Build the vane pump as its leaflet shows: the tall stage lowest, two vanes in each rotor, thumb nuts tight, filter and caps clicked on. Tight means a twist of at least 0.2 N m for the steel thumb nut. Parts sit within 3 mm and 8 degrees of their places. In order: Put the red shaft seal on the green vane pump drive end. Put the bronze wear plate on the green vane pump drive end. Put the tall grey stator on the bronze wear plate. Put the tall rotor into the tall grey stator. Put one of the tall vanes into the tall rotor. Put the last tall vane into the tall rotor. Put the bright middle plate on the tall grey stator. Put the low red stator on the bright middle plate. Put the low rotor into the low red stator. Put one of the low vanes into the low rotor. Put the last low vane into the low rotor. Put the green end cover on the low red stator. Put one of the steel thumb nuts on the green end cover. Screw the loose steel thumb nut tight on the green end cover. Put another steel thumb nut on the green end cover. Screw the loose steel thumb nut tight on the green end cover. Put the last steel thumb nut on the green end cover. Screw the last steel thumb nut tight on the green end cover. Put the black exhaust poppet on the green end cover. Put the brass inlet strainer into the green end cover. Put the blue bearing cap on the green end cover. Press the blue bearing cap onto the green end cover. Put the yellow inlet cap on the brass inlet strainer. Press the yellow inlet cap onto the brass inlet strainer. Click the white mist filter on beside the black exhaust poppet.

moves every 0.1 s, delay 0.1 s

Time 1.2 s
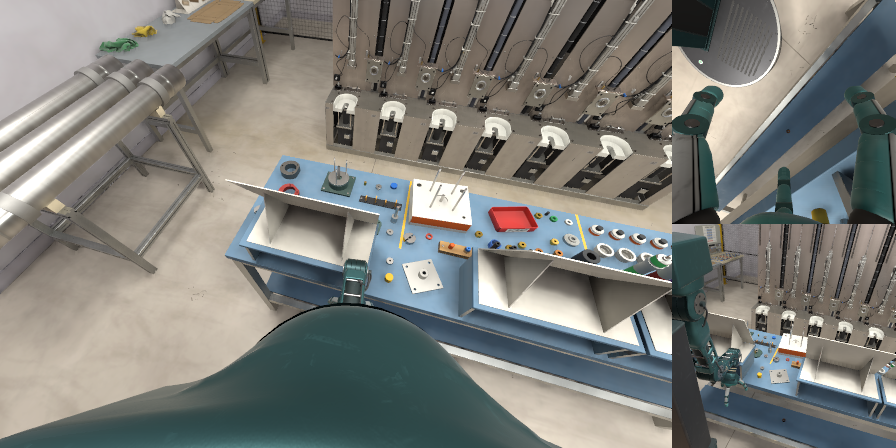C556 R515725304500600500513500599148t500416653i573542653m427542653e508641262 E507556

hold
E509500
E531499
E564498
E598497
E626496
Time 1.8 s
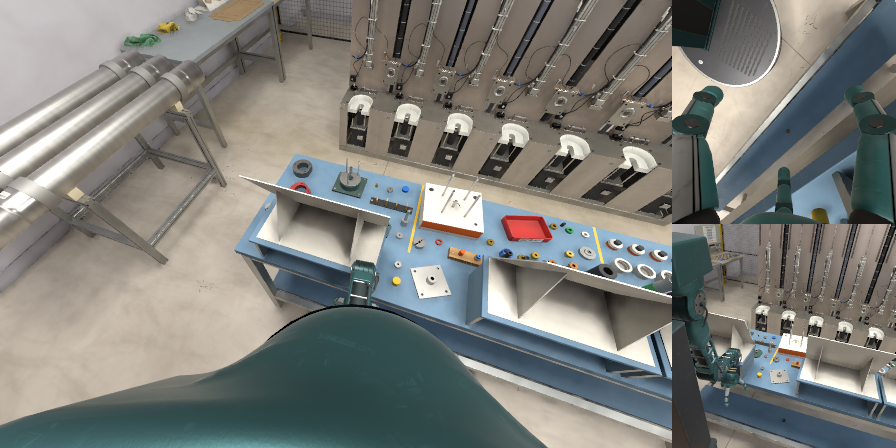C556 R526725301500600500527500596148t500416653i573542653m427542653e512641261 E515556

E644495
E648495
E638495
E615496
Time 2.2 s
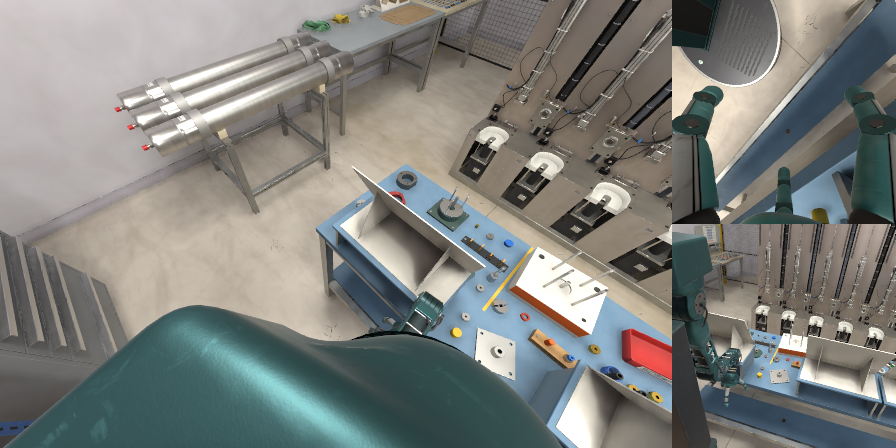C555 R561726277500600500575500566148t500416653i573542653m427542653e528641250 E548555

E581497
hold
hold
hold
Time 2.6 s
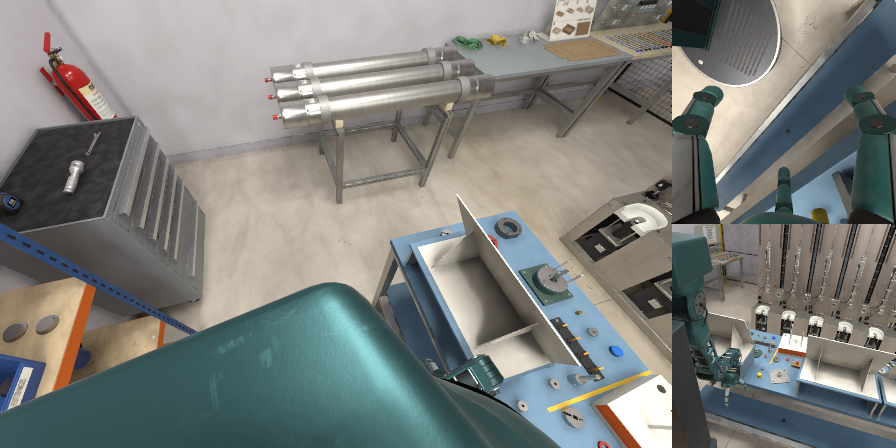C554 R574726255500600500593500537148t500416653i573542653m427542653e533642241 E568554

hold
hold
hold
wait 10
R499493500502502494500t500505500i496498500m504498500
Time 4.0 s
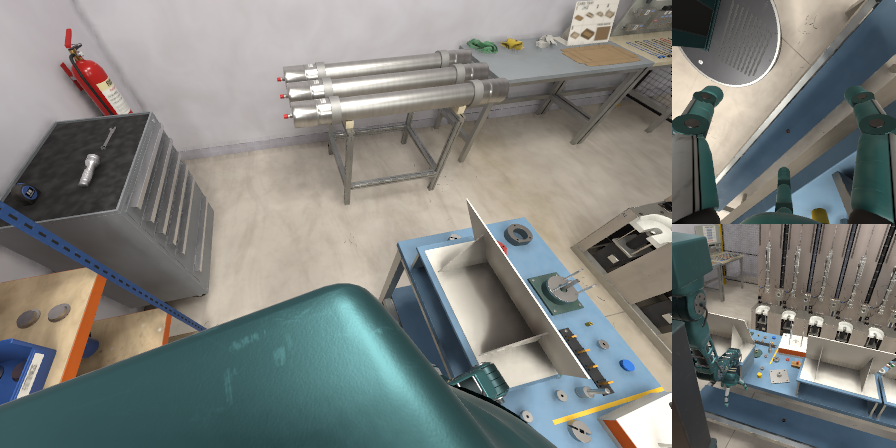C554 R574726254500600500593500536148t500416653i573542653m427542653e533642240 E569554

R498485500504505488500t500510500i491495500m509495500
R495483499506511488500t500511500i490494500m510494500
R495485499506517490500t500509500i491495500m509495500
R495485499507525493500t500506500i491495500m509495500
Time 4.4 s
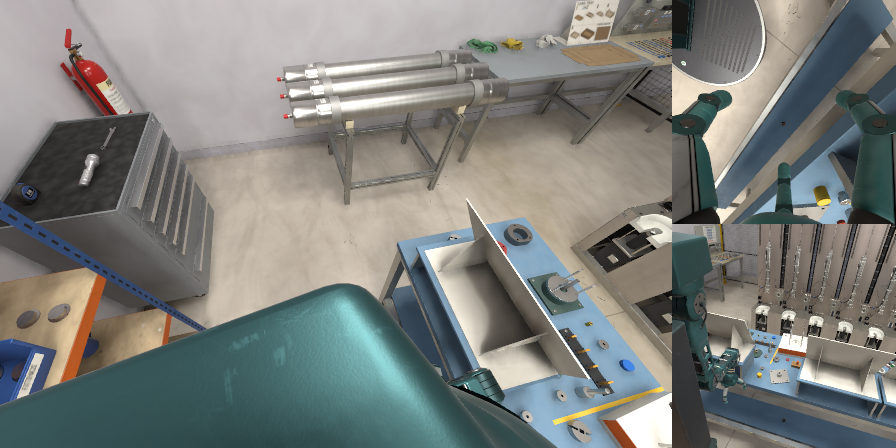C554 R573720254516599505596484522126t500428653i562536653m438536653e521644235 E569554

R495483499509531495500t500505500i491495500m509495500
R494481499510536498500t500505500i491495500m509495500
R493480500509538501500t500507500i491495500m509495500
R493478500508539504500t500508500i491495500m509495500
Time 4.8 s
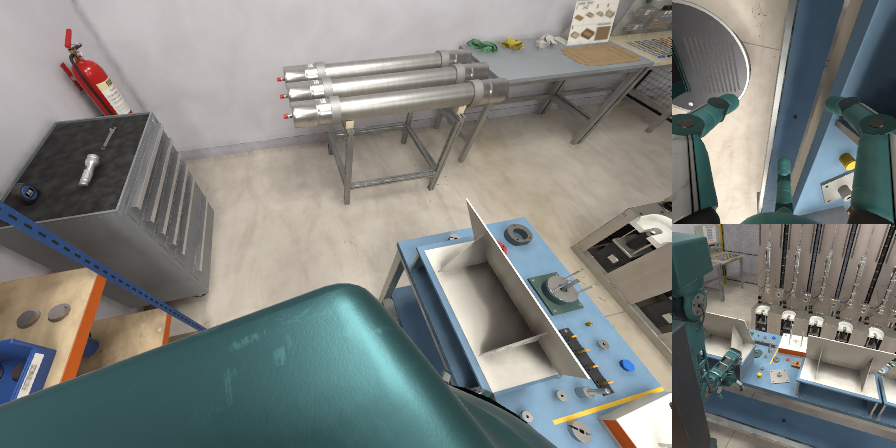C554 R571712253523597508594480472104t500436653i551529653m449529653e510644233 E569554

R493478500507539507500t500508500i490494500m510494500
R494478500504540511500t500508499i490494499m510494499
R494480500502539515500t500508499i490494494m510494494
R496482500499535515500t500508500i490494489m510494489
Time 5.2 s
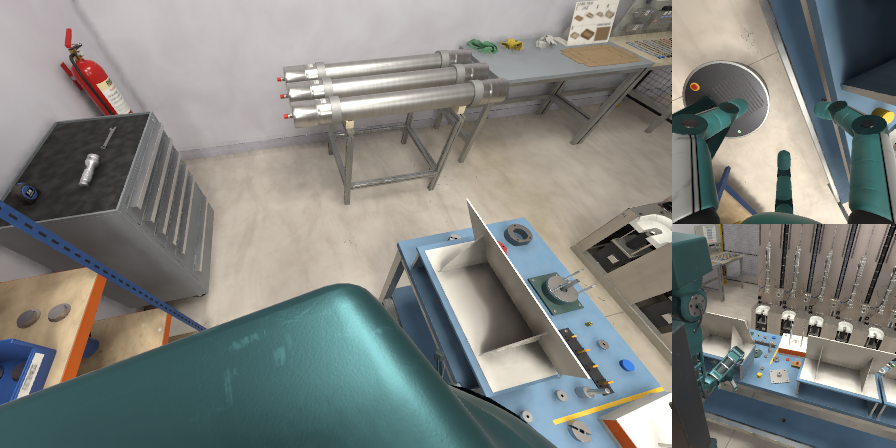C554 R568703253512599504566495425078t500446652i538522651m462522651e507644233 E569554

R496484500498530513500t500510500i489494485m511494485
R497488500498522508500t500512494i490494490m510494490
R497492499499515504500t500512490i497498495m503498495
R498496500500507501500t500511486i497498498m503498498
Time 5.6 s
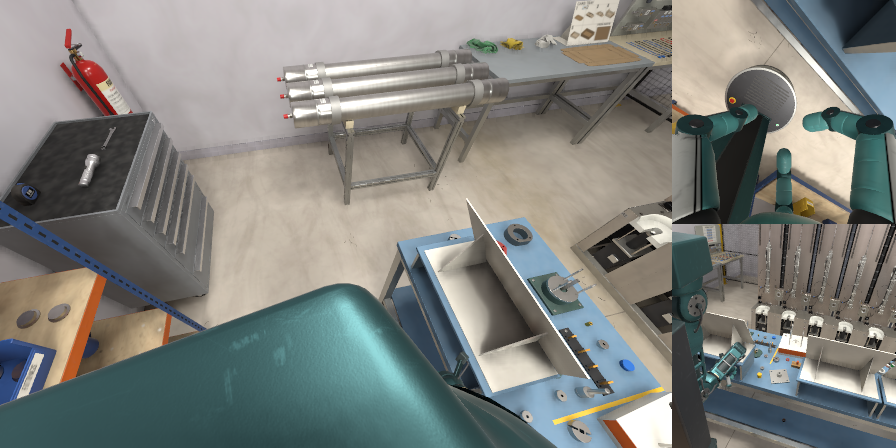C554 R566698253500600500538500407049t500461647i526515637m474515637e507644233 E569554

R499499500t500512490i497499499m503499499
Rt500506499i496498499m504498499
Ri490494495m510494495
Rt500495501i499500500m501500500
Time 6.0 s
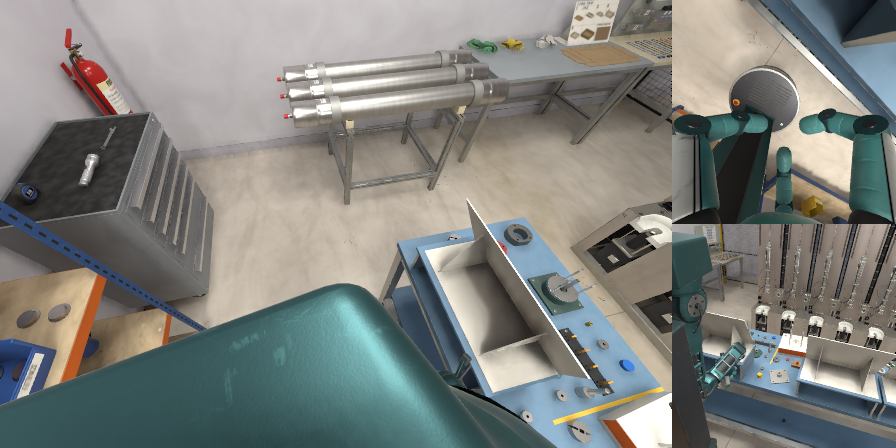C554 R566698253500600500536500407036t500470640i521512635m479512635e507644233 E569554

Rt500500496
Rt500502496 E499500
E489500
E471500
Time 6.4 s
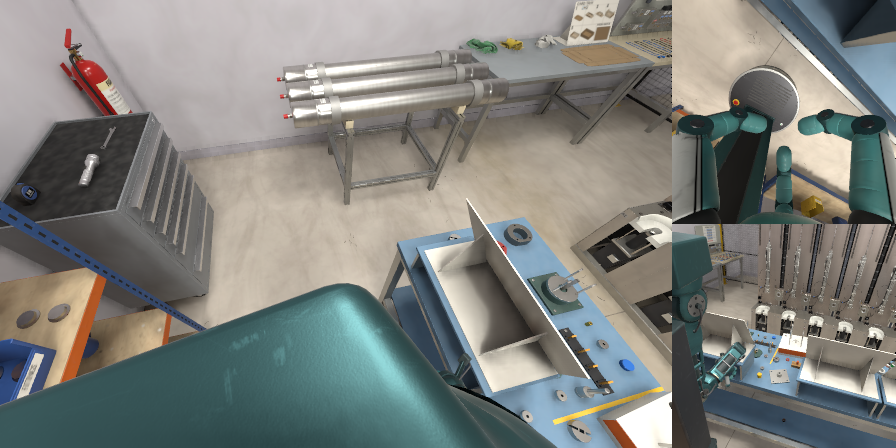C554 R566698254500600500537500407038t500471637i523513636m477513636e507644233 E568554

Rt500505498i497498498m503498498 E446500
Rt500510496i490494494m510494494 E419500
Rt500514493i484491490m516491490 E392500
Ri487492491m513492491 E369500
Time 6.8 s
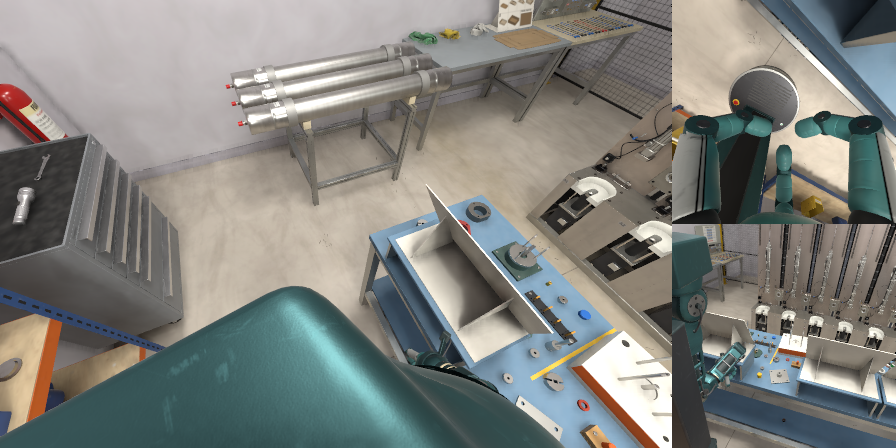C554 R557698270500600500561500421017t500481632i514508631m486508631e505644234 E552554

Rt500505497i493496496m507496496 E349500
Rt500501501i498499501m502499501 E333500
Ri500500502 E322500
E316500
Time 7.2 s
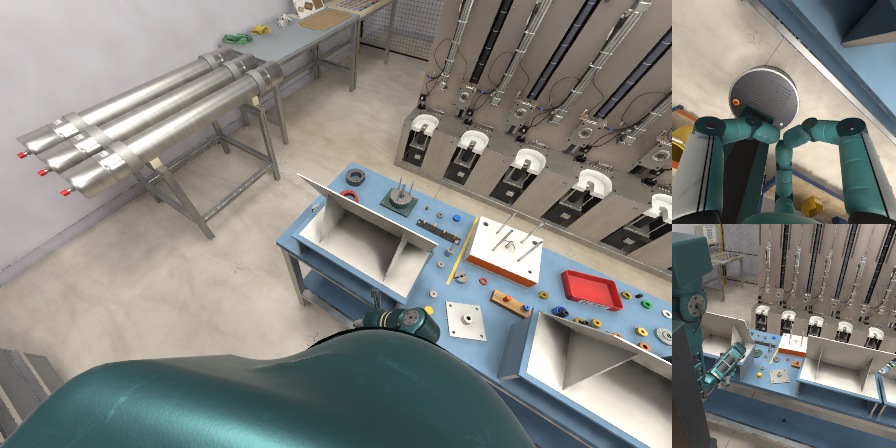C554 R520698294500600500597500475005t500486631i508504628m492505629e502644234 E515554

Rt500500499m501500499 E315500
Rt500500499 E319500
E329500
E344500
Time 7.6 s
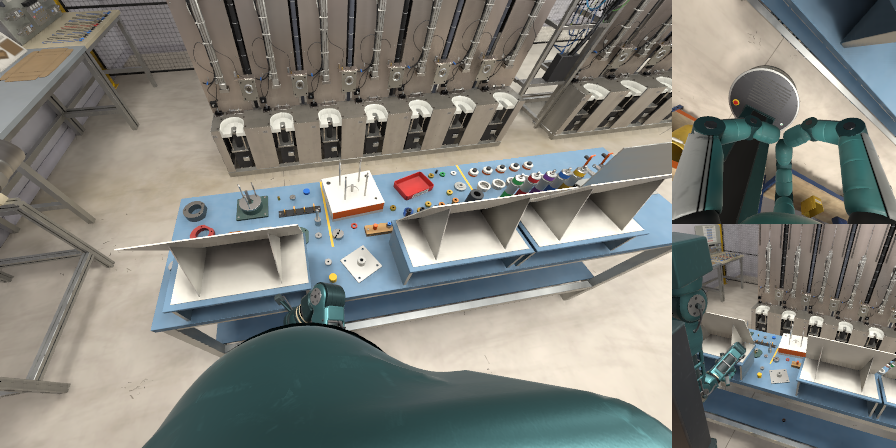C554 R471698288500600500588500548004t500486630i508504628m492505629e499644232 E471554

E362500
E385500
E410500
E439500
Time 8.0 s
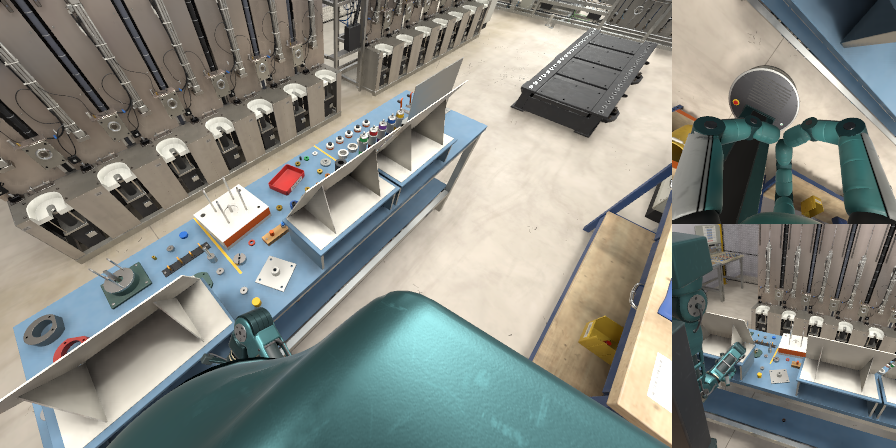C554 R445698264500600500551500586005t500486630i508504628m492505629e498644230 E441554

hold
hold
hold
hold
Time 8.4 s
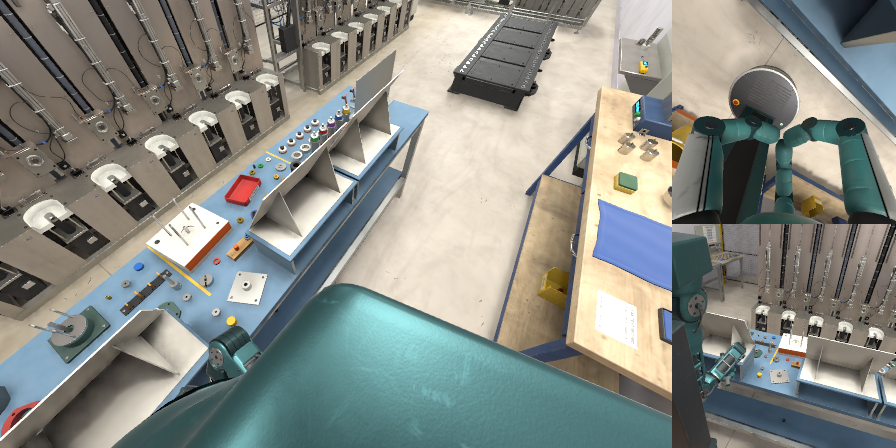C554 R442698257500600500541500591005t500486630i508504628m492505629e498644229 E434554

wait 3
Rt500494507i510505509m491505508
Rt500489507i514508509m486508508
Rt500488505i514508506m486508506
B500500504
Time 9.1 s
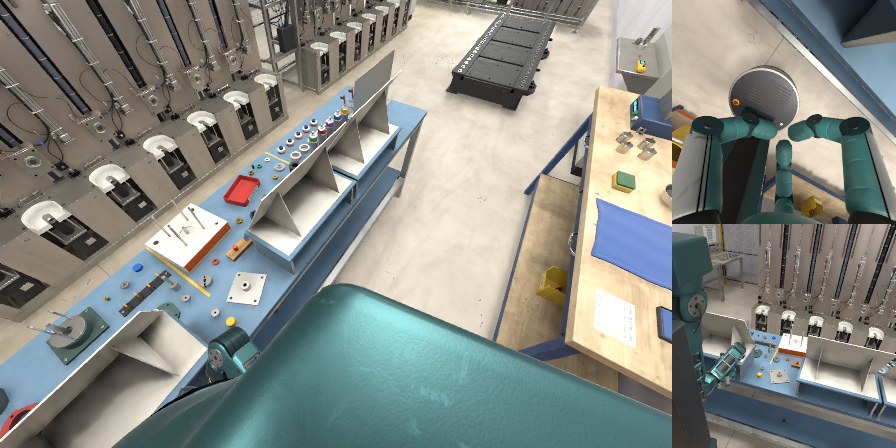C554 R442698257500600500541500591025t500478636i517510636m483510635e498644229 E434554

B501500509
B502500517
B502500523
B503500529
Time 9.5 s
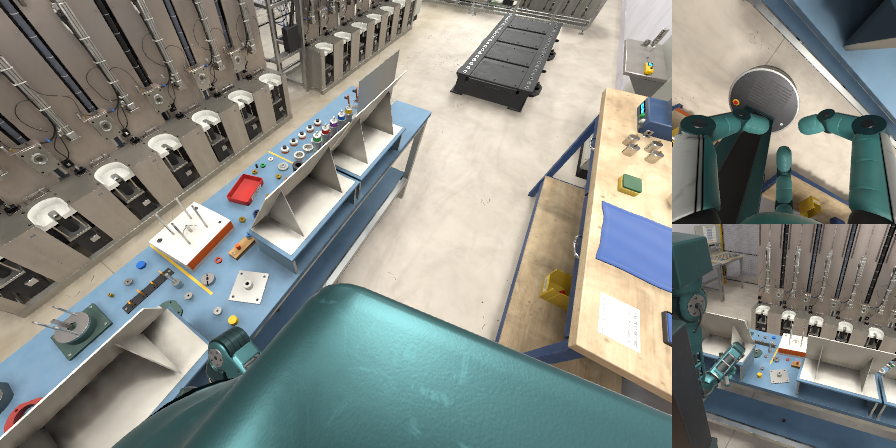C554 R441698257500600500541500591037t500472637i523513636m477513636e497644229 E434554

B503500534
B504500540
B504500546
R500500499 B505500551
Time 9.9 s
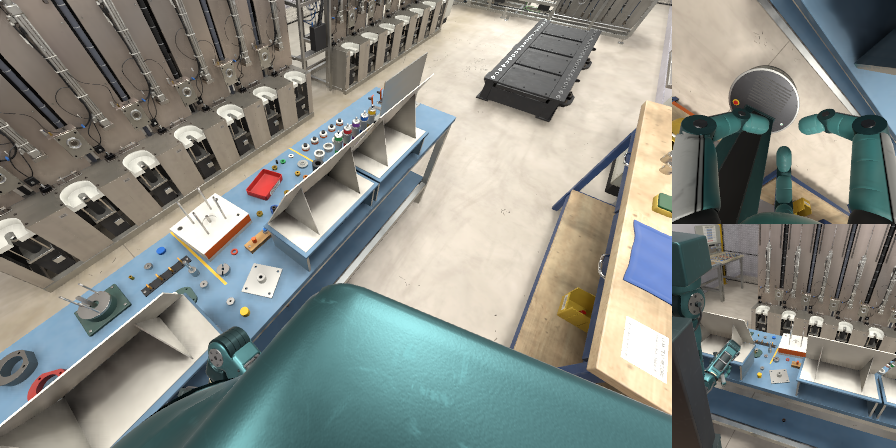C554 R442698257500600500541500591037t500472637i523513636m477513636e497644229 E434554

B505500556
B506500561
B507500566
B507500570
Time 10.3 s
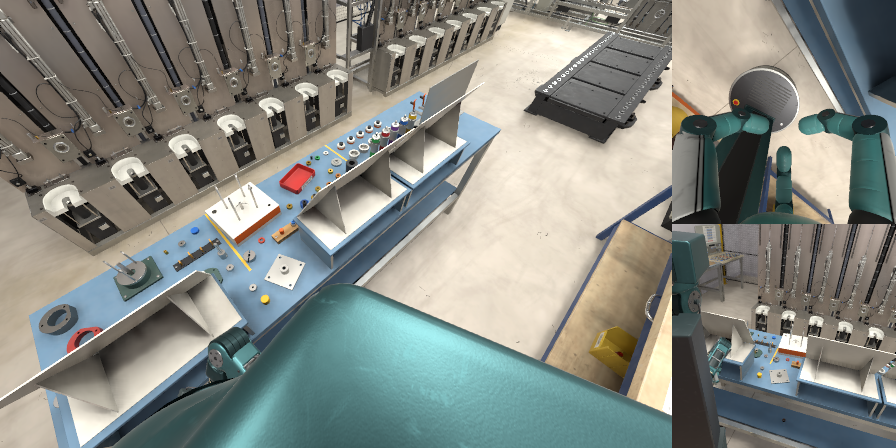C554 R442698257500600500541500591037t500472637i523513636m477513636e497644229 E434554

B507500574
B507501578
B508501581
B508501583
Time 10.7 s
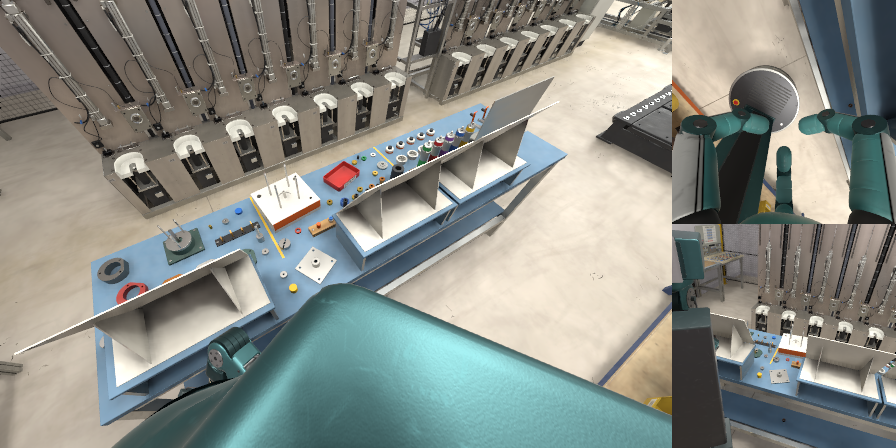C554 R442698257500600500541500591037t500472637i523513636m477513636e497644229 E434554

B508501585
B508501588
B509501590
B509501590
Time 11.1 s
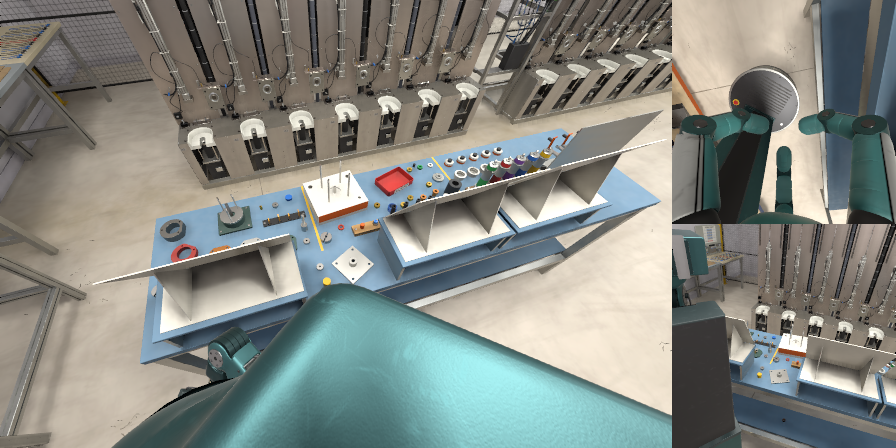C554 R442698257500600500541500591037t500472637i523513636m477513636e497644229 E434554

B509501591
B509501592
B509501591
B508501591
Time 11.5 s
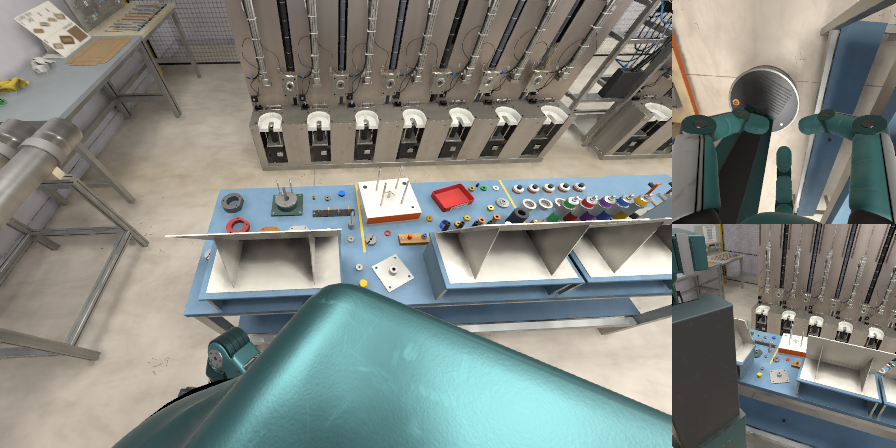C554 R442698257500600500541500591037t500472637i523513636m477513636e497644229 E434554

B508501590
B508501588
B509501586
B508501584
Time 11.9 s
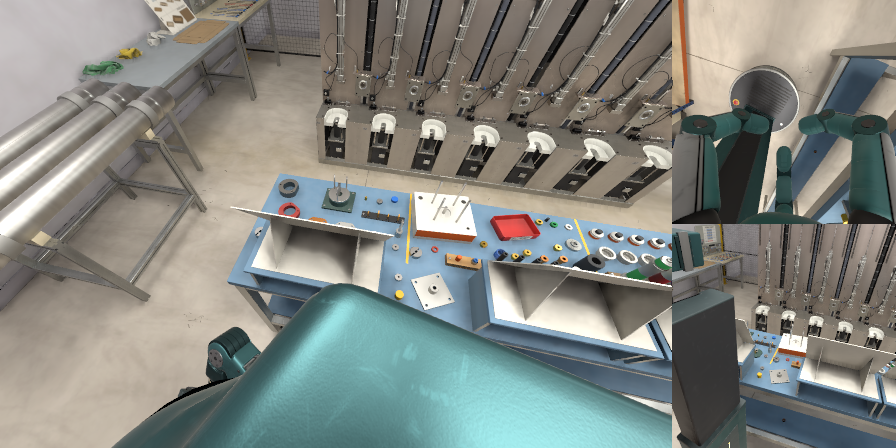C554 R442698257500600500541500591037t500472637i523513636m477513636e497644229 E434554

B508501581
B507501577
B507501574
B507501570
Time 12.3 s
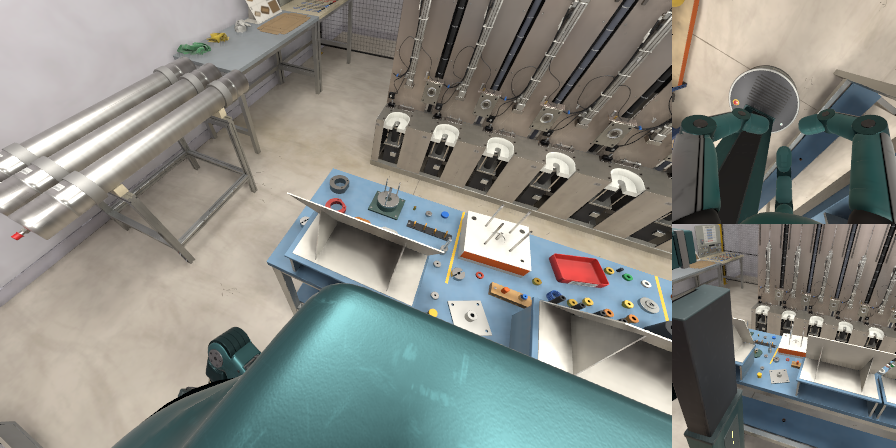C554 R442698257500600500541500591037t500472637i523513636m477513636e498644229 E434554

B506501567
B506501562
B505501557
B505501552
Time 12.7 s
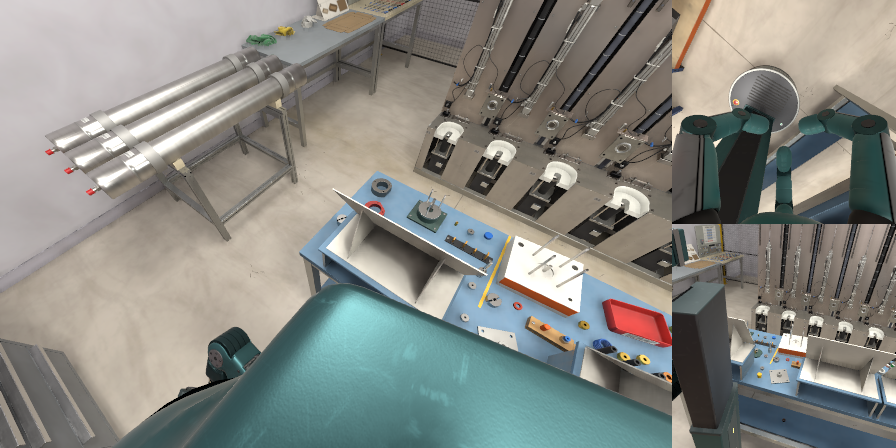C554 R442698257500600500541500591037t500472637i523513636m477513636e498644229 E434554

B504501546
B504501541
B503501535
B503500530
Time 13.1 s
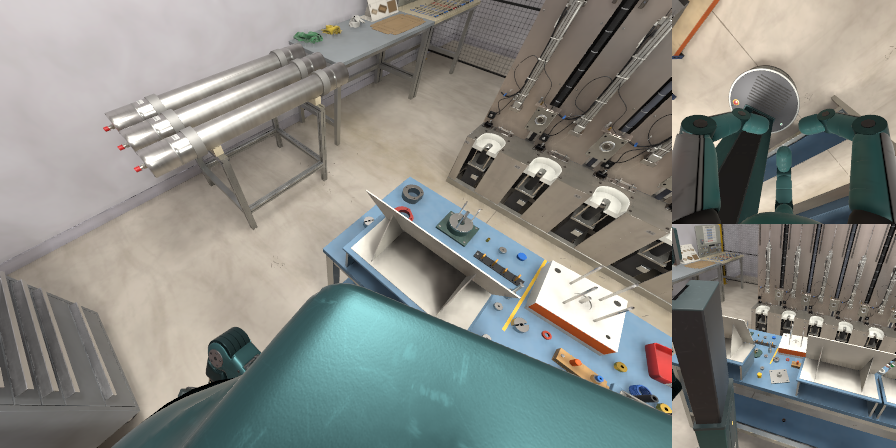C554 R442698257500600500541500591037t500472637i523513636m477513636e498644229 E434554

B502500524
B501500518
R500500501 B501500512
hold
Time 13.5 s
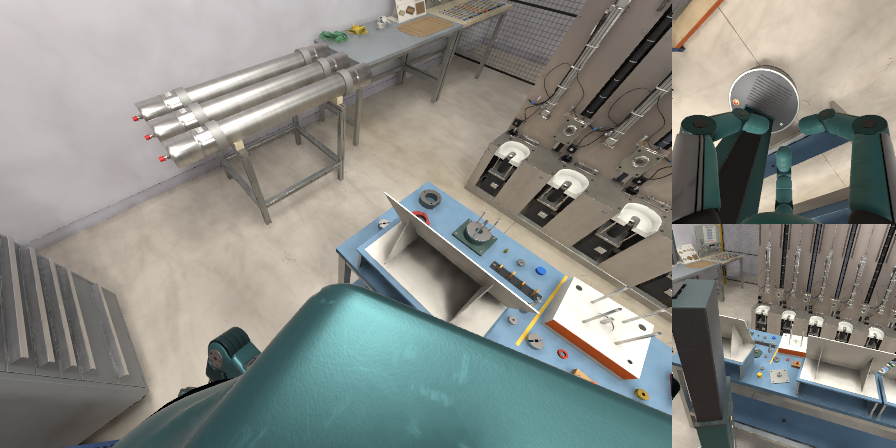C554 R442698257500600500541500591037t500472637i523513636m477513636e498644229 E434554

B502500500
B505500495
R500500500 B509500490
B514500485
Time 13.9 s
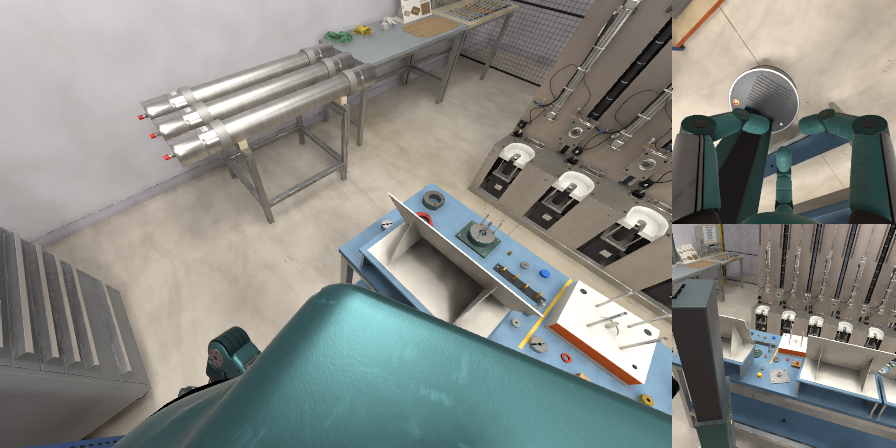C554 R441698257500600500541500591037t500472637i523513636m477513636e497644229 E434554

B518500481
B523500478
R499500501500501500500 B527500473
B531499469
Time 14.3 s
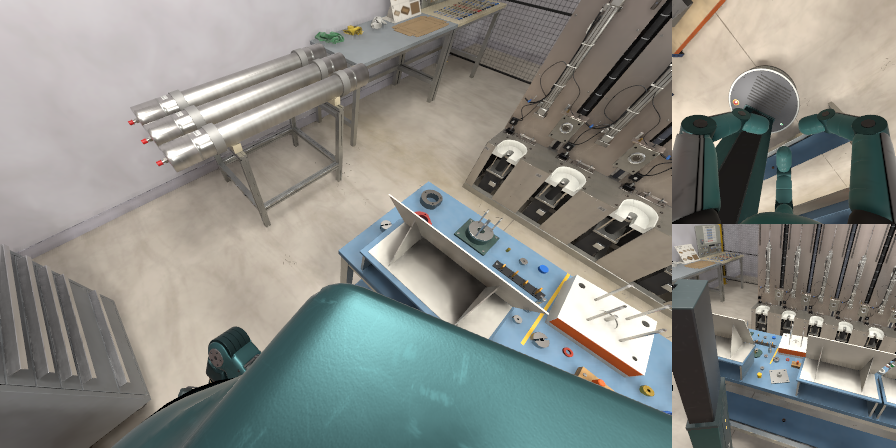C554 R441698257500600500541500591037t500472637i523513636m477513636e496644230 E434554

B535499465
B539499462
B543498459
B546498455
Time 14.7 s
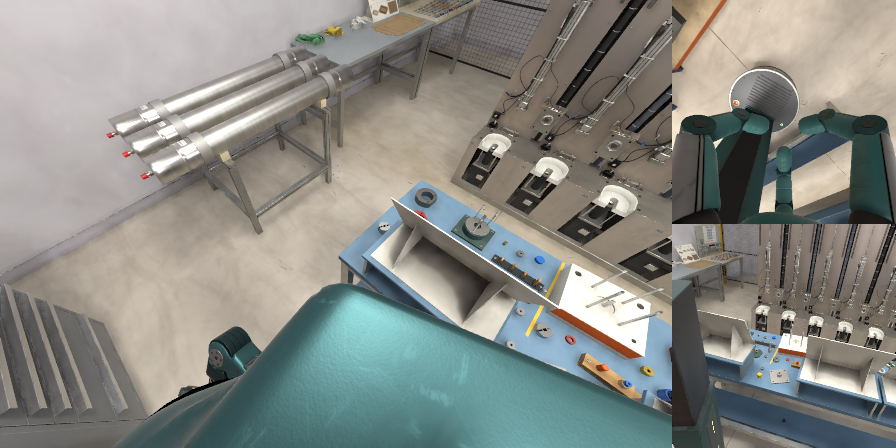C554 R441698257500600500542500591037t500472637i523513636m477513636e495644230 E434554

B550498453
B553497451
B556497446
B559496445
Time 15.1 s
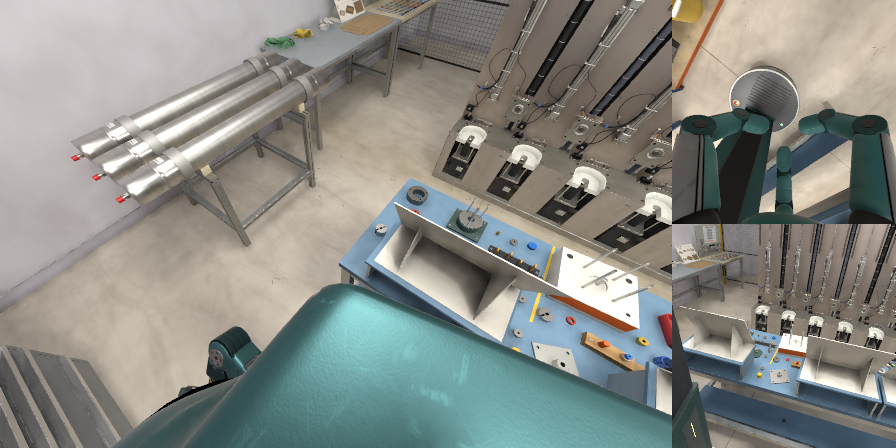C554 R442698257500600500542500591037t500472637i523513636m477513636e495644231 E434554

B563496444
B566496442
B568496440
B569495437
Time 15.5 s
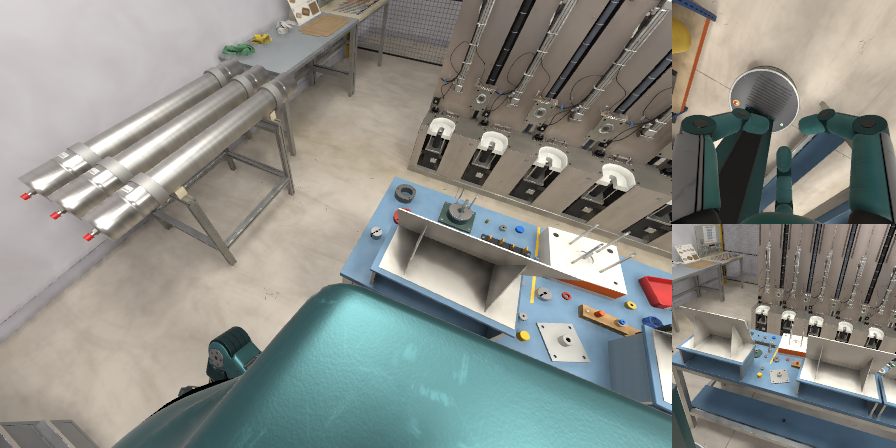C554 R442698257500600500542500591037t500472637i523513636m477513636e495644231 E434554

B572495436
R501500501 B574495436
B576495435
B577494432
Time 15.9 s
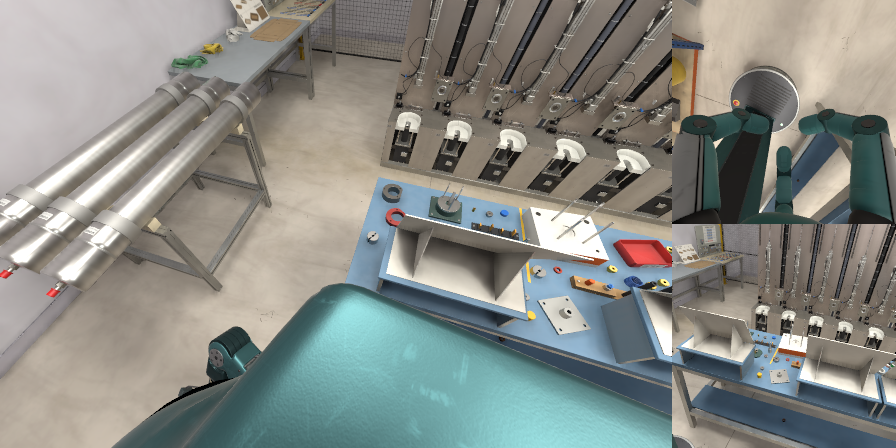C554 R442698257500600500542500591037t500472637i523513636m477513636e494644231 E434554

B578494432
B579494432
B580494432
B580494430
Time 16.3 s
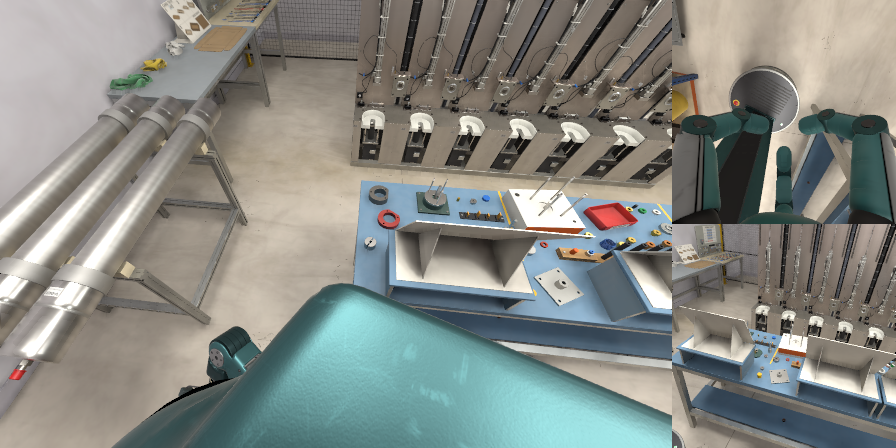C554 R442698257500600500542500591037t500472637i523513636m477513636e494644231 E434554

B580494430
B581494430
B581494430
B580494430
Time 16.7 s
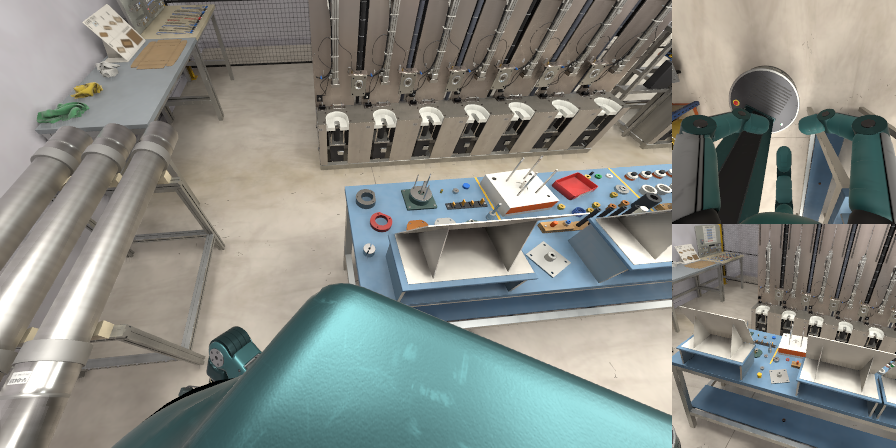C554 R442698257500600500542500591037t500472637i523513636m477513636e494644231 E434554

B579494431
R501500501 B578494432
B577495434
B576495435
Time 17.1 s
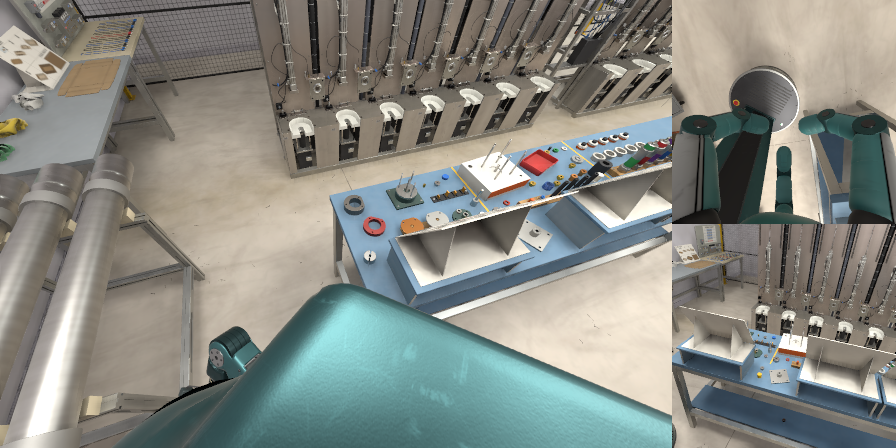C554 R442698257500600500542500591037t500472637i523513636m477513636e495644231 E434554

B575495436
B572495437
B570496441
B568496443
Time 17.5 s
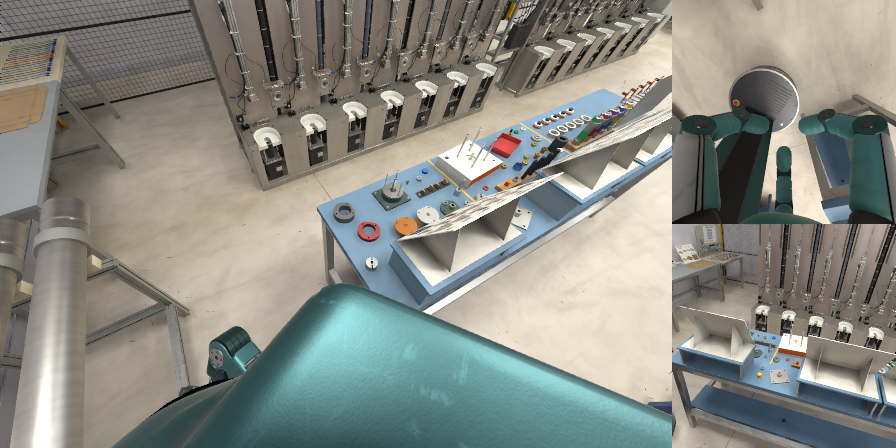C554 R442698257500600500542500591037t500472637i523513636m477513636e495644231 E434554

B566496444
B563497446
B561497450
B558497452
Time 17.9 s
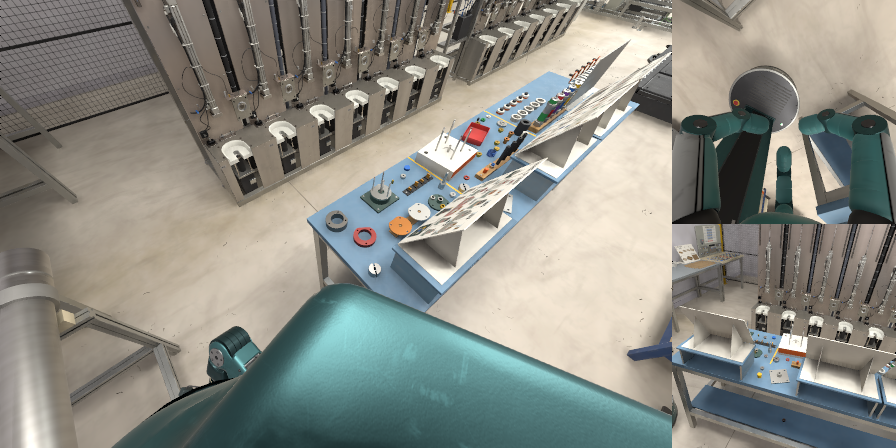C554 R442698257500600500542500591037t500472637i523513636m477513636e495644230 E434554

B555498453
B551498458
B548498460
B544498462
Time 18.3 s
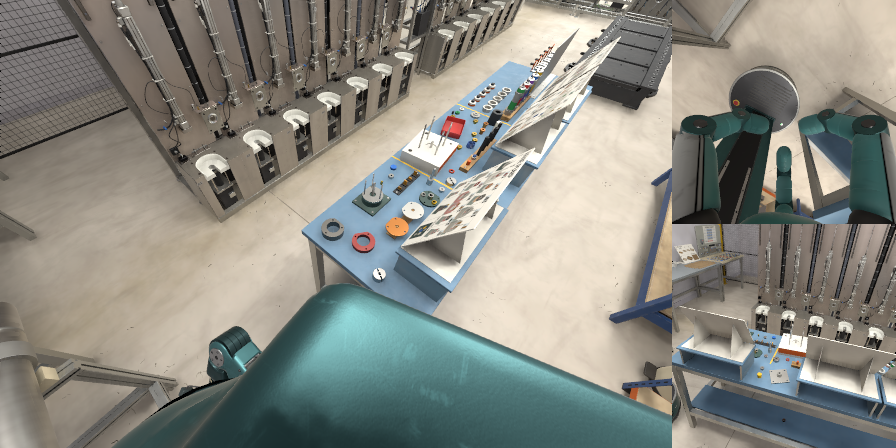C554 R442698257500600500542500591037t500472637i523513636m477513636e496643230 E434554

B541499466
B537499470
B533499473
B529499476
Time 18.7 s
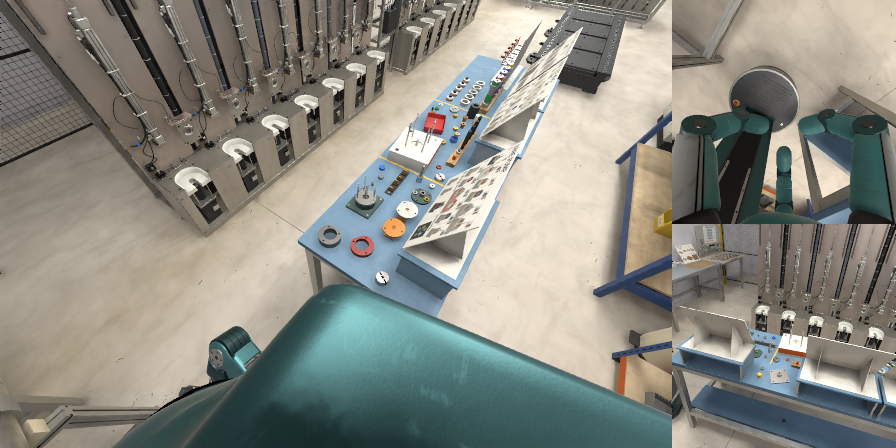C554 R442698257500600500542500591037t500472637i523513636m477513636e497643229 E434554

B525500481
B521500484
R500500499 B517500486
B512500489
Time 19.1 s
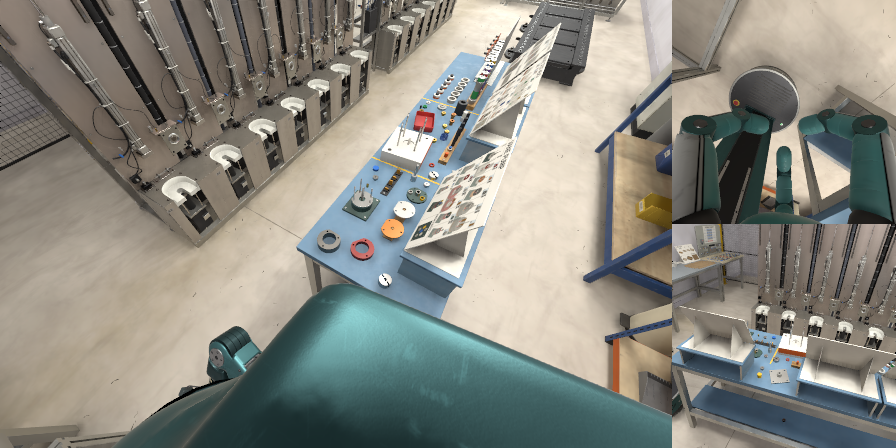C554 R442698257500600500542500591037t500472637i523513636m477513636e497643229 E434554

B508500493
B504500495
B504500495
B508500493
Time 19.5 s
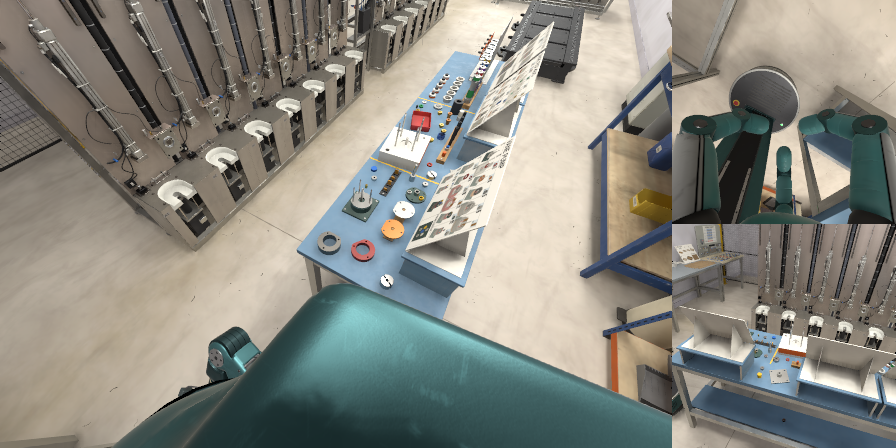C554 R442698257500600500542500591037t500472637i523513636m477513636e498643229 E434554

B515500490
B523500488
B531500486
B538500483
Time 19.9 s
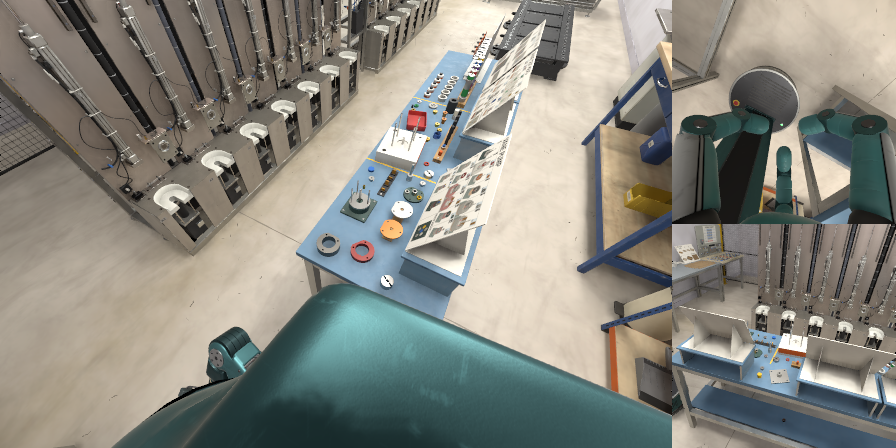C554 R441698257500600500542500591037t500472637i523513636m477513636e495644230 E434554

B545499479
B550499475
B556499473
B560499471
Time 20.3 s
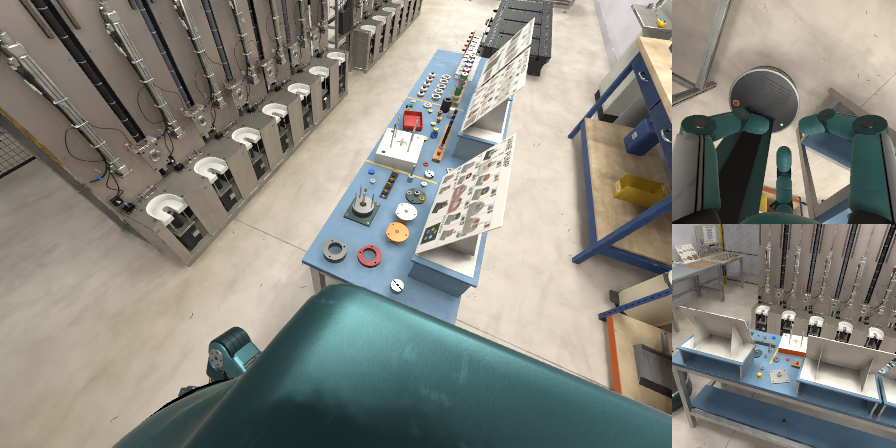C554 R441698257500600500542500591037t500472637i523513636m477513636e495644230 E434554

R499500501 B566498467
B569498464
B572498463
B574498462
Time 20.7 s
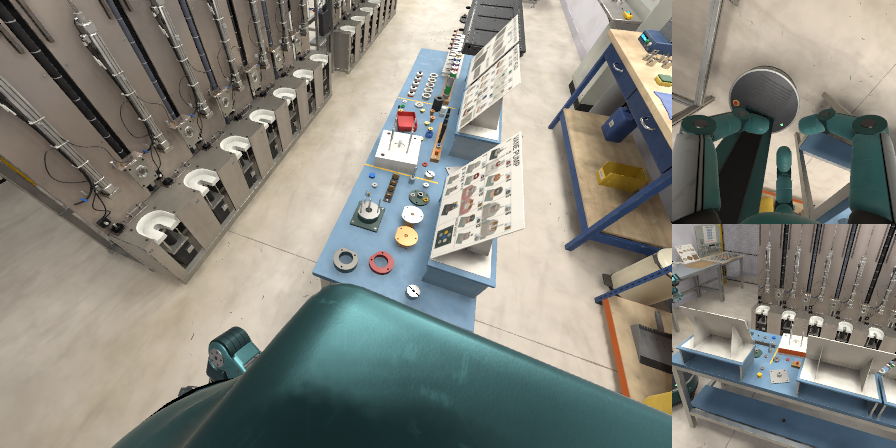C554 R442698257500600500542500591037t500472637i523513636m477513636e494644231 E434554

B576497460
B577497460
B577497461
B577497462
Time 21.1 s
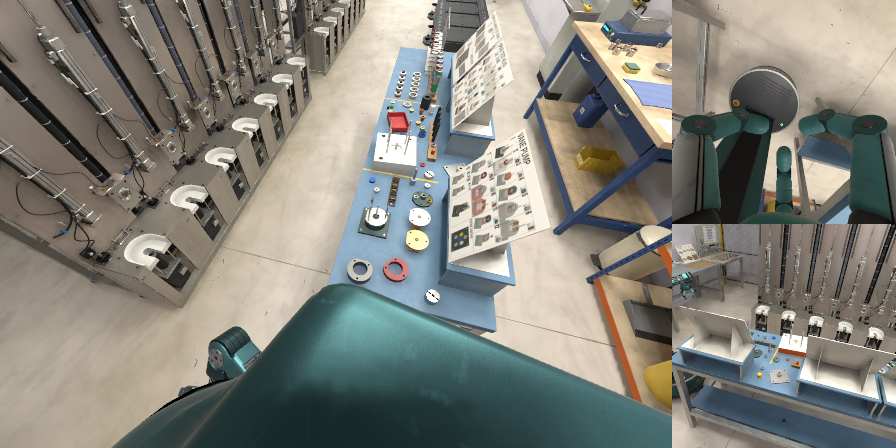C554 R442698257500600500542500591037t500472637i523513636m477513636e494644231 E434554

B575497462
B573497464
B570498465
B566498467
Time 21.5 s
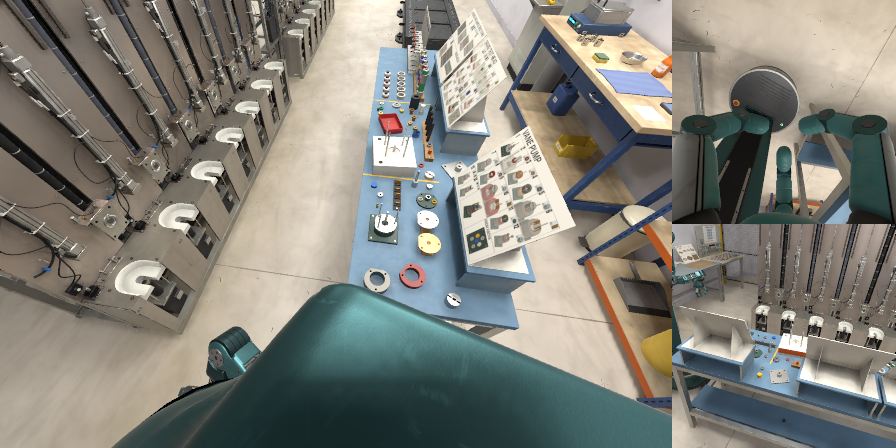C554 R442698257500600500542500591037t500472637i523513636m477513636e495644230 E434554

B561498469
B557498471
B552498474
B546499477
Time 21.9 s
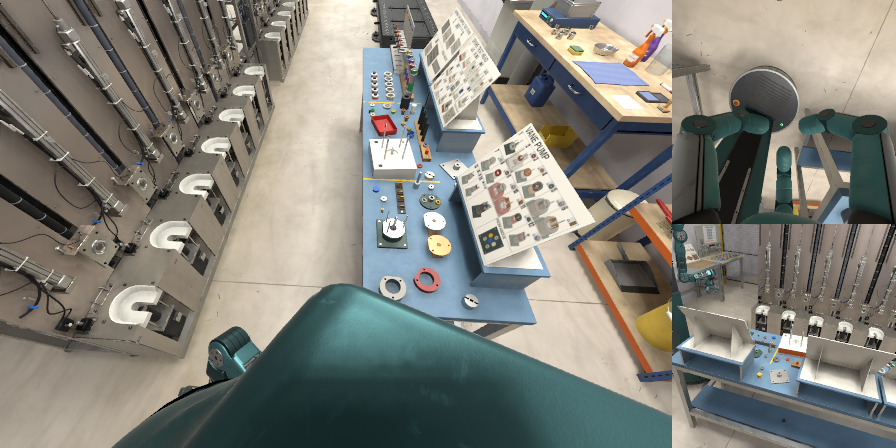C554 R442698257500600500542500591037t500472637i523513636m477513636e496643230 E434554

B539499481
B532499485
B525499487
B518499492
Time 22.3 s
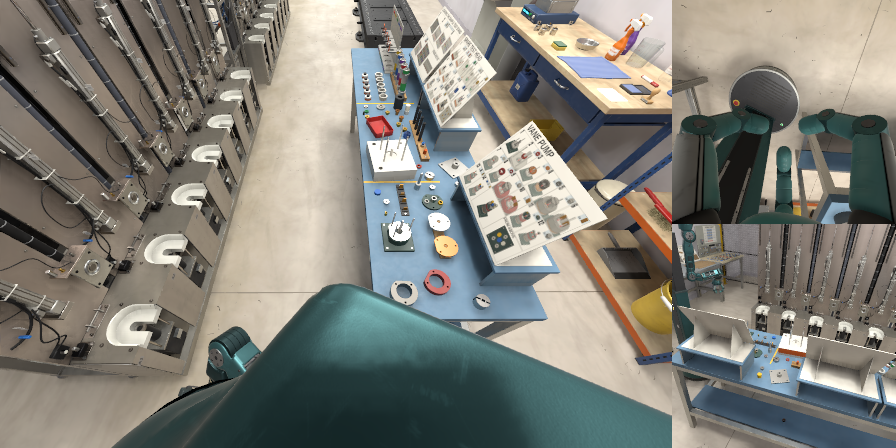C554 R442698257500600500542500591037t500472637i523513636m477513636e498643229 E434554

B511500495
B505500497
B505500491
B511499481
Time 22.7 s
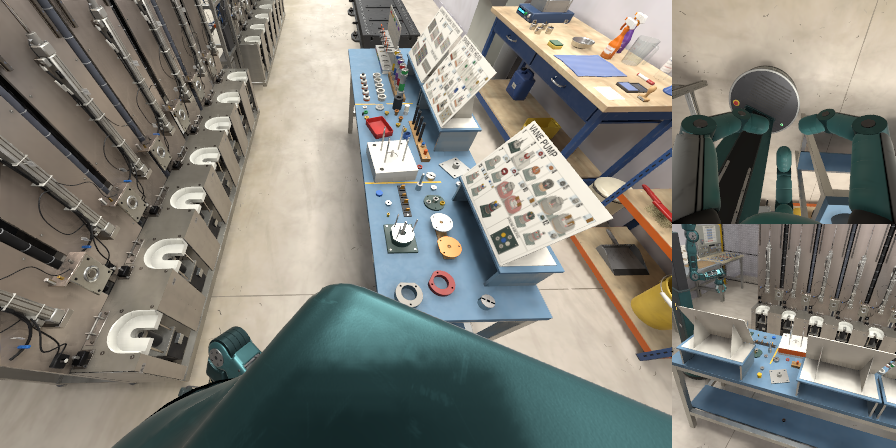C554 R442698257500600500542500591037t500472637i523513636m477513636e498643229 E434554

B519499470
B526499463
B533498456
B540498447
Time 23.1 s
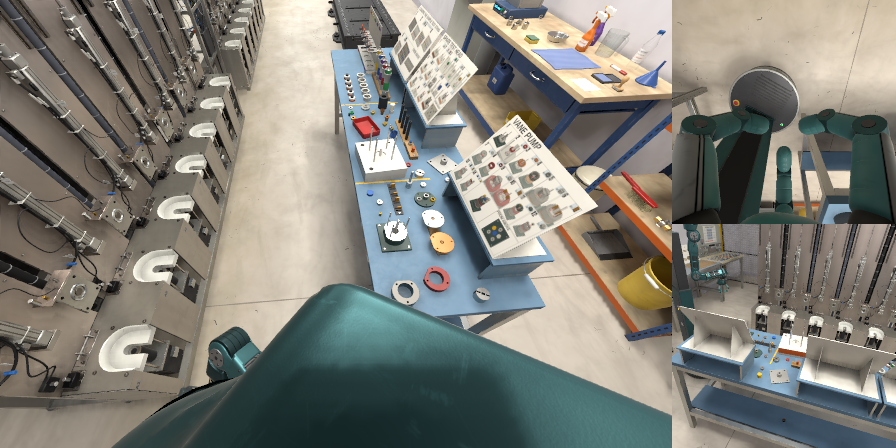C554 R441698257500600500542500591037t500472637i523513636m477513636e495644230 E434554

R500500501 B545497439
B549497432
B553496426
B556496421
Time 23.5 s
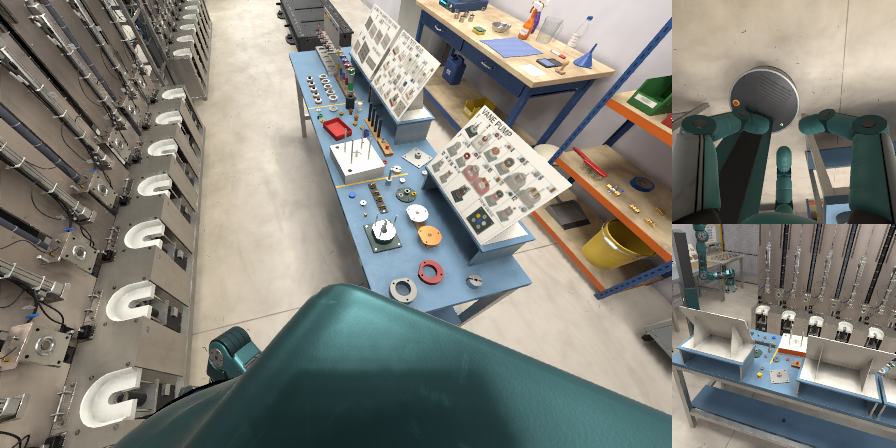C554 R442698257500600500542500591037t500472637i523513636m477513636e495644231 E434554

B559495417
B560495415
B560495416
B559495417
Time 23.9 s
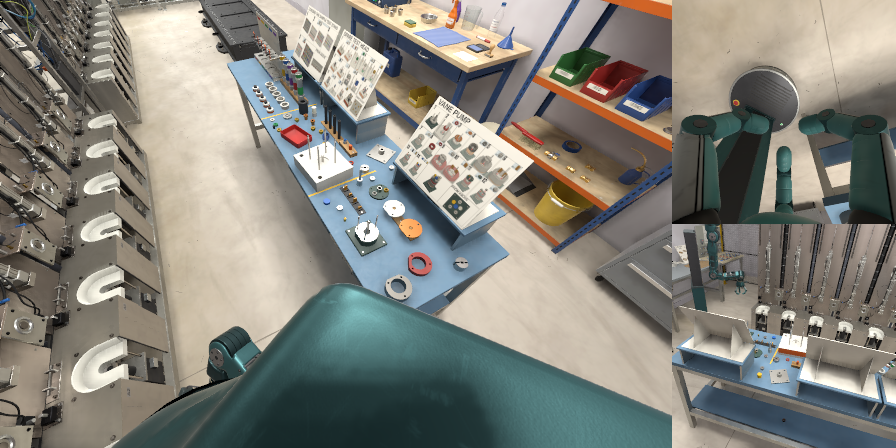C554 R442698257500600500542500591037t500472637i523513636m477513636e495644231 E434554

R501500501 B557495419
B555495422
B552496428
B548497435
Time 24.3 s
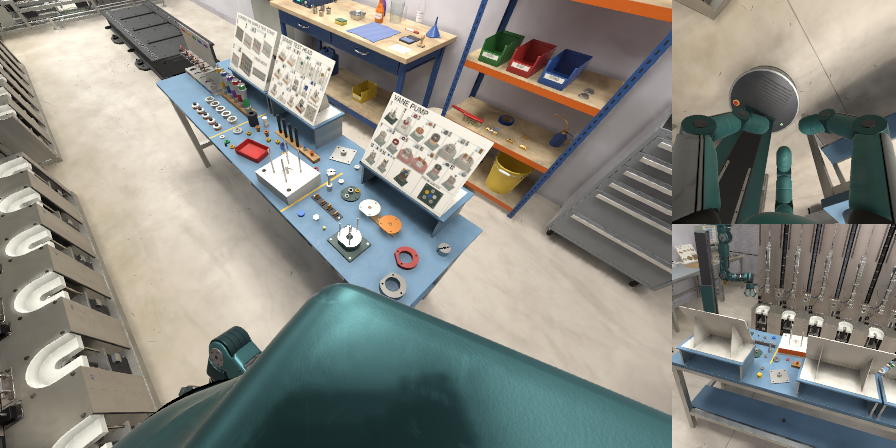C554 R442698257500600500542500591037t500472637i523513636m477513636e496644230 E434554

B543497442
B537498449
B531498458
B524499468
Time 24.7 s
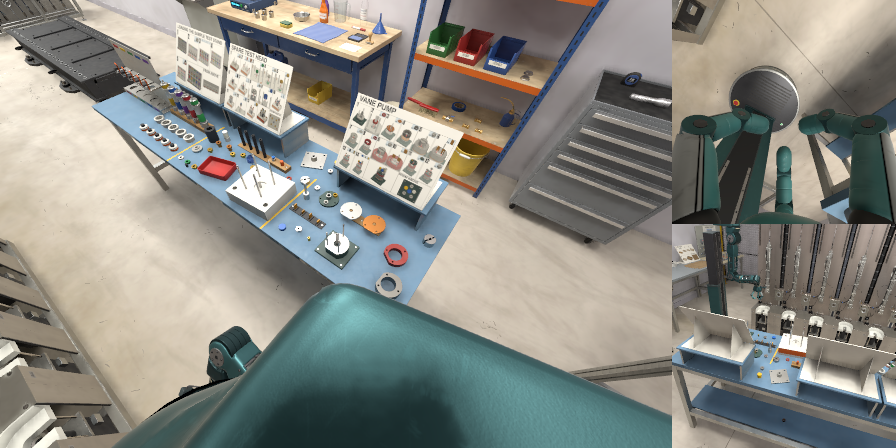C554 R442698257500600500542500591037t500472637i523513636m477513636e497643229 E434554

B517499478
B510499489
R501499498
hold
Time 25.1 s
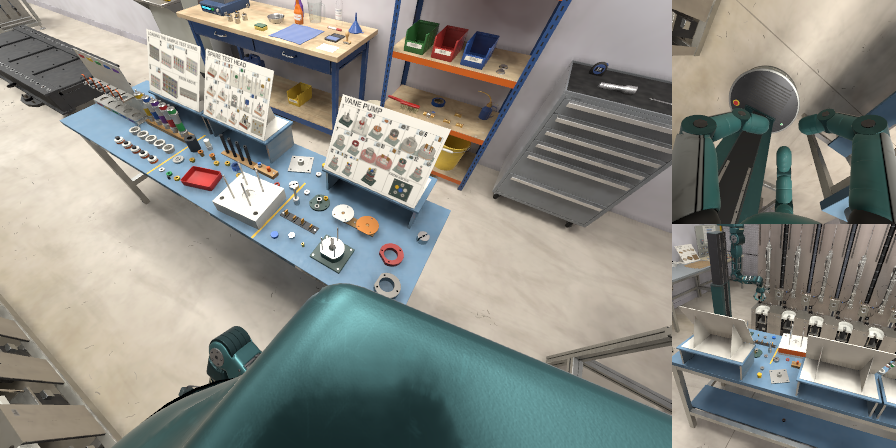C554 R442698257500600500542500591037t500472637i523513636m477513636e498643228 E434554

hold
hold
hold
hold
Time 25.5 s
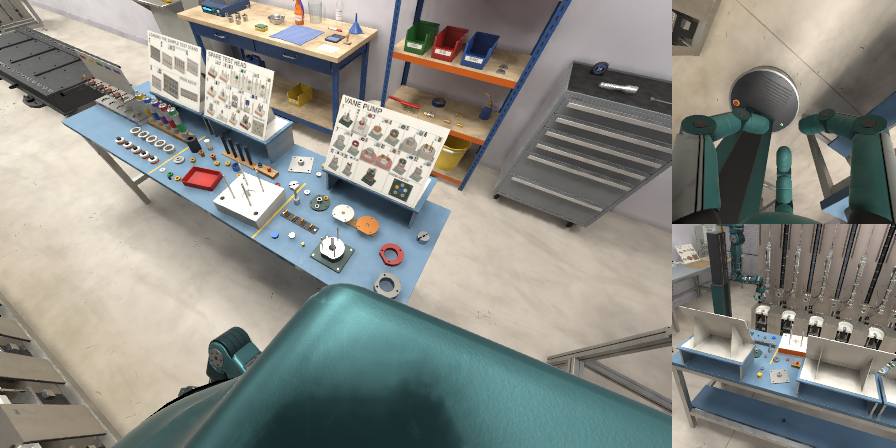C554 R441698257500600500542500591037t500472637i523513636m477513636e497644229 E434554

hold
hold
hold
R493500496500497500500 B500500500
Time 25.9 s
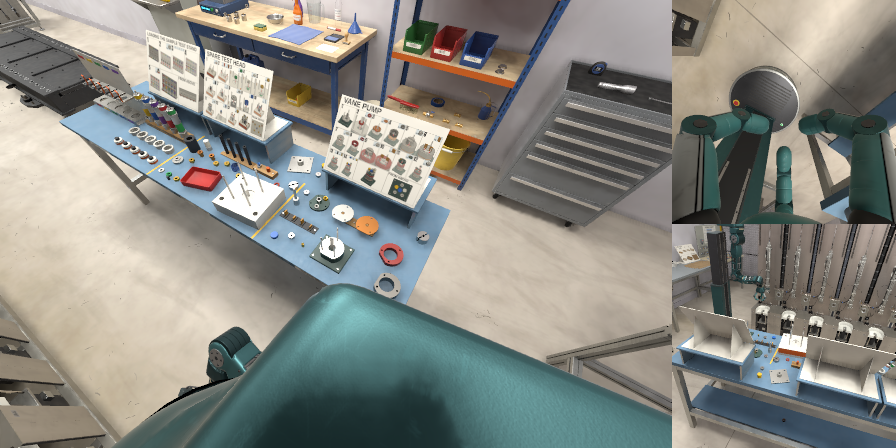C554 R442698257500600500542500591037t500472637i523513636m477513636e498643229 E434554

R484500493500493500500
R472500488500488500500
R464500485500484500500
R455500480500480500500
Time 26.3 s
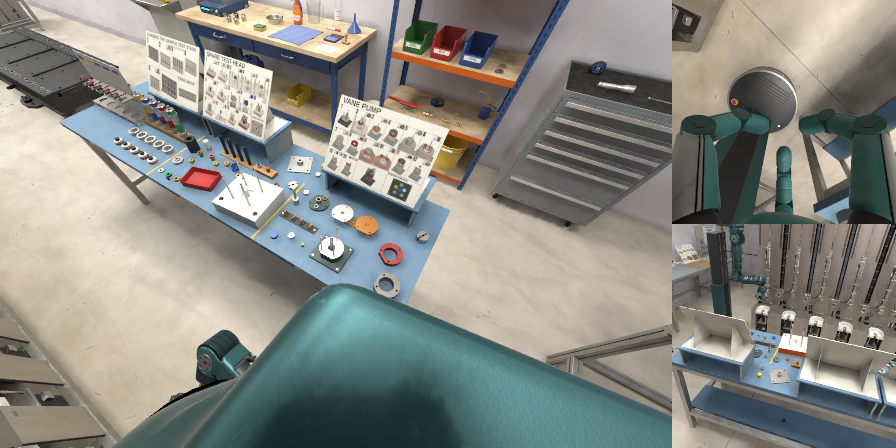C554 R434698253500600500531500595037t500472637i523513636m477513636e492644234 E434554

R449499477499478500500
R446499476499477500500
R447499476499477501500
R453499479500479501500
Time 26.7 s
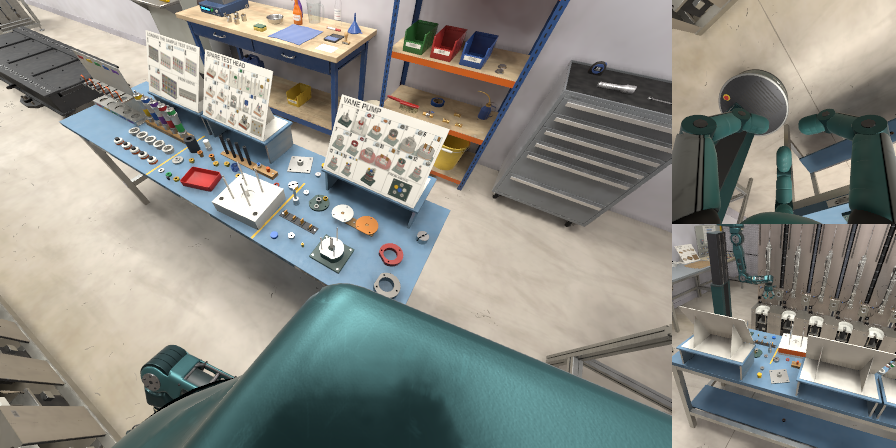C554 R413698244501600501500500600037t500472637i523513636m477513636e472641240 E434554

R461499482500483501500
R471499487499488500500
R481499492499492500500
R491499496499495501500
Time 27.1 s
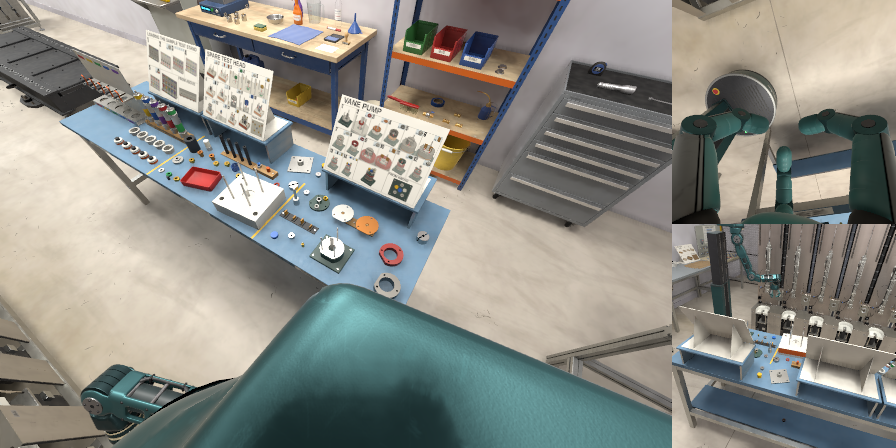C554 R398698238501600500478500598037t500472637i523513636m477513636e458637241 E434554

R497500499500498501500
hold
hold
hold
B503500497
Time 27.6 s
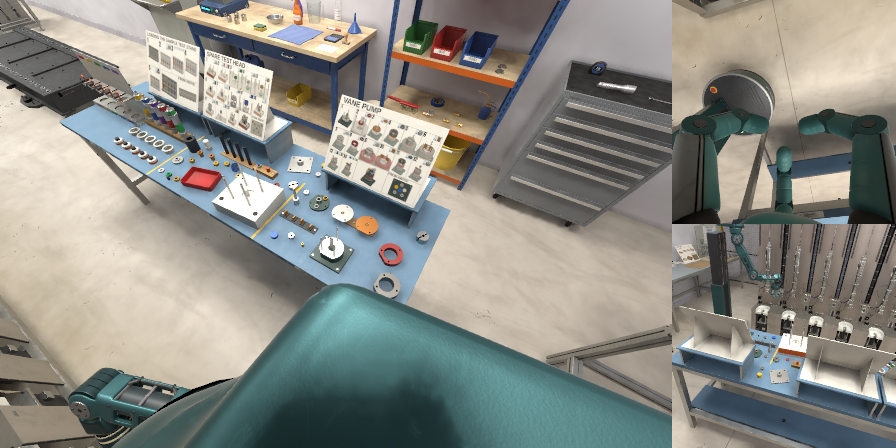C554 R397698237500600500475500597037t500472637i523513636m477513636e457636241 E434554

B509500492
B517500487
B524500483
B530500479
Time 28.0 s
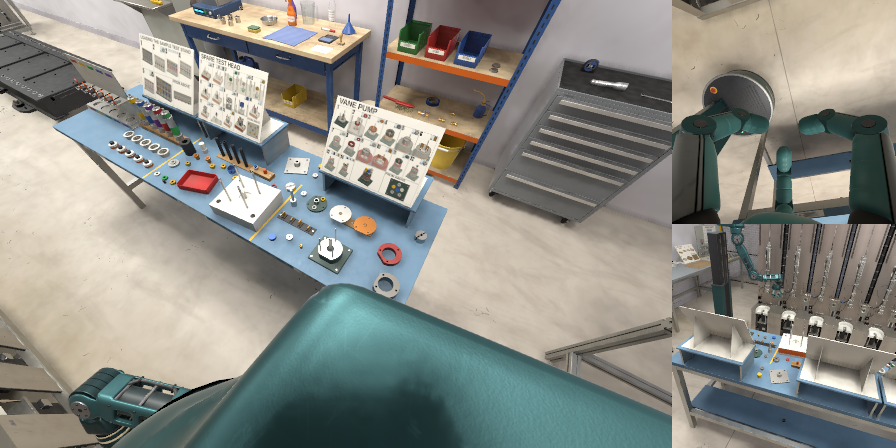C554 R396697238500600501475499597037t500472637i523513636m477513636e455636243 E434554

B537499474
B543499468
R500500501 B549499463
B553499458
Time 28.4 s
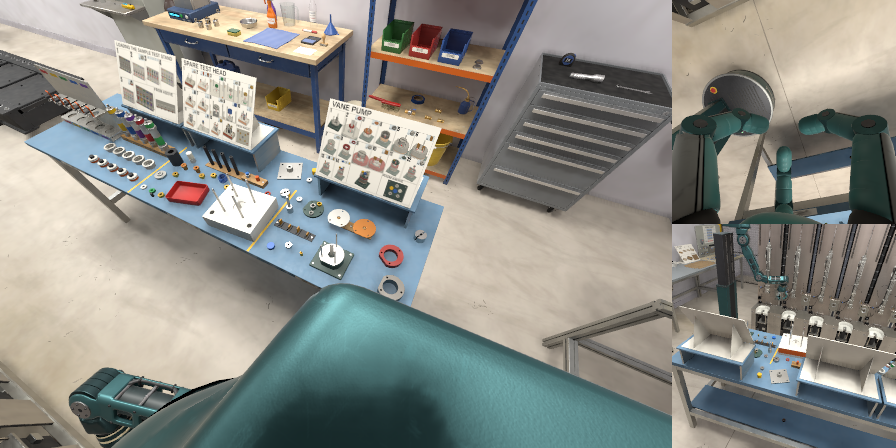C554 R397697237500600500475500597037t500472637i523513636m477513636e455636244 E434554

B559498452
B563497446
B567497443
B570497442
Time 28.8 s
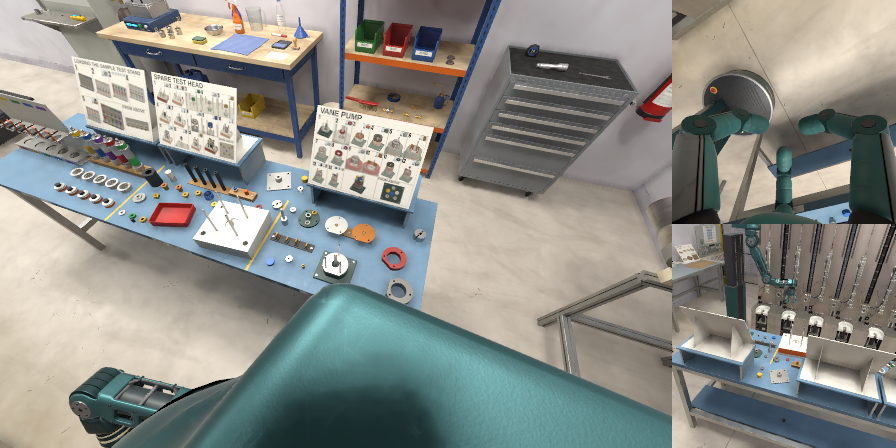C554 R397697238500600500475500597037t500472637i523513636m477513636e454636244 E434554

B573496440
R500500501 B575496436
B576496435
B577496436
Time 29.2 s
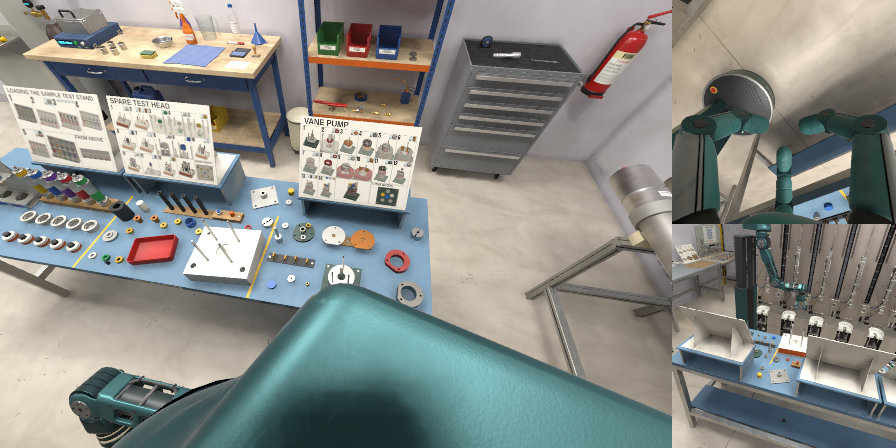C554 R397698238500600500475500597037t500472637i523513636m477513636e454636245 E434554

B578495435
B577495435
B575495437
B573496440
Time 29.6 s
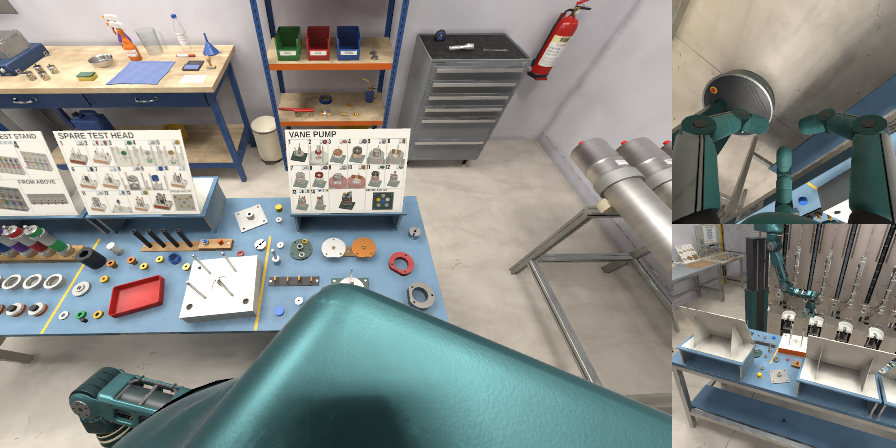C554 R397698238500600500475500597037t500472637i523513636m477513636e455636244 E434554

B572496442
B569496443
B565496445
B560497450
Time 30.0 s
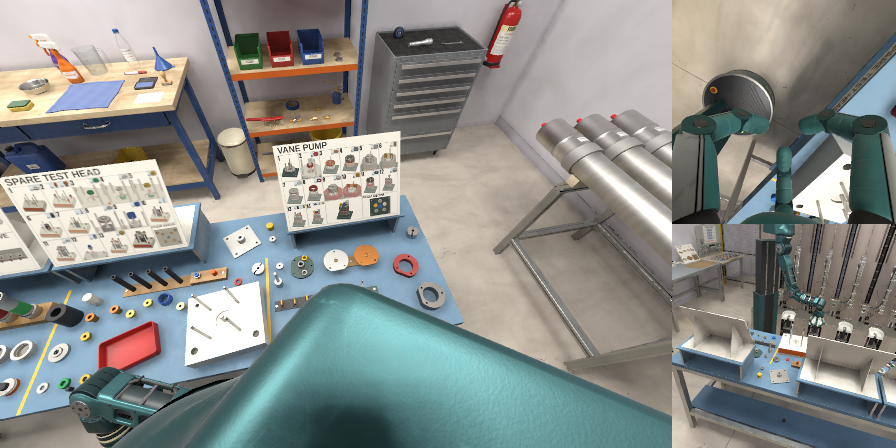C554 R397698238500600500475500597037t500472637i523513636m477513636e455636244 E434554

B555497455
B550497459
B545498464
B539498471
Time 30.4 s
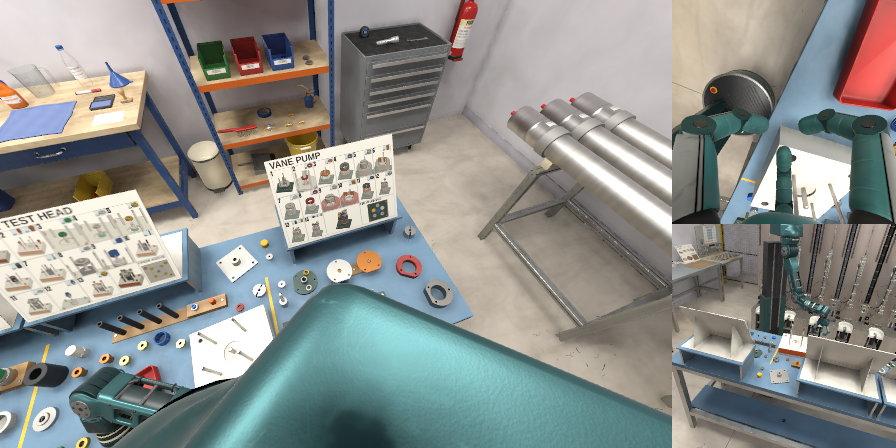C554 R397698237500600500475500597037t500472637i523513636m477513636e456636243 E434554

B532499476
B525499481
B519499487
R502499498 B512499491
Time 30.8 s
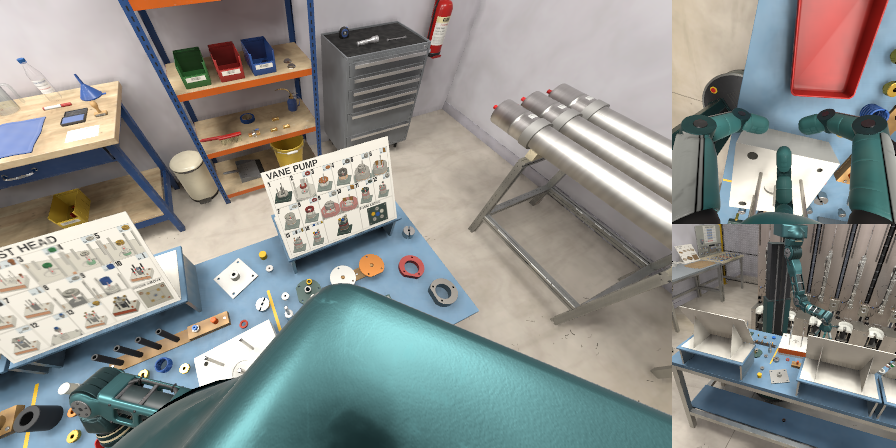C554 R397698237500600500475500597037t500472637i523513636m477513636e457636242 E434554

hold
hold
hold
hold
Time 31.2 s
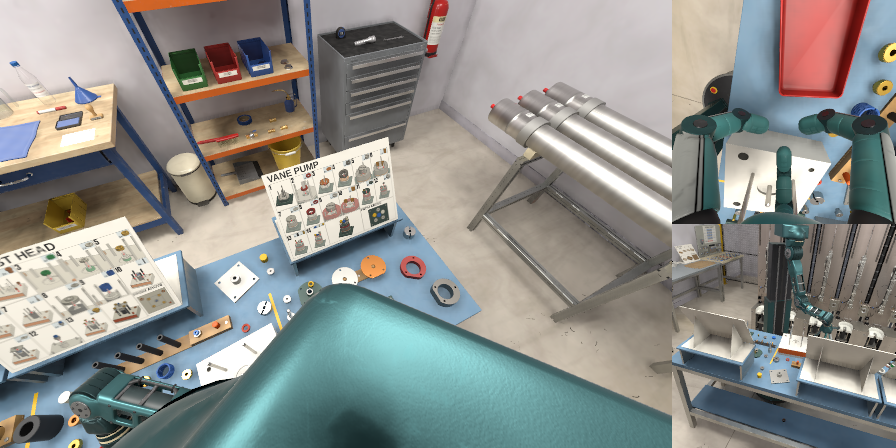C554 R397698237500600500475500597037t500472637i523513636m477513636e457636241 E434554

hold
hold
hold
hold
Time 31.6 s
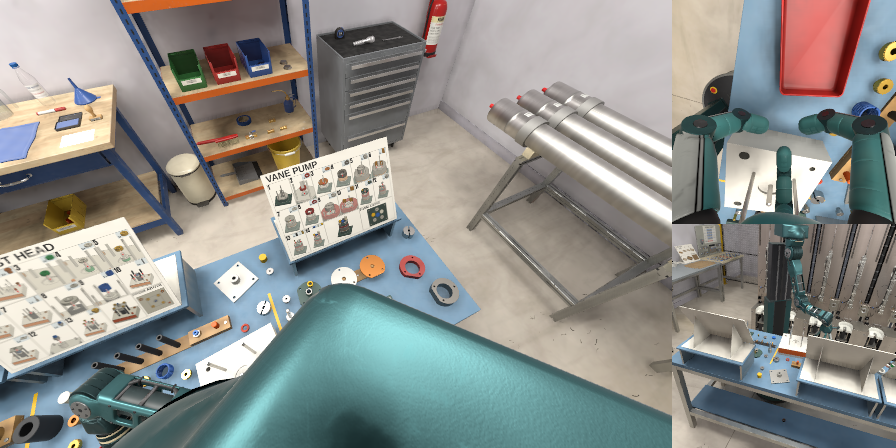C554 R397698237500600500475500597037t500472637i523513636m477513636e457636241 E434554

hold
R502500508500503500500
R503501519500506500500
R505502532500509500500
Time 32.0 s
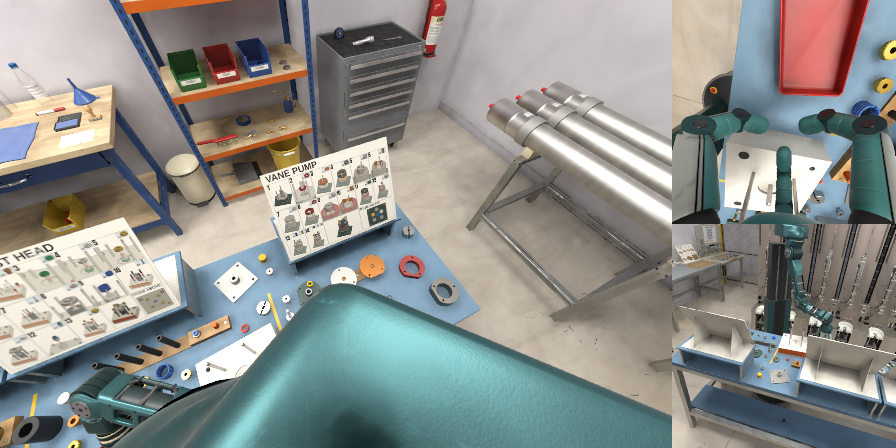C554 R397698240500600500478500597037t500472637i523513636m477513636e458637243 E434554

R506503540500512500500
R509503545500514500500
R511503547500514500500
R513503547500514500500
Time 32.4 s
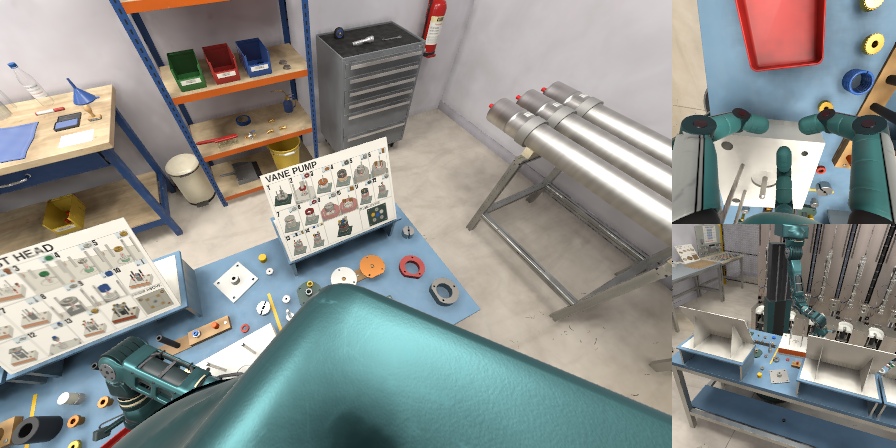C554 R400699256500600500495500600037t500472637i523513636m477513636e460637248 E434554

R514502546501515500500
R517503544501515500500
R520503544501515500500
R523503543500515500500
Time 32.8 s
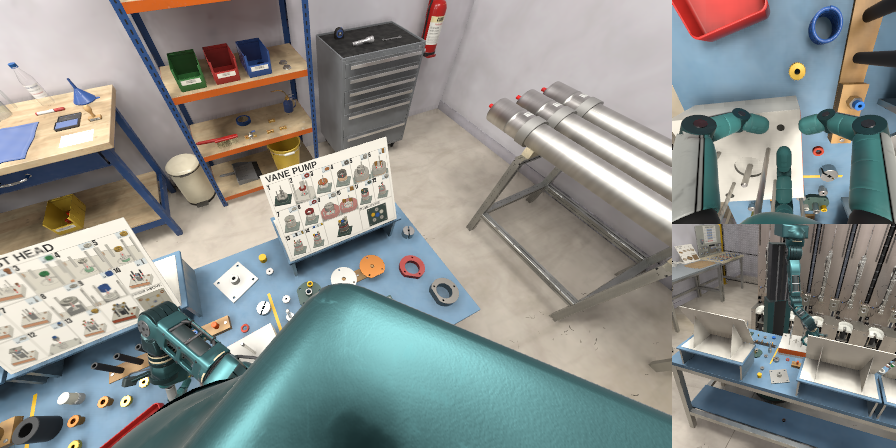C554 R407700274499600500515500599037t500472637i523513636m477513636e464637255 E434554

R524502542500514500500
R526503540500514499500
R527504539501514499500
R528509536501514500500
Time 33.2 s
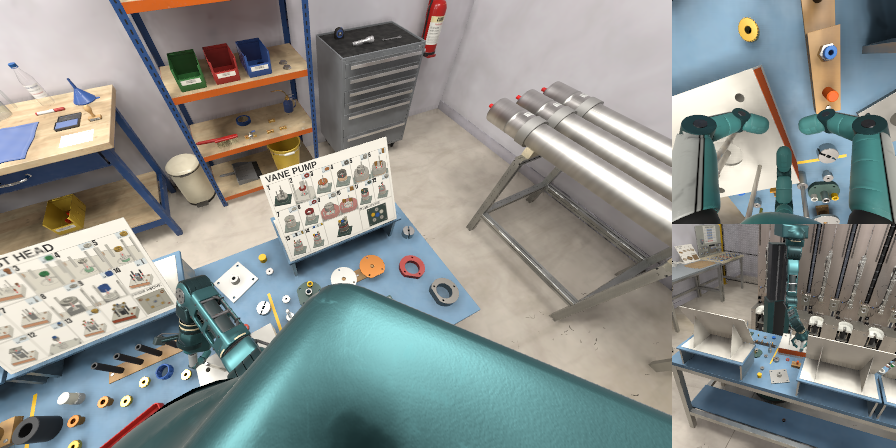C554 R417701291500600499535501594037t500472637i523513636m477513636e468636261 E434554

R527516533501513500500
R521526524500510499500
R513533516500506499500
R506530507501503500500
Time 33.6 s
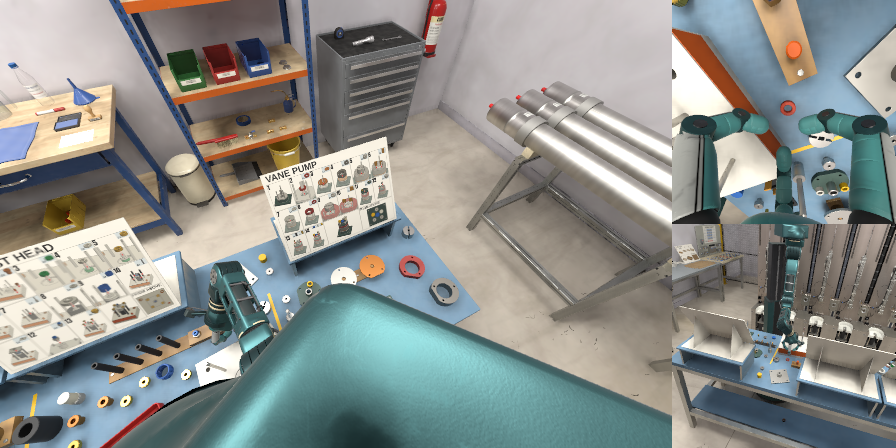C554 R427709303500600499550501587037t500472637i523513636m477513636e470635267 E434554

R501522503
R500511500
hold
R500500499
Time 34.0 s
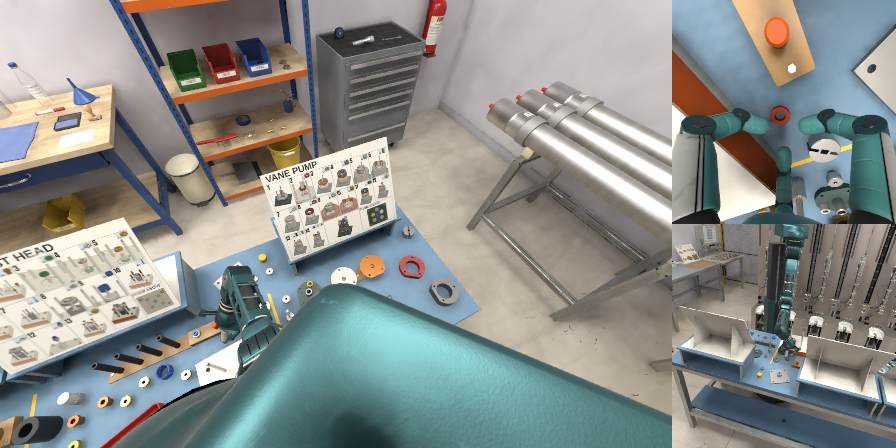C554 R428717304500600500552500586037t500472637i523513636m477513636e470634268 E434554

hold
hold
hold
R495502499
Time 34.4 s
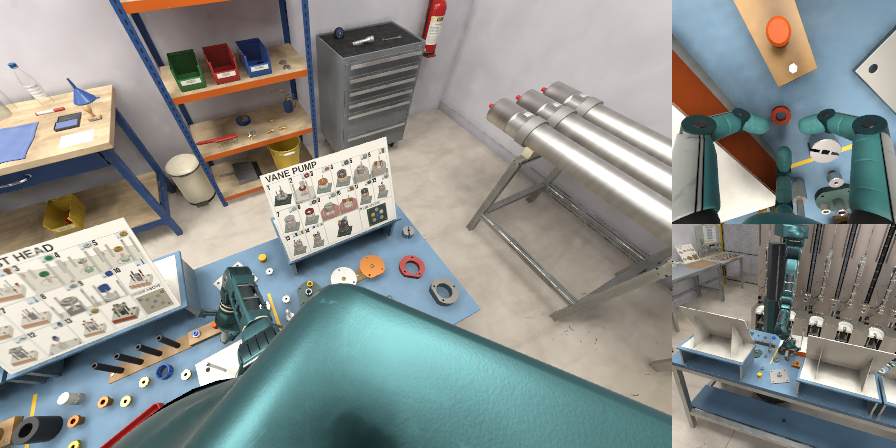C554 R428717304500600500552500586037t500472637i523513636m477513636e470634268 E434554

R491504498
R492503499
hold
R499501500
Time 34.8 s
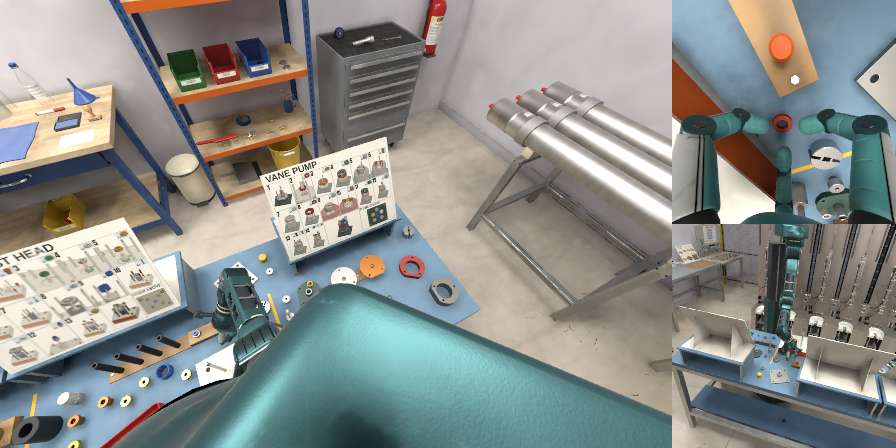C554 R425718304500600500552500586037t500472637i523513636m477513636e468633269 E434554

hold
hold
hold
R500502500
R500504500
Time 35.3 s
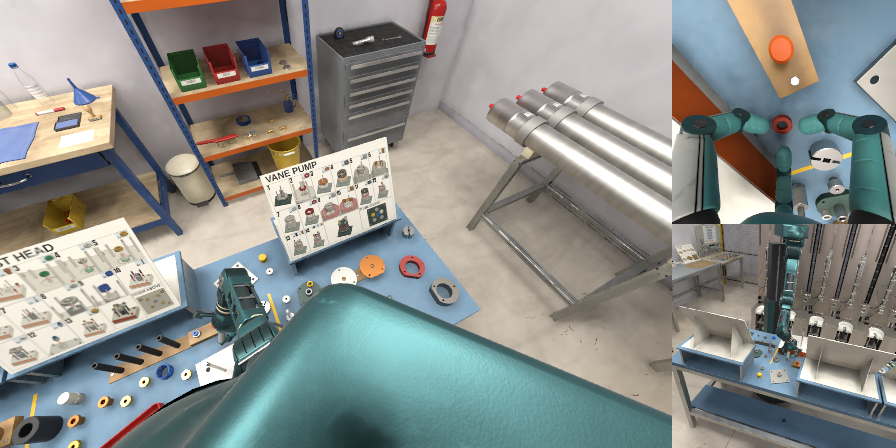C554 R425718304500600500552500586037t500472637i523513636m477513636e468632270 E434554

R500505500
R500505500
R500506500
R500506500
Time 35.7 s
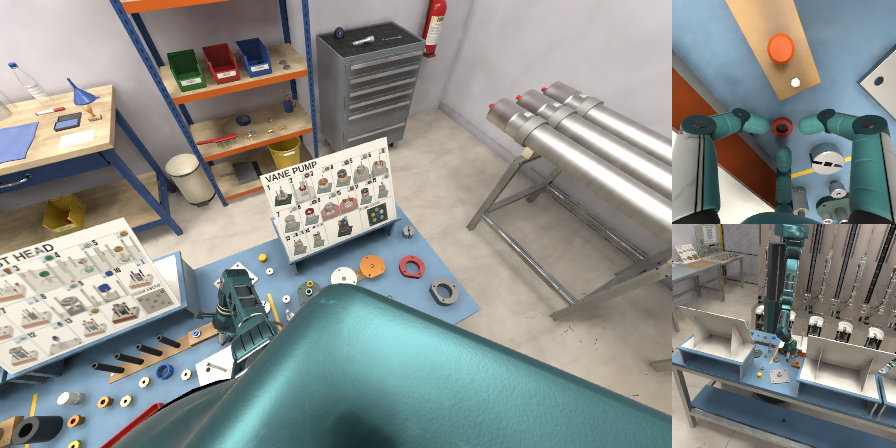C554 R425721304500600500552500586037t500472637i523513636m477513636e467631271 E434554

R500506500
R500505500
R500505500
R500505500
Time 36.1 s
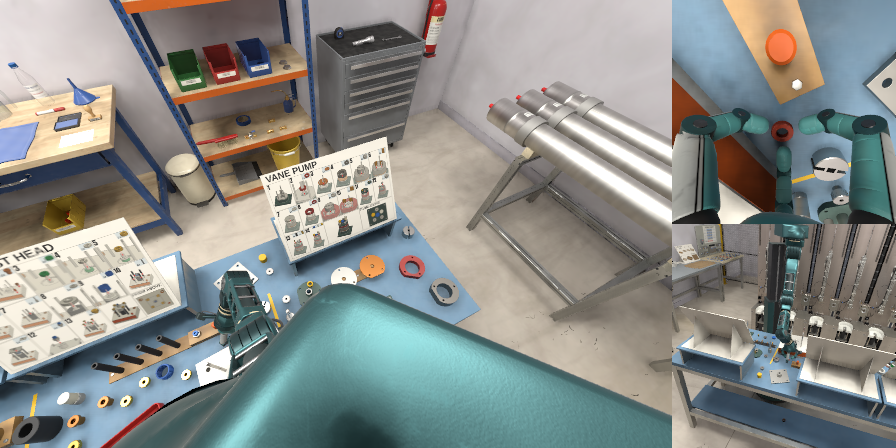C554 R425723304500600500552500586037t500472637i523513636m477513636e466630273 E434554

R501506499
R500506500
R500506500
R499505500
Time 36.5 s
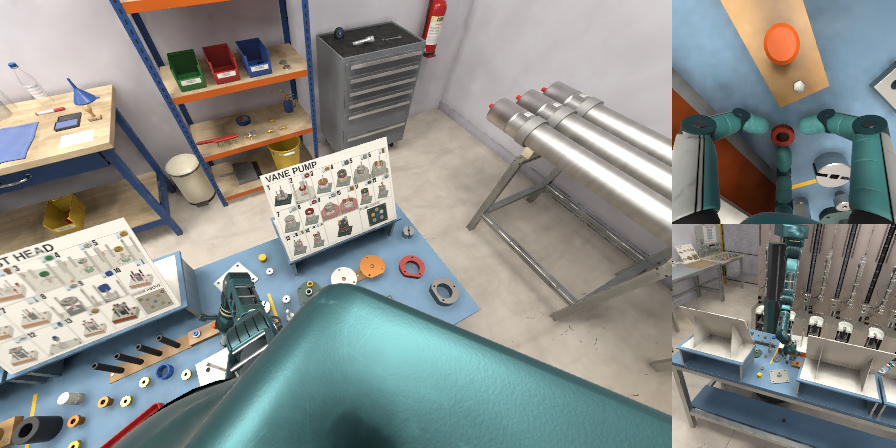C554 R425725304500600500552500586037t500472637i523513636m477513636e464628275 E434554

R500506500
R500506500
R500500500 B500500500
Ri501501501
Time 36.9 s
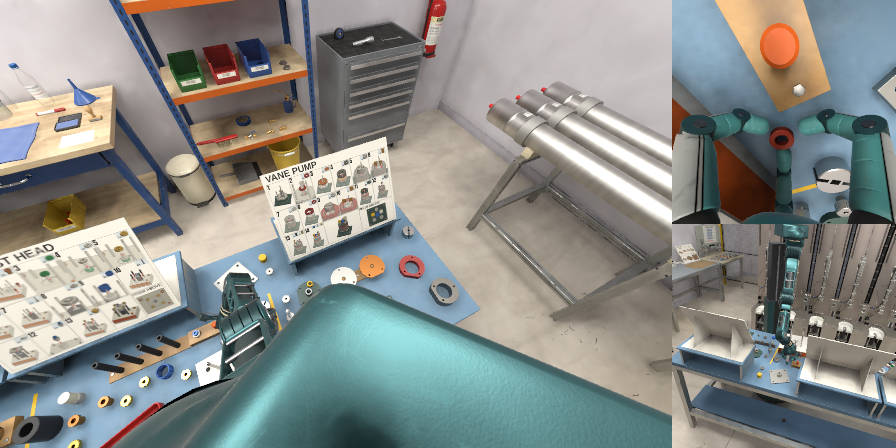C554 R424727305499600500551500586036t500473636i523513635m477513635e461626278 E434554

Rm499500501
hold
R501500499
hold
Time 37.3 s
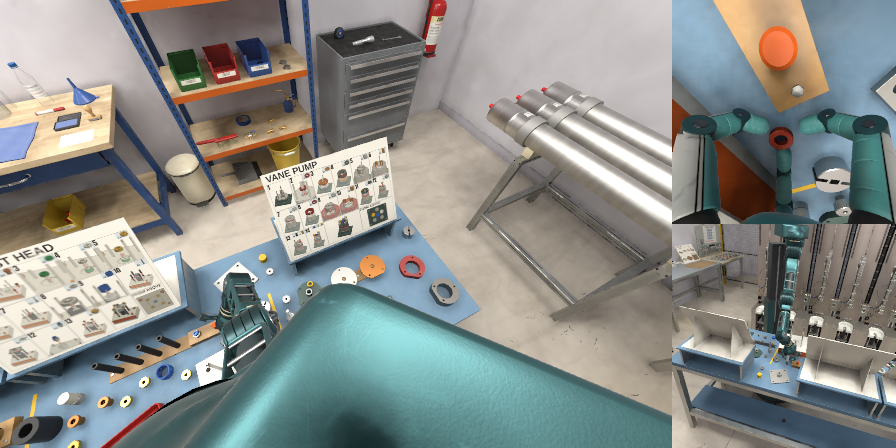C554 R425726304500600500552500586037t500473636i524514636m477514636e463627276 E434554

Rt500504500i497498500m503498500
R501501500t500505500i496498500m504498500
R501502500i496498500m504498500
R500502500t500503500i496498500m504498500
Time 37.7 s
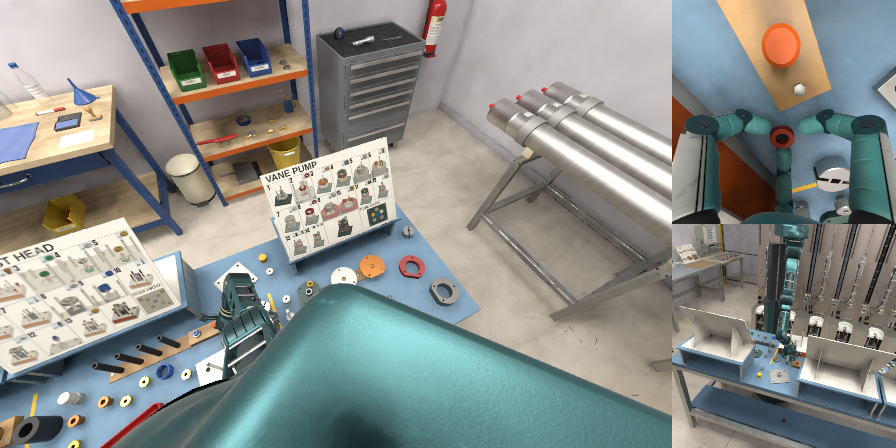C554 R425726304500600500551500586031t500477636i521512636m479512636e463627276 E434554

R500502500t500502500i496498500m504498500
Rt500498500i496498500m499500500
Ri499499501m498501501
Rt500500499i499499499m502499499
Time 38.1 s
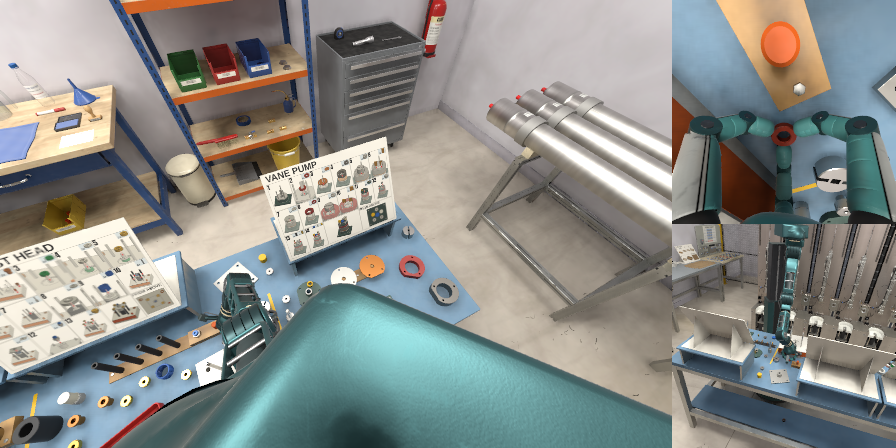C554 R425726304500600500551500586026t500478636i517510636m481511636e463627277 E434554

Rt500503499i497498498m505497498
hold
hold
R500496500m503498499
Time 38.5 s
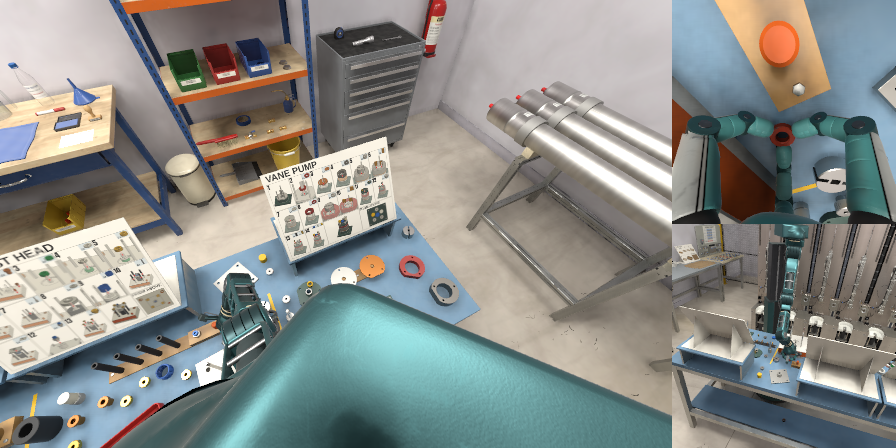C554 R425726304500600500551500586023t500478635i516509635m483510635e463627277 E434554

R500492500t500502500
R500487499
R500482499
R500472500501500501500
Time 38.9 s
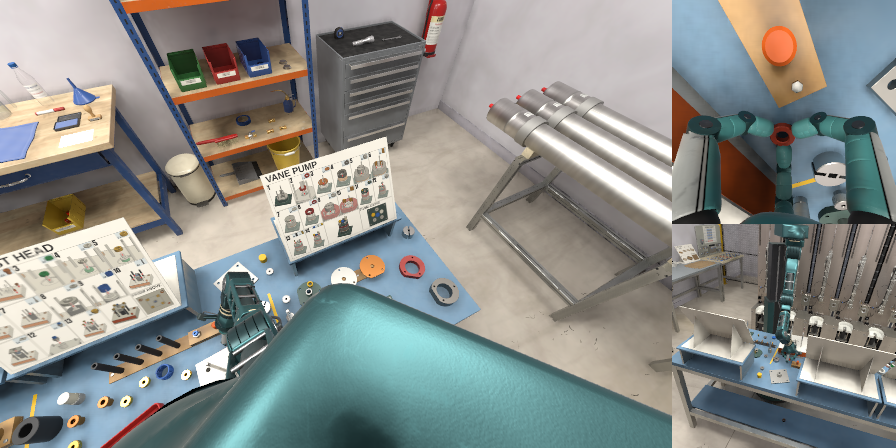C554 R425723304500600500552500586023t500478636i516509635m483510635e467631271 E434554

R501463500
R507458500501502501500
R514458500501505501500
R527467500502510502500
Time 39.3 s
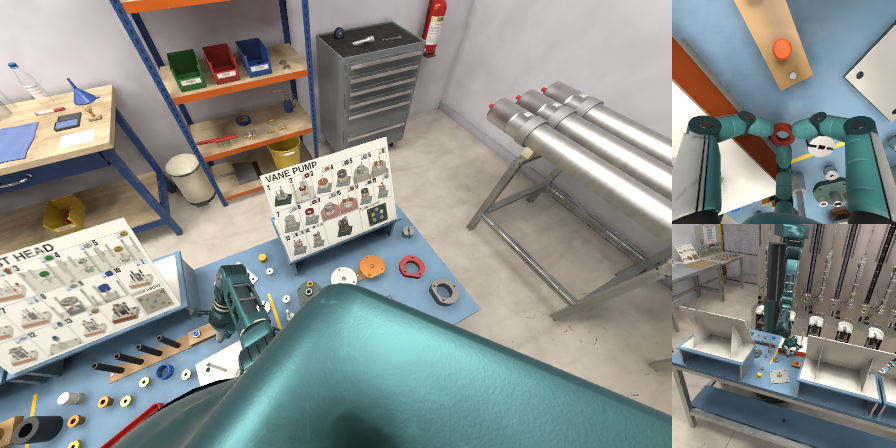C554 R427708304498600502553499585023t500478636i516509635m483510635e474637263 E434554

R538477500502515502500
R550486500502520502500
R558490501502523501500
R563492500502525501500
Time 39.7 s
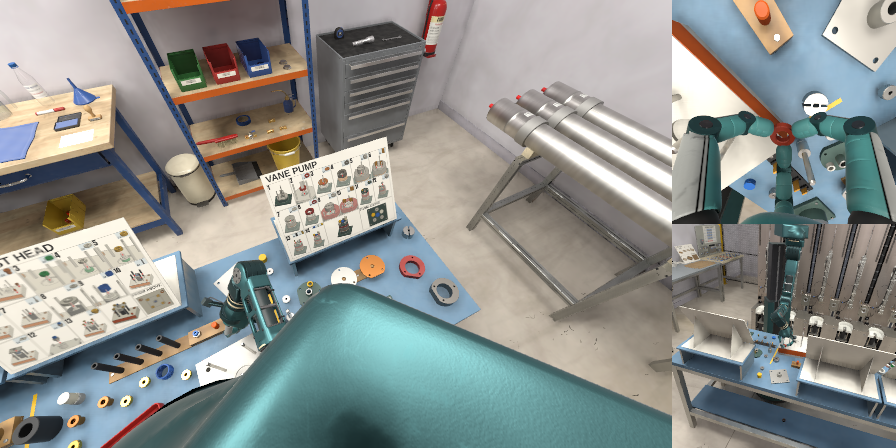C554 R443698304496600506571499571023t500478636i516509635m483510635e485642251 E434554

R565491500502525501500
R566491500502526501500
R566492501502526500500
R566492501501526499500
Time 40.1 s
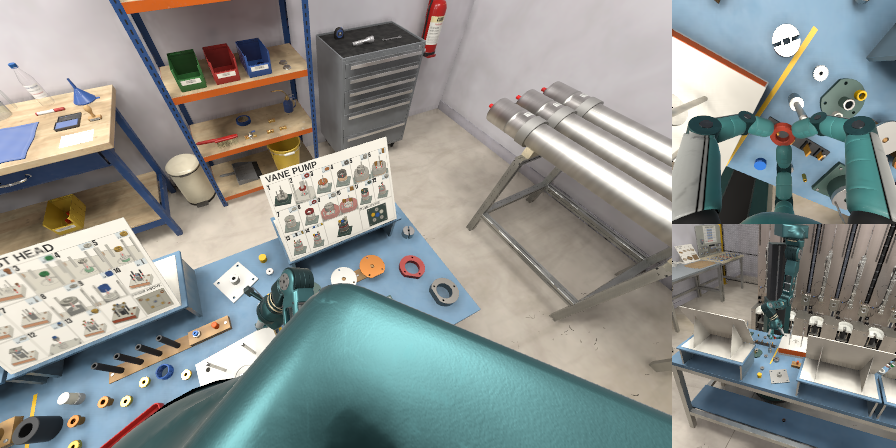C554 R469694304496599510591500542023t500478636i516509635m483510635e492644239 E434554

R566492501500526498500
R566491501500526498500
R566491501501526498500
R567491501503527498500t500503498i498499500
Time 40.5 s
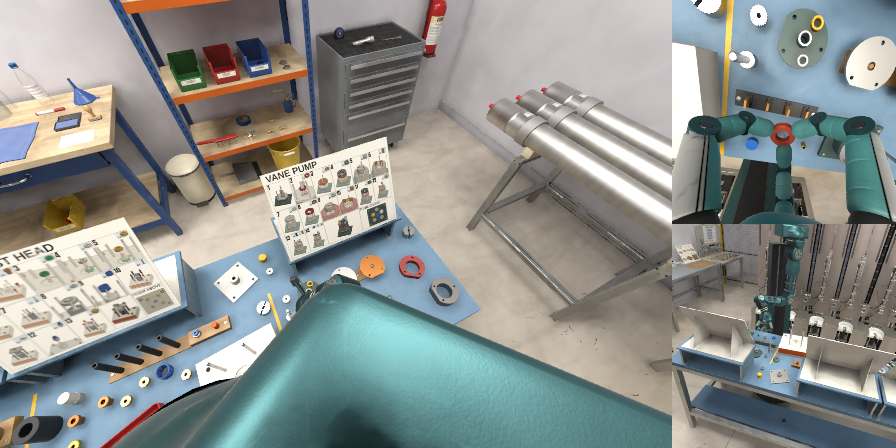C554 R496691304500599511600499507023t500478636i516509635m483510635e493644237 E434554

R567492501503527498500
R567491501501526499500
R567491502498526500500
R567491502495526502500
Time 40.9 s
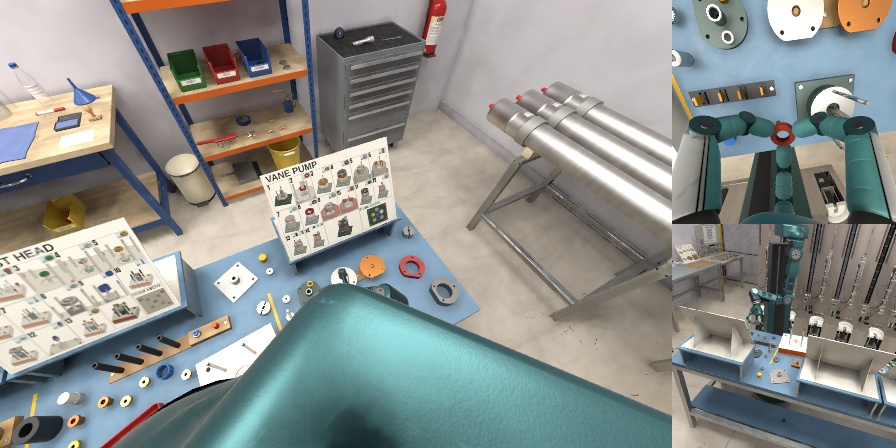C554 R523687304505599513596499471023t500479635i517510636m483510635e498643242 E434554

R566491503493525503500
R560492502493523504500
R551493501494520504500
R537494500496515502500
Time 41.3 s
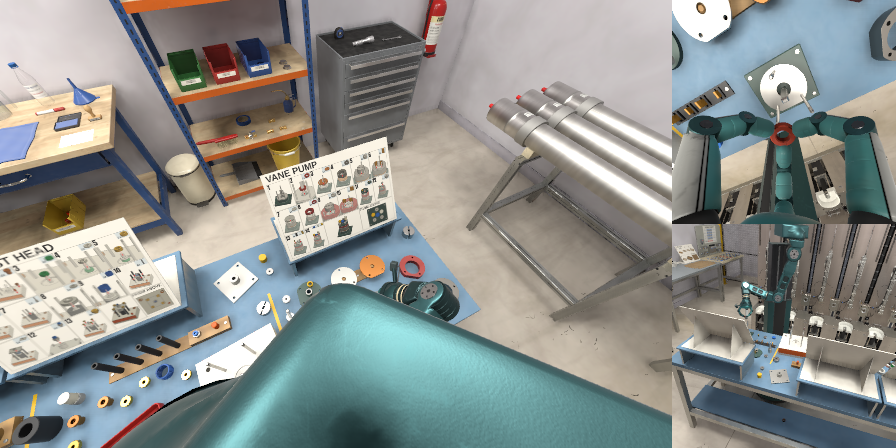C554 R548684304502600502580500441023t500479635i517510636m483510635e513639252 E434554

R525496500498510500500
R512498500
hold
Rt500502499i497498498m503500499
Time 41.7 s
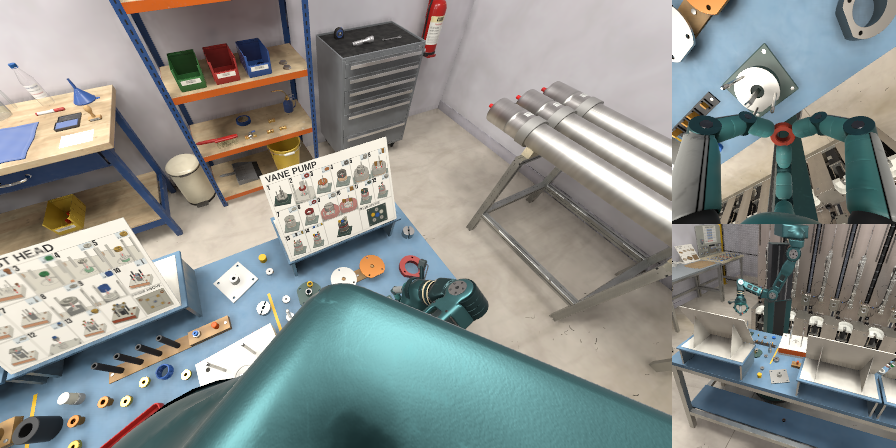C554 R557682304500600499573499431023t500479635i517510636m483510635e518637254 E434554

Rm503500499
Rm503500499 B500500501
Rm503500499 B496500509
Rm504500499 B490500523
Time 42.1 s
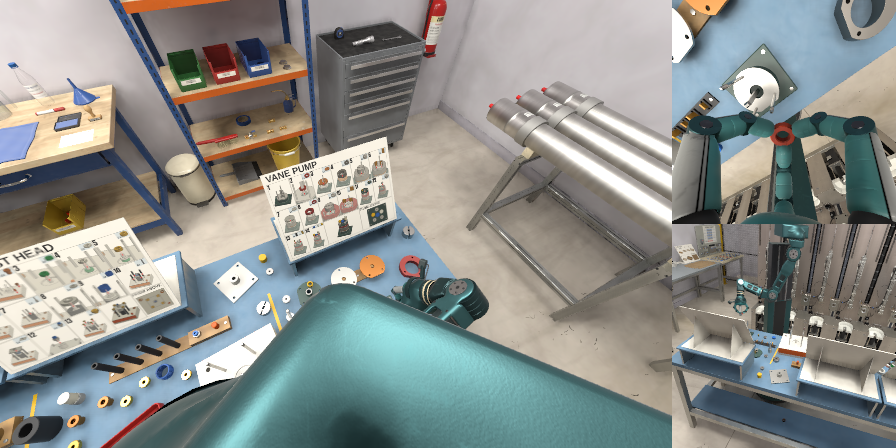C554 R557682304501600499573499431023t500479635i517510636m483510636e518638253 E434554

Rm504500498 B483499540
R501500499m504500498 B478499554
Rm504500498 B474499563
Rm503500499 B471498568
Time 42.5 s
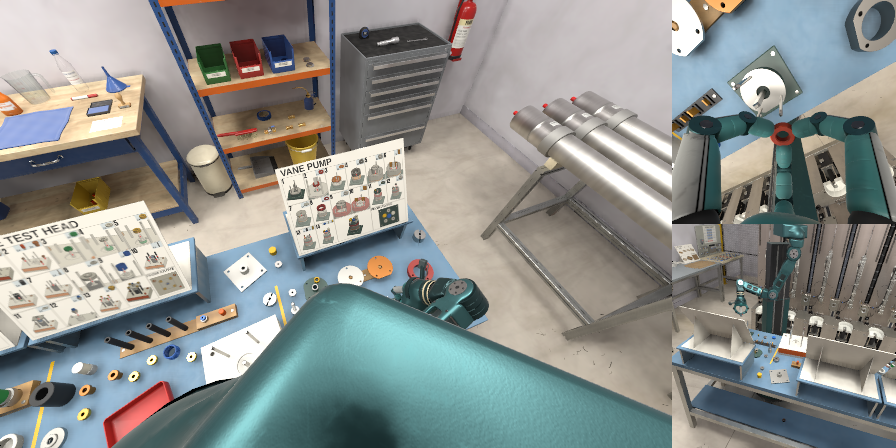C554 R557682304501600499573499431023t500479635i517510636m483510635e519638253 E434554

R500500501m503500499 B470498571
Ri497498498m503500499 B472498568
Rm503500499 B476499559
Rm504500498 B480499549
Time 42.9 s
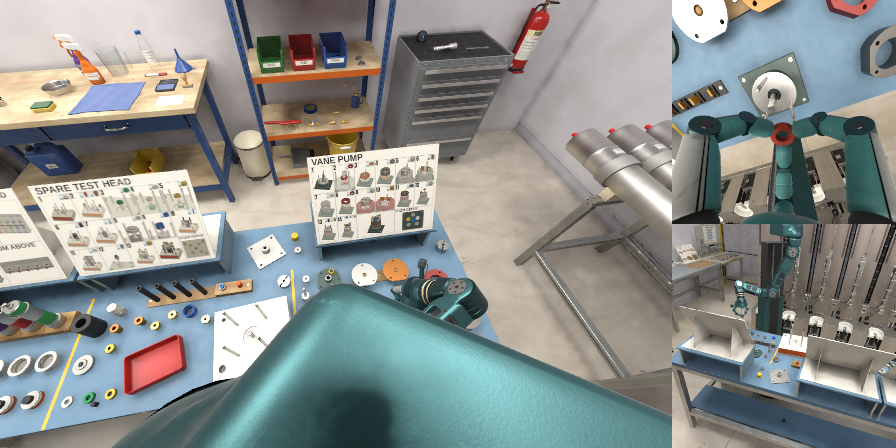C554 R557682305501600499573499431023t500479635i516510636m483510636e518638254 E434554

R499500500m504500498 B486500535
Rm504500498 B493500519
R499500500m503500499
R499500500m503500499
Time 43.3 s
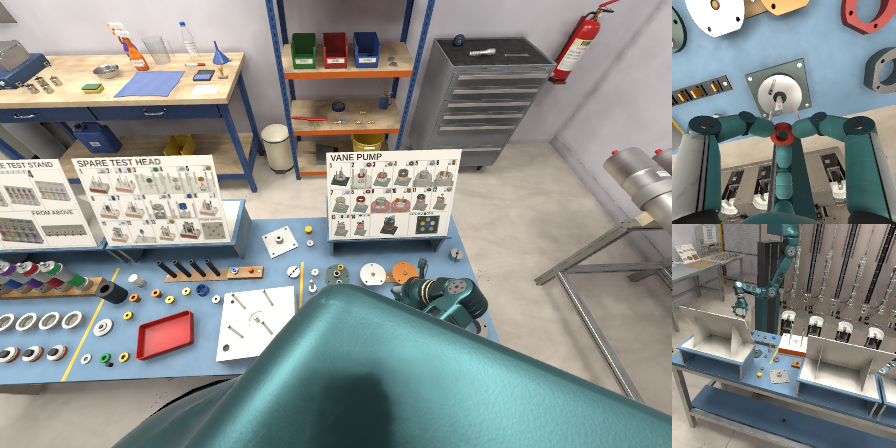C554 R556682304501600499573499431023t500479635i516509636m483510635e517638254 E434554

Rm503500499
Rm504500498
Rm504500498
Rm504500499
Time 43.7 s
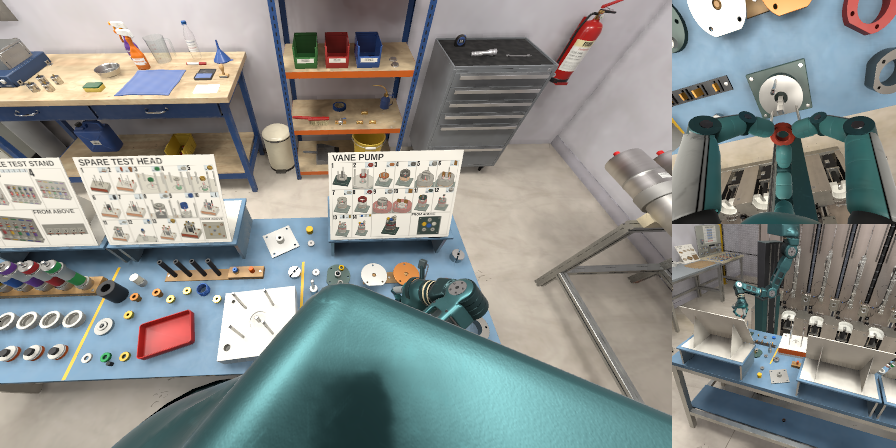C554 R557682304501600499573499431023t500479635i516509636m483510636e518638253 E434554

Rm503500499
Rm504500499
Rm504500498
R500500500t500501500m504500498
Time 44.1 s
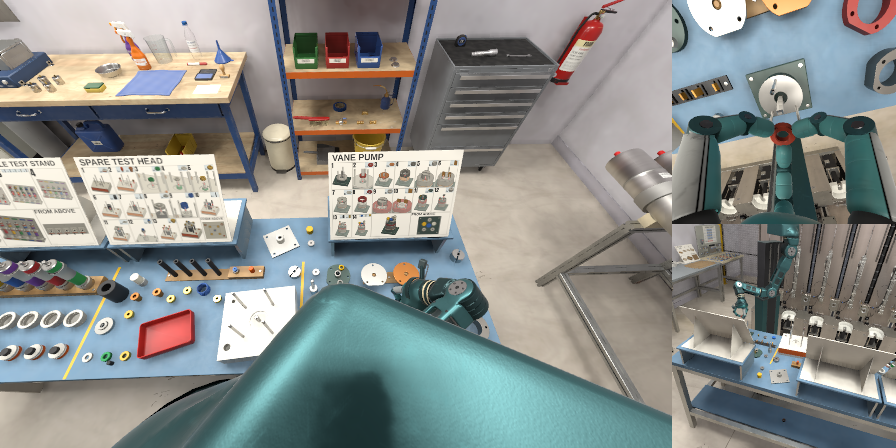C554 R557682304501600499573499431023t500479635i516509636m483510636e518638254 E434554

R500497500501500499500m504500498
R500490499503500497500m504500498
R499485499504500496500t500502499m503500499
R497488499503500498500m503500499
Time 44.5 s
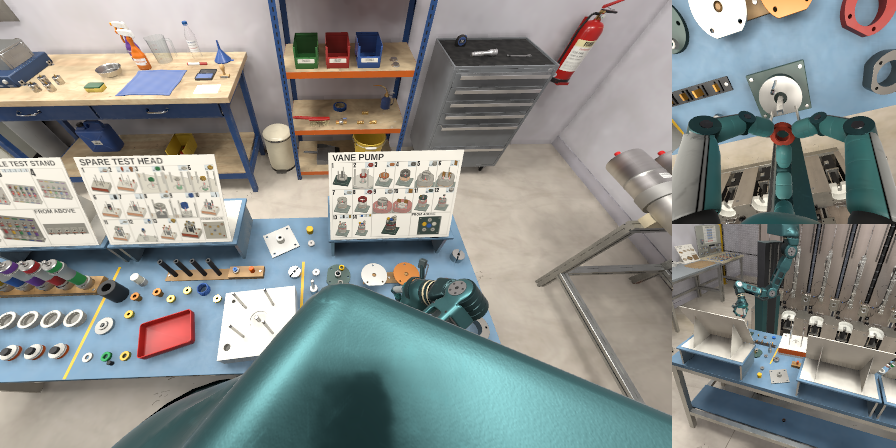C554 R557680304503600502573499431023t500478636i516509635m483510635e516638252 E434554

R497497500501500501500m503500499
R497510500498500504500m503500499
R498520501496500504500m503500499
R499526501497500503500m504500499
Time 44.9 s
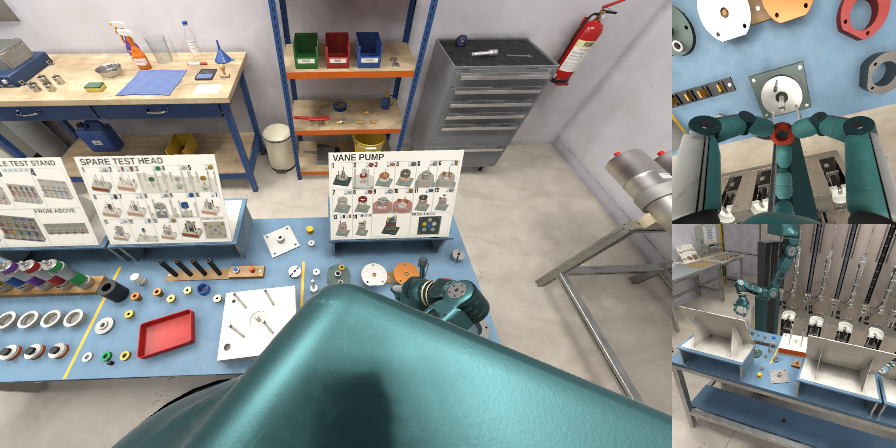C554 R556680304501600502573500431023t500478636i516509635m483510636e517638253 E434554

R500525500m504500498
R500521499m504500498
R500515499m504500498
R500508500m503501498
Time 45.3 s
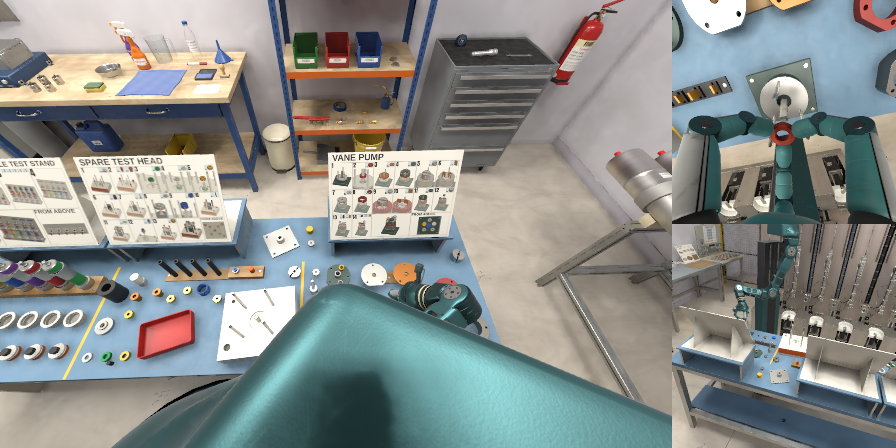C554 R556690304499600500573500431023t500478636i516509635m483510636e516638252 E434554

R500503500m503501498
Rm503501499
Rm503500499
Rm503500499
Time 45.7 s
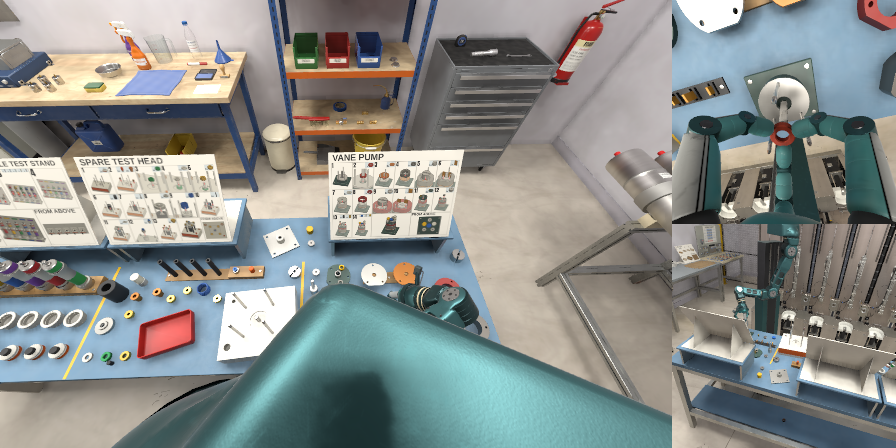C554 R556691304500600500573500431023t500479636i516509635m483510635e516638252 E434554

Rm504500499
Rm504500499
Rm504500499
Rm503501499
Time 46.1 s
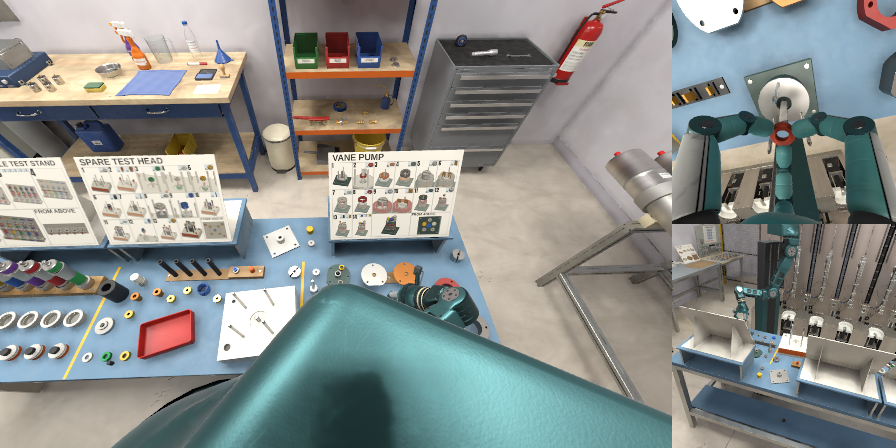C554 R556691304500600500573500431023t500479636i516509635m483510636e516638252 E434554

R500503500m503501498
R500505499m503501498
R500506499m504500499
R500505500m504500499
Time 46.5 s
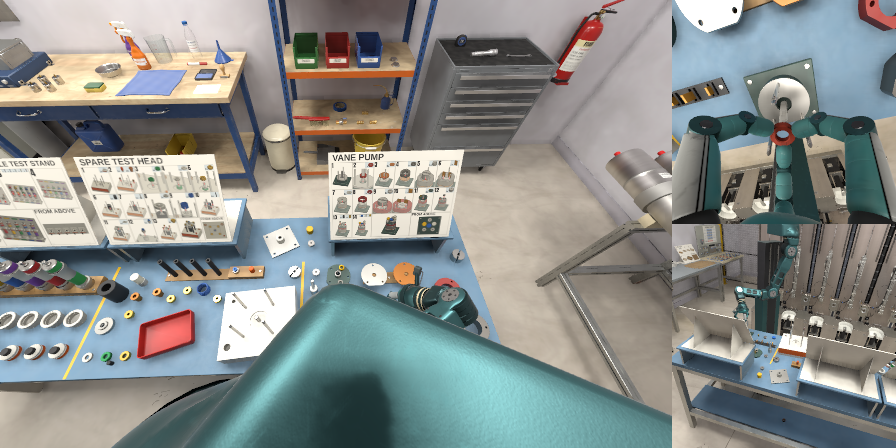C554 R556693304500600500573500431023t500479636i516509635m483510635e516638252 E434554

R500505500m504500499
R500505500m503501499
R500505500m503501499
R500505500m503501499
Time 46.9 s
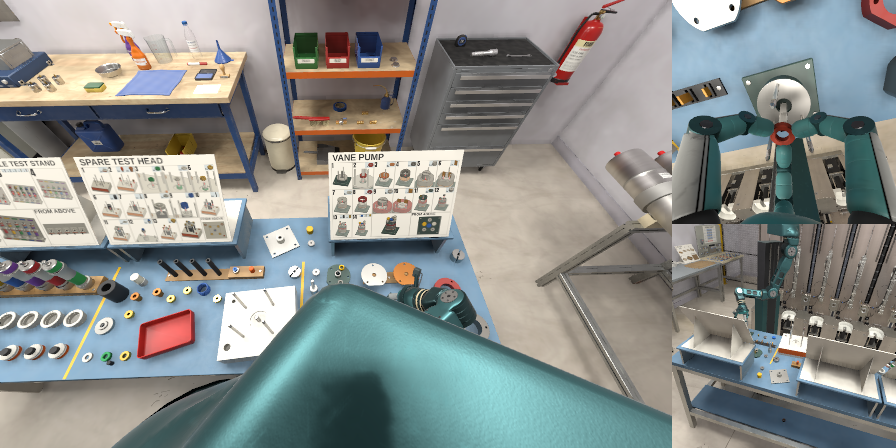C554 R556695304500600500573500431023t500479636i516509635m483510636e516638252 E434554

Rm504501499
R500501500m504500499
Rt500502498m504500498
Rm504501498
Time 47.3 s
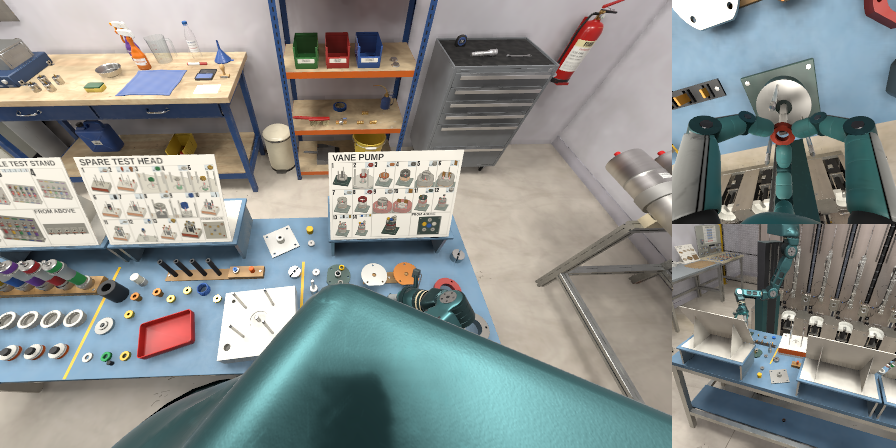C554 R556696304500600500573500431023t500479636i516509635m483510636e516638252 E434554

R500501500m504501499
R500508500t500502499m503501499
R500516499m503501498
R500522499m504500498
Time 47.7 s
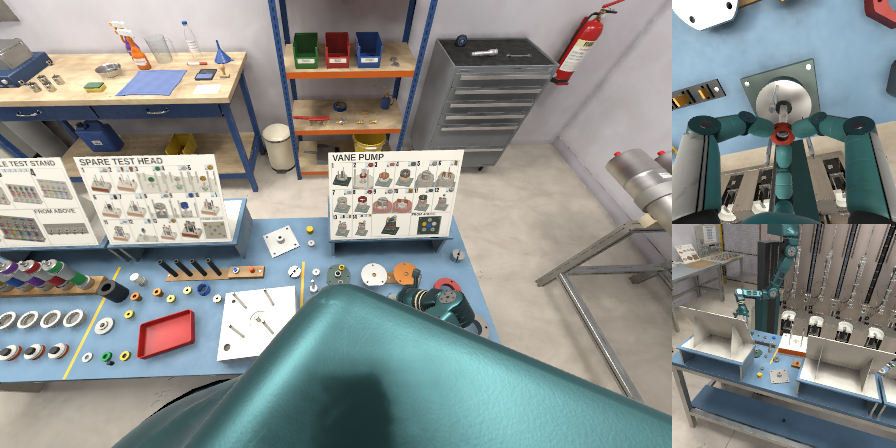C554 R556698304500600500573500431023t500479635i516509635m483510635e516638252 E434554

R500526500m504500499
R500527501m504500499
R500525501m504500498
R500519500m505500498
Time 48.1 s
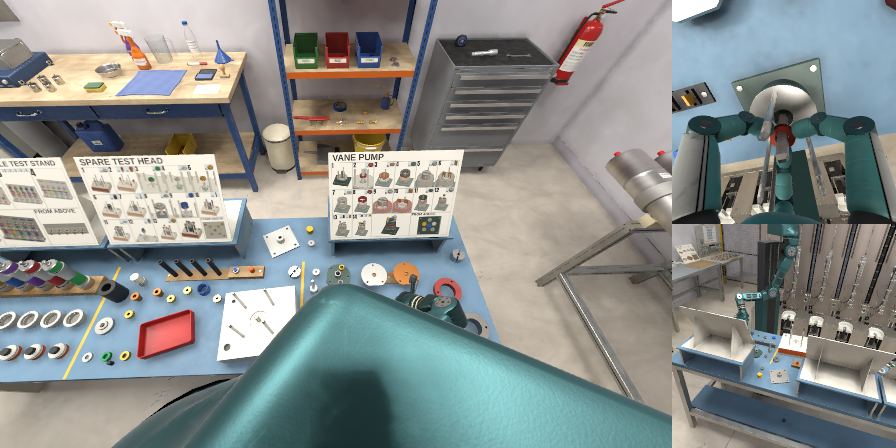C554 R556708304499600500573500431023t500479635i516509635m482510636e517638253 E434554

R500512500m505500498
R500506500m505500498
Rm504500498
Rm505500498
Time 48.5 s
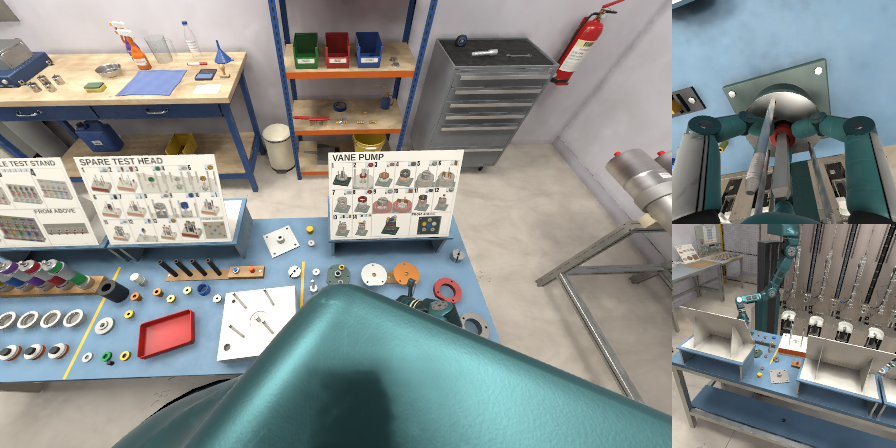C554 R556713304500600500573500431023t500479635i516509635m482510636e518638254 E434554

Rm505500498
Ri498499499m504500498
Rt500501500i499500500m501500500
Rt500499500i501500500m499500500
hold
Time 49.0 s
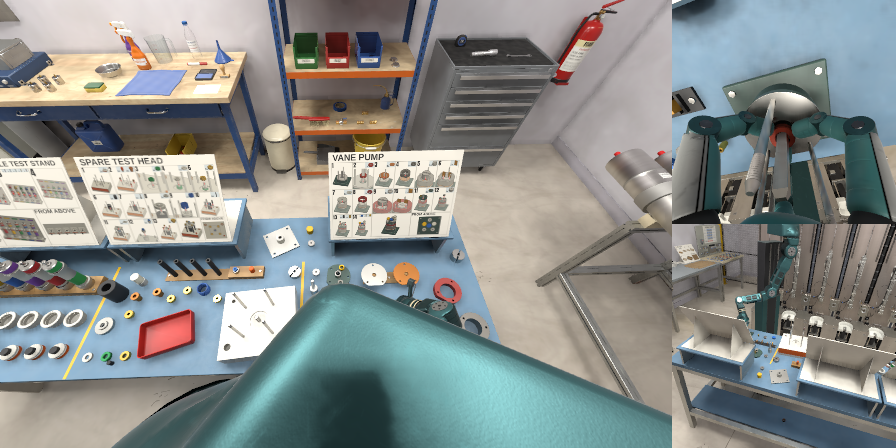C554 R556713304500600500573500431025t500478635i517510635m482511636e518638253 E434554

Rt500498500i502501500m498501500
Rt500498500
Rt500498500
Rt500499500i502501500m499501500
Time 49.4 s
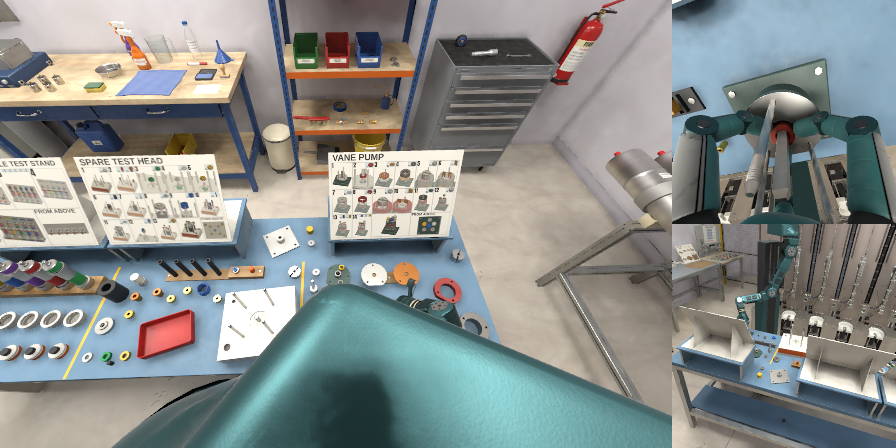C554 R556713304500600500573500431029t500476635i518511636m480512636e518638253 E434554

R500499500i503501500
R500492500t500500501i502501501
R500483500i502501501
R500469500t500500501
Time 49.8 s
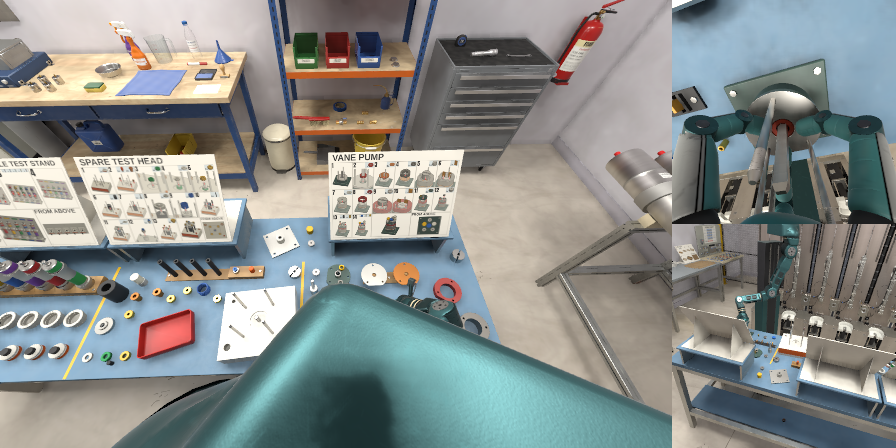C554 R556709304500600500573500431031t500476636i521512636m479512636e517638253 E434554

R500459500m499500500
R500454500
R499456500
R500464500
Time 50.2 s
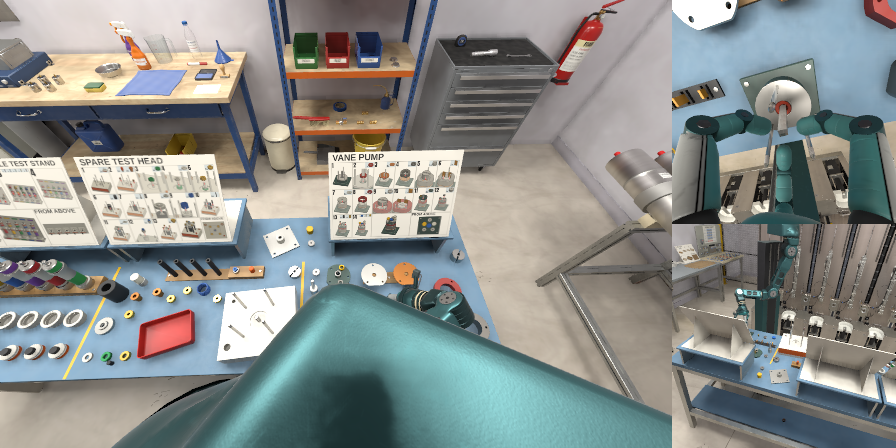C554 R556692304500600501573500431032t500475637i521512636m479512636e516639252 E434554

R500475500
R500487500
hold
hold
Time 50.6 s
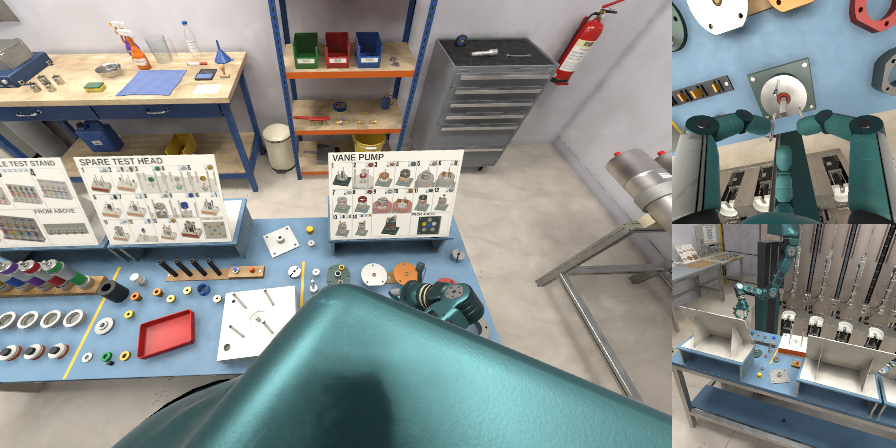C554 R556685304500600500573500431032t500475637i521512636m479512636e516638253 E434554

hold
Rt500498502i502501502m498501502
Rt500487510i511507510m489506510
Rt500469516i529517517m471517517
Rt500455513i539522514m461522514
Rt500460506i535520506m465520506
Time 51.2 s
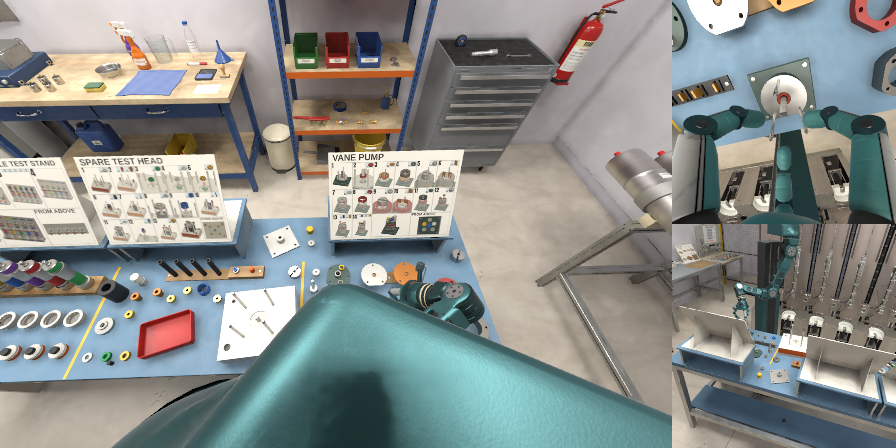C554 R556685304500600500573500431078t500453651i541524651m459524651e516638253 E434554

Rt500476500i522513499m479512500
Rt500486498i513507498m487507498
hold
hold
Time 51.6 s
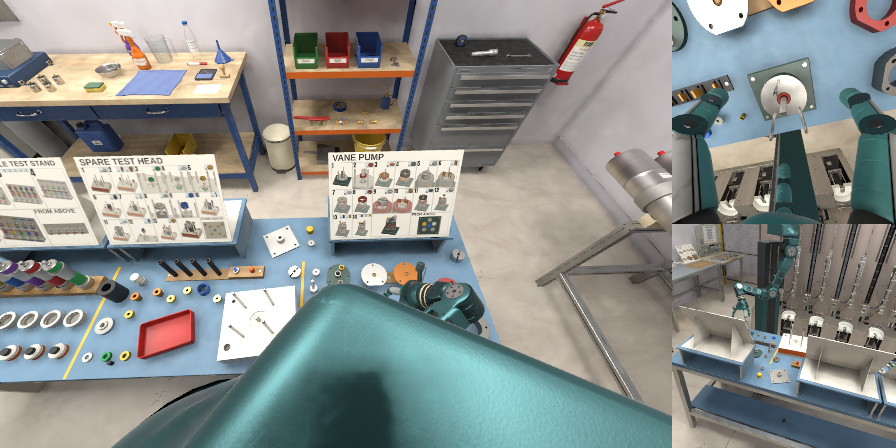C554 R556685304500600500573500431147t500418653i571541653m429541653e516638253 E434554

hold
R506495505504495495500t500511500i496497500m504498500
R513489510508489490500t500514500i491495500m509495500
R521482517512480484500t500511500i491495500m510494500
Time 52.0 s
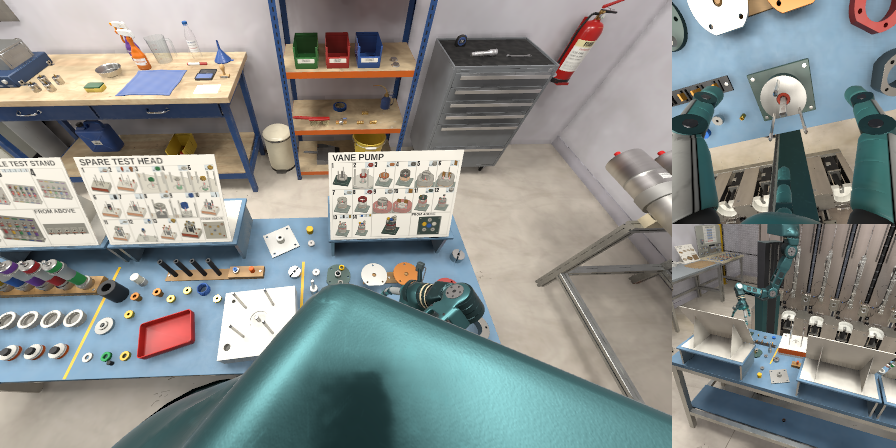C554 R557684305504600504576499435142t500422653i570540653m430540653e516638253 E434554

R527477521514472479500t500507500i491495500m509495500
R528476522514465471500t500505500i491495500m509495500
R526479519513462465500t500504500i492496500m503498500
R519485514506462465500t500504500i497498500m503498500
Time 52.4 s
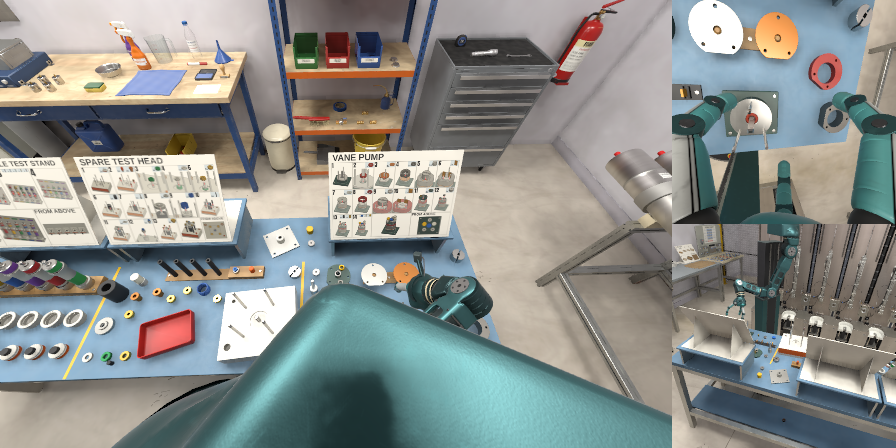C554 R569675314530591529593480469117t500433653i558534653m442533653e516638253 E434554

R513489509499464468500t500499500i498499500m502499500
R507494505493466469500t500500499
R504498501489467470500t500498500i500500499m500500499
R502500499485468472500t500504500i495497500m505497500
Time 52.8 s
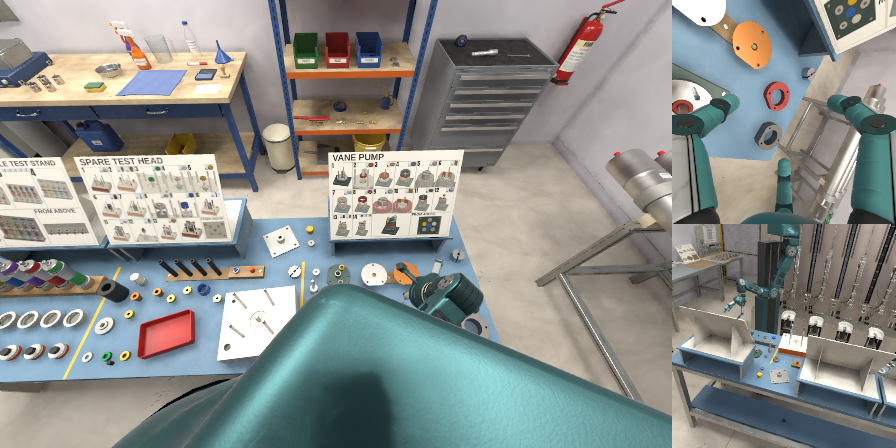C554 R574671318548574547578439516113t500434652i555532653m444532653e512639252 E434554

R501500499482469474500t500502500i499500500m501500500
R500500499479470477500t500504500i496498500m504498500
R501500499476470479500t500501500i502501500m499501500
R502500500475470480500
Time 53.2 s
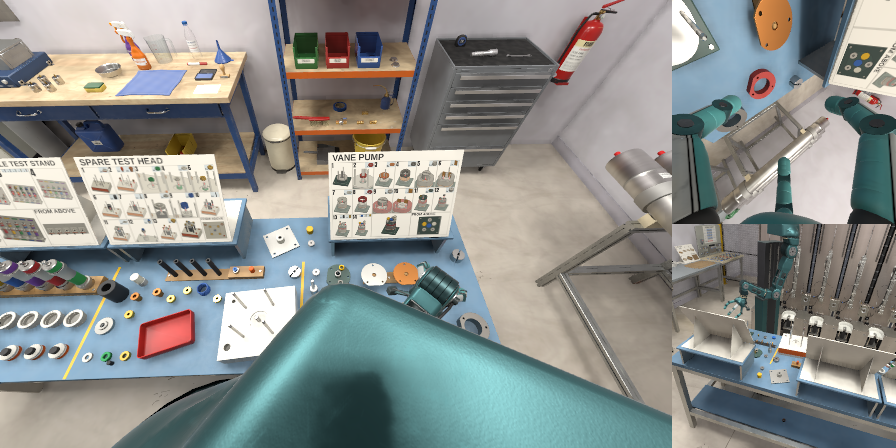C554 R575670317551569551537429560106t500437653i552530653m447531652e509640254 E434554

R504500501474469482500t500499500
R506501502470468489500
R508501504465466497500
R511502507464464502500
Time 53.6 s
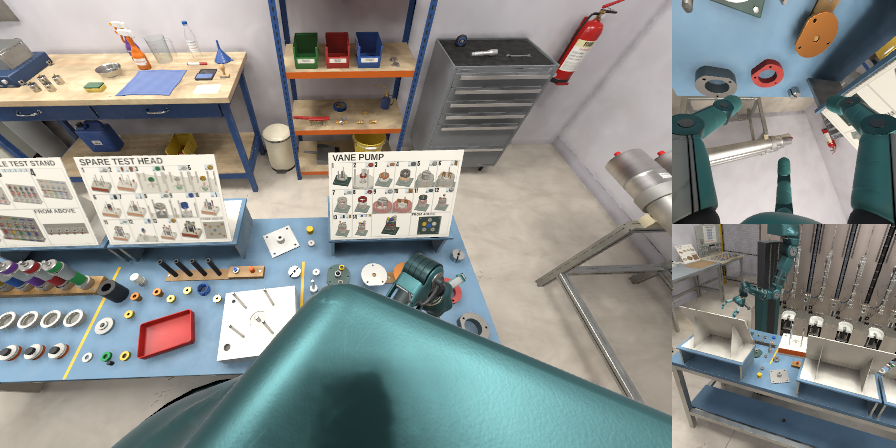C554 R577671318544579543489457589109t500437653i555532653m446531653e512637261 E434554

R513504508467463504500
R515506509471461505500
R516506511474459506500
R518507512478458507500
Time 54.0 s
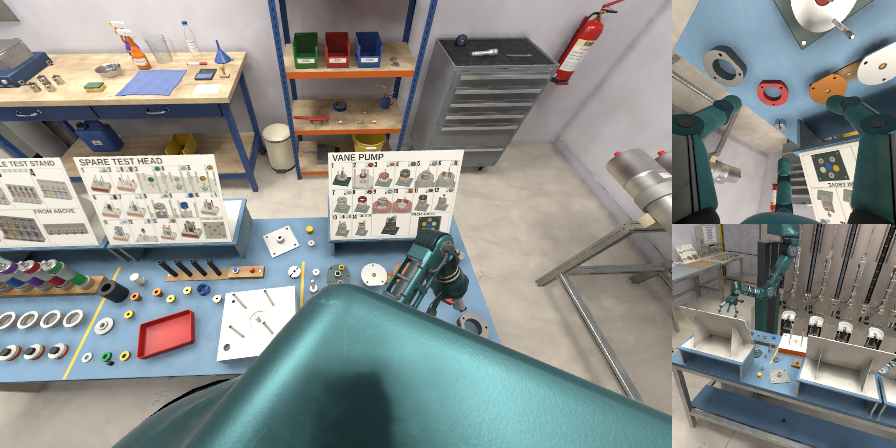C554 R582673320521596521442495581109t500437653i555532653m446531653e521629272 E434554

R519508513482458507500
R521509514486457507500
R521509515490457507500
R519509513495461504500
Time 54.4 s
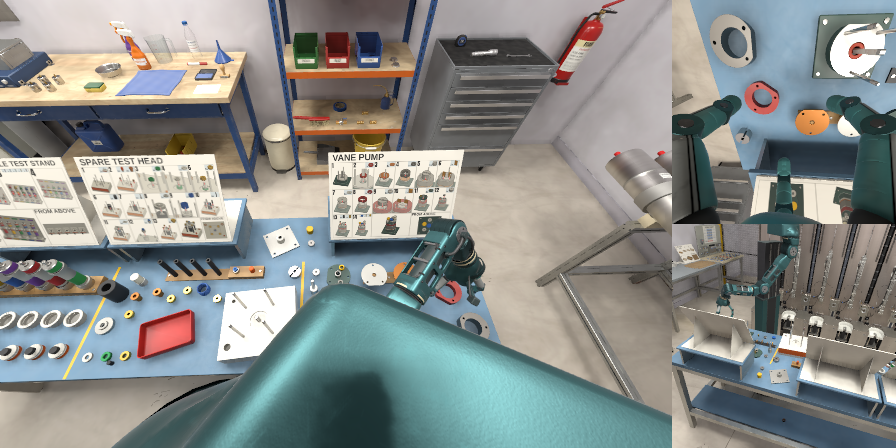C554 R589677325503600502406502534109t500437653i555532653m446531653e530620280 E434554

R516508511499467501500
R511506508501476500500
R507503505502484500500
R503502502501492499500
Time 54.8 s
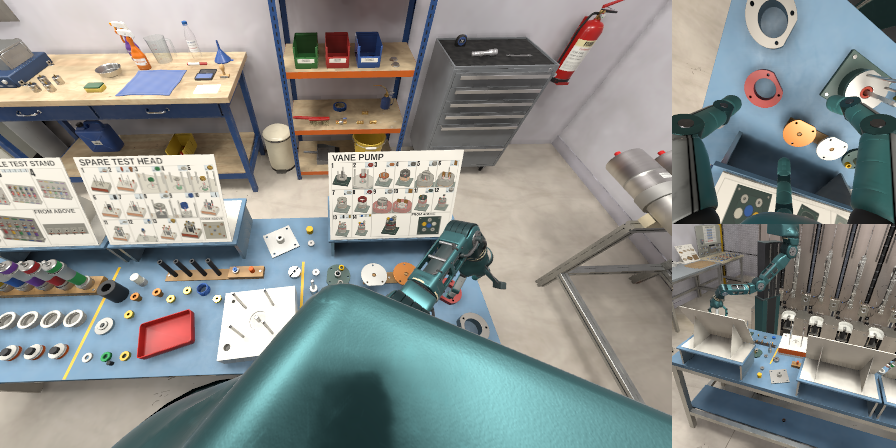C554 R595680329500600499400500492109t500437653i555532653m446531653e533618280 E434554

R501501501501497499500
hold
hold
B500500501
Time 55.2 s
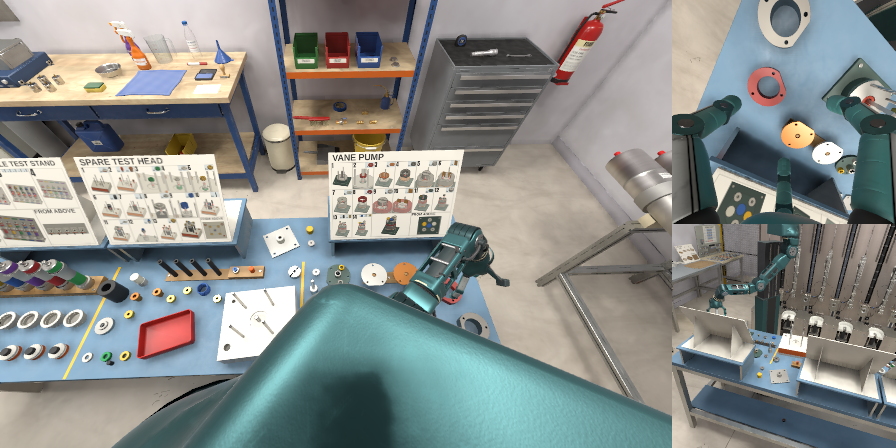C554 R596680330501600500401501487109t500437653i555532653m446531653e533618279 E434554

B497500508
B491500523
R499500500 B484499541
R500500500 B478499556
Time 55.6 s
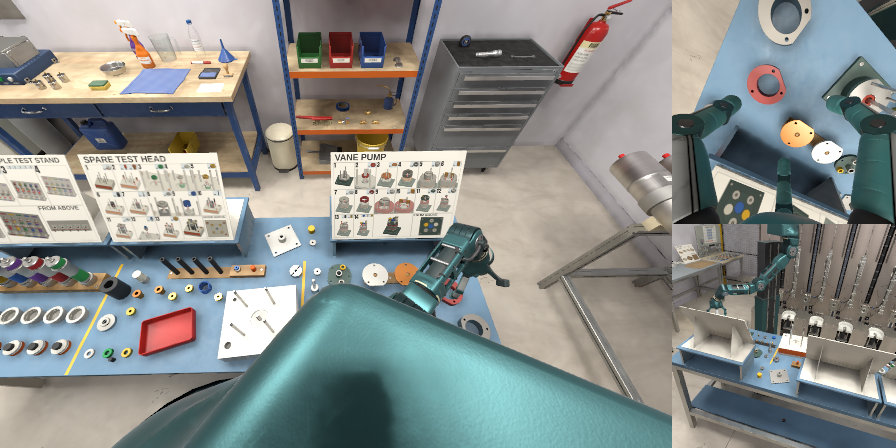C554 R596680329501600500401501488109t500437653i555532653m446531653e534618279 E434554

B474498566
R501500500 B471498572
B470498574
B472498571
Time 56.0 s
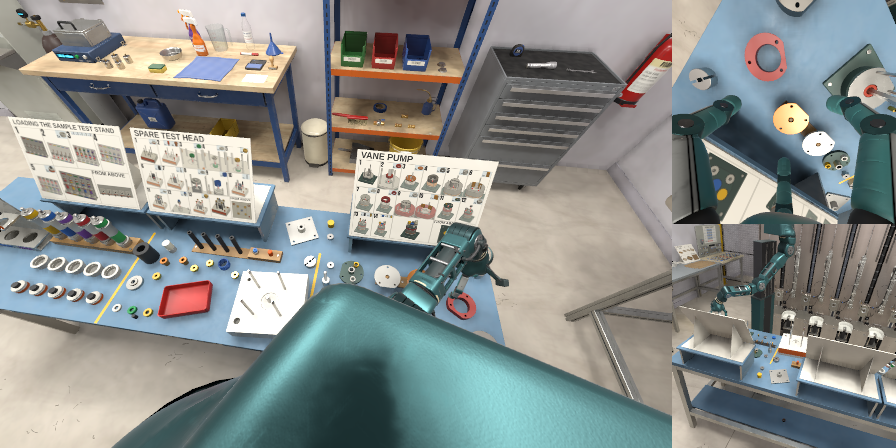C554 R595680330501600500401501488109t500437653i555532653m446531653e533618279 E434554

B475498564
B479499552
B485499536
R500500499 B492500520
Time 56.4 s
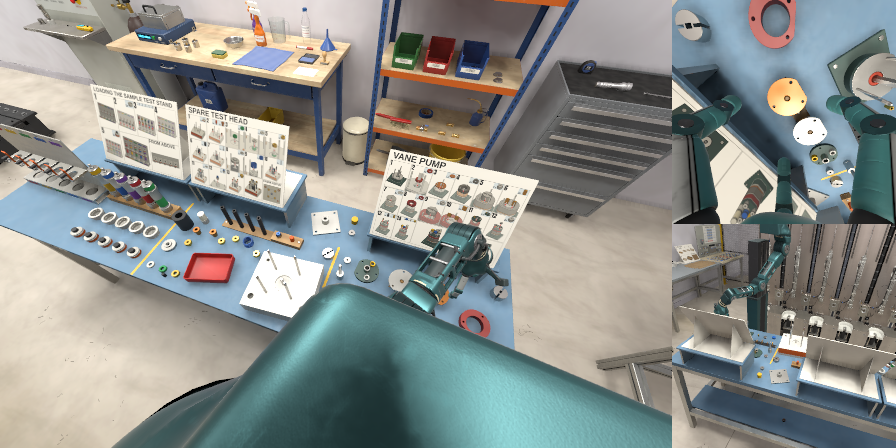C554 R595680330501600500401501488109t500437653i555532653m446531653e533618279 E434554

hold
hold
B500500500
hold
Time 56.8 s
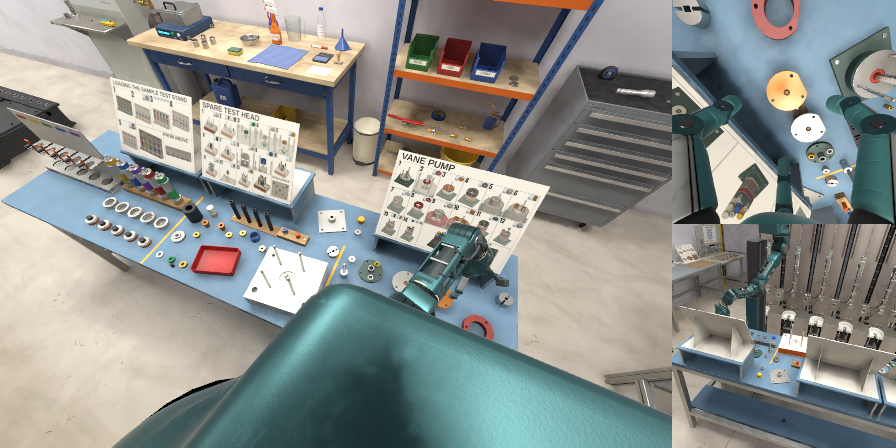C554 R596680330501600500401501488109t500437653i555532653m446531653e533618279 E434554

R500501499500500501500
hold
R500500500
hold
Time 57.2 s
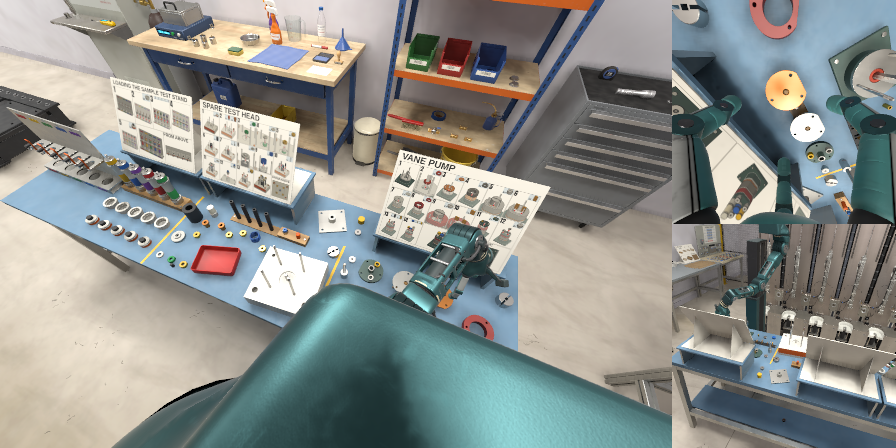C554 R595680330500600500401500488109t500437653i555532653m446531653e533618279 E434554

hold
R500500500
R500504500e500505499
R500512499e500513499
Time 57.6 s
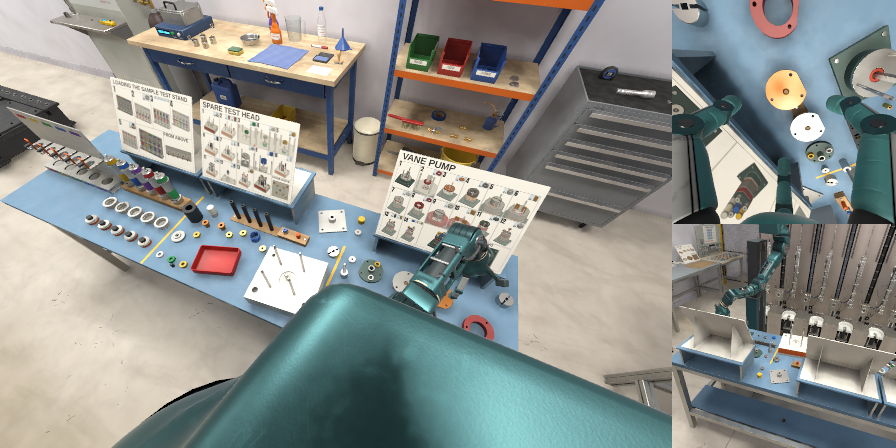C554 R596680330500600500401500488109t500437653i555532653m446531653e533619279 E434554

R500520499e500520499
R500526500e500522500
R500527501e500522500
R500525501e500522500
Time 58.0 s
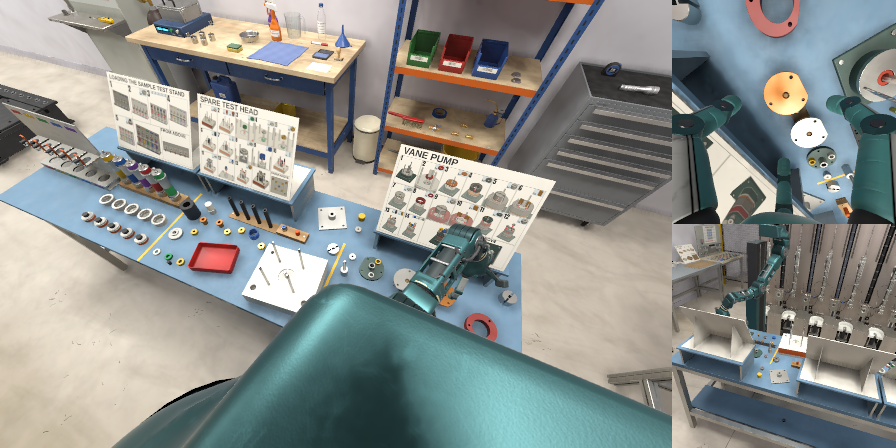C554 R595681330500600500401500488109t500437653i555532653m446531653e533619279 E434554

R500523500e500523500
R500522500e500523499
R500522499e500523499
R500518500e500523499
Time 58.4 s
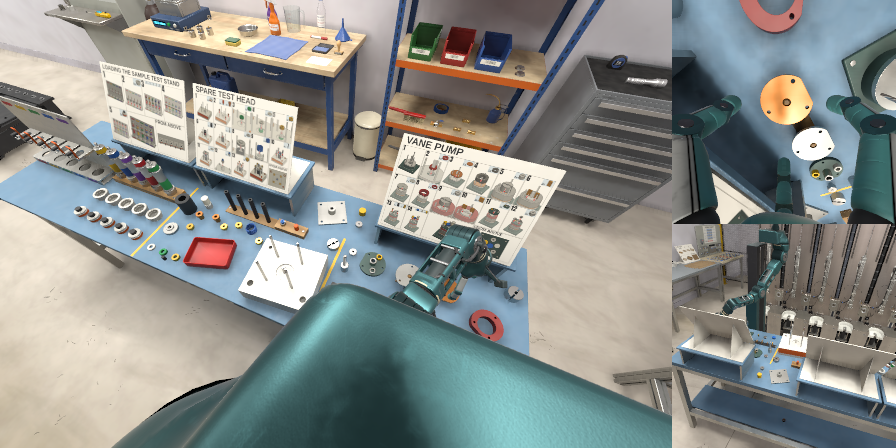C554 R595682330500600500401500488109t500437653i555532653m446531653e533619279 E434554

R500510500e499518499
R500503500
hold
hold
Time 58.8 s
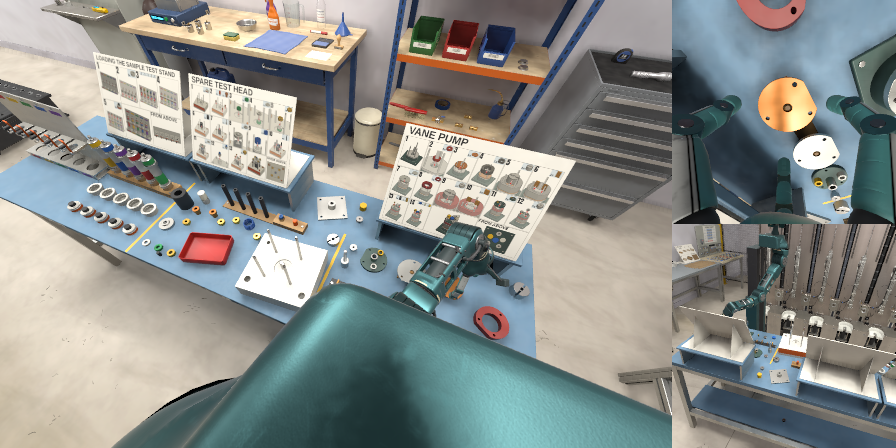C554 R596680330500600500401500488109t500437653i555532653m446531653e533618279 E434554

hold
R500501500
R500506500500499500500
R500509500
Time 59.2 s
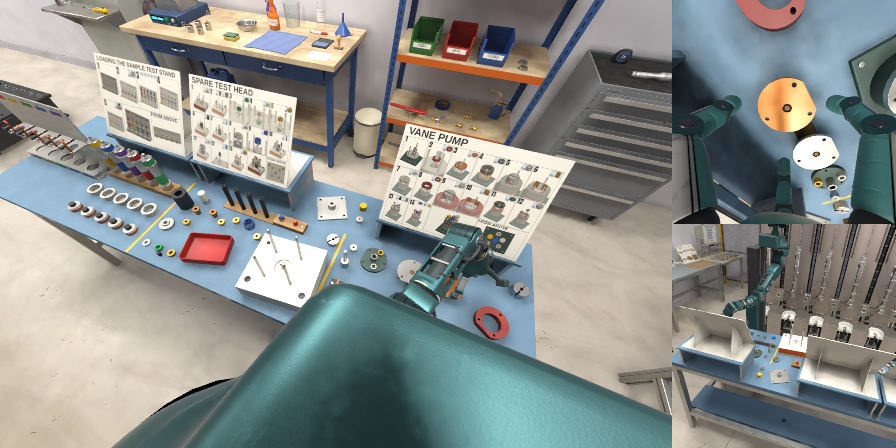C554 R596681330500600500401500487109t500437653i555532653m446531653e533618279 E434554

R500508499
hold
hold
R500500500
hold
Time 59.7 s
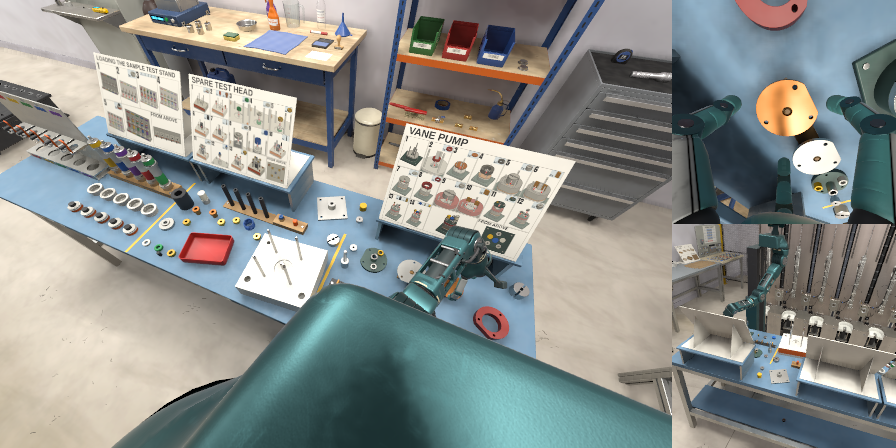C554 R596683330500600500401500487109t500437653i555532653m446531653e533618279 E434554

hold
R500507499
R499515499
R498520498
R498520499
R499518499
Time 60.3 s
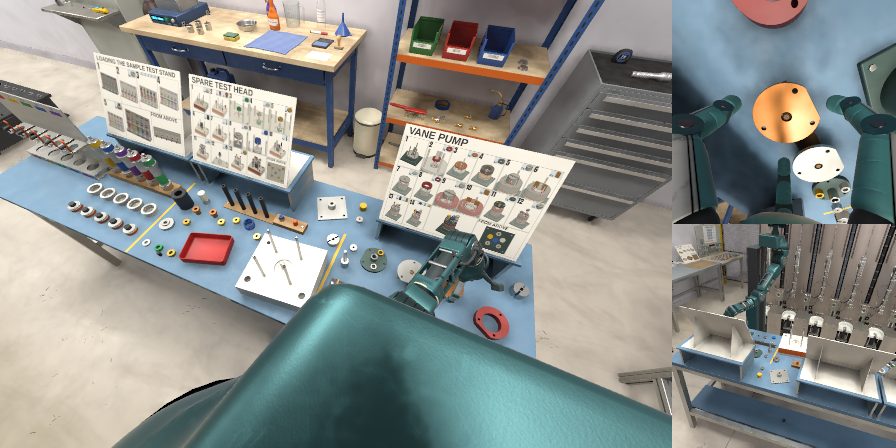C554 R595689329500600500401500487109t500437653i555532653m446531653e534618280 E434554

R500515500
R500509500
hold
hold
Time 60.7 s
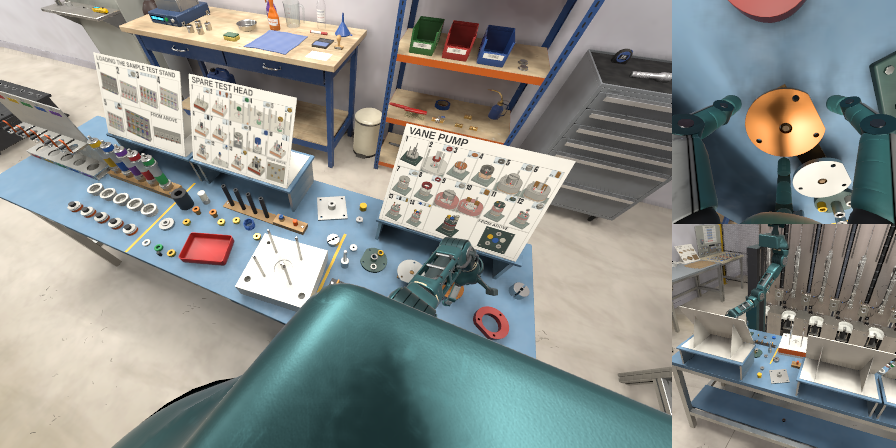C554 R595694329500600500401500487109t500437653i555532653m446531653e535616281 E434554

hold
Rt500506500i496498500m504498500
hold
Rt500505500i496498500m504498500
Ri496498500m504498500
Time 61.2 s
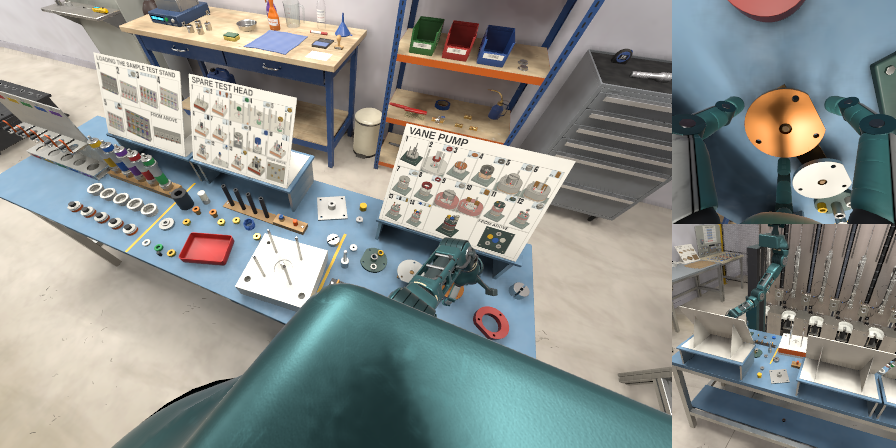C554 R595694329500600500401500487101t500442653i551530653m449529653e535616281 E434554

Ri496498500m504498500
Rt500501500i496498500m504498500
Rt500502500i496498500m504498500
Rt500503500i496498500m504498500
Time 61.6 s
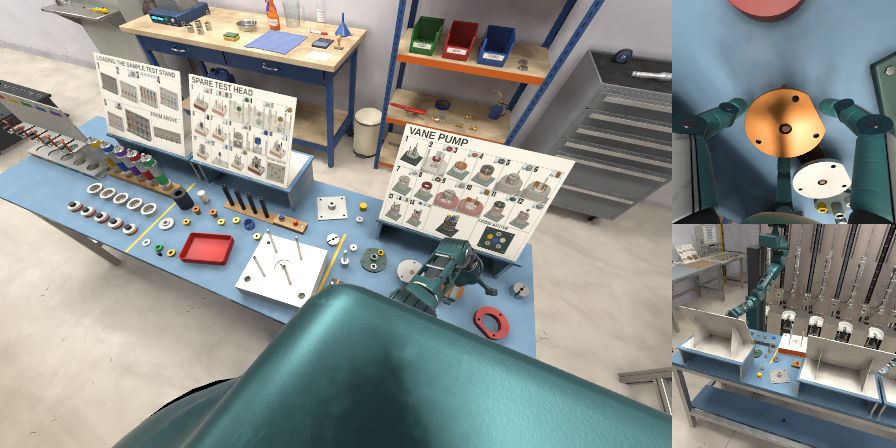C554 R595694329500600500401500487093t500444653i547527653m453527653e535616281 E434554

Rt500504500i496498500m504498500
Rt500504500i496498500m499500500
Rt500499500i496498500
Rt500502500m504498500
Rt500508500i491495499m511494499
Rt500514498i484491497m518490497
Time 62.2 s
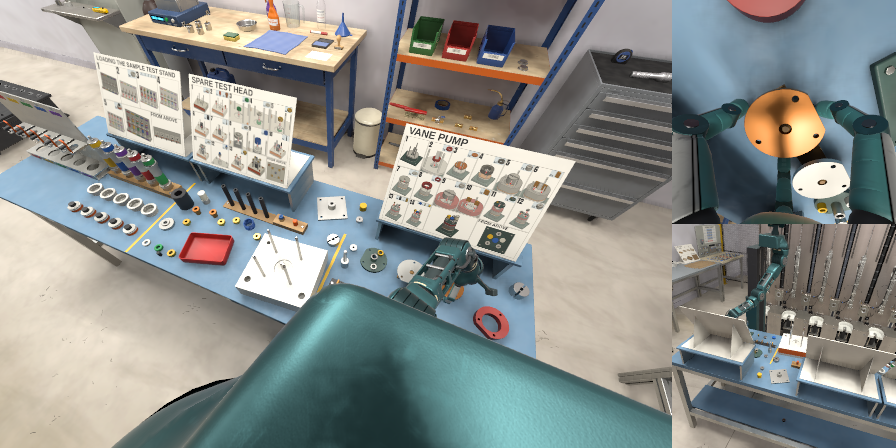C554 R595694329500600500401500487086t500447653i543525653m455526652e535616280 E434554

Rt500515498i482490496m518489497
hold
R500496500
R500489500
R500480500
R500472500
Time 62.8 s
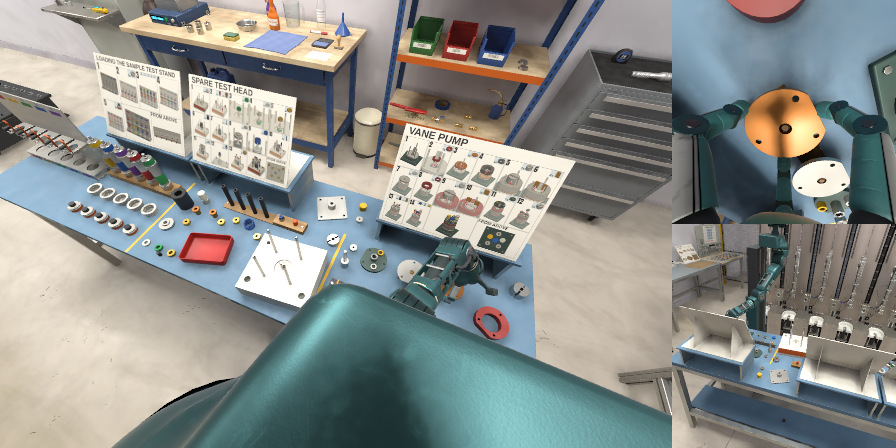C554 R595692329500600500401500487085t500447652i542525652m455526652e533618279 E434554

R498465498
R496462495500499500500
R492464490
R486470483
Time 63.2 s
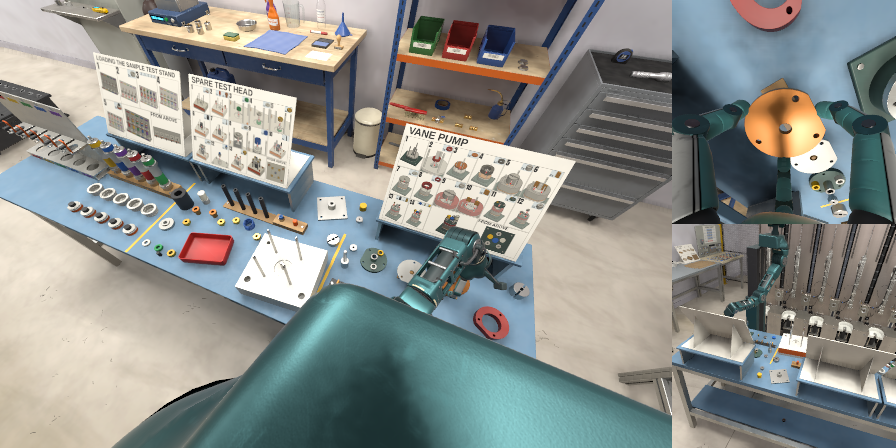C554 R594678328500600500401500486085t500447652i542524652m455526652e530622276 E434554

R478472475
R472472467
R467469461
R464468457
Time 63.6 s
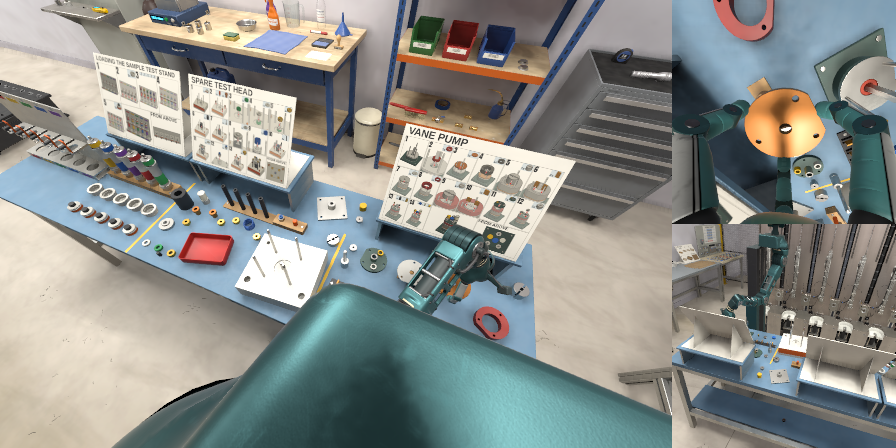C554 R584667317501600500401501486085t500447652i542524652m455526652e522631267 E434554

R464469457
R466473459
R471487464
R477509472
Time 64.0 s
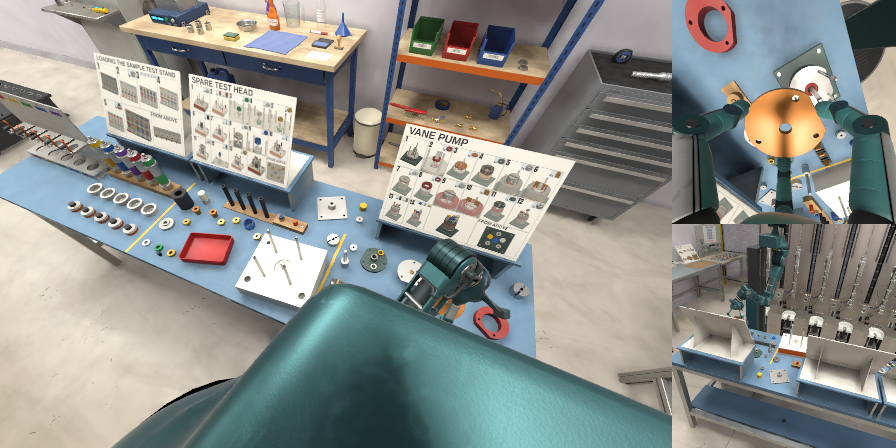C554 R570655300501600501401501486085t500447652i542525652m455526652e514637258 E434554

R485523481
R493524491
R498517498
Ri484489496m517489497
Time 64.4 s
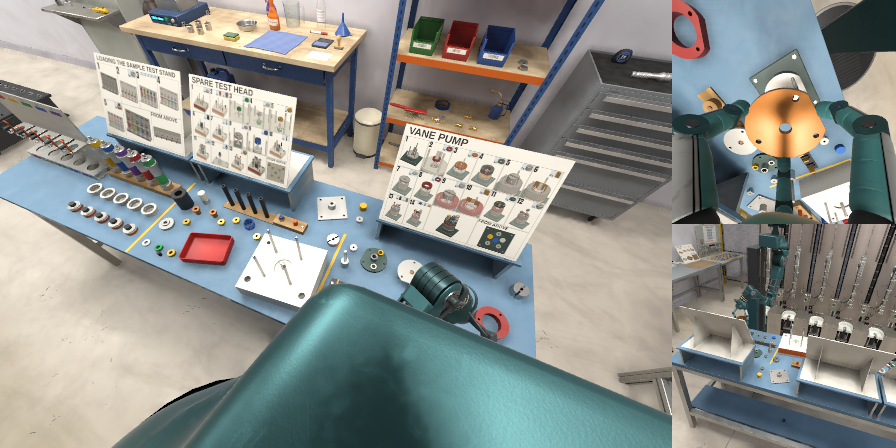C554 R565663294500600500401500486085t500447652i542524652m455526652e508641251 E434554

Ri484489496m517489497
Ri484489496m517489497
Ri484489497m517489497
Ri484489497m517489497
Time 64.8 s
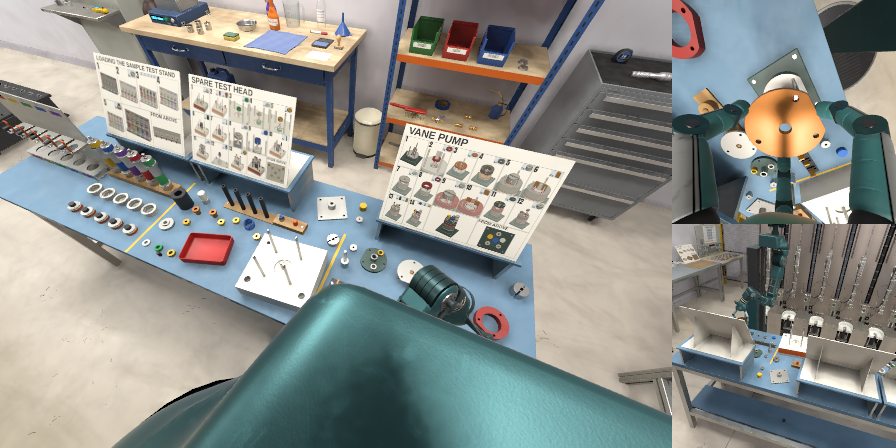C554 R565664294500600500401500486085t500447652i542524652m455526652e508641251 E434554

Ri484489497m517489497
Ri484489497m517489497
Ri484489497m517489497
R499500499i484489497m517489497
R498502498500501500500i484489497m517489497
R497503497i484489497m517489497
R497504498i484489496m517489497
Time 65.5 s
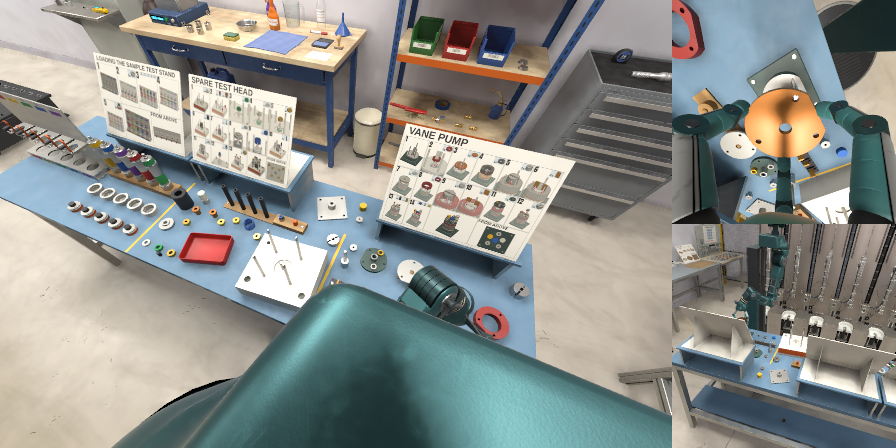C554 R564665293500600500401500487085t500447652i542524652m455526652e507641250 E434554

R498504499i484489496m517489497
R499505500i484489497m517488497
R500504500i484489497m517488497
R500505500i484488497m517488497
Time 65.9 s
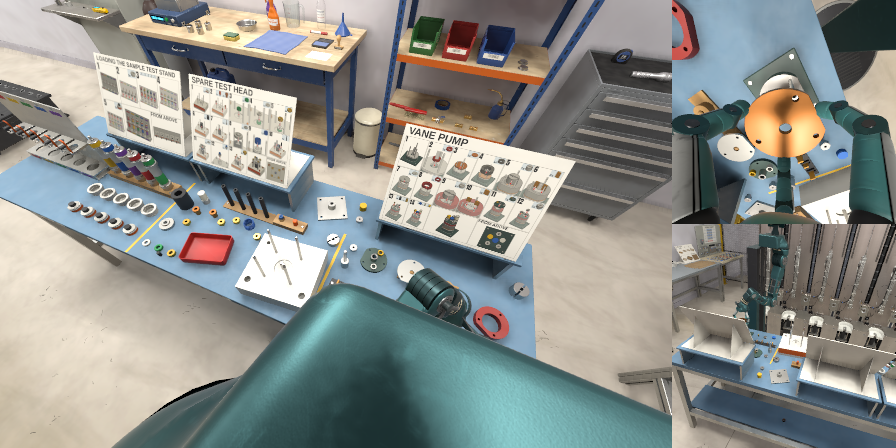C554 R564667293500600500401500487085t500447652i542524652m455526652e506641249 E434554

R500504499i484488497m517488497
R500503499i484488497m517488497
R500501500i484488496m517488497
Ri484488496m517488497
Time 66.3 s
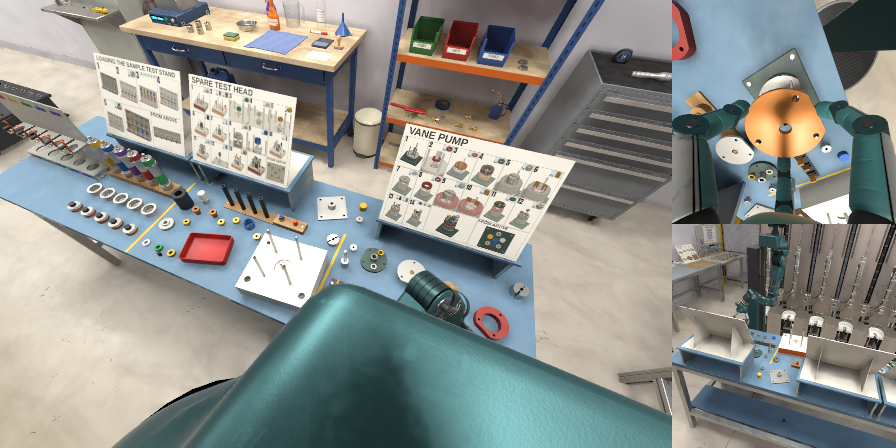C554 R564669293500600500401500487085t500447652i542524652m455526652e505642248 E434554

Ri484488497m517488497
Ri484488497m517488497
R500502499i485488497m517488497
R500509499i484488497m517488497
R500517499i484488496m517488497
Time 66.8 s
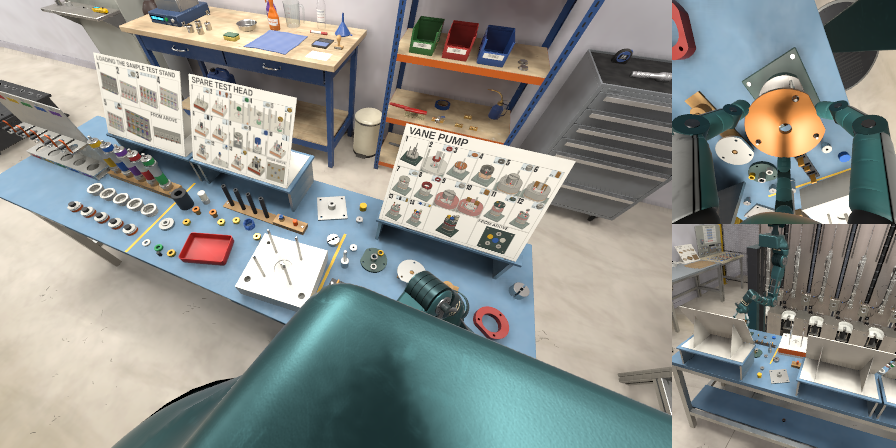C554 R564670293500600500401500487085t500447652i542524652m455526652e505642248 E434554

R500521500i485488496m517488497
R500522500i485488497m517488497
R499523500i485488497m517488497
R499523500i485488497m517488497
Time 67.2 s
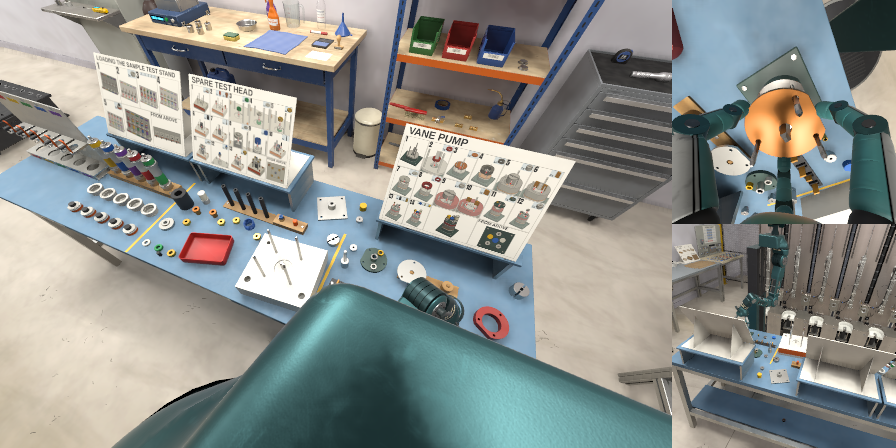C554 R564679293500600500401500487085t500447652i542524652m455526652e502642245 E434554

R500521500i485488497m517488497
R500516500i485488497m517488497
R500511499i485488497m517488497
R500505500i485488497m517488497
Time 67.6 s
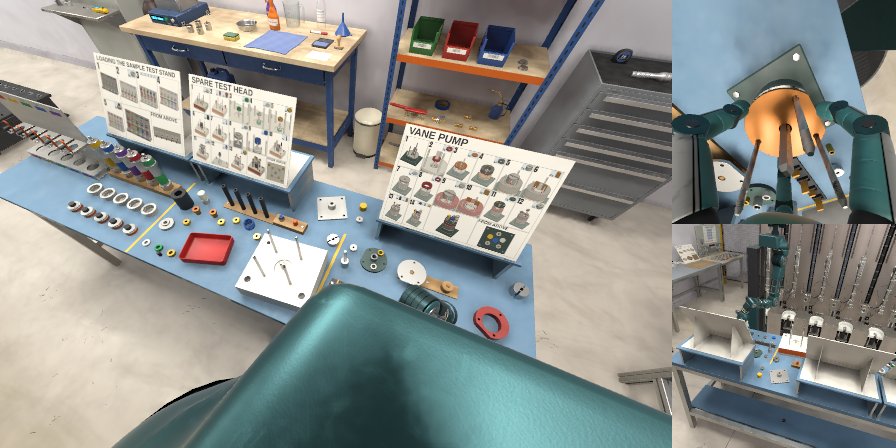C554 R564687293500600500401500487085t500447652i542524652m455526652e501643244 E434554

Ri485488497m517488497
Ri485487497m516488497
Ri485487497m516488497
Ri485487497m516488497
R500501500t500507499i492494499m508494499
Rt500501500i500500501m501500500
Rt500499500i501500500m499500500
Rt500499500i501501500m499501500
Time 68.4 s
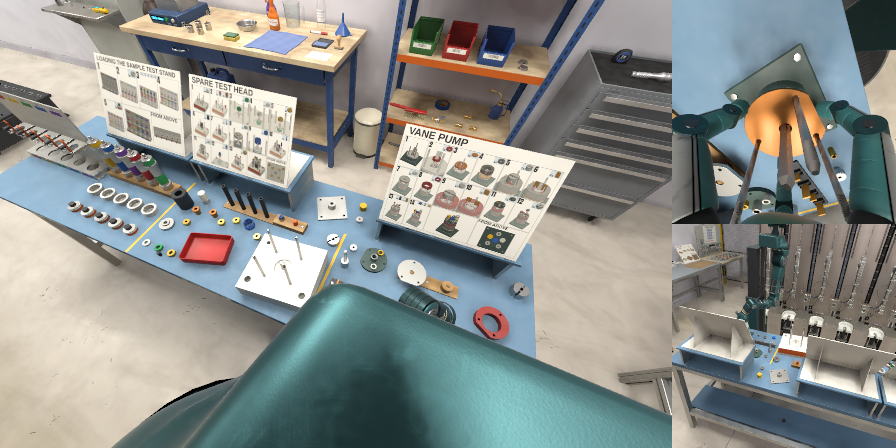C554 R564689293500600500401500487090t500445652i544526653m454527652e501643244 E434554

Rt500498500i501501500m499501500
Rt500497500i502501500m498501500
Rt500492500i509505500m493504500
Rt500495500
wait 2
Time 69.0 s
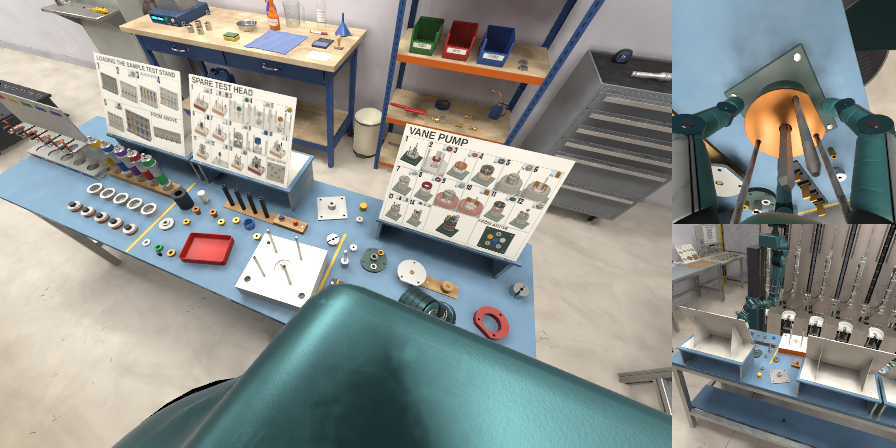C554 R564689293500600500401500487104t500439652i552530653m448530652e501643244 E434554

hold
hold
R500495499
R500487499
R500476500
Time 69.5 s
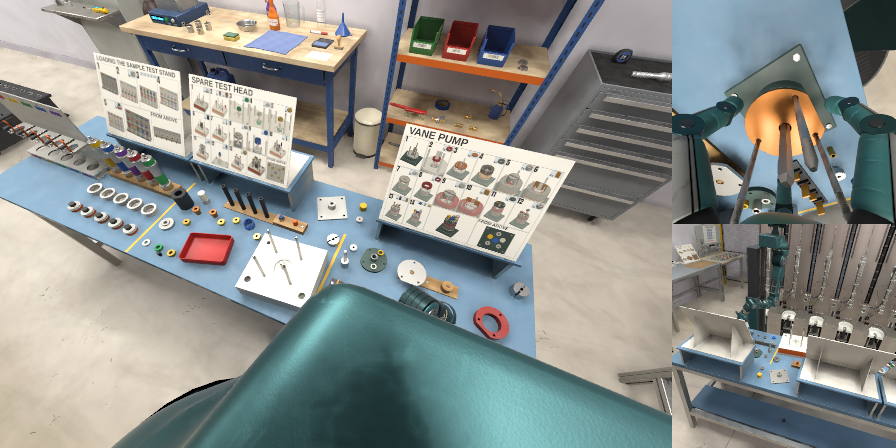C554 R564686293500600500401500487106t500439652i553531653m447531652e501643244 E434554

R500465501
R500458501
R500457500500500500500
R500463500
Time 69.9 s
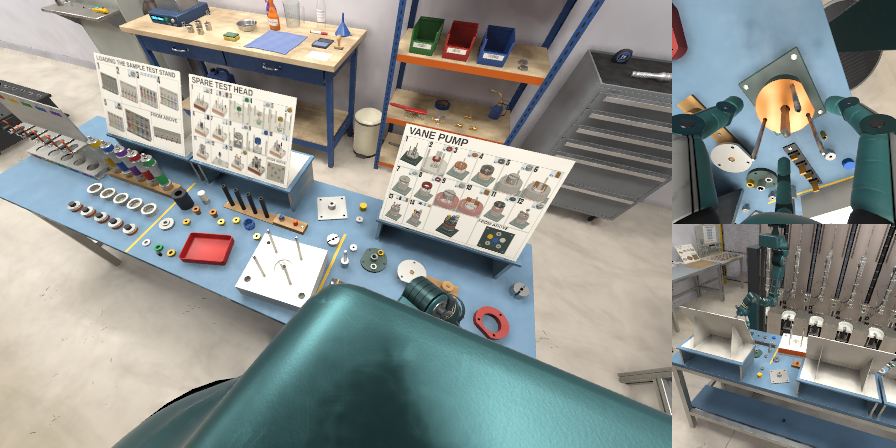C554 R564671293501600500401501487106t500439652i553531653m447531652e505642248 E434554

R500472500
R500484500
R500493500
hold
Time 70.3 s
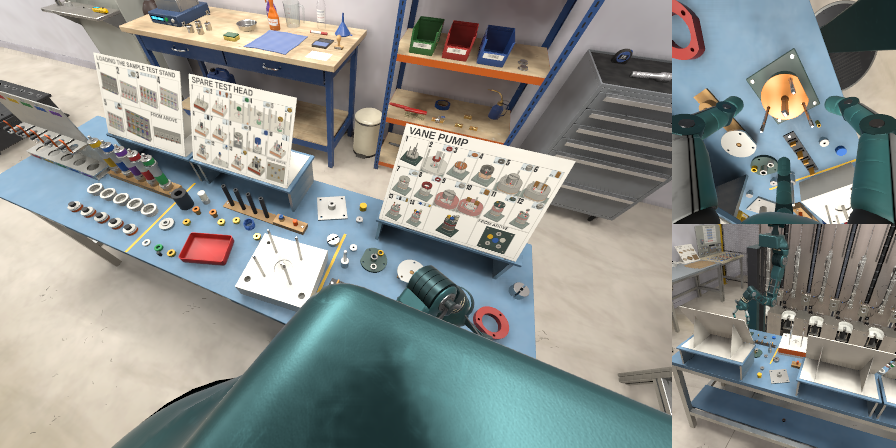C554 R564663293500600500401500487106t500439652i553531653m447531652e507641251 E434554

hold
hold
R500492500500501500500t500498500i502501500m498501500
R502484500500503500500
R510481499500509500500
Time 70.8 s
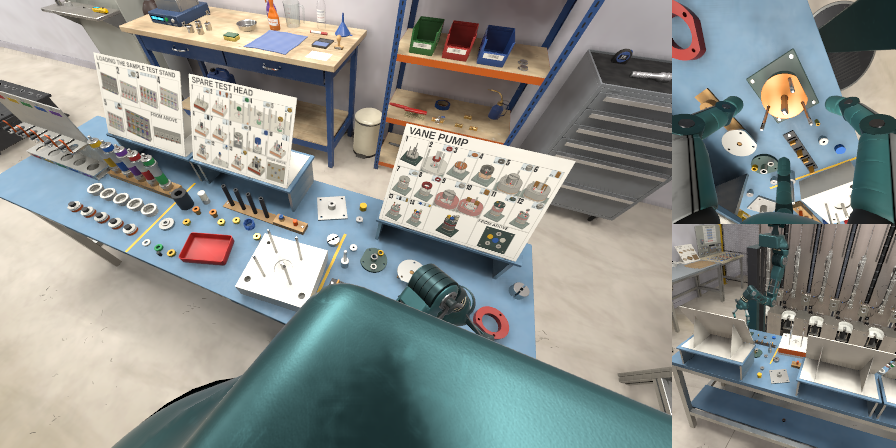C554 R564660293501600500401501489108t500438652i554531653m446531652e509640252 E434554

R518486498500517500500
R526496498500524500500
R530505497500529500500
R535511496500534500500
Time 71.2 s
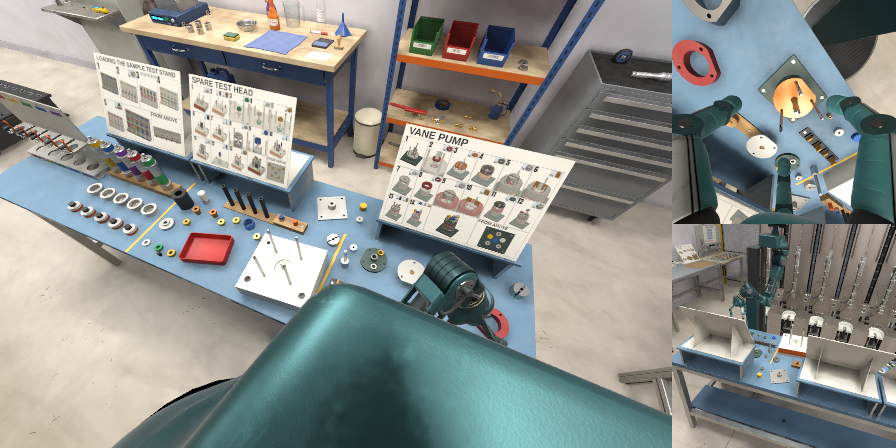C554 R573657292500600500402500520109t500437652i555532653m445532652e516637258 E434554

R539513496500538500500
R541514496500539500500
R540514497500538500500
R535512497499535500500
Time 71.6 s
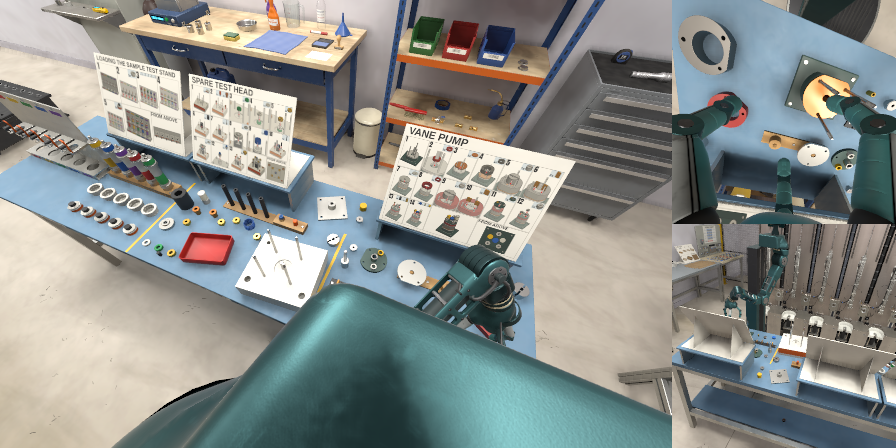C554 R589663290499600501426499567109t500437652i555532653m445532652e529630264 E434554

R531512497499530499500
R524518497500523499500
R518524498500517499500
R510524499500510500500
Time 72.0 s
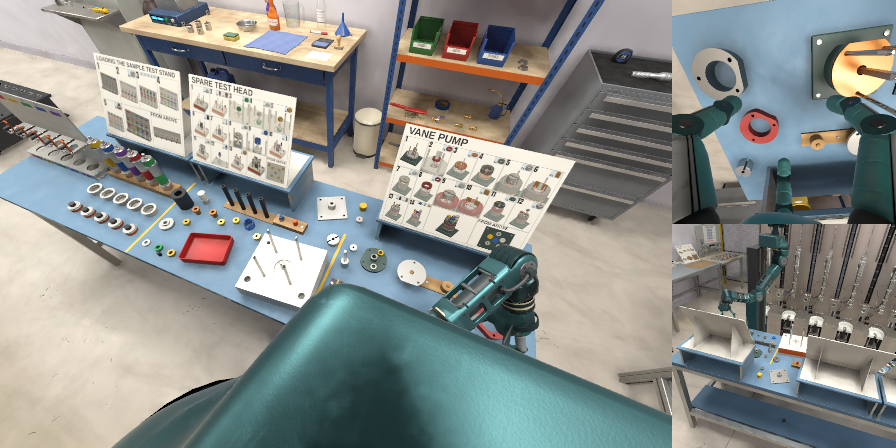C554 R600670289500600500454500589110t500437652i555532653m445532652e538622267 E434554

R504519500500505500500
R500511500
hold
hold
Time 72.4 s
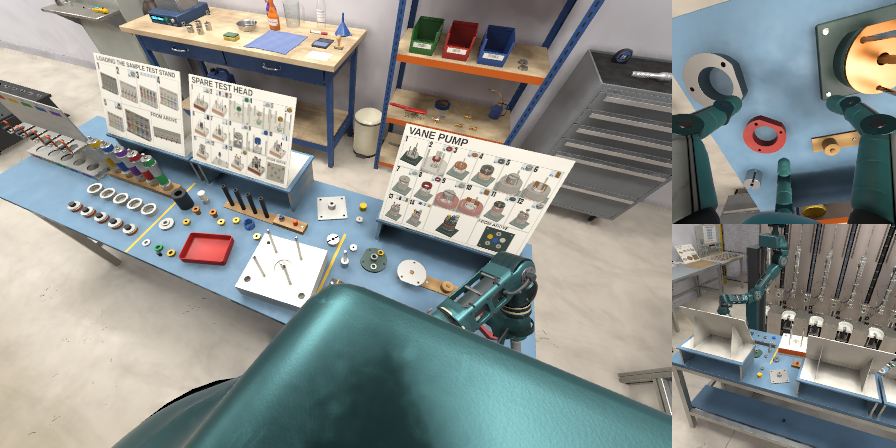C554 R601676289500600500458500591110t500437652i555532653m445532652e540621267 E434554

hold
B499500499
B495500489
B488500472
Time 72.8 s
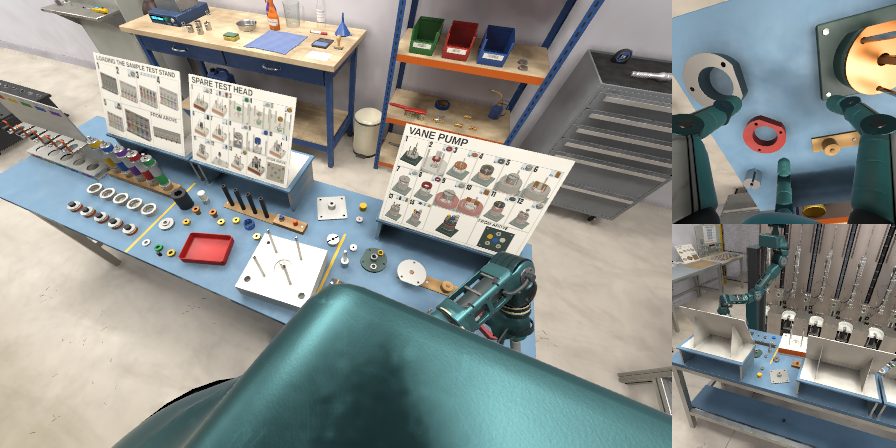C554 R601675289500600500458500591110t500437652i555532653m445532652e540621267 E434554

B481501453
R503501498 B477501444
B477501445
B482501458
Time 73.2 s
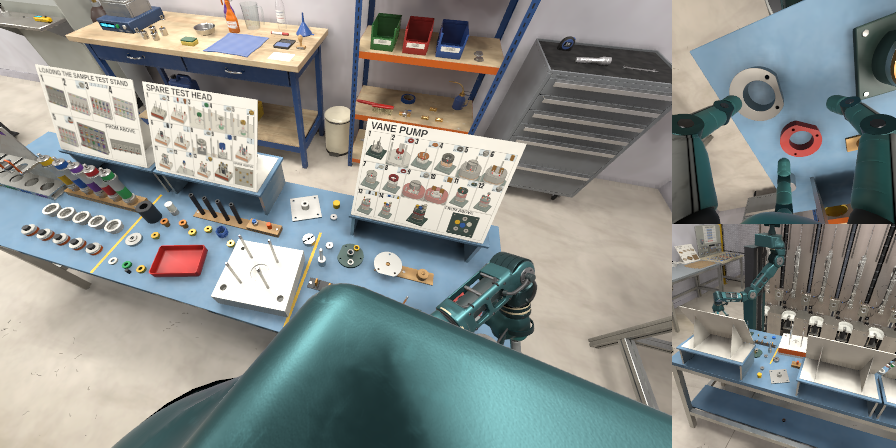C554 R601676289500600500458500591110t500437652i555532653m445532652e539621268 E434554

B490500476
hold
R496498503
hold
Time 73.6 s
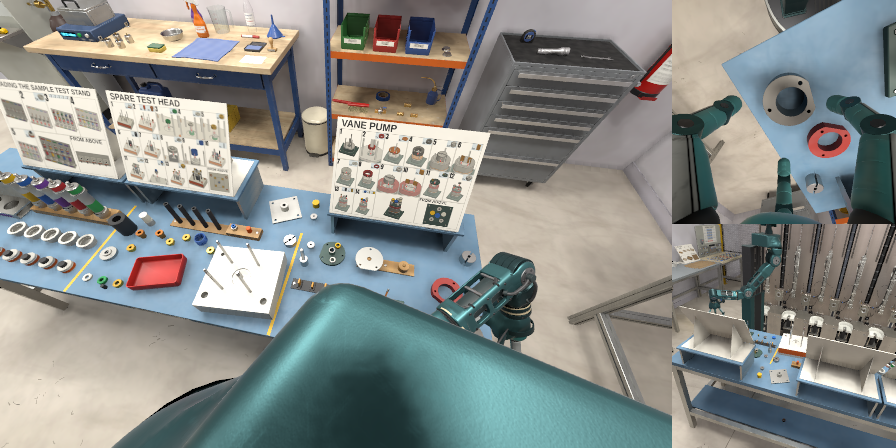C554 R601676289500600500458500591110t500437652i555532653m445532652e540621268 E434554

hold
hold
hold
R499500499
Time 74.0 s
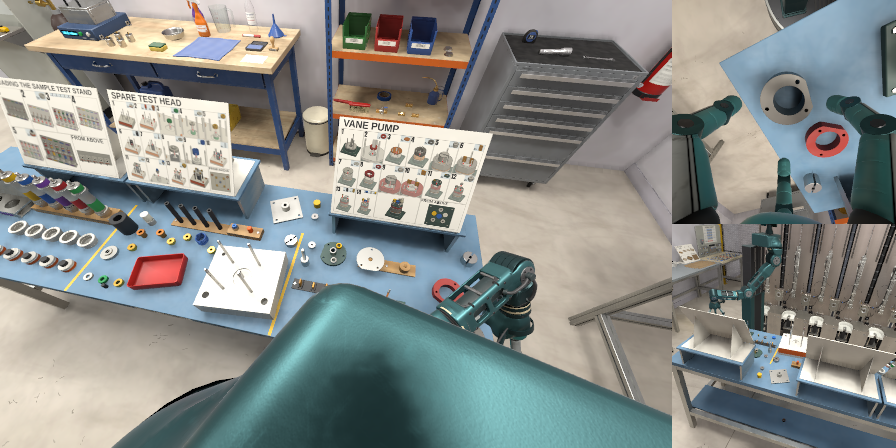C554 R601676289500600500458500591110t500437652i555532653m445532652e539621268 E434554

hold
hold
hold
R501505500
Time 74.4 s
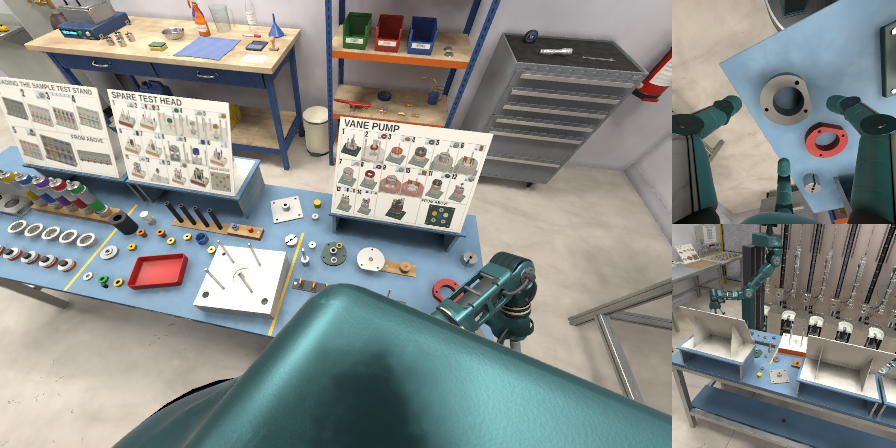C554 R601676289500600500458500591110t500437652i555532653m445532652e540621267 E434554

R500511500
R500517500
R500520500
R500517500
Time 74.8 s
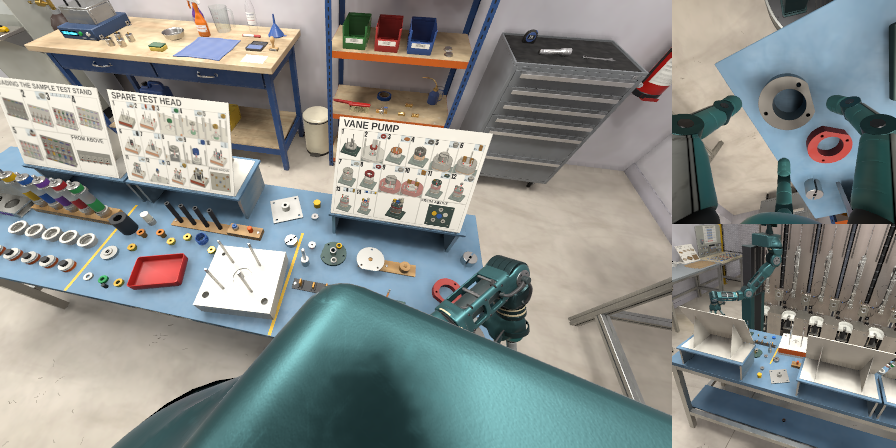C554 R601682289500600500458500591110t500437652i555532653m445532652e540621268 E434554

R500513500
R500507501
hold
hold
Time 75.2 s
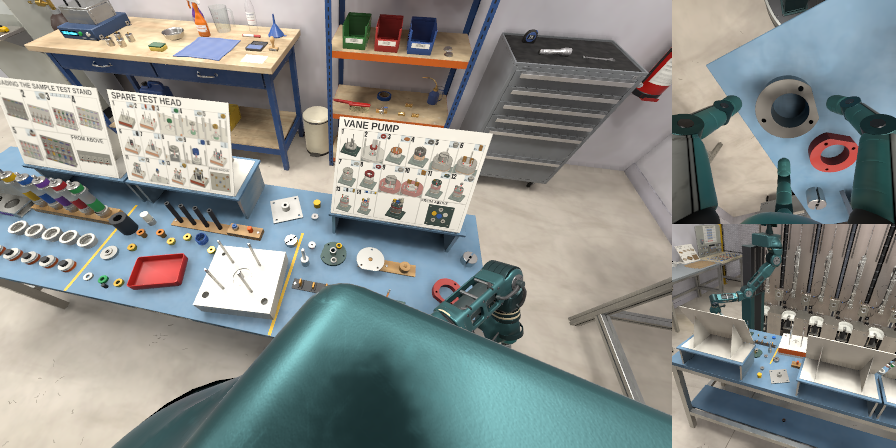C554 R601685289500600500458500591110t500437652i555532653m445532652e540621268 E434554

hold
hold
R497506499500499500500
R494512499
R494518500500499500500
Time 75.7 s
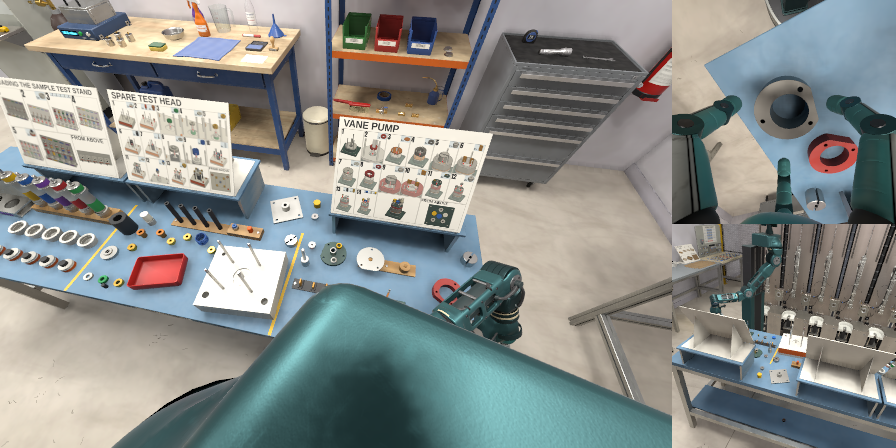C554 R600688289500600500457500590110t500437652i555532653m445532652e539622268 E434554

R497520500
R499520500
R500517500
R501510500
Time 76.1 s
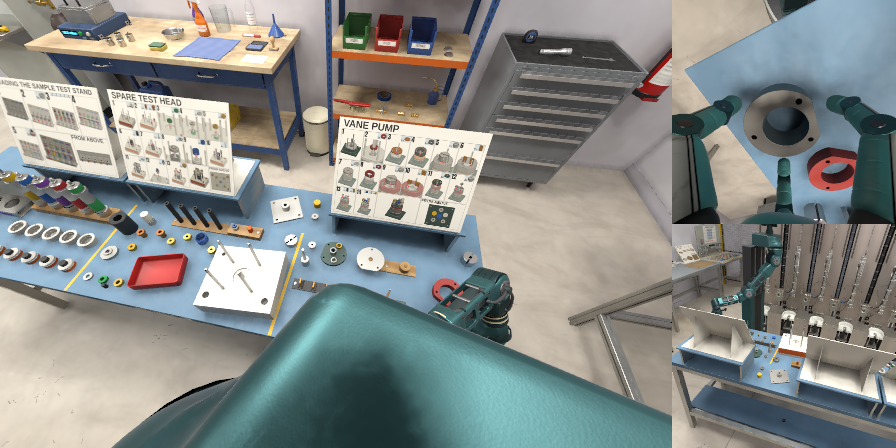C554 R599695289500600500456500590110t500437652i555532653m445532652e540620268 E434554

hold
hold
hold
Rt500506500i496498500m505497500
hold
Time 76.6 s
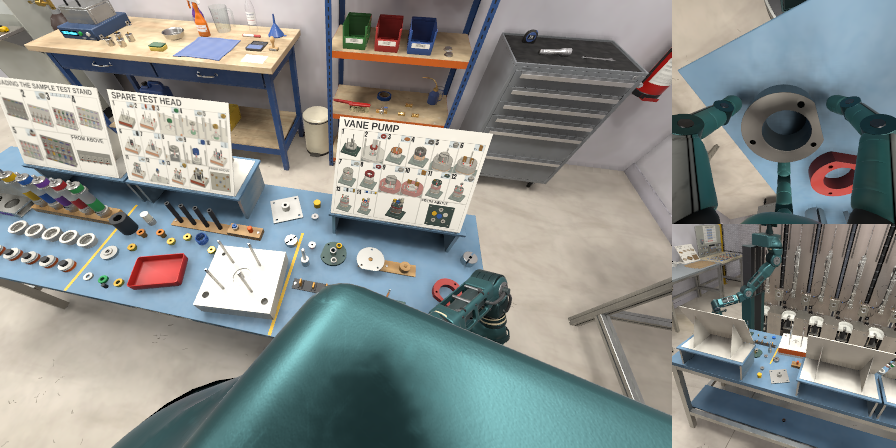C554 R599696289500600500456500590107t500438652i554531653m446531652e540620269 E434554

Ri496498500
Ri496498500m505497500
Ri496498500
Rt500501500i496498500m505497500
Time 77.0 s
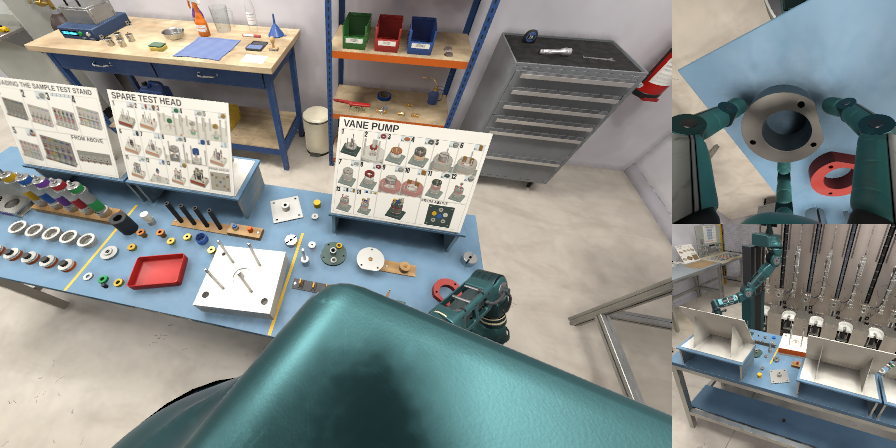C554 R599696289500600500456500590096t500443652i549528653m452528652e540620269 E434554

Rt500503500i496498500m504497500
Rt500503500i496498500m501500500
Rt500504500i496498500
Rt500499500i496498500
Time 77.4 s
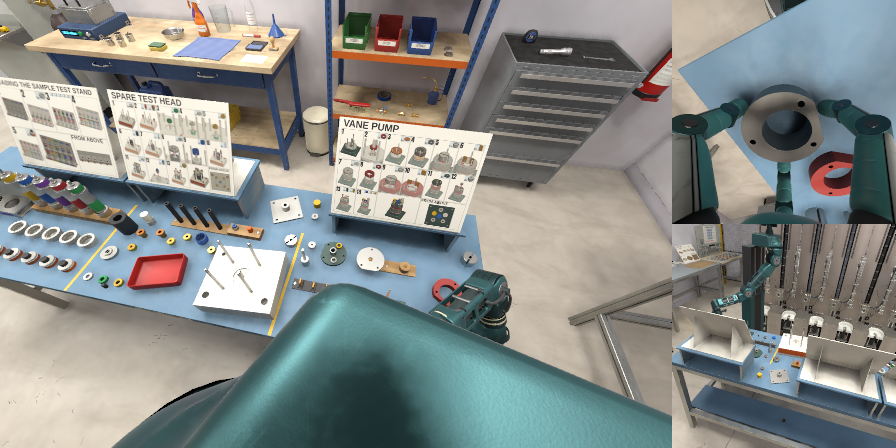C554 R599696289500600500456500590091t500445652i545526653m453527652e540620269 E434554

R499500500i496498500
Ri496498500
Ri499500500
Rt500508500i492495499m509495500
R500496500t500515499i483490496m518489498
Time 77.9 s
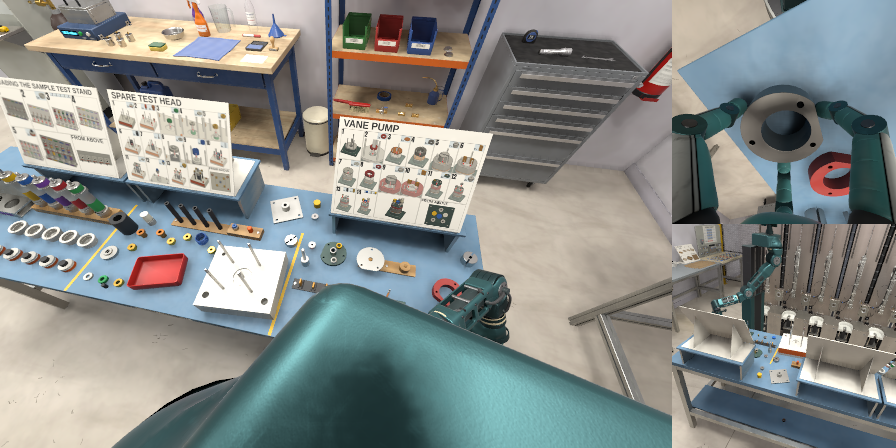C554 R599696289500600500456500590088t500444652i542524653m453527652e540620269 E434554

R500490500t500520497i476486493m525485495
R500481500
R501471501
R497465501500496499500
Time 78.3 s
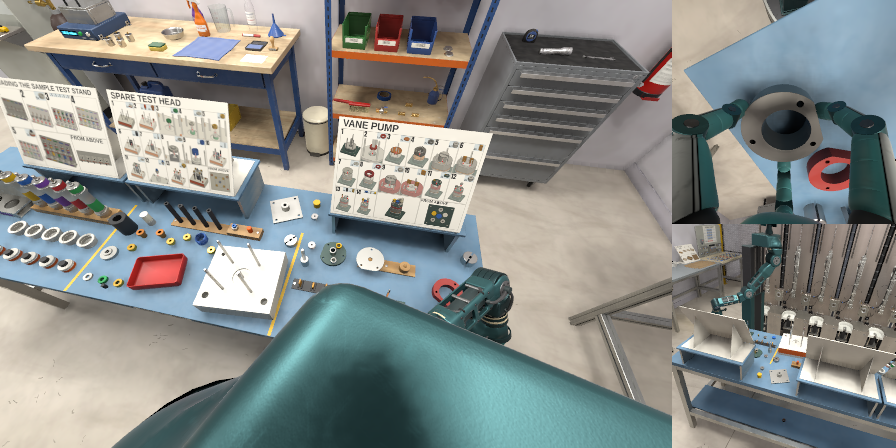C554 R599691289500600500456500590085t500446652i541523652m455526653e538622267 E434554

R489467503500491499500
R479470505500484500500
R470472508500477500500
R461469510500470500500
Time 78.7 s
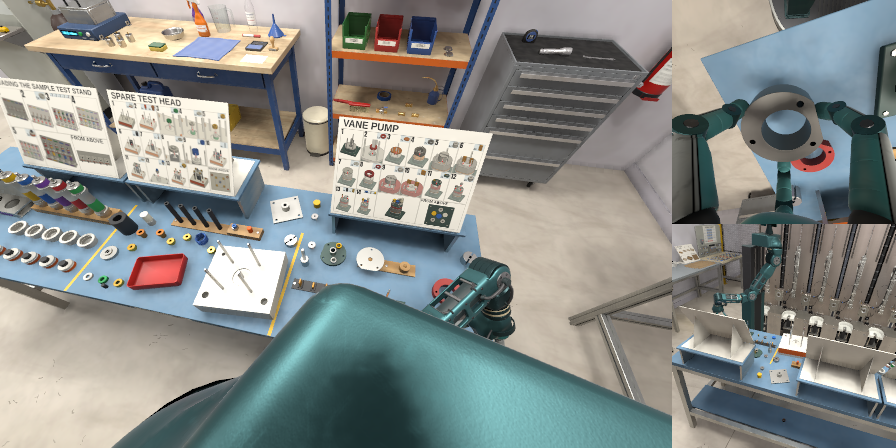C554 R591679291500600500439500579085t500446652i541523652m455526653e529629264 E434554

R452465513501463500500
R447461514501459500500
R445460514500458499500
R445459514500457499500
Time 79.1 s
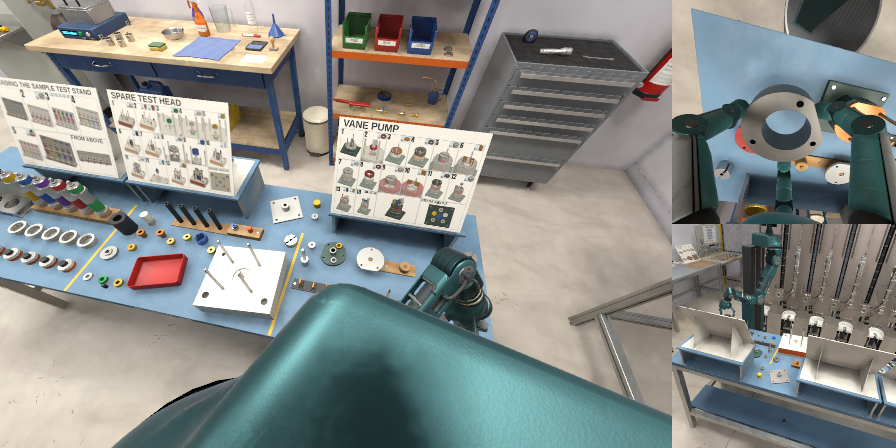C554 R571666297500600500406500535085t500446652i541523652m455526653e514637259 E434554

R445460515500457500500
R447462515501458501500
R451467514501461501500
R457483511501467501500
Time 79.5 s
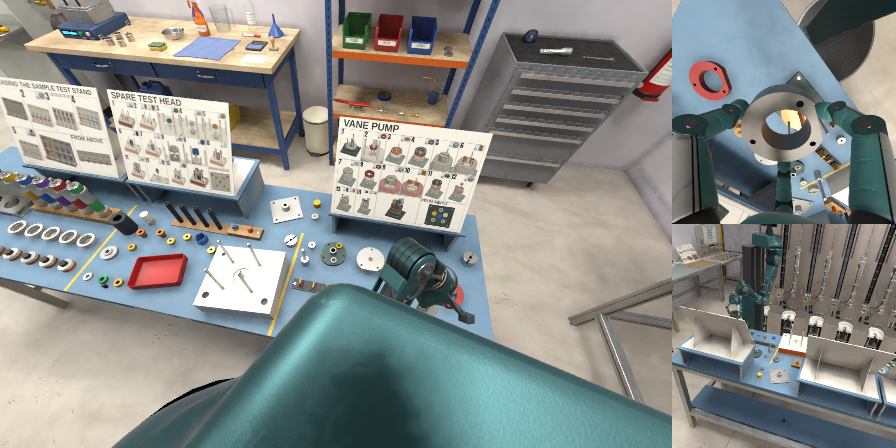C554 R549652302501600500403500477085t500446652i541523652m454526653e506639258 E434554

R466505509500474501500
R477520506500482501500
R489522504
R498514502502498500500
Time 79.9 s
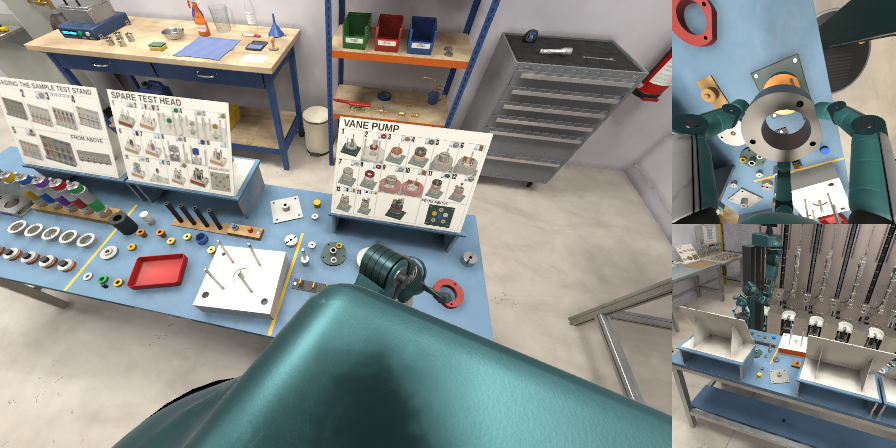C554 R539658305500600499412500452085t500446652i541523652m454526653e501642252 E434554

R501505501
R500499500501500500500
hold
hold
hold
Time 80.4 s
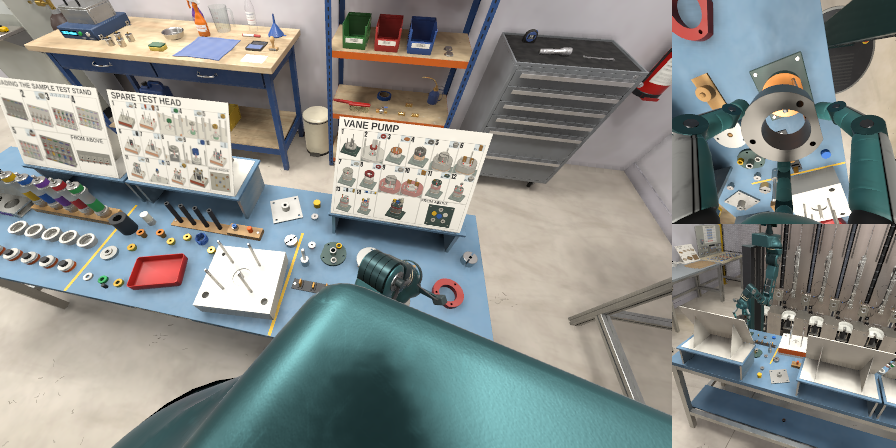C554 R539660306500600500412500452085t500446652i541523652m455526653e500642250 E434554

hold
R500498498
R499500497
R499501497
R499502498
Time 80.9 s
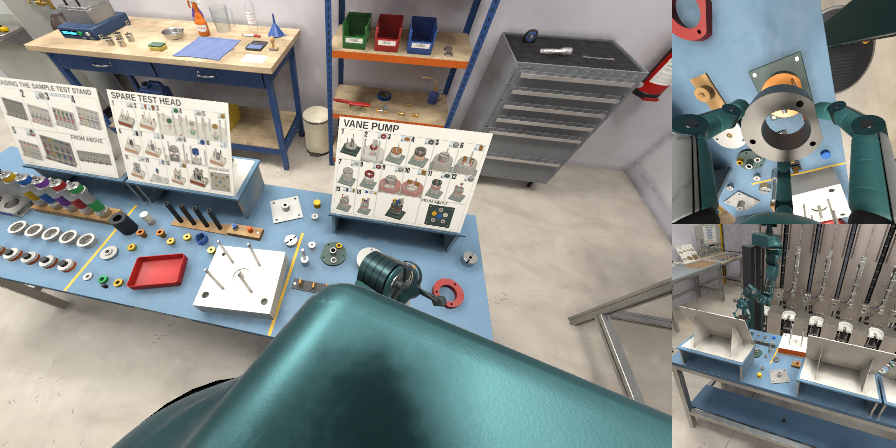C554 R539661305500600500412500452085t500446652i541523652m455526653e499642249 E434554

R499502498
R499502499
R500502500
R500503499
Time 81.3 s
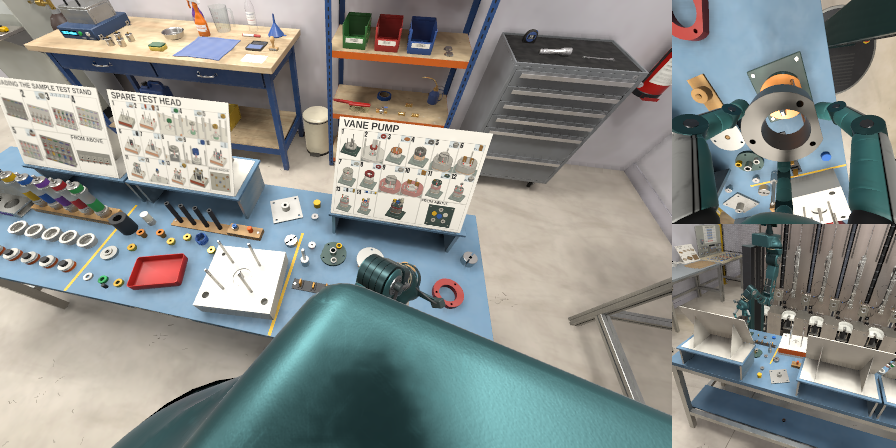C554 R539663305500600500412500452085t500446652i541523652m455526653e498643247 E434554

R499502499
hold
hold
hold
hold
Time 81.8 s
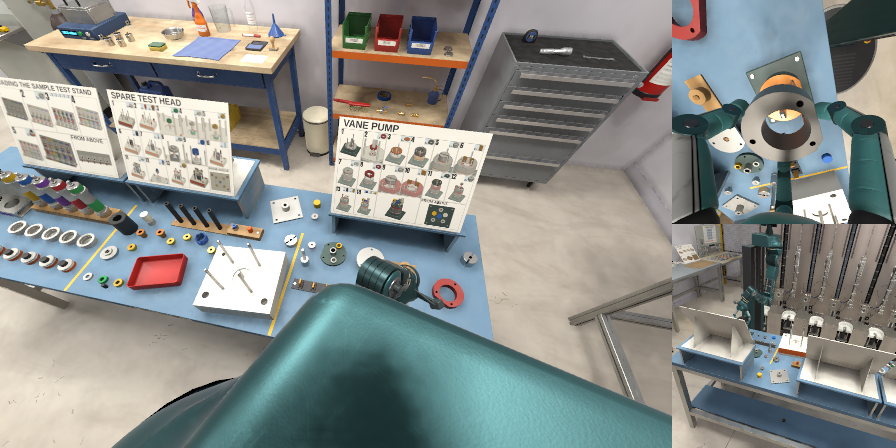C554 R539664305500600500412500452085t500446652i540523652m455526653e498643247 E434554

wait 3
R499505498
R499514498
R499522498
R499525499i478488495m524487495
R499526499
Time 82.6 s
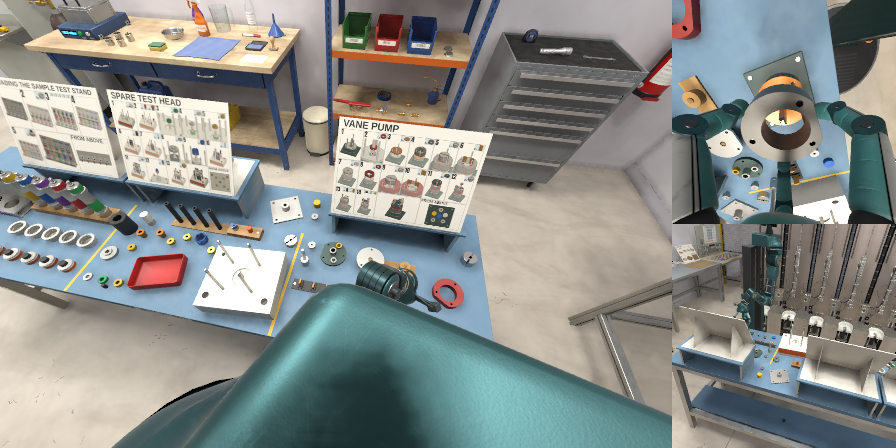C554 R539671305500600500412500452085t500446652i540523652m455526653e496643243 E434554

R499523499
R499517498
R499510498
R499504499
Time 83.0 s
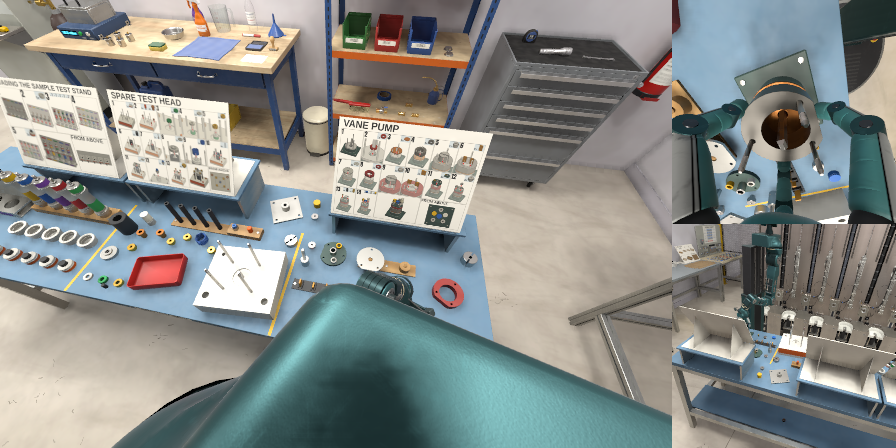C554 R539681305500600500412500452085t500446652i540523653m455526653e494644240 E434554

hold
hold
R499500498t500515499i483491496m518490497
Rt500505500i494497500m506497500
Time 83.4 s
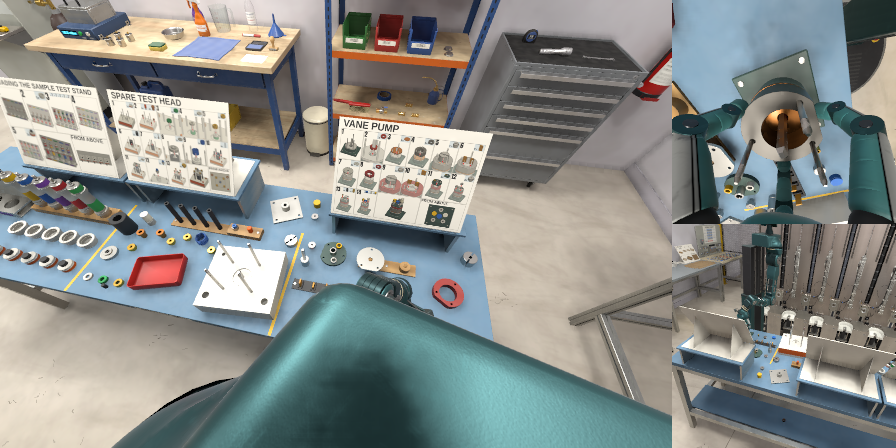C554 R539682305500600500412500452085t500446652i540523653m455526653e494644240 E434554

Rt500499500i501500500m499500500
Rt500499500i501501500
Rt500499500i502501500m499501500
Rt500499500i502501500m498501500
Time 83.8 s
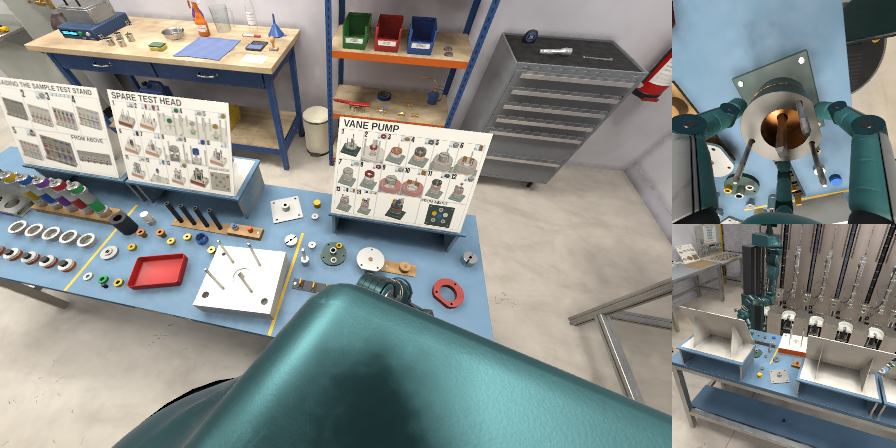C554 R539682305500600500412500452090t500443652i542524653m453527653e494644240 E434554

Rt500495500i506504500m495503500
Rt500493500i511506500m494504500
R500500500m496502500
Rt500499500
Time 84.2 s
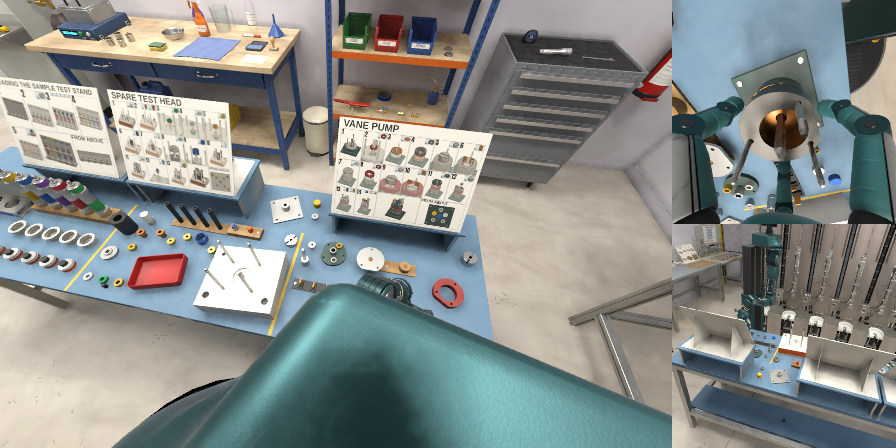C554 R539682305500600500412500452104t500437652i550529653m448530653e494644240 E434554

R500499501t500503500
R500493500t500503500
R500486500
R500477500
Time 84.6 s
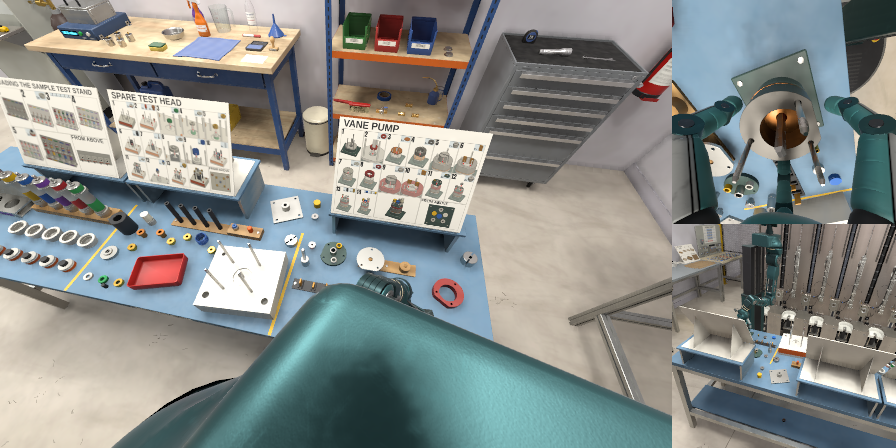C554 R539680305500600500412500452105t500438652i553531653m447530653e495644240 E434554

R500471500
R500468501
R500470500
R500476500
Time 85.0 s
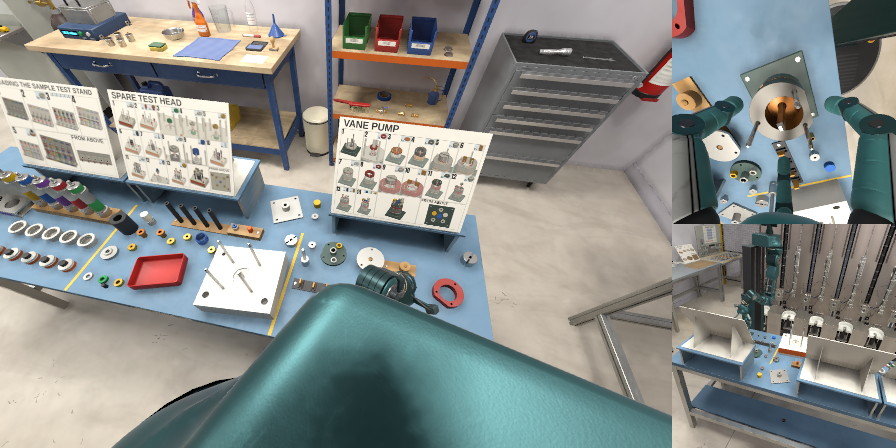C554 R539669305500600501412501452105t500439652i553531653m447530653e497643245 E434554

R500483500
R500491500
hold
hold
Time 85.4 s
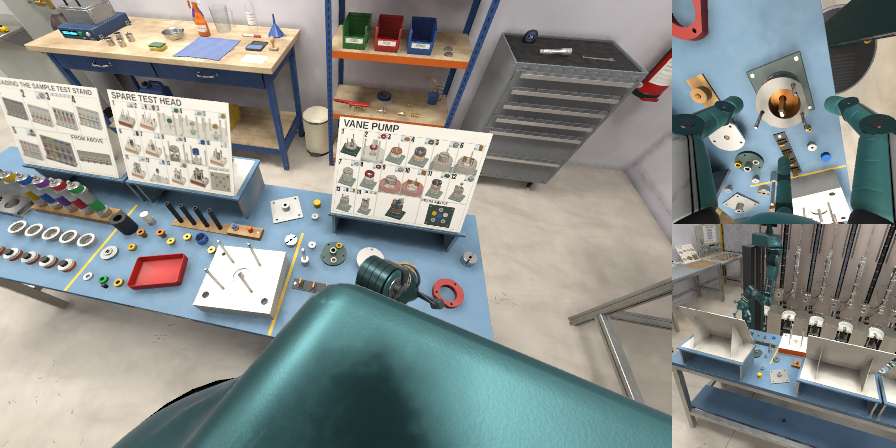C554 R539663305500600500412500452105t500439652i553531653m447530653e498643247 E434554

hold
hold
hold
R501500501
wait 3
R500492500t500505500i496498500m504498500
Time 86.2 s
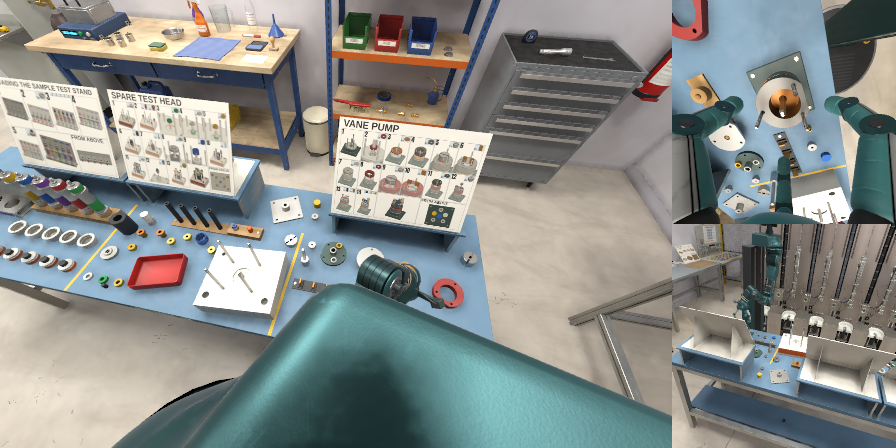C554 R539663305500600500412500452105t500439652i553531653m447530653e499643248 E434554

R500484500t500511500i491495500m509495500
R500481501t500511500i491495500m509495500
R500484500t500508500i490494500m510494500
R500490500t500504500i490494500m510494500
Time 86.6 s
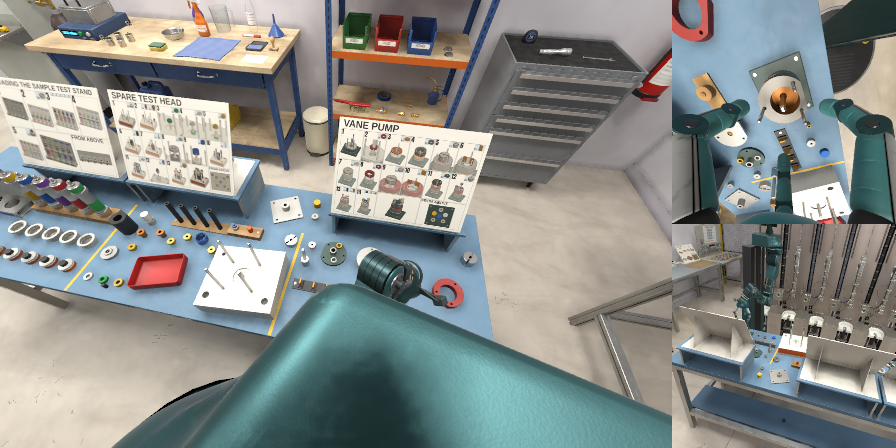C554 R539657305500600500412501452086t500449652i545526653m455526653e500642252 E434554

Rt500507500i490494500m510494500
Rt500511500i495497500m505497500
Rt500505500i495497500m505497500
Rt500505500
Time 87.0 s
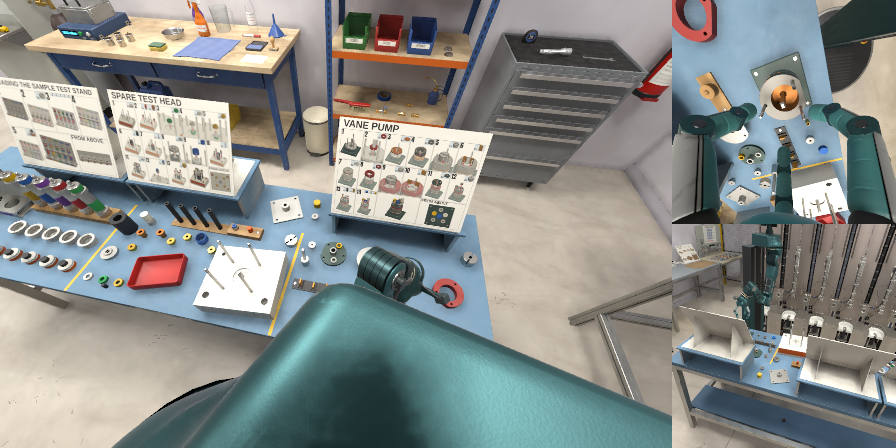C554 R539655305500600500412500452064t500459653i535520653m465520653e501642252 E434554

Rt500504499i494496498m506496498
Rt500502500i499499500m501500500 B501500497
Rt500501500 B502500491
B503500483
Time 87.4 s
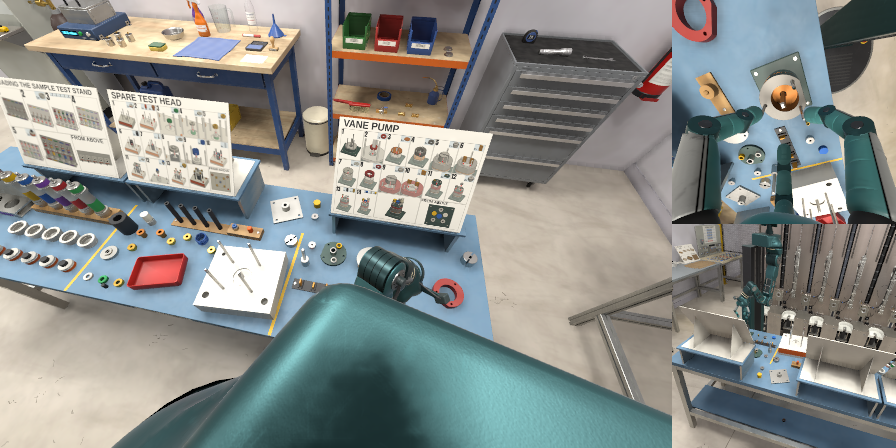C554 R539655305500600500412500452056t500462652i531518652m469518652e501642252 E434554

B503500475
B505500468
B506500462
B507500456
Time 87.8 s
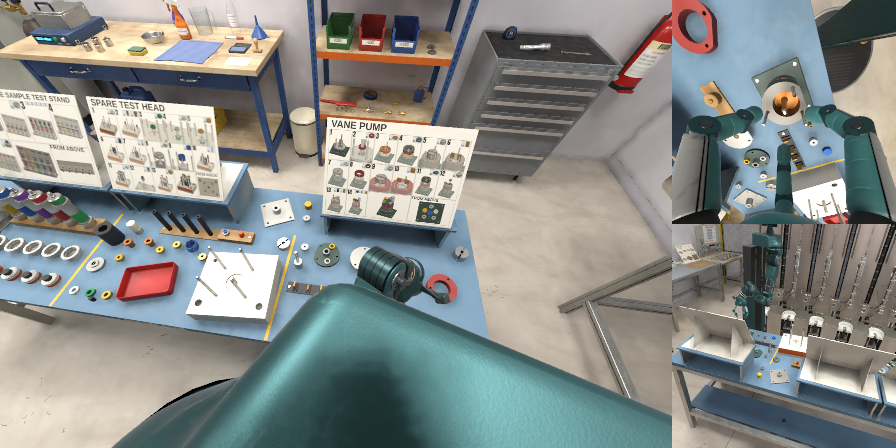C554 R539655305500600500412500452057t500463652i532519653m468518653e501642253 E434554

R500499500 B508500450
B509500443
B510499438
B511499432
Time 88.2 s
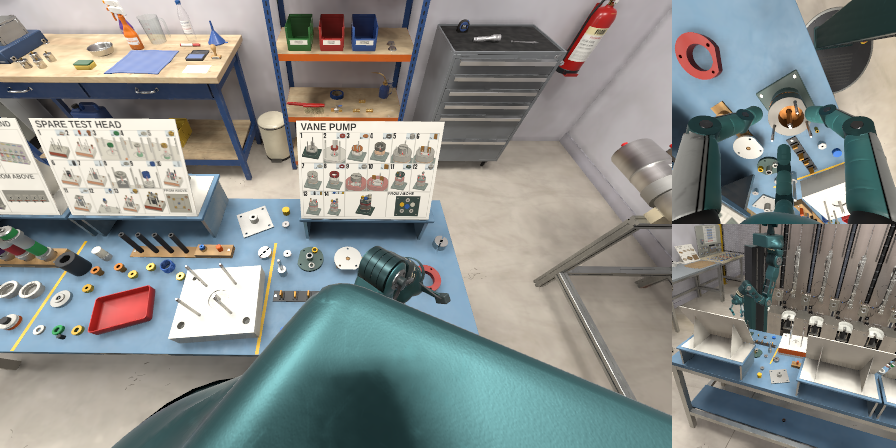C554 R539655305500600500412500452057t500463652i532519653m468518653e501641253 E434554

B512499428
R500500500 B512499425
B512499421
B513499417
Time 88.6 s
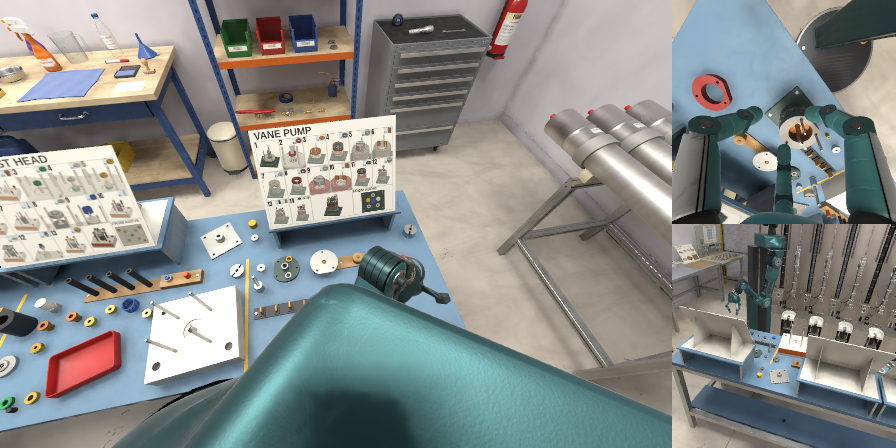C554 R539655305500600500412500452057t500463652i532519653m468518653e501641253 E434554

R501500500 B514499414
B514499413
B514499411
B514499411
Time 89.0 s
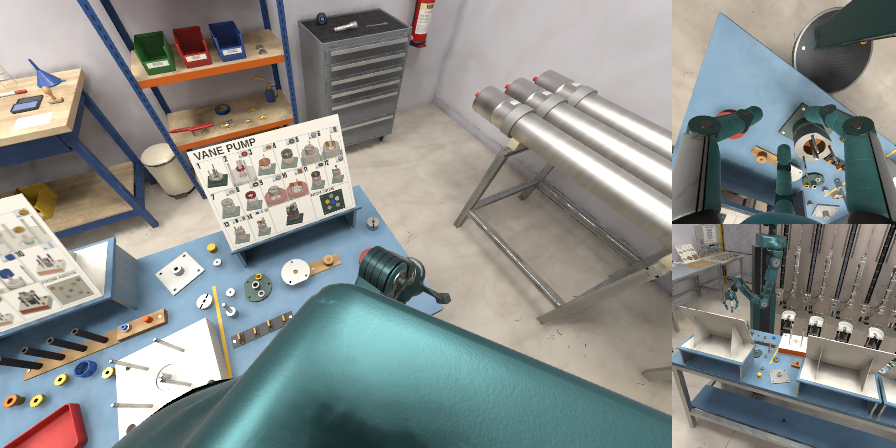C554 R539655305500600500412500452057t500463652i532519653m468518653e501641253 E434554

B514499410
B514498410
B514498411
B514498413
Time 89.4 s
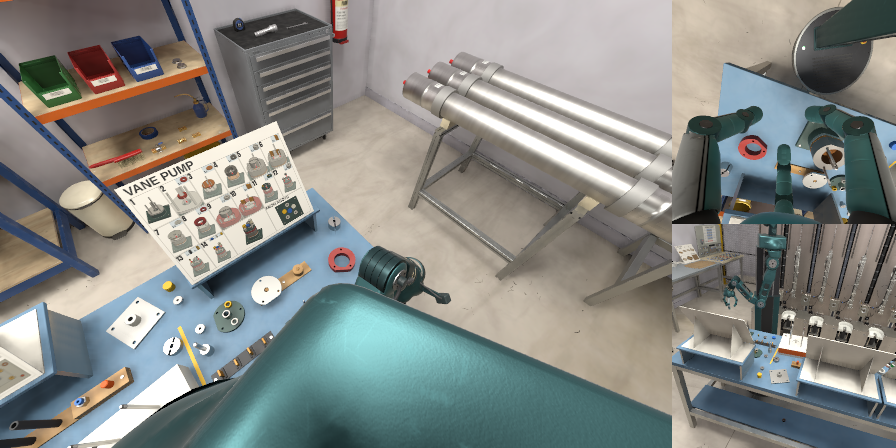C554 R539655305500600500412500452057t500463652i532519653m468518653e501641253 E434554

B514499416
B513499418
B512499421
B512499425
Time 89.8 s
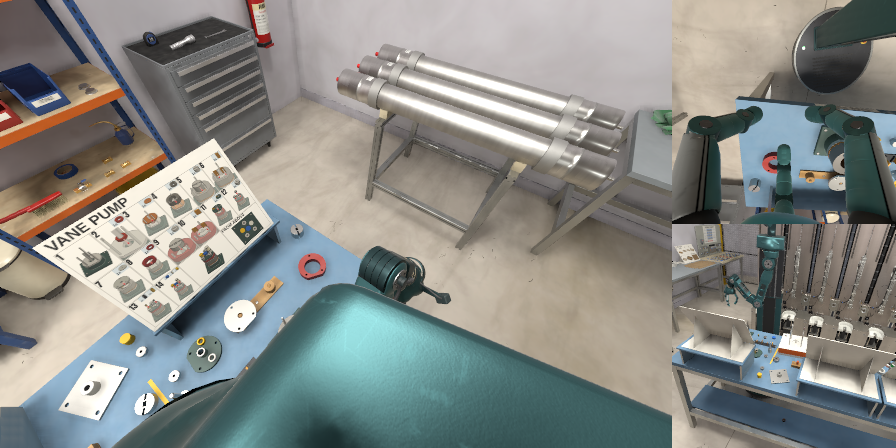C554 R539655305500600500412500452057t500463652i532519653m468518653e501641253 E434554

B512499429
B511499434
R499500500 B509499439
B508499445
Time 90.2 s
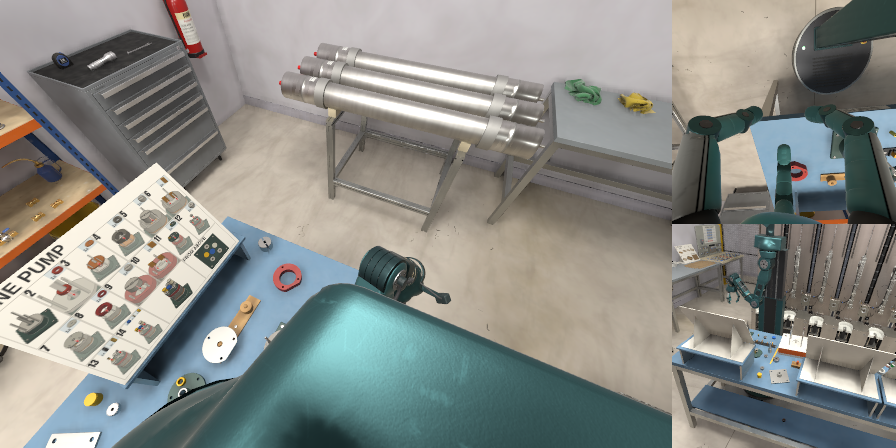C554 R539655305500600500412500452057t500463652i532519653m468518653e501641253 E434554

B507499451
B507499457
B506499463
B505499470
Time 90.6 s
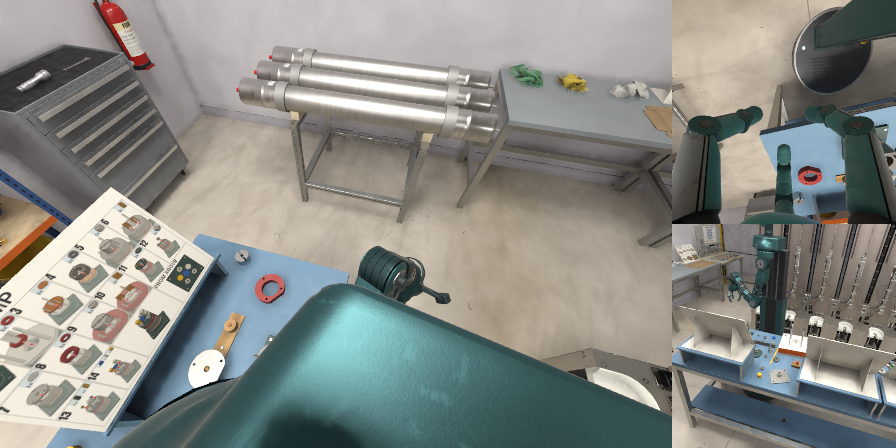C554 R539655305500600500412500452057t500463652i532519653m468518653e501641253 E434554

R499500500 B503499477
B502499485
R500500500 B501499492
hold
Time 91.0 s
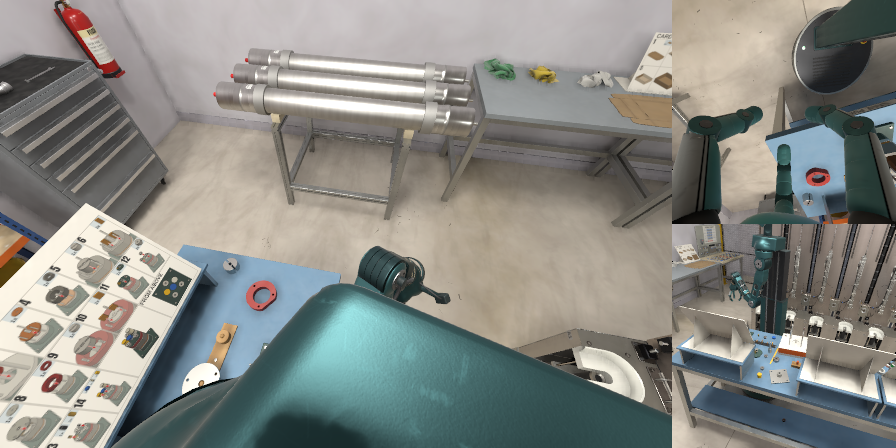C554 R539655305500600500412500452057t500463652i532519653m468518653e501641252 E434554

hold
R499501501500501500500 B500500500
R495504506503505498500
R490508513506511497500
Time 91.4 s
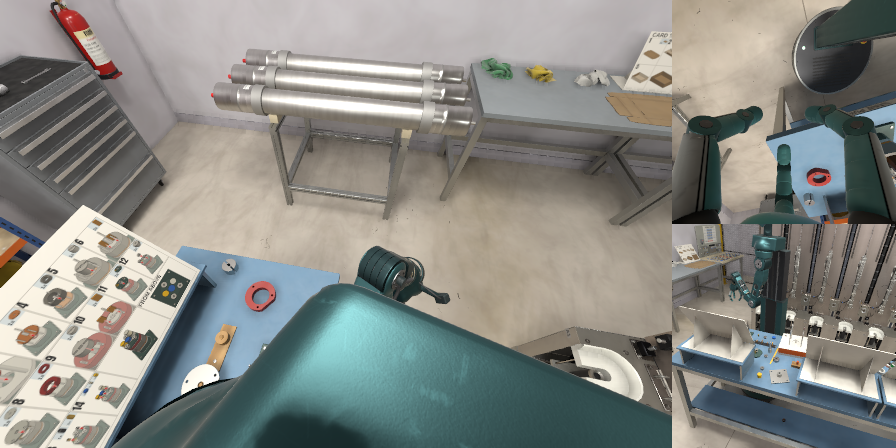C554 R539655305500600501412501453057t500463652i532519653m468518653e500642252 E434554

R483515522509520497500
R477520531512527498500
R472525539515533500500
R469528543518537503500
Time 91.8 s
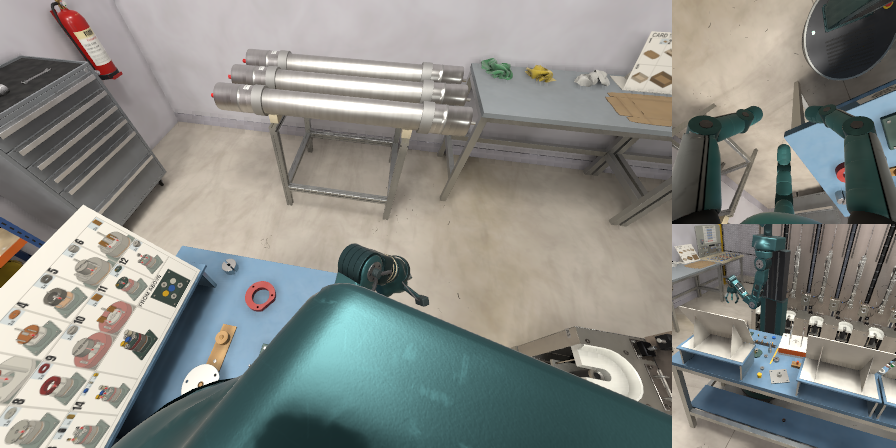C554 R531662316506599513402509482057t500463652i532519653m468518653e496642252 E434554

R467528543522539507500
R466527540524539511500
R467524535527538515500
R467520530528536518500
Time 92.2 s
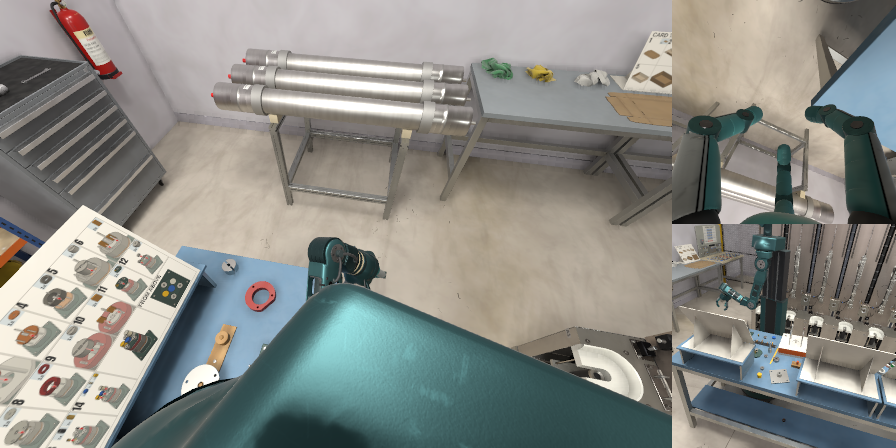C554 R518673333510592538407495536057t500463652i532519653m468519653e492641255 E434554

R467516524523535523500
R467512519516534527500
R468508515510532529500
R468506510507531531500
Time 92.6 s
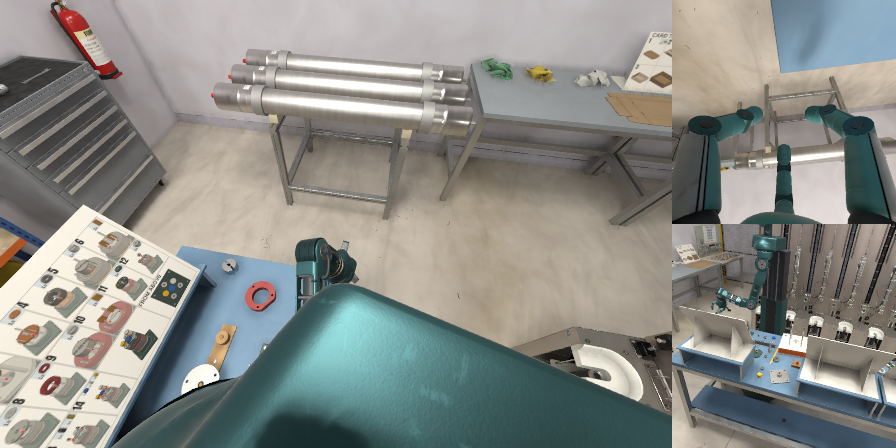C554 R504679344508580560442455568057t500463652i532519653m468519653e491641258 E434554

R468503505505531532500
R468500501504531532500
R467499500501530532500
R467499500497530532500
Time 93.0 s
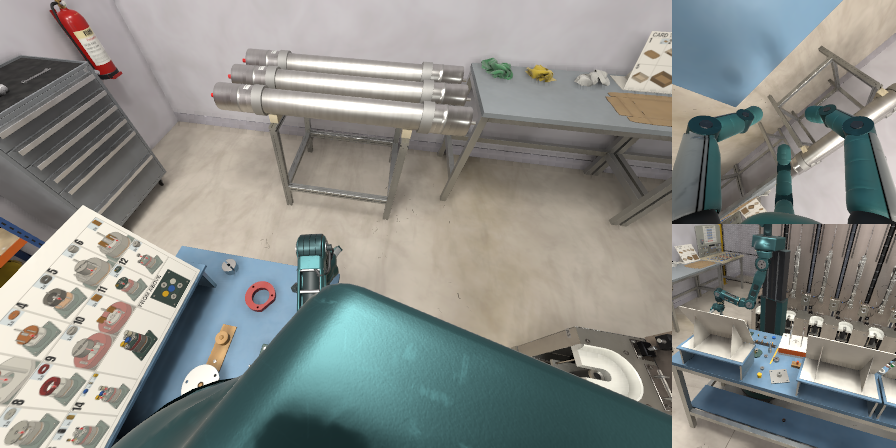C554 R491681345501577563499437577057t500463652i532519653m468519653e491640258 E434554

R464499502490531531500
R460499503483533529500
R453498505477534525500
R448499506473535521500
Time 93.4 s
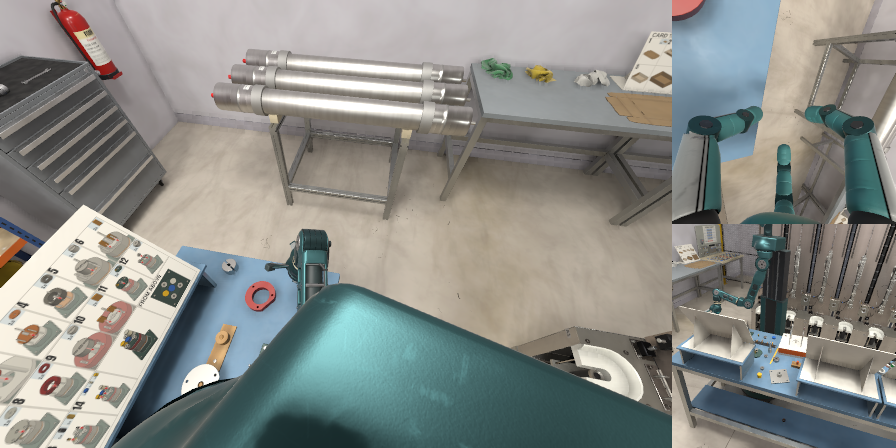C554 R475681346495586551557461573057t500463652i532519653m468519653e490638267 E434554

R441499506473536516500
R437500507475535511500
R435501507479533506500
R435501508482531502500
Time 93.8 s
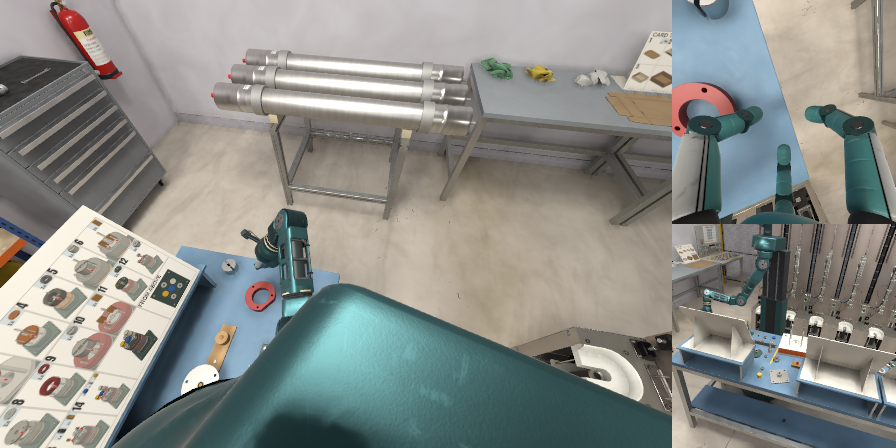C554 R451682347495598519591497542057t500463652i532519653m468519653e481630281 E434554

R435502507486529499500
R436502508489527498500
R442502507494524499500
R451500506499520500500
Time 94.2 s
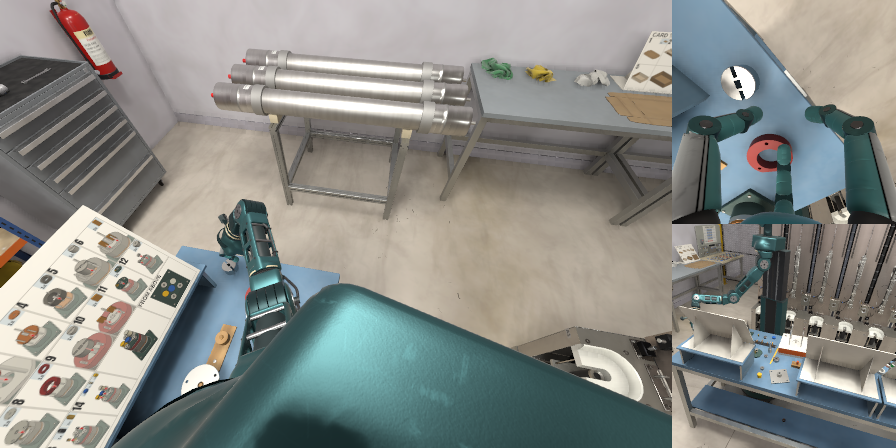C554 R425683349501600499600499504057t500463652i532519653m468519653e467618290 E434554

R465500504502515501500
R477500504502510501500
R489500503501506501500
hold
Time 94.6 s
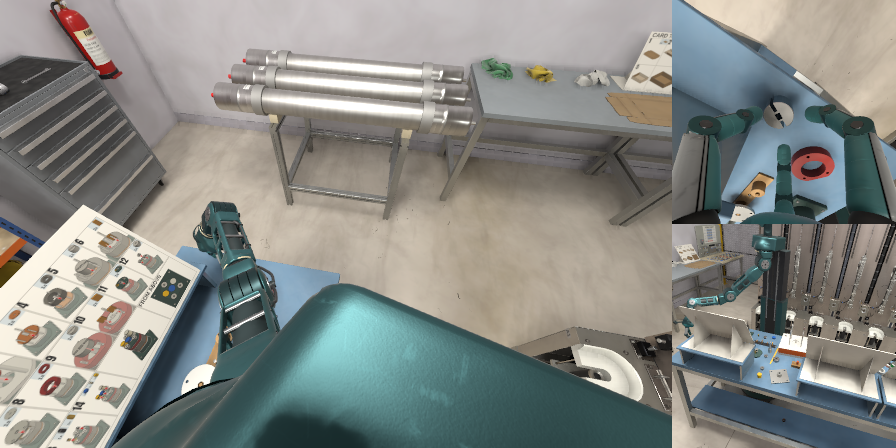C554 R412684351501600499599499485057t500463652i532519653m468519653e460614292 E434554

R499500501
hold
hold
hold
R502506496500501500500
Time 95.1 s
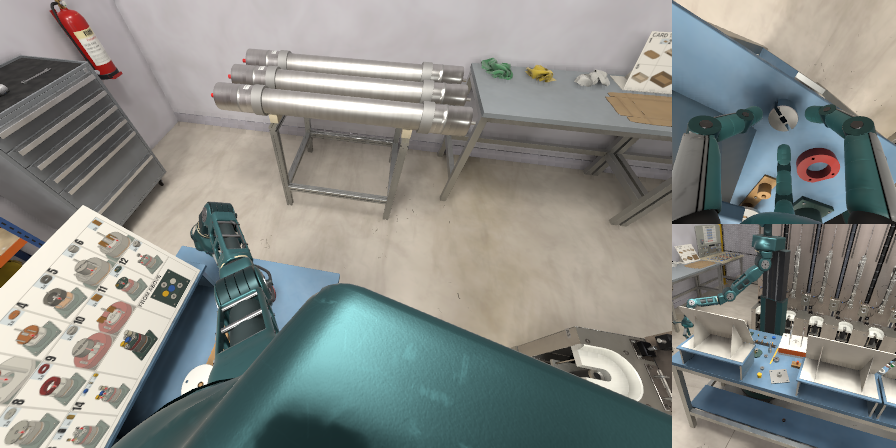C554 R411684351500600500599500483057t500463652i532519653m468519653e460614291 E434554

R503512492500502500500
R502518492
R500520497501501500500
R500521499
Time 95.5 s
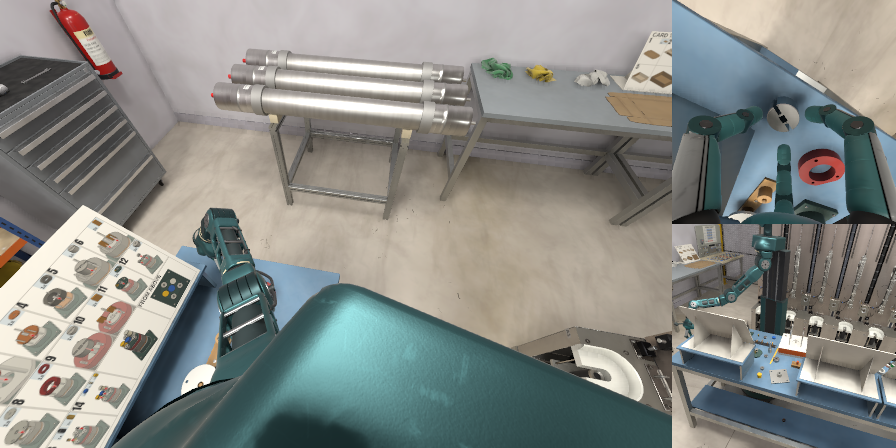C554 R412689349500600500598500482057t500463652i532519653m468519653e461616290 E434554

R500518500
R500510500
hold
hold
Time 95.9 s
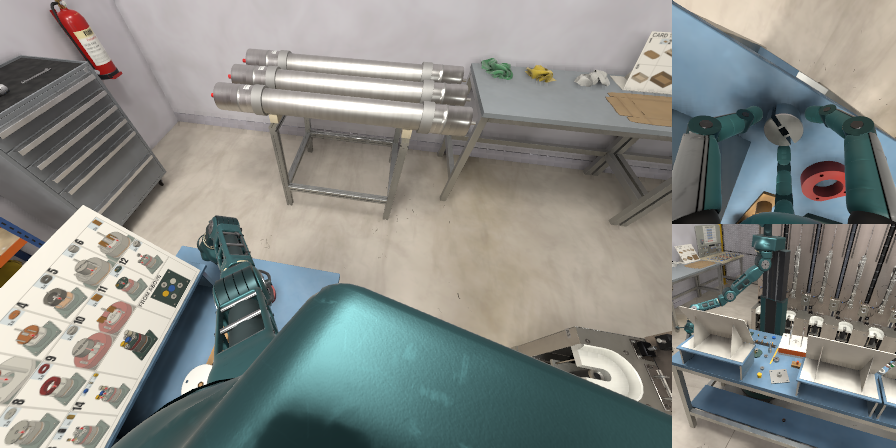C554 R412695348500600500598500481057t500463652i532519653m468519653e460614291 E434554

hold
R500500500t500505500i495497499m505497499
hold
Rt500505500i495497500m505497500
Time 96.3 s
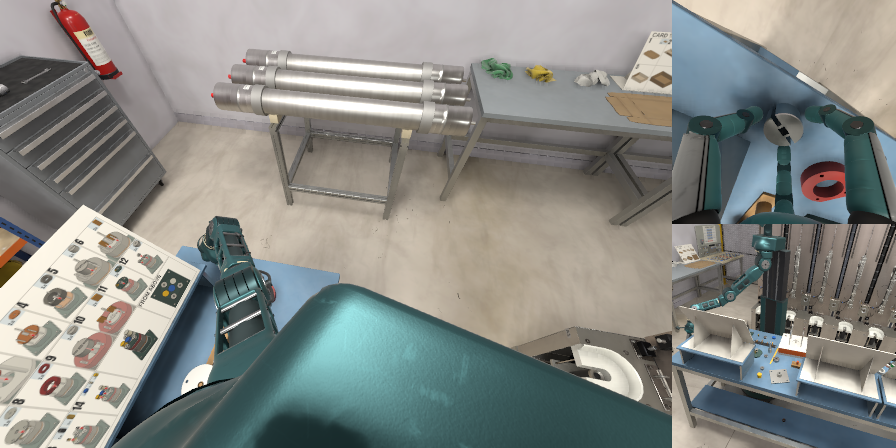C554 R412695348500600500598500481052t500465652i530517653m470517653e460614291 E434554

Rt500505500i496498500m504498500
Rt500504500i496498500m499500500
Rt500502500i496497500
Rt500502499i497498499m505497498
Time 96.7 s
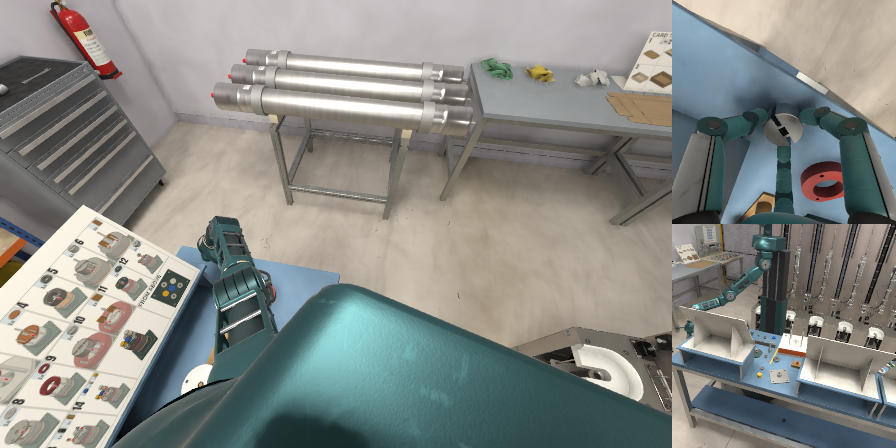C554 R412695348500600500598500481045t500470653i525515653m471517652e460614291 E434554

Rt500507498i492495497m512493497
R500497500t500511496i487492494m516491495
R500490500502500502500t500511496i486492494
R500481500504500503500
R501474499506499504500
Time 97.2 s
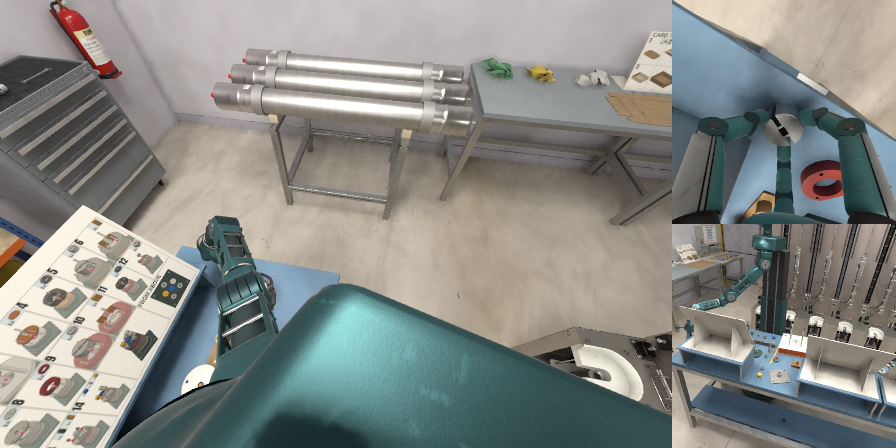C554 R412692348498600503598503481042t500471652i525514652m473516653e462619287 E434554

R507474499508496505500i487492494
R517478497510492505500m514491494
R529485496513486505500
R540491496517480504500
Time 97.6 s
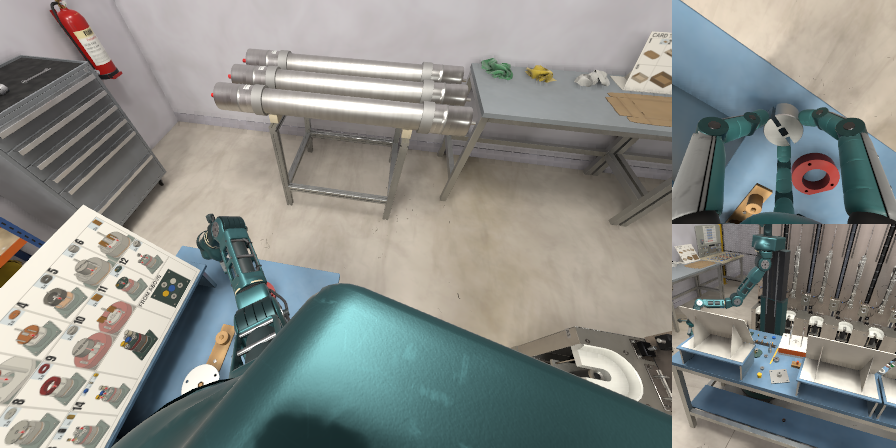C554 R418683348490598516599511493042t500471652i524514652m473516653e471629278 E434554

R552496495521474501500
R561497494526470497500
R565497493526468491500
R565497493523466484500
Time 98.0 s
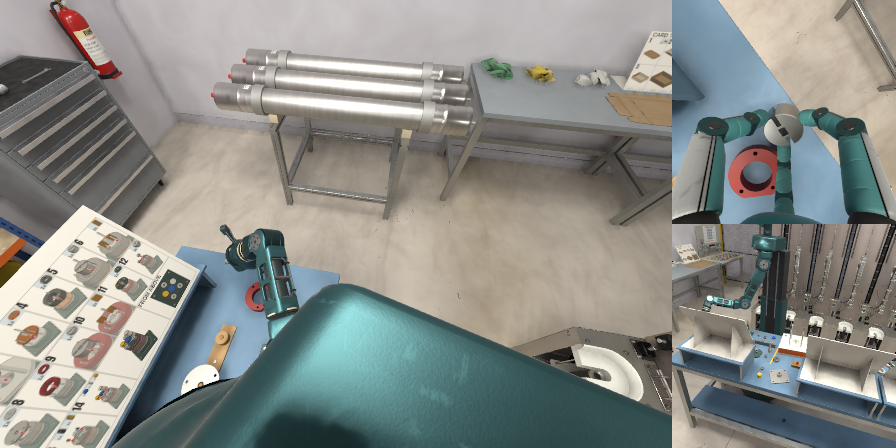C554 R441682346482589542593503536042t500471652i524514652m473516653e484638264 E434554

R562496496520465478500
R557498498517466474500i488492495m514491494
R550498499515467472500
R543499500514467470500
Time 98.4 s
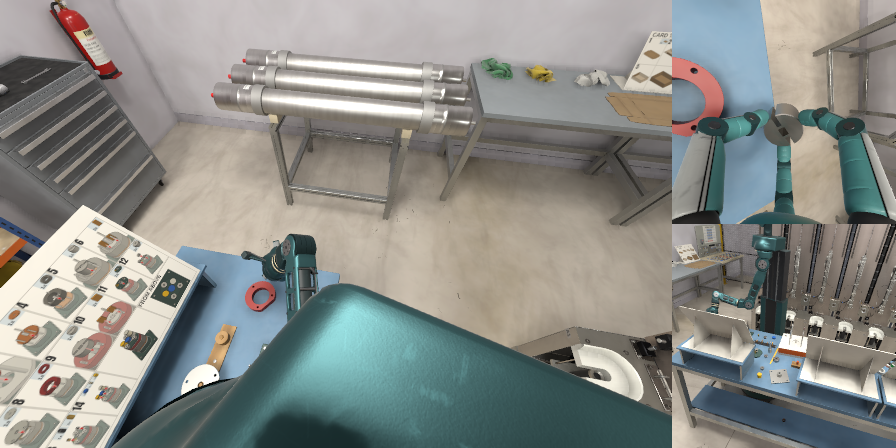C554 R465681344486581556561462570042t500471652i524514652m473516653e490640259 E434554

R537499502513467469500i488492495m514491494
R532499503510468468500i488492495m514491494
R530498503507468467500i488491495m514491494
R528499504505468467500i488491495m514491494
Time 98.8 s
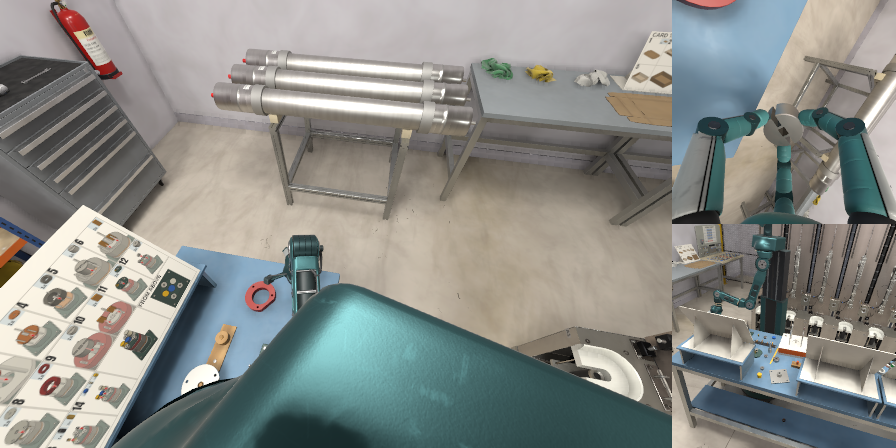C554 R479681345492577563503437578042t500471652i524514652m473516653e490640258 E434554

R529498503501468467500i488491494m514491494
R529496502495467467500i488491494m514491494
R530491498490466469500i488491494m514491494
R530488494486465471500i488491495m514491494
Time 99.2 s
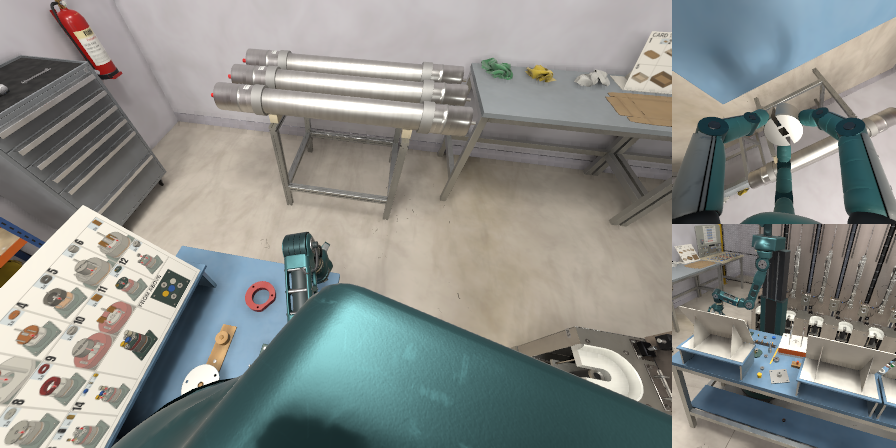C554 R491680345497583556442453567042t500471652i524514652m473516653e489640261 E434554

R531483488483464474500i488491495m514491494
R532478482479462477500i489491495m514491494
R533473476476460482500i488491494m514490494
R534469471473460488500i488491494m514490494
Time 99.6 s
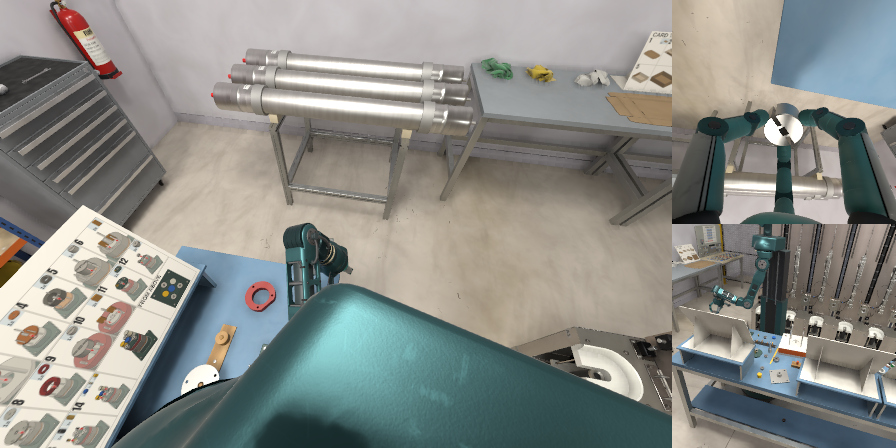C554 R504673337501596529406492532042t500471652i525514652m473516653e490639263 E434554

R534466466475460492500i488491494m514490494
R534464462481459496500i489491495m514490494
R533464459487461498500i489491495m514490494
R530467461494465499500i489490495m514490494
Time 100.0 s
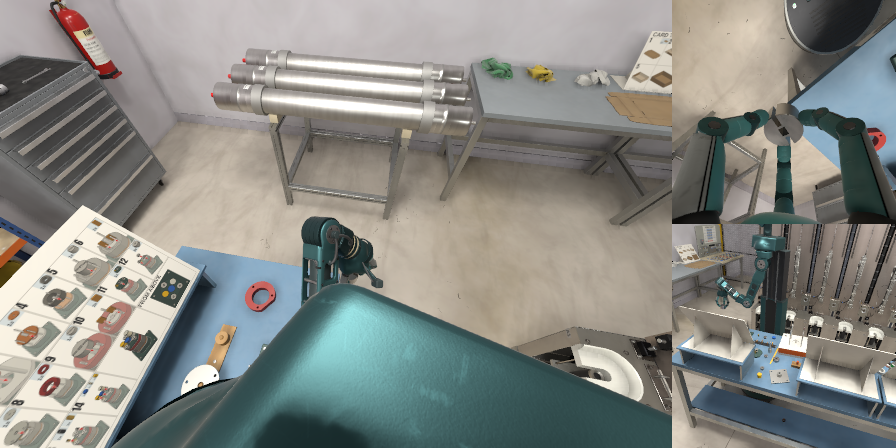C554 R517659320500600502403500477042t500471652i525514652m473516653e495639261 E434554

R524473468498472499500i489490495m514490494
R516481477500480499500i489490495m514490494
R510488487500488499500i489490495m514490494
Ri489490495m514490494
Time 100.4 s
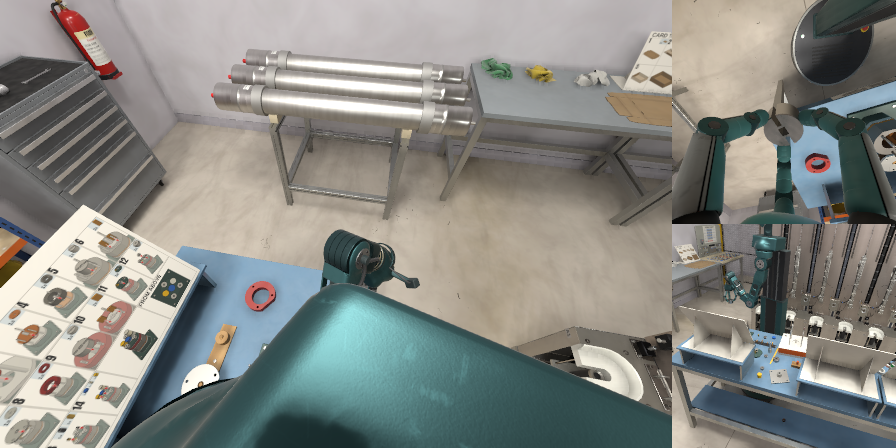C554 R525651311500600500414500449042t500471652i525514652m473516653e497641257 E434554

R501498499500498500500i489490495m514490494
Ri489490495m514490494
Ri489490495m514490494
Ri489490495m514490494 B500500501
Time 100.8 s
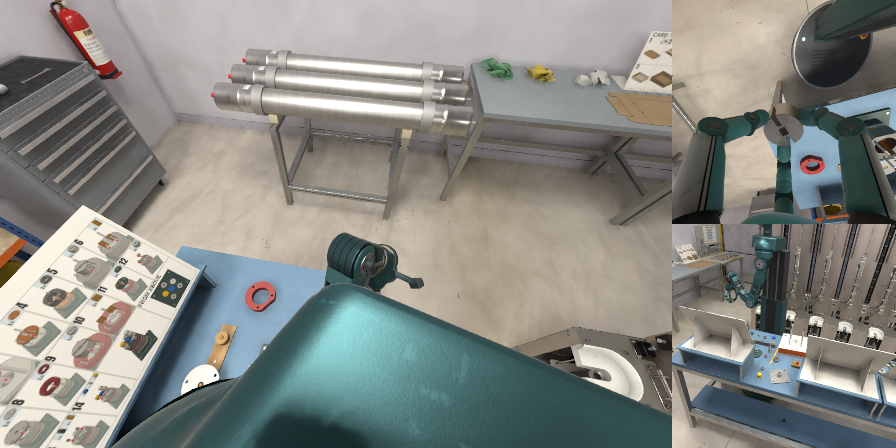C554 R525651310500600500415500447042t500471652i525514652m473516653e498641256 E434554

Ri489490495m514490494 B499500505
Ri489490495m514490494 B499500511
Ri489490495m514490494 B498500518
Ri489490495m514490494 B497500525
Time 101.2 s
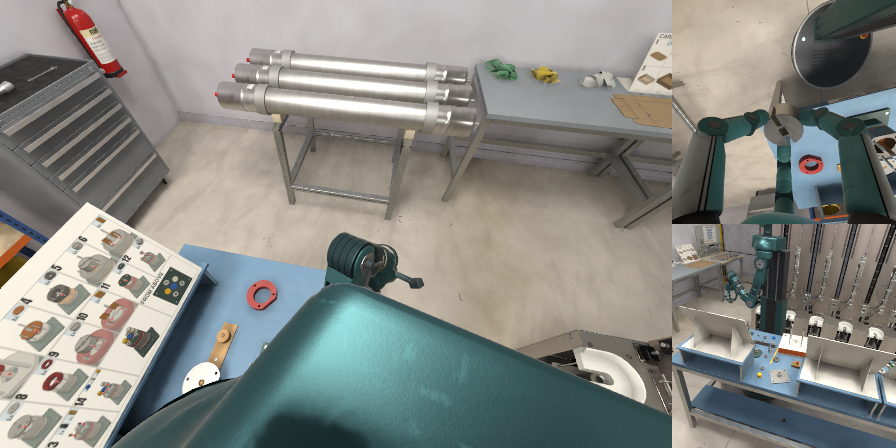C554 R525651310500600500415500447042t500471652i525514652m473516653e498641256 E434554

Ri489490495m514490494 B496500532
Ri489490495m514490494 B496500538
Ri489490495m514490494 B496500543
R499499500i489490495m514490494 B495500548
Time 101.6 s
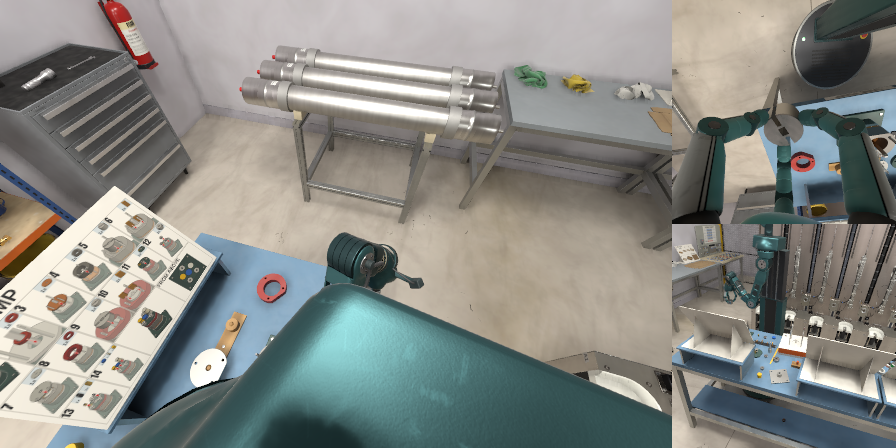C554 R525651310500600500415500447042t500471652i525514652m473516653e498641257 E434554

Ri490490495m514490494 B494500554
Ri490489495m514490494 B493500559
Ri490489495m514490494 B493500565
Ri490489495m514490494 B492499569
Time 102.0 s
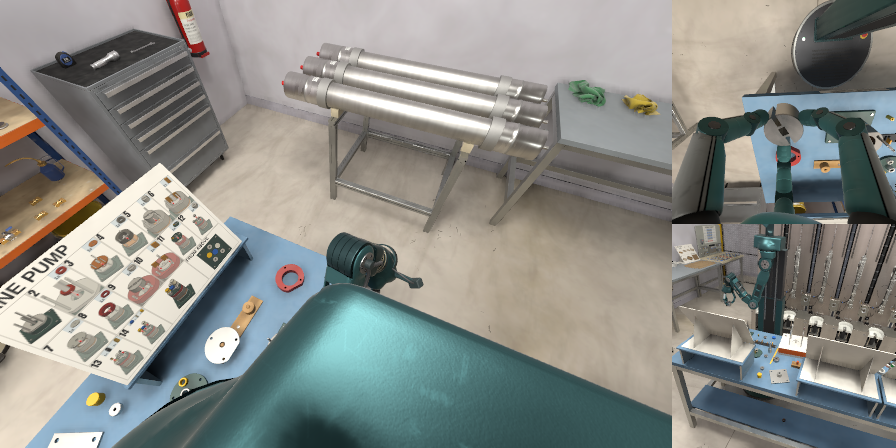C554 R525651310500600500415500447042t500471652i525514652m473516653e498641256 E434554

Ri490489495m514490494 B492499573
Ri490489495m514490494 B492499576
Ri490489495m514490494 B492499579
R499498500i490489495m514490494 B491499583
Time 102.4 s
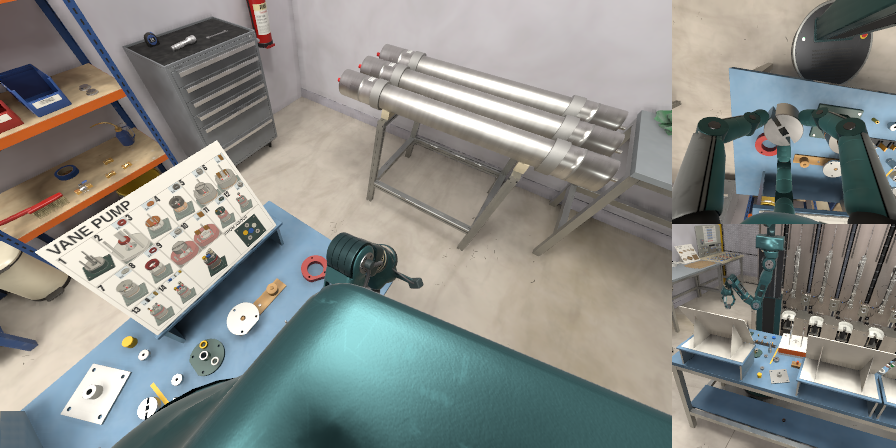C554 R525651310500600500415500447042t500471652i525514652m473516653e498641256 E434554

Ri490489495m513490494 B490499586
Ri490489495m513490494 B490499587
Rt500511496i490489495m513490494 B490499588
Ri490489495m514490494 B490499590
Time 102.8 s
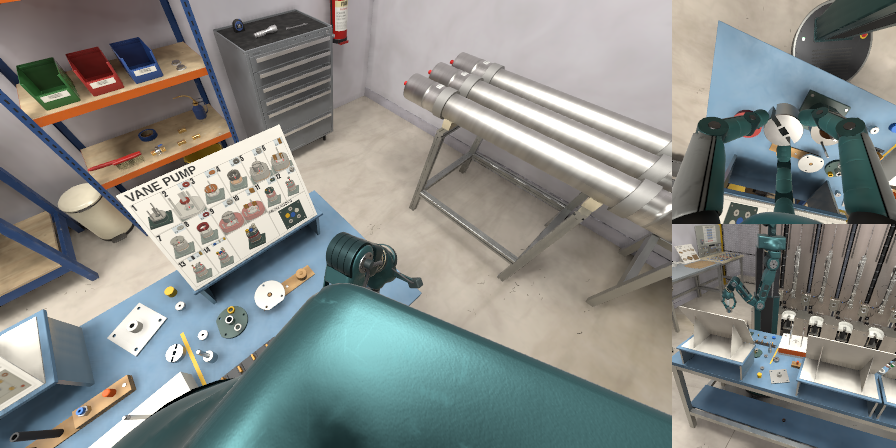C554 R524651310500600500415500447042t500471652i524514652m473516653e498641257 E434554

Ri490489495m514490494 B490499591
R500499500i490489495m513490494 B490499591
Ri490489495m513490494 B490499591
Ri490489495m513490494 B490499590
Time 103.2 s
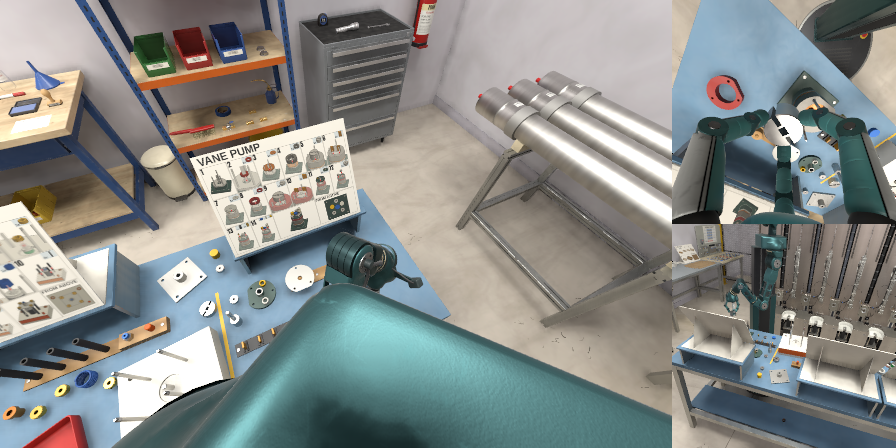C554 R525651310500600500415500447042t500471652i524514652m473516653e498641257 E434554

Ri490489495m513490494 B491499588
Ri490489495m513490494 B491499586
Ri490489495m513490494 B491499584
Ri490489495m513490494 B491499582
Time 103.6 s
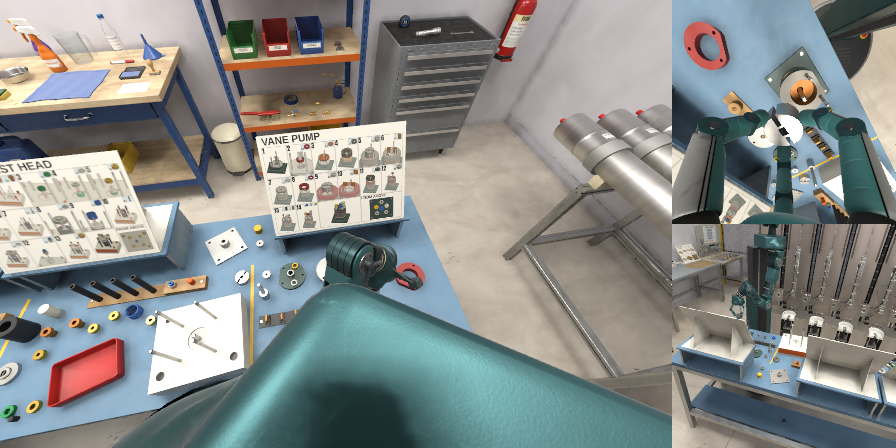C554 R525651310500600500415500447042t500471652i524514652m473516653e498641257 E434554

Ri490489495m513490494 B491499578
Ri490489495m513490494 B492499575
Ri490489495m513490494 B492499571
Ri490489495m513490494 B493499567
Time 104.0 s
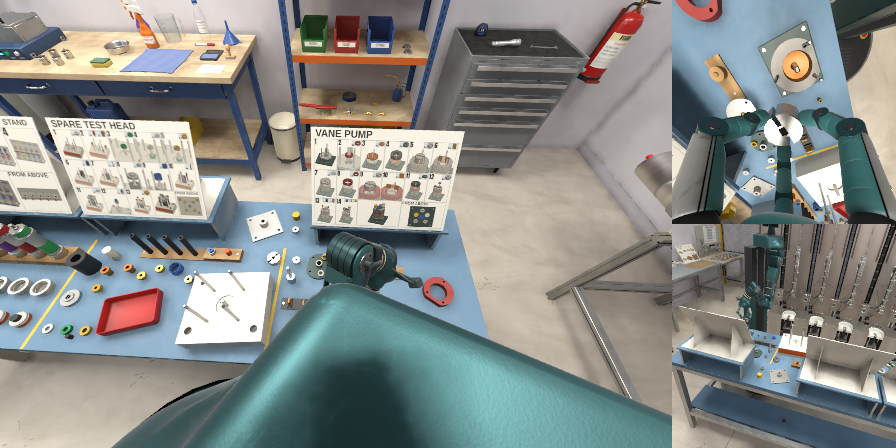C554 R524651310500600500415500447042t500471652i524514652m473516652e498641257 E434554

R500499500i490489495m513490494 B493499562
Ri490489495m513490494 B494499556
Ri490489495m513490494 B494499551
Ri490489495m513490494 B495499546
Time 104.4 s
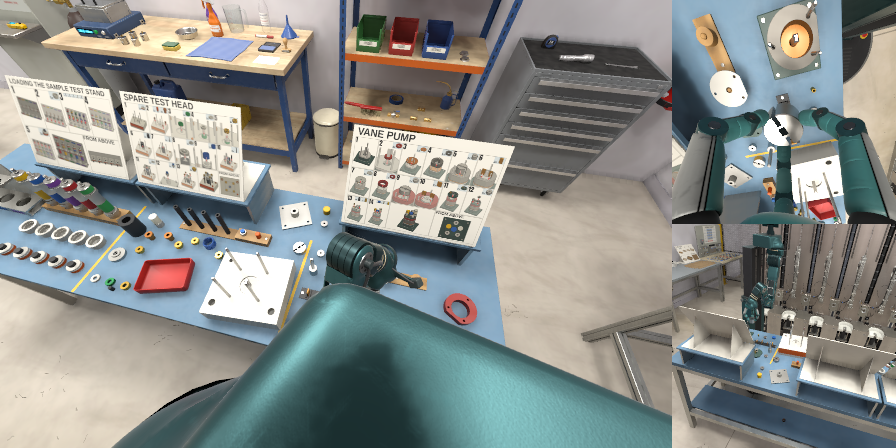C554 R525651310500600500415500447042t500471652i524514652m473516652e498641257 E434554

Ri490489495m513490494 B496499540
Ri491489495m513490494 B497499534
R500499500i491489495m513490494 B497499528
Ri491489495m513490494 B498499522
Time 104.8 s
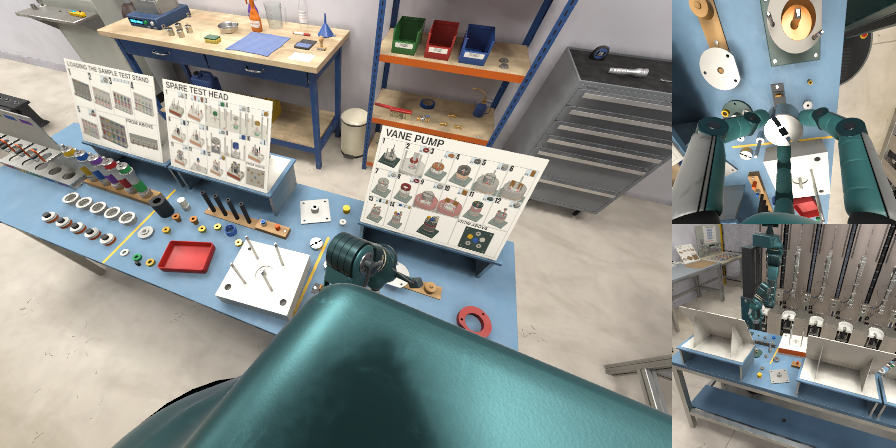C554 R525651310500600500415500447042t500471652i524514652m473516652e498641257 E434554

Ri491489495m513490494 B499499515
R501498499i491489495m513490494 B499499509
Ri491489495m513490494
Ri491489495m513489494
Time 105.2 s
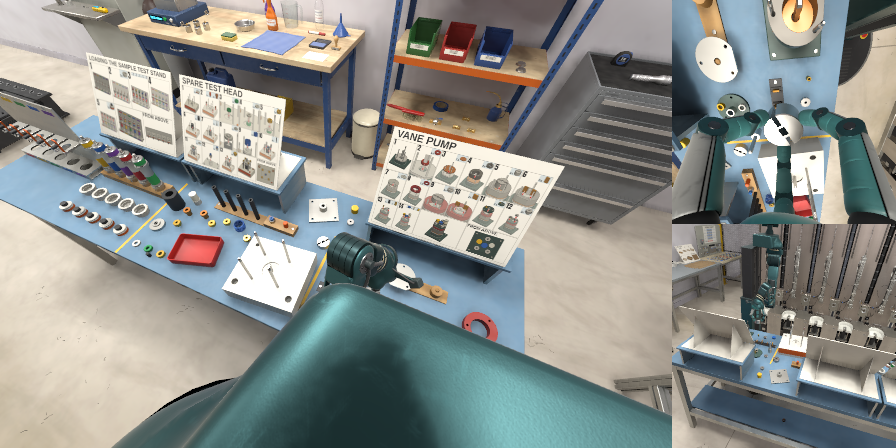C554 R525651310500600500415500447042t500471652i524514652m473516652e498641257 E434554

R500499500i491489495m513489494
Ri491489495m513489494
Ri491489495m513489494
R500499500i491489495m513489494
Ri491489495m513489494
Ri491489495m513489494
Ri491489495m513489494
Ri491489495m513489494
R501499499i491489495m513489494 B500500500
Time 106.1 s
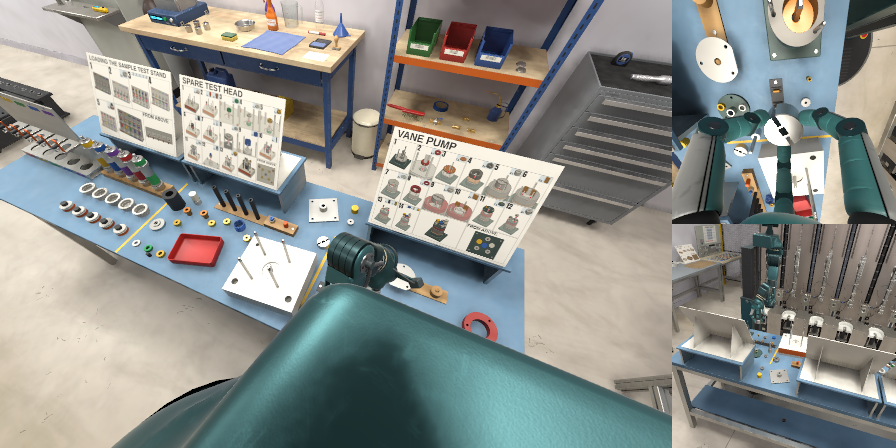C554 R525651310500600500415500447042t500471652i524514652m473516652e498641257 E434554

R506500495500503500500i491489495m512489494
R513502490500506500500i491489496m512489495
R523505482500510500500t500512496i491489496m512489495
R531507476500514500500i491489496m512489495
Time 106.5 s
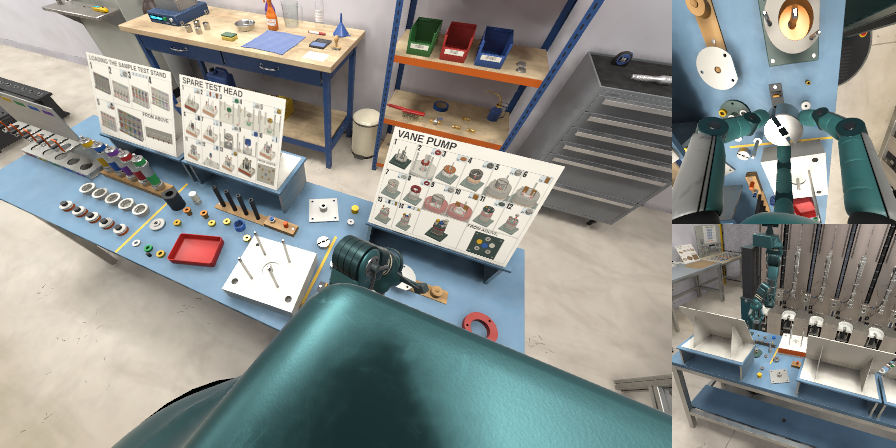C554 R530652307500600500411500454042t500471652i524514652m473516652e499641254 E434554

R539509469500517500500t500511496i491489495m513489494
R544510466500519500500i491488495m513489494
R542510467500519500500i491488495m513489494
R536509473500516499500i491488495m513489494
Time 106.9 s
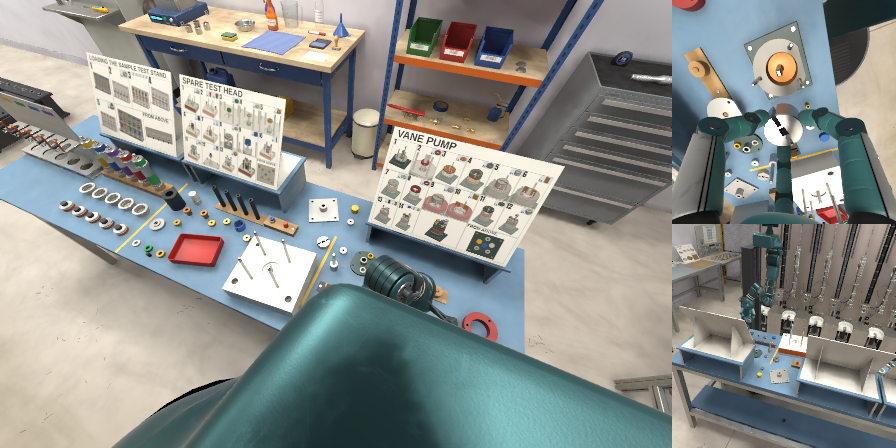C554 R546656294499600501402499478042t500471652i524514652m473516652e501642249 E434554

R524509482499511499500i491488495m512489494
R512510491i491488495m512489494
R504506497500502499500i491488495m512489494
Ri491488495m512489494
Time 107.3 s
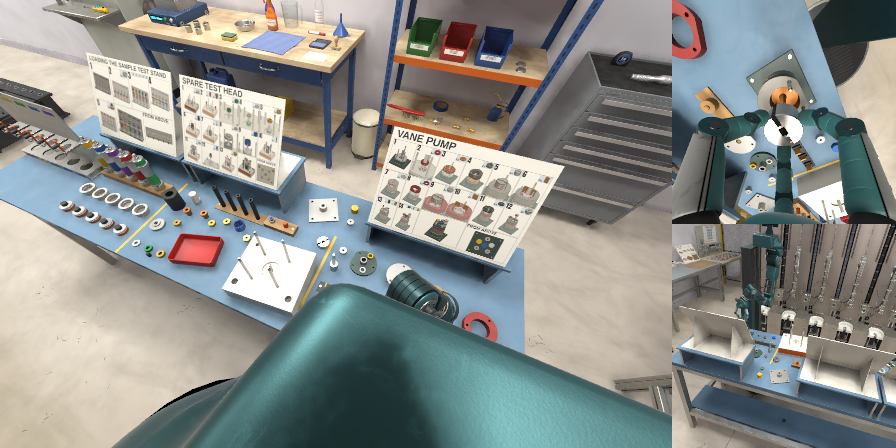C554 R553660289500600500401500488042t500471652i524514652m473516652e502642246 E434554

R500499500500500500500i491488495m512489495
Ri491488495m512489495
Ri491488495m512489495
Ri491488495m512489495
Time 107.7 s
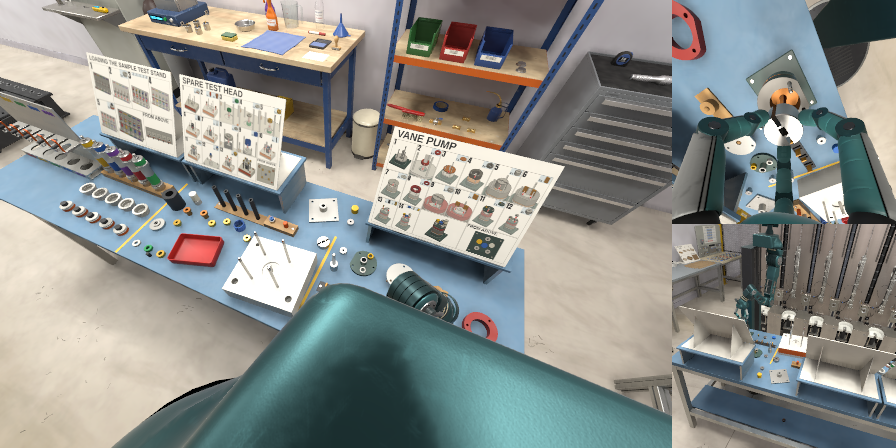C554 R553661289500600500401500488042t500471652i524514652m472516652e502642246 E434554

Ri491488495m512489495
Ri491488495m512489495
Ri491488495m512489495
R500500499501500500500i491488495m512489495
R500503499502499500500i491488495m512489495
R500504499502499499500i491488495m512489495
R500504499i491488495m512489495
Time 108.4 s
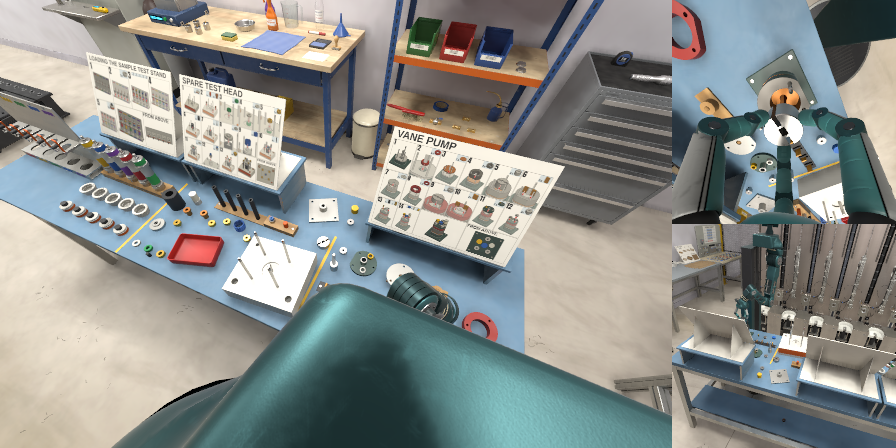C554 R553661288500600502401500487042t500471652i524514652m472516652e501643245 E434554

R499505499501499500500i491488495m512489495
R500505500i491488495m512489495
R500504500i491488495m512489495
R500504500i491488495m512489495
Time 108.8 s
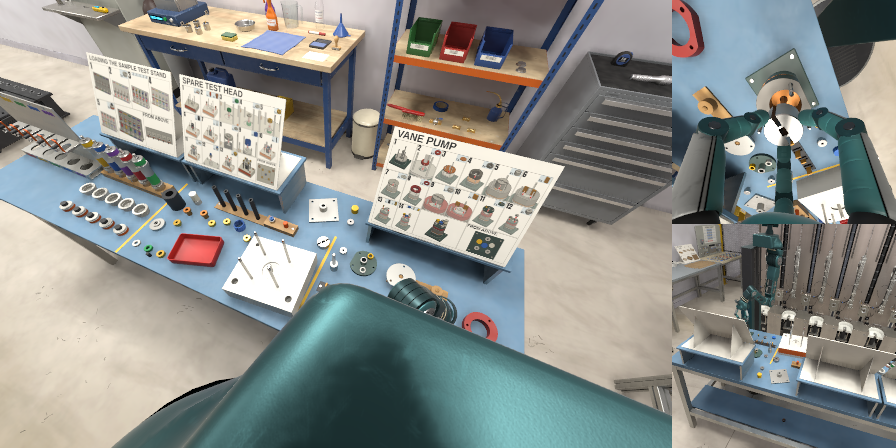C554 R554664288500600503401500486042t500471652i524514652m472516652e500643243 E434554

R500503500i491488495m512489495
Ri491488495m512489495
Ri491488495m512489495
Ri491488495m512489495
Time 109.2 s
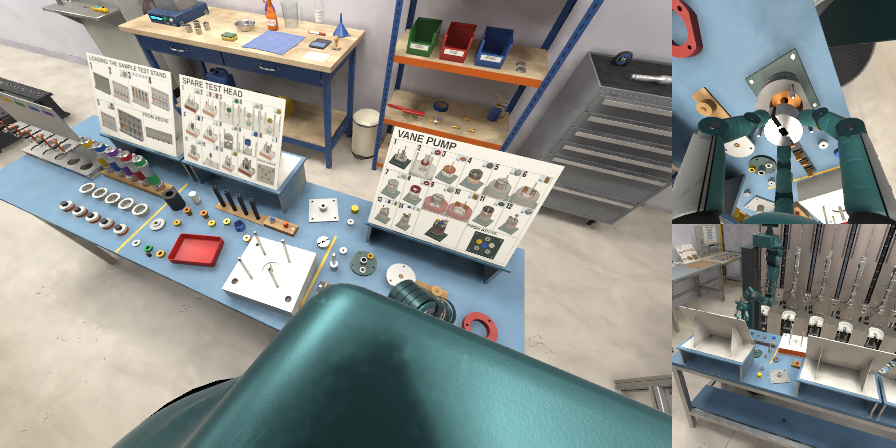C554 R554665289500600503401501486042t500471652i524514652m472516652e499643243 E434554

Ri491488495m512489495
R499505500i491488495m512489495
R499513500i491488495m512489495
R499521500t500510496i491488495m512489494
R499524500t500510497i492488496m512489495
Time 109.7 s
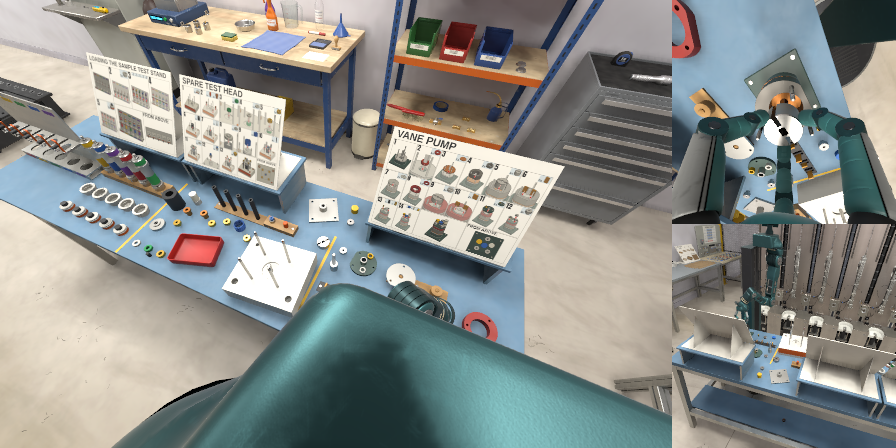C554 R553669288500600503401501486042t500471652i524514652m472516652e497643241 E434554

R499520500i492488496m512489495
R499513500i492488495m512489495
R500506500t500512496i492488495m511489495
R499502500i492488495m511489495
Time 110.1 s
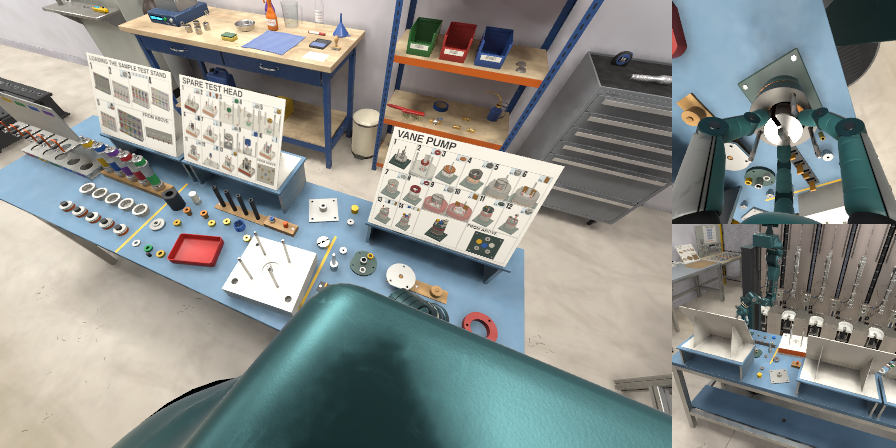C554 R553676288500600503401501486042t500471652i524514652m473516652e495644239 E434554

Ri492488495m511489495
Rt500510496i492488495m511489495
R499500500t500509497i491491496m510490496
Rt500504498i497495498m505495498
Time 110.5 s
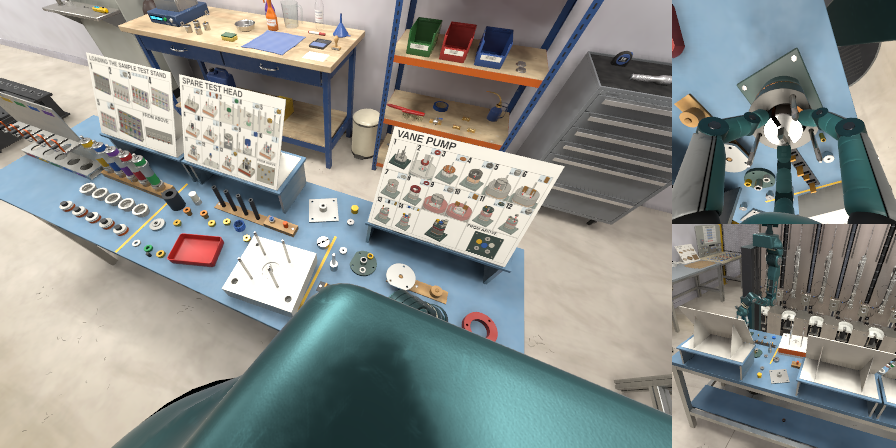C554 R553677288500600503401501486042t500471652i524514652m473516652e495644238 E434554

Rt500499500i501500500m499500500
hold
Rt500499500i501501500m499501500
Rt500495500i506503500m496503500
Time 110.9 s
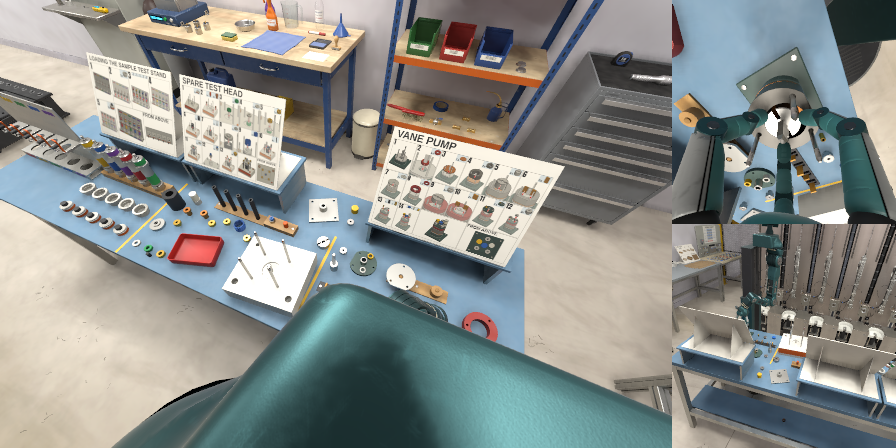C554 R553676288500600503401501486045t500469652i525515652m472516652e495644238 E434554

hold
Rt500496500m498501500
Ri502501500
R500495500
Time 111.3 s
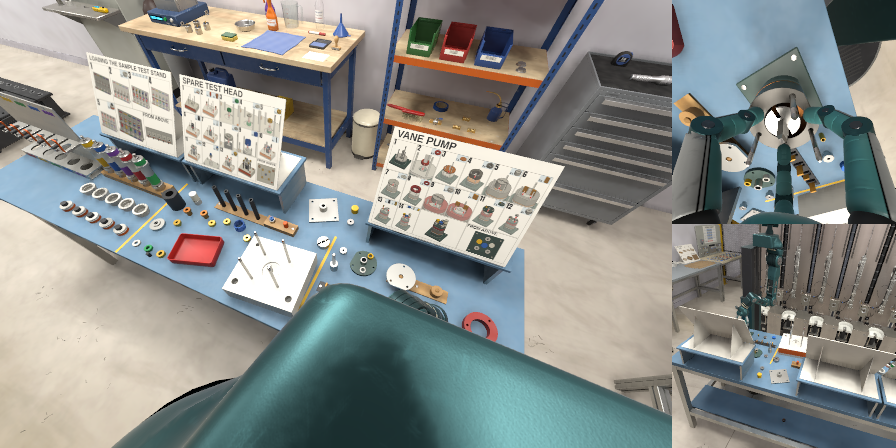C554 R553676288500600503401501486055t500464652i531518652m469518652e495644238 E434554

R500487500
R501478500
R501472500
R500473500
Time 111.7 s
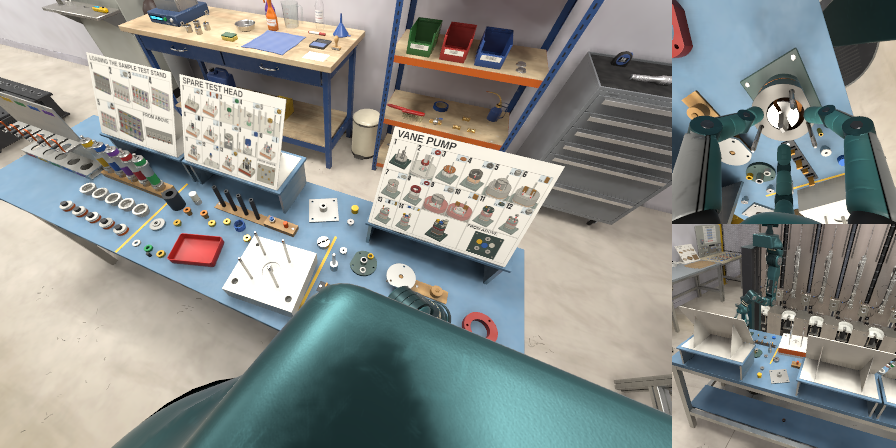C554 R554669288500600503401501486055t500464652i531518652m469518652e498643241 E434554

R500479500
R500487500
hold
hold
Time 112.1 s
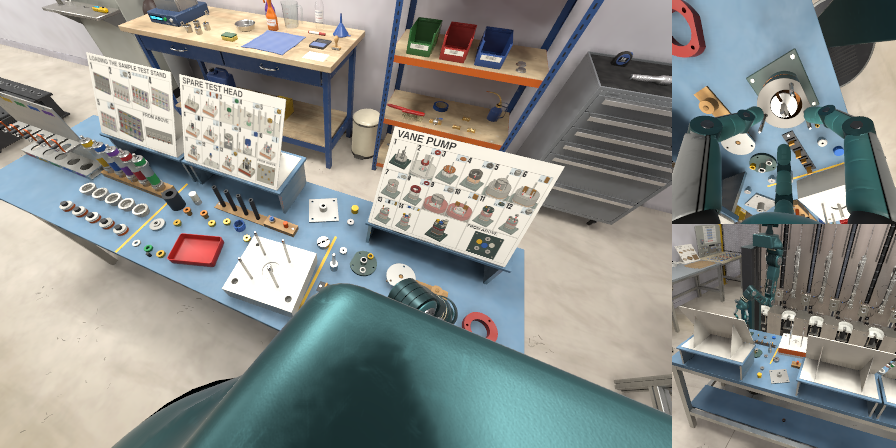C554 R554663288500600503401501486055t500464652i531518652m469518652e500643244 E434554

hold
R500499500
R500495500e500494501
R500487500e500486500
R500479500e500479501
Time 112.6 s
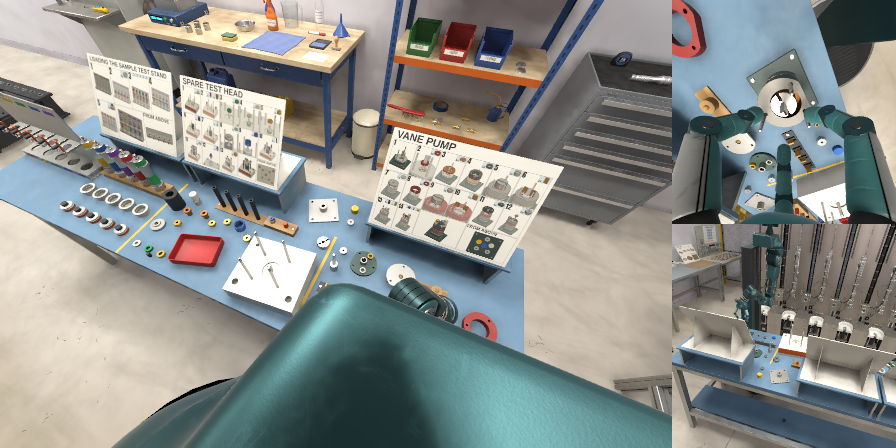C554 R554662288500600503401501486055t500464652i531518652m469518652e500643244 E434554

R500473500e502477502
R500472500e502477503
R500476500e501478502
R500479500e500479501
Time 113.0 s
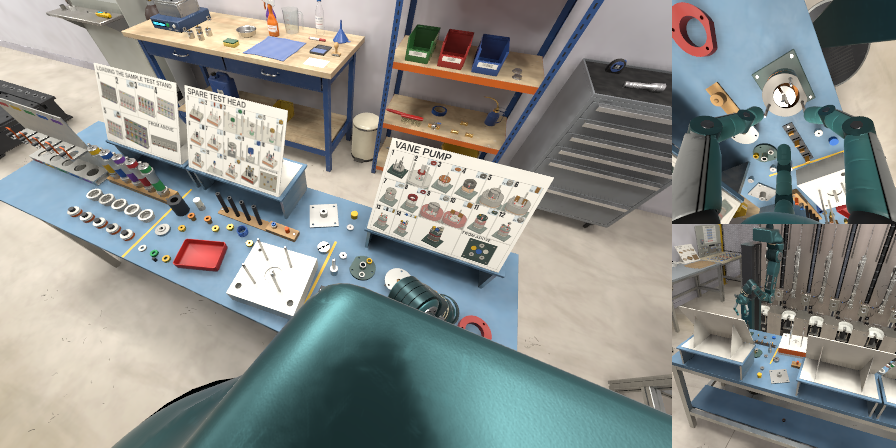C554 R554661288500600503401501486055t500464652i531518652m469518652e501643245 E434554

R500481500e500479500
R500480500e500479500
R499480500e499479500
R499482500e498479498
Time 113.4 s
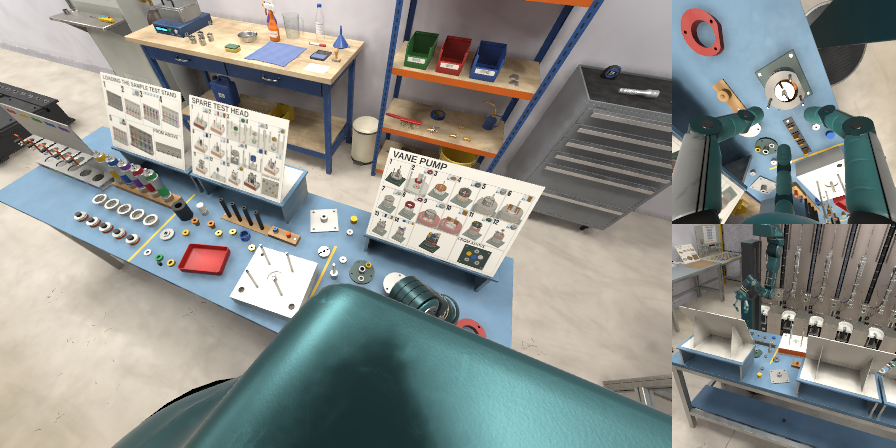C554 R554661289500600503401501486055t500464652i531518652m469518652e501643245 E434554

R500490500e497483497
hold
hold
R500499500
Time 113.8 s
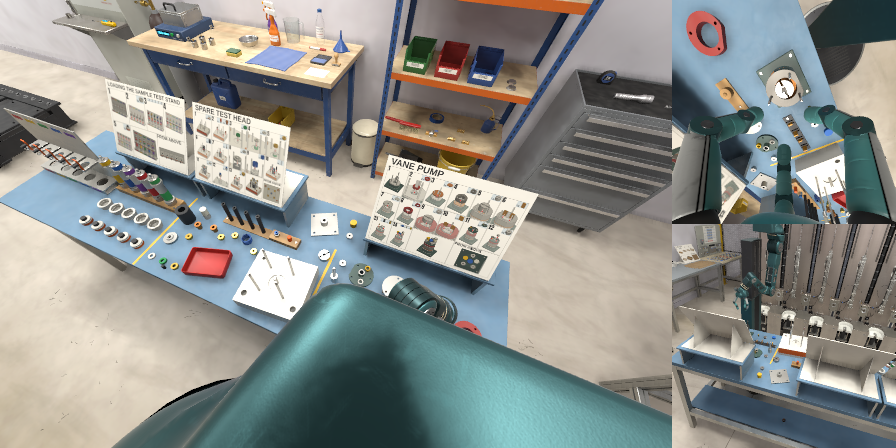C554 R554663289500600503401500486055t500464652i531518652m469518652e500643244 E434554

hold
hold
B505500500
B518500500
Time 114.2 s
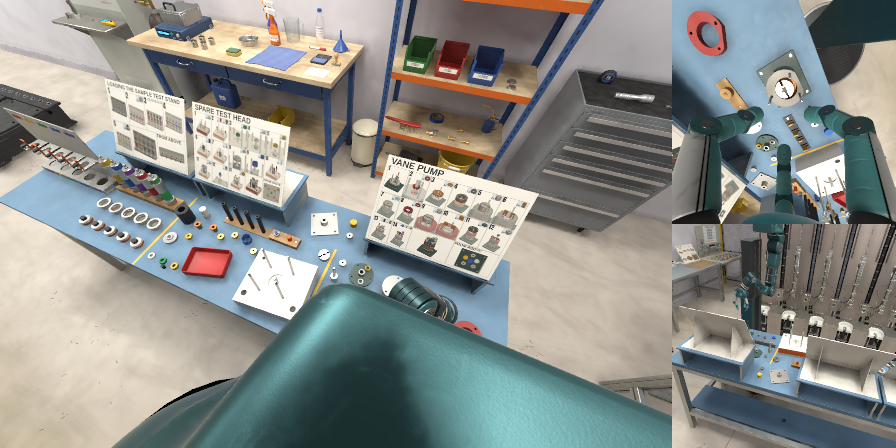C554 R553663289500600503401500486055t500464652i531518652m469518652e500643244 E434554

B534500501
B544500502
B544500502
B533500501
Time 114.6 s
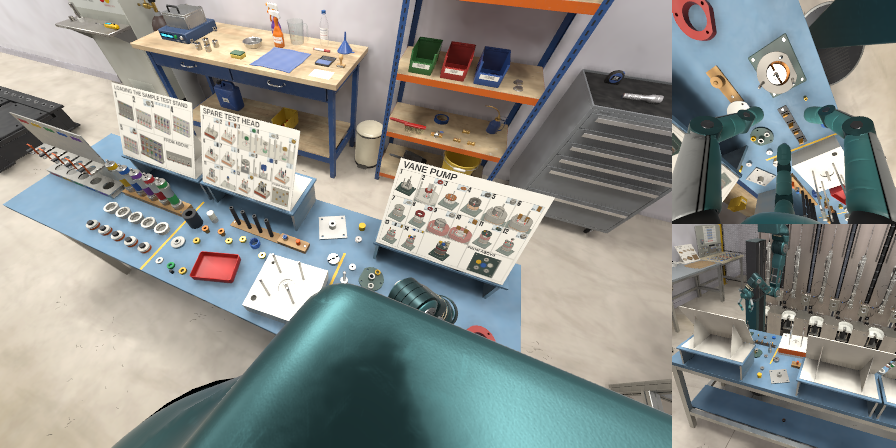C554 R554663288500600503401501486055t500464652i531518652m469518652e501643244 E434554

B516500501
hold
hold
hold
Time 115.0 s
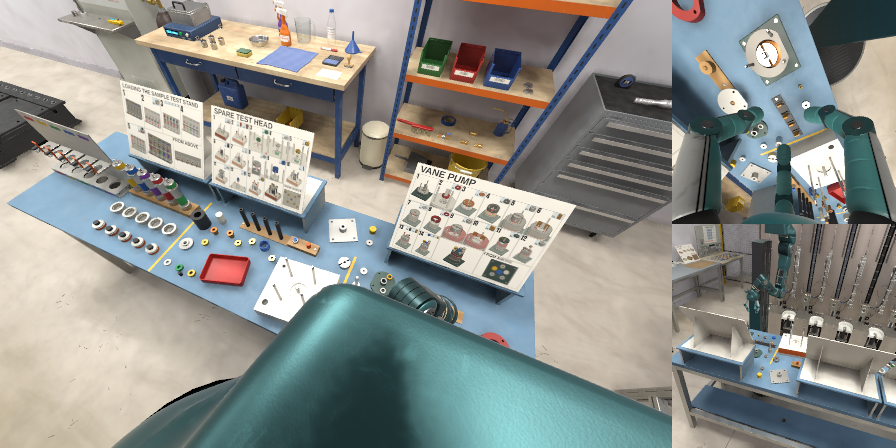C554 R553663289500600503401501486055t500464652i531518652m469518652e499643244 E434554

hold
hold
hold
hold
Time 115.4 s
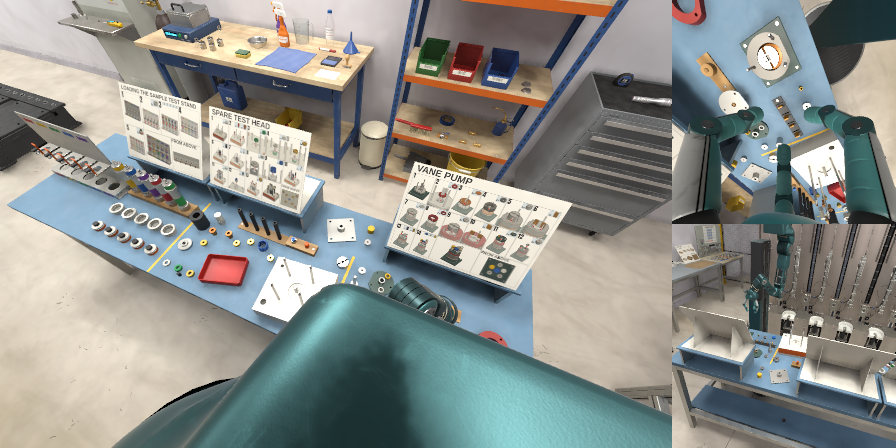C554 R554663288501600503401501486055t500464652i531518652m469518652e502643243 E434554

hold
R500507503500505501500t500503500i498499500m502499500
R493516509499511501500t500508500i493496500m507496500
R486527517497517501500t500512500i490494500m510494500
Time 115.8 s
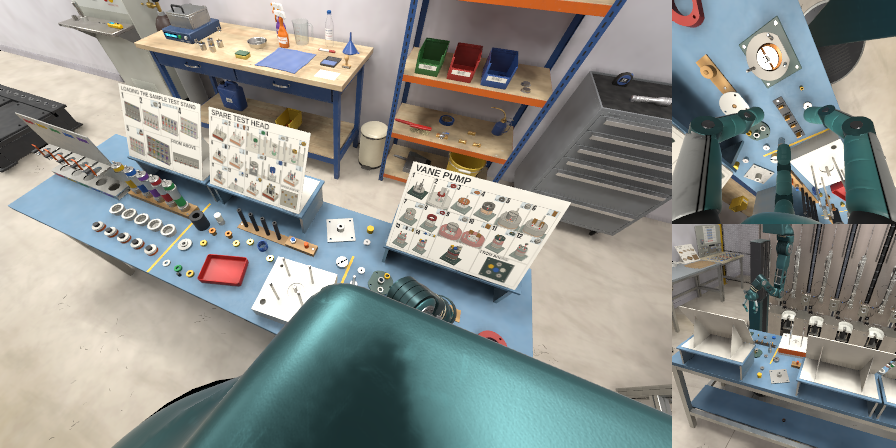C554 R552666290499600502400500493050t500467652i529517652m471517652e499643245 E434554

R483535522496523501500t500512500i490494500m510494500
R482543526496529501500t500501500i498499500m502499500
R481549528496533501500t500505498i493496497m507496497
R480551530496535500500t500504500i496498500m504498500
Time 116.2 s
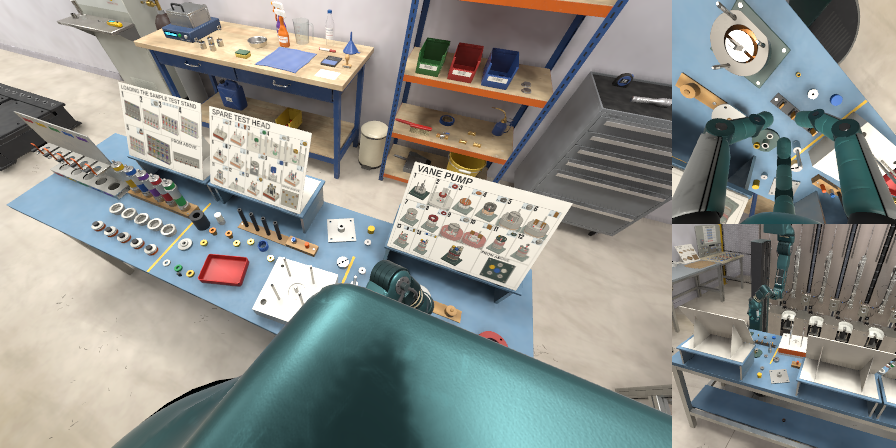C554 R545683300498600497405499531031t500476652i520512652m479512652e500642251 E434554

R479550530495535500500t500503499i497498499m503498499
R480545527496532499500t500505498i494496497m507496497
R483538522496527499500t500499500i501500500m499500500
R488528516497519499500t500503499i497498499m503498499
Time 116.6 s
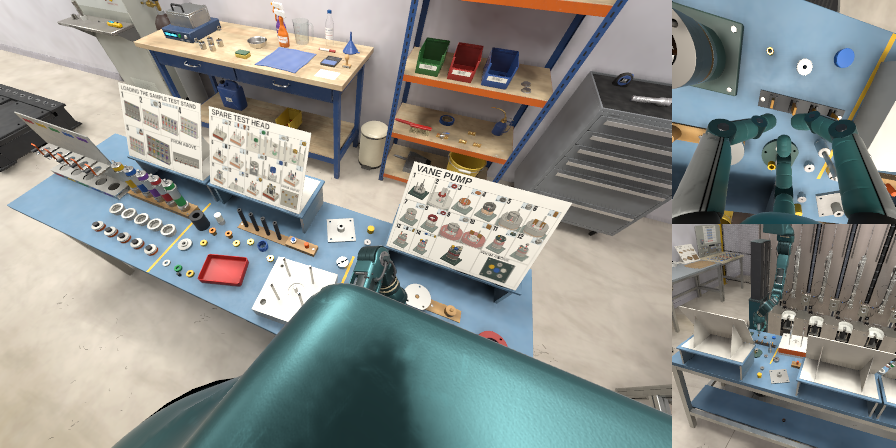C554 R538701311496600492428503569018t500481651i515509650m485509650e504637266 E434554

R493519510498513500500t500506498i493496497m507496497
R496510505500507500500t500509497i490494495m511494495
Rt500496502i504502502m496502502
Rt500493504i508504505m492504505
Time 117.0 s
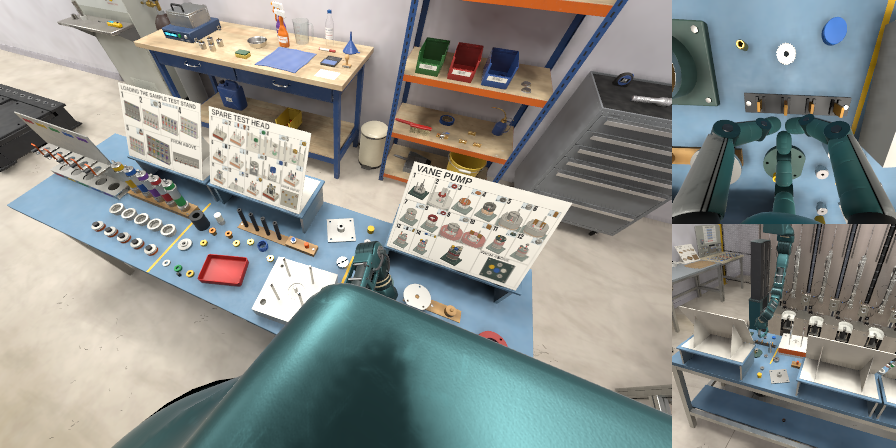C554 R535707314496599491437505577006t500486649i509505648m491505648e505634272 E434554

Rt500494503
hold
hold
R499507500
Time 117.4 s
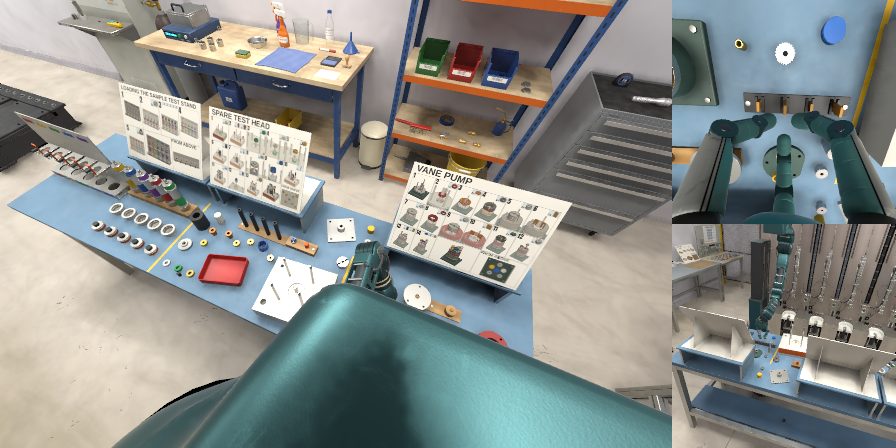C554 R535706314496599491437504577022t500481652i517510652m483510653e505634272 E434554

R498515500500499500500
R496520501500498500500
R496520501500498500500
R498519501
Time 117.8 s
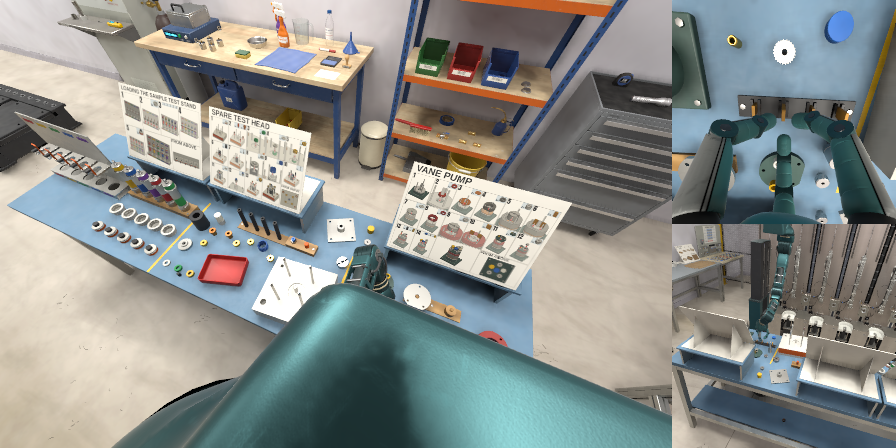C554 R534714314496599490435505576022t500481652i517510652m483510653e505632275 E434554

R500515500
R500509500500500500500
hold
hold
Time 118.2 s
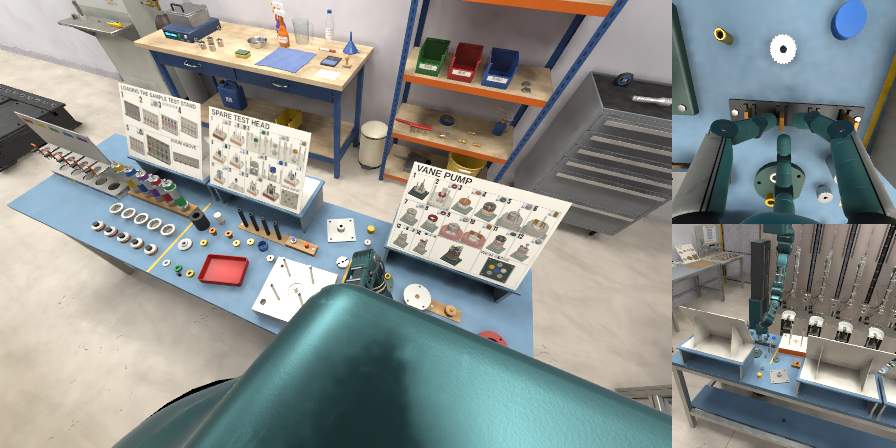C554 R534718314496599490435505576022t500481652i517510652m483510653e506631277 E434554

hold
Rt500510498i491495496m504497500
Rt500512496
Rt500513495i491495495m504497500
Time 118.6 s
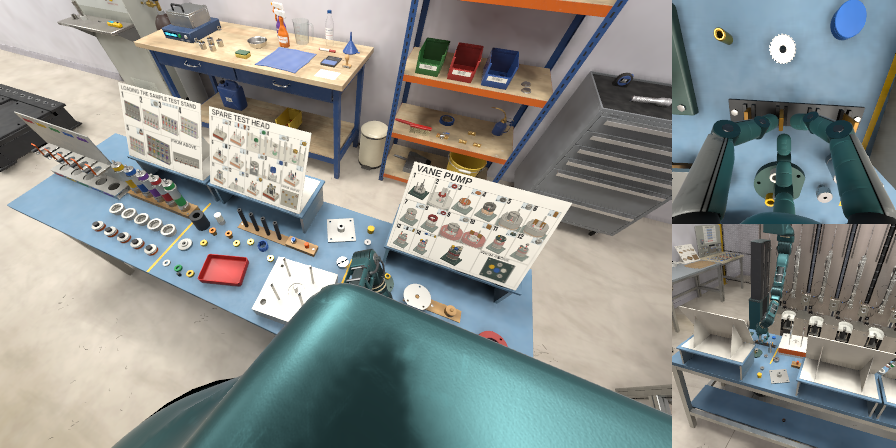C554 R534718314496599490435505576010t500489650i511506650m486508653e506631277 E434554

Rt500512494i491495494m504497500
Rt500511495i491495494m504497500
Rt500510496m505497500
hold
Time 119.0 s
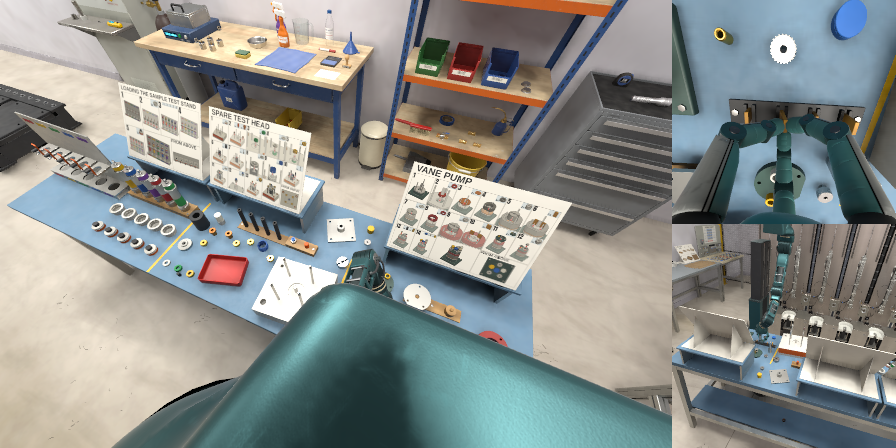C554 R534718314496599490435505576003t500492650i510506649m490506653e506631277 E434554

Rm503498499
Rm504498498
Rm506497497
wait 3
R500493500500499500500m502499498
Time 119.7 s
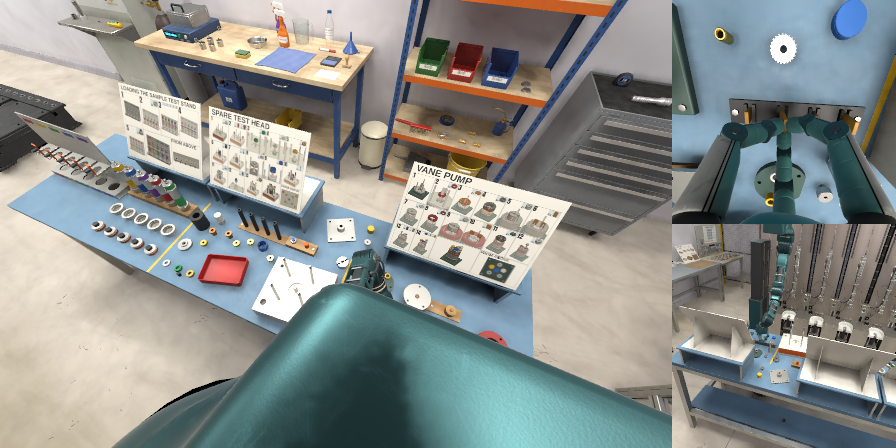C554 R534718314496599490435505576003t500492650i510506649m492505653e506631277 E434554

R500487499500497500500m503498498
R502483495501490500500m504497497
R504481490501482501500m506496497
R507475484501472501500m507496496
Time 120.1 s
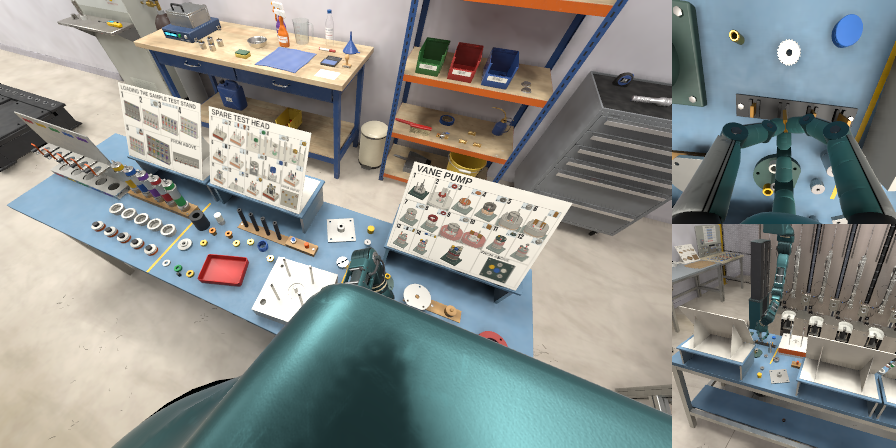C554 R535711312497600491425504566002t500492650i510506649m491505653e503635269 E434554

R509469480502465500500m508495496
R511465477502460499500
R511463476501458499500
R511462476500456499500
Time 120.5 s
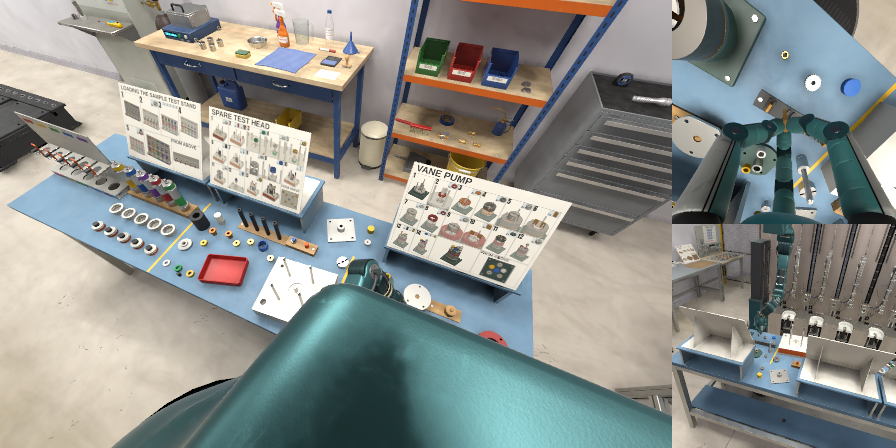C554 R539698304501600492402503519002t500492650i510506649m492505653e498642250 E434554

R511463477500457499500
R510466480499461498500
R509471483499467498500
R507478487499475499500
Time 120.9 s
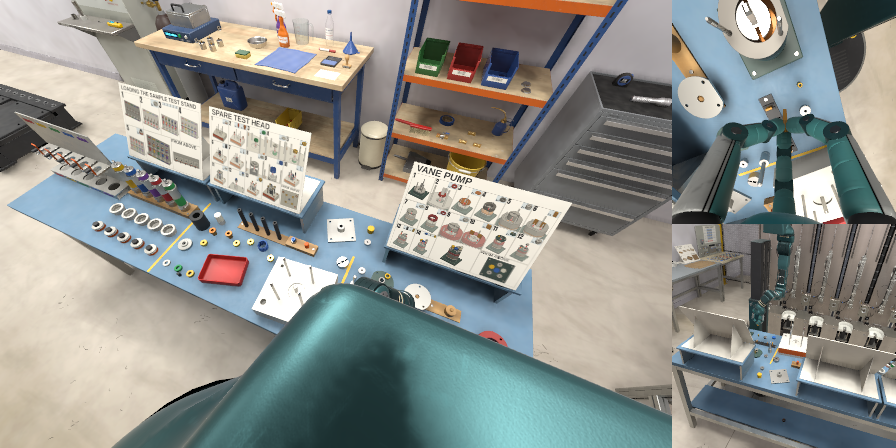C554 R543684296507600494406504466002t500492650i510506649m492505653e493644237 E434554

R505486491499483500500
R502493496500491500500
hold
hold
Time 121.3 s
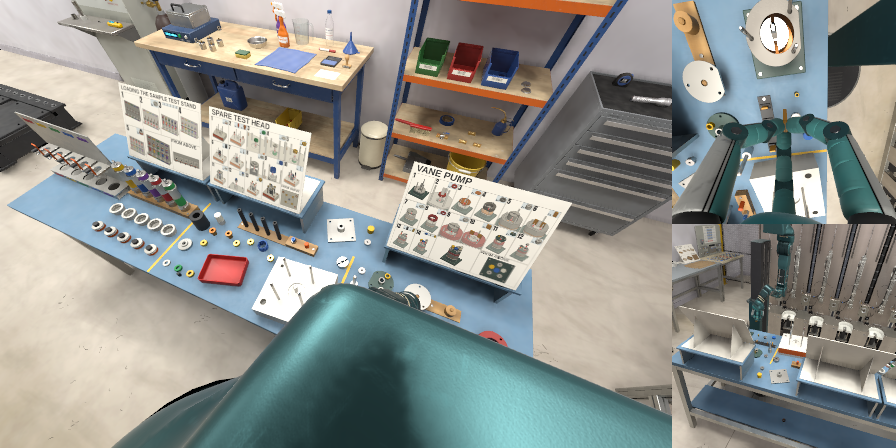C554 R544680293508600494413504451002t500492650i510506649m492505653e491644234 E434554

hold
B496500500
B483500500
B467500500
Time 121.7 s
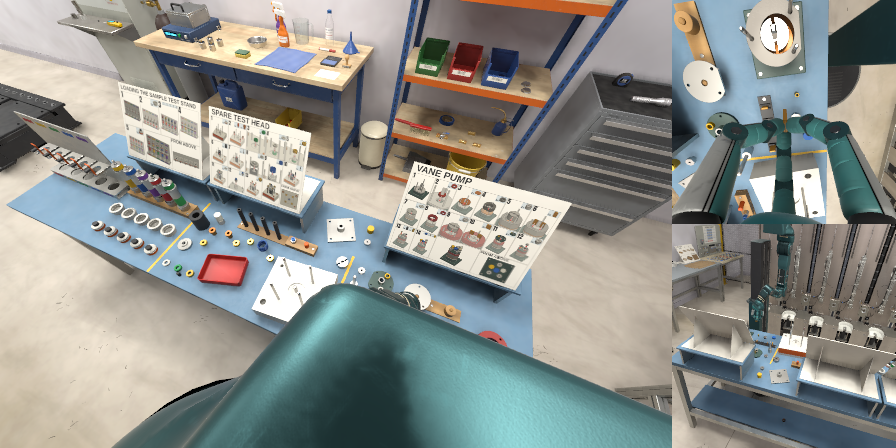C554 R545680293509599494413505451002t500492650i510506649m492505653e493644233 E434554

B456500500
B456500500
B465500500
B482500500
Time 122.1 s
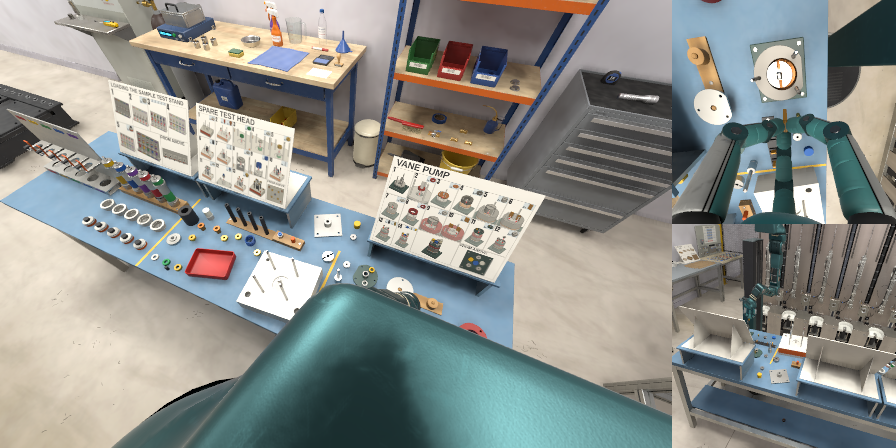C554 R543680294507600495413504451002t500492650i510506649m492505653e488644235 E434554

hold
hold
hold
hold
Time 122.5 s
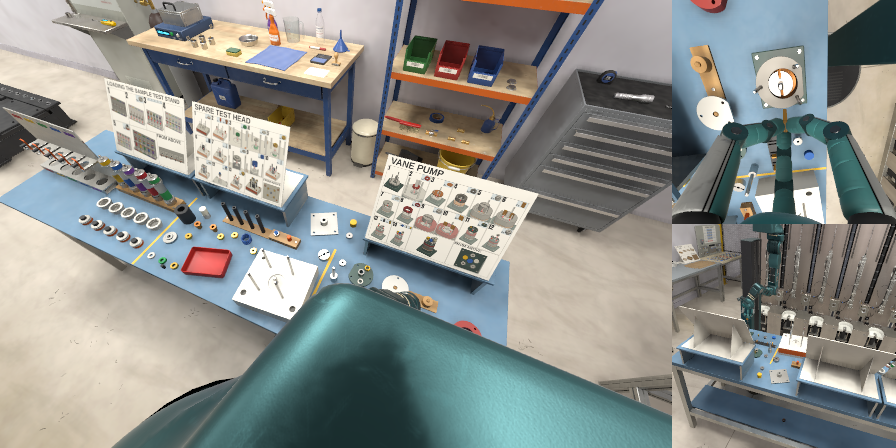C554 R545680293509599494413505451002t500492650i510506649m492505653e494644233 E434554

hold
hold
hold
hold
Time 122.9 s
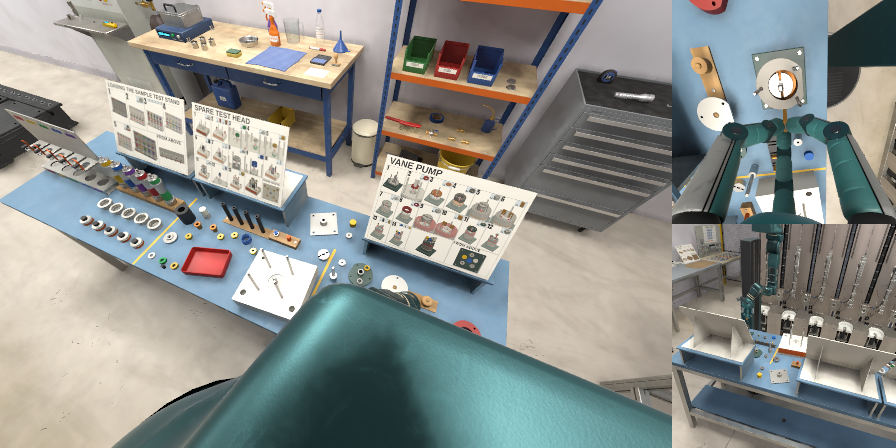C554 R543680293508600495413504451002t500492650i510506649m492505653e490644235 E434554

hold
hold
R501507499
R500514499500500500500
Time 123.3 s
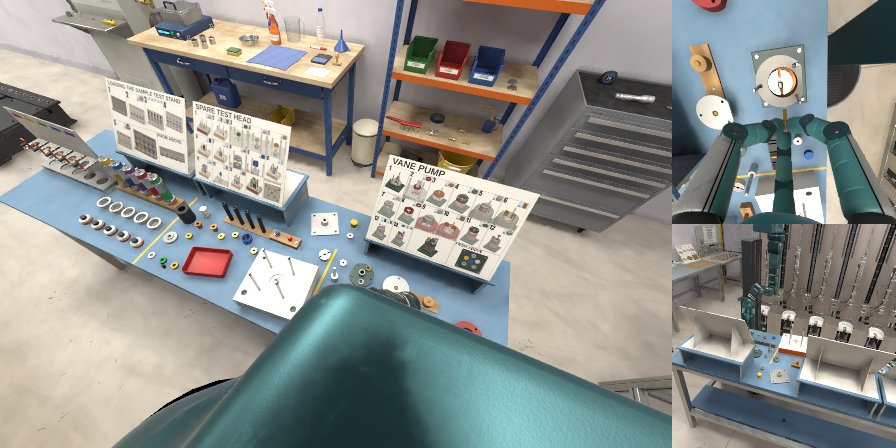C554 R544681293508600494413505451002t500492650i510506649m492505653e492644234 E434554

R499522499
R498525500
R498523500
R499517500
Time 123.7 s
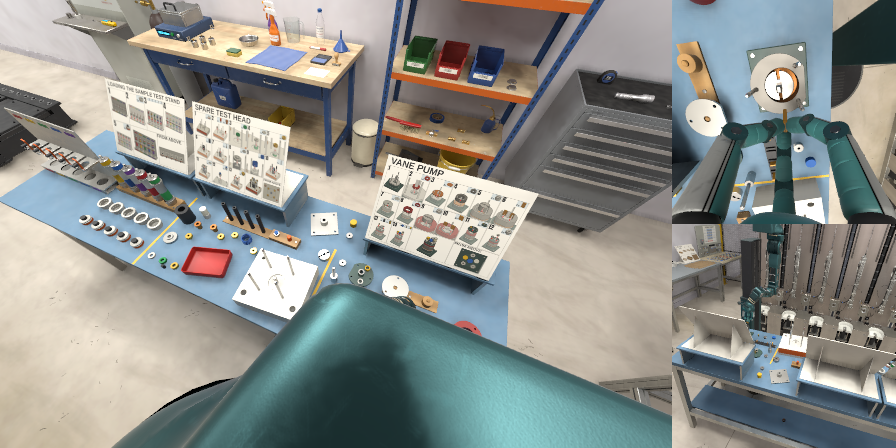C554 R544690293508599494413504451002t500492650i510506649m492505653e490644232 E434554

R501509500
hold
hold
hold
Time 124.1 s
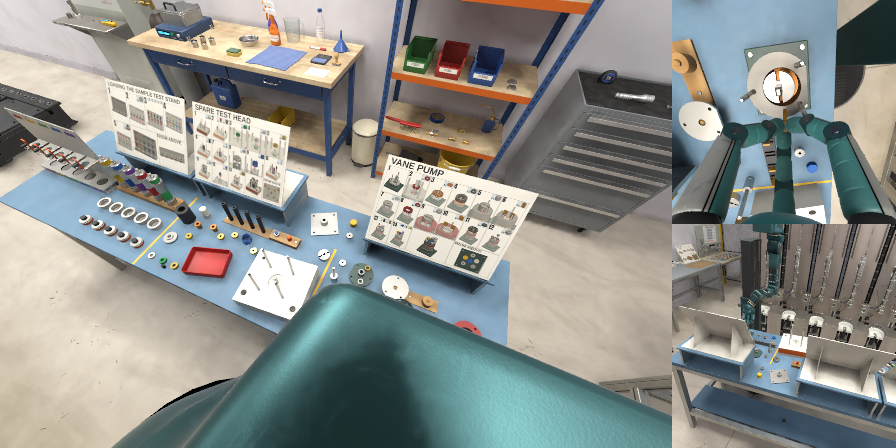C554 R543692293508599494413505451002t500492650i510506649m492505653e490644231 E434554

hold
R505504499500501504500
R512508497500502508500
R515509496499503510500
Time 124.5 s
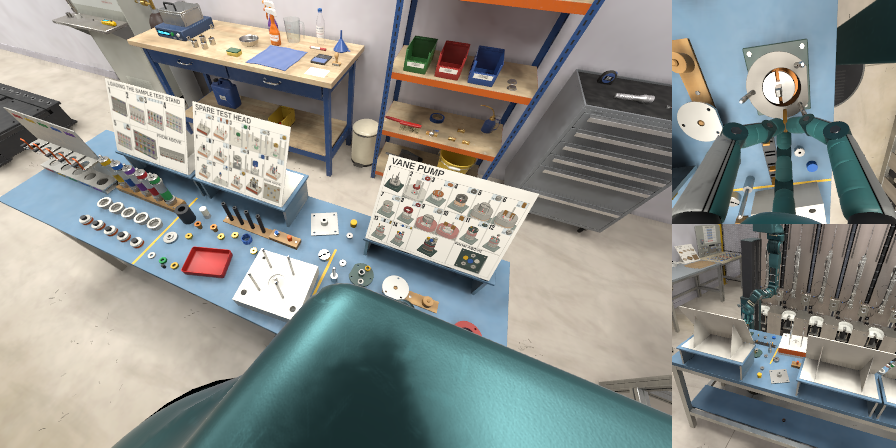C554 R546693293503600495412500452002t500492650i509505648m492505653e492644234 E434554

R513510495499503509500i495497497m502499499
R508507497500502506500
Rm503498498
Rm505497497
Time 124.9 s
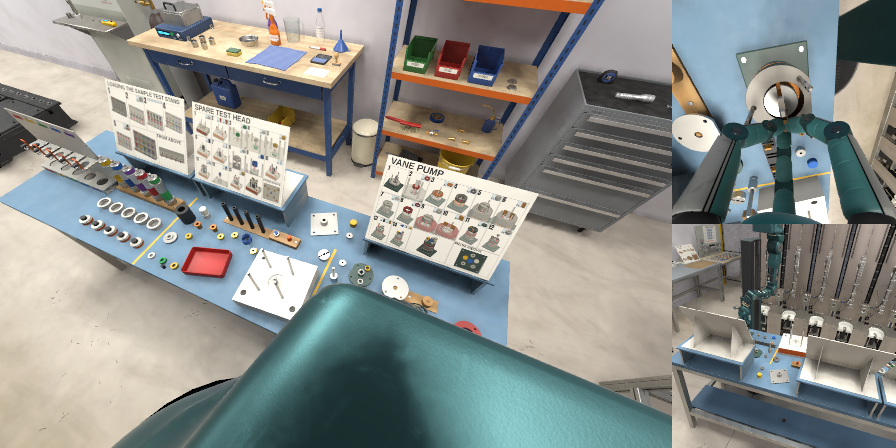C554 R549696291494600494411492455003t500493650i510506649m491505653e494644237 E434554

Rm506497497
Rm507496496
hold
hold
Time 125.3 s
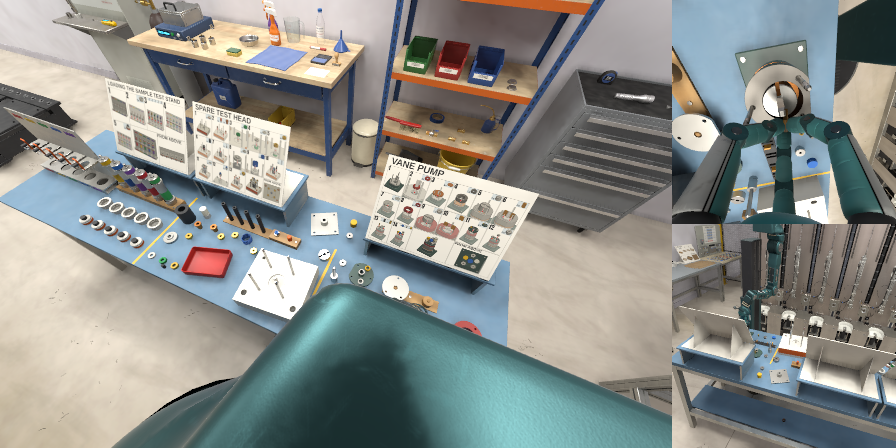C554 R549696292494600494411492455002t500493650i510506649m492505653e494644237 E434554

R500501500
R500503499
R500504499499500499500
R500503500499500498500
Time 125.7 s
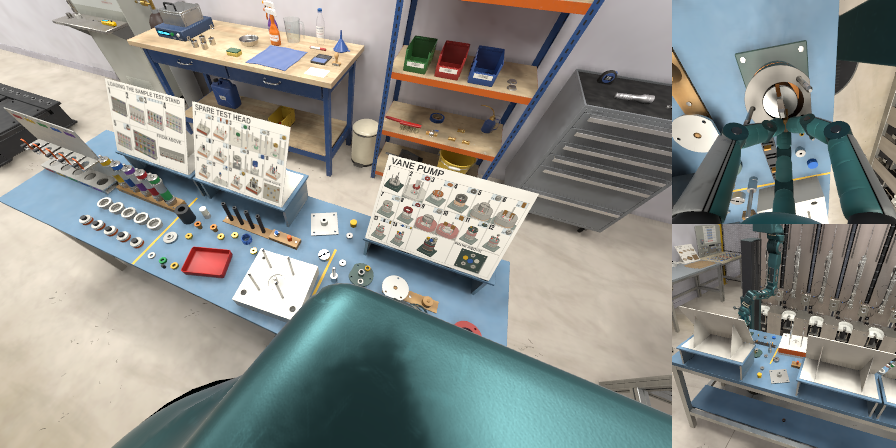C554 R549697291494600493411492455002t500493650i510506649m492505653e494644237 E434554

R500503500499500497500
R500503500499500497500
R499504499498500497500
R499505500498500497500
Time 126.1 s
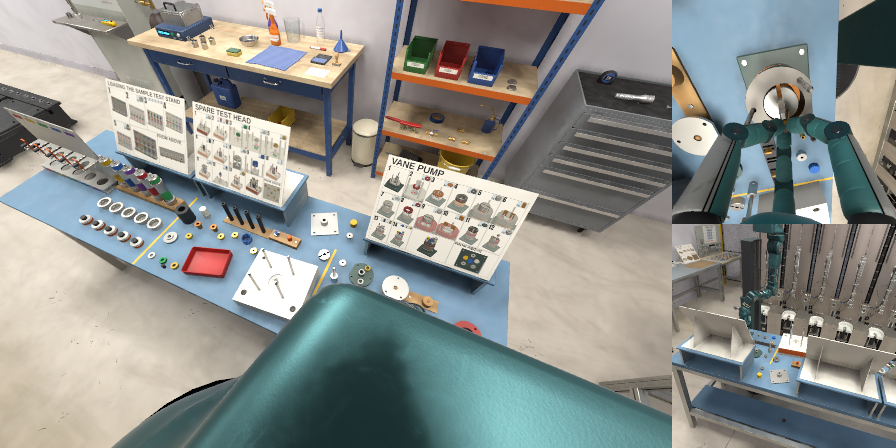C554 R549698292499600492411495455002t500493650i510506648m492505653e494644236 E434554

hold
Rm502499500
hold
Rm503498499
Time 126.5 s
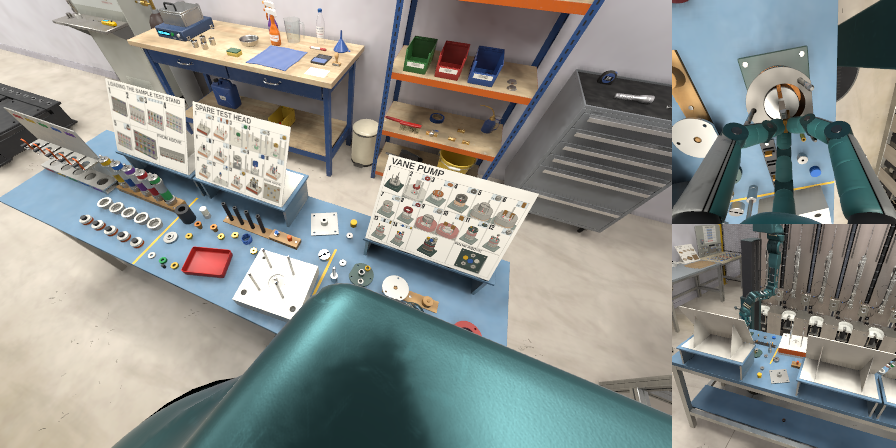C554 R549698292501600491411497455002t500493650i511506648m491505653e493644237 E434554

Rm505497498
Ri495497498m506497497
R499503499m507496496
R499498499
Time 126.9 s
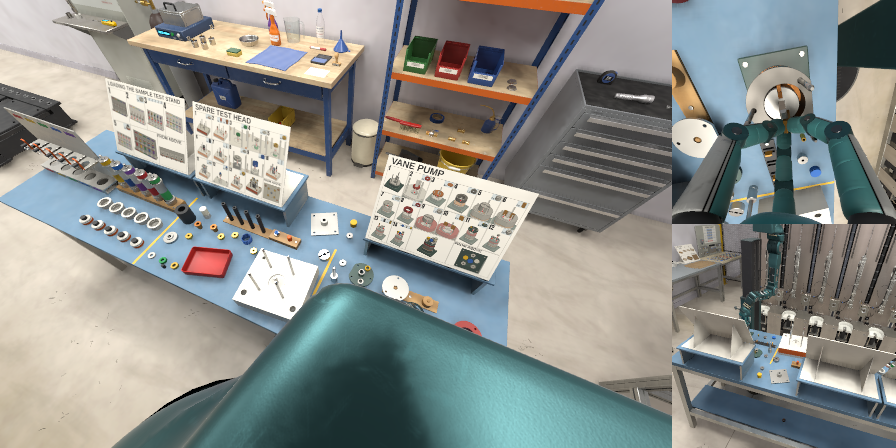C554 R549698292501600491411497455002t500493650i511506648m492505653e493644237 E434554

R499494499
R497491501499500498500
R493490503499500496500
R491491504498500495500
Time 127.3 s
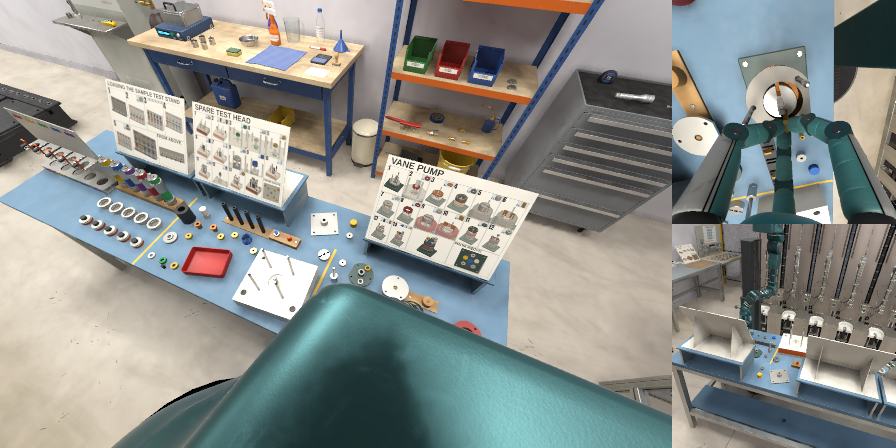C554 R547695292503599490411498455002t500493650i511506649m492505653e493644236 E434554

R491492503498500496500
R494496502
R497499501
R499500500500500500500
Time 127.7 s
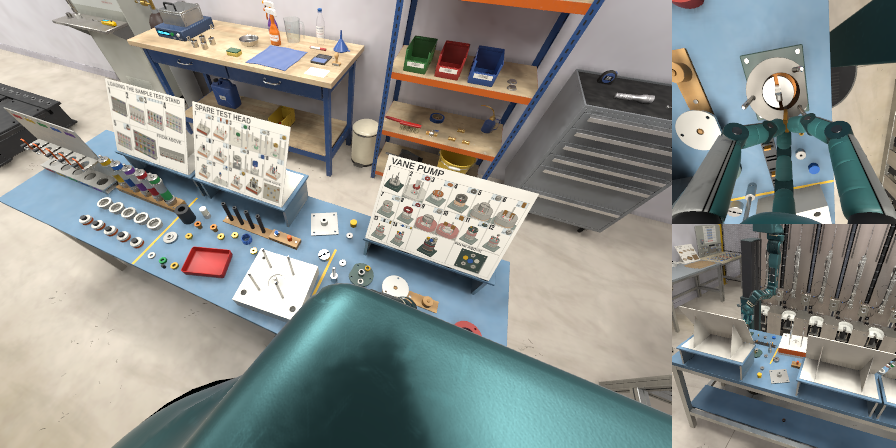C554 R545693293507599488411501455002t500493650i511506649m492505653e492644235 E434554

R500500500
hold
hold
R504503499501501505500
R508506498502502510500
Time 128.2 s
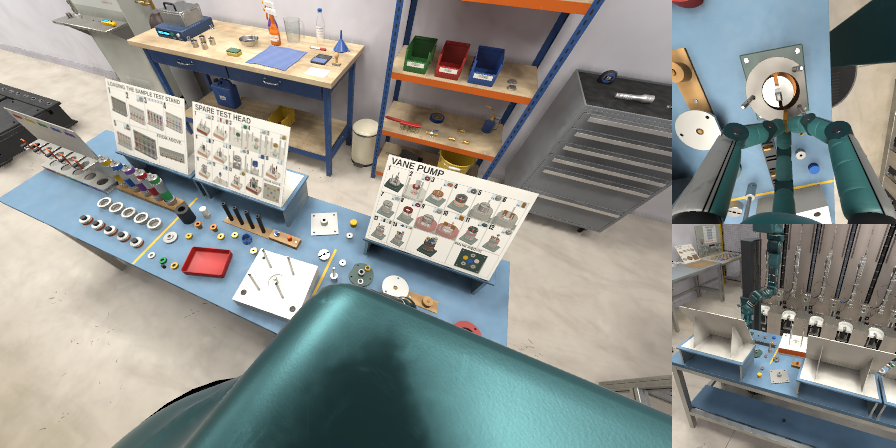C554 R545693293505599489411499455002t500493650i511506649m492505653e493644236 E434554

R510508497502502512500
R509508496501502511500
R506505498501502507500
hold
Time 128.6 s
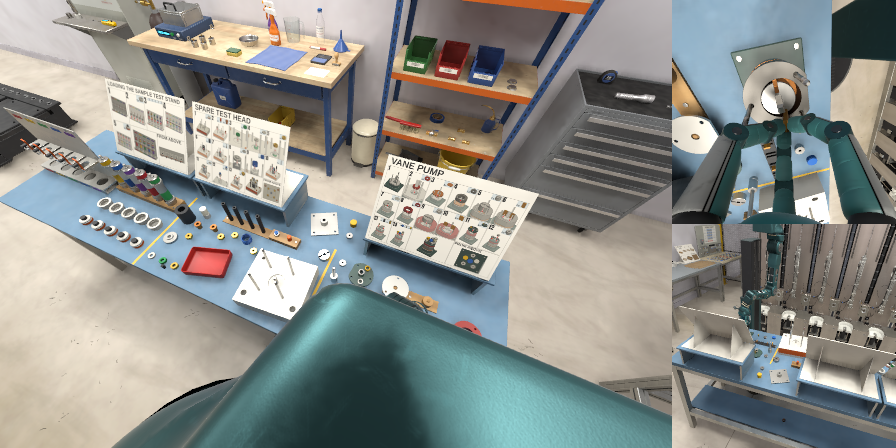C554 R548696292490599491410487458002t500494650i511506649m492505653e496644239 E434554

hold
hold
R500502500
R500504499
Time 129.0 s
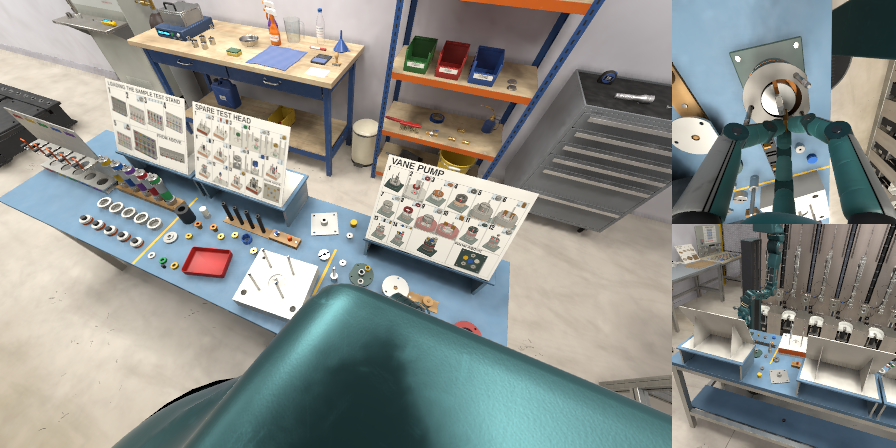C554 R549696292490599491410487458002t500494650i511506649m492505653e496644240 E434554

R500504499499500499500
R500503499499500497500
R500502500499500497500
R499502500499500497500
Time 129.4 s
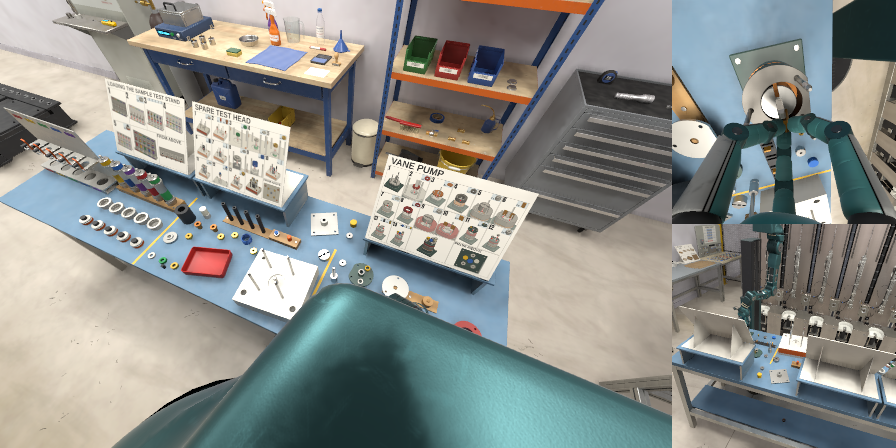C554 R549698292492599490410489458002t500494650i511506649m492505653e496644239 E434554

R499503500498500497500
R499504500498499497500
R500504500
hold
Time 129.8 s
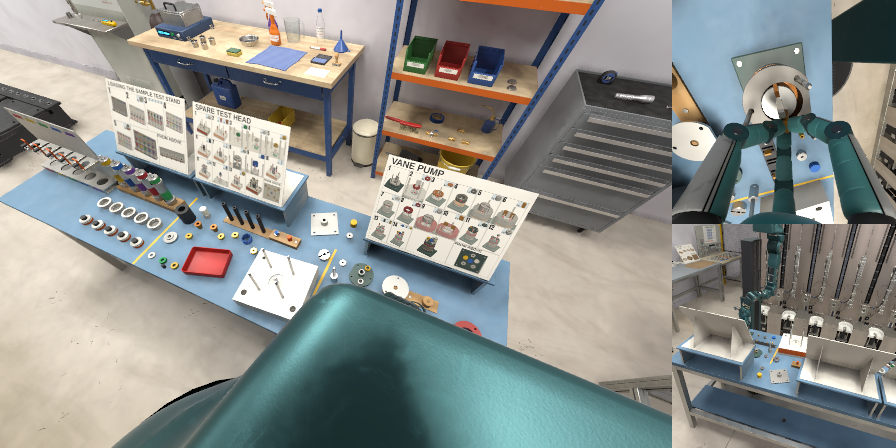C554 R549698292496599488410492458002t500494649i511506649m492505653e495644239 E434554

R500504500500500500500
hold
hold
R500498500
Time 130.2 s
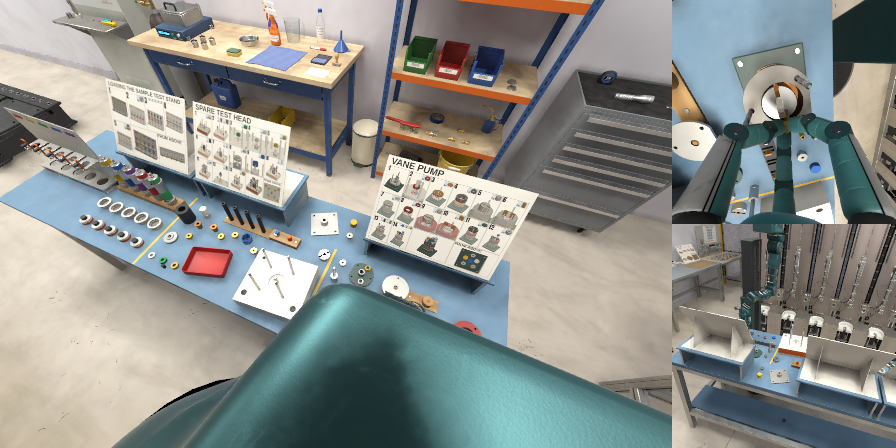C554 R549698292497599489410492458002t500494649i511507649m492505653e495644239 E434554

R499493500
R497490502499500499500
R493490503499500497500
R491491503498500496500
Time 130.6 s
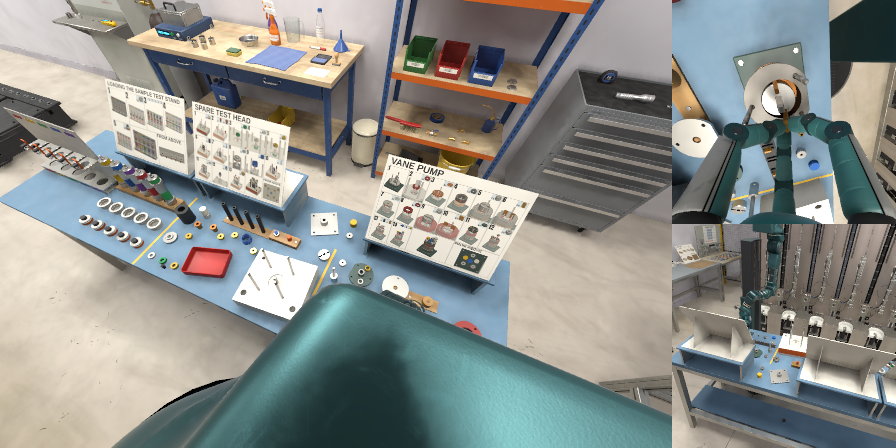C554 R547695292499599487409493458002t500494649i512507649m492505653e494644238 E434554

R490493503498500496500
R493496503499500497500
hold
hold
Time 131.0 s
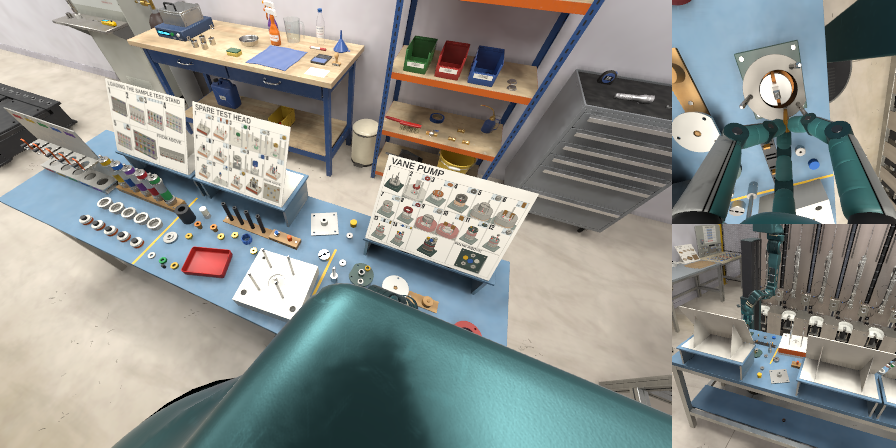C554 R545693293503599486409497458002t500494649i512507649m492505653e494644238 E434554

hold
hold
R504503498498499496500
R508506497497499491500
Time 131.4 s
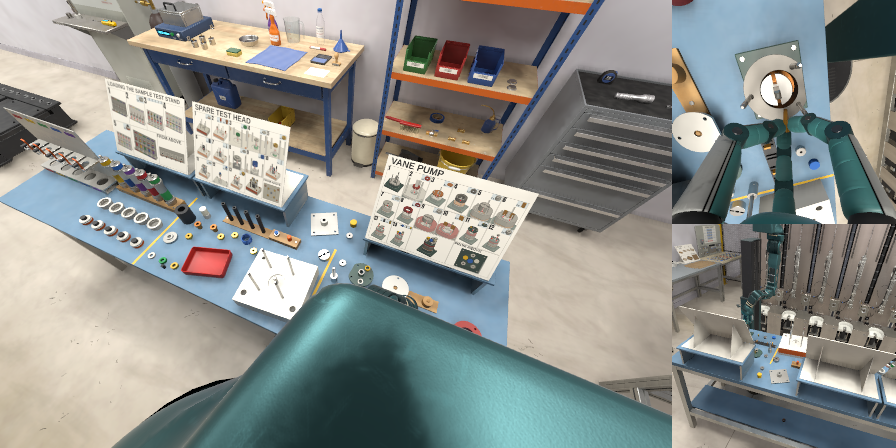C554 R545693293505599485409498458002t500494649i512507649m492505653e494644238 E434554

R509507496497499488500
R508506496498498489500
R505504498
hold
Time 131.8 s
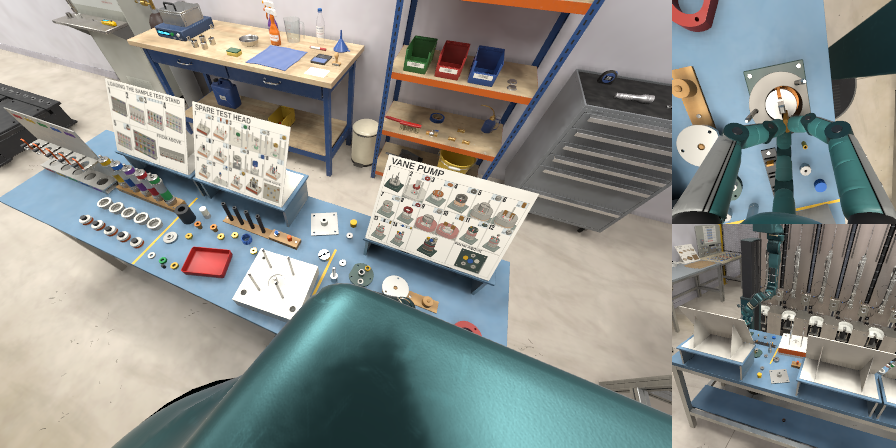C554 R549695292518597482411508456002t500494649i512507649m492505653e493644236 E434554

R501500500500500499500m501499499
hold
Ri495497498m503498498
Rm505497497
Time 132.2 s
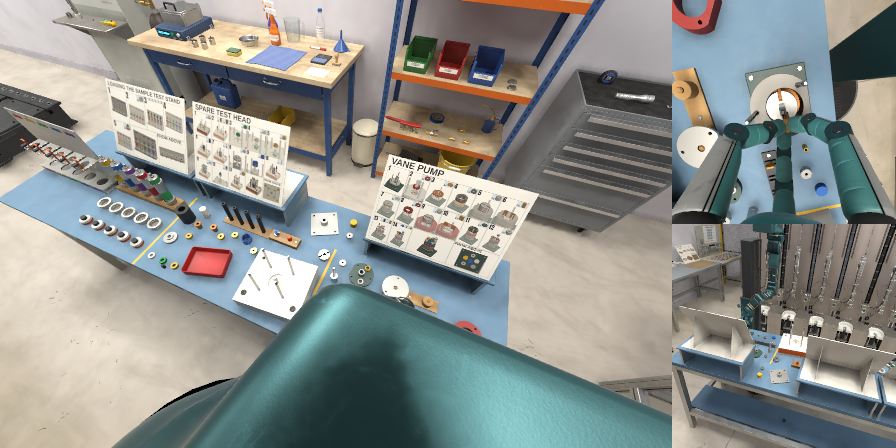C554 R549695292519597482411509456003t500494649i512507649m491505653e492644236 E434554

Rm506496496
R501502499m507496496
R501504499
R501504499500500499500
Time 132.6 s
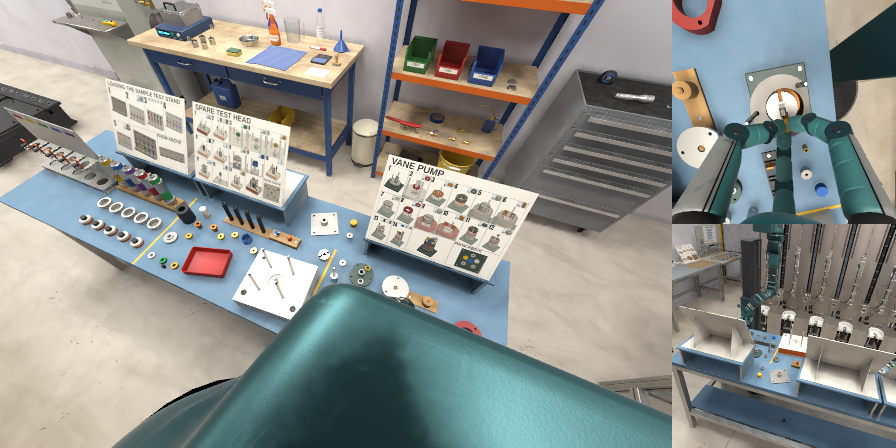C554 R549696292519597482411509456002t500494649i512507650m492505653e492644235 E434554

R501503500499500498500
R500503500499500497500
R500502500499500497500
R500503500499500497500
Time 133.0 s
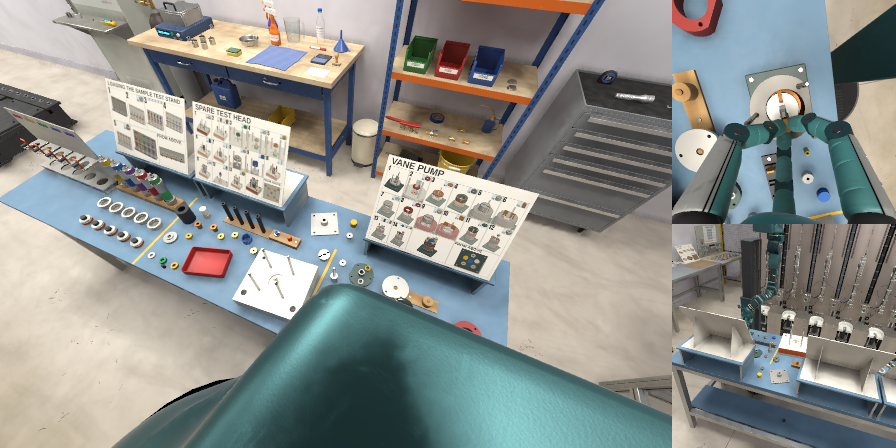C554 R549697292522596481411512456002t500495649i512507650m492505653e492644235 E434554

R500503500498500497500m501499500
hold
R500501500500500499500m503498499
Ri495497498m502499499
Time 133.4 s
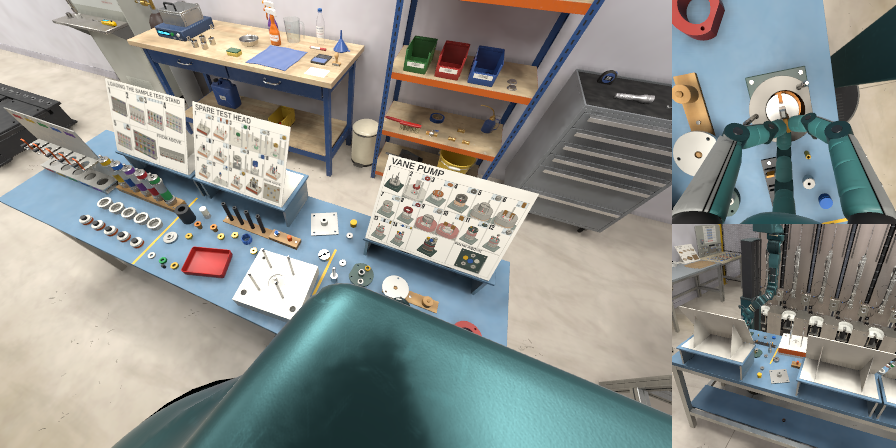C554 R549698292525595480411514456003t500495649i512507650m491505653e492644235 E434554

hold
hold
R499501500499500499500
R499502500499500498500
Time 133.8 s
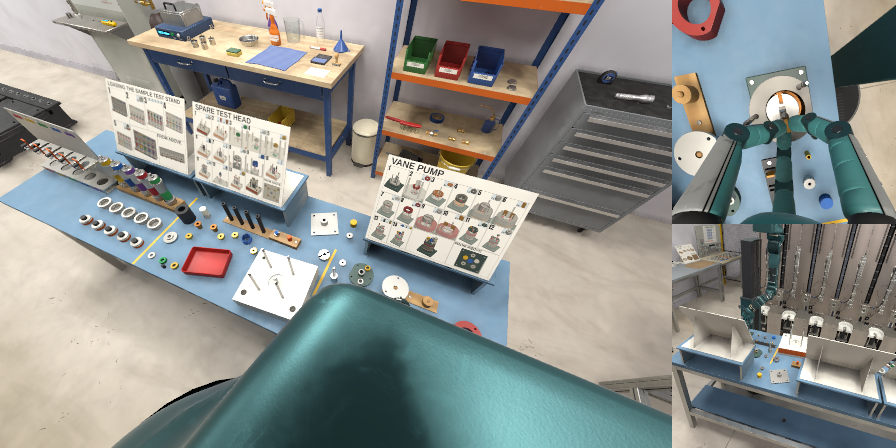C554 R549698292525595479412514456003t500495649i513507650m491505653e492644235 E434554

R499502501499500498500
R499502500499500498500
R499502500
hold
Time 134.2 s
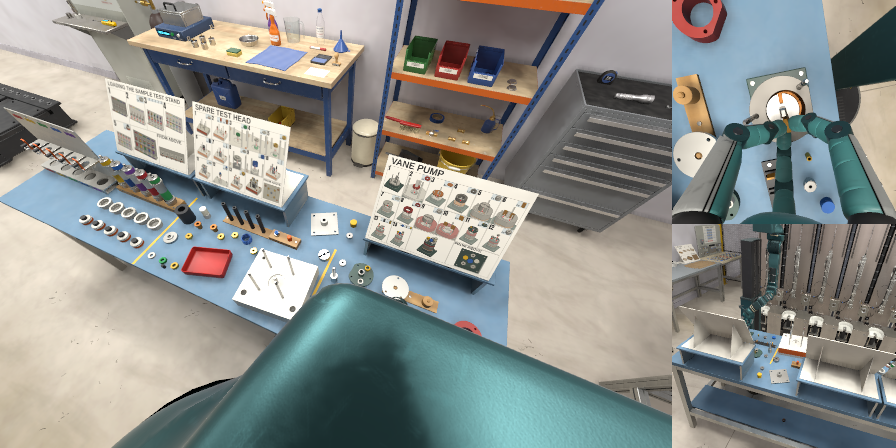C554 R549698292528594478412516455003t500495649i513507650m491505653e492644236 E434554

hold
R499497500
R499492500
R497489502500500499500
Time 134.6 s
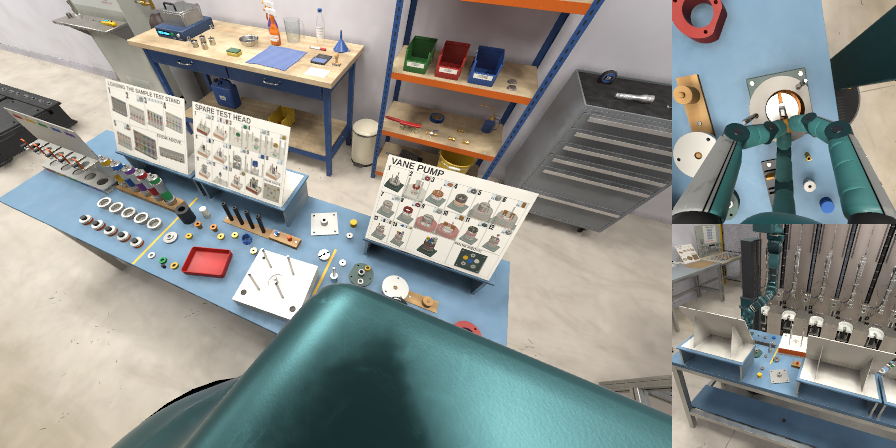C554 R549697292528594478412516455003t500495649i513507651m491505653e492644235 E434554

R494489503499500498500
R492490504499500497500
R492491504
R495494503
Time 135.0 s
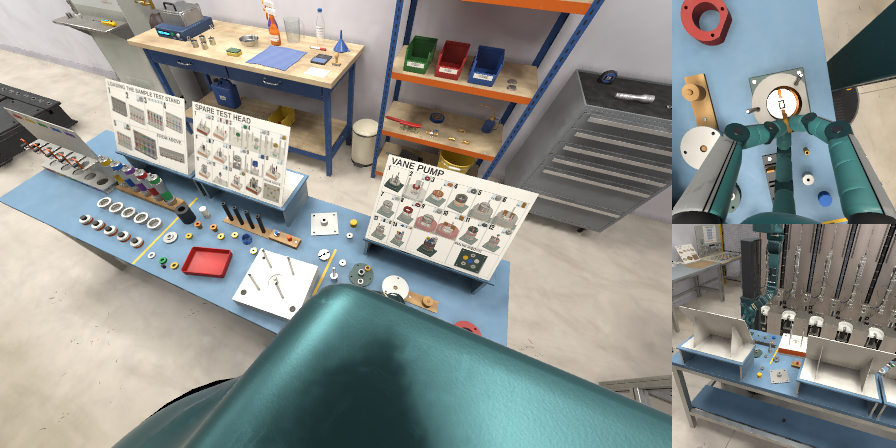C554 R546692293531592478413518455003t500495649i513507651m491505653e492644235 E434554

R498498501
hold
hold
hold
R505504499499503503500
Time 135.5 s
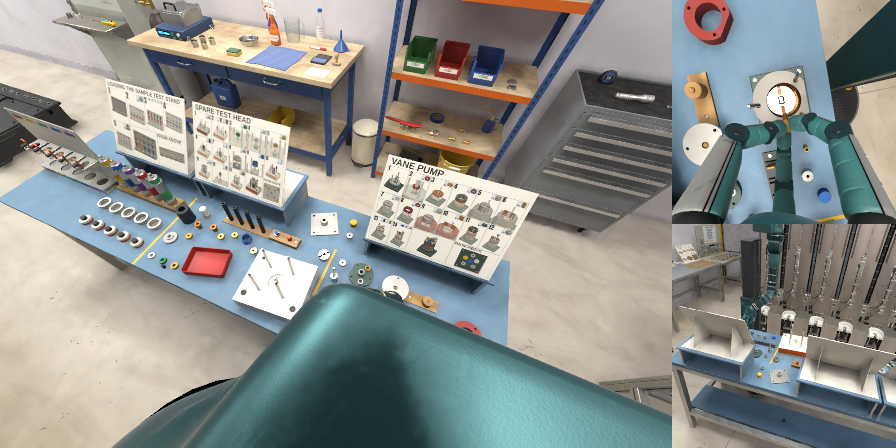C554 R545692294531593478413518455003t500495649i513507651m491505653e492644236 E434554

R509507498499507506500
R512508498499508508500
R510507498499507507500
R507505498499504504500
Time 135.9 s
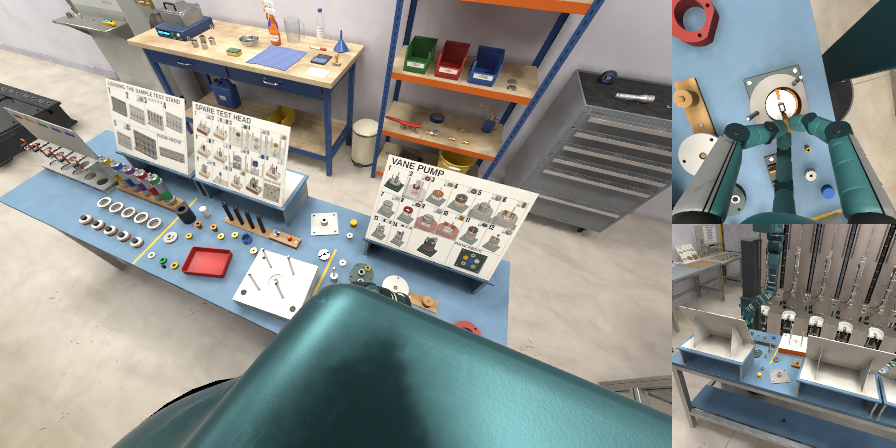C554 R549695293519595474407509463003t500495649i513507651m491505653e495644241 E434554

hold
R500500500500500500500
hold
hold
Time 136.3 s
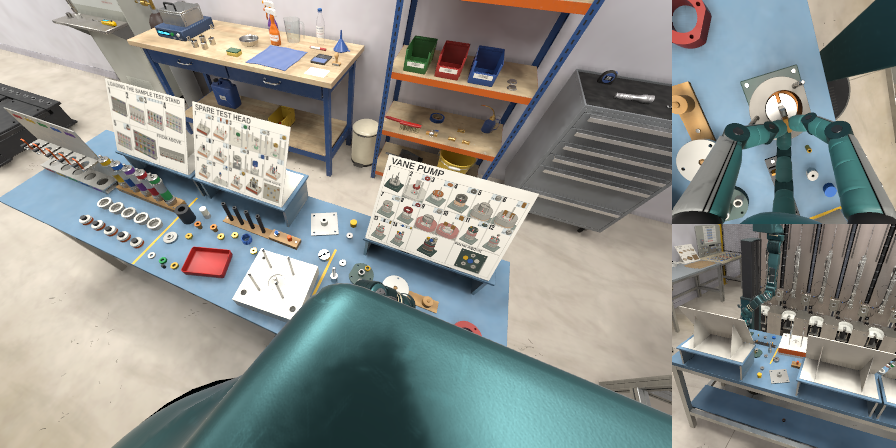C554 R550696292518595473407508465003t500496649i513507651m491505653e495643242 E434554

R500500500
hold
R500502499
R500503499
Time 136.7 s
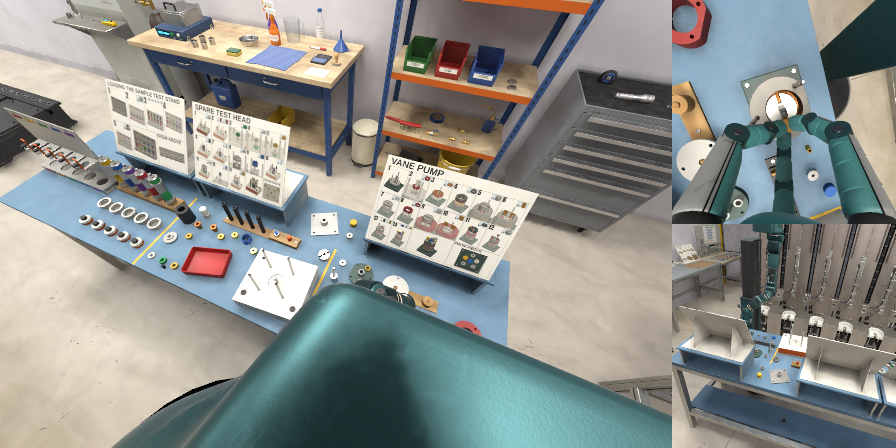C554 R550696292518595473407508465003t500496649i513507651m491505653e495644242 E434554

R500504499500500499500
R501503500499500498500
R501503500499500497500
R500502501499500497500
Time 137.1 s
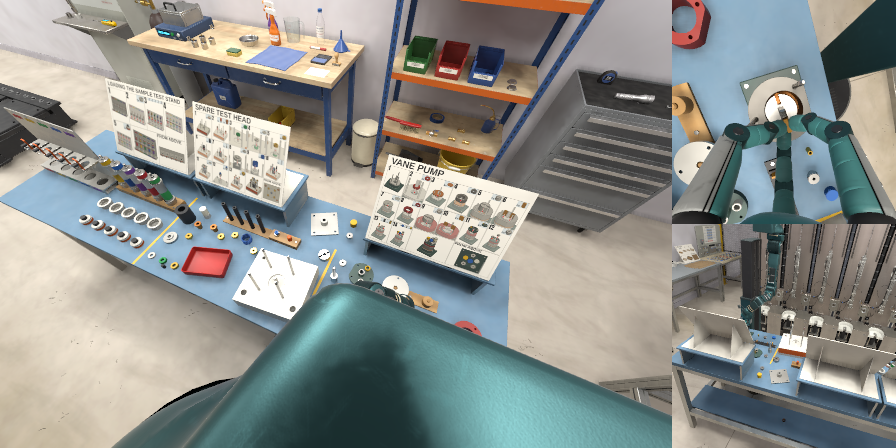C554 R550697292520594472407509465003t500496649i513507651m491505653e495644242 E434554

R500502500499500497500
R500503500499500497500
R500502500499500498500
hold
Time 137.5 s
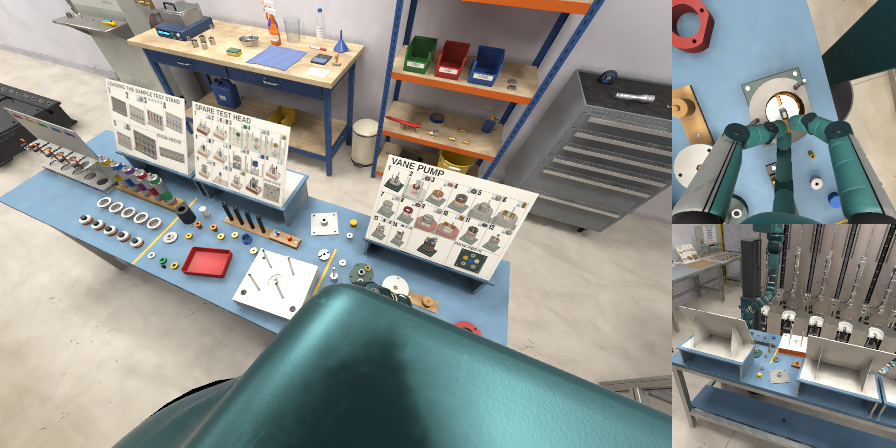C554 R550698292524593471407512464003t500496649i513507651m491505653e495644242 E434554

R500500500
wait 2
R499501500500500499500
R499501500499500497500
R498502500498500497500
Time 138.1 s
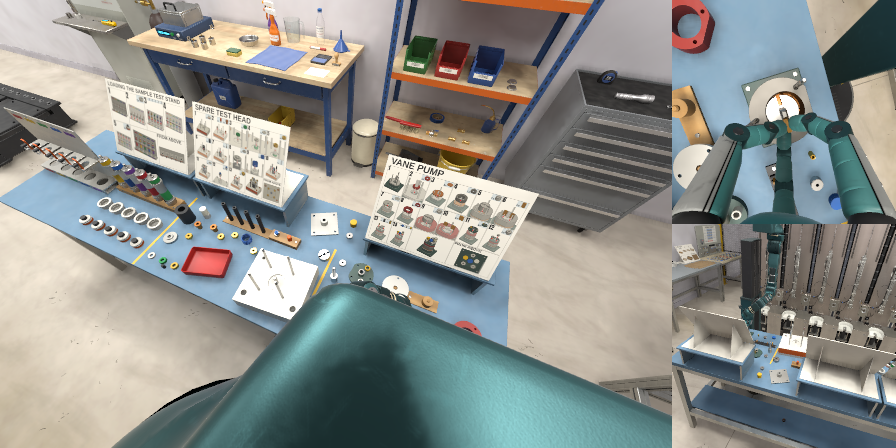C554 R550698292525592470408514464003t500496649i513507651m491505653e495644242 E434554

R498502501498500497500
R498502501499500497500
R498502501499500497500
hold
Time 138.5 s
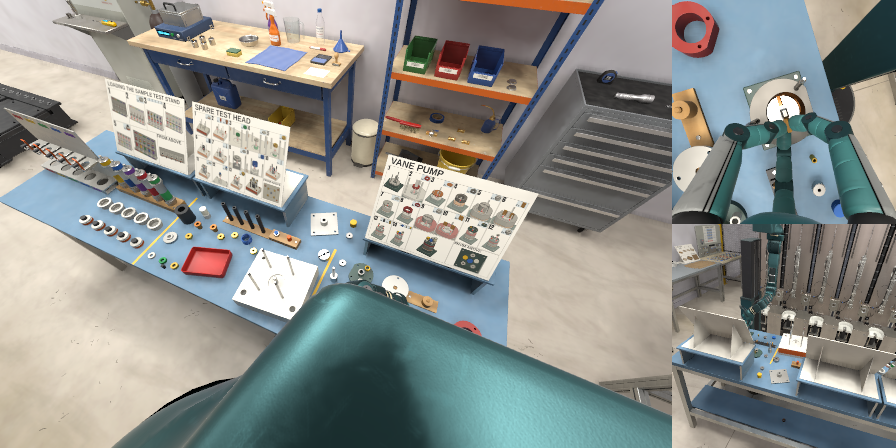C554 R549698293529590468408517463003t500496649i513507651m491505653e494643243 E434554

R497502500
hold
hold
R498497500
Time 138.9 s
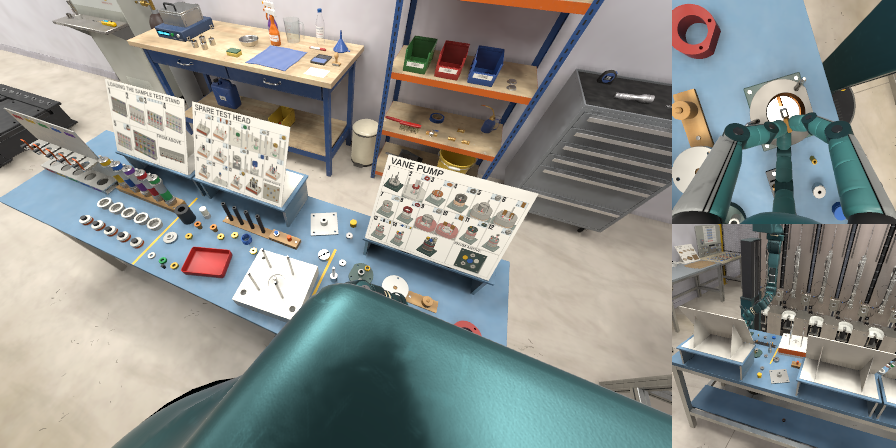C554 R549698293530590468409517463003t500496649i513507651m491505653e494643243 E434554

R497492500
R495489501
R493489502
R492490502
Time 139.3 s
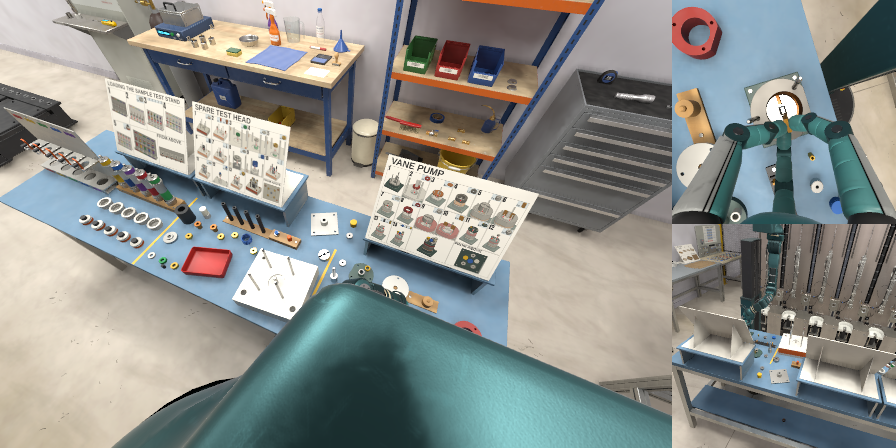C554 R548695293530590468408517464003t500496649i513507651m491505653e494643242 E434554

R492491502i495497498
R495494502
hold
hold
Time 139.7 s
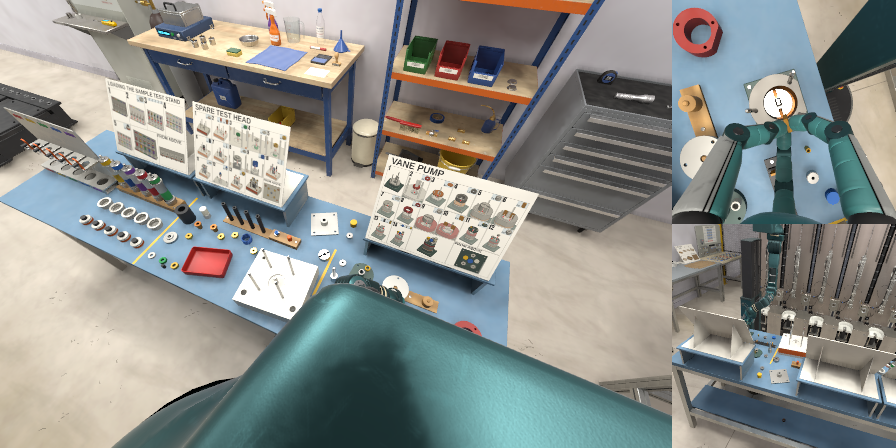C554 R546692294530590468408517464003t500496649i513508651m491505653e494643242 E434554

hold
hold
R504504498501503503500
R508507496501506505500
R511508495501507506500
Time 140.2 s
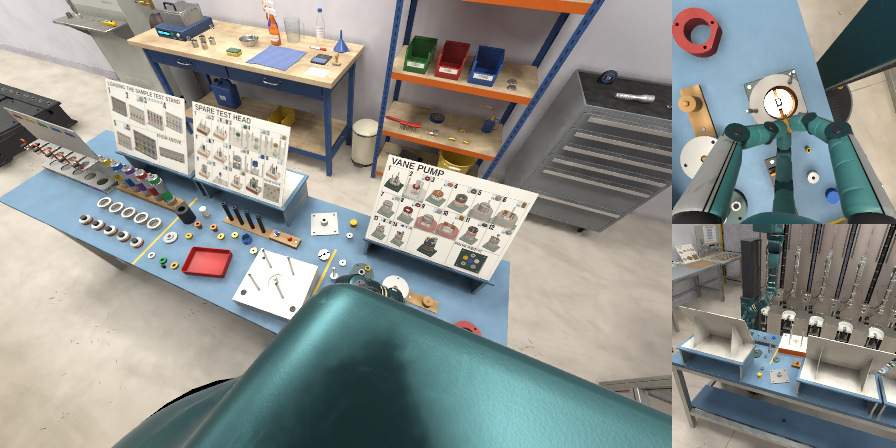C554 R547693293527591468407515466003t500496649i513508651m491505653e495643243 E434554

R510507496501506505500
R506504498501503503500
hold
R500500500500500500500
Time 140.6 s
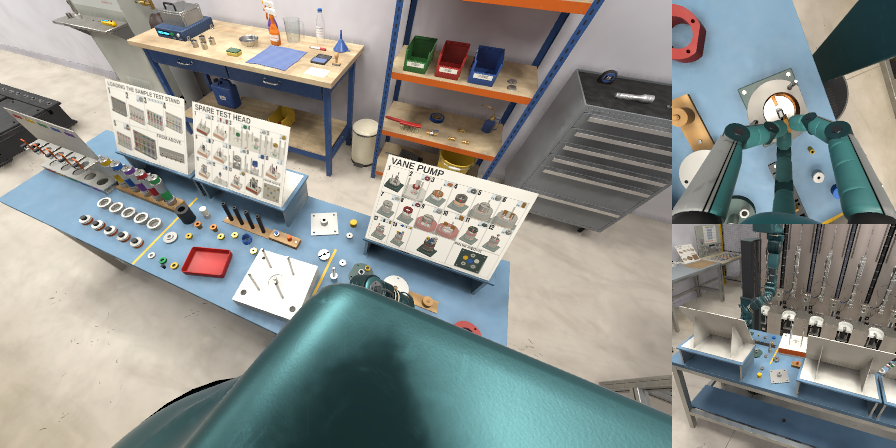C554 R549695292519593467404510473003t500496649i513508651m491505653e496643245 E434554

hold
R500500500
hold
hold
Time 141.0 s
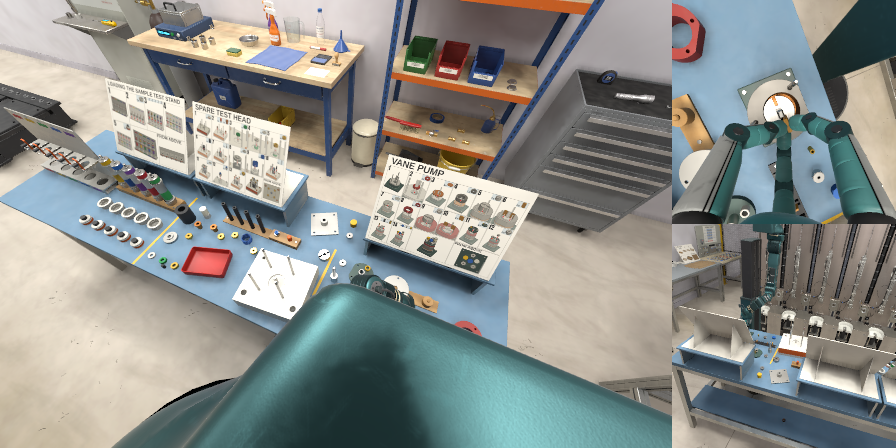C554 R550696292519593467404510473003t500496649i513508651m491505653e496643245 E434554

R500502500
R500504500
R501504500500500499500
R501503500499500498500
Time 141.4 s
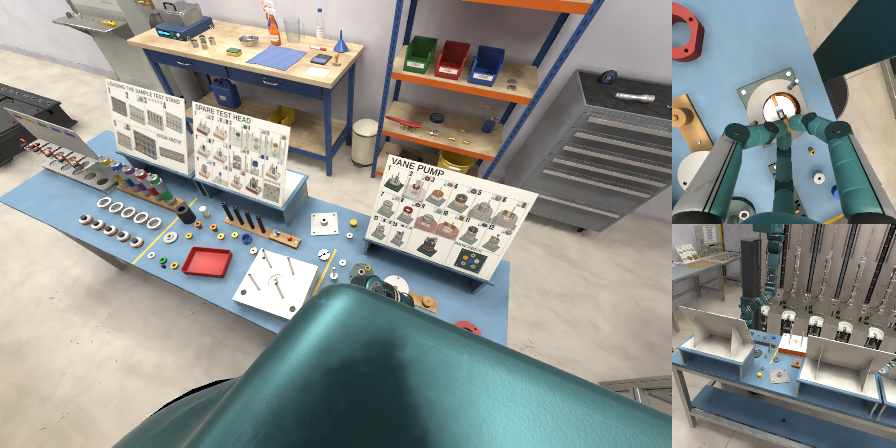C554 R550697292519593467404510473003t500496649i513508651m491505653e496643245 E434554

R500502500499500497500
R500502500499500497500
R499503500499500497500
R499503500498500497500
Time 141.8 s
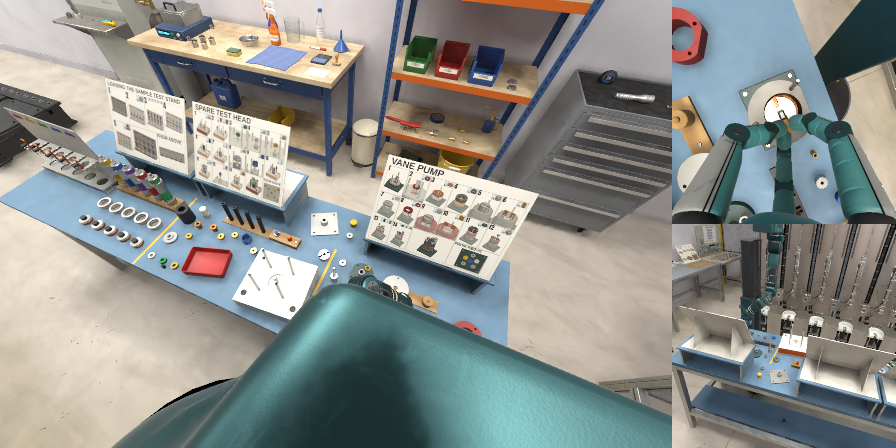C554 R550697292523591466405514472003t500496648i513508651m491505653e496643245 E434554

R499503500499500498500
hold
hold
hold
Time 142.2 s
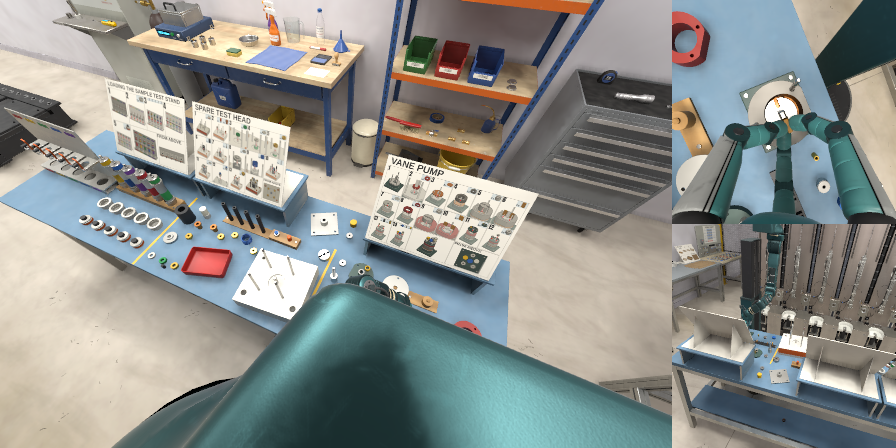C554 R550698292525590465405515472003t500496648i513508651m491505653e496643246 E434554

R499496500
R498491500
R495489502499500498500
R493490504499500496500
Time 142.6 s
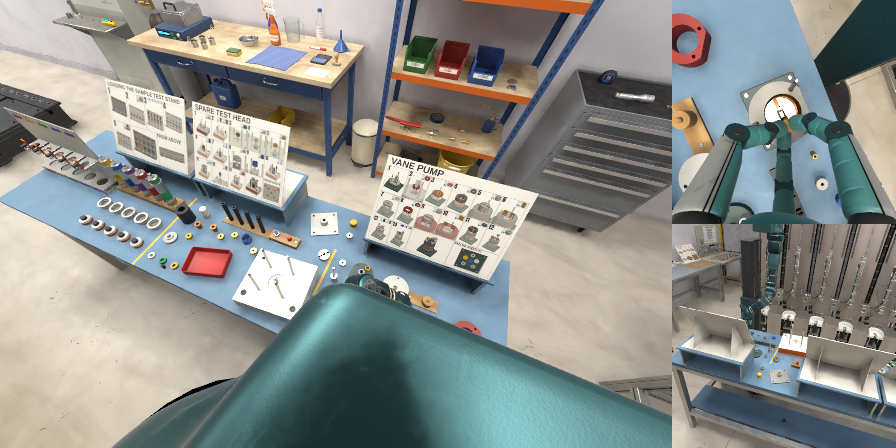C554 R549695292525590465405516472003t500496648i513508651m491505653e496643246 E434554

R491491505498500495500
R492493505498501495500
R495496503i495497498
hold
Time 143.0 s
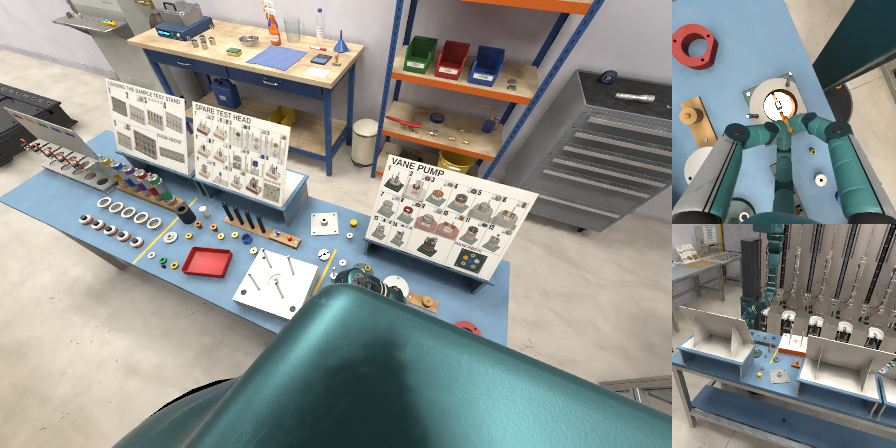C554 R546692294531587462406521472003t500496648i513508651m491505653e495643247 E434554

hold
R500500500
hold
hold
R504504499499500503500
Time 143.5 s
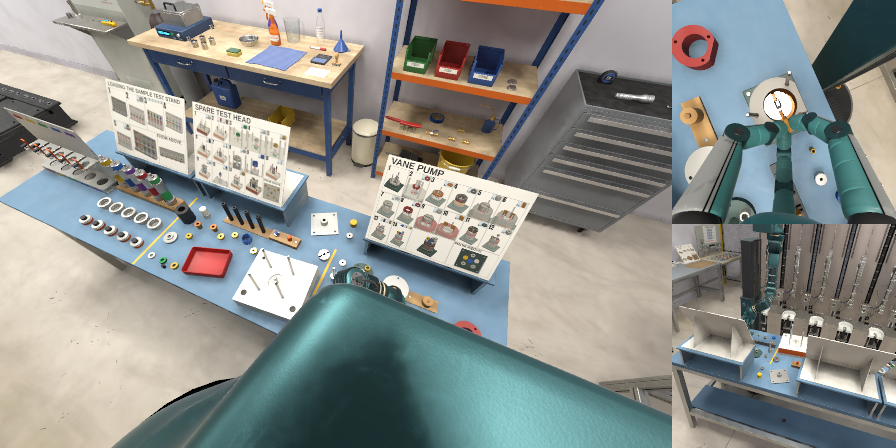C554 R546692294530588462406521472003t500496648i513508651m491505653e495643247 E434554

R509507497498501505500
R511509497498501506500
R509508497498501506500
R505505499
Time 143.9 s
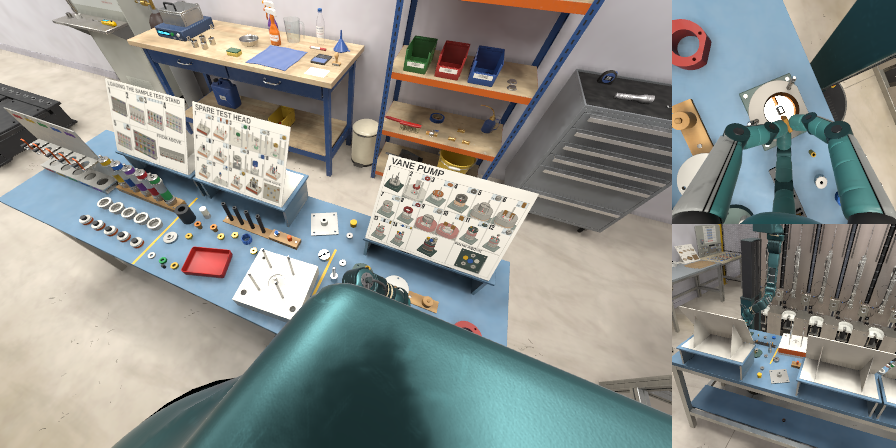C554 R549695293523589460405512473003t500496648i513508651m491505653e497642249 E434554

hold
hold
R500500499
hold
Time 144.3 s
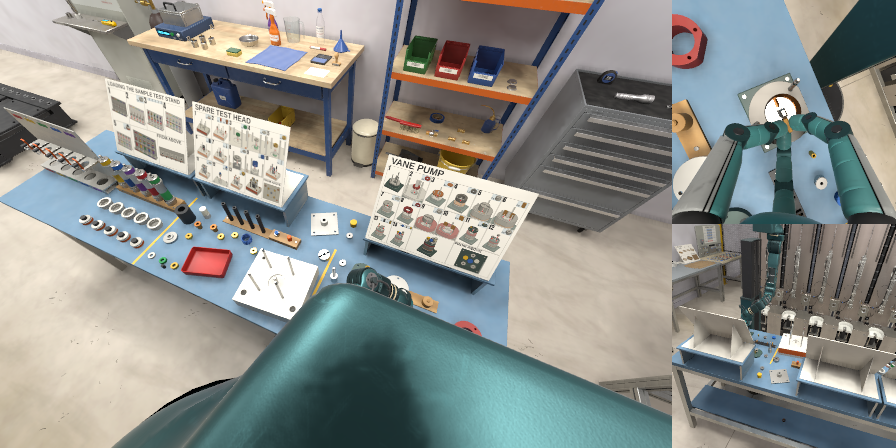C554 R550696293522589459404511473003t500496648i513508651m491505653e498642250 E434554

hold
R500502500
R500503500
R501504500499500499500
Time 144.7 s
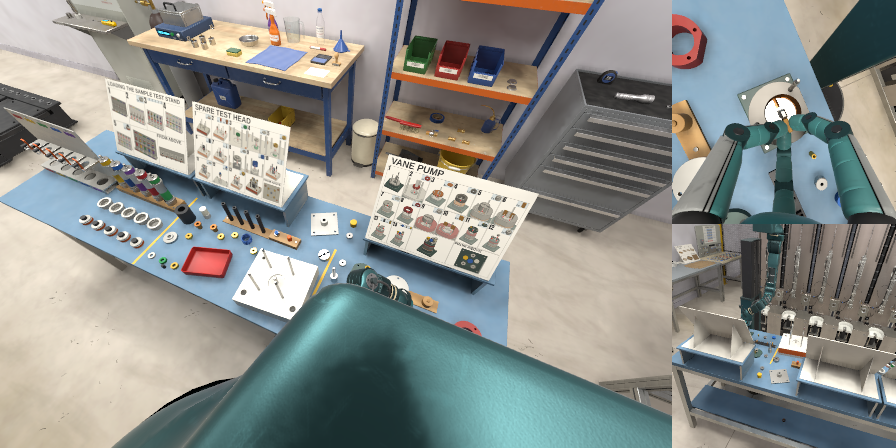C554 R550697293522589459404511473003t500496648i513508651m491505653e497642250 E434554

R501503500499500498500
R500503500499500497500
R500502500499500497500
R500502500499500497500
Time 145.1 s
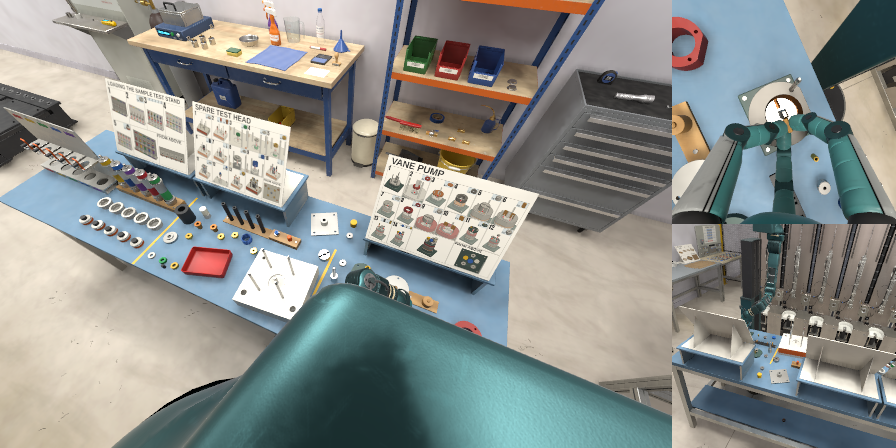C554 R550698293525587458405514473003t500496648i513508651m491505653e497642250 E434554

R499503500499500497500
hold
hold
hold
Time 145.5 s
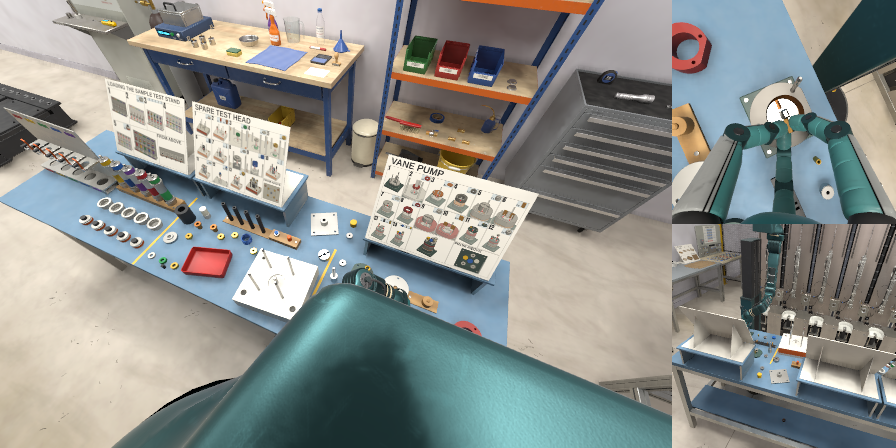C554 R550698293528586457405517472003t500496648i513508651m491505653e497642251 E434554

R499497499
R498492499500500499500
R495489500499500498500
R493490502499500496500
R491491503498500495500
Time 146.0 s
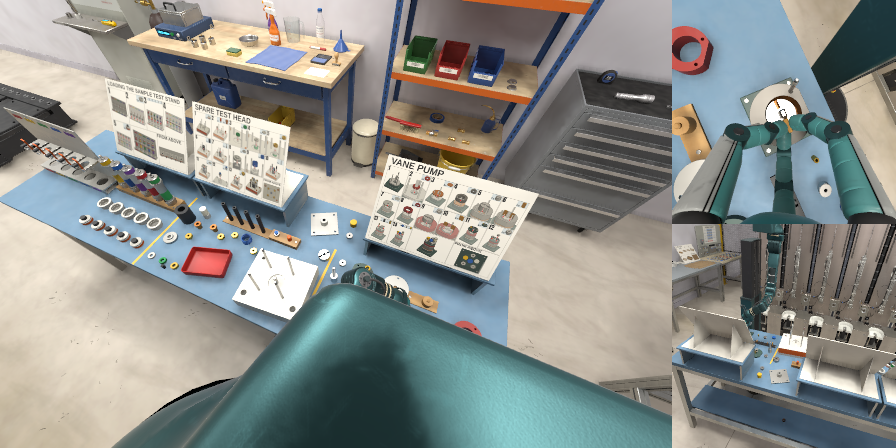C554 R549695293529585457406518472003t500496648i513508651m491505653e496642250 E434554

R491493503498501496500
R494496502
R498499501499500499500
hold
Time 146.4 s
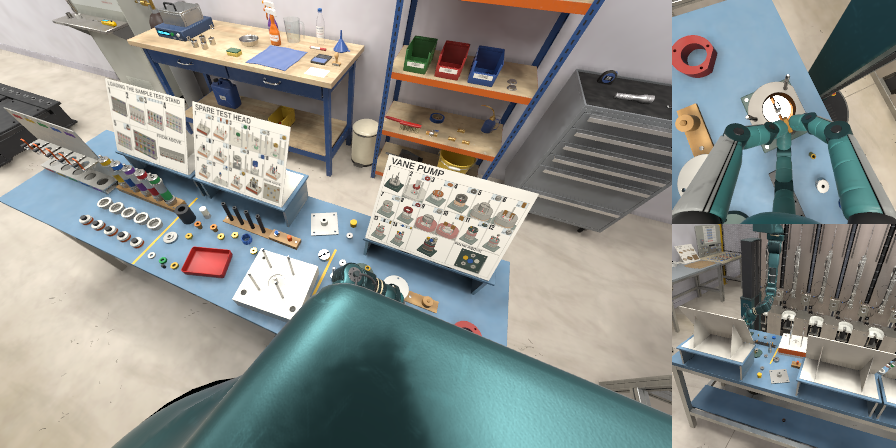C554 R546692294533583455406522472003t500496648i513508651m491505653e496642251 E434554

hold
hold
R500490499
R500480497501501500500
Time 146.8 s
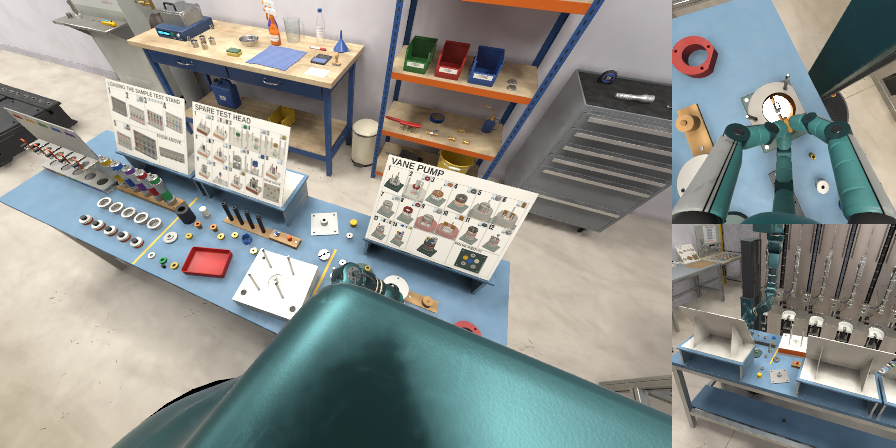C554 R546691294533583454407522472003t500496648i513508651m491505653e496642251 E434554

R500473487502504498500
R501473474502506497500
R502486463503509495500
R503501459504510494500
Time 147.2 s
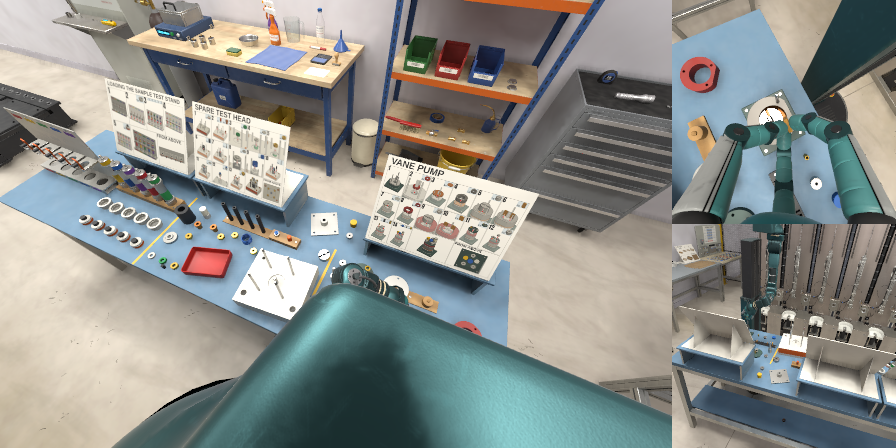C554 R547682285533583455406527480003t500496648i513508651m491505653e494643243 E434554

R502509464503509495500
R501508476502506497500
R501505489500503498500
R500502497
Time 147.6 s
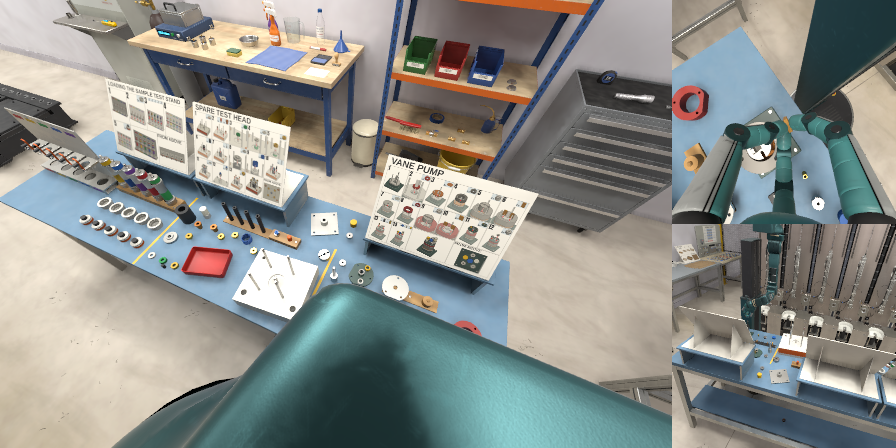C554 R547685274533583455406532490003t500496648i513508651m491505653e492644236 E434554

hold
R500500500
hold
B500500495
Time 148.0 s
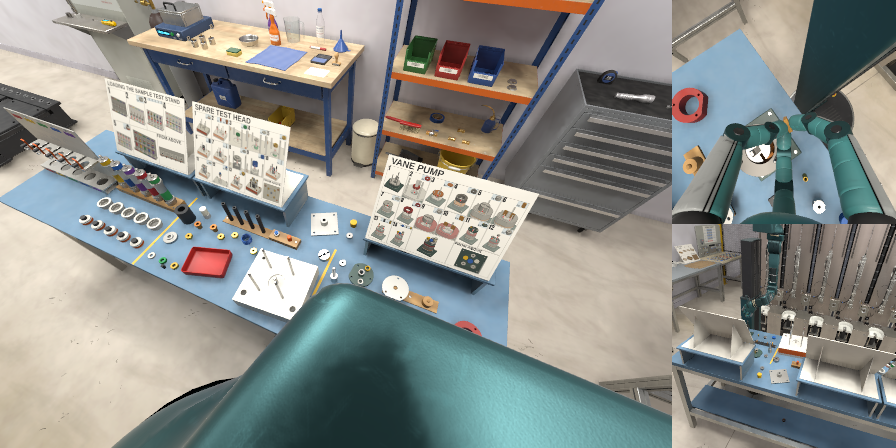C554 R547685274533583454406532490003t500496648i513508651m491505653e492644235 E434554

B499500487
B499500476
R500500500500501500500 B499500466
B499500457
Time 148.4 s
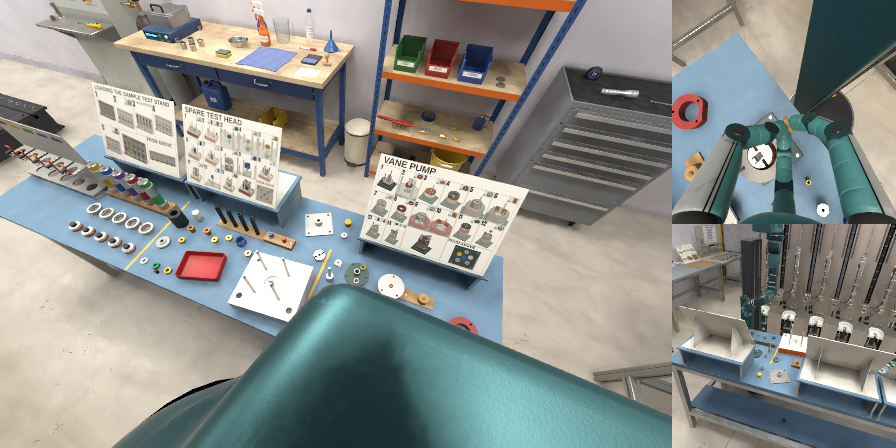C554 R547685274533583454406532490003t500496648i513508651m491505653e492644235 E434554

B498500449
R501500500 B498500441
B498500433
B498500427
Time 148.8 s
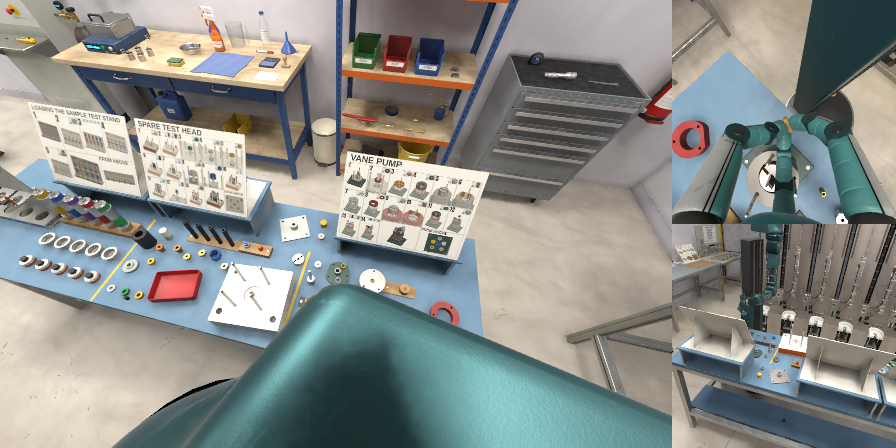C554 R548685274533582454406532491003t500496648i513508651m491505653e492644236 E434554

B498500423
B498500419
B498500415
B497500413
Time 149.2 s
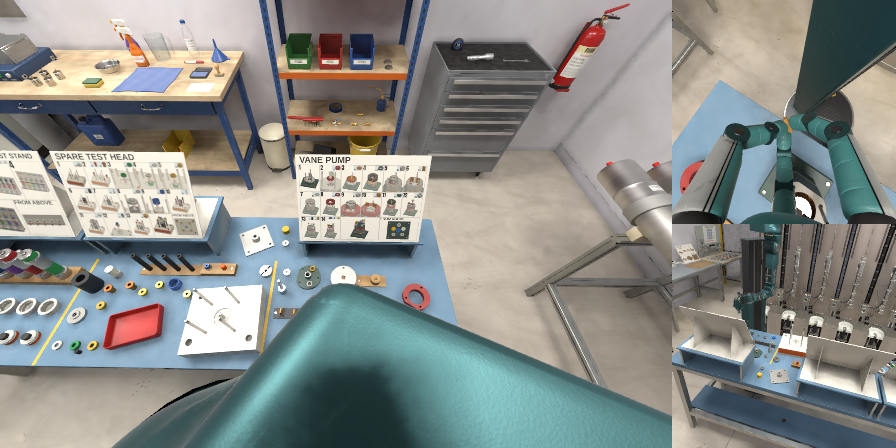C554 R548685274533583454406532491003t500496648i513508651m491505653e492644236 E434554

B497500413
B497500413
B498500415
B498500418
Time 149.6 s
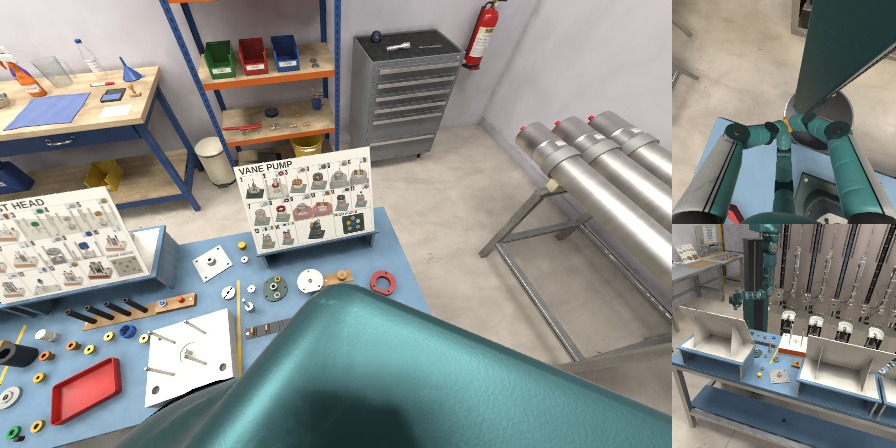C554 R547685274533583454406532491003t500496648i513508651m491505653e492644236 E434554

B498500423
B497500428
B498500434
B498500441
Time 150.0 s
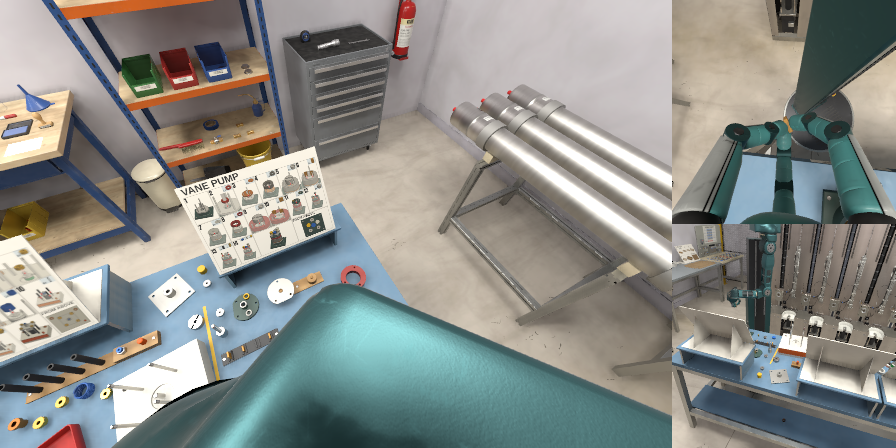C554 R548685274533583454406532491003t500496648i513508651m491505653e492644236 E434554

B498500449
B498500458
B499500468
B500500477
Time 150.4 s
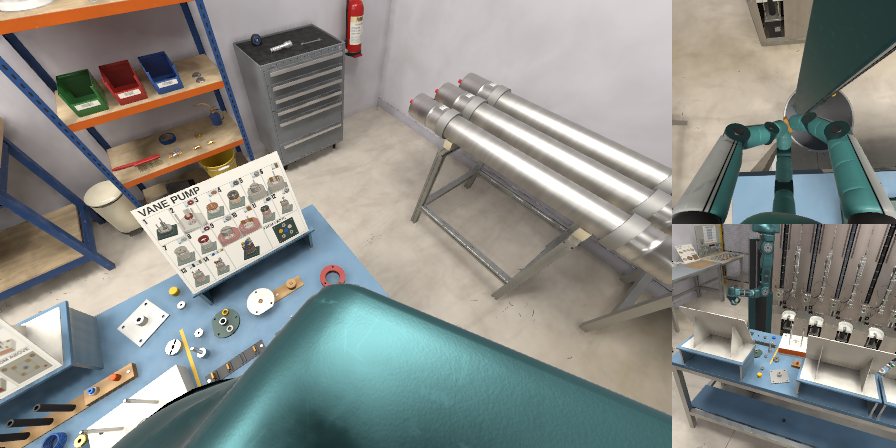C554 R547685274533583454406532491003t500496648i513508651m491505653e492644236 E434554

R499500500 B500500487
B499500497
B497500505
B493500512
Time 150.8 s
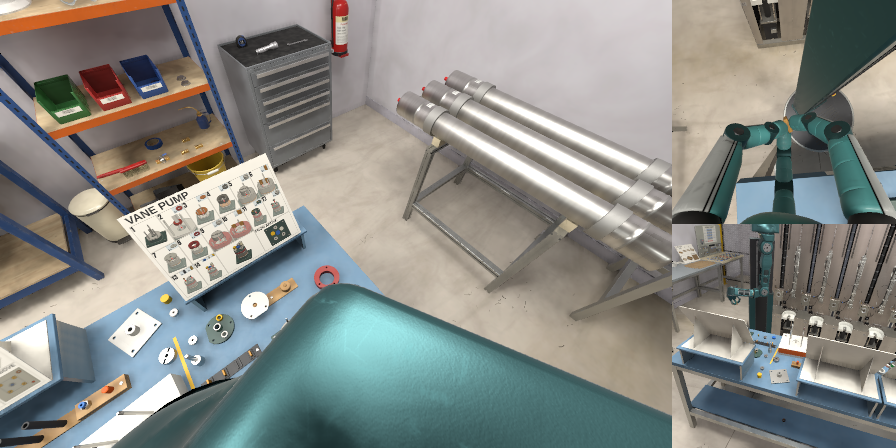C554 R547685274533582454406532491003t500496648i513508651m491505653e492644235 E434554

B489500519
B486500525
B482500531
R500500500 B478499537
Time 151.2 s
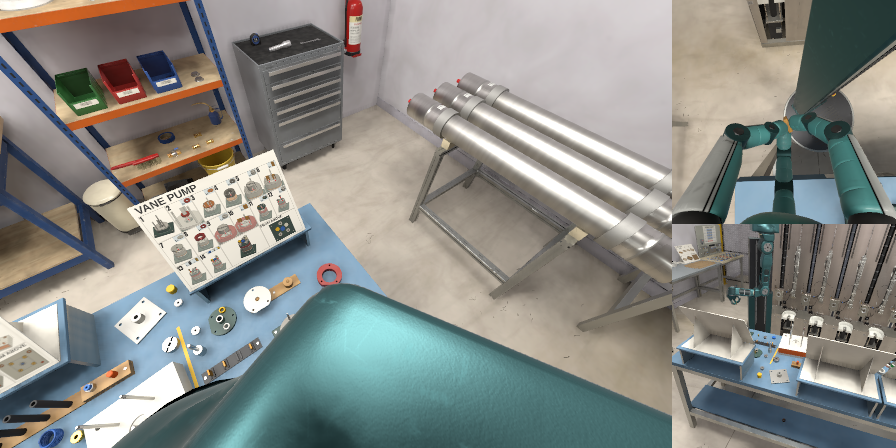C554 R547685274533582454406532491003t500496648i513508651m491505653e492644236 E434554

R500500500500499500500 B474499543
B472499548
B469498553
R500500500 B465498560
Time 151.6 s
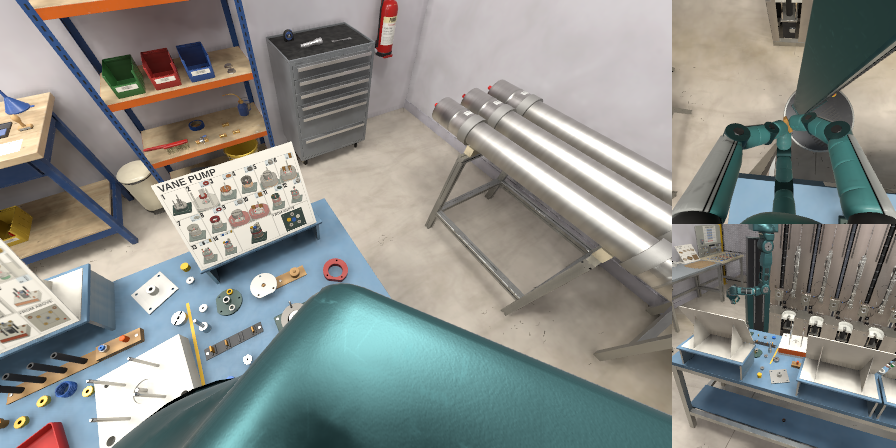C554 R547685274533582454406533490003t500496648i513508651m491505653e492644235 E434554

B462498563
B460498567
B457497573
B455497577
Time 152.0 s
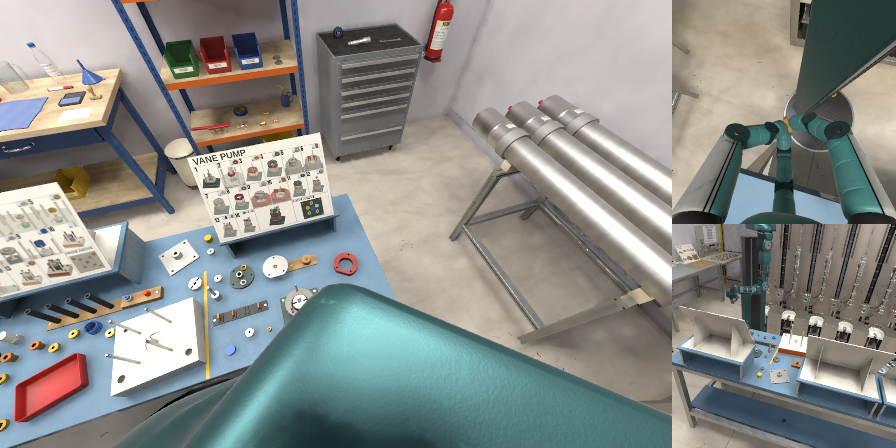C554 R547685274533582454406533490003t500496648i513508651m491505653e492644235 E434554

B453496580
B452496582
B449496584
B448496585
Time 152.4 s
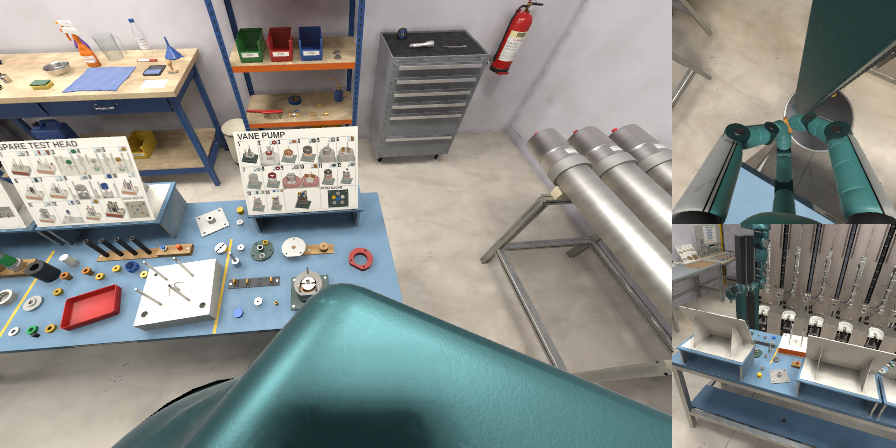C554 R547685274534582454406533490003t500496648i513508651m491505653e492644236 E434554

B448495589
B448495590
R500500501 B447495589
B446495588
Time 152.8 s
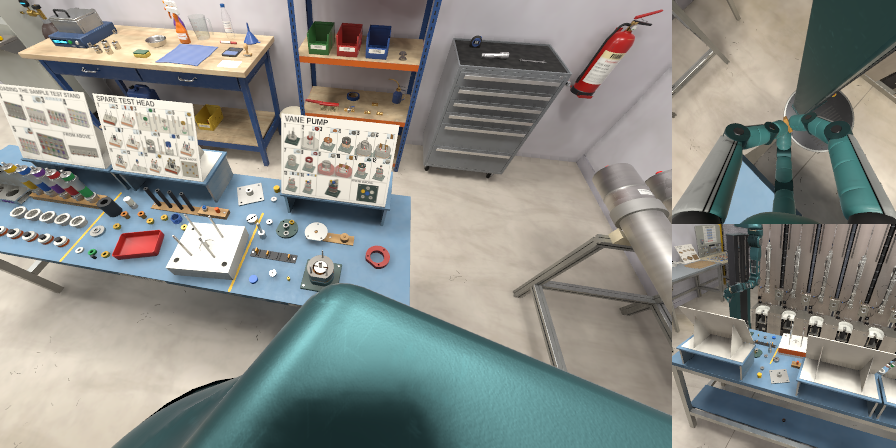C554 R547685274533582454406533490003t500496648i513508651m491505653e492644236 E434554

B446495589
B447495588
B448495587
B450495585
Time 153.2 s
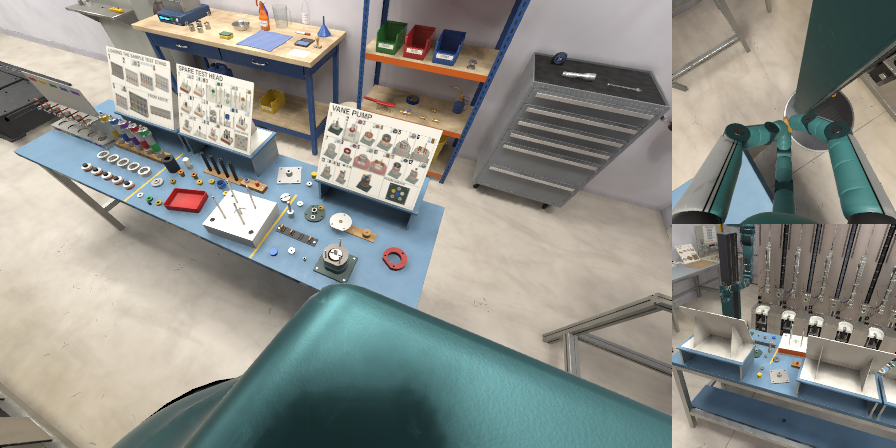C554 R547685274533583454406532490003t500496648i513508651m491505653e492644236 E434554

B451495583
B452496580
B454496576
B456496573
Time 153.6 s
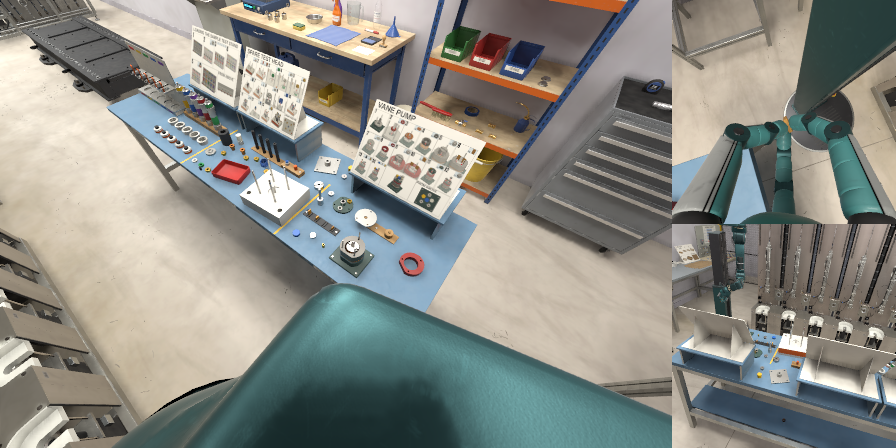C554 R547685274533582454406532490003t500496648i513508651m491505653e492644236 E434554

B458496570
B460497564
B463497559
B467497554
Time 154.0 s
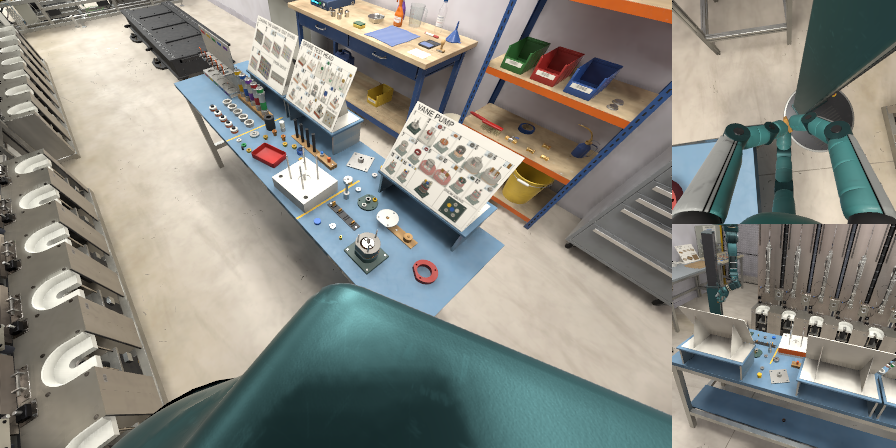C554 R547685274533583454406532490003t500496648i513508651m491505653e492644236 E434554

B470498549
B473498541
B476498536
R500500500 B480499531
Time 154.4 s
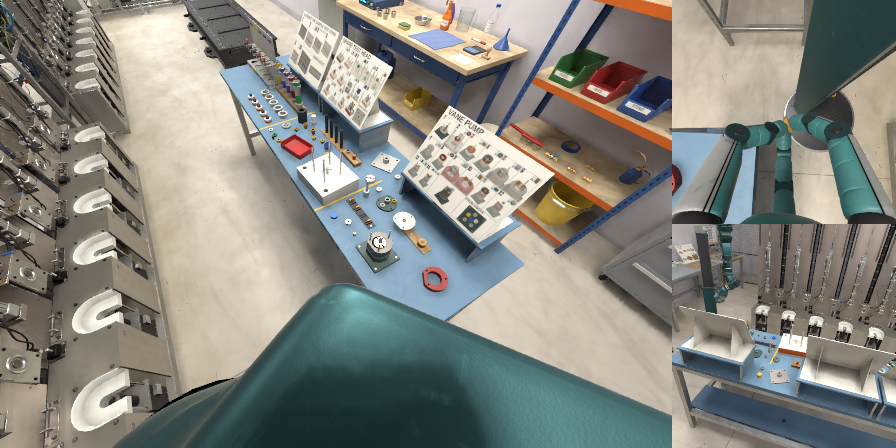C554 R547685274533583454406532490003t500496648i513508651m491505653e492644236 E434554

B483499524
B487499519
B491499515
R500500500 B495499509
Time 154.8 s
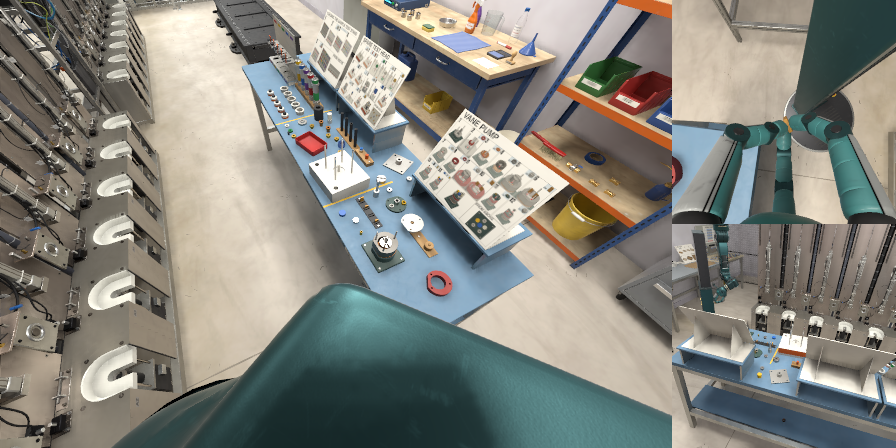C554 R547685274533583454406532490003t500496648i513508651m491505653e492644236 E434554

B498499503
B500499494
B500499482
B500499469
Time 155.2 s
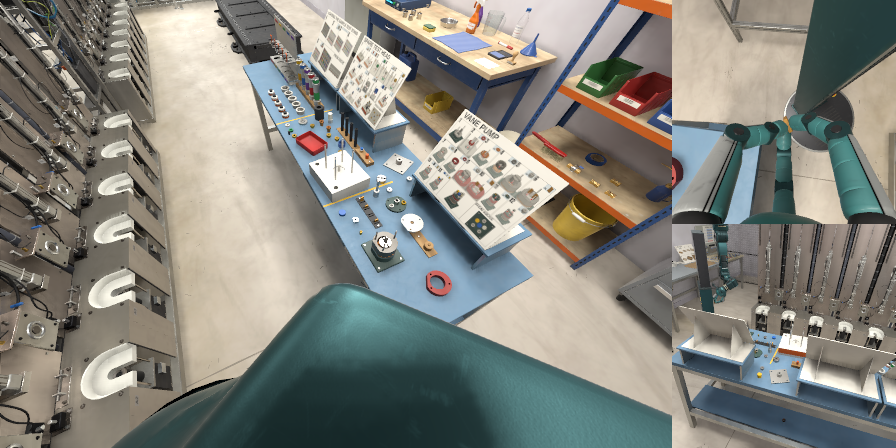C554 R548685274533582454406532490003t500496648i513508651m491505653e492644235 E434554

B500499456
R501500500500501500500 B500499445
B500499435
B500499428
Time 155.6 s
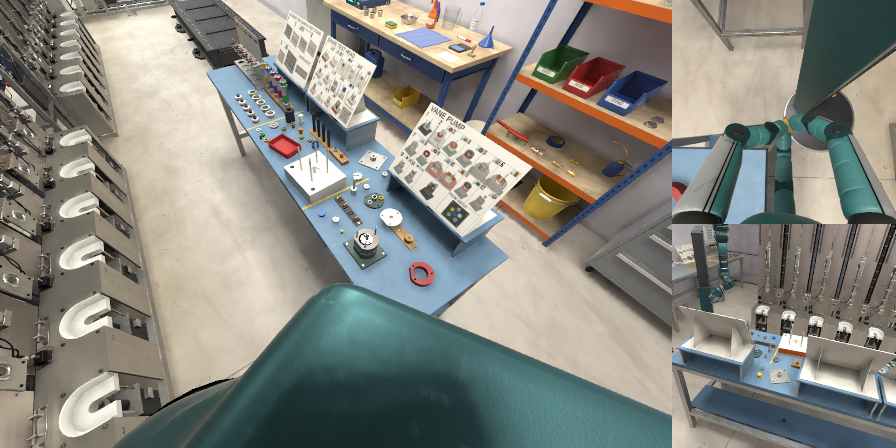C554 R547685274533582454406532491003t500496648i513508651m491505653e492644236 E434554

B499499423
B499499419
B499499417
B499499419
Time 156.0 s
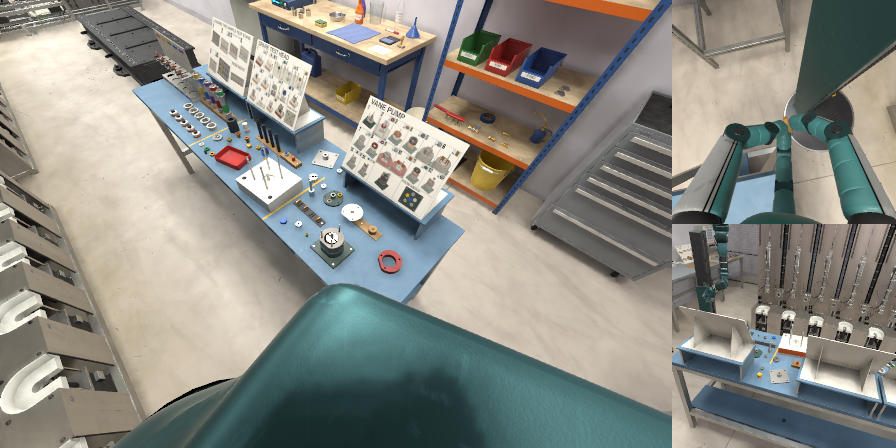C554 R547685274533582454406532491003t500496648i513508651m491505653e492644236 E434554

B499499423
B499499428
B499499436
B499499446
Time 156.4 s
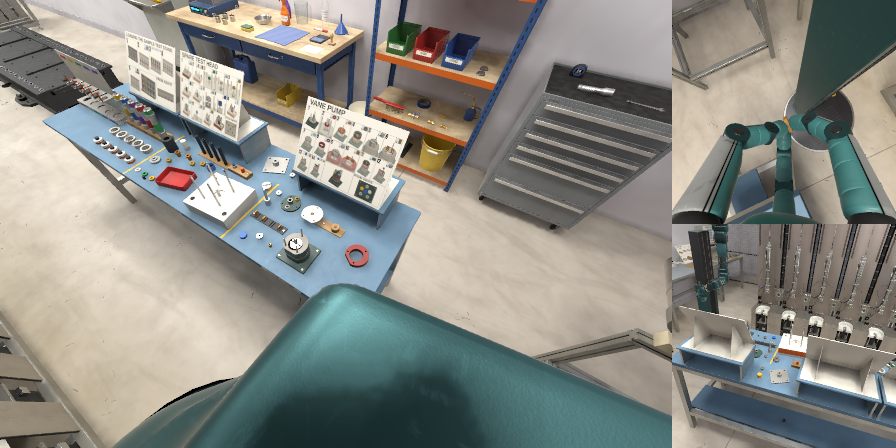C554 R547685274533582454406532491003t500496648i513508651m491505653e492644236 E434554

B499499456
B498499469
B498499481
hold
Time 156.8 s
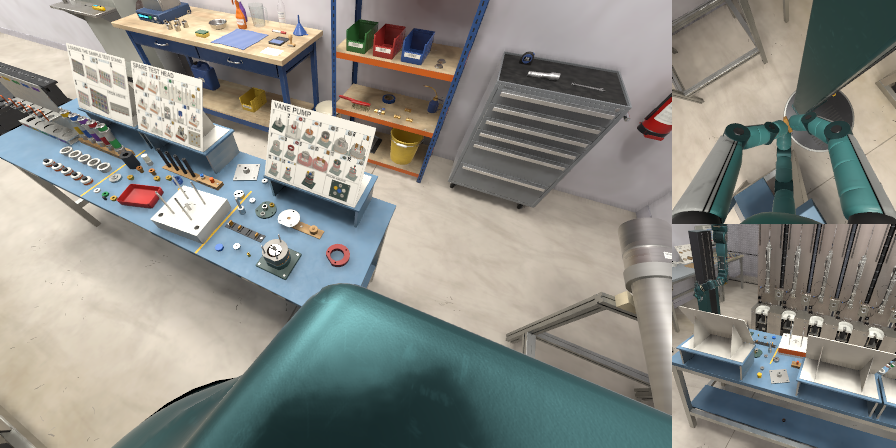C554 R547685274533582454406532491003t500496648i513508651m491505653e492644236 E434554

hold
R499500500
hold
hold
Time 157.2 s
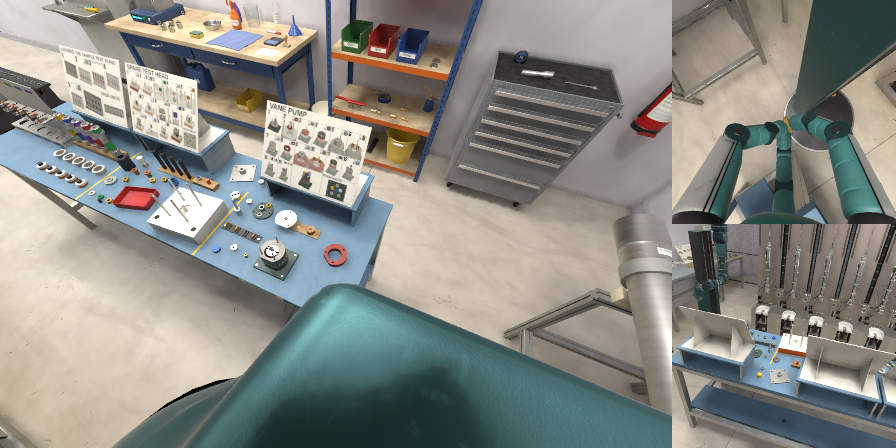C554 R547685274533582454406533491003t500496648i513508651m491505653e492644236 E434554

hold
R499500508506504495500 B500500500
R498499518514509490500
R496499531522515486500
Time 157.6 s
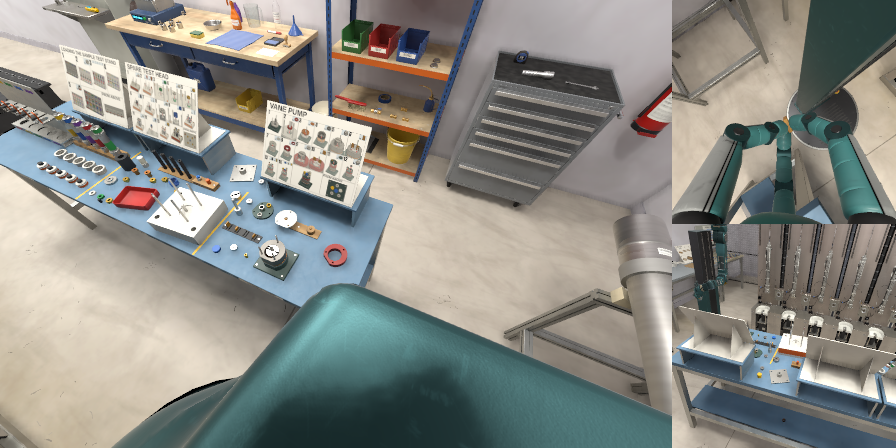C554 R547685278536584460408539499003t500496648i513508651m491505653e492644237 E434554

R495500541529521486500
R494500551536525488500
R493499557542528490500
R490499558546529495500
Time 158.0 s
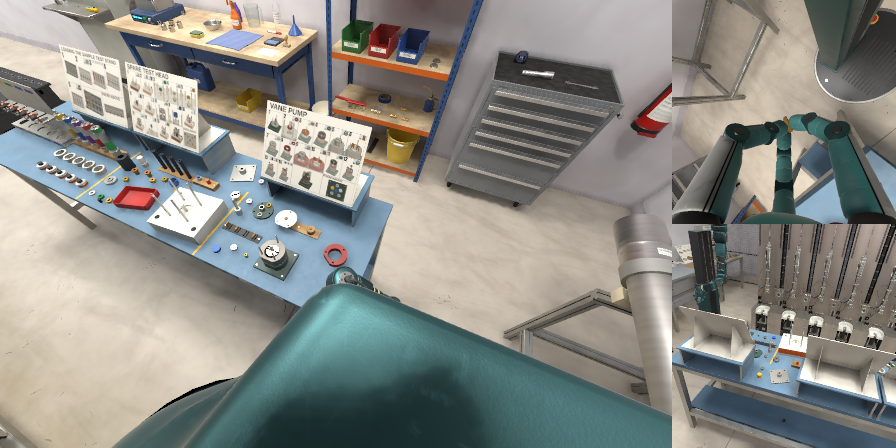C554 R545685298543589489424543549003t500496648i513508651m491505653e494643248 E434554

R485499555549528500500
R477499548550527506500
R470499541549525512500
R461499534542524521500
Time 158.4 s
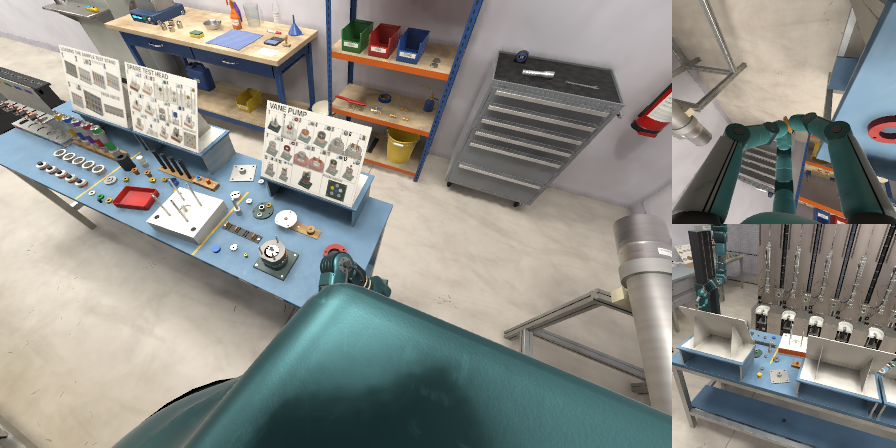C554 R536685319542584533451491586003t500496648i513508652m491505653e494642250 E434554

R454500528534522529500
R448499524527520534500
R445500522522519538500
R443499522515519540500
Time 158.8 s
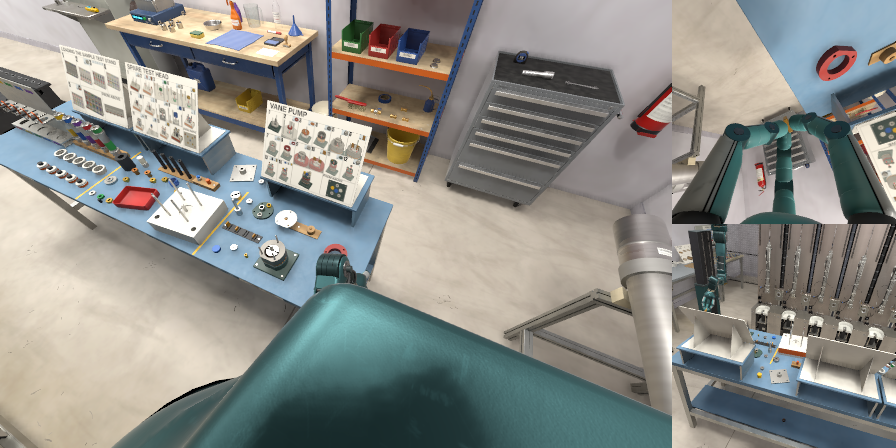C554 R515685331521579558493442581003t500496648i513508652m491505653e493643248 E434554

R443499522507520541500
R443498525498521540500
R444499527490523538500
R445498530482526534500
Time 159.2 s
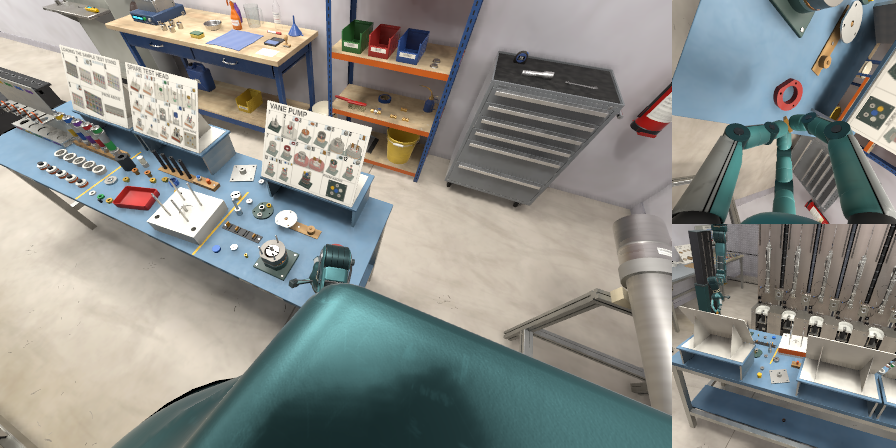C554 R491684341495583556548453574003t500496648i513508652m491505653e495641258 E434554

R445499531475528530500
R444498531477530526500
R443498530482532523500
R443499529486533520500
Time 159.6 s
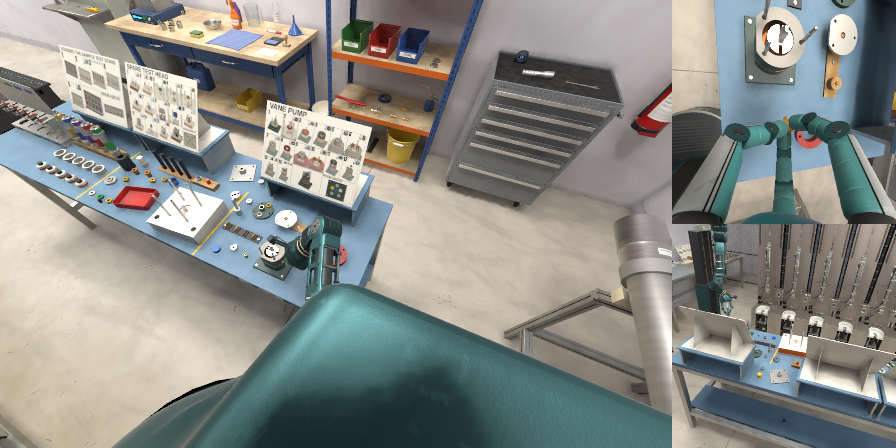C554 R468684352481592534585498552003t500496648i513508652m491505653e493633275 E434554

R446501527489532517500
R461511520494524512500
R478522512499514508500
R492525505501506504500
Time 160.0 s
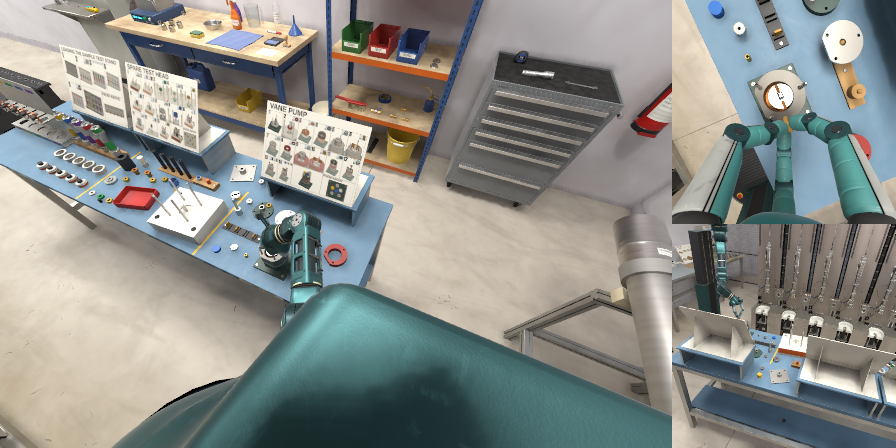C554 R452688361476592531596519520003t500496648i513508652m491505653e488630281 E434554

R499520502
R501511500
R501505500
hold
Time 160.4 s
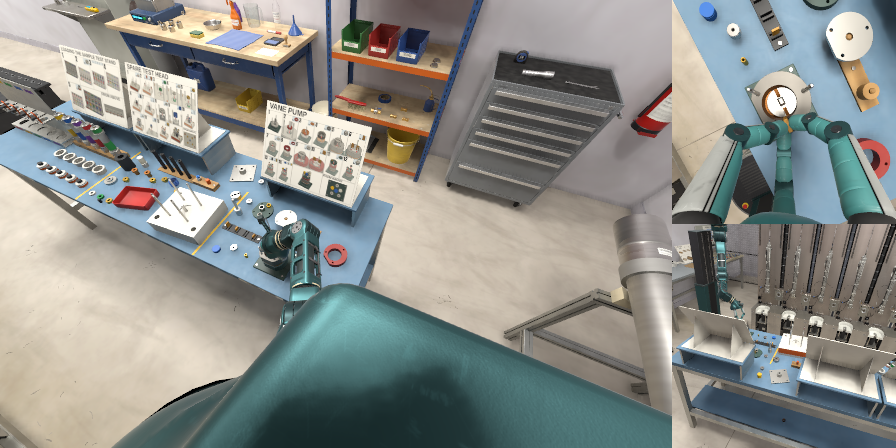C554 R451694361475591532596520519003t500497648i513508652m491505653e488629282 E434554

hold
hold
R497503502498500497500
R494506505497499493500
R493507507496498491500
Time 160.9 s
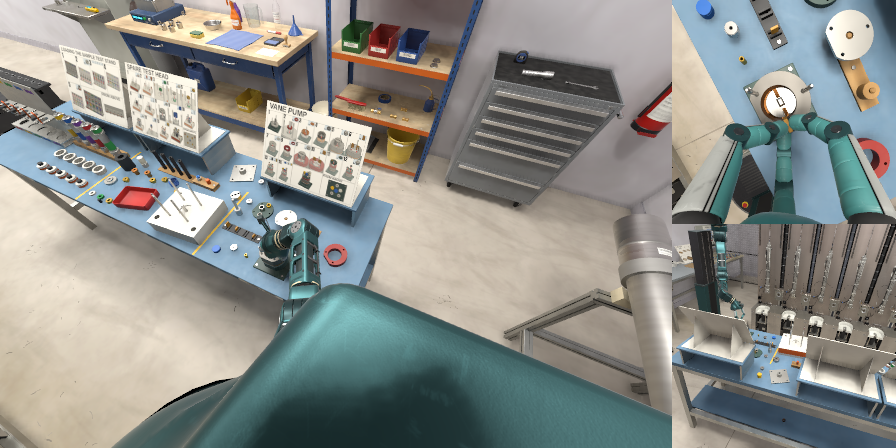C554 R450695362479593530597516519003t500497648i513508652m491505653e486627285 E434554

R494506507496499492500
R496503505498499495500
hold
R501499500500500499500
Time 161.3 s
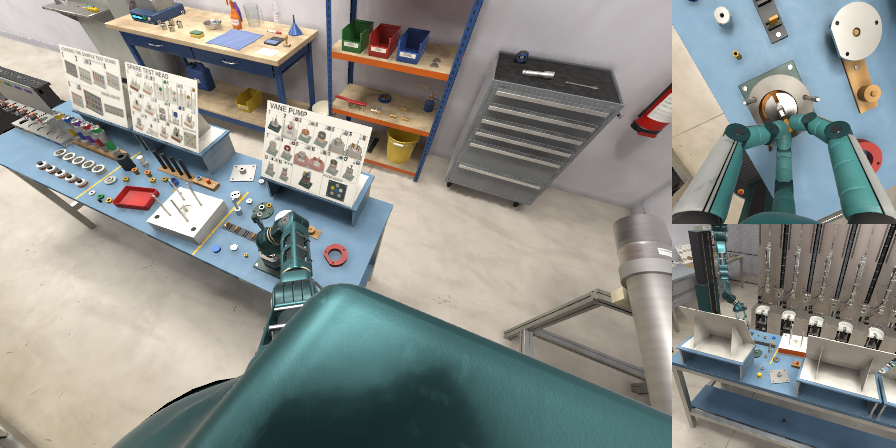C554 R449697364485595527598509520003t500497648i513508652m491505653e484623290 E434554

hold
hold
hold
R499502500
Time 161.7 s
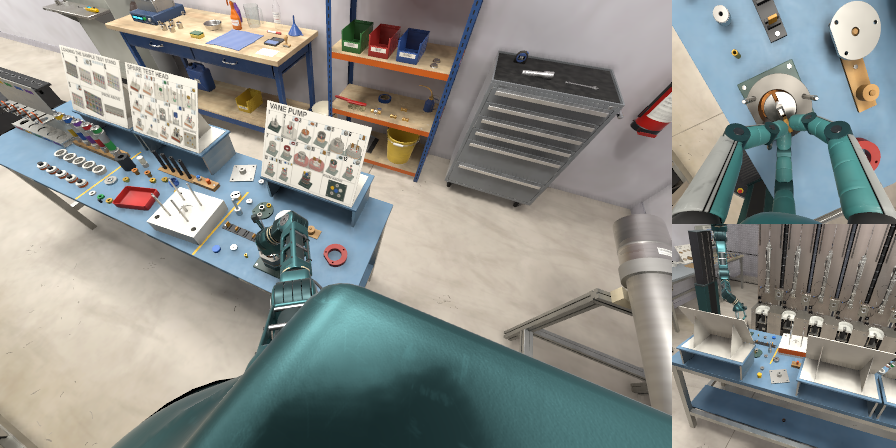C554 R449697364486595527598509520003t500497648i513508652m491505653e483623290 E434554

R499504500500499501500
R500504500
R501503500501500502500
R501503499501500503500
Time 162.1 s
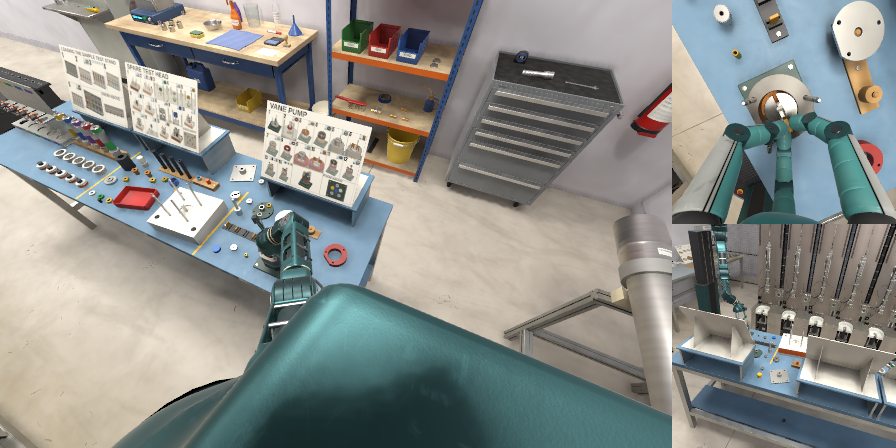C554 R449698364484595527597510520003t500497648i513508652m491505653e484622291 E434554

R500503499501500503500
R501504499501500503500
R501505498501500503500
R501504498501500502500
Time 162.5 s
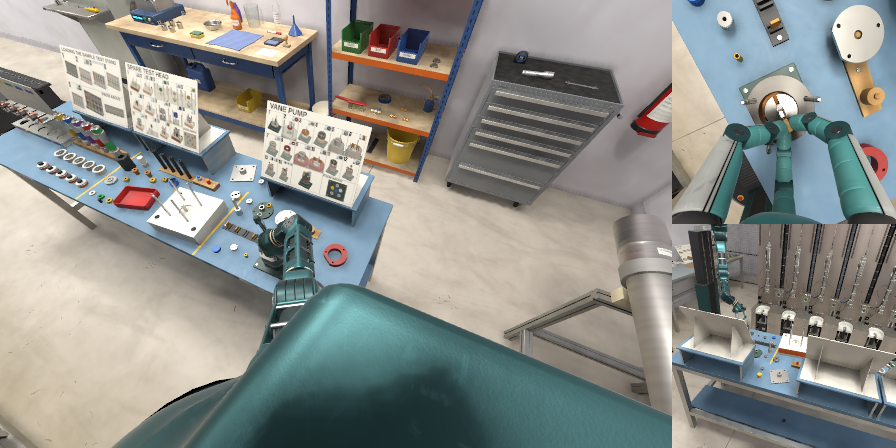C554 R449699364480594529597514521003t500497648i513508652m491505653e485623290 E434554

hold
hold
R500500500
hold
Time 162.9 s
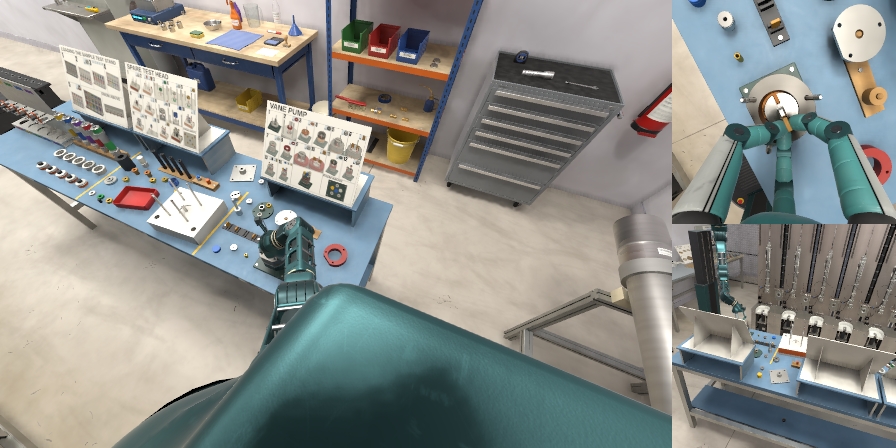C554 R449699364480593529597515521003t500497648i513508652m491505653e485623290 E434554

hold
R500500500500500501500
R500499500500501502500
R500499500500501502500
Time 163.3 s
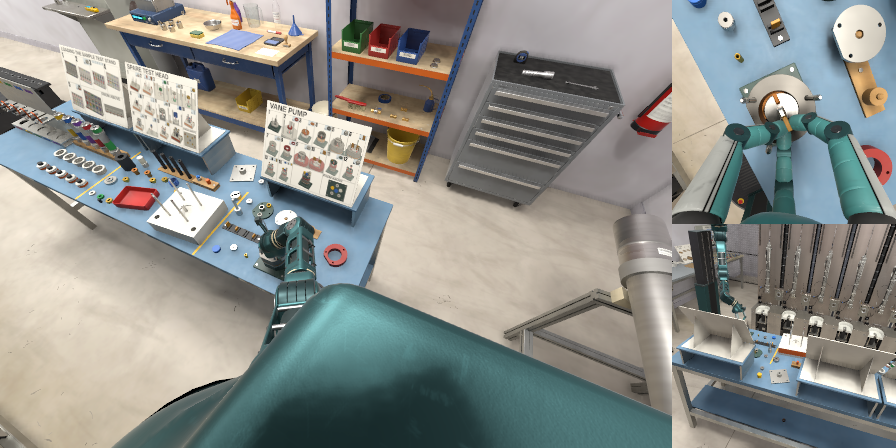C554 R449699364478593529597516520003t500497648i513508652m491505653e485623290 E434554

R500500500501501502500
R500500500501500502500
R500500500501500503500
R499500500501500502500
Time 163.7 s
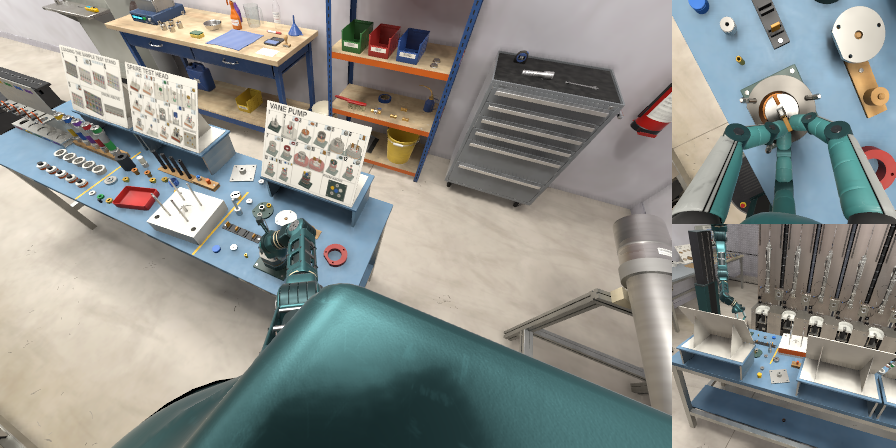C554 R449699364476592530596519520003t500497648i513508652m491505653e486624289 E434554

hold
hold
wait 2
R500501500
R500502500501501501500
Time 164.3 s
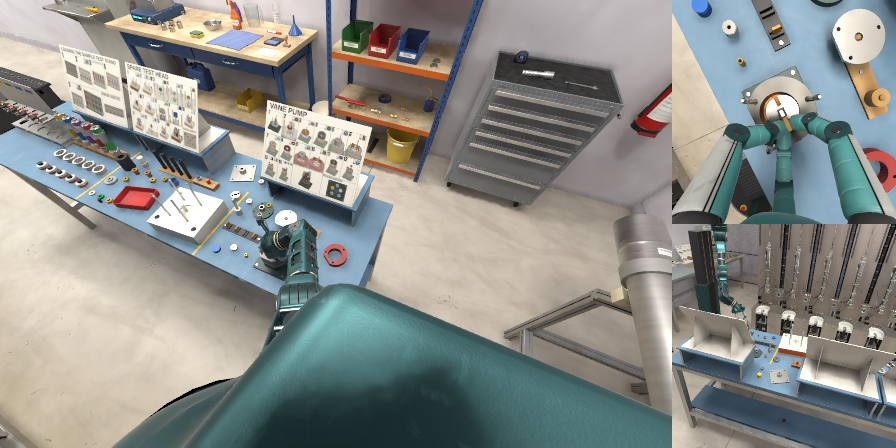C554 R449699364475592531596519520003t500497648i513508652m491505653e486624289 E434554

R500502500501501502500
R501503499501500502500
hold
hold
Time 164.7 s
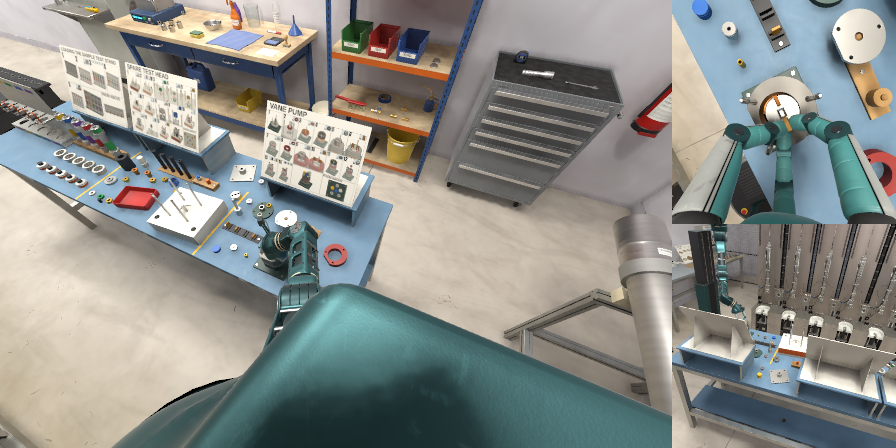C554 R449700364473591532596521520003t500497648i513508652m491505653e487624289 E434554

hold
hold
hold
Rt500494499i504503499
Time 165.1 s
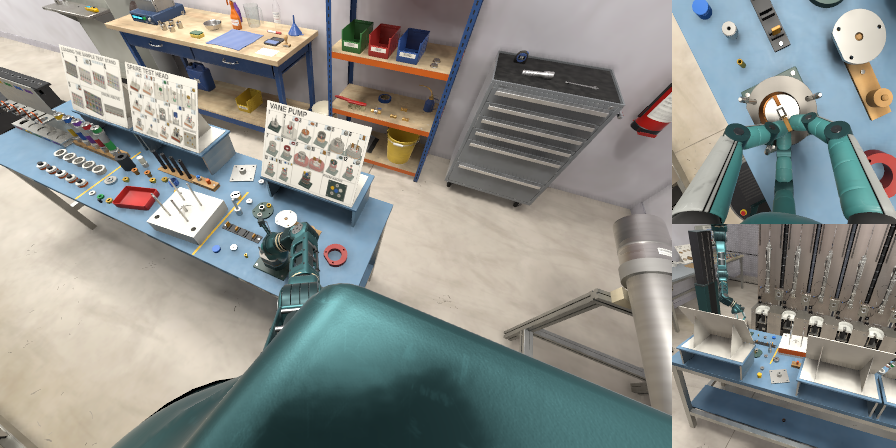C554 R449700364473591532596521520003t500497648i513508652m491505653e487624289 E434554

hold
Rt500494499i504503499
Rt500491503i506503501
Rt500492504i504502501
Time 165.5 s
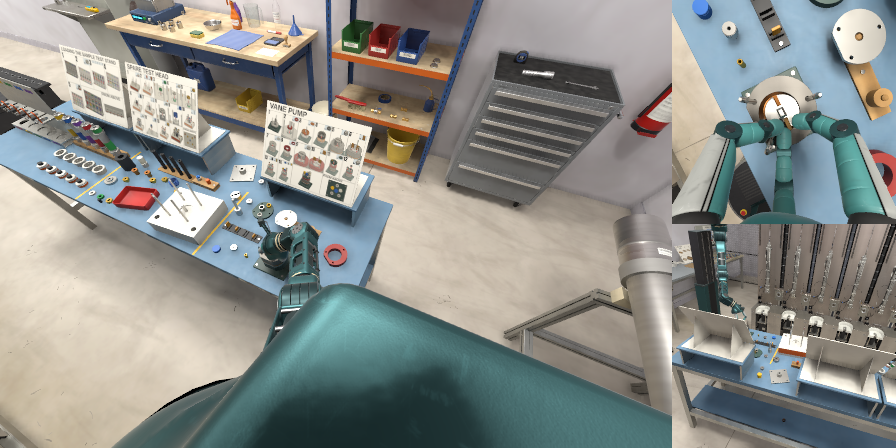C554 R449700364473591532596521520011t500489648i518511651m493504652e487624289 E434554

Rt500494504i502501501
Ri500500501
hold
Rt500500501
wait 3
R500492500
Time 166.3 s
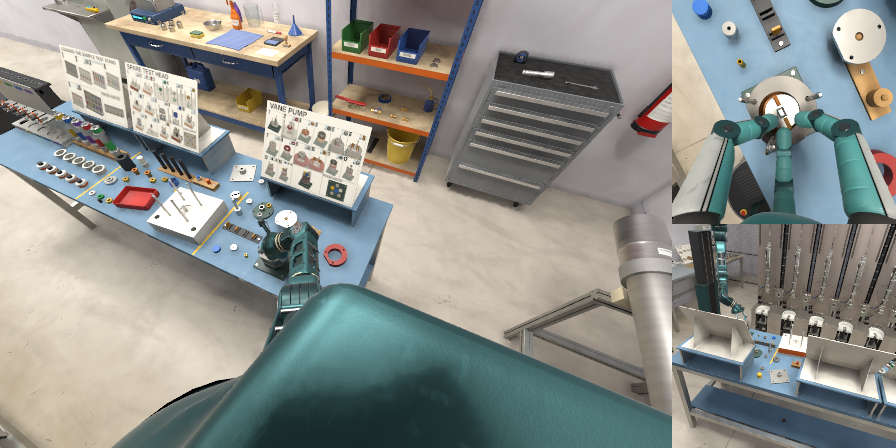C554 R449700364473591532596521520016t500483652i520512652m493504652e487624289 E434554

R500484500
R500475500
R500471499
R499473500
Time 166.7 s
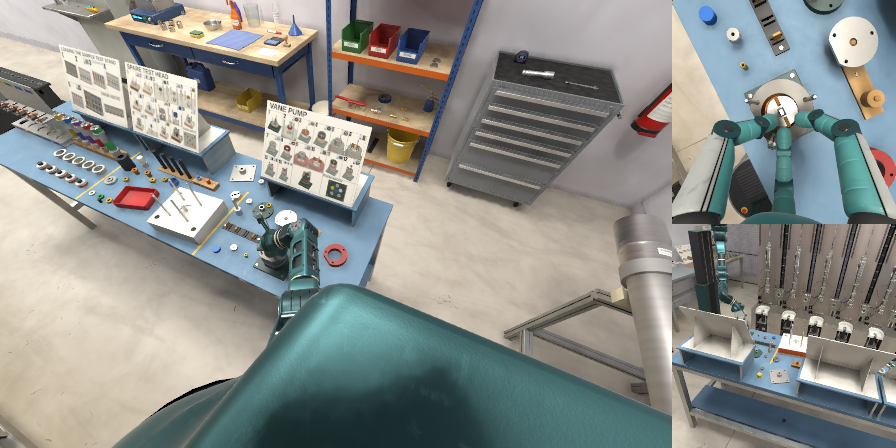C554 R449693364473591532596521520016t500483652i520512652m493504652e487627284 E434554

R500481500
R500490500
R500497500
hold
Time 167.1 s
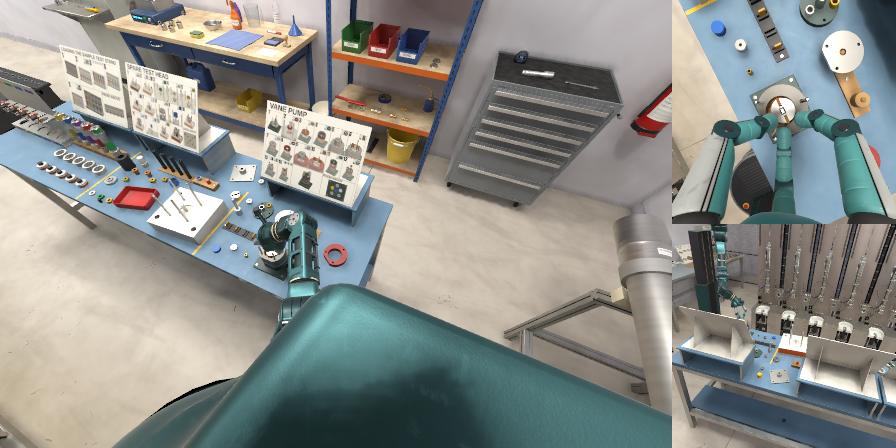C554 R449686364473591532596521520016t500483652i520512652m493504652e487628283 E434554

hold
Rt500498500i497498500m490506500
Rt500492500i502501500m486508500
Rt500487500i507504500m486508500
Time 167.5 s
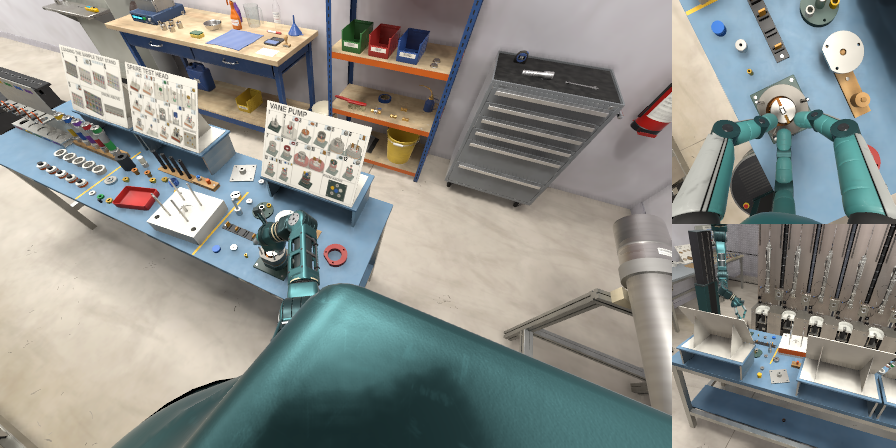C554 R449686364473591532596521520022t500480652i519511652m486508652e487628283 E434554

Rt500486500i512507500m484509500
Rt500484500i515509500m482510500
Rt500482500i516509500m481511500
Rt500481500i516509500m482510500
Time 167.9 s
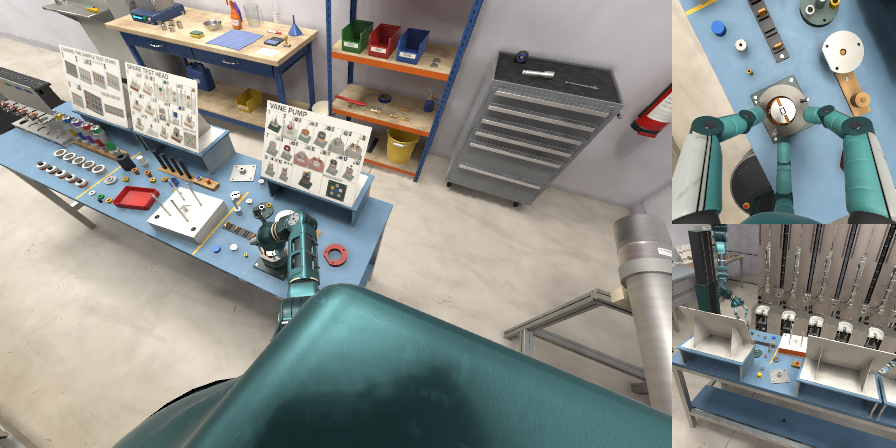C554 R449686364473591532596521520064t500459653i535520652m466520652e487628283 E434554

Rt500482500i516509500m483510500
Rt500483500i516509500m484509500
Rt500484500i516509500m484509500
Rt500483500i516509500m485509500
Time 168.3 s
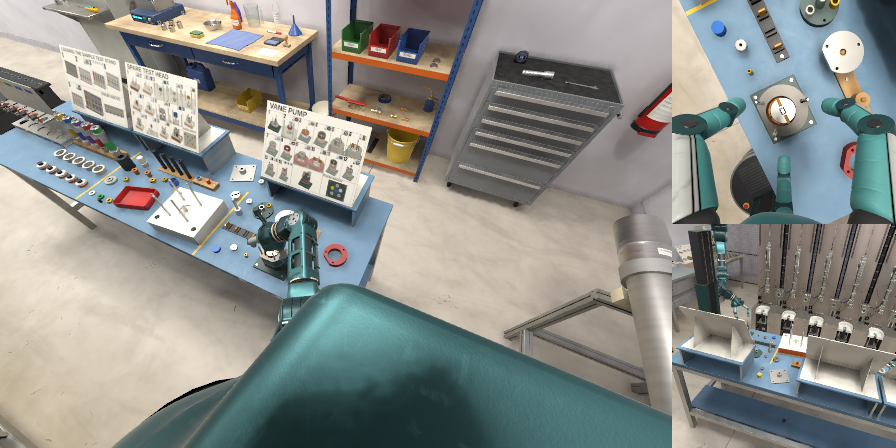C554 R449686364473591532596521520110t500436653i555532653m445532653e487628283 E434554

Rt500483500i515509500m485508500
Rt500486500i512507500m488507500
Ri508505500m492505500
Rt500496500
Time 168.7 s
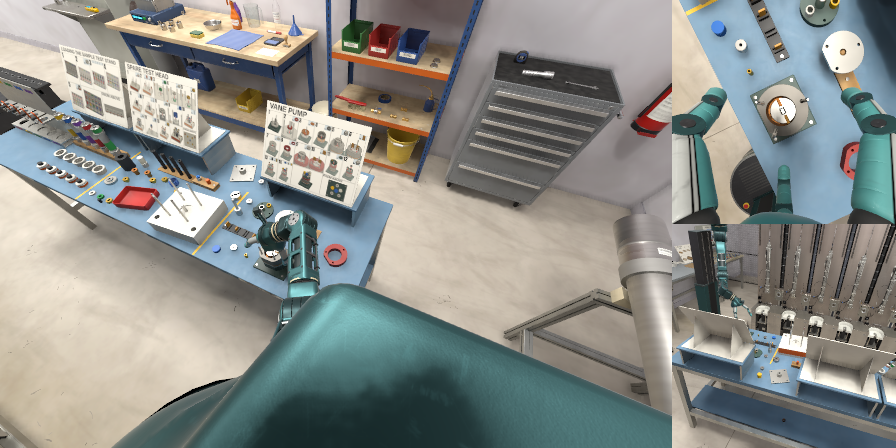C554 R449686364473591532596521520148t500417653i572542653m428542653e487628283 E434554

hold
Ri499500500
R502500495t500511500i494497500m505497500
R506501488499501499500t500512500i490494500m510494500
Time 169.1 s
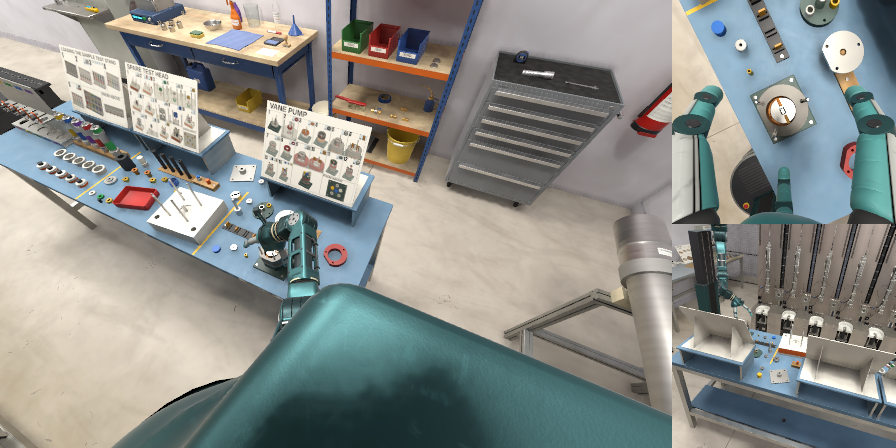C554 R449686363473591532596521520147t500419653i571541653m428541653e487629283 E434554

R512503476497502498500t500510499i491495499m509495499
R517504466496503498500t500507499i492495499m508495499
R521506455495503497500i491495499m509495499
R524506447494504496500t500505500i490494500m510494500
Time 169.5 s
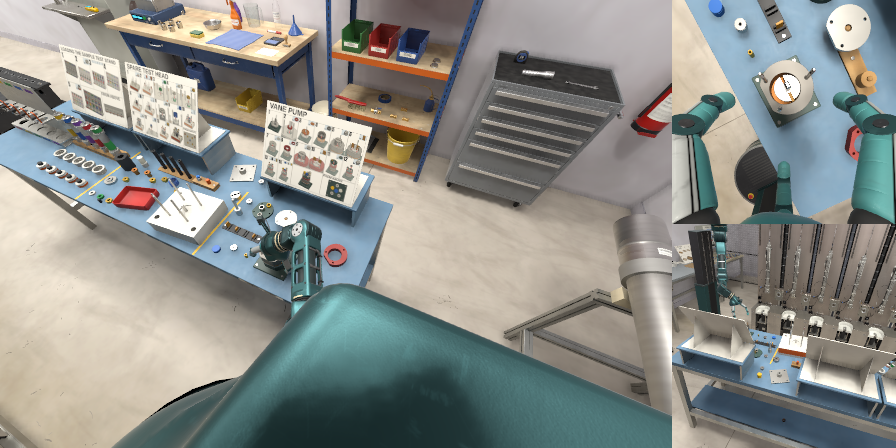C554 R455688350477593529597519515119t500431652i559534652m441534652e490636270 E434554

R527507444493504496500t500506500i489494500m511494500
R527507443493504496500t500507500i489494500m511494500
R527508443493504495500t500508500i489494500m511494500
R527507443493504495500t500508500i489494500m511494500
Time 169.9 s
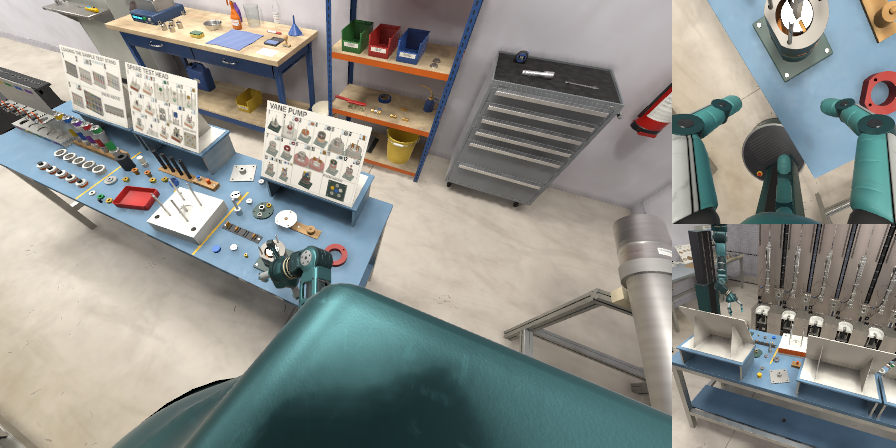C554 R466691327484596521599515508094t500440652i545526652m454526652e492642250 E434554

R528507443493504495500t500508500i489494500m511494500
R527507444494505495500t500508500i490494500m510494500
R525507448494504495500t500508500i490494500m510494500
R521506454495503496500t500511500i490494500m510494500
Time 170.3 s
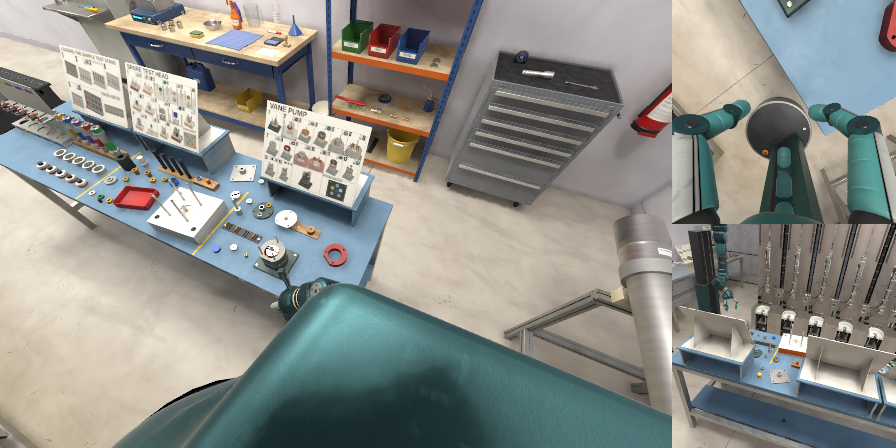C554 R477693304491599514600509501067t500450652i533519652m467519652e491644231 E434554

R516505465496503497500t500512500i490494500m510494500
R512504476497502497500t500512500i490494500m510494500
R507503487498501498500t500512500i490494500m510494500
R503501495t500512500i495497500m504497500
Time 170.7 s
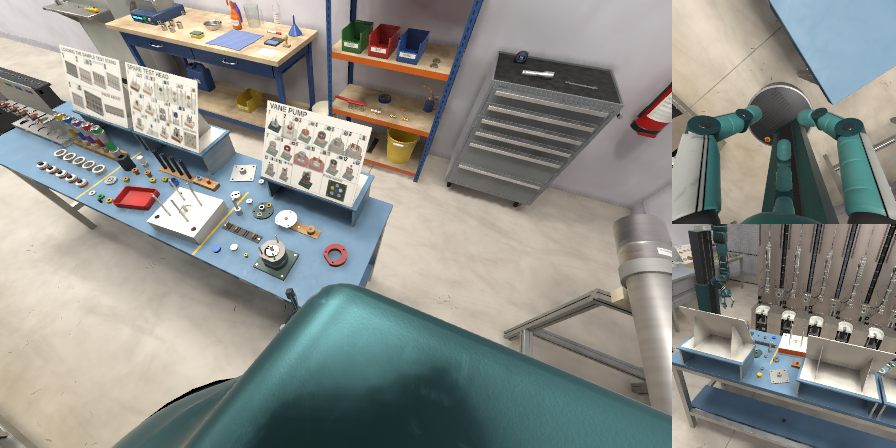C554 R483695293495599510600505498039t500465653i521512653m479512653e489643222 E434554

Rt500512500i496498500m504498500
Rt500506500
Rt500503498i492495497m508495497
Rt500503500i499500500m501499500
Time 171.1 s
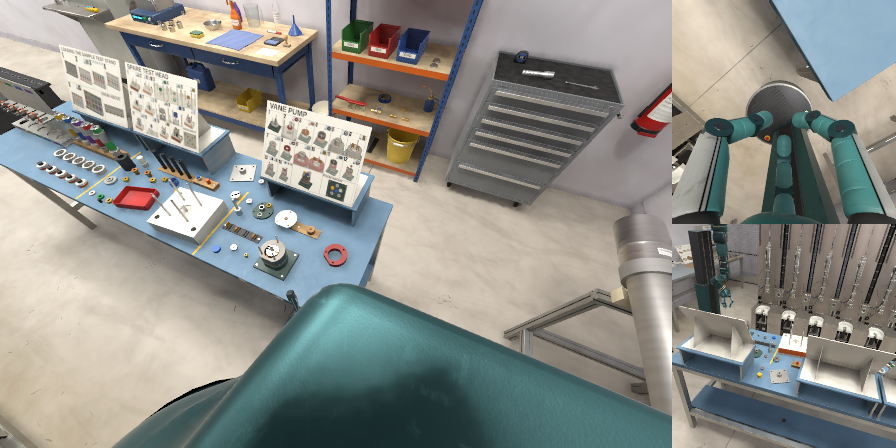C554 R483695292495599510600505498024t500476652i516509652m484509652e489643222 E434554

Rt500504499i497498498m503498498 B503500500
Rt500509497i491495495m509495495 B509500499
Rt500502501i503501501m498501501 B518500498
Rt500502500i498499500m502499500 B528500497
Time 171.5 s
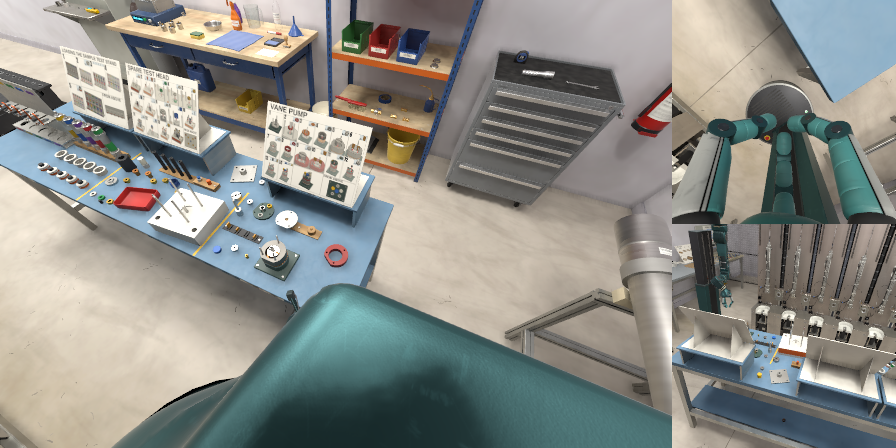C554 R482695292495599510600505498011t500483650i510506649m489506649e488643222 E434554

Rt500498502i507504503m493504503 B538500497
B546500497
B553500496
B559500495
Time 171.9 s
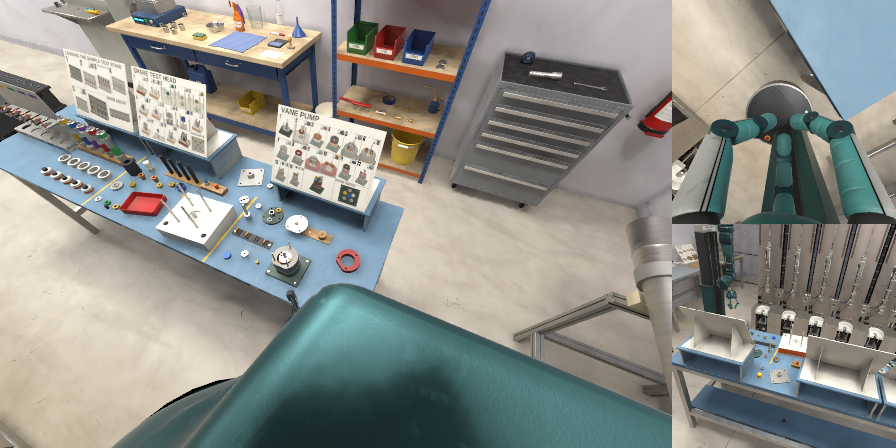C554 R483695292495599510600505498021t500481652i516509652m483510652e489643222 E434554

B565500494
B569500493
B573499493
B574499493
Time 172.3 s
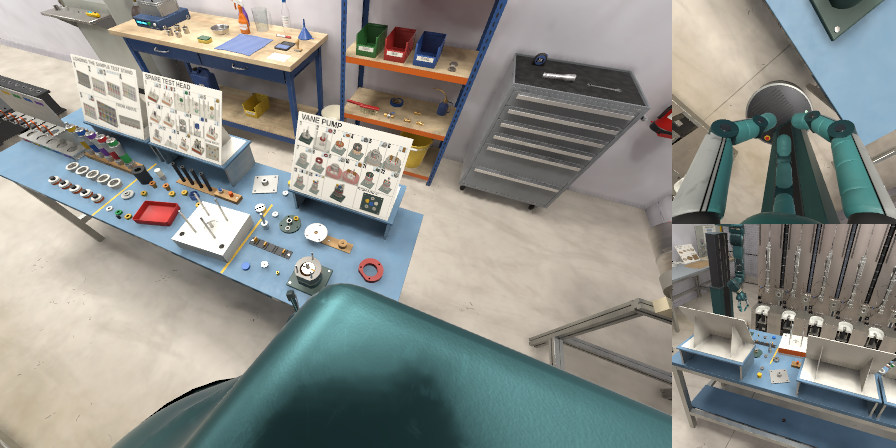C554 R483695292495599510600505498022t500481652i517510652m483510652e489643222 E434554

B575499494
B574500495
B571500495
B568500494
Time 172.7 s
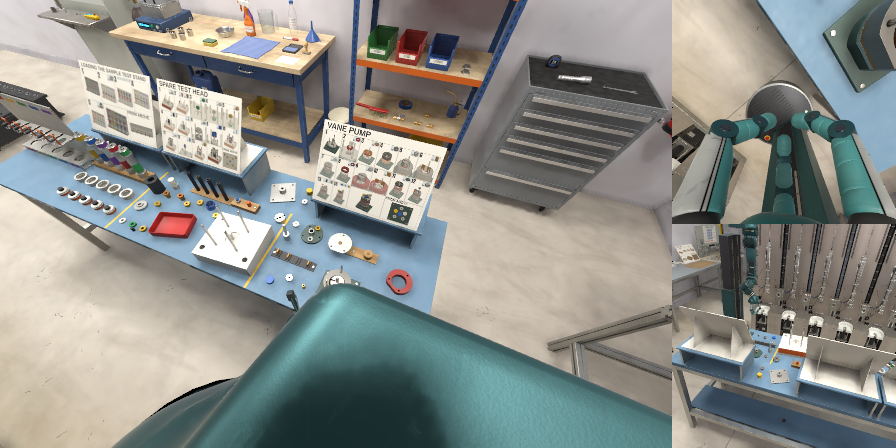C554 R483695292495599510600505498022t500481652i517510652m483510652e489643222 E434554

B563499493
B557499494
B550500496
B543500498
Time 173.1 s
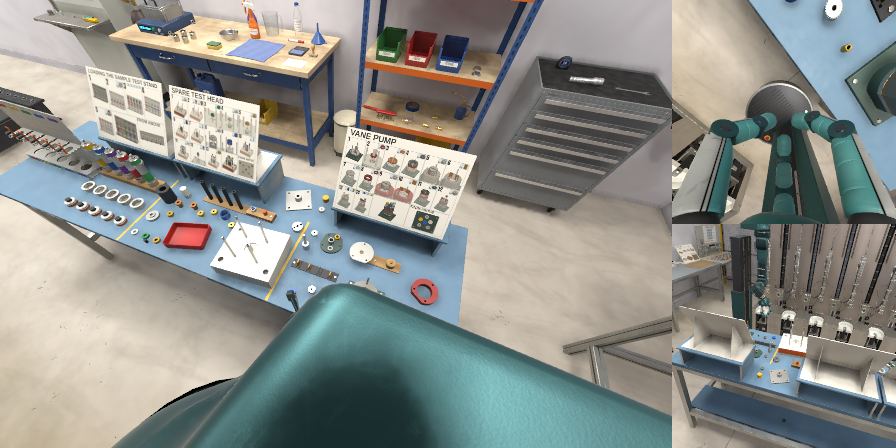C554 R483695292496599510600505498022t500481652i517510652m483510652e490643221 E434554

B535500498
B525500498
B515500499
B507500498
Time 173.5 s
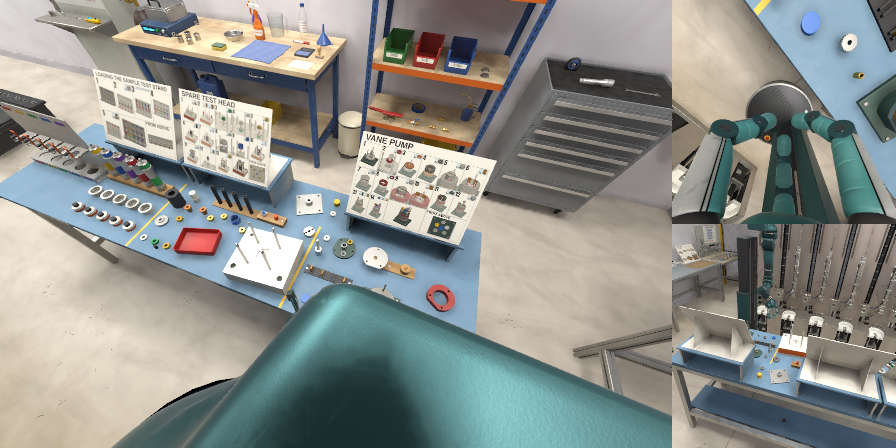C554 R483695292496599510600505498022t500481652i517510652m483510652e490643221 E434554

B506500493
B512500483
B522499470
B531499459
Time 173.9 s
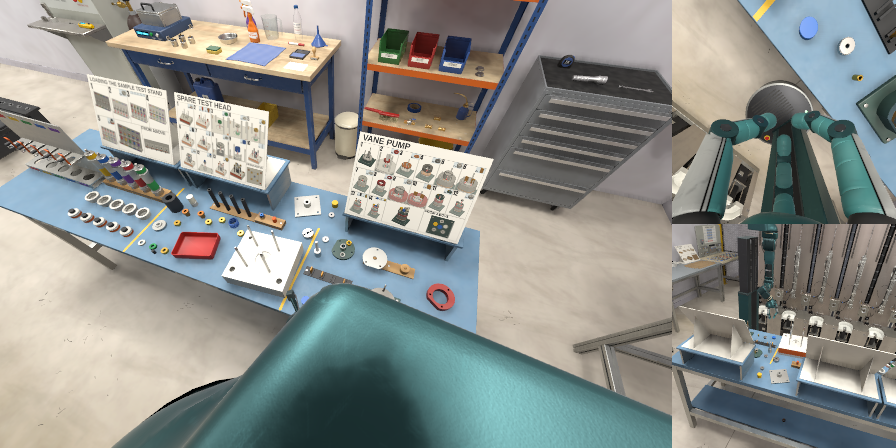C554 R482695293495599510600505498022t500481652i517510652m483510652e487643223 E434554

B539498449
R498501502 B547498441
B553497432
B557496426
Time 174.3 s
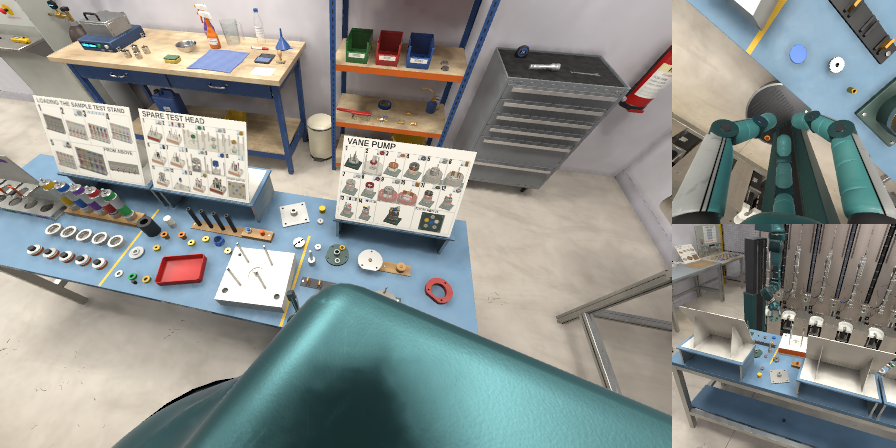C554 R483695292495599510600505498022t500481652i517510652m483510652e489643222 E434554

B560495420
B563495419
B565495418
B564495418
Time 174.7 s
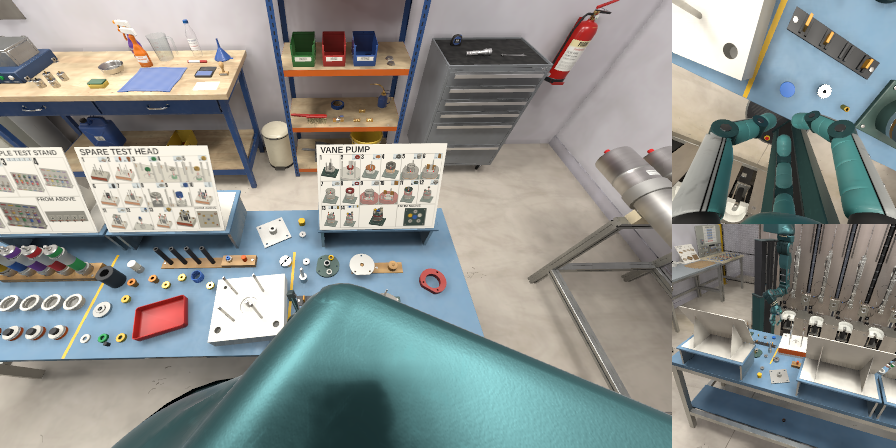C554 R483695292495599510600505498022t500481652i517510652m483510652e489643222 E434554

B562495420
B559496424
B555496430
B549497437
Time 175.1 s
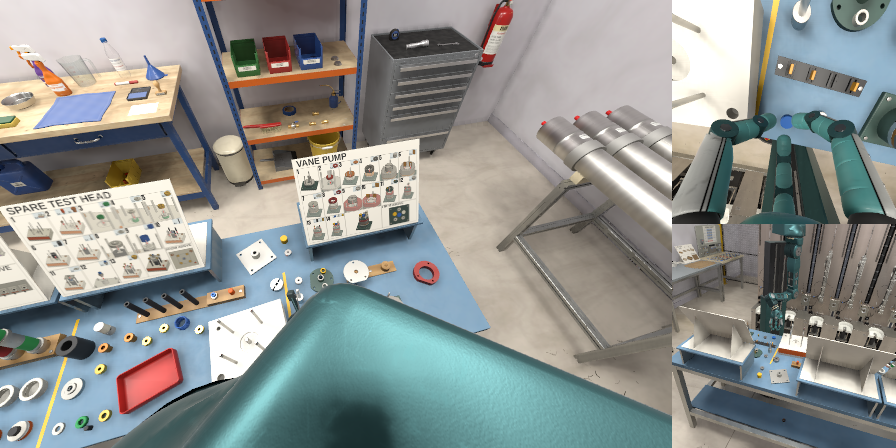C554 R483695292495599510600505498022t500481652i517510652m483510652e489643222 E434554

B542497446
B534498456
B526498467
B518499479
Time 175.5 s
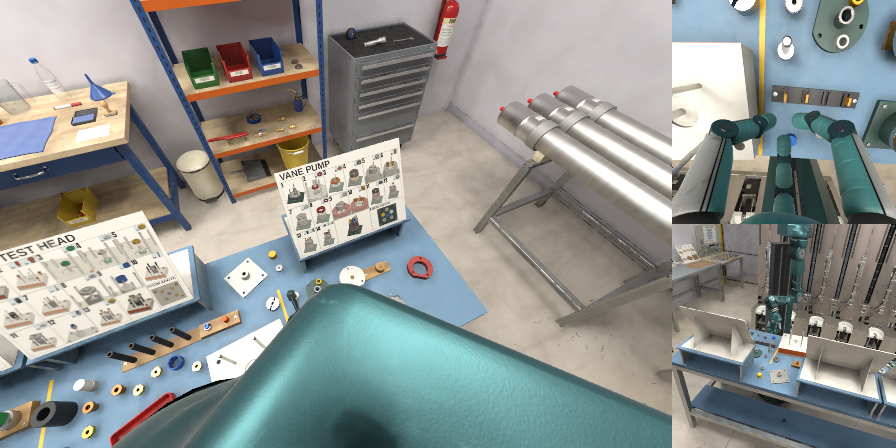C554 R484695292496599510600505498022t500481652i517510652m483510652e490643222 E434554

B509499490
R501500499
hold
hold
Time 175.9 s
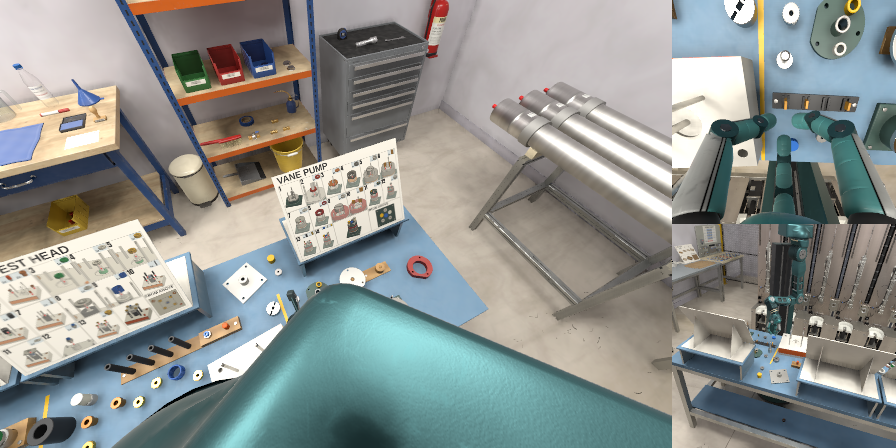C554 R483695292495599510600505498022t500481652i517510652m483510652e489643222 E434554

hold
R499500500
hold
hold
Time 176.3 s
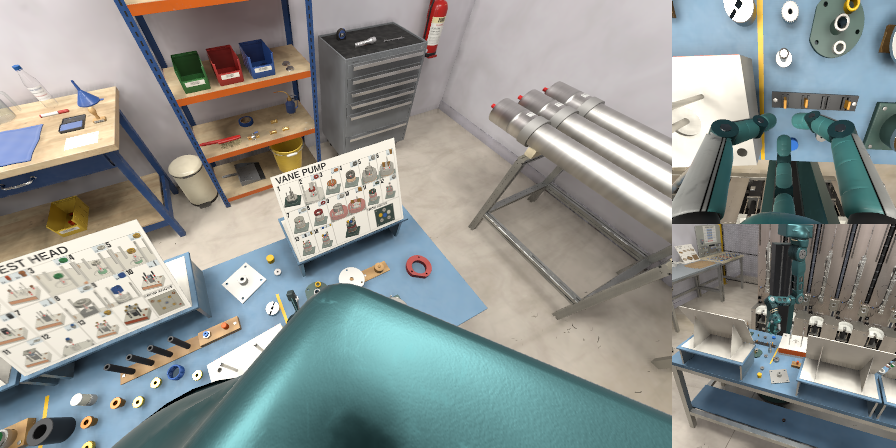C554 R483695292495599510600505498022t500481652i517510652m483510652e489643222 E434554

hold
R501506499
R500513499
R500521499
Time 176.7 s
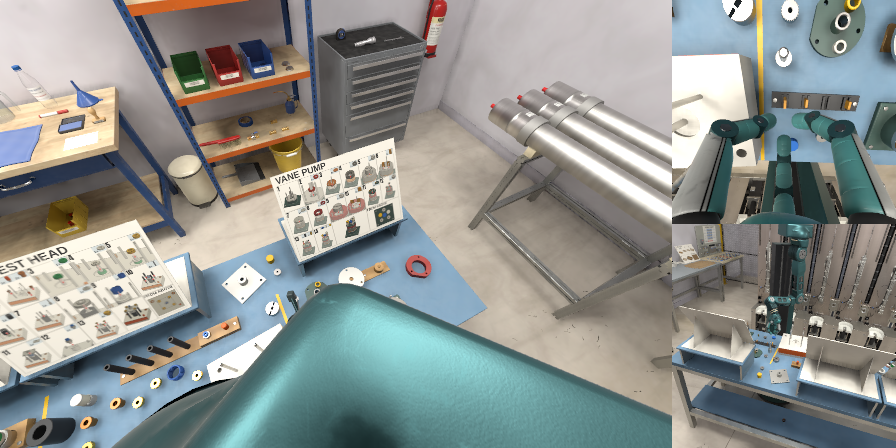C554 R483697292495599510600505498022t500481652i517510652m483510652e489643222 E434554

R500524500
R500521500
R500515500
R500508499
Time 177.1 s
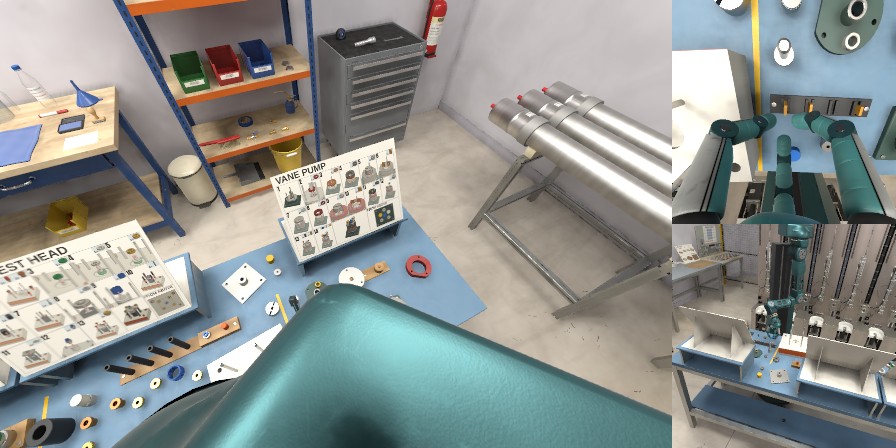C554 R483706292495599510600505498022t500481652i517510652m483510652e489643222 E434554

hold
hold
hold
hold
R501507500
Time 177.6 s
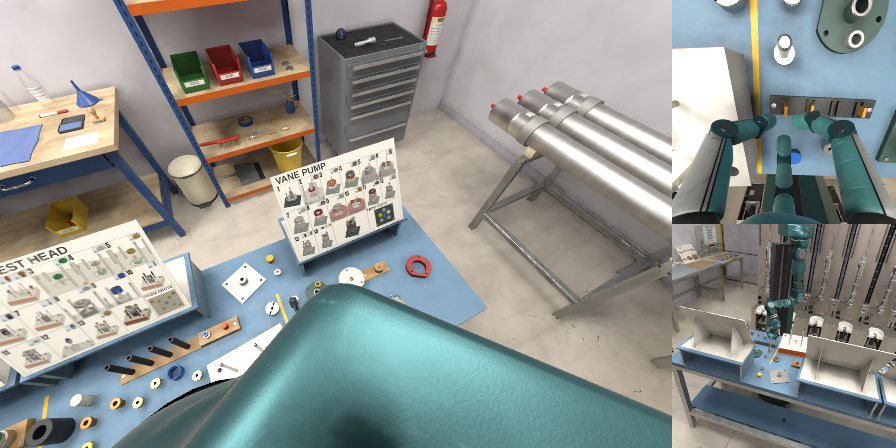C554 R483707292495599510600505498022t500481652i517510652m483510652e489643221 E434554

R502515500500499500500
R503520501
R502520501
R501518500
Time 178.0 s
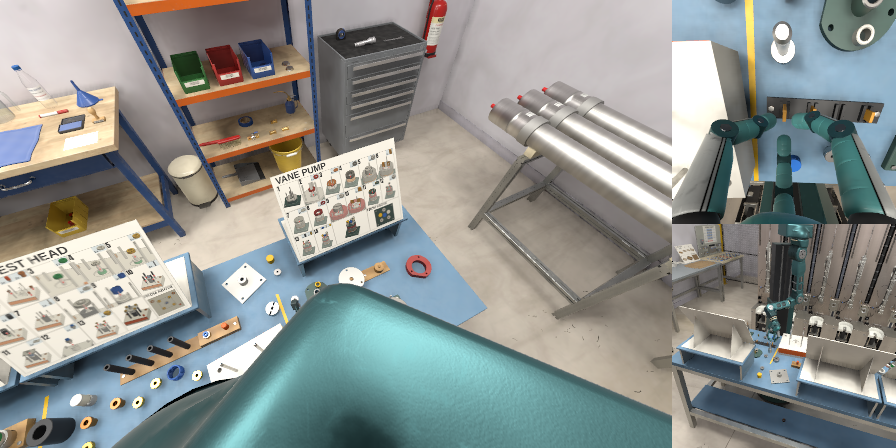C554 R484714292495599510600505499022t500481652i517510652m483510652e489643223 E434554

R501515500
R501509500
hold
hold
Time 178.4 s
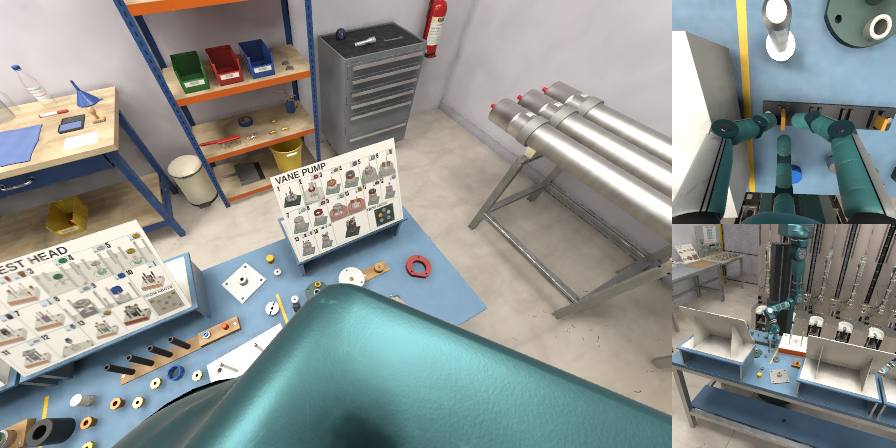C554 R484718292495599510600505499022t500481652i517510652m483510652e489643224 E434554

hold
Rt500510498i492495497m504497501
Rt500513495i491495495
Rt500513495i491495495m504497500
Rt500512494i491495494m504497500
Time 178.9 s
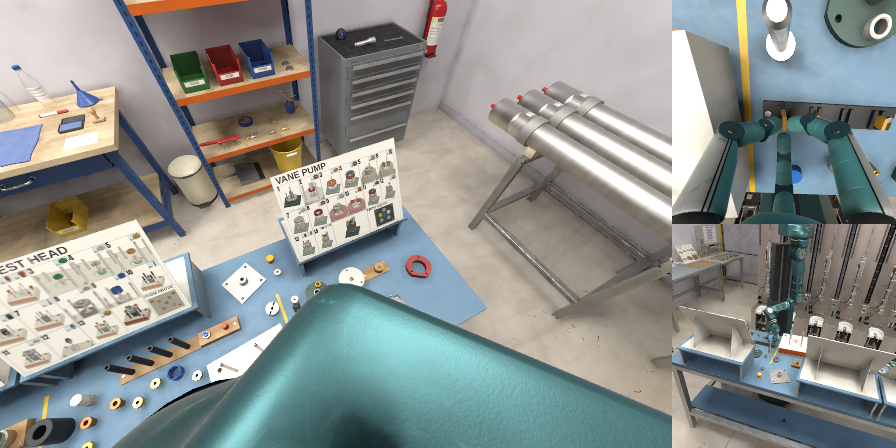C554 R484718292495599510600505499008t500491649i510506649m486508653e489643224 E434554

Rt500511496i491495494m504497500
Rt500509496m505497500
hold
R500500500
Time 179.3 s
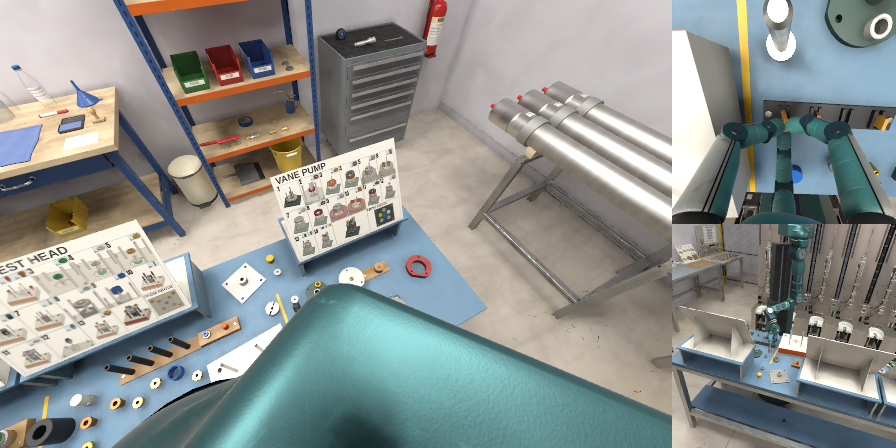C554 R484718292495599510600505499003t500493650i510506648m491505653e489643224 E434554

Rm503498499
Rm504498498
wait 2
R500493500
R500486501
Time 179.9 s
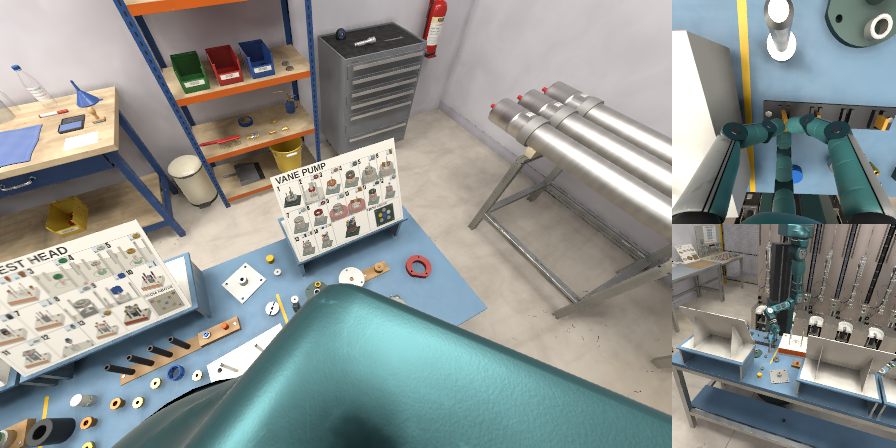C554 R484718292495599510600505499002t500493650i510506649m492505653e489643224 E434554

R500478501
R502475501500501500500m501499499
R507474502499506500500m502499498
R514477504499512500500m504498498
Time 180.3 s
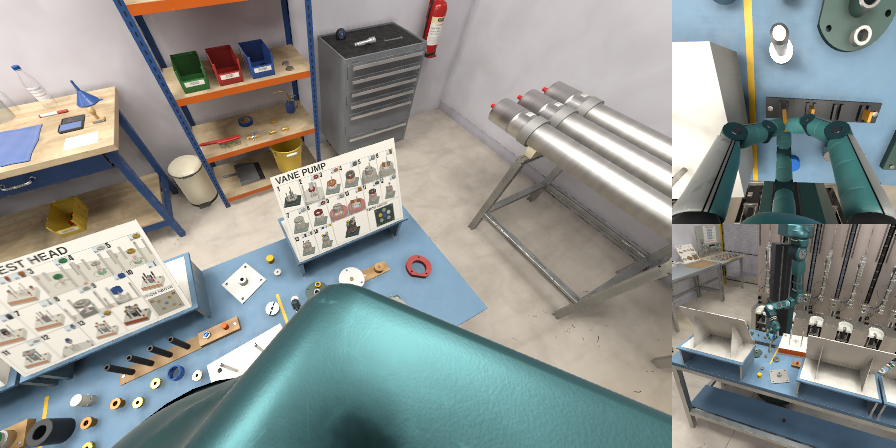C554 R485709292495599510600505497002t500493650i510506648m491505653e489643222 E434554

R524478506498520500500m505497497
R533479509498527500500m506496497
R541476512498534500500m507496497
R547474514498540499500
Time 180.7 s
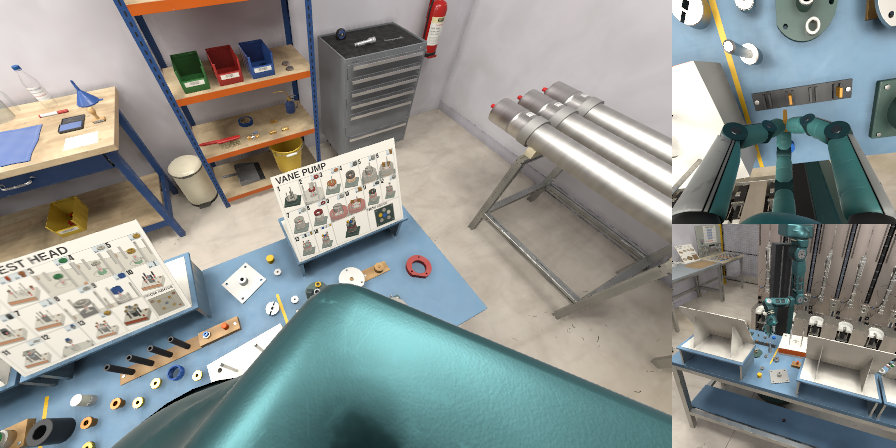C554 R496699295498600508594505467002t500493650i510506648m492505653e487643224 E434554

R550472514499542499500
R551471514499543498500
R551471514500543498500
R550471514500543498500
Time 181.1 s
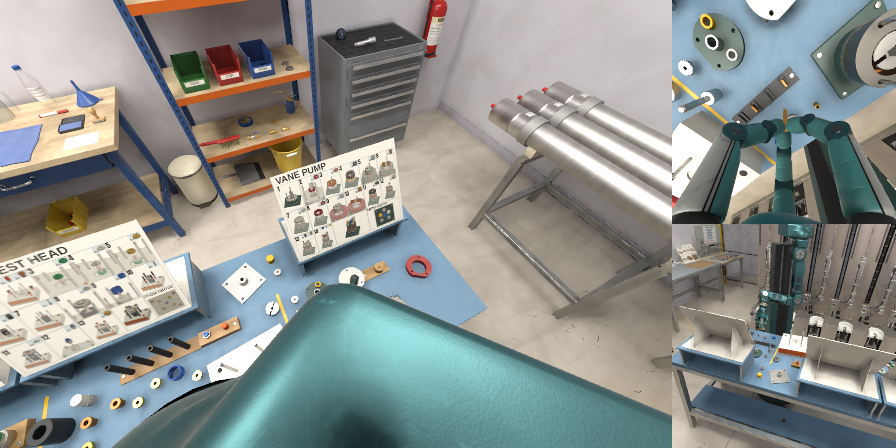C554 R516688300503600506559503419002t500493650i510506648m492504653e489644230 E434554

R547473513501540498500
R543477513501536498500
R536490511501530498500
R529506508501524498500
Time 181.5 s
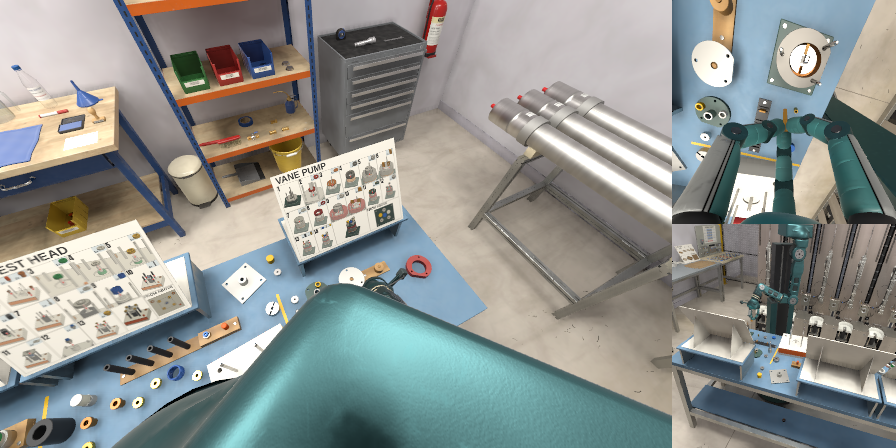C554 R535678305507600505509504400002t500493650i510506648m492504653e494644237 E434554

R517524504500515498500
R506534502
R500533500500501499500
R499525499
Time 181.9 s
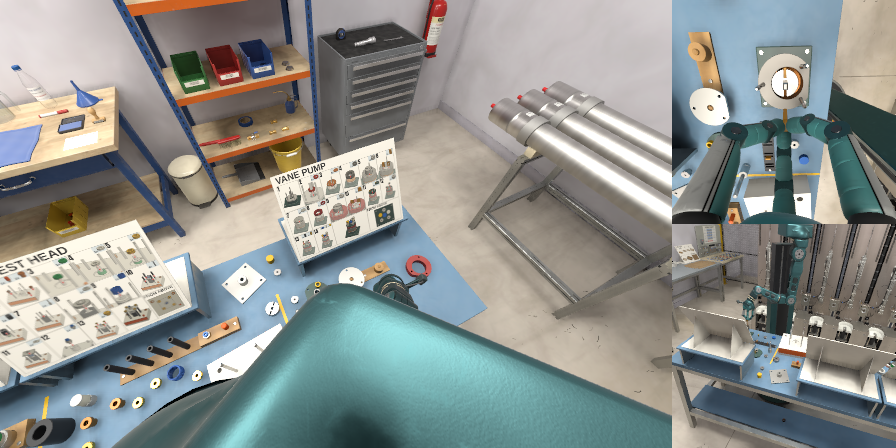C554 R541687307509600503491504401002t500493650i510506648m492504653e494644237 E434554

R499513499
hold
hold
R500500500
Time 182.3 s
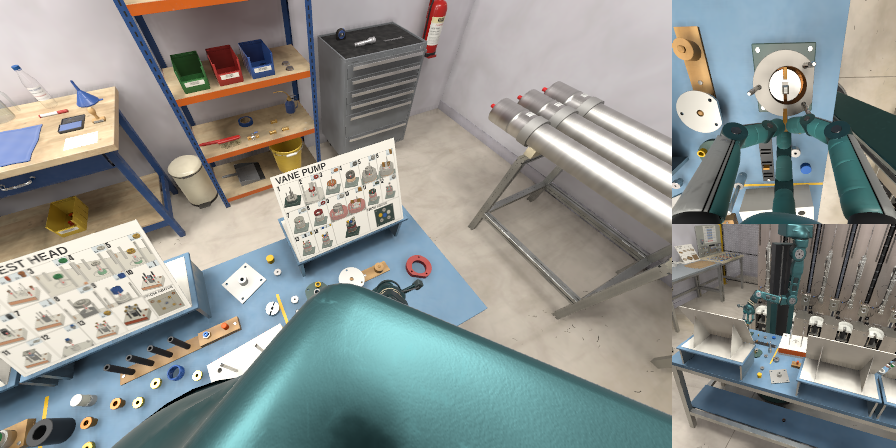C554 R541692307510599504491505401002t500493650i510506648m492504653e493644236 E434554

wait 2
R504502502499501503500
R508504504498503507500
R511505505496504510500
R511506505496504510500
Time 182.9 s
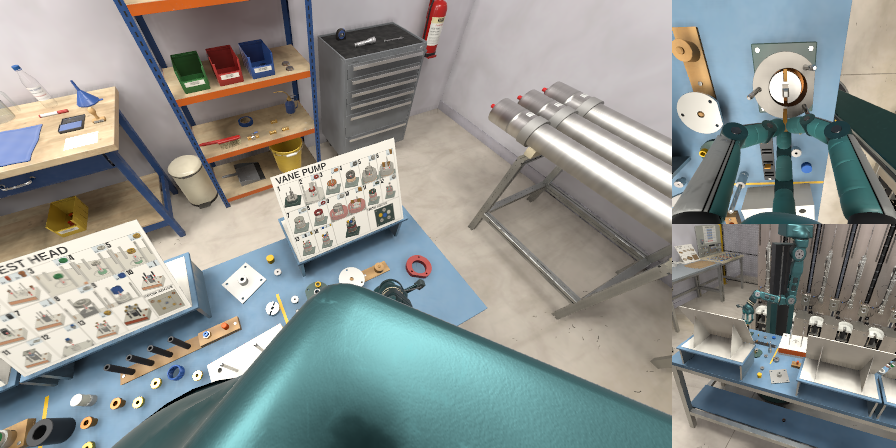C554 R543693308503600502488502401002t500493650i510506648m492504653e497644241 E434554

R510506505496504509500
R509505503496503508500
R505502502498502505500
hold
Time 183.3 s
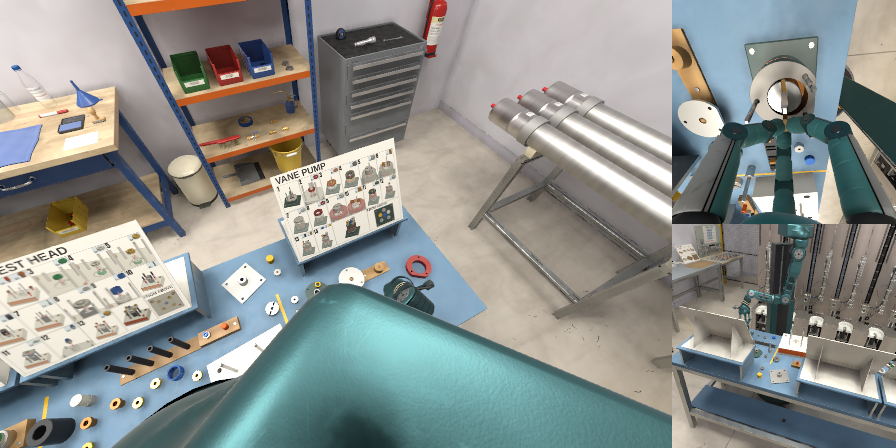C554 R546696309491599496483495402002t500493650i510506648m492504653e503642246 E434554

hold
hold
hold
hold
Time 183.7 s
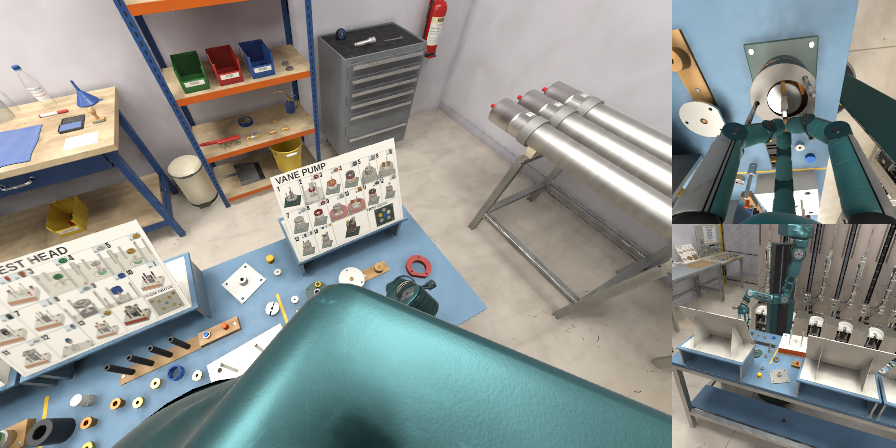C554 R546695309490599496483495402002t500493650i510506648m492504653e503642246 E434554

R500502500500499499500
R500504499
R500505499501499498500
R500504499501500497500
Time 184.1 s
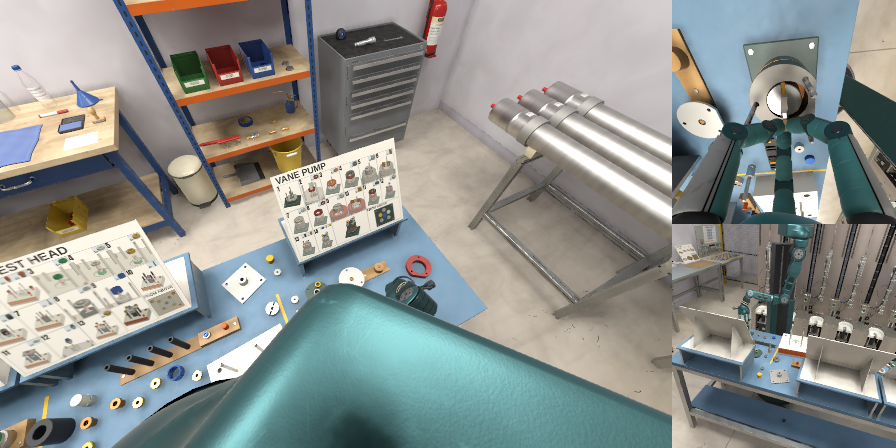C554 R546697309492600497484495401002t500493650i510506648m492504653e503642246 E434554

R499502500501500497500
R499502500502500497500
R499502500502500497500
R499503499502500497500
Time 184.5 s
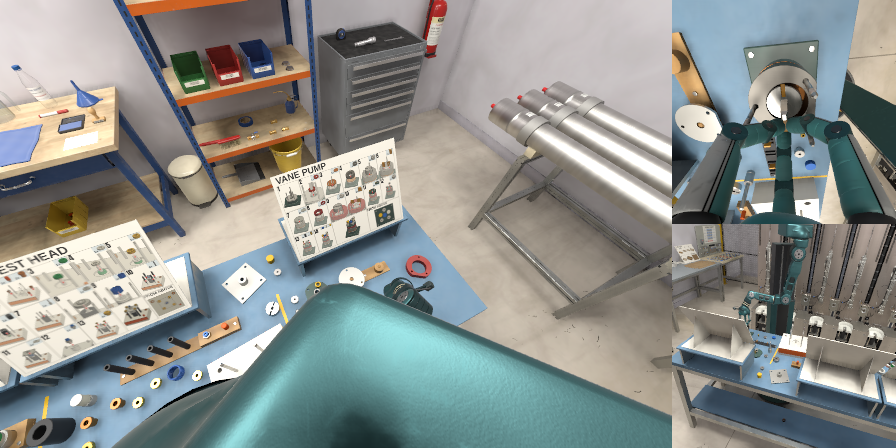C554 R546698309496600499484498401002t500493650i510506648m492504653e501643244 E434554

R499502500502500496500
R498502499502500496500
hold
R500501500
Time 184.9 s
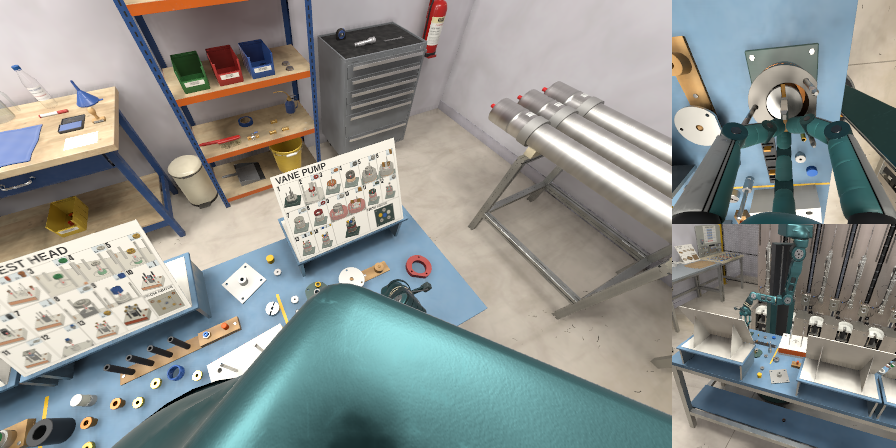C554 R546699309501600501484501401002t500493650i510506648m492504653e498643242 E434554

hold
hold
hold
Rt500506497i493496496m500500499
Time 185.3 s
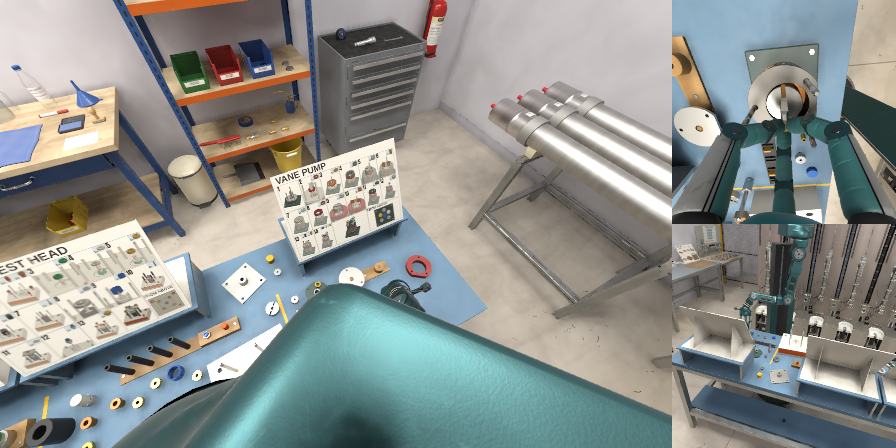C554 R546699309501600501483501401002t500493650i510506648m492505653e498643242 E434554

Rt500502499i498499499m501500500
Rt500499500i501500500m499500500
Rt500499500
Rt500498500i501501500m499501500
Rt500497500i502501500m498501500
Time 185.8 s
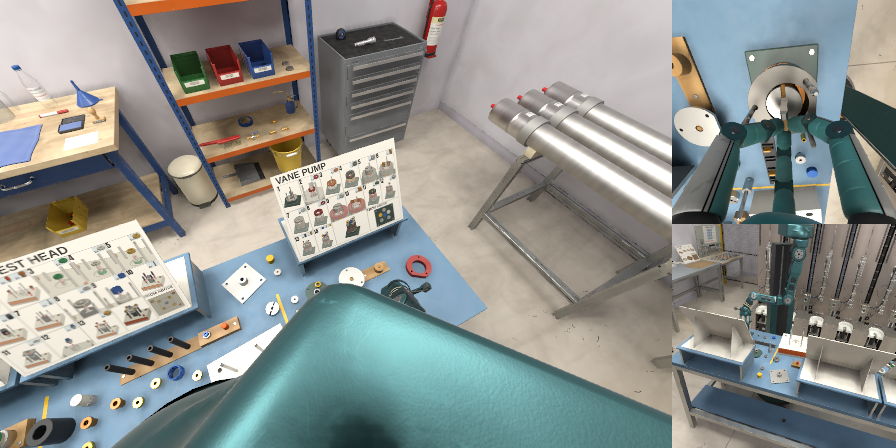C554 R546699309501600501483501401005t500491650i512507649m491505653e498643242 E434554

Rt500492501i506503501m494504500
Rt500486502i511506502m489506499
Rt500483503i509505503
Rt500483503
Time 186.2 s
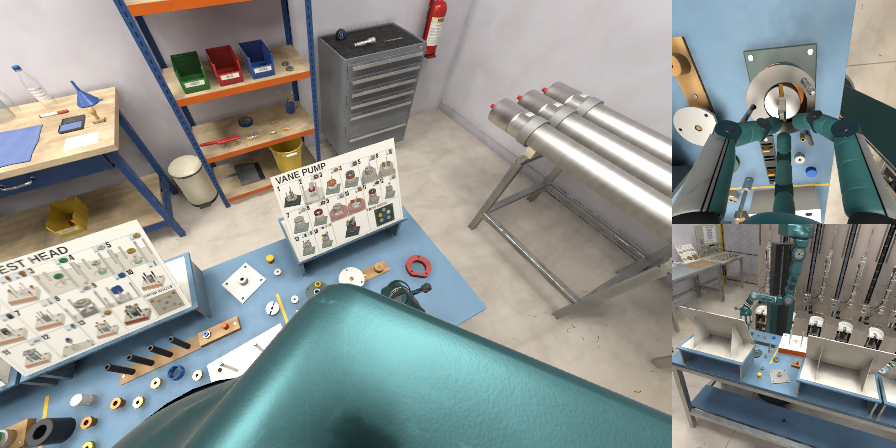C554 R546699309501600502483502401023t500484650i521512651m482510652e498643242 E434554

Rt500484503i501501501
Rt500486503i499499500
Rt500487503i497499500
R498502506t500488503
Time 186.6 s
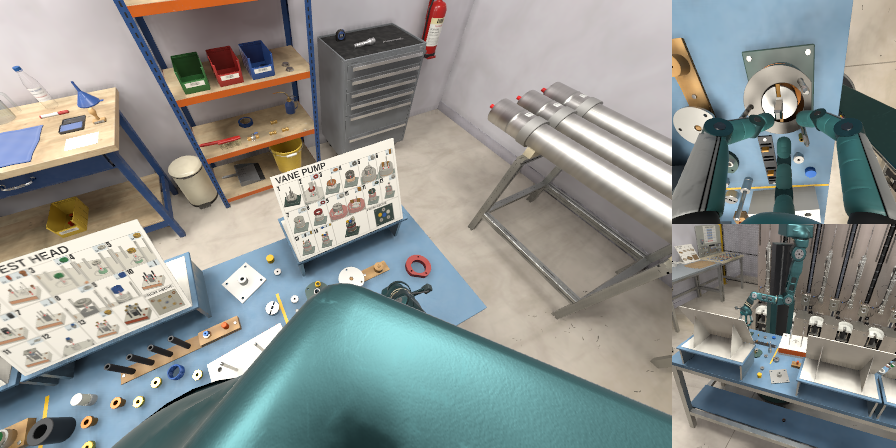C554 R546698309501600502483502401031t500477651i521512652m480512652e498643242 E434554

Rt500488504i499499501
Rt500489504
hold
R496501506t500492503
R496496506
R496489506t500493502
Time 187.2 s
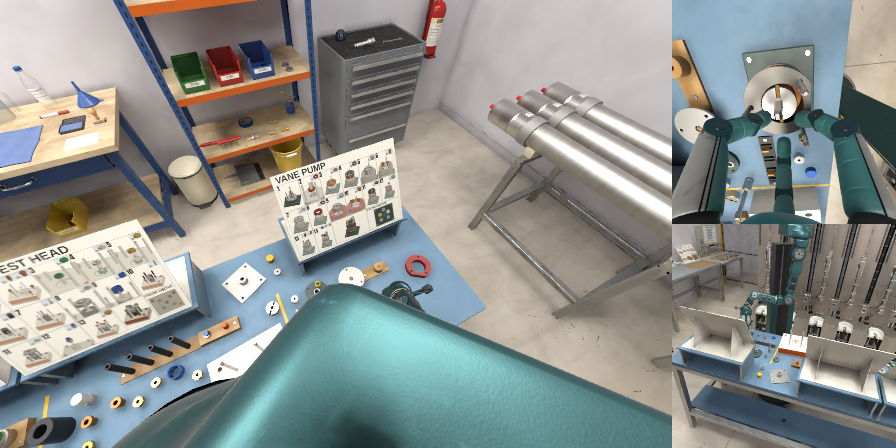C554 R546698309501600502482502402032t500474653i520512653m480512652e498643242 E434554

R497481505t500494501
R497476503t500496501
R499478501t500499500
R500483500t500505499
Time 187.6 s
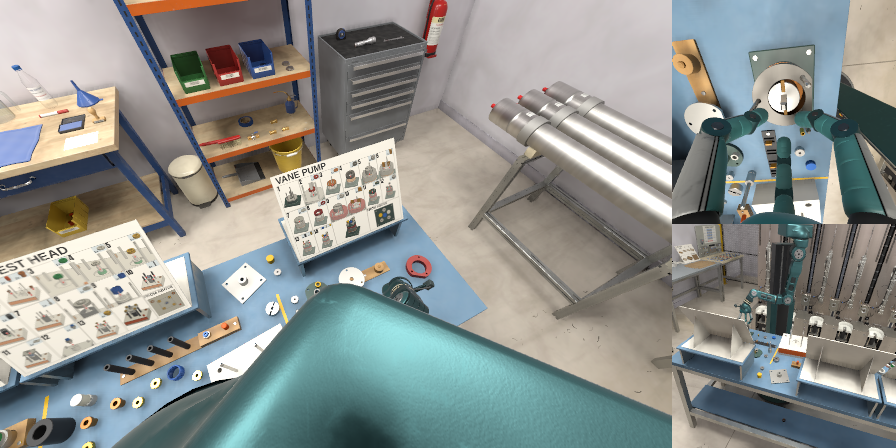C554 R546690309501600502483502401035t500469655i520512653m480512652e499643242 E434554

R501491499t500507498
Rt500506498
R500500500t500504499
hold
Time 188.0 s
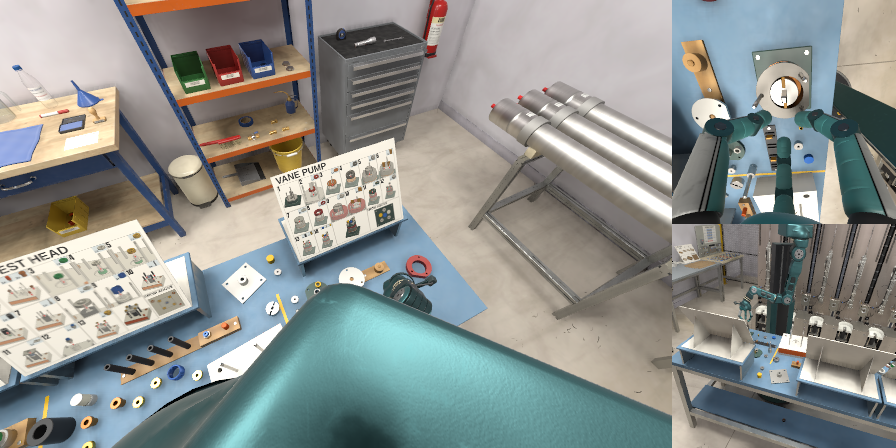C554 R546687309501600501483501401031t500475653i520512653m480512652e499643243 E434554

R499499500t500498500i502501500m497502500
R500491500501499499500t500491500i507504500m493504500
R500482501502497498500t500486500i512507500m488507501
R500479505503489497500t500484500i515509500m486508501
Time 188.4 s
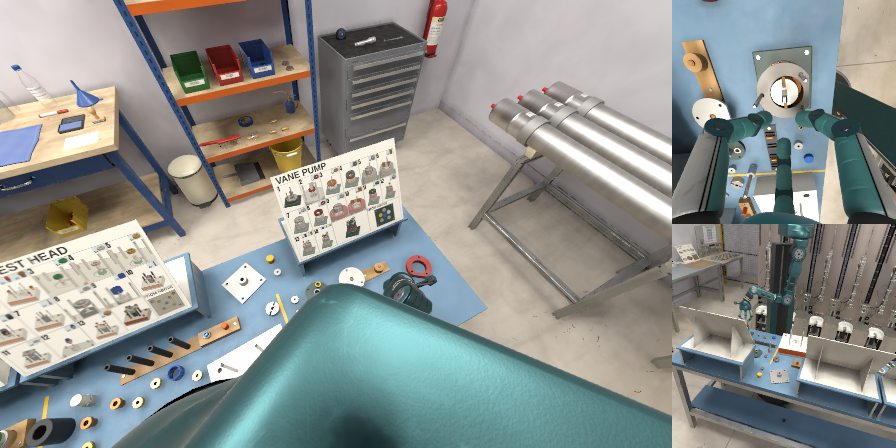C554 R546685309502600502484502401040t500471653i524514653m475514652e499643243 E434554

R499483509504481496500t500483500i516509500m484509500
R499491513505473495500t500483500i516509500m484509500
R499498515505467493500t500483499i516509499m484509499
R499503517506462490500t500485499i514508499m486508499
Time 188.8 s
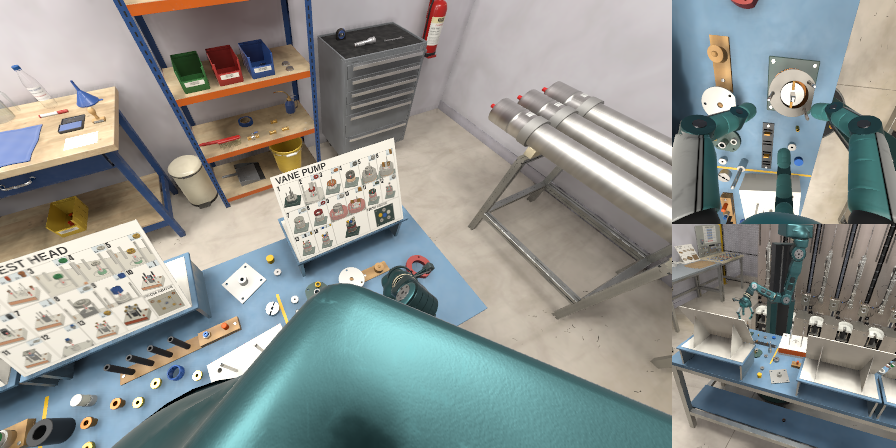C554 R546679313506599509514508401084t500449653i543525653m457525653e502643245 E434554

R498504518507460488500
R498504519508459485500m495503500
R498503519509459482500i502501500
R498504519507459481500
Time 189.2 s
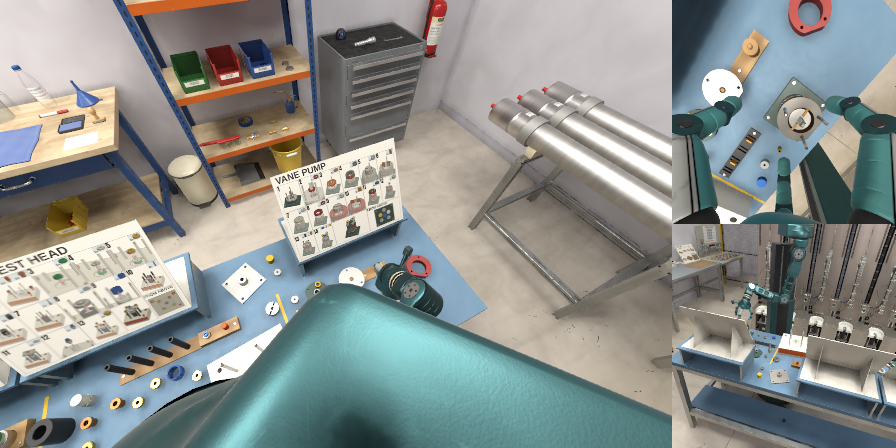C554 R545680321516596525567508426109t500437652i554531652m446531652e504642247 E434554

R498503518504460481500
R498503517501461480500
R497503515499462480500
R497502514498462479500
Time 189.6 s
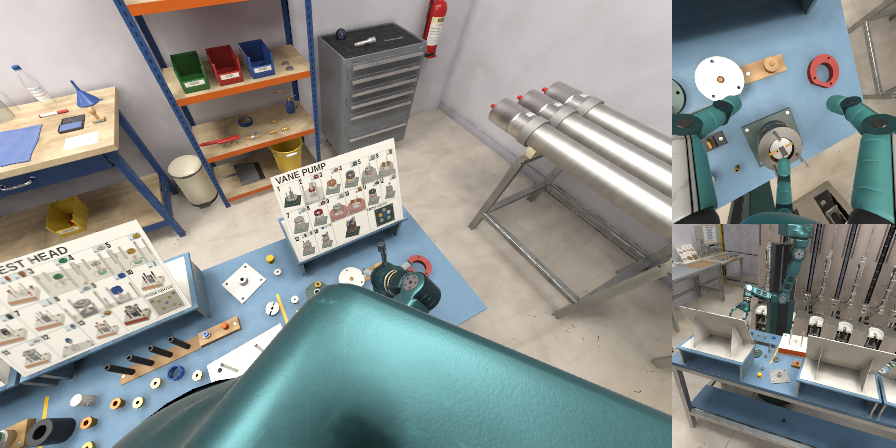C554 R545682328523588541595487473110t500437652i555532652m445532652e506641252 E434554

R495502512497463479500
R494501510497463478500
R493501508496464477500
R493500506495465477500
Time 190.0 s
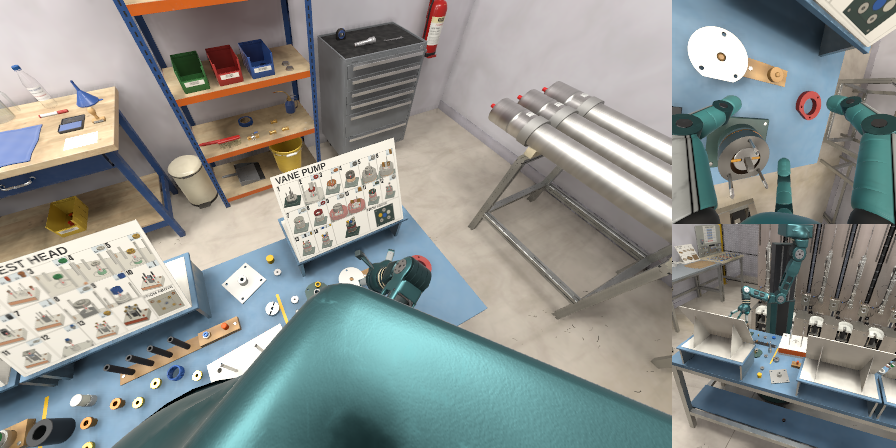C554 R543682333526583550588458524110t500437652i555532652m445532652e506640256 E434554

R493500505493465477500
R493500504492465477500
R492500504492466477500
R491500503491466477500
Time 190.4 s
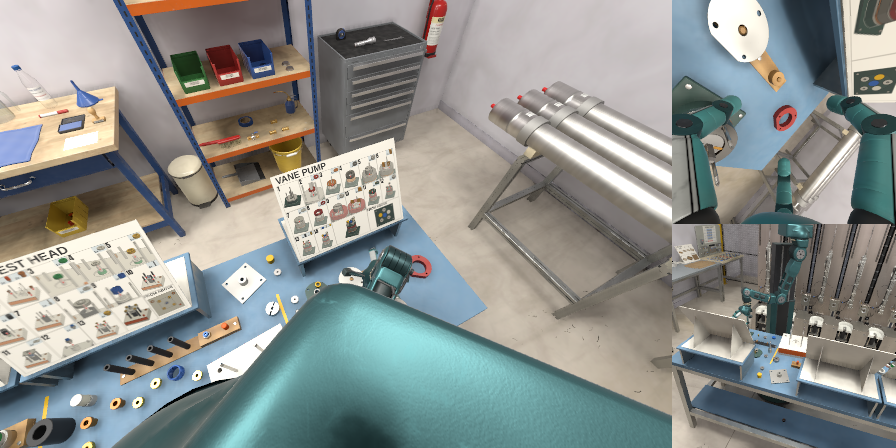C554 R540682335526579555548440564110t500437652i555532652m445532652e503640258 E434554

R492500503489466478500
R492500504487466479500
R492500505487465480500
R492501504486465480500
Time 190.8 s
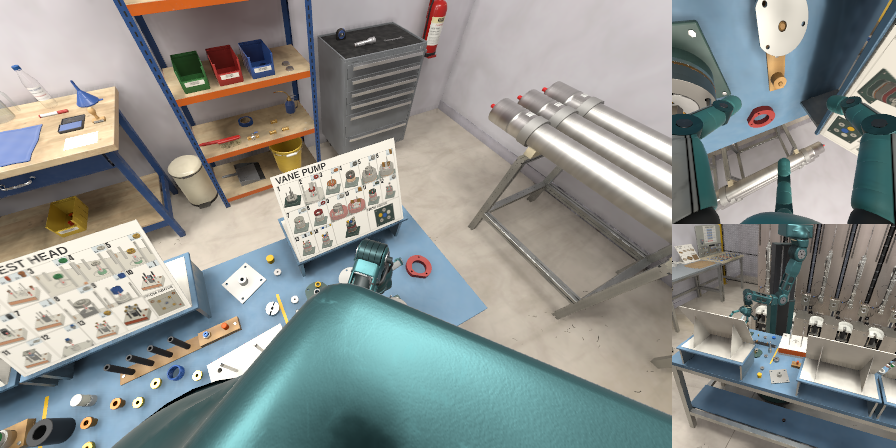C554 R536682337523581554492446584110t500437652i555532652m445532652e500640260 E434554

R491503504485465481500
R490504504485464482500
R490505505485463484500
R490507505482462487500
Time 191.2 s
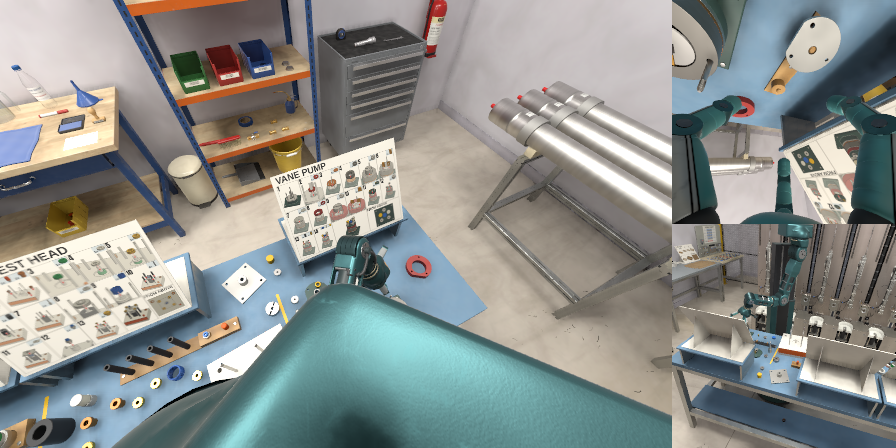C554 R533684339519586548439472574110t500437652i555532652m445532652e497640261 E434554

R490508506478461490500
R490510507476460493500
R489511507478460495500
R488512507481459496500
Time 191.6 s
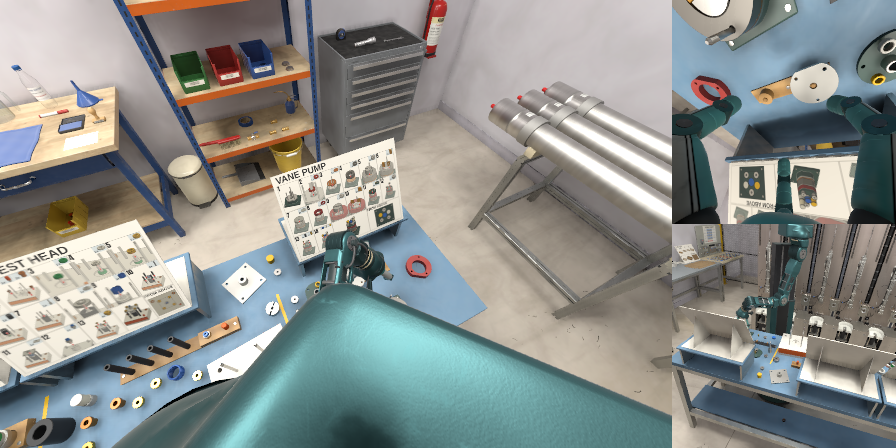C554 R528688341509596527406499534110t500437652i555532652m445532652e497637267 E434554

R487513505484458497500
R487513505487457498500
R488513505489458499500
R489513505491462500500
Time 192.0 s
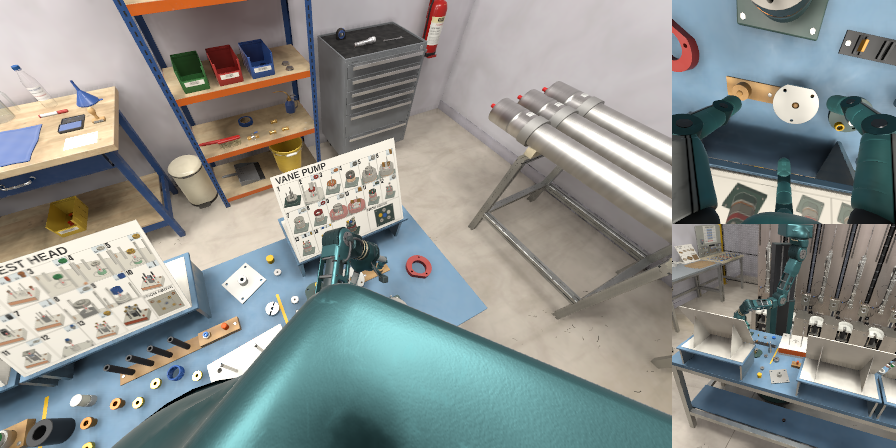C554 R523693343502600508403504474110t500437652i555532652m445532652e496637268 E434554

R491513505494466501500
R493518504497472501500
R494524502499478500500
R496525500500487500500
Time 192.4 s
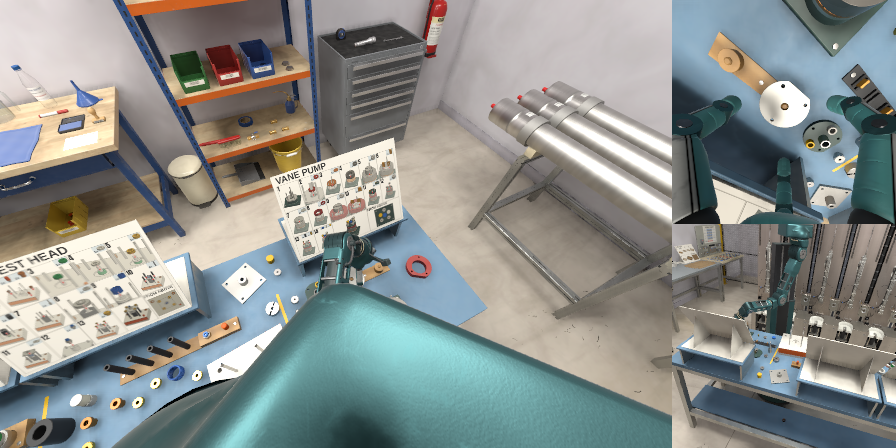C554 R519700345500600500425500434110t500437652i555532652m445532652e497637268 E434554

R498521500
R500512500501499501500
R500504500
hold
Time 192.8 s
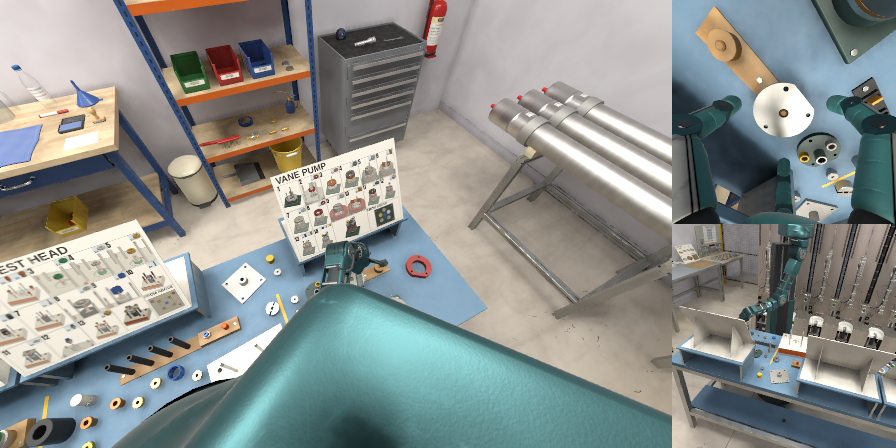C554 R519707345500600500430500428110t500437652i555532652m445532652e497637268 E434554

hold
hold
R499507501
R498515501500500499500
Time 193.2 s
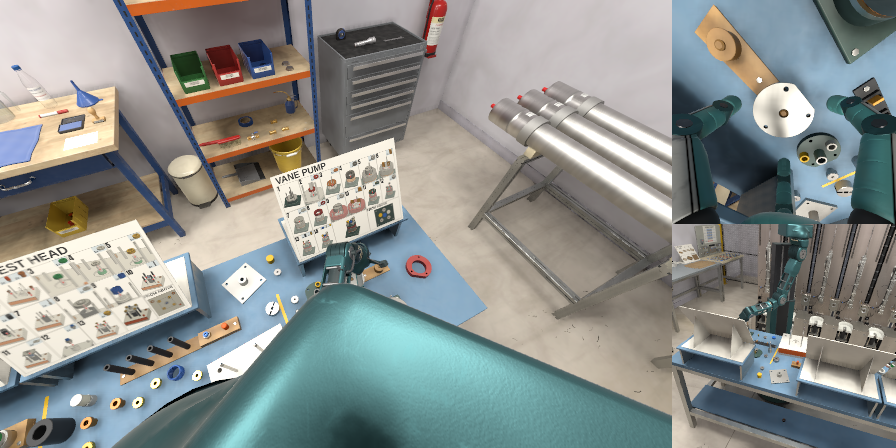C554 R519708345500600500430500428110t500437652i555532652m445532652e497637268 E434554

R498520501
R498520501
R499518501
R500515501
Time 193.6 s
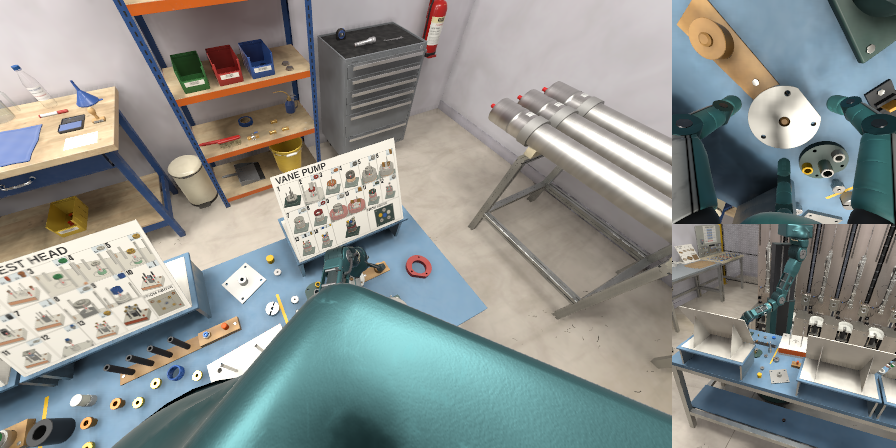C554 R518716345500600500430500428110t500437652i555532652m445532652e497635271 E434554

R500509500
hold
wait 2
Rt500505500i497498500m502499500
Rt500507500i495497500m504498500
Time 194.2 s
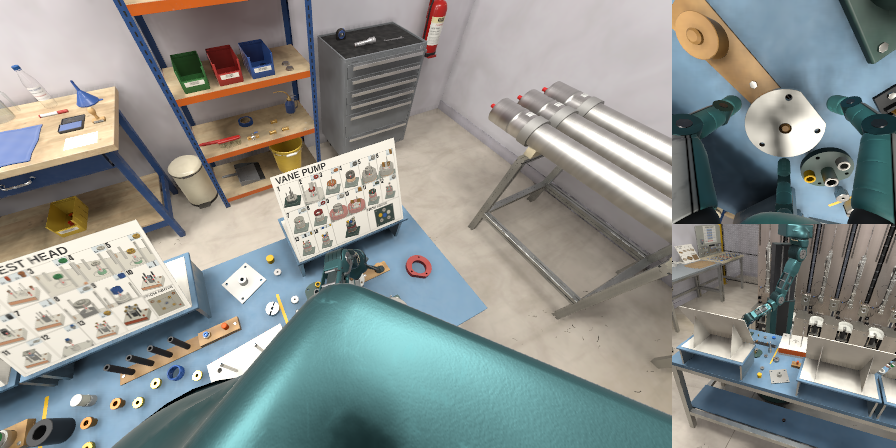C554 R518718345500600500430500428109t500438652i554531652m445532652e497635272 E434554

Rm504498500
Rt500502500i495497500m504497500
Ri495497500m504497500
Rt500501500i495497500m504497500
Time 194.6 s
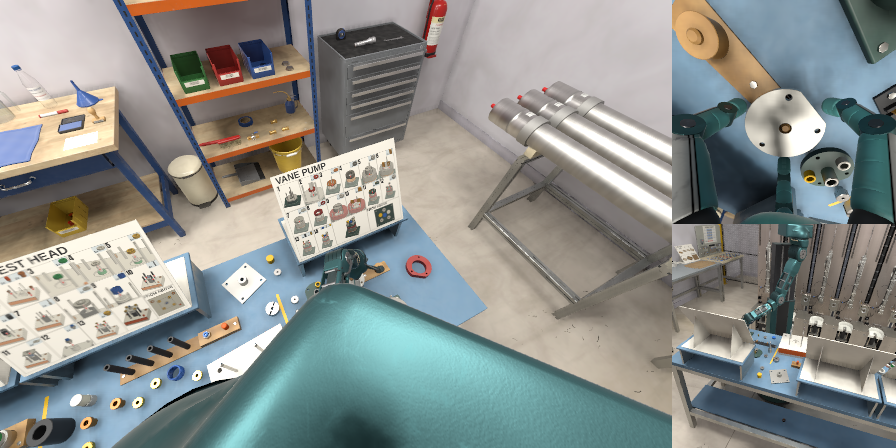C554 R518718345500600500430500428096t500443652i548528652m450529652e497635272 E434554

Rt500502500i495497500m504497500
Rt500503500i495497500m504497500
Rt500504500i496497500m504497500
Rt500505500i500500501m501500500
Rt500503500i496498500m504498500
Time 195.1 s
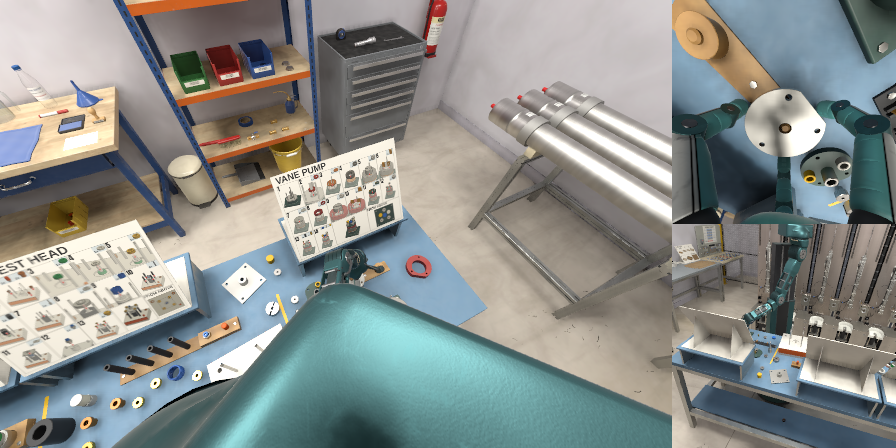C554 R518718345500600500430500428088t500446652i544525653m454527652e497635272 E434554

Rt500508500i488493499m511493499
Rt500513499i481489496m518490497
Rt500514499i481489496m519489497
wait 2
R500499500
R500494499
R500486500
R500477500
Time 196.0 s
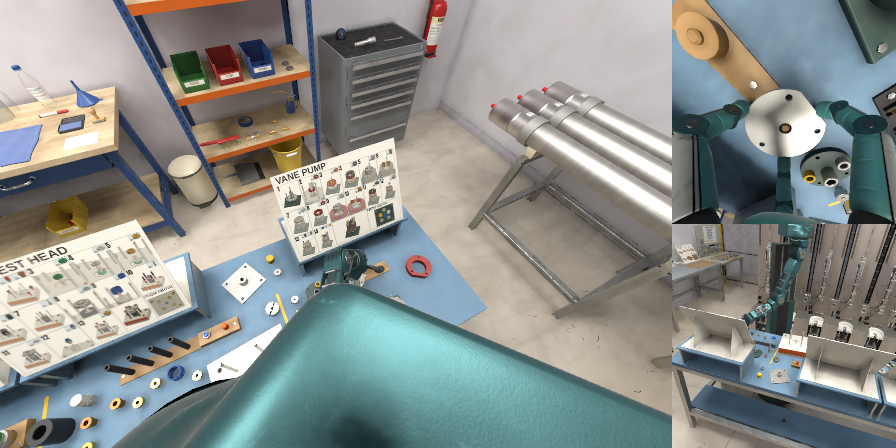C554 R518717345500600500430500428086t500447652i543525652m455526652e497636271 E434554

R500470499
R502465497500501500500
R505463494500503500500
R512468487499506500500
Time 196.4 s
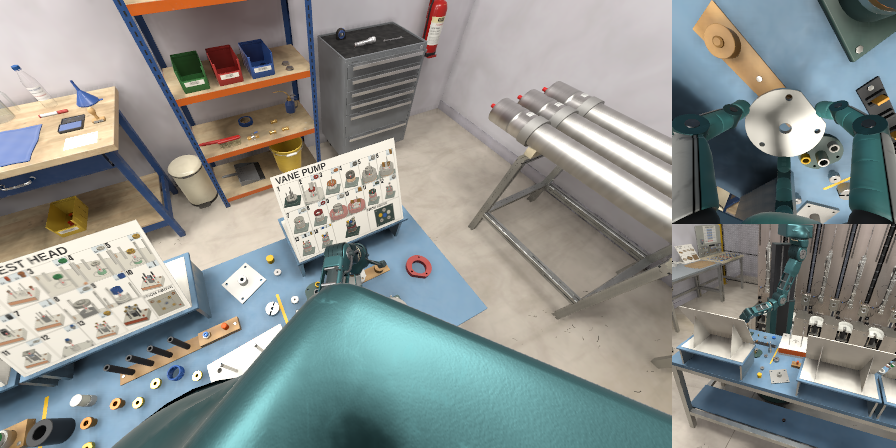C554 R518704344501600501430501429086t500447652i543525652m455526652e496638266 E434554

R518474479499509500500
R526476471499512500500
R532475464500515500500
R536474459500518500500
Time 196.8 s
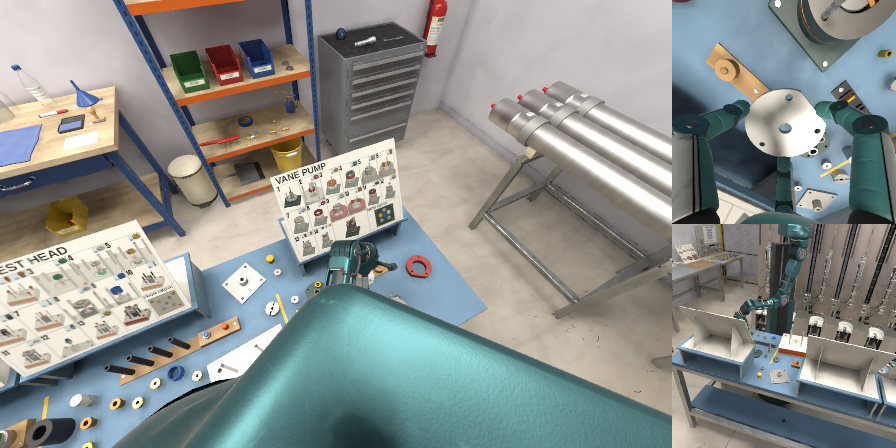C554 R527693335500600500420500439086t500447652i543525652m455526652e498640258 E434554

R538473456500519500500
R539472456499519500500
R539472456499519500500
R537474460499518499500
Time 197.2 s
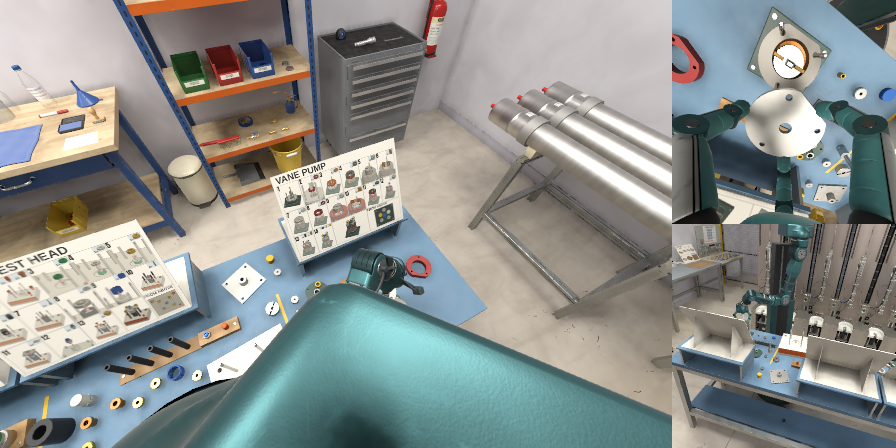C554 R542683317500600501407500462086t500447652i543525652m455526652e500642252 E434554

R533478463499516499500
R528489469499513500500i482491496m519490497
R523500475499511500500i482491496m519490497
R514511485499507500500i482491496m519490497
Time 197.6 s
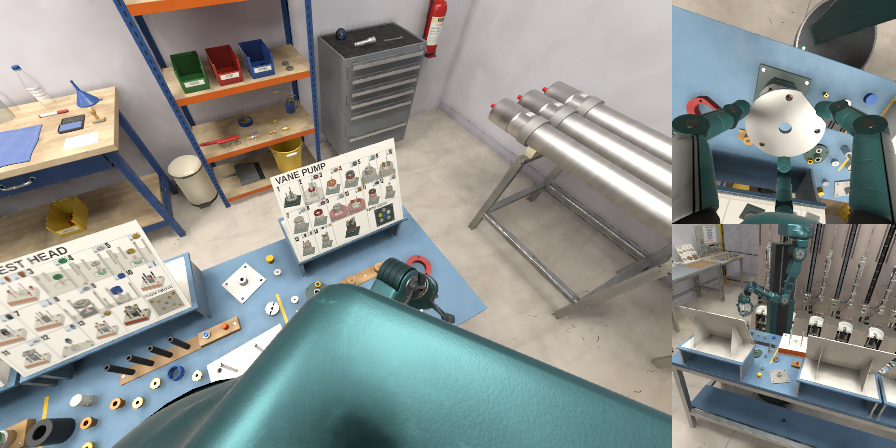C554 R554676303500600500401500483086t500447652i543525652m455526652e502642249 E434554

R506515494500503499500i482491496m519490497
R501511498i482491496m519490497
Ri482491496m519490497
Ri482491496m519490497
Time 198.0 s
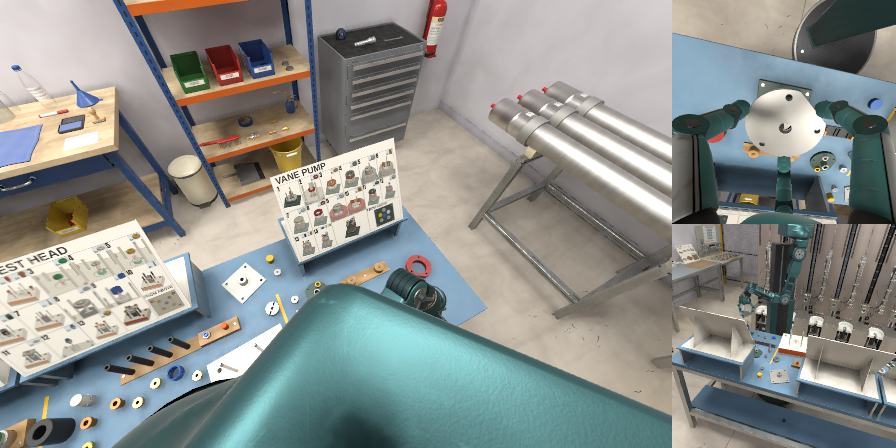C554 R557681300500600500401500487086t500447652i543525652m455526652e501642247 E434554

Ri482491496m519490497
Ri482491496m519490497 B499500501
Ri481491496m519490497 B497500506
Ri481491496m519490497 B494500515
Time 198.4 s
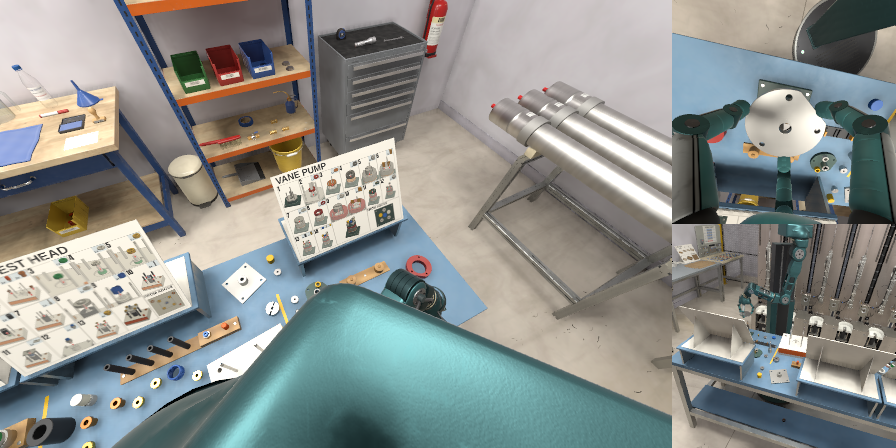C554 R557681300501600500401501487086t500447652i542525652m455526652e502642247 E434554

R500499500i481491496m519490497 B489500525
Ri481492496m519490497 B485500535
Ri481492496m519491497 B480499543
R501499499i481492496m519491497 B477499551
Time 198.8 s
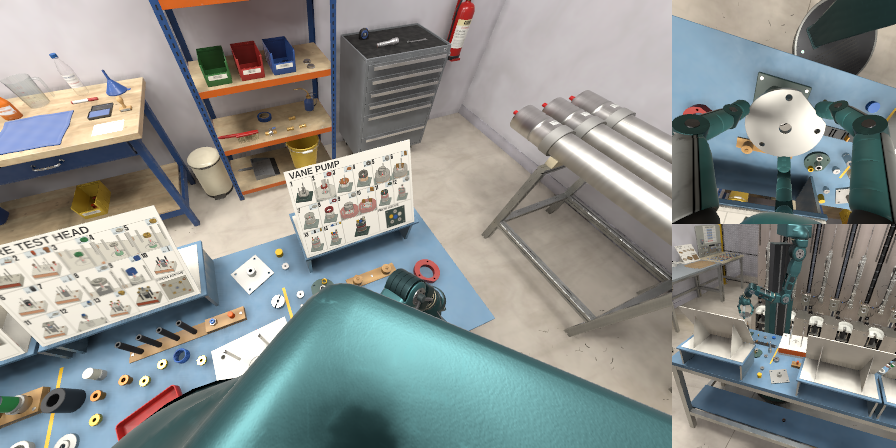C554 R557681300501600500401501487086t500447652i542525652m455526652e502642247 E434554

R500499500i481492496m519491497 B474499558
Ri481492496m519491497 B472499564
Ri481492496m519491497 B469499571
Ri481492496m519491497 B467498575
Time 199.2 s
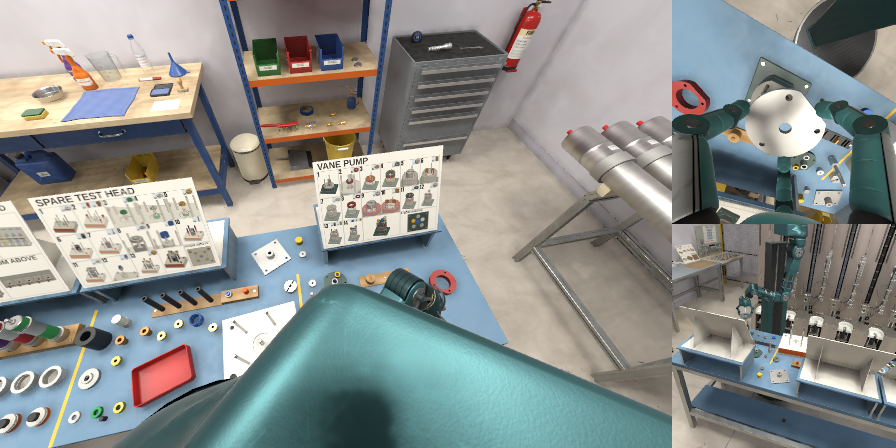C554 R557681300501600500401501487086t500447652i542525652m455526652e502642247 E434554

Ri481492496m519491497 B467498578
Ri481492496m519491497 B467498578
R500499500i481492496m519491497 B468498577
Ri481492496m519491497 B468498576
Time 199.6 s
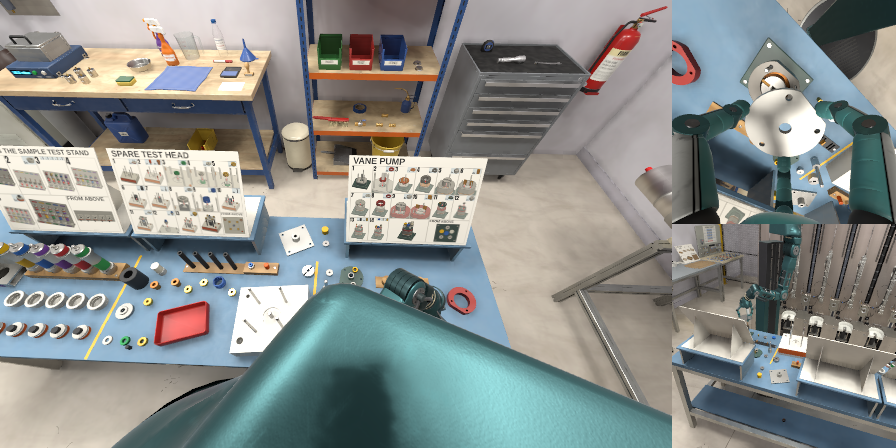C554 R557681301501600500401501487086t500447652i542525652m455526652e501642248 E434554

Ri481492496m519491497 B470499573
Ri481492496m519491497 B472499567
Ri481492496m519491497 B475499562
Ri481492496m519491497 B479499554
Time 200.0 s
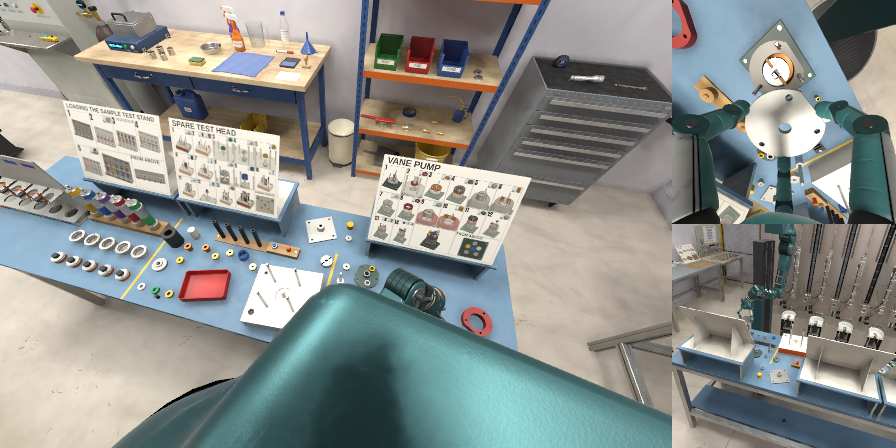C554 R557681300501600500401501487086t500447652i542525652m455526652e501642247 E434554

Ri481492496m519491497 B483500544
Ri481492496m519491497 B487500535
Ri481492496m519491497 B490500526
R500499500i481492496m519491497 B495500515
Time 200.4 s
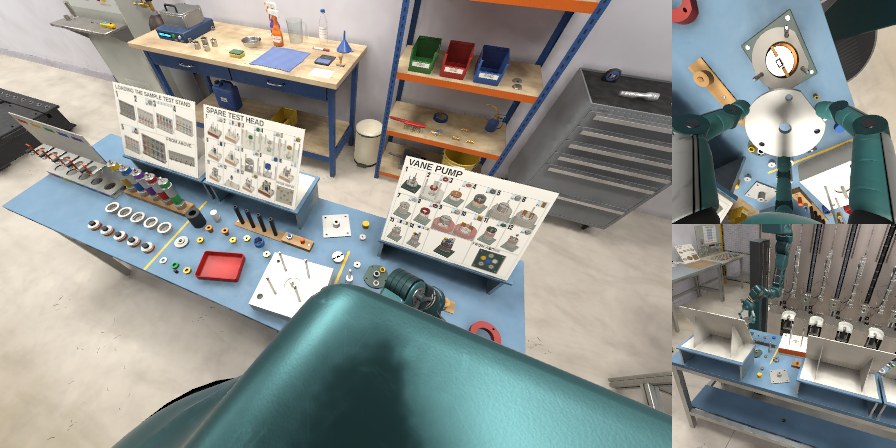C554 R557681300501600500401501487086t500447652i542524652m455526652e501642247 E434554

Ri481493496m519491497
Ri481493496m519491497
Ri481493496m519491497
Ri481493496m519491497
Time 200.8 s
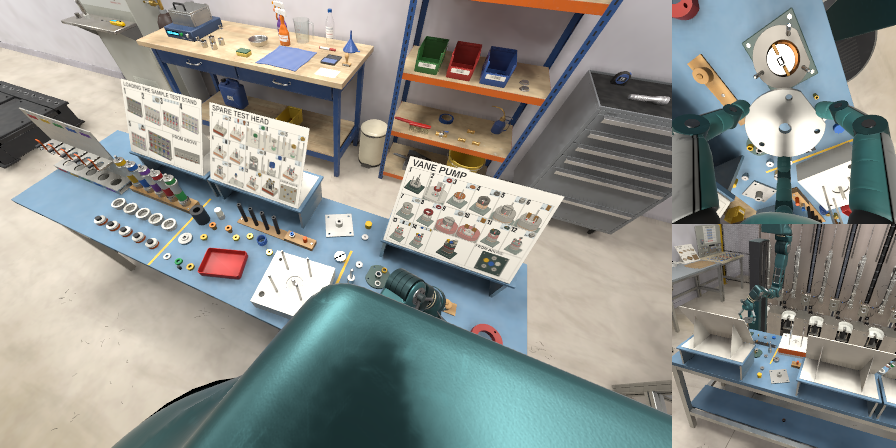C554 R557681300501600500401501487086t500447652i542524652m455526652e501642247 E434554

Ri481493496m519491497
Ri481493496m519491497
Ri481493496m519491497
Ri481493496m519491497
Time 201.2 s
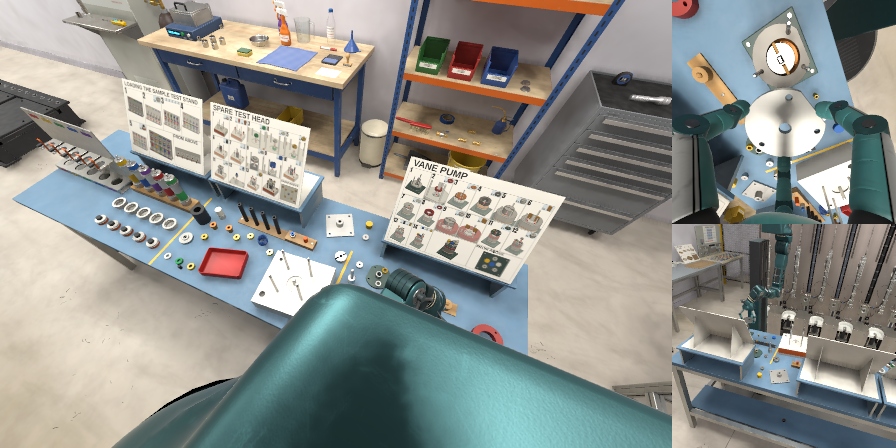C554 R557681300501600500401501487086t500447652i542524652m455526652e501642247 E434554

Ri481493496m519491497
Ri481493496m519491497
R501499499i481493496m519491497
R505502495500502500500i481493496m519491497
R509505489500504500500i481493496m519491497
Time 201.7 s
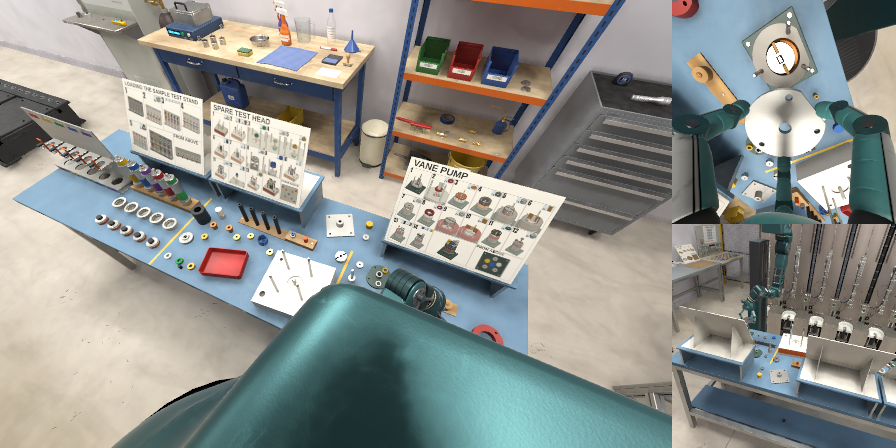C554 R557681300501600500401501487086t500447652i542524652m455526652e502642247 E434554

R515509482500507500500i481493496m519491497
R519511478500509500500i481493496m519491497
R521511477500509500500i481493496m519491497
R519511478500508500500i481493496m519491497
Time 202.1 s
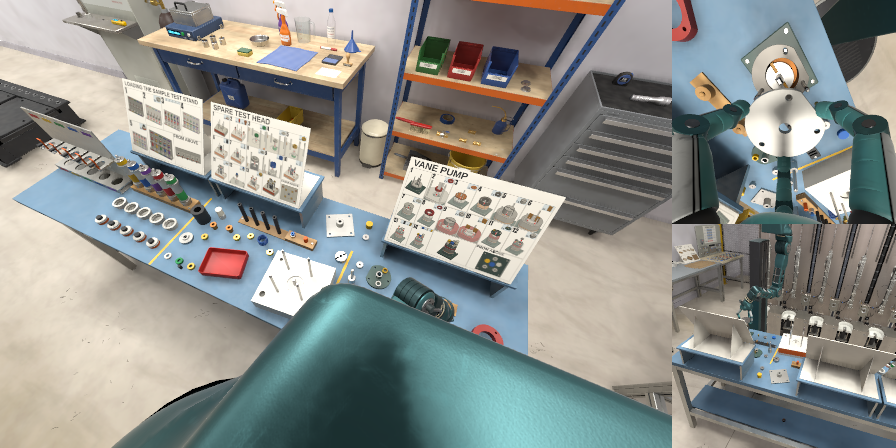C554 R564685293500600500400500498086t500447652i542524652m455526652e502643245 E434554

R515508483500507500500i481493496m519491497
R510505488500505500500i481493496m520491497
R505501495i481493496m519491497
R501500498i481494496m519491497
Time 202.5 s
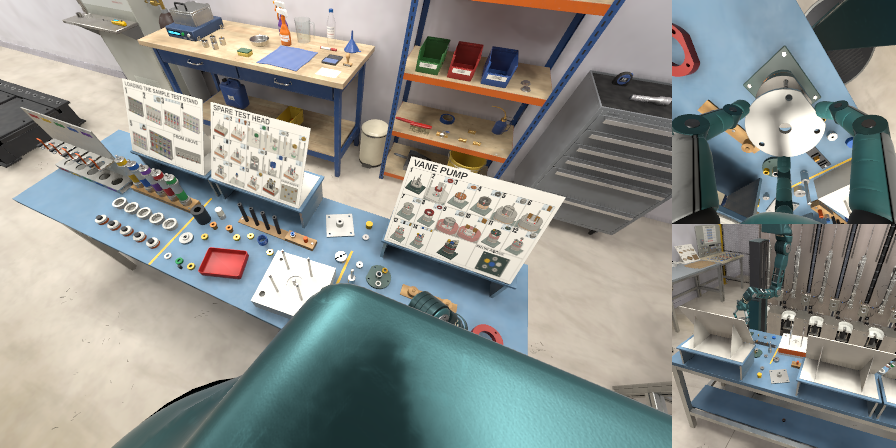C554 R569688286500600500400500506086t500447652i542524652m455526652e503643244 E434554

Rt500514498i481494496m519491497
Ri481494496m520491497
Ri480494496m520491497
Ri480494496m520491497
R500499500i480494496m520491497
Ri480494496m520491497
Ri480494496m520491497
R500501501i480494496m520491497
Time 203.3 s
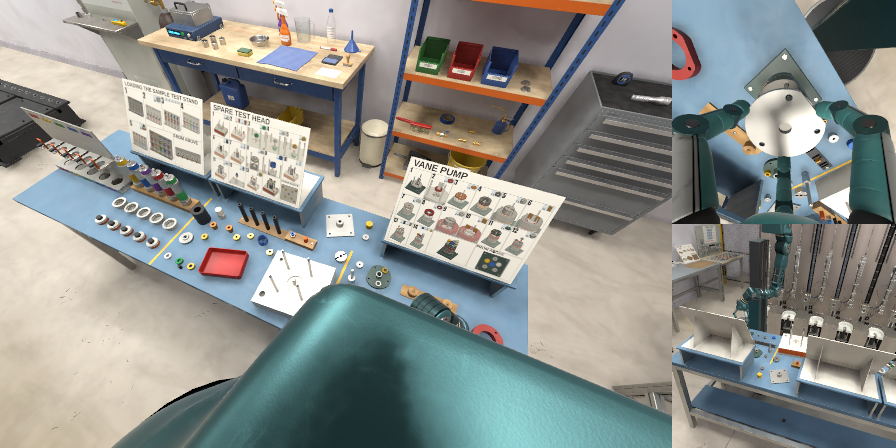C554 R569689286500600500400500506086t500447652i542525652m455526652e503643244 E434554

R500503502500499499500t500513498i480494496m520491497
R500505502i480494496m520491497
R500505500i480494496m520491497
R500504500i480494496m520491497
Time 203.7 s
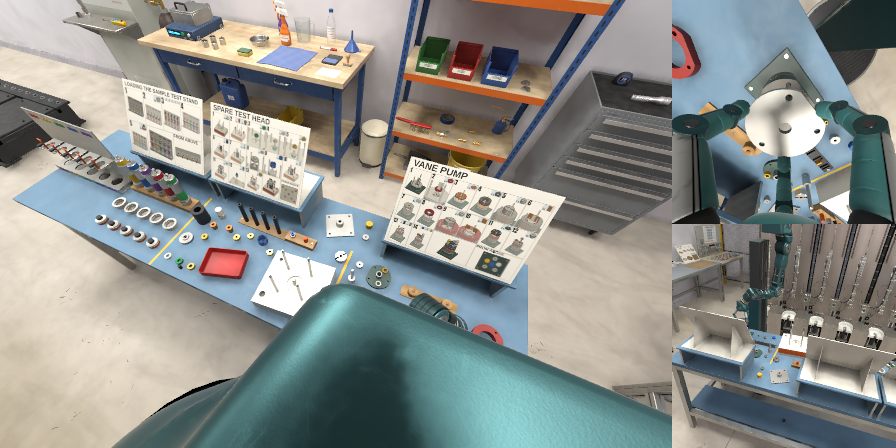C554 R570691287501600500400501505086t500447652i542525652m455526652e503643244 E434554

R500504500i480494496m520491497
R500504500i480494496m520491497
R500504500i480494496m520491497
Ri480494496m520491497
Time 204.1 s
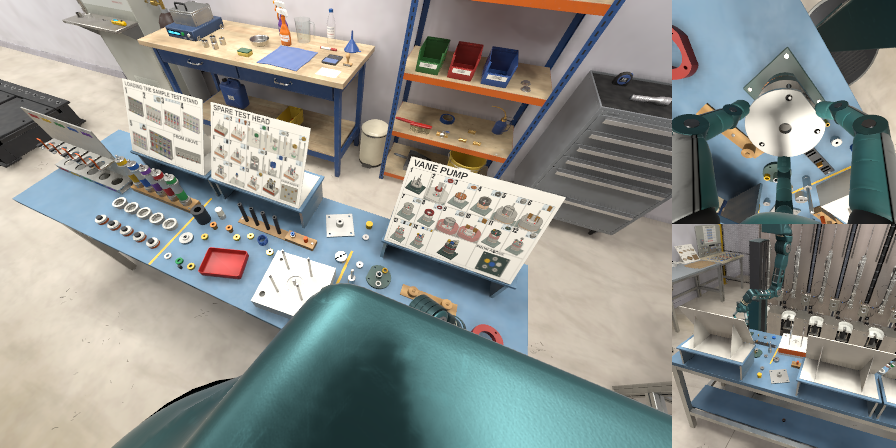C554 R570693287501600500400501505086t500447652i542525652m455526652e503643244 E434554

Ri480494496m520491497
Ri480494496m520491497
Ri480494496m520491497
R500500499i480494496m520491497
R500506499i480494496m520491497
R499513499i480494496m520491497
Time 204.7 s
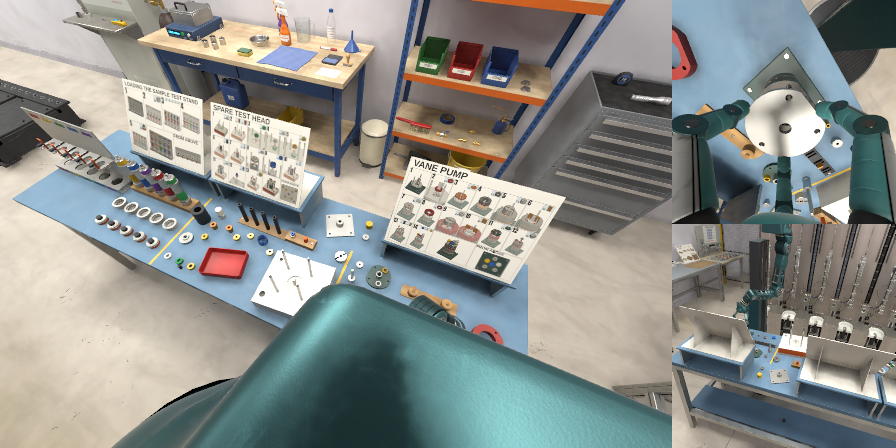C554 R570694287501600500400501505086t500447652i542525652m455526652e502643244 E434554

R499518500i480494496m520491497
R500519500i480494496m520491497
R500516500i480494496m520491497
R500510500i480494496m520491497
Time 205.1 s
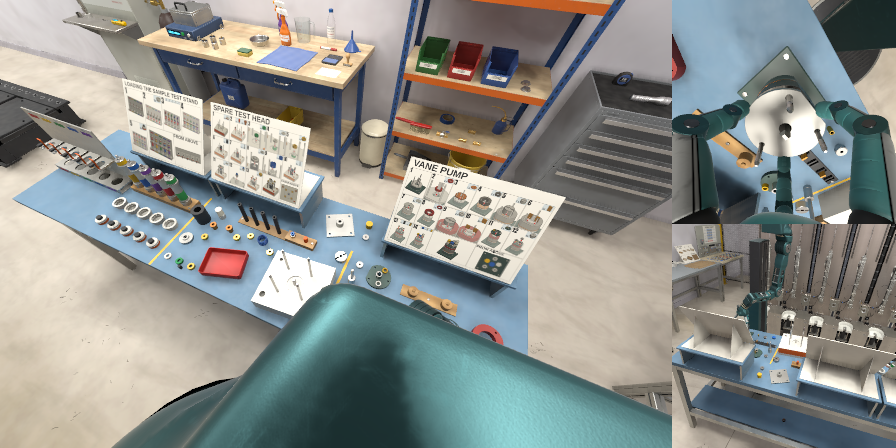C554 R570702287501600500400501505086t500447652i542525652m455526652e502643244 E434554

Ri480494497m520491497
Ri480494497m520491497
R500499500i480494497m520491497
Ri480494496m520491497
R500500500t500510499i484495497m517493498
Rt500504500i494498500m506497500
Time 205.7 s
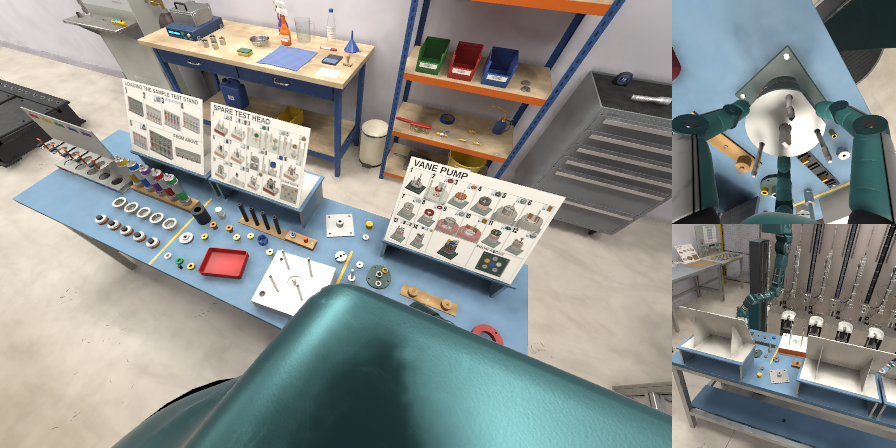C554 R570703287501600500400501505086t500447652i543525652m454526652e502643244 E434554

Rt500499500i501500500m499500500
Rt500499500
Rt500498500i501501500m499501500
Rt500498500i502501500m498501500
Rt500495500i505503500m496502500
Rt500494500i509505500m494504500
Ri507504500m495503500
hold
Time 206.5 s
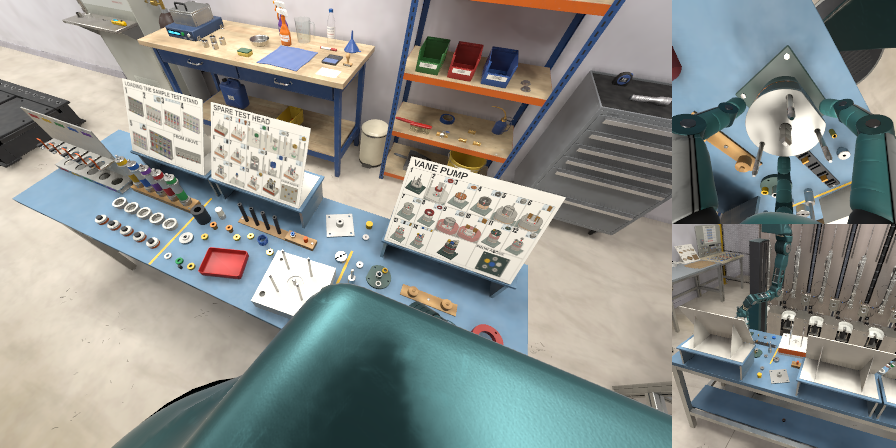C554 R570703287501600500400501505102t500440652i551529653m448530653e502643244 E434554

hold
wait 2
R500493500
R500483500
R500473500
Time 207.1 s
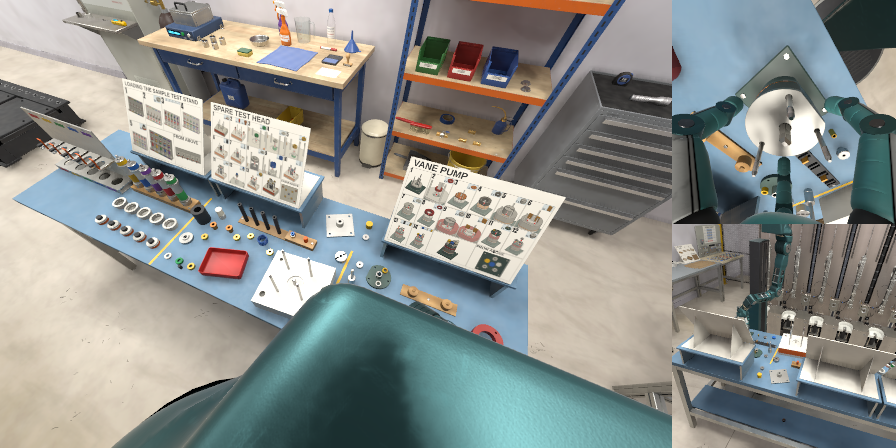C554 R570701287501600500400501505106t500439652i553530653m447531653e502643244 E434554

R500467500
R500470500
R500477500
R500488500
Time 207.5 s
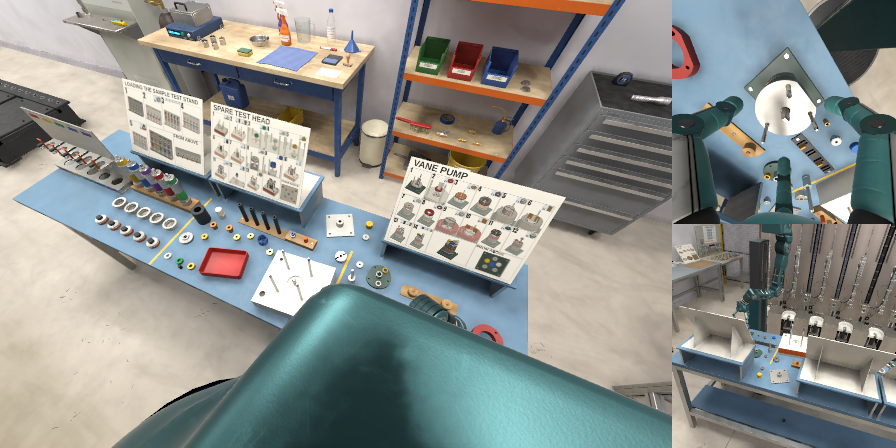C554 R570689287501600500400501505106t500439652i553531653m447531653e503643244 E434554

hold
hold
hold
R507498502500502500500t500498500i502501500m498501500
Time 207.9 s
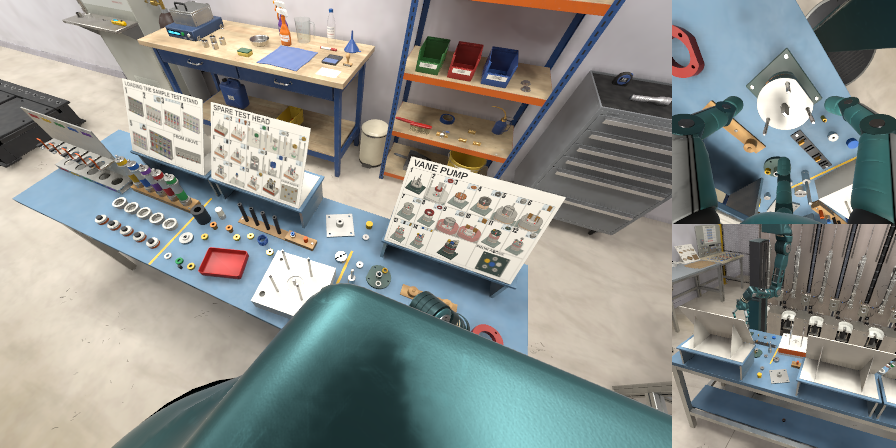C554 R570687287501600500400501505106t500439652i553531653m447531653e503642244 E434554

R515496504500504500500
R525493507500506500500
R532492509500507500500
R540489511500509500500
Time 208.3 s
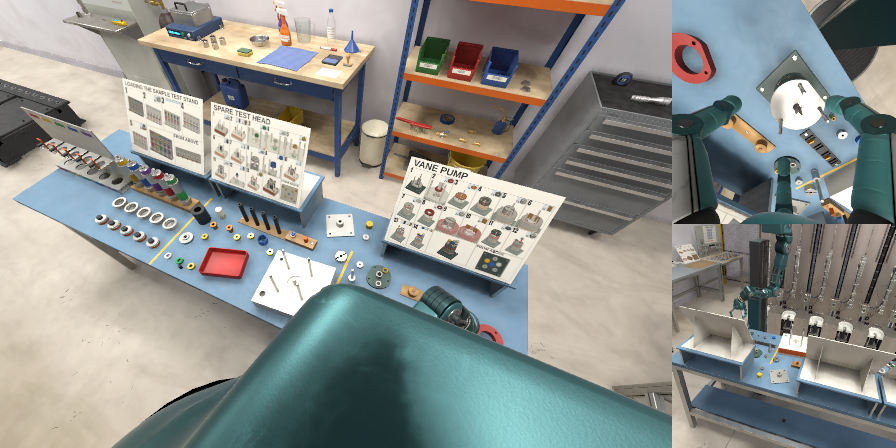C554 R579685289501600500401501513109t500437652i554531653m445532653e511640250 E434554

R544488513500510501500
R541488512500510501500
R535490510500509500500
R525493506500506499500
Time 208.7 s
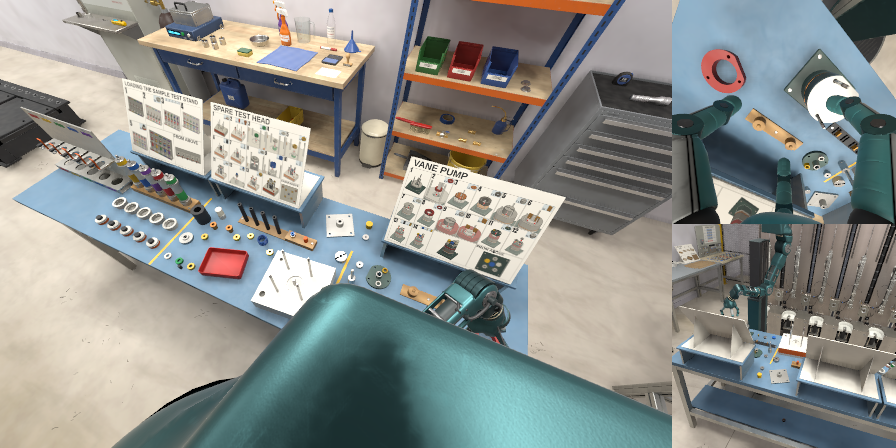C554 R595680294499600500404499526109t500437652i554531653m445532653e526633259 E434554

R516495505500504499500
R507498502
hold
hold
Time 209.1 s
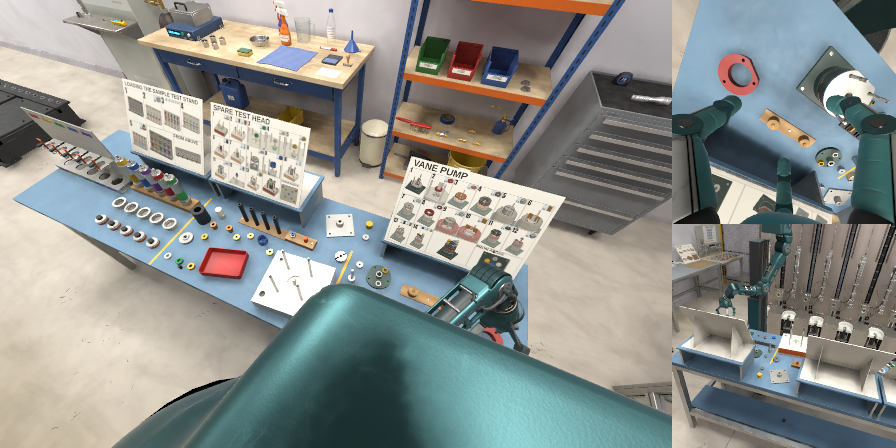C554 R600679295500600500405500530109t500437652i554531653m445532653e530630262 E434554

R500499500
B499500500
B490500500
B475500500
B461500500
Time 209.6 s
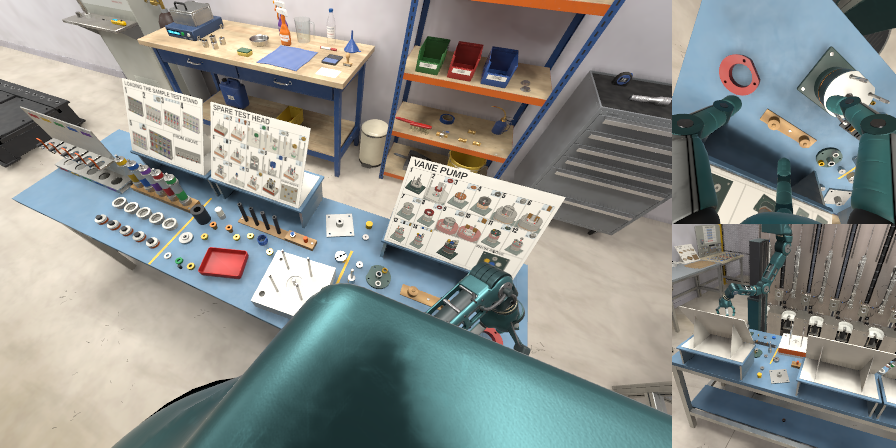C554 R600679295501600500405501530109t500437652i554531653m445532653e533630260 E434554

B456500500
B460500500
B473500500
hold
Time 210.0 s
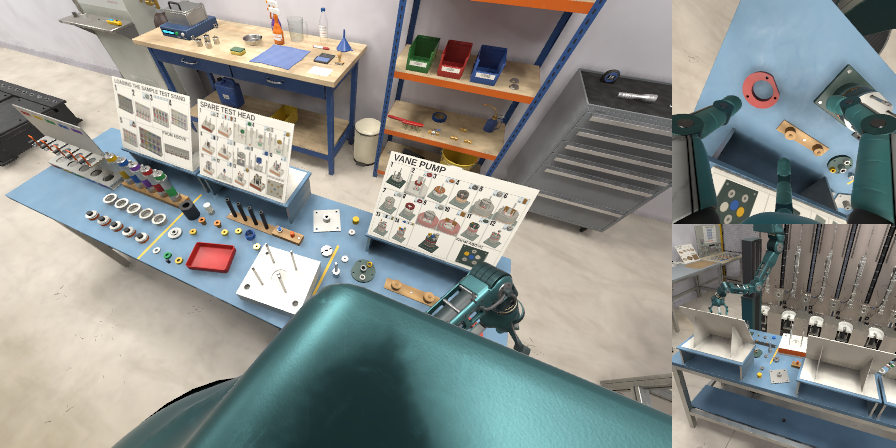C554 R598679296499600500405499530109t500437652i554531653m445532653e528630263 E434554

hold
hold
hold
hold
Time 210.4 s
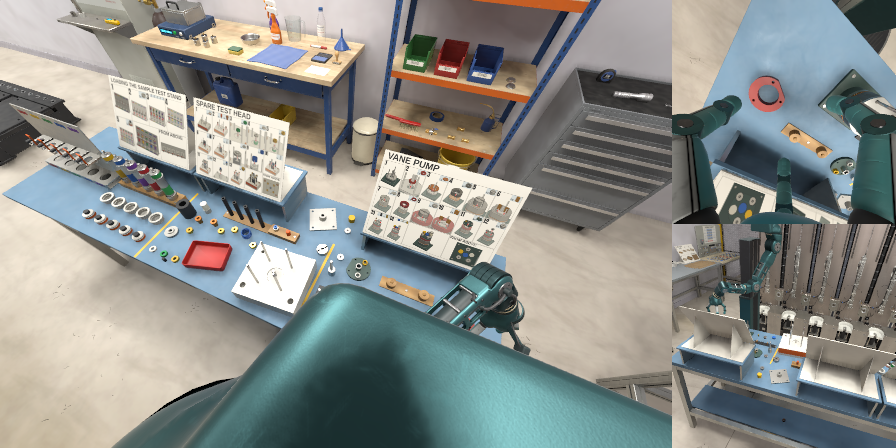C554 R601678295501600500405501530109t500437652i554531653m445532653e532630261 E434554

hold
hold
hold
hold
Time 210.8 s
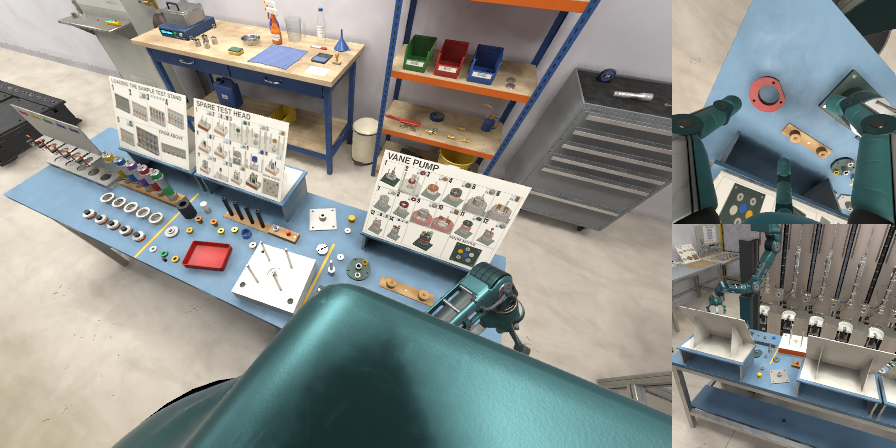C554 R599679295500600500405500530109t500437652i554531653m445532653e528630263 E434554

hold
R506500503
R514500506
R521500511
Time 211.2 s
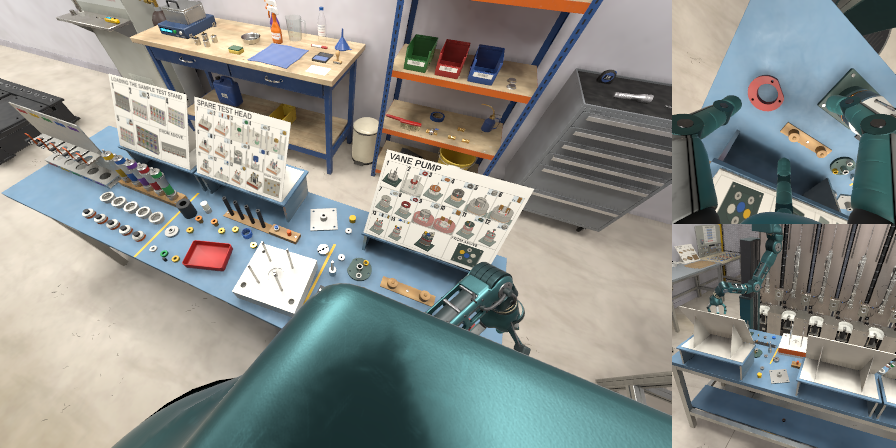C554 R601679296500600500405500530109t500437652i554531653m445532653e532628263 E434554

R523500513
R519500513
R513499509
R507500504
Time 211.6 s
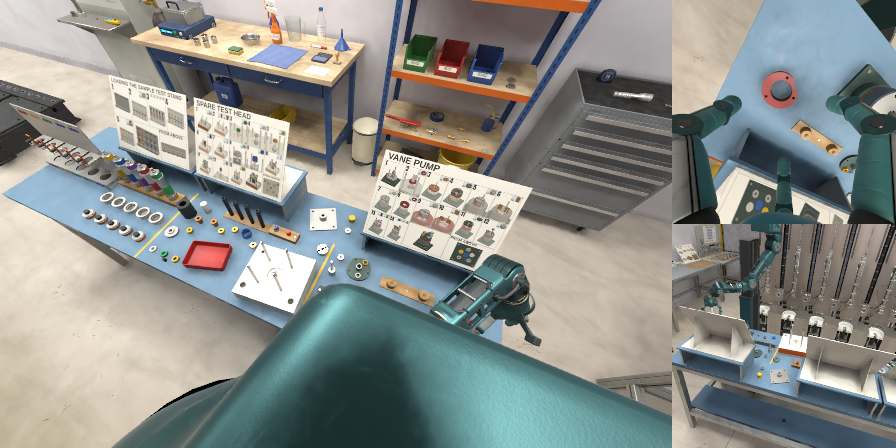C554 R609679301500600500405500530109t500437652i554531653m445532653e539621268 E434554

hold
hold
hold
hold
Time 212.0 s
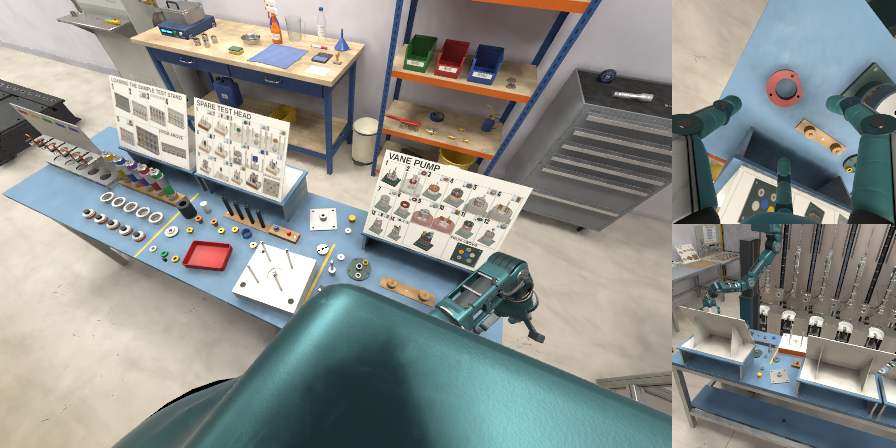C554 R610679302500600500405500530109t500437652i554531653m445532653e539621269 E434554

R499503501e500504500
R500510500e500510500
R500518500e500517500
R500524500e500521500
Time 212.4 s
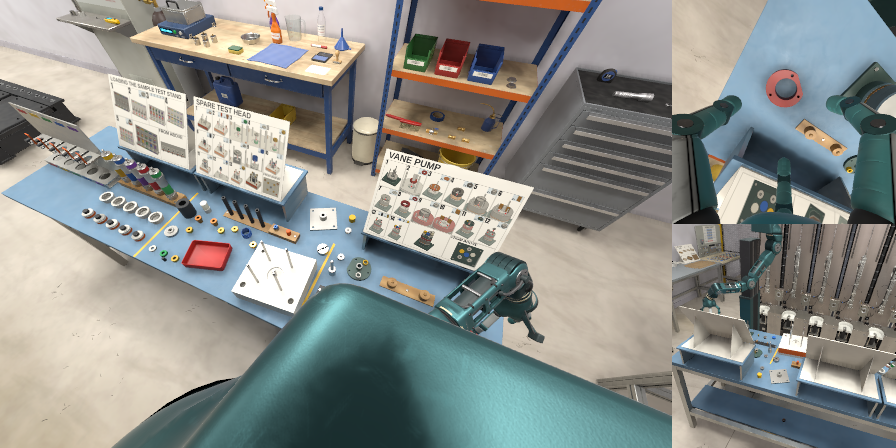C554 R610679301500600500405500530109t500437652i554531653m445532653e540622268 E434554

R500526500e500522500
R500524500e500522500
R500523500e500522500
R500522500e500522500
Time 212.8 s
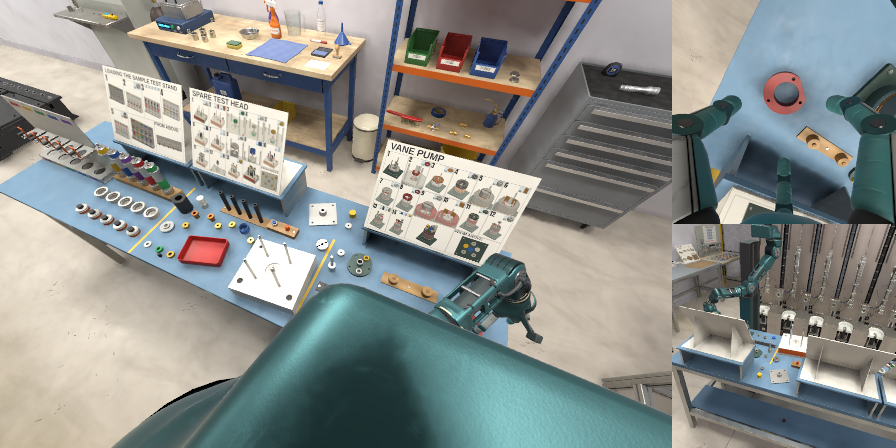C554 R610681301500600500405500530109t500437652i554531653m445532653e540622268 E434554

R500521500e500522500
R500521500e500522500
R500522500e500522500
R500521500e500522500
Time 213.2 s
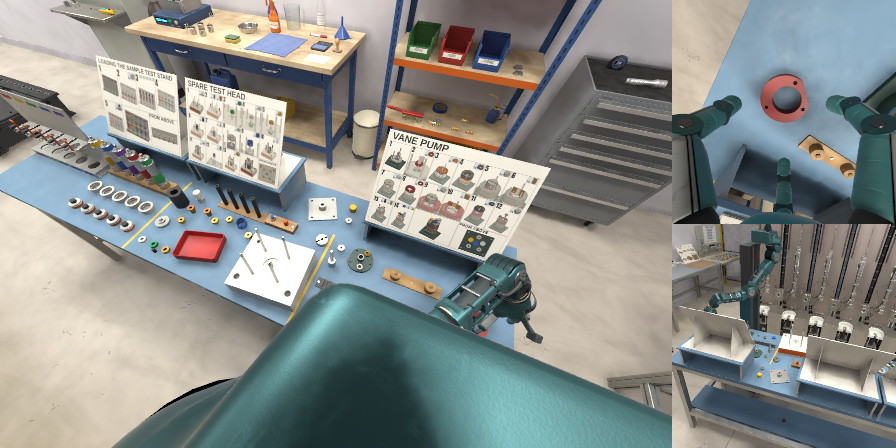C554 R610681302500600500405500530109t500437652i554531653m445532653e540622268 E434554

R500520500e500522500
R500516500e500522500
R500509500e500515500
hold
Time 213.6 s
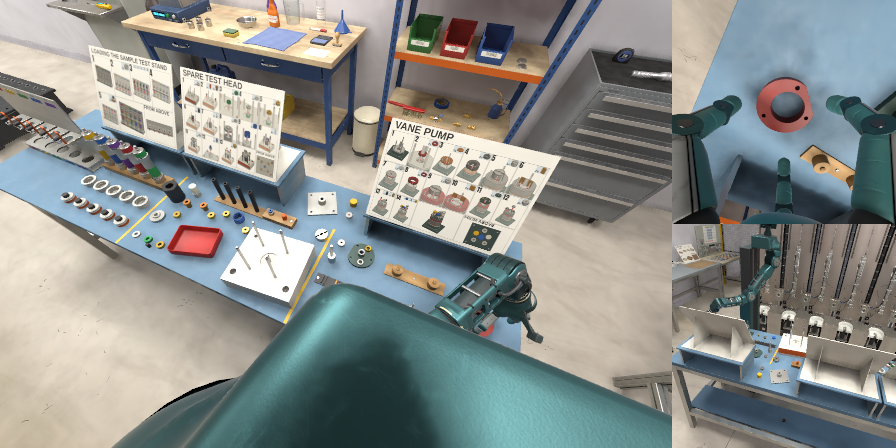C554 R610679302500600500405500530109t500437652i554531653m445532653e540621268 E434554

hold
hold
hold
R500502499
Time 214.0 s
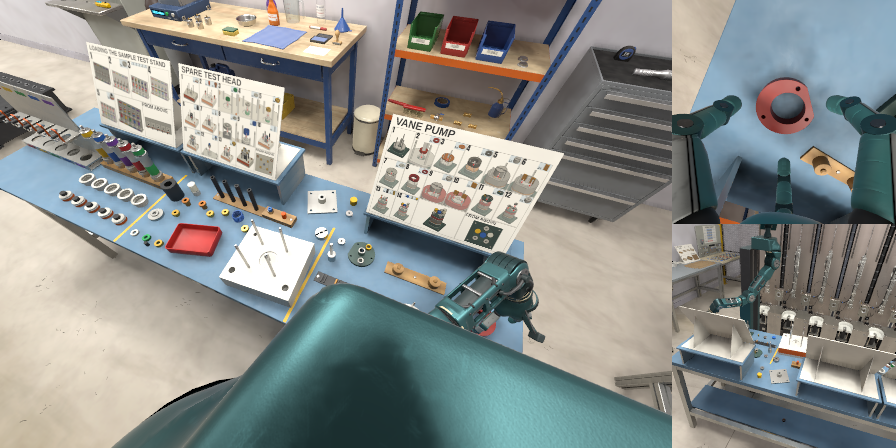C554 R610679302500600500405500530109t500437652i554531653m445532653e540620268 E434554

R500506499
R500510499
R500508499
hold
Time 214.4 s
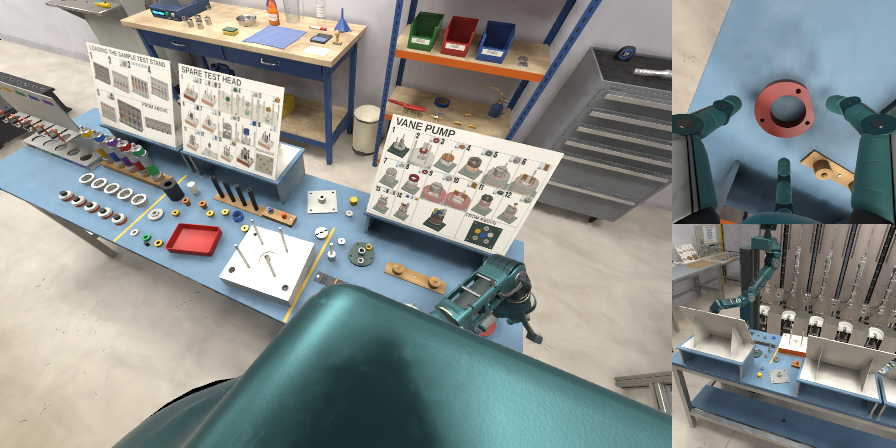C554 R610682301500600500404500530109t500437652i554531653m445532653e540620268 E434554

hold
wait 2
R499507501500501500500
R499515501
R499520501500502500500
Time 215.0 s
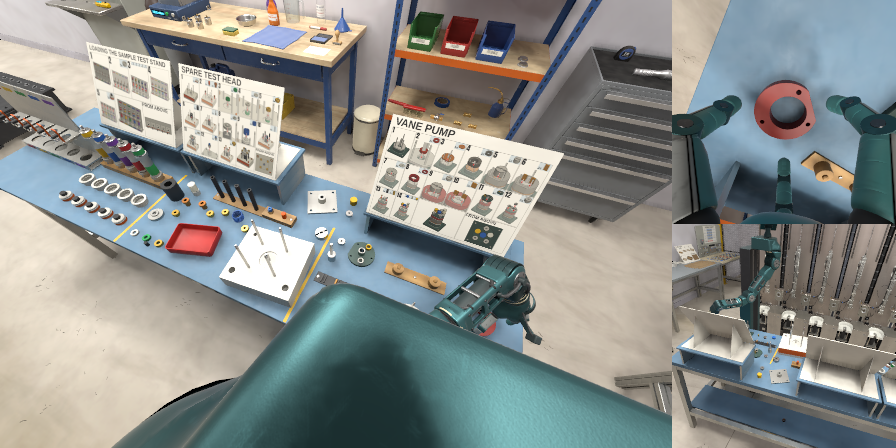C554 R610684301500600500405500530109t500437652i554531653m445532653e540620269 E434554

R499520500
R499518500
R500514500
R500508500
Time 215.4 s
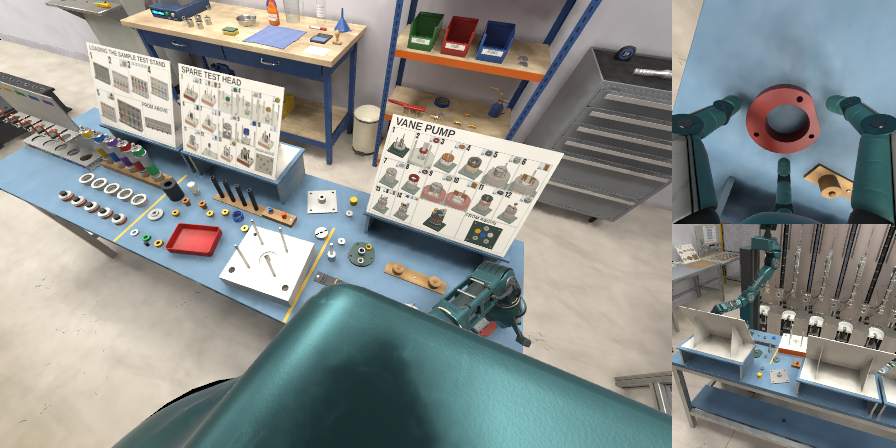C554 R610691301500600500405500532109t500437652i554531653m445532653e541619270 E434554

hold
hold
R500500500
hold
hold
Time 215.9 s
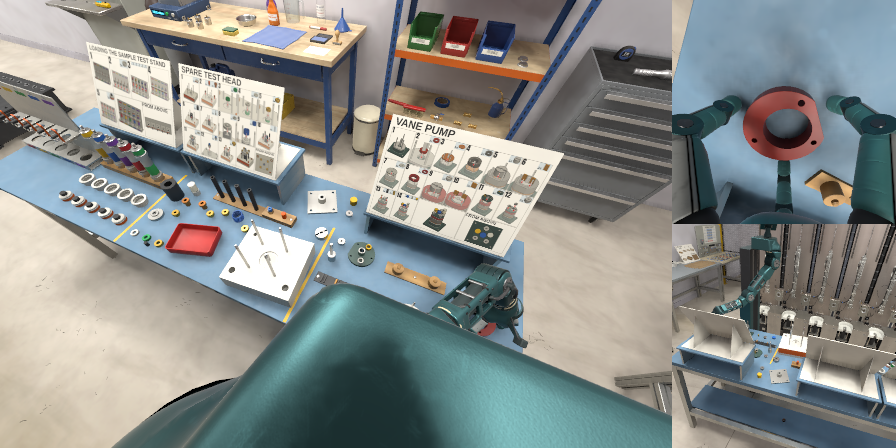C554 R610693302500600500405500532109t500437652i554531653m445532653e541618270 E434554

Rt500505500i498499500m502499500
Rt500507500i496498500m504498500
Rt500505500
Ri496498500m504498500
Ri496498500m504498500
Rt500501500i496498500m504498500
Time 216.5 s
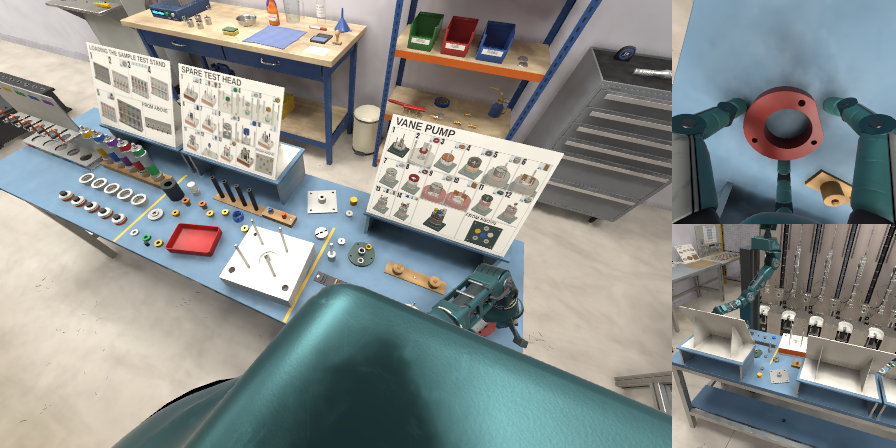C554 R610693302500600500405500532099t500443652i550529653m449529653e541618270 E434554

Rt500502500i496498500m504498500
Rt500503500i496498500m504498500
Rt500503500i496498500m504498500
Rt500504500i496498500m500500499
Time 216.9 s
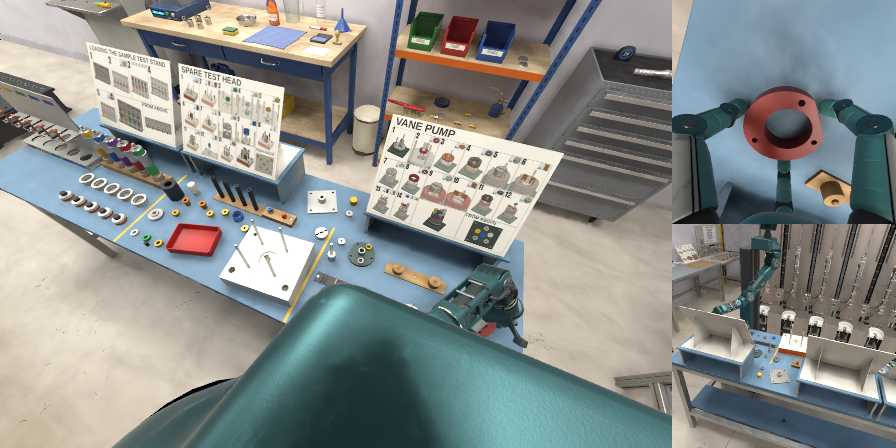C554 R610693302500600500405500532091t500445652i546526652m453527653e541618270 E434554

Rt500500501i496498500m499500500
Ri499500500
Rt500507500i492495499m510494500
Rt500515498i483490497m519489498
R500499500t500521496i476486494m525485495
R500493500
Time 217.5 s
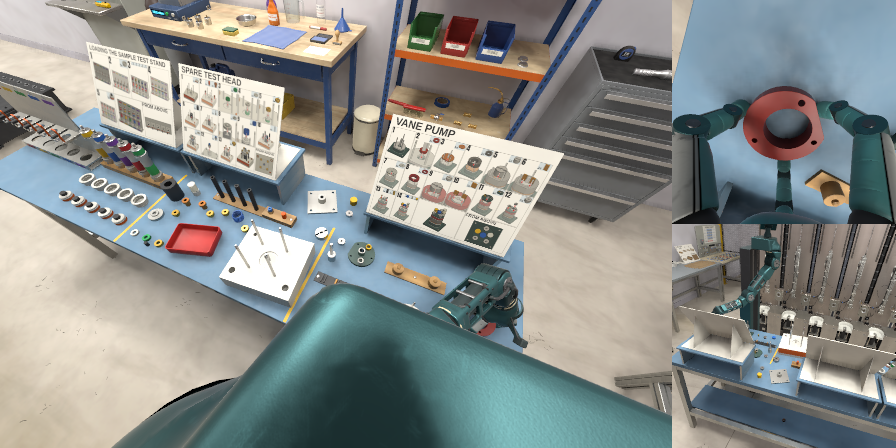C554 R610693302500600500405500532086t500447653i542524652m455526653e541618270 E434554

R500486500t500519497
R501476501
R500469500
R496462500500499500500
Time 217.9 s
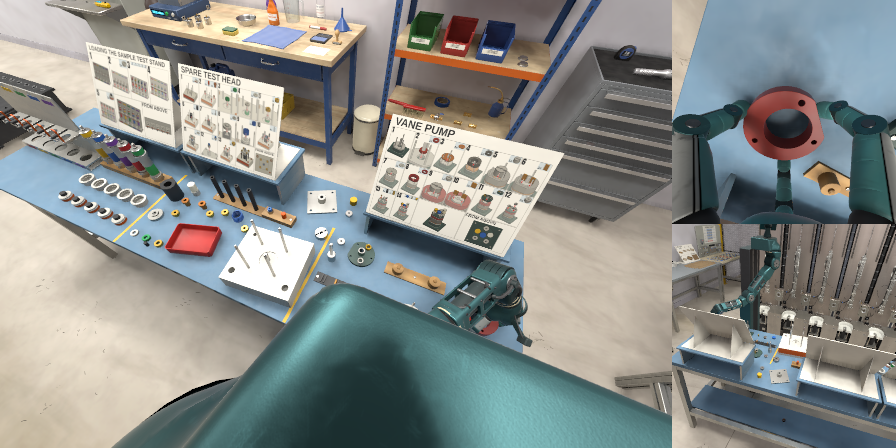C554 R610685301500600500405500532085t500447653i542524652m455526653e539620269 E434554

R491461499500498500500
R483465498500495500500
R473472497500492500500
R462475496500489500500
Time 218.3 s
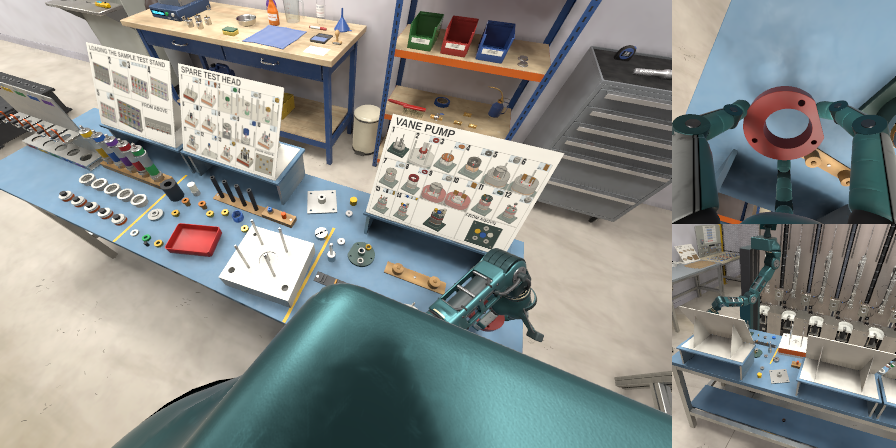C554 R603672301500600500403500526085t500447653i542524652m455526653e534626266 E434554

R453474495500486500500
R446473494500484501500
R443472494500483501500
R441471493499482500500
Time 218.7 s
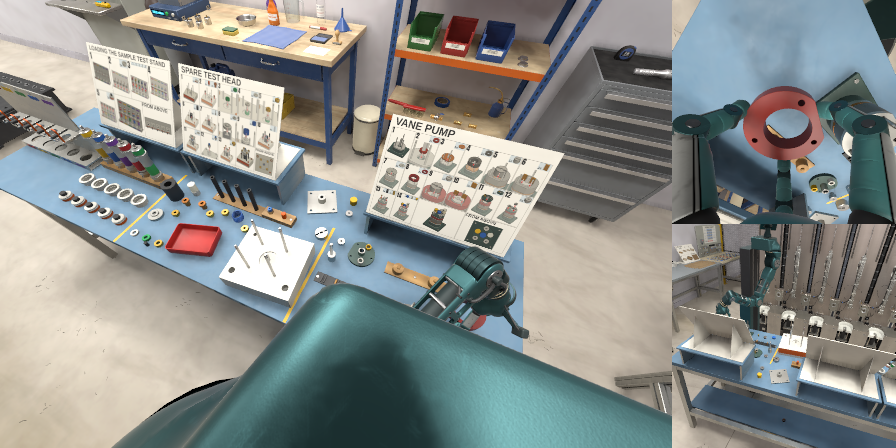C554 R583662299500600500400500505085t500447653i542524652m455526653e521634260 E434554

R442471493499482500500
R445474494500483501500
R451478495500485501500
R458489496500488501500
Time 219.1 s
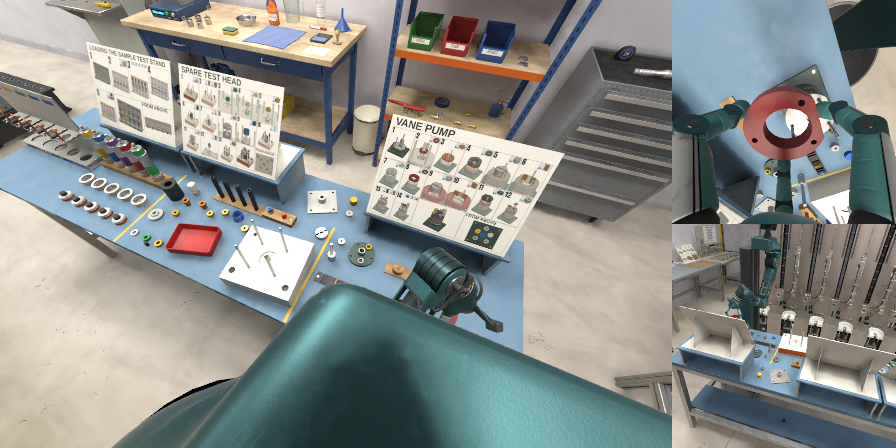C554 R560652296501600500402501481085t500447653i542524652m455526653e511639256 E434554

R467500496500490501500
R480511498
R492514499500497501500
R498510500
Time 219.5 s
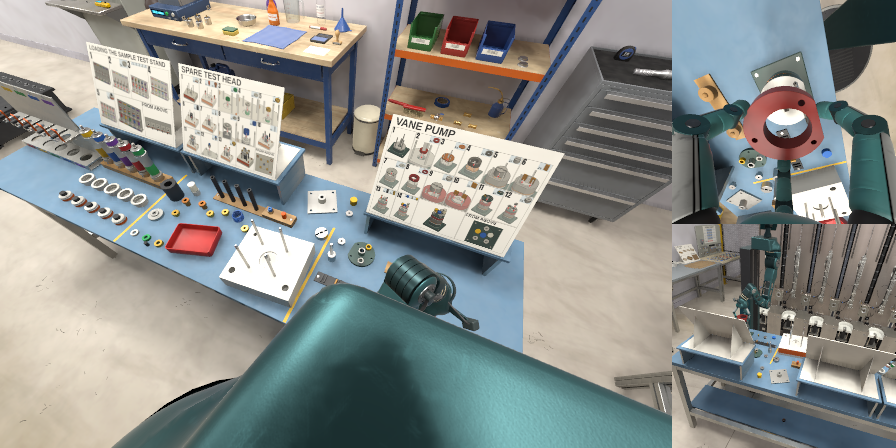C554 R551655295500600500404500472085t500447653i542524652m455526653e504641251 E434554

hold
hold
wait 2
R500499499500501500500
R501502499
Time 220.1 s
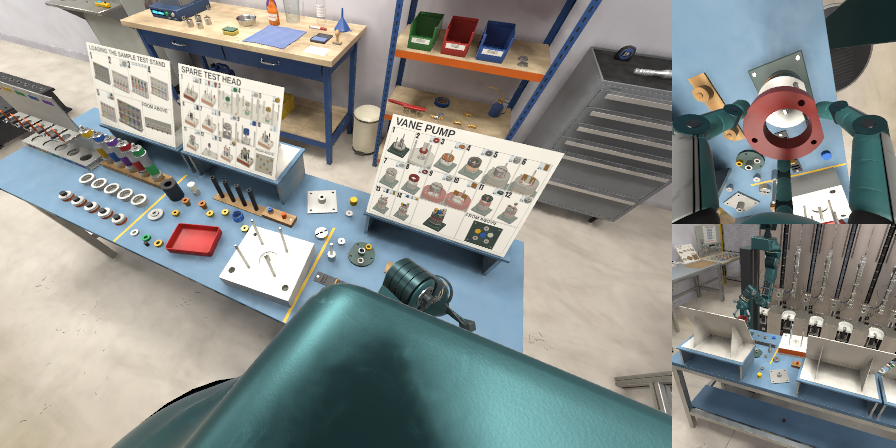C554 R551656295500600500404500472085t500447653i542524652m455526653e504641250 E434554

R501504499
R501504500
R500503500
R500503499
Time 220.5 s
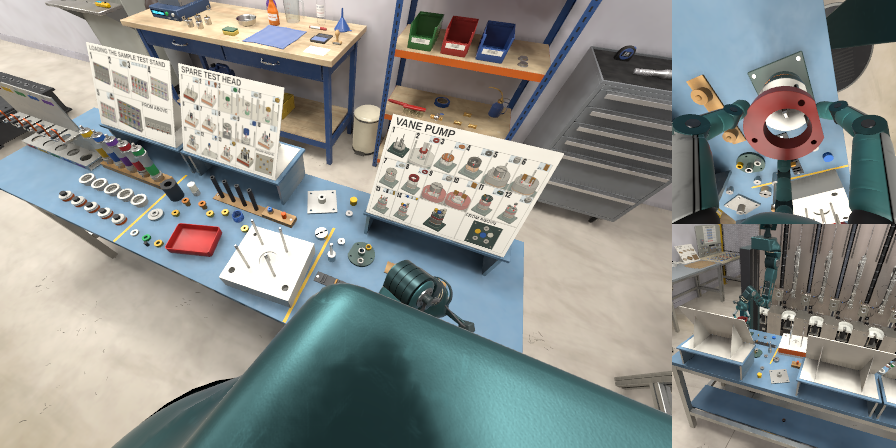C554 R551659295500600500404500472085t500447653i542524652m455526653e503642249 E434554

R500503499
R500504500
R500503500
R500501500
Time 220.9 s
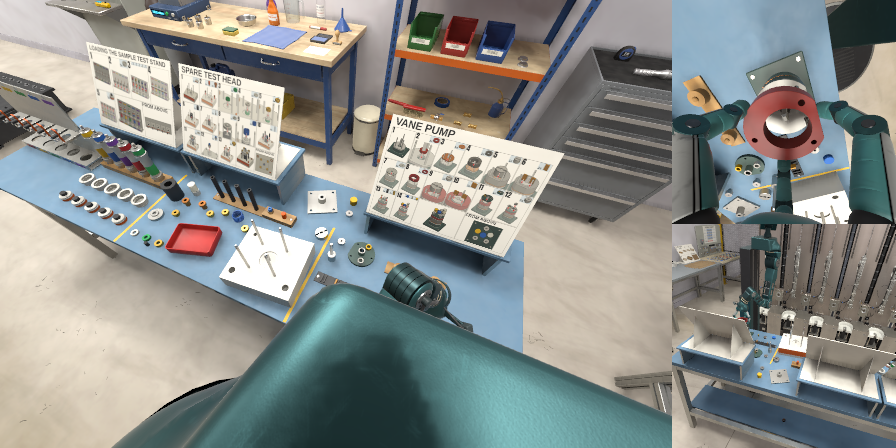C554 R551661295500600500404499472085t500447653i542524652m455526653e502642248 E434554

R500499500
hold
hold
R500505500
R500511500
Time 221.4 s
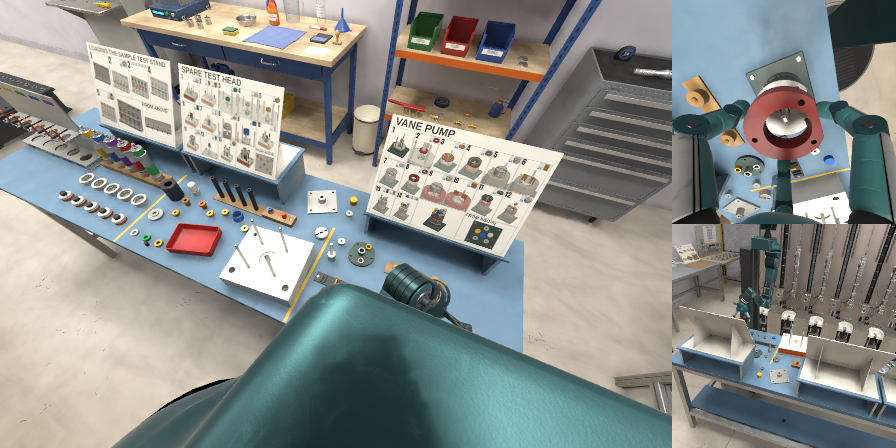C554 R551662295500600500404500472085t500448653i542524652m455526653e502642248 E434554

R500516500
R500515500
R500511500
R500507500
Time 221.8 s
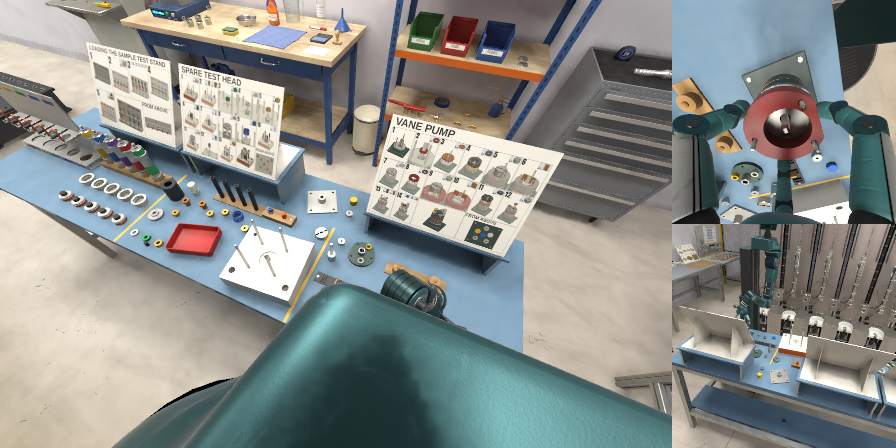C554 R551668295500600500404500472085t500447653i542524652m455526653e500643245 E434554

Ri477486494m524487494
Ri477486494m524487494
Ri477486494m524487494
Ri477486494m524488494
R500500500t500514498i483489496m518491496
Rt500505500i494496500m506497500
Rt500499500i501500500m499500500
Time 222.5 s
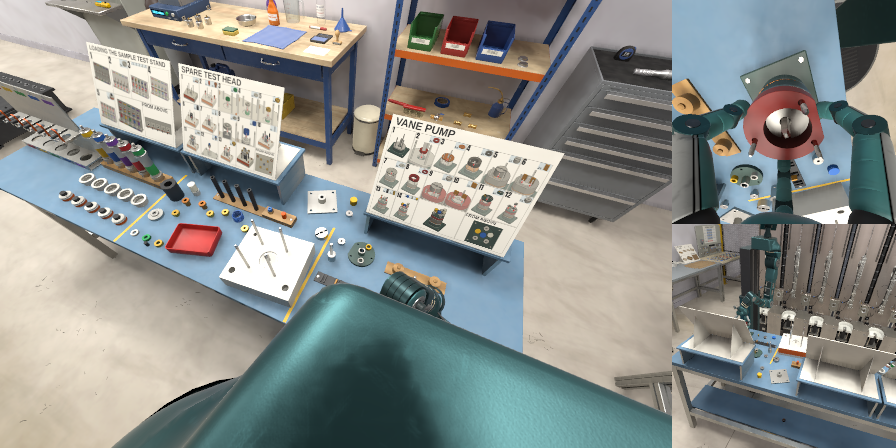C554 R551669295500600500404500472086t500447652i542524652m455526652e499643244 E434554

Rt500499500i501501500
Rt500499500i501501500m499501500
Rt500498500i501501500m498501500
Rt500494500i506503500m495503500
Rt500493500i510506500m494504500
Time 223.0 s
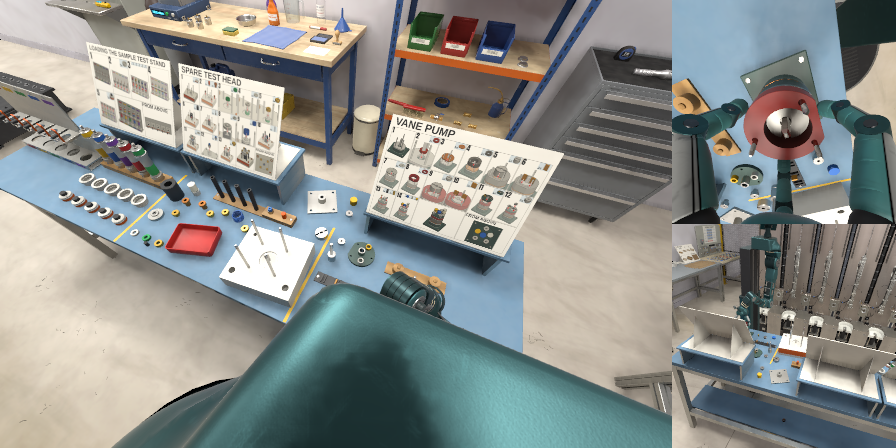C554 R551669295500600500404500472094t500443653i546526653m451528653e499643244 E434554

Rt500496500i508504500
Rm498501500
R500499500
R500494500
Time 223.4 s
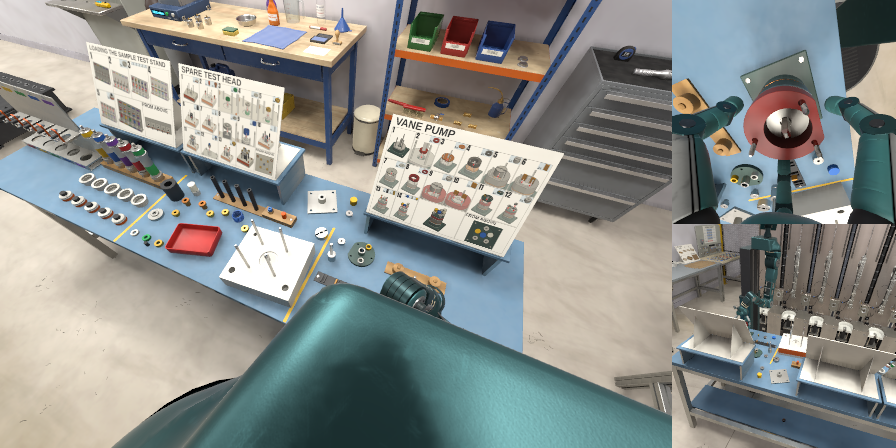C554 R551669295500600500404500472105t500439653i553531653m447531653e499643244 E434554

R500486500
R500478500
R500474500
R500477500
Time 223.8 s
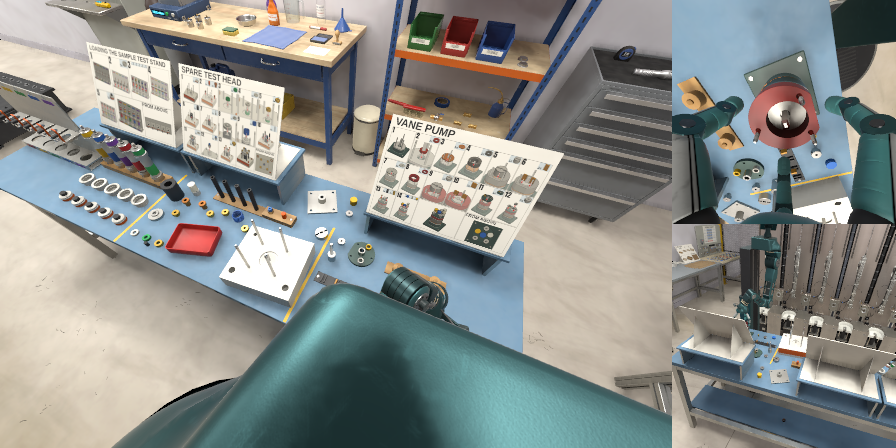C554 R551661295500600500404500472106t500439653i553531653m447531653e502642248 E434554

R500484500
R500491500
hold
hold
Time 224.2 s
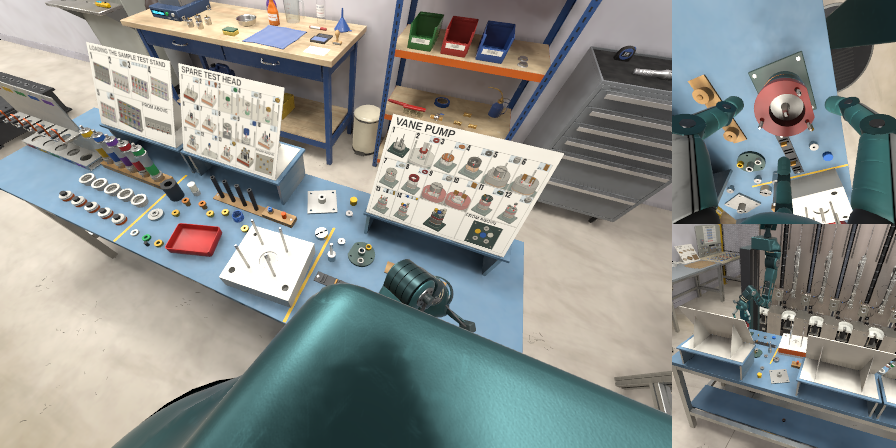C554 R551657295500600500404500472106t500439653i553531653m447531653e504642250 E434554

hold
R499492501t500507500i496497500m505497500
R498484503500499500500t500513500i491495500m509495500
R492480511500496500500i490494500m510494500
R485484520500493500500i490494500m510494500
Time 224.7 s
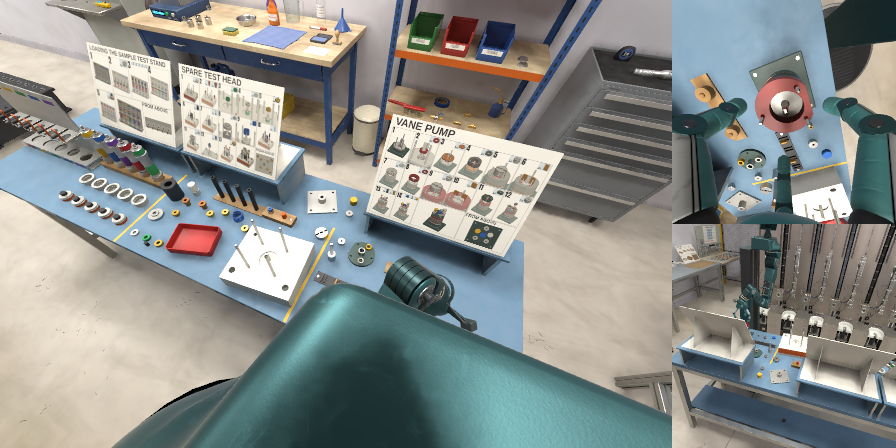C554 R551653296500600500404500471090t500448653i548527653m453527653e506640254 E434554

R478493530500490500500t500504500i490494500m510494500
R473503536500487500500t500508500i490494500m510494500
R468509542500485501500t500510500i495497500m504497500
R465511546500483501500t500505500i495497500m504498500
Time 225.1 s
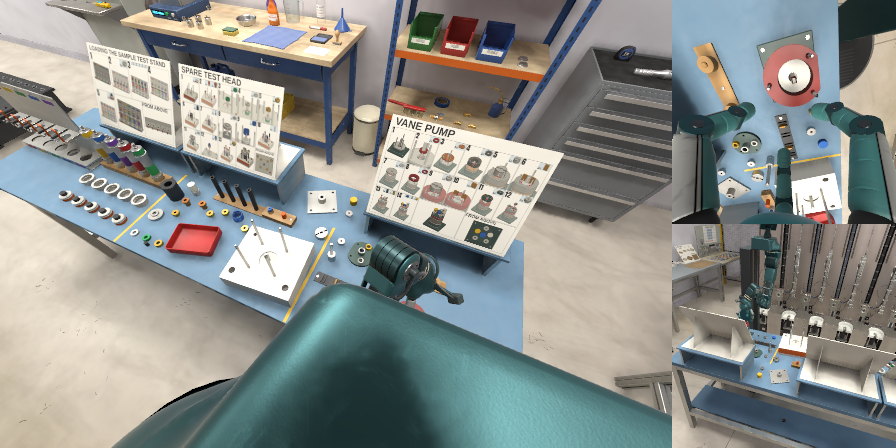C554 R541651309500600500410500457067t500457653i536521653m465520653e504639260 E434554

R464511549501482500500i498499500
R463511550501482500500t500505499i492495498m509495498
R462510550501482500500t500503500i499499500m501499500
R463510550501482501500
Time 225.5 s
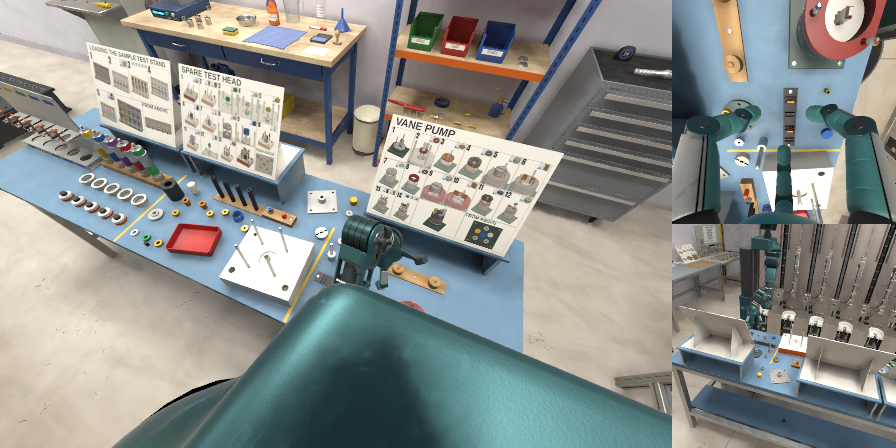C554 R527656329500600499423500436054t500463652i530518652m470517652e499637268 E434554

R463511550501482501500
R463511550501482501500
R463510550501482500500
R463510550501483500500
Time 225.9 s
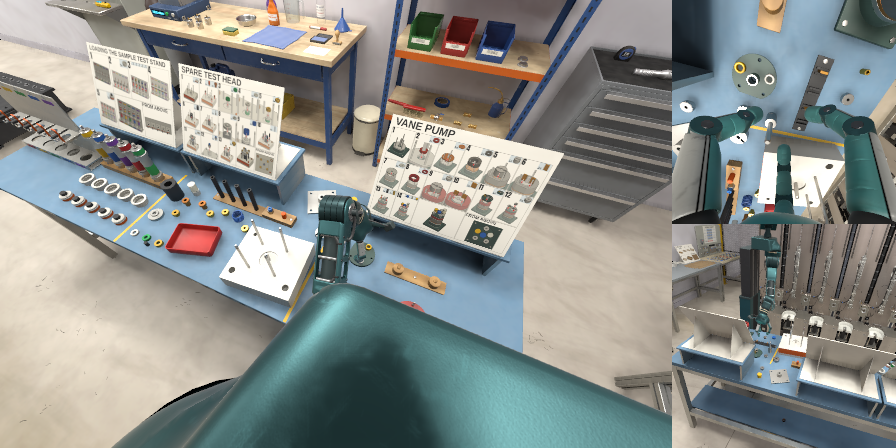C554 R511660349500600499442499418057t500463653i532518653m468518653e495631279 E434554

R464510548501483500500
R466511545502484501500
R471516541502485501500
R475522535501487500500
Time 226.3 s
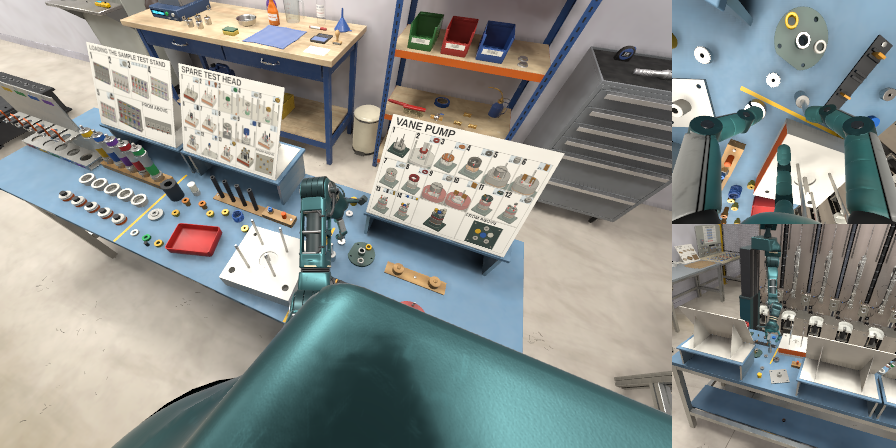C554 R497665368500600499463499407057t500463653i532518653m468519653e491623290 E434554

R482530525501491500500
R489535516501495500500
R496531507
R500522503502499501500
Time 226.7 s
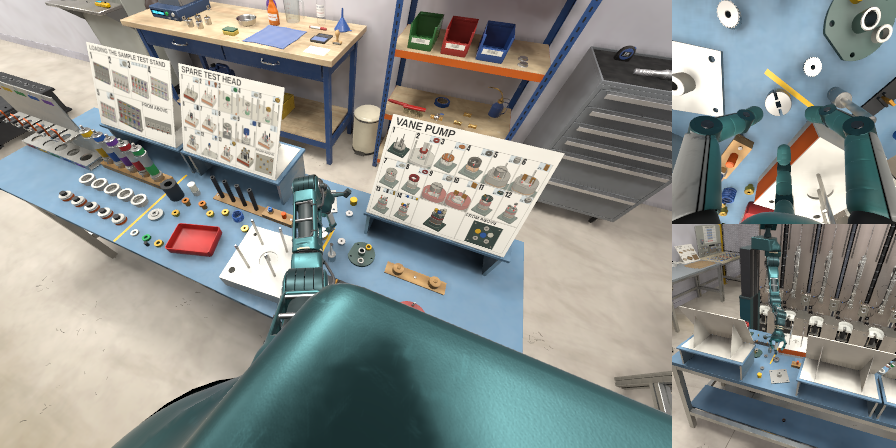C554 R490677378501600498474499404057t500463653i532518653m468519653e488618296 E434554

R502512500
hold
hold
R500500500
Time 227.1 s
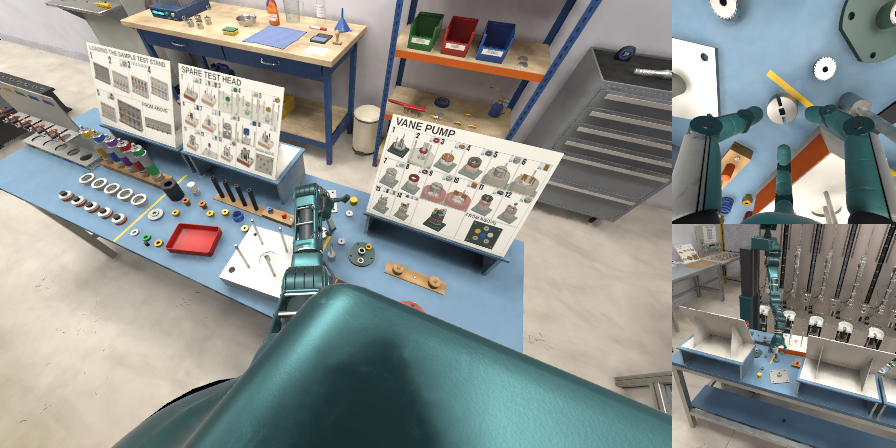C554 R490681378500600500474500403057t500463653i532518653m468519653e489618295 E434554

hold
hold
hold
R501507501500504500500
R502515502500507499500
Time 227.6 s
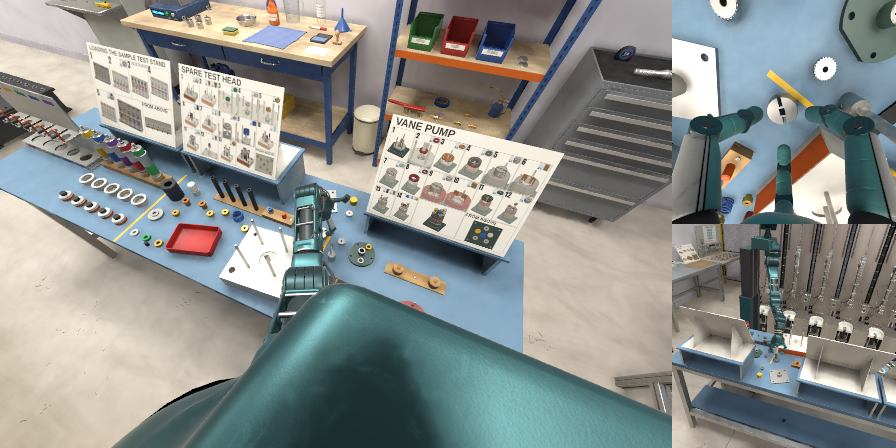C554 R490682378500600500472500404057t500463653i532518653m468519653e489618296 E434554

R501520502500508499500
R501520503500507500500
R501518502500505500500
R501514501
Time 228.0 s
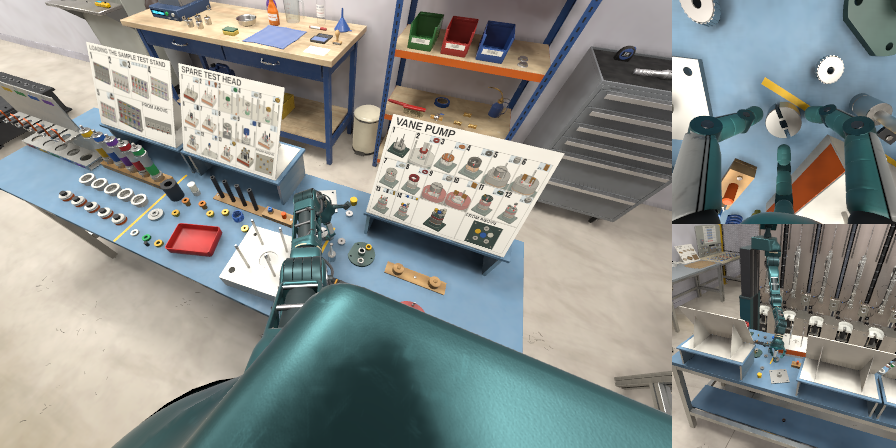C554 R491690379500600500463500407057t500463653i532518653m468519653e488613300 E434554

R500509499
hold
hold
hold
Rt500506500i495497500m505497500
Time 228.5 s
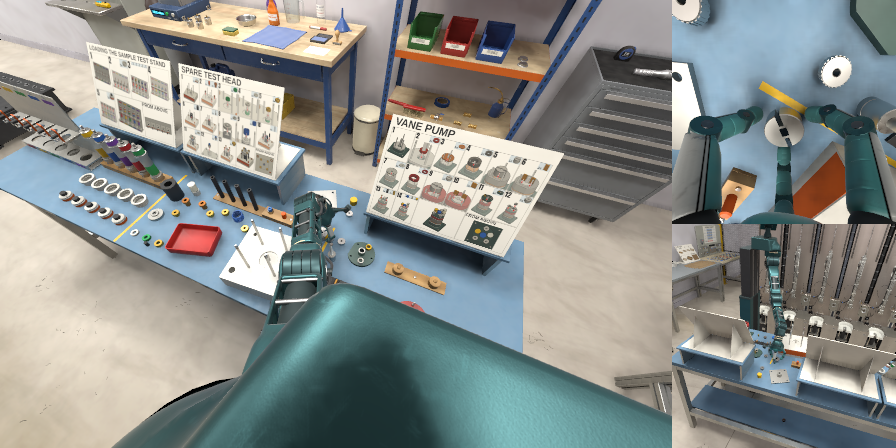C554 R491692379500600500463500407057t500463653i532518653m468519653e488612301 E434554

hold
Rt500506500i495497500m505497500
Rt500506500i495497500m505497500
Rt500506500i495497500m501500500
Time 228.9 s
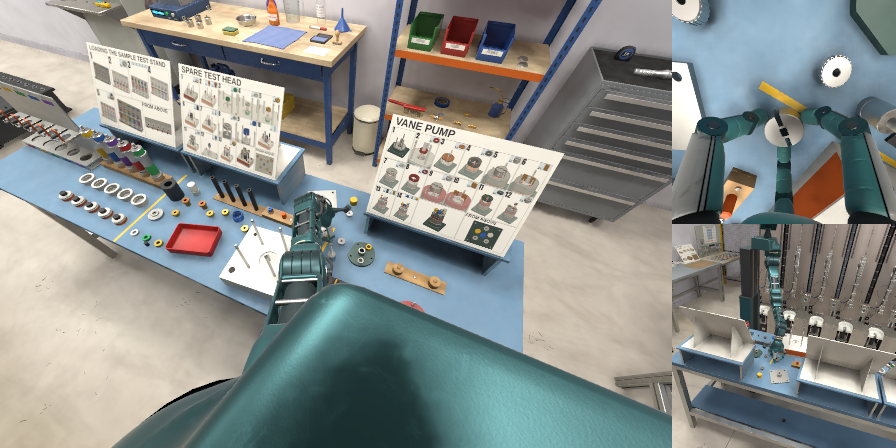C554 R491692379500600500463500407045t500470653i526515653m472516653e488612301 E434554

Rt500502499i498499499m502499499
Rt500507497i492495496m510494496
Rt500511495i486492494m516491494
Rt500512496i485492494m516491494
Rt500513495i484491493m517490493
R500496500t500515494i482490492m519489492
R500489500
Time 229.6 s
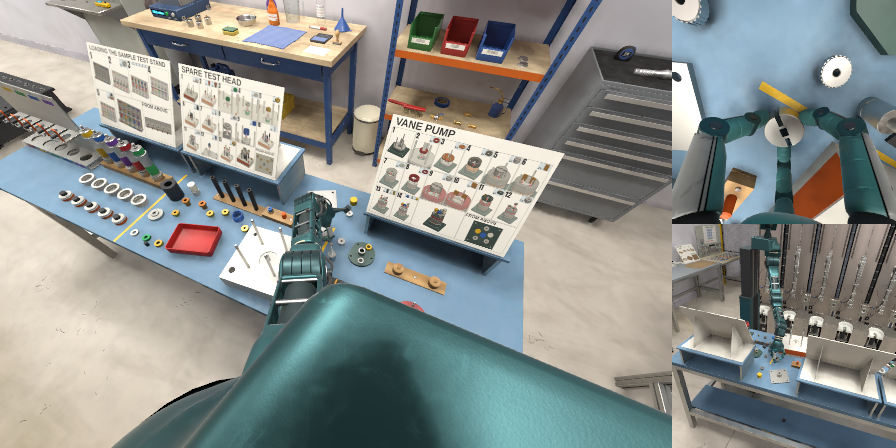C554 R491693379500600500463500407042t500472652i525515652m473515652e488612301 E434554

R500479501
R500471500
R500463499
R502456497500501500500
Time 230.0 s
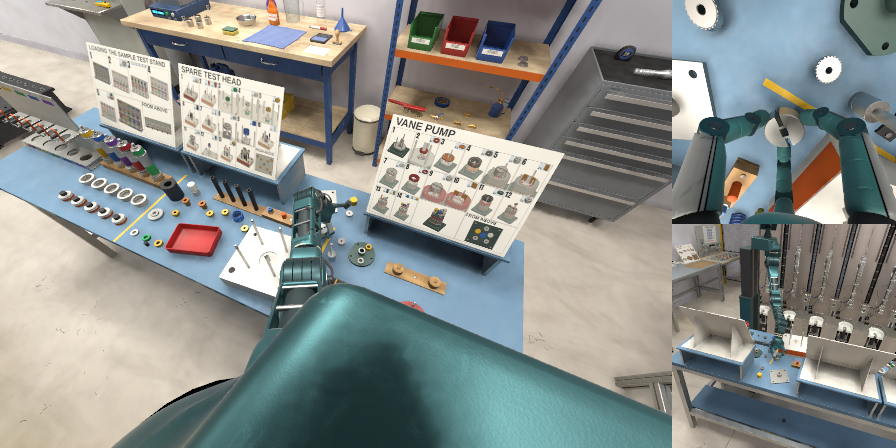C554 R491684379500600500463500407042t500472652i525515652m474515652e488617297 E434554

R506455491500503500500
R514460481499506500500
R522470470499509500500
R528479462500512500500
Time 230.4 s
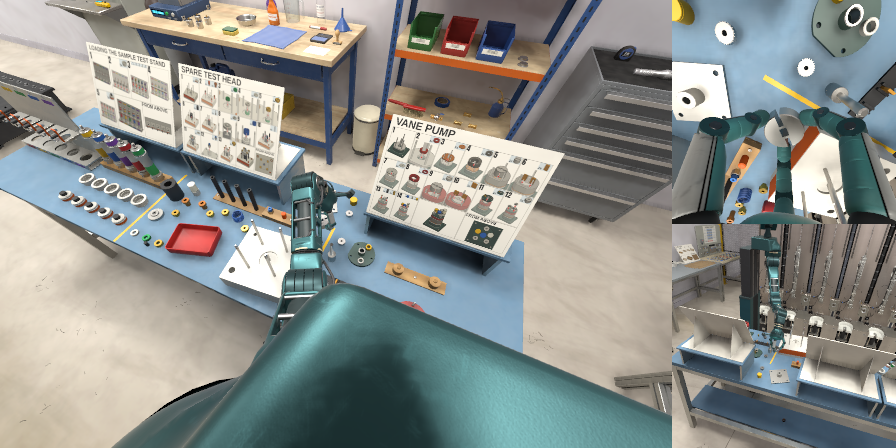C554 R495667374500600500458500409042t500472652i525515652m474515652e490622291 E434554

R533486454499514500500
R537488449499516500500
R539487446499517500500
R540487445499517500500
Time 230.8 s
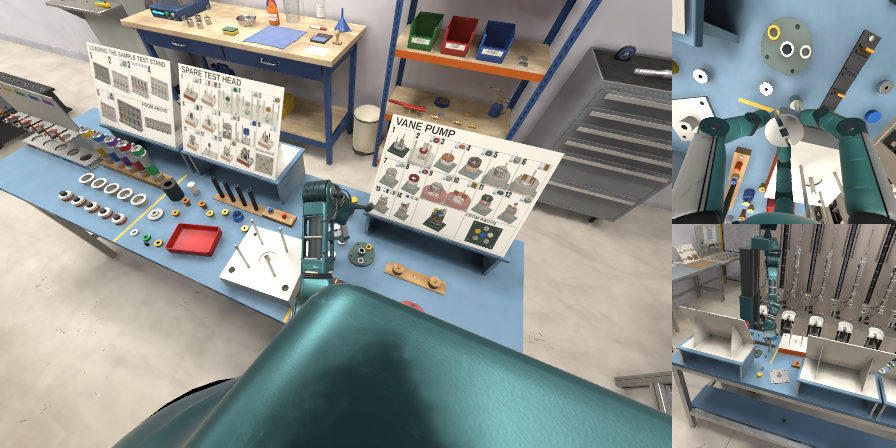C554 R508661355500600501440501420042t500472652i525514652m474515652e495631278 E434554

R540487445499517500500
R540487445499517500500
R540487445499517500500
R540487445499517500500
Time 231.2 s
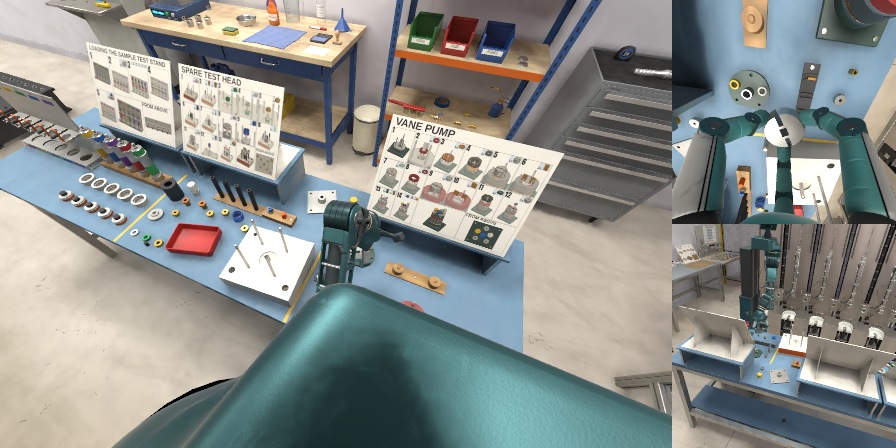C554 R524656333500600501423500436042t500472652i525514652m474515652e500637267 E434554

R539487445499517499500
R539487446499517499500
R538488449498517500500
R534490454499515500500
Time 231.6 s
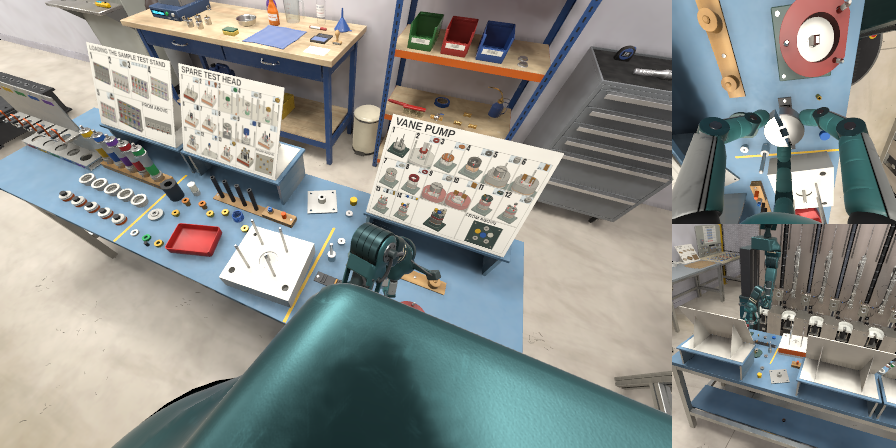C554 R539650311500600501410500455042t500472652i525514652m474515652e504639259 E434554

R528498461499512500500
R522512469499510499500
R515521480499507499500
R507522491
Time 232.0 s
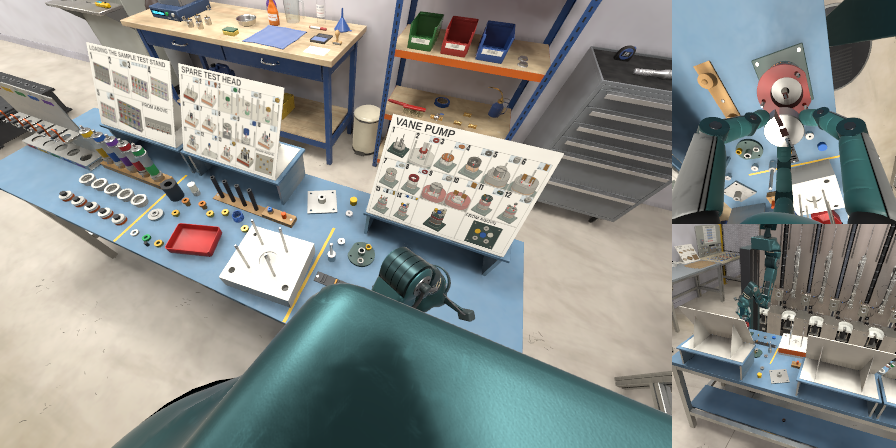C554 R550652296500600500404500471042t500472652i525515652m474515652e504641252 E434554

R502516498
R500508500
hold
hold
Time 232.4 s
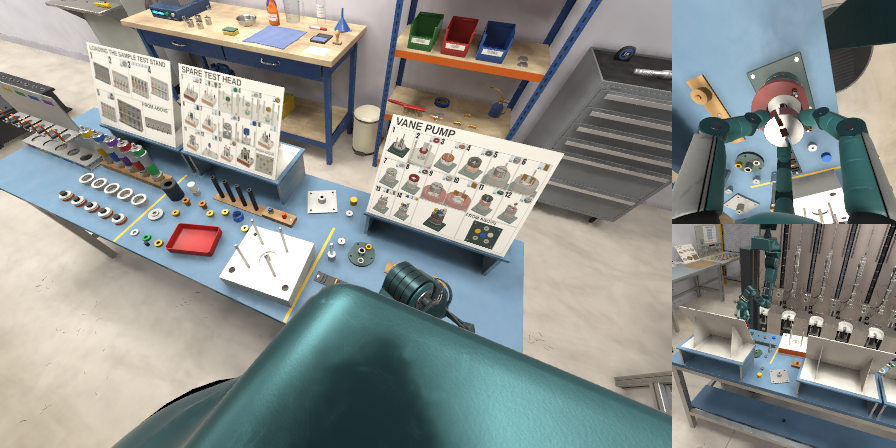C554 R551658294500600500404500472042t500472652i525514652m474515652e503642249 E434554

hold
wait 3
R501500500
R502502500
R502504500500501500500
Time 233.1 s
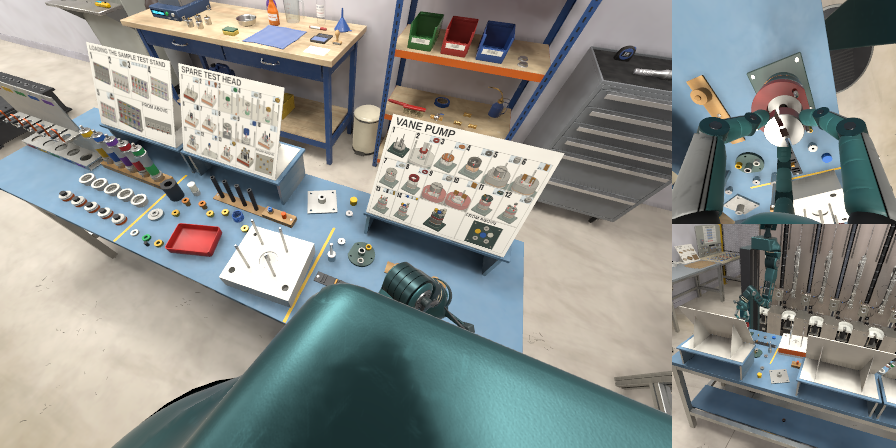C554 R551658294500600500404500472042t500472652i525514652m474515652e503642249 E434554

R502505500
R501505500
R500505500
R500505500
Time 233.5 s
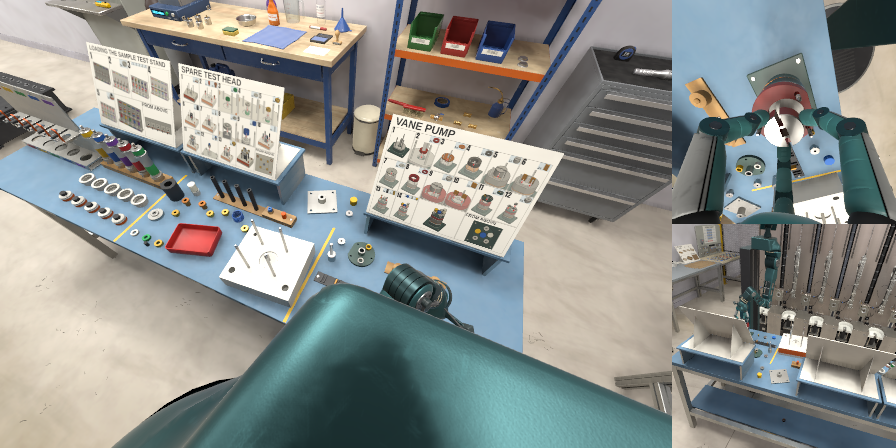C554 R552660295500600500404500473042t500472652i525514652m474515652e502642248 E434554

R500505500
R500505500
R499503500
R500501500
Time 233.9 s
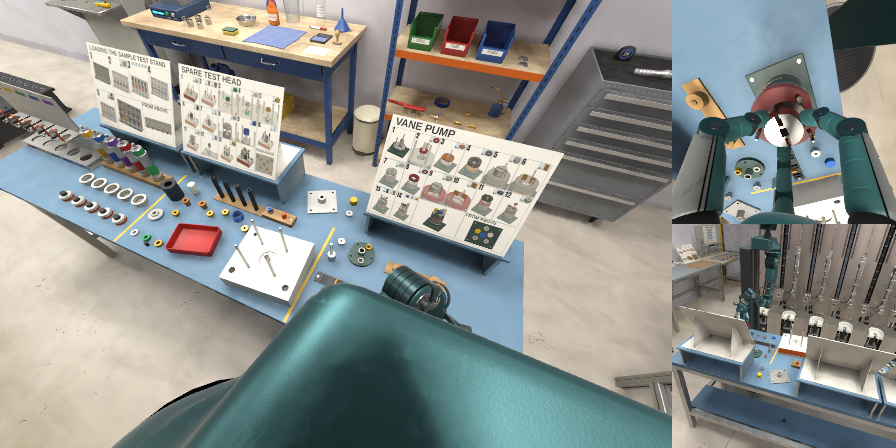C554 R552663295500600500404500473042t500472652i525514652m474515652e501642247 E434554

hold
hold
R500500500
R500503500
R499505500
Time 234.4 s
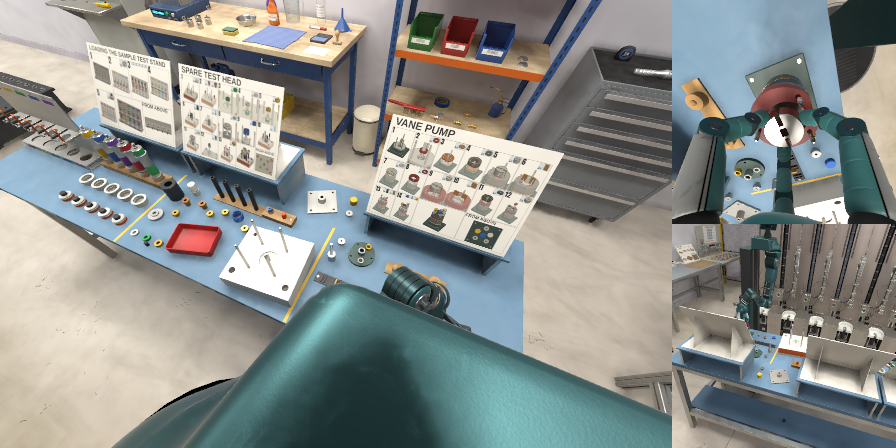C554 R552663295500600500404500473042t500472652i525514652m474515652e501642247 E434554

R500505500
hold
hold
R500499500500500500500
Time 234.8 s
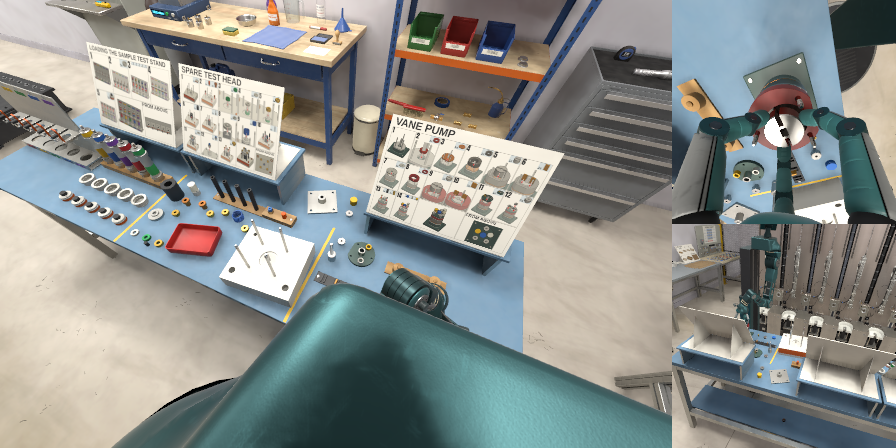C554 R552665295500600500404500473042t500472652i525514652m474515652e501643246 E434554

Rt500511496i486493494m514491494
Rt500504499i495498499m505497499
Rt500499500i501500500m499500500
Rt500499500
Rt500499500i501501500m499501500
Rt500497500i502501500m498501500
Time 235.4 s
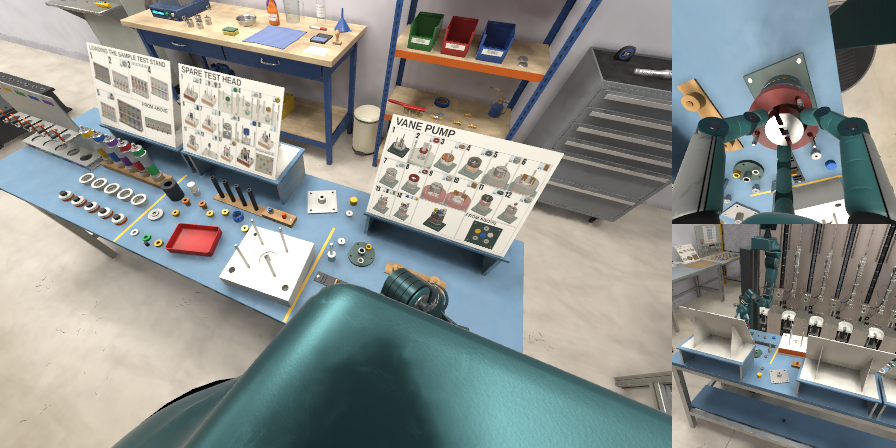C554 R552664295500600500404500473045t500470652i526515652m472516653e501643246 E434554

Rt500494500i505503500m496502500
hold
hold
hold
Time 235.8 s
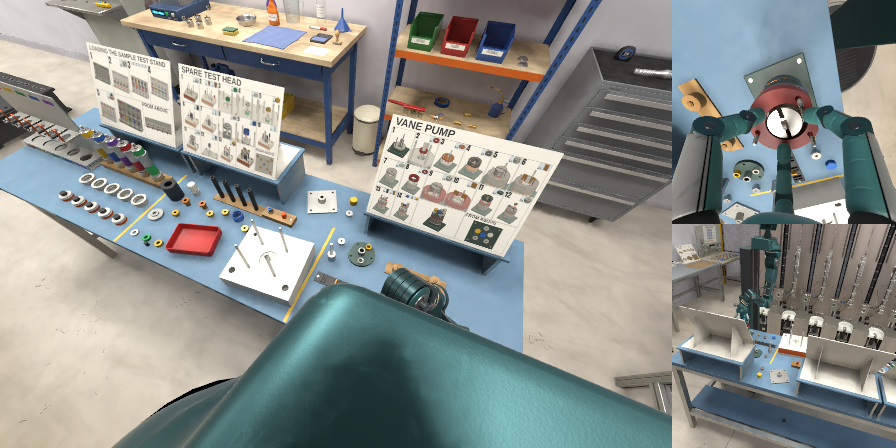C554 R552664295500600500404500473054t500464653i531518652m469518653e501643246 E434554

R500499500
R500492500
R500485500
R500481500
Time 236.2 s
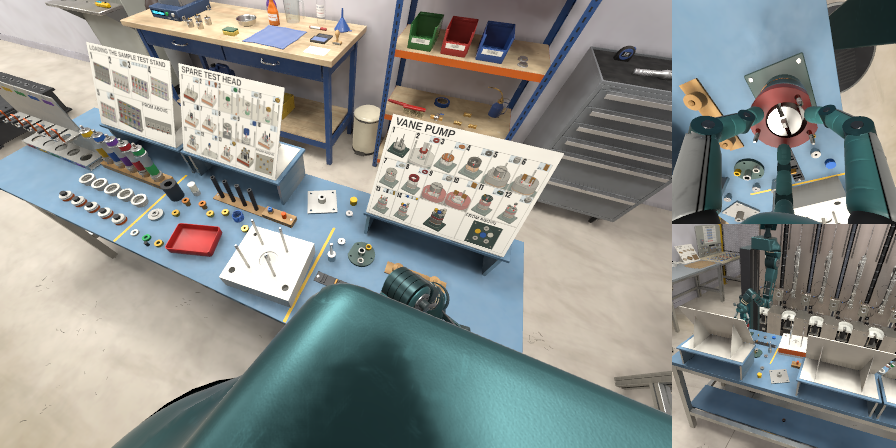C554 R552661295500600500404500473055t500464653i531518652m469518653e502642247 E434554

R500483500
R500489500
hold
hold
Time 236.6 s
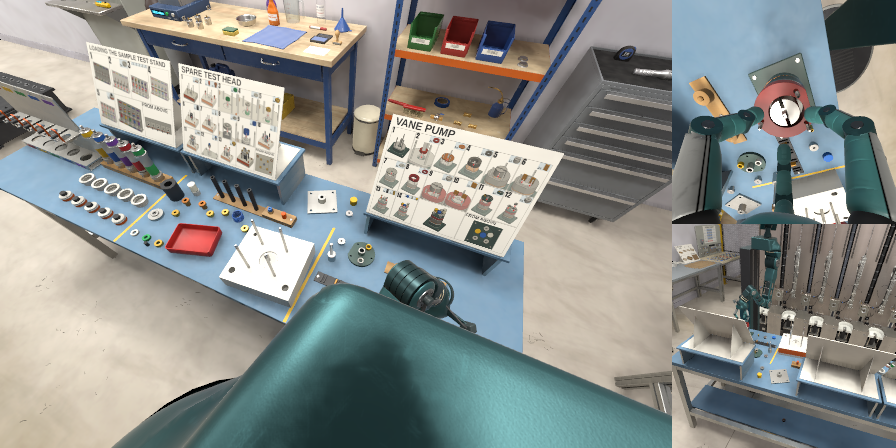C554 R552657295500600500404500473055t500464653i531518652m469518653e504642250 E434554

hold
R500499500
R500493500e500493500
R500485500e500485500
R500478500e501479501
R500474500e503478503
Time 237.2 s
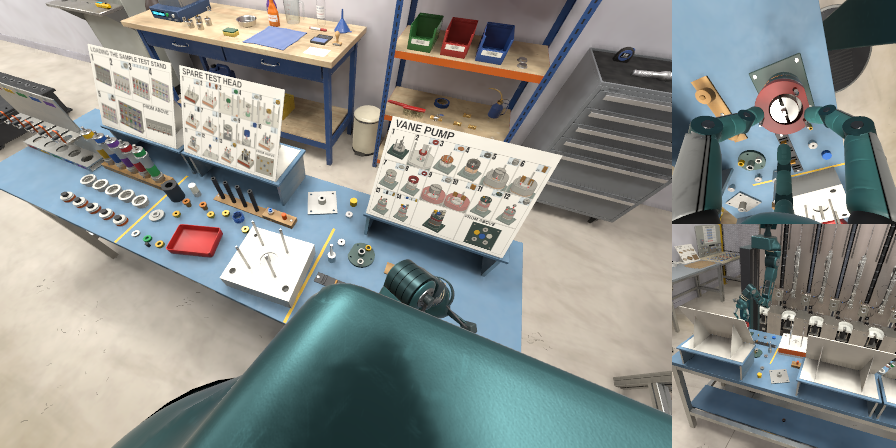C554 R552656295500600500404500473055t500464653i531518652m469518653e504640250 E434554

R500475500e502478503
R500478500e501478501
R500480500e500478500
R500478500e500478500
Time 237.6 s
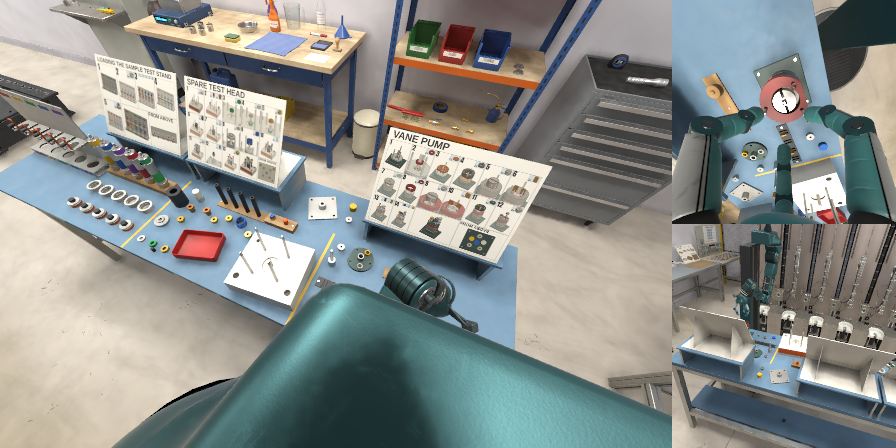C554 R552655295500600500404500473055t500464653i531518652m469518653e504640251 E434554

R500478500e500478500
R500478500e500478500
R500479500e500478500
R500479500e500478500
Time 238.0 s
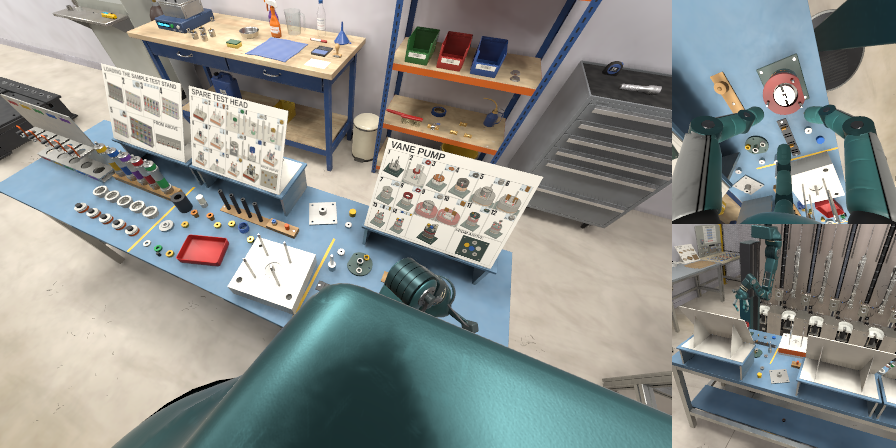C554 R552655295500600500404500473055t500464653i531518652m469518653e505640251 E434554

R500481500e499479498
R500486500e497481496
hold
hold
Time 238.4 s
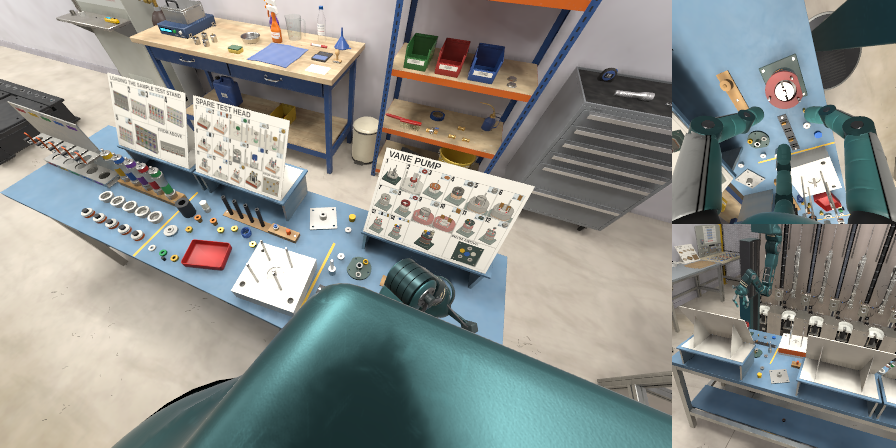C554 R552657295500600500404500473055t500464653i531518652m469518653e504641250 E434554

hold
hold
R500499500
R500498500t500503500i498499500m503498500
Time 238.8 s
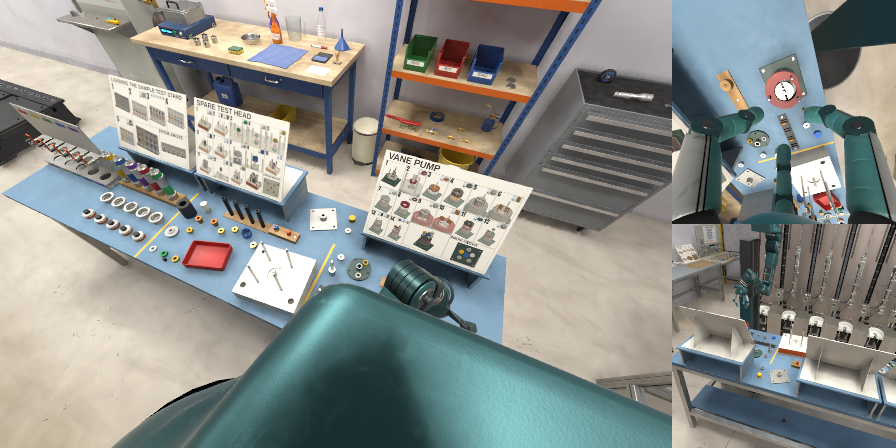C554 R552657295500600500404500473055t500464653i531518652m469518653e504642250 E434554

R499490500500501500500t500508500i493496500m508496500
R497484503501504499500t500512500i490494500m511494500
R490495510502512499500t500512500i490494500m511494500
R483514516503520499500t500501499i498499499m502499499
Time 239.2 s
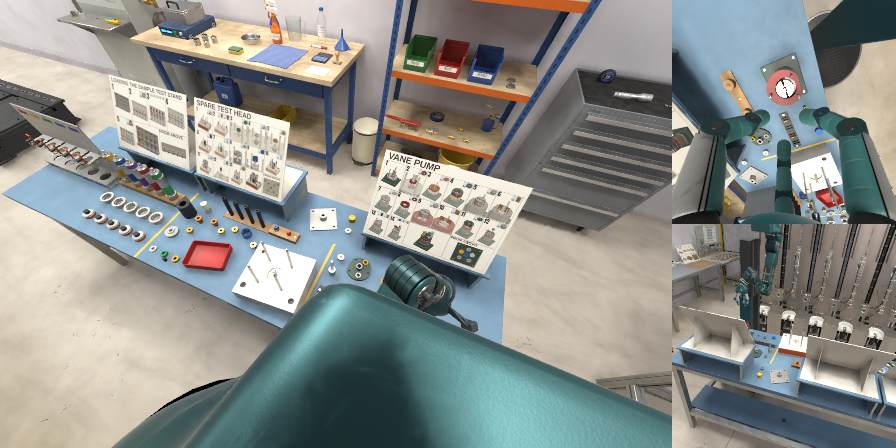C554 R550653297501600501402501480033t500476653i523513653m478512653e504641253 E434554

R477533522504527499500t500505498i494496498m507496497
R474544525504532499500t500503500i498499500m503498500
R472551527504535501500t500503501i497499501
R472553528504536502500t500502501i498499501
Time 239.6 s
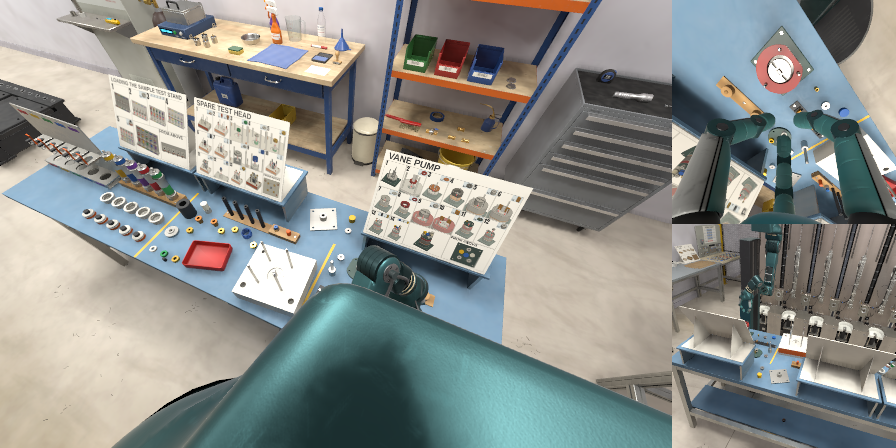C554 R540670306503600505403502522025t500479652i519511652m483510652e499642252 E434554

R473553529506536502500t500504499i494497498m505497498
R473552529508535501500t500501500i498499500m501500500
R475547525508532501500
R479541521505527502500
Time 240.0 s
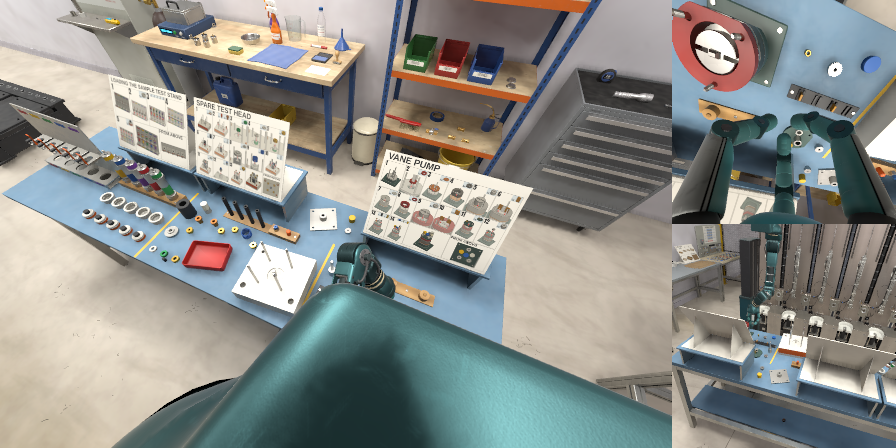C554 R529691318506599512424496565020t500481652i516509652m484509652e497640258 E434554

R485537516501520503500
R490536512497514504500
R495531506497508503500
R498523502
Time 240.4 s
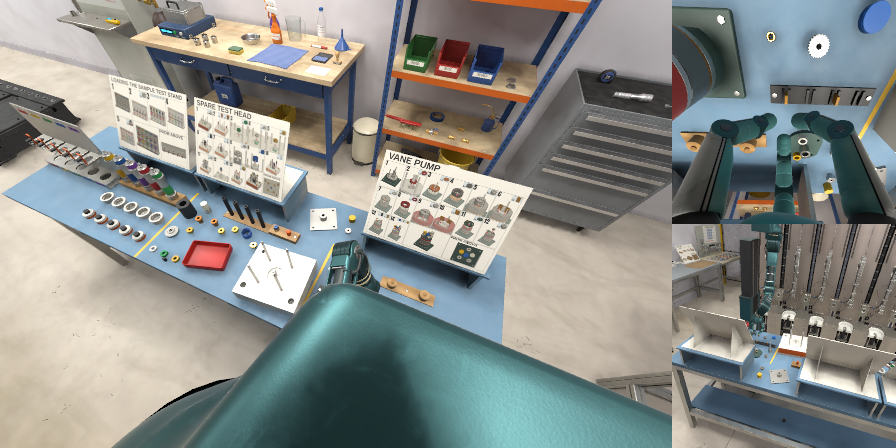C554 R524706323505599509440495580021t500481652i517510652m484509652e498637268 E434554

R499512500
hold
hold
hold
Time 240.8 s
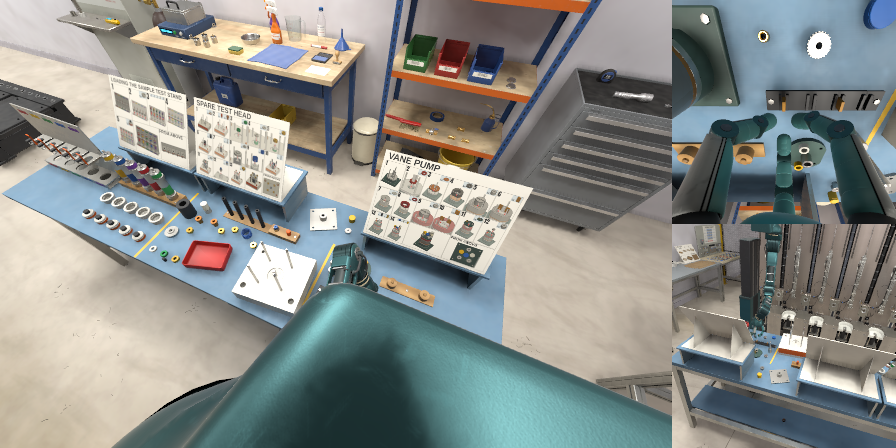C554 R524709323504599509441495580021t500481652i517510652m484509652e499636269 E434554

hold
hold
hold
hold
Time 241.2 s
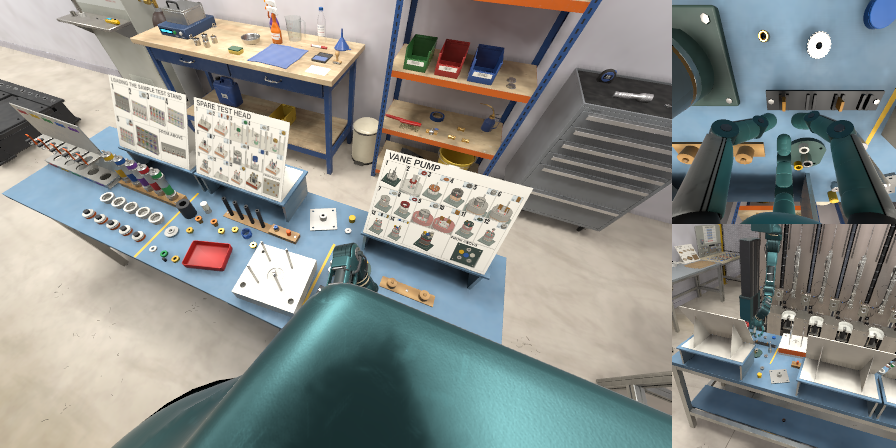C554 R524709323504599509441495580021t500481652i517510652m484509652e498636268 E434554

R500508500
R500516501
R500520501
R500519502500499500500
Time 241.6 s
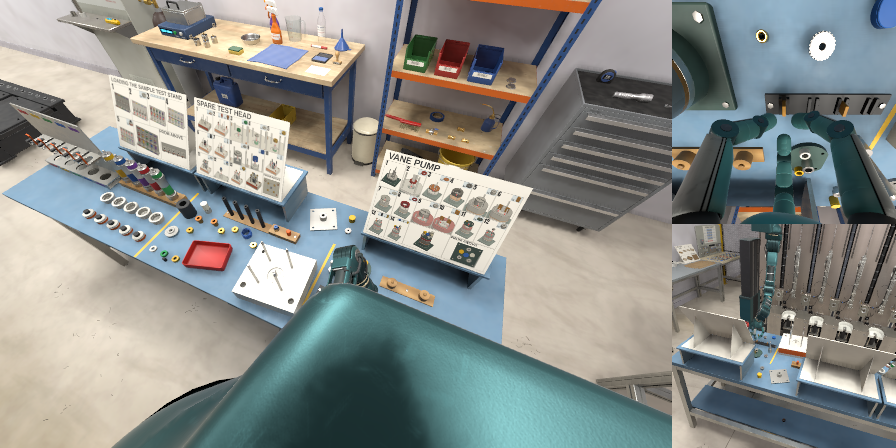C554 R524714323504599509441495580021t500481652i517510652m484509652e499636270 E434554

R500518501
R500515500
R500508500
R500503500
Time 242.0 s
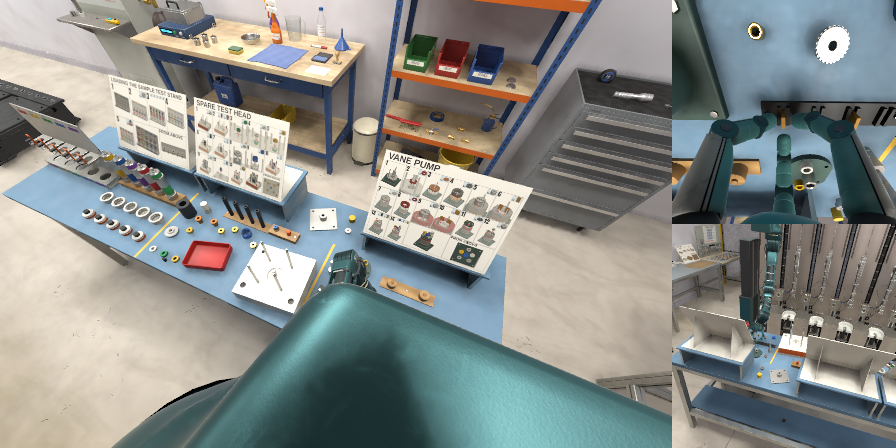C554 R524720323504600509440495580021t500481652i517510652m484509652e500634273 E434554

R500500500
hold
Rt500506501i496497500m504497500
Rt500512495i490495495
Rt500514494m504497500
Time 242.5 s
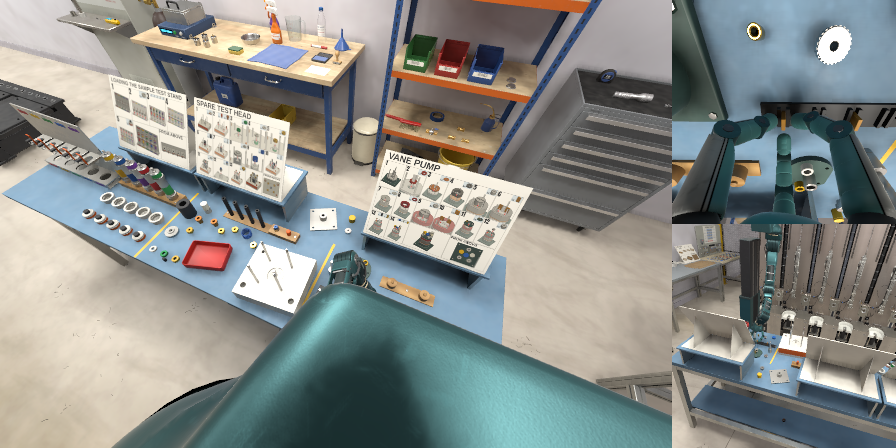C554 R524720323504599509440495580012t500487652i513507651m486508653e500634273 E434554

Rt500514493i491495495m504497500
Rt500511495i491495494m504497500
Rt500510496m504497500
Rt500509496
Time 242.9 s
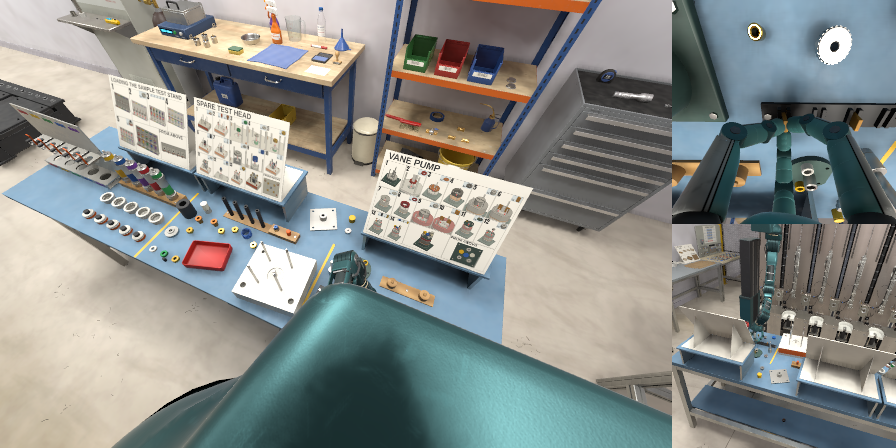C554 R524720323504599509440495580003t500493649i510506649m491505653e499634273 E434554

Rm503498499
Rm505497498
Rm506496497
hold
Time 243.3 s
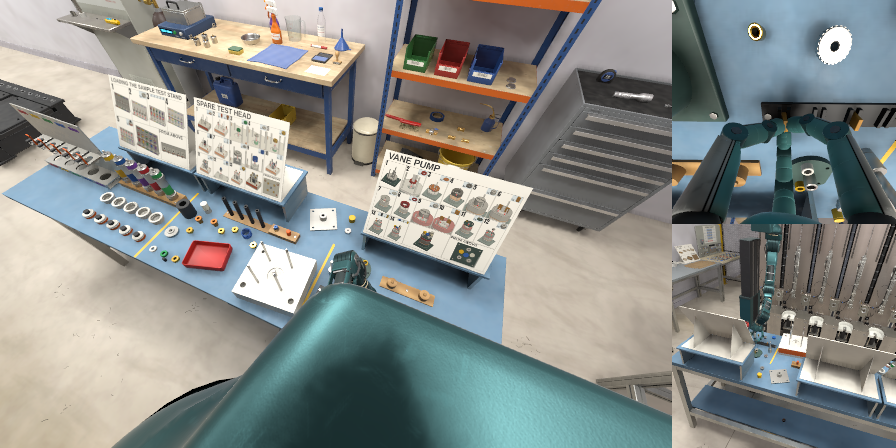C554 R524720323504599509440495580002t500493650i510506649m492505653e499634273 E434554

hold
R499494500
R499487500
R500479500
R501476499500499500500m501499499
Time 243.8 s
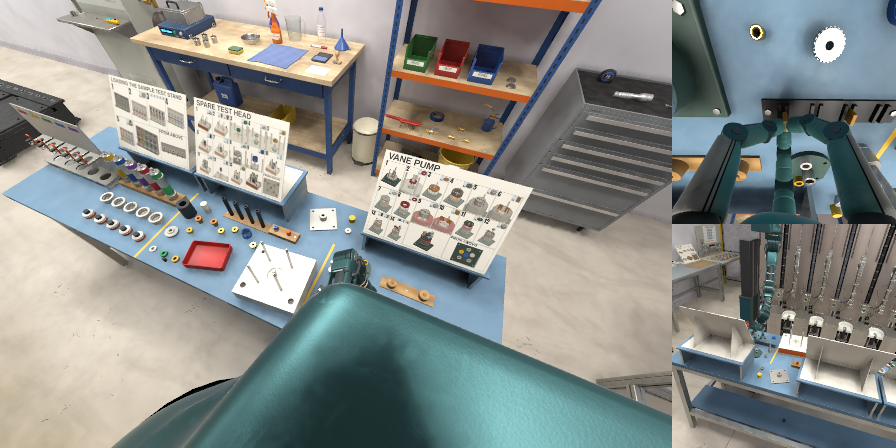C554 R524715323504599509440495580002t500493650i510506649m492505653e499635271 E434554

R503474497500495500500m502499498
R505475493499490500500m504498497
R508477489499483500500m505497497
R511478485499476500500m507496497
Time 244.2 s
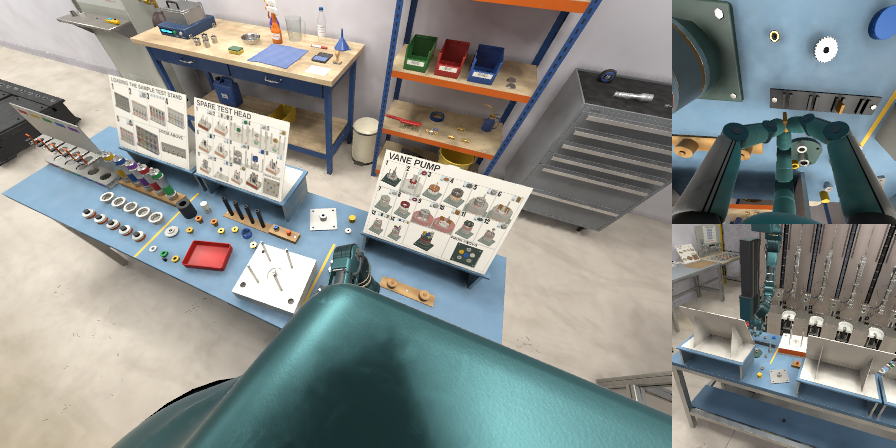C554 R526705321503600509430495571002t500493650i510506649m491505653e498638264 E434554

R514475480499469500500
R517471477499464500500
R518468474499460500500
R518468474499459500500
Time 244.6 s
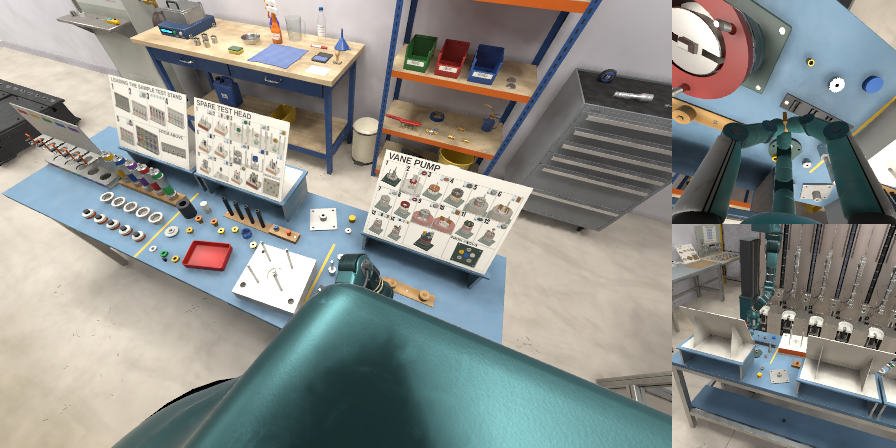C554 R532694312498600508405495530002t500493650i510506649m492505653e497642250 E434554

R518468475500460500500
R518470476501461501500
R516475479501465501500
R513484482501471500500
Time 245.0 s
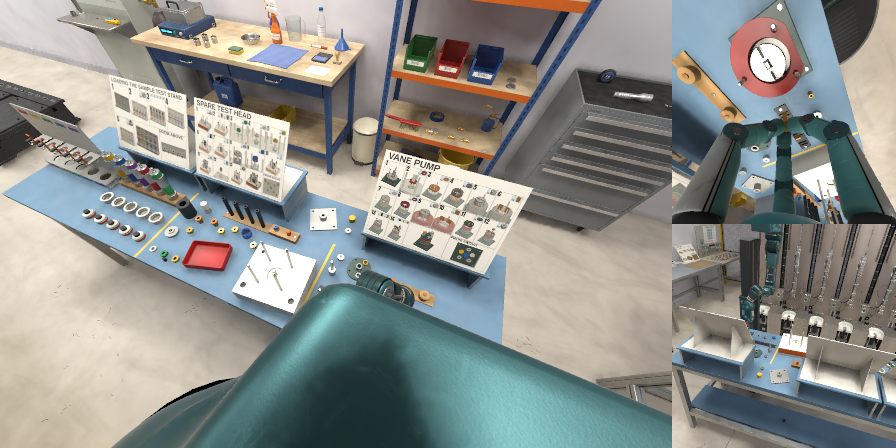C554 R539681302493600506403494477002t500493650i510506649m492505653e495644240 E434554

R509504487501479500500
R506522491501486500500
R503527495
R501521498500498500500
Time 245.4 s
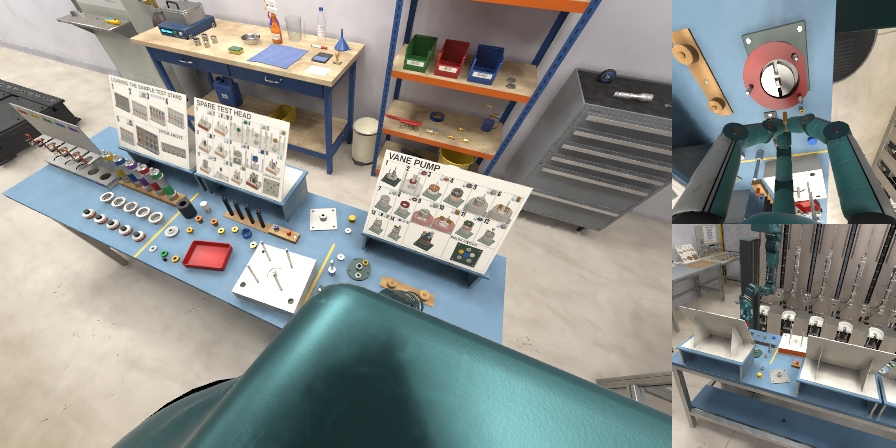C554 R542687298491599506410495456002t500493650i510506649m492505653e493644236 E434554

R500511500
hold
hold
R499500500
hold
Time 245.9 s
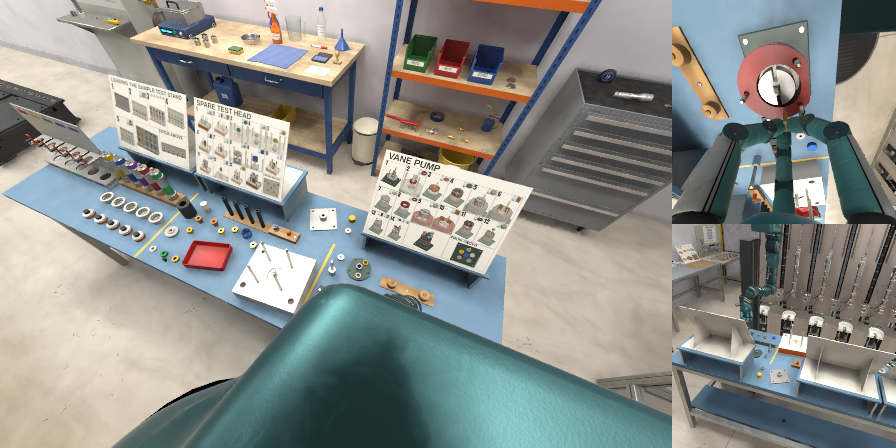C554 R542690298491599506411495456002t500493650i510506649m492505653e492644235 E434554

hold
hold
R506502499501499504500
R511504498503498508500
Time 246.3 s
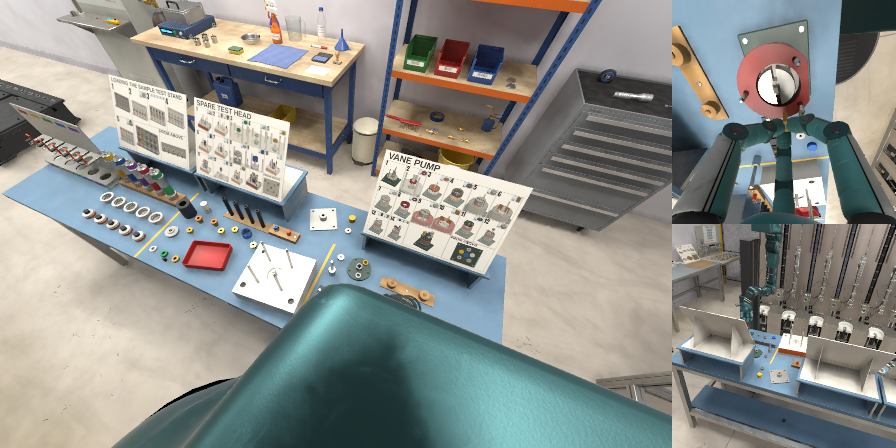C554 R542690298489599506411493455002t500493650i510506649m492505653e493644236 E434554

R514505498504497510500
R512505498504497509500
R508503499
hold
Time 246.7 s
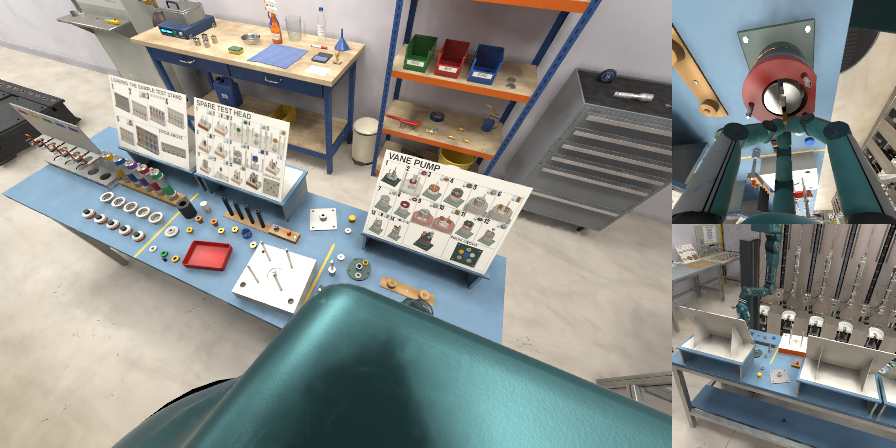C554 R547692298477597510414485452002t500493650i510506649m492505653e496644239 E434554

R500500500500500500500
hold
hold
hold
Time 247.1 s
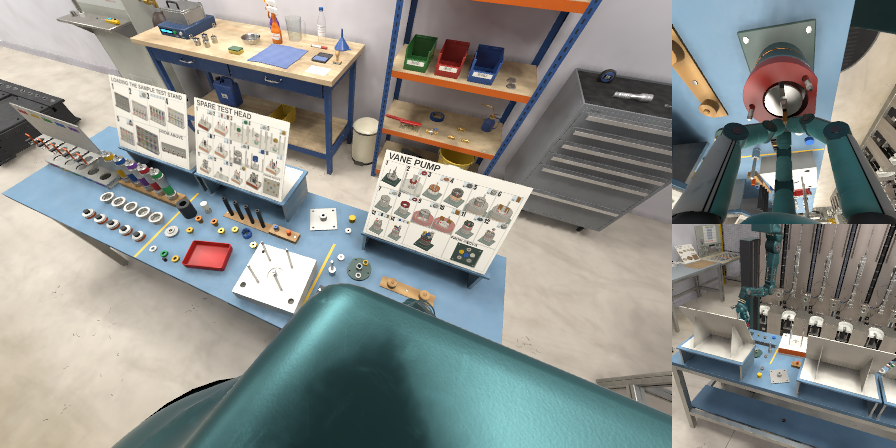C554 R547692298477597510414485452002t500493650i510506649m492505653e497644239 E434554

hold
R500502500
R499504500499500499500
R499504499
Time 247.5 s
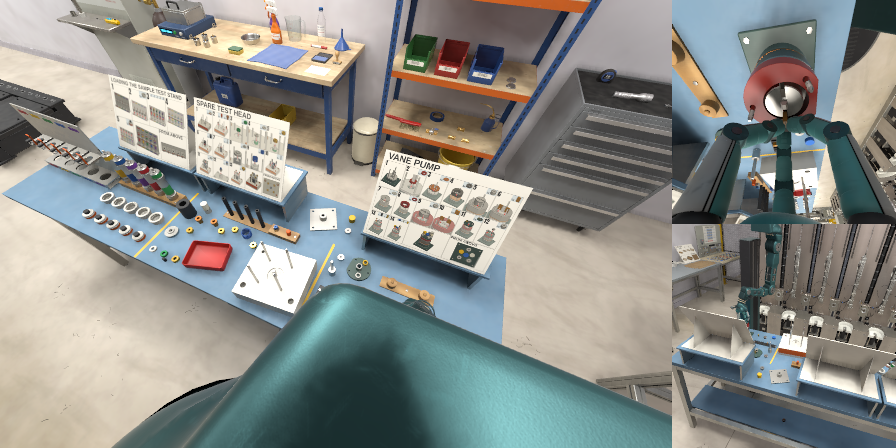C554 R547693298478597510414485452002t500493650i510506649m492505653e497644239 E434554

R500503499499500498500
R501503500499500498500
R500502500498500497500
R499502500498500497500
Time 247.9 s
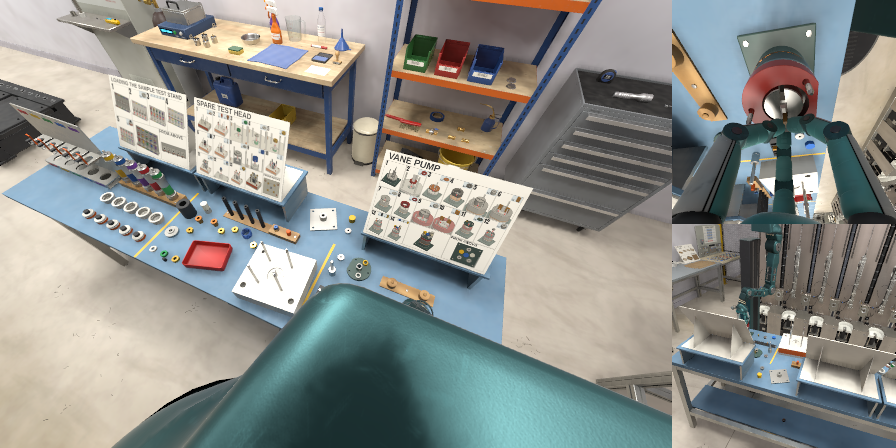C554 R547694298481598508413487452002t500493650i510506649m492505653e496644239 E434554

R499503500498500497500
R499503500499500497500
R499502500499500497500
R500501500499500498500
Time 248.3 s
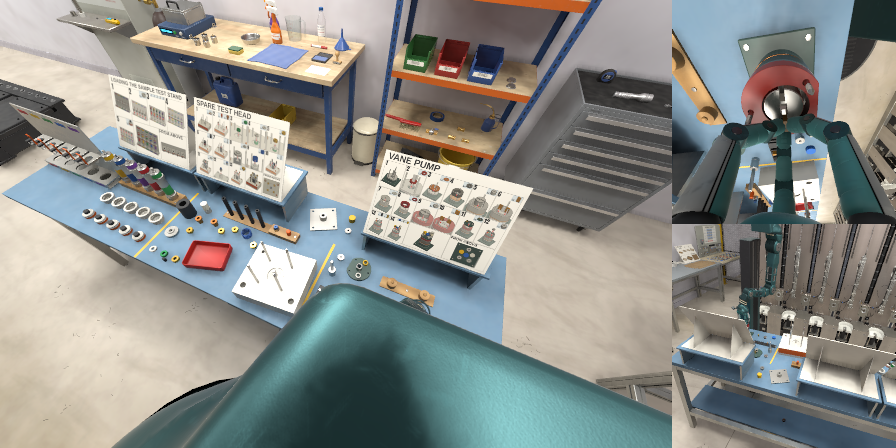C554 R547695297485599506413490452002t500493650i510506649m492505653e495644238 E434554

hold
hold
R500500500
hold
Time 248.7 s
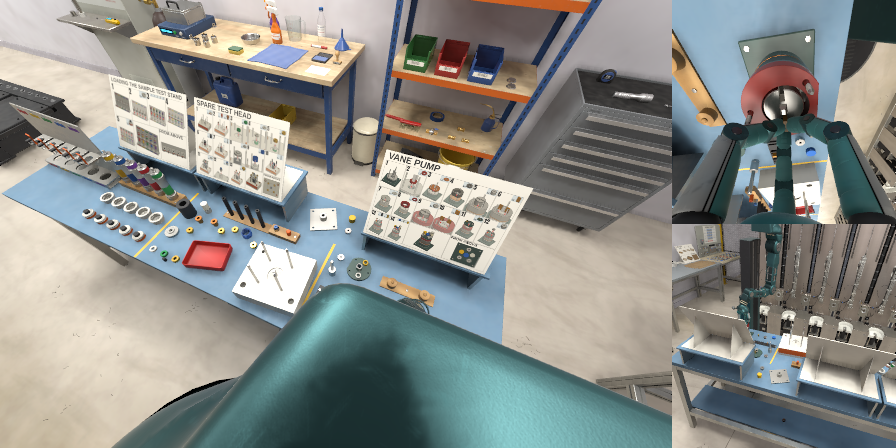C554 R547695297486599505413490452002t500493650i510506649m492505653e495644238 E434554

hold
hold
Rt500504498i495497498m501500500
Rt500501500i499500500
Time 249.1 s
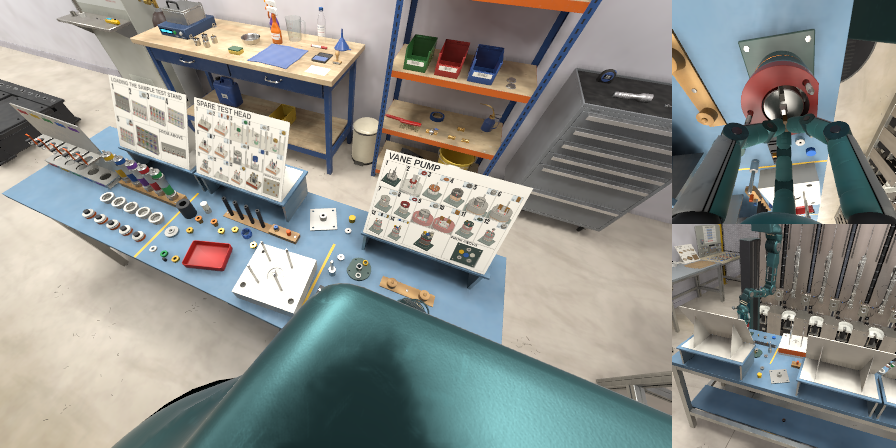C554 R547695298486599505413490452003t500493650i511506649m492505653e495644238 E434554

Rt500499500i501500500m499500500
Rt500498499i501501499m499501499
Rt500498499i501501499m498501499
Rt500497500i502501500m497502500
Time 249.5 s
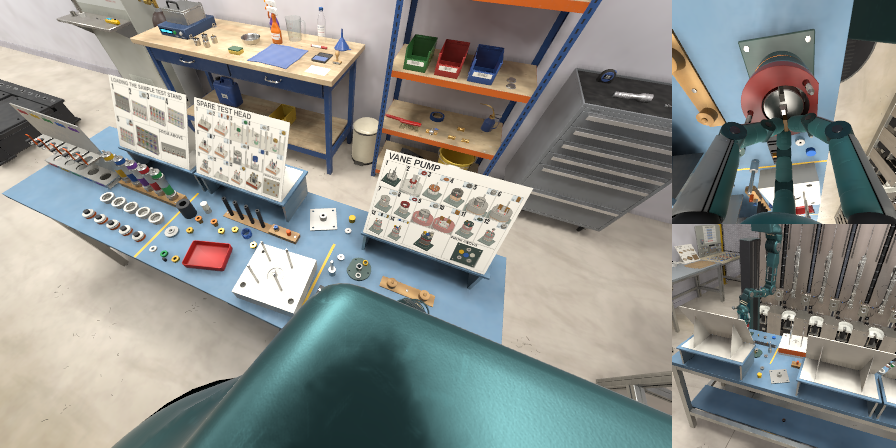C554 R547695297486599505413490452006t500490650i512507649m490506653e495644238 E434554

Rt500489502i509505502m489506500
Rt500489502i510506502
Rt500491501i507504502
Rt500493502
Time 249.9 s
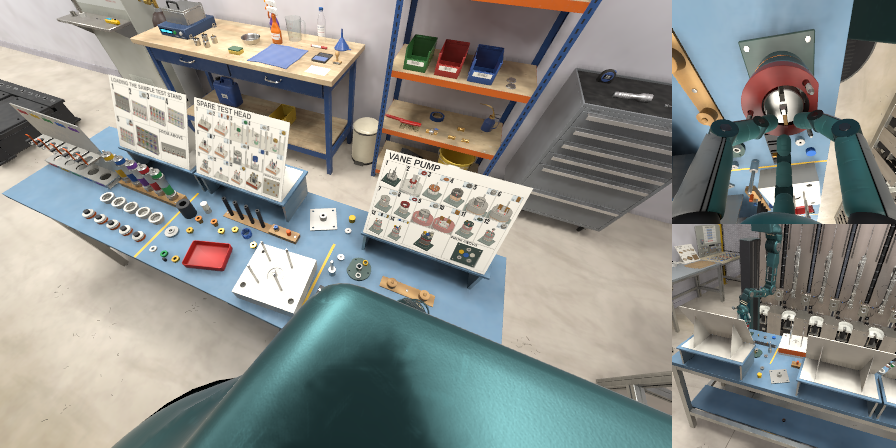C554 R547695298486599506413490452027t500481651i521512651m481511653e495644238 E434554

Rt500494502i499500501
Ri498499501
Rt500494502
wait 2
R500493500
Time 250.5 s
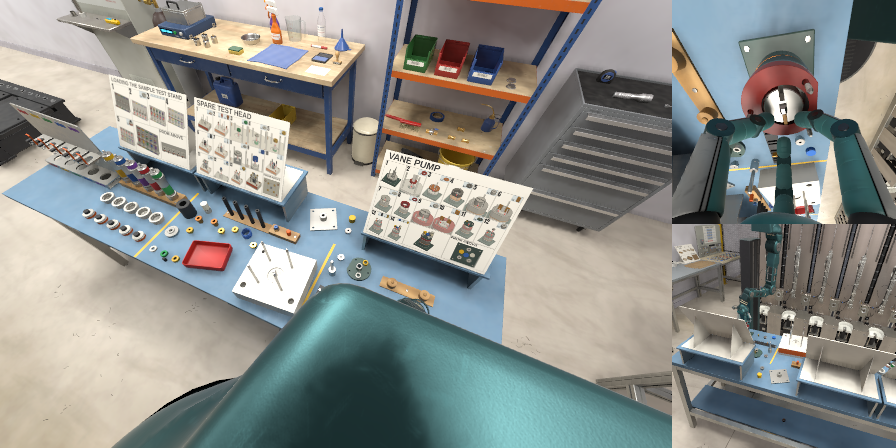C554 R547694298486599506413490452029t500478652i520512653m480512653e495644238 E434554

R500485501t500494502
R501481501t500499501
R500483500t500503500
R500489500t500504499
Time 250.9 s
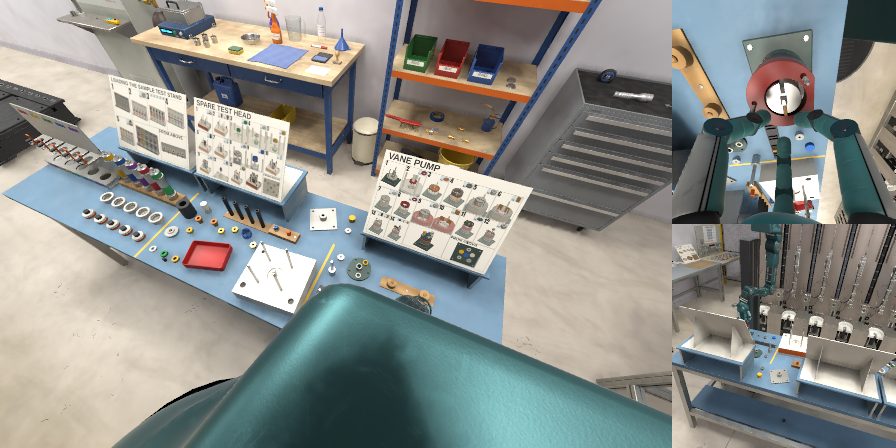C554 R547688297486599506413490452031t500474654i520511653m480512653e496644239 E434554

hold
hold
hold
R499491500500501499500t500501499i499499499m502499499
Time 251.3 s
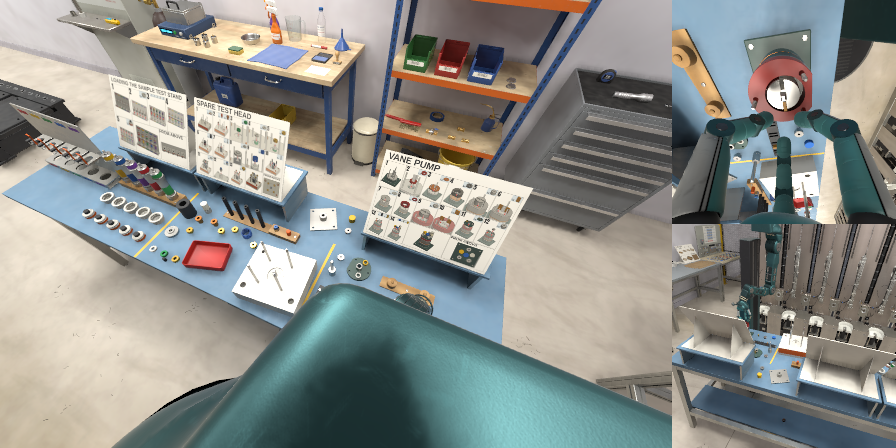C554 R547687298486599505413490452030t500477653i520511653m480512653e496644239 E434554

R496482502501503499500t500506498i493496497m507496497
R488483509501511498500t500502500i498499500m502499500
R479493517500520498500t500502499i497498499m503498499
R469506524500529498500t500507497i491495496m510494496
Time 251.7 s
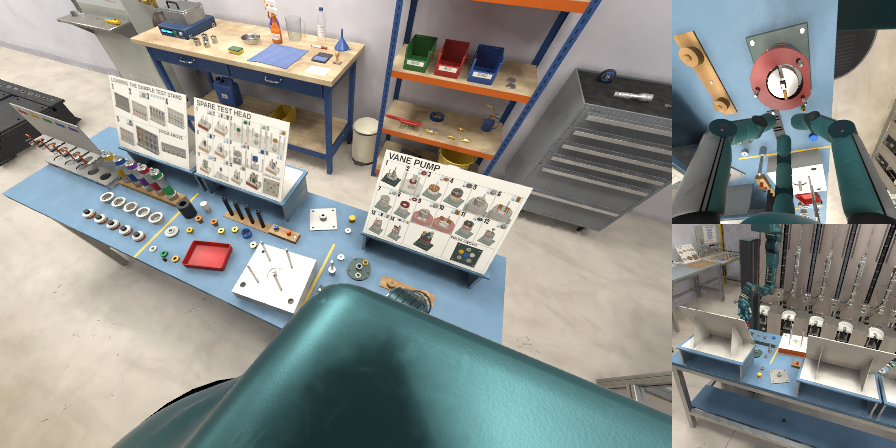C554 R542681301489599508406492466022t500480652i516510651m483510652e495644240 E434554

R463515529500535498500t500500501i499500500m501500500
R459521533500539499500t500504499i495497498m506497498
R457522536499542500500t500497502i505503503m495503503
R456523537498543501500
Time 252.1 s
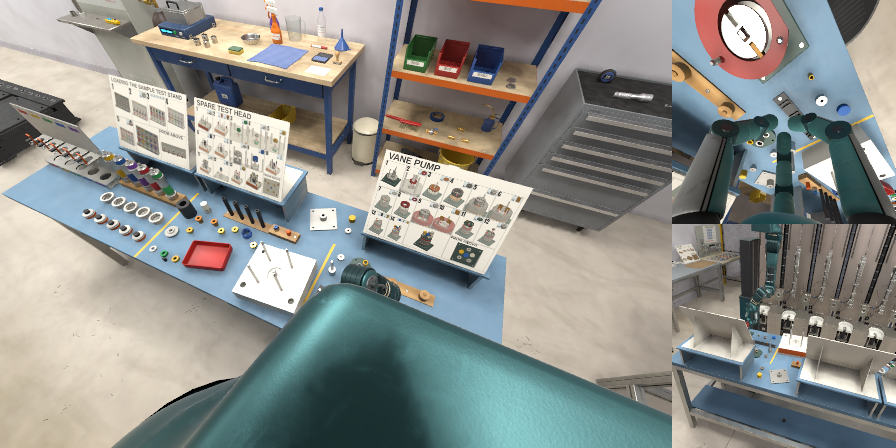C554 R526689314496599512402494518012t500484651i512507650m488507650e495643248 E434554

R457522537499543501500
R460521532505539501500
R465519527510535500500
R473522521504527501500
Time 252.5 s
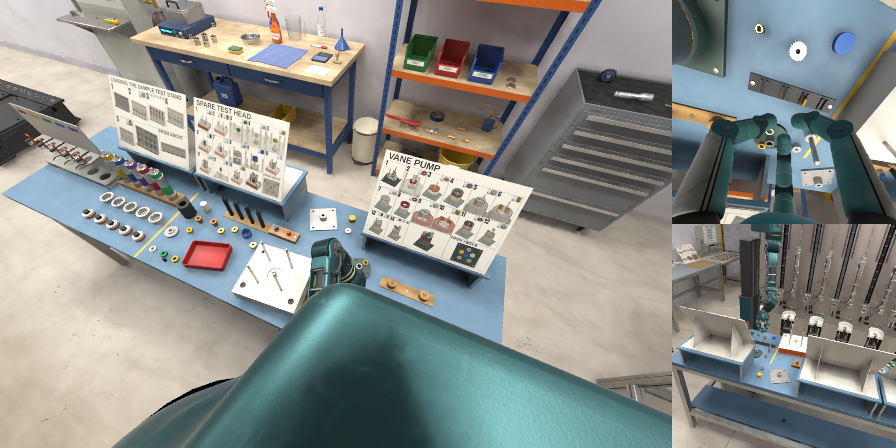C554 R510698327504598517426492566021t500481652i516509652m484509652e493639262 E434554

R481525517494520503500
R489525511492512503500
R495522505
R499515501499501501500
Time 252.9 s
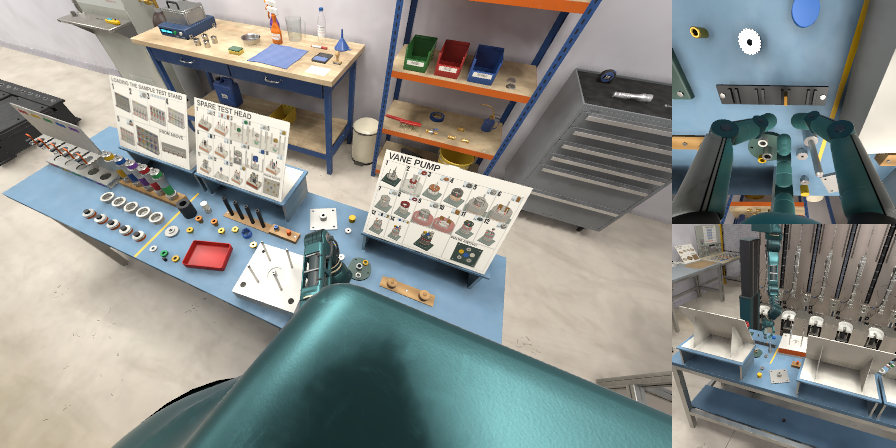C554 R504708332504599510440495580021t500481652i516509652m484509652e492633276 E434554

hold
hold
hold
hold
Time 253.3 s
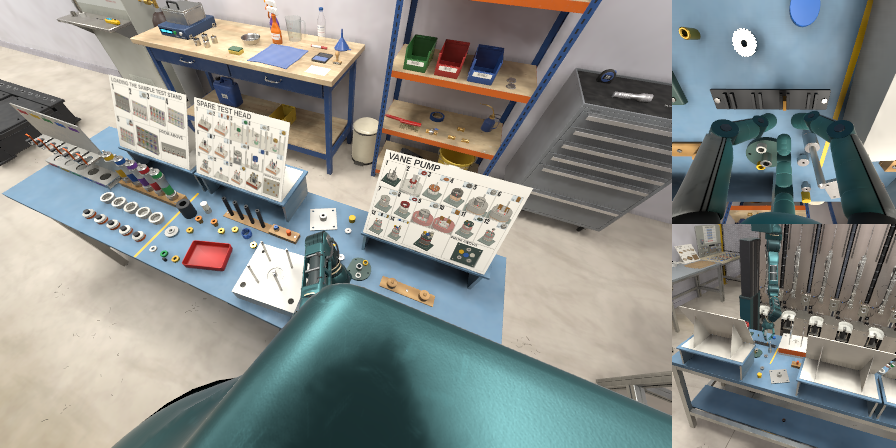C554 R505709332504599510440495580021t500481652i516509652m484509652e492632278 E434554

hold
hold
hold
hold
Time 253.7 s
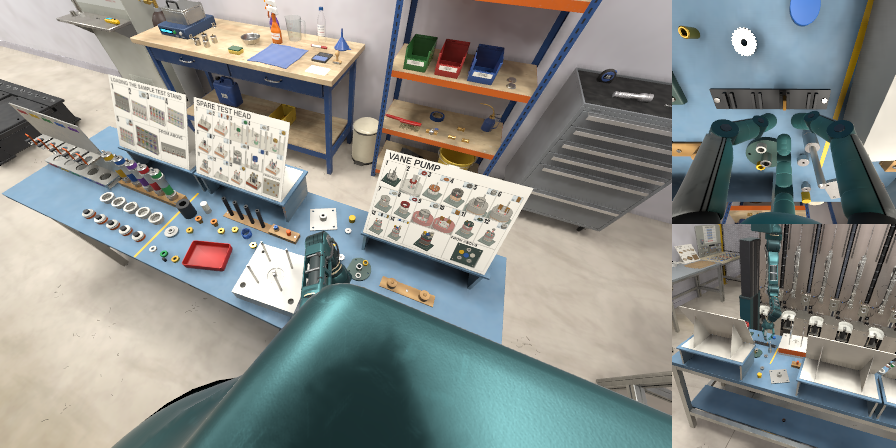C554 R505709332504599510440495580021t500481652i516509652m484509652e492632277 E434554

hold
R499508500
R499515501500499500500
R499519501
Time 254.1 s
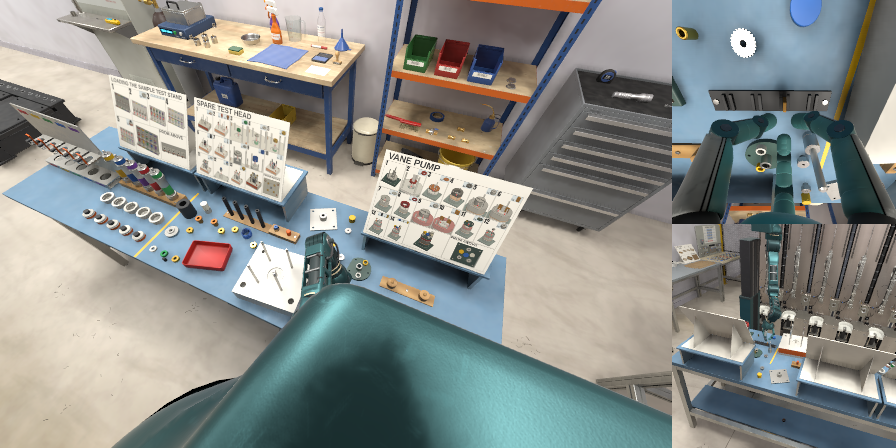C554 R504712332504599510440495580021t500481652i516509652m484509652e492631279 E434554

R499520501500498500500
R499519501
R500515500
R500508500
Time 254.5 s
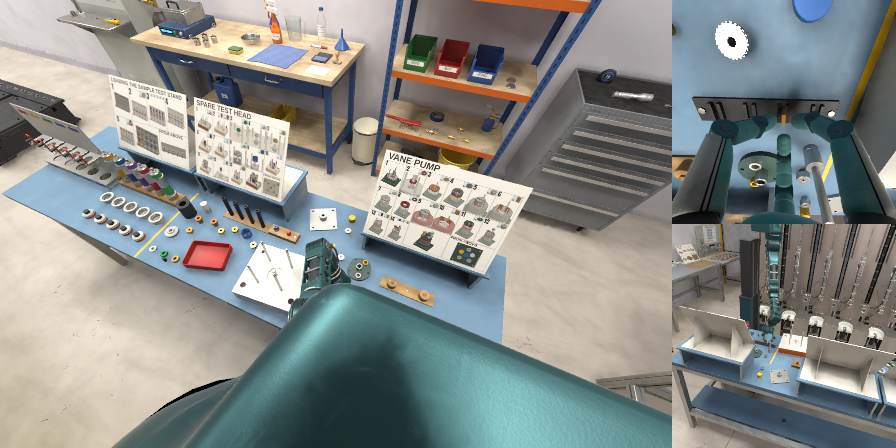C554 R504720333504599510438495579021t500481652i516509652m484509652e491628284 E434554

hold
hold
hold
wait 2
Rt500510498i491495496m504497500
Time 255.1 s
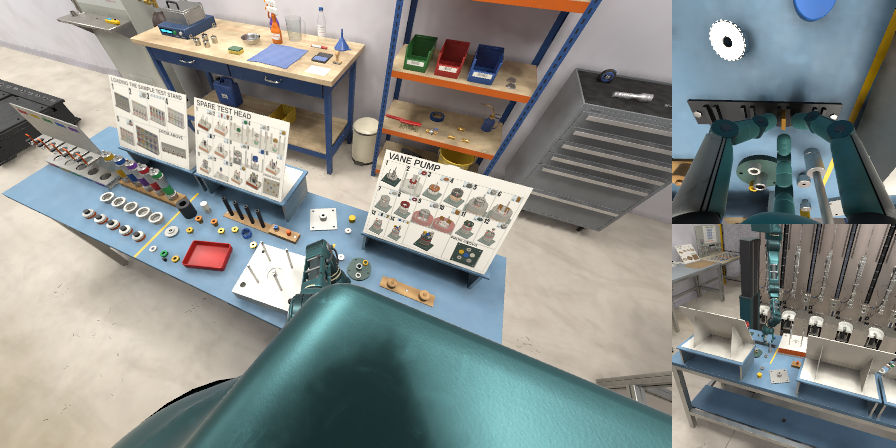C554 R504720333504599510438495579021t500481652i516509652m484509652e491628285 E434554

Rt500512496i491495495
Rt500512495i491495495m504497500
Rt500512494i491495494m504497500
Rt500511495i491495494m504497500
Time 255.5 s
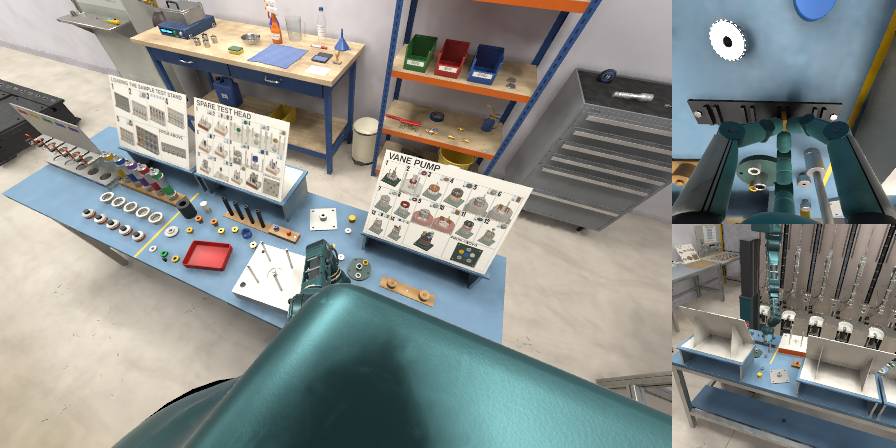C554 R504720333504599510438495579005t500491649i510506649m489507653e491628284 E434554

Rt500510496m504498500
hold
hold
hold
R499494500503500499500
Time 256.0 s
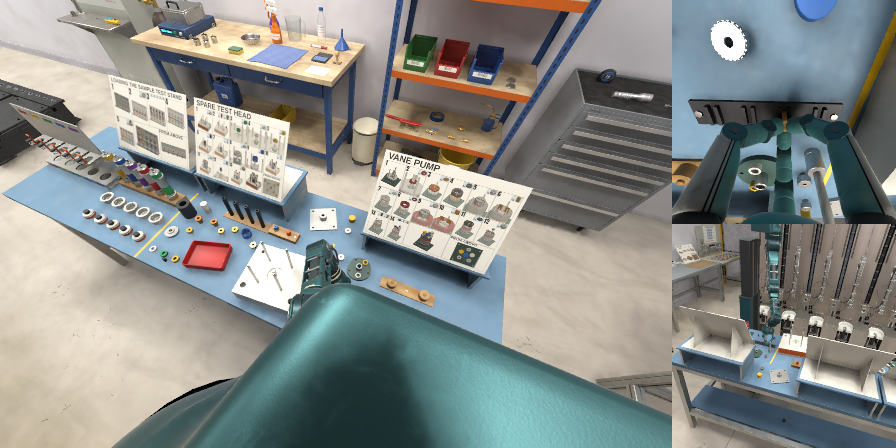C554 R504720333504599510438495579002t500492650i510506648m491505653e491628285 E434554

R499487500506500499500
R499479499509500499500
R498475498511501499500
R492476494513503499500
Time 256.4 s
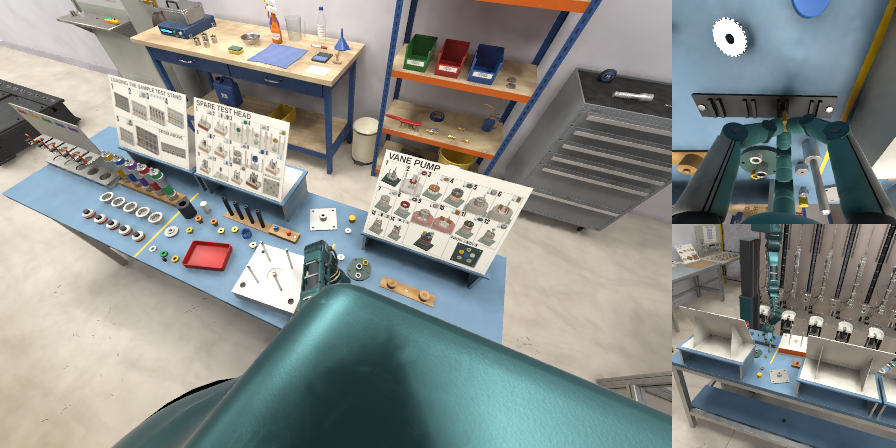C554 R504714333505598519439488578002t500493650i510506648m491505653e491636271 E434554

R485479492515505501500
R474481489517508503500
R465482486518510506500
R457482483519512511500
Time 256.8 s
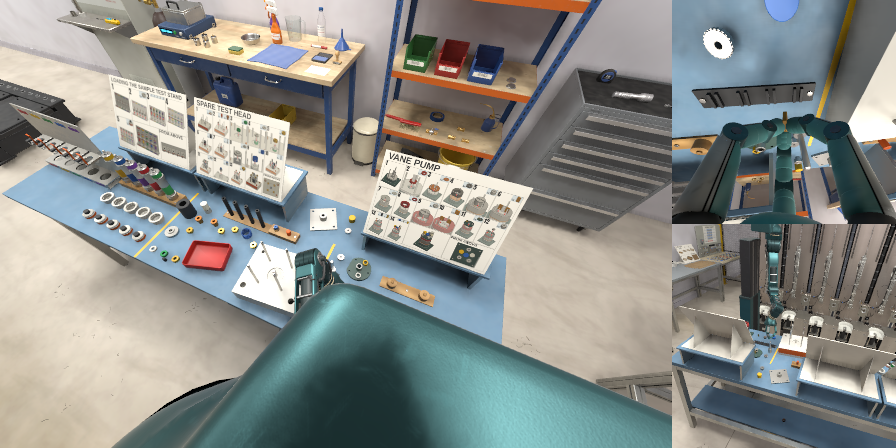C554 R496705330506592539446470578002t500493650i510506648m491505653e489642253 E434554

R452480481519513515500
R450478481513513518500
R450478481506512519500
R450478482501511520500
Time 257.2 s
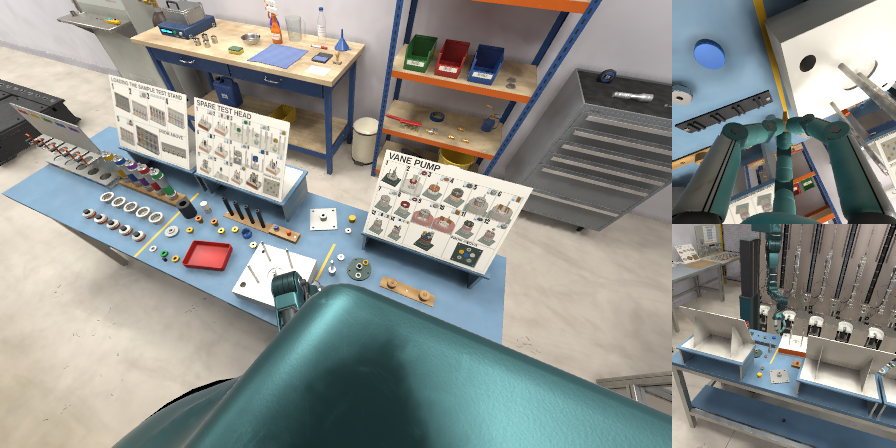C554 R477696324497581558469444577002t500493650i510506648m491505653e490644240 E434554

R451479481499510520500
R450479482497510520500
R450479482494510520500
R449477486492510519500
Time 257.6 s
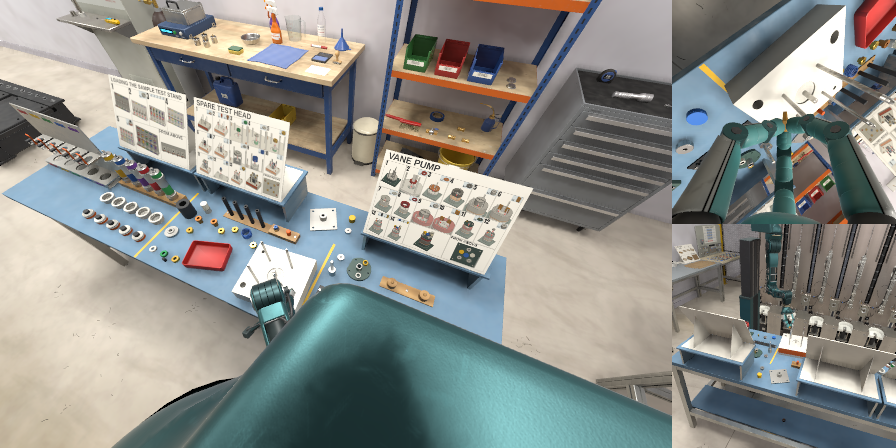C554 R456687315484580558497441581002t500493650i510506648m491505653e490644237 E434554

R448477490490511517500
R447477496488511515500
R446478501486511513500
R443477504485512510500
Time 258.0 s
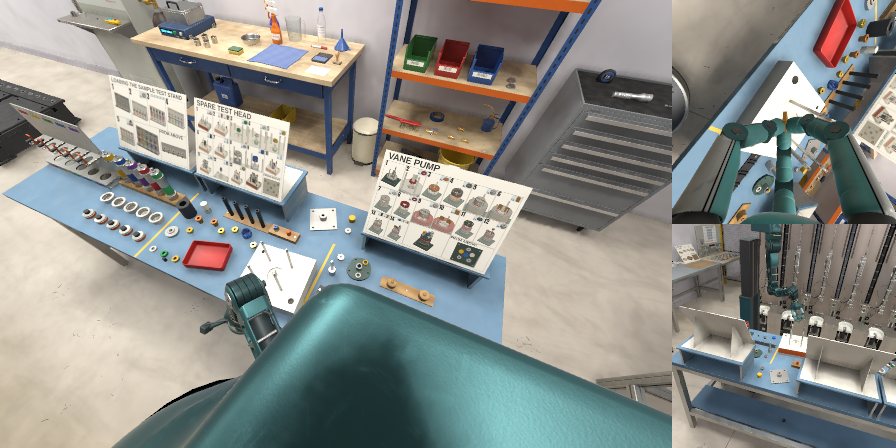C554 R435678312475583550522454586002t500493650i510506648m491505653e484643246 E434554

R440475505483514507500
R438473506480515502500
R439474507478515496500
R444477507477514490500
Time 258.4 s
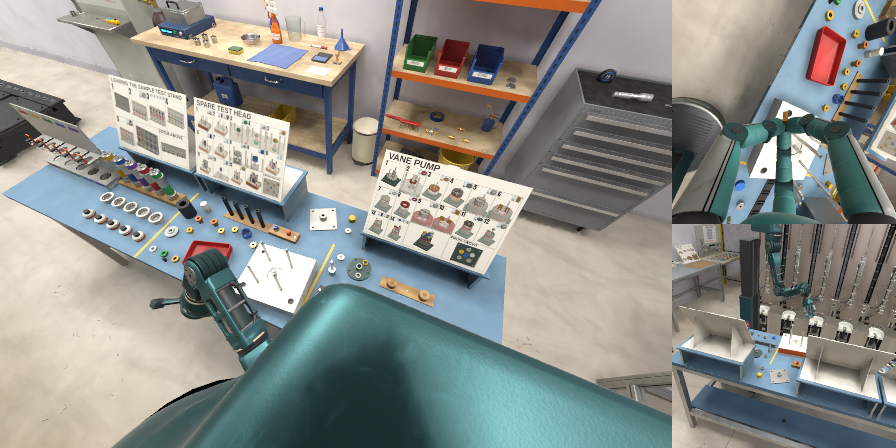C554 R410668313478592533542478588002t500493650i510506648m491505653e466634265 E434554

R453481506478513486500
R465485504481510484500
R476489503485507483500
R486493501489504487500
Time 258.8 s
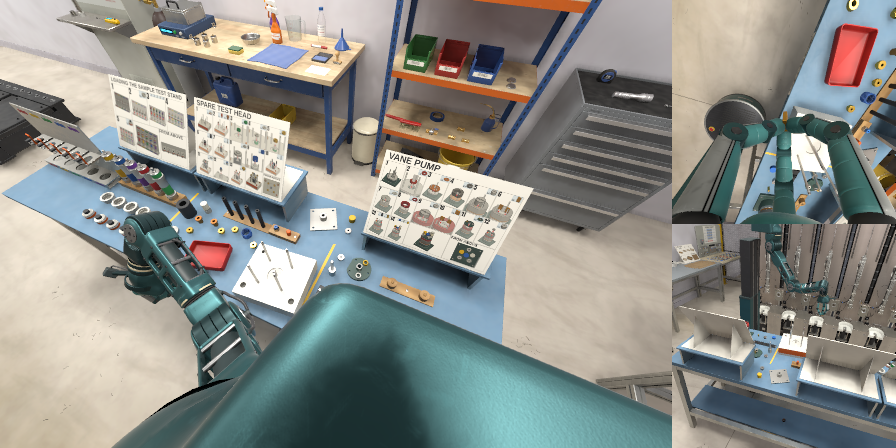C554 R394661314501600507554494584002t500493650i510506648m491505653e446614280 E434554

R495496500494502493500
R500500499
hold
hold
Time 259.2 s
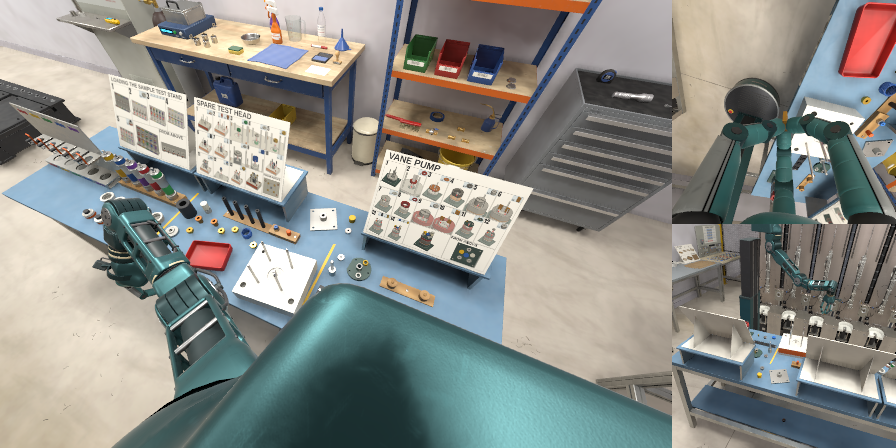C554 R391660315511599499556495583002t500493650i510506648m491505653e442607284 E434554

B503500500
B513500500
B529500500
B544500500
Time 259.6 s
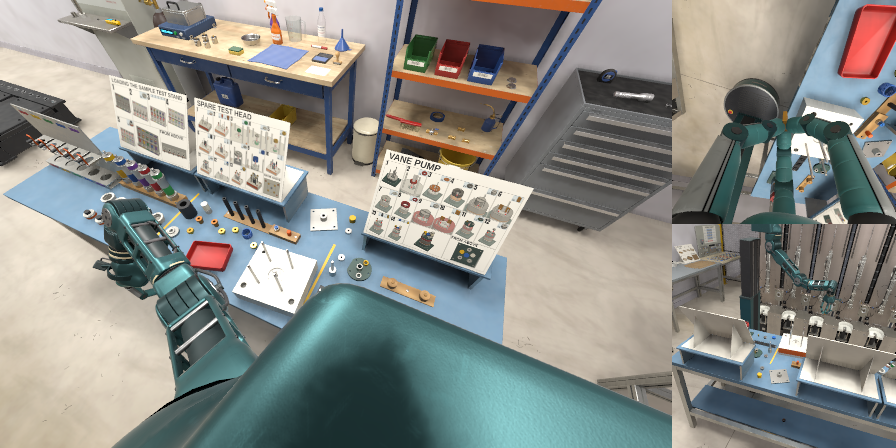C554 R391659315510599499556495583002t500493650i510506648m491505653e438608285 E434554

B555500500
B559500500
B559500499
R501499500 B552500499
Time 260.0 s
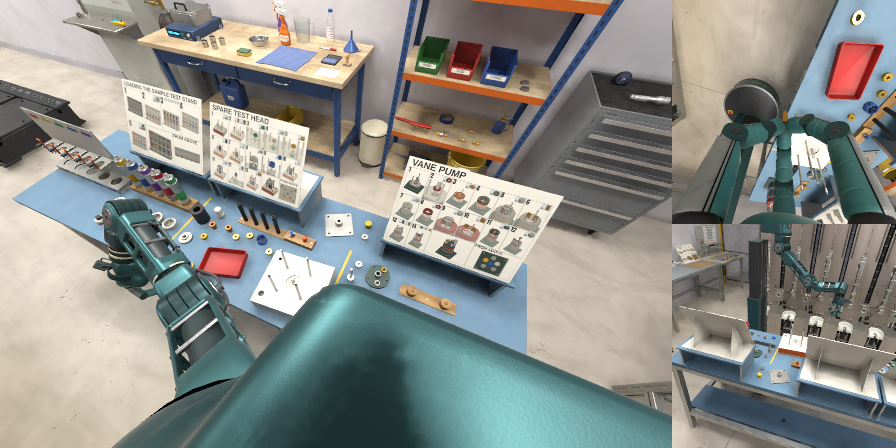C554 R392661314511599499556495583002t500493650i510506648m491505653e440607284 E434554

B540500500
B524500500
B510500497
B501500484
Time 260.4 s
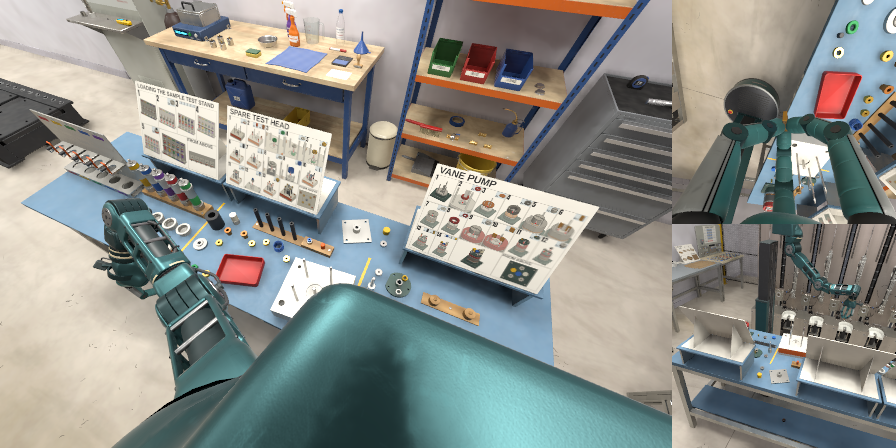C554 R392661314511599499556495583002t500493650i510506648m491505653e443607283 E434554

B499500466
R503499501 B499500449
B500500440
B500500442
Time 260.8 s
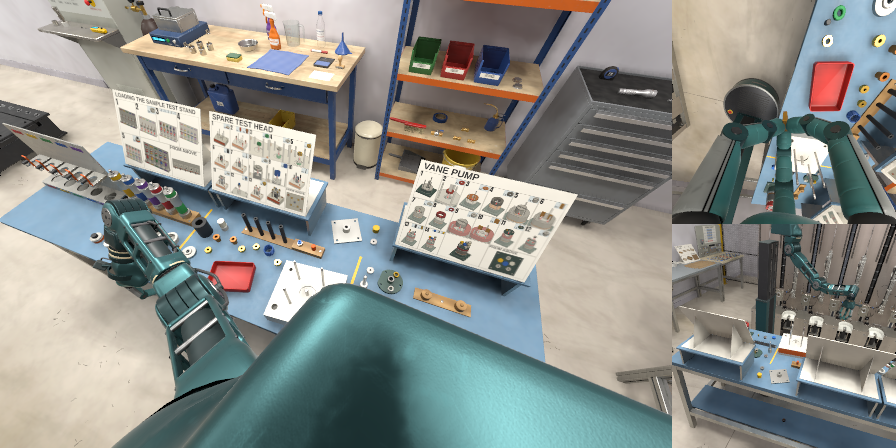C554 R391660315511599499556495583002t500493650i510506648m491505653e443607286 E434554

B500500452
B500500471
B499500489
R499499497 B496500500
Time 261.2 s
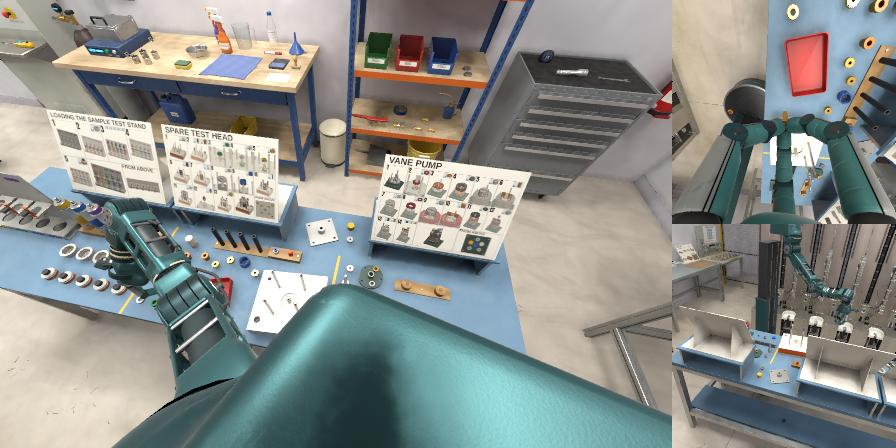C554 R391660315511599499556495583002t500493650i510506648m491505653e442607283 E434554

B491500502
B485500501
R502499500 B479500501
B474500500
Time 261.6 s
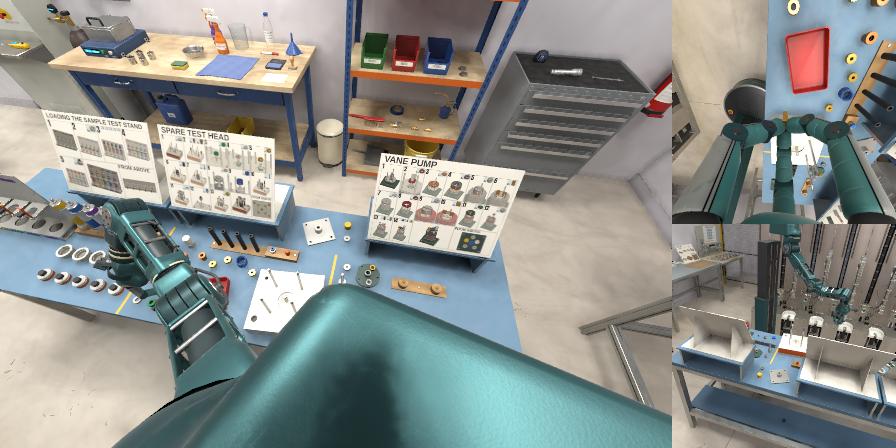C554 R392660315511599499556495583002t500493650i510506648m491505653e444607283 E434554

B469500500
B464500500
B458500500
B454500500
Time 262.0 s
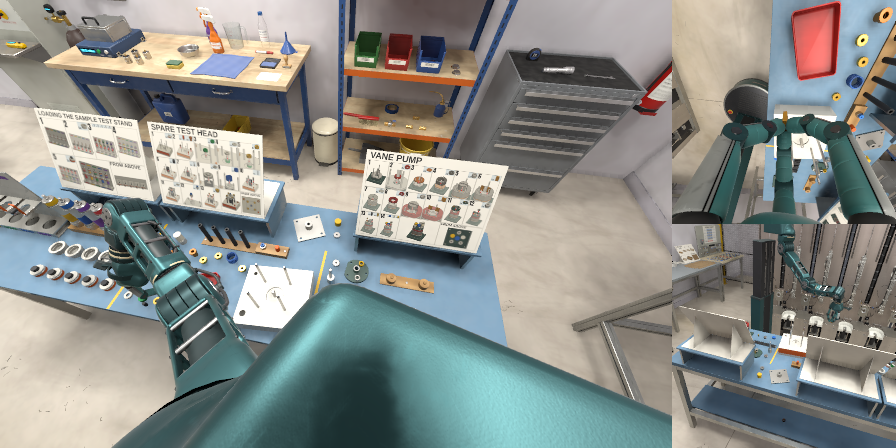C554 R391660315511599499556495583002t500493650i510506648m491505653e444607283 E434554

B450500500
B446500500
B441500500
B437500500
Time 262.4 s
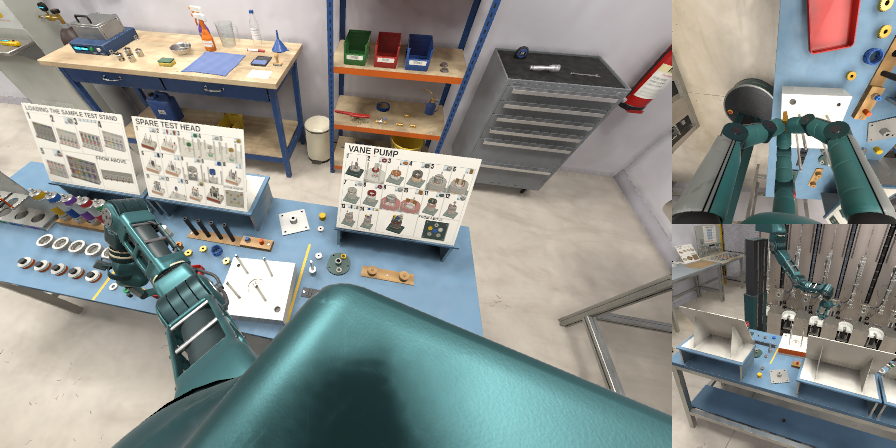C554 R391660315511599499556495583002t500493650i510506648m491505653e445607282 E434554

B434500500
B432500500
B429500500
B426500499
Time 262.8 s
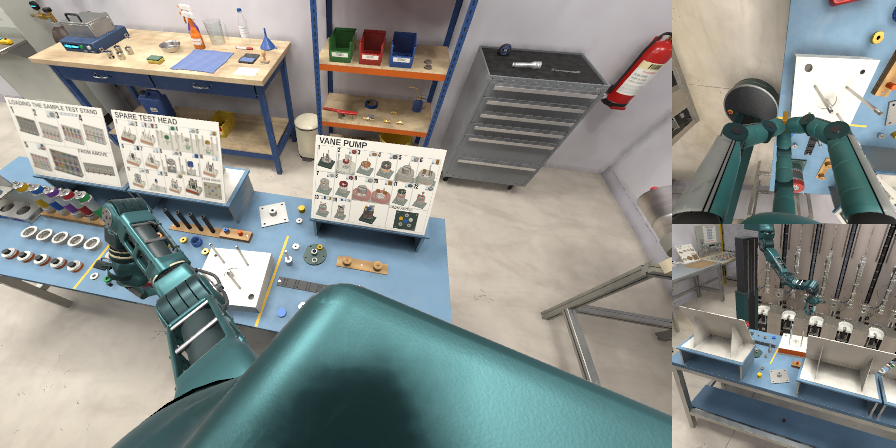C554 R391660315511599499556495583002t500493650i510506648m491505653e445607282 E434554

B424500499
B423500500
B422500500
B421500500
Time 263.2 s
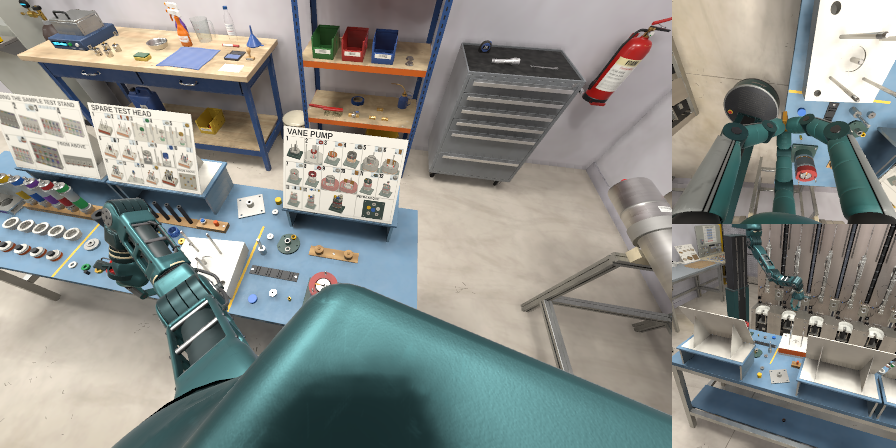C554 R391660315511599499556495583002t500493650i510506648m491505653e446607282 E434554

B420500500
B420500500
B421500500
B422500500
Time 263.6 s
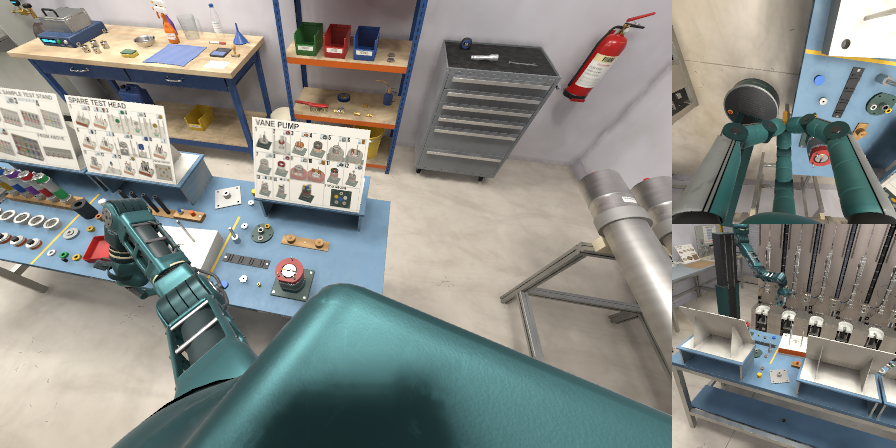C554 R391660315511599499556495583002t500493650i510506648m491505653e445607282 E434554

B423500500
B424500500
B426500500
B428500500
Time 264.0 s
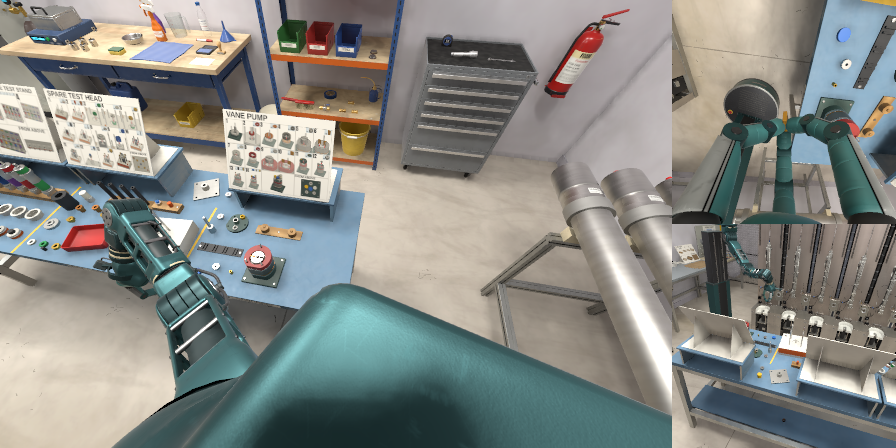C554 R391660315511599499556495583002t500493650i510506648m491505653e445607282 E434554

B431500499
B433500499
B437500500
B441500500
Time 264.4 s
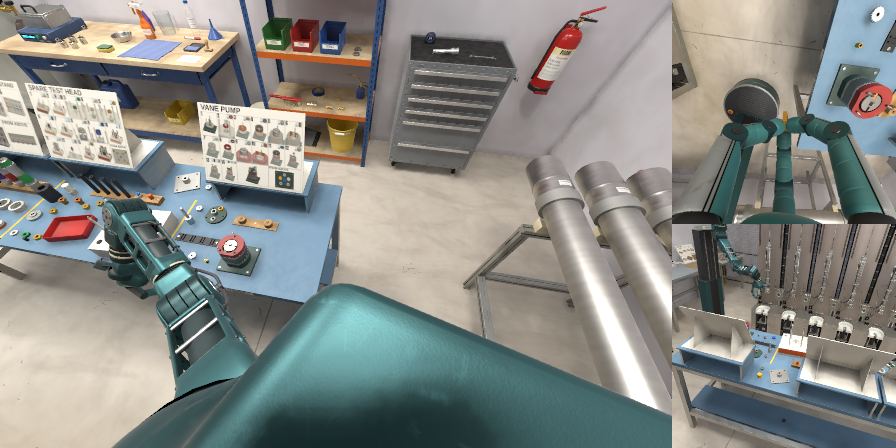C554 R391660315511599499556495583002t500493650i510506648m491505653e444607282 E434554

B445500500
B449500500
B453500500
B457500500
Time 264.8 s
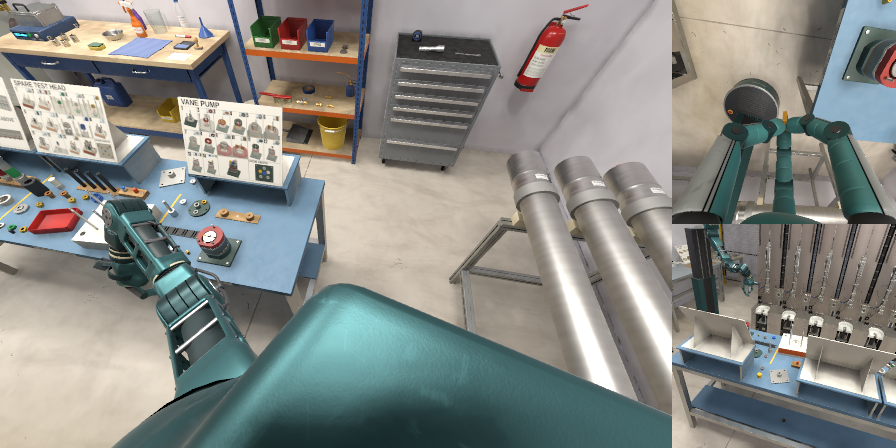C554 R391660315511599499556495583002t500493650i510506648m491505653e444607283 E434554

B462500500
B468500500
B473500500
B478500500
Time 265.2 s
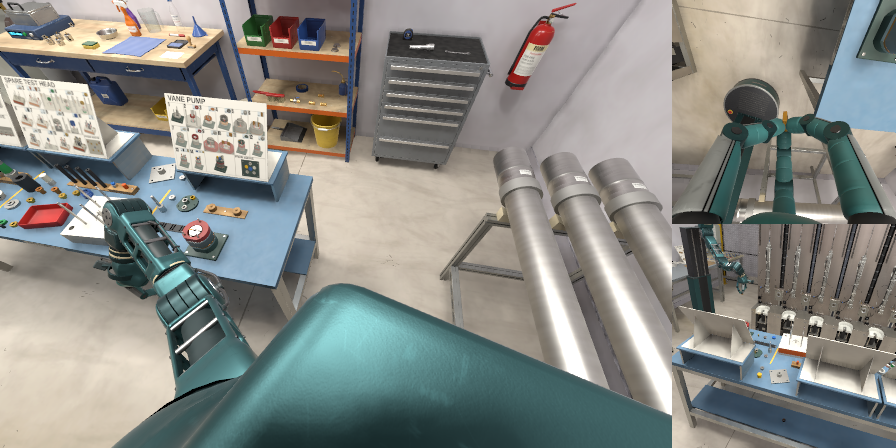C554 R391660315510599499556495583002t500493650i510506648m491505653e442607283 E434554

B483500500
B489500500
hold
B499500493
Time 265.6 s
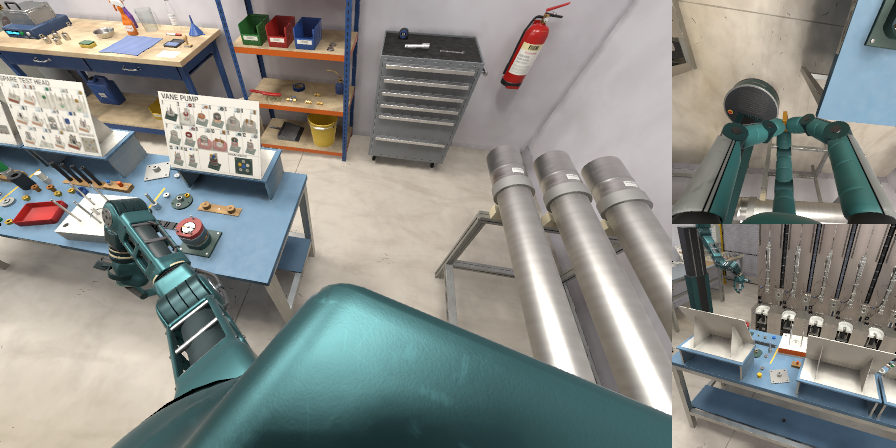C554 R391660315511599499556495583002t500493650i510506648m491505653e441607284 E434554

B500500479
B500500460
R501500501 B500500445
R503499502 B500500435
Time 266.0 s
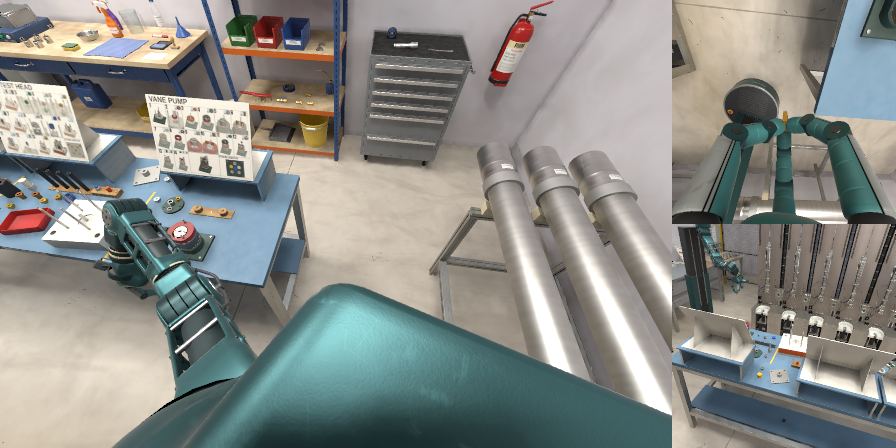C554 R392660315511599499556494583002t500493650i510506648m491505653e444607285 E434554

B500500433
B500500439
B500500451
B500500467
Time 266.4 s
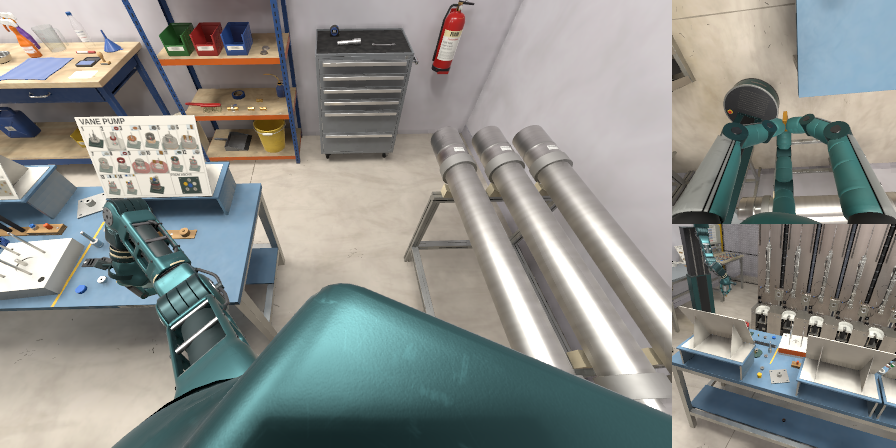C554 R391660315511599499556495583002t500493650i510506648m491505653e442607284 E434554

R499500498 B501500486
R499500498 B508500498
R499500498 B520500502
B534500501
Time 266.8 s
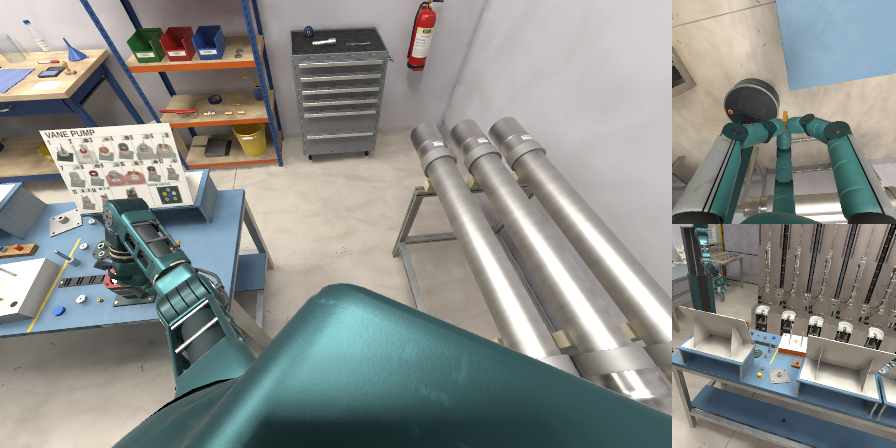C554 R391660315510599499556495583002t500493650i510506648m491505653e439608285 E434554

R495503502 B546500500
B556500500
B563500500
B566500500
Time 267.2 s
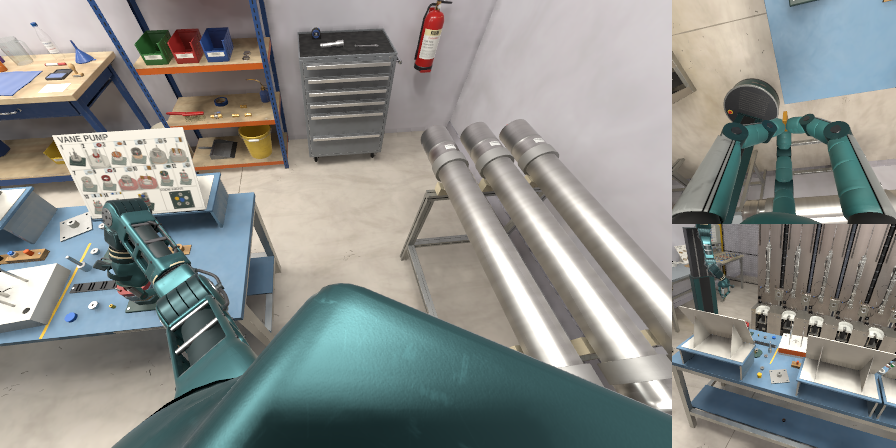C554 R391660315511599499556495583002t500493650i510506648m491505653e439607285 E434554

B567500500
B564500500
B558500500
B548500500
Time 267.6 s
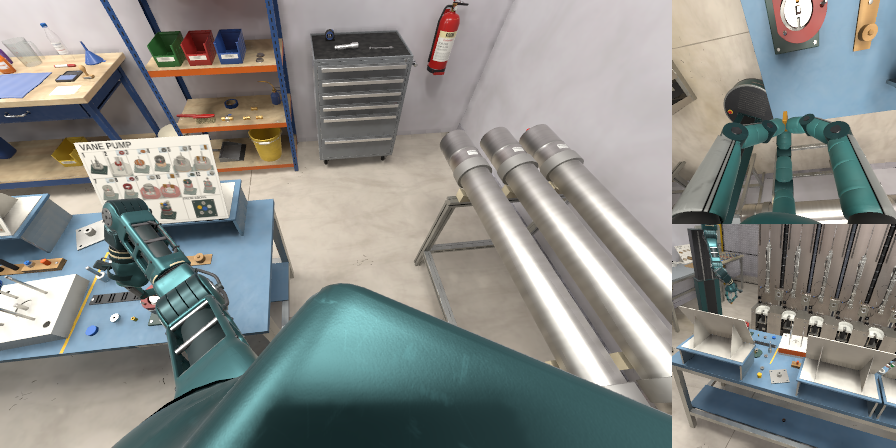C554 R391660315511599499556495583002t500493650i510506648m491505653e440607285 E434554

B538500500
B525500500
hold
hold
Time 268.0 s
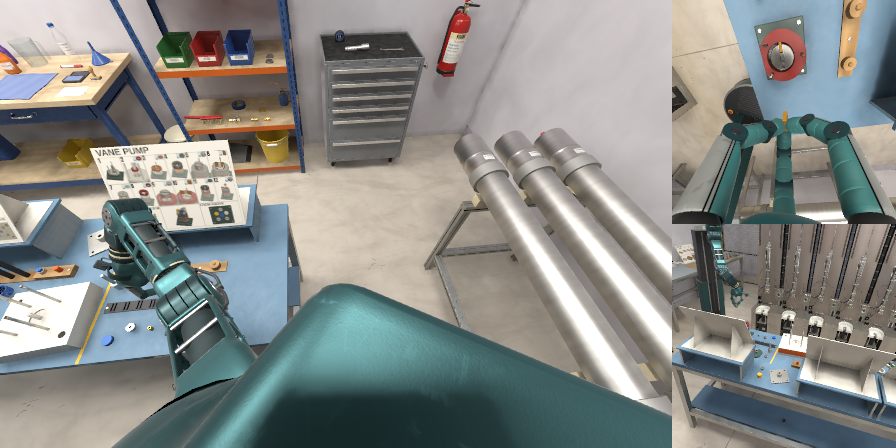C554 R392661314511599499556495583002t500493650i510506648m491505653e443607283 E434554

hold
hold
hold
hold
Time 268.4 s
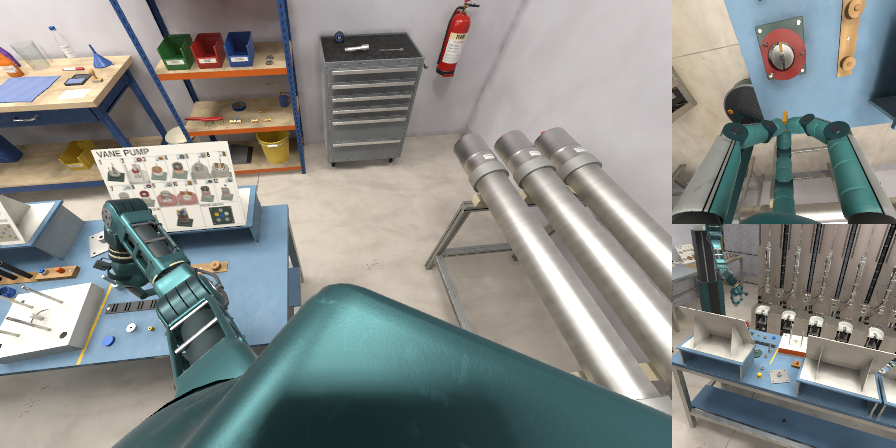C554 R391660315510599499556495583002t500493650i510506648m491505653e441607284 E434554

hold
hold
hold
R494500500
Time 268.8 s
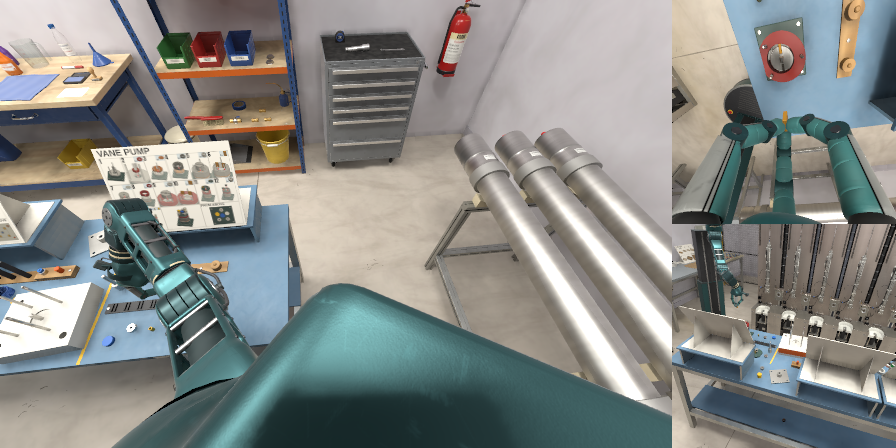C554 R391660315511599499556495583002t500493650i510506648m491505653e442607283 E434554

R487503500
R487509501
R494515501
R500512500
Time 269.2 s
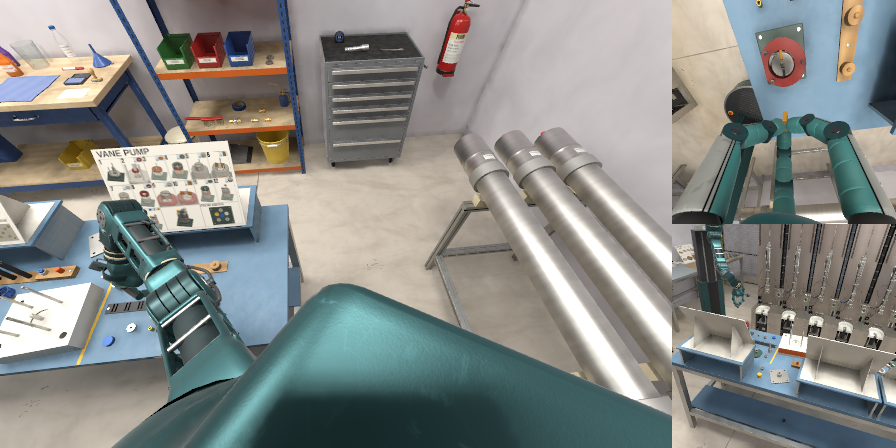C554 R388663315511599499556495583002t500493650i510506648m491505653e439603285 E434554

hold
R501500500501500501500
hold
hold
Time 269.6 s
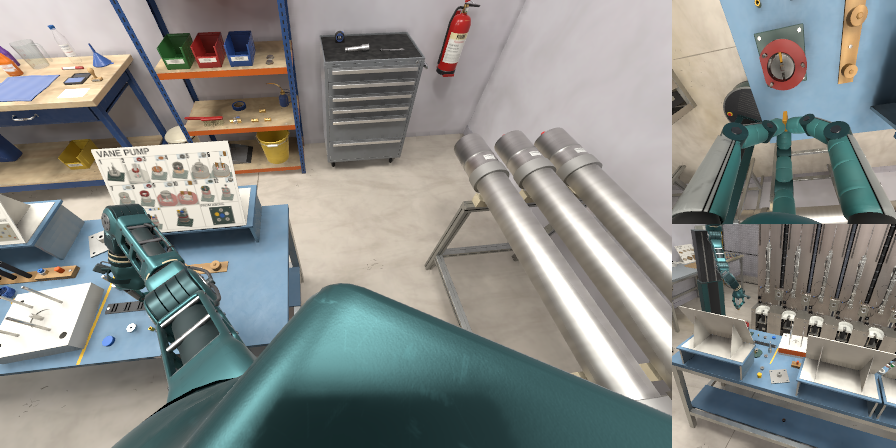C554 R387665315510599500556495583002t500493650i510506648m491505653e439604284 E434554

hold
R500500500
R501501500
R501507500e500507501
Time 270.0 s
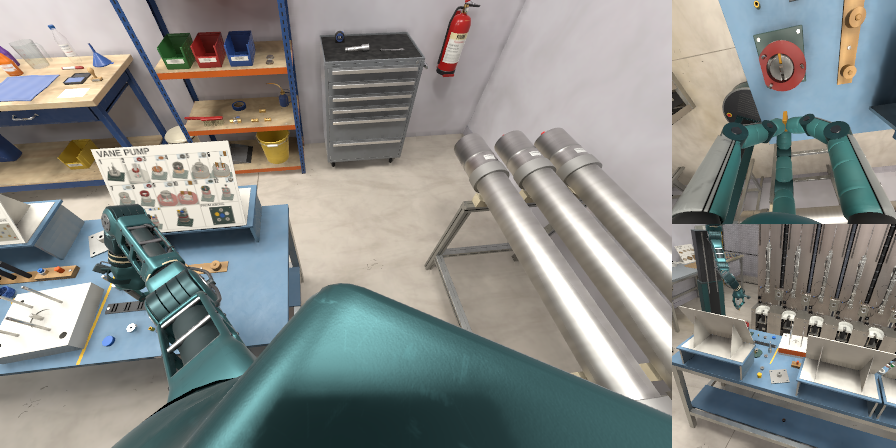C554 R388665315510599500556494583002t500493650i510506648m491505653e440604284 E434554

R501516500e500515501
R500524500e499520501
R499526500e499520501
R499523500e499520501
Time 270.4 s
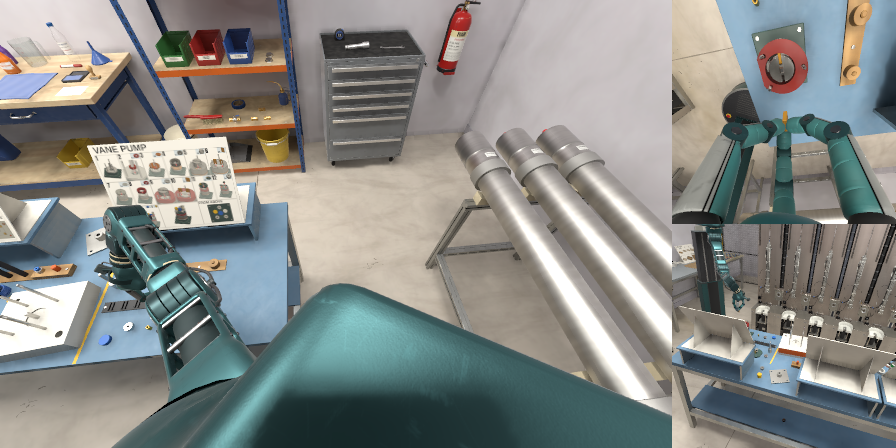C554 R388666315510599500556495583002t500493650i510506648m491505653e439605284 E434554

R500521500e500520500
R500518500e500520500
R500519500e500520500
R500520500e500521500
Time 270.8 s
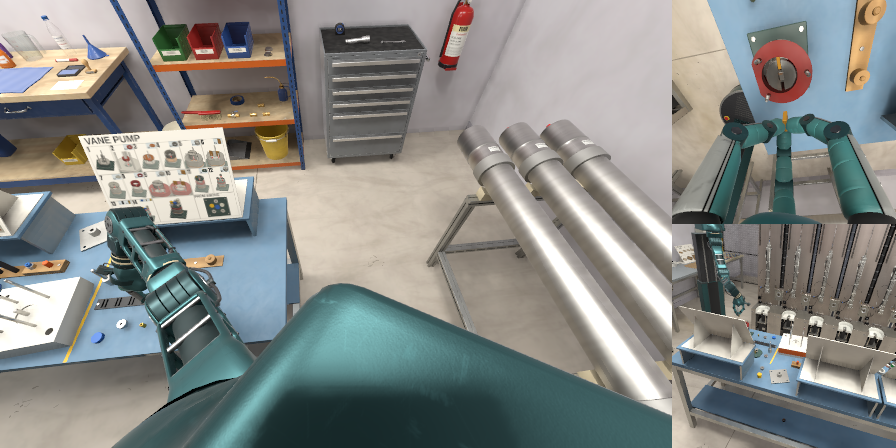C554 R388666315510599500556494583002t500493650i510506648m491505653e439605284 E434554

R500519500e500521500
R500513500e500521500
hold
hold
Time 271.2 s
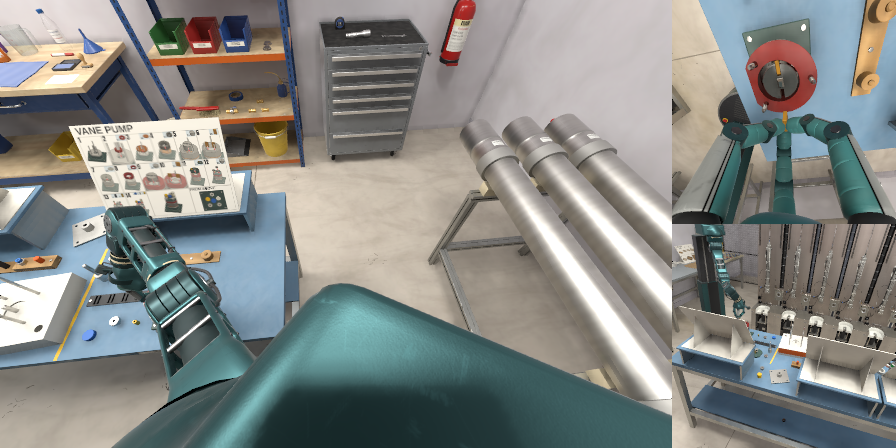C554 R388665315510599500556494583002t500493650i510506648m491505653e439605284 E434554

hold
hold
hold
R499506500
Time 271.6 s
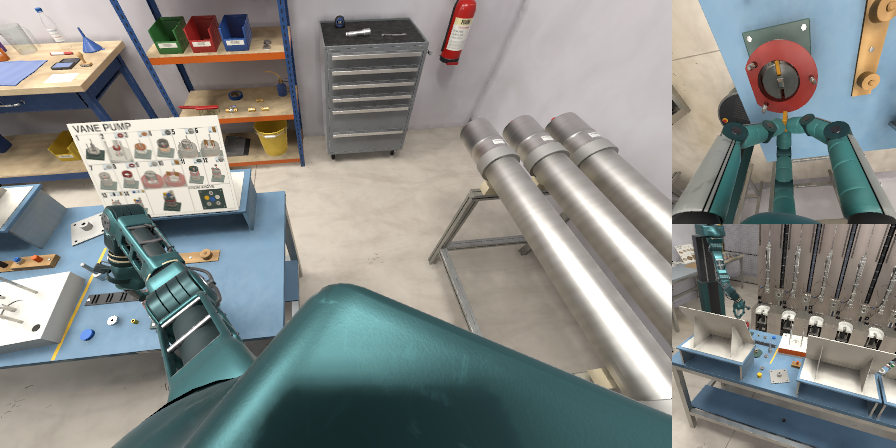C554 R388665315510599500556494583002t500493650i510506648m491505653e439604284 E434554

R498511500499500500500
R499509500
hold
hold
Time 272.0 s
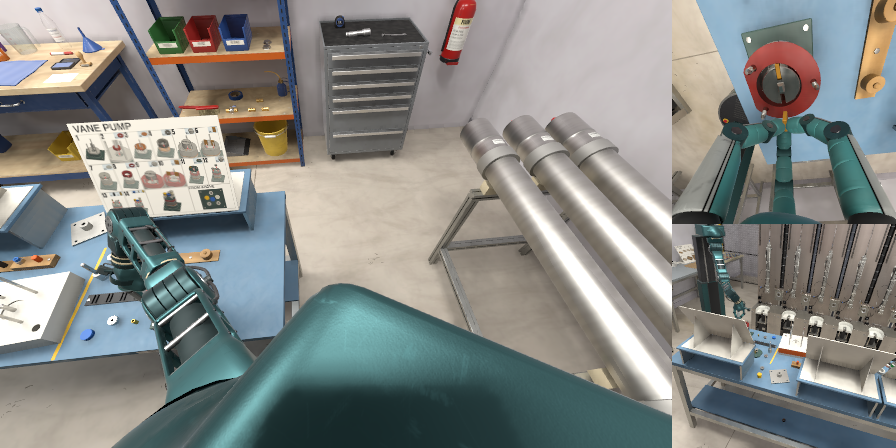C554 R387668315510599499556495583002t500493650i510506648m491505653e439603285 E434554

R500500500
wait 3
R501500500
R503500499 B503500500
R507500497 B507500500
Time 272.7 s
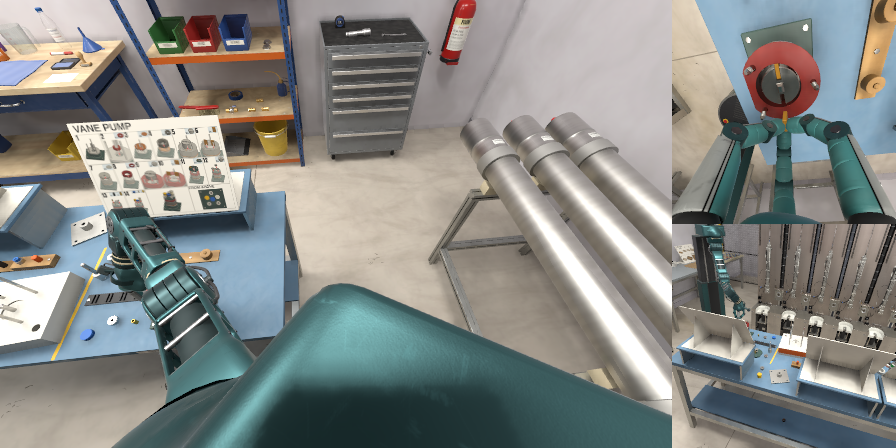C554 R387668315510599499556495583002t500493650i510506648m491505653e439603285 E434554

R509500496 B511500500
R510501495 B513500500
R511501494 B514500500
R513501494 B514500500
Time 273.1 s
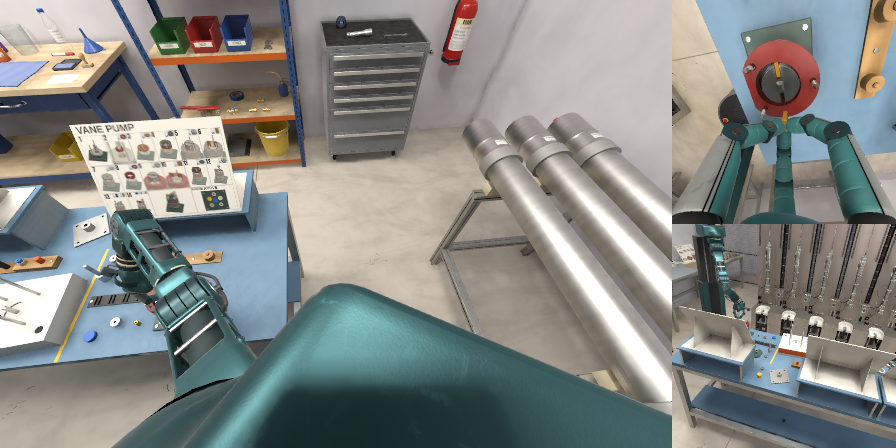C554 R391667313510599499556495583002t500493650i510506648m491505653e443611282 E434554

R513500494 B513500500
R511500495 B511500500
R508500496 B509500500
R505500498 B506500500
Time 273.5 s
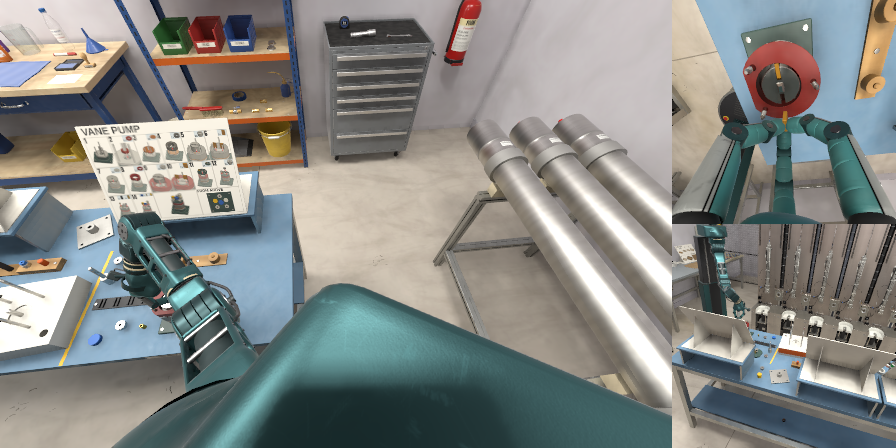C554 R396668311510599499556495583002t500493650i510506648m491505653e446615280 E434554

hold
hold
hold
hold
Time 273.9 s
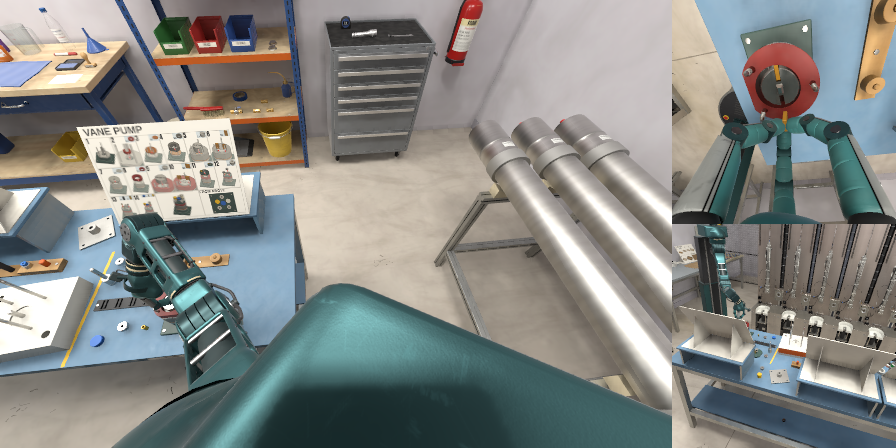C554 R397668311510599499556495583002t500493650i510506648m491505653e447616279 E434554

hold
hold
R496502500499499497500
R494502499499499494500
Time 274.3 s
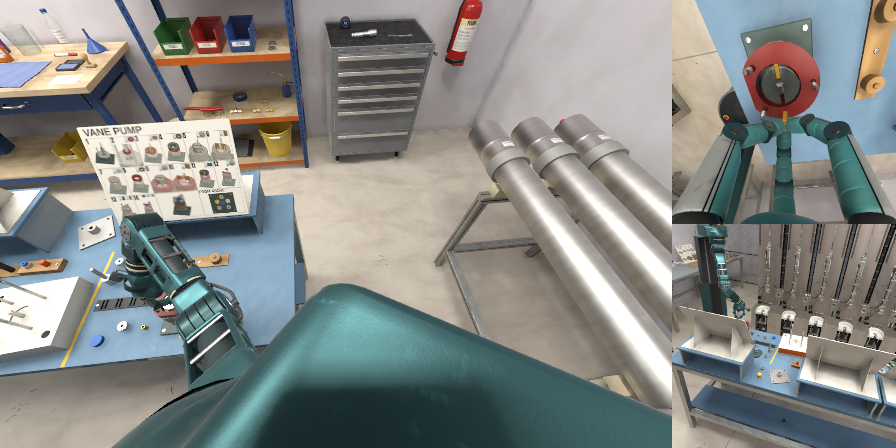C554 R397668311511599499556495583002t500493650i510506648m491505653e446615280 E434554

R491502499498498492500
R491503499498498492500
R491503500498498493500
R493503499499499494500
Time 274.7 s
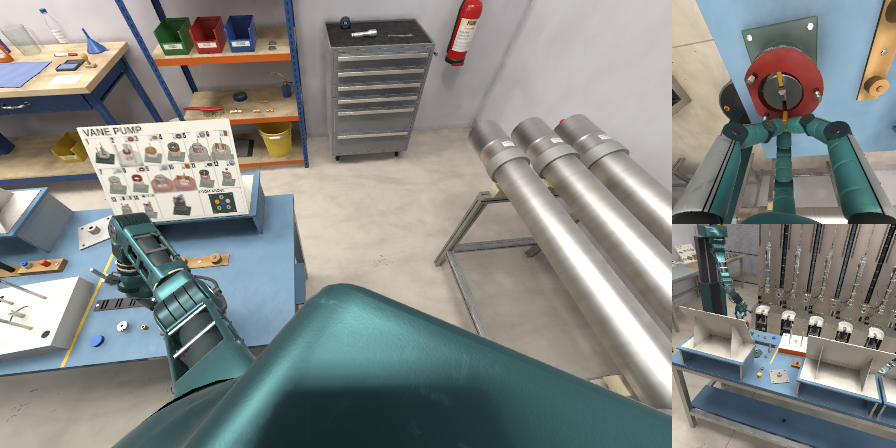C554 R394669310522598496553492584002t500493650i510506648m491505653e438603283 E434554

hold
hold
R501500500500500500500
hold
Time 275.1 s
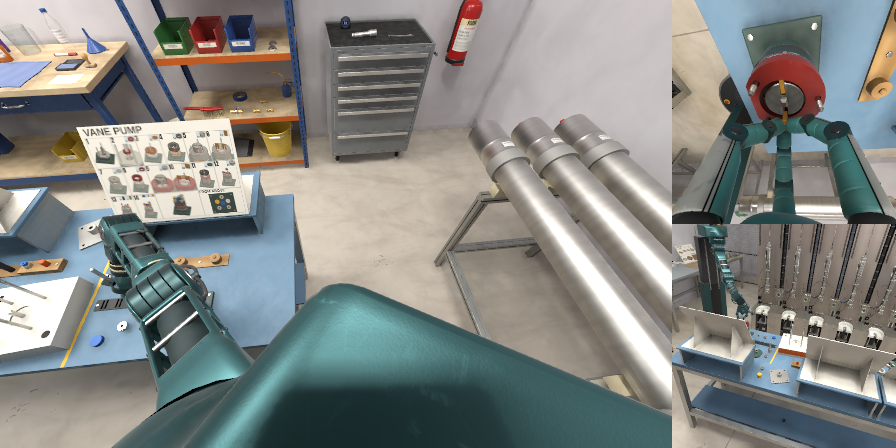C554 R392669310526597496552490585002t500493650i510506648m491505653e435599285 E434554

hold
hold
hold
R499502500
R498503500
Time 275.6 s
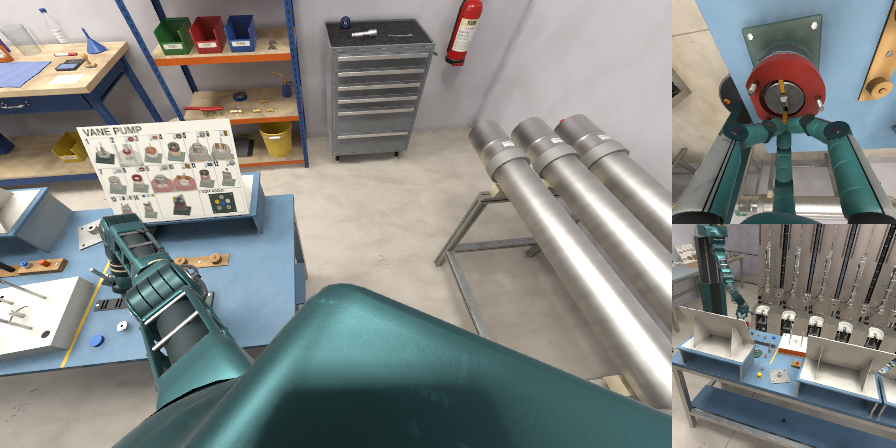C554 R393669310526597496552490585002t500493650i510506648m491505653e435598285 E434554

R498503500500500501500
R498503500500500502500
R500503500500500503500
R500502500500500503500
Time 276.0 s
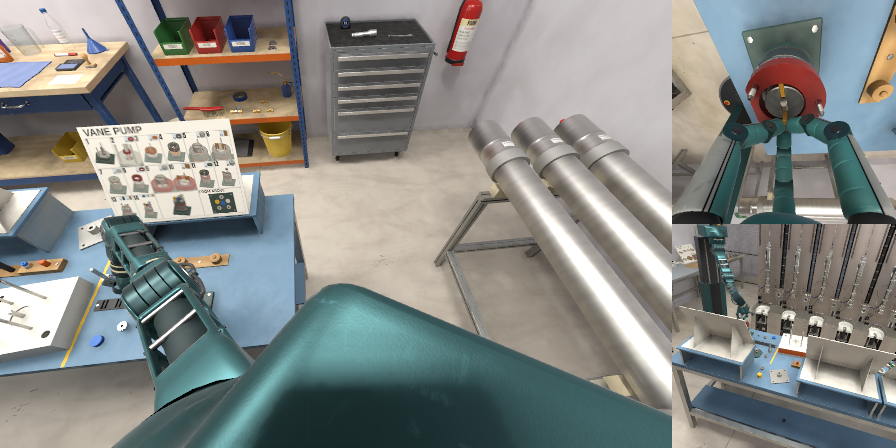C554 R392671310524597496552491585002t500493650i510506648m491505653e435598285 E434554

R501502500500500503500
R501502500500500503500
R501503500499500503500
R501503500499500503500
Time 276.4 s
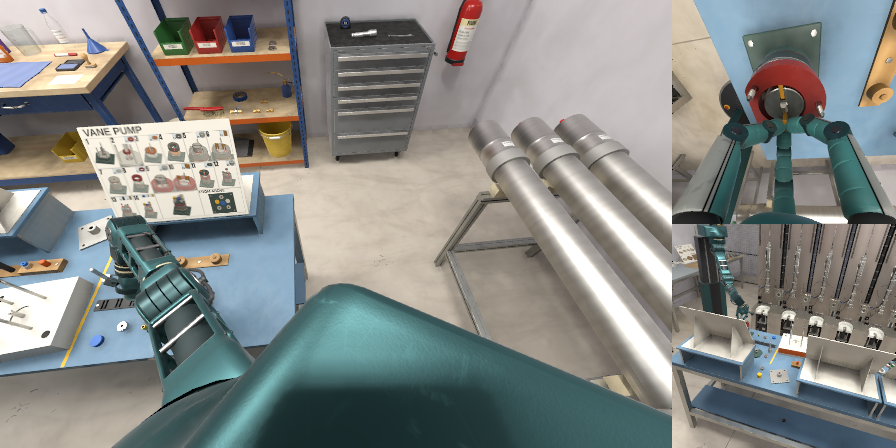C554 R392672310520598496552493585002t500493650i510506648m491505653e438603284 E434554

R500501500500500502500
hold
hold
R500500500
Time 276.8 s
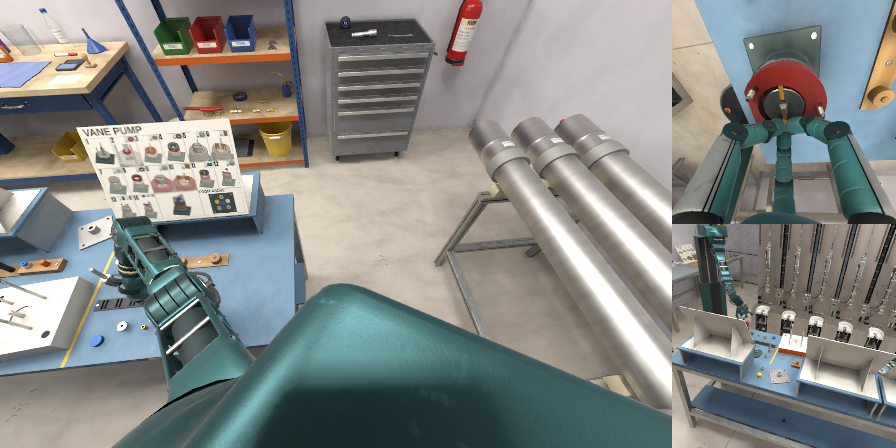C554 R392672310518598495553495585002t500493650i510506648m491505653e439605283 E434554

hold
hold
hold
Rt500504498i495497498
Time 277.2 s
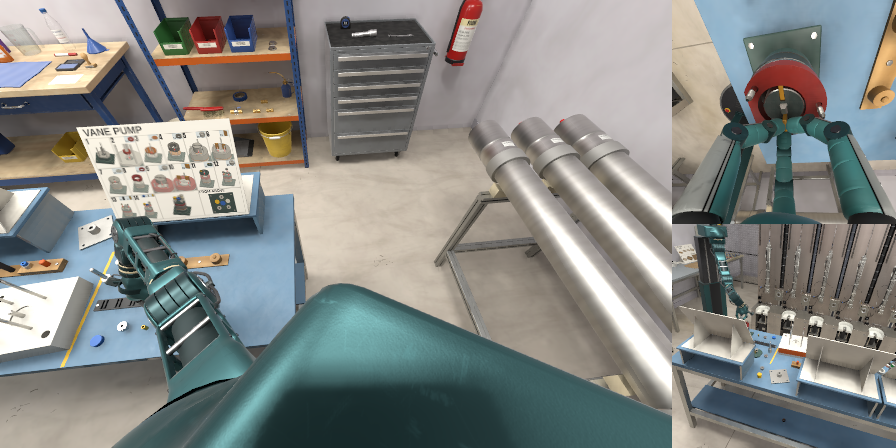C554 R392672310518598495553495585002t500493650i510506648m491505653e439605283 E434554

Rt500501500i499500500m501500500
Rt500499500i501500500m499501500
Rt500499500i501501500m498501500
Rt500498499i501501499m497502500
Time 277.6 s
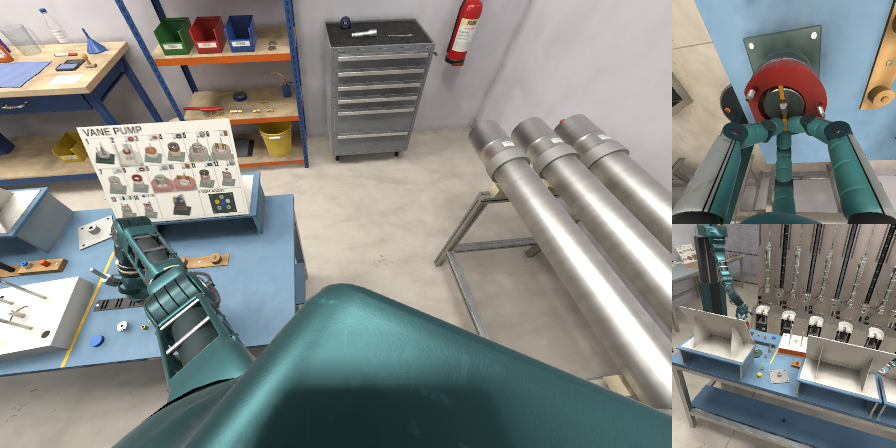C554 R392672310518598495553495585005t500491651i511507649m491505653e439605283 E434554

Rt500497500i502501500m497502500
Rt500488501i511506502m490506500
Rt500488501i515509503
Rt500491501i518510504
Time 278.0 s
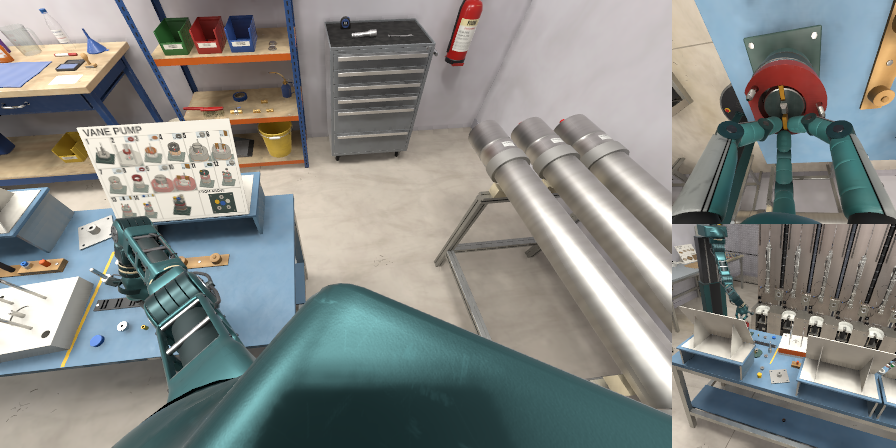C554 R392672310518598495553495585017t500483651i513508648m485509653e439605283 E434554

Ri519511504m497502499
Rt500499501i519511504
Ri520511505
Ri520512504
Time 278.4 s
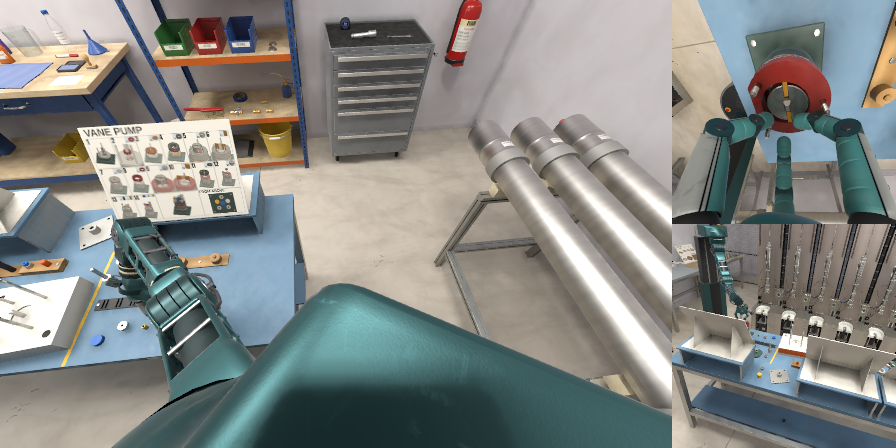C554 R392672310518598495553495585028t500477652i519511650m480512652e439606284 E434554

Ri521512504
Ri522512503
Ri522513503
Ri523513503
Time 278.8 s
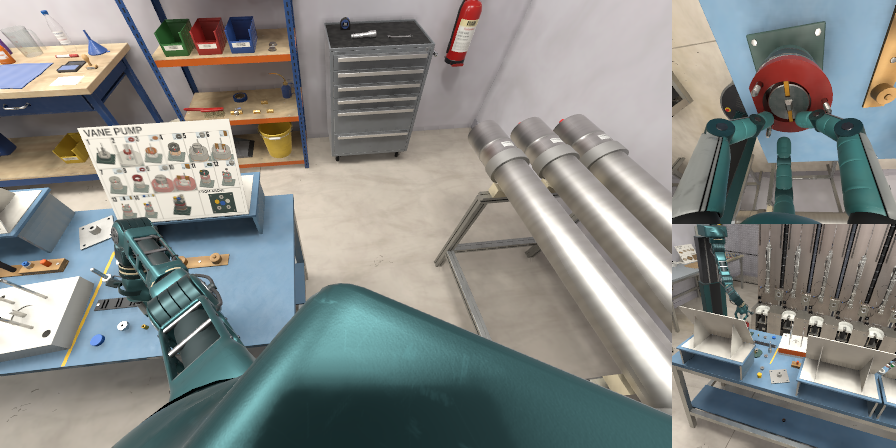C554 R392672310518598495553494585031t500477652i521512651m480512652e439606284 E434554

R496497506i523513503
R496489506i524514503
R495484506i523513503
R495482503
R497486500i507504501
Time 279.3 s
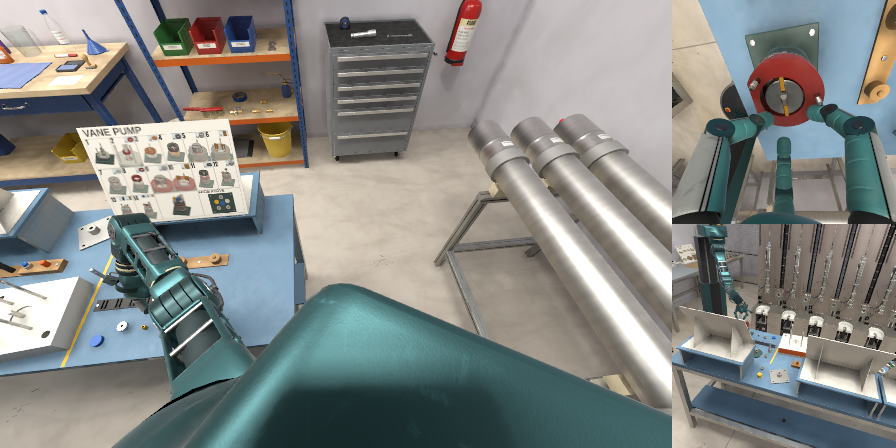C554 R392667310517598496553494585045t500477652i541523655m480512652e439606283 E434554

R499492498i498499500
Ri484491499
Ri480489498
Ri483490498
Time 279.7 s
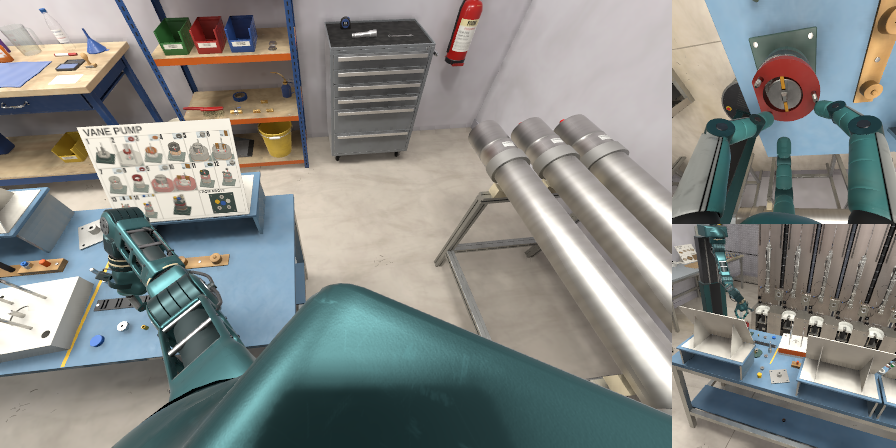C554 R392664310518598495553495585042t500477652i536521655m480512652e439606283 E434554

Ri489494498
R498500496501499501500t500499500m499500500
R495499487502497504500
R490499475504494508500
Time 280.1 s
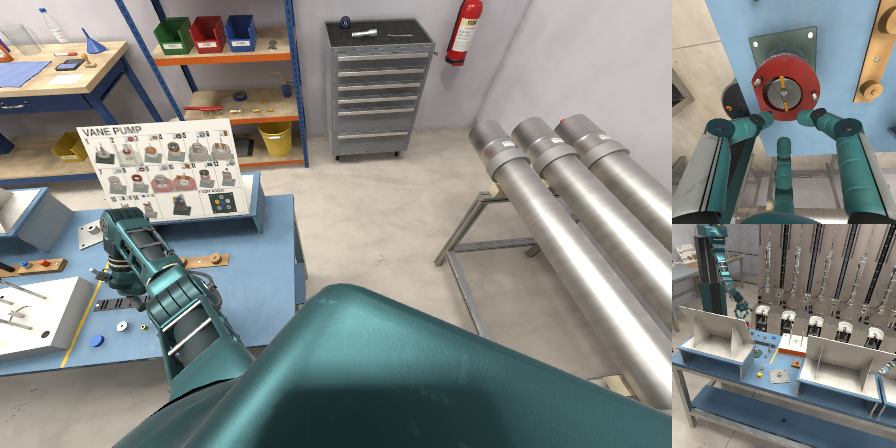C554 R392664309517599496552495585032t500476652i522513652m479512652e440608281 E434554

R486498465507492513500
R482498456507489515500
R479498447505487513500
R475497442501485508500
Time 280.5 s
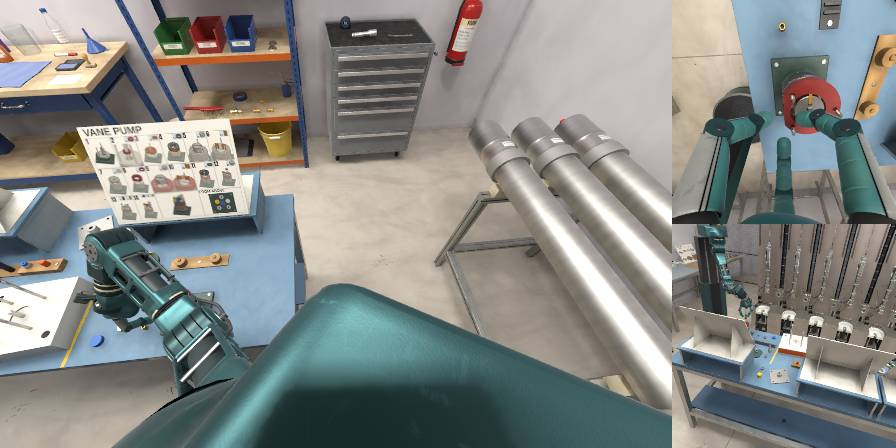C554 R385664295499600506541495591032t500476653i522512652m479512652e444622267 E434554

R473497442498485502500
R474498449495486496500
R480499463494490489500
R485499474493493484500
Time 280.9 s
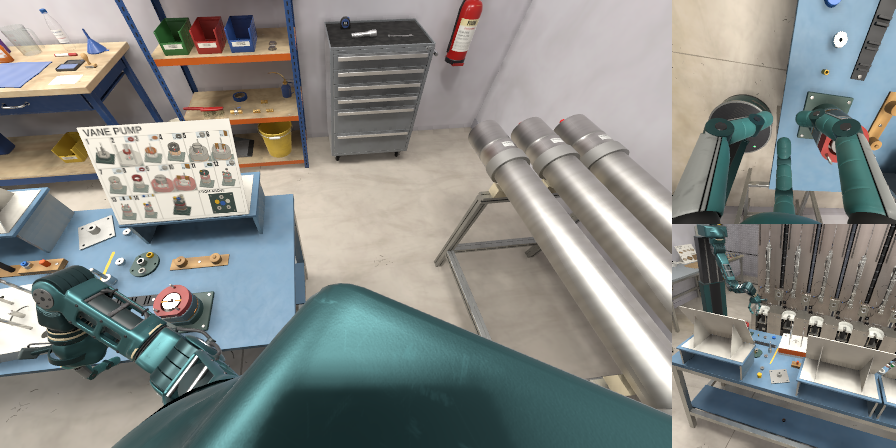C554 R374663273498600502522498597032t500476653i522512652m479512652e436618260 E434554

R488498479493495483500
R490498480495495488500
R492498481498495495500
R496499487
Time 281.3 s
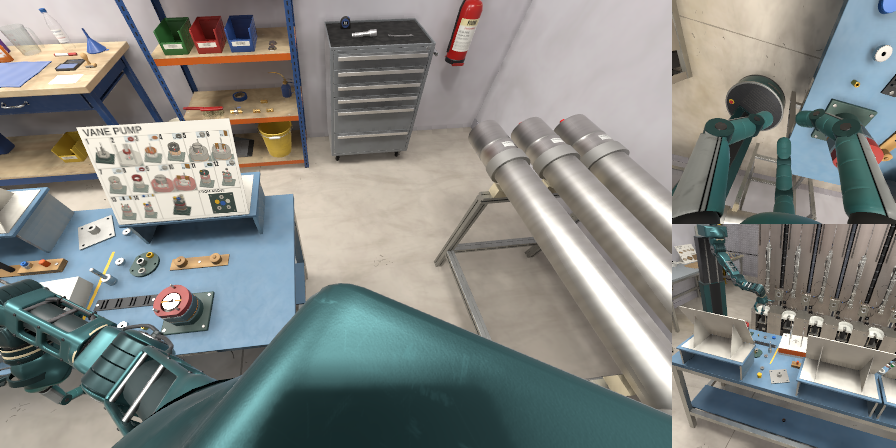C554 R370662263518598495515502599032t500476653i522512652m479512652e424604259 E434554

hold
hold
R500501501
hold
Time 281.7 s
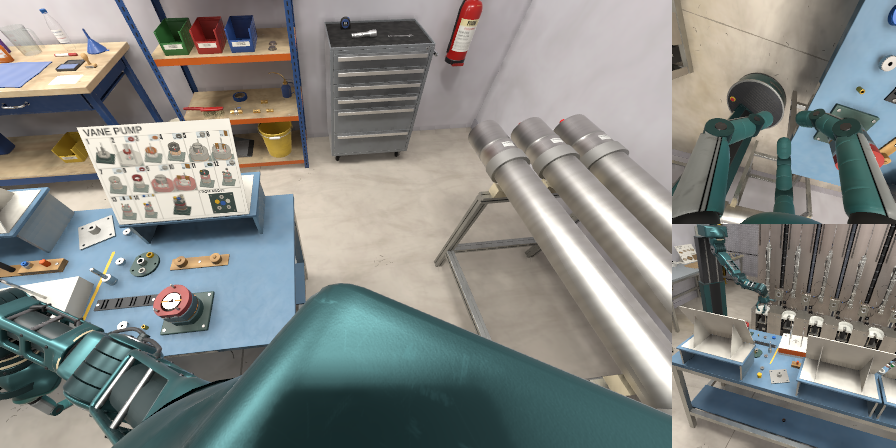C554 R369662261517598496513502599032t500476653i522512652m479512652e423604259 E434554

hold
hold
B498500505
B494500516
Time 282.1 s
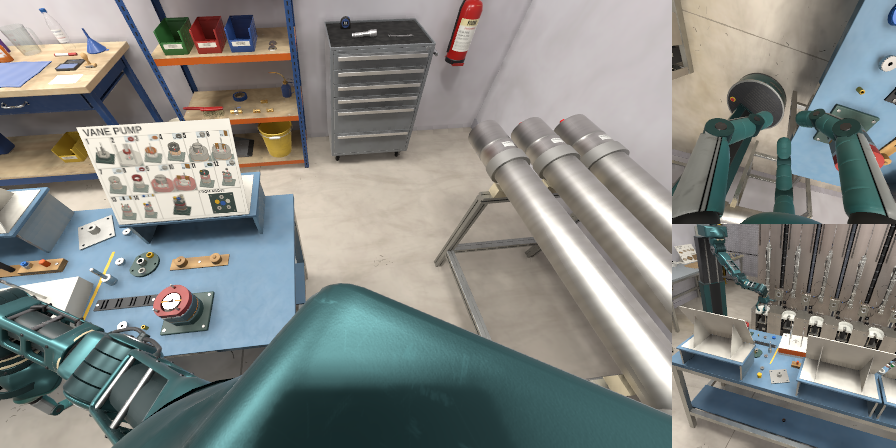C554 R369662261517598496513502599032t500476653i522512652m479512652e424604259 E434554

B489500531
R501499498 B484499545
R501498497500499500500 B479499557
B475499566
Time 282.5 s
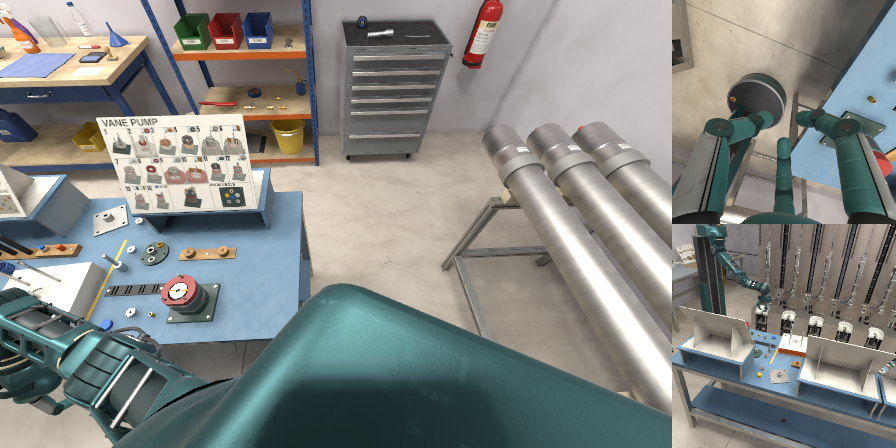C554 R369662261518598495513502599032t500476653i522512652m479512652e424604256 E434554

R501499498 B472498572
B471498579
B470498580
R500500500 B470498579
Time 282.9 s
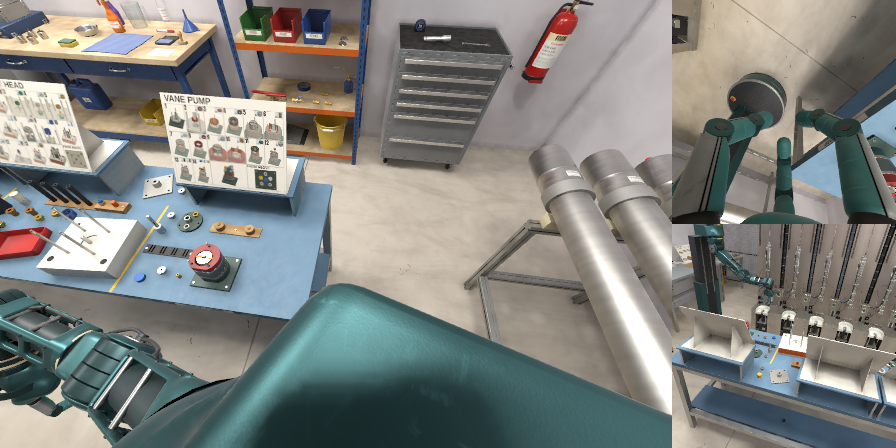C554 R369662261518598495512502599032t500476653i522512652m479512652e424604256 E434554

B471498577
B474498571
B477498562
R500500502 B481499551
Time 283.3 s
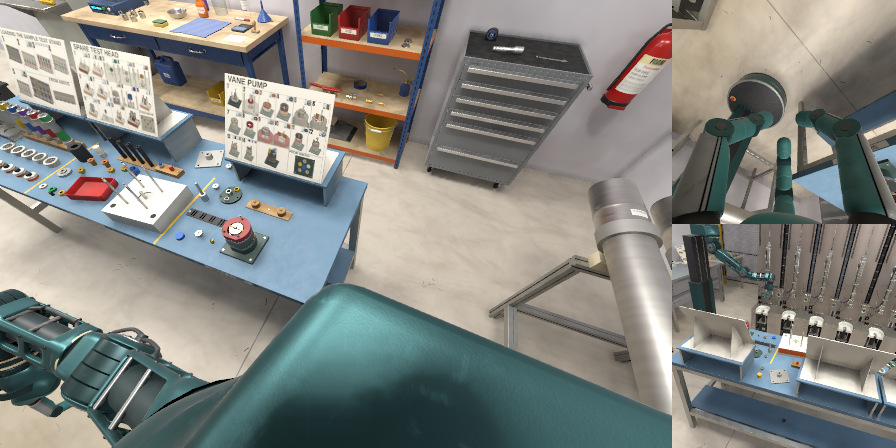C554 R369662261518598496512502599032t500476653i522512652m479512652e423604257 E434554

B485499539
B490499525
R499501502 B495500512
R500501503 B502500501
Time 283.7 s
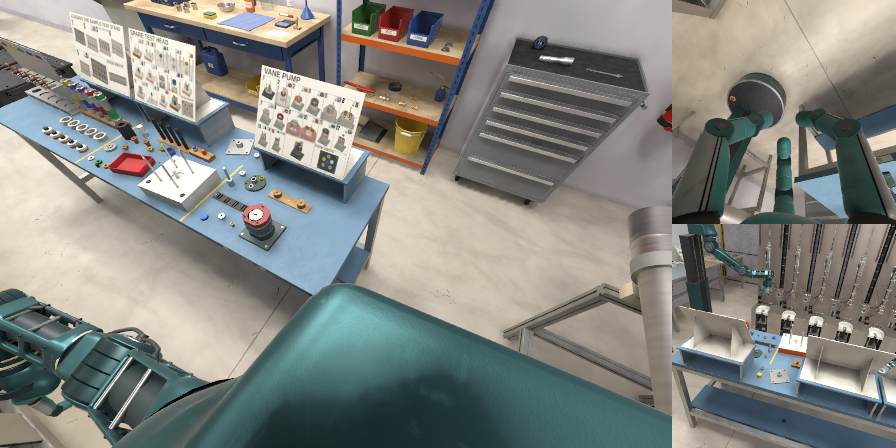C554 R369662261518598496512502599032t500476653i522512652m479512652e423604259 E434554

B509500495
B516499492
R498501501 B523499490
B530499489
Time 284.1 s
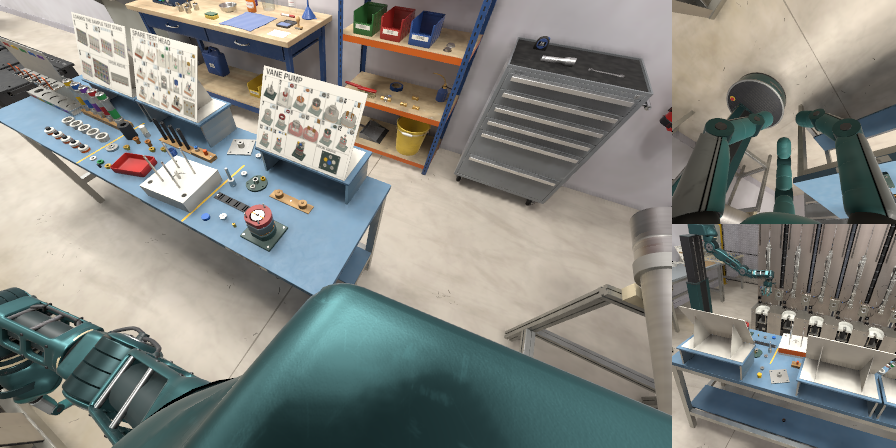C554 R369662261517598496512502599032t500476653i522512652m479512652e422604260 E434554

B536499488
B542499484
B547499480
B553499478
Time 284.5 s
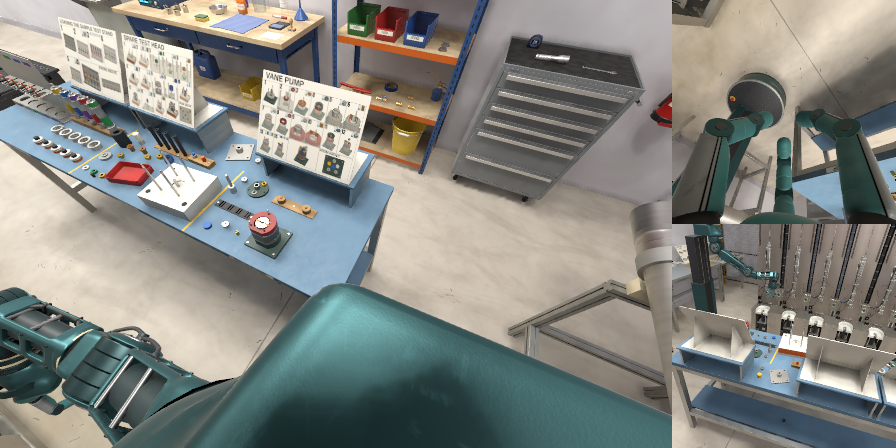C554 R369662261517598496512502599032t500476653i522512652m479512652e421604261 E434554

R499501501500501500500 B558499475
B563498473
R499501501 B567498470
B570498470
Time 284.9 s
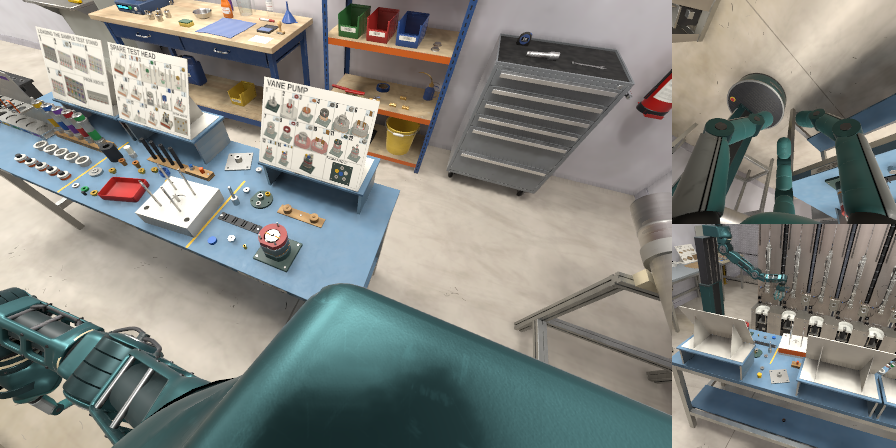C554 R369662261517598496513502599032t500476653i522512652m479512652e420604262 E434554

B573498469
B575498467
B577497466
B577497466
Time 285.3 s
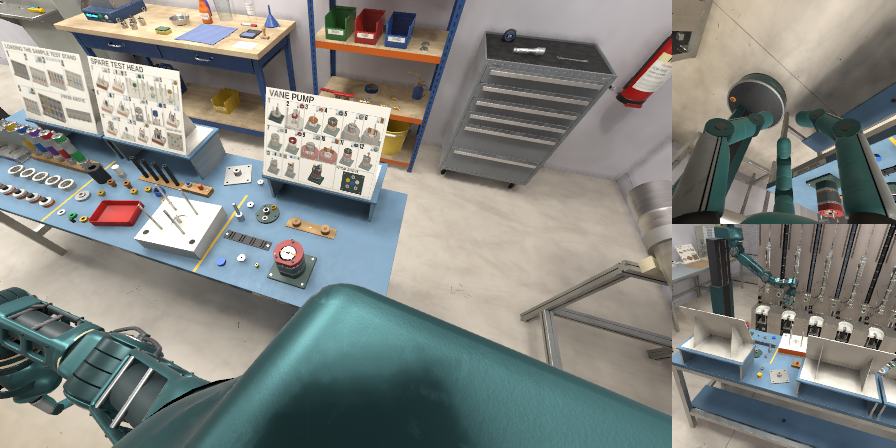C554 R369662261517598495513502599032t500476653i522512652m479512652e420604262 E434554

B577497466
B577498468
B577497468
B575497467
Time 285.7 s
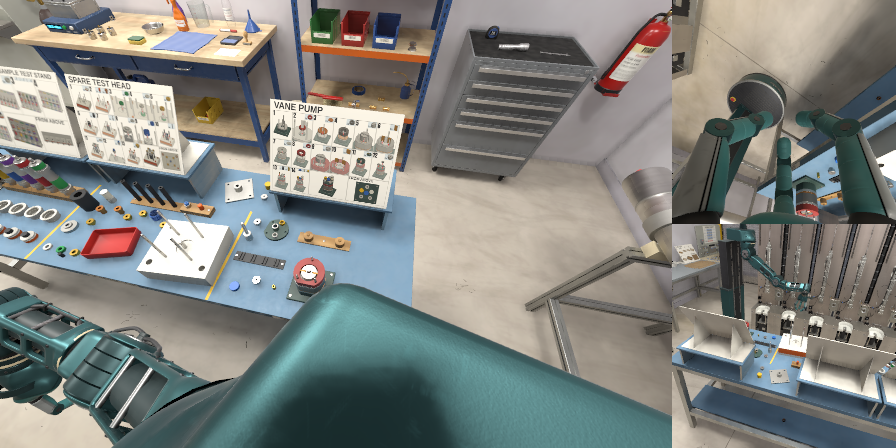C554 R369662261517598495513502599032t500476653i522512652m479512652e420604262 E434554

B573497468
B570498471
B567498473
B562498474
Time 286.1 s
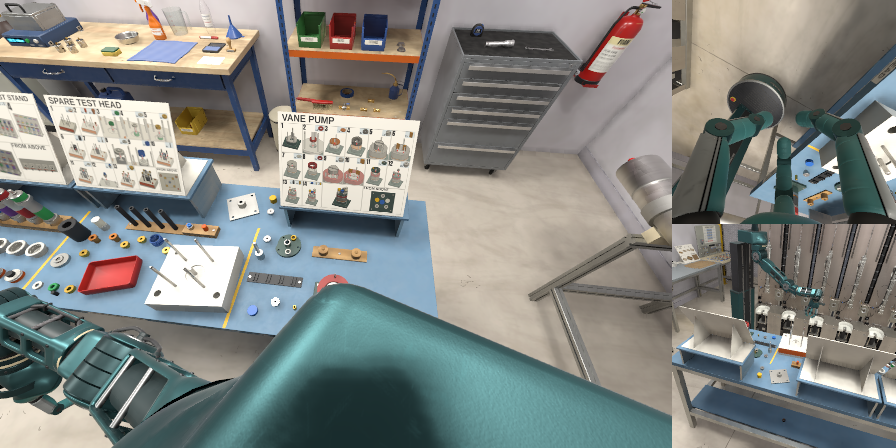C554 R369662261518598495513502599032t500476653i522512652m479512652e421604261 E434554

B557498475
B552499478
B547499481
R501499499 B542499484
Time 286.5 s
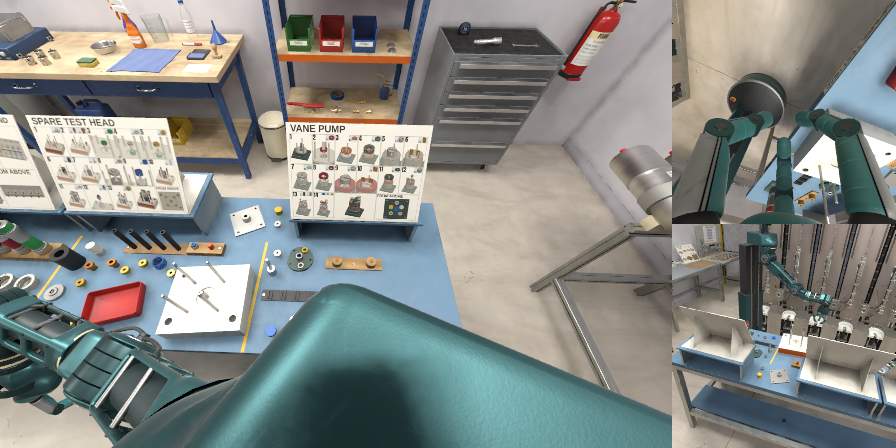C554 R369662261518598495513502599032t500476653i522512652m479512652e422604260 E434554

B536499486
R501499499 B529500490
B522500492
B515500494
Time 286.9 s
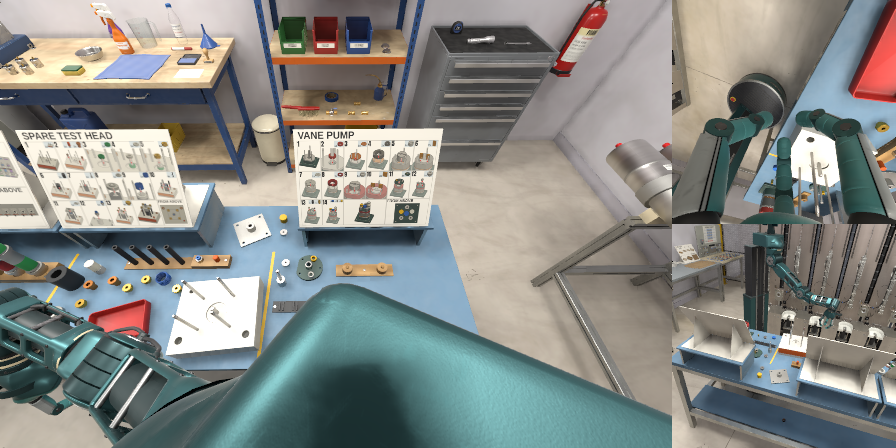C554 R369662261518598495513503599032t500476653i522512652m479512652e423604259 E434554

B508500496
hold
hold
hold
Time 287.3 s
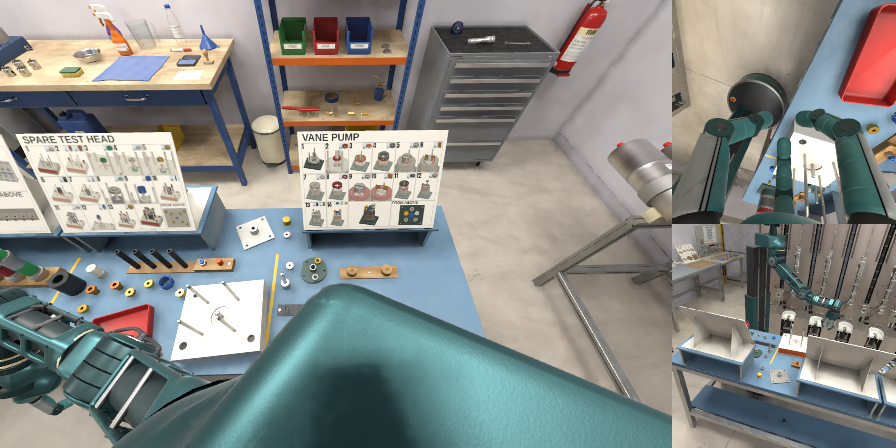C554 R369662261518598495513502599032t500476653i522512652m479512652e424604259 E434554

hold
hold
hold
hold
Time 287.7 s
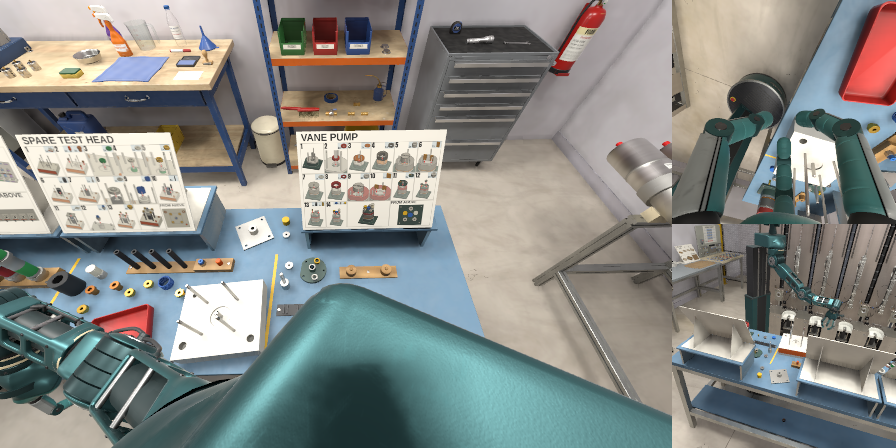C554 R369662261517598495513502599032t500476653i522512652m479512652e424604259 E434554

hold
hold
R498502503500494504500
R496504506500487507500
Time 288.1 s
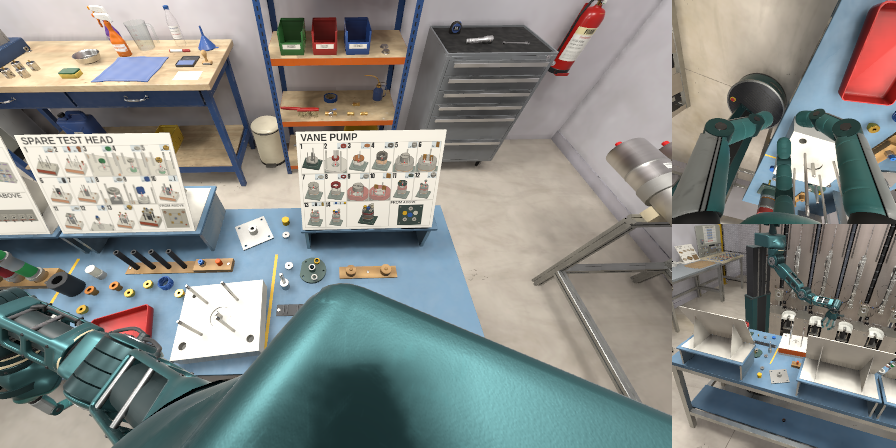C554 R369662261517598495513502599032t500476653i522512652m479512652e423604259 E434554

R494508511500477511500
R491510514501470513500
R489512517503463514500
R488513518506459515500
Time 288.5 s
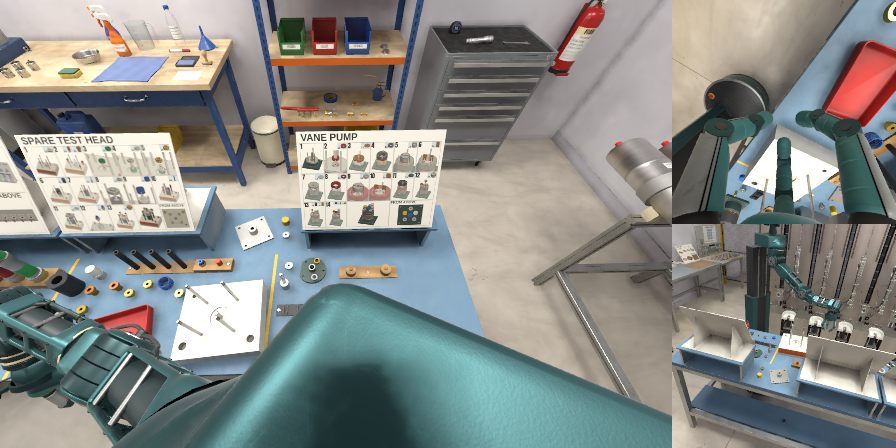C554 R366666266502600500478501597032t500476653i522512652m479512652e421600261 E434554

R487514519508457515500
R487515519511457514500
R486514519514457513500
R489515518516457512500
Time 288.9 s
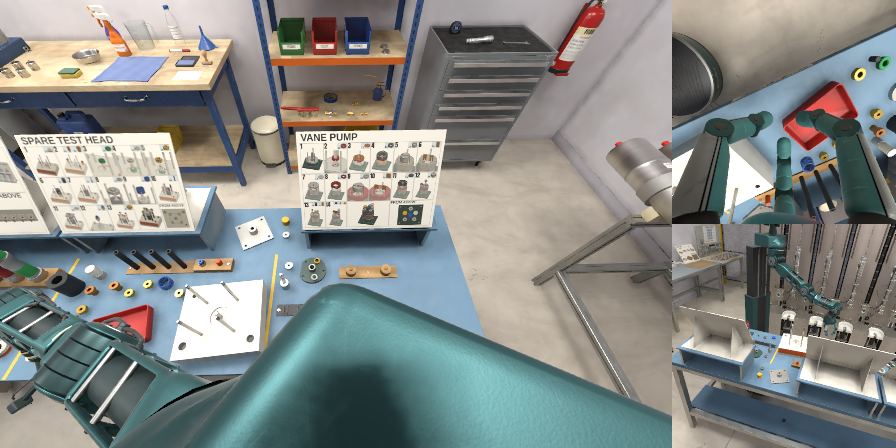C554 R360671274480598507428480567032t500476653i522512652m479512652e420597260 E434554

R492513514516458507500
R499512510516459502500
R507509503516459498500
R518508496516459496500
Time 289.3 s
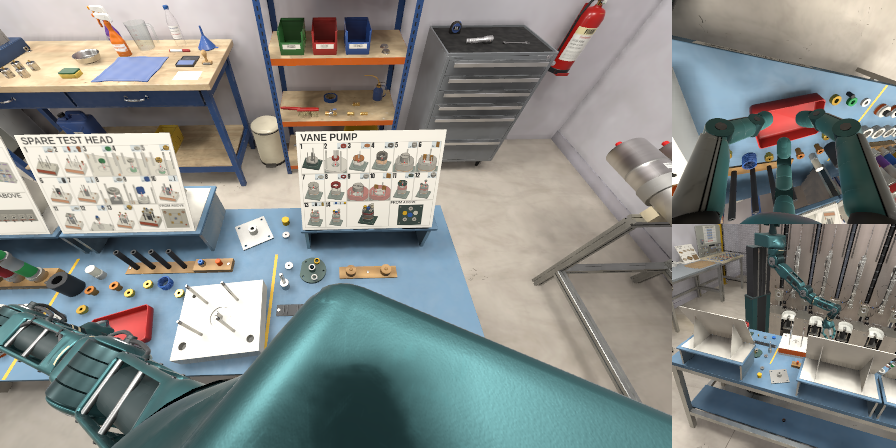C554 R358677280466594511407465510032t500476653i522512652m479512652e424606255 E434554

R529503487515460495500
R538501481513462494500
R545499476512465495500
R549498472512466497500
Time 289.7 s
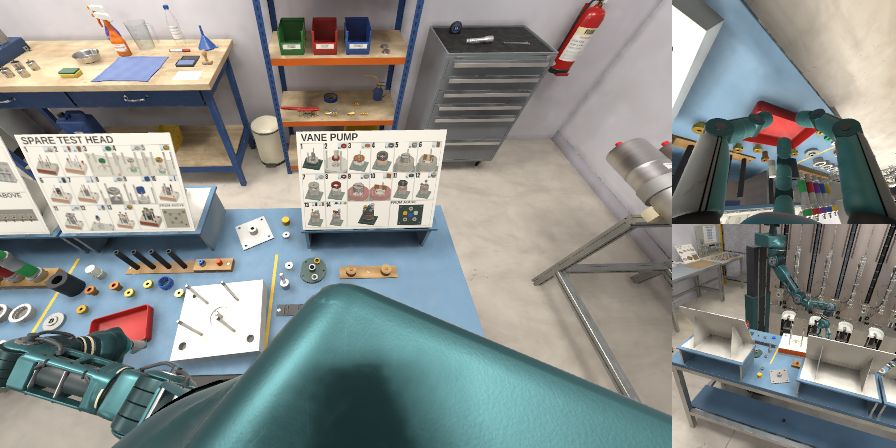C554 R370678275467594511415476453032t500476653i522512652m479512652e441626245 E434554

R554497469512465497500
R557497468512463496500
R560496468511463495500
R562496470510465494500
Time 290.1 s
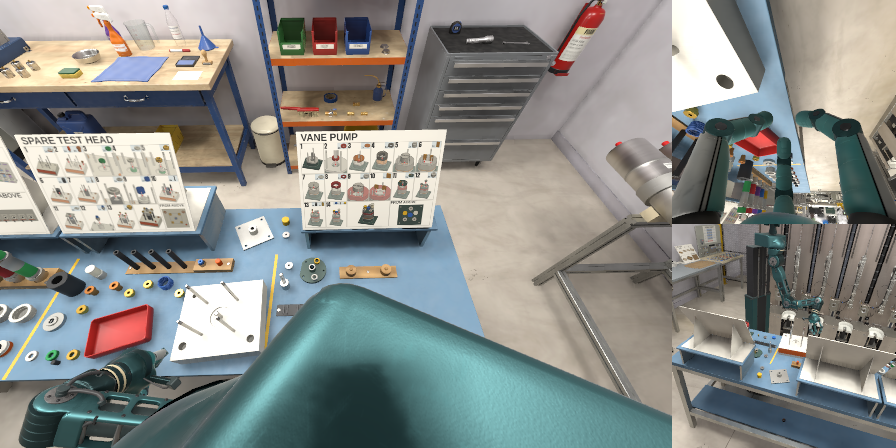C554 R392676263467594510448491415032t500476653i522512652m479512652e469641236 E434554

R563495478508471494500
R565495489505480493500
R565495503503493495500
R562495518502507499500
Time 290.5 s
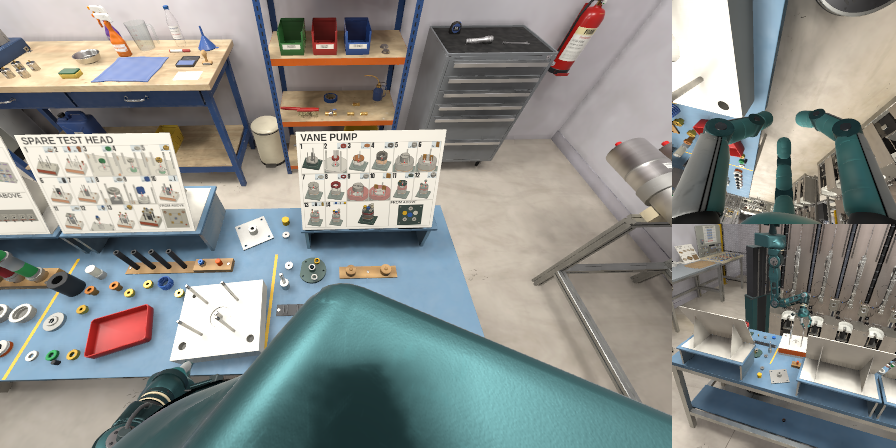C554 R418674255472596509481503402032t500476653i522512652m479512652e495644234 E434554

R556495532501520502500
R550495543501530505500
R544496549501537506500
R541496551501540506500
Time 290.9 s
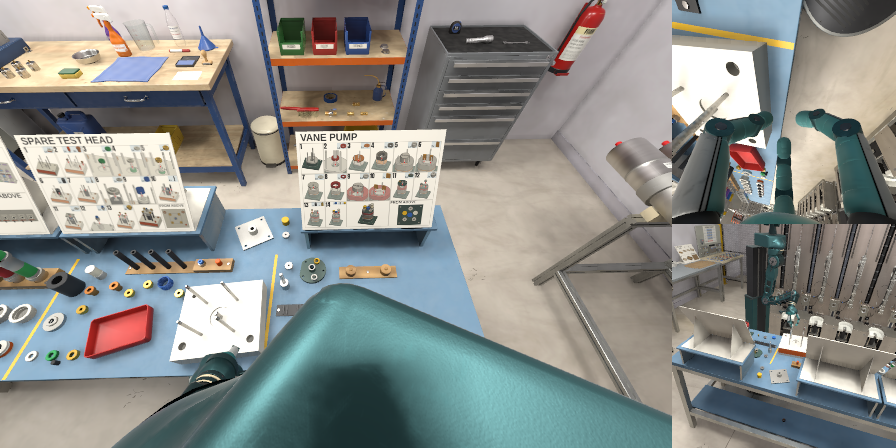C554 R440672269472594519452503412032t500476653i522512652m479512652e508642230 E434554

R540496553500542505500
R539496554500542504500
R538497555500540504500
R536498555501536505500
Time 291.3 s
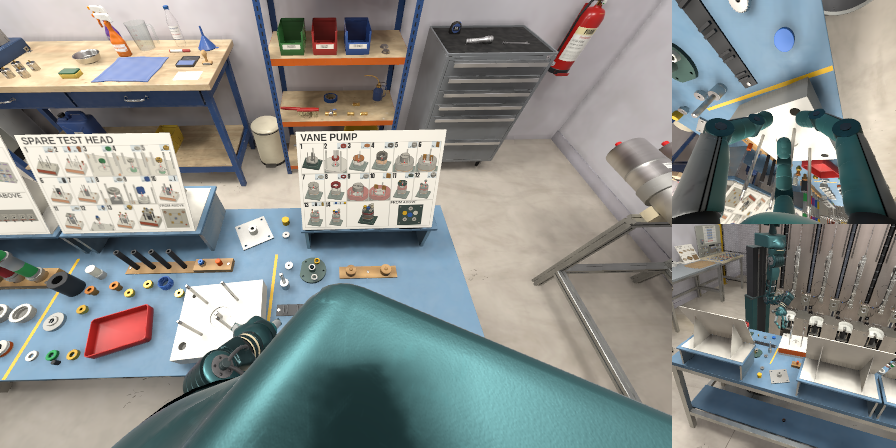C554 R458670291480593532412498452032t500476653i522512652m479512652e500643227 E434554

R533502556500530503500
R530506558497523500500
R527510561492516497500
R523513563486509494500
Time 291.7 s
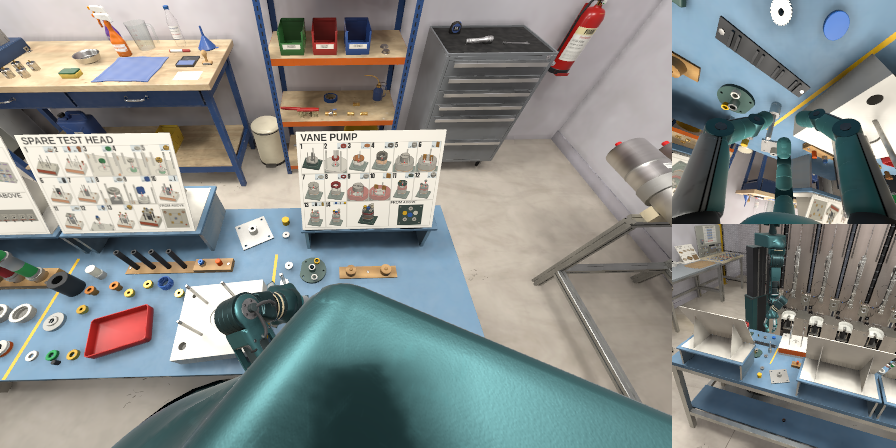C554 R472672313490593535401494488032t500476653i522512652m479512652e488644242 E434554

R518515561481504494500
R514515554479500494500
R513513547479499496500
R511511539486499497500
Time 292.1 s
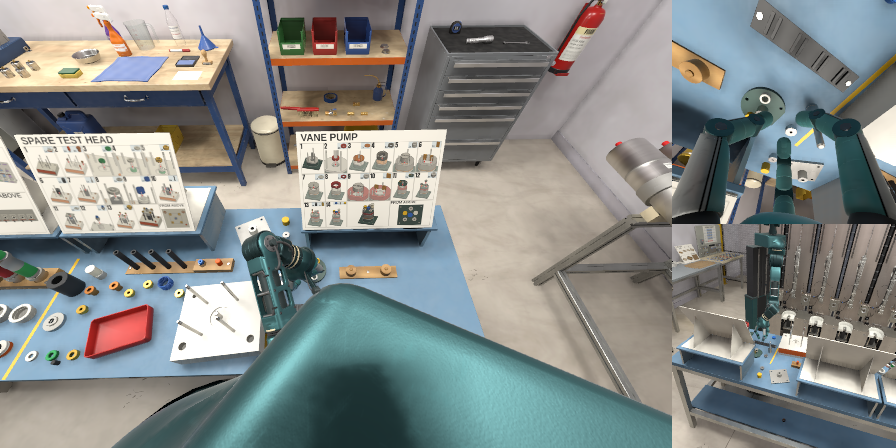C554 R479678335499600509400499493032t500476653i522512652m479512652e481635271 E434554

R509510532495499499500
R505513520500499500500
R503515511
R501511504
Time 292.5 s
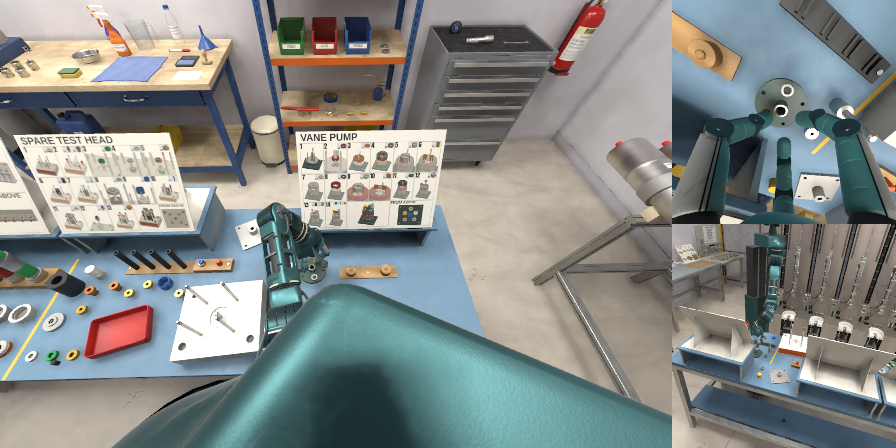C554 R483684346500600499400500492032t500476653i522512652m479512652e481629281 E434554

R500504502
hold
hold
hold
R500508499
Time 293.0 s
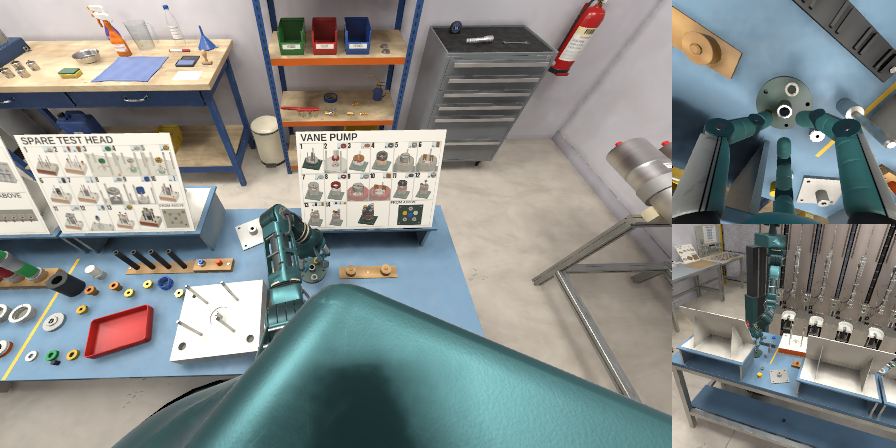C554 R483686347500600500400500492032t500476653i522512652m479512652e481629281 E434554

R500516498
R500521498
R500520499
R500518499
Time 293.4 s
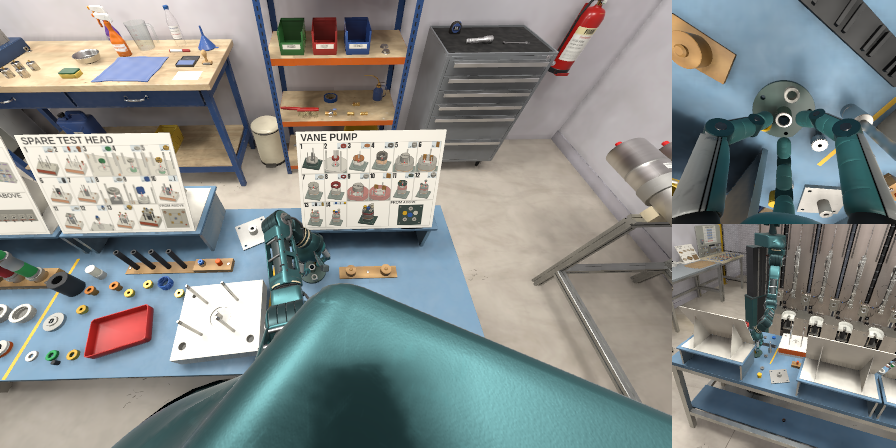C554 R483693346500600500400500492032t500476653i522512652m479512652e481629281 E434554

R500515500500500500500
R500509500
hold
hold
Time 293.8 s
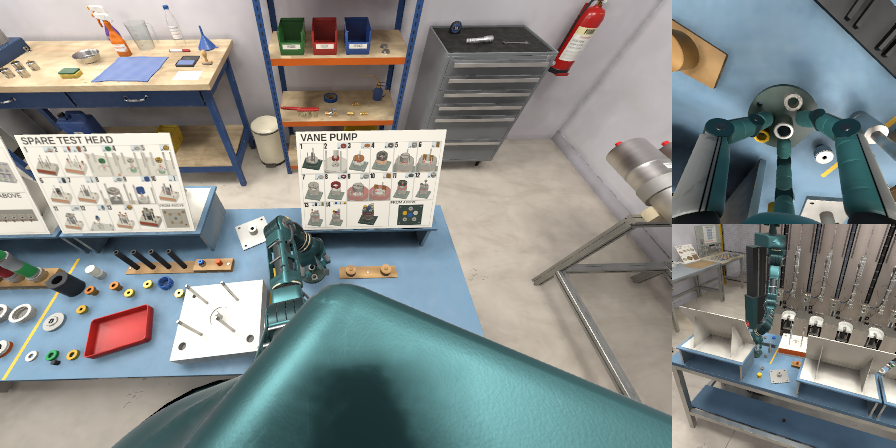C554 R483697346500600500400500492032t500476653i522512652m479512652e480629282 E434554

hold
Rt500505500i496498500m504498500
hold
Rt500505500i496498500
Rt500505500i496498500m504498500
Rt500501500i496498500m504498500
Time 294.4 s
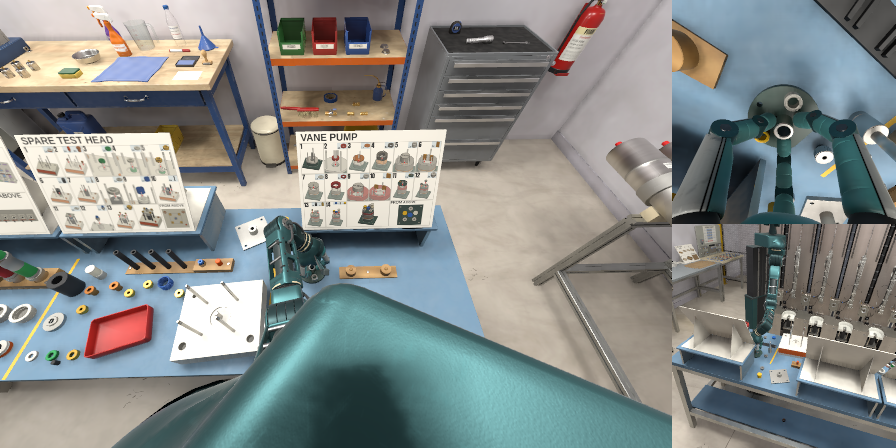C554 R483697346500600500400500492023t500481653i518510652m483510652e481629282 E434554

Ri496498500m504498500
Rt500505498i496498498m504498498
Rt500511495i489494494m510494494
R500497500502500500500t500516492i483490489m517490489
R500490499505500500500t500516492i482489489m518489489
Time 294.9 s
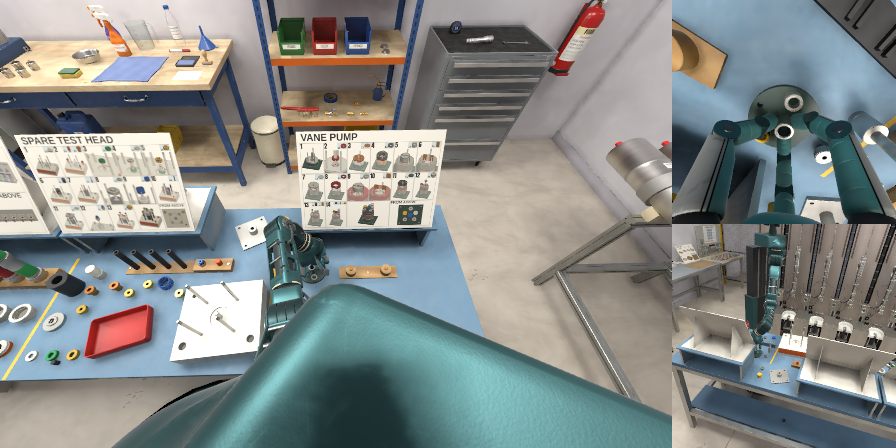C554 R483697346500600501400500492018t500483652i515509652m485509652e481629281 E434554

R500482499508500500500
R500476499510500501500
R501475498513504502500
R503478496515510503500
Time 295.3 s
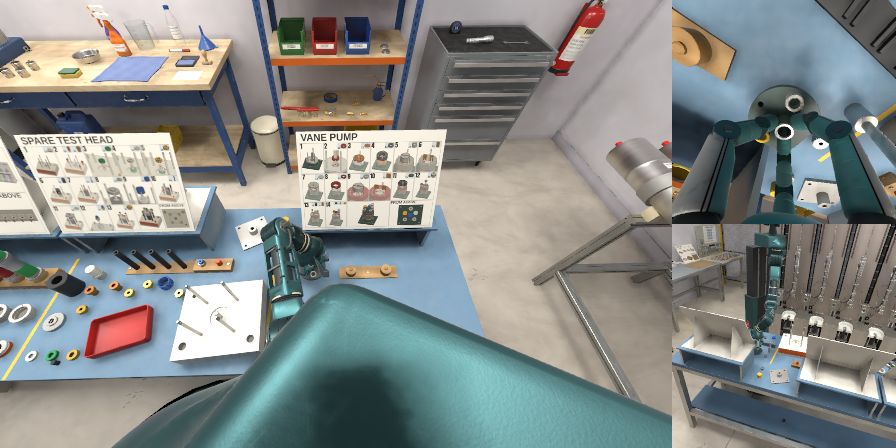C554 R483688346499599515400500494017t500483652i515509652m485509652e482634273 E434554

R505485494517517505500
R506491493519524508500
R508495492522529513500
R509495491524533517500
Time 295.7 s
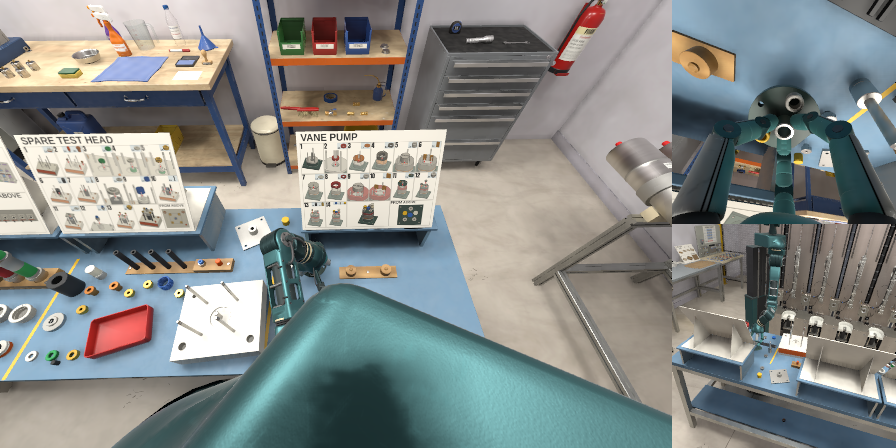C554 R485684344497591542404486523017t500483652i515509652m485509652e485639261 E434554

R510495490521536520500
R510494490514536522500
R511494491509535524500
R510494492507533525500
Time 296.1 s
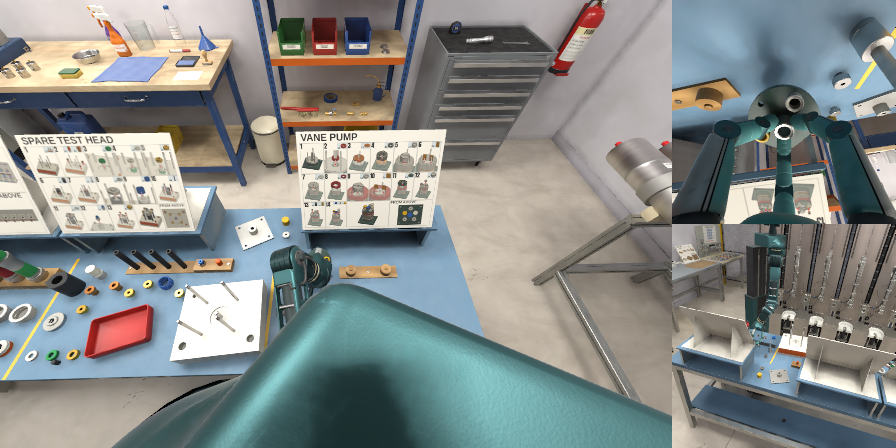C554 R489681341499578563435452558017t500483652i515509652m485509652e489642252 E434554

R510493492506532526500
R510493491504532526500
R511493492503532526500
R510493492501532526500
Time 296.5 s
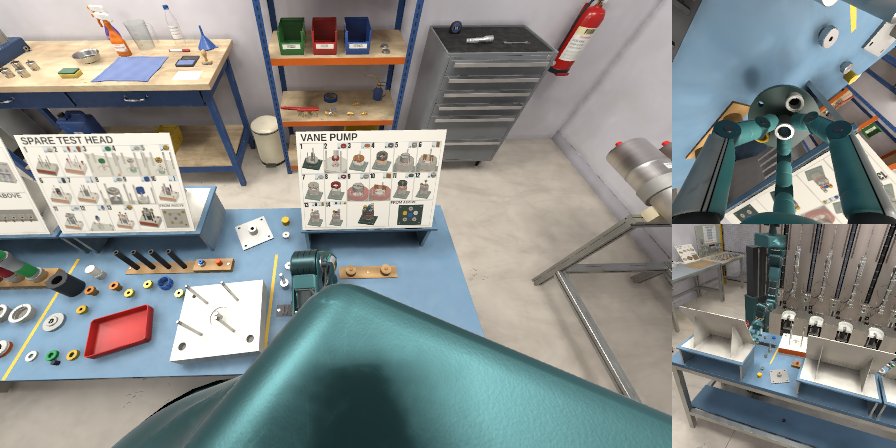C554 R494679338501573568487433573017t500483652i515509652m485509652e491643248 E434554

R510493492501531527500
R510493492501531527500
R510493492501532527500
R510493492500532526500
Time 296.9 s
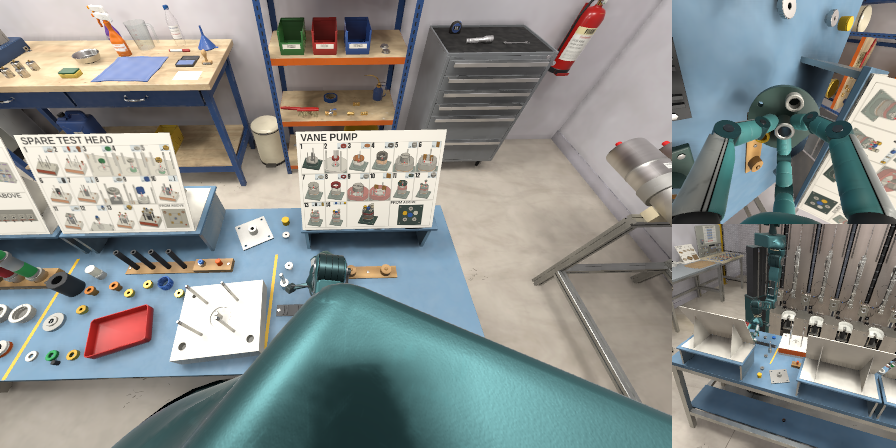C554 R498676335504573568545438564017t500483652i515509652m485509652e493643245 E434554

R510493492498532526500
R510492492496532526500
R510492492495533525500
R510493492495533524500
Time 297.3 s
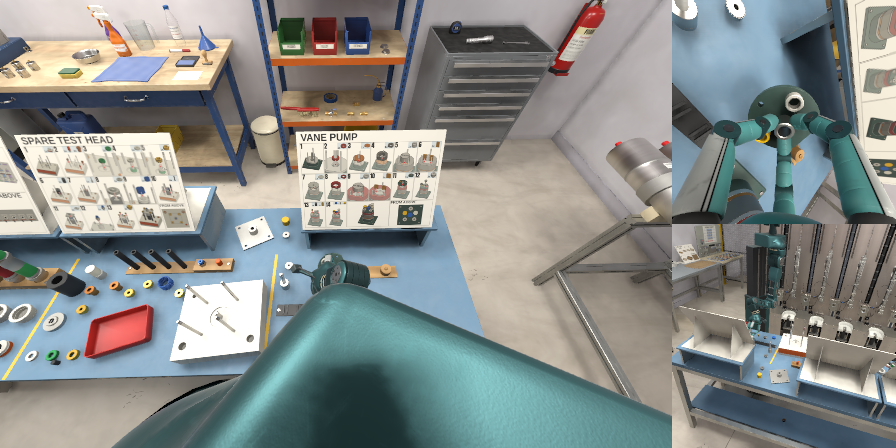C554 R502673331507579561587465535017t500483652i515509652m485509652e494643243 E434554

R510493493495534524500
R510493492494535523500
R510493492493536522500
R510493492493537520500
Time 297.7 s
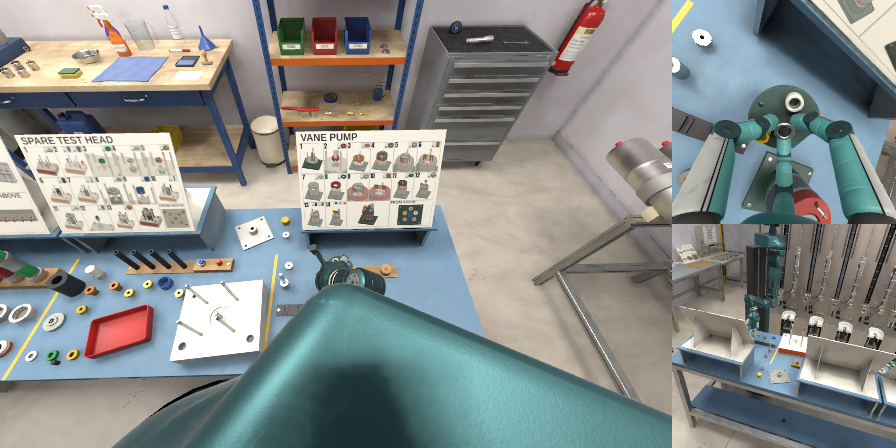C554 R506671328508586551599497489017t500484652i515509652m485509652e494644240 E434554

R510492493491538519500
R510492493486539518500
R511492494483540517500i483489489m517489489
R510493494483540515500i483489489m517489489
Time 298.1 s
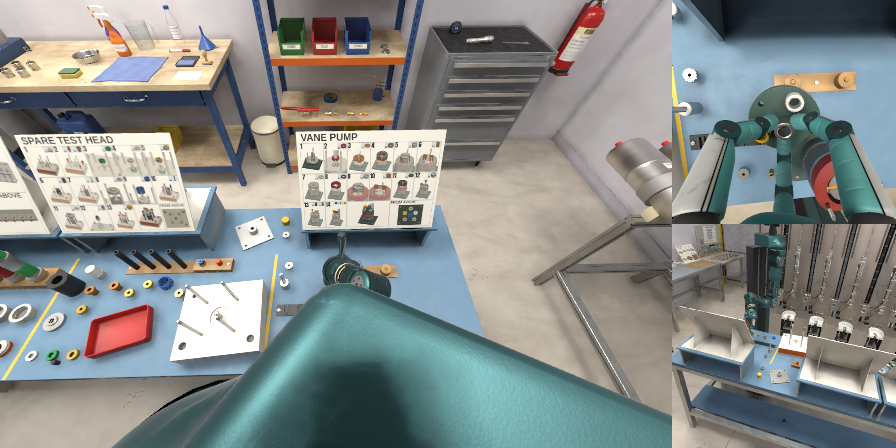C554 R511668325507595530577514438017t500484652i515509652m485509652e495643242 E434554

R511492493486539512500t500514493i483489489m517489489
R513490490488537509500i483489489m517489489
R518486482489532506500m517489489
R526480472491525504500m517489489
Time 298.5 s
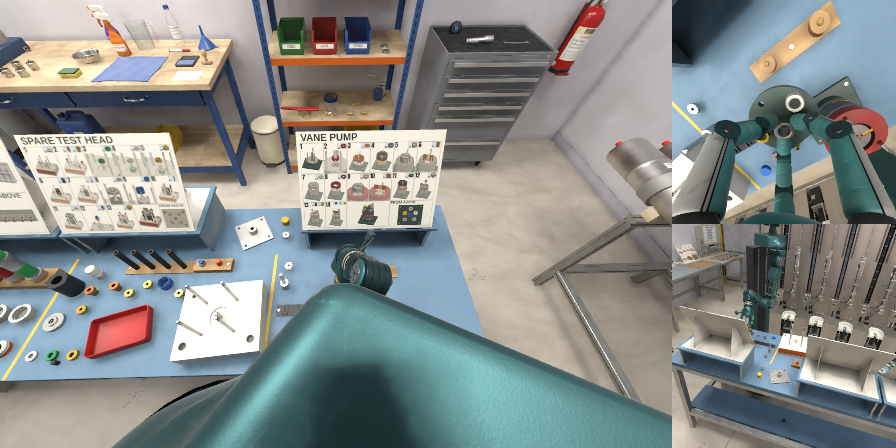C554 R516664319503600509534508406017t500484652i515509652m485509652e497643246 E434554

R531477466493516502500i483489490m517489490
R531476464494508502500i483489490m517488490
R528483467495502501500m517488489
R525494471i483489489m517488489
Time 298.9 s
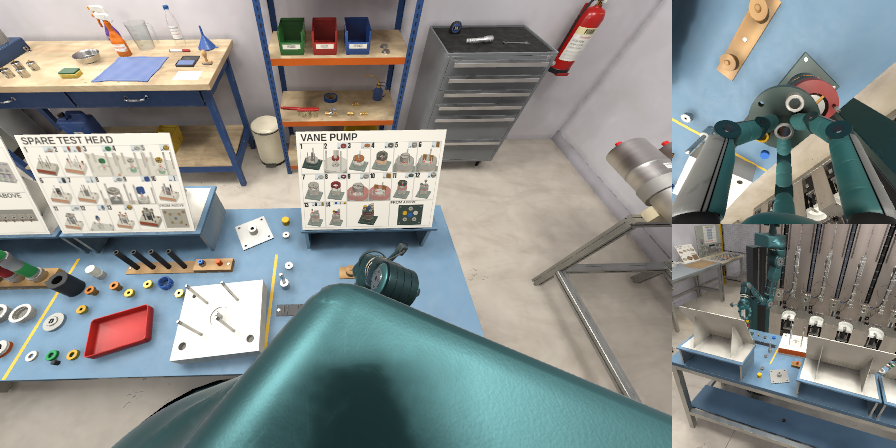C554 R528656306500600501519501402017t500484652i515509652m485509652e502642248 E434554

R518506479i483489489m517488489
R509514488i483489489m517488489
R502514496i483489489m517488489
R500507499i483489489m517488489
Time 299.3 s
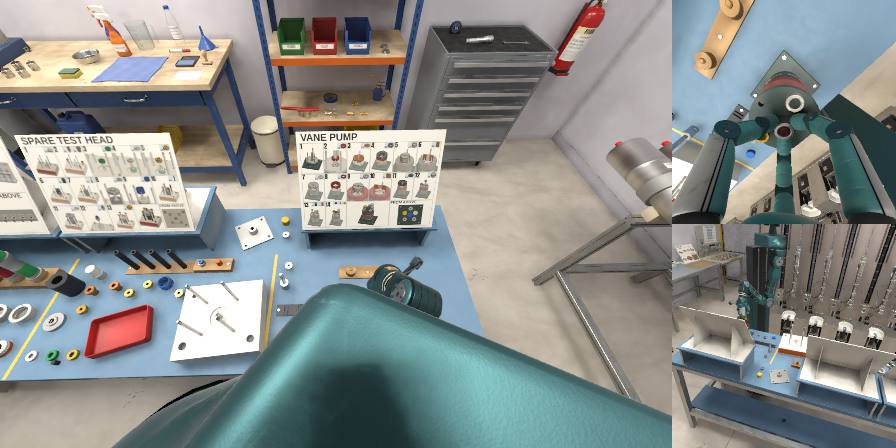C554 R533660300500600500520500402017t500484652i515509652m485509652e501643244 E434554

Ri483489489m517488489
Ri483489489m517488489
Ri483489489m517488489
Ri483489489m517488489
Ri483489489m517488489
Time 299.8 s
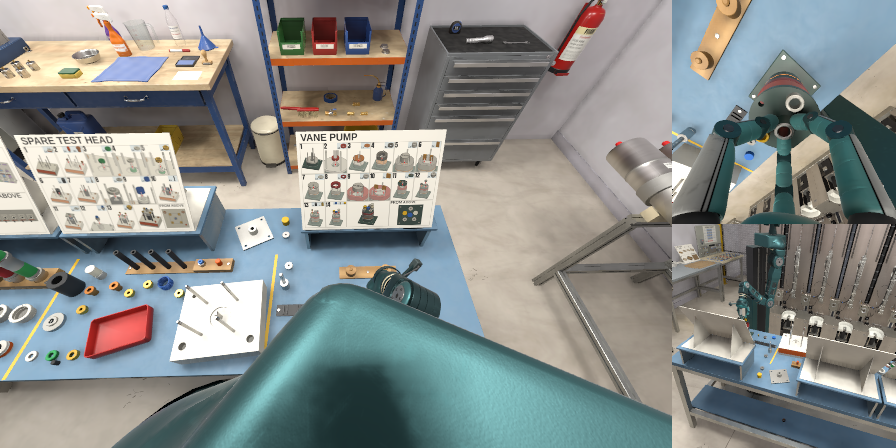C554 R533660300500600500520500402017t500484652i515509652m485509652e501643244 E434554

Ri483489489m517488489
Ri483489489m517488489
R500500500i483489489m517488489
Ri483489489m517488489
R500501500501499500500i483489489m517488489
R500503500502498501500i483489489m517488489
R500505499502498501500i483489489m517488489
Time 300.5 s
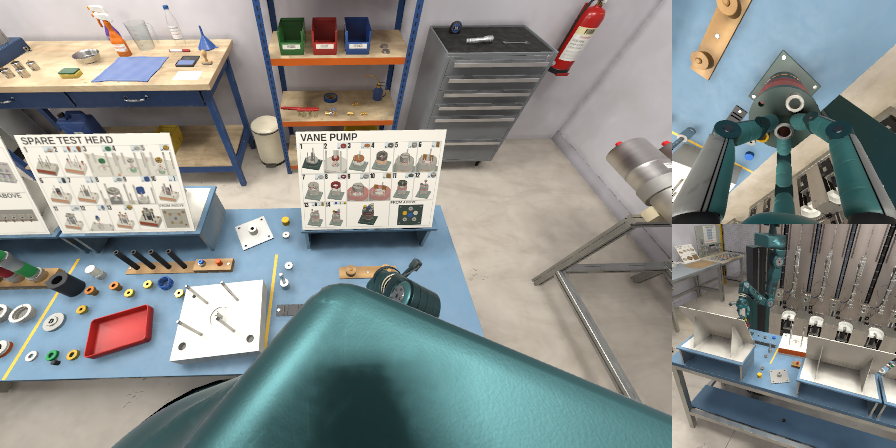C554 R533661300500600501521501402017t500484652i515509652m485509652e500643243 E434554

R500505499501498501500i483489489m517488489
R500505499i483489489m517488489
R500505500i483489489m517488489
R500505500i483489489m517488489
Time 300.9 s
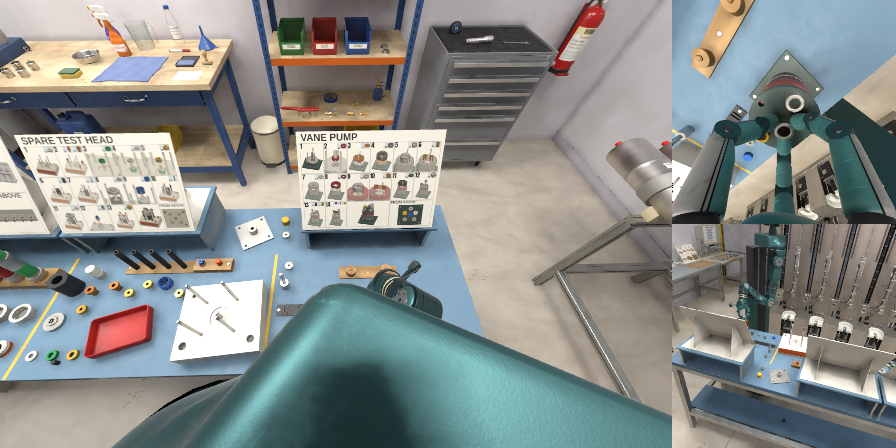C554 R533663300499600502523502403017t500484652i515509652m485509652e499643242 E434554

R499505500i483489489m517488489
R500505500i483489489m517488489
Ri483489489m517488489
Ri483489489m517488489
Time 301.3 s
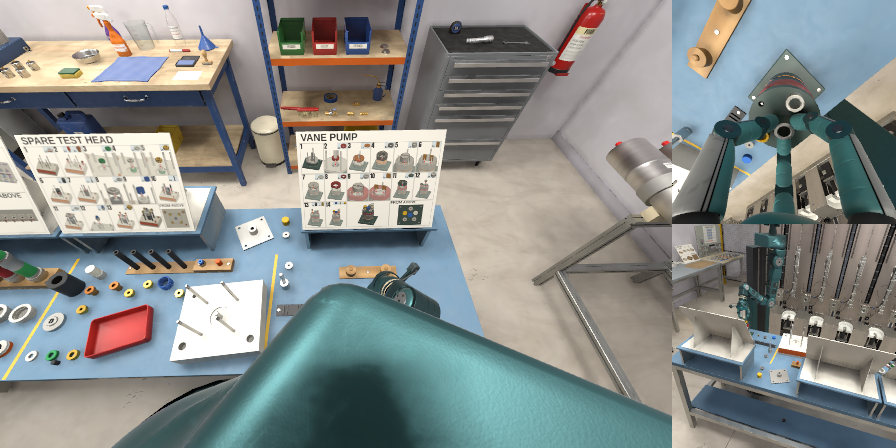C554 R533665300499600502523502403017t500484652i515509652m485509652e499643241 E434554

Ri483489489m517488489
Ri483489489m517488489
R500500500i483489489m517488489
R500504500i483489489m517487489
R500507500i483489489m517487489
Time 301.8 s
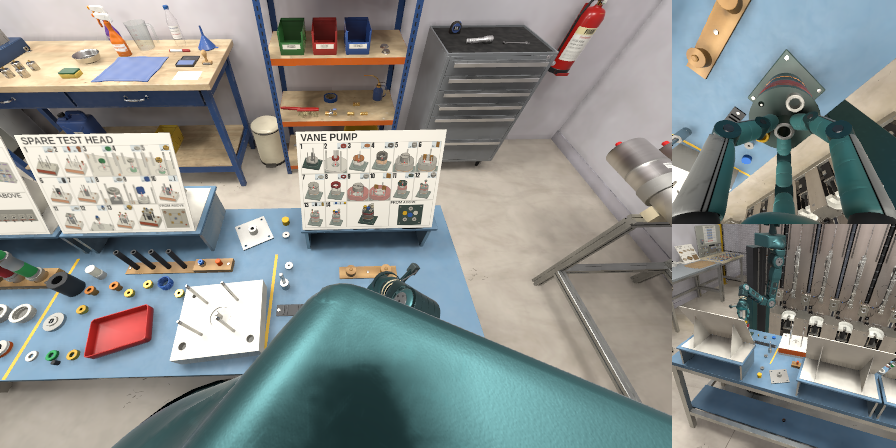C554 R533666300499600502523502403017t500484652i515509652m485509652e498643241 E434554

R500508500i483489489m517487489
R500506500i483489489m517487489
Ri483489489m517487489
Ri483489489m517487489
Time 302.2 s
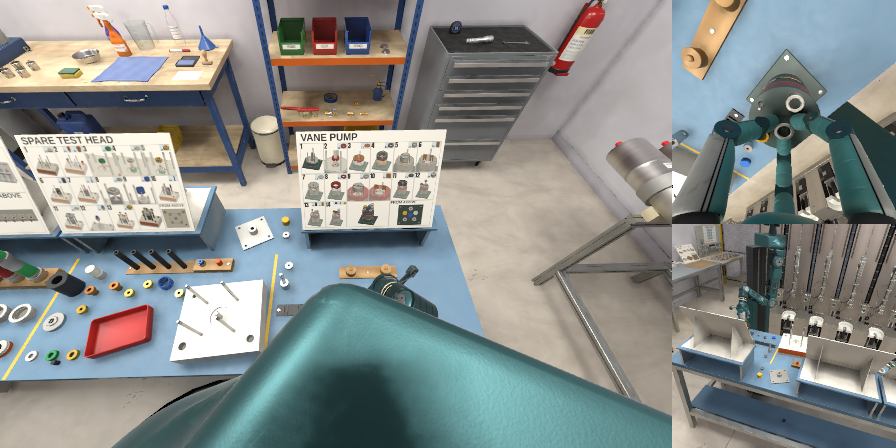C554 R533669300499600502523502403017t500484652i515509652m485509652e497644240 E434554

Ri483489490m517487489
Ri483489490m517487489
R500500500t500511495i487491493m513490492
Rt500504499i495497498m505497498
Rt500499500i501500500m499500500
Rt500499500
Rt500498499i501501499m499501499
Rt500498499i502501499m498501499
Rt500494500i505503500m495503500
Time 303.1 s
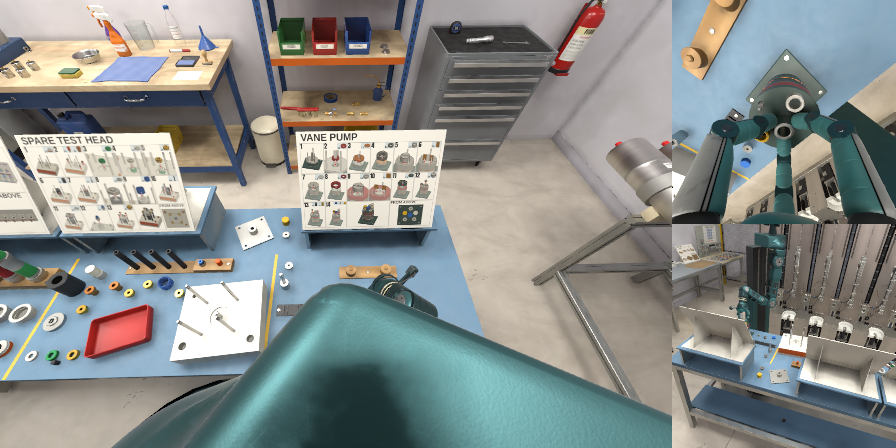C554 R533669300499600502523502403023t500481652i517510651m482510651e497644240 E434554

Ri505503501m495503501
Rt500496501m497502501
Rt500498500
R500499500
R500493500
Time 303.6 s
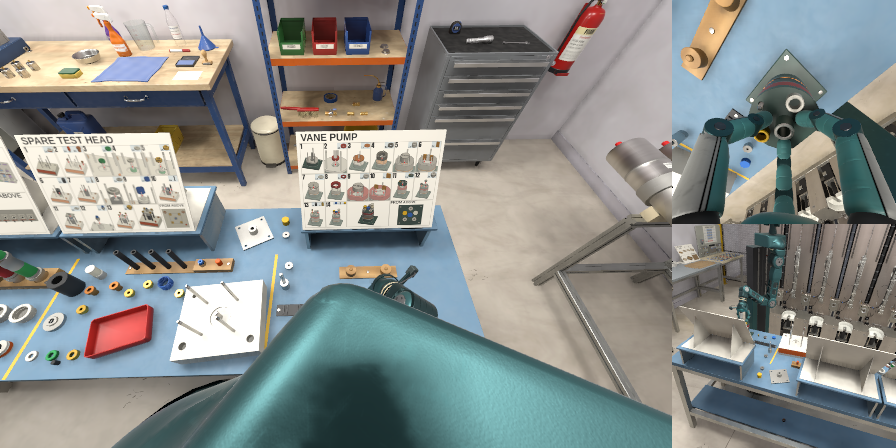C554 R533669300499600502523502403033t500475652i522513652m478513652e497644240 E434554

R500487500
R500484500
R500486500
R500491500
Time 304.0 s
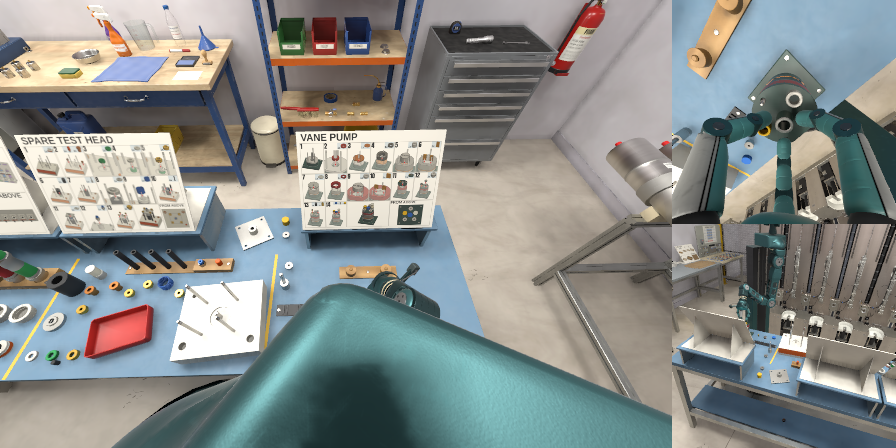C554 R533664300499600502523502403034t500474652i522513652m478513652e499643242 E434554

hold
hold
hold
R499492500t500499500i501501500m499501500
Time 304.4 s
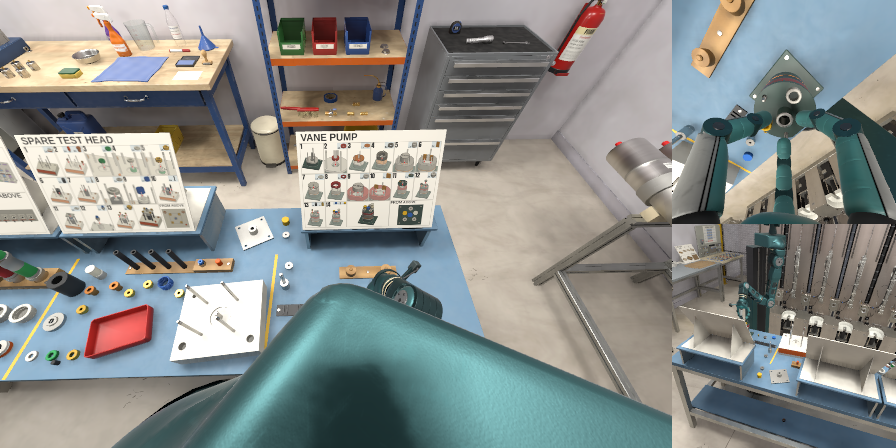C554 R533662300499600502523502403034t500474652i522513652m478513652e500643243 E434554

R496485499500498500500
R487485497500492499500
R476493495500486499500
R466506493499481500500
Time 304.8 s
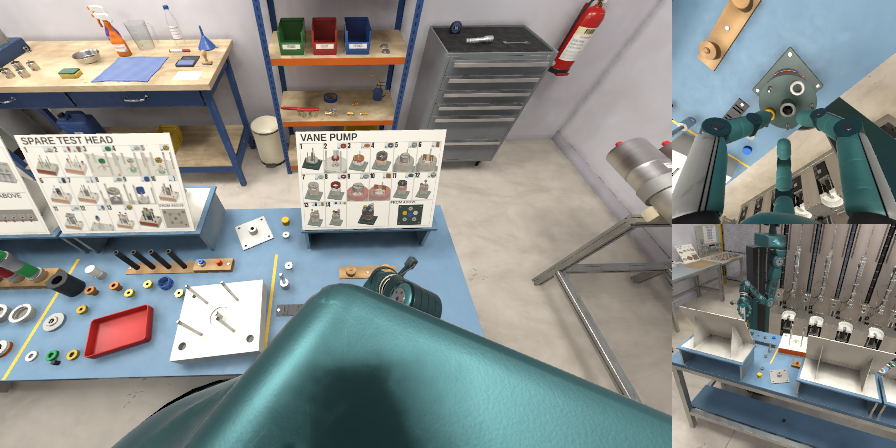C554 R528658299500600502533502405036t500474652i523513652m477513652e500643243 E434554

R460518492499478500500
R454526491499474500500
R450528490500472500500
R449528489500471500500
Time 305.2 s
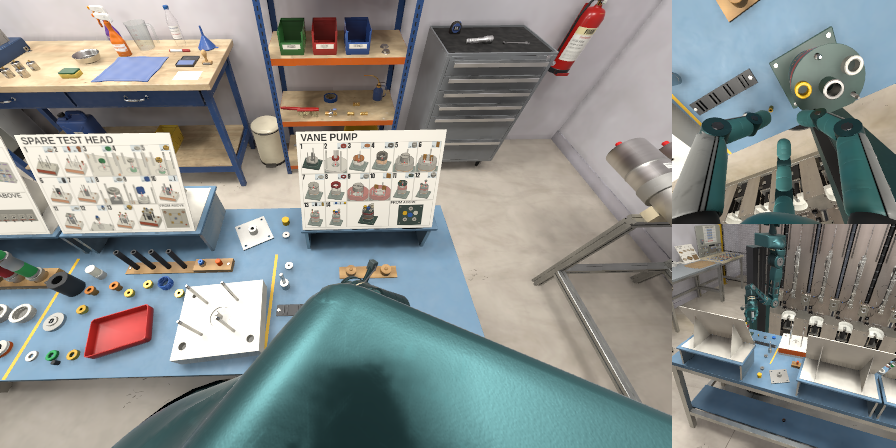C554 R510667295500600501563500422036t500474652i523513652m477513652e491644234 E434554

R451528489500472500500
R457525491500476501500
R465524493500480501500
R474526496500485501500
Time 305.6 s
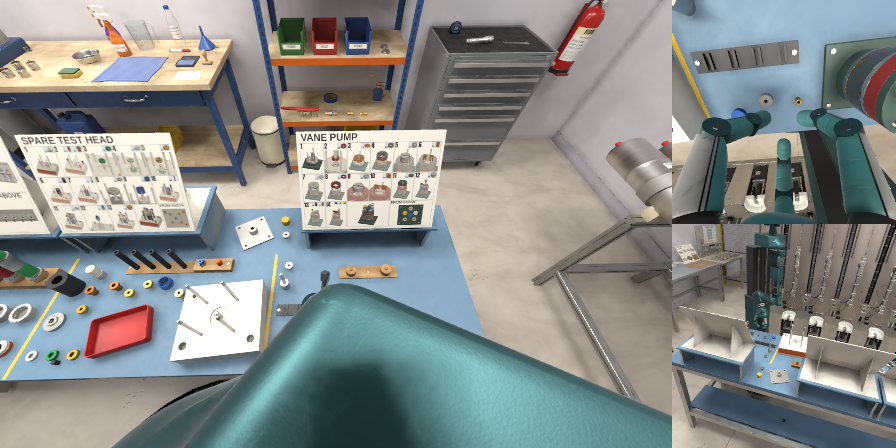C554 R492677292501600500586499449036t500474652i523513652m477513652e488643224 E434554

R482528497500490501500
R490525498500494501500
R496519499
R499510500
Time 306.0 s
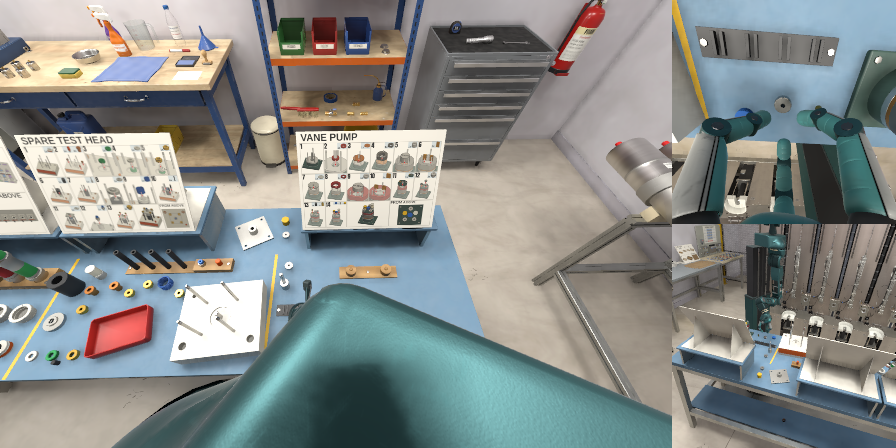C554 R487687291500600500591500458036t500474652i523513652m477513652e489643220 E434554

R500504500
hold
hold
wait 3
R500505504
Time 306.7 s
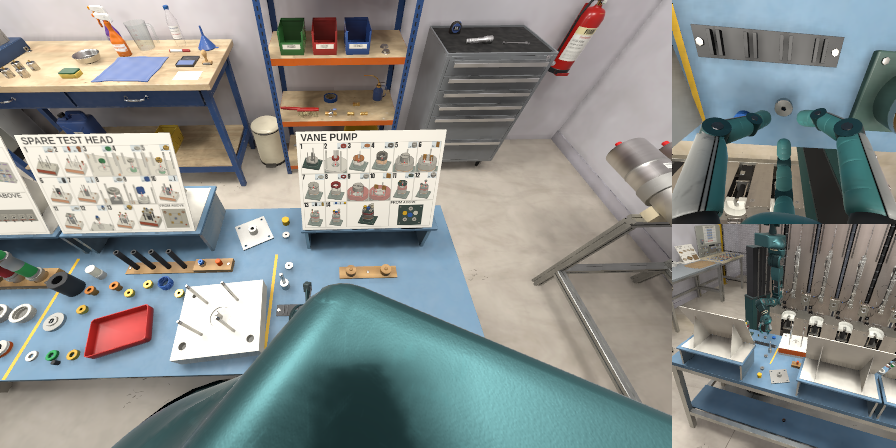C554 R487688291500600500591500458036t500474652i523513652m477513652e488643220 E434554

R500512507
R500518507
R500520503
R499520501
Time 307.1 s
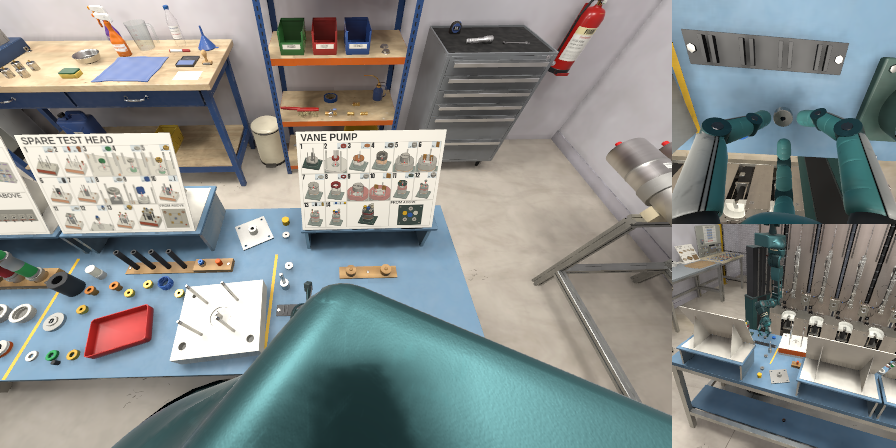C554 R487695293500600500591500458036t500474652i523513652m477513652e489643221 E434554

R499517499
R500510499
hold
hold
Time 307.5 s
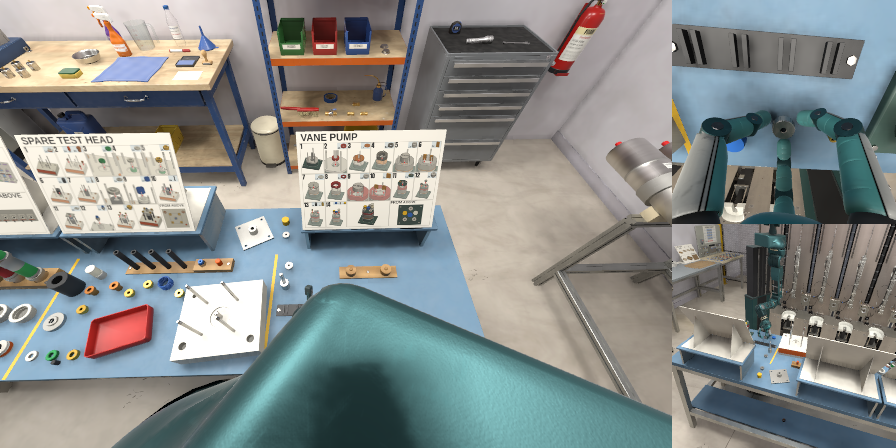C554 R487699293500600500591500458036t500474652i523513652m477513652e489643221 E434554

R500500501
Rt500502500i498499500m502499500
Rt500505500i496498500m504498500
Ri496498500m504498500
Rt500505500i496498500m504498500
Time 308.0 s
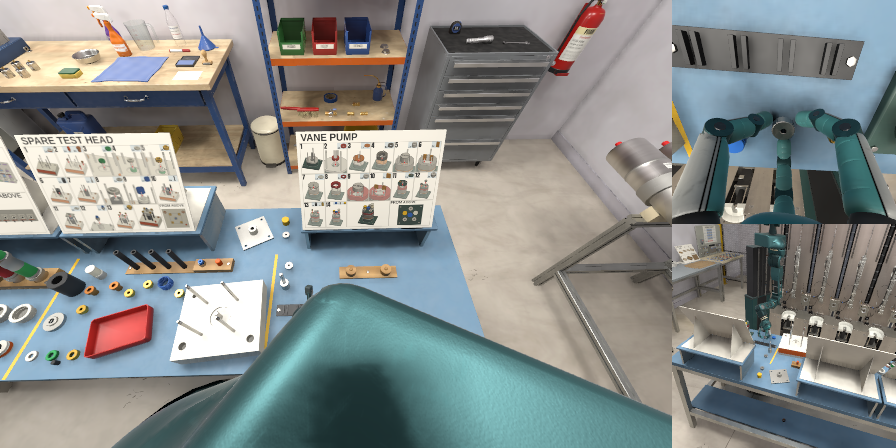C554 R487699293500600500591500458029t500478652i520512652m480512652e489643221 E434554

Rt500505500i496498500m504498500
Rt500505500i496498500m504498500
Rt500499500i496497500m501500500
Rt500501499i499499499m502499499
Rt500505498i495497497m506496497
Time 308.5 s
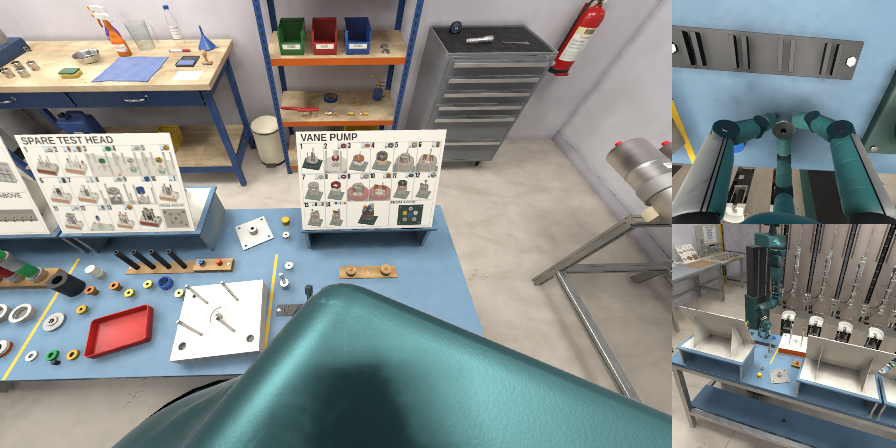C554 R487699293500600500591500458023t500480653i517510653m482511653e489643221 E434554

Rt500508497i493496496m509494496
hold
Ri493496497
hold
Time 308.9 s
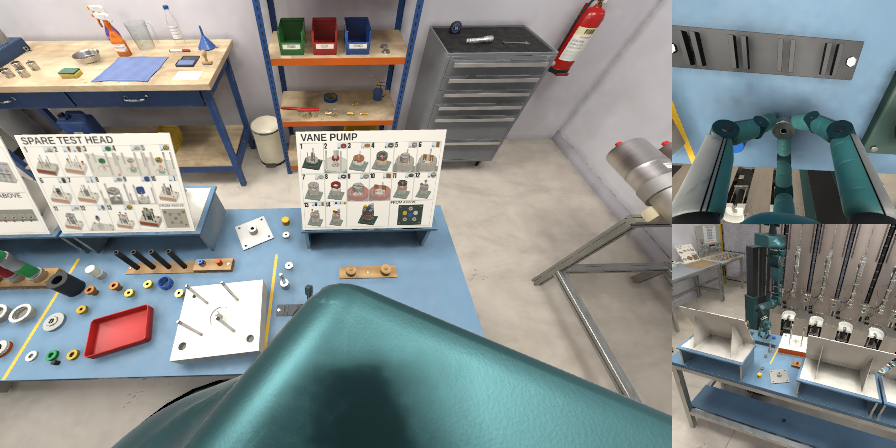C554 R487699293500600500591500458021t500481652i516509652m483510653e489643221 E434554

hold
R500497500
R500491500e500491500
R500483500e500482500
R500476500e500476500
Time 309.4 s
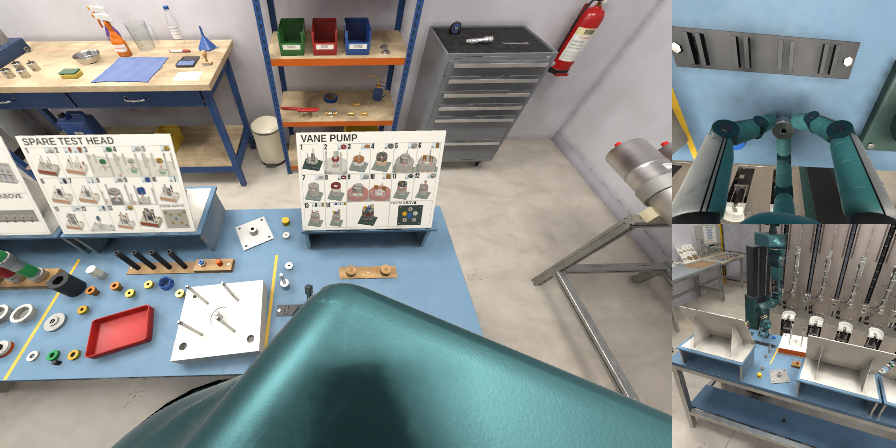C554 R487699293500600500591500458021t500481652i516509652m483510653e489643221 E434554

R500473500e500477500
R500474500e500478500
R500479499e500478500
R500487500t500508497i492495496m510494495e500481500
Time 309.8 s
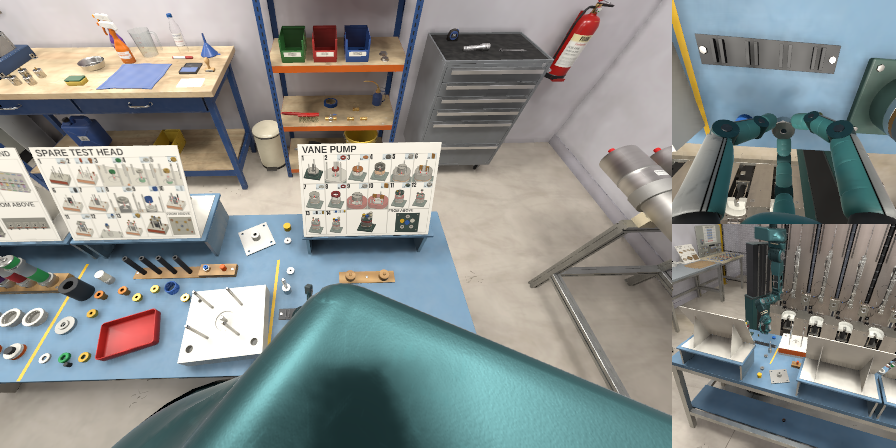C554 R487698293500600500591500458021t500481652i516509652m483510653e489643221 E434554

Rt500509496i491494495m511493494
Ri490494495m511492494
R500500500m511493494
Rm511493494
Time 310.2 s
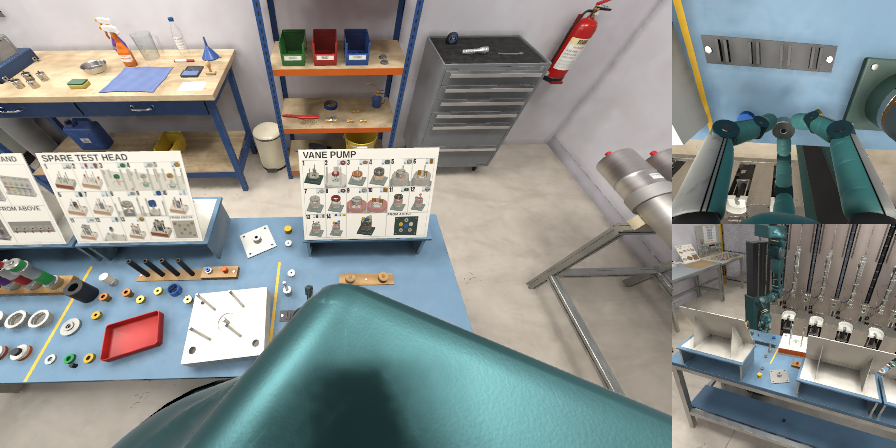C554 R487700293500600500591500458021t500482652i516509652m483510652e489643221 E434554

Rm511493494
R500494500500501500500
R501486500
R507478502500503500500
R516473504500506500500
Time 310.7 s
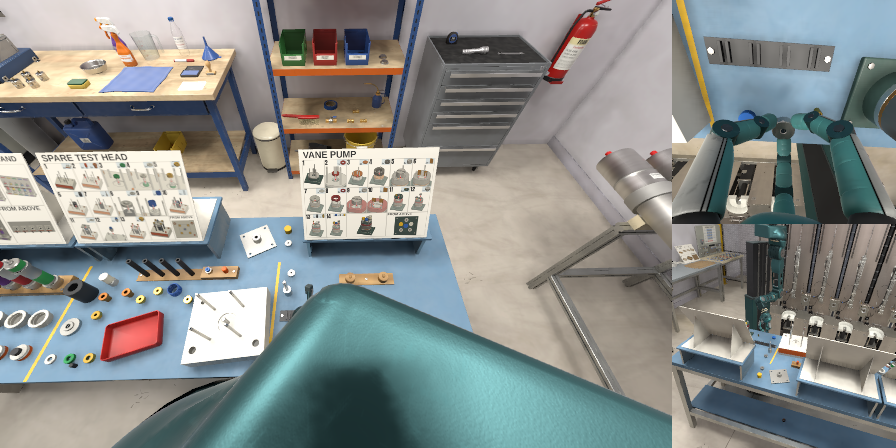C554 R487696293500600500590500457021t500482652i516509652m483510652e489643221 E434554

R527473507499510500500
R536477510499514500500m511492494
R545480513500517499500m511492494
R553479515500521499500m511492494
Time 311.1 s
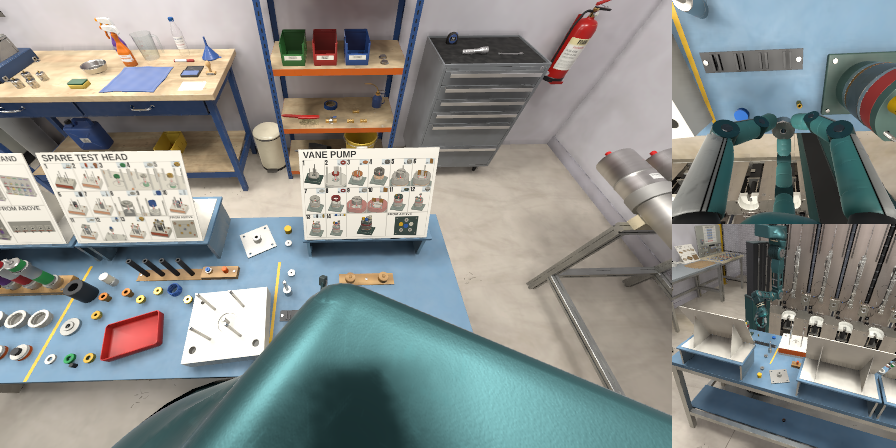C554 R499686296500600500582500443020t500482652i516509652m483510652e489644228 E434554

R558477516500523499500m511492494
R560477516499523500500m511492494
R561477516499523500500m511492494
R561476517499524499500m510492494
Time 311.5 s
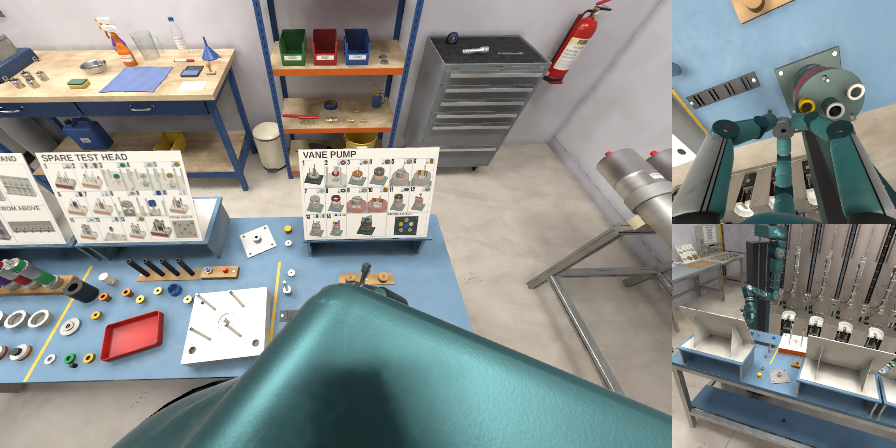C554 R522677302499600500561500421020t500482652i516509652m483510652e498643241 E434554

R558477516500523499500m510492494
R553479515500521499500m510492495
R546487512500518499500m510492495
R538498510500515499500i491494495m510492495
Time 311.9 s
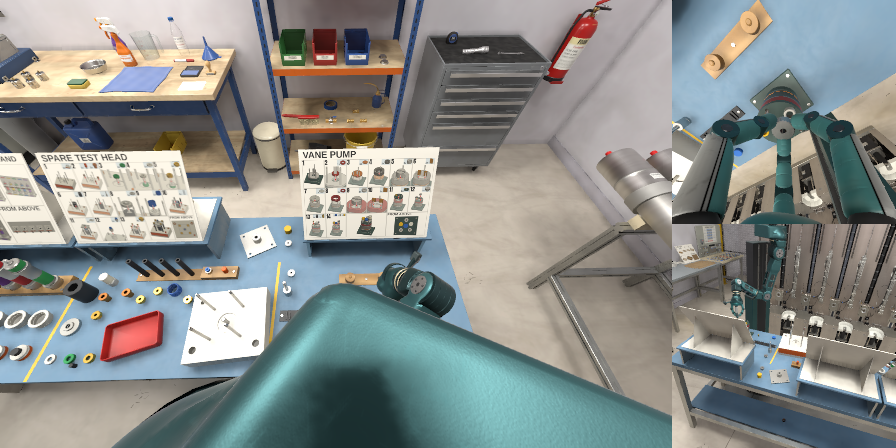C554 R545668308499600500533500406021t500482652i516509652m483510652e510640252 E434554

R526509507500510499500i491494495m510492495
R513515504500505499500i491494495m510492494
R504514501t500509496i491494495m510492494
Ri491494496m510492495
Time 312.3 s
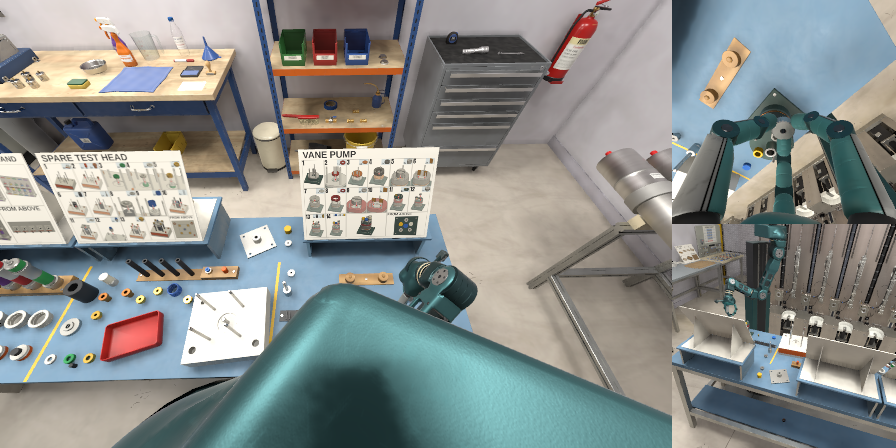C554 R555672311499600499521499402020t500482652i516509652m483510652e513639253 E434554

Ri491494496m510492495
R500500500i491494496m510492495
Ri491494495m510492495
Ri491494495m510492495 B500500504
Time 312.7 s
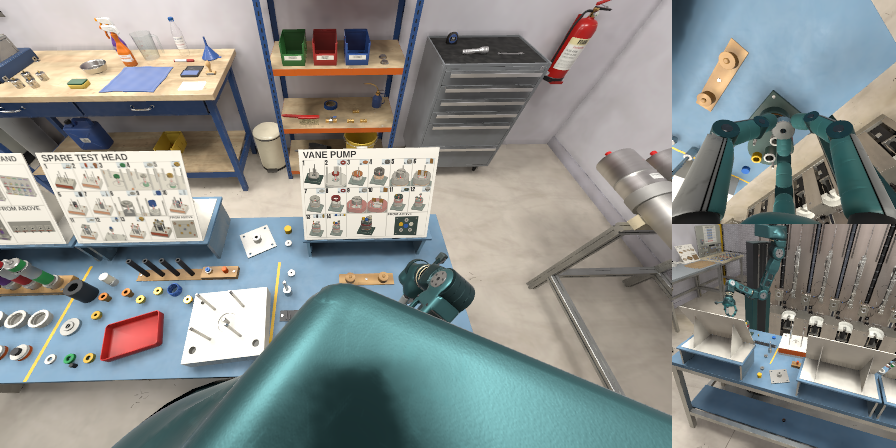C554 R555673311500600499521499402021t500482652i516509652m483510652e513639253 E434554

Ri491493495m510492495 B500500514
Ri491494495m510492494 B500500529
R499499500i491494495m510491494 B500500545
Ri491494496m510491495 B500500558
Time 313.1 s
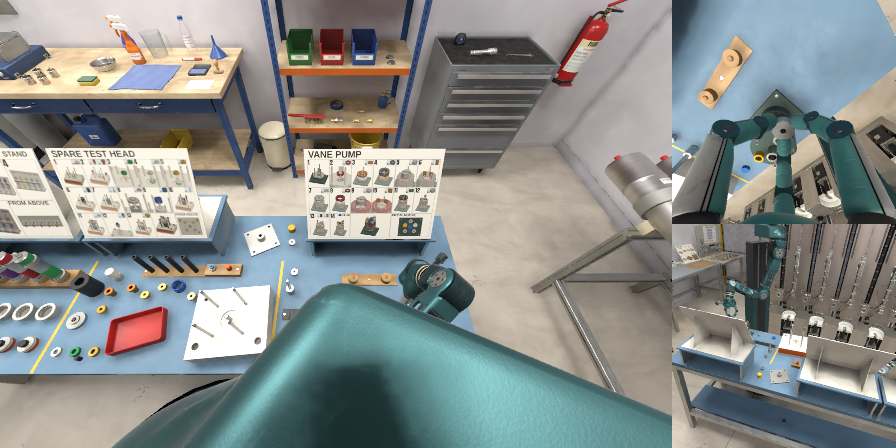C554 R555673311500600499521499402020t500482652i516509652m483510652e512639253 E434554

Ri491494495m510492495 B500500568
R499500500i491494495m510492495 B500500575
Ri491493495m510491495 B500500577
R499500500i491494496m510491495 B500500576
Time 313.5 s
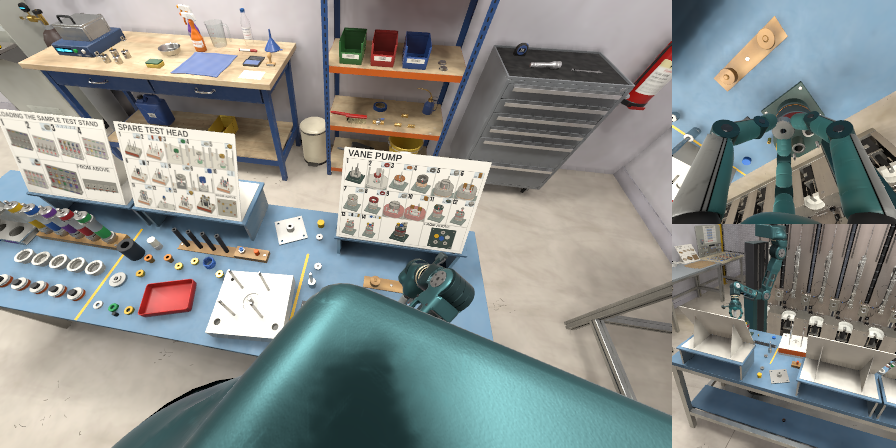C554 R555673311500600499521499402020t500482652i516509652m483510652e512639253 E434554

Ri491494496m510491495 B500500571
Ri491493495m510491494 B500500564
Ri491493495m510491494 B500500553
Ri491493495m510491494 B500500539
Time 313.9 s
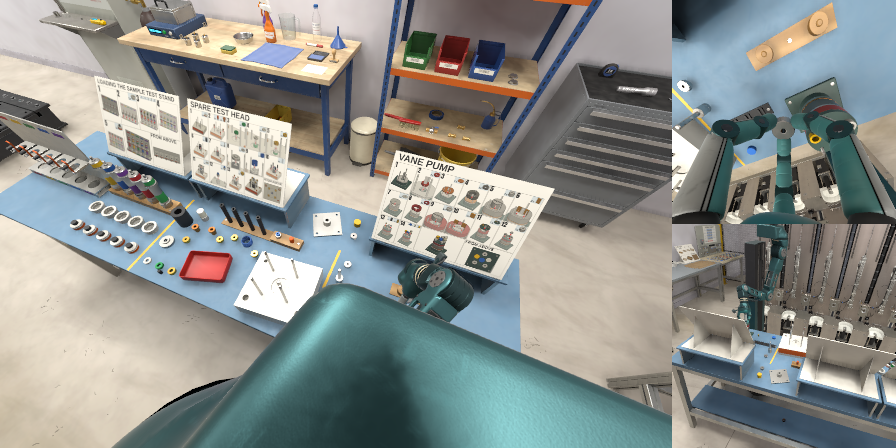C554 R555673311500600499521499402020t500482652i516509652m483510652e512639253 E434554

R501499500i491493495m510491495 B500500522
Ri491493495m510491495 B502500508
R502500499i491493495m510491495 B510500500
Ri491493495m510491494 B524500499
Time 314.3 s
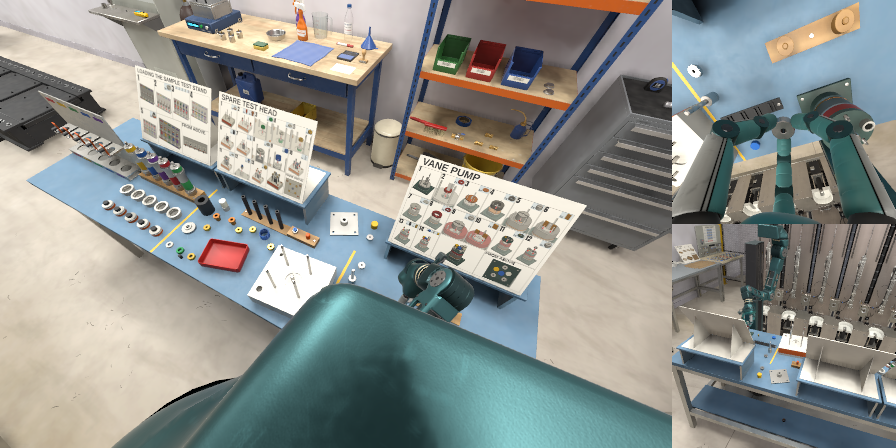C554 R555673311500600499521499402020t500482652i516509652m483510652e512639253 E434554

R498500501i491493495m510491494 B538500499
Ri491493495m510491494 B550500499
Ri491493495m510491494 B559500499
Ri491493495m510491494 B564500500
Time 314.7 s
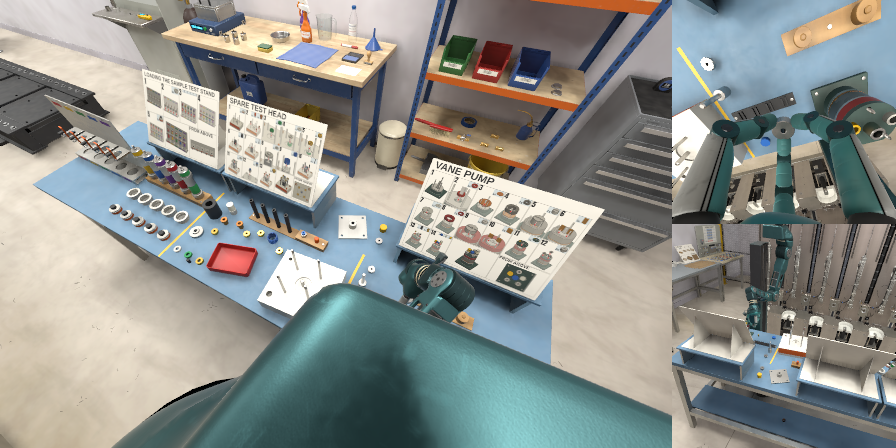C554 R555673311500600500521500402020t500482652i516509652m483510652e509639255 E434554

Ri491493495m510491494 B565500500
Ri491493495m509491494 B562500500
Ri491493495m509491494 B556500499
Ri491493495m509491495 B547500500
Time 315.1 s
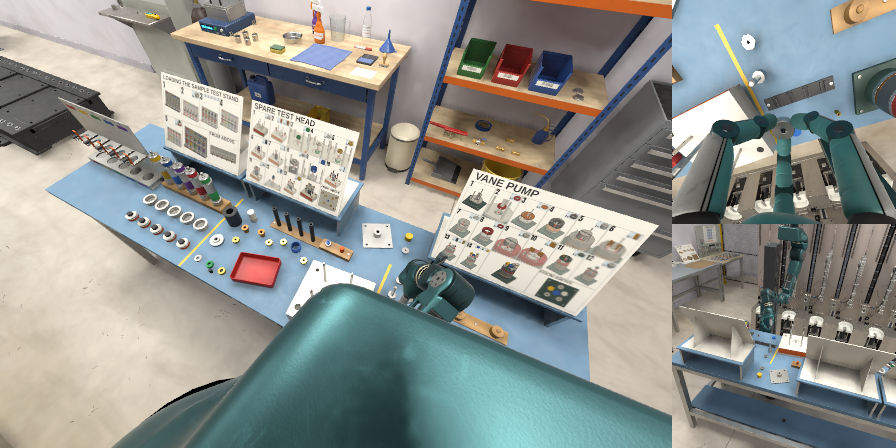C554 R555673311500600499521499402020t500482652i516509652m483510652e511639254 E434554

Ri491493495m509491495 B535500500
Ri491493495m509491495 B520500500
Ri492493496m510491495 B507500497
Ri492493496m510491495 B500500487
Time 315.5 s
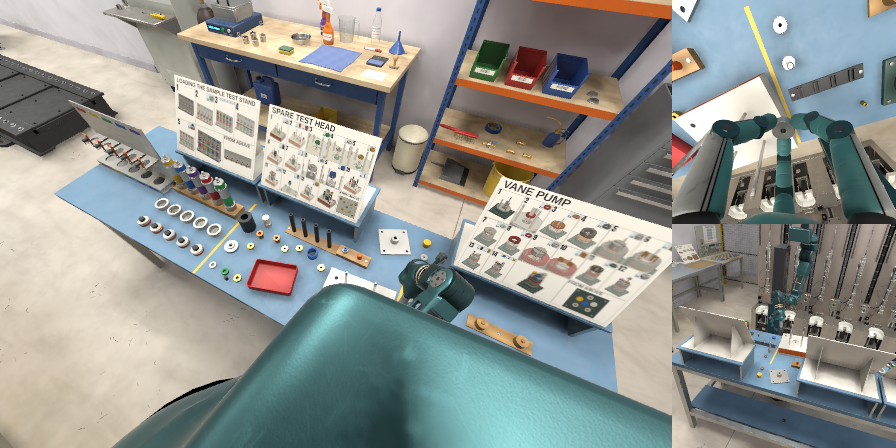C554 R556673310501600499521499402020t500482652i516509652m483510652e515639252 E434554

Ri492493496m510491495 B499500472
Ri491493495m510491495 B499500456
R499499500500501500500i491493495m509491494 B500500443
Ri491493495m509491494 B500500433
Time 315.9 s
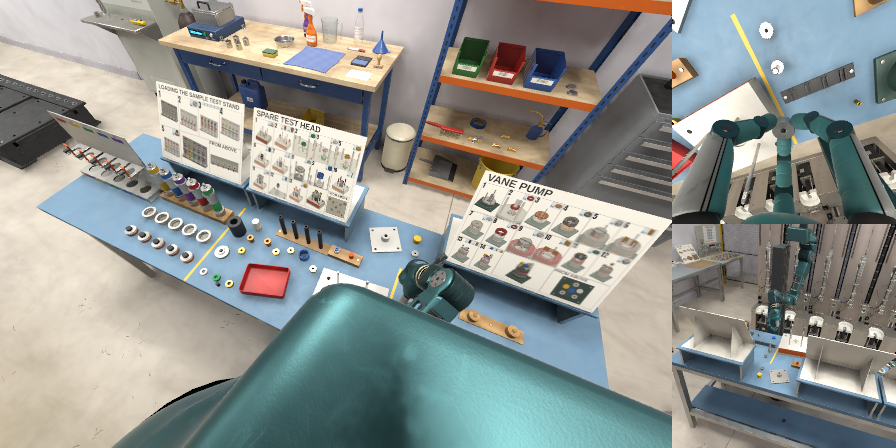C554 R555673311500600499521500402021t500482652i516509652m483510652e513639253 E434554

Ri492493495m509491494 B500500426
Ri492493495m509491495 B500500424
Ri492493496m509491495 B500500425
Ri492493496m509491495 B500500431
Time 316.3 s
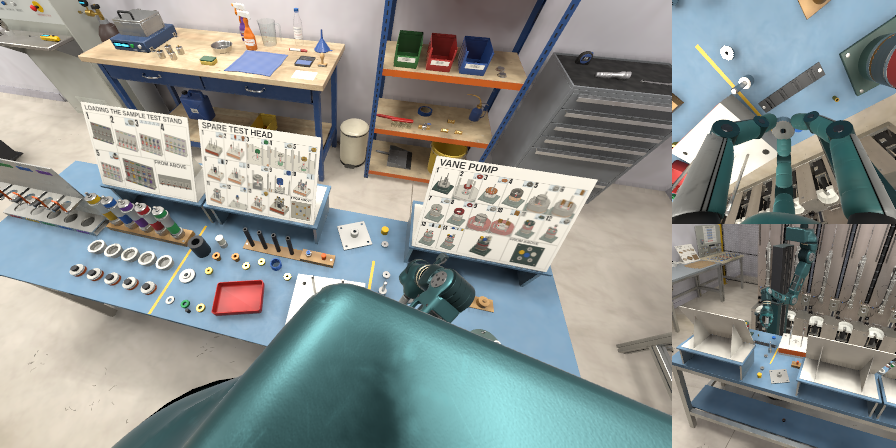C554 R555673310500600499520499402020t500482652i516509652m483510652e513639253 E434554

R499500500i492493496m509491495 B500500439
Ri492493496m509491495 B500500451
Ri492493496m509491495 B500500465
Ri492493495m509491495 B500500482
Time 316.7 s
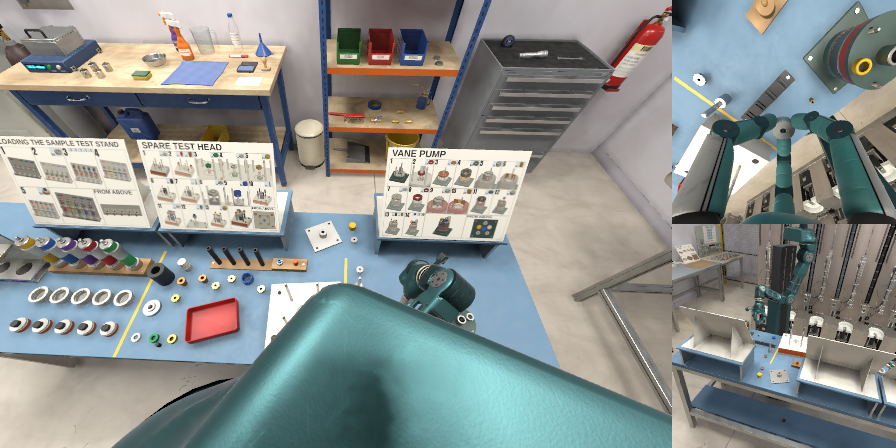C554 R555673311500600500520500402021t500482652i516509652m483510652e513639253 E434554

R499500500i492493495m509491495
Ri492493495m509491495
Ri492493496m509491495
Ri492493496m509491495
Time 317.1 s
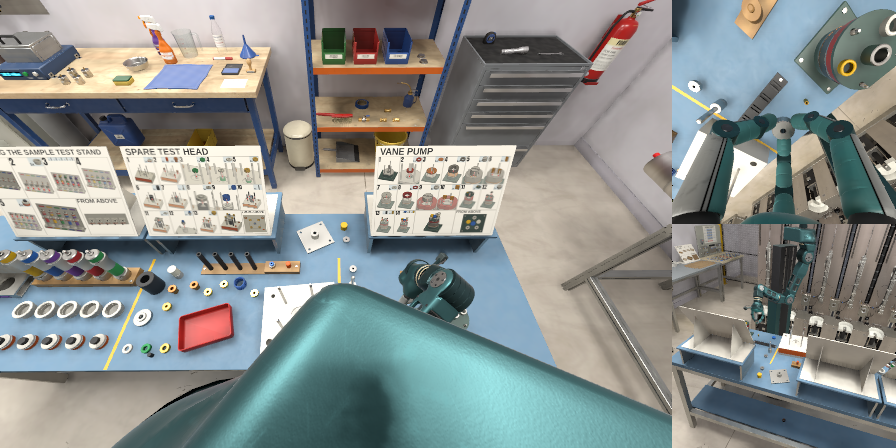C554 R555673311500600500520500402020t500482652i516509652m483510652e512639253 E434554

Ri492493496m509491495
Ri492493496m509491495
Ri492493496m509491495
Ri492493496m509491495
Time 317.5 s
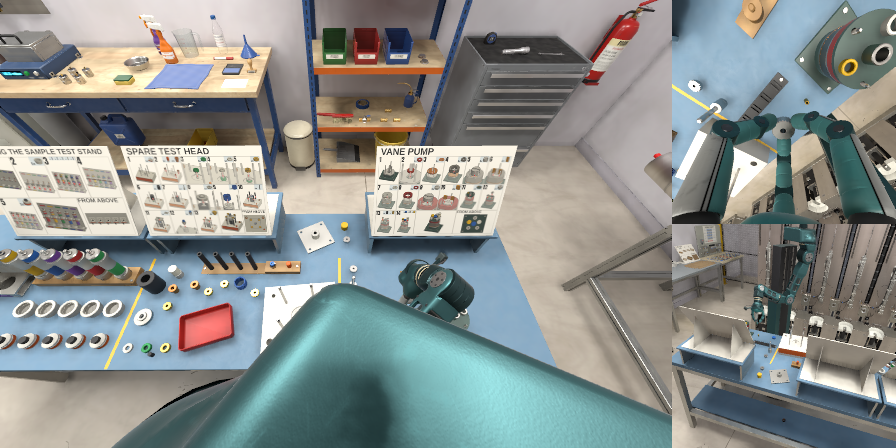C554 R555673311500600499520499402021t500482652i516509652m483510652e512639253 E434554

Ri492493496m509491495
Ri492493496m509491495
R502500500i492493496m509491495
R509500500500501500500i492493495m509491495
R518501501500503500500i492493495m509491495
R530502501500506500500i492493495m509491495
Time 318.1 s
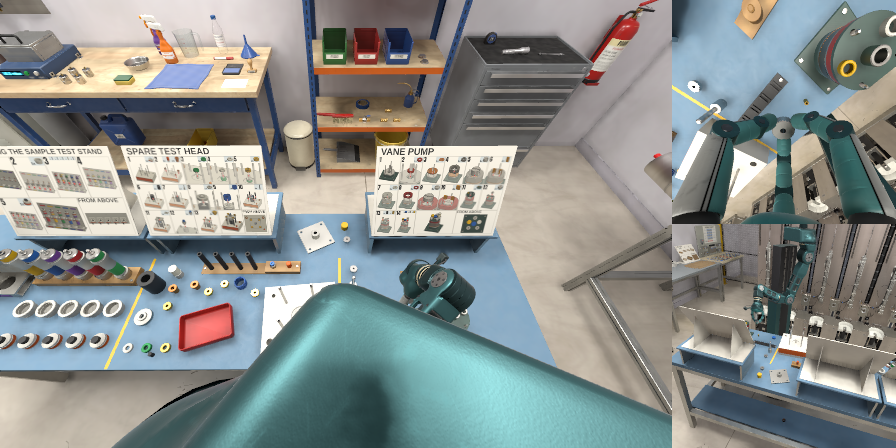C554 R557673311500600499519499402020t500482652i516509652m483510652e515639254 E434554

R540503501500507500500i492493496m509490495
R550503502501508500500i492493496m509490495
R554503502501509499500i492493496m509490495
R551503502500509499500i492493496m509490495
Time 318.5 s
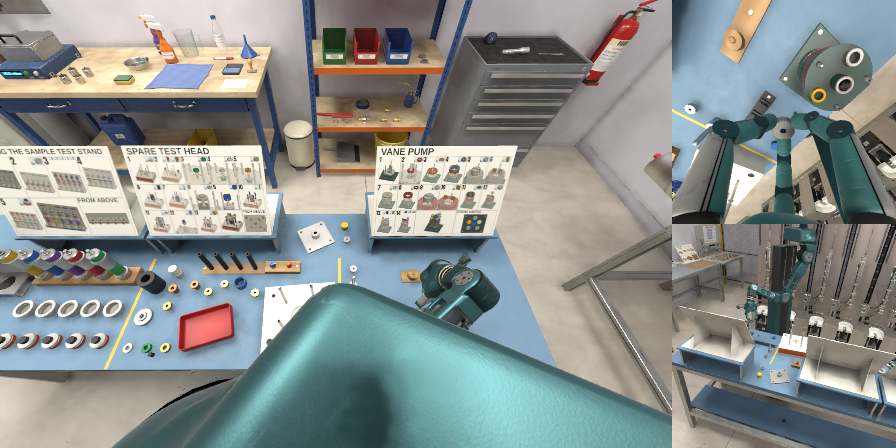C554 R574675311499600500509500400021t500482652i516509652m483510652e526633258 E434554

R541503501500507499500i492493496m509490495
R526506501500504499500i492493496m509490495
R512508500500502499500i492493496m509490495
Ri492493496m509490495
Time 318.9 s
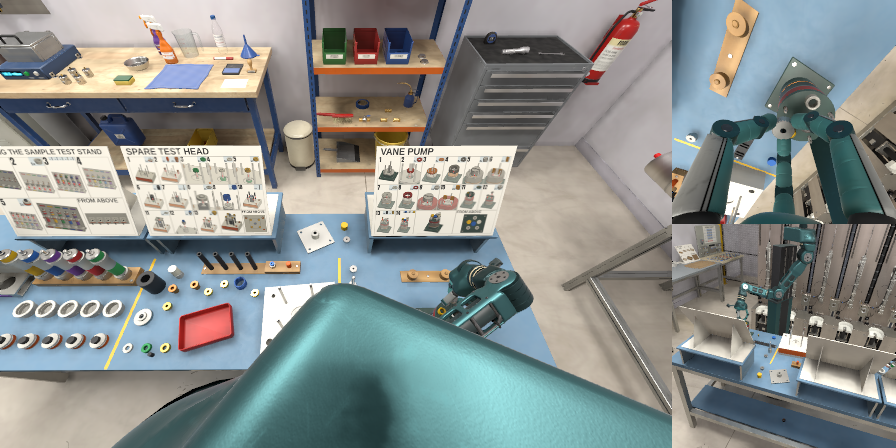C554 R589677312500600500501500400021t500482652i516509652m483510652e533628260 E434554

Ri492493496m509490495
R500500500i492493496m509490495
Ri492493496m509490495
Ri492493496m509490495
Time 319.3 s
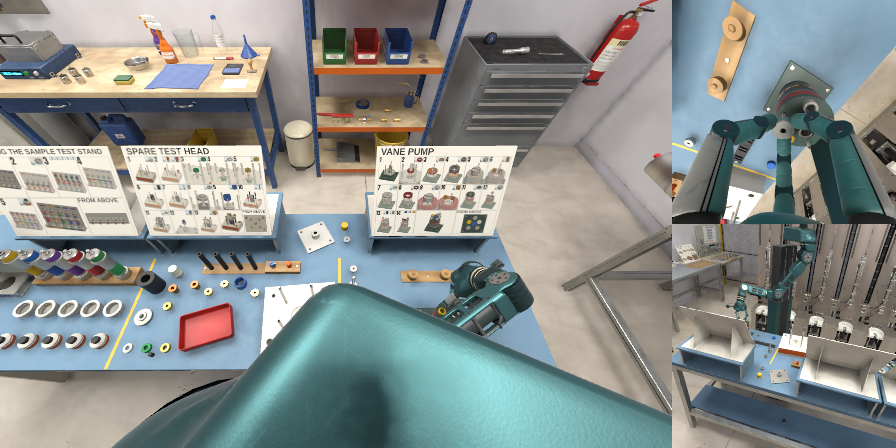C554 R590678312500600500500500400021t500482652i516509652m483510652e534628260 E434554

Ri492493496m509490495
Ri492493496m509490495
Ri492493496m509490495
Ri492493495m509490495
Ri492493495m509490495
Ri492493496m509490495
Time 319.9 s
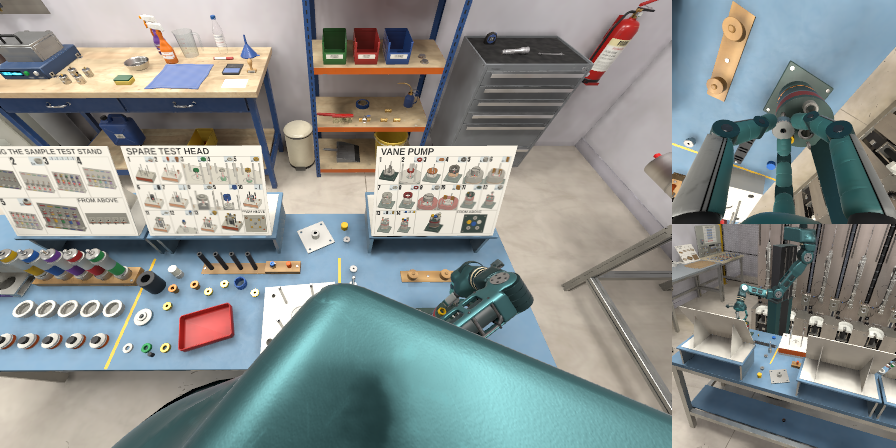C554 R590678312500600500500500400020t500482652i516509652m483510653e534628260 E434554

R500502500i493493496m509490495
R500505500i493493496m509490495
R500506500i492493496m509490495
R500505500i492493496m509490495
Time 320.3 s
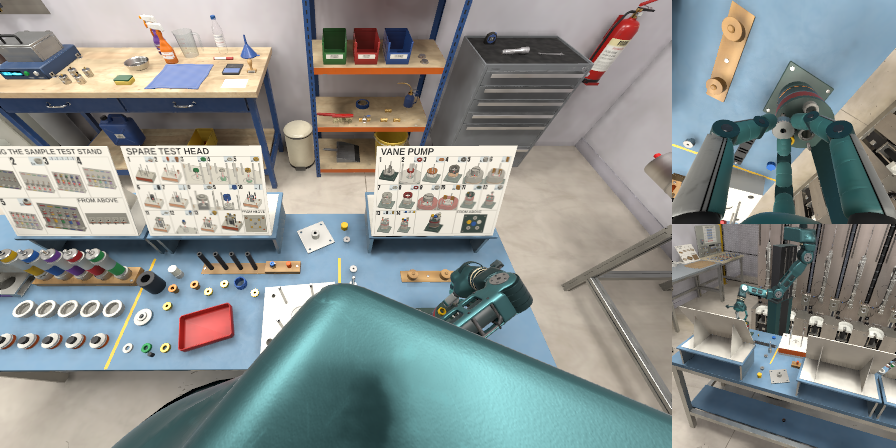C554 R590679312500600500500500400021t500482652i516509652m483510653e533629260 E434554

R500504500i493493496m509490495
R500504500i492493496m508490495
R499505500i492493496m508490495
R500505500t500510496i493493496m509490495
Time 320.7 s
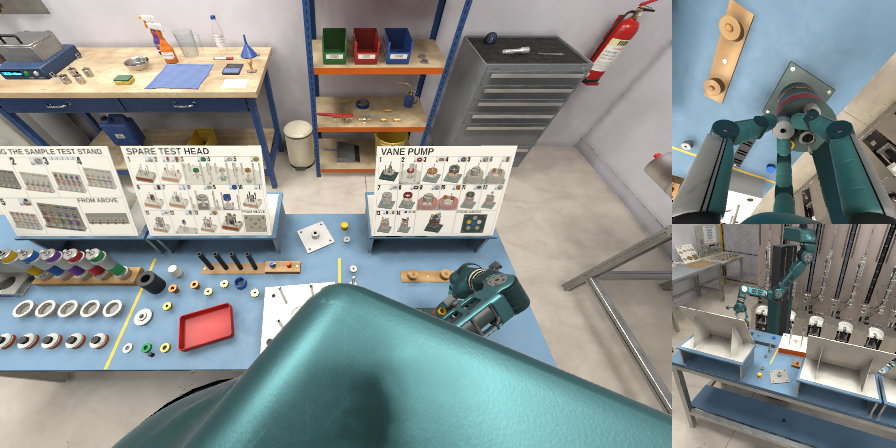C554 R590681312500600500500500400021t500482652i516509652m483510653e533629260 E434554

R500503500i493493496m509490495
Ri493493496m509490495
Rt500509496i493493496m509490495
Ri493493495m509490494
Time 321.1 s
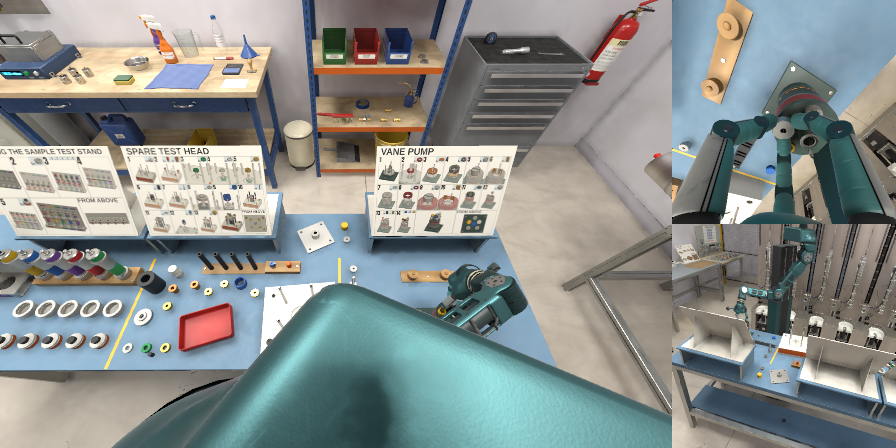C554 R589682312500600500500500400021t500482652i516509652m483510653e533629260 E434554

R500499500501504500500i493493495m509490494
R500499500501515500500i493493495m509490494
R500499500500527500500i493493496m509490495
R500499500500534500500i493493496m509490495
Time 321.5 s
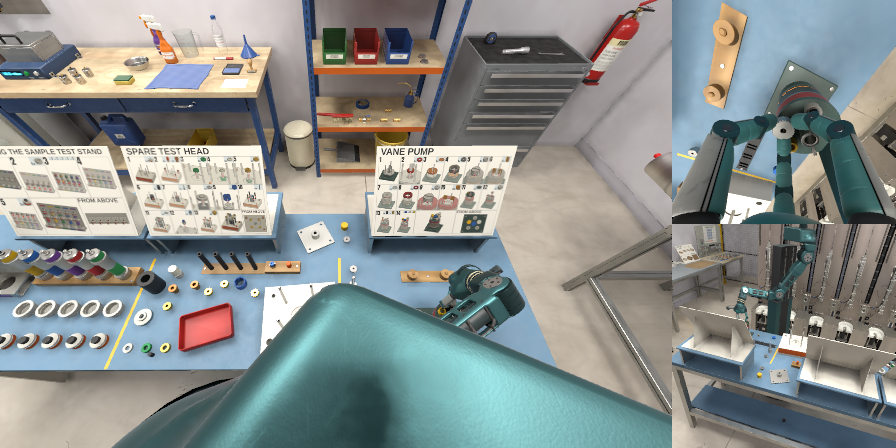C554 R589682312500600500481500402021t500482652i516509652m483510653e530630259 E434554

R500499501500532500500t500510496i493493496m509490495
R500499501500520499500t500509496i493493496m509490495
Rt500510495i492493496m509490494
Rt500509496i492493496m509490494
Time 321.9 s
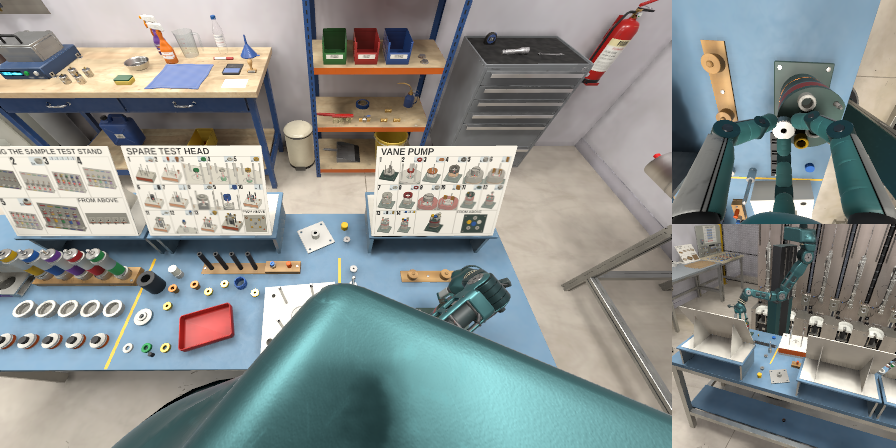C554 R590682312500600500452500412021t500482652i516509652m483510653e527632259 E434554

Ri492493496m509490494
R501500501500500500500t500506497i495495497m506493496
Rt500502499i498498499m502498499
Rt500499500i501500500m499500500
Rt500499500i501501500
Rt500498500i502501500m499501500
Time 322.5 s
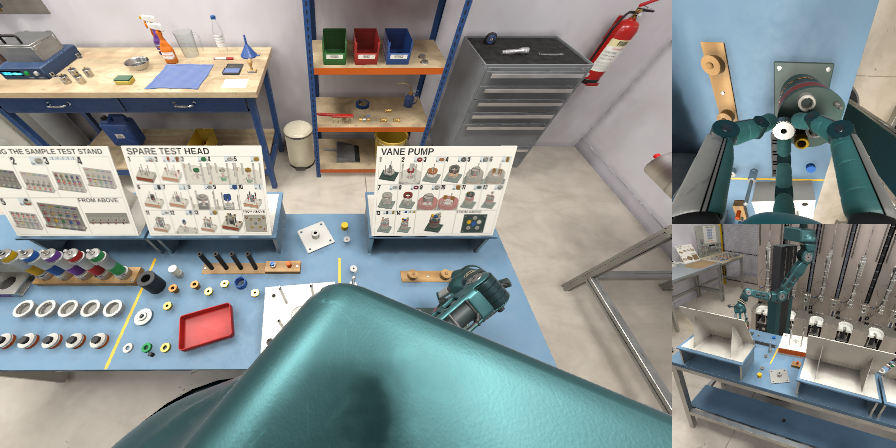C554 R590682312500600500452500412024t500481652i517510652m481511653e527632259 E434554

R500500500t500497500i502501500m499501500
Rt500497500i502501500m498501500
hold
hold
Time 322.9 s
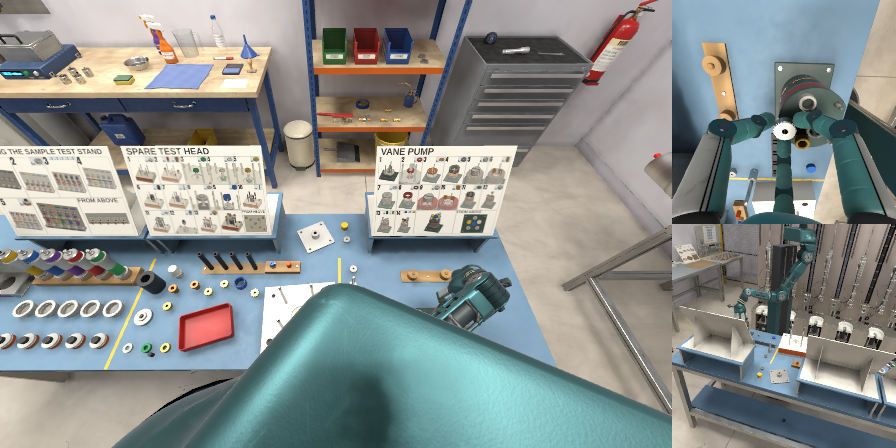C554 R590682312500600500452500412030t500478652i520511652m479512653e527632259 E434554

Rt500499500m500500499
R499499500t500499500
R499495500t500499500i501500500
R500491500
R500490499
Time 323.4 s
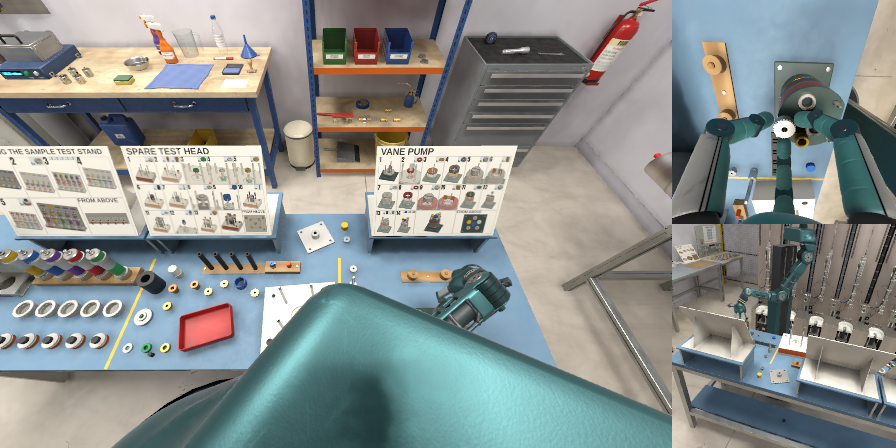C554 R590681312500600500453500412030t500477652i520512653m479512652e527632259 E434554

R499491499500500501500
R499495499
hold
hold
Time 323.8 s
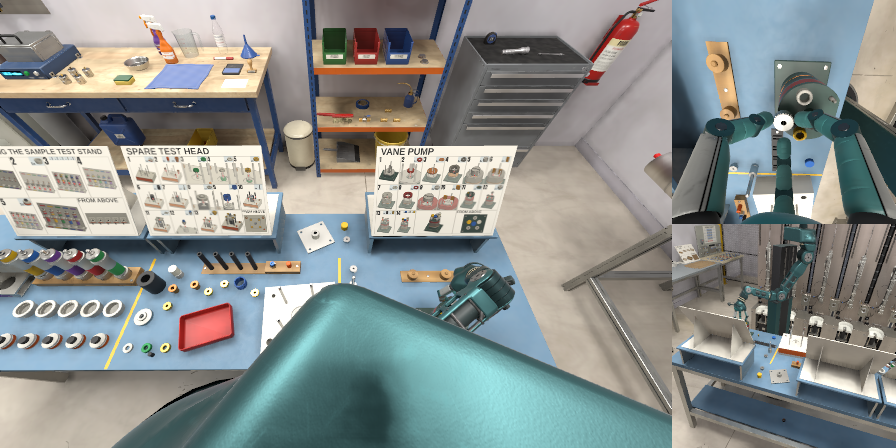C554 R589678312500600500453500412031t500477652i520512653m479512652e528632259 E434554

R500500500500496500500i499500500
R500500500500479500500t500505500i496497500m504498500
R500500500500459500500
R500500500500448500500t500505500i495497500
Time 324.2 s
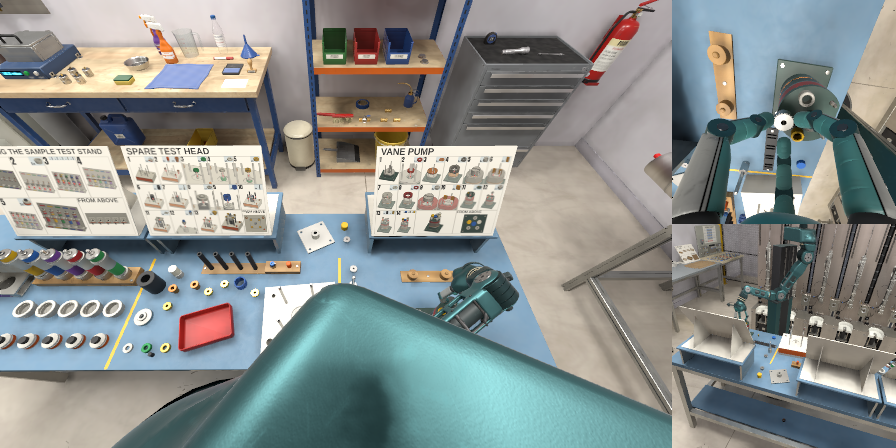C554 R589678311500600500479499402024t500480652i517510653m481511652e531630259 E434554

R501499500501446500500t500503500m504498500
R501499500501446500500t500501500i498499499m501499500
R501500500501445500500t500504498i494497497m506497498
R500500500500445500500t500501500i499499500m501500500
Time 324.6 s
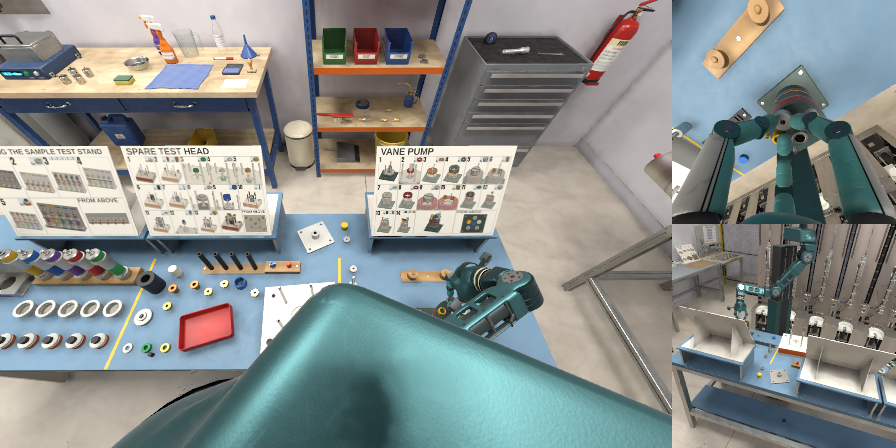C554 R589678312500600500553500415016t500484652i513508652m485509652e541622263 E434554

R500499500500449501500t500503499i496498499m504498499
R500499501500467501500t500505498i494496497m506496497
Rt500499501i502501501m500500501
R499500500500498500500
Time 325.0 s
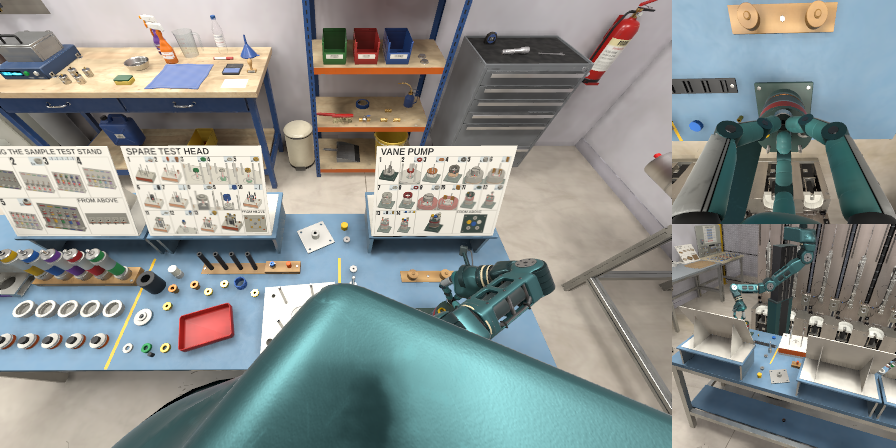C554 R589678311499600500587501450007t500487651i509505650m489506650e549612268 E434554

Rt500496502
Rm498501501
R500501500
R501506500
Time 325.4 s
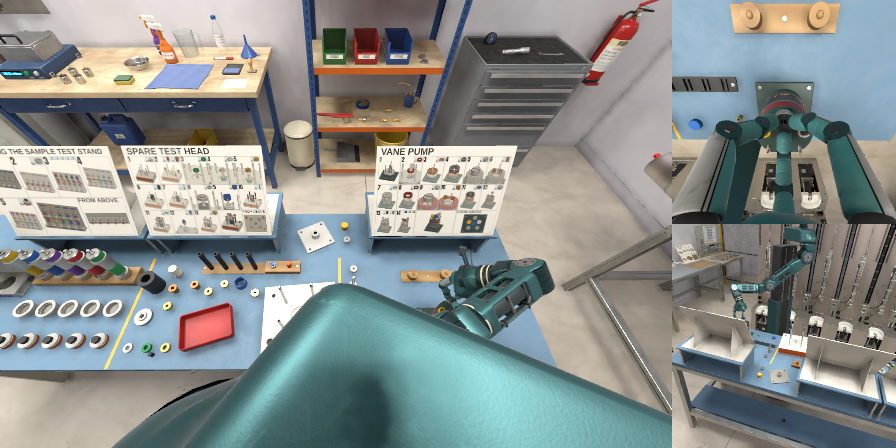C554 R589678312500600500587501450015t500484653i514508652m486508652e549612269 E434554

R501510500500504500500
R501508500500525500500
R500504499500547500500
R499504499500560500500i501501500
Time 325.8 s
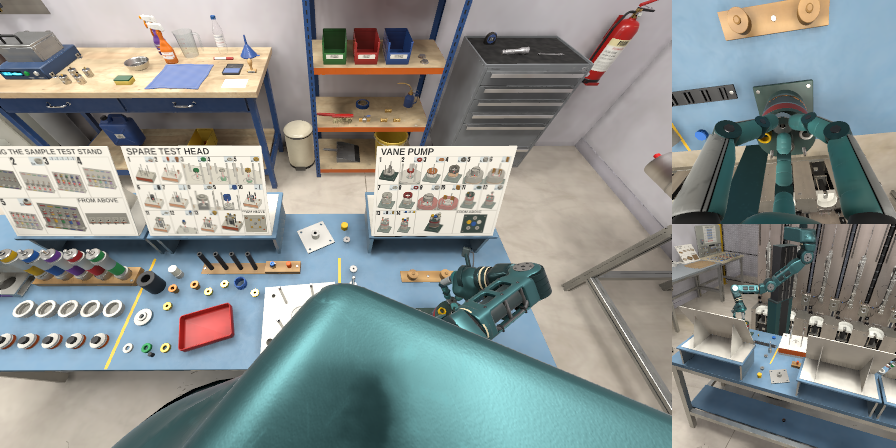C554 R590680312500600500567500425016t500483653i514508652m486508652e545618266 E434554

R499504500499564500500
R499504500499565500500
R499504500500564500500
R499504500500563500500
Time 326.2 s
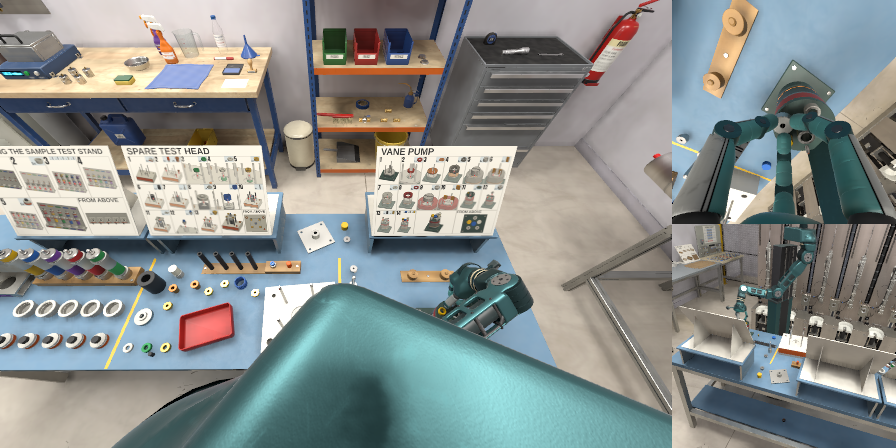C554 R590680312499600500484499401017t500483653i515508652m486508652e532630260 E434554

R500503500500559499500
R500498501500540499500t500501500
R500494501500515499500
R500494500500482500500
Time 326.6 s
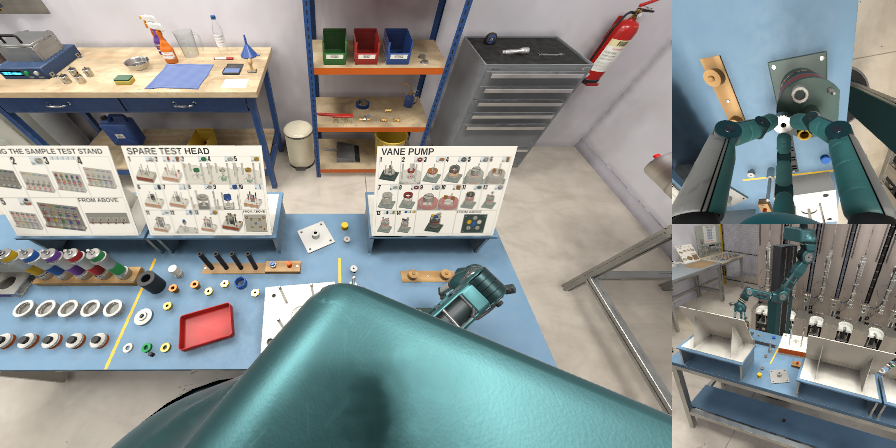C554 R589679312499600500434500425017t500484653i515509652m485508653e526633259 E434554

R500497499500455500500
R501498499500440499500
R501498500501437499500t500499500
R501499501501436500500
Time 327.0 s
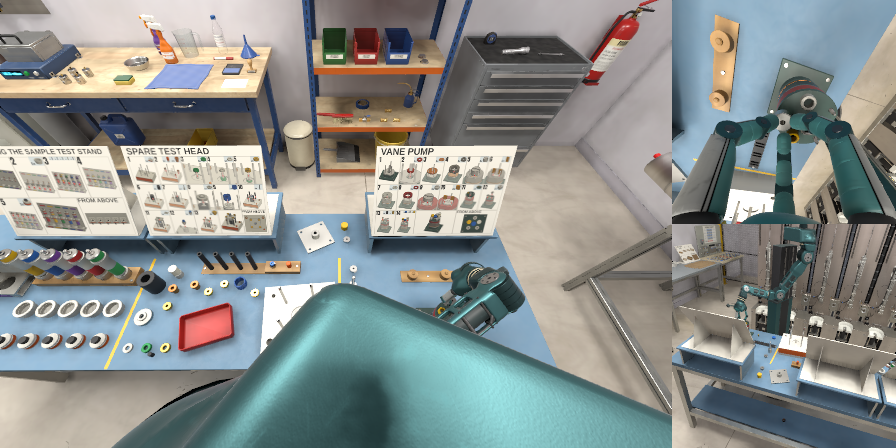C554 R589678312500600499501499400016t500484653i515509652m485508653e533629260 E434554

R501500501501437501500
R501500501501437501500
R500500500501440501500
R499503500500459501500
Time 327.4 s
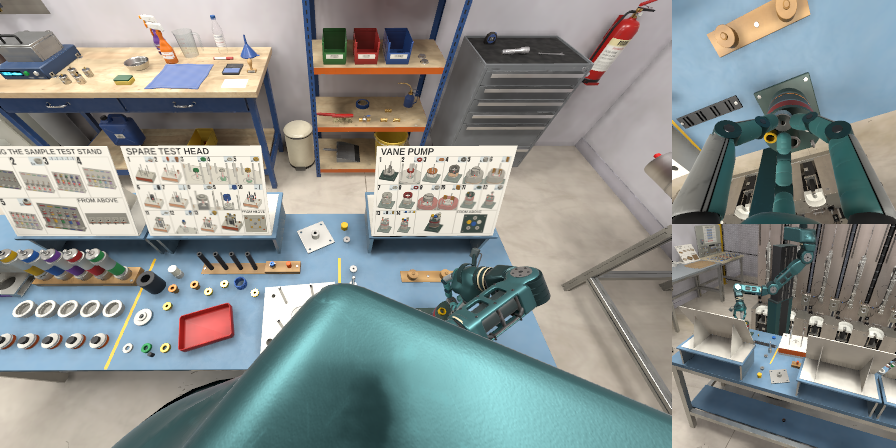C554 R589679311500600500578500437017t500483653i515509652m485508653e546616266 E434554

R499508500500485500500
R500508500500519500500
R500504499499546500500
R499503499499560500500t500501500
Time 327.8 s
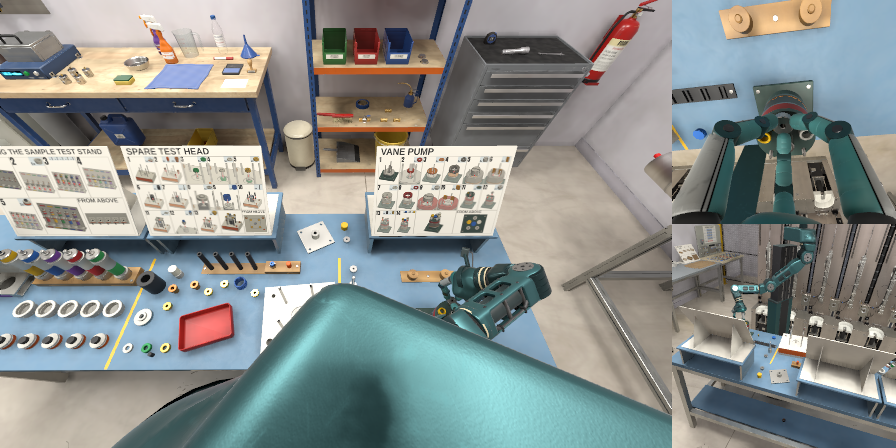C554 R590680312500600500568500427017t500482653i515509652m485508652e545618266 E434554

R499503500500564500500
R500503500500565500500
R500503500500565500500
R500503500500563499500i499499501
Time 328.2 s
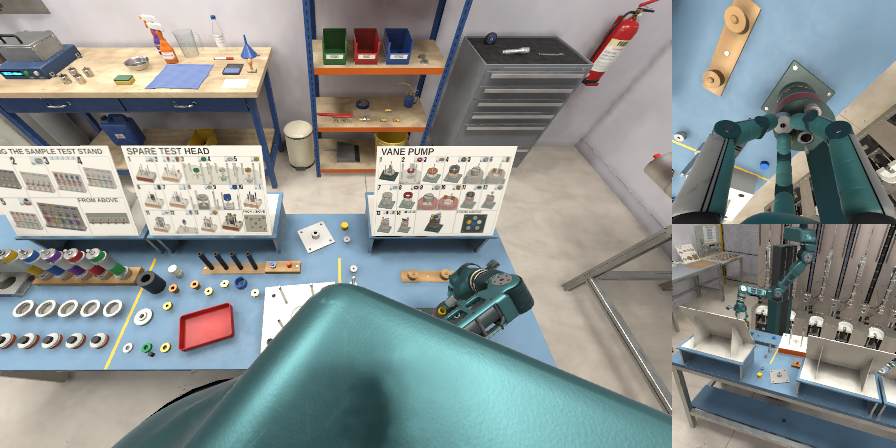C554 R590680312499600499486499401018t500483653i515509652m485509653e532629260 E434554

R500503500500561499500
R500499501500543499500t500502500m501499500
R500494501500518499500
R501493500500485499500i499499499
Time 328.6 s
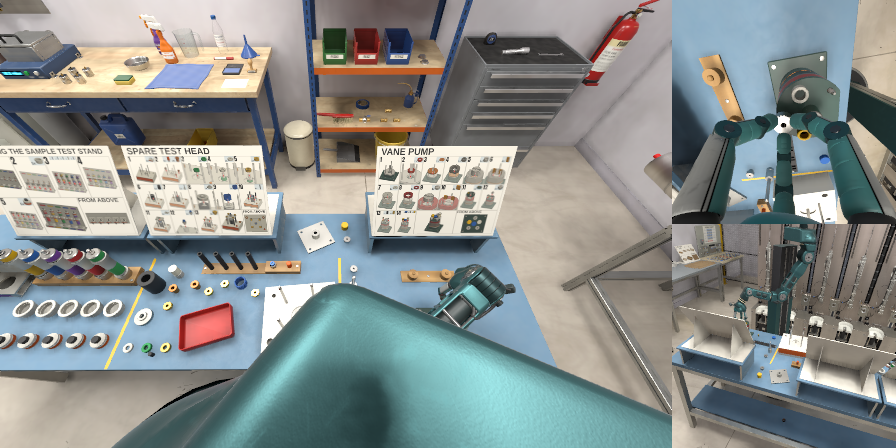C554 R589679312499600500434499425016t500484653i514508653m485508653e526633260 E434554

R501496500501457500500
R501498499501442500500t500499500
R501499500501437500500i501500500
R501499501501437500500
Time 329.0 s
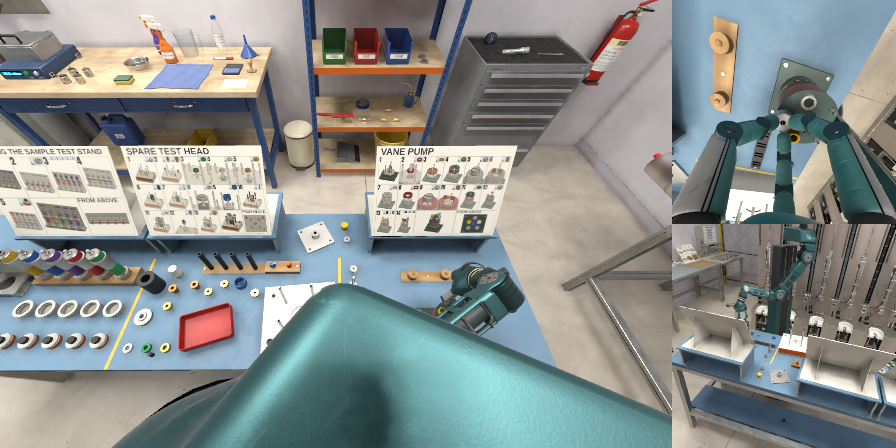C554 R589678311500600499499499400015t500484653i514508652m486508653e533629260 E434554

R501499501501437500500
R500499501501437500500
R500499500501438501500
R500503500501457501500
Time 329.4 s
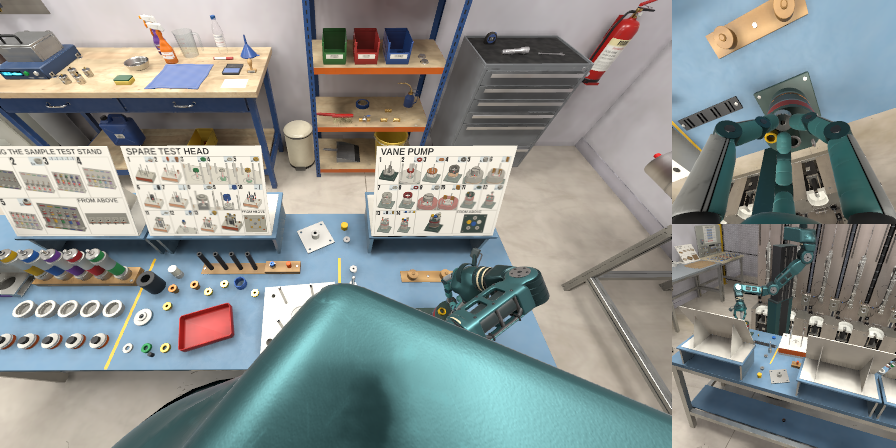C554 R589679311500600500577500436016t500484653i514508653m486508653e546616266 E434554

R500508500
R499509500499516500500
R500505500499543500500
R499504499499560500500m499500500
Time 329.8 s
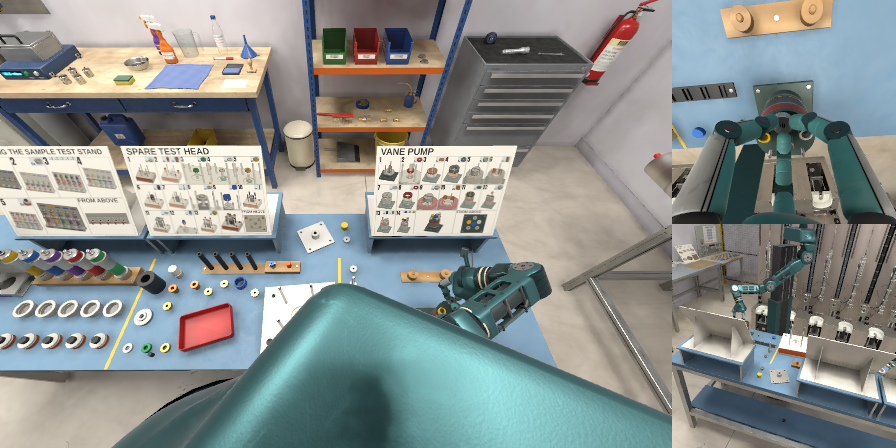C554 R590680312500600500570500429016t500483653i514508652m486508652e545617266 E434554

R499504500500564500500
R500504500500565500500
R500504500500564500500
R500504500500564500500
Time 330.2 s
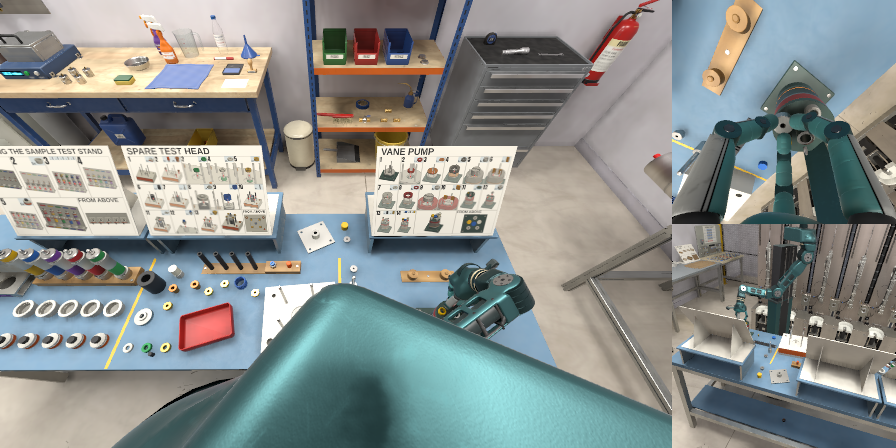C554 R590680312499600500489499401016t500483652i514508653m485508652e533629260 E434554

R499503500500562499500
R500499501500545499500
R500495501
R501494500500488499500
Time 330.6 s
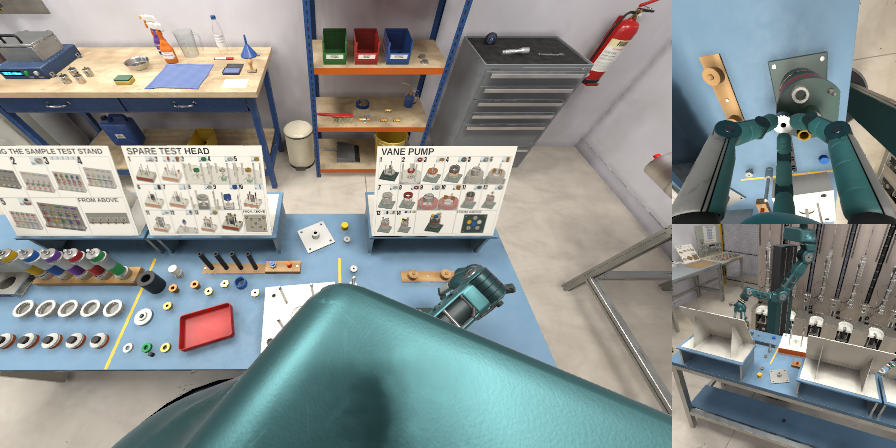C554 R589679311499600500434499425017t500483653i514508653m485509652e526633259 E434554

R500495500500459499500
R501498499501443500500
R501499500501438500500
R501499501501437500500
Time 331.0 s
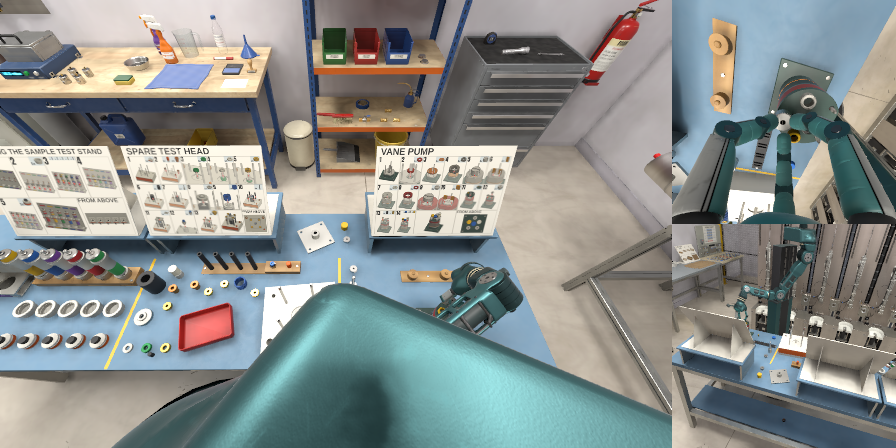C554 R589679311500600499497499400017t500483653i514508653m485509653e533629260 E434554

R501499501501437500500
R501499501501437501500
R501499500501437501500
R500502500501454501500
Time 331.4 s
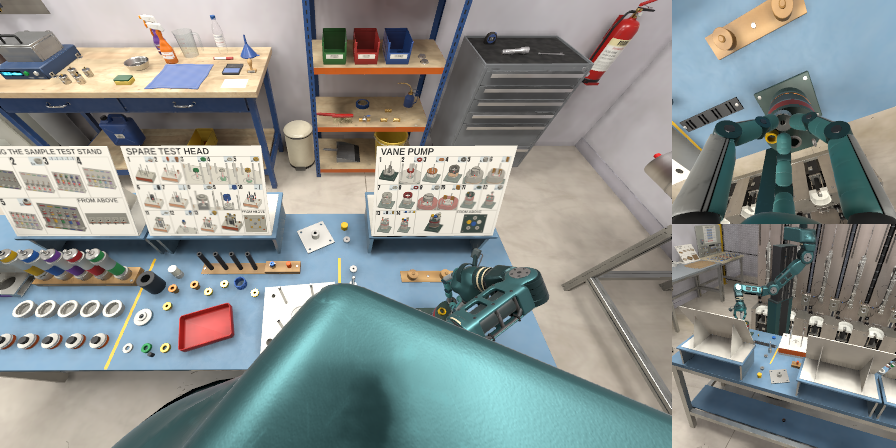C554 R590679311500600500576500434017t500483653i514508653m485509653e546616266 E434554

R499508500
R499509500499513500500
R500505500499541500500
R499504499499559500500
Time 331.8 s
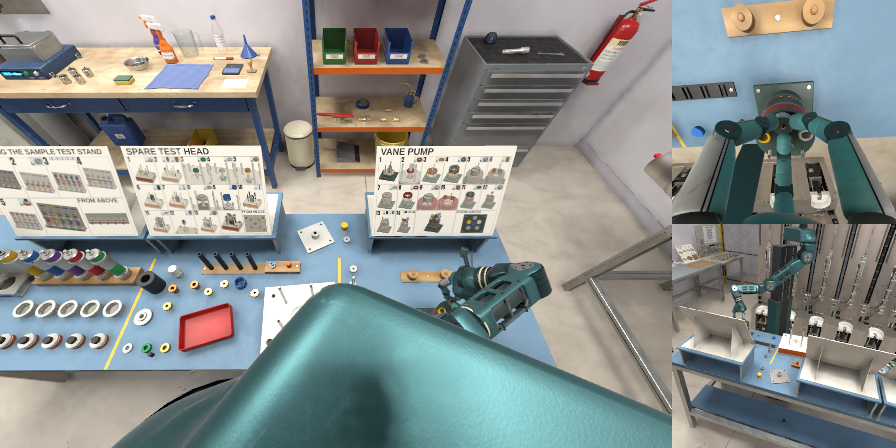C554 R590680312500600500572500430017t500484652i514508653m485509653e546617266 E434554

R500504499500564500500
R500504500500565500500m501499500
R500504500500565500500
R499503500500564499500
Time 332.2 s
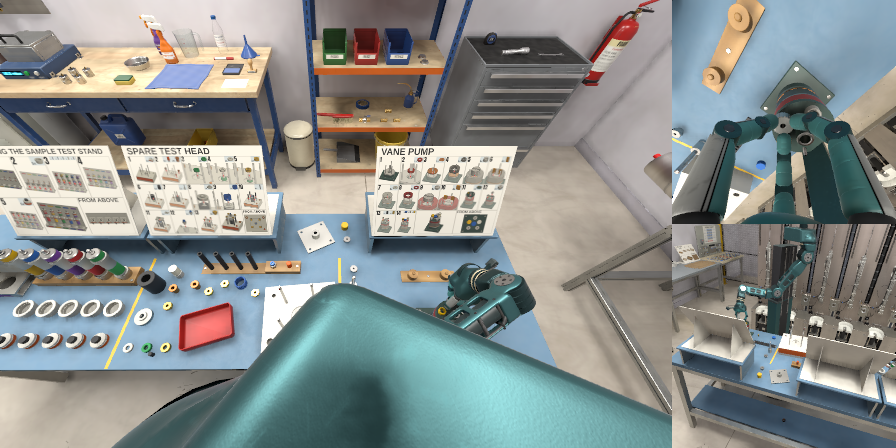C554 R590680312499600500491500400017t500483652i515508653m485509653e533629260 E434554

R499503500500562499500
R500500501500547499500
R500495501500524499500
R501493500500492500500
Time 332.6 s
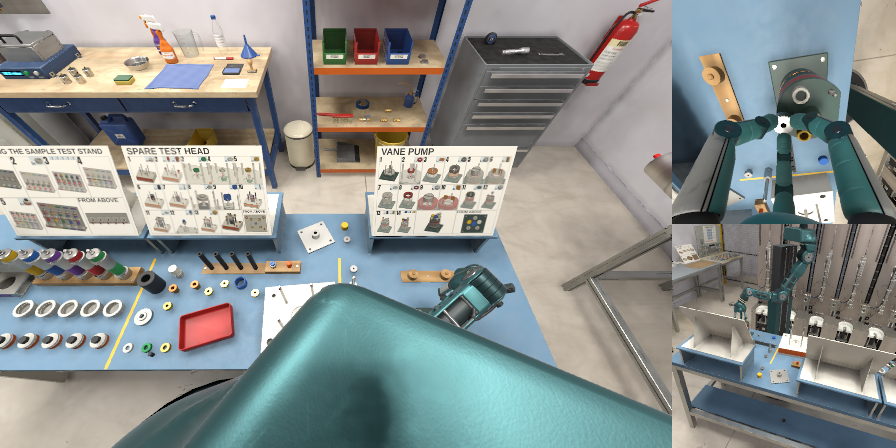C554 R589680312499600500434500425017t500483653i515508653m485508653e526633259 E434554

R500495500500462500500
R501498499501444500500
R501499500501438500500
R501499500501436500500
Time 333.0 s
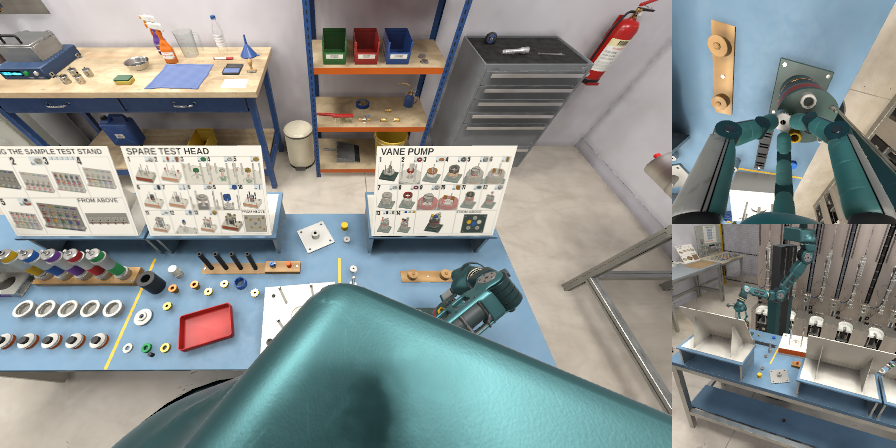C554 R589679311499600499494499400016t500483653i514508653m486508653e533629260 E434554

R501499501501436500500
R501499501501437500500
R501499501501437500500
R500499500501452501500
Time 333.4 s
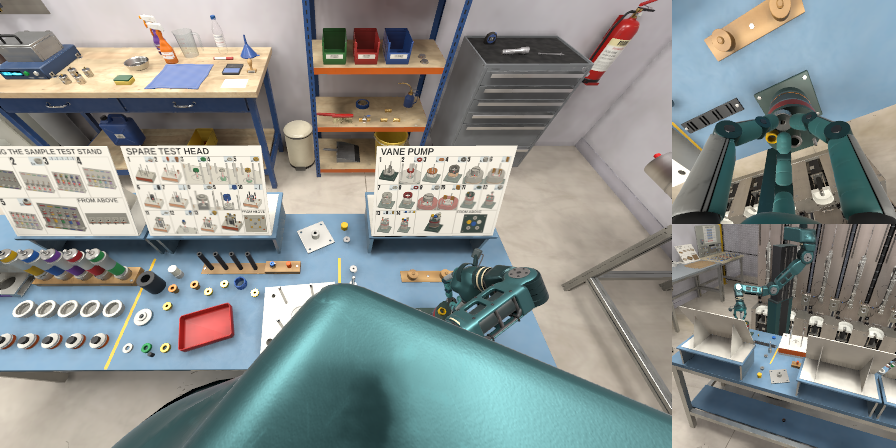C554 R589679311501600500574499433016t500483653i514508653m486508653e545617266 E434554

R499499500501476501500
hold
hold
R500501500
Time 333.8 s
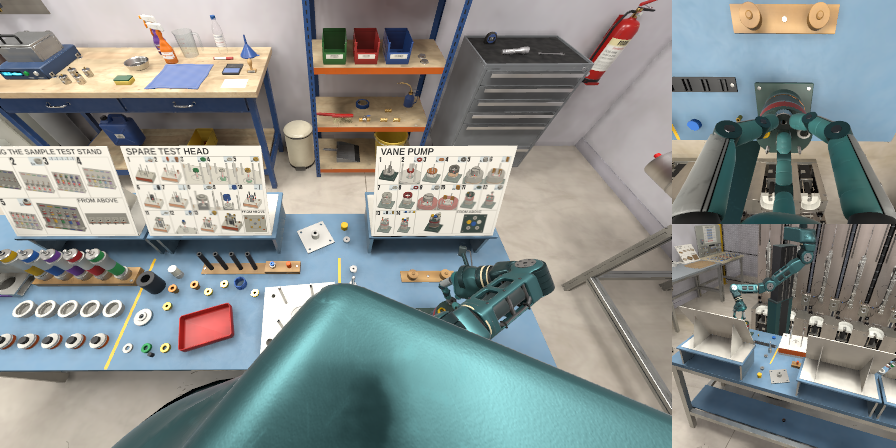C554 R589678311500600501587501450016t500483653i514508653m486508653e549612268 E434554

R500505500
R500510500499504500500
R501509500499525500500
R501504500499548500500
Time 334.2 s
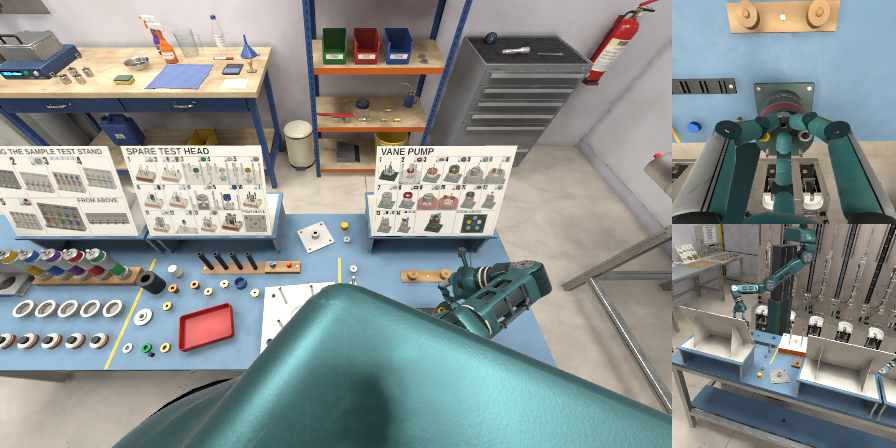C554 R590680312500600500580500440016t500483653i514508652m486508652e548614268 E434554

R499504499500561500500
R499504500500563500500
R500504500500564500500
R500504500500564500500m499500500
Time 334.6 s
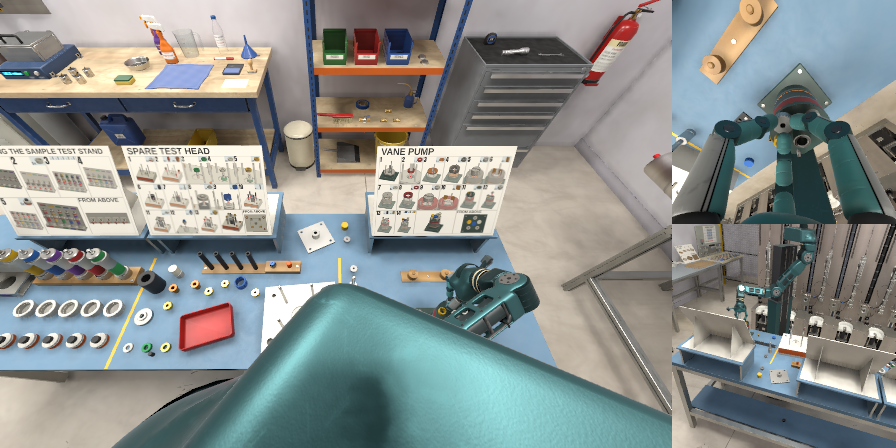C554 R590680312499600499506500400017t500483653i514508653m486508652e535628261 E434554

R499504500500563499500
R499503500500559499500
R500498501500540499500
R500494501500515500500
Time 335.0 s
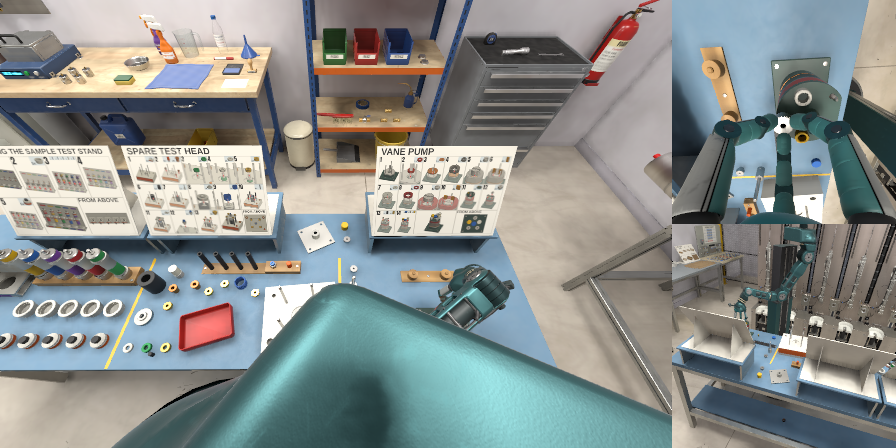C554 R590680312499600500436500423017t500483653i515508653m485509652e526633259 E434554

R500494500500482500500
R500496499500455500500
R501498499500440499500
R501499500501437500500
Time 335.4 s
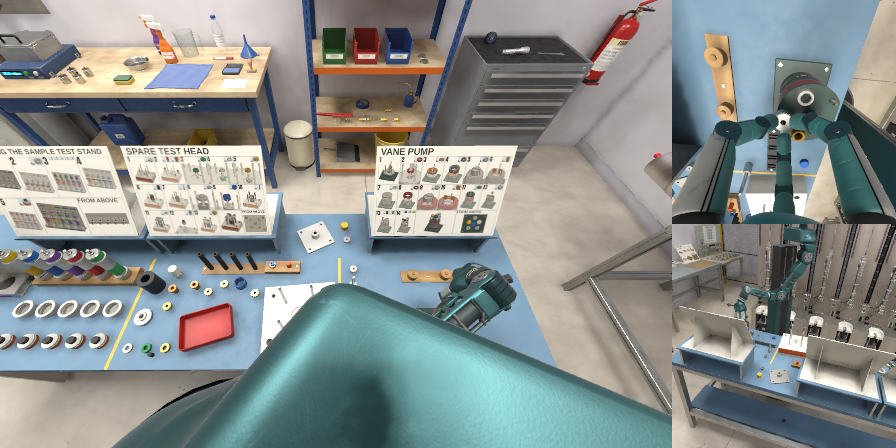C554 R589679311500600499479499402017t500483653i514508653m485509652e531630259 E434554

R501499501501436500500
R501499501501437501500
R501499501501437501500
R500500500501440501500
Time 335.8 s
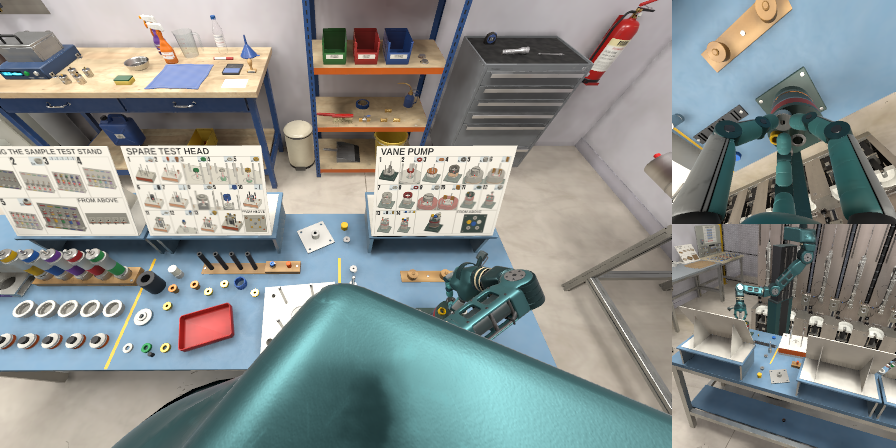C554 R589679311500600500563500422017t500483653i514508653m485509652e543619264 E434554

R499504500501459501500
R499509500500485500500
R500508500499519500500
R500504499499546500500
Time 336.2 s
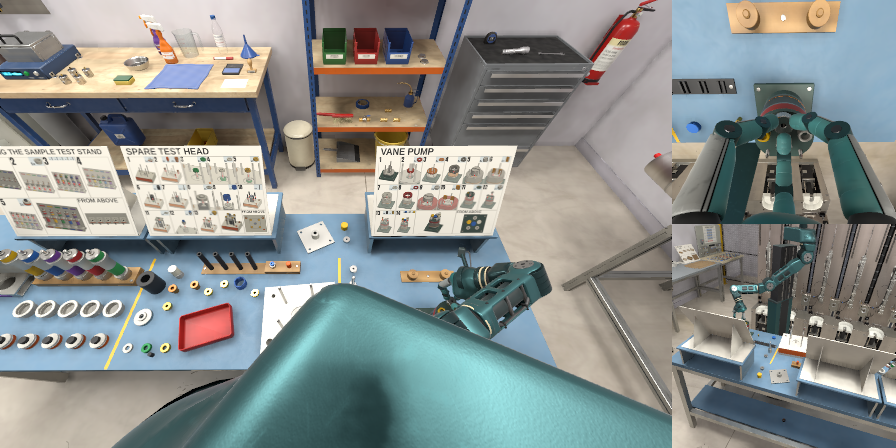C554 R589681312500600500581500441017t500483653i514508652m485509652e548614268 E434554

R500504499500560500500
R500504499500564500500m501499500
R500503499500565500500
R499503500500565500500
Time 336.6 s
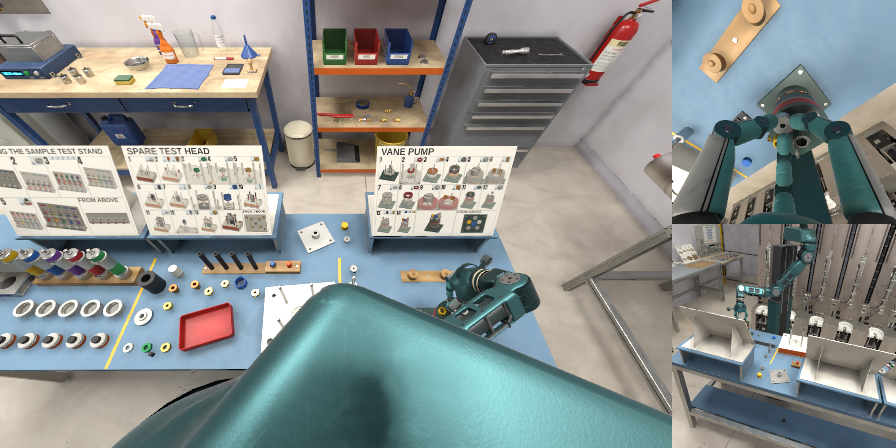C554 R590681312499600500509500400017t500483653i514508653m485509652e535627261 E434554

R499503500500563500500
R500503500500560500500
R500499501500543499500
R500494501500519499500
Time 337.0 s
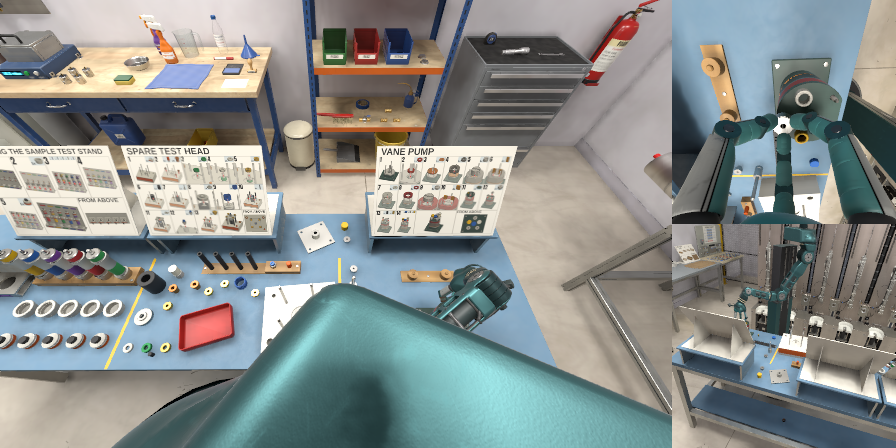C554 R590680312499600500437499423017t500483653i515508653m485509653e527633260 E434554

R500493500500485499500t500502499m502499500
R500496500500457499500t500501500m501500500
R501499499501442500500
R501499500501437500500t500499500m499500500
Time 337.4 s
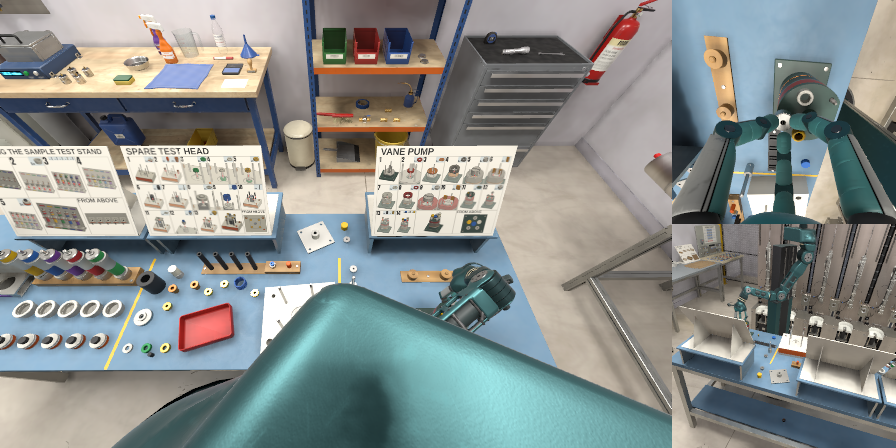C554 R589679311499600499477499403015t500484653i514508653m486508652e530631259 E434554

R501499500501436500500
R501499501501437500500
R501499501501437501500
R501499501501439501500
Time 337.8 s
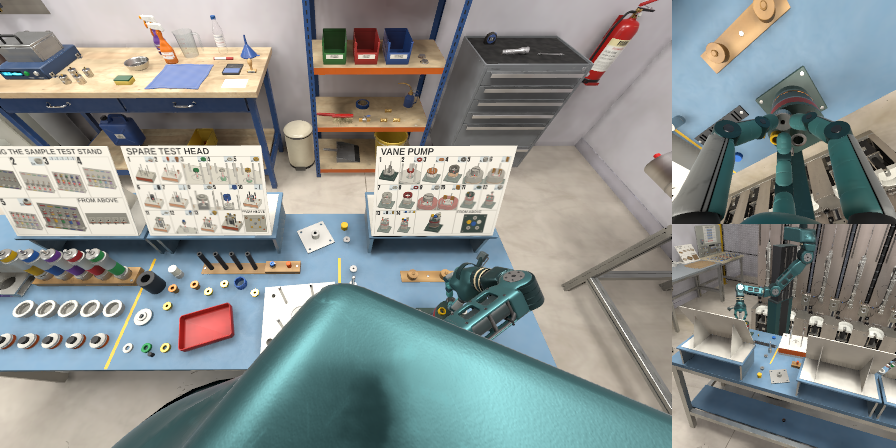C554 R589679311500600500561500421016t500483652i514508653m486508653e543620264 E434554

R500503500501457501500
R499508500500482500500
R499509500499516500500
R500505500499544500500
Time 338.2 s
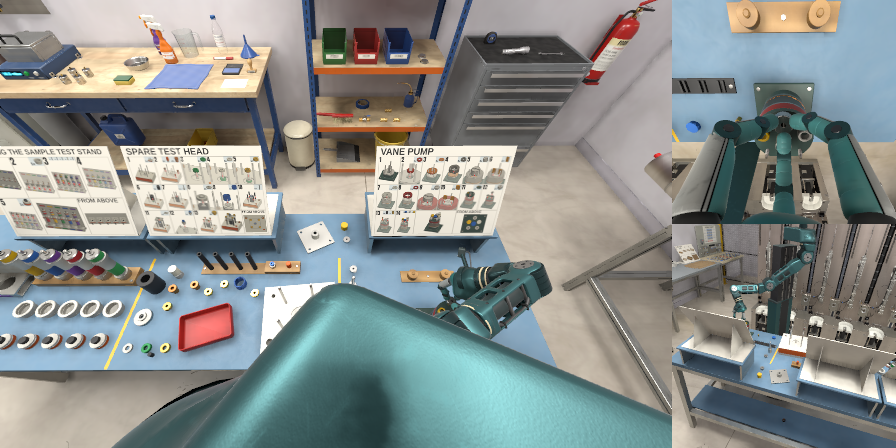C554 R589681312500600500582500443017t500483652i514508652m485508652e548613268 E434554

R499504499500560500500
R499503499500564500500
R499504500500564500500t500501500
R500504500500564500500
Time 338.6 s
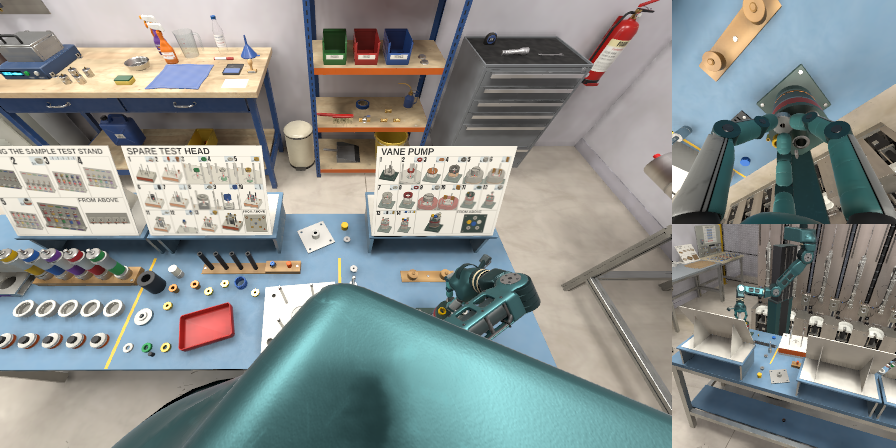C554 R590681312499600500511500401017t500483652i515508653m485508652e536627261 E434554

R499503500500564500500
R499503500500562499500t500501501
R500499501500545499500
R500494501
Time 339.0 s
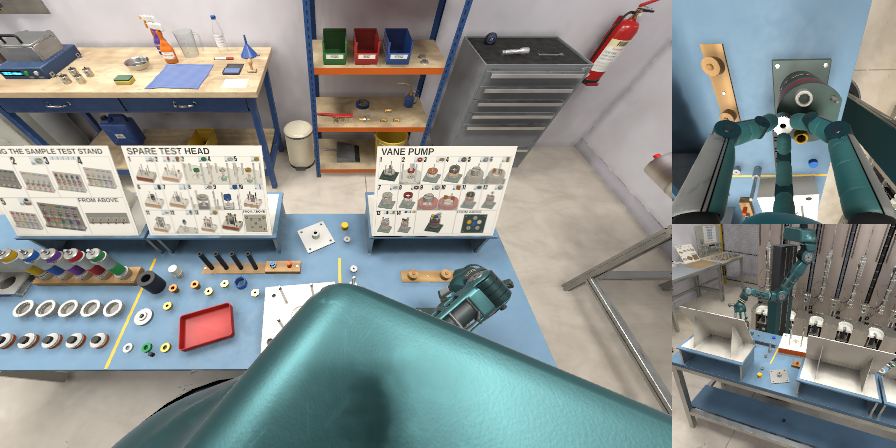C554 R589680312499600500437499422017t500483653i515509653m485509653e526633259 E434554

R501494500500488500500m501499500
R500496500500459500500t500501499
R501498499501443500500t500500499
R501499500502438499500
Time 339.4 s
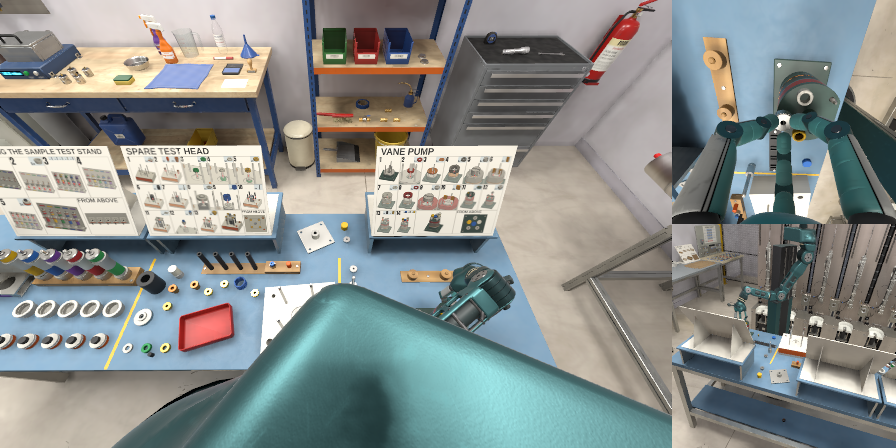C554 R589679311499600499475499403016t500484652i514508653m486508653e530631259 E434554

R501499501502437500500
R501499501501436500500
R501499501500437500500
R501500500500438500500
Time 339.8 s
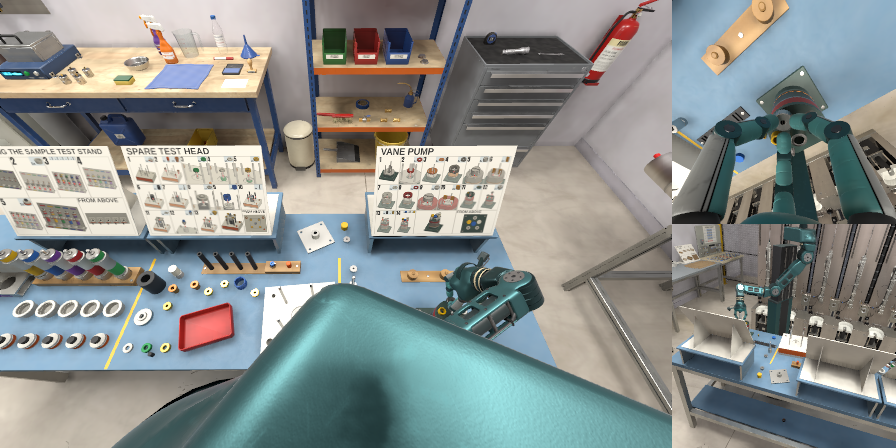C554 R589679311500600500560500420016t500484652i514508653m486508653e543620264 E434554

R500503500501455501500
R499507500501479501500
R499508500500512500500
R500505500499541500500m499500500
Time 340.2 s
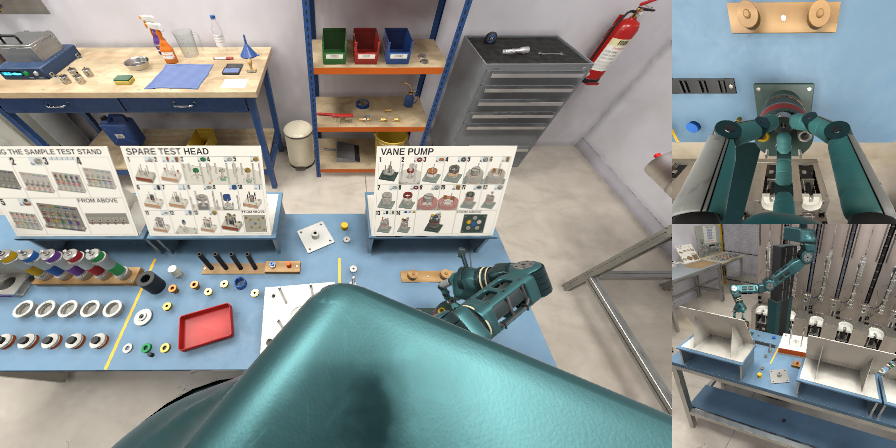C554 R589681312500600501583500444016t500484652i514508653m486508652e548613268 E434554

R499504499499559500500
R499504500500564500500
R499504500500565500500t500500501
R500504500500565500500
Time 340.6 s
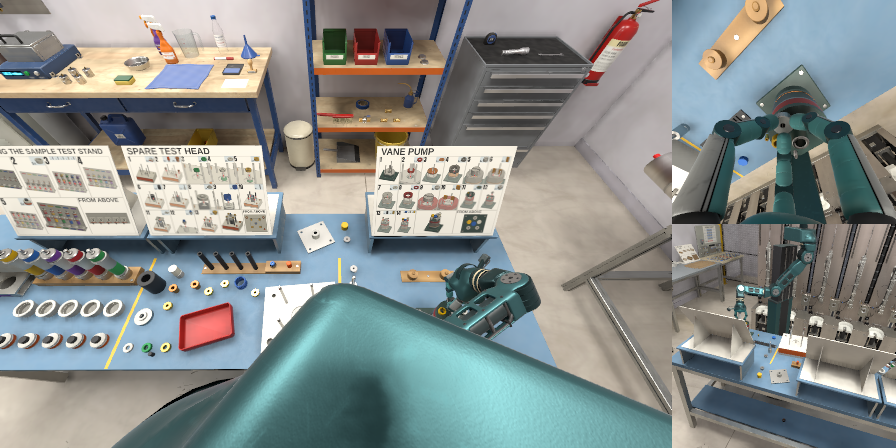C554 R590681312500600500513500401016t500484652i514508653m486508652e536627261 E434554

R500504500500564500500t500499501
R499504500500562500500
R500500501500547499500
R500495501500524499500
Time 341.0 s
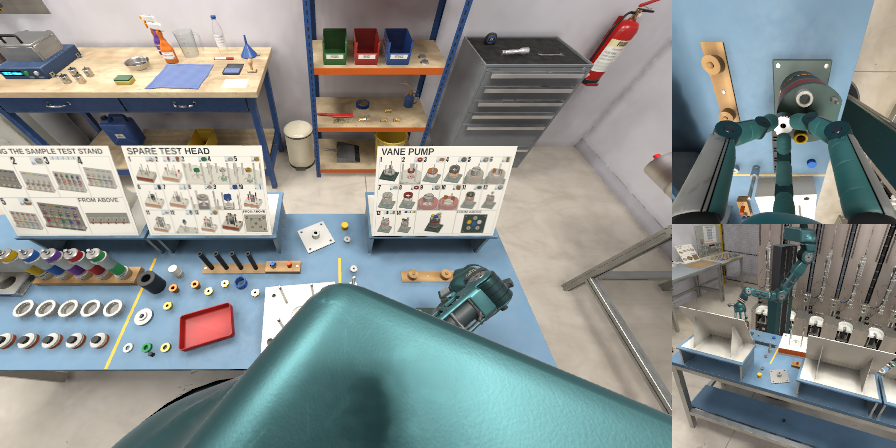C554 R590680312499600500438499421017t500483653i515508653m485508652e527633260 E434554

R501494500500492499500
R500496500500462500500
R500498499501444500500
R501498500501438500500t500501499
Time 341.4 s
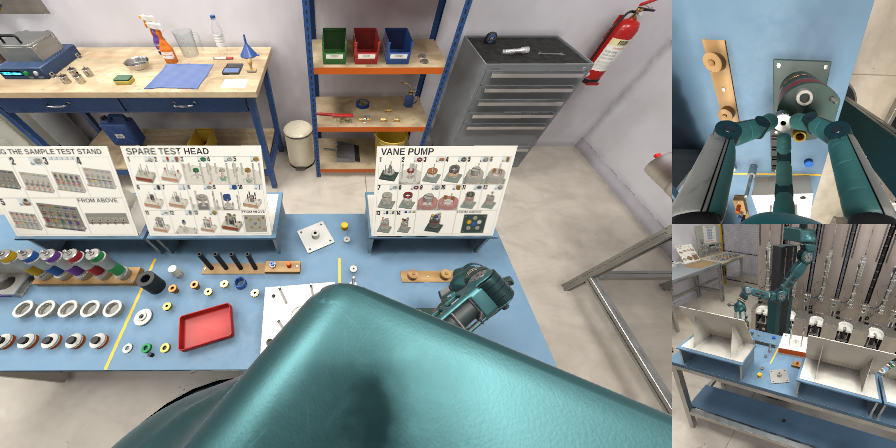C554 R589679311499600499473499404017t500483653i514508653m485509652e530631259 E434554

R501499500501437500500
R501499501501436500500
R501499501501436500500
R501499501501437501500
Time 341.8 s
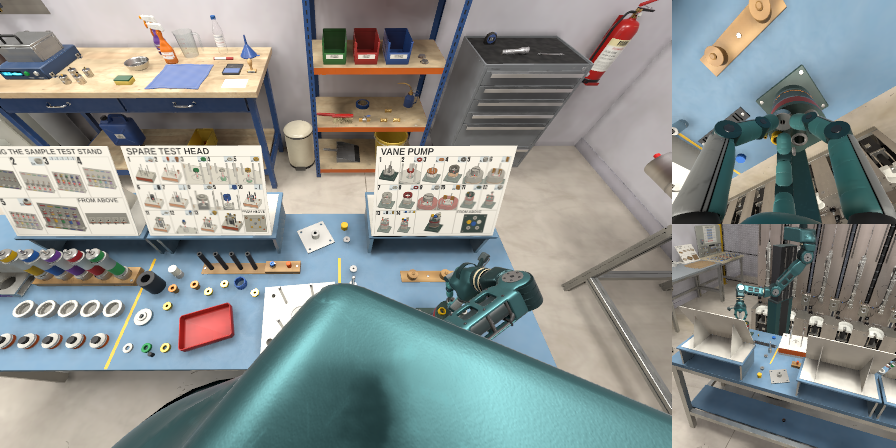C554 R589679311501600500558499419016t500484652i514508653m485509652e542621264 E434554

R500499501501453501500
R499498500501476501500
hold
hold
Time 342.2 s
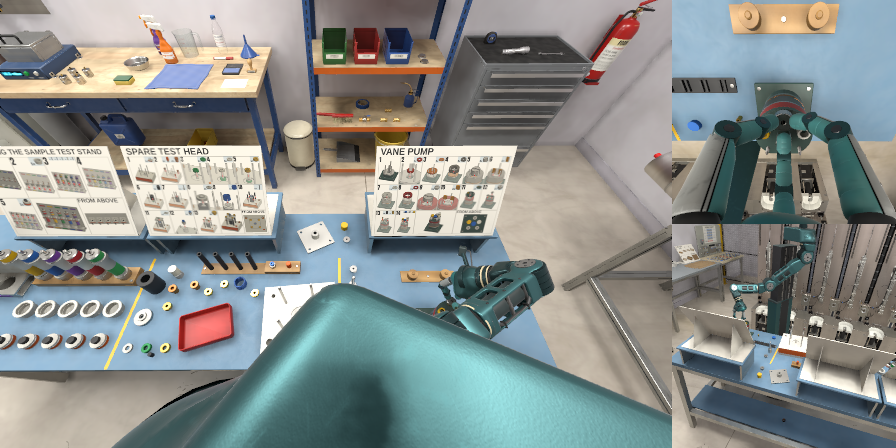C554 R589679311499600501587501451016t500484652i514508653m485509652e549612268 E434554

R500501500
R500506500
R500510500500504500500
R501509500499525500500
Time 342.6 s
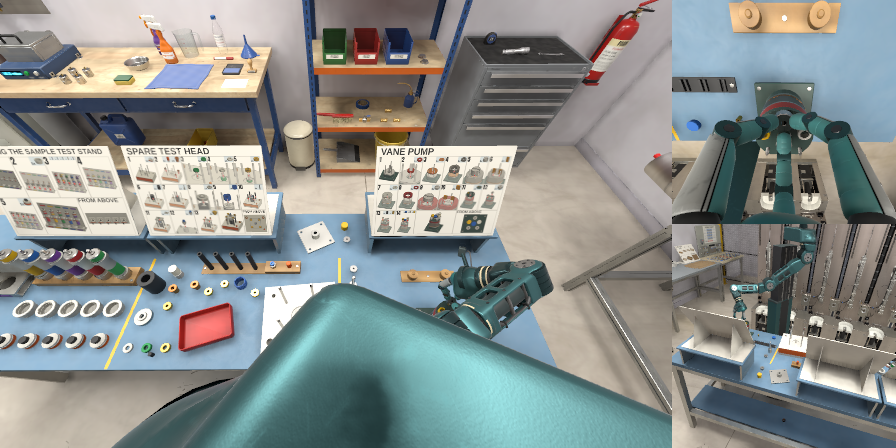C554 R589680312499600501586501449016t500484652i514508652m485509652e549612269 E434554

R500505500499548500500
R499503499500561500500
R499504499500564500500
R500504500500564500500t500500501
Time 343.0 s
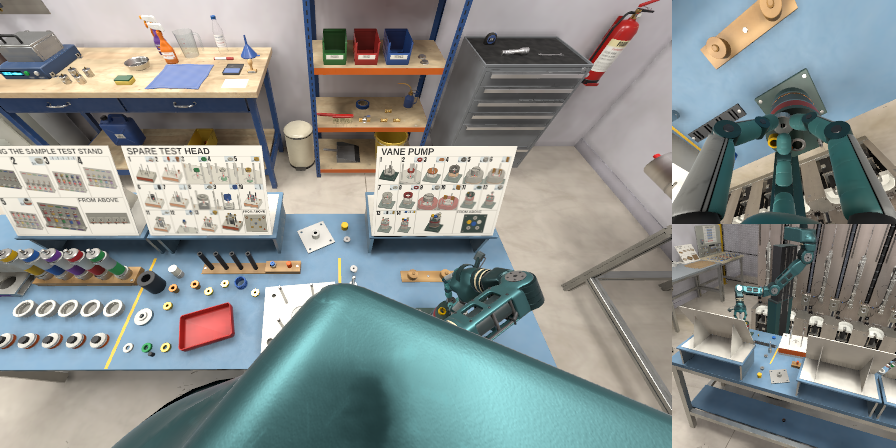C554 R590681312500600500528500404017t500483652i514508652m485509652e538625262 E434554

R500504500499564500500m501499500
R499503500500563500500
R500503500500559499500
R500499501500540499500
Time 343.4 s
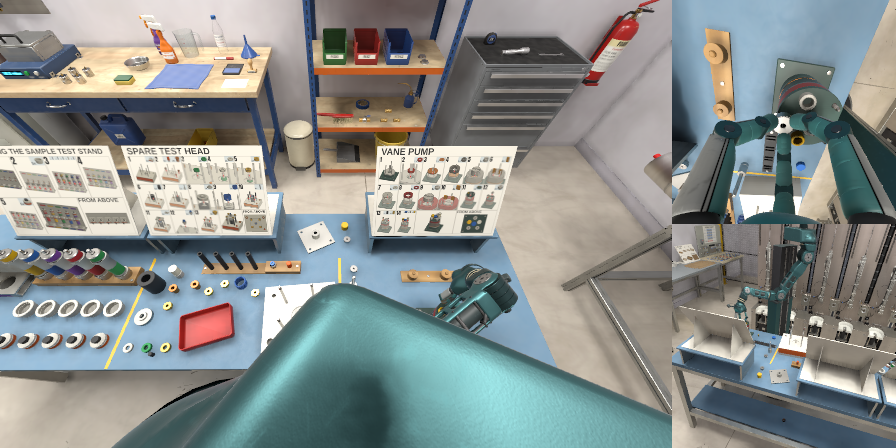C554 R590681312499600500445500416017t500483653i515508653m485509653e527632259 E434554

R500494501500515499500
R500494500500482500500
R500497499500455500500
R501499499500440500500
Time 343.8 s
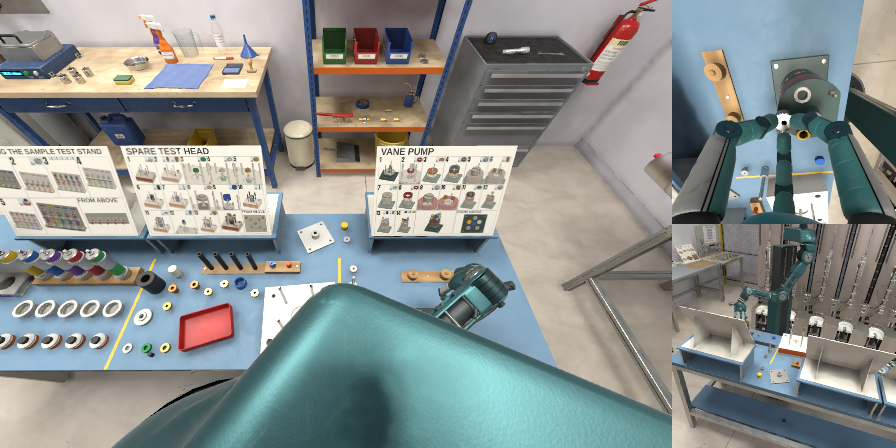C554 R589679311499600500458499409016t500483653i514508653m486508653e528632259 E434554

R501499500501437500500
R501498501501437500500
R501499501501437500500
R501499501501436500500
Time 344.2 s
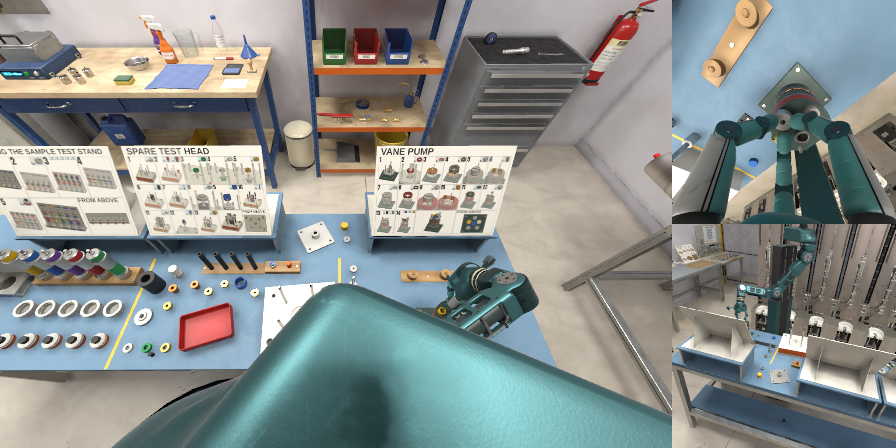C554 R589679312501600500544499410016t500483653i514508653m486508652e540623263 E434554

R500500500501439501500
R499504500500459501500
R499508500500485501500
R500508500500519500500
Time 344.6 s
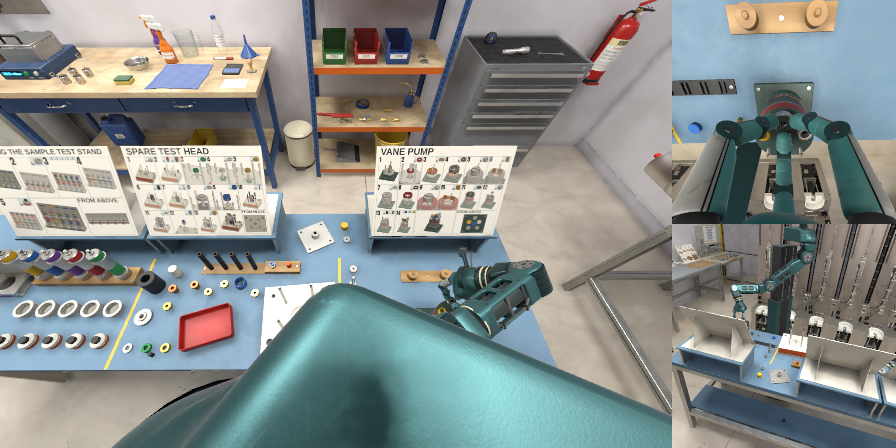C554 R589680312500600500586501449016t500483653i514508652m486508652e549612269 E434554

R500505500499546500500
R500504499499561500500t500500499
R500504500500564500500t500501499m499500500
R500504500500565500500
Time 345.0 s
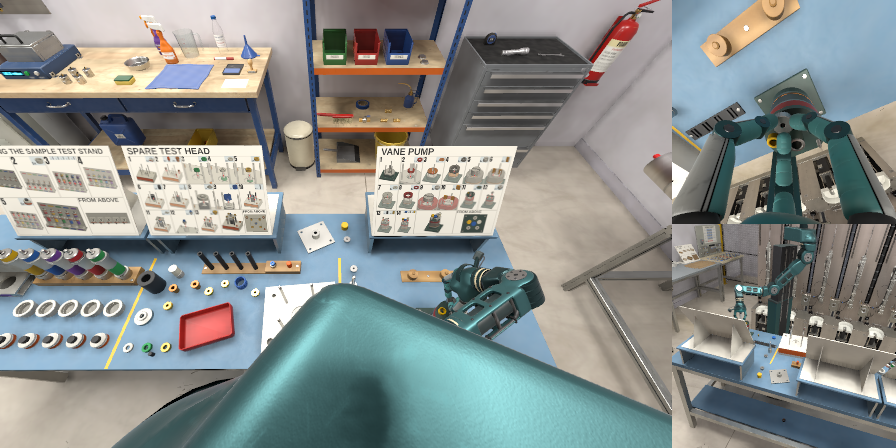C554 R590681312500600499531500405017t500482652i514508652m486508652e539625262 E434554

R499504500500565500500
R499504500500564500500
R499503500500561499500m500500501
R500499501500542499500
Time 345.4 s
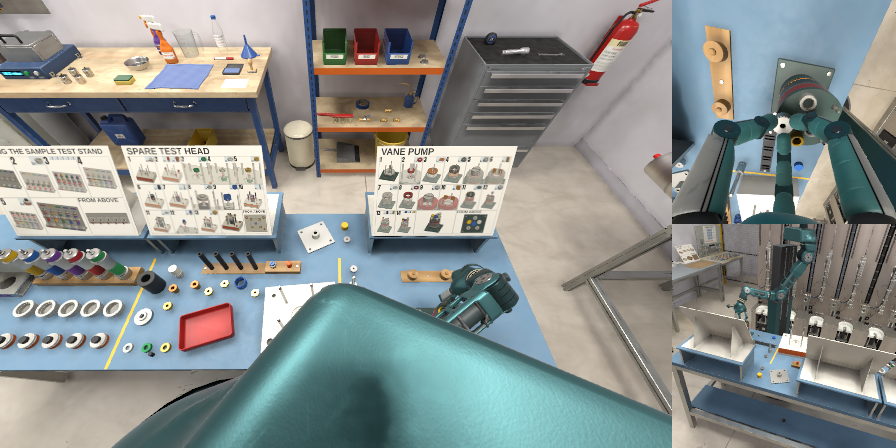C554 R590681312499600500447499415017t500483652i514508652m486508652e528632259 E434554

R500494501t500502500
R500494501500486499500
R500496500501457499500
R501498499501441500500t500499500
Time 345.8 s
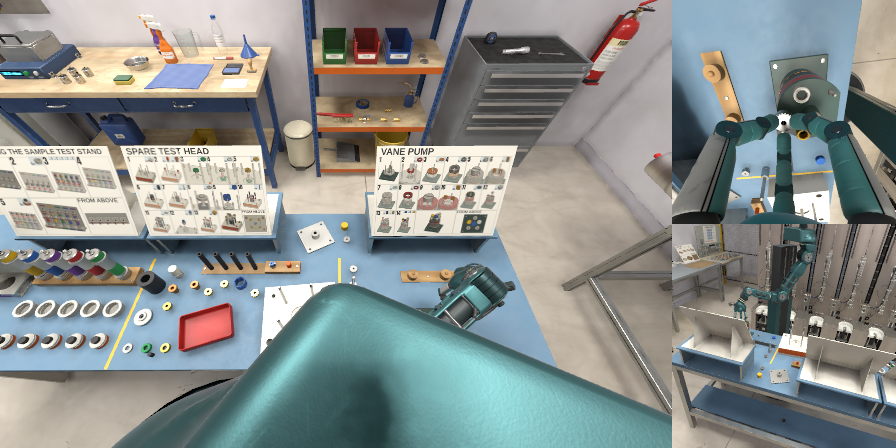C554 R589679311499600499456499410016t500484652i514508653m485508653e528632259 E434554

R501498500501437500500
R501499501501437500500
R501500501501437500500
R501499501501437501500
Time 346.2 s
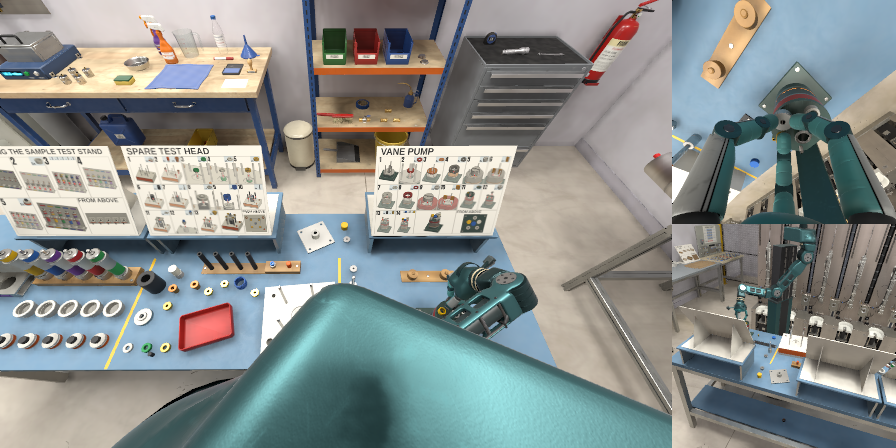C554 R589679312500600499542499409016t500483652i514508653m485508653e539624262 E434554

R501499500501438501500
R500503500501457501500
R499508500
R499509500499516500500
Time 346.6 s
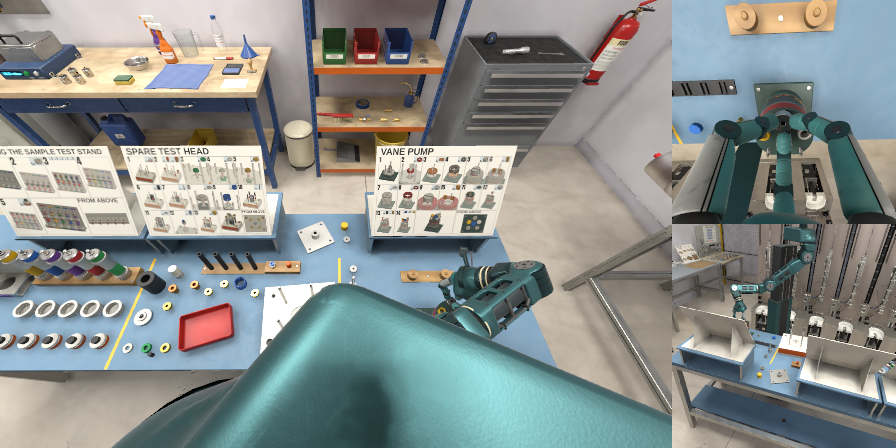C554 R589681312499600501586501449016t500483652i514508653m485508653e549612269 E434554

R500505500499544500500
R499504499500560500500
R499504499500564500500
R499504500500564500500
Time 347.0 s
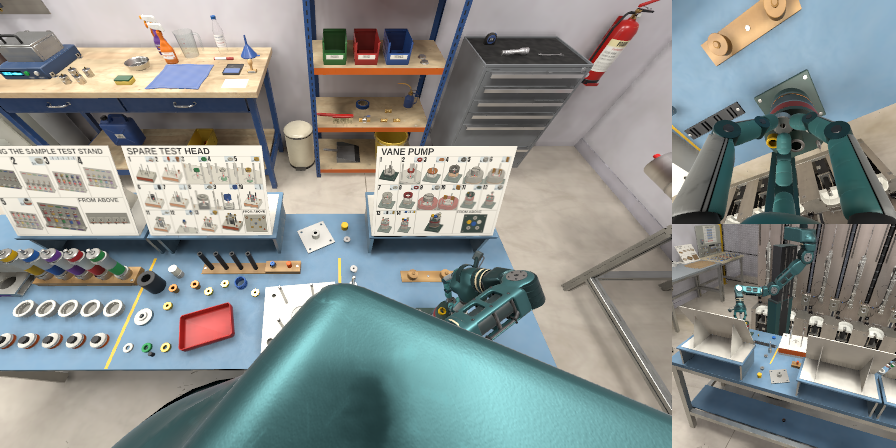C554 R590681312500600500533500405017t500483652i514508653m485508653e539624262 E434554

R500504500500564500500
R500504500500564500500
R499503500500562500500t500501501
R500499501500545499500
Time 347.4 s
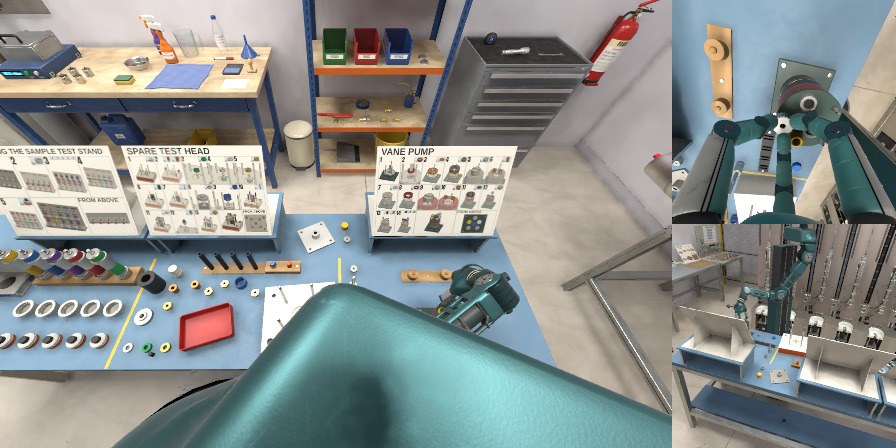C554 R590681312499600500449499414017t500483653i515508653m485509653e528632259 E434554

R500495501m501499499
R501494500500489499500t500501500
R500496500500460500500
R500498500501443500500t500500499
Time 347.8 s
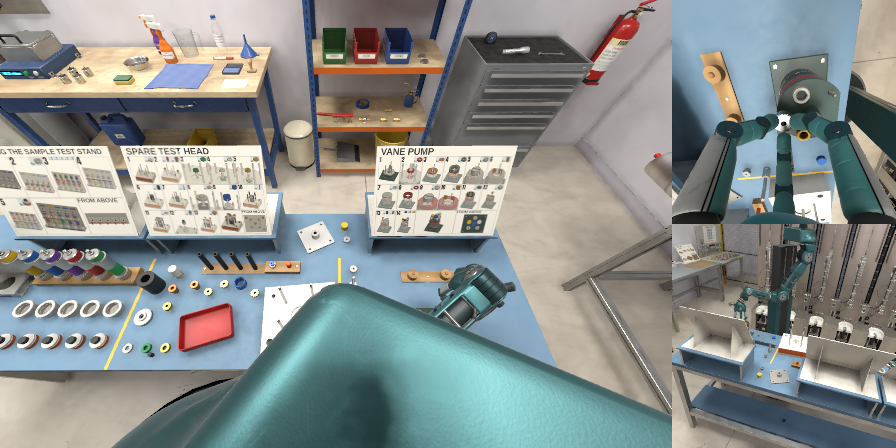C554 R589679311499600499454499411016t500484653i514508653m486508652e528632259 E434554

R501498500501437500500m499500501
R501499500501436500500
R501499501501437500500
R501500501501437500500
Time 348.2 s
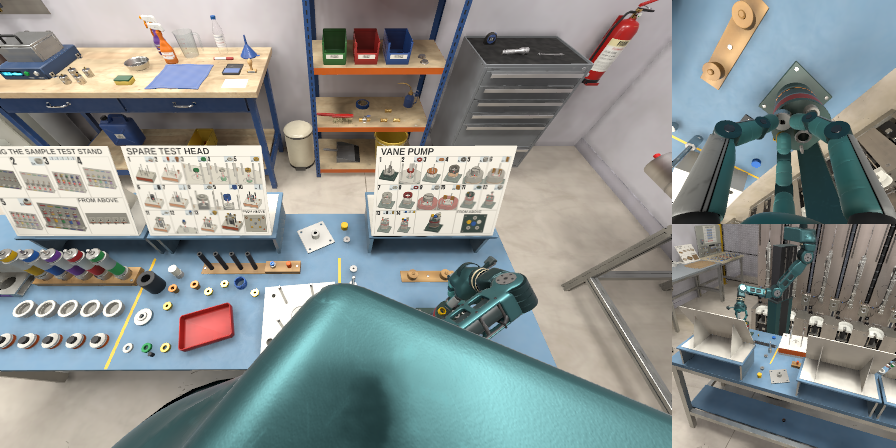C554 R589679311500600499540499408016t500484652i514508653m485508653e539624262 E434554

R501499501501438500500
R500502500501454501500
R499507500
R499509500500513501500
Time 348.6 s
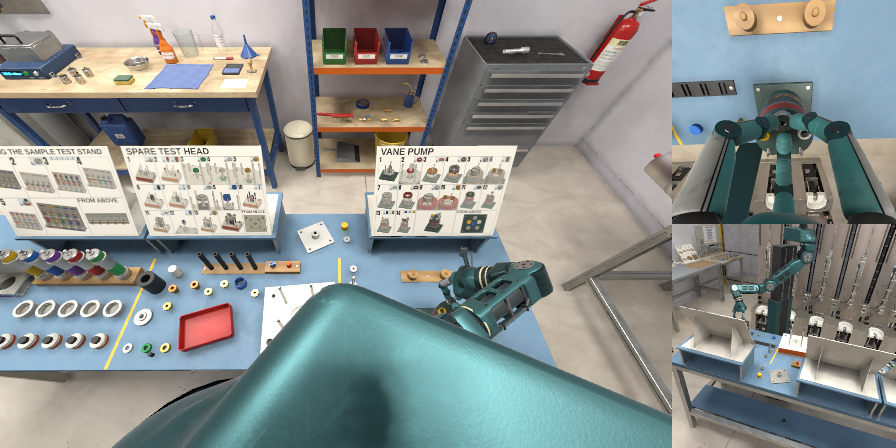C554 R589680311500600501586501450016t500484652i514508653m485508653e549612268 E434554

R500505500499541500500
R499504499499558500500
R499504499499564500500
R499504500500565500500
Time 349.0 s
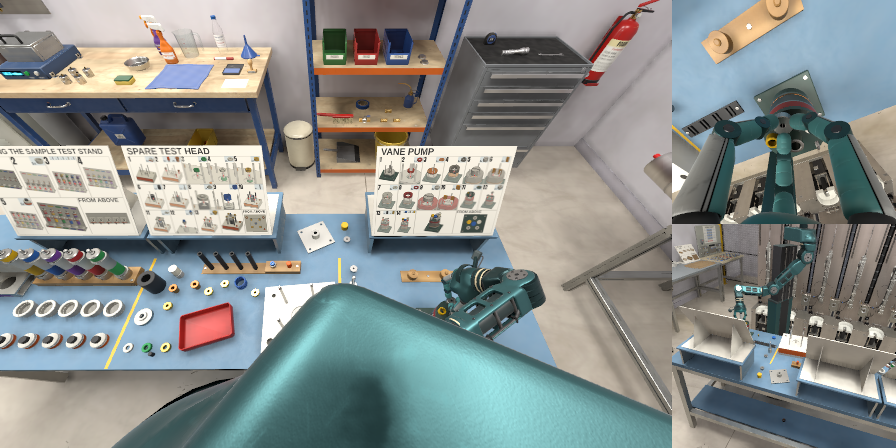C554 R590681312500600499535500406017t500483652i515508653m485509653e540624263 E434554

R499504500500565500500t500500501
R500504500500564500500m501499499
R500504500500562499500
R500500501500547499500
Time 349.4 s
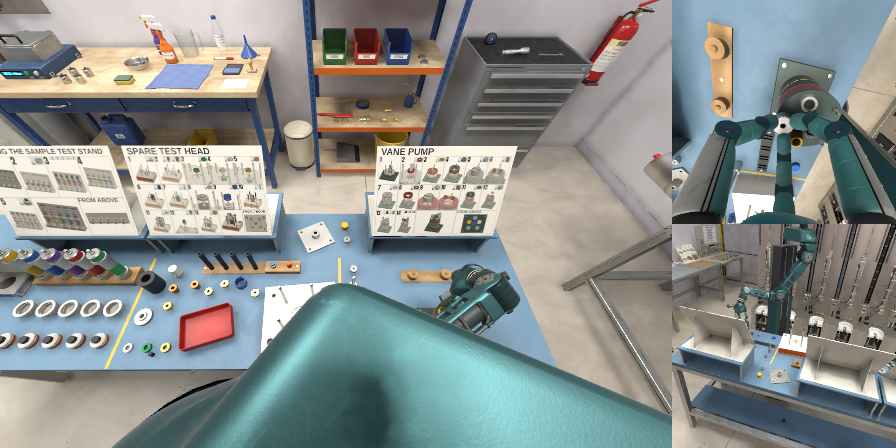C554 R590681312499600500450499413017t500484653i515508653m485509653e528632259 E434554

R500495501500524499500
R500494500500492500500
R500496500500462500500
R501498499501443499500
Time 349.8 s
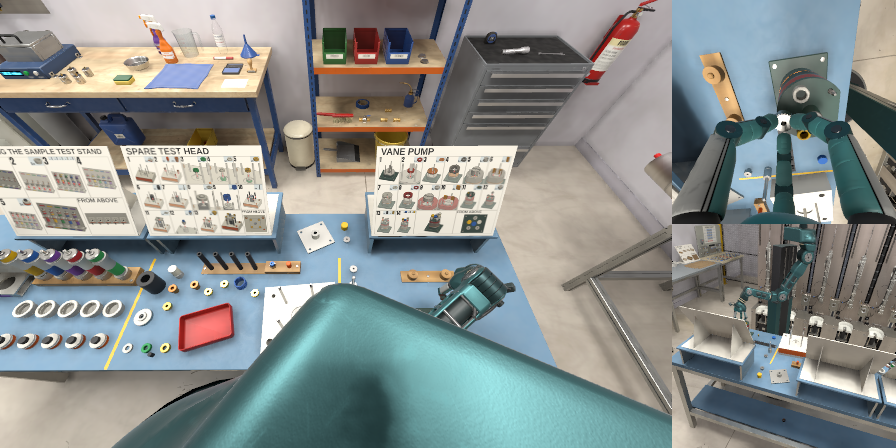C554 R589679311499600499453499412016t500483653i514508653m486508652e528632259 E434554

R501498500501437499500
R501499500501437500500
R501499501501437501500
R501499501501437501500
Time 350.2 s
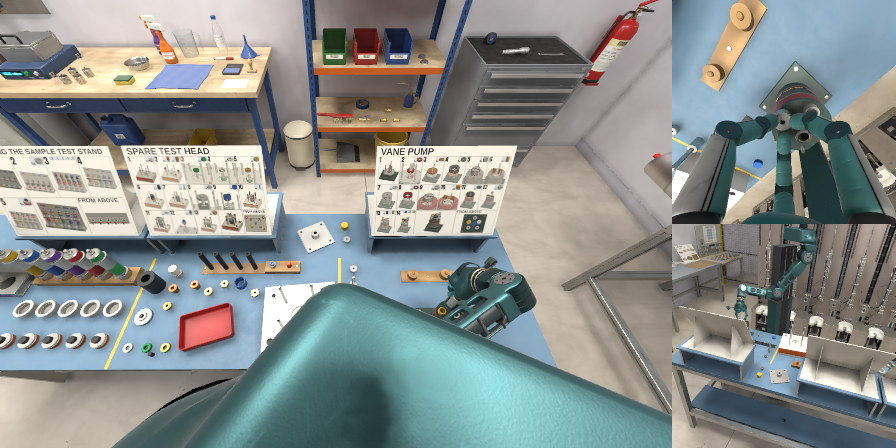C554 R589679311500600499538499408016t500483653i514508653m486508652e539624262 E434554

R501499501501437500500
R500499500501452501500
R499499500500476501500
R499499500
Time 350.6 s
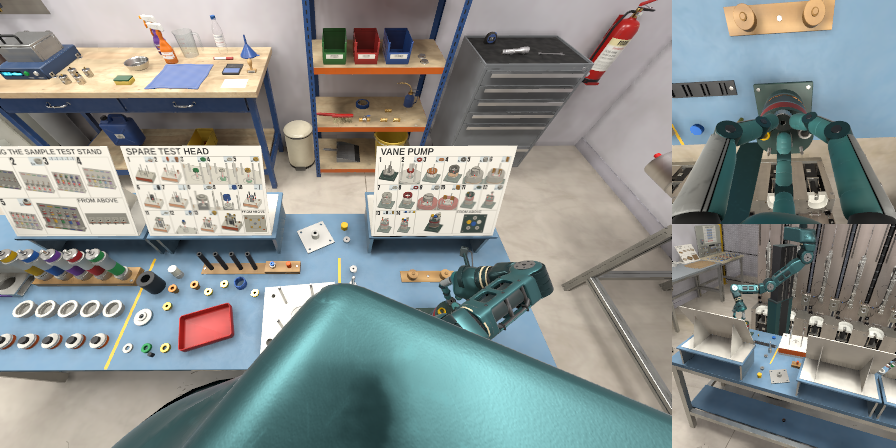C554 R589679311499600500586501450016t500483653i514508653m486508652e549612268 E434554

hold
hold
R500504500
R500509500
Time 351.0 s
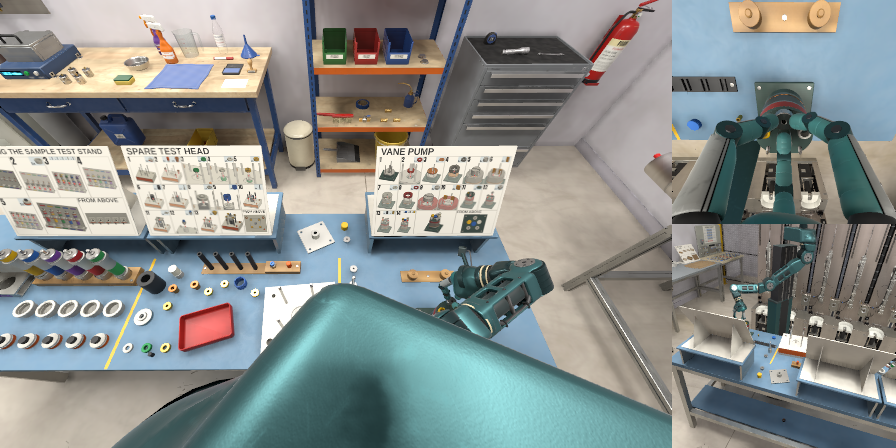C554 R589679312500600500587500450016t500483653i514508653m486508652e549612269 E434554

R501509500500515500500
R501505500500539500500t500500499
R500505499500557500500
R499504499500564500500m500500501
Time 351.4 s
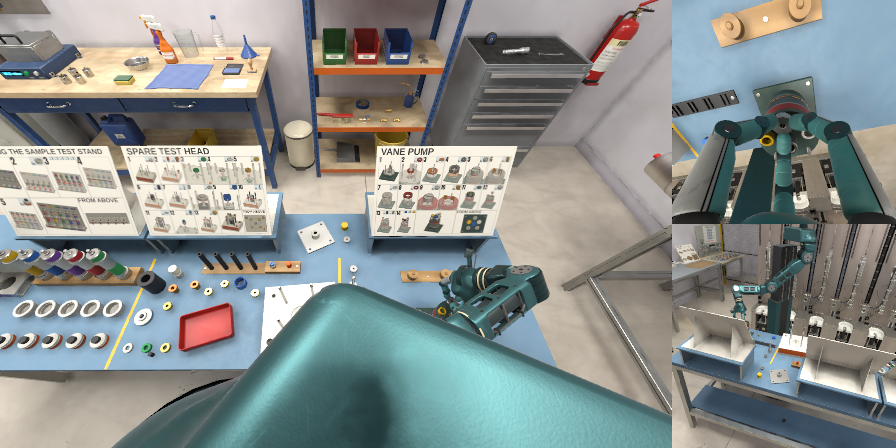C554 R590681312500600500557500418016t500483652i514508652m486508652e543620264 E434554

R499504500500565500500
R499504500500564500500i501500500
R499504500500563500500t500502500
R499504500499562500500
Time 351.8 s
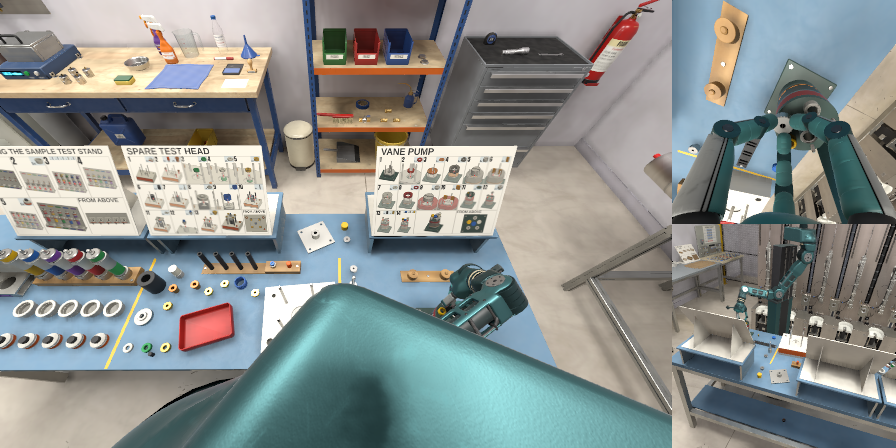C554 R590681312499600500471500404017t500483652i515508652m486508652e530631259 E434554

R500501501500549499500
R500496501500526499500
R500494500500495499500
R500495500500464500500
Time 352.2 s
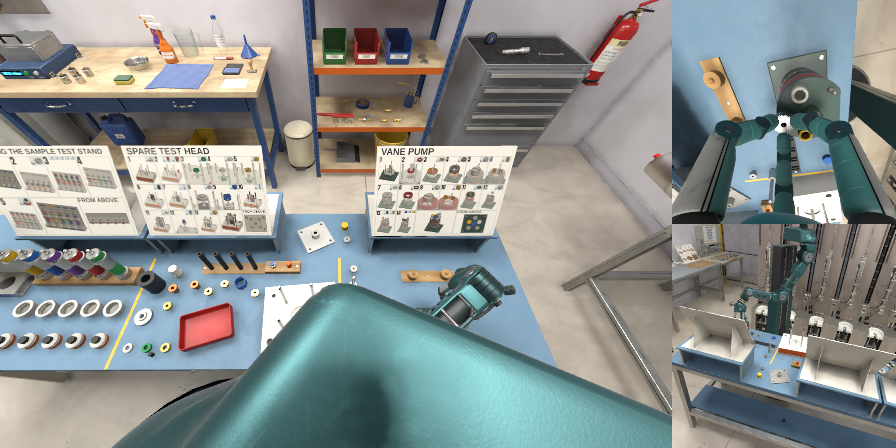C554 R589680312499600500438500422016t500484652i515509652m485508653e526633259 E434554

R501498499500445500500t500499500
R501499500501438500500
R501499500501437500500
R501499500501436500500
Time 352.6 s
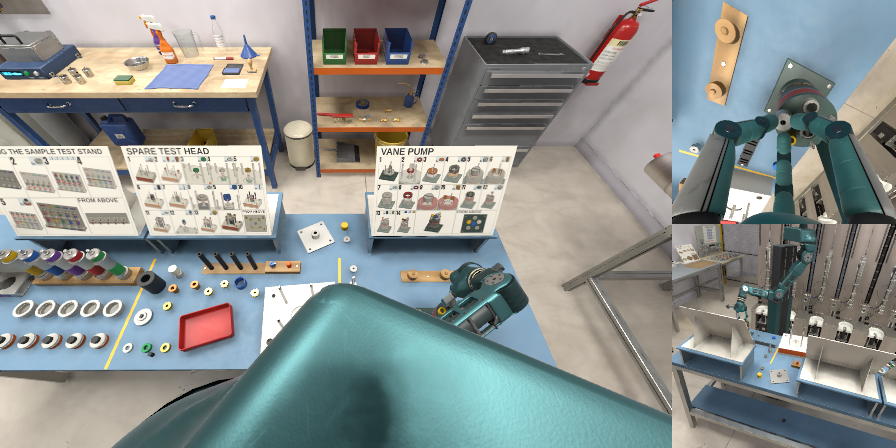C554 R589679312500600499514499401017t500483652i515509652m486508653e535627261 E434554

R501499501501437500500
R501500501501437501500
R500502500501450501500
R499507500500474501500
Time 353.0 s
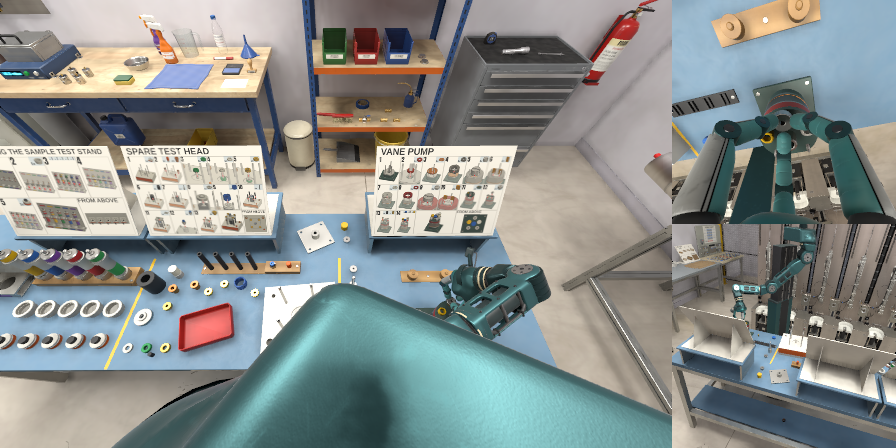C554 R590680312500600500583500444017t500483652i515509652m486508653e548613268 E434554

R499509500500506500500
R500505500499536500500
R500504499499556500500i499500500
R499504499500564500500t500501500
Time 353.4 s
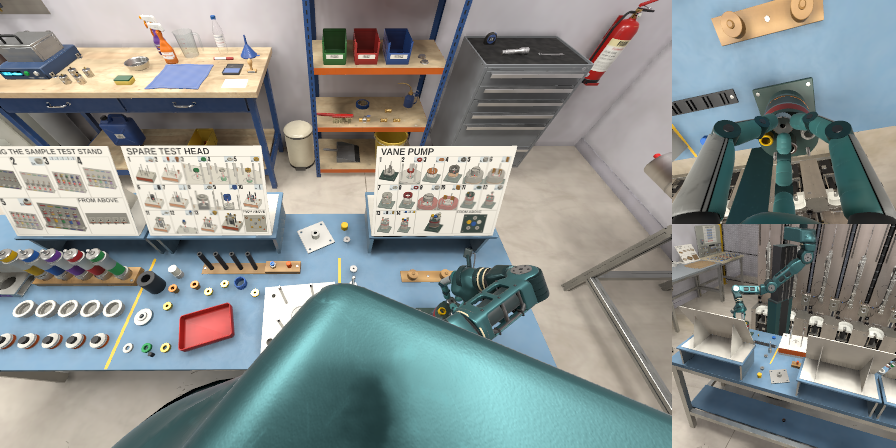C554 R590681312500600499559500419018t500482652i515509652m485509653e544619265 E434554

R499504500500565500500
R499504500500564500500m501500499
R499504500500564500500
R499503500500563499500
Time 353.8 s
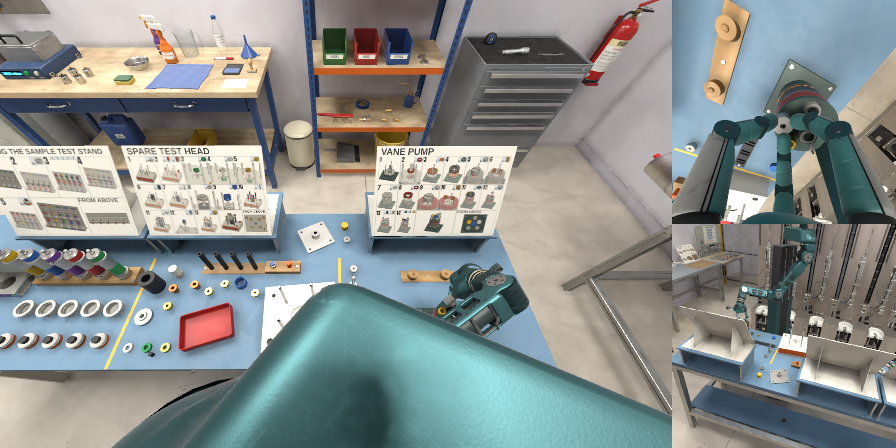C554 R590681312499600500474499403018t500483652i515509652m485509652e531631259 E434554

R500501501500551499500t500502500
R500496501500529499500i499499500
R500493500500499499500
R500495500500468500500m501499500
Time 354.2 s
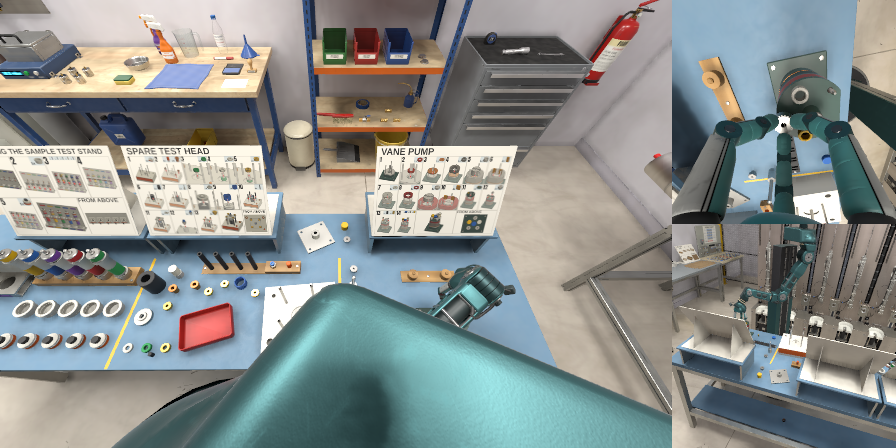C554 R589680311499600500437499422016t500484653i514508652m486508652e526633259 E434554

R501497500501447500500t500499500
R501499500501438500500m500500501
R501499500502436500500i501500500
R501499500501436500500
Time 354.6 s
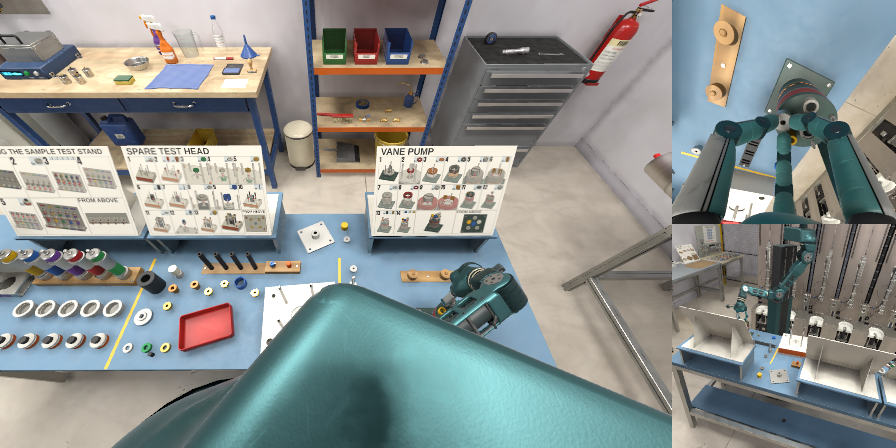C554 R589679312500600499513499401016t500484653i514508652m486508653e535627261 E434554

R501499501501437500500
R501499501501437500500
R500501500501448501500
R499506500500472501500
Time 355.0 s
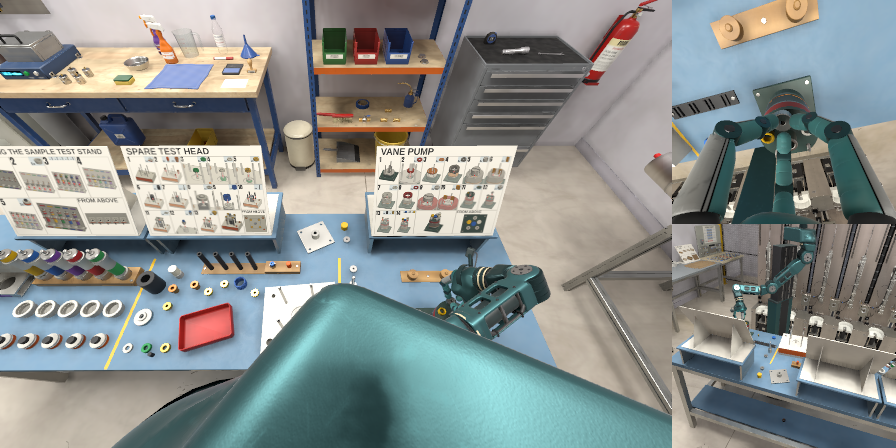C554 R589679311500600501582500443016t500483653i514508652m486508653e547614267 E434554

R499509500500502501500
R500507500499534500500
R500505499499554500500
R499504499500563500500m500500499
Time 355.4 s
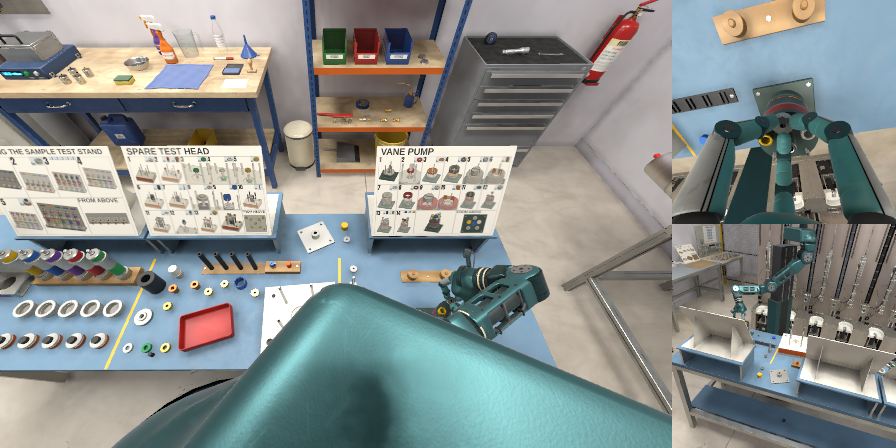C554 R590681312500600500560500420017t500483652i515508652m485508653e544619265 E434554

R499504500500565500500
R499504500500565500500
R500504500500564500500
R499504500500563499500
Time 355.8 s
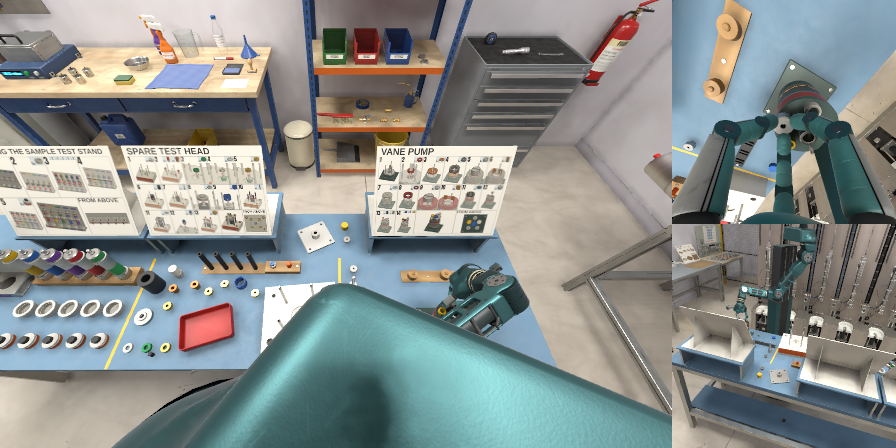C554 R590681312499600500476499403017t500483652i515508652m485509652e531630259 E434554

R500501500500553499500m501499500
R500496500500531499500
R500493501500503500500t500501500m501499501
R500495500500472500500
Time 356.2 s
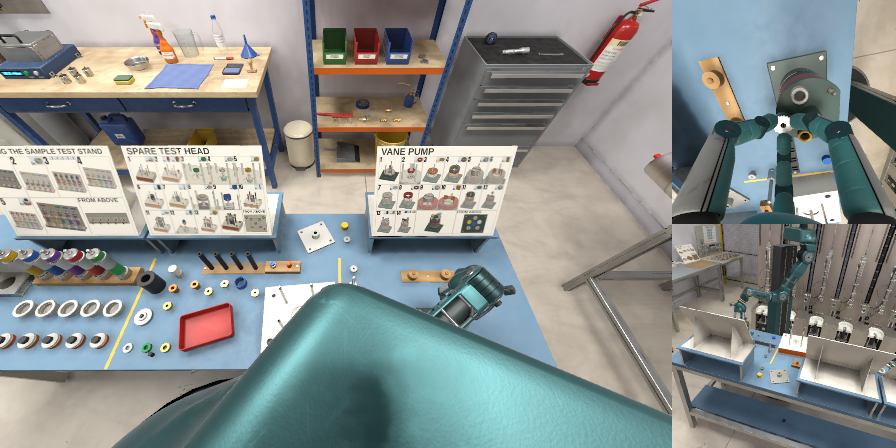C554 R589680311499600500436499423017t500483653i515508652m486508652e526633259 E434554

R501497500501450500500
R501499499501440500500
R501499500501437500500
R501499501501437500500
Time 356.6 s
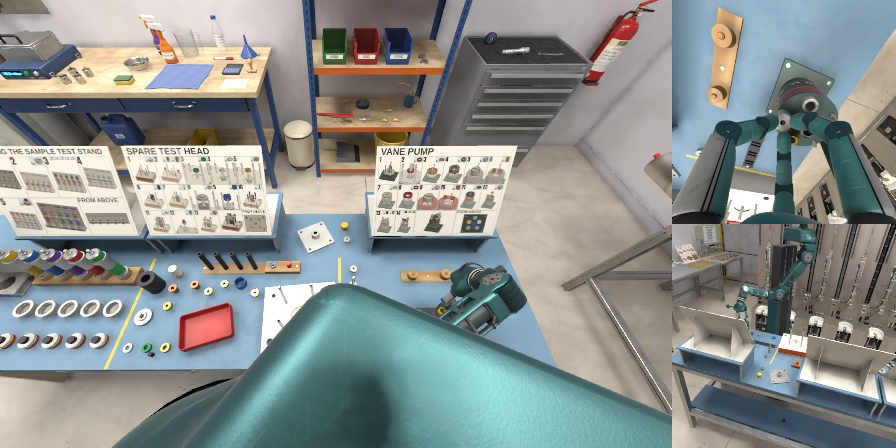C554 R589679311500600499508499400016t500484653i515508652m486508653e535628261 E434554

R501499501501437500500
R501499501501437500500
R500501500501444501500
R499505500501466501500
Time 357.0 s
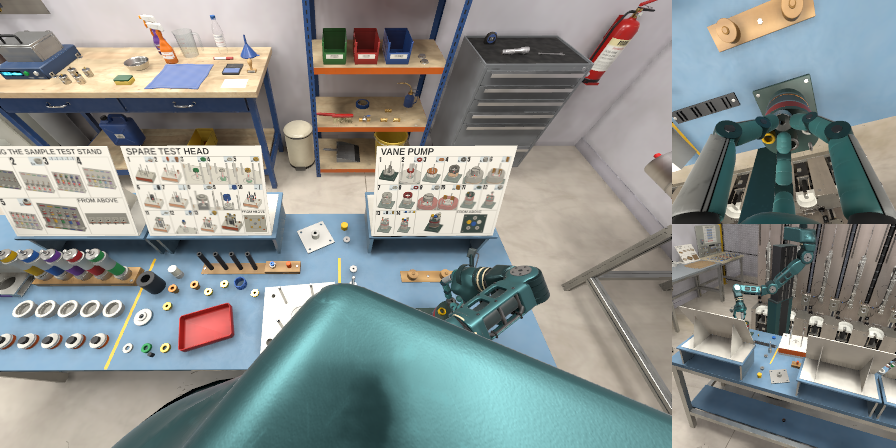C554 R589680311500600500581500441016t500484653i515508652m486508653e547614267 E434554

R499509500500495501500
R500507500499528500500
R500505500499551500500
R499504500500563500500m500500499
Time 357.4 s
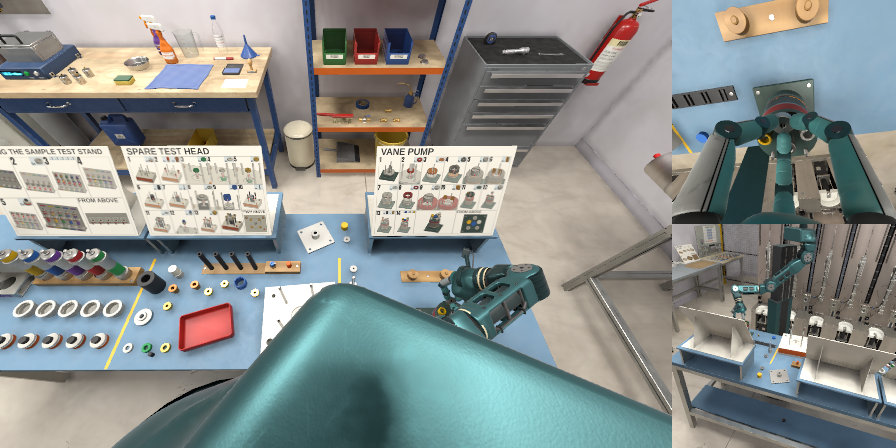C554 R590681312500600500564500423016t500484652i515508652m486508653e545618266 E434554

R500504500500565500500t500499500
R500504500500565500500
R500504500500564500500
R499504500500563499500m499501500
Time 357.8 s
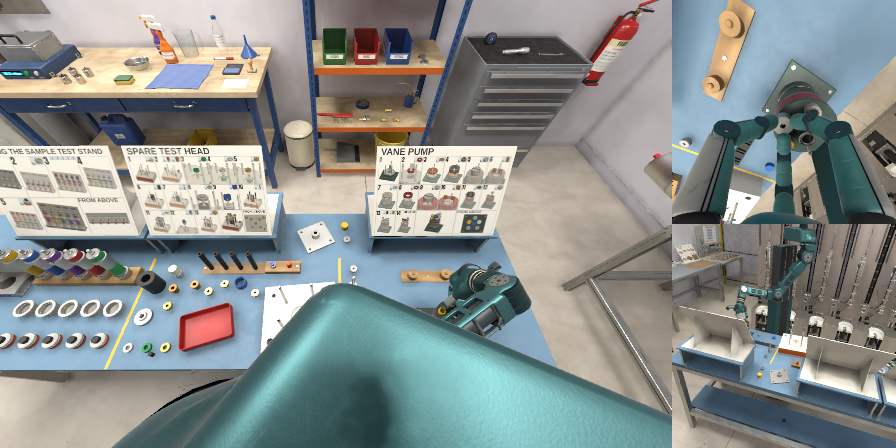C554 R590681312499600500480499402017t500483652i515508652m485509652e532630259 E434554

R499502500500557499500t500503499i496498498m503498498
R500497501500536499500t500506498i493496497m507496497
R500493501500509499500m506496498
R500494500500477499500
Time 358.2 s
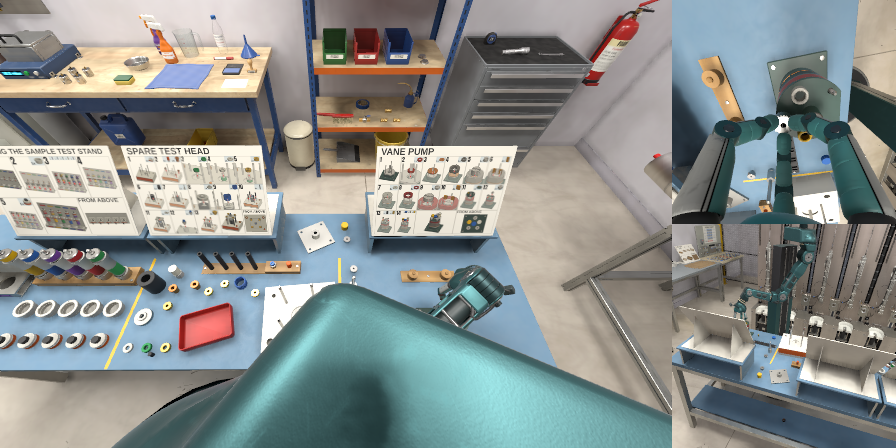C554 R589680311499600500435499424011t500487651i512507651m487507651e526633259 E434554

R501496500501454500500t500496501i502501501m498501501
R501499500501442500500t500495502
R501499500501438500500
R501499501501436500500t500499501m498501501
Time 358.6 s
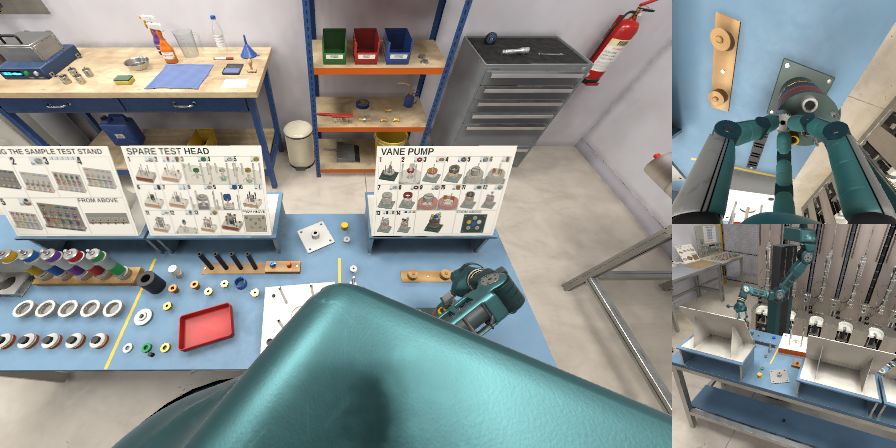C554 R589679312500600499503499400015t500483652i513508652m486508652e534628260 E434554

R501499501501436500500
R501500501501437500500
R500500500501441501500
R499499500500462501500
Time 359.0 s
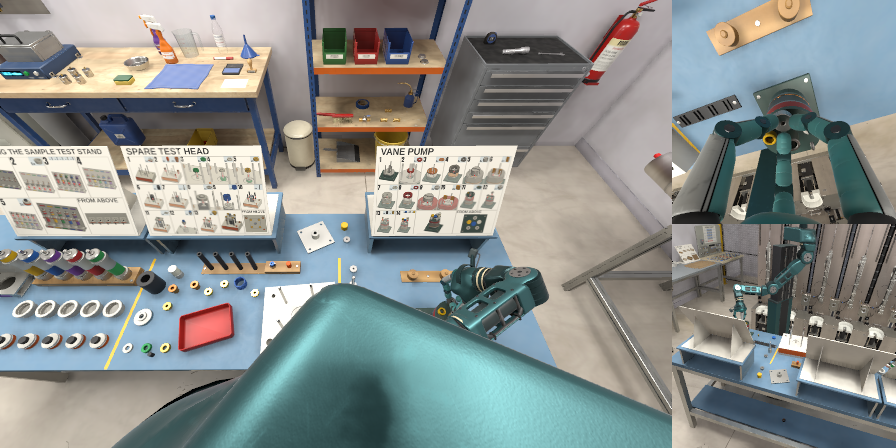C554 R589680311500600500579500439016t500483653i514508652m486508652e547615267 E434554

R499498500500484501500
hold
hold
R500506500
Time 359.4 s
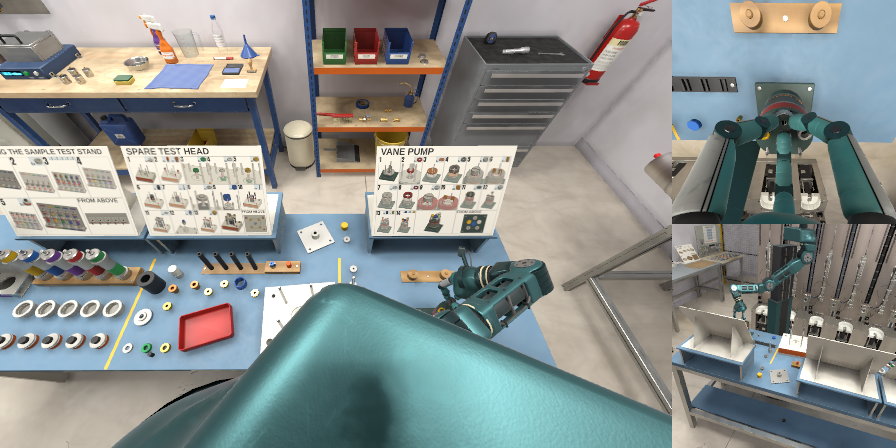C554 R589679312499600500587501450016t500483653i514508652m486508652e549612269 E434554

R501510500500505499500
R501509500499525499500
R500506499499548500500i502501501
R499504499500561500500
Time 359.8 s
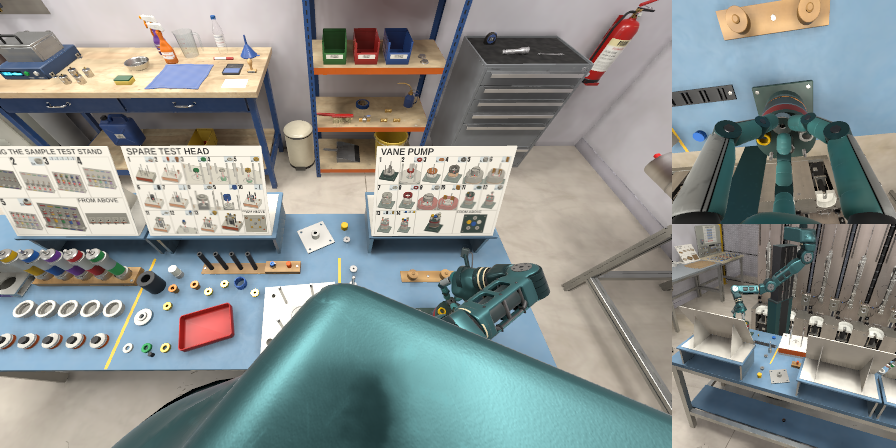C554 R590681312500600500567500425016t500483653i513508652m486508652e545618266 E434554

R499504499500564500500i502501502
R499504500500564500500i502501501m500500501
R500504500500564500500
R500504500500563500500
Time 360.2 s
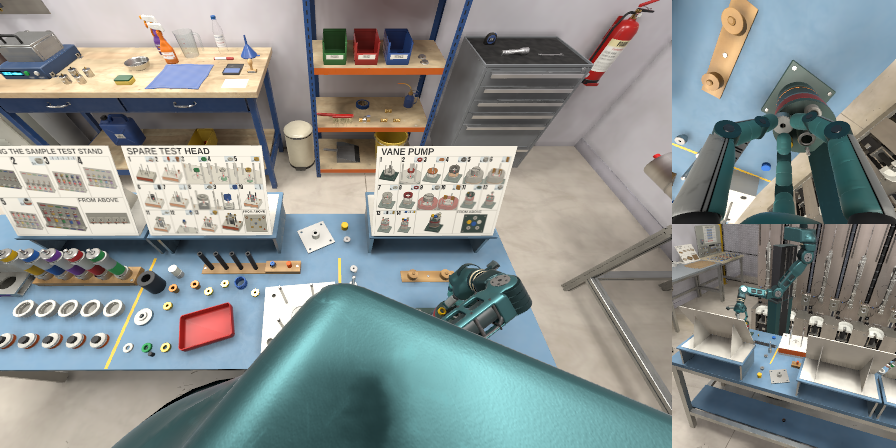C554 R590681312499600500484499401018t500483653i516509653m485509653e532630260 E434554

R500503500500559499500t500501500
R500498500500540499500
R500493500500515499500t500502499i498499499m502499499
R501493500500483499500t500503499m503498499
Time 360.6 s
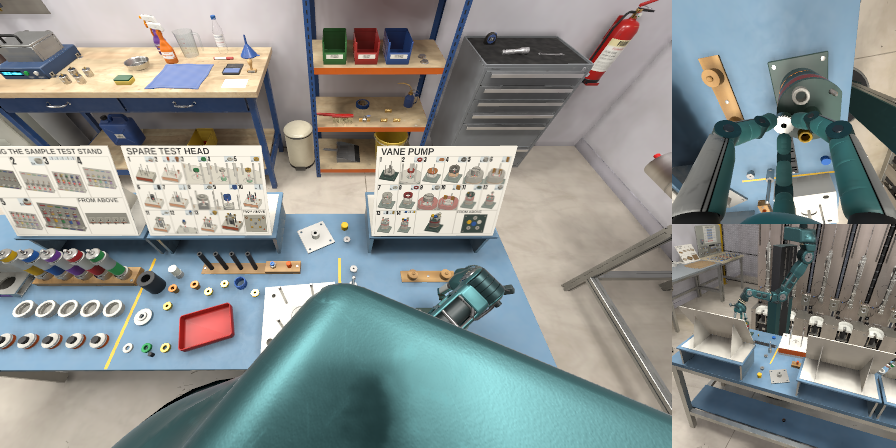C554 R589680312499600500434500425018t500483653i516509653m485509653e526633259 E434554

R500497500500457500500t500501500m502499500
R500499499500443500500m500500499
R501499500501438500500t500499500m499500500
R501499501501437500500
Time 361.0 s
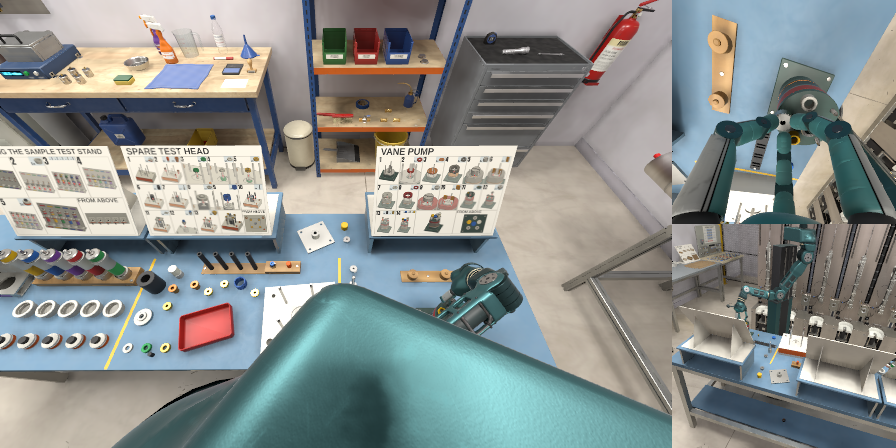C554 R589680311500600499499499400016t500484653i515509652m486508652e533629260 E434554

R501499501501437500500
R500500500501437501500
R501500500501438501500
R500503500501457501500
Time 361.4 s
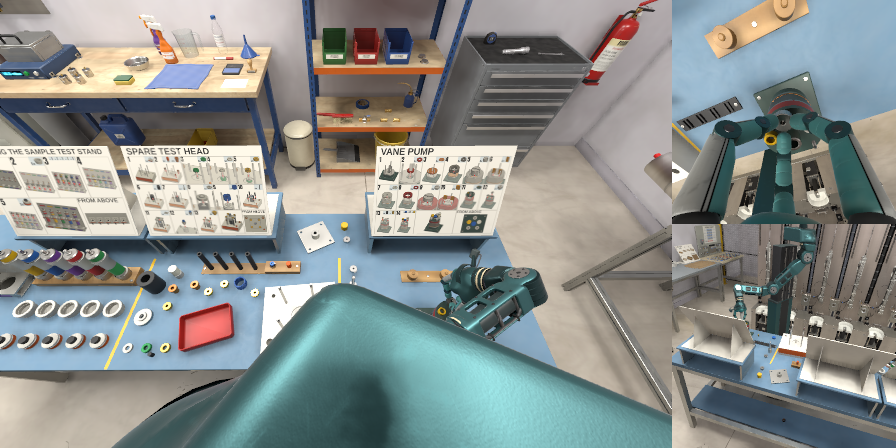C554 R590680311500600500577500436017t500483652i515509652m486508653e546616266 E434554

R499508501
R499509500499516500500
R500504499499543500500
R499504499499559500500
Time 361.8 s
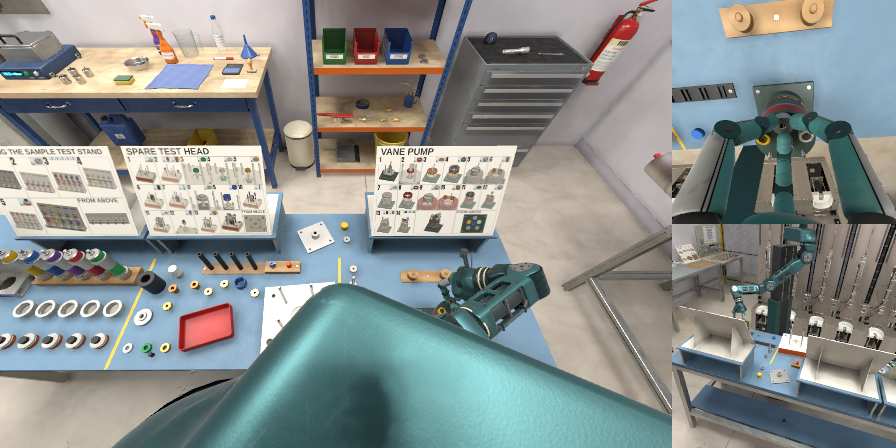C554 R590681312500600500570500429017t500483652i515508652m485509653e546617266 E434554

R500504500500564500500
R501504501500565500500
R500504500500565500500t500502500m501499499
R499503500500564499500i498499500
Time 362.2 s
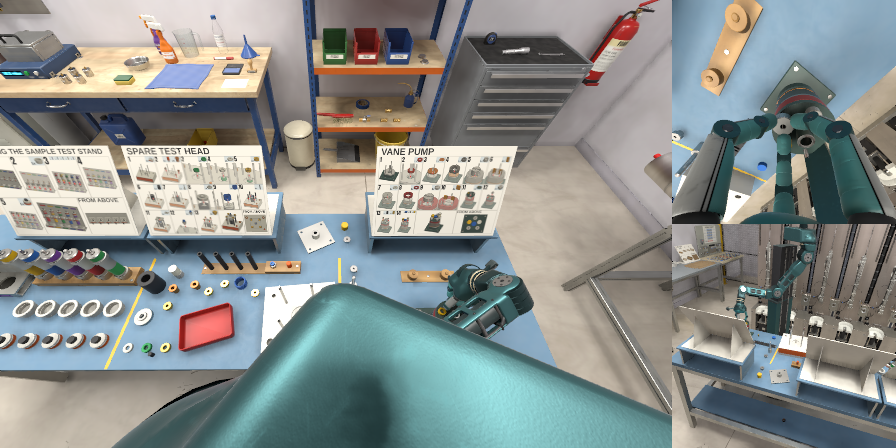C554 R590682312499600499489499401020t500481653i515509652m484510653e533629260 E434554

R499502500500562499500m503498499
R501498500500545499500t500504499m504498499
R500493500500522499500t500505498i497498499
R500492500t500505498m504497499
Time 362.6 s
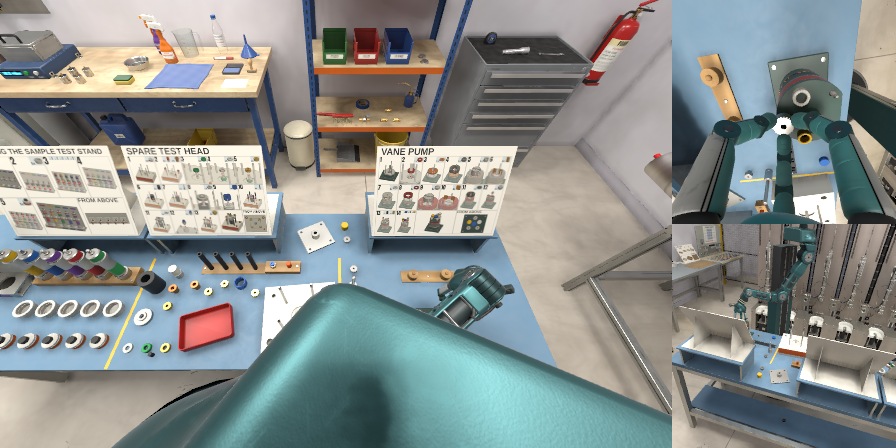C554 R589680311499600500434499425018t500483653i515509653m485509653e526633259 E434554

Rt500502499
Rt500499500i501500500m499500500
hold
Rt500498500
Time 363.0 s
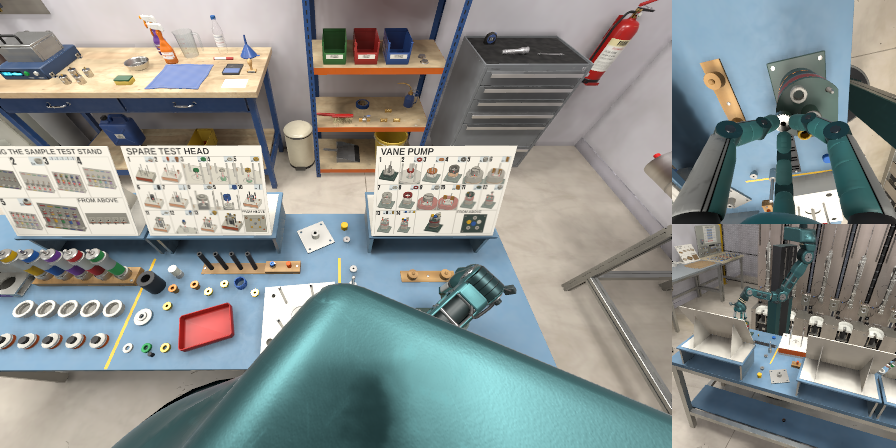C554 R589679312500600500433500426015t500484652i514508652m486508652e526633260 E434554

R500500500500484500500t500493500i506503500m494503500
R500500500500462500500t500492500i507504500m493504500
R501499500501447500500
R501499500501443500500
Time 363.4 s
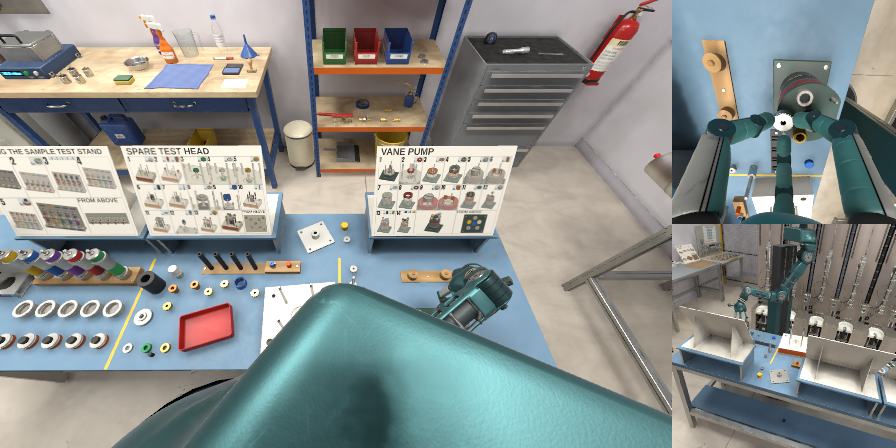C554 R589680312500600499471499404029t500476652i520512652m480511652e530631259 E434554

R501500500501443500500
R501500500501443501500
R501503501501458501500
R500507501501480501500
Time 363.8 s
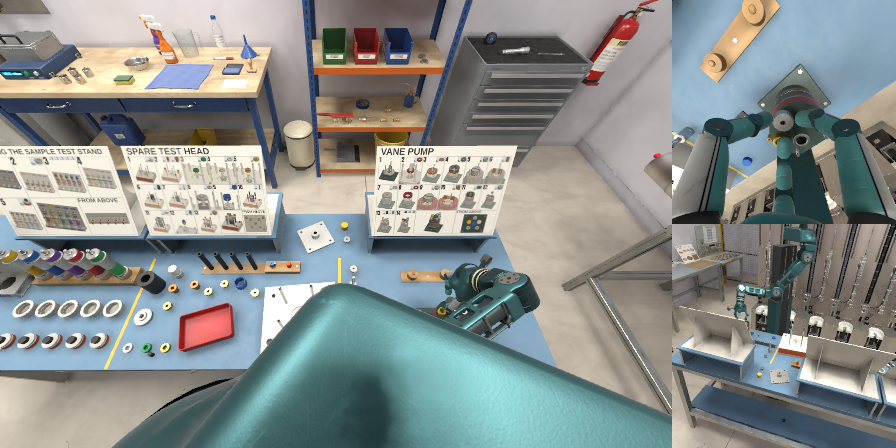C554 R589680312500600500543500410032t500476652i521512653m479512652e540623262 E434554

R499510499
R500508499
R500505499
hold
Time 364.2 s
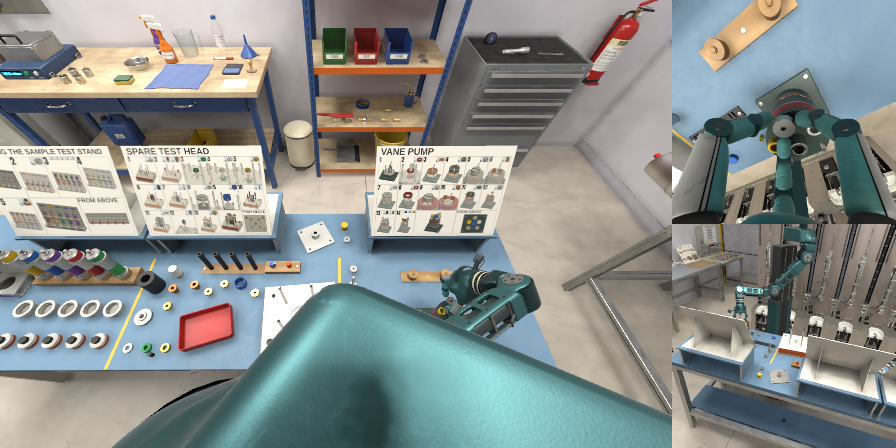C554 R589683312499600501547501412032t500476652i521512653m479512652e541622263 E434554

hold
Rt500503500i496498500m503498500
Rt500504500i495497500m504498500
Rt500504500m504498500
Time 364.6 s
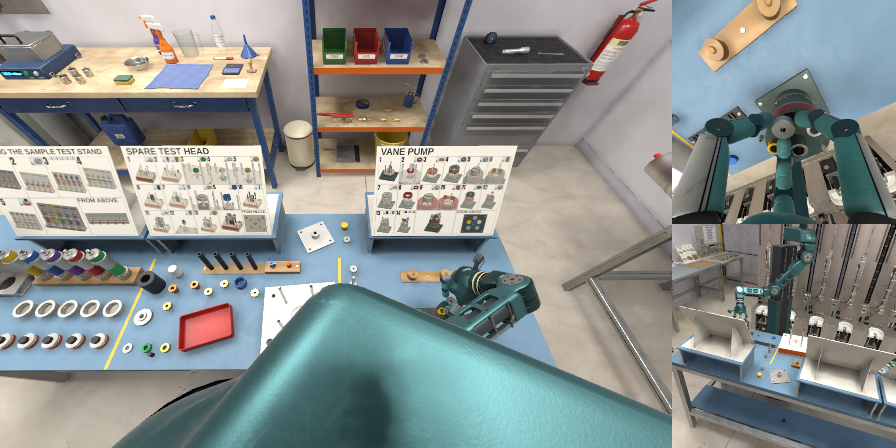C554 R589683312499600501547501412026t500478652i519511653m481511652e541622263 E434554

Rt500504500i495497500m504498500
R500500500500503500500t500499500i495497500m501500500
R500500500500513500500t500505498i492496496m508496496
R500501500500522500500t500514493i482490489m519489489
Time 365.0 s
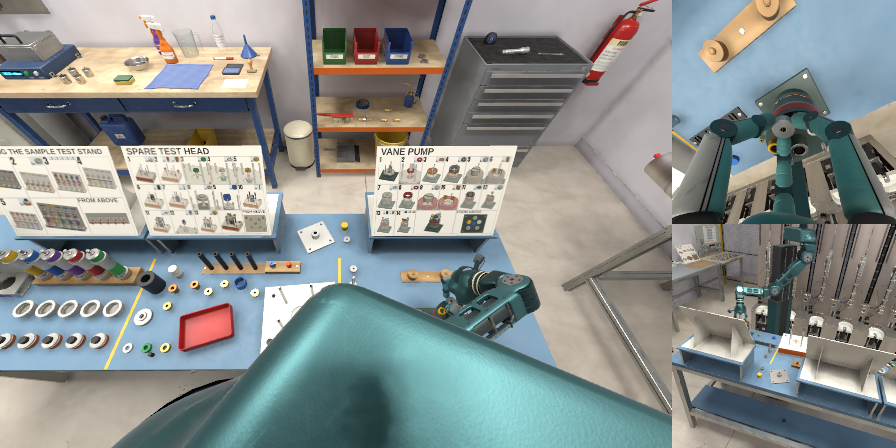C554 R589683312499600501540501408023t500479652i515509653m482510653e540624262 E434554

R499500500500527500500t500517492i480489487m522487487
R499500500500528500500t500517492i480489487
R499500500499528500500t500518491i478487485m524486485
R499499500499528500500t500520489i475486482m526484482
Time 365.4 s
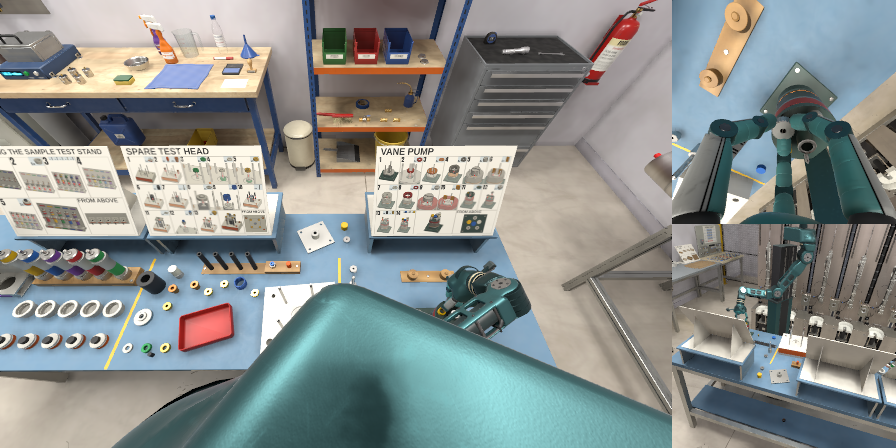C554 R589684312499600500503500400019t500481652i514508652m484510652e534628260 E434554

R499499500500528500500t500521488i474485481m528483480
R499499500500528499500
R499499500500528499500t500520489
R499499500500525500500
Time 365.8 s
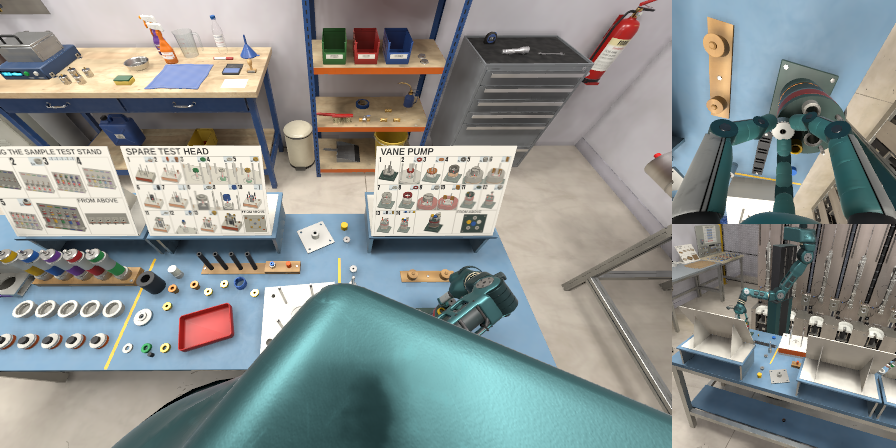C554 R589684311499600500465500406019t500482651i514508651m483510652e528632258 E434554

R499499501500515500500
hold
hold
Rt500518491i477487484m525485483
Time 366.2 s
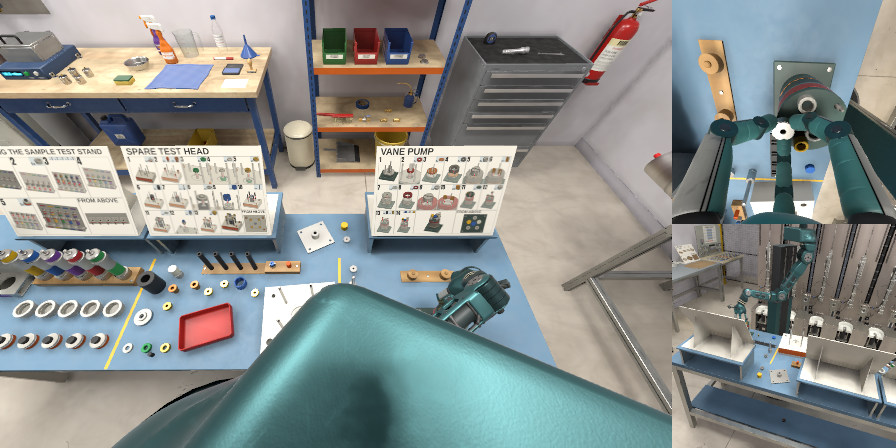C554 R589684312499600500453500412019t500482651i514508652m483510652e527632259 E434554

Rt500508496i489494494m512493494
R499499501500501500500t500499500i500500501m500500501
Rt500499500i501500500m499500500
Rt500498500i501501500m499500500
Rt500498500i501501499m499501499
hold
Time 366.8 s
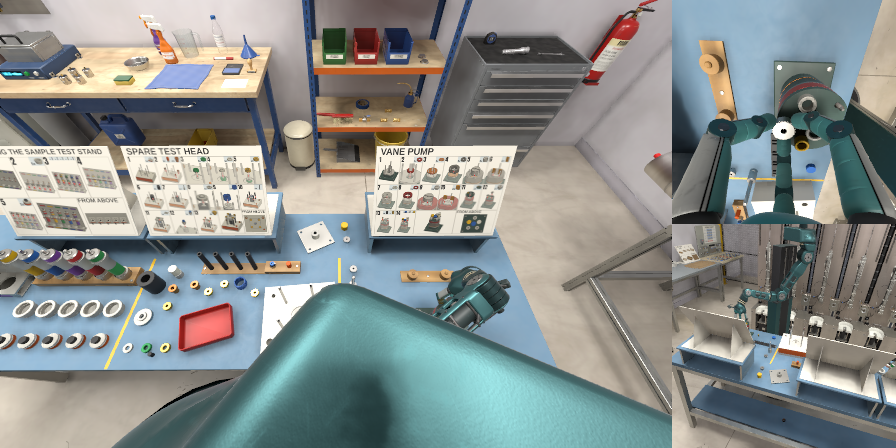C554 R589683312499600500453500412024t500480651i517510653m481511653e527632259 E434554

Rt500500499
Rt500501500
R500500499500487500500i499499499
R500500499500469500500
R500500500500457500500
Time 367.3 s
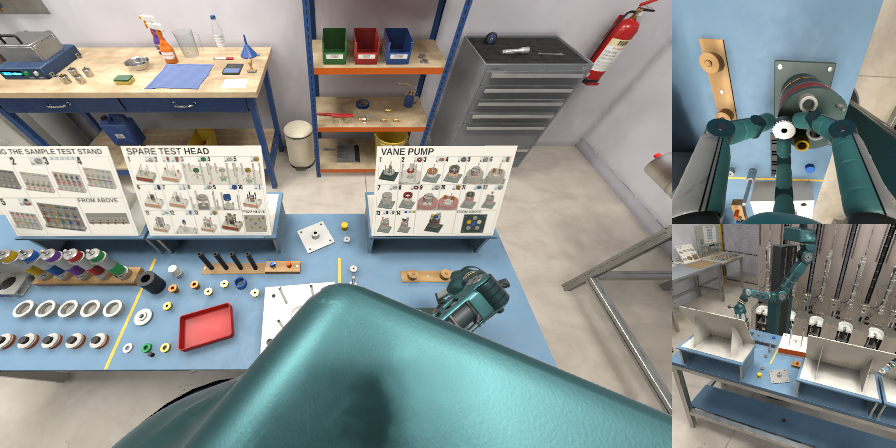C554 R589684312499600500463500407025t500479651i517510652m481511652e529631259 E434554

R500500500501454500500
R501499500501454500500t500502499
R501499500501455500500t500501499
R500499500500467500500
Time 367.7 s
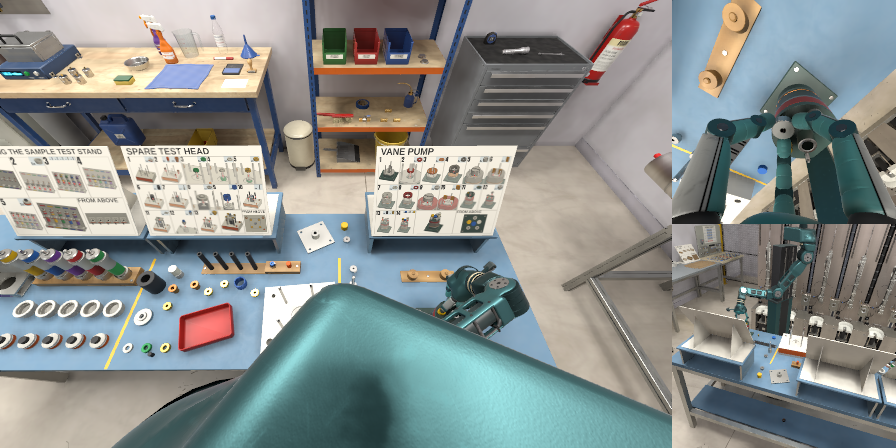C554 R589684312500600500527500404025t500480651i517510651m481511652e538625262 E434554

R499500500500484500500
hold
hold
Rt500501500
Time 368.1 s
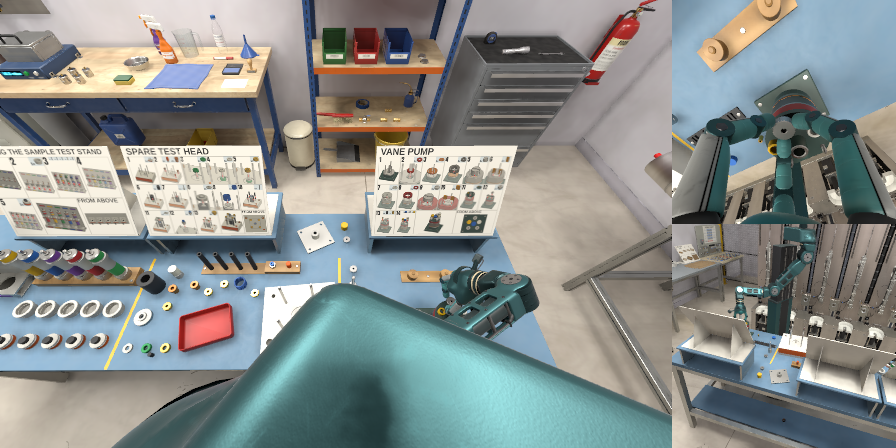C554 R589684312500600500547500412025t500479651i517510651m481511652e540623263 E434554

hold
Rt500497501i502501501m503498500
hold
Rt500497501m504498500
Rt500500501i498499499m502499499
R501500500500504500500t500510496i487492493m512493493
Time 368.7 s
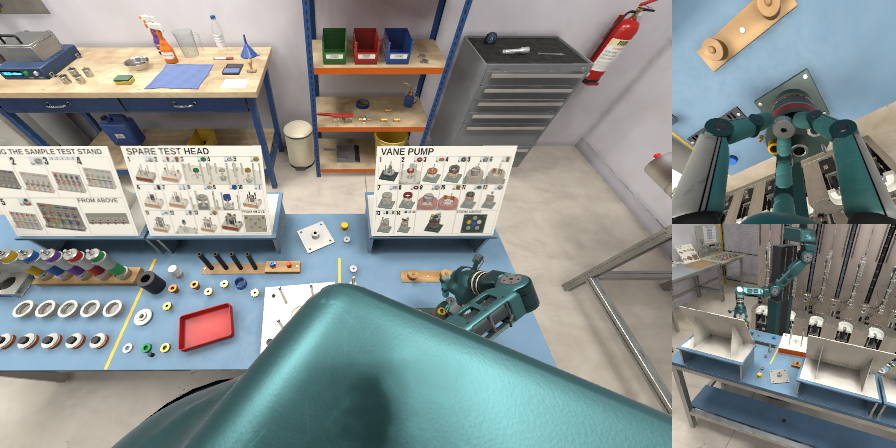C554 R589684312500600500547500412026t500476652i519511652m483510652e541623263 E434554

R501500500500513500500t500519491i477487486m522487486
R501499501500522500500t500520489i475485483m526485482
R500499500500527500500t500514493i482490489m520489488
R499499500500528500500t500514493i480489488m522487486
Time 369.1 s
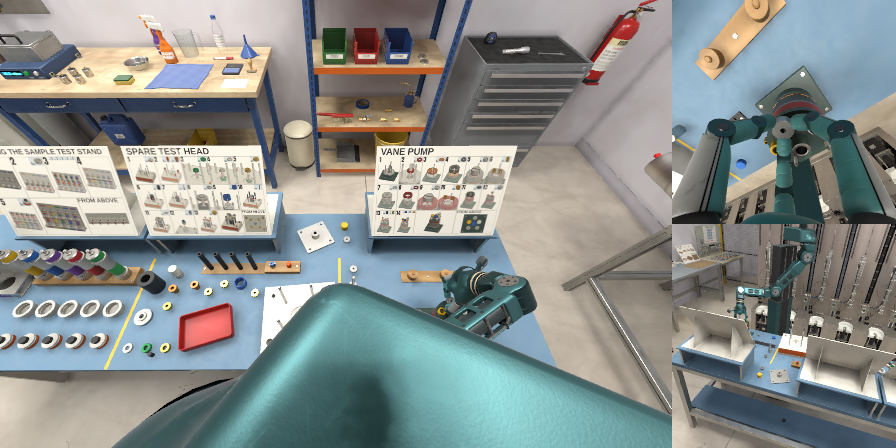C554 R589684311500600500527500404019t500481650i515508650m484509651e537626261 E434554

R499499500500528500500t500516492i478488486m525485483
R499499501500526500500t500518491i476487484m527484481
R499499502501520500500m526485482
R500499502500514499500i477488485
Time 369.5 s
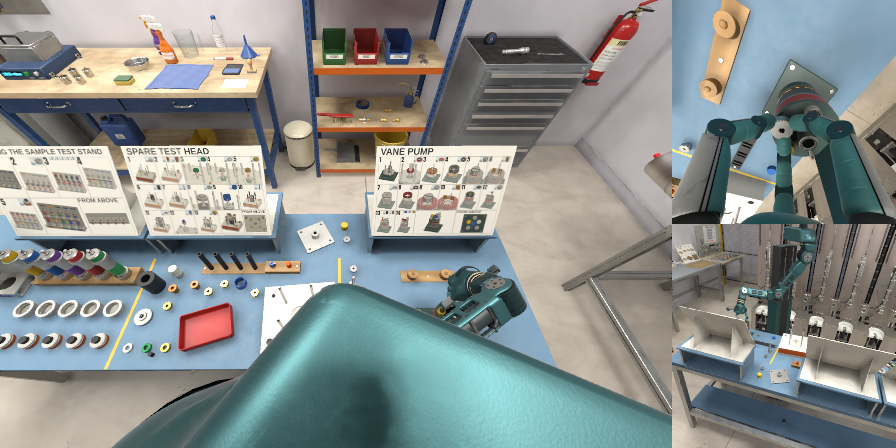C554 R589684311499600500491500400018t500480651i514508650m485508651e532630259 E434554

R500499502500510499500t500520490
R501499503500509500500
R501499503500510500500
R501499502500510500500
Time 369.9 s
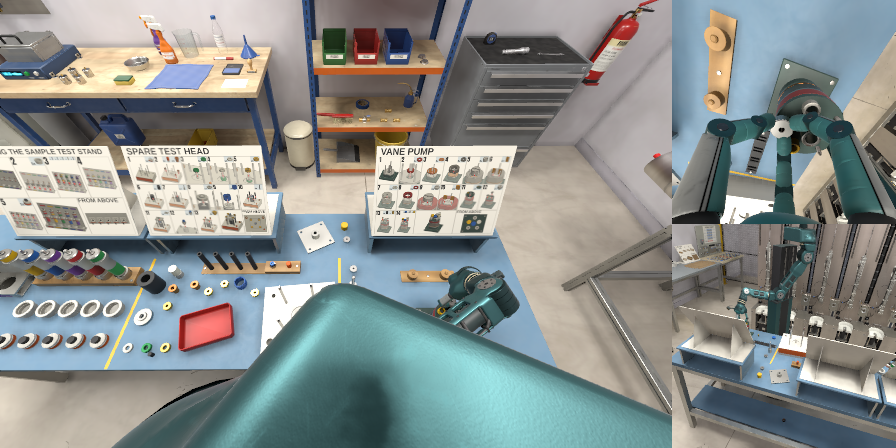C554 R589684311499600500477500403018t500480651i514508650m485508651e530631259 E434554

R501499502500510499500
R501499503500510499500
R501499503500510500500
R501499503500510500500
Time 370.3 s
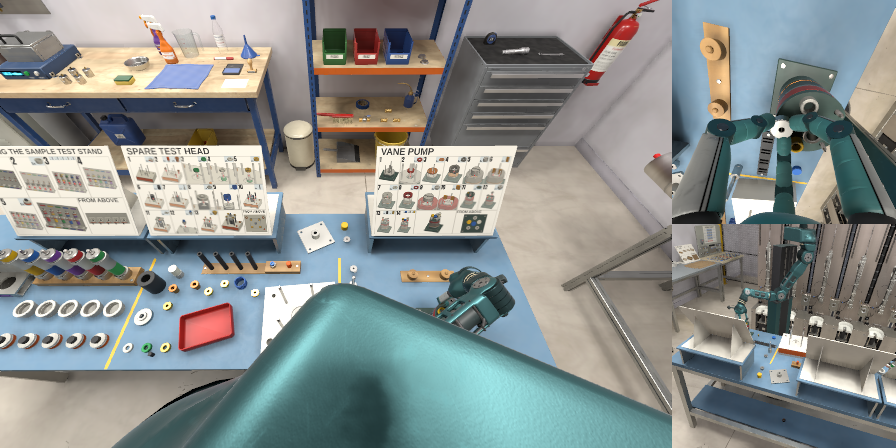C554 R589684311500600500465500406018t500480651i514508650m486508651e528632259 E434554

R501499503500510500500
R501499503500510499500m524485483
hold
Rm524485483
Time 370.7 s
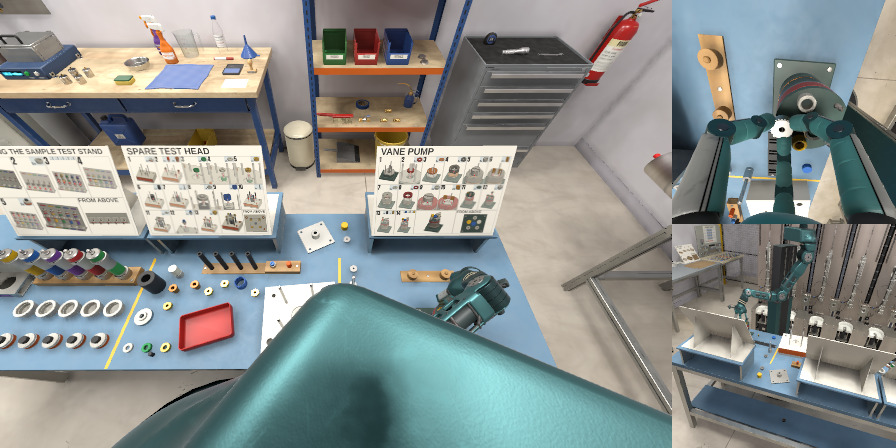C554 R589684311500600500454500411015t500481650i512507649m487507650e527633259 E434554

Rt500519490m523485484
Ri478487485m522485484
R501501501m522485484
Rm523485484
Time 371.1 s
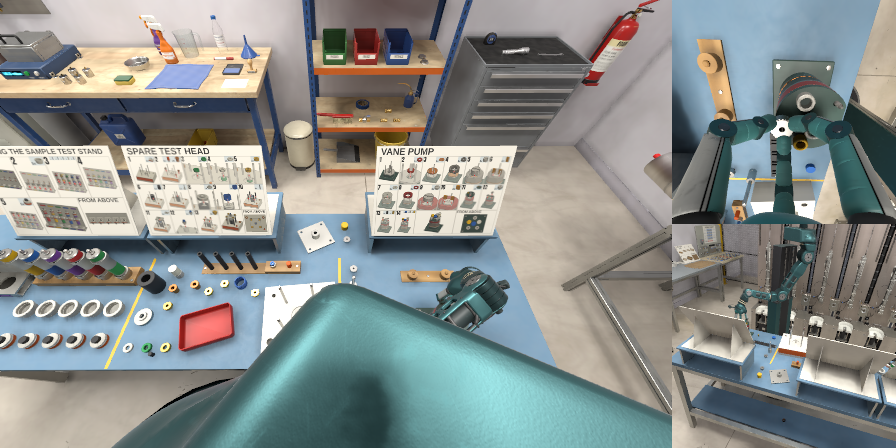C554 R589684311500600500452500412015t500482650i512507650m487507650e527633259 E434554

Rt500519490i478487486m523485484
Ri480488486m521486483
R501500501t500519490i478488485m523487483
hold
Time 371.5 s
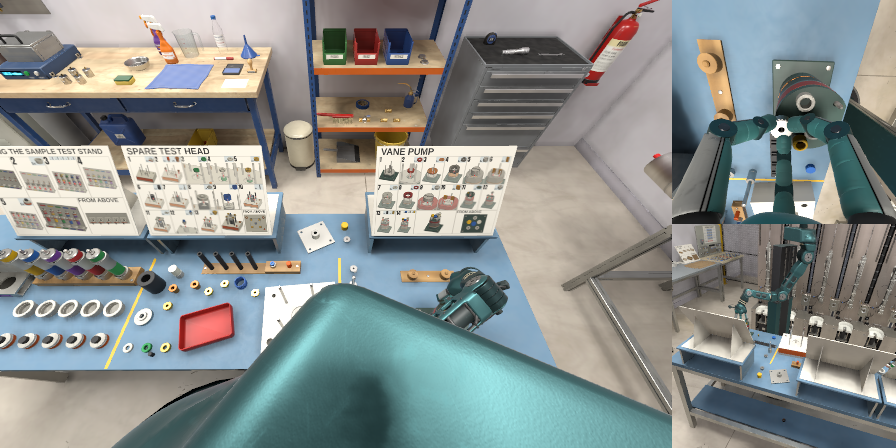C554 R589684311500600501452501412013t500482651i511507649m488507650e527633258 E434554

Rt500513494i485491491m516491490
Rt500504498i496498498m504498498
Rt500500499i500500499m500500499
Rt500500499i500500499m500500499
Rt500500499i500500499m500500499
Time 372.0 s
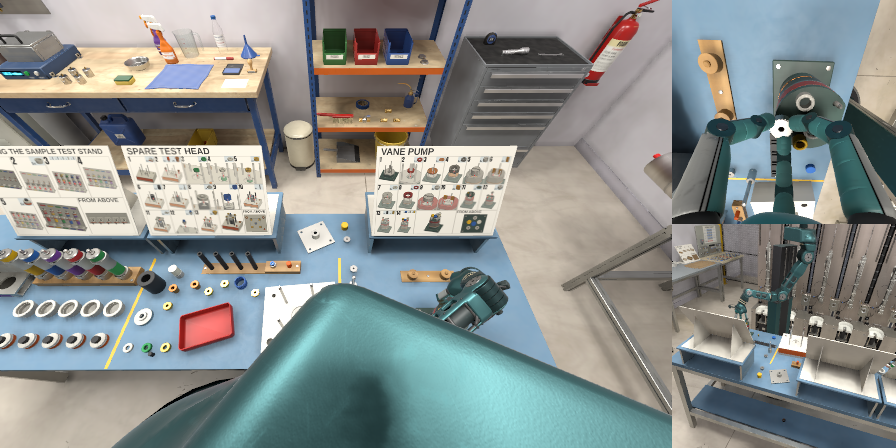C554 R589684311500600501452501412020t500478651i514508650m485509651e527633258 E434554

hold
R500501501500494500500
R501500502499478500500
R501500502499463500500m503498499
R502500502500455500500i497498499
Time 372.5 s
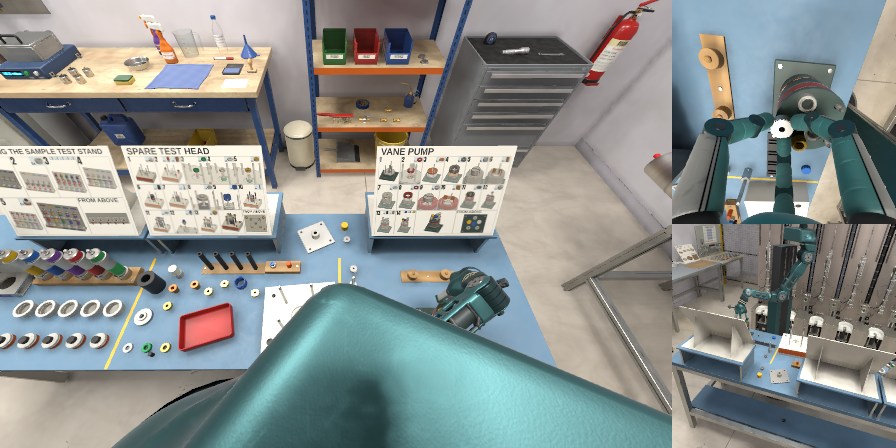C554 R589684311500600500470500405022t500478651i516509650m484509651e530631259 E434554

R501500501501453501500t500502499
R501500500501453501500i495497498m505497498
R501499500501458500500
R500499501501474500500i495497497
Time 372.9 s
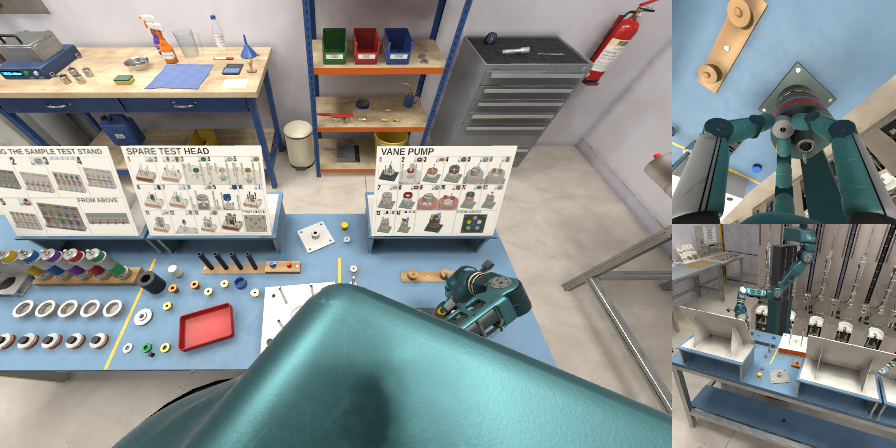C554 R589684311500600500533500405022t500479650i516509651m484509651e539624262 E434554

Rt500502500i494497497m506497497
hold
Rt500501500
Ri496498499m506497498
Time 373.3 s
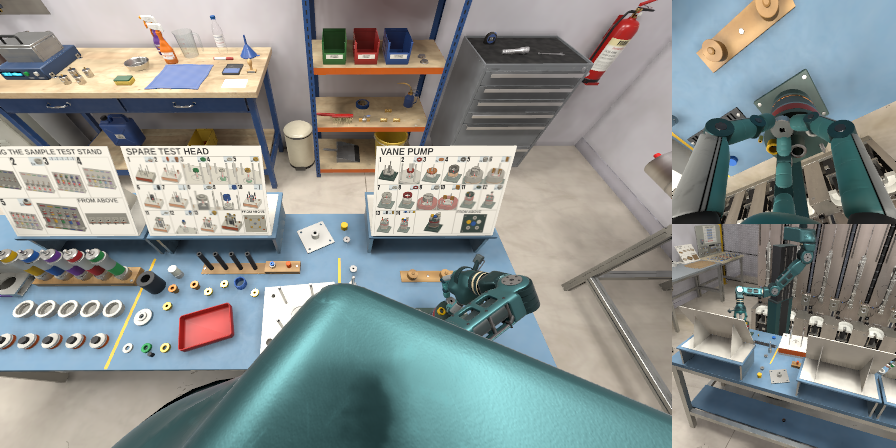C554 R589683312500600501546501411021t500479651i515509650m484509651e540623262 E434554

Rt500510496i486492493m515491492
Rt500518491i477486485m525486484
Rt500519490i475486483m526485482
hold
Rt500518491
R499500501500502500500
R499500501499512500500
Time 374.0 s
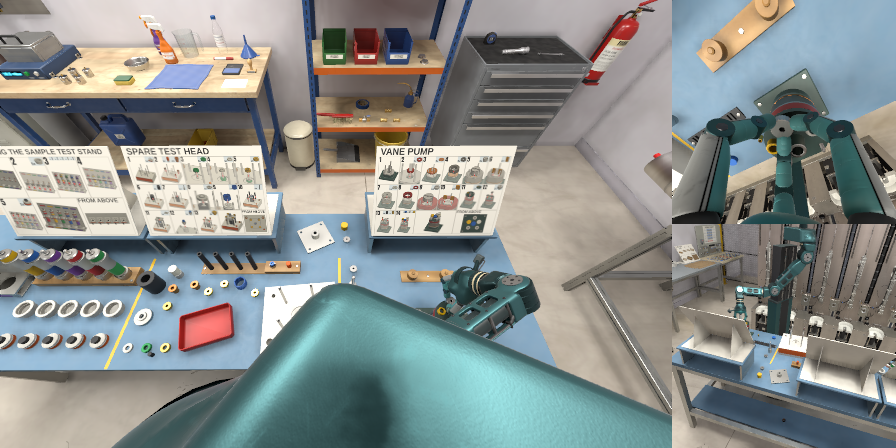C554 R589683311500600501546501411019t500480650i514508650m485509651e540623262 E434554

R499500501499522500500
R499500502500527500500
R499500502500528500500
R499500502500529500500t500519490i478487485
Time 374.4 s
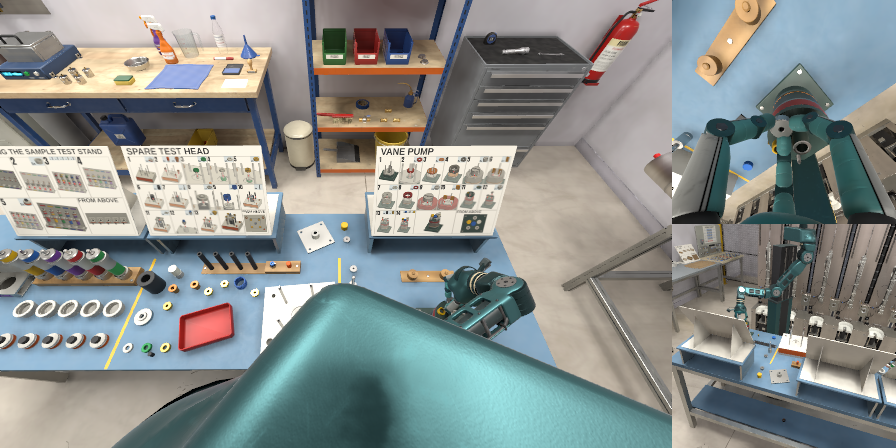C554 R590683311500600500519500402018t500479651i513508650m485508651e535627261 E434554

R500500503500527500500
R500500501500491500500
hold
hold
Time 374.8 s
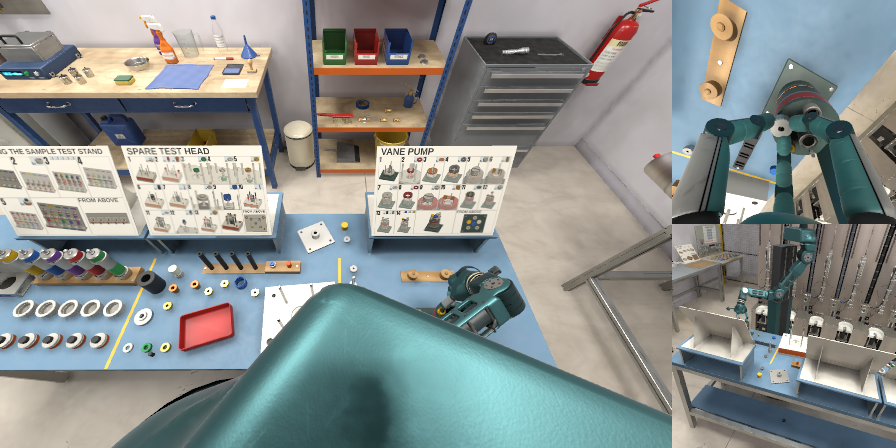C554 R590683311500600500511500401018t500479651i513508650m486508651e536627260 E434554

hold
hold
R499500500500500500500t500520490m523486484
hold
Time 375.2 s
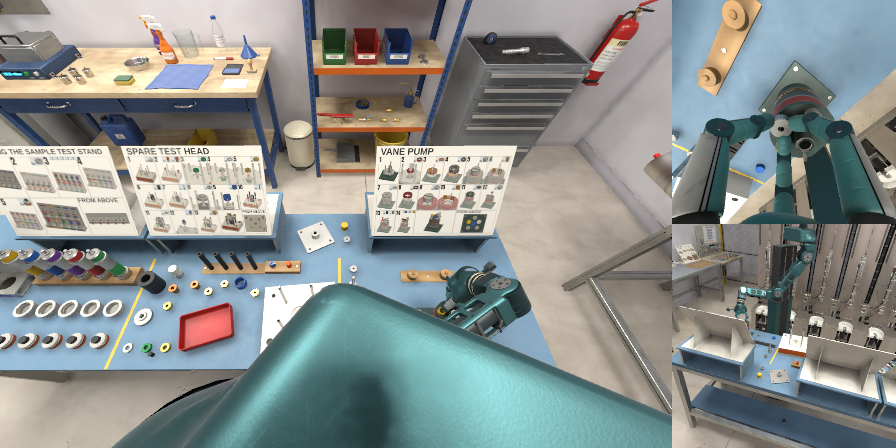C554 R589683311500600500512500401018t500479651i513508650m486508651e535628260 E434554

hold
hold
hold
hold
hold
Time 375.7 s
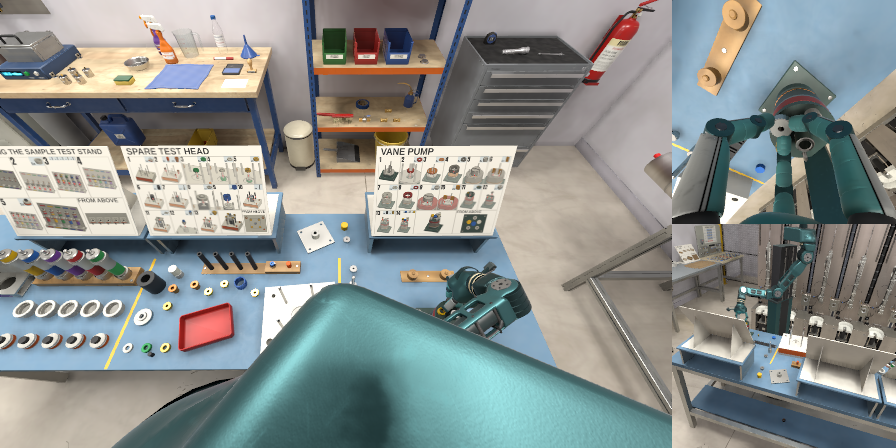C554 R589683311499600500512500401019t500478651i513508650m486508651e535628260 E434554

Rt500521489i479486485m523485484
Rt500516493i484489490m518489489
Rt500505498i494496497m506496497
R500499500t500499500i501500500m499500500
R500494501t500499500
R500489502
R500485502
R500486500i502501500m498501500
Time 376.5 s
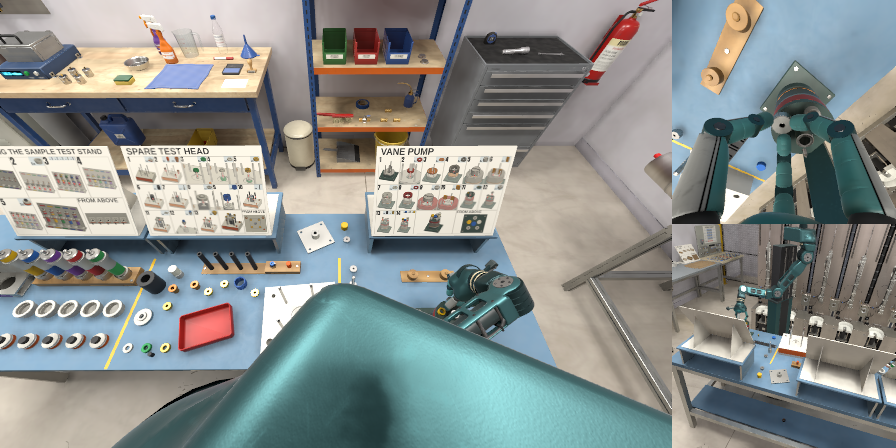C554 R589680311499600500513500401021t500477651i514508650m485509651e535627260 E434554

Ri505503502m496503501
R500497499t500500501i505503502m495503501
Rt500499501i504502502m496502501
Ri503502501
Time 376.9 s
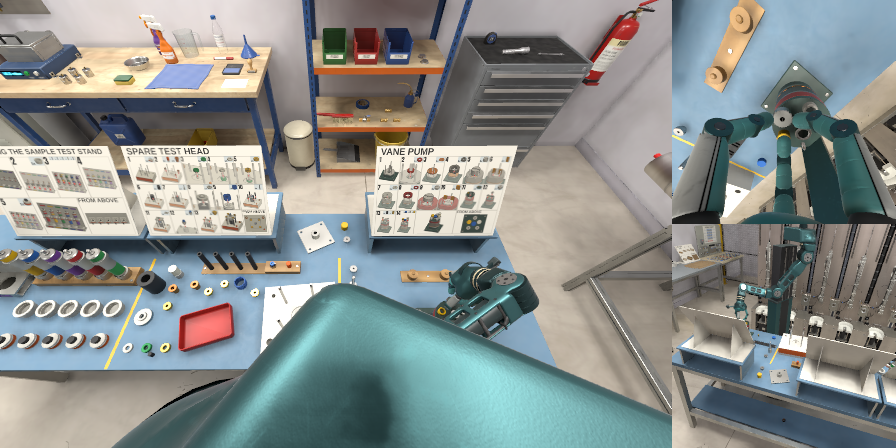C554 R589677311499600500513500401029t500476652i519511652m480511652e535627260 E434554

R499500501t500497501i504502501m497502501
R491500502500499500500t500497500
R481499504500496500500
R468499507500492500500t500499500
R457498510500490500500
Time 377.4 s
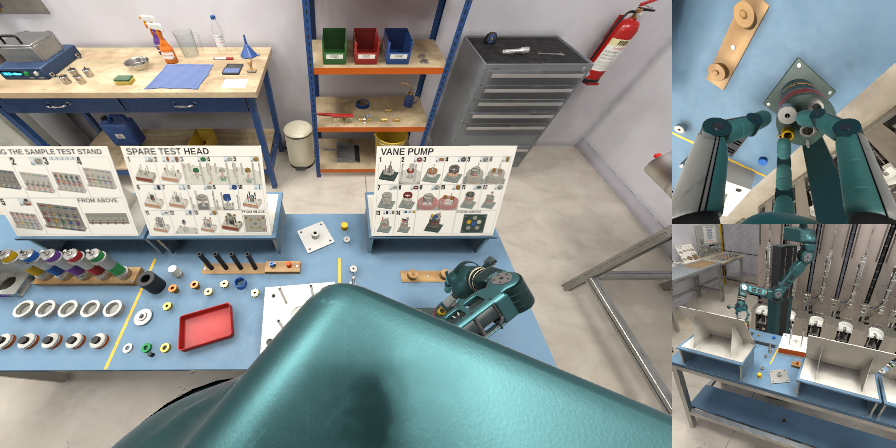C554 R584677312499600500516500401035t500473652i522513653m478513653e531630260 E434554

R446498512500488500500
R440497514500486500500
R438497514500485500500
R439498514500485501500
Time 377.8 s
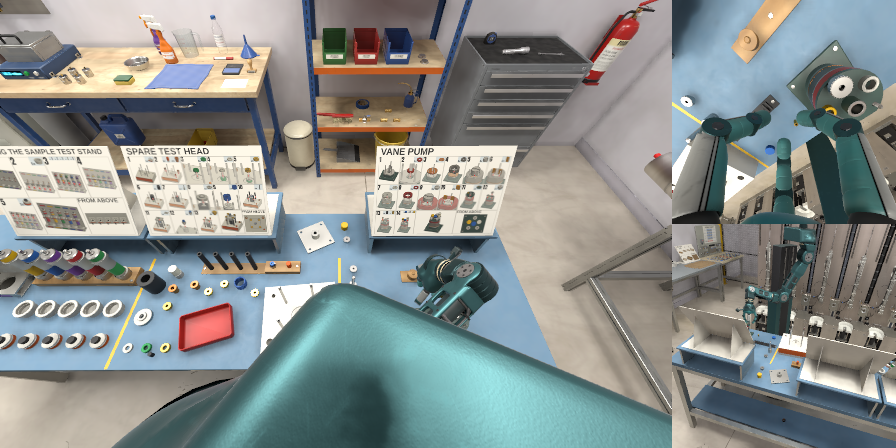C554 R562676318500600500534500406036t500473653i523513653m478513653e518636259 E434554

R445498512500487501500
R453498510500489501500
R466498507500492501500
R477499505500494501500
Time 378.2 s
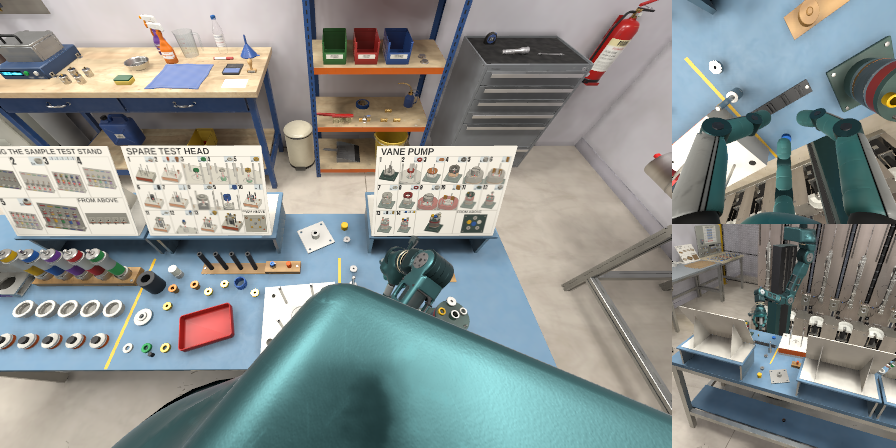C554 R541675322500600500550500413036t500473653i523513653m478513653e510638258 E434554

R489500503
R496500501
R500500500
hold
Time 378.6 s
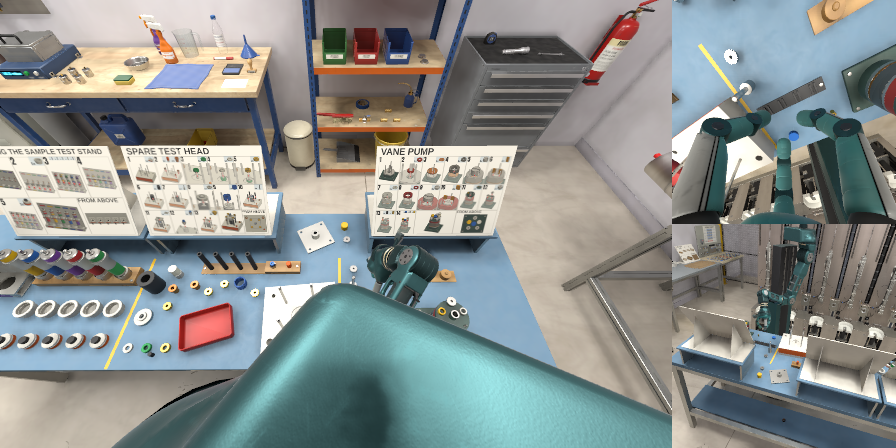C554 R537675323499600500553500415036t500473653i523513653m478513653e509639258 E434554

B500500499
B503500492
B508500478
B514500461
R500500501 B518499446
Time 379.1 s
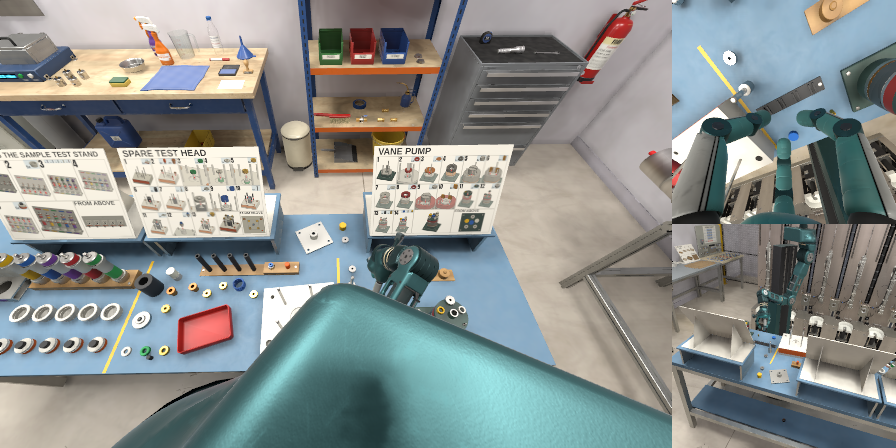C554 R536675324499600500553500415036t500473653i523513653m478513653e508639259 E434554

B522499434
B525498427
B527498425
B526498427
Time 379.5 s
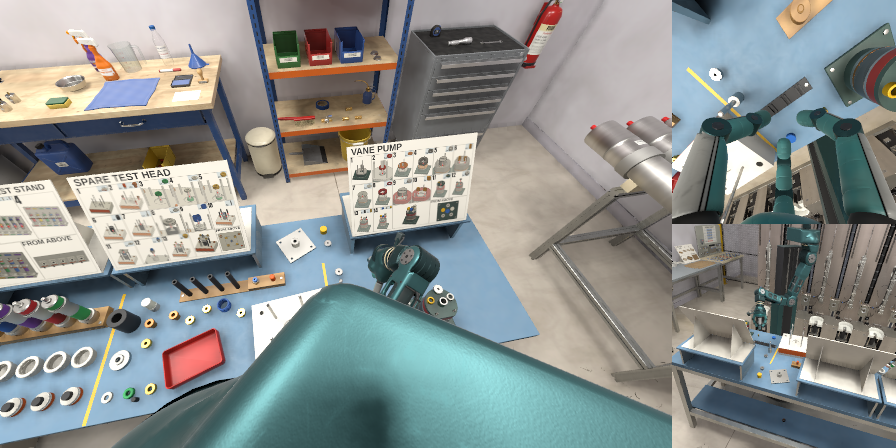C554 R537675323499600500553500415036t500473653i523513653m478513653e509639259 E434554

R500500500 B524498433
B520499442
B516499454
B511499469
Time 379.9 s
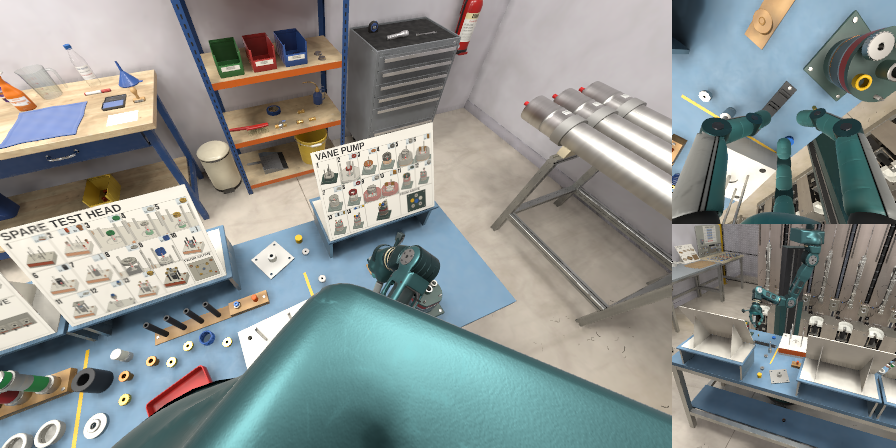C554 R537675323499600500553500415036t500473653i523513653m478513653e510639258 E434554

R500500499 B505500485
hold
hold
hold
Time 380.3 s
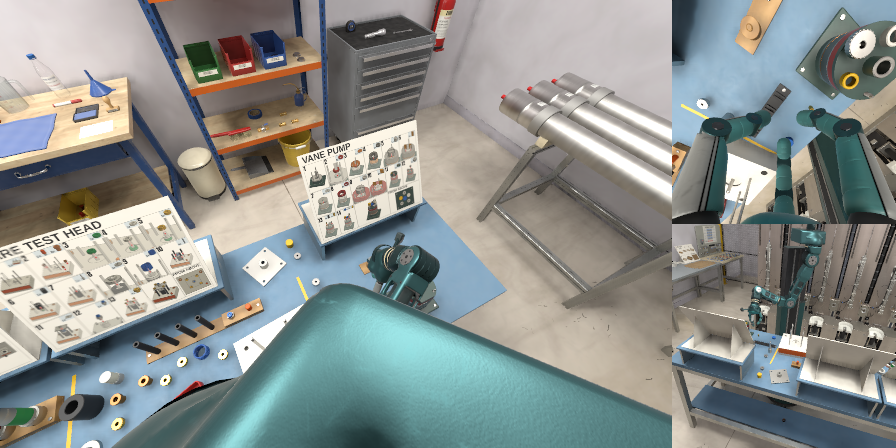C554 R537675323499600500553500415036t500473653i523513653m478513653e509639258 E434554

hold
R499500501
hold
hold
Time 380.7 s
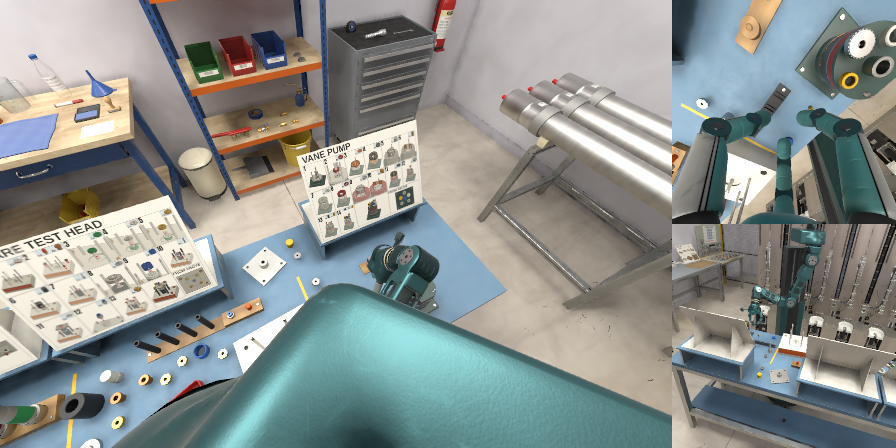C554 R537675323499600500553500415036t500473653i523513653m478513653e509639258 E434554

hold
R491502502500495500500
R480505505500488500500
R466508508500480500500
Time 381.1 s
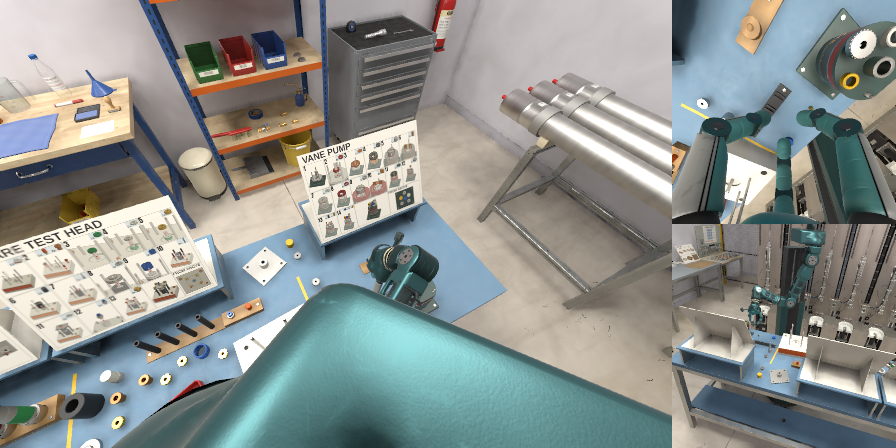C554 R534676324499600500557500418036t500473653i523513653m478513653e508639259 E434554

R456510511500474500500
R446513514500468500500
R440514516500465500500
R437514516501463501500
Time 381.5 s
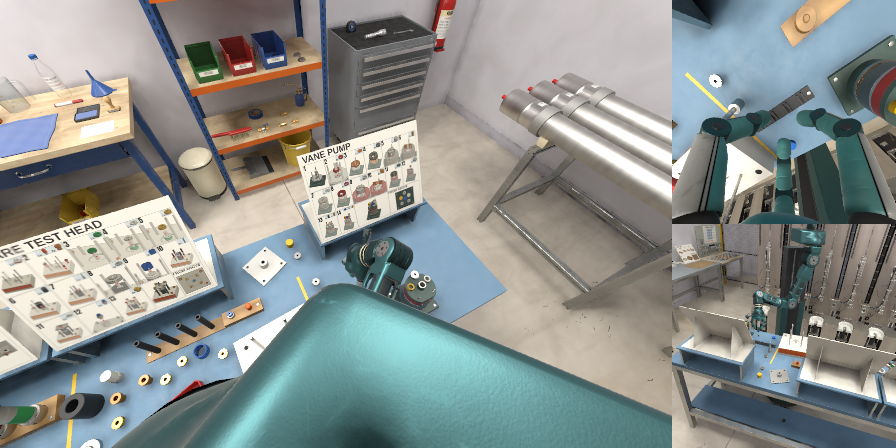C554 R516680329500600499584500445036t500473653i523513653m478513653e503638262 E434554

R437515516501463501500
R438515516500463501500
R439514515500464501500
R447512514500467501500
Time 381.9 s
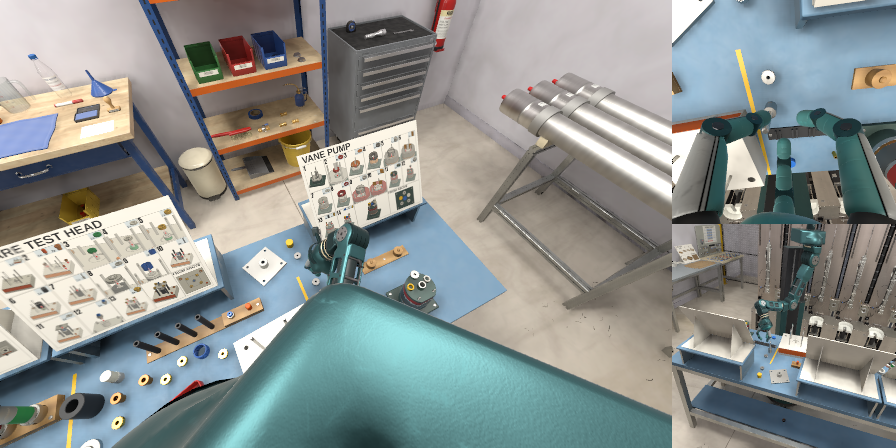C554 R490687336500600499600500495036t500473653i523513653m478513653e496635272 E434554

R459511512501473501500
R486512510501480501500
R511515508500487500500
R525519505500494500500
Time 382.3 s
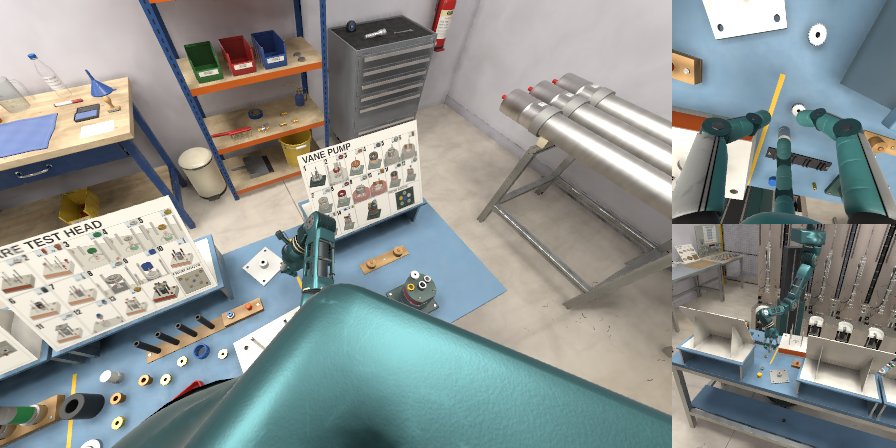C554 R478692340500600500595500530036t500473653i523513653m478513653e494630280 E434554

R525523503
R517524501
R507520501
R501512500
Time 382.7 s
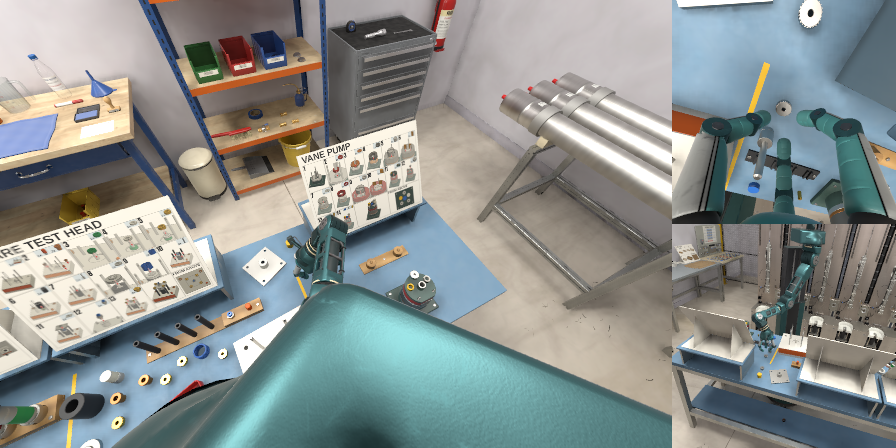C554 R486701341500600500594500533036t500473653i523513653m478513653e496628284 E434554

R500504500
hold
hold
R500500500
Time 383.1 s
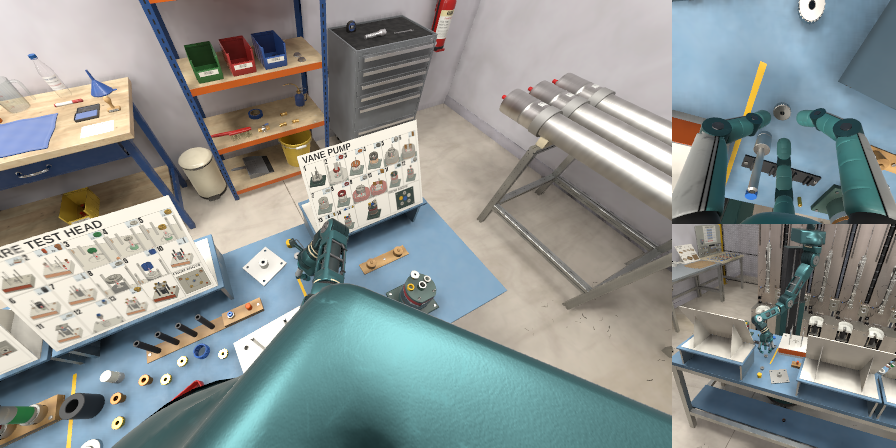C554 R486703342500600500594500533036t500473653i523513653m478513653e497628284 E434554

hold
hold
hold
hold
R499507500
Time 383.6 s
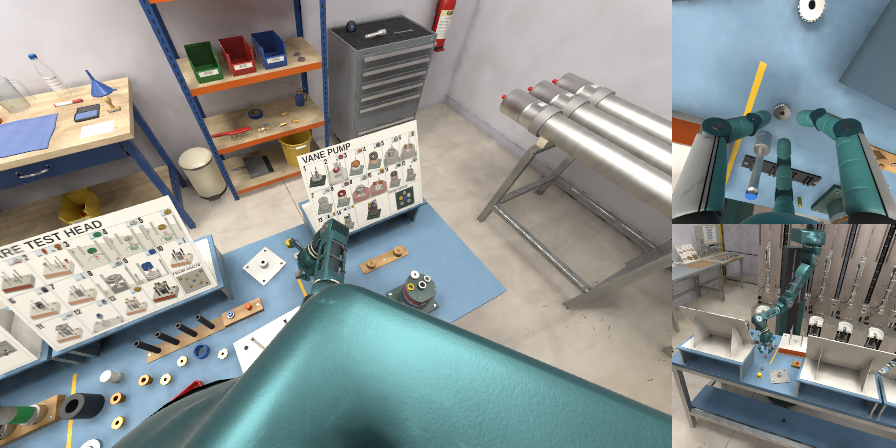C554 R486703342500600500594500533036t500473653i523513653m478513653e497628284 E434554

R499515500
R498520499
R498520500
R498518500
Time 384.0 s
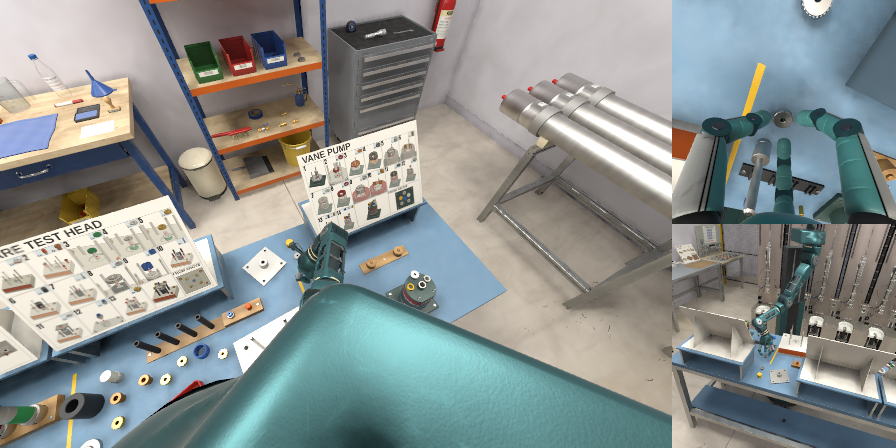C554 R485710341500600500594500533036t500473653i523513653m478513653e497625287 E434554

R499515500
R500509500
hold
hold
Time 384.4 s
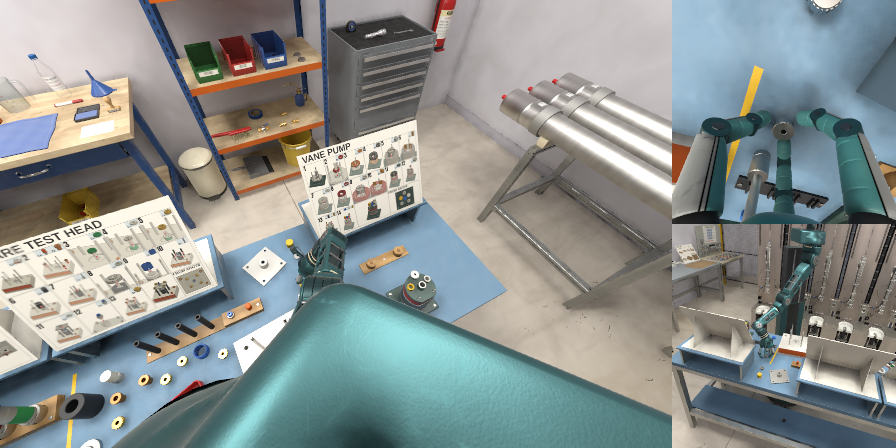C554 R485714342500600500594500533036t500473653i523513653m478513653e497622291 E434554

R500500499
Rt500503500i497498500m503498500
Rt500505500i495497500m505497500
Rt500505500
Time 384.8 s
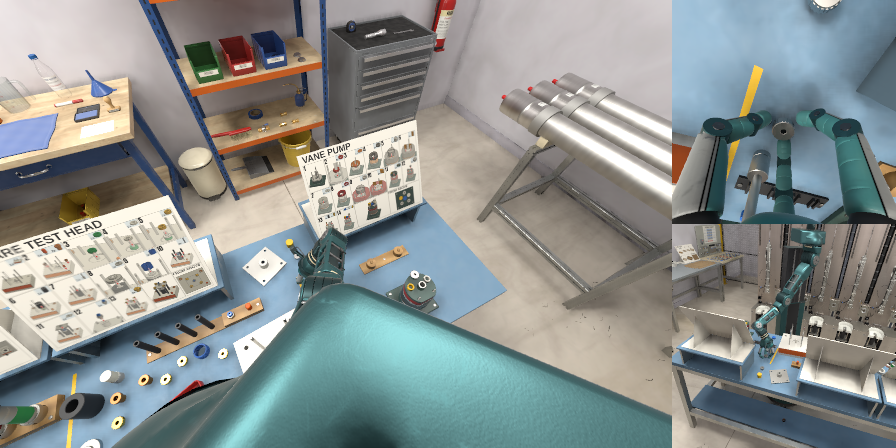C554 R485714342500600500594500533030t500476653i520512653m480512653e497622291 E434554

Rt500505500i495497500m505497500
Rt500505500i495497500m505497500
Rt500503500i495497500m501499500
R500499500t500502499i497498498m504498498
R500494500t500505497i493496496m508495496
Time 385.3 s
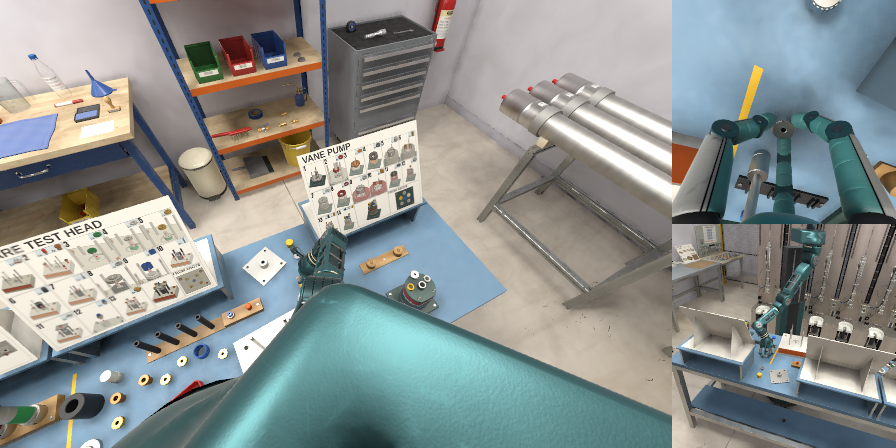C554 R485714342500600500594500533023t500480653i516509654m482510654e497622291 E434554

R500487500t500507497i492495495m510494495
R500478500
R500471499
R501462500m510494495
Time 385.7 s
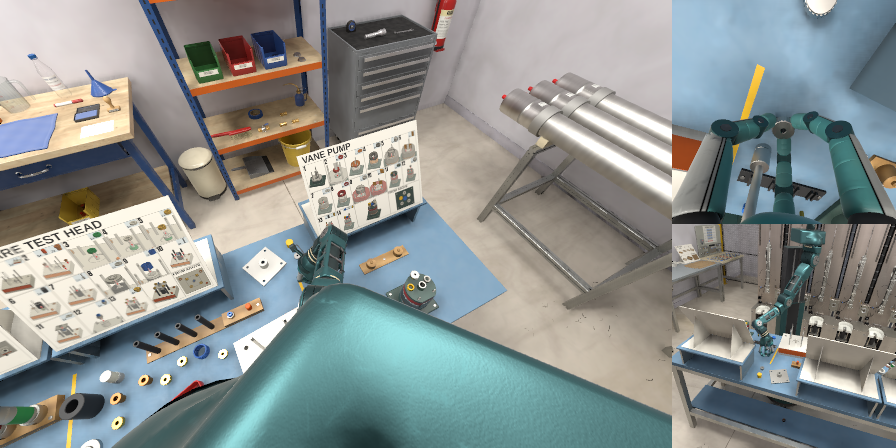C554 R485708341500600500594500533021t500481652i515509652m483510653e496627285 E434554

R504457499500502500500t500507497i491495496m511493495
R514458498500507500500t500508496i490494495m512493494
R525464495499513500500t500509496i489494494
R537473493499520501500
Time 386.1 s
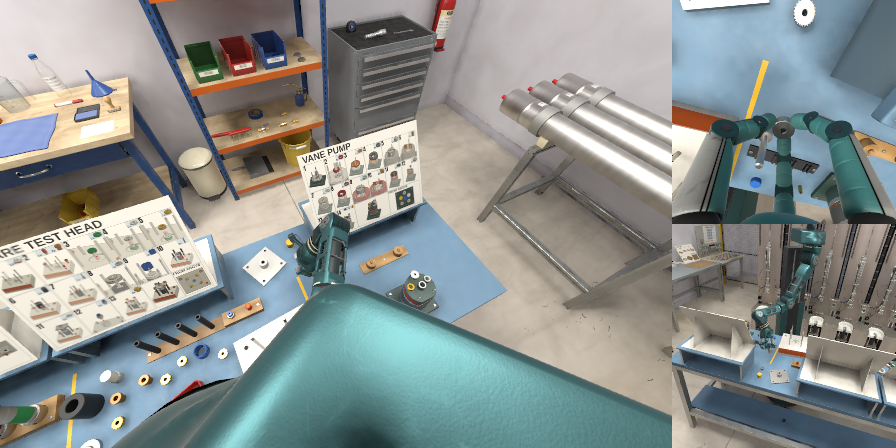C554 R489691341500600501596500527020t500481652i515509652m483510653e498631279 E434554

R545482491499525500500
R554486489500530500500
R559486488500532500500
R562486487500534500500
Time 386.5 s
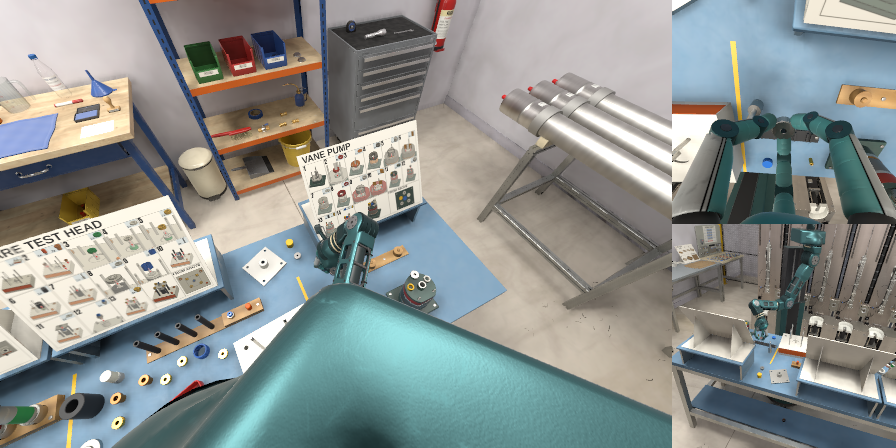C554 R508683337499600500600501490020t500481652i515509652m483510653e506634272 E434554

R562486487499534499500
R562486487499534499500
R562486487500534499500
R563486488500535499500
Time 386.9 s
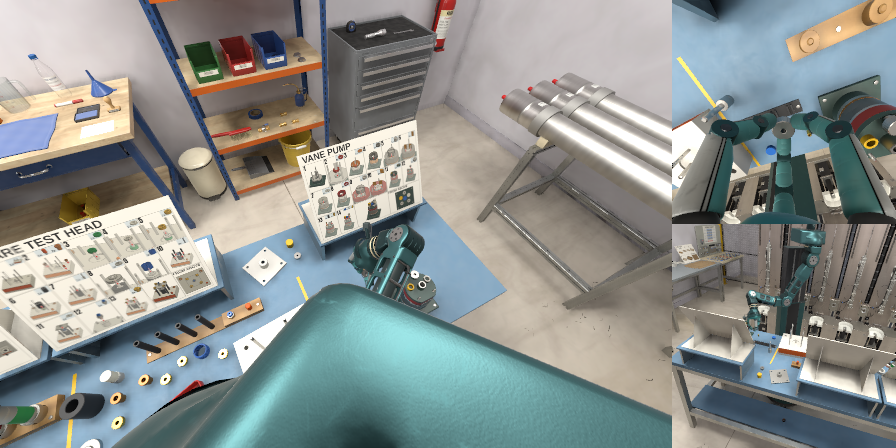C554 R534678331499600500583501445020t500481652i515509652m483510653e515634267 E434554

R562486488500534499500
R562485488500534499500
R561486487500533499500
R555488489500530499500
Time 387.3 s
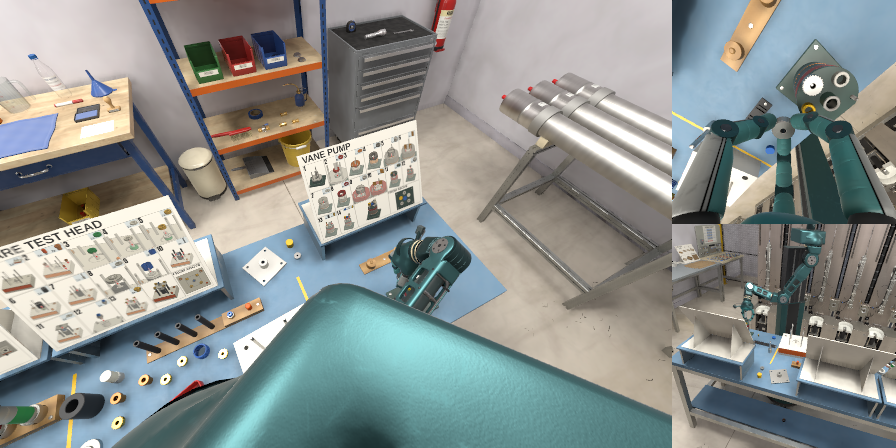C554 R559672326499600500548501412020t500481652i515509652m483510653e524631265 E434554

R547492490499526500500
R537504492500521499500
R527517494500515499500
R514523496500508499500
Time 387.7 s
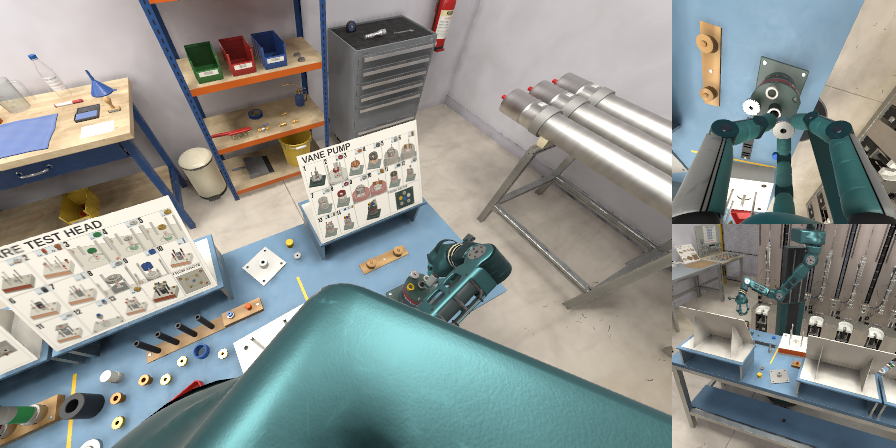C554 R577671322499600500515500401020t500481652i515509652m483510653e530629264 E434554

R505520499500503499500
R500512500
hold
hold
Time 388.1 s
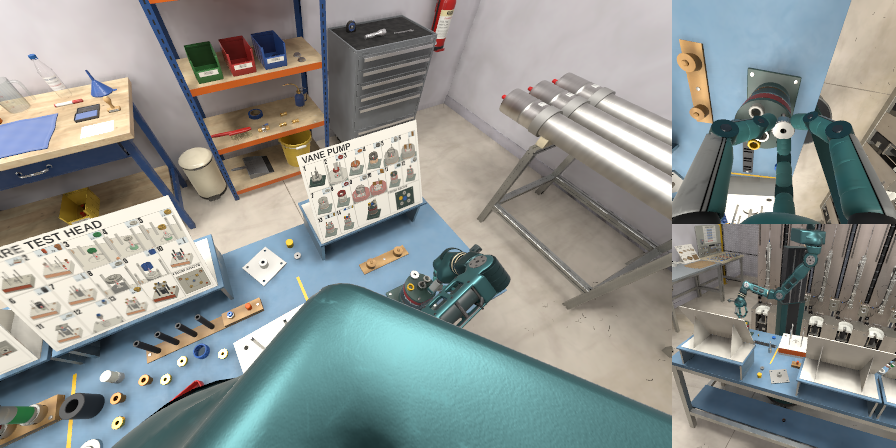C554 R580678322500600500510500400020t500481652i515509652m483510653e530629264 E434554

Ri489495495m512492493
hold
hold
hold
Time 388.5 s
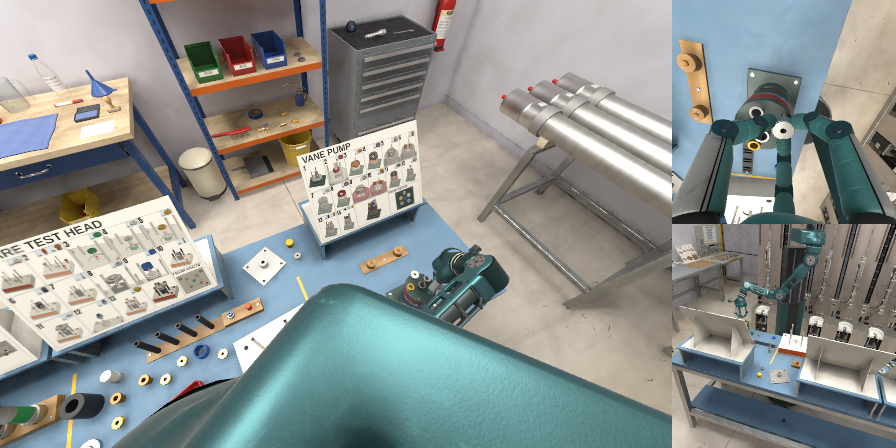C554 R580678322500600500510500400020t500481652i515509652m484510653e530629264 E434554

R499501499
R499503499
R499505499
R499505499
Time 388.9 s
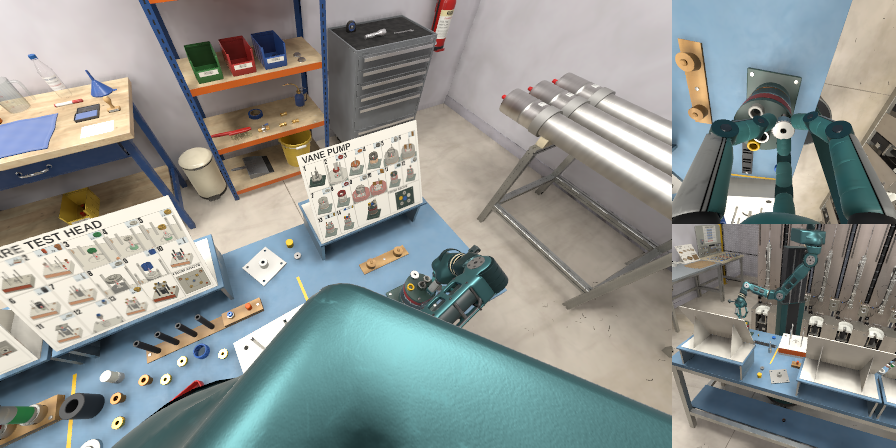C554 R580679321500600500510500400020t500481652i515509652m484510652e530629264 E434554

R500505499
R500505500
R500505500
R500504500
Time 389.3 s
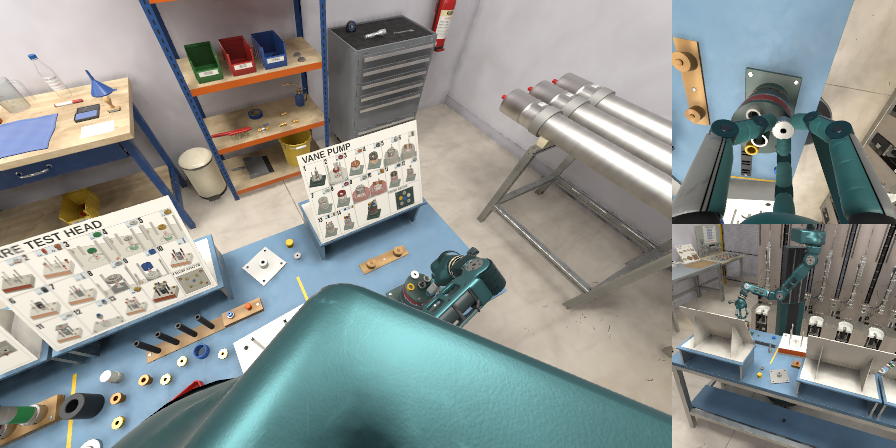C554 R579681321500600500510500400020t500481652i515509652m484510652e529630263 E434554

R500504500
hold
Ri489495495m512492494
Ri489495495m512492494
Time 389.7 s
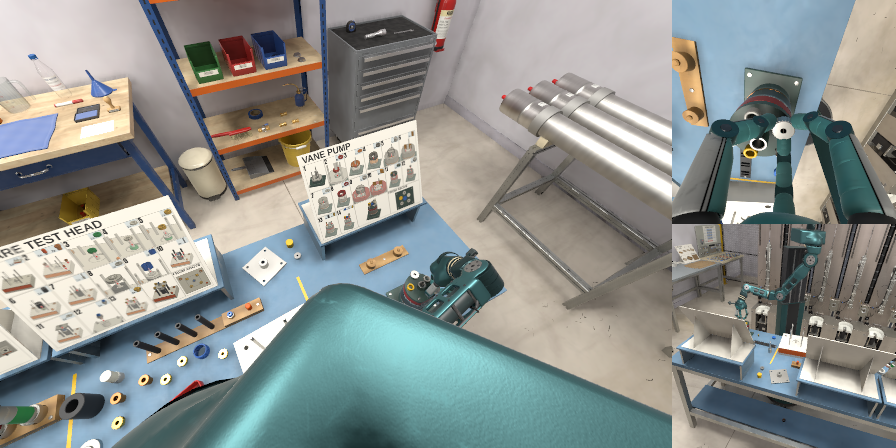C554 R580683321500600500510500400020t500481652i515509652m483510653e529630263 E434554

Ri489495495m512492494
R500500500500504500500i489495495m512492494
R500500500500515500500i489495495m512492494
R500500500500524500500i489495495m512492494
R499500500500528500500i489495495m512492494
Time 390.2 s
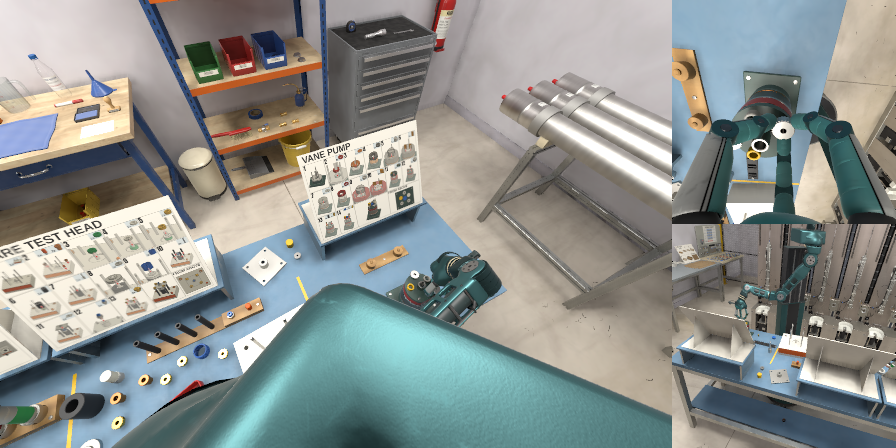C554 R580682321500600500492500400020t500481652i515509652m483510653e527631262 E434554

R500500501500525500500i489495495m512492494
R500500501500514500500i489495495m512492494
Ri489495495m512492494
Ri489495495m512492494
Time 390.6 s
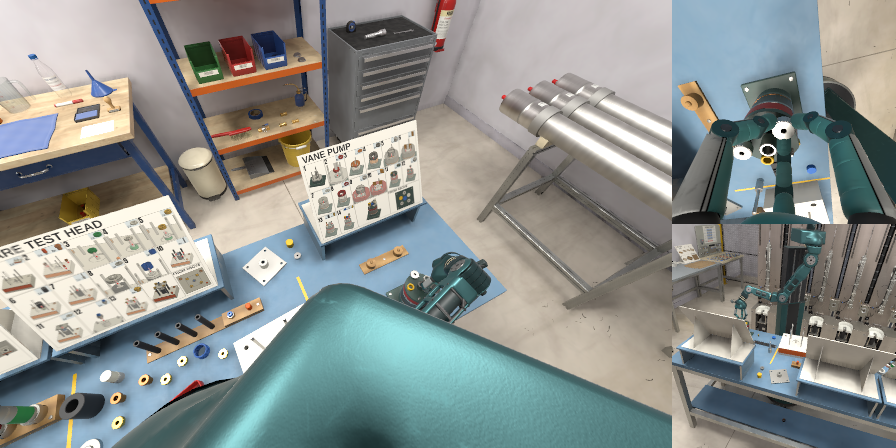C554 R580683321499600500470500405020t500481652i516509652m483510653e524632262 E434554

Ri489495495m512492494
Rt500505498i493497497m507495496
Rt500501500i499499500m501499500
Rt500499500i501500500m499500500
Rt500498500i501501500m499501500
R500501500500501500500t500498499i501501499m499501499
Rt500497500i502501500m498501500
Rt500498500i502501500m498501500
Ri502501500m498501500
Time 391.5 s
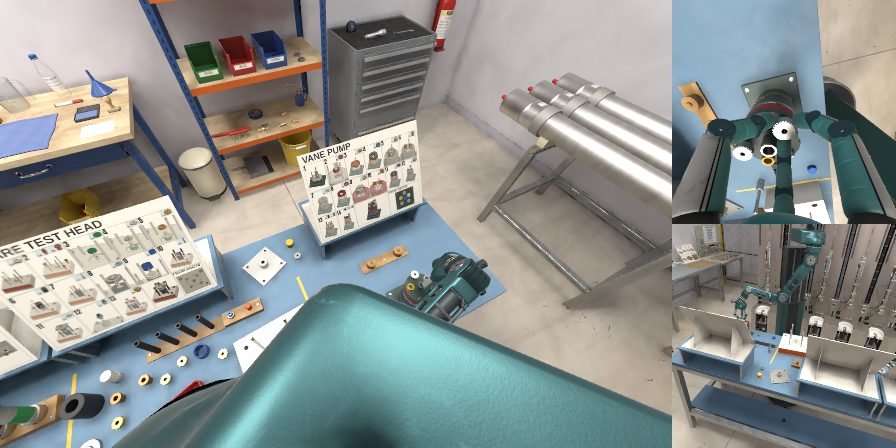C554 R580683321500600500469500405028t500478652i519511653m480511653e524632262 E434554

R499498500t500499500i502501500
R499494500
R500491500
R500490499
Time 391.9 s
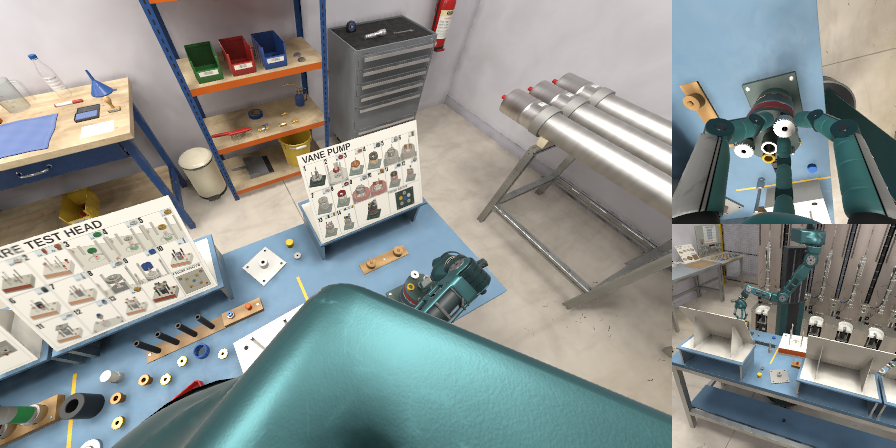C554 R579681321500600500469500405030t500477652i520512653m479512653e524632262 E434554

R500492499
R500496500
hold
hold
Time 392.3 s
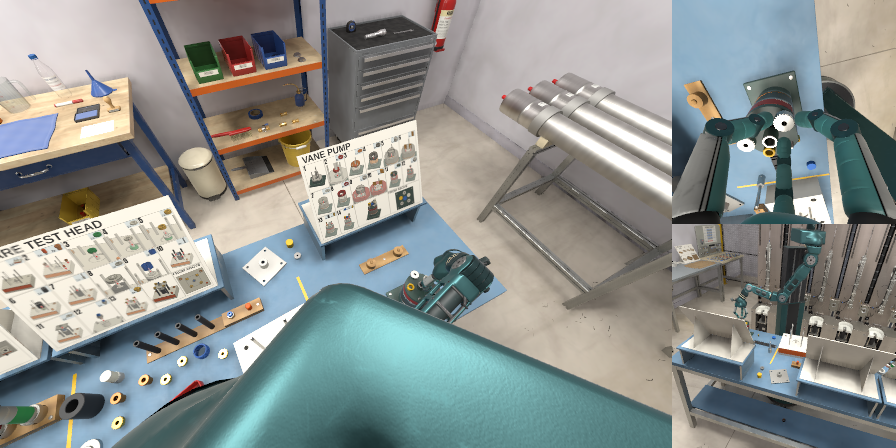C554 R579679321500600500469500405031t500477652i520512653m479512653e525632262 E434554

R500500500500479500500t500501501i498499500m502499500
R500500499500459500500t500504501i495497500m505497500
R501500500500449500500t500505500
R501500500500448500500t500505500i496498500m505497500
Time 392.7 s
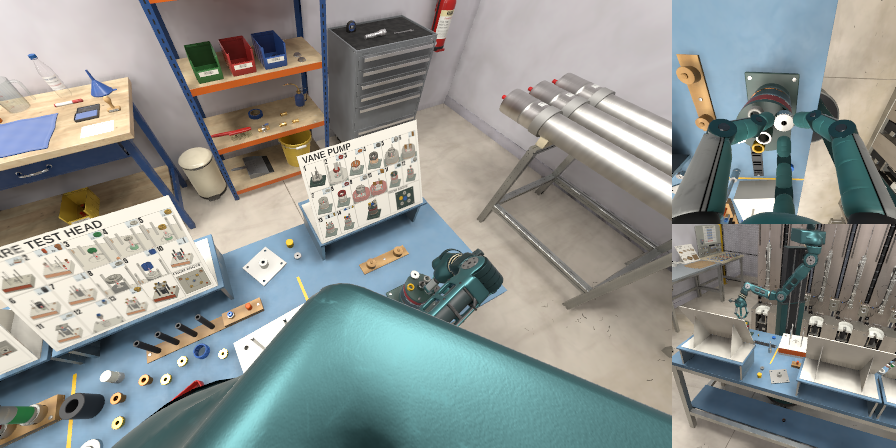C554 R579679321500600499514499401023t500480653i517510653m483510653e530629264 E434554

R501499500501447500500t500504498i495497498m505497498
R500499500501448501500t500502500i499499500m502499500
R500500501500448501500
R500500501500451500500
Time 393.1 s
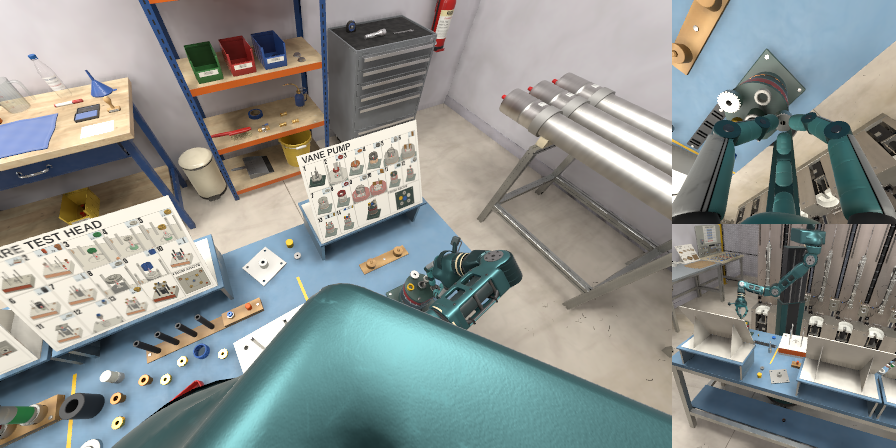C554 R580679321500600500577500436016t500483652i514508652m486508653e540619271 E434554

R500499500500468500500
hold
R500500500500498500500
hold
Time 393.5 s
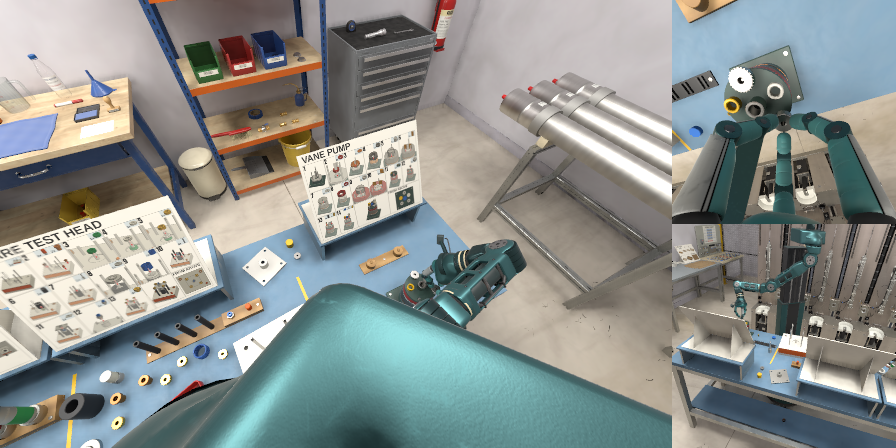C554 R579679321500600500592500461016t500483653i514508653m486508653e544613274 E434554

R500499500
hold
hold
R500506500
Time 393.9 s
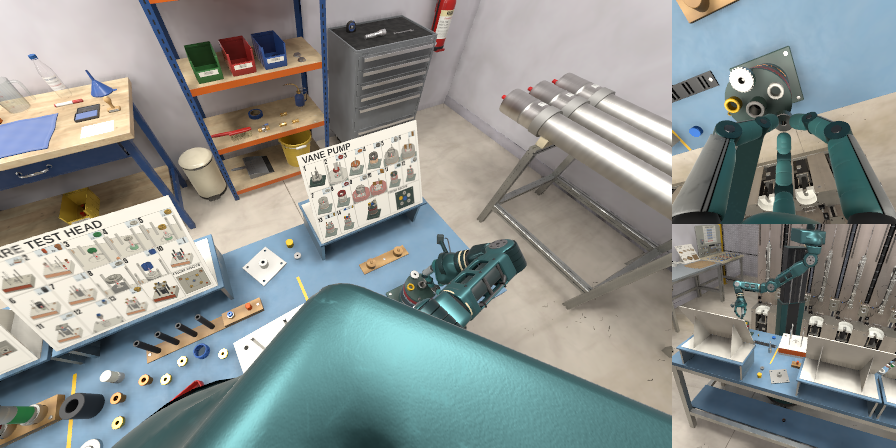C554 R579679321500600500592500461016t500483653i514508653m486508653e544613274 E434554

R500510499500504500500
R500508499500525500500
R500506499500548500500
R500505500500561500500
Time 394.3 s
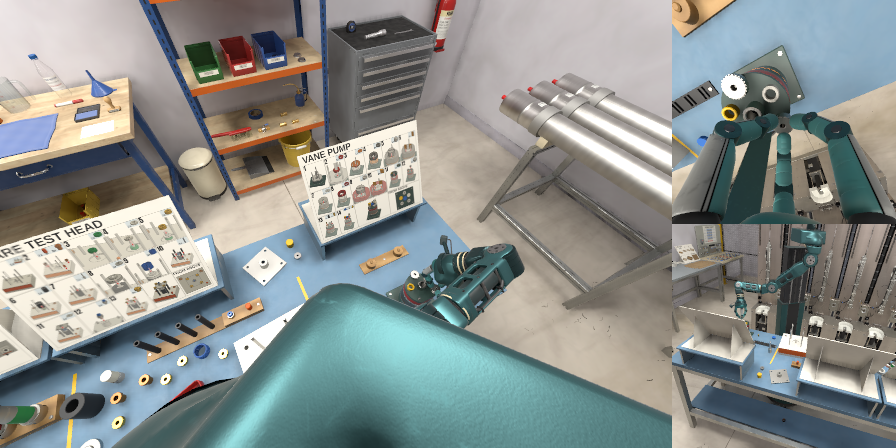C554 R580680322500600500575500433017t500483653i515508653m486508652e540619271 E434554

R499505500500563500500
R499505500500564500500
R499505500500564500500
R499505500500563500500
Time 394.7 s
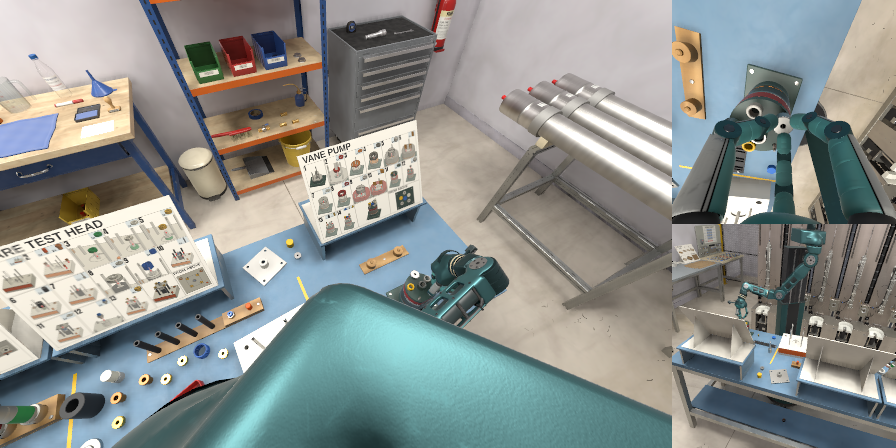C554 R580680321500600500496500400017t500483653i515509653m485508652e528630263 E434554

R499504500500559500500
R500500501500540499500i499500499
R500495501500515499500t500501499
R500495501500482500500
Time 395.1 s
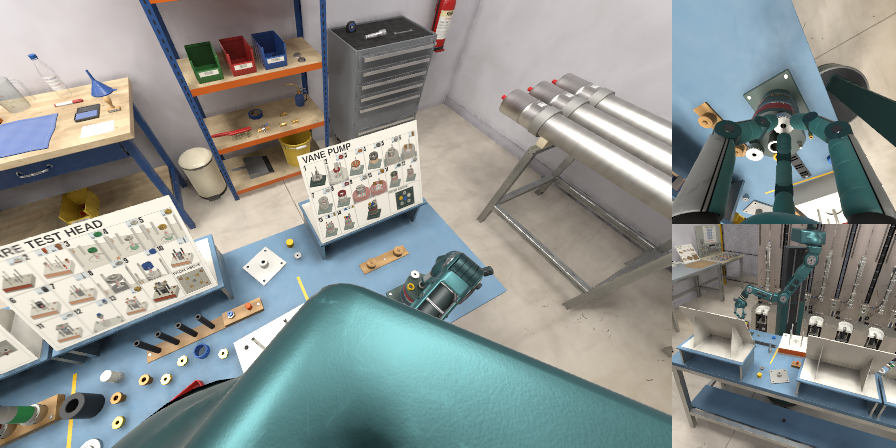C554 R580679321500600500444500417017t500483653i514508652m485509653e522633262 E434554

R500497500500455500500
R500499499500440500500t500500501i500500501
R501499500501437500500
R501499500501437500500
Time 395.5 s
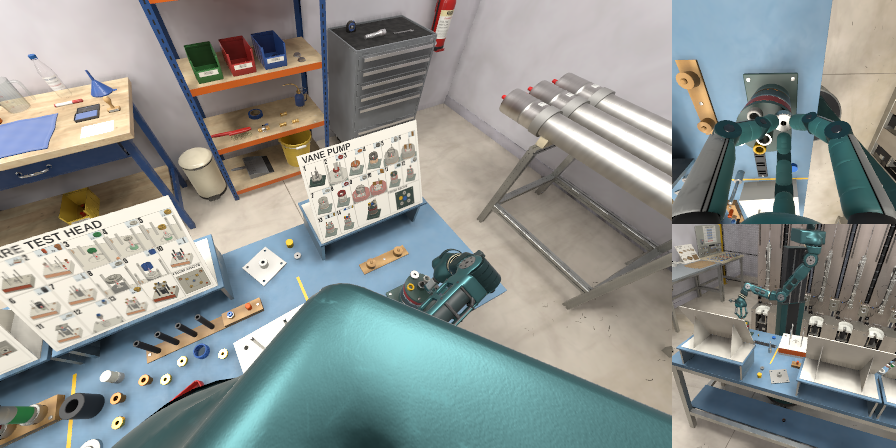C554 R579679321500600499513499401016t500484653i514508653m486508653e530629264 E434554

R501499501501437501500
R501500501500436501500
R500500501500439501500
R499504500501459501500
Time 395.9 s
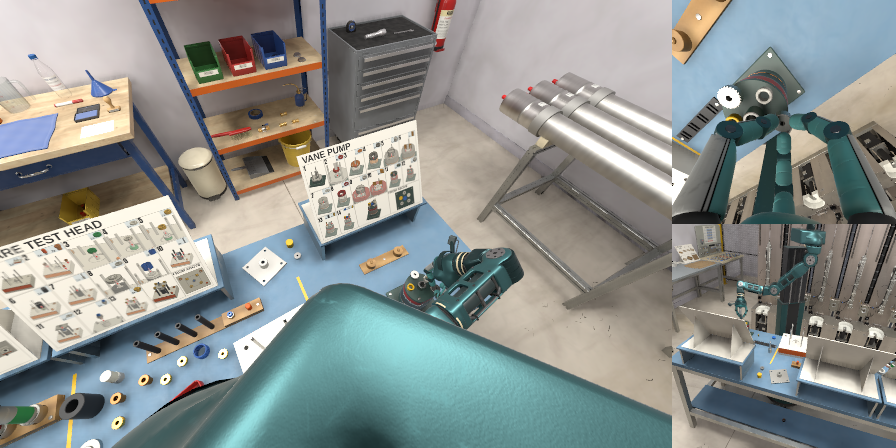C554 R580679321500600500585500447016t500484653i514508653m486508653e542616272 E434554

R499508500500486501500
R500508499500519500500
R500506499499546499500t500499500
R500506499499561500500
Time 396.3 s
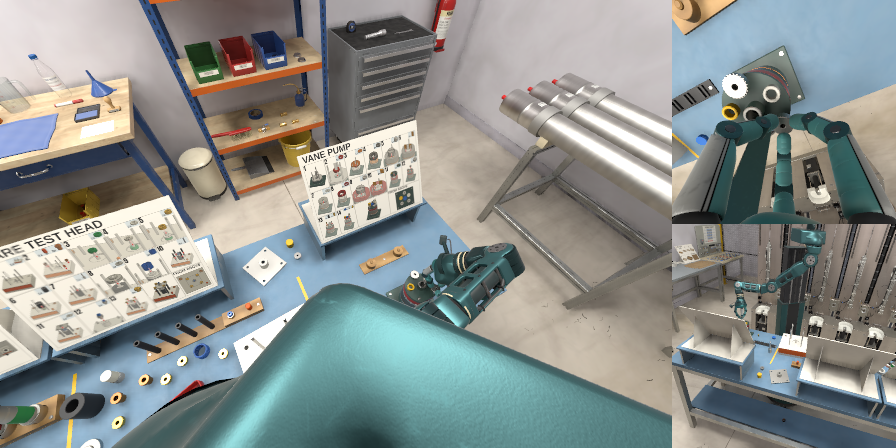C554 R580680322500600500577500436016t500483653i514508653m486508652e541618271 E434554

R499506500500564500500t500500499
R499505500500565500500i500500499
R499505500500565500500
R499505500500564500500
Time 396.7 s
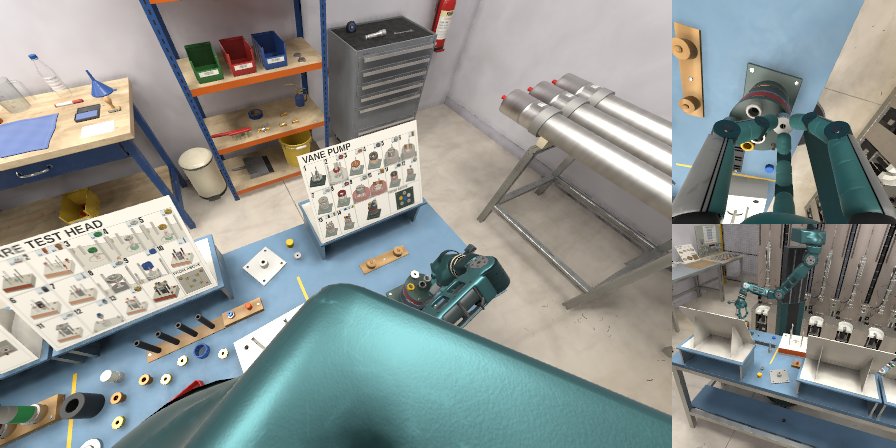C554 R580680321499600499498499400017t500483652i514508652m486508652e529630264 E434554

R499504501500561499500t500499500
R499500501501542498500t500503499i495497498m505497498
R500495501t500505498i493496497m507496497
R500495501500485499500
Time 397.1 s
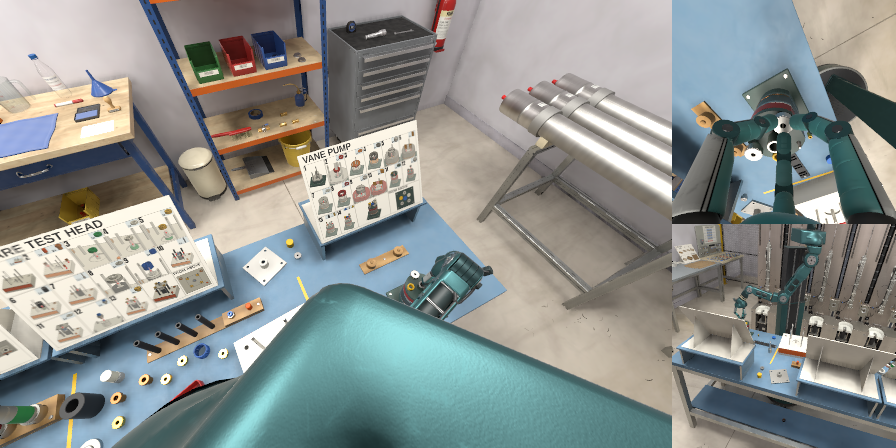C554 R579680321500600500444499417013t500485651i513507651m487507652e522633262 E434554

R501496501500458500500i494497497m506496497
R501497501501442500500t500497502i502501501m497502501
R501499500501437500500
R501499501501436501500t500497502
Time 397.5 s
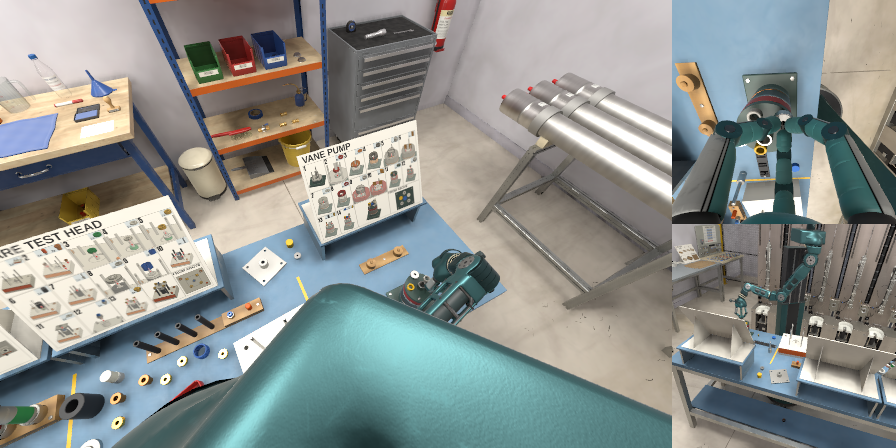C554 R579679321500600499511499401012t500485652i512507651m488507651e529629264 E434554

R501499501501437501500
R501499501501437501500
R500500501501438501500
R499503501501457501500
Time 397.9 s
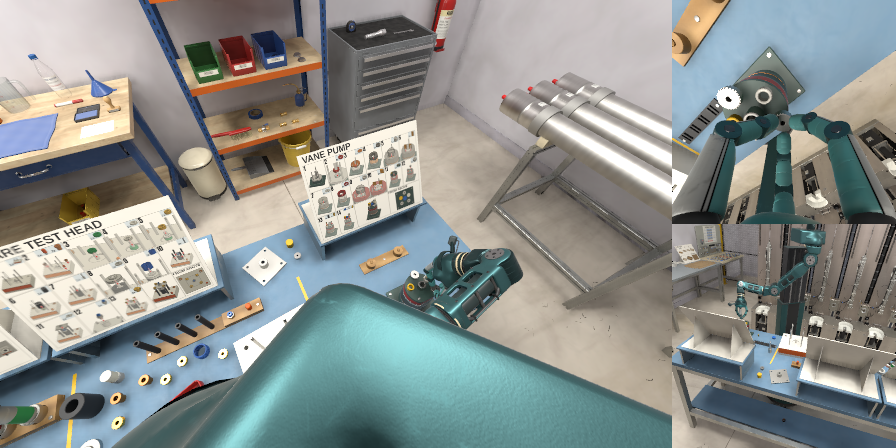C554 R580679321500600500584500446016t500484652i514508652m486508652e542617272 E434554

R499508500
R500509499499516500500
R501506499499544500500
R500505499500560500500m500500501
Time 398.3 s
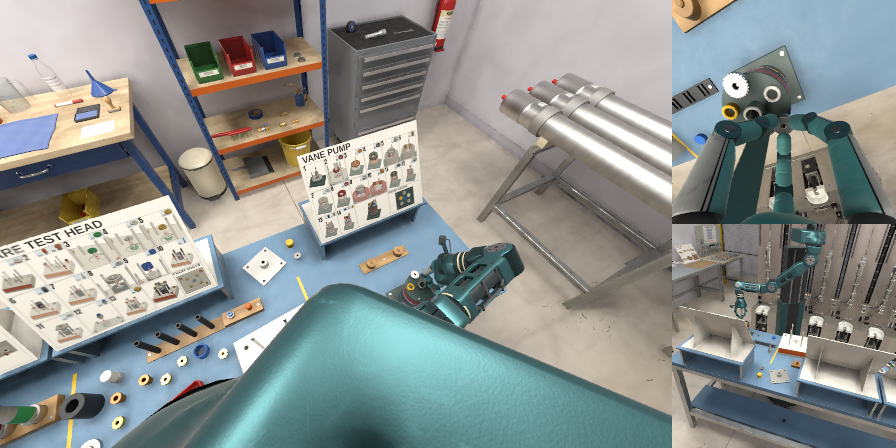C554 R580680322500600500578500437016t500483652i514508652m486508652e541618272 E434554

R500505499500564500500i501501501
R500505500500565500500
R499505500500565500500
R499505500500564499500
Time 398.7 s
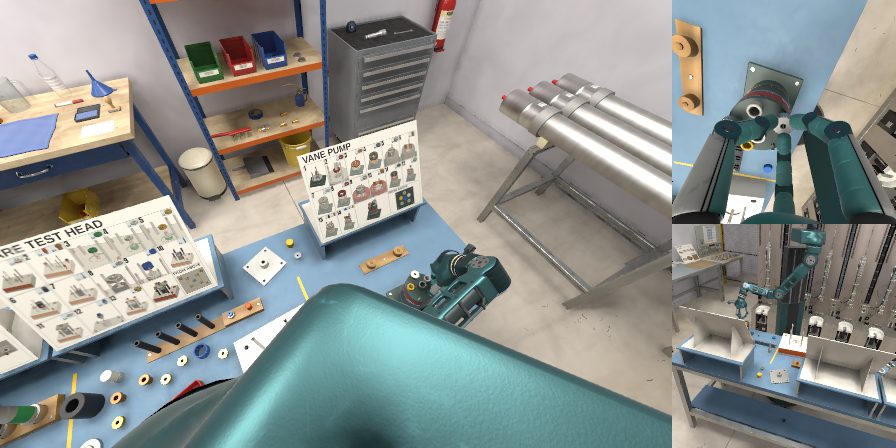C554 R580680321499600499501499400017t500483653i515508653m486508652e529630264 E434554

R499505500500562499500
R500501501500544499500m499500502
R500496501501521499500
R500495501501489499500
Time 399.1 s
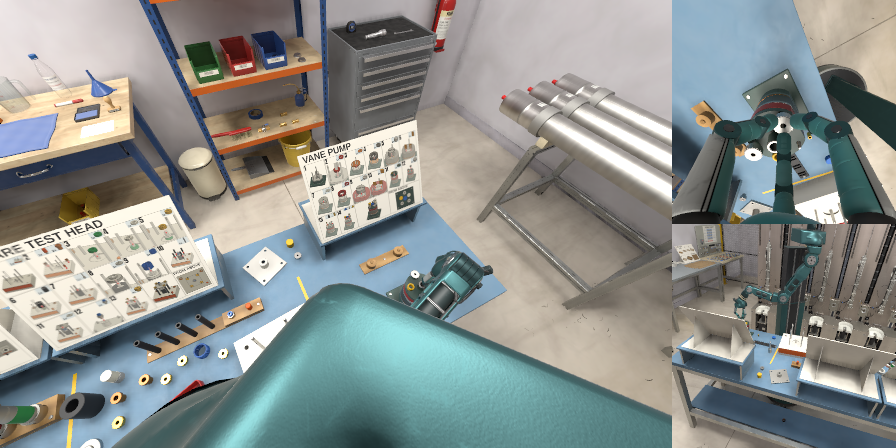C554 R580680321499600500444499417017t500483653i515509653m485508653e523633263 E434554

R500497500500460500500
R501498500500442500500m500500499
R501499500501437500500i499500500
R501499501501437500500m500500499
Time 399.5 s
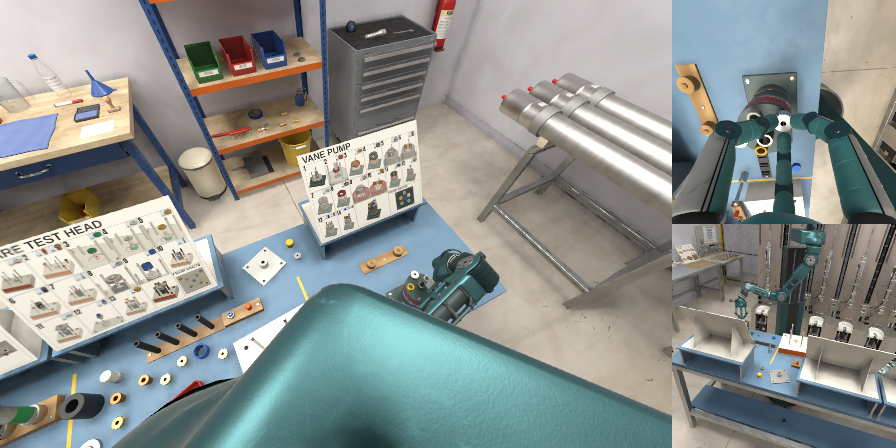C554 R579679321500600499509499400017t500483653i515509653m485508653e529629264 E434554

R501499501501437501500
R501499501501437501500
R500499500501438501500
R499503500500455501500
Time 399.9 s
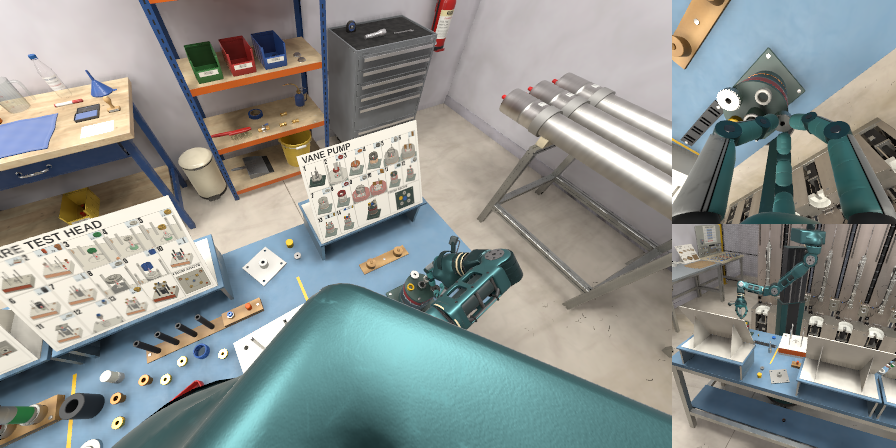C554 R580679321500600500583500444016t500483653i514508653m485508653e541617271 E434554

R499508500500479501500
R500509500500512500500
R501505500500541499500
R500505499499559500500
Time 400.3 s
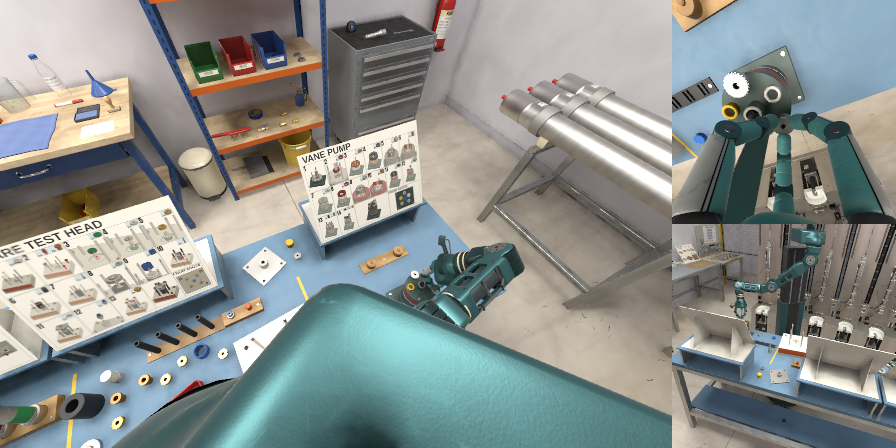C554 R580680322500600500579500439017t500483652i514508653m485509652e541618272 E434554

R500505499500564500500m501499500
R500505499500565500500
R499505499500565500500
R499505500500564500500i500500499m502499500
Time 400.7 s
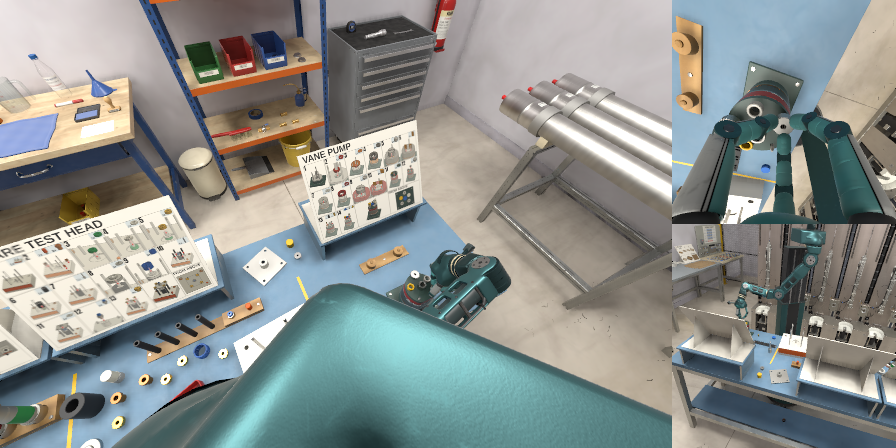C554 R580681321499600499503499400017t500483652i514508653m485509652e529630264 E434554

R499505500500562499500
R499501500500547499500
R499496501500524499500
R500495501500492499500m502499500
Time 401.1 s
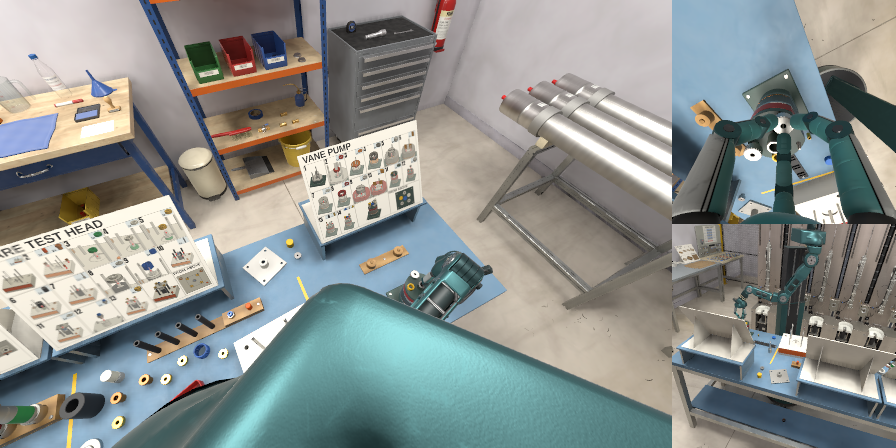C554 R580680321499600499444499417017t500483653i515509652m486508653e523633263 E434554

R500496500501462500500
R501498499501444500500i500500501m499500500
R501498500501438500500
R501498501501437500500
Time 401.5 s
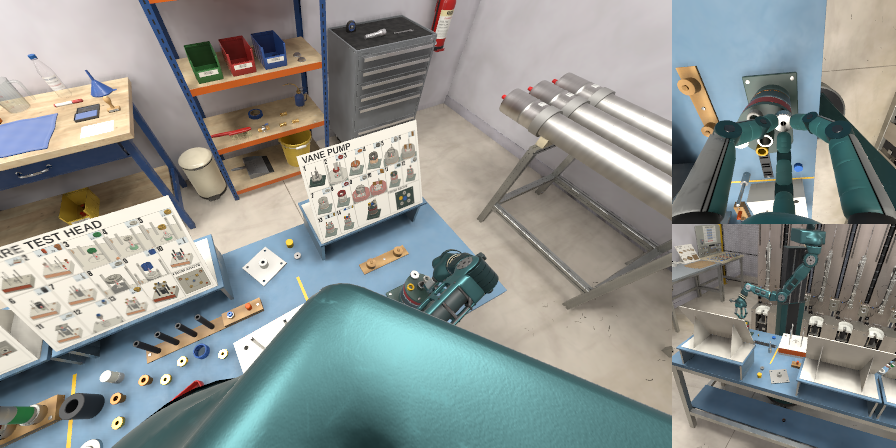C554 R579679321500600499506499400016t500483653i515509653m486508653e529630264 E434554

R501499501501437501500
R501500501501437501500
R501499501500437501500
R499498500501452501500
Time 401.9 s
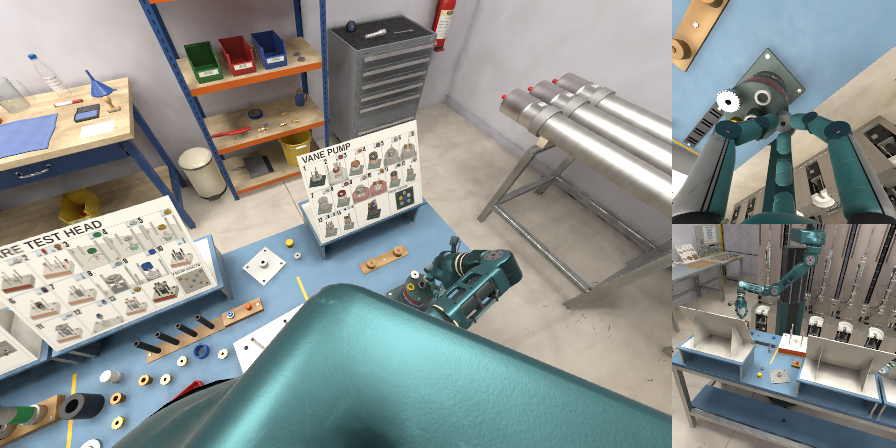C554 R580679321500600499581499442017t500483653i515509653m486508653e541617271 E434554

R499498500501476501500
hold
hold
R500501500
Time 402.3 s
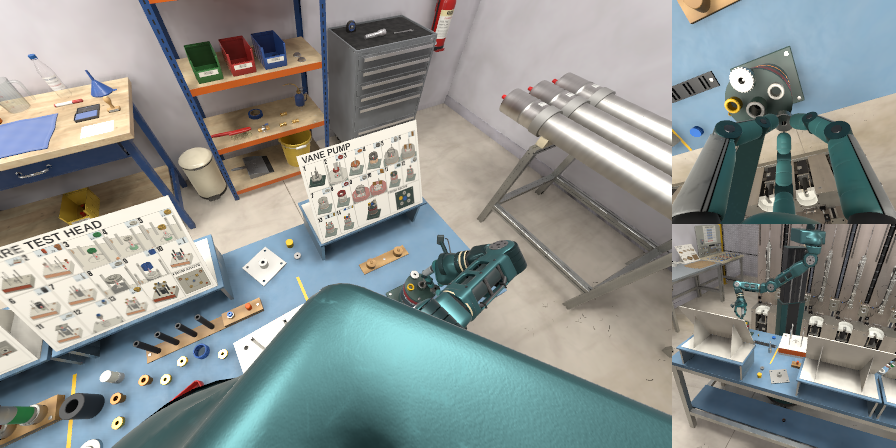C554 R579679321499600500592501461017t500483653i515509653m486508653e544613274 E434554

R500506500
R500510500499504499500
R501508500499524499500
R501505500500547499500
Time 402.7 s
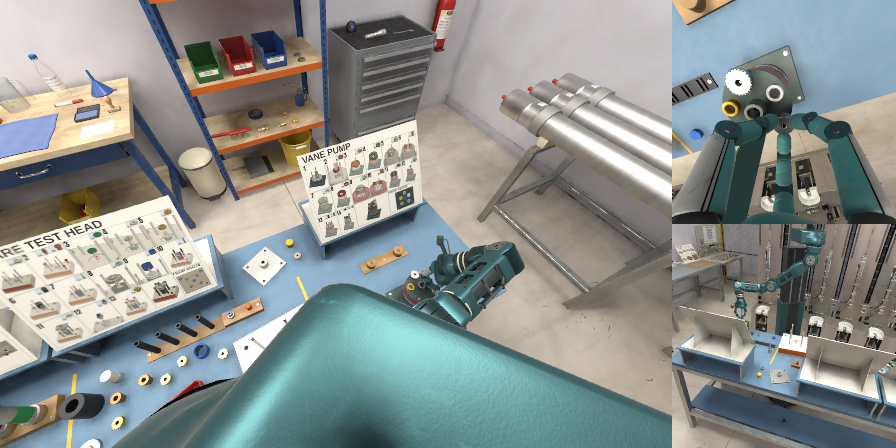C554 R580681322500600499586499450017t500483653i515508653m485509652e543615273 E434554

R500505499500561500500
R500505499500564500500
R499505499500565500500
R499505500500564500500i499500499
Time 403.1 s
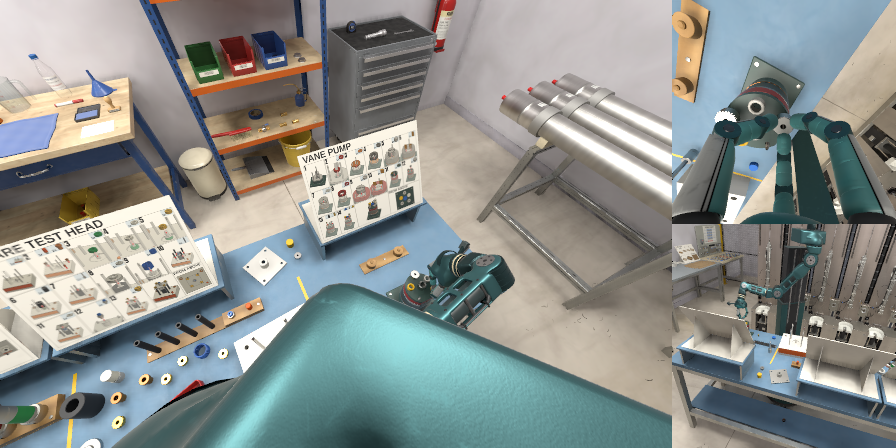C554 R580681321500600499518499402018t500483653i515509653m485509652e531628265 E434554

R499505500500563500500m501499500
R499504500500559499500
R499499500500540499500t500501500
R499495501500515499500
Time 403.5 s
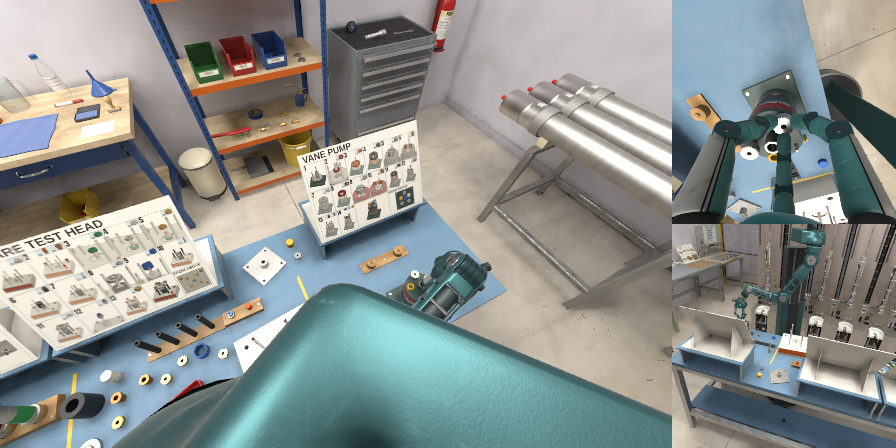C554 R580680321499600500445499416018t500483653i515509652m485509653e523633263 E434554

R500495500500482500500
R500497500500455500500
R501498499501440500500i500500501
R501499500501437500500
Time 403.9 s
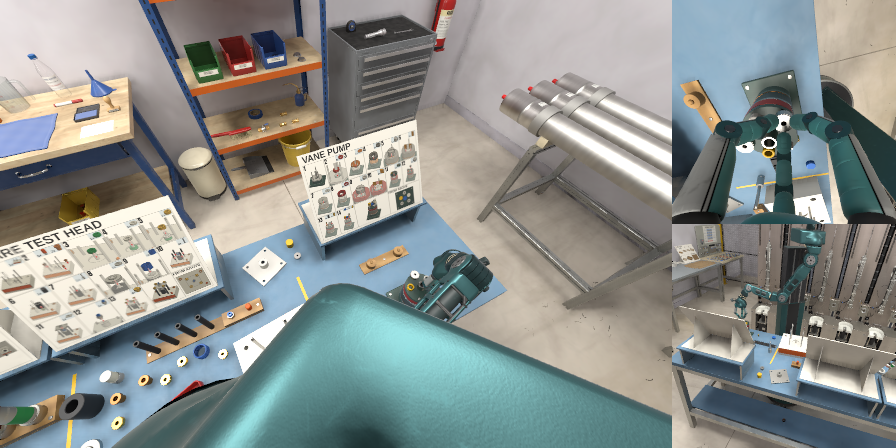C554 R579679321500600499491499400016t500484653i514508652m486508652e527631263 E434554

R501499500501437500500
R501499501501437501500
R501499501501437501500
R500500501500439501500
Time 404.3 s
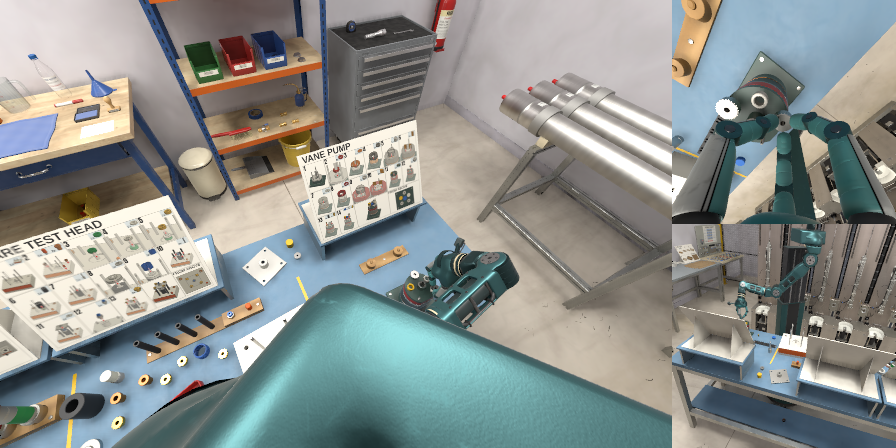C554 R580679321500600500571500430016t500484653i515508653m486508652e539620269 E434554

R499504500500459501500
R499508500500485501500
R500508499500519500500
R500506500500546499500t500499500m499500501
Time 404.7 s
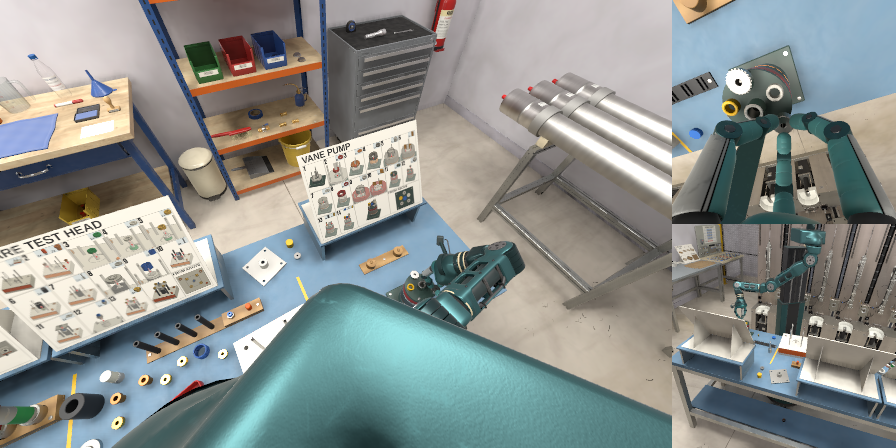C554 R580680322500600500587500452016t500484652i515508653m486508652e543615274 E434554

R500506500500561500500i500500499
R499506500500564500500
R499506500500565500500
R499506501500565500500
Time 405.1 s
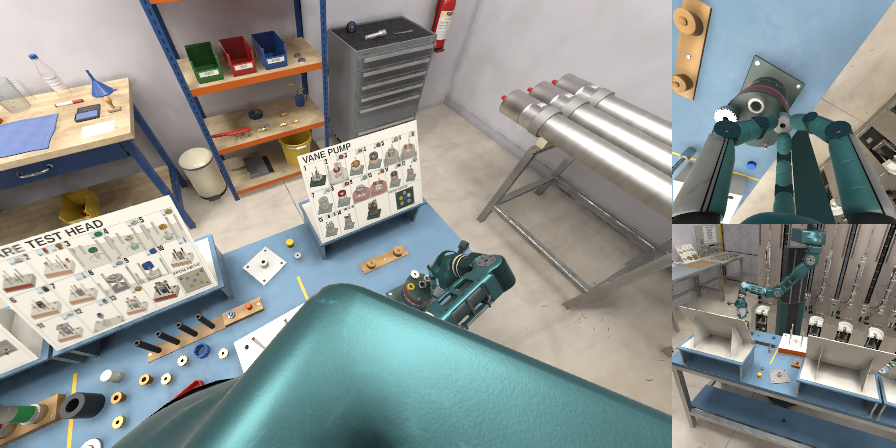C554 R580680321500600499521499402016t500483652i515509652m487508652e532628265 E434554

R499506501500564500500m498501502
R499505501500561499500
R500501501501542499500i499499500
R500496501
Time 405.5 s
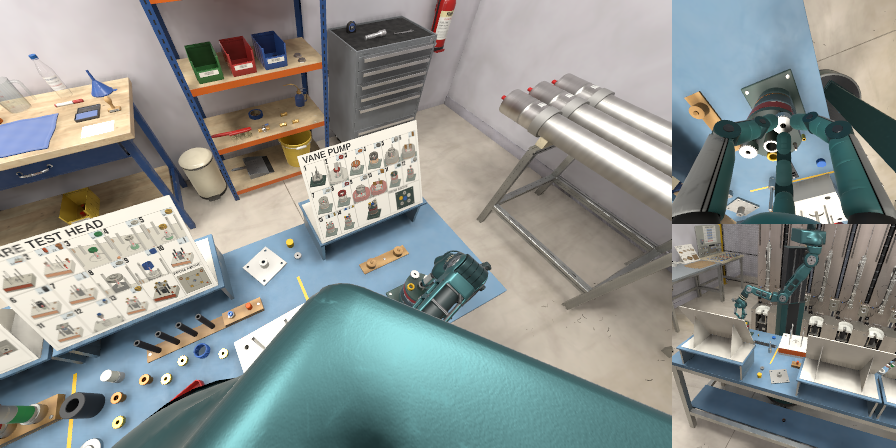C554 R580680321499600500446499416016t500483652i515509652m486508652e523633263 E434554

R500495501500485499500
R500497500500458499500
R501498500501442500500m500500499
R501499500501437500500i501500500m501500499
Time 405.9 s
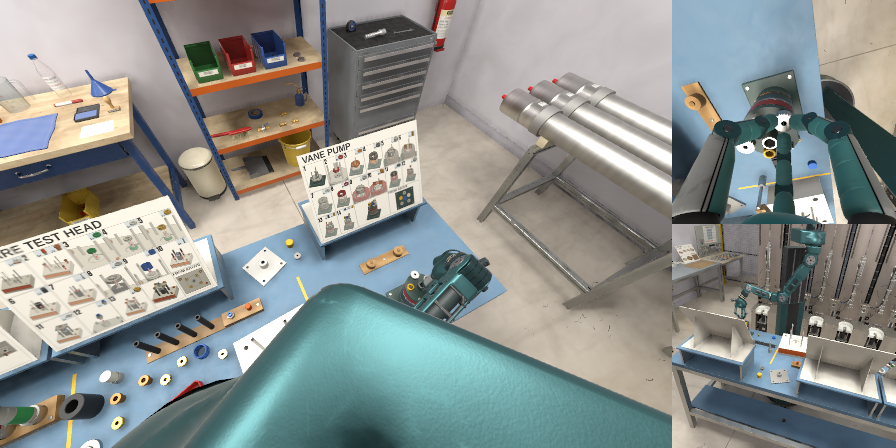C554 R579679321500600499488499401017t500483652i514508652m485509653e527631263 E434554

R501499501501436500500
R501499501501436501500
R502499501501437501500
R501499501501439501500
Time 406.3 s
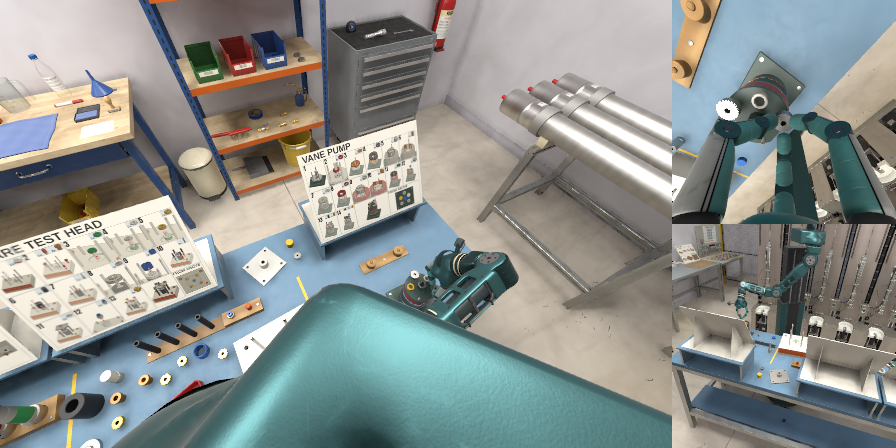C554 R580679321500600500570500429017t500483652i514508652m485508653e539621269 E434554

R499503500500457501500
R499508500500482500500
R499509499500516500500
R500505499500544499500
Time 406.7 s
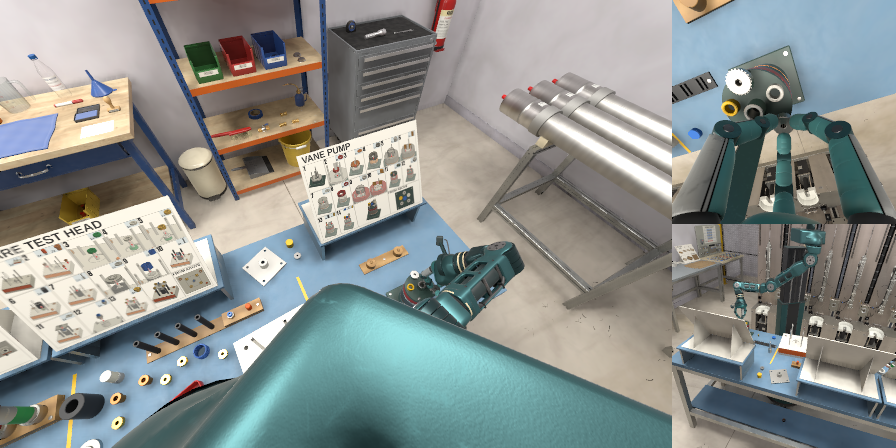C554 R580681321500600500588500453017t500483652i514508652m485509652e543615273 E434554

R500505499499560500500t500501500
R500505500499564500500
R500505500500565500500
R499505500500565500500i499500501
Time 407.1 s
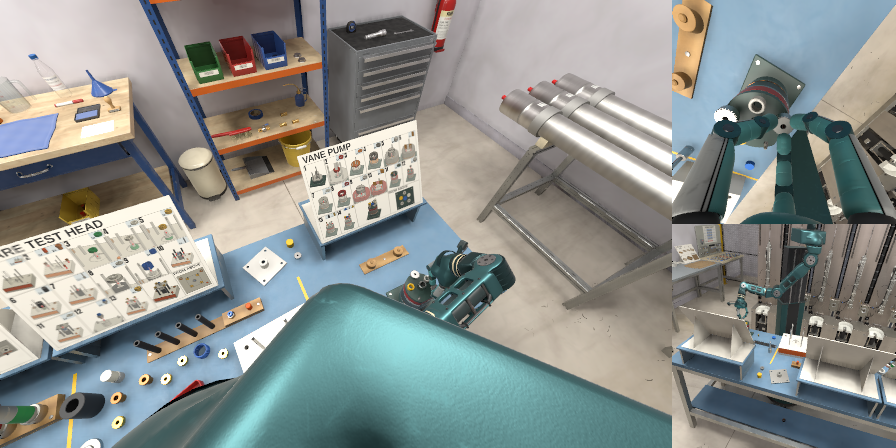C554 R580681321500600499523499403018t500483652i515509652m485509652e532628265 E434554

R499505499500564500500
R499504500500561499500m501499500
R499501500501544499500t500502500
R499496501501521499500
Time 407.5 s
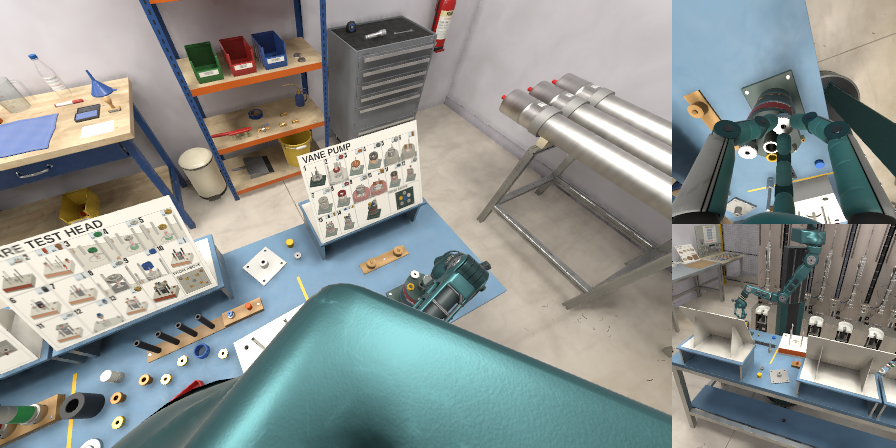C554 R580680321499600500447499415018t500483653i515509653m485509652e523633263 E434554

R500495500500489499500m502499500
R500496500500460500500
R501498500500443500500t500499500m500500501
R501498500501438500500i500500499m499500500
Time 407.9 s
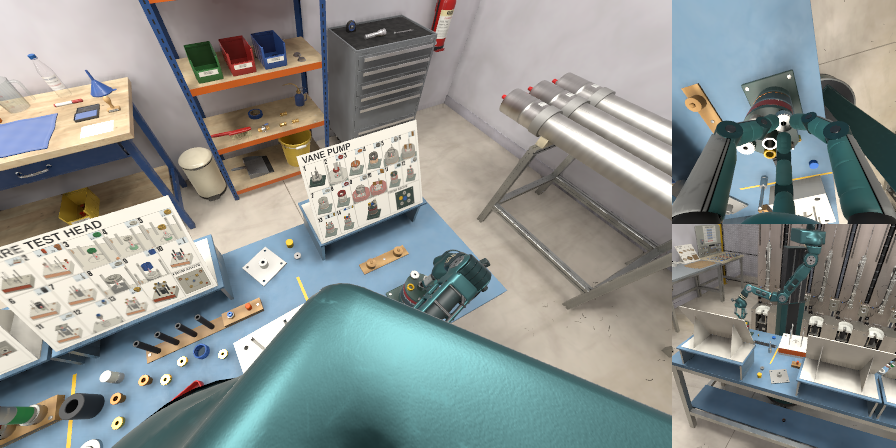C554 R579679321500600499486499401015t500484653i514508653m486508653e527631263 E434554

R501499501501437500500
R501499501501436501500
R501499501501436501500
R501499500501438501500
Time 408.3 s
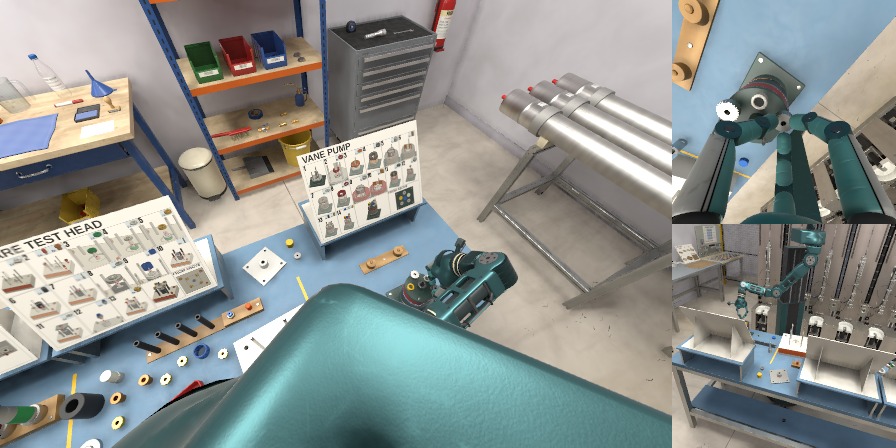C554 R580679321500600499569499428016t500483653i514508652m486508653e539621269 E434554

R500503500501455501500
R499508500
R499509500499512500500
R500506500499541499500
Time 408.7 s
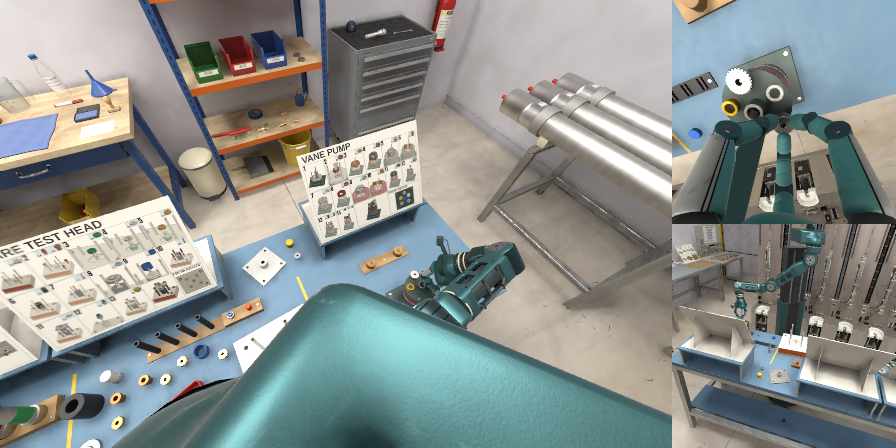C554 R580681321500600500589500454016t500484652i514508652m486508652e543614274 E434554

R500506499499559500500
R500506499500565500500
R500506500500565500500
R499505500500565499500m500500501
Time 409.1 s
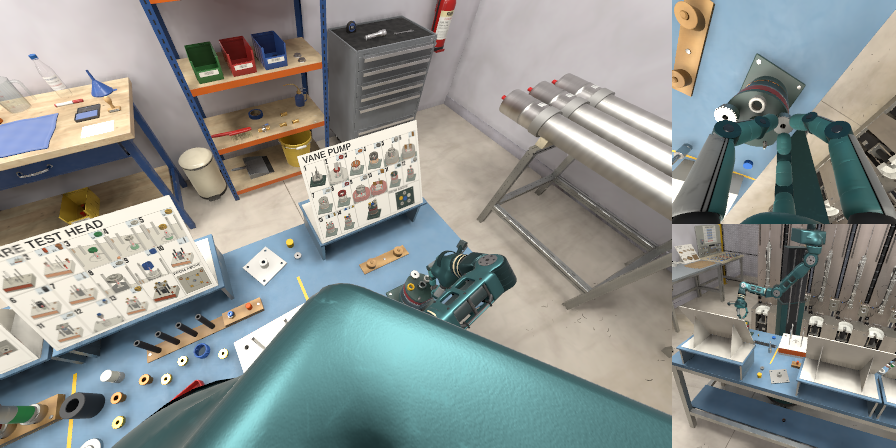C554 R580681321499600499525499403017t500483652i514508652m485508652e532627265 E434554

R499505500500564499500i500500501
R499505500500562499500
R500502501501547499500
R500496501501524499500t500501500
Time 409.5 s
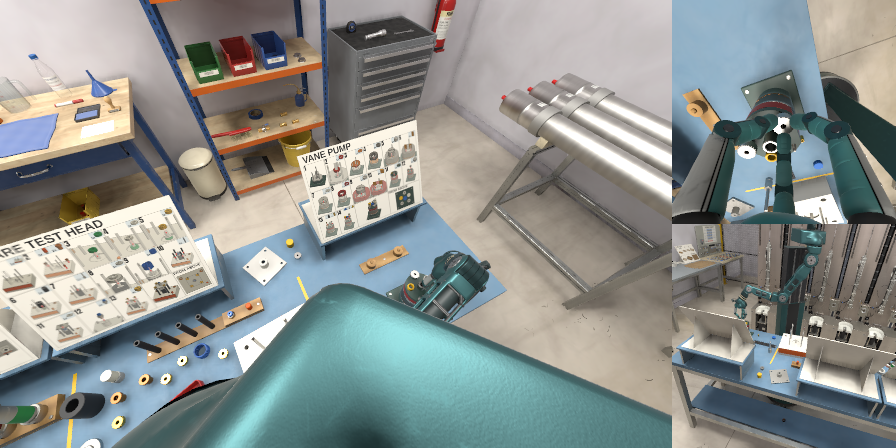C554 R580681321499600500448499415017t500483653i515508653m485508653e523633263 E434554

R500495501500492500500
R500496500500462500500
R501498499501444500500i500500499
R501499500501438500500
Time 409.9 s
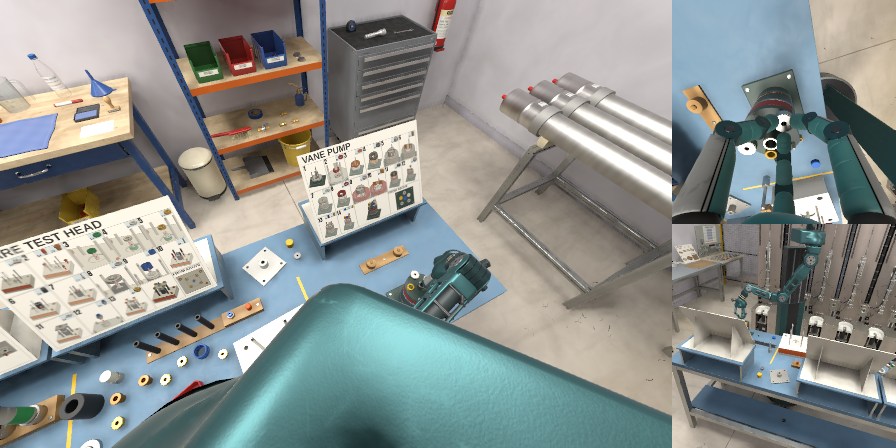C554 R579679321499600499484499401016t500484652i514508653m486508653e526631262 E434554

R501499501501437500500
R500499501501436500500
R501499501501436501500
R501499501501437501500
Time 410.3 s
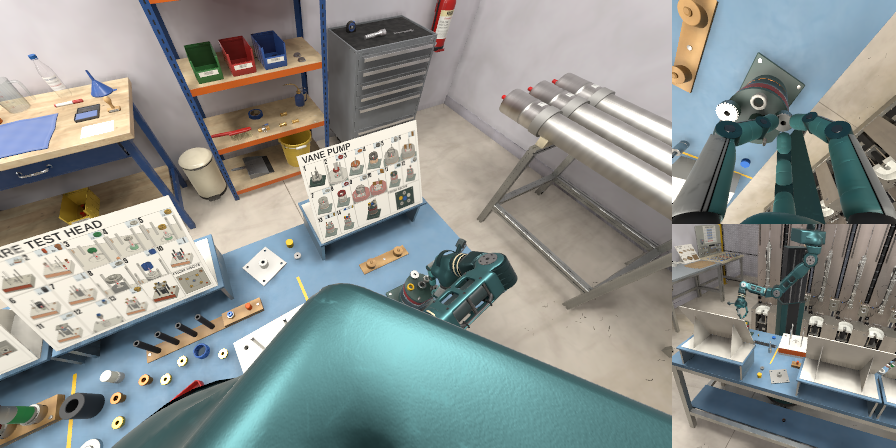C554 R579679321500600499567499426016t500484652i515508652m486508653e538621269 E434554

R500499501501453501500
R499499500500476501500
hold
hold
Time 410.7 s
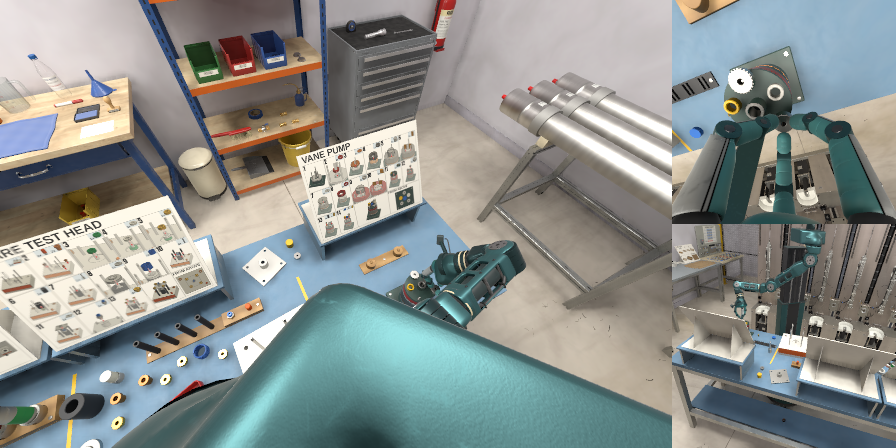C554 R579679321499600500592501461016t500484652i515508652m486508653e544613274 E434554

hold
R500505500
R500510500500504499500
R501509500500525499500
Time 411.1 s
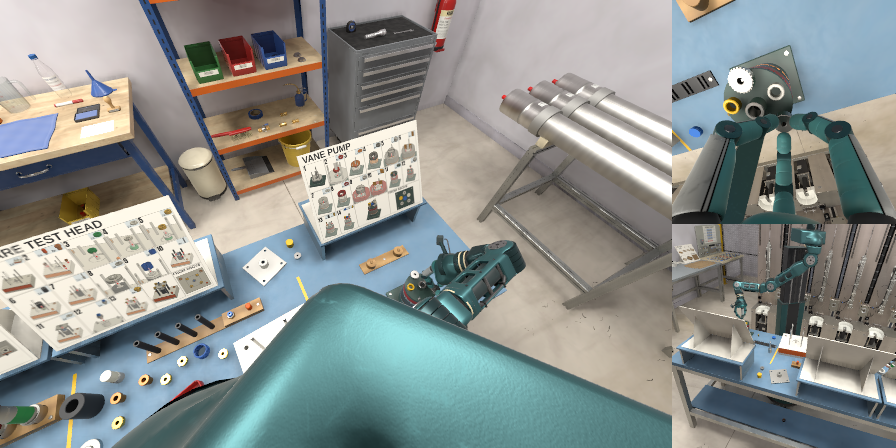C554 R579681321500600500591500459016t500484652i515508652m486508653e544613275 E434554

R500506500500548499500t500499500
R500506499500561500500
R500506500500564500500
R500505500500564500500m500500499
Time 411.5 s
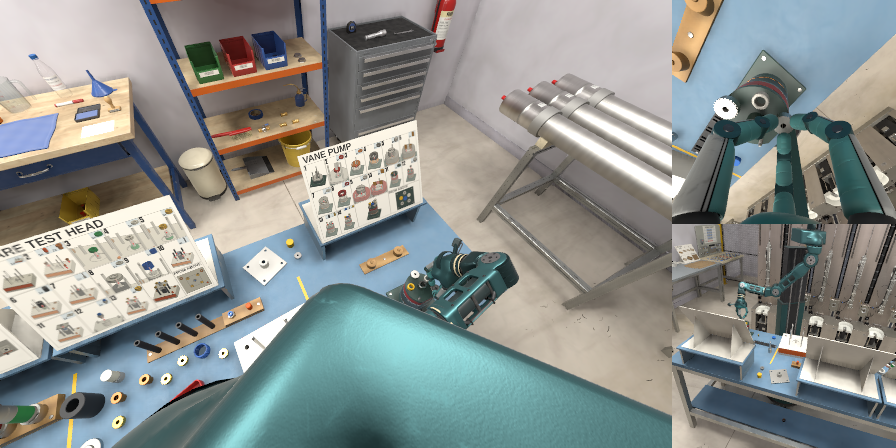C554 R580681322500600499539500408017t500483652i515509652m485508653e535626267 E434554

R500505500500564500500t500500501
R499505500500563500500i499500501
R499504500500559499500m501499500
R499499500500540499500
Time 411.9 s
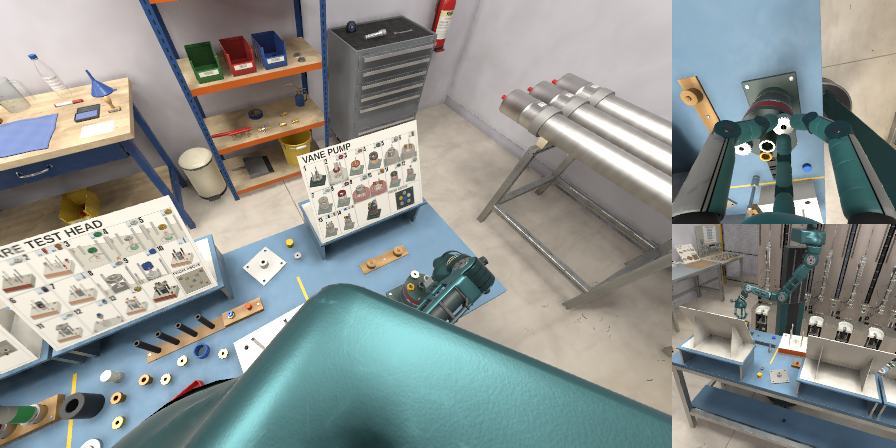C554 R580681321499600500456499410018t500483653i515508653m484509652e524633263 E434554

R499495501500515499500t500501500m502499500
R499495501500482500500
R500497500500455500500
R501499499500440500500i500500499
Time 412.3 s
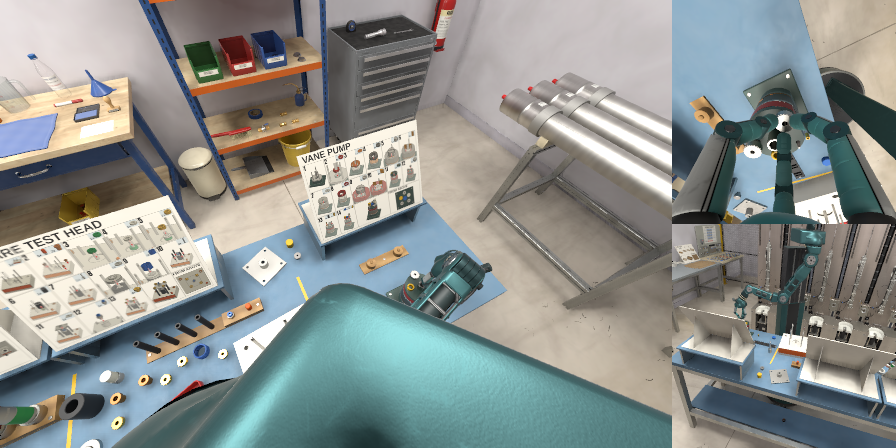C554 R579680321499600499469499405016t500483653i514508653m486508652e525632262 E434554

R501499500501437500500
R501499500501437500500
R501499501501437501500
R501499501500437501500
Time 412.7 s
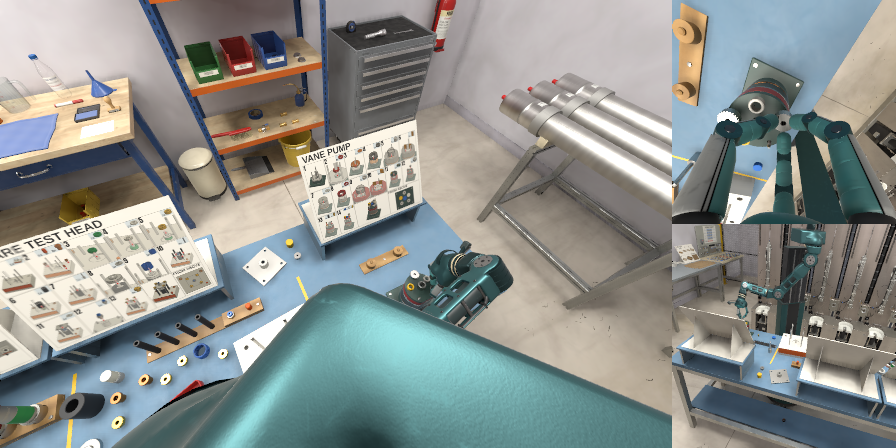C554 R580680321501600499554499416016t500483653i514508652m486508652e536624267 E434554

R500499501500439501500
R499504500501459501500
R499509500500485501500
R500509499500519500500
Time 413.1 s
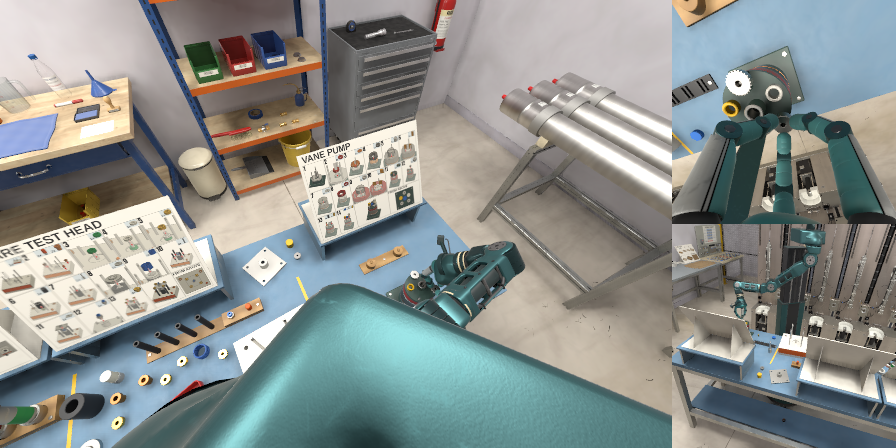C554 R579680321499600500591501460016t500484653i514508652m486508651e544613274 E434554

R500507500499546499500m499501501
R500506500500561500500m499501502
R500506500500564500500t500501499
R499506500500565500500
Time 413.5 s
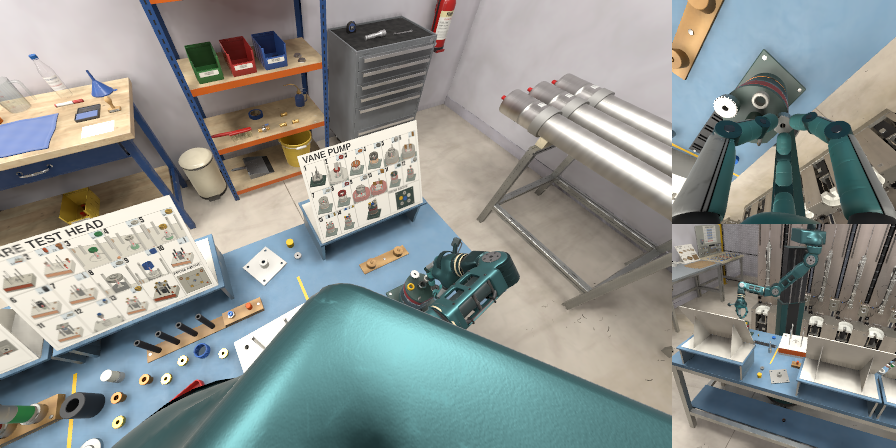C554 R580681322500600499542500409016t500483653i514508652m487508651e535625267 E434554

R499506500500565500500
R499506501500564499500m498501503
R499506501500561499500m497502503
R500502501501542499500
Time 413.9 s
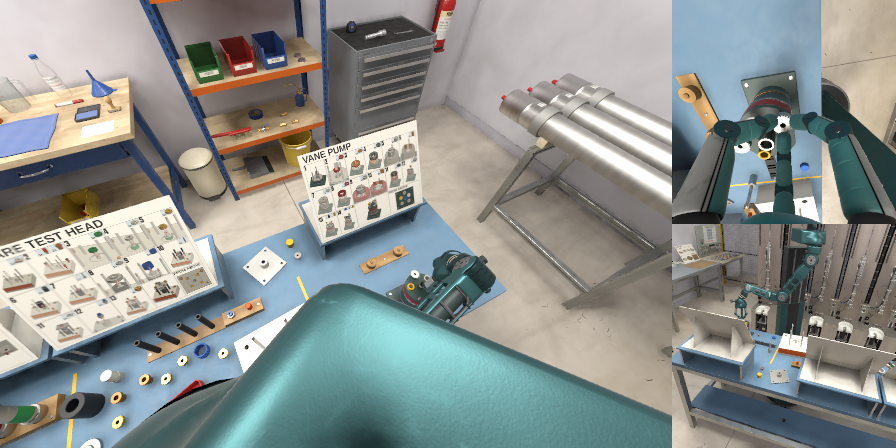C554 R580681322499600499457499410015t500483652i514508652m487507651e524632263 E434554

R500497501501518499500m496502503
R500496502500485499500
R501497501500458499500t500501500m499501500
R501498499501442500500m501499499
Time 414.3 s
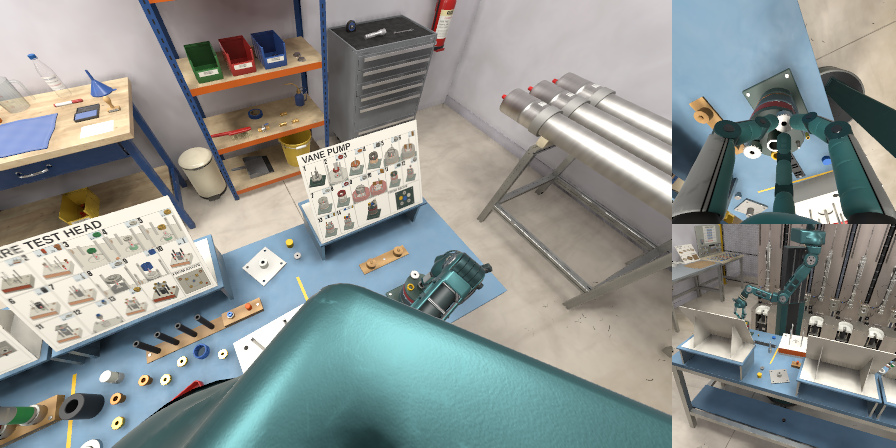C554 R579680321499600498467498405017t500484652i514508652m484509654e524632262 E434554

R501498499502437500500t500500501
R501499500502437500500t500499500m501499499
R501499502501437500500
R501499502500437500500
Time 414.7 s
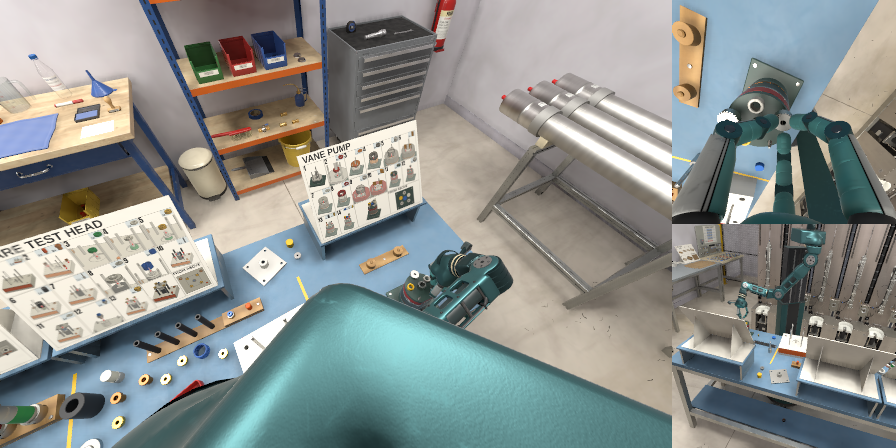C554 R579680321501600500552499415016t500483652i514508652m485508653e535624267 E434554

R500499501500438501500
R499504500500457501500
R500508500
R500509499500516500500
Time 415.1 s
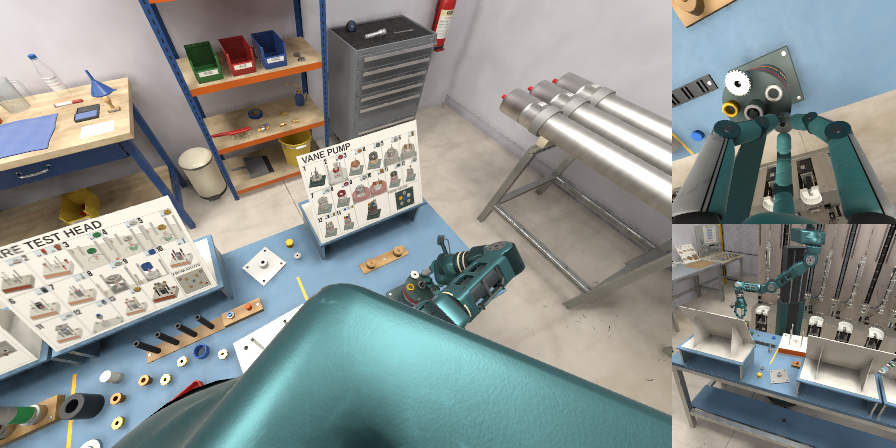C554 R579681321500600500592500460016t500483652i514508652m486508652e544613274 E434554

R500506500500544500500
R500506500500560500500
R500506500500564500500
R499506500500564500500t500501500
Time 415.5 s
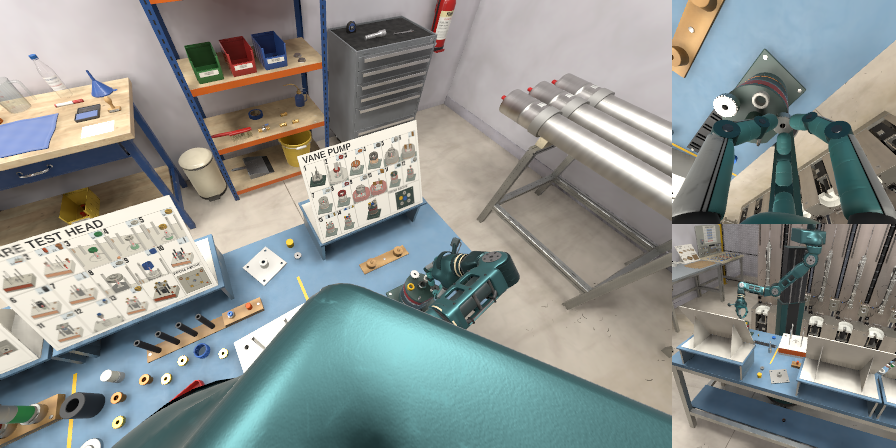C554 R580681322500600499544499410017t500482652i514508652m486508652e535625267 E434554

R499506500500565500500m499501502
R499505500500564500500t500502501
R499505501500562499500
R500502501501545499500
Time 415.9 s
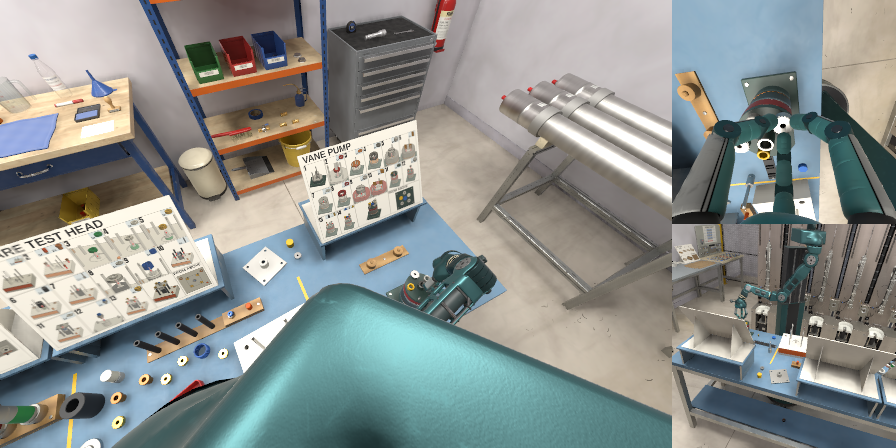C554 R580681321499600499459499409016t500483653i515508652m486508652e524632263 E434554

R500497501
R500496500500489499500t500501499m499501501
R500497500500460499500
R500498500500443500500t500500499m501500499
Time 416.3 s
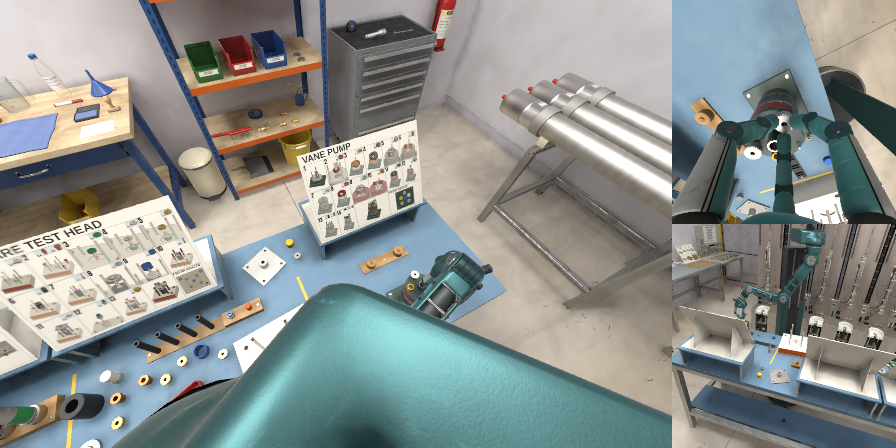C554 R579680321500600499465499406016t500484652i515508652m485509653e524632262 E434554

R501498500501437500500t500499500
R501499501501437500500
R501499501501437501500
R501499501501437501500
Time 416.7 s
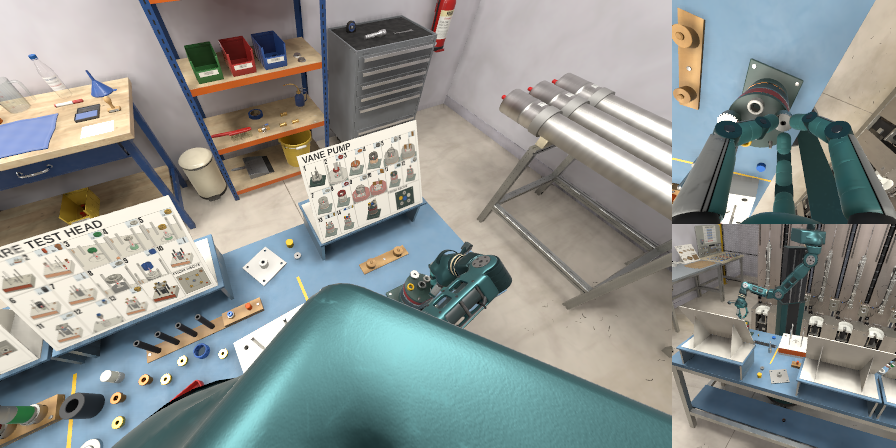C554 R579680321500600499551499414016t500484652i515508652m486508652e535624267 E434554

R501499501501437501500
R500503500501454501500
R499507500
R499509499499513500500
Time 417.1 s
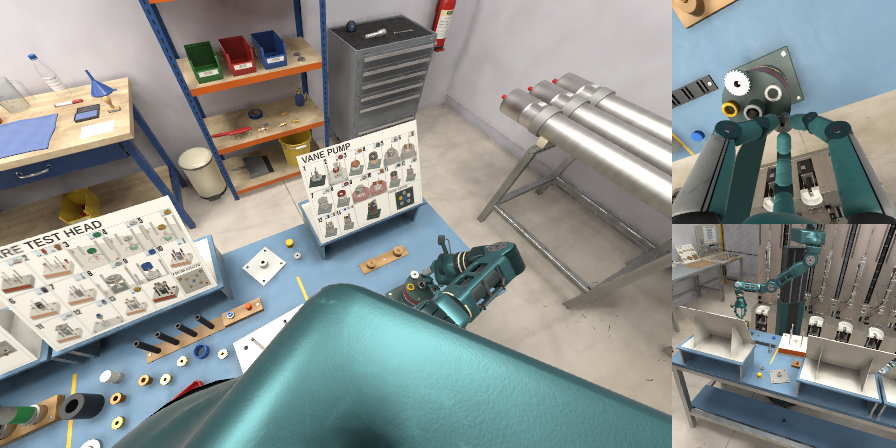C554 R579681321499600500592501460016t500484652i515508652m486508652e544613274 E434554

R500507500499542499500
R500506500499559500500
R499506500500564500500
R499506500500565500500
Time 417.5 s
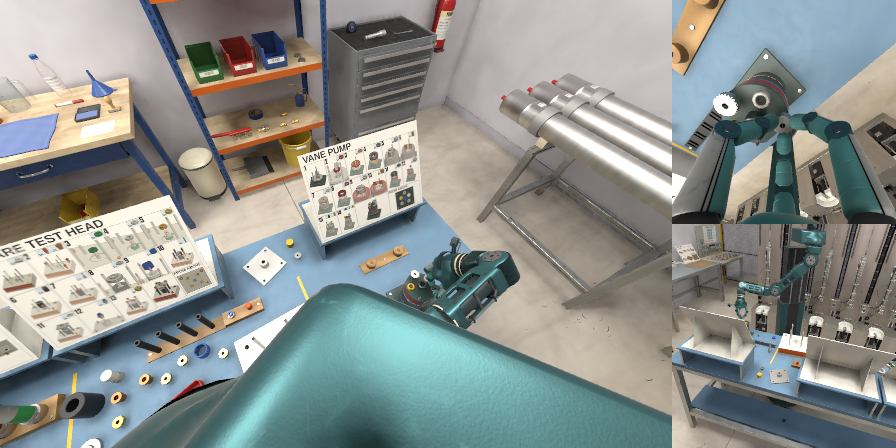C554 R580681322500600499546499411016t500484652i515508652m486508652e536624267 E434554

R499506500500565500500
R499506500500564499500m500500501
R499506500500562499500t500499501
R500502501501547499500
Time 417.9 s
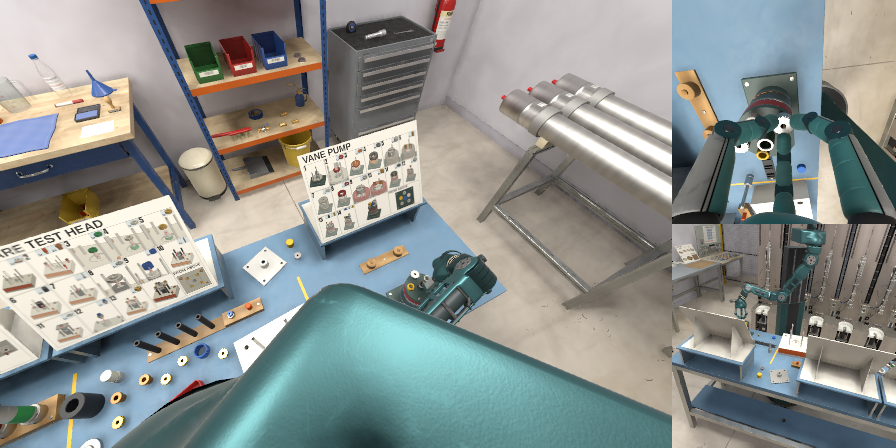C554 R580681321499600499461499408016t500484652i515508652m486508652e525632263 E434554

R500497501501524499500m499500502
R500496501500492499500
R500496500500462500500
R501498500500444500500m500500499
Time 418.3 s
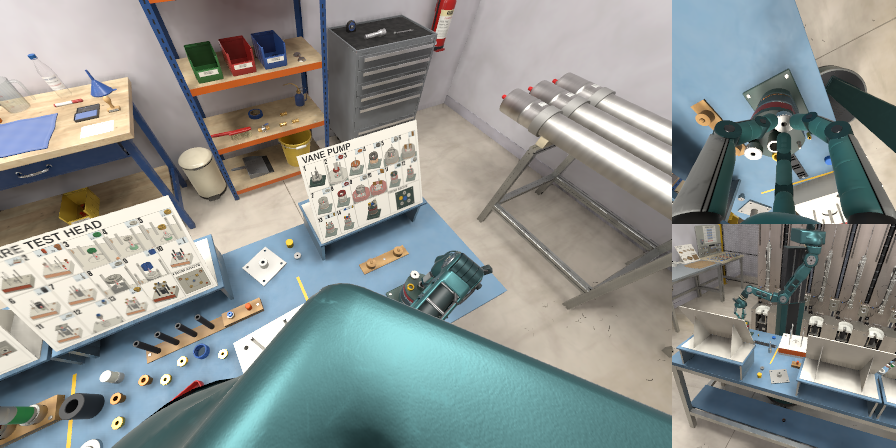C554 R579680321499600499463499407017t500483653i515508652m485509654e524632262 E434554

R501498500501437500500t500501499
R501499501501436500500m500500499
R501499501501437500500
R501500501501437501500
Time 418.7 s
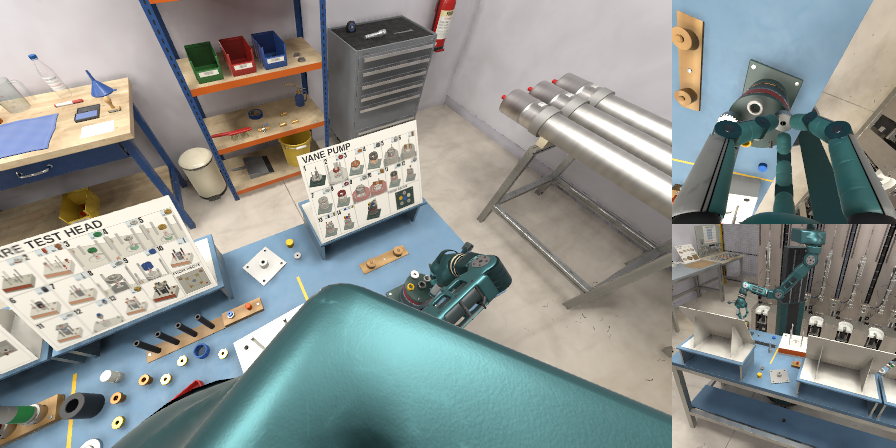C554 R580680321501600499549499413017t500484652i515508652m485508653e535625267 E434554

R501499500501437501500
R499498500501452501500
R499498501500476501500
R499500500
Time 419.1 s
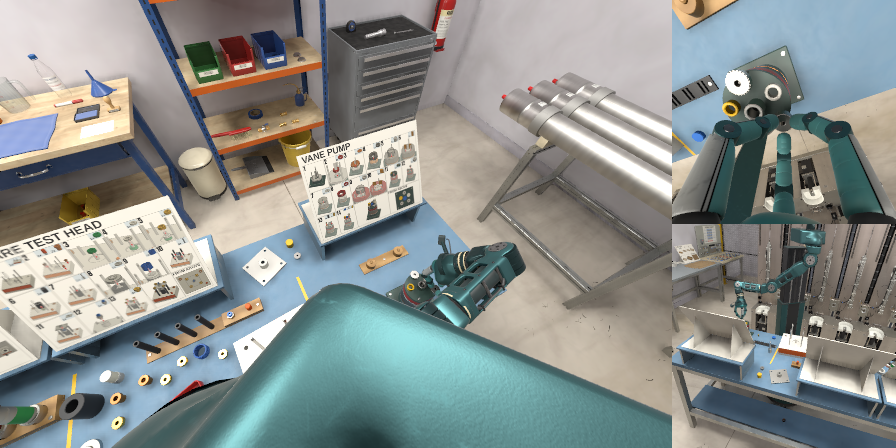C554 R579679321500600500592500461016t500484652i515508652m485509653e543613274 E434554

hold
hold
hold
R501505500
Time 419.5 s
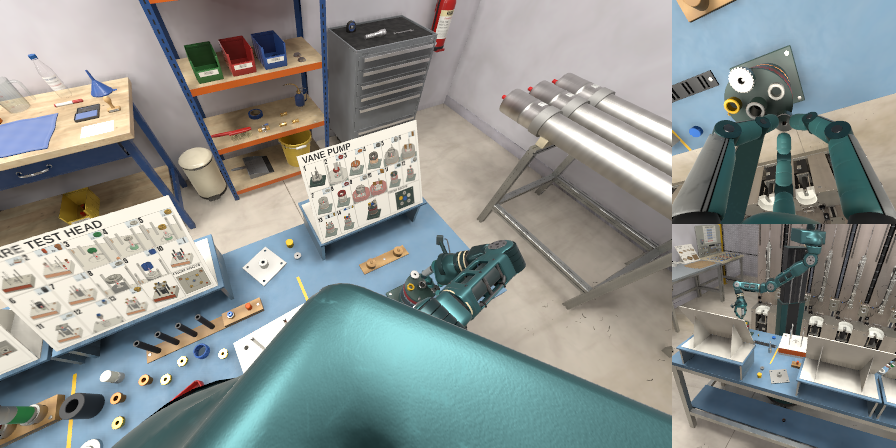C554 R579679321500600500592500461016t500484652i515508652m485509653e544613275 E434554

R500510500500504500500
R500509500500525499500
R500506499500548499500
R500505499500561500500t500500501m501500500
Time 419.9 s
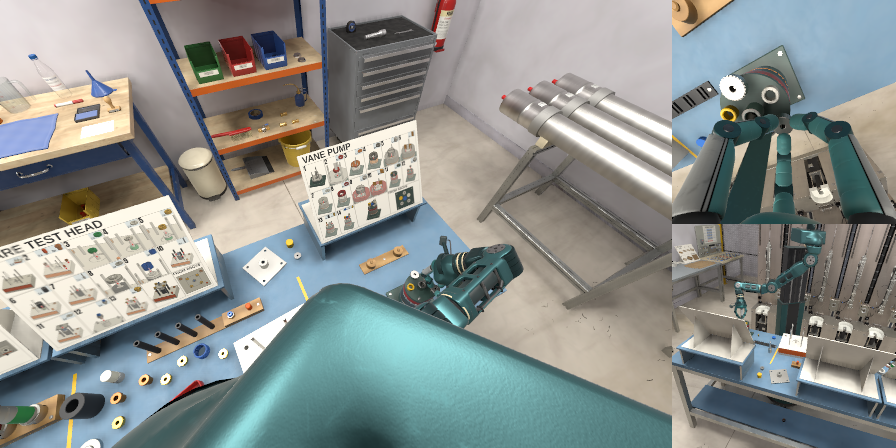C554 R580681322501600500575499434017t500483652i515508652m485509652e540619271 E434554

R499506500500564500500
R499505500500564500500t500500501
R499505500500564500500
R499505500500563500500
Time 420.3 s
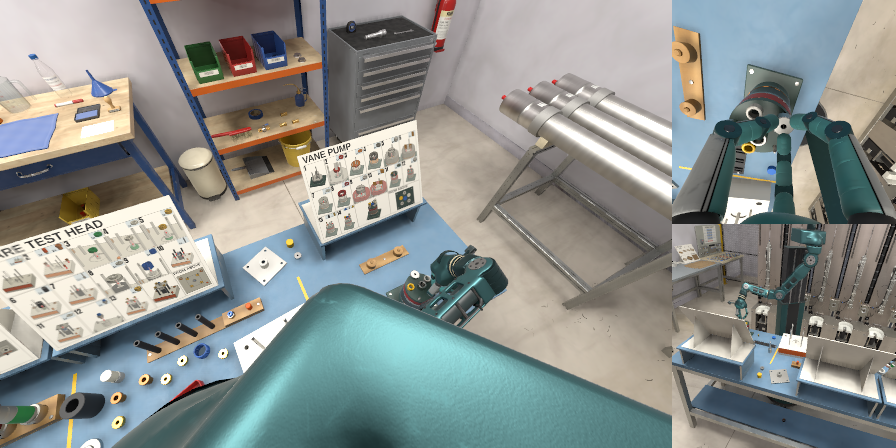C554 R580681322499600500496500400017t500484652i515509652m485509652e528630263 E434554

R499505500500559500500m502499500
R499500500500539499500
R499495500500515499500
R500495500499482500500i499499500
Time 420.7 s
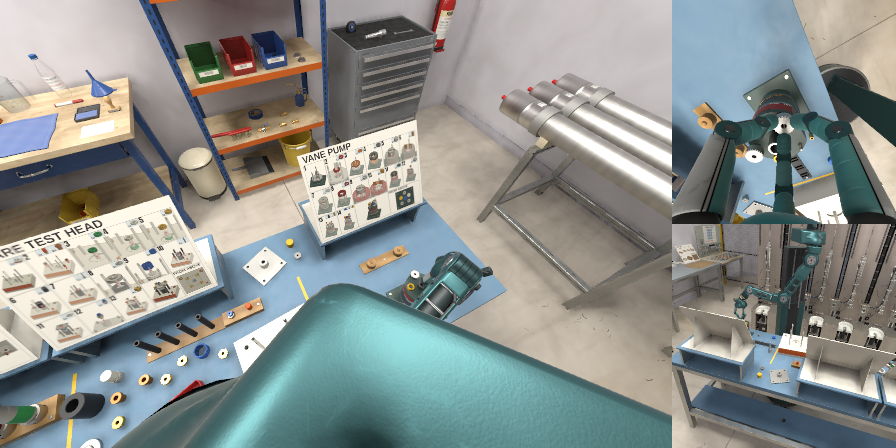C554 R580680321500600500444500417017t500483653i515509652m486508653e522633262 E434554

R500497500499455500500
R501499500500440500500
R501499500501437500500m499500500
R501499500501437501500
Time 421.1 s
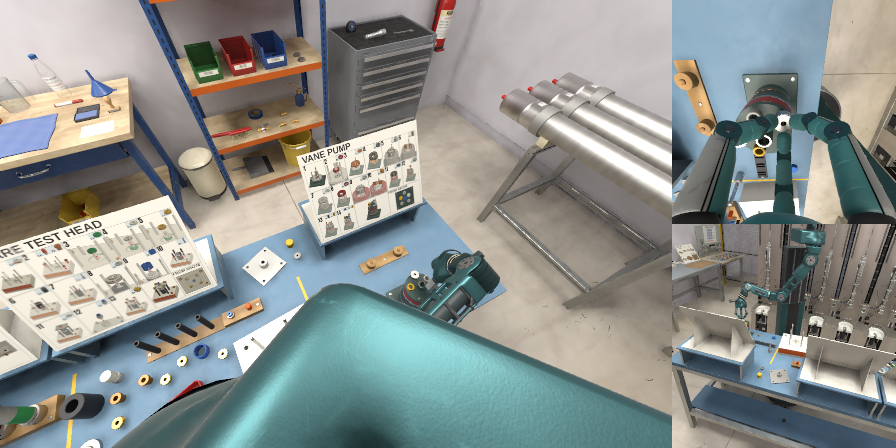C554 R579680321500600499513499401015t500483653i514508652m486508652e530629264 E434554

R500499501501437501500
R501499501501437501500
R500500501501439501500i501500500
R499504500500459501500
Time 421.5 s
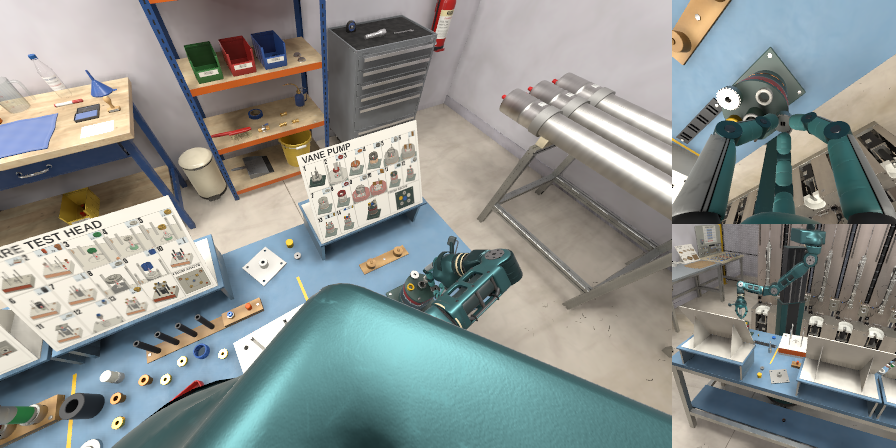C554 R580680321500600500585500447016t500483653i514508652m486508652e542616272 E434554

R499509500500485500500
R500508499500519500500
R500507499500546500500
R500507499499561500500t500500499
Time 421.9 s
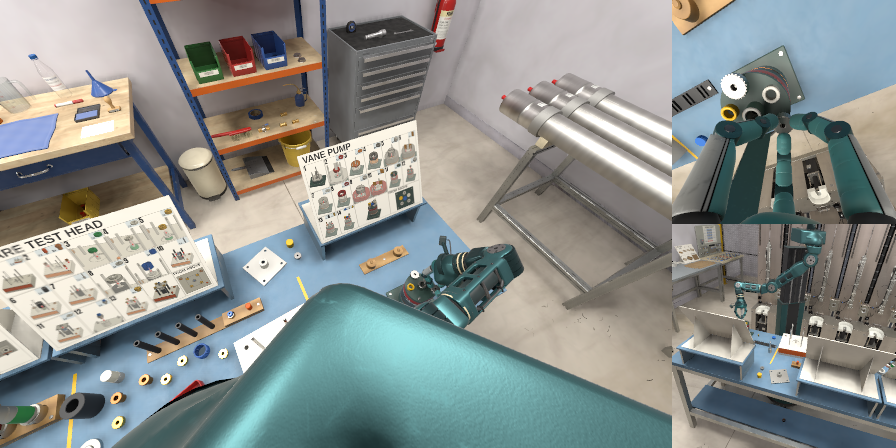C554 R580681322500600500577500436016t500483653i515508652m486508651e541618271 E434554

R499506500499564500500
R499506500500564500500m499501502
R499506500500565500500t500501500
R499506501500564499500
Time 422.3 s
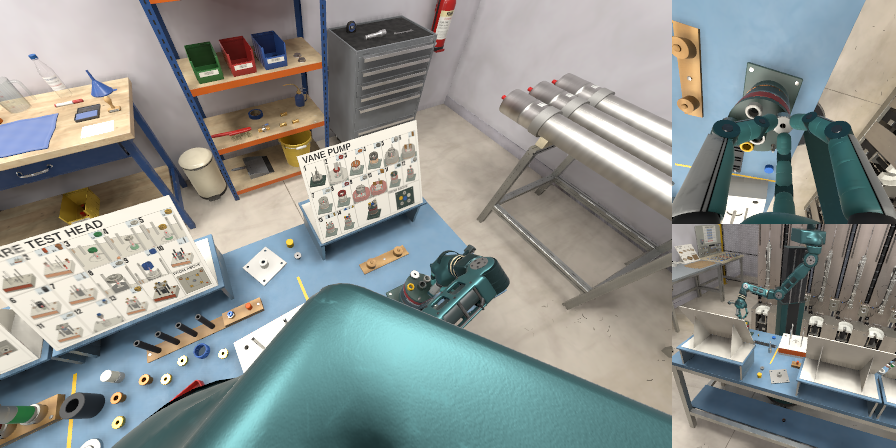C554 R580681321499600499498499400016t500483652i515508652m487508651e529630264 E434554

R499506501500561499500m498501502
R500501501501542499500t500502500
R500497501
R500496501500486499500m498501502
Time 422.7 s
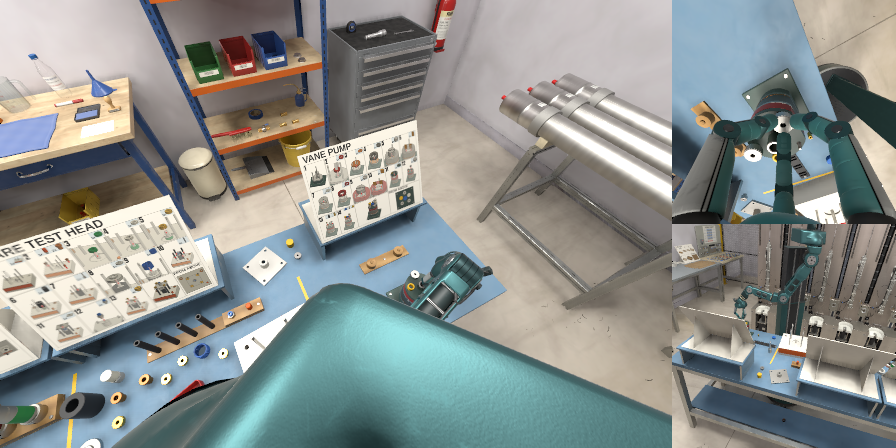C554 R580680321499600500444499417017t500484652i515509652m485509653e522633262 E434554

R500497500500458499500
R501498499501441500500t500499500m501500499
R501498500501437500500
R501498501501437500500
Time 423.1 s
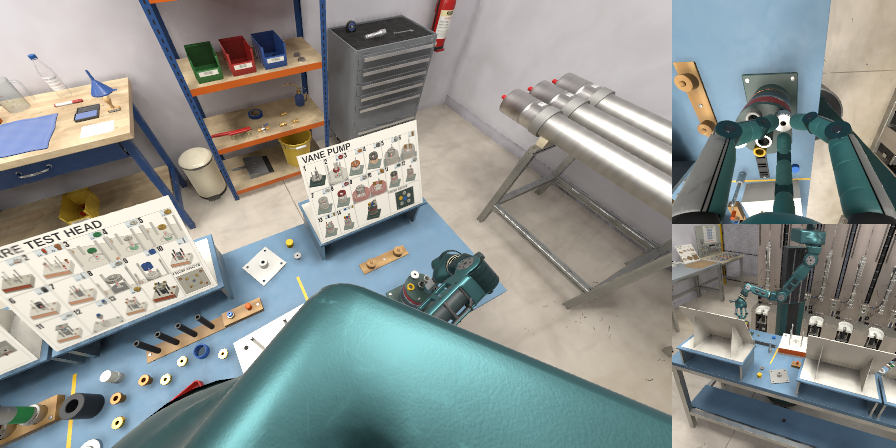C554 R579680321500600499511499401017t500484652i515509652m485508653e530629264 E434554

R501499502501437501500
R501500501501437501500
R501500501501438501500
R500503500501457501500
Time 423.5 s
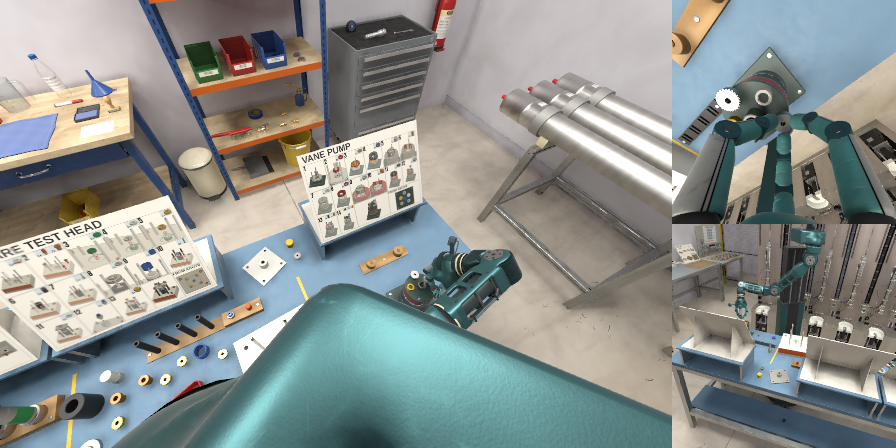C554 R579680321500600500584500445017t500483652i515509652m486508653e541617272 E434554

R499507500
R499509499499516500500
R500507500499544499500
R499506500499560500500
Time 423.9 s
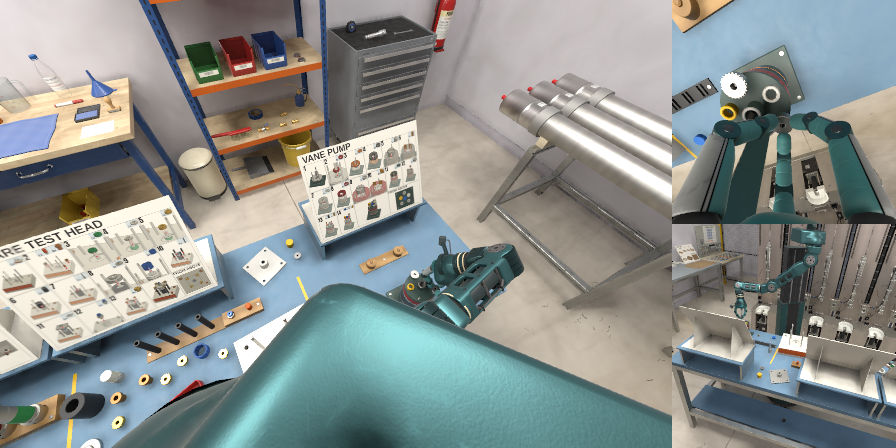C554 R580681322500600500578500437016t500483652i515509652m486508651e541618272 E434554

R499506500500564500500
R499506500500565500500m499501502
R499506500500564500500
R499506501500563499500
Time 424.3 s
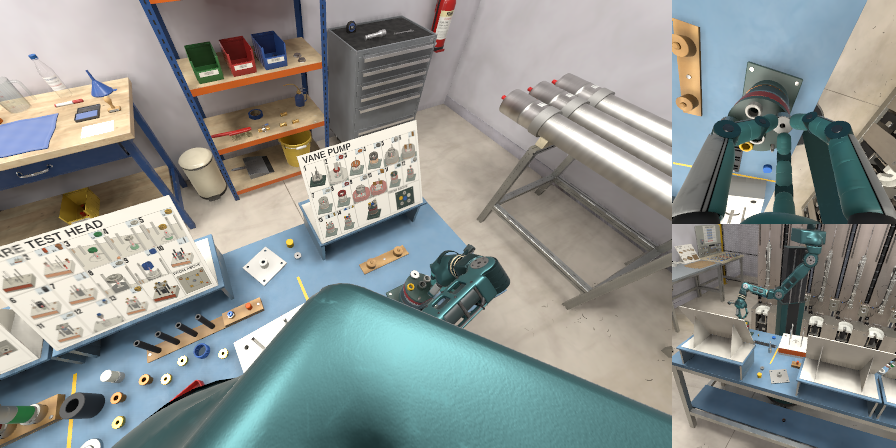C554 R580681321499600499501499400016t500483652i515509652m486508652e529630264 E434554

R499506501500562499500t500501501m498501502
R500502501501545499500
R500497502501521499500
R500496501500489499500
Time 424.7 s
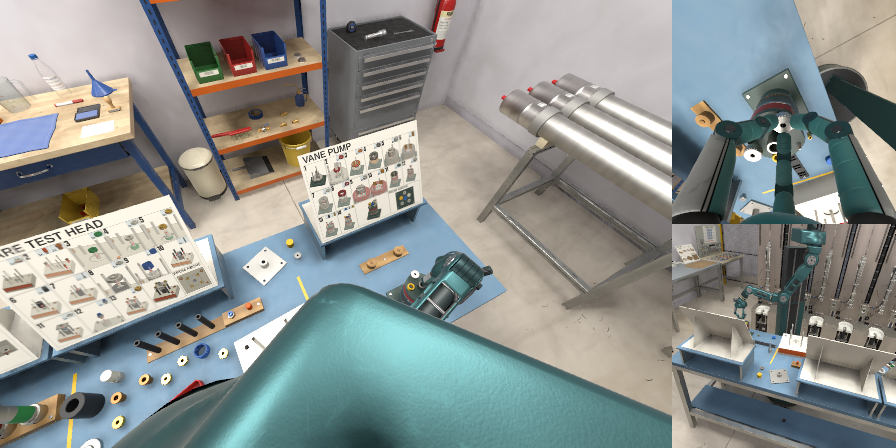C554 R580680321499600500444499417017t500484653i515509652m485509653e523633263 E434554

R500497500500460499500
R501498499501443500500t500500499m501500499
R501498500501438500500
R501499501501437500500
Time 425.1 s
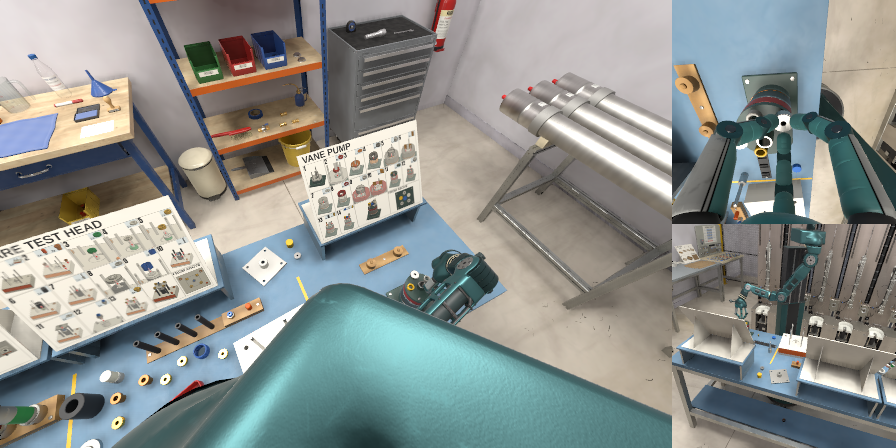C554 R579680321500600499508499400016t500484652i515509652m485508653e529629264 E434554

R501500501501436501500
R501500501501436501500
R501499501501438501500
R499502500501455501500
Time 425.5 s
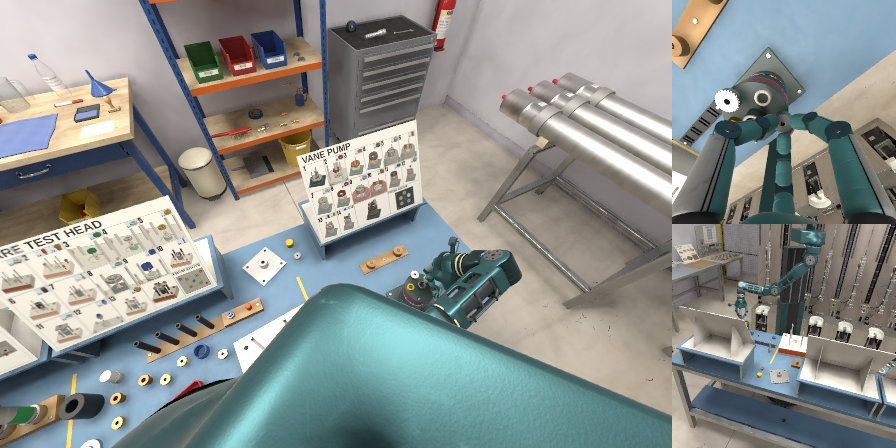C554 R580680321500600500583500444016t500484652i515509652m486508653e541617271 E434554

R499507500500479501500
R499509499499512500500
R501506500499541499500
R500506499500559499500t500499501
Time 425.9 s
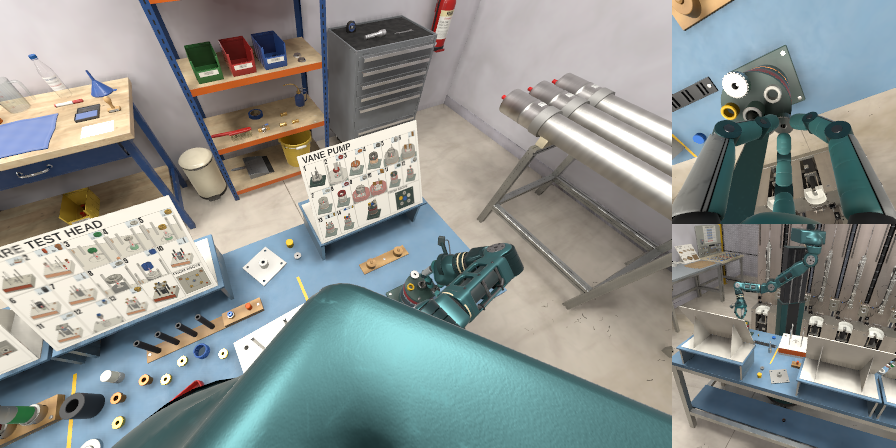C554 R580681322500600499580500439016t500484652i515508652m486508652e542617272 E434554

R500506500500565500500
R500506500500565500500
R500506500500565500500m500500501
R499506499500564499500
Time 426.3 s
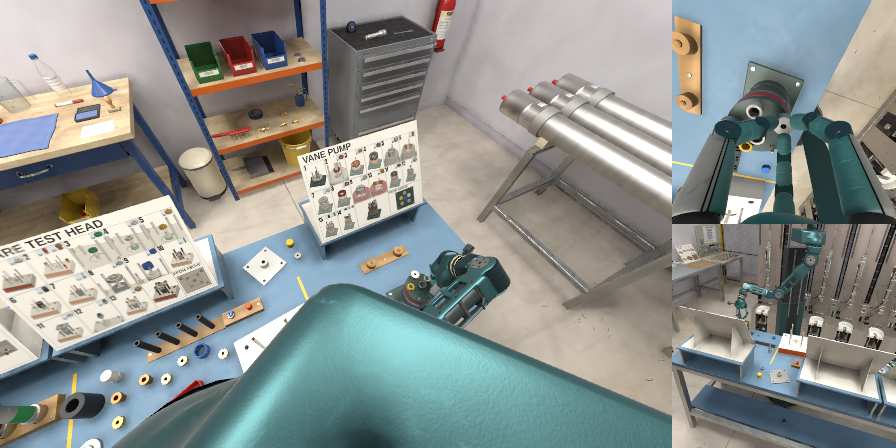C554 R580681322499600499503499400017t500483652i515509652m485509652e529630264 E434554

R499505500500562499500i499500500
R499502500500547499500
R500497501501524499500
R500495501500492500500
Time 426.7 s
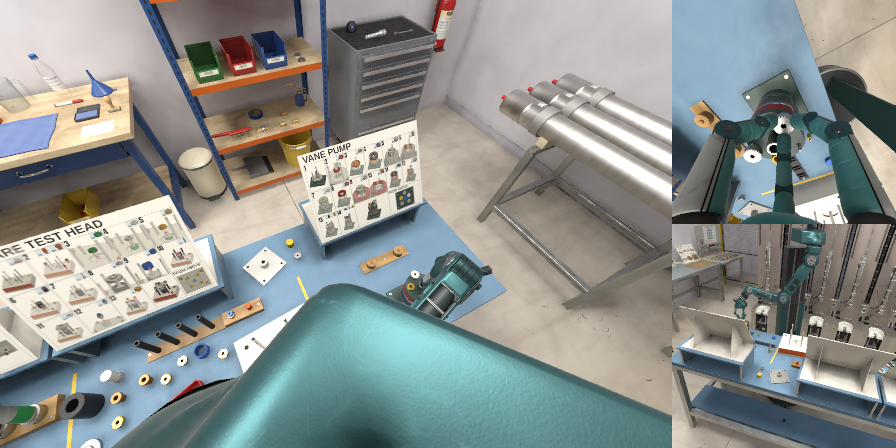C554 R580681321500600500443499418018t500482653i515509653m485509653e522633262 E434554

R500496500500462500500
R501498499501444500500
R501499500501438500500
R501499501501437500500
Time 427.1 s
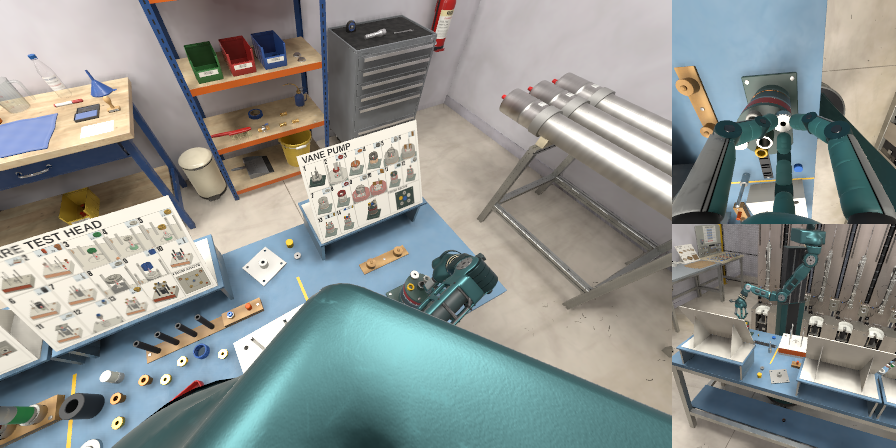C554 R579680321500600499506499400017t500483653i514508652m485508653e529630264 E434554

R501499501501437500500
R501499501501437501500
R501499501501437501500
R499499501501452501500
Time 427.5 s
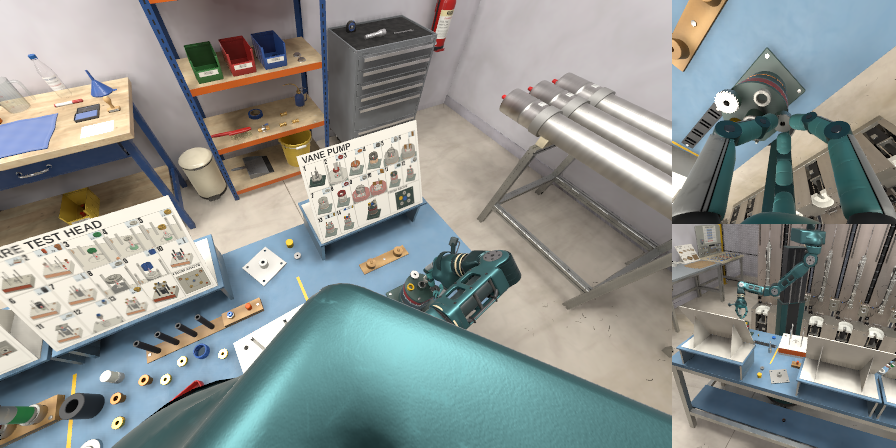C554 R580680321500600500582500442017t500483653i514508652m485508653e541617271 E434554

R499499500500476501500
hold
hold
R500500500
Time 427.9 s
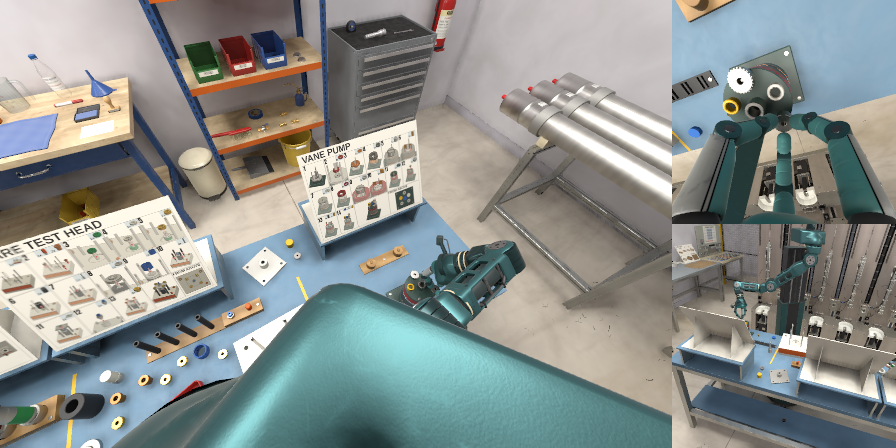C554 R579680321499600500592500461017t500483653i514508652m485508653e544613274 E434554

R500505500
R500510500500504500500
R500509500500525499500
R500506499500548499500
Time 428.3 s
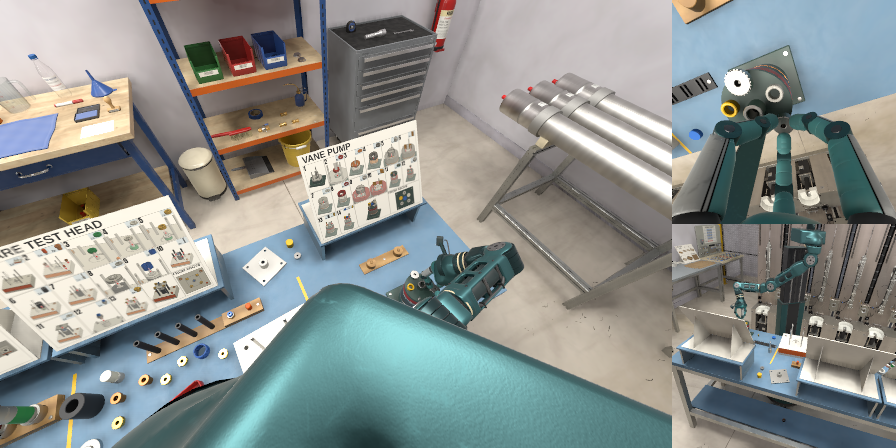C554 R580681322500600500586500450017t500482653i514508652m485509653e543615273 E434554

R500506499500561500500t500501499m501499499
R499506499500564501500
R499505500500564500500t500502499
R499505500500564500500
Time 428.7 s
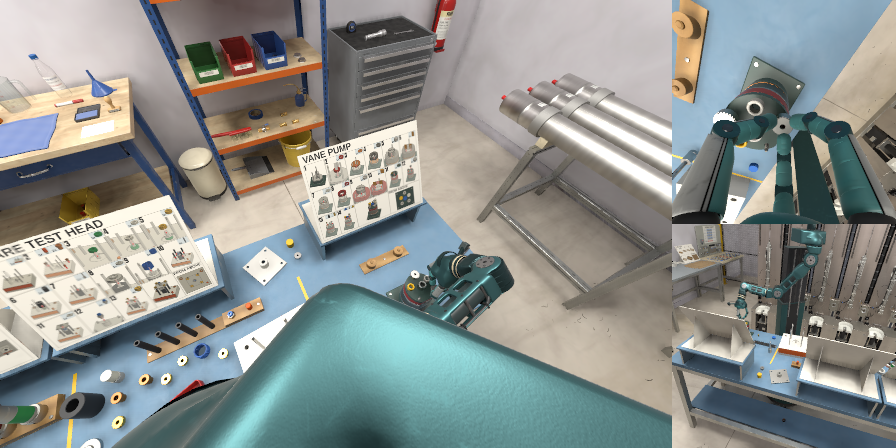C554 R580682321499600499518500402019t500482653i515509653m485509652e531628265 E434554

R499504500500563499500
R499503501500559499500t500504499m502499500
R500499501500540499500
R501495500500515499500m503498500
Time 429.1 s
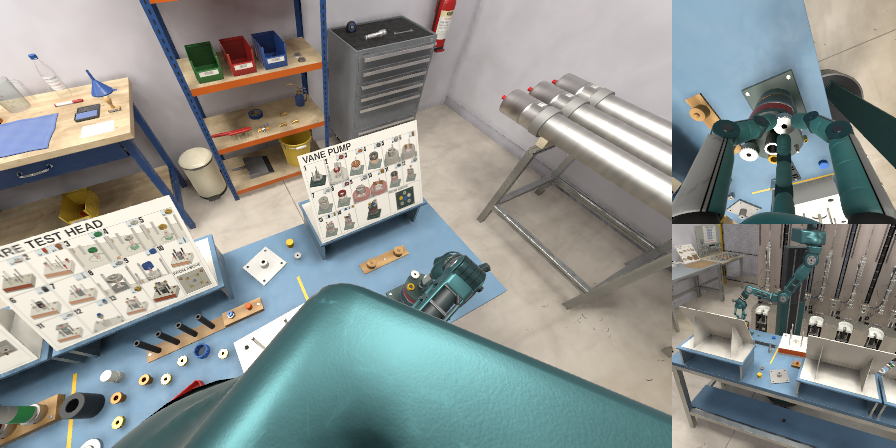C554 R580681321500600500445500416020t500483653i516509653m484509653e523633262 E434554

R500494499500483500500
R499496499500457500500i498499499
R500498499500443500500t500499501m500500499
R501499500501438500500m499501500
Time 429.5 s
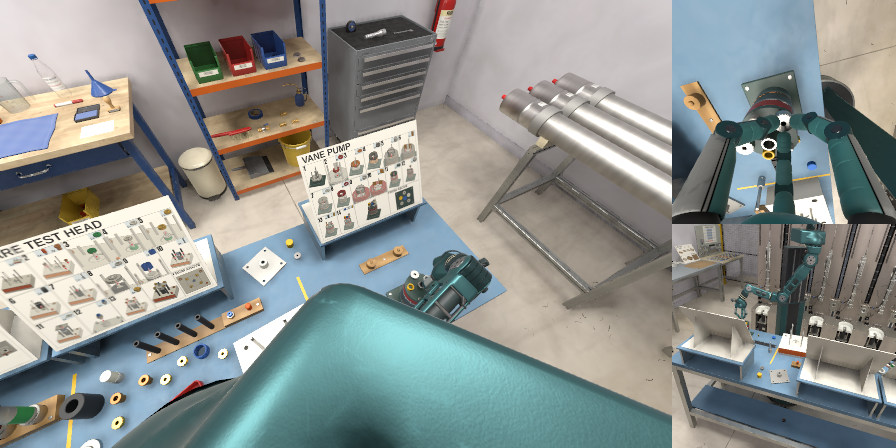C554 R579680321500600499489499401014t500485652i514508652m487508652e527631263 E434554

R501500501501437500500
R501500502501436501500t500499500
R501499501500437501500
R501499500500439501500
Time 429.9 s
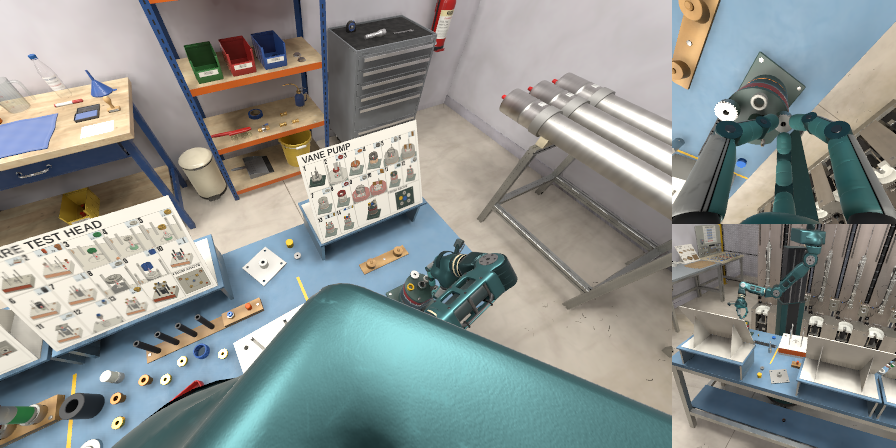C554 R580680321500600500570499429016t500483653i514508652m486508652e539621269 E434554

R499503500500457501500
R499508500
R500509500500516500500
R500507500500544499500
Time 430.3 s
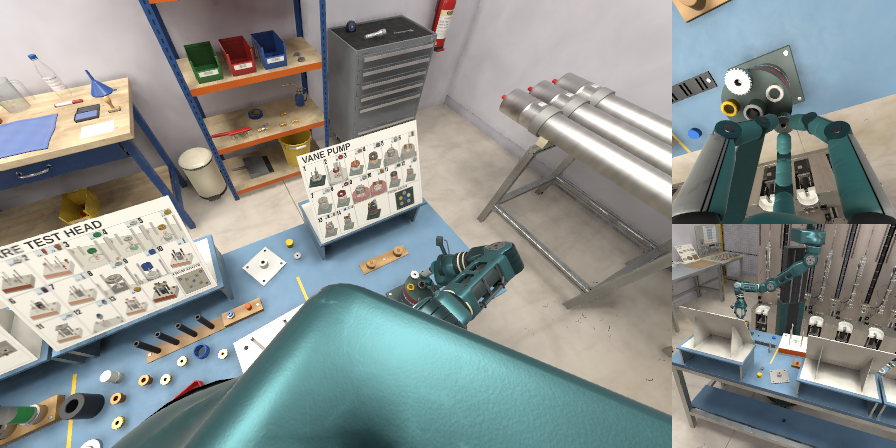C554 R580681322500600500588500453016t500483652i514508652m486508652e544614274 E434554

R500506499500560500500i501500501
R500506500500564500500t500501500
R499505500500565500500
R499505501500565500500t500503499
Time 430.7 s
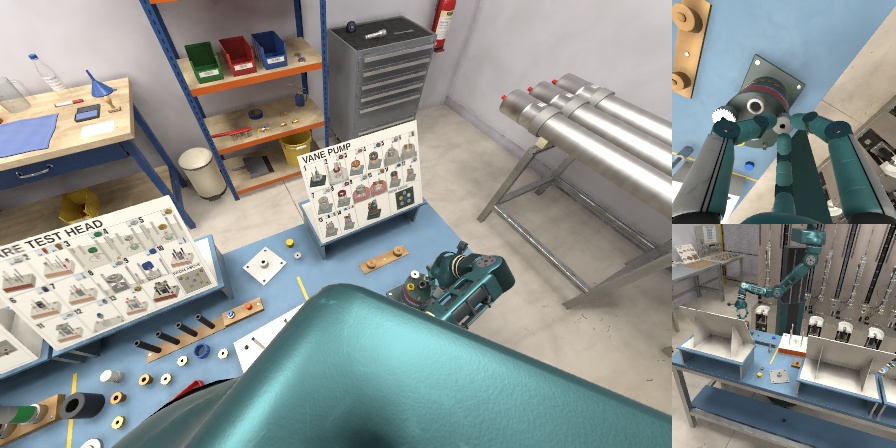C554 R580682321499600499523499403020t500481653i516509653m484509653e532628265 E434554

R500504500500564499500i498499499
R500503500500562499500t500504499
R500497501501545499500t500505498i496498498m504498499
R501491500501521499500t500506498
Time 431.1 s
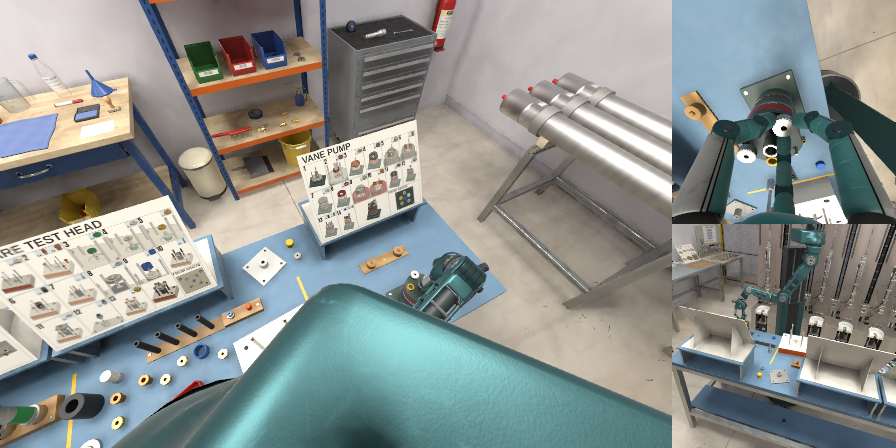C554 R580682321499600500446499416019t500482653i516509653m484509653e523633262 E434554

R500492500t500502499i498499499m502499499
R500495500500501499500
hold
Rt500499500
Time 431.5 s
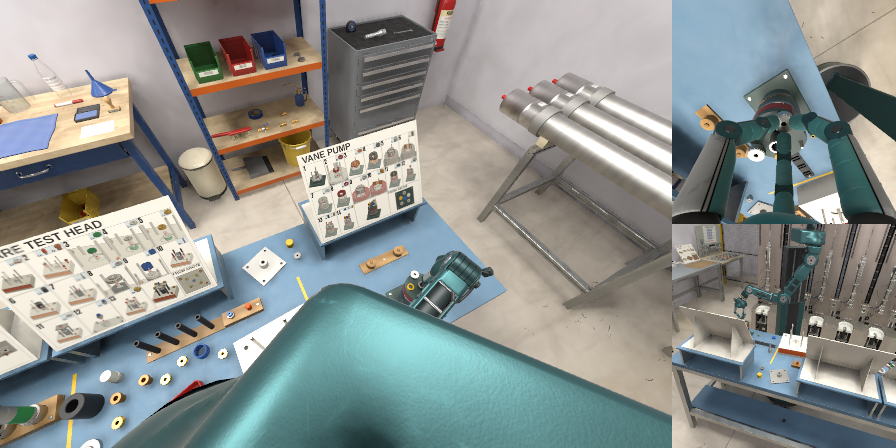C554 R579680321500600500442500418015t500484652i514508652m486508652e522633262 E434554

Rt500498500i502501500m498501500
R500500500500487500500t500492500i506504500m493504500
R500500500500470500500i507504500
R501500500500458500500
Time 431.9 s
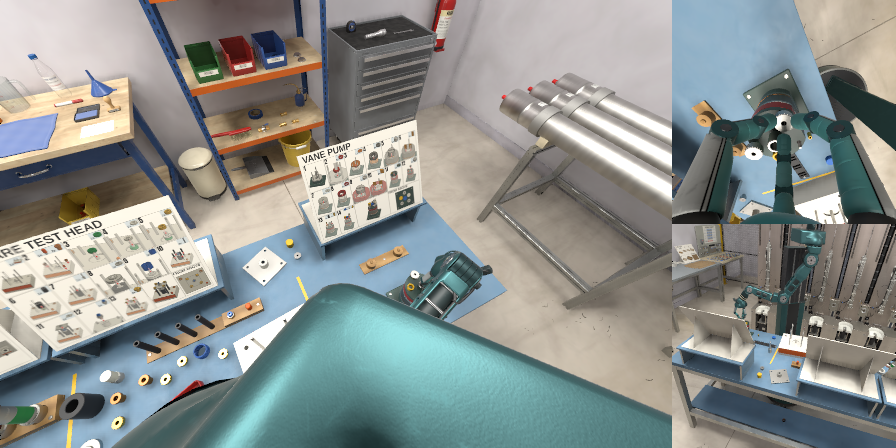C554 R579680321500600499459499409026t500478652i518511652m481511652e523633262 E434554

R501500500501455500500
R501500500501454501500
R500500500500455501500
R500499501500455500500
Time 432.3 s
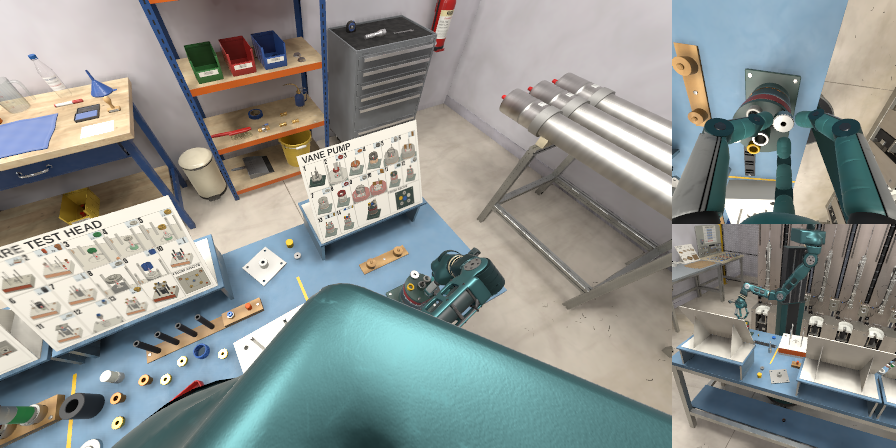C554 R579680321500600499521500402031t500476652i521512652m479512652e531628264 E434554

R501500500501455500500
R501503500501467500500
R500508500500485501500
R499510500
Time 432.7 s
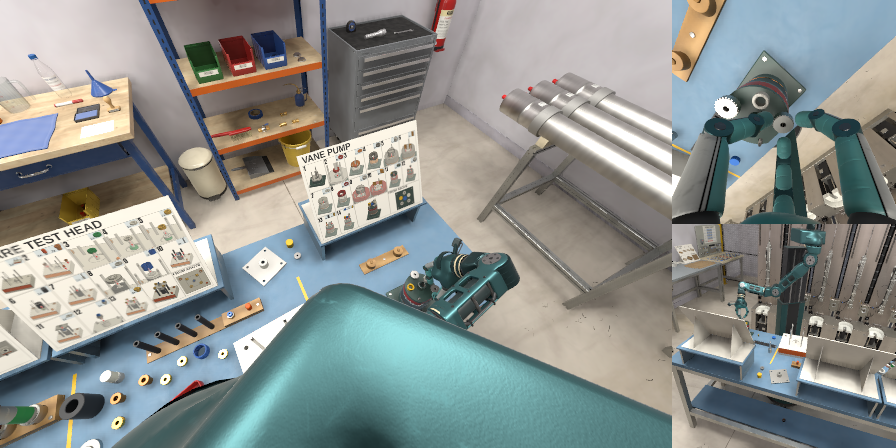C554 R579682321500600500562500422031t500476652i521512652m479512652e537622268 E434554

R499508500500500500500
R500505500
hold
hold
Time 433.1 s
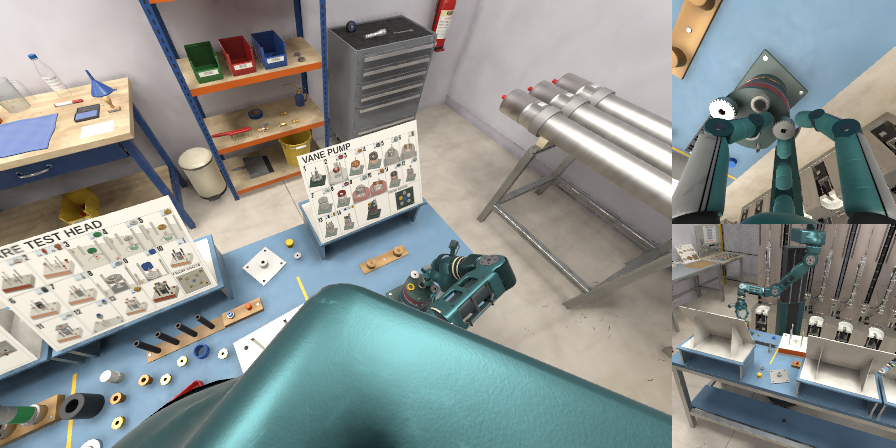C554 R580684321500600500562500422031t500477652i521512652m479512652e538622268 E434554

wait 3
Rt500504500i496498500m504498500
hold
Rm504498500
Rt500504500i496498500m504498500
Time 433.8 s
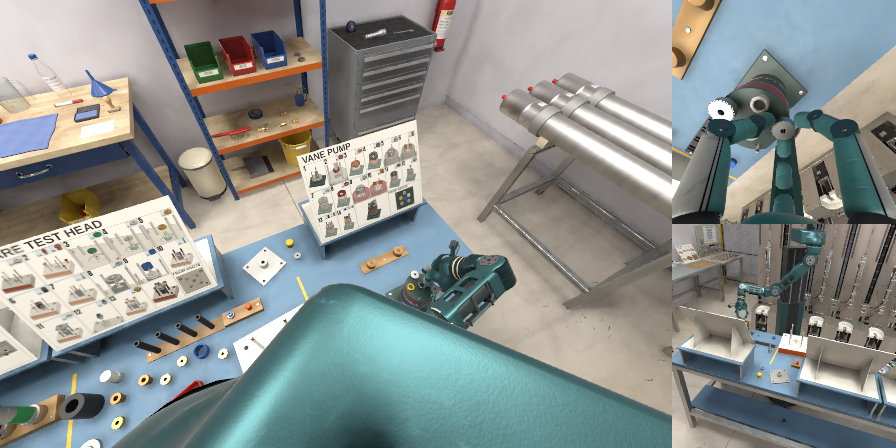C554 R580684321500600500562500422024t500480652i518510652m482510652e538622268 E434554

Rt500499500i496498500m499500500
Rt500501500i498499499m503498499
Rt500510495i487493493m514492492
Rt500517492i480488487m522487487
R500500500500508500500
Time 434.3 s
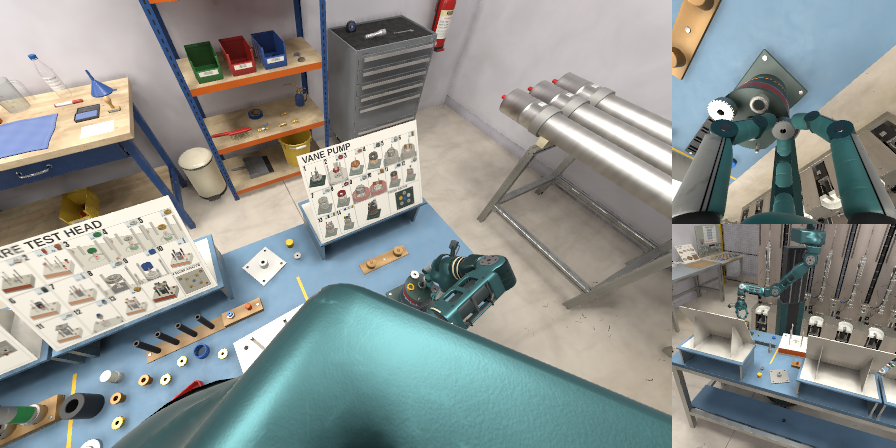C554 R579684321500600500562500422020t500482651i516509652m484509652e537622268 E434554

R500500500500518500500i481489489
R500500500500525500500i481489489
R499500500500528500500t500518491i479488487m523487486
R499500501500528500500t500520489i476486484m526485483
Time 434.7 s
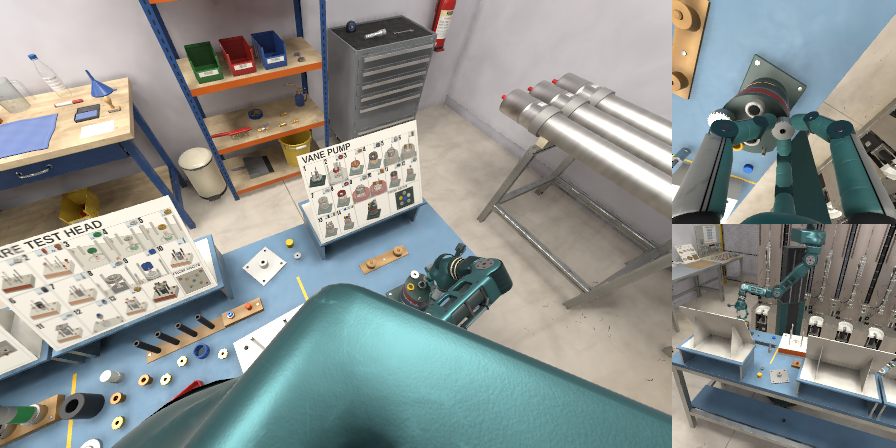C554 R580684321499600500535500406019t500481652i515509651m484509652e533627265 E434554

R500500501500528499500t500522488i474485482m527485481
R500499501500528499500
R500499501500528499500i475485483
R500500501500528500500
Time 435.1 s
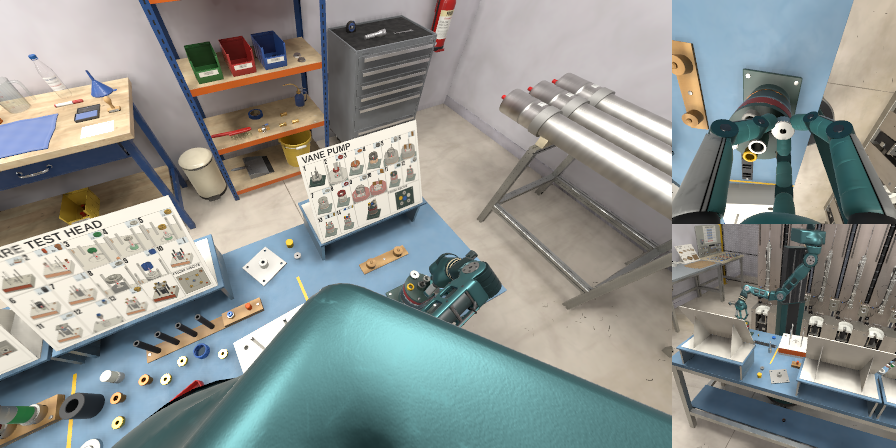C554 R579684321500600500497500400019t500482652i515509651m484509652e528631263 E434554

R500500501500528500500
R500499501500521500500
hold
R501500502500503499500
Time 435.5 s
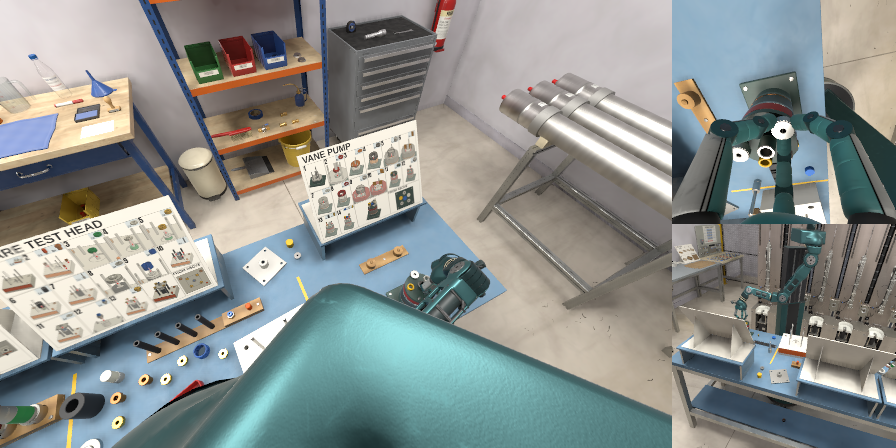C554 R579684321499600500471500404019t500481652i515509651m485509651e524633262 E434554

hold
hold
R500500501500500500500
hold
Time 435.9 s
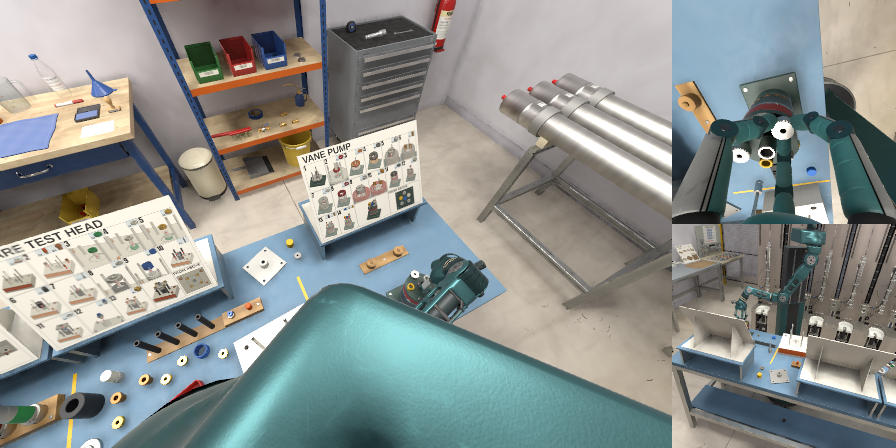C554 R579684321500600500470500404019t500481652i515509651m485509651e524633262 E434554

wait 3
Rt500512495i487492493m514492493
Rt500501500i499500500m501500500
Rt500499500i501500500m499500500
Rt500499500i501501500m499501500
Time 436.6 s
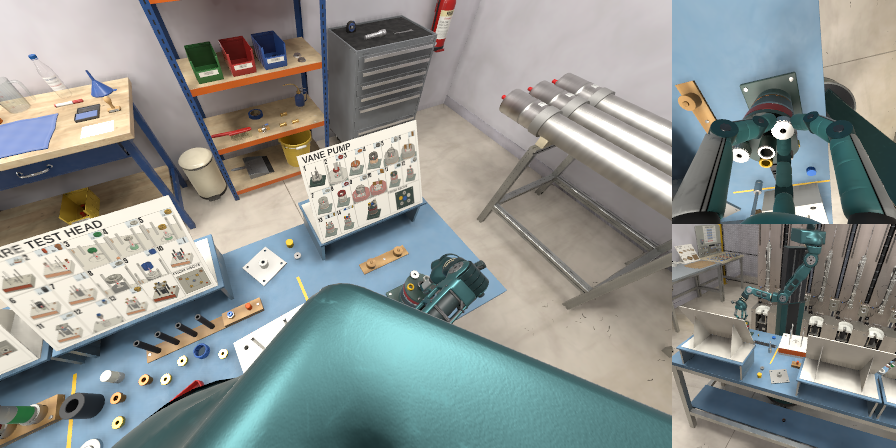C554 R579684321500600501470501404022t500480652i516509652m483510652e524633262 E434554

Rt500498499i501501499m499501499
R500501500
hold
hold
R500500500500491500500
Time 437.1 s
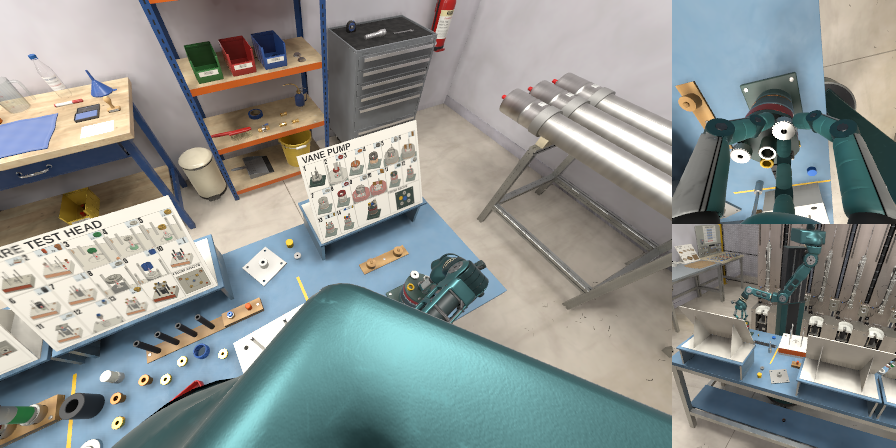C554 R579684321500600500470500405026t500478651i518510651m481511652e524633262 E434554

R500499500499474500500
R501499500500460500500
R501499501500454500500
R501500501500454501500
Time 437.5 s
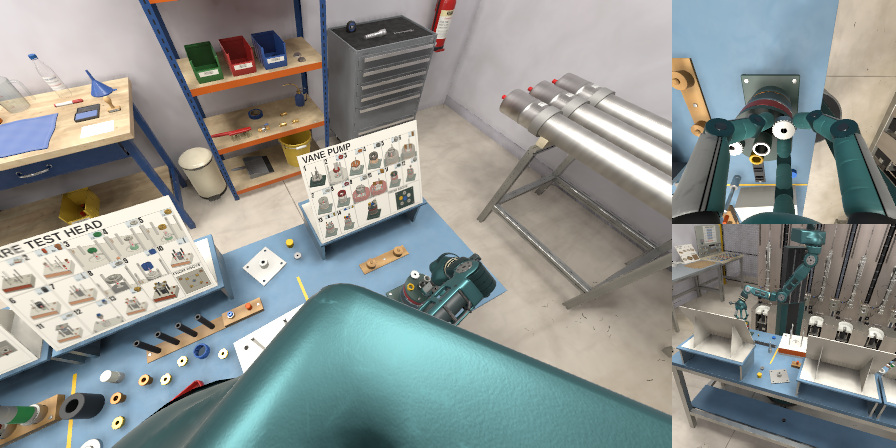C554 R579684321500600500509500400026t500478651i518511651m482511651e530629264 E434554

R501500500500454501500t500500501i501500501m499501501
R500500500501464501500
R500499500501481500500
Rt500499500i501501500
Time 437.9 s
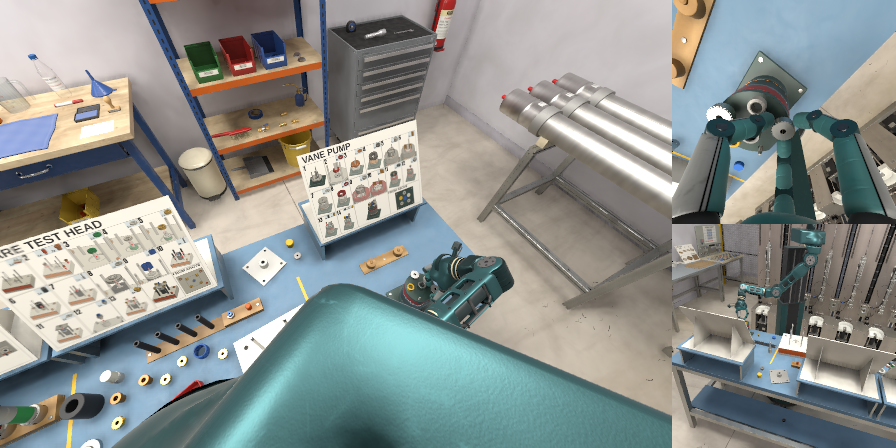C554 R579684321500600500561500421027t500478652i519511652m480511652e537622268 E434554

hold
R499500500500500500500m499500500
Rt500499500
hold
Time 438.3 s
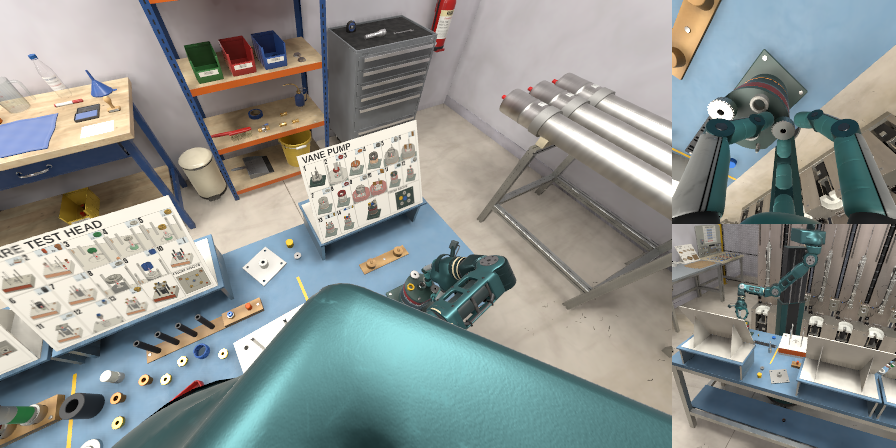C554 R579684321500600500562500422029t500477652i520511652m480512652e537622268 E434554

R500500500t500504500i497498500m504498500
hold
Rt500504500m504497500
Rt500504501i497498501m501500500
Rt500504499i495497498m506496497
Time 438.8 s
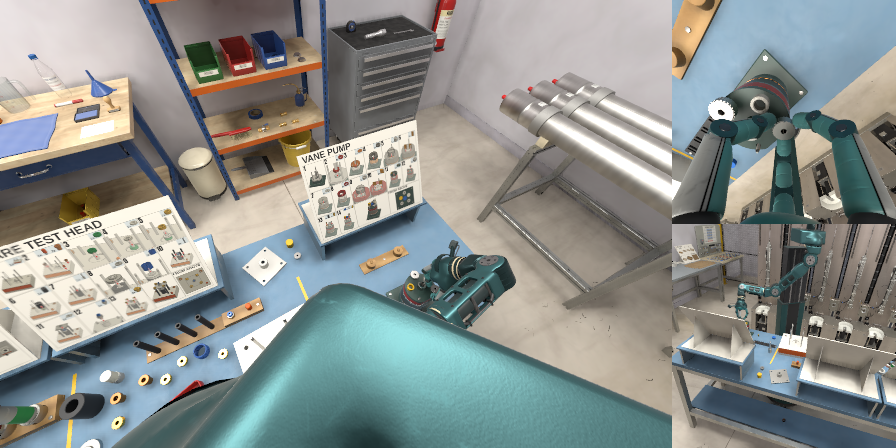C554 R579684321500600500562500422023t500481652i518510652m482510653e537622268 E434554

Rt500512494i484491491m518490490
Rt500519489i476486484m526485483
Rt500515492i481489488m521488488
hold
hold
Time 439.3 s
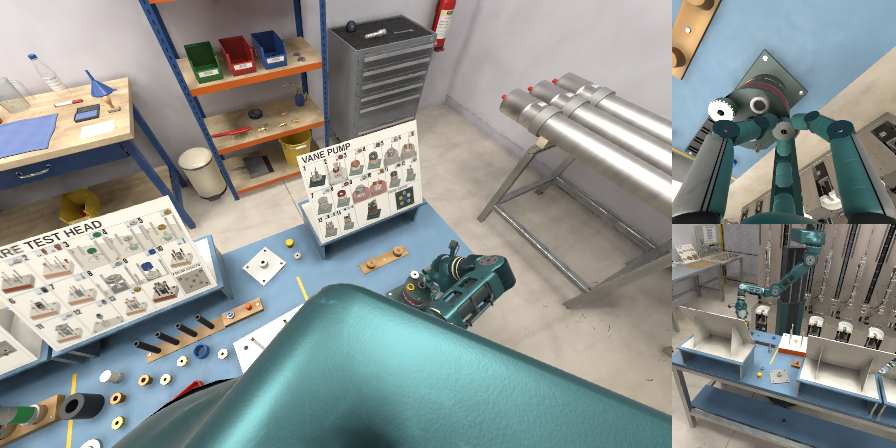C554 R579684321500600500562500422020t500482652i516509652m484509652e537622268 E434554

R500499500500506500500
R500499500500516500500
R500499500500524500500
R500499500500528500500t500517491i479488487m523487486
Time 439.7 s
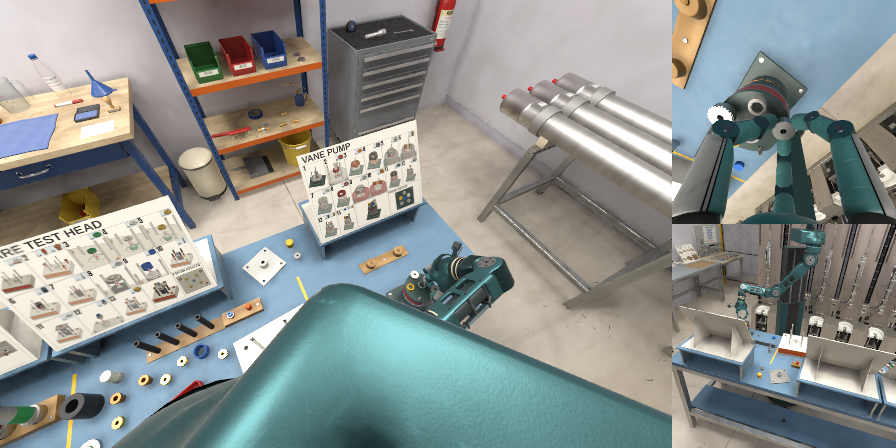C554 R579684321499600500547500412019t500481652i515509651m484509652e535625266 E434554

R500499501500529500500t500520489i477487485m524486484
R501500502500529499500t500522487i475485483m526485482
R501500501500524499500i474485482
R502499500500517499500t500520489
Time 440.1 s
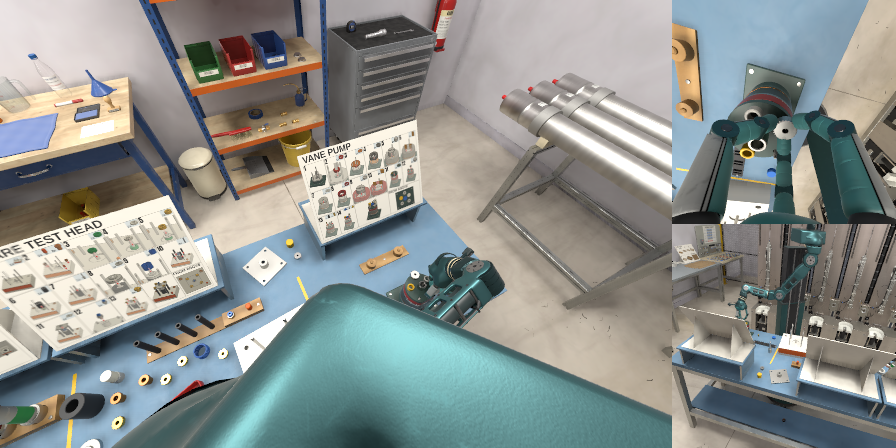C554 R579684321500600500511500401019t500483651i517510652m485509651e530630263 E434554

R502499499500512500500
R502499499500511500500
R502499499500511500500
R502499499500510499500
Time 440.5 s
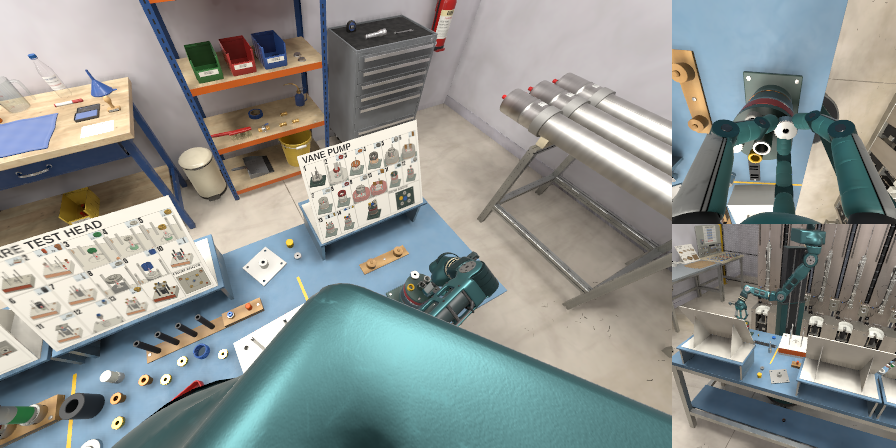C554 R579684321499600500496500400019t500483651i517510652m485509651e527631262 E434554

R501499499500510499500
R501500499500510500500
R501500499500511500500
R500500499500510500500
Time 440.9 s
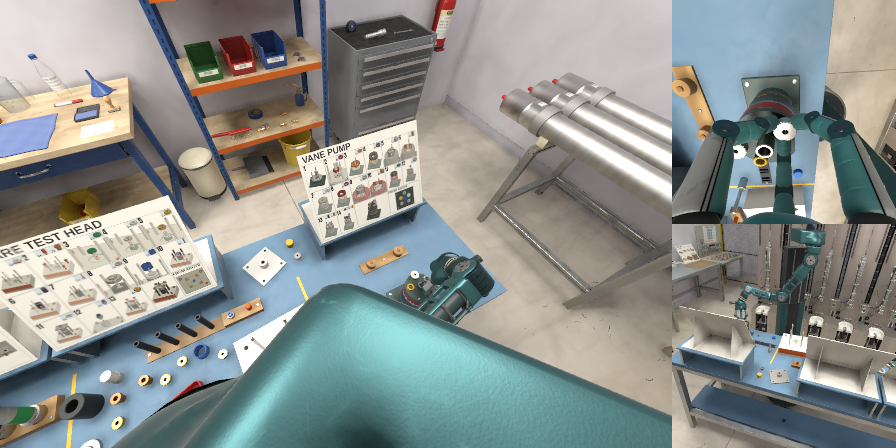C554 R580684321500600500483500401018t500484651i515509651m483510652e526632262 E434554

R499500499500510500500
R499500499500510500500t500518490m529484481
R499500499500509500500
hold
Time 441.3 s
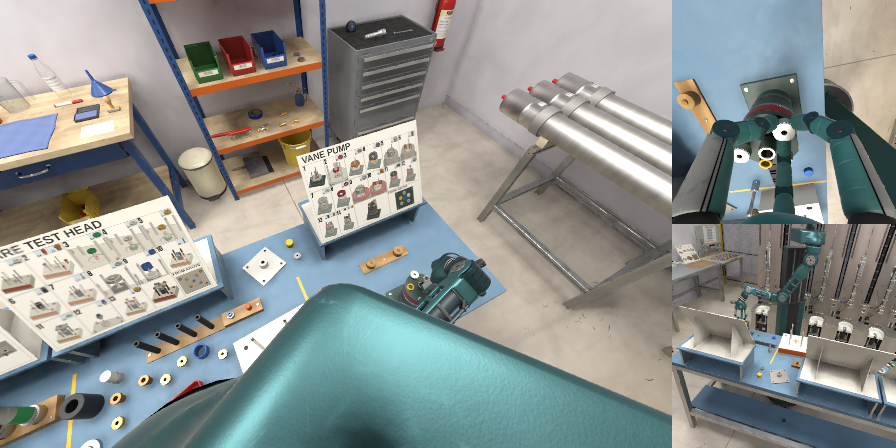C554 R580684321500600500471500404019t500484651i515508651m483510652e524632262 E434554

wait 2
Rt500510495i487493493m516491492
Rt500499500i499500500m501500500
Ri501500500m499500500
Rt500499500i501501500m499500500
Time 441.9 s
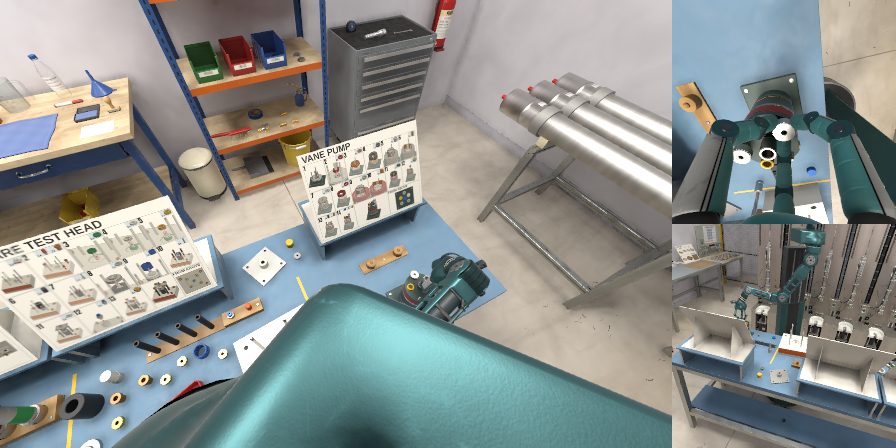C554 R580684321500600500470500405022t500482651i516509652m481511653e524632262 E434554

Rt500499499i501501499m499501499
Rt500498499i501501499
Rm499501500
Rt500499500
R500496500
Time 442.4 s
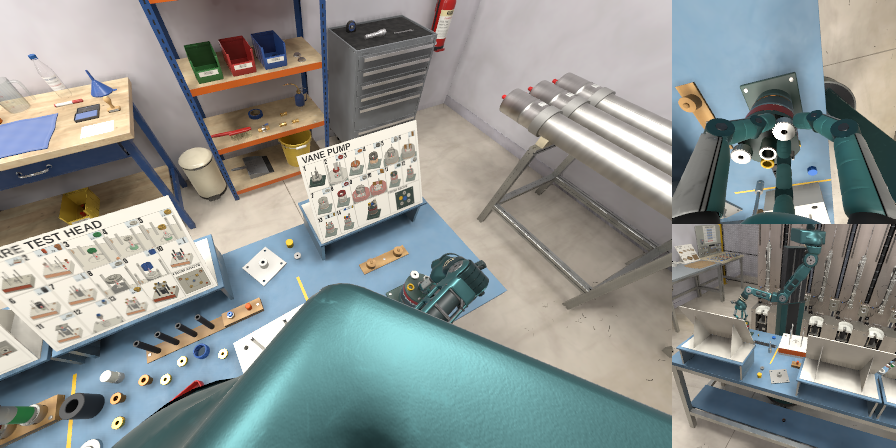C554 R579684321500600500469500405026t500479650i518511651m480512652e524633262 E434554

R500490500
R500485500
R500485500
R500489500t500499501i501501501
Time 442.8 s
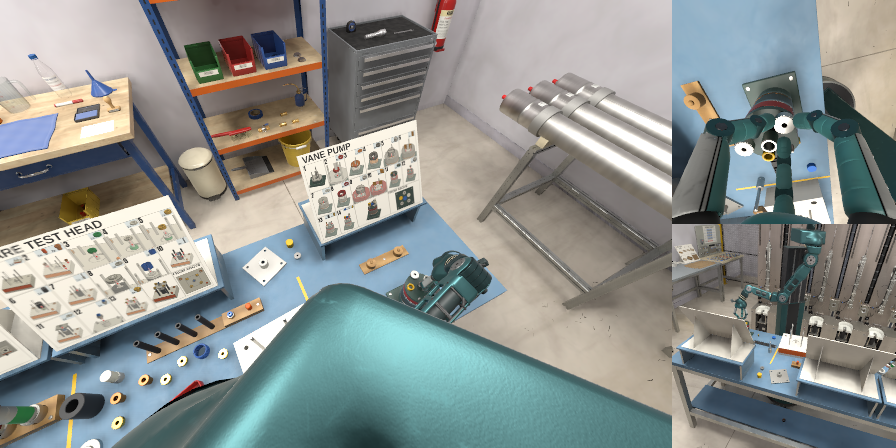C554 R579679321500600500469500405027t500479651i518511651m480512652e524632262 E434554

R500494500t500498501i502501501m499500500
Rt500497501i502501501
Rt500498501
Ri501501501
R499500501500497500500t500499501
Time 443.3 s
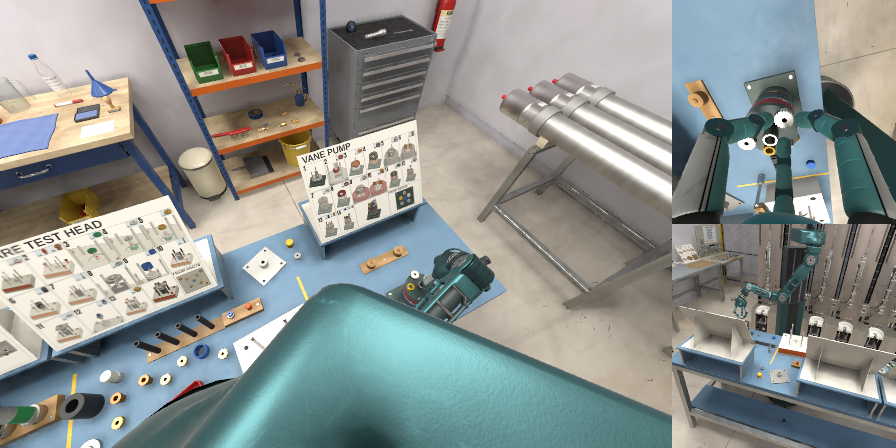C554 R579678321500600500469500405030t500476652i520512652m479512652e525632262 E434554

R497500503500492500500
R495500505500485500500
R492500507500478500500
R489500509500472500500
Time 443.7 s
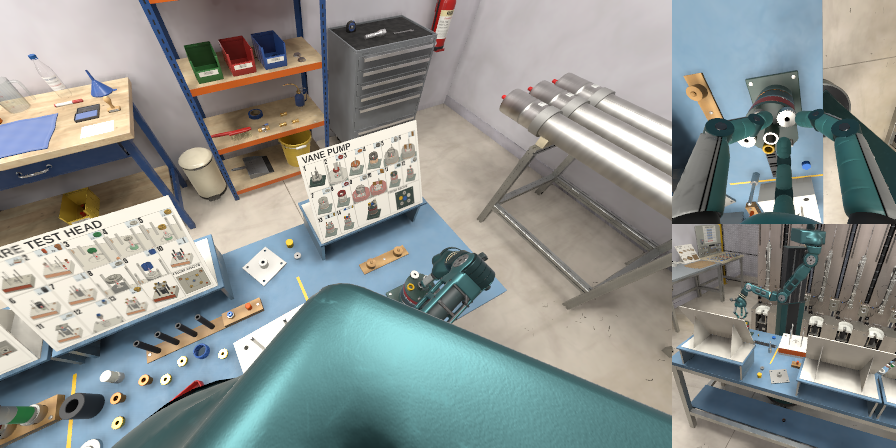C554 R578678323500600500484500401032t500476653i521512653m479512652e526631264 E434554

R487499511500466500500
R486499513501462500500
R485499513501461501500
R486499513500462501500
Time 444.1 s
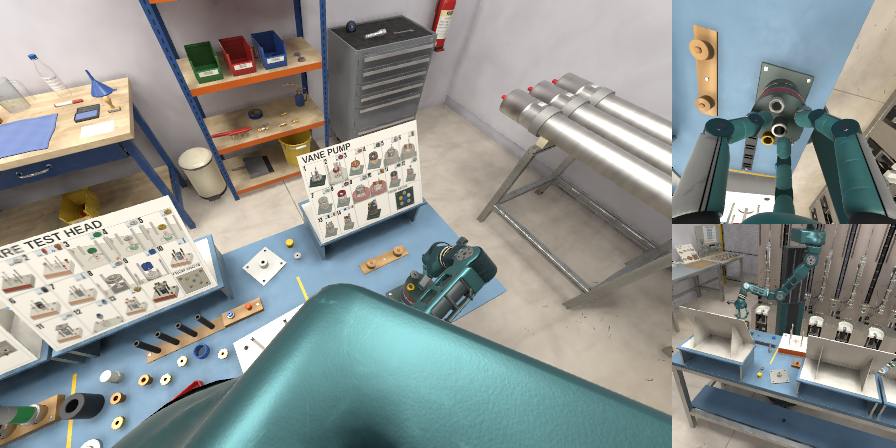C554 R573678327500600500532500405032t500476653i521512653m479512652e529627268 E434554

R487499512500465500500
R489499510500470500500
R491499508500476501500
R493503506500483501500
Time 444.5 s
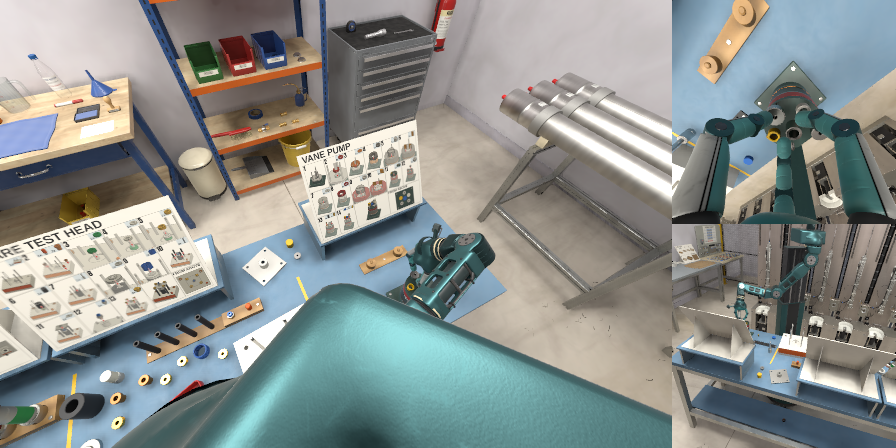C554 R568677332500600500571500430032t500476653i521512653m479512652e533622274 E434554

R496511503500490500500
R498516501500495500500
R500516500
R500511500
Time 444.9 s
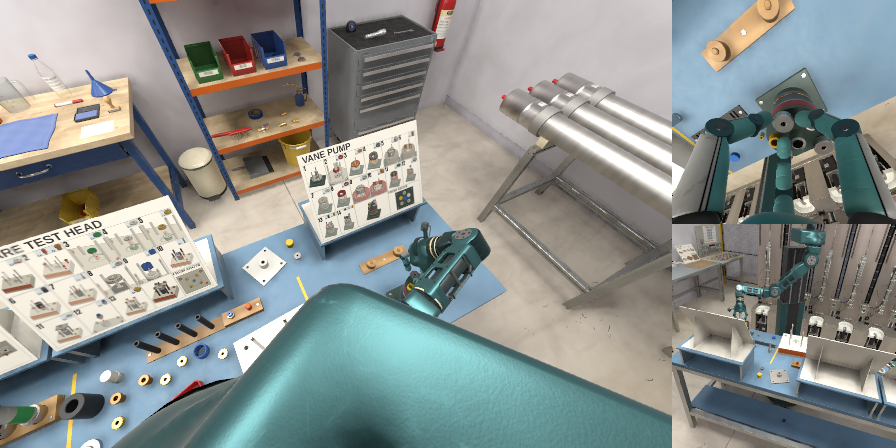C554 R566682333500600500580500441032t500476653i521512653m479512652e534620276 E434554

R500505499
hold
hold
hold
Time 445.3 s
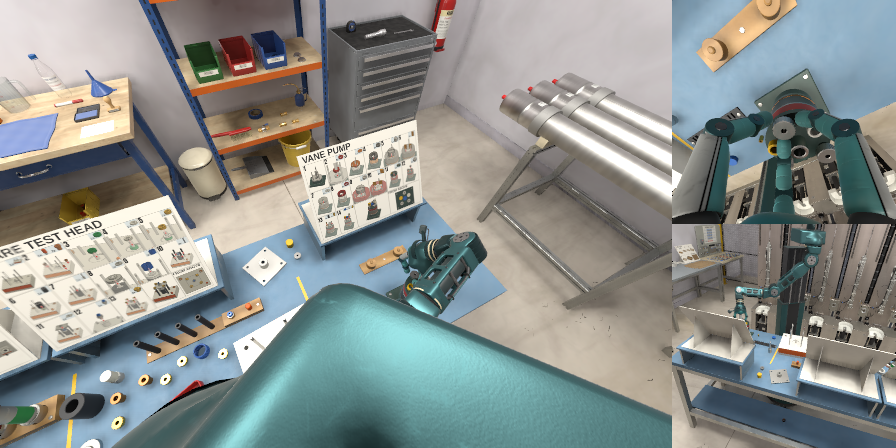C554 R566684333500600500580500440032t500476653i521512653m479512652e534620276 E434554

hold
Rt500506500i495497500m504498500
hold
Rt500506500i495497500m504498500
Rt500501500i495497500m504498500
Rt500503499i498499499m501499499
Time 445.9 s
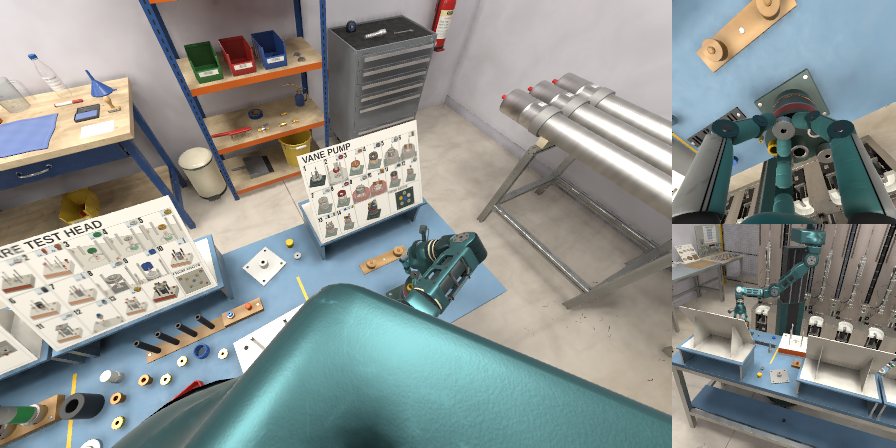C554 R566684333500600500580500440023t500480653i517510654m483510653e534620276 E434554

Rt500511495i488493493m512493494
R500501500t500520490i478487485m522487486
Rt500525486i471483480m528484481
Ri473484481
Rt500521489i476486484m525485484
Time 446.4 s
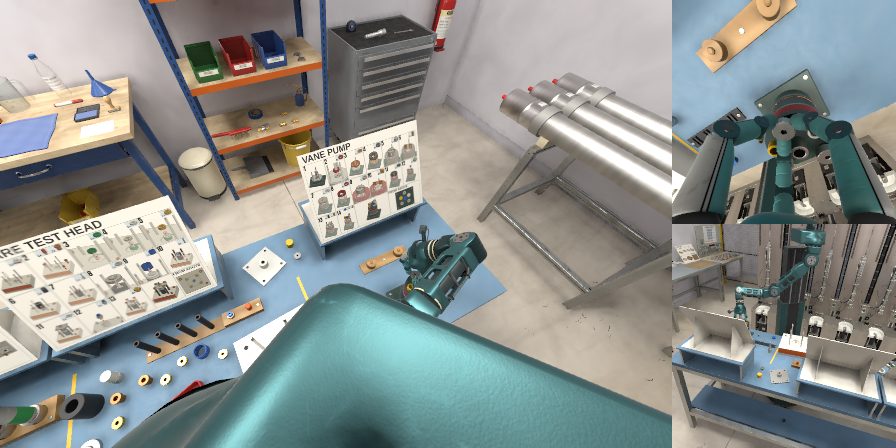C554 R566684333500600500580500440019t500483652i515508652m484509652e534620276 E434554

R500499499500506500500t500517491i480488487m521487487
R500499499500516500500t500520490i477487485m524486485
R500499499500524500500t500516492i481489489m520488488
R500499499500528500500t500518490i478488486m523486485
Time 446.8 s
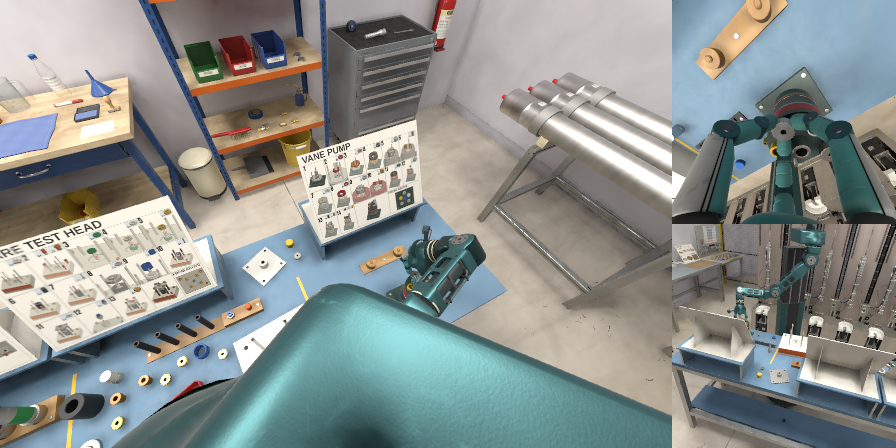C554 R566684333500600500568500427019t500483652i515509652m483510652e531623274 E434554

R499500499500529500500t500520489i476486484m526485483
R499500500500529500500t500523487i473485481m528484480
R499500501500528499500t500524487i474485482m526484482
R500500502500529499500
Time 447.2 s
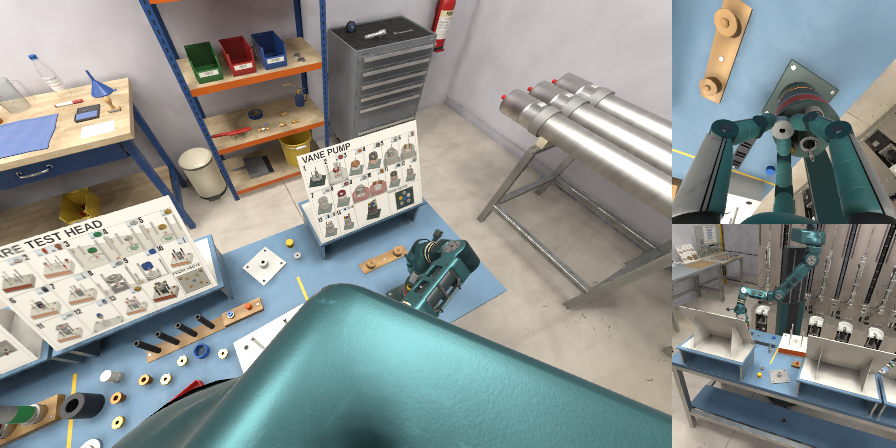C554 R566684333499600500535500406019t500481652i515509652m485509651e526628270 E434554

R501500502500525499500
R502500500500518500500i471483480
R502500499500513500500
R501500499500511500500
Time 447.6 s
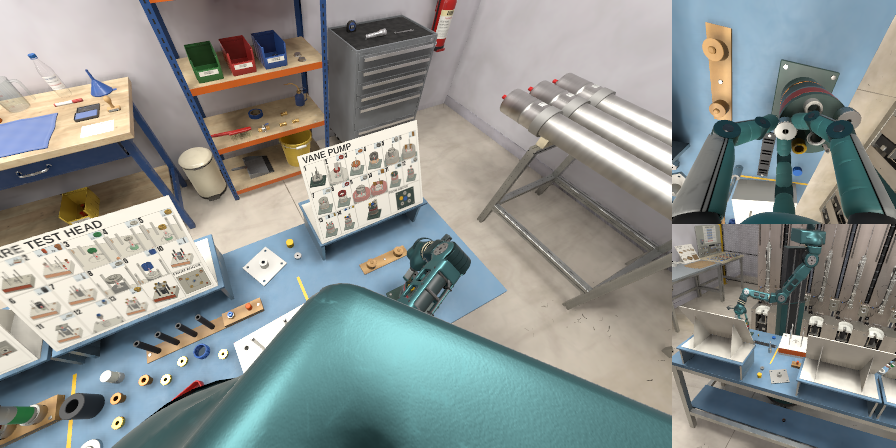C554 R566684333500600500509500400018t500484652i515509652m483510652e523631268 E434554

R499500499500510500500
R499500499500510500500
R498500499500508500500t500520489i474485482m529483481
hold
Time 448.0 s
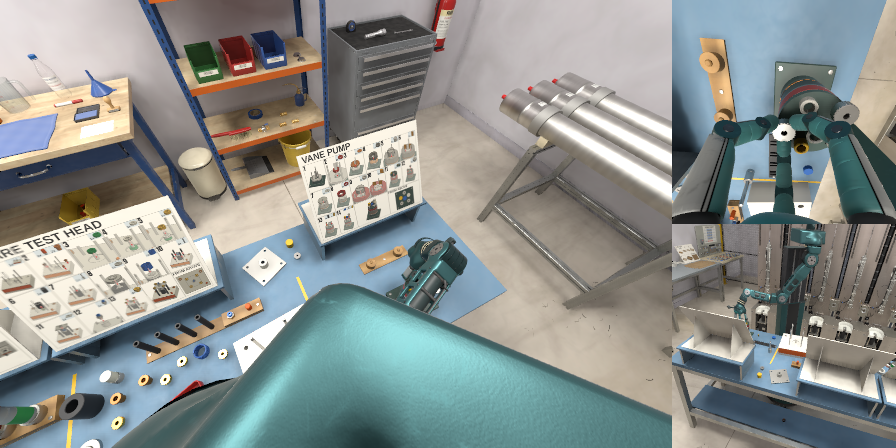C554 R566684333500600500497500400018t500484651i514508652m482510652e522631267 E434554

hold
Rt500515492i479489487m523487486
Rt500505498i493496497m508495497
Rt500499500i501500500m500500501
Rt500499500m499500500
R498501499t500498499i501501499m499501499
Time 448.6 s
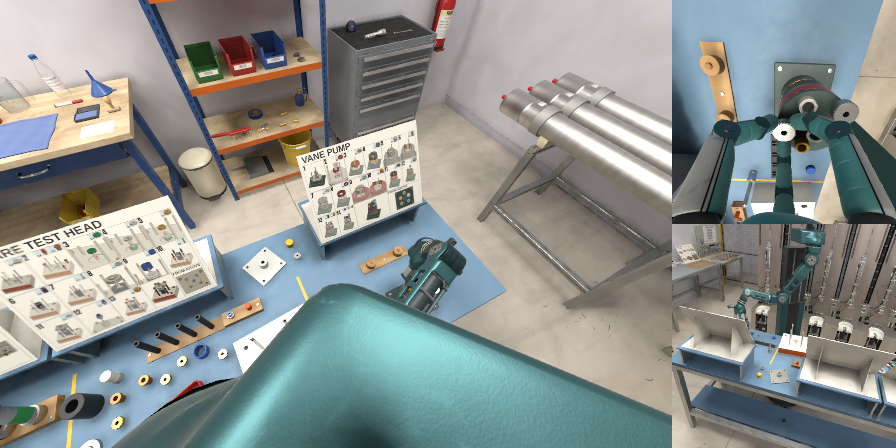C554 R566684334500600500496500400022t500482652i516509652m481511653e521632267 E434554

Rt500498499i501501499m499501499
Rt500497500i502501500m497502500
Rt500497500i502501500m498501500
R500499500t500498500m499500500
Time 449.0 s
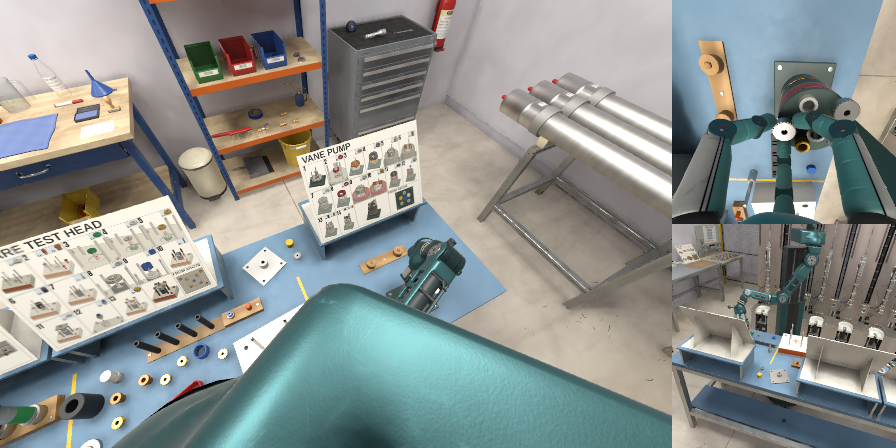C554 R566684333500600500495500400027t500480651i518511652m479512652e521632267 E434554

R500493500m501499500
R500487500
R500484500t500499501i501501500
R500486500t500498501
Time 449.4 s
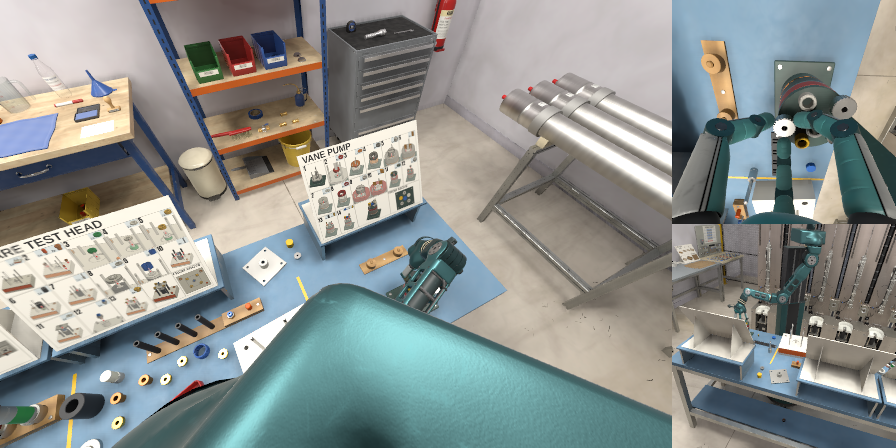C554 R566681333500600500495500400029t500478651i519511652m479512652e521632267 E434554

R500491500
Ri501501500
hold
hold
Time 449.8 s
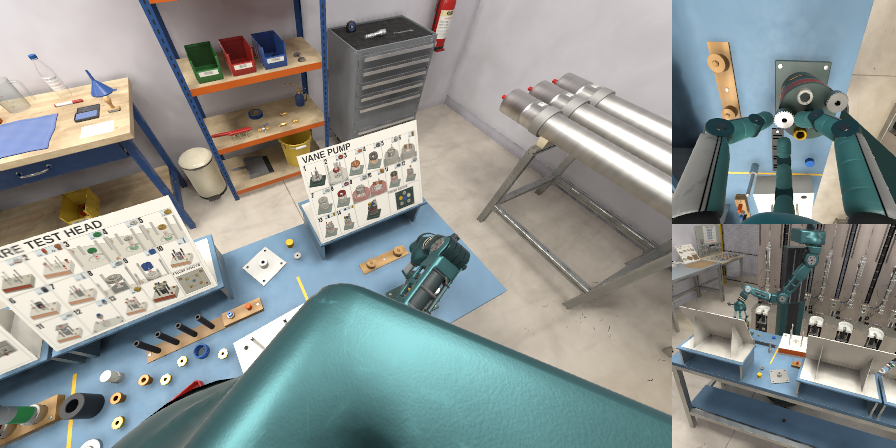C554 R566678333500600500495500400031t500476652i521512652m479512652e522631267 E434554

R500492500t500497500i502501500m497501500
R500484500i502501500
R501481500
R501484500
R500490500
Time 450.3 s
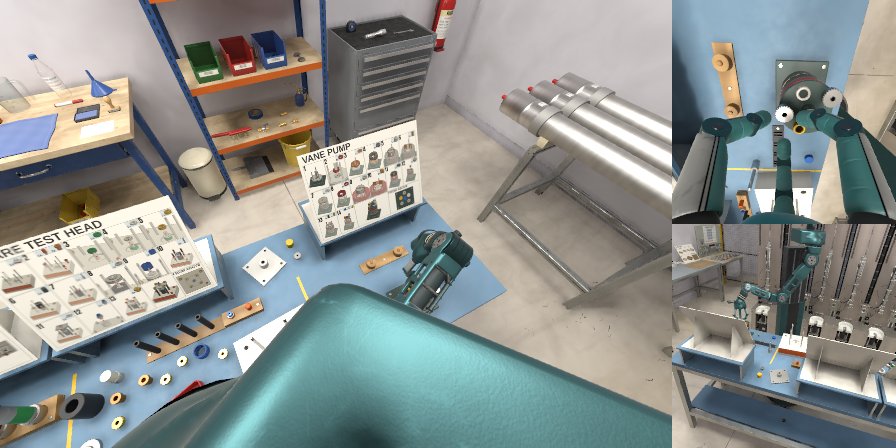C554 R566672333500600500495500400036t500473652i523513652m477513652e523631268 E434554

hold
hold
R500500500
hold
B502500494
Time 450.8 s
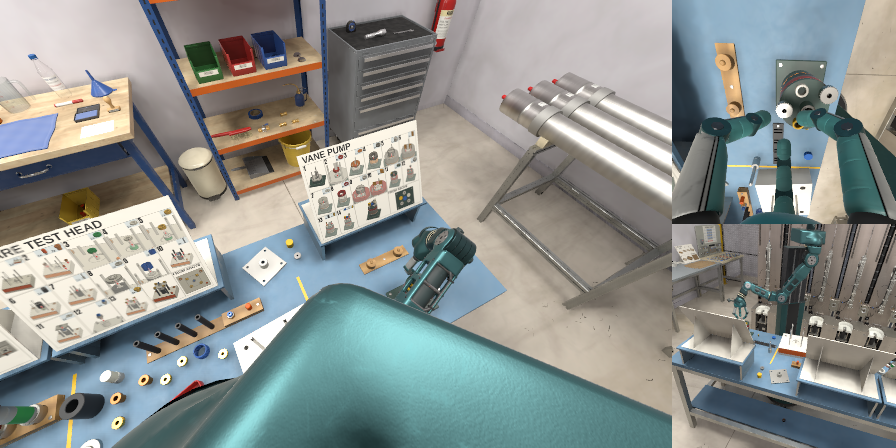C554 R566670333500600500495500400036t500473652i523513652m477513652e523630268 E434554

B505500482
B508500468
R500500500 B511500455
B515499444
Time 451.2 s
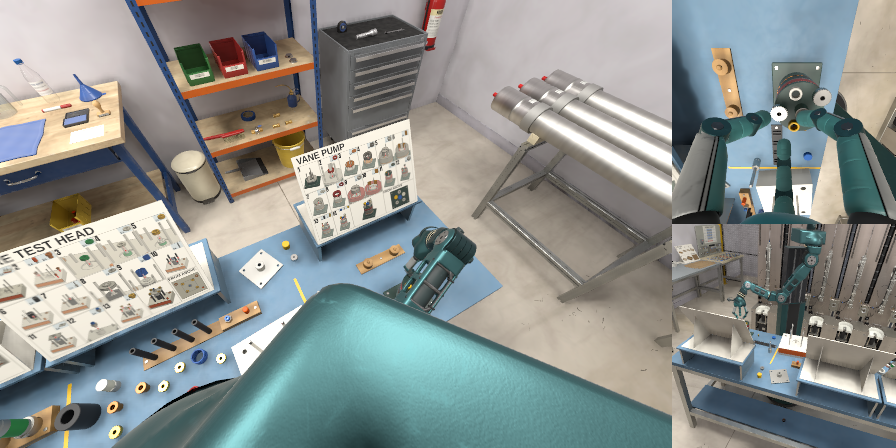C554 R566670333500600500495500400036t500473652i523513652m477513652e523630269 E434554

B518499434
R500500500 B519499427
B520498422
R501500499500501500500 B521498418
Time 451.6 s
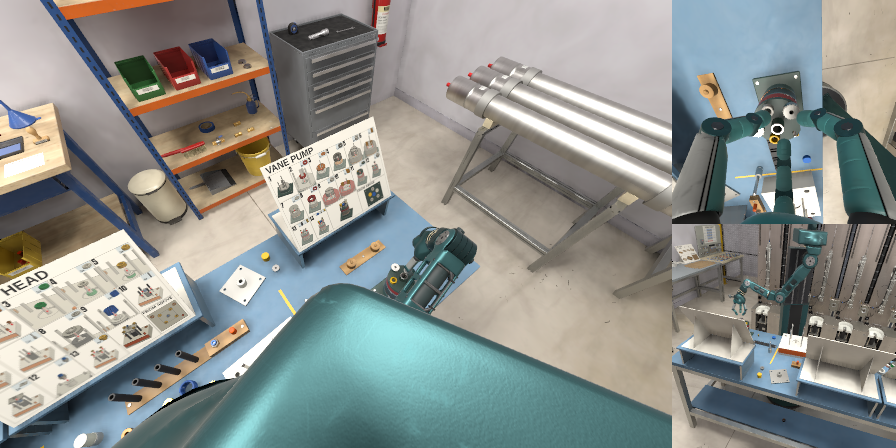C554 R566670333500600500495500400036t500473652i523513652m477513652e523630269 E434554

B522498417
R500500500 B522498420
B521498423
B519499429
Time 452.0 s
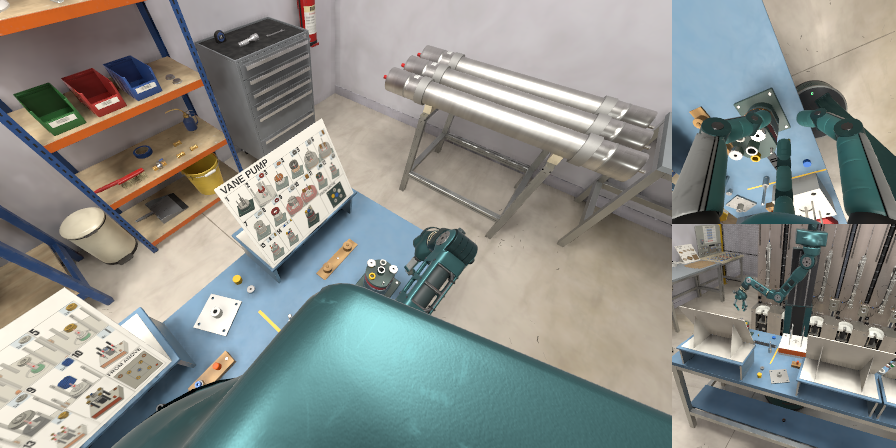C554 R567670333499600500494500400036t500473652i523513652m477513652e523630268 E434554

B517499437
B514499447
R500500500 B511499457
B508499471
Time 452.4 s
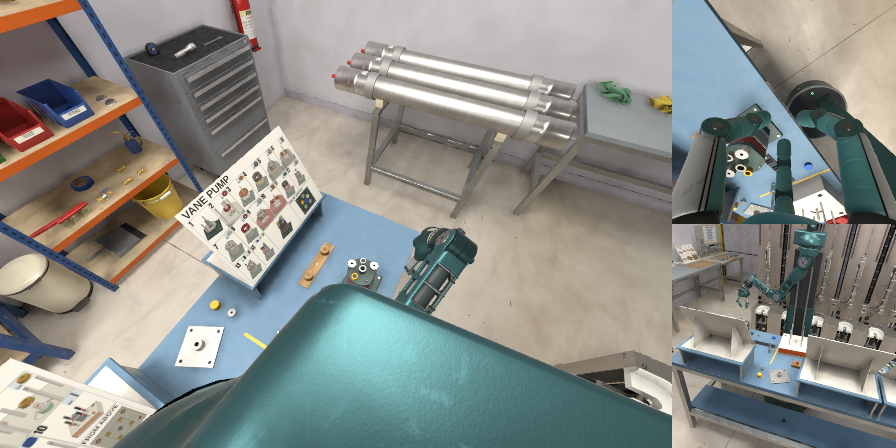C554 R567670333500600500495500400036t500473652i523513652m477513652e523630268 E434554

B504500484
R499500500500499500500
hold
hold
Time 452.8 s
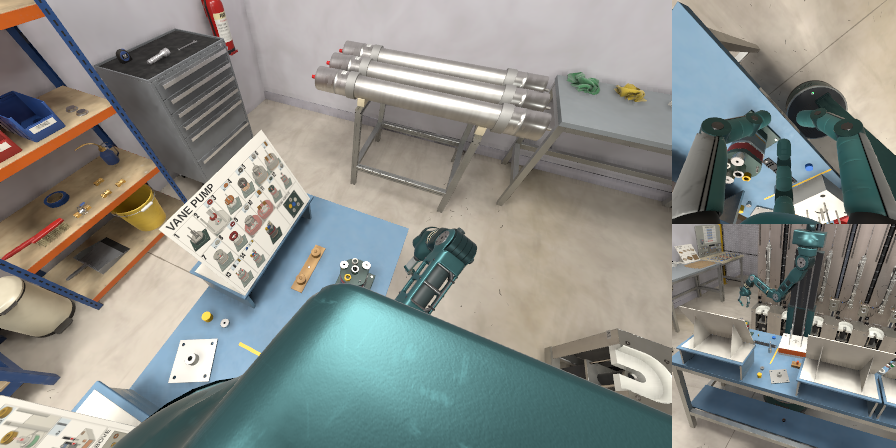C554 R566670333500600500495500400036t500473652i523513652m477513652e523630268 E434554

hold
hold
R491501499501494499500
R481502497502487498500
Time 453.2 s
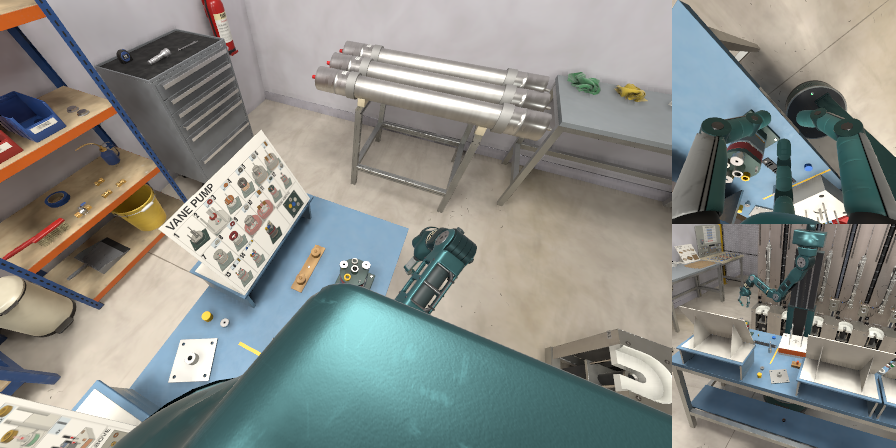C554 R566670333500600500496500400036t500473652i523513652m477513652e522631268 E434554

R468504495503479498500
R458505493504472497500
R448506492505465496500
R442507491505460494500
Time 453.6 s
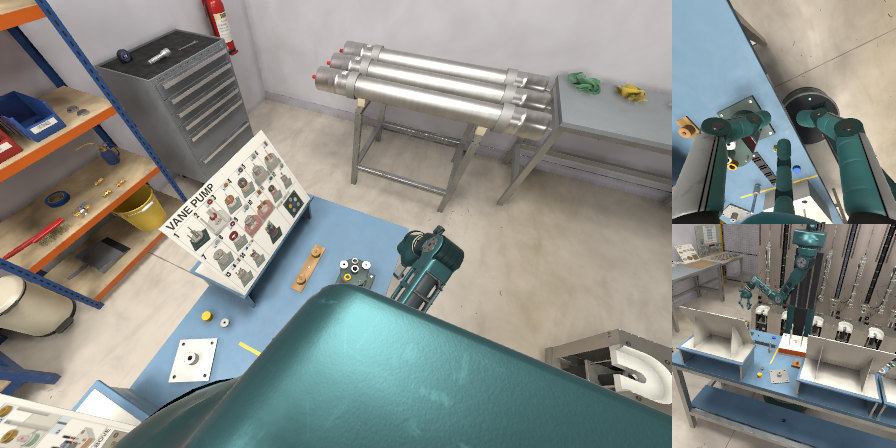C554 R552672331503600506529504404036t500473652i523513652m477513652e514636262 E434554

R440507491507458493500
R439508490509458492500
R439508490511458491500
R439508490512459490500
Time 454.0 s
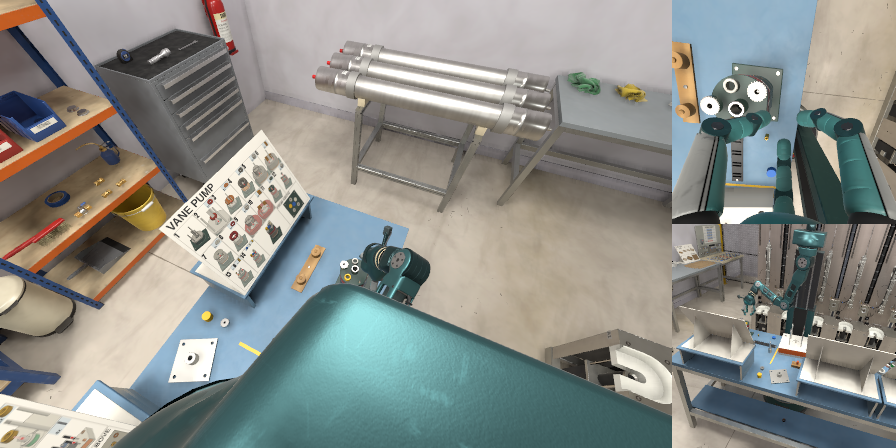C554 R528675328508598520577507437036t500473652i523513652m477513652e502642251 E434554

R439508490512459490500
R440508490510459490500
R440508490508459490500
R441507491507460491500
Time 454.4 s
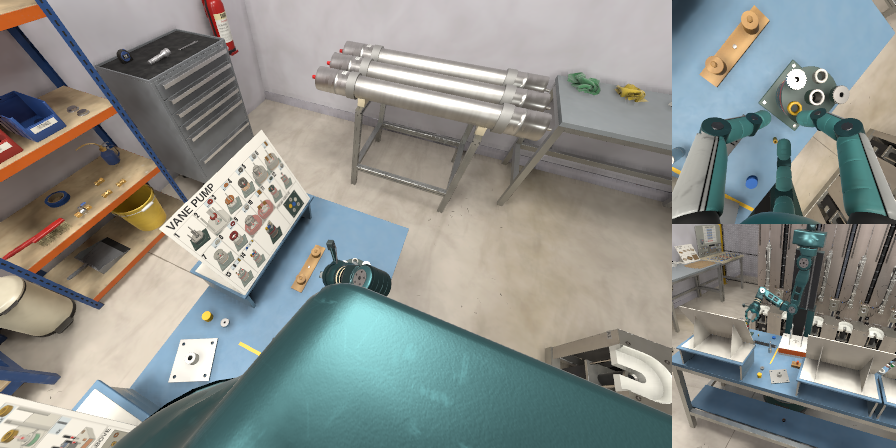C554 R503678325505592539600498491036t500473652i523513652m477513652e494644241 E434554

R443507491508460491500
R446507491509461490500
R450507490510461490500
R454506490511462489500
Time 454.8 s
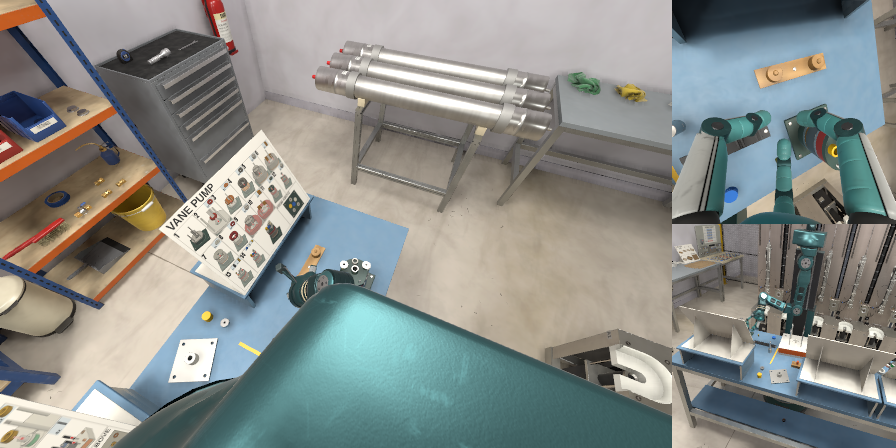C554 R479681321494587550588481543036t500473652i523513652m477513652e492644236 E434554

R459504489512462488500
R463503489512463487500
R467503489511463486500
R471502489511464485500
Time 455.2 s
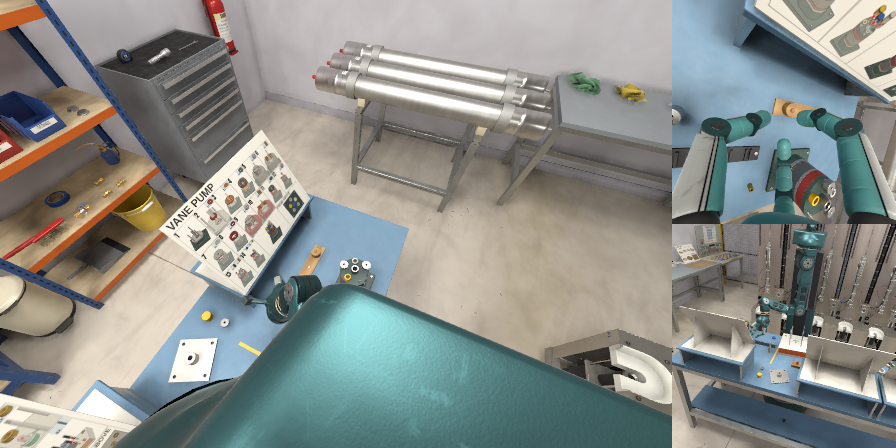C554 R462682317481580557550458576036t500473652i523513652m477513652e492644234 E434554

R475501488512465484500
R478500487512466483500
R479500488513466482500
R480500488513466482500
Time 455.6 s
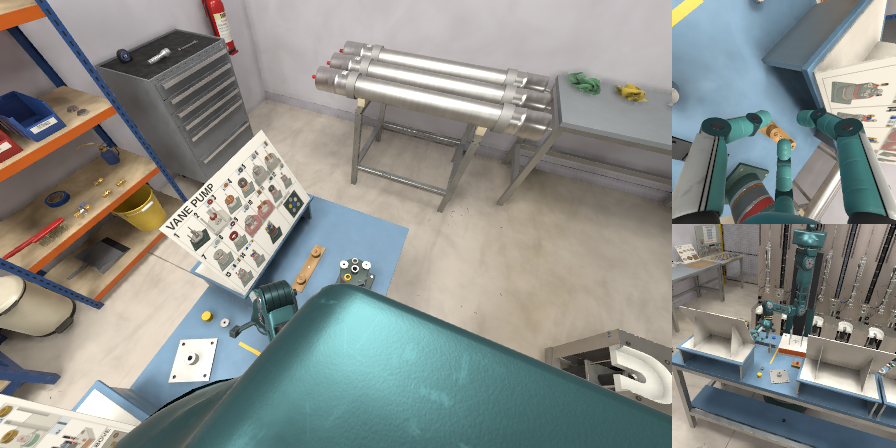C554 R452682312471576558497439579036t500473652i523513652m477513652e492644233 E434554

R480500488512466482500
R479499488512467481500
R479499488511466481500
R479500488510466480500
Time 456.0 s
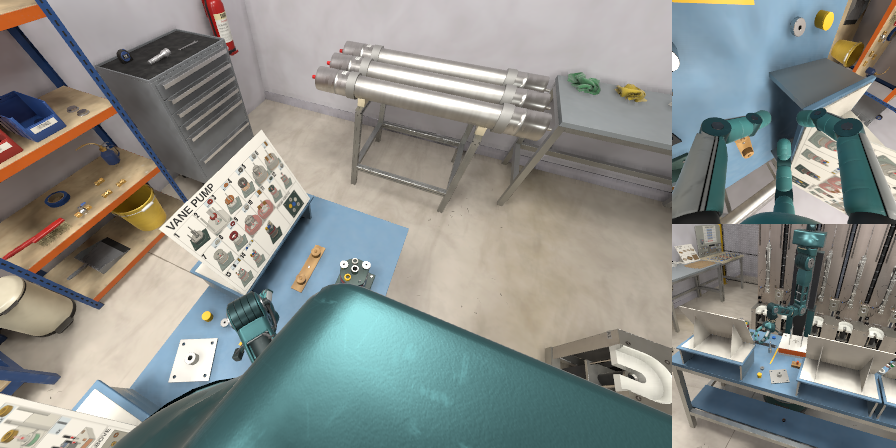C554 R443682307464575555447435554036t500473652i523513652m477513652e492644233 E434554

R480500489508467480500
R479500489506467480500
R480502491505469481500
R479505495503471482500
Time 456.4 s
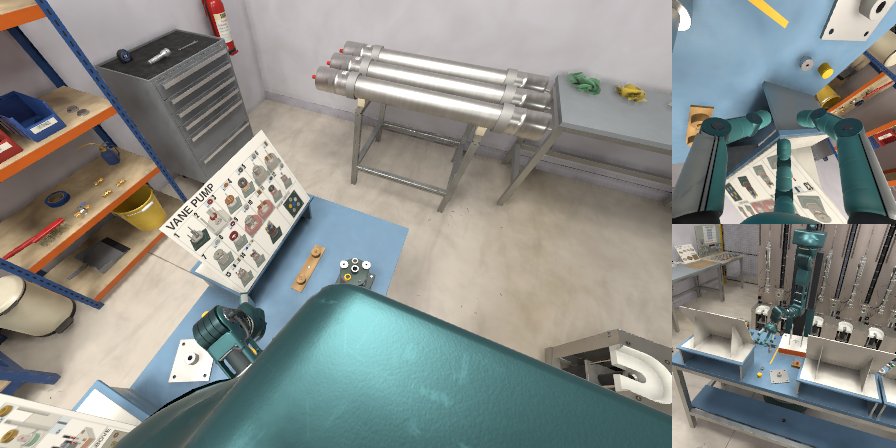C554 R435683302462581545414451514036t500473652i523513652m477513652e489644237 E434554

R475512499498472480500
R471518504493473477500
R474519506488478477500
R479516507485484479500
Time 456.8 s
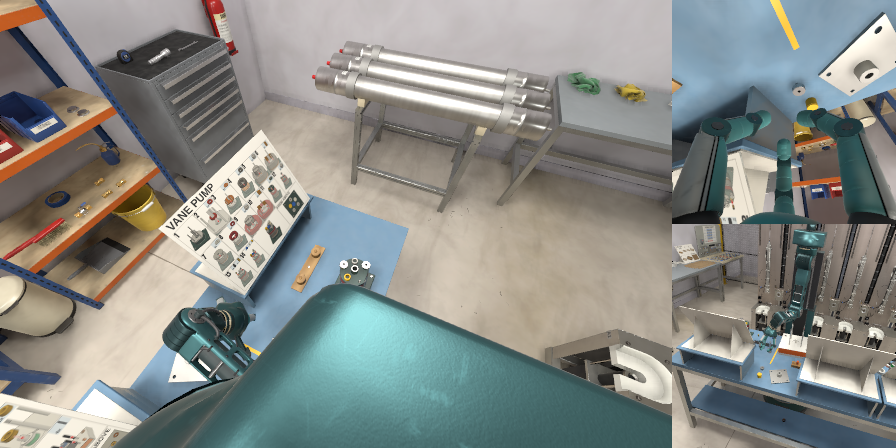C554 R425688302473592528405478479036t500473652i523513652m477513652e474641247 E434554

R482514507484488481500
R483514507484489481500
R483515506488488486500
R483518506494487493500
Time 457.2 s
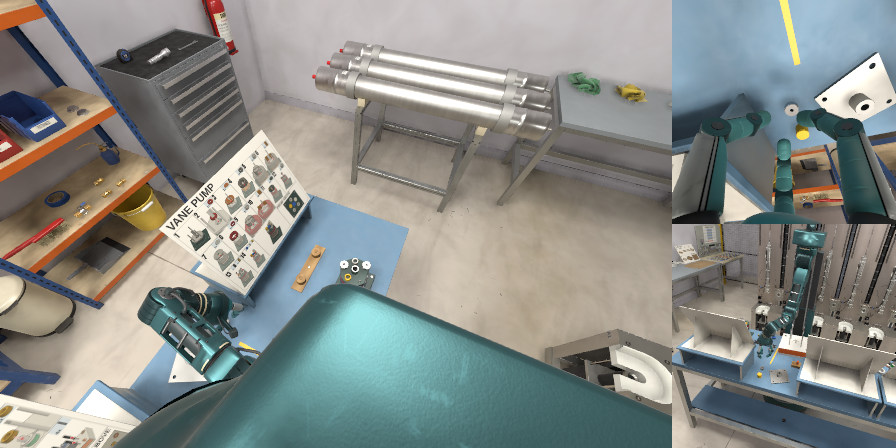C554 R418695304497600503407498464036t500473652i523513652m477513652e455632259 E434554

R487520504498489498500
R492519502500494500500
R497513501
hold
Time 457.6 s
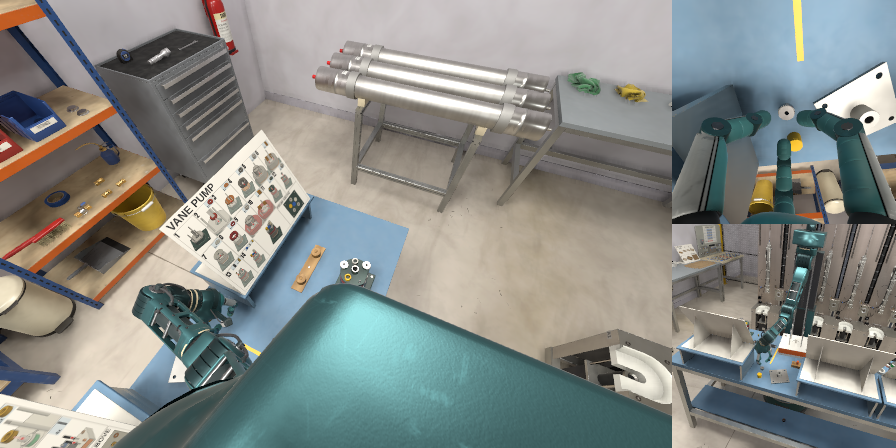C554 R413703306501600499412500453036t500473652i523513652m477513652e450628262 E434554

R500501500
hold
hold
hold
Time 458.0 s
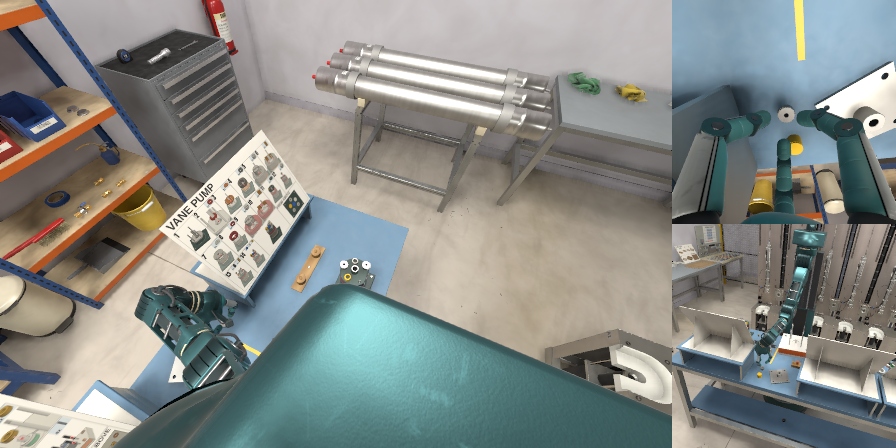C554 R413703306500600500412500453036t500473652i523513652m477513652e450628262 E434554

R500500500500499500500
hold
hold
R499507500
R497515499
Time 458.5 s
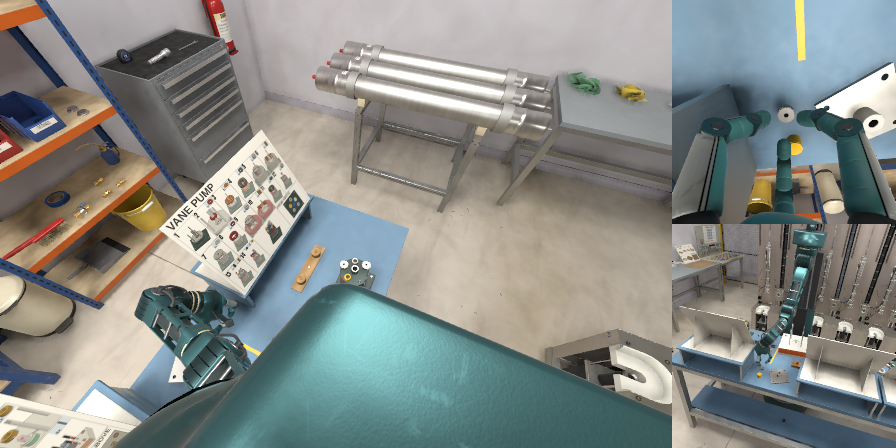C554 R413703306500600500412500452036t500473652i523513652m477513652e450628262 E434554

R497520498
R497520498
R498518499
R499515499
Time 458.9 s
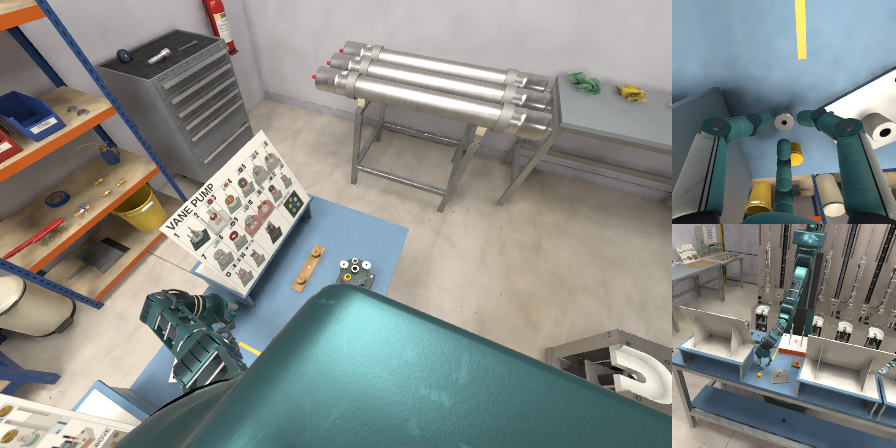C554 R412711305500600500412500452036t500473652i523513652m477513652e445623265 E434554

R500509500
R500503500
hold
hold
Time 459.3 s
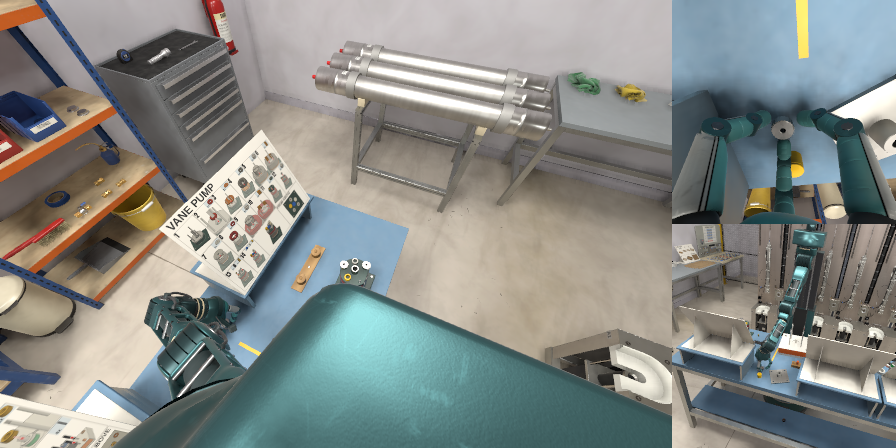C554 R412714305500600500412500452036t500473652i523513652m477513652e442620267 E434554

Rt500502500i498499500m502499500
Rt500504500i496498500m504497500
Rt500504500
Rt500504500i496498500m504497500
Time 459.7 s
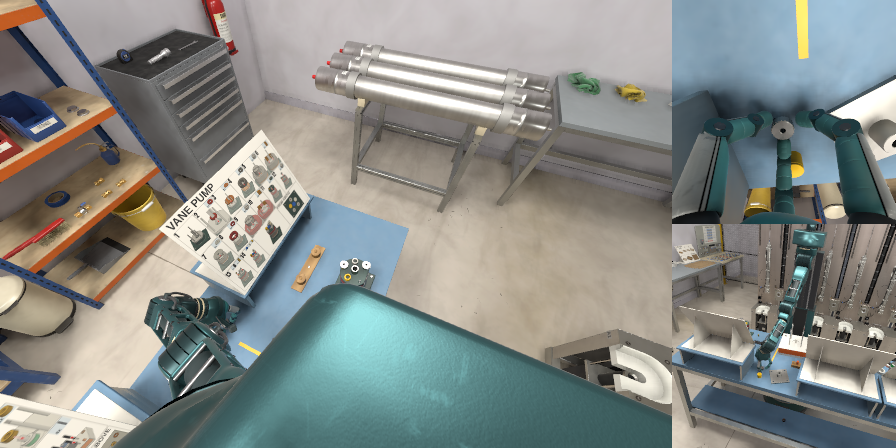C554 R412714305500600500412500452029t500477652i520511652m480512653e442620267 E434554

Rt500504500i496498500m505497500
Rt500504500i496498500
Rt500502500i496498500m501500500
Rt500501500i499500500m502499499
Rt500504498i496497498m507496497
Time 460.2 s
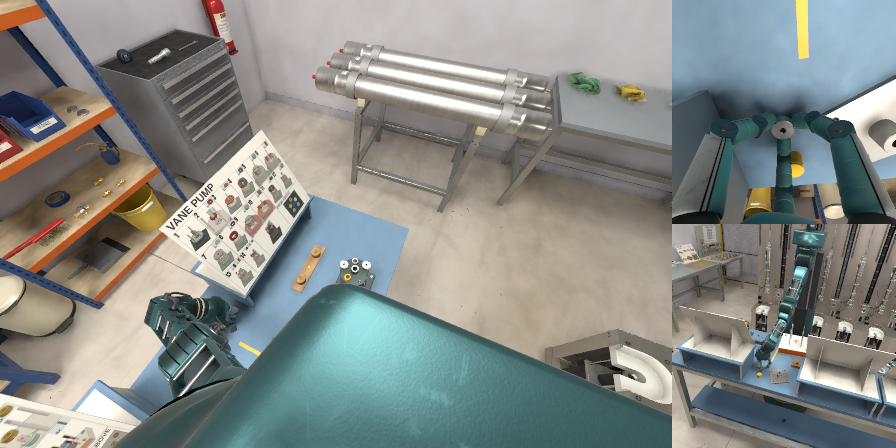C554 R412714305500600500412500452022t500480653i516509653m483510653e442621267 E434554

Rt500507497i493496496m510494495
R500499500
R500494500
R500487500m508495496
R500479500501500501500
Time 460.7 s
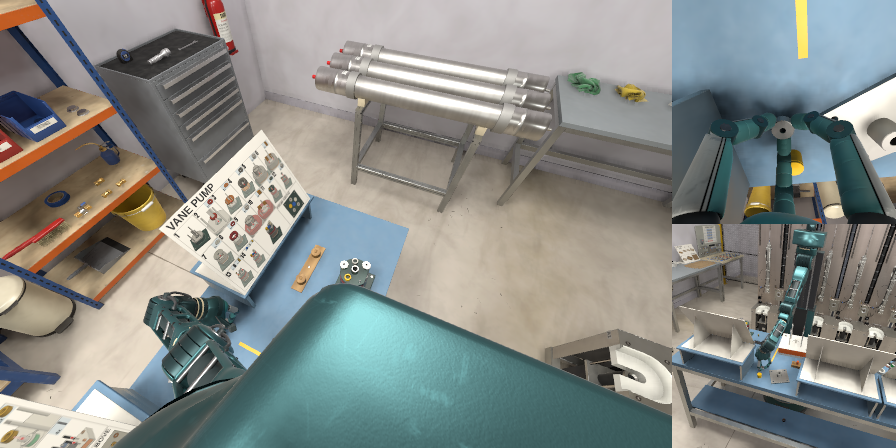C554 R412712305500600500412500452021t500480652i516509652m484509652e445623265 E434554

R501473500
R504468499t500507497i493496496m509494496
R509466499t500508497i492495496
R520473499501501501500t500509496i491494495m511493494
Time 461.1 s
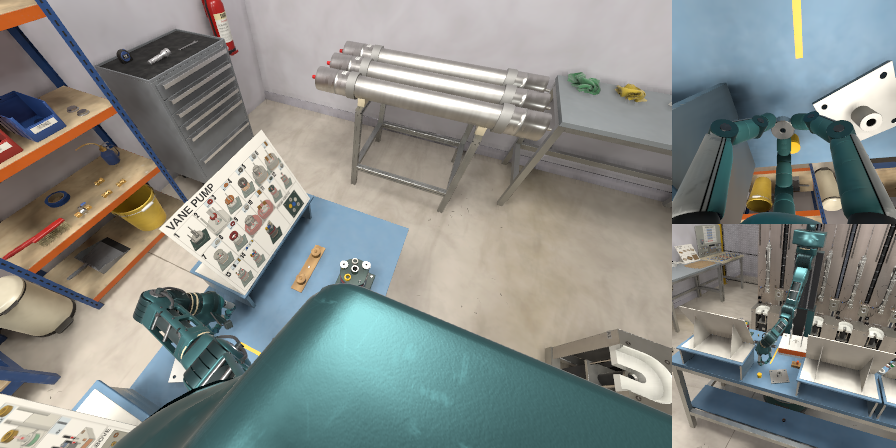C554 R414700305499600501412500452021t500480652i516509652m484509653e453630260 E434554

R530482498
R543488497
R551490496500501500500m511493495
R558491495
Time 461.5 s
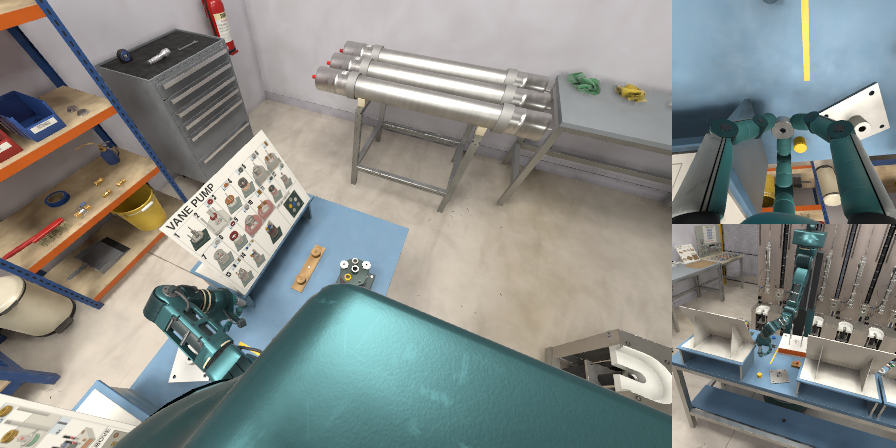C554 R429694304498600502412499453020t500481652i515509651m484509652e467638254 E434554

R561490495501501499500
R563490496501501499500
R563490496500502499500
R562490495500502499500
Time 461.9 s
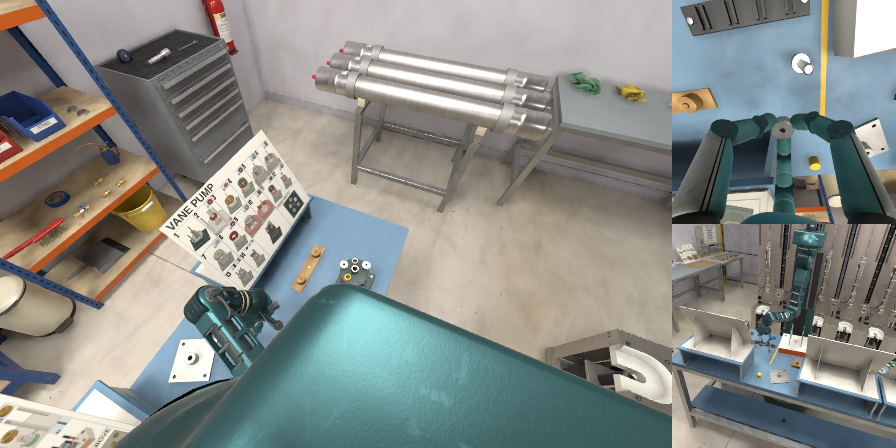C554 R455689302498600502411499455020t500481652i515509651m484509653e483643244 E434554

R562490495
R562490495500501498500
R563490496
R562490496499502499500
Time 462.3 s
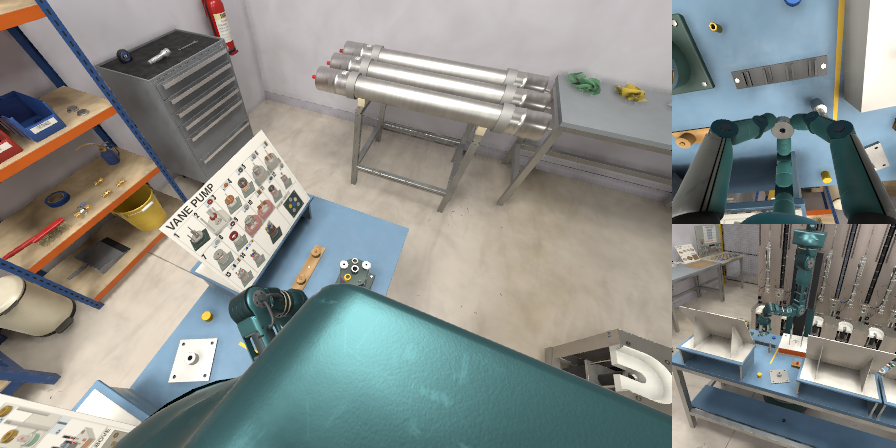C554 R480685300499600502410500456020t500481652i515509651m484509653e492644233 E434554

R562490496499502499500
R562489499i492494496m511492494
R562489504500501498500m511492494
R561488513500502499500i492494496m511492494
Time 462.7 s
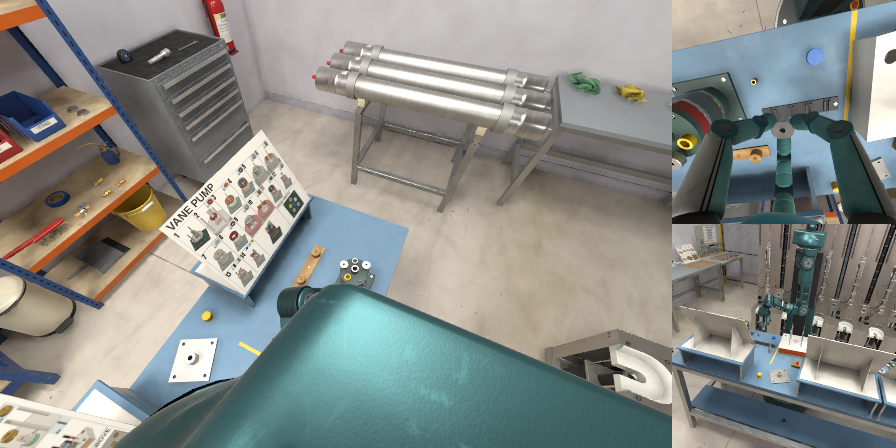C554 R506681299499600501409499458020t500481652i515509651m484509653e492644228 E434554

R559488521i492494496m511492494
R554488532500501499500i492494496m510492494
R548489539500501499500i492494496m510492494
R538489542500501499500i492494496m510492494
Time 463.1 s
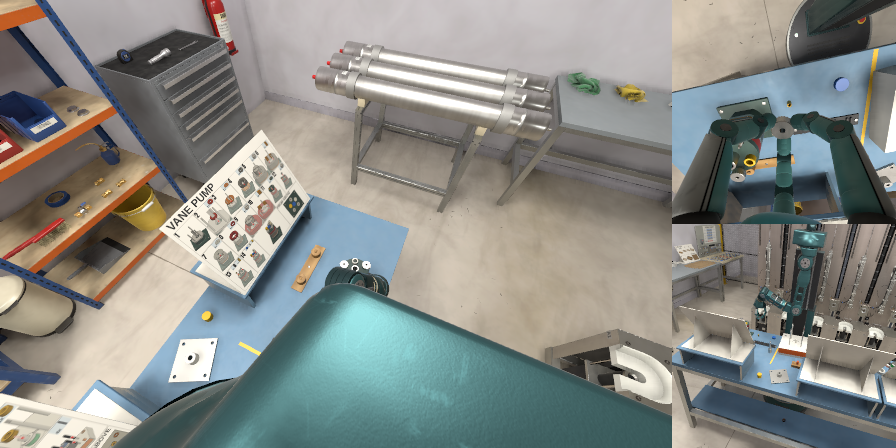C554 R528676309499600500408499460020t500481652i515509651m484509652e495643244 E434554

R528491538500501499500i492494496m510492494
R518493530i492494496m510492494
R510495520i492494496m510492494
R504497510i492494496m510492495
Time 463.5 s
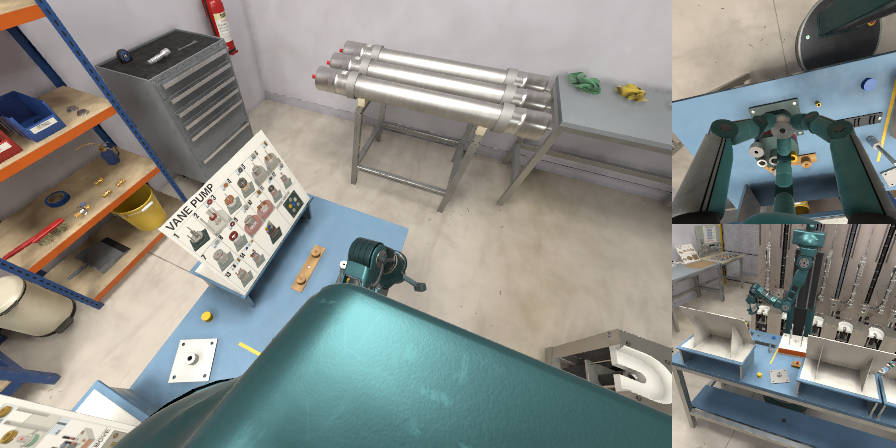C554 R537673322500600499408499461020t500481652i515509651m484509652e500640257 E434554

R501499504i492494496m510492495
Ri492494496m510492495
Rt500509496i492494496m510492494
Ri492494496m510492494 B499500499
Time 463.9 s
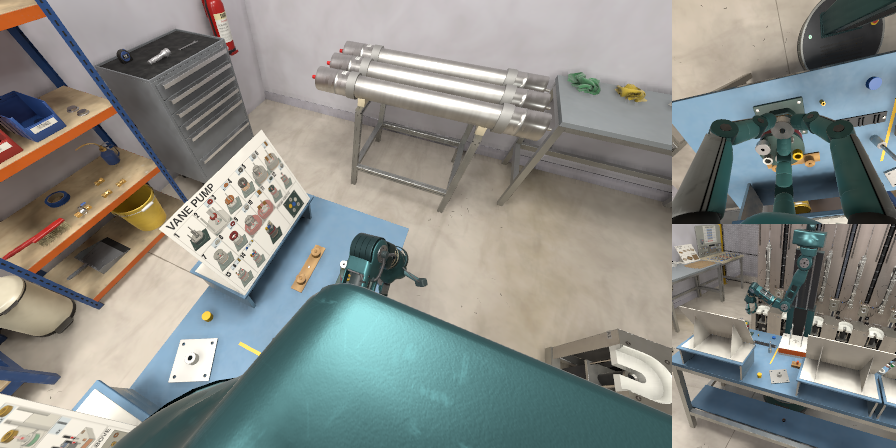C554 R537673323500600500408500461020t500481652i515509651m484509652e500640258 E434554

R500500500500501500500i492494497m510491495 B491500495
Ri492494497m510492495 B477500487
Ri492494496m510492495 B461501478
R506499497i492494496m510491495 B450501472
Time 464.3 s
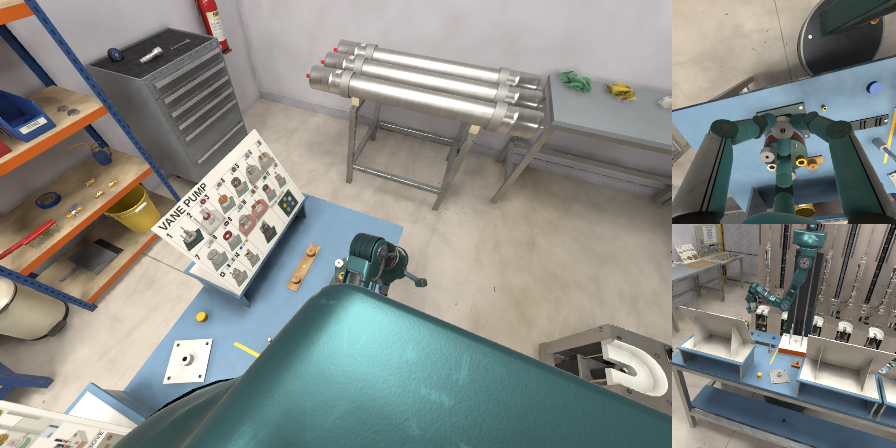C554 R538673322501600499408501462020t500481652i515509652m484509653e503640257 E434554

Ri492494496m510491495 B443502469
Ri492494496m510491495 B443502469
Ri492494496m510491494 B450501472
Ri492494496m510491494 B462501480
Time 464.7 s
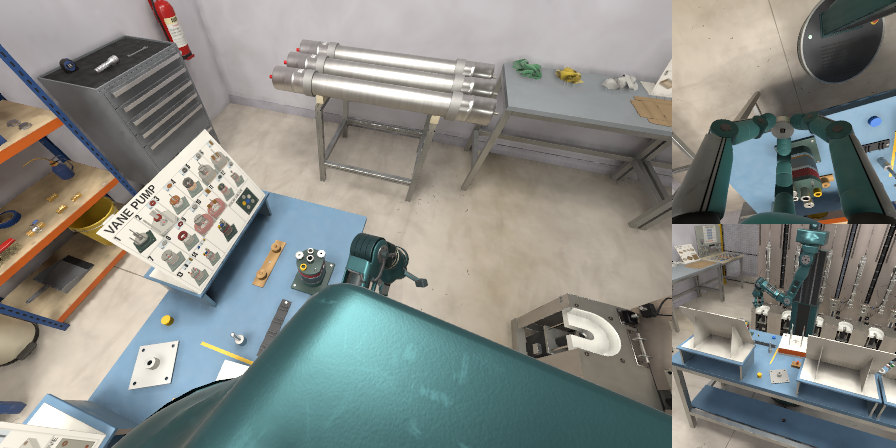C554 R536673323499600500408499462020t500481652i515509652m484509653e498640259 E434554

Ri492494496m510491494 B478500488
R495500502i492494495m510491494 B493500498
Ri492494495m510491494 B501500510
Ri492494495m510491494 B501500521
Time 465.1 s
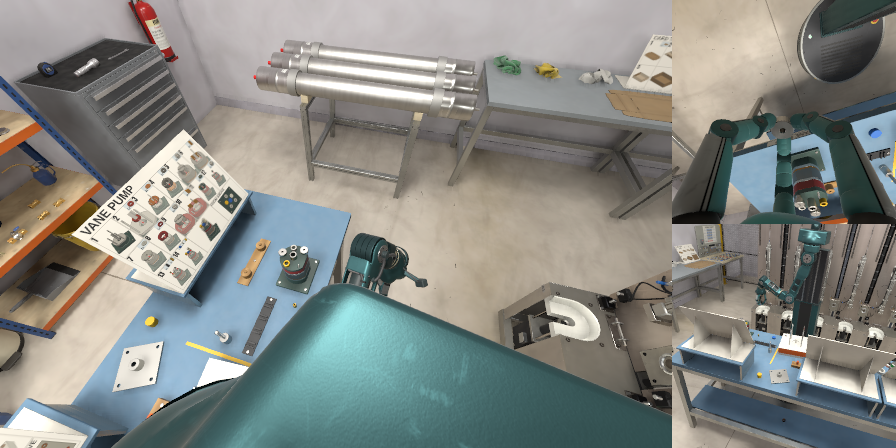C554 R537673323500600500408500462020t500481652i515509652m484509653e500640259 E434554

Ri493494496m510491494 B500500533
R501499499i493494496m510491494 B500500544
Ri493494496m510491494 B500500554
Ri493494496m510491494 B500500563
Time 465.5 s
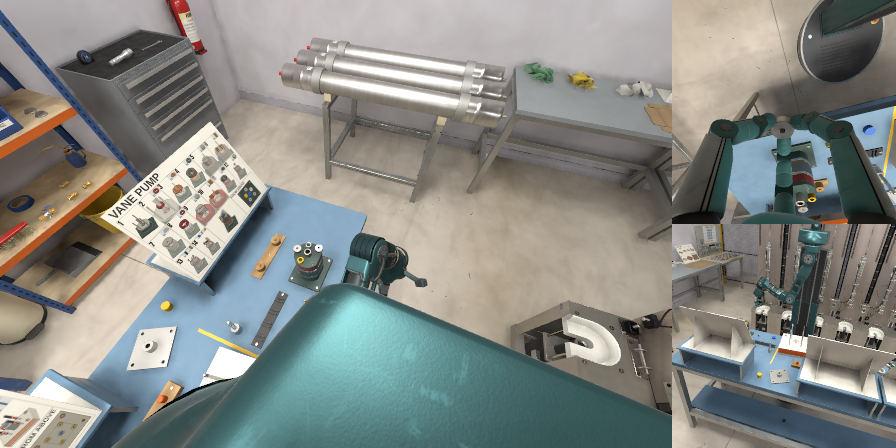C554 R537673323500600500408500462020t500481652i515509652m484509653e500640259 E434554

R498500501i493494496m509491494 B500500570
R498500501500499500500i493494496m509491494 B500500576
Ri493494496m509491494 B500500581
Ri493494497m509491495 B500500584
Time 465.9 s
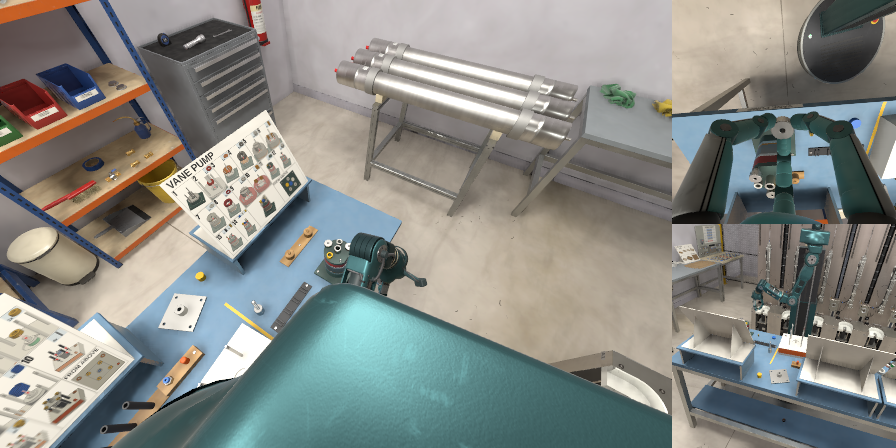C554 R537673323500600500408500461020t500481652i515509652m484509652e501640258 E434554

Ri493494497m509491495 B500500584
Ri493494496m509491495 B500500583
R499500500i493494496m509491495 B500500580
Ri493494496m509491495 B500500576
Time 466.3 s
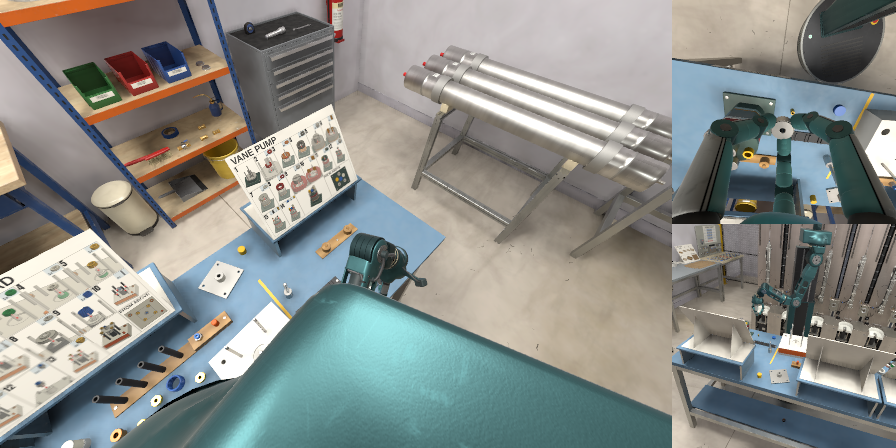C554 R537673323500600500408500461020t500481652i515509652m484509652e500640258 E434554

Ri493494496m509491495 B500500571
Ri493494496m509490495 B500500564
Ri493494496m509490495 B500500555
Ri493494496m509490494 B500500544
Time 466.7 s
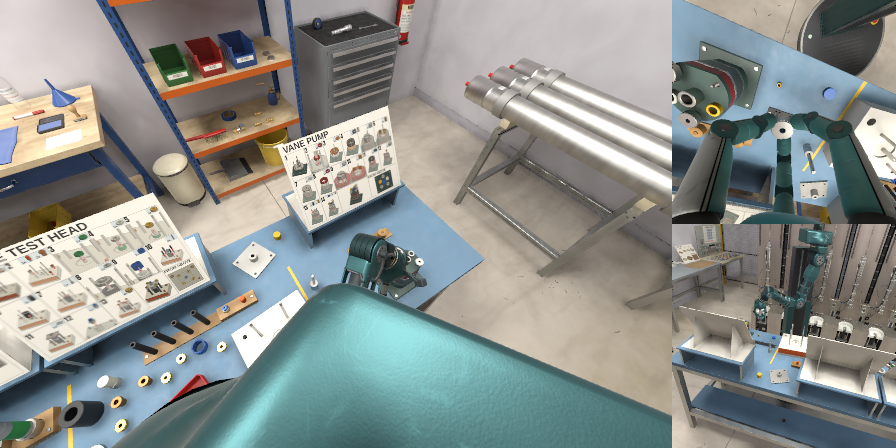C554 R537673323500600500408500461020t500481652i515509652m484509653e500640258 E434554

R501500500i493494496m509490494 B500500534
Ri493494496m509490494 B500500522
Ri493494496m509490495 B500500511
R501499500500501500500i493494496m509490495
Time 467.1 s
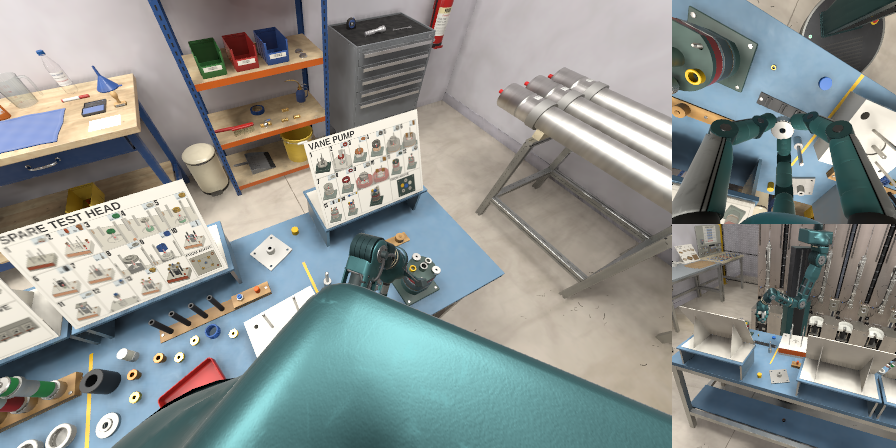C554 R537673323500600500408500461020t500481652i515509652m484509652e500640258 E434554

Ri494494496m509490495
Ri494494496m509490494
Ri494494496m509490494
R500500500t500510496i494494497m509490495
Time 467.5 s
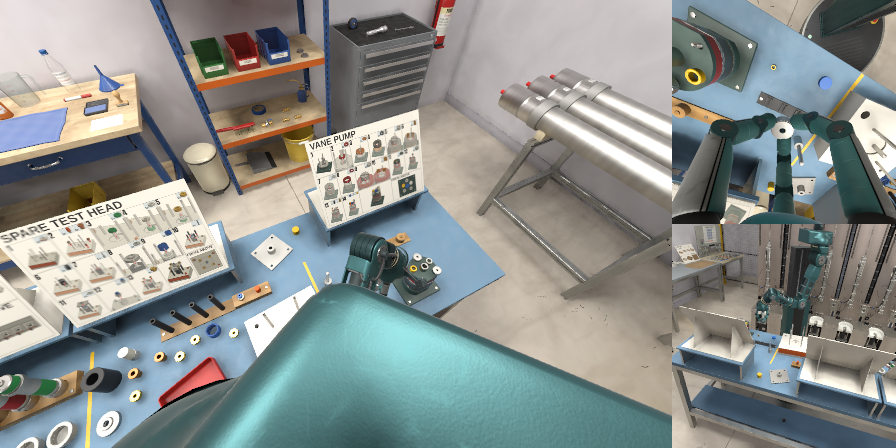C554 R537673323500600500408500462020t500481652i515509652m484509652e500640258 E434554

Ri494494497m509490495
Ri494494497m509490495
Ri493494496m509490494
Ri493494496m509490494
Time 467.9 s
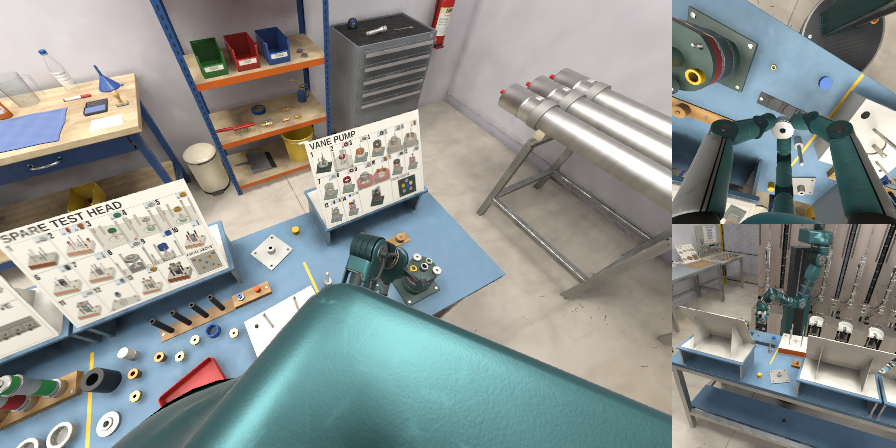C554 R537673323500600500408500462020t500481652i515509652m484509653e500640258 E434554

Ri493494496m509490494
R503500501i494494497m509490495
R510500502500502500500i494494497m509490495
R521501505500504500500i494494497m509490495
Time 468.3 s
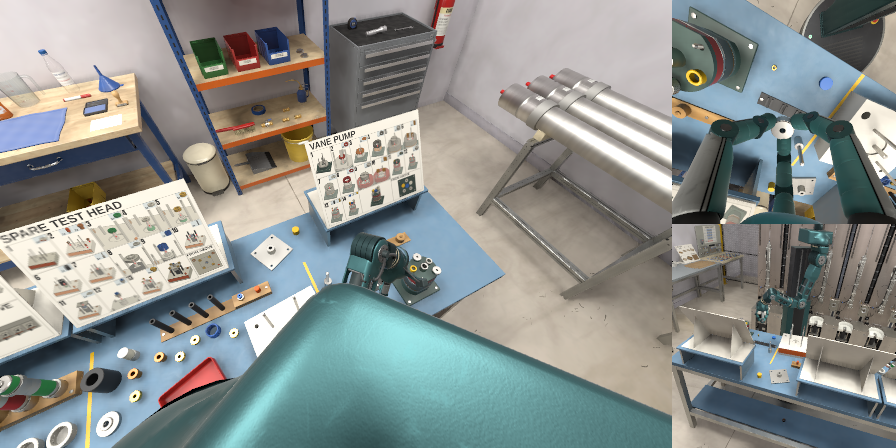C554 R539673323500600500407500463020t500481652i515509652m484509653e501640259 E434554

R532502507500506500500i494494496m509490494
R542503510500507500500i494494496m509490494
R551503512500509500500i494494496m509490494
R553503512500510499500i494494497m509490495
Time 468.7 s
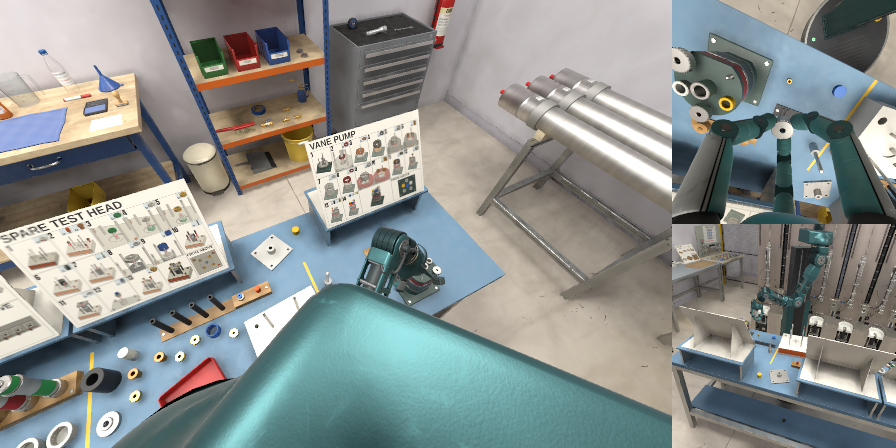C554 R555675327499600499404499472020t500481652i515509652m484509652e509636267 E434554

R548503511501509499500i494494497m509490495
R538504508501507499500i494494497m509490495
R523506505i494494497m509490495
R510507502500502499500i494494497m509490495
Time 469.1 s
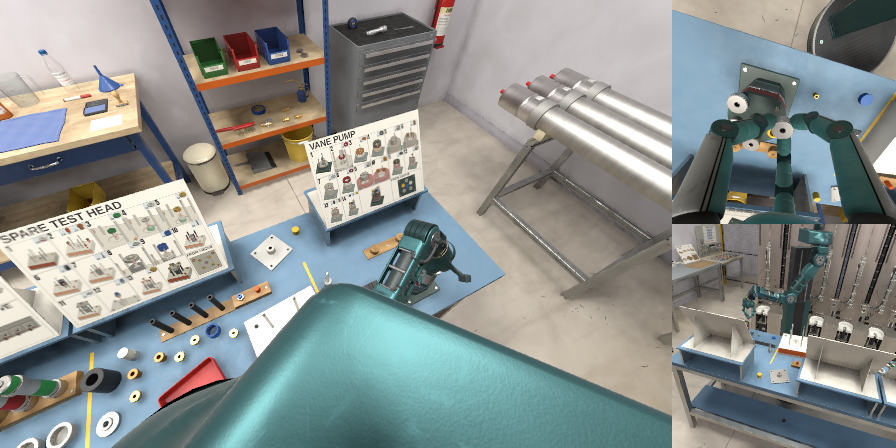C554 R571677330500600500402500482020t500481652i515509652m484509653e517630273 E434554

R502505500i494494497m509490495
R500501500i494494496m509490494
Ri494494496m509490494
Ri494494496m509490494
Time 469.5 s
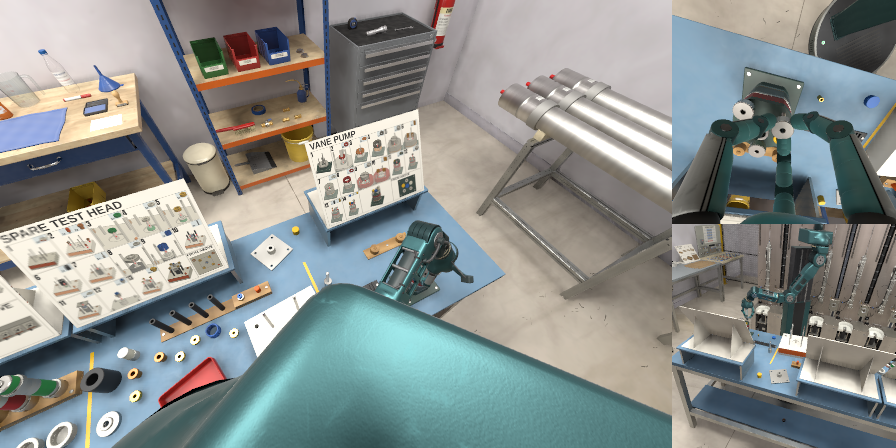C554 R572678331500600500402500482020t500481652i515509652m484509653e518630273 E434554

Ri494494497m509490494
Ri494495497m509490494
Ri494495497m509490494
Ri494494497m509490495
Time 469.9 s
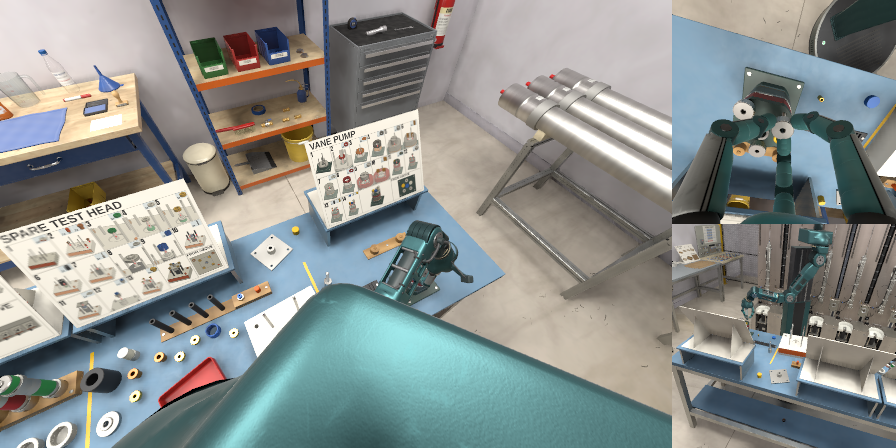C554 R572678331500600500402500482020t500481652i515509652m484509652e518630273 E434554

Ri494494497m509490495
Ri494494497m509490495
R500501500i494494497m509490494
R499503500i494494497m509490494
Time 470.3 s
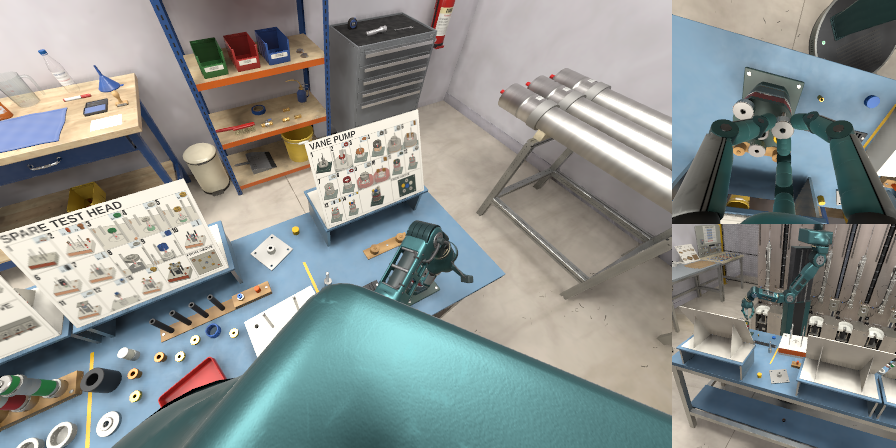C554 R572678331500600500402500482020t500481652i515509652m484509653e518630273 E434554

R499505500i494494497m509490494
R499505500t500510495i494494497m509490495
R499505500i494494497m509490495
R499505500i494494497m509490495
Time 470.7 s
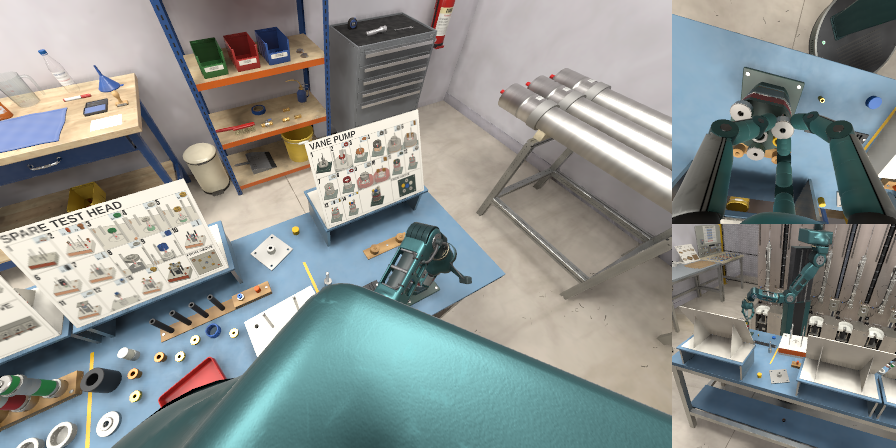C554 R571680331500600500402500482020t500481652i516509652m484510653e518630273 E434554

R500505499i494494497m509490495
R500505500i494494497m509490495
R500505500i494494497m509490495
R500503500i494494497m509489494
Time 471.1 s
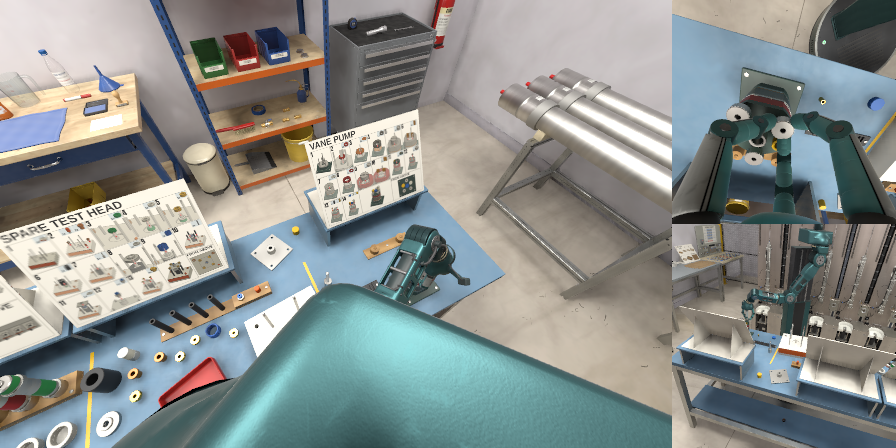C554 R571682331500600500402500482020t500481652i516509652m484509653e517630273 E434554

Ri494494497m509490495
Ri494494497m509490495
Ri494494497m508490495
R499500501500501500500i494494497m509490495
R499500501500511500500i494494497m509490495
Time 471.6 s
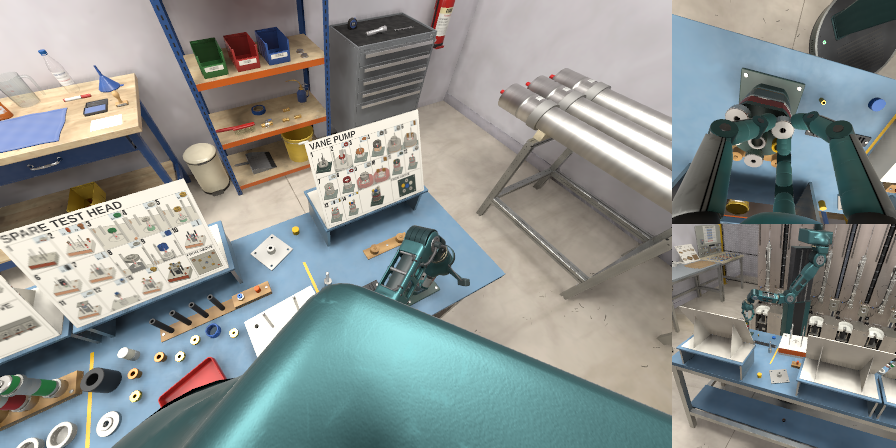C554 R571682331500600500401500483020t500481652i516509652m484509653e517630273 E434554

R499500501500523500500i494494497m508490495
R500501500500531500500i494494497m508490495
R500501500500533500500i494494497m508490495
R500500500500524500500i494494497m508490495
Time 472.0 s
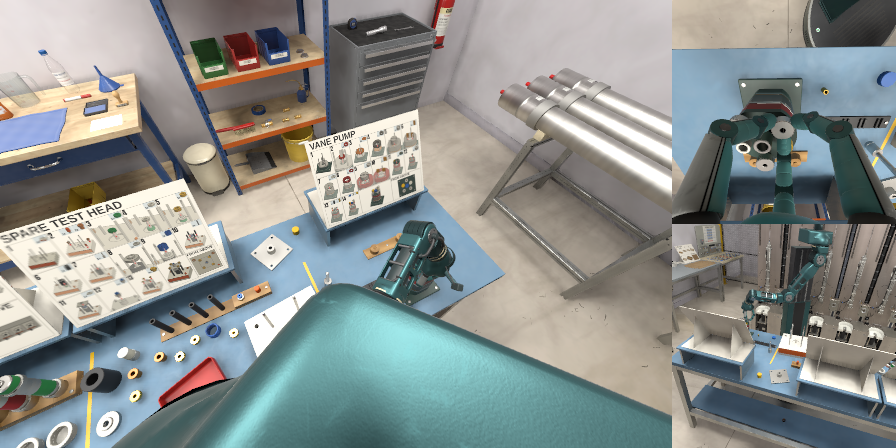C554 R571683331500600501402500520020t500481652i515509652m484509653e519627278 E434554

Ri494494497m508490495
R500500500499502500500i494494497m508490495
Ri494494497m508490495
Ri494494496m508490494
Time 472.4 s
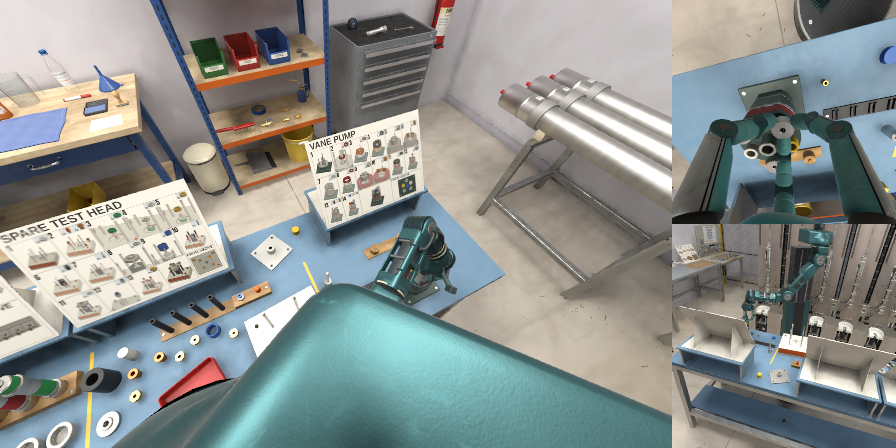C554 R571682331500600500404500529020t500481652i515509652m484509653e520625280 E434554

R500501500t500508497i495495497m508492496
Rt500503499i498498499m503496499
Rt500499500i500500501m500500501
Rt500499500i501501500m499501500
Rt500499500i502501500
Rt500498499m498501499
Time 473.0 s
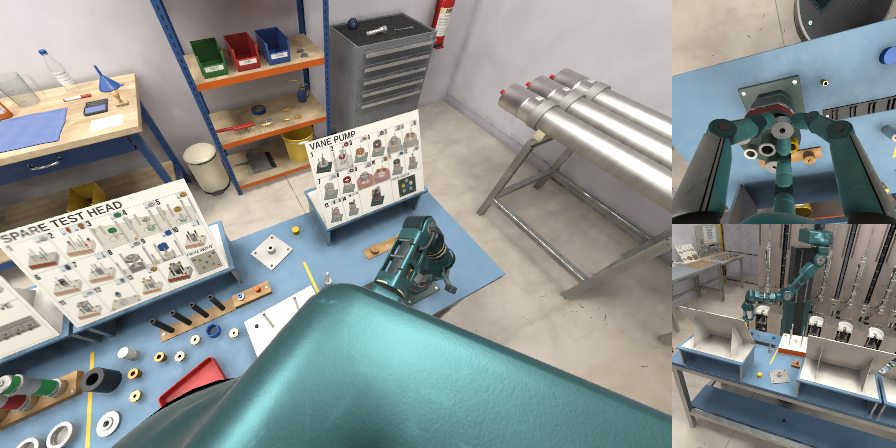C554 R571683331500600500404500529024t500479652i517510652m482510653e520625280 E434554

Rt500497500i502501500m498501500
Rt500498500m498501500
R500499500t500500501i502501500m498501500
R500495500i502501500
R500491500
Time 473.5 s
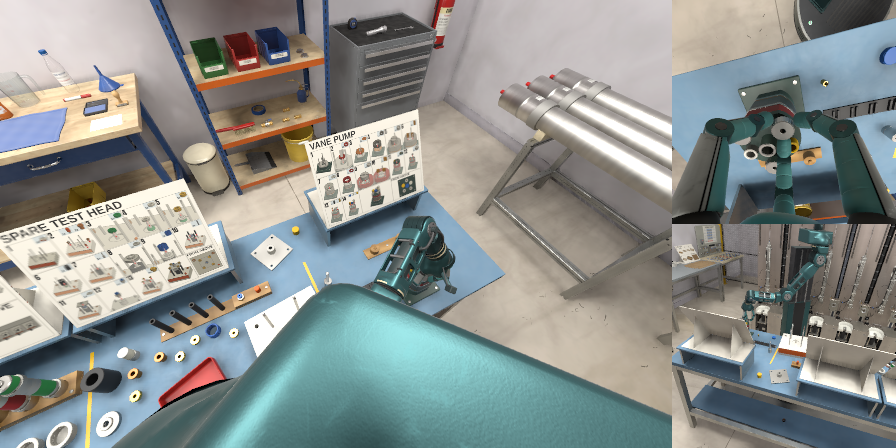C554 R571682331500600500404500529029t500477653i519511652m480512653e520625280 E434554

R500489500
R501490499t500499500
hold
hold
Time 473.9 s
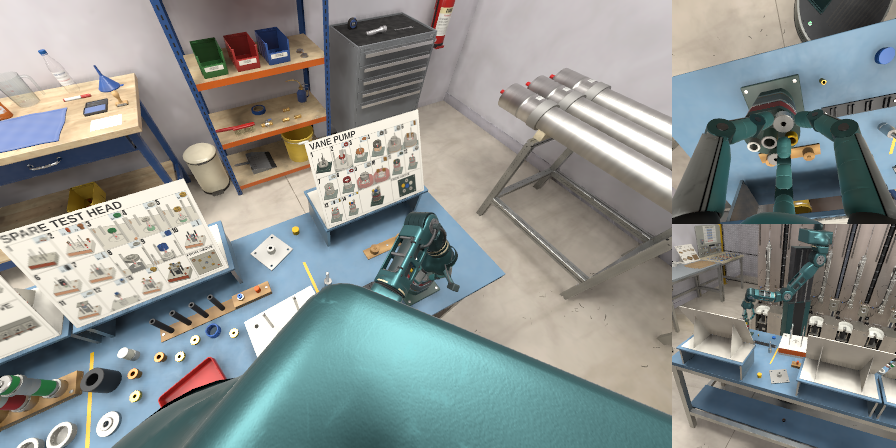C554 R572678331500600500404500529030t500476653i520512652m479512653e520625280 E434554

R500499500
R500499500
R500500500500499500500t500503500i498499500m502499500
R500500500500485500500t500506500i496497500m505497500
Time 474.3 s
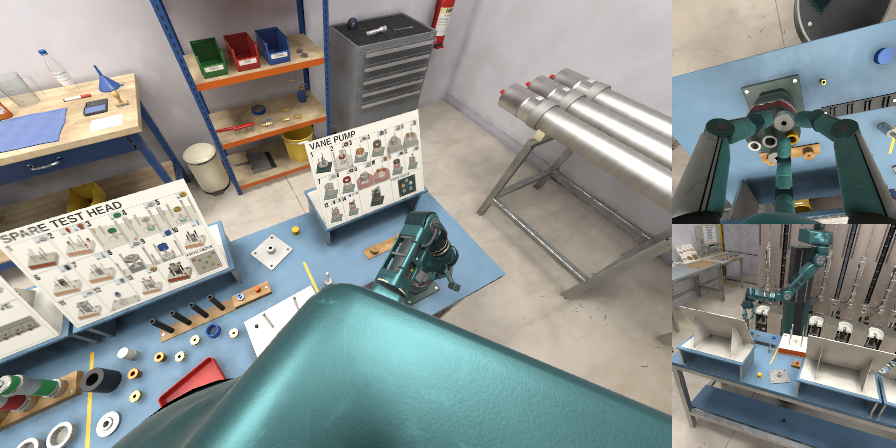C554 R572678331500600500404500529030t500477653i520512652m480512653e520625280 E434554

R499500500500468500500t500506500
R499500499500456500500t500502500i498499500m502499500
R500500499501453500500t500504498i495497498m505497497
R501500499501453500500t500502500i499499500m502499500
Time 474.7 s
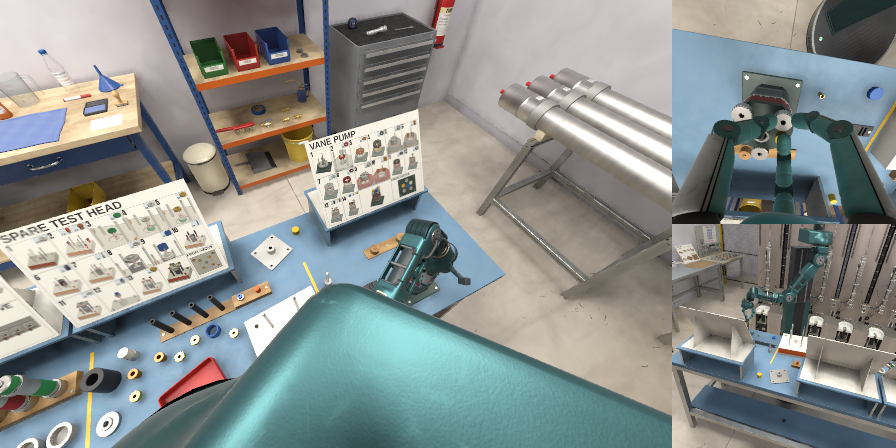C554 R572678331500600500403500476019t500482652i516509652m484509652e518630273 E434554

R501501500501454500500t500502499i498499499m503498499
R501500500500468500500t500504498i495497497m506497497
R501500500500486500500t500499500i500500501m500500501
Rt500498501
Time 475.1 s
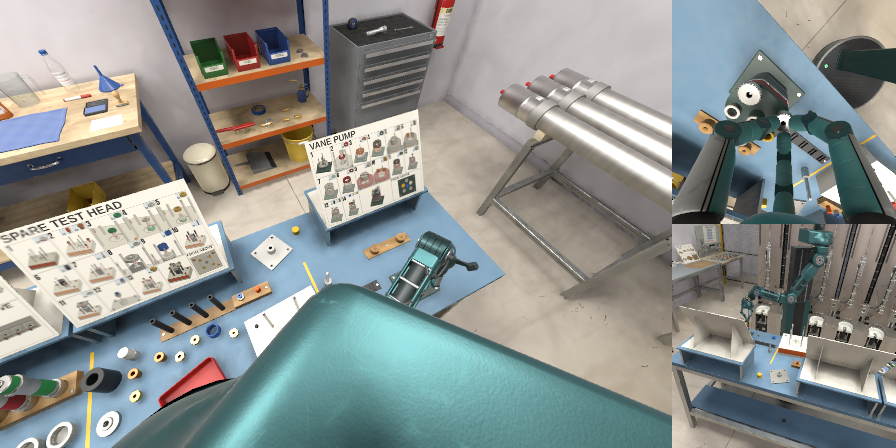C554 R572678331500600500424500436010t500486651i512507651m489506651e518632268 E434554

Rm497502502
hold
R500504499
R500509499500501500500
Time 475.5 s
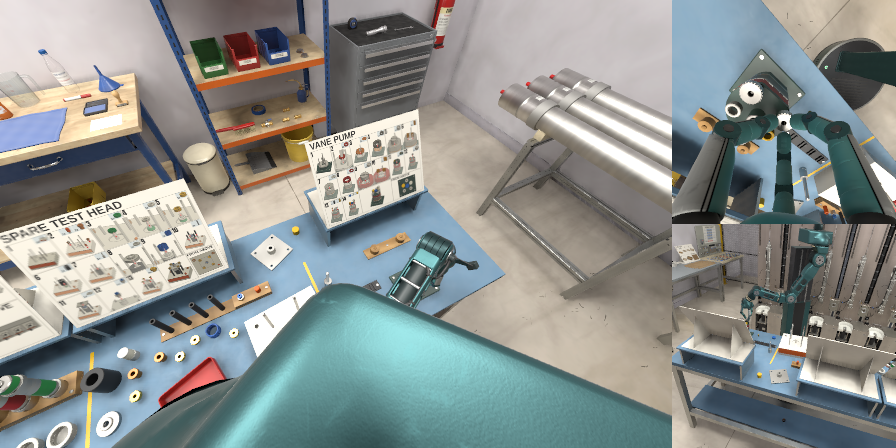C554 R572679331500600500423500436016t500483652i514508653m486508653e518632268 E434554

R499509499500519500500
R499506499500541500500
R499505500499557500500
R500505500499563501500
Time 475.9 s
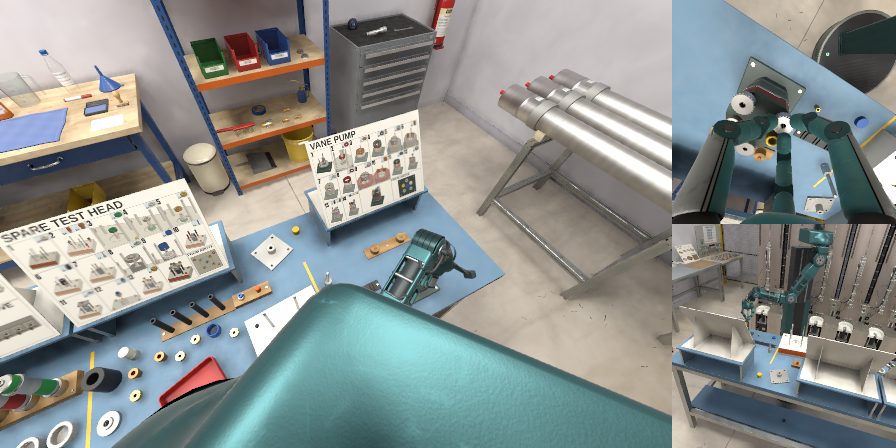C554 R572680331500600501403500477017t500483652i515508653m486508652e518630273 E434554

R500505500499564500500
R500505500498564500500i499500499
R500504500498564500500t500501500m499501501
R500504500498564500500
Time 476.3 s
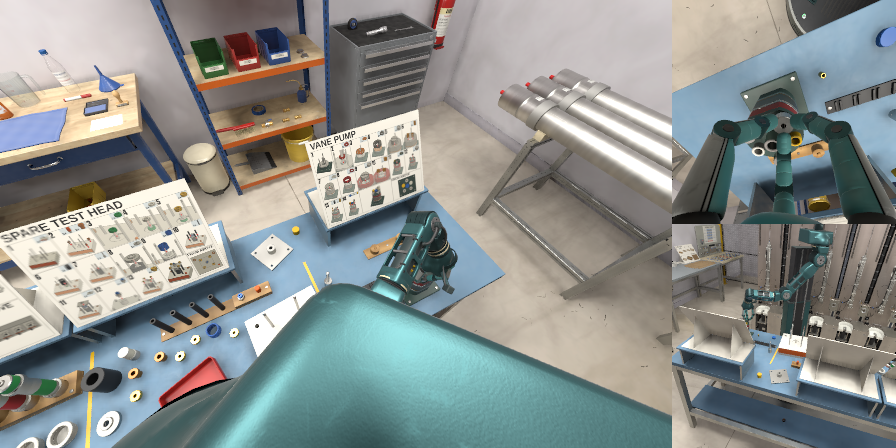C554 R572680331500600501421499561017t500483652i515509652m486508652e524619286 E434554

R500500499498547500500
R500495499m498501502
R500494499499488500500
R500495499500459500500
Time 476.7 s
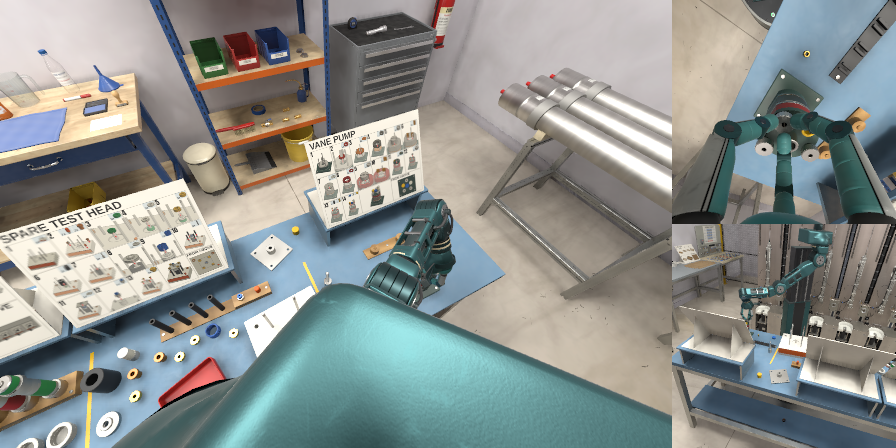C554 R572679331500600500446500584017t500484652i515508652m484509653e527613290 E434554

R498499498500442500500m501499499
R498499498500438500500
R499500499500437500500
R501500499500437500500
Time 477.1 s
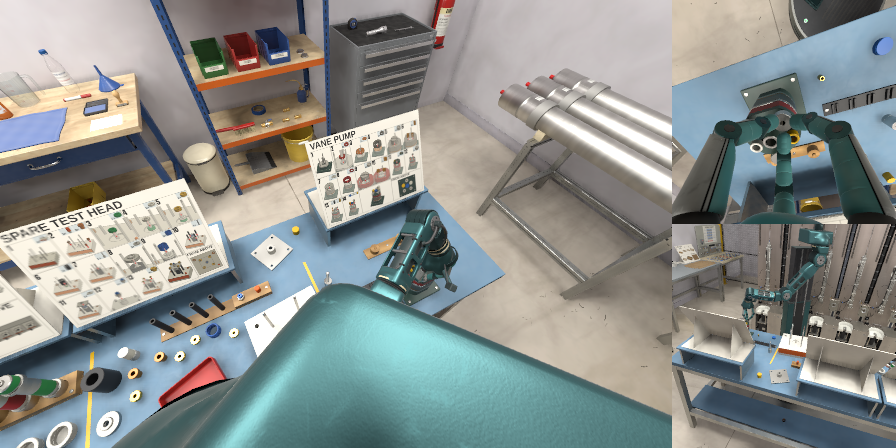C554 R572678331499600500401499515016t500484652i514508652m486508653e520627278 E434554

R501501499500437500500
R501500499501438500500
R500504500501455500500
R500509500501479500500
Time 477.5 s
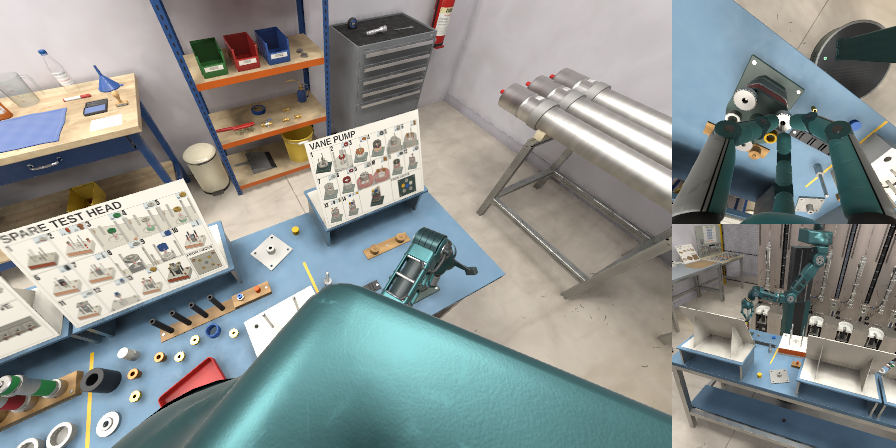C554 R572679331500600499421500439016t500484652i514508652m486508652e518632269 E434554

R499510500501511500500
R499506499500539500500
R499505499499557501500t500499501i500500501
R500505500499563501500
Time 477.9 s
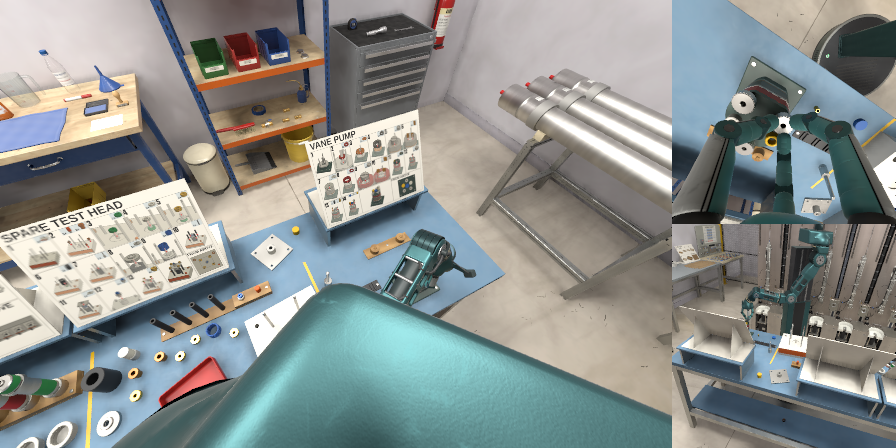C554 R572680331500600501403500475016t500484652i514508652m486508652e518631273 E434554

R500505500499564500500t500499501
R499505500499565500500
R499505500499565500500
R500504500499564500500
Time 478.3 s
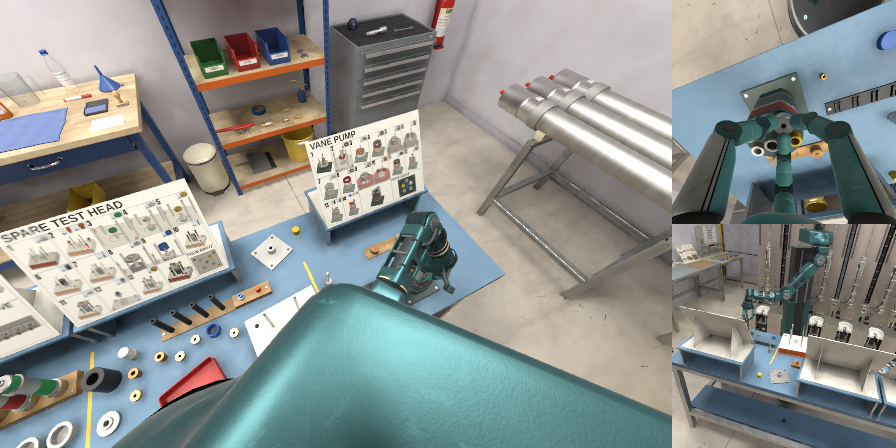C554 R572680331500600502419499559016t500484652i515508653m485508652e523620285 E434554

R500501499498549500500
R500495499498525500500
R500494499499493501500t500499500
R500496499500463501500
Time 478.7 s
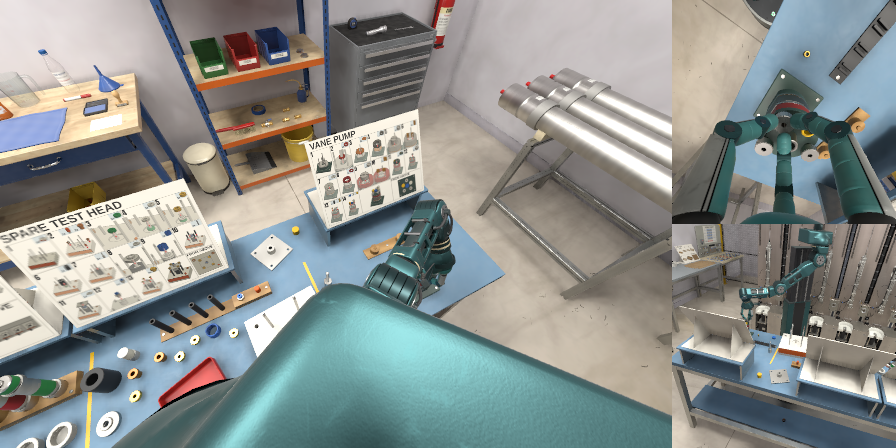C554 R572679331500600500446500584017t500483653i515508653m485508652e527613289 E434554

R499498498500444500500
R499499498500437499500t500501500
R499500499500437499500
R500501499500437500500
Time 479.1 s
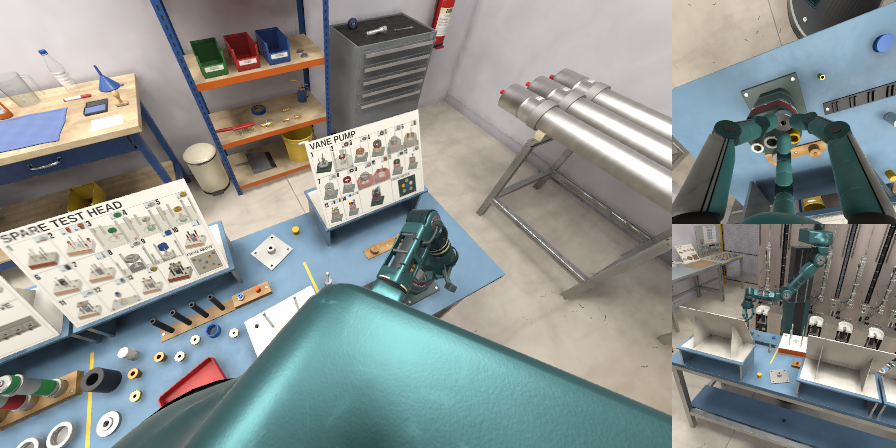C554 R572679331499600500402499517016t500483653i514508653m485508652e520626279 E434554

R501500500500437500500
R501500499501437500500
R501503499501452499500
R500508499501476499500
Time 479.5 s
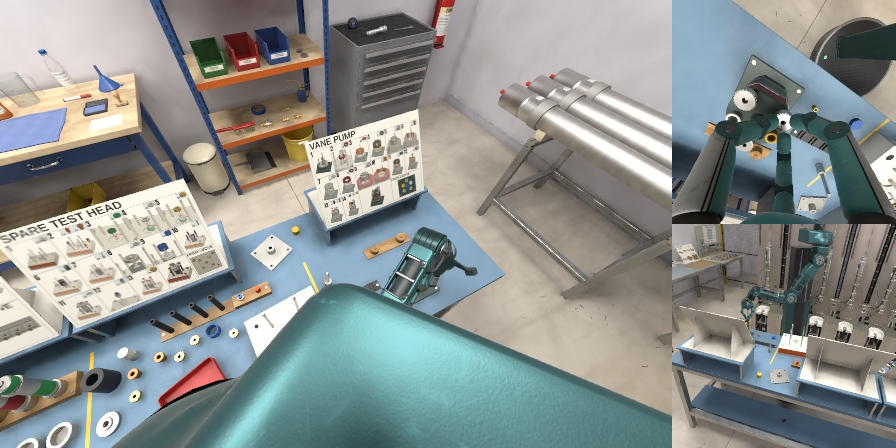C554 R572679331500600500420500440016t500484653i514508653m486508652e518632268 E434554

R499509500500509500500
R499506500500537501500
R499506500500555501500
R500505500500562501500
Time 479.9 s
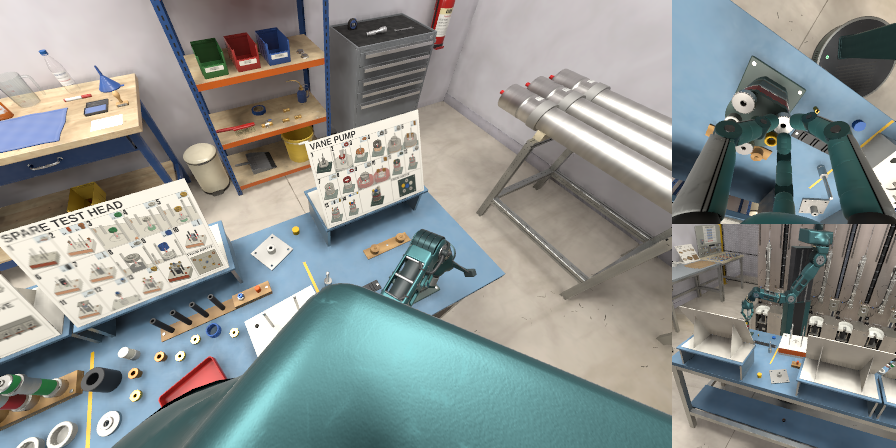C554 R572680331500600501404500472016t500484652i514508653m486508652e518631272 E434554

R500505500499565501500
R500505500498565500500t500499500i500500499
R500505500498565500500
R500504500499565500500m500500501
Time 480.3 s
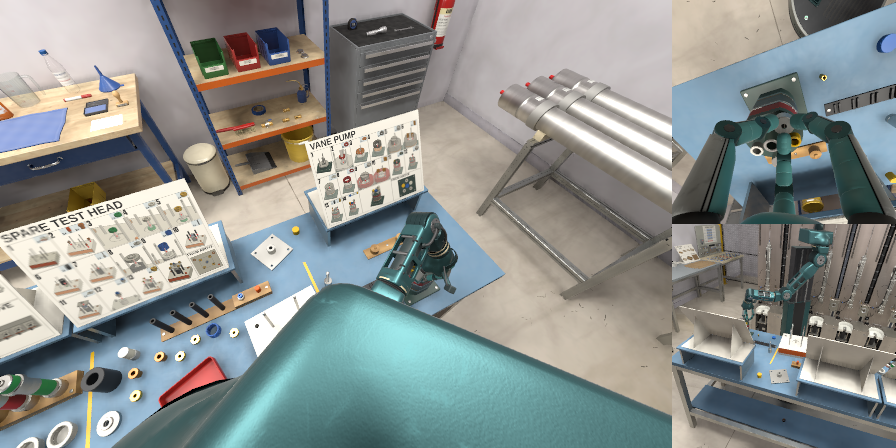C554 R572680331500600501418499557017t500483652i515509652m486508652e523620285 E434554

R500501499498552500500i499499500
R500495499498528500500t500502499i497498498m502499499
R500494499499496500500t500505498i493496497m506496497
R500495499500465500500
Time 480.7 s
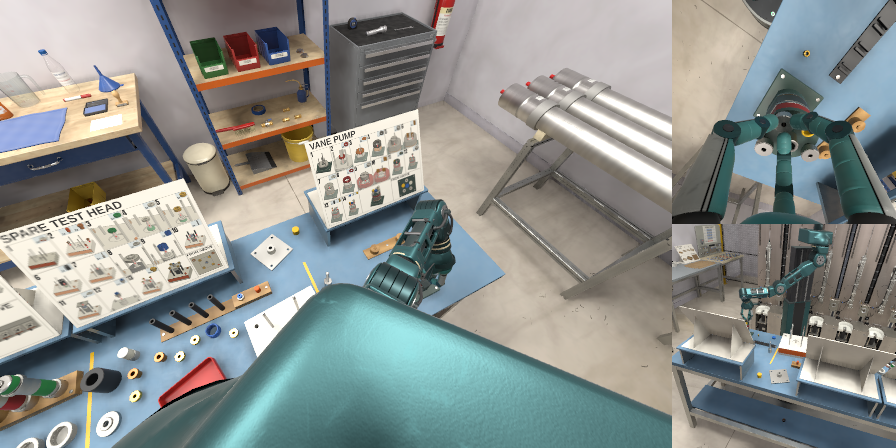C554 R572679331500600501448500585012t500485651i512507651m488507651e527613290 E434554

R498498498500445500500t500498501i502501502m498501501
R498499498499438500500
R499500498499437500500
R501500499500437500500
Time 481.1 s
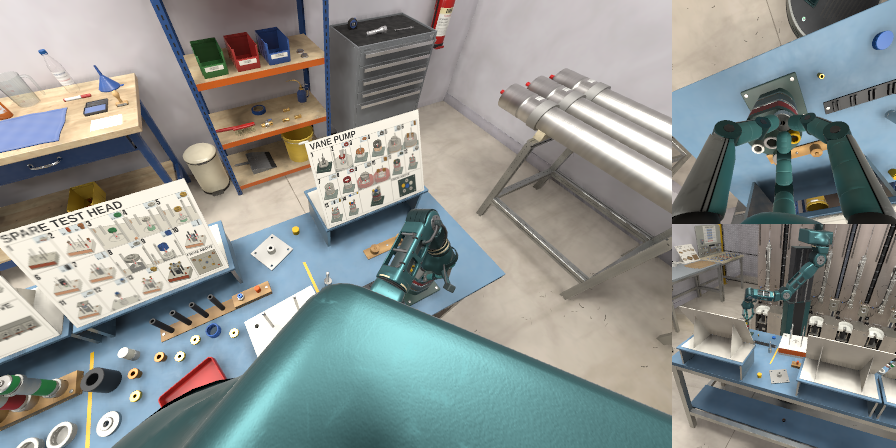C554 R572679331499600500402499520015t500484652i514508652m487508652e520626279 E434554

R501500499501437500500
R501500499501437500500
R500503499501450499500
R500508500501474499500
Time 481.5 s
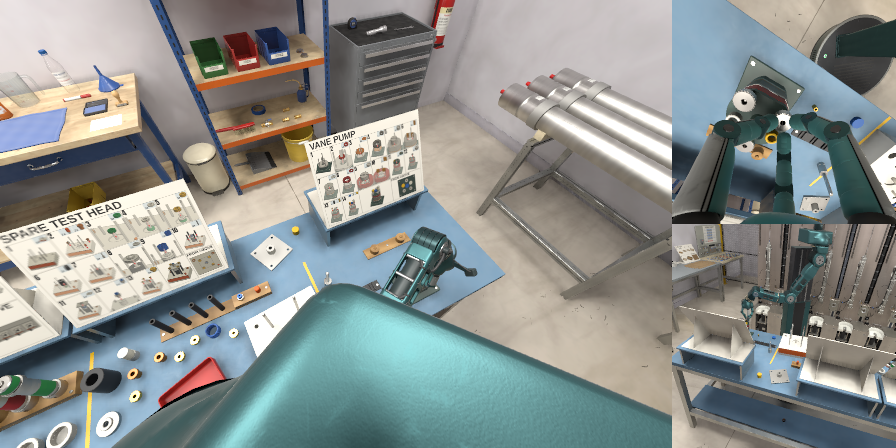C554 R572679331500600500419500441016t500483652i514508652m486508652e518632269 E434554

R500510500500505500500
R500507500500534501500
R500506500500554501500
R500505500499562501500
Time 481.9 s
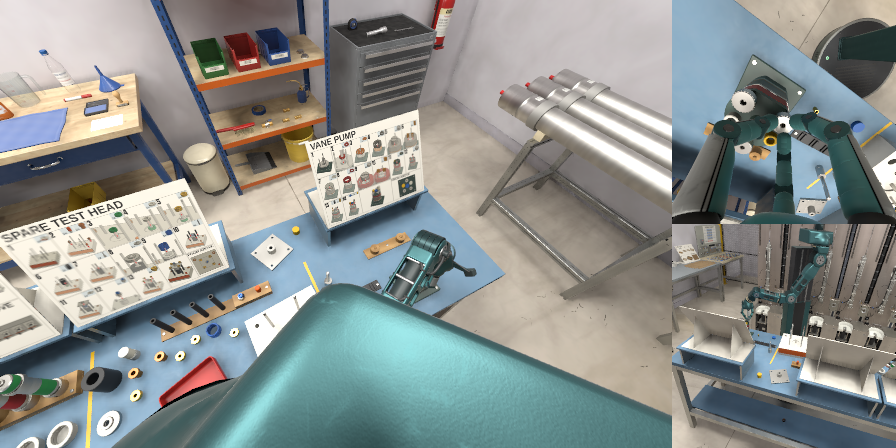C554 R572680331500600501404500471016t500483652i514508653m487508651e518631272 E434554

R500505500499564500500t500500501m499501502
R500505500499565500500m498501502
R500505500498565500500
R500505500498565501500
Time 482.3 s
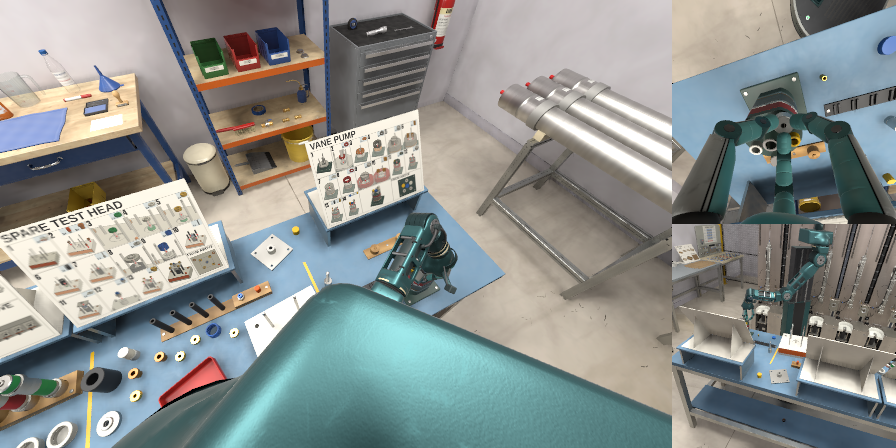C554 R572680331500600502417499556016t500484652i515509653m486508652e523621285 E434554

R500502499498553500500
R500497499498530500500
R500494499499500500500
R500495499500468500500i499499499
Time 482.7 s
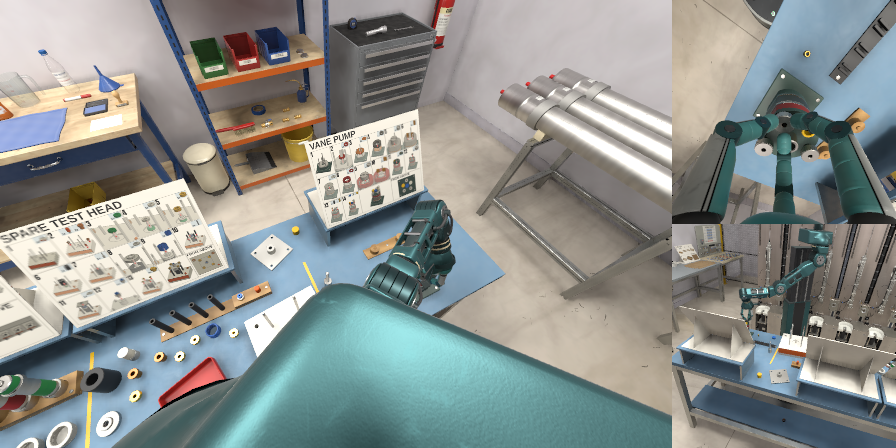C554 R572679331500600501448500585018t500483653i515509653m485509653e527612290 E434554

R499498498500447500500
R498499498499438500500m501499499
R499499499500437500500
R500500499500437500500
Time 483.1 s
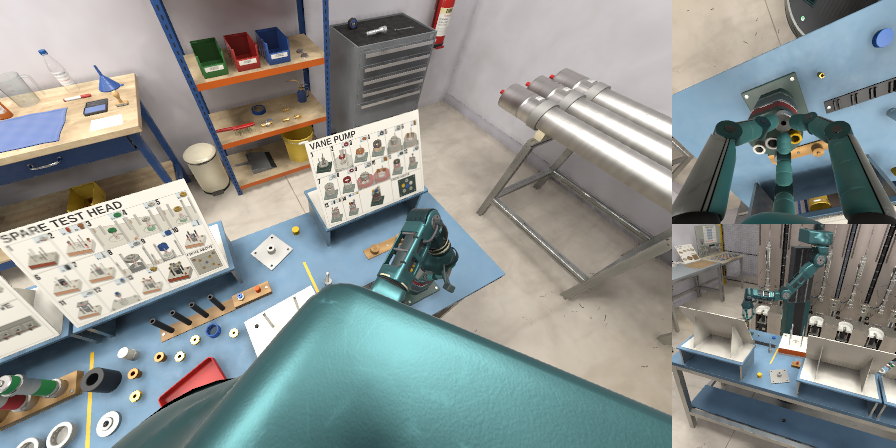C554 R572679331499600500402499522016t500483653i514508652m485508653e520626279 E434554

R501501499500437500500i500500501
R501501499501437499500
R501500499501448499500
R500499499501472499500
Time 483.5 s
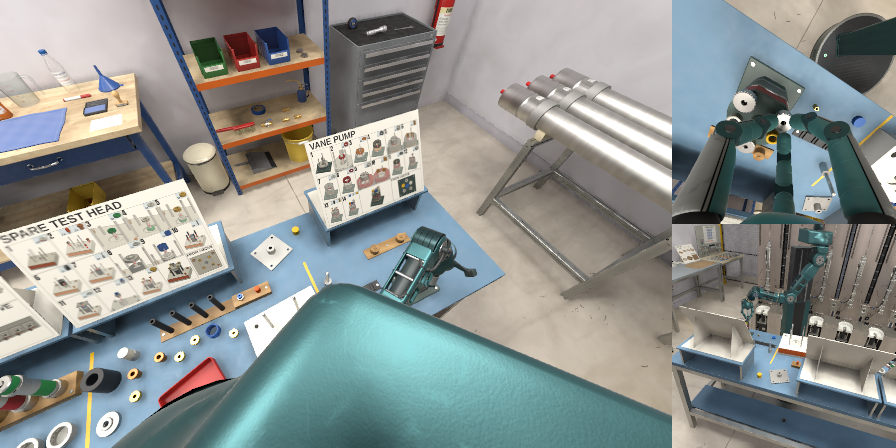C554 R572679331500600499419500442016t500483653i514508653m486508652e518632269 E434554

R500499500501491500500
hold
R500501500500500501500
hold
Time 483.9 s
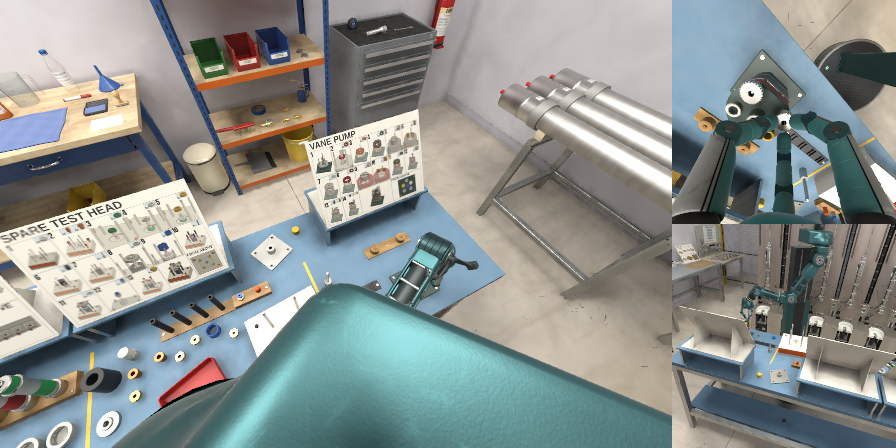C554 R572679331500600500424500435016t500483653i514508653m486508652e518633268 E434554

hold
hold
hold
hold
R500500499
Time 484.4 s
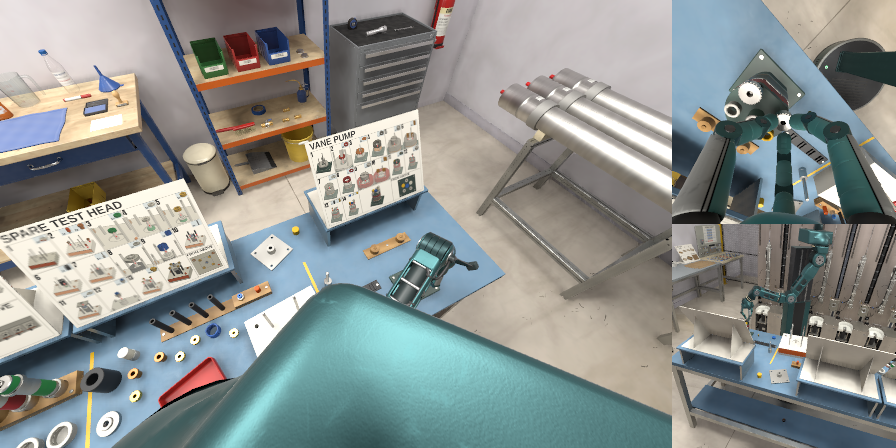C554 R572679331500600500424500435016t500483653i514508653m486508652e518632268 E434554

hold
hold
R499500500
R499501500
R500505500
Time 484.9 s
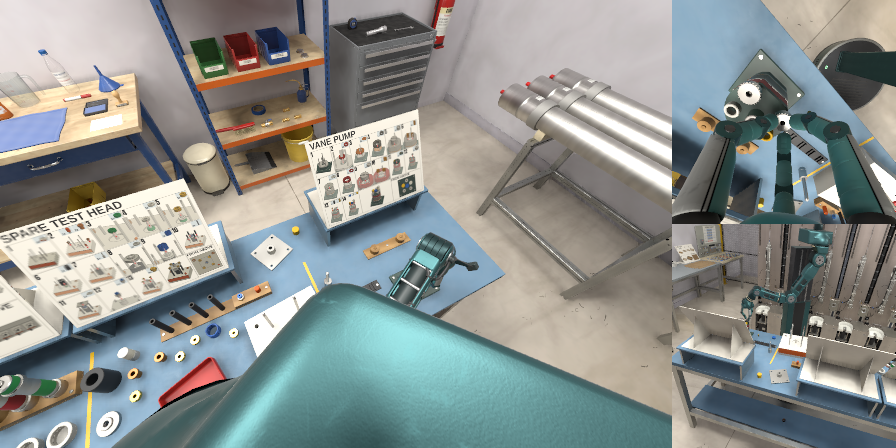C554 R572679330500600500424500435016t500483653i514508653m486508652e518633268 E434554

R500510500500503500500
R500509500500521500500
R499506499499543500500
R499506499499558501500t500499500
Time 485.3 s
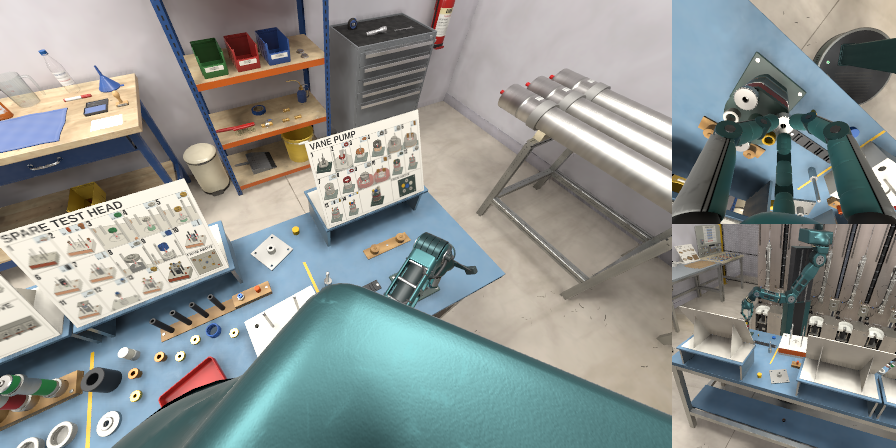C554 R572680331500600501409500459016t500484653i514508653m486508652e518632271 E434554

R499506500499563501500
R500505500499564500500i500500499m500500501
R500505500498564500500
R500505499498564501500i500500499
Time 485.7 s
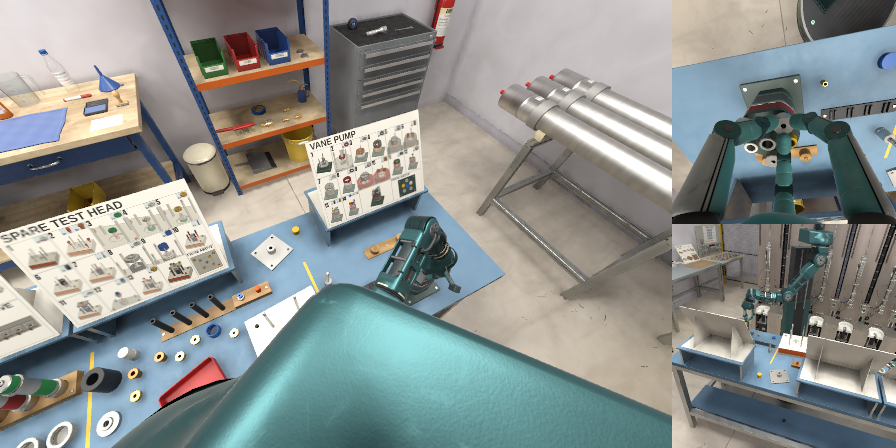C554 R572681331500600501410499545017t500484652i515509652m486508652e522623282 E434554

R499504499498562501500
R500499499498544500500
R500494499498519500500
R500494499499485501500
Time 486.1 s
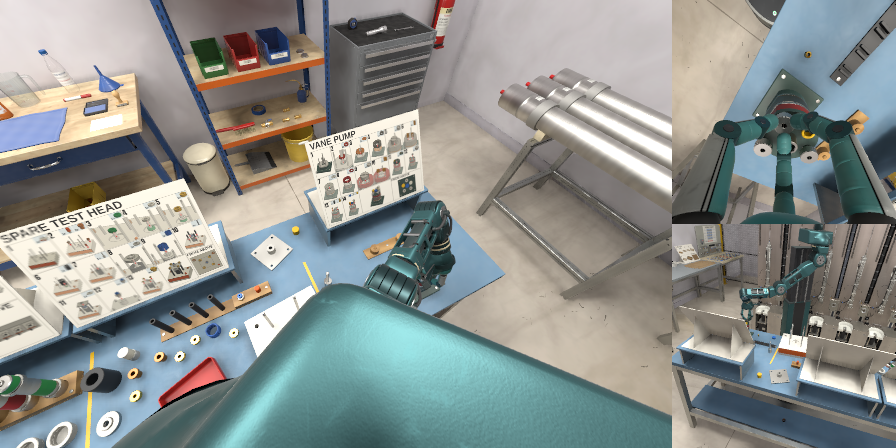C554 R572680330501600500452500588018t500483652i515509652m485509653e528611291 E434554

R499496499500457501500
R498499498500441500500i499500501
R498499498501437500500
R499500499501437500500
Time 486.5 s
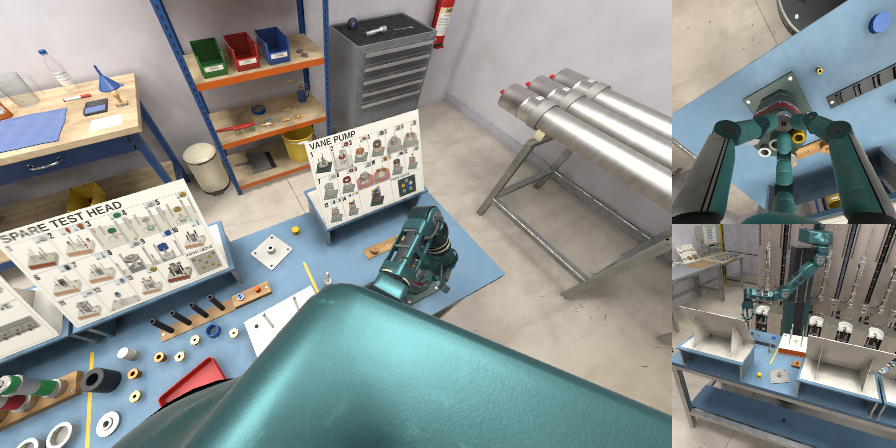C554 R572679331499600500406499534017t500483653i515508653m486508653e521624281 E434554

R501501500500437499500
R501501500500437499500
R501500499501439500500
R500504499501457500500
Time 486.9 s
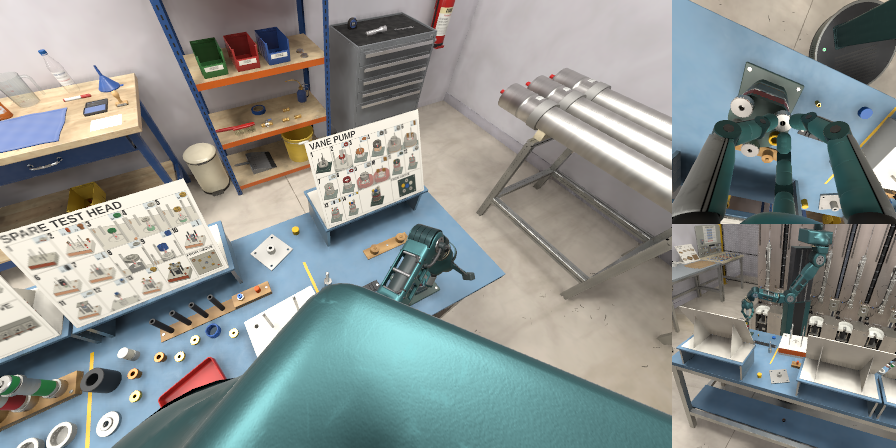C554 R571679330500600499414499450017t500483653i514508653m486508653e518632269 E434554

R500509499501482500500
R499509500501515501500
R499506500500541501500
R499506500499557501500
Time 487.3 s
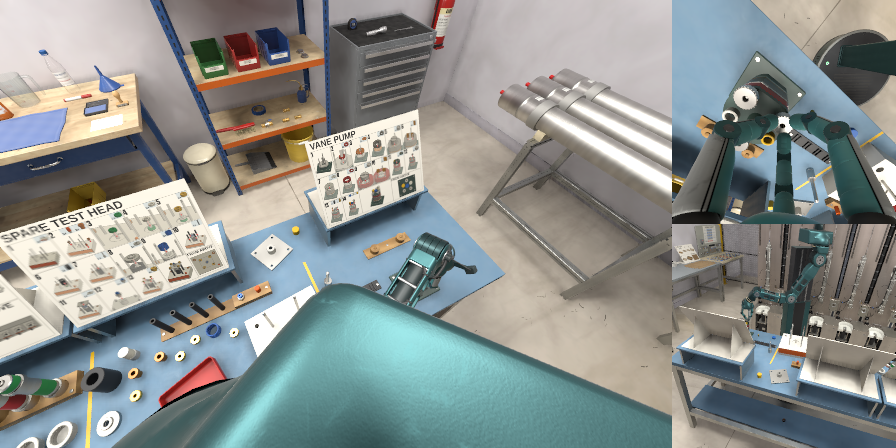C554 R572680331500600501410500457016t500483652i514508653m486508653e518632270 E434554

R500505500499563500500i500500499
R500505499499565500500
R500505499499565500500m500500499
R500505499498565501500t500500501
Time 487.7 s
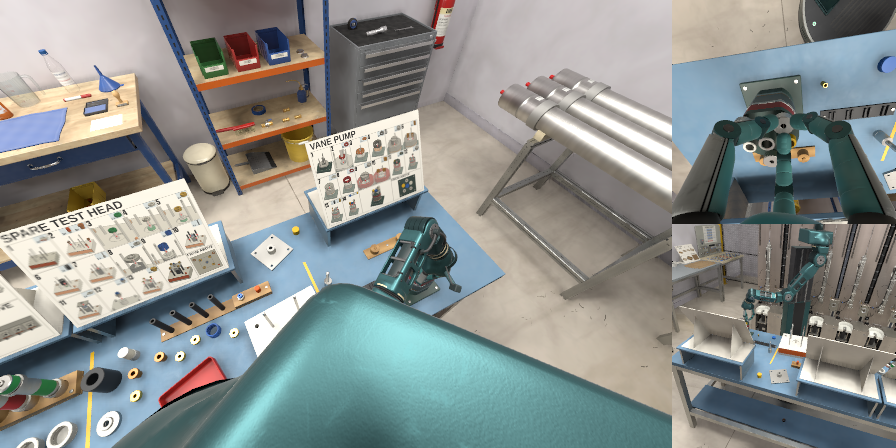C554 R572681331500600502409499542017t500484652i515509652m485509653e521624281 E434554

R500504499498564501500
R500499499498547500500
R500494499498522500500m502499500
R500494499499489500500i498499500
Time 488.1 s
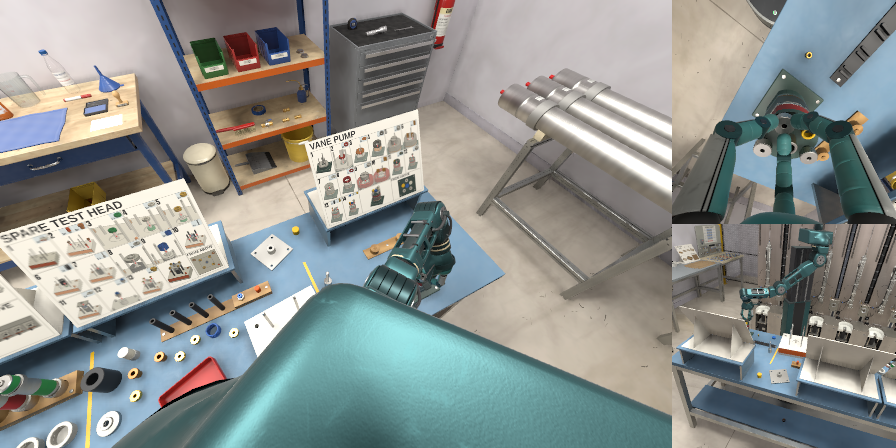C554 R572680330500600500451500587018t500483653i515509652m485509652e528611291 E434554

R499496499500460501500
R498499498500443500500m500500501
R499498498500438500500i501500500
R499500499500437500500
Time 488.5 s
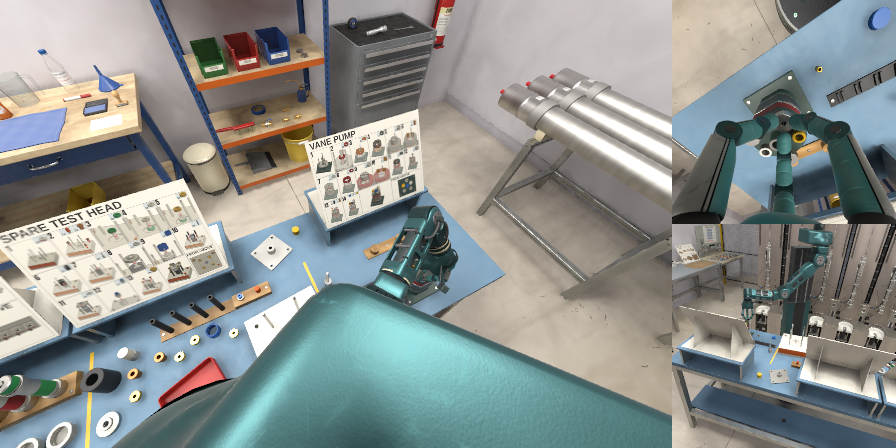C554 R572679331499600500407499537016t500483653i514508652m486508653e521624281 E434554

R500500499500437500500
R501501499501437499500t500500499
R501500499501437500500
R501504499501454500500
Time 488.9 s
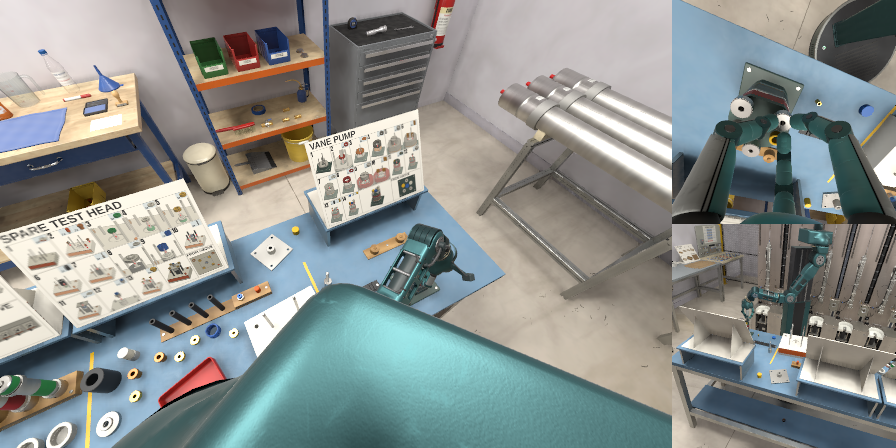C554 R571679330500600499413499451016t500483652i515508652m486508653e518632269 E434554

R500508500
R499510500500512500500
R499507500500539500500
R499506500500556501500t500500501m499500500
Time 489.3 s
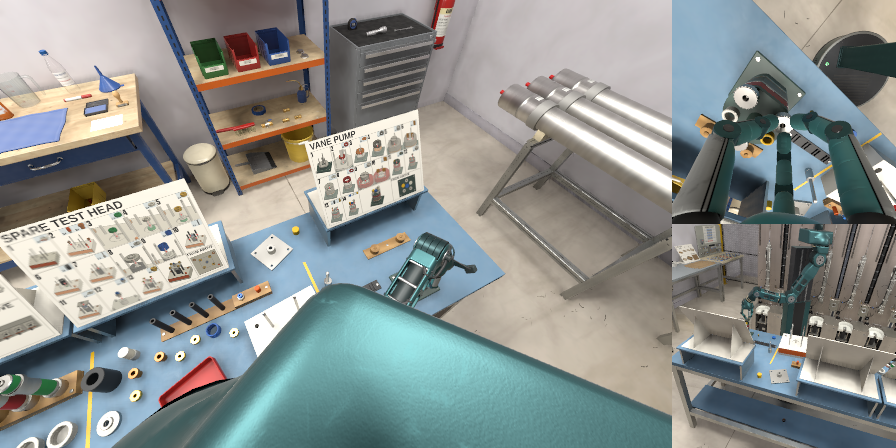C554 R572680331500600500411500455016t500483652i515509652m486508652e518632270 E434554

R500505500499563501500
R501505499498565501500
R500505499498565500500i499499500
R499505499498565500500
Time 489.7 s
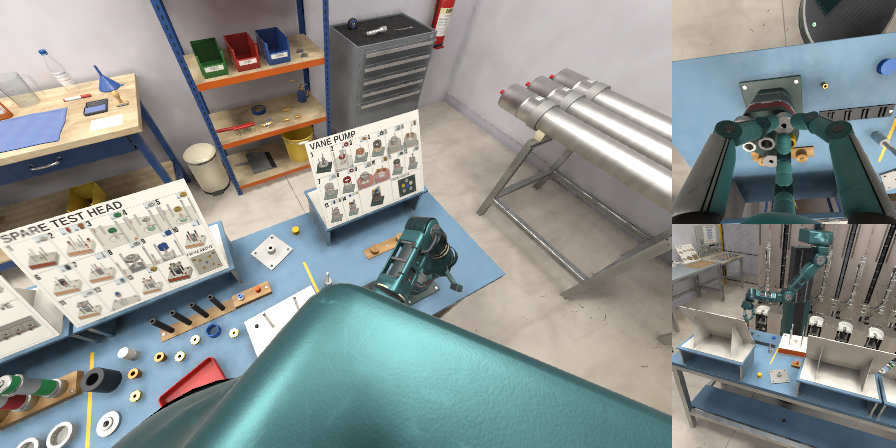C554 R572681331499600501408499540017t500484652i516509653m485509652e521624281 E434554

R499504499498565500500
R499501498498549500500t500499501i498499500
R500496498498525500500t500499501i498499500
R500494499499493500500
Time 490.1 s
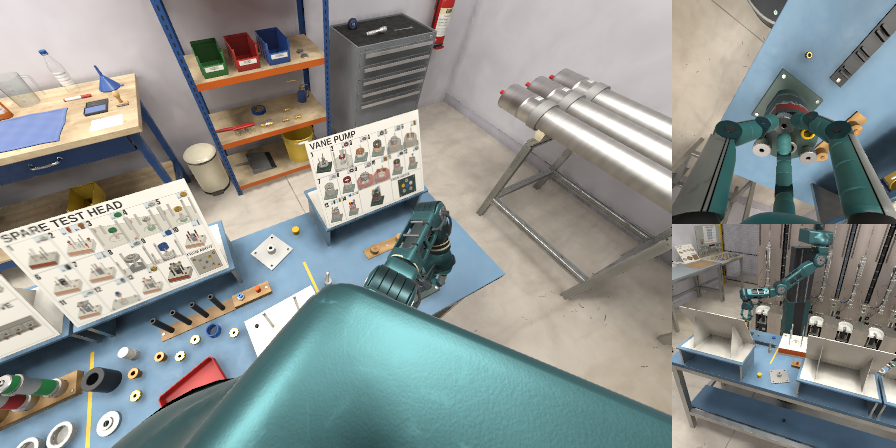C554 R572680331500600500451500587018t500483653i515509653m485509653e528611291 E434554

R500495499500463500500i497499499
R498498498500444500500t500500499i499500499
R498499497500438500500
R499500498500436500500i501501500
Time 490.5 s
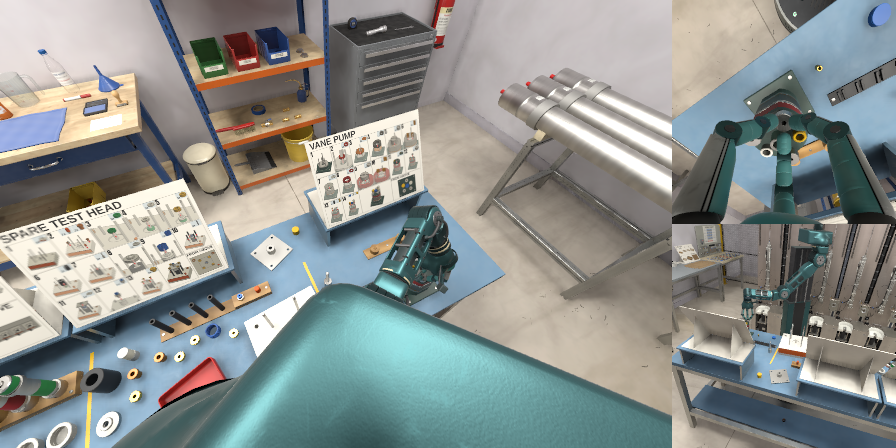C554 R572679331499600500408499539016t500483652i513508652m485508652e521624281 E434554

R501501499500437500500
R501500500500437500500
R501500499500437500500
R501503499501452499500
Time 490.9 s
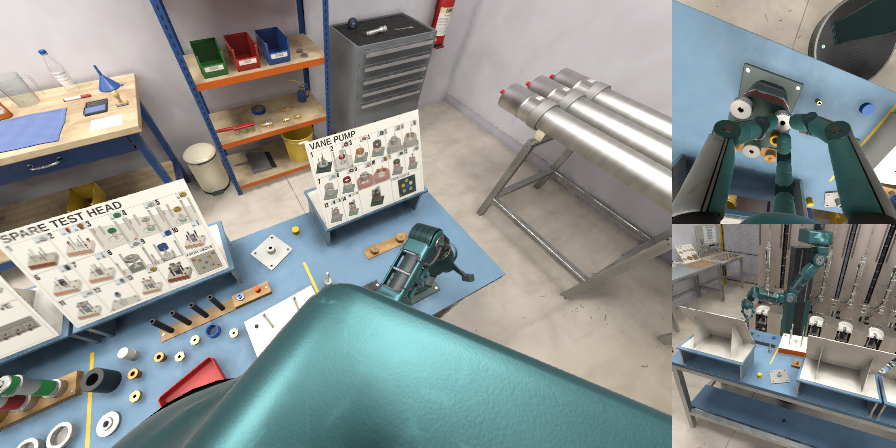C554 R571679330499600499412499453017t500483652i514508652m485508652e518632270 E434554

R500508499
R499510500501509500500
R499506500500537501500
R499505500499555501500
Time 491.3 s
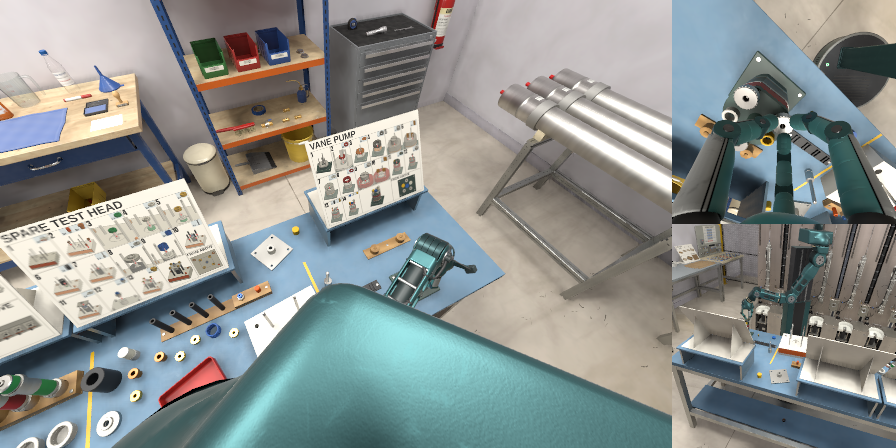C554 R572681331500600501411500454017t500483652i514508652m486508652e518632270 E434554

R500505500499562501500
R500505500499564500500
R500504499499565500500t500500501
R500504499498565500500
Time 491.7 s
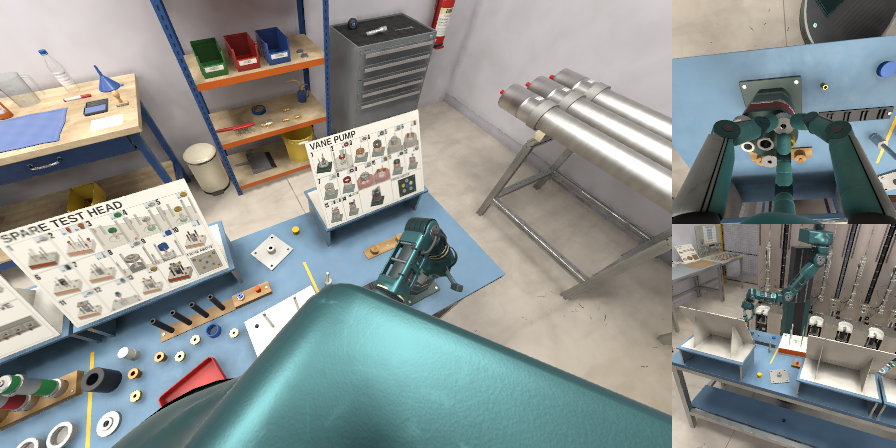C554 R572681331500600502408499538017t500483652i515509652m485509652e521624281 E434554

R500504499498565500500
R500501499498551500500t500500501i499499500
R500496498498527500500m501499501
R500494499499496500500i498499500
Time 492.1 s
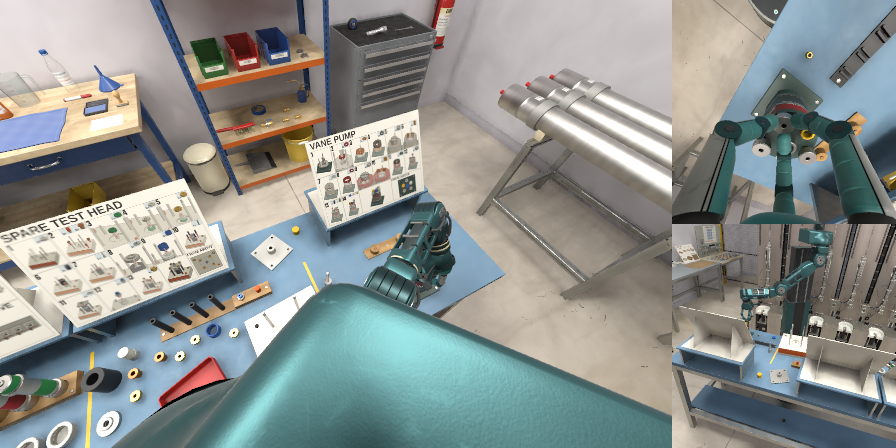C554 R572680331500600501451500587018t500483653i515509653m485509653e528612291 E434554

R499495499500465501500
R499498498500445500500m501500499
R499499497500438500500t500500499i501500500
R499499498500437499500
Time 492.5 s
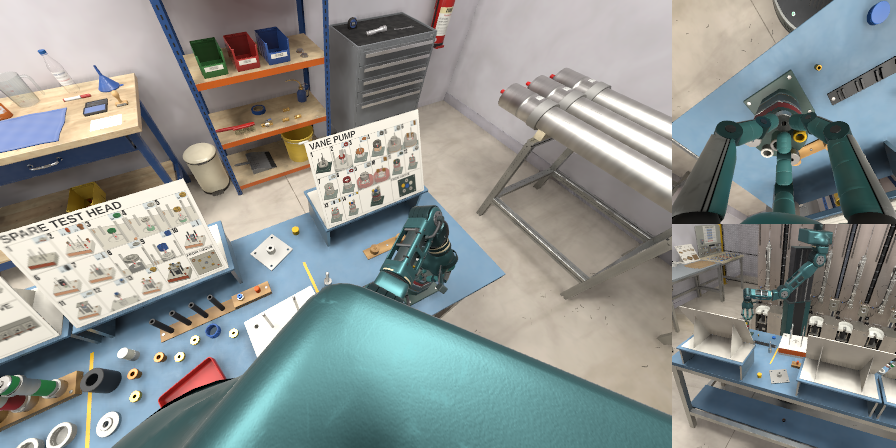C554 R572679331499600500409499541015t500484653i514508653m486508652e521624281 E434554

R500500499500437499500
R501501500500437499500
R501501500500437500500
R501500500501450500500
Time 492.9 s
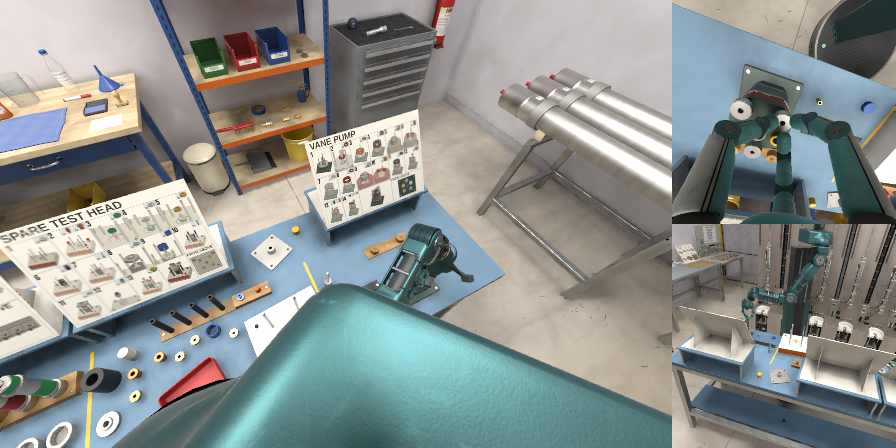C554 R571679330500600499411499455016t500483652i515508653m486508652e518632270 E434554

R501499499501474500500
hold
hold
hold
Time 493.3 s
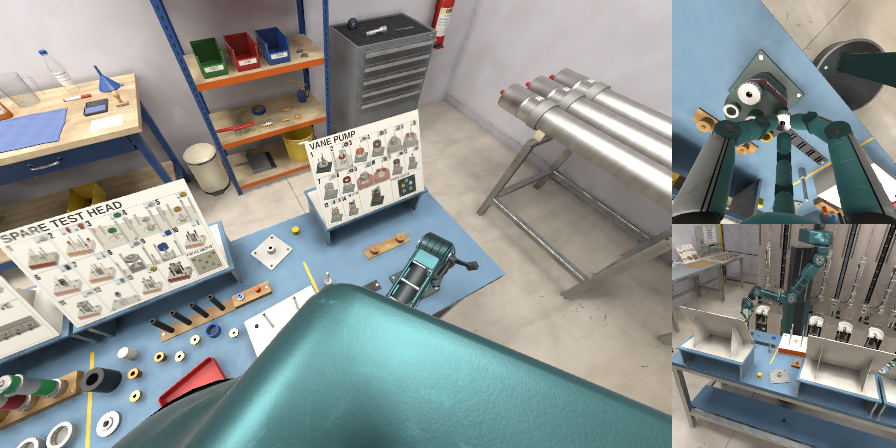C554 R572679330500600500424500435016t500483652i515508653m486508652e518633268 E434554

hold
R499506500
R499510500500504500500
R499509499500523500500
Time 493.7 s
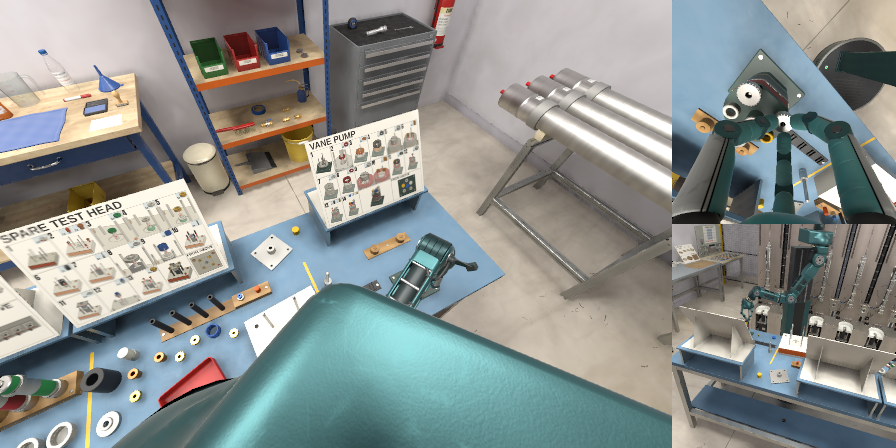C554 R572680331500600500422500437016t500484652i515508653m486508652e518633268 E434554

R499506499499545500500
R499505500499559500500m499500501
R500505500499563500500t500500501
R500505499499564500500
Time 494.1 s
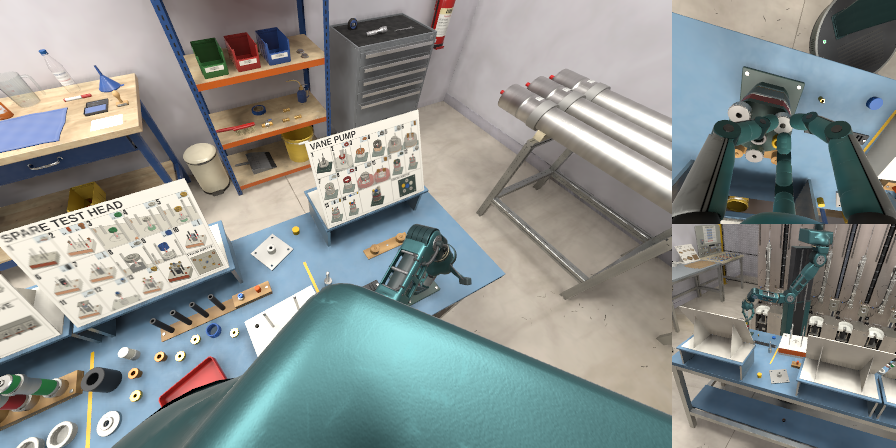C554 R572681331500600501400500504016t500484652i515509653m486508652e519628276 E434554

R500505499499564501500
R500505499499564501500t500499501i499499500
R500504499498562501500
R500499499498542500500
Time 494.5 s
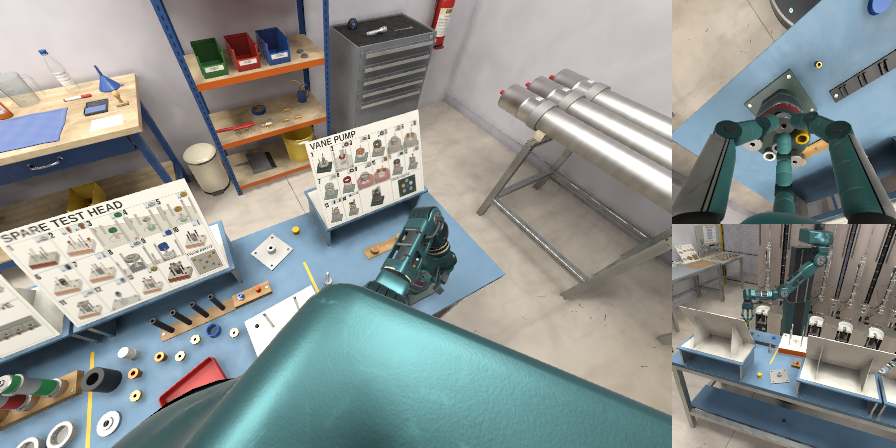C554 R572681331500600502439499579017t500484652i515509653m485508653e527615289 E434554

R500495498498516500500
R499495499499482501500i498499499
R499496499500455501500i498499499
R498499498500440500500
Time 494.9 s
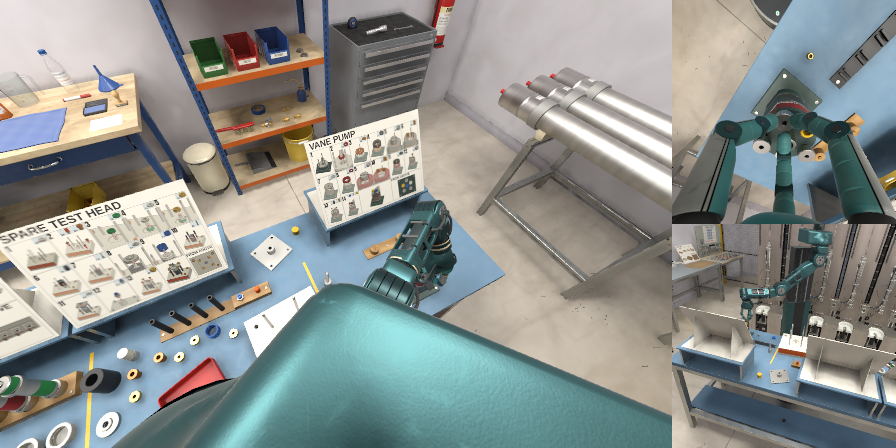C554 R571679330499600500429499570017t500483653i514508652m485509653e524618286 E434554

R499499498500437499500t500500499i501500500
R499500499500437500500
R501500500500437500500
R501501500501437500500
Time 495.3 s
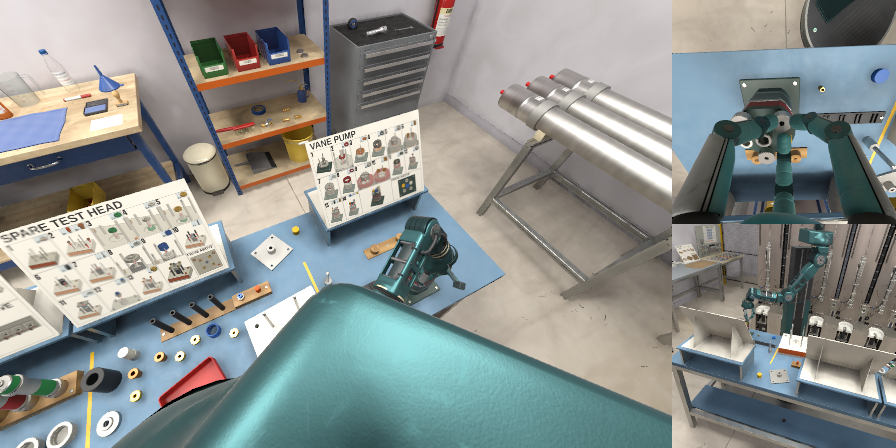C554 R572679330499600499401499489017t500483652i515508652m485508653e518629274 E434554

R501501499501439500500
R500505499501459499500
R500509499501485499500
R499509500500518501500
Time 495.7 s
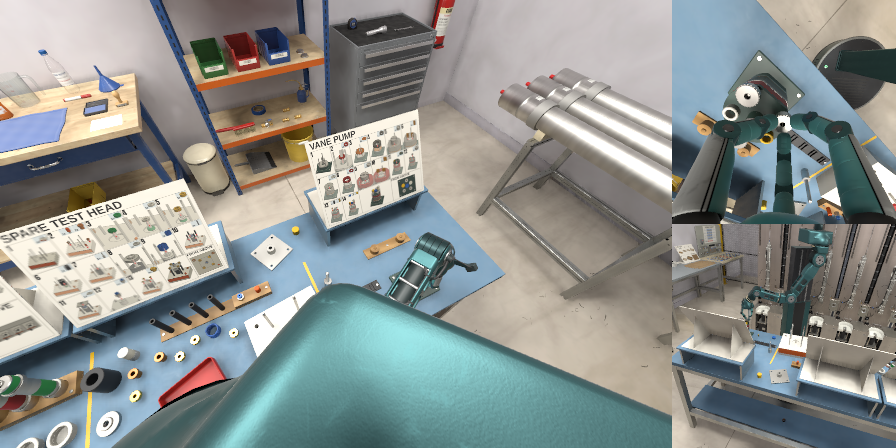C554 R572681331501600500423501436017t500483652i515508652m485508653e518633268 E434554

R499506500500544501500
R499505500499559501500t500500501
R500505499499563500500
R500505499499564500500i499499500m501500500
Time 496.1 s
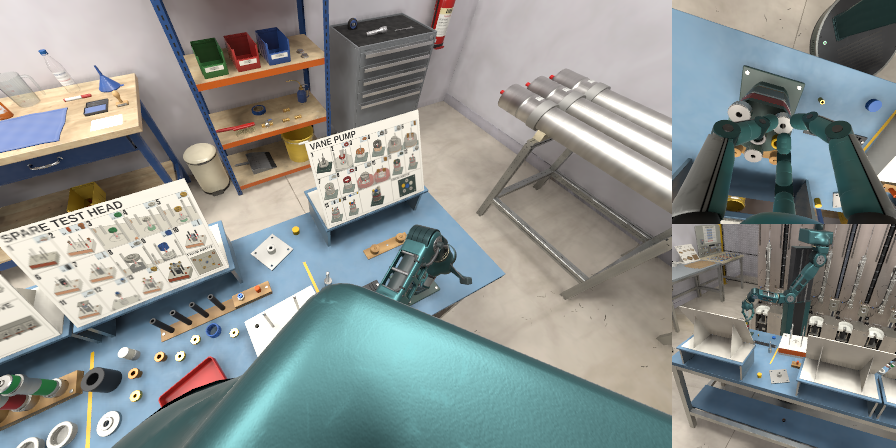C554 R572681331500600501400500501017t500483652i515509652m485509653e519629276 E434554

R500505499499565500500t500500501
R500504499499565501500m501499499
R500504499498563501500i498499500
R500500499498545500500
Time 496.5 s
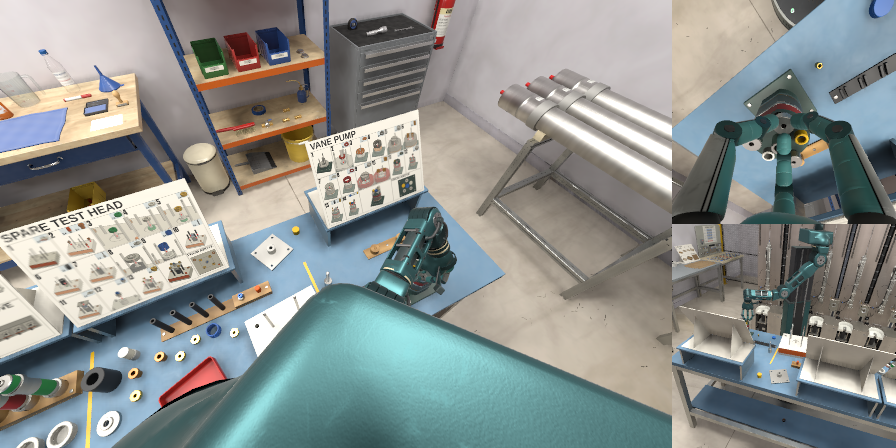C554 R572681331500600502437499578018t500484653i516509653m485509652e526615289 E434554

R500495499498519500500
R499494499499486500500i497498499m502499499
R499496499500458501500m501499500
R498499497500442500500i500500499
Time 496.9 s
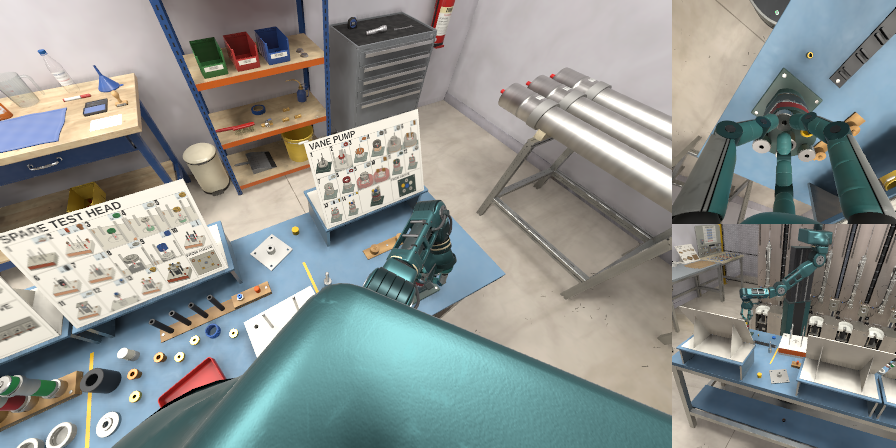C554 R571679330499600501430499571015t500483653i513508653m486508652e524617286 E434554

R499499498500437499500
R500500499500436499500t500500499i501501500
R501500499500437500500
R501500499500437500500
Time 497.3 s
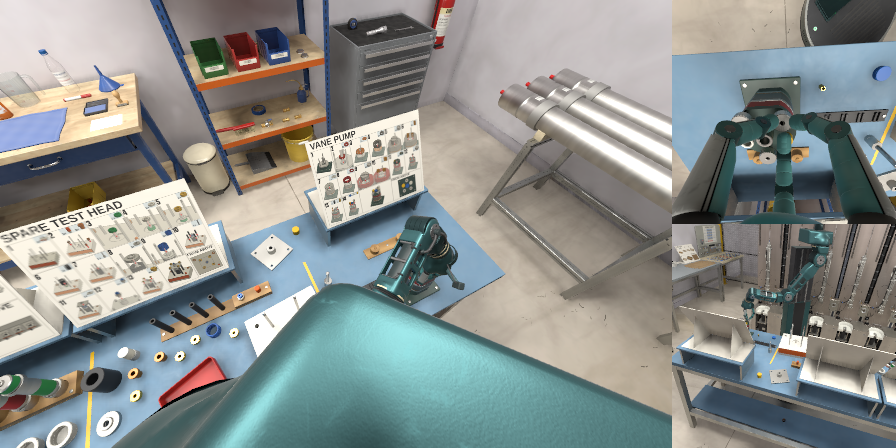C554 R572679331499600500400499491016t500484652i514508652m486508652e518629274 E434554

R501501499500439500500
R500504499501457499500
R500509499
R499509500501515501500
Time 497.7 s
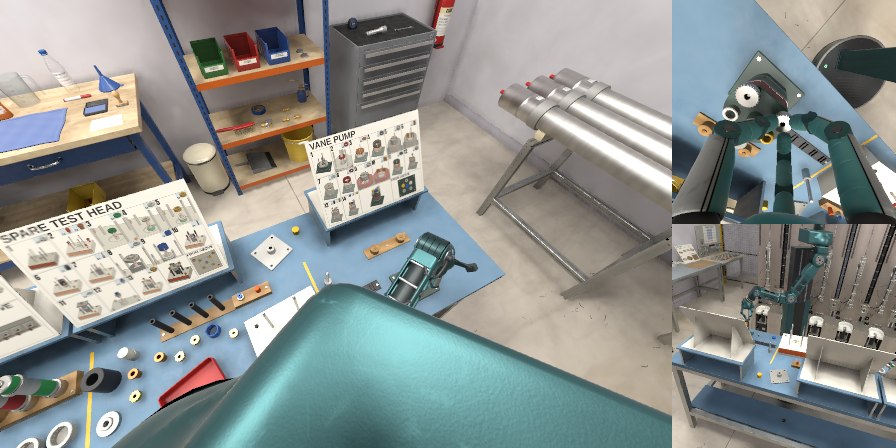C554 R572680331501600500423501436015t500484652i514508652m486508652e518633268 E434554

R499506500500542501500m499500500
R500506500499558501500t500500501
R500506500499563501500t500500501m499501501
R500505500499564500500
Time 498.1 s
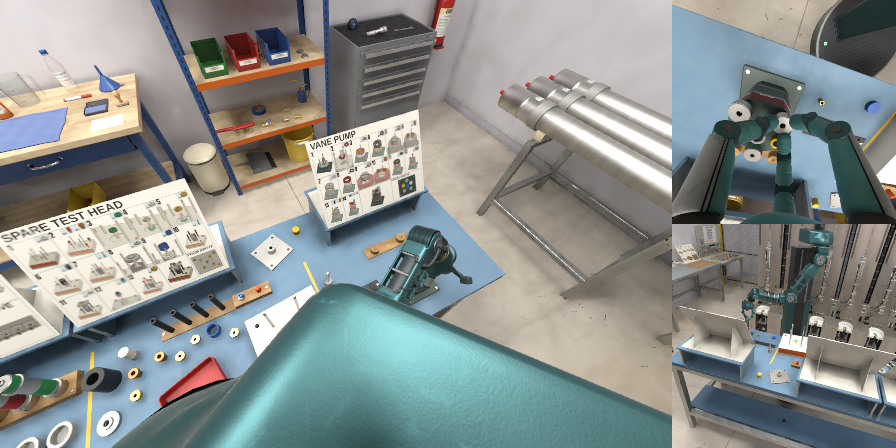C554 R572681331499600501400499499016t500484652i515508652m486508652e519629275 E434554

R499505499498565500500
R499505499498565501500m500500501
R499505499498564501500t500498501m500500501
R500500498498547500500
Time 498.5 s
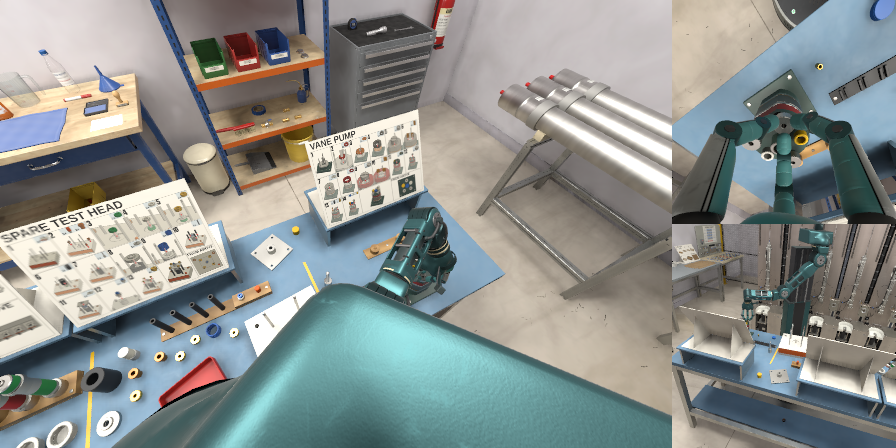C554 R572681331500600502436499577017t500484652i515509652m485508653e526615289 E434554

R500495498
R500495499499489500500i499499500
R499496499500460501500
R498498498500443500500t500501499m501500499
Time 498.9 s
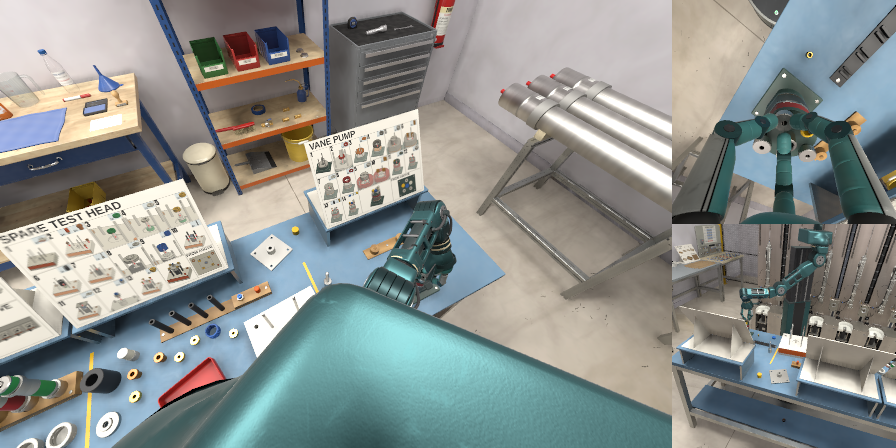C554 R571680330499600501432499573017t500483653i514508652m485509653e524617287 E434554

R499498498500437499500
R500500498500437499500
R501501499500437500500
R501501500500437500500
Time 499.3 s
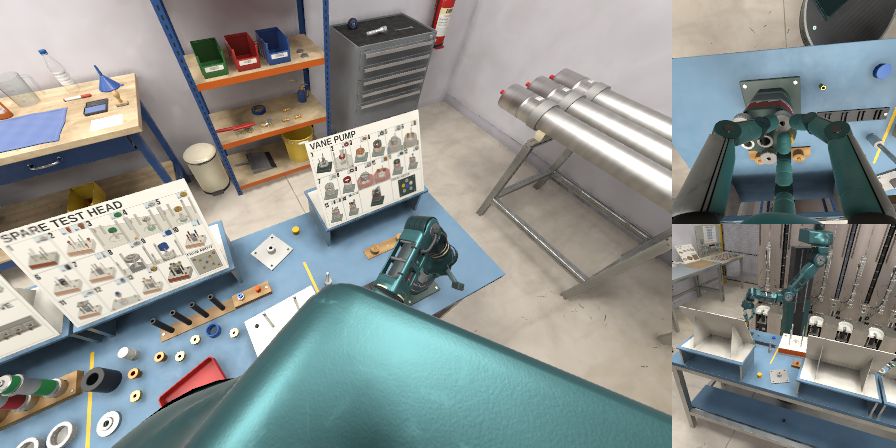C554 R572679331499600500400499493016t500484652i514508652m486508652e518629275 E434554

R500500499500437500500
R500504499501455499500
R500509499
R500509500501512501500
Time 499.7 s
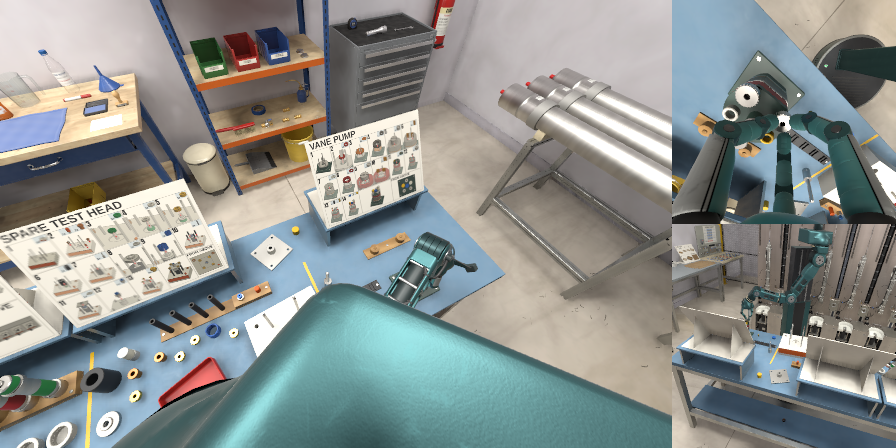C554 R572681331501600500423501436016t500484652i514508652m486508652e518633268 E434554

R499506499500539501500
R499506500499556501500t500499501
R500505500499562501500
R500505500499564501500
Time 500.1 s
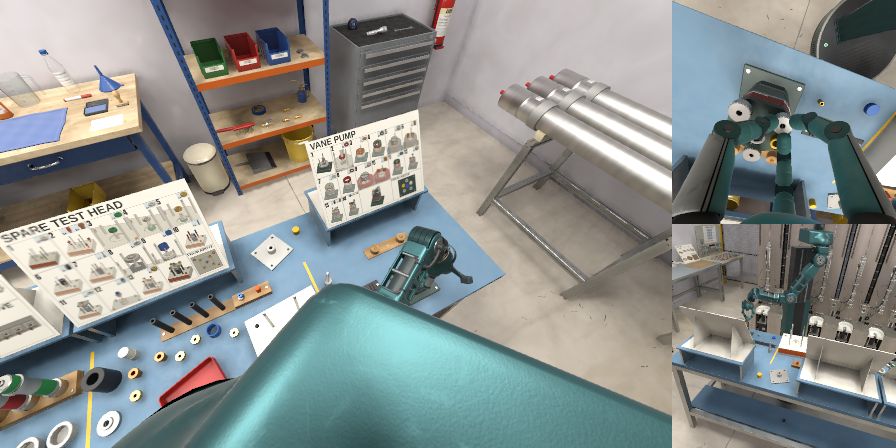C554 R572681331499600501400500496016t500484652i514508652m486508652e519629275 E434554

R500505500498565500500m499500501
R500505499498566500500t500499501
R500505499498565500500
R500501499498549500500
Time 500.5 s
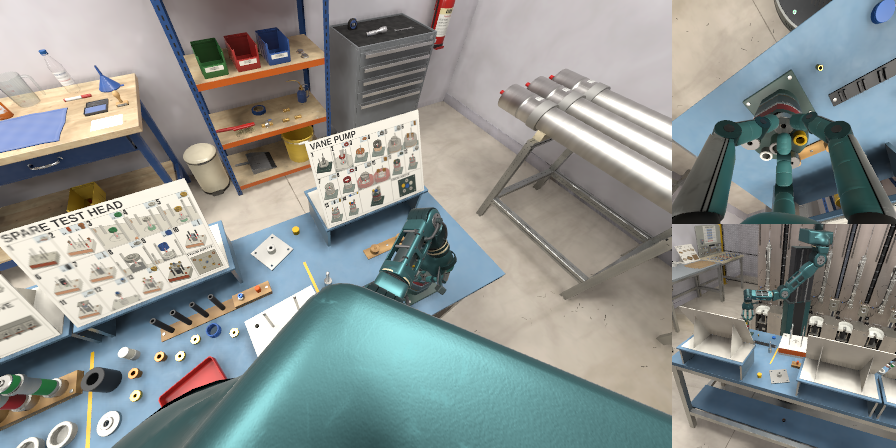C554 R572681331500600502435499576016t500484652i515509652m486508652e526616289 E434554

R500496498498525500500m500500501
R500494499499492501500t500499501
R500496499500462501500
R499498498500444500500
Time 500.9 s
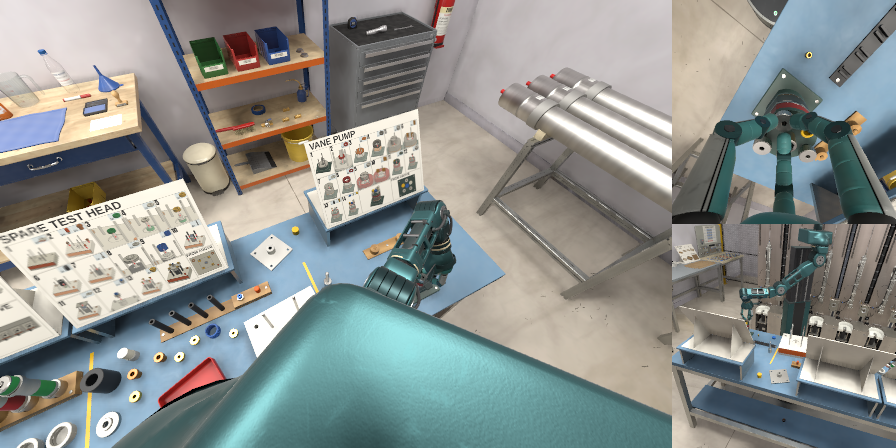C554 R571680331499600501433499574017t500483653i514508652m485509653e525616287 E434554

R498499497500438499500t500501499m500500499
R499499498500437499500
R500500499500437500500
R501501500500437500500
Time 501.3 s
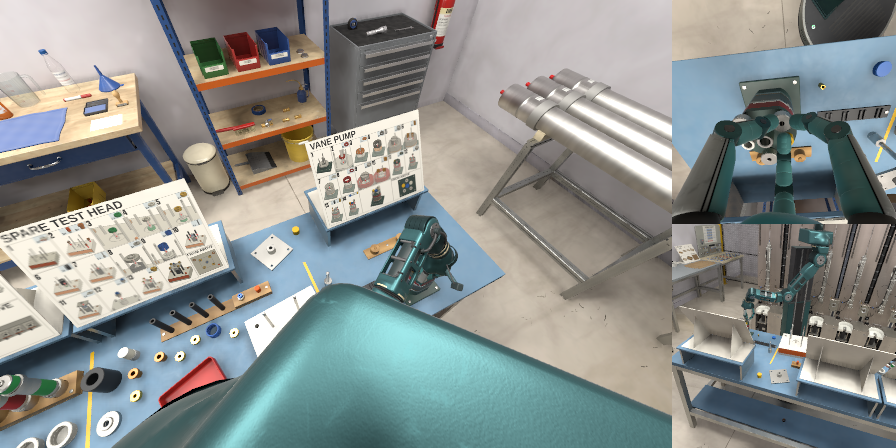C554 R571679331499600500400499495016t500484652i514508652m485508652e519629275 E434554

R501501500501438500500
R501500499501453499500
R501499499501476499500
hold
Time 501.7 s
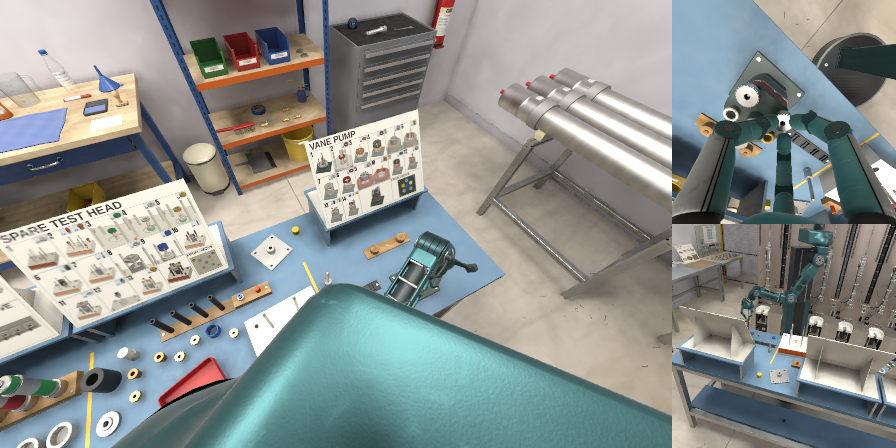C554 R572679331501600500423500436016t500484652i514508652m485508652e518633268 E434554

hold
hold
hold
R500506499
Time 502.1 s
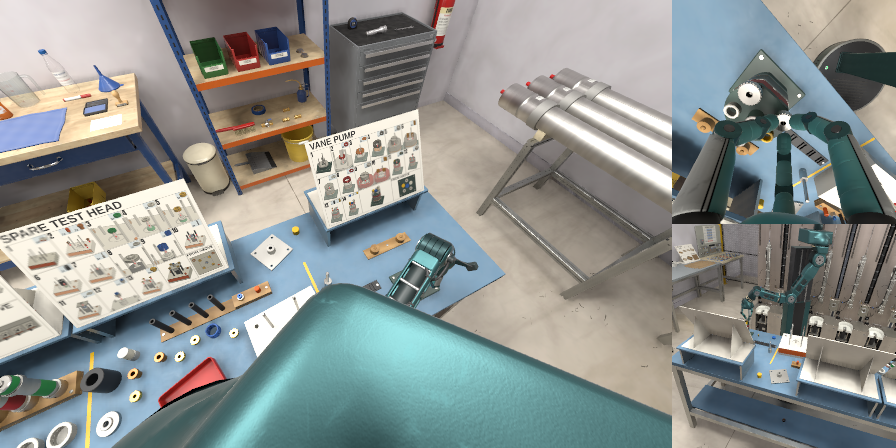C554 R572679330500600500424500435016t500484652i514508652m485508652e518633267 E434554

R499510499500504500500
R499509499500523501500
R499506500499545501500
R499505500499559501500m500500501
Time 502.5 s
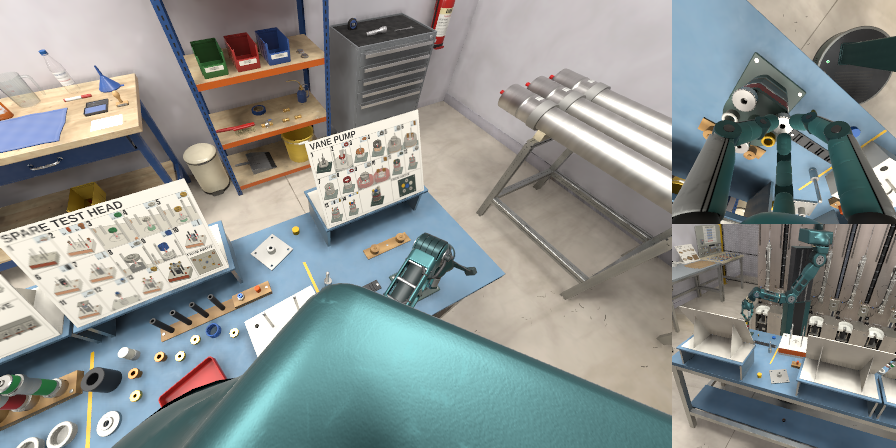C554 R572681331500600501408500461016t500484652i514508652m485508652e518632271 E434554

R499505500499563500500t500499501
R499505500499564500500
R500505500498564500500
R500505500498564500500
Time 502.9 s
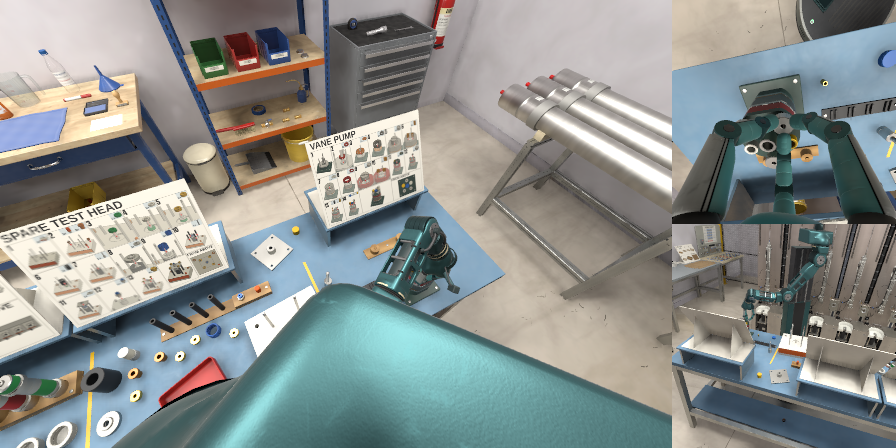C554 R572681331500600502411499546016t500484652i515508653m485509652e522623283 E434554

R500504499498561500500
R500499499499542501500
R500495499499516501500m501499501
R500495499499482501500
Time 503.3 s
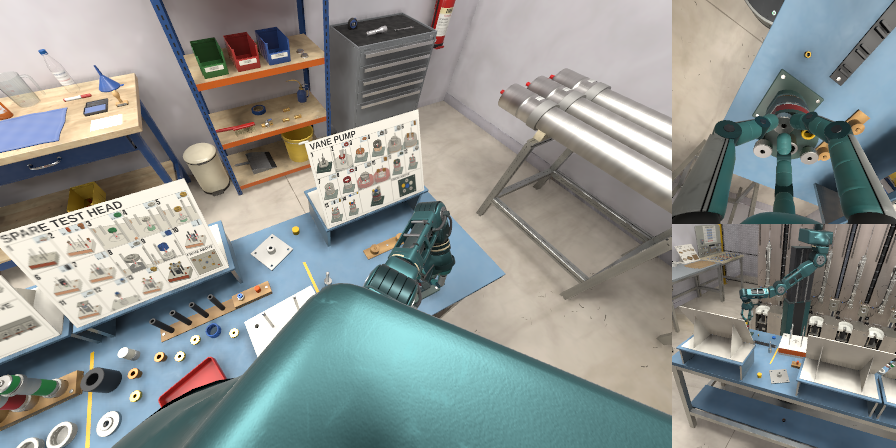C554 R572680330500600501451500587018t500483653i515509653m485509653e528612290 E434554

R499496499500455500500m501499500
R498499498500441500500m500500499
R499499498500437499500t500501500
R500500499500436500500
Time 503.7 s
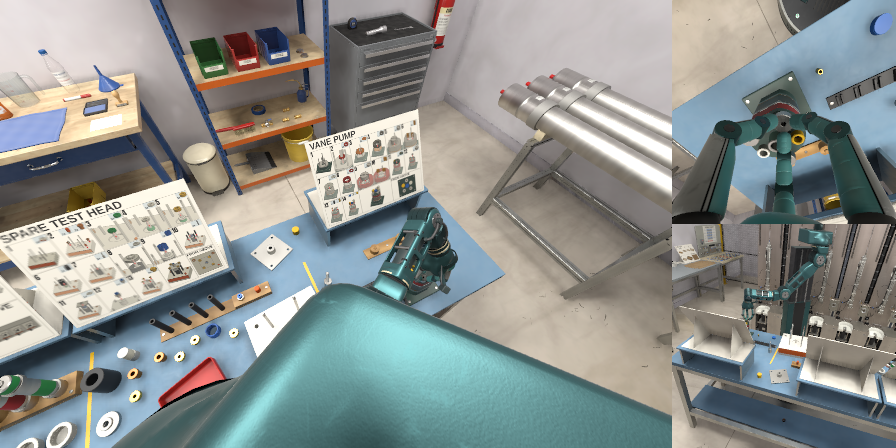C554 R572679331499600500405499533016t500483653i514508653m486508653e521625280 E434554

R501500500500437500500
R501500500501437500500
R500501499501440500500
R500505499501459499500
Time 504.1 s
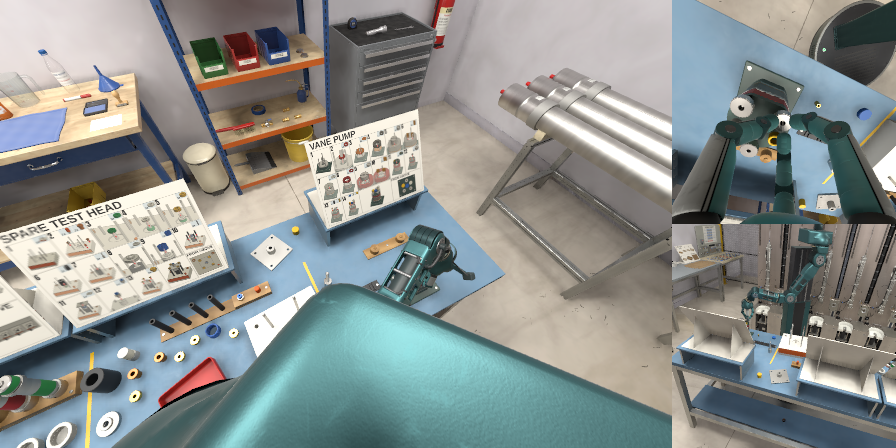C554 R571679330499600499415499448016t500484653i514508653m486508652e518632269 E434554

R500509500501485499500
R500509500501518500500
R499507499500544501500t500499500
R499506500499558501500
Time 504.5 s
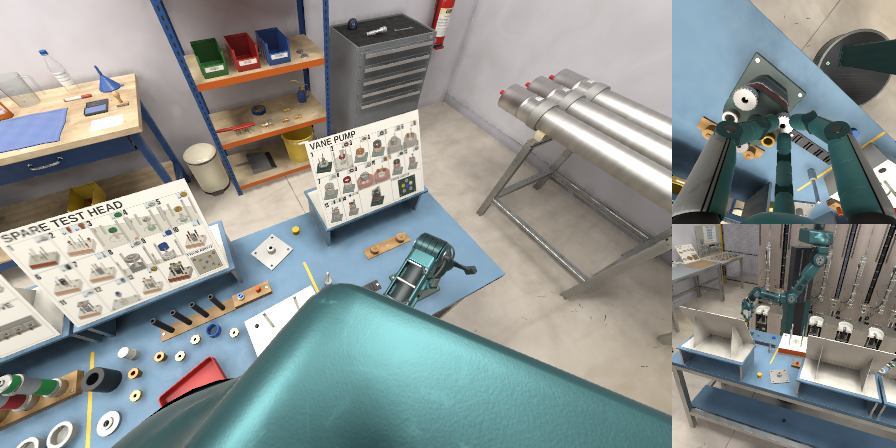C554 R572681331500600501409501459016t500484652i514508652m486508652e518632271 E434554

R499506500499563501500
R500505500499565501500
R500505499499565500500t500498501m500500501
R500505499498565500500
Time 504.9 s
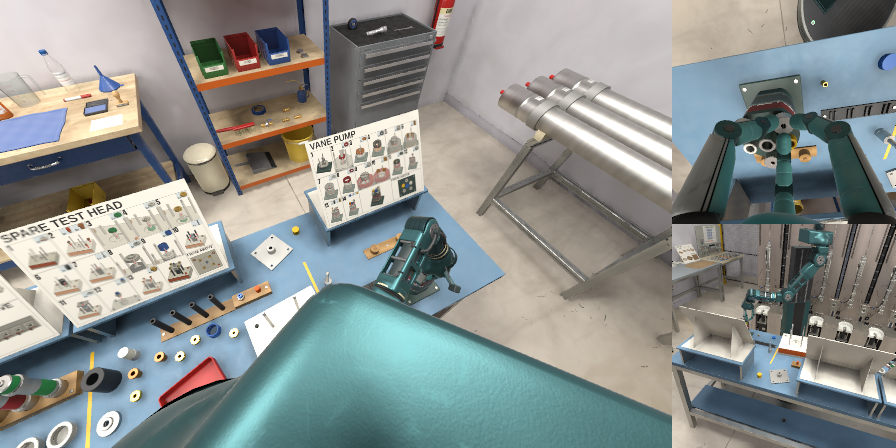C554 R572681331500600502410499544016t500484652i515509653m485508652e521623282 E434554

R500504499498563500500
R500500499498545501500
R500495498
R500495499499486500500
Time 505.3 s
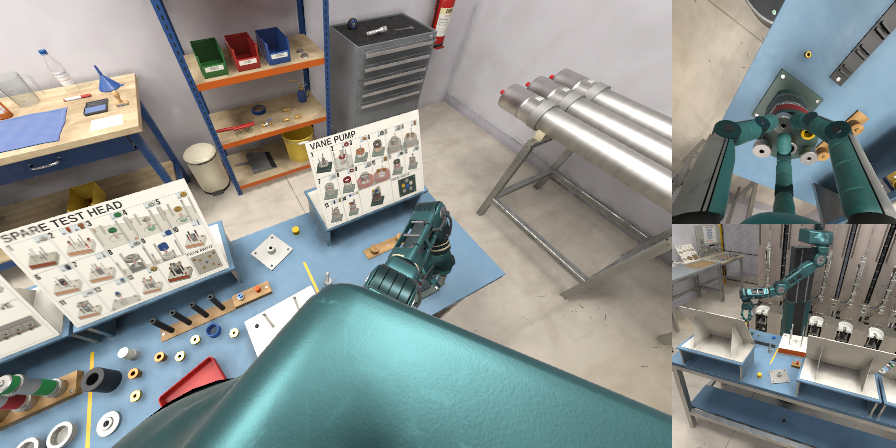C554 R572680331500600501451499587017t500483653i515508653m485509653e528611291 E434554

R500496499500457500500
R498498498500441500500t500501500
R499499497500437499500
R499500498500437499500
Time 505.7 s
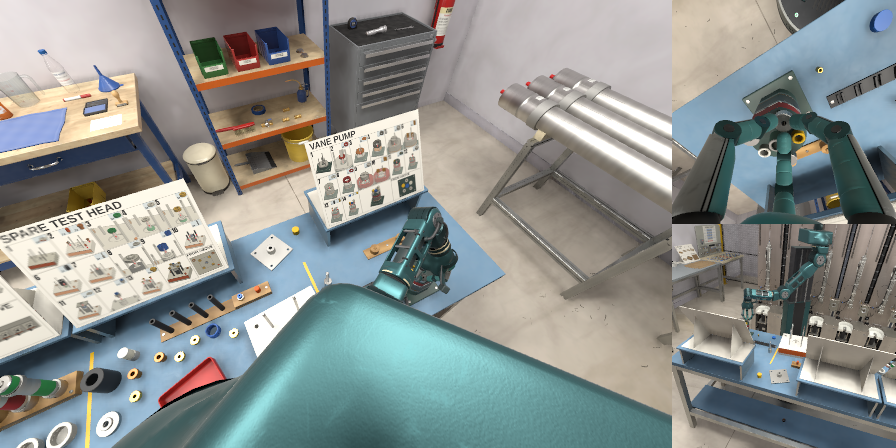C554 R572679331499600500406499534016t500483653i514508652m486508653e521624281 E434554

R501501499500437500500
R501500500500437500500
R501501499500439500500
R500504499501457499500
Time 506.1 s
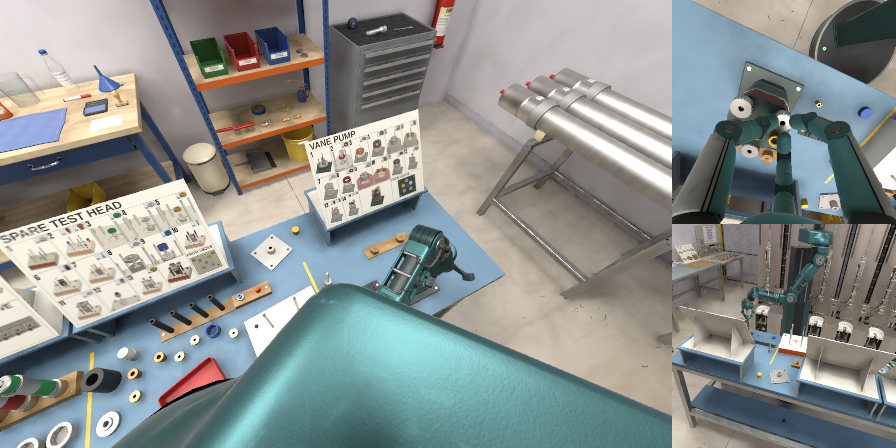C554 R571680330500600499414499450016t500483653i514508652m486508653e518632269 E434554

R500509499
R499509500501515500500
R499507499500542501500
R499506500499558501500
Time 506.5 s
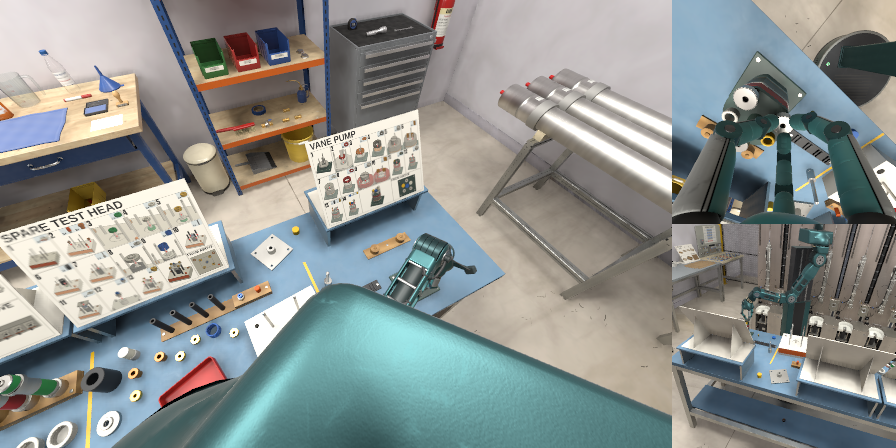C554 R572681331500600501410501457016t500484652i514508652m486508653e518632270 E434554

R500506500499563501500
R500506499499565501500t500499500m500500499
R499505499499565501500
R499505499498564501500
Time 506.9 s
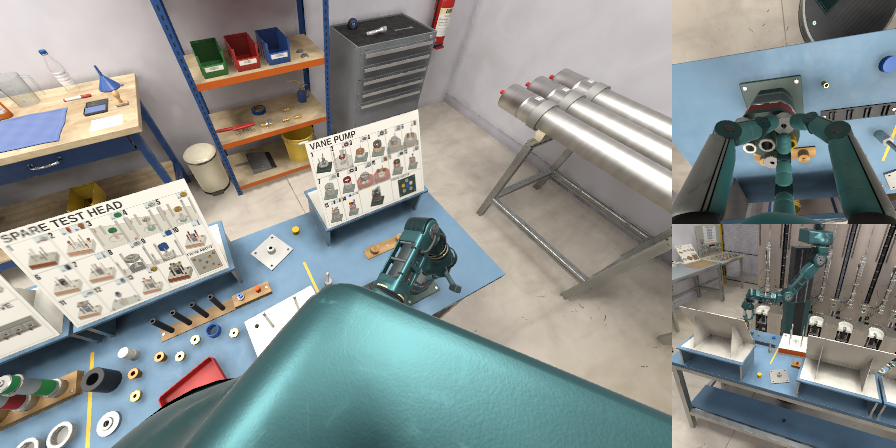C554 R572681331500600502409499542017t500484652i515508652m485509652e521624282 E434554

R500505499498562501500
R500501499498547500500t500499501
R500495498498524500500
R500494499498492500500m501499500
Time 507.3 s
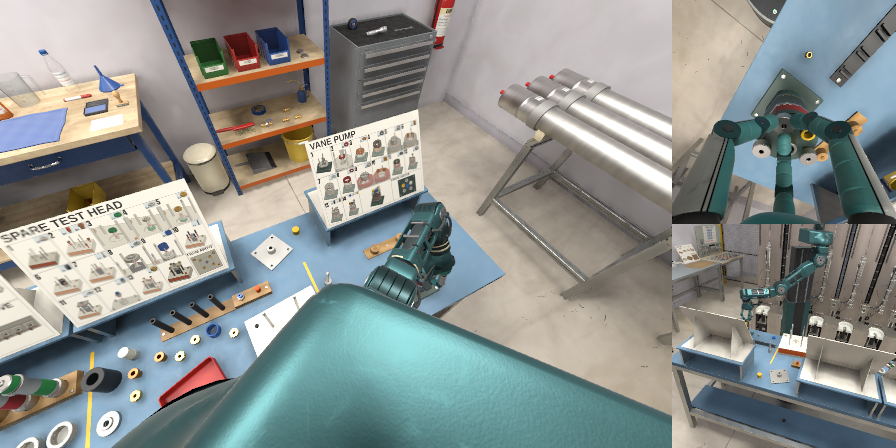C554 R572681331500600501451499587018t500483652i515509653m485509652e528612291 E434554

R500496499499463500500
R498498498500444500500t500501500
R498499498500438500500
R499499499500437500500
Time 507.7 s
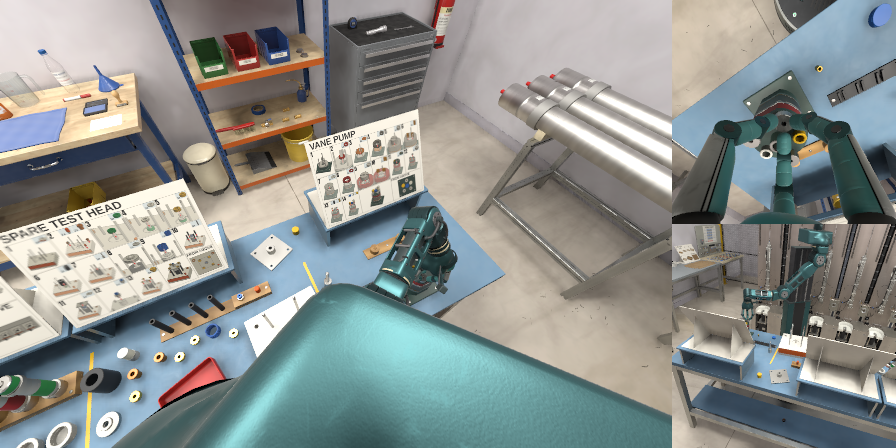C554 R572679331499600500408499539016t500483653i514508652m486508652e521624281 E434554

R501500499500437500500
R501501499501437500500
R501501499501437500500
R501503499501453499500
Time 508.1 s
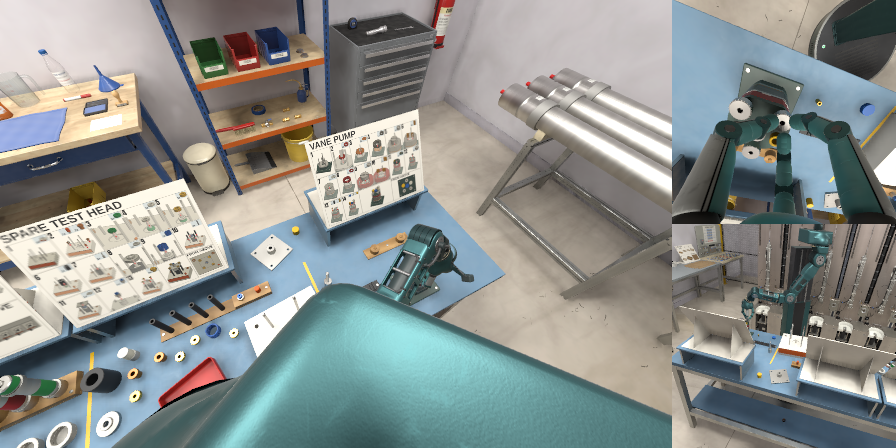C554 R571680330499600499412499453016t500484653i514508652m486508652e517632270 E434554

R500508499501476499500
R499510500500508500500
R499507500500537501500
R499507500499556501500m499500501
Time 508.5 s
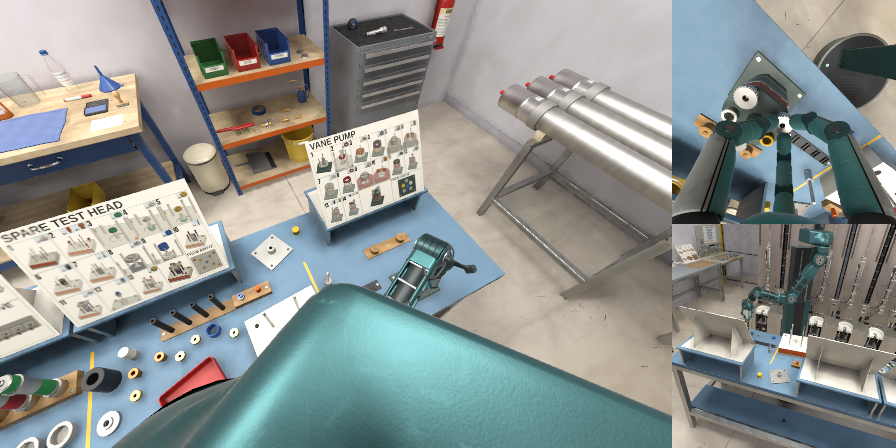C554 R572681331500600501411501454015t500483653i514508652m487508651e518632270 E434554

R500506500499563501500m499501502
R500506500499564501500
R500506499499564500500m498501502
R500506499498564500500
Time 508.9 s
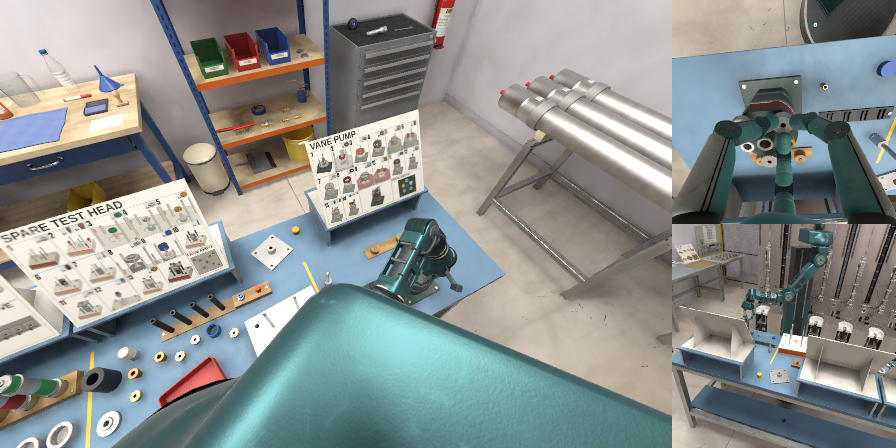C554 R572681331500600502407499537015t500484652i514508652m487508652e521624281 E434554

R500506499498563501500t500499500m498501502
R501503498498552501500
R501498498498529500500m497502502
R500495498498499500500m497502503
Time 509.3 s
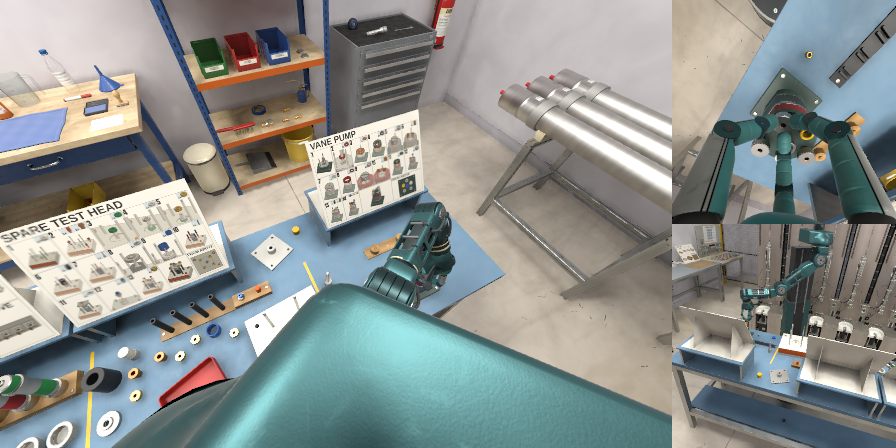C554 R572681331500600501451499587016t500483652i514508653m486508653e528612291 E434554

R500496499499468500500
R499498498499447500500m500500499
R498499497500439500500m502499498
R499499498500437500500
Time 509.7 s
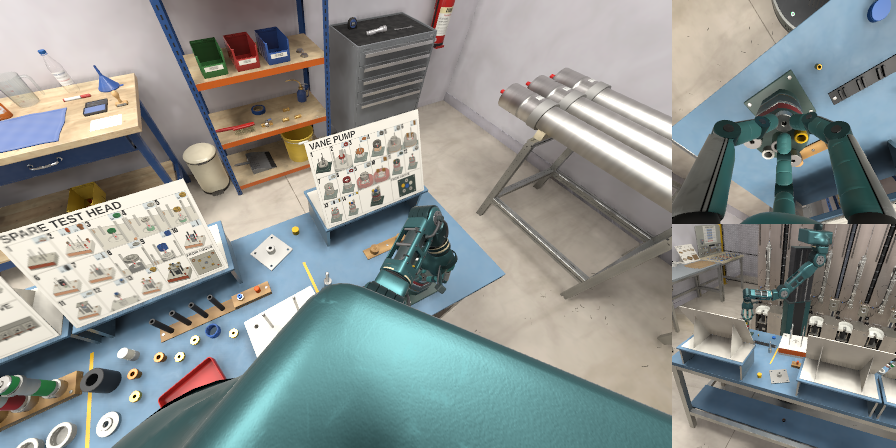C554 R572680331499600500410499543017t500483652i514508652m485509653e521623282 E434554

R500500499500437500500
R501500500500437499500
R501500499501437500500
R501500499501448500500
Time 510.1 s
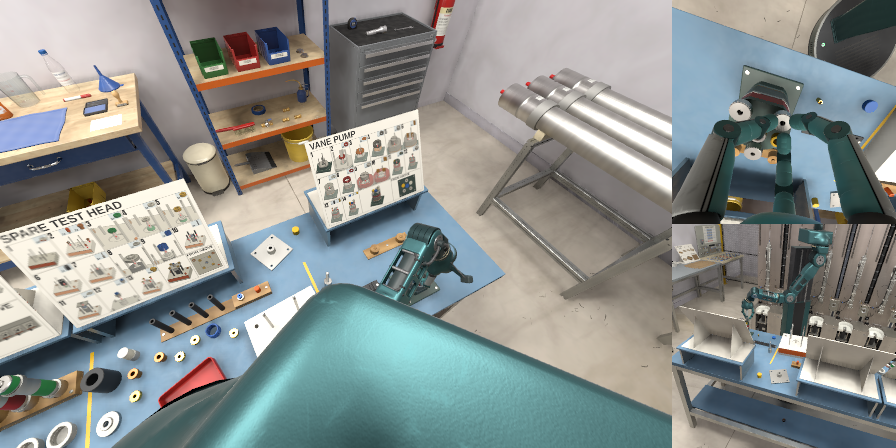C554 R571680330499600499410499457017t500483652i514508652m485508653e517632270 E434554

R501500499501471499500
hold
hold
hold
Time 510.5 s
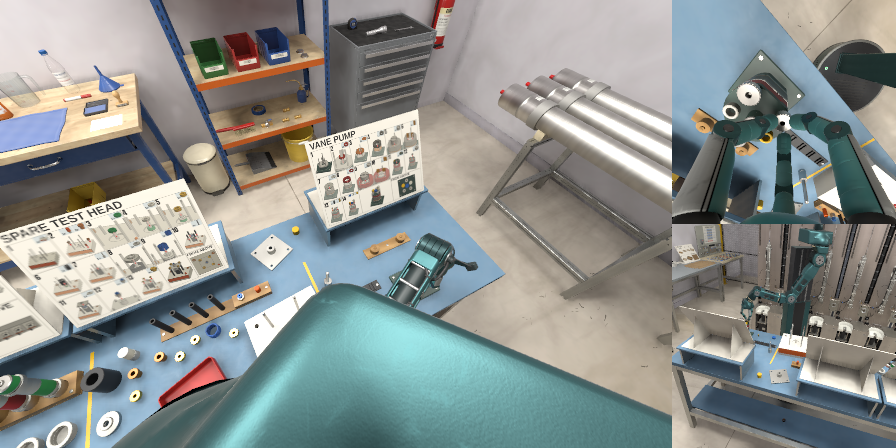C554 R572679330501600500424501435017t500483652i514508652m485508653e518633268 E434554

hold
R500505500
R499510499500504501500
R499509499500523501500
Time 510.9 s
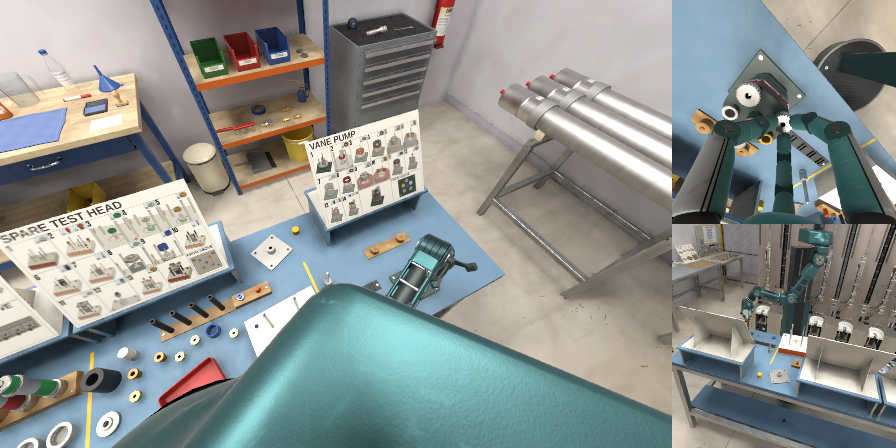C554 R572681331500600500422500437016t500483652i514508652m486508652e518633268 E434554

R499506499499545501500
R500506500499559500500t500501500
R500506500498563500500
R500506500498564500500
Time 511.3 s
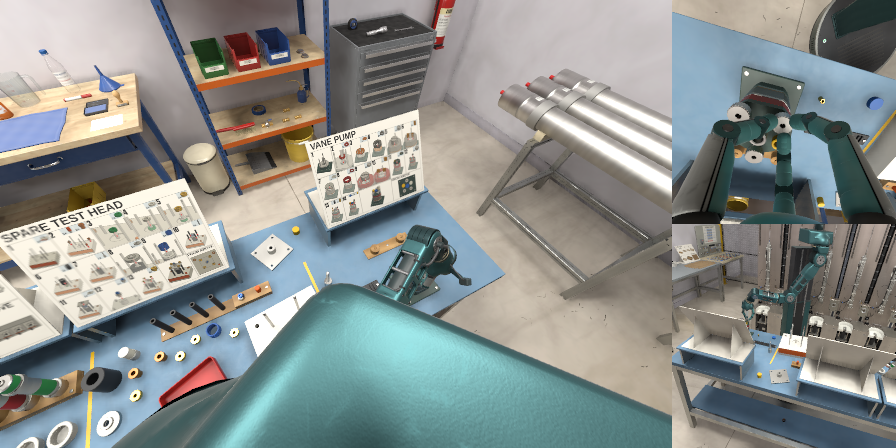C554 R572681331500600501400500504016t500483652i514508653m486508652e519628276 E434554

R500505499498564500500
R500505499499563500500t500501501m500500501
R499504499499561500500m500500501
R499500499498543500500
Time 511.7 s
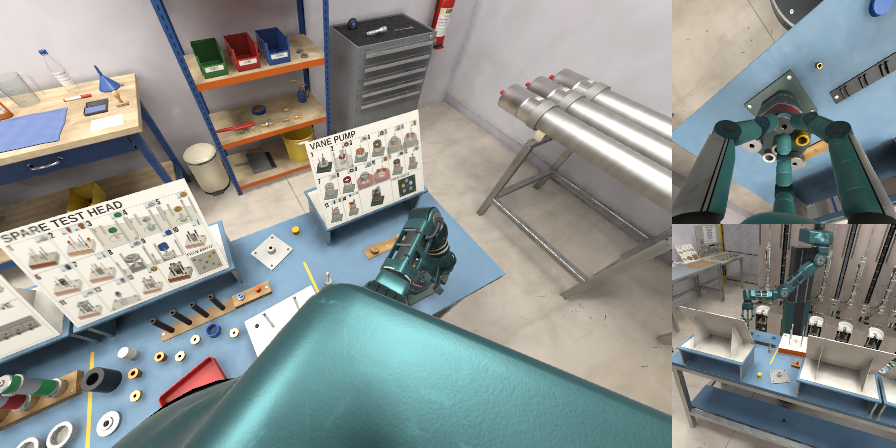C554 R572681331501600502438499579018t500483653i515509653m484509653e526615289 E434554

R500495499498518501500
R500494499499485501500m502499500
R499496499500457501500
R498499498500441500500t500500499m501499499
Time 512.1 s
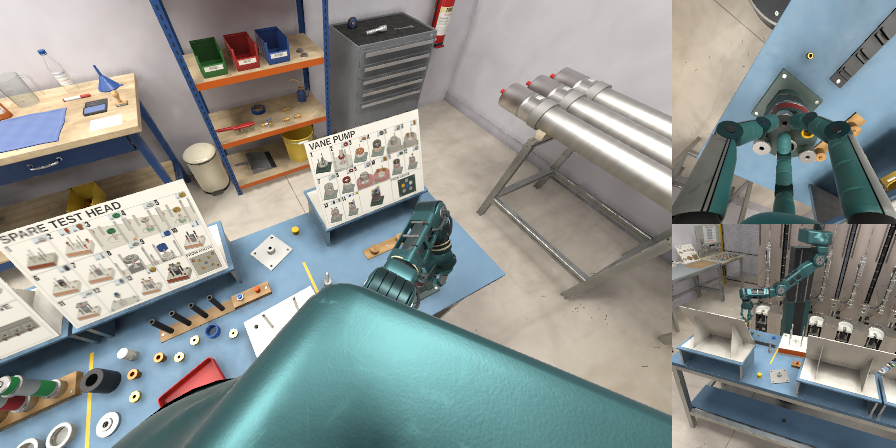C554 R571680330499600500430499571016t500484653i514508653m485508653e524617286 E434554

R499499498500437499500
R499500499500437499500
R500501500500437500500
R501501500501438500500
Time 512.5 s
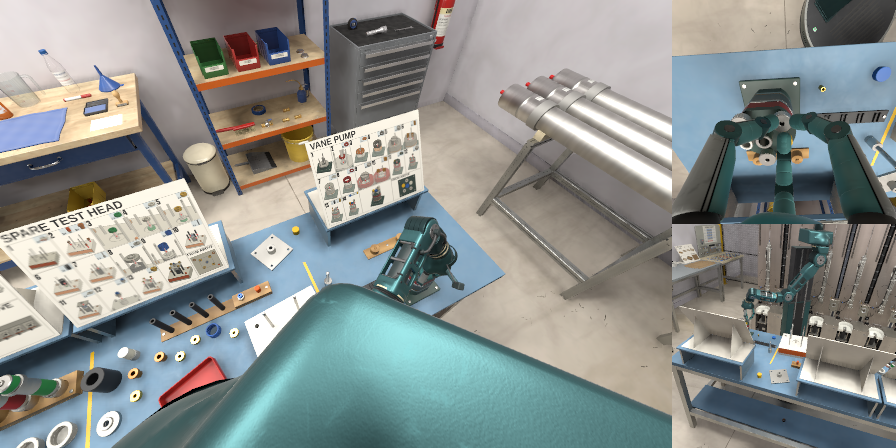C554 R571680331499600499400499491015t500484652i514508652m486508652e518629275 E434554

R501500499501440500500
R501503499501457500500
R500508499501480500500
R500509500501511500500
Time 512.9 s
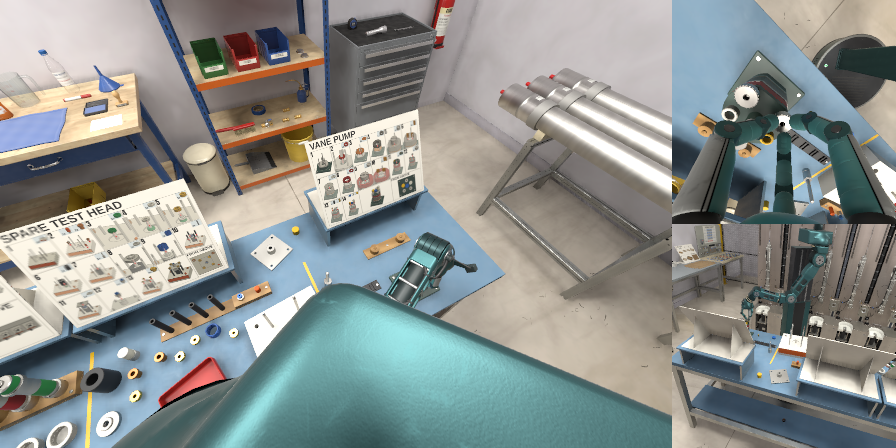C554 R572681331500600500423500436015t500484652i514508652m486508652e518633268 E434554

R499507500500539500500
R499506500499557501500m499501501
R500506500499563501500t500500501
R501506498498565501500
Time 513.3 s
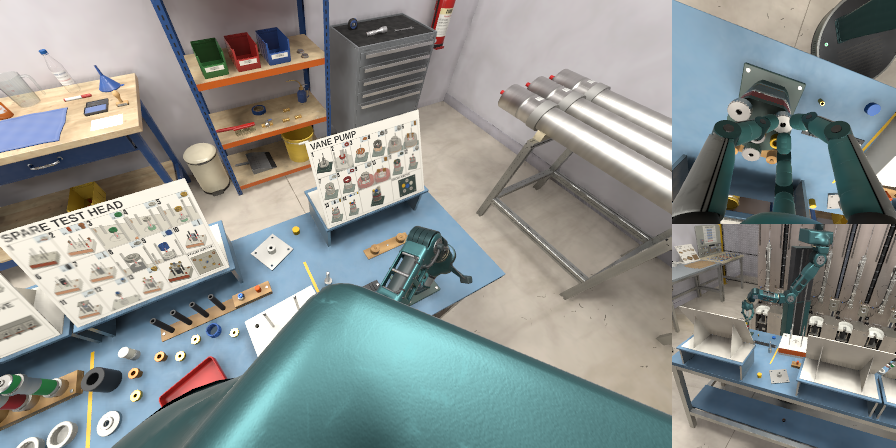C554 R572681331500600501400500496017t500484652i515509653m485508652e519629275 E434554

R499505498498565500500t500499501
R499504499499564500500
R499504499498563500500
R500500498498550500500
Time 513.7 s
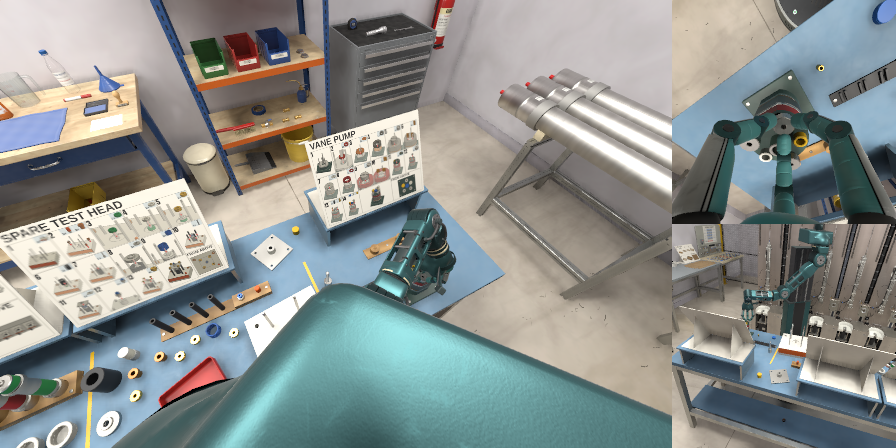C554 R572682331500600501434499575019t500482653i515509653m484509653e526616288 E434554

R501494499498527500500m501499500
R502492499
hold
hold
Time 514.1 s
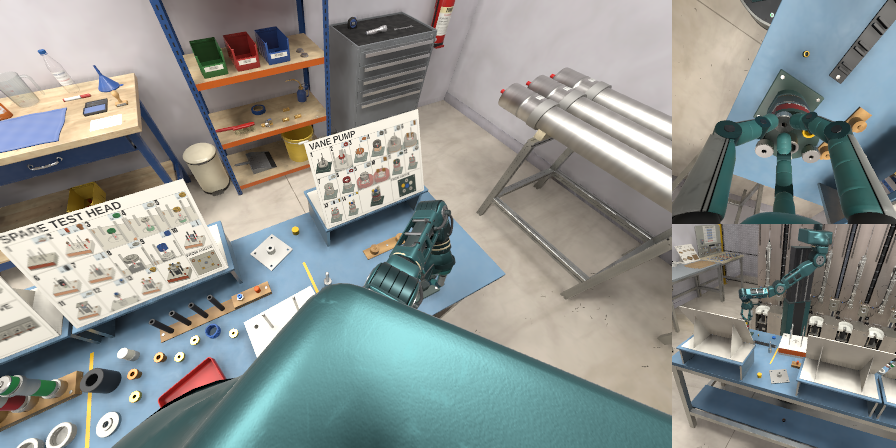C554 R572680330500600500453500588017t500483653i514508653m485508653e528611291 E434554

hold
hold
R500500501
hold
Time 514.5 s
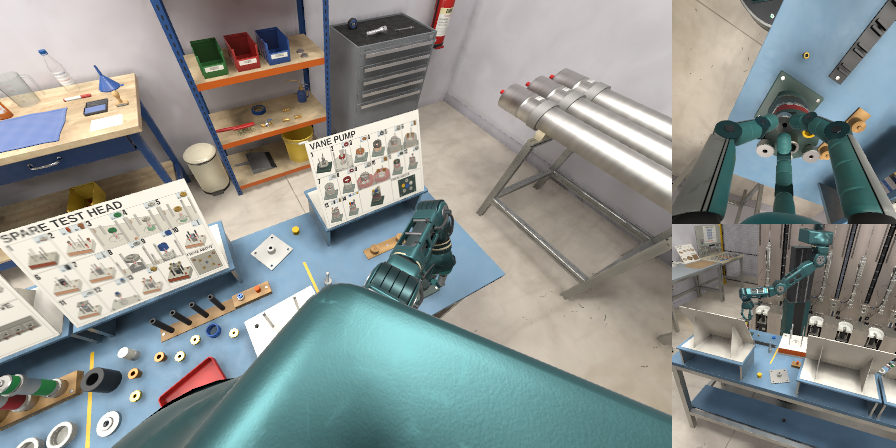C554 R572680330500600500453500588016t500483653i514508653m485508653e528611291 E434554

R500500501
hold
hold
R500500500
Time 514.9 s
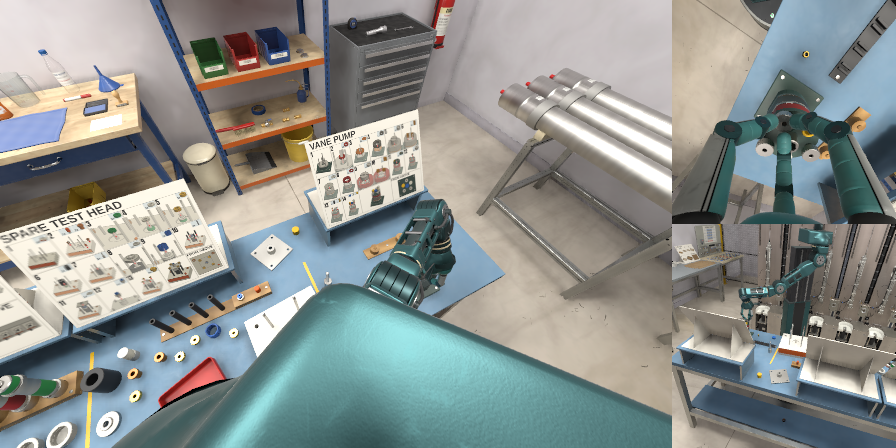C554 R572680331500600500453500588016t500483653i514508653m485508653e528610292 E434554

hold
R500500500500497500500t500498500i502501500m498501500
R500500500500480500500t500492500i507504500m493504500
R499500500500462500500
R499500499500452500500
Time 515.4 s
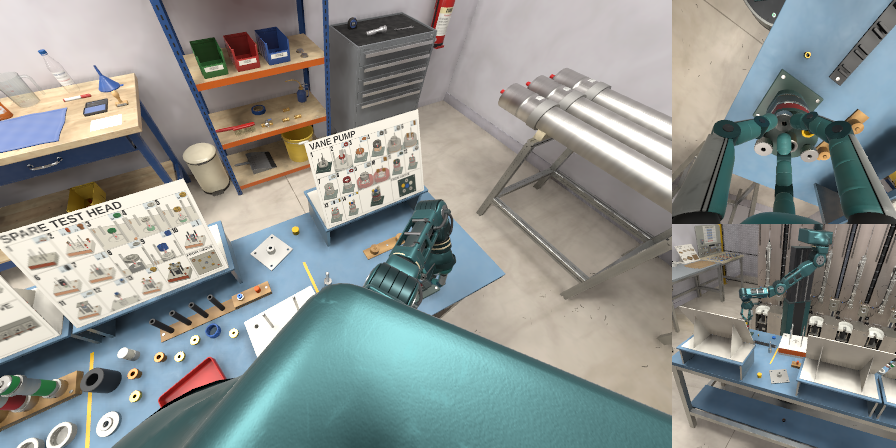C554 R572680331500600500438500578025t500478653i518510652m482510653e525616288 E434554

R499500499501451500500
R500500499501450500500
R500500500500450499500
R500501500500450499500
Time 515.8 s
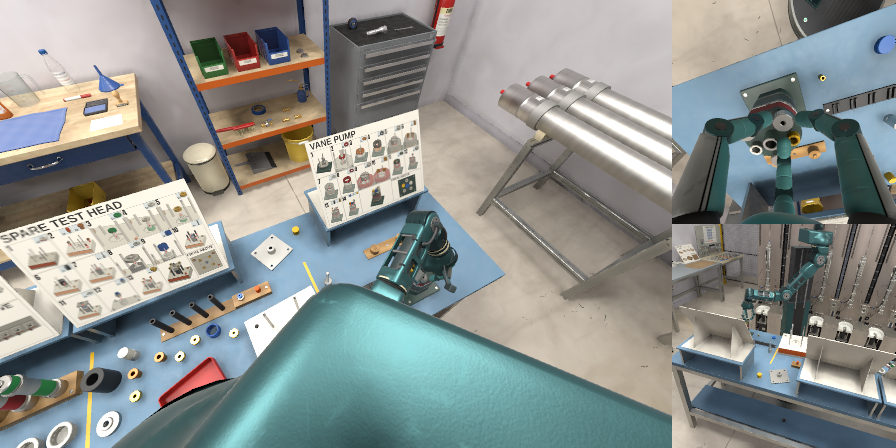C554 R572680331499600500402499520032t500475653i521512653m479512653e519627277 E434554

R500501499500451500500
R501500499501451500500
R501500499501454500500
R501505499501470500500
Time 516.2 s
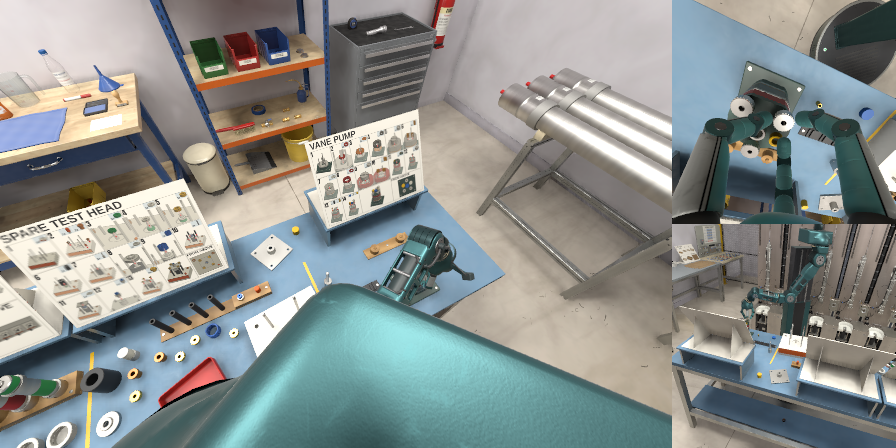C554 R572680331500600500412500453032t500475653i521512653m479512653e518632269 E434554

R500510499500487500500
R499511500
R500508500
R500504500
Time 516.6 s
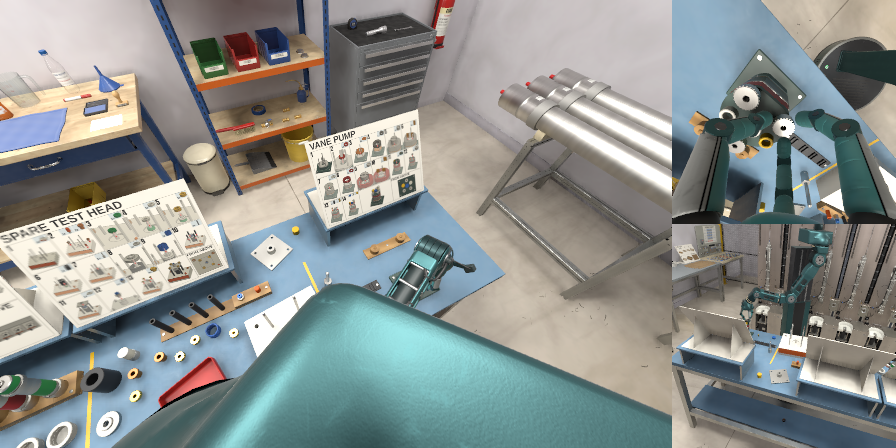C554 R572683331500600500423500436032t500475653i521512653m479512653e518633268 E434554

hold
hold
hold
hold
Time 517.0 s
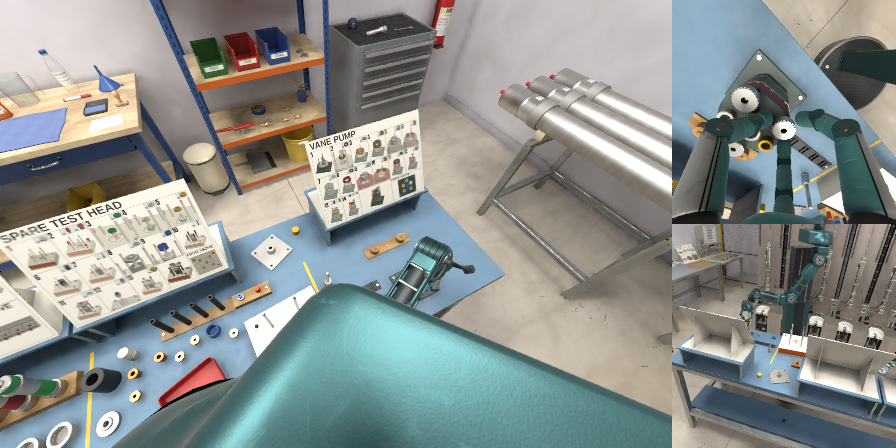C554 R572684331500600500423500437032t500475653i521512653m479512653e518633268 E434554

hold
R499500499
hold
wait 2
Rt500506500i495497500m505497500
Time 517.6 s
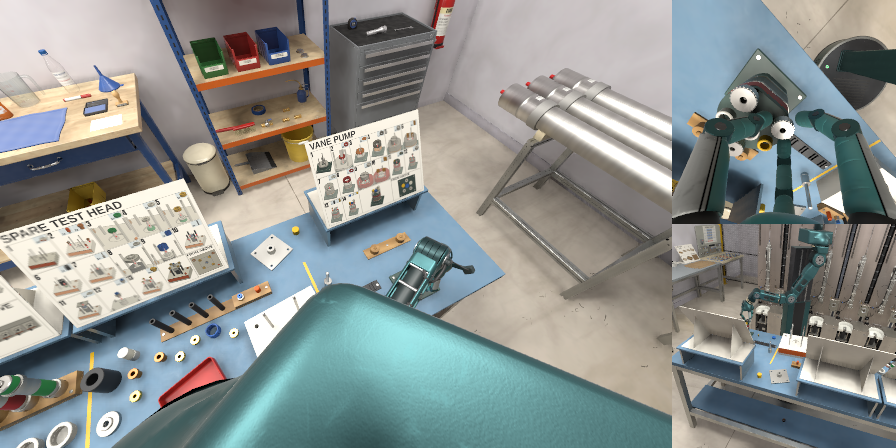C554 R572684331500600500423500437032t500475653i521512653m479512653e518633268 E434554

hold
Rt500506500i495497500m505497500
Rt500501500i495497500m505497500
Rt500503499i498499499m502499499
Rt500512495i488493493m513493493
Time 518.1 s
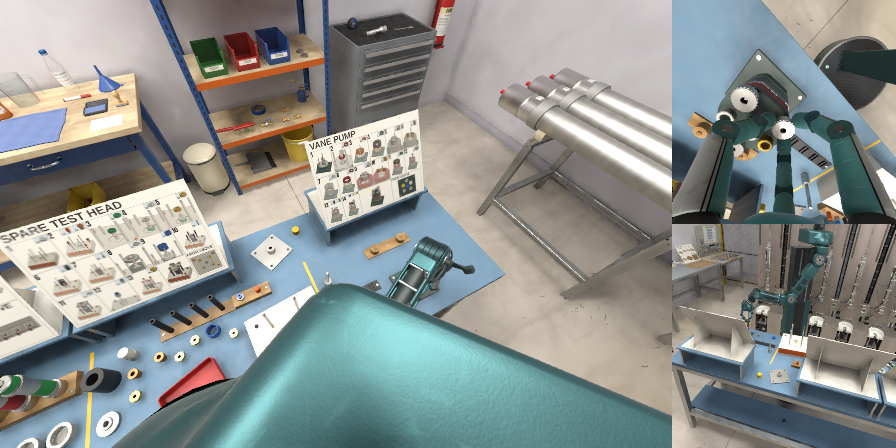C554 R572684331500600500423500437023t500479654i517510653m483510654e518633268 E434554

Rt500521489i478487485m523487485
Rt500525485i472483479m529483479
R500500500500506500500i472484481
R500499500500517500500t500524487i473484481
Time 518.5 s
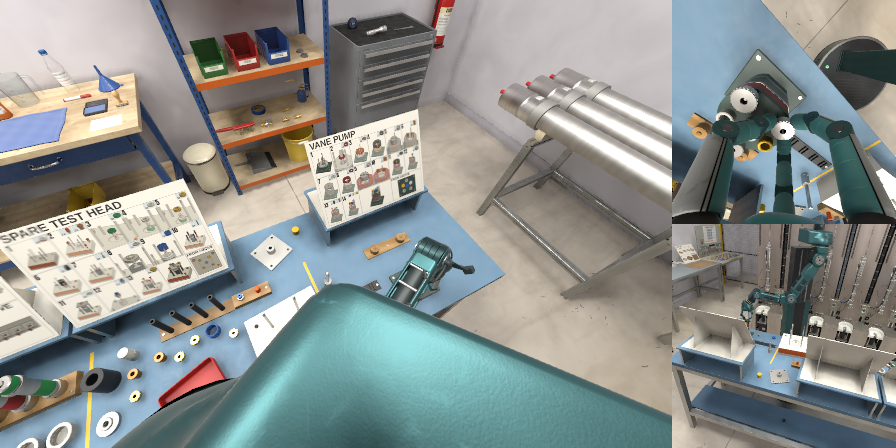C554 R572684330500600500421500439019t500482652i515509652m484509652e517633268 E434554

R500499500500525500500t500523487
R500499500500527500500
R500499500500528499500
R500499500500528499500
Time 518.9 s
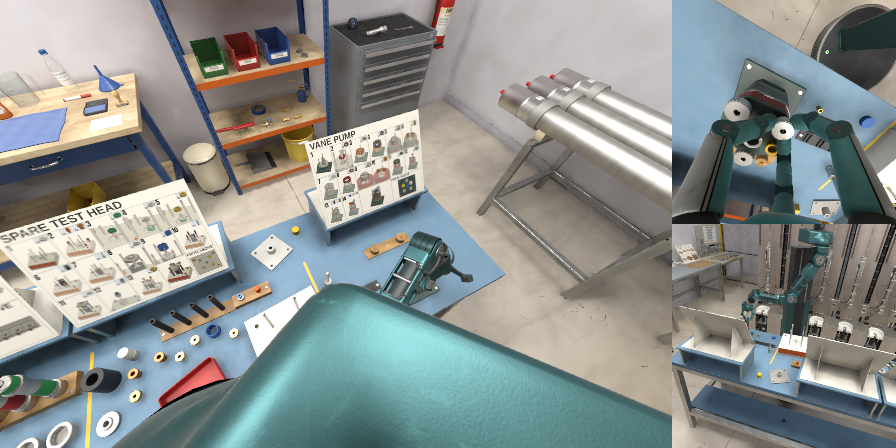C554 R572684330500600500404500471019t500481652i515509652m485509652e517631271 E434554

R500499500500528500500
R501499499500528500500
R501499499499525500500i474485482m527484481
R501499499499518500500
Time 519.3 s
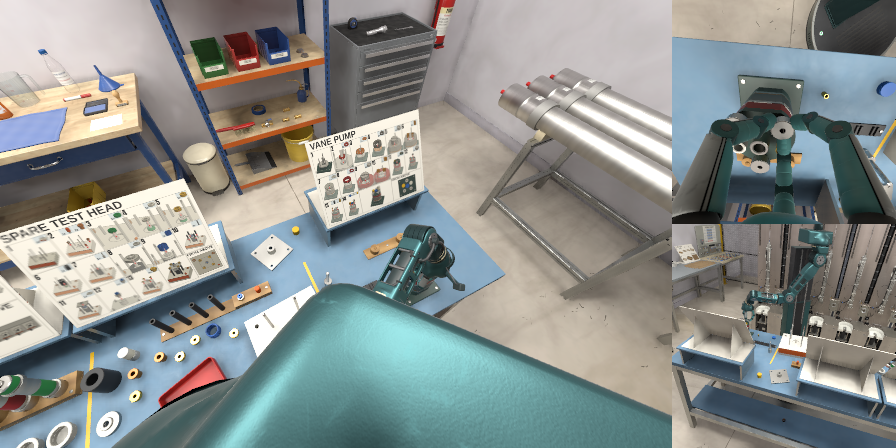C554 R572684330500600500400500508018t500481652i514508651m485509652e518628276 E434554

R501499499500512500500
R501499499500510500500
R501499499500510500500
R501499499500510500500
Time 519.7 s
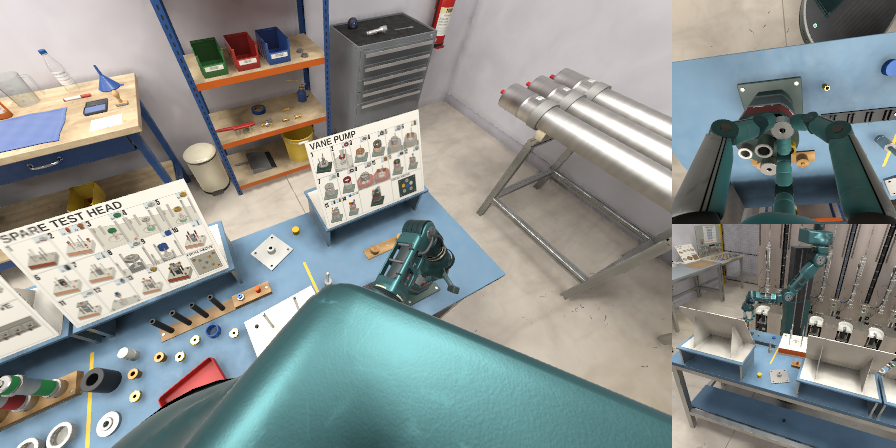C554 R572684331500600500402500522018t500481652i514508651m485509652e519626278 E434554

R502499499500509500500
hold
Ri475484482m526483481
Ri475484482m526483481
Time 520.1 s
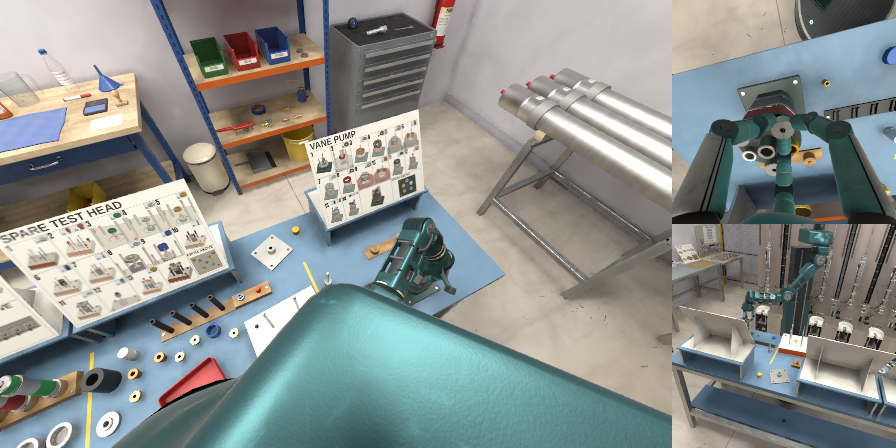C554 R572684331500600500404500529018t500481652i514508651m485509652e520625279 E434554

Ri475484482m526483481
R501500499500500500500i475484483m526483481
Ri475484483m526483481
Ri475484482m526483481
Ri475484483m526483481
Rt500515493i484490491m517489490
Rt500503499i497498499m503498499
R501500499t500499500i501500500m499500500
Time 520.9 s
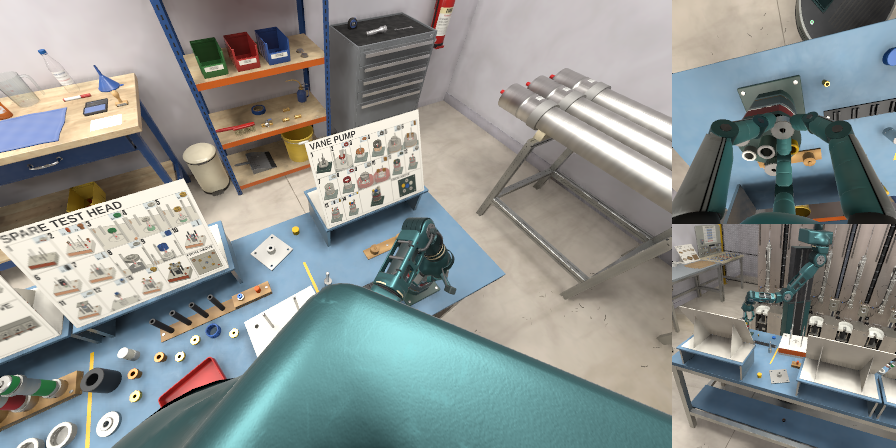C554 R572684331501600500404501528019t500480652i515508652m485509652e520626279 E434554

Rt500499500i501501500m499501500
Rt500498499i501501499m499501499
Ri501501499m499501499
Rt500498500i502501500
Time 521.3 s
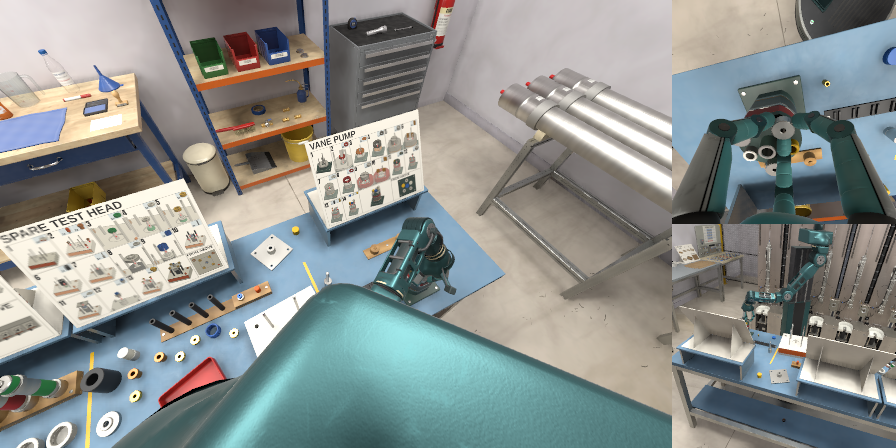C554 R572684331501600500404501529025t500478652i517510652m482510652e520625279 E434554

Rt500499500
R500500500500494500500m499500500
R500499499500477501500
R500499499500462501500
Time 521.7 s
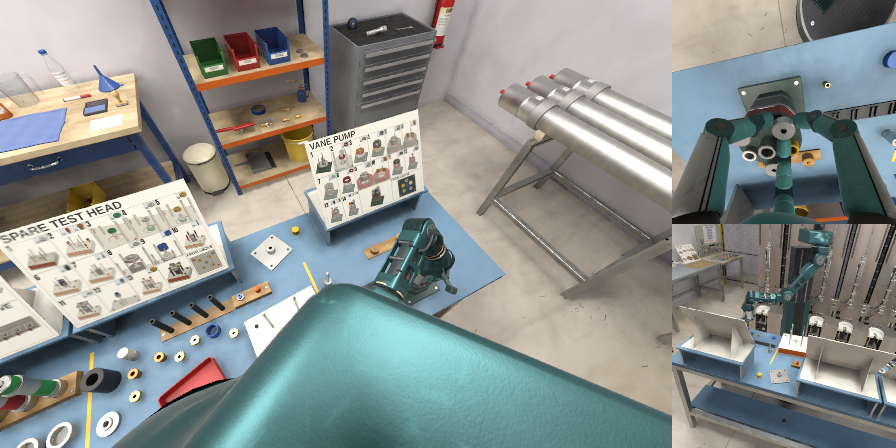C554 R572684331500600500401500516027t500477652i518511652m481511652e519627277 E434554

R500499499500455500500i501501500
R500500499500454500500m499501500
R500500499501454500500
R501500500501461500500i501501500
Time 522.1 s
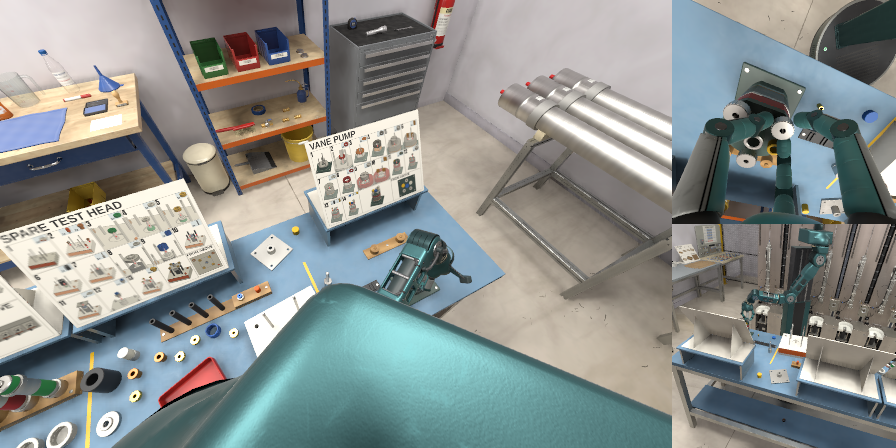C554 R572684331500600499411499454029t500477652i519511652m480511652e518632270 E434554

R501500500501477499500
hold
hold
hold
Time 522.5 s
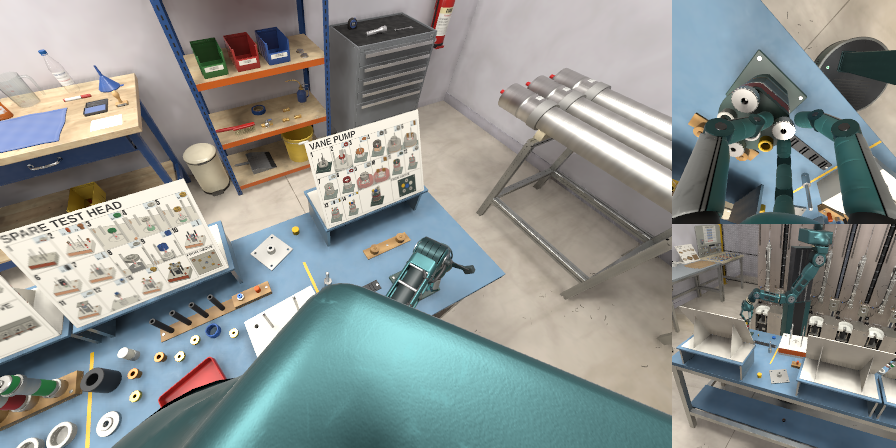C554 R572684331501600500422501437030t500477652i520512652m480512652e518633267 E434554

hold
hold
R499500499
R499501499
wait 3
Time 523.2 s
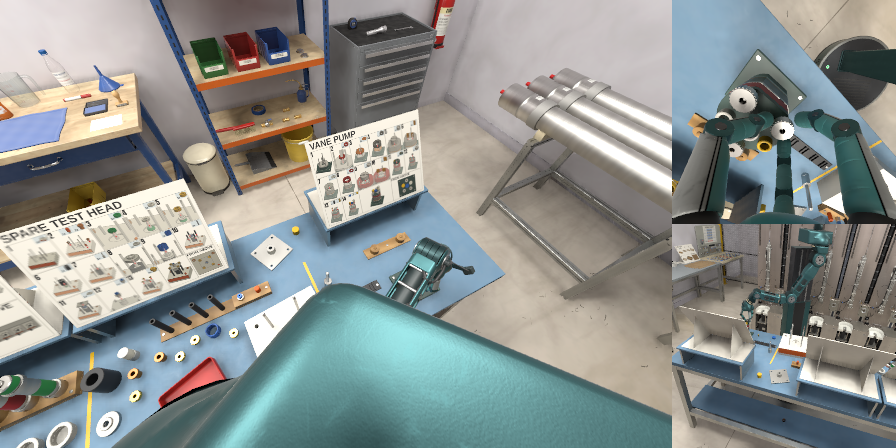C554 R572684330500600500422501437030t500477652i520512652m480512652e517633267 E434554

Rt500504500i497498500m503498500
hold
Rt500504500i497498500m503498500
Rt500499500i497498500m503498500
Ri497498500m499500500
Ri496498500
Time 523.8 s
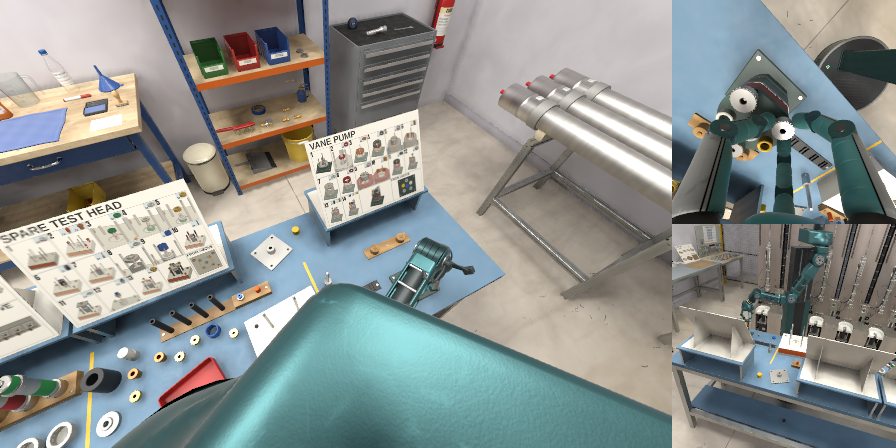C554 R572684330500600500422500437024t500478652i516509652m482510652e517633267 E434554

Rt500508497i492495496m509495496
Rt500516493i483490490m519489490
hold
Rt500517492i482489488m519489489
R500499500500504500500
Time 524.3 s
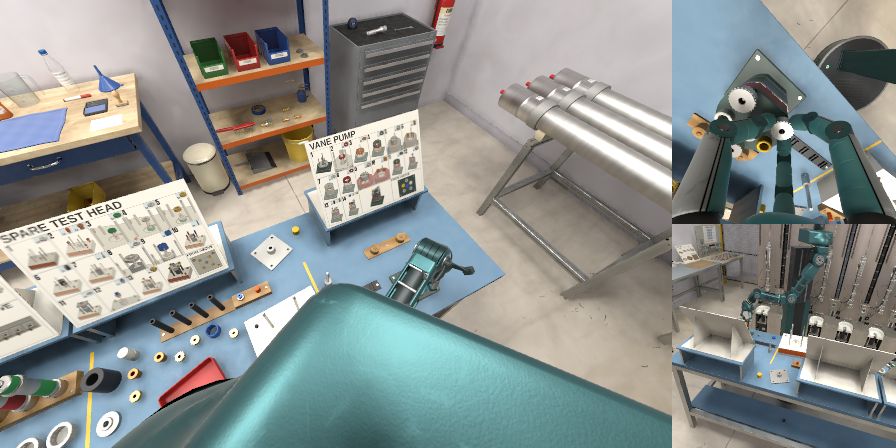C554 R572684330500600500422500437019t500480652i514508651m485509651e517633267 E434554

R500499500500514500500
R500499500500523500500i483490489
R500499500500527500500t500519491i480488487m521488487
R501499500500528500500t500521489i478487485m524487484
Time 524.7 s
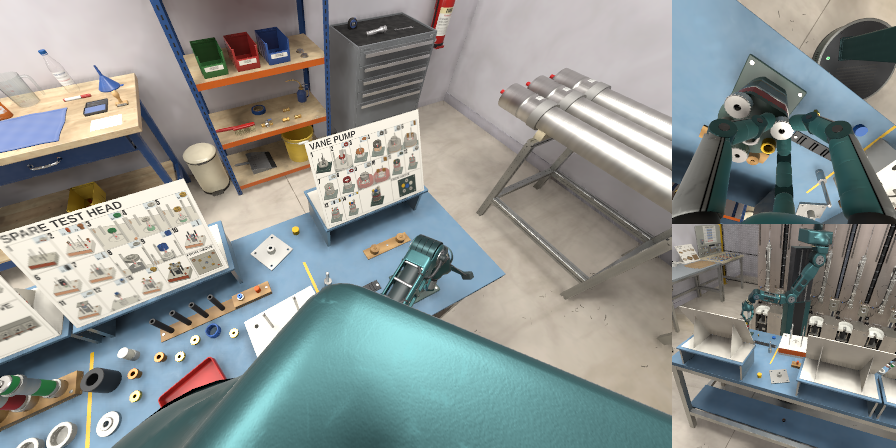C554 R571684330500600500409500460019t500479652i514508651m485509651e517632269 E434554

R501499500499528500500t500524487i476486483m526485482
R502499500499526500500
R502499499500520500500
R502499499500514500500
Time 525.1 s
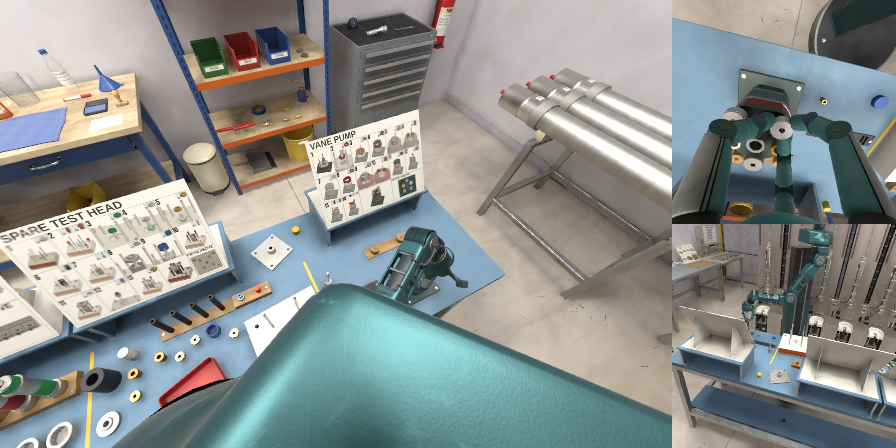C554 R572684330500600500400500491019t500481652i515509651m485509651e518630273 E434554

R500499498499511500500
R500499497499511500500
R499499497500511500500
R499499497500513500500t500521489i473484482
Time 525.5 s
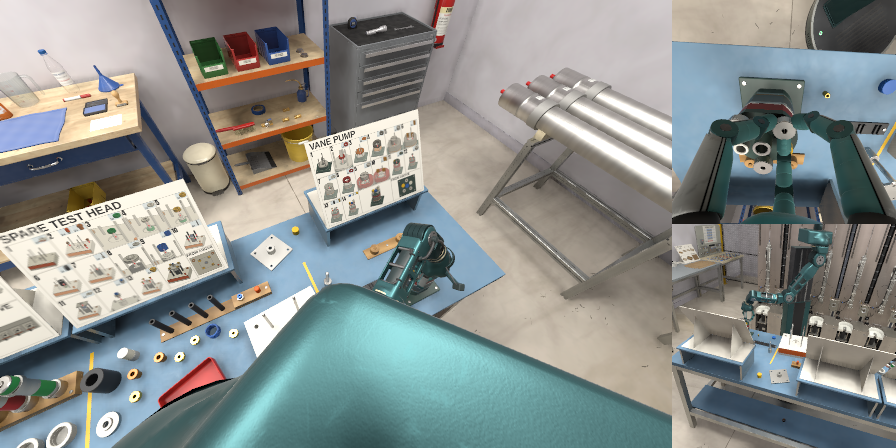C554 R572684330500600500400500506019t500482651i515509651m484509651e518628275 E434554

R499500498500519500500
R499500499500521500500
R500499500500514500500i476486483m529484481
R500499501t500519490m530484480
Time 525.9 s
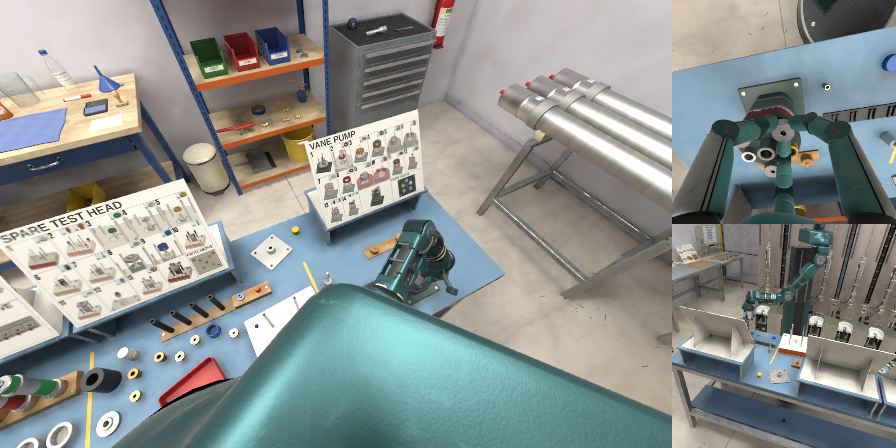C554 R572684330501600500404500528018t500483651i513508651m482510652e519626279 E434554

Rm530484480
R500500500500500500500i476487484m531484480
Ri476487484m531484480
Ri476487484m531484480
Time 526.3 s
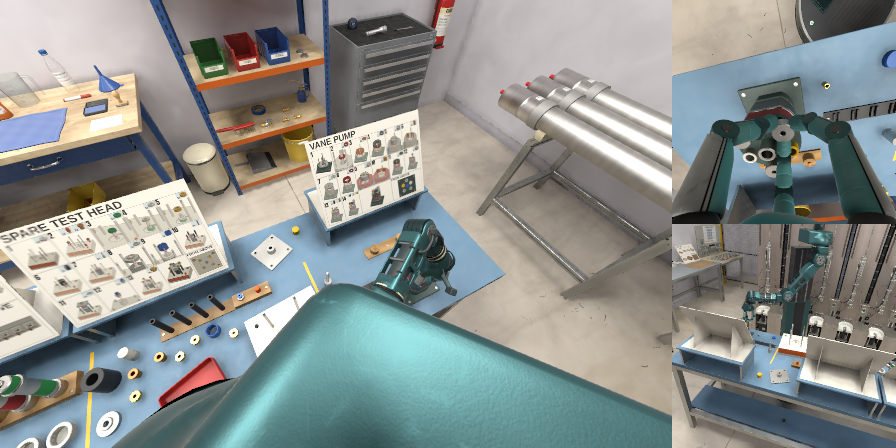C554 R572684330500600501404500527018t500483651i513508651m482510652e519626279 E434554

Ri476488484m531484480
Ri476488484m531484480
Rt500516492i479490487m527487484
Rt500507497i491495495m512494494
Rt500499500i500500501m500500501
Rt500499500i501501500m499500500
Rt500498500i501501500m499500500
Ri501501499m499501499
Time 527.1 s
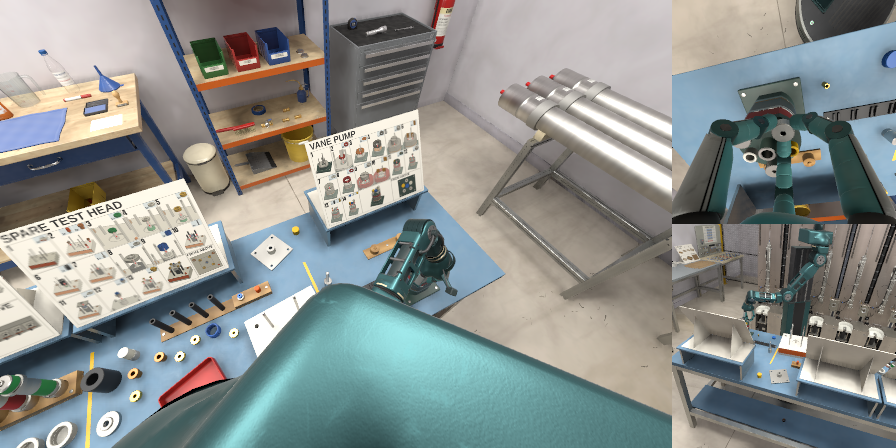C554 R572684330500600501404500528023t500481651i515509652m480512653e520626279 E434554

Rt500498499i502501499
Rm499501499
Rt500499500
R500494500t500499501i502501501m500500501
R500488500t500498501i503502501
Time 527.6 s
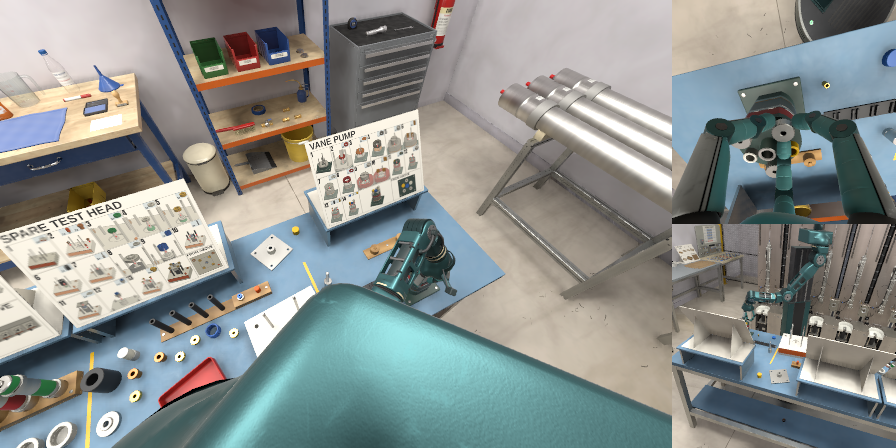C554 R572684330500600500404500528027t500479651i517510651m479512652e520626279 E434554

R500484500t500498501i503502501
R500485499t500498501
R500490499t500498501
Rm500500499
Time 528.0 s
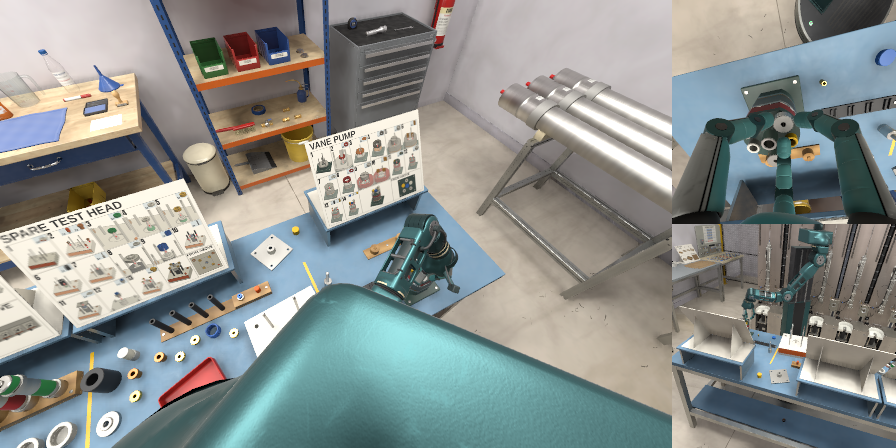C554 R572678330501600501404500528030t500477652i520512652m479512653e520626279 E434554

R499499500
Ri501501501
Rt500502500i500500501m501499500
R497495501500499500500t500502499i498499499m502499499
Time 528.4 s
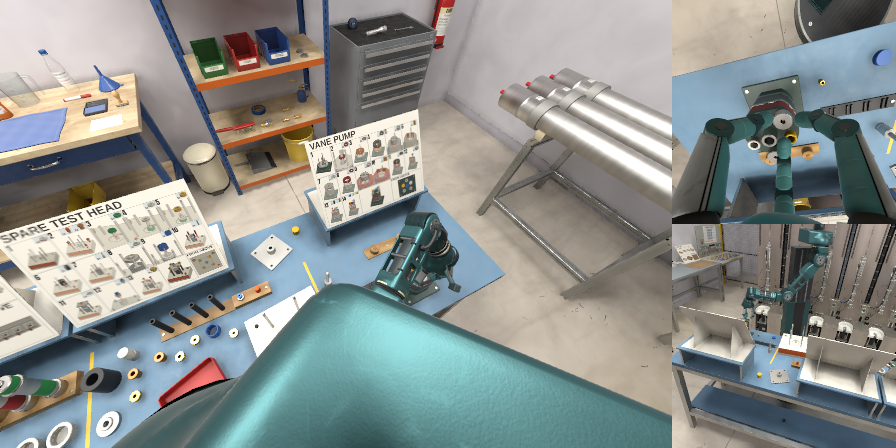C554 R572677330500600500404500528031t500476653i521512652m479512652e519626279 E434554

R493489501500498500500t500509496i489494495m511494495
R483490503500496500500t500502500i498499500m502499500
R472497504500493500500t500505499i494496498m506497498
R457502506500489500500t500496502i504502503m496502503
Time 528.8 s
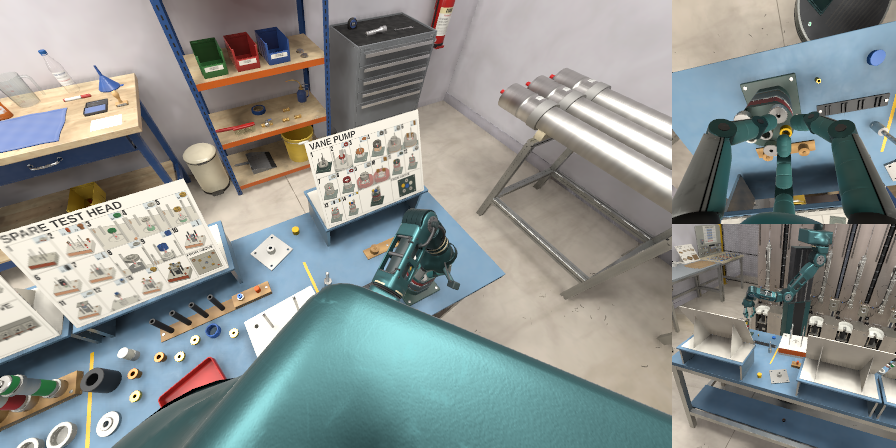C554 R567674331500600500403500524019t500481651i515509651m485509650e516628278 E434554

R446505508500487500500t500498501i503502502m497502502
R438506509500485500500m497502502
R435506510499484500500
R433506510499483501500
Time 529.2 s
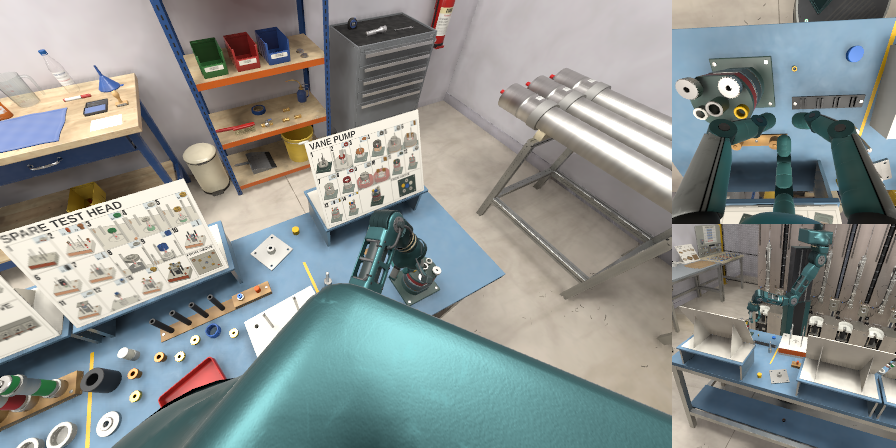C554 R545676334501600501400501505024t500479652i518510653m482510652e504633273 E434554

R433506510500483501500
R433506508500483501500
R433506506500483501500
R433506503500483501500
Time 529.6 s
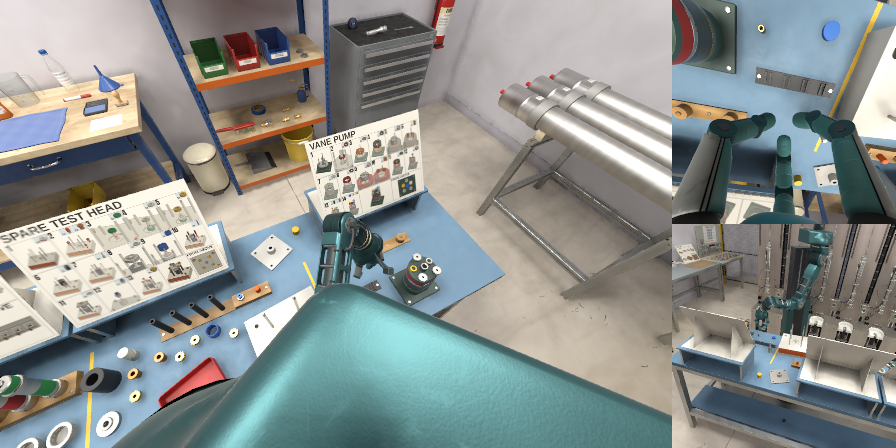C554 R517678338501600500402501481024t500479652i518510653m482510652e493636270 E434554

R433506500500483501500
R433506497500483501500
R433507494500483501500
R434506490500483501500
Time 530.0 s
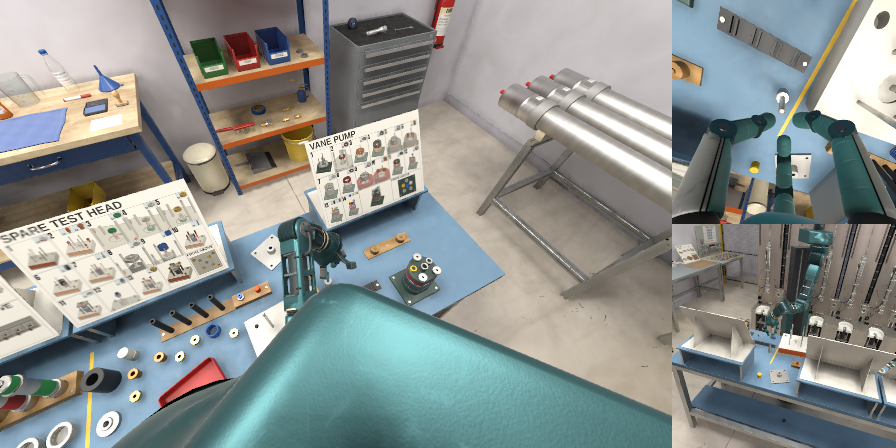C554 R490681338501600500409501458024t500479652i518510653m482510652e484637267 E434554

R434506487500483501500
R435506484500483501500
R435506481500483501500
R437506477500483501500
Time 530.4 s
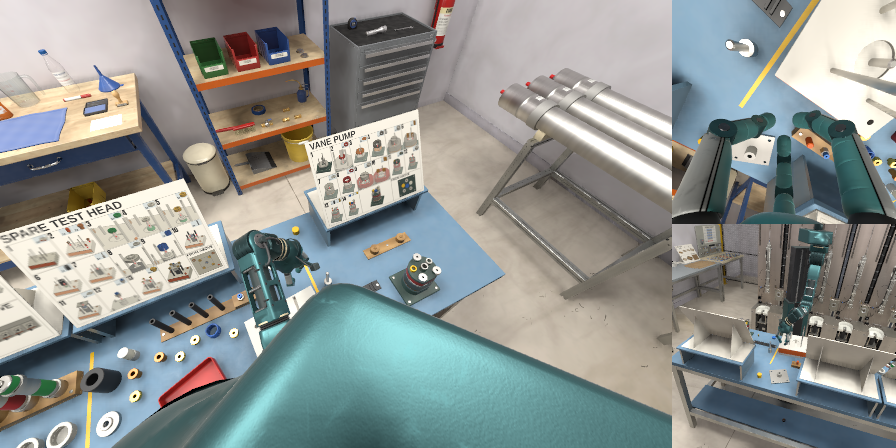C554 R463684333501600500422501438024t500479652i518510653m482510652e476638263 E434554

R439506473499482501500
R443507466499482501500
R447507460500482501500
R453507453500482501500
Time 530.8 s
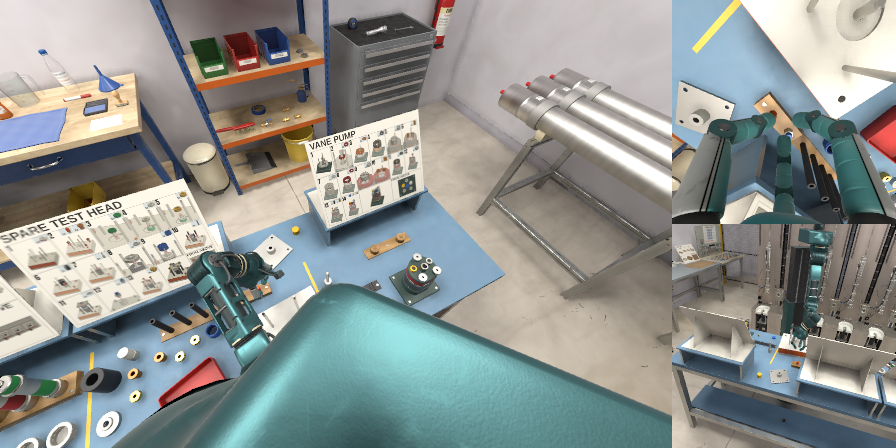C554 R438686320500600500440500420024t500479652i518510653m482510652e470638256 E434554

R458506448500482501500
R465506443499482500500
R470506440499482500500
R473506438499483501500
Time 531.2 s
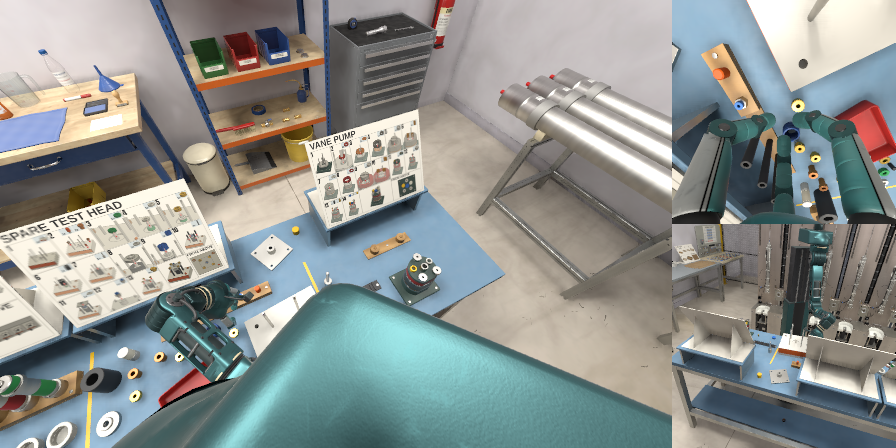C554 R421689299501600500462501407024t500479652i518510653m482510652e470640247 E434554

R474506439499484501500
R477505444499485501500
R480504451499487500500
R485504462499490500500
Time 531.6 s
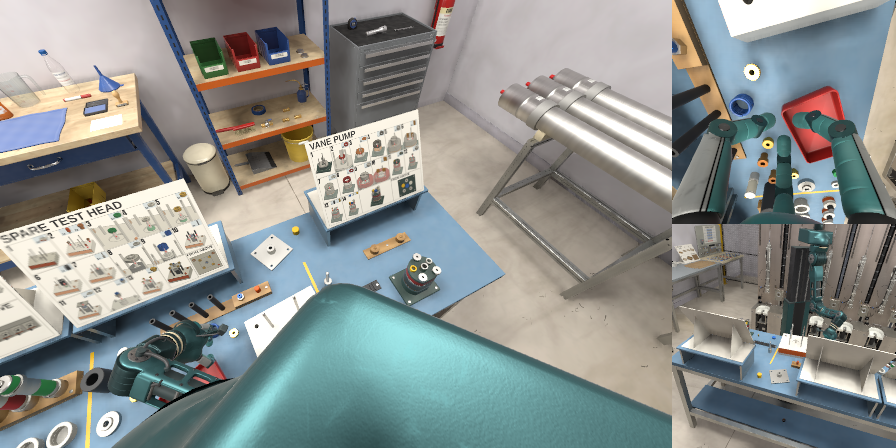C554 R411691275500600500484500401024t500479652i518510653m482510652e471641239 E434554

R489503474499493500500
R494501487499496501500
hold
R500500500
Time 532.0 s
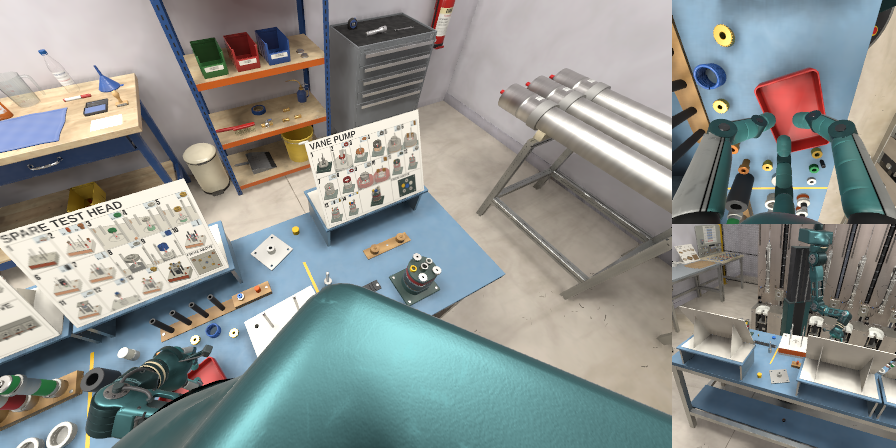C554 R407692265500600500493500400024t500479652i518510653m482510652e471641238 E434554

hold
hold
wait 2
R501500501
hold
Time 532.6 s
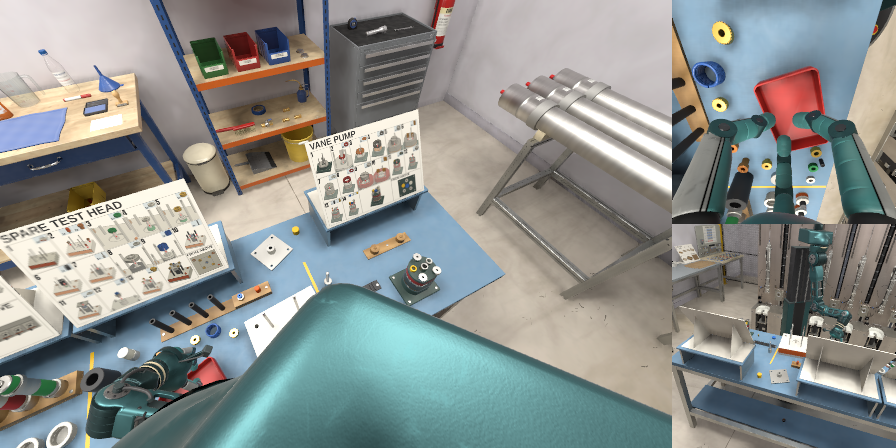C554 R407692265500600500493500400024t500479652i518510653m482510652e471641238 E434554

hold
hold
B500500503
B500500516
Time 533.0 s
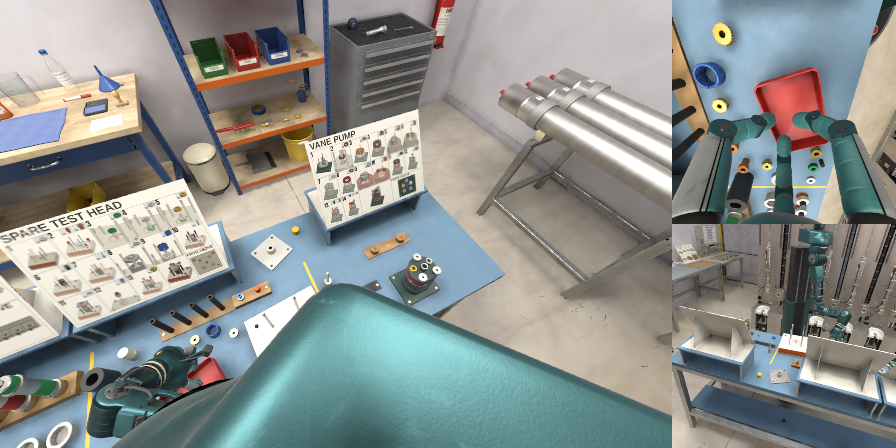C554 R407692266500600500493500400024t500479652i518510653m482510652e471641238 E434554

B500500534
R499499499 B500500551
B500500557
B500500553
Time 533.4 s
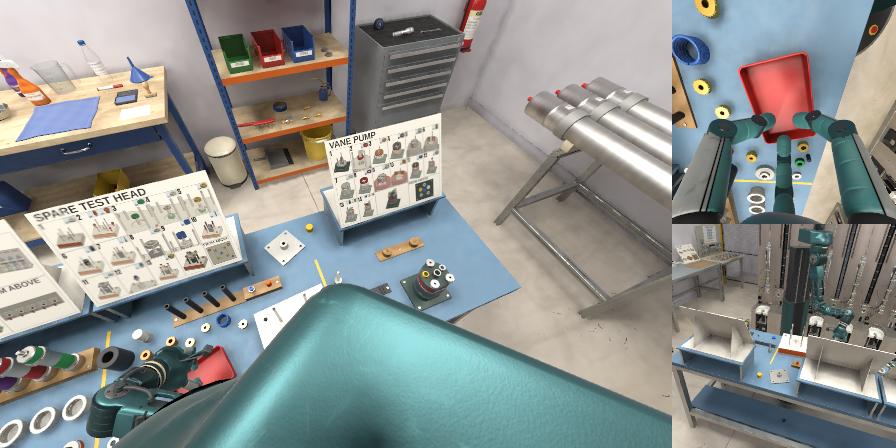C554 R407692265500600499493499400024t500479652i518510653m482510652e471641238 E434554

B500500538
B500500518
hold
R501500502
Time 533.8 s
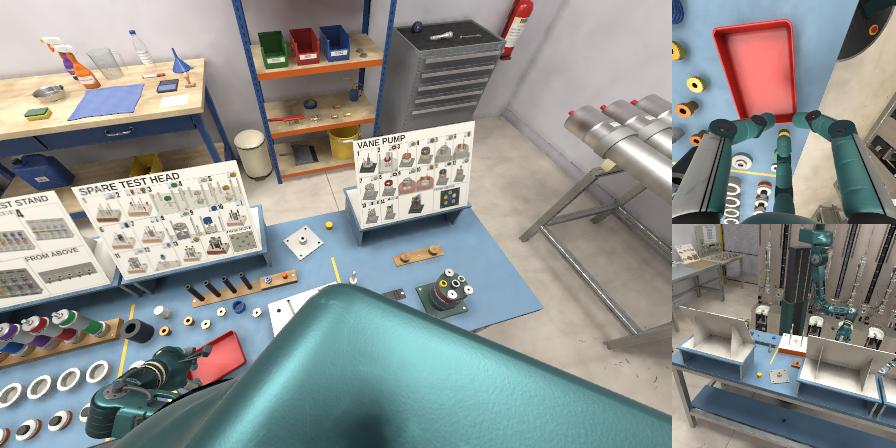C554 R407692266500600500493500400024t500479652i518510653m482510652e471641238 E434554

hold
hold
hold
R492502495500498500500
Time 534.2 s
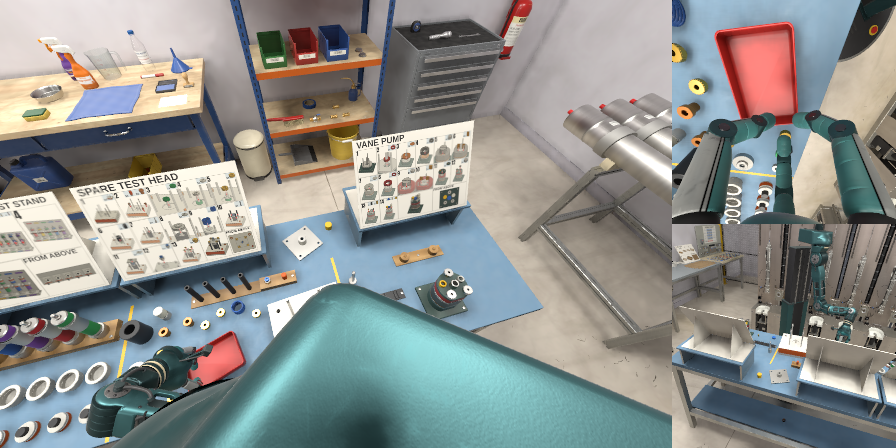C554 R407692266500600500493500400024t500479652i518510653m482510652e471641238 E434554

R483504490500496500500
R472508483500494500500
R463510477500492500500
R456512472500490500500
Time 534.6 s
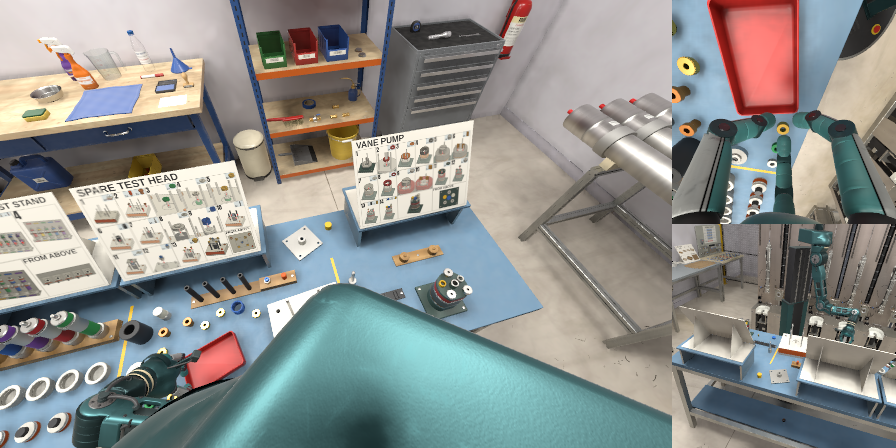C554 R397695259500600500501500400024t500479652i518510653m482510652e463639236 E434554

R455512472500490500500
R463511476500492500500
R472510482500494501500
R483512490500496501500
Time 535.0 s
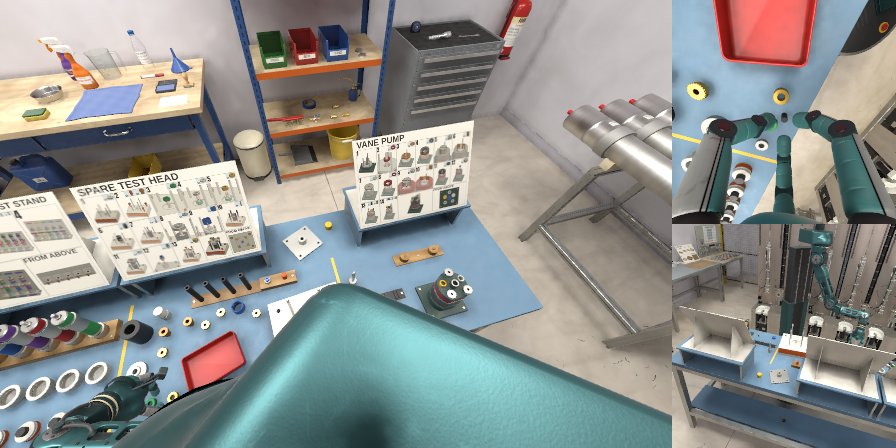C554 R382700250501600500513500401024t500479652i518510653m482510652e449632234 E434554

R491513495
R497509498500499500500
hold
hold
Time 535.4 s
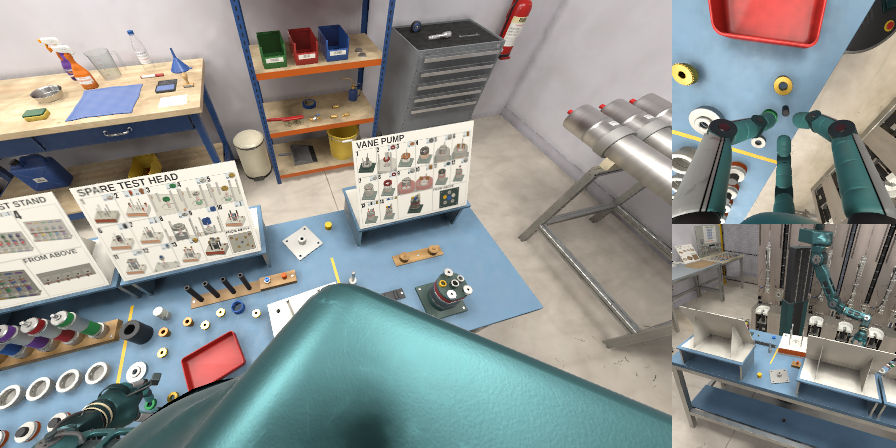C554 R379703248500600500515500401024t500479652i518510653m482510652e446630233 E434554

hold
hold
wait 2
R501508500
R501516499
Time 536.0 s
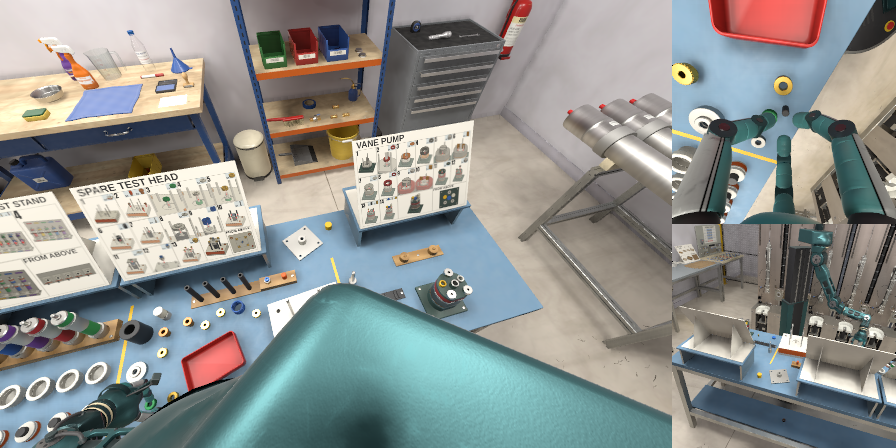C554 R379704248500600500515500401024t500479652i518510653m482510652e446630233 E434554

R501520498
R501520498500500501500
R500518499
R500515500
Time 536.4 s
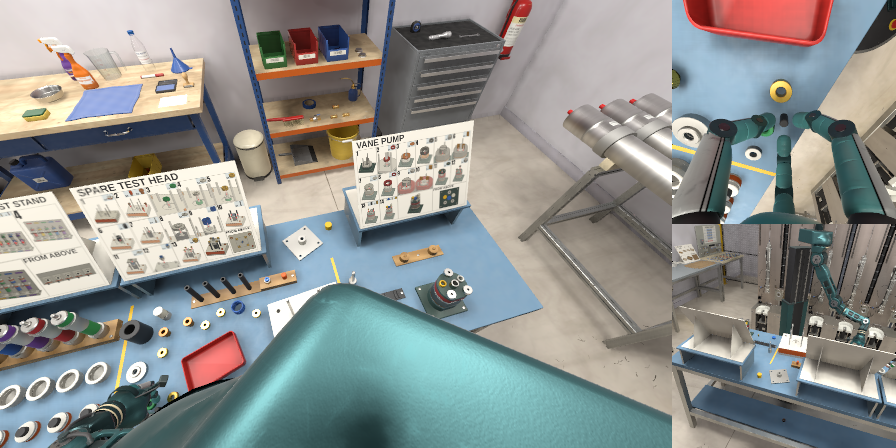C554 R380712248500600500515500401024t500479652i518510653m482510652e443629233 E434554

R500509500
hold
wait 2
Rt500502500i497498500m502499500
Rt500504500i495497500m504498500
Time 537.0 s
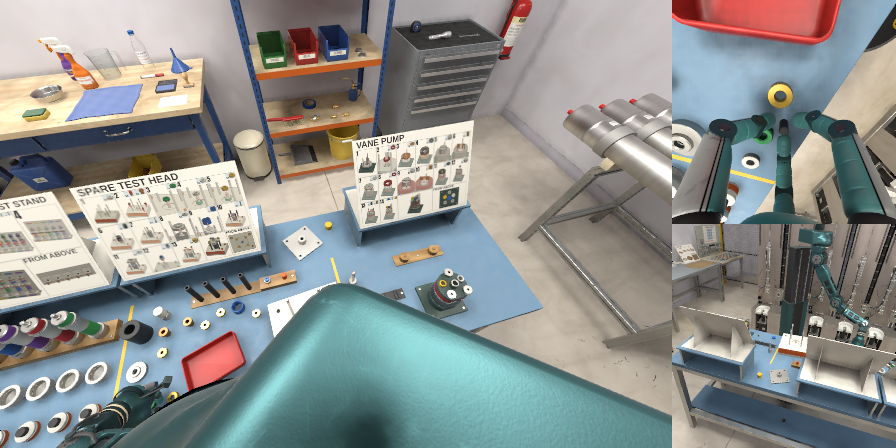C554 R379715248500600500515500401024t500480652i518510653m482510652e441628232 E434554

Rt500504500m504498500
Rt500504500i495497500m504497500
Rt500504500i495497500m504497500
Rt500504500i495497500m504497500
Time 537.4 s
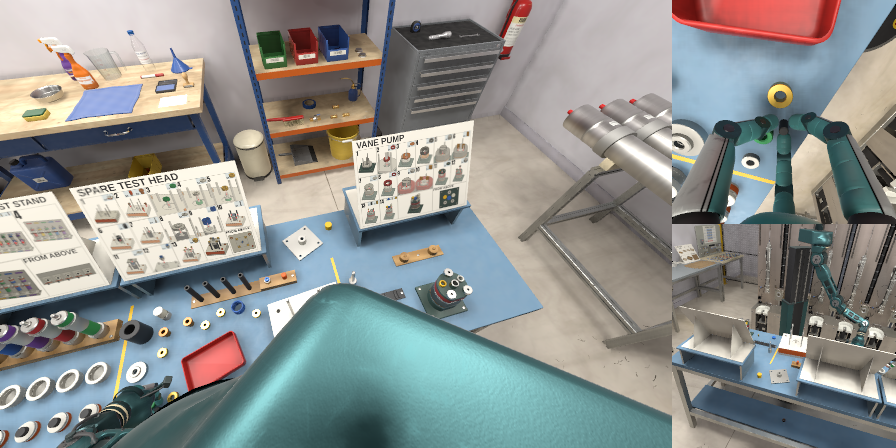C554 R379715248500600500515500401013t500485652i512507653m487508653e441628232 E434554

Rt500504500i495497499m505497500
Rt500501500i497498499m502499499
Rt500504498i493496496m506496496
Rt500505497i492495495m507496495
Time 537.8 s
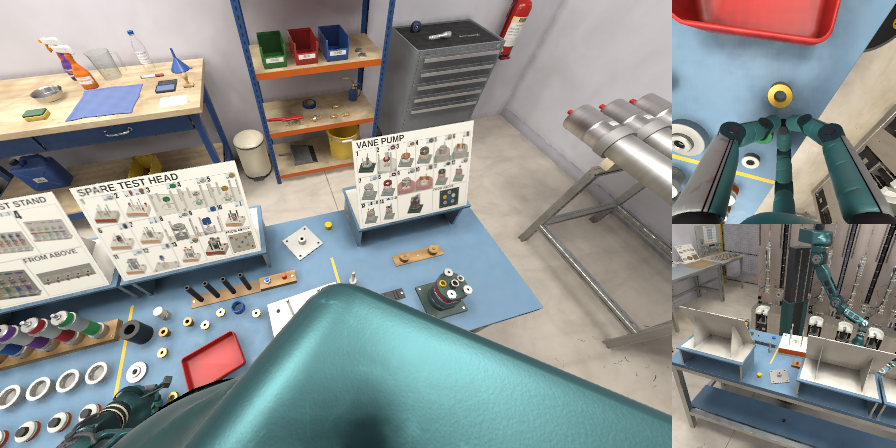C554 R379715248500600500515500401009t500486653i510506654m489507653e441628232 E434554

R500499500
R500493500i493496496
R500486500
R500478500
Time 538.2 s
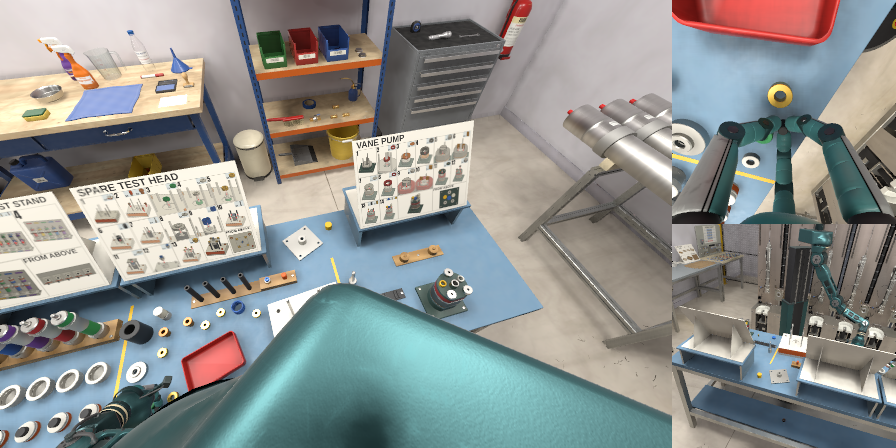C554 R380713248500600500515500401007t500487652i509505653m489506652e443629232 E434554

R500471500
R500459500
R501450501
R504447507500501500500
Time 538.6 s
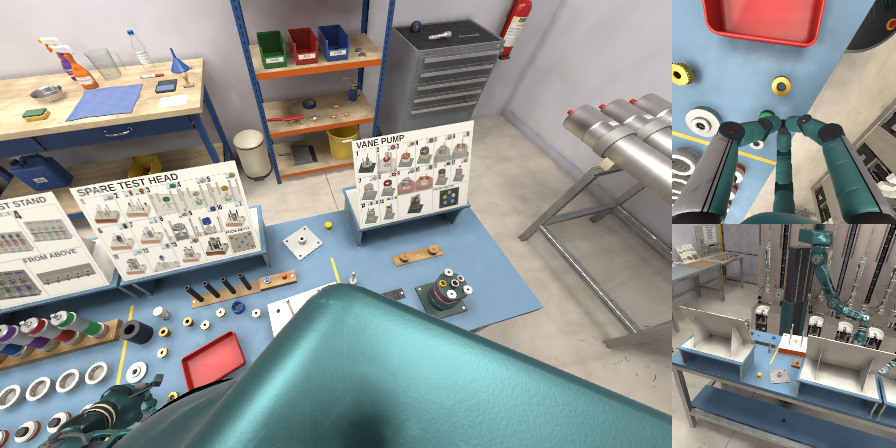C554 R379699248499600500515500401007t500487652i509505653m489506652e448632233 E434554

R508450516500502499500
R515461530500504499500
R521473541500506499500
R526486550500508499500
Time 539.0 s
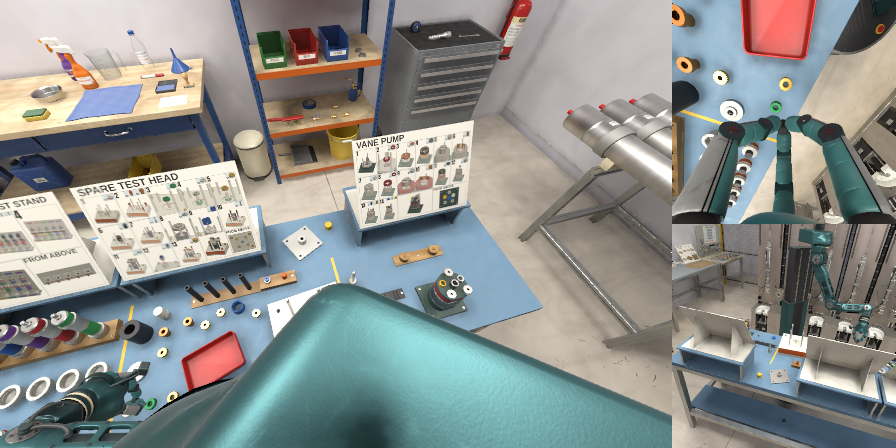C554 R384681256499600500511500401007t500487652i509505653m489506652e452634237 E434554

R527493555500509500500
R529497558500509500500
R530498559500509500500
R530498559500509499500
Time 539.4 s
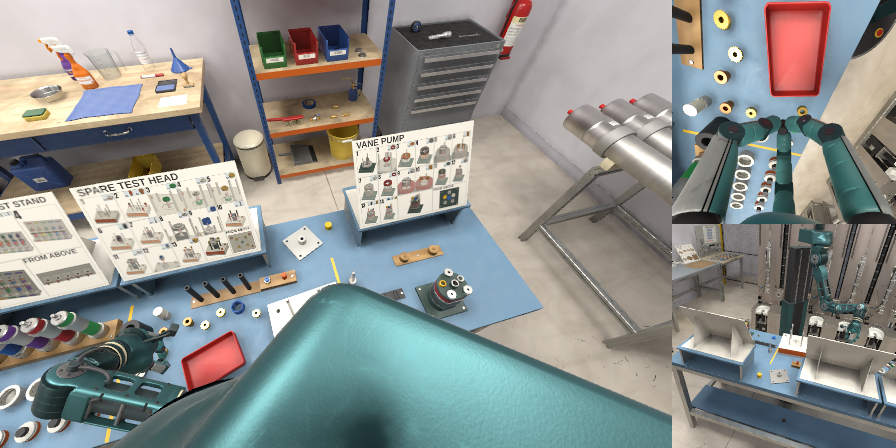C554 R395678278499600499499499400007t500487652i509505653m489506652e458636245 E434554

R530497558501509499500
R532497557501509500500
R534497556501509500500
R538497553501509500500
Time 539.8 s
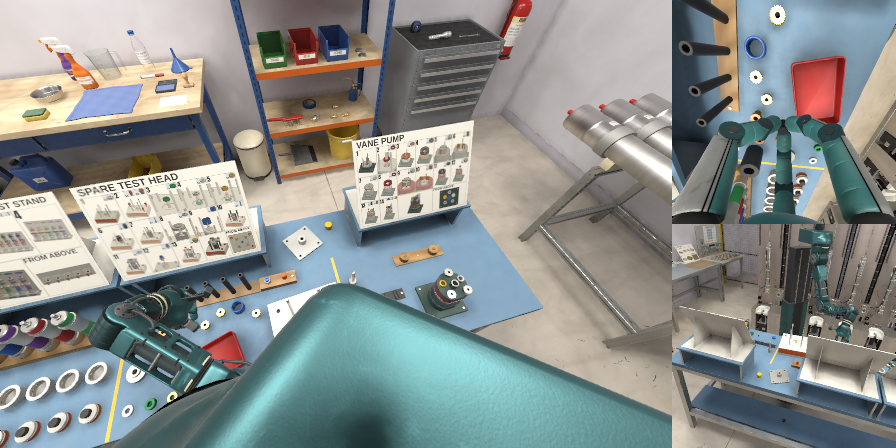C554 R409677302499600499486499401007t500487652i509505653m489506652e462636253 E434554

R542497549501509500500
R548497544501510500500
R551497540500510500500
R555497534500509499500i494496496m506495497
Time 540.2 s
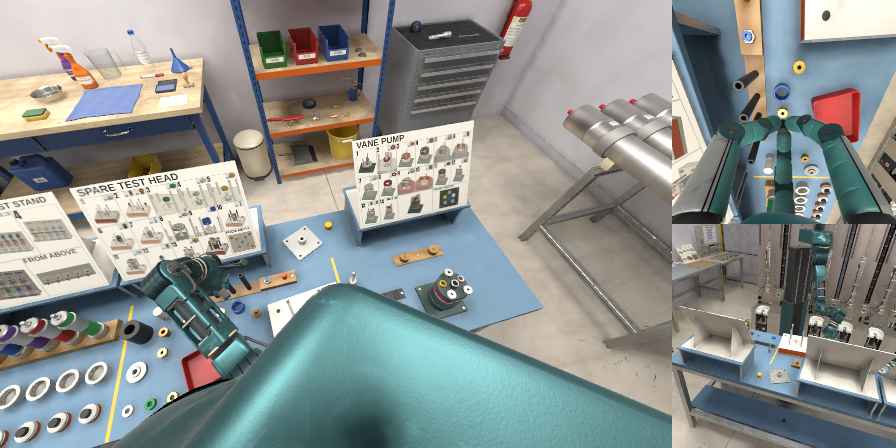C554 R427675322499600500473499404007t500487652i509505653m489506652e468636260 E434554

R558497530501509499500m506495497
R561497525501509499500m506495497
R562497521501509500500m506495497
R562497519500509500500i494496497m506495497
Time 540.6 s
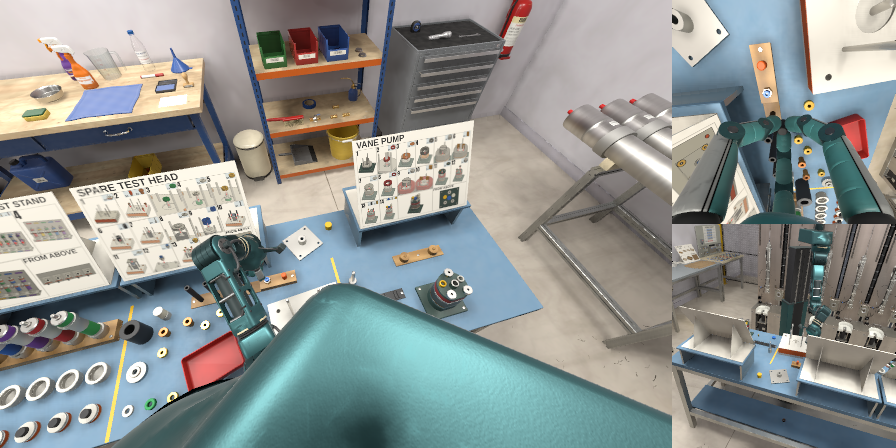C554 R451674333499600500461500408007t500487652i509505652m489506652e477637263 E434554

R562497519500509499500i494496497m506495497
R563497519500509499500i494496497m506495497
R563497518501509499500m506495496
R564498515500509499500m506495496
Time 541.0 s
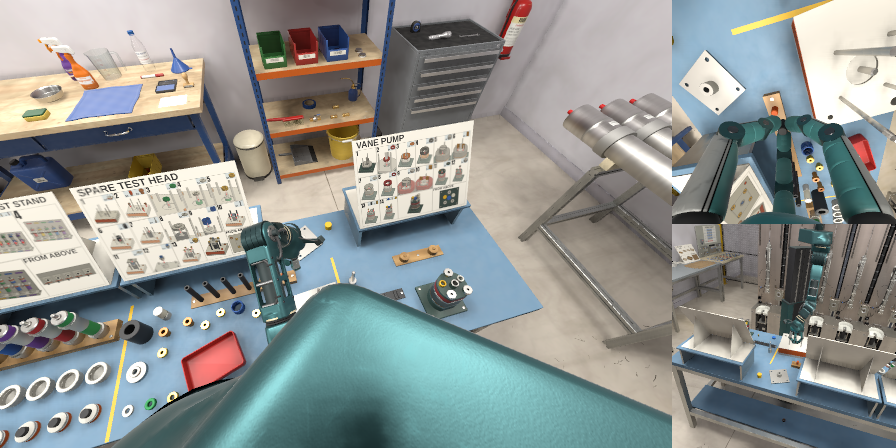C554 R477673341499600500449499414007t500487652i509505652m489506653e485637266 E434554

R564497512500509499500m506495496
R565497508500509500500i494496497m505495497
R565497504501509500500i494496497m505495497
R565497500501509499500i494496497m505495497
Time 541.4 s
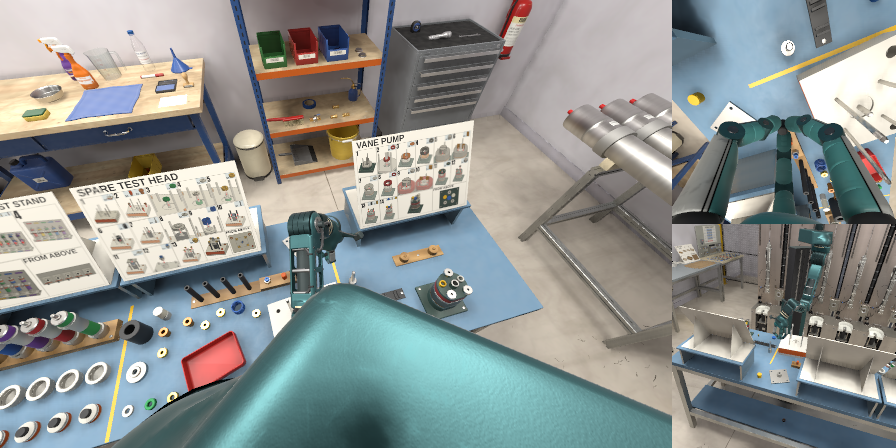C554 R503672345499600499439499421007t500487652i509505653m489506652e493636270 E434554

R565497497500509499500i495496497m505495497
R565497494500509499500i495496497m505495497
R565497491500509499500i495496497m505495497
R564497489500509499500t500505497i495496497m505495497
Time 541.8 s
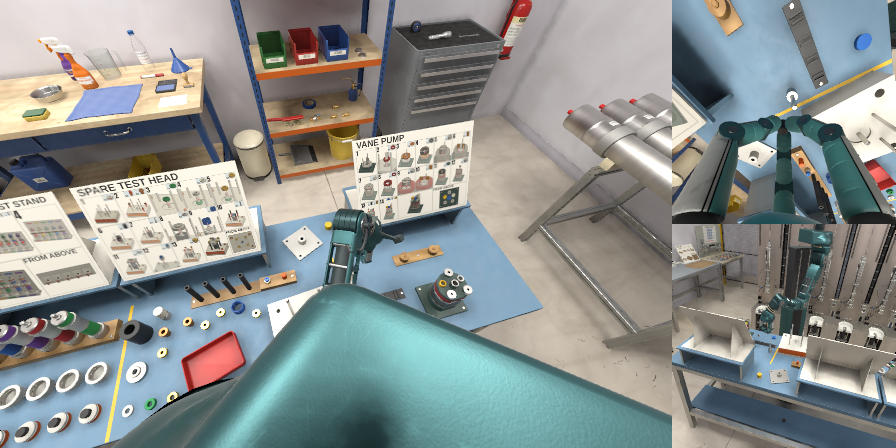C554 R530671344499600500429499430007t500487652i509505653m489506652e503635271 E434554

R565497489500509500500i495496497m505494497
R564497488500509500500i495496497m505494497
R564497488500509499500i495496497m505494497
R564497489500509499500i495496497m506494497
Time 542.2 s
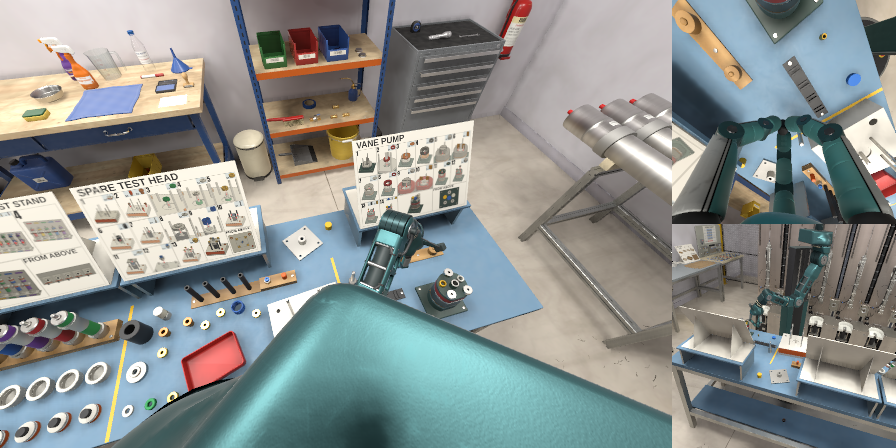C554 R556670339499600500421499439007t500487652i509505653m489506652e514631273 E434554

R565497489500509499500m506494497
R564497488501509499500m506494496
R562497488500508499500m506494496
R555499490500507499500i495496497m506494496
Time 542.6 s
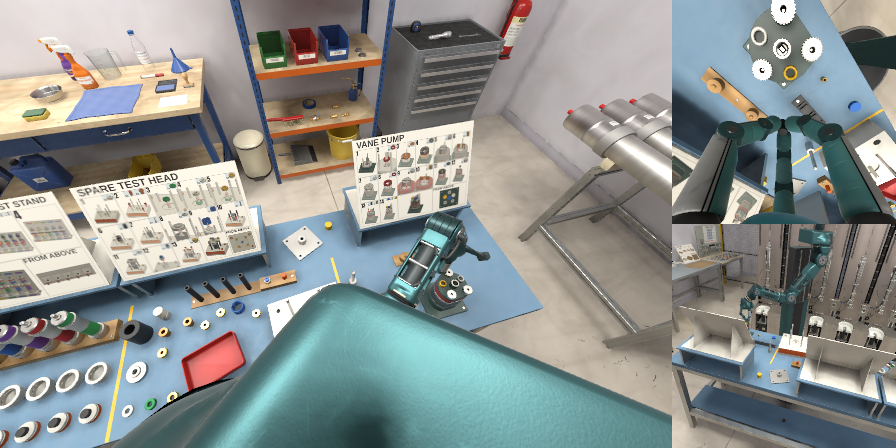C554 R583669334499600500413499450007t500487652i509505653m489506652e528624276 E434554

R546502492500506499500i495496497m505494497
R534514494501505499500i495496497m505494496
R523523496501504499500i495496497m505494496
R511526497i495496497m506494496
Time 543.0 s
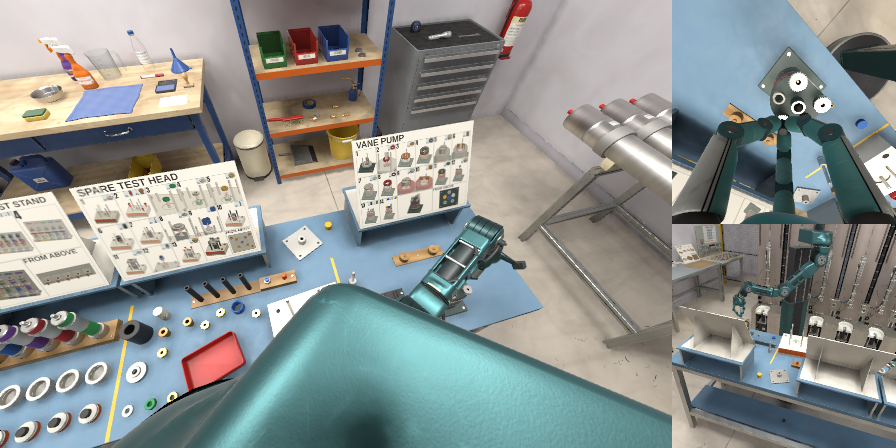C554 R600672331499600500410499457007t500487652i509505652m489506652e537616278 E434554

R504521499i496497497m506494496
R500512500i496497498m506494497
Ri496497498m506494497
Ri496497498m506494497
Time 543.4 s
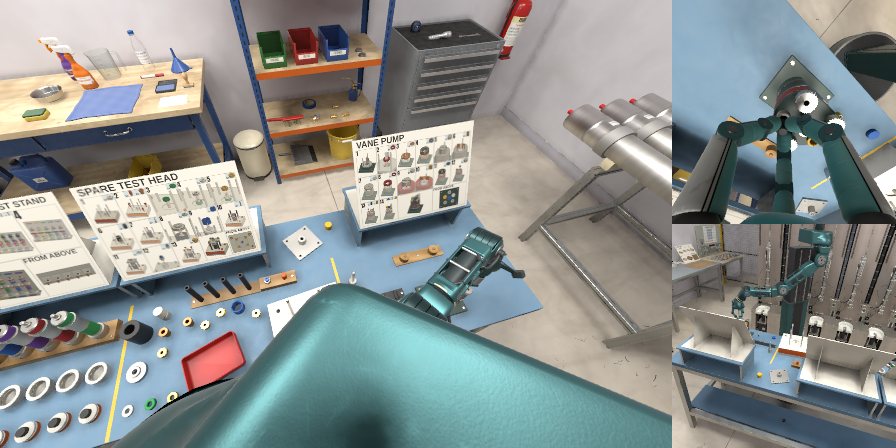C554 R602679330500600500409500458007t500487652i509505652m489506652e538615278 E434554

R500500500i497497498m505494497
Rt500504498i498498498m504495497
Ri498498498m504495497
Ri498498498m504495497
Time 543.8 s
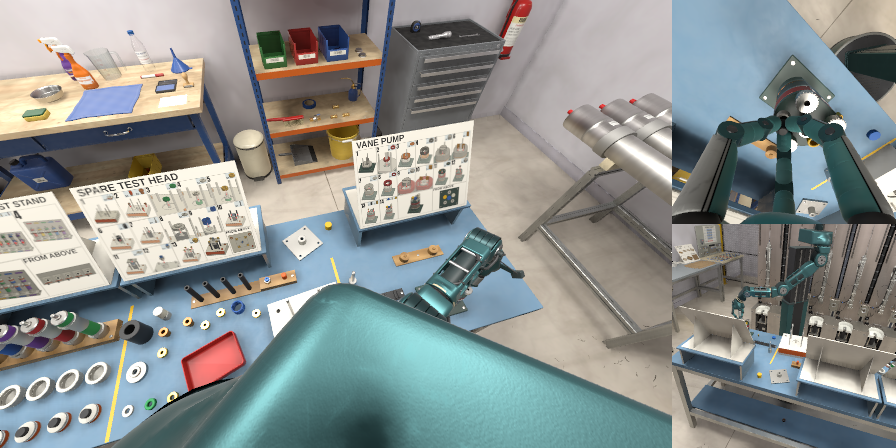C554 R602679330500600500409500458008t500487652i510506652m489506652e538615278 E434554

Ri497498499m504495497
Rm504495497
Ri497498499m504495497
Rm504495498
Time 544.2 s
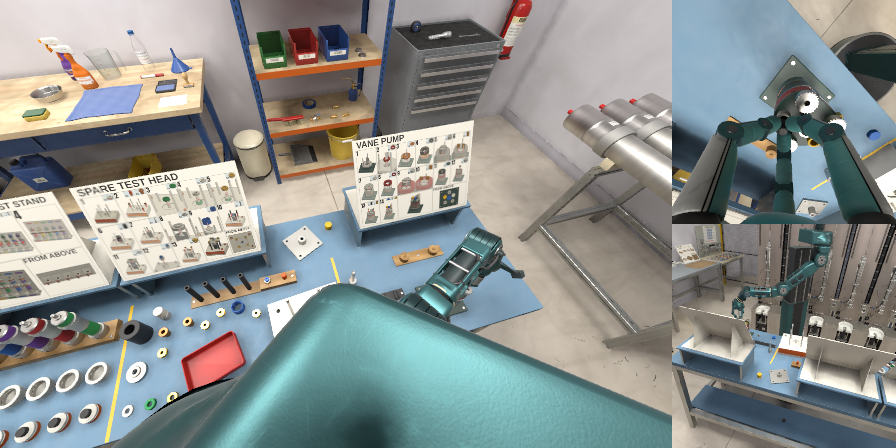C554 R602679330500600500409500458008t500487652i509505653m489506652e538616278 E434554

R499502499i498498499m504495498
R499505498i498498499m504495498
R500506499i498498499m504495497
R500505499i497498499m504495497
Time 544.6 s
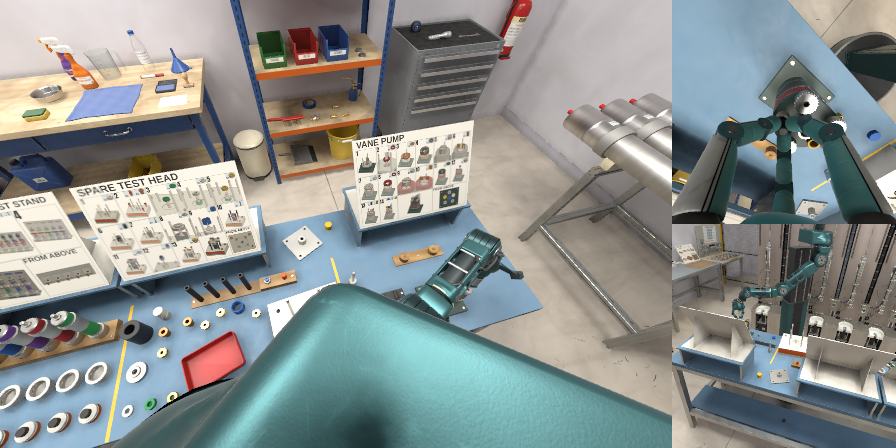C554 R602681330500600500409500458008t500487652i510506653m489506653e538616278 E434554

R500505500m504495497
R500505500i497497498m504495497
R500503500i498498498m504495497
Rt500501500i495497497
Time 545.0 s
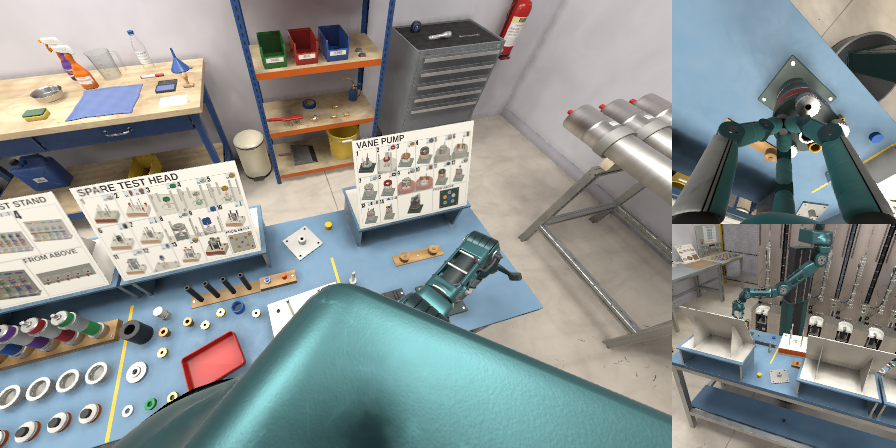C554 R602682330500600500409500458003t500489650i509505652m492505650e539615278 E434554

Ri496498498
Rm502499500
hold
hold
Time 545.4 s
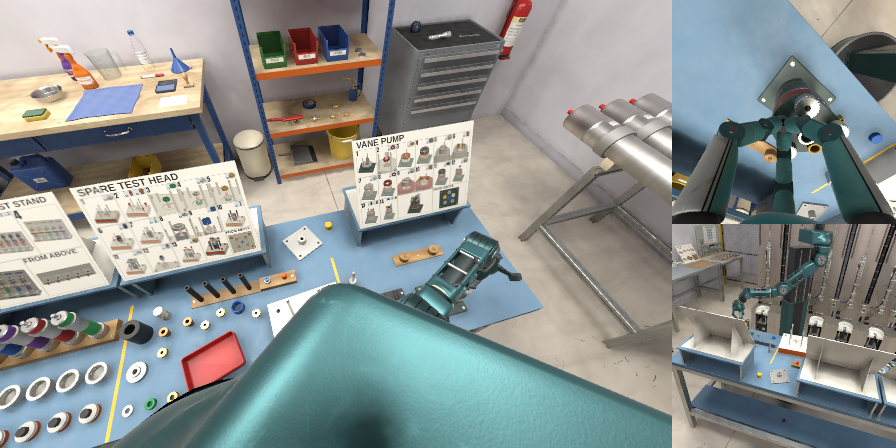C554 R602682330500600500409500458003t500488651i508505652m492505651e538616278 E434554

hold
Rm502499499
R500501501
hold
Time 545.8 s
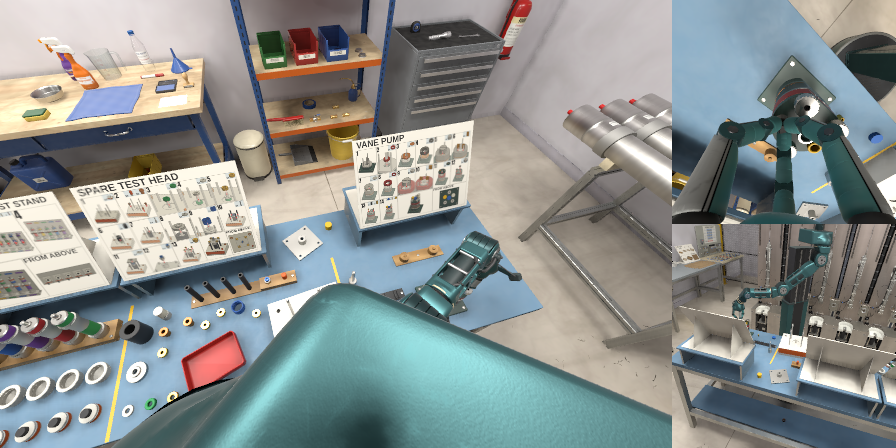C554 R602682330500600500409500458003t500488651i507504651m492505651e539615278 E434554

Ri496498498
hold
Ri500500499m501499499
Rt500501500i503502501m499500500
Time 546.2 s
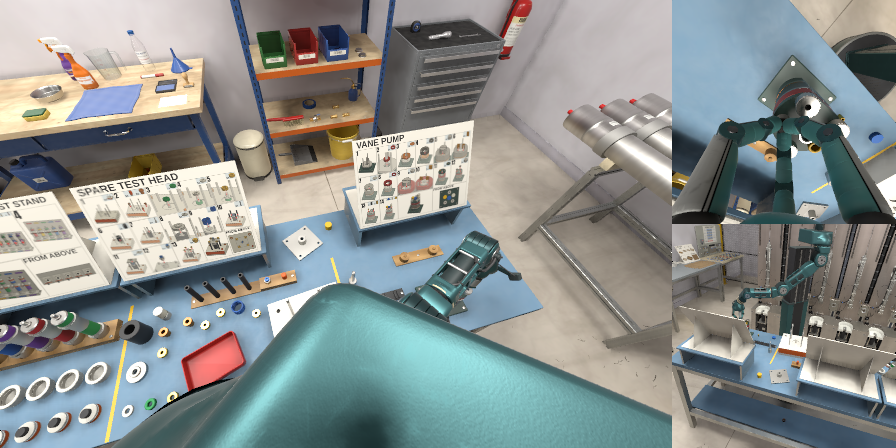C554 R602682330500600500409500458002t500488652i506504650m492505651e538615278 E434554

Rt500498500i505503501m497501501
Rt500496500i505503501m496502501
Rt500495500i506503501m495503501
Rt500496501i506503501m493504502
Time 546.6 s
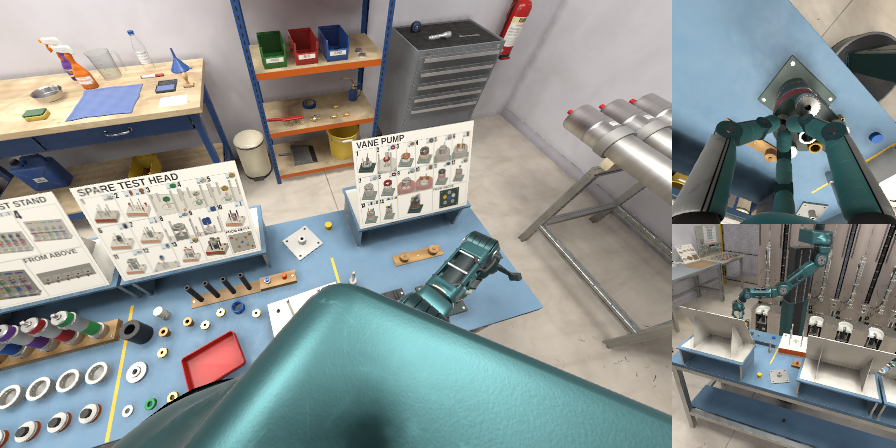C554 R602682330500600500409500458011t500484652i512507651m489506651e538615278 E434554

Rt500497501
Ri504502501
R500498499i505503501
R500494499i505503502m497502501
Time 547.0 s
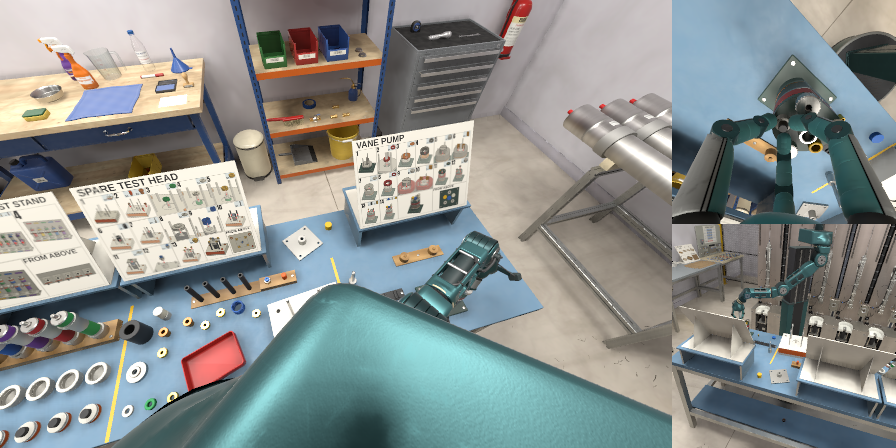C554 R602682330500600500409500458018t500481653i514508651m485509652e538615278 E434554

R500490499i505503502m498501500
R500488500
R500490500i501500500
R500494500i499499500
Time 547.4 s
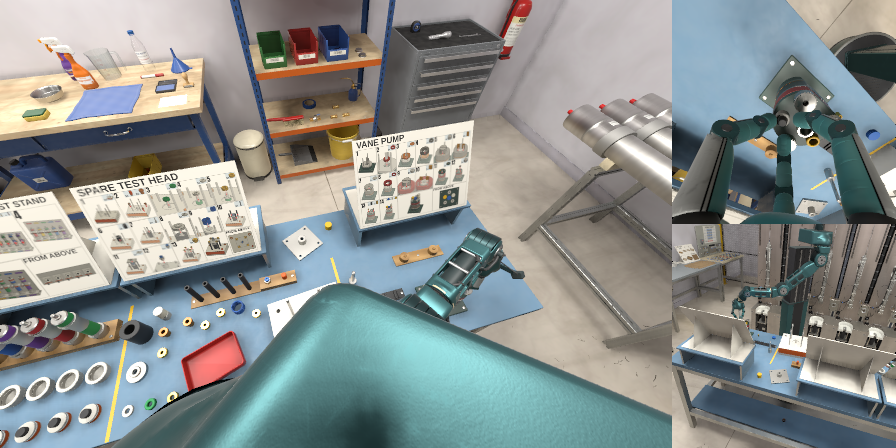C554 R602678330500600500409500458023t500481653i519511653m483510652e538616277 E434554

hold
hold
R500492500t500499500
R499482499500502500500t500498500m499501500
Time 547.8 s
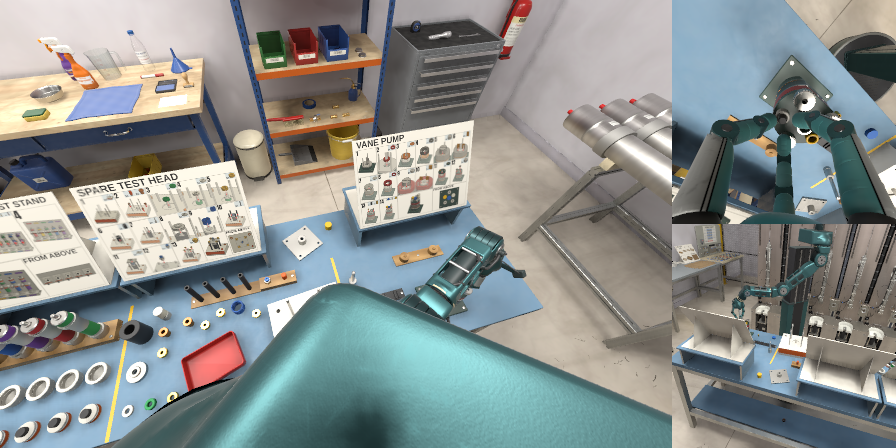C554 R602677330500600500409500458022t500481653i517510653m483510652e538616277 E434554

R494474496500508500500i501500500
R487473492499515501500
R480485489499522501500
R475502486499529500500
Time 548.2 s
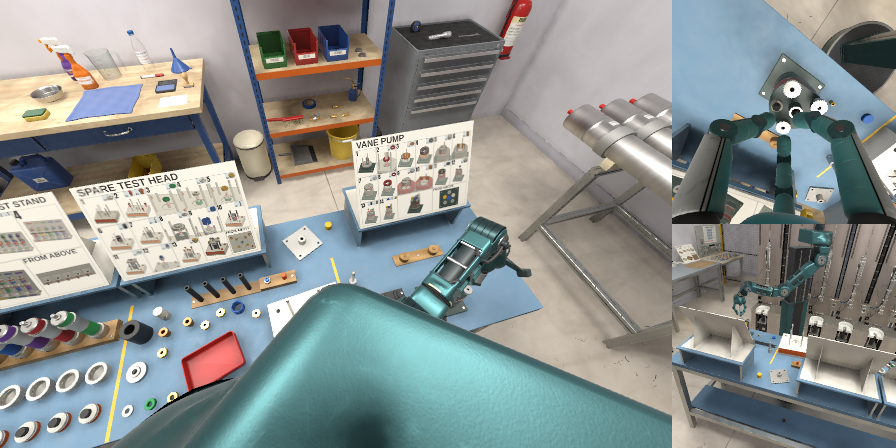C554 R598667327500600500403500476025t500479653i518510653m482510652e534619277 E434554

R471517482499534500500
R468522481499538500500
R467525480499540500500
R467525480499540500500
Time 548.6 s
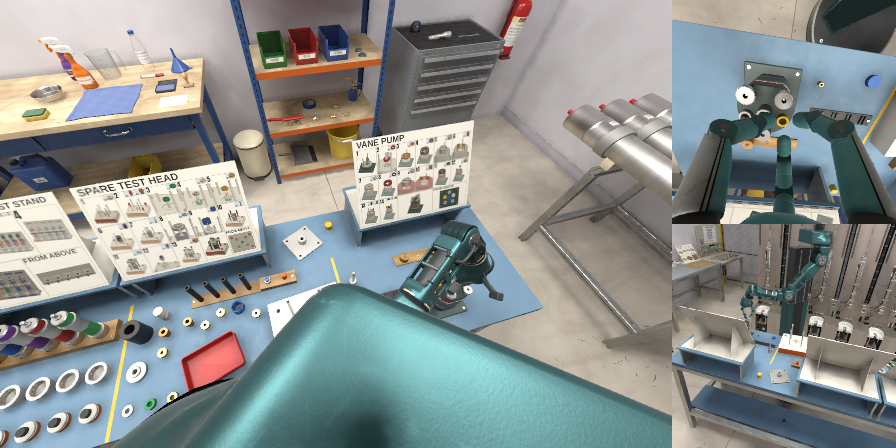C554 R585675320500600500404500527025t500479653i518510653m482510652e526626274 E434554

R468525480499538500500
R470524481499536501500
R472529483499533501500
R477534485499529501500
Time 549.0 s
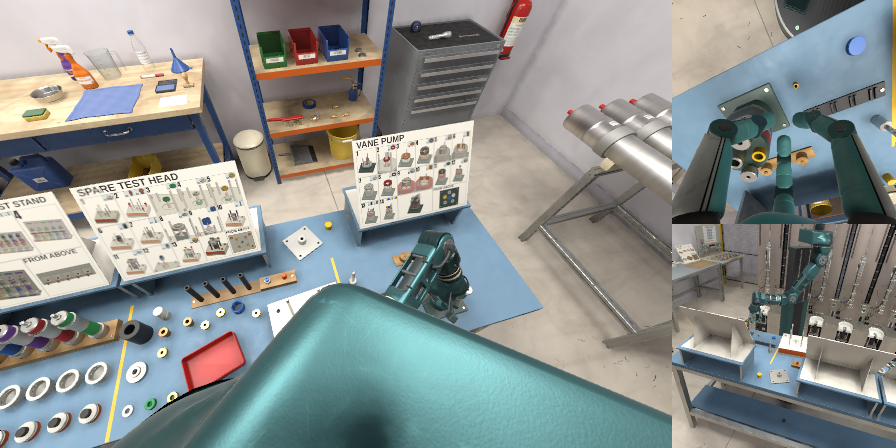C554 R573686312500600500429500571025t500479653i518510653m482510652e521630272 E434554

R483538489499520500500
R490538493500512500500
R495532497500506500500
R498522499
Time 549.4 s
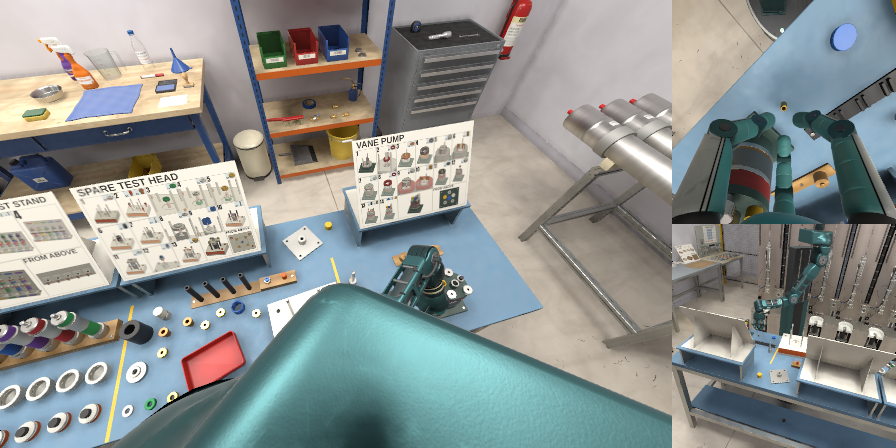C554 R568701309500600499446501584025t500479653i518510653m482510652e520630272 E434554

R500510501
R500503500
hold
hold
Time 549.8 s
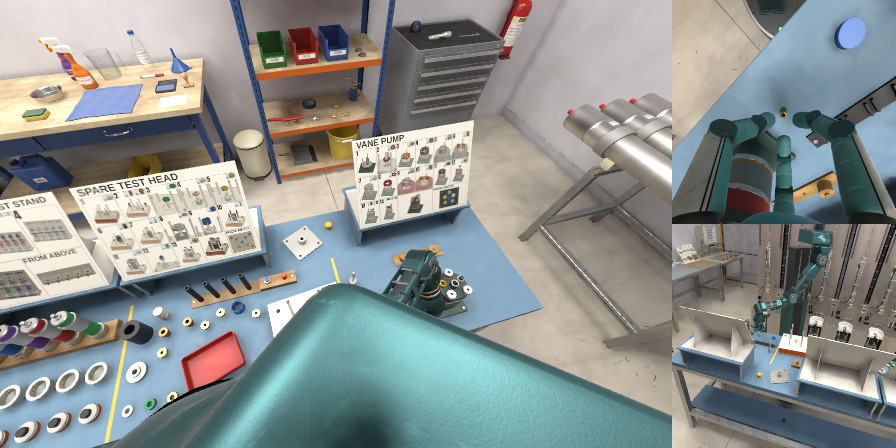C554 R568703309500600499446500584025t500479653i518510653m482510652e520629272 E434554

R500500500
hold
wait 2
R501507501
R501515501
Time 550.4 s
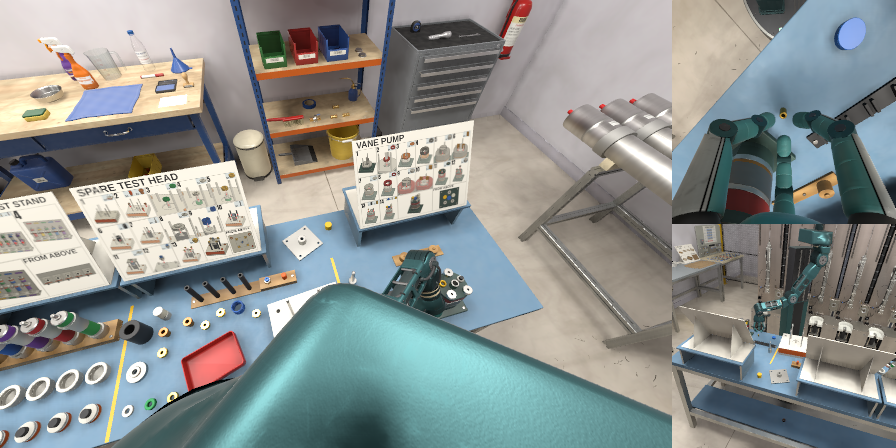C554 R568704309500600499446500584025t500479653i518510653m482510652e521629273 E434554

R501519501501500500500
R501519501
R501518501
R500515501
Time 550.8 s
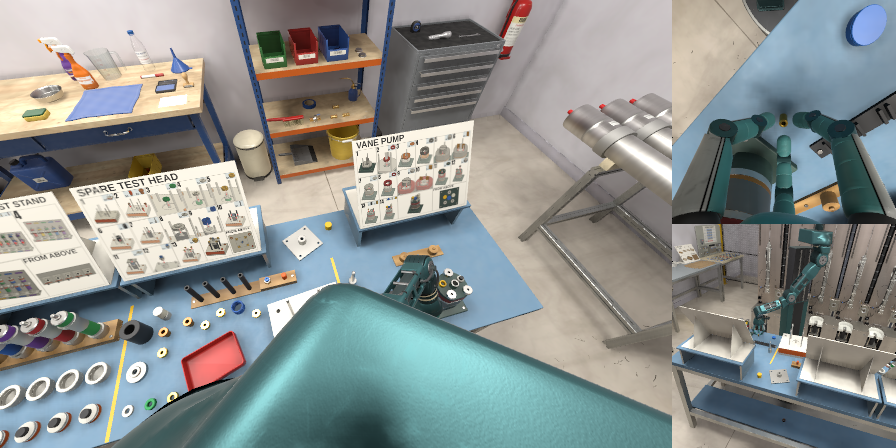C554 R568712309500600500446500584025t500479653i518510653m482510652e523626276 E434554

R500509500
R500503500
hold
hold
Rt500506500i494497499m504498500
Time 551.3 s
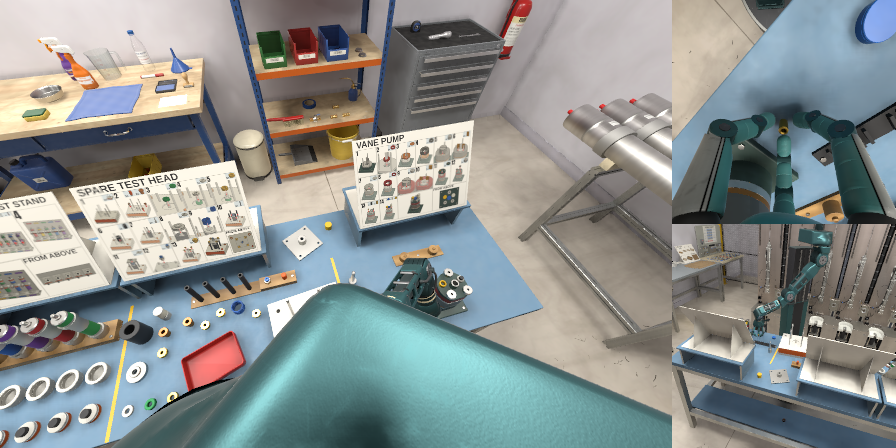C554 R568715309500600500446500584025t500479653i518510653m482510652e525624278 E434554

hold
Rt500506500m504497500
Rt500506500i496497500m505497500
Rt500506500i496498500
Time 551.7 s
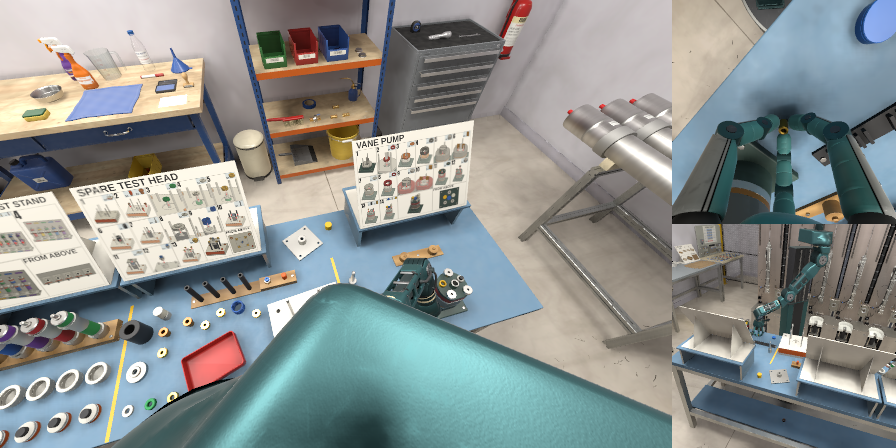C554 R568715309500600500446500584012t500487653i512507652m487508653e524624278 E434554

Rt500506500i496498500m505497500
Rt500502499i498499499m503499499
Rt500505497i494496496m507496496
Rt500506496i492496495m508495495
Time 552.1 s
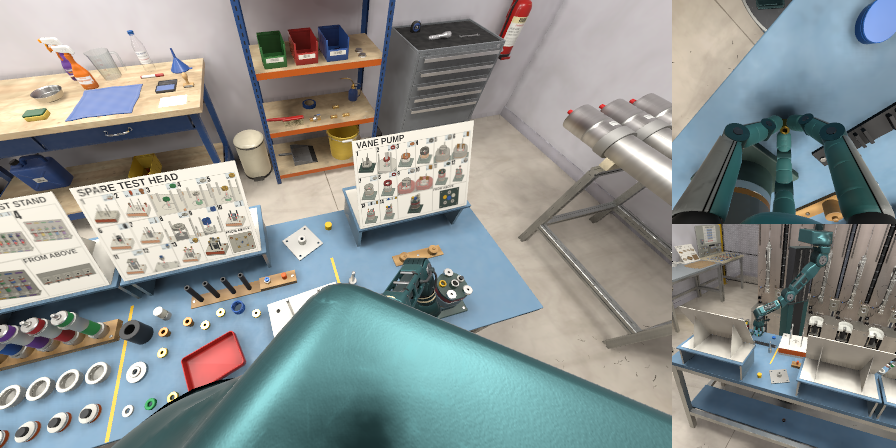C554 R568714309500600500446500584008t500489653i511506653m488507653e524624278 E434554

hold
R500496500m507496496
R500490500
R500483500
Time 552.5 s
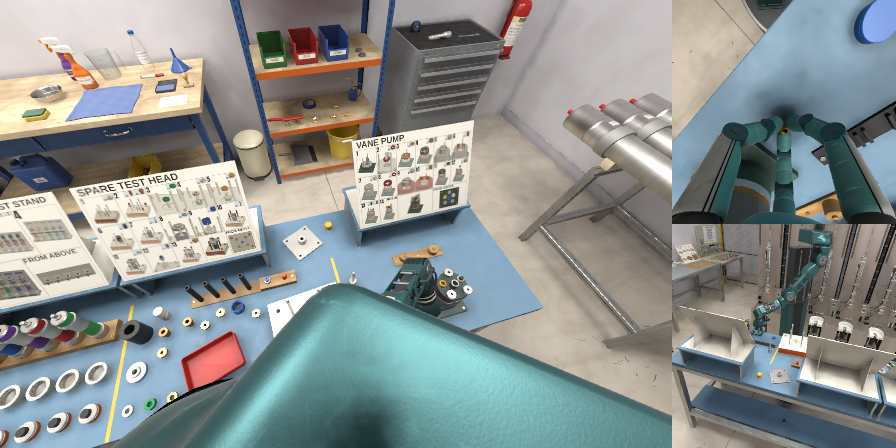C554 R568713309500600500446500584007t500489653i511506652m489506653e523625277 E434554

R500477500
R502473501500499500500
R504472504500498500500
R509471508500496501500
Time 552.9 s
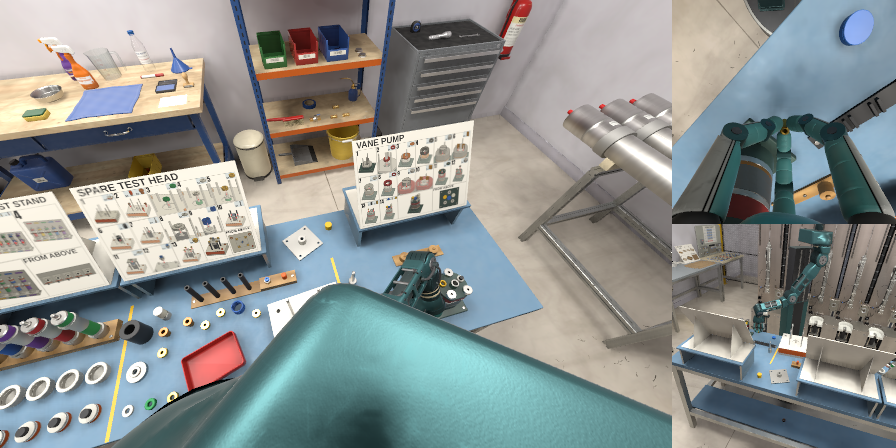C554 R569702310500600501445500583007t500489653i511506652m489506652e521629273 E434554

R514470512500494501500
R519464517500492500500
R524456522500490500500
R526452523500489500500
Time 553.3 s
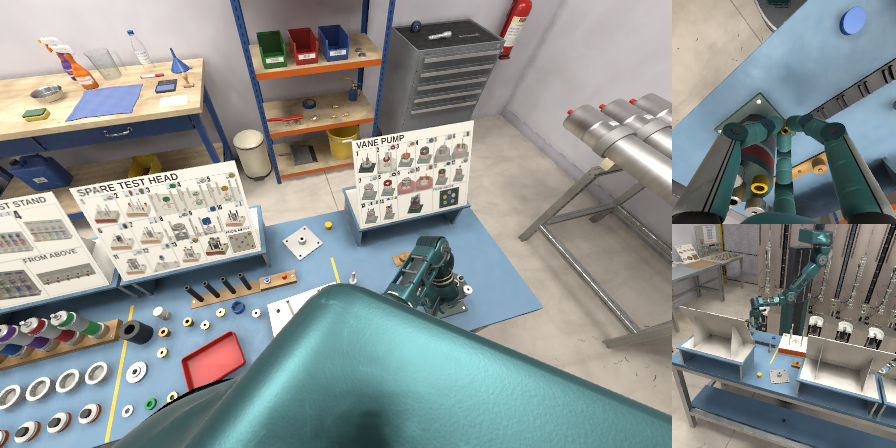C554 R576688317500600501436499577007t500489652i511506652m489506652e525624278 E434554

R525453522500490500500
R522466519500491500500
R519485517500492500500
R513504512500494500500
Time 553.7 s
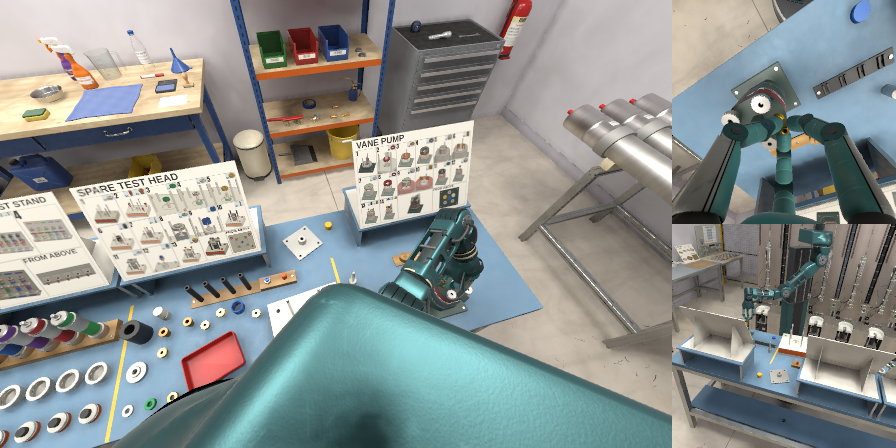C554 R586674325499600500426499568007t500489652i511506652m489506652e532614285 E434554

R507514507
R502514502
hold
hold
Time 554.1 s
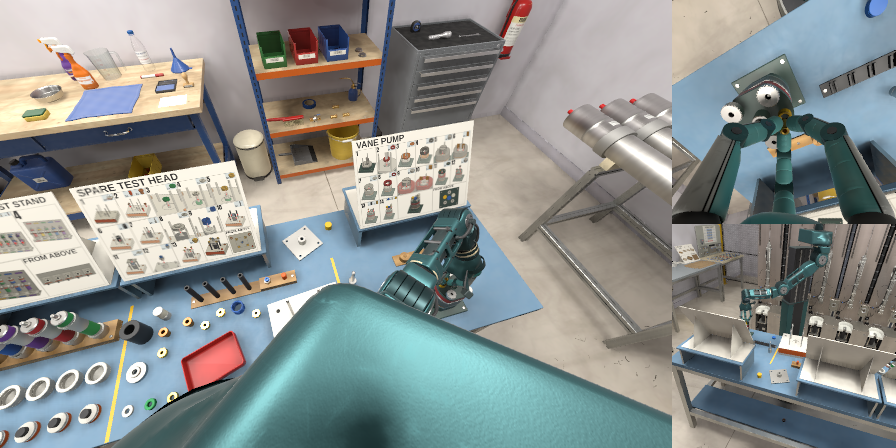C554 R588679326499600500425499566007t500489652i511506652m489506652e534611287 E434554

hold
hold
hold
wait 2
R500502500
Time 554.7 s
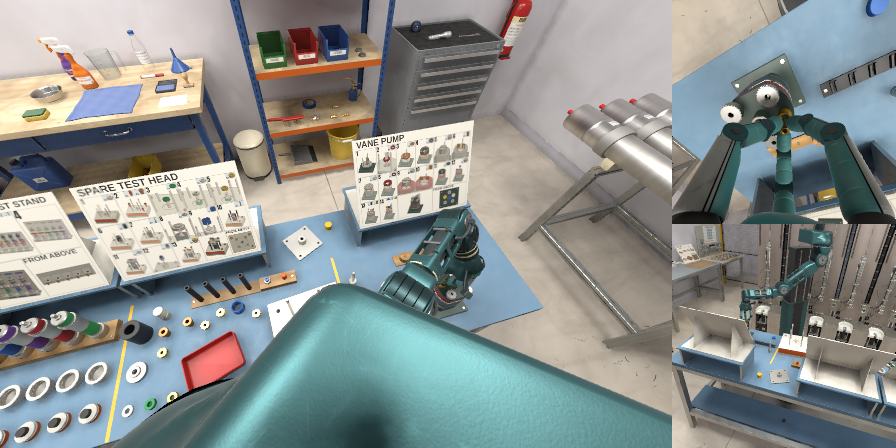C554 R588678326499600500425499566007t500489652i511506652m489506652e534611287 E434554

R500504500
R500505500
R500505500
R500505501
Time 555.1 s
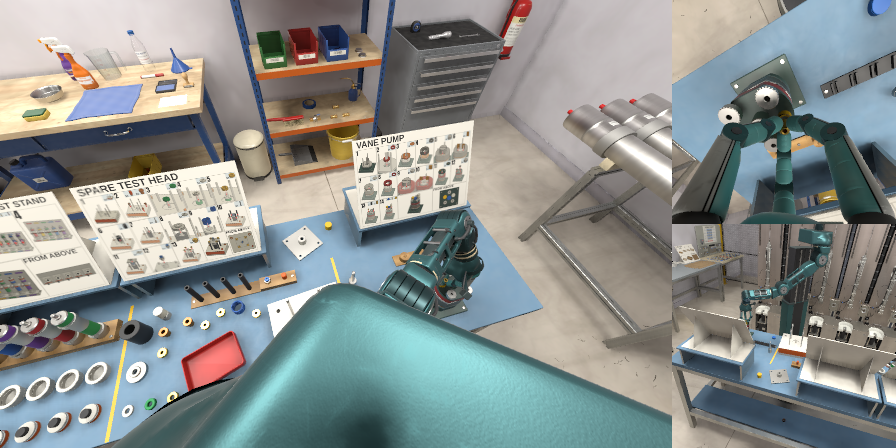C554 R588680326499600500425499566007t500489652i511506652m489506652e534611287 E434554

R500506500
R499505500
R499504500
hold
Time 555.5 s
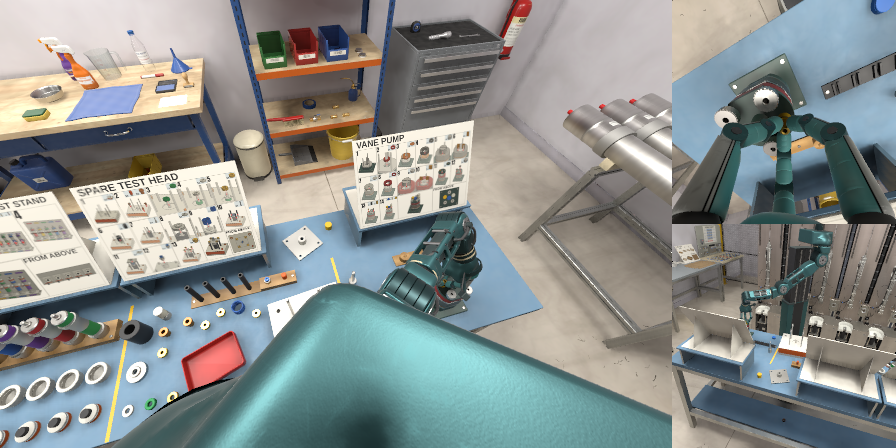C554 R587682327499600500425499566007t500489652i511506652m489506652e534610288 E434554

hold
Ri495497498
hold
hold
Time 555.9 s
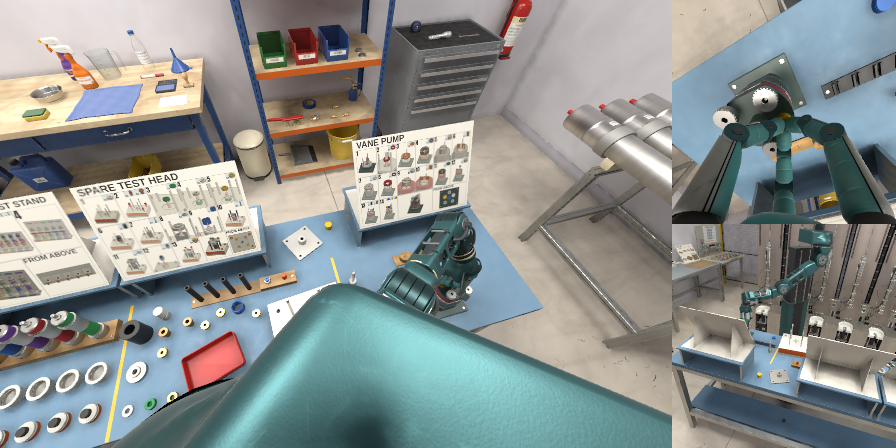C554 R587682327499600500425499566001t500492651i509505651m492505651e534610288 E434554

hold
hold
hold
hold
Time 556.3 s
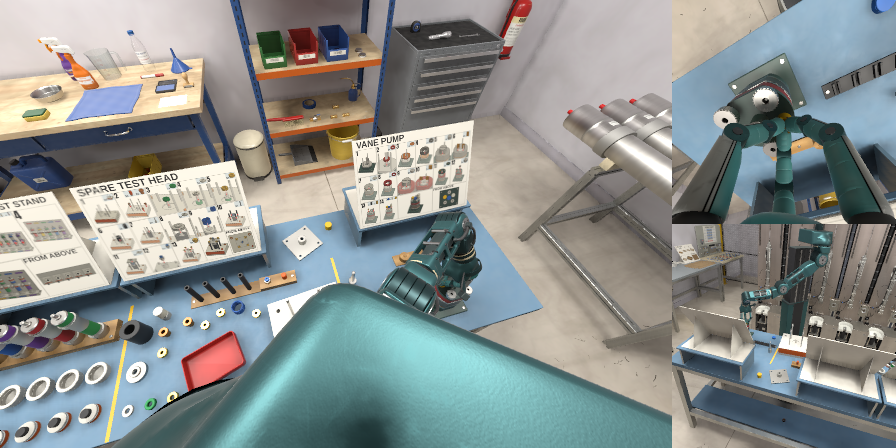C554 R587682327499600500425499566001t500492651i509505651m492505651e534610288 E434554

hold
Rt500501499i497498498m503499499
Rt500499500i499499500m501500500
Rt500499500i501500500m499500500
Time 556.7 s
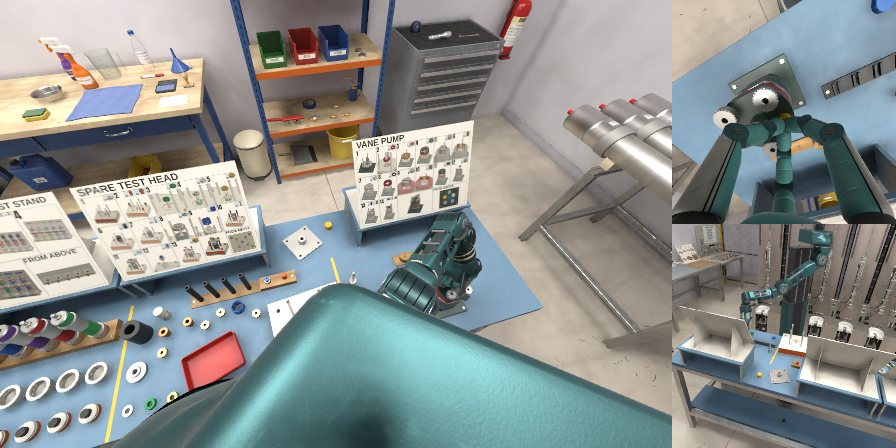C554 R587682327499600500425499566002t500492651i509505651m491505651e534610288 E434554

Rt500497500i502501500m498501500
Rt500496500i503502500m497502500
Rt500496500i503502500m497502500
Rt500494500i505503500m495503500
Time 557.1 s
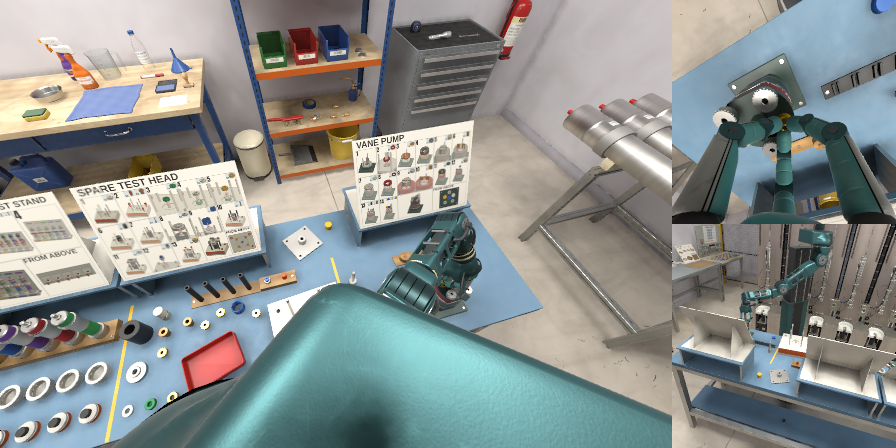C554 R587683327499600500425499566009t500487651i512507651m488507651e534610288 E434554

R501499500t500494501i505503501m496502501
Rm497502501
Rm498501501
R500499500
R500494500
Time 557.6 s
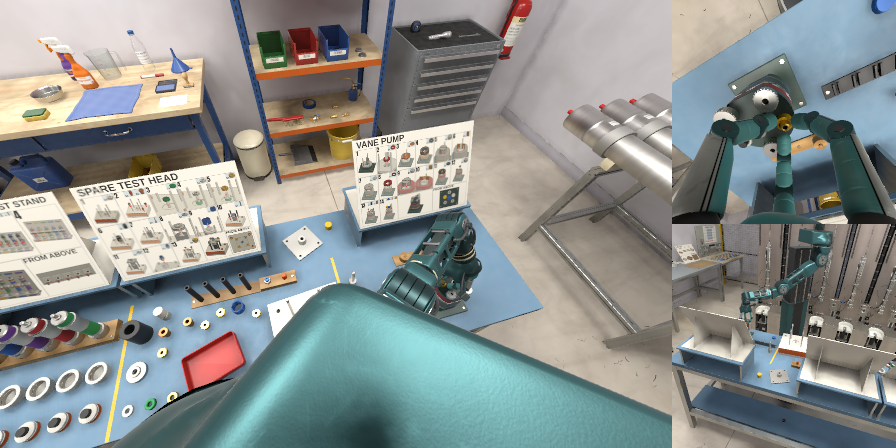C554 R587682326499600500425499566020t500482652i516509652m484509652e534610288 E434554

R500490500t500499500
R500489500
R500490500
R500494500
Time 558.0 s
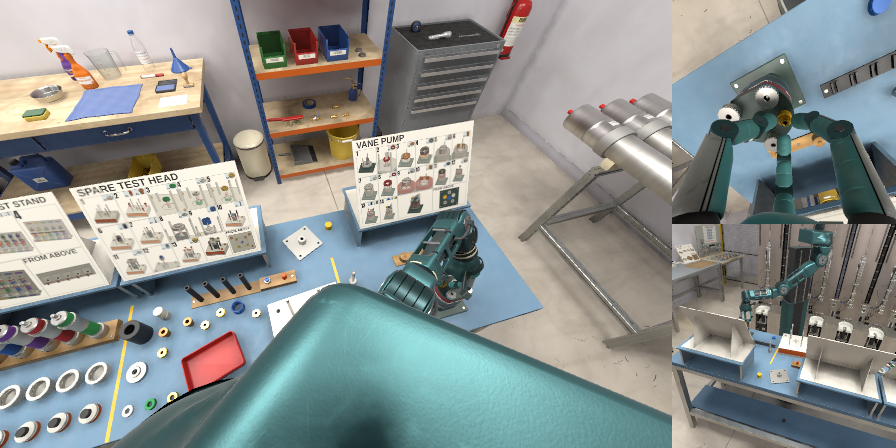C554 R588679326499600500425499566021t500481652i516509652m484509652e534611287 E434554

hold
hold
R500498500t500499500i501501500m499501500
R499491500t500493500i506504500m494504500
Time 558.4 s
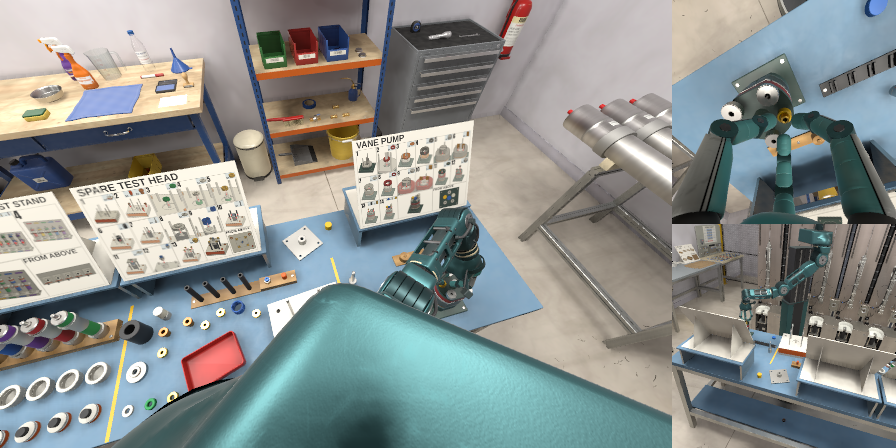C554 R587678326499600500425499566021t500481652i516509652m484509652e534611287 E434554

R497485498500499500500t500490500i509505500m491505500
R489486493500497500500m492505500
R479492486500496500500
R470503480500494500500
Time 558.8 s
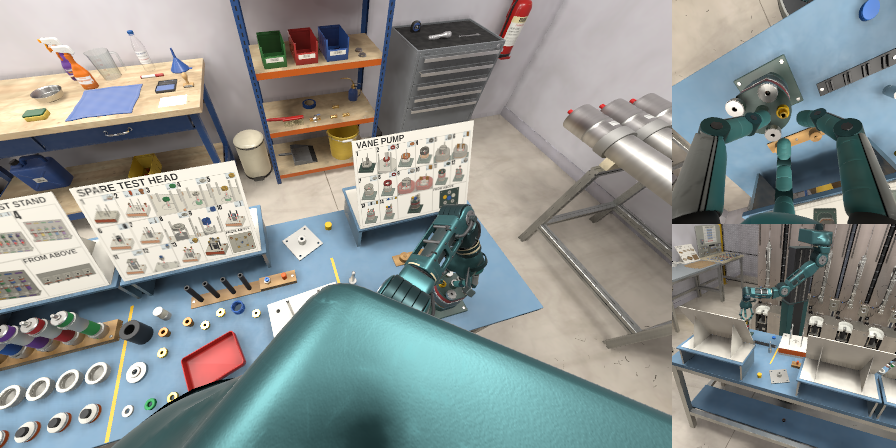C554 R585673325499600501423499564040t500471652i524514652m476514652e529618283 E434554

R465513476499493500500
R460521472499492500500
R457524470500491500500
R454526469500491500500
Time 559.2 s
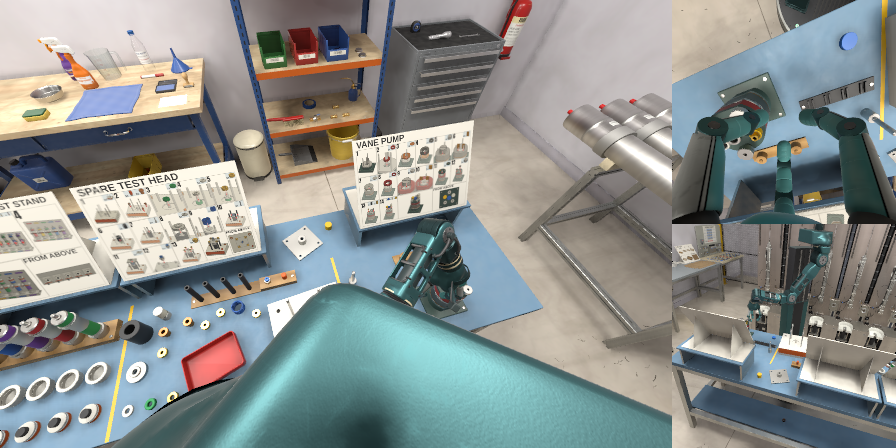C554 R570678315500600500417500556042t500471652i525515652m474515652e516633269 E434554

R454526469499491500500
R455525469499491500500
R457524471500491501500
R463522475500493501500
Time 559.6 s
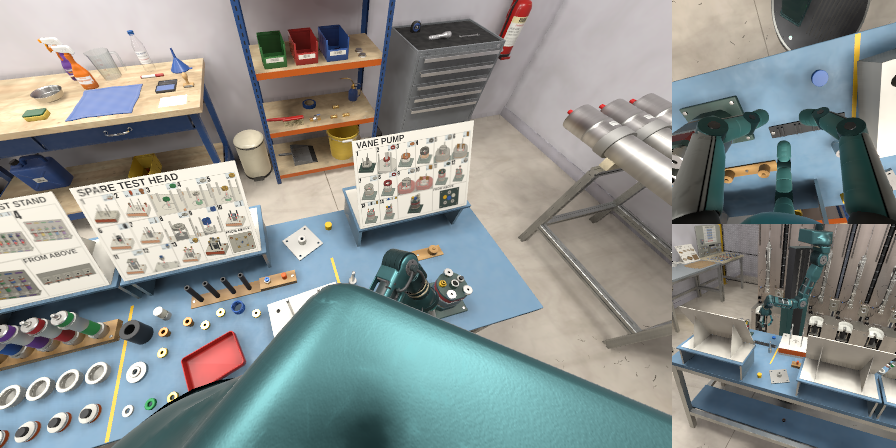C554 R552688302501600500411501545042t500471652i525515652m474515652e501642252 E434554

R470521479500494501500
R478524484500495500500
R484527489500497500500
R491525494
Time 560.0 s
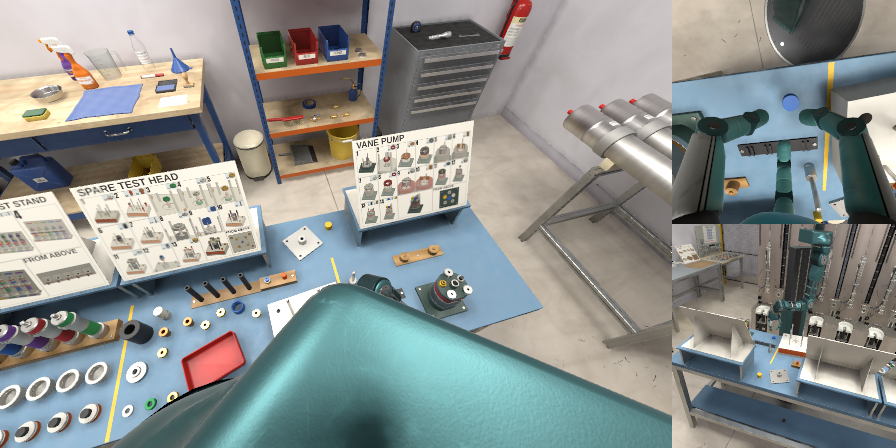C554 R540698295500600500407500537042t500470652i525515652m474515652e495644241 E434554

R496519498
R499510500500499500500
hold
hold
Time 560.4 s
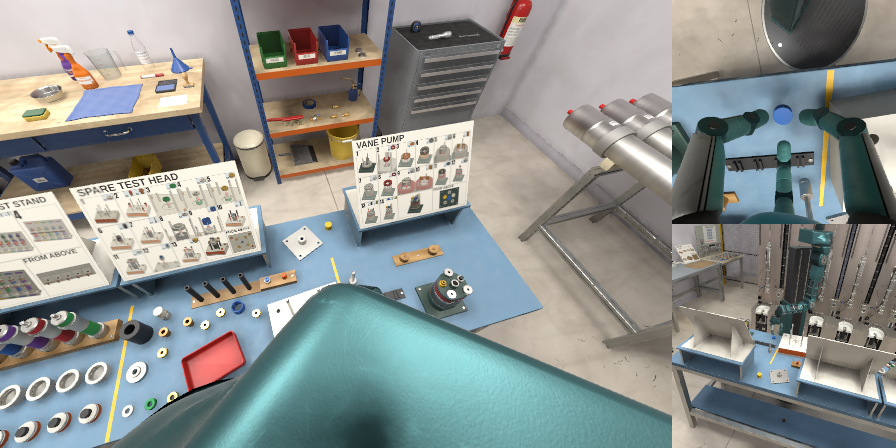C554 R538705294500600500407500536042t500470652i525515652m474515652e494644240 E434554

R500500499
hold
hold
hold
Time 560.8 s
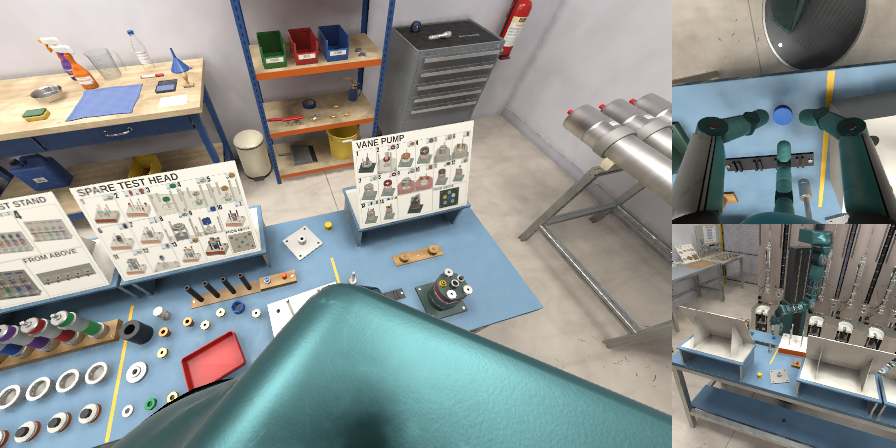C554 R538705293500600500407500536042t500470652i525515652m474515652e494644240 E434554

R500507502
R500515503500501501500
R500520504
R500519504
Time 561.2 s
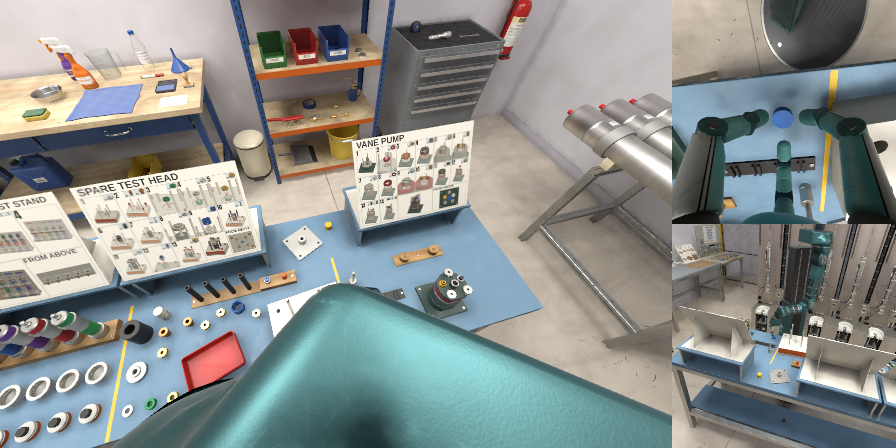C554 R538710294499600500407500537042t500470652i525515652m474515652e495644241 E434554

R500518503
R499515500
R500509500
hold
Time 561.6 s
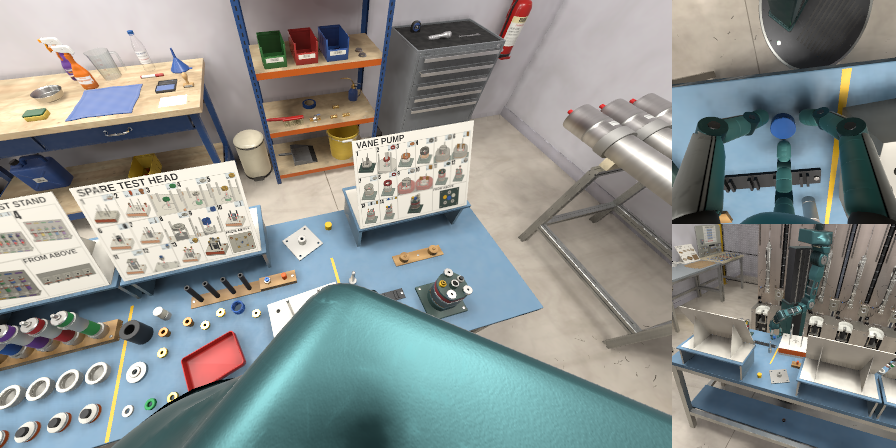C554 R538716295499600500407500537042t500470652i525515652m474515652e496643243 E434554

R500500500
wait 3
Rt500504500i496498500m504498500
hold
Rt500504500i496498500m504498500
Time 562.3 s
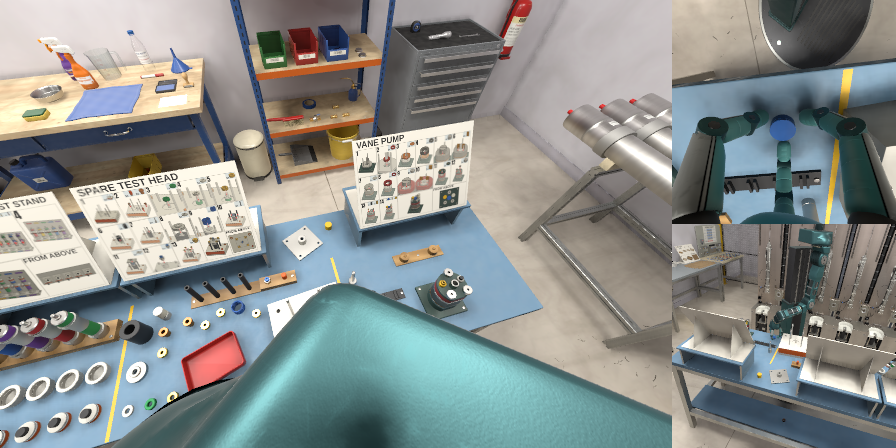C554 R538716295499600500407500537038t500473652i524514652m476514652e495643243 E434554

Rt500504500i496498500m504498500
Rt500504500i496498500m504498500
Rt500504500i496498500m504498500
Rt500499500i496498500m499500500
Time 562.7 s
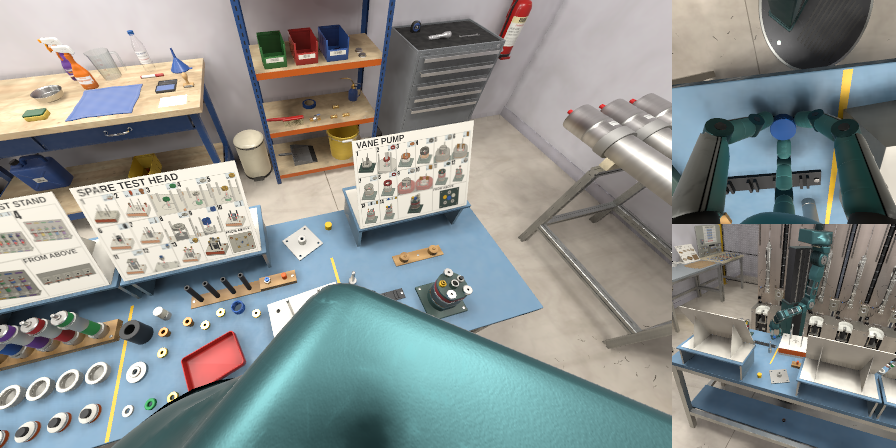C554 R538716295499600500407500537029t500477652i519511653m480512653e495643243 E434554

Rt500501499i498499499m503498499
Rt500506498i494496497m508495497
Rt500508497i492496496m510494496
hold
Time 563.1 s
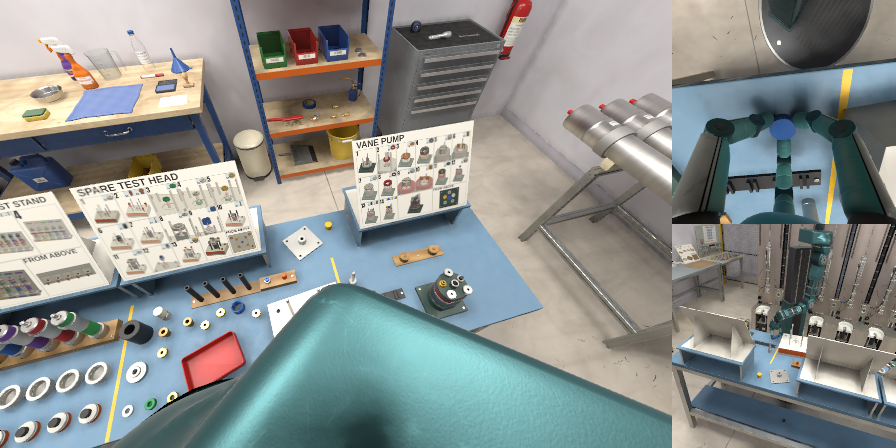C554 R538716295499600500407500537027t500478652i518510652m481511652e495643243 E434554

hold
R500496500
R500489500
R500481500
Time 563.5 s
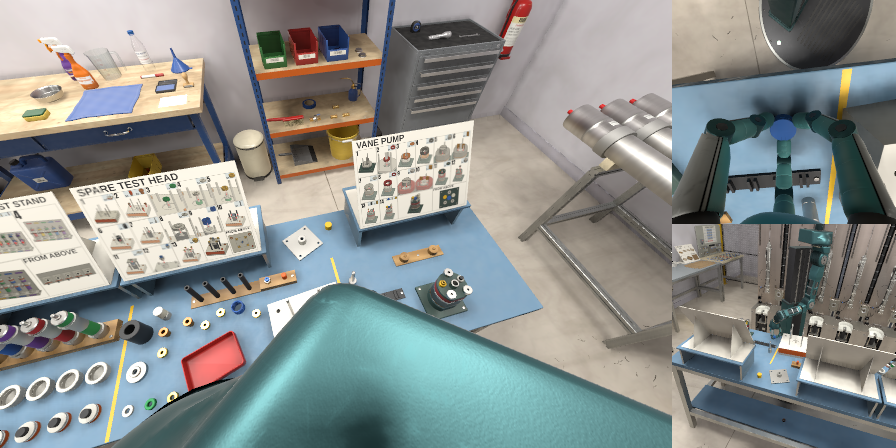C554 R538714295500600500407500537027t500478652i518510652m481511652e495643242 E434554

R500474500
R503468501500499500500
R507464504500497500500
R514467508500494500500t500508497i491495496m510493495
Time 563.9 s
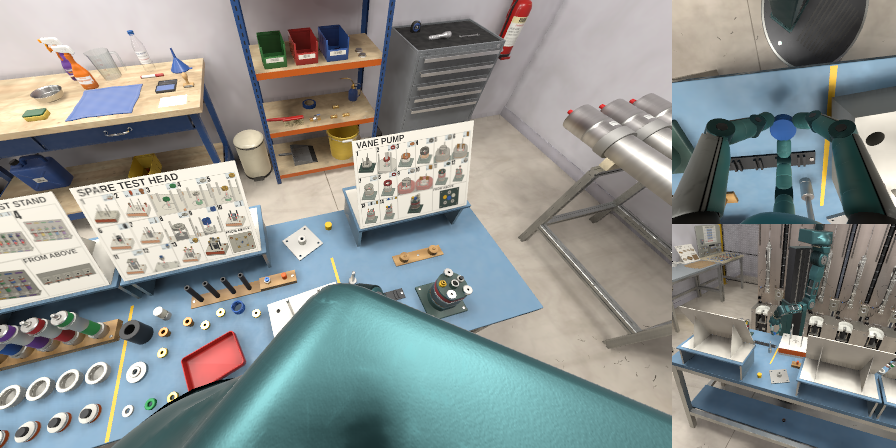C554 R539701296500600500406500535027t500478652i518510652m481511652e495644242 E434554

R523472513500491500500t500509497i490494495m511492494
R533476518500487500500t500506498i493496497m508494496
R543476523500483500500
R550475526500480500500m507494497
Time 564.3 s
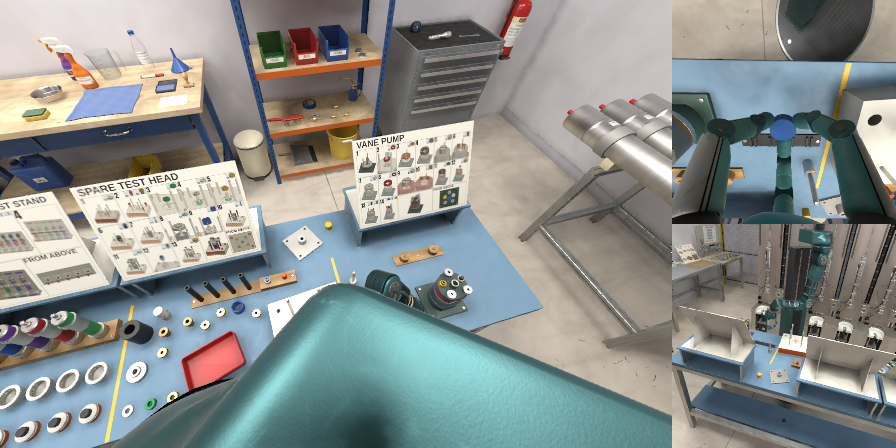C554 R552691302499600500402499518026t500478652i518510652m481511652e501642250 E434554

R553473528500479499500t500507497i493495496m508494496
R554472529500478499500t500508497i492494496m509493496
R554472529500478499500t500509496i490494495m511492494
R553472527501479500500t500510496i490493495m511492494
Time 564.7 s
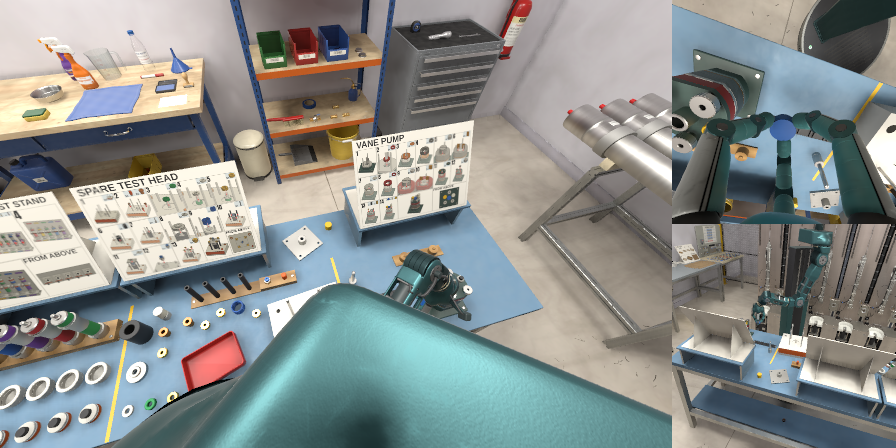C554 R574680314499600499401499488026t500478652i517510652m481511652e515636262 E434554

R550474526501480500500m511492494
R544482523501482499500m511492494
R536494519501485499500m511492494
R524506513501489500500i490493495m511492494
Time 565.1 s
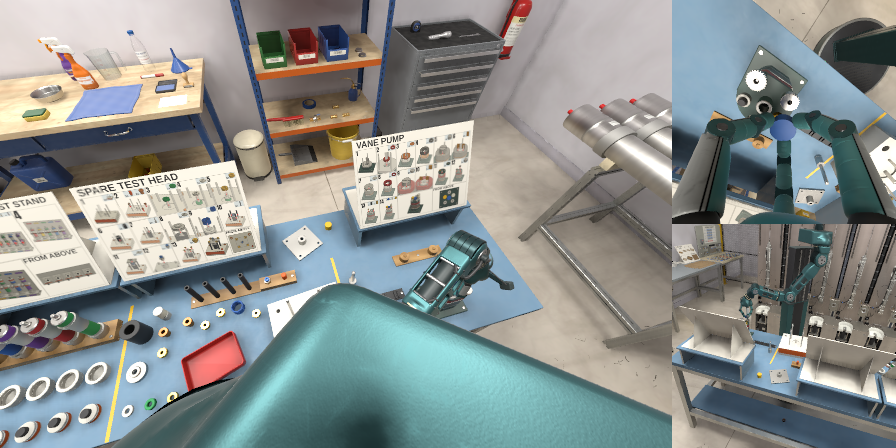C554 R592672323499600500407499463026t500478652i517510652m481511652e529626271 E434554

R512514507i490493495m511492495
R503515502500498499500i490493495m511492495
R499509500t500508497i492494496m509493496
Rt500506497i494495497m507493496
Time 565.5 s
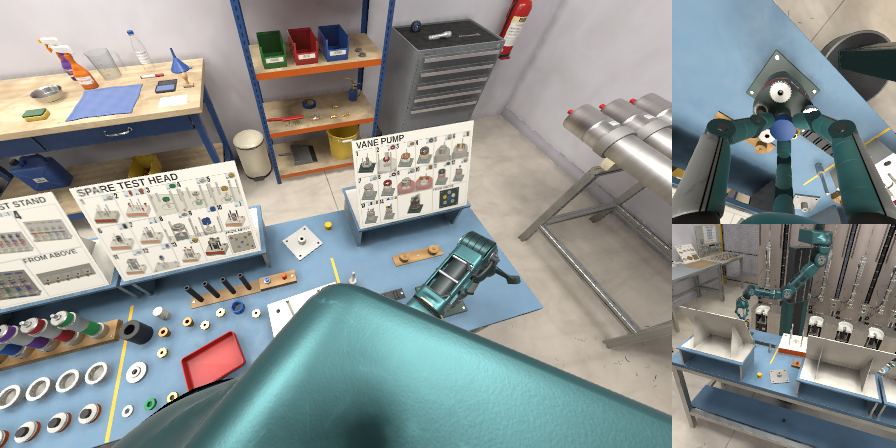C554 R596677325500600499409499458026t500478652i517510652m481511652e532623273 E434554

Ri494495497m507493496
Ri494495497m507493496
Rt500507498m507493497
Rm507493497
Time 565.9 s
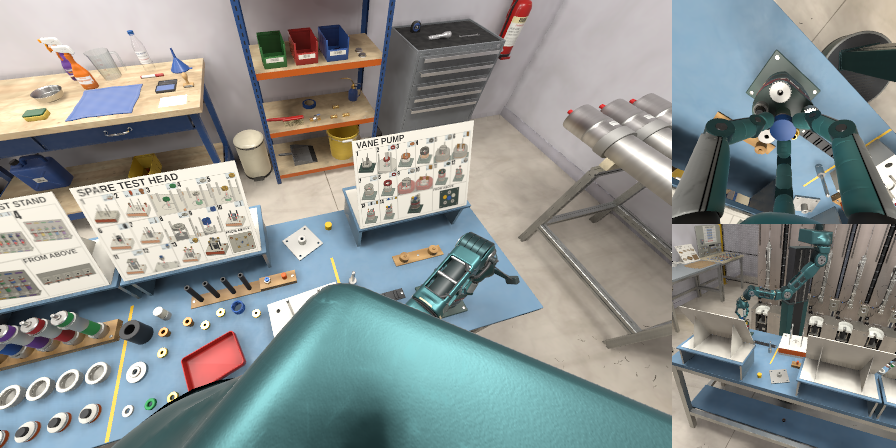C554 R596677325500600500409500458026t500478652i517510652m481511652e532624272 E434554

Rm507493497
Ri494495497m508493496
Ri494495497m508493496
Ri494495497m508493496
R500502500i494495497m507493496
R500504499t500507497i494495497m507493496
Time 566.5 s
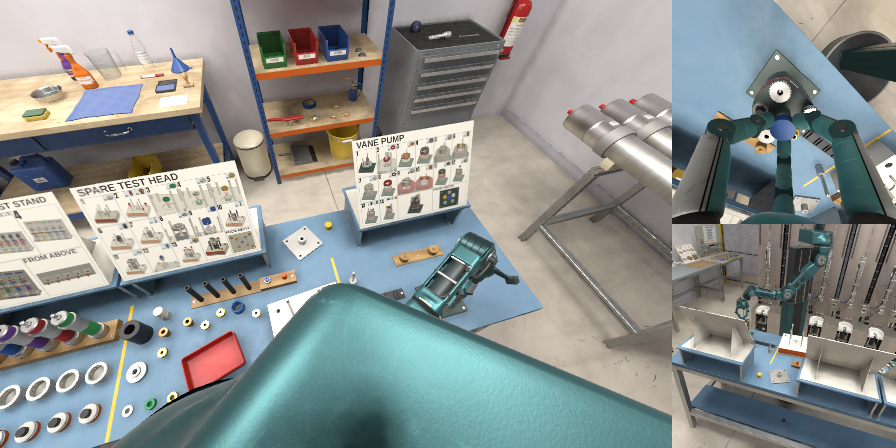C554 R596677325500600500409500458026t500478652i517510652m480511652e532624272 E434554

R501505499i495496497m507493496
R501505499i495496497m507493496
R500505500i494495497m507493496
R500505500i494495497m507493496
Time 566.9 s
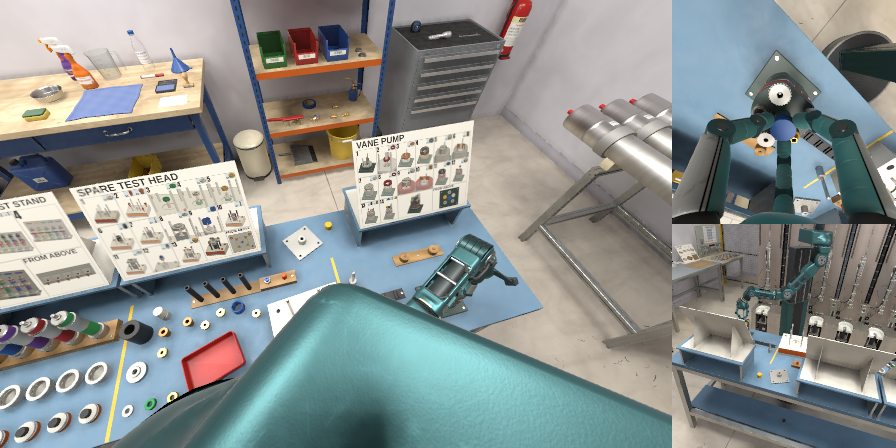C554 R596679325500600500409500458026t500478652i518510652m481511652e532624272 E434554

R500505500i494495498m507493497
Ri494495498m507493497
Ri494495498m507493497
Rt500508497i493494496m508492496
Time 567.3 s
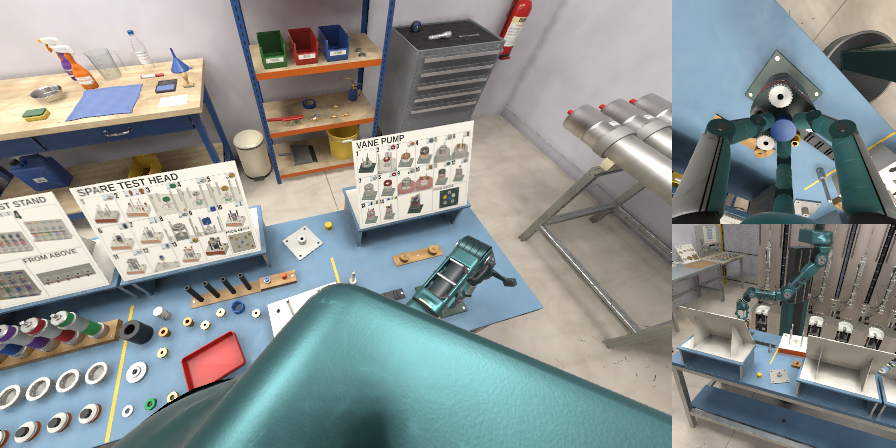C554 R596680325500600500409500458026t500478652i518510652m481511652e532624272 E434554

Ri491493495m509491495
Rt500506498i493495497m507493497
Rt500502499i498499499m502498499
Rt500499500i501501500m499500500
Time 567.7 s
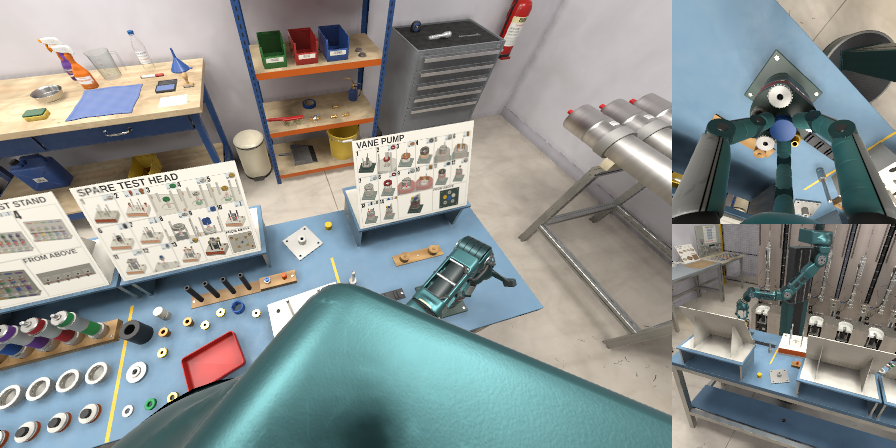C554 R596681325500600500409500458026t500478652i518510652m480511652e532624272 E434554

Rt500499500i502501500m499501500
Rt500498500i502501500m499501500
Rt500498500i502501500m498501500
Rt500497500i503502500m497502500
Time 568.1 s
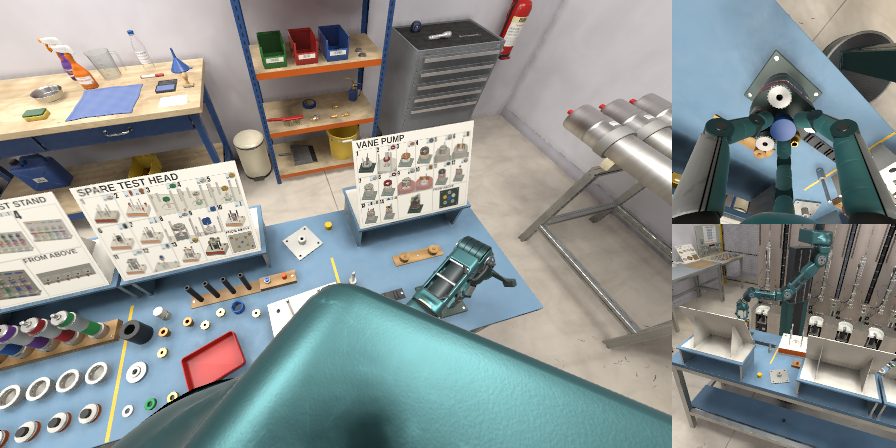C554 R596681325500600500409500458031t500476652i520511652m478512652e532624272 E434554

hold
Ri503502500m499500500
Rt500499500
R500499500
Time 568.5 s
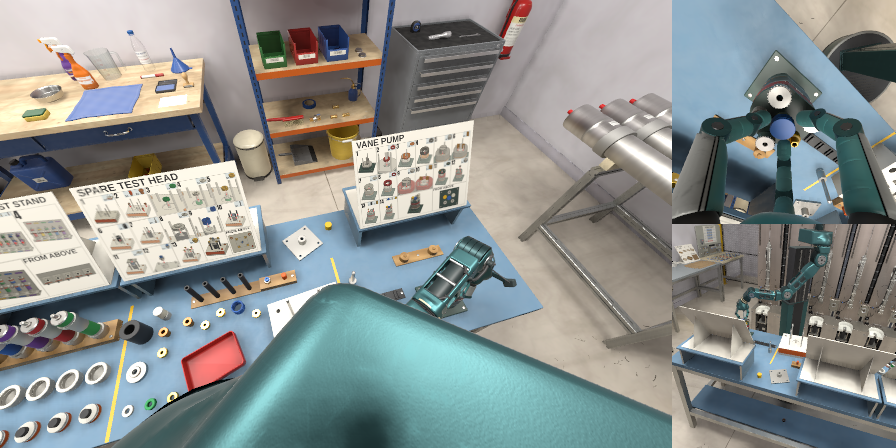C554 R596681325500600500409500458037t500473652i523513652m476514652e532624272 E434554

R500495500
R500491500
R500489501
R499490501
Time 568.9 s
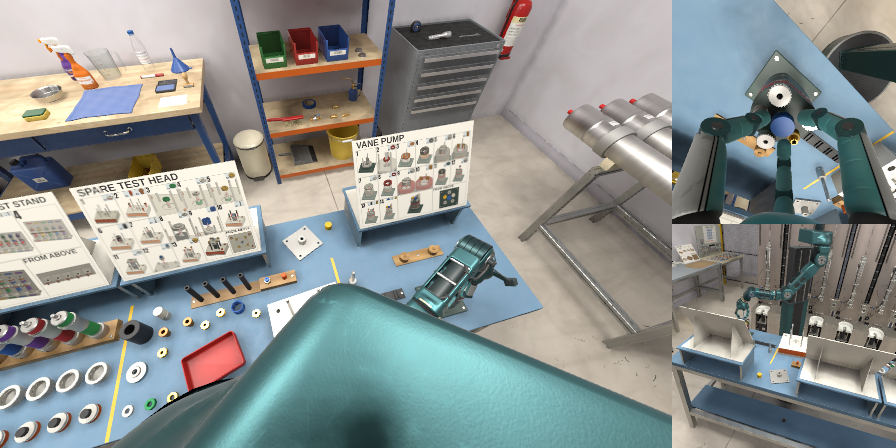C554 R596678325500600500409500458038t500473652i524514652m476514652e532624272 E434554

hold
hold
R500500500
hold
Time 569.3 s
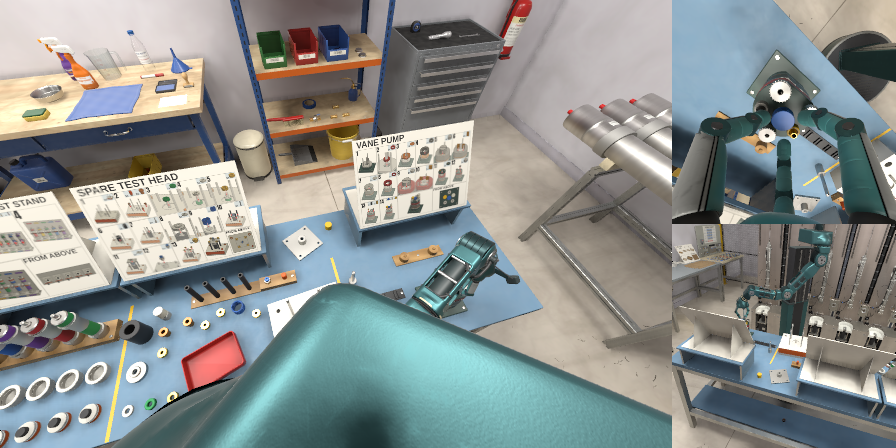C554 R596676325500600500409500458038t500473652i524514652m476514652e532624272 E434554

Rt500503500i498499500m503499500
Rt500509500i493496500m507496500
Rt500512500i490494500m510494500
Rt500512500i490494500m510494500
Rt500501499i498499499m502499499
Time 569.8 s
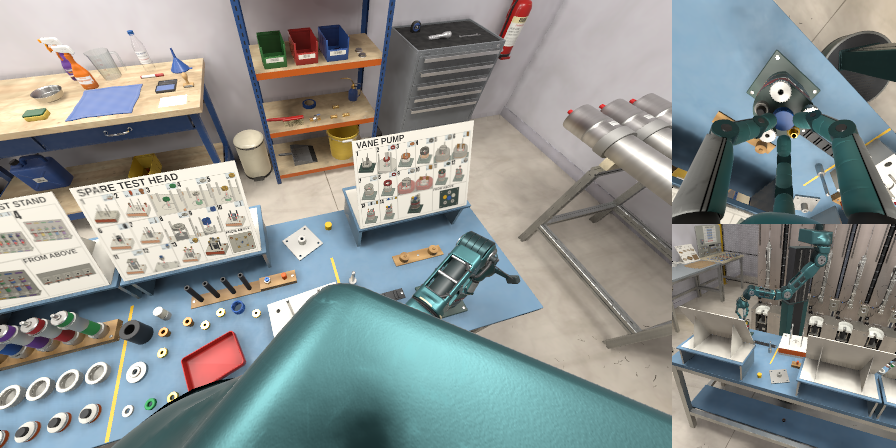C554 R596676325500600500409500458016t500485653i515509653m485509653e532623273 E434554

Rt500505498i494496497m506496497
Rt500503500i498499500m503499500
Rt500503501i498499501
Rt500501501i498499501m501499501
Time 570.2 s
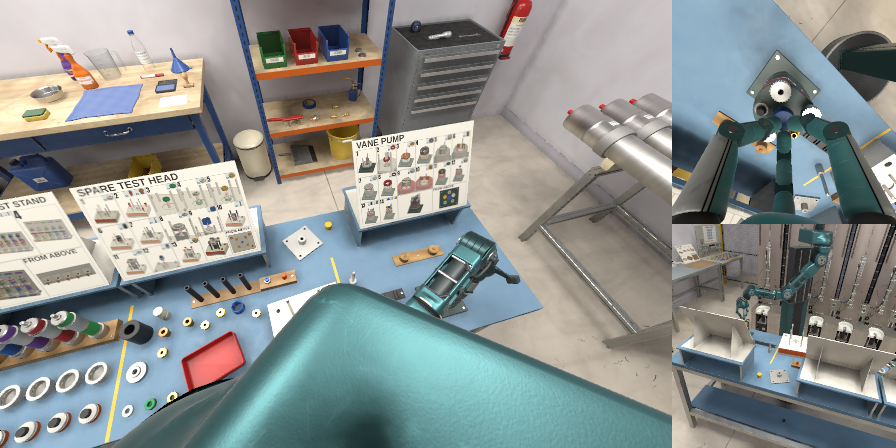C554 R596676325500600500409500458009t500488652i512507652m489506652e532623273 E434554

Rt500502499i497498499m503498499
R500501500t500506497i492496496m508496496
R500503500t500501500i499500500m501499500
R500505500t500503499i497498498m503498498
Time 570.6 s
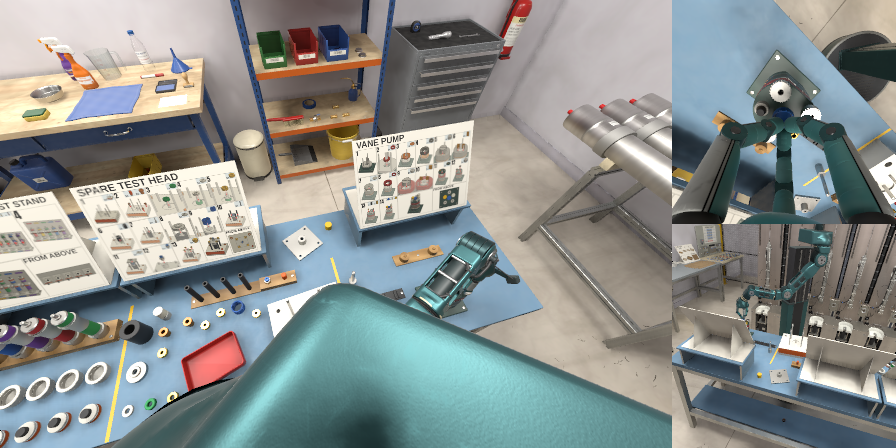C554 R596677325500600500409500458001t500491651i508505651m493504651e532623273 E434554

R500506500t500506497i493496496m507496496
R499506500t500498501i502501501m498501501
R499506500i503501502
R499505500
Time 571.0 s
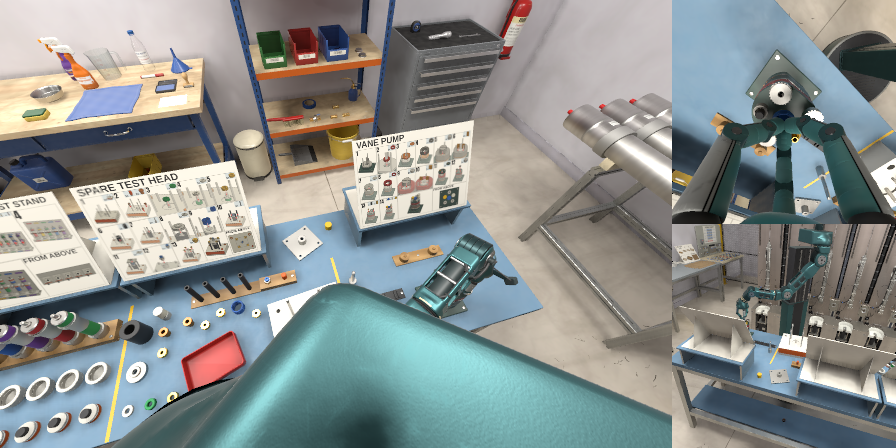C554 R596679325500600500409500458001t500492651i508505651m492504651e532624273 E434554

R499507500t500496502i502501502m498501502
R500508500500500501500m497502502
R500508500t500495502
R500508500t500495502i503502502m496502502
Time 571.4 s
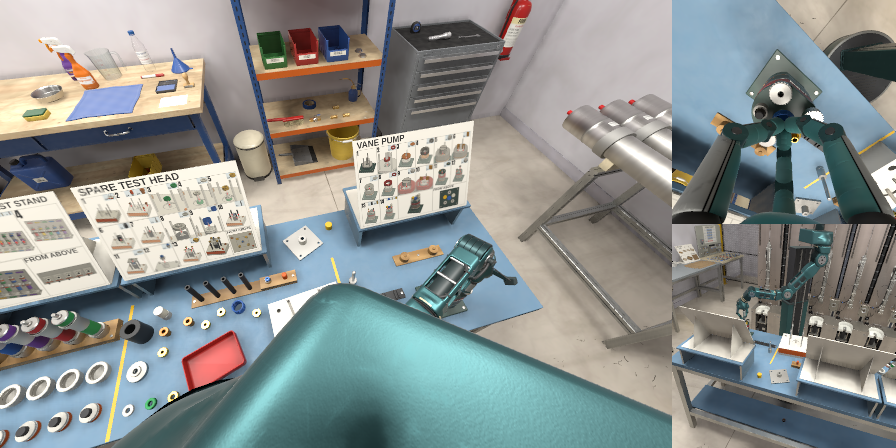C554 R596679326500600500409500458001t500491651i508505651m492504651e533623273 E434554

Rt500494503i503502503m496502503
R500507500
R500503500t500494503i504502503m495503503
R500498500t500494503
R500491500t500494503i505503503
R500486500i503502501
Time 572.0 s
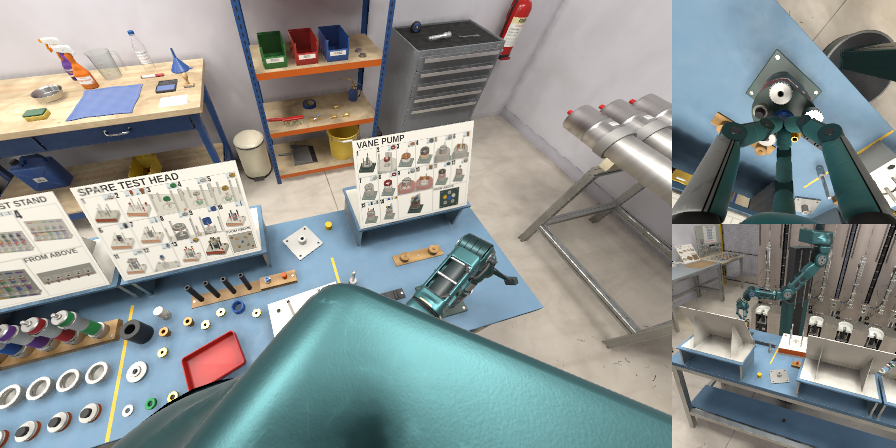C554 R596678325500600500409500458009t500486654i511506654m489506654e532624272 E434554

Rt500502499i499500499m501499499
R499495499t500504498i498499498m502499499
Rt500504498m502499499
Ri499499499
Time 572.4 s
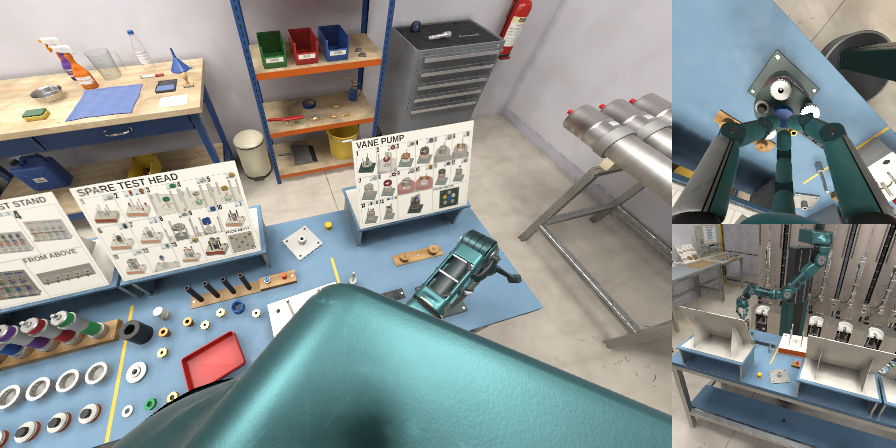C554 R596675325500600500409500458008t500487653i511506653m489506653e532623273 E434554

R498500501t500498500i502501500m498501500
R490500501500498500500t500492500i507504500m493504500
R479499502500495500500t500486500i512507500m488507500
R464499503500492500500t500487500i512507500m488507500
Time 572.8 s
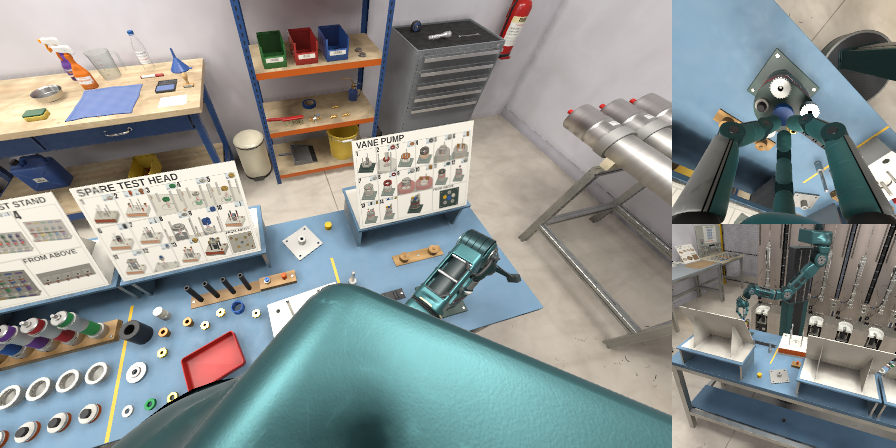C554 R593675325500600500410500456016t500483653i514508652m486508653e529625271 E434554

R452498504500489500500
R441499505500486500500
R436499506500485500500
R434499506500485501500
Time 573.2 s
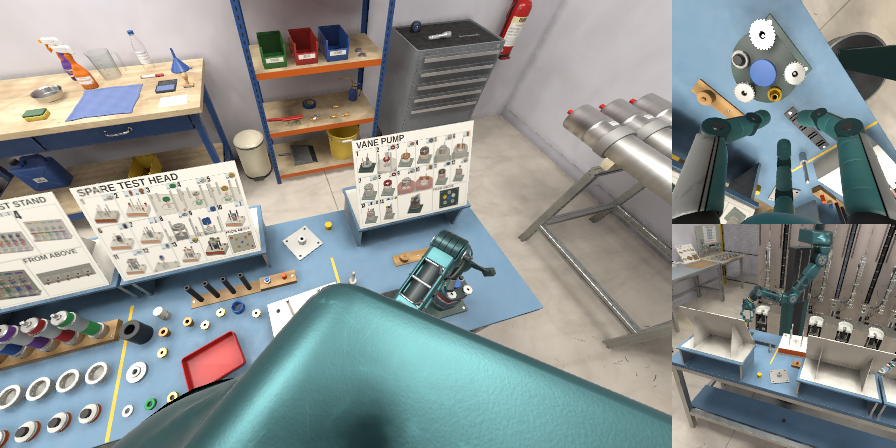C554 R573674328500600500418500442039t500472653i524514652m476514653e516634266 E434554

R434498506500485501500
R433498506500484501500
R433499507500484501500
R433499507500485501500
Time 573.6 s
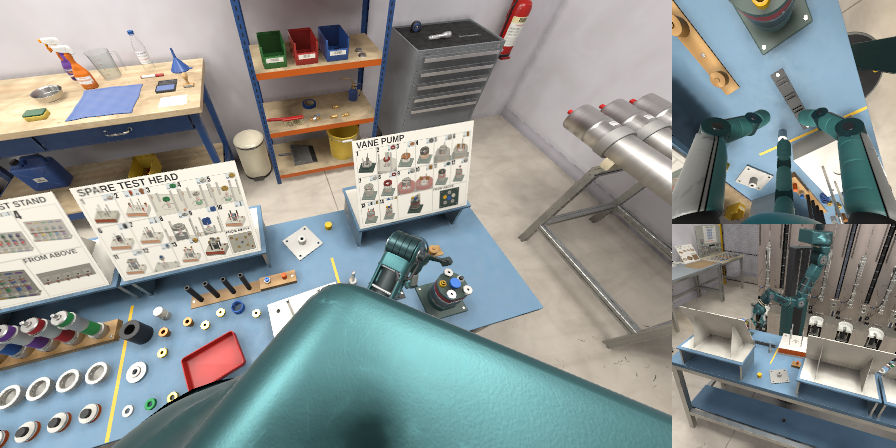C554 R545673330500600501433501426039t500472653i524514652m475514653e504639261 E434554

R434498507500485501500
R434498506500485501500
R435498506499485501500
R441499506499486501500
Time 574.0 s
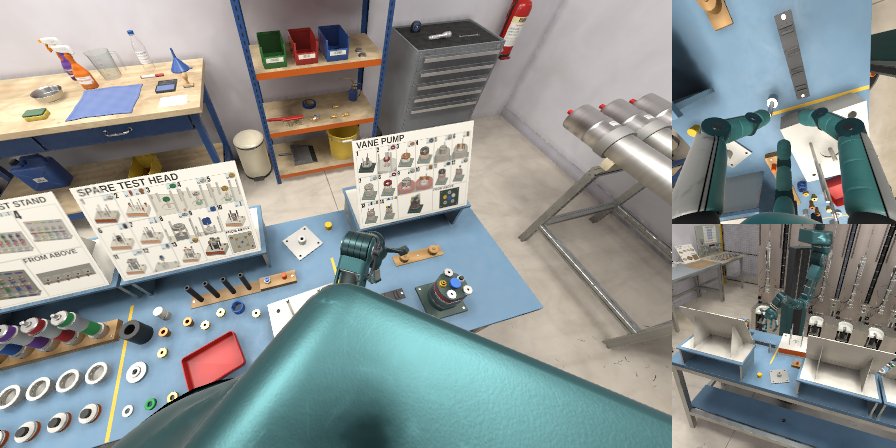C554 R518672333500600500450501413039t500472653i524514652m475514653e496641258 E434554

R451499505500488501500
R464499503500492501500
R477499502500495501500
R489499502
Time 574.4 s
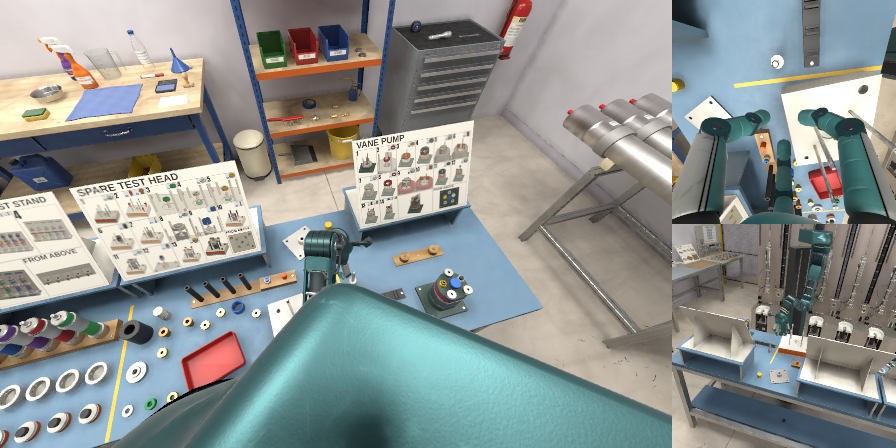C554 R500672334500600500464500407039t500472653i524514652m475514653e492641258 E434554

hold
hold
hold
B501500497
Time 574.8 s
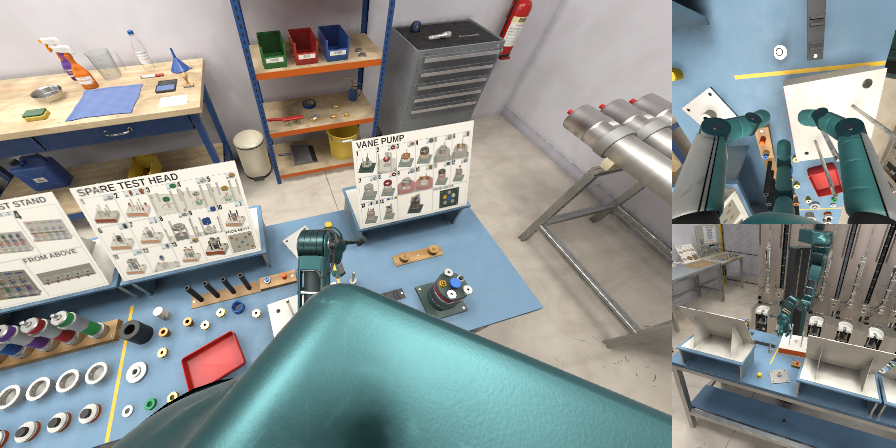C554 R498672335499600500465500406039t500472653i524514652m475514653e492641258 E434554

B504500489
B509500478
B514500466
R499501501 B518499456
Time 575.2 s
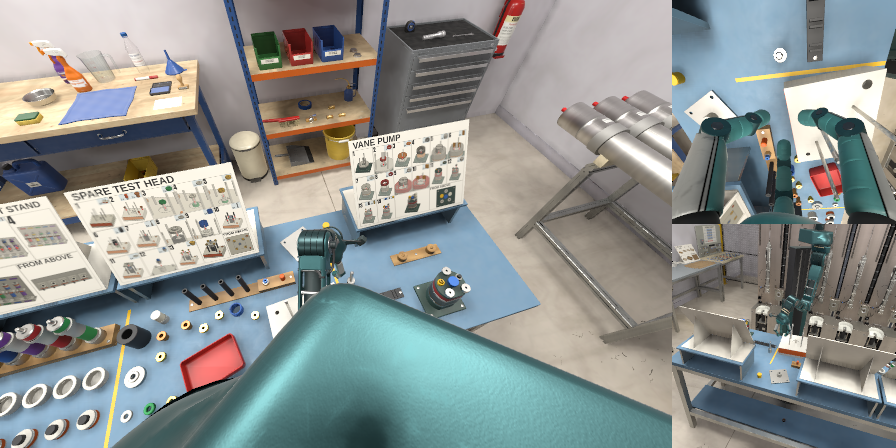C554 R498672335499600500465500406039t500472653i524514652m475514653e491641259 E434554

B521499446
B524499438
R501500500 B528498431
B530498424
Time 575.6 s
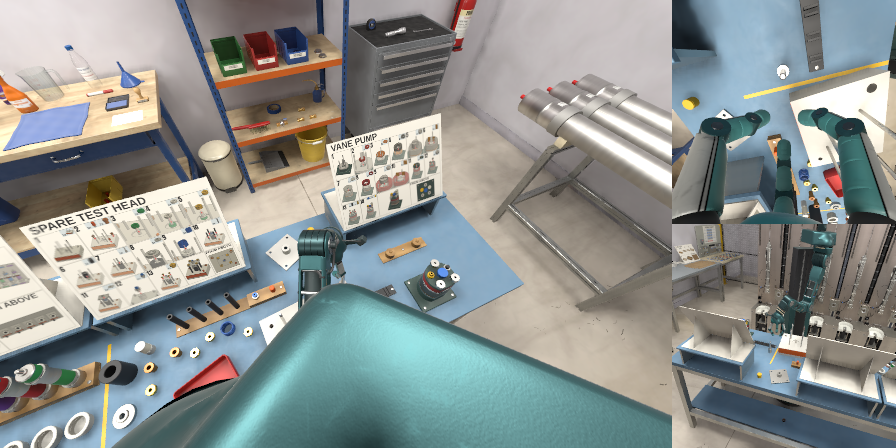C554 R498672335499600500465500406039t500472653i524514652m475514653e491641259 E434554

B532498420
B533497418
B534497415
B534497416
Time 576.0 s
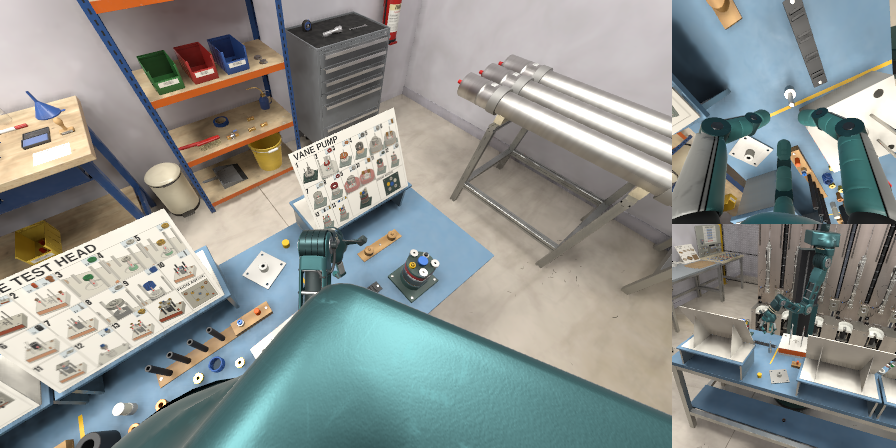C554 R499672335499600500465500406039t500472653i524514652m475514653e492641259 E434554

B533497419
B532498422
B530498427
B528498432
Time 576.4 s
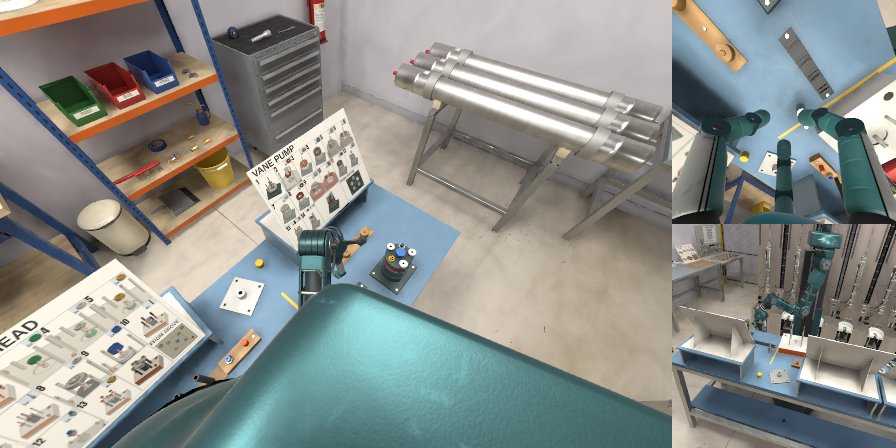C554 R499672335499600500465500406039t500472653i524514652m475514653e492641259 E434554

B524498438
B520499449
B517499459
B513499469
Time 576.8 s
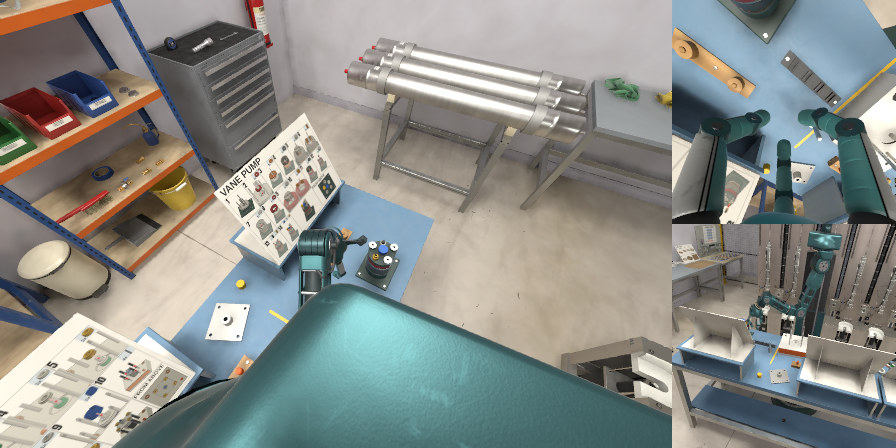C554 R499672335499600500465500406039t500472653i524514652m475514653e492641258 E434554

R500500499 B508499479
B503499491
R499499499
hold
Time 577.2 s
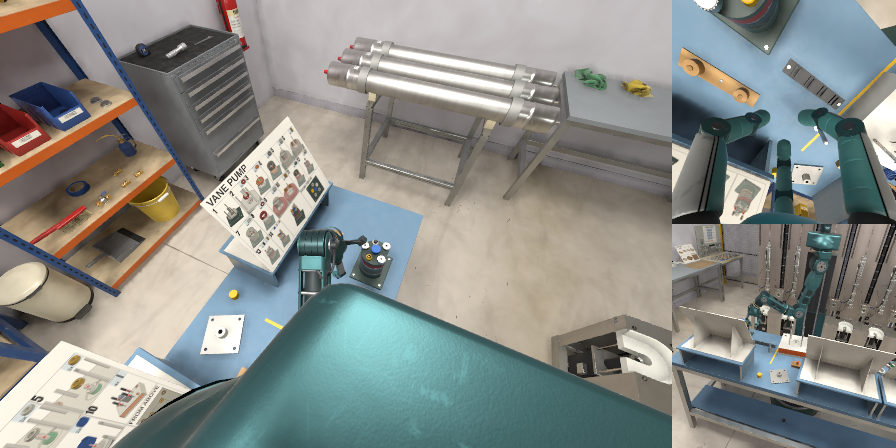C554 R499672335499600500465500406039t500472653i524514652m475514653e492641258 E434554

hold
hold
hold
R492502497 B500500500
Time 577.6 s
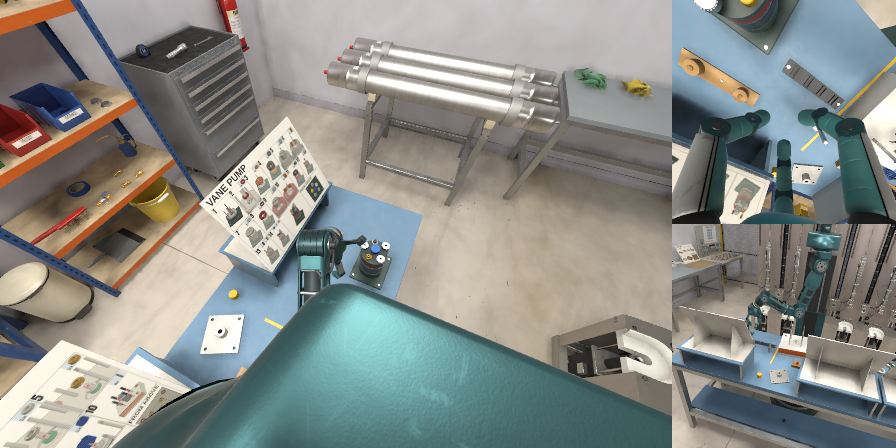C554 R498672335499600500465500406039t500472653i524514652m475514653e492641258 E434554

R484505493
R472509489500501500500
R463511486500502500500
R453514482500502500500
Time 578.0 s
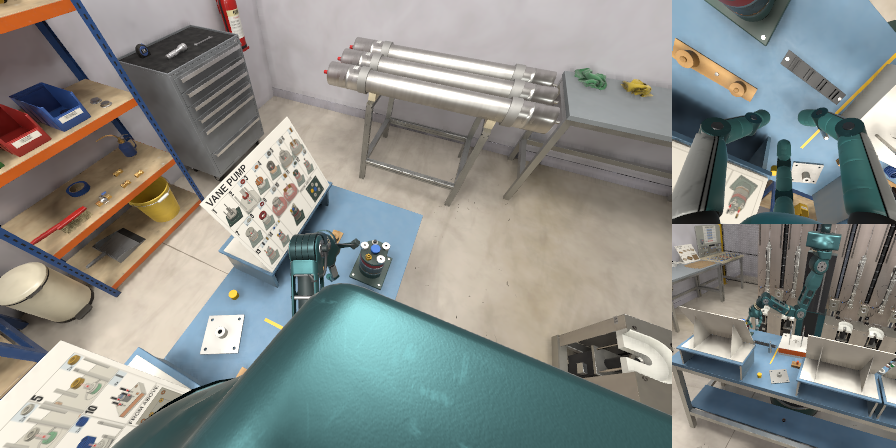C554 R490674332499600500464500407039t500472653i524514652m475514653e489642254 E434554

R447516480500502500500
R444517479500502500500
R444517479500502500500
R444517478499502500500
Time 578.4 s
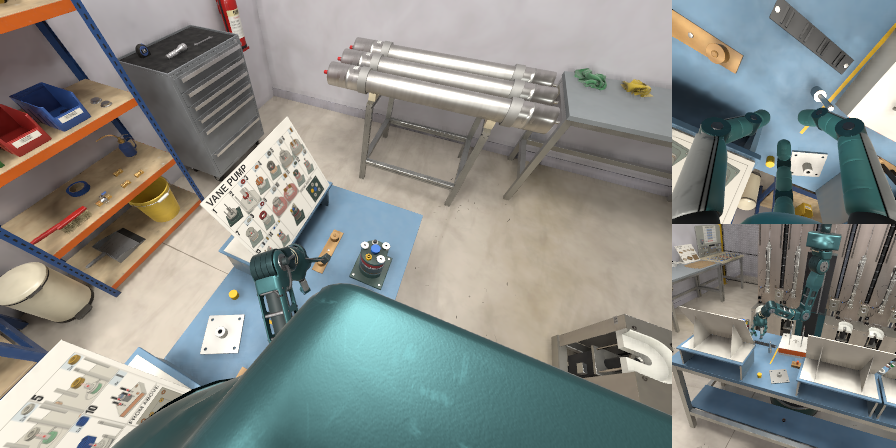C554 R469681324500600500461500408039t500472653i524514652m475514653e485642249 E434554

R444517479
R444517479500502501500
R444517479500502501500
R443517483500502501500
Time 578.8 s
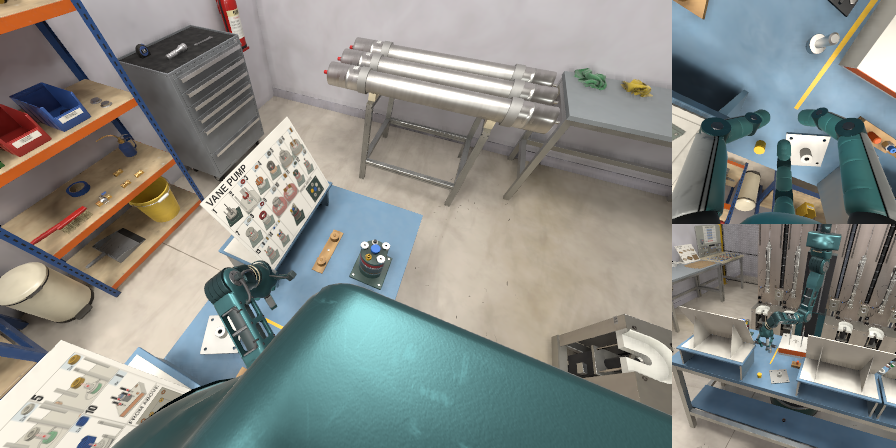C554 R446688315500600500459500409039t500472653i524514652m475514653e479642249 E434554

R444518490500502500500
R447520505500502500500
R453521519
R465519530499501501500
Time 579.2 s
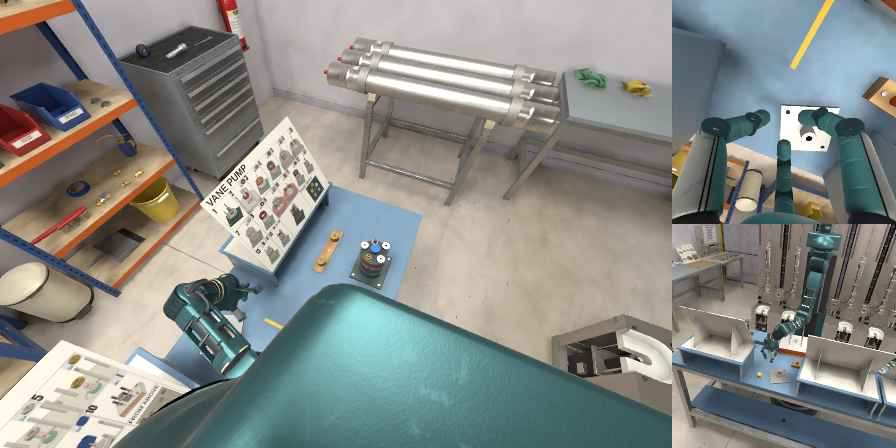C554 R423696314501600501456501410039t500472653i524514652m475514653e464636257 E434554

R478515534
R489510529
R495506521
R499503510
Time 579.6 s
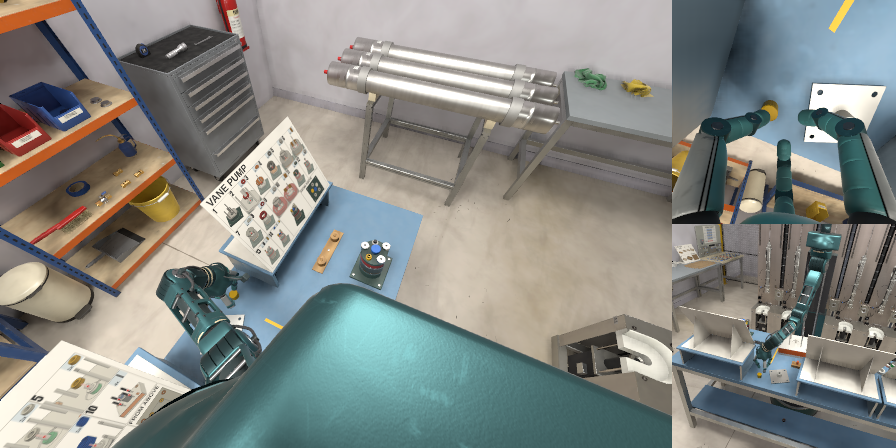C554 R415701325500600499456500410039t500472653i524514652m475514653e454627268 E434554

R500500504
hold
hold
hold
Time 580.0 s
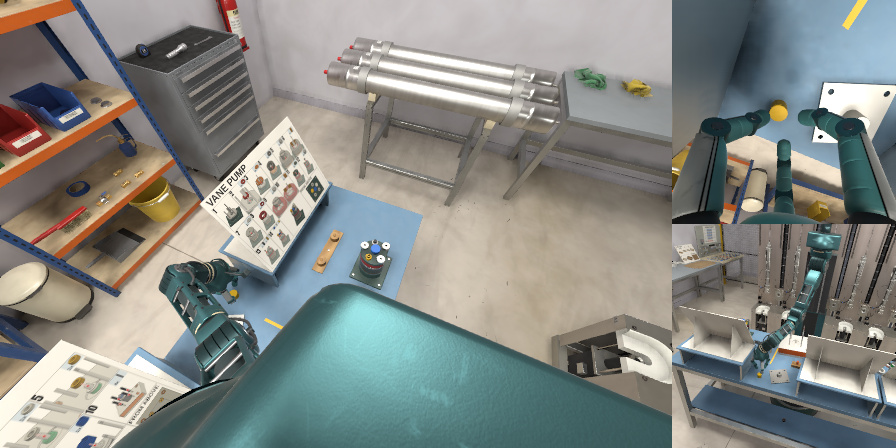C554 R414702328500600500456500410039t500472653i524514652m475514653e454627269 E434554

hold
hold
R499502502500495500500
R499504504500490500500
R500508505500488500500
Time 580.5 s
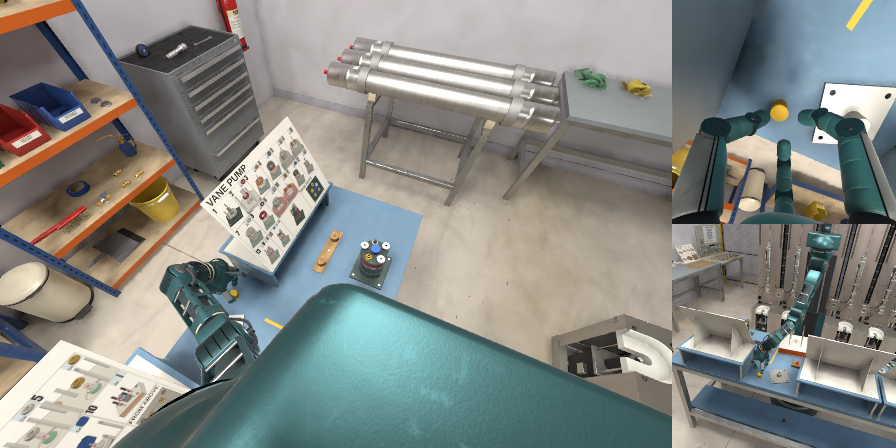C554 R414702328500600500462500408039t500472653i524514652m475514653e454627269 E434554

R500511504501489500500
R500516502501493500500
R500519501
R500519501
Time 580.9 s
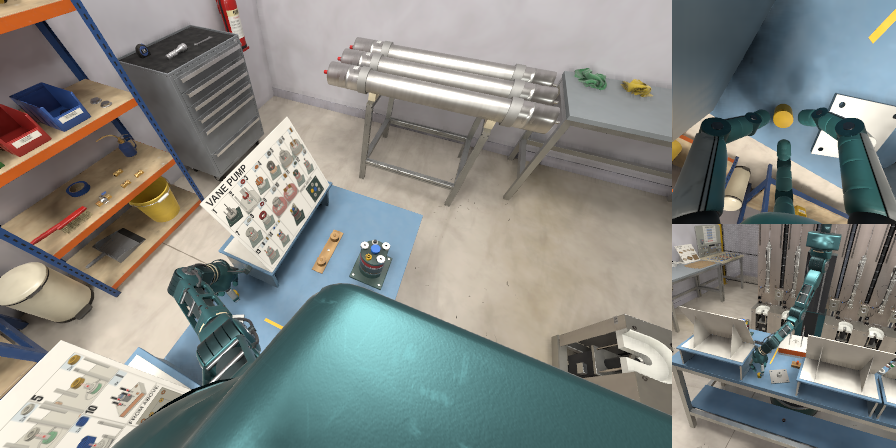C554 R414709329500600500472500404039t500472653i524514652m475514653e453626270 E434554

R499516501
R499510500
hold
hold
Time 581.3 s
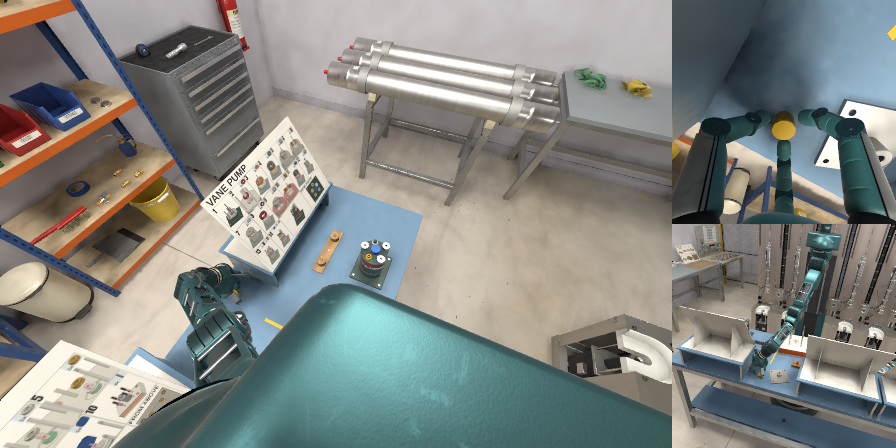C554 R414713329500600500472500404039t500472653i524514652m475514653e451623273 E434554

hold
Rt500504500i498499500m503498500
Rt500506500i496498500m505497500
Rt500506500i496498500m505497500
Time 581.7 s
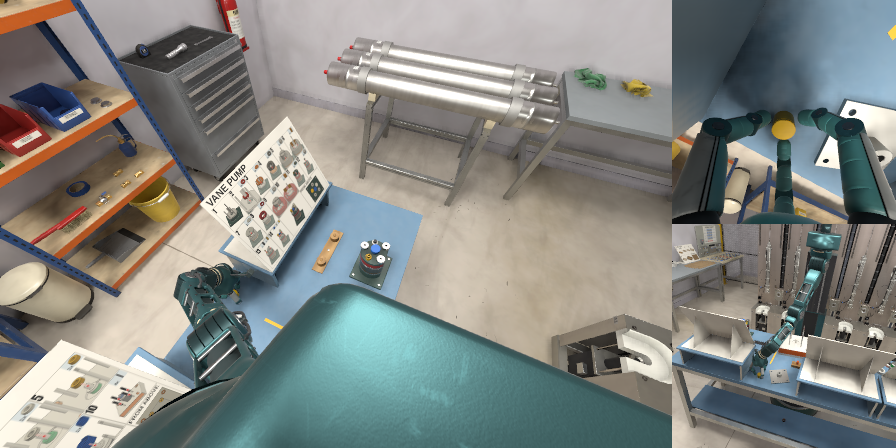C554 R414713330500600501472501404034t500476653i523513652m478513653e451623273 E434554

Rt500506500i496498500m505497500
Rt500506500i496498500m505497500
Rt500506499i496498500m506497499
Rt500502499i498499499m503498498
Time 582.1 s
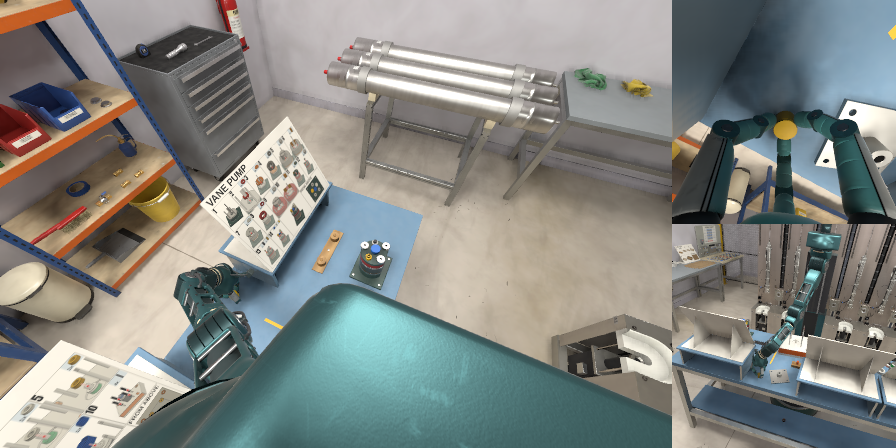C554 R414713330500600501472501404025t500481653i520511653m482511654e451623273 E434554

Rt500505497i494496497m508496496
R500499500t500509496i489494495m512493494
R500493500t500511495i487493494m514492493
R500486500
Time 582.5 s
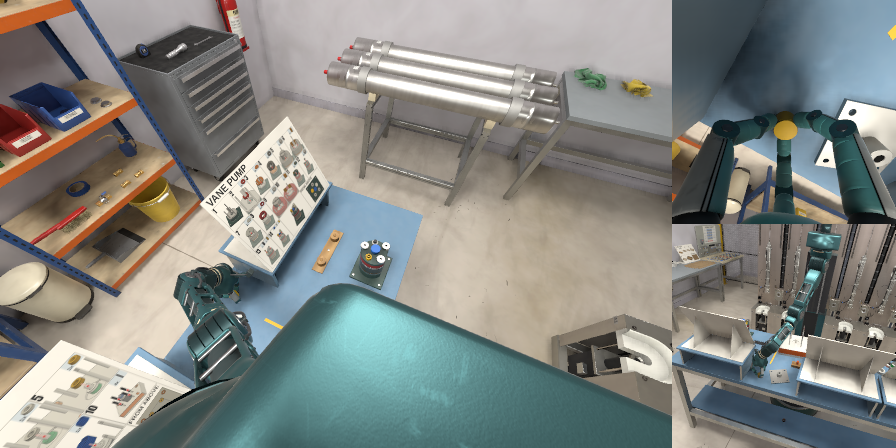C554 R414712330500600501472501404023t500482652i518511652m483510653e451624272 E434554

R501479499
R500476497
R498477490i488493494
R495481482
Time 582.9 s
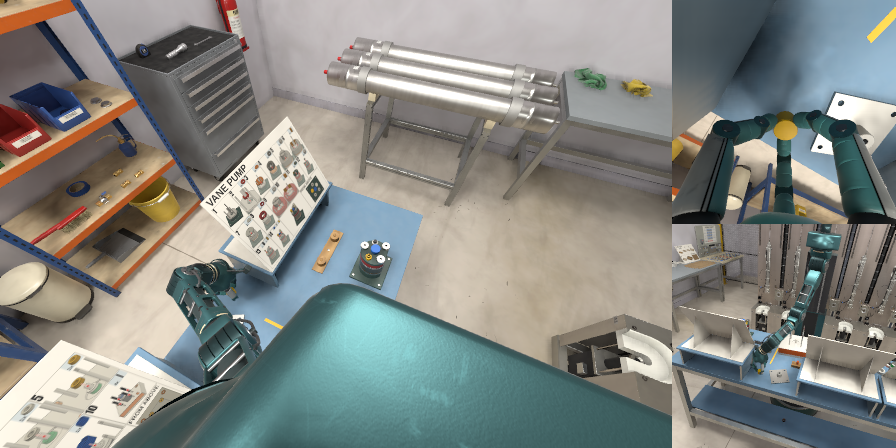C554 R414703328500600501472501404023t500482652i518511652m483510653e456629267 E434554

R495487473
R498490469499502500500
R512492474499505500500
R527491484500509500500
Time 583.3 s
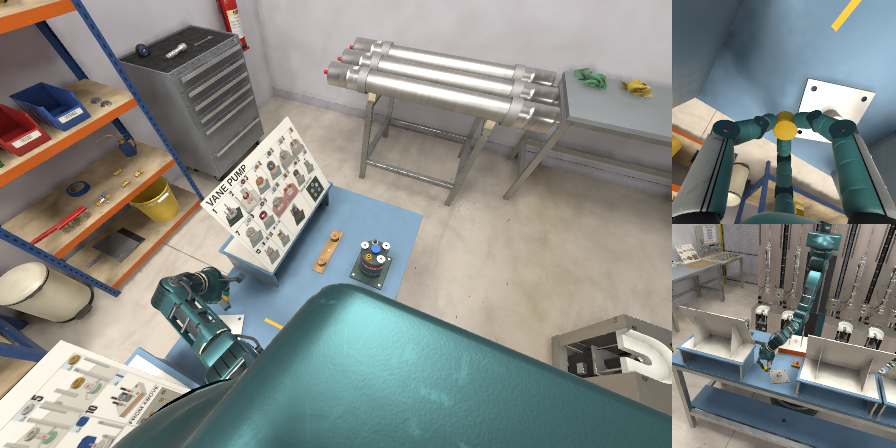C554 R414698317500600501469500405023t500482652i518511652m483510653e460634259 E434554

R544491494500512500500
R553490500499514500500
R561490502499516500500
R564489502499517499500
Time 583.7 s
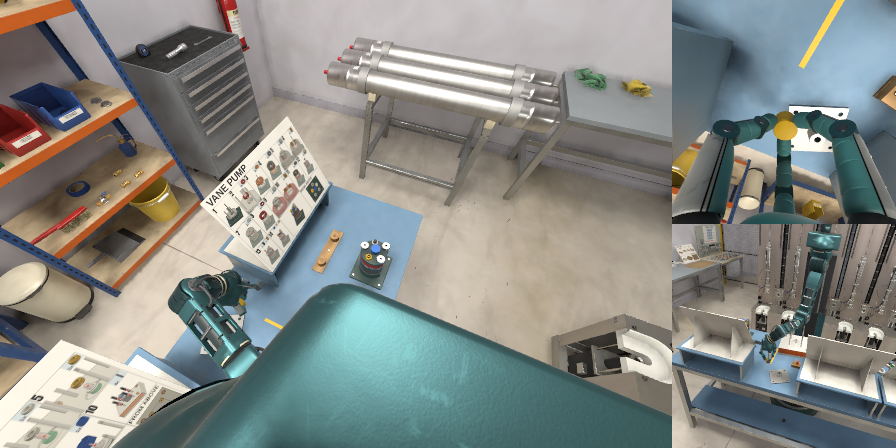C554 R434694316499600500451500413023t500482652i518511652m483510653e473640253 E434554

R565489502500517499500
R565488502500517499500
R565489502500517499500
R565489502500518499500
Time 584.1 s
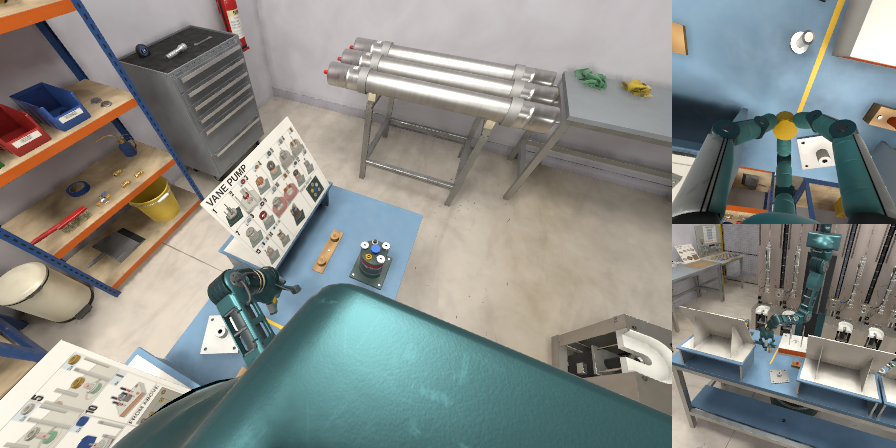C554 R461689316499600500432500427023t500482652i518511652m483510653e483642248 E434554

R565489502500518499500
R565488502500517499500
R565488503500517499500
R565488503500517499500
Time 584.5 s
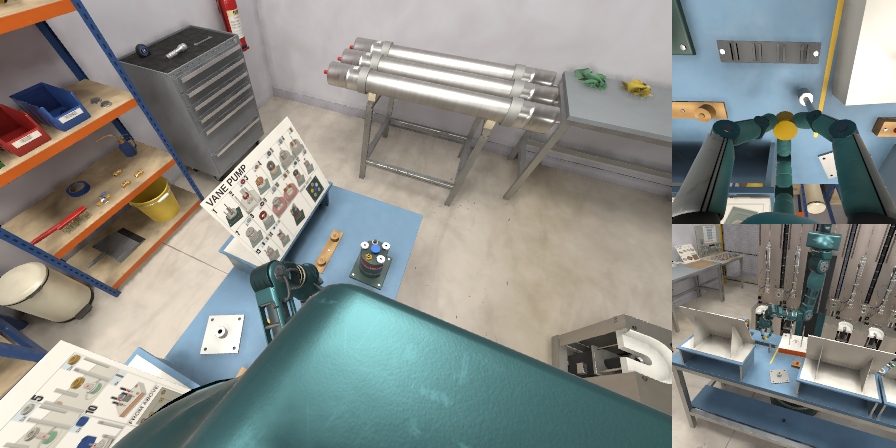C554 R488684317499600500416499446023t500482652i518511652m483510653e489643245 E434554

R565488503500518499500
R566488503500518499500
R566488503500517499500
R565488503500517499500
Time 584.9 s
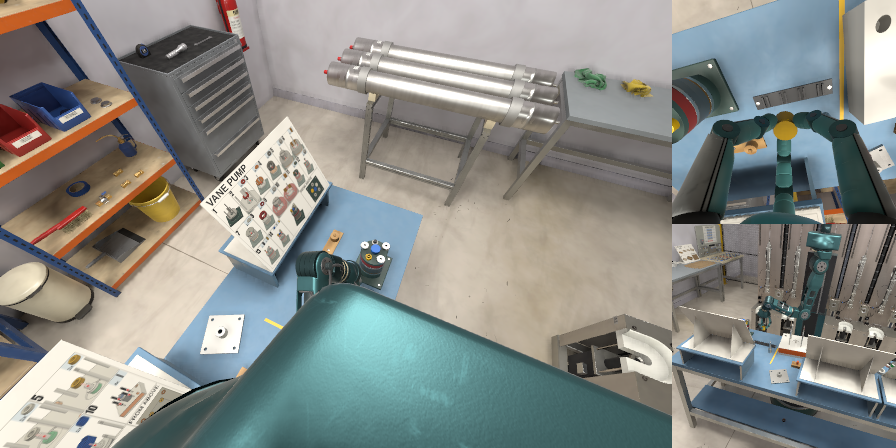C554 R514679317499600501405499469023t500482652i518511652m483510653e493643249 E434554

R560489503500516499500
R554492503499514499500
R544501502499511499500
R534511502500509499500
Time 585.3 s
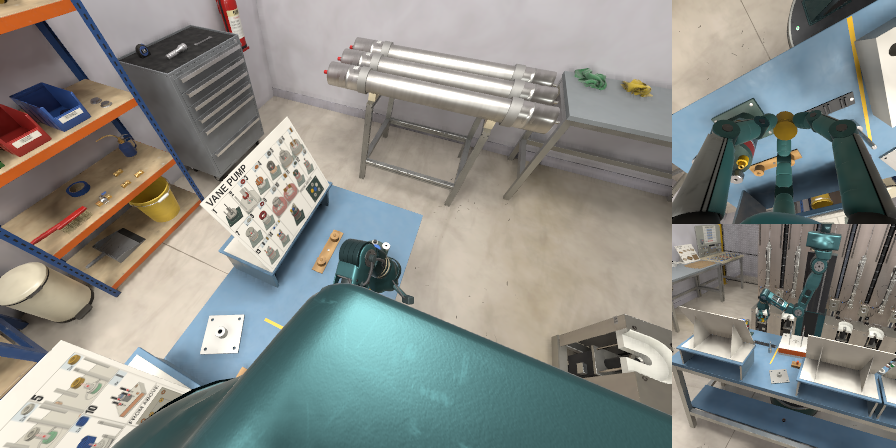C554 R536677318499600500401499488023t500482652i518511652m483510653e499641257 E434554

R520517501500506499500
R508518501
R501511500
R500504500
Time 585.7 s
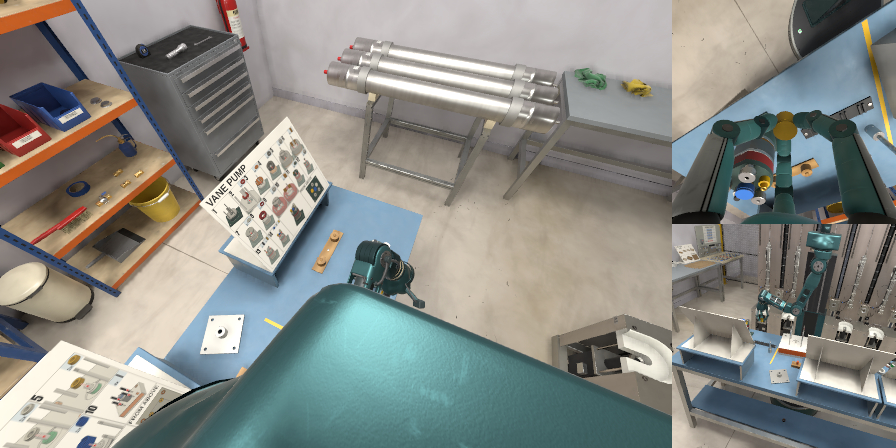C554 R542683318499600500400499494023t500482652i518511652m483510653e501640257 E434554

hold
hold
B499500502
B497500509
B494500519
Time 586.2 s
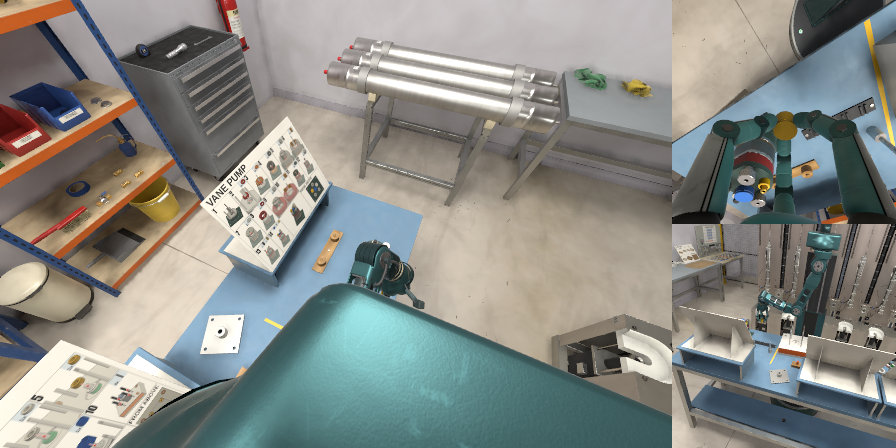C554 R542683318499600500400499494023t500482652i518511652m483510653e501640257 E434554

B491500529
R500500500 B487500539
B484499548
R500500500 B481499557
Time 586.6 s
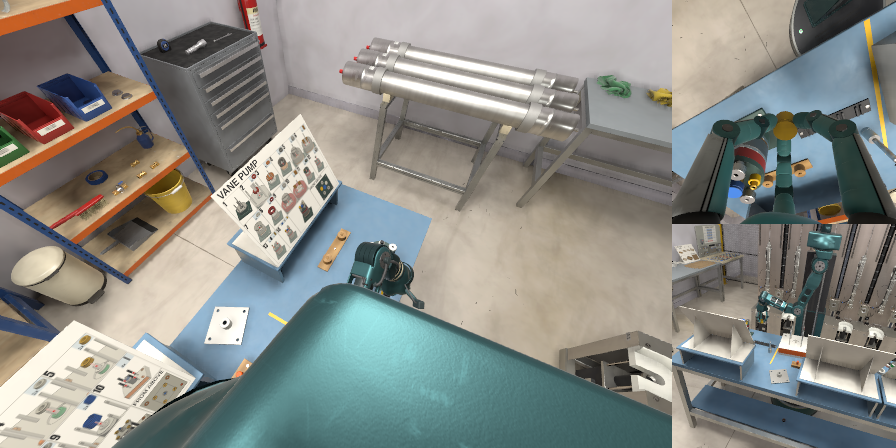C554 R542683318500600500400500494023t500482652i518511652m483510653e501640257 E434554

B479499563
B476499569
B475498576
R500500500 B473498581
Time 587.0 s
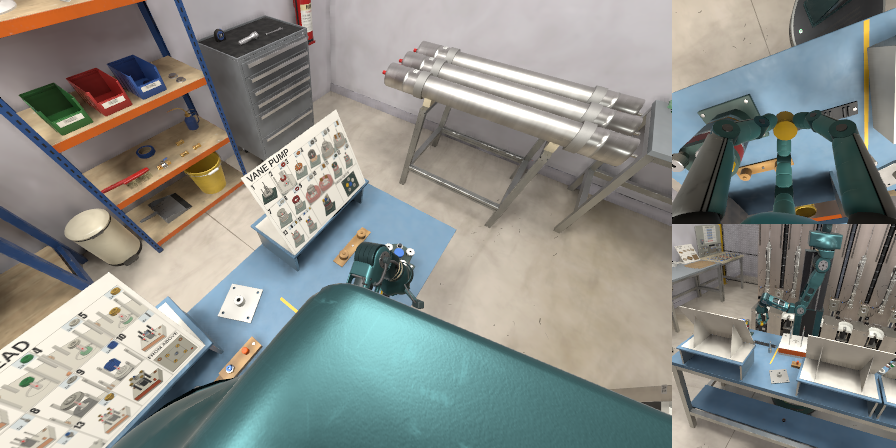C554 R542683318500600500400500494023t500482652i518510652m483510653e501640256 E434554

B472498583
B471498584
R500500500 B471498586
B471498586
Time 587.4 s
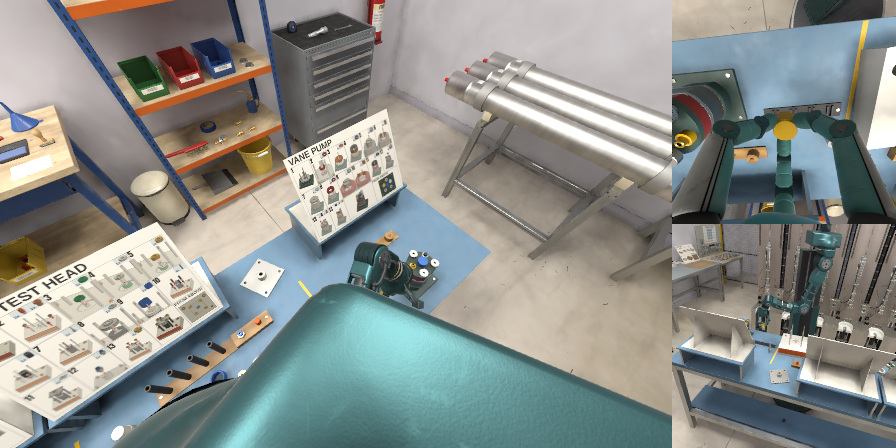C554 R541683318500600500400500494023t500482652i518510652m483510653e501640256 E434554

B472498584
B473498582
B475498578
B476498572
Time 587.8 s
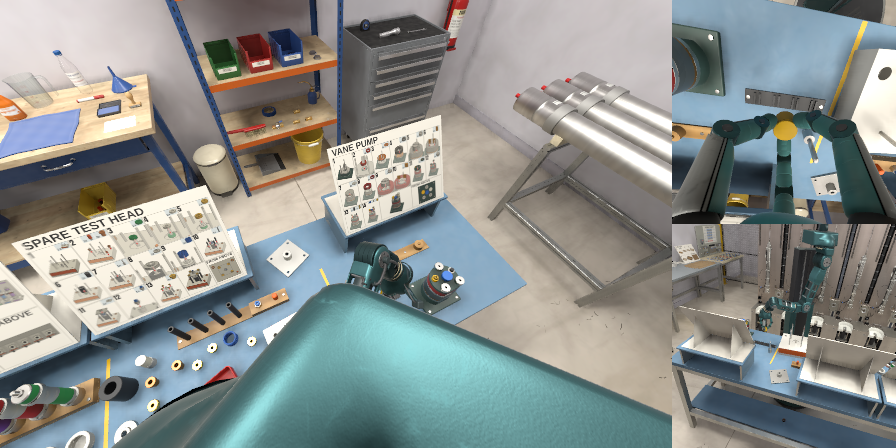C554 R541683318500600500400500494023t500482652i518510652m483510653e501640257 E434554

B478498565
B480498558
B483499550
R500500500 B486499541
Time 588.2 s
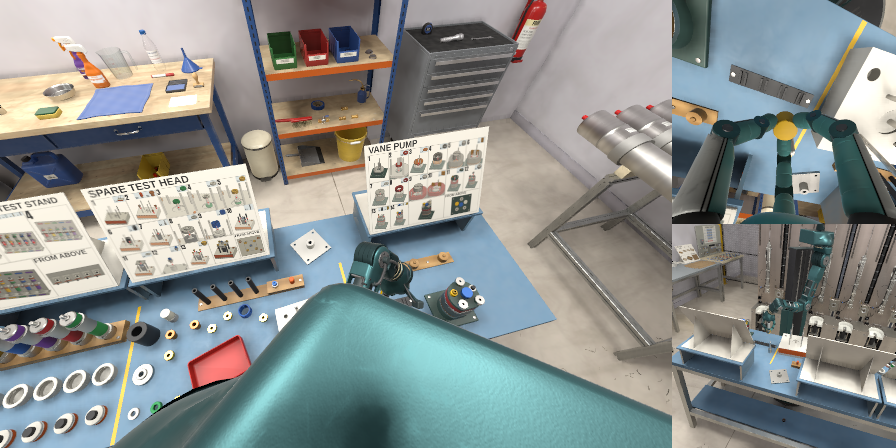C554 R541683318499600500400499494023t500482652i518510652m483510653e501640257 E434554

B489499532
R500500500 B493499523
B496499512
R501500500
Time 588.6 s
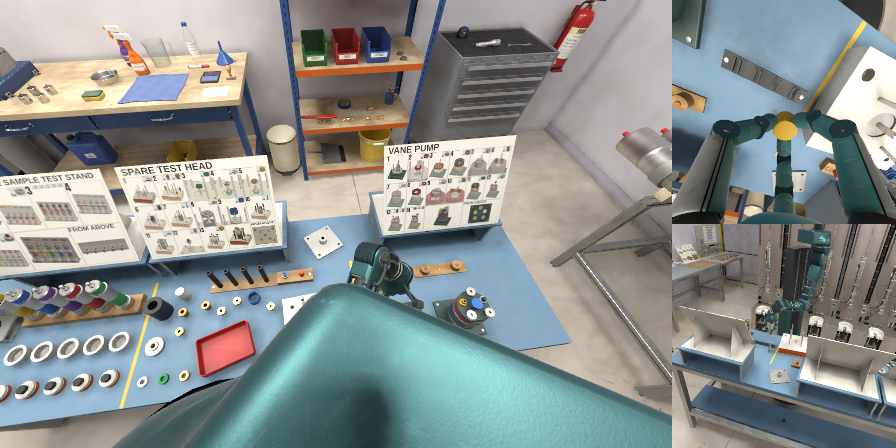C554 R541683318499600500400499494023t500482652i518510652m483510653e500640257 E434554

hold
R500500500
hold
hold
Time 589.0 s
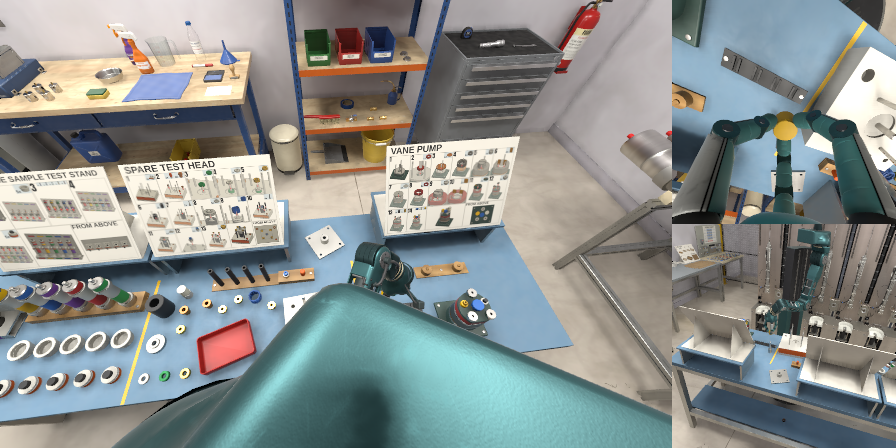C554 R542683318499600500400499494023t500482652i518510652m483510653e501640257 E434554

R508498499500504500500 B500500500
R518497498500509500500
R530495496500516500500
R539493495500521500500
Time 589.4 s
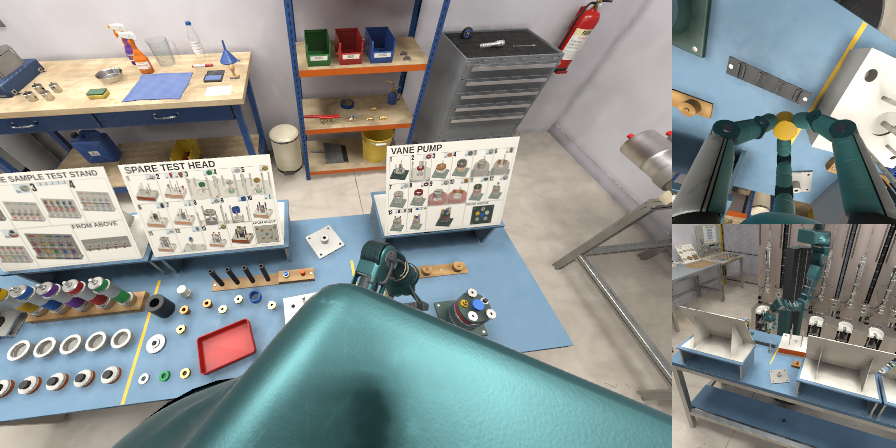C554 R548682317499600500400499505023t500482652i518510652m483510653e504639260 E434554

R548491494500526500500
R555490493500529499500
R559490492499532499500
R559490492499532500500
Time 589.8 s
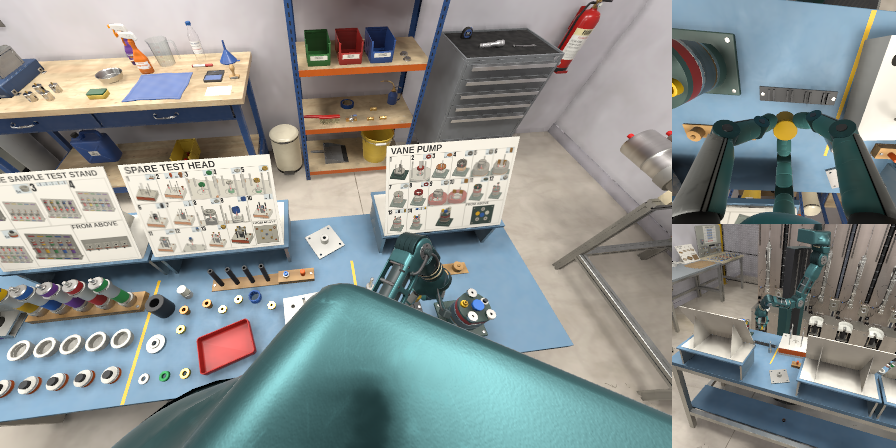C554 R570679314500600500410499544023t500482652i518510652m482510653e516633269 E434554

R559489492500532500500
R557490493500530499500
R551491493500527499500
R541493494499522499500
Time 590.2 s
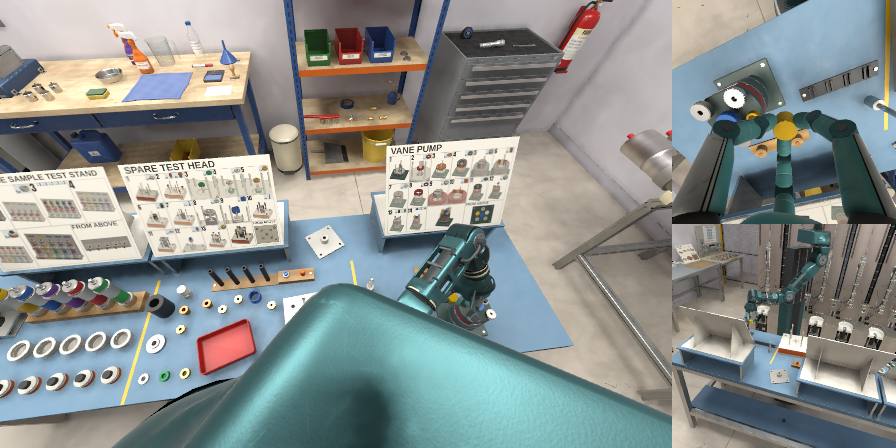C554 R593675311499600500437499577023t500482652i518510652m482510653e535618278 E434554

R525499496499514499500
R511505498500507500500
R502506499
hold
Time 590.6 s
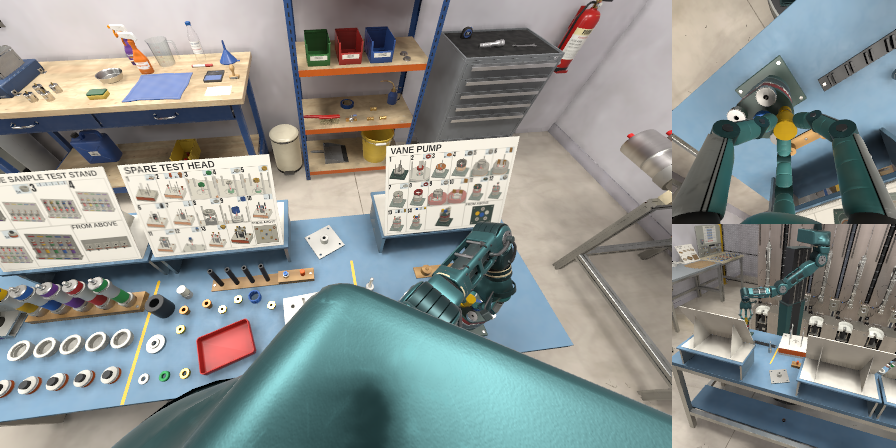C554 R600676310499600500448500585023t500482652i518510652m482510653e542609281 E434554

R500500500500500499500
hold
hold
hold
hold
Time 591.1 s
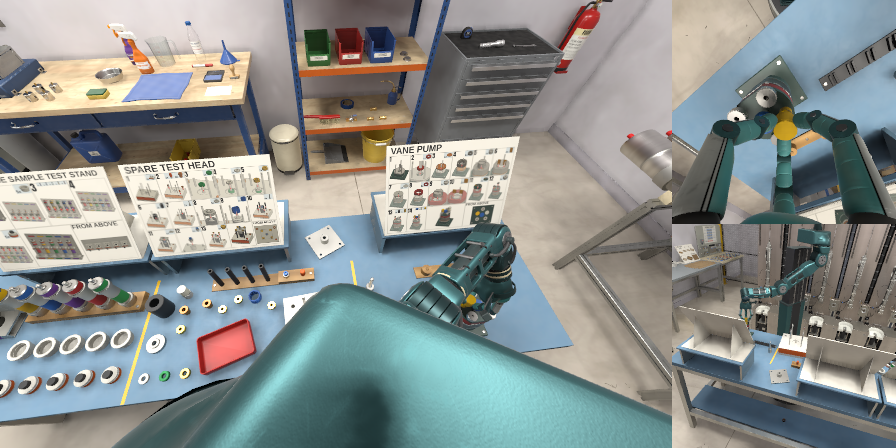C554 R600676310500600500448500585023t500482652i518510652m482510653e542610281 E434554

R500501500
R500504500
R500505500
R500506500
R500506500
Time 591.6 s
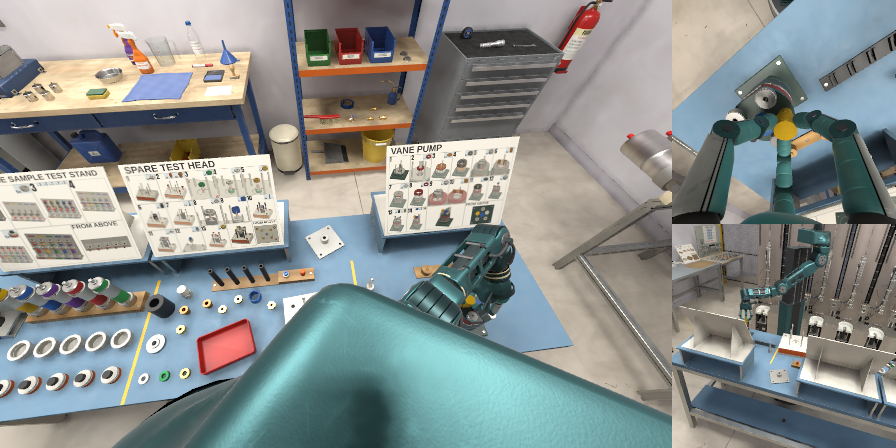C554 R600677310500600500448500585023t500482652i518510652m482510653e543609281 E434554

R500506500
R500505499
R500505499
R500504500
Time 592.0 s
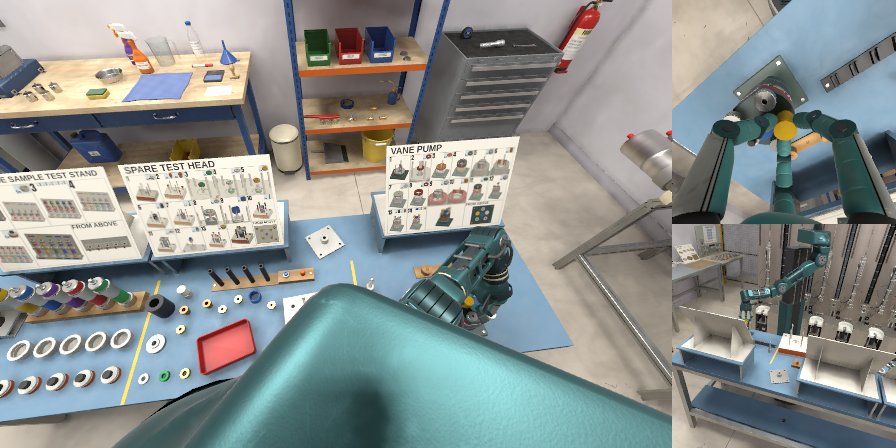C554 R600680310500600500448500585023t500482652i518510652m482510653e543608281 E434554

R500503500
hold
hold
Rt500509496m512492494
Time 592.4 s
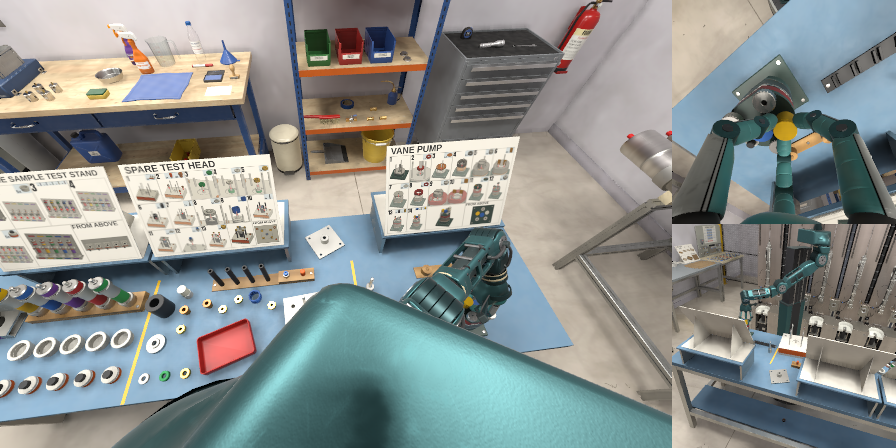C554 R600680310500600500448500585022t500482652i518510652m482510653e543608282 E434554

Rt500504498i494497497m506496497
Rt500499500i500500501m501500500
Ri501500500m499500500
Rt500499500i501501500m499501500
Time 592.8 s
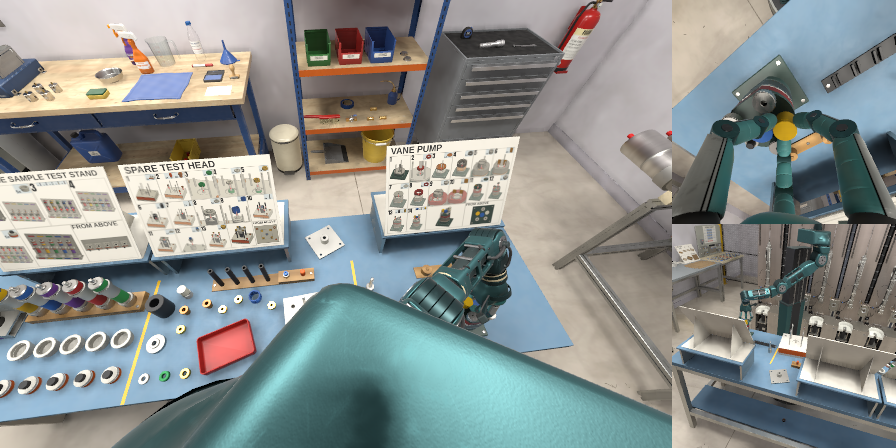C554 R600681310500600500448500585025t500481653i519511652m481511653e543608281 E434554

Rt500498500i502501500m499501500
Rt500497500i503502500m498501500
Rt500494500i504502500m497502500
Rt500493500m498501499
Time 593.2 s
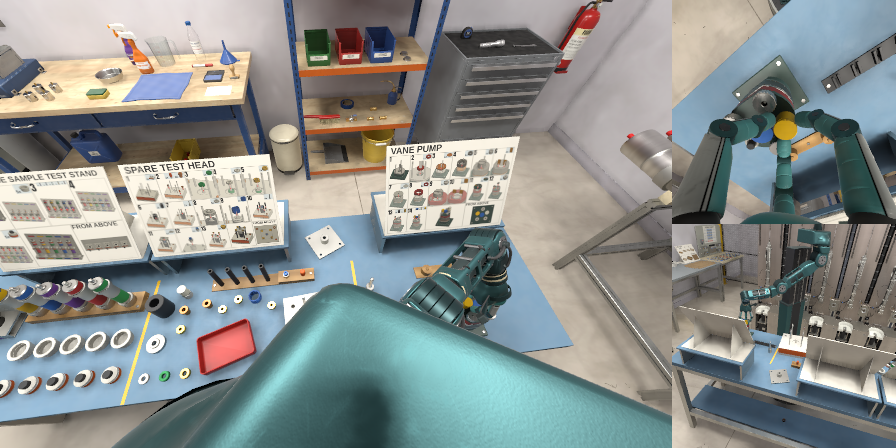C554 R600681310500600500448500585030t500479652i521512652m479512653e543608281 E434554

Rt500493500i501500500
Rt500493501
R500497499
R500493499t500494502
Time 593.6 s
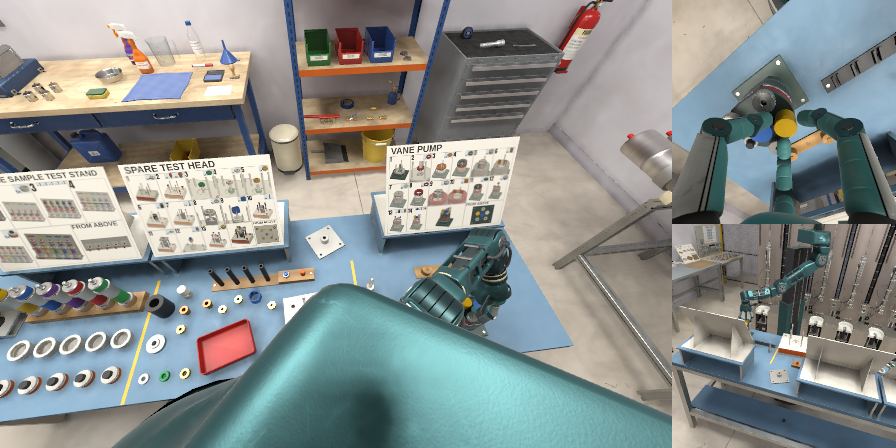C554 R600680310500600500448500585034t500475651i523513652m478513652e543608281 E434554

R499491499t500497501
R499490501t500502500
R499492502t500504500
hold
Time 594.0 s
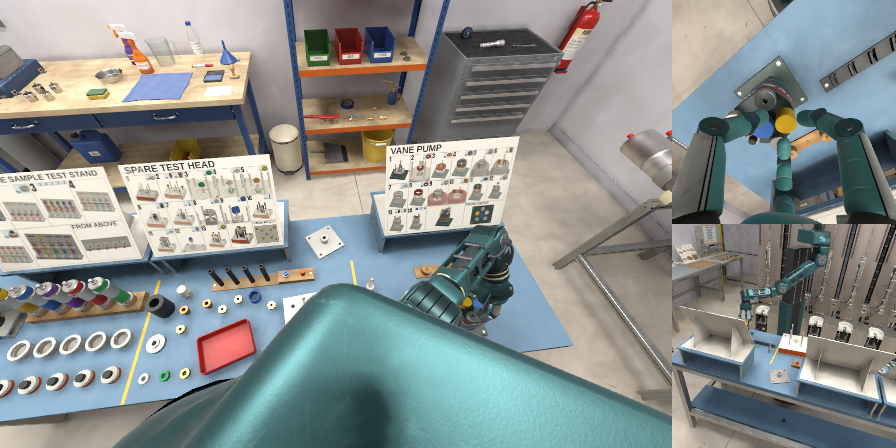C554 R600677310500600500448500585037t500472653i523513652m478513652e542609281 E434554

hold
hold
Rt500501500
Rt500507500i495497500m505497500
Rt500512500i490494500m510494500
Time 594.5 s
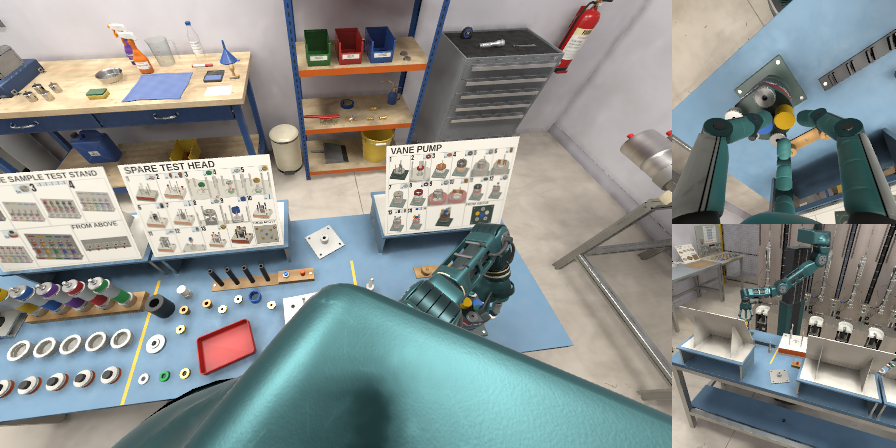C554 R600676310500600500448500585034t500475653i523513652m478513652e542609281 E434554

Rt500512500i490494500m510494500
Rt500506500i491495500m504497500
Rt500504500i495497500m505497500
Rt500503499i498499499m503498499
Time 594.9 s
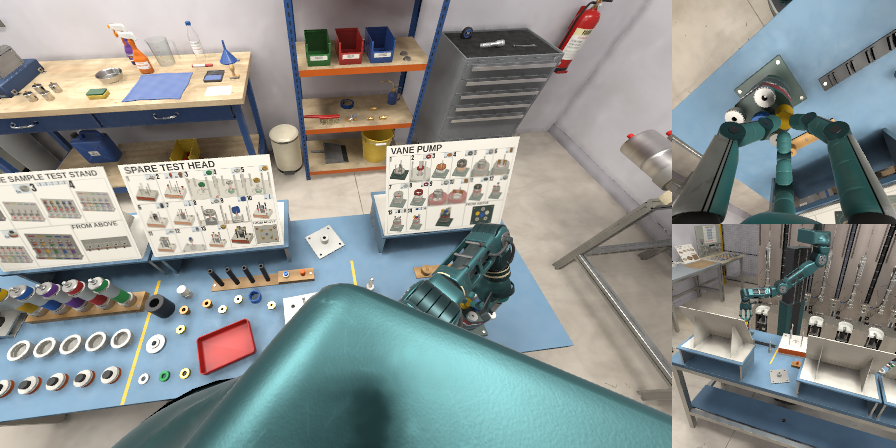C554 R600676310500600500448500585011t500487653i512507653m487507652e542609281 E434554

Rt500506497i494497496m508496496
Rt500501499i498499499m502499499
R499502500t500498501i500500501m499500501
R499505500
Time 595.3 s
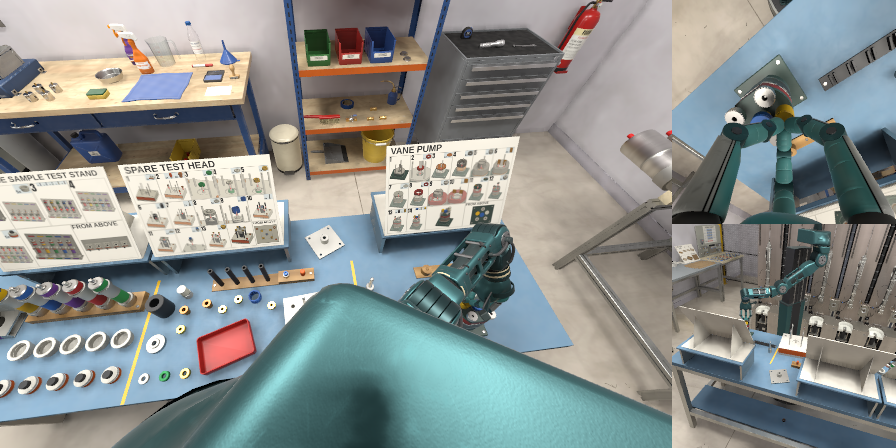C554 R600676310500600500448500585002t500491651i508505651m492505651e542609281 E434554

R499506501
R500506501
R500505500
R499505499
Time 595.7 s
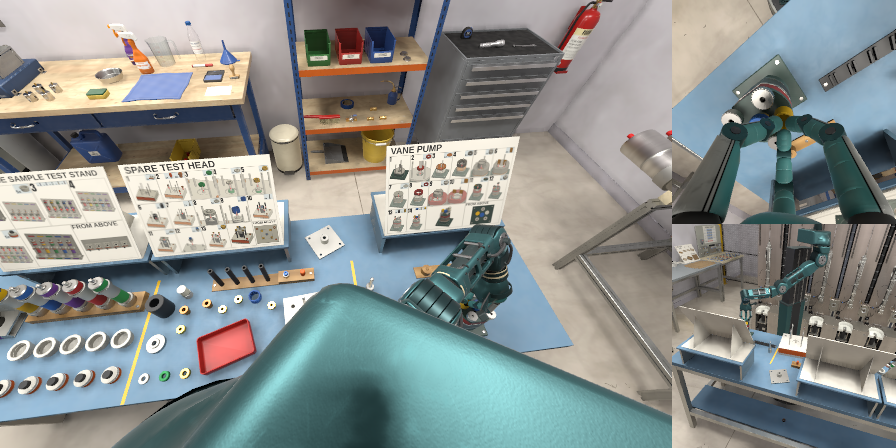C554 R600678311500600500448500585005t500489652i510506652m490506652e543608282 E434554

R499507499
R499509500
R499509500
Ri501500501
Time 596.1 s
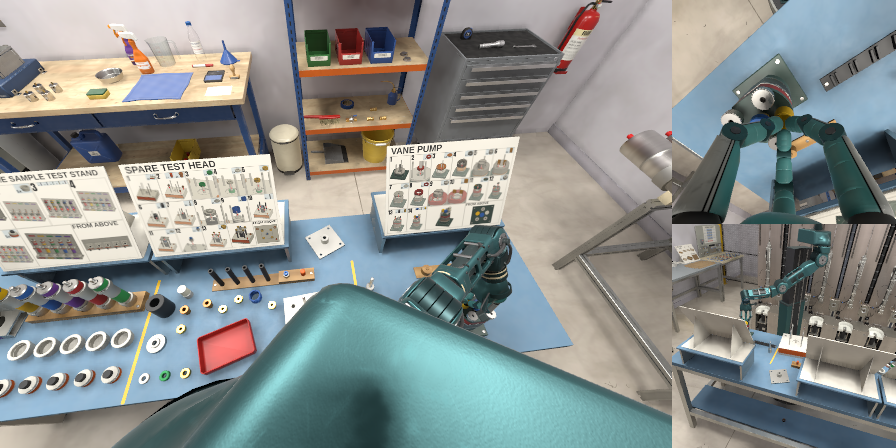C554 R600679311501600500448500585005t500489652i509505652m490505652e544607283 E434554

Rm500500501
hold
R499506500m499500501
R499501499t500498501
R499495499
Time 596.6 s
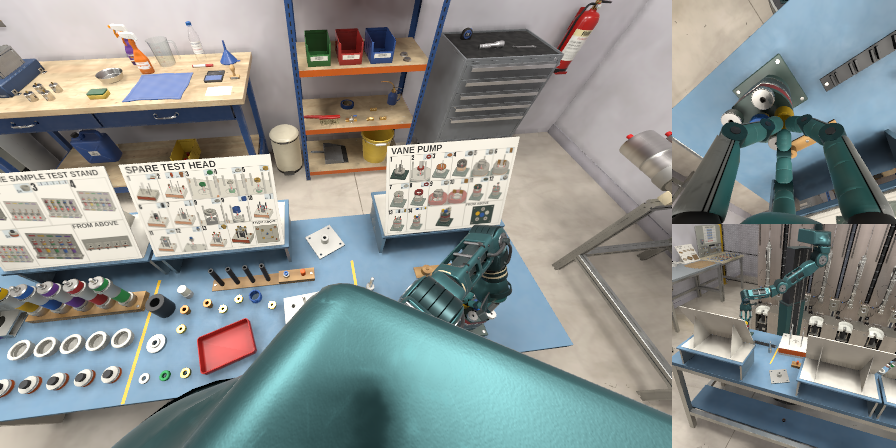C554 R600679311501600500448500585005t500489652i509505652m491505652e543608282 E434554

R499488500i501501501
R500486500t500501500
Rt500501500
Ri500500499
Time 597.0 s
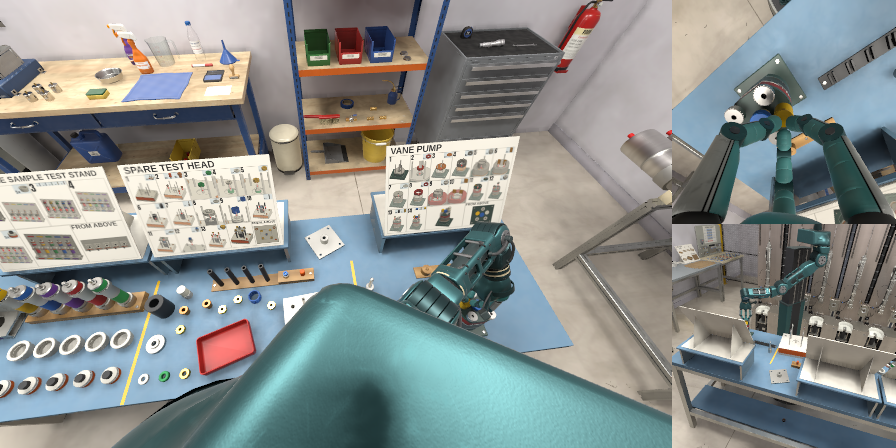C554 R599675311500600500448500585006t500488653i510506653m490506653e542609281 E434554

hold
hold
R500500500
R498500501t500497500i502501501m498501500
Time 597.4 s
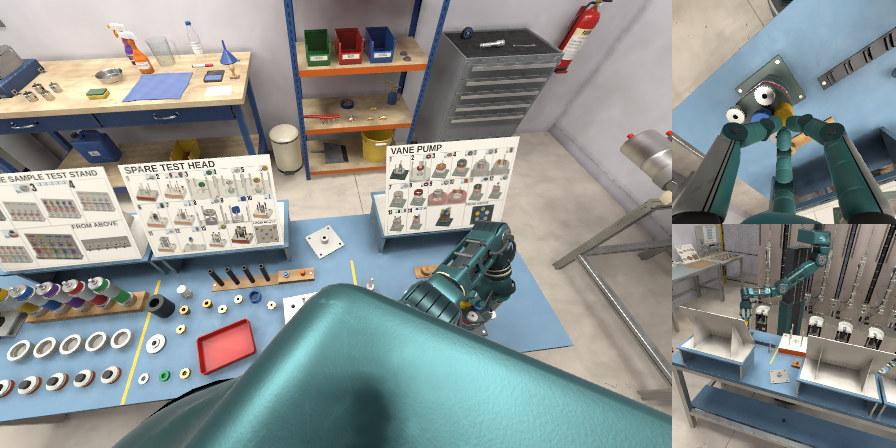C554 R599675311500600500448500585006t500489653i510506652m490506653e542609281 E434554

R490499503500498500500t500491500i507504501m493504500
R480499508500495500500t500486499i512507500m488507499
R468500514500491500500t500487500i512507500m488507500
R458500520500488500500m491505500
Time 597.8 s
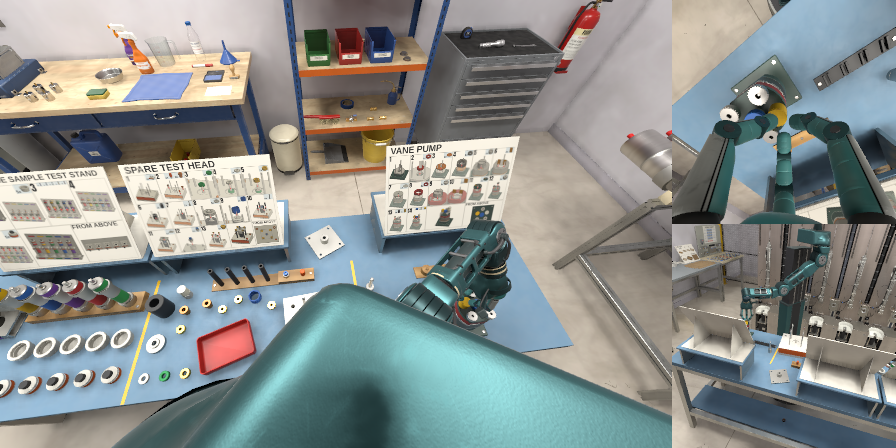C554 R594674313500600500444500583026t500477652i518510652m482510652e536615281 E434554

R448500524500486500500
R442500526500485500500i502501500
R440500527500484500500
R440499527501484500500
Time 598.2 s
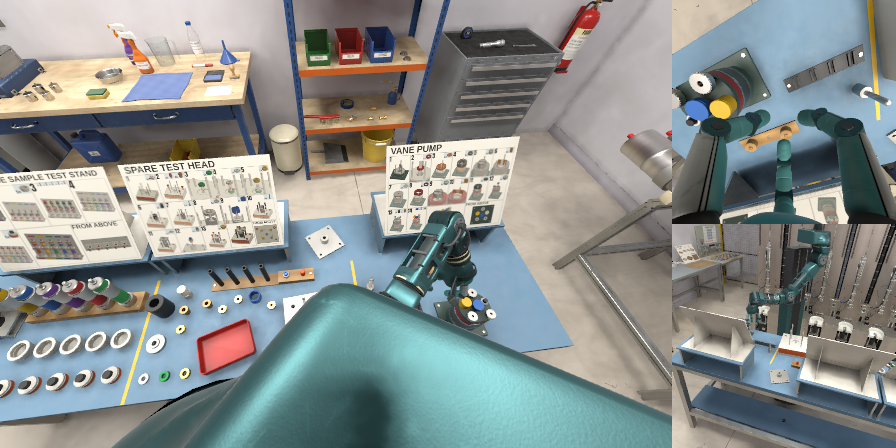C554 R573674323501600500429500570039t500472653i524514653m476514652e521624281 E434554

R440499526501484500500
R439499525501484500500
R439499523501484500500
R438500521501484500500
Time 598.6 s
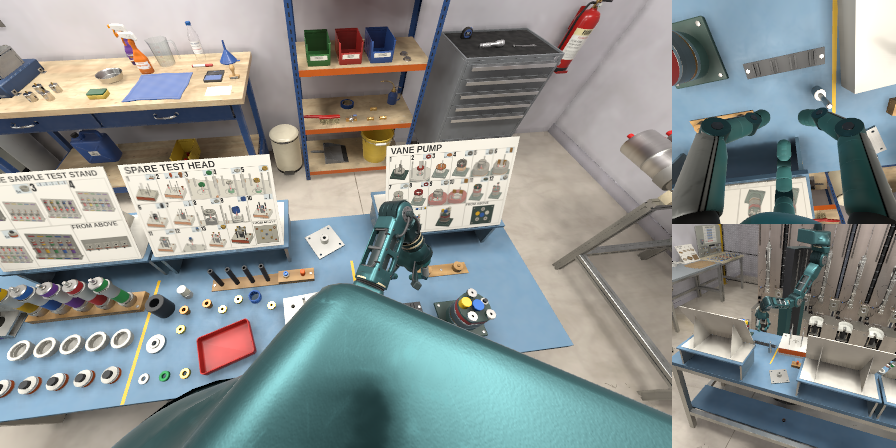C554 R548674334502600502415500552039t500472653i524514653m475514652e508628281 E434554

R437500518500484501500
R436499515500484501500
R436499512501483501500
R435499510501483501500
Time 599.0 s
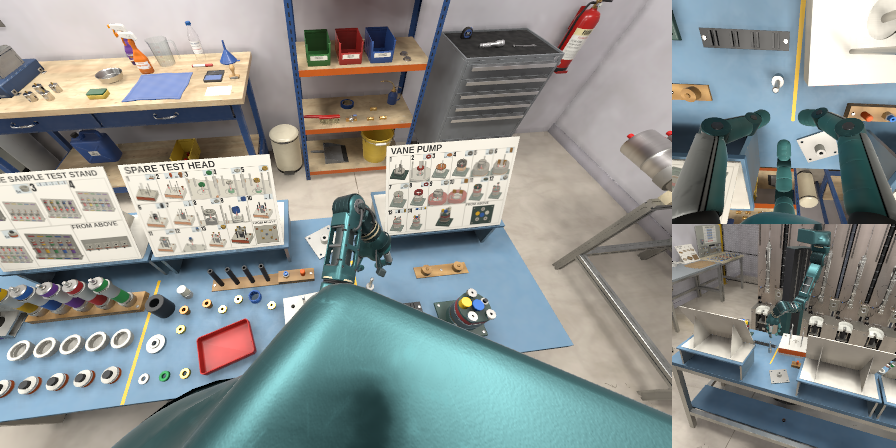C554 R522674341501600502405500531039t500472653i524514653m475514652e496630281 E434554

R435499508500484501500
R435499506500484500500
R435499503500484500500
R434500500500484501500
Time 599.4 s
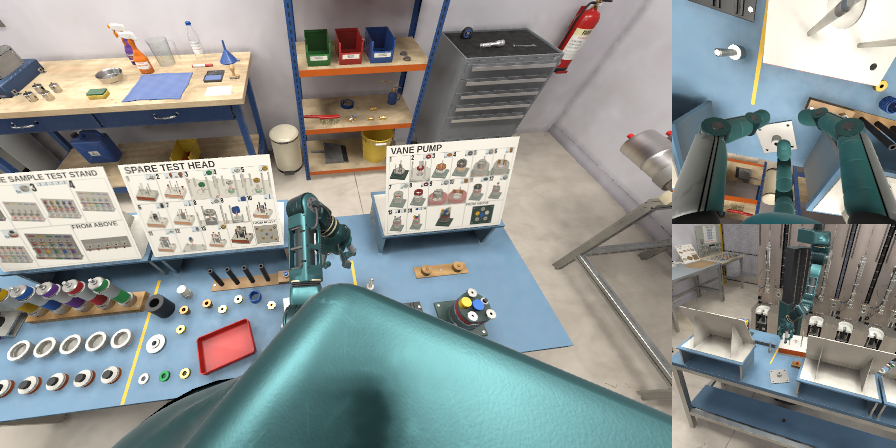C554 R496673344501600503400501508039t500472653i524514653m475514652e484630280 E434554

R434499497500484501500
R435499493500484501500
R436499489500483501500
R437499485500483501500
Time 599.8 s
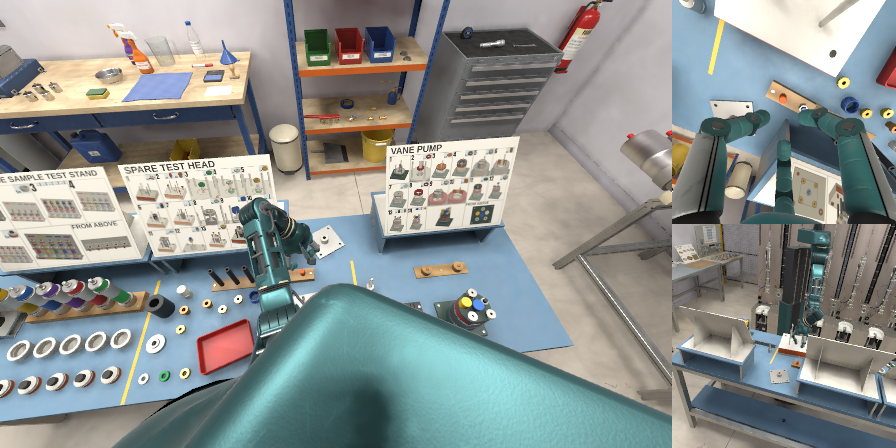C554 R469673342500600503401500485039t500472653i524514653m475514652e473630278 E434554

R437499481500483501500
R438499478500484501500
R439499475499484500500
R441499473498484499500
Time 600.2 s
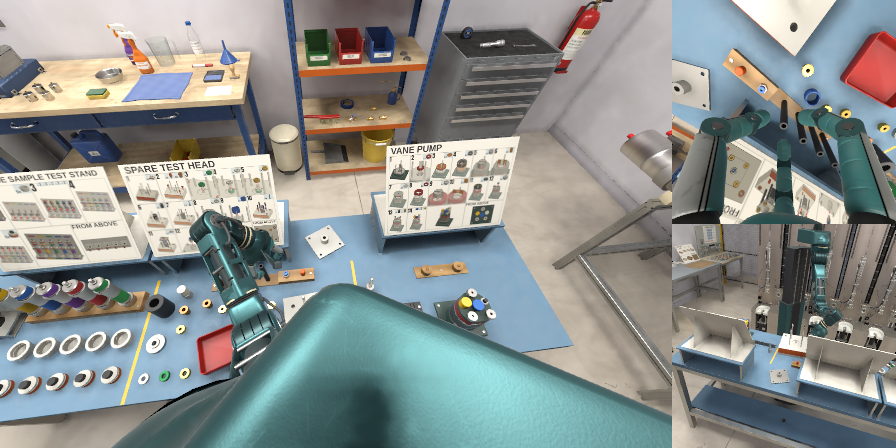C554 R443673335499600503407500462039t500472653i524514653m475514652e463629273 E434554

R441499472498484499500
R443499473498485500500
R448499476499486501500
R457499480500488501500
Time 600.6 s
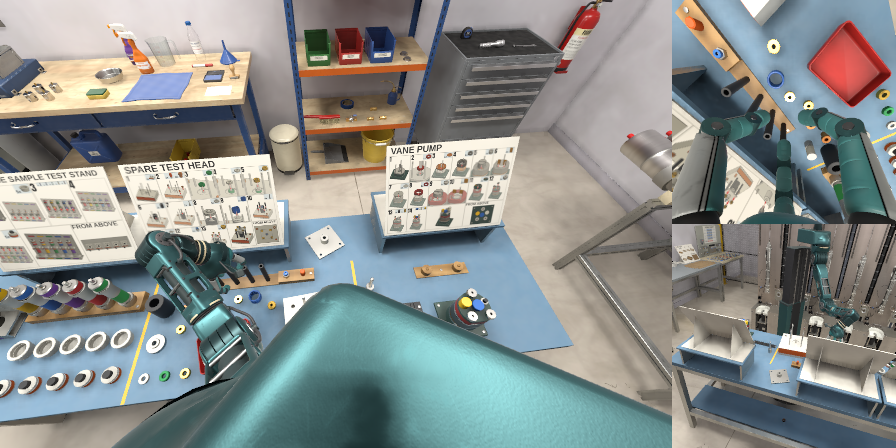C554 R419672324501600500418500443039t500472653i524514653m475514652e451625269 E434554

R469500485500491500500
R480499490500495500500
R490500495500498501500
R497500499500499501500
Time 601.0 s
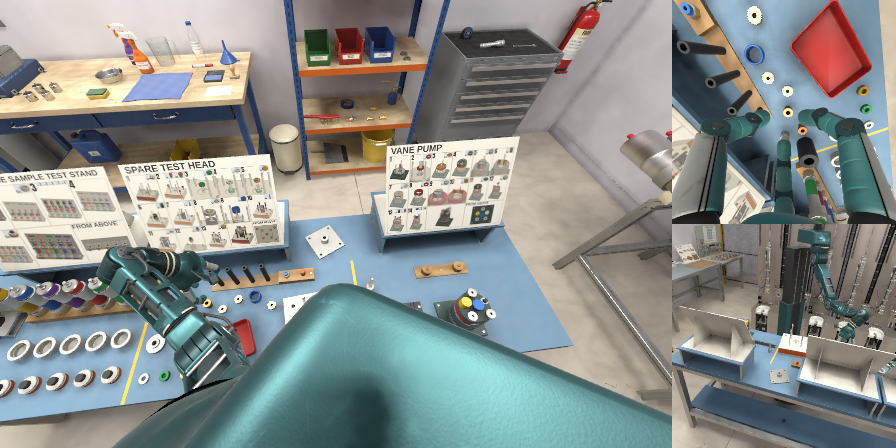C554 R407672318501600500425501434039t500472653i524514653m475514652e446623267 E434554

hold
hold
B502500500
B511500500
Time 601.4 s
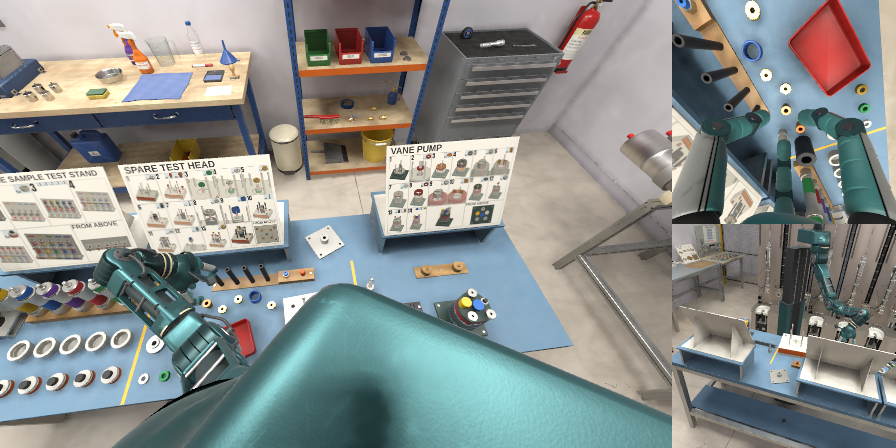C554 R407672318500600500425500434039t500472653i524514653m475514652e446623267 E434554

B526500500
B542500500
B550500501
B549500501
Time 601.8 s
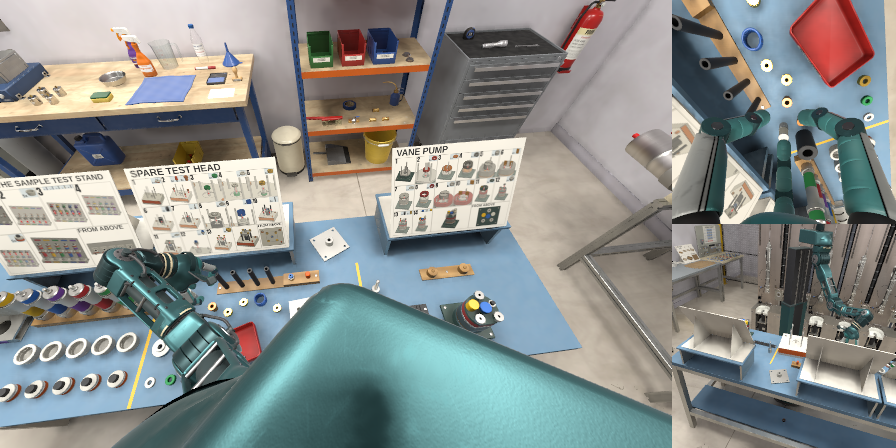C554 R406672318499600501425500434039t500472653i524514653m475514652e442623269 E434554

R497501501 B538500501
B521500500
hold
hold
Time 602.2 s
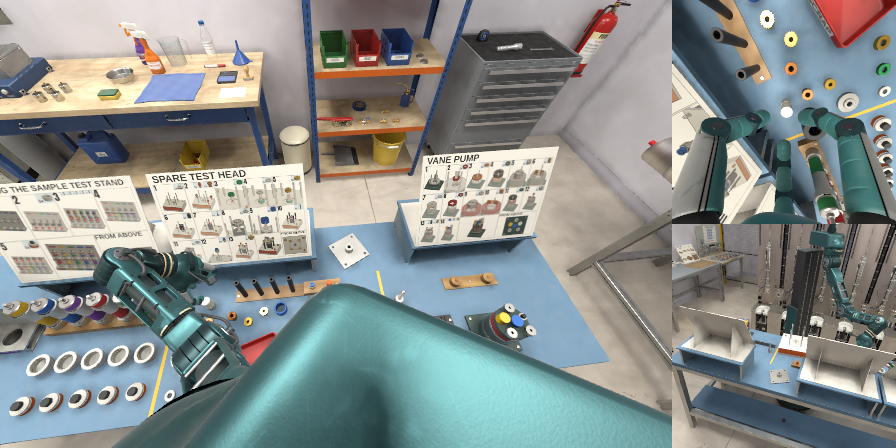C555 R408673317501600500425501434039t500472653i524514653m475514652e449623266 E434554

hold
hold
hold
hold
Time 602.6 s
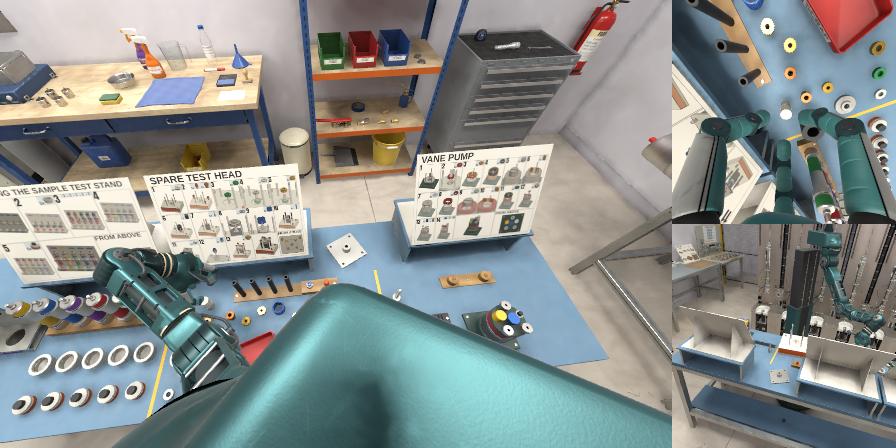C554 R406672318500600500425500434039t500472653i524514653m475514652e446623268 E434554

hold
hold
hold
hold
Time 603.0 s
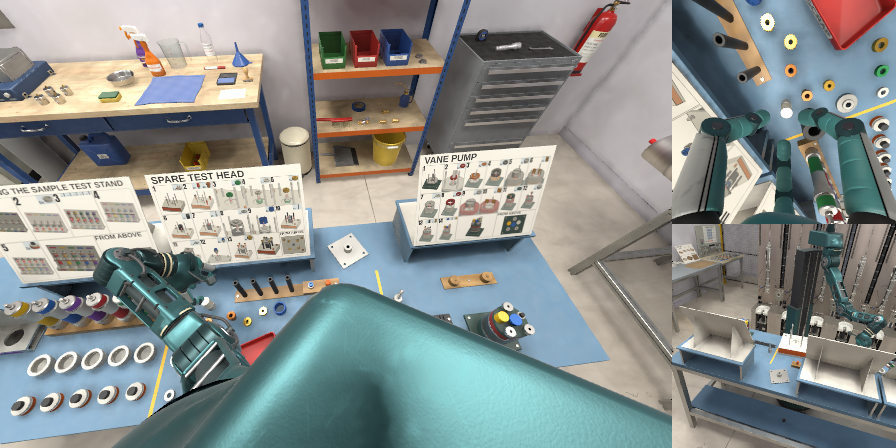C554 R407672318500600500425500434039t500472653i524514653m475514652e446623268 E434554

R492500502500502500500
R486499504500504500500
R480497505500505500500
R478496506500506500500
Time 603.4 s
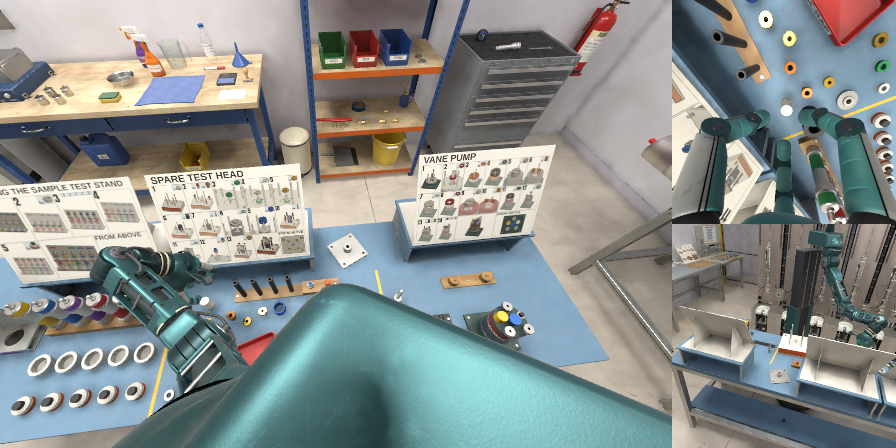C554 R404672319500600500423500437039t500472653i524514653m475514652e443619269 E434554

R480496505500506500500
R485497504500505500500
R492499502
R497499501
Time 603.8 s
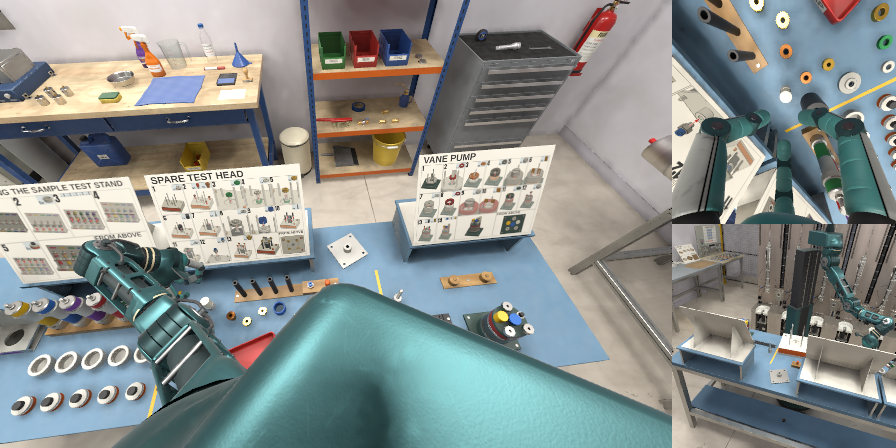C554 R396670321500600500418500443039t500472653i524514653m475514652e436610273 E434554

hold
hold
hold
hold
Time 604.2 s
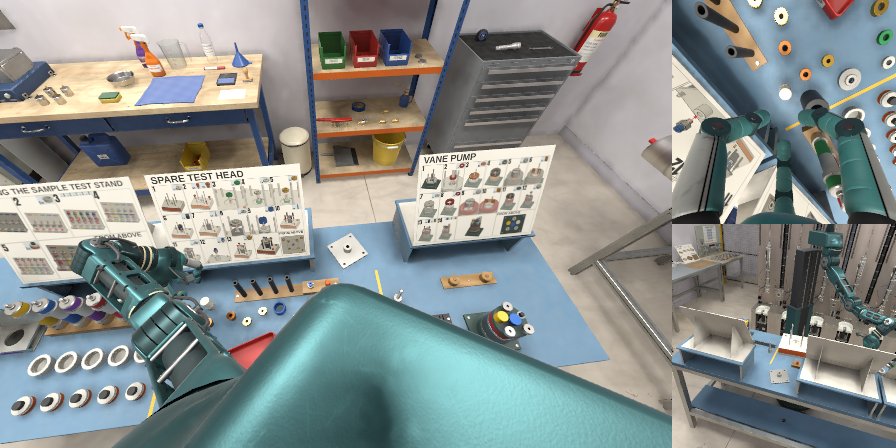C554 R396670321500600500418500443039t500472653i524514653m475514652e435610273 E434554

R500505500e500505500
R500512500e500512500
R500520499e500519500
R500526500e500521500
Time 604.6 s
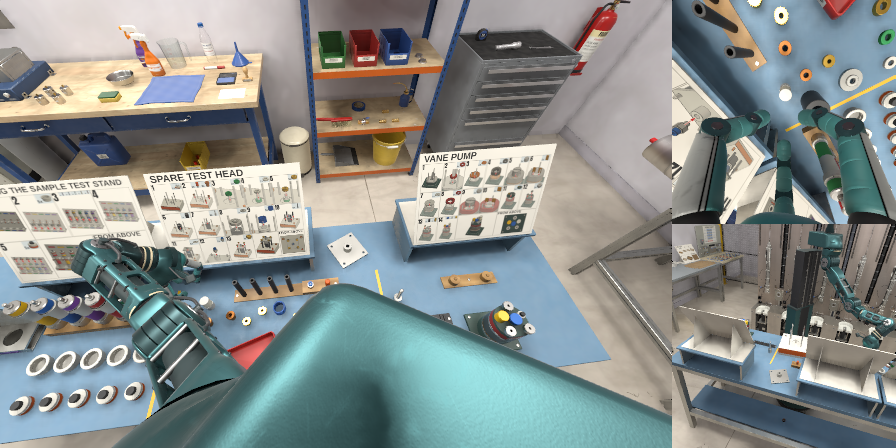C554 R396671321500600500418500443039t500472653i524514653m475514652e436611273 E434554

R500526500e500522500
R500524500e500522500
R500521500e500522500
R500521500e500521500
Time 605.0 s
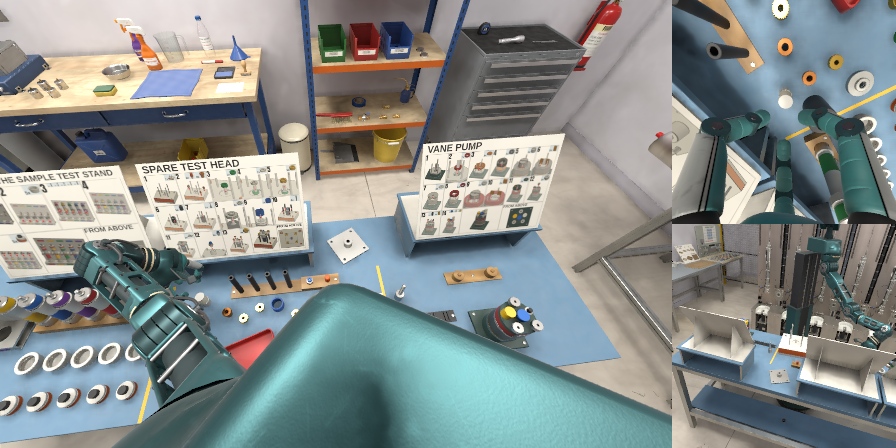C554 R396672321500600500418500443039t500472653i524514653m475514652e436611273 E434554

R500520500e500521500
R500519500e500521500
R500513500e500521500
R500506500
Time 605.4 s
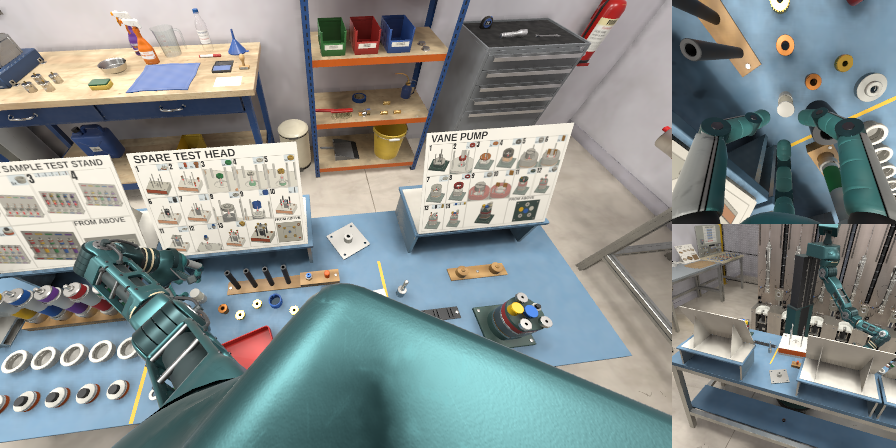C554 R396672321500600500418500443039t500472653i524514653m475514652e436611273 E434554

hold
hold
hold
hold
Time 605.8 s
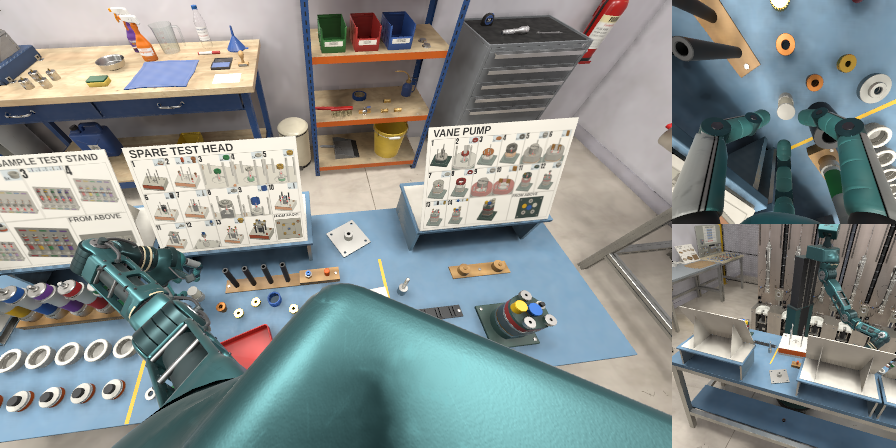C554 R396670321500600500418500443039t500472653i524514653m475514652e436610273 E434554

R500505500
R500509500
R500508500
R500503500
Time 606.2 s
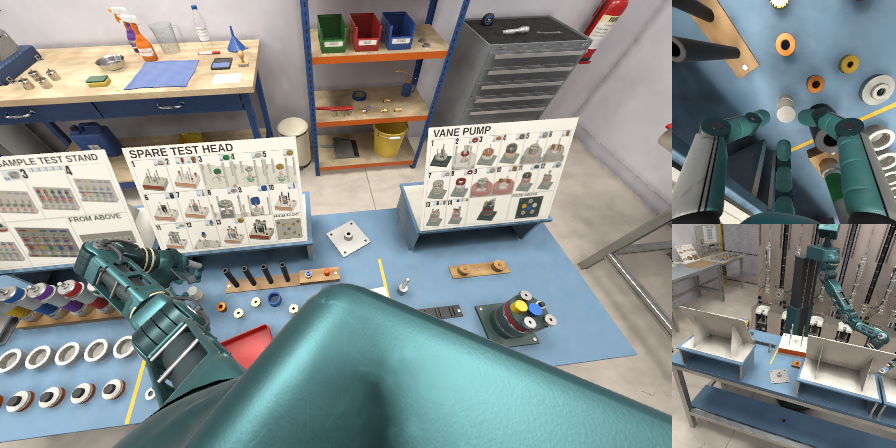C554 R396673321500600500418500443039t500472653i524514653m475514652e436610273 E434554

hold
hold
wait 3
R500508499
R500515498
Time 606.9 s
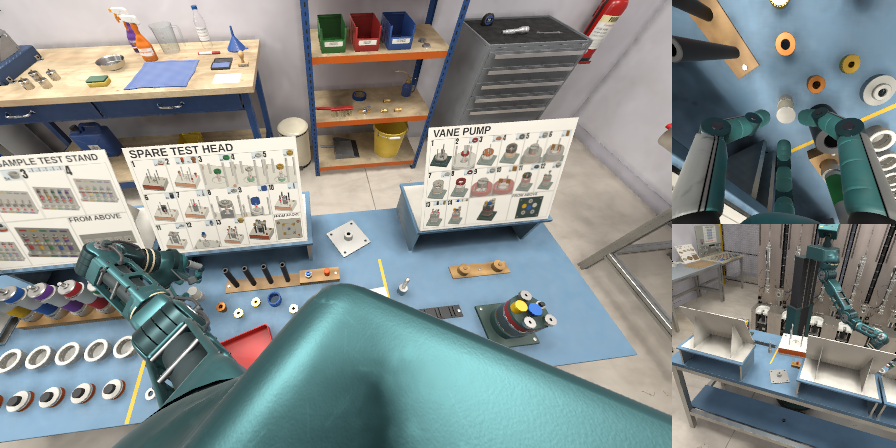C554 R396674321500600500418500443039t500472653i524514653m475514652e435610273 E434554

R499519497
R499519498
R499518499
R499515500
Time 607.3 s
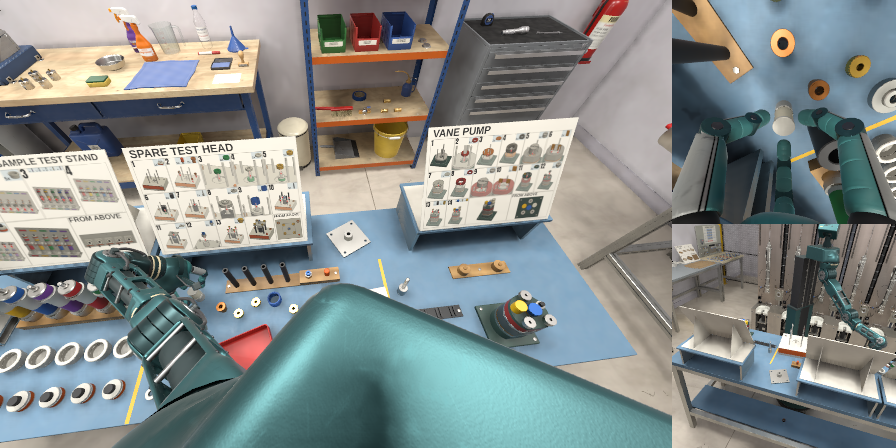C554 R396682320500600500418500443039t500472653i524514653m475514652e434608274 E434554

R500509500
hold
hold
R500500500
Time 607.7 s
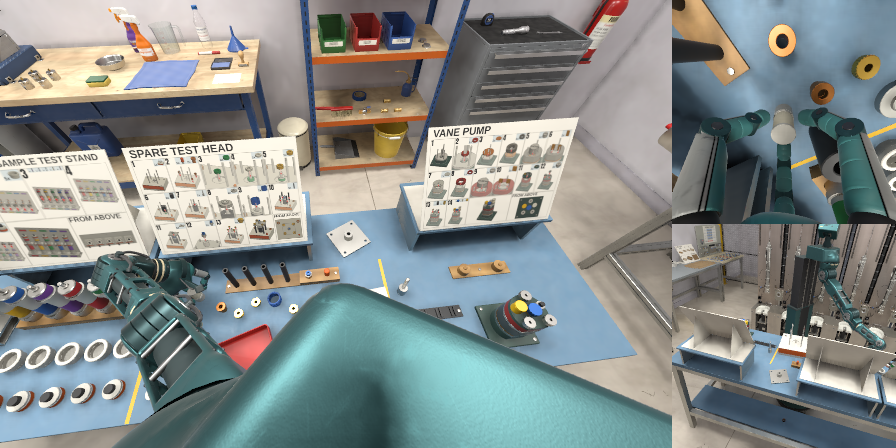C554 R396684320500600500418500443039t500472653i524514653m475514652e433607274 E434554

hold
hold
Rt500504500i497498500m502499500
Rt500506500i495497500m504498500
Rt500506500m504498500
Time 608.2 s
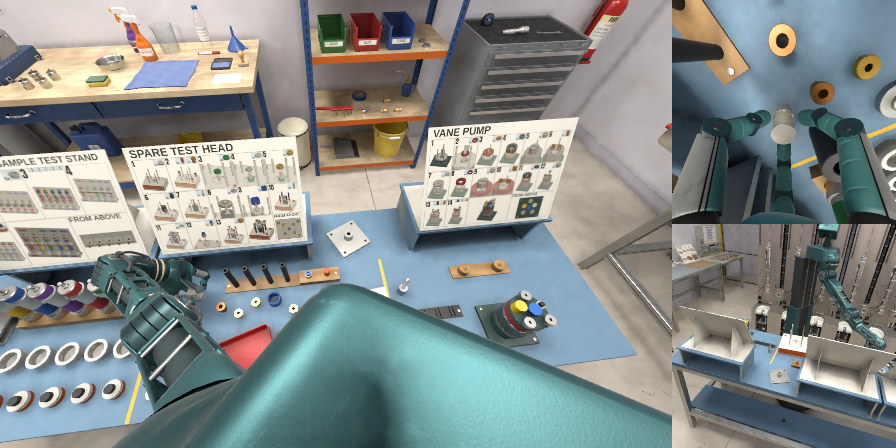C554 R396684320500600500418500443034t500476653i522513653m477513652e433606274 E434554

Rt500506500i495497500m504497500
Rt500506500i495497500m504497500
Rt500506500i495497500m504497500
Rt500501500i497499500m501500500
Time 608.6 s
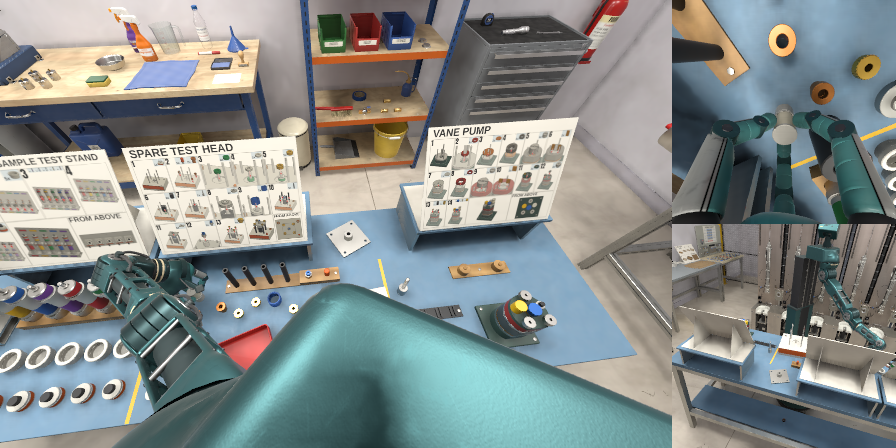C554 R396684320500600500418500443024t500482653i517510653m481511653e433606274 E434554

Rt500509495i489493494m511493494
Rt500518490i478487486m522487487
Rt500524486i471483479m529483480
Ri472484480
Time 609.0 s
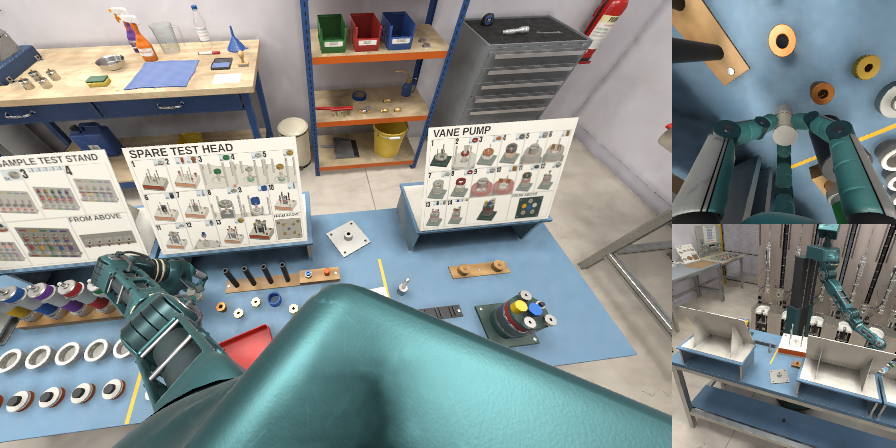C554 R396684320500600500418500443020t500484652i515509652m482511652e433606274 E434554

hold
R500499500i473485481
R500494500t500522488
R500488500500499500500
R503482501500494501500
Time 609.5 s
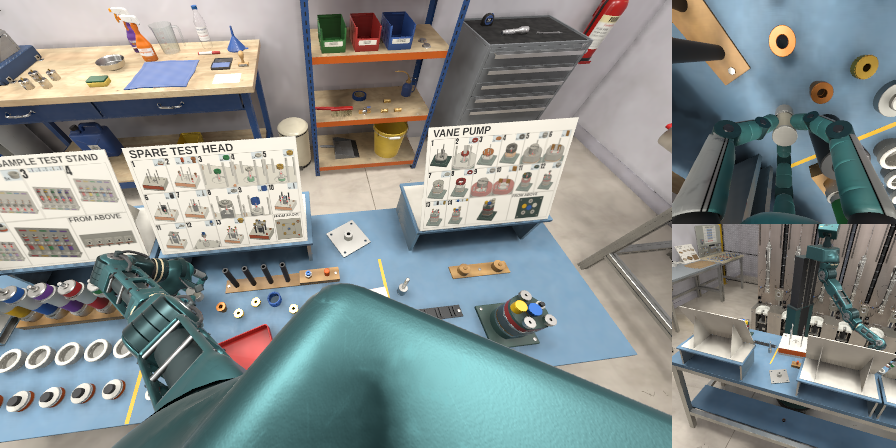C554 R396682320500600500418500442020t500484652i515509652m482511652e434608273 E434554

R507477501499489500500
R512469502499484500500
R514460504500479500500
R518453504500474500500
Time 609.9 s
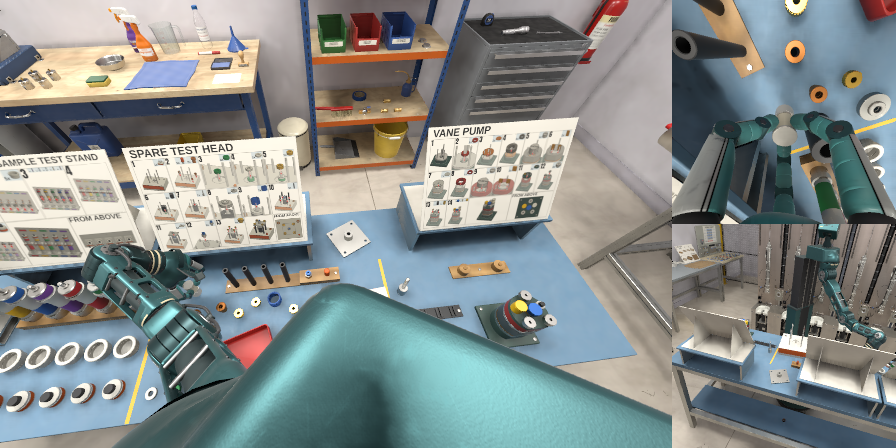C554 R400669321499600499432499426020t500484652i515509652m482511652e442618270 E434554

R519448505500471500500
R519448505500471500500
R518452505500473500500
R515460504500478499500
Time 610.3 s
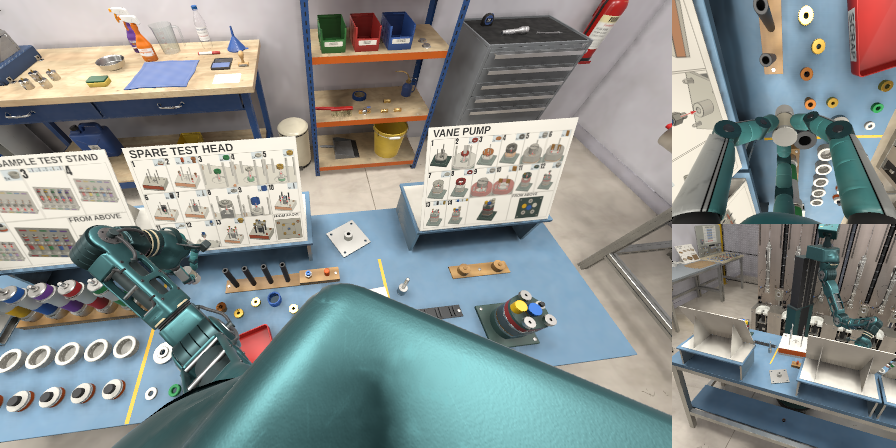C554 R407649323499600500466499406020t500484652i515509652m482511652e447622270 E434554

R512469503500482499500
R507485502500488500500i473486482
R504499501500493500500i473486482
R502505500500497500500i473486482
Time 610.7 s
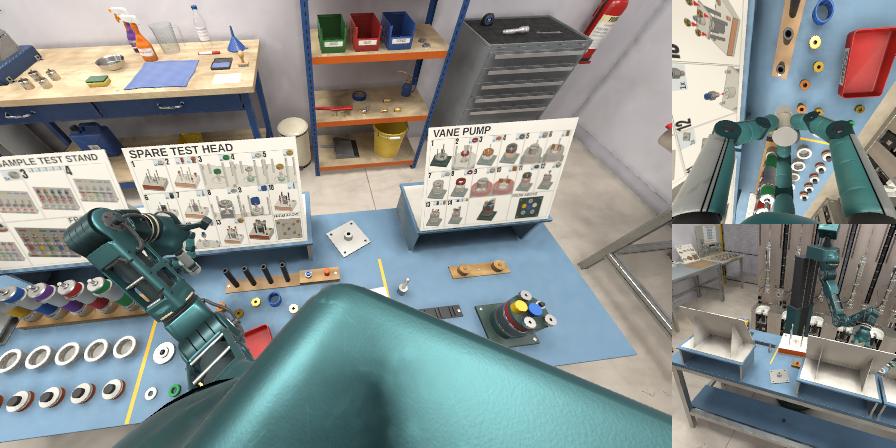C554 R411641323500600500484500401020t500484652i515509652m482511652e449622271 E434554

Ri473486482
Ri473486482
Ri473486482
Ri473486482 B499500500
Ri473486482 B491500500
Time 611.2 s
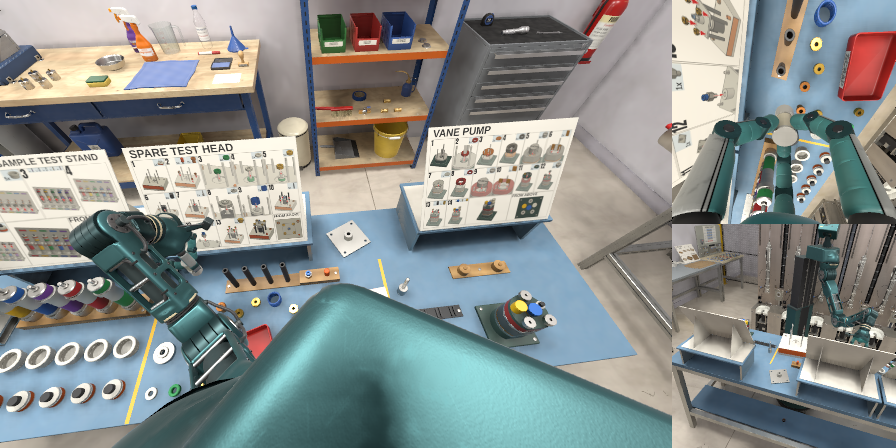C554 R411642323500600500485500401020t500484652i515509652m482511652e449623271 E434554

Ri473486482 B476500500
Ri473487482 B460500500
Ri473487482 B451500500
Ri473487482m529483480 B451500500
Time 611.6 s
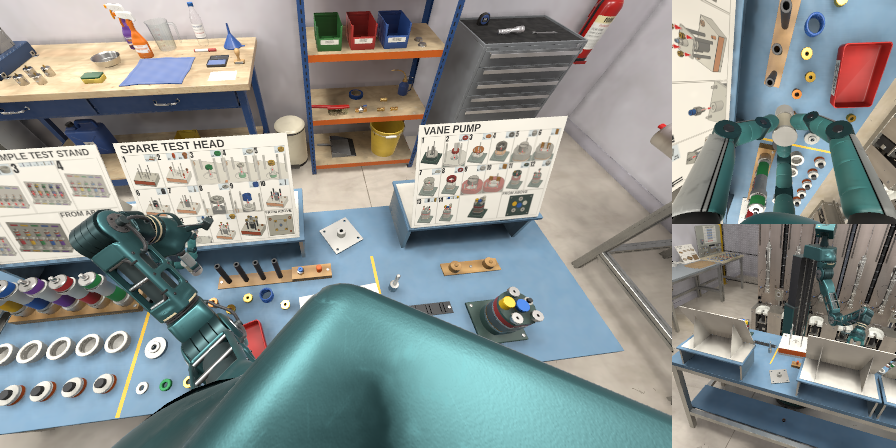C554 R411642323500600500485500401020t500484652i515509652m482511652e450623271 E434554

Rt499521488i473487482 B460500500
Ri473487482 B476500500
Ri472487482
Rt499521488i472487482
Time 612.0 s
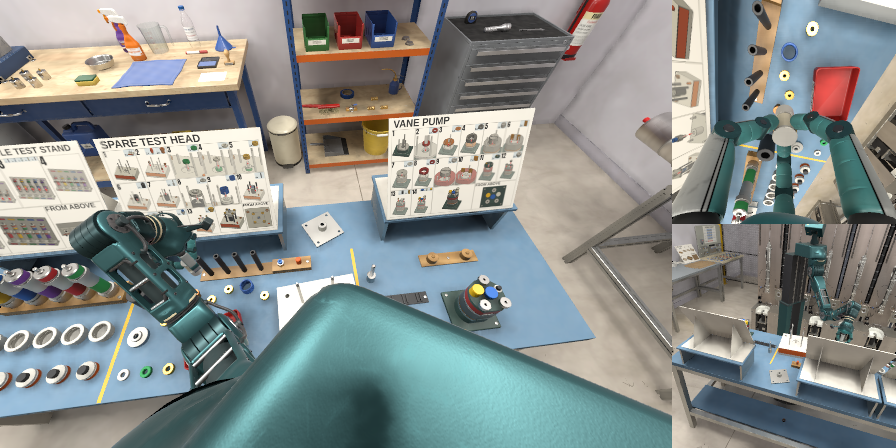C554 R410641324499600500485500401020t500484652i515509652m482511652e448623272 E434554

Rt499521488i472487482
Rt499521488i472487482
Rt499521488i472487482
Rt499521488i472487482
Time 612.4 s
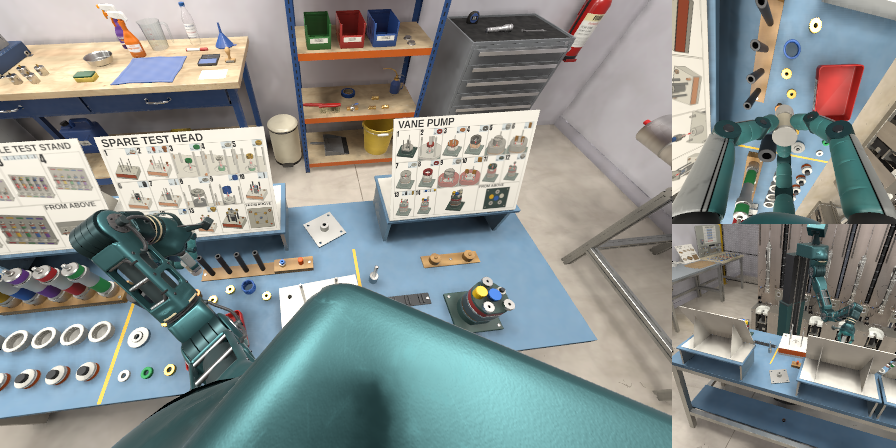C554 R411642323500600500485500401020t500484652i515509652m482511652e449623271 E434554

Rt499521488i472488482
Rt499521488i472488482
Rt499521488i472488482
Rt499521488i472488482
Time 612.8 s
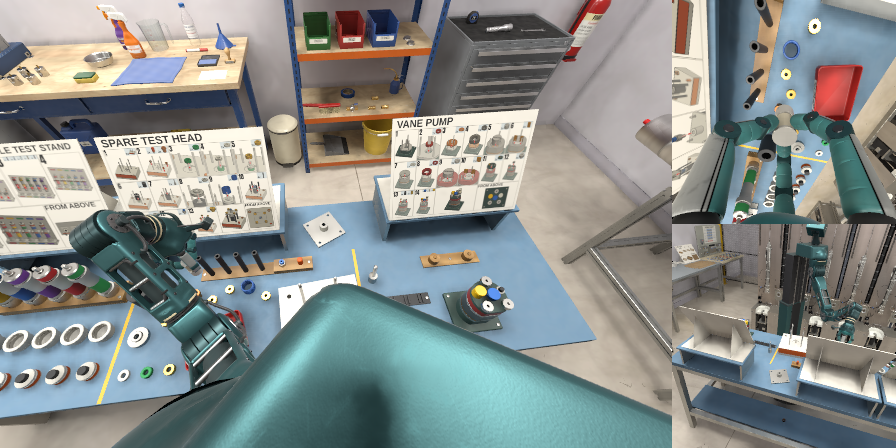C554 R411642323500600500485500401020t500484652i515509652m482511652e450623271 E434554

R503499500t499521488i472488482
R509499503500502500500t499521488i472488482m529483480
R517500507500505500500t499521488i472488482
R530501512500508500500t499521488i472488482
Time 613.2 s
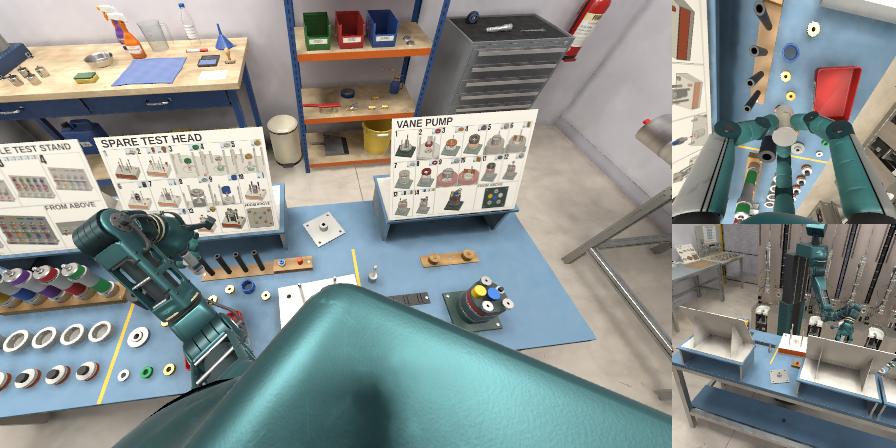C554 R414642325500600500482500402020t500484652i515509652m482511652e450623272 E434554

R542501517500510500500t499521488i472488482
R552501520500513500500t499521488i472488482
R558500523500515500500t499521488i472488482
R561500523500515499500t499521488i472488482
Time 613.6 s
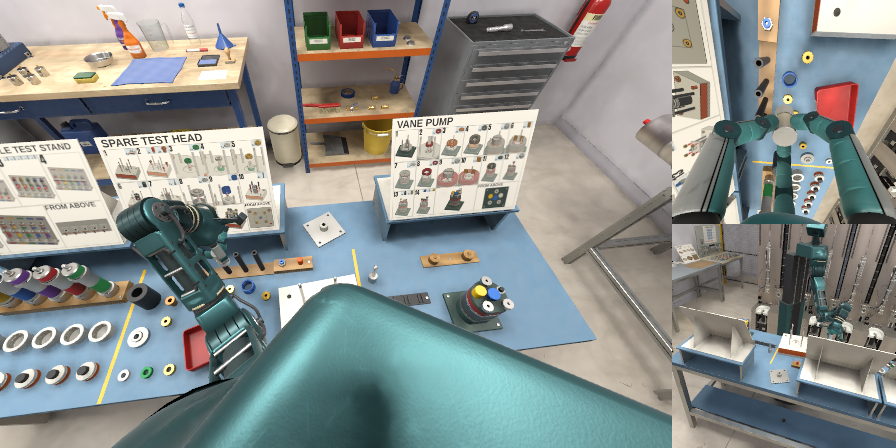C554 R434642332499600500465500406020t500484652i515509652m482511652e460626275 E434554

R561500523500515499500t499521488i472488482
R561501522500515499500t499521489i472489483
R562501519500516500500t499521489i472489483
R563501515500516500500t499521488i472489482
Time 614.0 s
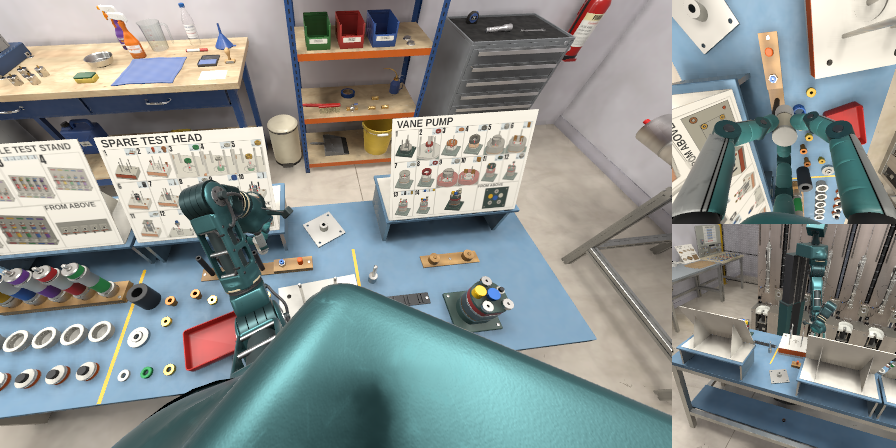C554 R459643341499600500446499416020t500484652i515509652m482511652e471627280 E434554

R564501512500516499500t499521488i472489482
R565500508500515499500t499521489i472489483
R564500505500515499500t499521489i472489483
R564500500500515499500t499521489i472489483
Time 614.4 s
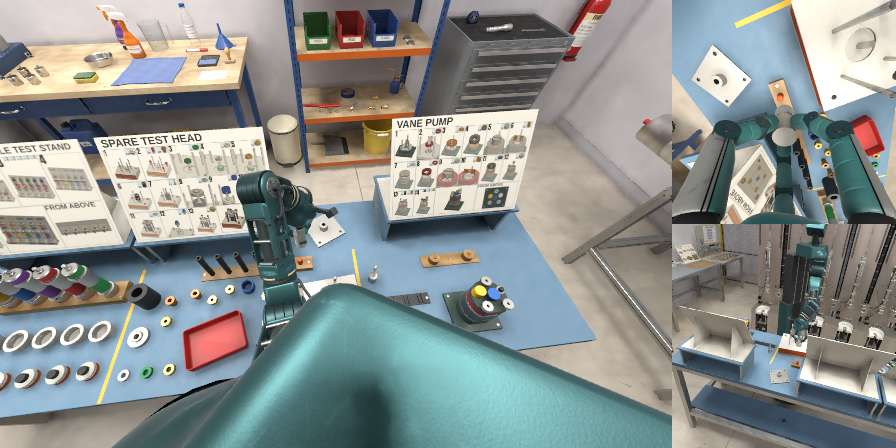C554 R486643345499600500429499430020t500484652i515509652m482511652e483628283 E434554

R565501497500516499500t499521489i472489483
R565501494500516500500t499521489i472489483
R564501492500515500500t499521489i472489483
R564500490500515499500t499521489i472489483
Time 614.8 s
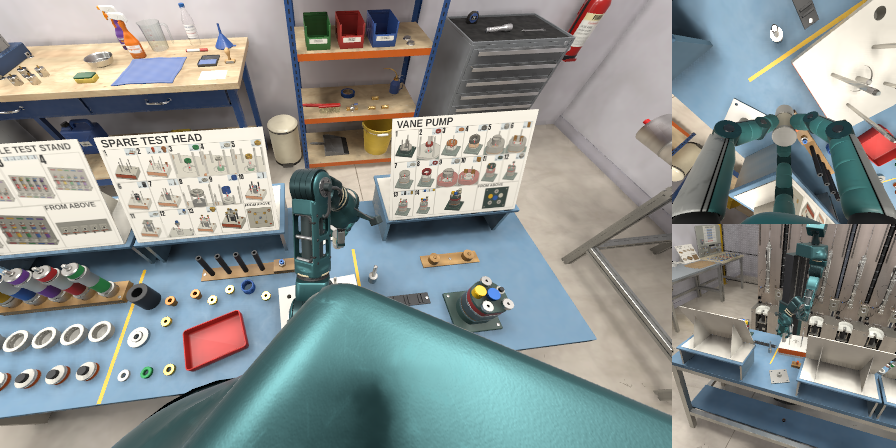C554 R512643343499600500415499447020t500484652i515509652m482511652e495628283 E434554

R564500489500515499500t499521488i473489483m529482479
R564500488500515499500t499521488i473489483m529482479
R564501486500516499500t499521488i473489483m529482479
R563501484500516499500t499521488i473490483m529482479
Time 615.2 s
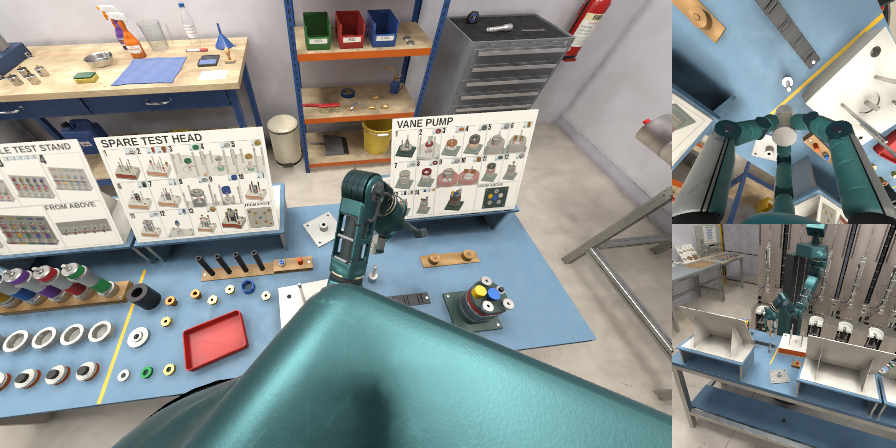C554 R539644338499600500406499467020t500484652i515509652m482511652e507627283 E434554

R562501483500515499500t499521488i473490483m529482479
R562500482500515499500t499521488i473490483m529482479
R562500480500515499500t499520488i473490483m529482479
R562500479500515499500t499520488i473490483m529482479
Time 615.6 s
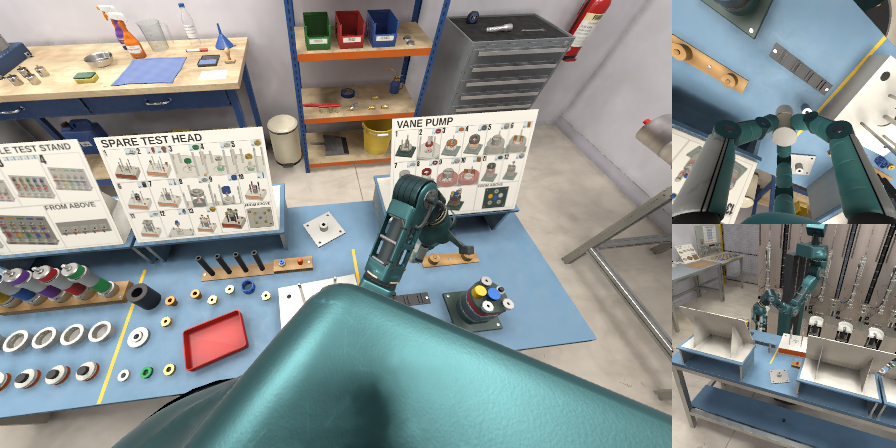C554 R564644330499600500401499488020t500484652i515509652m482511652e520624281 E434554

R561500479500515499500t499520489i473490483m529482479
R561500478500516499500t499520489i473490483m529482479
R561501478500516499500t499520489i473490484m529482479
R561501478500515499500t499520489i473490484m529482479
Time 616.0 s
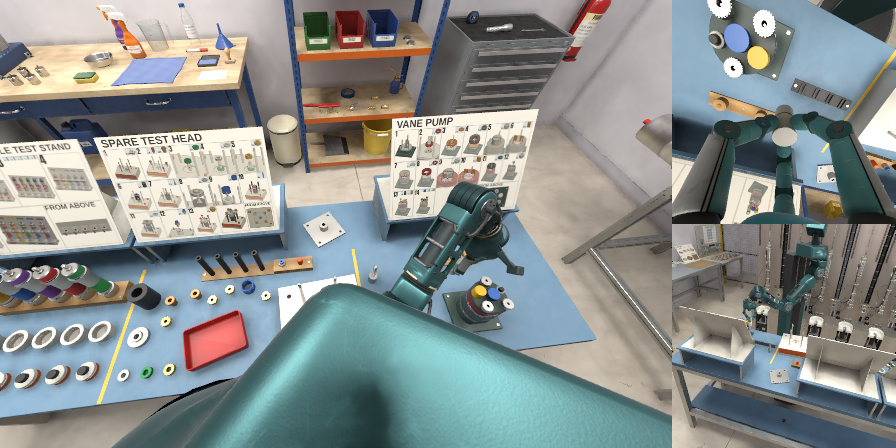C554 R589644321499600500401499510020t500484652i515509652m482511652e533618280 E434554

R560500479500514499500t499520489i473490484m530482479
R554500481500513499500t499520489i473490484m530482479
R544500484501511499500t499520489i473490484m530482479
R528504490501508499500t499520489i473490484m530482479
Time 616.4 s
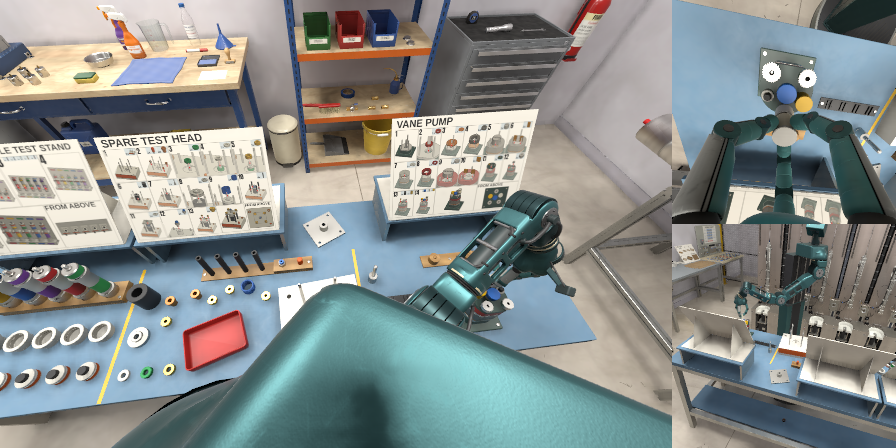C554 R611645313499600500404499528020t500484652i515509652m482511652e546608278 E434554

R514508495500504499500t499520489i473491484m530482479
R504507499t499520489i473491484m530482479
Rt499520489i473491484m530482479
Rt499520489i473491484
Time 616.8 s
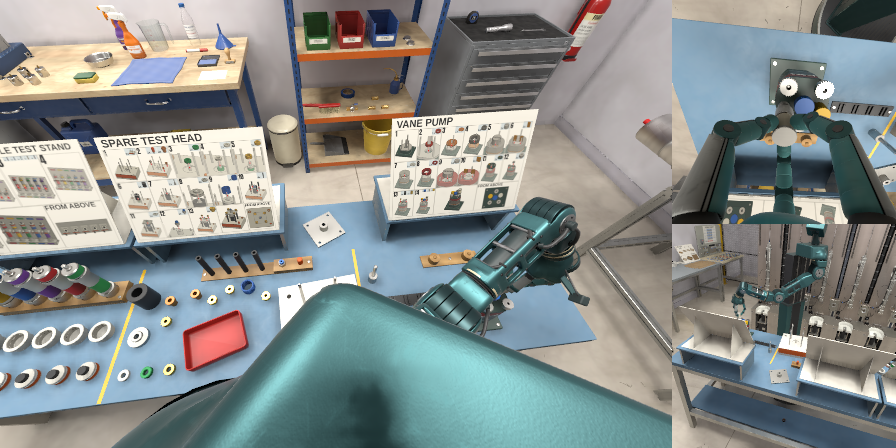C554 R615647311500600500405500532020t500484652i515509652m482511652e548606278 E434554

Rt499520489i473491484
Rt499520489i473491484
Rt499520489i473491484m530482478
Rt499520489i473491484m530482478
Rt499520489i473491484m530482478
Rt499520489i473491484m530482478
Rt499520489i474491484m530482478
Rt499520489i474491484m530482478
R500502499501500500500t499520490i474491485m530482479
R501504499502500501500t499520490i474491485m530482479
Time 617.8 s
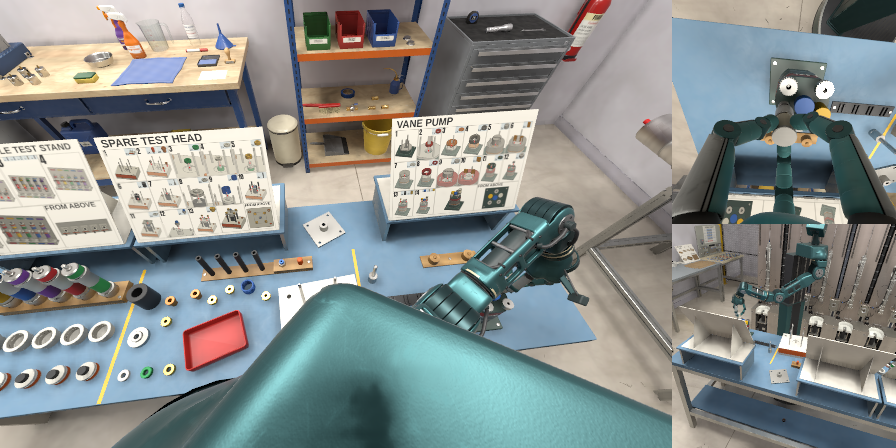C554 R615647312500600500405500532020t500484652i515509651m482511652e548606278 E434554

R501506498t499520489i474492484m530482478
R501505498502500500500t499520489i474492485m530482478
R500506499501500500500t499520489i474492485m530482478
R500505500t499520489i474492485m530481478
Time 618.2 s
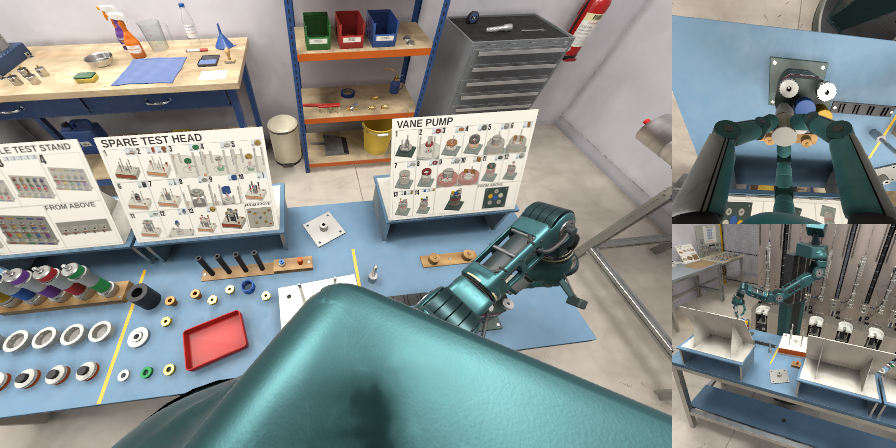C554 R615649311499600503405499532020t500484652i515509651m482511652e548607276 E434554

R500505500t498520489i474492485m530481478
R500505500t498520489i474492485m530481478
Rt498520489i474492485m530481478
Rt498520489i474492485m530481478
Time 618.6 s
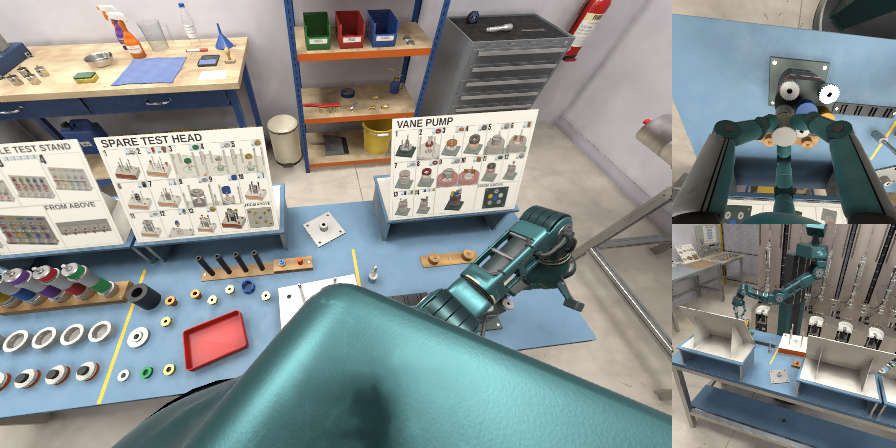C554 R615651311499600502405498532020t500484652i515509651m482511652e548608276 E434554

Rt498520489i474492485m530481478
Rt498520489i474492485m530481478
Rt498520489i474492485m530481478
R500502500t498520489i474492485m530481478
R500504500t498520489i474492485m530481478
R500505500t498520490i474492486m530481478
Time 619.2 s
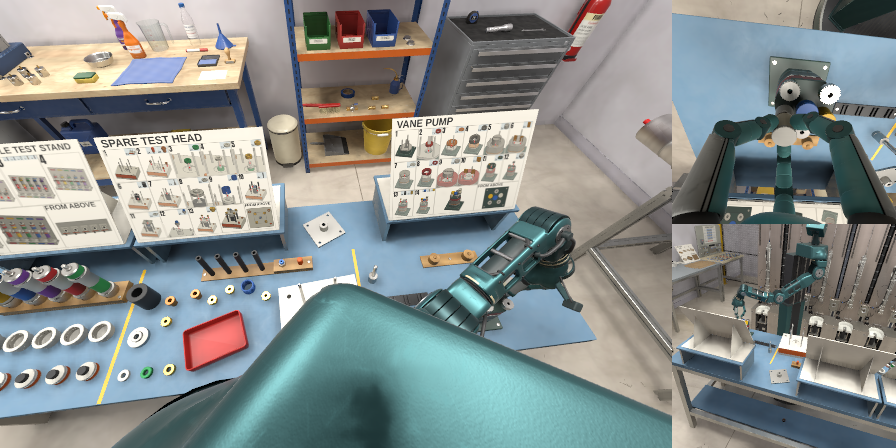C554 R615652311499600503405498532020t500484652i515509651m482511652e548608276 E434554

R500505500t498520490i474493486m530481478
R500505499t498520490i474493486m530481478
R499506499t498520489i474493486m530481478
R499507499t498520489i474493486m530481478
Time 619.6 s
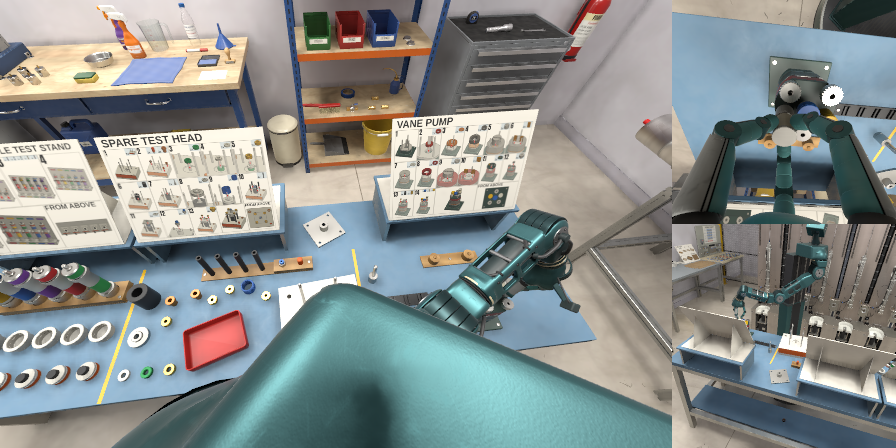C554 R616653311500600503405499532020t500484652i515509652m482511652e548608276 E434554

R500508499t498519489i474493486m530481478
R500508499t498519490i474493486m530481478
R500508499t498519490i474493486m530481478
Rt498519490i474493486m530481478
Rt498519490i474493486m530481478
Rt498519490i474493486m530481478
Rt498519490i475493486m530481478
Rt498519490i475493486m530481478
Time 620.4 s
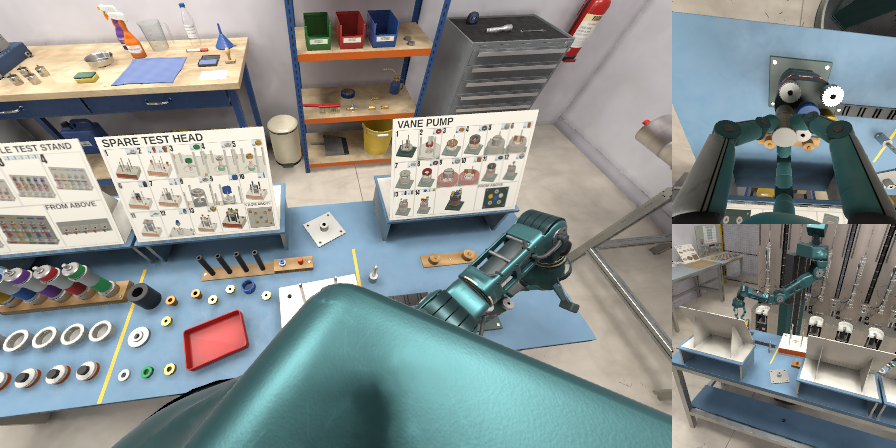C554 R616654312500600503405499532019t500484652i515509651m481511652e548608277 E434554

Rt498519490i475494487m530481478
R501501501500500500500t498519490i475494487m530481478
Rt498519490i475494487m530481478
Rt498519490i475494487m530481478
Rt498519490i474494487m530481478
R500500500t498519490i475494487m530481478
Rt498519490i475494487m530481478
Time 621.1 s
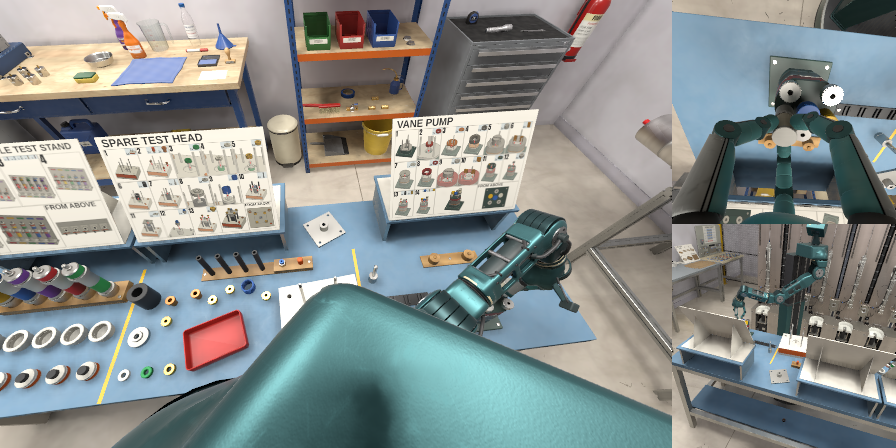C554 R616653312500600503405499532020t500484652i515509652m482511652e547608276 E434554

Rt498519490i475494487m530481478
Rt498519490i475494487m530481478
R500500500t498519490i475494487m530481478
Rt498519490i475494487m530481478
Rt498519490i475494487m530481478
Rt498519490i475494487m530481478
Rt498519490i475494487m530481478
Rt499510496i487496495m517489491
Rt500501500i499500500m501500500
Rt500499500i501500500m499500500
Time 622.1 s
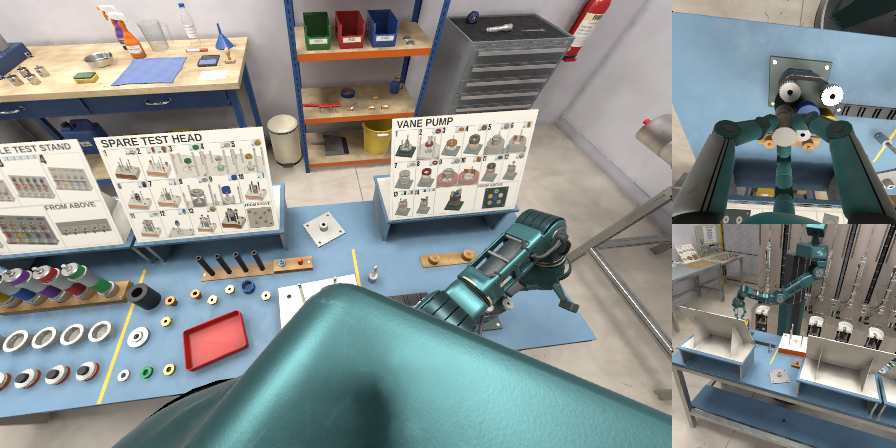C554 R615653311500600503405499532021t500483652i515509652m481511652e547608276 E434554

Rt500499499i501501499m499500499
Rt500498499i501501499m499500499
Rt500498500i502501500m499501500
Rt500491500i506504500m495503500
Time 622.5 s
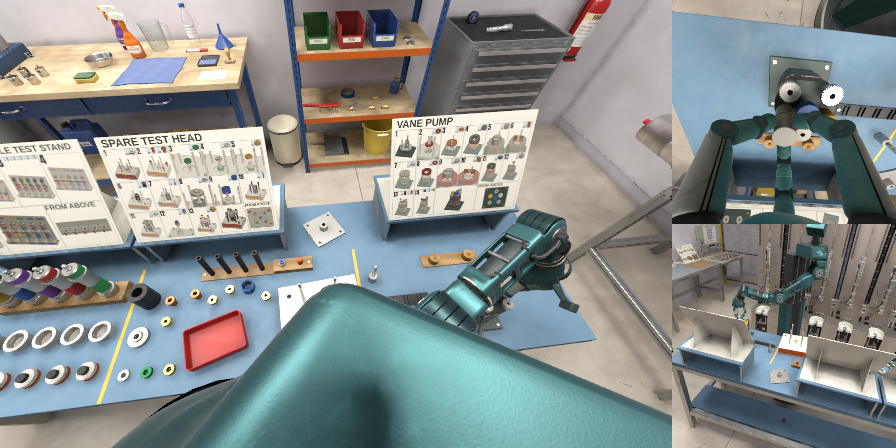C554 R615653311500600503405499532026t500481652i518510652m479512652e547609276 E434554

Rt500492500i507504500
Rt500495500i505503500m497501500
Ri502501501m501500501
R500499499
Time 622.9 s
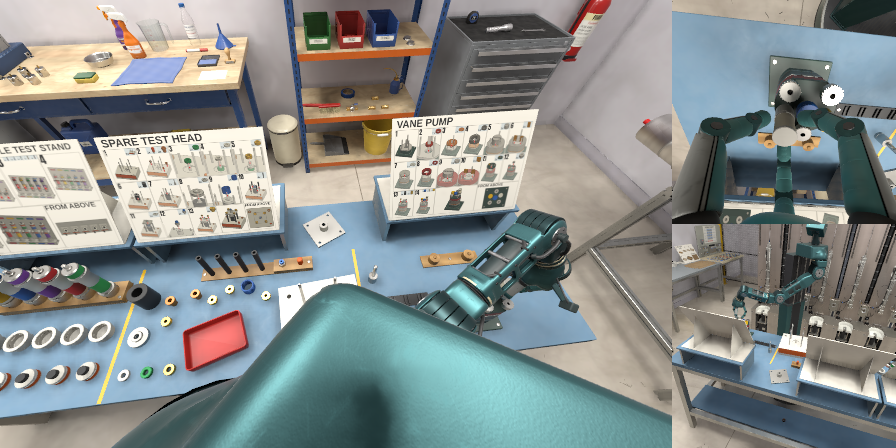C554 R615653311500600503405499532039t500473652i524514652m475514652e547609276 E434554

R500498499m501499500
R500493499500500501500
R500485499
R501480500
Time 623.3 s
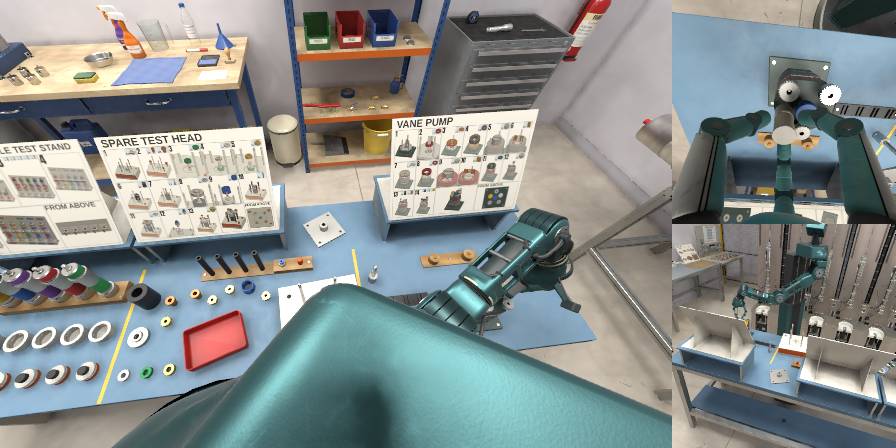C554 R615650311499600503405498532038t500473652i524514653m476514652e548608276 E434554

R500483500
R500489500
hold
hold
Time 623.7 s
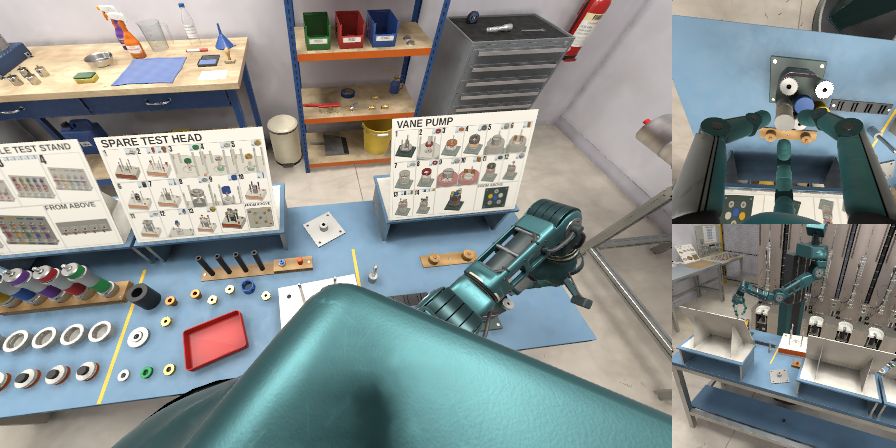C554 R615646311499600503405498532038t500473652i524514653m476514652e549606277 E434554

hold
hold
R501496493
R502491484
R503485472
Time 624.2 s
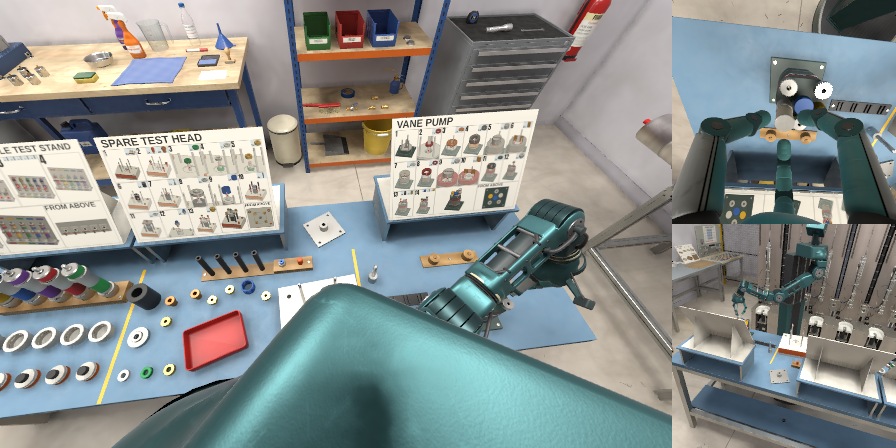C554 R616644308499600503405498532038t500473652i524514653m476514652e549607275 E434554

R504481465
R504479462498501500500
R504480464497501499500
R503484472496501498500
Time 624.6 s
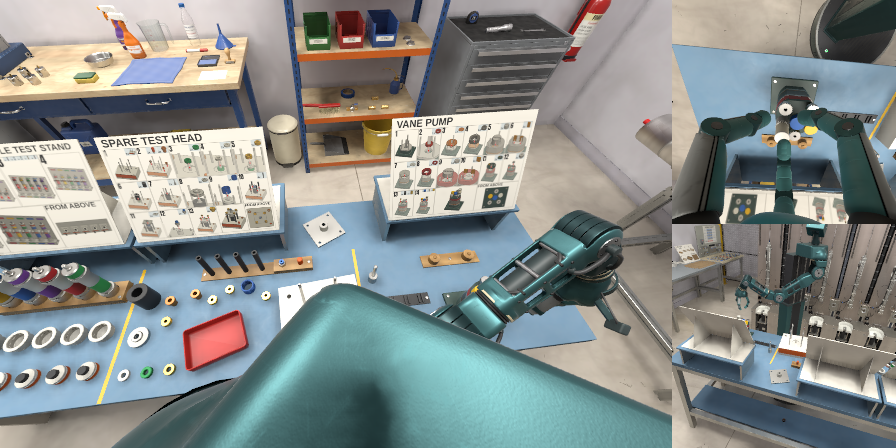C554 R617636294500600501405500533038t500473652i524514653m476514652e551610269 E434554

R502490482495501497500
R500495491
hold
hold
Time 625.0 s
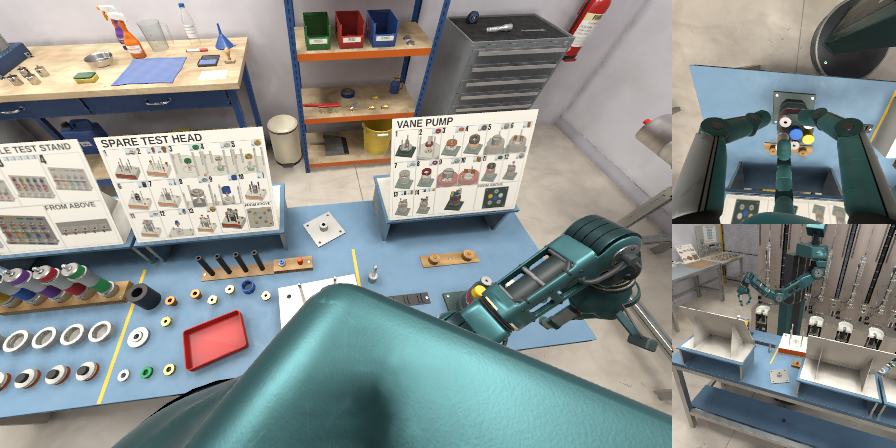C554 R618633289503600497406504533038t500473652i524514653m476514652e551610268 E434554

hold
hold
hold
hold
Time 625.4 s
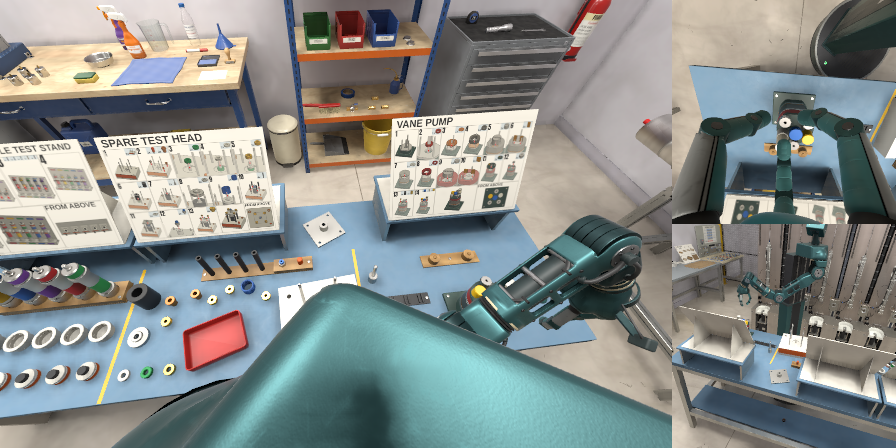C554 R618633289503600497406504533038t500473652i524514653m476514652e551610268 E434554

hold
hold
hold
hold
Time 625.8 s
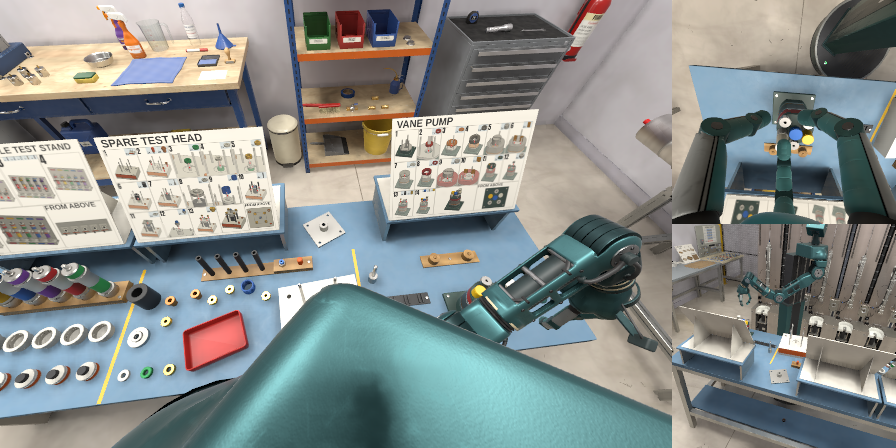C554 R618633289503600497406504533038t500473652i524514653m476514652e551610268 E434554

done
